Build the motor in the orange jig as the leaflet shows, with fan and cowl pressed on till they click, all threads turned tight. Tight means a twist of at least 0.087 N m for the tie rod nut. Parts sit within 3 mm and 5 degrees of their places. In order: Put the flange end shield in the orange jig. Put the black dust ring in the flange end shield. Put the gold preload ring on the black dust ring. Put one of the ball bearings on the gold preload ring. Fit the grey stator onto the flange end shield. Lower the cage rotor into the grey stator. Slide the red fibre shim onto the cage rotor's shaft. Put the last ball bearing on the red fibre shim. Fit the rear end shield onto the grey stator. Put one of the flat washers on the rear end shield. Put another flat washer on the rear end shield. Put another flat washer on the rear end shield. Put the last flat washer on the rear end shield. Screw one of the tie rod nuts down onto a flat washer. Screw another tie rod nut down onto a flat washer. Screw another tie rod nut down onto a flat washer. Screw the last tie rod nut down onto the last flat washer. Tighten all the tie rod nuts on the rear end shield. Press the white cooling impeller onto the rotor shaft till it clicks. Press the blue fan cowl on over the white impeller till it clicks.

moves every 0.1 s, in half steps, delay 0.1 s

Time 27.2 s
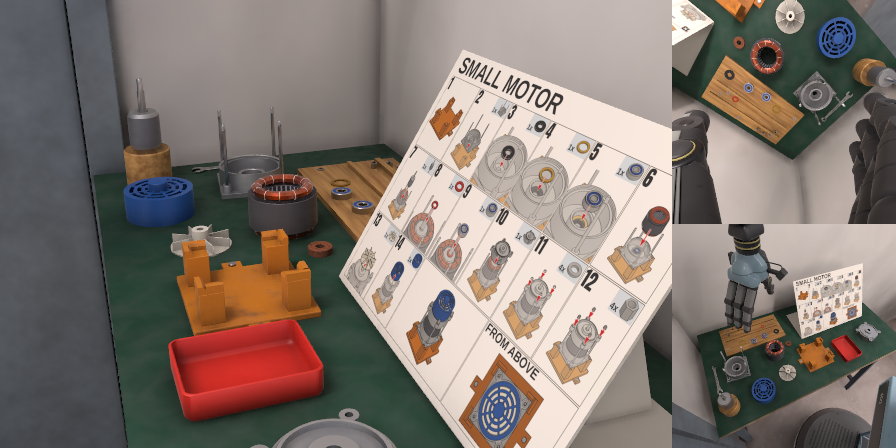C523 R476520516500600500419499558152t500408676i530590678m500590678r470590678e410393440

hold
R497500505500504500500t500503500i500497500m500497500r500497500
R493502515500510500500t500507500i500493500m500493500r500493500
R487520532500520500500t500510500i500490500m500490500r500490500
R481544549500530500500t500510499i500490499m500490499r500490499
R475570566500542500500t500509499i500490499m500490499r500490499
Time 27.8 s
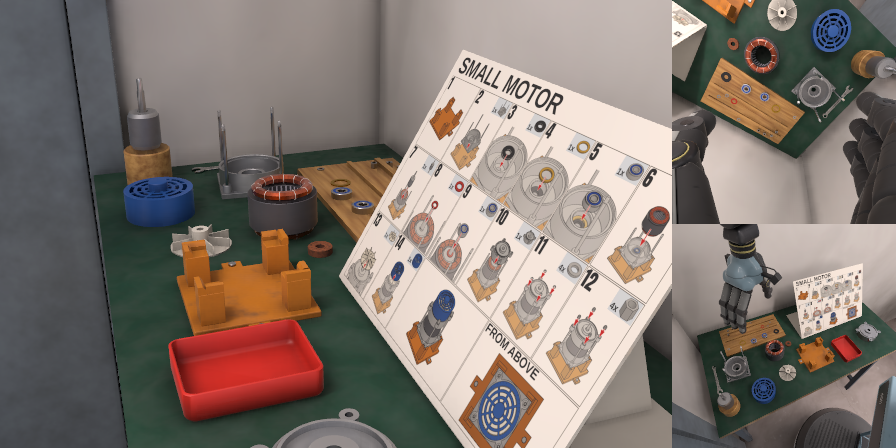C523 R473524522499600500427499568139t500418676i530579678m500579678r470579678e412395444

R471584576500550498500t500507500i500496500m500496500r500496500
R469592577500554498500t500502500
R470592573500554500500t500505502i500495501m500495501r500495501
R474584564502548500500t500497500i500498500m500498500r500498500
R478570553502538498500t500500499
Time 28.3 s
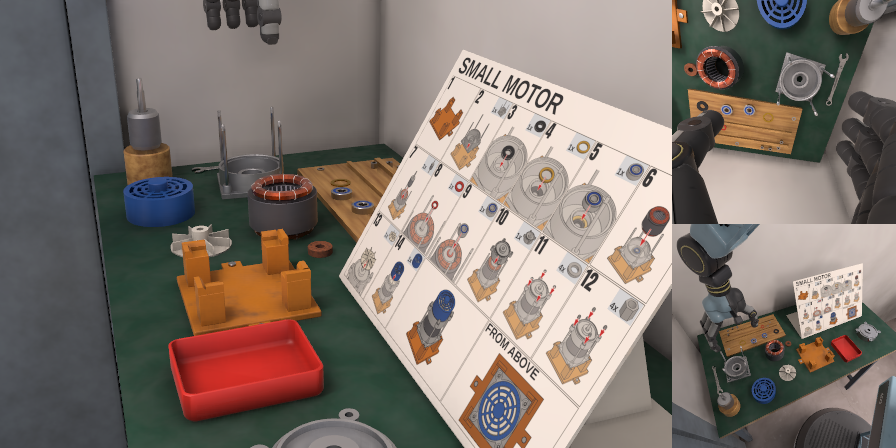C523 R466546540499600499464500593125t500424677i530572679m500572679r470572679e419404464

R481550539502528498500t500504500i500499500m500499500r500499500
R488534528500520498500t500515502i500493501m500493501r500493501
R495520515500512500500t500500499i500501500m500501500r500501500
Rt500498499
Ri500504499m500504499r500504499
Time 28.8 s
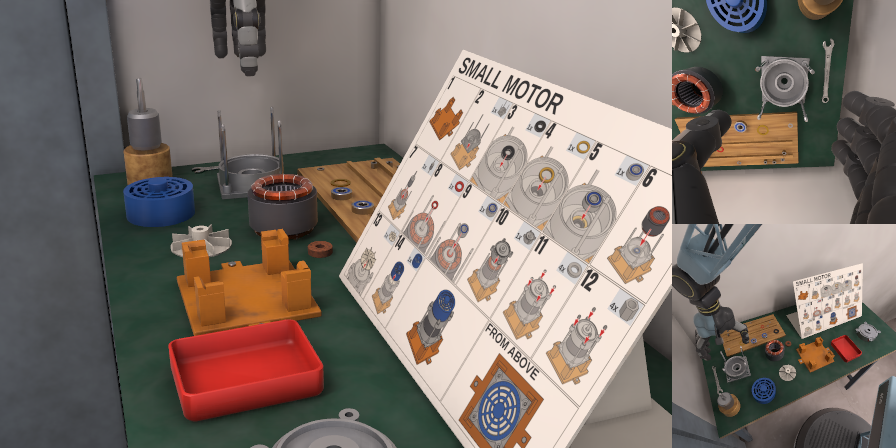C523 R464554547500600499480501598121t500427677i530572679m500572679r470572679e419409472

hold
hold
R500502500
R500510500e498510500
R500528500e498526500
R500544500e500542500
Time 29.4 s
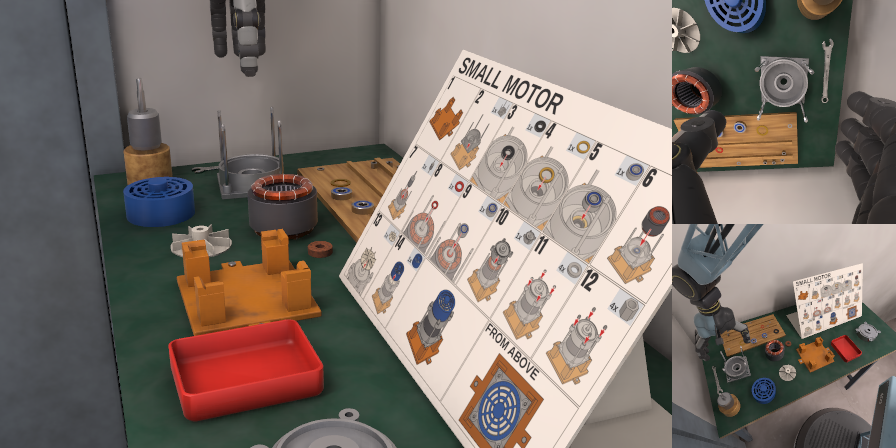C523 R464555547500600500480500598124t500425676i530573678m500573678r470573678e419409472

R500554500e502548502
R500552500e502548502
R500550500e500546502
R500544500e498544498
R500532500e495540493
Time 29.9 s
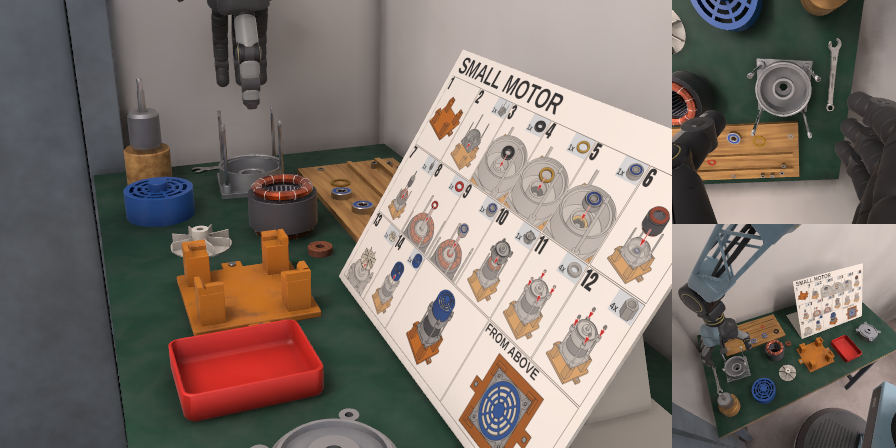C523 R464567547500600500480500598124t500425676i530573678m500573678r470573678e420421472

R500514500
R500502500
hold
hold
hold
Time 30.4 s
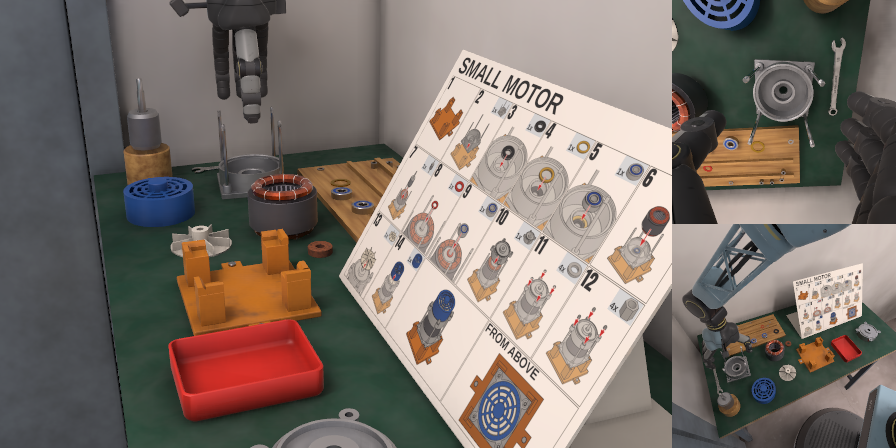C523 R464571547500600500480500598124t500425676i530573678m500573678r470573678e419426472

hold
R500518500
R500540500
R500560500
R500566500
R500572500
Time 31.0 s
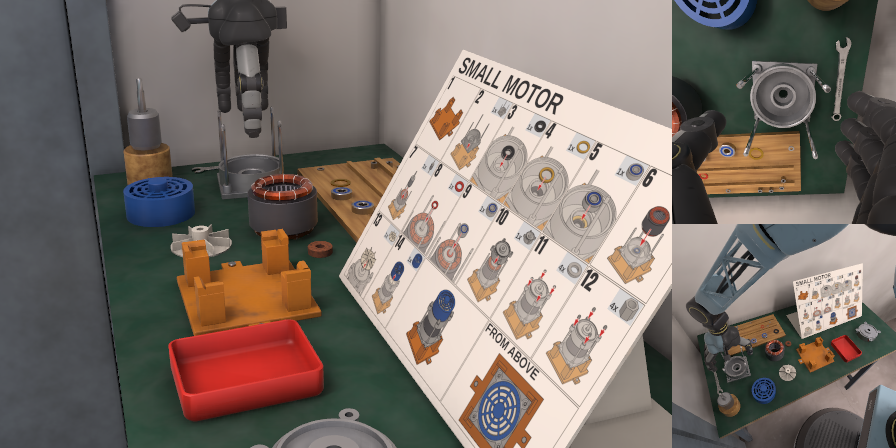C523 R464580547500600499480501598125t500425676i530573678m500573678r470573678e423431476

R500574500
R500564498
R500548498t500503500i500498500m500498500r500498500
R500532500502500498500t500506500i500495500m500495500r500495500
R500526500t500505500i500495500m500495500r500495500
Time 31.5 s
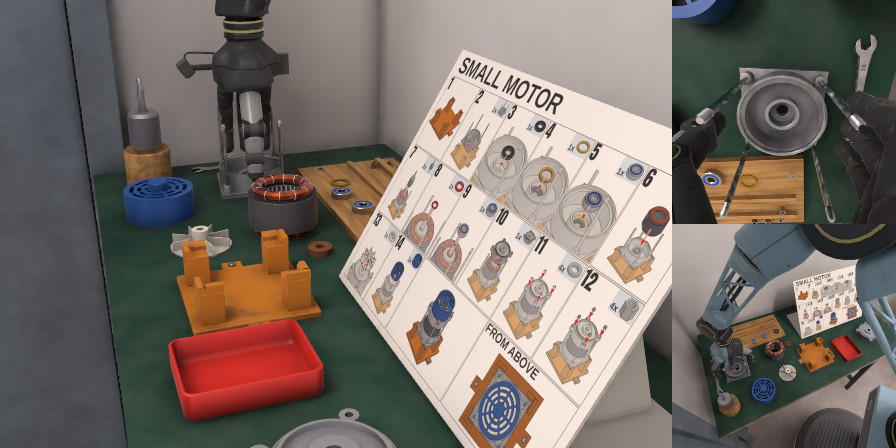C523 R464595547500600499480501598122t500427676i530572678m500572678r470572678e427438483

R500514500i500495500m500495500r500495500
Ri500495500m500495500r500495500
Rt500501500i500495500m500495500r500495500
Rt500502500i500494500m500494500r500494500
Rt500503500i500494500m500494500r500494500
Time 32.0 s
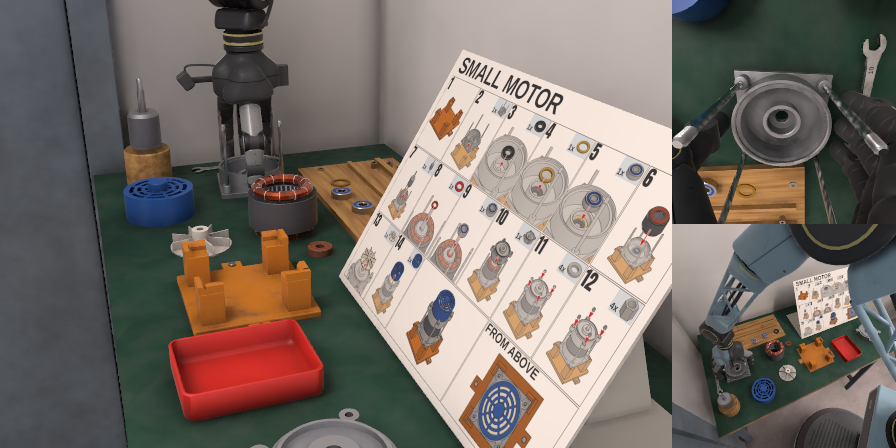C523 R464598547500600500480500598112t500430676i530565678m500565678r470565678e428439483

Rt500504500i500494500m500494500r500494500
Rt500504500i500494500m500494500r500494500
Rt500504500i500494500m500494500r500494500
Rt500505500i500495500m500495500r500495500
Rt500502500i500495500m500500501r500495500
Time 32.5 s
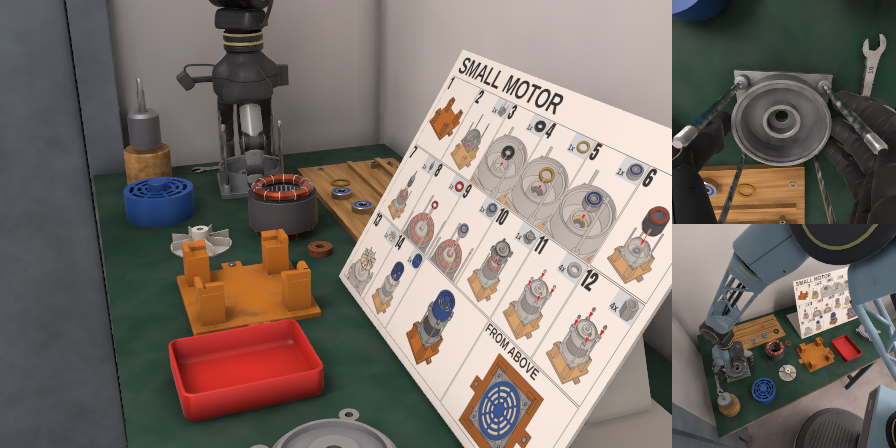C523 R464598547500600500480500598100t500434676i530556678m500557678r470556678e428438483

Rt500501500i500495500r500495500
Rt500499500i500495500r500495500
Ri500495500m500501500r500495500
Ri500495500r500495500
Rt500504500i500500501r500500501
Rt500518500i500495500m500494500r500494500
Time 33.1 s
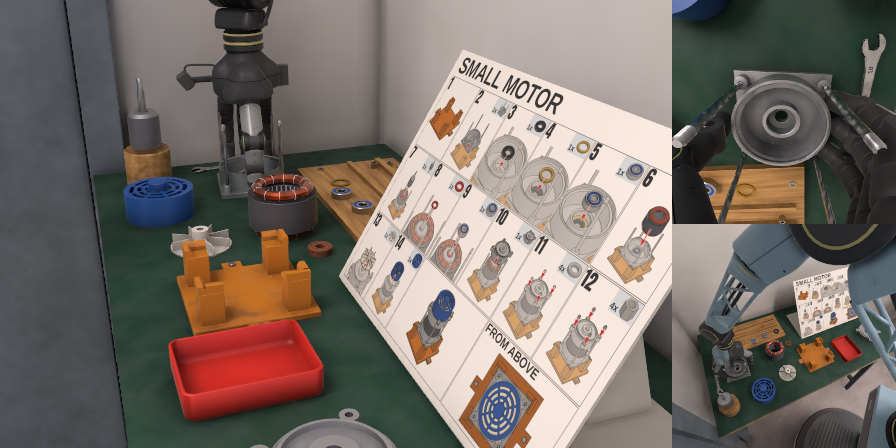C523 R464598547500600500480500598102t500434676i530549678m500559679r470549678e428438483

Rt500531498i500488499m500487500r500488499
Rt500540495i500481497m500482499r500481497
Rt500538495i500480497m500482499r500480497
Rt500538495i500479497m500480499r500479497
Ri500480497
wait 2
R500478500
R501456494
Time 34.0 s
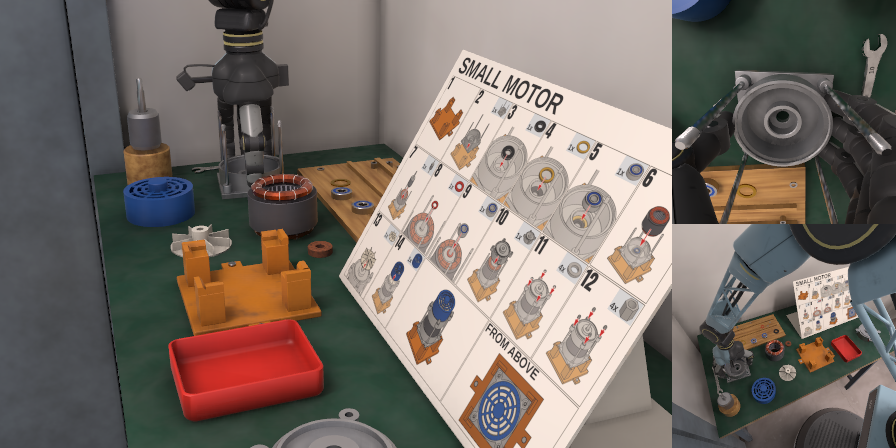C523 R464598546500600500480500598096t500439676i530549678m500558678r470549678e428438483

R502428470500498500500
R505412440500496500500
R508414406500496500500
R509426381500496500500
R510444367498496502500
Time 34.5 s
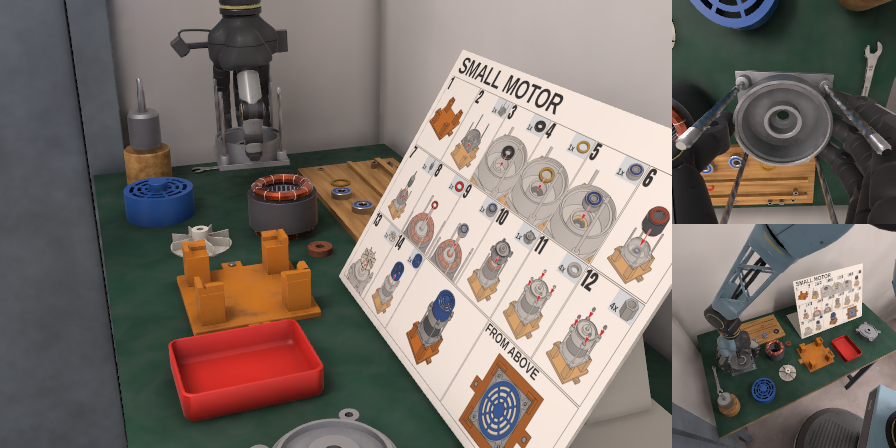C523 R465580533501600501477500597096t500439676i530549678m500558678r470549678e421423465

R511452363498496502500
R512464361498496502500
R512470359498496502500
R512478357498496502500
R510482357498496500500
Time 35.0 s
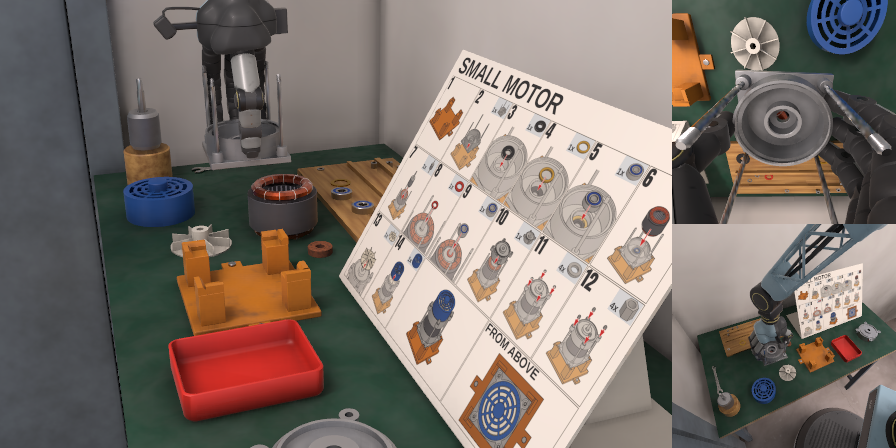C523 R468570498500600500473500596096t500439676i530549678m500558678r470549678e414413443

R511490355498496500500
R510496357498496500500
R511508365498496502500
R510516379
R508528408498498502500
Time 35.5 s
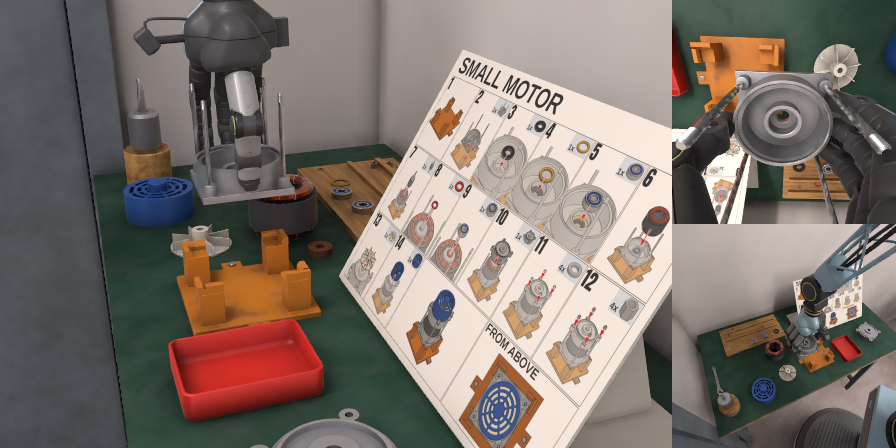C523 R471570463500600501470499595096t500439676i530549678m500558678r470549678e410409429

R505534438498498500500
R503534468
R500526490
R498514500
hold
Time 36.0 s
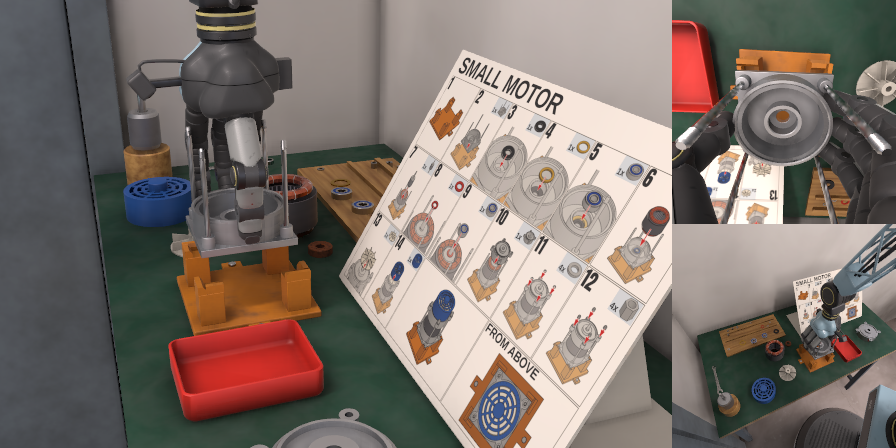C523 R472578451500600500469500595096t500439676i530549678m500558678r470549678e415411428

R500496500
hold
hold
R502508500
R502518500
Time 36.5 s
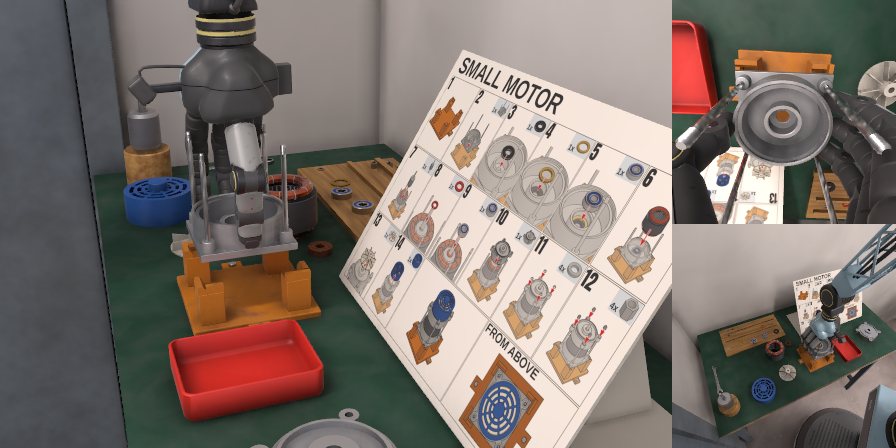C523 R472579452500600500469500595096t500439676i530549678m500558678r470549678e417411428

R504522501
R502518498
R500516498
R500516500
R500516500
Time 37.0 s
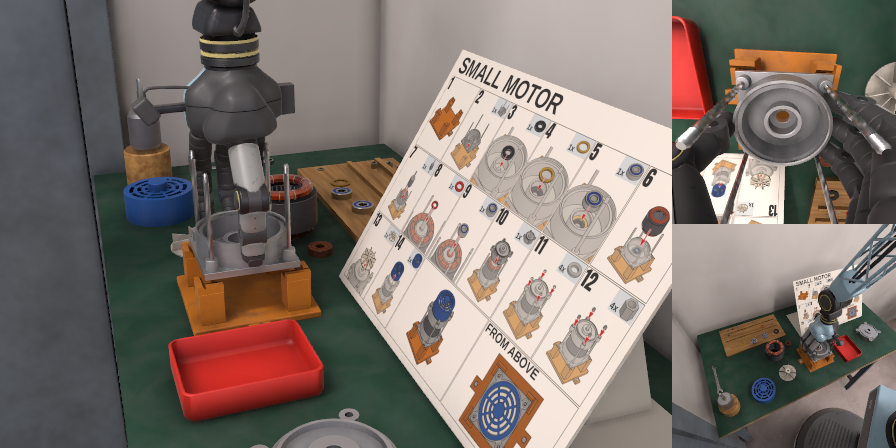C523 R473585451500600500469500595096t500439676i530549678m500558678r470549678e421413430

R500512500
hold
hold
R500504500t500530497i500487499m500481499r500487499
R500504500500500500500t500525500i500498501m500488501r500494501
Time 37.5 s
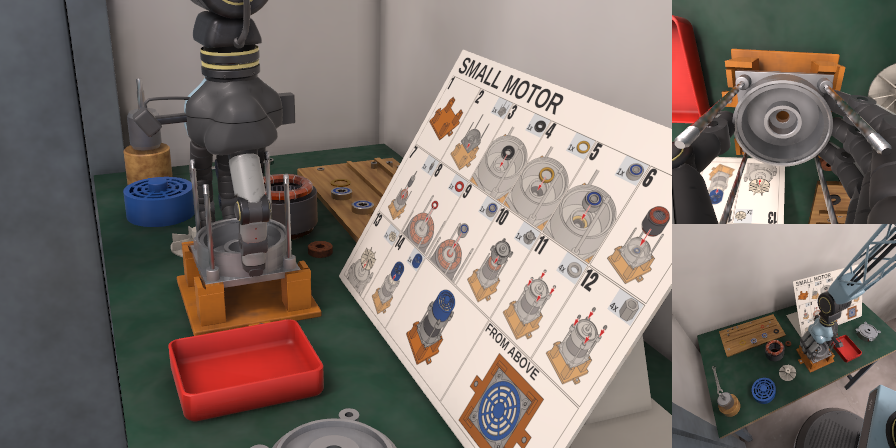C523 R473587451500600500469500595096t500439676i530549678m500557678r470549678e424415430

Rt500505505i500524503m500502503r500524503
Rt500479503i500548496m500520502r500551495
Rt500470500i500565482m500525500r500565482
Rt500471497i500545483m500522498r500551477
Ri500530482m500515497r500522487
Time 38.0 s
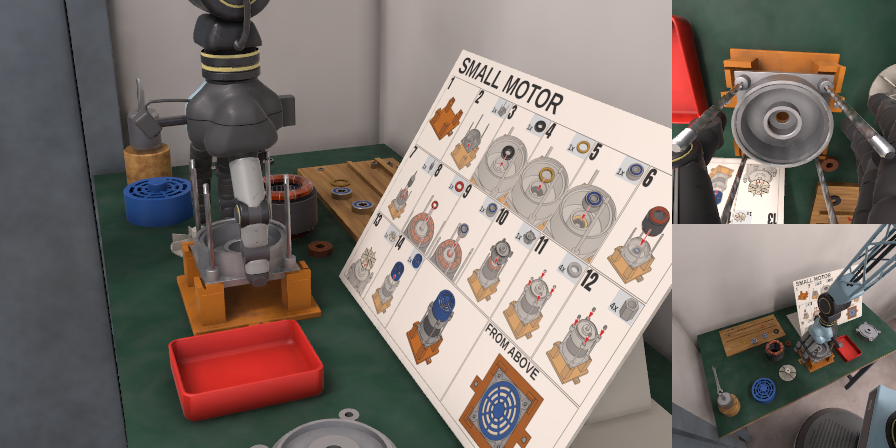C523 R473587452500600500469500595144t500415678i530610668m500582680r470612667e424415430

R500498500m500509498r500512490
Rt500497499i500509493
R500496500t500500499m500499499
R500484500t500504499m500493500
R500470500t500507500m500490500
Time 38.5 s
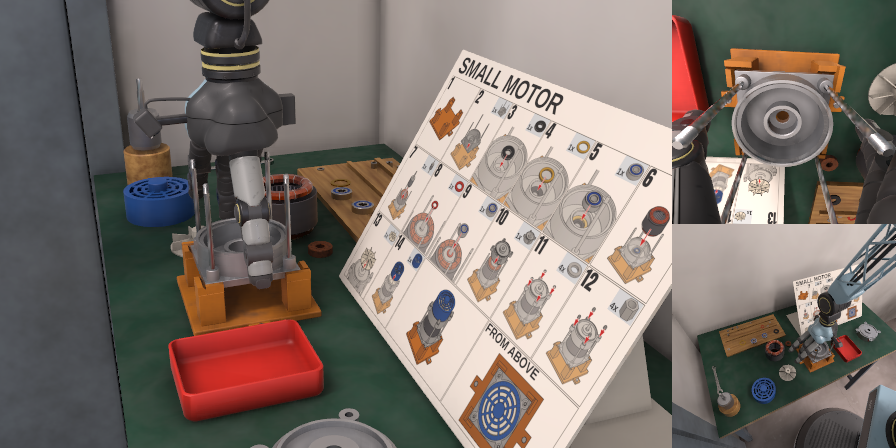C523 R473586452500600500469500595152t500410676i530625657m500587678r470624657e423414430

R500454500t500509500m500490500r500501500
R498446500t500511500m500490500
R500442500t500510500m500490500
R500442500t500508500m500489500
R502442500t500506500m500489500
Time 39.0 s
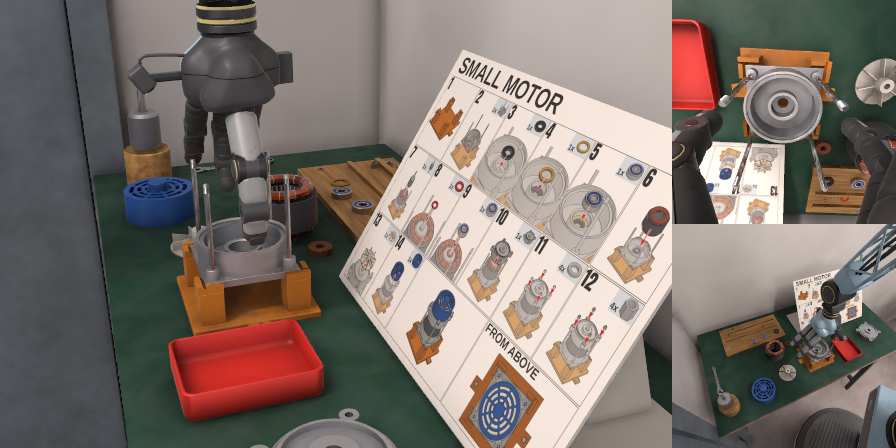C523 R473574452500600500469500595126t500423676i530625657m500572678r470625656e414410427

R500442500t500506499m500488500
R498444502500502500500t500507499m500489500
R494448507500504500500t500508499m500488500
R494452517500508502500t500509500m500489500
R496458530500510502500t500509500m500488497
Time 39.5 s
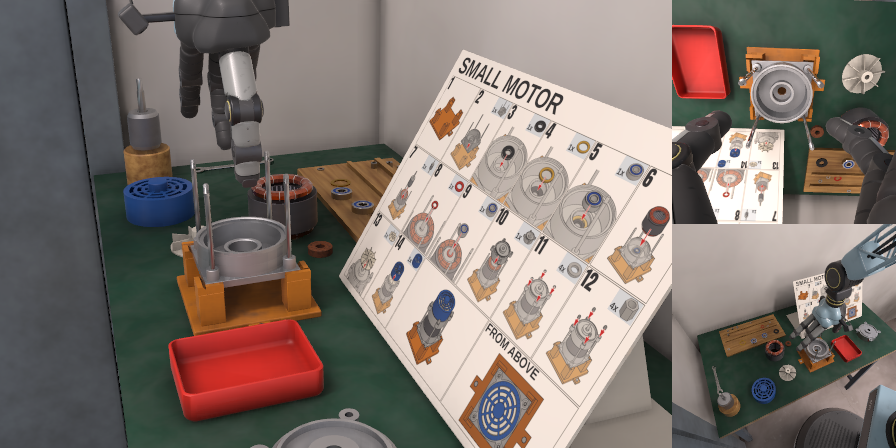C523 R472559453500600500471500596096t500434676i530625657m500553678r470625657e398405423

R503466542500512502500t500509500m500488492
R512476550500512500500t500509500m500488488
R522490552500512500500t500510500m500490485
R525502553502512500500t500510500m500490489
R528510551502512500500t500510497m500495494
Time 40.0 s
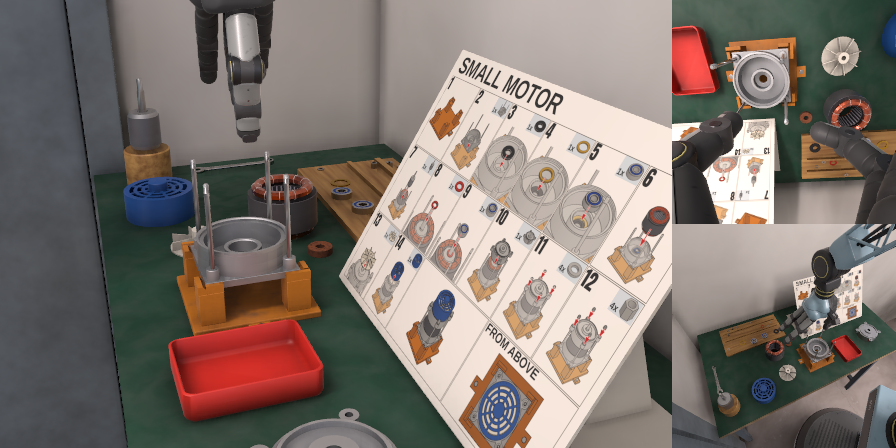C523 R475554465500600500482500598064t500447676i530625657m500534662r470625657e400406426

R531514548502510500500t500510492m500497499
R533518544502510500500t500511487m500496500
R534522542502512498500t500511485
R532526542502512498500t500510489
R532526540500510498500t500507496
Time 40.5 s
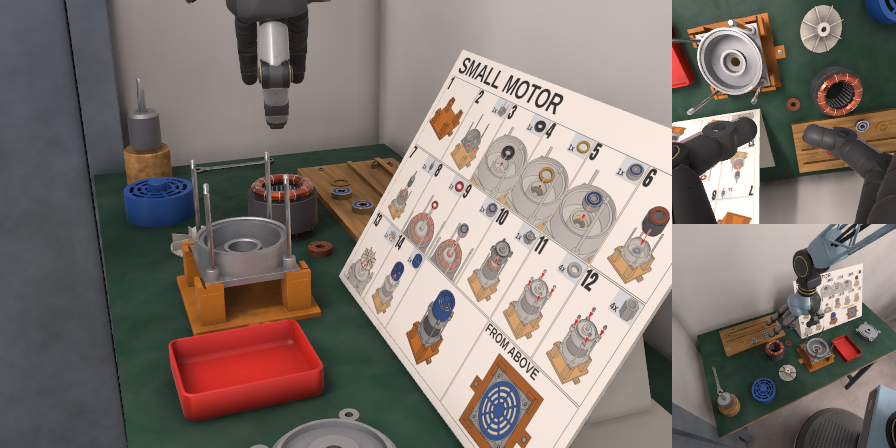C523 R482558476500600501491499600043t500463662i530625657m500529660r470625657e409409431

R535528538500510500500t500501503i500498502m500491496r500498502
R535530536502512500500t500495504i500499500m500501500r500499500
R534532534502512498500t500498499m500502501
R534534532502512498500t500502497i500501499r500501499
R534534532502510498500
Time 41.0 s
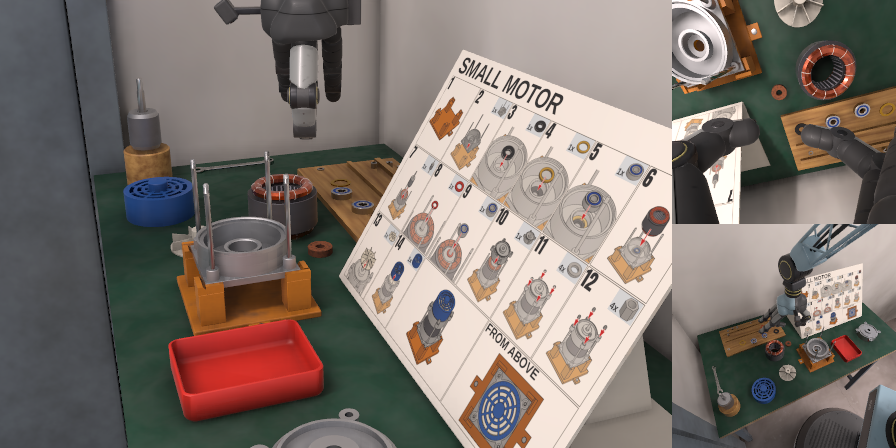C523 R492567486500600502502498600040t500465660i530620661m500528660r470620661e423416440

R534538530500512498500
R533538526500512498500t500503499
R533540528502510498500i500503497r500504497
R534540524502506500500
R534542522r500502498
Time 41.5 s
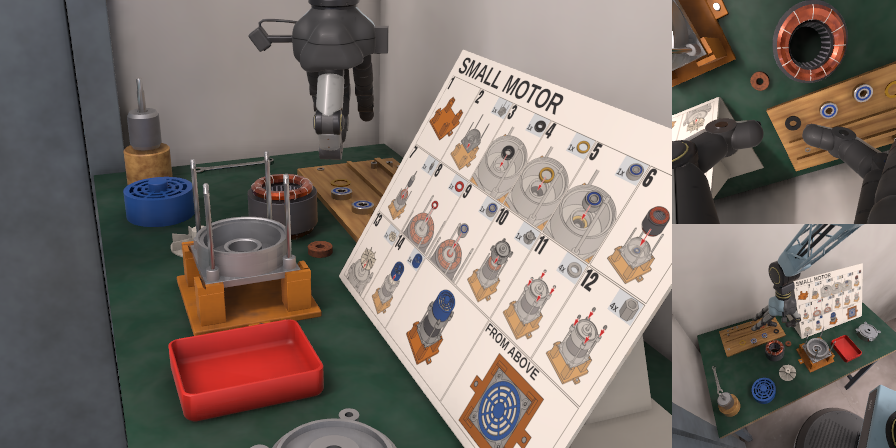C523 R500577493500600502511498599037t500468658i530623659m500528660r470624658e434424447

R533544519t500501500i500503497
R532546515500500498500
R532546511
R531548509
R530550504
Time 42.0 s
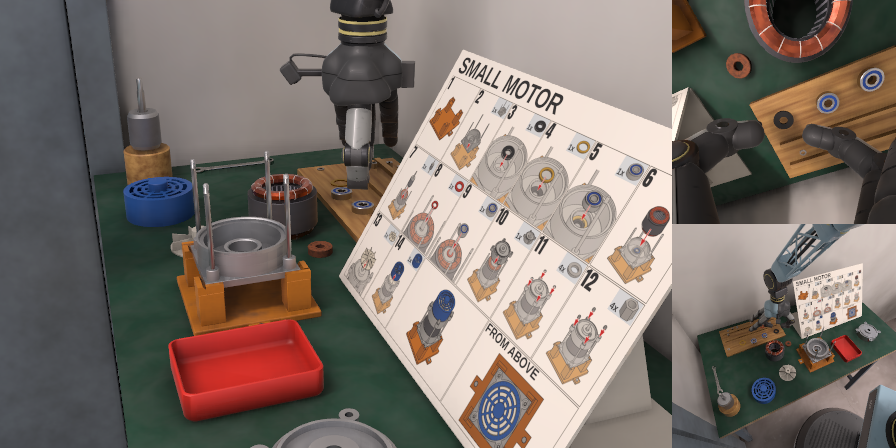C523 R509588497500600502511498599036t500469658i530622659m500528660r470625657e445433453

R525550499
R521542496
R515532495
R507518495
hold
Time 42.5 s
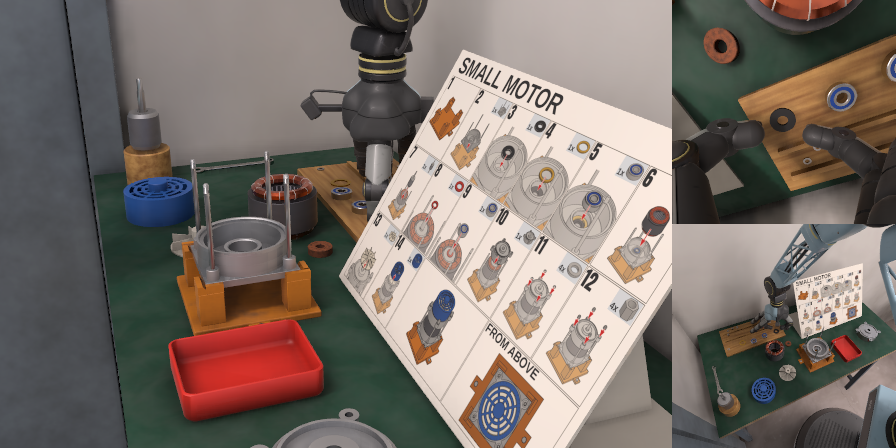C523 R513598496500600502512498599036t500469658i530622659m500528660r470625657e452439455

hold
hold
hold
R502512502
R503522503
R505528503
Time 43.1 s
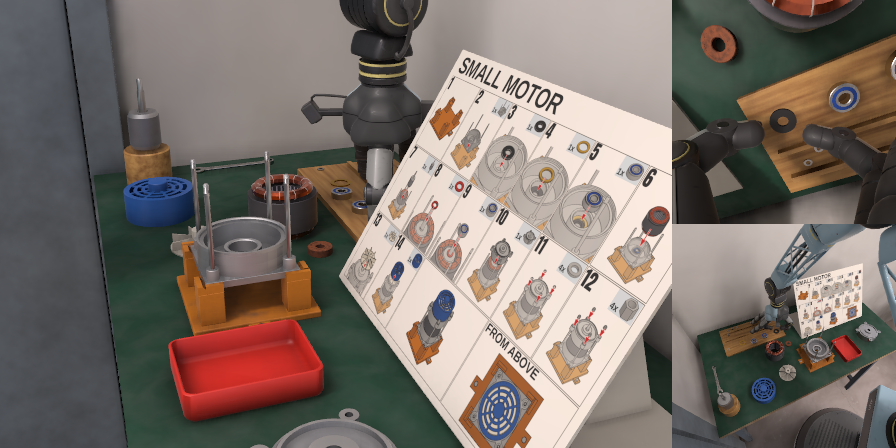C523 R514600496500600502511498599036t500469658i530622659m500528660r470625657e453441455

R504522501
R502518500
R500516500
hold
Rt500501500i500503498m500498500
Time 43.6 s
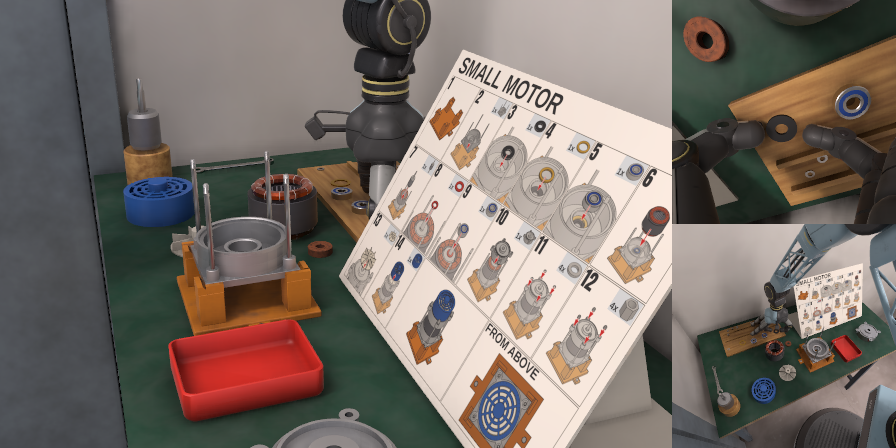C523 R514604496500600502511498599036t500469657i530622659m500529660r470625657e455443456

Rt500504501m500495500
hold
Rt500504501m500495500
R500506502t500503500m500495500
Rt500503500m500495500
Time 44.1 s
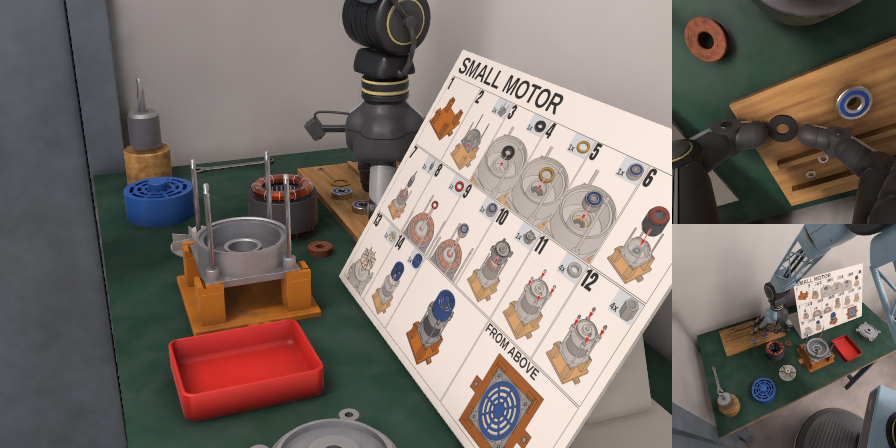C523 R514604496500600502511498599027t500473657i530624657m500522660r470625656e455443457

Rm500495500
Rt500498501m500500501
Rt500501500i500498502m500497499r500498502
Ri500493506m500496498r500493506
R500504500
R500494500t500503500i500492506m500495498r500493506
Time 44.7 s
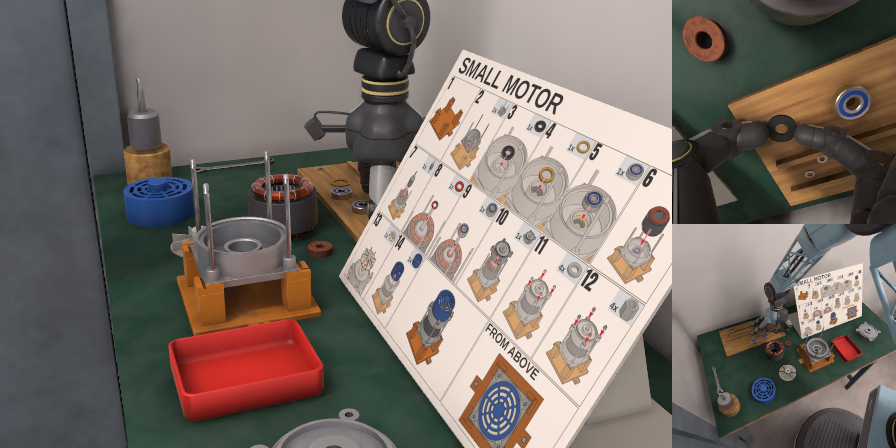C523 R514604496501600502511498599024t500473657i530620661m500520660r470622659e455443456

R500484500i500492506r500492506
R500478500t500504499i500492506m500495498r500492506
R498478500i500492505r500492506
R498486500i500492505r500492505
R500492500i500492505r500492505
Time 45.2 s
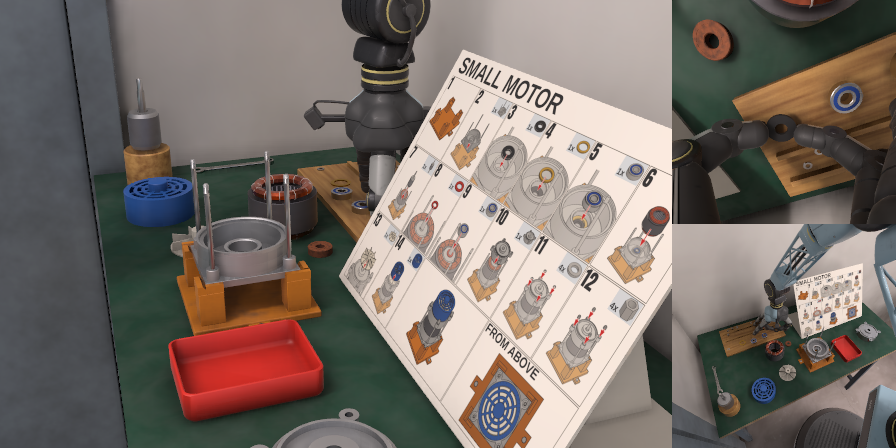C523 R514600496500600502511498599024t500473658i530609669m500520660r470612667e453441455

Ri500492504
Rr500494503
hold
R498490498r500495502
R493472492
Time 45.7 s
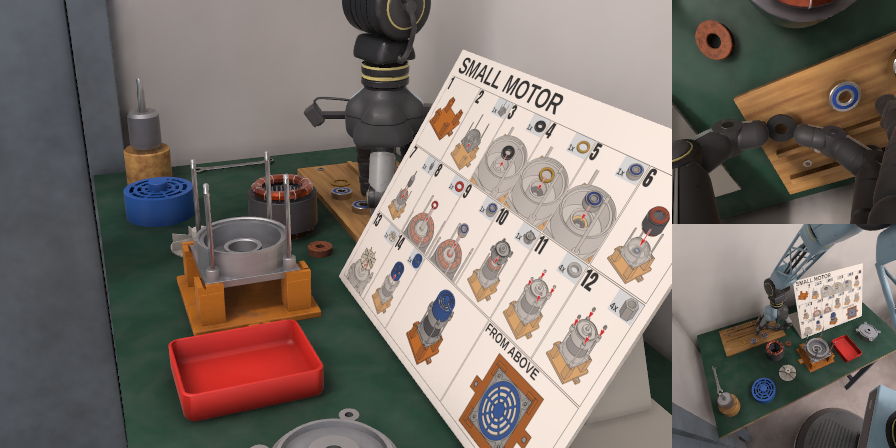C523 R514600496500600502511498599024t500473658i530600673m500520660r470602672e453441455

R483444484
R471418471
R458402456500496500500
R445396441498486502500
R436404429498476502500
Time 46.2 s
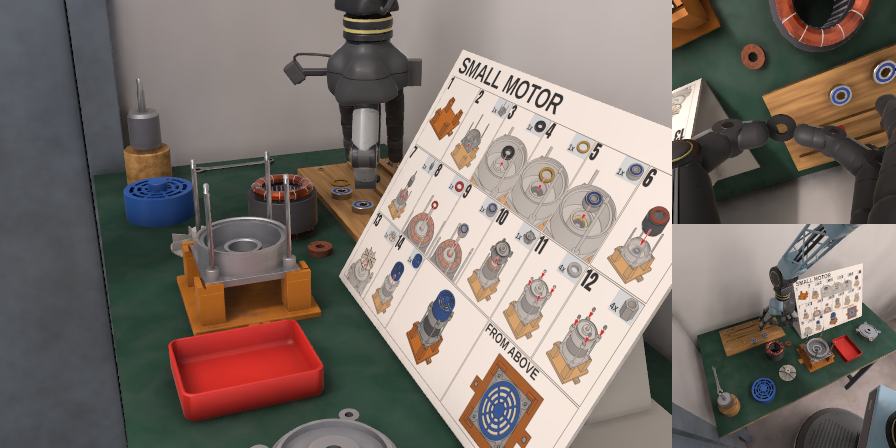C523 R506579488501600502507497600023t500473658i530600673m500520660r470600673e438425445

R427414423498468502500
R420430415498464502500
R413442410495462503500
R412464405495466503500
R412488405496470501500
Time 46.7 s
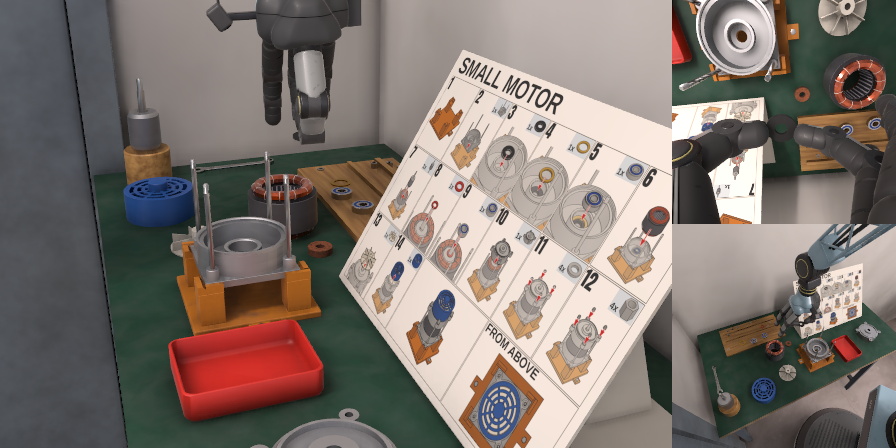C523 R486562467501600501477499597023t500473658i530600673m500520660r470600673e414410428

R423522414498480502500
R439554432
R464576457
R484586480
R495578495
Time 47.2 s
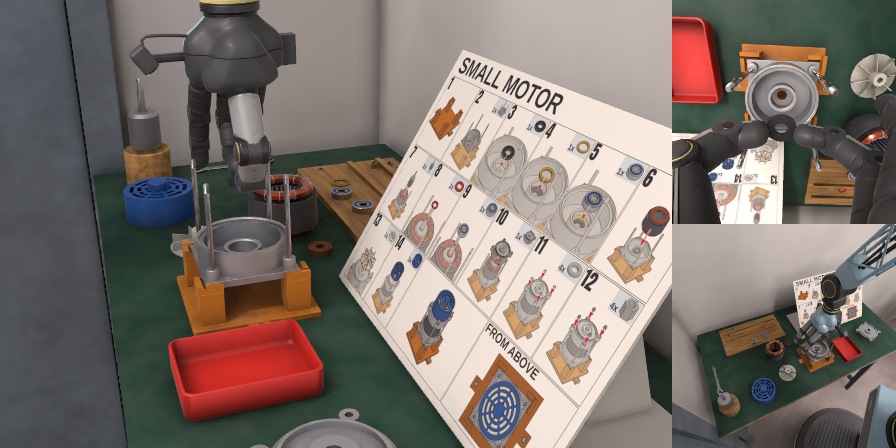C523 R473575452500600500469500595023t500473658i530600673m500520660r470600673e414410425

R500560500
R500540500
R498524500
R498514500
hold
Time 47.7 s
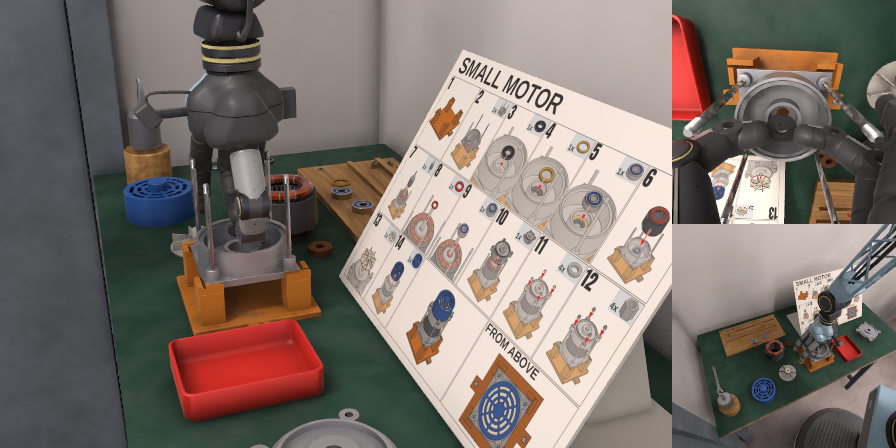C523 R473585452500600500469500595023t500473658i530600673m500520660r470600673e423414428

R500502500500498500500
hold
hold
R500504502
R499510504t500504497m500496499
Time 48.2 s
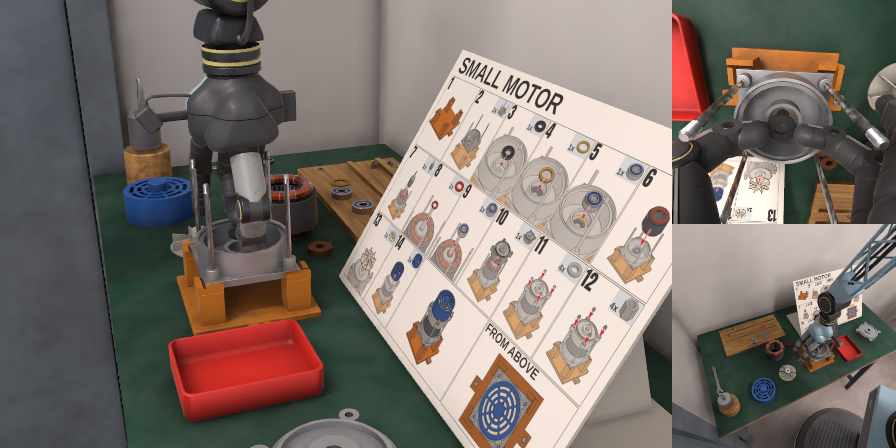C523 R473586452500600500468500595023t500473658i530600673m500520660r470600673e424414428

hold
hold
R500500500
hold
hold
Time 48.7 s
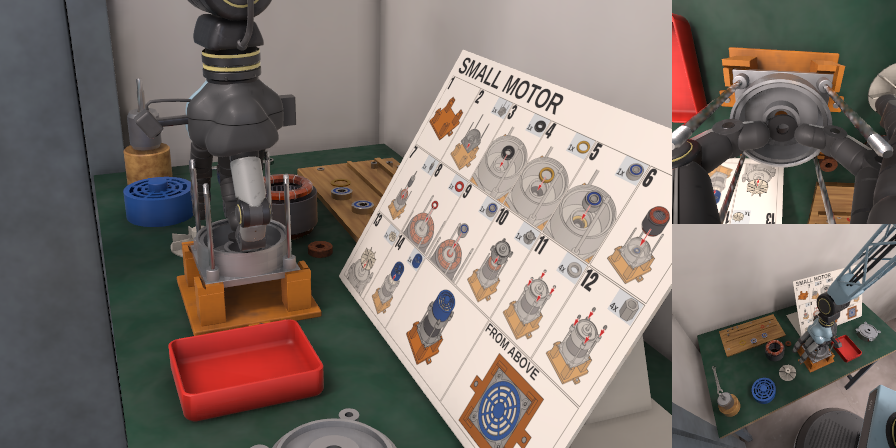C523 R473587452500600500468500595023t500474657i530600673m500521661r470600673e425415429

Rt500502500m500497499
Rt500500501m500499500
Rt500499500m500501500
hold
Rt500498500m500502500
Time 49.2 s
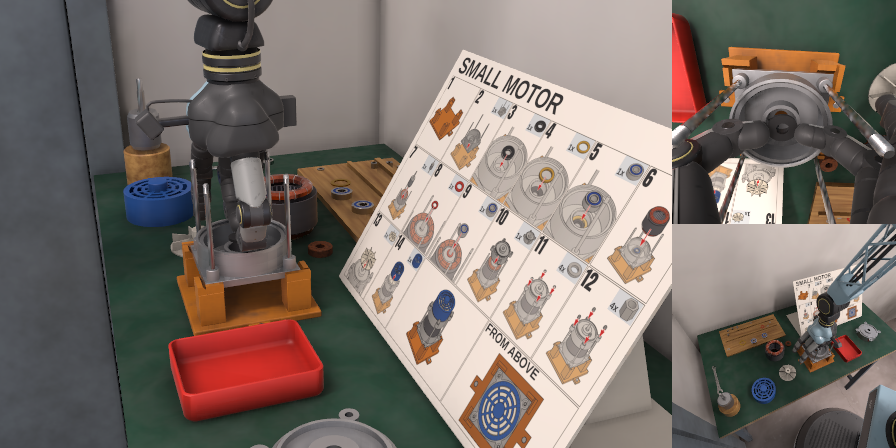C523 R473588452500600500468500595024t500474657i530600673m500521661r470600673e426415429

Rt500497500i500511494m500505499r500511494
Rt500499500i500515491m500504499r500515491
Ri500516490r500515490
Rt500501501i500513491r500513491
Ri500510493r500509493
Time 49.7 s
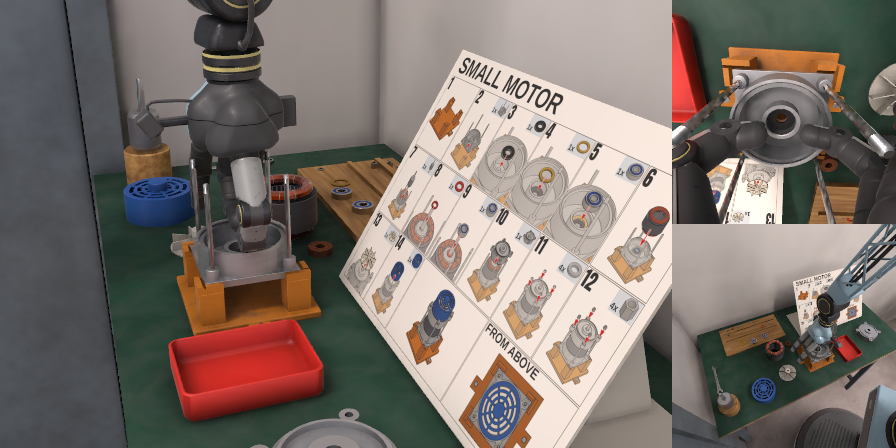C523 R473588452500600500468500595030t500472657i530617663m500525660r470616663e426415429

Ri500507494r500507495
Rr500505496
Ri500501499
hold
Ri500503497
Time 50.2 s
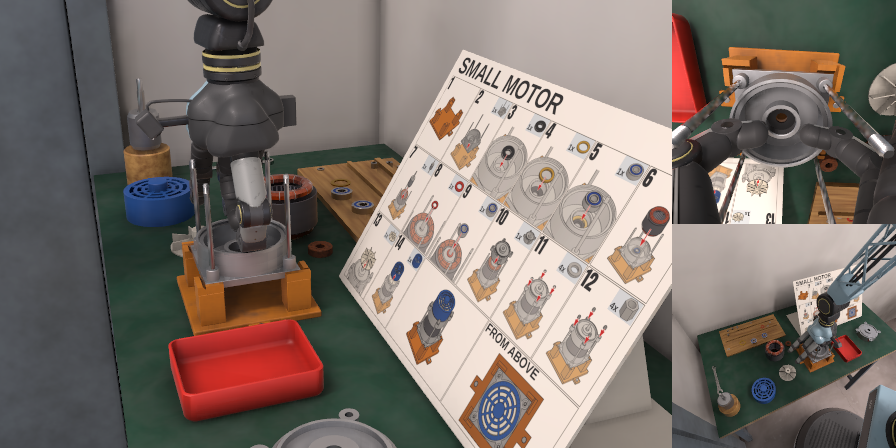C523 R473587452500600500468500595030t500473658i530621660m500525660r470624657e425415429

R500496500t500498500i500504496m500501500
R500482500t500496500i500504496m500503500
R500460500i500503497
R500430500t500498500
R502408502
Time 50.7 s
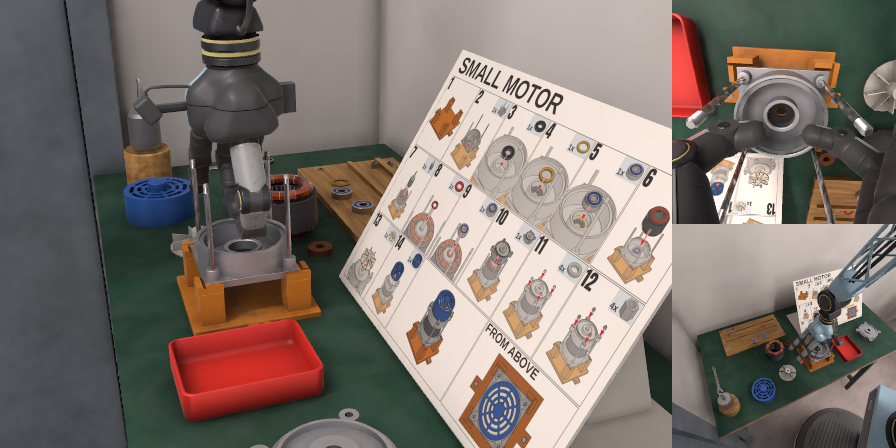C523 R473580452500600500468500595036t500469658i530619662m500528660r470624657e418412427

R505400513500496500500i500503497
R511408535500490500500i500503497
R523438573500484502500i500506494
R532470605500482502500
R540506627500482502500
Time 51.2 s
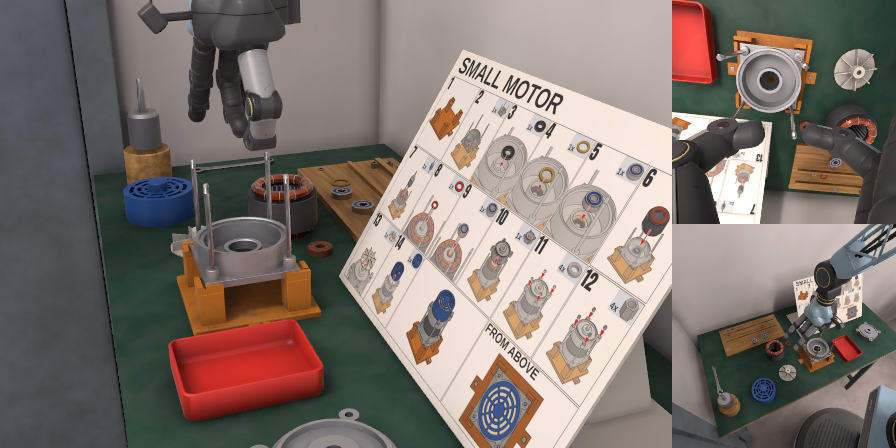C523 R476561462501600500461500592036t500469658i530618663m500528660r470624657e405407425

R541530632500482500500
R541546632500482500500
R540554629500482500500
R538560627502482500500
R538564625502482498500
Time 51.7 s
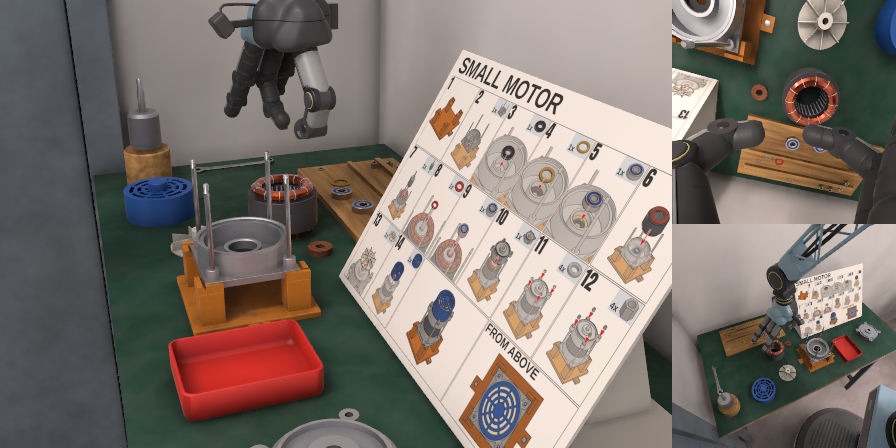C523 R487572498499600499446501584036t500469658i530619662m500528660r470624657e429419443

R539568623502484498500
R537572623502488498500
R536572618502492498500
R535570612
R530562597
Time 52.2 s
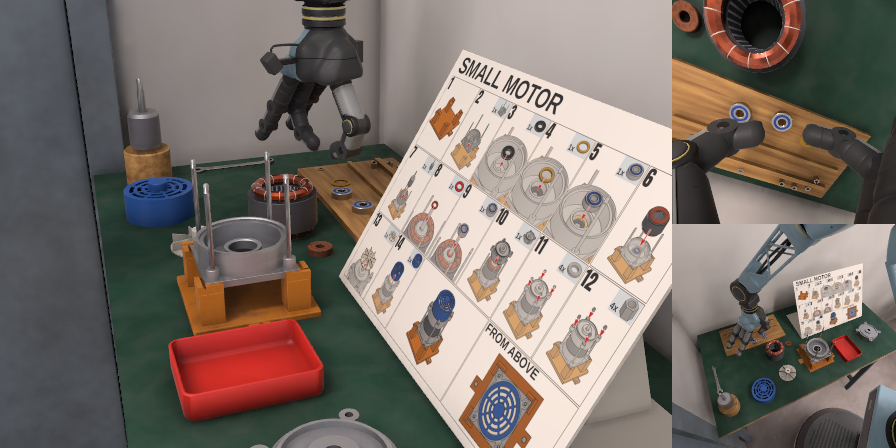C523 R495587525499600499438500579036t500469658i530619662m500528660r470624657e443434460

R524552579
R517536555
R513524536
R506512518
hold
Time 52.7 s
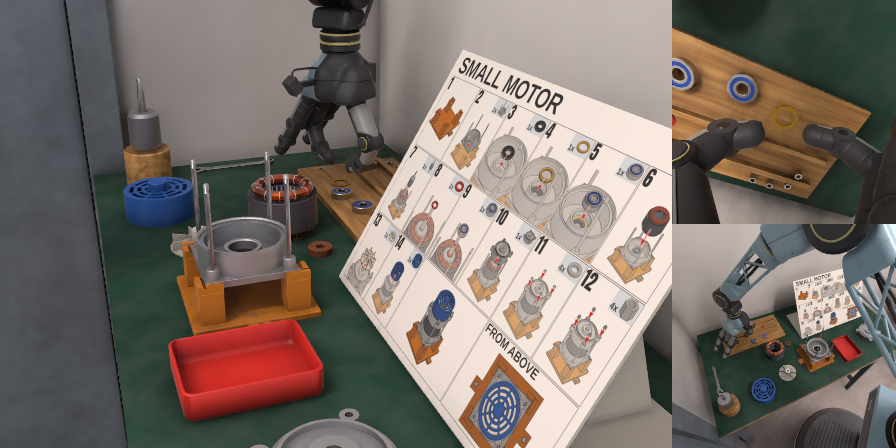C523 R500598541499600499438500578036t500469658i530619662m500528660r470624657e451449473

hold
hold
hold
R500512500
R498522500
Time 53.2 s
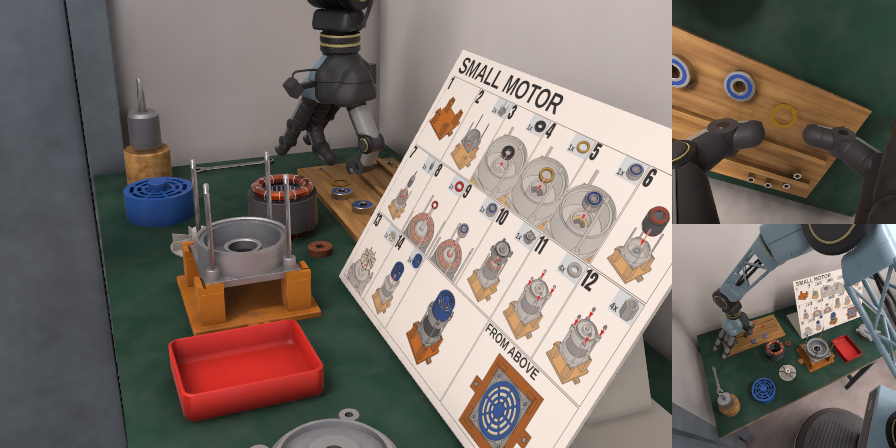C523 R500598541500600500438500578036t500469658i530619662m500528660r470624657e451449473

R498528500
R498522500
R500518498
R500516500
R500510500
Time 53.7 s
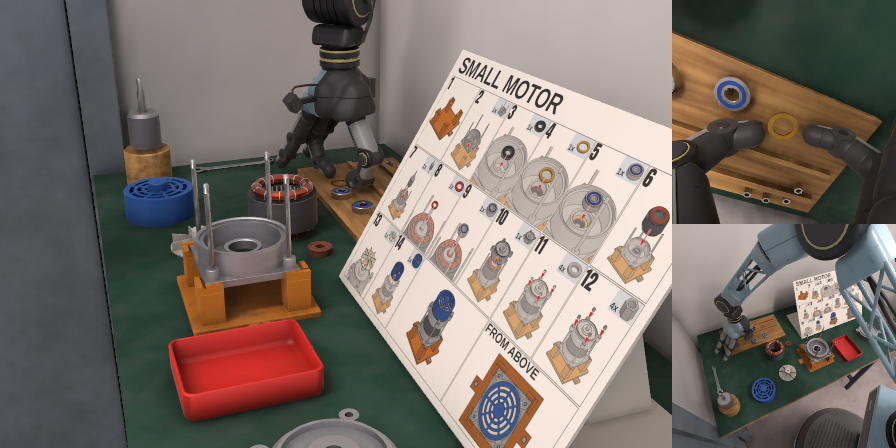C523 R499604541500600500438500578036t500469658i530619662m500528660r470624657e452452475

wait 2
Rt500504500m500497501
Rt500505500m500496501
hold
Rt500504500m500495500
Rm500495500
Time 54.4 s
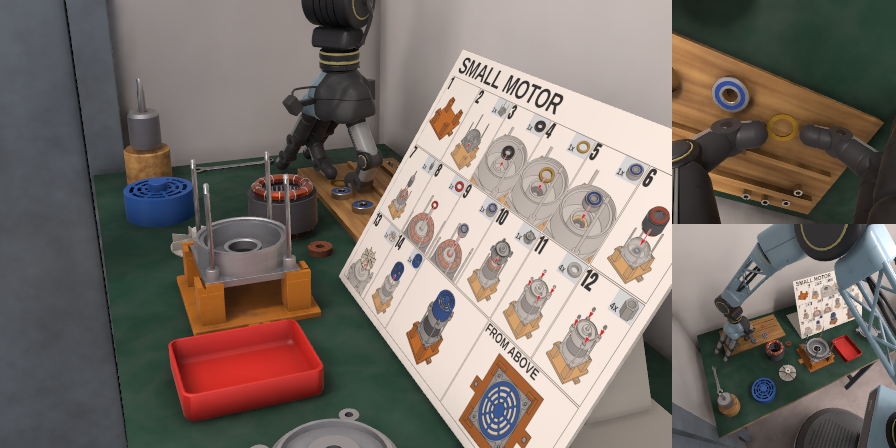C523 R499604541500600500438500578029t500473658i530619662m500525660r470624657e452452475

Rt500503500
Rt500503500m500496500
Rt500500499i500505495m500498499r500499501
Rt500501499i500501499m500496498r500494505
Ri500498502r500493506
R500498498t500503499i500496503m500495499r500492506
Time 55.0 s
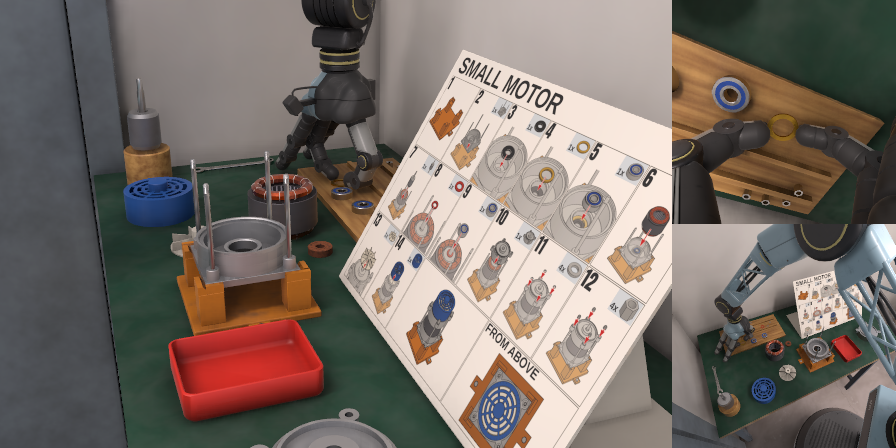C523 R499604541500600500438500578024t500474657i530618663m500521659r470623658e452452475

R500488498i500496503r500492506
R500478500i500496503r500492506
R500474500i500495503m500495498r500492505
R500480500r500492505
Rr500493504
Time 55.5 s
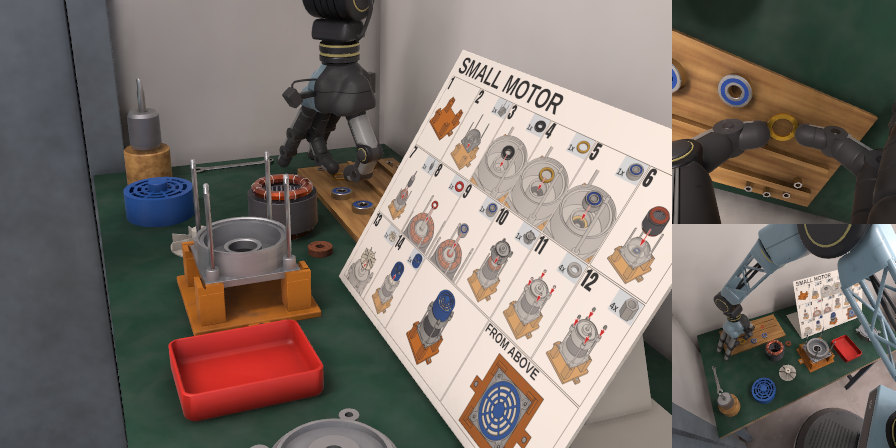C523 R499601541500600500438500578024t500474658i530612668m500521660r470611668e451450474

Ri500495503r500493504
Ri500494503m500494498r500494503
hold
R498498498i500495502
R496484489500502500500
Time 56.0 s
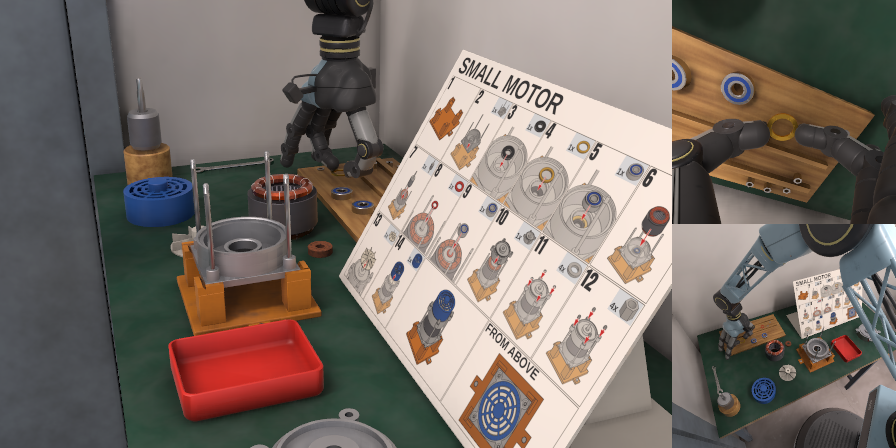C523 R499600541500600500438500578024t500474658i530603672m500521660r470601673e451450474

R491466474500504500500i500497502
R484446450500508500500
R478436424500510500500
R472430404500510500500
R468428393500512500500
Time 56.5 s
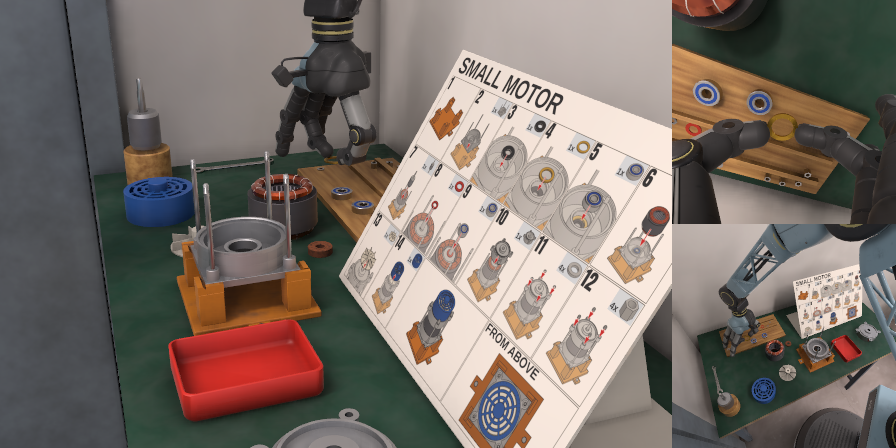C523 R496588529500600500443500582024t500474658i530600674m500521660r470600673e443436462

R467432388500512502500
R466436384498512502500
R467440380498512502500
R465444380498512502500
R465448378500514502500
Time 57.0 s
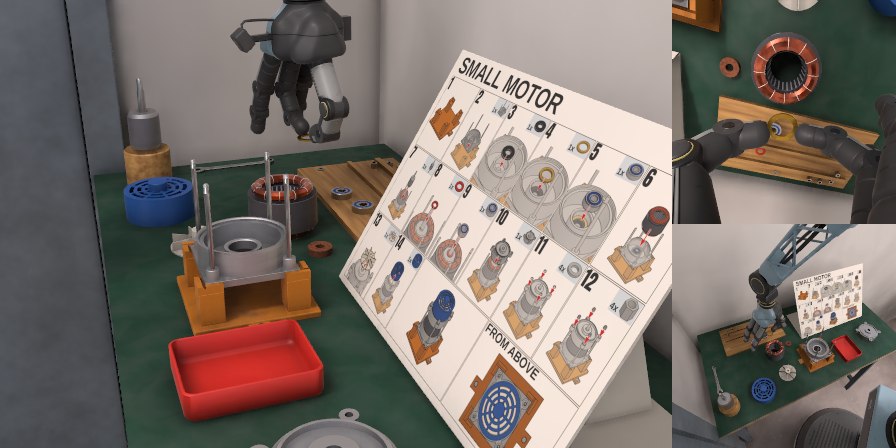C523 R488572500501600500451500587024t500474658i530600674m500521660r470600673e427418442

R465454378500514502500
R464460375498512502500
R462472373498512502500
R462490373497512503500
R464510382497512503500
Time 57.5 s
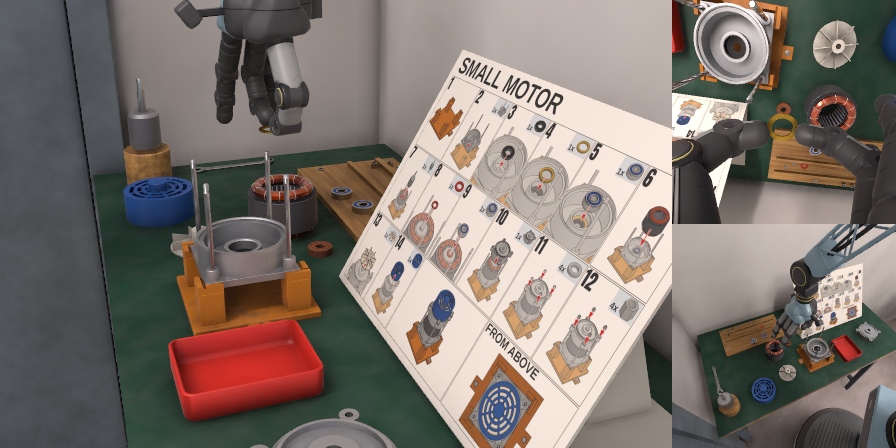C523 R478562469501600501461500592024t500474658i530600674m500521660r470600673e408408427

R473542408498510502500
R481566437498510500500
R491582467
R497580487500504502500
R498568500
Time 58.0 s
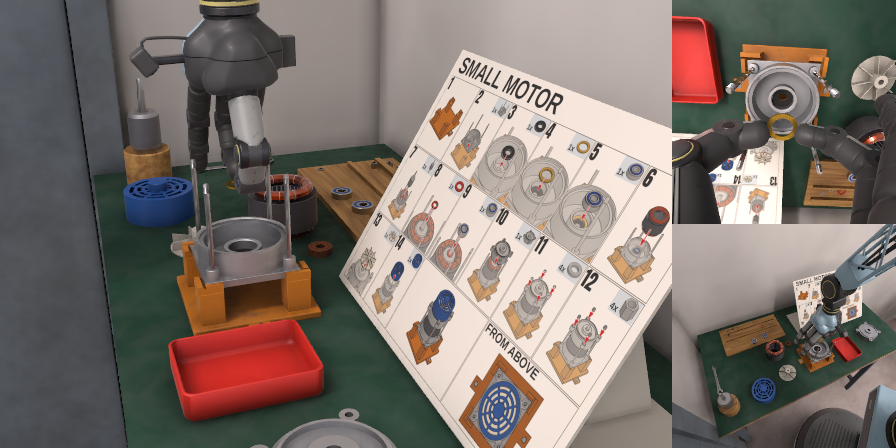C523 R473576451500600500468500595024t500474658i530600674m500521660r470600673e417411426

R500550500
R500530500
R500518500
R500508500500500498500
hold
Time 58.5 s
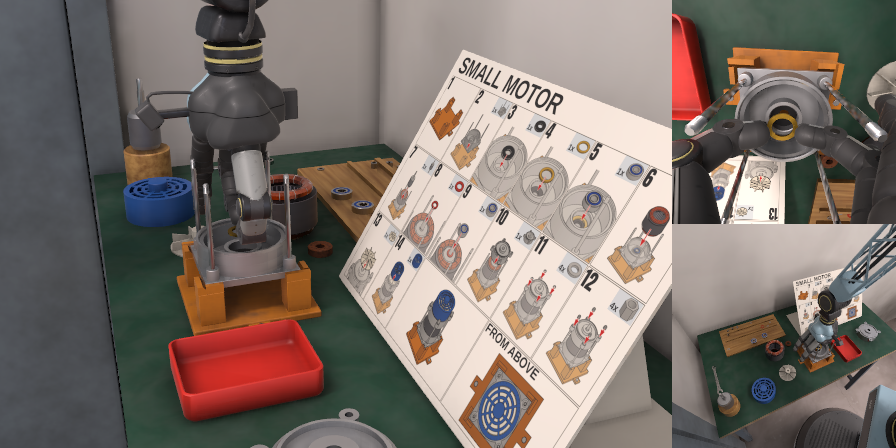C523 R473586451500600500469500595024t500474658i530600674m500521660r470600673e424414428

hold
R500500500t500503499m500494496
hold
R500504502
R500508502
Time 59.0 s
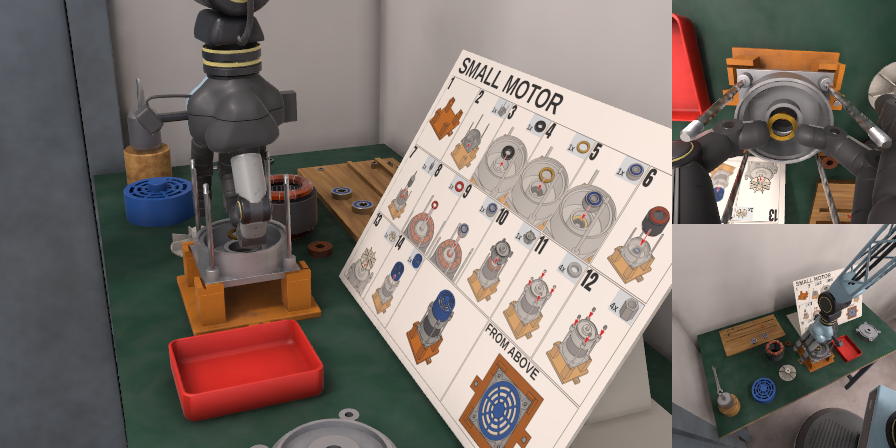C523 R473586451500600500469500595024t500474658i530600674m500520660r470600673e424415428

R502508502
hold
R500500500
hold
hold
Rt500503499m500496499
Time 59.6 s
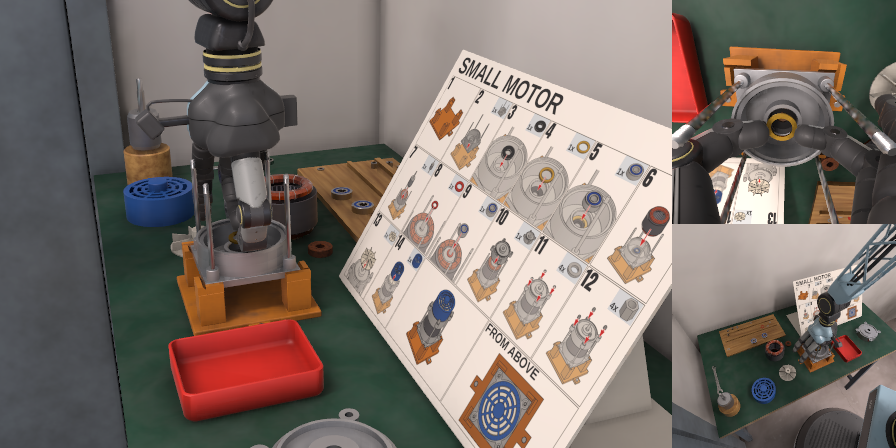C523 R473587452500600500469500595024t500474658i530600674m500520659r470600673e426415429

Rt500501500m500499500
Rt500499500m500501500
hold
Rt500498500m500501500
Rt500498500m500502500
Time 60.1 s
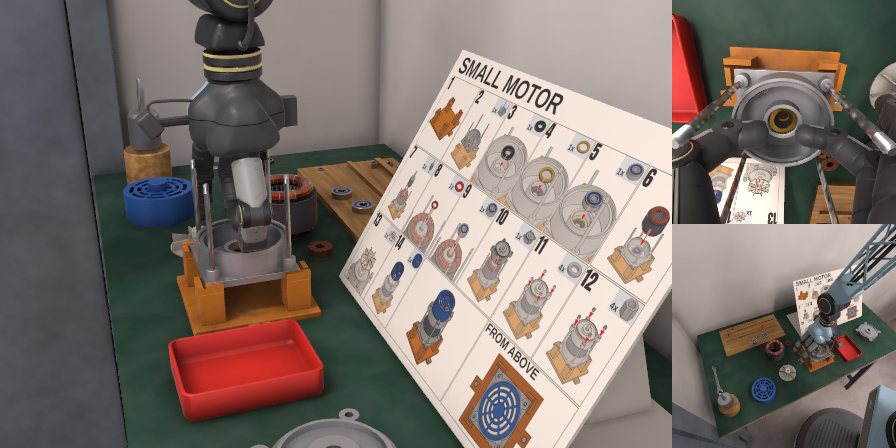C523 R473587452500600500469500595025t500473659i530600674m500521659r470600673e426415429

Rt500498500m500502500
Rt500499500m500502500
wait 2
R500484500t500499500m500501500
R500464500t500497500i500506497m500504500r500506497
R500434500t500498500i500515491m500504500r500514492
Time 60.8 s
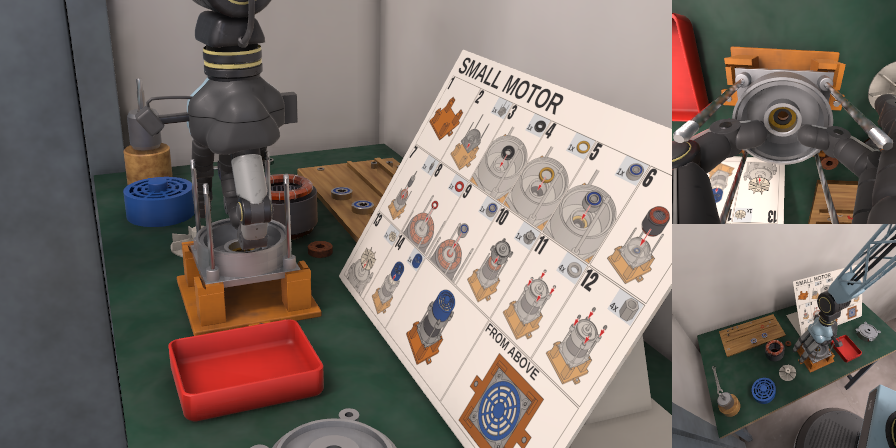C523 R473584452500600500469500595030t500471658i530601674m500524660r470601673e422414428

R500416502i500516490m500504500r500516490
R506408511i500515490r500515489
R515412526500498500500i500512491r500511491
R533438554498496502500i500508493r500508494
R550468582i500505496r500505496
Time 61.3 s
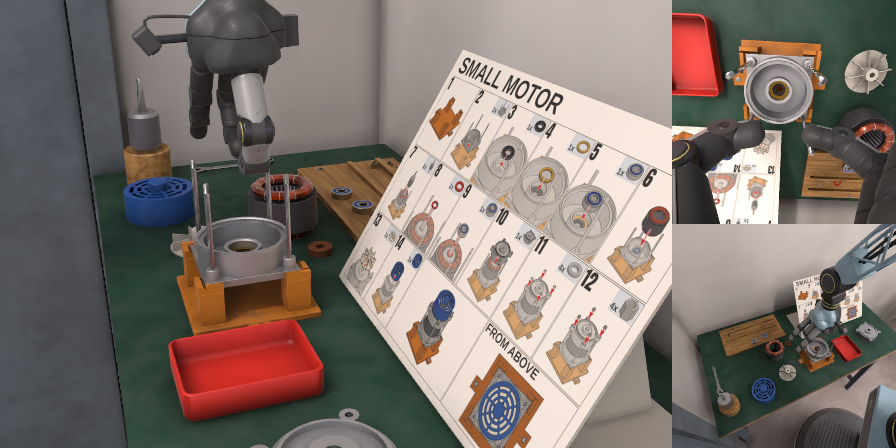C523 R475565455501600500468500595035t500469658i530621660m500528660r470621660e407408424

R561504605500496502500i500503497
R563528614i500505496
R562546612500496500500r500503497
R562560610500496498500i500503497
R559570605502496498500
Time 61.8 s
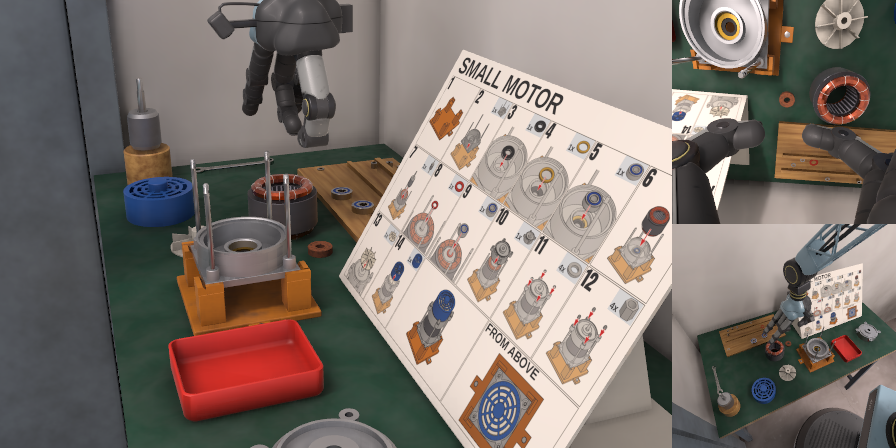C523 R491570484499600499465501594036t500469658i530625657m500528660r470622659e427417438

R556574600502496498500
R553578595502496498500
R548578588502496498500
R540572572502496498500
R533562556
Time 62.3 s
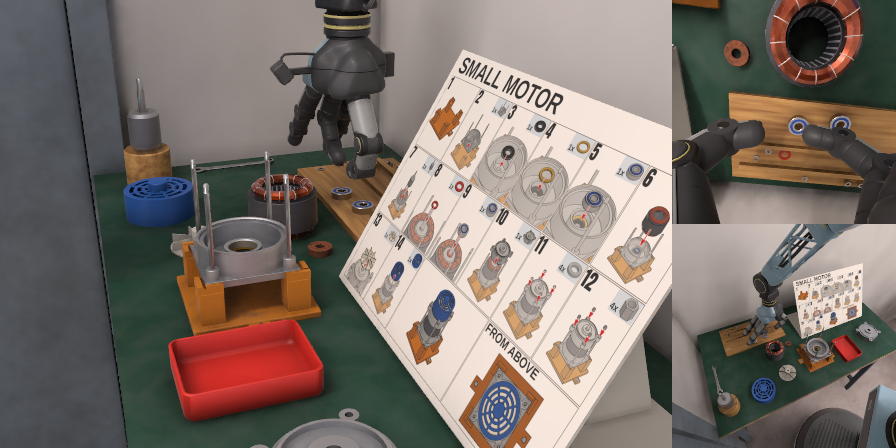C523 R504589507499600499462500592036t500469658i530625656m500528660r470623659e447435454

R523546538503498497500
R513532523
R506516511
hold
hold
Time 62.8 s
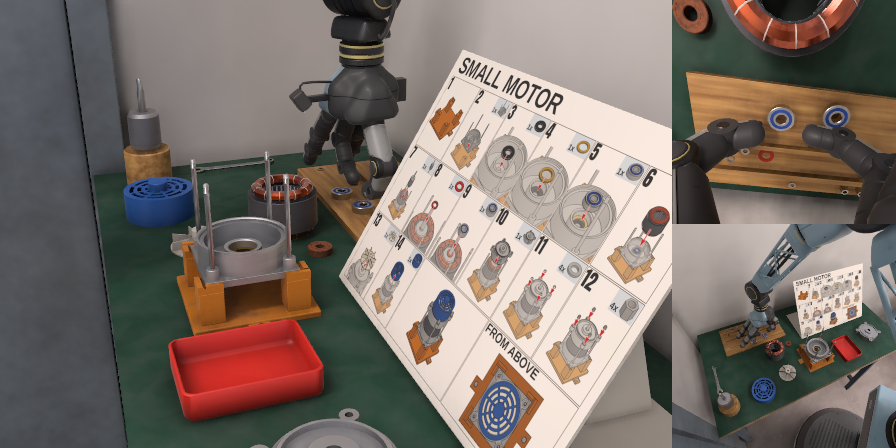C523 R507597513500600500461500592036t500469658i530625656m500528660r470623659e451441459

R500498498
hold
hold
R502510498
R502520498
R502524498
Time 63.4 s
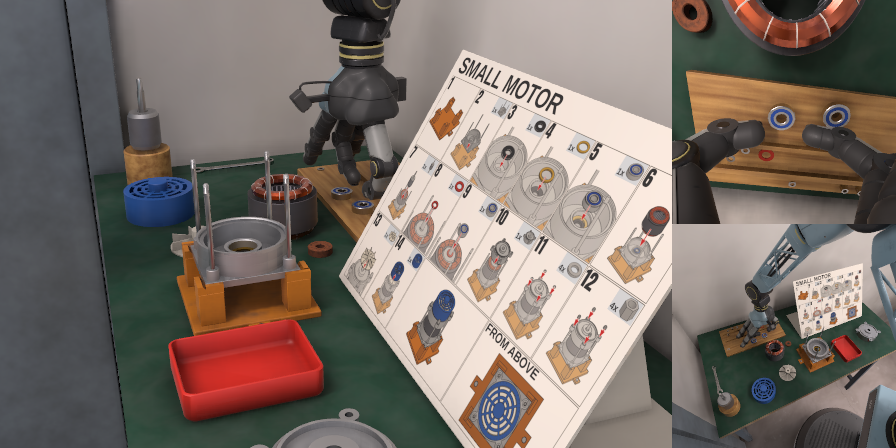C523 R507598513500600500461500592036t500469658i530625656m500528660r470623659e452442460

R500520500
R500516500
R500514500
R500508500
hold
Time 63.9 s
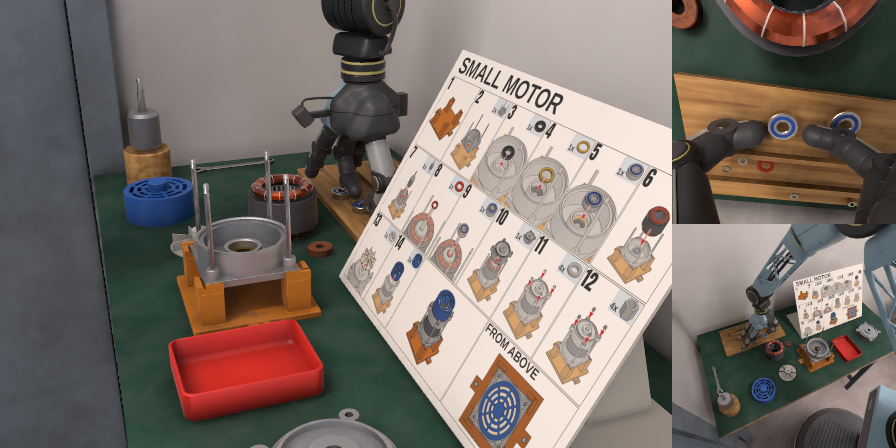C523 R508602513500600500461500592036t500469658i530625656m500528660r470623659e454444461

hold
Rt500504499m500497500r500502498
Rt500506499m500495500
hold
Rt500504500m500495500
Rm500495500
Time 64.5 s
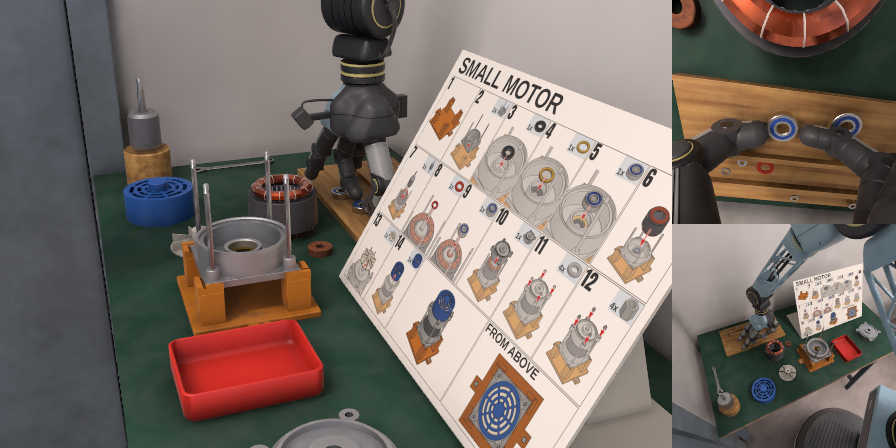C523 R508602513500600500461500592027t500474658i530625656m500524660r470622660e454444461

Rt500502500
Rt500499500i500499501m500499500
Rt500500498i500496503m500497498r500501499
Rt500502498i500493506m500495497r500496503
Ri500493506r500493506
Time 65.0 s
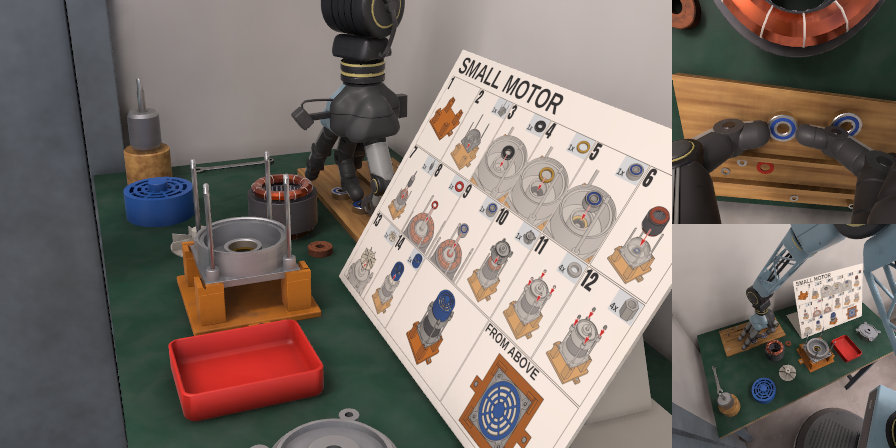C523 R508602513500600500461500592024t500474658i530622659m500521660r470619662e454444461

R500494500t500504499i500492506m500494498r500492506
R500484500i500492506r500494504
R500476500i500492506r500495503
R500474500i500492505r500494504
R500480500t500504498i500492505r500493504
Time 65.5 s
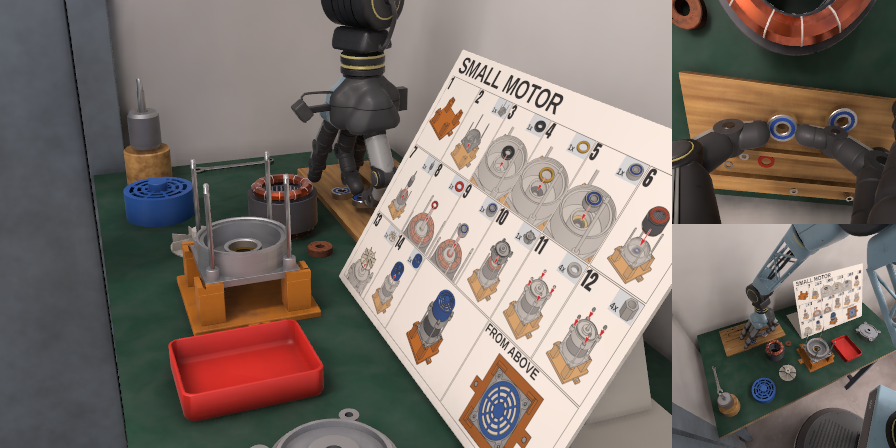C523 R508598513500600500461500592024t500474658i530610668m500521660r470609670e452442460

Ri500492505
Ri500492505r500496502
Ri500492504r500496502
Rr500496502
R498496498
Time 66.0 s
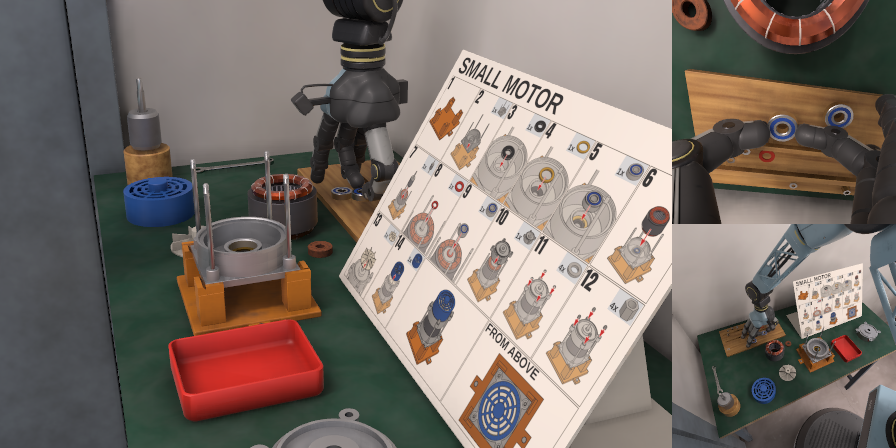C523 R508597513500600500461500592024t500474658i530598675m500521660r470601674e452442459

R493482486i500497501r500496502
R484464472
R470438449500502500500
R458418430
R451406414500504500500
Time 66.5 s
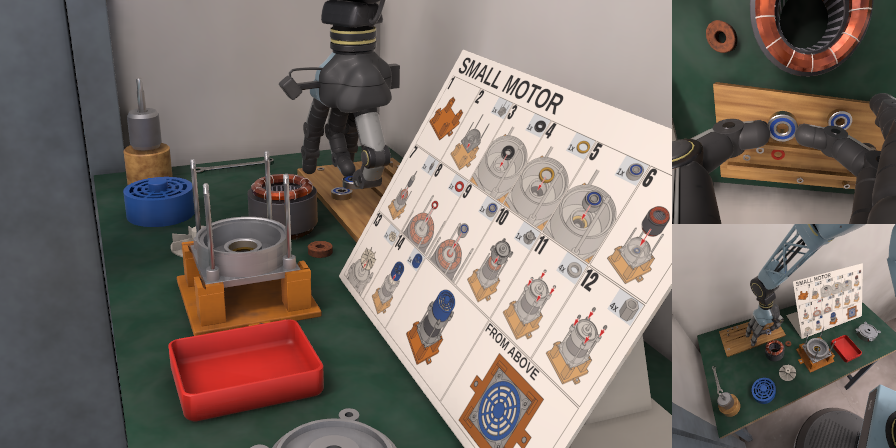C523 R503589505500600500461500592024t500474658i530595676m500521660r470597676e447435455

R445406404500504502500
R442412399498506502500
R439418395
R436426390498504502500
R433438385499504504500
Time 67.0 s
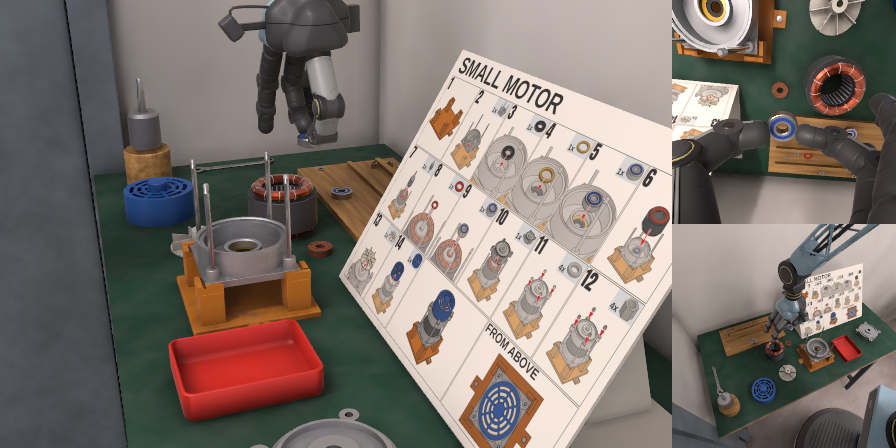C523 R488565478501600500465500594024t500474658i530595676m500521660r470597676e419413432

R435462386499504504500
R437492392498504502500
R450536411498504502500
R463572437
R481594465
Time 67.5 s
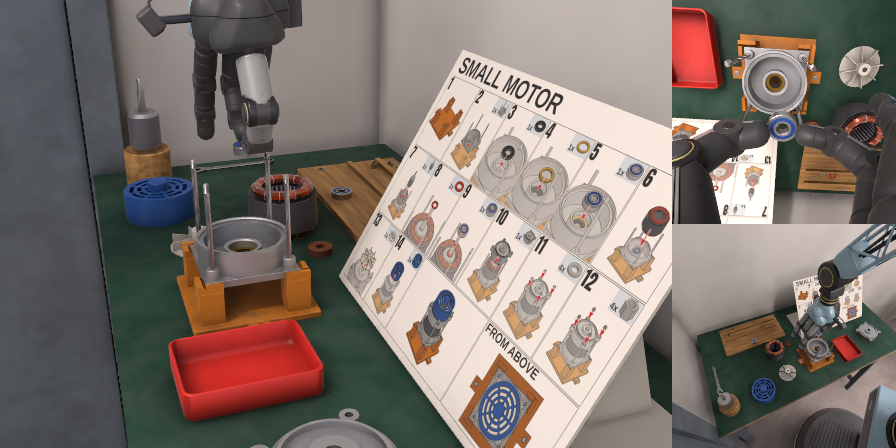C523 R474567454501600501468500595024t500474658i530595676m500521660r470597676e407408424

R493594486500502502500
R498578498
R500558500
R498538500
R498522500
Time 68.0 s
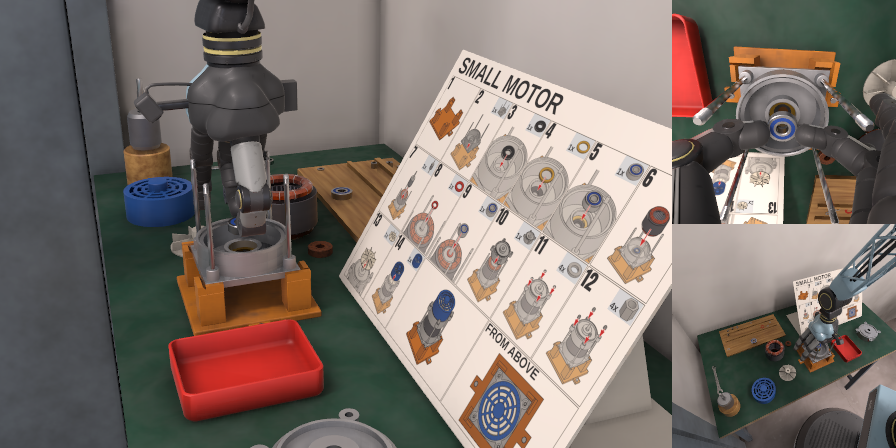C523 R473584452499600500469500595024t500474658i530595676m500521660r470597676e422413427

R500510500
hold
hold
hold
R500502498
R500506498
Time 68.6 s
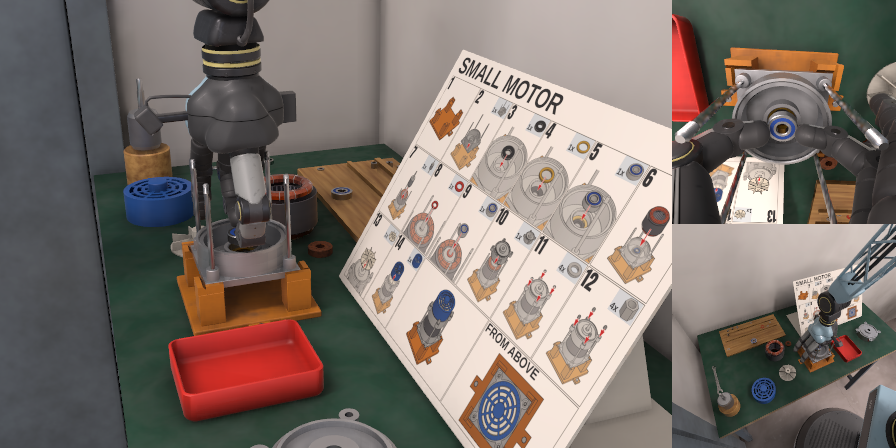C523 R473586452500600500469500595024t500474658i530595676m500521660r470597676e425415428

hold
R500502500
R500500500
hold
hold
R500498500
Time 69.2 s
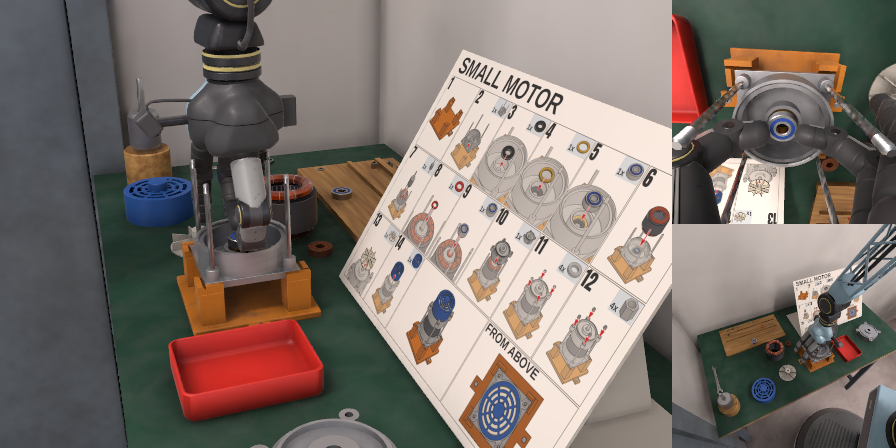C523 R473587452500600500469500595024t500474658i530595676m500521660r470597676e425415428

hold
hold
R500502500
hold
hold
hold
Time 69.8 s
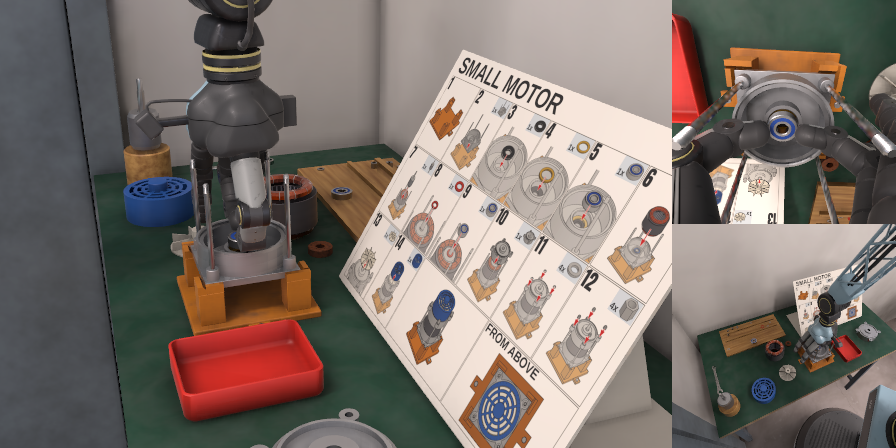C523 R473587452500600500469500595024t500474658i530595676m500521660r470597676e426415428

R500498500
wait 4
R500502500t500502499m500497499
Rt500500499m500499500
Rt500499500m500501500
hold
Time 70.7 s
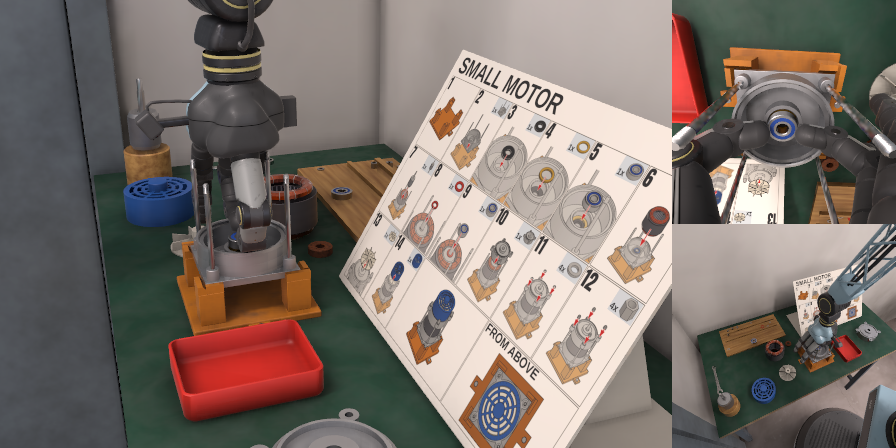C523 R473587452500600500469500595024t500474658i530595676m500521660r470597676e426415428

Rt500498500m500502500
Rt500498500m500502500
Rm500502500
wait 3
R500478500t500497500m500503500
R500458500t500495500i500513493m500507500r500509495
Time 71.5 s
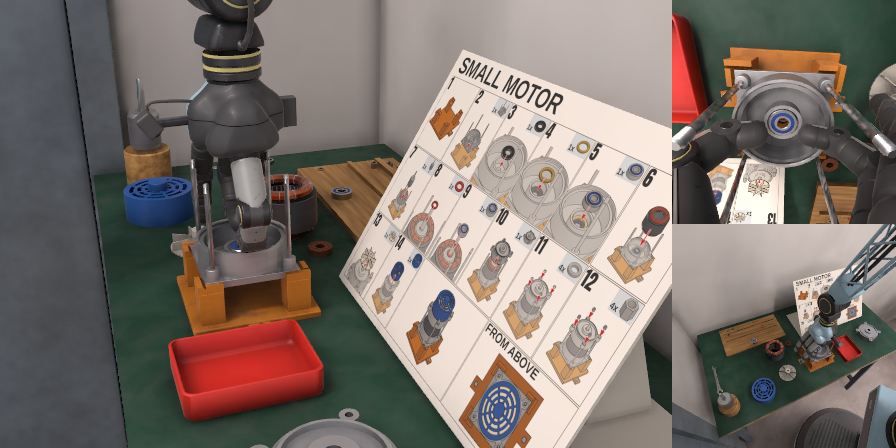C523 R473587452500600500469500595029t500472658i530595676m500524660r470597676e424414428

R500452500i500517491r500517490
R500462500i500517490r500517490
R500480502i500515490r500516489
R500492500i500513490r500512491
Ri500510492r500509493
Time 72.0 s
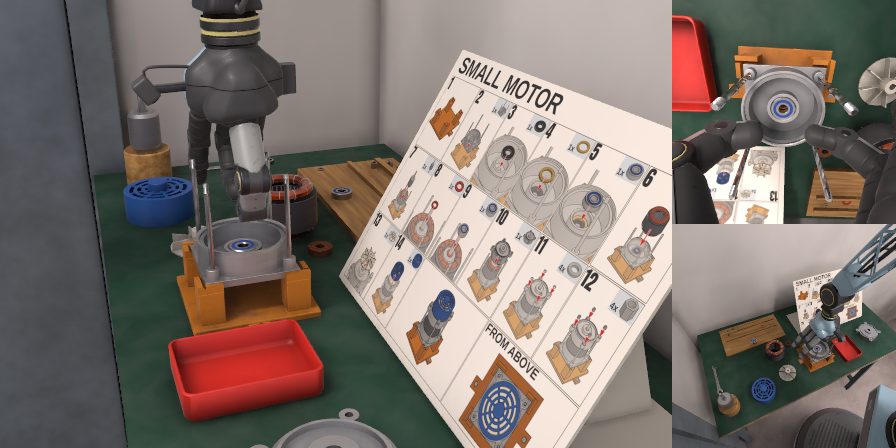C523 R473578452500600500469500595040t500467658i530616664m500531660r470617664e417411426

Ri500506495r500505495
Rr500503497
Rt500498503i500500501m500502502r500500499
Rt500487512i500491507m500515512r500492506
Rt500467520i500479515m500537519r500479515
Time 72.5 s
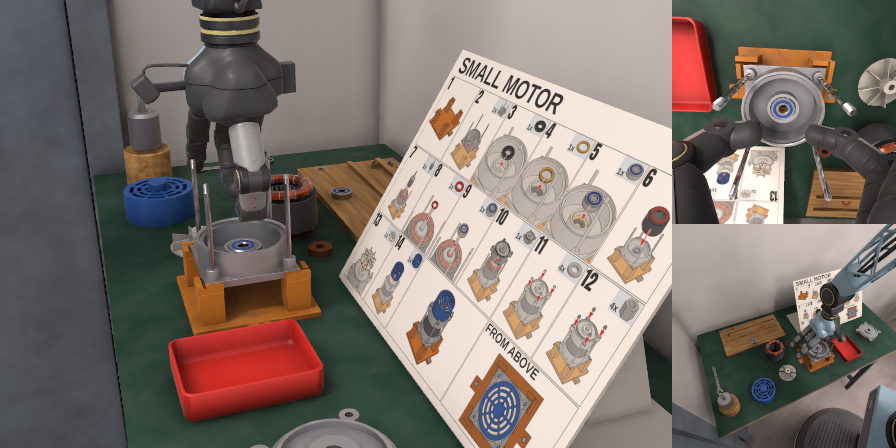C523 R473578452500600500469500595043t500466659i530624657m500532662r470623658e417411426

Rt500449516i500477515m500546515r500472517
Rt500454507i500478511m500539506r500475514
Rt500474500
Rt500486497m500512499
Rm500507499
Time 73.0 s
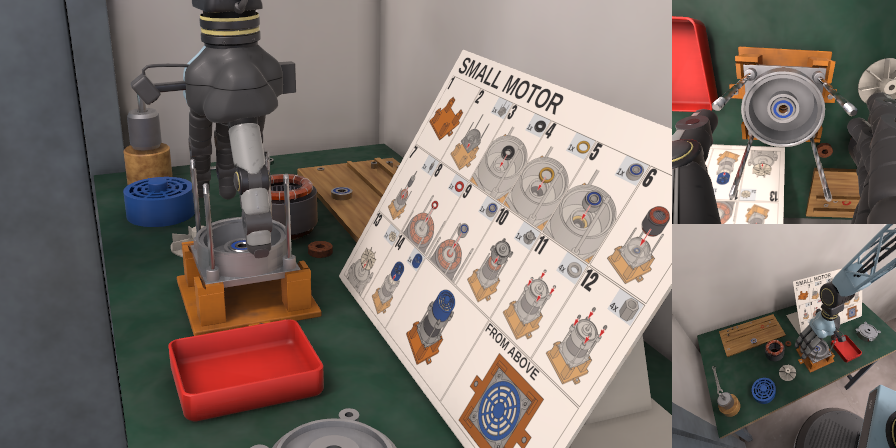C523 R473578452500600500469500595150t500412677i530591678m500585679r470592677e417411426

Rr500499501
R500490500t500502499i500496500m500496499r500495500
R500474500t500507500i500493500m500491500r500492500
R501452504t500510500i500490500m500489500r500489500
R501432513t500510500i500490500m500489500r500490500
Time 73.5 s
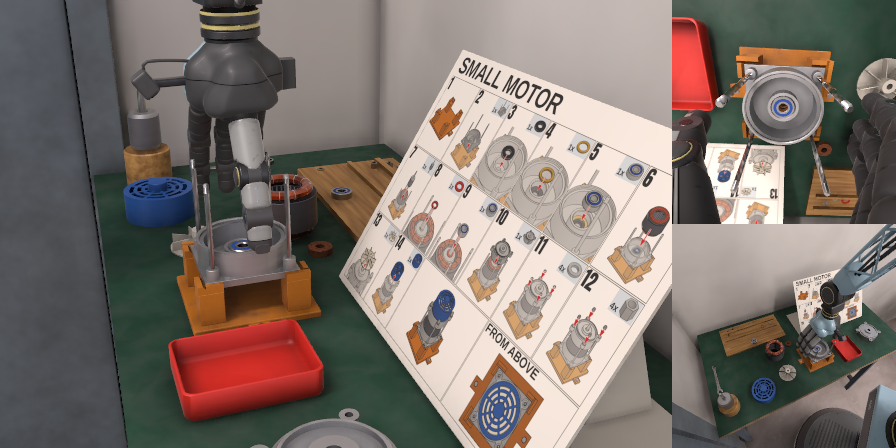C523 R473575452500600500469500595147t500413676i530585678m500583678r470584678e413409424

R504424538t500509500i500490500m500489500r500490500
R509426572t500508500i500490500m500496500r500495500
R514440603t500507500i500495500m500496500r500495500
R518460623i500501500m500501500r500499500
R519486631t500503502i500496501m500494501r500494501
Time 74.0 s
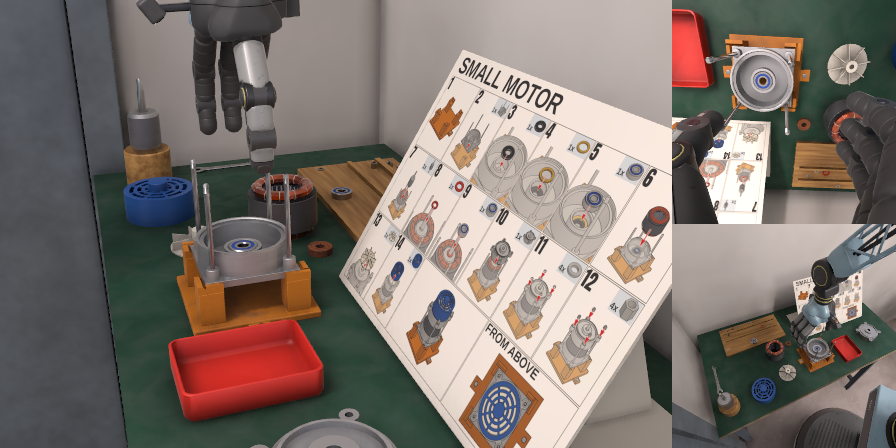C523 R475558468500600500469500595124t500425677i530572678m500572678r470573678e405407427

R518510633500500500500t500496499i500498500m500499500r500499500
R515538620t500500499i500497500m500498500r500497500
R513564601t500501499i500501500m500501500r500500499
R509580573t500515501i500494501m500493501r500493501
R507582544t500501500i500500499m500500499r500500499
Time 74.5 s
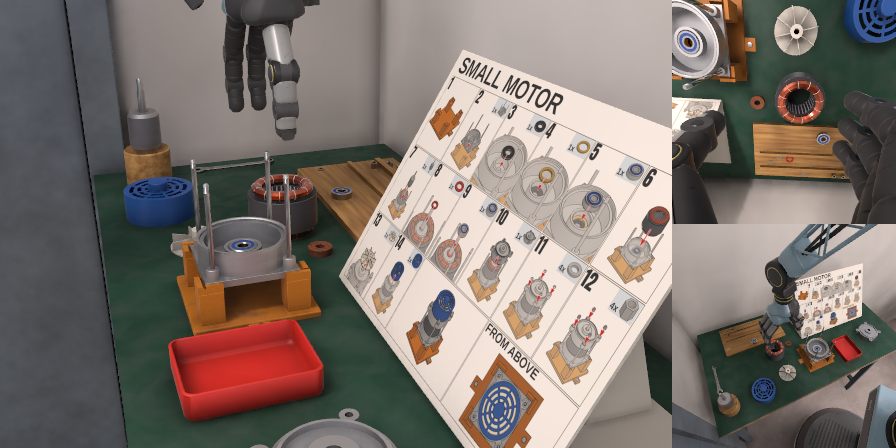C523 R478563495500600499469501595121t500426676i530570678m500570679r470570678e418413439

R504568521t500502500i500499500m500500499r500499500
R501550506t500496499i500502499r500503500
R500530502
R498514500r500501500
hold
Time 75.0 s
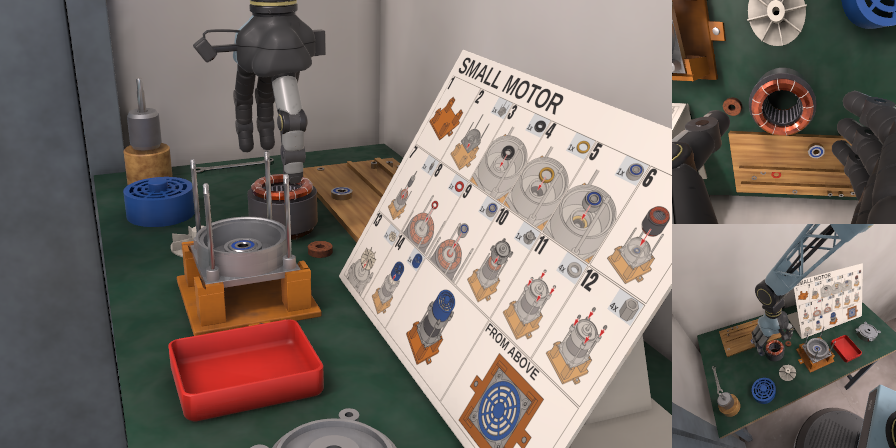C523 R479579501500600500469500595117t500429676i530569678m500569678r470570678e429421448

hold
hold
R502514500
R504532501
R504548501
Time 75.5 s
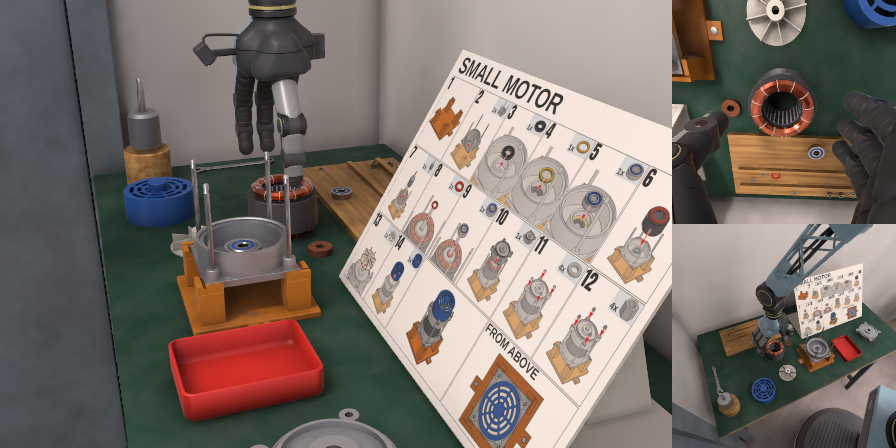C523 R479581501500600500469500595117t500429676i530569678m500569678r470569678e430422449

R502552500
R500546498
R500536498t500502500i500498500m500498500r500499500
R498526500t500505500i500495500m500495500r500495500
R498520502i500494500m500495500
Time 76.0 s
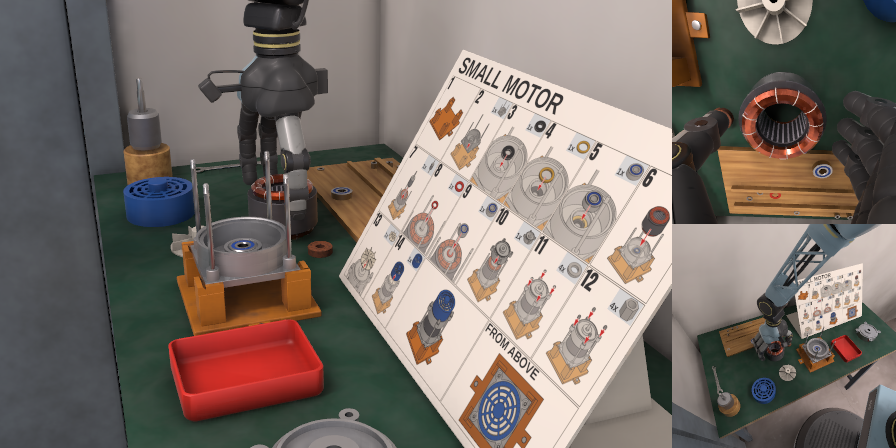C523 R480592501500600500469500595116t500429676i530568678m500568678r470569678e436427454

Ri500494500m500494500r500495500
Rt500502500i500494500m500494500r500495500
R500500498t500502500i500494500m500494500r500495500
Rt500503500i500494500m500494500r500495500
Rt500504500i500494500m500494500r500495500
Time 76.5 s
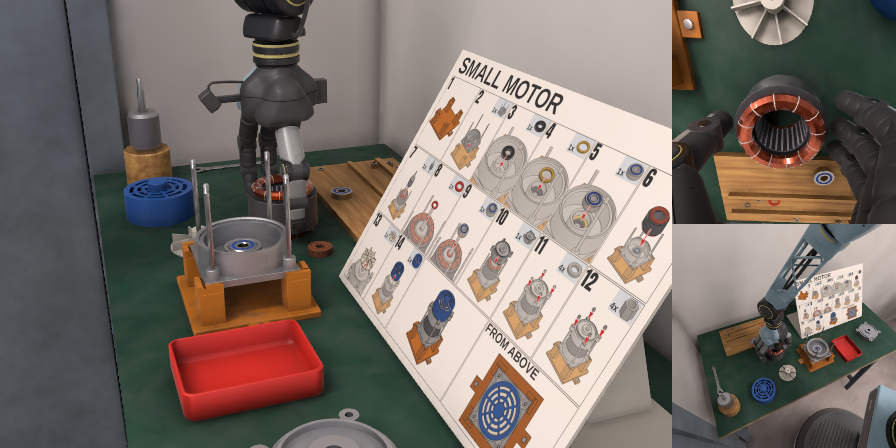C523 R480594501500600500469500595103t500433676i530559678m500560678r470561678e437428454

Rt500504500i500494500m500495500r500495500
Rt500504500i500495500m500494500r500495500
Rt500505500i500495500m500495500r500495500
Rt500505500i500495500m500499500r500495500
Rt500505500i500495500r500495500
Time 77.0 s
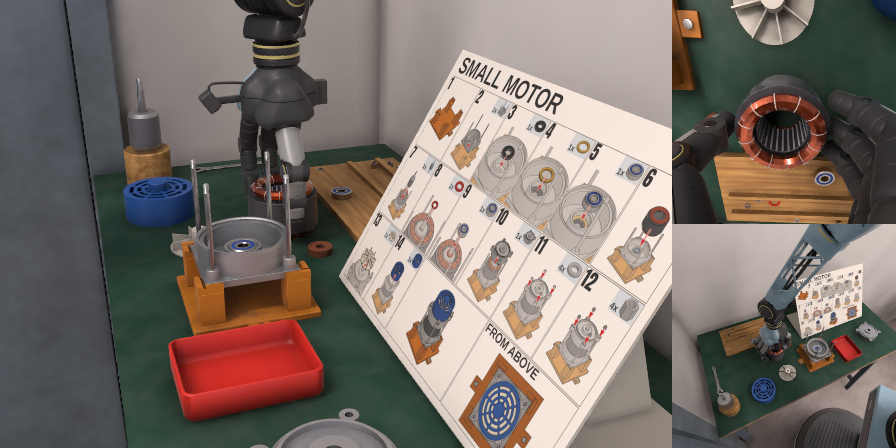C523 R480594501500600500469500595092t500439676i530551678m500554678r470554678e437428454

Rt500500499i500495500r500495500
Rt500499500i500495500r500495500
Rt500499500i500495500r500495500
Ri500495500r500495500
Ri500501500r500495500
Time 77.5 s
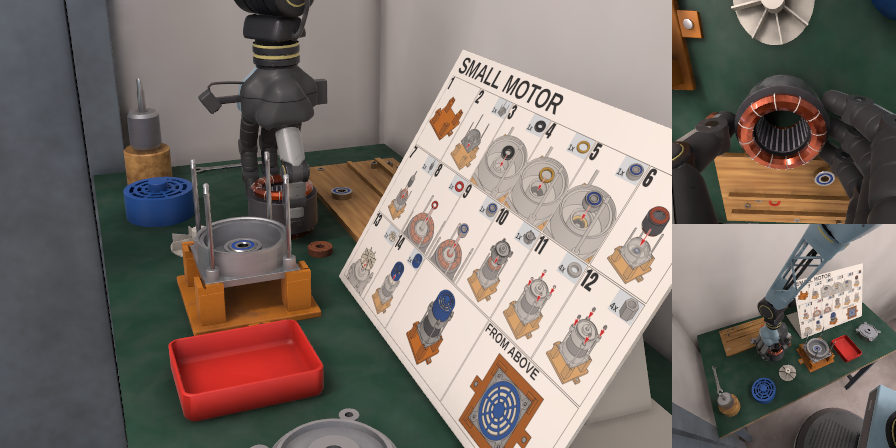C523 R480594501500600500469500595093t500439676i530546678m500555678r470547678e437428454

Ri500501500r500495500
Rr500495500
Rt500514500i500493500m500493500r500494499
Rt500527497i500486498m500487499r500488498
Rt500538494i500481497m500481498r500482496
hold
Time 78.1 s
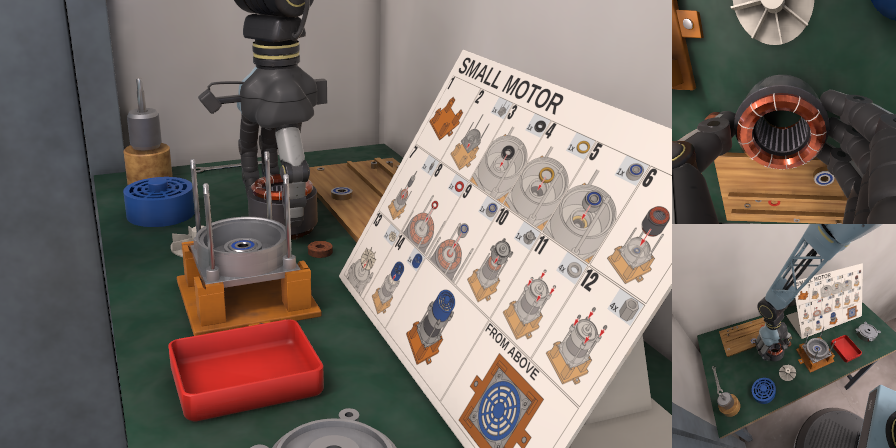C523 R480594501500600500469500595088t500442676i530545678m500553678r470544678e437428454

Rt500536494i500480497m500479498r500480496
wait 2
R500480500
R500460500
R500428498
R497402493
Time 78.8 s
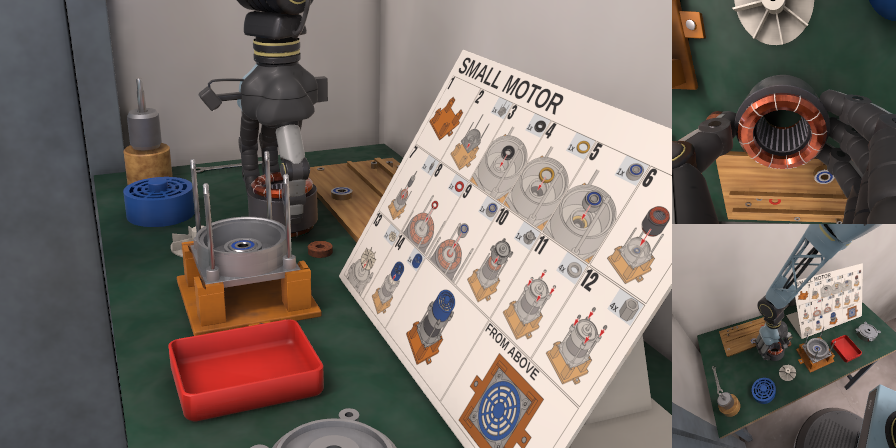C523 R480592501500600500469500595087t500443676i530544678m500553678r470543678e436427453

R498374483
R496370471
R496376454
R493392439
R490406424
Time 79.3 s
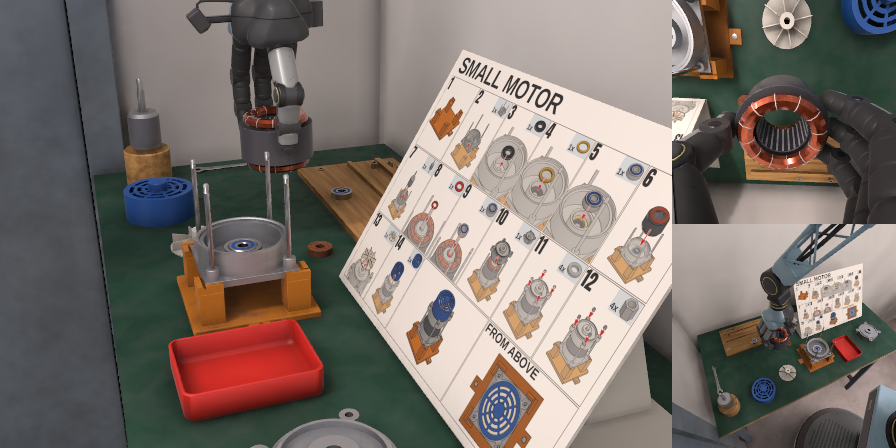C523 R479566496500600500469500595087t500443676i530544678m500553678r470543678e420414440

R487418411
R485436401
R486450395
R485470390
R485484390
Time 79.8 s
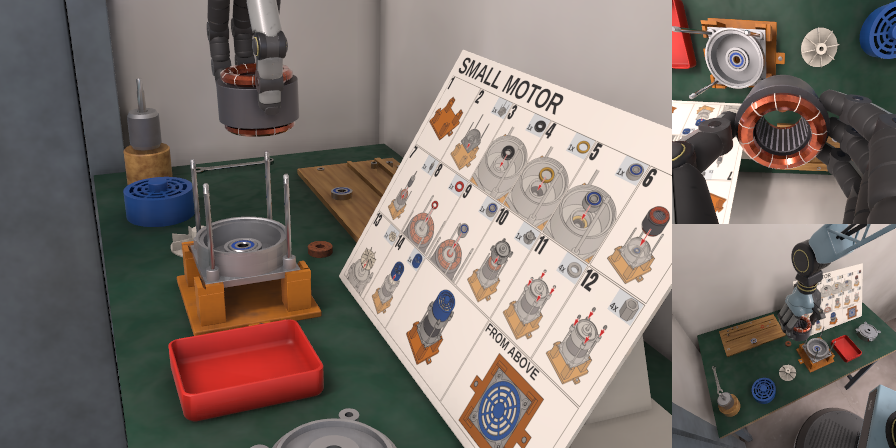C523 R476549471500600501469499595087t500443676i530544678m500553678r470543678e397405424

R486502403
R490514424
R493528456
R496532481t500537494m500481498r500482497
R501526496
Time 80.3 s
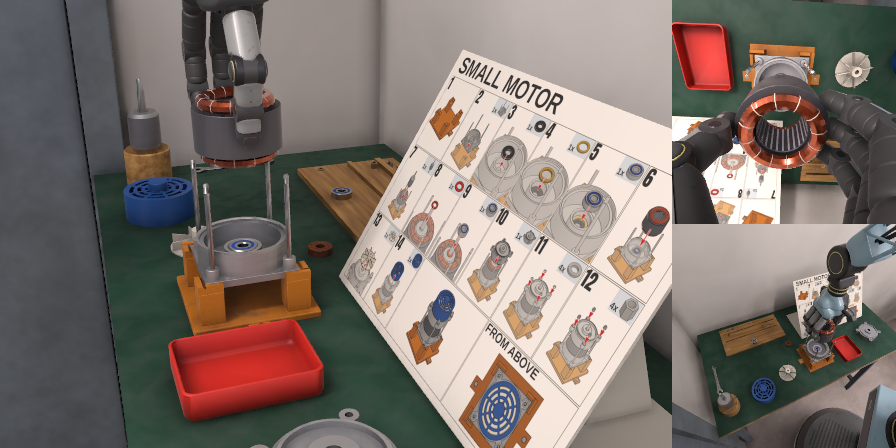C523 R473553452500600501469499595087t500442676i530544678m500553678r470543678e394404421

R500514500
R498500500
hold
R500490500
hold
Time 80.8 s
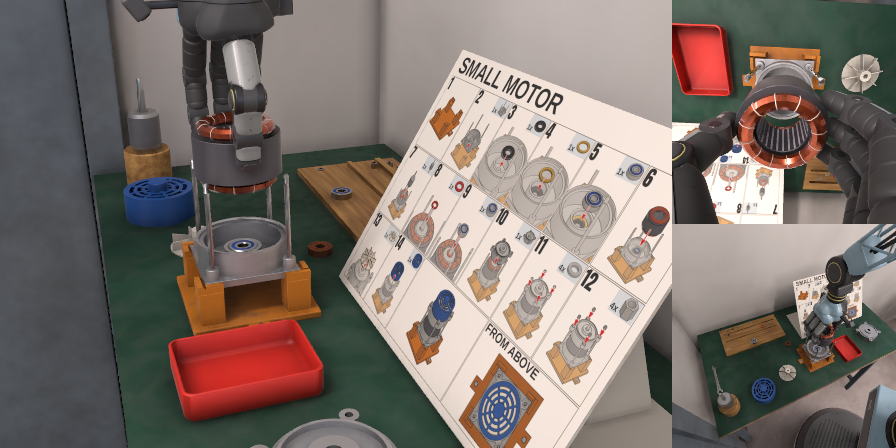C523 R473558452500600500469500595087t500443676i530544678m500553678r470543678e398405422

hold
R498500500
R498510502
R498520502
R500524500
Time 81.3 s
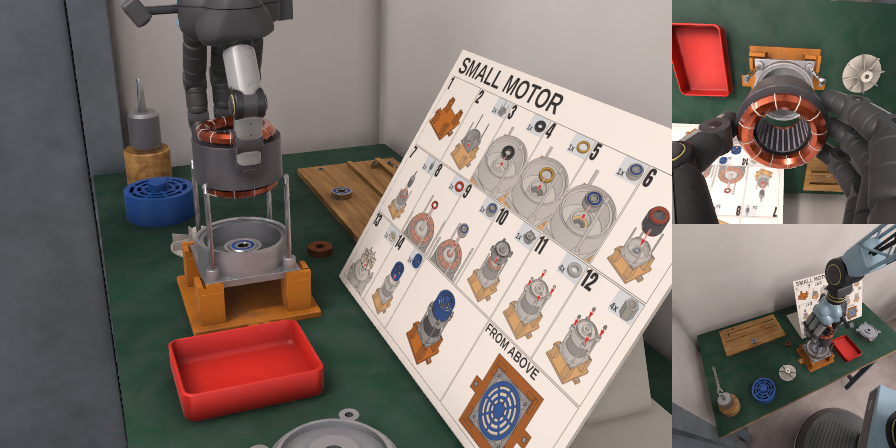C523 R473561452500600500469500595087t500443676i530544678m500553678r470543678e402406423

R500528500
R498532500
R500532500
R500532500
R500524500
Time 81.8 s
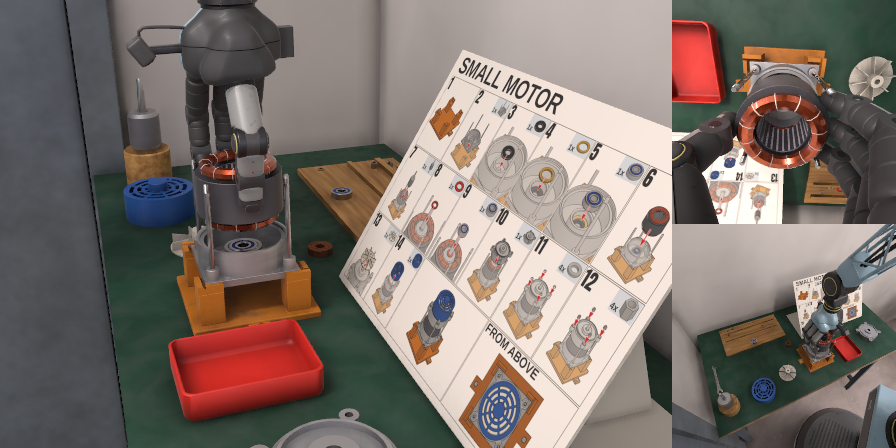C523 R473571452500600500469500595087t500443676i530544678m500553678r470543678e411409425

R500516500
R500510500
R500508498500500500500
R500508498
R500504500
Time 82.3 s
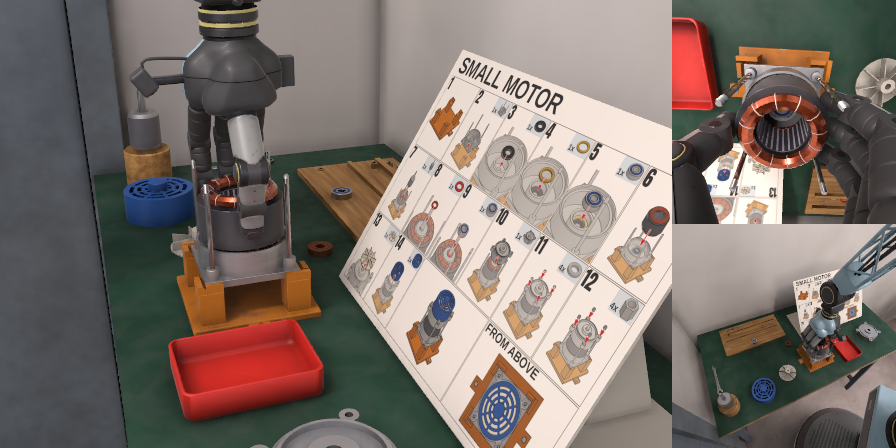C523 R473577452500600500468500595087t500443676i530544678m500553678r470543678e416411426

hold
R500500500
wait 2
R500510500t500531497i500487499m500483499r500487499
Rt500511503i500510503m500496503r500510503
Rt500488505i500543500m500511504r500544500
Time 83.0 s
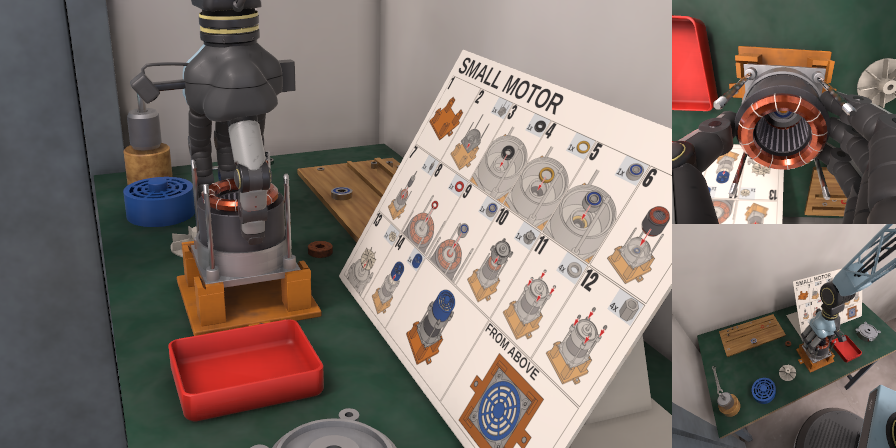C523 R473578452500600501468500595087t500443676i530545678m500553678r470544678e417411426

R498508502t500470502i500564488m500530501r500565489
Rt500465498i500561481m500534498r500561481
Rt500477497i500534484r500534484
Rt500488496i500519487m500511497r500517489
Ri500511491r500510493
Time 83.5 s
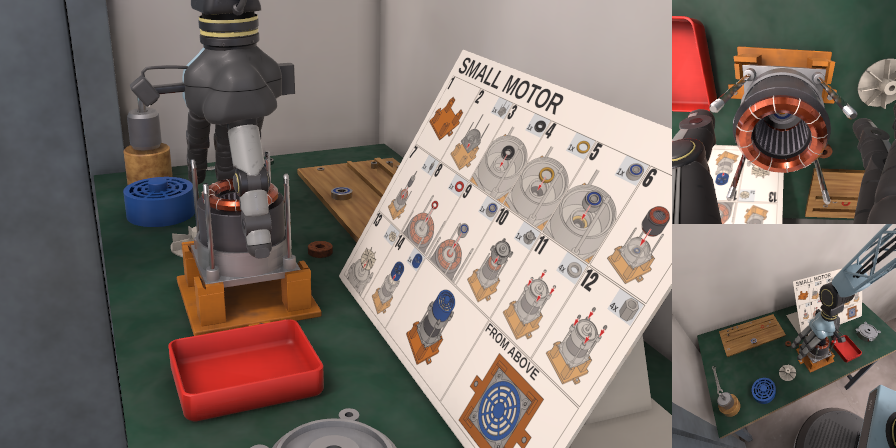C523 R473579452500600500468500595152t500411677i530616664m500589679r470615664e417411427

R500500500t500496498r500508494
R500490500t500500499m500497500r500506495
R500474500t500505500m500494500
R500456500t500509500m500491500
R500446500t500511500m500490500
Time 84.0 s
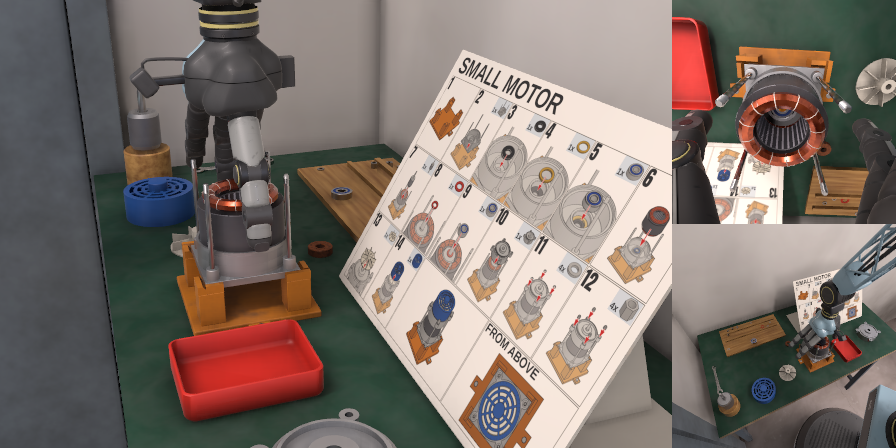C523 R473574452500600500469500595147t500414676i530624657m500583678r470625657e413410425

R500442500500498500500t500510500m500490500
R500442500500496500500t500508500m500489500
R496444507500490502500t500507500m500489500
R490448518500482502500t500506499m500489499
R485456532500476502500t500506499m500489499
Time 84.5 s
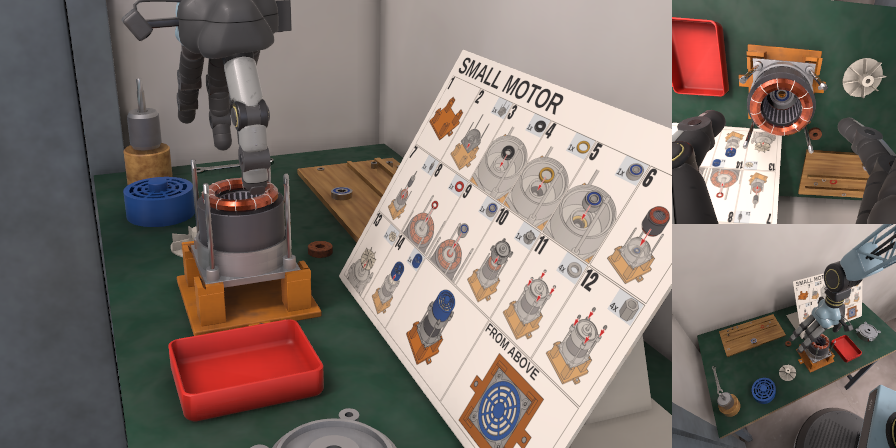C523 R472560453500600500462500592117t500426677i530624657m500567678r470625657e400406423

R481462539502474500500t500507499m500489500
R478472544502474500500t500508500m500489501
R476476546502474502500t500509500m500489500
R475480550502474502500t500509500m500488498
R477482550502474502500t500509500m500488493
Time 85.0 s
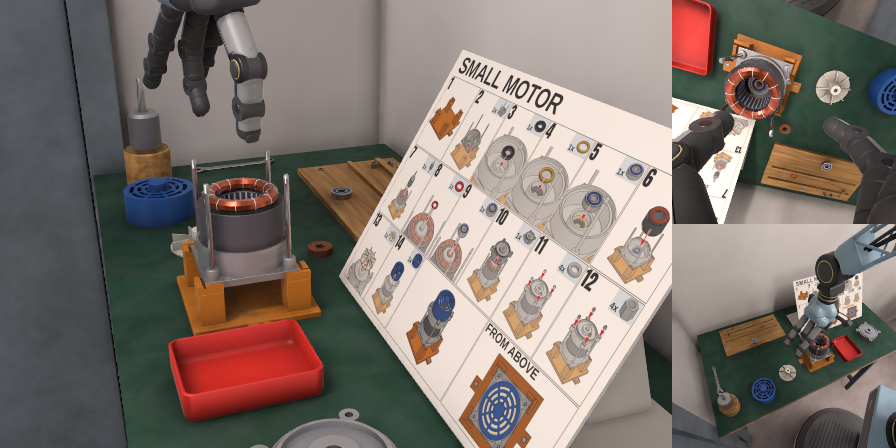C523 R466553465499600501441499581090t500437676i530624657m500550678r470625657e393404423

R475484550502474502500t500509500m500489488
R474486552502474500500t500509500m500490485
R474488552502474500500t500509500m500490489
R474490552502474502500t500510497m500490494
R474492552502472502500t500511491m500490498
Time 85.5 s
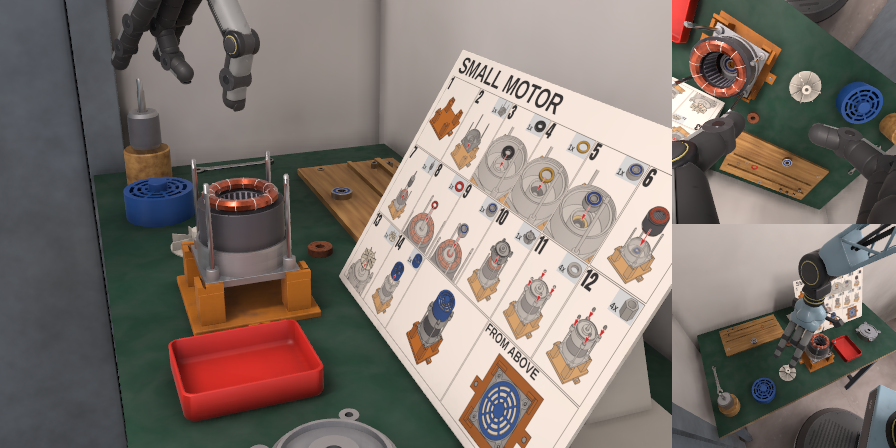C523 R460549478498600502424497565060t500449676i530624657m500532661r470625657e391404424

R474494552502472502500t500511486m500494499
R473494551502474502500t500511485m500495500
R474494552502474502500t500510489
R474496554502474502500t500509495
R474496554502474502500t500507499
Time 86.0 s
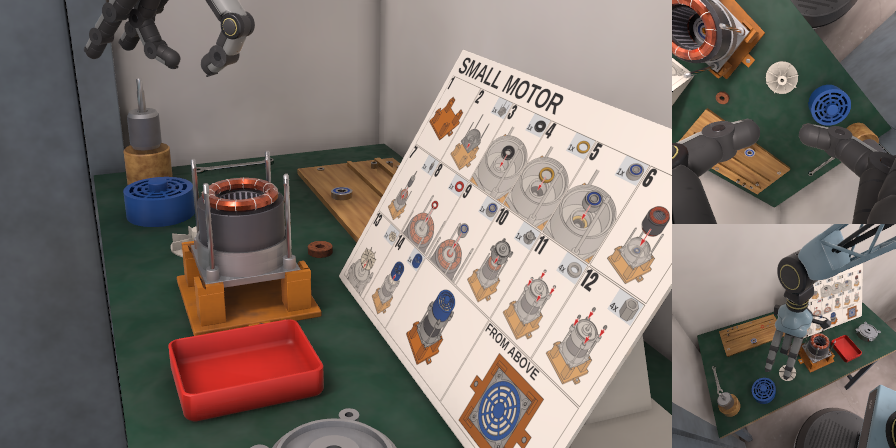C523 R453548491496600502411496545034t500467658i530624657m500524661r470625657e392404427

R474498554502474502500t500506500
R474498552502474500500t500496502m500497499
R474500552502474500500t500503500m500500499
R473500551502474502500m500501500
R474502552500474502500
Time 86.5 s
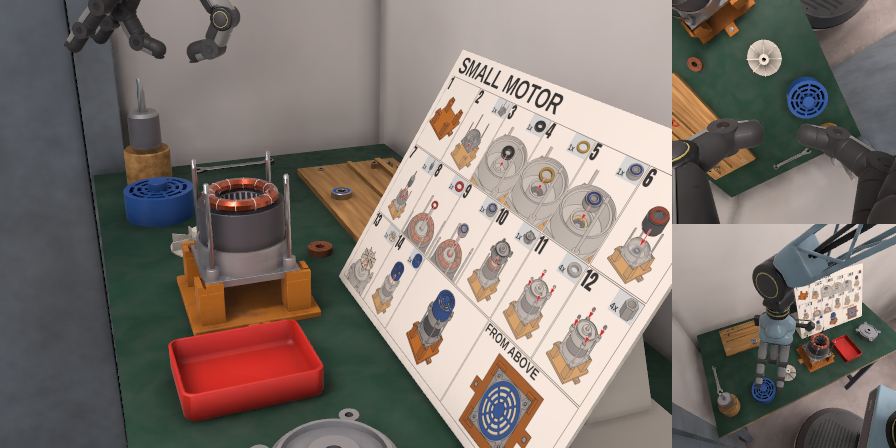C523 R446547504495600501403495524029t500471658i530624657m500524660r470625657e396405431

R474502554500474502500
R474502554502474502500
R474504554502474502500
R474506552502476502500
R474506552502480502500
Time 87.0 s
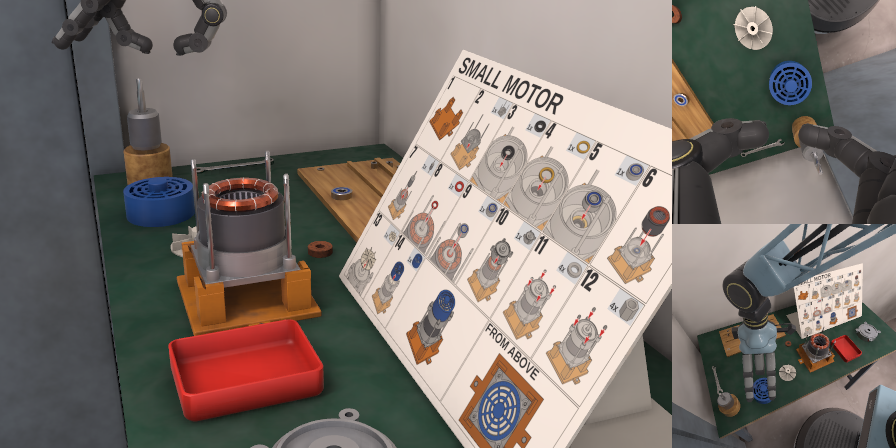C523 R439548518493600500400493501028t500473658i530624657m500524660r470625657e401408437

R474506552500486500500
R474508552
R472510553
R474510552502500500500
R474510552
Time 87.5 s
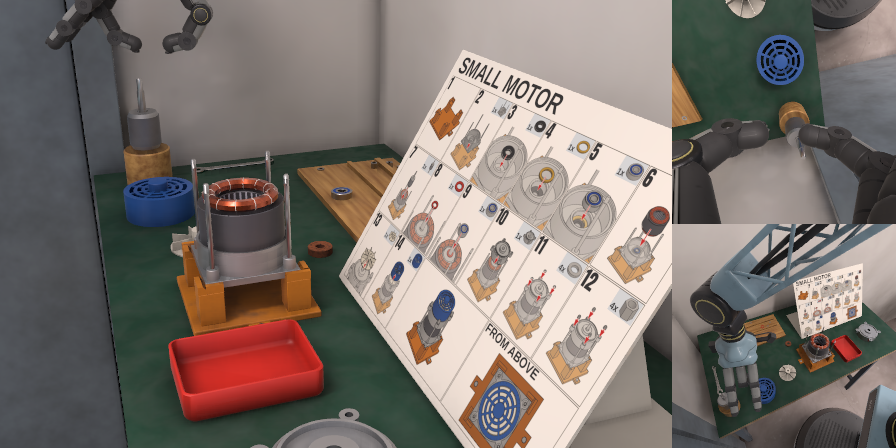C523 R433550531493600499400493495028t500473658i530624657m500524660r470625657e406411445

R475512550
R473514551
R475518550
R475518550
R475520550
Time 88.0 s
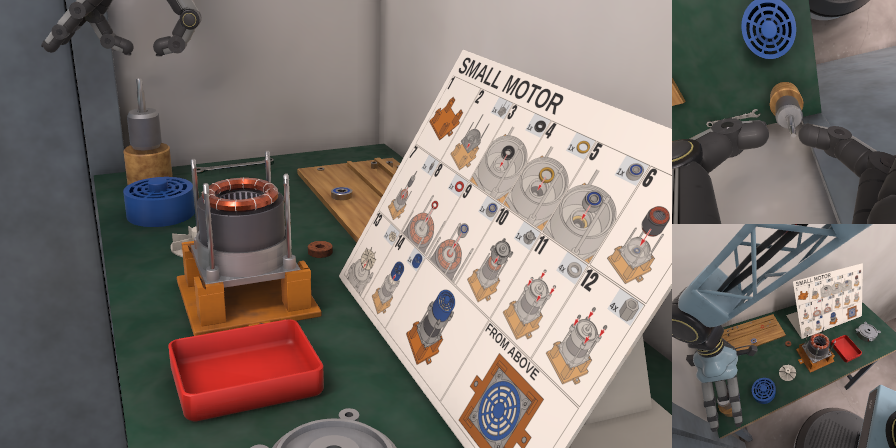C523 R427554542493600499400493495028t500473658i530624657m500524660r470625657e410414452

R478520544
R482518535
R489512524
hold
hold
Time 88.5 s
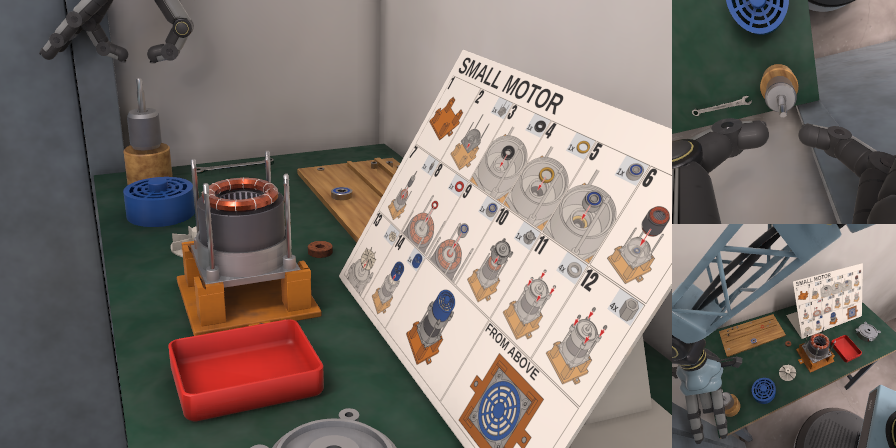C523 R422558552493600499400493495028t500473658i530624657m500524660r470625657e413418461

hold
hold
R497516495
R496532491
R495548493
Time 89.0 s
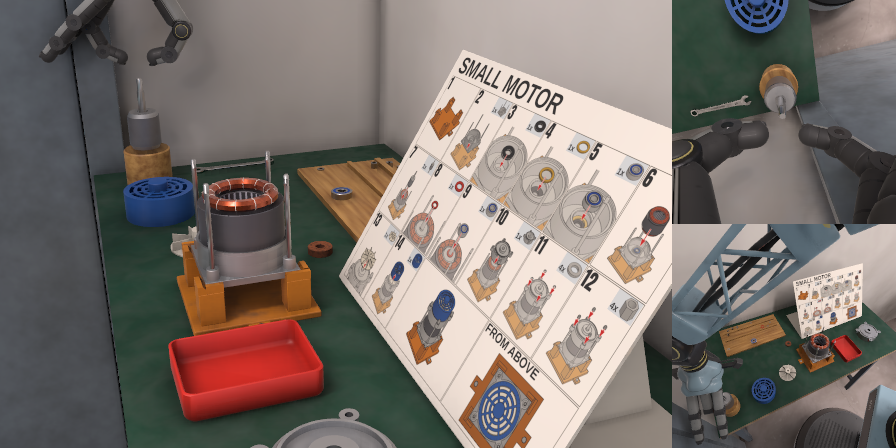C523 R422560551493600499400493495028t500473658i530624657m500524660r470625657e413418461

R498552498
R498550498
R500538498t500501500m500498500
R500526500t500504500m500495500
R500520500m500495500
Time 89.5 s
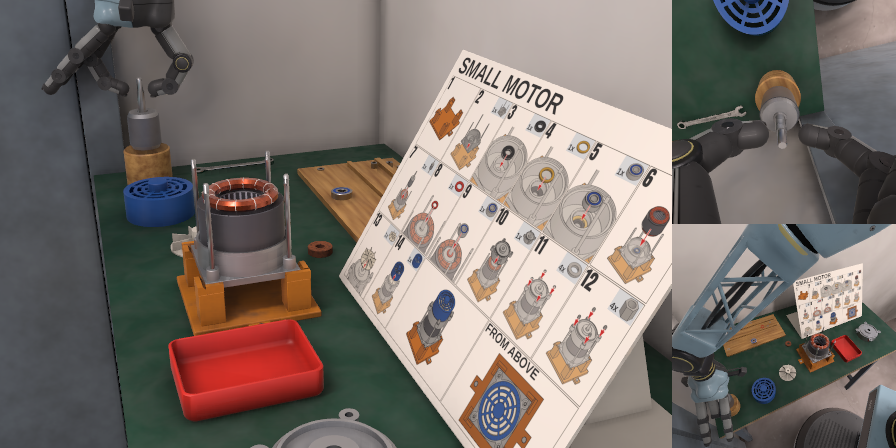C523 R421572550493600499400493495026t500474658i530624657m500523660r470625657e417423467

R500512500t500504500m500495500
Rt500504500m500495500
Rm500495500
Rt500504500m500495500
R500500500t500504500m500495500
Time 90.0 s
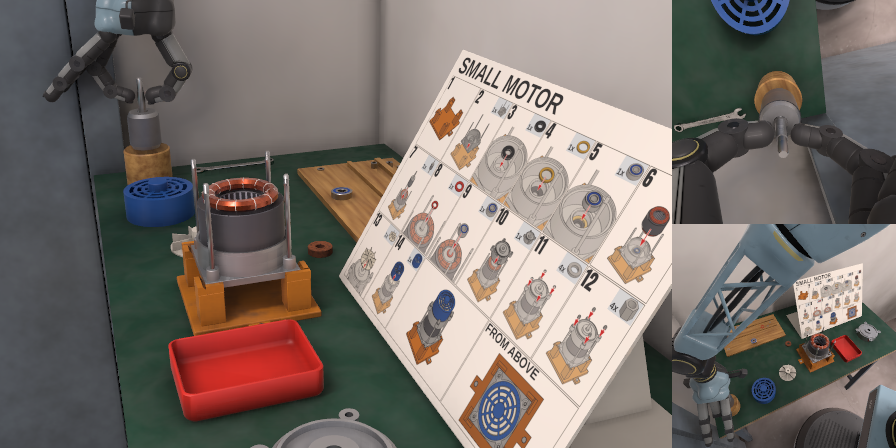C523 R421573550493600499400493495013t500479658i530624657m500515660r470625657e417423468

Rt500504500m500495500
Rt500500499m500495500
Rt500502498m500496497r500499501
Rt500507496i500494505m500489493r500494505
Rt500512493i500493506m500483488r500493506
Rt500512493i500492506m500482488r500492506
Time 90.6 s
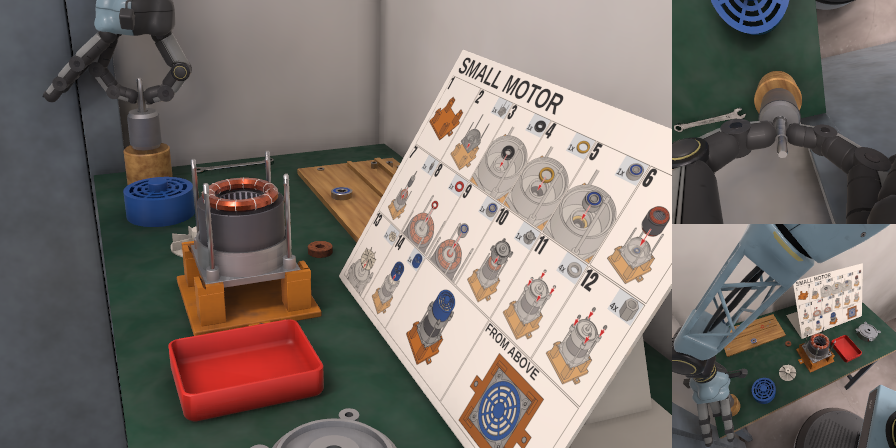C523 R421574550493600499400493495007t500481658i530622659m500511660r470622659e417423468

Rt500513493i500492506m500480488r500492506
Ri500492506r500492506
Ri500492505r500492505
Ri500492505r500492505
Ri500492505r500492505
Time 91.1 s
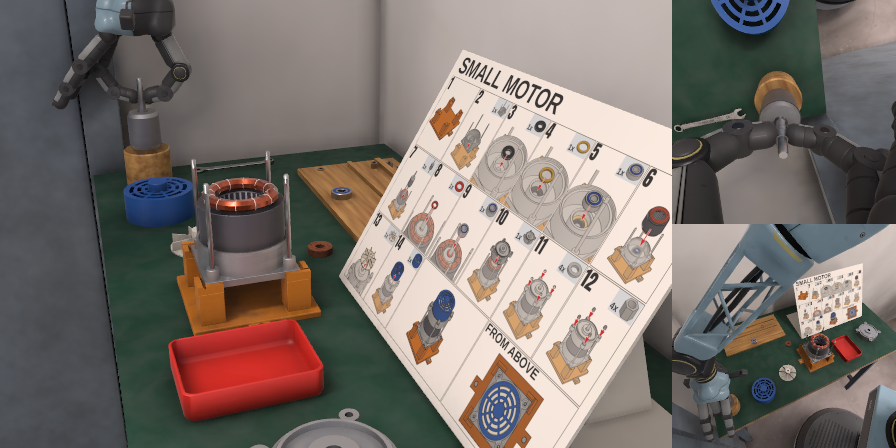C523 R421574550493600499400493495005t500482657i530609668m500511660r470610668e417423468

Ri500492505r500492505
Ri500492505r500492505
Ri500493504r500492504
hold
R500496500
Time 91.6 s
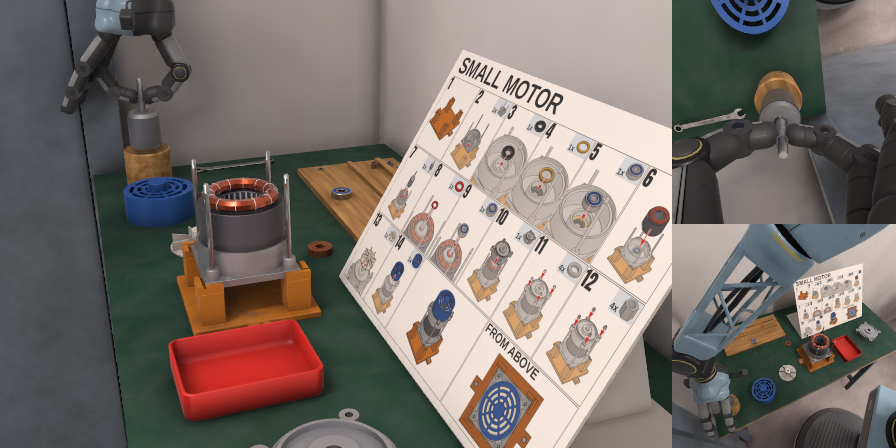C523 R421574550493600499400493495005t500482657i530598675m500511660r470598675e417423468

Rr500497501
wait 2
R500480500
R500460500
R500436500
R500422498
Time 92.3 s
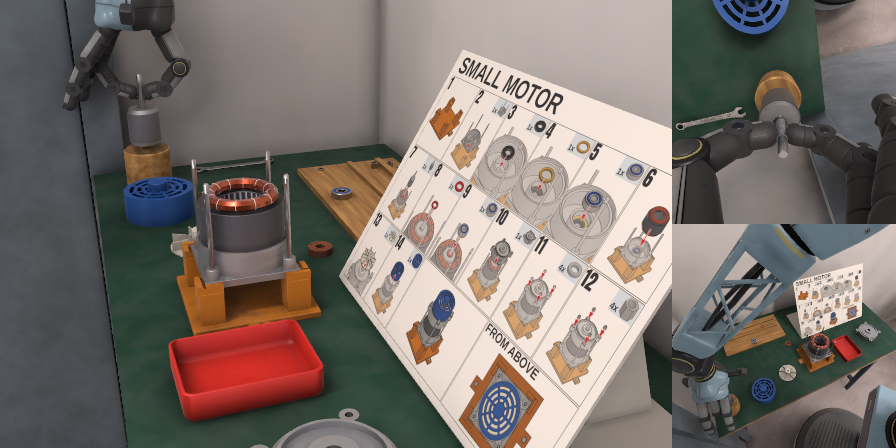C523 R421569550493600499400493495005t500482658i530597676m500511660r470594676e415421465

R503430495500502500500
R506444489500508500500
R517456467500522500500
R531456441500534500500
R542456417500544500500
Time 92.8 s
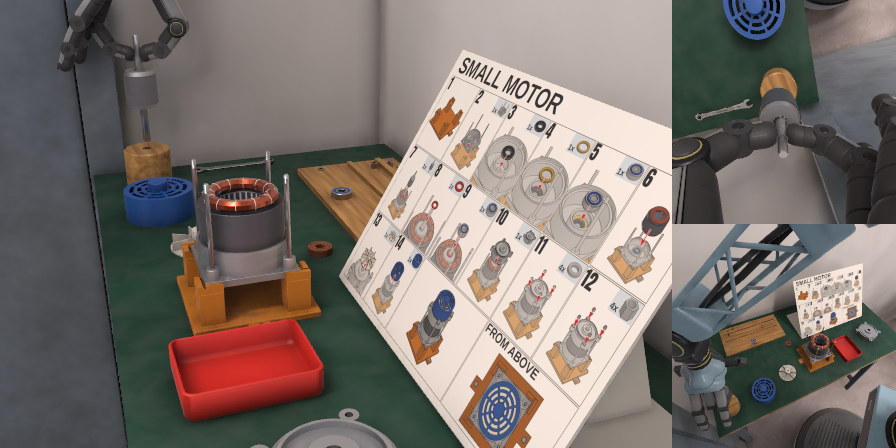C523 R423556548493600500400493501005t500482658i530597676m500511660r470594676e410416457

R546456410500548500500
R547460408498550500500
R549462406498550500500
R549464404498552502500
R550466402500552502500
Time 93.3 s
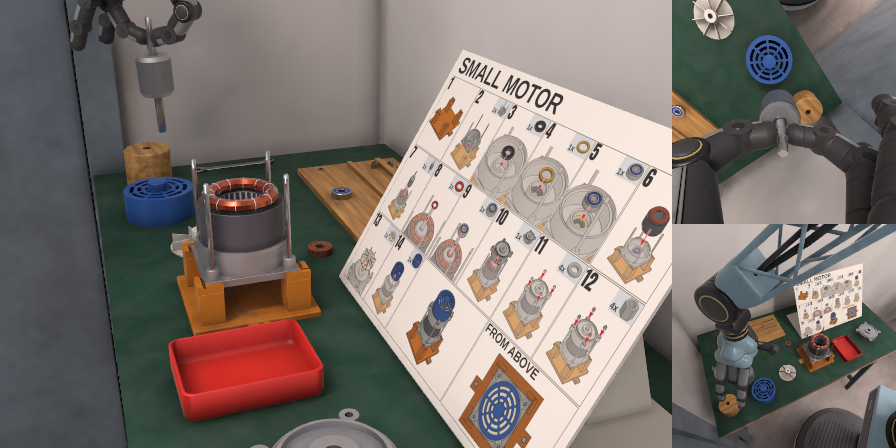C523 R436546523494600504411493545005t500482658i530597676m500511660r470594676e396407437

R550466402500550500500
R550468402498550500500
R549470404498550500500
R549472404498550500500
R550472402498550500500
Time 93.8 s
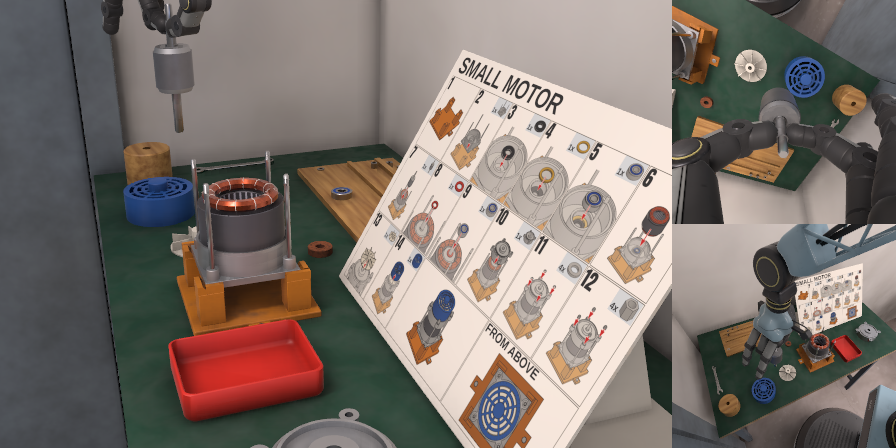C523 R448539499495600507440492580005t500482658i530597676m500511660r470594676e384403425

R550474402498548500500
R550476402498536500500
R550480402498522500500
R552482401496510499500
R552488403
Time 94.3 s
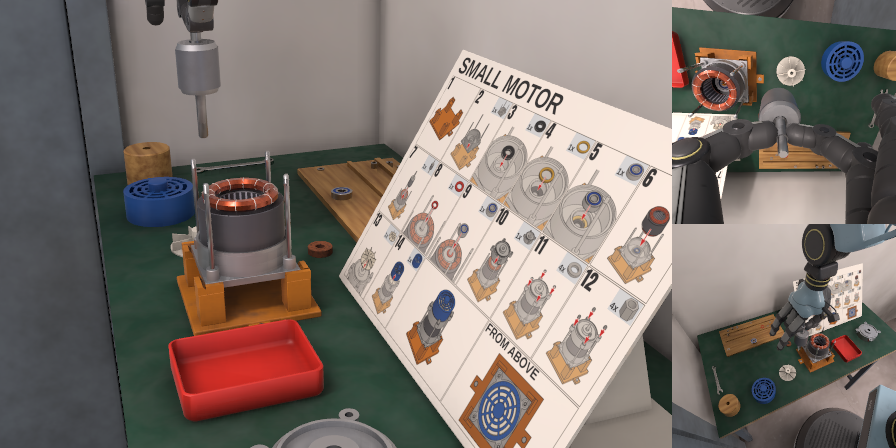C523 R460534477497600508467491594005t500482658i530597676m500511660r470594676e379402420

R549496404498500500500
R546508412
R535526434
R521544461
R510560484
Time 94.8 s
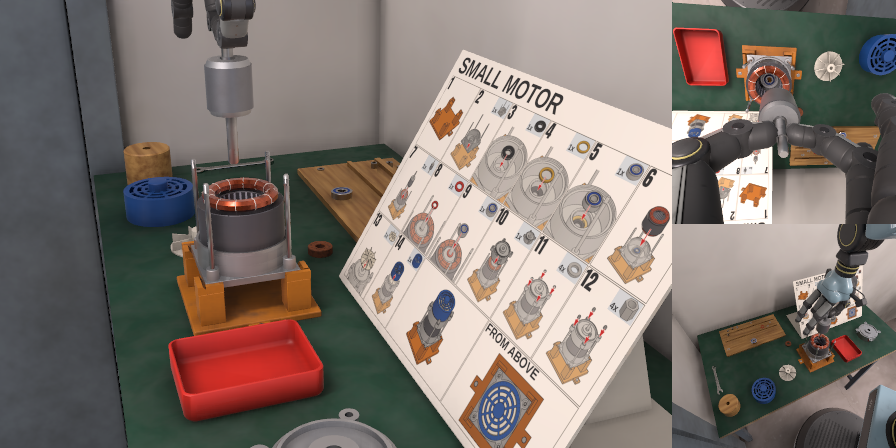C523 R472537453497600508469492595005t500482658i530597676m500511660r470594676e384403419

R501570496
R500562500
R500544502
R498524500
R498512500
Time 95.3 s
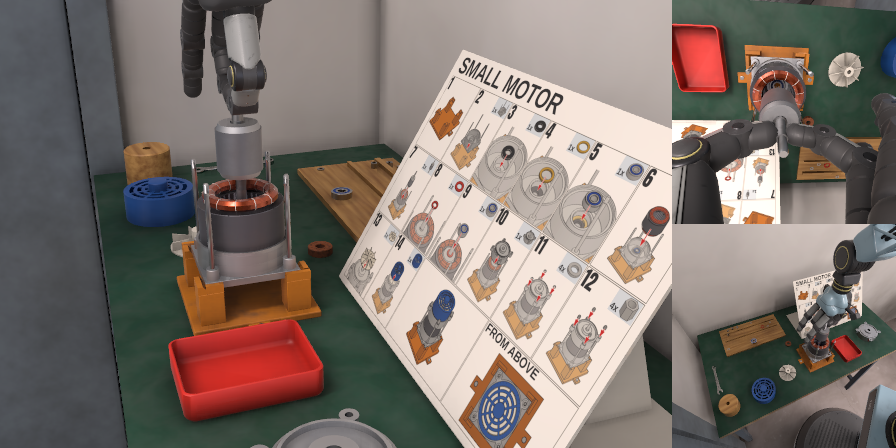C523 R473552452497600507469493595005t500482658i530597676m500511660r470594676e394404422

R500504500
hold
hold
hold
hold
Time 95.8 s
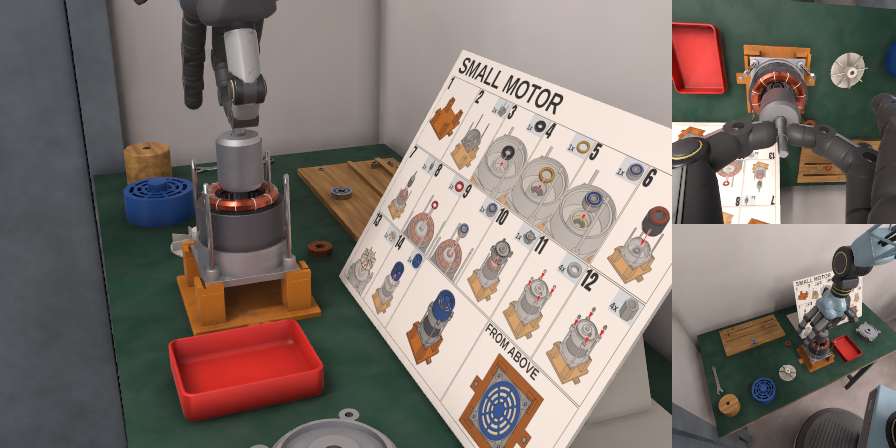C523 R473554452498600507469493595005t500482658i530597676m500511660r470594676e395405422

R498496500t500512493i500499500m500480486
R498500502
R496504501
R498508502i500498500
R498508500
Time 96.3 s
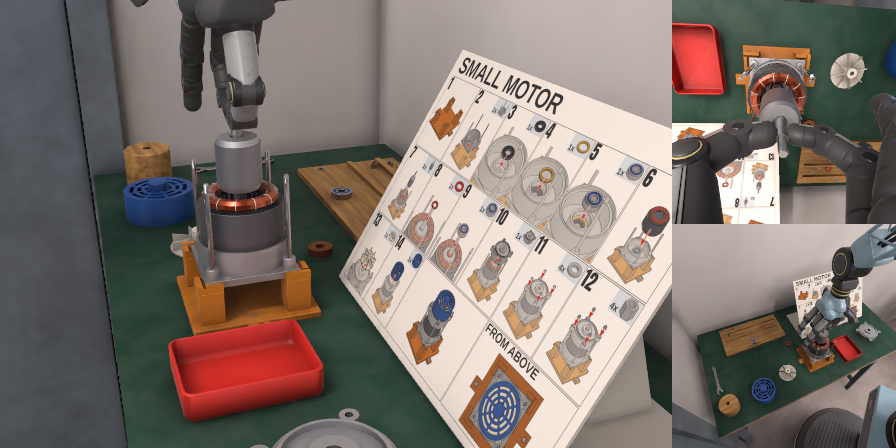C523 R473555452498600507469493595005t500482658i530596676m500511660r470594676e395405422

R500508500
R500506500
R500506500
R498506500
R498506500
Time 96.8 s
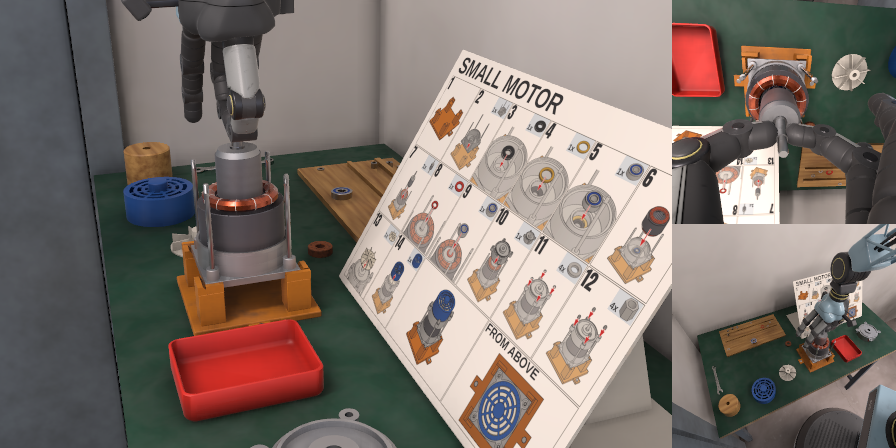C523 R472558452498600507469493595005t500482658i530594676m500511660r470594676e398405423

R500506500
R500508500
R500508500
R500508500
R500506500
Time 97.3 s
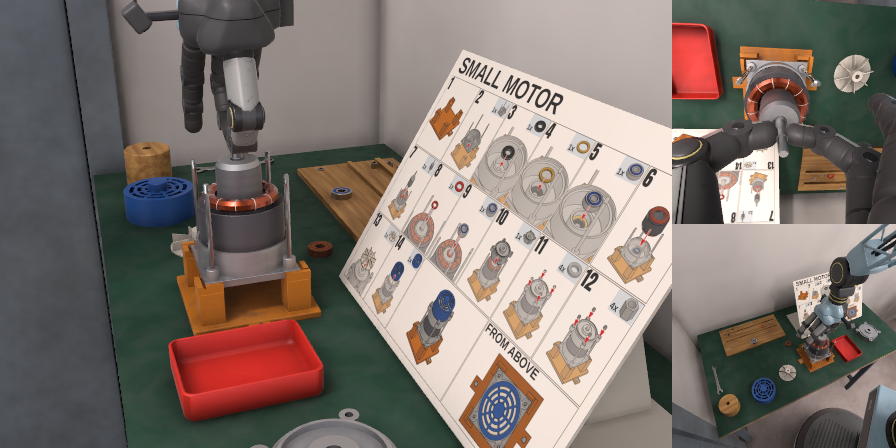C523 R472561452498600507469493595005t500482658i530594676m500511660r470594676e400406424

R500506500
R500506500
R498506500
R498508498
R500508498e511504494
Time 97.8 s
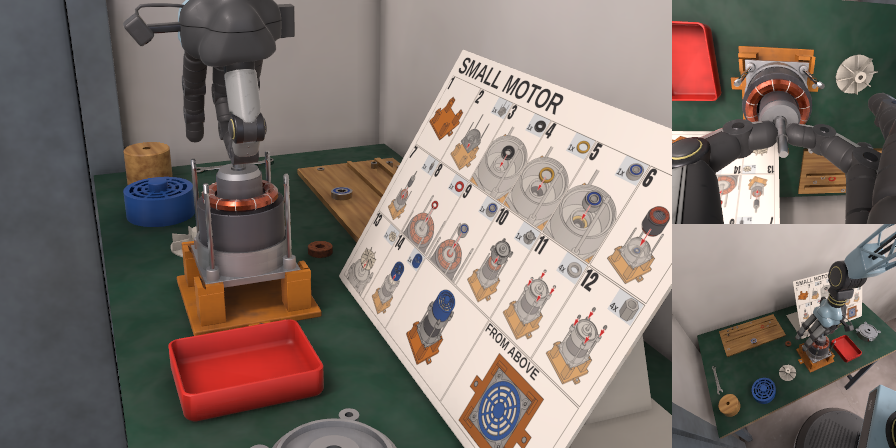C523 R472564452498600507469493595005t500482658i530594676m500511660r470594676e403406424

R500508500
R500506500
R498506500
R500506500
R500508500
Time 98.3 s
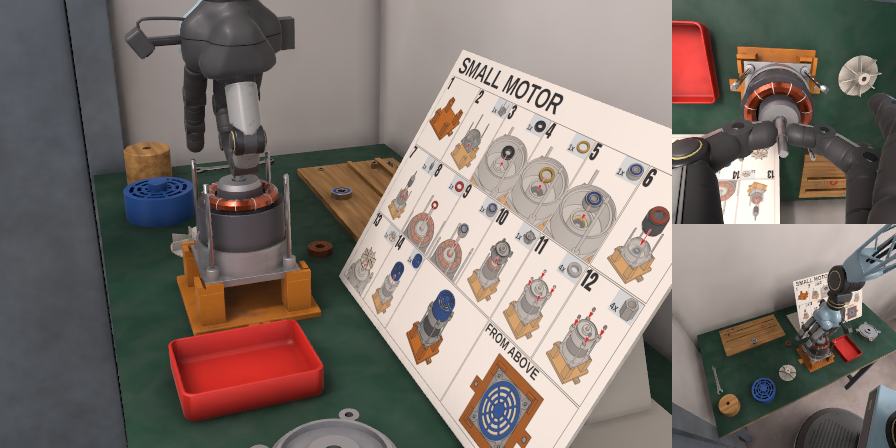C523 R472567452498600507469493595005t500482658i530594676m500511660r470594676e406407424

R500508500
R498506500
R500506500
R500506500
R500508500
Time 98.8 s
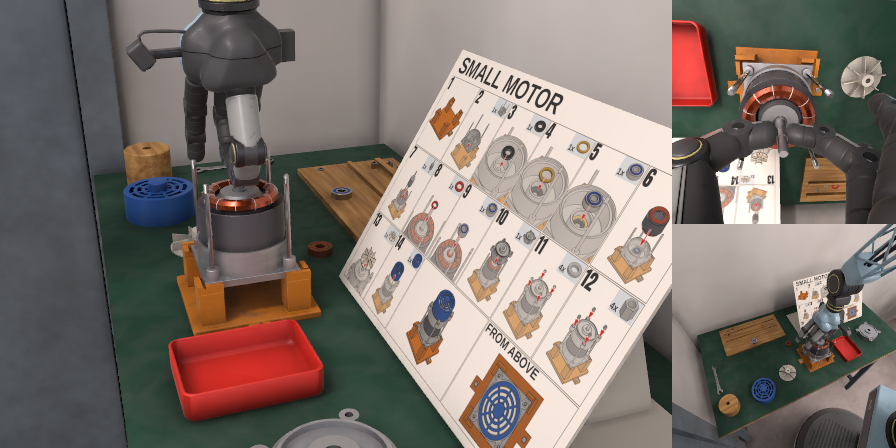C523 R472570452498600507469493595005t500482658i530594676m500511660r470594676e409408425

R500504500
hold
hold
R500496500
hold
R500496500
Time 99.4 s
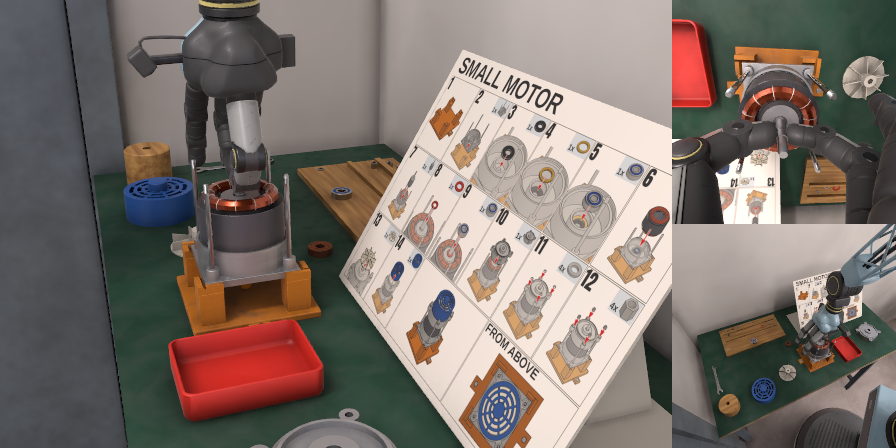C523 R472571452498600507469493595005t500482658i530594676m500511660r470594676e410408425

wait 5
R500502500t500508496m500485491
R500506500500498500500t500502499m500495498
Rt500499500m500500501
R498504500500498500500m500501500
R498504500500498500500t500499500
Rt500499500m500501499
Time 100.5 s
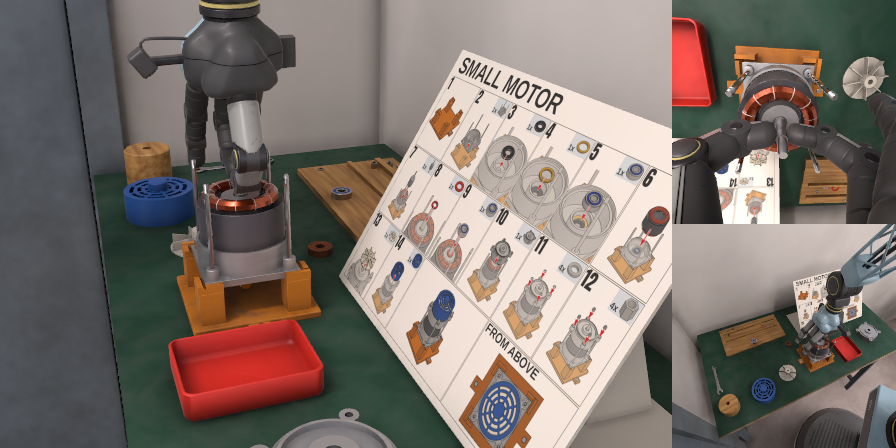C523 R472571452498600507467493594009t500481658i530594676m500513661r470594676e410409425

R500502500500498500500t500497500i500502499m500503499r500502499
R500496500t500493501i500513494m500509500r500513494
R500478500t500490500i500517491m500511500r500520489
R500460500t500494500i500520488m500507500r500520488
R500454500t500499500i500518488r500515489
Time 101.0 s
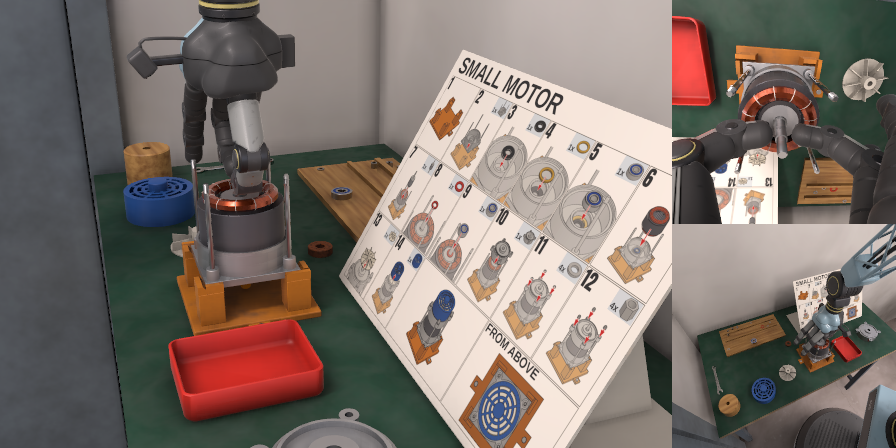C523 R473569452498600507466493594025t500473658i530607670m500521660r470609669e407407424

R500462500t500503500i500514490r500512491
R500478500
Ri500503497r500505496
hold
Ri500501499r500501499
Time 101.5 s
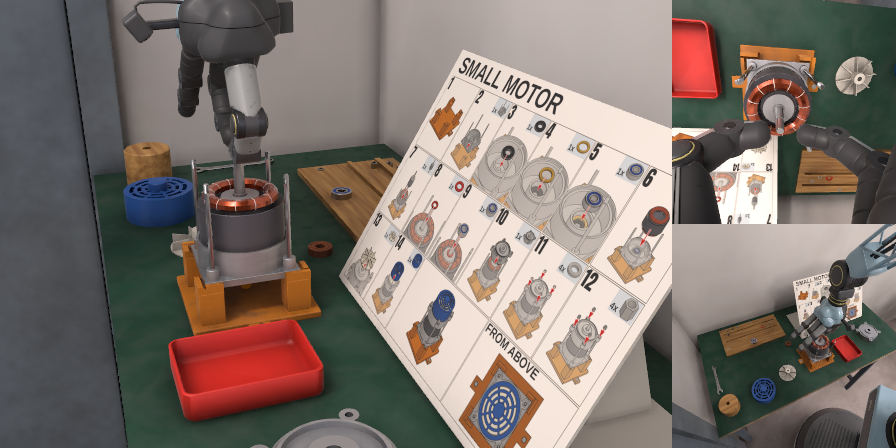C523 R472562452498600507466493594024t500475658i530624658m500523660r470624658e402406423

Ri500504496
hold
Ri500504496
R500502500i500504496r500502498
hold
hold
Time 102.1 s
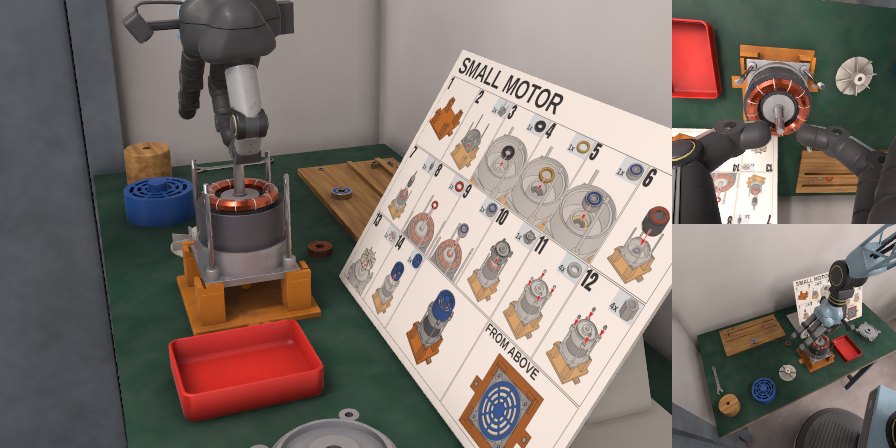C523 R472563452498600507466493594024t500475658i530622659m500523660r470623659e402406423

hold
R506488510t500502500i500503497m500498500r500502498
R518482522500498500500t500501499i500502498m500498499
R539490545498498500500t500505498i500500499m500493497r500499500
R557510568498498500500t500499500i500503497m500499500r500502498
R572530585498498500500t500503499i500503498m500495499r500502498
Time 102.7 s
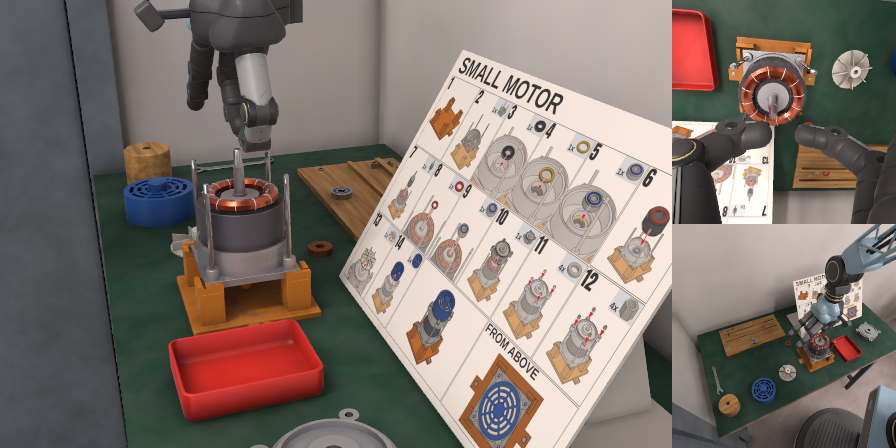C523 R476561457498600506466493594020t500477657i530620661m500520659r470621660e404407424

R576540592498496500500t500500501i500506495m500502502r500505495
R578548595497496497500
R580554595r500503497
R578558595498498498500r500503497
R577560590498498498500r500503497
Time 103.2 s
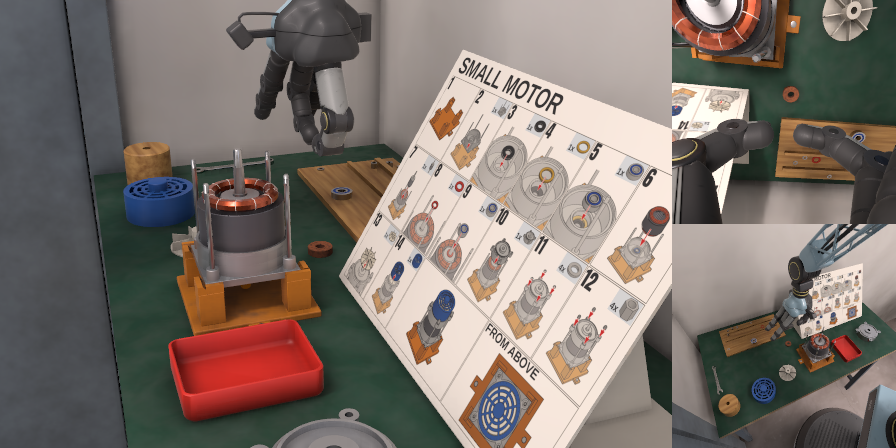C523 R495571479498600503463496593019t500478658i530624657m500520660r470619662e427417438

R575564590499496496500r500503497
R573566589r500503497
R572564585499498496500
R567562578499498496500r500505496
R555556565
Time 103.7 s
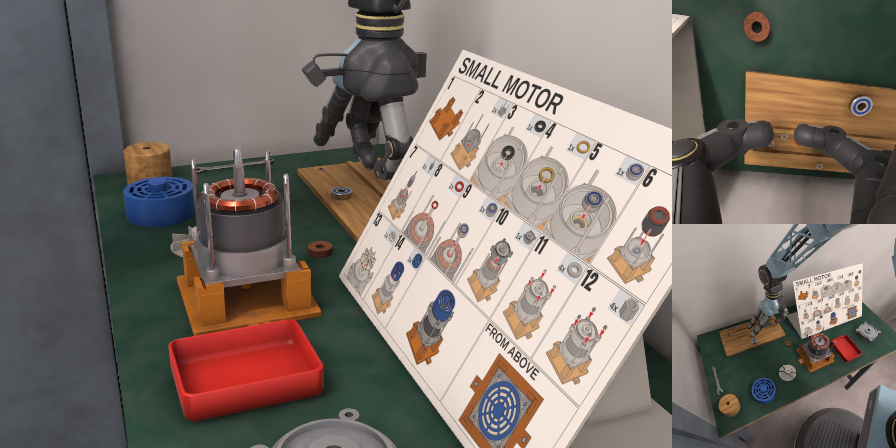C523 R515588504498600500461499592019t500478658i530624657m500520660r470616665e450439458

R544548551500498498500
R531534535500498498500r500505496
R522524523r500505496
R510512510
R503504503500500498500
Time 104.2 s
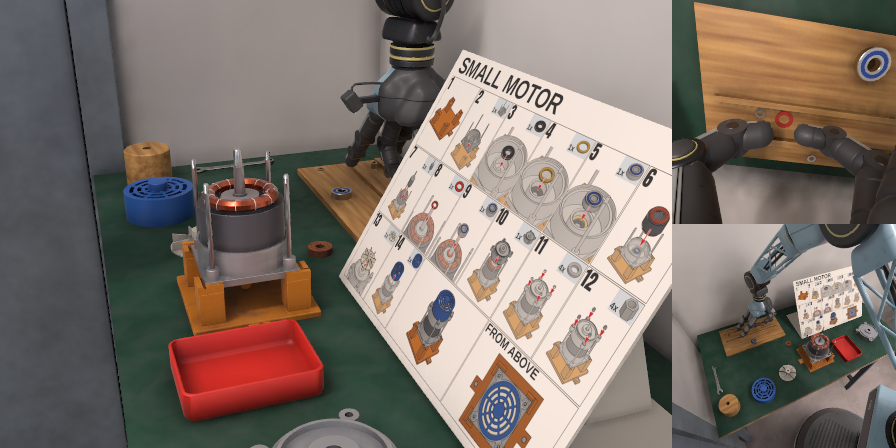C523 R524598514499600500460500592019t500478658i530624657m500520660r470623658e457450465

hold
Rr500502498
hold
R500506500
R500514502502498500500r500503497
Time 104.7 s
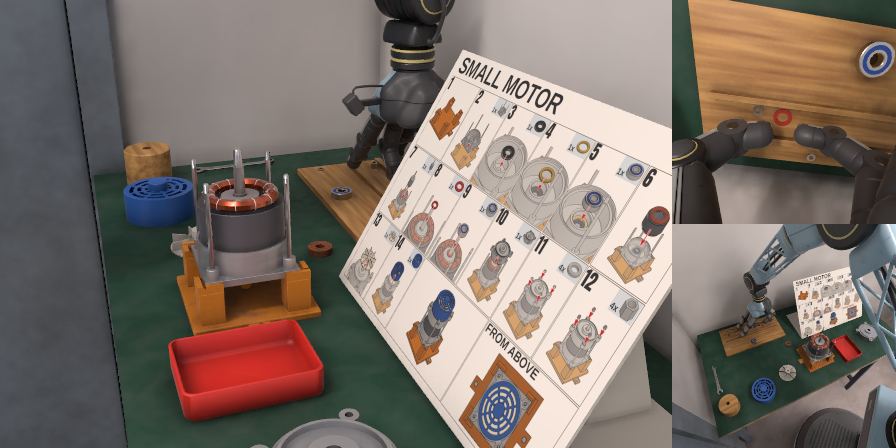C523 R524598515500600500460500592019t500478658i530624657m500520660r470623659e456450465

R502522502502496500500
R502522500
R500518500
R498516500
R500512500
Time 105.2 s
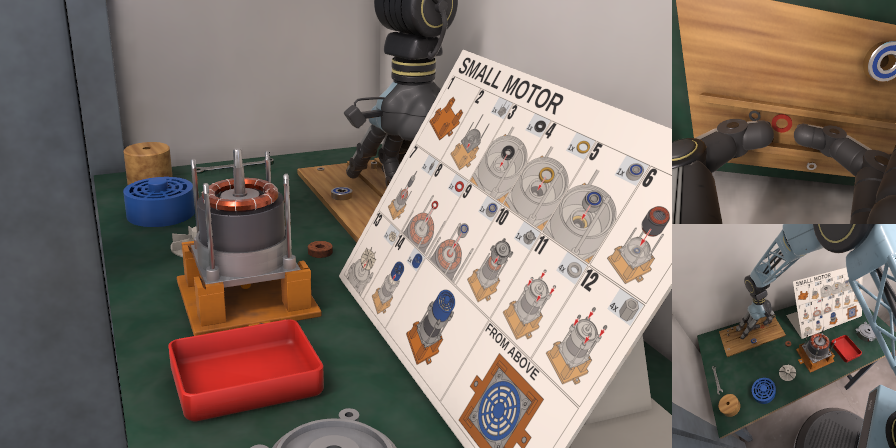C523 R524603515500600501458499591019t500478658i530624657m500520660r470623659e459453465

Rr500502498
Rr500502498
Rt500501500m500498500
Rt500505500m500495500
hold
Rm500495500
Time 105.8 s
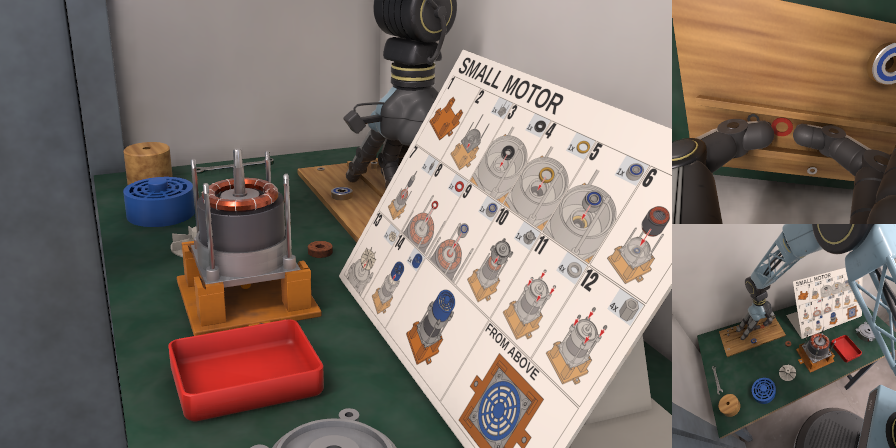C523 R524604515500600501458499591016t500479658i530624657m500518660r470623659e459453465

Rt500499500m500499500
Rt500501499i500498501m500496498r500500499
R500502500i500494505m500495497r500496504
R500492500t500503499i500493506r500493506
R500482498i500492506m500495498r500492506
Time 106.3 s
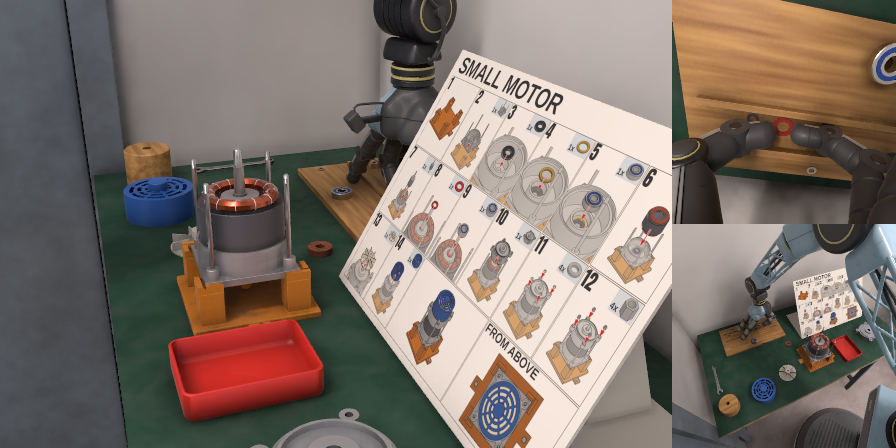C523 R524604515500600501458499591013t500480658i530621660m500516660r470621660e459453465

R500476498i500492506r500492506
R500478500i500492506
R500486502i500492505r500494504
Rt500502499i500494504m500497499r500496503
Ri500498501r500498501
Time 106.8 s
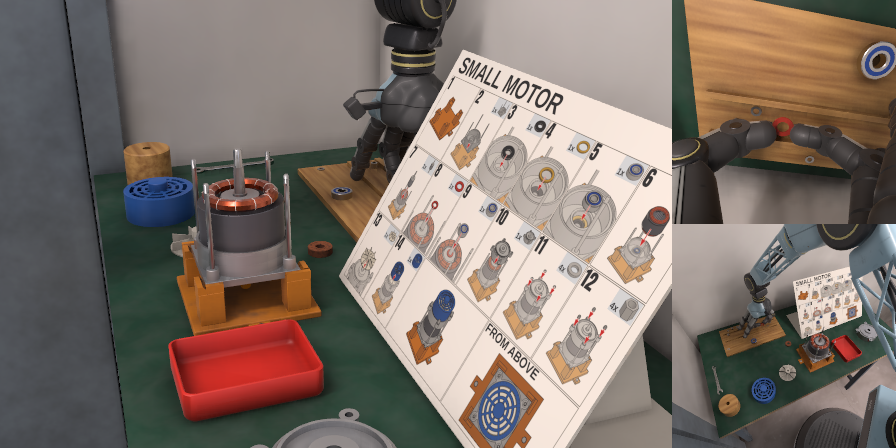C523 R524599515500600501458499591013t500480658i530609669m500516660r470611668e457450464

hold
Ri500502499r500502498
R497488495i500502499r500500499
R490470488
R476446470500502500500
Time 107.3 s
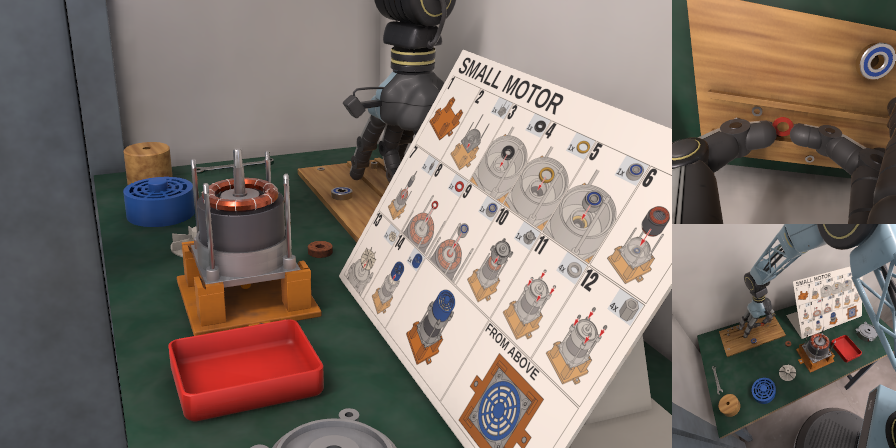C523 R523597514500600501458499591013t500480658i530610669m500516660r470609668e456448463

R457426446500504500500i500501499r500501500
R438416425500504500500
R429414411500504500500
R424418406498506502500
R421422401t500503498i500499501m500496498r500498501
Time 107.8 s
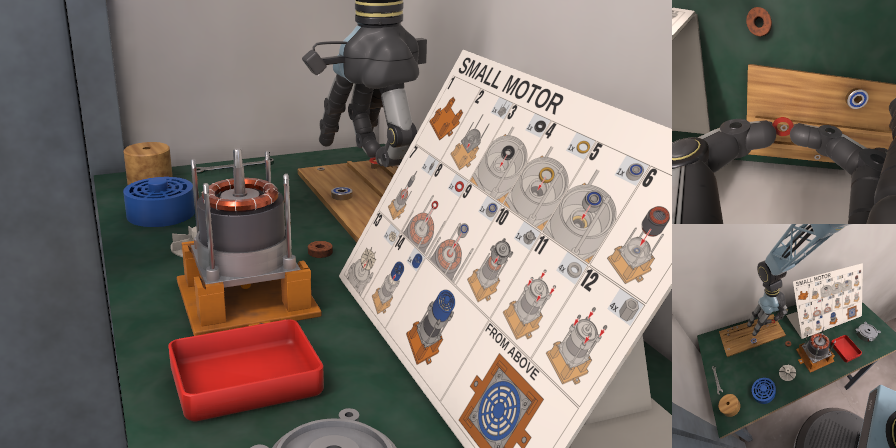C523 R511579498501600501461499592013t500480658i530611668m500516660r470610668e443432452

R417426400498504502500i500497502m500495498r500497502
R418432398500504502500i500495503r500495503
R416436396499506504500t500504498r500494503
R415440394497506503500i500495503r500495503
R418448398i500495503r500496502
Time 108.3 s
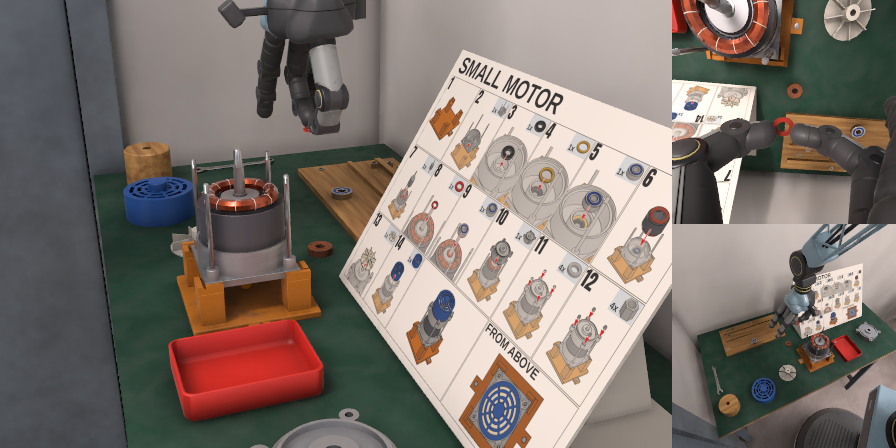C523 R488560470501600501466499594013t500480658i530606671m500516661r470604672e413410431

R424460408498504502500m500494497r500497502
R439480423
R453502443498504502500
R473518465
R489526485t500503499i500499500m500495498
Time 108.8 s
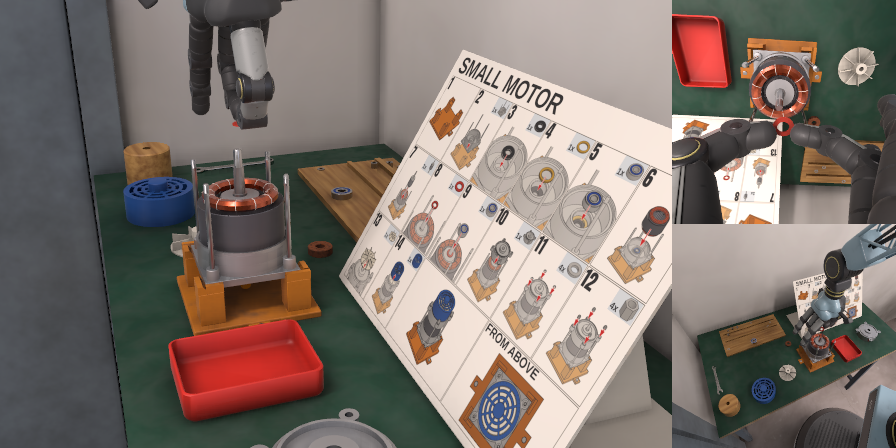C523 R474556453501600501469500595013t500480658i530602673m500516661r470601674e397405424

R497522495t500502499i500502499m500496498r500503498
R500512500500500502500i500505497r500506497
R500502500i500507496r500507496
Rr500506496
hold
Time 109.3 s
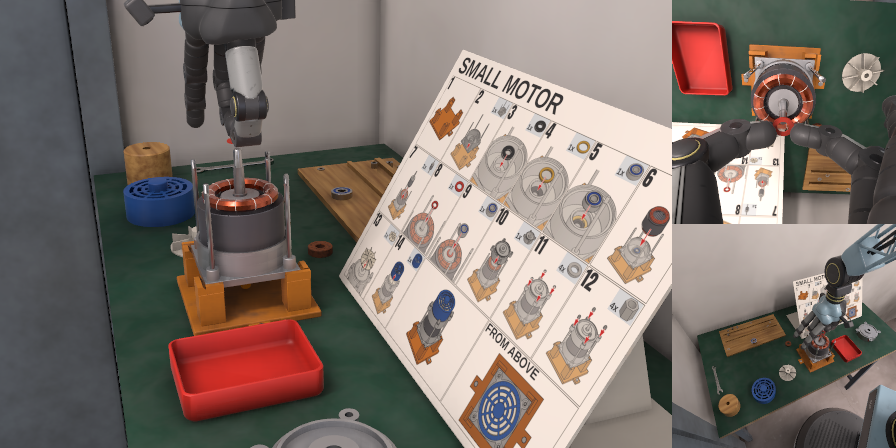C523 R473559452500600500469500595013t500480658i530607670m500516661r470607670e399406424

Ri500503498
R498508500
R498516500
R498520500
R500520500
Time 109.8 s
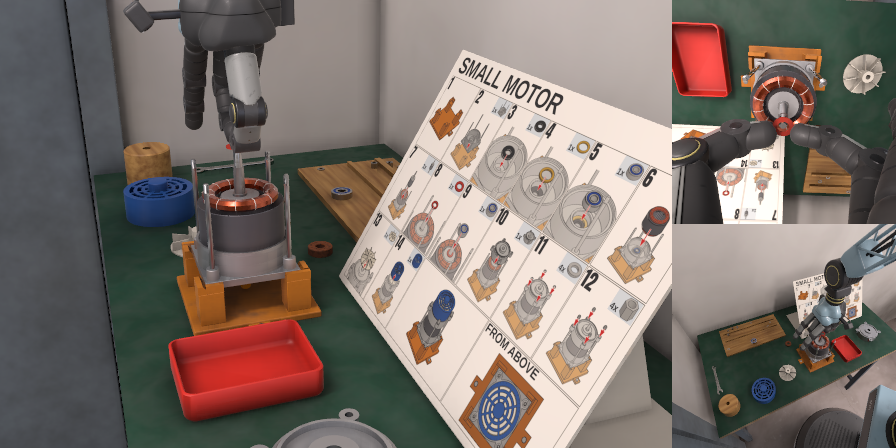C523 R473561452500600500469500595013t500480658i530610668m500516661r470609668e401406424

R500520500
R500518500
R500510500
hold
R500500500
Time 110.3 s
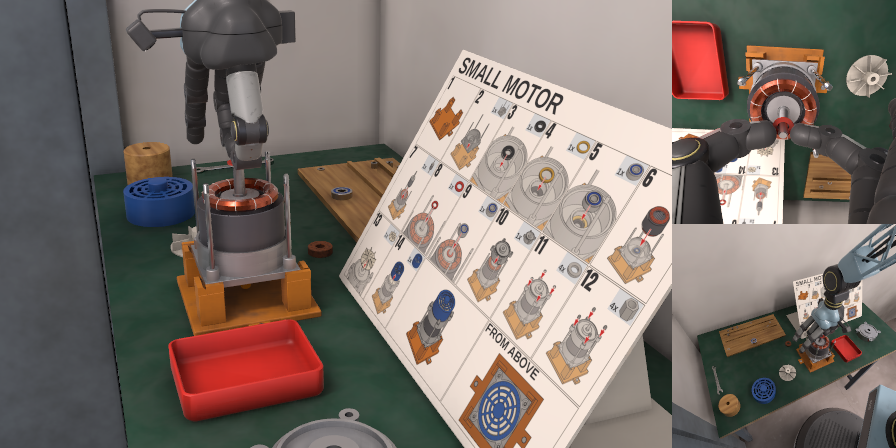C523 R473565452500600500469500595013t500480658i530610668m500516661r470609668e404407426

hold
hold
R500502500
R500506500
R500510500
R500510500
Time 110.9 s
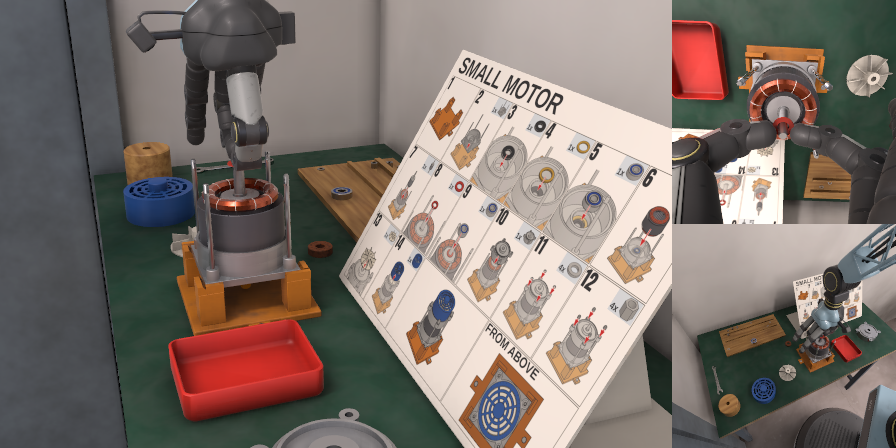C523 R473566452500600500469500595013t500480658i530610668m500516661r470609668e405407426

R500510500
R500510500
R500512500
R500512500
R498510500
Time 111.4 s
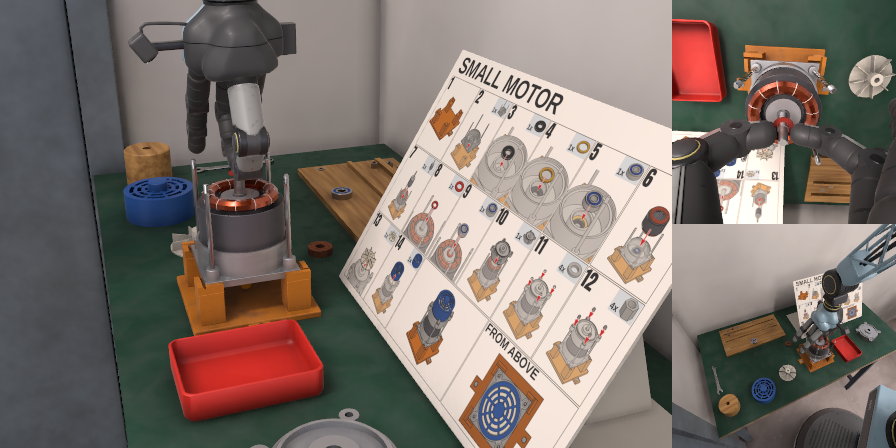C523 R473569452500600500469500595013t500480658i530610668m500516661r470609668e407408426

R498510500
R500510500
R500510500
R500510500
R500510500
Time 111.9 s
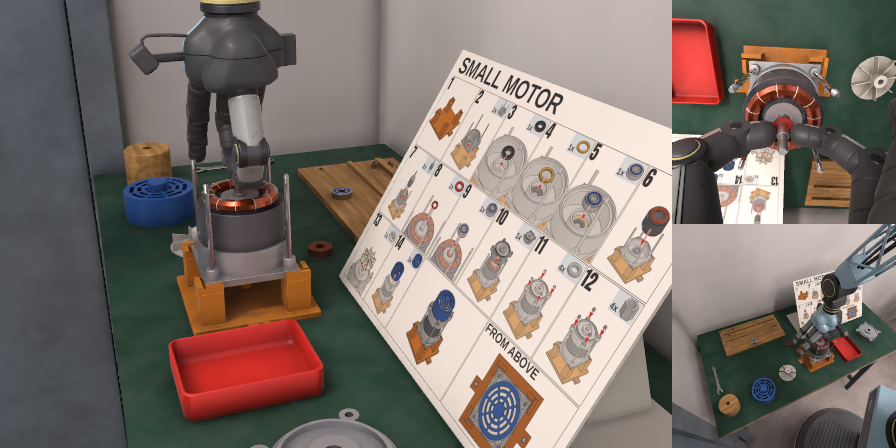C523 R473571452500600500469500595013t500480658i530610668m500516661r470609668e410409427

R500510500
hold
hold
hold
Rt500501500m500498499
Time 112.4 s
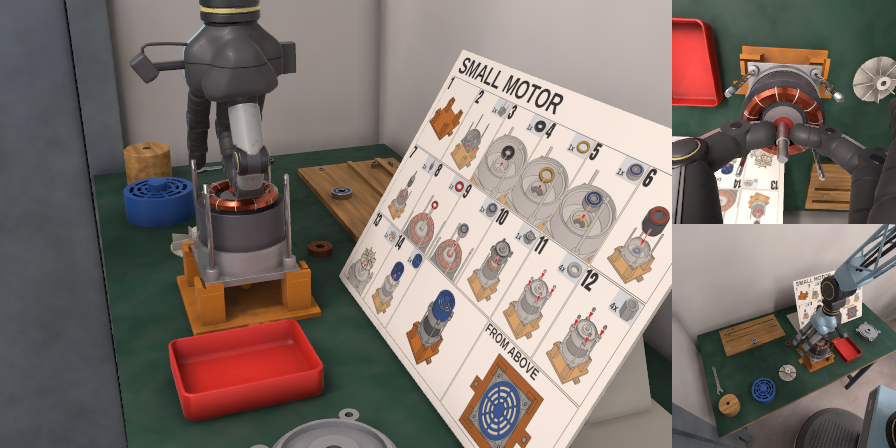C523 R473573452500600500469500595013t500480658i530610668m500516661r470609668e411409428

Rt500500499m500499500
Rt500499500m500501500
hold
Rt500498500m500502500
Rt500498500i500507495m500503500r500507495
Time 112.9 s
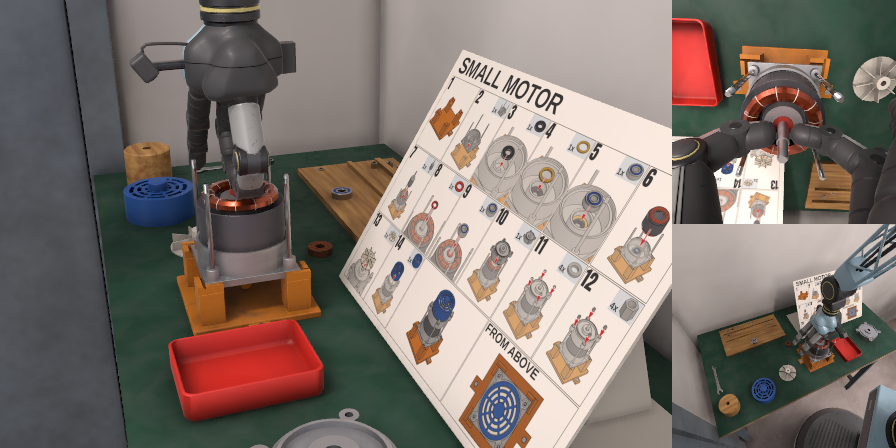C523 R473573452500600500469500595014t500480658i530610668m500517661r470609668e411409428

Ri500510492r500511493
Ri500511492r500511492
Ri500508493m500501499r500508494
Ri500505496r500504496
Ri500503497
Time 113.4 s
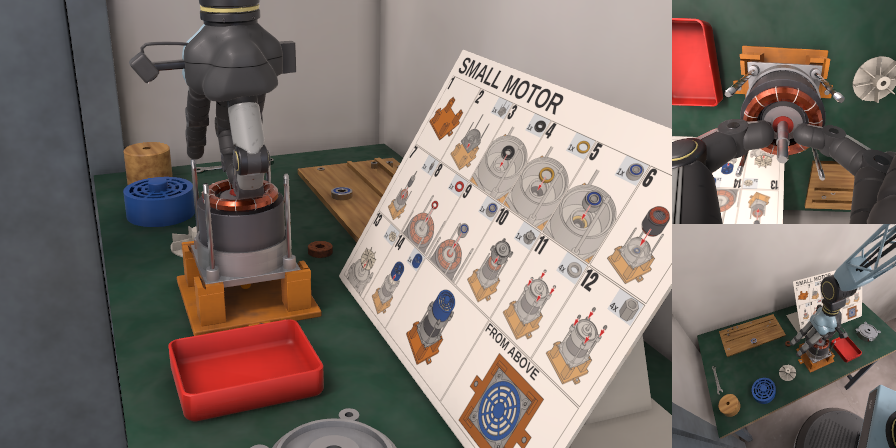C523 R473573452500600500469500595018t500478658i530622659m500520660r470620661e411409428

Rr500505496
hold
R500496500t500498500m500502500
R500480500t500495500m500505500r500501499
R500460500t500492500m500508500
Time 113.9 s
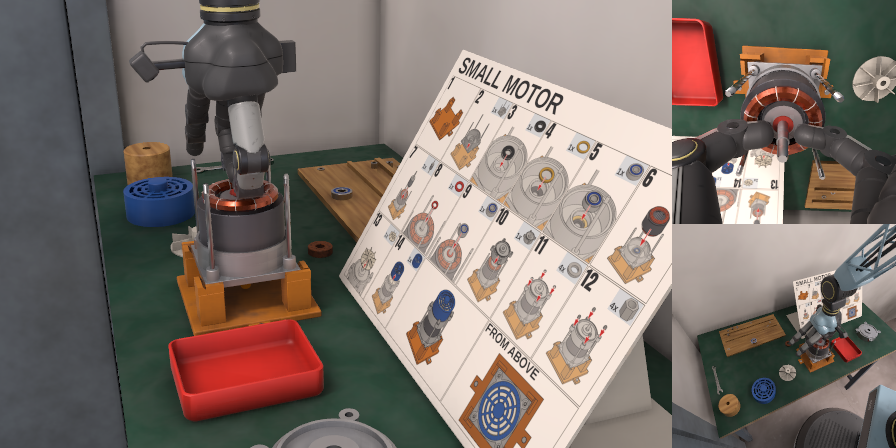C523 R473572452500600500469500595022t500477658i530624657m500521660r470625657e410409427

R500440500
R502432502
R508446520
R517468545
R530498580
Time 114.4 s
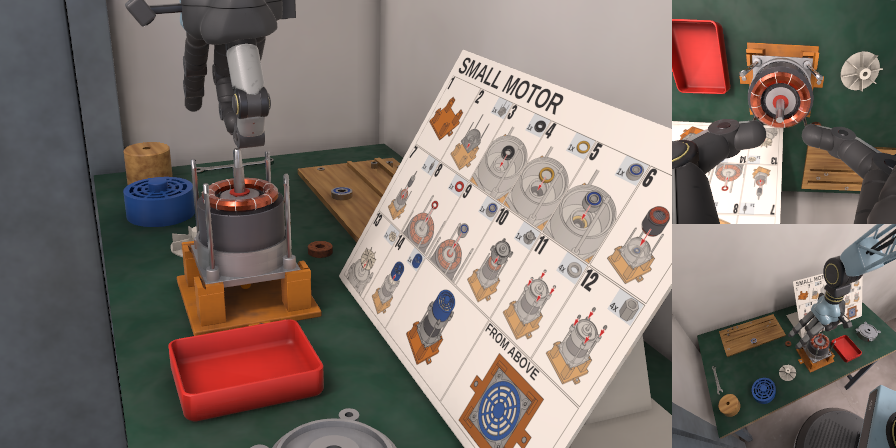C523 R474559454500600500469500595034t500470657i530624657m500528660r470625657e400406424

R540522607
R543542624
R544552626
R544558626
R545562624
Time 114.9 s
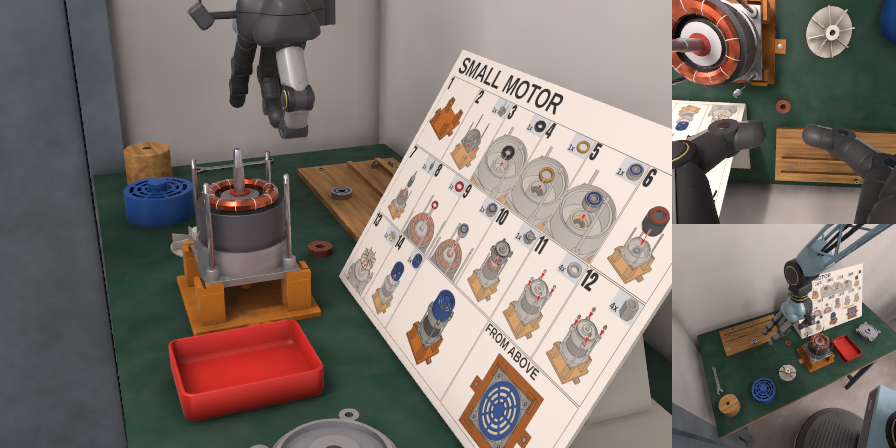C523 R485568485499600499469501595035t500470658i530624657m500528660r470624657e420415441

R545568624
R542570620e565564590
R541574615e559570588
R538574608
R534570591
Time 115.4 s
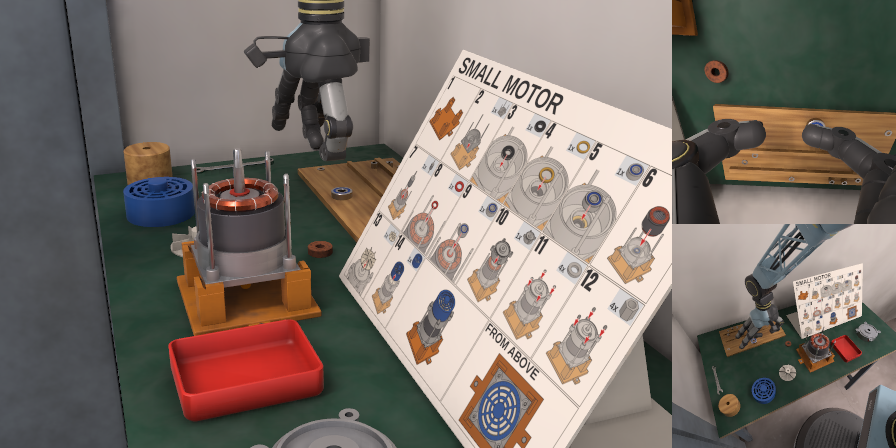C523 R494584512499600499469501595035t500470658i530624657m500528660r470624657e434428459

R527560573
R518544549
R512530531
R507516514
hold
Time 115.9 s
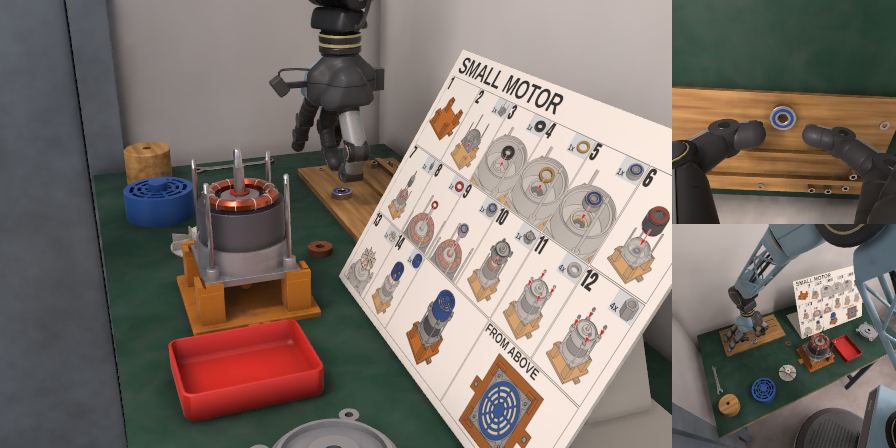C523 R500596527499600499469500595035t500470658i530624657m500528660r470624657e443442472

hold
hold
R500510498
R500520498
R500524498
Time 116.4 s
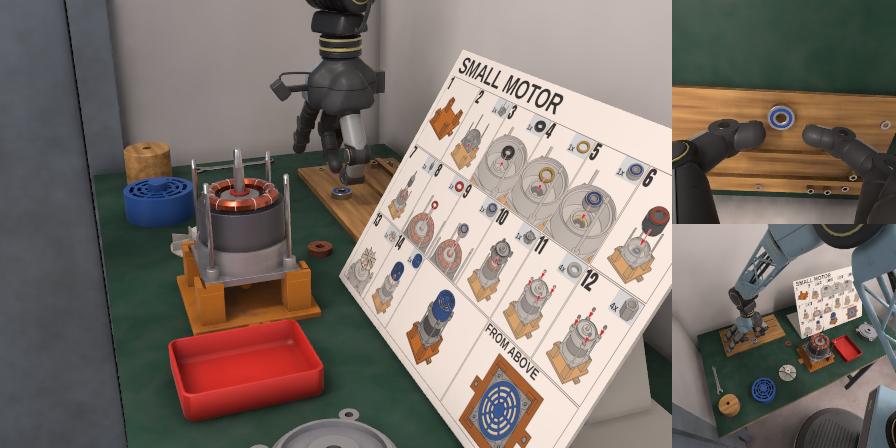C523 R500598527500600500469500595035t500470658i530624657m500528660r470624657e445443473

R500520498
R500516498
R500514500
R500510500
hold
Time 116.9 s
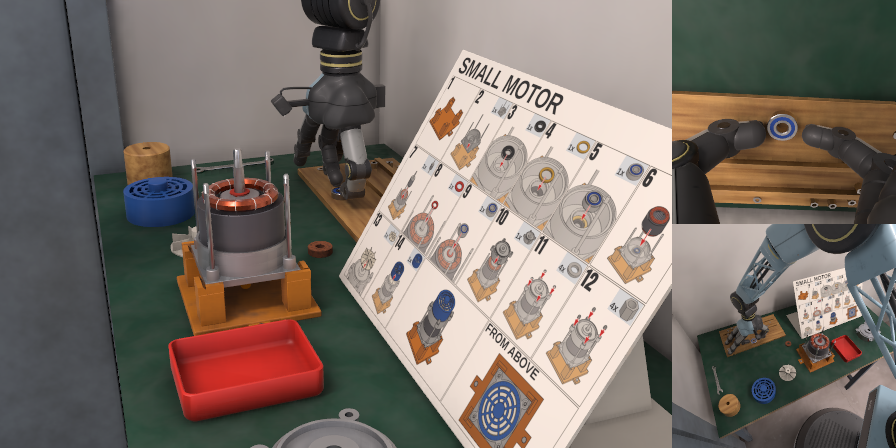C523 R500602527500600500469500595035t500470658i530624657m500528660r470624657e446446474

R500500500
Rt500504500m500498500
Rt500507500m500495500
hold
Rm500495500
Rt500497500m500495500
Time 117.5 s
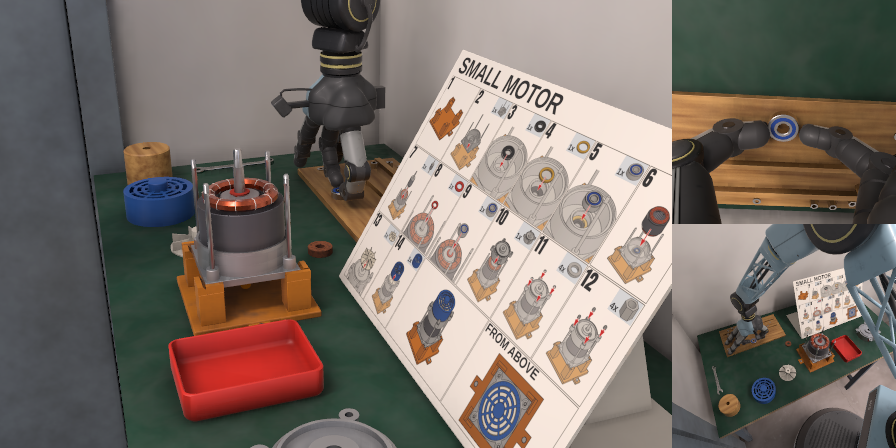C523 R500602527500600500469500595025t500476658i530624657m500524660r470624657e446446474

Rt500497500m500499500
Rt500500499i500497503m500497498r500497503
Rt500504498i500494505m500494497r500493506
Ri500493506r500493506
Ri500492506r500492506
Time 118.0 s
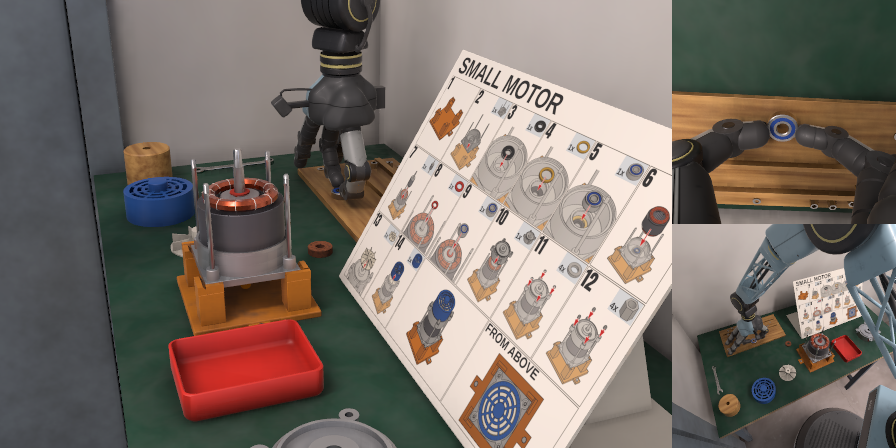C523 R500602527500600500469500595024t500474658i530621660m500521659r470620661e446446474

R500498500i500492506r500492506
R500488500i500492506r500492506
R500478500i500492505r500492505
R500474500i500492505r500492505
R500478500i500492505r500493504
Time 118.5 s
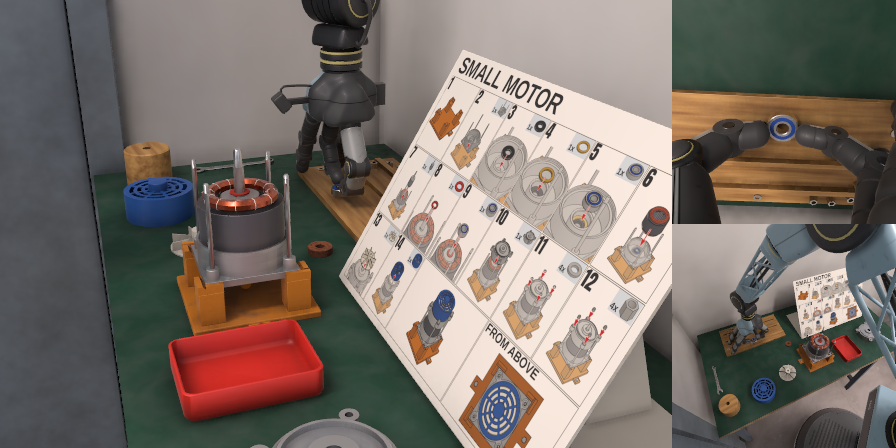C523 R500600527500600500469500595024t500474658i530609669m500521659r470608670e445444473

R500486500i500492505r500493504
Ri500492504r500494503
Ri500493504r500495503
Ri500494503r500496502
hold
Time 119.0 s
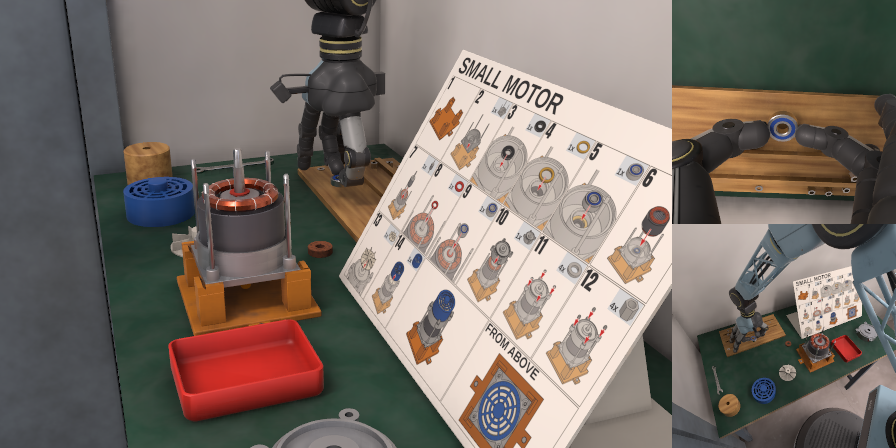C523 R500597527500600500469500595024t500474658i530598675m500521659r470600674e444443472

R496494489
R490482471
R481464445r500498500
R472446420
R464432400
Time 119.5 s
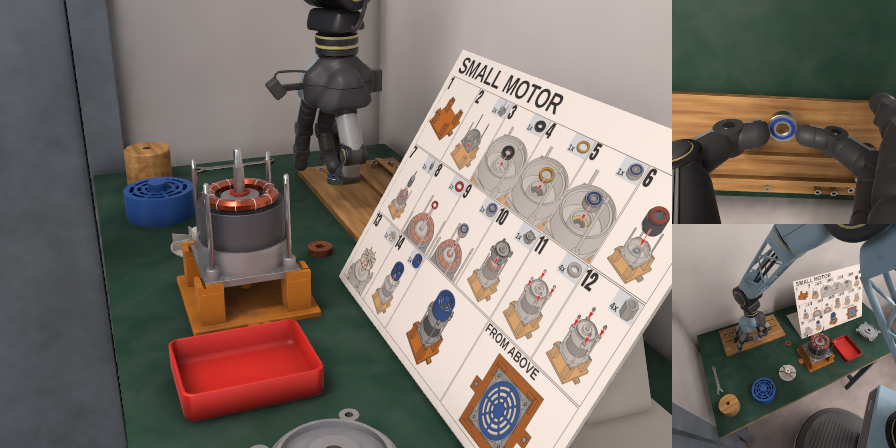C523 R497593519500600500469500595024t500474658i530595676m500521659r470596676e440435465

R459424389
R457420386
R457420384
R457420384
R458422382
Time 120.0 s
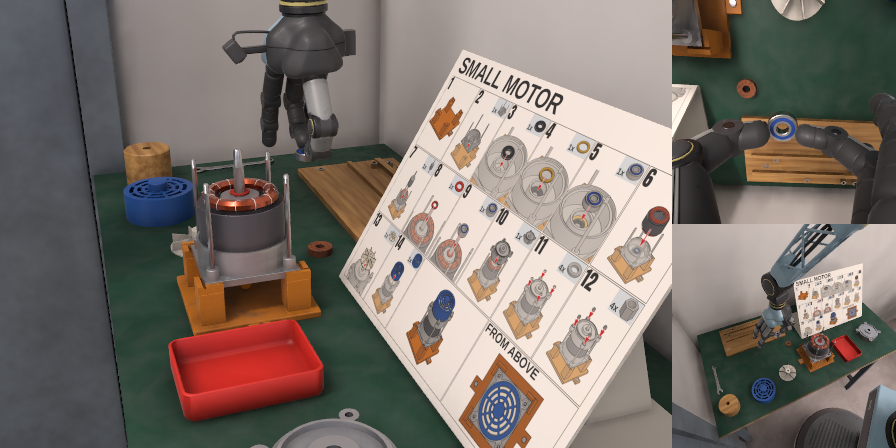C523 R487574491501600501469499595024t500474658i530595676m500521659r470595676e423416443

R458424382
R458426382
R459436389
R462448400
R471472418
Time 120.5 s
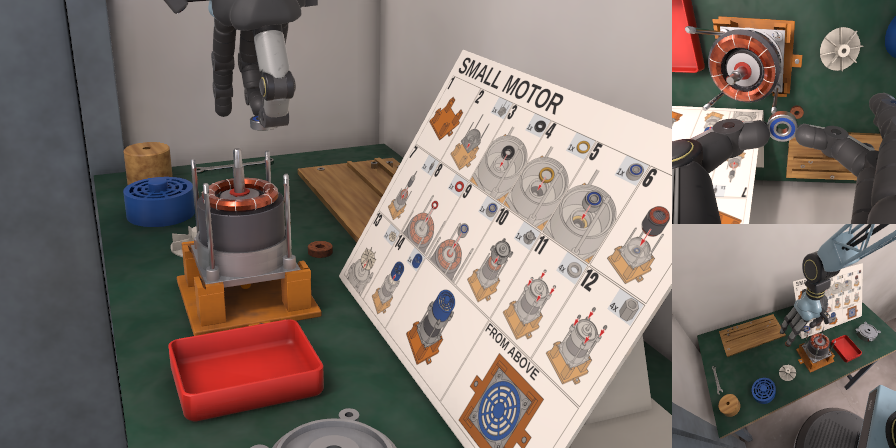C523 R477556463501600501468499595024t500474658i530595676m500521659r470595676e399406425

R480496440
R487516464
R495524485
R499520496
hold
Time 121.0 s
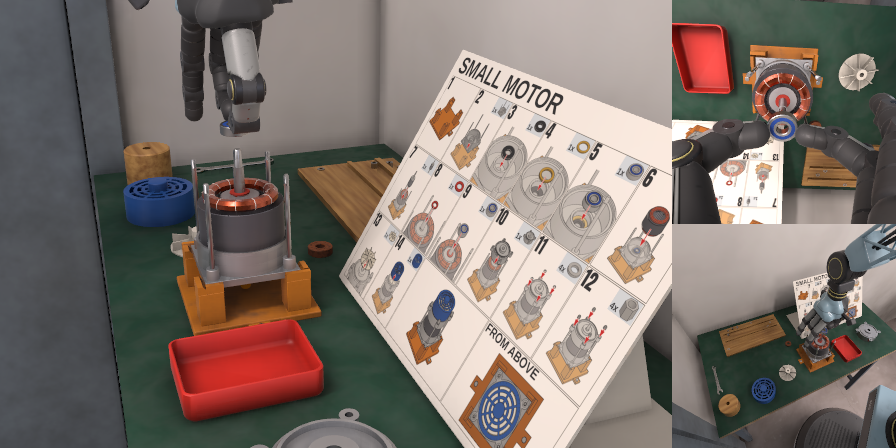C523 R473557452500600501469499595024t500474658i530595676m500521659r470595676e397405423

R500502500
hold
hold
R500508500
R500516502
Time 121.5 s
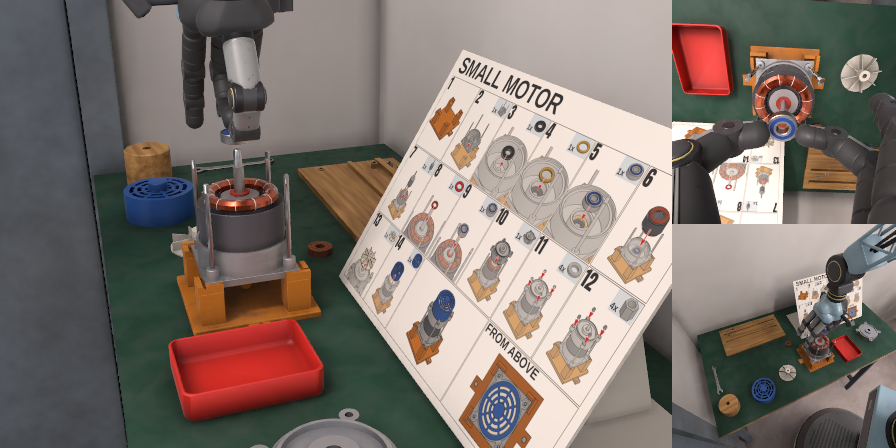C523 R473557452500600500469500595024t500474658i530595676m500521659r470595676e397405423

R500522502
R502522500
R500520500
R500516500
R500510500
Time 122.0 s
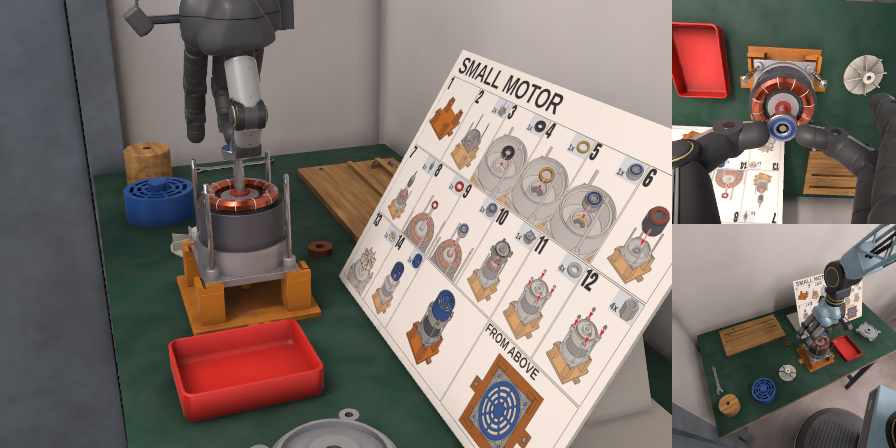C523 R473563452500600500469500595024t500474658i530595676m500521659r470595676e402407425

hold
hold
hold
R500502500
R500506500
R500510500
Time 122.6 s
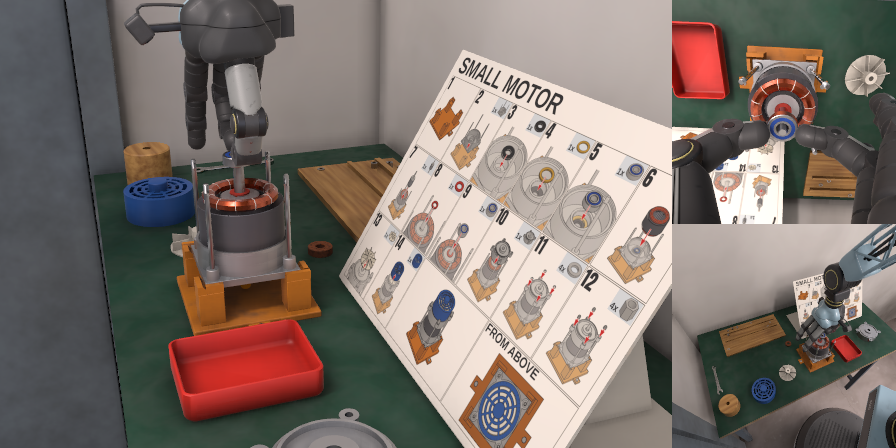C523 R473564452500600500469500595024t500474658i530595676m500521659r470595676e403407425

R500512500
R500512500
R500512500
R498512500
R498512500
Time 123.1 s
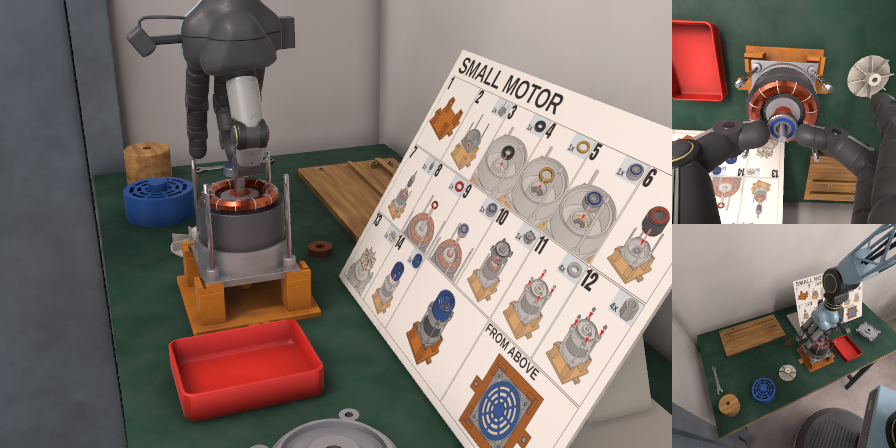C523 R473567452500600500469500595024t500474658i530595676m500521659r470595676e406408426

R498512500
R500512500
R500512500
R500510500
R500508500
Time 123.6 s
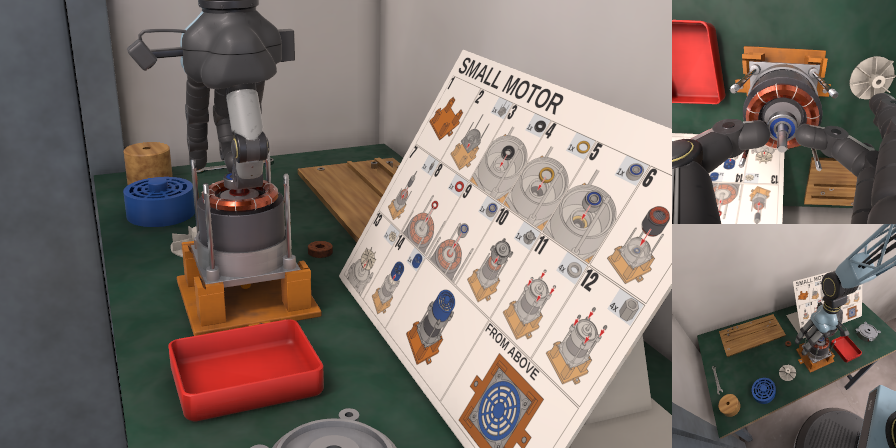C523 R473570452500600500469500595024t500474658i530595676m500521659r470595676e408408427

hold
hold
hold
Rt500503499m500496499r500499501
Rt500501500m500499500r500499500
Rt500499500m500501500r500500499
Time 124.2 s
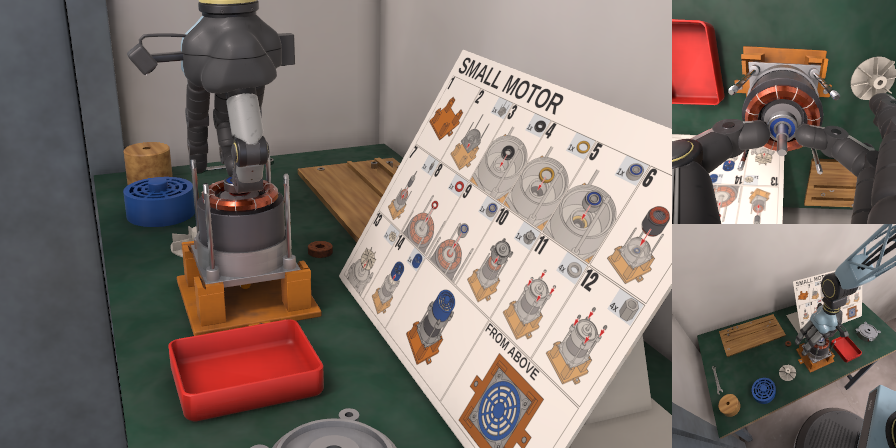C523 R473571452500600500469500595024t500474658i530595676m500521660r470595676e409409427

Rr500501500
Rt500498500m500501500r500501500
Ri500512494m500503500r500511495
Rt500499500i500517491r500517491
Ri500517490r500517490
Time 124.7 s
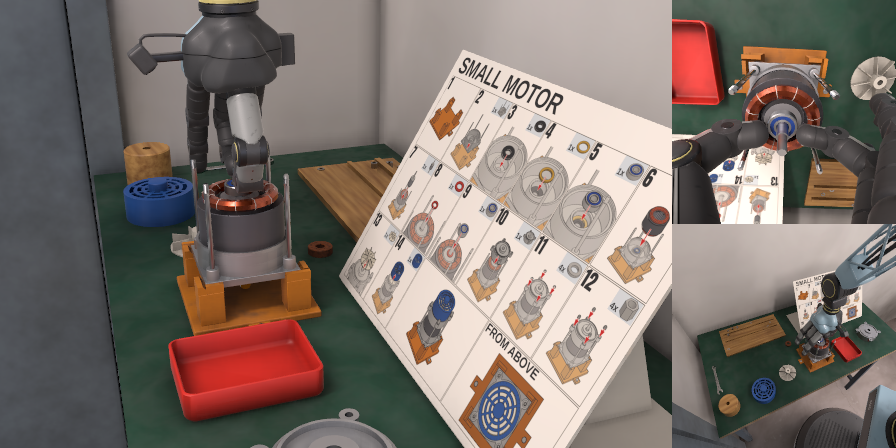C523 R473571452500600500469500595027t500473658i530597676m500523660r470597675e409409427

R500498500i500514490r500516489
R498480500i500511491r500513490
R498462500i500511491r500510492
R500454500r500506495
R500464500
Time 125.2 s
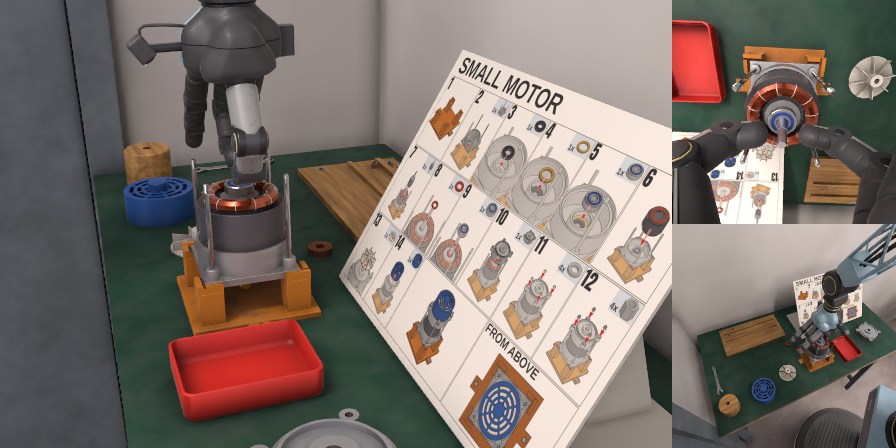C523 R473566452500600500469500595029t500472658i530622659m500525660r470622659e403407425

R502480500
R500492500i500501499
hold
hold
Rt500498503i500499501m500503503r500499501
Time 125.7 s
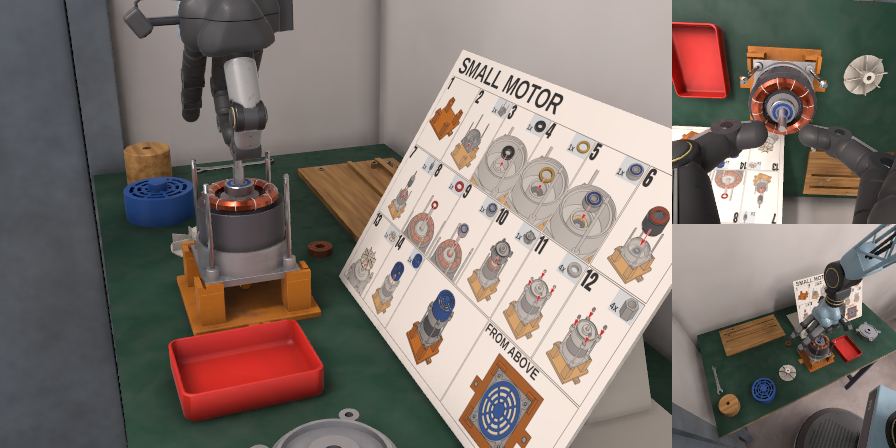C523 R473562452500600500469500595029t500472658i530624657m500525660r470624657e401406425

Rt500486513i500491508m500517513r500491507
Rt500463521i500479515m500540520r500479515
Rt500447517i500471519m500550516r500472518
Rt500453507i500474514m500544506r500475514
hold
Rt500483496m500515497
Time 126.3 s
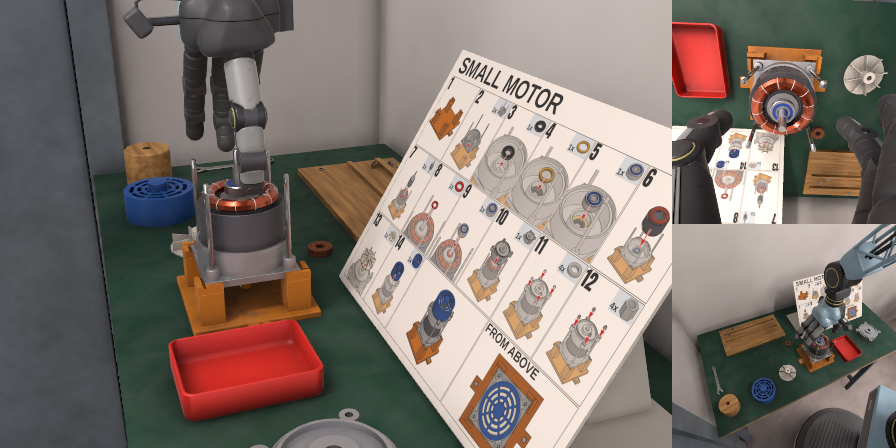C523 R473562452500600500469500595138t500419679i530595677m500580680r470595676e401406425

hold
hold
R500482500t500501499i500496500m500497499r500496500
R500464498t500506500i500492500m500492500r500492500
R503450488500498500500t500509500i500490500m500490500r500490500
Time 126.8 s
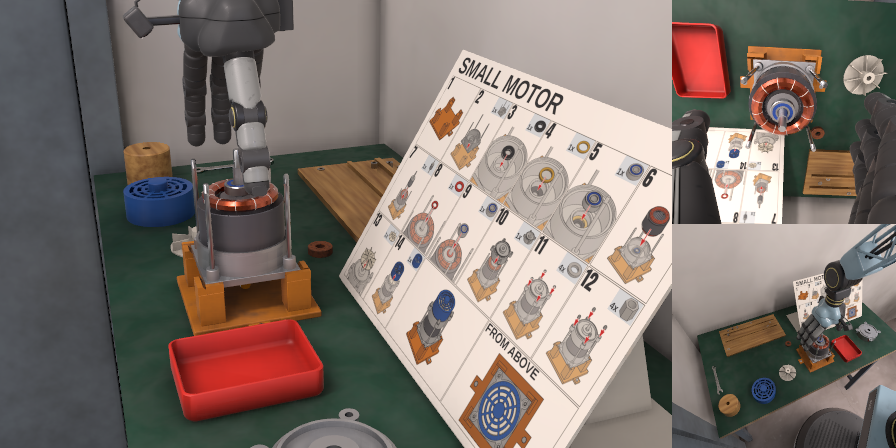C523 R473561452500600500469500595152t500409676i530590678m500589678r470590678e400406425

R508452471500494500500t500510500i500490500m500490500r500490500
R519466439500492500500t500509500i500490500m500490500r500490500
R529484406500490500500t500508500i500495500m500496500r500496500
R536502383500486502500t500506500i500496500m500496500r500496500
R540516374500486502500t500498500m500498500r500499500
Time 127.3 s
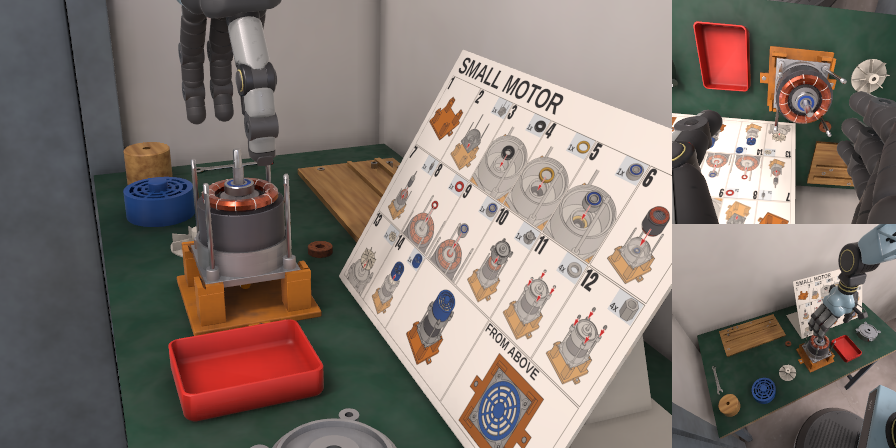C523 R477552438500600501462499593128t500423677i530574678m500574678r470575678e394405419

R540528372498486500500t500509502i500492501m500491501r500492501
R538536373498486500500t500498499i500498500m500499500r500498500
R537542375498484500500t500502499
R539548377498484500500t500506500i500497500m500498500r500497500
R536556379498488500500t500519501i500491501m500491501r500491501
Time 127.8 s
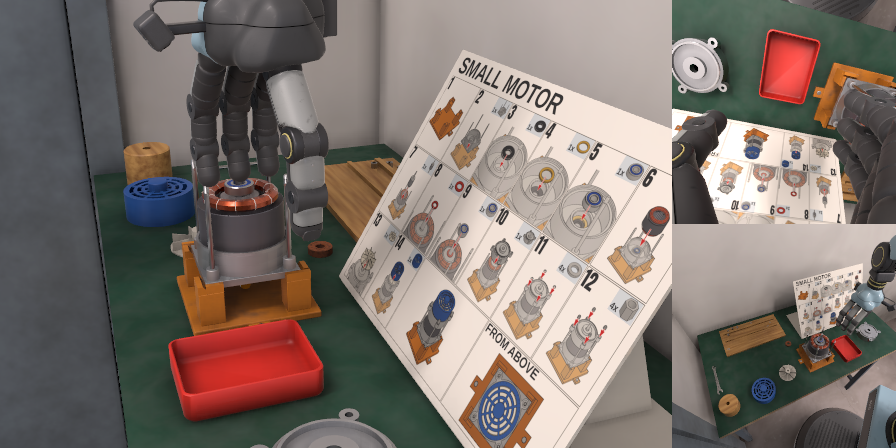C523 R487560406499600501450499587122t500425677i530570678m500570678r470571679e410408413

R536562383498490498500t500500499i500501500m500501500r500501500
R534568391r500504499
R531570402
R523568421i500503499
R519562441
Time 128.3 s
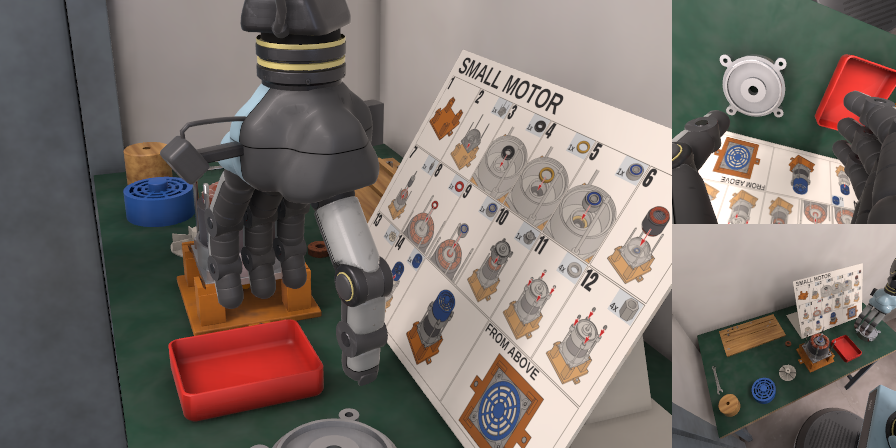C523 R496576378500600501445499583120t500427676i530570679m500570679r470571678e430417401

R512548464
R507534479
R502518492
hold
hold
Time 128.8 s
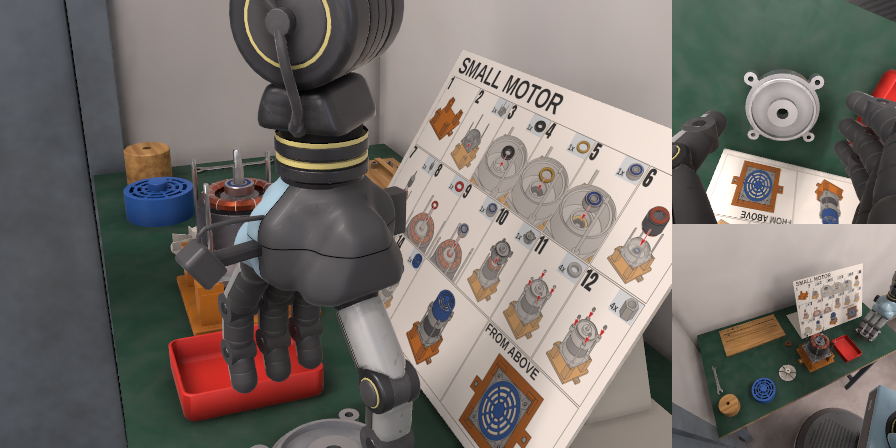C523 R498585371500600500445500584121t500427676i530571678m500571679r470572678e436422397

hold
hold
R503514503
R507528506
R507542506
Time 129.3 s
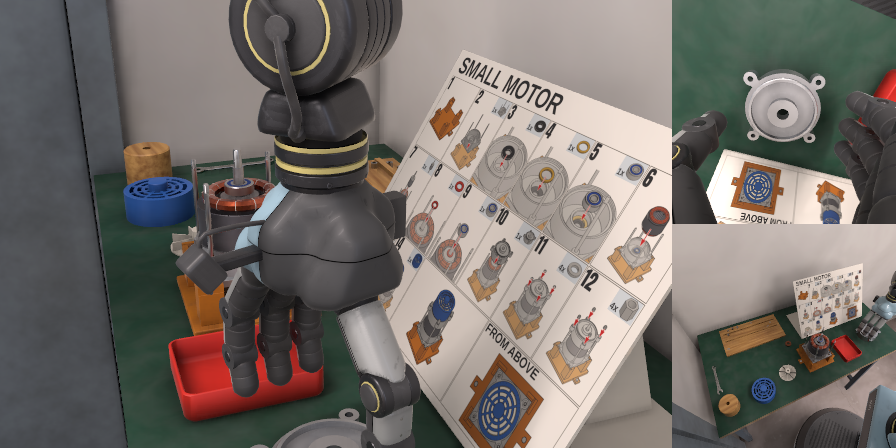C523 R499588371500600500445500584121t500427676i530571678m500571678r470572678e439423397

R503546503
R500540502
R500532500500500500500t500504500i500498500m500499499r500498500
R500524500t500507500i500494500m500496499r500495500
R500518500m500496500r500494500
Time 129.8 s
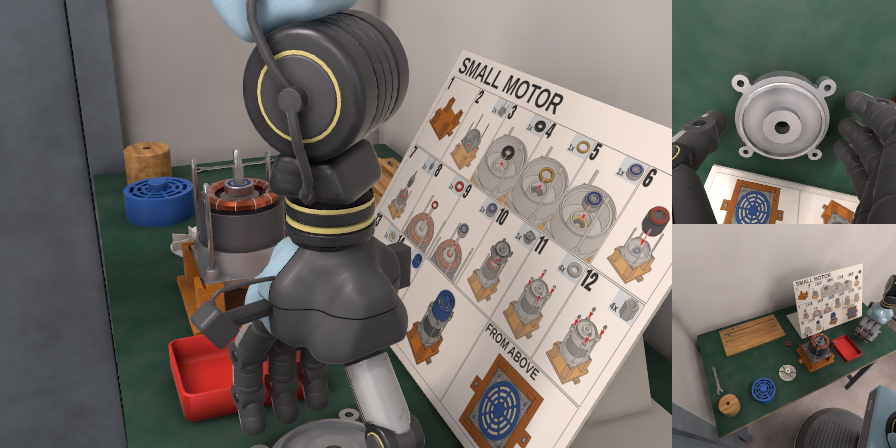C523 R499597371500600500445500584119t500428676i530570678m500570678r470571678e444428395

R500510500t500503500i500494500m500494500r500494500
Rt500501500i500494500m500494500r500494500
Rt500501500i500494500m500495500r500494500
Rt500502500i500494500m500494500r500494500
Rt500503500i500494500m500494500r500494500
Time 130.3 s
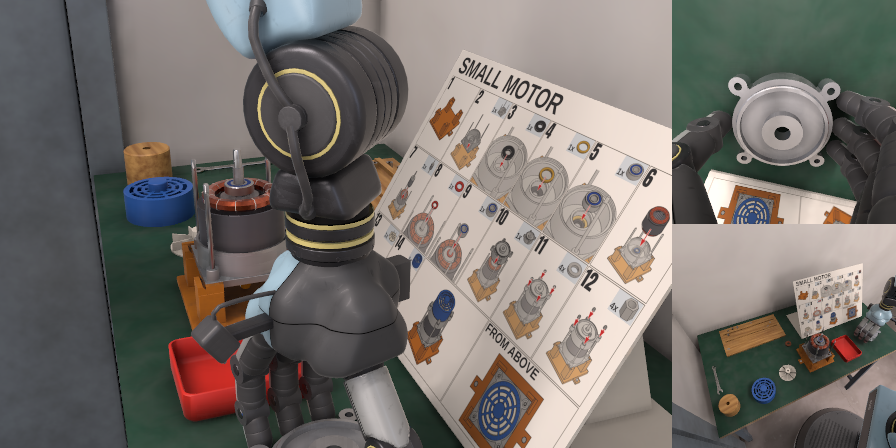C523 R499599371500600500445500584106t500433676i530560678m500562678r470561678e446429394

Rt500504500i500494500m500494500r500494500
Rt500505500i500494500m500494500r500494500
Rt500505500i500495500m500499500r500494500
R500500500t500501500i500495500r500494500
Rt500502500i500499500r500499500
Rt500514500i500494500m500492500r500494500
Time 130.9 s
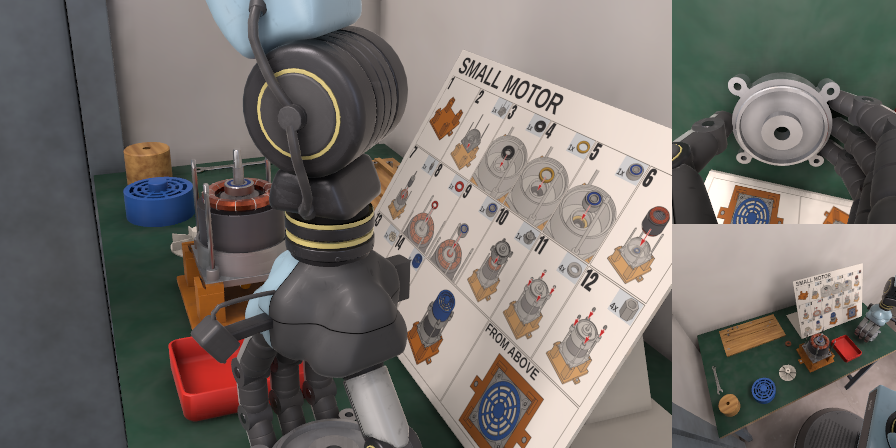C523 R499599372500600500445500584099t500436676i530553678m500558678r470553678e446429394

Rt500528499i500487500m500485500r500488500
Rt500538495i500481498m500480499r500481498
Rm500480499
Rt500538495i500480498m500477499r500480498
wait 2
R500482502
R497460503500502500500
R494430519500504500500
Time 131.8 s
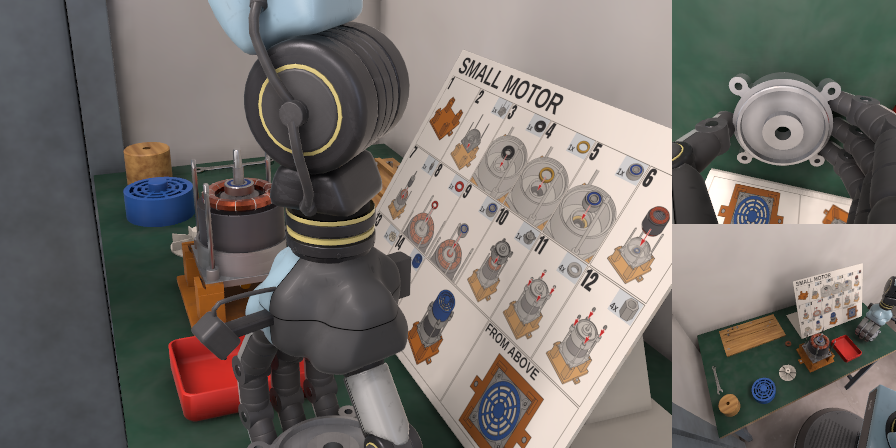C523 R499596372500600500446500584095t500439676i530552678m500557678r470552678e444427395

R488412536500506500500
R480402563500508500500
R474404582500510500500
R469412598500510500500
R467420603500510502500
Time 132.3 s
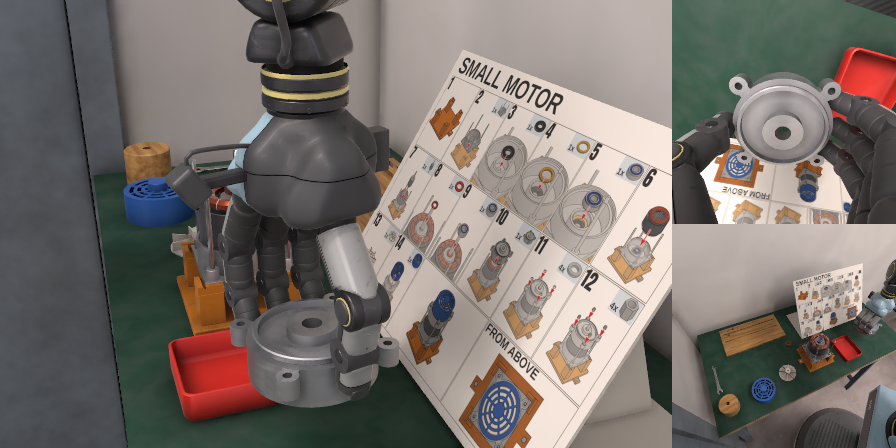C523 R494573388501600500452500588095t500439676i530552678m500557678r470552678e423414408

R464428609500508502500
R463432613500508502500
R462436617500510500500
R462442619502510500500
R462448619502508500500
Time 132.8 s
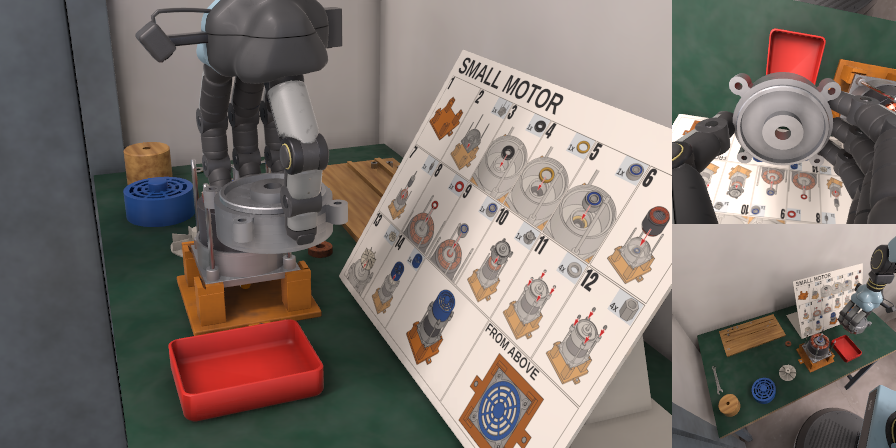C523 R484557416501600500459501591095t500439676i530552678m500557678r470552678e401406417

R462452619502508502500
R462460619502510502500
R465470615502508500500
R471488598502506500500
R477502579502506500500
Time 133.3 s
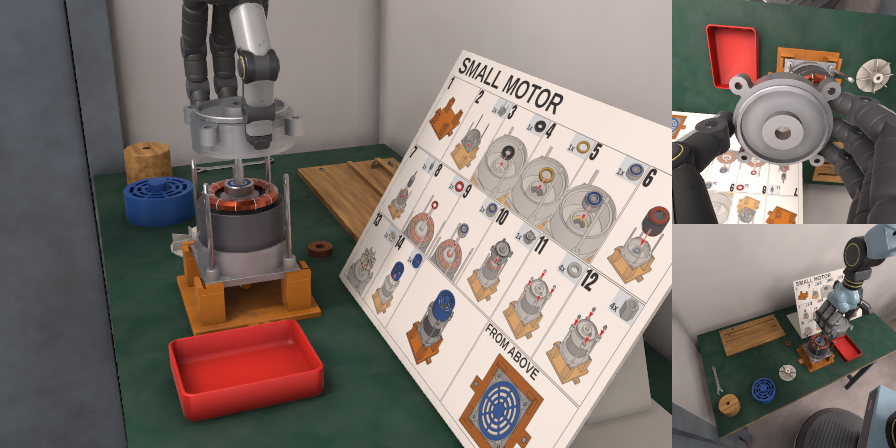C523 R475548445501600500466501594095t500439676i530552678m500557678r470552678e390404420

R486522548
R493534525
R498534508
R502522502
R498510500500500500500
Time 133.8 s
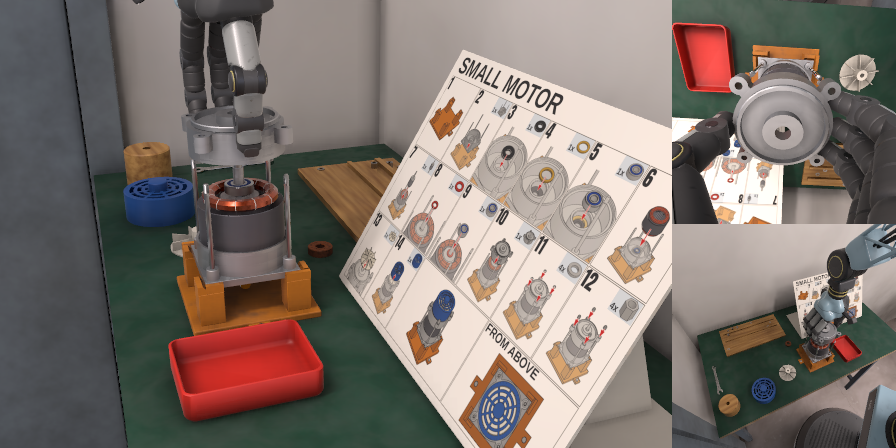C523 R473555452500600500468500595095t500439676i530552678m500557678r470552678e394405423

hold
hold
hold
R502508500
R502520500
R502526502
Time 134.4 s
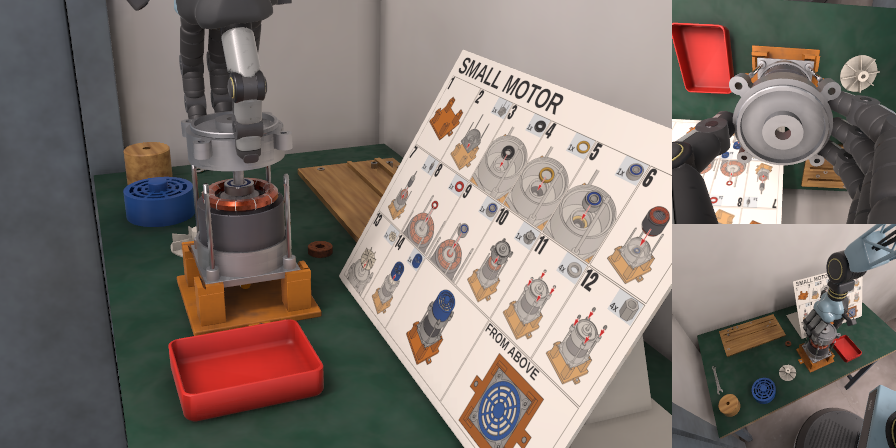C523 R473556452500600500468500595095t500439676i530552678m500557678r470552678e396405424

R500522502
R500518500
R500516500
R500508500
hold
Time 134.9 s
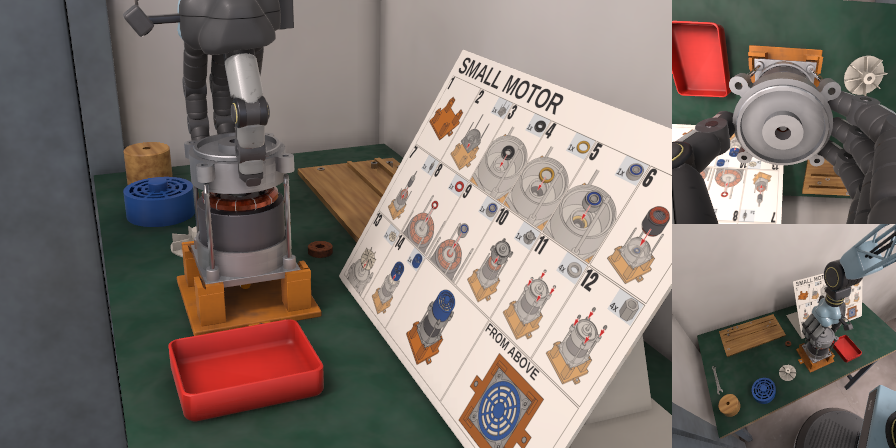C523 R473563452500600500468500595095t500439676i530552678m500557678r470552678e401406425

hold
hold
hold
R500502500
R500506500
R500510500
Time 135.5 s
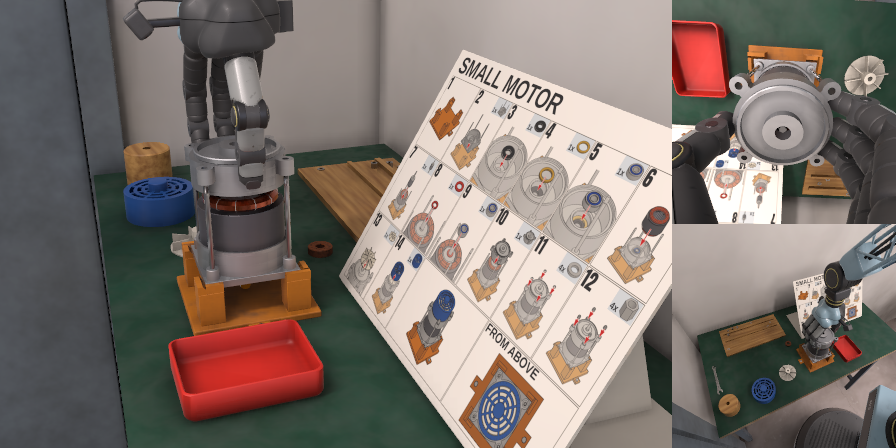C523 R473563452500600500468500595095t500439676i530552678m500557678r470552678e402407426

R500510500
R500510500
R500508500
R500508500
R500510500
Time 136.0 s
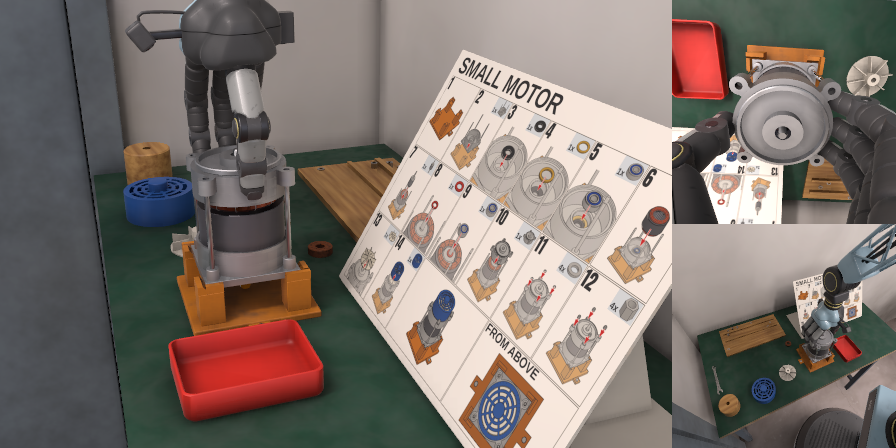C523 R473566452500600500468500595095t500439676i530552678m500557678r470552678e404407426

R500510500
R498510500
R498510500
R500510500
R500508500
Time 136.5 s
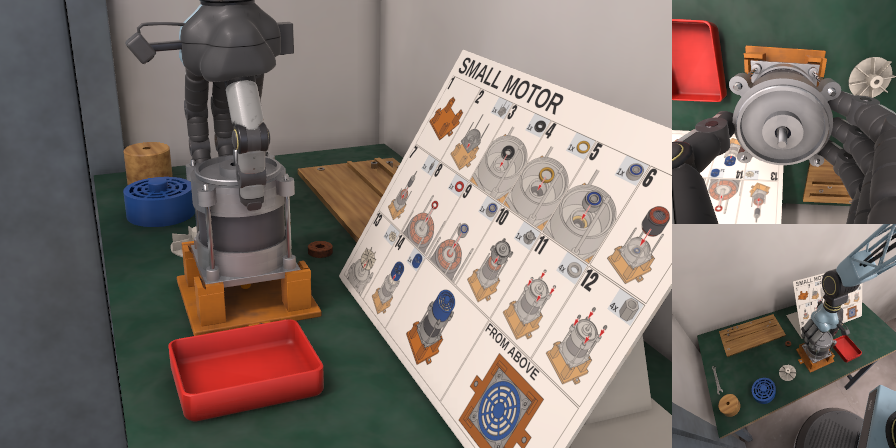C523 R473569452500600500468500595095t500439676i530552678m500557678r470552678e407408427

hold
hold
R500504500t500530497i500487499m500478498r500487499
Rt500524500i500494502m500485501r500494502
Rt500505505i500524502m500500503r500524502
Rt500479503i500552492m500519503r500556490
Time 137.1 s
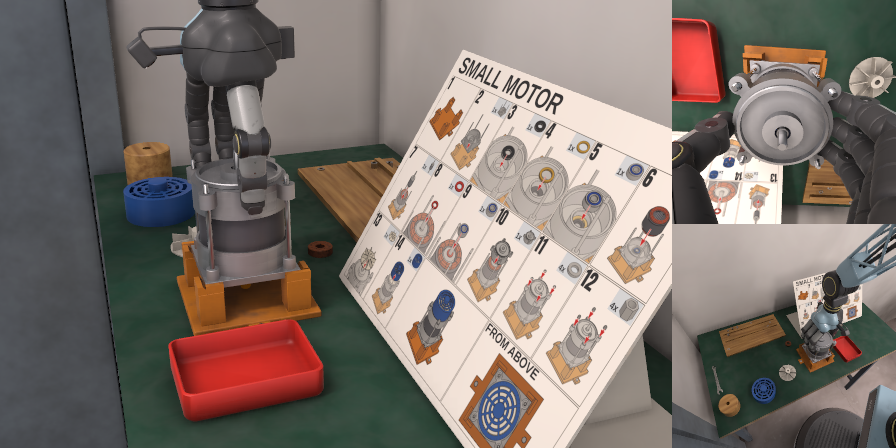C523 R473569452500600500468500595096t500439676i530553679m500558678r470554679e407408427

Rt500472501i500560484m500525501r500562482
Rt500471497m500522499
Ri500522487m500516497r500519488
Ri500513490m500509498r500511491
Ri500509492
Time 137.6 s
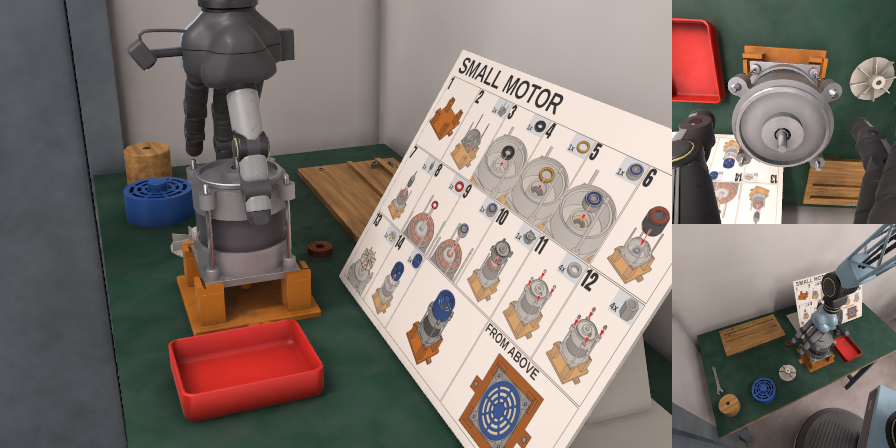C523 R473570452500600500468500595152t500410677i530617663m500587679r470618662e407408428

R500496500t500499499i500506495m500500499
R500482500t500504500m500494500
R500464500t500508500m500491500
R502446502t500510500m500490500
R506442510t500510499m500490499r500501500
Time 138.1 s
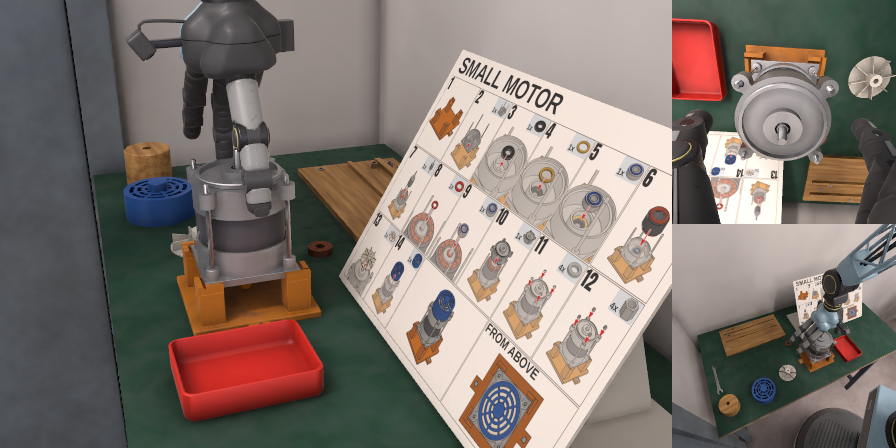C523 R473566452500600500468500595148t500413677i530625657m500584679r470624657e404407426

R519452533t500509499m500490499
R533472556t500507499m500490499
R542494570t500506500m500490500
R543506575t500507500m500489500
R543514577t500508500m500489500
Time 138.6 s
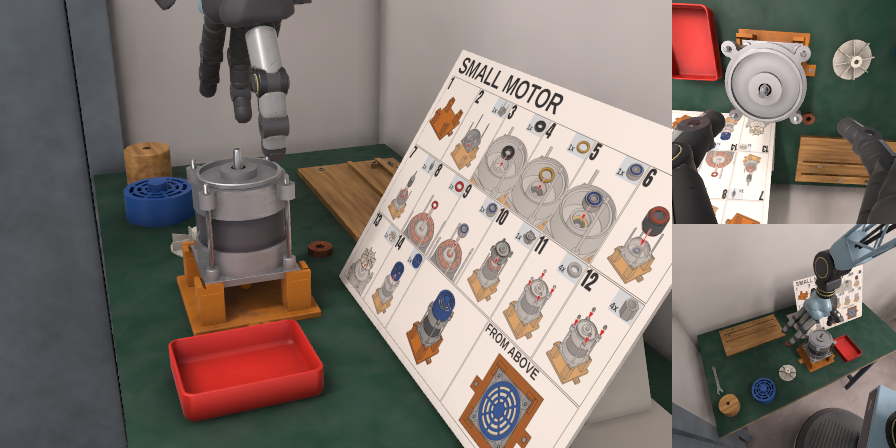C523 R480557463500600500468500595117t500426676i530625657m500566678r470625657e405408429

R541520576t500508500m500488500
R541524574t500508500m500488500
R542526572t500509500m500494500
R542528572502502498500t500509500m500495500
R542532572t500509499m500496500
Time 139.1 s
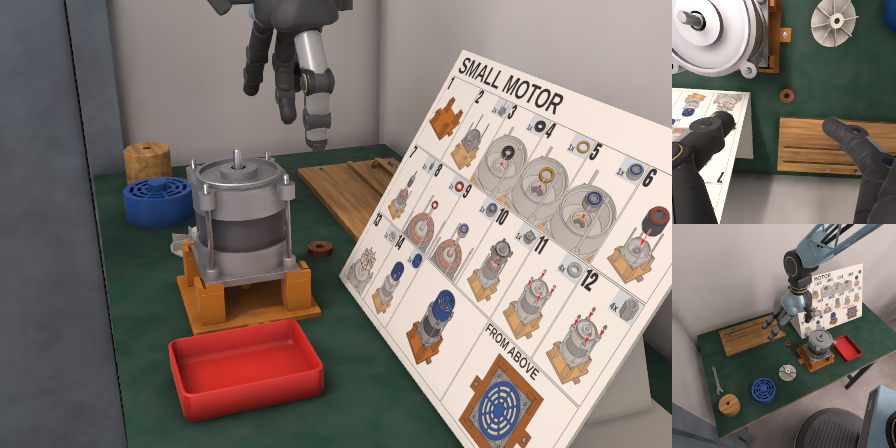C523 R490562482500600499468501595091t500437676i530625657m500551678r470625657e420415440

R540534572t500509499
R540534572t500509500
R540536570t500505500i500498502m500488499r500499501
R540536570t500501500i500500501m500499500r500499500
R539540568t500502500m500502500
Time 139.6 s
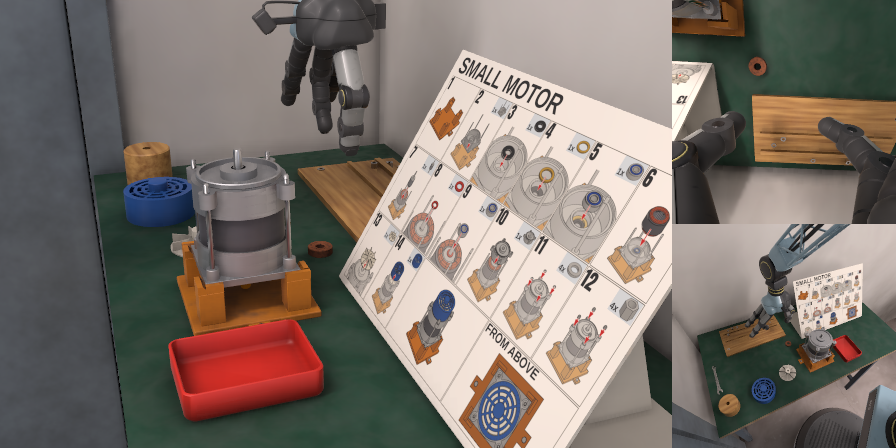C523 R500571501500600500469500595072t500448676i530624657m500543677r470625657e433425452

R539540568t500503500r500501499
R537542567i500501499r500503497
R537544567r500503497e538550553
R537548565r500505496
R537548563r500503497
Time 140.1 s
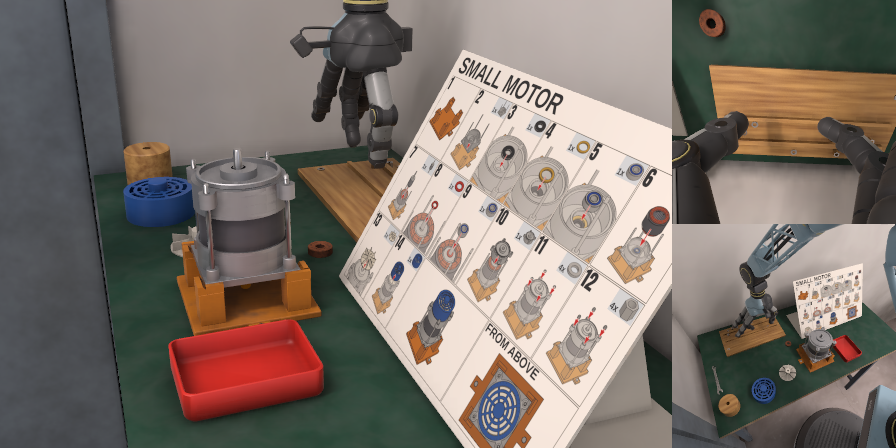C523 R510582518499600500469500595074t500450676i530623658m500547678r470620661e444438465

R534548559
R529546553r500504496
R522538540
R517526526r500505496
R508512512r500505496
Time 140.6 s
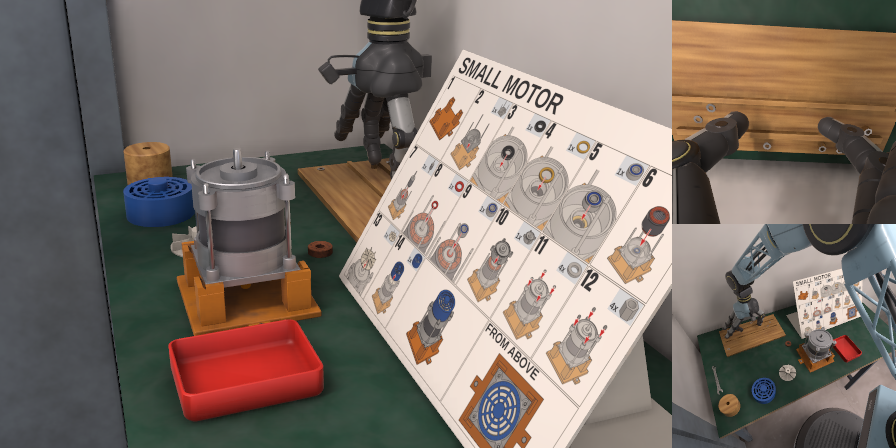C523 R517593531500600500469500595074t500450676i530623658m500547678r470621661e451450474

Rr500504496
Rr500501499
Rr500502498
hold
R500506500
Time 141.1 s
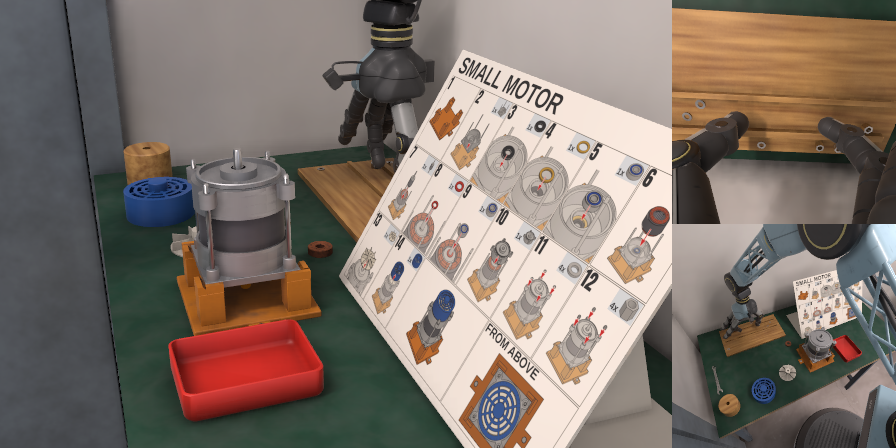C523 R518594532500600500469500595074t500450676i530623658m500547678r470623659e451450474

R498516500
R498524502
R498522502
R496514499
R491506496
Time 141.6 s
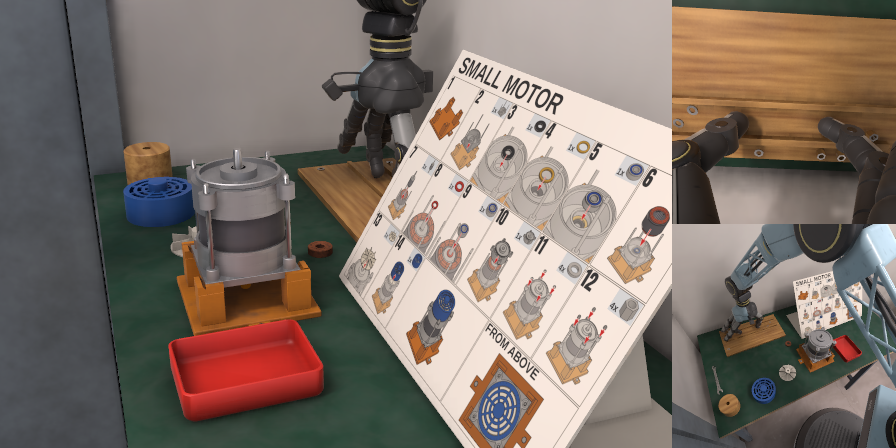C523 R518599532500600500469500595074t500450676i530623658m500547678r470623659e452452475

R483502494500498500500
R481498494
R479500493500498500500
R477500493500498500500
R477500493
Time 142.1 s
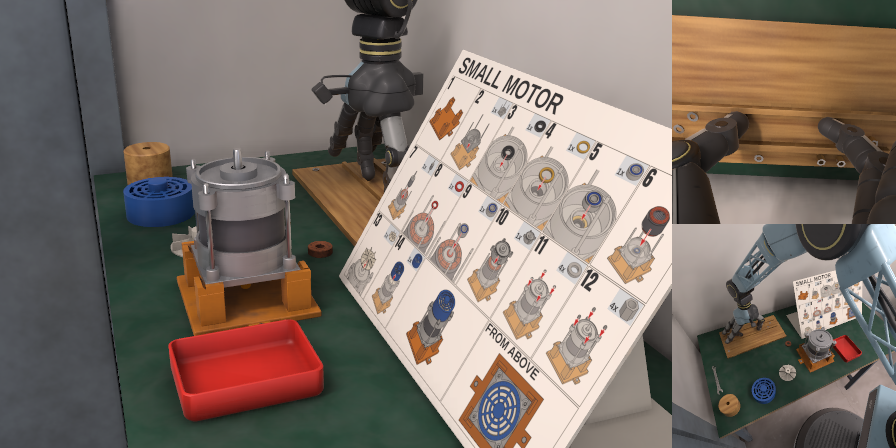C523 R514599531500600500467500595074t500450676i530623658m500547678r470623659e451450475

R477502493500498502500m500500501
R481500494500496502500
R481502492
R485502495
R491502496
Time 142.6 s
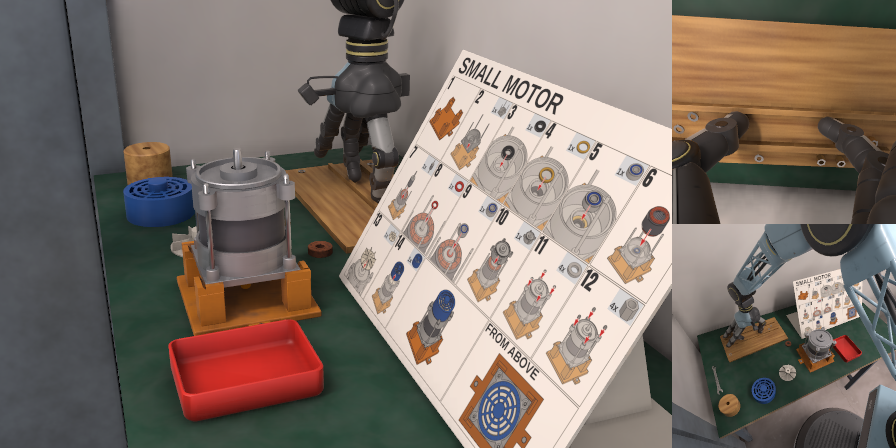C523 R508598529500600500465500594074t500450676i530623658m500547678r470623659e448447474

R496494499t500504496m500497496r500502498
R500484500t500507491m500493490
R502474500t500510486m500490486
R504472501t500512491i500501499m500493499r500502498
R502480500t500515496i500498502m500479495r500499501
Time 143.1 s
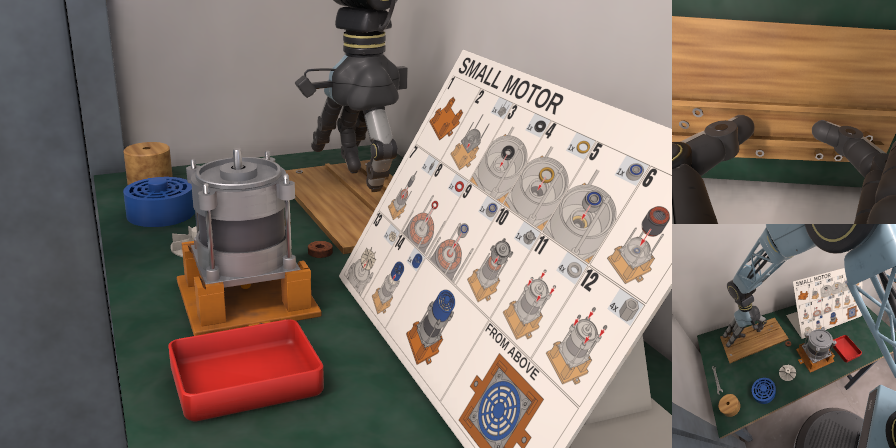C523 R508595529500600500465500594056t500459666i530623658m500538667r470622659e447446473

R500490500t500496503i500502498m500500497r500503497
Rt500496499m500502493
Rt500495496i500503497m500508495
Rt500501496i500502498m500501500r500503497
R504500501t500507498i500499501m500487495r500499500
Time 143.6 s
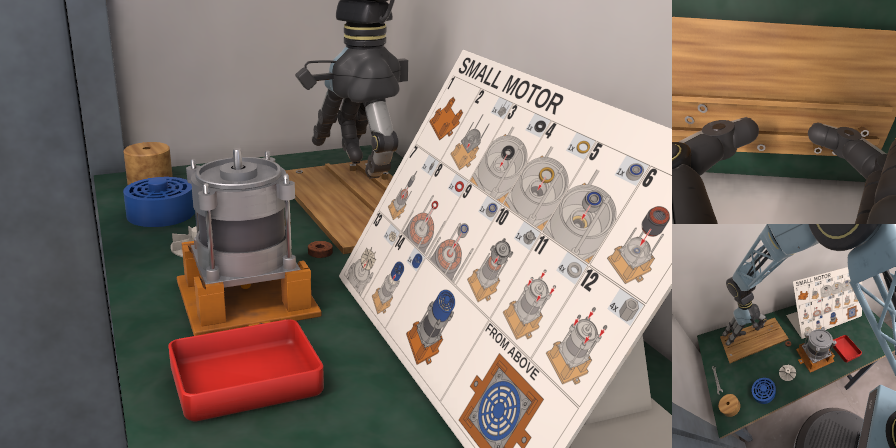C523 R508593529500600500465500594048t500463661i530622660m500535663r470621660e447445472

R516496499500496500500t500500498i500503497m500499497r500503497
R533492497500494500500t500502497m500498497
R546498496500494500500t500503498m500499500
R550508495500492500500t500507499m500493500r500506495
R552518495500492498500t500510500m500490500
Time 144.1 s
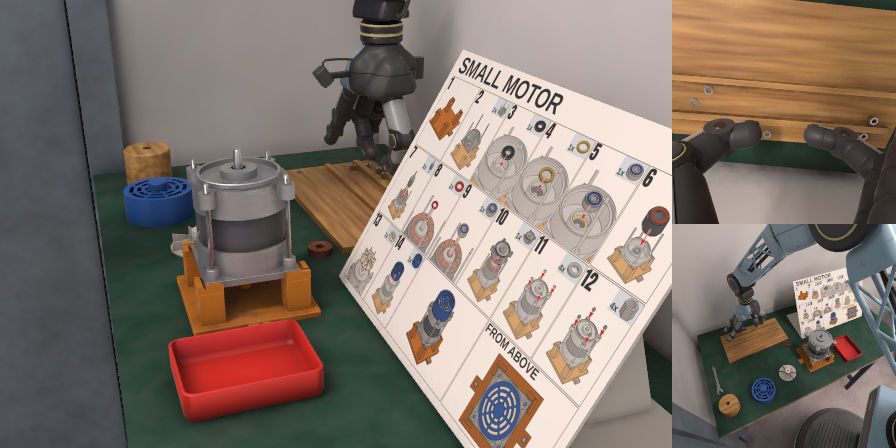C523 R517593529499600500461500592036t500468658i530621660m500527660r470620661e451448471

R548522494500492498500t500511500m500490500
R538524496500494500500t500510500m500495500
R527522498500496500500t500498499m500497499r500501499
R515512499t500504496i500501499m500487493r500498502
R504504501500498498500t500498500i500504497m500499500r500501499
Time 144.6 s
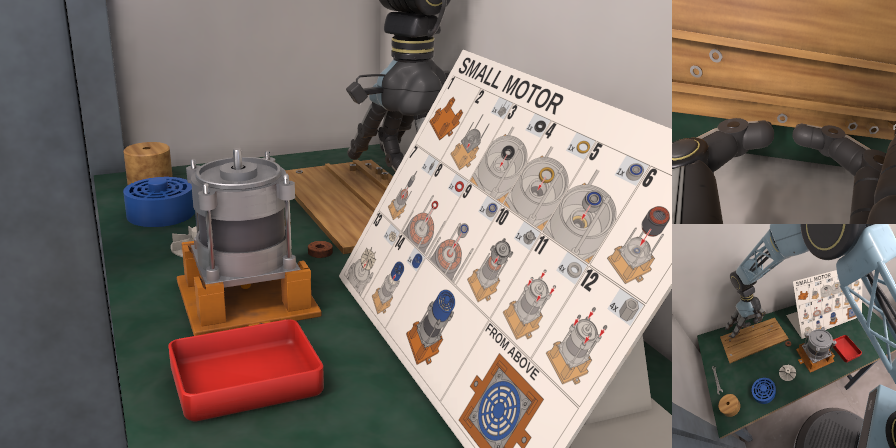C523 R525598528499600500457500590016t500477657i530621660m500516658r470623658e457455471

Rt500503501m500501502
Rt500502500i500503497m500500501r500501499
Rt500508496i500497502m500488494r500498502
Rt500502500i500501499m500501501r500502498
hold
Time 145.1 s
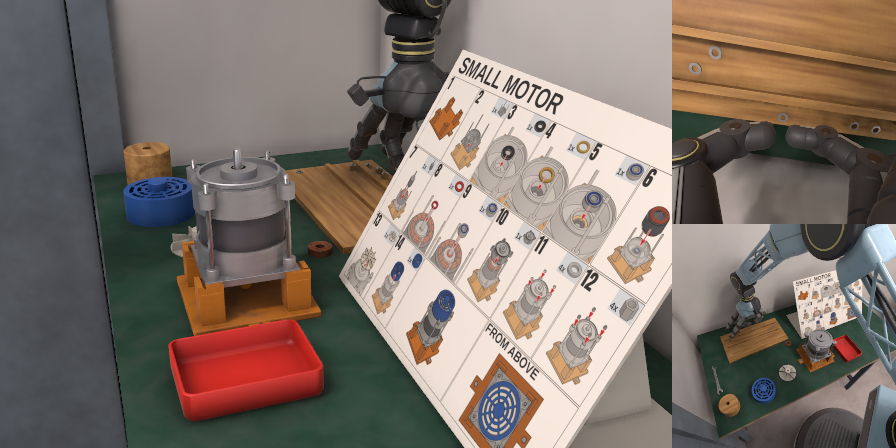C523 R525598528500600500456500590003t500482655i530622659m500509656r470622660e457455471

R500506500
R498516500
R498524500m500502500r500503497
R498522500
R500518500
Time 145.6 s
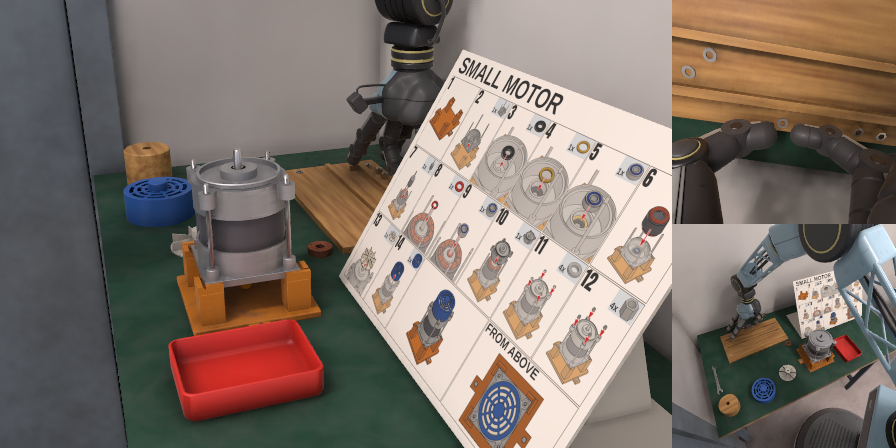C523 R525602528500600500456500590013t500481657i530624657m500517660r470622659e458456472

R500516500
R500512500r500504496
R500506500
Rt500502500m500499500r500503497
Rt500505501m500496501
hold
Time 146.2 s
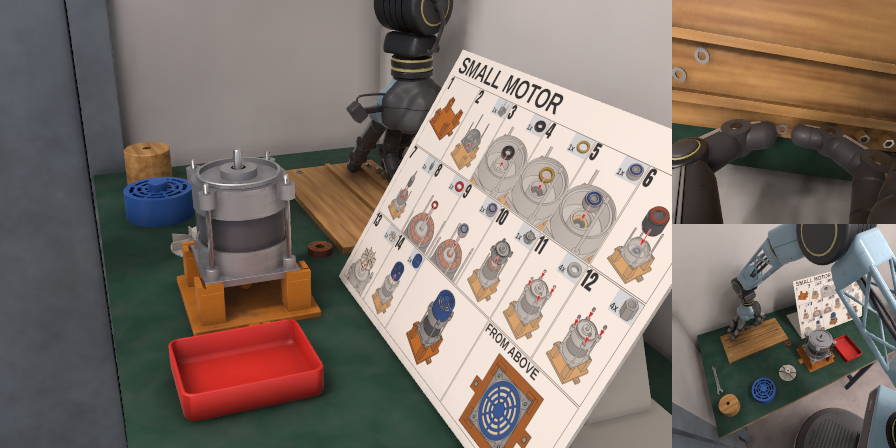C523 R525604528500600500456500590012t500481657i530624657m500517659r470622660e459458472

Rm500496501
Rt500504500m500495500
Rt500504500m500495500
Rt500499500m500499500r500503497
Rt500501498i500497503m500496497r500502499
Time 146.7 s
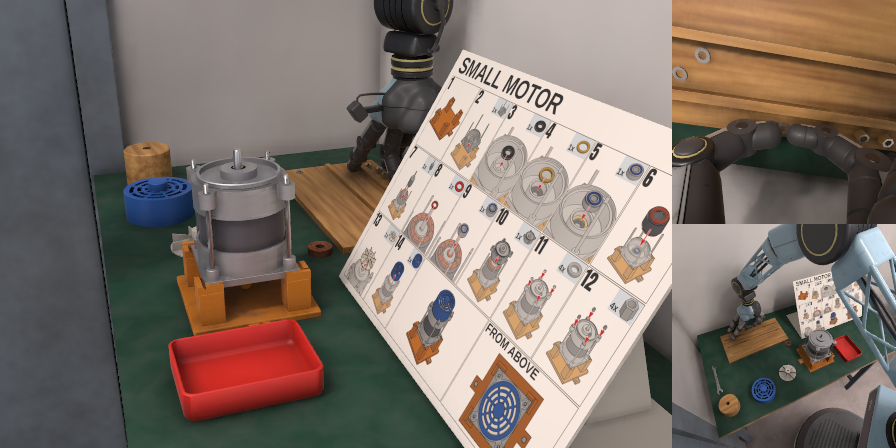C523 R525604528500600500456500590004t500486659i530624657m500513661r470621660e459458472

R500504500t500502498i500493506m500495497r500497502
R500492498t500503498r500494505
R500482498i500493506r500492506
R500476500i500492506r500492506
R498478502i500492506r500493505
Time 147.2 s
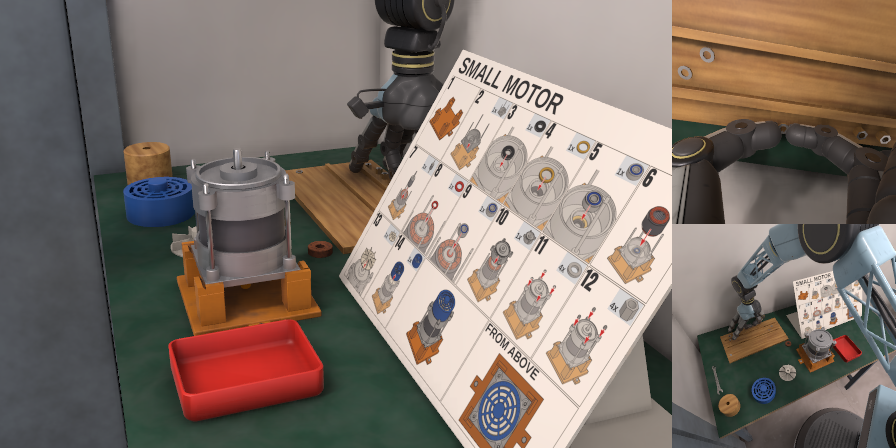C523 R525602528500600500456500590004t500485658i530618663m500512660r470615665e459457472

R500486500i500493505r500493505
Ri500492505r500494504
hold
hold
Ri500495503
R497488495500498500500
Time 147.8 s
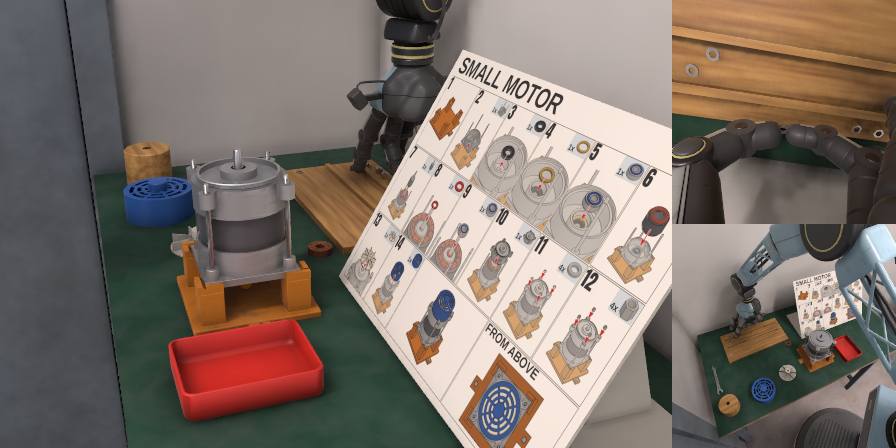C523 R525600528500600500456500590004t500485658i530606671m500512660r470606671e458455471

R490472488500494500500
R477450466500490500500
R459436442500484500500
R448426419500480502500
R439424405500478502500i500499500r500499501e442410428
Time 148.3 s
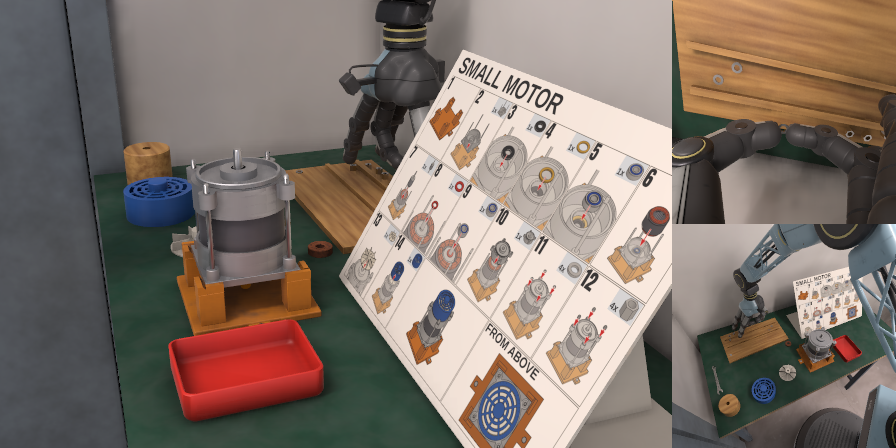C523 R520589519501600500448500586004t500485658i530603673m500512660r470606671e451442461

R434428398500476502500
R428430396500476502500i500498500r500499500
R429434395500476502500i500498501r500502498
R428438390498476502500
R428442390498476502500r500498501
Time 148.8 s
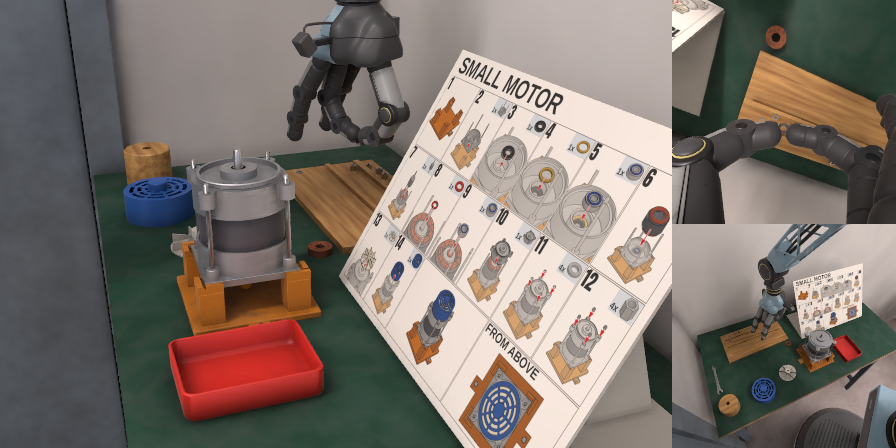C523 R505573496501600501433500574004t500485658i530600673m500512660r470605672e437424445

R426444390497476503500
R426448388499478504500r500495503
R426452388499480504500
R425458385498486502500
R423466385
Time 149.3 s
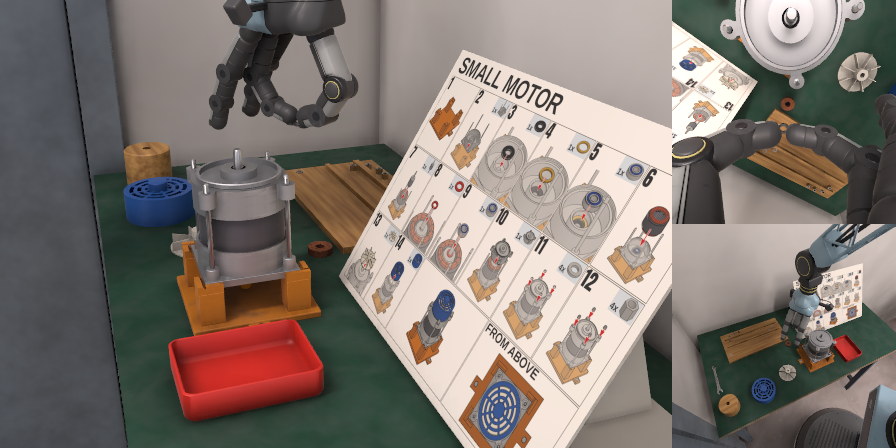C523 R484558466501600501419500558004t500485658i530600674m500512660r470602673e408408424

R424478387
R431494395
R446516417499500504500
R465538445
R482544471
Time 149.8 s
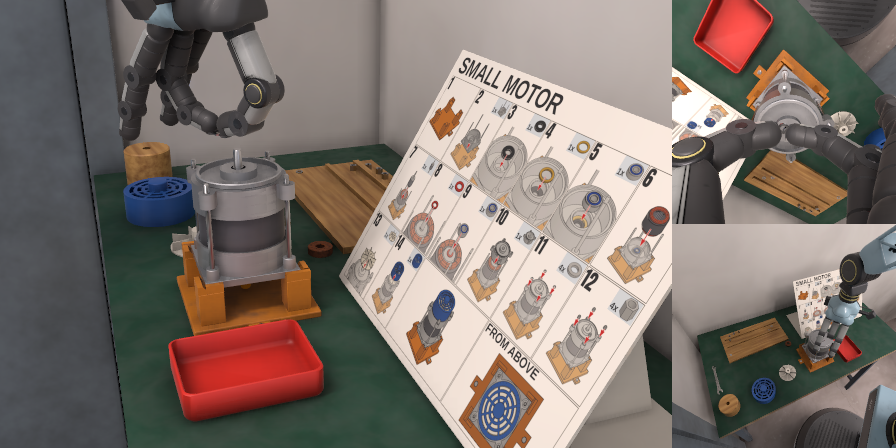C523 R468556442501600501418500557004t500485658i530600674m500512660r470602673e391404419

R492536490
R497522497
hold
hold
hold
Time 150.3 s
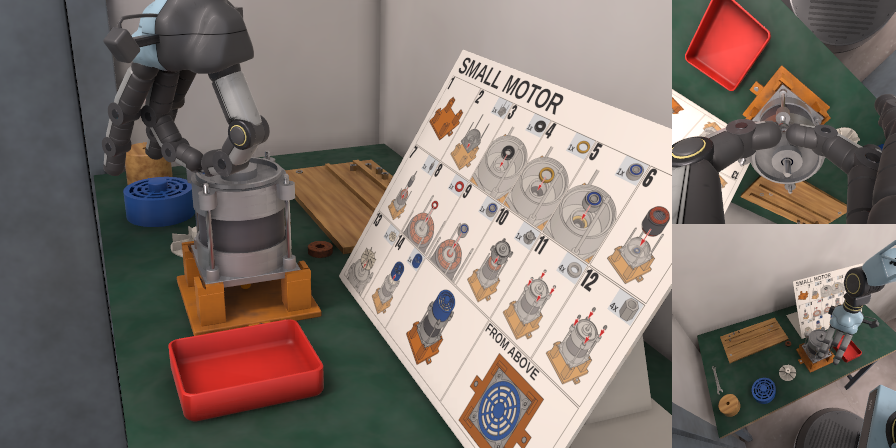C523 R466564438500600500418500557004t500485658i530600674m500512660r470602673e396404419

R500506500
R502512500
R502516500
R502514500
R500514500
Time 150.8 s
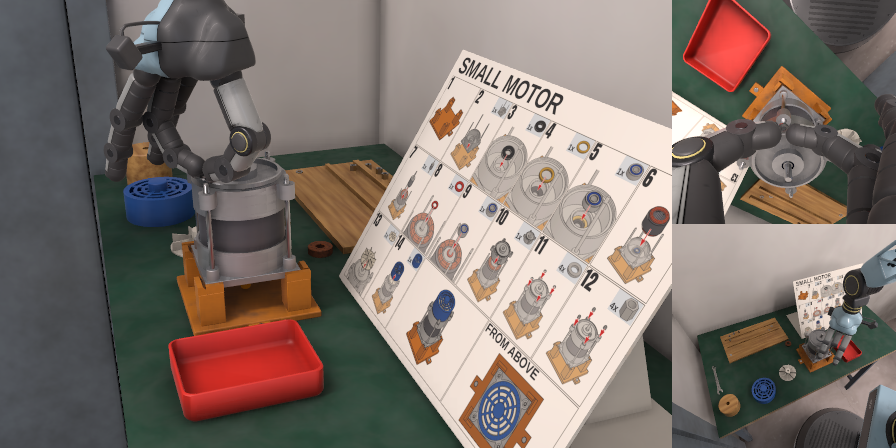C523 R466565438500600500418500557004t500485658i530600674m500512660r470602673e398405419

R500512500
R500508500
R500504500
hold
hold
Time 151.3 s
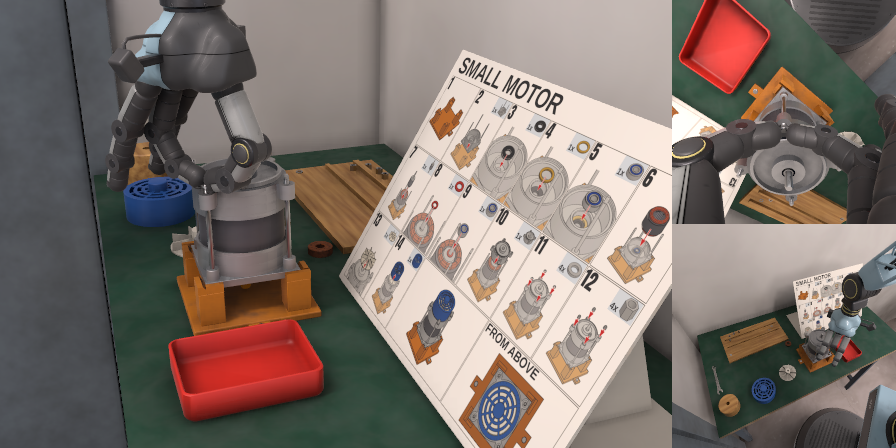C523 R466568438500600500418500557004t500485658i530600674m500512660r470602673e401406419

hold
R500500500500498500500t500501499m500497499
Rt500500501m500499500
R500500500500496500500t500499500m500501500
R500500500500496500500
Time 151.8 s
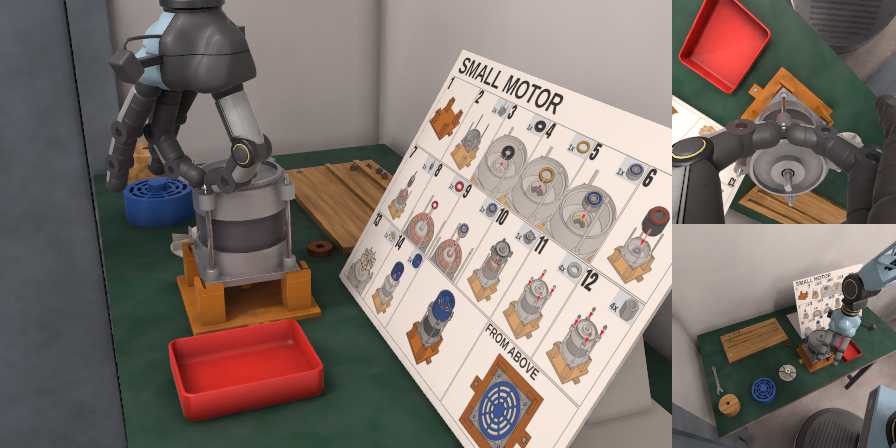C523 R466568438500600500417500556004t500485658i530600674m500512660r470602673e401406419

R500500500500496500500t500498500m500502500
R500498500500496500500t500495500i500512493m500505500r500511493
R500486500t500495500i500516490m500505500r500515490
R500474500i500516490r500516489
R500472500i500514490r500513490
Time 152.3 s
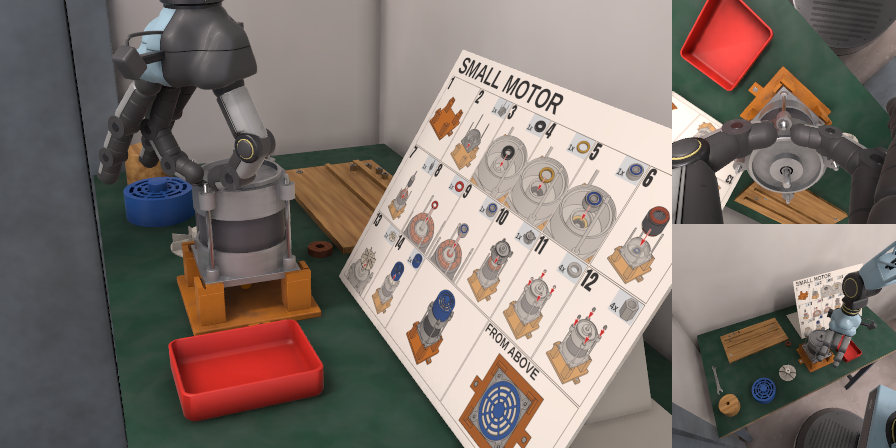C523 R466565438500600500415500553014t500480658i530614666m500517660r470615665e398405419

R500478500i500510492m500501500r500509493
R500488500i500507494
R500494500r500503498
hold
hold
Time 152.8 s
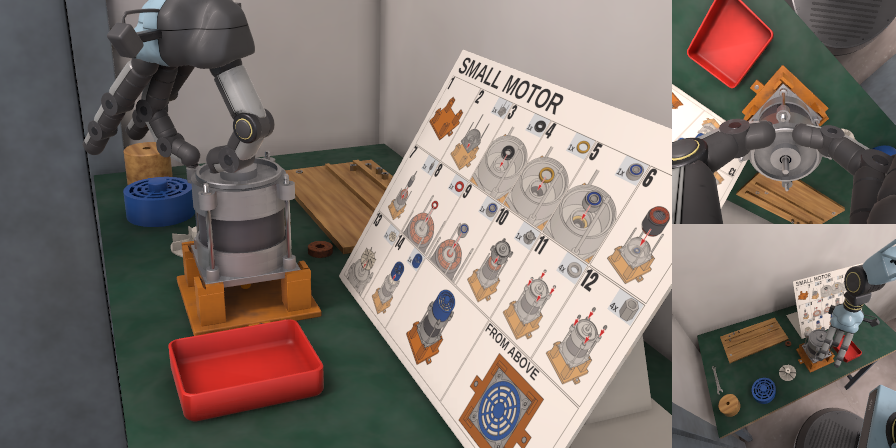C523 R466562438500600500415500553016t500479658i530624658m500518660r470624658e395404419

Rr500501499
R497490503500504500500t500501499m500498499
R494472511500512500500t500503499i500496503m500495498r500499501
R498454528502524500500t500501499i500500499m500499499r500502498
R509444553502534502500t500501500i500501499m500501500
R530458578502542502500m500502501
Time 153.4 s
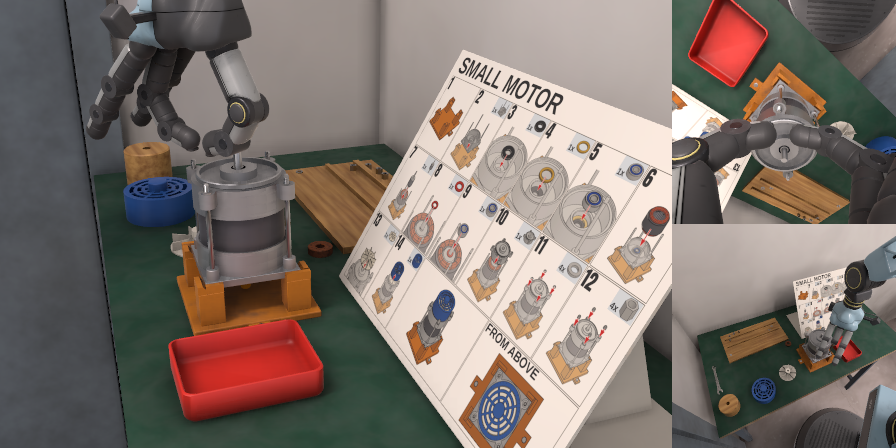C523 R466556442500600501422499563012t500481657i530622659m500516659r470623659e389403419

R552484599503550503500i500502499r500503497
R569516609503554503500
R579538607503556503500
R582552602504550501500
R584560596506538499500
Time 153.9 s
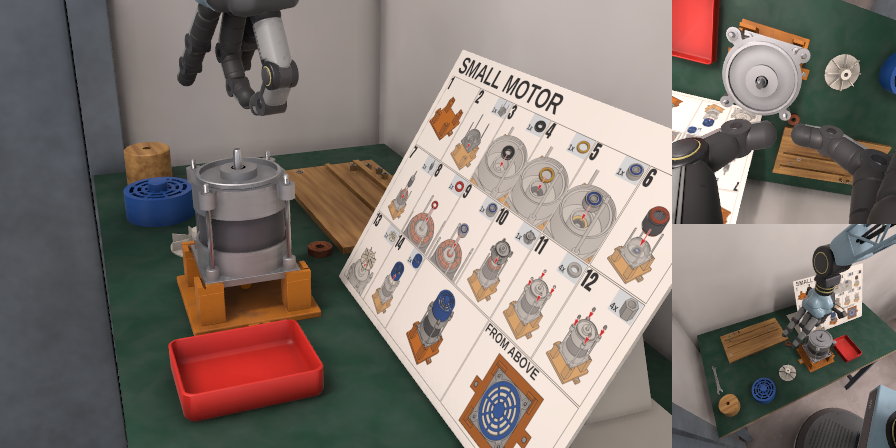C523 R479555465498600502453497588013t500481658i530625656m500517660r470623659e405407425

R584566592504522499500
R586572586
R585576582
R586582576
R585584570
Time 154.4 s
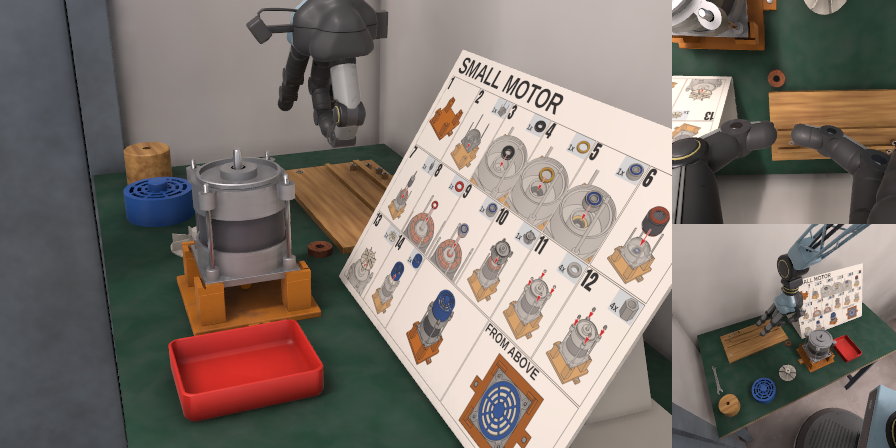C523 R502574490497600504471495596013t500481658i530625657m500517660r470623659e438425443

R585588561
R576582545
R565574528
R549558511
R535542497
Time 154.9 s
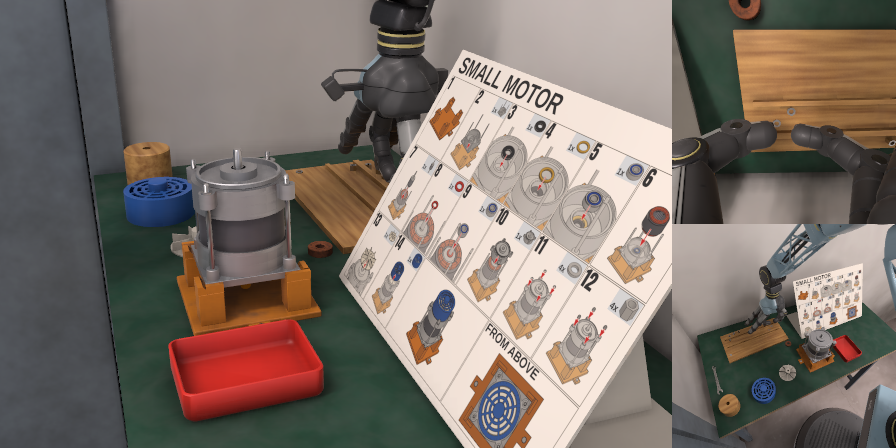C523 R520593502497600504471495596013t500481658i530625657m500517660r470623659e457443452

R520526492
hold
hold
hold
hold
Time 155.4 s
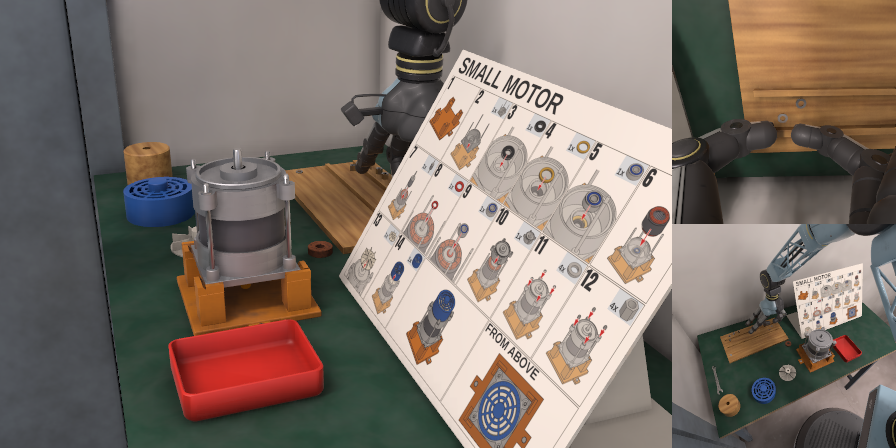C523 R524598502498600505471495595013t500481658i530625657m500517660r470622659e459446452

R500512500
R500522502
R500526502
R500520502
R498516500
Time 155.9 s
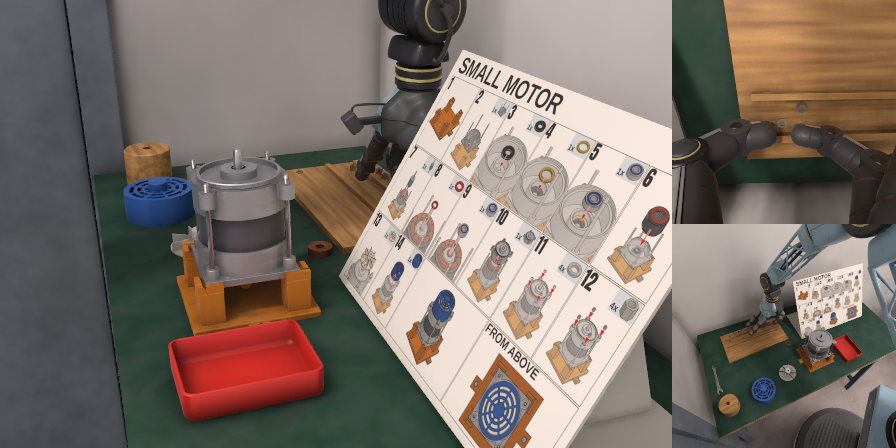C523 R524602502498600505470495595013t500481658i530625657m500517660r470622659e461448454

R500516500
R500510500
hold
Rt500501501m500499500r500502498
Rt500504501m500495500
hold
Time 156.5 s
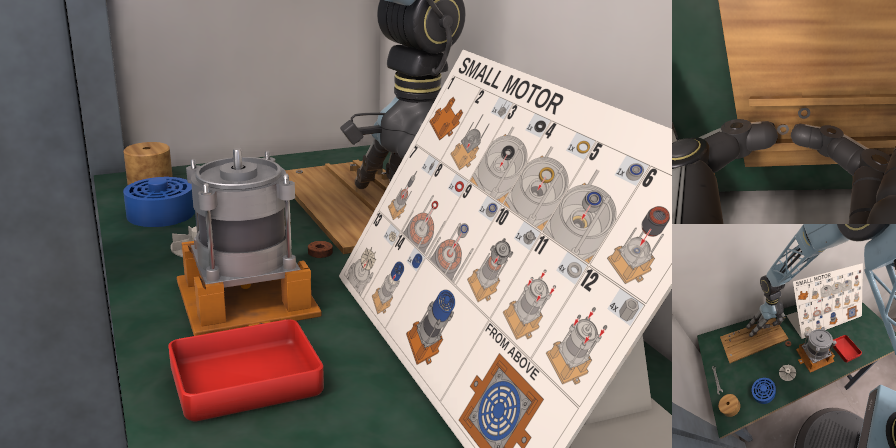C523 R524604502499600505470495595012t500482657i530625657m500517660r470622659e461449454

Rt500504501m500495500
Rt500503501m500495500
Rt500499500m500499499
Rt500500499i500498502m500496497r500501499
Rt500501499i500493506m500495497r500497503
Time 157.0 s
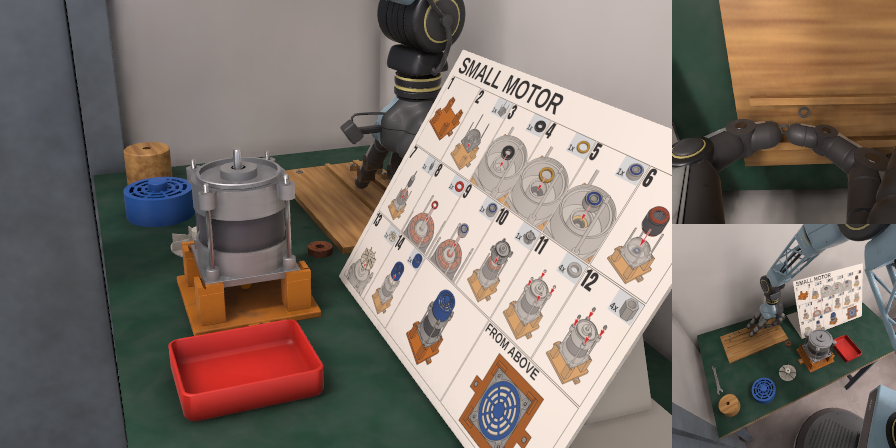C523 R524604502499600505470495595005t500485658i530625657m500513661r470621660e461449454

Ri500491508r500494505
R500492500i500491507r500493505
R500482500r500494505
R498476500500500500500t500503499i500492506r500496503
R498478500i500492505r500494504
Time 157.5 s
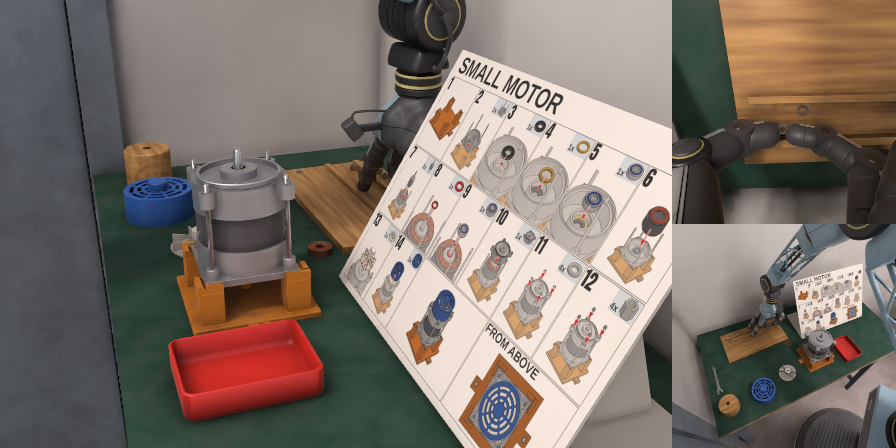C523 R524602502499600505471495595005t500484658i530615665m500512660r470613666e460447453

R500486500i500492505r500496502
hold
Ri500493504r500496502
Ri500494503r500494504
Ri500495503r500493504
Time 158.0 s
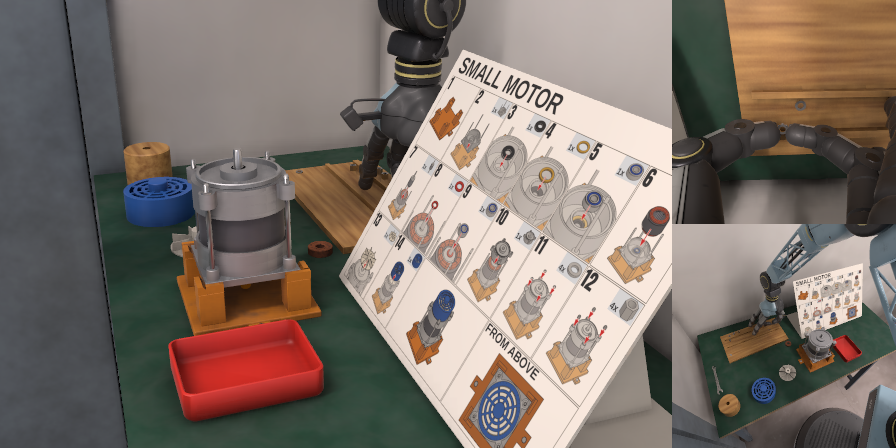C523 R524599502499600505471495595005t500484658i530605671m500512660r470607670e460446453

R492492500500506500500
R479478502500514500500
R463456492498528500500
R447436470496542499500
R436424447494554499500
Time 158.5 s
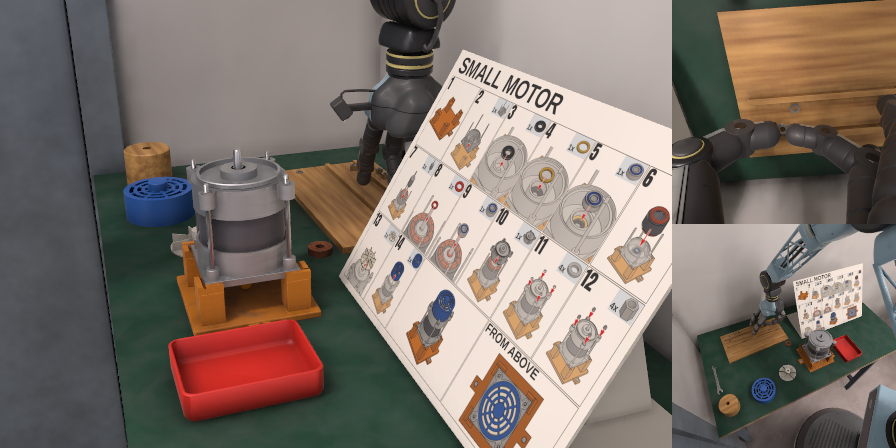C523 R519594501499600504484496599005t500484658i530601674m500512660r470601673e451438453

R430420426494560501500
R433422414496556501500
R437426404495546503500
R438430401495530503500
R440434397
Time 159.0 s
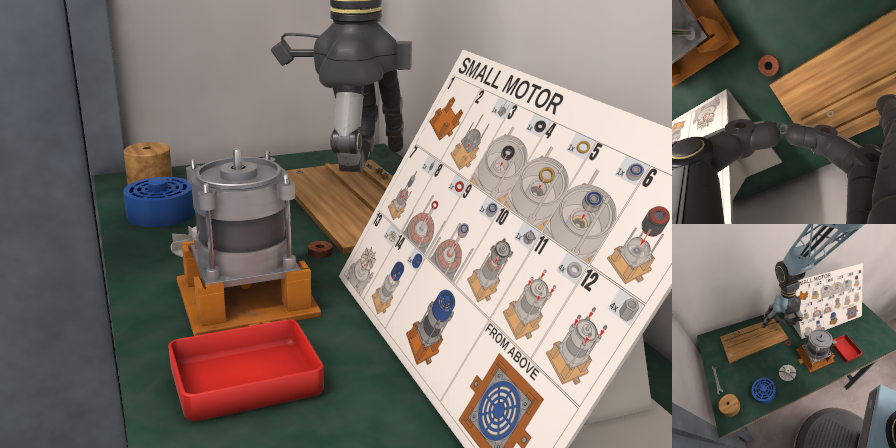C523 R504576483501600501526498596005t500484658i530601674m500512660r470601673e432422447

R443438394
R446442390
R451454397
R461468408
R473488427
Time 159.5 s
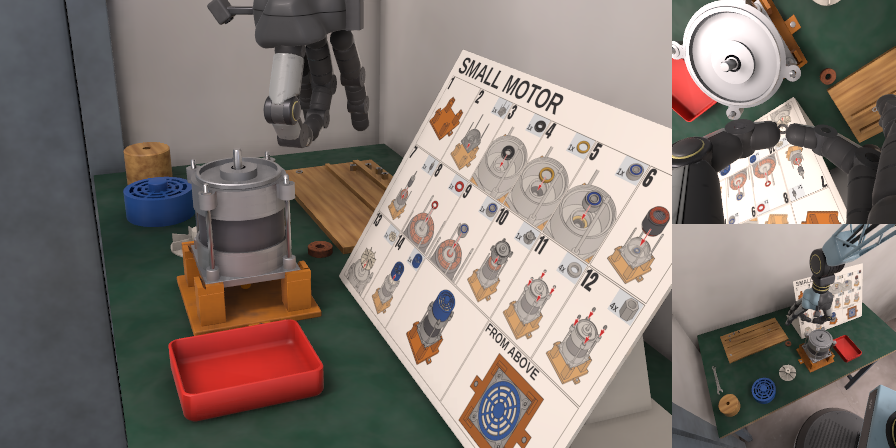C523 R490561457501600501532499595005t500484658i530601674m500512660r470601673e412410431

R487508448
R496520471
R501522488
R500516498
hold
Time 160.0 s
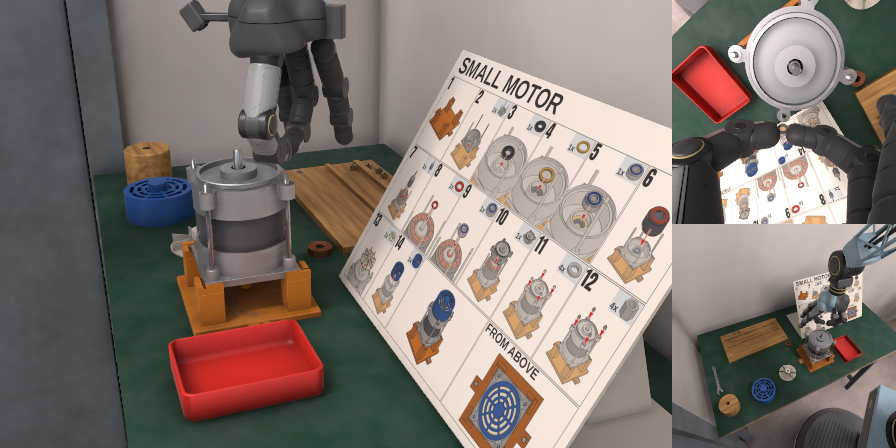C523 R486563445500600500532500595005t500484658i530601674m500512660r470601673e410409427

R500502500
hold
hold
R502508500
R502514502
R502516502t500504498i500499500m500496499r500499500
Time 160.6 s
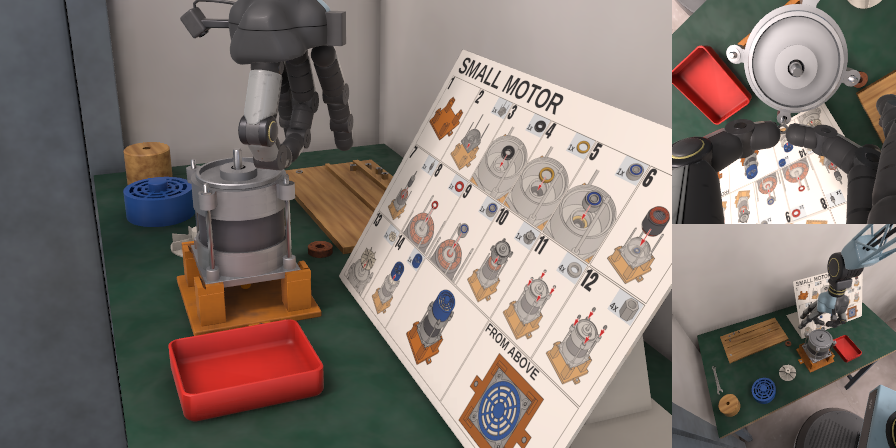C523 R486564445500600500532500595005t500484658i530601674m500512660r470601673e412409428

R500514500
R498514500
R498514500
Rm500494497
R500502500t500502499
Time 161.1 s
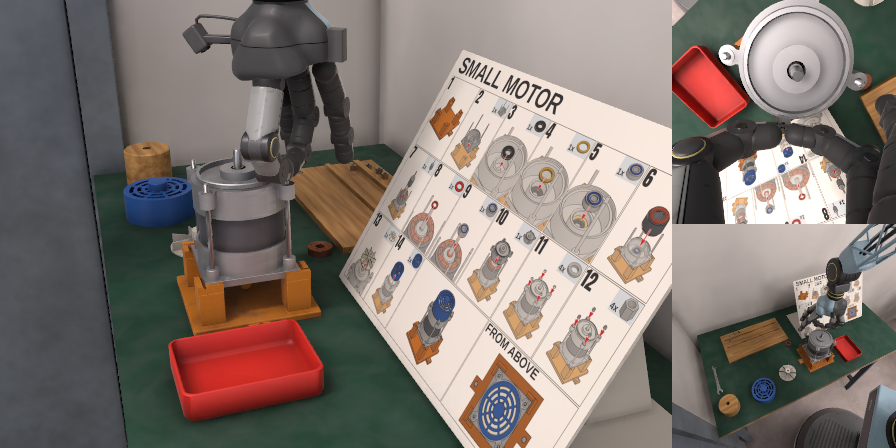C523 R486568445500600500532500595002t500486657i530600674m500511660r470600674e414410429

hold
R500500500
Rt500503499
Rt500501500m500498499
R500500500500498500500t500500499m500500501
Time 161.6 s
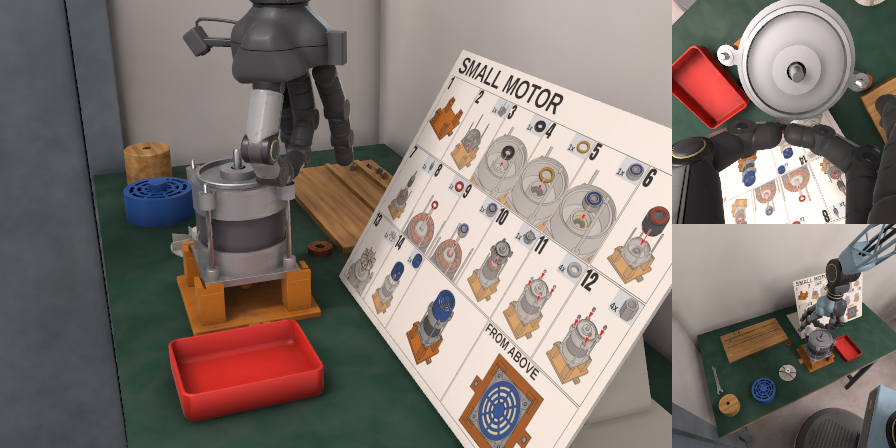C523 R486568445500600500532500595001t500486657i530600674m500510660r470600674e414410429

Rt500499500m500501500
R500500500500496500500
R500500500500496500500t500498500m500502500
R500500500500496500500t500498500m500502500
R500492500t500494500i500506497m500507500r500506497
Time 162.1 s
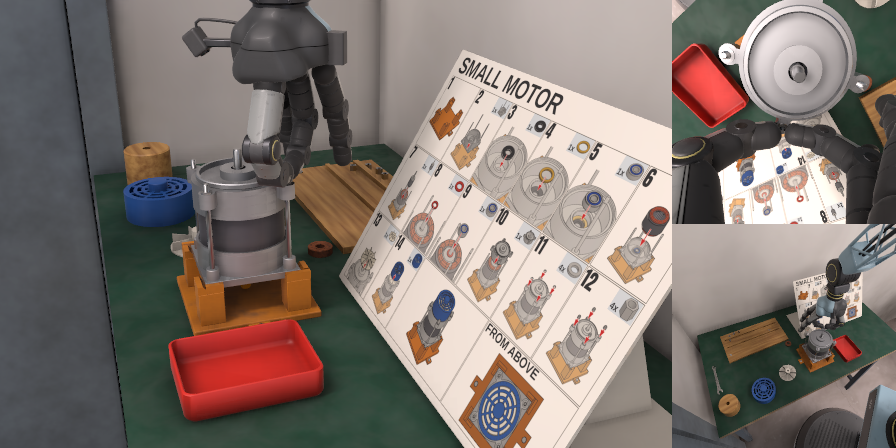C523 R486568445500600500529500596003t500485657i530600674m500511660r470600674e414410429

R500480500500498500500i500514491m500507500r500514492
R500472500t500496500i500516490r500519488
R500474500i500517488r500516489
R500482500i500512491r500511491
Ri500508494r500506495
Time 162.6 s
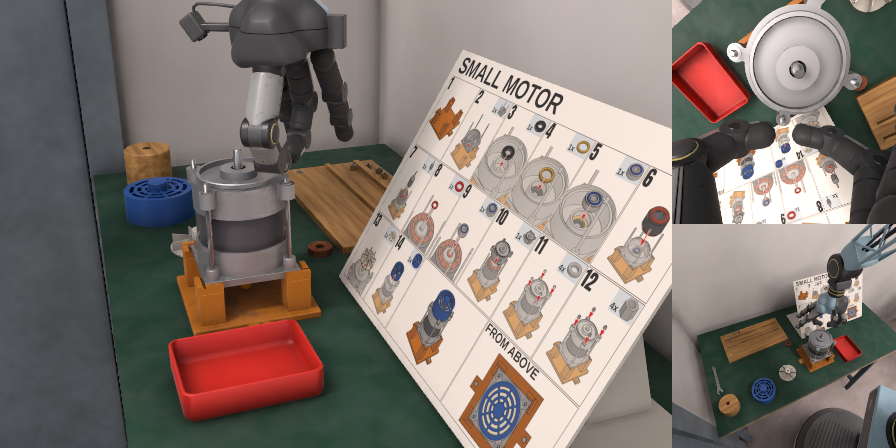C523 R486563445500600500528500596016t500479657i530618662m500518660r470619662e410409427

Rr500504497
Ri500502498
Rr500501499
R502498502t500502501m500498500
R509490516t500502500i500502498m500497499r500500499
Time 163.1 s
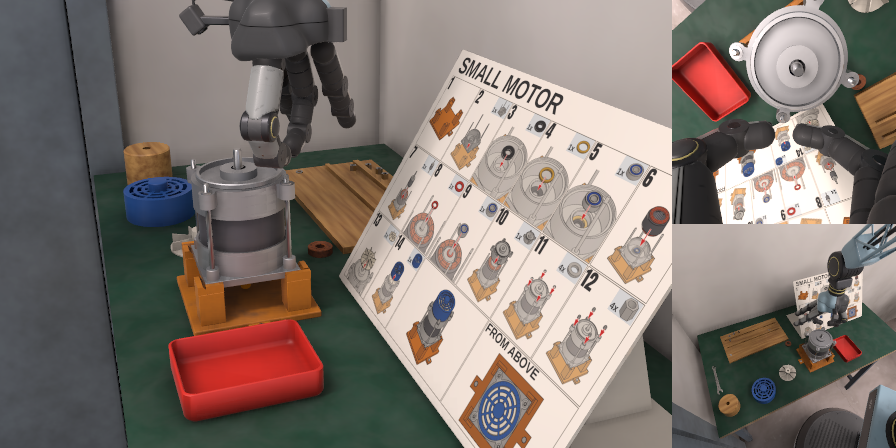C523 R486563445500600500528500596017t500479657i530622659m500519660r470624658e410409427

R519482535m500499500r500502498
R535486565t500501500i500503497r500504496
R550498591r500503497
R560516609502492500500r500503497
R563530616502482498500i500503497
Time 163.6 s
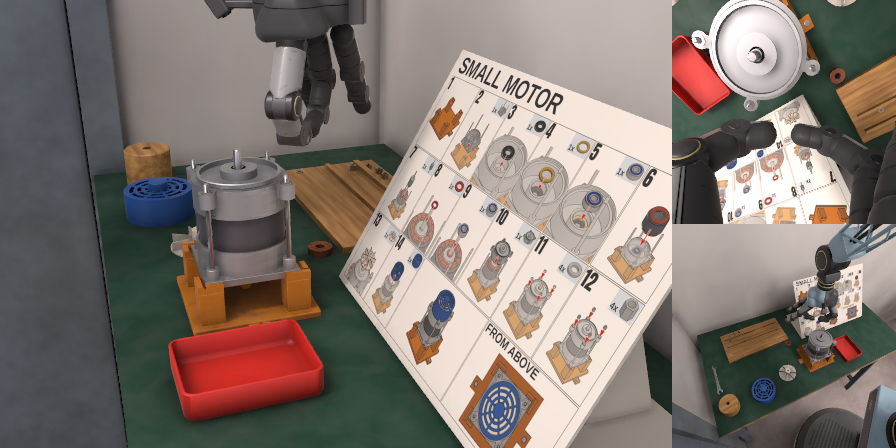C523 R494561460500600500528501596013t500481658i530619662m500517660r470620661e417412434

R561542616502468498500i500503497r500503497
R561554614504458499500i500503497
R558566609506452499500i500506494r500503497
R556574600506450499500r500503497
R550582591506452499500r500506494
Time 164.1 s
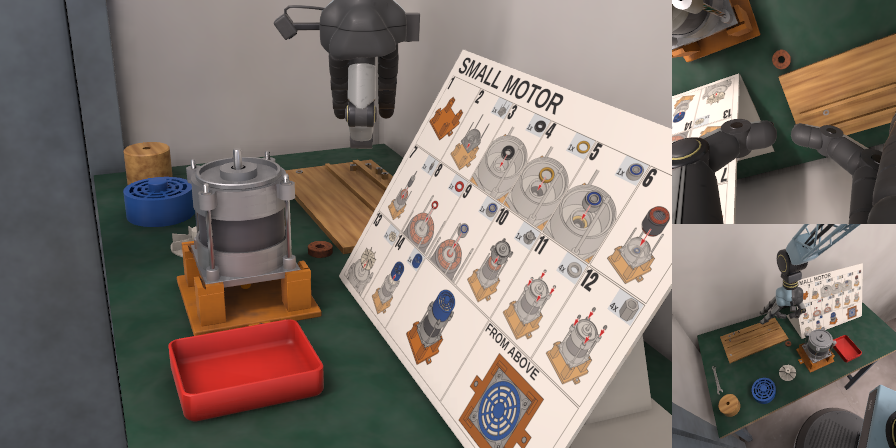C523 R509573488499600502496498600013t500481658i530618663m500517660r470618663e439427447

R544590579506456499500
R533588556505462497500
R521578537505468497500
R510558519504476499500
R505540505504484499500
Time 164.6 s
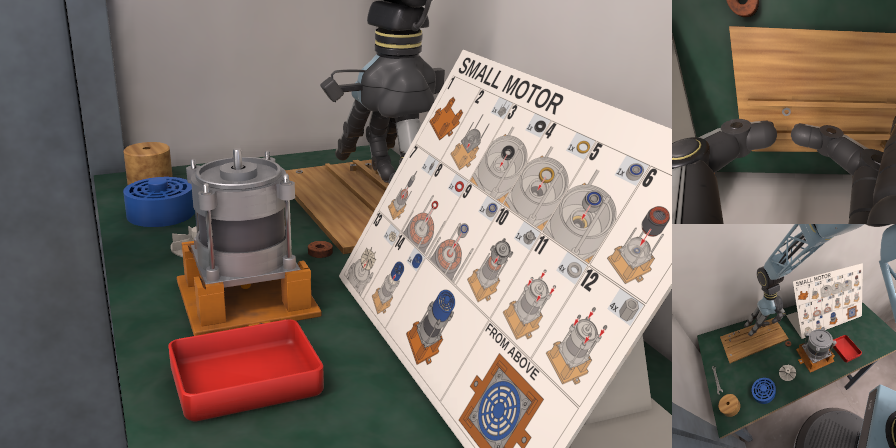C523 R518594504498600504463496593013t500481658i530619662m500517660r470619662e456443454

R502522500502492498500
hold
hold
hold
R500510500
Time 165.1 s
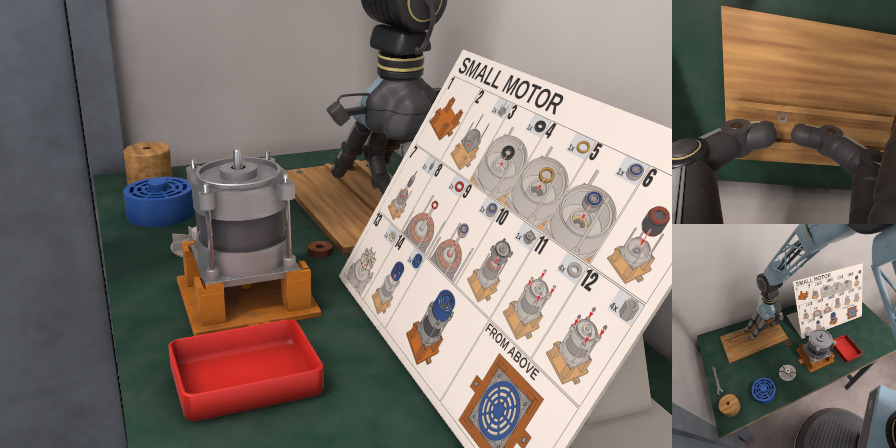C523 R518598505498600505458495591013t500481658i530619662m500517660r470619662e457444454

R500520502
R502524502
R502520502
R500518500
R498516500
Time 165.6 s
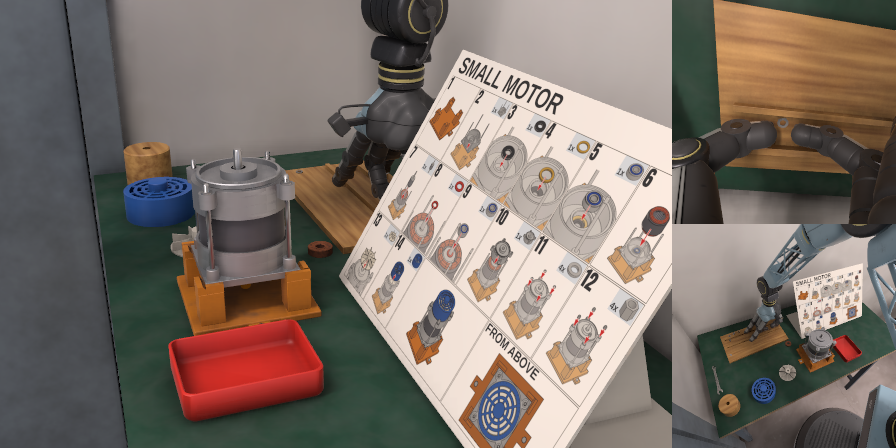C523 R518603505498600505458495591013t500481658i530619662m500517660r470619662e459447455

hold
hold
Rt500501501m500498500
Rt500504501m500495500
Rm500495500
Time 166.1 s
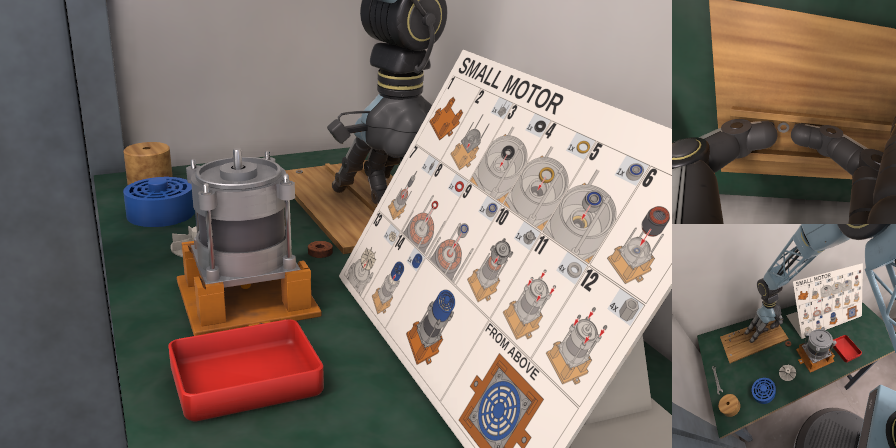C523 R518604505498600505458495591012t500481657i530619662m500516660r470619662e460447455

Rt500504500m500495500
Rt500504500m500495500
Rm500495500
Rt500500499i500505495m500497498r500505495
Rt500501498i500502498m500495496r500502498
Ri500498501r500498502
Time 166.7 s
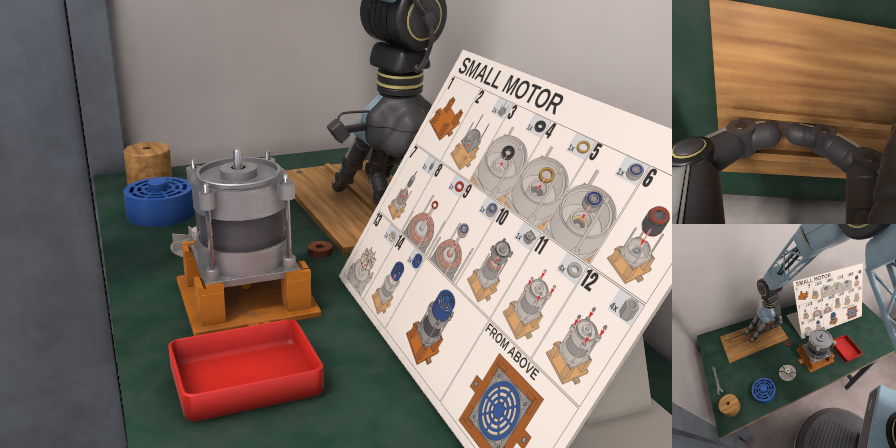C523 R518604505498600505458495591004t500485658i530619662m500512661r470619662e460447455

R500492500t500503499i500496503m500494497r500496503
R500482500i500497502r500496503
R500474500i500499501r500496503
R500476500r500495504
R500486500
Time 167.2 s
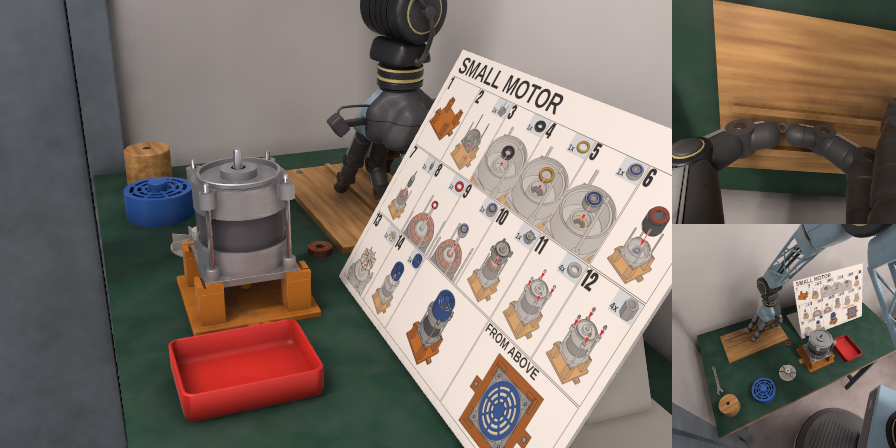C523 R518600505498600505458495591004t500484658i530610669m500511660r470613666e458445454

Ri500501499r500498501
R500500500
hold
Ri500497501
R493494494500496500500i500496502
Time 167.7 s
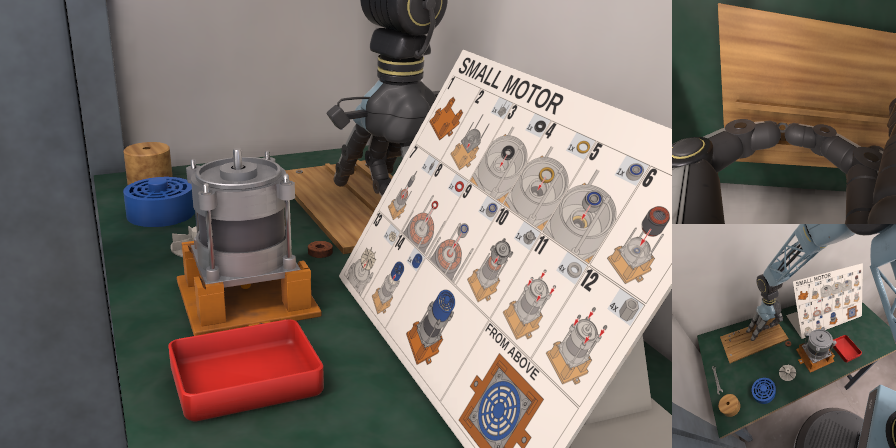C523 R518599505498600505458495591004t500484658i530611668m500511660r470606672e458445454

R481484482500490500500i500495503
R465466464498482500500i500493504
R450446446498472500500
R436430435497464497500
R430418428497460497500
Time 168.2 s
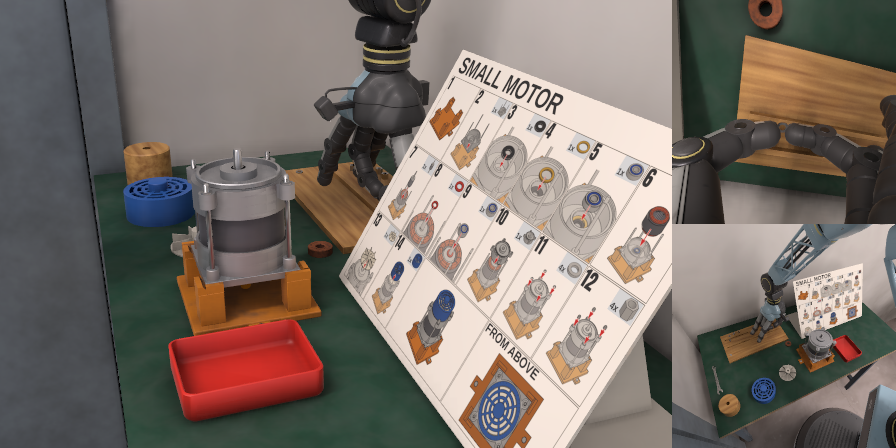C523 R511591497498600504444496583004t500484658i530602673m500511660r470605672e449434445

R426414427496458499500
R424414424496458499500
R427416423496464499500
R428418425496476499500
R435428433498488502500
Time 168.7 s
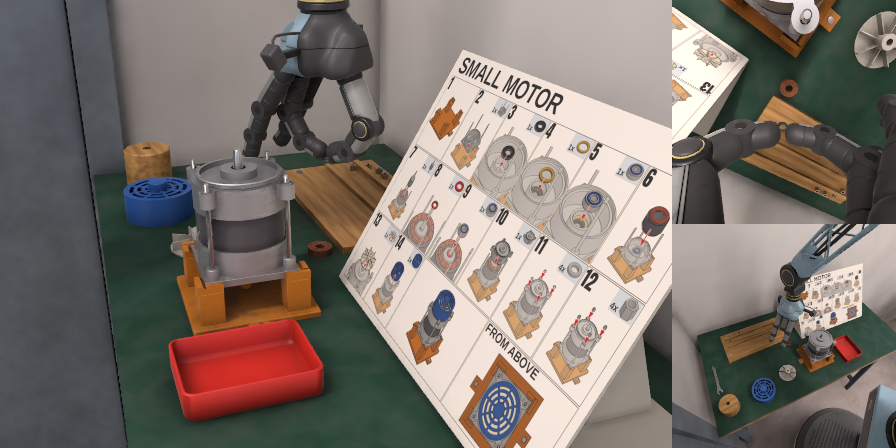C523 R492570478501600501420500560004t500484658i530601673m500511660r470605672e425415429

R441444440
R455466453
R468490467
R481510482
R493520492
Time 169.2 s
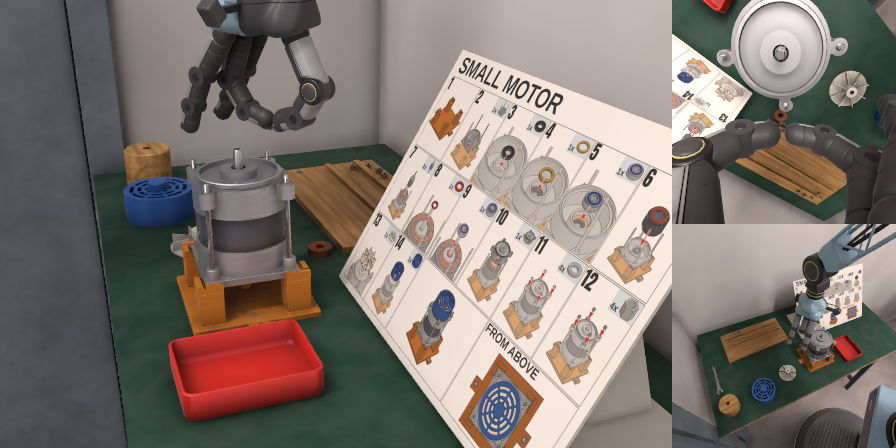C523 R481560466501600501418500557004t500484658i530601673m500511660r470605672e411409424

R498518498
R500508500
hold
hold
hold
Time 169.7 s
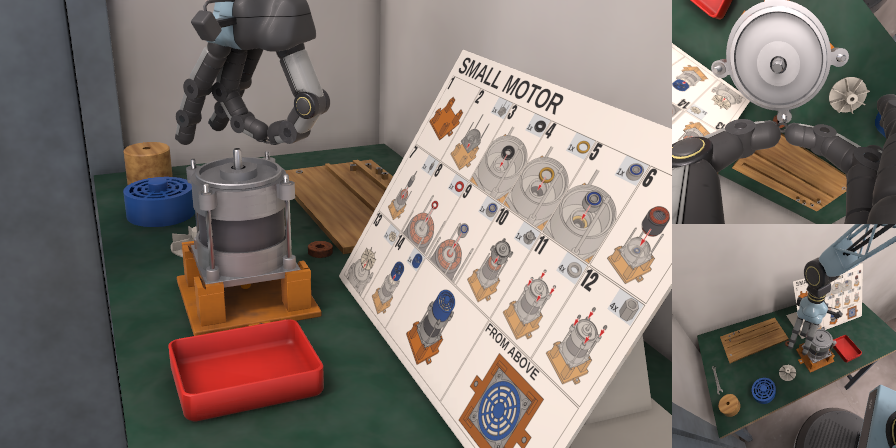C523 R480563465500600500418500557004t500484658i530601673m500511660r470605672e413409424

R500506500
R498512502
R498516502
R498514500
R498514500
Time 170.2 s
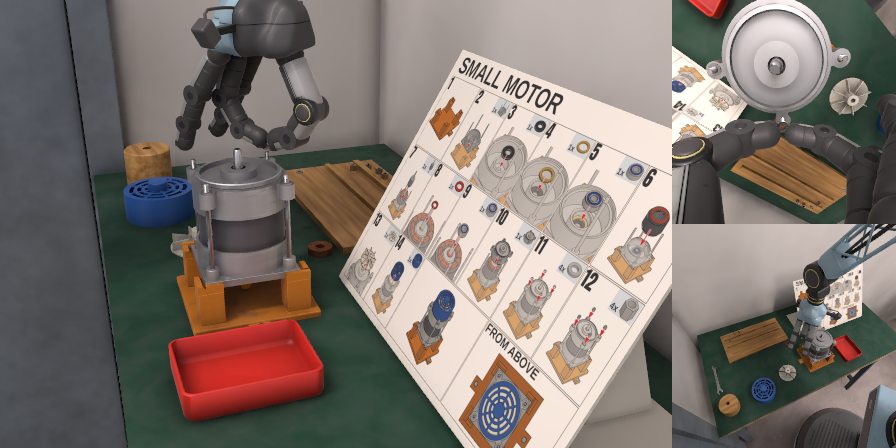C523 R479566465500600500418500557004t500484658i530601673m500511660r470605672e414410424

R500512500
R500508500
hold
hold
hold
R500500500500498500500t500502499m500497499r500503498
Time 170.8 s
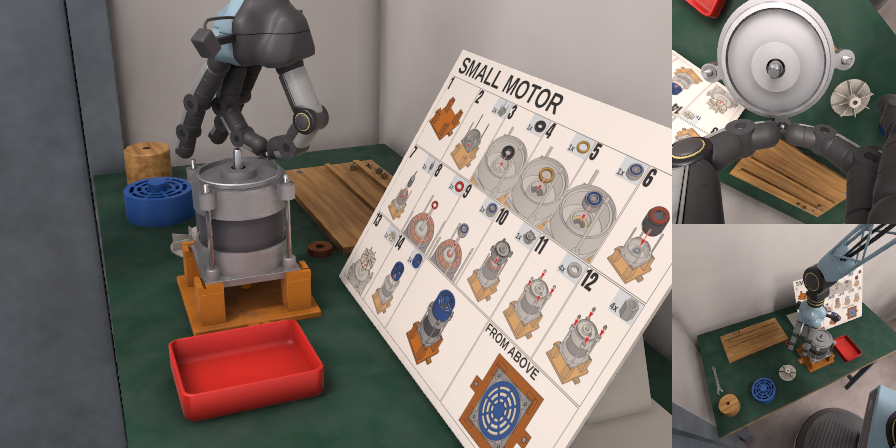C523 R479568465500600500418500557004t500484658i530601673m500511660r470605672e416411425

R500500500500496500500t500499500m500499500r500501500
R500500500500496500500m500501500
R500500500500496500500
R500500500500496500500t500498500i500502499m500502500r500501499
R500498500500496500500t500495500i500512493m500506500r500510493
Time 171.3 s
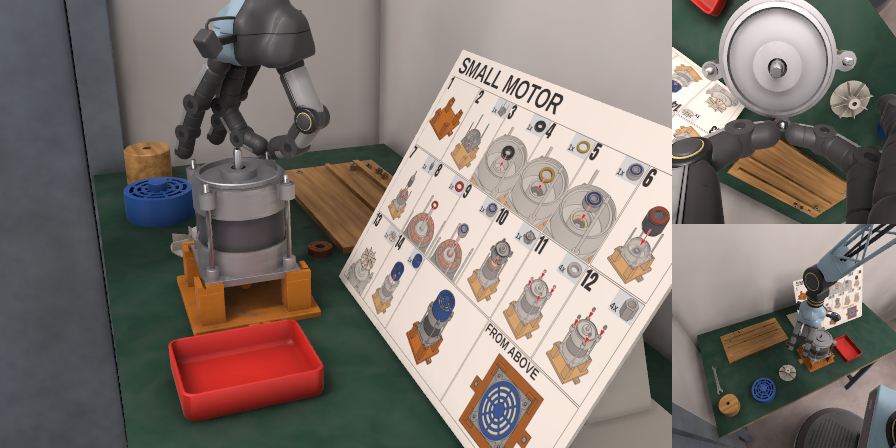C523 R479568465500600500416500555005t500484658i530601673m500512661r470606672e416411424

R500488500i500516490m500507500r500513490
R500476500t500497500i500516489r500513490
R500472500i500512491r500511491
R500476500i500508493
R500486500m500500499r500505496
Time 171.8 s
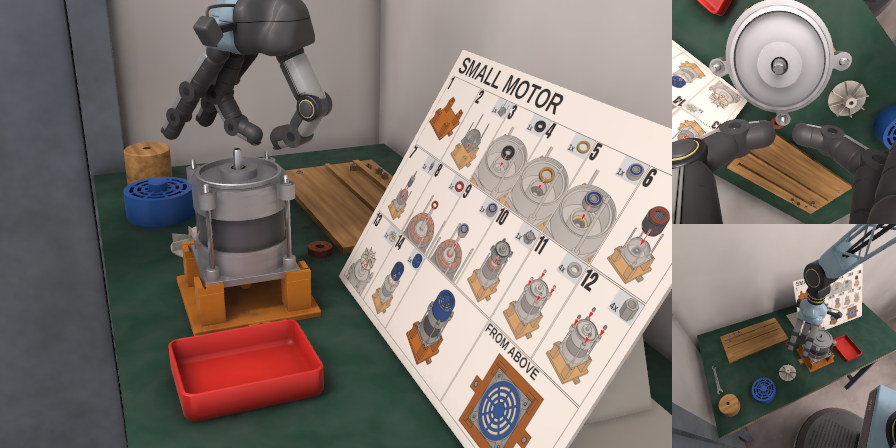C523 R479564465500600500416500554016t500479658i530621660m500519661r470621660e412409423

Ri500503497
Ri500505496
hold
Ri500503497
R500494510500504500500t500501500m500499500
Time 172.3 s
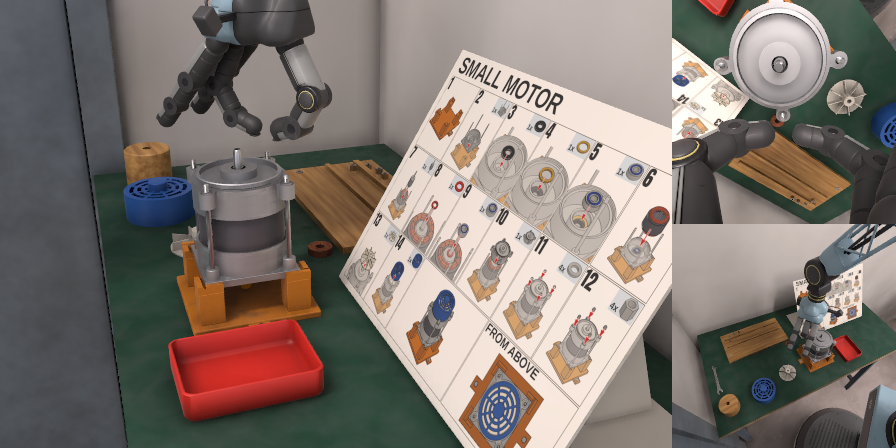C523 R479562465500600500416500554016t500479658i530624658m500518660r470625657e412409423

R502484527500512500500t500503498i500497502m500496498r500498501
R504484558500524500500t500501500i500501500m500499500r500500499
R503494591500536500500t500503499i500498502m500496499r500498502
R506514616500546500500t500500501i500502499m500501501r500502499
R505534628500552500500
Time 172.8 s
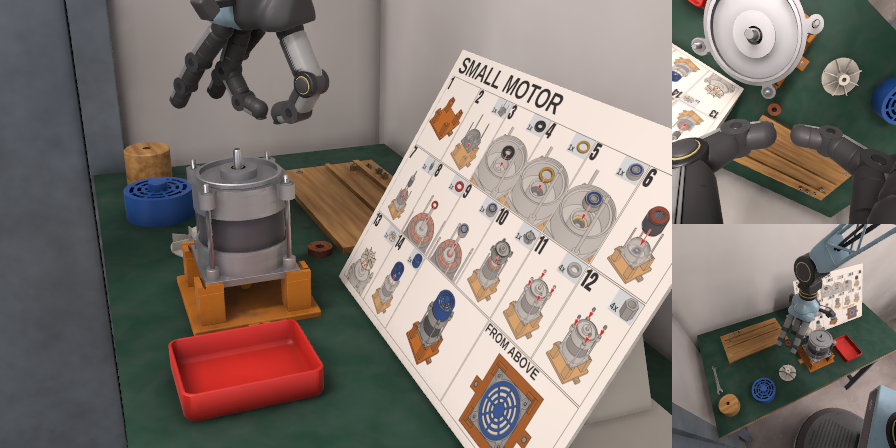C523 R480560479500600500428500569011t500481657i530623658m500515659r470624657e415411430

R507548630500554500500
R505558628500554500500
R505564626500552498500
R504568622502554498500r500501499
R506570622502554498500
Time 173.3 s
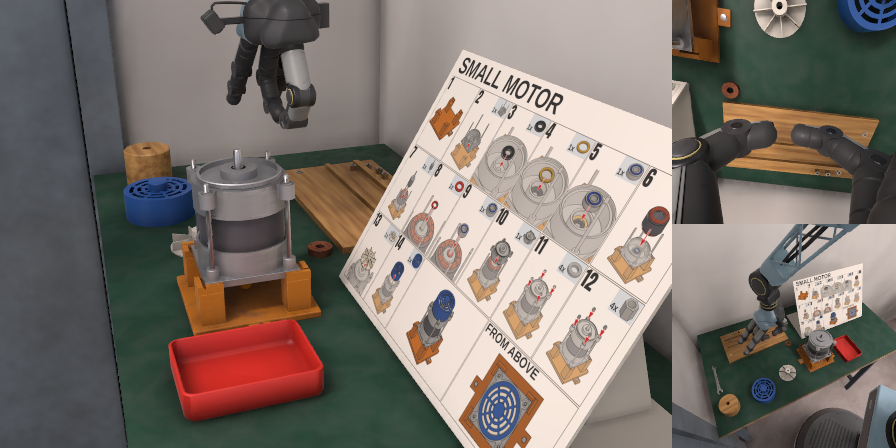C523 R481574511499600499467501595013t500481658i530625657m500517660r470624658e429423454

R506572622502554498500
R505570620502552498500
R503568617502552498500r500502498
R504560605502546498500
R505550589500540498500
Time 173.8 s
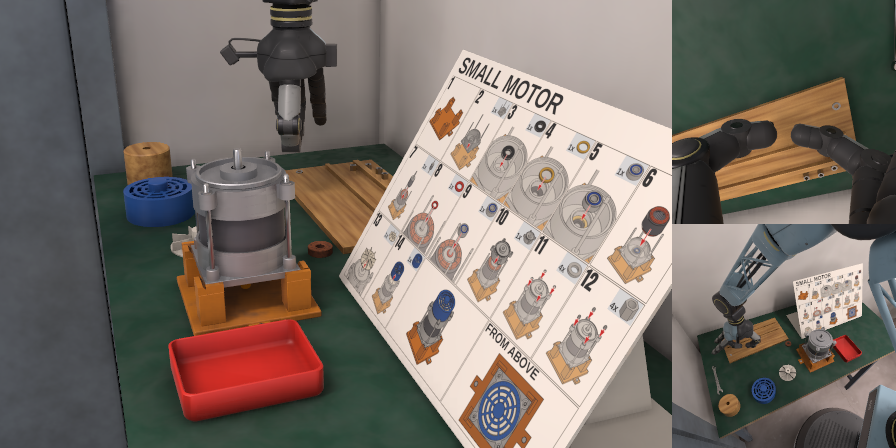C523 R482589539499600499510501600013t500481658i530625657m500517660r470623658e434437475

R506536569501530496500
R504524548503520497500
R502514527502512498500
R502504511
R502500502
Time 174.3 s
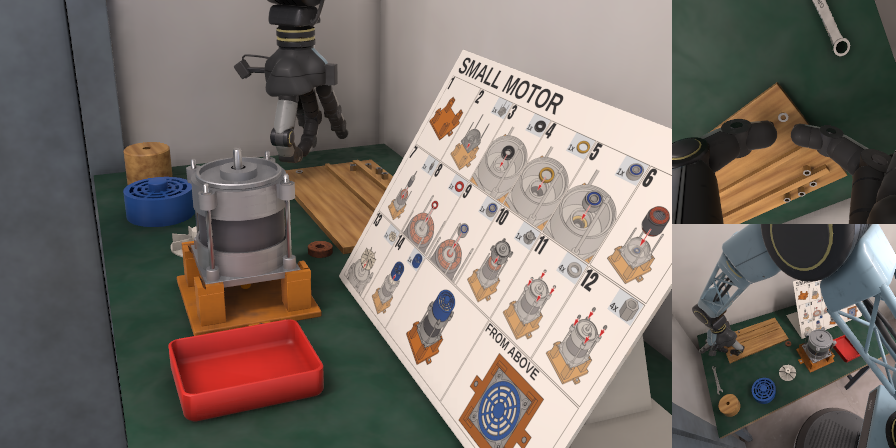C523 R483598555500600499534501594013t500481658i530625657m500517660r470623659e434448490

hold
hold
R500510498
R499522496
R499526496
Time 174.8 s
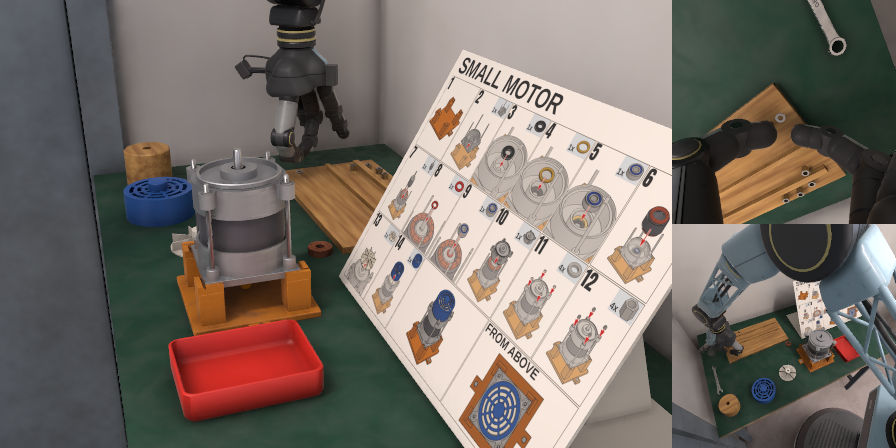C523 R483599555500600500534500594013t500481658i530625657m500517660r470623659e434448490

R501522496
R500516498
R500514500
R500510500
hold
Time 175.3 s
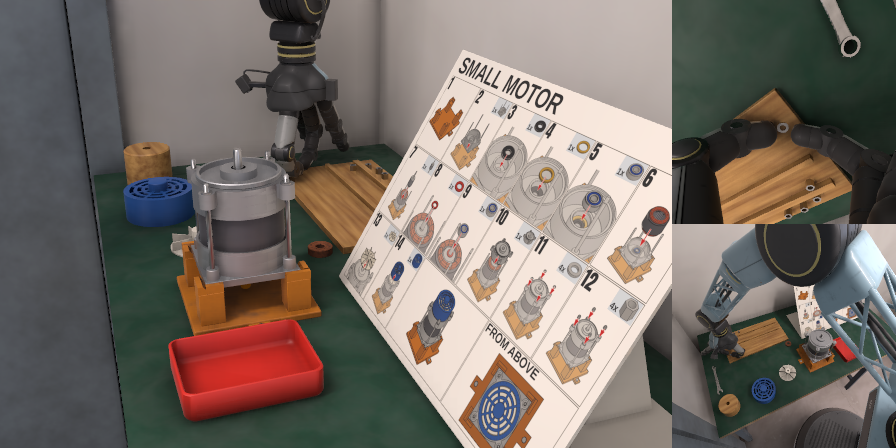C523 R483604555500600500534500594013t500481658i530625657m500517660r470623659e435451491

R500504500t500501500m500499500r500502498
Rt500505500m500496500
hold
Rm500496501
Rt500503501m500496501
Rt500503501m500496501
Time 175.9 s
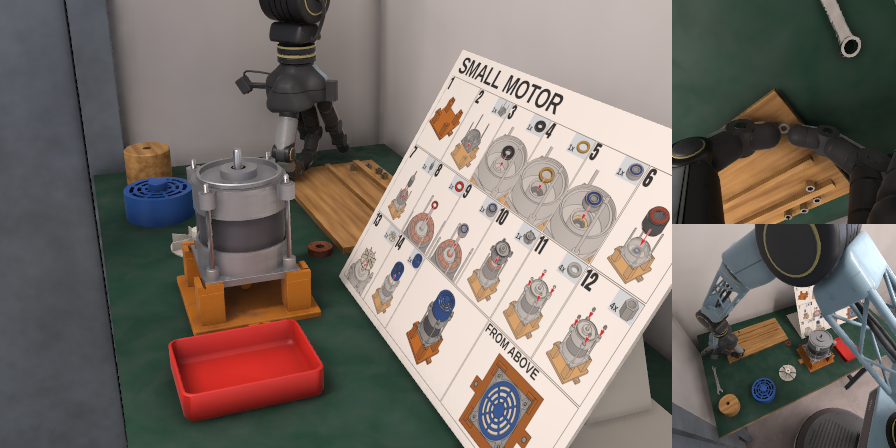C523 R483604555500600500534500594005t500485657i530625657m500513659r470622659e435451491

Rt500499500m500499500r500502498
Rt500501498i500497503m500496497r500499501
Ri500492506r500495504
R500494500t500503499i500492507m500495498r500493505
R500482500i500492506r500493505
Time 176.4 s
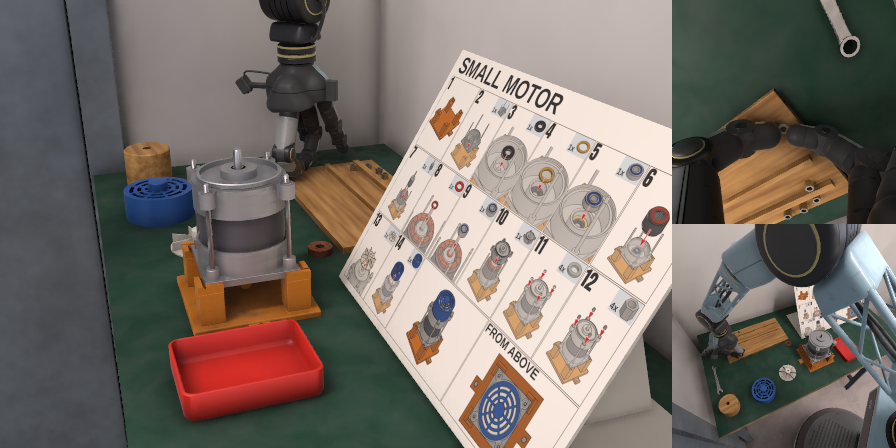C523 R483604555500600500534500594004t500485657i530619661m500512659r470618662e435451491

R500476500t500503499i500492506r500492506
R500476498i500493505r500492505
R500486500i500492505r500492505
hold
Ri500495503r500495503
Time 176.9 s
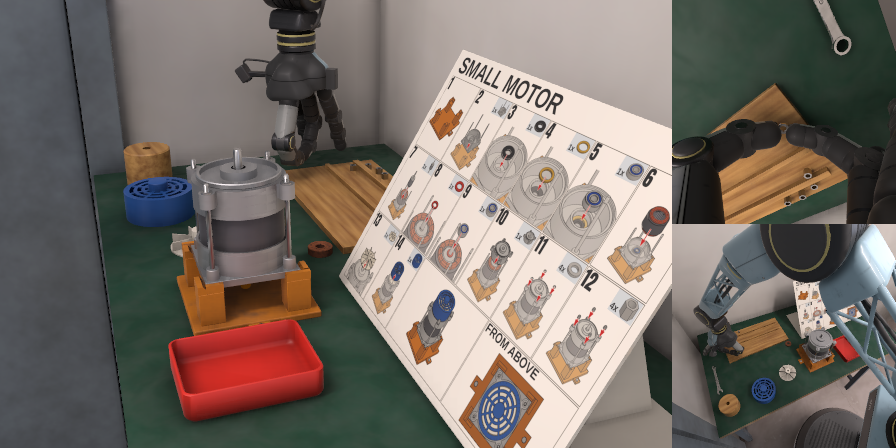C523 R483600555500600500534500594004t500485658i530608669m500512660r470606671e434448490

Ri500495503r500495502
hold
R497494487i500496502r500497501
R492486470
R486470440
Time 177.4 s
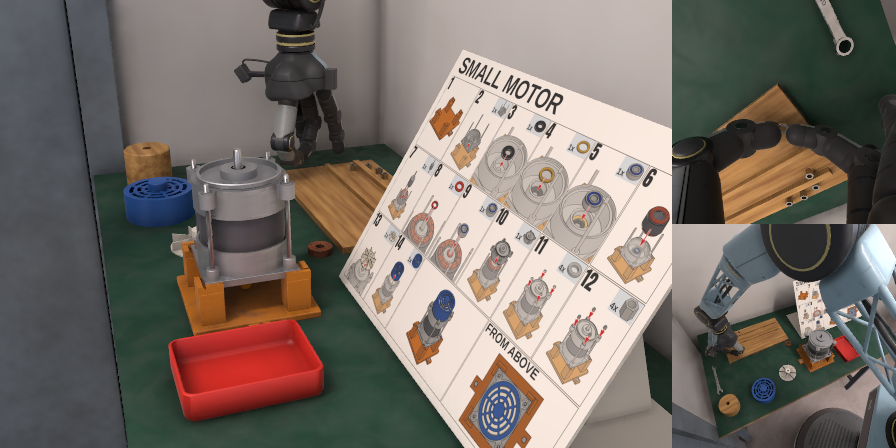C523 R482599553500600500534500594004t500485658i530602673m500512660r470601673e434448489

R478456411i500498501
R473444390
R469436379
R470434375500498502500
R468434372
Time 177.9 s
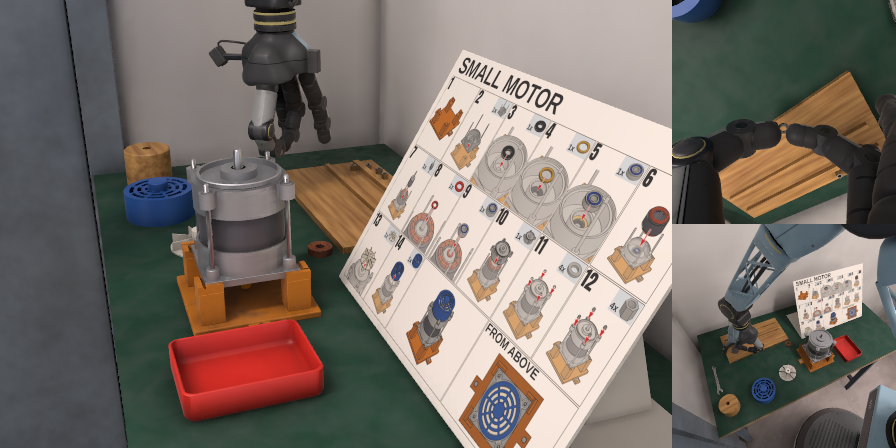C523 R476585525501600501534499594004t500485658i530600674m500512660r470600673e426428469

R468434372
R468434374
R468434372
R469436370
R469438370498498502500
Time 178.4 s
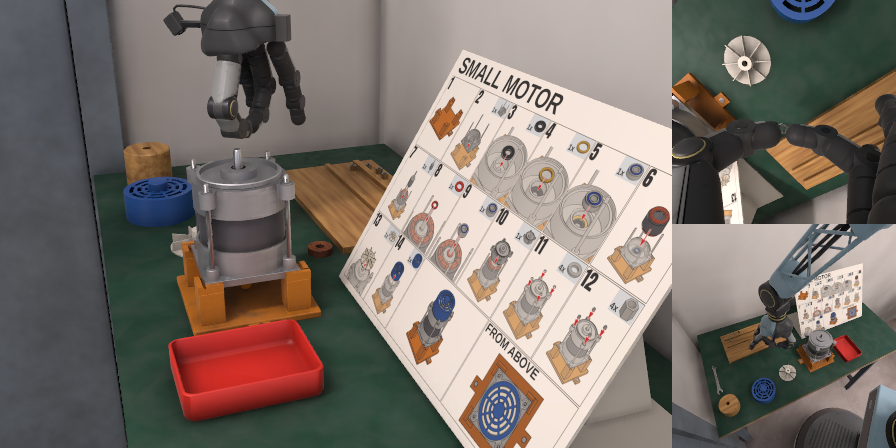C523 R468568493500600501533499594004t500485658i530600674m500512660r470600673e410411444

R469442370
R470452375
R472466383
R478486405
R484510433
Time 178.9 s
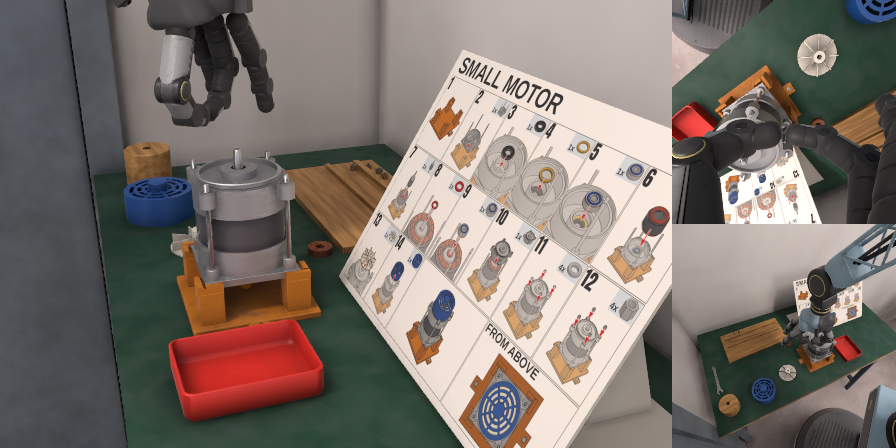C523 R461558465501600501532499595004t500485658i530600674m500512660r470600673e394405428

R492526461
R497530485
R499522496
hold
hold
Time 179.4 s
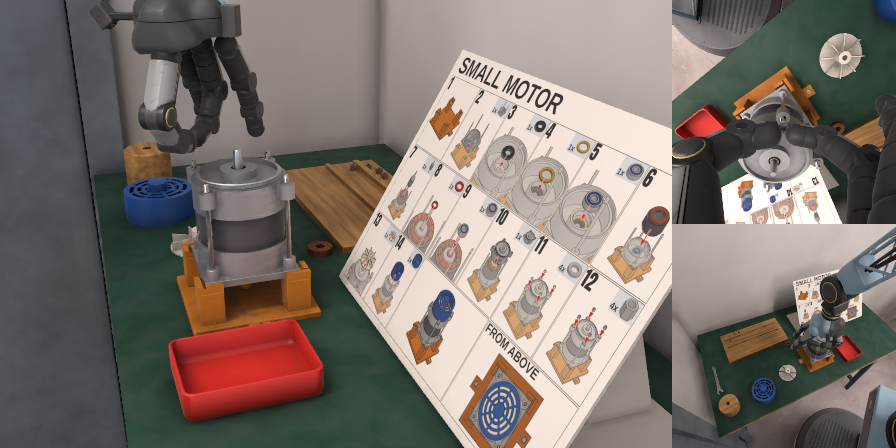C523 R460564458500600500532500595004t500485658i530600674m500512660r470600673e394404426

hold
R500506500
R500512500
R500516500
R502514500
R500512500
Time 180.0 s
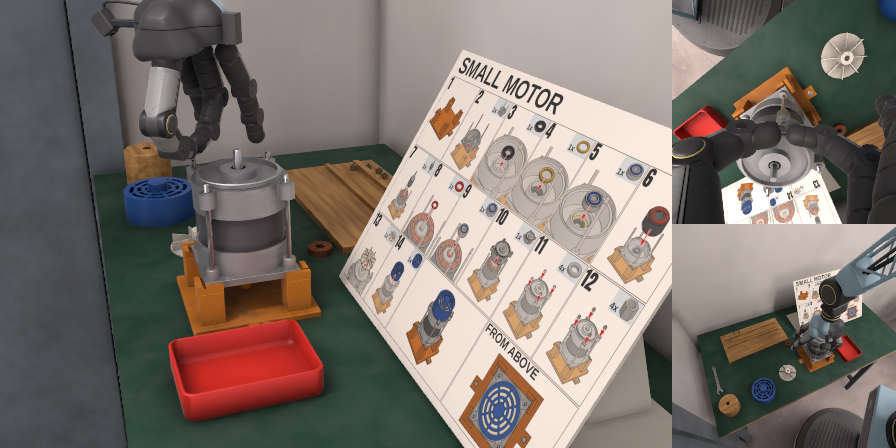C523 R460566458500600500532500595004t500485658i530600674m500512660r470600673e396405428

R500512500
hold
R500504500m500496498
hold
hold
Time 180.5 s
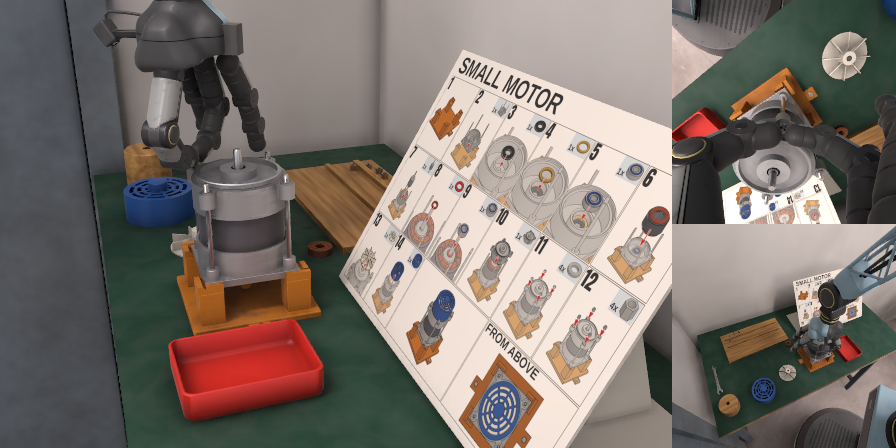C523 R460568458500600500532500595002t500486658i530600674m500511659r470600673e398406428

R500500500500498500500t500501499m500498499
R500500500500496500500t500500499m500500501
R500500500500496500500t500499500m500501500
R500500500500496500500
R500500500500496500500t500498500m500502499
R500498500500496500500t500496500i500507496m500504500r500507496
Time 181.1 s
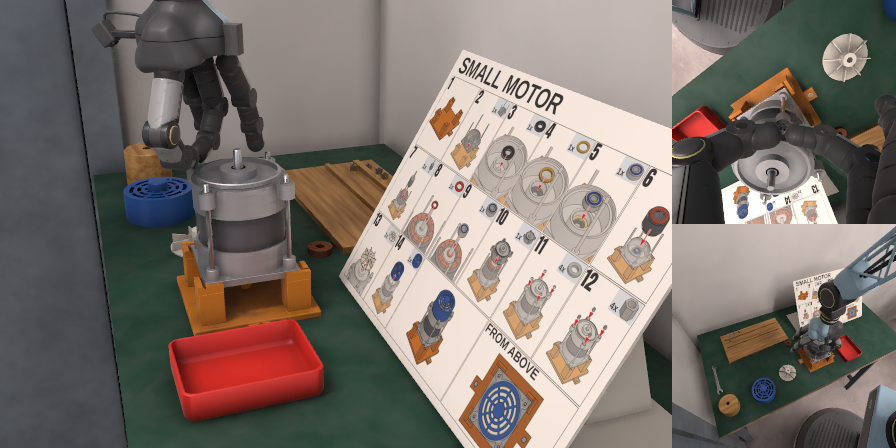C523 R460568458500600500530500595003t500485657i530600674m500511660r470600673e398406428

R500486500t500494500i500516490m500506500r500514492
R500476498i500516490r500515490
R500472498i500516489m500504501r500514491
R500476500i500511492r500511492
Ri500507494r500508494
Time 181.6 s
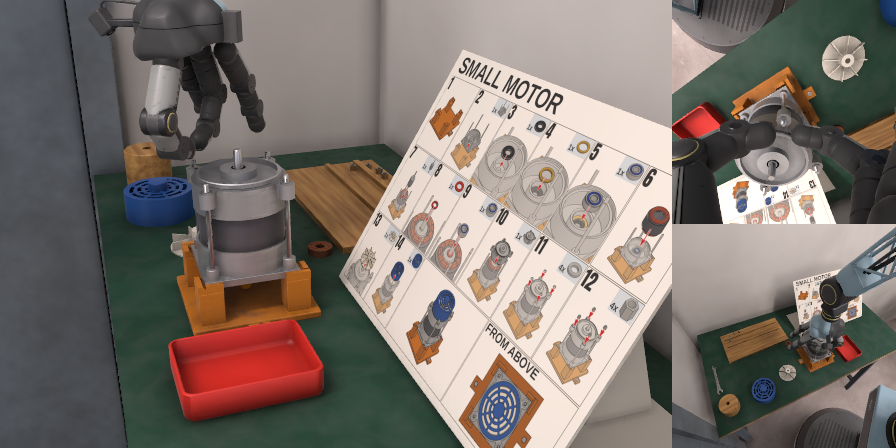C523 R460564458500600500528500596015t500479657i530619662m500518660r470618662e393404426

Ri500503497r500504496
R500500500i500503497
Ri500505496r500503497
Rr500503497
R507494508500498500500t500504501i500503497m500496500r500504496
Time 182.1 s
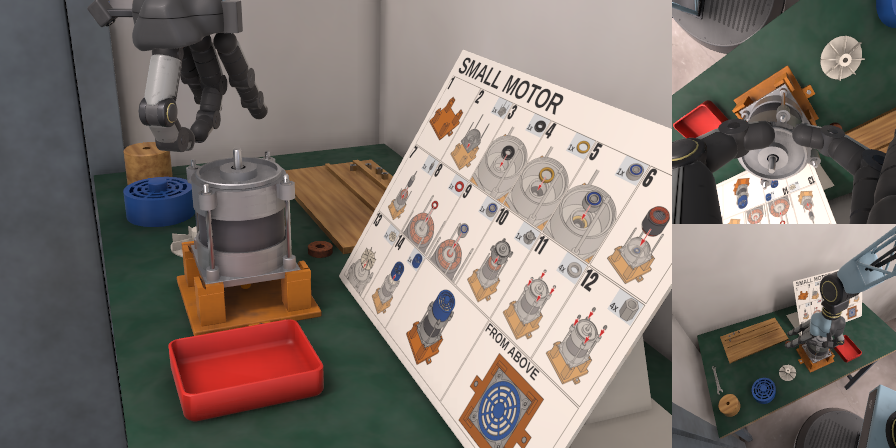C523 R460562458500600500528500596016t500479657i530622660m500518660r470621661e393404426

R516484522500494500500t500502500m500497499
R531478546500488500500t500507497i500496504m500488494r500501499
R547484574502482500500t500502500i500501500m500498500r500505496
R565502596502476498500t500502499i500499500m500497499r500504496
R573520608502474498500t500506497i500498502m500492496r500502499
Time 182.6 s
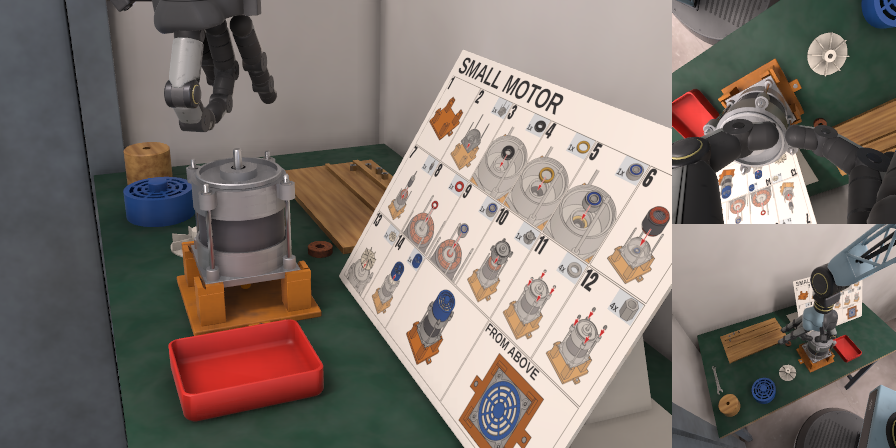C523 R465559467500600501521499598004t500483656i530623658m500511657r470619662e396405428

R574536612504474499500t500500501i500501499m500502502r500504496
R572546612504472499500i500505496
R571552607504472499500t500498502i500504496
R571556605504472499500m500503501
R571560605504472499500
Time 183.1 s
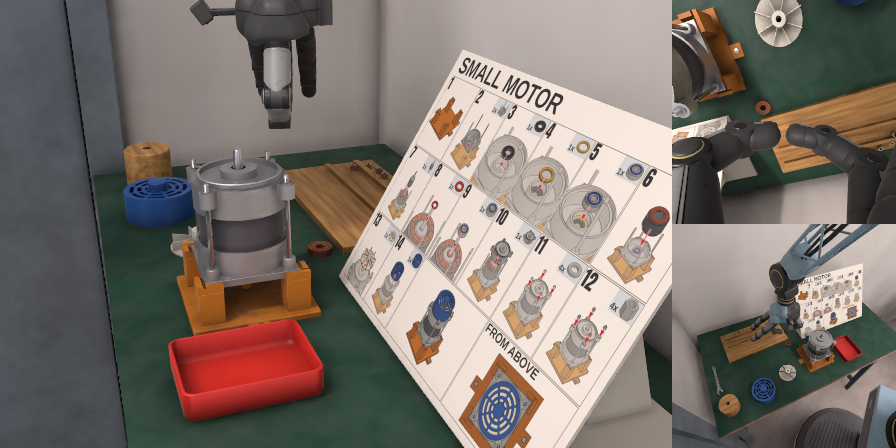C523 R485569497499600502495498600006t500484657i530624657m500513660r470624657e424418448

R571562605504472499500
R569564605504476499500
R570564603504484499500
R570562601505492497500e561582568
R566558600503496497500
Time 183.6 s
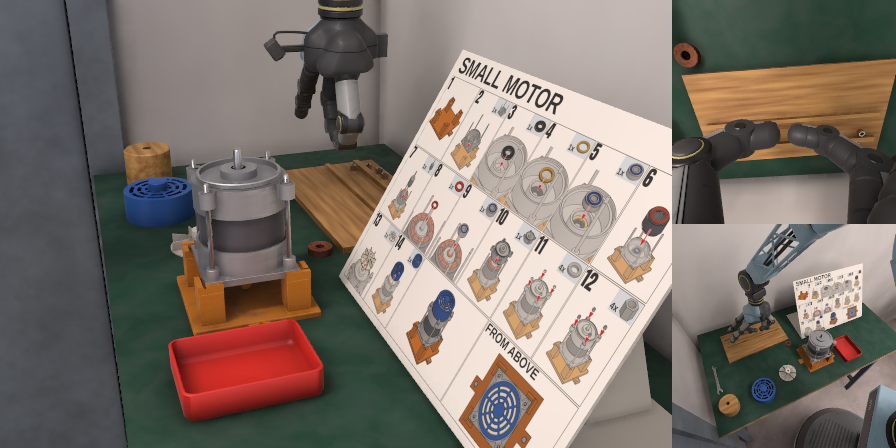C523 R503585524498600504475496597007t500484657i530625657m500514660r470625657e445438465

R558552592
R553544577
R543532558
R530520541
R515510524502500498500
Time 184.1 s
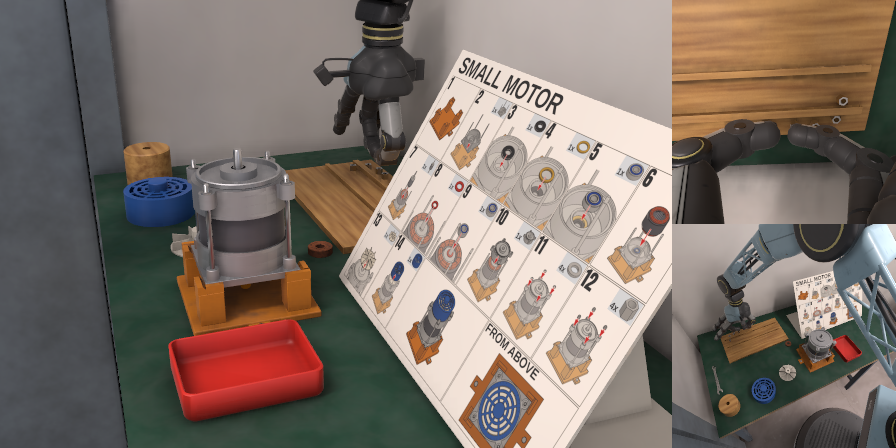C523 R516596544498600504474496597007t500484657i530625657m500514660r470625657e453455477

R506504510
hold
R500500500
hold
R500502500
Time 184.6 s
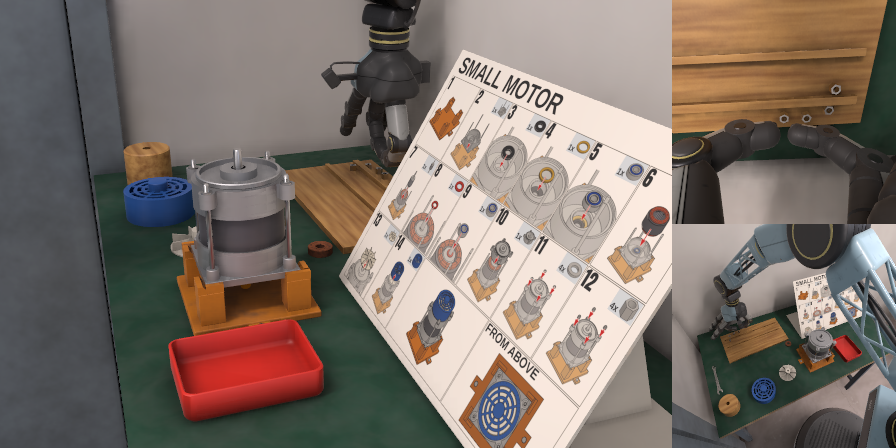C523 R517597546499600505474495596007t500484657i530625657m500514660r470625657e454456478

R500512502
R499524504
R499528504
R500524502
R498514500
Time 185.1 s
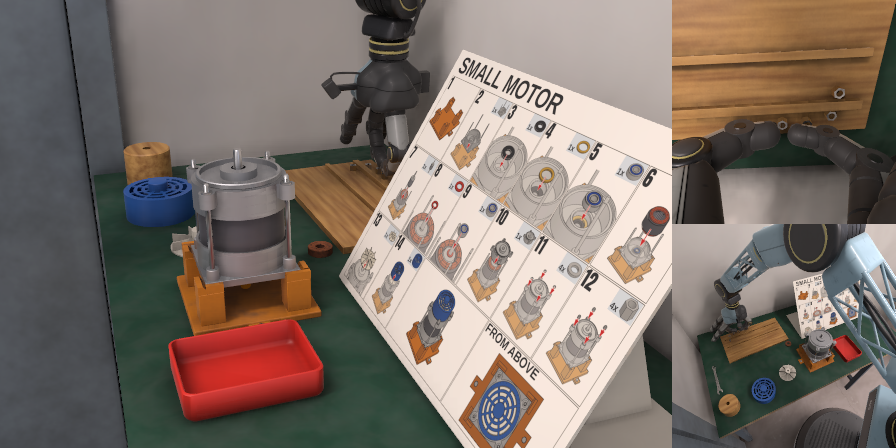C523 R517601547499600505474495596007t500484657i530625657m500514660r470625657e455459479

R500504500
hold
R500500500t500502500m500499500
Rt500505500m500495500
hold
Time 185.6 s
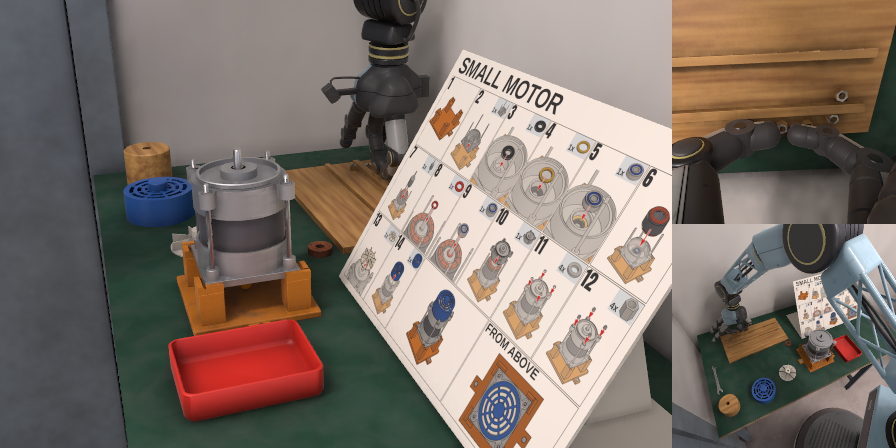C523 R517602547499600505474495596005t500485658i530625657m500513660r470625657e455460479

Rt500504500m500496500
Rt500501499i500499501m500498498r500499501
Rt500502497i500494505m500495496r500494505
R500500500i500493506m500494496r500493506
R500490500t500504498i500492506m500493497r500492506
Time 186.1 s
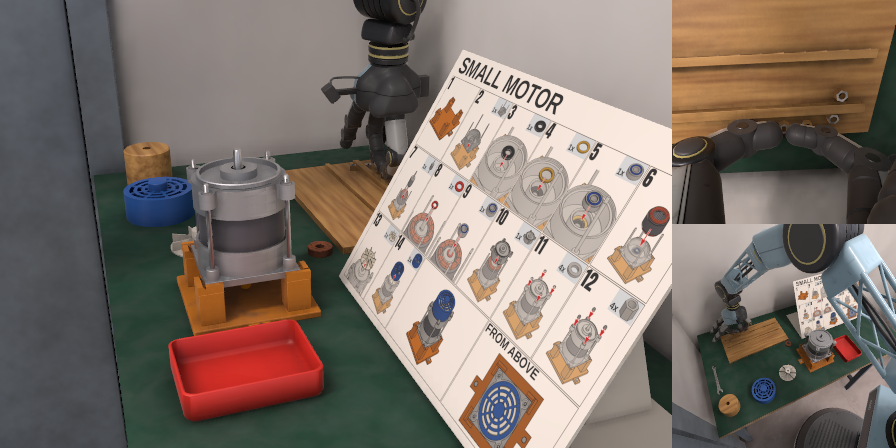C523 R517602546499600505474495596003t500486658i530620660m500512660r470620660e455459479

R500480500t500504498i500492506m500494497r500492506
R500474500i500492506r500492506
R500478500i500492505r500492505
R500486500i500492505r500492505
Ri500492505r500492505
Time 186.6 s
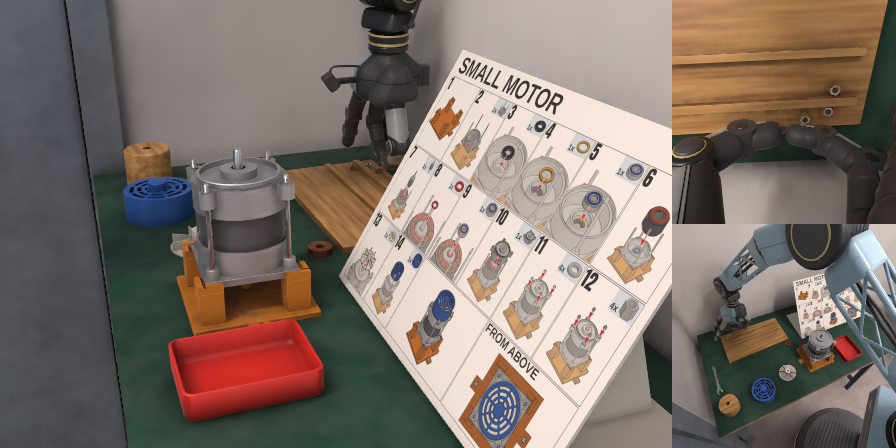C523 R517597547499600505474495596003t500486658i530608669m500512660r470608669e454457478

Ri500492505r500492505
Ri500492505r500492505
Ri500491504r500491504
R495494493500506500500
R490482481500516500500
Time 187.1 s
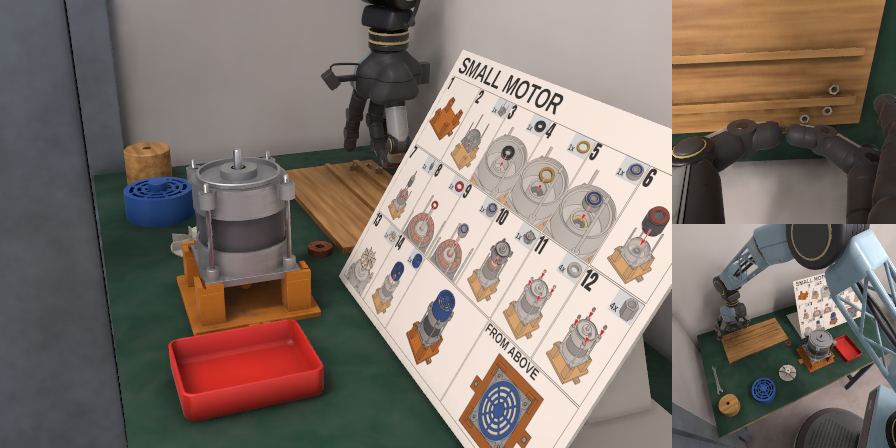C523 R517597546499600505475495597003t500486658i530596675m500512660r470596675e454456478

R482464461500534500500
R470448438500552500500
R462440420498566500500
R456438409498572500500
R453442406498574502500
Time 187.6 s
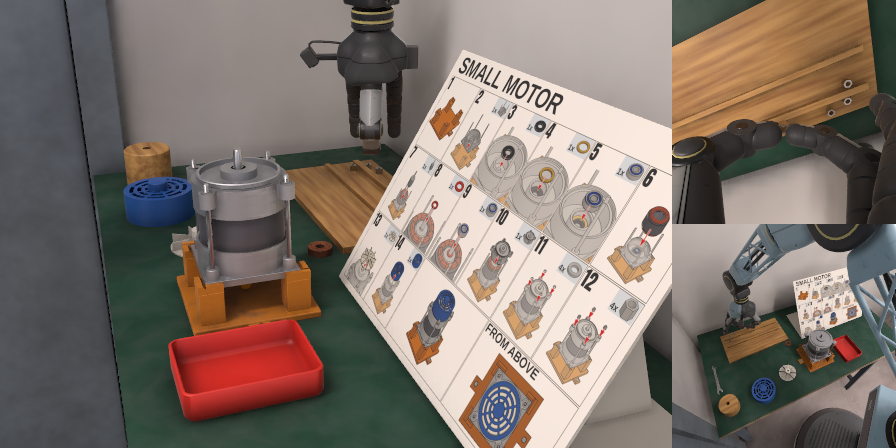C523 R509585530502600505521495598003t500486658i530595676m500512660r470595676e441440472

R452446400498576502500
R452448400497576503500
R452450400497576503500
R452452400497576503500
R453452398498576502500
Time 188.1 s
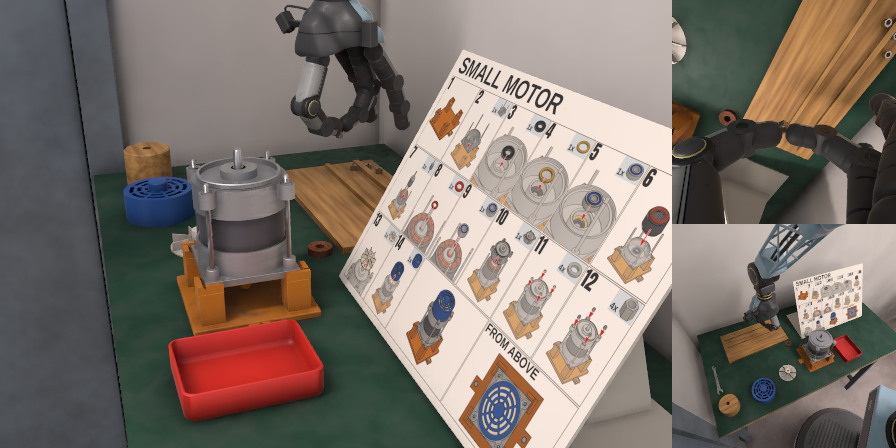C523 R499573507503600503573496568003t500486658i530595676m500512660r470595676e426426464

R451454397497576503500
R451458395497576503500
R451460395497576503500
R451462397497576503500
R449464395497576503500
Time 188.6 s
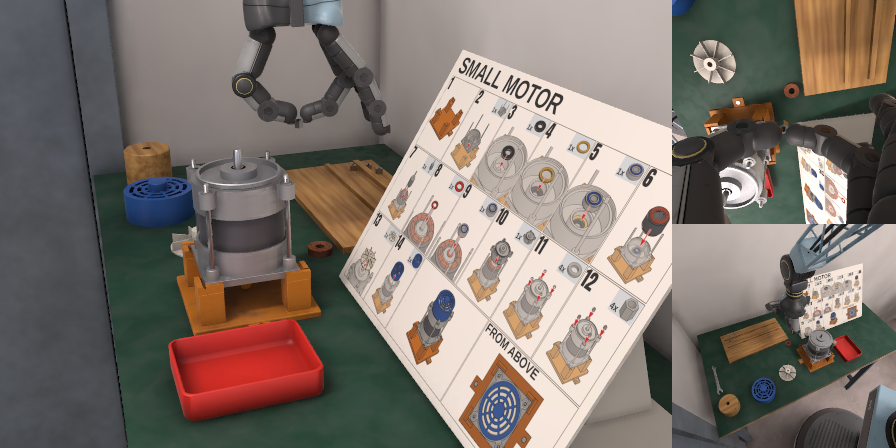C523 R485561478502600501600498500003t500486658i530595676m500512660r470595676e406412448

R450468393497576503500
R450470391498576502500
R450474391498576502500
R451484395498574502500
R454496400499570504500
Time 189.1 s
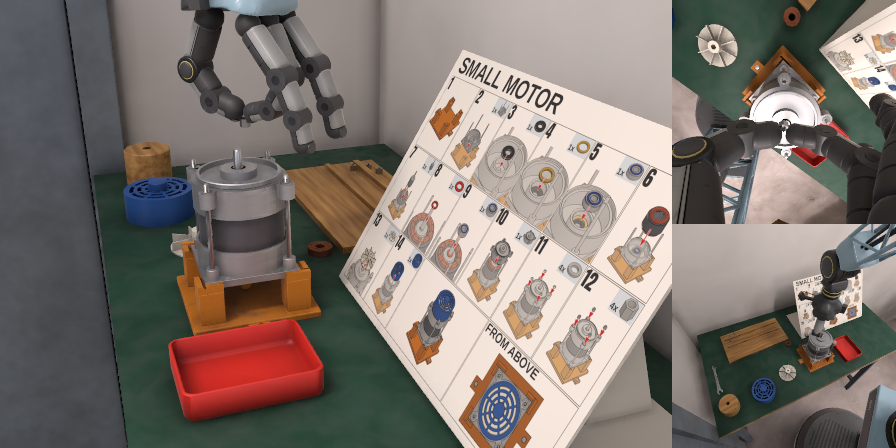C523 R472554451501600501578499438003t500486658i530595676m500512660r470595676e391405430

R465512417499560504500
R476528442498548502500
R486534468498532502500
R494532489
R499520496
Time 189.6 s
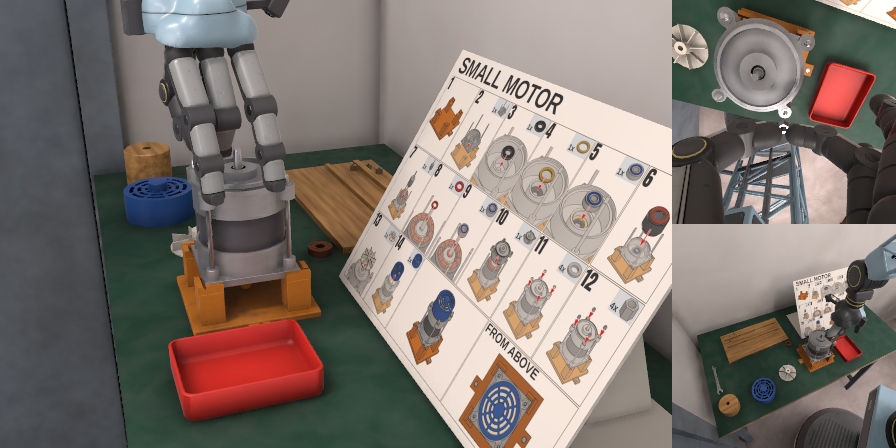C523 R466560438500600501550501414003t500486658i530595676m500512660r470595676e391404428

R502510500
hold
R500500500
hold
hold
R500506500
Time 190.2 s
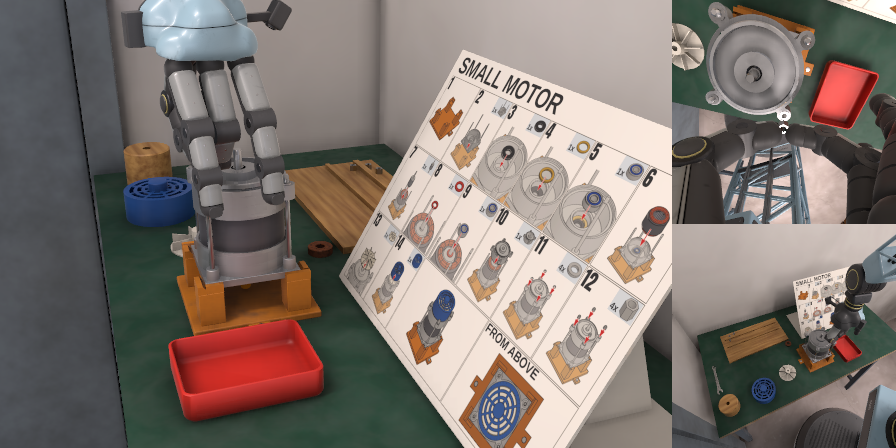C523 R466562438500600500551500414003t500486658i530595676m500512660r470595676e392405429

R500512498
R500516498
R502514498
R500512500
R500510502
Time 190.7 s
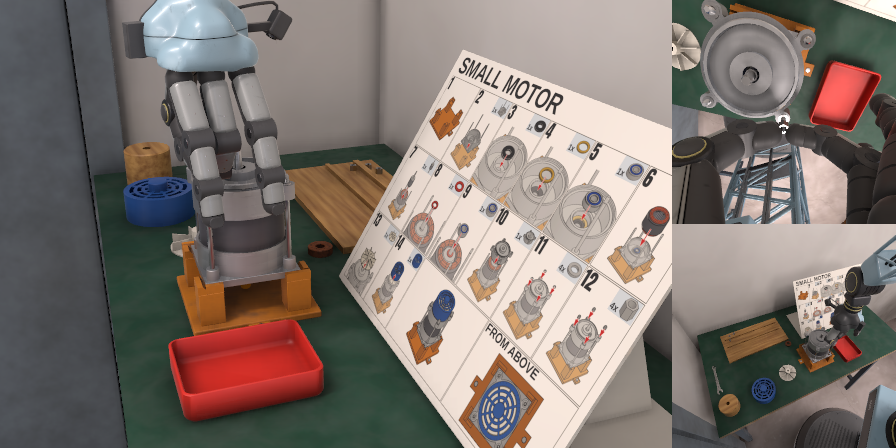C523 R466564438500600500551500414003t500486658i530595676m500512660r470595676e394405431

R500506500
hold
R500500500
hold
hold
R500500500500518500500t500506497m500491496
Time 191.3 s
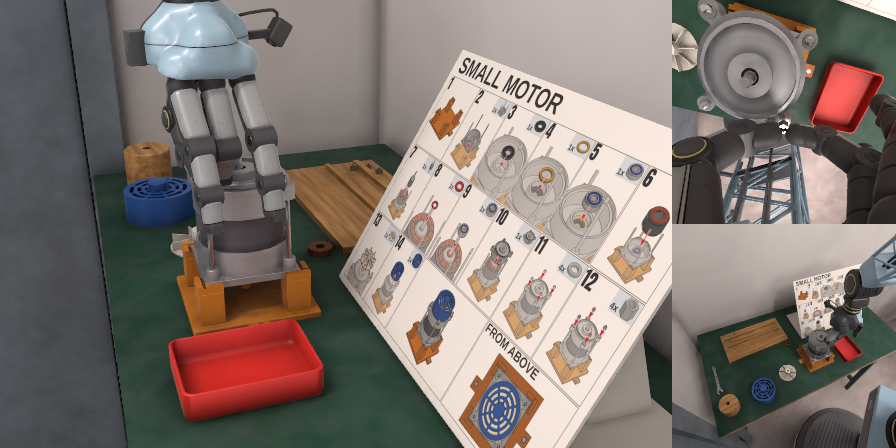C523 R466566438500600500551500414003t500486658i530595676m500512660r470595676e395406432

R500500498500538500500m500491495
R500500498500560500500m500490495
R498500500500572500500t500505497m500493496
R498500500498568500500t500502499m500498499e494502517
R498500500498548500500t500499500m500501500
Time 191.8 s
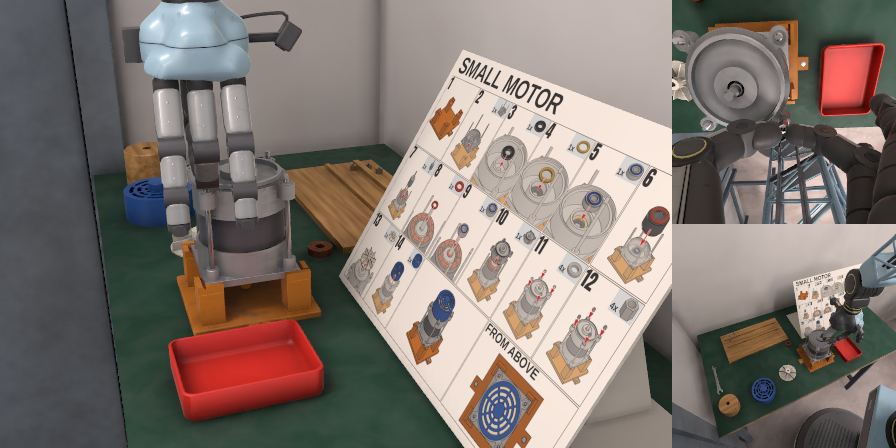C523 R466566438500600500509500400003t500486658i530595676m500511660r470595676e394406435

R500500500500510500500
R500500498500474500500t500499500
R502500498500440500500t500498500i500508496m500502500r500508496
R500500500500418500500
R502500500500408500500i500513494r500512494
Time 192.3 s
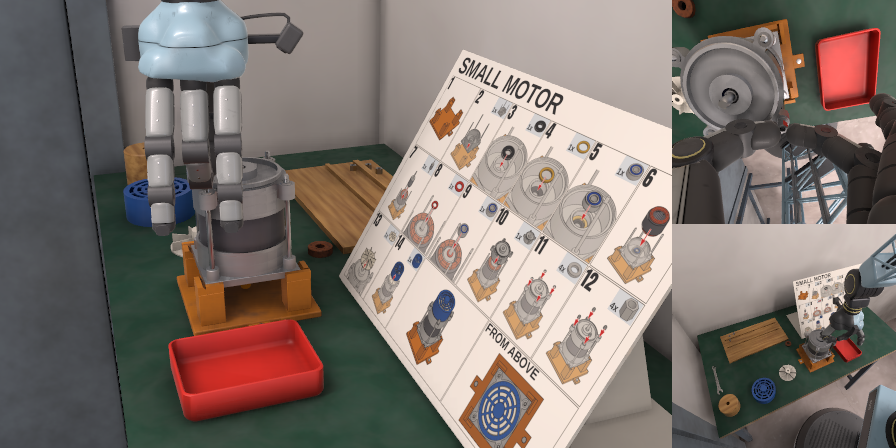C523 R466566438500600500515500401005t500484658i530596675m500512660r470596675e394406435

R502500500500406500500i500517490r500513492
R502500500500406500500i500517489r500514491
R500500500500406500500i500513490r500513491
R500500500500408502500i500509493
R502500502500408502500t500502500i500506495m500498500r500509493
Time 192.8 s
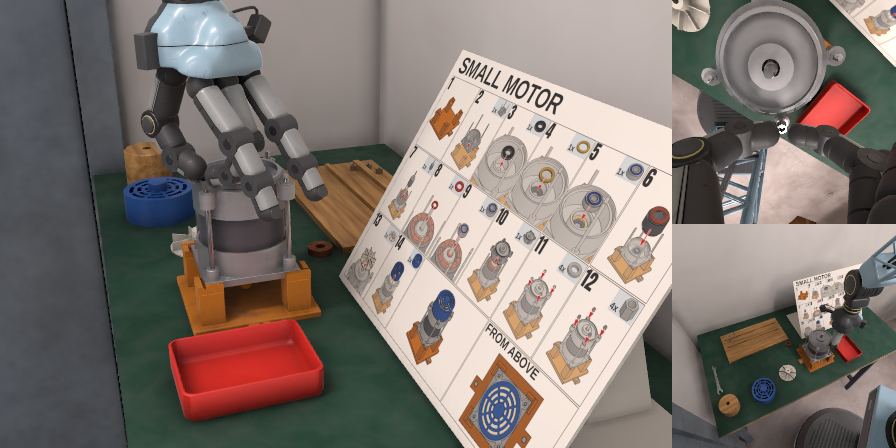C523 R467566438501600500587499452007t500484658i530620661m500514660r470618662e395406431

R502500500500408502500t500505500m500495500
R502498500502410500500m500495500
R502498500502416500500t500500499m500495500
R502500500500432500500t500502498m500497498r500500501
R502500500500454500500t500505496i500496503m500494495r500495505
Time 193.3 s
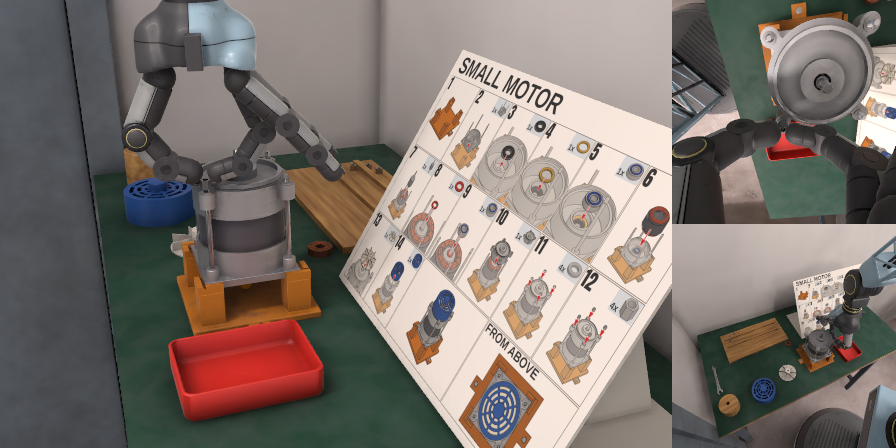C523 R467566438500600500598500521004t500485660i530625657m500511661r470624657e396405429

R500500500500492500500t500508495i500492507m500491493r500493506
R500500500500530500500i500492506m500491494r500491508
R500500498500562500500i500492506r500491507
R500500498500582500500i500492506r500493505
R500500498500590500500i500492505r500494504
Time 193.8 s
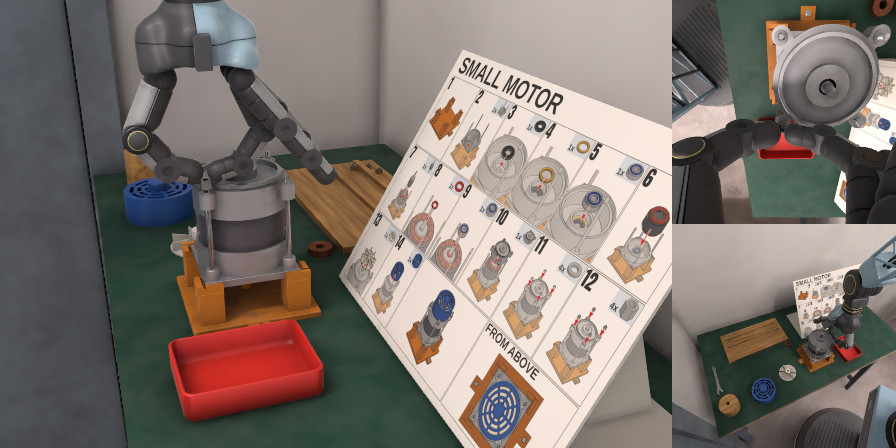C523 R467566438500600500599500512003t500484659i530615665m500511660r470614666e396406429

R498500500500592500500i500492505r500495503
R498500500500592498500i500492505r500495503
R498500500500592498500t500507496i500492505r500495503
R498500500500594500500i500492505m500490495r500494503
R498500500500594500500
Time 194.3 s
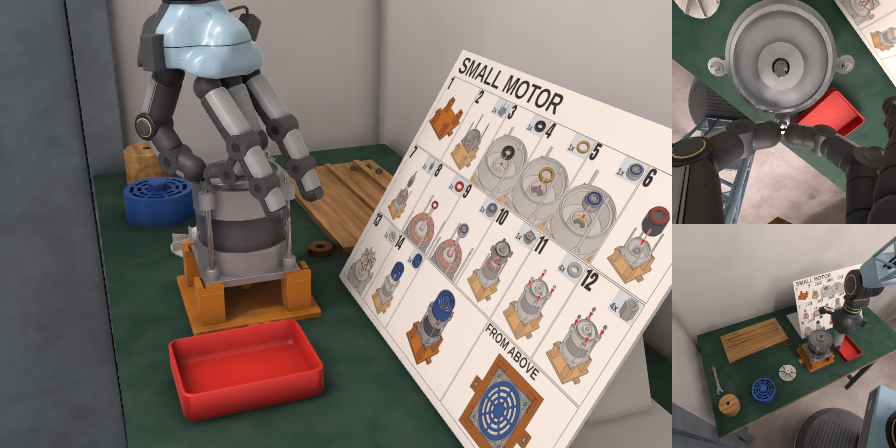C523 R467566438500600500577500436003t500485658i530603673m500511660r470605672e395406431

R498500500500592500500r500496502
R498500500500592500500r500495502
R498500502500586500500t500505497m500494496r500497501
R498500502498570500500t500501499m500498499r500501500e496502520
R500500500498544500500t500499500i500501500m500501500r500504499
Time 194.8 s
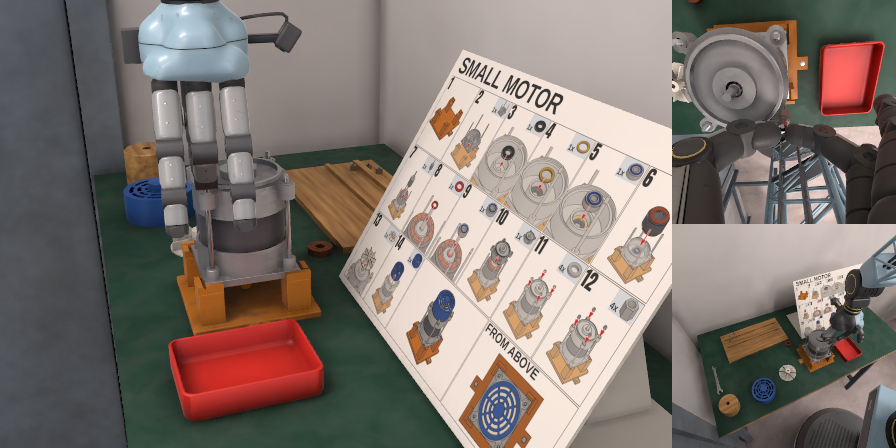C523 R466566438500600500514500401003t500485658i530599675m500511660r470598675e395406434

R500500500500504500500r500503499
R500500500500466500500
R500500498500434500500t500499500i500503498m500501500r500502498
R502500500500414500500t500498500i500508495m500503500r500509494
R502500500500406500500t500499500i500514491r500513491
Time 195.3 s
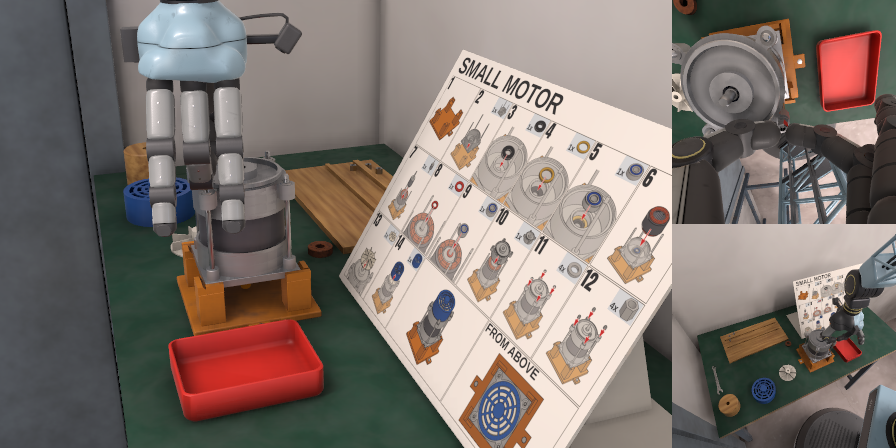C523 R466566438500600500526500403005t500484658i530601674m500512660r470602673e395406434

R502498500500406502500i500516489r500515490
R502500500500408502500i500515489r500513491
R502500500500408500500i500509493r500510492
R500500500502408500500i500507494
R500498502500408500500t500503500i500505496m500497500r500503497
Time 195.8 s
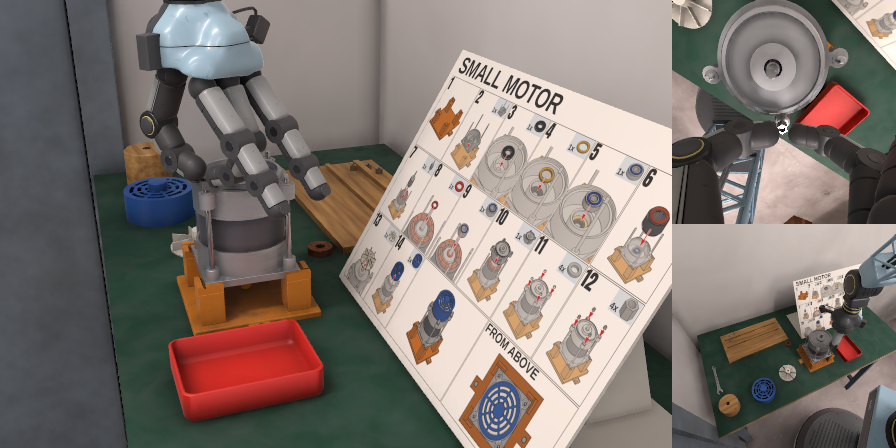C523 R467566438500600500589500454008t500483658i530621661m500514660r470622660e396406431

R502500500500408500500t500505500m500494500
R502500500500410500500t500505500
R500500500500418502500t500500499m500494499
R502500500500434502500t500503497i500499501m500496497r500503497
R500500502500462500500t500505496i500495504m500493495r500499501
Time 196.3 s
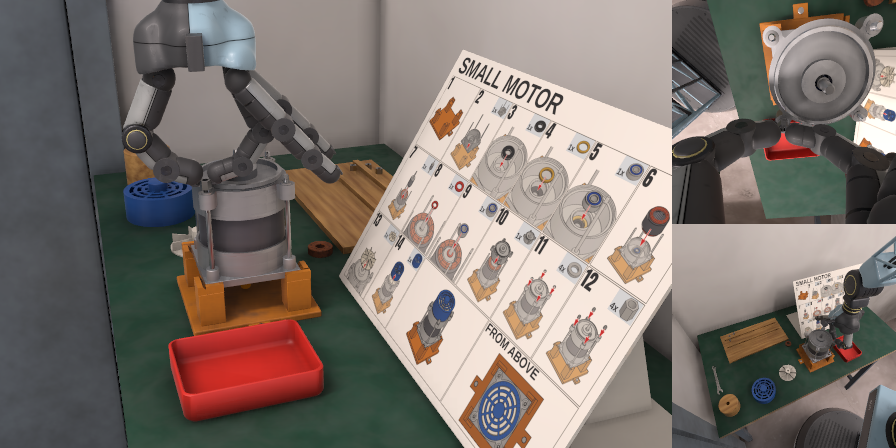C523 R467566438500600500596500529003t500484659i530625657m500511662r470621660e396405429

R500500500500500500500t500507495i500493506m500491493r500495504
R500500500500536500500t500507496i500493506m500491494r500492506
R500500498500568500500t500507496i500492506m500490494r500492506
R500500498500584498500i500492506r500492506
R500500498500590500500i500492506r500492505
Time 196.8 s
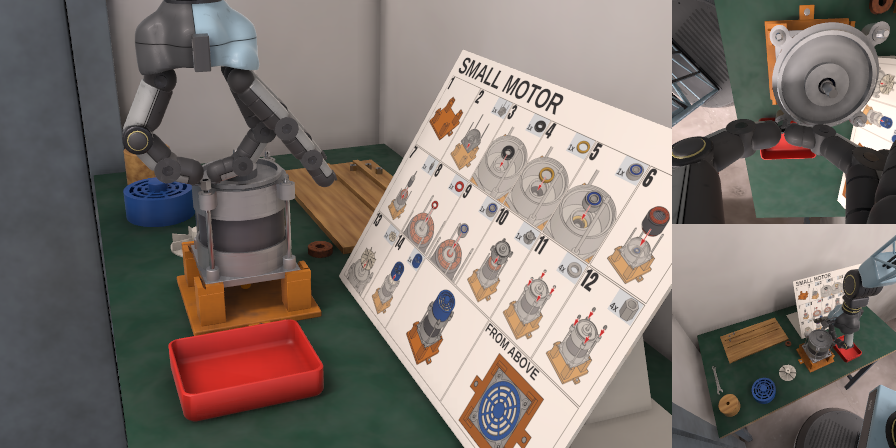C523 R467566438500600500600500509003t500485658i530615665m500511660r470613667e396405430

R498500498500592500500i500492505r500494504
R498500498500594500500i500492505r500497502
R498500500500594498500i500495503r500496502
R498500500500592500500i500495503r500497501
R498500500500592500500
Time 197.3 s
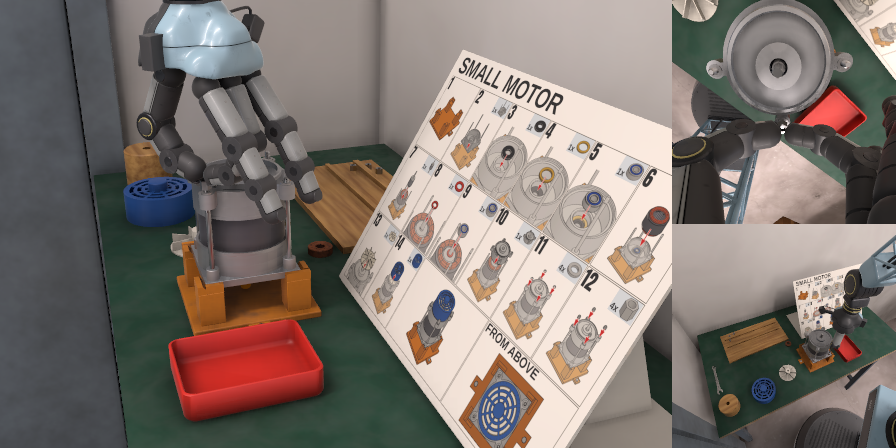C523 R467566438500600500574500433003t500485658i530605672m500511661r470604672e395406432

R498500500500592500500r500496502
R498500500498594500500i500498501r500494503
R498500500498584500500t500504498i500499500m500494497r500497502
R498500500500566500500t500501500i500501500m500499500r500502499
R498500500500534500500t500499500m500501500r500504498
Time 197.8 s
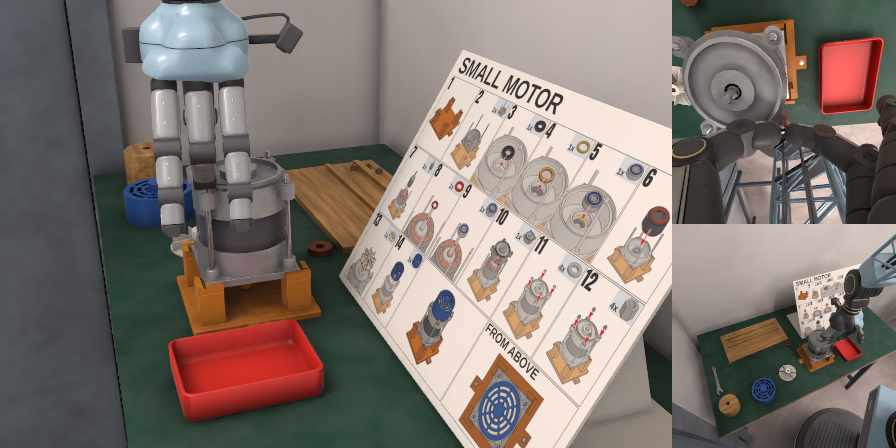C523 R466566438500600500511500401003t500485658i530601674m500511661r470599675e395406434

R498500500500496500500
R500500500500458500500i500499500
R502500500500430500500t500498500i500506496m500503500r500509494
R502500500500412500500t500499500i500509494r500515490
R502500500500406500500i500512492r500516489
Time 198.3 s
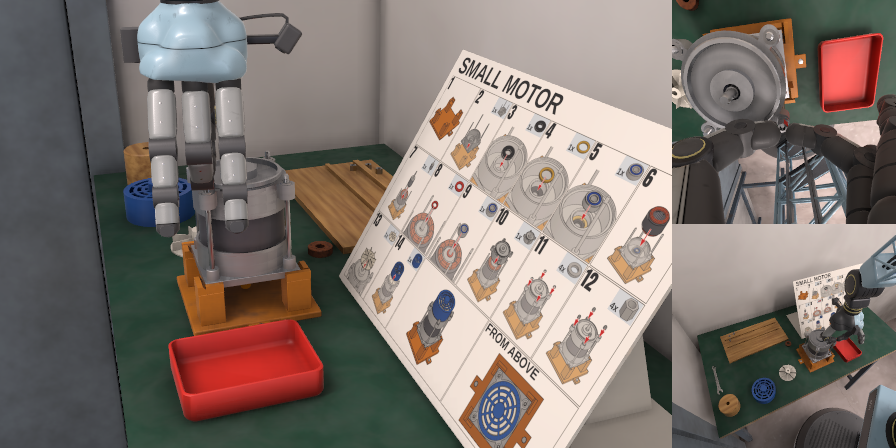C523 R466566438500600500529500404006t500484659i530605672m500513661r470606670e395406433

R500500500500406500500t500500499i500511492r500513490
R502500500500408500500i500511492m500500499r500509493
R502500500500408500500i500510491
R502498500500408500500i500508493
R500498500500408502500t500503500m500497500r500501499
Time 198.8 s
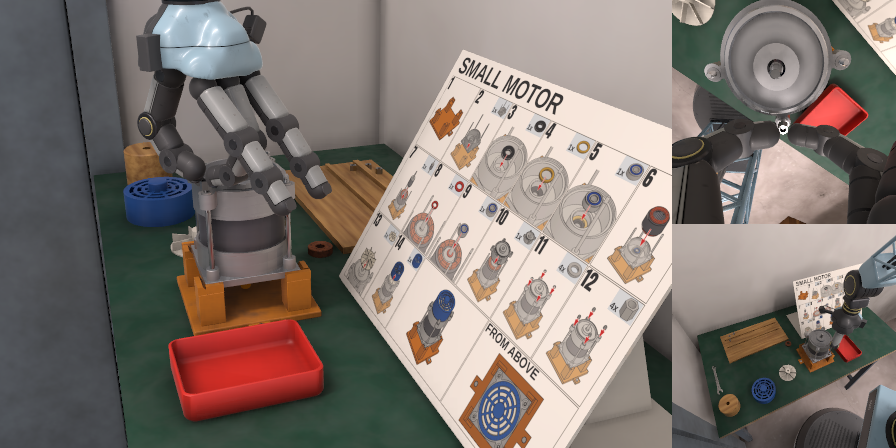C523 R467566438501600500590499457007t500484658i530621660m500514660r470624657e396405430

R500500502500410502500t500505500m500495500
R500500502502410502500
R502500500502420500500t500500499m500499499
R502500500500438500500t500502498i500497502m500495497r500500499
R502500500500460500500t500504496i500493506m500492495r500496503
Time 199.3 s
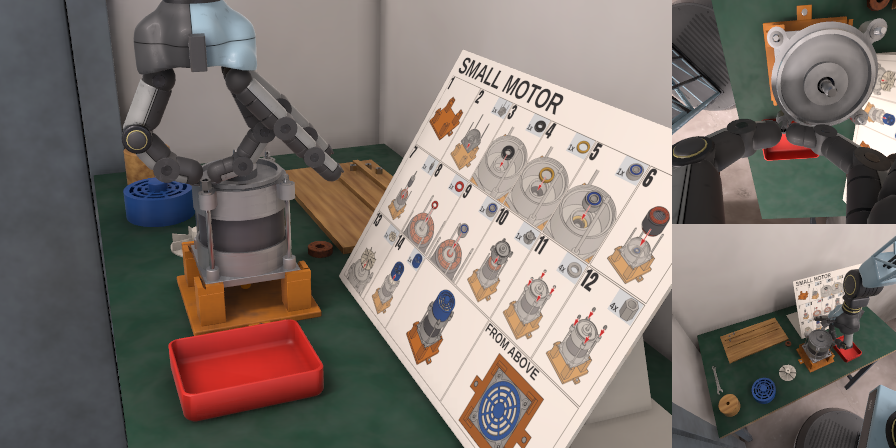C523 R467566438500600500595500531004t500485659i530625657m500512660r470623659e396405428

R500500500500482500500t500506496i500493506m500491495r500493506
Ri500492506r500493506
Rt500507496i500492506m500491495r500494504
Ri500492506r500495503
R500500500500504500500i500492505r500496503
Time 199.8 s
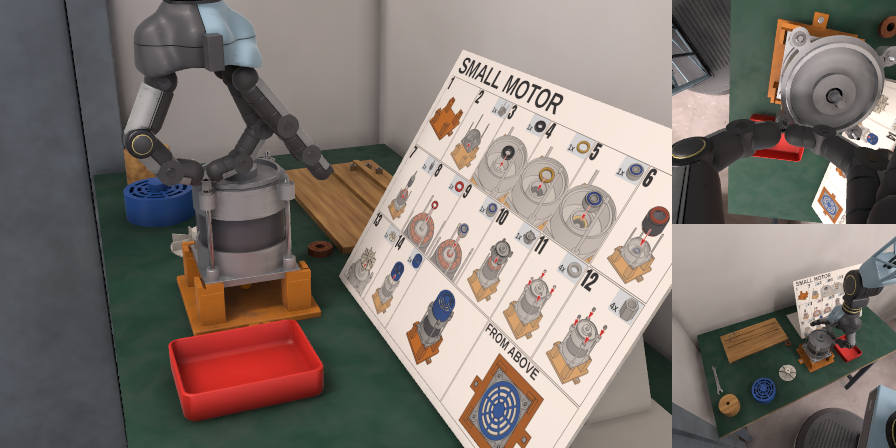C523 R467566438500600500590500543003t500485658i530615665m500511660r470612667e396405428

R502500500500518500500i500492505r500493504
R502500500500538500500i500492505
R502500500500562500500i500492505r500497502
R500500498500580500500i500492504r500496502
R500500498500590500500
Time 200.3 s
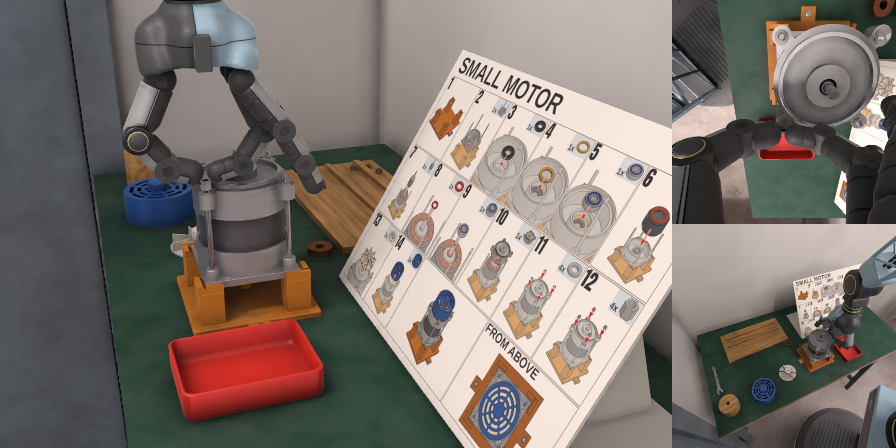C523 R467566438500600500599500512003t500485658i530602673m500511660r470605672e396405429

R500500500500592500500i500496502r500498501
R500500500500592498500i500497501r500498501
R500500500498592498500
R500500500498594500500e496502520
R500500500500594500500
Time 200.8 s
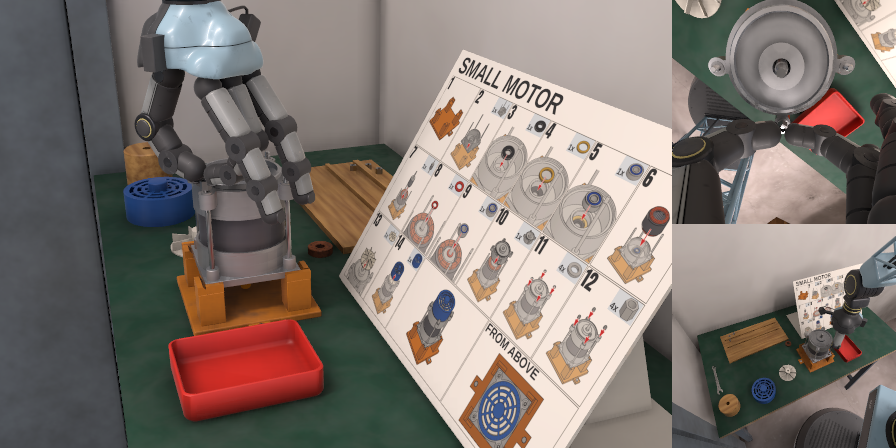C523 R467566438500600500582500443003t500485658i530595676m500511660r470600674e396406431

R500500500500592500500
R500500500500592500500
R500500500500588500500t500505497m500494496r500499500
R500500500500574498500t500501499m500498499
R500500500500548500500t500499500m500501500r500501500
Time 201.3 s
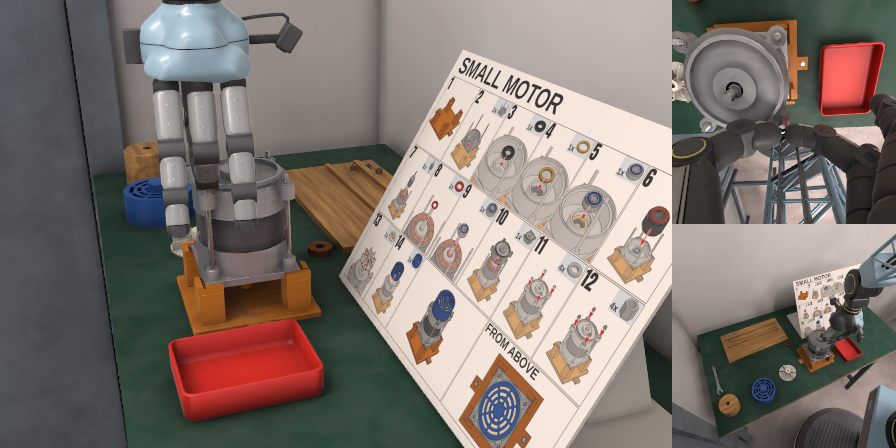C523 R466566438500600500508500400003t500485658i530595676m500511660r470599675e395406435

R500500500500508500500r500501500
R500500500498468500500
R500500500500434500500t500499500
R500500500500416500500t500498500i500512494m500502500r500510494
R502500500500408500500t500499500i500517491r500513491
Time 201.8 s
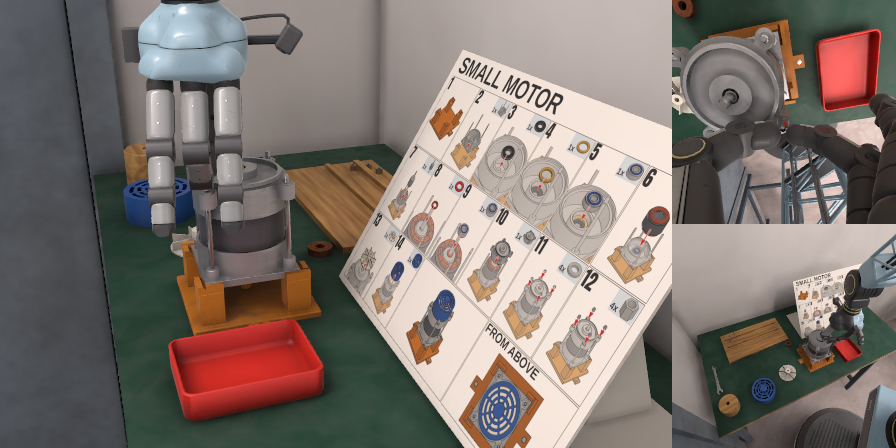C523 R466566438500600500524500403005t500484658i530595676m500512660r470600675e395406434

R500500500500406500500i500517490m500502500r500514491
R502500500500406502500i500515490r500513490
R502500500500408502500i500513490r500512491
R502500500500408500500i500510492r500509493
R500500500500408500500t500502500i500507494m500498500r500506495
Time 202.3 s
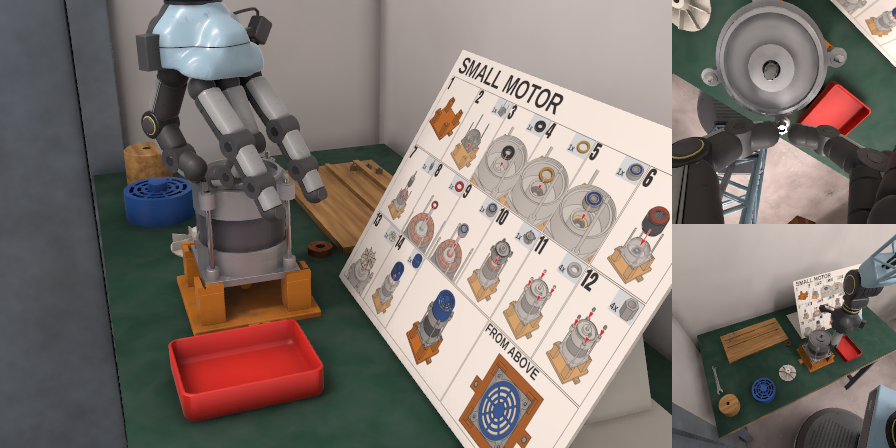C523 R467566438500600500588500452007t500483658i530619661m500514660r470621660e396406431

R500500500500408500500t500505500m500495500
R500500502500410502500t500501500m500495500
R502500500502416500500m500495500
R502500500502432500500t500502498m500497498
R500500500500456500500t500505497i500495504m500495496r500499500
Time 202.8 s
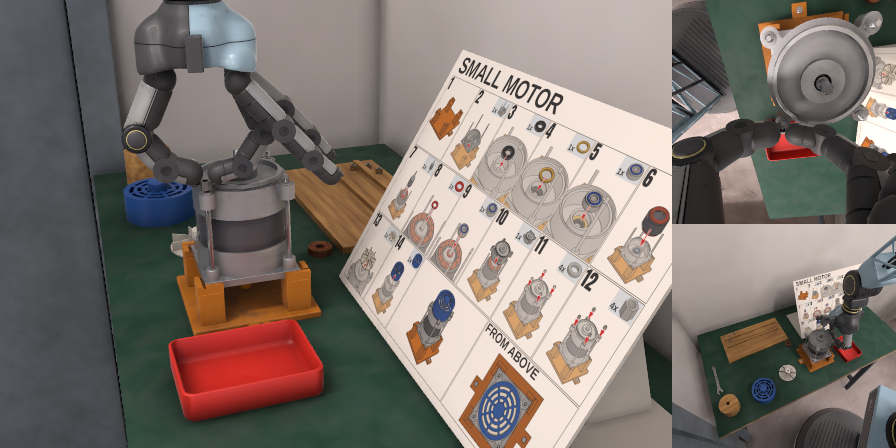C523 R467566438500600500596500528004t500484659i530624657m500510661r470622659e396405429

R500500500500496500500t500508495i500493506m500492494r500495504
R500500500500532500500t500507496i500492506r500492506
R500500500500564500500t500507496i500492506m500491495r500493505
R500500500500582500500i500492506r500496503
R500500500500590500500i500492505r500499501
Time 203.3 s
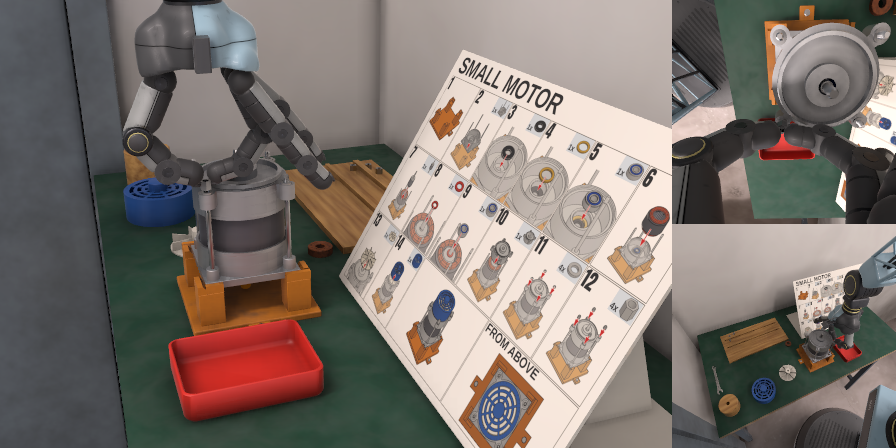C523 R467566438500600500599500510003t500484658i530615664m500510660r470608670e396406430

R500500500500592500500i500492505
R500500500500594500500i500492505
R500500500500594500500i500492504
R500500500498592500500i500492504r500499500
R500500500498592500500i500493504
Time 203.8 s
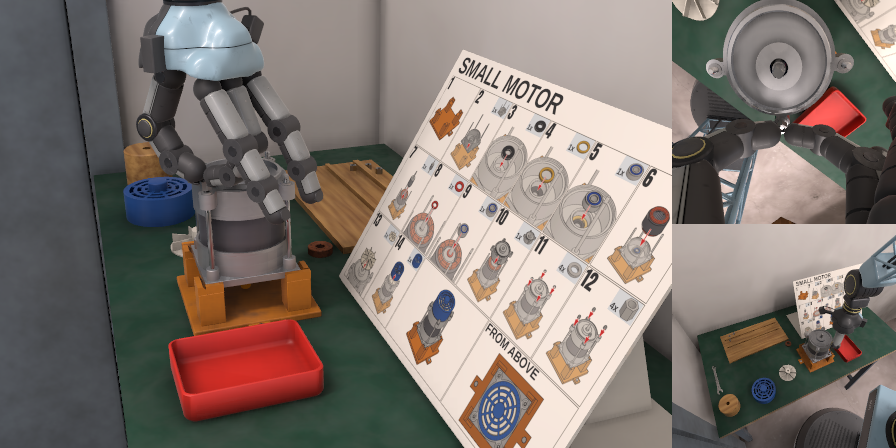C523 R467566438500600500575501434003t500485658i530603672m500510660r470609670e396406432

R500500500500592498500
R500500502500592498500i500495503r500495503
R500500502500586500500t500504498i500498501m500494497r500497502
R500500502500568500500t500501500i500501499m500499500r500500501
R500500500500540500500t500499500i500503498m500501500r500503498
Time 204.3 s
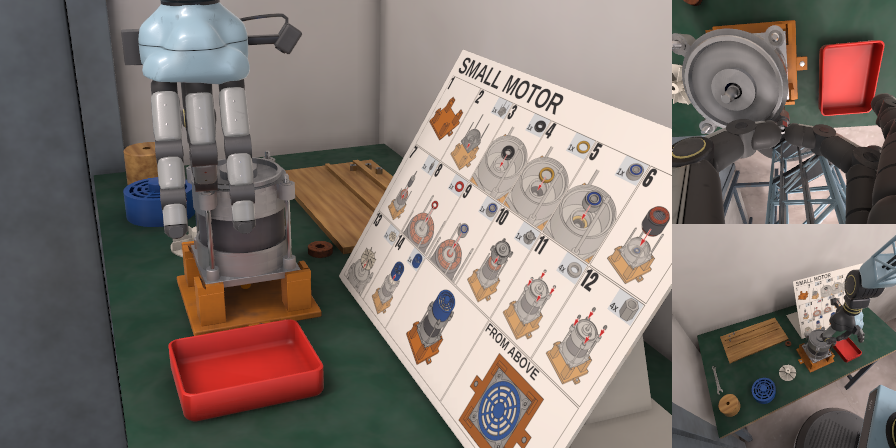C523 R466566438500600500506500400003t500485658i530596676m500511660r470604672e395406435

R500500500500500500500t500498500
R502500500498462500500t500499500m500500499r500501499
R502500500500430500500t500499500i500504498m500501500r500503498
R500500500500414500500t500499500m500502500
R500500500500408500500m500503500
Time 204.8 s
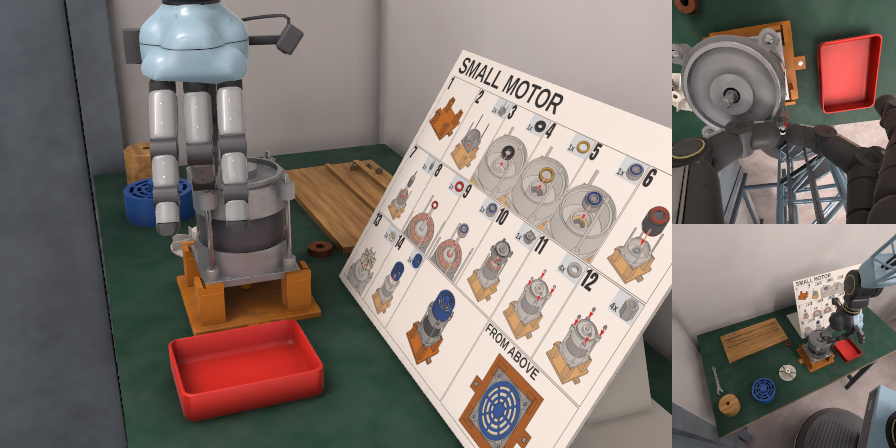C523 R467566438500600500528500404005t500484659i530600673m500512660r470608670e395406433

R500500500500408500500i500508495m500502500r500506496
R500500500500406502500i500515491r500510492
R502500500500406502500i500517489r500512491
R502498500500408500500t500500499i500514490r500510492
R502498500500408500500t500503500i500510492m500497500r500507494
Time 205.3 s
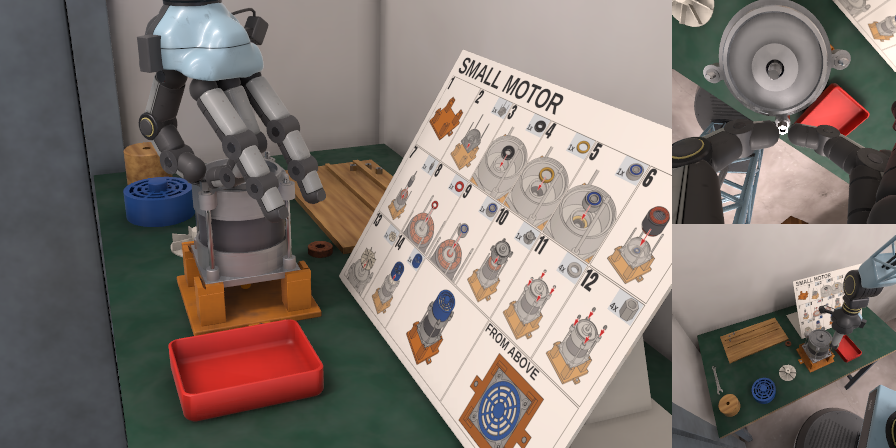C523 R467566438500600500586500449008t500483658i530615665m500514660r470617663e396406431

R500500500500408500500t500505500m500495500
R500500502500410502500t500501500m500495500
R502500500500420500500t500500499m500495500
R502500500500436500500t500503498i500499501m500497498
R500500500502466500500t500506496i500494505m500494495r500494505
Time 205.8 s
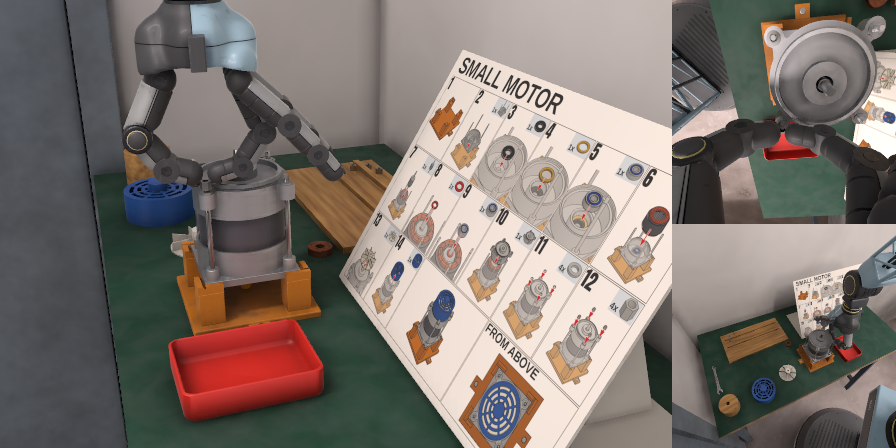C523 R467566438500600500597500525004t500484659i530624657m500511661r470624657e396405429

R500500500500504502500t500508496i500493506m500492494r500493506
R500500500500542500500i500492506r500492506
R500500500500570500500i500492506m500490494r500492506
R500500498500584498500i500492506r500492506
R500500498500590500500i500492505r500492505
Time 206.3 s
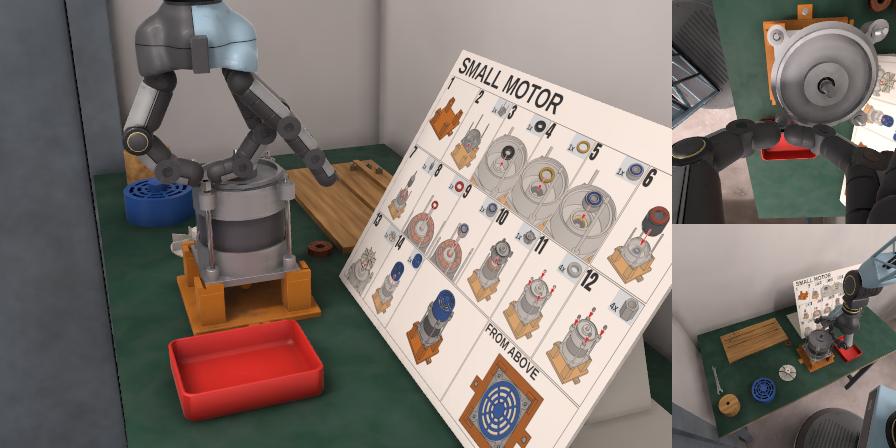C523 R467566438500600500600500507003t500485659i530614665m500510660r470615665e397406429

R500500500500592500500i500492505r500492505
R500500500500594500500i500492505r500492505
R500500500500594498500i500492505r500492505
R500500500500592498500i500492505r500492505e494500517
R500500500500592500500i500493504r500492504
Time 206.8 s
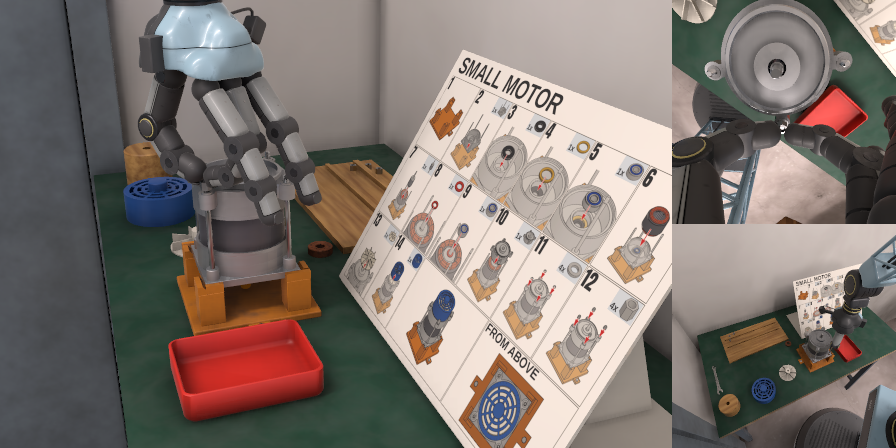C523 R467566438500600500573500432003t500485659i530603673m500510660r470603673e396406432

R500500502498592500500
R500500502498594500500
R500500502500582500500t500503498i500500499m500495497r500501500
R500500500500564500500t500499500i500502499m500499500r500503499
Ri500502499m500501500r500502499
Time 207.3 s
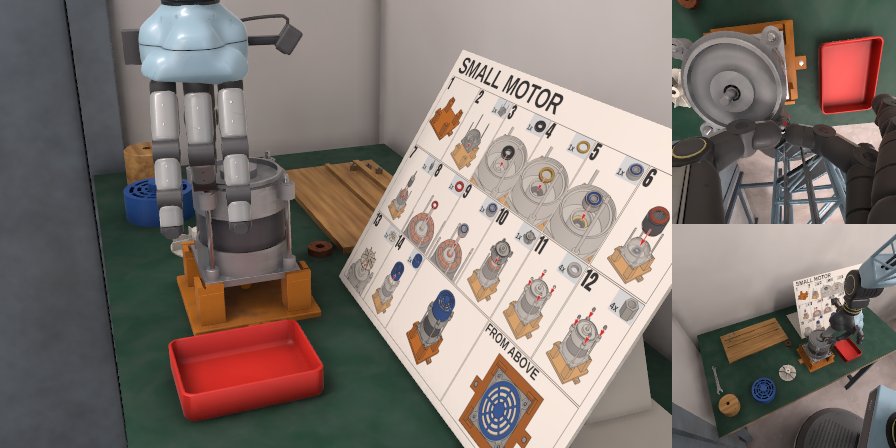C523 R466566438500600500504500400003t500485659i530597675m500511660r470597675e395406436

R500500500500492500500
R502500500500454500500
R502500500500426500500t500499500i500505498m500502500r500505497
R500500500500412500500i500515491m500503500r500515491
R500500500500408500500i500516490r500516490
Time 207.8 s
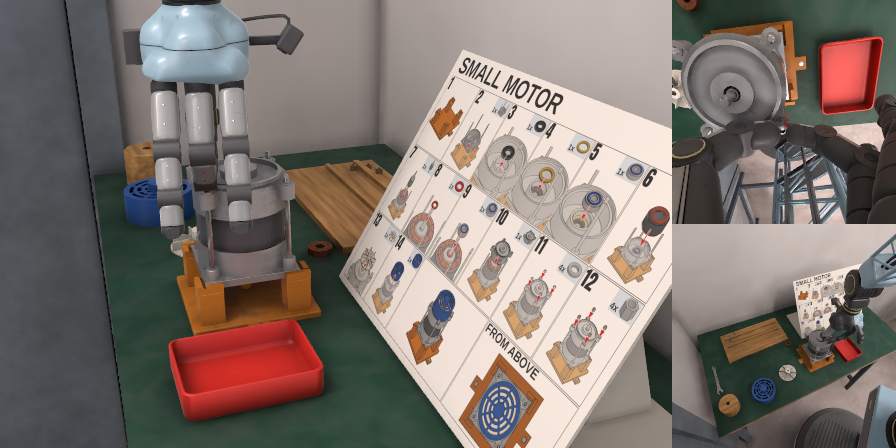C523 R467566438500600500523500403005t500484659i530600674m500512660r470599674e395406435

R500500500500406500500i500517488r500516489
R502500500500406502500t500500499i500512491r500513491
R502500500500408502500i500508493r500510493
R502500500500408500500i500504496r500506495
R500500500500408500500t500503500i500503497m500496500
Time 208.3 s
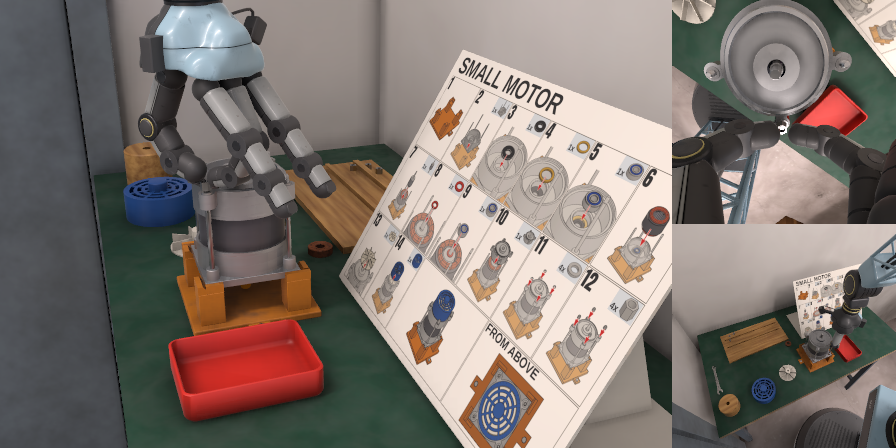C523 R467566438500600500587500451007t500484658i530622660m500514661r470622659e396406432

R500498500500410500500t500501500m500494500
R502500500500410500500r500503497
R502500500502422500500m500499499
R500500500500440502500t500504498i500503497m500497497r500503497
R500500500500464502500t500506497i500499501m500494496r500499500
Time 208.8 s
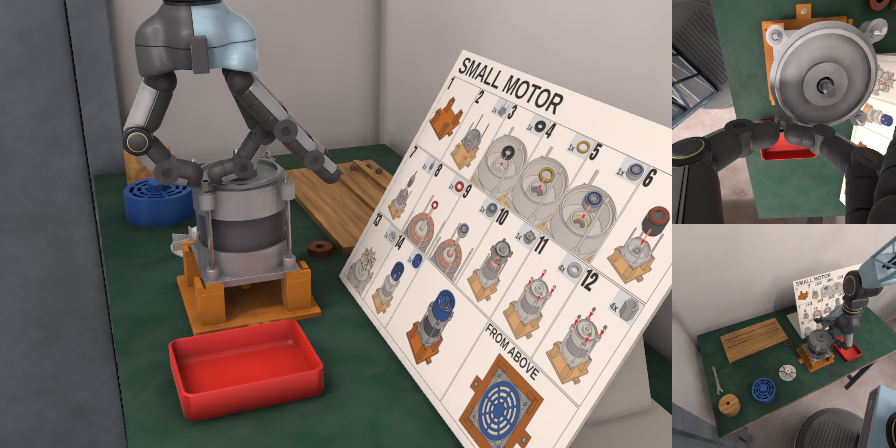C523 R467566438500600500596500527004t500483659i530621660m500510661r470621661e397405429

R500500502500484500500t500507496i500495504m500491495r500495504
Ri500493506r500494505
Rt500507496i500492506r500495504
Ri500493505r500496503
R500500500500504500500i500495503
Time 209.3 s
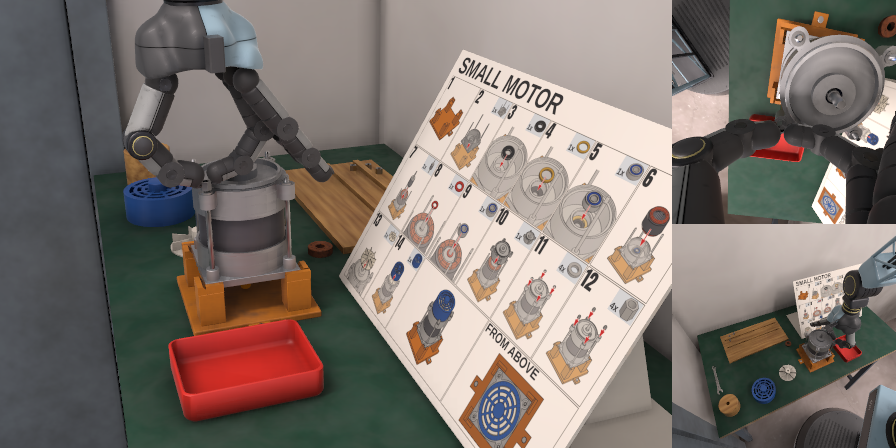C523 R467566438500600500590500543003t500484658i530614666m500510660r470612667e397405429

R500500500500520500500r500497502
R500500498500540500500
R500500498500564500500
R500500498500582500500
R500500498500590500500i500505497r500499501
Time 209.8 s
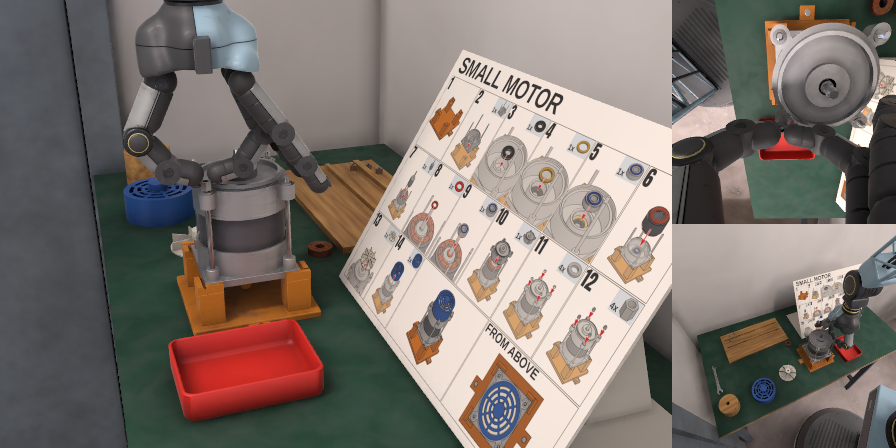C523 R467566438500600500599500511003t500484658i530603673m500510660r470608670e397406430

R500500500500592500500
R500500500500592500500
R500500500500592498500
R500500500498592498500
R500500500498592500500
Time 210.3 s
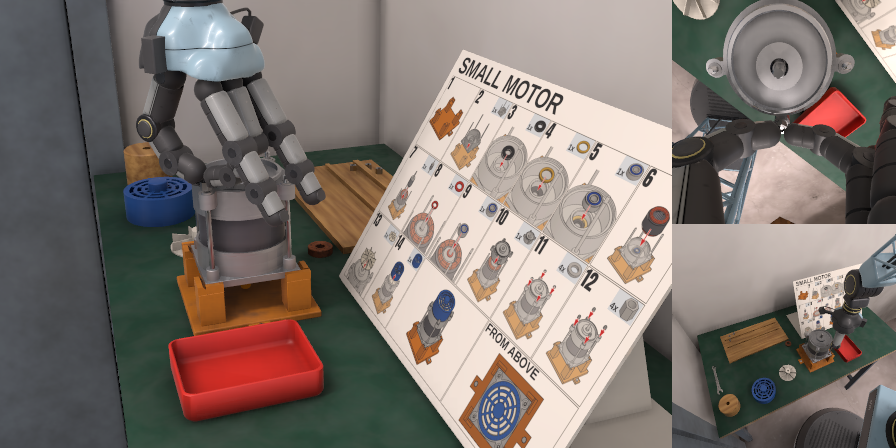C523 R467566438500600500576500435003t500484659i530608671m500510660r470606672e396406432

R500500500500592500500
R500500502500594500500
R500500502500588500500t500505498m500494497
R500500502500570500500t500501499m500498499r500501500
R500500500500544500500t500499500m500501500
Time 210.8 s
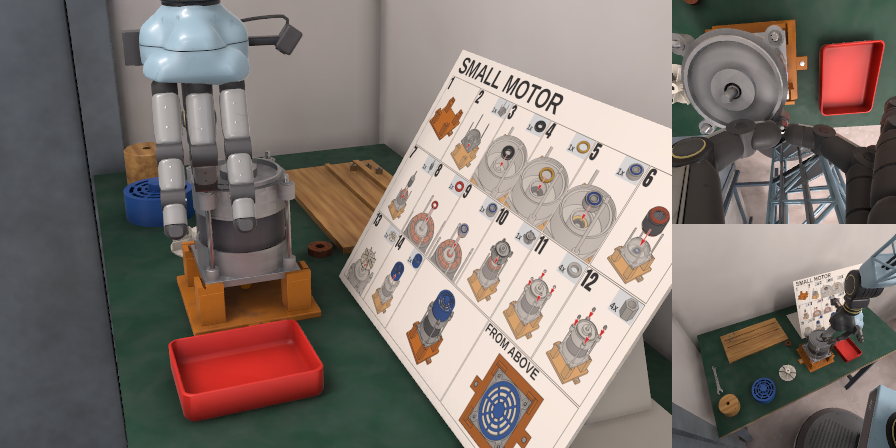C523 R466566438500600500506500400003t500485659i530608670m500511660r470606672e395406435

R500500500500504500500t500498500
R502500500498464500500t500499500m500500499r500500501
R502500500500432500500m500501500r500500501
R502500500500414500500t500498500i500504497m500503500r500504498
R500500500500408500500t500499500m500503500
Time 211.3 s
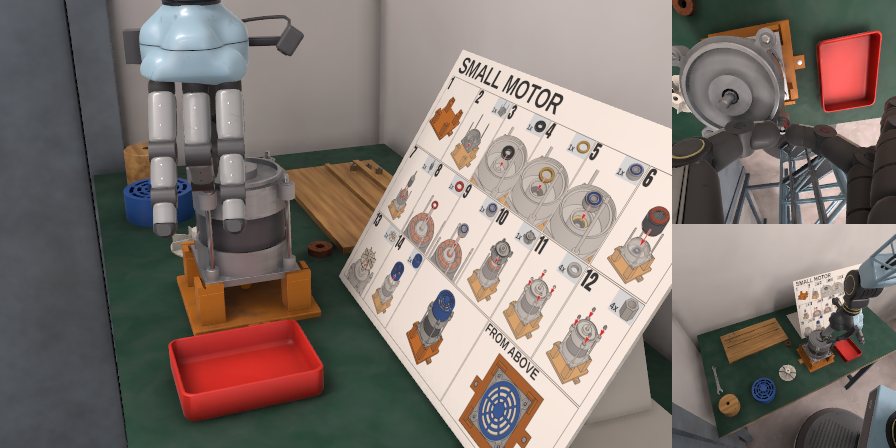C523 R467566438500600500525500403005t500484659i530608670m500512660r470605672e396406434

R500500500500408500500i500508494r500509494
R500500500500408500500t500501499i500506496m500501500r500511492
R502500500500406502500i500512490r500510492
R500498500500406502500i500509493r500507494
R500498500500408500500t500502500i500511491m500498500r500507493
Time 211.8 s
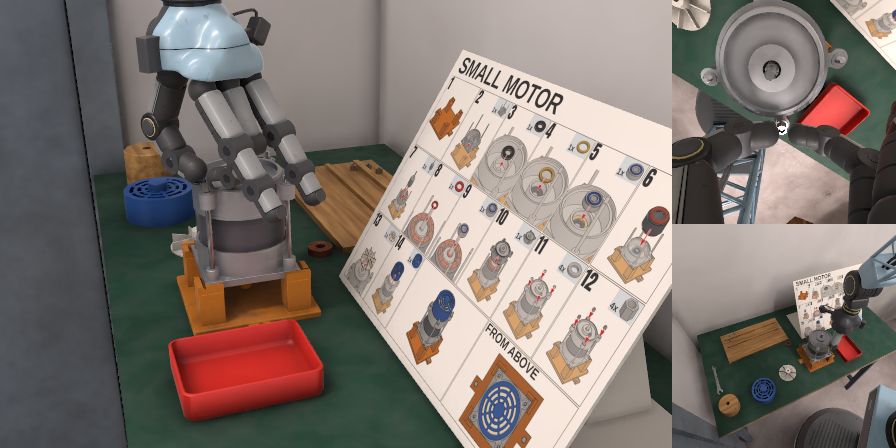C523 R467566438500600500589500453008t500483658i530616664m500514660r470617663e397406431

R502500500502410500500t500505500m500495500
R502500500502410500500t500501500
R502500500500416502500t500500499m500495500
R502500500500432500500t500502499m500499499
R500500502500460500500t500505497i500499501m500496497r500504497
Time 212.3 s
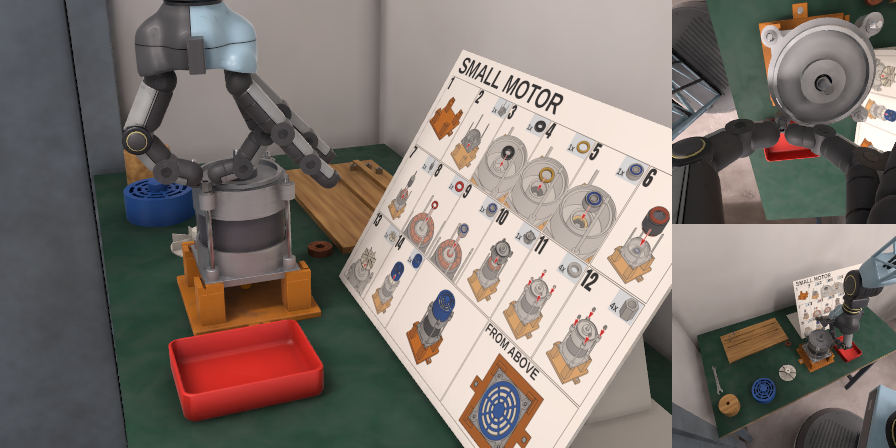C523 R467566438500600500596500529004t500484658i530624658m500510661r470619662e397405429

R500500500500500500500t500507497i500495504m500493495r500499500
R500500500500538500500t500507496i500491508m500491495r500495504
R500500500500568500500t500507496r500492506
R500500498500584500500i500492506r500492506
R500500500500590500500i500492506r500492505
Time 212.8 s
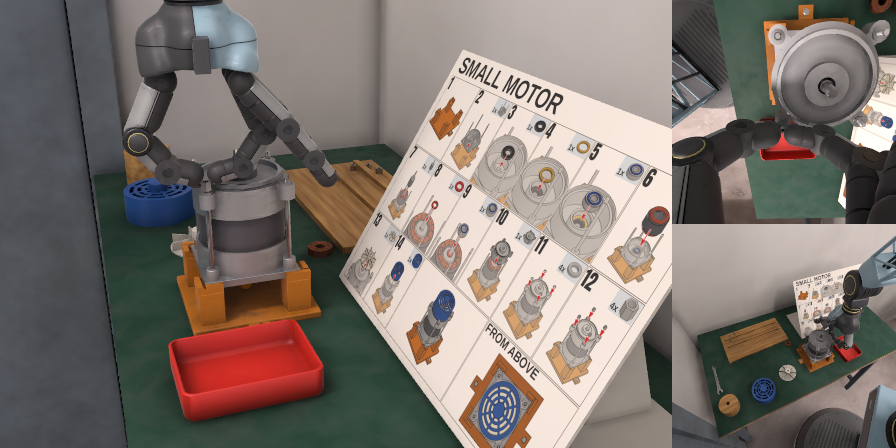C523 R467566438500600500600500508003t500485659i530616665m500510660r470614666e397406429

R500500500500592500500t500507496i500492505r500492505
R500500500500592498500i500494504r500492505
R500500500498592500500r500492505
R500500500498594500500i500496502
R500500500500594500500
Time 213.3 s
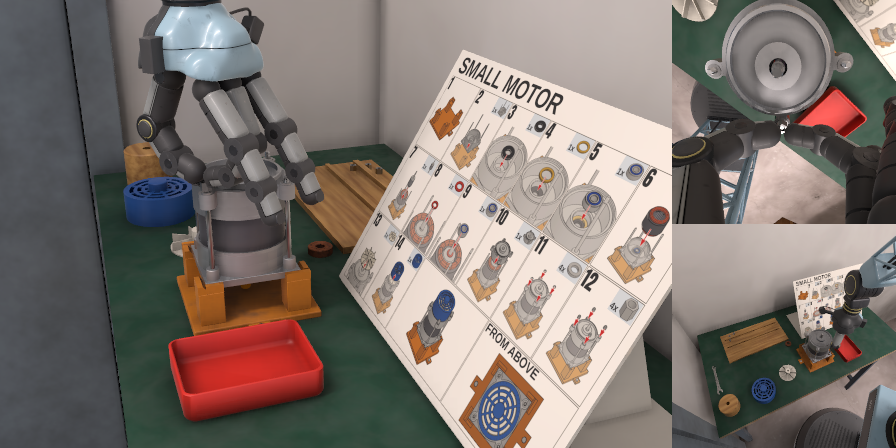C523 R467566438500600500580500440003t500485659i530607671m500510660r470603673e396406431

R500500500500592498500
R500500500500592498500i500496502m500490494e495502522
R500500502500584500500t500504498i500498501m500495497
R500500502500566500500t500501500i500501500m500499500
R502500500498536500500t500499500i500502499m500501500
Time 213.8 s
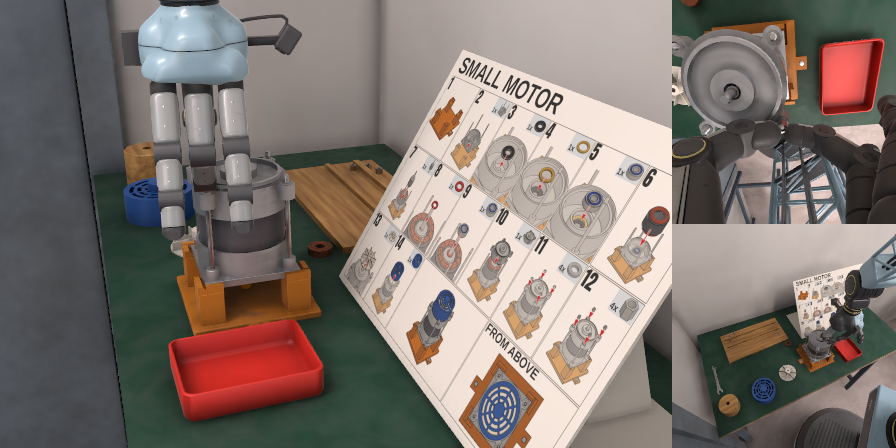C523 R466566438500600500512500401003t500485659i530601674m500511660r470600675e395406435

R502500500498496500500t500498500
R500500500500458500500t500499500m500500499
R500500498500428500500t500499500
R500500498500412500500t500498500m500502500
R502500500500408502500t500499499i500509494m500503500r500510494
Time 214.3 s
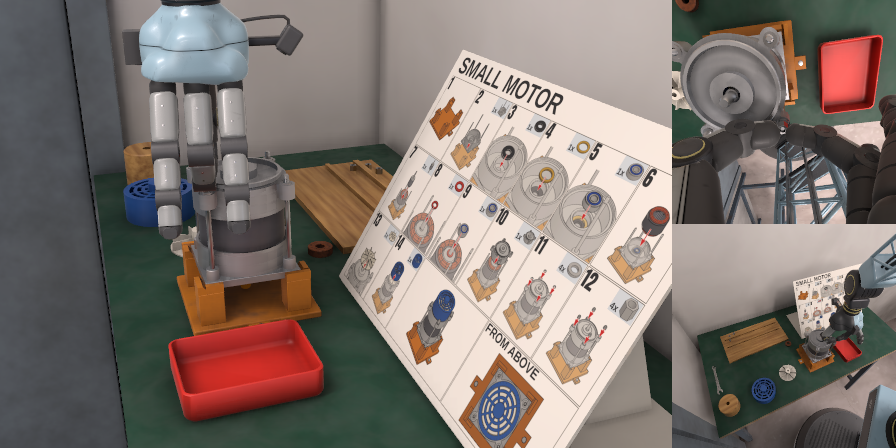C523 R467566438500600500522500402004t500484659i530603673m500511660r470600675e395406435

R502500500500408502500i500512492r500514491
R500500500500408500500i500515490r500518488
R500500500500406500500t500501500i500513491r500513491
R500500500500406500500i500509493r500510492
R502500500502408502500t500503500i500506495m500497500r500507494
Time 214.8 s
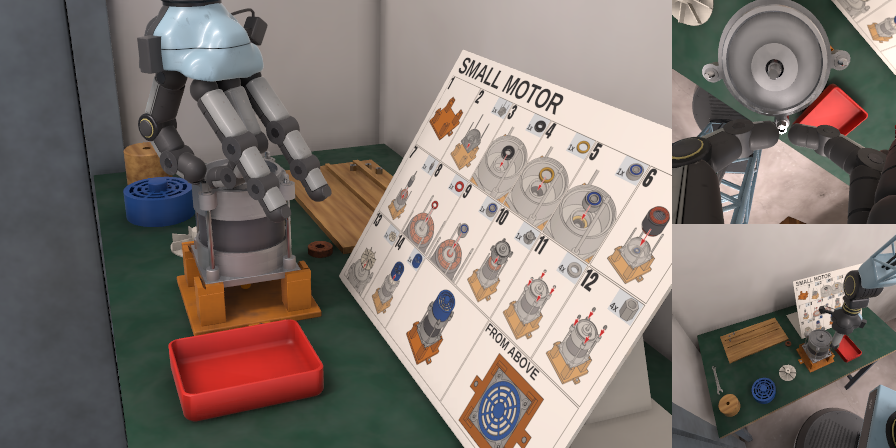C523 R467566438500600500590499457008t500483658i530621661m500514660r470619662e396405431

R500500502502410502500t500502500m500495500
R502500500500410500500t500500499
R502500500500420500500t500500499m500495500r500501499
R500500500500438500500t500502499i500501499m500498499
R500500500t500505498i500499501m500496497r500497502
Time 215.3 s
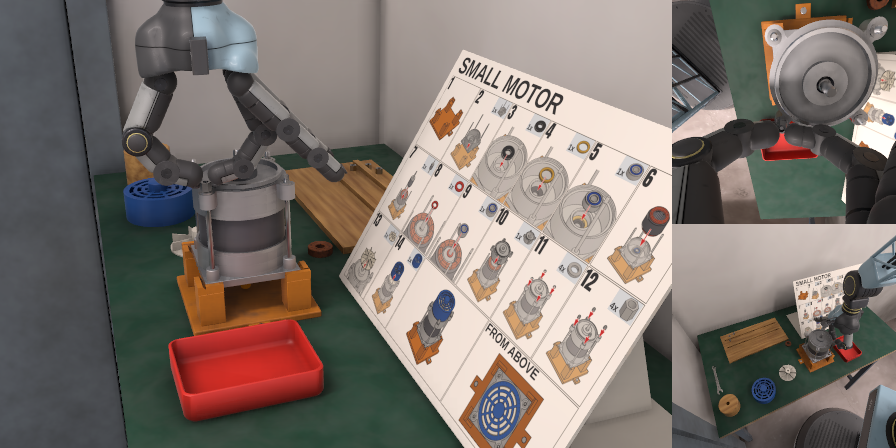C523 R467567438500600500596500526004t500483658i530623658m500510661r470624657e397405429

R500500500500508500500t500507497i500494505m500492495r500494505
R500500500500546500500i500491507m500492494r500491507
R500500500500572500500t500507496i500491507m500490494r500493505
R500500500500586500500i500492506r500495504
R500500500500590500500i500492505r500498501
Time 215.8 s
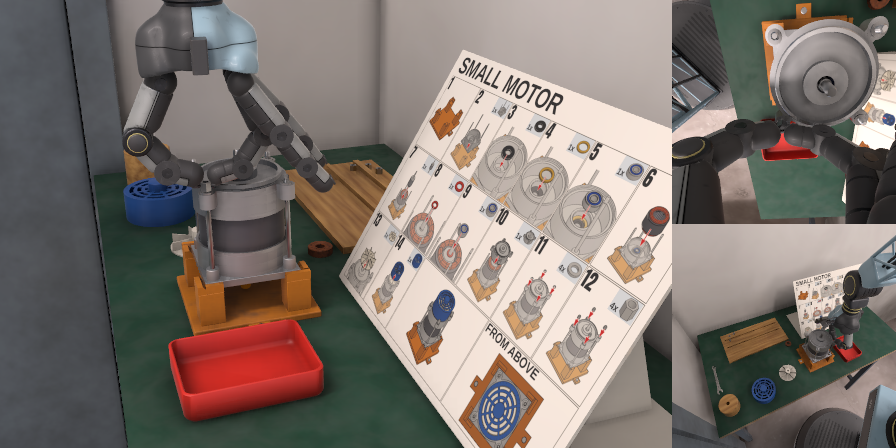C523 R467567438500600500599500513003t500484658i530615665m500510660r470611668e397405430

R500500500500592500500i500492505
R500500500500592498500i500493504r500501499
R500500500500594498500i500492504
R500500500500594500500
R500500500498592500500i500494503
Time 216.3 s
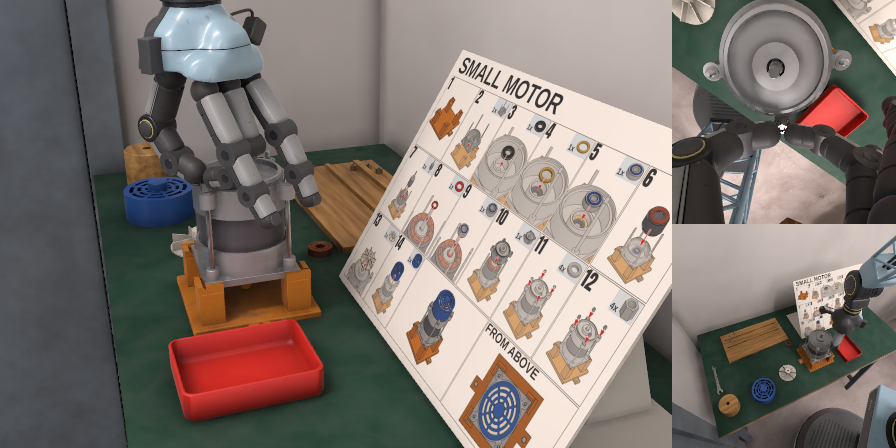C523 R467567438500600501572500431003t500484658i530602673m500510660r470603673e396406432

R500500502498592500500i500494503
R500500502500592500500m500491495r500506496
R500500502500582500500t500503499i500499500m500495498r500502499
R500500500500562500500t500499500i500503498m500499500r500501500
R502500500500526500500i500504498m500501500
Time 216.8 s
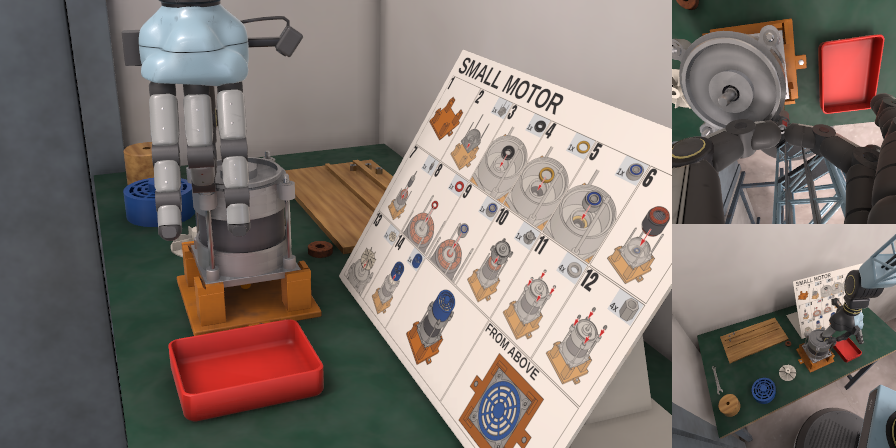C523 R466567438500600500503500400003t500485658i530596675m500511660r470604673e395406435

R502500500500488500500t500500499m500499500
R502500500500452500500t500499500m500500499r500499501
R500500500500426500500i500503498m500501500r500501500
R500500500500410500500t500498500m500503499r500501499
R500500500500406500500t500499500r500502499
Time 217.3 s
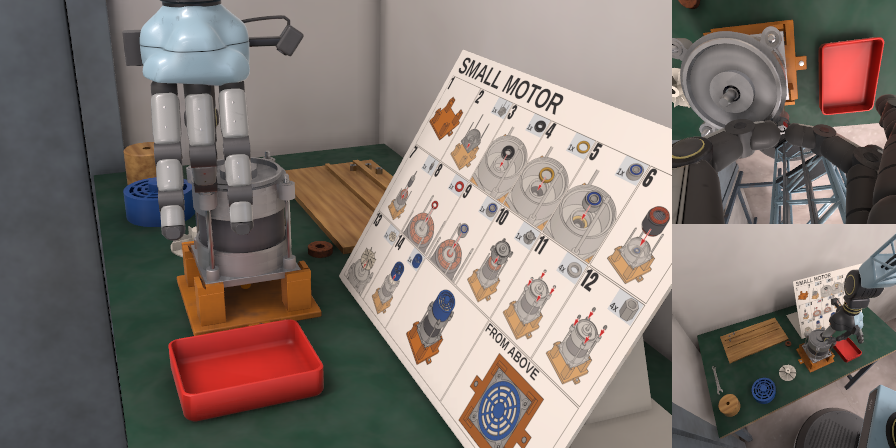C523 R467567438500600500532500405005t500484658i530601673m500511660r470605672e396406434

R500500500500406500500i500509495r500509494
R502500500500408500500i500512493m500501500r500516489
R502500500500408500500t500501500i500514491r500512492
R500500500500408502500i500513491r500512490
R500500500500408502500t500504500i500512491m500497500r500510491
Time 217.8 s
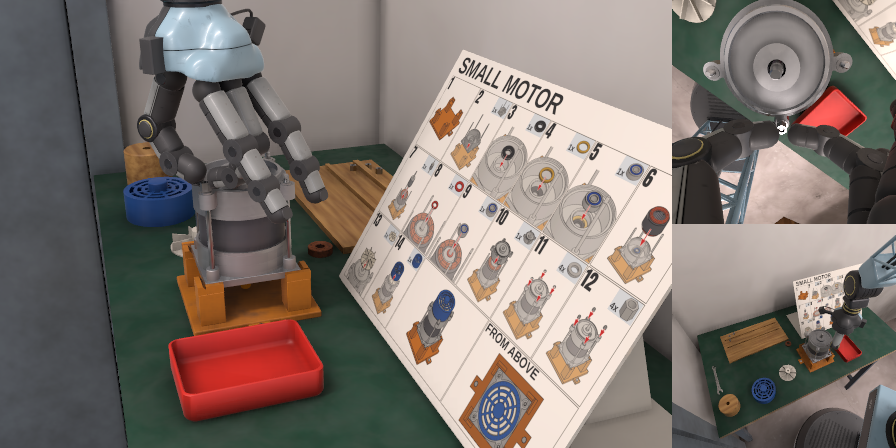C523 R467567438500600500588500453008t500483658i530613666m500514660r470615666e397406431

R502500500500408500500t500505500m500495500
R502498500502410500500t500500499
R502498500500424500500t500500499m500495500
R502500500500442500500t500503498m500497498r500500501
R500500500500466500500t500506497i500496503m500495496r500495504
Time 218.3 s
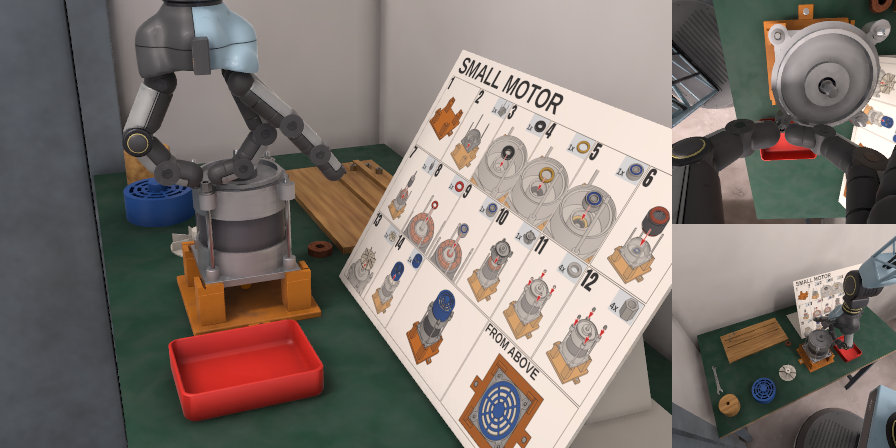C523 R467567438500600500596500528004t500484659i530624657m500510661r470624657e397405429

Rt500508496i500492507m500492494r500493506
R500500500500498500500i500490508r500492506
Ri500492506m500491494r500492506
Ri500493505r500492506
R500500500500506500500t500507496i500493505r500492505
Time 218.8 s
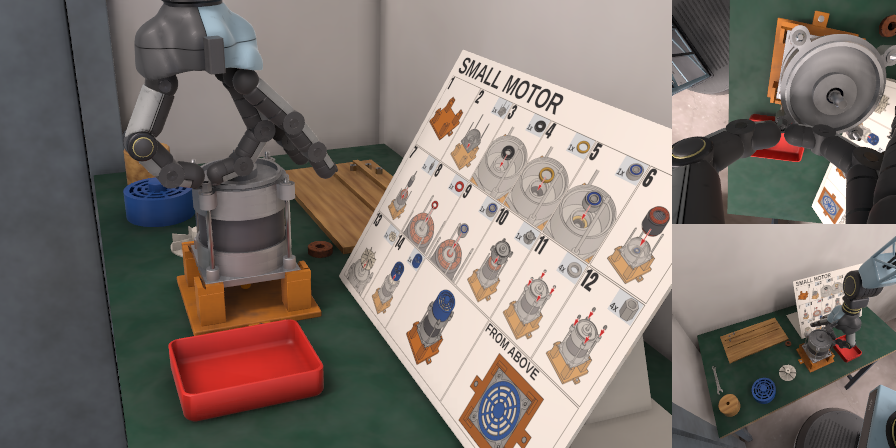C523 R467567438500600500590500543003t500485658i530613667m500511660r470615664e397405428

R500500500500522500500i500494504r500492505
R500500500500544500500r500492505
R500500500500568500500r500492505
R500500500500584500500i500498501r500492505
R500500500500592500500r500491504
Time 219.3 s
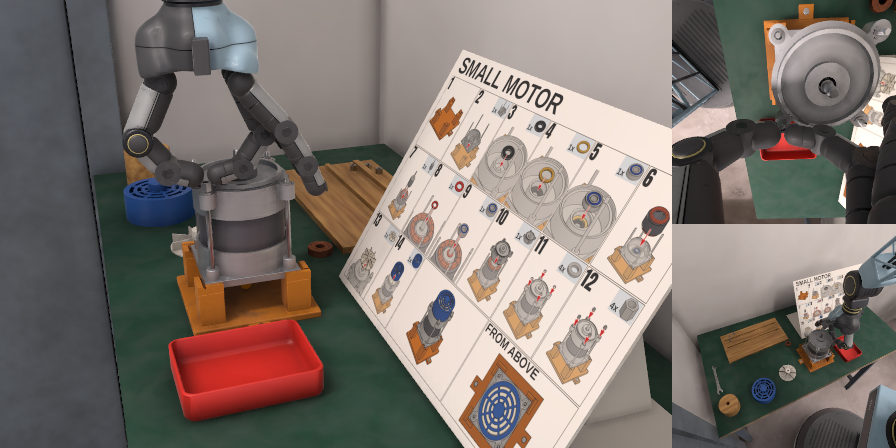C523 R467567438500600500600500508003t500485658i530606672m500511660r470603672e397405430

R500500500500594500500
R500500500500594498500i500498501r500495502
R500500500498592498500
R500500500500592500500i500497501
R500500500500594500500
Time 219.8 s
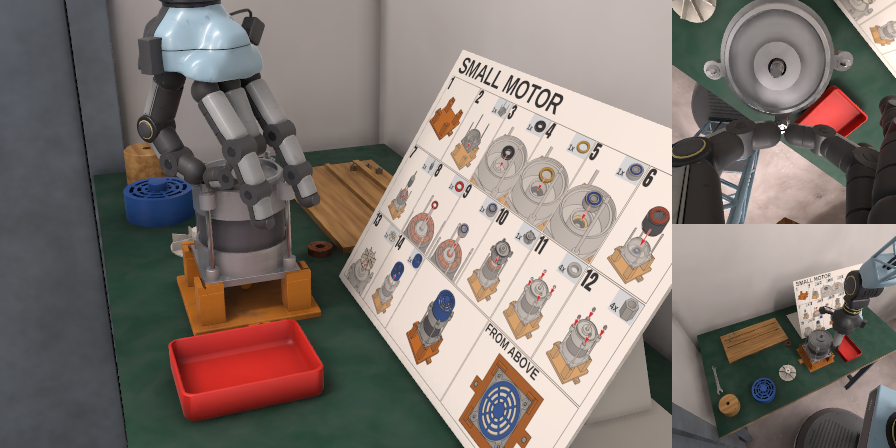C523 R467567438500600500579500439003t500485658i530603673m500511660r470595676e396406431

R500500500500594500500i500497501m500490494
R500500502498592500500i500496502
R502500502500584500500t500504498i500498501m500494497
R502500500500568500500t500501500i500501500m500499500
R502500500500536500500t500499500m500501500
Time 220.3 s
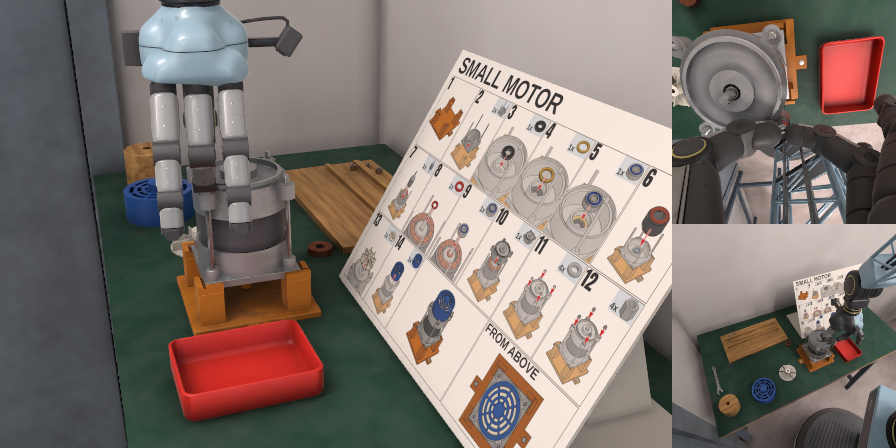C523 R466567438500600500504500400003t500485658i530598675m500511660r470594676e396406435

R502500500498496500500i500502499
R500500500500458500500m500500499
R500500500500428500500t500498500i500508495m500502500r500510495
R502500498500412500500t500499500i500514491m500502500r500516492
R502500500500406500500i500515490r500516491
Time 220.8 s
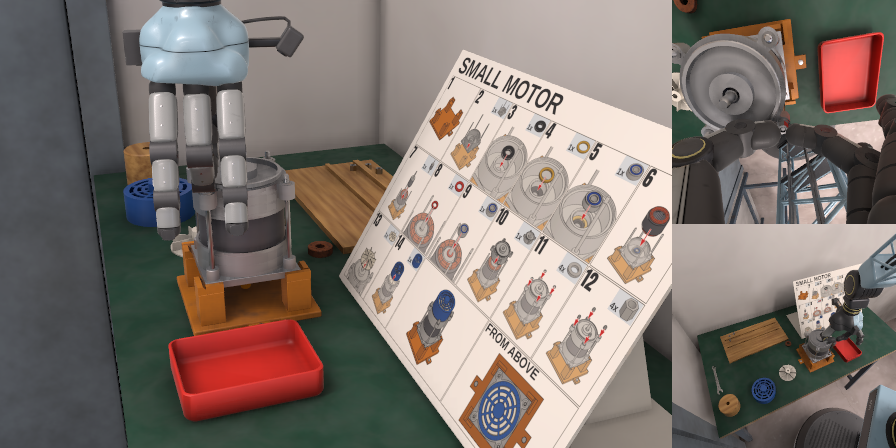C523 R467567438500600500520500402005t500484659i530602673m500512660r470596676e396406434

R500500500500406500500i500514490r500516490
R500500500500406500500t500500499i500510492r500514490
R500500500500408500500i500508494r500512491
R502500500500408502500i500505496r500507494
R500500500500408502500t500503500i500503497m500497500r500504496
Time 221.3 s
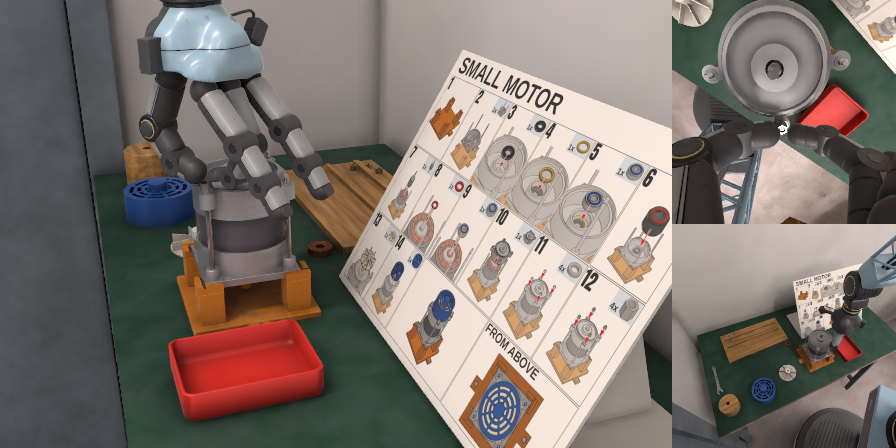C523 R467567438501600500590499456007t500484658i530623658m500514660r470622660e397406430

R502500502500408502500t500501500m500495500
R500498500502408500500t500501500m500495500
R502498500502418500500m500498500
R500500500500436500500t500503498i500504497m500497497r500499501
R500500502500472500500t500506497i500501500m500494495r500495505
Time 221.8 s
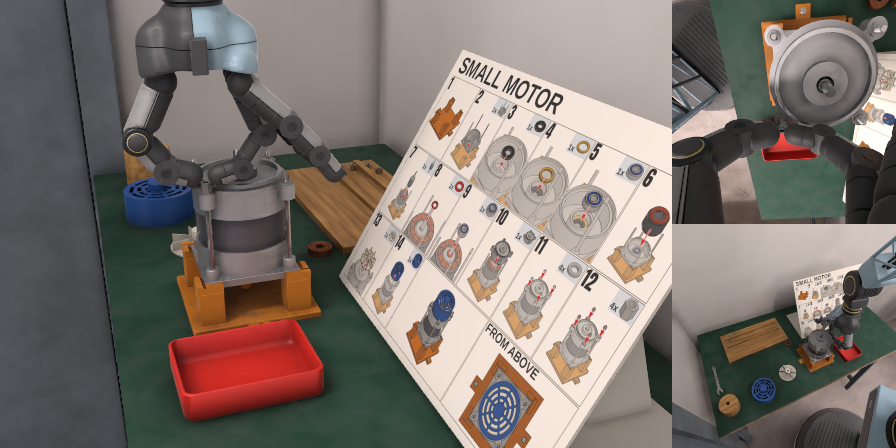C523 R467567438500600500597500526004t500484659i530620661m500510661r470624657e397405428

R500500500500510500500t500507496i500496503m500492494r500493506
R500500498500548500500i500491507m500492495r500492506
R500500498500576500500t500507496i500491507m500491495r500492506
R500500498500590500500i500495504r500492506
R500500498500594500500r500492505
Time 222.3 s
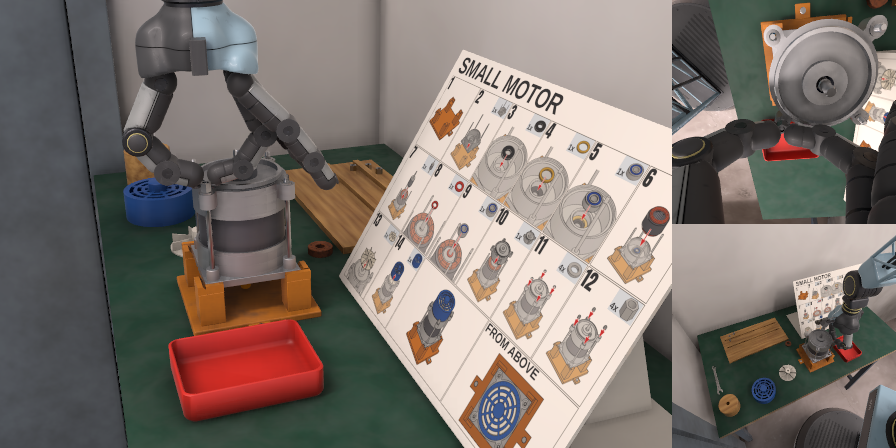C523 R467567438500600500600500503003t500484658i530610669m500510660r470615665e397405429

R500500500500594500500i500498501r500492505
R500500500500592500500r500492505
R500500500500592498500i500498501r500492505
R500500500498592498500i500496502r500492505e492502517
R500500500498592500500
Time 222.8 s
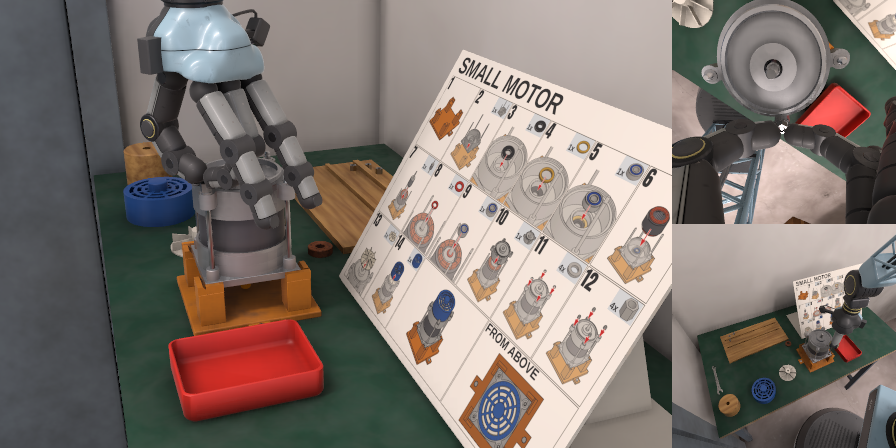C523 R467567438500600500575500434003t500484658i530608670m500510660r470604672e397406431

R500500502500592500500i500495503r500496502
R500500500500592500500t500506497i500496502m500492496
R500500502500578500500t500502499i500499500m500497499r500501500
R500500502500558500500t500499500i500502499m500501500r500502499
R500500500500518500500
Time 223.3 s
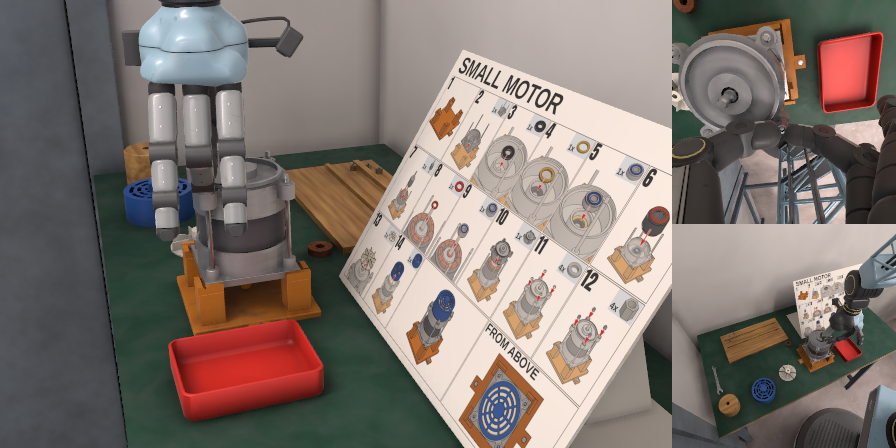C523 R466567438500600500502500400003t500485658i530601673m500511660r470599675e395406435

R500502500500480500500t500499500m500499499
R502502500500444500500i500502499m500501500r500502499
R502500500500422500500t500499500i500507496m500503500r500509495
R500498500500410500500
R500500500500406500500i500509493r500512492
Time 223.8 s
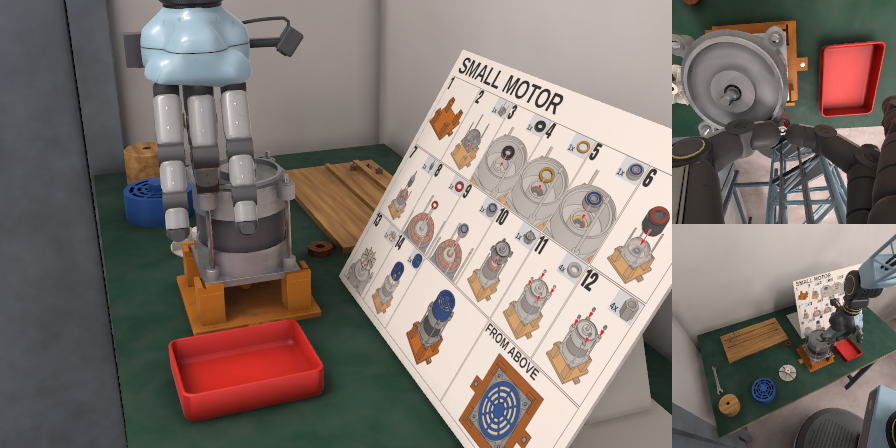C523 R467567438500600500536500407006t500484658i530609669m500513660r470604672e396406433

R500500500500406500500r500512491
R502500500500406500500i500506495r500513490
R502500500500408500500i500507494r500511492
R500500500500408502500t500501500i500513489m500499500r500508493
R500500500500408502500t500505500m500496500
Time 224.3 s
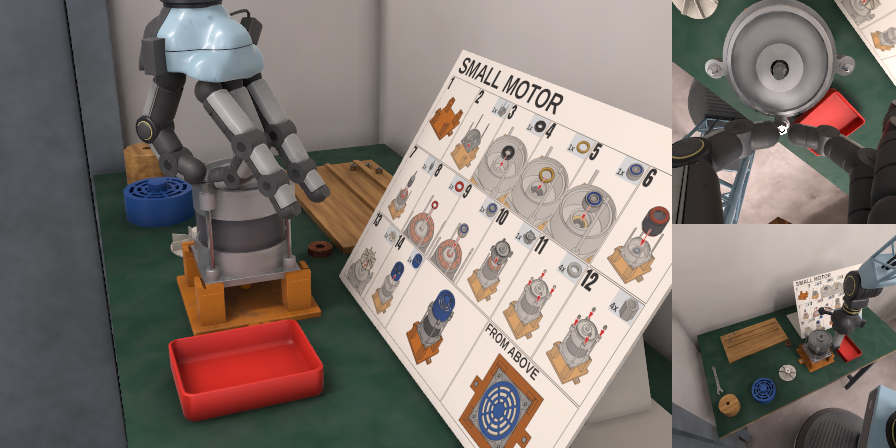C523 R467567438500600500593500463008t500483658i530613667m500514660r470622660e397406431

R500498500500408500500t500501500m500495500r500502498
R502498500500410500500m500495500
R502500500500426500500t500501499m500499500
R502502502500450500500t500504497i500504496m500496497r500498502
R500500500502490500500t500506496i500501499m500494495r500494505
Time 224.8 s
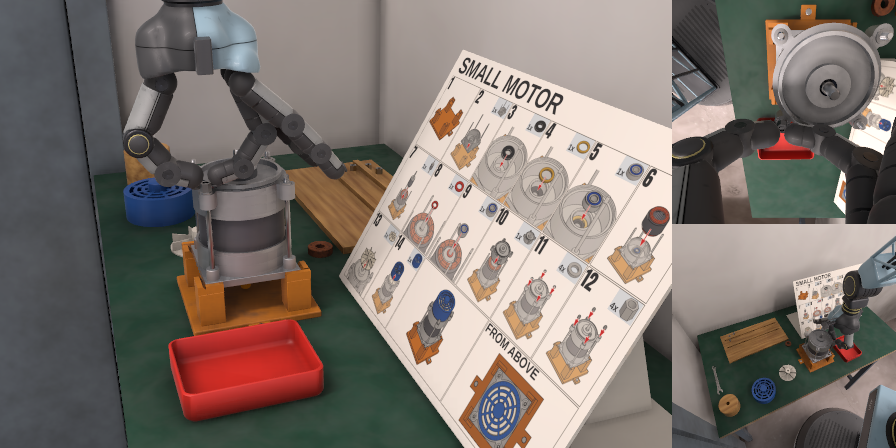C523 R467567438500600500593500535003t500484659i530619662m500510661r470625657e397405429

R500500500500526500500t500508496i500496503m500491495r500493506
R500500498500562500500t500507496i500494504m500491495r500492506
R500498500500582500500t500507496i500494504r500492506
R500500500500592500500i500497502r500492506
R500500500500594500500r500492505
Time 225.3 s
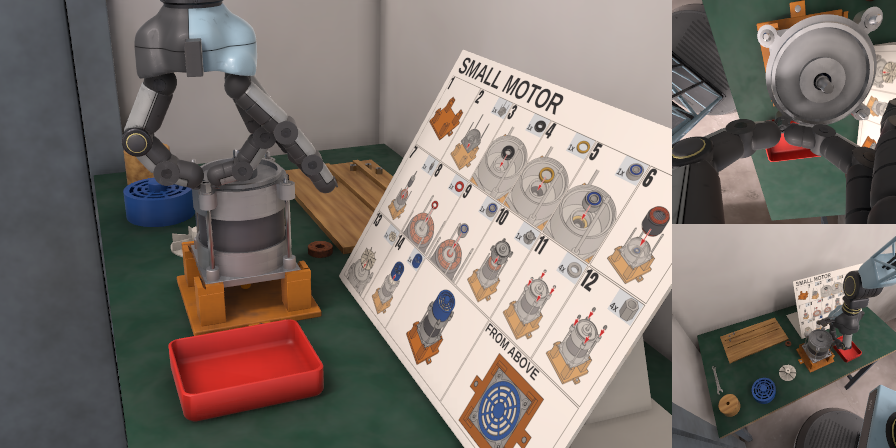C523 R467567438500600500600500497003t500485658i530607671m500510660r470614665e397406430

R500500500500594500500i500503498r500492505
R500500500500594500500i500503498r500492505
R500500500500594500500r500492505
R500500500498592498500r500492505
R500500500498592500500r500492504
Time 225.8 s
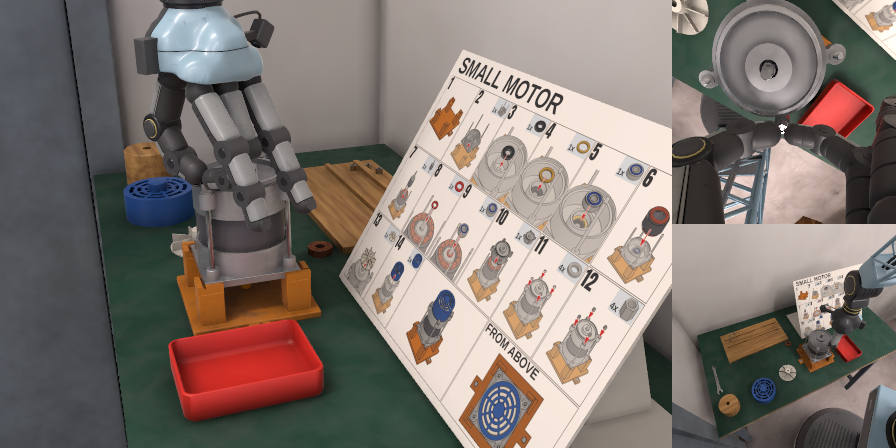C523 R467567438500600500565501424003t500485658i530605672m500510660r470602673e396406432

R500500502500592500500
R500500502500588500500t500505498i500502499m500494497r500499500
R500500500500570498500t500501499i500501500m500498499r500503499
R502500500500542500500t500499500m500501500r500504498
R502500500500504500500
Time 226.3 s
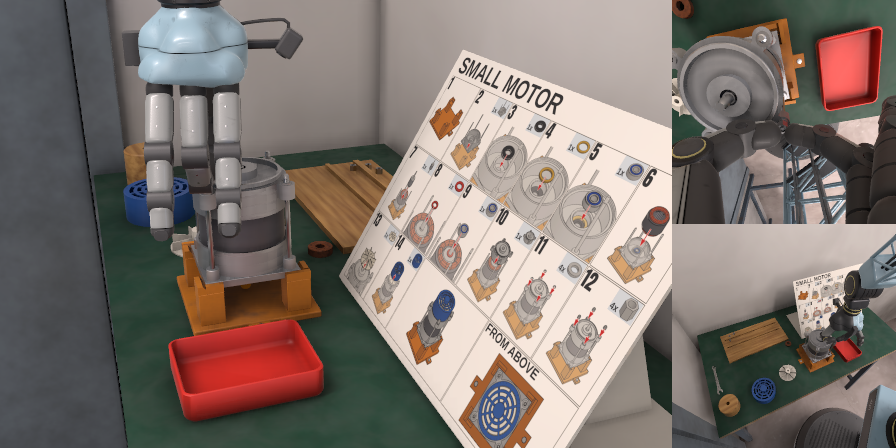C523 R466567438500600500499500400003t500485658i530606671m500511660r470599675e396406435

R502500500500466500500m500500499
R500500500500434500500m500501500
R500500500500416500500t500498500i500502499m500502500r500502499
R500500500500408500500t500499500i500504497m500503500r500505498
R500500500500406500500i500511492r500514492
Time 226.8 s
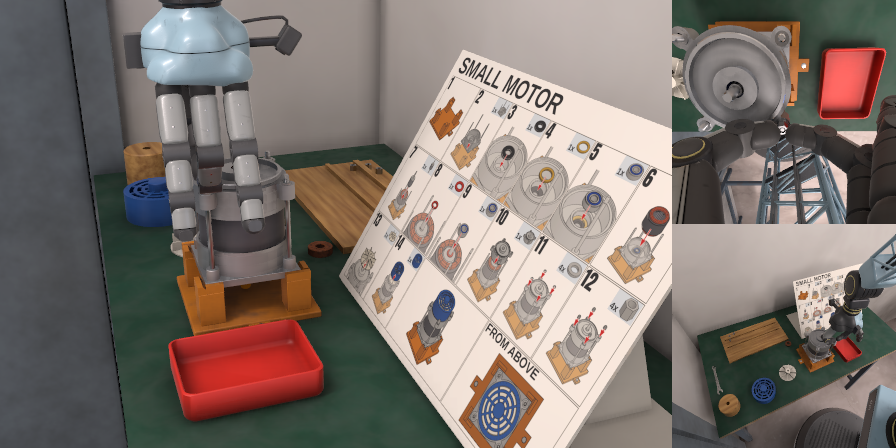C523 R467567438500600500542500409006t500483658i530606672m500512660r470601673e396406433

R500500500500406500500i500513490r500516489
R502500500500406502500i500512491r500513491
R502500500500408502500i500510492r500511491
R502500500500408500500t500503500i500507494m500498500r500509493
R500500500500408500500t500506500m500495500
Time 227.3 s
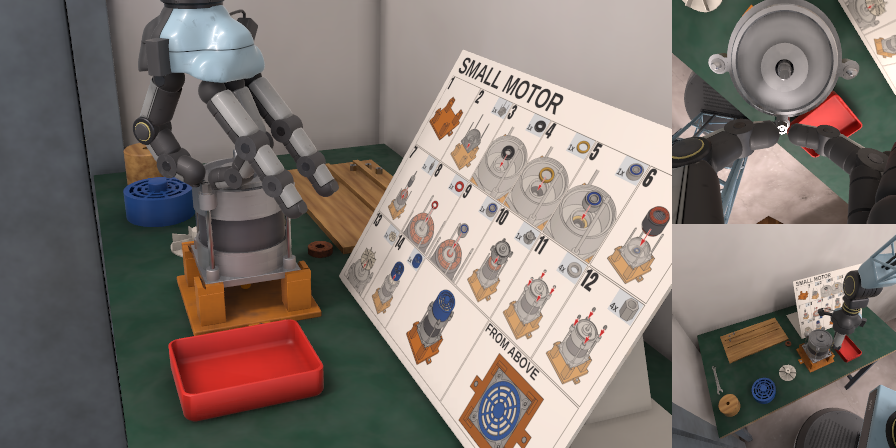C523 R467567438500600500592500462008t500483658i530621661m500514660r470620661e397406431

R500498500500408500500t500501499
R502500500500416500500t500500499m500495500
R502500500500434500500t500502498m500498498r500502498
R500500500500458500500t500506497i500500499m500495497r500499501
R500500500500480500500t500508496i500496503m500492495r500495504
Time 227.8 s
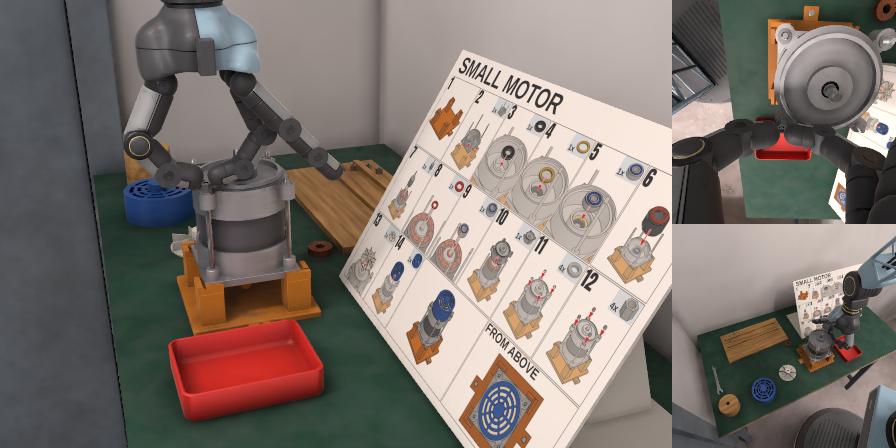C523 R467567438500600500592500538003t500484659i530622660m500510660r470623659e397405428

Ri500493506m500491495r500491507
Rt500508496i500493505r500491507
Ri500495504r500492506
R502500500500504500500i500496503r500492505
R502500500500520500500i500494504m500490494r500493505
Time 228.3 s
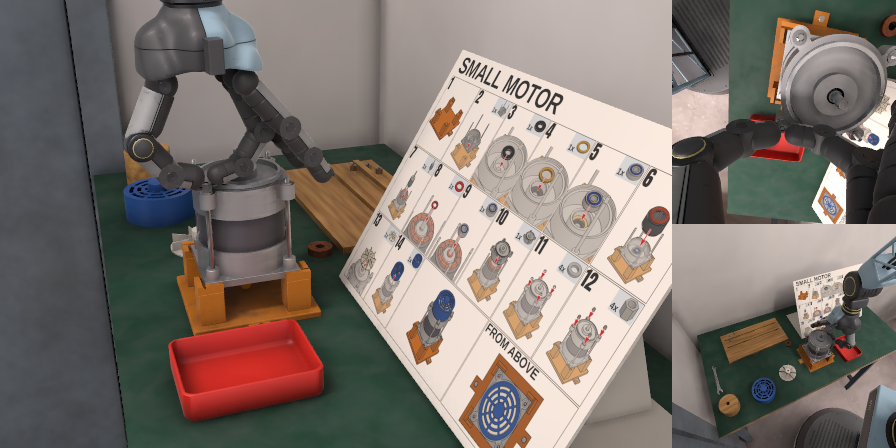C523 R467567438500600500590500543003t500485659i530611668m500511660r470613667e397405428

R502500500500542500500t500507496i500497502r500493504
R502500500500566500500r500494503
R500500500500584500500i500499500r500498501
R500500500500592500500i500499501r500496502
R500500500500594498500i500498501r500495502
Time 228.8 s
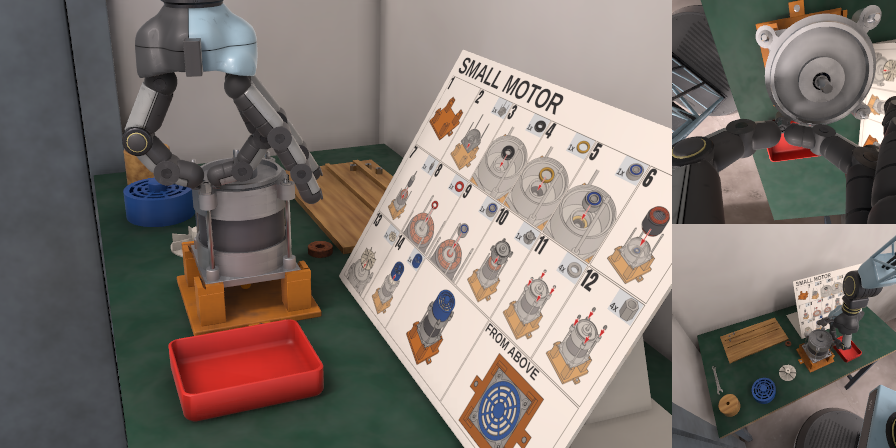C523 R467567438500600500600500494003t500485659i530606671m500510660r470603672e397406430

R500500500500594498500i500496502r500496502
R500500500500594500500i500499501r500496501
R500500500500594500500i500498501r500496502
R500500500500594500500
R500500502500594500500i500502499e495502522
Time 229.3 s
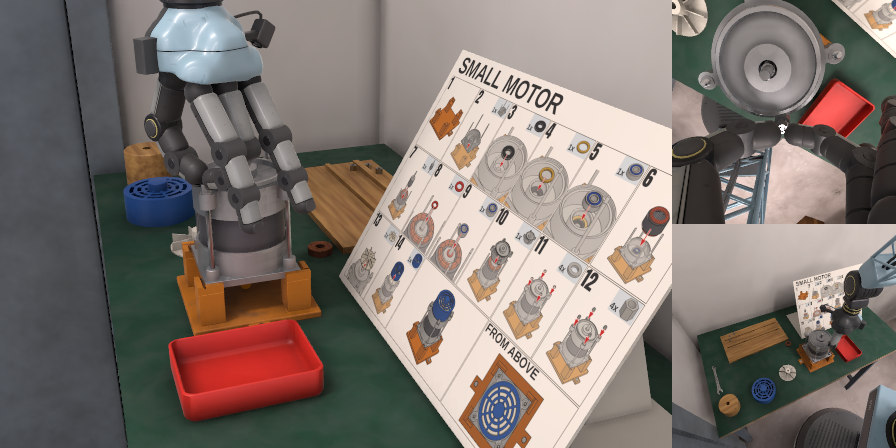C523 R467567438500600500564500423002t500485659i530604673m500511660r470596676e397406432

R500500502498592500500
R500500502498590500500t500505497i500506496m500493496
R500500500500576500500t500501499i500499501m500498499
R500500500500558500500t500499500i500495503m500499500r500501500
R502500500500532500500m500501500
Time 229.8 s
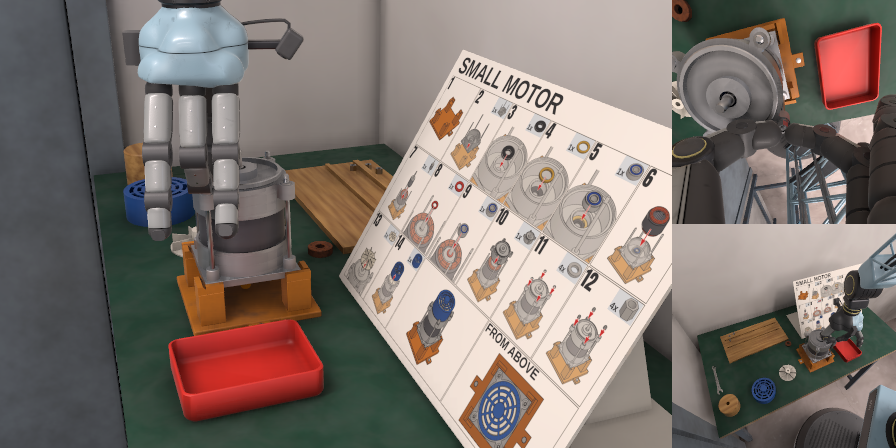C523 R466567438500600500494500400003t500485659i530601674m500511660r470595677e396406436

Rt500498500
Rt500498500m500502499
Rt500496500i500506496m500504500r500506496
Ri500513491m500505500r500513492
Ri500519487r500520487
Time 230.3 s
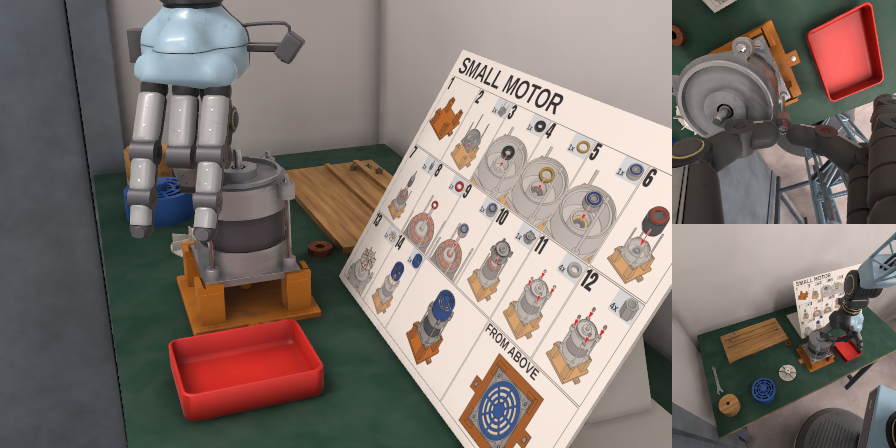C523 R467567438500600500485500401009t500482659i530600675m500514660r470598675e396406437

Ri500516489
Rt500500499i500518486r500513491
R498498500500498500500i500509492r500509493
R498490500i500507494r500508494
R500480500i500504497
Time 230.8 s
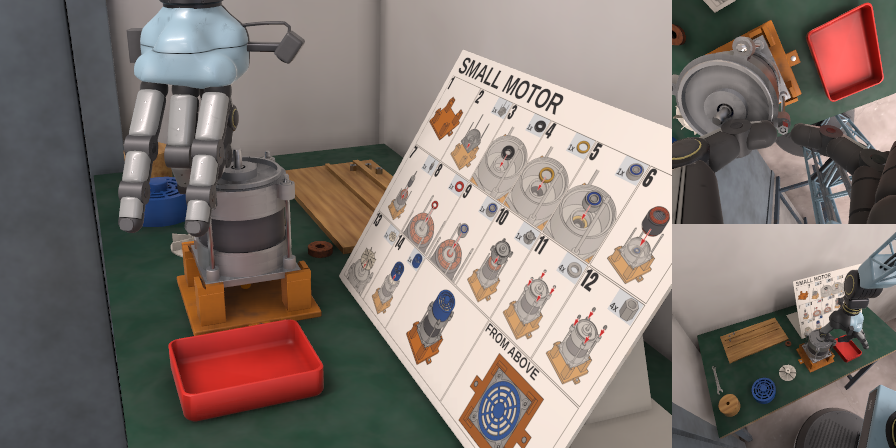C523 R466567438500600500486500401013t500481658i530621660m500517660r470620660e395406436

R500476500
R500478500
R500486500i500501499
hold
hold
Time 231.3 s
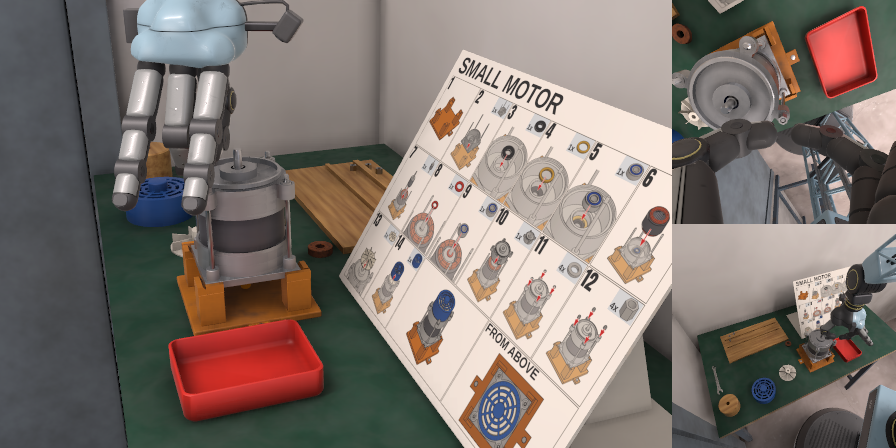C523 R466562438500600500486500401013t500481658i530623659m500517660r470624657e392405432

R504492511498488500500t500501500i500502498m500498500
R509482524500474500500m500498499
R515476546500456500500t500504498i500499500m500493496r500498502
R521476564500442500500t500502500i500502498m500498500r500500499
R526484579500430500500t500503499i500502498m500495498r500499501
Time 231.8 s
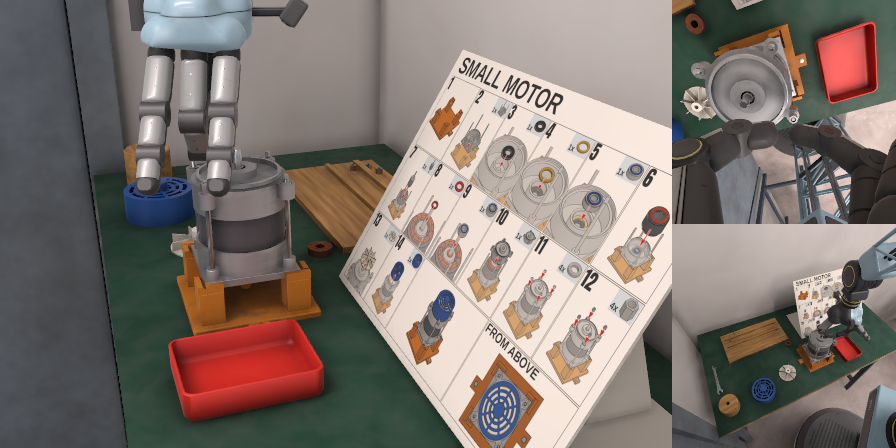C523 R468558444500600500508500400007t500483657i530620661m500513658r470624658e391405432

R528494588500426500500t500500501i500505495m500502502r500501498
R528504590502424500500r500504496
R528510590502424500500i500503497
R528514588502426500500i500503497r500503497
R530518588502426500500i500503497
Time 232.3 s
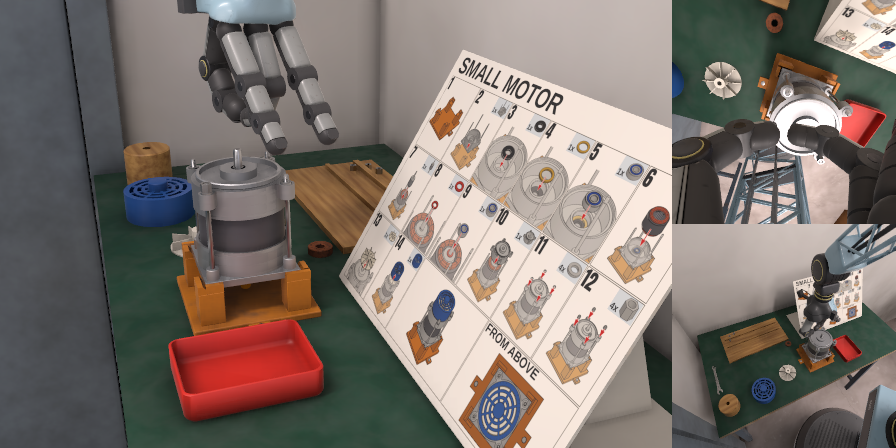C523 R474558464500600499562500422007t500484658i530619662m500514660r470621660e396407441

R528522588502426500500i500503497
R527524586502424500500i500506494r500503497
R526528586502424500500r500503497
R529528584502426500500
R529530584502426500500r500503497
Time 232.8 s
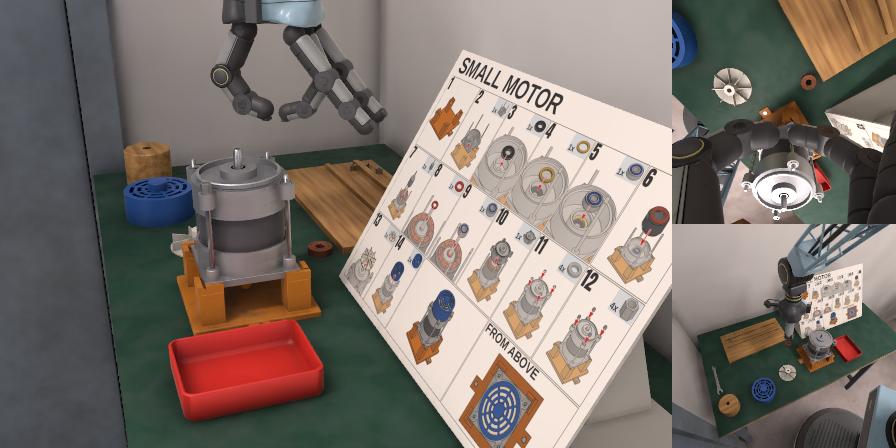C523 R482564489499600499599500484007t500484658i530619662m500514660r470619662e408415456

R527532584502426498500r500506495
R527534584502426498500
R527534584502424500500r500507493
R527534582502424500500r500503497
R527536582502426500500r500502498
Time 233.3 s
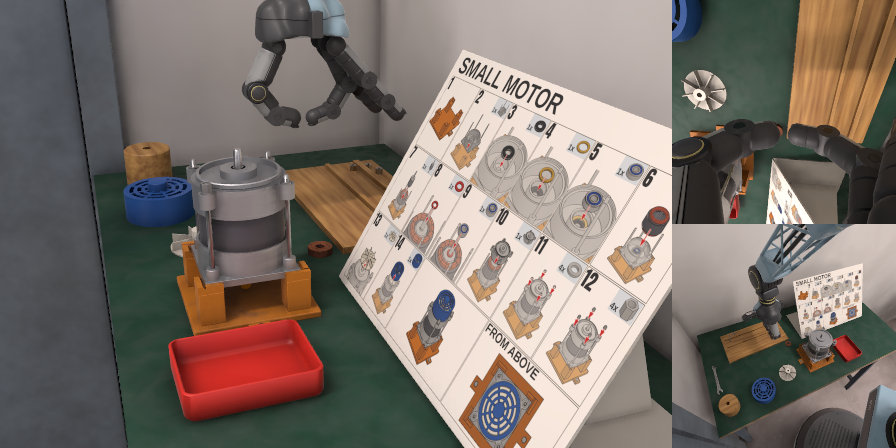C523 R489572510499600499587501549007t500484658i530619662m500514660r470623659e421424466

R527536582502426498500r500504496
R527538582502426498500
R527540582502426498500r500504496
R527540582502424500500r500503498
R528540580500424500500
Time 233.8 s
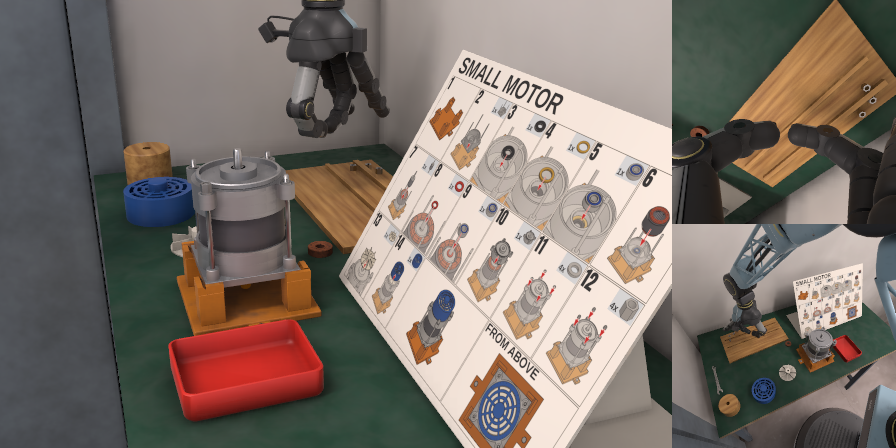C523 R495582531500600500538501592007t500484658i530619662m500514660r470622659e434436474

R526540579502426498500
R524542577502428498500
R525540573502432498500
R521536564502440500500
R517530553502450500500
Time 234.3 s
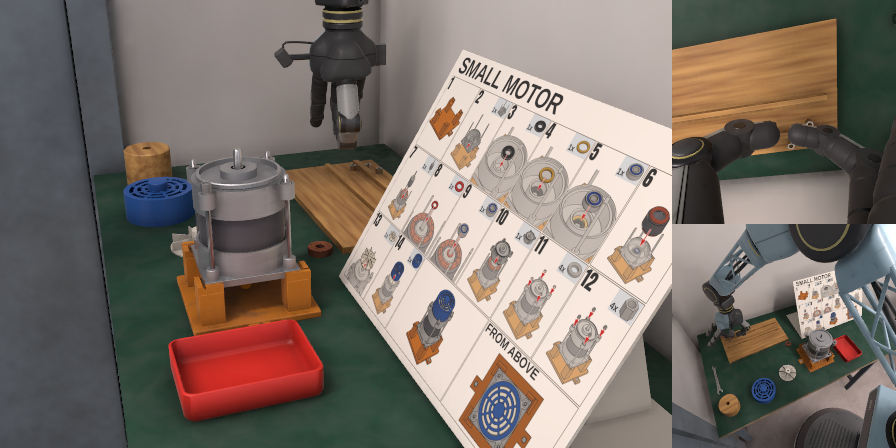C523 R502592551500600499475501597007t500484658i530619662m500514660r470624657e446452481

R513522536502464498500
R509514524502478498500
R504506511500490498500
hold
hold
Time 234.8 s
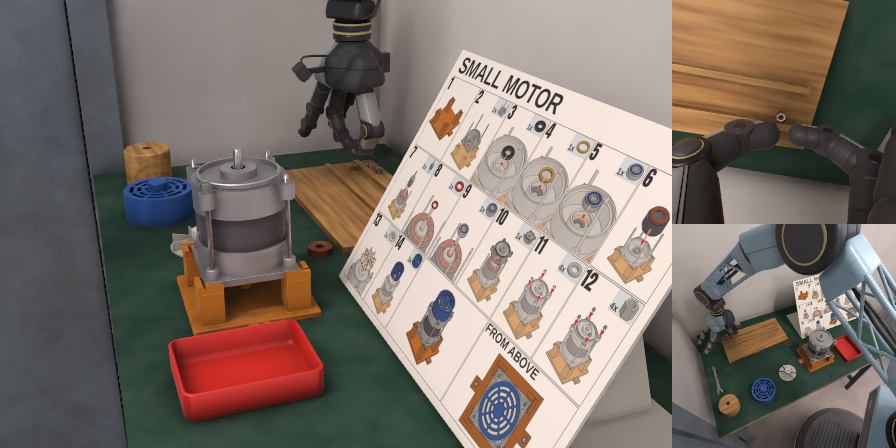C523 R504596558500600500453500588007t500484658i530619662m500514660r470625657e450457483

hold
R498510498
R497520497
R497524497
R498520498
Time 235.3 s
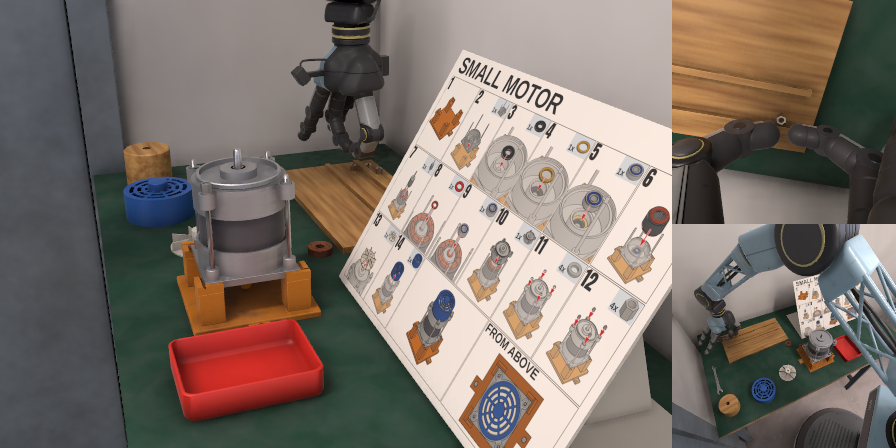C523 R504599557500600500453500588007t500484658i530619662m500514660r470625657e450458484

R500516498
R500514500
hold
R500502500
hold
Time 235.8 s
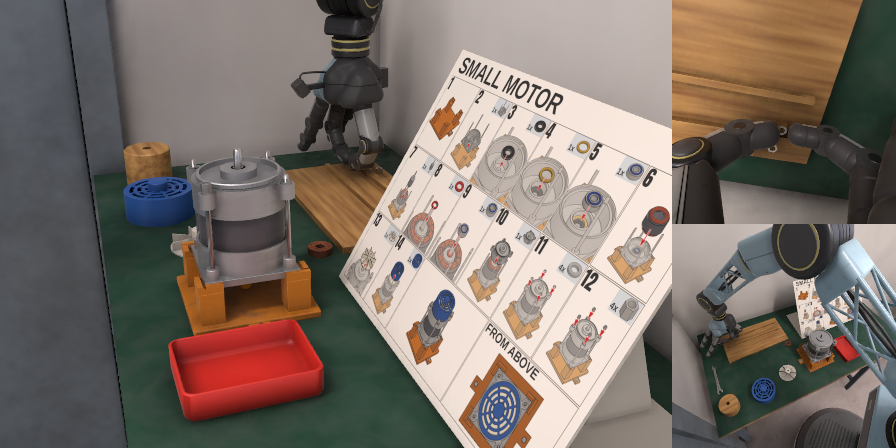C523 R504602557500600500453500588007t500484658i530619662m500514660r470625657e451460485

Rt500503500m500497500
Rt500505500m500495500
Rm500495500
Rt500504500m500495500
R500494500t500501499i500505495m500497498r500499501
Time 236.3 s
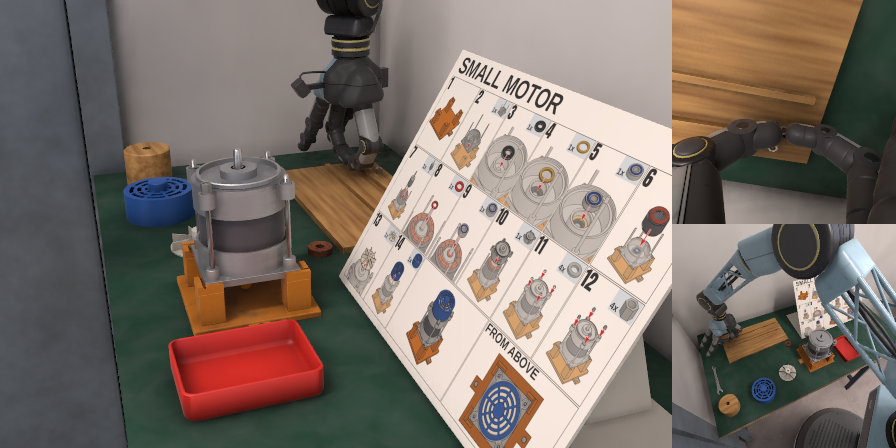C523 R504602557500600500453500588003t500486659i530619662m500512661r470625657e451460485

R500486500t500502497i500502498m500494496r500494505
R500478500t500503497i500497503m500494495r500493506
R500474500t500505497i500494504m500493496r500492506
R500480500i500494504r500492506
Ri500494504r500492506
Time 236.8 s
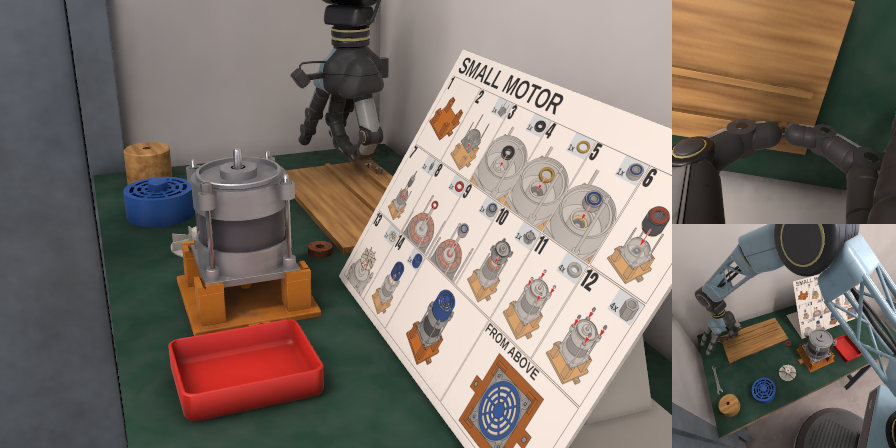C523 R504597557500600500453500588003t500486659i530612667m500511660r470616664e450457483

Ri500492505r500492505
Ri500492505r500492505
Ri500492505r500492505
R499498496i500493504r500492505
R494490480r500492505
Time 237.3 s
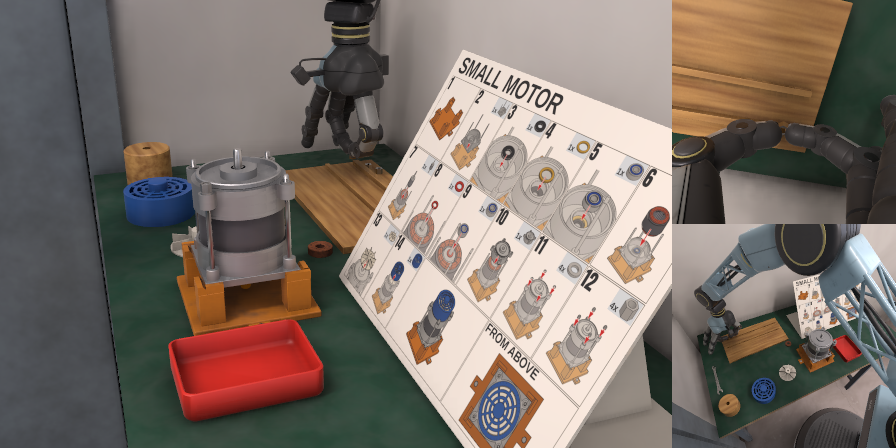C523 R504597557500600500453500588003t500486659i530603673m500511660r470605671e450457483

R488480459r500492504
R480462430502498500500
R474450404
R471438387i500498501r500498501
R467434380498498502500
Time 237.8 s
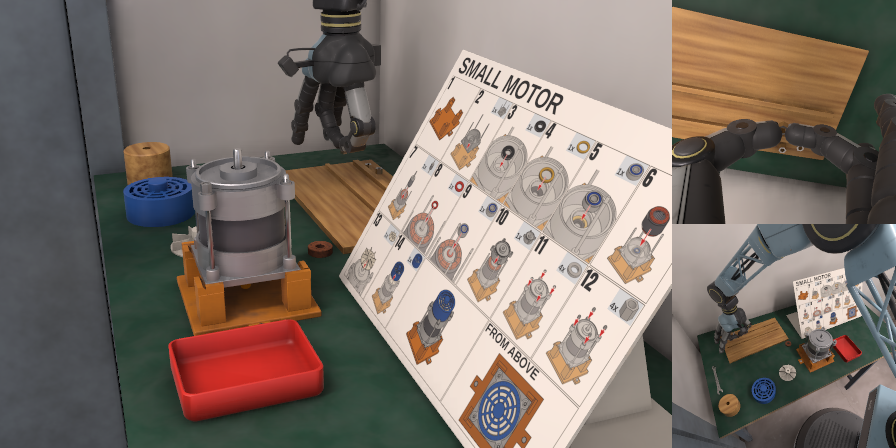C523 R500589541501600501452500588003t500486659i530599675m500511660r470596676e447446474

R467434380498498502500
R467434378
R467434376
R465434376498498502500
R465436376
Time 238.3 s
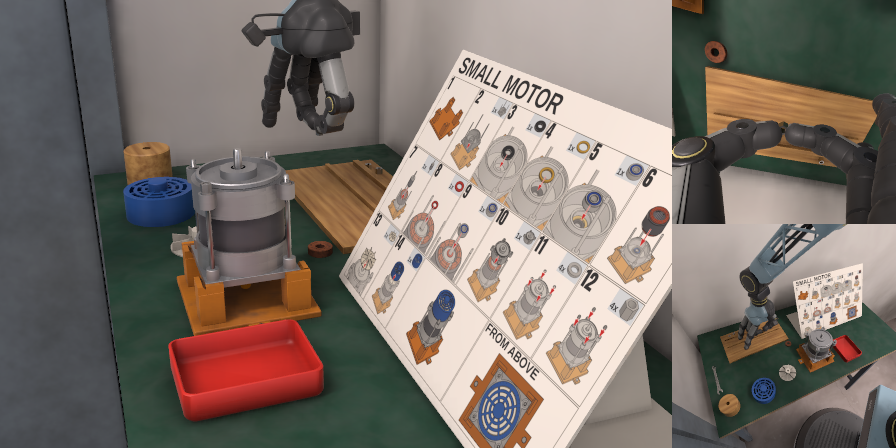C523 R490571507501600501451500587003t500486659i530598675m500511660r470595676e431422448

R465436376
R468440374
R467446376499498504500
R470460385
R473474400
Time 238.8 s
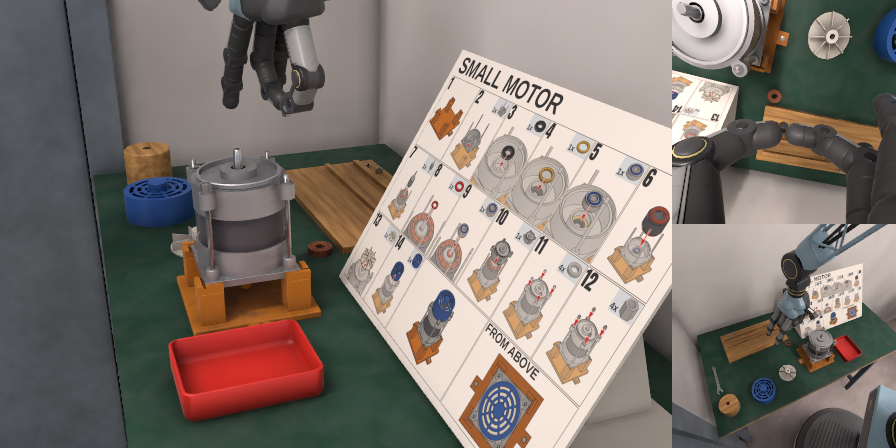C523 R482557477500600501450499586003t500486659i530598675m500511660r470595676e411409429

R479500426498500502500
R486520450
R495530476
R500524492
R500514500
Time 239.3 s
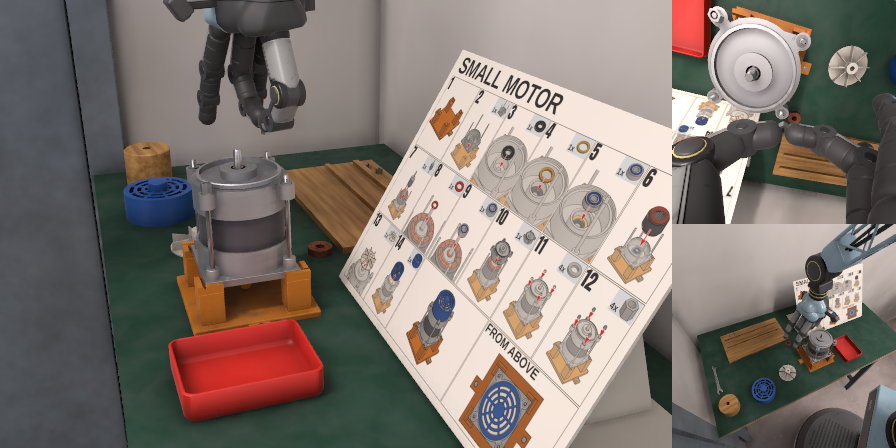C523 R479561465500600500450500586003t500486659i530598675m500511660r470595676e409408426

hold
hold
hold
R500506498
R500512498
R500516498
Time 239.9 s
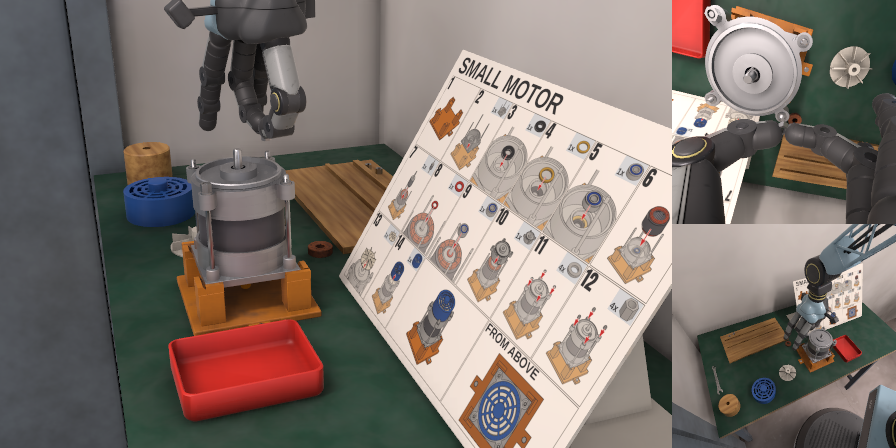C523 R479562465500600500450500586003t500486659i530598675m500511660r470595676e409408426

R500514500
R500512500
R500512500
hold
hold
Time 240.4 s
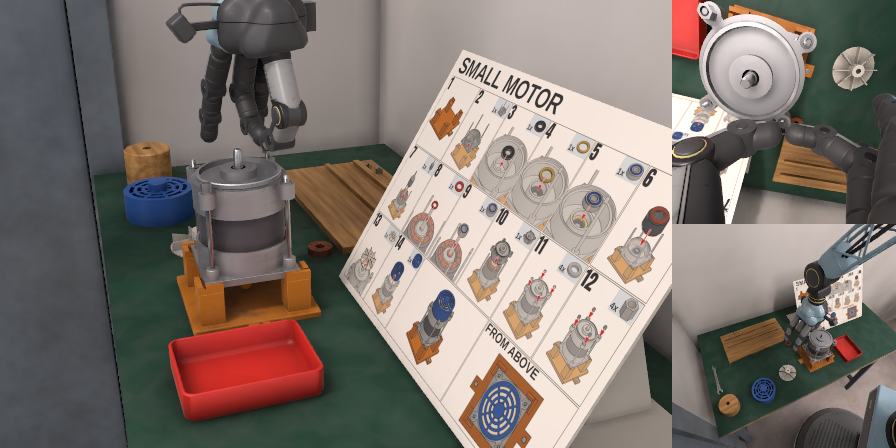C523 R479566465500600500450500586003t500486659i530598675m500511660r470595676e413410427

hold
R500498502500516500500t500506496m500492496
R500498502500536500500t500507496m500490495
R500498502500560500500t500507495
R500498502500574500500t500506496m500492496
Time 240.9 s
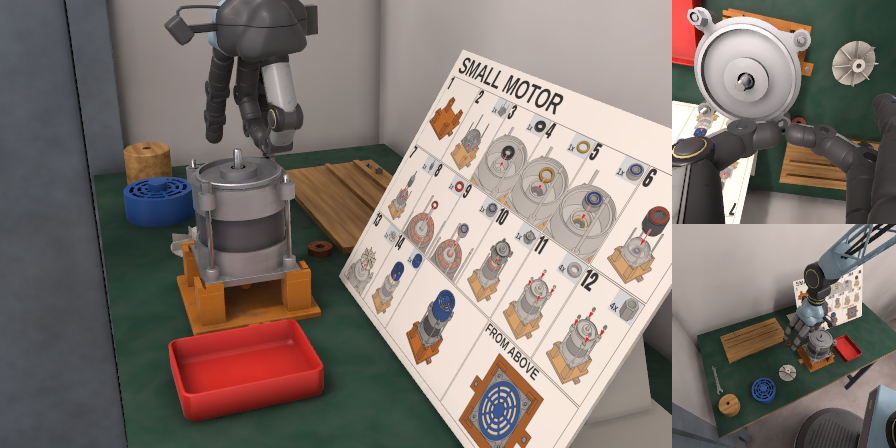C523 R479566465500600500464500593002t500486659i530598675m500511661r470595676e412410428

R500498502500568500500t500502499m500497499
R500498502500548500500t500499500m500501500
R500498502500510500500
R500500502500474500500t500501500m500501500
R500500500500440500500t500500499
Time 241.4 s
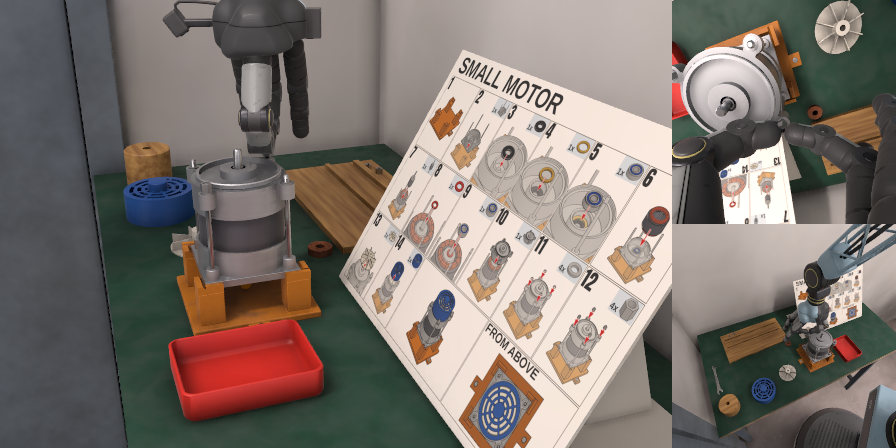C523 R479566465500600500503500600004t500484659i530598675m500511661r470595676e411410430

R498500498500418500500t500499500m500502500
R498500498500408500500t500498499m500503500
R498500498500406500500t500497499
R500500498500406500500t500499499i500509495r500510495
R500500498500406500500t500501499i500516491r500517491
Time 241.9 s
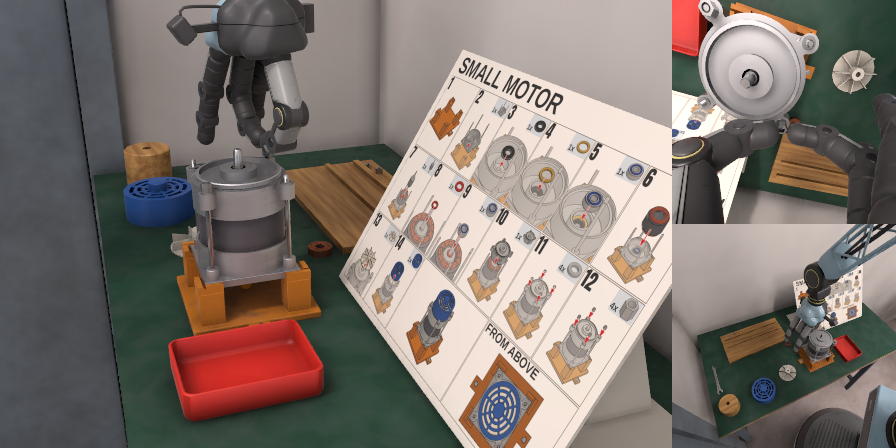C523 R479566465500600500433500574009t500482658i530598675m500514661r470595676e413410426

R500500498500408500500i500516490m500500499r500517490
R500500498500408500500t500502500i500519485m500497499r500521484
R500500498500406500500t500505500m500494499
R502500498500404500500t500505500r500511491
R502500498500412500500t500501500m500495500
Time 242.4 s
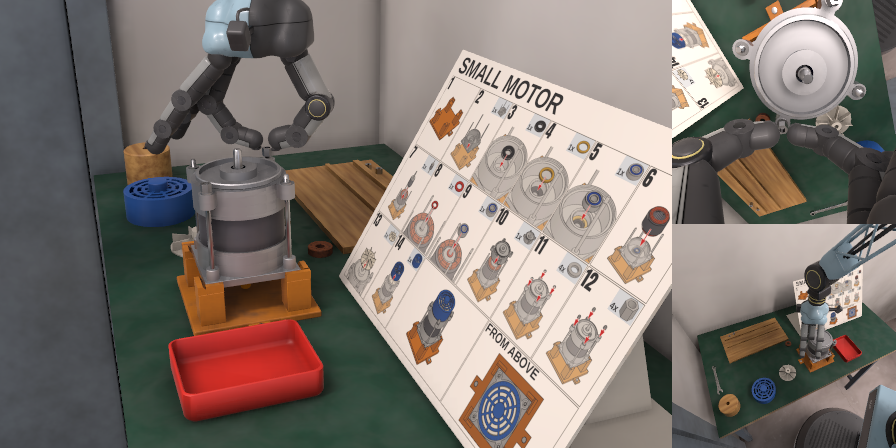C523 R479566464500600500400500509005t500484658i530621660m500512660r470620660e414410422

R502502498500432500500t500501498i500501500m500497498r500501500
R500500500500462500500t500503497i500497503m500493495r500494505
R500500500500500500500t500506496i500493506m500490493r500493506
R500500500500538500500i500493506r500493506
R498498502500570500500i500492506m500489494r500492506
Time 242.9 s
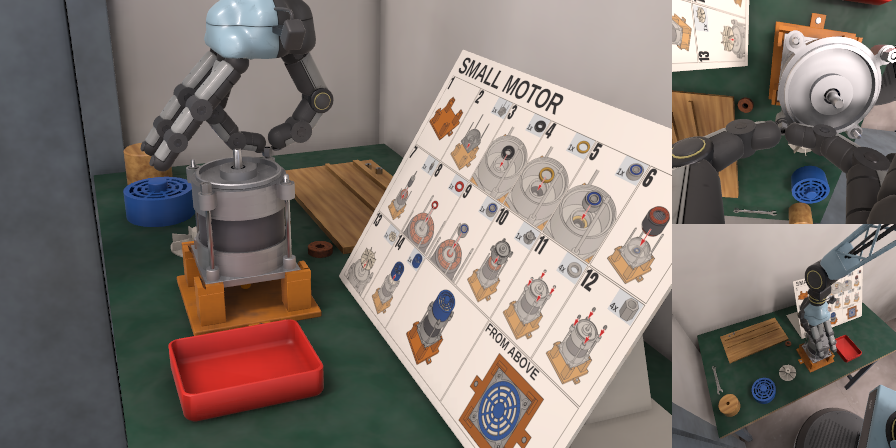C523 R479566464500600500406500466003t500485658i530620661m500511661r470620661e416410420

R498498502500590500500i500492506r500492506
R500500502500596500500i500492506r500492506
R500500502500594500500i500492505r500492505
R500500502500592500500i500492505r500492505
R500500502500592500500i500492505r500492505
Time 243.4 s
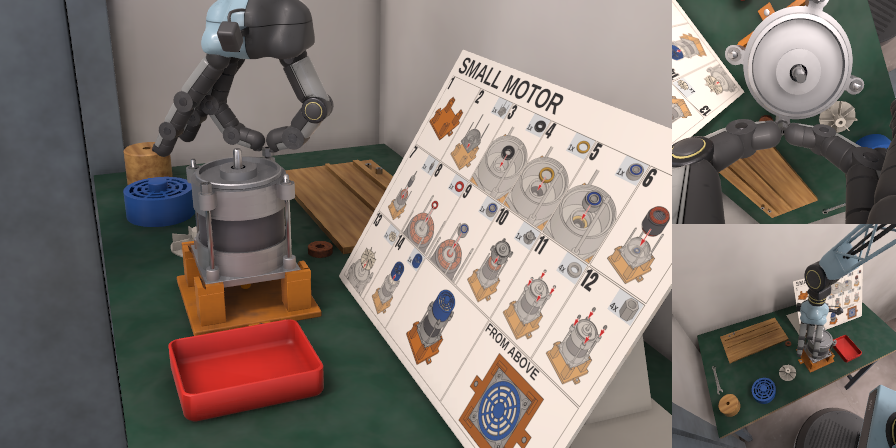C523 R479566464500600500406500535003t500485658i530610668m500511661r470610669e414410424

R502500502500594500500i500492505r500492504
R502500502500594498500i500492504
R502500502500592498500
R502500502500592500500t500506497m500490494r500496502
R502500502500580500500t500503498i500501500m500495497r500499501
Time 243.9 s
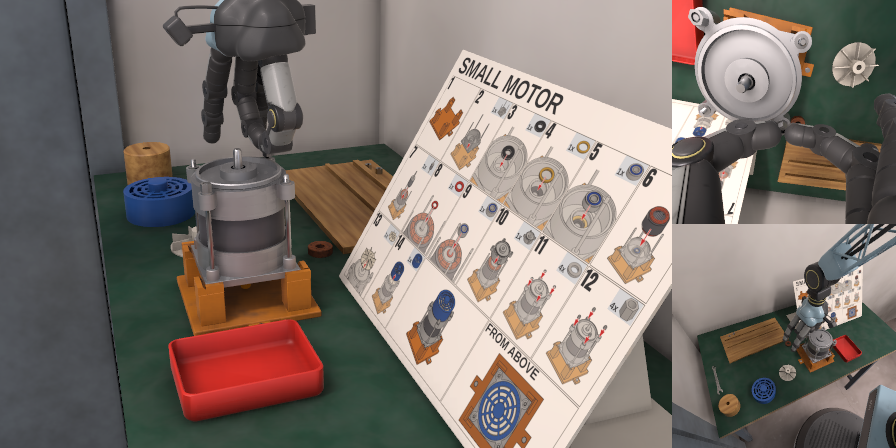C523 R479566465500600500470500595003t500485658i530597675m500511661r470599675e411409429

R502500502500562500500t500500499i500503499m500500501r500501500
R502500502500526500500t500499500m500501500r500502499
R502500500500488500500t500501500m500501500
R500500500500452500500t500501500
R498500498500424500500t500499500m500501500
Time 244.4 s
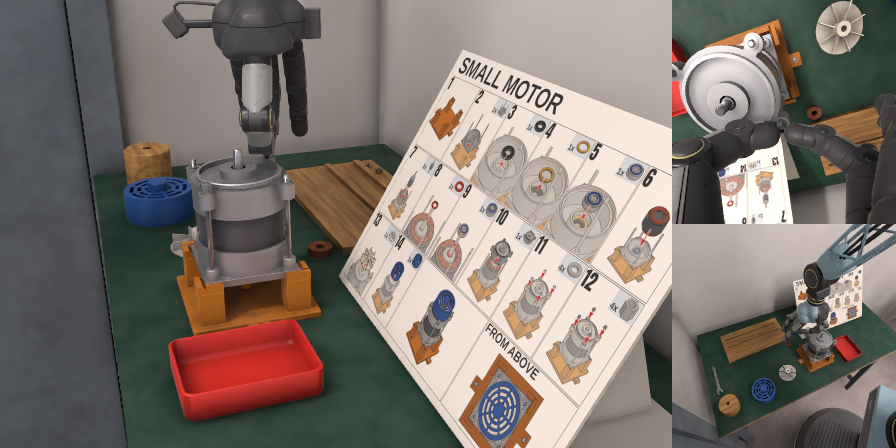C523 R479566465500600500496500600004t500484658i530600674m500511661r470599675e411409430

R498500498500410500500t500498500m500502500
R498500498500406500500t500497500m500502500
R498500498500408500500t500499500i500509494m500503500r500510494
R498500498500408502500t500501499i500515491r500516490
R500500498500408502500i500516489m500501499r500516490
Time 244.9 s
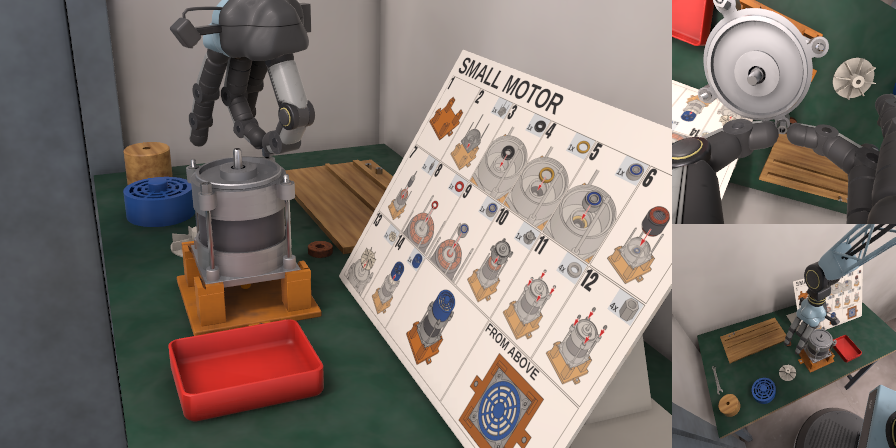C523 R479566465500600500432500573008t500482658i530602673m500513661r470601674e412409427

R500500498500406500500i500515489r500514490
R502500498500406500500t500504500i500510491m500495500r500512490
R500500498500406500500t500505500m500495500
R502500498500406500500t500501500m500495500r500505496
R500500498500422500500m500499499
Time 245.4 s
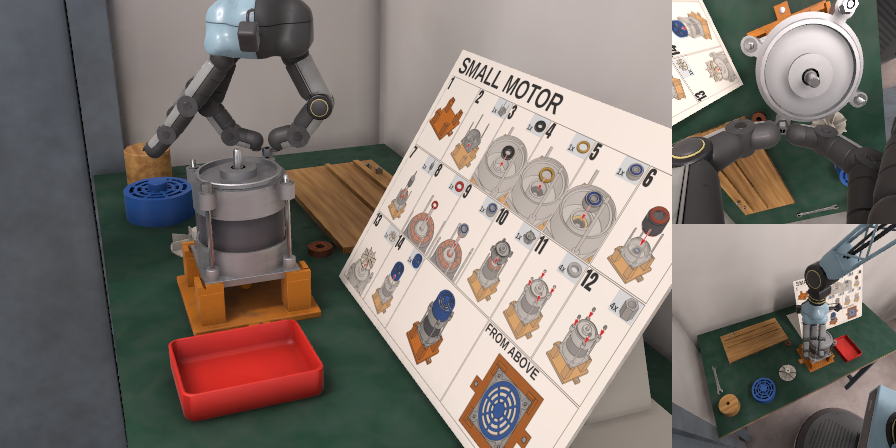C523 R479566464500600500400500499004t500485658i530619662m500512661r470623658e415410422

R500500500500446500500t500502498i500504496m500495497r500498502
R500500502500486500500t500505497i500501499m500493495r500493506
R500498502500524500500t500506496i500496503m500491494r500493506
R500498502500560500500i500494504m500491495r500492506
R500498502500582498500t500506497i500494504m500490495r500492506
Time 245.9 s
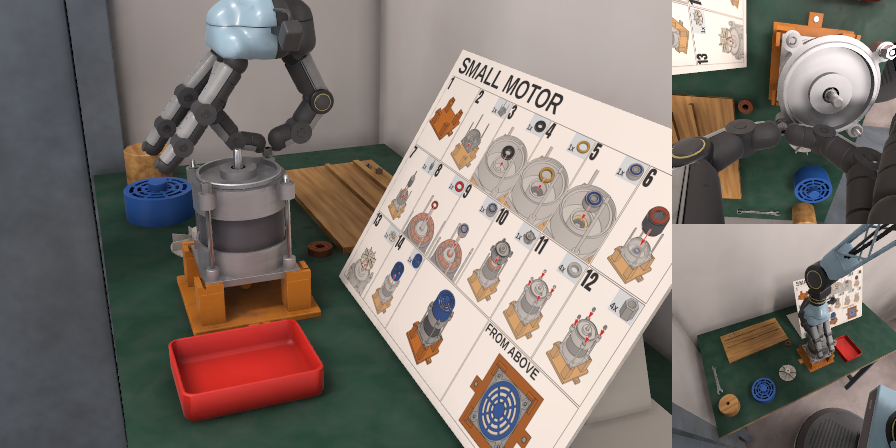C523 R479566464500600500405500467003t500485658i530616664m500511660r470620661e416410420

R498498502500594498500i500497502r500492506
R500500502500596500500r500492505
R500500502500594500500t500506496i500502498r500492505
R500500502500592500500r500492505
R500500502500592500500r500492505
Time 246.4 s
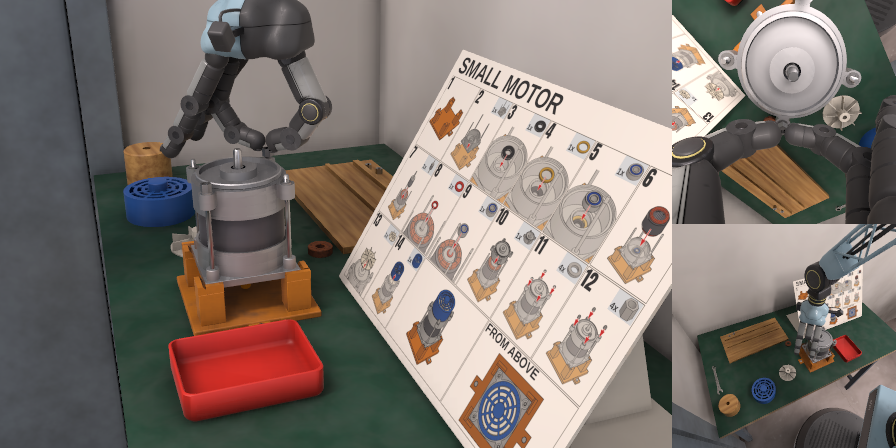C523 R479566464500600500414500551003t500485658i530604673m500511661r470607670e413410426

R502500502500594500500r500492505
R502500502500594500500
R502500502500592500500
R502500502500586500500t500504497i500504498m500494496r500499500
R502500502500570500500t500501499i500501499m500498499r500501499
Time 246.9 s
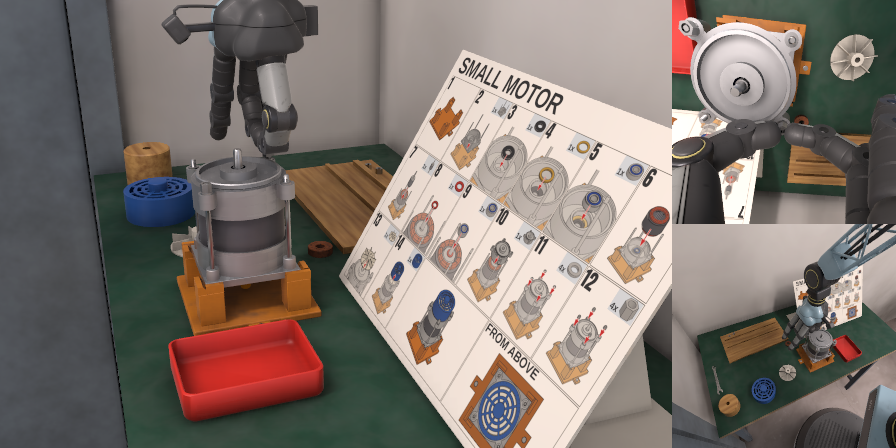C523 R479566465500600500471500596003t500485658i530602674m500511661r470598675e412410429

R502500500500544498500t500499500i500501500m500501500r500502499
R500500500500502500500i500499501
R498500500500466500500i500496503
R498500498500434500500m500501500
R498500498500416500500t500498500i500504498m500503500r500505497
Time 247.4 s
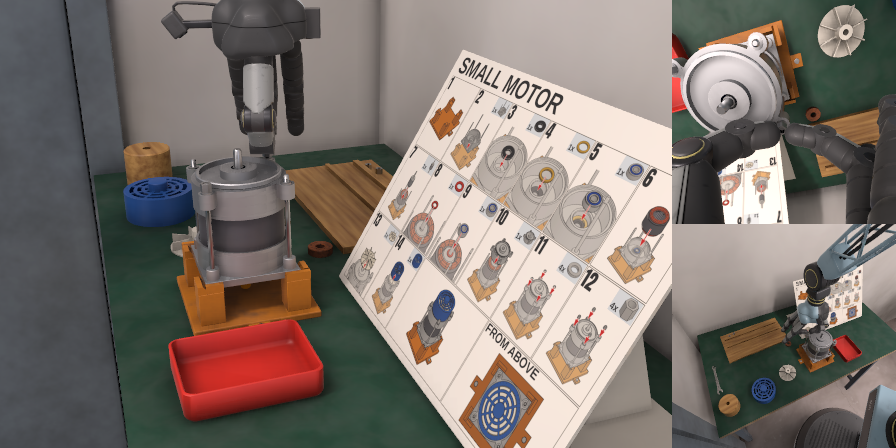C523 R479566465500600500489500599004t500484658i530602674m500511661r470600674e411409430

R498500498500406500500m500503500
R500500498500406500500t500499500i500513492r500514491
R500500498500406500500t500501500i500516489r500515490
R500500498500408500500i500511492r500515489
R500500498500408500500i500513489r500511491
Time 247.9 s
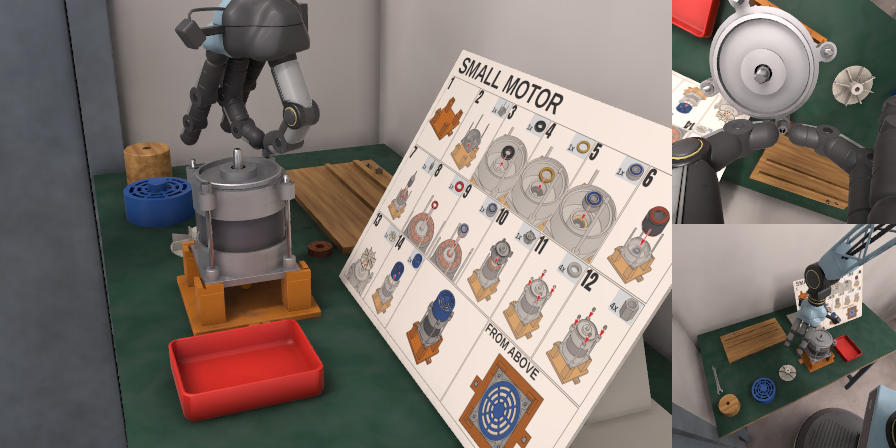C523 R479566465500600500420500560008t500483658i530612667m500514661r470615665e413410426

R500500498500408500500t500502500i500511491m500497500r500508493
R501500496500406500500t500505500m500494500
R502500498500404500500
R500500498500414500500t500500499m500498499
R500500500500434500500t500502497i500499501m500495496r500499501
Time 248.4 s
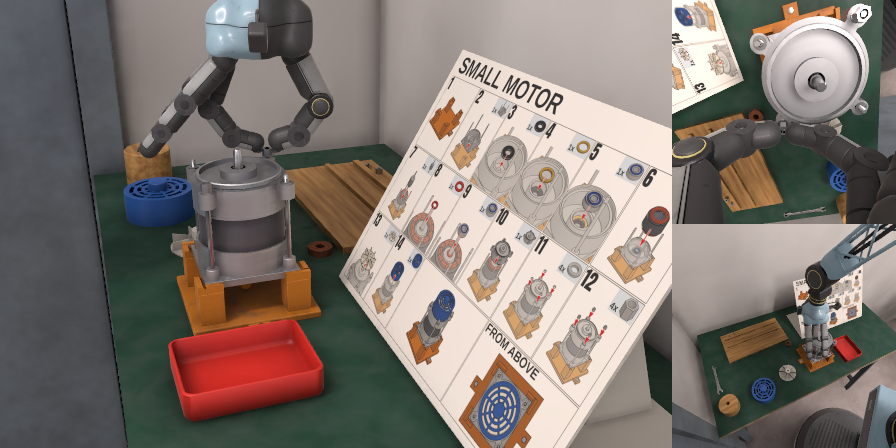C523 R479566464500600500402500481003t500485659i530625657m500512662r470624657e415410421

R500500500500460500500t500504496i500495504m500492494r500494505
Rt500507496i500492507m500491494r500493506
R500500500500496500500i500493506r500492506
Ri500492506m500490494r500492506
Ri500492506r500492506
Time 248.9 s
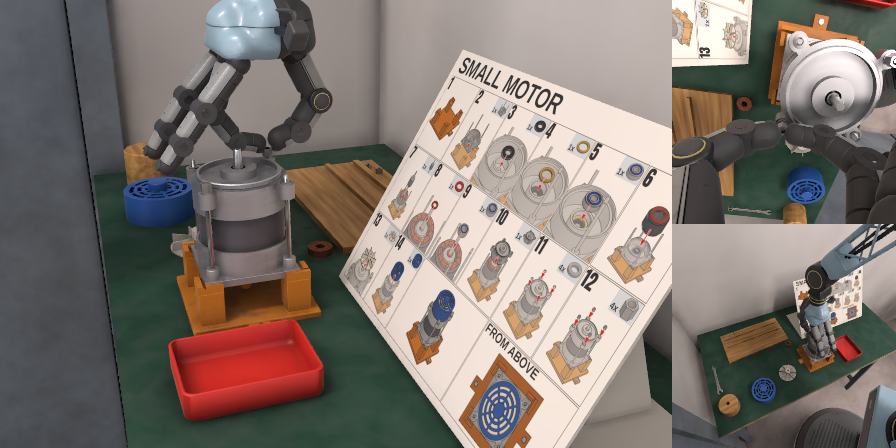C523 R479566464500600500410500457003t500485658i530618663m500511660r470617663e416410420

R500500500500506500500i500492506r500492505
R500500500500522500500i500492505r500492505
R500500502500540500500i500494504r500492505
R500500502500566500500i500497502r500492505
R500500502500586500500i500496502r500492504
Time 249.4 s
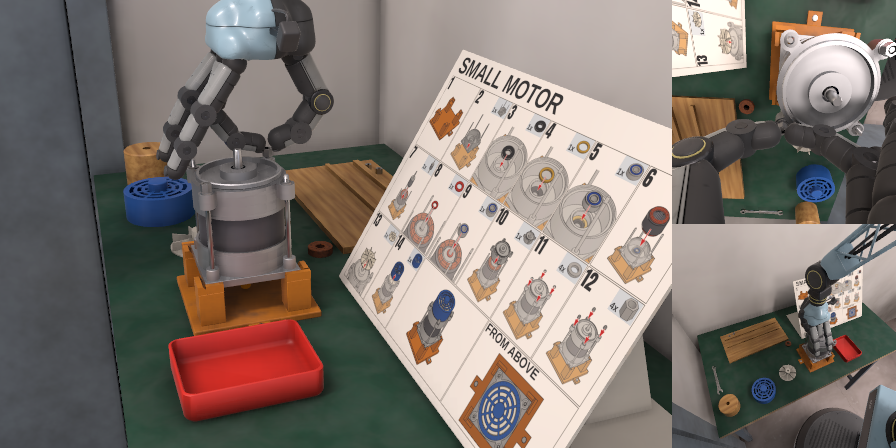C523 R479566464500600500403500475003t500485658i530606671m500511660r470605671e415410421

R499500504500594500500i500498501r500493504
R499500504500594500500
R499500504500594500500i500497501r500496502
R501500504500594500500
R501500504500592500500
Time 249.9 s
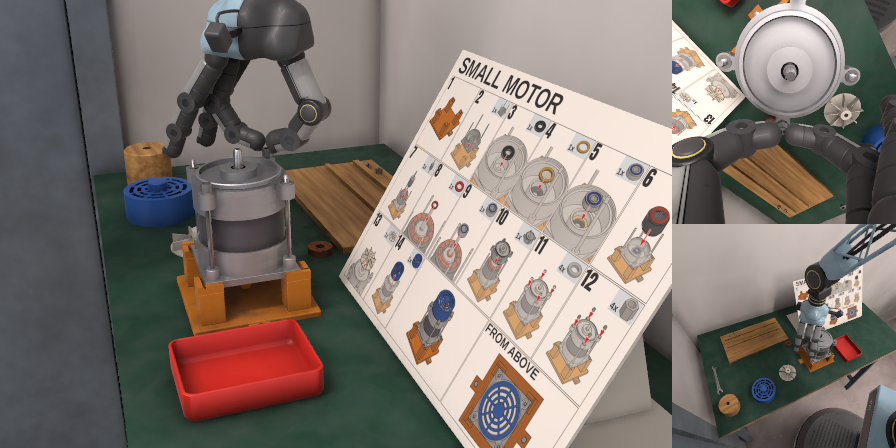C523 R479566465500600500416500554003t500485658i530602673m500511660r470596676e413410426

R501500504500592500500i500496502
R502500502500592500500i500495502
R503500503500592500500
R503500503500586500500t500504498i500499500m500494497
R503500503500572500500t500501500i500503499m500499500
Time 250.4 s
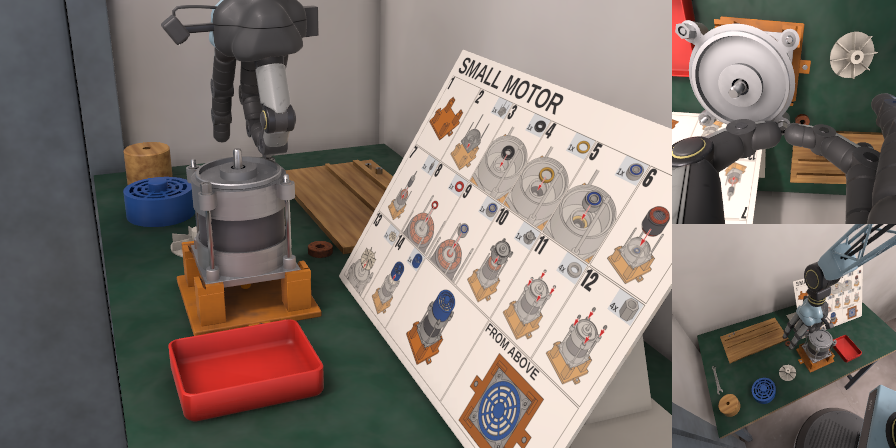C523 R479566465500600500482500598003t500485658i530596676m500511660r470595676e411410431

R503500503500542500500t500499500m500501500
R502500500500500500500
R500500500500460500500m500501500
R498500500500428500500
R498500500500412500500t500498500i500509495m500503500r500510495
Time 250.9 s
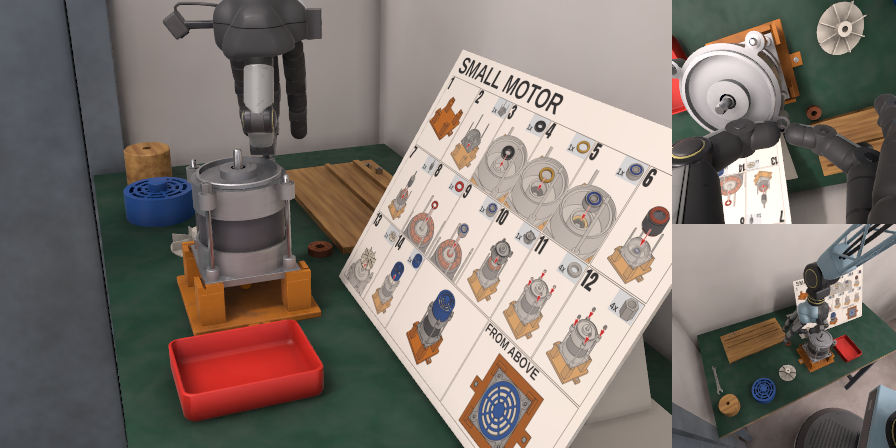C523 R479566465500600500496500600004t500484659i530599674m500511660r470595676e411410431

R498500498500406500500
R498500498500408500500i500510494r500512494
R500500498500408500500t500501500i500511493r500513492
R500500500500408500500i500512491r500515490
R500500498500406500500t500501499i500511491r500512491
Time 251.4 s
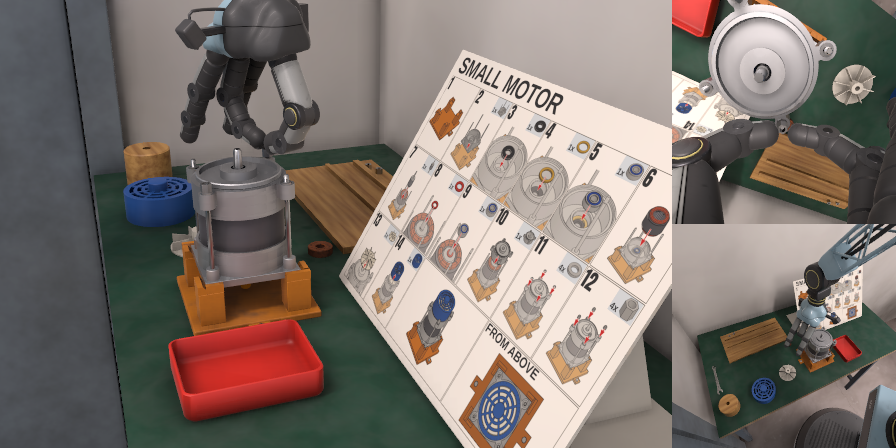C523 R479566465500600500426500567009t500482659i530611668m500514660r470608670e413410427

R498500498500406500500t500503499i500508493m500497499r500511490
R500500498500406500500t500505500m500494500e513504476
R500500498500406500500t500505500
R500500498500416500500t500500499i500505495m500499500
R500500500500432500500t500502498i500503497m500496497r500505496
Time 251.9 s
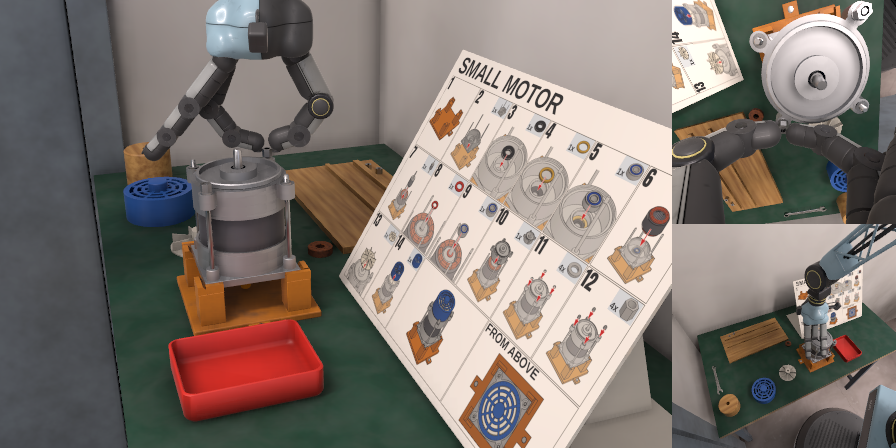C523 R479566464500600500402500482003t500485659i530621660m500512662r470619662e415410421

R500500502500468500500t500504496i500499501m500493494r500502499
R500500500500510500500t500506496i500495504m500491494r500497503
R500500500500550500500i500493506r500492506
R500498502500578500500t500506497i500492506m500490495r500492506
R500498502500592500500i500493505r500493505
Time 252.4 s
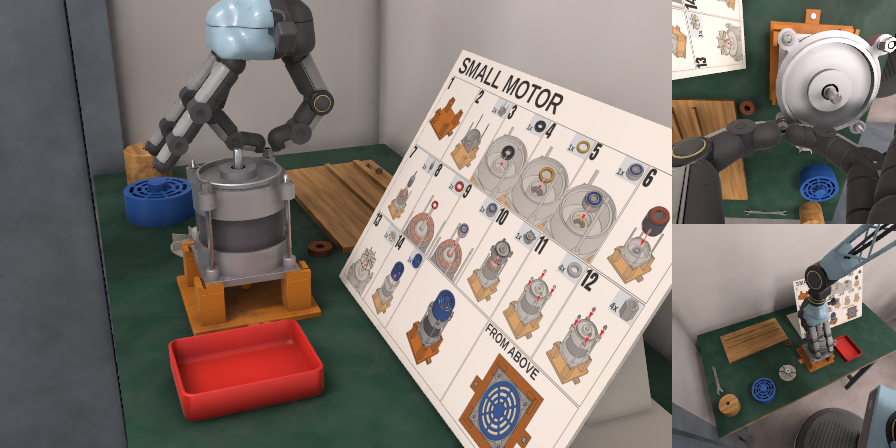C523 R479566464500600500403500475003t500485658i530617664m500511660r470617664e416410421

R500500502500596500500i500495503m500490494r500497502
R500500502500594500500i500499501
R500500502500594500500
R499500504500592500500
R499500504500592500500
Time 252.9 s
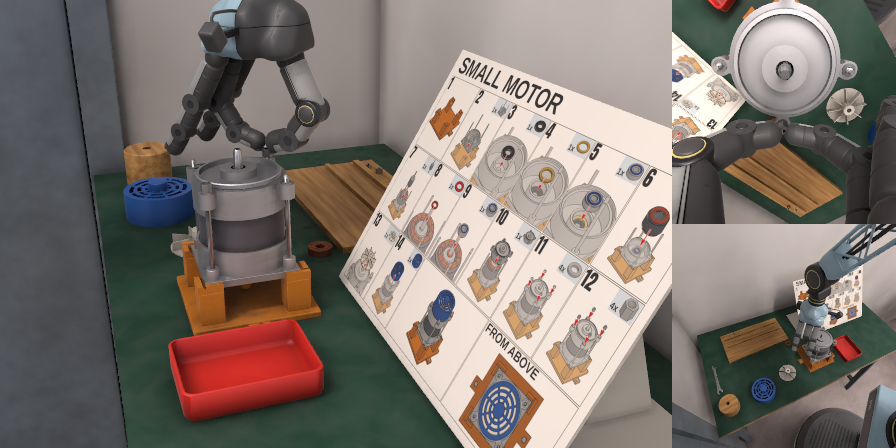C523 R479566465500600500421500561003t500485658i530606671m500511660r470605672e413410426

R501500504500592500500
R502500502500594500500
R502500502500592500500t500505497i500501499m500492495r500502499
R502500502500576500500t500502499i500501500m500497498r500501499
R502500502500552500500t500499500m500501500r500501500
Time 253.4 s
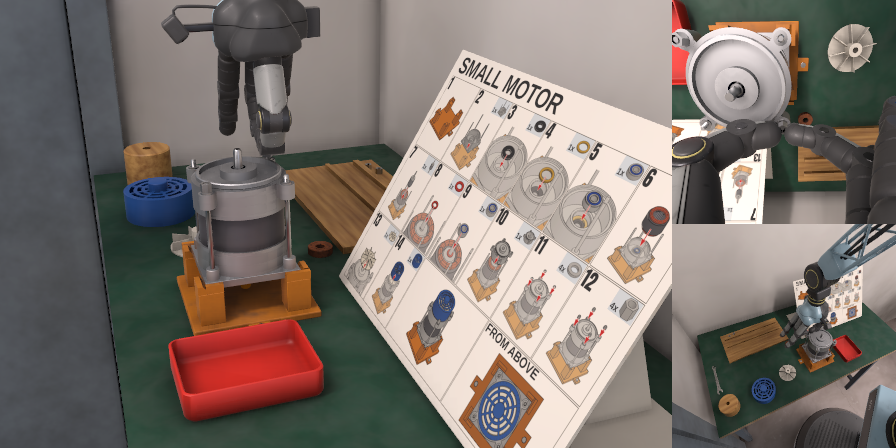C523 R479566465500600500490500599003t500485658i530606672m500511660r470606672e411410430

R502500502500514500500i500501499
R500500502500476500500r500499501
R498500500500442500500r500499501
R498500498500420500500t500498500i500501499m500503500r500501499
R500500498500408500500
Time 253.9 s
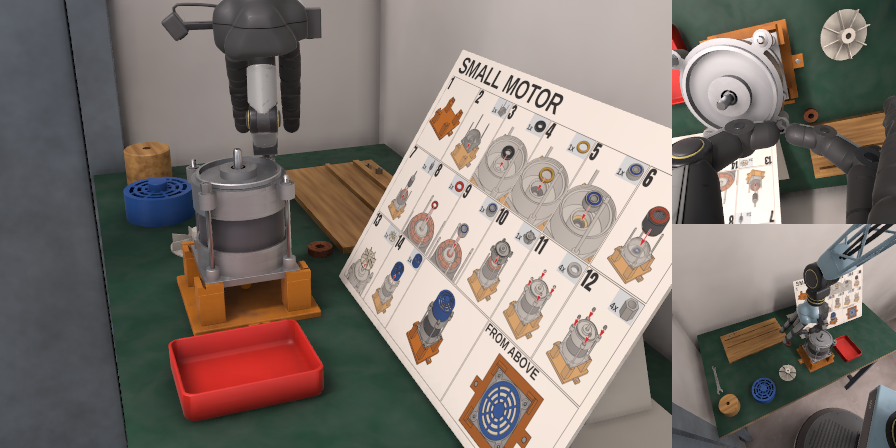C523 R479566465500600500478500598005t500483659i530607671m500512660r470605672e412410429

R500500498500406500500t500499500i500503499r500505497
R498500498500406500500t500501499i500508495r500512492
R498500500500408500500i500513491r500517488
R500500498498408500500i500512491r500513491
R500500498500408500500t500502500i500510491m500499500r500512490
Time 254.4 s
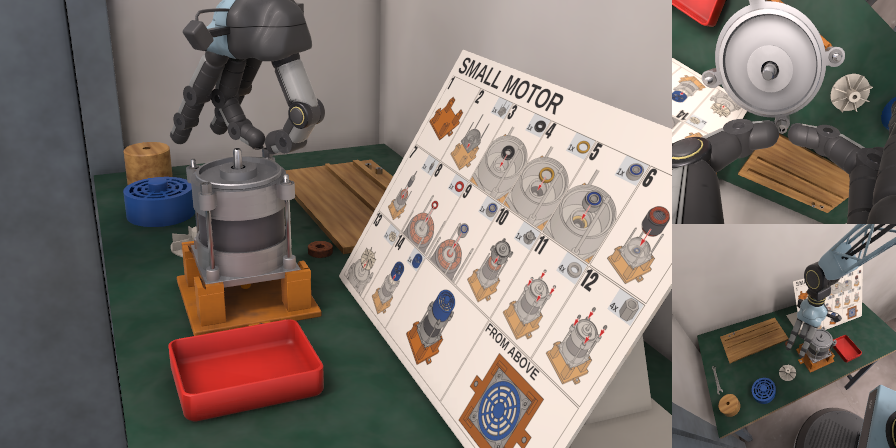C523 R479566465500600500414500550008t500483658i530617664m500514660r470615665e414410425

R500500498500406500500t500505500m500495500
R500500498500404500500
R500500500500410500500t500500499m500495500
R500500500500428500500t500501499m500497498
R500500500500456500500t500504497i500496504m500494496r500498502
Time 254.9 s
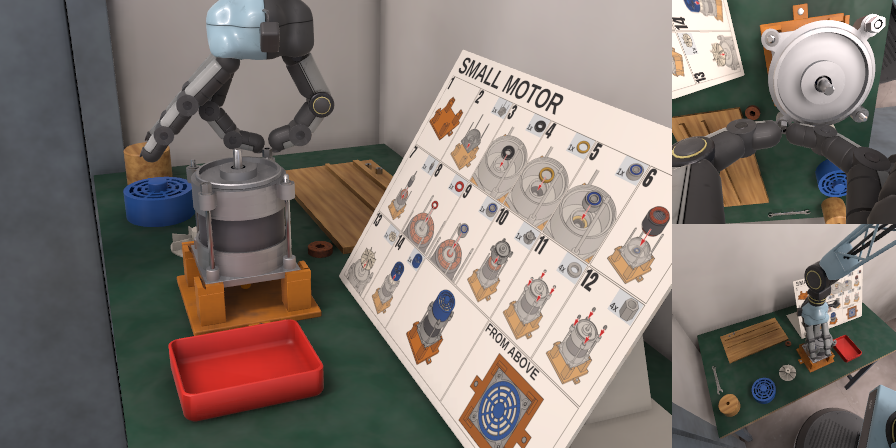C523 R479566465500600500402500478004t500485659i530624657m500512661r470624657e415410421

R500500500500498500500t500506497i500493506m500491494r500493506
R500500500500536500500t500506496i500493506m500491494r500492507
R500500502500568500500t500507497i500492506m500490494r500491507
R500500502500588500500i500492506r500492506
R500500502500596500500i500492506r500492506
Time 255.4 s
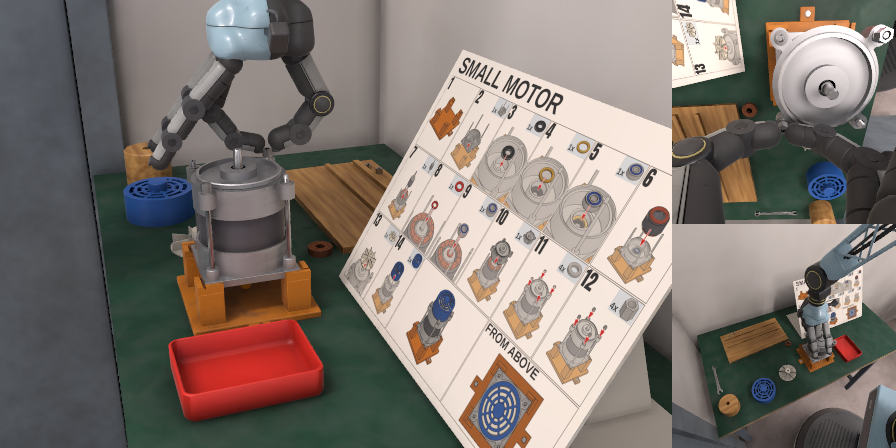C523 R479566465500600500401500483003t500485658i530617663m500511661r470617664e415410422

R498500502500594500500i500492505r500492505
R498500502500592500500i500492505m500489494
R500500502500592500500i500492505r500497502
R500500502500594500500i500492505r500495503
R499500504500594500500i500492504
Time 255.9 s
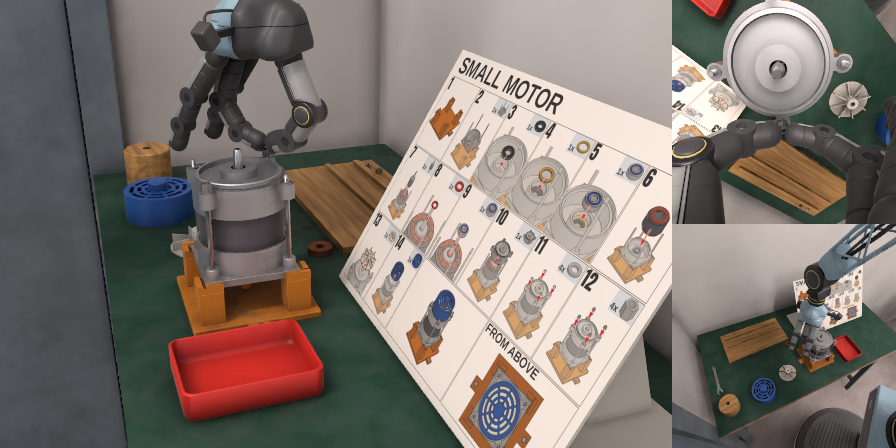C523 R479566465500600500427500568002t500485659i530604672m500511661r470607671e413410427

R499500504500592500500t500507496i500495502r500497501
R499500504500592500500i500497501r500498501
R500502502500582500500t500504498i500501500m500495497r500501500
R500500502500564500500t500501500i500502499m500501500r500501500
Rt500499500i500502499
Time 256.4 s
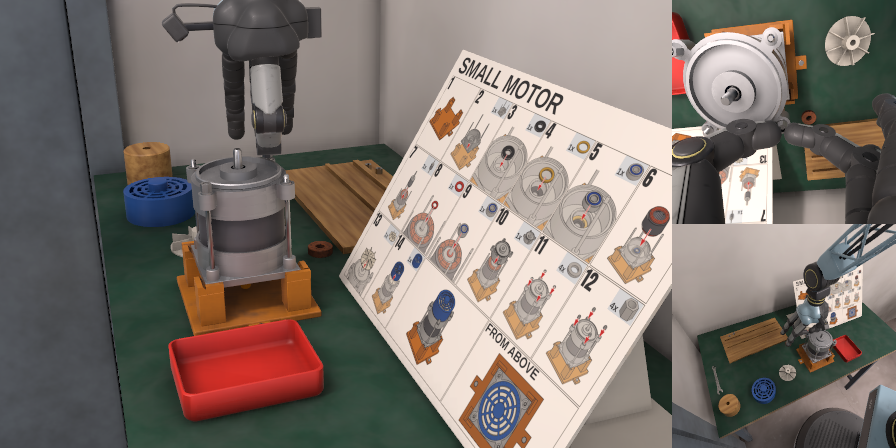C523 R479566465500600500496500600002t500485659i530599675m500511661r470603673e411410431

R500502502500492500500
R500502502500454500500
R500500500500426500500m500501500
R498498498500412500500t500498499m500503500
R498500498500406500500t500498499
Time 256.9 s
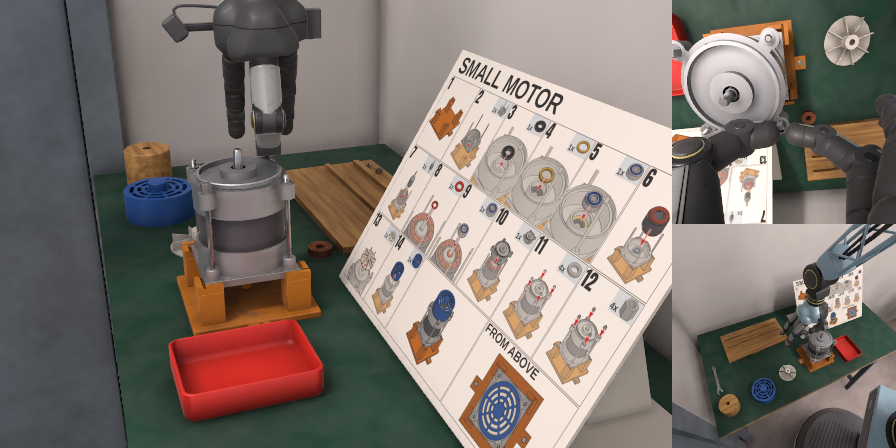C523 R479566465500600500477500597005t500483659i530600674m500511661r470603673e412410430

R498500498500406500500
R500500498500406500500t500500499i500510494r500509494
R500500498500408500500t500502500i500516490r500511493
R500500498500408500500t500502500i500518488m500500499r500511492
R500500498500408500500t500504500i500517487m500496499r500515488
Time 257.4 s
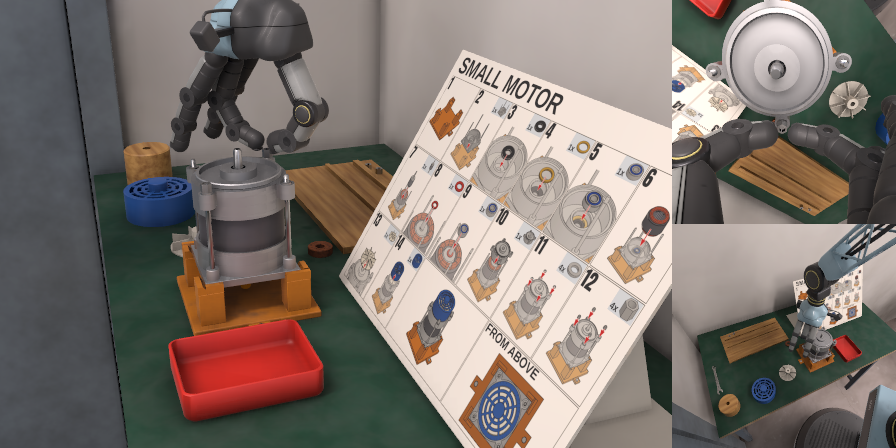C523 R479566465500600500409500541008t500483658i530611667m500514661r470611668e414410425

R500500498500406500500t500505499m500494499r500512490
R500500498500406502500t500505500
R500500500500420502500t500500499m500499499
R500500500500440500500t500502498i500499502m500495497r500499501
R500500500500466498500t500505496i500495505m500492495r500494505
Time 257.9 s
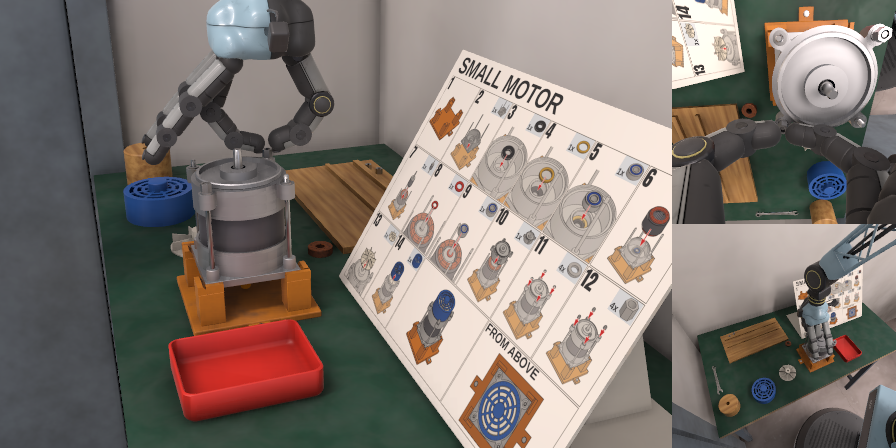C523 R479566464500600500406500466003t500485659i530624657m500511661r470624657e416410421

Rt500506496i500493506m500491494r500493506
Ri500493506r500492506
Rt500506496i500492506m500490494r500492506
Ri500492506r500492506
R500500500500508500500i500492506r500492505
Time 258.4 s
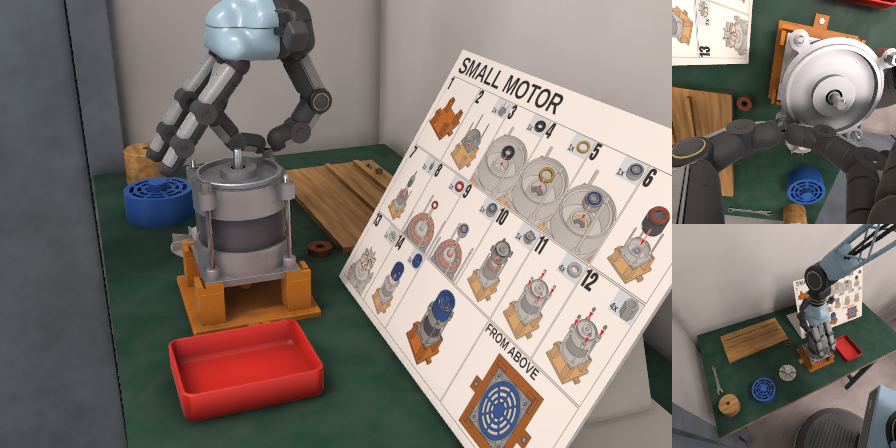C523 R479566464500600500410500457003t500485658i530615665m500511660r470614666e416410420

R500500500500526500500i500492505r500492505
R500500500500548500500i500493505r500492505
R500500502500572500500r500492505
R500500502500590500500i500496502r500493504
R500500502500596500500i500502499
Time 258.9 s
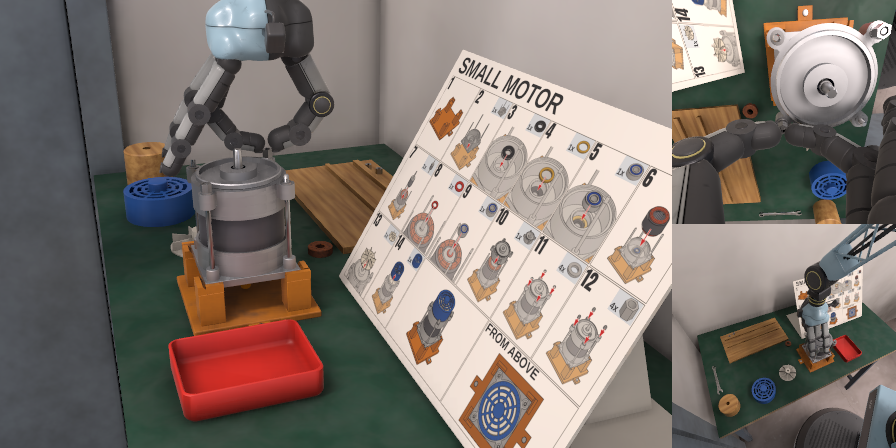C523 R479566465500600500400500495003t500485658i530606672m500511660r470602673e415410423

R500500502500594500500
R500500502500592500500i500499500r500498501
R500500502500592500500i500499500
R500500502500592500500
R500500502500594500500i500496502r500499500
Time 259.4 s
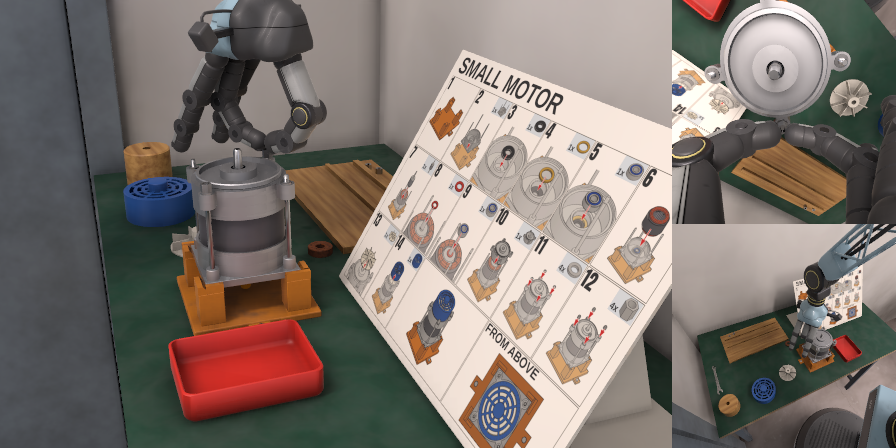C523 R479566465500600500424500564003t500485658i530604672m500511660r470598675e413410427

R500500502500594500500
R502500502500592500500t500506497i500495503m500491495r500499500
R502500502500582500500t500503499i500500499m500496498
R500500502500564498500t500499500i500504498m500501500r500501500
R500500502500528498500r500501500
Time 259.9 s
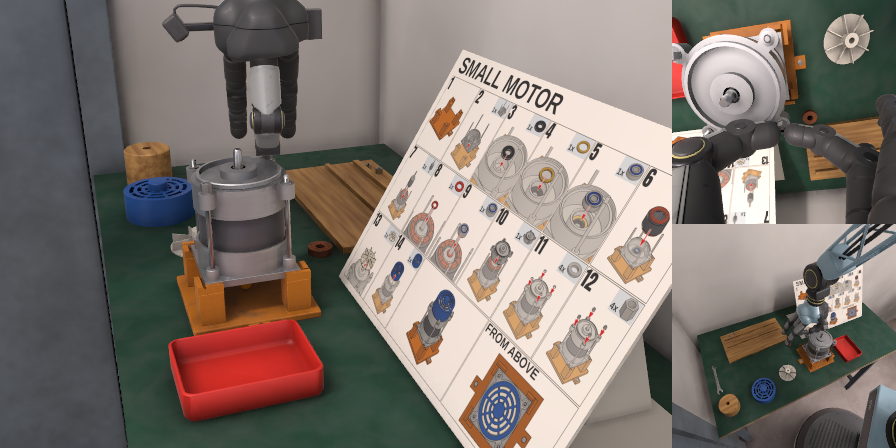C523 R479566465500600500499500600003t500485658i530601674m500510660r470597676e411410432

R500500502500486500500t500500499m500501500
R500500500500448500500t500500499
R500500498500424500500t500499500m500501500
R498500498500410500500t500499500m500502500
R498500498500406502500i500502498r500503498
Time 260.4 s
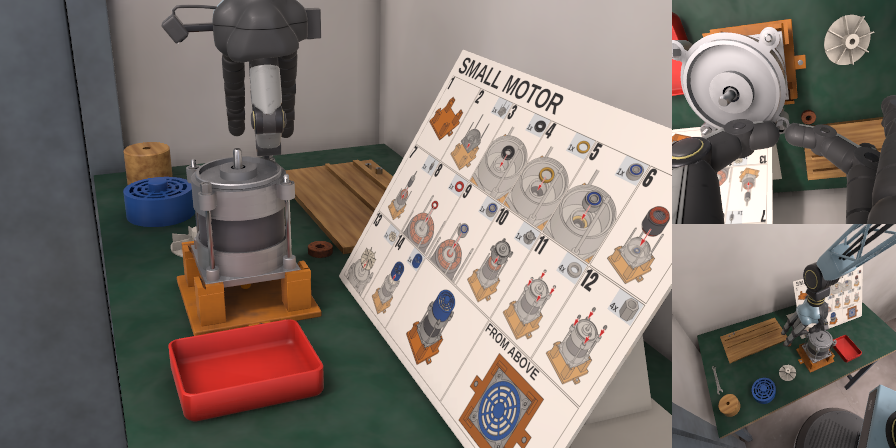C523 R479566465500600500469500595005t500483658i530605672m500512660r470598675e412410430

R498500498500406502500t500500499i500508495m500502500r500511494
R500500498500408500500t500501500i500513491r500516490
R500500500500408500500i500514490r500516490
R500500500500408500500i500510492r500514490
R500500498500406500500t500503500i500508493m500496500r500513490e510502473
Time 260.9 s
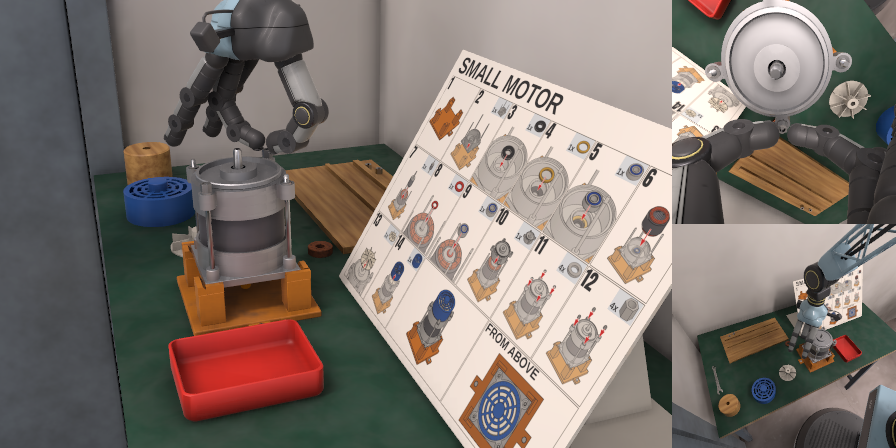C523 R479566465500600500409500542007t500483658i530618663m500514660r470614666e414410425

R500500498500404500500t500505500m500495500
R500500498500406500500t500505500m500495500
R500500500500422500500t500501499m500498499
R500500500500444500500t500502497i500497502m500494496r500499501
R500500498500482500500t500505496i500493506m500491494r500494505
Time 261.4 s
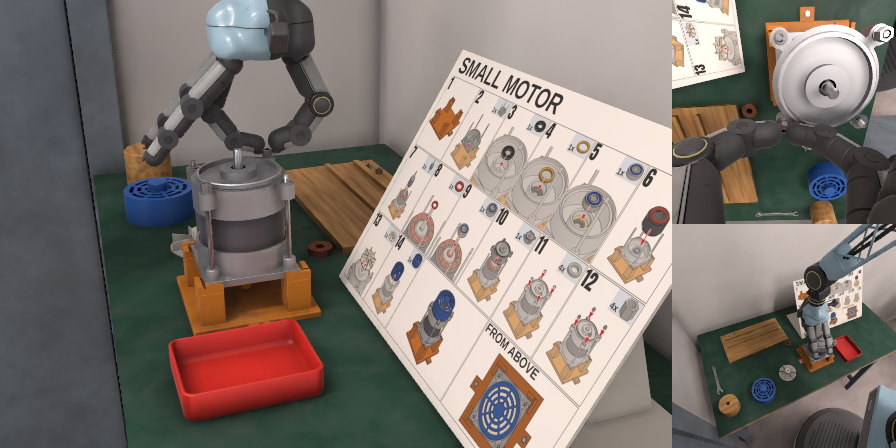C523 R479566465500600500404500471003t500485659i530624657m500512661r470624657e416410421

R500500500500522500500t500506496i500492506m500491494r500491507
R500498500500560500500i500492506m500490494r500492507
R500498502500584500500i500492506r500492506
R500498502500594500500i500492505r500492506
R500498502500594498500i500492505r500492505
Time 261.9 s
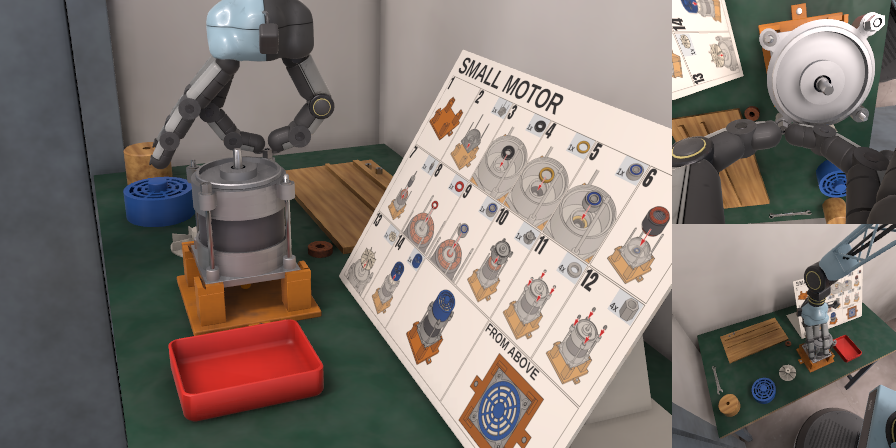C523 R479566465500600500400500495003t500485658i530614665m500511660r470615665e415410422

R500500502500594498500i500492505r500492505
R500500502500594500500i500492505r500493504
R500500502500592500500t500506496i500492505r500493504
R500500502500592500500i500491504r500494503
R500500502500592500500i500493503r500495503
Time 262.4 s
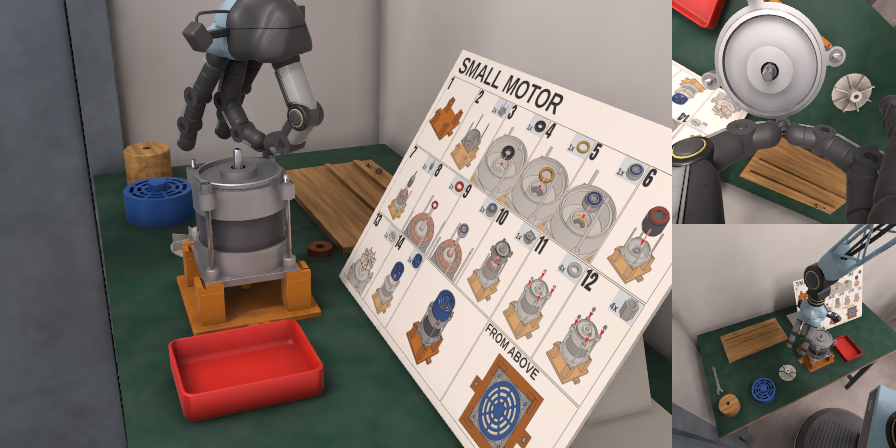C523 R479566465500600500435500576003t500485658i530601674m500511660r470602673e413410428

R502500502500592500500i500495502r500496502
R502500502500588500500t500504498i500499500m500493497r500498501
R500500502500570500500t500501499i500502499m500498499r500501499
R500500502500542500500t500499500i500503499m500501500r500503498
R500500502500502500500
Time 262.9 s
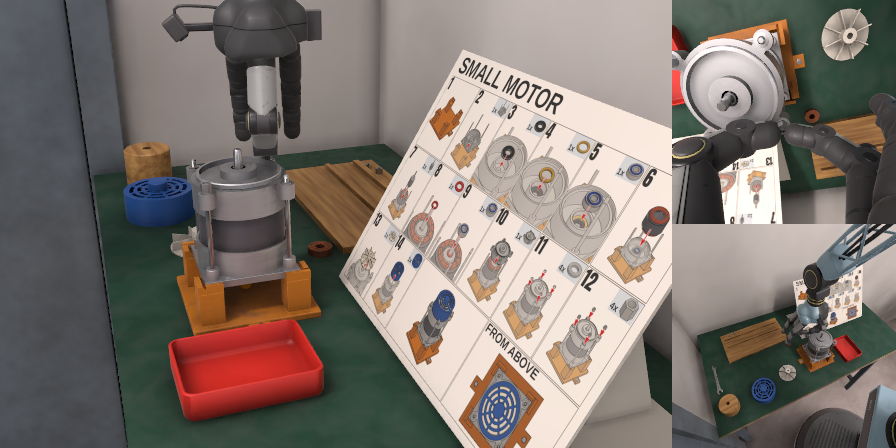C523 R479566465500600500498500600003t500485658i530595675m500510660r470598675e412410431

R500500500500466500500m500501500
R500500498500434500500m500501500
R498500498500416500500t500499500m500502500
R498500498500408500500i500511494m500503500r500510495
R498500498500406500500t500500499i500515491r500513492
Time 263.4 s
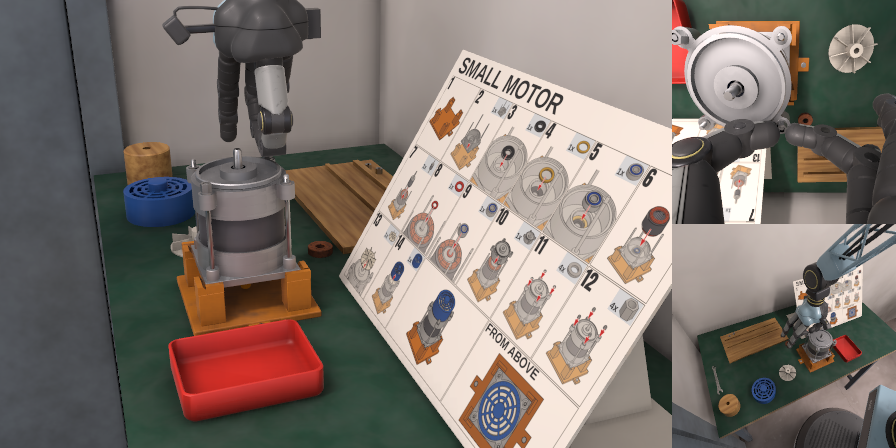C523 R479566465500600500458500591006t500483658i530598675m500512660r470601673e412410428

R500500498500406500500i500518489r500515490
R500500498500408500500t500501500i500514490r500510492
R500500498500408500500i500511492r500510492
R500500498500408502500t500502500i500508493m500497500r500508493
R500500498500406502500t500505500m500495500
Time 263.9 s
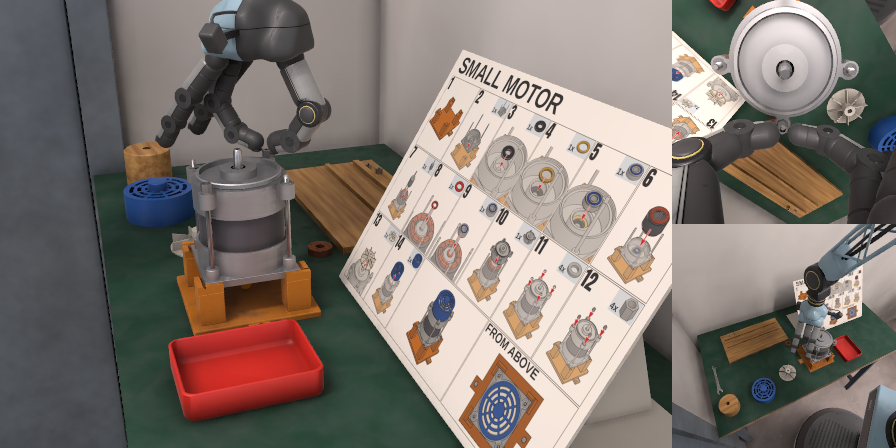C523 R479566465500600500405500531007t500484658i530621660m500514660r470620661e414410424

R500500498500404500500m500495500
R500500500500414500500t500499500i500503497m500498500
R500500500500434500500t500502498i500503497m500496497r500499501
Rt500504496i500500499m500493495r500494505
R500498500500508500500t500506496i500496503m500490494r500493506
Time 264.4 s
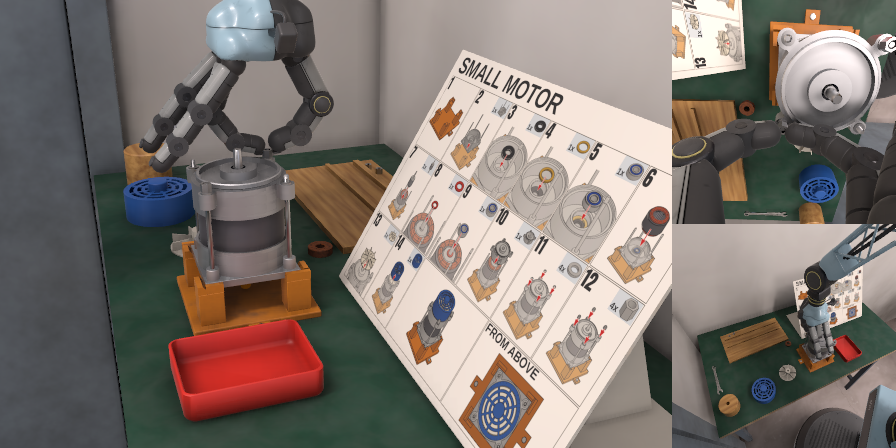C523 R479567464500600500407500464003t500485659i530620661m500511661r470624657e416411420

R500498500500548500500i500494505r500492506
R500498502500576500500t500507496i500495504r500492506
R500498502500592498500i500497502r500492506
R500498502500596498500i500497502r500492505
R500498502500598500500r500492505
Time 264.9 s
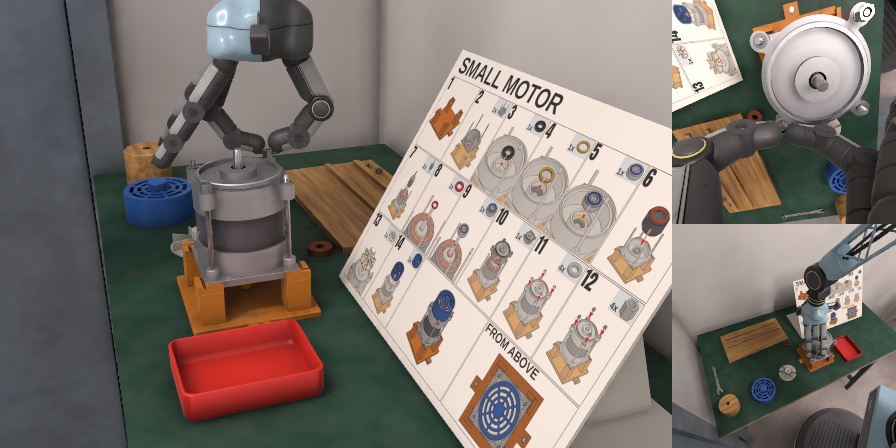C523 R479566465500600500401500514003t500485658i530610669m500511661r470612667e414410424

R500500502500596500500i500497502r500492505
R500500502500594500500r500492505
R500500502500592500500r500492505
R500500502500592500500r500492504
R500500502500592500500
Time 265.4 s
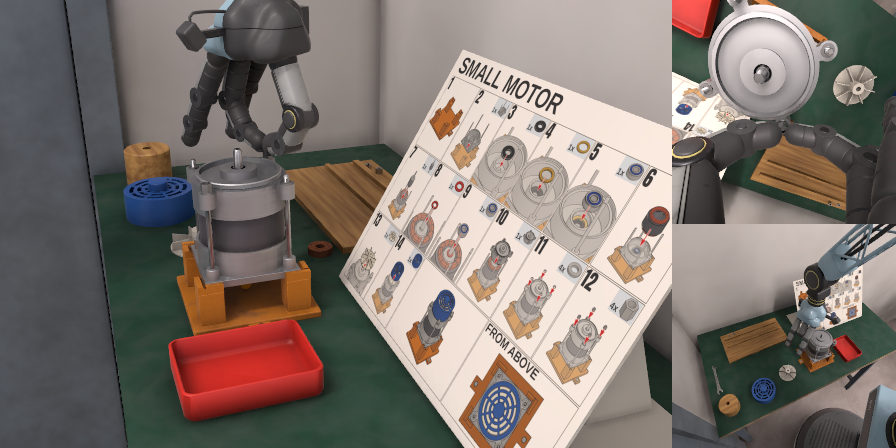C523 R479567465500600500444500583003t500485658i530607671m500511661r470600674e413410429

R502500502500592500500t500505497m500492495r500498501
R502500502500576500500t500502499m500497498r500502499
R502500502500554498500t500499500m500501500r500503499
R500500502500514498500
R500500502500476500500m500501500
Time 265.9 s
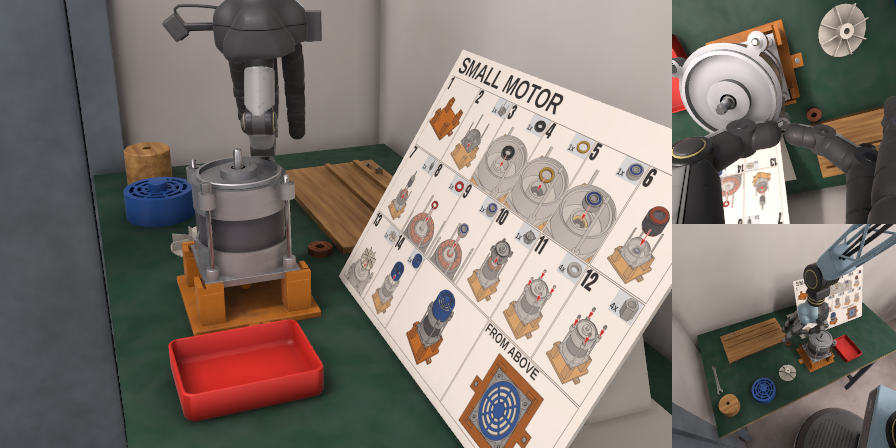C523 R479566465500600500503500600003t500485658i530607671m500511660r470598675e411410431

R498500500500442502500
R498500498500420500500t500498499m500502500
R498500498500408500500
R500500498500406500500i500502498m500503500r500503498
R500500498500406500500t500501500i500510493r500514491
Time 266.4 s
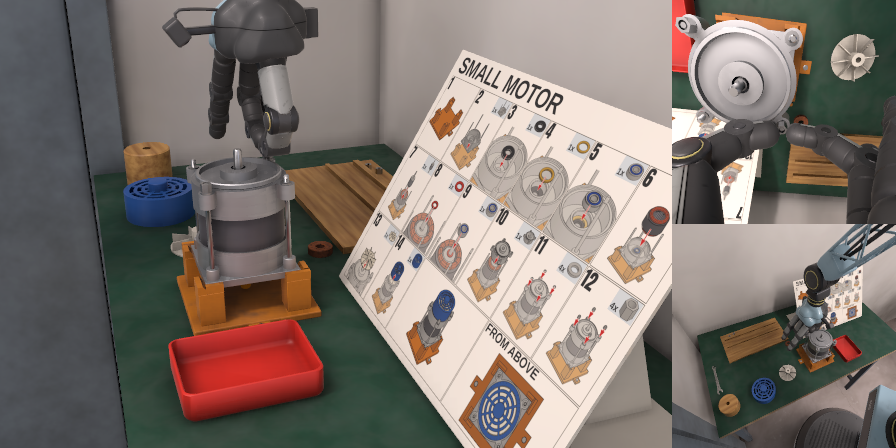C523 R479566465500600500455500589007t500483658i530607671m500513660r470599675e412410429

R500500498500408500500i500511492m500501500r500516490
R498500498500408500500i500512491r500516489
R500500500500408500500t500501500i500510492m500498500r500515489
R500500498500406500500t500504500m500495500
R500500498500404500500t500505500m500494500
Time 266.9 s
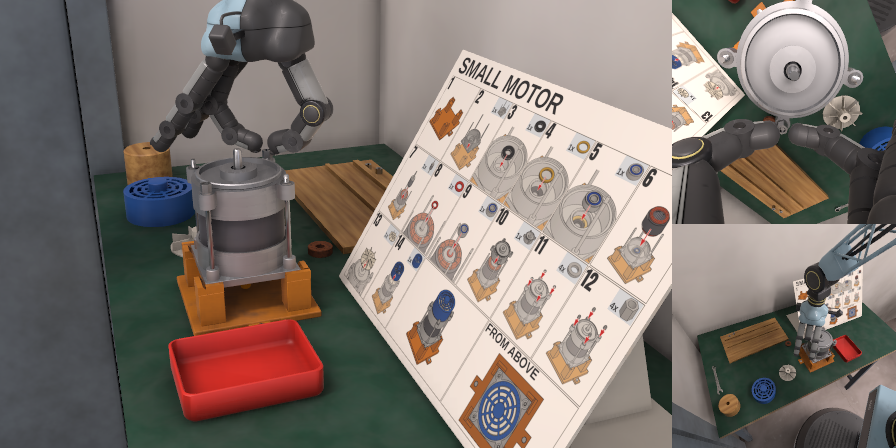C523 R479566465500600500402500520007t500484658i530621661m500514661r470621660e415410423

R500500498500410500500t500499500m500494500
R500500500500428500500t500501499m500497498
R500500500500452500500t500503497i500499500m500494495r500496503
R502500500500476500500t500506496i500495504m500491493r500493506
Rt500506496i500492507r500493506
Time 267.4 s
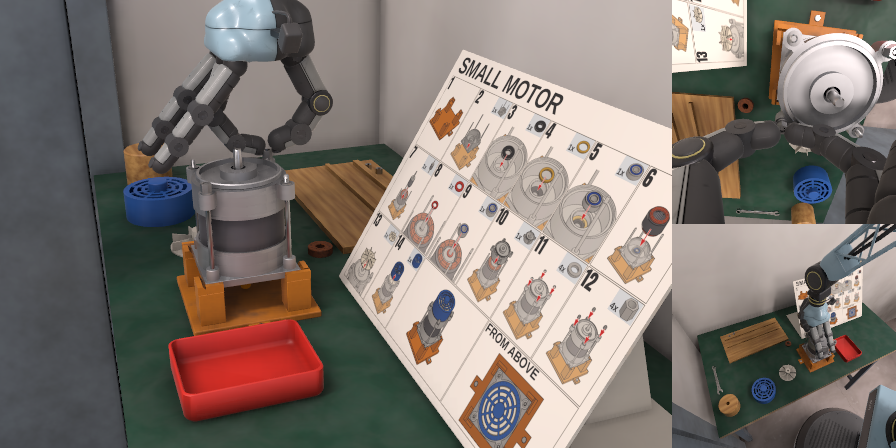C523 R479567464500600500409500458003t500485658i530620661m500511661r470622659e416411420

Ri500493505m500490494r500492506
Rt500506497i500495504r500492506
Ri500495503r500492506
R500498500500514500500i500494504r500492505
R500498500500534500500r500492505
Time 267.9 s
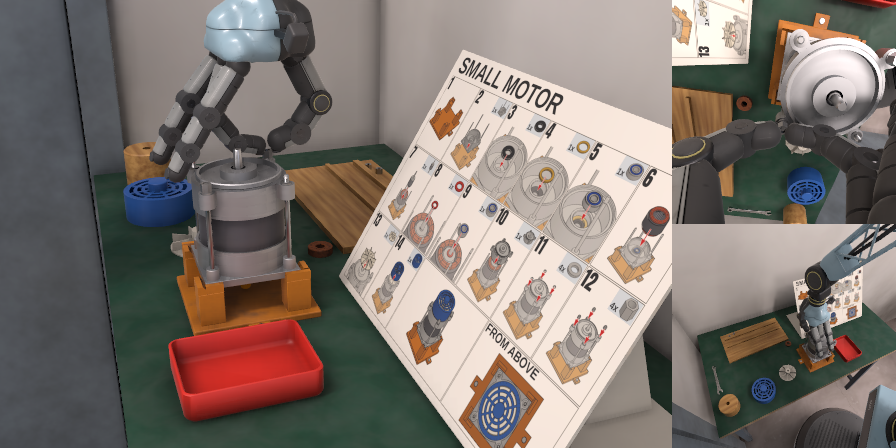C523 R479567464500600500410500457003t500485658i530609669m500511660r470611668e416411420

R500498500500560500500i500495503r500493504
R500498502500580500500r500492504
R500498502500592500500
R500500502500596500500i500497501r500494503
R500500502500594500500i500497501r500494503
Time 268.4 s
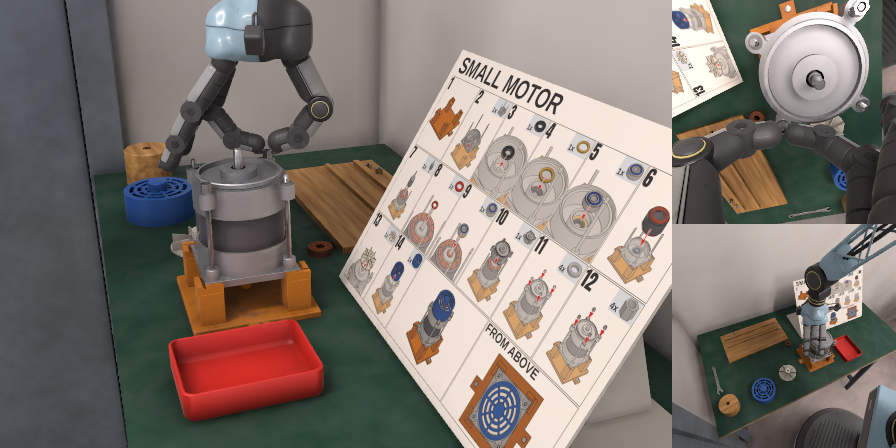C523 R479567465500600500402500518003t500485658i530604673m500511661r470600674e414410424

R500500502500592500500i500497502
R500500502500592500500i500495502r500497501
R500500502500594500500
R500500502500594500500i500498501
R502500502500592500500i500497501
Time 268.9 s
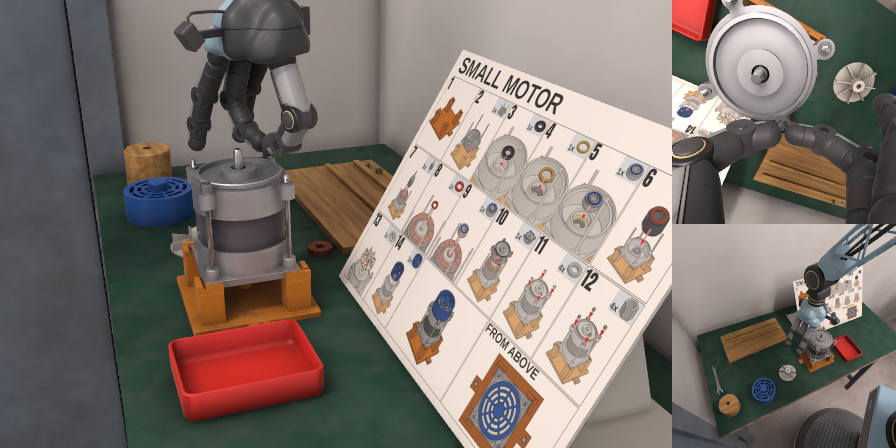C523 R479567465500600500447500585003t500485658i530597675m500511660r470594676e412410429

R502500502500588500500t500505498i500498501m500492496
R502500502500576500500t500501499i500499500m500497499
R500500502500554500500t500499500m500501500
R500500502500512500500
R500500500500470500500t500501500m500501500
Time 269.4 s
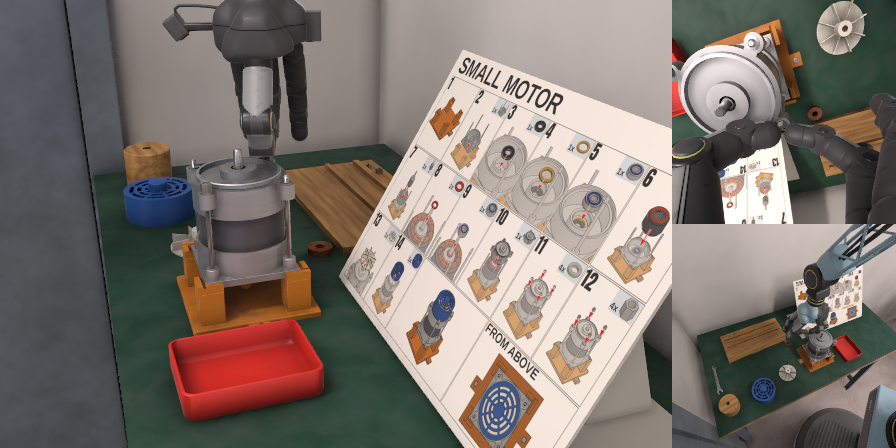C523 R479567465500600500506500600003t500484658i530596676m500510661r470594676e411410432

R500500498500436500500t500500499
R498500498500416500500t500498500m500502500
R498500500500408500500
R498500500500408500500i500502499m500502500r500502499
R500500498500408500500t500501500i500514492m500502500r500515492
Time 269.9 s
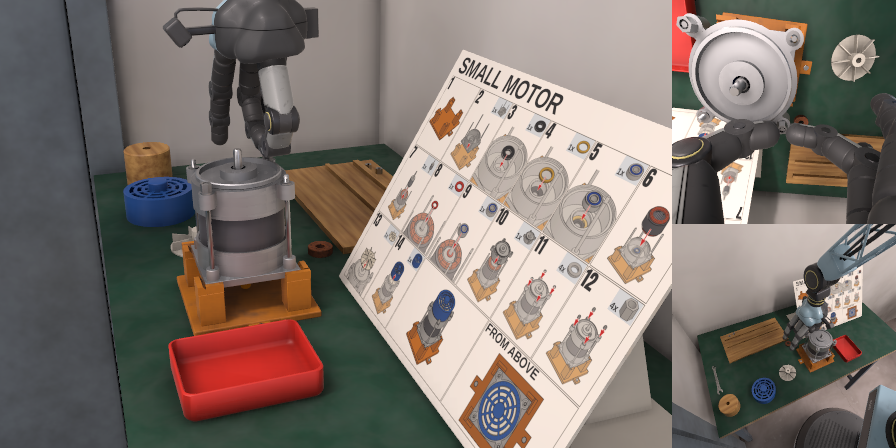C523 R479566465500600500448500585007t500483658i530596676m500513661r470594676e413410428

R501500496500406500500i500517490r500517491
R501500496500406500500i500516490r500517490
R500500498500408500500t500502500i500518487m500498500r500519486
R500500498500406500500t500505500m500494500
R500500498500404500500t500505500
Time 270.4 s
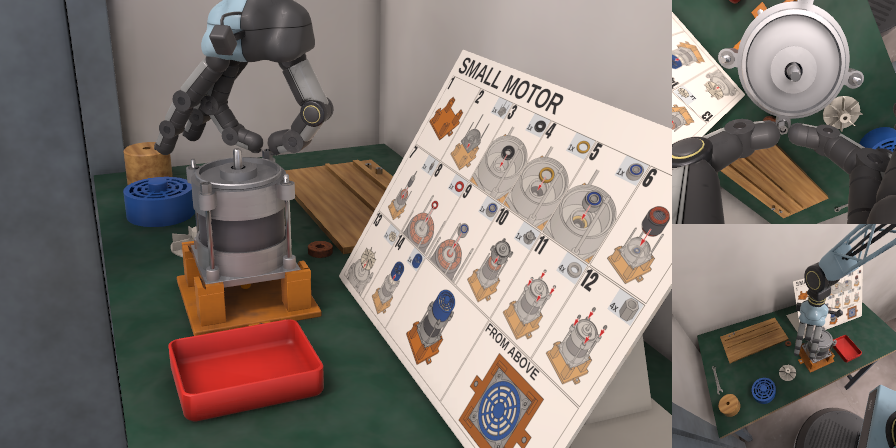C523 R479567465500600500402500519006t500484658i530619661m500513661r470618662e415410424

R500500498500412500500t500500499m500494499
R500500500500430500500t500502498i500500501m500496497r500501500
R500500500500458500500t500504496i500494505m500493494r500495505
R500500500500498500500t500507496i500493506m500490493r500493506
R500500500500538500500i500490508r500493506
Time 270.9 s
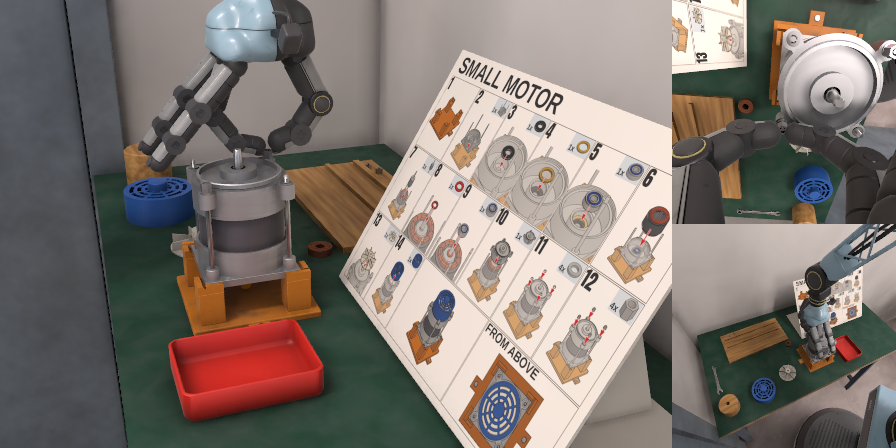C523 R479567464500600500408500461003t500485658i530620661m500511661r470623659e416410421

R500498502500570500500i500494505r500492506
R500498502500588500500i500495503r500492506
R500500502500596500500i500497502r500492506
R500500502500598500500r500492505
R500500502500598500500i500495503r500492505
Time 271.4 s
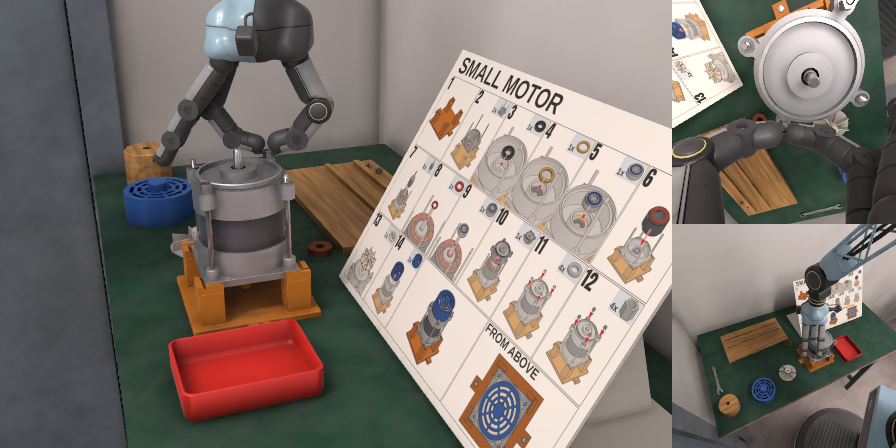C523 R479567464500600500404500527003t500485658i530609669m500511661r470611668e414410425

R500500502500594500500
R500500502500592500500i500497502r500493504
R502500502500592500500i500497502
R502500502500594500500
R502500502500592500500i500499500m500491495r500498501
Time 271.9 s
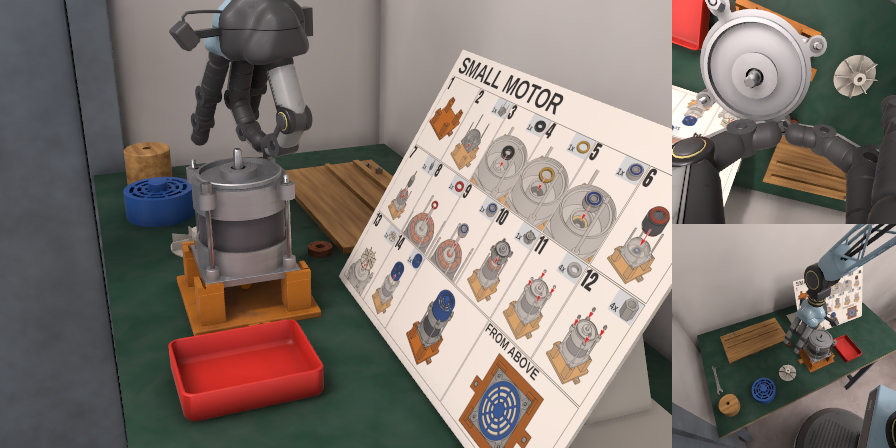C523 R479567465500600500456500590003t500485658i530604673m500511661r470601674e412410430

R502500502500580500500t500503499i500501499m500496498r500499500
R502500502500560500500t500499500m500501500r500501499
R502500502500522500500r500502499
R500500500500484500500t500500499m500501500
R498500500500448500500i500501500
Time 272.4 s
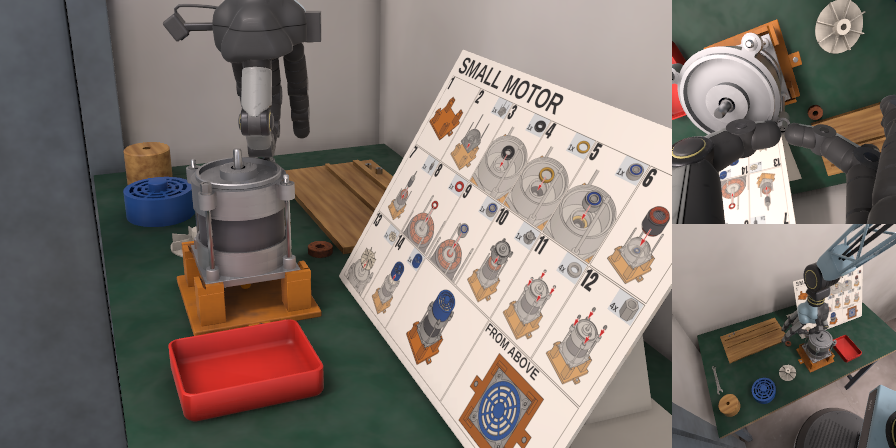C523 R479567465500600500504500600004t500484659i530604672m500511660r470600674e411410432

R498500498500422500500t500499500m500501500
R498500498500410500500t500498500m500502500
R500500498500406500500t500498500
R498500500500406500500t500499500i500507495m500502500r500509494
R500500498500406500500i500511492r500515490
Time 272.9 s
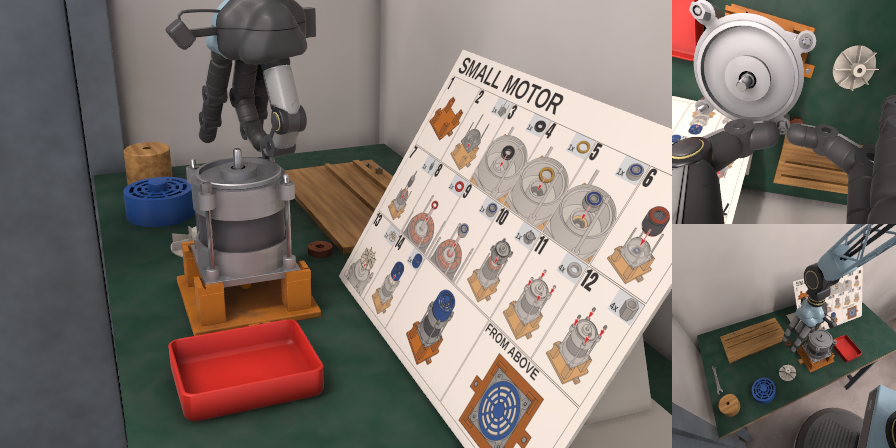C523 R479567465500600500437500577007t500483658i530606672m500513661r470602673e413410428

R500500498500406500500t500501500r500516489
R500500498500404500500t500502499i500514488m500499499r500516488
R500500500500404500500t500505499m500495499
R500500498500404500500t500505500m500494500e514502474
R500500498500410500500t500502500m500495500
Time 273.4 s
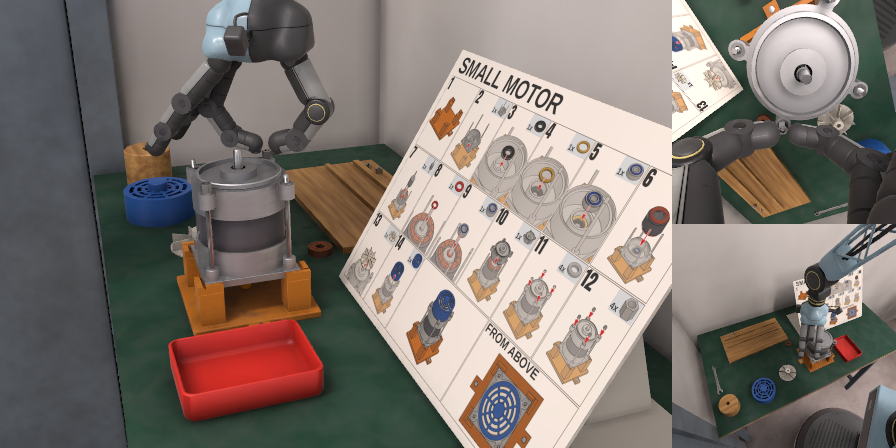C523 R479567465500600500401500512006t500484658i530621660m500513660r470622659e415410424

R500500498500428500500t500501499i500501500m500498498
R500500500500452500500t500503497i500498502m500494495r500496503
R500500500500492500500t500505496i500493506m500491494r500493506
R500498500500530500500t500506496i500493506m500491494r500492506
R500498502500566500500i500492506m500490494r500492506
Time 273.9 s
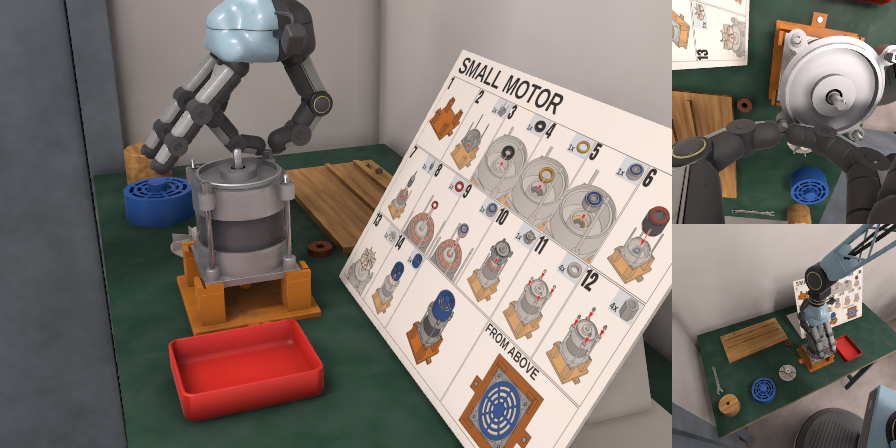C523 R479567464500600500406500465003t500485658i530621660m500511660r470620661e416410420

R500498502500588500500t500507496i500492506r500492506
R500498502500596500500i500492506r500492505
R500500502500598500500i500492505r500492505
R500500502500596500500i500492505r500492505
R500500502500594500500i500492505r500492505
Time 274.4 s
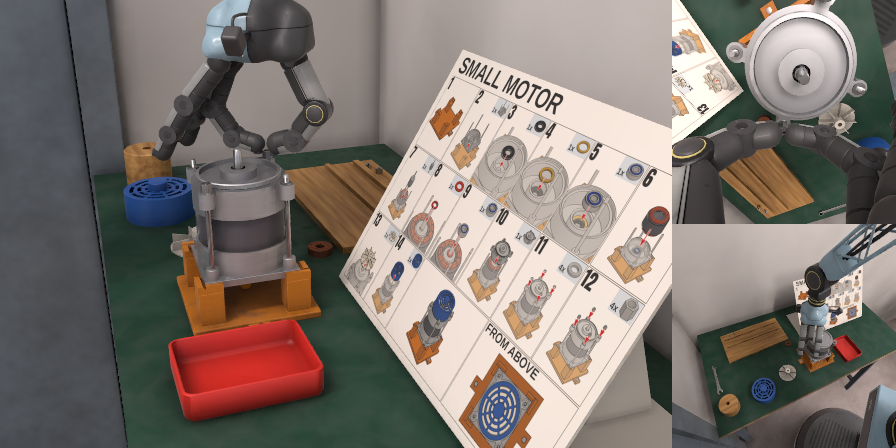C523 R479567464500600500405500532003t500485658i530610668m500511660r470608669e415410424

R500500502500594500500i500492505r500492505
R502500502500594500500i500492505r500492504
R502500502500592500500
R502500502500592500500
R502500502500582500500t500503498i500500499m500495497r500501500
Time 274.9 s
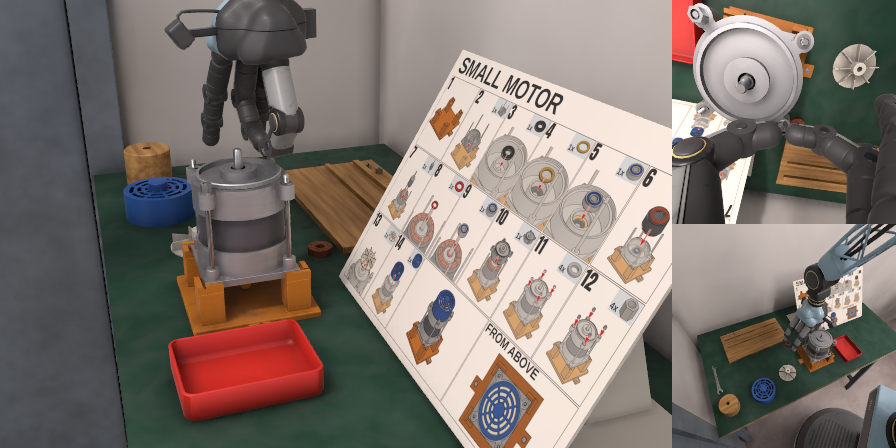C523 R479567465500600500468500595003t500485658i530598675m500511660r470597675e412410430

R502500502500564500500t500501500i500502499m500499500r500503499
Rt500499500m500501500
R502500500500492500500i500502499
R500500500500454500500
R498500500500426500500m500501500
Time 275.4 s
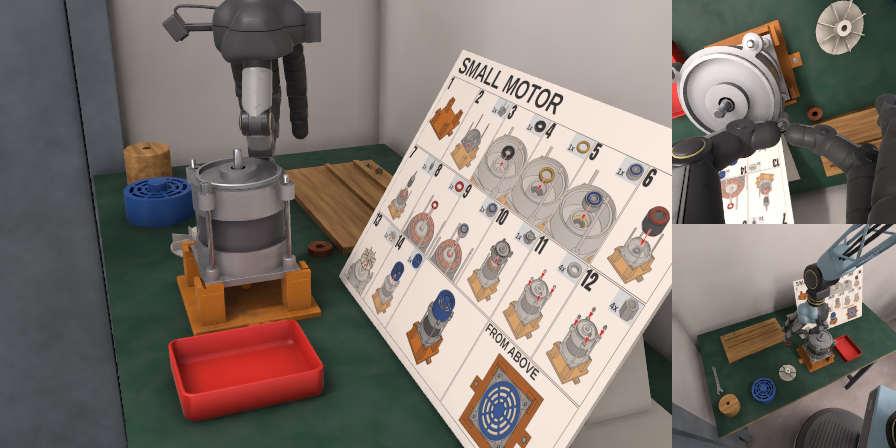C523 R479567465500600500497500600004t500484658i530600674m500512660r470599675e412410431

R498500498500412500500t500498500m500502500
R500500498500408500500
R500500498500406500500
R498500498500406500500t500500499i500512493m500501500r500512493
R498500498500406500500i500516490r500516490
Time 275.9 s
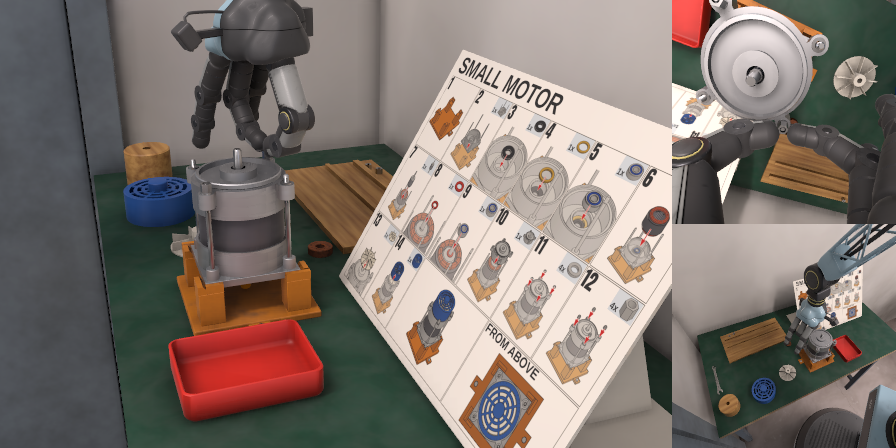C523 R479567465500600500427500568008t500483659i530600674m500514660r470599675e414410427

R500500498500406500500i500516489r500516490
R500500498500404500500t500504500i500515488m500496500r500517487
R500500498500404500500t500505500m500495500
R500500498500406500500m500495500r500507494
R500500498500422500500t500500499m500499499
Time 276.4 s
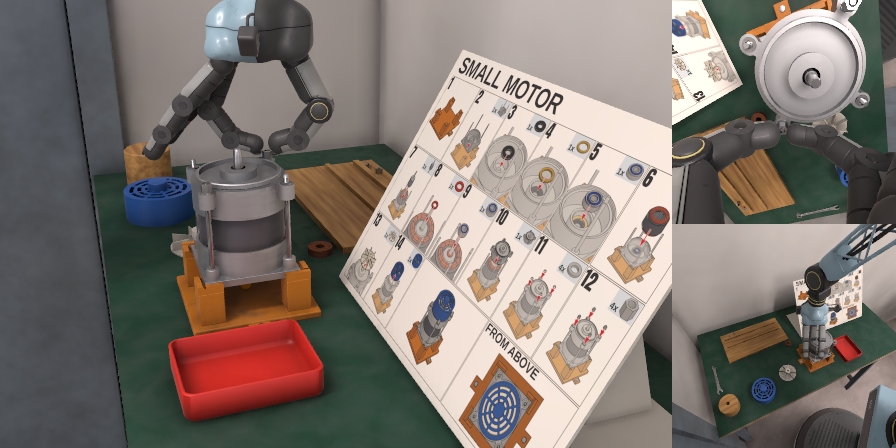C523 R479567464500600500400500491004t500485659i530623658m500512661r470623658e416410422

R500500500500444500500t500502498i500499501m500495497r500499500
R500500500500470500500t500504497i500494505m500492495r500495504
Rt500506496i500493506m500491494r500493506
Ri500492506r500492506
Rt500507496i500492506m500490494r500492506
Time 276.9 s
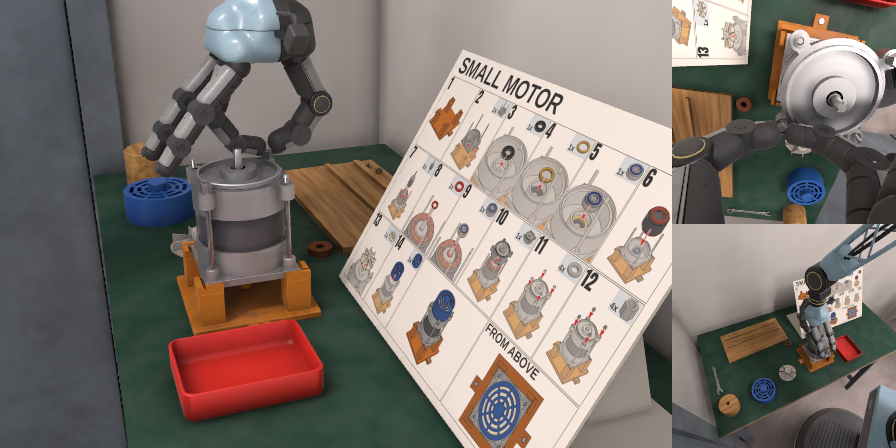C523 R479567464500600500410500457003t500485658i530618662m500511660r470619661e417411420

R500498500500500500500i500492506r500492506
Ri500492505r500492505
Ri500492505r500492505
Ri500492505r500492505
R500498500500502500500i500492505r500492505
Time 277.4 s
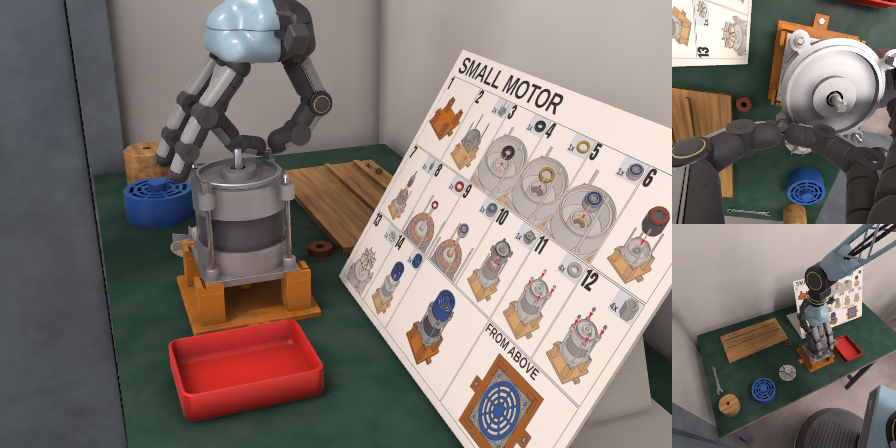C523 R479567464500600500410500457003t500485658i530607670m500511660r470607670e417411420

R500498500500518500500i500492504r500492505
R500498500500538500500
R500500502500562500500i500494503r500497501
R500500502500582500500
R500500502500594500500
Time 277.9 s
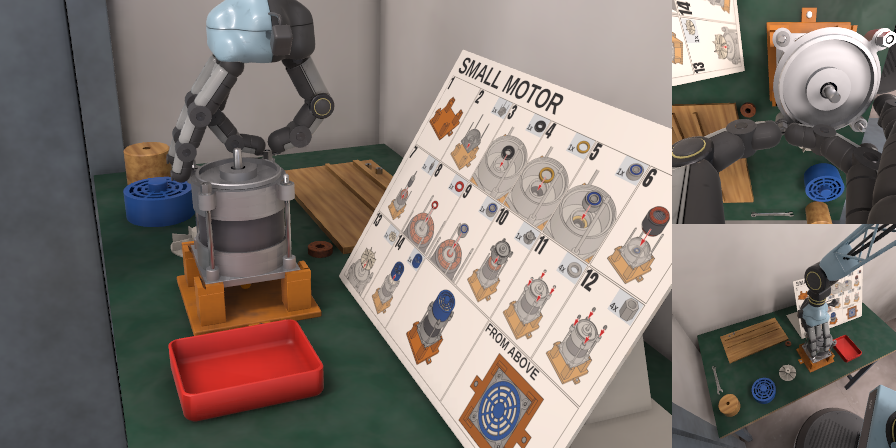C523 R479567464500600500401500488003t500485658i530597675m500511660r470598675e416410423

R500500502500598500500i500498501r500497501
R499500504500598498500
R501500504500596500500
R501500504500594500500
R502500502500592500500
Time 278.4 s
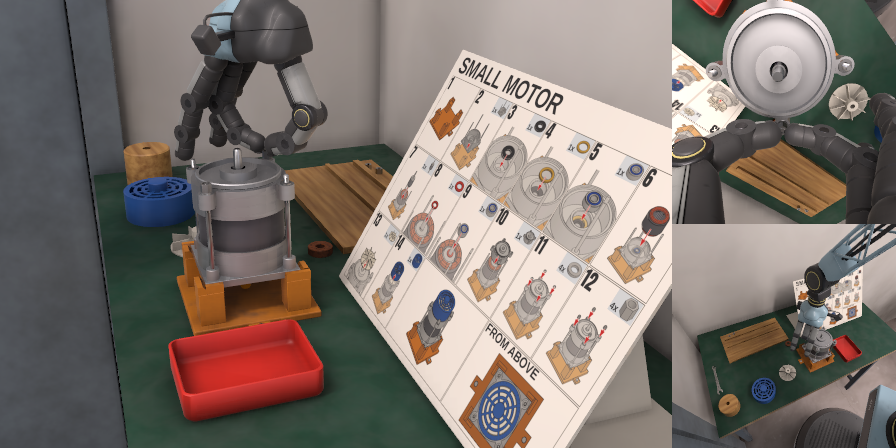C523 R479567465500600500420500560003t500485658i530595676m500511660r470595676e414410427

R502498502500592500500
R502500502500592500500
R503500503500586500500t500504498m500494497
R503498503500570500500t500501500m500499500
R502500502500540500500t500499500m500501500
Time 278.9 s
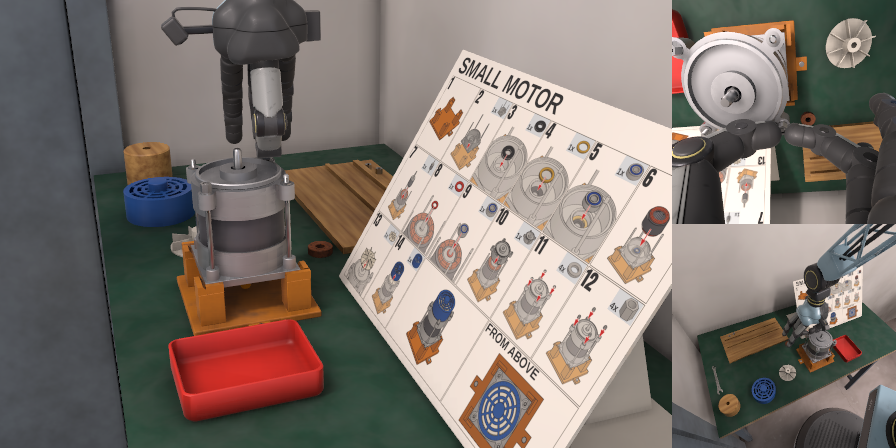C523 R479567465500600500489500599003t500485658i530595676m500511660r470595676e412410431

R500500500500500500500
R500500500500460500500t500500499
R500500500500430500500
R498500500500412500500t500498500i500507497m500503500r500507497
R498500498500406500500
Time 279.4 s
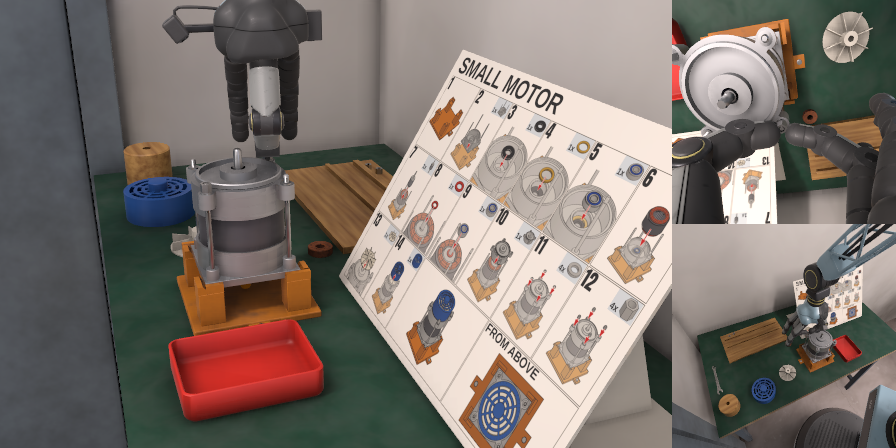C523 R479567465500600500481500598004t500484658i530595676m500512660r470595676e412410431

R498500498500406500500i500509495r500509495
R500500498500408500500t500500499i500511493r500512493
R500500498500406500500i500514491r500516490
R500500498500404500500t500501500i500516489r500515490
R498500498500404500500t500503500i500515488m500497500r500514489
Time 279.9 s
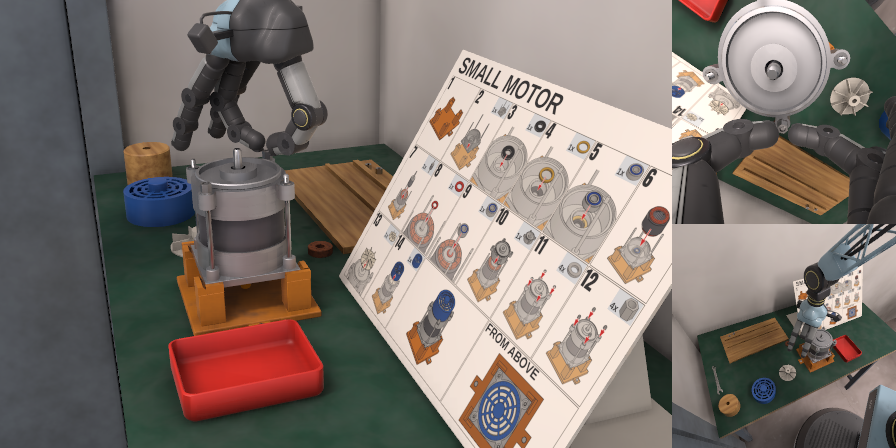C523 R479567465500600500411500545008t500483658i530612667m500514660r470614666e414410425

R500500498500404500500t500505500i500510492m500495500
R500500500500406500500t500505500m500495500
R500500500500418500500t500500499m500495500
R500500500500436500500t500501498m500496497r500499500
R500500498500462500500t500504497i500496503m500493495r500494505
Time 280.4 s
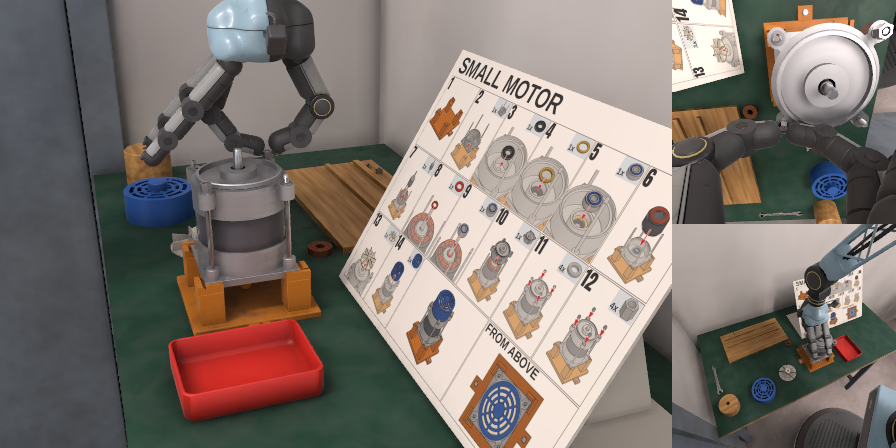C523 R479567464500600500405500468004t500485659i530625657m500511662r470624657e416410421

Rt500506496i500492507m500490493r500493506
R500500500500498500500i500492506r500492506
Rt500507497i500492506r500492506
Ri500492506r500492506
R500500500500504500500t500509495i500492505m500486491r500492505
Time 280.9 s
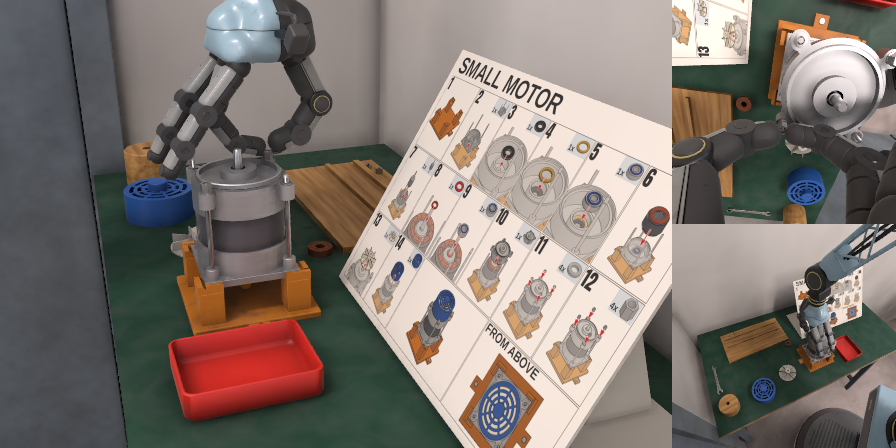C523 R479567464500600500410500457003t500485658i530615665m500511661r470614665e417410420

R500500500500512500500t500514491i500492505m500478485r500492505
R500500500500524500500t500516490i500492505m500475482r500492505
R500500500500536500500i500492505r500492505
R500500500500544500500i500492505r500492504
R500500500500548500500i500494503m500474482
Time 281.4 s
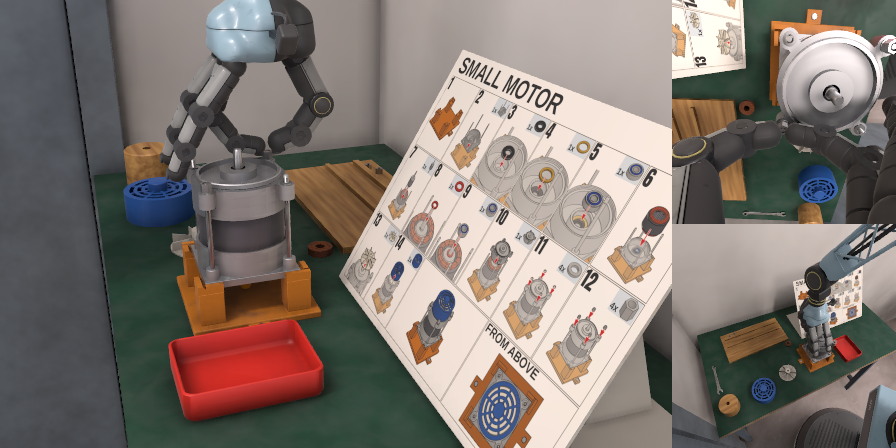C523 R479567464500600500403500475003t500485658i530603673m500511661r470602673e416410422

R500500500500550500500r500496502
R500500502500550500500r500497501
R500500502500550500500i500497501r500497501
R500500502500548500500
R500500502500548500500
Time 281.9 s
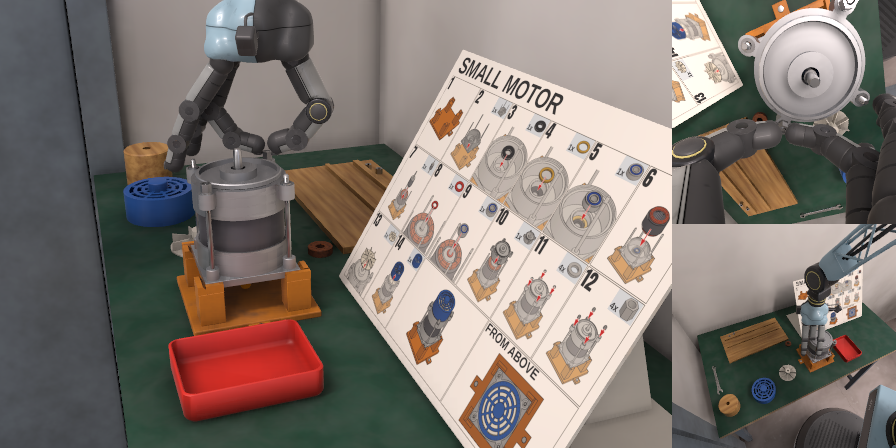C523 R479567465500600500401500514003t500486658i530598675m500511661r470595676e415410424

R500500502500548500500
R500500502500550500500
R500500502500550500500
R500500502500548500500
R500500502500548500500
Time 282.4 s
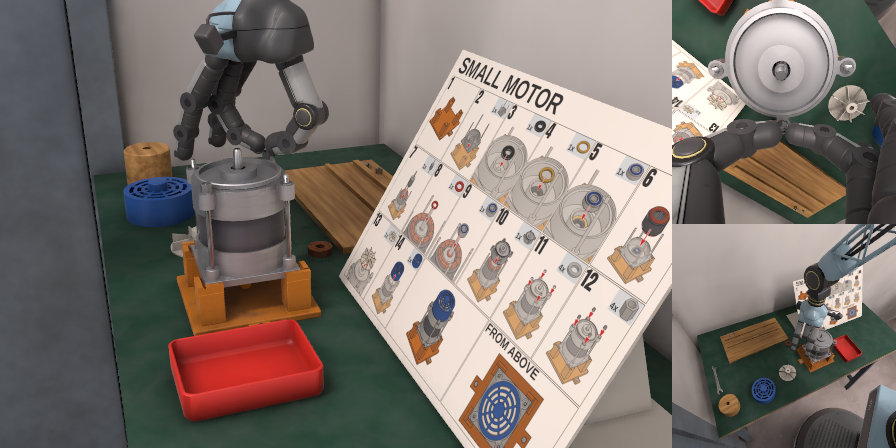C523 R479567465500600500419500559003t500485659i530596676m500511661r470594676e413410427

R502500502500548500500
R502500502500548500500
R502500502500550500500
R502500502500550500500
R502500502500550500500
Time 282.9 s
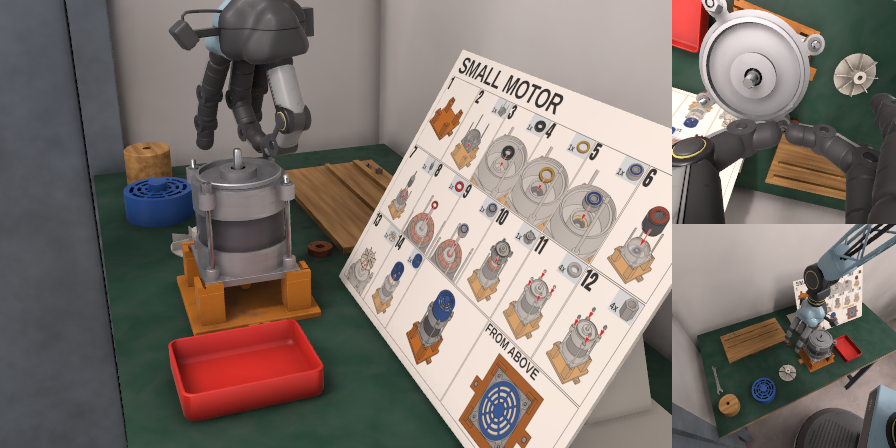C523 R479567465500600500451500587003t500485659i530596676m500511661r470594676e413410429

R502500502500548500500
R502500502500548500500
R502500502500550498500
R502500502500544498500
R502500502500526500500
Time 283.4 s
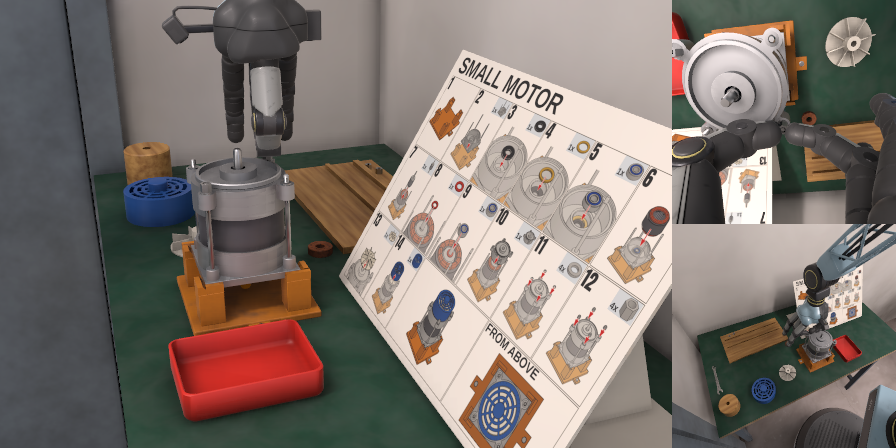C523 R479567465500600500492500600003t500485659i530596676m500511661r470594676e411410432

hold
R500500500500500500500
hold
hold
hold
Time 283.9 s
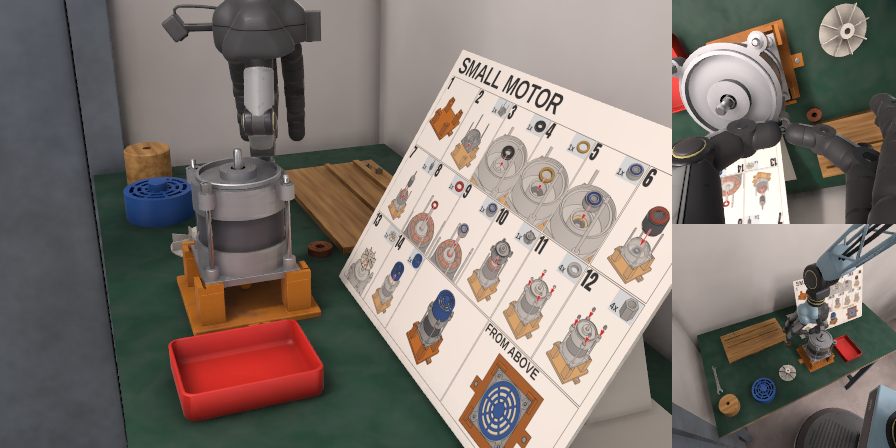C523 R479567465500600500499500600003t500485659i530596676m500511661r470594676e411410432

hold
hold
R500500500500498500500t500513491i500499500m500479485
R500500500500496500500t500505497m500491495
R500500500500496500500t500499500i500501500m500500501
R500500500500496500500i500501500m500501500
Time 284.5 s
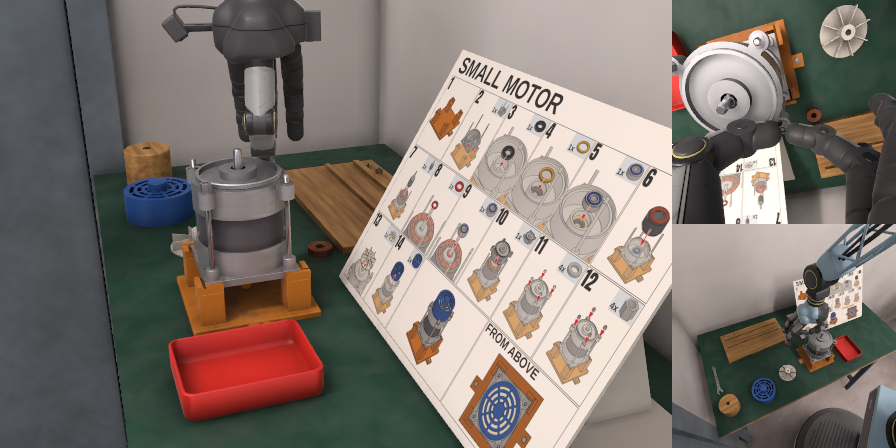C523 R479567465500600500497500600003t500485659i530595676m500511661r470594676e411410432

R500500500500496500500t500499500
R500498500t500498500m500502500
R500488500500498500500t500497500i500508496m500504500r500509496
R500478500t500495499i500517490m500506499r500519490
R500474500t500497499i500522486m500504499r500520489
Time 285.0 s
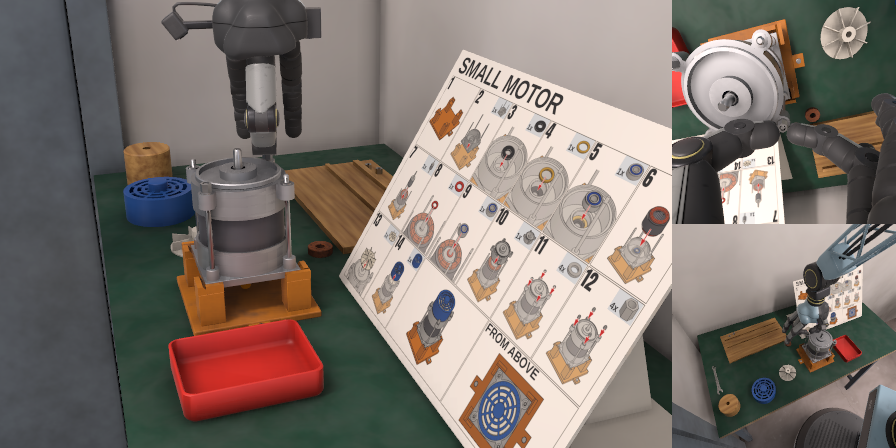C523 R479565465500600500495500600010t500482659i530603672m500515661r470603672e410409431

R500478500i500518488r500517488
R500488500i500512491r500512490
Ri500507494r500509493
Ri500505496r500506495
hold
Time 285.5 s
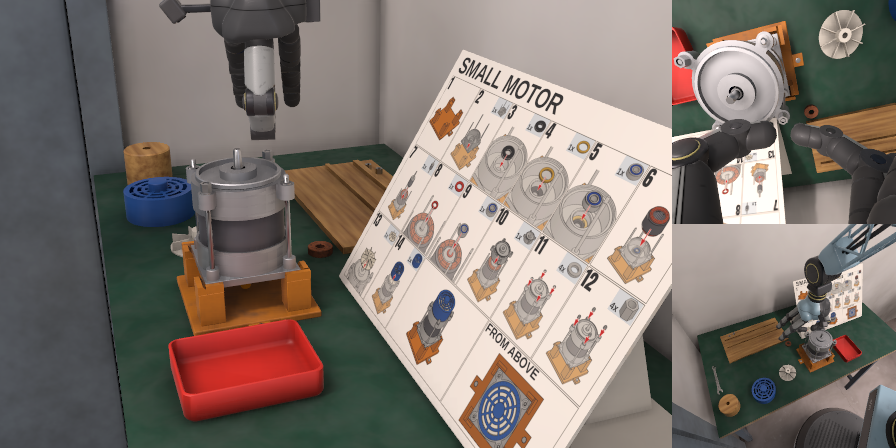C523 R479562465500600500495500600013t500480658i530623658m500517661r470623658e408408430

Rr500501499
R504494509m500499499
R511482527t500503499i500499501m500495498r500499501
R523480556500498500500t500501500i500500499m500498500r500501500
R536492588500496500500t500502499i500499500m500498499r500500501
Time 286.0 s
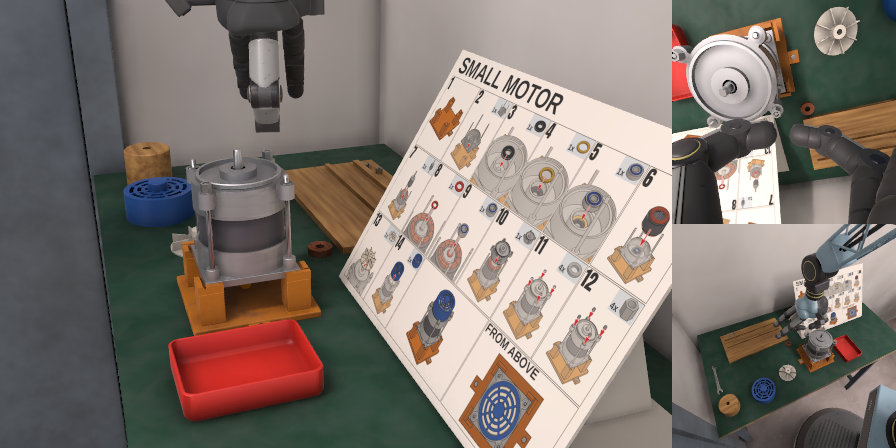C523 R481559470500600500494500600009t500482657i530624658m500514659r470624657e408409431

R547512613500496500500t500505498i500497502m500494497r500495504
R551532624500496500500t500499500i500503497m500500501r500499500
R551546626t500502500i500504496m500497499r500499500
R551558624502496498500t500499501i500505496m500503502r500504497
R549564621502496498500t500500501i500505496
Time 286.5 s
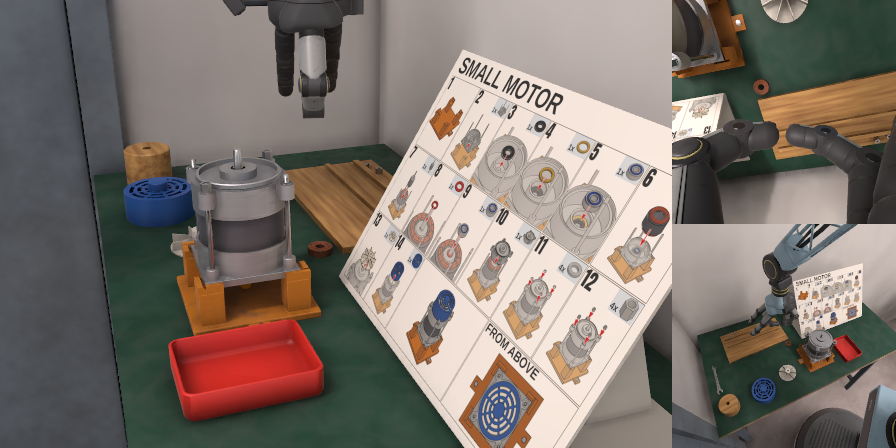C523 R494567500499600499491501600005t500483657i530619662m500512659r470623658e427420448

R548566619502494498500m500503501
R548568619i500504496
R548570619502496498500
R548570617502496498500i500503497
R547566614502494498500i500505496
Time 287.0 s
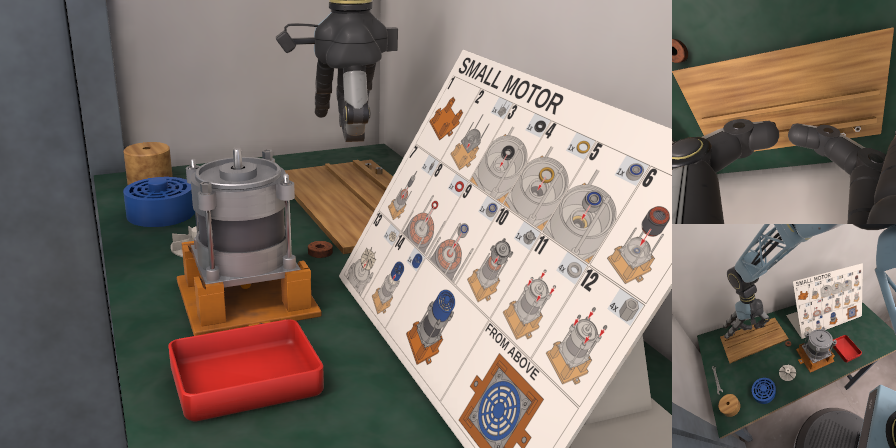C523 R504582528499600499487501599008t500483658i530621660m500514660r470625657e441435465

R543560603
R538550590503496497500i500503497
R530536570
R520522547
R513512527
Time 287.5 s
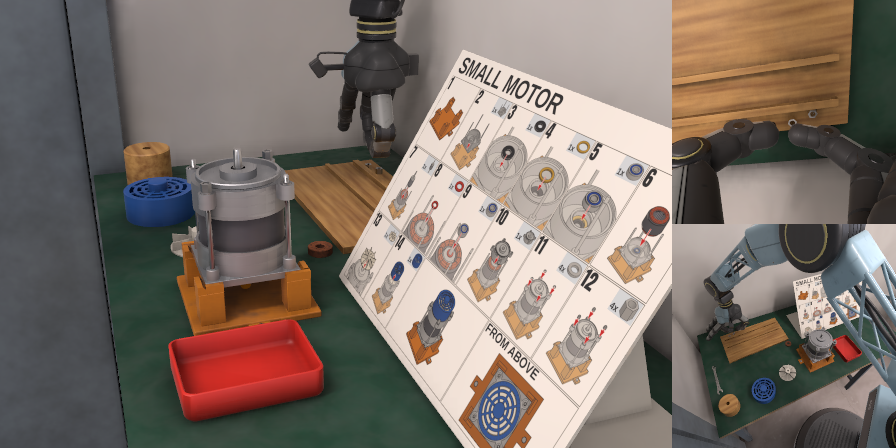C523 R514596551500600499484501599008t500483658i530625656m500515660r470625657e451458483

hold
hold
hold
hold
hold
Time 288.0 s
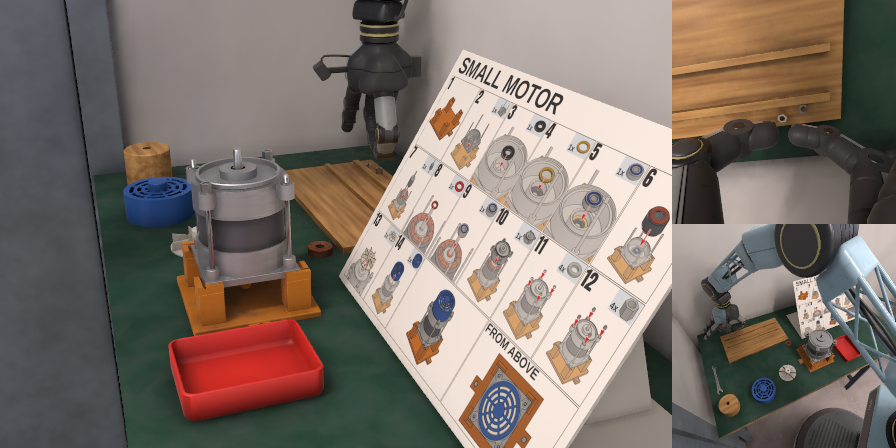C523 R515596553500600500484500599008t500483658i530625656m500515660r470625657e452459483

R500510500
R502520500
R502526500
R502522500
R500518500
R500516500
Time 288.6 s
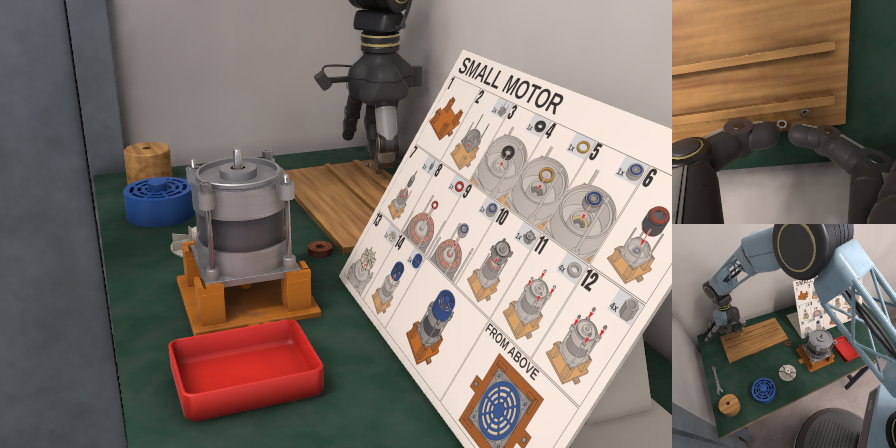C523 R515601553500600500484500599008t500483658i530625656m500514660r470625657e453462485

hold
hold
hold
Rt500503500m500497500
Rt500505500m500495500
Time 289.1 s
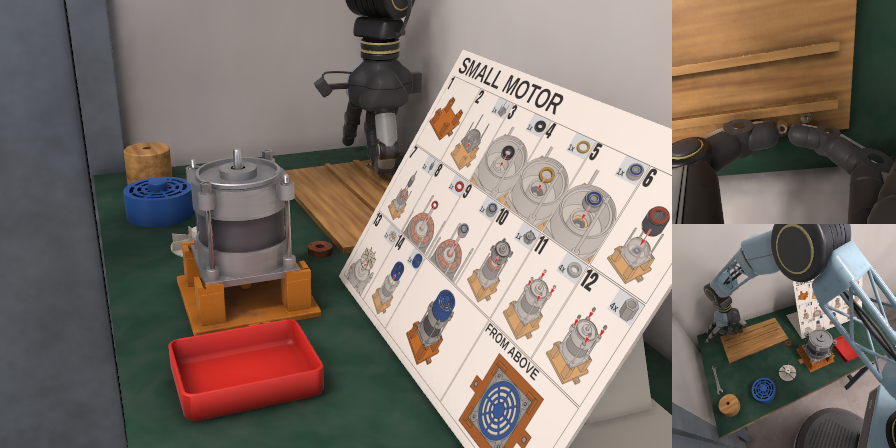C523 R515602553500600500484500599008t500483658i530625656m500514660r470625657e453462485

hold
Rt500504500m500495500
Rt500500499i500499501m500498499
Rt500502498i500495504m500495497r500497502
Rt500503497i500493506m500494496r500492507
Ri500493506
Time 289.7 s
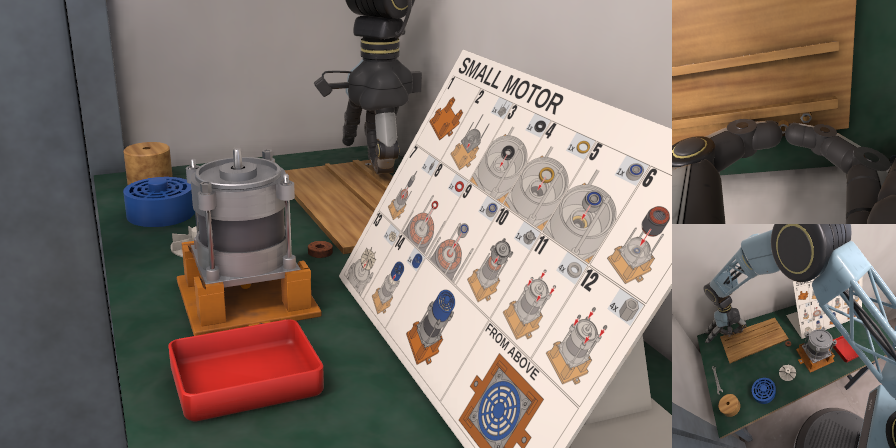C523 R515602553500600500484500599003t500485658i530623659m500511660r470623659e453462485

R500494500t500504498i500492506m500494497r500492506
R500484500i500492506r500492506
R500476500i500492506r500492506
R500476500i500492505r500492505
R500482500i500492505r500493505
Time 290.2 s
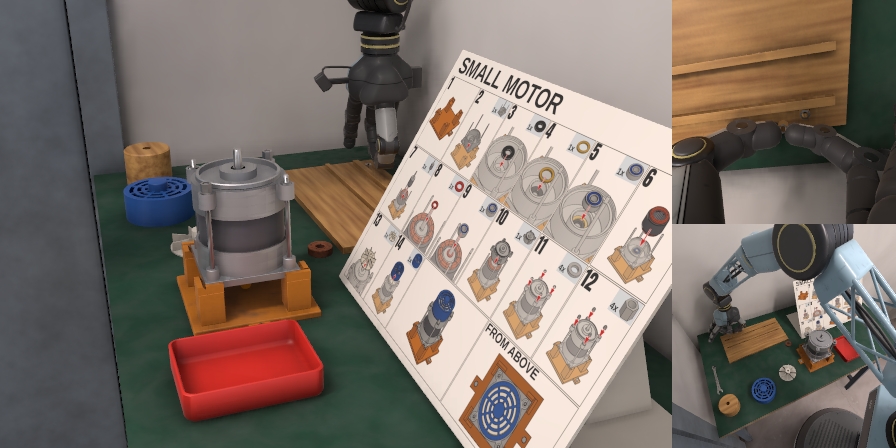C523 R515599553500600500484500599003t500485658i530611668m500511660r470612668e452460484

Ri500492505r500496502
Ri500492505r500496502
Ri500492504r500499501
Ri500495502r500496502
R499498496
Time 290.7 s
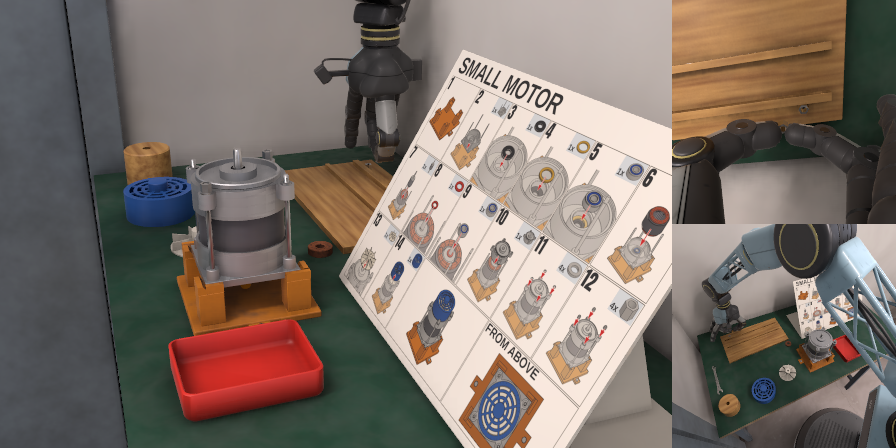C523 R515597553500600500484500599003t500485658i530599675m500511660r470606672e452460484

R494490480i500497501r500502499
R488478459
R482460431
R476448405
R472440385
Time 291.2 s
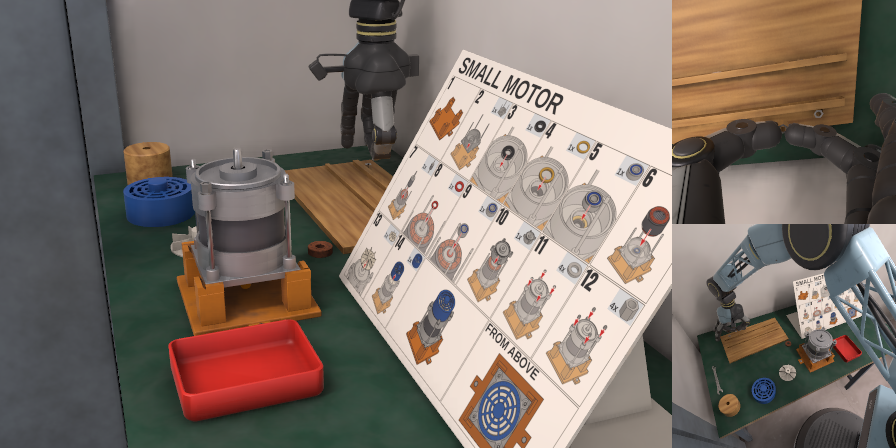C523 R512592543501600500484500599003t500485658i530595676m500511660r470605672e449448475

R467436378500502502500
R467436376500516502500
R466438374498532502500
R466440372498546502500
R466440374498554502500
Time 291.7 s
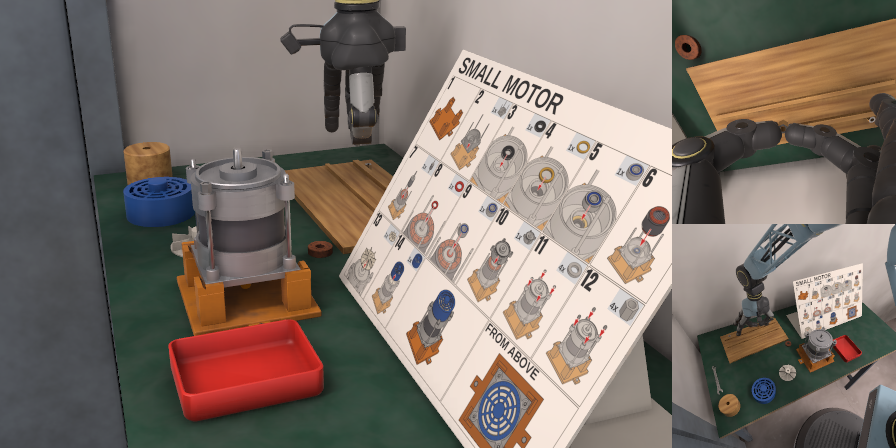C523 R504577512501600501499499600003t500485658i530595676m500511660r470606672e436427456

R468442372498558502500
R466444372499558504500
R466446372499558504500
R467448368498558502500
R465454368498558502500
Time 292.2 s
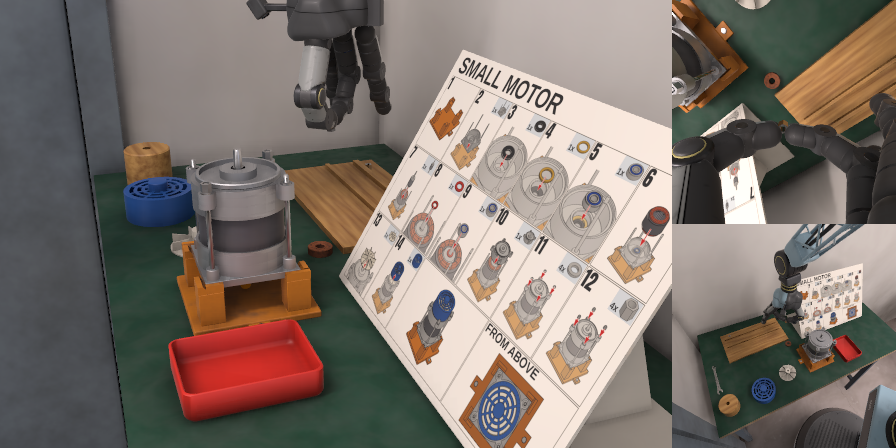C523 R496562480501600501547499588003t500485658i530595676m500511660r470606672e418413440

R465460370498556502500
R467472376498552502500
R472486392498546502500
R479510418498538502500
R489530446500530502500
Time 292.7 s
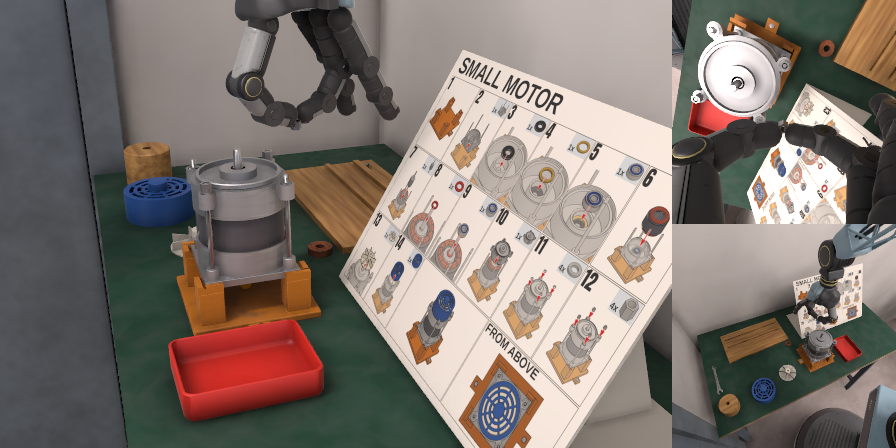C523 R488555450501600501580499559003t500485658i530595676m500511660r470606672e405407429

R495536474
R498528491498506502500
R498514500
hold
hold
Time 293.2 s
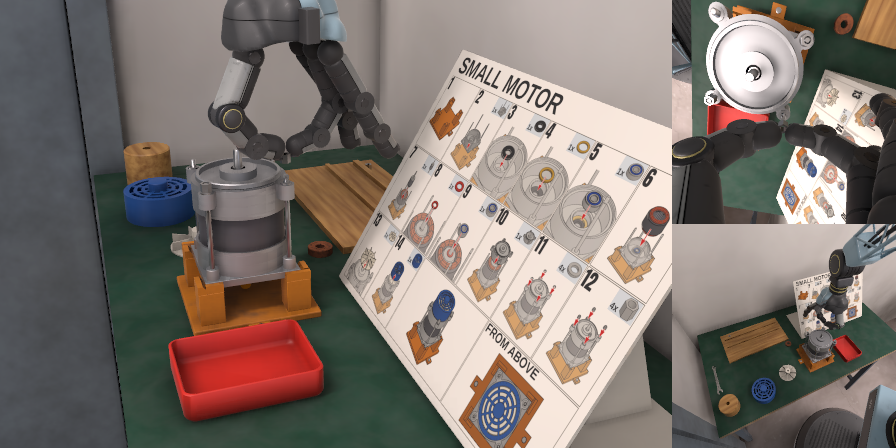C523 R486562445500600500586500551003t500485658i530595676m500511660r470606672e409408430

hold
R502506500
R502512500
R502516500
R500514500
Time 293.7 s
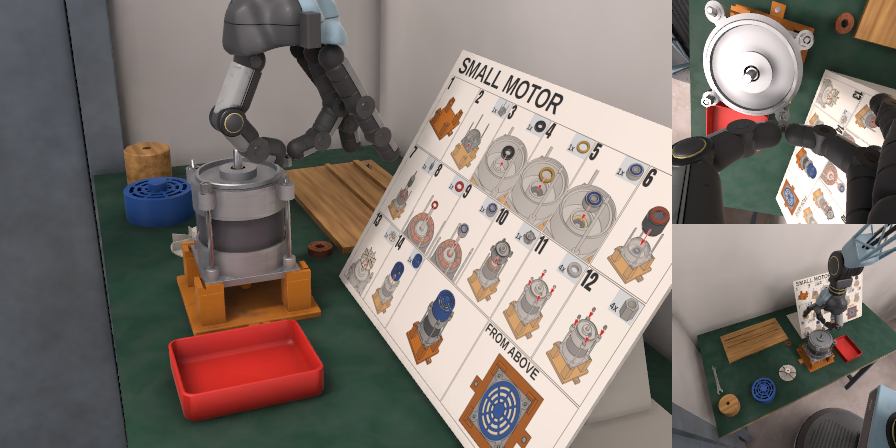C523 R487563445500600500586500551003t500485658i530595676m500511660r470606672e410409430

R500512500
R500510500
R500508500
hold
hold
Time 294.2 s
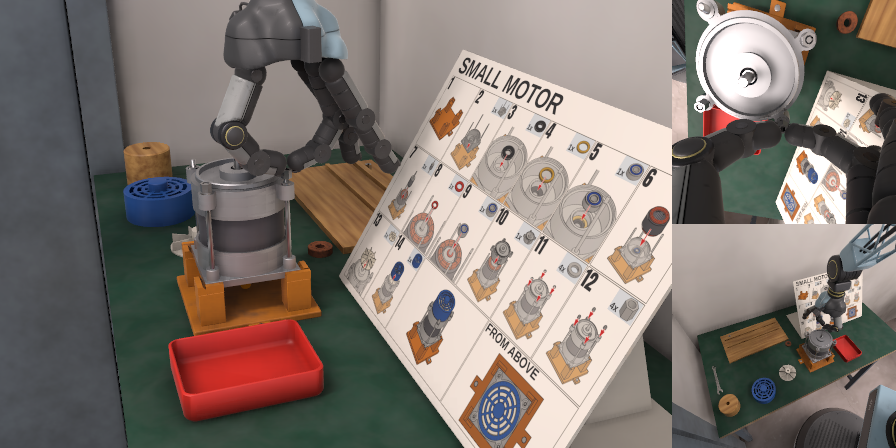C523 R487566445500600500586500551003t500485659i530595676m500511660r470606672e412410431

R502500500500516500500t500506497m500493497
R504498501500536500500t500507496m500491495
R504498501500560498500
R502500500500574498500t500506496m500493496
R502500500500568500500t500502499m500498499r500501500
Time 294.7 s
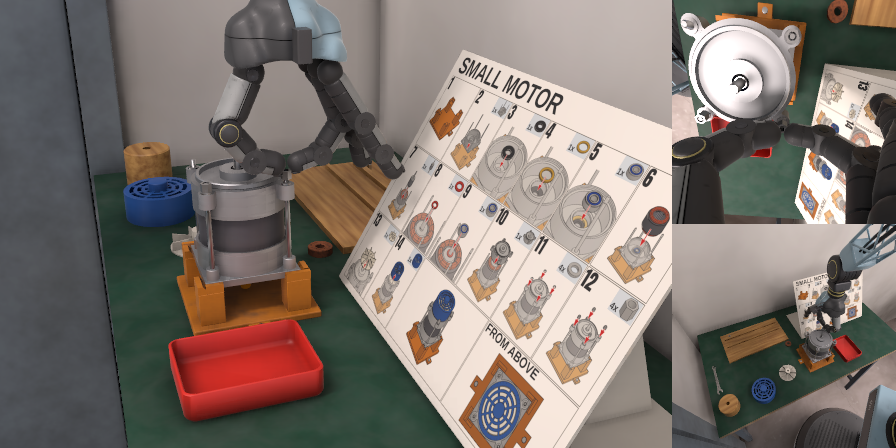C523 R487566445500600500595500530002t500485659i530595676m500510660r470606672e412410432

R502500500500550500500t500499500m500501500
R502500500500512500500
R502500500500474500500t500501500m500501500r500500501
R502500500500438500500t500500499m500501500r500498502
R502500502500416500500t500498500m500503500r500499501
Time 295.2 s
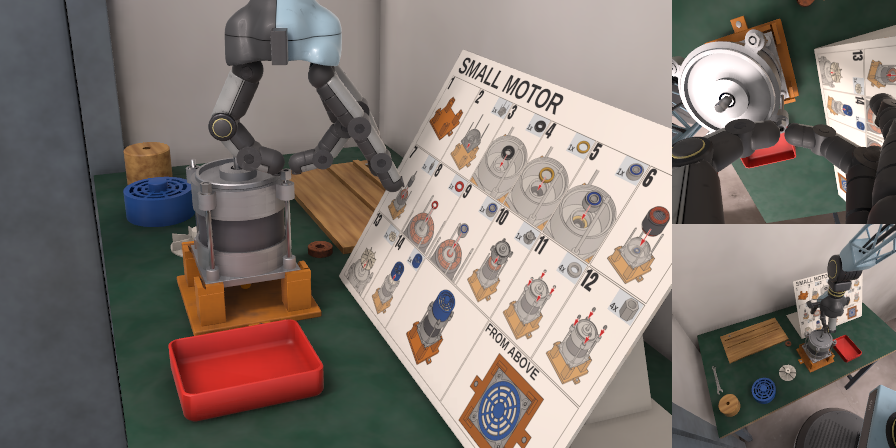C523 R487566445500600500600500504004t500484659i530595676m500511660r470607671e411410434

R502500502500404500500
R500500502500402500500t500498499
R500500502500404500500
R498500502500404500500t500500499i500505497m500501500r500505497
R500500502500404500500t500502500i500516491r500508495
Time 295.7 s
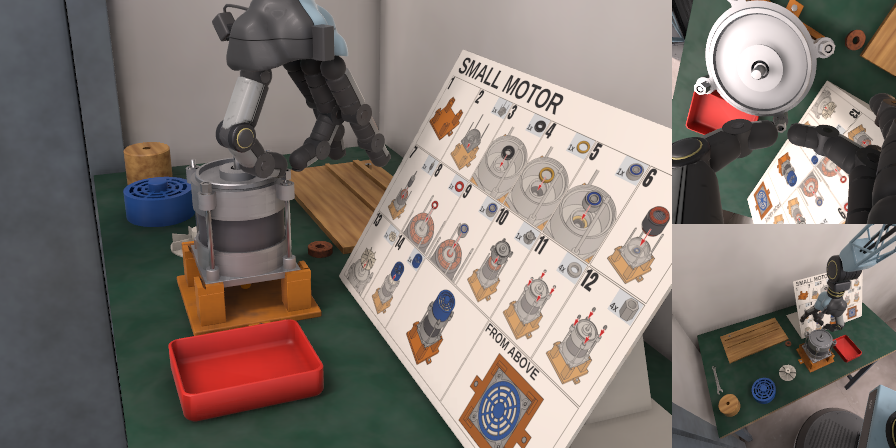C523 R487566445500600500560500580009t500481658i530595676m500514660r470605672e412410429

R498498502500404502500t500504500i500529481m500497500r500519485
R498498500500406502500t500506500m500495500
R498500500500406500500m500495500
R500500500500418500500t500501499i500505496m500498499
R500500502500436500500t500502498i500500501m500496497r500504496
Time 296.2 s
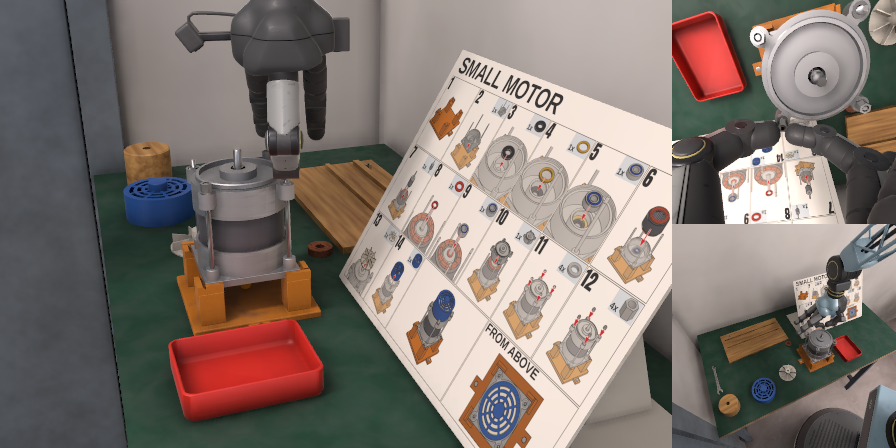C523 R487566445500600500480500598004t500485659i530624657m500512661r470620661e413409424

Rt500504497i500494505m500493495r500500499
R500500500500508500500t500506496i500493506m500490494r500496503
R500500500500546500500i500490508r500494505
R500500500500574500500t500507496i500493505r500495504
R500500500500588500500i500495503r500496503
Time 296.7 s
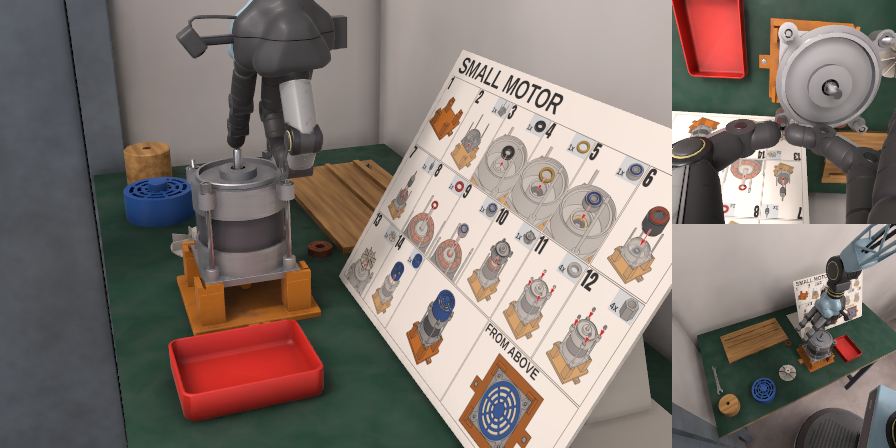C523 R487566445500600500479500598003t500484658i530613667m500511660r470612667e413410425

R500500500500594500500i500498501
R502500500500596500500i500501499r500497502
R502500500500596500500
R502500500500596498500
R502500500500596498500
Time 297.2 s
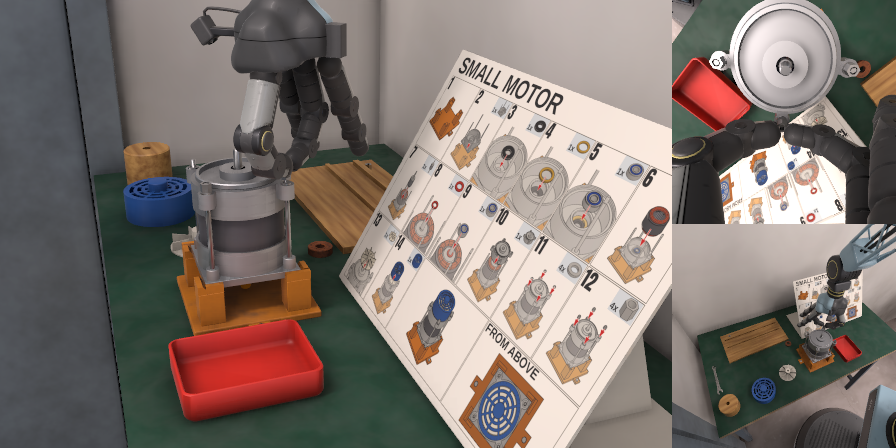C523 R487566445500600500559500581003t500484659i530603673m500510660r470608670e412410429

R502500500500598500500i500505497r500499501
R502500500500598500500
R502500500500592500500t500505497i500503498m500493496
R502500500500574498500t500502499i500499501m500498499r500500499
R502500502500552500500t500499500i500497502m500501500
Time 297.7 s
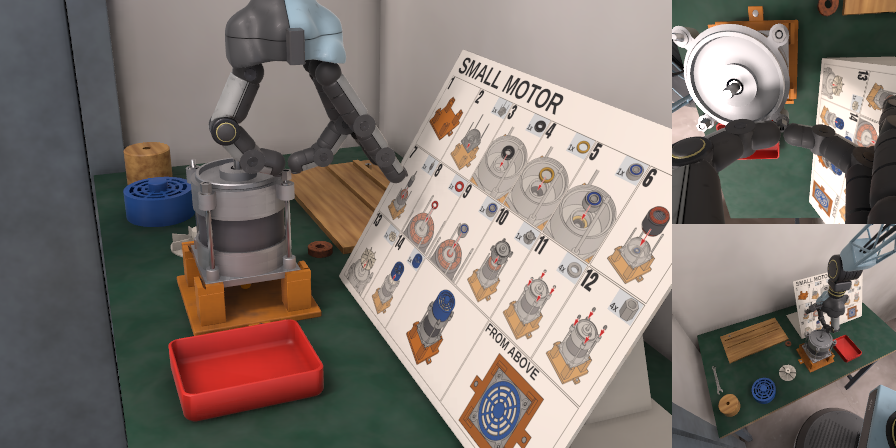C523 R487566445500600500598500517003t500484659i530607671m500510660r470606671e412410433

R502500502500512500500
R502500502500472500500
R502500500500436498500
R500500500500416500500t500498500i500502499m500503500
R500500500500406500500r500506497
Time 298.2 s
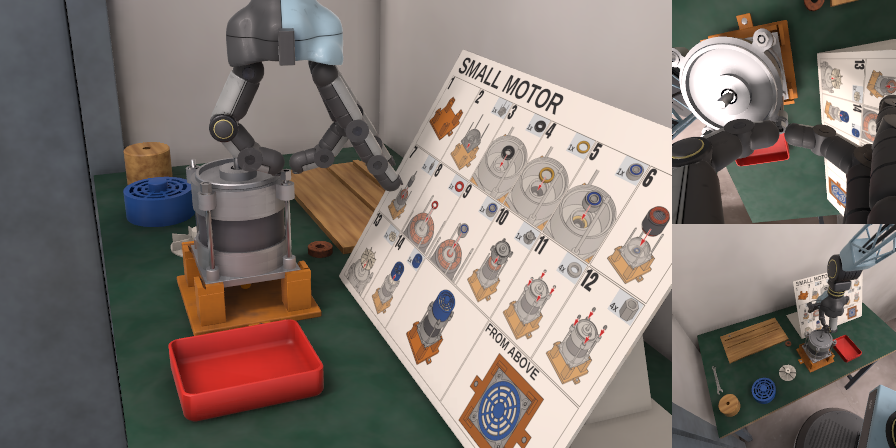C523 R487566445500600501599500517005t500483659i530604673m500511660r470602674e411410433

R500500502500404500500
R500500502500402500500t500501499i500509494r500512492
R500500502500402500500t500502499i500511493m500501500r500510493
R500500502500404500500i500516488r500510492
R498500502500404500500t500503500i500514488m500497500r500512490
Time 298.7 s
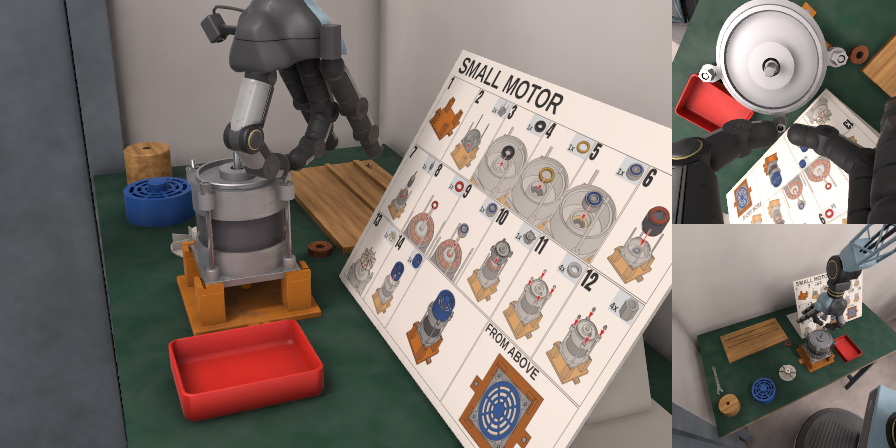C523 R487566446500600500545500589008t500482658i530612668m500514660r470614666e413410428

R498500502500406500500t500501500m500495500
R500500500500408500500m500495500
R498500500500418500500i500505495m500495500
R498500500500436500500t500503498i500505496m500497498r500501499
Rt500505497i500502499m500494495r500497503
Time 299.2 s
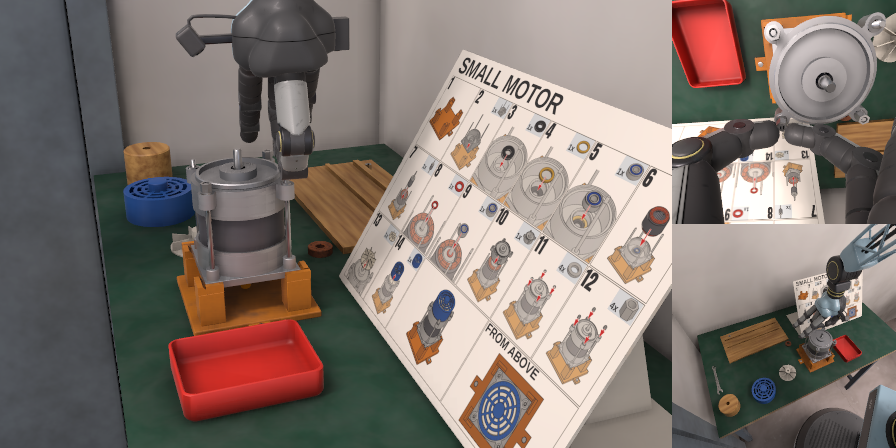C523 R487566446500600500474500597004t500483659i530619662m500510661r470624658e413410424

R500500500500508500500t500507496i500497502m500491493r500492507
R500500500500546500500i500492506m500491494r500490508
R500498500500574500500i500492506m500490494r500491507
R502498500500588500500i500492506r500492506
R502500500500594500500i500492505r500493505
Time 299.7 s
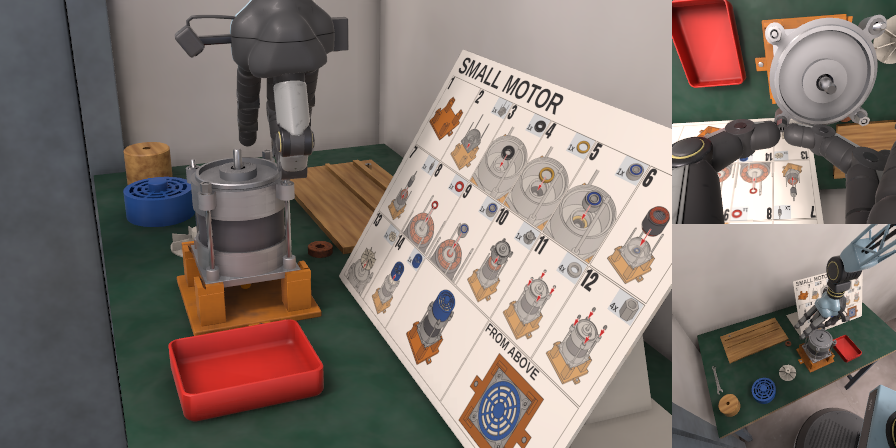C523 R487566445500600500487500599003t500484658i530614665m500510660r470614666e413410425

R502500500500596500500i500492505m500491495r500494504
R502500500500596500500i500492505r500497502
R502500500500596500500i500492504r500498501
R502500500500596500500r500498501
R500500500500596500500
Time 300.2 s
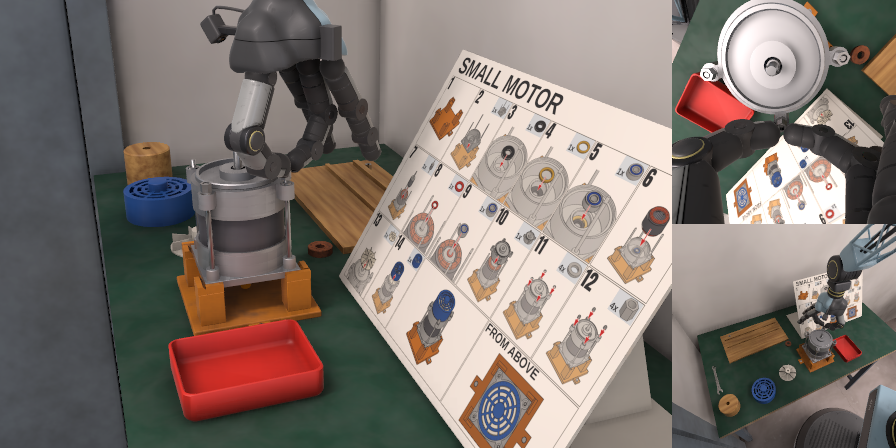C523 R487566445500600500572500569003t500484658i530601674m500510660r470607671e412410431

R500500500500596500500t500507496i500495502r500496502
R500500500500594498500t500505497i500497502m500493496r500498501
R502500502498576498500t500502499i500499500m500498499r500501500
R502500502498552500500t500499500i500503499m500501500
R502500502500510500500
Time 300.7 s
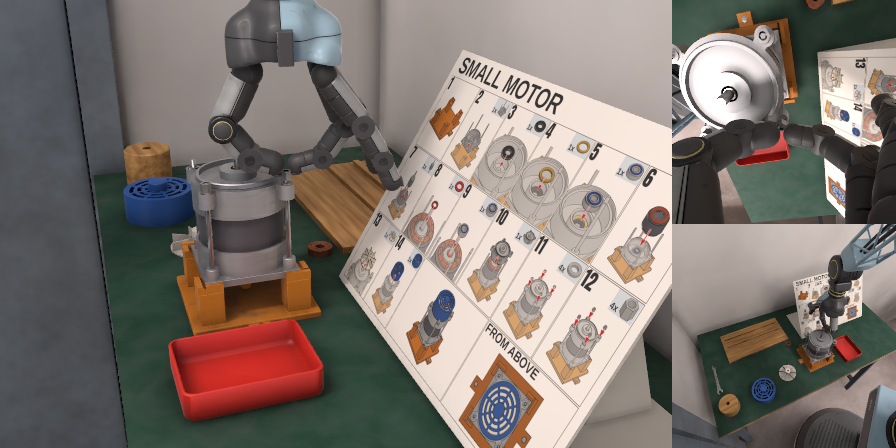C523 R487566444500600500600500505003t500484658i530597676m500510660r470604672e411410434

R502500500500472500500i500502499
R500498500500438500500r500501499
R500500502500416500500t500498500m500502500r500500499
R502500502500404500500
R500500500500402500500r500501499
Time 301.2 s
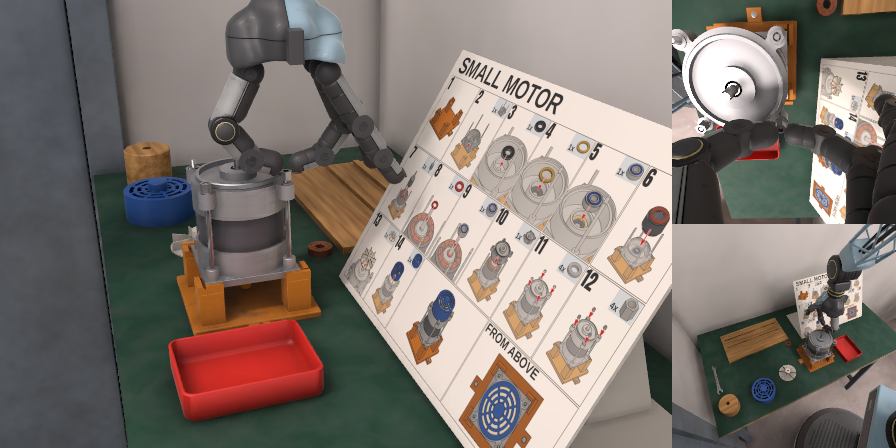C523 R487566445500600500592500540006t500482658i530599674m500511660r470603674e412410432

R500500502500404500500t500500499i500511494m500502500r500510494
R498500502500404500500t500502500i500518489m500502500r500518487
R500500502500404500500i500518488r500519486
R500500500500404502500t500503500i500517487m500497500r500518486
R498500500500404502500t500506500m500495500
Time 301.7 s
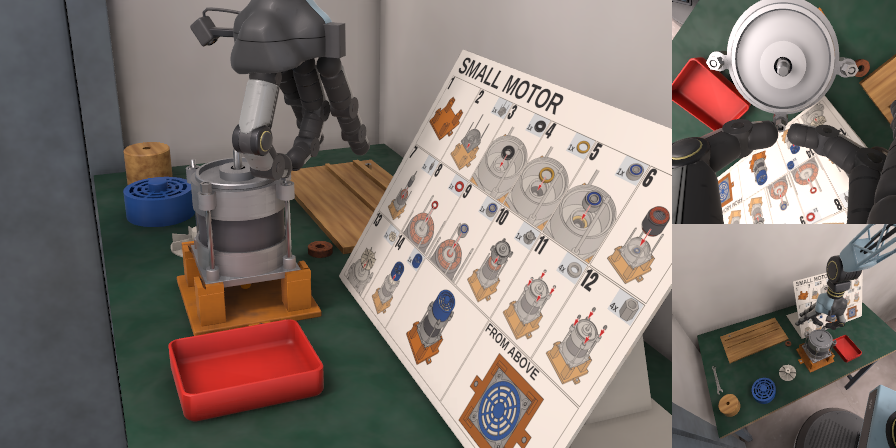C523 R487566446500600500529500596008t500482658i530616664m500514660r470612667e413410427

R498500502500404500500t500501500m500495500r500510491
R498500502500416500500m500498500
R500500502500436500500t500503497i500499501m500496497r500501499
R500500500500462500500t500505496i500493506m500493495r500499501
Rt500506496m500491494r500495504
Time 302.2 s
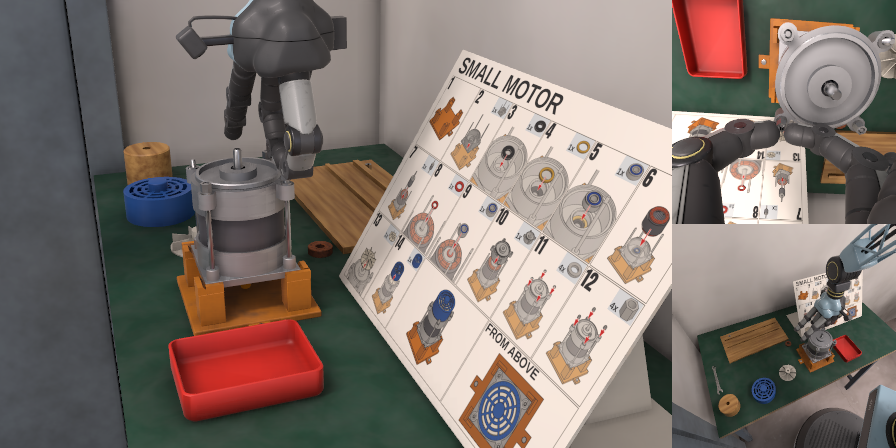C523 R487566446500600500460500592003t500484658i530624657m500510660r470620661e414410424

Ri500492506r500493506
Rt500507497i500492506r500492506
Ri500492506r500494504
R500498500500504500500i500492505m500490494
R498500500500520500500i500492505r500496503
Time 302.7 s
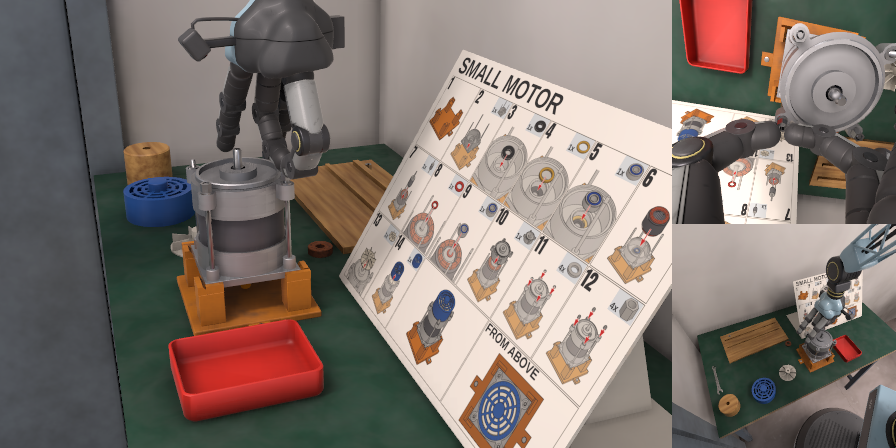C523 R487566446500600500457500590003t500485658i530612667m500510660r470610669e413410424

R498500500500542500500i500492505r500495503
R498500500500568500500i500492505
R498500500500584500500i500492505r500499500
R498500500500592500500i500494503r500498501
R498500500500594500500r500497502
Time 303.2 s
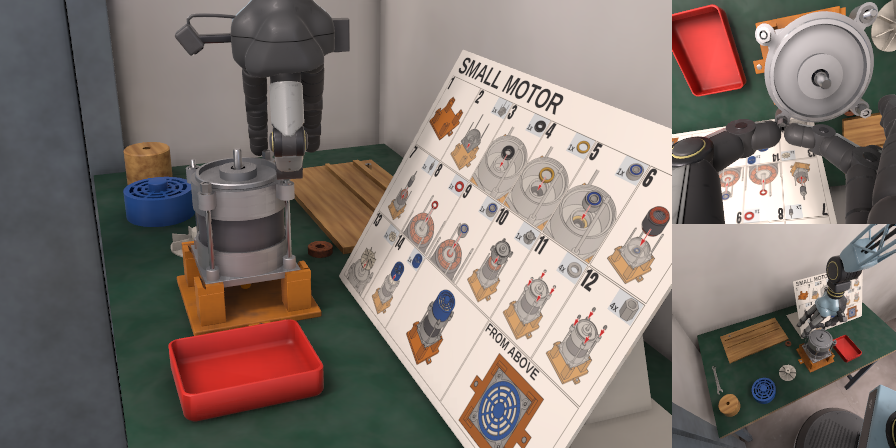C523 R487566445500600500506500600003t500485658i530600674m500510660r470605672e413410427

R500500502500594500500r500495503
R500500502500596500500i500498501r500497501
R500500502500596500500
R500500502500598500500i500497501r500499500
R500500502500598498500r500496502
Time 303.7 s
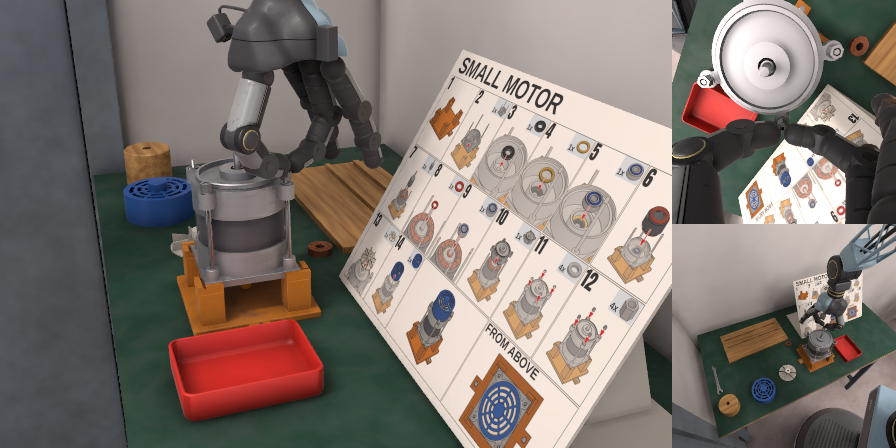C523 R487566445500600500578500562002t500485659i530596676m500510660r470600674e412410431

R500500502500598498500
R499500504500586500500t500503498i500501500m500495497r500498501
R501500504500568500500t500500499m500499500r500502499
Rt500499500m500501500
R502500502500494500500t500499500
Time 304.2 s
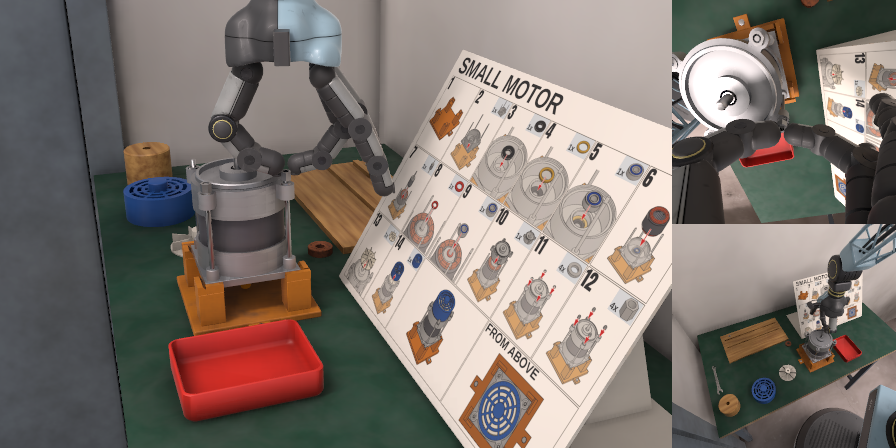C523 R487566445500600500600500495003t500484659i530596676m500510660r470598675e411410435

R500500500500452500500
R500500500500424500500m500501500
R500500502500408500500t500498500m500502500
R500500502500404500500t500497500m500502500
R500500502500404500500m500502500
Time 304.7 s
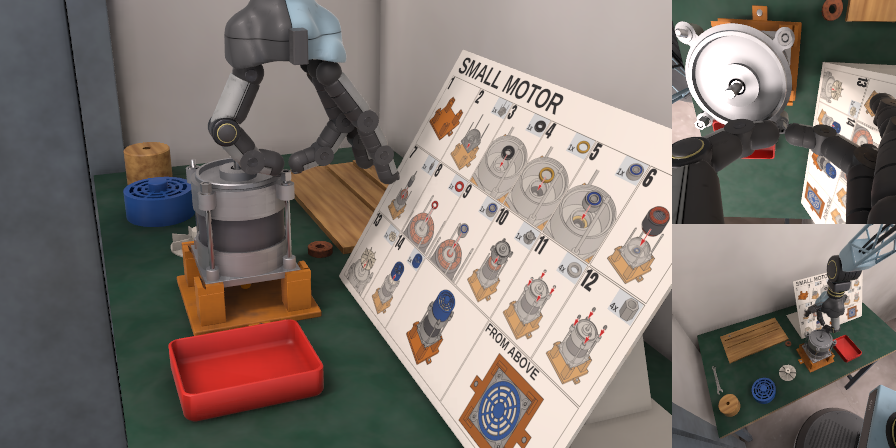C523 R487566445500600500592500539005t500483659i530596676m500511660r470599674e412410432

R498498500500404500500t500499500i500505497m500502500r500505497
R498500500500404500500t500502500i500516491r500515491
R500500500500404500500t500503499i500528481m500499500r500525483
R498500502500404502500t500506499i500524483m500495500
R498500502500406502500t500506499
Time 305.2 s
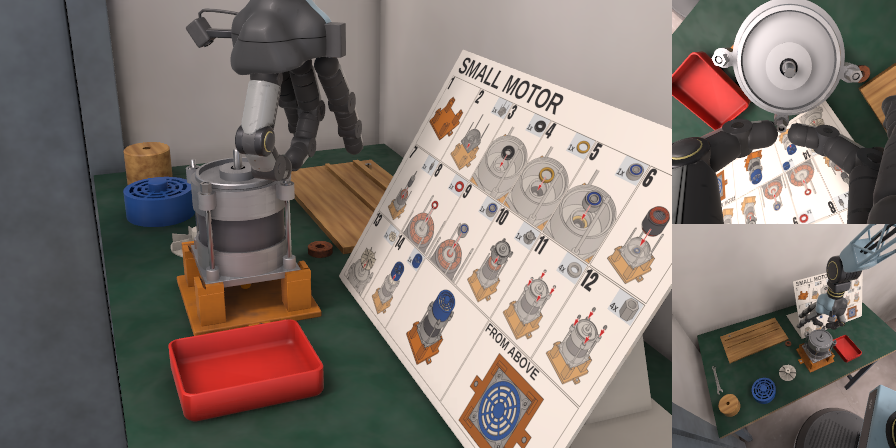C523 R487566445500600500523500597008t500483658i530615664m500513660r470618663e413410427

R498500500500410500500t500501499m500494499
R500500500500424500500t500502498i500501499m500498498r500502498
R500500500500446500500t500504497i500495504m500494496r500499501
R500500500500488500500t500506496i500493506m500491493r500494505
R500500500500526500500i500492506m500491494r500491507
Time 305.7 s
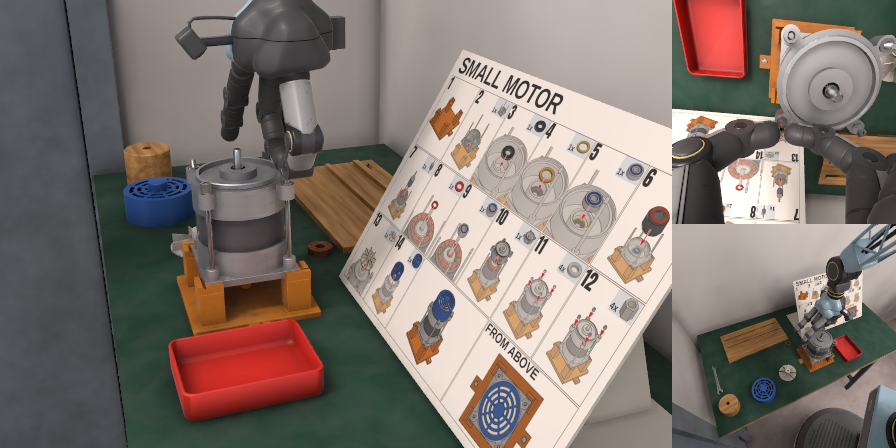C523 R486566445500600500460500592003t500484658i530622659m500511660r470622660e413409424

R500500500500562500500t500506497i500492506m500490494r500491507
R502500500500582500500i500492506r500492506
R502500500500592500500i500492505r500492505
R502500500500594500500i500492505r500493505
R502500500500594498500i500492505r500494504
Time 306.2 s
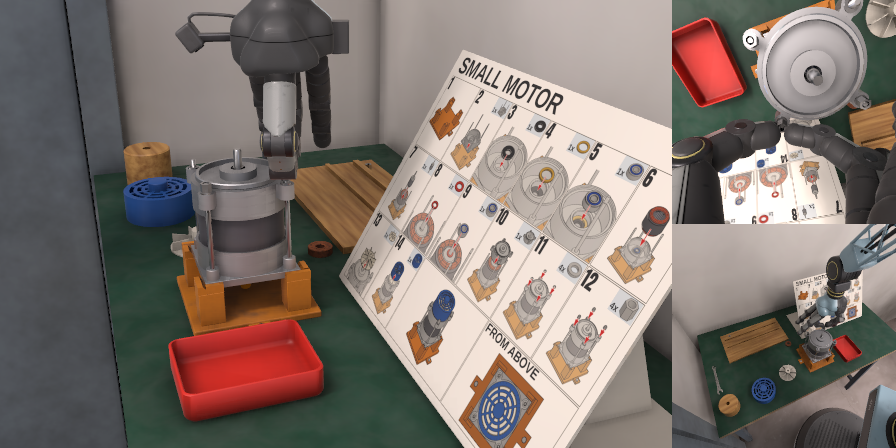C523 R487566445500600500512500599003t500484658i530611667m500510660r470610668e413410427

R502500502500594498500i500492505r500495503
R502500502500594500500i500492505r500499500
R502500500500596500500i500491504r500500499
R500500500500596500500r500498501
R500500502500596498500i500496502r500495503
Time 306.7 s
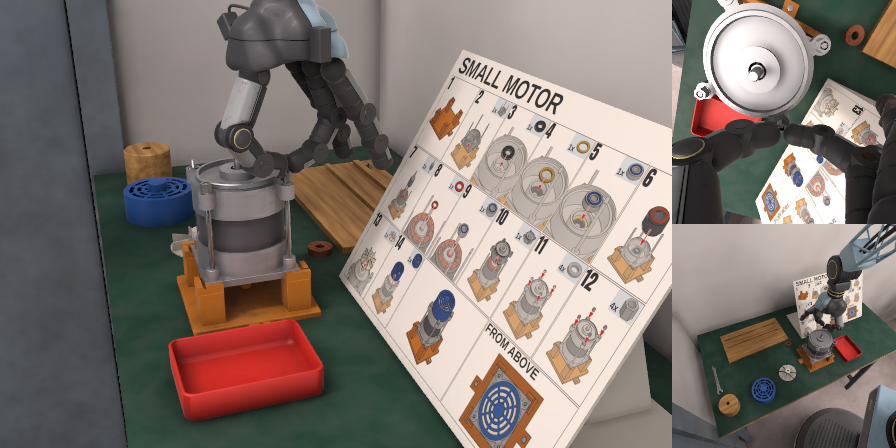C523 R487566445500600500582500557003t500484658i530599674m500510660r470604672e412410431

R502500502500586500500t500504498i500501500m500495497r500497502
R502500502500568500500t500501500i500503499m500499500r500502499
R502500502500536500500t500499500m500501500
R502500502500496498500
R500500500500458500500
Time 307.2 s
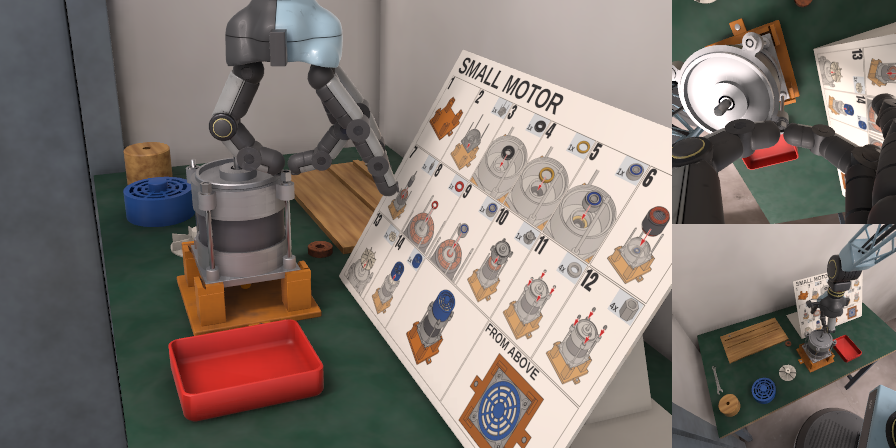C523 R487566445500600500600500496003t500484659i530598675m500510660r470604673e411410435

R500500500500426500500
R500500500500410500500t500498500m500502500
R500500502500404500500i500505497m500503500r500504497
R500500502500402500500t500499499
R500500502500402500500t500501499i500514492m500502500r500511493
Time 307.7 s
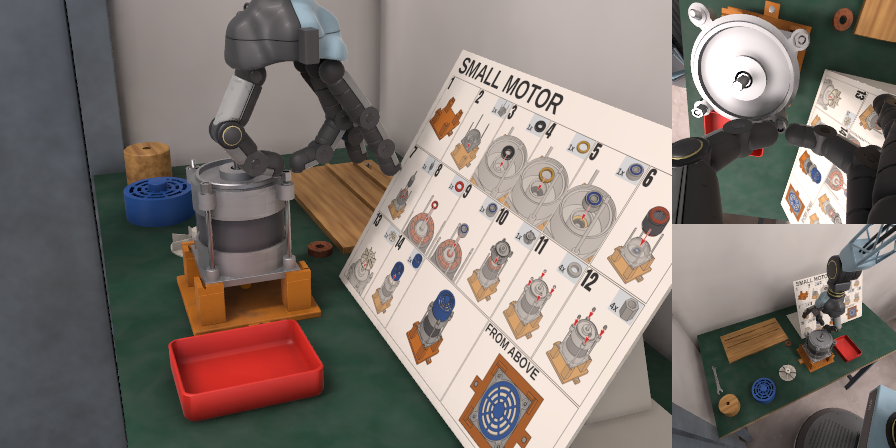C523 R487566446500600500579500561008t500482659i530600674m500513660r470606671e412410431

R498500500500404500500t500502499i500515491r500513491
R498500500500404500500i500520485m500499500r500515488
R498500500500404500500t500504500i500514489m500496500
R498500500500406500500t500501500m500495500
R498500500500410500500m500495500
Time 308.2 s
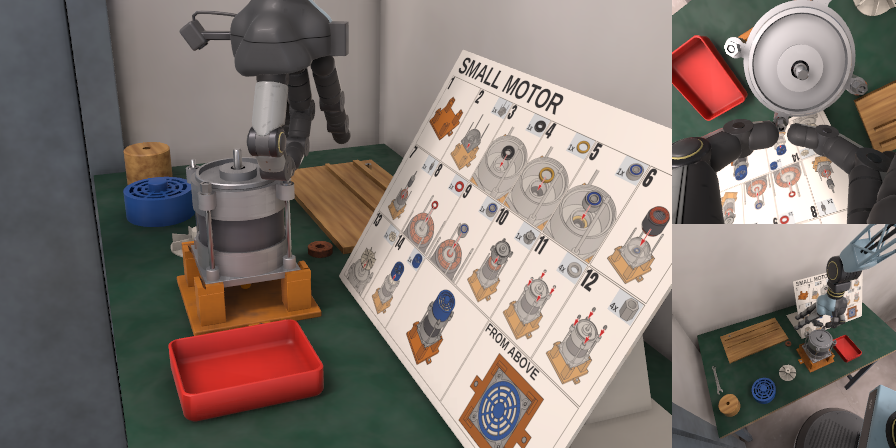C523 R487566445500600500506500600005t500483658i530623658m500512660r470619662e413409426

R500500502500426500500t500501499m500499499
R500500500500446500500t500504498i500497503m500496497r500503497
R500500500500486500500t500506497i500493506m500492495r500499501
R500500500500524500500t500506497i500493506m500491495r500495504
R500500500500558500500t500506497i500492506m500490494r500494505
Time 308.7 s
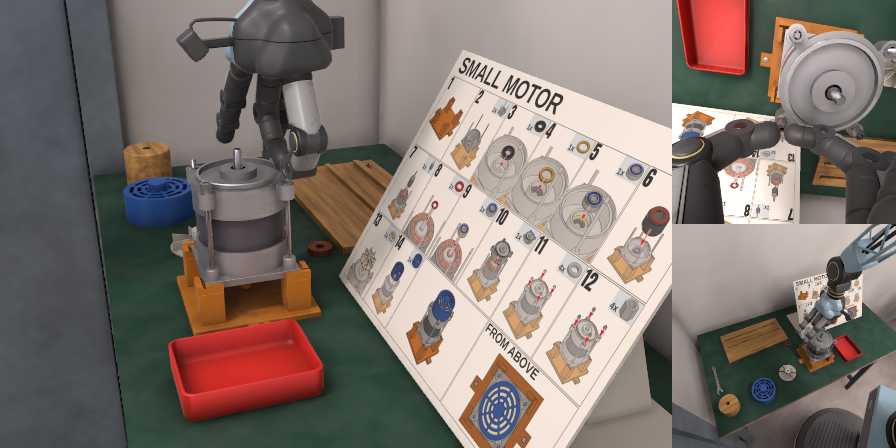C523 R486566446500600500463500593003t500484658i530620661m500510660r470617664e413409424

R500500500500580500500t500507497i500492506r500493505
R500500500500592500500i500492506
R500500500500596500500i500492505r500496502
R500500502500596500500i500492505
R502500502500596500500i500492505
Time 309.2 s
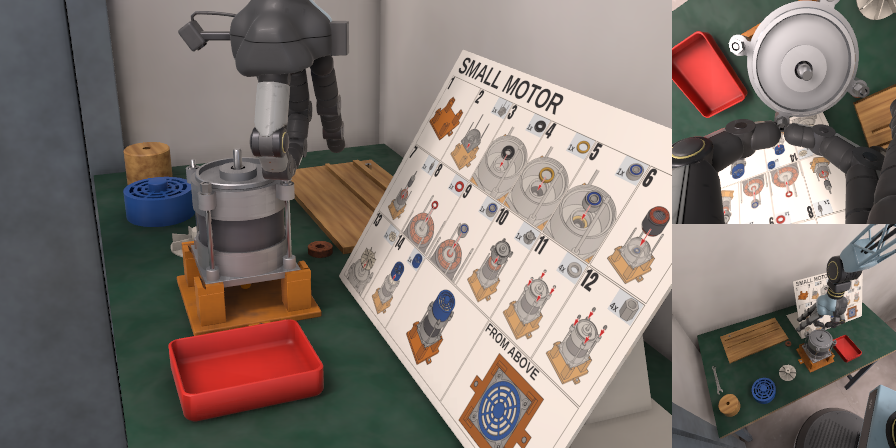C523 R487566445500600500535500594003t500485658i530609669m500510660r470605672e412410428

R502500502500596500500i500492505
R502502502500596500500t500507496i500493504m500491495r500505497
R500502502500598500500
R500502502500598500500
R502502502500588498500t500504498i500499500m500495498r500501500
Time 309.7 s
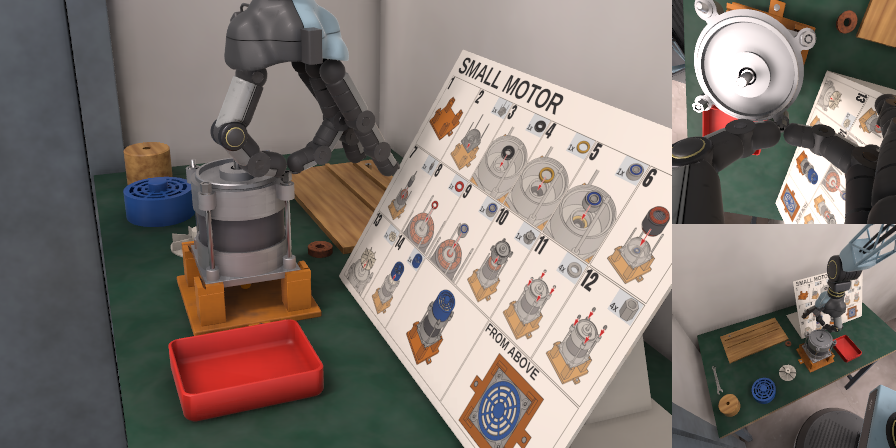C523 R487566445500600500594500534003t500484659i530599675m500510660r470606672e412410433

R502500502500566498500t500501500i500501499m500499500r500497502
R502500502500534500500t500499500i500502499m500501500
R502500502500496500500
R502500502500458500500r500498501
R500500502500428500500
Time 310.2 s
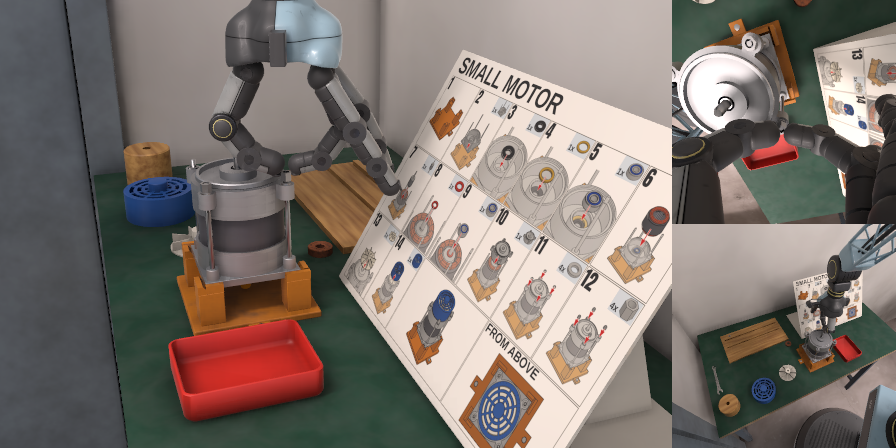C523 R487566445500600500600500503004t500483659i530600674m500510660r470604673e411410434

R500500500500410500500t500498500i500503499m500503500r500502499
R500500500500404500500t500498499r500503498
R500500500500402500500t500498499i500502499
R500500502500404500500t500500499i500506496m500502500r500507496
R498500502500404500500t500502500i500510493m500501500r500513491
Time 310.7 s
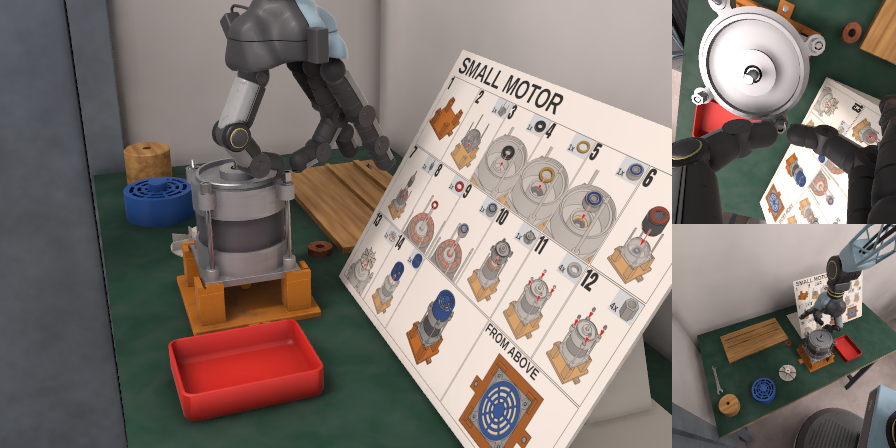C523 R487566446500600500567500574009t500481658i530603673m500513660r470605672e412410430

R498500500500404500500t500502500i500521485m500499500r500515489
R498500500500404500500t500505500m500495500r500514489
R500500500500406500500t500505500
R498500500500410500500t500500499m500495500
R500500502500426500500t500501499i500501499m500499499r500502498
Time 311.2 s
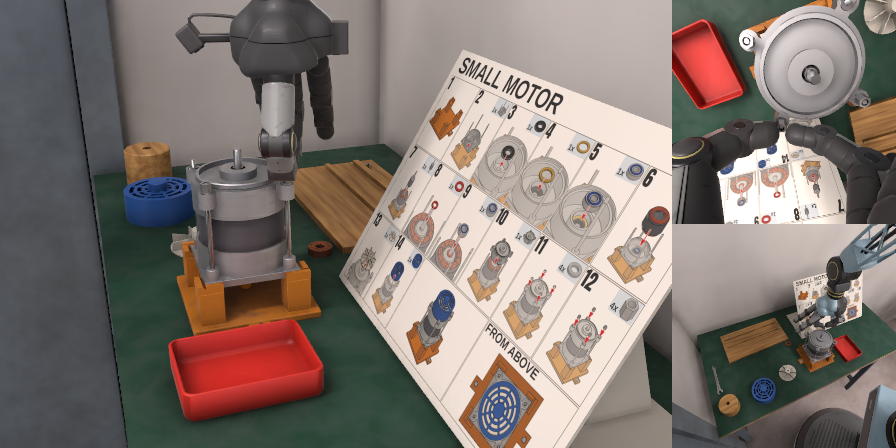C523 R487566445500600500490500599004t500484659i530624658m500511661r470623658e413410425

R500500500500444500500t500503497i500497503m500495496r500497502
R500500500500470500500t500506497i500493506m500492495r500493506
R498500500500488500500i500493506m500491494r500493506
Rt500506497i500492506m500490494r500492506
Rt500507497i500492506r500492506
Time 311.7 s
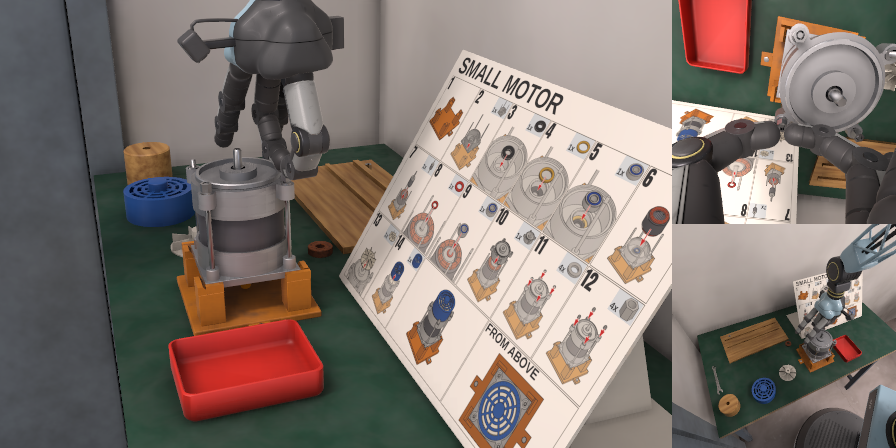C523 R486566446500600500457500590003t500484658i530619662m500510660r470619662e413410424

Ri500492506r500492506
R500500500500510500500i500492505r500492505
R500500500500528500500i500492505r500492505
R498500500500550500500i500492505r500492505
R500500500500572500500i500492505r500492505
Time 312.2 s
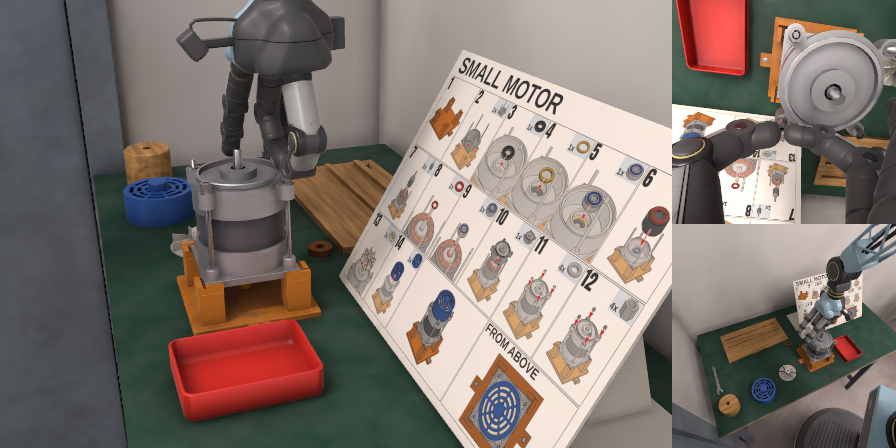C523 R486566446500600500468500595003t500485658i530606671m500510660r470606671e413409425

R500500500500586500500
R500500500500594500500
R500500500500596500500
R500500502500598500500
R500500502500598500500
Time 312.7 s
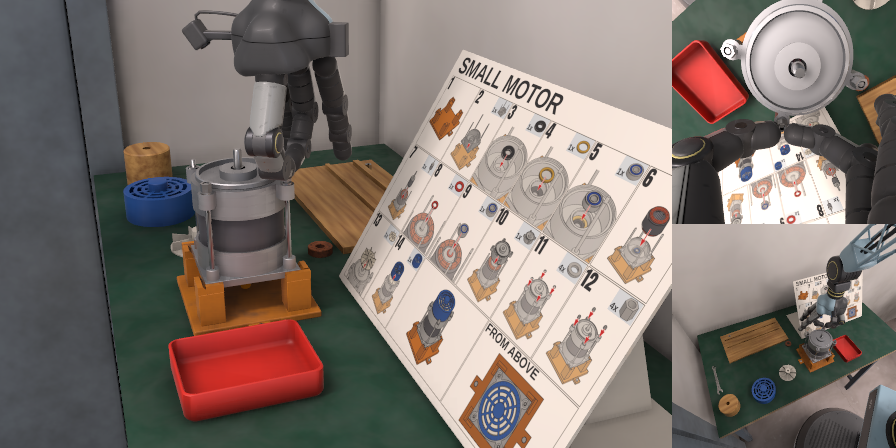C523 R487566445500600500536500593003t500485658i530599675m500510660r470599675e413410428

R500500502500598500500
R500500502500596500500
R500500502500596500500
R500500502500594498500t500505497m500492496
R500500502500580498500t500502499m500497499
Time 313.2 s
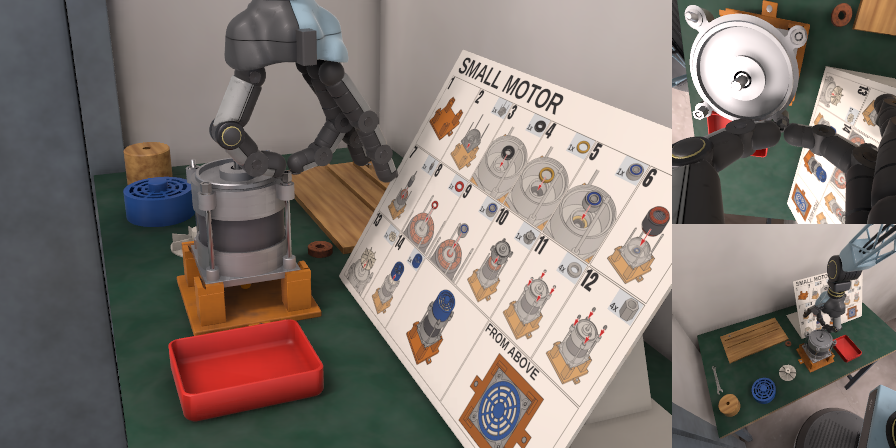C523 R487566445500600500597500526003t500484659i530599675m500510660r470599675e412410434

R500500502500558500500t500499500m500501500
R502502502500516500500
R502500502500476500500m500500499
R500500502500440500500
R500500500500416500500t500498500m500502500
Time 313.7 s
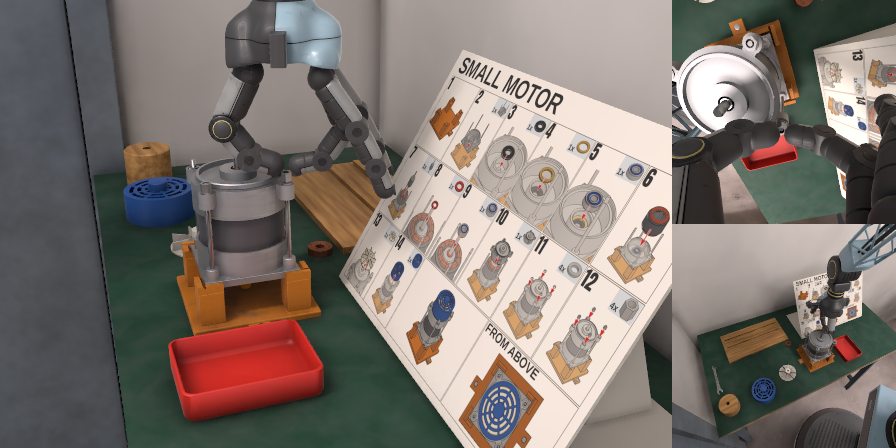C523 R487566445500600500600500507004t500484659i530599675m500510660r470599675e412410434

R500500500500406500500
R500498500500404500500t500498500
R500500502500404500500t500499500i500507496m500503500r500507496
R498500502500402500500t500501499i500514491m500502500r500514491
R498500500500404500500i500519487r500515491
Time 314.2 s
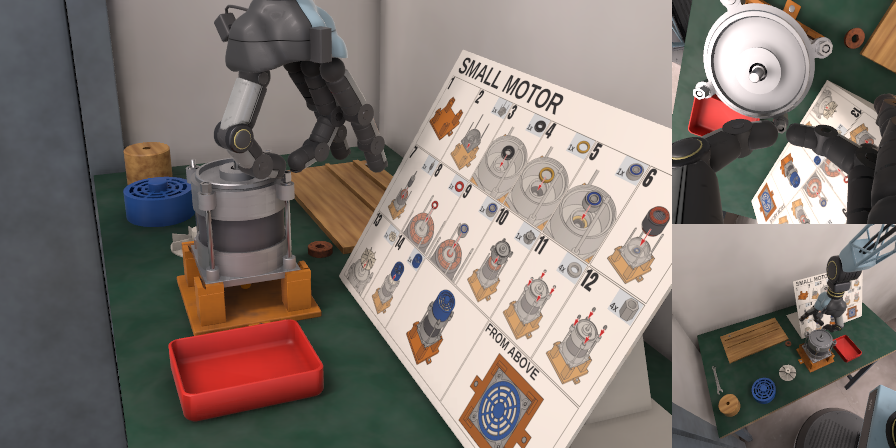C523 R487566446500600500562500578009t500482659i530602673m500513660r470602673e412410429

R498500500500404500500t500504499i500520485m500498500r500520485
R500500500500406500500t500506500m500495500
R500500500500406500500
R500500502500416500500t500500499m500495500
R498500502500432500500t500502498m500498498
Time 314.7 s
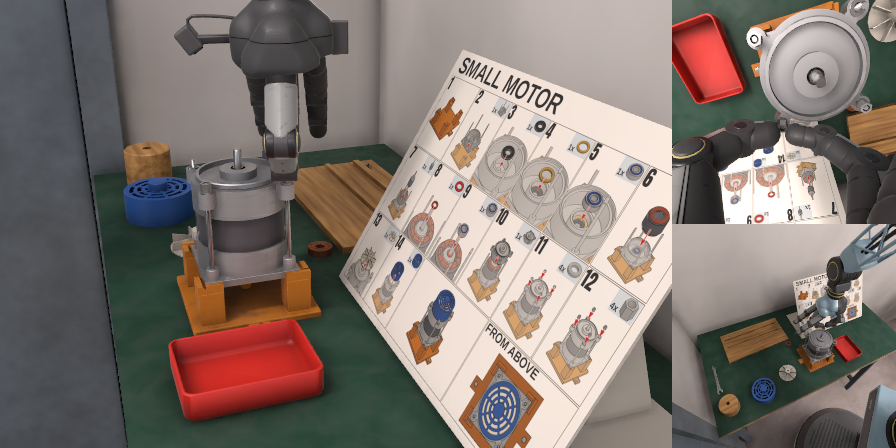C523 R486566445500600500491500600004t500484659i530624657m500511661r470624658e413410426

R500500500500462500500t500504497i500496503m500494496r500496503
R500500500500504500500t500507496i500493506m500492495r500493506
R500500500500542500500i500493506m500491494r500493506
R500500500500572500500t500507496i500492506m500490494r500492506
R500500500500588500500i500492506r500492506
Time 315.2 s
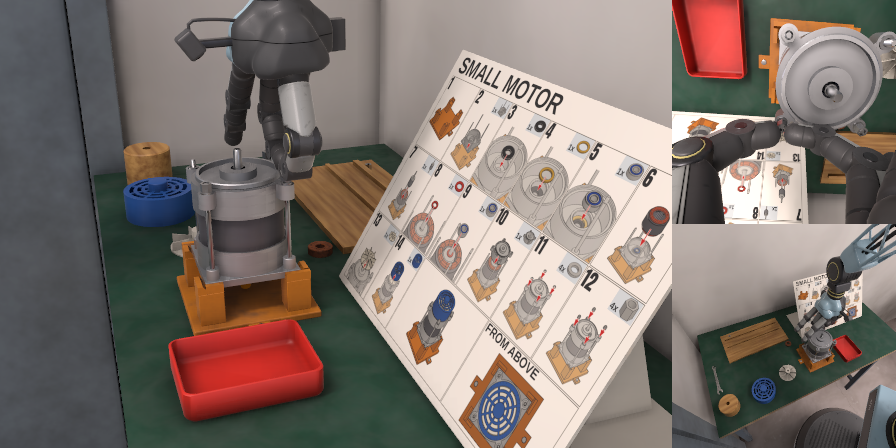C523 R486566445500600500472500596003t500485658i530619662m500510660r470619662e413410425

R502500500500594500500i500492506r500492506
R502500500500596500500i500492505r500492505
R500500502500596500500i500492505r500492505
R500500502500596500500i500492505r500492505
R500500502500596500500i500492505r500492505
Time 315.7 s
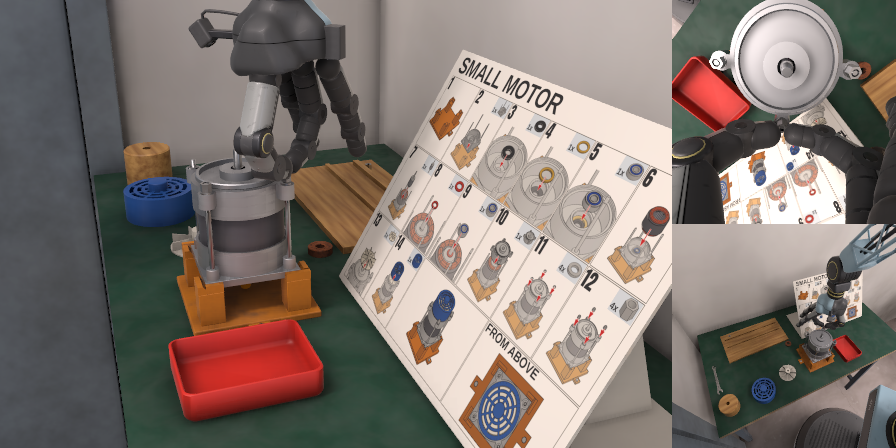C523 R487566445500600500558500582003t500485659i530606671m500510660r470606671e412410430

R502500502500596500500
R502500502500596500500
R502500502500594498500t500506497i500499500m500492496r500499500
R502500502500578498500t500502499i500501499m500497499r500501499
R502500502500556500500t500499500i500502499m500501500r500502499
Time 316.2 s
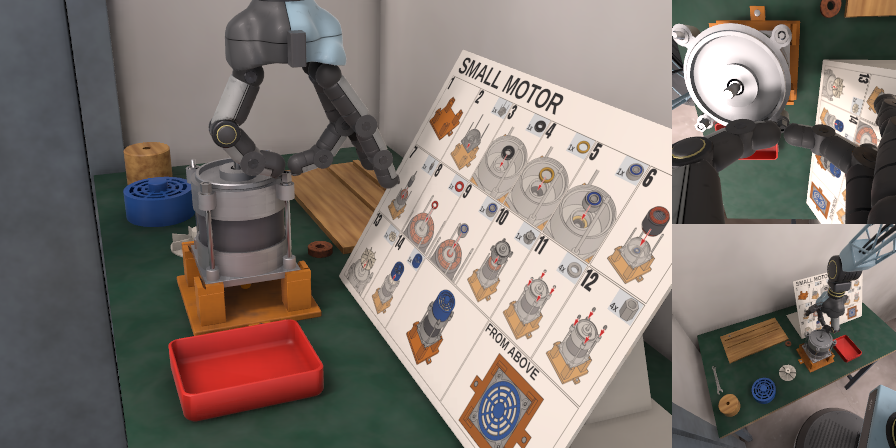C523 R487566445500600500598500519003t500484659i530599675m500510660r470599675e412410434

R502500502500516500500
R500500502500478500500t500500499m500501500
R500500500500440500500t500500499
R500500500500416500500t500498500i500504498m500503500r500504498
R500500500500404500500t500499500i500510493r500510493
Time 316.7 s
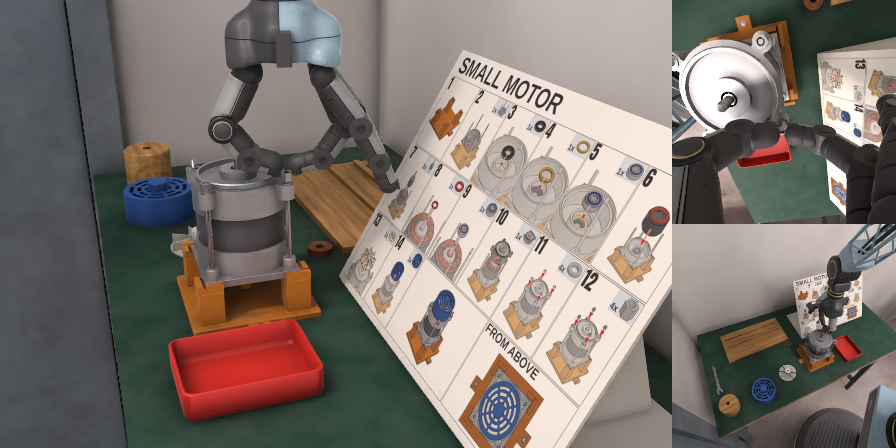C523 R487566445500600500599500515004t500484658i530601674m500511660r470601674e412410434

R500498502500404500500m500503500
R500500502500404500500i500510493r500510493
R500500500500404500500t500501500i500511492r500511492
R498500500500404500500r500508494
R498500500500404500500t500503500i500511492m500498500r500511492
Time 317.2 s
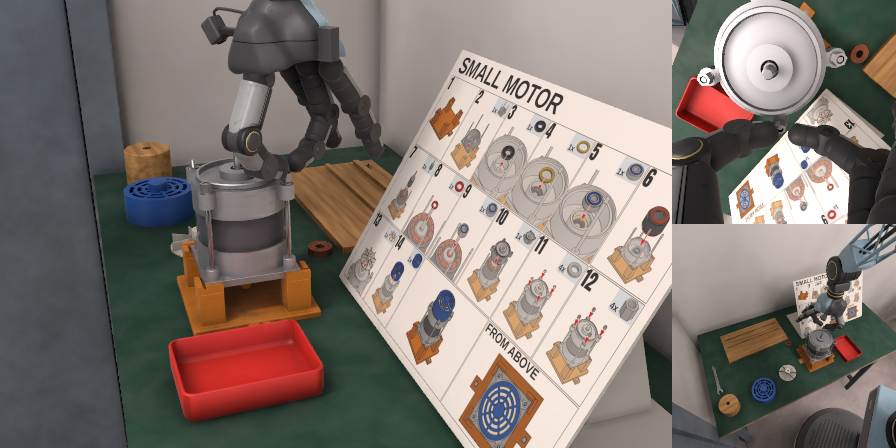C523 R487566446500600500547500588008t500483658i530616664m500514660r470616664e413410428

R498500500500404500500m500495500
R500500500500406500500t500501499m500495500
R500500500500416500500m500495500
R500500502500436500500t500502498m500498498
R498500500500466500500t500505497i500496504m500495496r500495504
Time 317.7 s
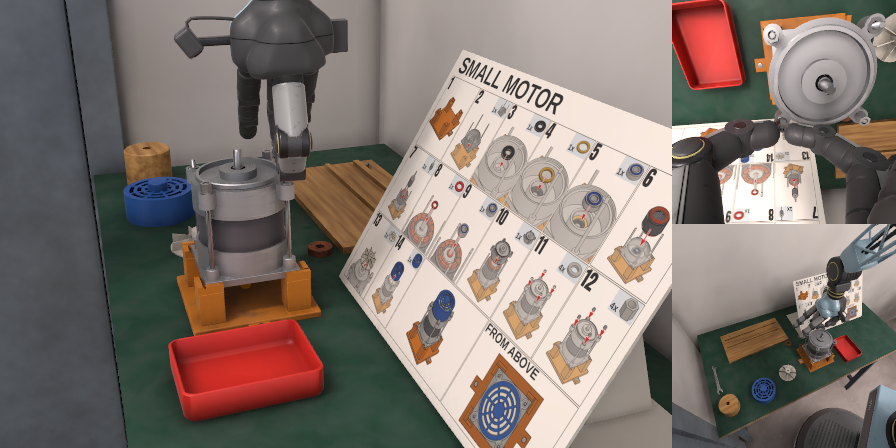C523 R486566446500600500475500597004t500484658i530624657m500510661r470624657e413410425

R500500500500504500500t500507496i500493506m500492494r500493506
R500500500500542500500r500493506
R500500500500572500500i500492506m500491495r500492506
R500500500500588500500i500492506r500492506
R500500502500594500500t500507497i500492506r500492506
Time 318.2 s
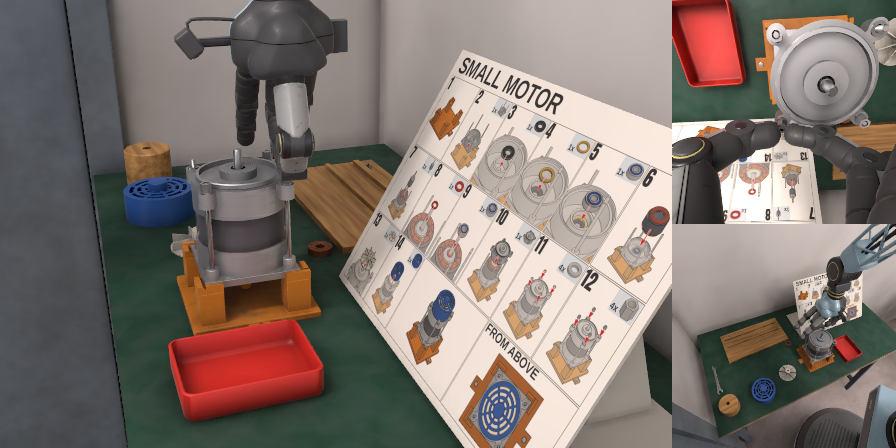C523 R486566445500600500486500599003t500484658i530617663m500510660r470617664e413410426

R500500502500596500500i500492505r500492505
R500500502500596500500i500492505r500492505
R500500502500596500500i500492505r500492505
R502500502500596500500t500507496i500492505r500492504
R502500502500596500500
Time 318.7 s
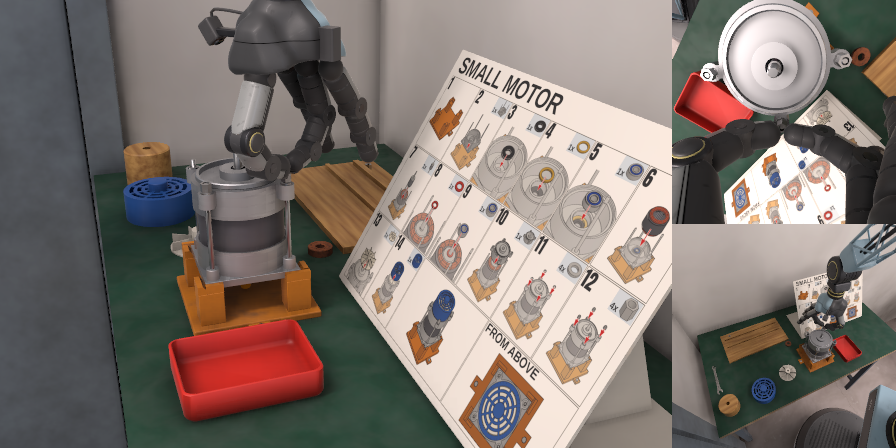C523 R487566445500600500564500576003t500484658i530605671m500510660r470605672e412410430

R500502502500596500500
R500502502500594500500t500506497i500499500m500493496r500497501
R502500502500578500500t500502499i500501499m500497499r500501500
R502500502500556500500t500499500m500501500
R502500502500516498500r500502499
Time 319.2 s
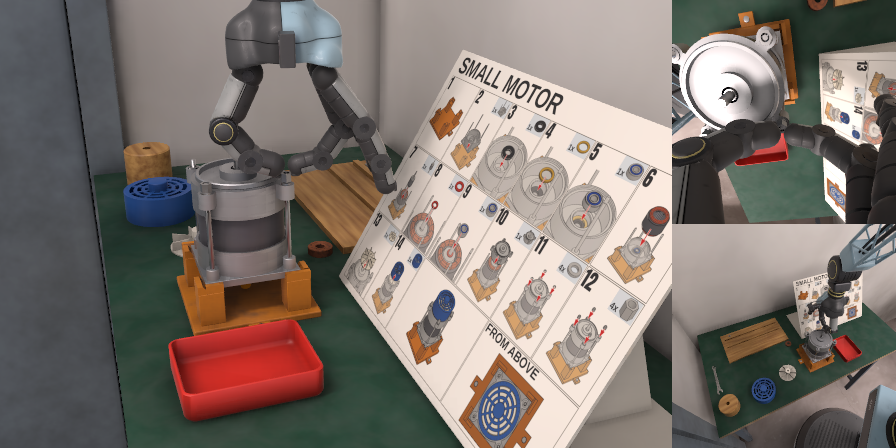C523 R487566445500600500600500502003t500484659i530600674m500510660r470599675e412410435

R500500502500478498500i500501500m500501500
R500500500500440500500
R500500500498416500500t500498500i500503499m500503500r500504498
R500500500500406500500t500499500i500511493r500512493
R500500502500404500500
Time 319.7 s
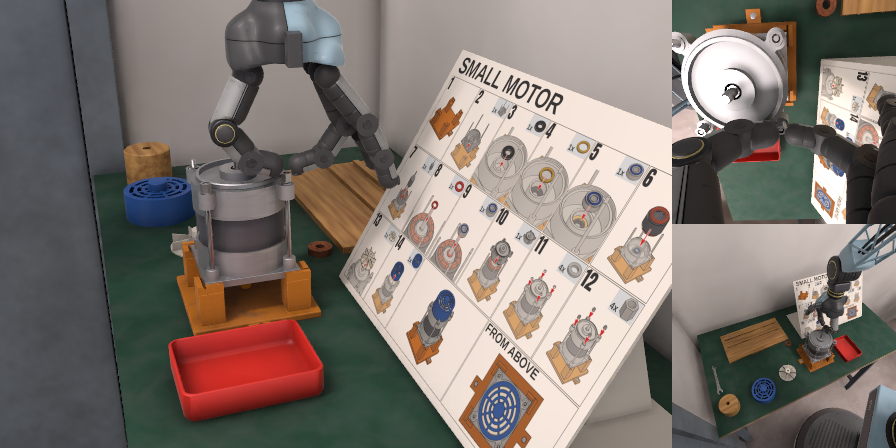C523 R487567445500600500595500531005t500483659i530602674m500511660r470600674e412410433

R500500502500404500500t500501499i500510493r500511493
R500500502500404500500i500510492r500511492
R498500500500404500500i500509493r500509493
R498500500500404502500i500510491m500498500r500511492
R498500500500404502500i500507494m500495500
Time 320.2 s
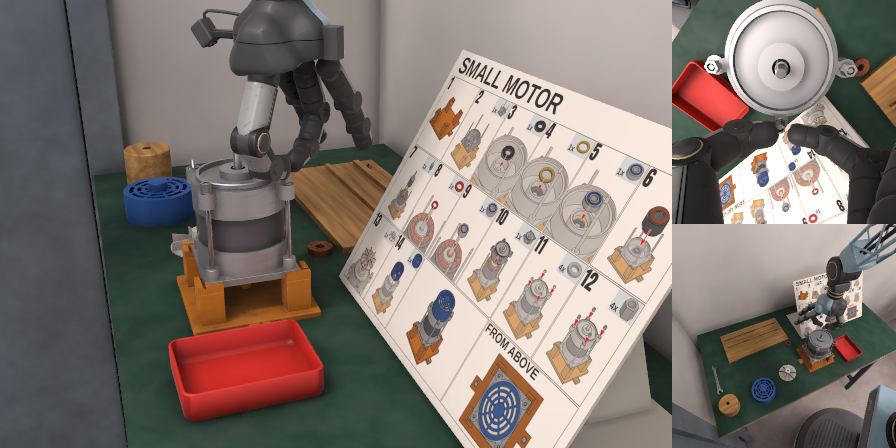C523 R487567446500600500539499592008t500482658i530618663m500514660r470617663e413410428

R500500500500404500500
R500500500500414500500m500495500
R498500500500434500500t500502499i500500501m500498498r500500501
R498500500500460500500t500504498i500495504m500495496r500495504
R500500500500482500500t500506497i500493506m500492494r500493506
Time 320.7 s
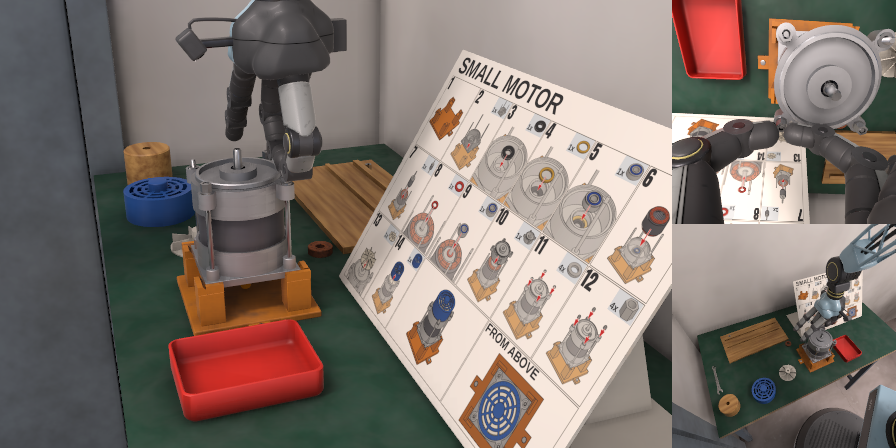C523 R486567446500600500461500592004t500483658i530624657m500510660r470625657e414410424

R500500500t500506497i500492506r500490508
Ri500492506m500491495r500493505
Rt500506497i500492506r500495503
R500498500500504500500i500492505r500498501
R500498500500520500500i500492505
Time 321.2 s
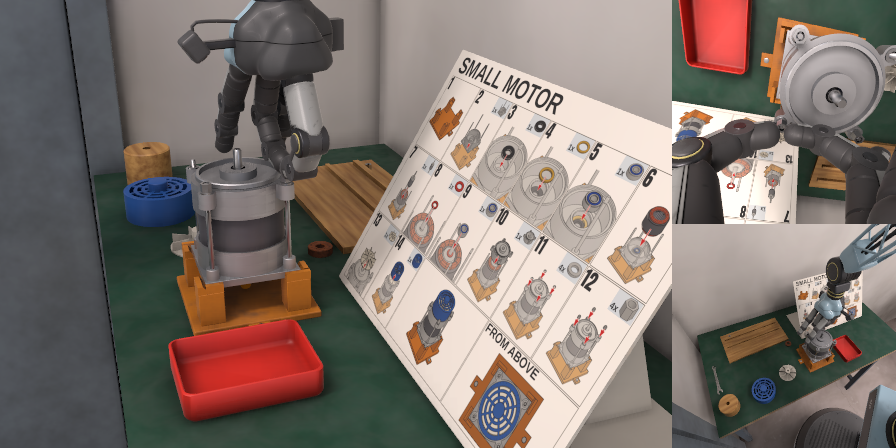C523 R486567446500600500457500590003t500484658i530613666m500510660r470606672e414410424

R500498500500540500500t500507497i500492505m500490495r500503498
R500498500500564500500i500492505
R500500500500582500500i500492505
R500500500500592500500i500491504
R500500500500596500500
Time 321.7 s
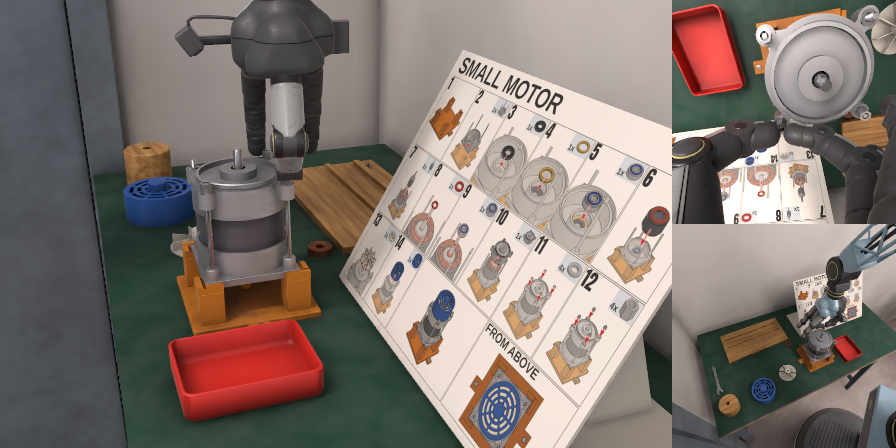C523 R487566445500600500505500600002t500484658i530601674m500510661r470604673e413410427

R500500500500596500500
R500500500500596500500
R500500500500596500500
R500500502500596498500
R500500502498596498500
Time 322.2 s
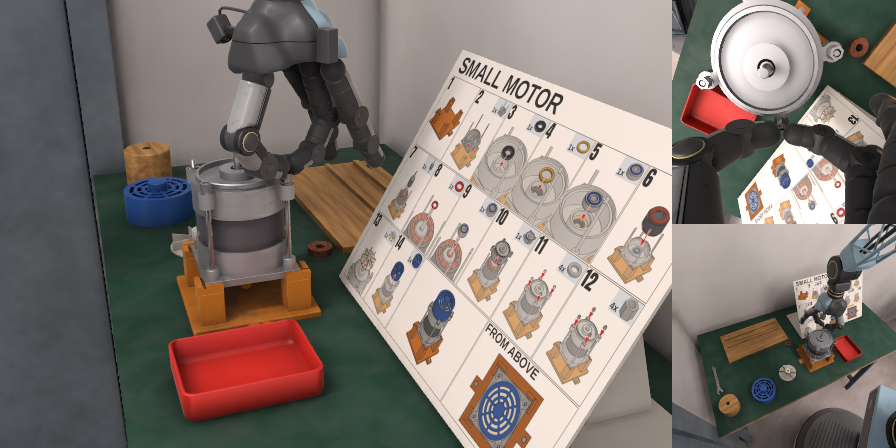C523 R487566445500600500578500562002t500484658i530595676m500510661r470604673e412410431

R500500502500598500500
R500500502500586500500t500503498m500495497r500502499
R500500502500568500500t500500499m500499500r500501500
Rt500499500m500501500
R500500502500492500500
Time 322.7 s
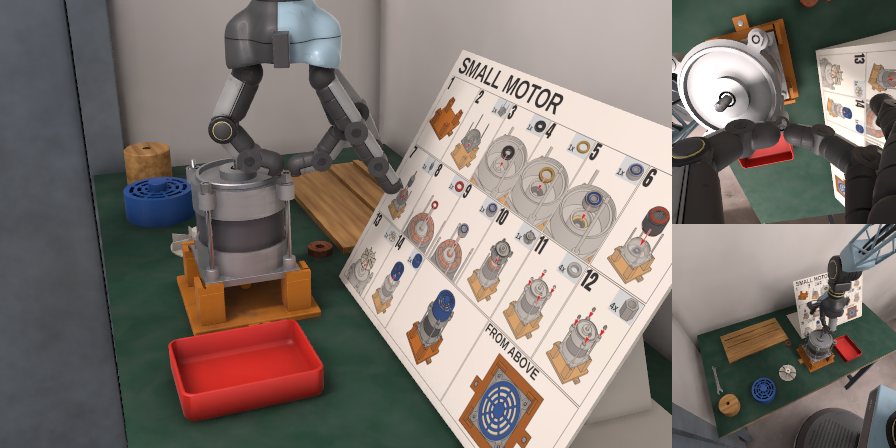C523 R487566445500600500600500494003t500484658i530595676m500510661r470605672e411410435

R500500500500452500500
R500500500500422500500t500498500i500510495m500504500r500507495
R500500502500408500500t500499500i500519489r500512492
R500500502500404500500i500518490r500510493
R500500500500404500500t500501500i500513492r500515489
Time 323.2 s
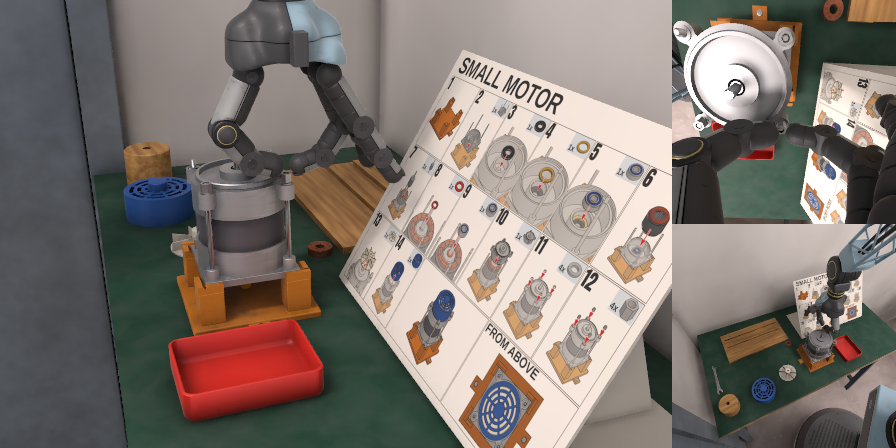C523 R487567445500600500592500539007t500483658i530604671m500513661r470607671e412410433

R500500500500404500500i500509494
R498500500500404500500i500508494m500500499
R498500502500404500500t500502499i500509493m500498499r500508493
R498500500500404500500t500505499i500506495m500495499
R500500500500406500500t500501500m500495500
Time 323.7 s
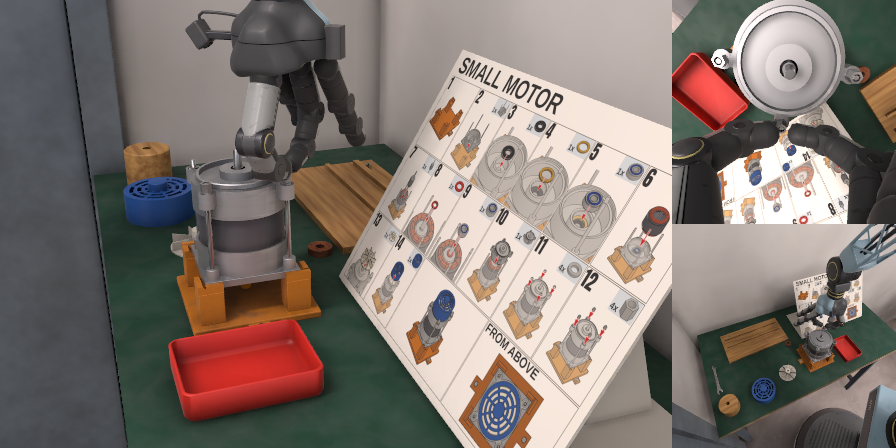C523 R486567446500600500531500595007t500483658i530622660m500514660r470620661e413410428

R500500500500410500500m500495500
R500500502500426500500t500502499m500498499
R498500500500448500500t500504497i500496503m500496496r500499500
R498500500500488500500t500507496i500493506m500492494r500495504
R500500500500526500500i500493506r500492506
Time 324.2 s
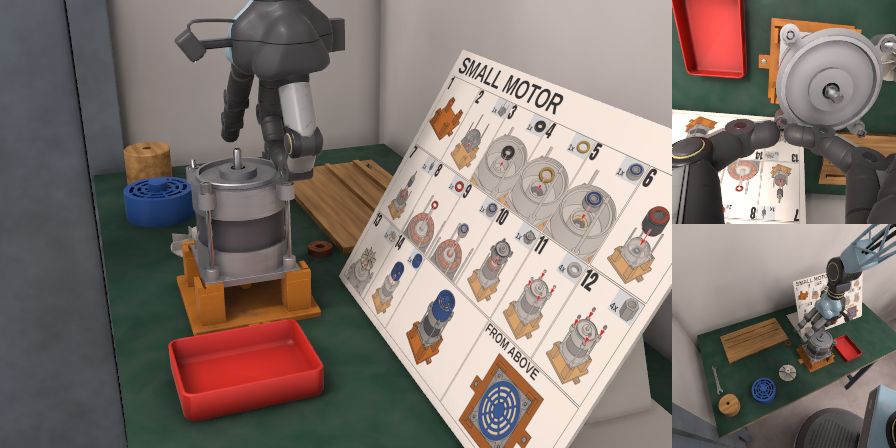C523 R486567445501600500460500592003t500484658i530622659m500511660r470621661e413410424

R502500500500560500500i500492506m500491495r500493505
R502500500500582500500t500507496i500492506r500495503
R502500500500592500500i500492506r500499501
R502500500500596500500i500492505r500501499
R502500500500596500500i500492505
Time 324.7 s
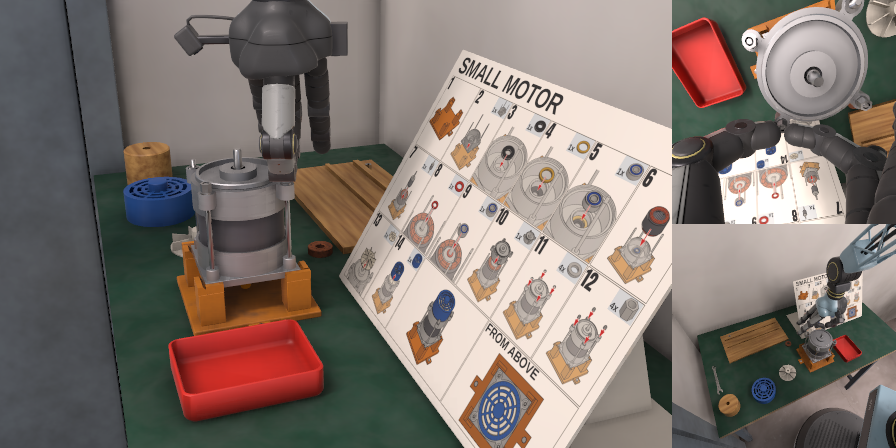C523 R486567445500600500520500598003t500485658i530611668m500510660r470606672e413410428

R502500500500596500500i500492505
R500500500500596500500i500492505r500503498
R500500500500596500500
R500500500500596500500
R500500500500596500500
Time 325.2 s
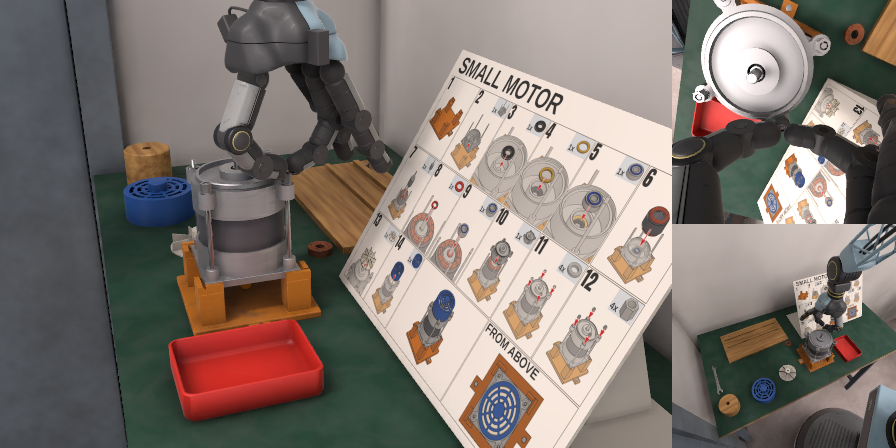C523 R487567445500600500587500549003t500485658i530600675m500510660r470604673e412410433

R500500500500586500500t500503498i500500499m500495498r500502499
R500500502500566500500t500499500i500501499m500499500r500499500
Rm500501500
R500500502500492500500t500499500
R500500500500454500500r500501500
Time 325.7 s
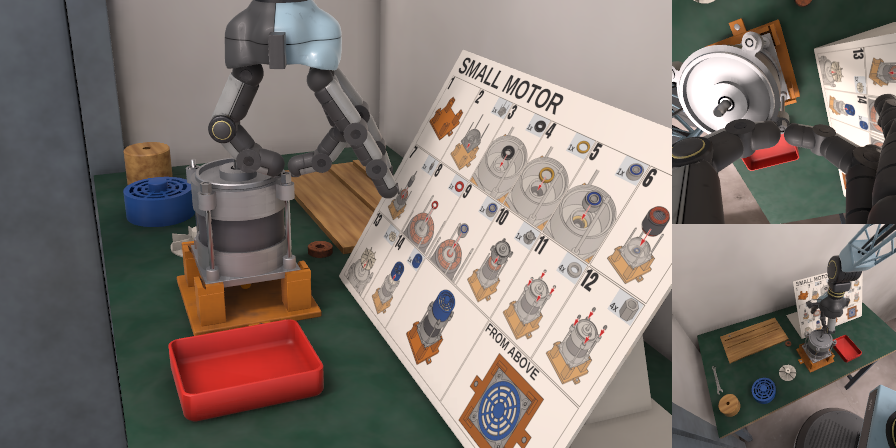C523 R487567445500600500600500496004t500484658i530600674m500511660r470603673e412410435

R500500500500424500500t500498500i500508495m500503500r500508495
R500500500500408500500t500499500i500515490r500514491
R500498502500404500500t500500499i500516490
R500498500500404500500i500514490r500511491
R498500502500404500500t500501500i500511492r500509492
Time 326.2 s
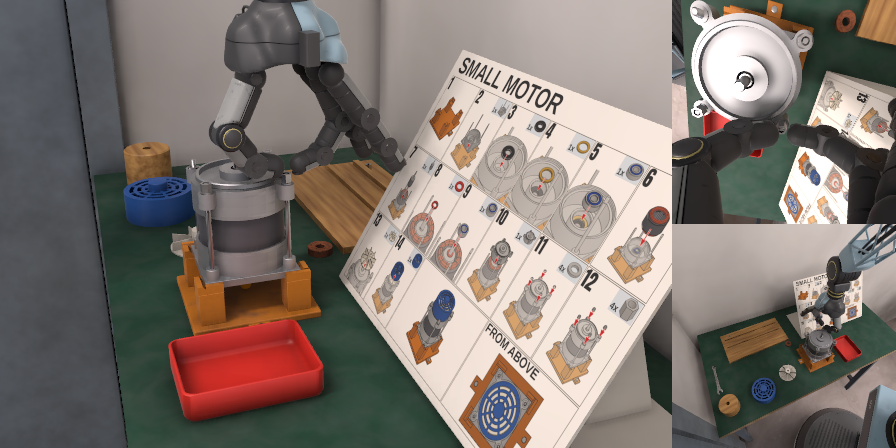C523 R487567445500600500578500562008t500483658i530615665m500514660r470616665e412410431

R498500500500404500500t500501500r500507494
R498500500500404500500i500505496m500499500r500506495
R500500500500404500500i500502498m500496500
R500500500500404500500m500495500r500501499
R498500500500408500500m500495500
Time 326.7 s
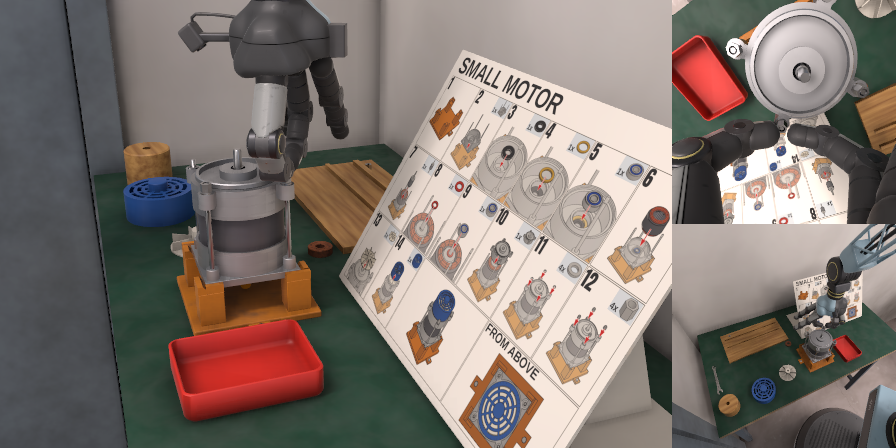C523 R486567445500600500513500599006t500483658i530624657m500513660r470625657e413410427

R498500500500426500500m500500499
R498500500500452500500t500503498i500501499m500496497r500498502
R500500500500494500500t500505497i500497502m500493495r500493506
R500500500500532500500t500506497i500493506m500491495
R502500500500566500500i500492506r500492506
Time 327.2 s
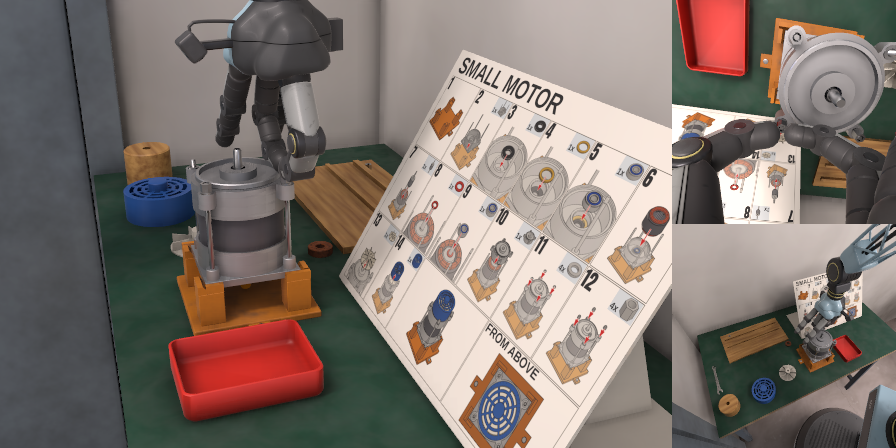C523 R486567445501600500465500594003t500484658i530618663m500510660r470621660e413410425

R502500500500586500500t500507497i500494504r500492506
R502500500500596500500i500495503r500492506
R500500500500596500500i500493505m500491495r500492505
R500500500500596500500i500492505r500492505
R500500500500596500500m500490495r500492505
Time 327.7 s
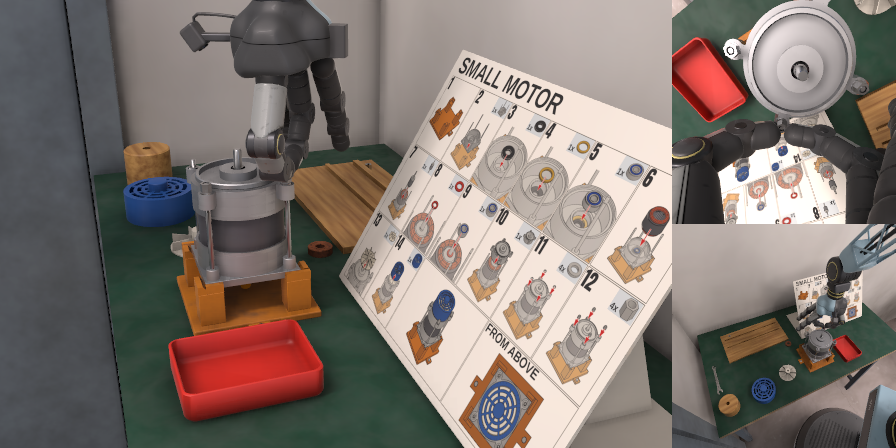C523 R487567445500600500532500595003t500484658i530610669m500510660r470611668e413410428

R500500500500596500500i500499500r500492505
R500500500500596500500i500498501r500492505
R500502500500596498500i500497501r500494503
R500502500500596498500t500506496i500496502m500491495r500497501
R500502502500582500500t500503499i500499500m500496498r500501499
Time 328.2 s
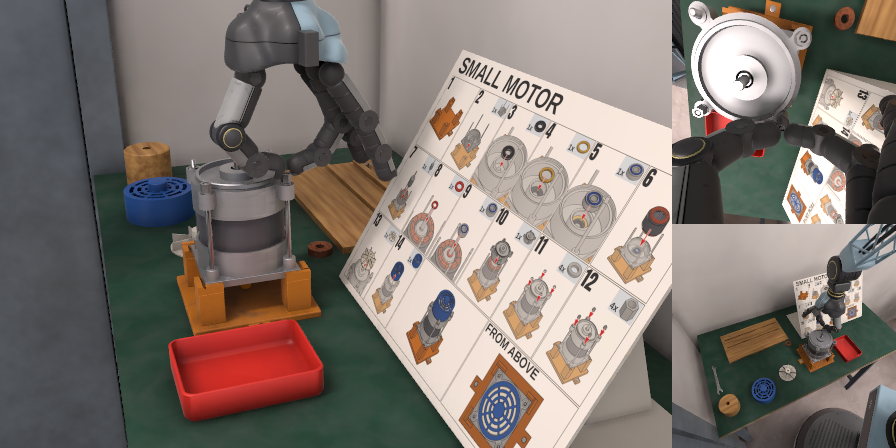C523 R487567445500600500593500538003t500484658i530602673m500510660r470599675e412410433

R500502502500560500500t500499500i500503498m500500501r500504498e501502506
R500502502500522500500m500501500
R500500500500484500500t500500499i500503499m500500499
R500498500500448500500t500499500m500501500
R500498502500420500500t500498500i500505497m500504500r500505497
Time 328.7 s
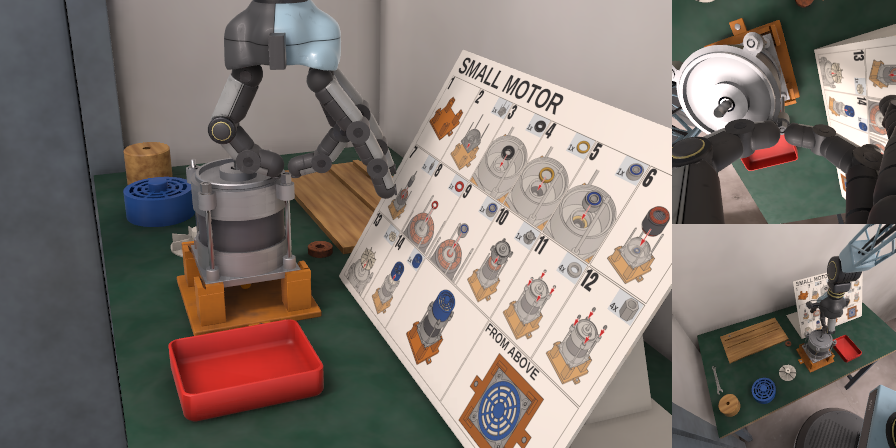C523 R487567445500600500600500506003t500484658i530604672m500511660r470601674e412410434

R500500502500406500500
R500500500500404500500t500499500i500507495m500503500r500509495
R500500500500404500500t500501500i500511492m500501500r500513491
R498500500500404500500i500513491r500514490
R498500502500404500500i500511491r500512491
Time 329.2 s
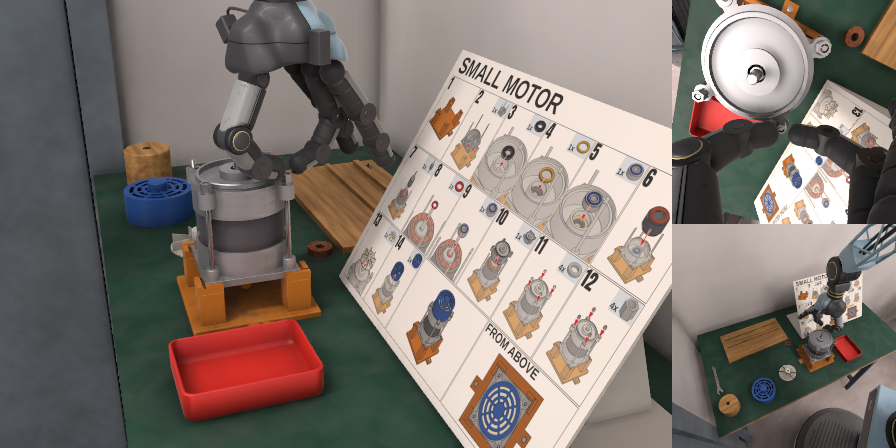C523 R487567445500600500570500571009t500482658i530612667m500514660r470611668e413410430

R498500502500404500500t500502500i500508493m500498500r500509492
R498500500500404500500t500505500m500495500
R500500500500404500500t500501499m500495500
R500500500500412500500t500500499m500495500
R500500500500430500500t500502498i500505496m500498498
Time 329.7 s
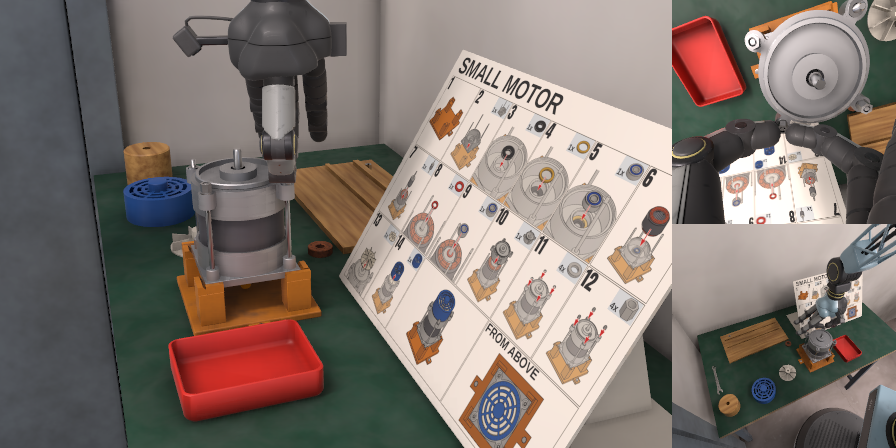C523 R486567445500600500484500599004t500484659i530620661m500511661r470620661e413410424

R498500500500454500500t500505497i500503498m500495496r500503497
R500500500500478500500t500507496i500498502m500492494r500499501
Ri500493506m500491495r500495504
Ri500492506r500494505
Ri500491507r500493505
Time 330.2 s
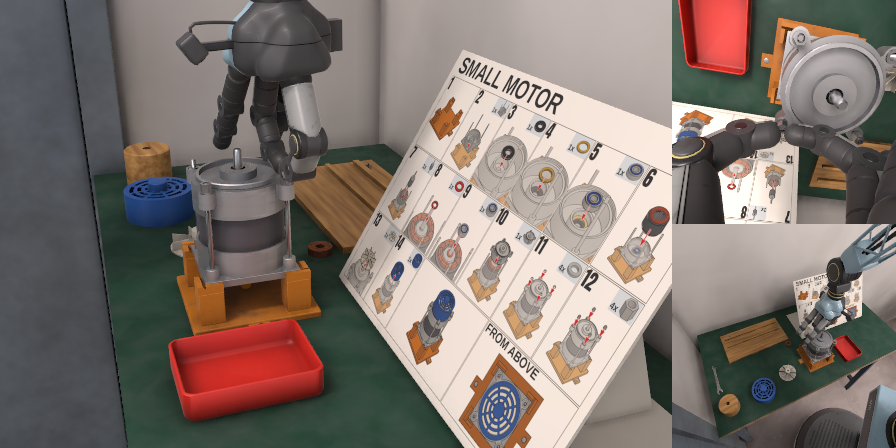C523 R486567445500600500457500590003t500485658i530617663m500511660r470616665e414410423

Ri500494504r500494504
R500500500500516500500i500497502
R500500500500536500500
R502500500500560500500t500507496i500497502r500502498
R502500500500582500500
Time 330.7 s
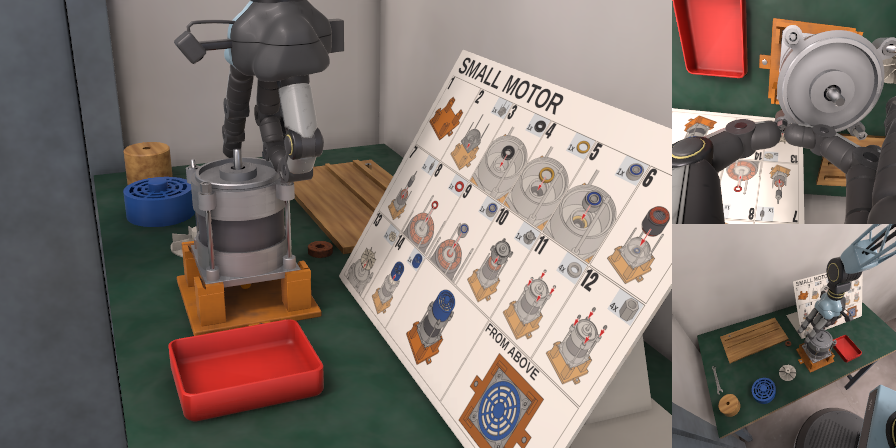C523 R486567445500600500472500596003t500485658i530608670m500511660r470604673e414410425

R502500500500594500500
R502500500500596500500
R502500500500596500500
R502500500500596500500
R500500500500596500500
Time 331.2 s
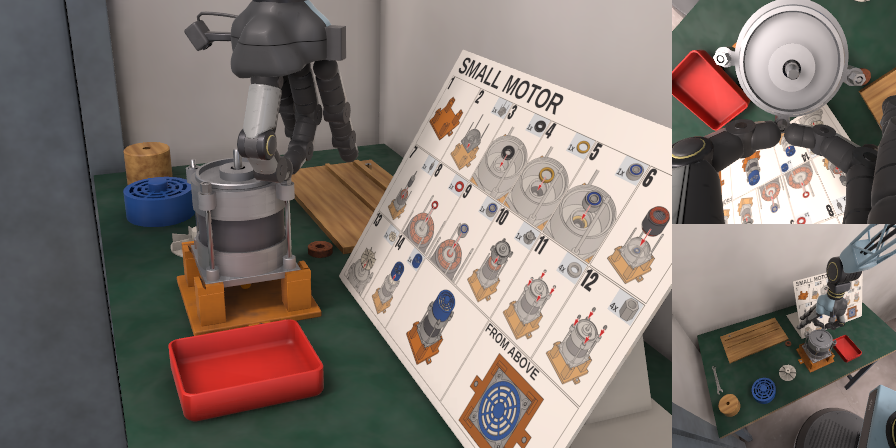C523 R486567445500600500544500590003t500485658i530606672m500511660r470602674e413410428

R500500500500596500500
R500500500500598500500
R500500500500596500500
R500500500500588500500t500504498m500495497r500504498
R500500500500570500500t500501500m500499500r500501500
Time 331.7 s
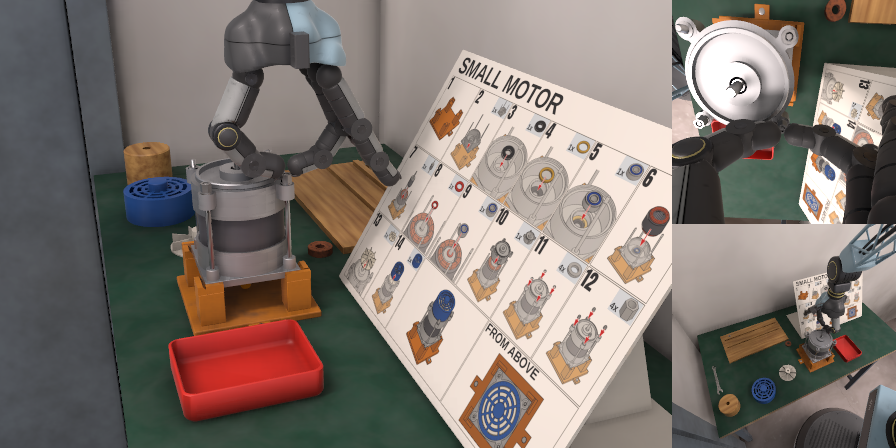C523 R487567445500600500598500517003t500485658i530606672m500510660r470602674e412410434

R500500502500538500500t500499500m500501500
R500500502500494500500
R500500500500456500500
R500500500500426500500t500498500i500505496m500503500r500507495
R500500502500408500500t500499500i500510493r500513492
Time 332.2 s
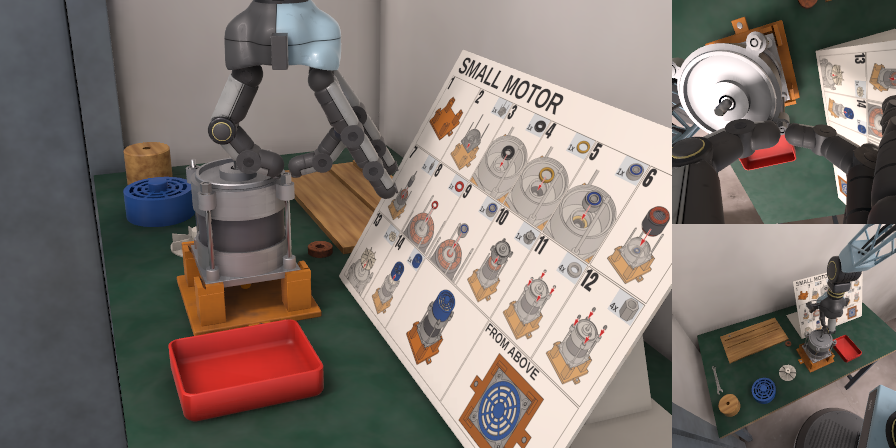C523 R487567445500600500599500513004t500484658i530606672m500511660r470601675e412410433

R500498502500402500500i500515489r500518487
R500498500500404500500t500501500i500512490r500515489
R498500500500404500500i500508493r500509493
R498502500500404500500i500504496r500506495
R498500500500404500500i500506495m500499500r500512490
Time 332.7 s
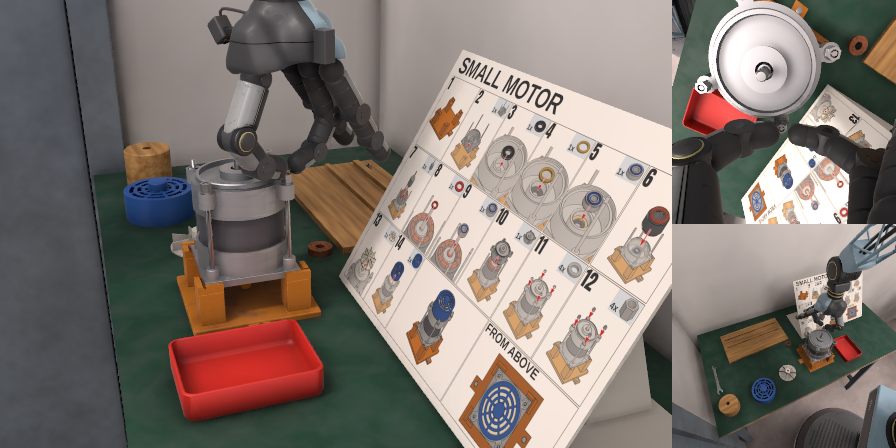C523 R486567445500600500555500583007t500484658i530618662m500514660r470613667e413410428

R500500500500404500500t500504500m500496500
R500500500500404500500t500501500m500495500
R498500500500408500500m500495500
R498500502500422500500t500502498m500499499
R498500500500442500500t500504497i500499501m500495496r500501499
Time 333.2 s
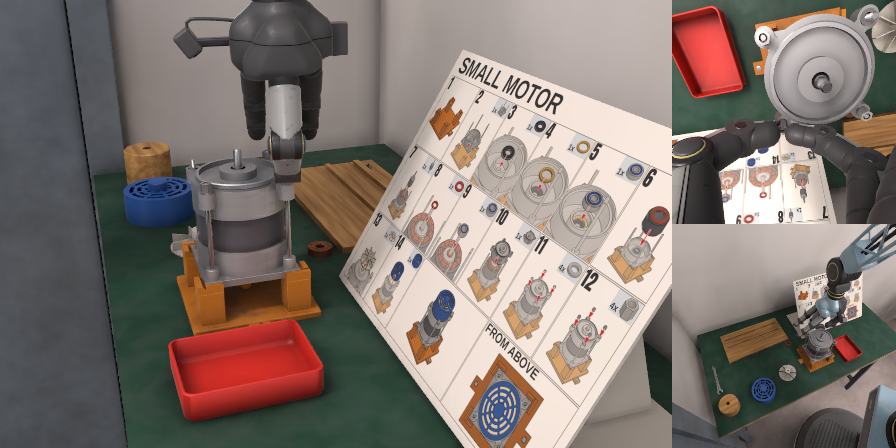C523 R486567445500600500475500597004t500484659i530624657m500511661r470623659e414410424

R500500500500470500500t500506496i500495505m500493494r500496503
R500500500500490500500t500507496i500490508m500491495r500492506
Rm500491495r500491507
Ri500492506r500494504
Ri500492505r500498501
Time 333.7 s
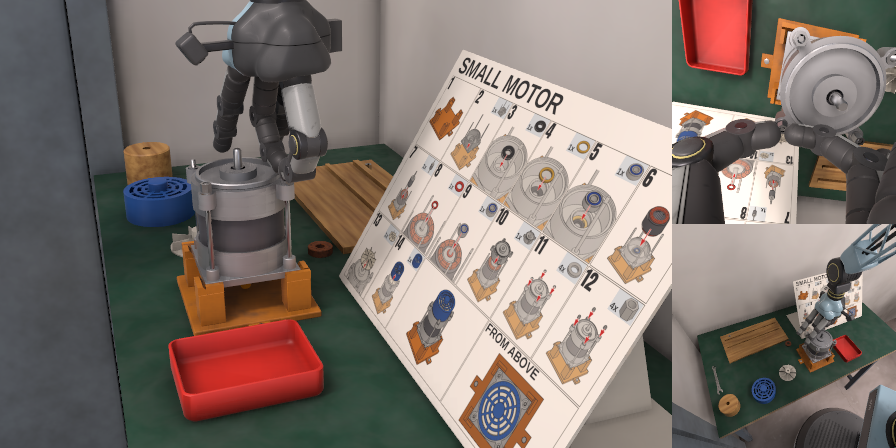C523 R486567445500600500457500590003t500485658i530615665m500511660r470610669e414410423

Ri500492505
R502498500500506500500t500510494i500492505m500485491r500504497
R502498500500514500500t500515490i500492505m500477484
R502498502500528500500t500516490i500492505r500505497
R502500500500540500500t500517490i500494503m500476483
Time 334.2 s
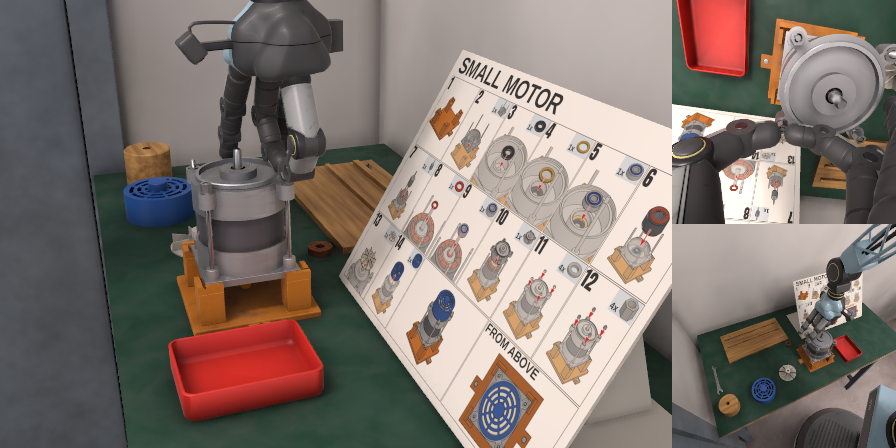C523 R486567445500600500463500593002t500485658i530604672m500511660r470604673e414410424

R502500500500546500500i500496502r500504498
R502500502500550500500i500497501
R502500502500550500500t500516489i500497501m500475482
R502500502500550500500i500497501r500498501
R502500502500550500500
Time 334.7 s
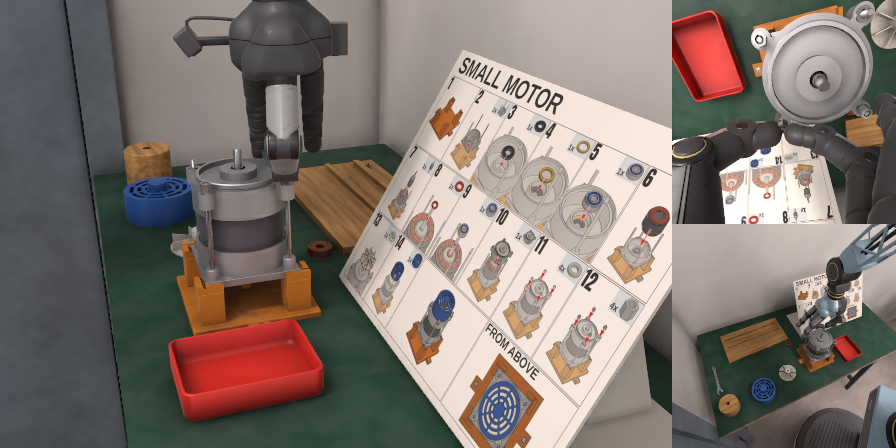C523 R486567445500600500499500600002t500485659i530597675m500511661r470608670e413410426

R502500500500550500500i500498501r500496502
R502500500500550498500
R502500500500550498500r500496502
R502500502500550500500r500496502
R502500502500550500500
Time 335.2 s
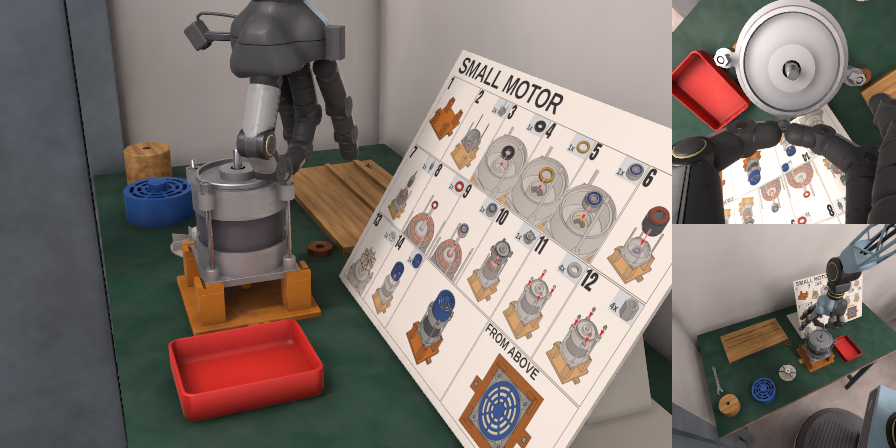C523 R486567445500600500541500591002t500485659i530594676m500511661r470603673e413410428

R502500500502550500500r500496502
R502500500500550498500
R502500500500550500500
R502500502500550500500r500497501
R502500500500552500500
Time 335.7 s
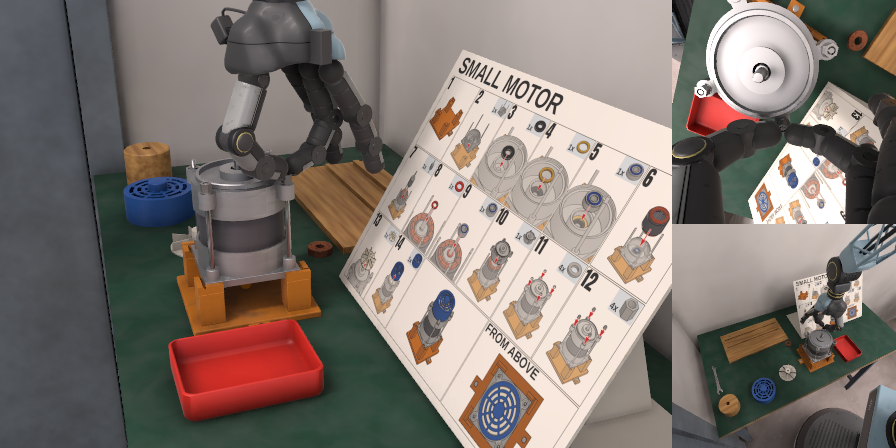C523 R486567445500600500578500562002t500485659i530594677m500511661r470598675e412410431

R502500500500550498500
R500500500500498500500r500498501
hold
hold
hold
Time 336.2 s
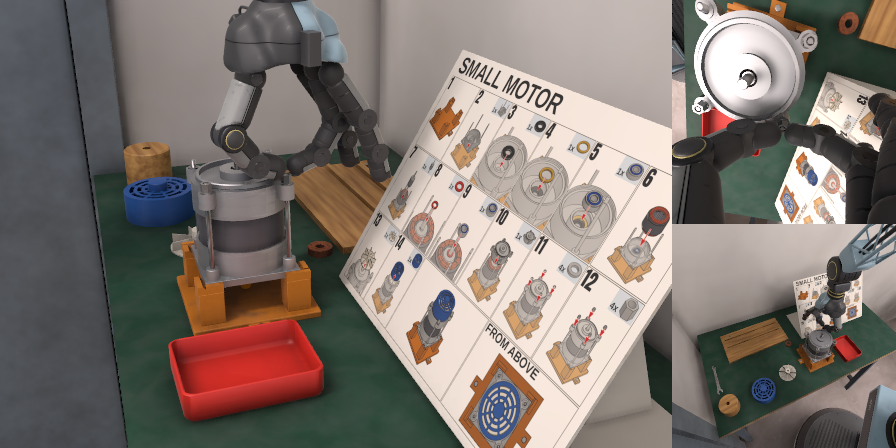C523 R487567445500600500585500553002t500485659i530594677m500511661r470595677e412410431

hold
R500500500500504500500
R502500502500508500500
R502500502500512500500
R502500502500514498500
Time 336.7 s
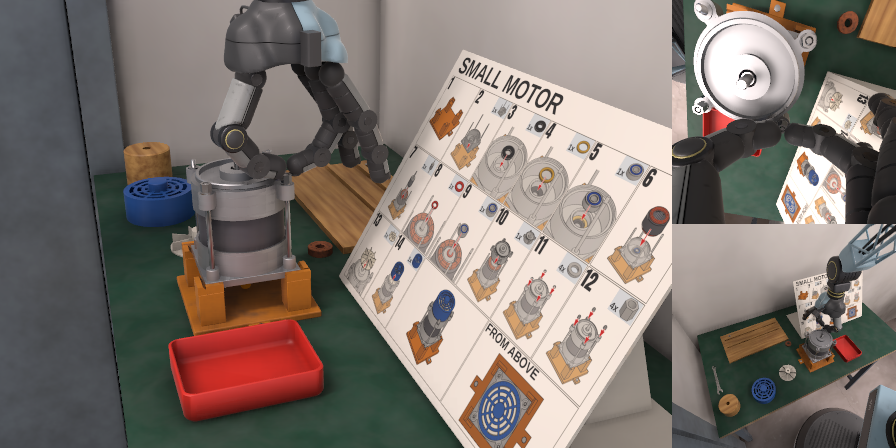C523 R487567445499600500587501550003t500485659i530594677m500511661r470594677e412410432

hold
hold
R502500502500502500500
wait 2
R502500502500500500500t500509495m500486492
R502500502500498500500t500500499m500499500
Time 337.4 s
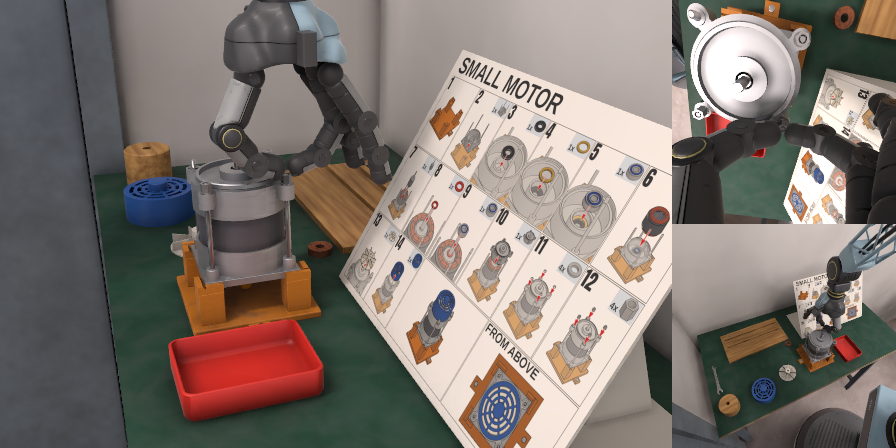C523 R487567445500600500589500545003t500485659i530594677m500511661r470594677e412410432

R502502502500496500500t500499500m500501500
R502502500500496500500
R502500500500496500500t500499500m500502500
R500498500t500498500m500502500
R500488500500498500500t500495500i500502499m500506500r500502499
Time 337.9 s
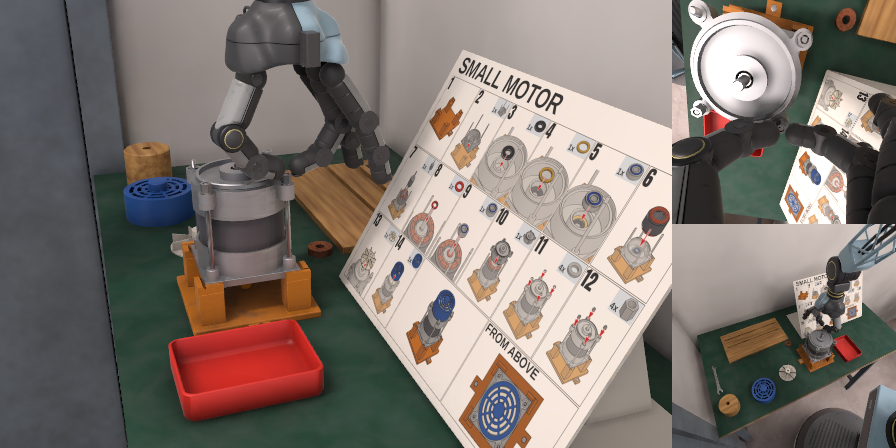C523 R487567445500600500588500548006t500483659i530594677m500512661r470594677e412410432

R500478500t500496499i500516492r500516491
R500474500t500498499i500517491r500517491
R500478500t500500499i500516490r500517490
Ri500514490m500500499r500516489
R500496500i500514489r500513490
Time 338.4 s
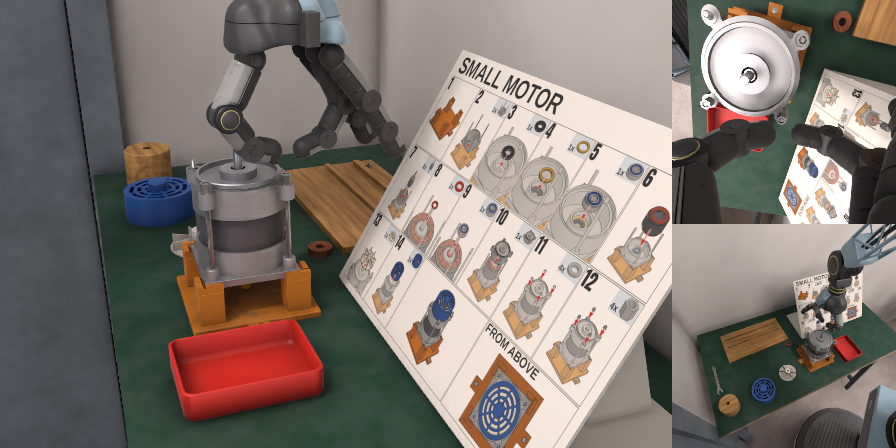C523 R487562445500600500588500548014t500480658i530614666m500517661r470615665e409409430

Rt500501500r500509492
Rr500504496
Rr500503497
R500488502500494500500t500503500i500501499m500497500r500504496
R501466506500482498500t500503498i500499501m500495498r500504497
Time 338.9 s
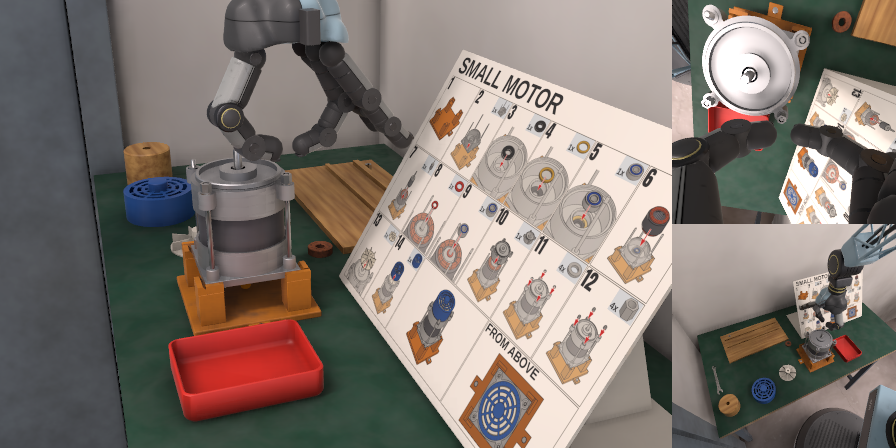C523 R487561445500600500587500549012t500481658i530624658m500516660r470620661e408408430

R505450524500468498500t500501500i500501499m500499500r500504496
R511446552500456500500t500501499m500498499
R520464586500446500500t500505498i500496504m500493497r500499501
R526494616502436500500t500499500i500501500m500501501r500502499
R529522631502428500500t500503499i500497502m500496499r500498502
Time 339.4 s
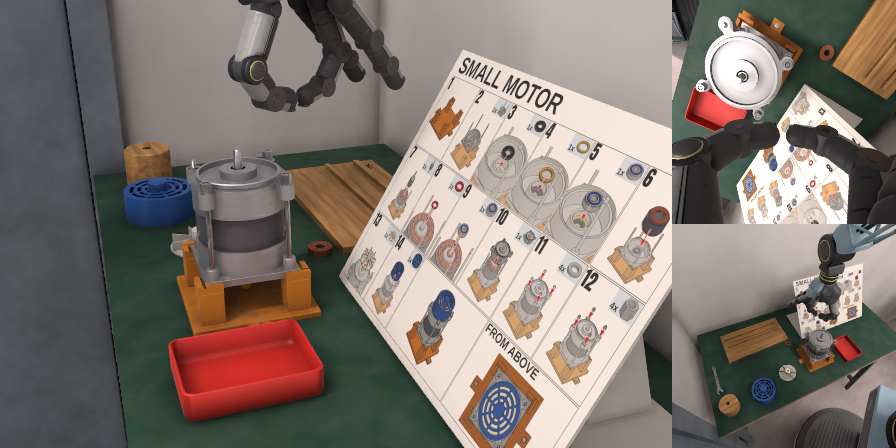C523 R490551458501600500565499576003t500485657i530623658m500510658r470624658e404407430

R532542636502424500500t500499501i500502498m500504502r500501499
R530552633504424499500t500500501i500503497r500502498
R529560631504426499500i500505496
R529564629504426499500i500505496
R529566629504426499500i500503497
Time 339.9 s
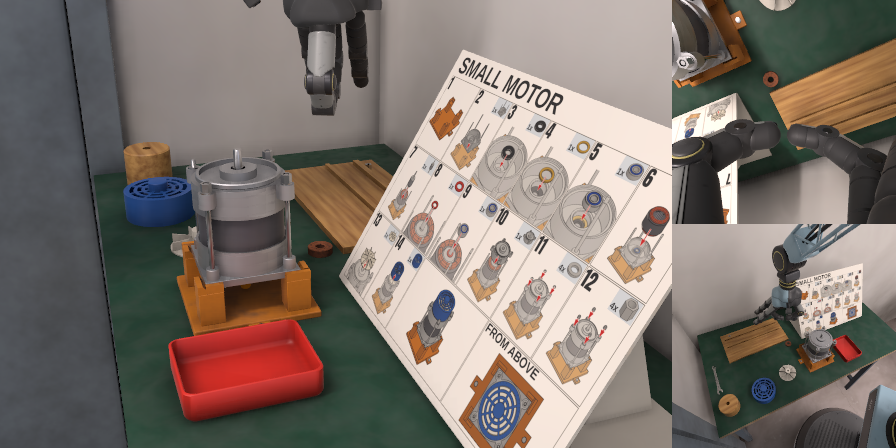C523 R498565495499600502498498600006t500484657i530624658m500514659r470622659e426419446

R528568627504426499500i500501499
R528568627504426501500i500501499
R528570627504438501500
R530570627504462499500
R528568625502484498500
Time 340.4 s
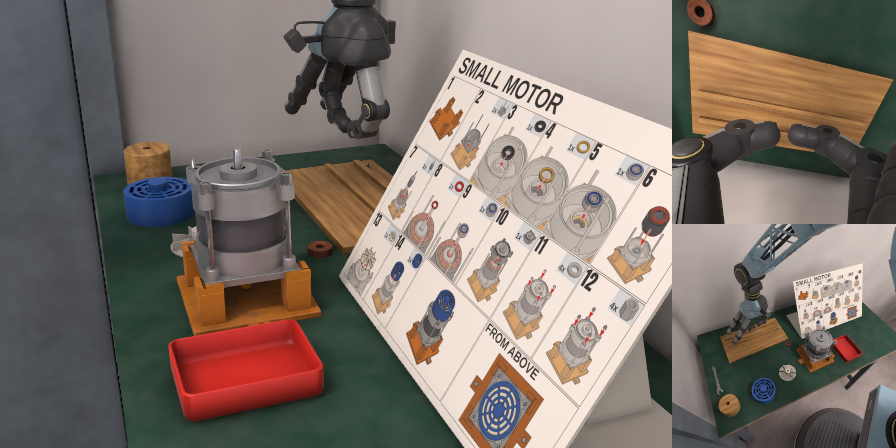C523 R505582527497600503446496584007t500484658i530623659m500514659r470622659e446437462

R526564624502496498500
R525558614
R522546597
R518534576
R513522552
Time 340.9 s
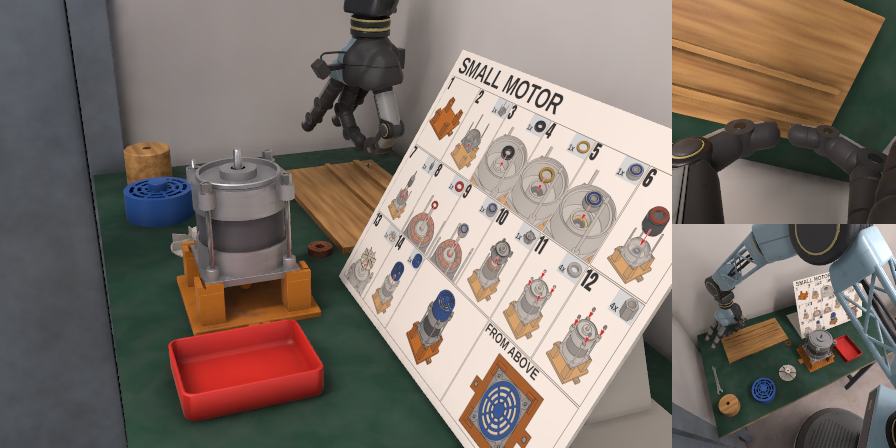C523 R510595554496600503444496583007t500484658i530623659m500514659r470622659e453457479

R508512530
R506504511
R502500502
hold
hold
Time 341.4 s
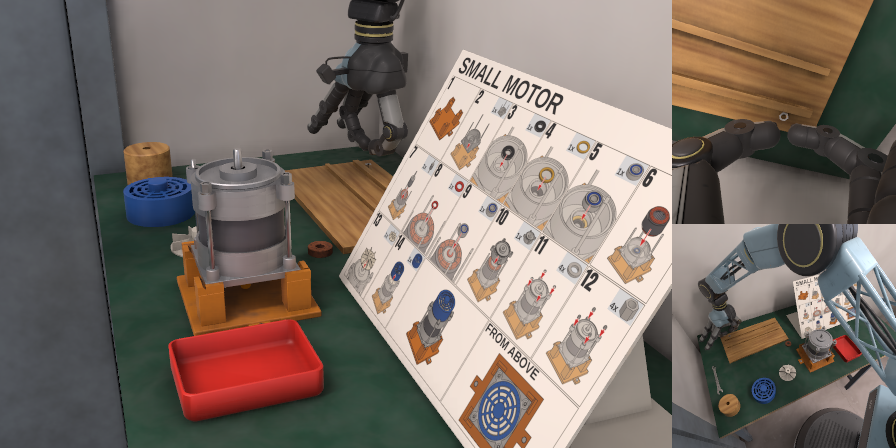C523 R511596558497600503444496583007t500484658i530623659m500514659r470622659e454460482

R498510500
R498522502
R498526502
R500520502
R500514500
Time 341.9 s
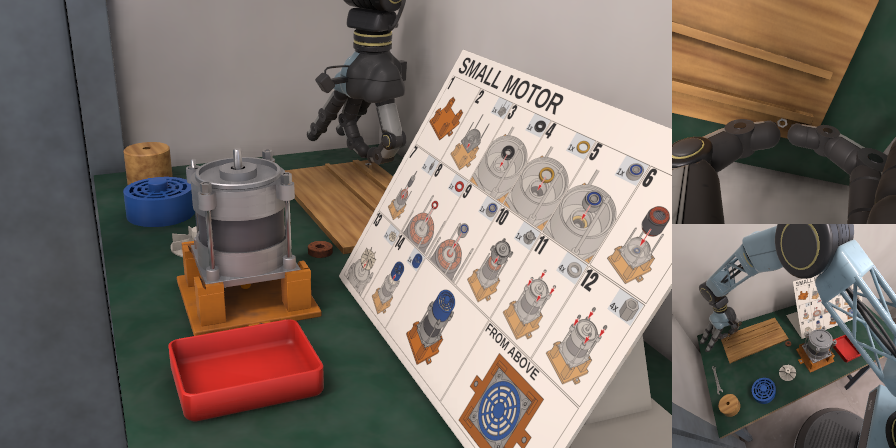C523 R511600558497600503444496583007t500484658i530623659m500514659r470622659e455462483

R500512500
hold
hold
Rm500500501
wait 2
Rt500503500i500502498m500497500
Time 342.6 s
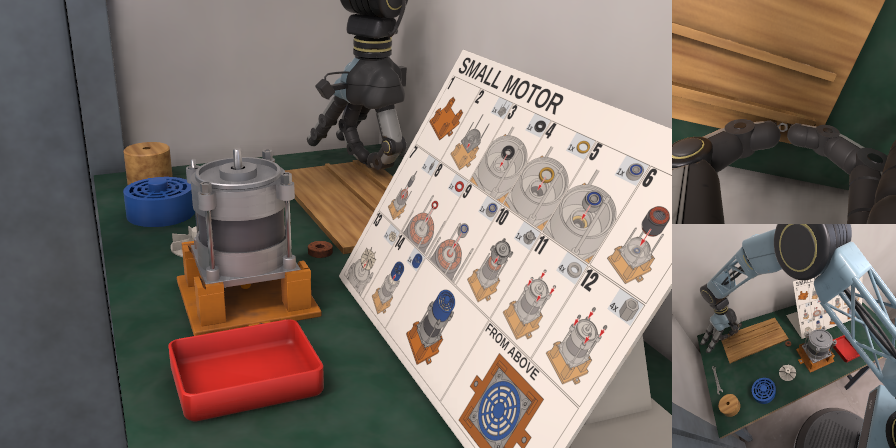C523 R511602558497600504444495583007t500484658i530623659m500514660r470622659e455463483

Rt500505500m500495500
Rm500495500
Rt500499500m500499500
Rt500501498i500501499m500496497r500501499
Rt500503497i500497503m500494496r500497503
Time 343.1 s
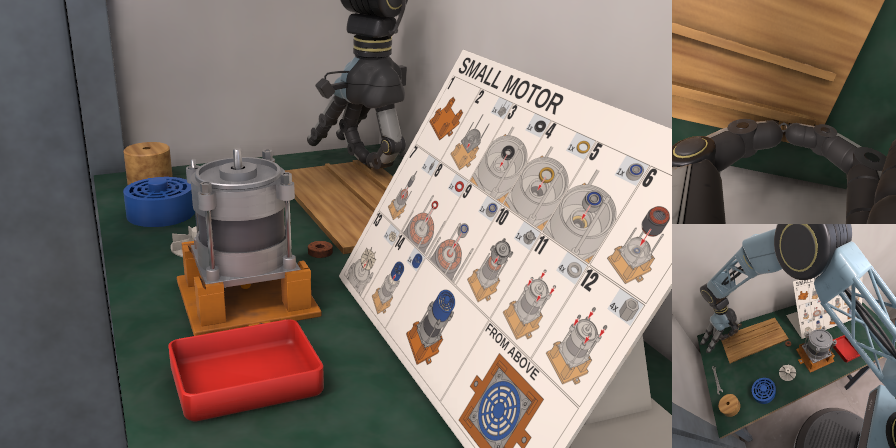C523 R511602558497600504444495583003t500485658i530622659m500512660r470622659e455463483

R500496500i500493506r500492506
R500484500i500491507r500491507
R500476500i500491507r500492506
R502474500i500493505r500492505
R502482500i500495503r500492505
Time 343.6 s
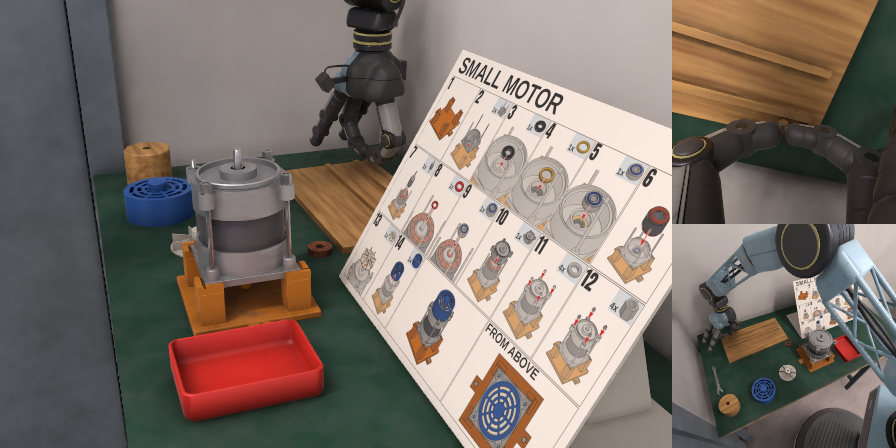C523 R511598558497600504444495583003t500485658i530611668m500511660r470611668e454461482

Ri500497502r500493505
Ri500496502r500492505
Ri500495503r500495503
Rr500501499
R497498495i500495503r500501499
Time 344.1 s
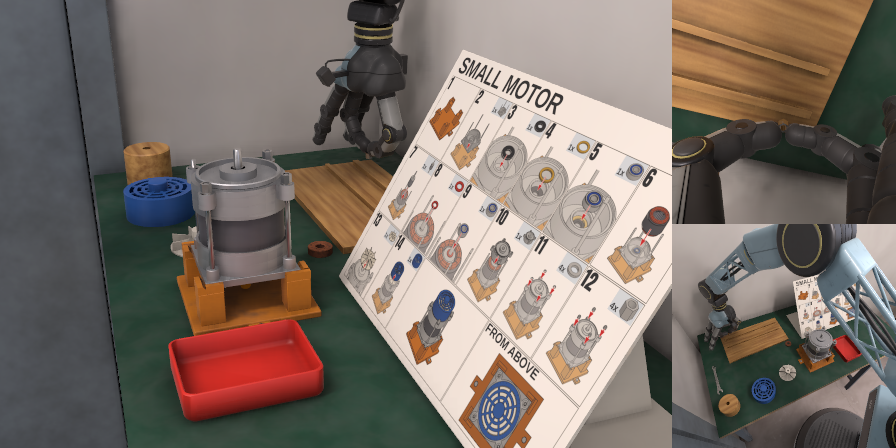C523 R511597558497600504444495583003t500485658i530605672m500511660r470601674e454461482

R490492481r500499500
R480482461
R465466433r500496502
R452454410498498500500r500496502
R443444394
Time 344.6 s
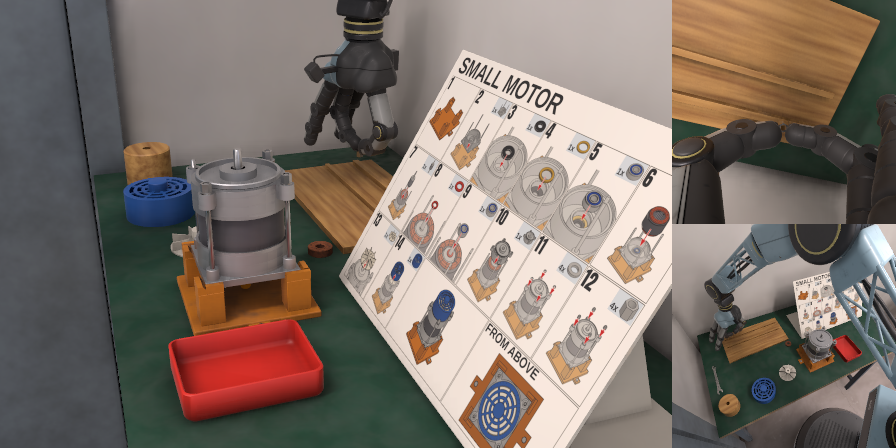C523 R506593549498600504444496583003t500485658i530601674m500511660r470600674e452453477

R441440387498498500500
R439438385498498500500r500498501
R439438384
R439440384498498502500
R439440383496498501500
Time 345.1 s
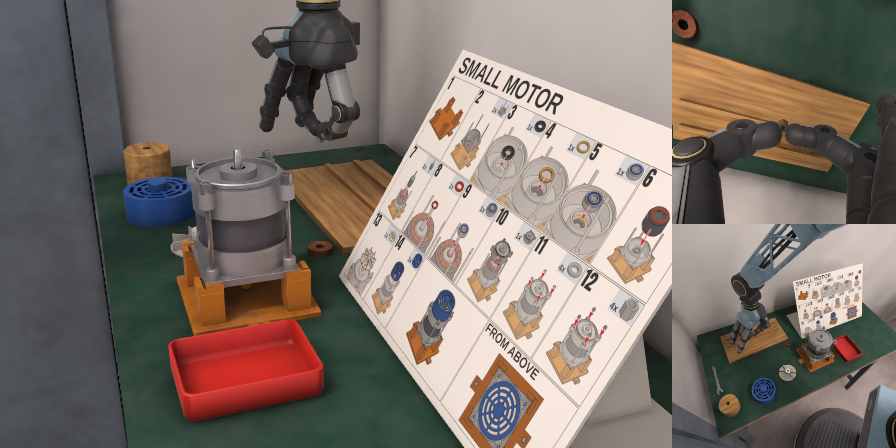C523 R490577517499600503442497582003t500485658i530601674m500511660r470597676e434426454

R439440383
R437440386498498502500
R439442385498498502500
R438446382496498501500
R438450380
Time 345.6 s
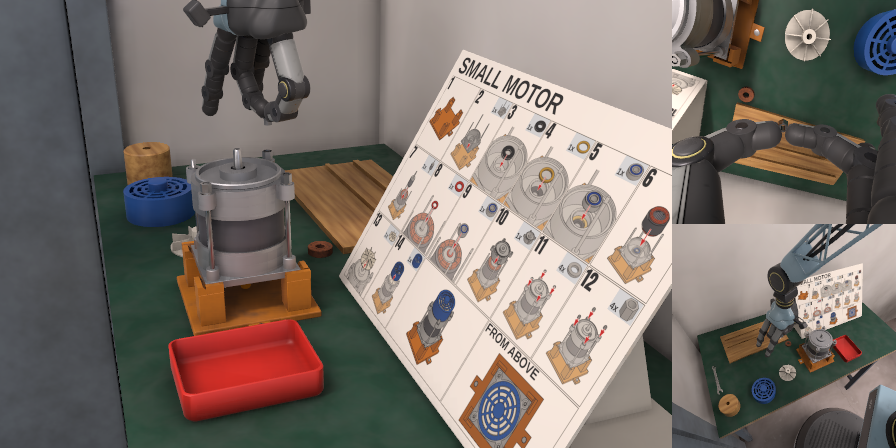C523 R474562488500600502441499581003t500485658i530601674m500511660r470597676e412410434

R438454380
R444466388498498502500
R449482403
R462508428
R475526454
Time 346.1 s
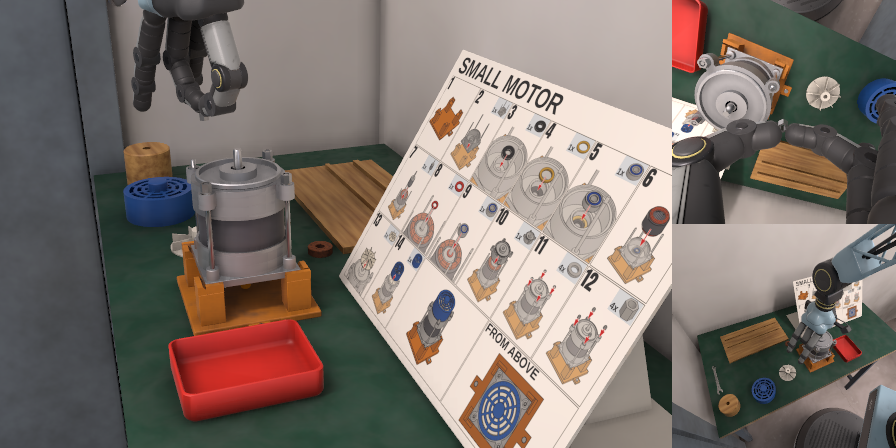C523 R461555463500600502440499580003t500485658i530601674m500511660r470597676e392404423

R489532477
R497526493
R500516500498500500500
R500506500
hold
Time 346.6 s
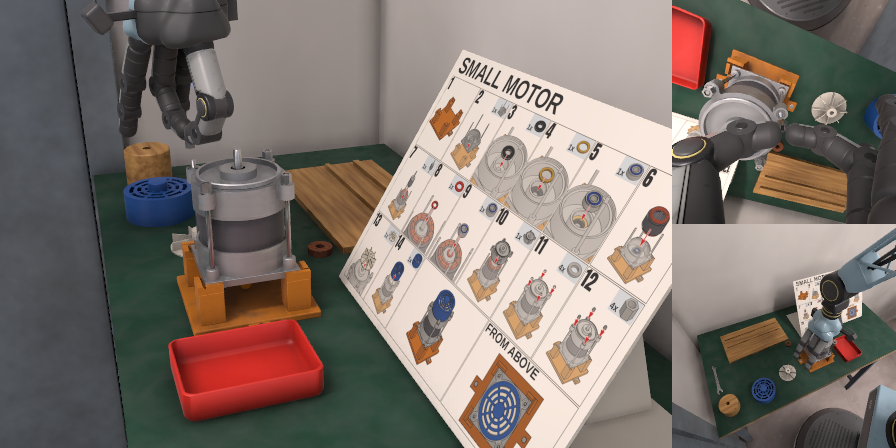C523 R459561459500600500440500580003t500485658i530601674m500511660r470597676e393404423

hold
hold
R502506500
R504512499
R504516499
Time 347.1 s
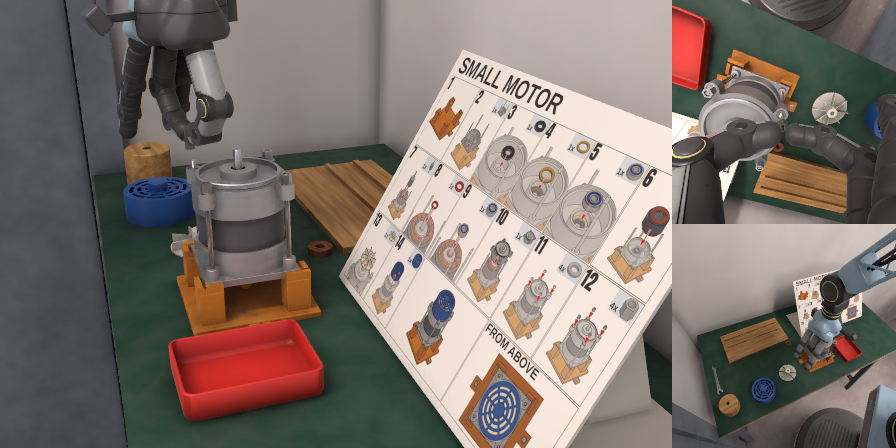C523 R459562459500600500440500580003t500485658i530601674m500511660r470597676e393404423

R502516498
R500514498
R500512500
hold
hold
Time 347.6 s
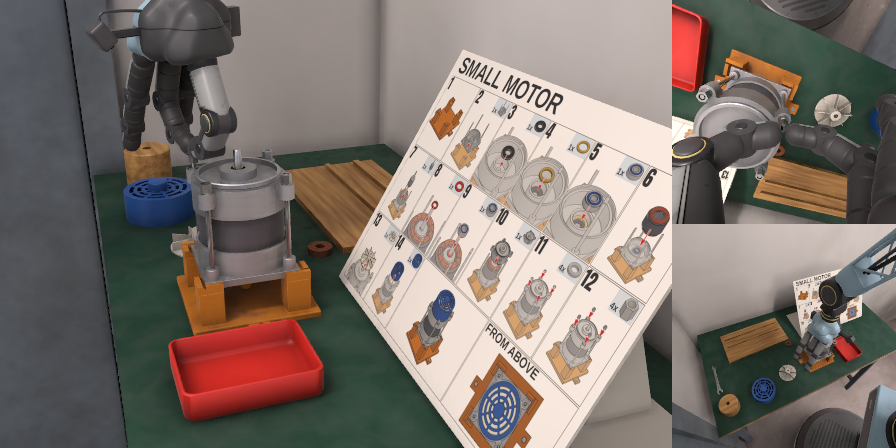C523 R460566458500600500440500580003t500485658i530601674m500511660r470597676e397405424

R500500500
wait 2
R500500500500516500500
R500500502500536500500t500506497m500492496
R500500502500562500500t500506496m500491495
R502502502500580500500t500507496r500499500
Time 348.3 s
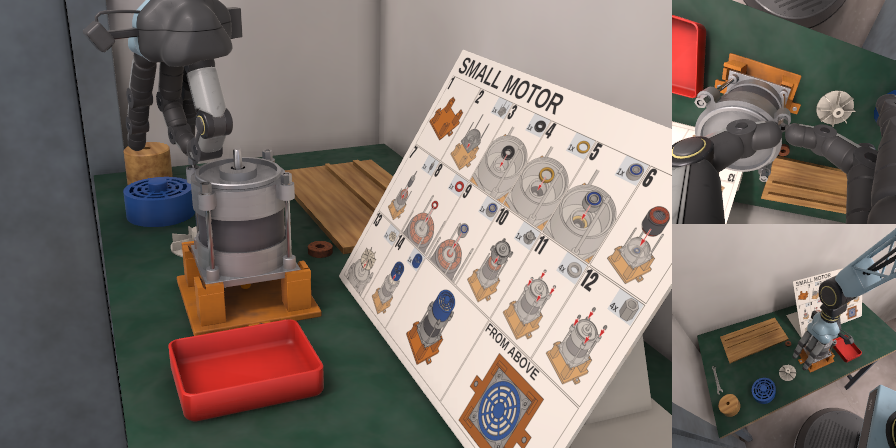C523 R460566458500600500454500589003t500485658i530601674m500511660r470597676e397405425

R502502502500590500500
R502500500500592500500r500499500
R502502500500590500500t500506497m500493496r500499500
R502502502500576500500t500502499m500497499
R502500502500558500500t500499500m500501500r500501500
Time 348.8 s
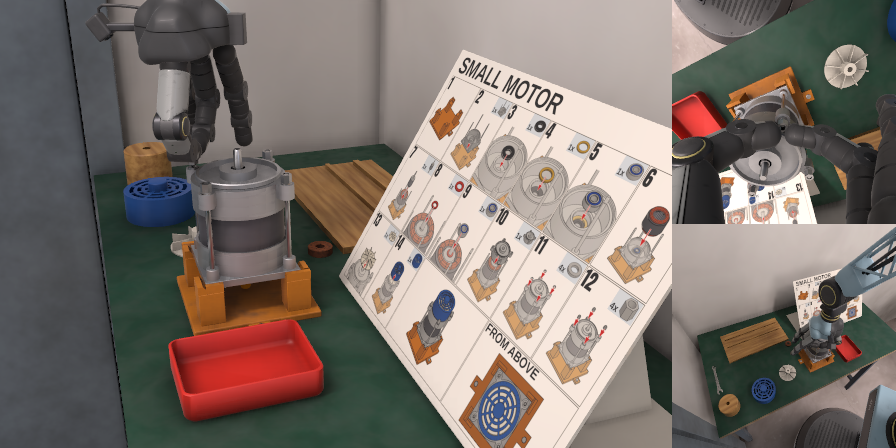C523 R460566458500600500522500598003t500485658i530601674m500511660r470595676e397405426

R502500502500520500500r500501500
R500500502500482500500t500501500m500501500
R500502502500446500500t500501499
R500500500500422500500t500499499m500502500
R500500500500412500500t500501499i500524483m500498500r500529481
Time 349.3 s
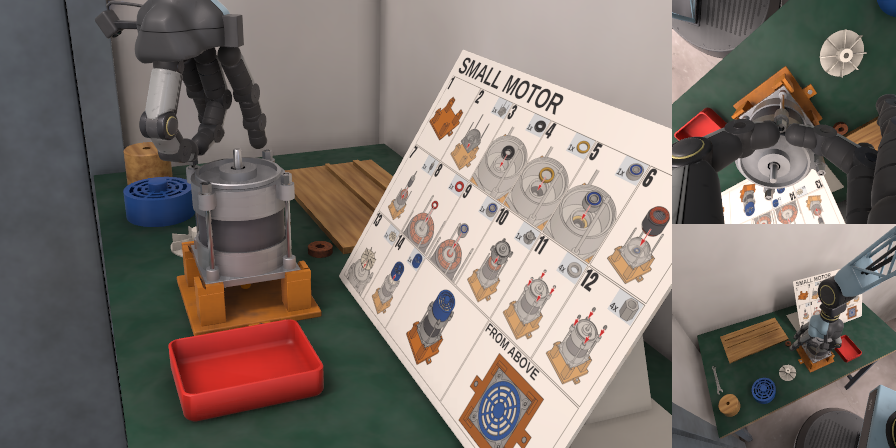C523 R460566459500600500529500596005t500484659i530601674m500511660r470596676e397405426

R498500502500410500500m500495500
R498500502500410500500t500501500m500495500
R498500500500420500500t500502499m500499499
R498500500500438500500t500504498i500499501m500496496r500500499
R500500498500472500500t500506497i500493505m500493495r500494505
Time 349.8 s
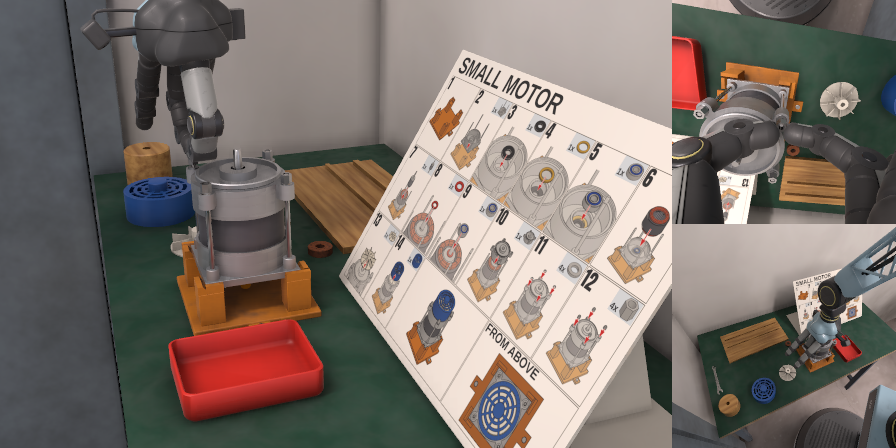C523 R460566459500600500449500586003t500484658i530624657m500510661r470624658e397405425

R500500500500512500500t500506497i500493506m500491495r500493506
R502500500500548500500t500506497i500492506r500492506
R502500500500574500500i500492506r500492506
R502500500500588500500i500492506r500492506
R502500500500592500500i500492505r500492505
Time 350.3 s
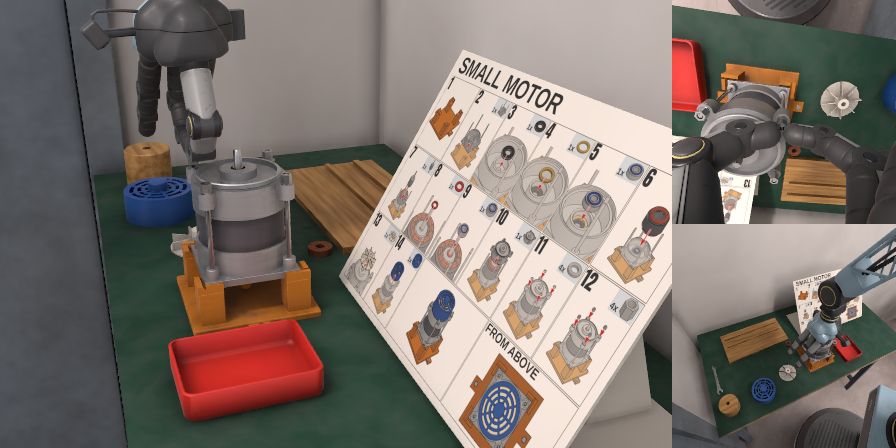C523 R460566459500600500476500597003t500484658i530613666m500510660r470613666e397405426

R502500500500592500500i500492505r500492505
R502500500500582498500t500504498i500497502m500495497r500498501
R502500500500564498500t500501500i500504497m500499500r500505497
R500500500500534500500t500499500i500506496m500501500
R500500502500496500500
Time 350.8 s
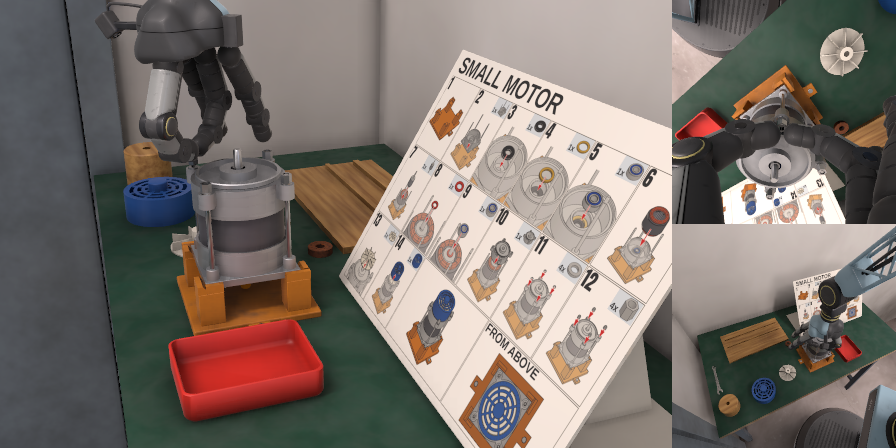C523 R460566458500600500543500590003t500484658i530608669m500510660r470609669e397405427

R500502502500460500500i500502499
R500500500500430500500m500501500
R500500500500414500500t500501499i500513490m500499500r500513489
R498500500500410500500
R496500501500410502500t500503498i500509493m500497498r500509492
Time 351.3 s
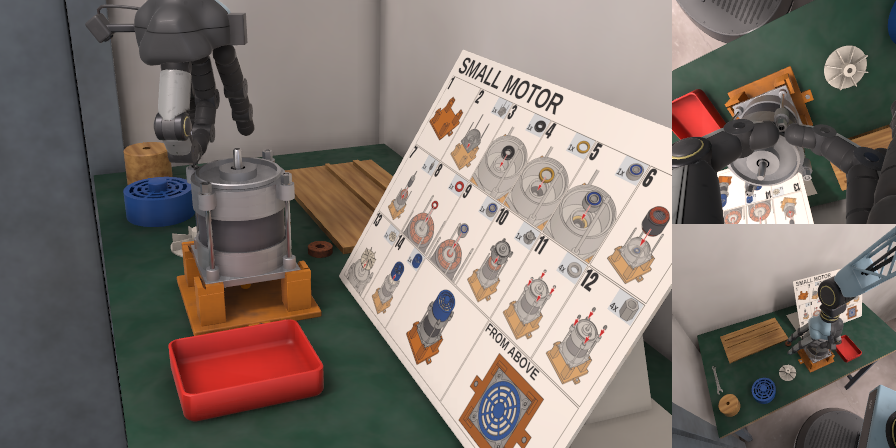C523 R460566459500600500496500600004t500483658i530618663m500511660r470617663e397405426

R498500500500414502500t500505497i500499500m500494496r500498502
R500500500500430500500t500507497i500493505m500490495r500493505
R500500500500458500500i500492506r500492506
R500500500500498500500i500492506r500492506
R500500500500534500500i500492505r500492505
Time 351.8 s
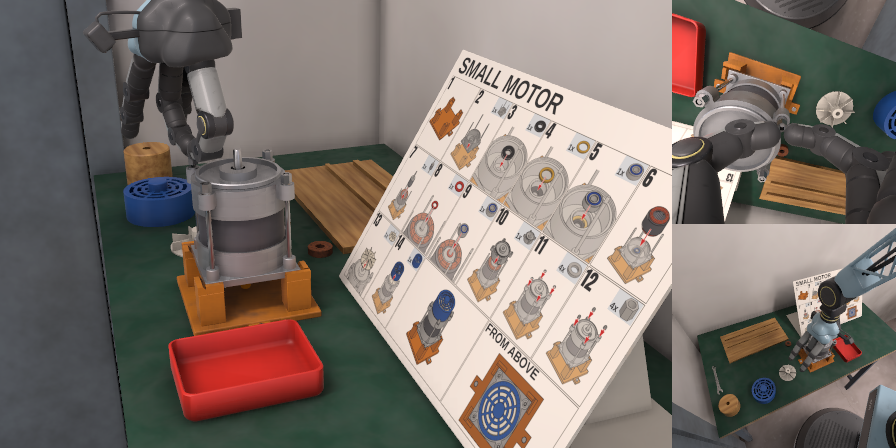C523 R460566459500600500443500582003t500484658i530616664m500510660r470615664e397405425

R502500500500564500500i500492505r500492505
R502500500500582500500i500492505m500490494r500492505
R502500500500592500500i500492505r500493504
R502500500500592498500i500492505r500493504
R502502500500588498500t500505497i500495503m500493496
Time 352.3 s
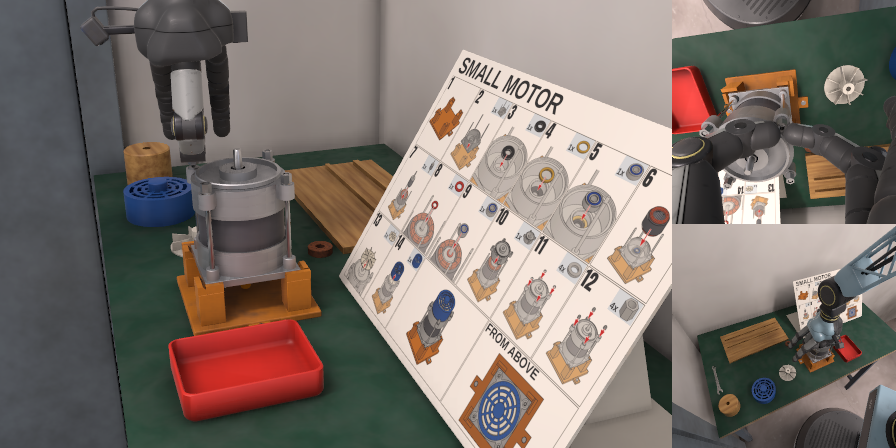C523 R460566459500600500502500600003t500484658i530604672m500510660r470604671e397405426

R500502500500572500500t500502499i500501499m500498499r500501499
R500500500500550500500t500499500i500505497m500501500r500504498
R500500500500510500500
R500500502500474500500
R500500502500440500500i500503498m500501500r500502499
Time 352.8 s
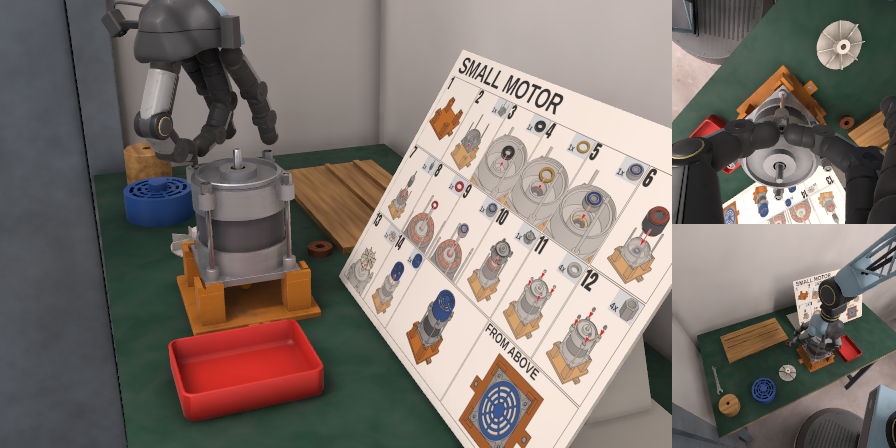C523 R460566458500600500544500590004t500484658i530605671m500510660r470605671e397405427

R500500500500420500500t500498500i500508495m500504500r500507496
R498500500500410500500t500501500i500519486m500496500r500519487
R498500500500408500500t500503499i500516488m500497499r500517488
R498500500500410500500t500502500i500511491m500499500r500511491
R498500500500424500500m500499499
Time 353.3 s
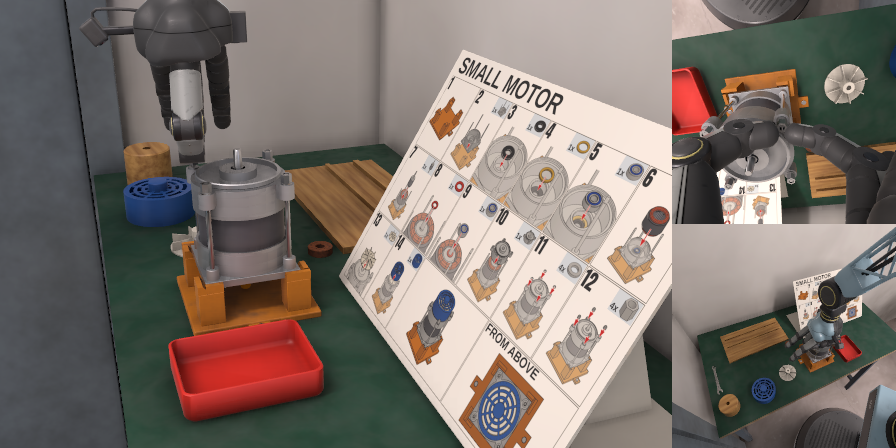C523 R460566459500600500479500598004t500483658i530620660m500510661r470621660e397405426

R500500500500444500500t500502499i500500501m500494497r500500499
R500500500500482500500t500505497i500496504m500491495r500498502
R500500500500520500500t500506496i500493506m500489494r500495504
R502500500500554500500i500493506r500493505
R502500500500578500500i500492506r500492506
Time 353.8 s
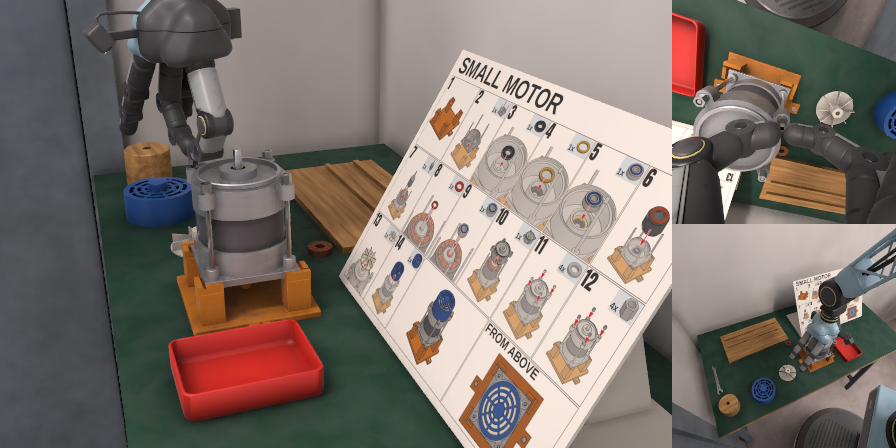C523 R460566459500600500448500585003t500484658i530621660m500510660r470618663e397405425

R502500500500590500500i500492506r500492506
R502500500500592500500i500492506r500492505
R502500500500590500500t500506497i500493505r500495503
R500500498500578500500t500503499i500499501m500495498r500501500
R500500500500560500500t500501500i500504497m500501500r500506497
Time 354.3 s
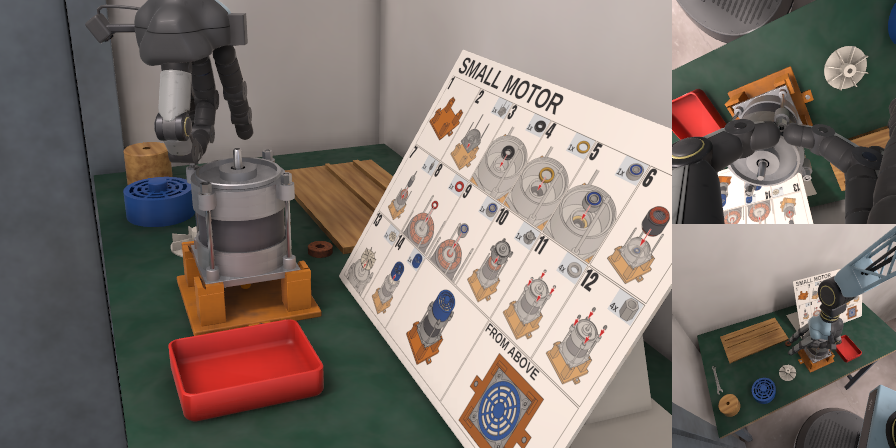C523 R460566459500600500527500596003t500484658i530609669m500510660r470606671e397405427

R500500500500528500500t500499500
R500500502500490500500t500501500m500500499
R500500502500452500500t500500499m500501500
R500500500500426500500t500499499m500501500
R500500500500412500500t500501499i500511491m500498500r500514488
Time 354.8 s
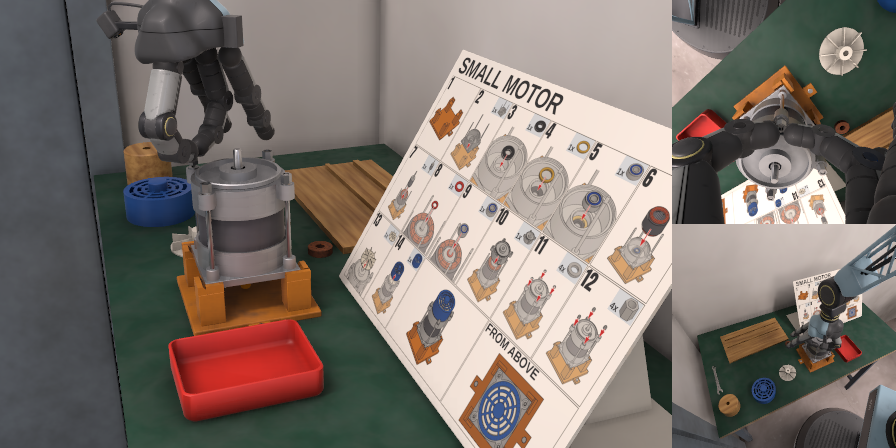C523 R460566459500600500525500597004t500483659i530613666m500510660r470611669e397405427

R500500500500408500500t500502499m500499499
R498500502500408500500t500504499i500507495m500495498r500511491
R498500500500418500500t500506497i500496503m500492495r500503498
R498500500500436500500t500507497i500493506m500490494r500496503
R498500500500458500500i500490508r500492506
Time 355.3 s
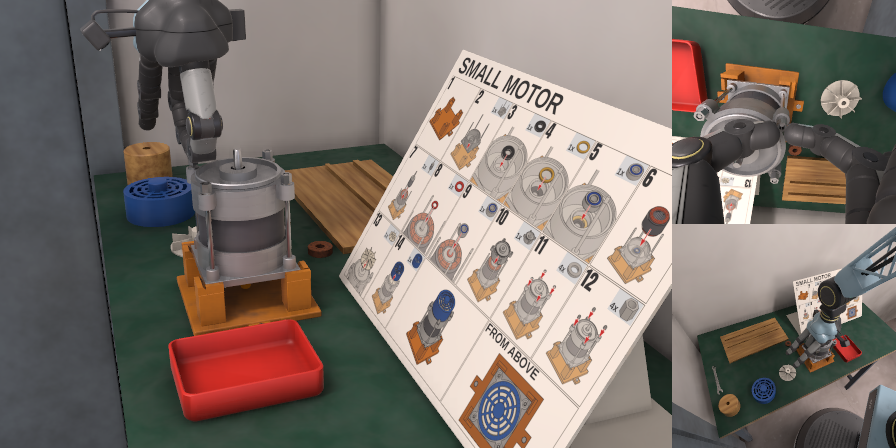C523 R460566459500600500456500590003t500484658i530622660m500511660r470620661e397405426

R500500500500480500500i500494504m500490494r500492506
Ri500495503r500492505
Ri500498502r500492505
Ri500501499r500493504
Rr500492504
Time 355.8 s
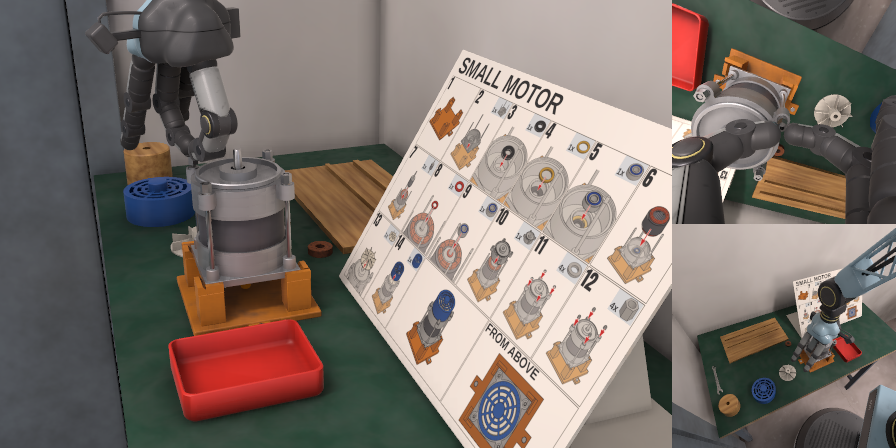C523 R460566459500600500440500580003t500485658i530606671m500510660r470607670e397405426

R500500498500504500500i500499500r500493504
R498500498500518500500i500496502r500493503
R498500498500538500500i500494503r500494503
R498502498500564500500i500494503
R498502498500582500500i500494503r500497501
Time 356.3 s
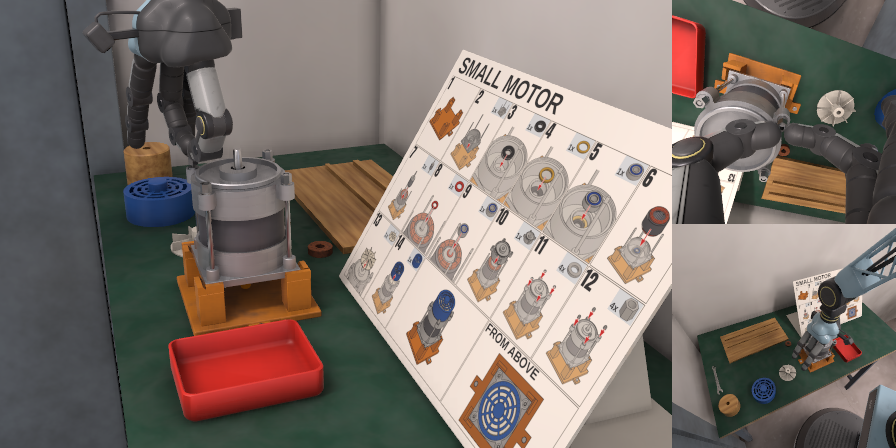C523 R460566459500600500450500587003t500485658i530604672m500510660r470598675e397405426

R498502500500590500500i500494503
R498502500500592500500
R498502500500590500500t500505497m500492495
R498502500500576500500t500502499i500501500m500497498
R498500500500556500500t500499500i500503499m500501500
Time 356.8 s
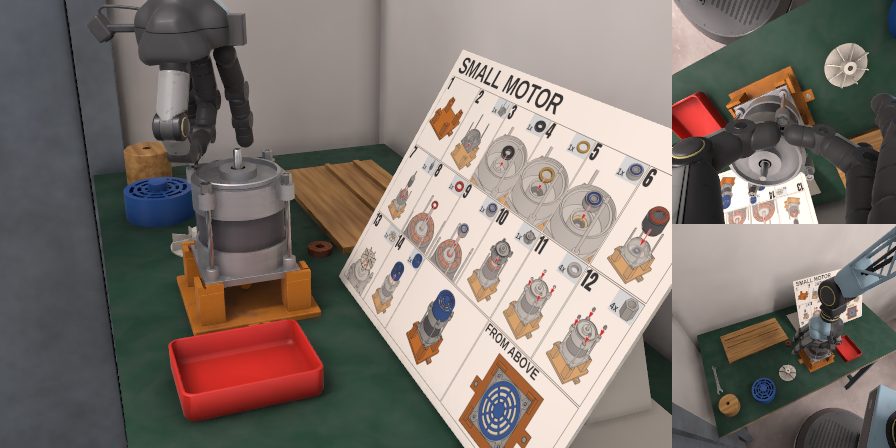C523 R460566458500600500523500597003t500485658i530597676m500510660r470594676e397405427

R498500502500516500500
R498500502500478500500i500501499
R500500502502444500500t500499500i500503498m500502500r500504498
R500500500502422500500t500498500m500503500
R500500500500412500500t500501500i500525482m500497500r500530481
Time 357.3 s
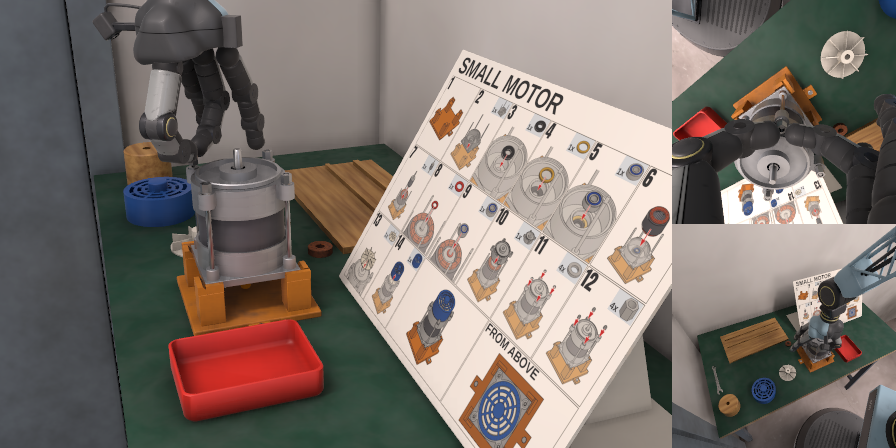C523 R460566459500600500527500596005t500484658i530599674m500511660r470595676e396405427

R498500500500410500500t500502499i500523484m500498499e506500489
R498500500500410500500t500501500i500519486m500499500
R498500498500422500500m500498500
R498500500500440500500t500502499i500501499m500496498r500501499
R500500500500478500500t500504498i500494505m500493496r500497503
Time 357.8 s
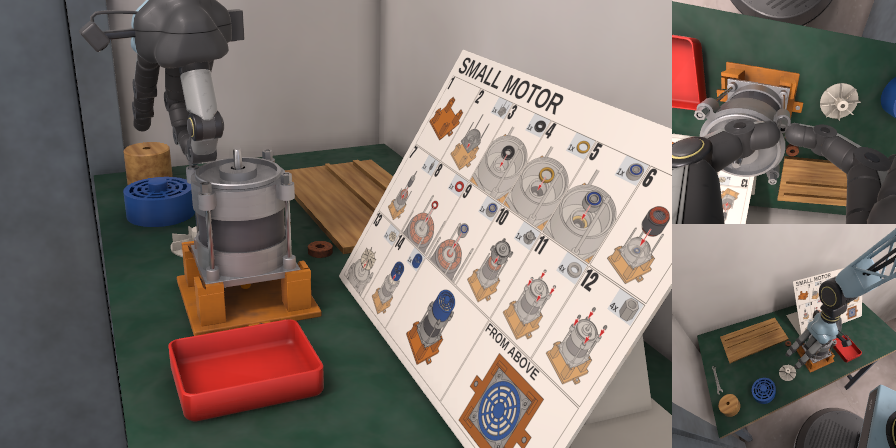C523 R459566458500600500448500586004t500484658i530624657m500511660r470624657e397405425

R500500500500516500500t500506496i500493506m500490494r500492507
R502500500500552500500t500506497i500492506
R502500500500576500500i500492506r500492506
R502500500500588500500i500492506r500491507
R502500500500590500500i500492505
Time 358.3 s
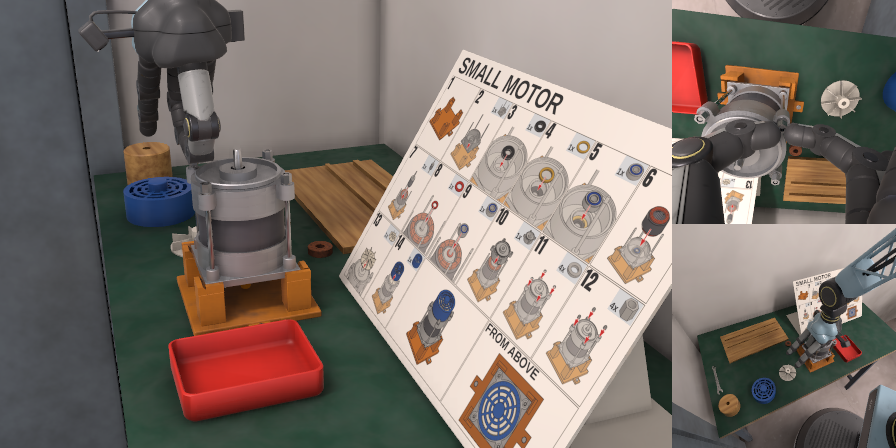C523 R460566459500600500478500598003t500484658i530614665m500510660r470615665e397405426

R502500500500590500500i500492505r500492505
R502500500500582500500t500503498i500498501m500495497r500498501
R502500500500564500500t500501500i500505497m500500501r500504497
Rt500499500m500501500r500510493
R500500500500492500500t500499500
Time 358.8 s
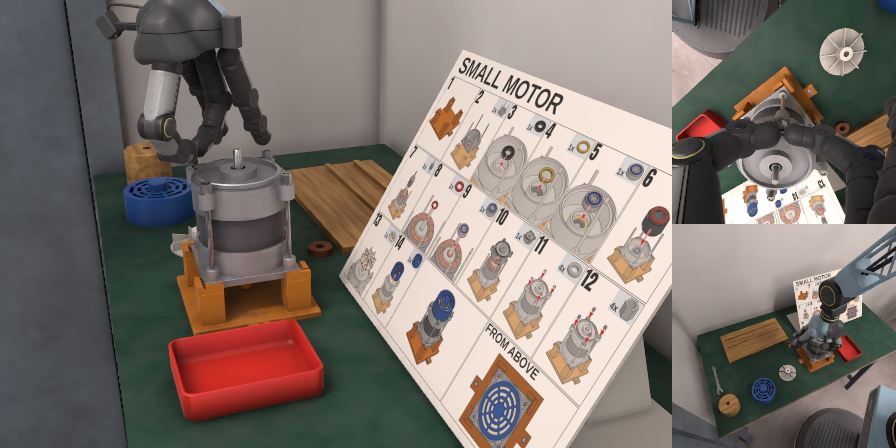C523 R460566458500600500544500590003t500484658i530610668m500510661r470607671e397405427

R500500500500454500500r500505496
R498500500500428500500r500504497
R498500500500414500500t500502500i500512490m500498500r500514488
R498500500500410500500t500506500m500495500r500515488
R498500500500408500500i500510492m500499500
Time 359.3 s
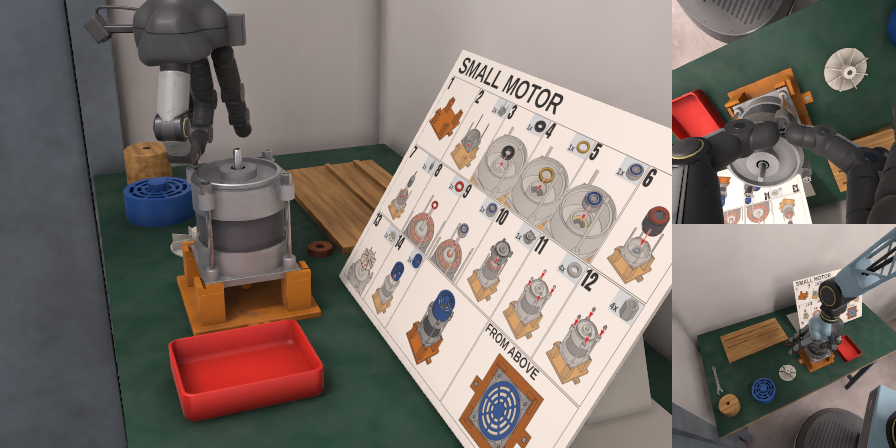C523 R460566458500600500495500600004t500484658i530618662m500511661r470615666e397405426

R498500500500416500500t500502498i500503497m500496497r500507494
R498502500500432500500t500503496i500496504m500492494r500499500
R500502500500462500500t500505495i500493506m500489493r500493506
R500500500500500500500i500492506r500493506
R500500500500538500500t500506496i500492506r500492506
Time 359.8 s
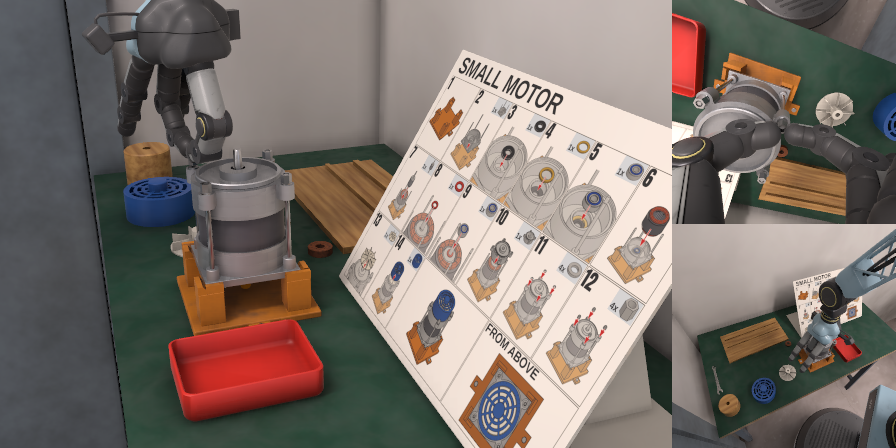C523 R459566458500600500443500582003t500485658i530619661m500511660r470620661e397405425

R502500500500568500500i500492506r500492506
R502500500500584500500i500492505r500493505
R502500500500590500500i500492505r500492505
R502500500500592500500i500492505r500493504
R502500500500588500500t500505497i500496503m500493496r500497502
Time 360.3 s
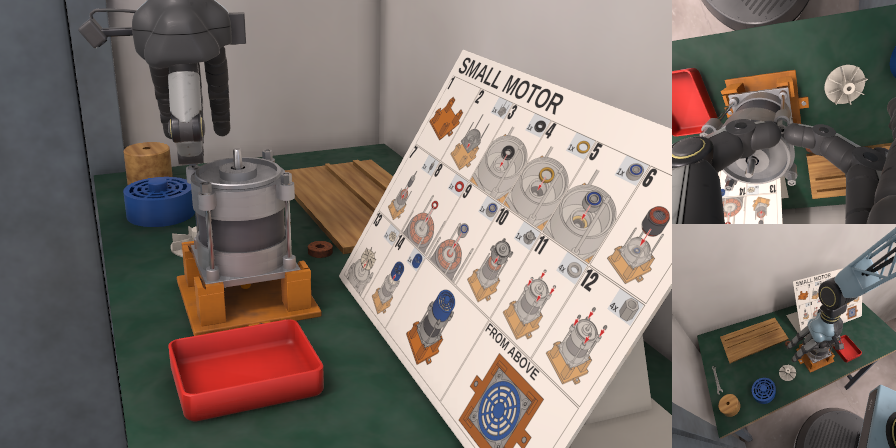C523 R460566458500600500495500600003t500485658i530608669m500511660r470609669e397405426

R502500498500570500500t500501499i500501499m500498499r500503498
R500500500500546500500t500499500i500505497m500501500r500505497
R500500500500508500500
R500500500500470500500i500503498
R500500500500436500500t500499500i500504497m500503500r500504497
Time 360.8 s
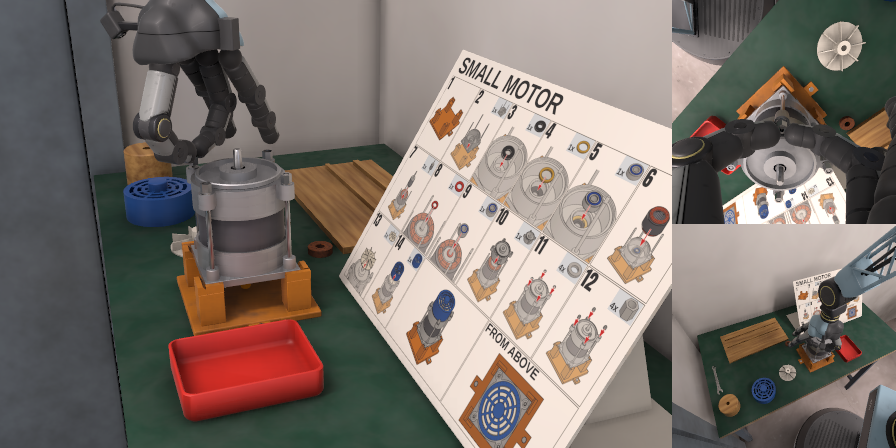C523 R460566458500600500541500591004t500484658i530609669m500511660r470610669e397405427

R498500500500418500500i500509493m500503500r500509493
R498500500500410500500t500504500i500515489m500496500r500514489
R498500500500408500500t500506500
R498500500500412500500
R498500500500426500500t500502498m500497498
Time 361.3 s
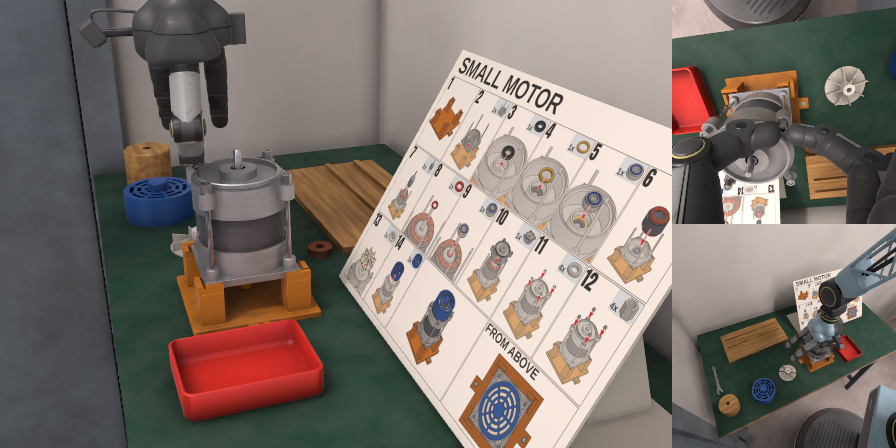C523 R460566458500600500477500597004t500485659i530623659m500511661r470623659e397405426

R498500500500446500500t500503496i500498502m500493495r500498501
R500502500500486500500t500505495i500493506m500490493r500494505
R500500500500524500500t500506496i500491508r500493506
R502500500500558500500i500491507r500492506
R502500500500578500500i500492506r500492506
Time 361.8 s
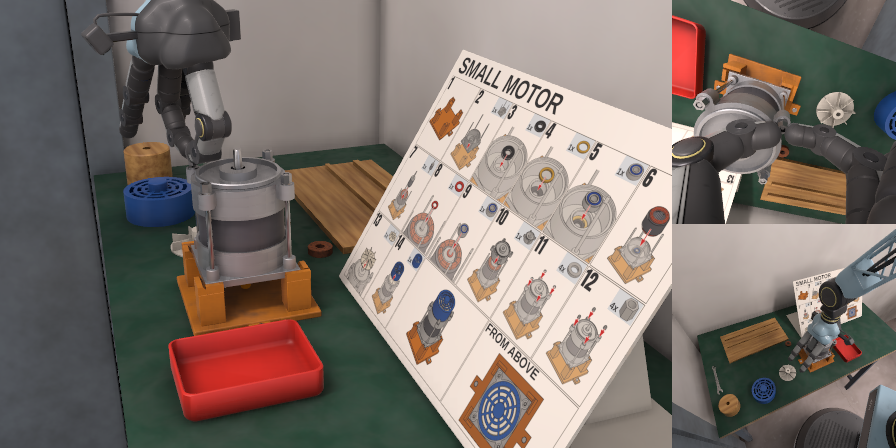C523 R459566458500600500453500588003t500485658i530618663m500511660r470619662e397405426

R502500500500590500500i500493505r500492506
R502500500500592500500r500492505
R502500500500590500500t500505497m500491495r500493504
R502500500500578500500t500502499m500496498r500499500
R502500500500558500500t500500499m500501500r500506496
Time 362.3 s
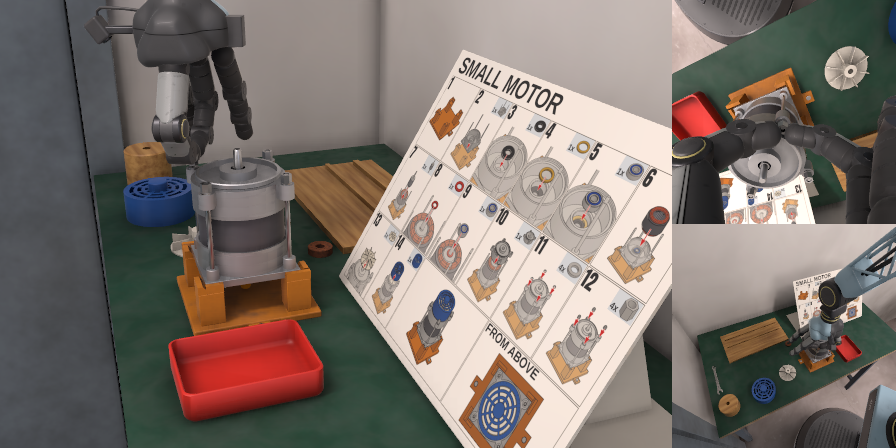C523 R460566458500600500528500596003t500485658i530606671m500511660r470606670e397405427

R502500500500522500500t500499500
R500500500500484500500t500501500m500501500
R500500500500448500500t500499500
R498500500500424500500m500502500
R498500500500412500500t500501500i500519485m500497500r500512490
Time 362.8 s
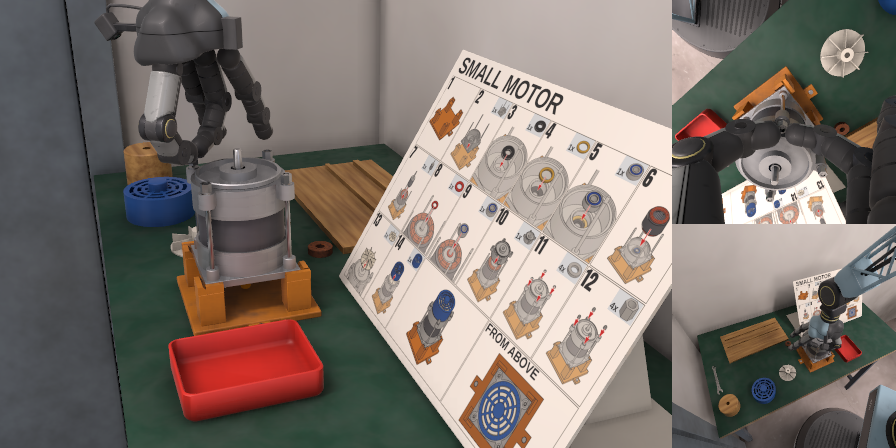C523 R460566458500600500530500595004t500484658i530606671m500512660r470612666e397405427

R498500500500410500500t500501499m500499499
R498500500500410500500t500503499i500515488m500496498r500508494
R498500500500420500500t500505498i500503497m500493496r500497503
R498500500500436500500t500506496i500495504m500490494r500492506
R500500500500460500500i500492506r500492506
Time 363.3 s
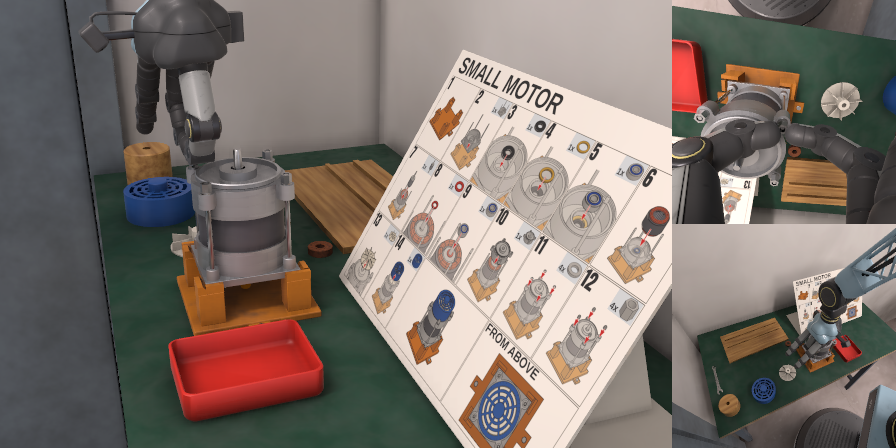C523 R459566458500600500455500589004t500485658i530621661m500511660r470623659e397405426

R500500500500482500500t500507497i500493505m500490495r500492506
Ri500496503r500492505
Ri500499500r500492505
Rt500506496i500501499r500492505
R500500500500502500500r500492505
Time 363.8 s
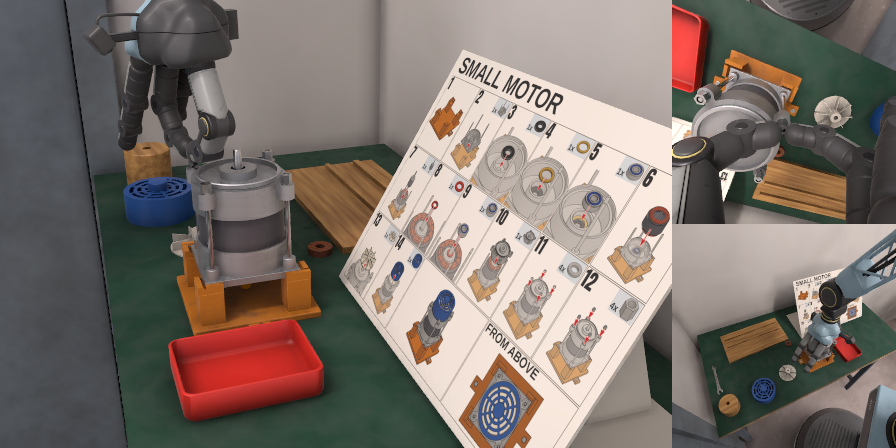C523 R459566458500600500440500580003t500485659i530608670m500511660r470608669e397405426

R502500500500518500500i500495503r500492505
R502500500500536500500r500491504
R502500500500562500500
R502500500500580500500i500497502r500495502
R502500500500590500500
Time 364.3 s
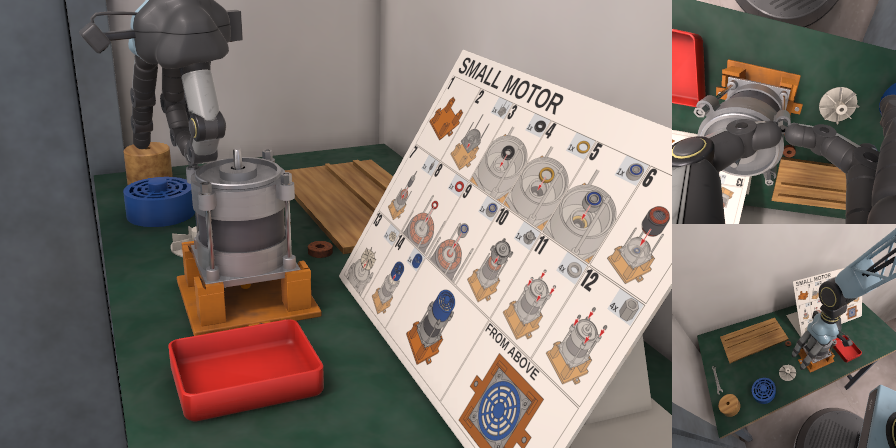C523 R459566458500600500467500594003t500485658i530603673m500511660r470596675e397405426

R502500500500590500500
R502500500500590500500i500500499m500492496
R502500500500576500500t500502498i500501500m500496498e500502498
R502500500500556500500t500499500m500501500r500501500
R502500500500518500500
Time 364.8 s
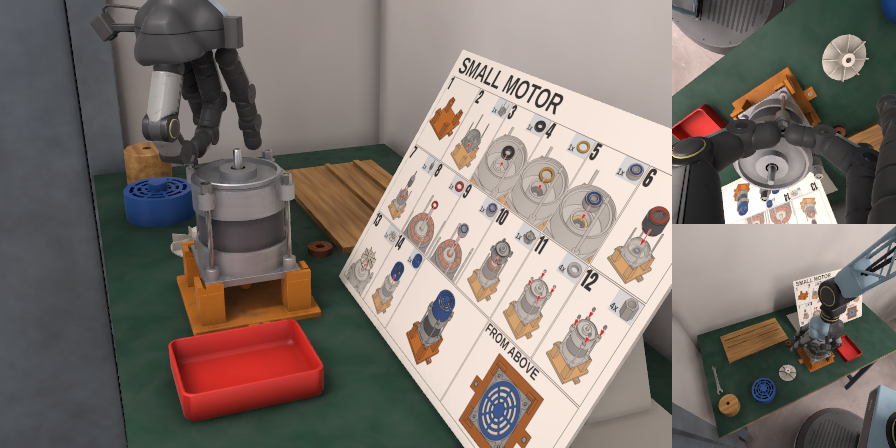C523 R460566458500600500539500592003t500485658i530604673m500511660r470595676e397405427

R500500500500480500500i500499500
R500500500500446500500
R498500500500424500500t500498500i500502498m500503500r500503498
R498500500500412500500t500503500i500526481m500497500r500529481
R498500500500408500500t500501499m500498499
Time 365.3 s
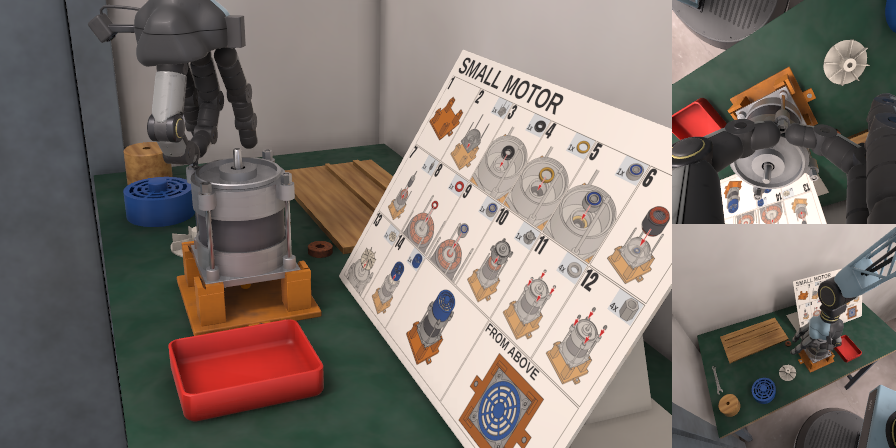C523 R460566458500600500514500599005t500484658i530598676m500512660r470596676e397405426

R500500500500408500500t500503499i500521484m500495498r500519487
R500500500500420500500t500502499i500509492m500497498r500507494
R500500500500440500500t500504498i500501499m500494497r500499501
R498500500500474500500t500506497i500498502m500491495r500493505
R500500500500512500500t500506496i500494505m500490494
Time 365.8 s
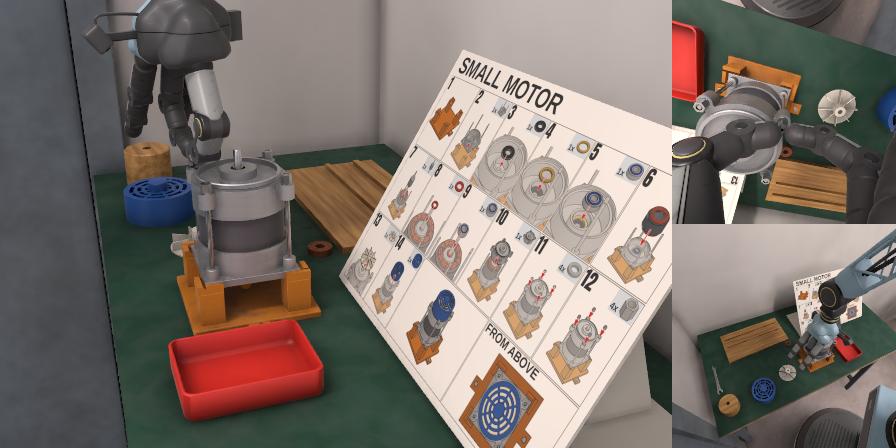C523 R460566458500600500443500582003t500485658i530620661m500511660r470623659e397405425

R500500500500548500500i500492506r500492506
R500500500500574500500i500492506r500492505
R500500500500588500500i500494504r500492505
R500500500500592500500i500495503r500492505
R500500500500592500500r500492505
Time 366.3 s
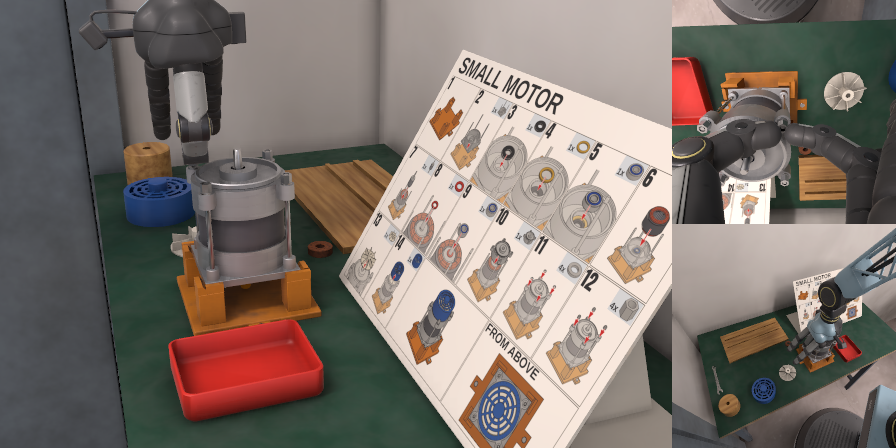C523 R460566458500600500492500600003t500485658i530610669m500511660r470609668e397405426

R500500500500582500500t500504498i500499500m500494497r500497502
R500500500500564500500t500501500i500503499m500499500r500503498
R500500500500534498500t500499500m500501500r500505497
R500500500500496498500i500502499
R500500500500460500500
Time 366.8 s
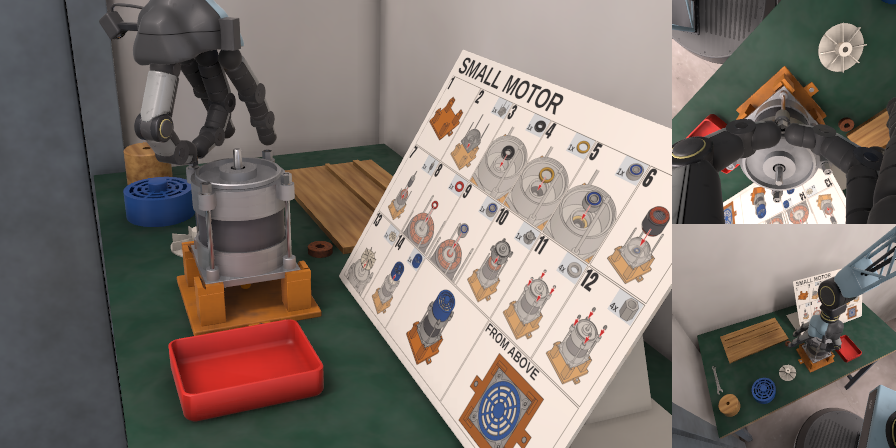C523 R460566458500600500545500590003t500485658i530610669m500511660r470608669e397405427

R500500500500430502500t500498500i500504497m500503500r500505497
R500500500500414500500t500502500i500515488m500499500r500516488
R498498502500408500500t500505500m500495500
R498498500500410500500m500495500r500510492
R498500500500416500500t500501499m500499499
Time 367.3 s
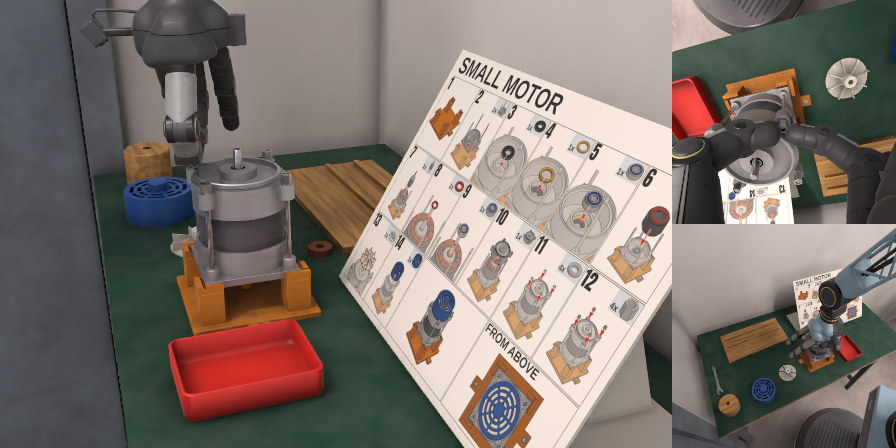C523 R460566458500600500488500599004t500485659i530621660m500512661r470621660e397405426

R498502500500432500500t500503497i500498501m500495496r500498502
R500502500500456500500t500505495i500493506m500492494r500493506
R500500500500496502500t500506496i500493506m500490494
R500500500500534500500i500492506r500492506
R502500500500566500500t500507496i500492506r500492506
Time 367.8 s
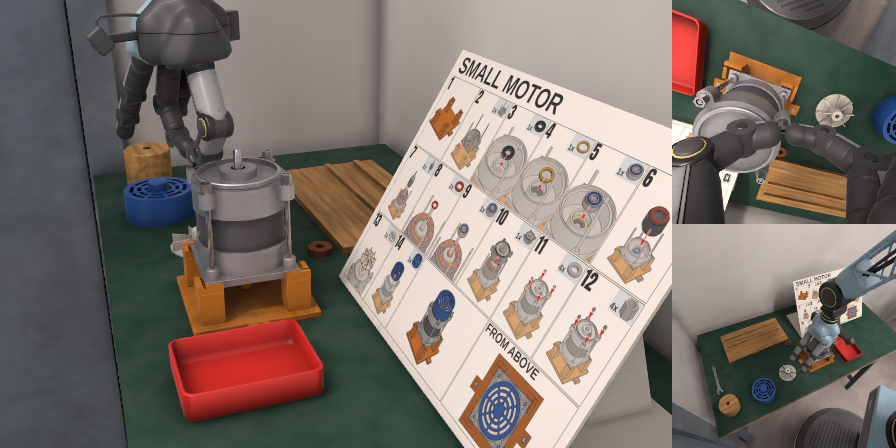C523 R459566458500600500447500585003t500485658i530618662m500511660r470618662e397405425

R502498500500582500500i500492506r500492506
R502500500500590500500i500492505r500492505
R502500500500592498500i500492505r500492505
R502500500500588498500t500505497i500495503m500492496r500495503
R502500500500572500500t500502499i500502499m500497499r500502499
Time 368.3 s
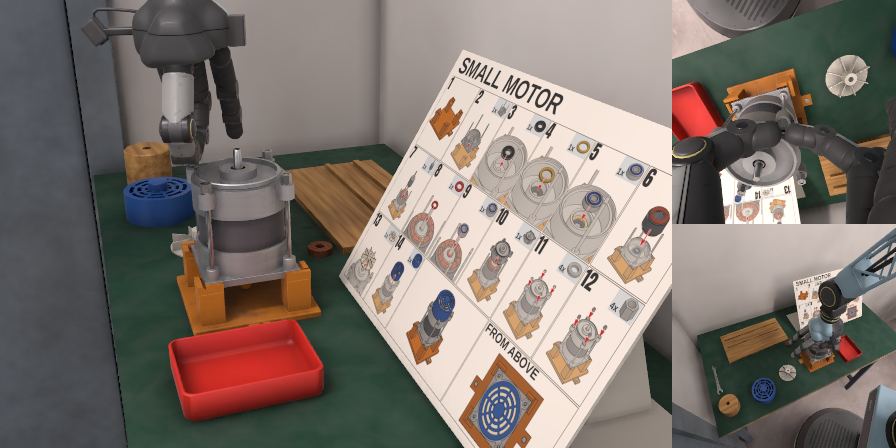C523 R460566458500600500518500598003t500485658i530606670m500511660r470607670e397405427

R502500500500550500500t500499500i500505497m500501500r500505497
R502500500500512500500i500505497r500505497
R500500500500474500500m500501500
R500500500500440500500
R498500500500420500500t500498500i500504497m500503500r500504497
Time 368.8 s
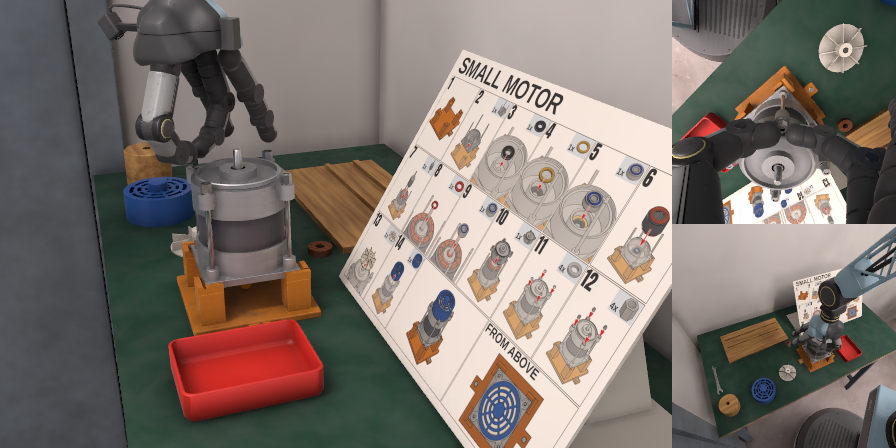C523 R460566458500600500533500594004t500485659i530611668m500512660r470611668e397405427

R498500500500410500500t500501499i500514489m500497500r500514489
R498500500500408502500t500502499m500498499
R498500500500410502500t500501500m500499500
R498500500500424500500m500499499
R500500500500444500500t500503499i500499500m500495498r500499500
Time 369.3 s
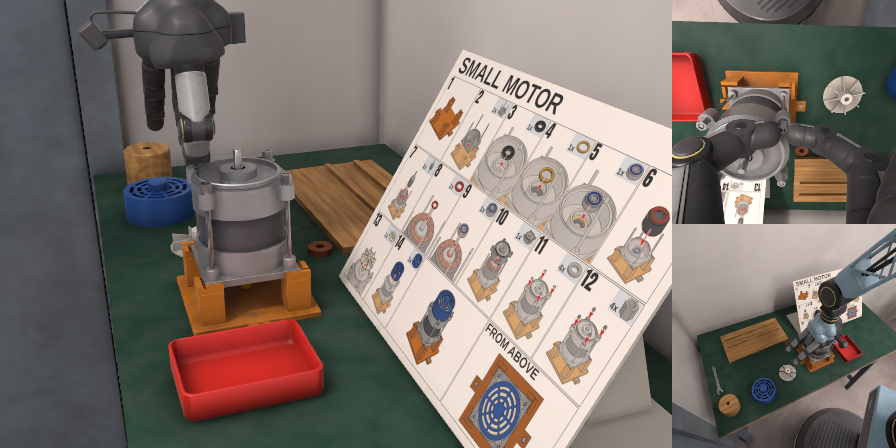C523 R459566458500600500457500590004t500485658i530624658m500512660r470624657e397405426

R500500500500482500500t500505497i500496504m500492496r500496504
R500500500500520500500t500506496i500493506m500490494r500493506
R502500500500554500500i500492506r500492506
R502500500500576500500i500492506r500492506
R502500500500588500500i500492506r500492506
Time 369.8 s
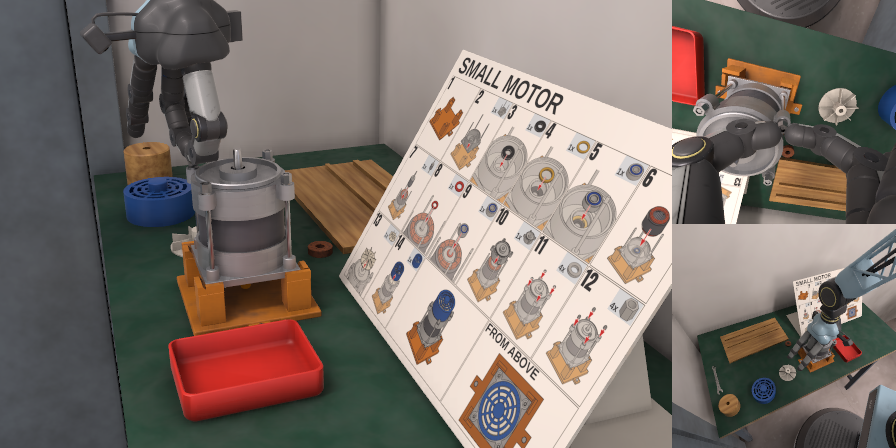C523 R459566458500600500458500591003t500485658i530618663m500511660r470618663e397405426

R502500498500592498500i500492505m500490495r500492505
R502500498500592500500t500506497i500492505r500492505
R502500498500580500500t500503499i500499500m500495498r500499501
R502500498500562500500t500500499i500506496m500500499r500506496
R502500500500526498500t500499500m500501500r500506496
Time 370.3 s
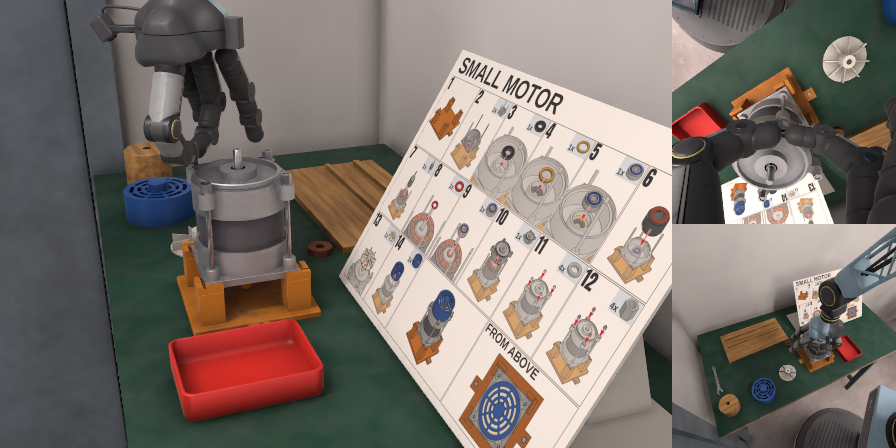C523 R460566458500600500538500593003t500485658i530608669m500511660r470609669e397405427

R500500500500488500500t500501500m500499500
R500500500500452500500t500499500m500501500
R498500500500426500500i500502499m500502500r500502499
R498500500500412500500t500501499i500511491m500498499r500511491
R498500500500408500500t500504498i500507494m500494497r500507494
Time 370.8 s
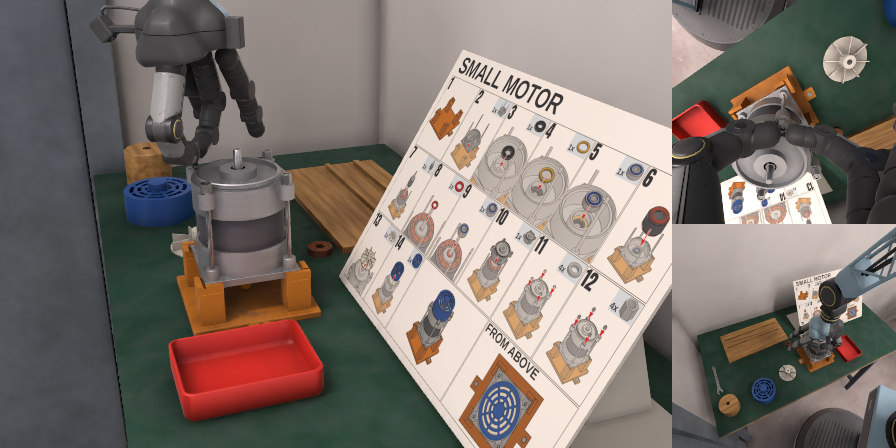C523 R460566458500600500509500600005t500484658i530615665m500512660r470615665e397405427

R498500500500408500500t500506497i500498502m500490496r500499500
R498500500500418500500t500507497i500492506m500489495r500492506
R498500500500436502500e506500491
R498500500500458502500i500492506r500492505
R500500500500480500500t500507496i500492505r500492505
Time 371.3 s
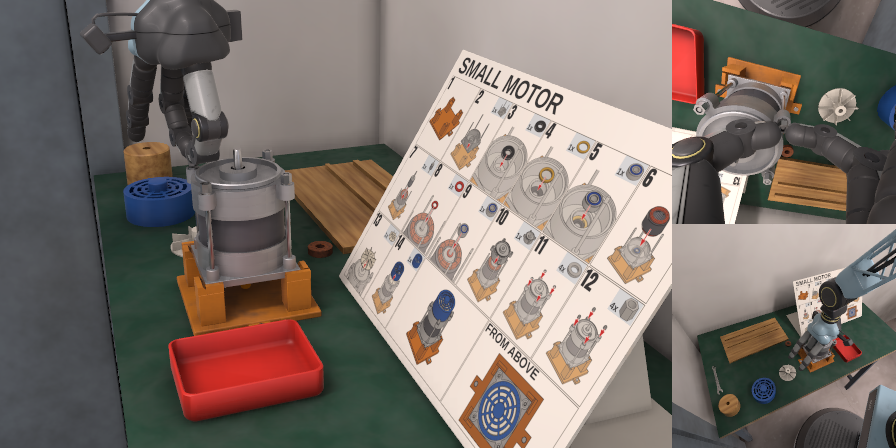C523 R459566458500600500444500583004t500485658i530613666m500511661r470613666e397405425

Ri500492505m500489494r500492505
Ri500493504r500492505
Ri500493504r500492505
Ri500493504r500491504
R500500500500508500500
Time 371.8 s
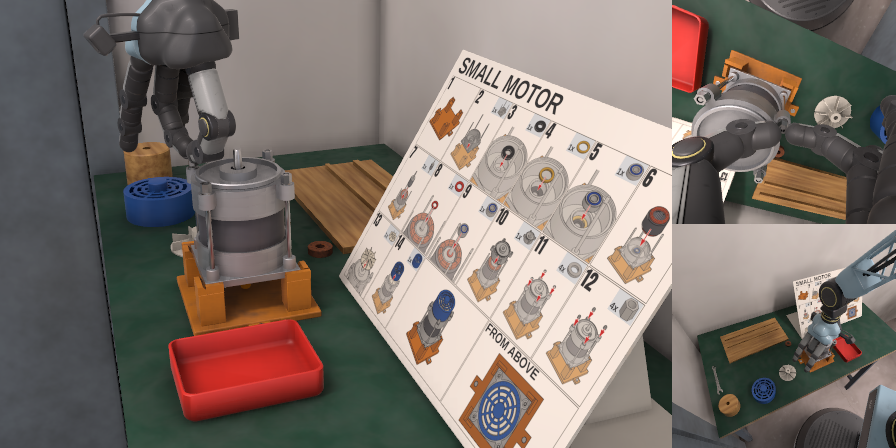C523 R459566458500600500440500580003t500485658i530602673m500511661r470601673e397405425

R500500500500520500500r500495502
R500500500500532500500
R502500500500540500500t500505497i500499500m500491495
R502500500500538500500t500502499m500497498r500501500
R500500500500530500500t500499500i500501500m500501500
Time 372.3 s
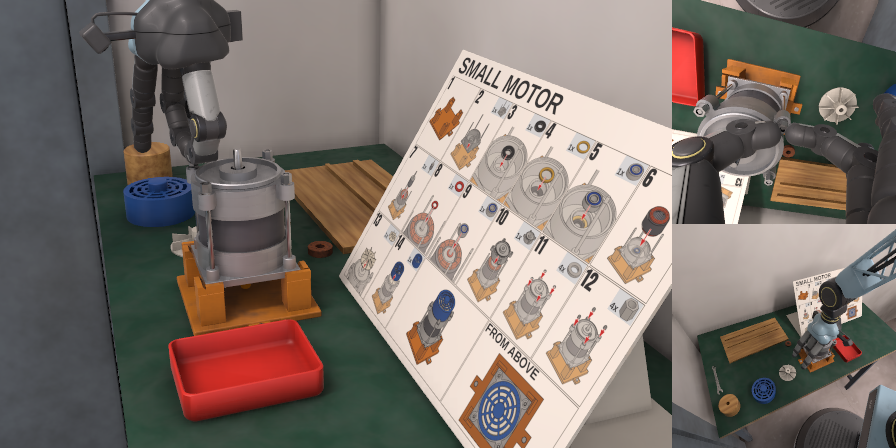C523 R459566458500600500460500592003t500485658i530597675m500512661r470595676e397405425

R500500500500508500500
R500500500500490500500
R500500500500478500500t500499500i500503498m500501500r500503498
R500500500500476500500t500502499i500526482m500498499r500528481
R500500500500474500500t500506499m500494499
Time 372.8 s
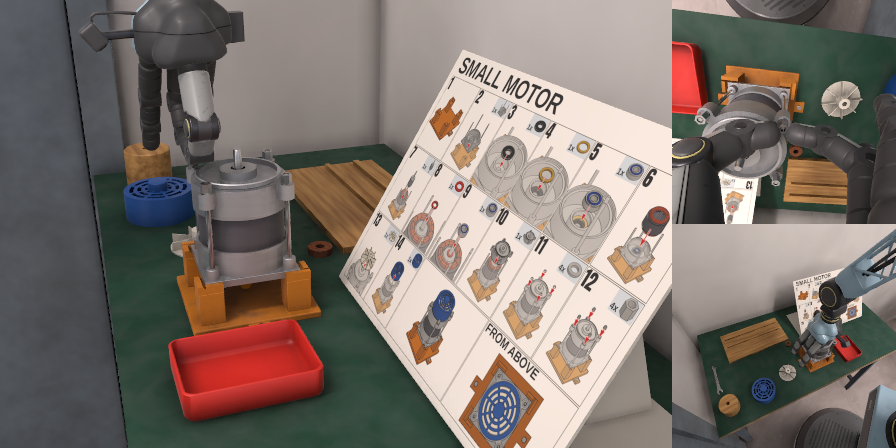C523 R459566458500600500459500591005t500484658i530601674m500512661r470598674e397405425

R500500500500476500500r500522485
R500500500500476500500t500501499m500498499r500508494
R498502500500480500500t500503497i500498501m500494496r500498502
R500502500500500500500t500505496i500493506m500491494r500493506
R500500500500528500500t500506496i500493506m500490494r500493506
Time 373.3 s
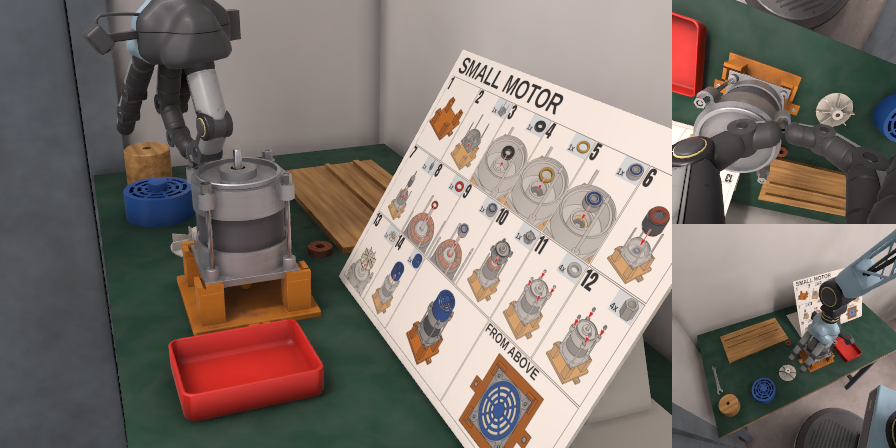C523 R459566458500600500442500582003t500485659i530623658m500511661r470624657e397405425

R500500500500558500500t500507496i500492506m500489494r500492506
R500500500500578500500i500492506r500492506
R502500500500588500500i500492506r500492506
R502500500500590500500i500492505r500492505
R502500500500590500500t500506496i500493504m500490494r500493504
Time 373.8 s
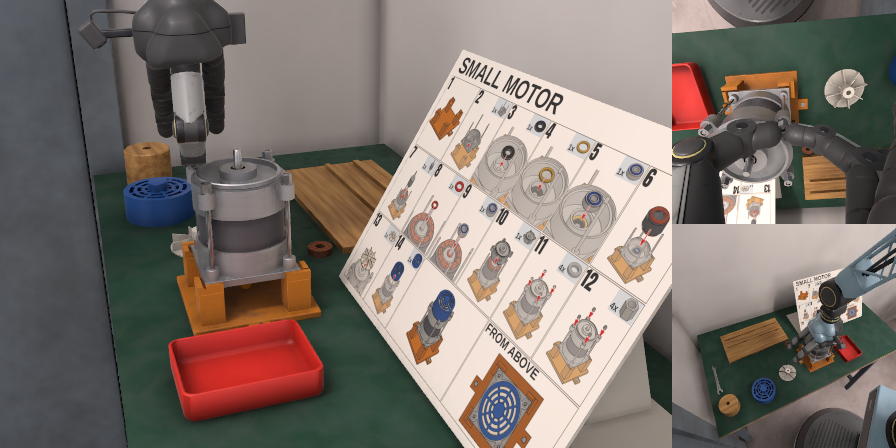C523 R460566458500600500497500600002t500485658i530611668m500511661r470611668e397405426

R502500500500578500500t500503499i500499500m500495498r500499500
R502500500500560500500t500500499i500506497m500501500r500506497
R500500500500522500500t500499500
R500500500500484500500t500501500m500501500
R500500500500448500500t500499500i500501499r500501499
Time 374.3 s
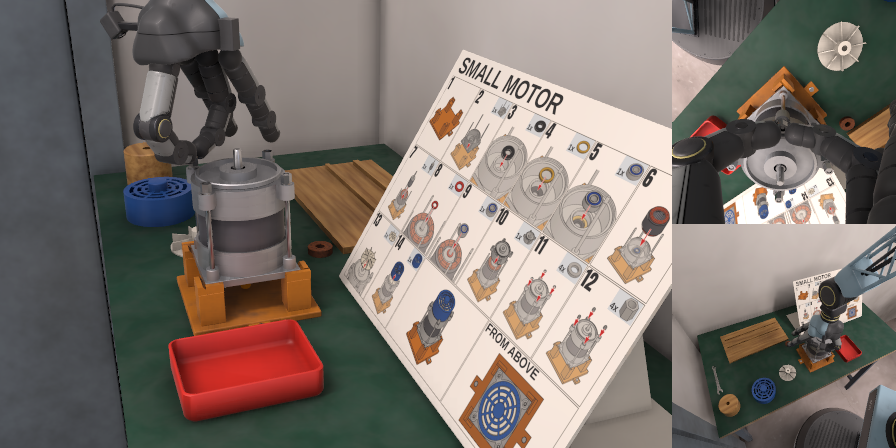C523 R460566458500600500543500590003t500485658i530613667m500511661r470613666e397405427

R500500500500424500500t500498500i500502498m500503500r500505496
R498500500500412500500t500501499i500513489m500497499r500512489
R498500500500410500500m500497499
R498500500500410500500t500504498i500511491m500494497r500509493
R498500500500420500500t500501500i500507494m500498499r500507494
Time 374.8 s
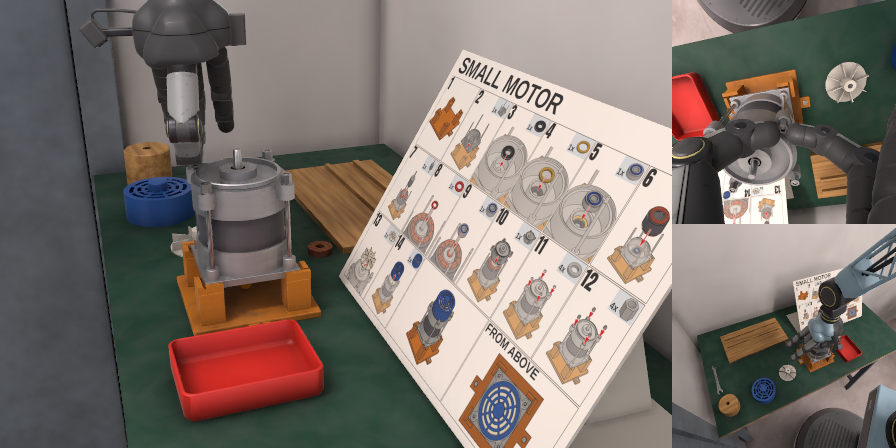C523 R460566458500600500476500597004t500484658i530619662m500512661r470618663e397405426

R498500500500436500500t500503499i500503497m500494497r500504496
Rt500505497i500499501m500491495r500497502
R500500500500508500500t500506496i500493505m500490494r500492506
R500500500500546500500i500492506r500492506
R502500500500572500500i500492506r500492506
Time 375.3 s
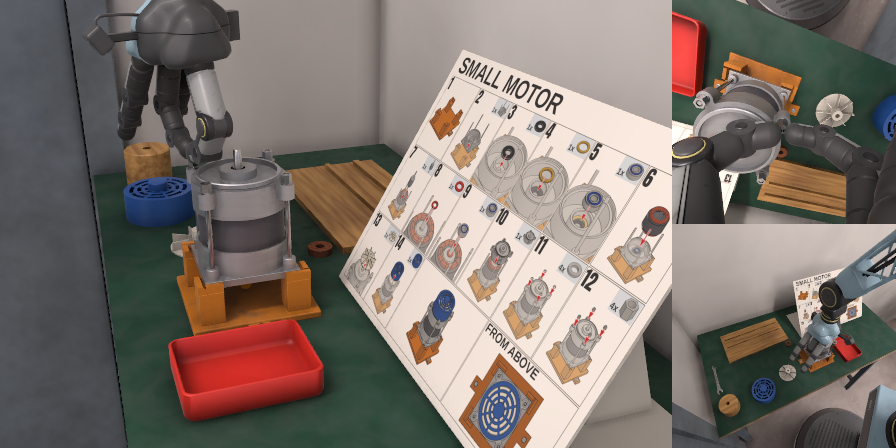C523 R459566458500600500449500586003t500485658i530616664m500511660r470618662e397405425

R502500500500586500500i500492505r500492505
R502500500500590500500i500492505r500492505
R502500498500592500500i500493504r500492505
R502500498500584500500t500504498i500498501m500494497r500497502
R502500498500568498500t500501500i500503498m500499500r500503498
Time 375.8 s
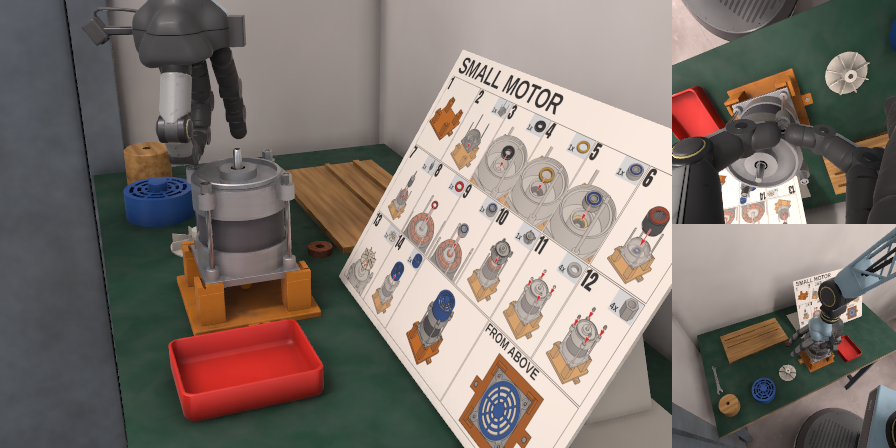C523 R460566458500600500515500599003t500485658i530606671m500511660r470607669e397405427

R502500498500538498500t500499500i500505497m500501500r500505497
R500500500500498500500i500504498
R500500500500462502500
R498500502500434500500t500498500i500505497m500503500r500505496
R498500502500416500500t500501500i500515488m500499500r500514489
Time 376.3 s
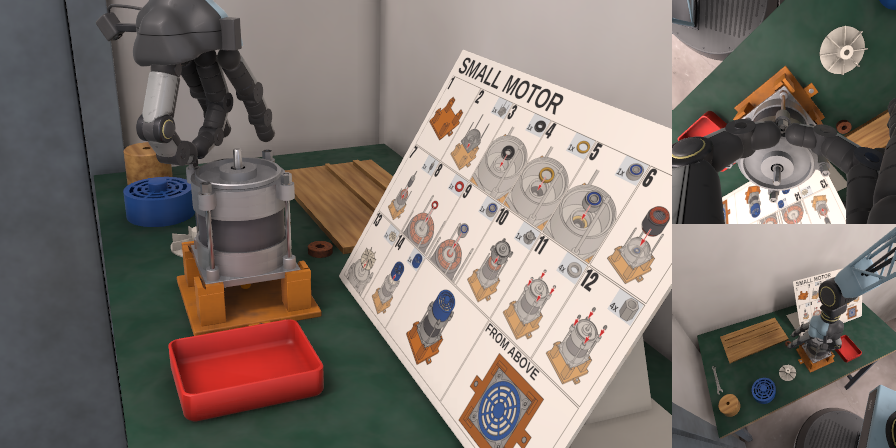C523 R460566458500600500529500596004t500484658i530610669m500512660r470611668e397405427

R498500500500408500500t500505500m500495500
R498500500500408500500i500509492
R498500500500414500500t500501499m500498499
R498502500500430500500t500503497i500501499m500495496r500498502
R500502500500454502500t500505495i500497502m500491493r500495504
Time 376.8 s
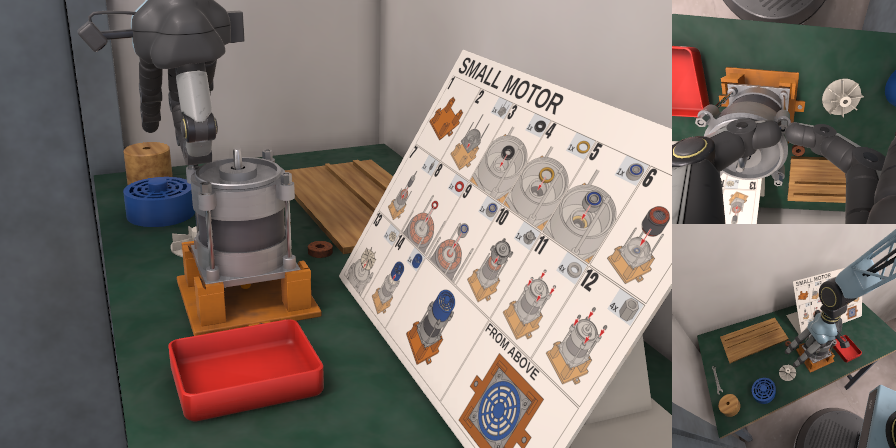C523 R459566458500600500460500592003t500485660i530621660m500511662r470624657e397405426

R500500500500494500500t500506496i500494505m500490494r500492506
R500500500500530500500t500507496i500493506r500492506
R500500500500562500500i500494504r500492506
R502500500500582500500i500495503r500492505
R502500500500590500500i500495503r500492505
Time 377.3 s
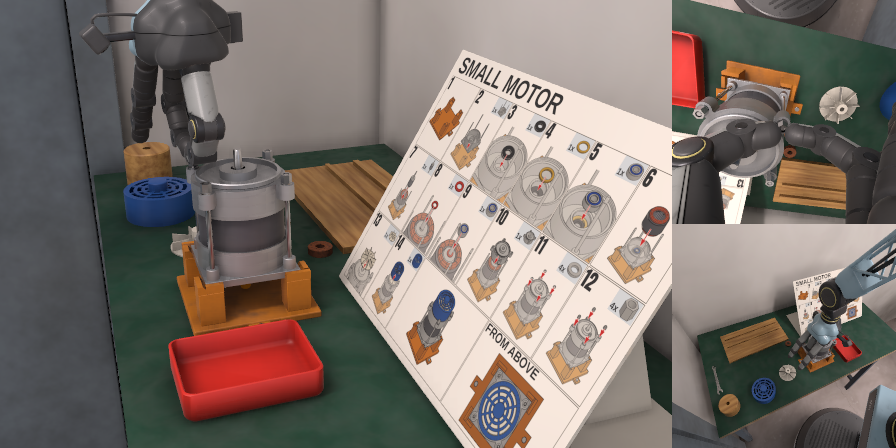C523 R459567458500600500468500595003t500485658i530611668m500511660r470614665e397405426

R502500498500592500500i500493504r500492505
R502500498500590500500t500505497m500492496r500495503
R502500498500574498500t500502499i500499500m500497498r500501500
R502500498500552498500t500499500i500505497m500501500r500505497
R502500500500514500500i500505497
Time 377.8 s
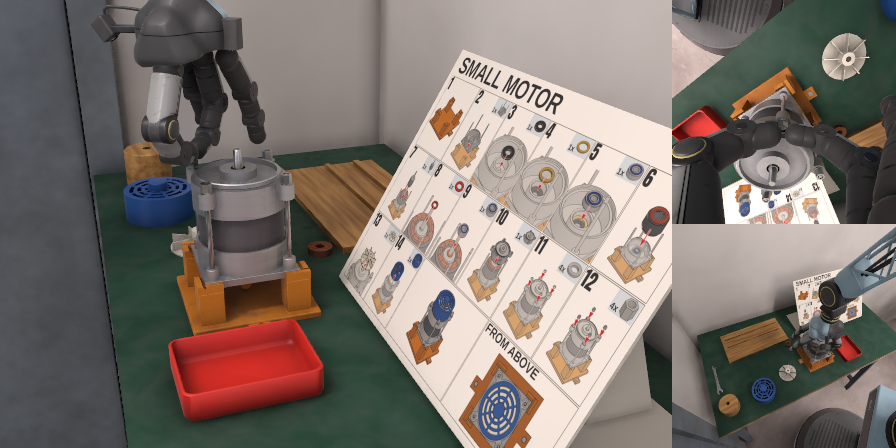C523 R460567458500600500536500593003t500485658i530604672m500511661r470606670e397405427

R500500500500478500500m500499500r500502498
R498500500500442500500m500501500
R498500500500422500500t500498500m500502500
R498500500500410502500t500503499i500516488m500499499r500515490
R498500500500408500500t500506500m500499500
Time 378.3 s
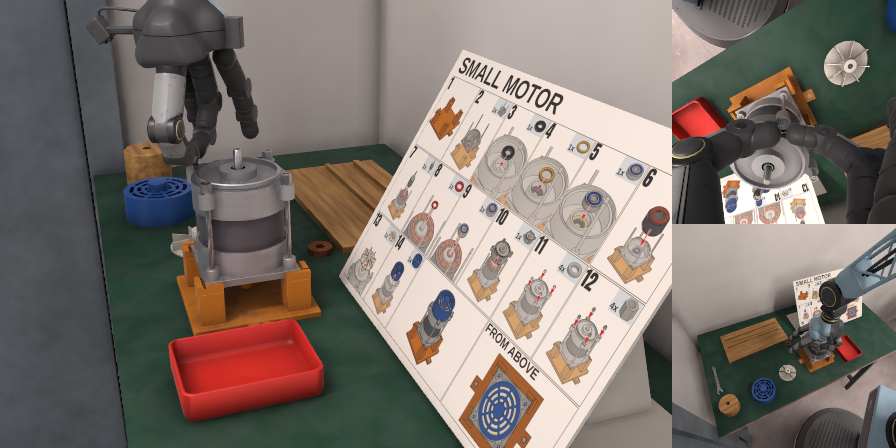C523 R460567458500600500513500599005t500484658i530609669m500512661r470610667e397405427

R498500500500410500500t500506500m500499500
R498500500500422500500t500501499m500498499e506500489
R500500502500440500500t500502497i500499500m500494496r500498501
R500500502500466500500t500504496i500494505m500491495r500494505
R500500502500486500500t500505496i500493506m500490494r500493506
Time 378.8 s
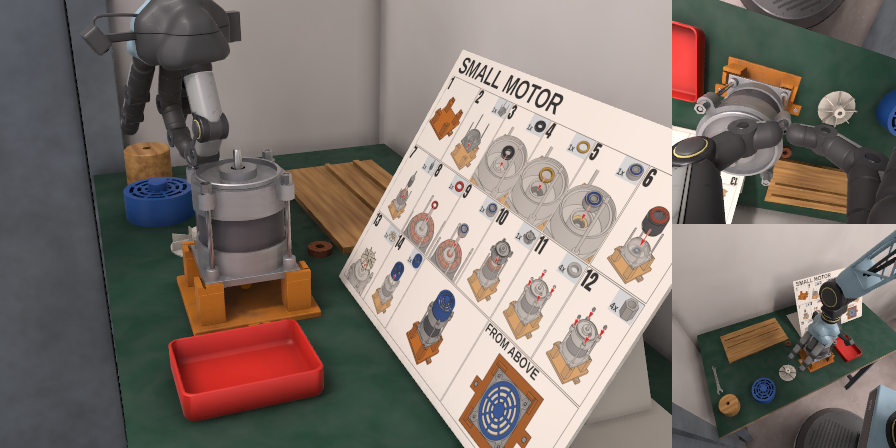C523 R459567458500600500442500581003t500486658i530622659m500512660r470623659e398405425

Rt500506496i500492506r500492506
Ri500492506m500491495r500492506
Ri500492506r500492506
R500500500500506500500i500492505r500492505
R502500502500522500500i500492505r500492505
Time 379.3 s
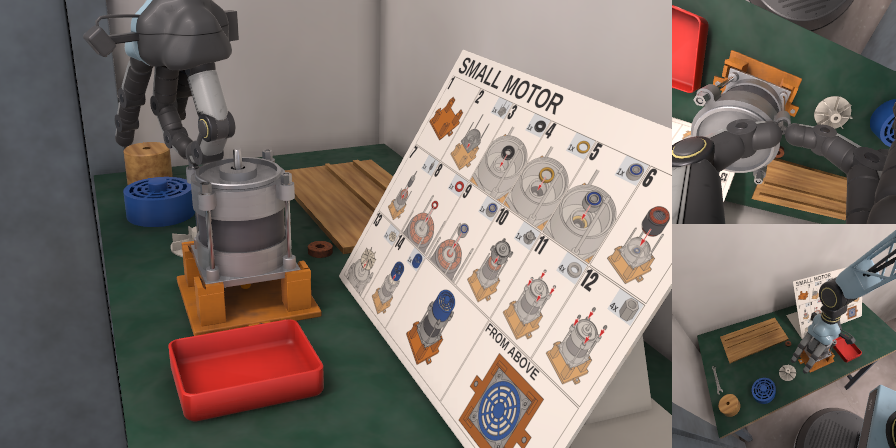C523 R459567458500600500440500580003t500485658i530612668m500511660r470612667e398405425

R502500502500542500500i500493504r500492505
R502500502500564500500i500493504r500492505
R502500502500582500500i500493504r500492504
R503500503500590500500
R504500501500592500500
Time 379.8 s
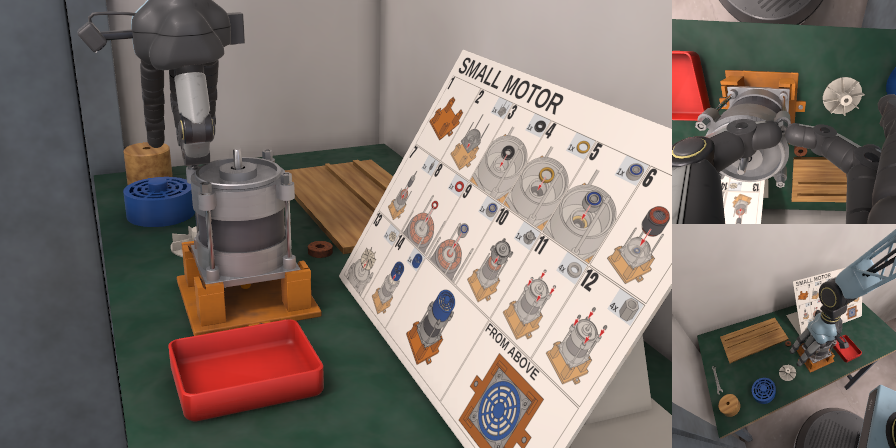C523 R459567458500600500485500599003t500485658i530600674m500511660r470599675e397405426

R504500501500588500500t500505497m500493496r500498501
R504500501500574500500t500502499i500501500m500498499r500501500
R502500500500550500500t500499500i500501499m500501500
R502500500500512500500
R500500500500474500500
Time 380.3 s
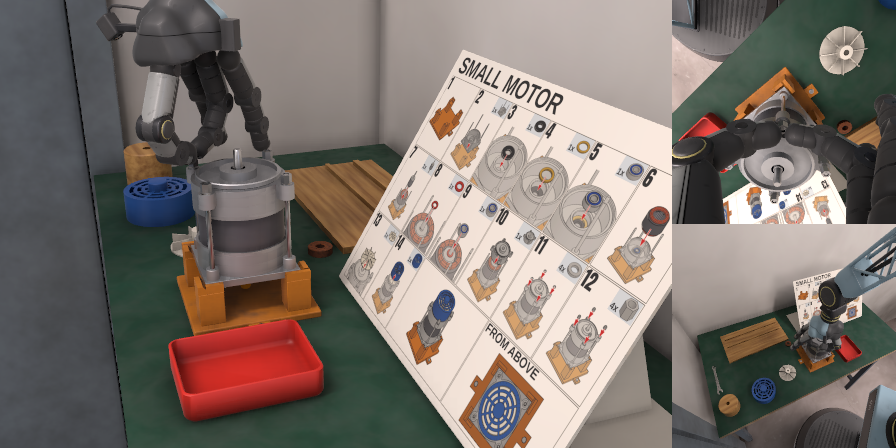C523 R460567458500600500544500590003t500485658i530599675m500511660r470598675e397405427

R500500500500442500500
R498500502500420500500t500499500i500509495m500502500r500509495
R500500500500412500500t500501499i500525483m500497500r500526482
R498500500500410500500m500495500
R498500500500410500500
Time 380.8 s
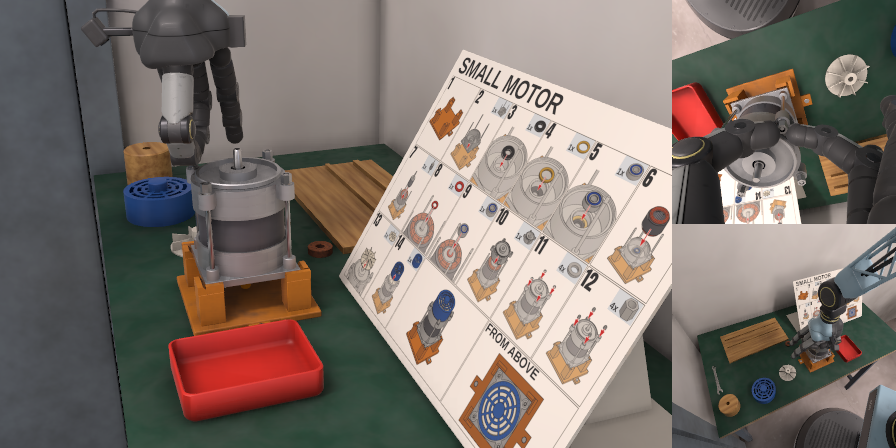C523 R460567458500600500487500599004t500484658i530615665m500512660r470614666e398405426

R498500500500424500500m500498498
R500500500500444500500t500504498i500499500m500495496r500498502
R500500500500482500500t500506497i500494505m500492494r500493506
R500500500500520500500t500506497i500493506
R500500500500554500500t500507497i500492506m500491495r500492506
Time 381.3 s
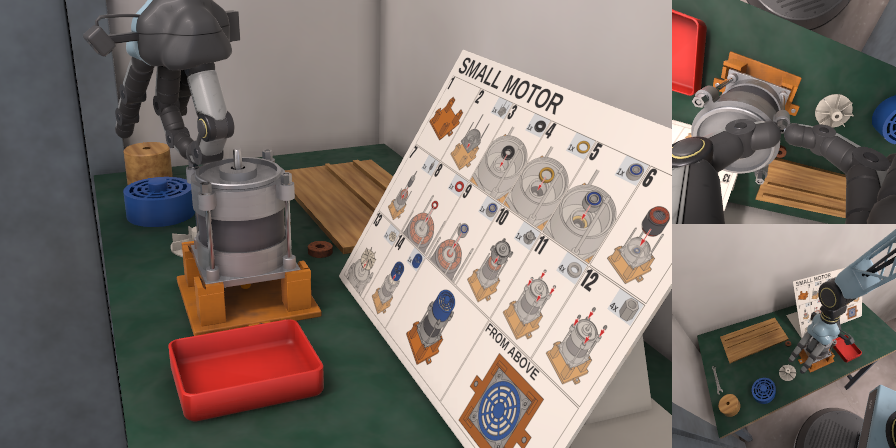C523 R459567458500600500445500583003t500485658i530620660m500511660r470620661e398405425

R502500500500576500500i500492506r500492506
R502500500500588500500i500492506r500492506
R502500500500592500500i500492505r500492505
R502500500500592500500i500492505r500493505
R502500500500580500500t500503498i500499501m500495497r500499501
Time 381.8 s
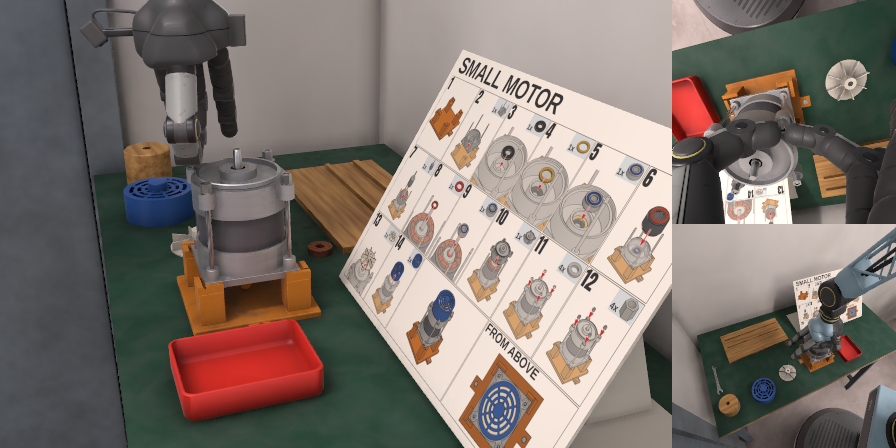C523 R460567458500600500503500600003t500485658i530610669m500511660r470610669e397405426

R500500500500562498500t500500499i500506496m500500499r500505497
R500500500500526498500t500499500i500506496m500501500
R500500500500488500500m500501500
R500500500500452500500
R500500500500426500500t500498500i500504497m500503500r500505496
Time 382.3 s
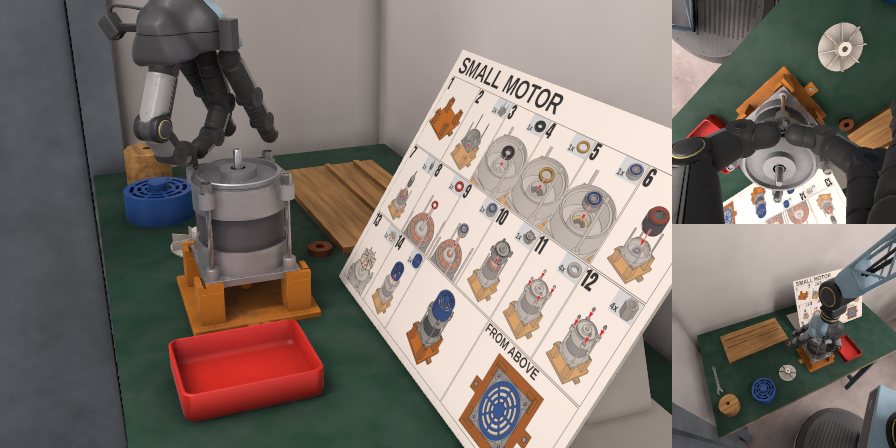C523 R460567458500600500537500593004t500484658i530612667m500511660r470612668e397405427

R498500500500412500500t500501500i500512490m500498500r500513489
R498500500500408502500
R498500500500410502500t500503498i500507494m500496498r500509492
R498500500500418500500t500501499i500504497m500499499r500506494
R498500500500434500500t500503498i500500501m500495497r500504497
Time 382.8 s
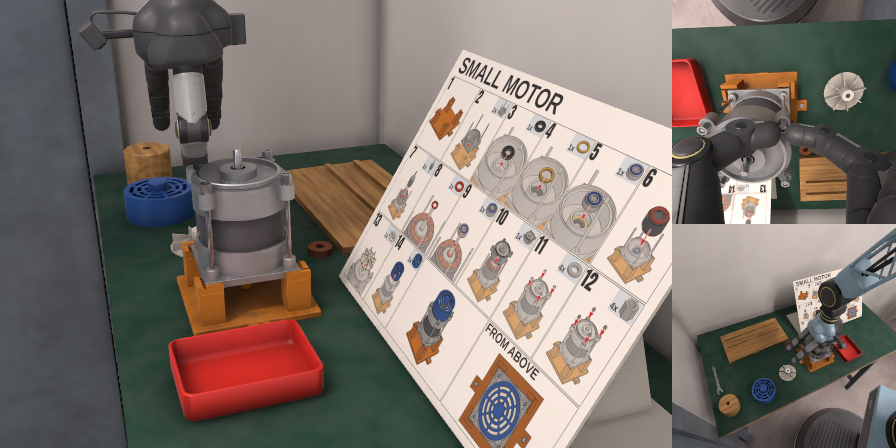C523 R459567458500600500462500593004t500484658i530623658m500511660r470620661e398405426

R500500500500466500500t500505497i500493506m500493496r500500499
R500500500500504500500t500506497m500490495r500496503
R502500500500542500500i500492506r500492506
R502500500500570500500i500492506r500492506
R502500500500586500500i500492506r500492506
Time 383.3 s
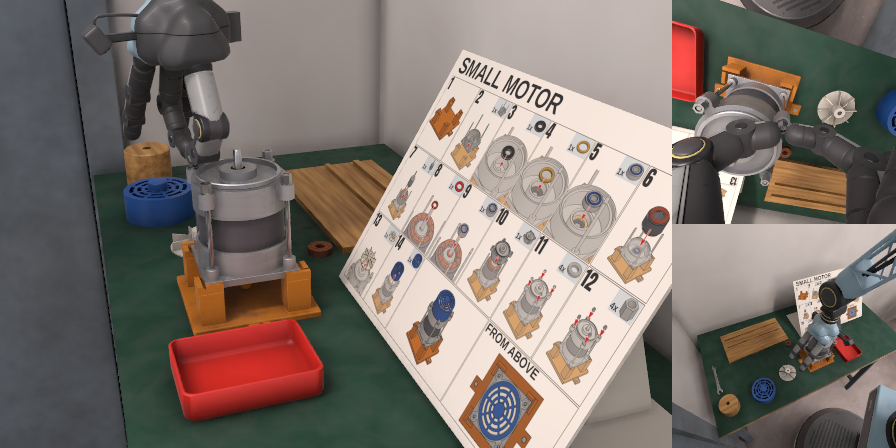C523 R459567458500600500459500591003t500485658i530616664m500511660r470616664e397405426

R502500500500590498500i500492505r500492505
R502500498500592500500i500492505r500492505
R502500498500586500500t500504498i500496502m500494497r500496502
R502500498500568500500t500501499i500503498m500498499r500503498
R502500498500542500500t500499500i500505497m500501500r500506497
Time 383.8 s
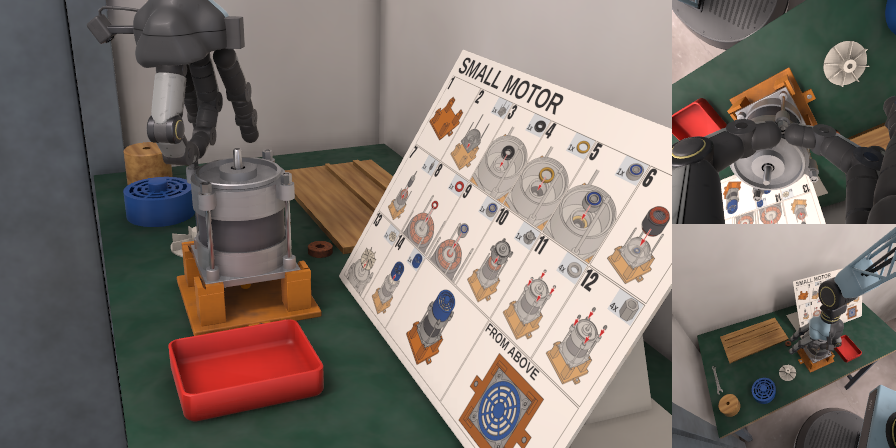C523 R460567458500600500534500594003t500485658i530606671m500511660r470605671e397405427

R500500500500504500500i500505497r500505497
R500500500500466500500
R498500500500434500500t500499500i500503498m500502500r500502498
R498500500500416500500t500501500i500513490m500499500r500513489
R500500500500410500500t500504500i500513490m500495500r500514489
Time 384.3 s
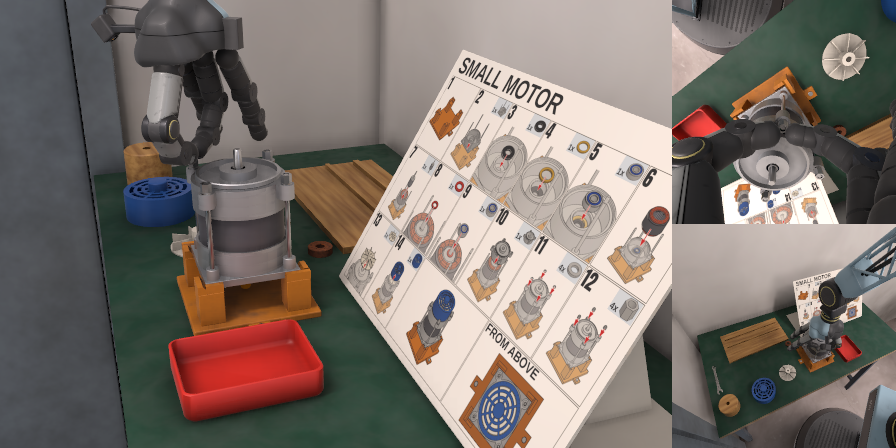C523 R460567458500600500523500597004t500484658i530611667m500512660r470611668e397405427

R498500502500410500500t500505500m500498500
R498500500500412500500t500501499m500498498r500504497
R498502500500428500500t500503497i500499501m500494496r500497502
R500502500500450500500t500505496i500494505m500491494r500493506
R500500500500490500500t500506496i500491508m500490494r500493506
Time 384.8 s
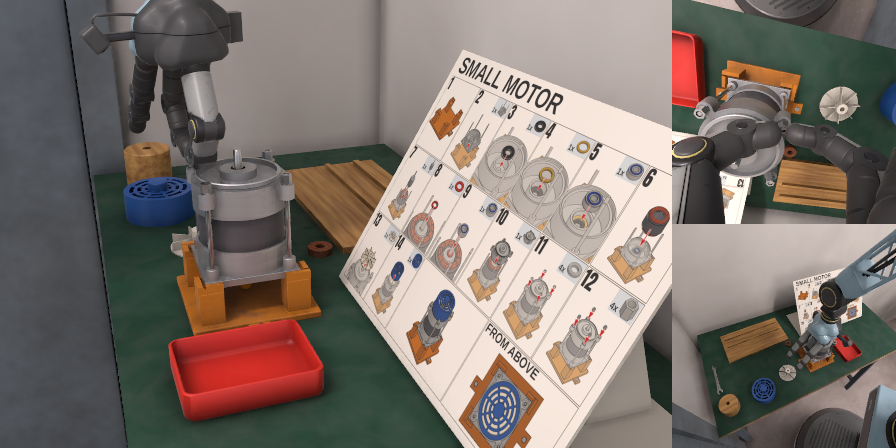C523 R459567458500600500450500587003t500485659i530624658m500511660r470624658e397405426

R500500500500526500500i500492507r500492506
R500500500500560500500i500492506r500492506
R502500500500580500500i500492506r500492506
R502500500500590500500r500492505
R502500500500592500500i500498501r500492505
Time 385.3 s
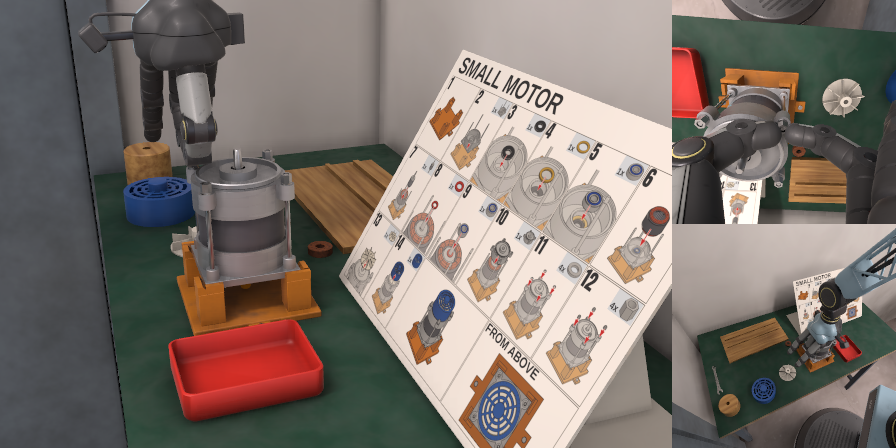C523 R459567458500600500482500598003t500485658i530609670m500511660r470611668e397405427

R502500500500590500500m500491496r500494504
R502500500500576500500t500502499m500496498r500501500
R502500498500556500500t500499500m500501500r500505497
R502500498500518500500i500501500
R500500500500480500500t500501500m500501500
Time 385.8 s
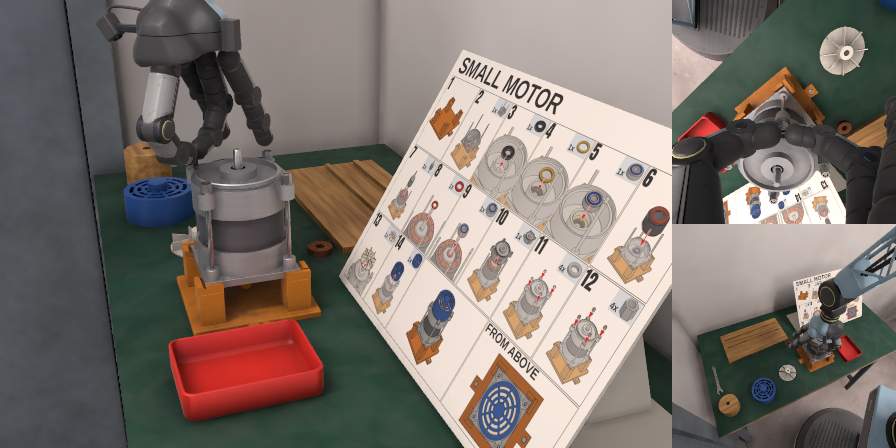C523 R460567458500600500545500589003t500485658i530608670m500511660r470608670e397405428

R498500502500446500500t500499500i500504497m500502500r500505497
R498500500500424500500i500509493m500503500r500509493
R498500500500412500500t500501500i500515487m500497500r500513489
R498500500500408500500m500495500
R498500500500408500500t500501500i500508493
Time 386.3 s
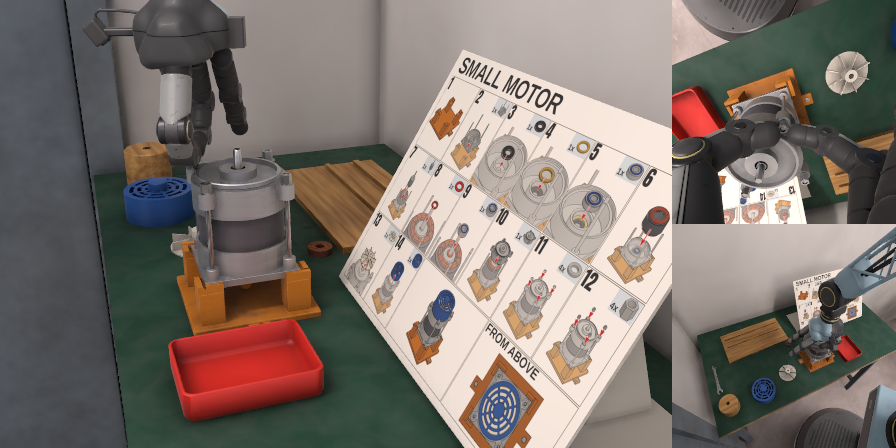C523 R460567458500600500490500600004t500485658i530619661m500512660r470617664e397405427

R500500500500420500500t500502498i500503498m500498498r500507494
R498500500500438500500t500504497i500499502m500495496r500504497
R498500500500462500500t500506496i500494505m500491494r500498501e504500491
Ri500493506r500493506
Rt500507497i500492506m500491495r500492506
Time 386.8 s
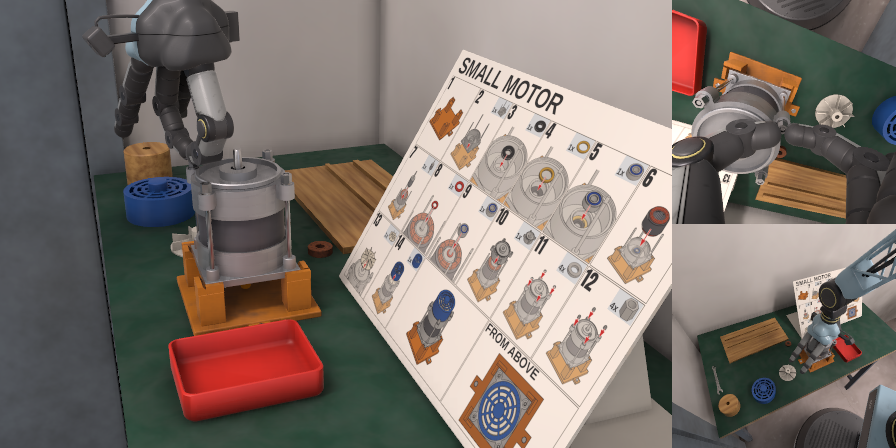C523 R459567458500600500439500580003t500485658i530621660m500511660r470619662e398405425

R500500500i500492506r500492506
Ri500492506r500492505
R500500500500504500500t500507496i500492505r500492505
R500500500500520500500i500492505r500492505
R502500500500540500500i500492505r500492505
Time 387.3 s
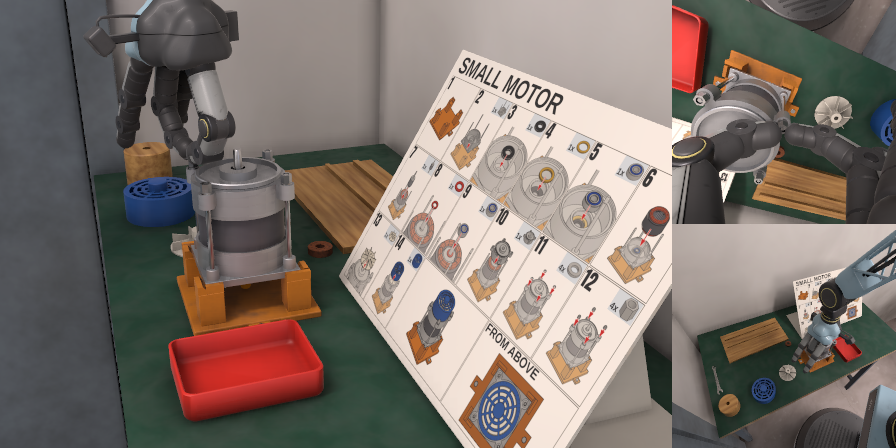C523 R459567458500600500441500581003t500485658i530609669m500511660r470607670e398405425

R502500500500562500500i500492505
R502500500500580500500i500492504
R502500500500588500500
R502500500500590500500
R502500500500588500500t500505497i500497501m500492496
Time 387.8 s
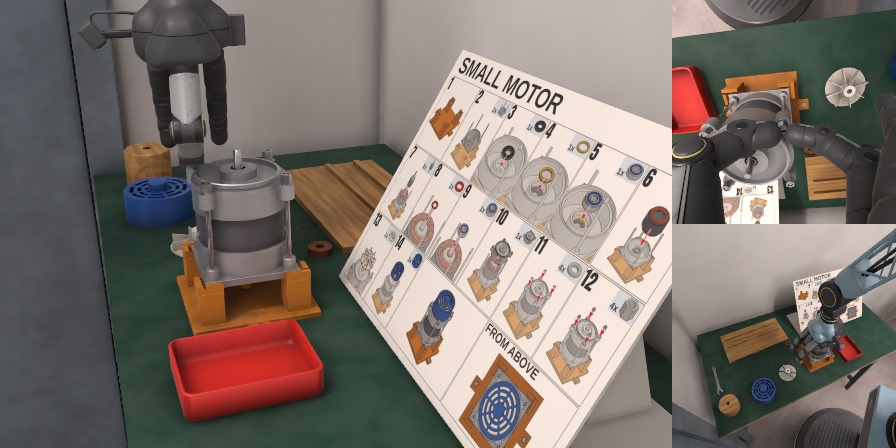C523 R459567458500600500492500600003t500485658i530598675m500511660r470600675e398405426

R502500500500574500500t500502499i500500501m500497499
R502500500500552498500t500499500i500502499m500501500
R502500500500514498500i500502499
R502500500500478500500t500500499m500501500
R500500500500444502500t500500499
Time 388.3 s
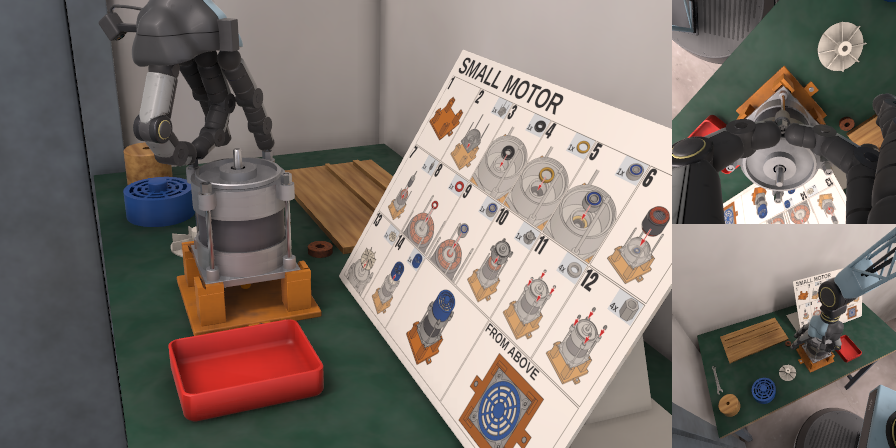C523 R460567458500600500541500591004t500484658i530598675m500512660r470600675e397405427

R498500500500422500500t500498500m500502500
R498500500500410500500t500501500i500526482m500497500r500525482
R498500500500410500500m500498499
R500500500500410500500t500501500i500521485m500499500r500520485
R498500500500422500500m500498499
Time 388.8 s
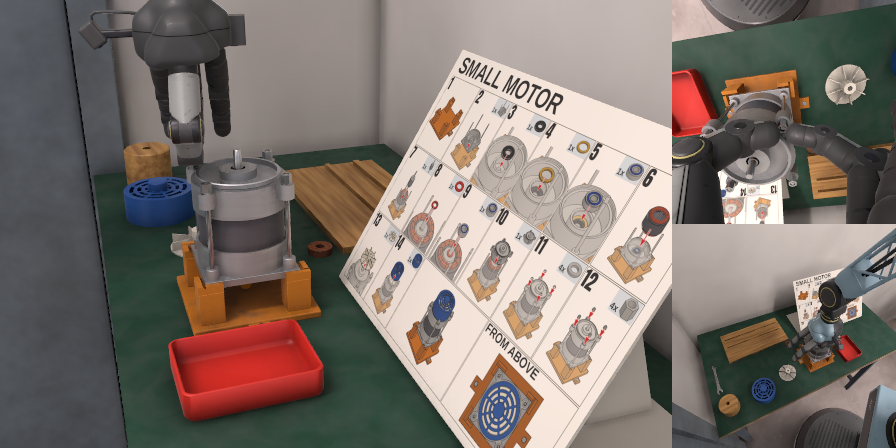C523 R460567458500600500473500596004t500484658i530620660m500512661r470621660e398405426

R498500500500442500500t500503498i500500501m500495497r500499500
R500500500500478500500t500505497i500493506m500491495r500494505
R500500500500516500500t500506496m500490494r500493506
R502500500500552500500i500492506r500492506
R502500500500576500500i500492506r500492506
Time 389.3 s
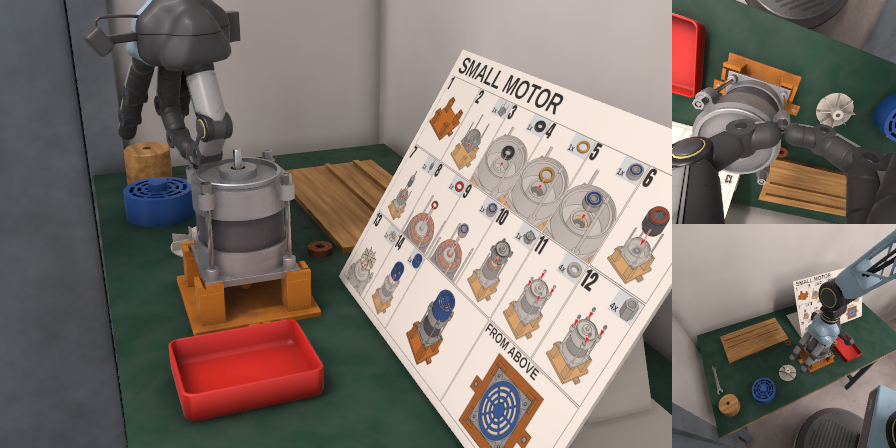C523 R459567458500600500451500587003t500485658i530618662m500511660r470618662e398405425

R502500500500588500500t500506497i500492506r500492506
R502500498500592500500i500492505r500492505
R502500498500592500500i500492505r500492505
R502500500500580500500t500503498i500498501m500495497r500498501
R502500500500562500500t500499500i500505497m500499500r500505497
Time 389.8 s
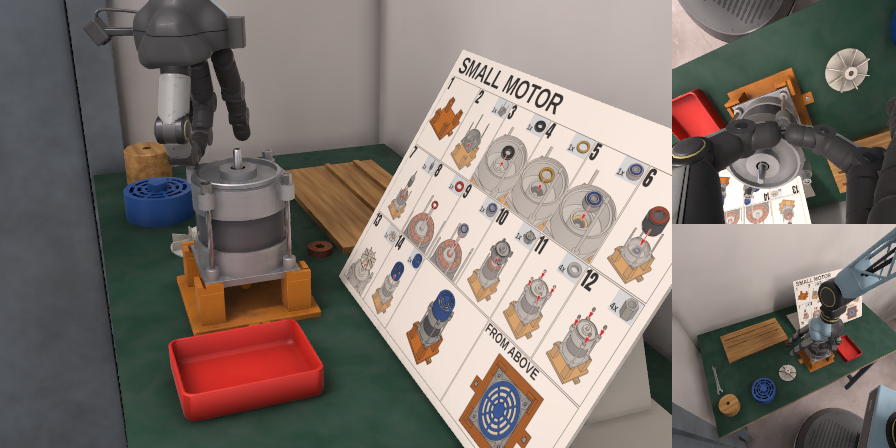C523 R460567458500600500526500597003t500485658i530607670m500511660r470606670e397405427

Rm500501500
R500500500500492500500t500499500
R498500500500456500500
R498500500500428500500t500499500i500502499m500502500r500502498
R498500500500414500500t500502500i500513490m500498500r500513489
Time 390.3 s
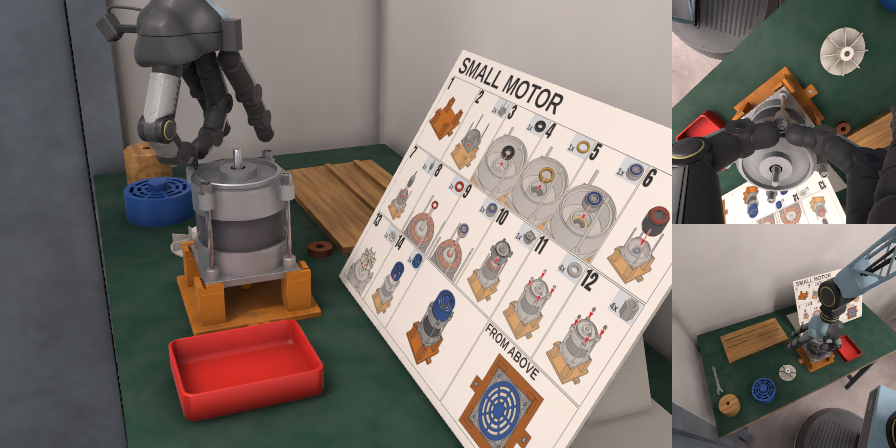C523 R460567458500600500527500596005t500484658i530612667m500512660r470612667e397405427

R498500500500408500500t500506500m500495500r500513490
R498500500500410500500
R498500500500416500500t500501499m500498498
R500502500500432500500t500503497i500499501m500493495r500497502
R500502500500462500500t500505495i500494505m500490493r500493506
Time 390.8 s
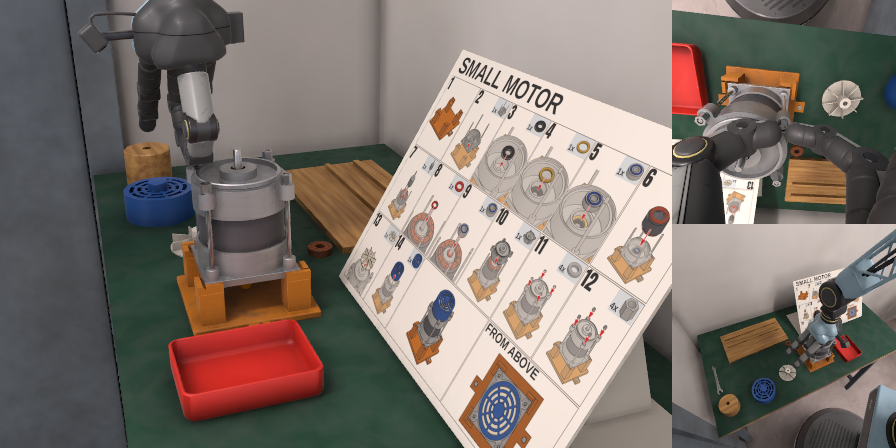C523 R459567458500600500452500588003t500485659i530624657m500512661r470625657e398405425

R500500500500502500500t500506496i500492507r500493506
R500500500500538500500t500507496i500492507m500489494r500492506
R502500500500566500500i500492506r500492506
R502500500500584500500i500492506r500492506
R502500500500592500500i500493505r500492505
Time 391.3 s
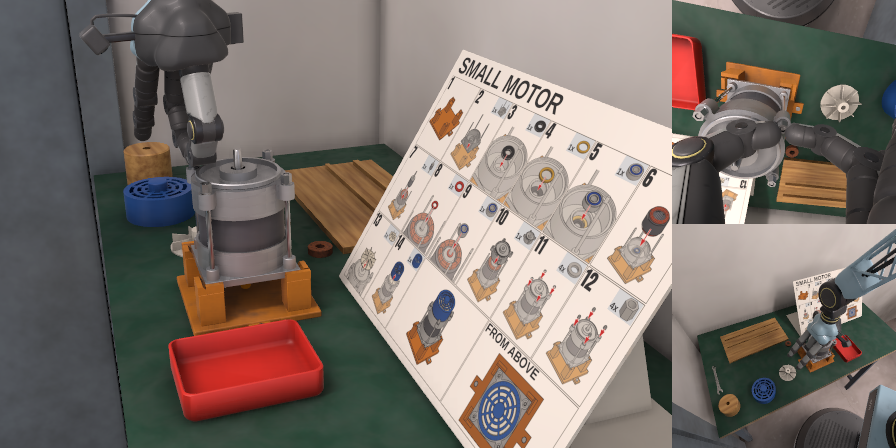C523 R460567458500600500471500596003t500485659i530614666m500511661r470613666e398405426

R502500500500592500500i500494504r500492505
R500500500500586500500t500505497i500498501m500493496r500496503
R500500500500570500500t500501499i500502498m500498499r500503498
R500500500500546500500t500499500i500504497m500501500r500505497
R500500500500506500500i500504498
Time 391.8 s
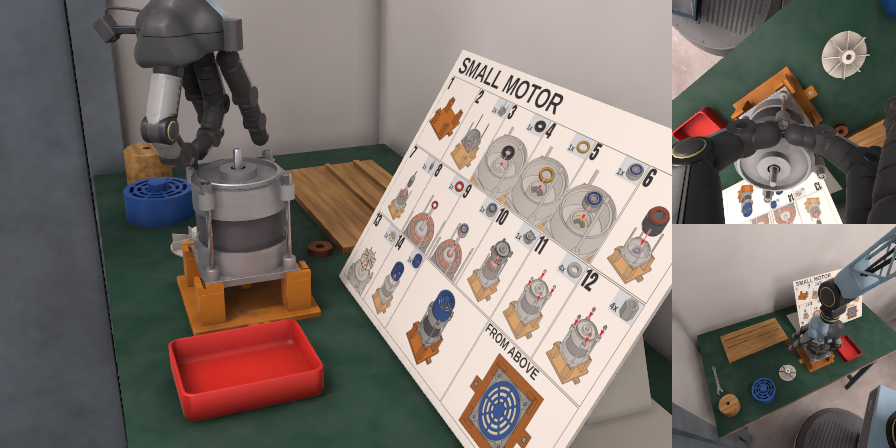C523 R460567458500600500542500591003t500485659i530609669m500511660r470608670e397405428

R500500500500470500500i500502499r500503498
R500500500500438500500i500501499m500501500r500502499
R498500500500418500500t500499500i500506495m500503500r500507494
R498500500500410500500t500501499i500513489m500496499r500513489
R498500500500408500500t500502499m500497499r500510491
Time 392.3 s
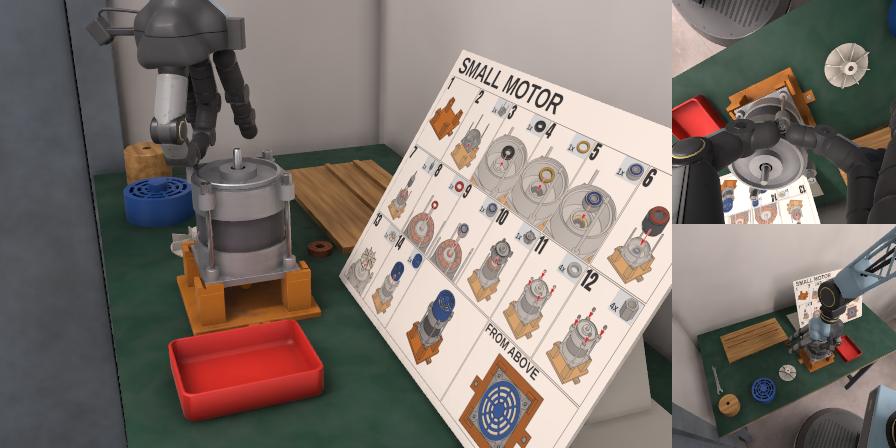C523 R460567458500600500509500600005t500484659i530612667m500512660r470614666e398405427

R500500500500412500500m500499500
R498500500500426500500m500498499
R498500500500448500500t500503498i500498502m500495497r500504496
R500500500500486500500t500505497i500494505m500491495r500499500
R502500500500522500500t500506496i500493506m500490494r500496503
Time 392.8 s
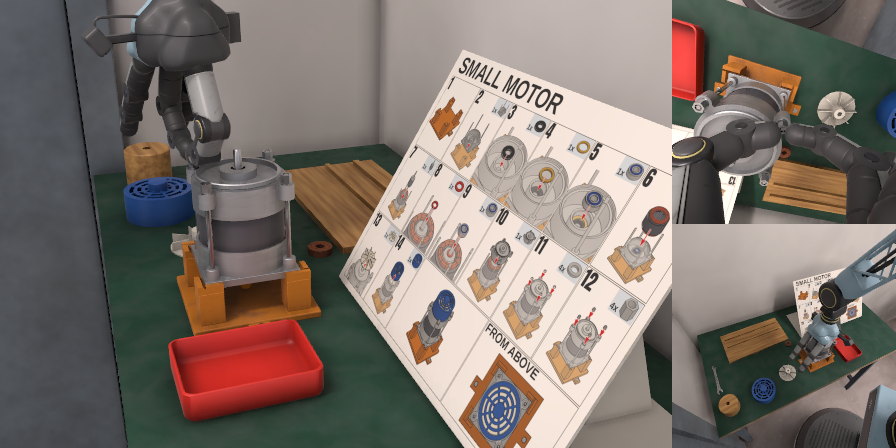C523 R459567458500600500444500583003t500485658i530624657m500511660r470619662e398405426

R502500500500556500500i500492506r500495504
R502500500500578500500i500492506r500496503
R502500500500590500500i500492506
R502500498500592500500i500492505m500490495r500498501
R502500498500592500500t500506497i500493504m500491495
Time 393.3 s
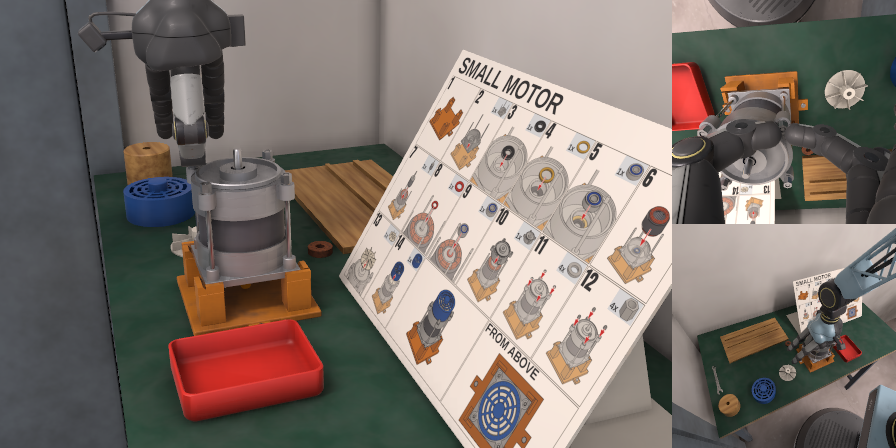C523 R459567458500600500497500600003t500485658i530611667m500511660r470610669e397405427

R502500498500578500500t500502499i500499500m500496498
R502500498500558500500t500499500i500505497m500501500r500502499
R502500498500522500500r500501499
R502500500500486500500t500500499m500499500r500501500
R498500502500448500500t500499500i500504498m500502500r500503498
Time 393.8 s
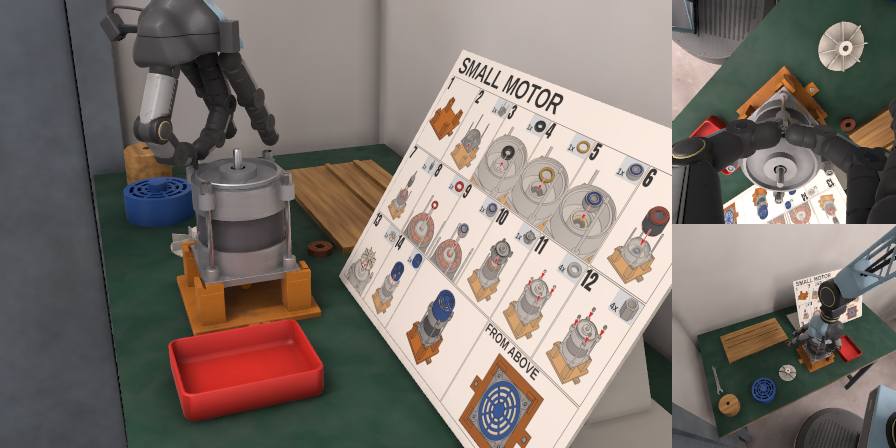C523 R460567458500600500543500590004t500485658i530612667m500512660r470610669e397405428

R498500502500424500500i500508494m500503500r500509493
R498498500500412500500t500501500i500511491m500498500r500514489
R498500500500410500500t500501500m500495500
R498500500500408500500i500506495
R498500500500418500500t500502499i500502498m500498498
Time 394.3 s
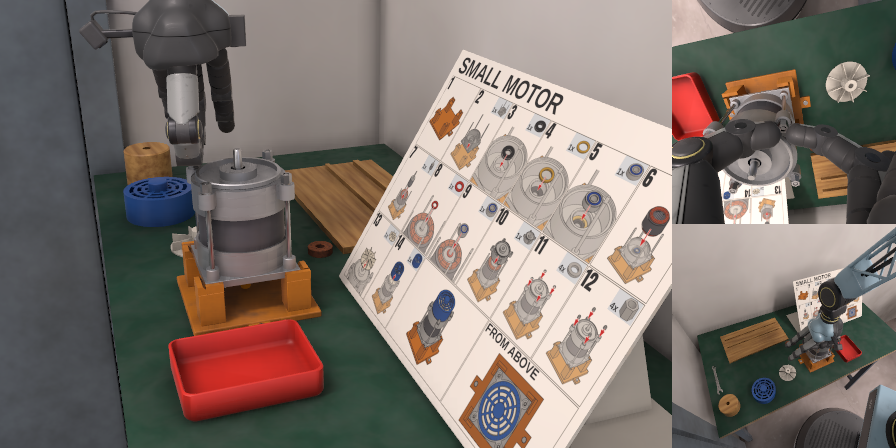C523 R459567458500600500476500597004t500484658i530623658m500512661r470621660e397405426

R498500498500436500500t500504498i500496503m500495496r500500499
R500500498500460500500t500506497i500493506m500492494r500495504
Rt500506497i500492506m500491495r500492507
Rt500506497i500492506m500490495r500493506
R500500500i500492506r500495504
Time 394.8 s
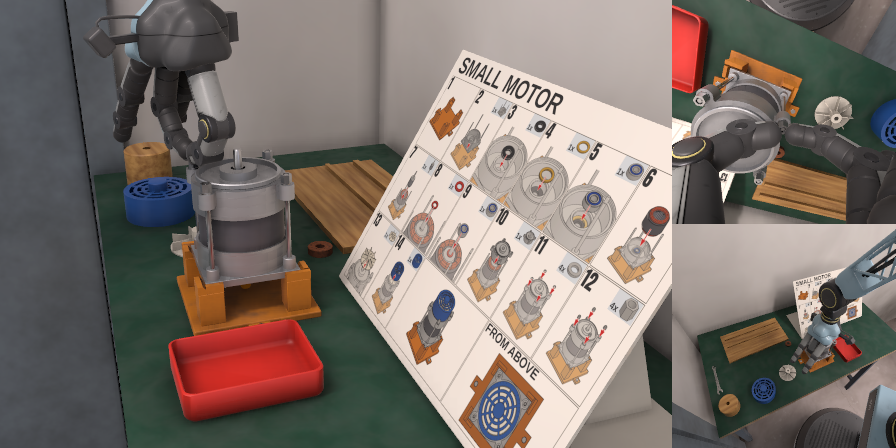C523 R459567458500600500439500580003t500485658i530617663m500511660r470615666e397405426

Ri500492505m500490494r500495503
R500500500500502500500i500492505r500497502
R502500500500516500500i500492505r500498501
R502500502500536500500i500492505r500495503
R502500502500562500500i500492505
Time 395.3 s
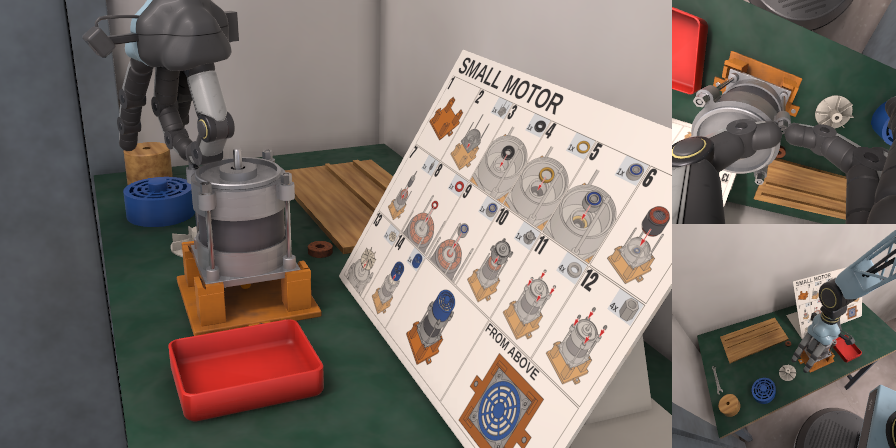C523 R459567458500600500443500582003t500485658i530606670m500511660r470609669e397405426

R502500502500580500500i500491504r500495503
R502500500500590500500
R504500501500592500500i500496502r500497502e504502499
R504500501500590500500t500505497m500492495r500498501
R504500501502576500500t500502499m500496498r500500499
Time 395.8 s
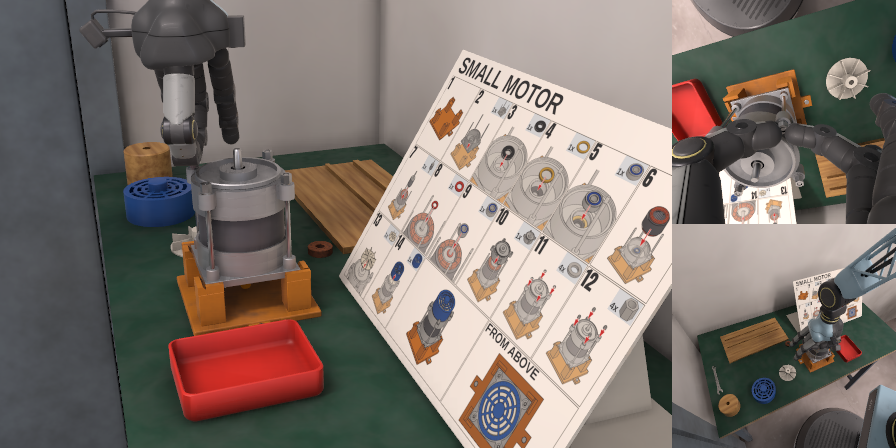C523 R459567458500600499506501600003t500485658i530595676m500511660r470603673e397405427

R502500500500556498500t500499500i500501499m500501500r500501499
R502500500500520500500i500501499r500502499
R500500500500482500500m500501500
R500500502500446500500
R498500500500424500500t500498500m500502500
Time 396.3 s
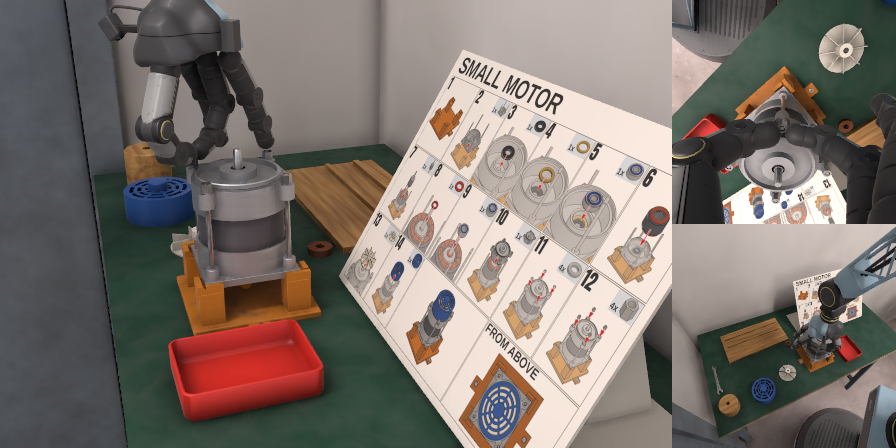C523 R460567458500600500539500592004t500484658i530596675m500512660r470604672e398405427

R498500500500412500500t500501500i500528482m500497500r500521484
R500500500500410500500m500499499
R498500500500410500500t500503499i500521486m500496498r500516488
R498500500500420502500t500501499i500508493m500498499r500507494
R498500500500438502500t500503498i500501499m500495498r500500501
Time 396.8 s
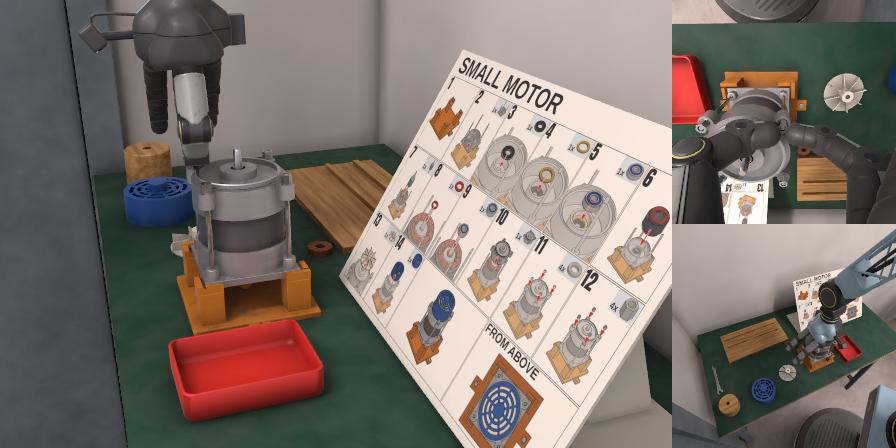C523 R459567458500600500459500591004t500484658i530623659m500511660r470623658e398405425

R500500500500474500500t500505497i500494505m500492496r500493506
R500500500500512500500t500506497i500492506m500490495
R502500500500548500500i500492506r500492506
R502500500500574500500i500492506r500492506
R502500500500588498500i500492505r500492506
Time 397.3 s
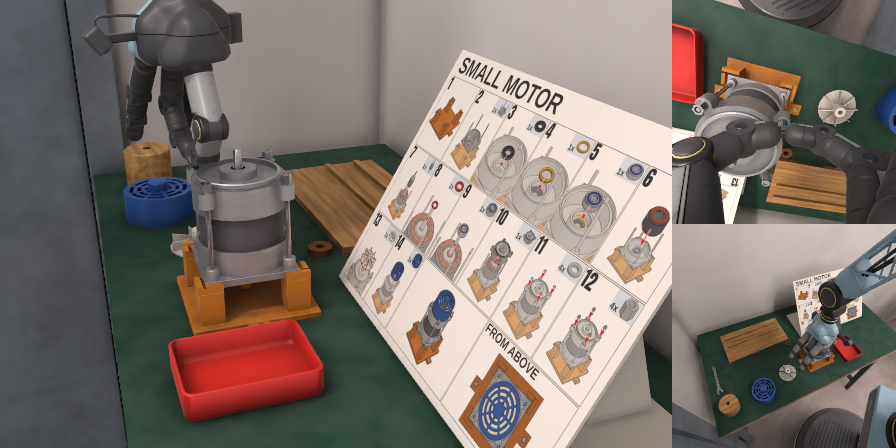C523 R459567458500600500455500589003t500485658i530616664m500511660r470617664e398405425

R502500500500592498500i500492505r500492505
R502500500500592500500t500506496i500492505r500492505
R502500500500582500500t500504498i500498501m500494497r500498501
R502500500500564500500t500501500i500504498m500499500r500505497
R500500500500536500500t500499500m500501500
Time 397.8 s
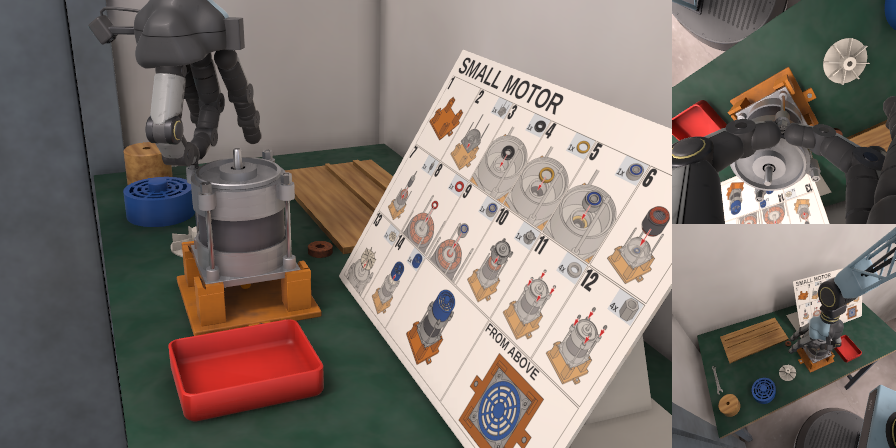C523 R460567458500600500536500593003t500484658i530606670m500511661r470606671e397405427

R500502500500496500500
R500502500500460500500t500500499
R498500500500430500500
R498500500500414500500t500502499i500514489m500498499r500513489
R498500500500408500500t500505500m500495500
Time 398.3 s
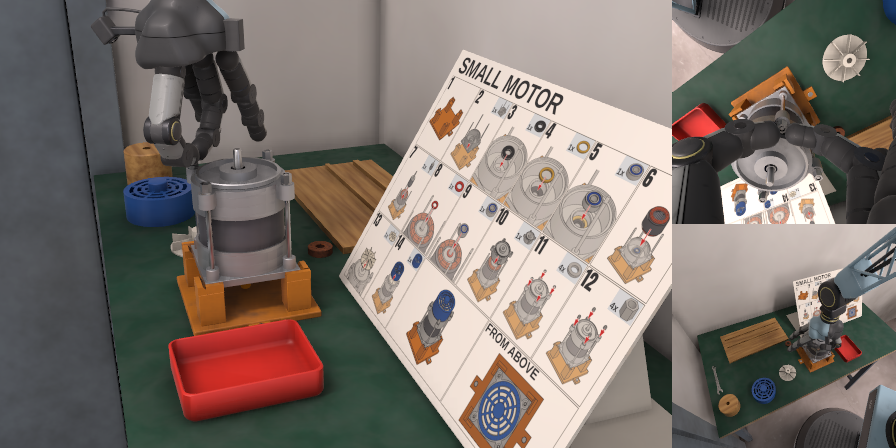C523 R460567458500600500521500598004t500484658i530611668m500512661r470611668e398405427

R498500500500410500500t500505500i500511491m500498500r500511491
R498500500500416500500t500502499m500497498
R498500500500430500500t500503497i500496503m500493495r500497503
R500502500500452502500t500505495i500493506m500489493r500493506
R500500500500476500500t500506495i500492506r500493506
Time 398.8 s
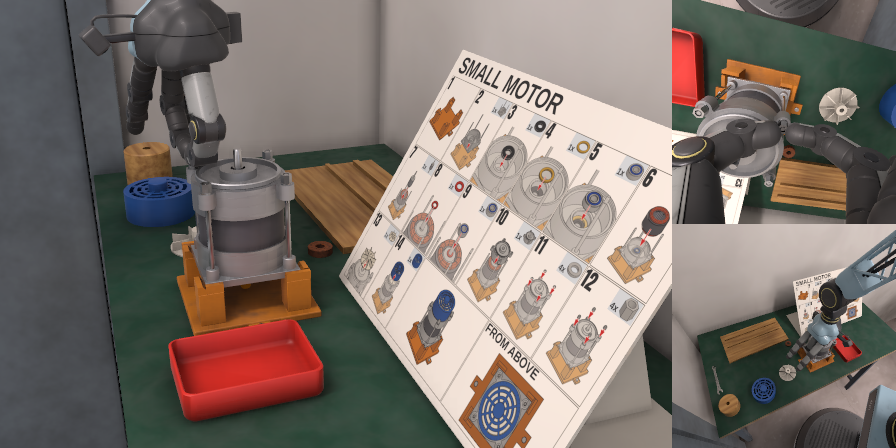C523 R459567458500600500445500583004t500485659i530622659m500511661r470623659e398405425

Rt500507496i500492506m500489494r500492506
Ri500492506r500492506
Ri500492505r500492506
Ri500492505r500492505
R500500500500508500500t500512493i500492505m500482489r500492505
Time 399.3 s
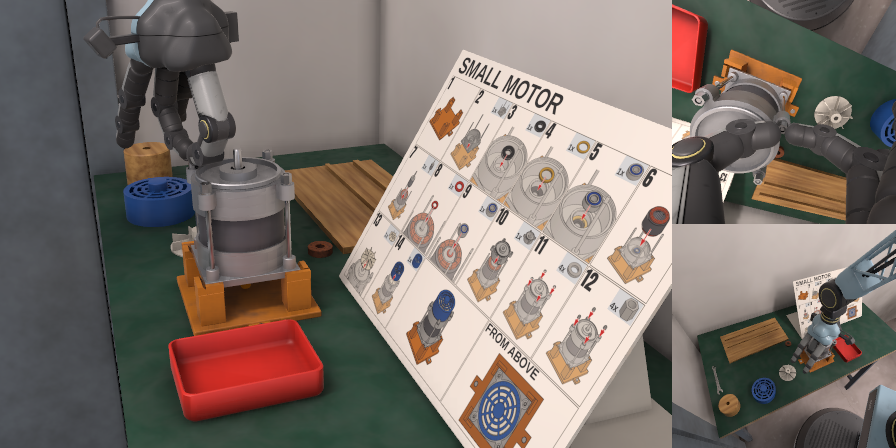C523 R459567458500600500440500580003t500485659i530610668m500511661r470611668e398405425

R502500500500516500500t500516489i500492505m500475483r500493504
R502500500500530500500i500492505r500493504
R502500500500542500500t500517489i500493504m500474482r500493503
R502500500500548500500i500495502r500494503
R502500500500550500500i500497501r500495502
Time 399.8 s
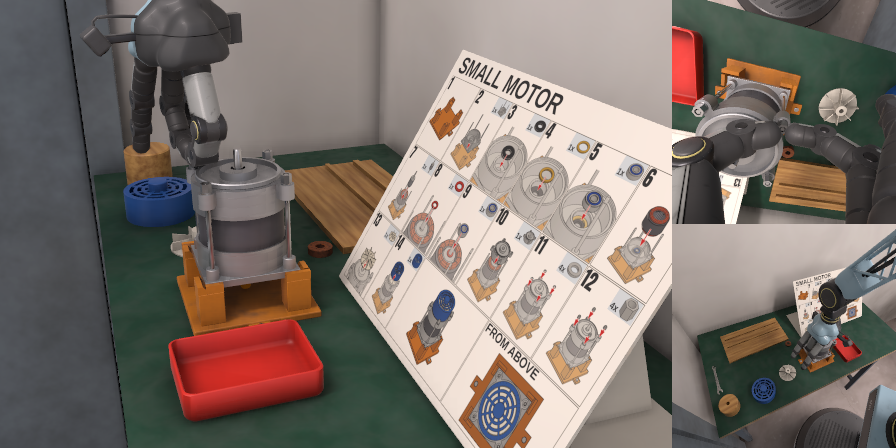C523 R459567458500600500460500592003t500485659i530599675m500511661r470600674e398405426

R502500500500550500500i500497501r500496502
R502500500500550500500
R502500500500550500500
R502500500500550500500
R500500500500550500500
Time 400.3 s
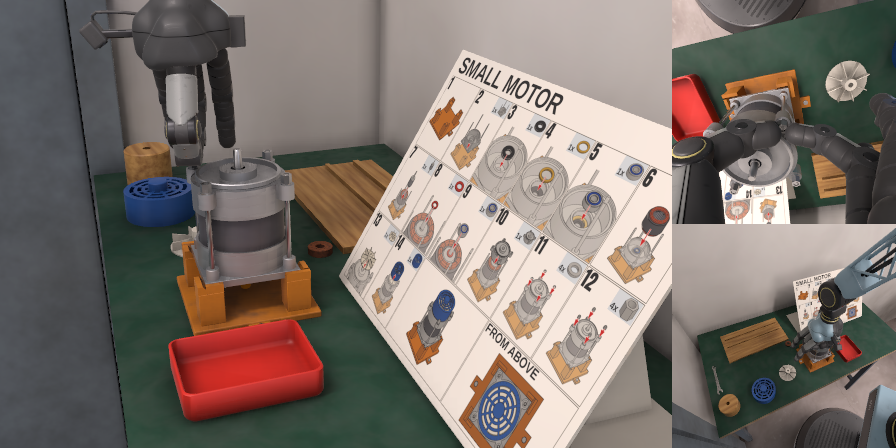C523 R460567458500600500502500600003t500485659i530595676m500511661r470595676e397405427

R500500500500548500500
R500500500500544500500
R500500500500536500500
R500500500500522500500
hold
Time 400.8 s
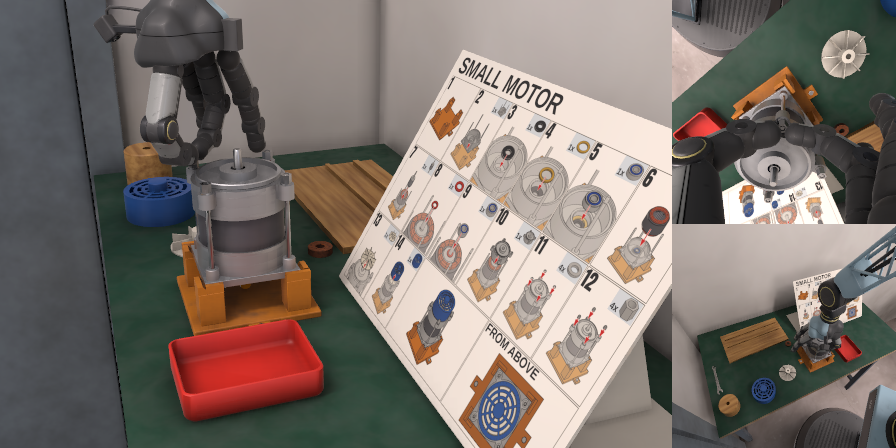C523 R460567458500600500537500593003t500485659i530595676m500511661r470595676e397405427

R500500500500502500500
hold
hold
R500500500502498500500t500512492m500483489
R500502500502496500500t500503498m500495498
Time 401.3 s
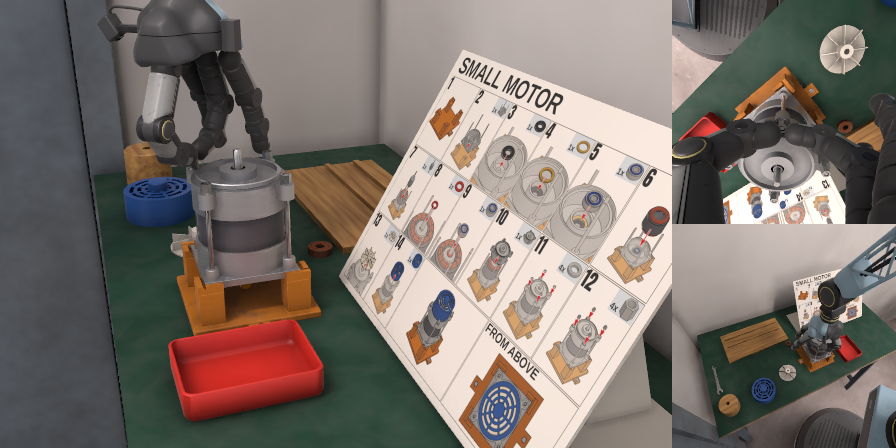C523 R460567458500600500541501591003t500485659i530595676m500511661r470595676e397405427

R500502500500494500500t500499500m500501500
R500502502500492500500
R500500502500480500500t500498500
R500500500500464500500t500499500
R500500500500450500500t500497500m500503500
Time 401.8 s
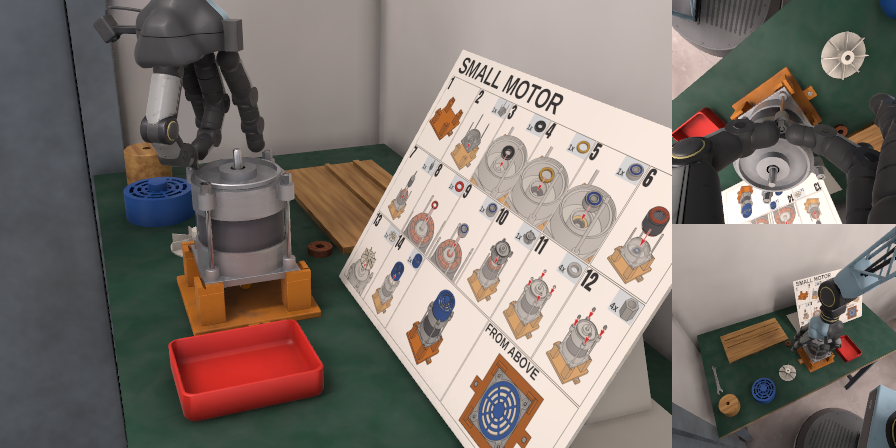C523 R460567458500600500526500597005t500483659i530595676m500512661r470595676e398405427

R498500500500442500500t500503499i500530481m500497499r500530481
R498500500500436500500t500507499m500494499
R498500500500438500500t500507499m500494499
R500500502500444500500t500501499m500498499
R500502502500454500500t500506495i500499501m500489493r500499500
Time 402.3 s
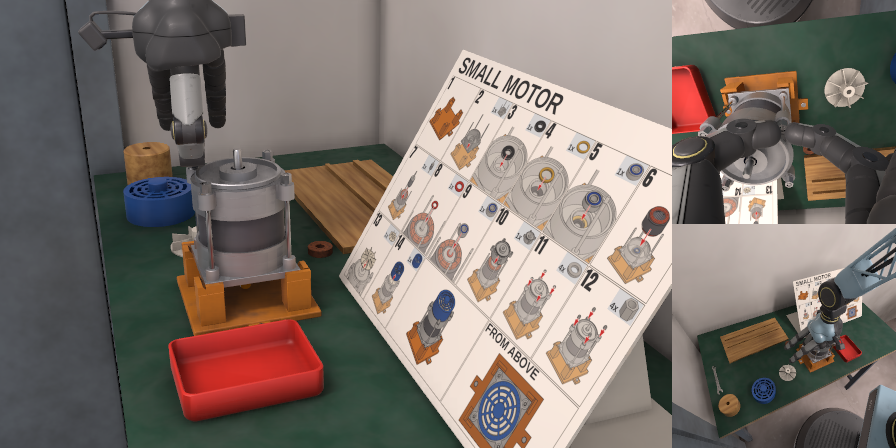C523 R459567458500600500474500597003t500485660i530624658m500511662r470624658e398405426

R500502502500472500500t500512491i500494505m500481487r500495504
R500500500t500516488i500493506m500476482r500493506
Rt500516489i500492506r500492506
Rt500517489i500492506m500475483r500492506
Ri500492506r500492506
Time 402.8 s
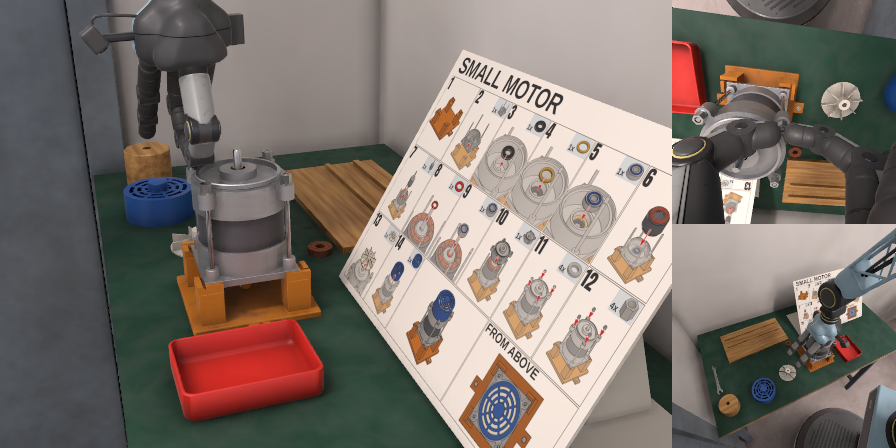C523 R459567459500600500462500593002t500485659i530616664m500510661r470616664e398405426

R500500500500502500500i500492505r500492505
R500500500500506500500i500492505m500475482r500492505
R500500500500510500500i500493504r500492505
R500500500500512500500i500492504r500492505
R500500500500508500500i500493504r500492504
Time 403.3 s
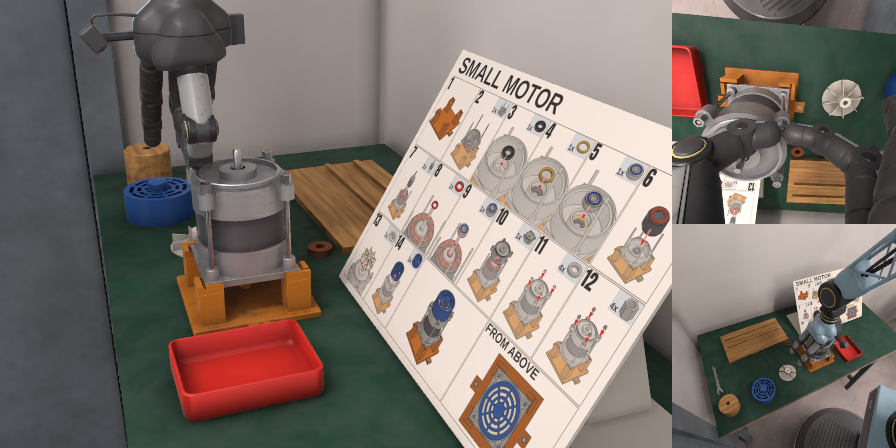C523 R459567459500600500467500595002t500485659i530603672m500510661r470603673e398405426

R500500500500504500500i500494503r500496502
Ri500495502r500497501
Rr500497501
Ri500497501
Rt500513491m500480487
R500500500500500500500t500505497i500501500m500493496r500501500
R500500500500498500500t500499500m500500501r500502499
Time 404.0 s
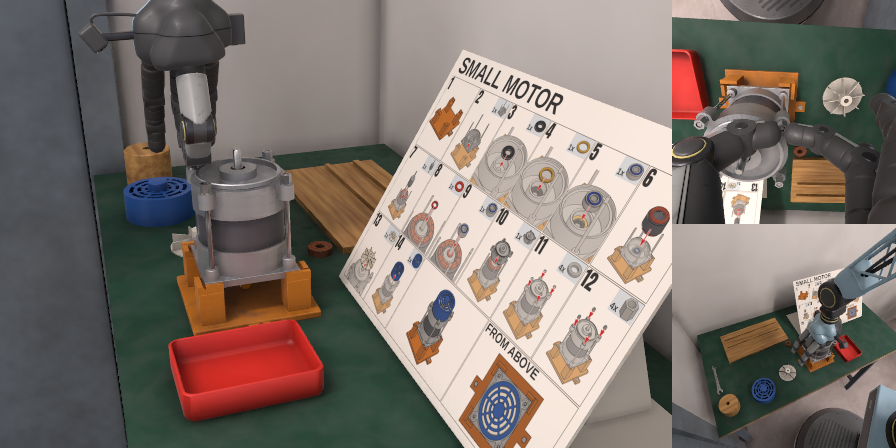C523 R459567459500600500469500595002t500485659i530595676m500510661r470596676e398405426

Rm500501500
R500500500500496500500t500499500
Rt500498500m500502500
R500498500500496500500t500497500i500508496m500504500r500508496
R500488500t500495499i500517490m500506499r500515491
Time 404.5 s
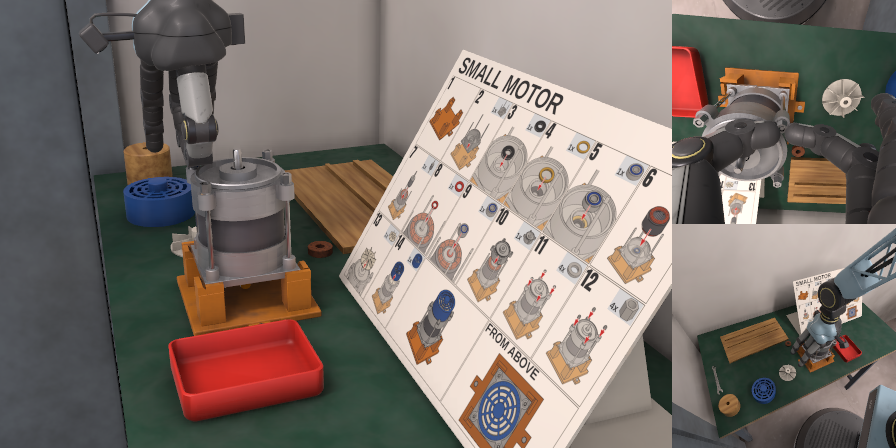C523 R459567459500600500466500594006t500483659i530598675m500512661r470599674e398405426

R500478500t500497499i500516490r500516490
R500476500i500516489r500516489
R502480500i500513490r500512492
R502488500i500510492r500509494
Ri500506495r500506495
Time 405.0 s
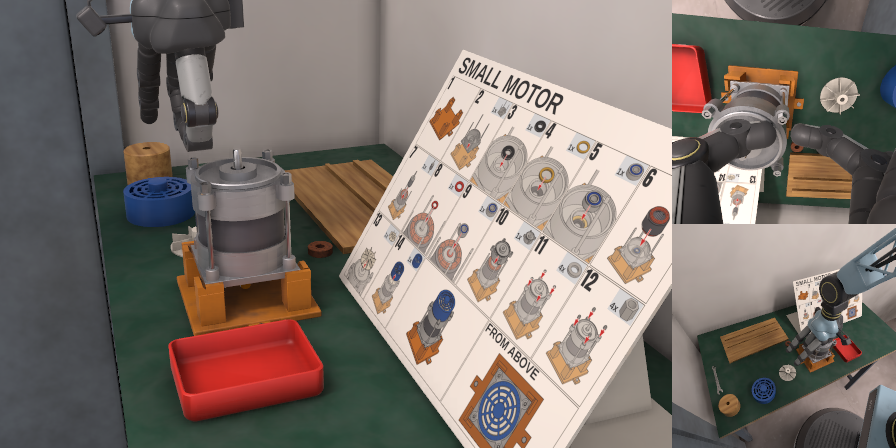C523 R460562459500600500465500594013t500480658i530620661m500517660r470620661e394404424

hold
R500500500t500501500r500503497
Ri500501499r500504496
R501498496500506500500
R502496492500516500500
R505490485500532500500
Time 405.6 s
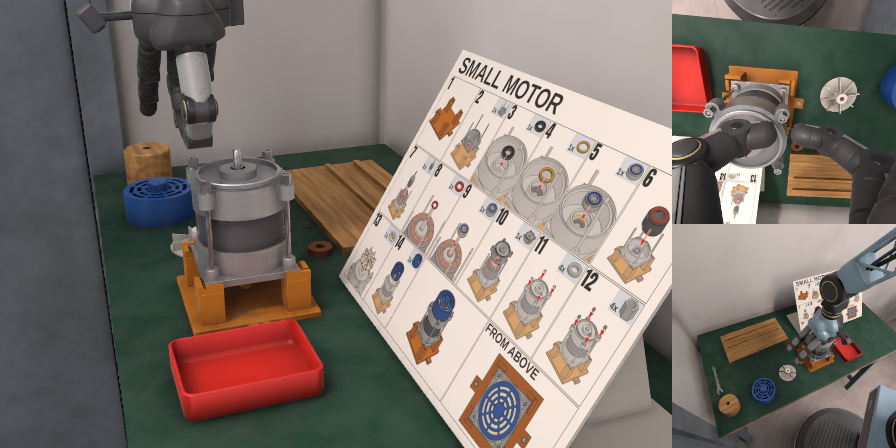C523 R460562458500600500468500595013t500481658i530624657m500517660r470622660e393404424

R507486475500548500500r500503497
R511486468500560500500
R512488464500566500500
R512488462500570500500
R513490460500572500500
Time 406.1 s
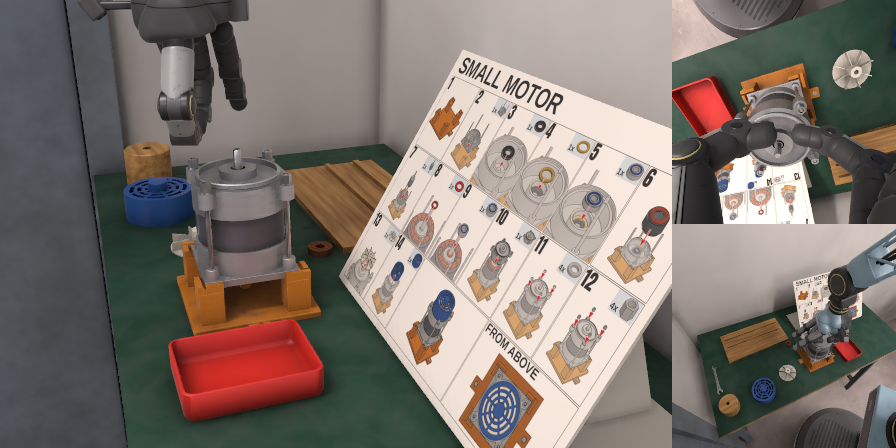C523 R462559452500600500509500600013t500481658i530625657m500517660r470621660e390404422

R513494458500572500500r500503497
R515500460498572500500
R512504462498568500500
R511512468500564500500r500503497
R507516475500554500500
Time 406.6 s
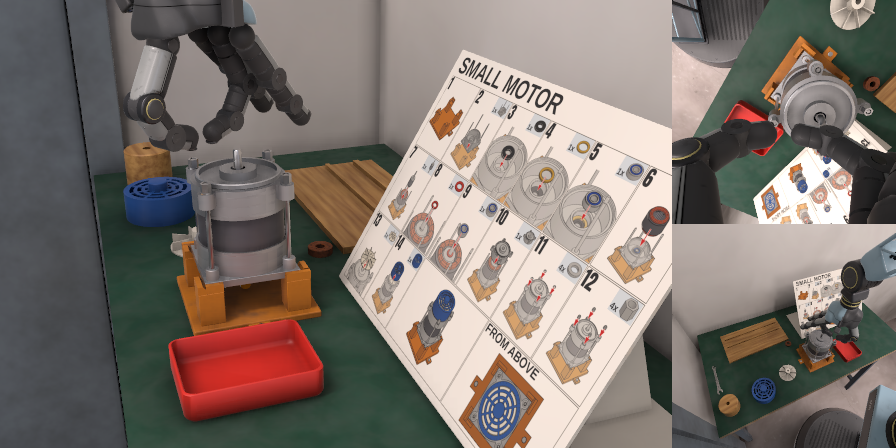C523 R466558441500600500570500571013t500481658i530625657m500517660r470620661e391404421

R505520487500544500500r500503497
R501520494498530500500r500503497
R500518498498516500500r500503497
R500512500r500507494
hold
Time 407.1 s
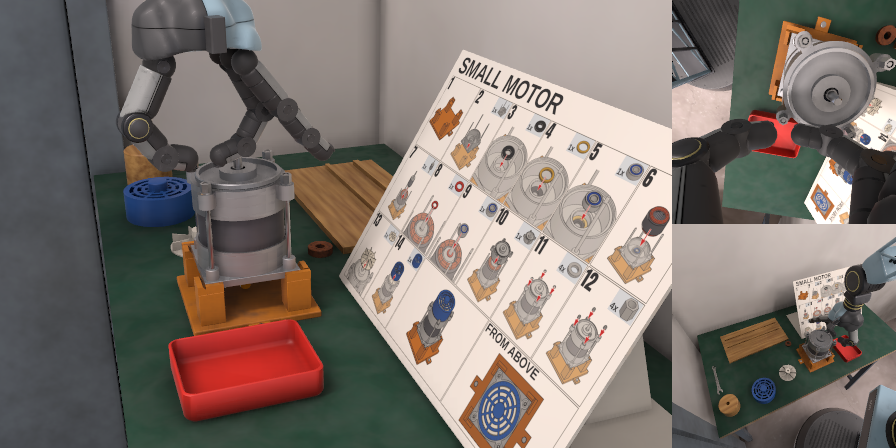C523 R466563438500600500588501547013t500481658i530625657m500517660r470617663e395405422

R500502500
Rr500503497
hold
hold
R500508502
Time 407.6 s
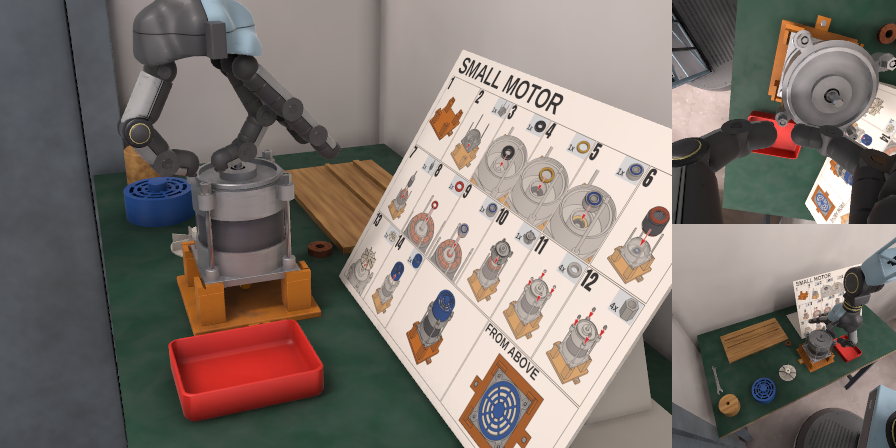C523 R466563438500600500588500548013t500481658i530625657m500517660r470624657e395405422

R502516502
R502518500
R502514500
hold
hold
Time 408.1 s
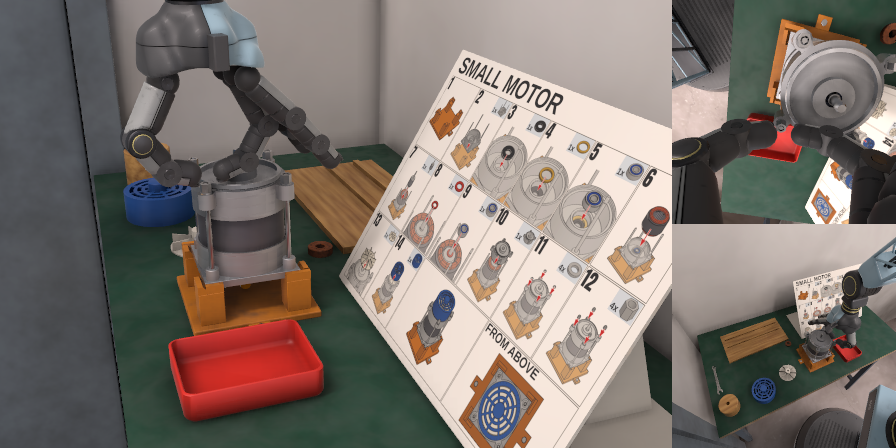C523 R467567439500600500588500548013t500481658i530625657m500517660r470625657e399405423

hold
Rt500503500m500496500
Rt500505500m500495500
Rm500495500
Rt500501500m500495500
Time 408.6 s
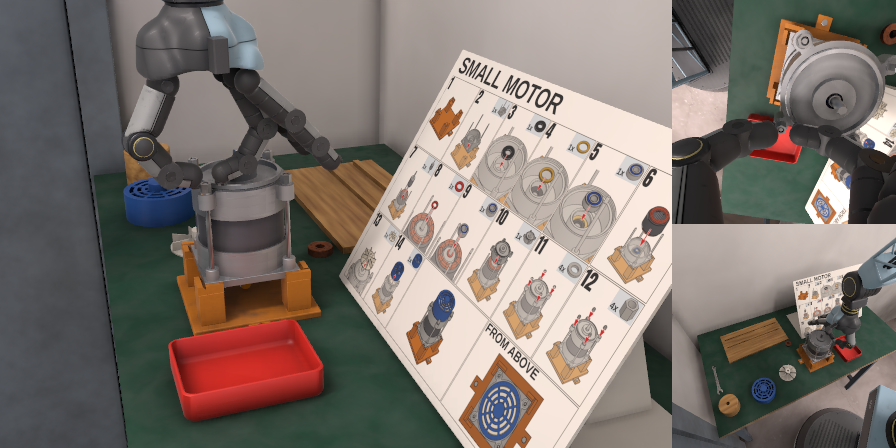C523 R467567439500600500588500548008t500483658i530625657m500514660r470625657e399405423

Rt500499500m500495500
Rm500495500
Rt500504498i500498502m500496497r500498502
Rt500509495i500494505m500488492r500493506
Rt500515491i500493506m500480485
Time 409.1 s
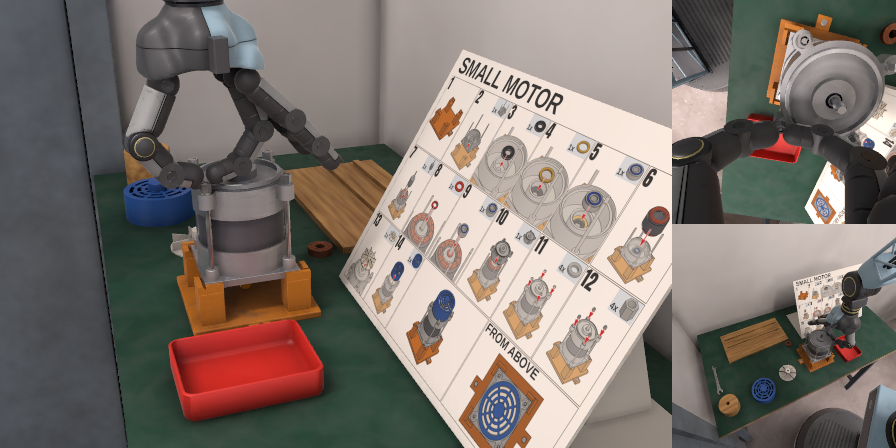C523 R467567439500600500588500548003t500483658i530624657m500509660r470624658e399405423

Rt500516490i500492506m500478483r500492506
Rt500517490i500492506m500476483r500492506
Ri500492506r500492506
Ri500492505r500492505
Ri500492505r500492505
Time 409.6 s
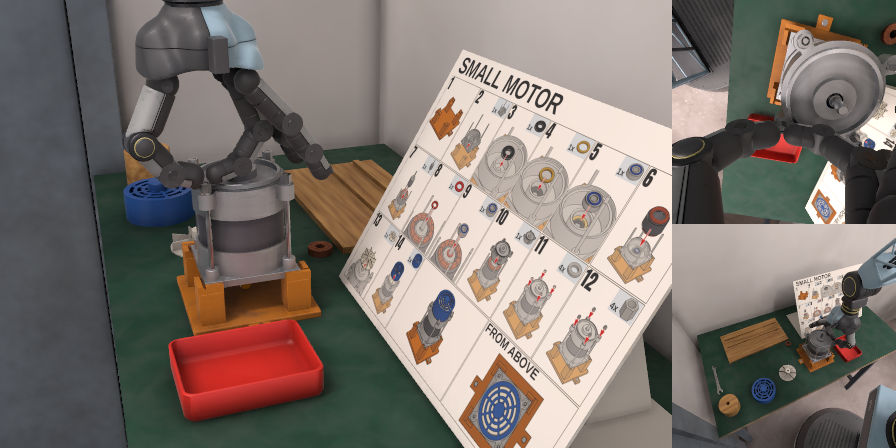C523 R467567439500600500588500548002t500484659i530612667m500510661r470612667e399405423

Ri500492505m500475482r500492505
Ri500492505r500492505
R500502500500510500500i500492505r500492504
R500502500500520498500i500492504
R500502500500534498500
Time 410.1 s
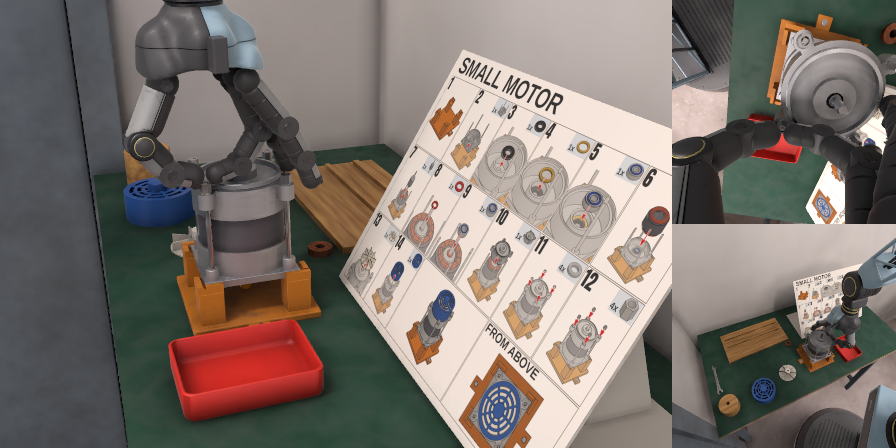C523 R467567439500600500590500544002t500484659i530602673m500510661r470599674e398405423

R500502500500544500500t500517489i500495502r500496502
R500502500500550500500i500495502
R500502500500550500500
R500502500500550500500
R500502500500550500500
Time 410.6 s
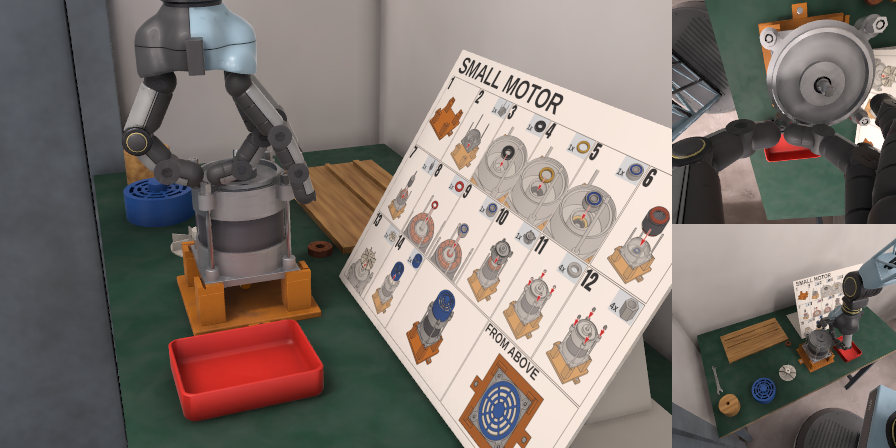C523 R467567438500600500599500511002t500485659i530595676m500510661r470595676e398405424

R500502500500550500500
R500502500500550500500
R500502500500550500500
R500502500500550500500e503500497
R500502500500550500500
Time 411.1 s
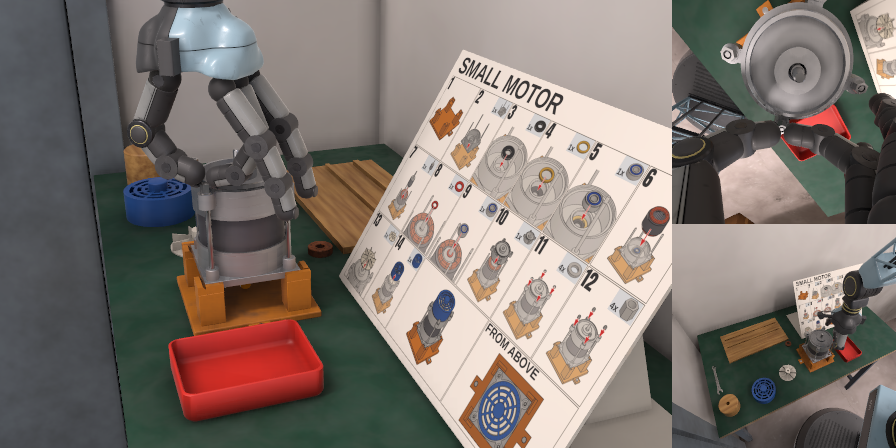C523 R467567438500600500593500464002t500485659i530595676m500510661r470594677e398405425

R500502500500550500500
R500502500500550500500
R500502500500550500500
R500502502498550500500
R500502502498550500500
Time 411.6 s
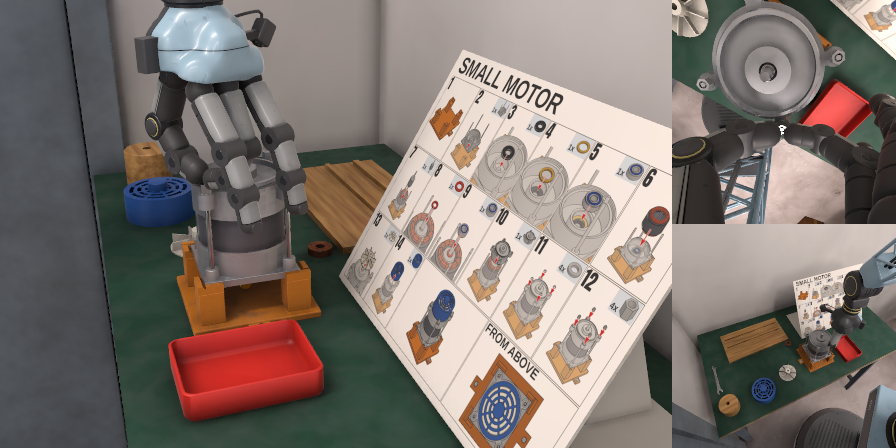C523 R467567438500600500573501431002t500485659i530595676m500510661r470594677e398405425

R500502502500550500500
R500502502500550498500
R500502502500550498500
R500502502500548500500
R500502502500538500500
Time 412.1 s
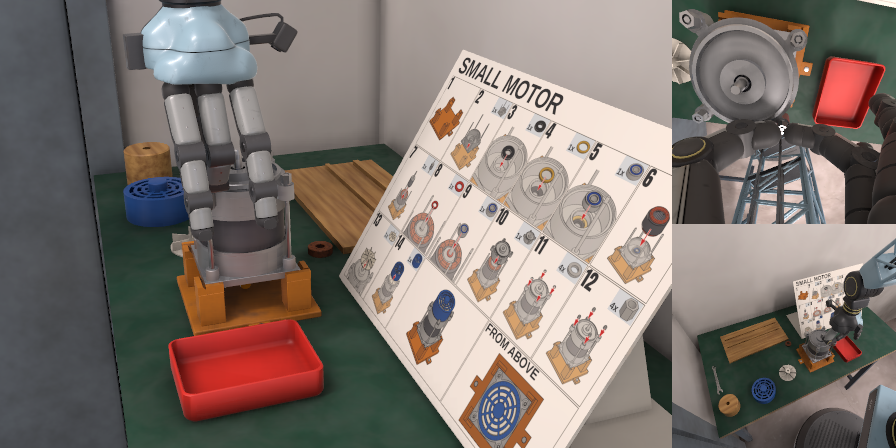C523 R467567438500600500537500407002t500485659i530595676m500510661r470594677e398405426

R500502502500526500500
R500500500500496500500
hold
hold
hold
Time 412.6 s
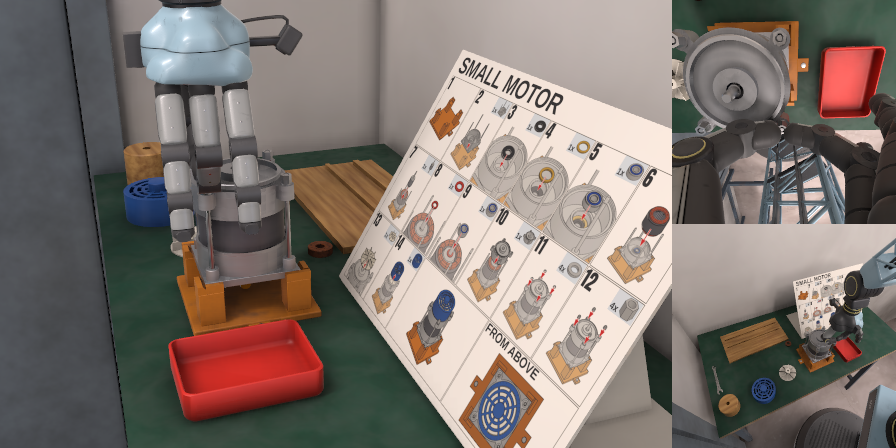C523 R467567438500600500525500403002t500485659i530595676m500510661r470594677e398405426

hold
R500502502500504500500
R500502502500508500500
R500502502500512500500
R500502502498514500500
hold
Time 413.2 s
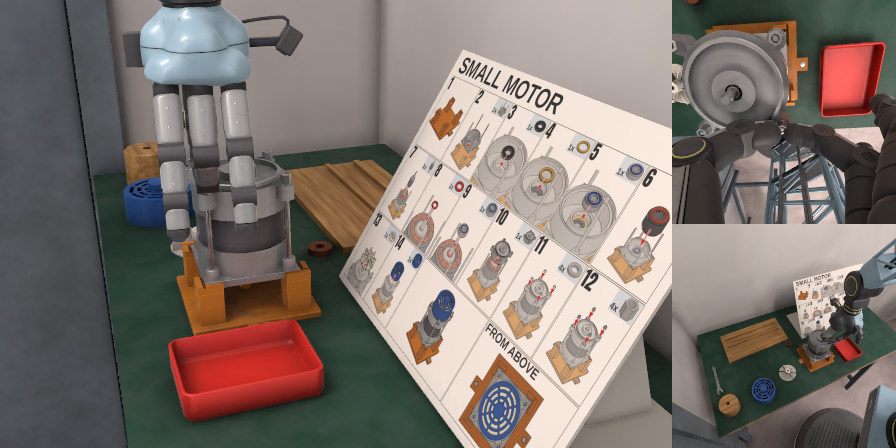C523 R467567438500600500518500402002t500485659i530595676m500510661r470594677e398405426

hold
hold
R500500500500500500500
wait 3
R500502502t500510494m500484490
Rt500502499m500497499
R500502502500498502500t500499500m500500501
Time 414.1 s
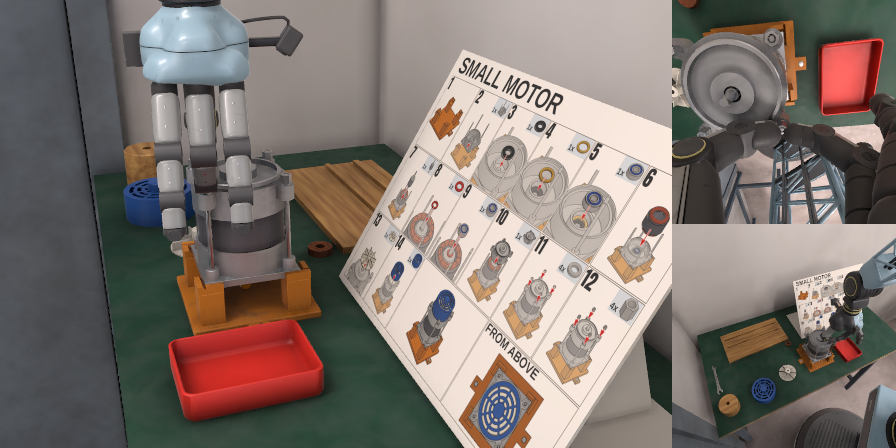C523 R467567438500600500517500402002t500485659i530595676m500510661r470594677e397405426

R500502502500496502500m500501500
R500502502500496500500t500498500m500501500
R500500500500496500500m500502499
R500490500t500495500m500505500
R500478500i500514493m500507500r500514493
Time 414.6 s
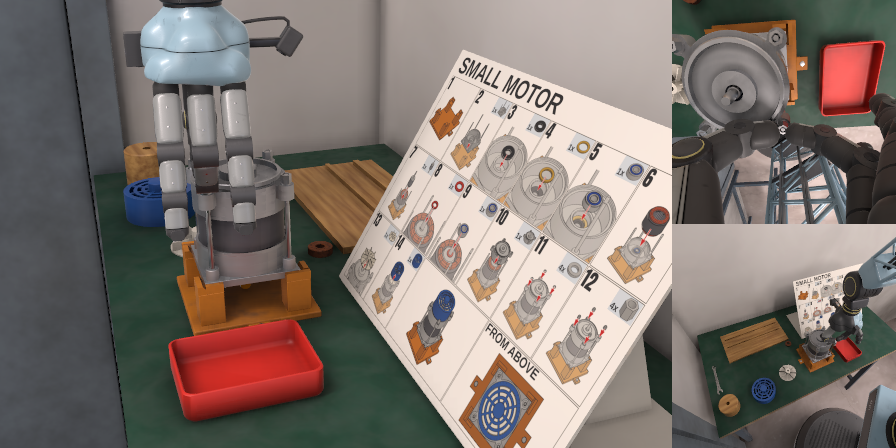C523 R466566438499600499521500402007t500483659i530595676m500513661r470594677e397405426

R500474500t500497500i500517491m500505500r500517491
R500478500t500499499i500517490m500502499r500517490
R502488500t500501499i500516489r500514490
Ri500514490r500512491
Ri500510492r500511491
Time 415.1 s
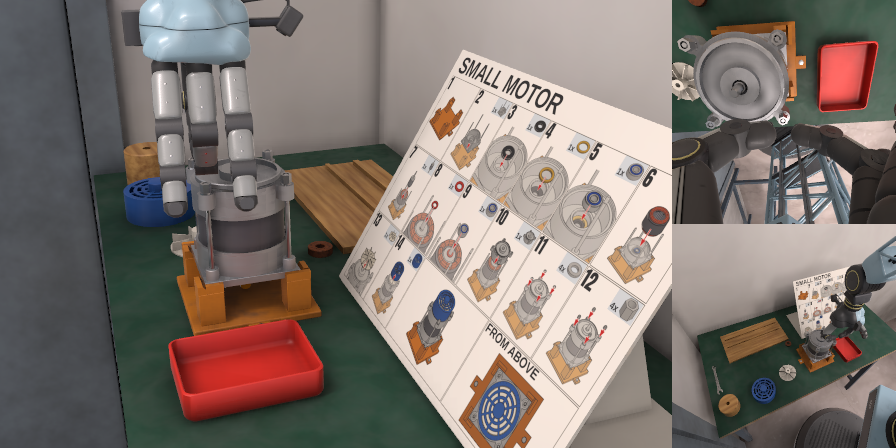C523 R466562438499600500520500402013t500481658i530620661m500517660r470617663e394404424

hold
Ri500503497
R500498500500494500500r500502498
R502496502500482500500
R503494507500466500500
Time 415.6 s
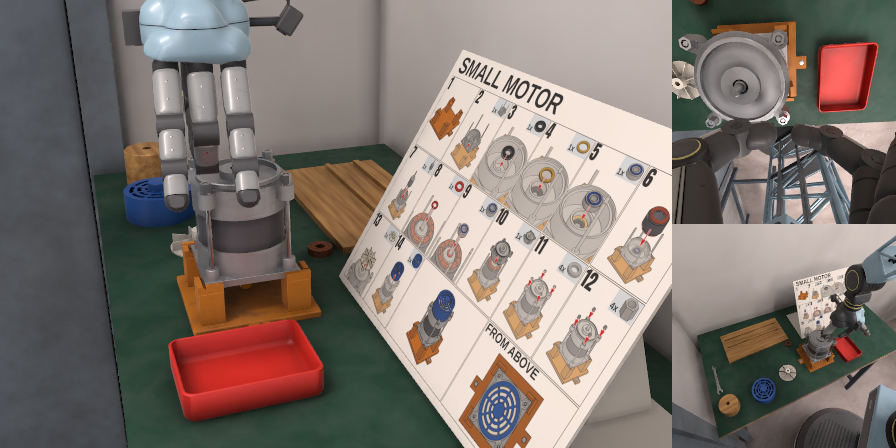C523 R467562438499600500526500403013t500481658i530622660m500517660r470624657e393404424

R504492511502450500500i500504496
R505490513502438500500
R507490514500430500500
R508490518500426500500i500504496
R510492519500426500500i500503497
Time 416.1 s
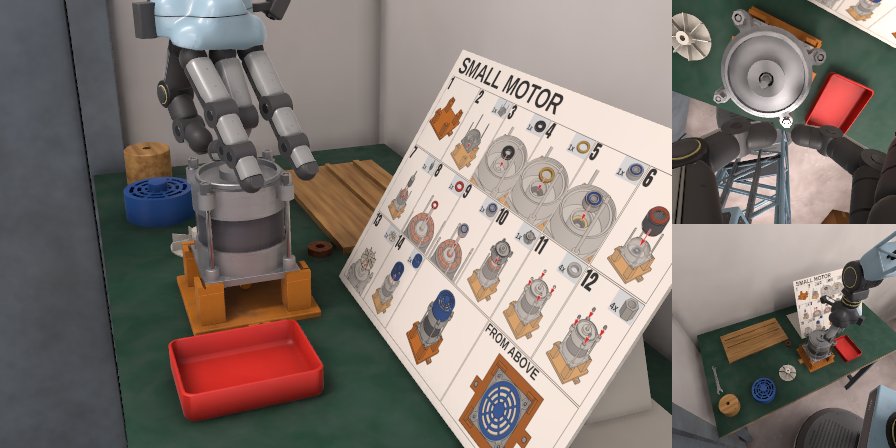C523 R468559442500600500572500431013t500481658i530622659m500517660r470625657e393404424

R510492519500426500500
R509492516500426500500
R506494518502426500500
R508494518502426502500
R510494519500426500500
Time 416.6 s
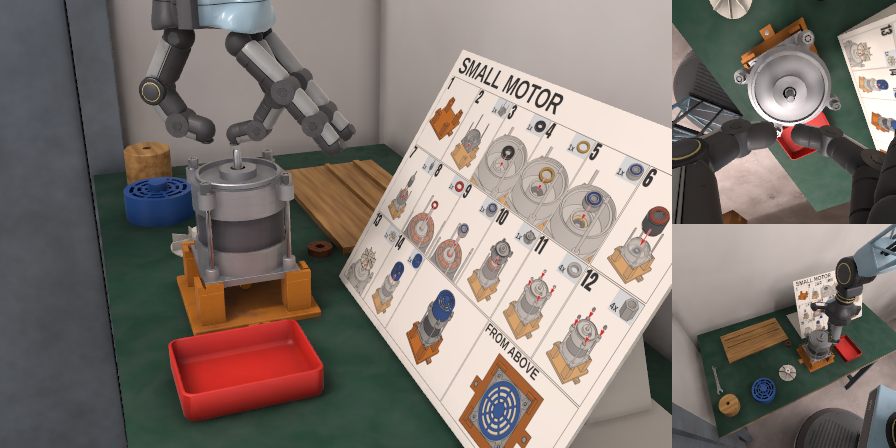C523 R470558446500600500599500490013t500481658i530621660m500517660r470625657e394404424

R510496519500426500500i500503497
R507496516500426500500
R509496516500426500500
R510496519500424500500i500503497
R508498520500424500500
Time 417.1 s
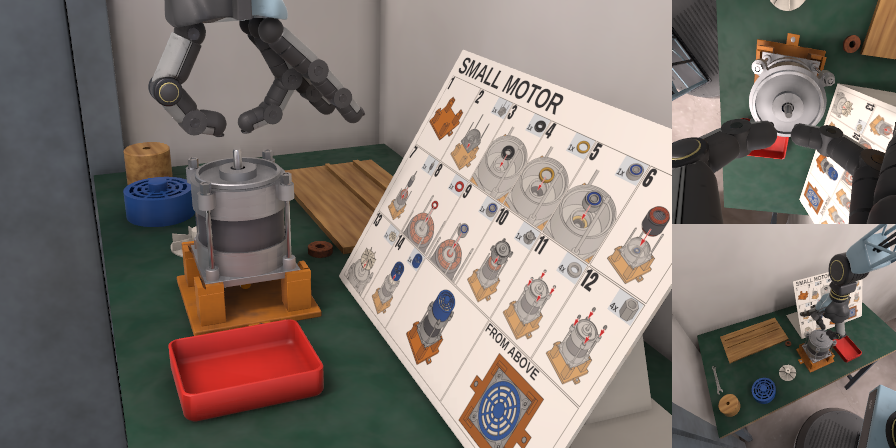C523 R473556451500600500585500553013t500481658i530620661m500517660r470625657e396405425

R508500520500426502500
R508500518500426502500i500503497
R510500519502426500500
R510500519502426500500i500503497
R510500519500426500500i500507494
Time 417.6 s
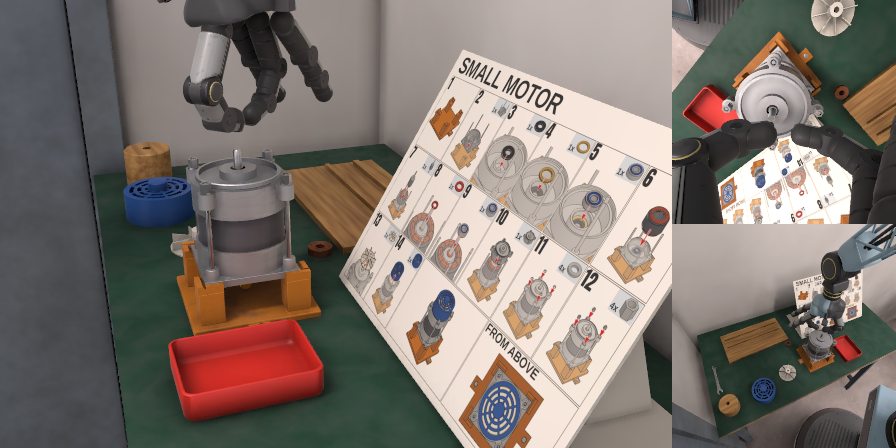C523 R475556456500600500533500594013t500481658i530618663m500517660r470625657e399406426

R510502519500426500500
R508502518500426500500i500508493
R508504518500426500500i500503497
R508504518500426500500
R510508519502426500500
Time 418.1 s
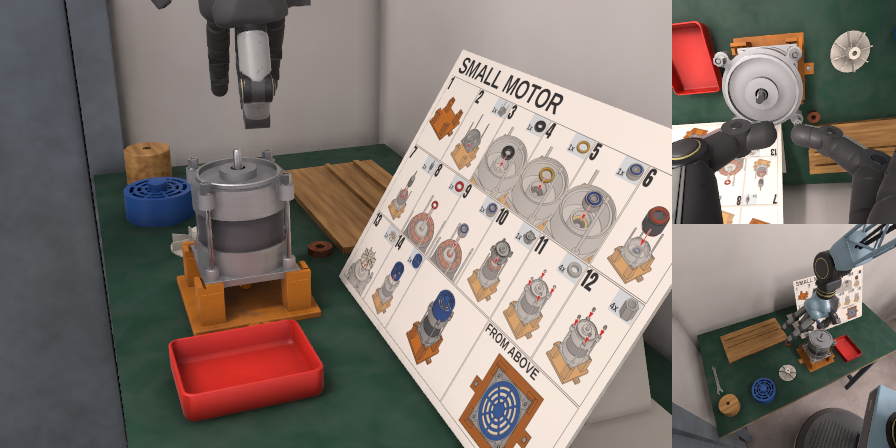C523 R477557460500600500468500595013t500481658i530624657m500517660r470625657e402406427

R508508518502426500500
R507510516500426500500
R507512514500428500500
R506514511500432500500
R505514507500442500500
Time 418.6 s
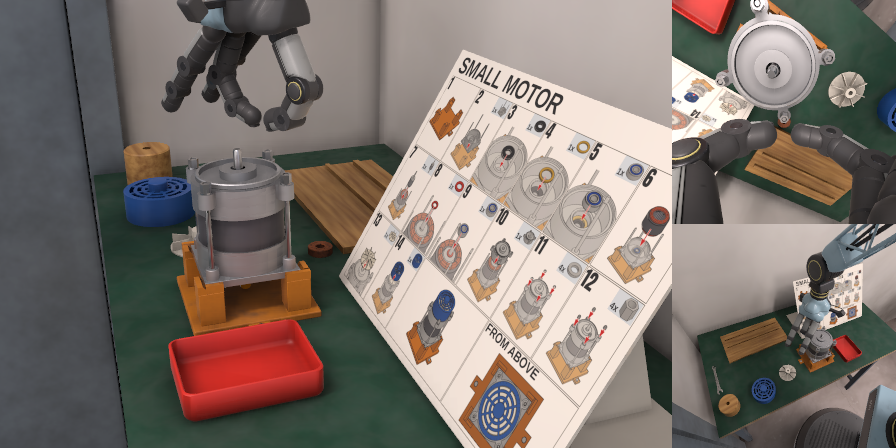C523 R479560464500600500418500557013t500481658i530625657m500517660r470625657e408408427

R501512504500452500500
R500512502500466500500
R500514500500482500500
R500512500
hold
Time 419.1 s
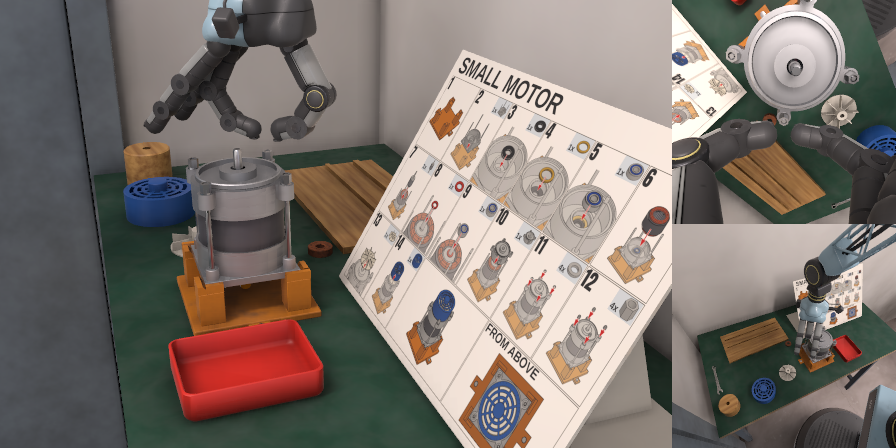C523 R479563465500600500406500533013t500481658i530625657m500517660r470625657e411409427

hold
hold
R498508502500496500500
R498514502
R498518502
R500514500
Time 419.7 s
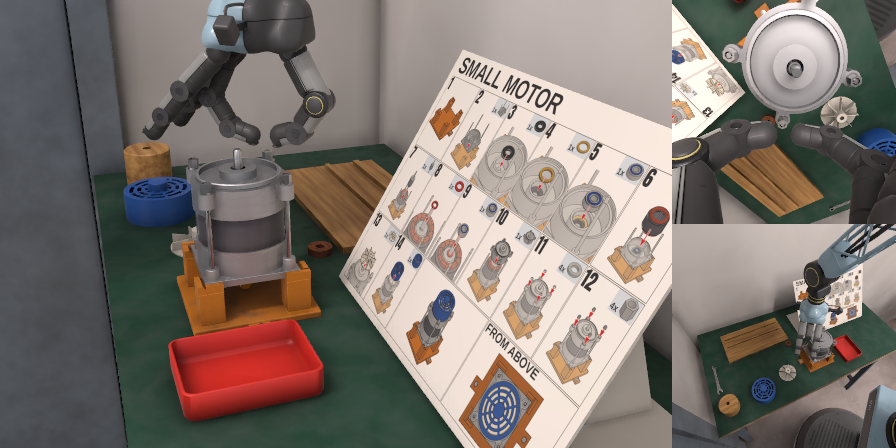C523 R479565465500600500405500532013t500481658i530625657m500517660r470625657e412409428

hold
hold
hold
Rt500503500m500497500
Rt500505500m500495500
Rm500495500
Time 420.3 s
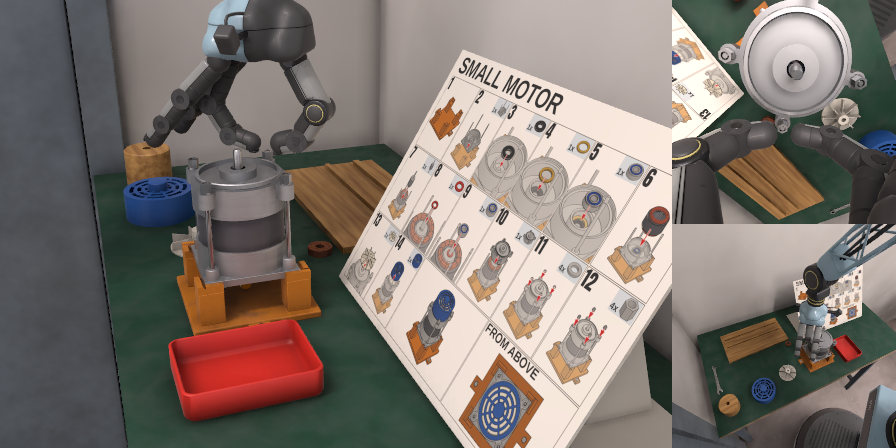C523 R479567465500600500405500532011t500482658i530625657m500516660r470625657e413410428

Rt500504500m500495500
Rt500499500m500495500
Rm500495500
Rt500502498i500499501m500495497r500499501
Rt500509495i500494505m500487491r500494505
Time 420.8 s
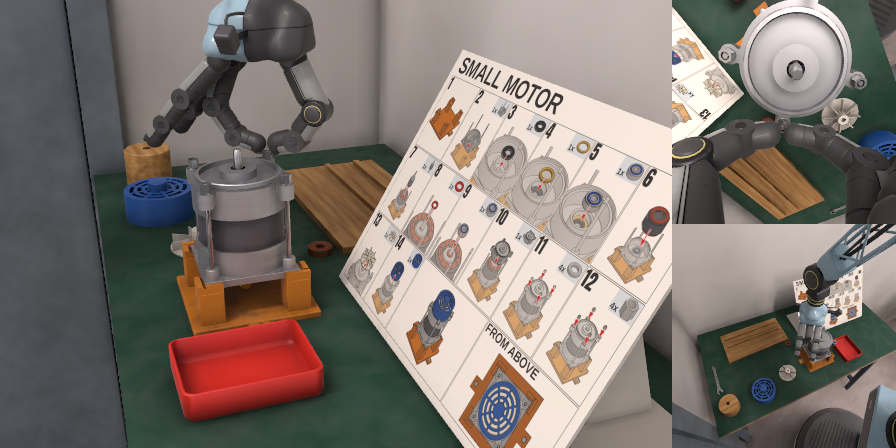C523 R479567465500600500405500532003t500484658i530625657m500510661r470625657e413410428

Rt500514491i500493506m500479484r500493506
Rt500515491i500492506m500477483r500492506
Rt500516490i500492506m500475482r500492506
Ri500492506r500492506
Ri500492505r500492505
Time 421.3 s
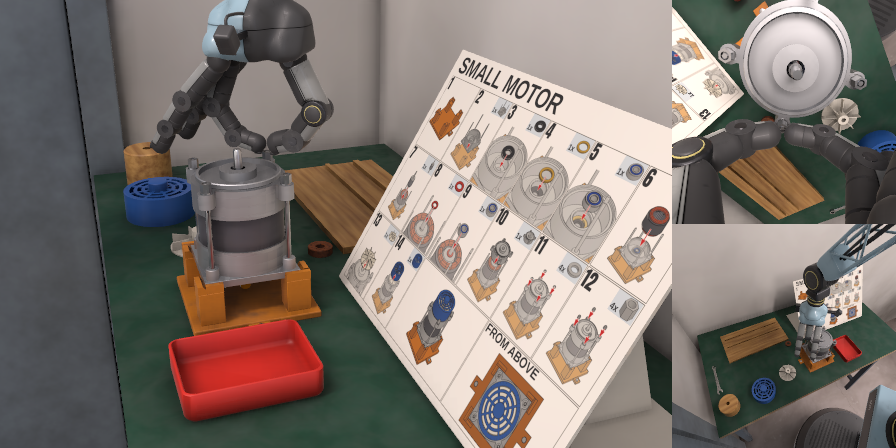C523 R479567465500600500405500532003t500485658i530616664m500510661r470616664e413410428

Ri500492505r500492505
Ri500492505r500492505
Rt500516490i500492505r500492505
Ri500492505r500492505
R500500500502504500500i500492504r500492504
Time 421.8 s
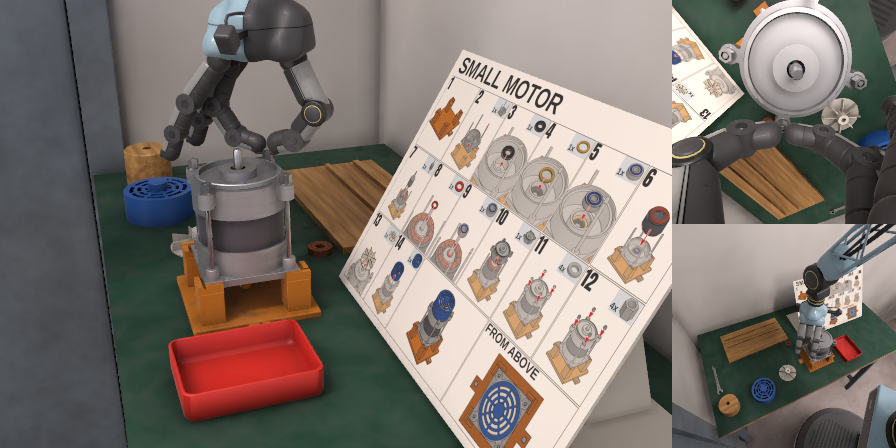C523 R479567465500600500405500532002t500485658i530603673m500511661r470603672e413410428

R500502500502508500500
R500502500500510500500
R500502502500510500500i500497501r500497501
hold
hold
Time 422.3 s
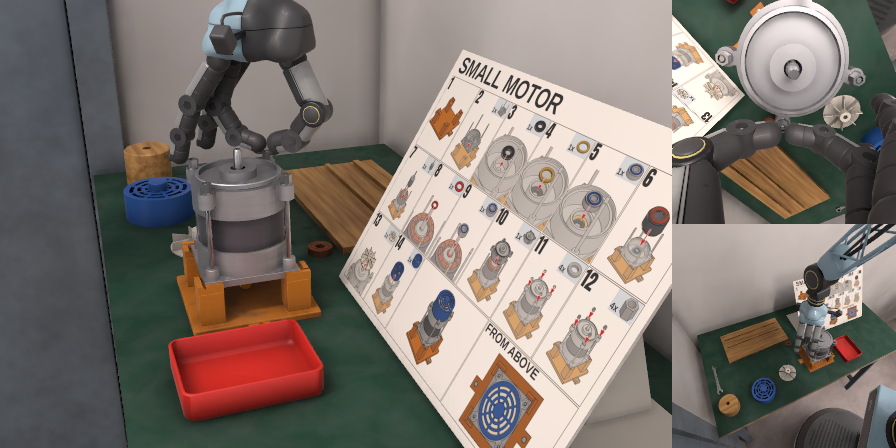C523 R479567465500600500407500538002t500485658i530595676m500511661r470595676e413410428

R500500500500500500500
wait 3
R500500500500500500500t500513492m500479486
Rt500505497m500491495
R500502500500498500500t500499500m500500501
R500502500500496500500m500501500
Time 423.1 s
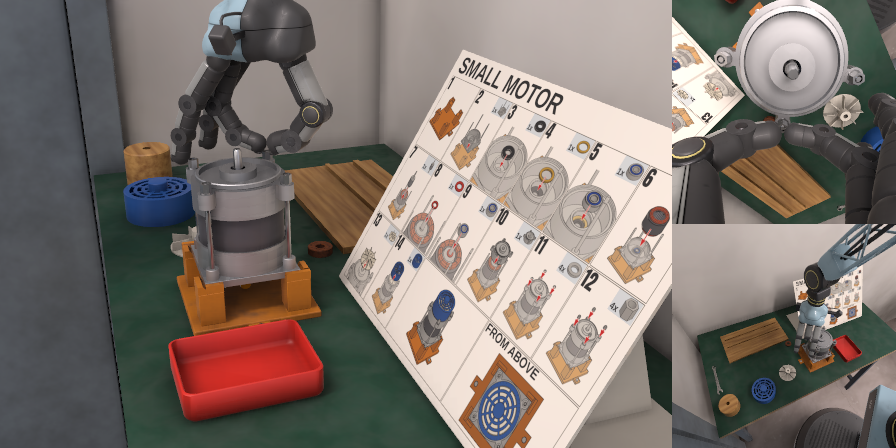C523 R479567465500600500407500537003t500485658i530594676m500511661r470594676e413410428

R500502500500496500500t500499500
R500498500500496500500t500498500m500502500
R500488500t500496500m500504500
R500478500t500495500i500511494m500507499r500511494
R500474500t500497500i500517491m500505499r500520489
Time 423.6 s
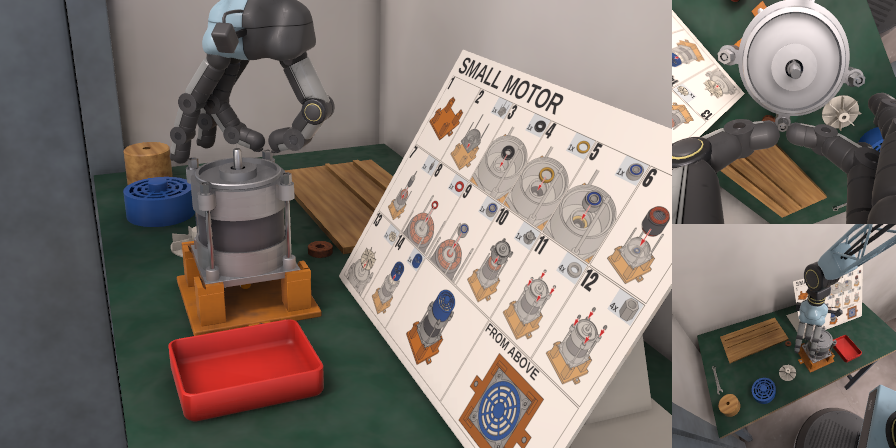C523 R479565465500600500406500534010t500482658i530596676m500514661r470596675e412409428

R500478500t500499500i500517491r500520489
R500488500i500516490r500515490
R500496500i500514489r500512491
Ri500511491r500509493
Ri500507494r500506495
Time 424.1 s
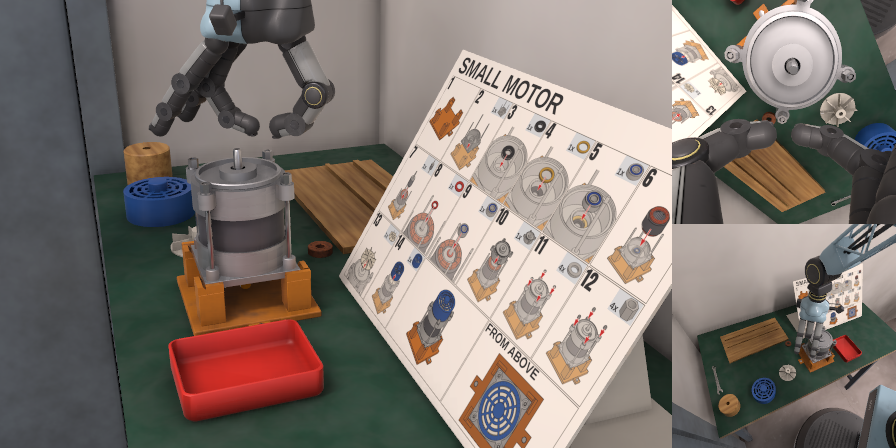C523 R479562465500600500406500534014t500480658i530621660m500517660r470622659e409408427

Ri500504497r500502498
R496496499500506500500t500501500m500499500r500501499
R490490498500516500500r500504496
R479482493500530500500
R465478490498544500500r500504497
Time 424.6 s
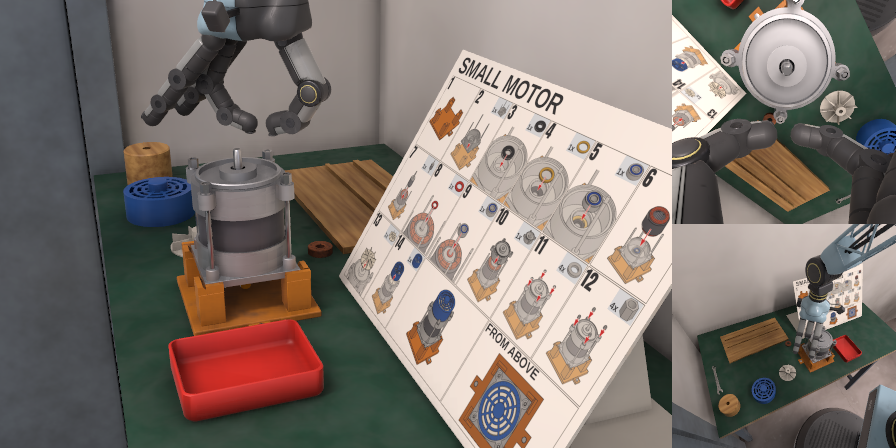C523 R477560464500600500410500544012t500481658i530625657m500517660r470622659e406407426

R450482485498556500500
R440490483500564500500r500502498
R441500481500564500500
R448508483500560500500
R458514487500550500500
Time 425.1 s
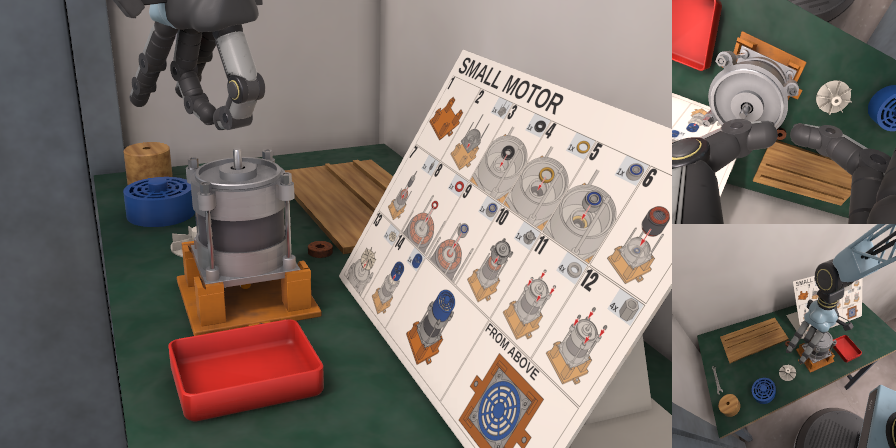C523 R464558460501600500445500583012t500481658i530625657m500517660r470625656e393404424

R469520491500540502500
R483520494500528502500
R492520498500514502500
R496514499500506500500
hold
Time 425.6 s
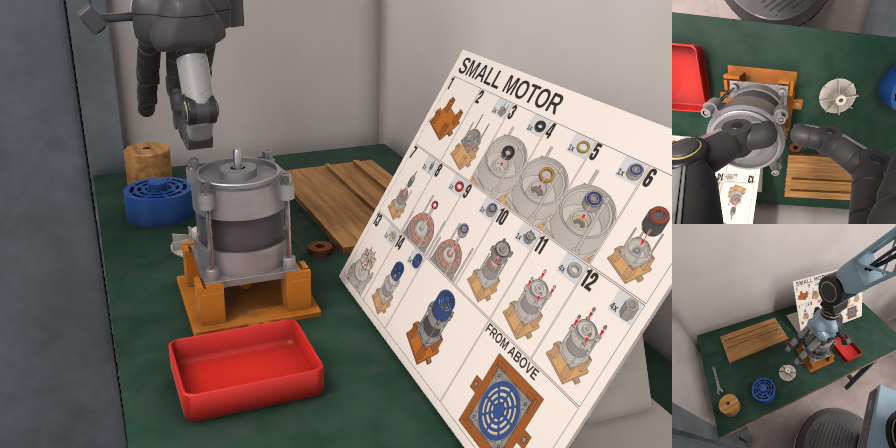C523 R459563459500600500465500594012t500481658i530625657m500517660r470625657e394404425

R500502500
hold
hold
R502508498
R502516498500498500500
R502520498
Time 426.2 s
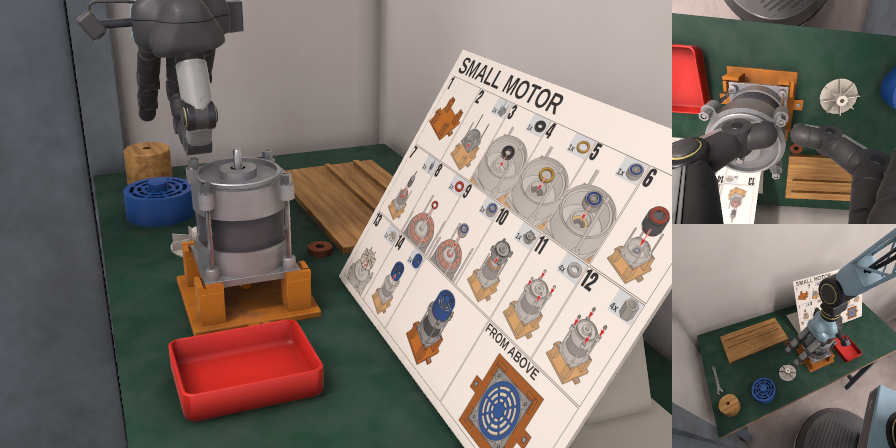C523 R459564459500600500465500594012t500481658i530625657m500517660r470625657e395405425

R502516498
hold
hold
hold
Rt500503500m500496500
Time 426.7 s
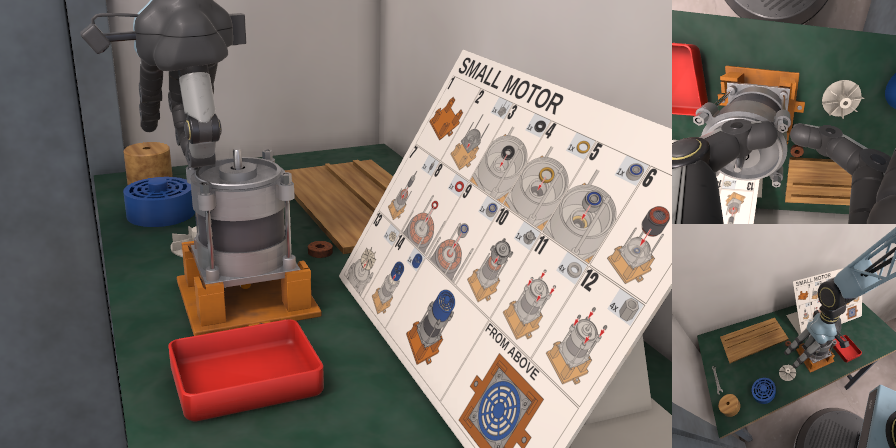C523 R460567458500600500464500593012t500481658i530625657m500517660r470625657e398405426

Rt500505500m500495500
Rm500495500
Rt500504500m500495500
Rt500499500m500495500
Rt500501499m500498498r500499501
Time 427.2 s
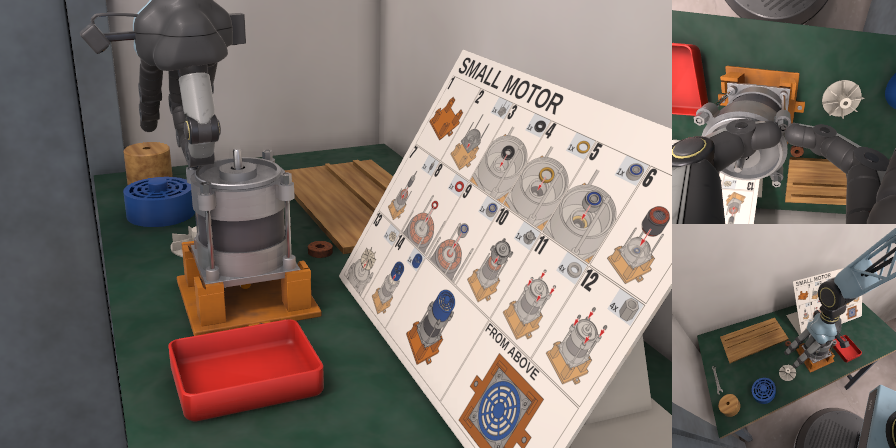C523 R460567459500600500464500593003t500484658i530625657m500510661r470625657e398405426

Rt500506495i500497503m500489492r500495505
Rt500512492i500493506m500481486r500493506
R500500500t500515490i500491507m500477483r500493506
Ri500492506r500492506
Rt500516490i500492506m500475483r500492506
Ri500492505r500492506
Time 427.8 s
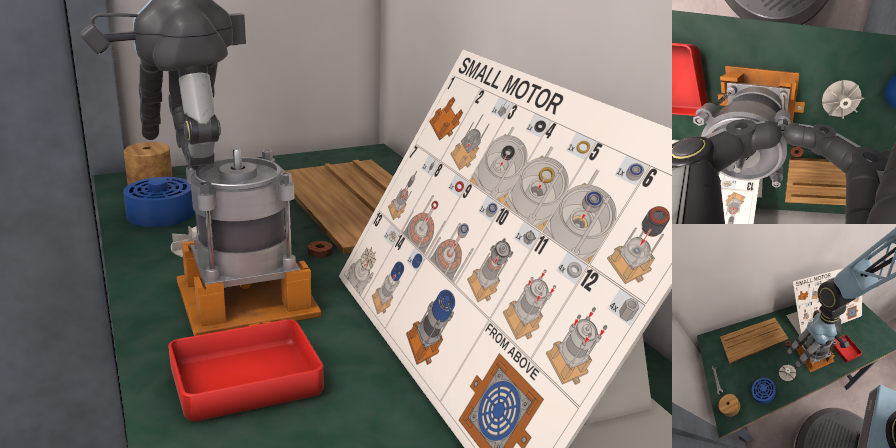C523 R460567458500600500464500593003t500485658i530614665m500511660r470614665e398405426

R500500500500504500500i500492505r500492505
R500500500500508500500i500492505r500492505
R500500500500510500500i500492505r500493504
R500500500500510500500i500492505r500493504
hold
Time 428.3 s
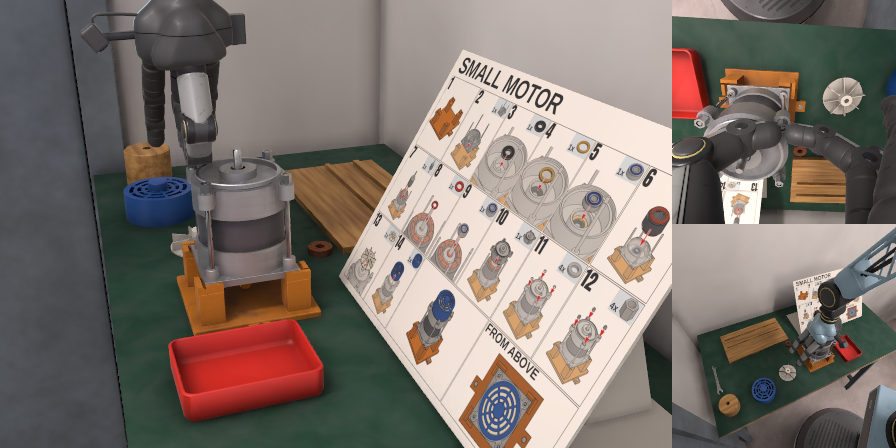C523 R460567459500600500470500595002t500485658i530602673m500511661r470603672e398405426

R500502500500504500500i500496502r500495502
hold
Rr500497501
Ri500498500r500496502
hold
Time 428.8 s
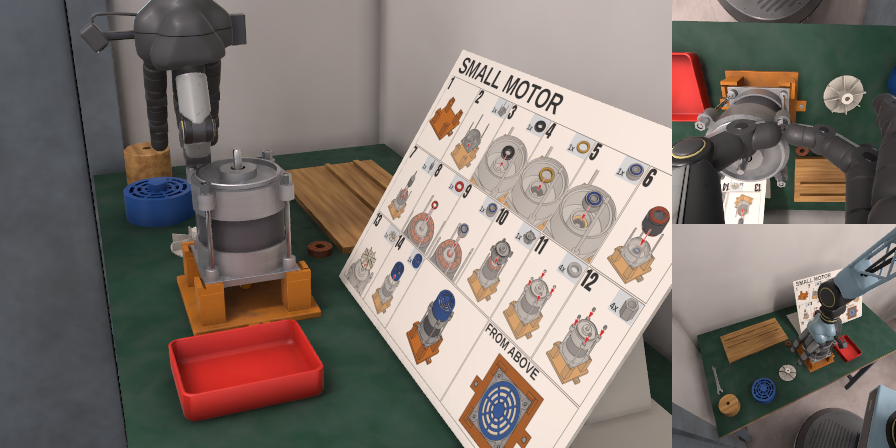C523 R460567458500600500472500596002t500485658i530597675m500511661r470597675e398405426

R500500500502506500500i500497501
R500500500502516500500
R500502500500528500500
R500502502500540500500
R500500502500546500500
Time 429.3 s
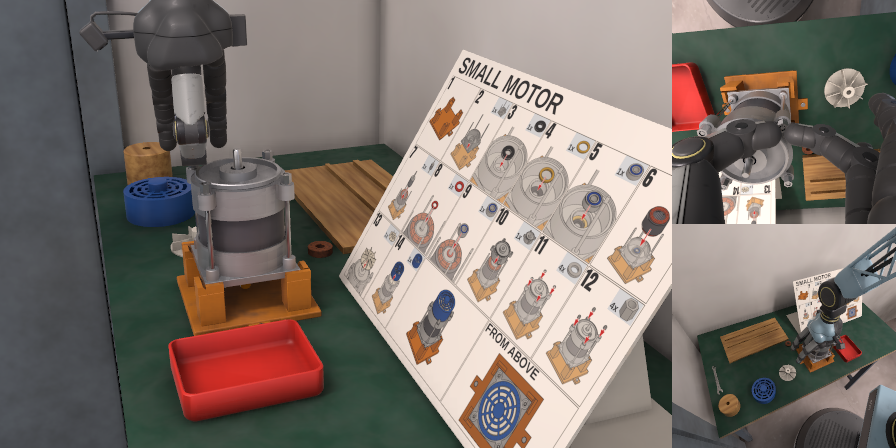C523 R460567458500600500485500599002t500485658i530594676m500511661r470595677e398405426

R500500500500550500500
R500502502500550500500
R500502502500550500500
R500502502500544500500
R500502502500536500500
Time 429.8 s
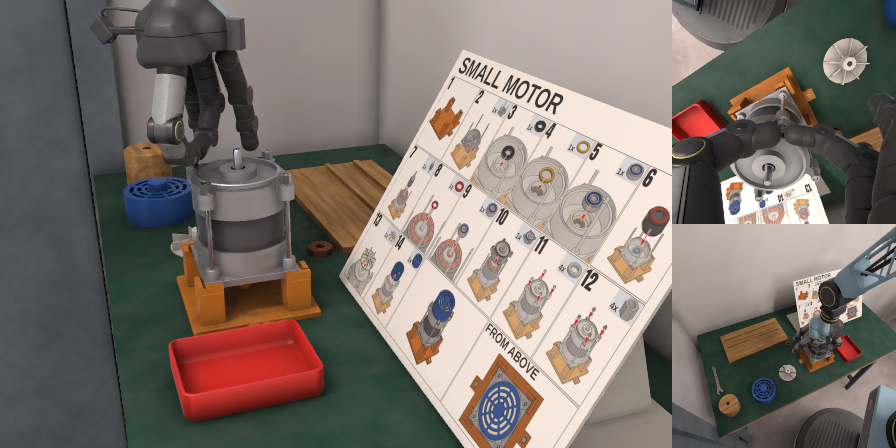C523 R460567458500600500531500595002t500485658i530594676m500510661r470595677e397405428

R500502502500522500500
hold
hold
R500500500
hold
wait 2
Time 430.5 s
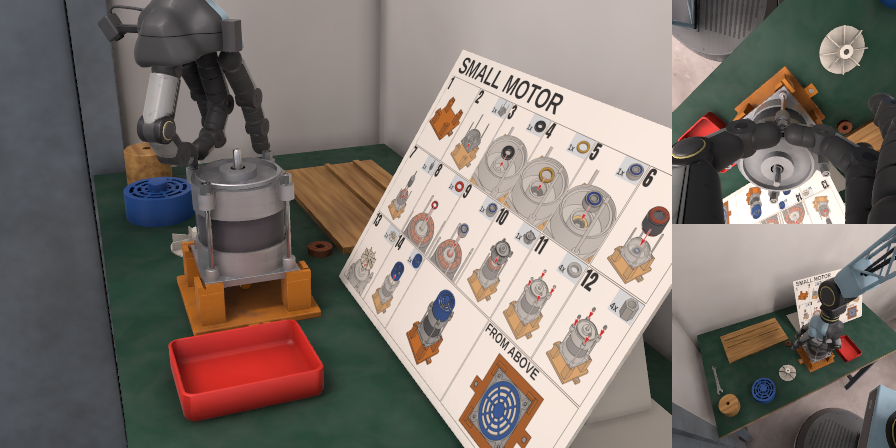C523 R460567458500600500540500592002t500485658i530594676m500510661r470595677e397405428

hold
hold
R500500502500504500500
R498502502500508500500
R497502503500512500500
R500500502500514500500
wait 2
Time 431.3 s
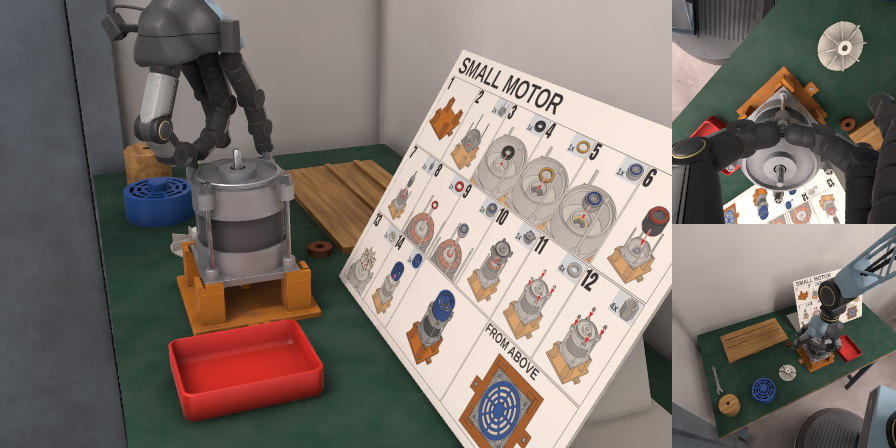C523 R460567458499600500547500588002t500485658i530594676m500510661r470595677e397405428

hold
R497502503500504498500
R497502503500506498500
R498502502500508500500
R499502504500508500500
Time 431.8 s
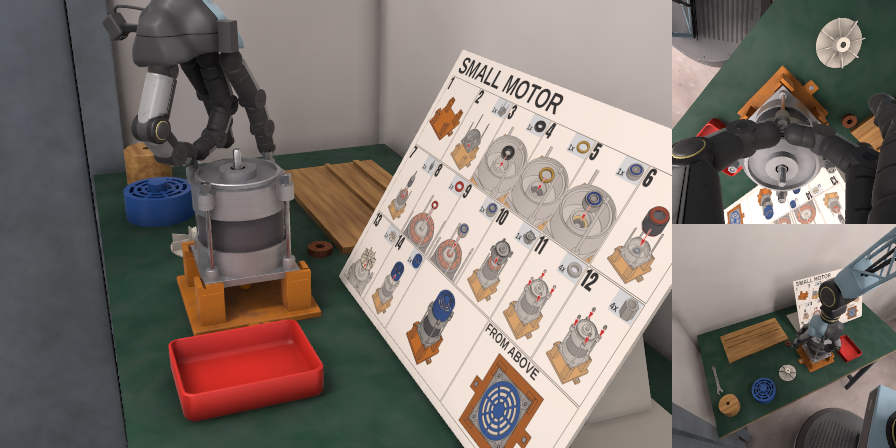C523 R460567458500600500550500587002t500485658i530594676m500510661r470595677e397405428

hold
hold
hold
R500500500
hold
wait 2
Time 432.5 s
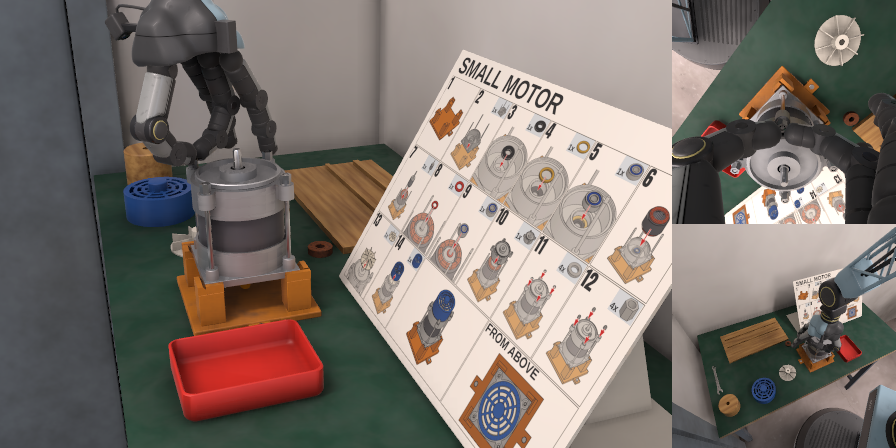C523 R460567458500600500552500585002t500485658i530594676m500510661r470595677e397405428

R500500502500498500500t500511493m500482488
R497502503500496500500t500503498m500494497
R497502503500496500500t500499500m500501500
R498502502500494500500
R500500502500480500500t500499500m500502500
R500500500500462500500m500501500
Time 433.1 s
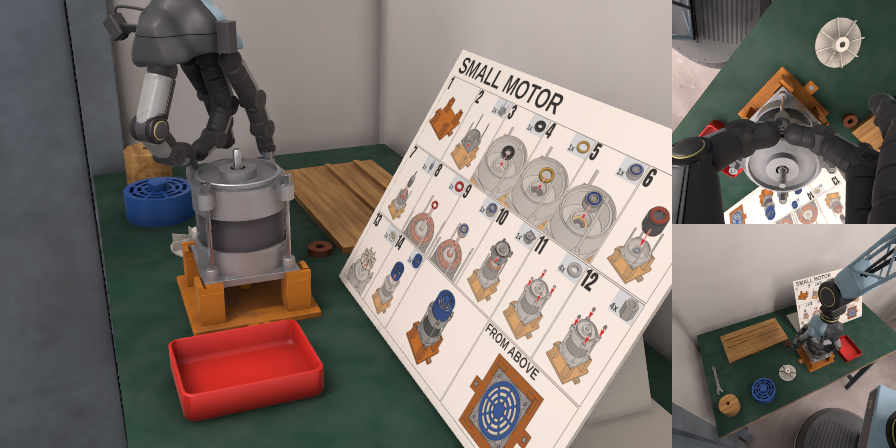C523 R460567458500600500550500587003t500484658i530594676m500510661r470595677e397405428

R500500500500438500500t500497500m500503500
R500500500500420500500t500501499i500523486m500498499r500521487
R498500500500410500500i500530480m500495499r500530480
R498500500500408500500t500505498i500525484m500494497r500525484
R498500500500420502500t500510495i500506496m500487492r500507495
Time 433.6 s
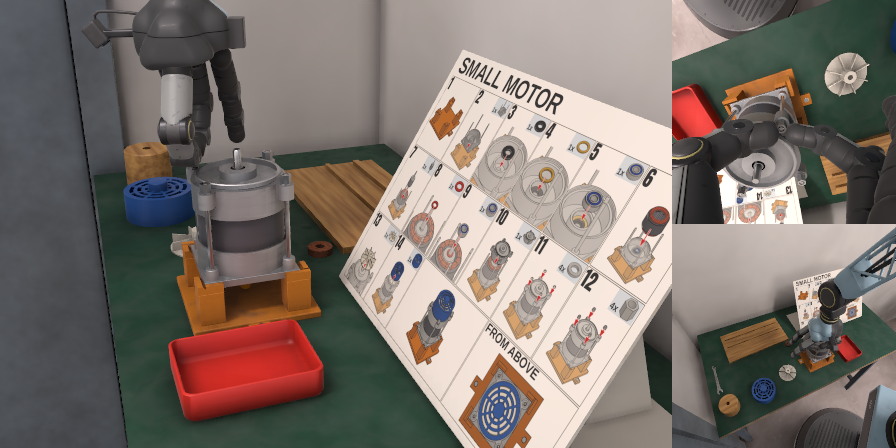C523 R459567459500600500488500599004t500483658i530617663m500510661r470616663e397405427

R500500500500438502500t500515491i500494505m500479485r500493505
R500500500500462500500t500516490m500477483r500492506
Rt500517490i500492506m500476483r500492506
Ri500492505r500492505
Ri500492505m500475483r500492505
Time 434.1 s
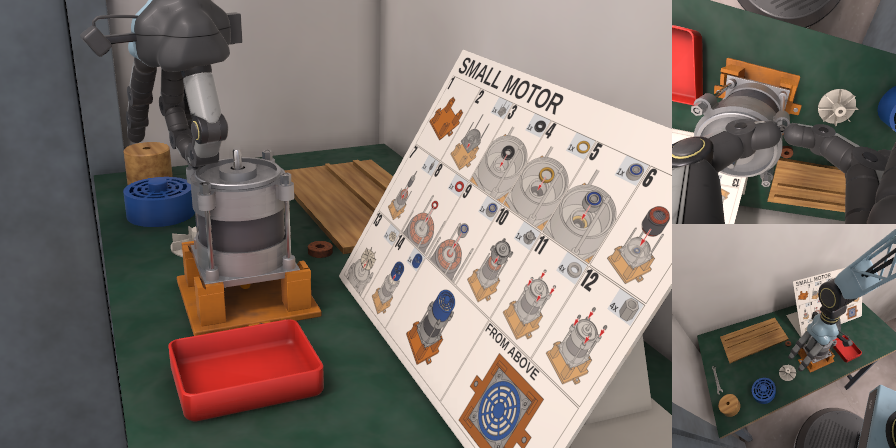C523 R459567458500600500451500587002t500485658i530613666m500510660r470612666e398405426

Ri500492505r500492505
R500500502500500500500i500492505m500475482r500492505
Ri500492505r500492505
R500500500500504500500i500492504r500492504
R500500500500508500500
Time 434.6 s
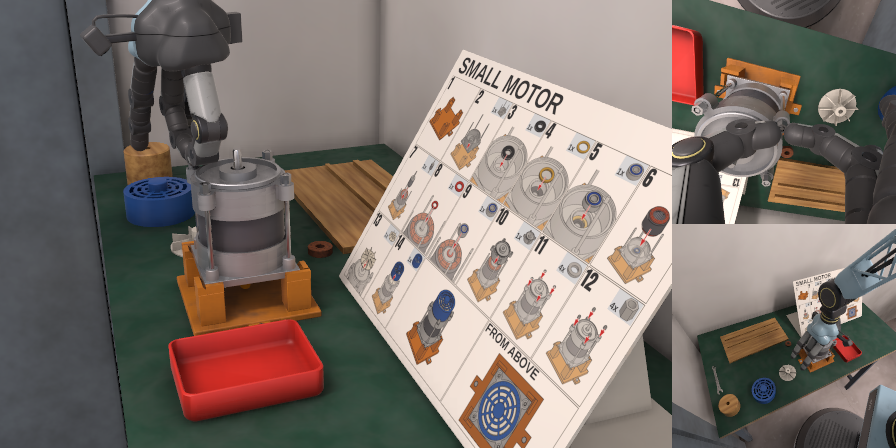C523 R459567458500600500451500587002t500485659i530601674m500510661r470600674e398405426

R500500500500512500500
R500500500500510500500i500497501r500498501
hold
hold
R500500500500504500500
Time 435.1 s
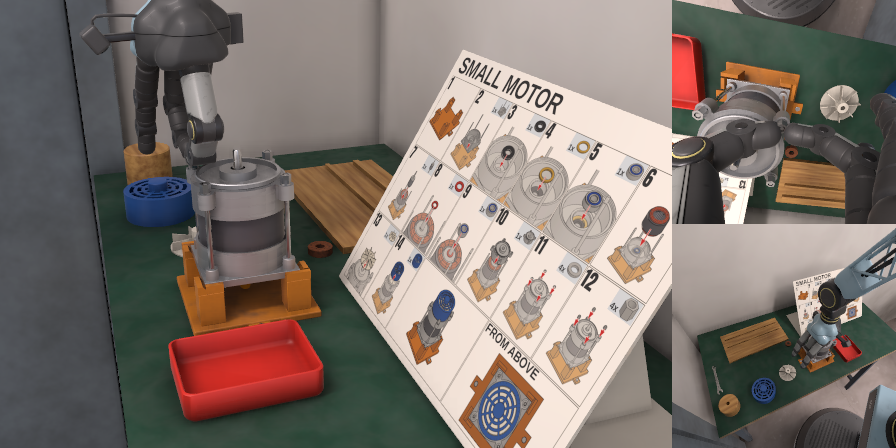C523 R459567458500600500457500590002t500485659i530595676m500510661r470595676e397405426

R500500502500508500500
R500500502500510500500
R500500500500508500500
hold
hold
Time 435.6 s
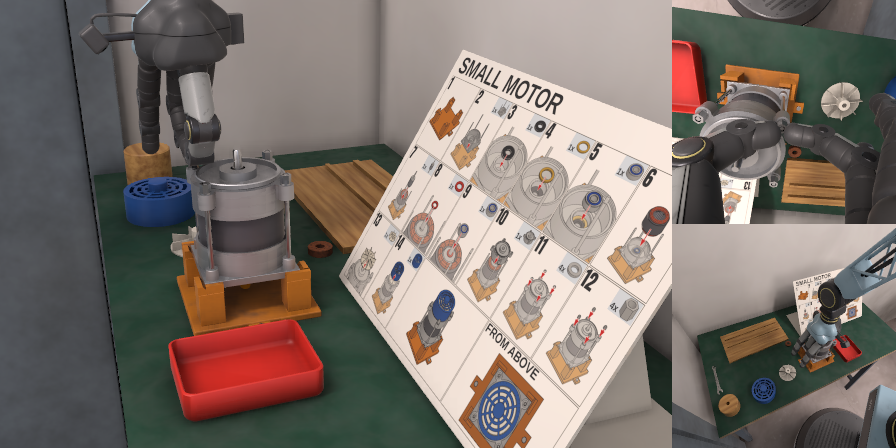C523 R459567459500600500462500593002t500485659i530595676m500510661r470595676e397405426

R500500500502504500500
R500500500502508500500
R500500500500508500500
R500500502500508500500
hold
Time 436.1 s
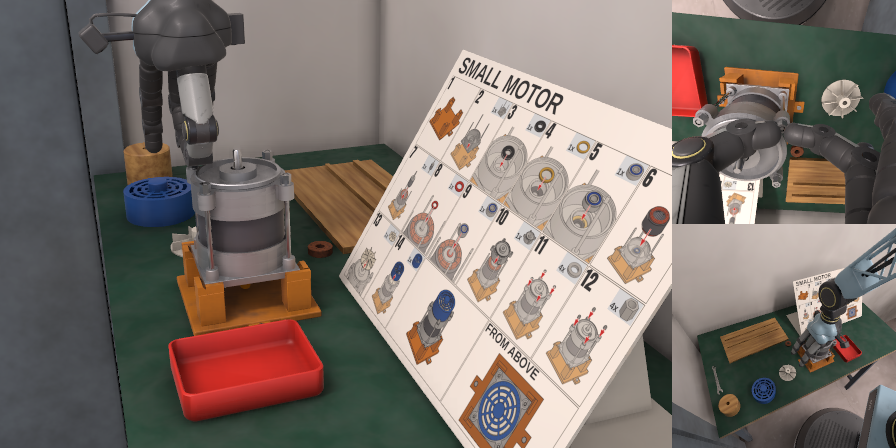C523 R459567459500600500466500594002t500485659i530595676m500510661r470595676e397405426

hold
hold
R500500500500504500500
R500500500500506500500
R500500502500506500500
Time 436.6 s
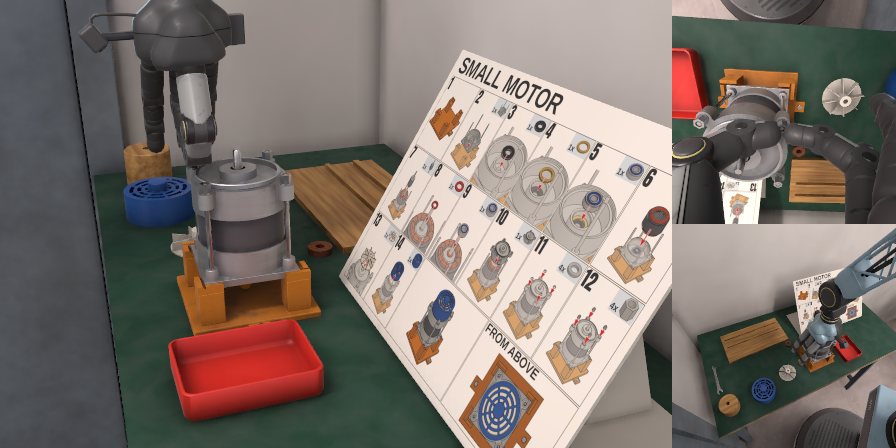C523 R459567459500600500469500595002t500485659i530595676m500510661r470595676e397405426

R500500502500506500500
hold
hold
hold
R500500500500510500500
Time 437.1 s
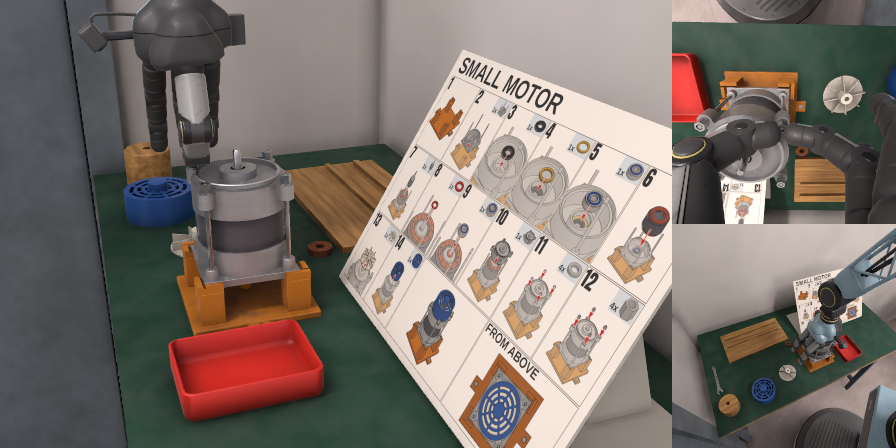C523 R459567459500600500472500596002t500485659i530595676m500510661r470595676e397405426

R500500500500522500500
R500500502500534500500
R500500500500544500500
R500500500500550500500
R500500500500550500500
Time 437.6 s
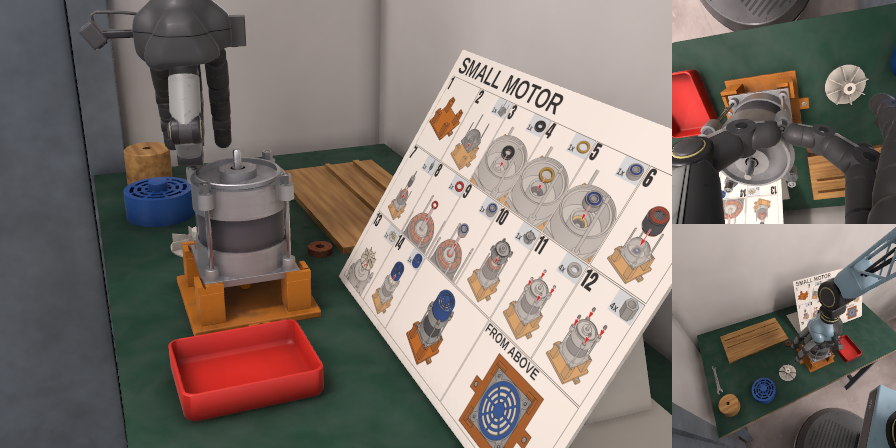C523 R460567458500600500497500600002t500485659i530595676m500510661r470595676e397405427

R500500500500550500500
R500502500500548498500
R500502500500540498500
R500502500500530500500
R500502500500518500500
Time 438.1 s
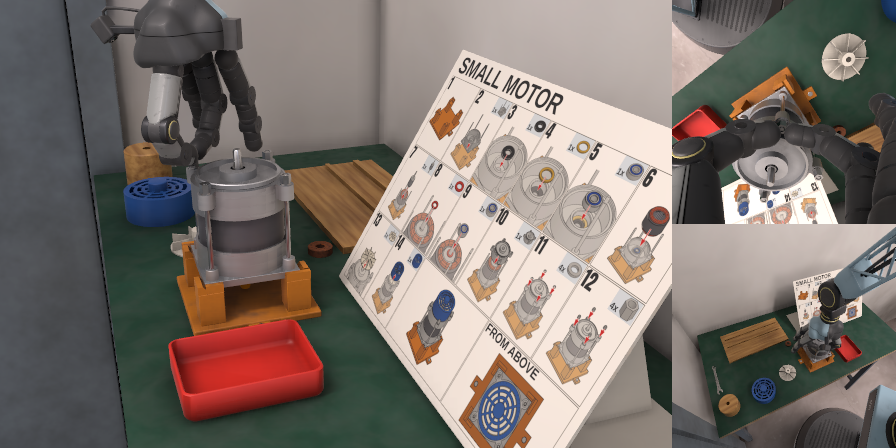C523 R460567459500600500535500593003t500484660i530595676m500511661r470595676e397405428

hold
hold
R500502500502498500500t500513491m500480487
R500502500502496500500t500505497m500493496
R500502500500496500500t500499500m500500501
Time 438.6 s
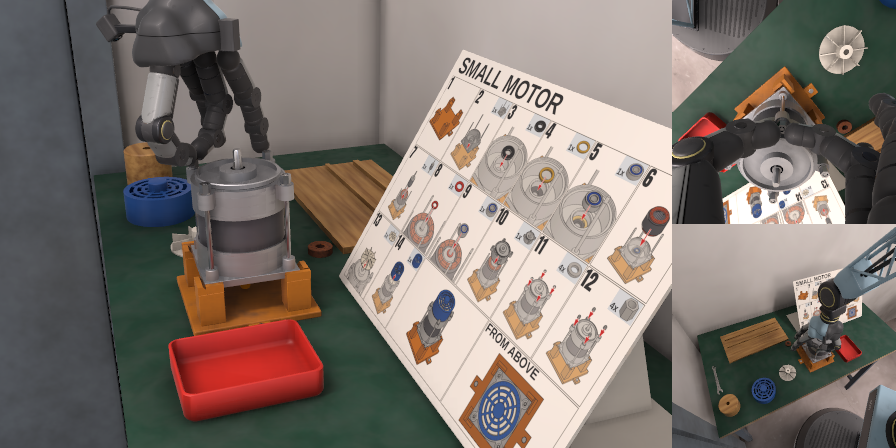C523 R460567459500600500540500592003t500484660i530595676m500511661r470595676e397405428

R500502500500496500500m500501500
R500502500500496500500t500499500
R500498500500496500500t500498500m500502500
R500488500t500496500m500504500
R500478500t500495500i500510495m500507500r500510495
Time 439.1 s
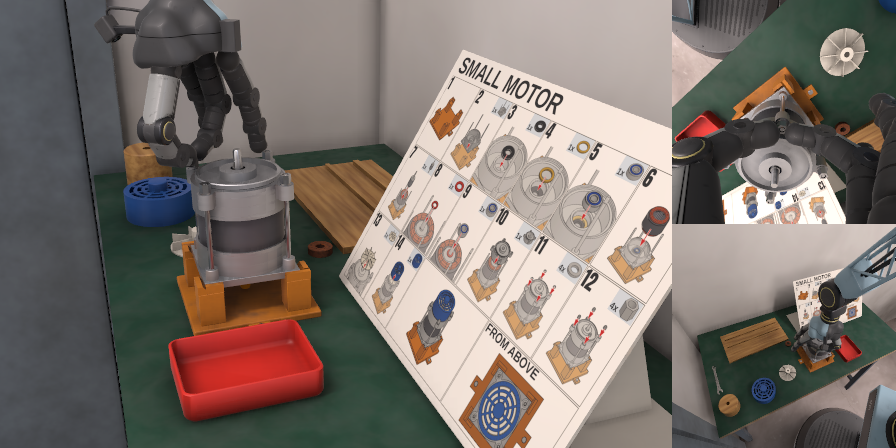C523 R460567459500600500537500593006t500483659i530595676m500512661r470595676e396405427

R500474500t500497499i500519489m500505499r500517491
R500478500t500499499i500520488r500520488
R500488500t500501499i500519487r500516489
Ri500513491r500512491
Ri500508494r500509492
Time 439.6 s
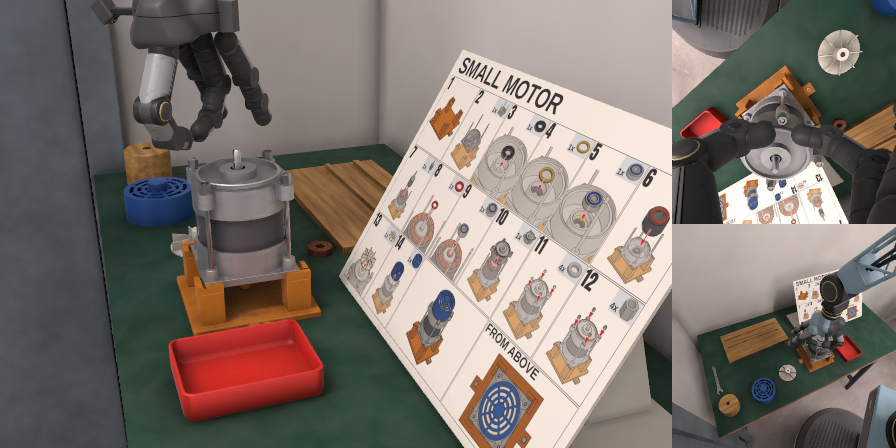C523 R459562458500600500537500593014t500480658i530618662m500517660r470616664e392404426

Ri500504497r500506495
hold
R509494496500504500500t500501500i500501499m500499500r500505496
R523486489500514500500r500502498
R544478477500526500500r500501499
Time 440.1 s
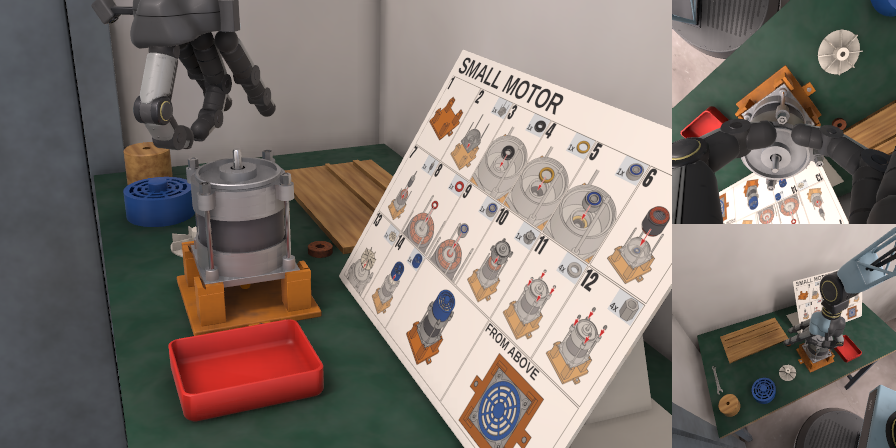C523 R461561458500600500538500592013t500481658i530624658m500517660r470624657e393404425

R567476463500540500500
R587484457500548500500
R592498454500550500500
R581512458500546500500
R560522468498538500500
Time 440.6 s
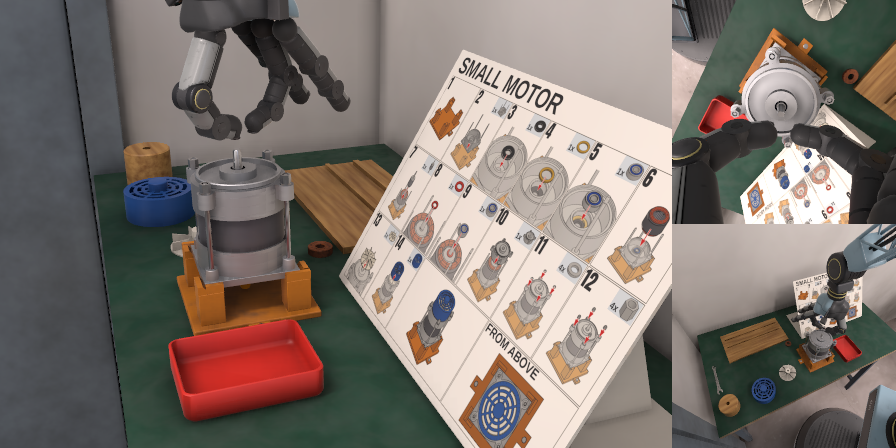C523 R479558449500600501569500572012t500481658i530624657m500516660r470625657e403407427

R537526479498526500500
R516526491
R504518499500504498500
hold
hold
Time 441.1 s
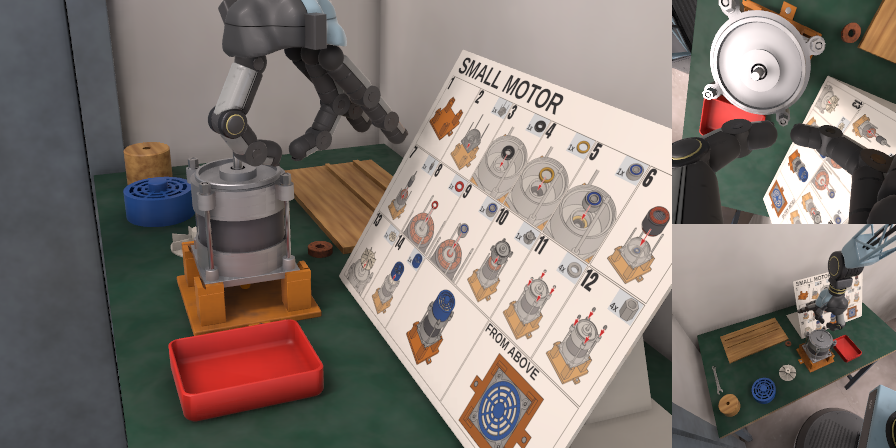C523 R486563445499600500580501560012t500481658i530624657m500516660r470625657e410409429

hold
R500508500
R502516500
R502520500
R502514500
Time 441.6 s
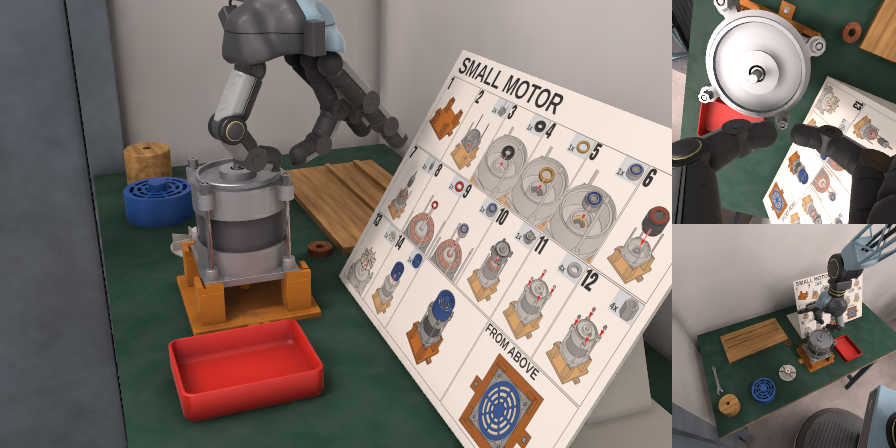C523 R487565445500600500580500560012t500481658i530624657m500516660r470625657e412410430

R500508500
hold
hold
Rt500501500m500498500
Rt500505500m500495500
Rm500495500
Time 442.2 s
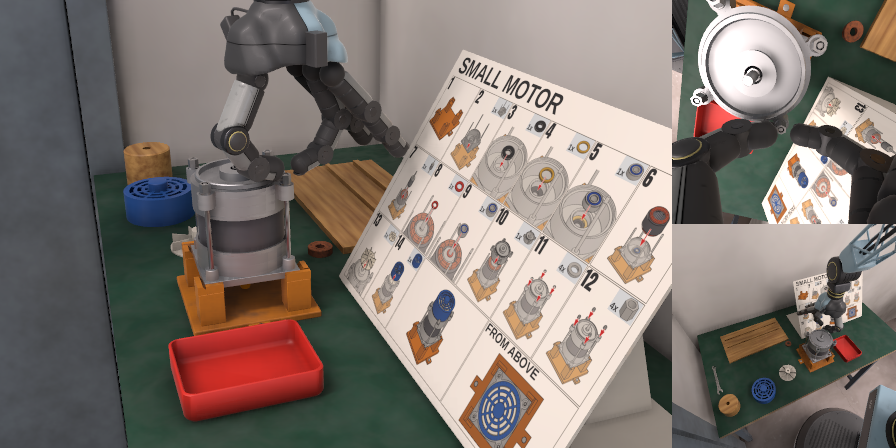C523 R487567445500600500580500560009t500482658i530624657m500515660r470625657e413410430

Rt500505500m500495500
Rt500499500m500495500
Rt500500499m500499500
Rt500504497i500498502m500495496r500498502
Rt500510494i500494505m500487491r500494505
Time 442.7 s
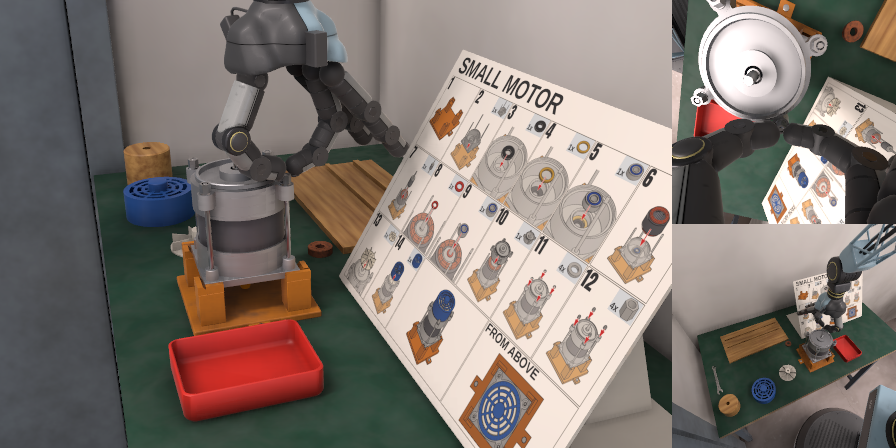C523 R487567445500600500580500560003t500484659i530624657m500510660r470625657e413410430

Rt500515490i500493506m500479485r500493506
Rt500516490i500492506m500478484r500493506
Rt500517490i500492506m500476484r500492506
Ri500492506r500492506
Ri500492505r500492506
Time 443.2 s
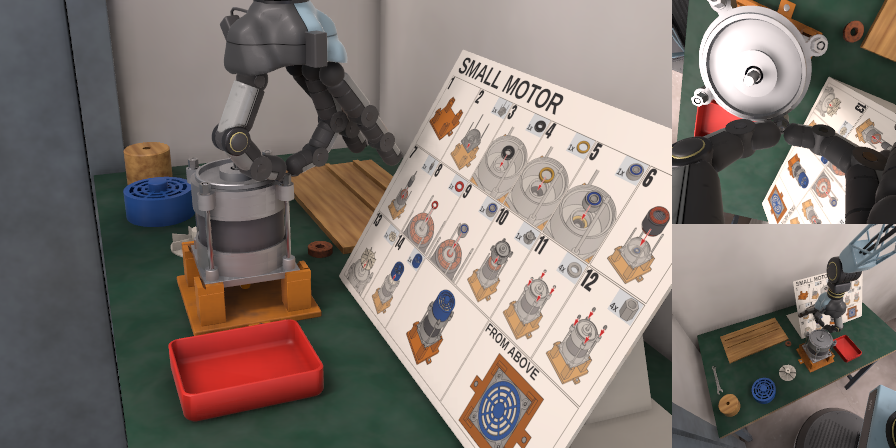C523 R487567445500600500580500560002t500484659i530614666m500510660r470615665e413410430

R500500500500504500500t500517489i500492505m500476483r500492505
R500500500500508500500i500492505
R500500500500512500500i500492505r500497502
R500500500500510500500i500493504r500496502
hold
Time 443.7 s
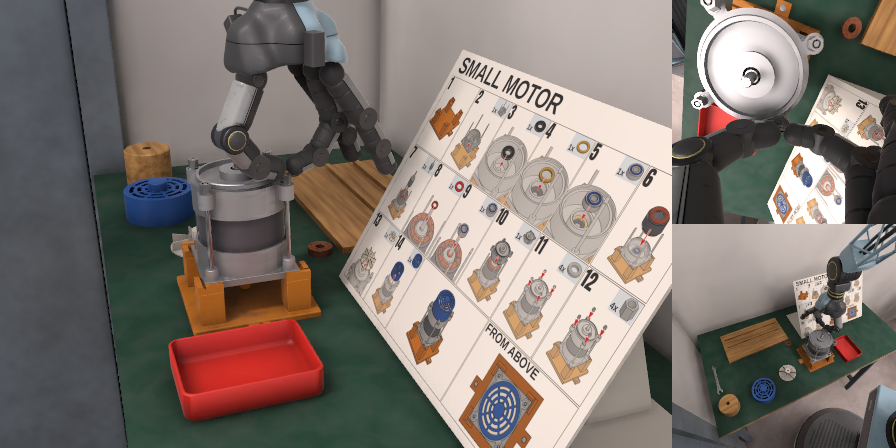C523 R487567445500600500583500555002t500485659i530601674m500510660r470606672e413410430

hold
R500500500500500500500t500513492m500481488
R500500500500498500500t500504497i500501500m500493496r500501500
Rt500499500m500500501r500502499
R500502500500498500500m500501500
R500500500500496500500t500499500m500502500
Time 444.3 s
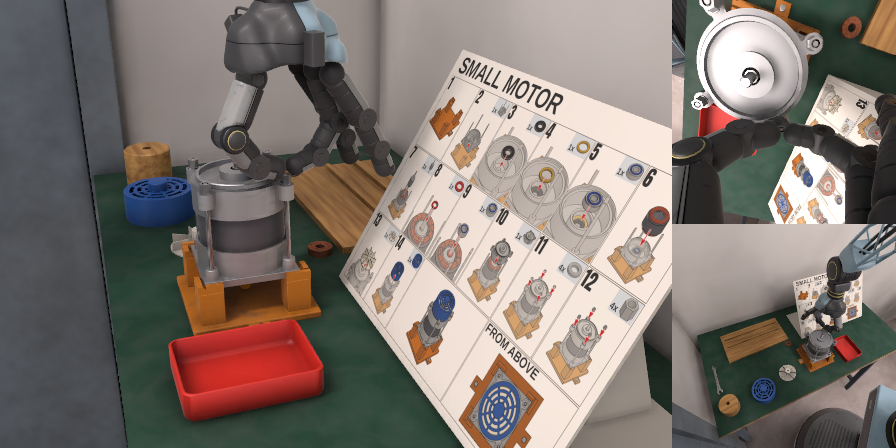C523 R487567445500600500583500556003t500484659i530600675m500510661r470603673e413410430

R500498500t500498500
R500488500500498498500t500496500m500504500
R500478500t500495500i500510494m500506500r500509494
R500474500t500498499i500512492r500514490
R500478500i500519487r500515490
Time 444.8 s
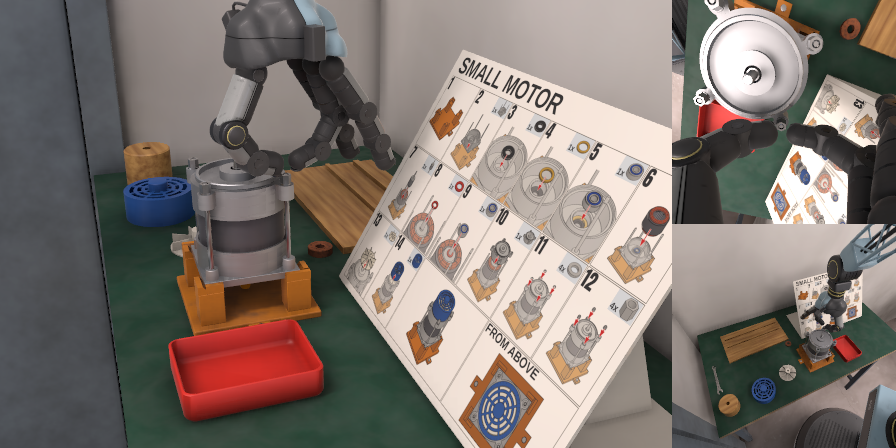C523 R487565445500600500582500558010t500481659i530602674m500514661r470605671e411409429

Ri500514489r500513490
Ri500510492
R500500500i500505496r500505496
hold
Ri500505496
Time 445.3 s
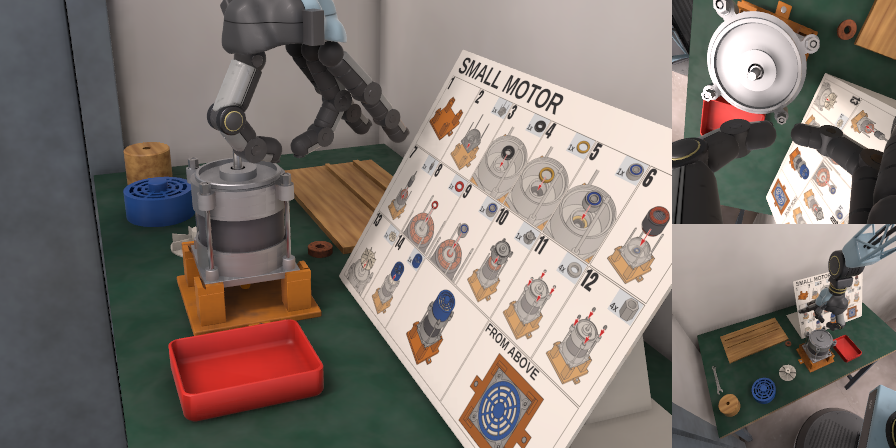C523 R487562445500600500582500558014t500480658i530620661m500517661r470624658e409408429

R497498497500506500500t500501500i500503497
R489494496500516500500
R475488491500532500500i500502498
R462486488500548500500i500504496r500500499
R452488486500560500500
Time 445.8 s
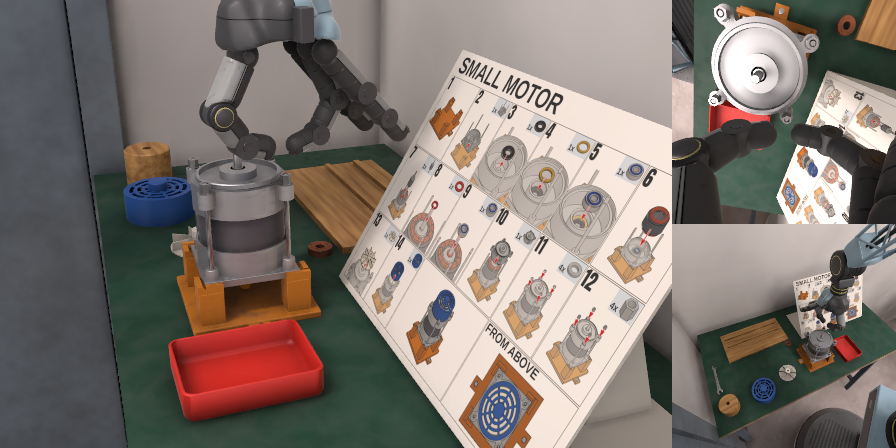C523 R483560444500600500590500544013t500481658i530622660m500517661r470624657e404407428

R447490482500568500500r500501499
R445496482500568502500
R447502480500564502500i500503497
R456510484500556502500
R470514489500546500500
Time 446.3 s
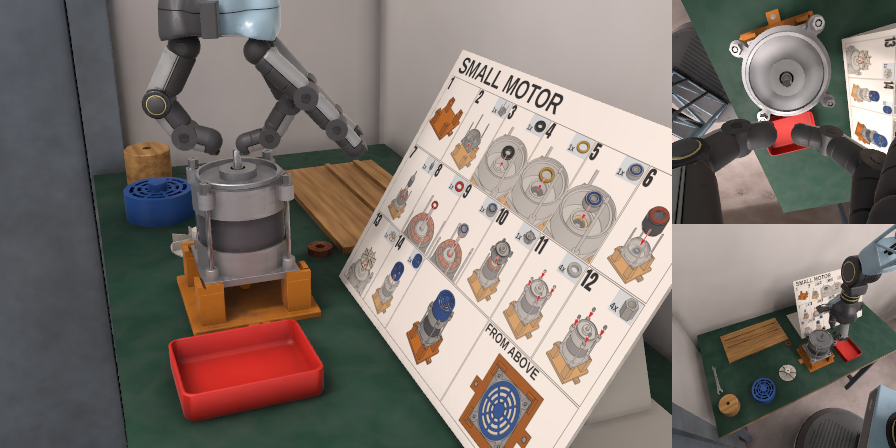C523 R471559440500600500600500493013t500481658i530622660m500517661r470625656e395405424

R481518494500532500500
R492518498500516500500i500505496
R498514500
Ri500503497
R500502500500500500500
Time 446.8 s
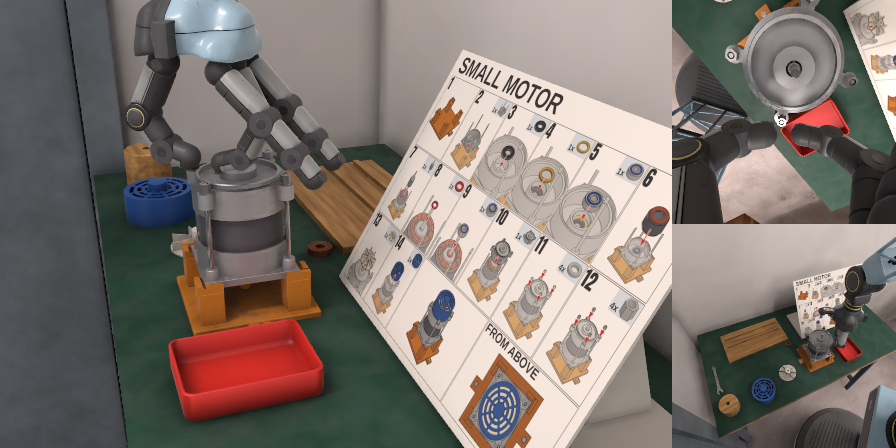C523 R467563438500600500595500469013t500481658i530625657m500517661r470625657e395405425

hold
hold
R498508500500502500500
R498516500
R498518500
R500514500
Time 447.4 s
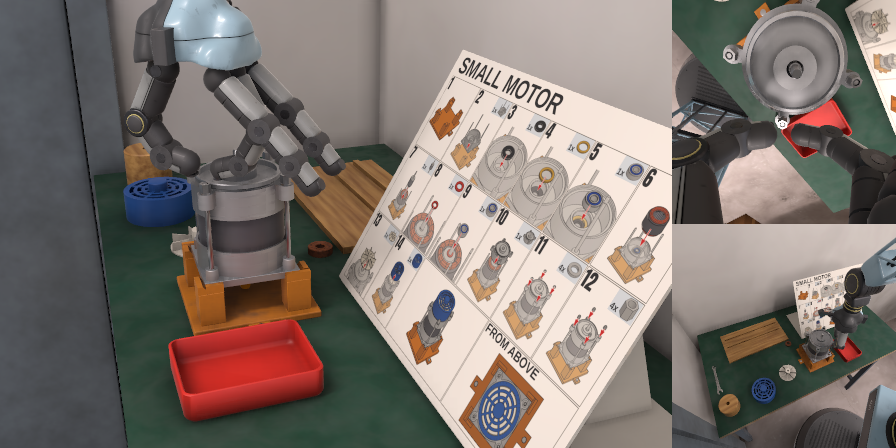C523 R467565438500600500595500468013t500481658i530625657m500517661r470625657e397405426

R498508500
hold
hold
Rt500501500m500497499
Rt500505500m500494499
hold
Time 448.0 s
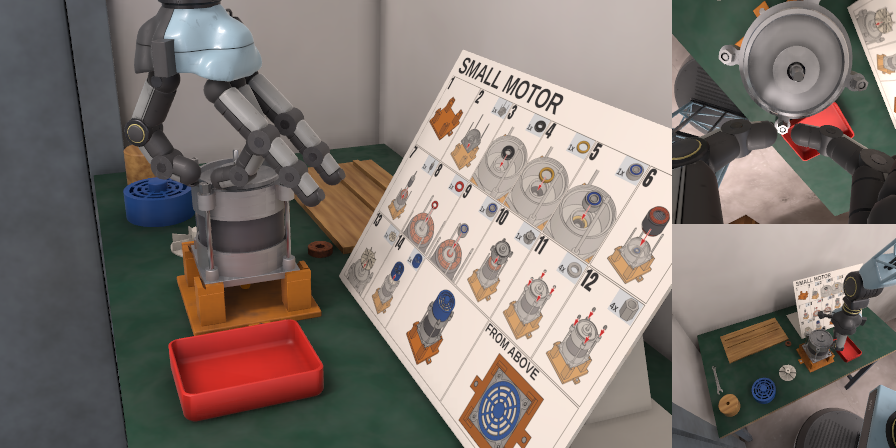C523 R466567438500600500595500468011t500481658i530625657m500516660r470625657e398405426

Rm500495500
Rt500504500m500495500
Rt500499500m500495500
Rt500504497i500497503m500492495r500497503
Rt500510493i500493506m500483488r500493506
Rt500515489m500477482r500493506
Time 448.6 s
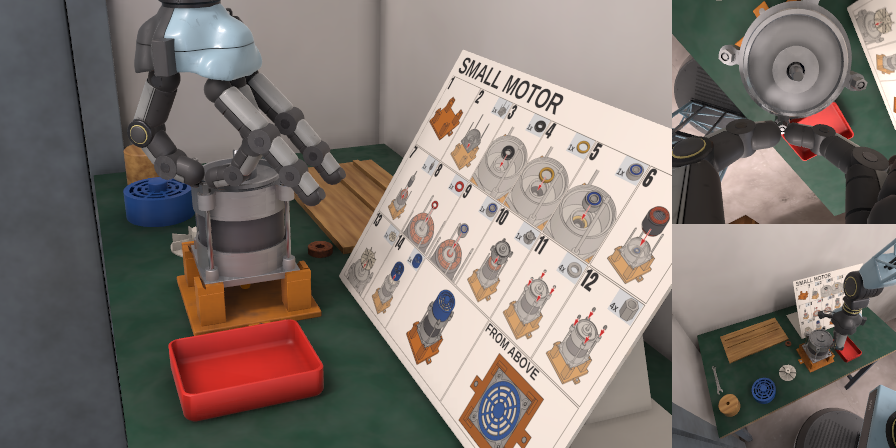C523 R467567438500600500595500468003t500485658i530624658m500510661r470624658e398405426

Rt500515490i500492506r500492506
R500500500t500516490i500492506m500475482r500492506
Ri500492506r500492506
Ri500492505r500492505
Ri500492505r500492505
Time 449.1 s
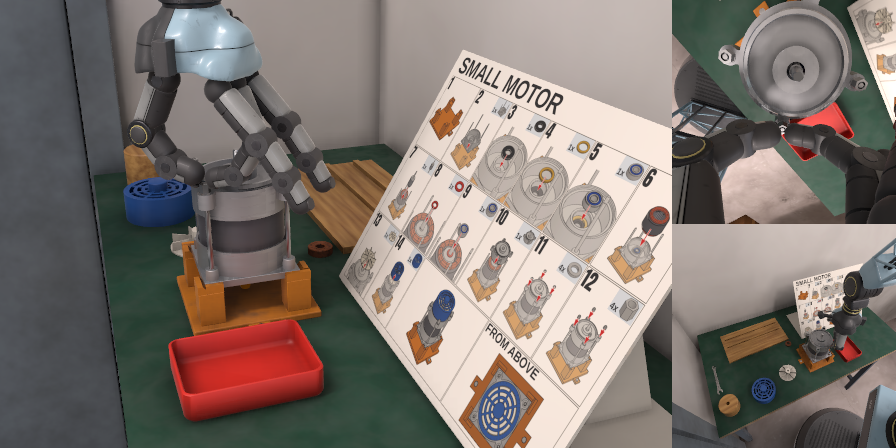C523 R467567438500600500595500468002t500485658i530612667m500511661r470612667e398405426

R500500500500504500500i500492505r500492505
R500500500500506500500i500492505r500492505
R500500500500510500500i500492504r500493504
R500500500500510500500
R500500500500508500500
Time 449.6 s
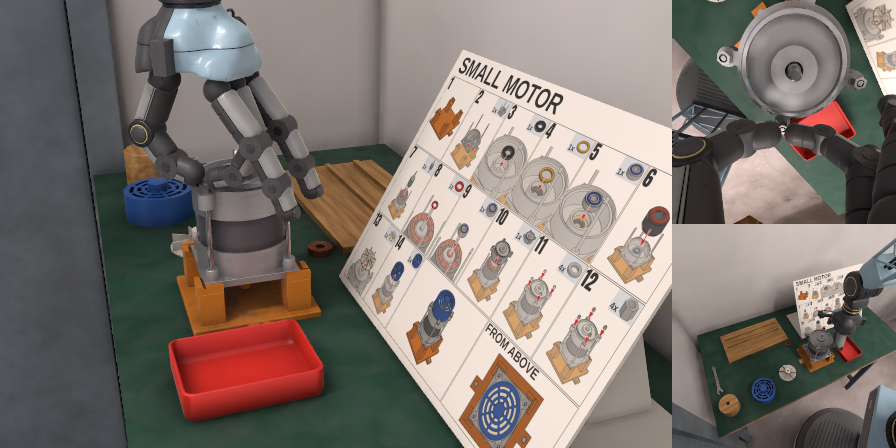C523 R467567438500600500594500465002t500485658i530601674m500511661r470601674e398405426

R500500500500506500500i500496501r500498501
hold
hold
R500502500500500500500t500512493m500480487
R500502500500498500500t500504498i500501500m500493496
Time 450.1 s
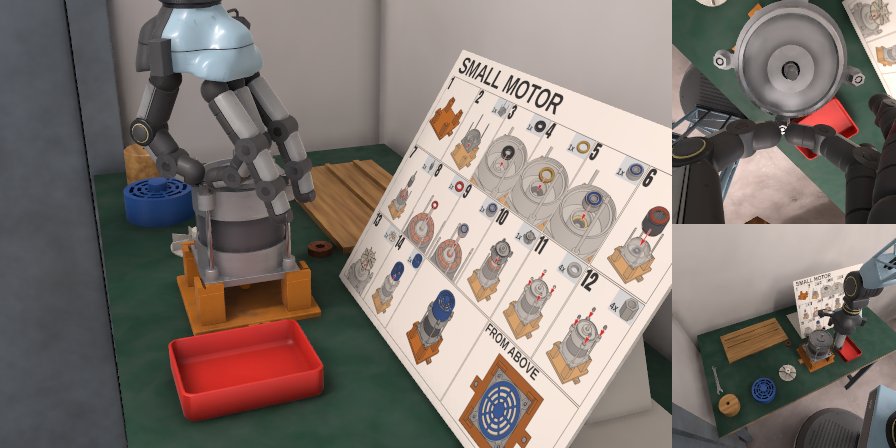C523 R467567438500600500592500461003t500485658i530594676m500511661r470598675e398405426

R500500500500496500500t500499500m500500501r500501500
Rm500501500
R500502500500498500500t500499500m500502500
R500500500500496500500t500498500
R500488500t500496500i500512494m500505500r500510494
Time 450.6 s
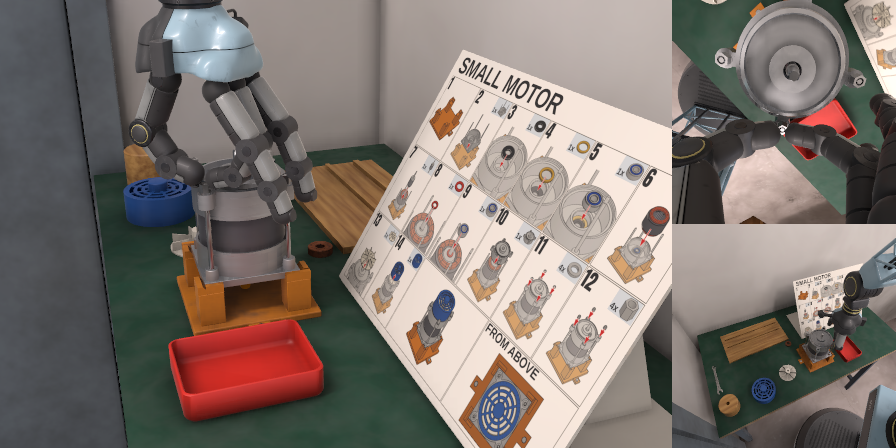C523 R467567438500600500593500464005t500484658i530595676m500512661r470599675e398405426

R500476500t500496500i500517491m500505500r500512492
R498474500i500517490m500504499r500519487
R500480500i500516489r500516488
R500488500t500500499i500513490r500513490
Ri500510492r500507494
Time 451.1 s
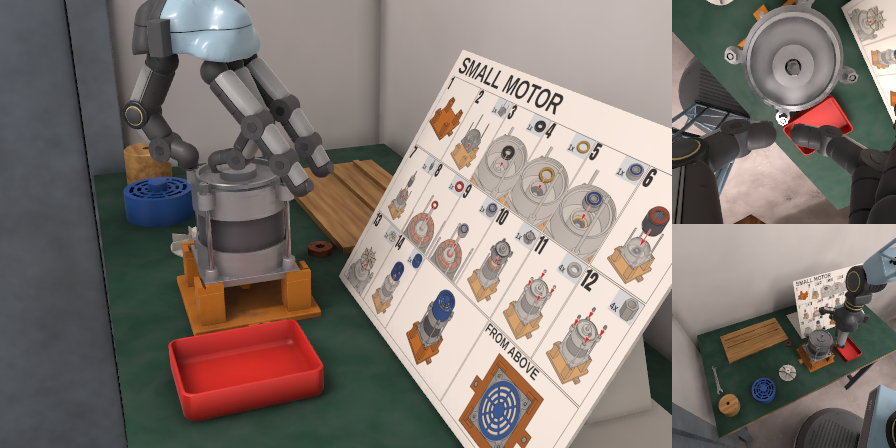C523 R466562438500600501594500465013t500480658i530619662m500517660r470621661e393404424

hold
Ri500503497r500501499
Rr500503497
R502498500498494500500
R503494503498484500500
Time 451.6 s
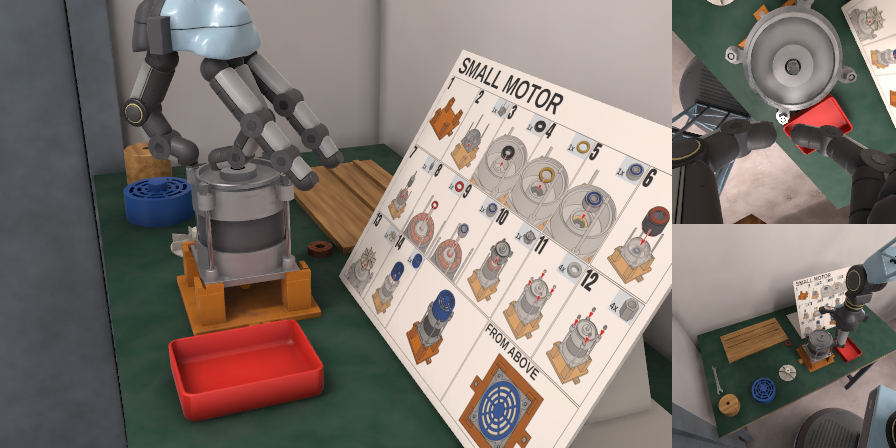C523 R466562438500600500594500466013t500481657i530624657m500517660r470622659e393404424

R505490507500466500500
R505488513500448500500
R507486516500436500500
R510486521500430502500
R511488523500426502500
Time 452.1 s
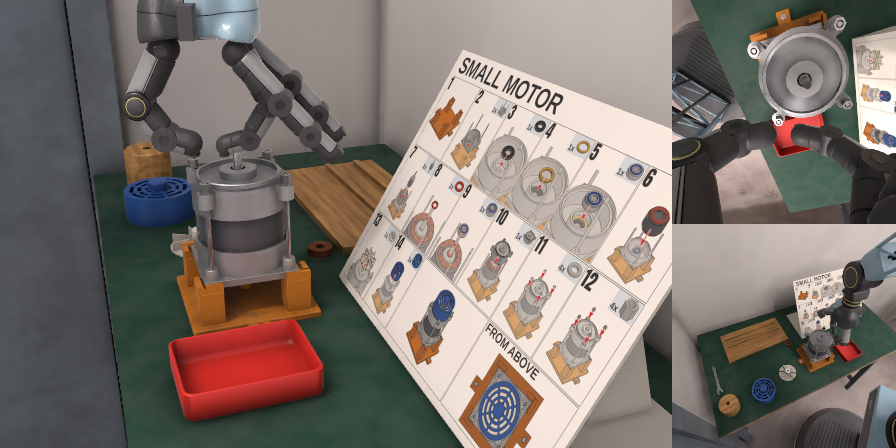C523 R468559441500600500600500504013t500481657i530624657m500517660r470622659e392404423

R513490525500424500500
R511492525502424500500
R509492523502426500500
R513494523500426500500
R513496525500424500500
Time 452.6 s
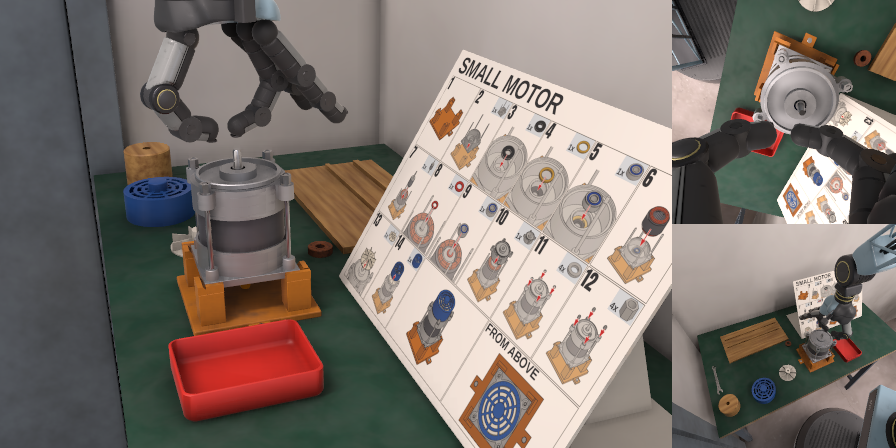C523 R471557448500600500571500570013t500481657i530624657m500517660r470622659e394404425

R511498525500424500500
R511498525500426500500
R513498525500426500500
R513500525500424500500
R513502525500424500500
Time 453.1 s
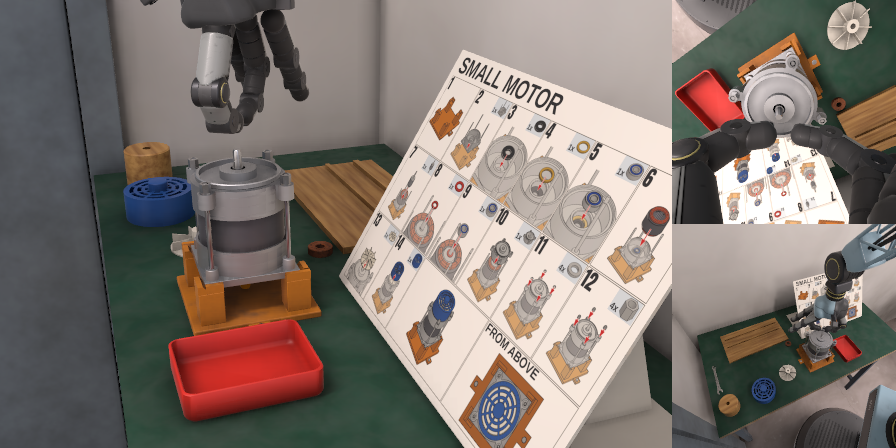C523 R474556453500600500518500598013t500481657i530624657m500517660r470622659e396405426

R511502525500426500500
R511504525500426502500
R511506525500426500500
R513508525502424500500
R511510523502424500500
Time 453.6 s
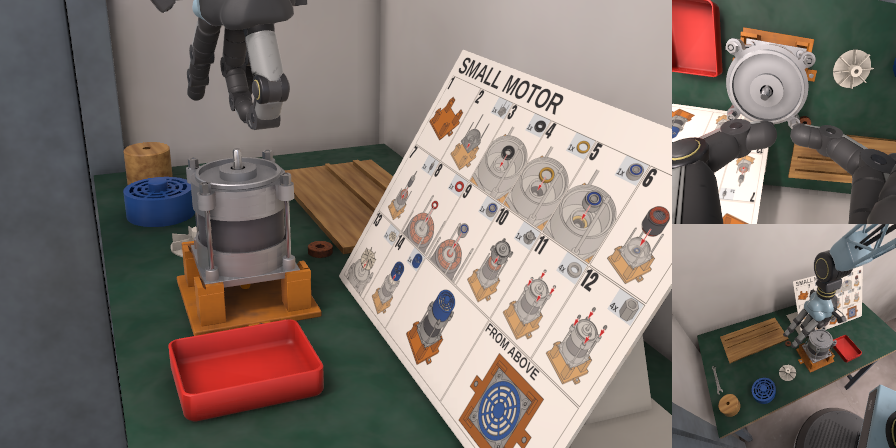C523 R477557460500600500447500585013t500481657i530624657m500517660r470622659e402406428

R510512521500428500500
R508514518500432500500
R505514513500440500500
R504514509500452500500
R503514505500468500500
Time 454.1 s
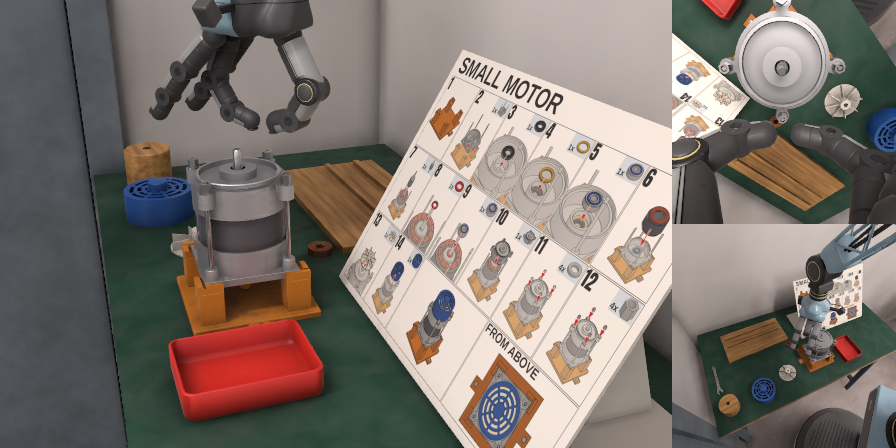C523 R479561464500600500410500543013t500481657i530624657m500517660r470622659e407408429

R502514502500482498500
R500514500500492498500
hold
hold
hold
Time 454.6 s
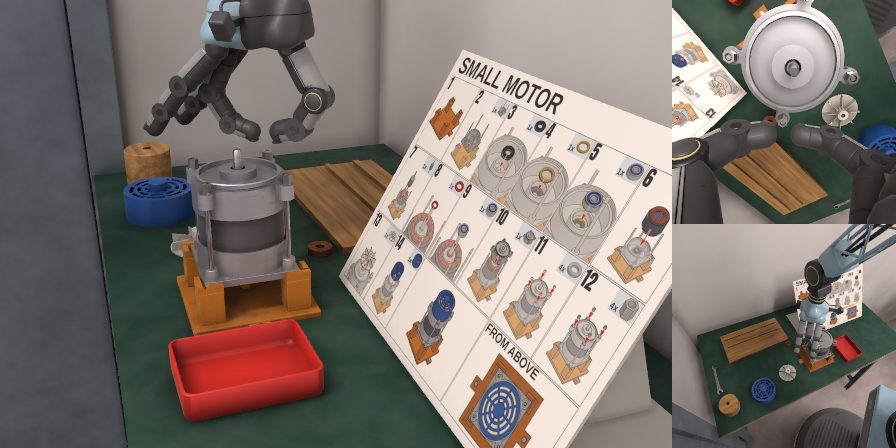C523 R479563465500600500406500535013t500481657i530624657m500517660r470622659e409409430

R500508500
R500516500
R500518500
R500514500
hold
hold
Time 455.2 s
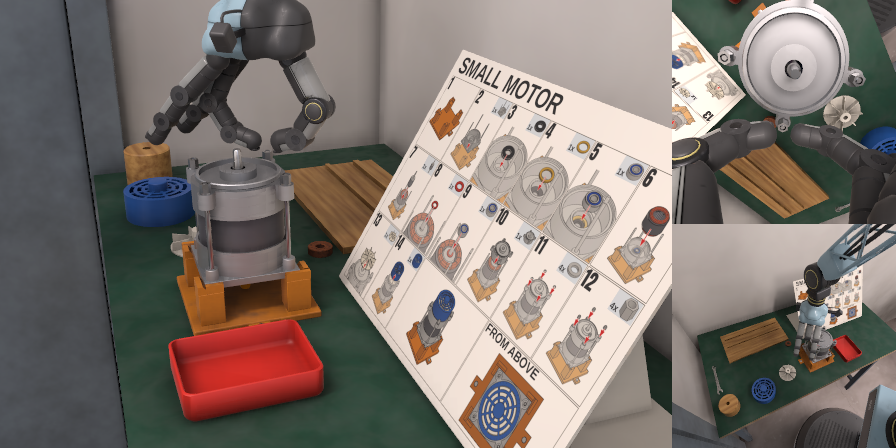C523 R479567465500600500407500536013t500481657i530624657m500517660r470622659e412410431

R500500500
Rt500503500m500497500r500502498
Rt500505500m500495500
hold
Rt500504500m500495500r500503497
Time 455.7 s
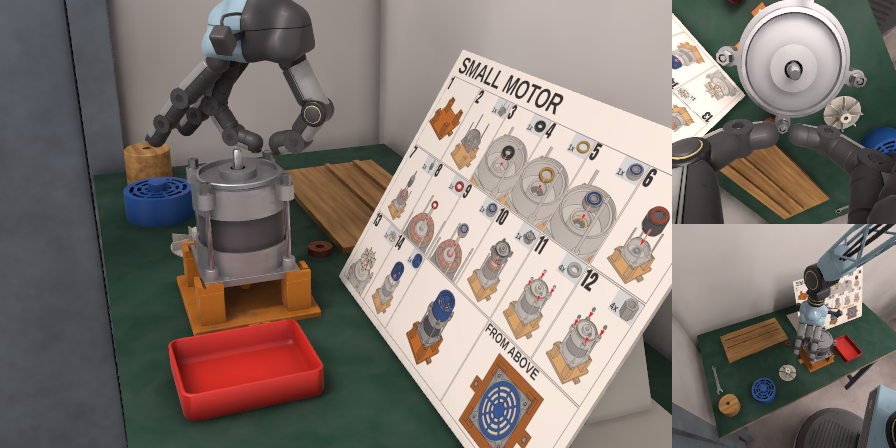C523 R479567465500600500407500536006t500484657i530624657m500513660r470621660e412410431

Rt500504500m500495500
Rt500498500m500495500
Rt500502498i500499501m500495497r500503497
Rt500508495i500496504m500487491r500500499
Rt500514491i500493506m500479484r500496503
Rt500515491i500492506m500477483r500494505
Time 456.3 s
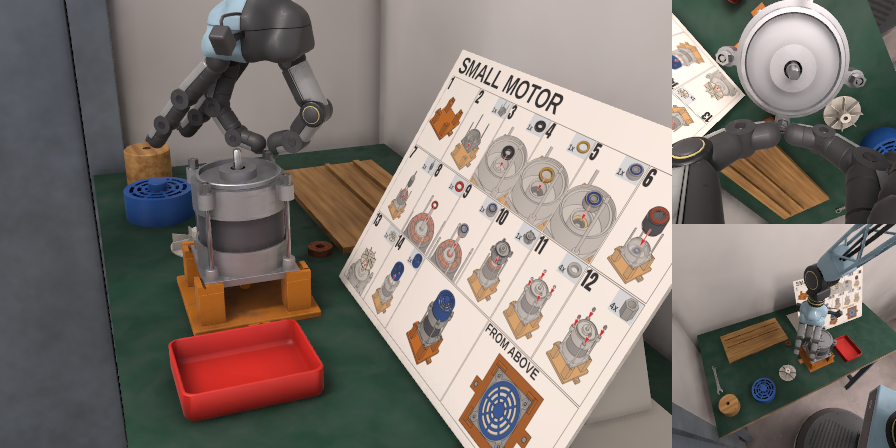C523 R479567465500600500407500536003t500485658i530621660m500510661r470617664e412410431

Rt500516490i500492506m500475482r500494504
Ri500492506r500496503
Ri500492505r500496502
Ri500492505r500495503
Ri500492505
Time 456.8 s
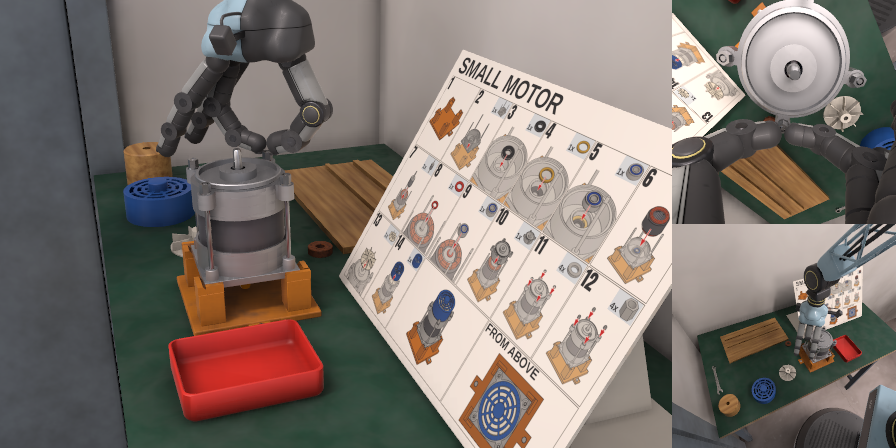C523 R479567465500600500407501536002t500485658i530609669m500511661r470608670e412410431

Ri500492505r500494504
R500500500502504502500i500492505r500494503
R500500500502508502500i500491504
R500500500500510500500
R500500500498510500500i500495502r500496502
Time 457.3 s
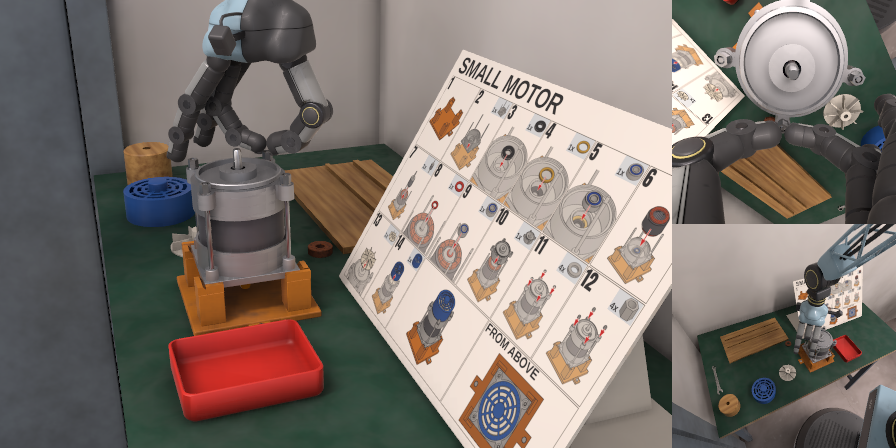C523 R479567465500600500408500539002t500485658i530596675m500511661r470601674e412410431

R500500500500508500500
Rr500495502
hold
hold
R500502500500500500500t500508496m500486492
R500502500500498500500t500499500m500499500r500502500
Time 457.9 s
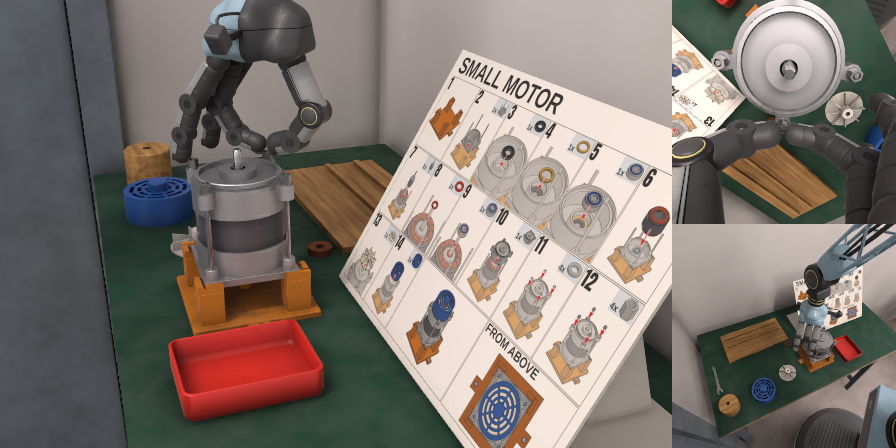C523 R479567465500600500409500542003t500485658i530594676m500511661r470595676e412410431

R500502500500496500500m500501500
Rt500499500r500501500
R500500500500496500500t500498500m500502500
Rm500502500
R500488500t500495500i500507497m500506500r500507496
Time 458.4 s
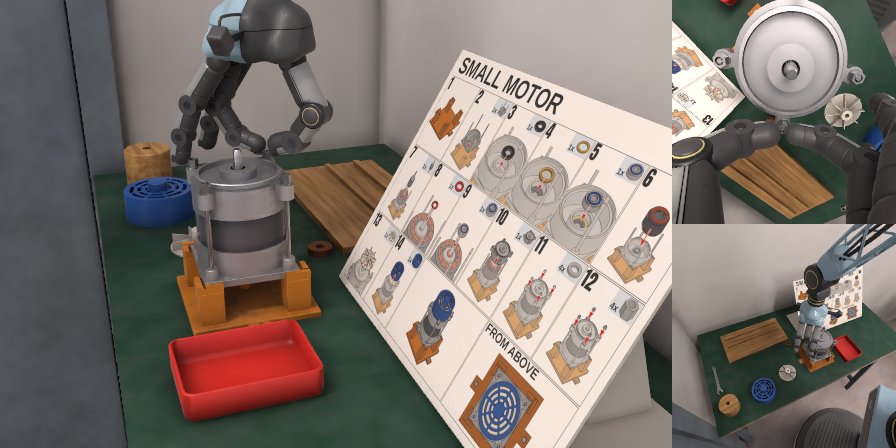C523 R479567465500600500408500539006t500483658i530594676m500512661r470597676e412410431

R500478500t500497500i500516491m500505499r500515491
R500474500i500517491r500516490
R500478500i500516490r500516489
R500488500i500514490r500514489
Ri500512491r500511492
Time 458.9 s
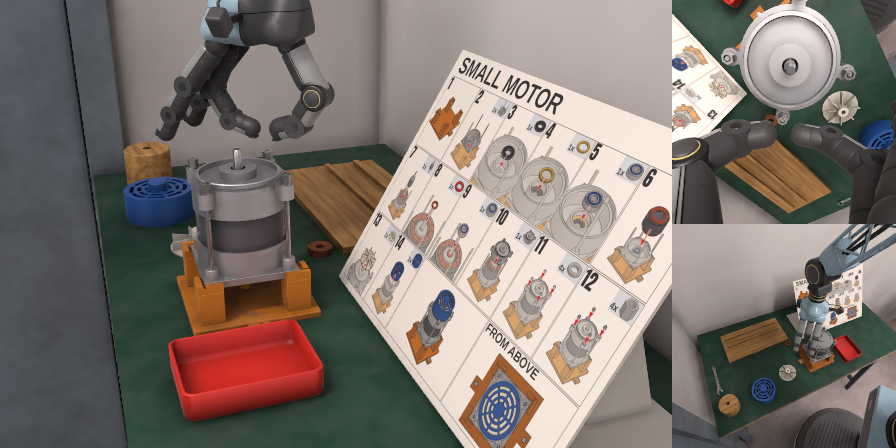C523 R479562465500600500408500539013t500481658i530615664m500517660r470617663e408408429

Ri500509493
Rr500503497
Rr500501499
R492496507500498500500t500497500m500503500
R479490520500496500500t500494500m500506500
R460496543500494500500m500506500
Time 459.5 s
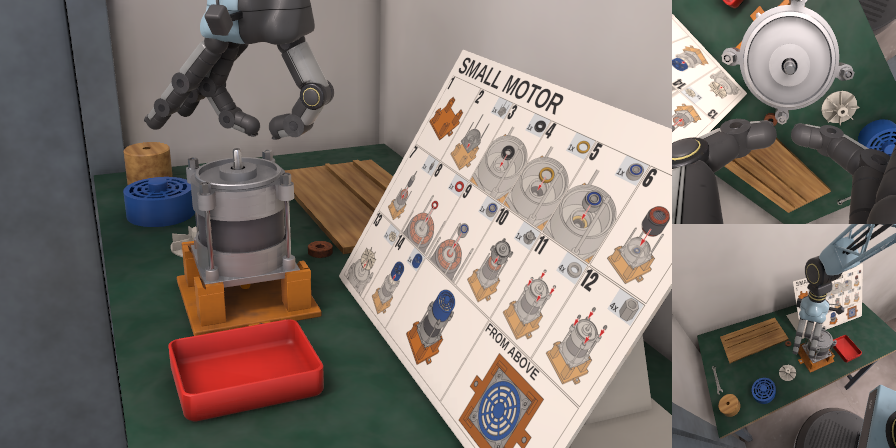C523 R478562466500600500408500538016t500479658i530625657m500518660r470625657e407408429

R441514565500492500500
R432542577500488500500
R430568577500488500500
R435588566500488500500
R442602551502488500500
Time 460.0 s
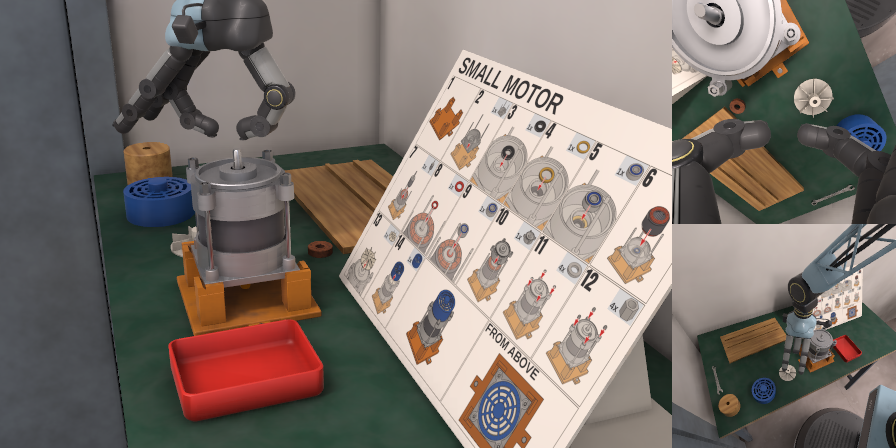C523 R465568480500600500405500531025t500475658i530625657m500523660r470625657e408409435

R454600535502488500500
R465590521502490500500
R476570509502492500500
R483550502502494500500
R492528500
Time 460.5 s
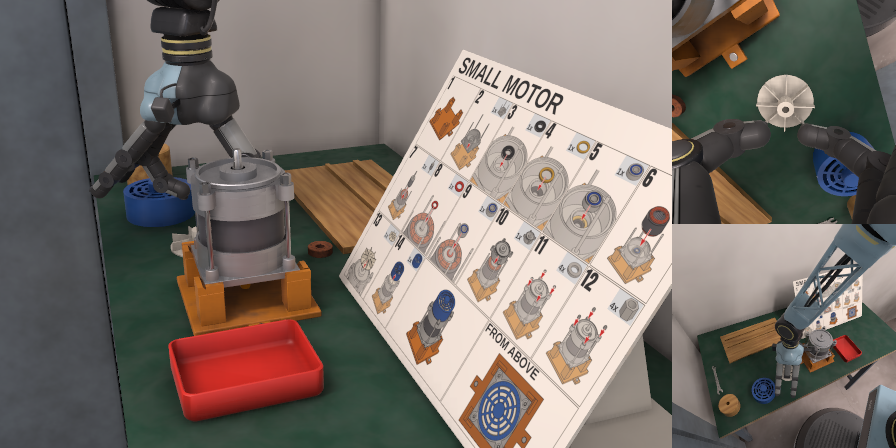C523 R453593489500600500402500522026t500475658i530625657m500523660r470625657e422419452

hold
hold
hold
hold
R502510498
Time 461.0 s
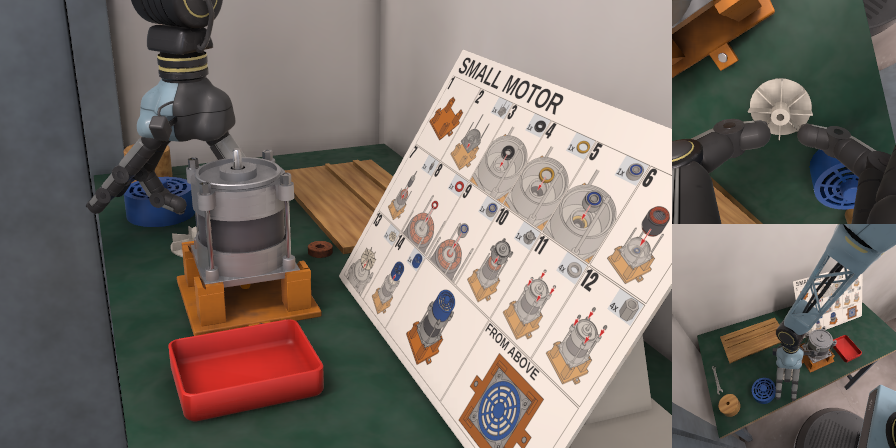C523 R453595489500600500402500521026t500475658i530625657m500523660r470625657e423420453

R503520497
R503524497
R502520498
R502516500
R500516500
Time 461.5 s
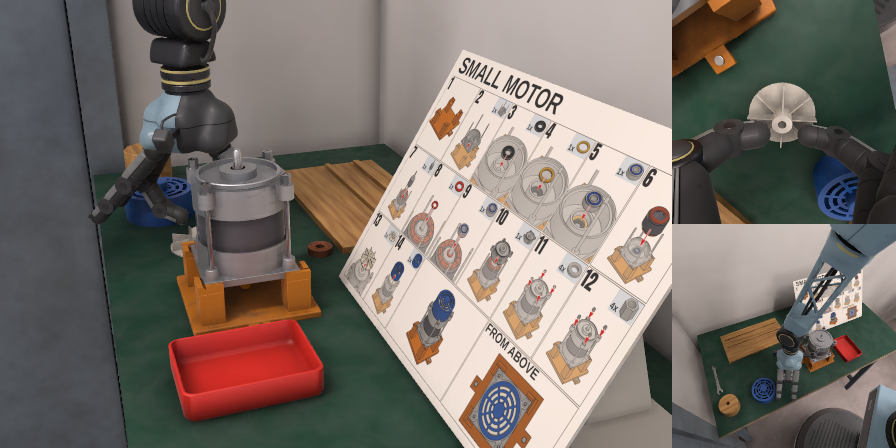C523 R453600488500600500402500521026t500475658i530625657m500523660r470625657e427423456

hold
hold
hold
Rt500505500m500496500
Rt500507500m500495500
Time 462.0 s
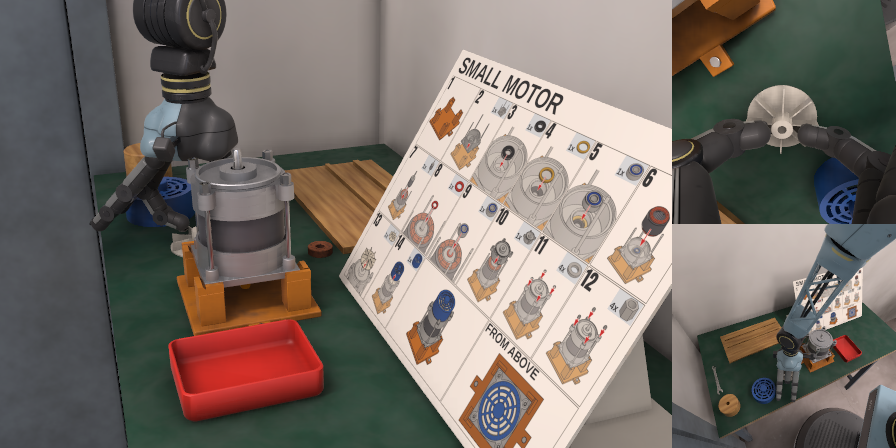C523 R453601488500600500402500521026t500475658i530625657m500523660r470625657e428423457

Rm500495500
Rm500495500
Rt500503500m500495500
Rt500498499m500498499
Rt500500498i500498502m500496497r500496503
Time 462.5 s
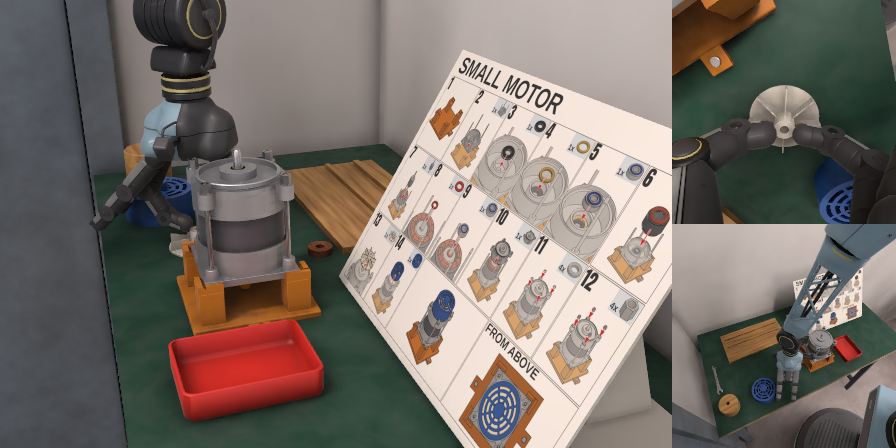C523 R453601488500600500402500521015t500481659i530625657m500518661r470625657e427423457

Rt500501497i500493506m500494496r500493506
R500494500i500491508m500496498r500493506
R500484500t500504498i500491507m500495498r500492506
R500476500t500504499i500491506r500492506
R500476498i500493505r500492506
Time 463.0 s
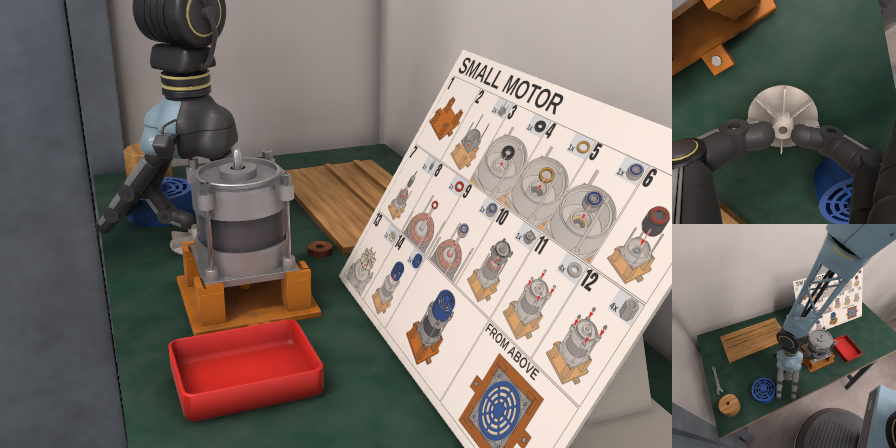C523 R453600488500600500402500521015t500479657i530616665m500517659r470617663e427423456

R500482498r500492505
Ri500501499r500492505
Rr500492505
Rr500492505
Rr500492504
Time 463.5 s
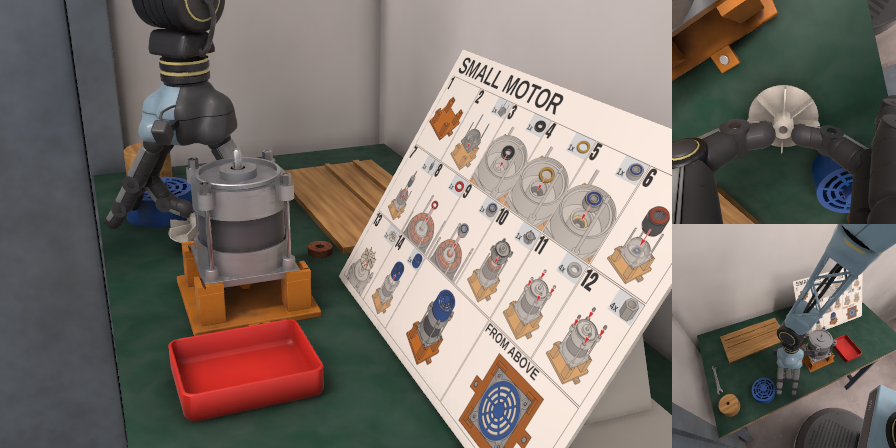C523 R453596488500600500402500521015t500480658i530604673m500517660r470604672e425420453

R500496500
R502480498500502500500
R503458495500504500500t500504498i500505497r500497501
R507428485500508500500
R511404476500512500500
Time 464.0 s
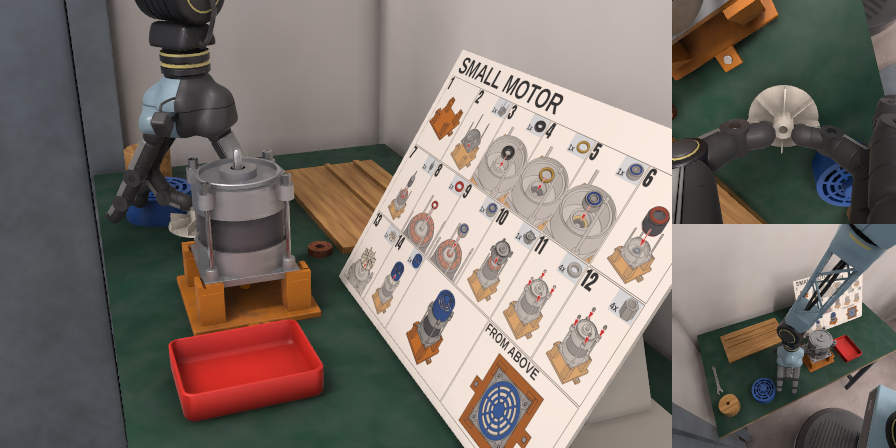C523 R454591488500600500403500523015t500480658i530604673m500517660r470596676e419416447

R518388465500512500500
R524384454500512500500
R531386443498514502500
R537394432498514502500
R544408418498514502500
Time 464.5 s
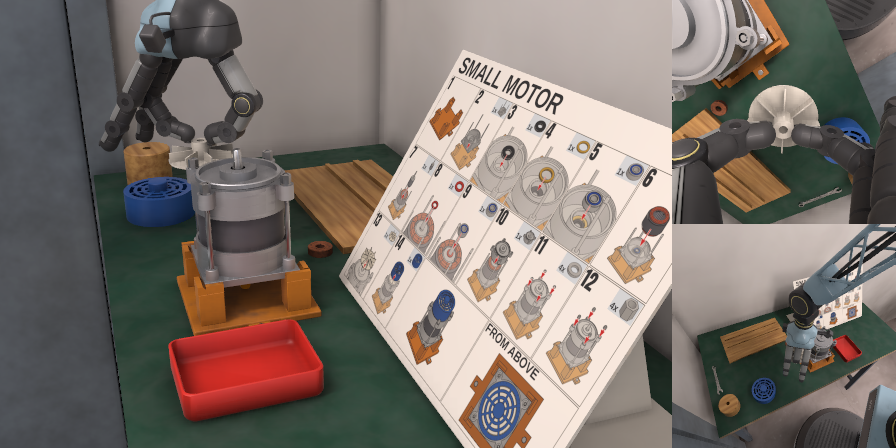C523 R459563477500600500406500533014t500480658i530608671m500517660r470595676e397405428

R548424408500514502500
R549446408500514500500
R542470417498510500500
R532498435498508500500
R524518456498506502500
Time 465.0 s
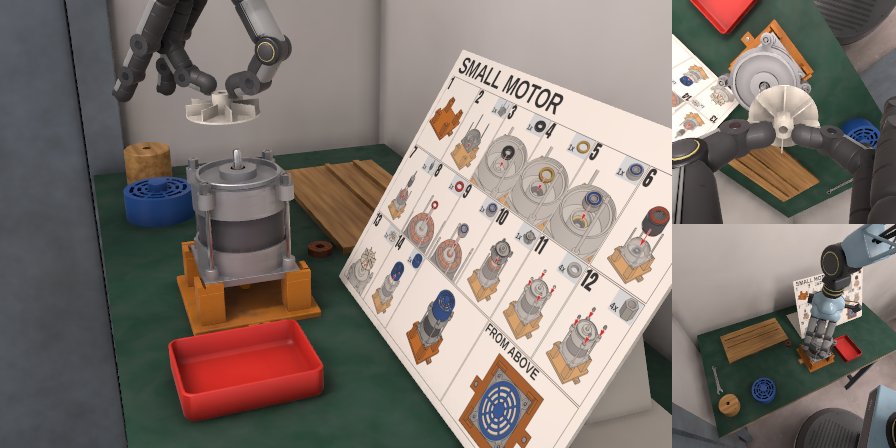C523 R469548457500600501409500542014t500480658i530608671m500517660r470595676e389404422

R513526478
R506524493498502500500
hold
hold
R500500500
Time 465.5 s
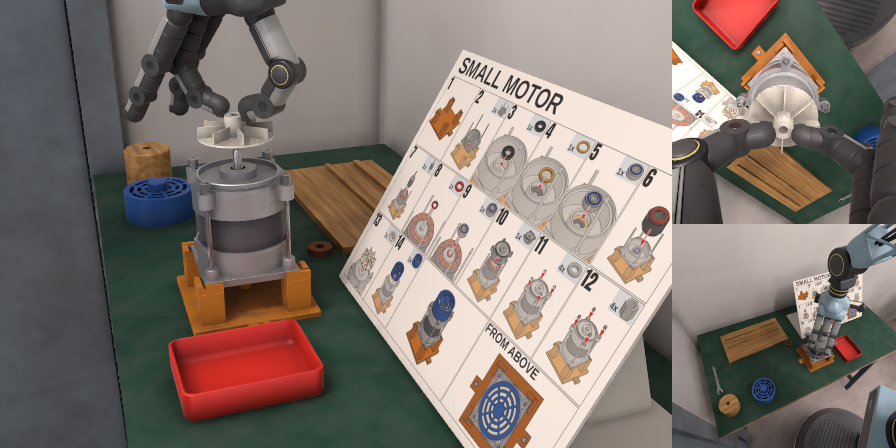C523 R473553452500600500411500545014t500480658i530608671m500517660r470595676e394404422

hold
hold
R498508500
R498516498
R500522498
R500520500
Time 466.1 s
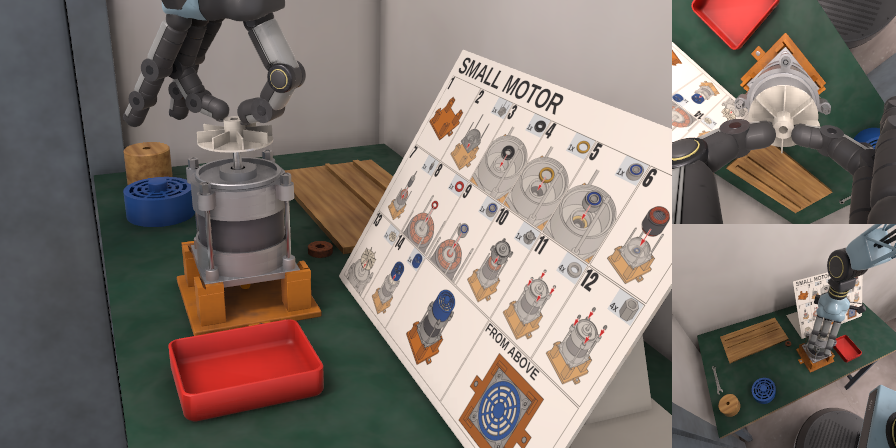C523 R472555451500600500411500545014t500480658i530608671m500517660r470595676e396405423

R500520500
R498518500
R500518500
R500514500
R500508500
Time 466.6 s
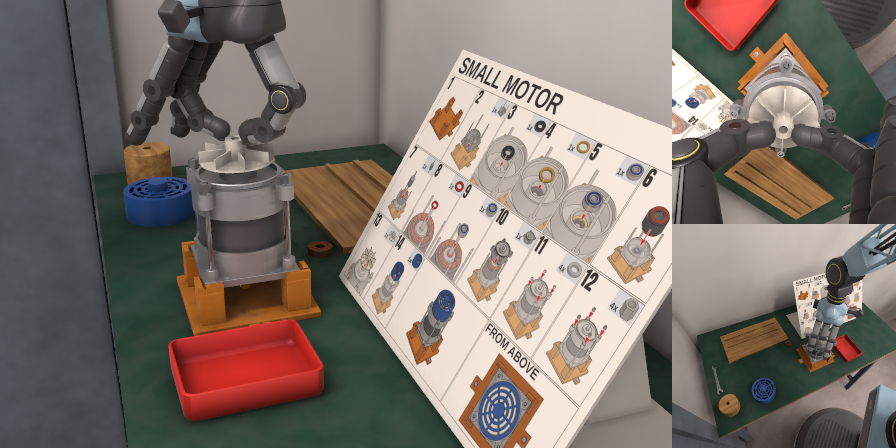C523 R472560451500600500411500545014t500480658i530608671m500517660r470595676e400406424

R500502500
hold
hold
R500506500
R500510500
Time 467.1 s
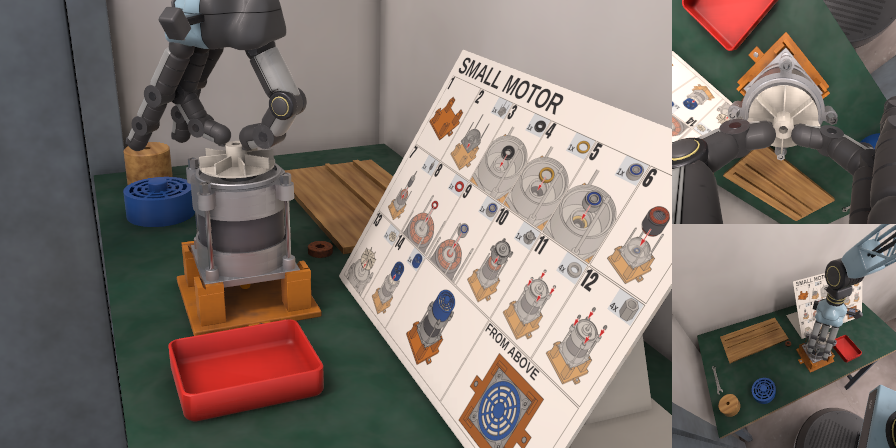C523 R472561451500600500411500545014t500480658i530608671m500517660r470595676e400406424

R500514500
R500518500
R500522500
R498524500
R498526500t500503500i500502499r500502499
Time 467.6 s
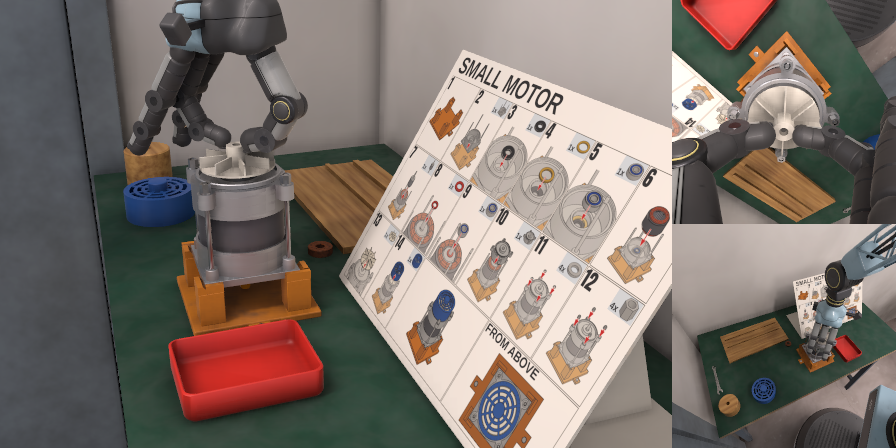C523 R473562451500600500411500545016t500480656i530608671m500518658r470595676e402406424

R498528500r500504498
R498528500m500493500r500502499
hold
Ri500501499r500498501
hold
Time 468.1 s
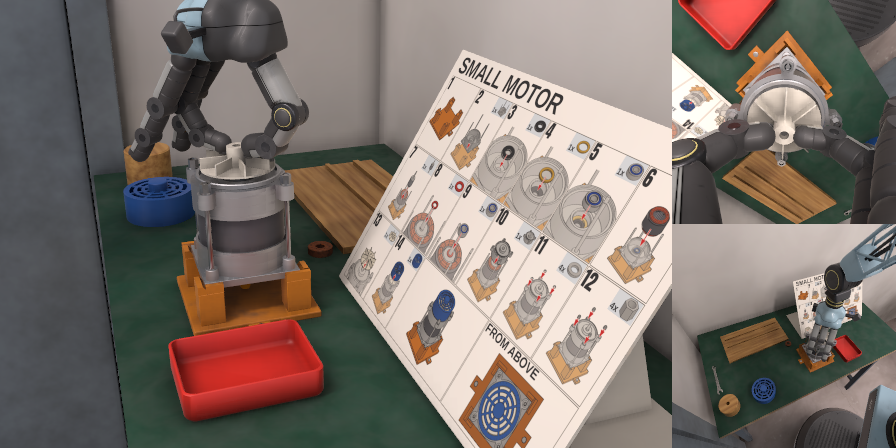C523 R473564451500600500411500545016t500480655i530608671m500519657r470597675e403406425

hold
R498512500
R498506500
R498498500
R498494500
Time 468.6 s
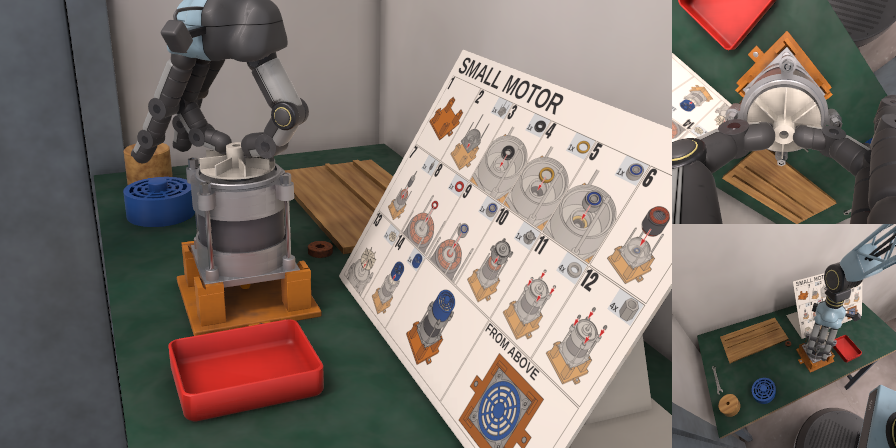C523 R473563451500600500411500545016t500479656i530604673m500519658r470596676e402406425

R498490500
R498488500
R500490500
R500496500i500506496r500502499
hold
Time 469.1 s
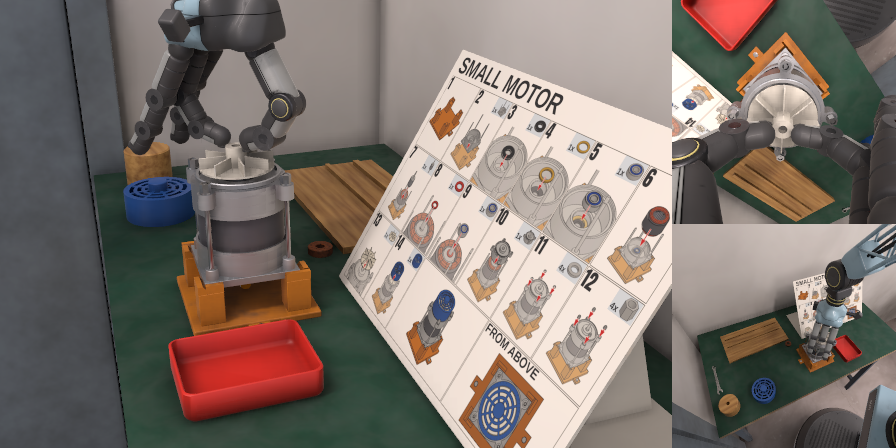C523 R472561451500600500411500545014t500479658i530604673m500517660r470596676e400406424

Rt500505498i500505497r500501500
hold
Rt500502499i500501499m500497499r500499500
Rt500499500i500498501m500499500
Rm500501500
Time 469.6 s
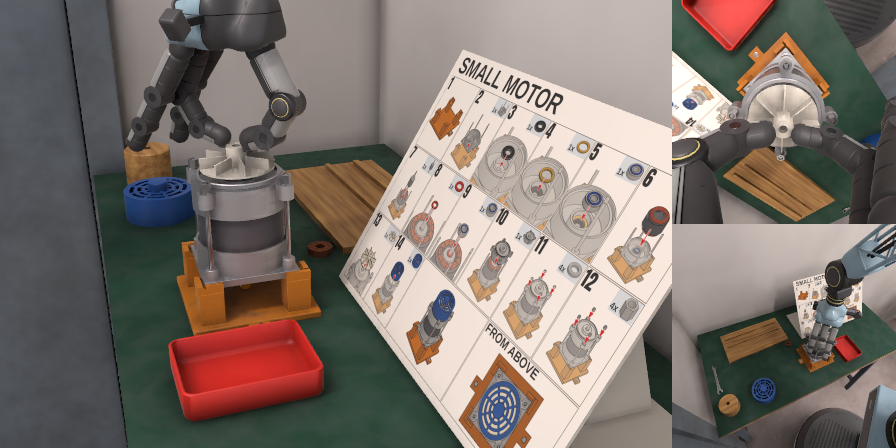C523 R472561451500600500411500545014t500480658i530607671m500517660r470596675e400406424

Rt500498500i500497502r500501500
Ri500500501m500502500
Rt500498500i500509494m500503500r500513493
Ri500511492r500517490
Ri500508495r500516490
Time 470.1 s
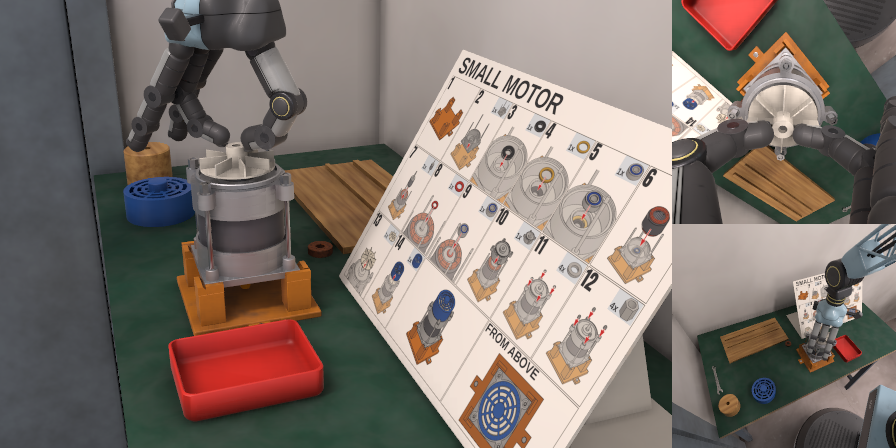C523 R472561451500600500411500545019t500477658i530612668m500520660r470606670e400406424

Ri500510492r500514490
Rr500511491
Ri500508493r500509493
Ri500505495
Rr500503498
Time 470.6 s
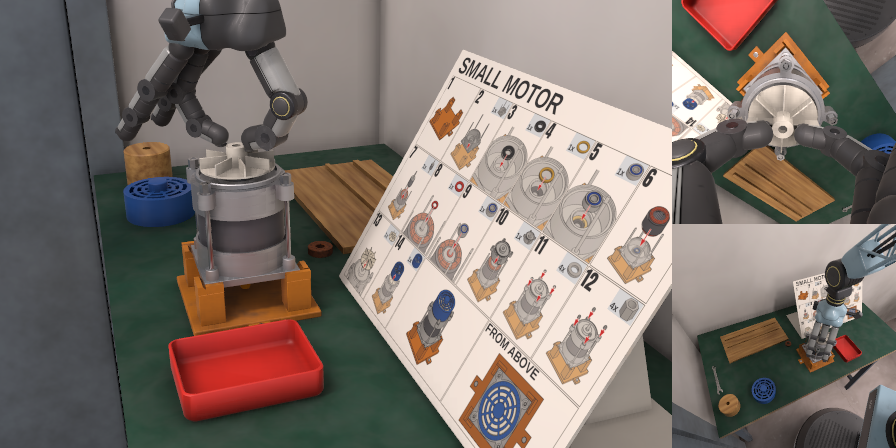C523 R472561451500600500411500545020t500477658i530621660m500520660r470623658e400406424

R500496500t500499500i500503498m500502500r500501499
R500482500t500495500m500505500
R497470505t500493500m500507500
R485470523
R471482549
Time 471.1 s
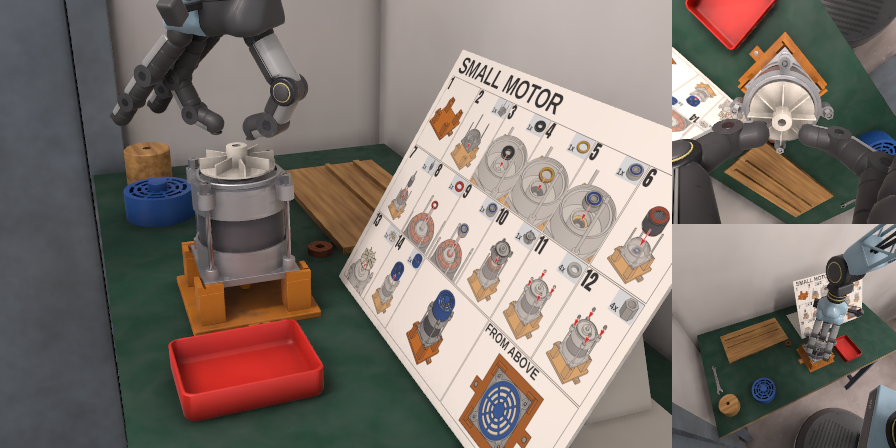C523 R472557452500600500411500545030t500472658i530625657m500525660r470624657e397405423

R455502576500498500500
R444522596
R438538607
R436546609500498500500
R436550607
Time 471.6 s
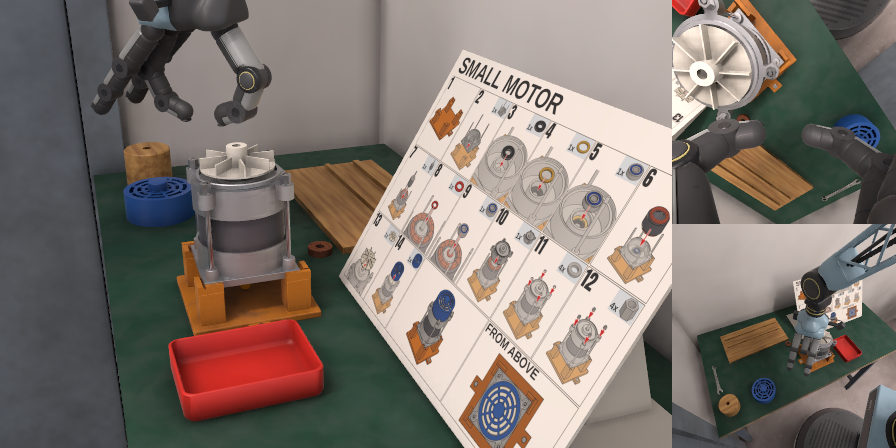C523 R459561474500600499410500545034t500470658i530625657m500527660r470624657e396405428

R436554607502498500500
R438558607
R439562603
R440564598502498500500
R445562593504496501500
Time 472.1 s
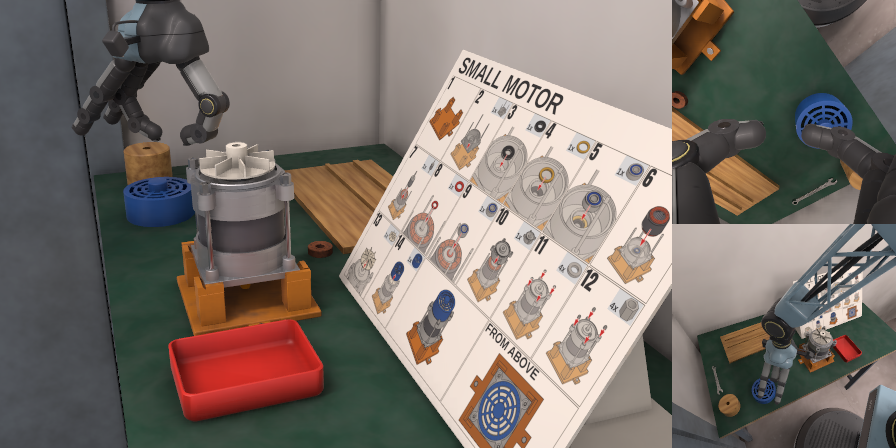C523 R442577502500600499410501543034t500470658i530625657m500527660r470624657e407412448

R454556578
R465548560
R477536542
R484526525
R493514513
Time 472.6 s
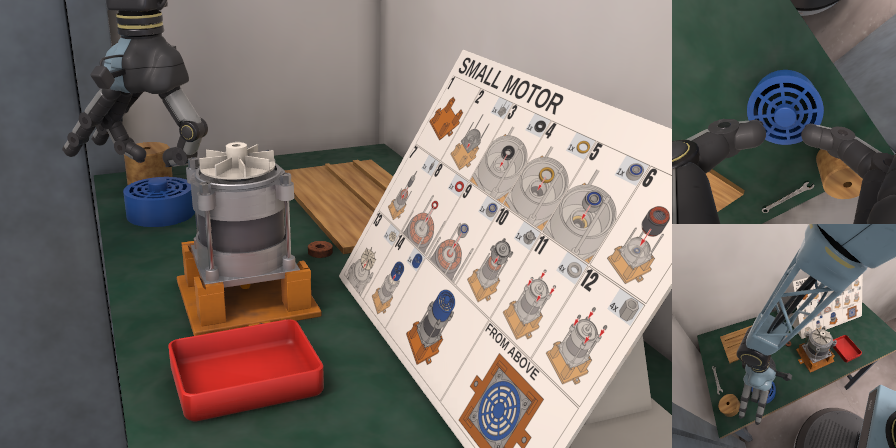C523 R434587516500600500409500542034t500470658i530625657m500527660r470624657e411418462

hold
hold
hold
R500510498
R503520497
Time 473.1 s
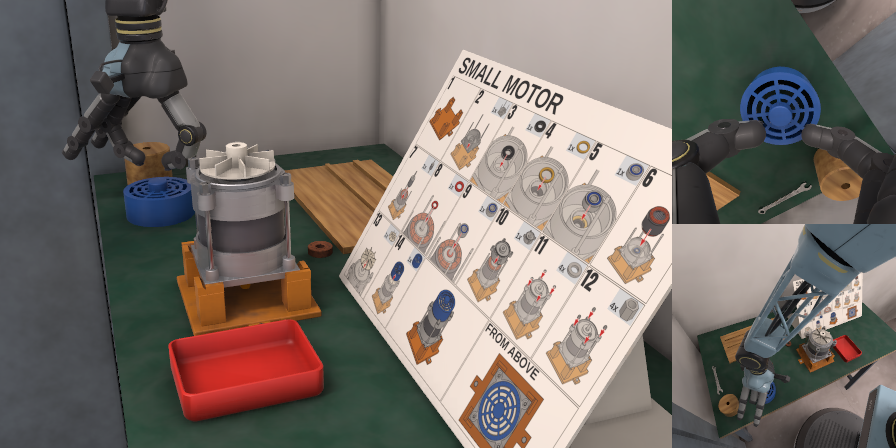C523 R433589517500600500409500542034t500470658i530625657m500527660r470624657e412419464

R503522497
R502518498
R500516498
R500516500
hold
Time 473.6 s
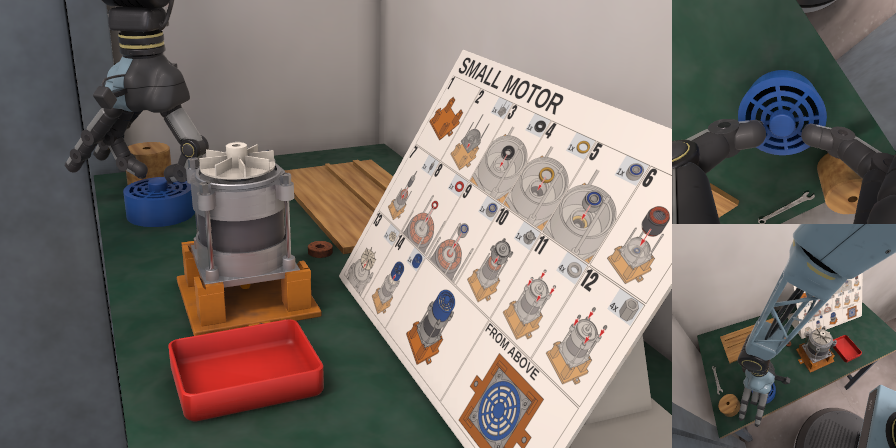C523 R434594517500600500409500542034t500470658i530625657m500527660r470624657e414422467

hold
hold
Rt500506500m500496500
Rt500507500m500495500
Rm500495500
Rm500495500
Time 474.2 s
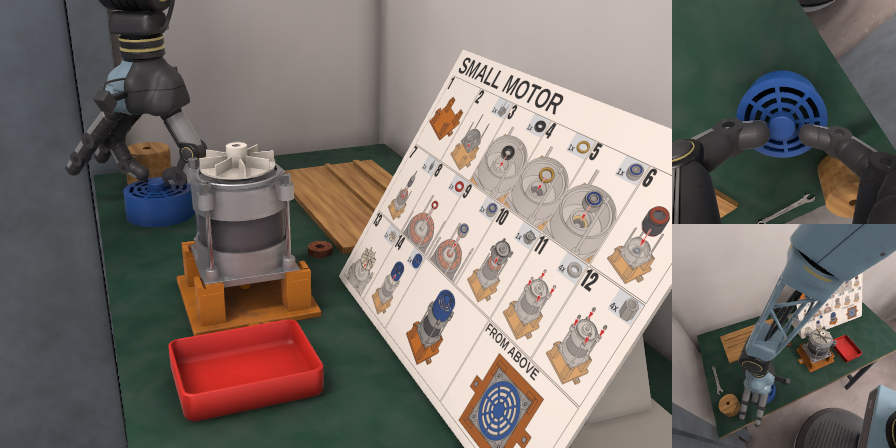C523 R434594517500600500409500542025t500476658i530625657m500523660r470624657e414422468

Rt500497500m500495500
Rm500495500
Rm500495500
Rm500495500
Rt500502499m500499499
Rt500504499i500496503m500497498r500496503
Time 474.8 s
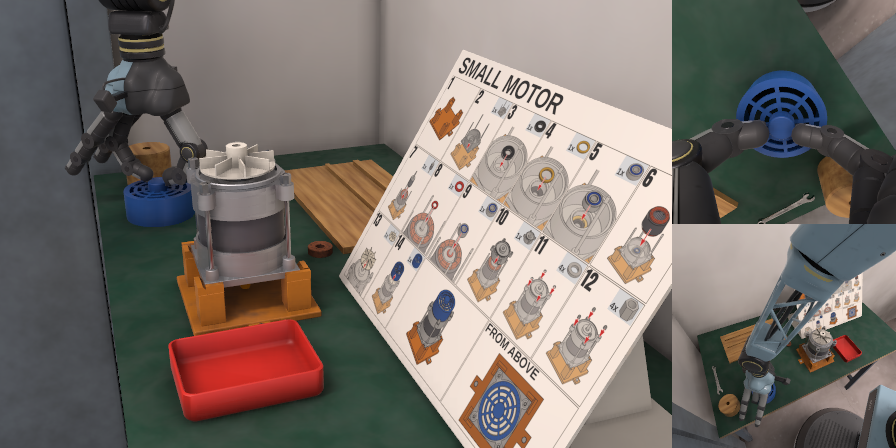C523 R433594517500600500409500542021t500473658i530625657m500517661r470624657e414422468

Rt500505498i500493506m500496497r500493506
Rt500505499i500493506m500495498r500492506
Ri500492506m500494497r500492506
Ri500492506r500492506
R500496500i500492506r500492505
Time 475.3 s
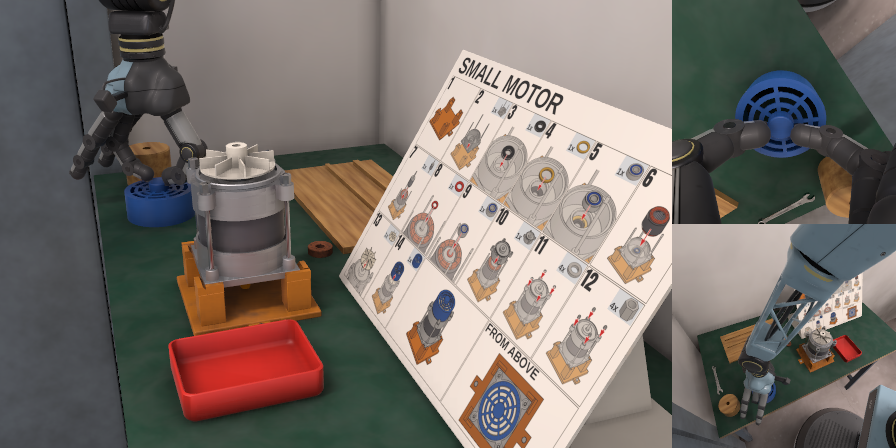C523 R434594517500600500409500542019t500475658i530616664m500517660r470615664e414422468

R500484500i500492505r500492505
R500476500i500492505r500492505
R500474500i500492505r500493504
R500482500i500492505r500493504
R500490500r500493504
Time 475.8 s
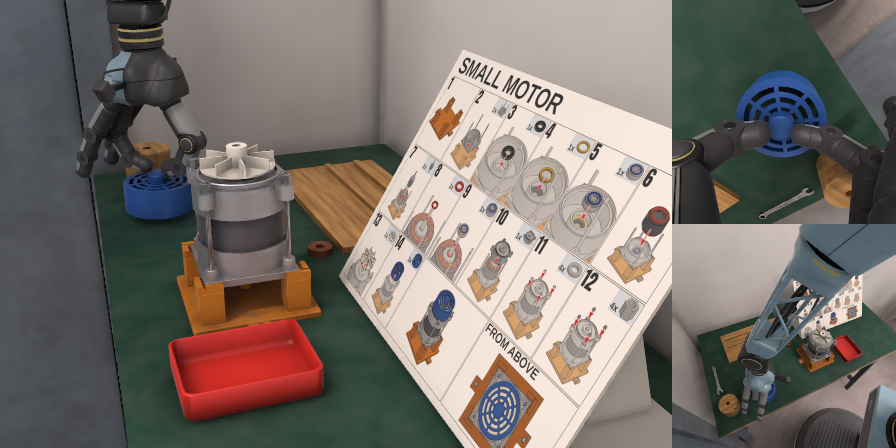C523 R434590517500600501409500542019t500475658i530604672m500517660r470604671e412419464

hold
Ri500499500r500494503
hold
R500496498
R506482489i500498501m500494497
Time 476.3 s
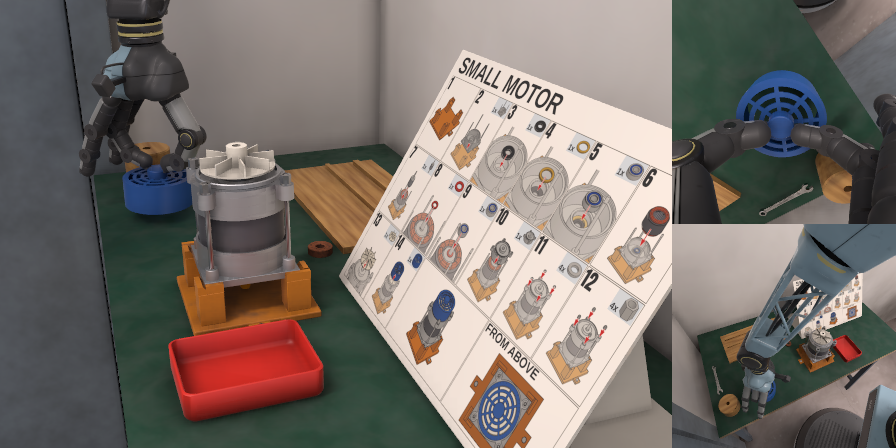C523 R434589517500600500409500542019t500475658i530599675m500517660r470595676e412419464

R514460474500502500500
R528432455500506500500
R538414437498508500500
R548404422498508500500
R552402411498508502500
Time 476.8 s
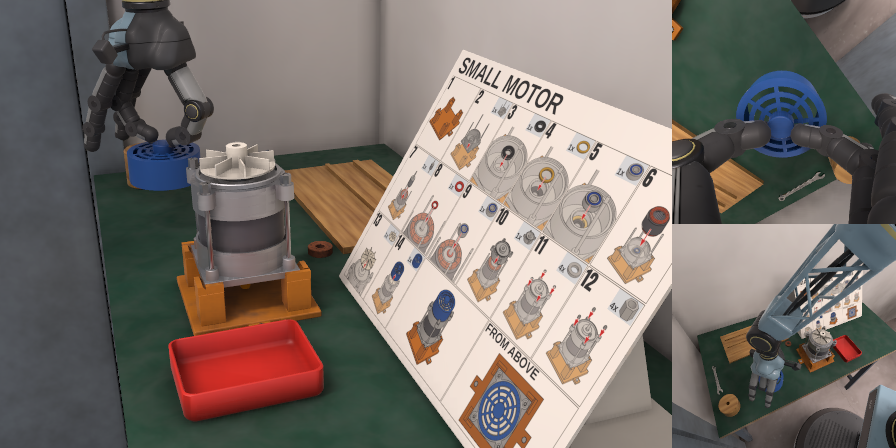C523 R441572505501600500411500546018t500475658i530597676m500517660r470595676e404410445

R556406404500510502500
R558410400500510502500
R561418397498508500500
R564424395496508499500
R566432392498510500500
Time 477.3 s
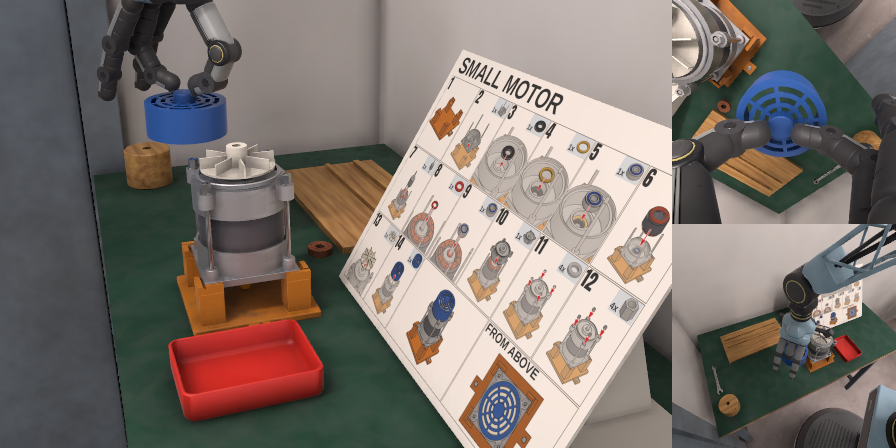C523 R456550480500600501415500553018t500475658i530597676m500517660r470595676e388404426

R567440390498510502500
R564454393498508502500
R557472406496508499500
R544498428496506499500
R531520451498504500500
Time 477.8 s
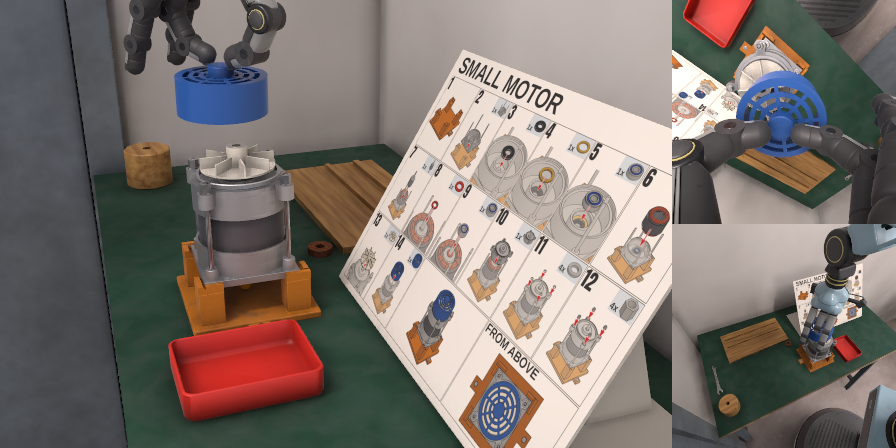C523 R469541457500600501419499558018t500475658i530597676m500517660r470595676e384403420

R518530475
R506526491
hold
R500504500
R500500500
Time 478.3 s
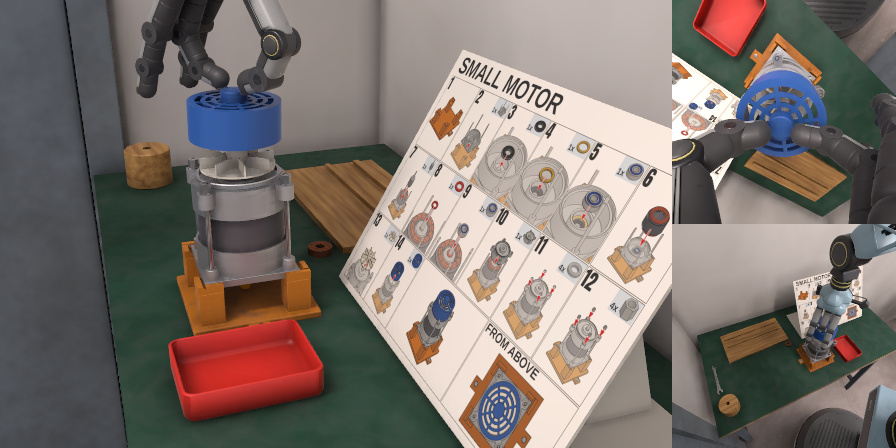C523 R472546452500600500419499559018t500475658i530597676m500517660r470595676e389403421

hold
hold
R500508498
R498518498
R498528498
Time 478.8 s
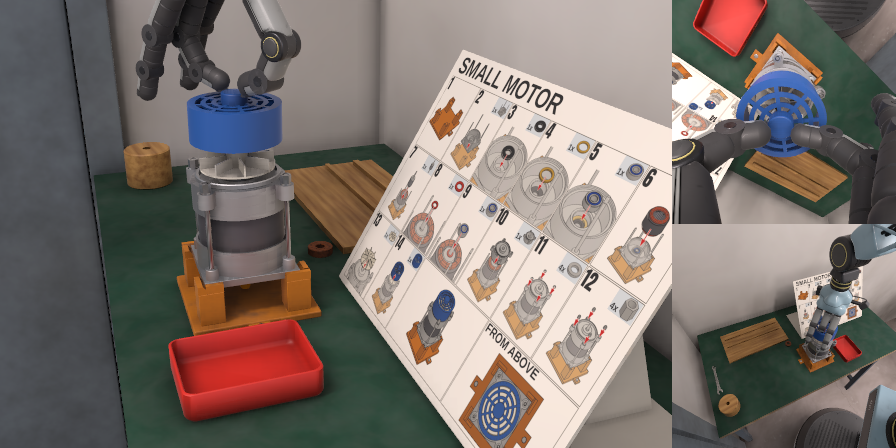C523 R472548452500600500419500559018t500475658i530597676m500517660r470595676e390404421

R500532500
R500530500
R500528500
R500520500
R500516500t500505497i500499500m500494498
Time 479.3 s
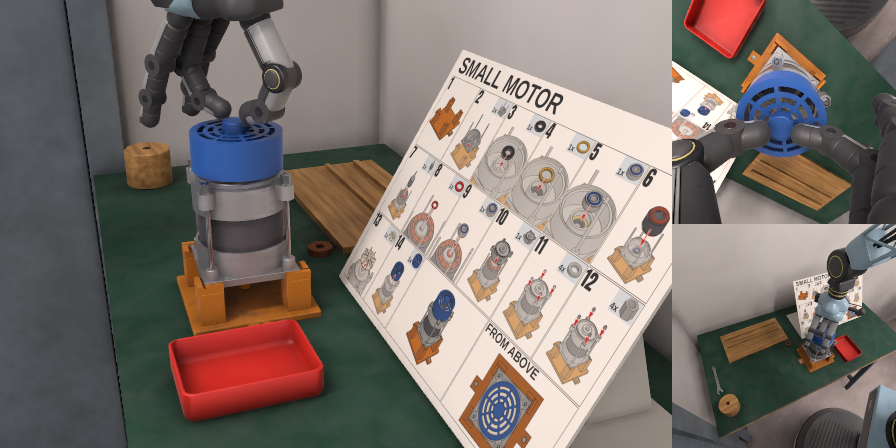C523 R472555452500600500419500559018t500475658i530597676m500517660r470595676e395405423

R500510500
hold
Ri500499500m500494497
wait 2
R500504500
R500510500
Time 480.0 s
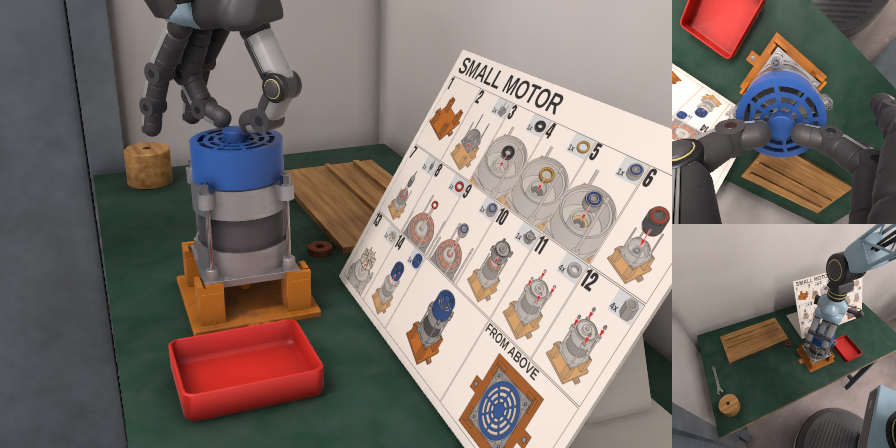C523 R472556452500600500419500559019t500476658i530595676m500517660r470595676e396405424

R500514500
R500518500
R500520500
R498524500
R498528500
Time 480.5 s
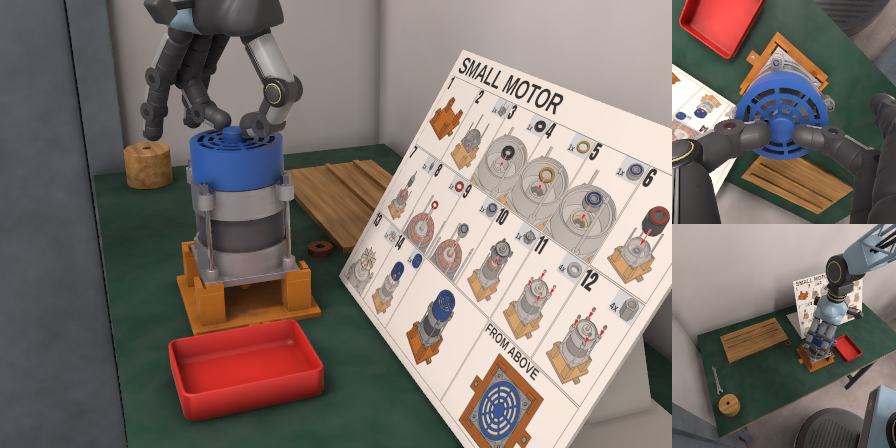C523 R472558452500600500419500559020t500475656i530595676m500518659r470595676e397405424

R498526500
R498522500
hold
hold
R498510500
R498502500
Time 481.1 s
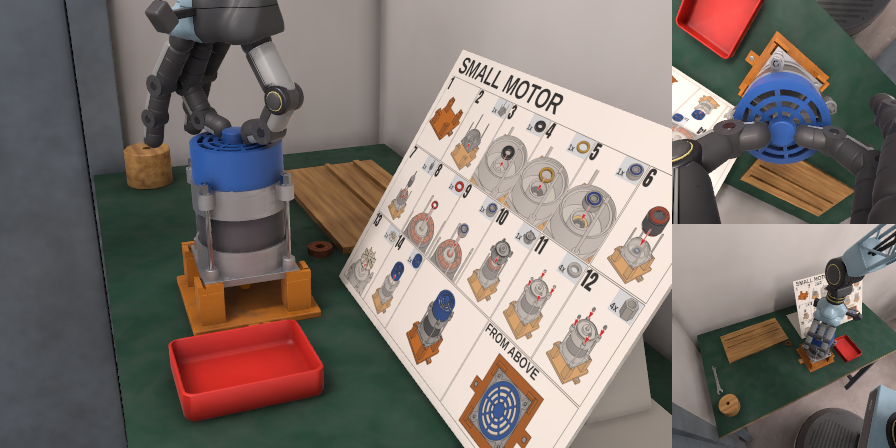C523 R473559452500600500419500559021t500475656i530595676m500519659r470595676e399405424

R498496500
R498492500
R498488500
R500484500
hold
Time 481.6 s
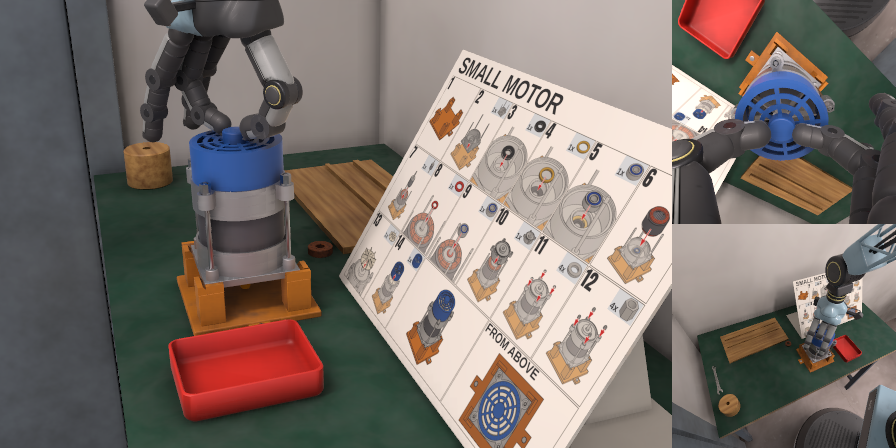C523 R472557452500600500419500559019t500475657i530595676m500518661r470595676e397405424

R500496500t500504499i500503499r500502499
hold
Rt500504498i500501500m500493496r500501500
hold
Rt500502499m500496498
Rt500499500i500500499m500500501
Ri500501500m500501500
hold
Rt500498500i500507497m500504499r500506496
Rt500496500i500515491m500507499r500517490
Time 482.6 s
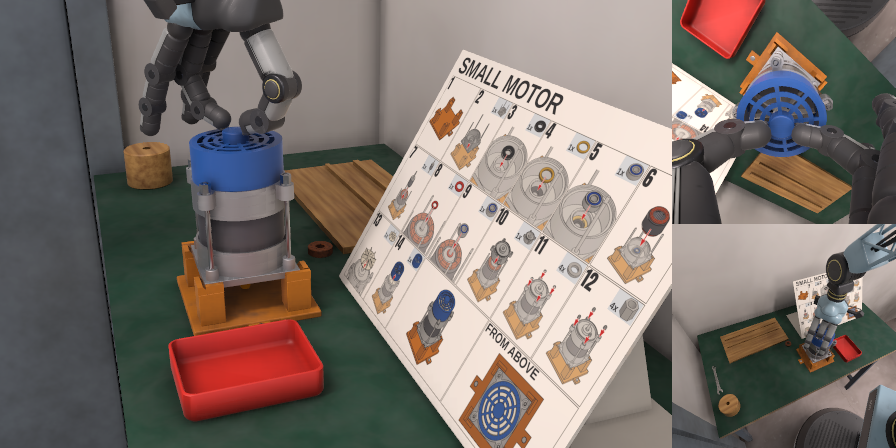C523 R472556452500600500419500559020t500475658i530598675m500518661r470596676e396405424

Rt500497500i500516490r500520488
Rt500499500i500515490m500504500r500518488
Ri500513490r500512491
Ri500510492r500508493
Ri500507494r500506496
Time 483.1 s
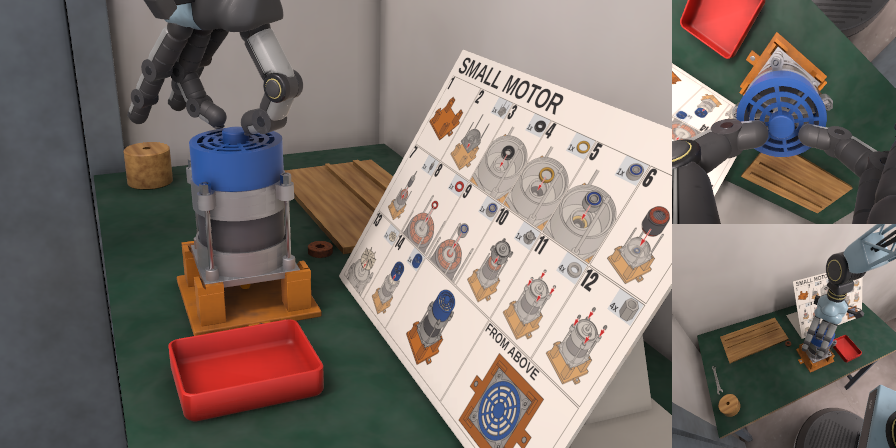C523 R472556452500600500419500559029t500473658i530617663m500524660r470619662e396405424

hold
hold
R500480500t500497500m500504500
R500458500t500493500m500507500
R500432500t500490501m500510501
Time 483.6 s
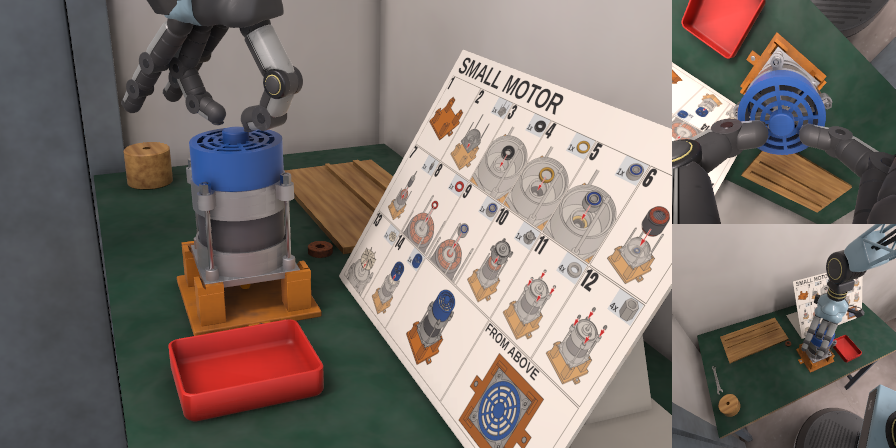C523 R472553452500600500419500559034t500471658i530624657m500528660r470624657e393404423

R500420500t500488506m500511506
R502418500t500488511m500512511
R500424500t500489514m500507512
R500442500t500493511m500507510
R500460500m500504506
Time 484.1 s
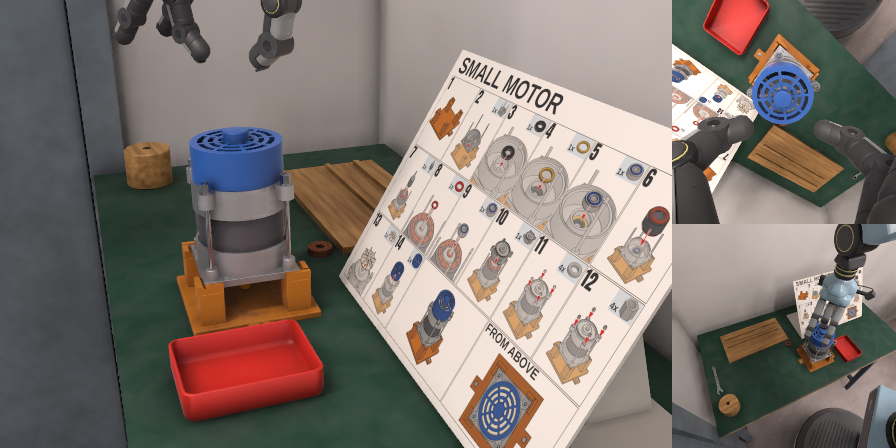C523 R472534452500600501419500559066t500454672i530624657m500543673r470624657e380402418

R502480500
hold
hold
hold
Rt500499500
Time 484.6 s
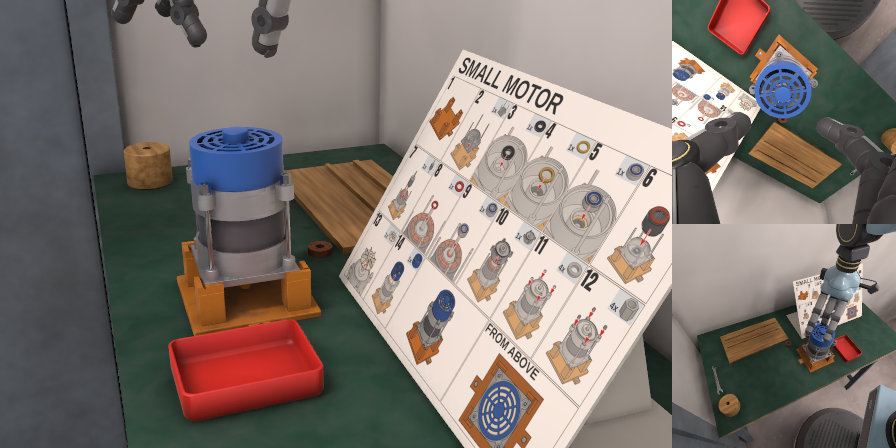C523 R472531452500600500419500559070t500453674i530624657m500546676r470624657e379402418

Rt500499500
hold
hold
hold
hold
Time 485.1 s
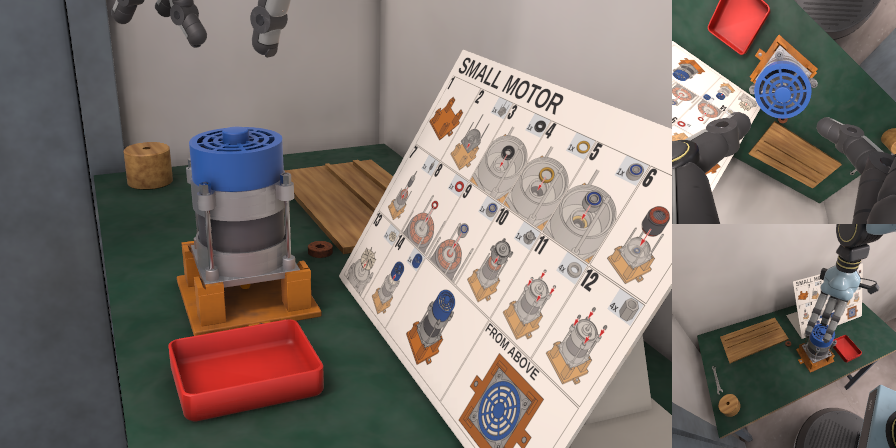C523 R472531452500600500419500559071t500452674i530624657m500546676r470624657e379402418

hold
hold
hold
hold
hold
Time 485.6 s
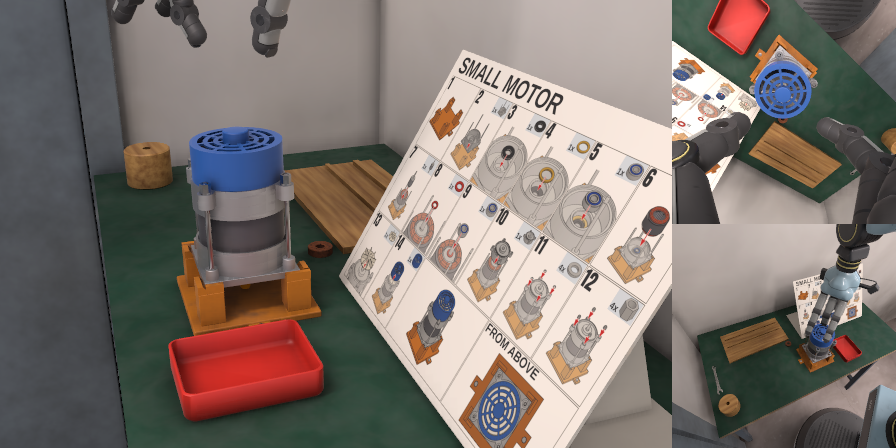C523 R472531452500600500419500559071t500452674i530624657m500546676r470624657e379402418

done
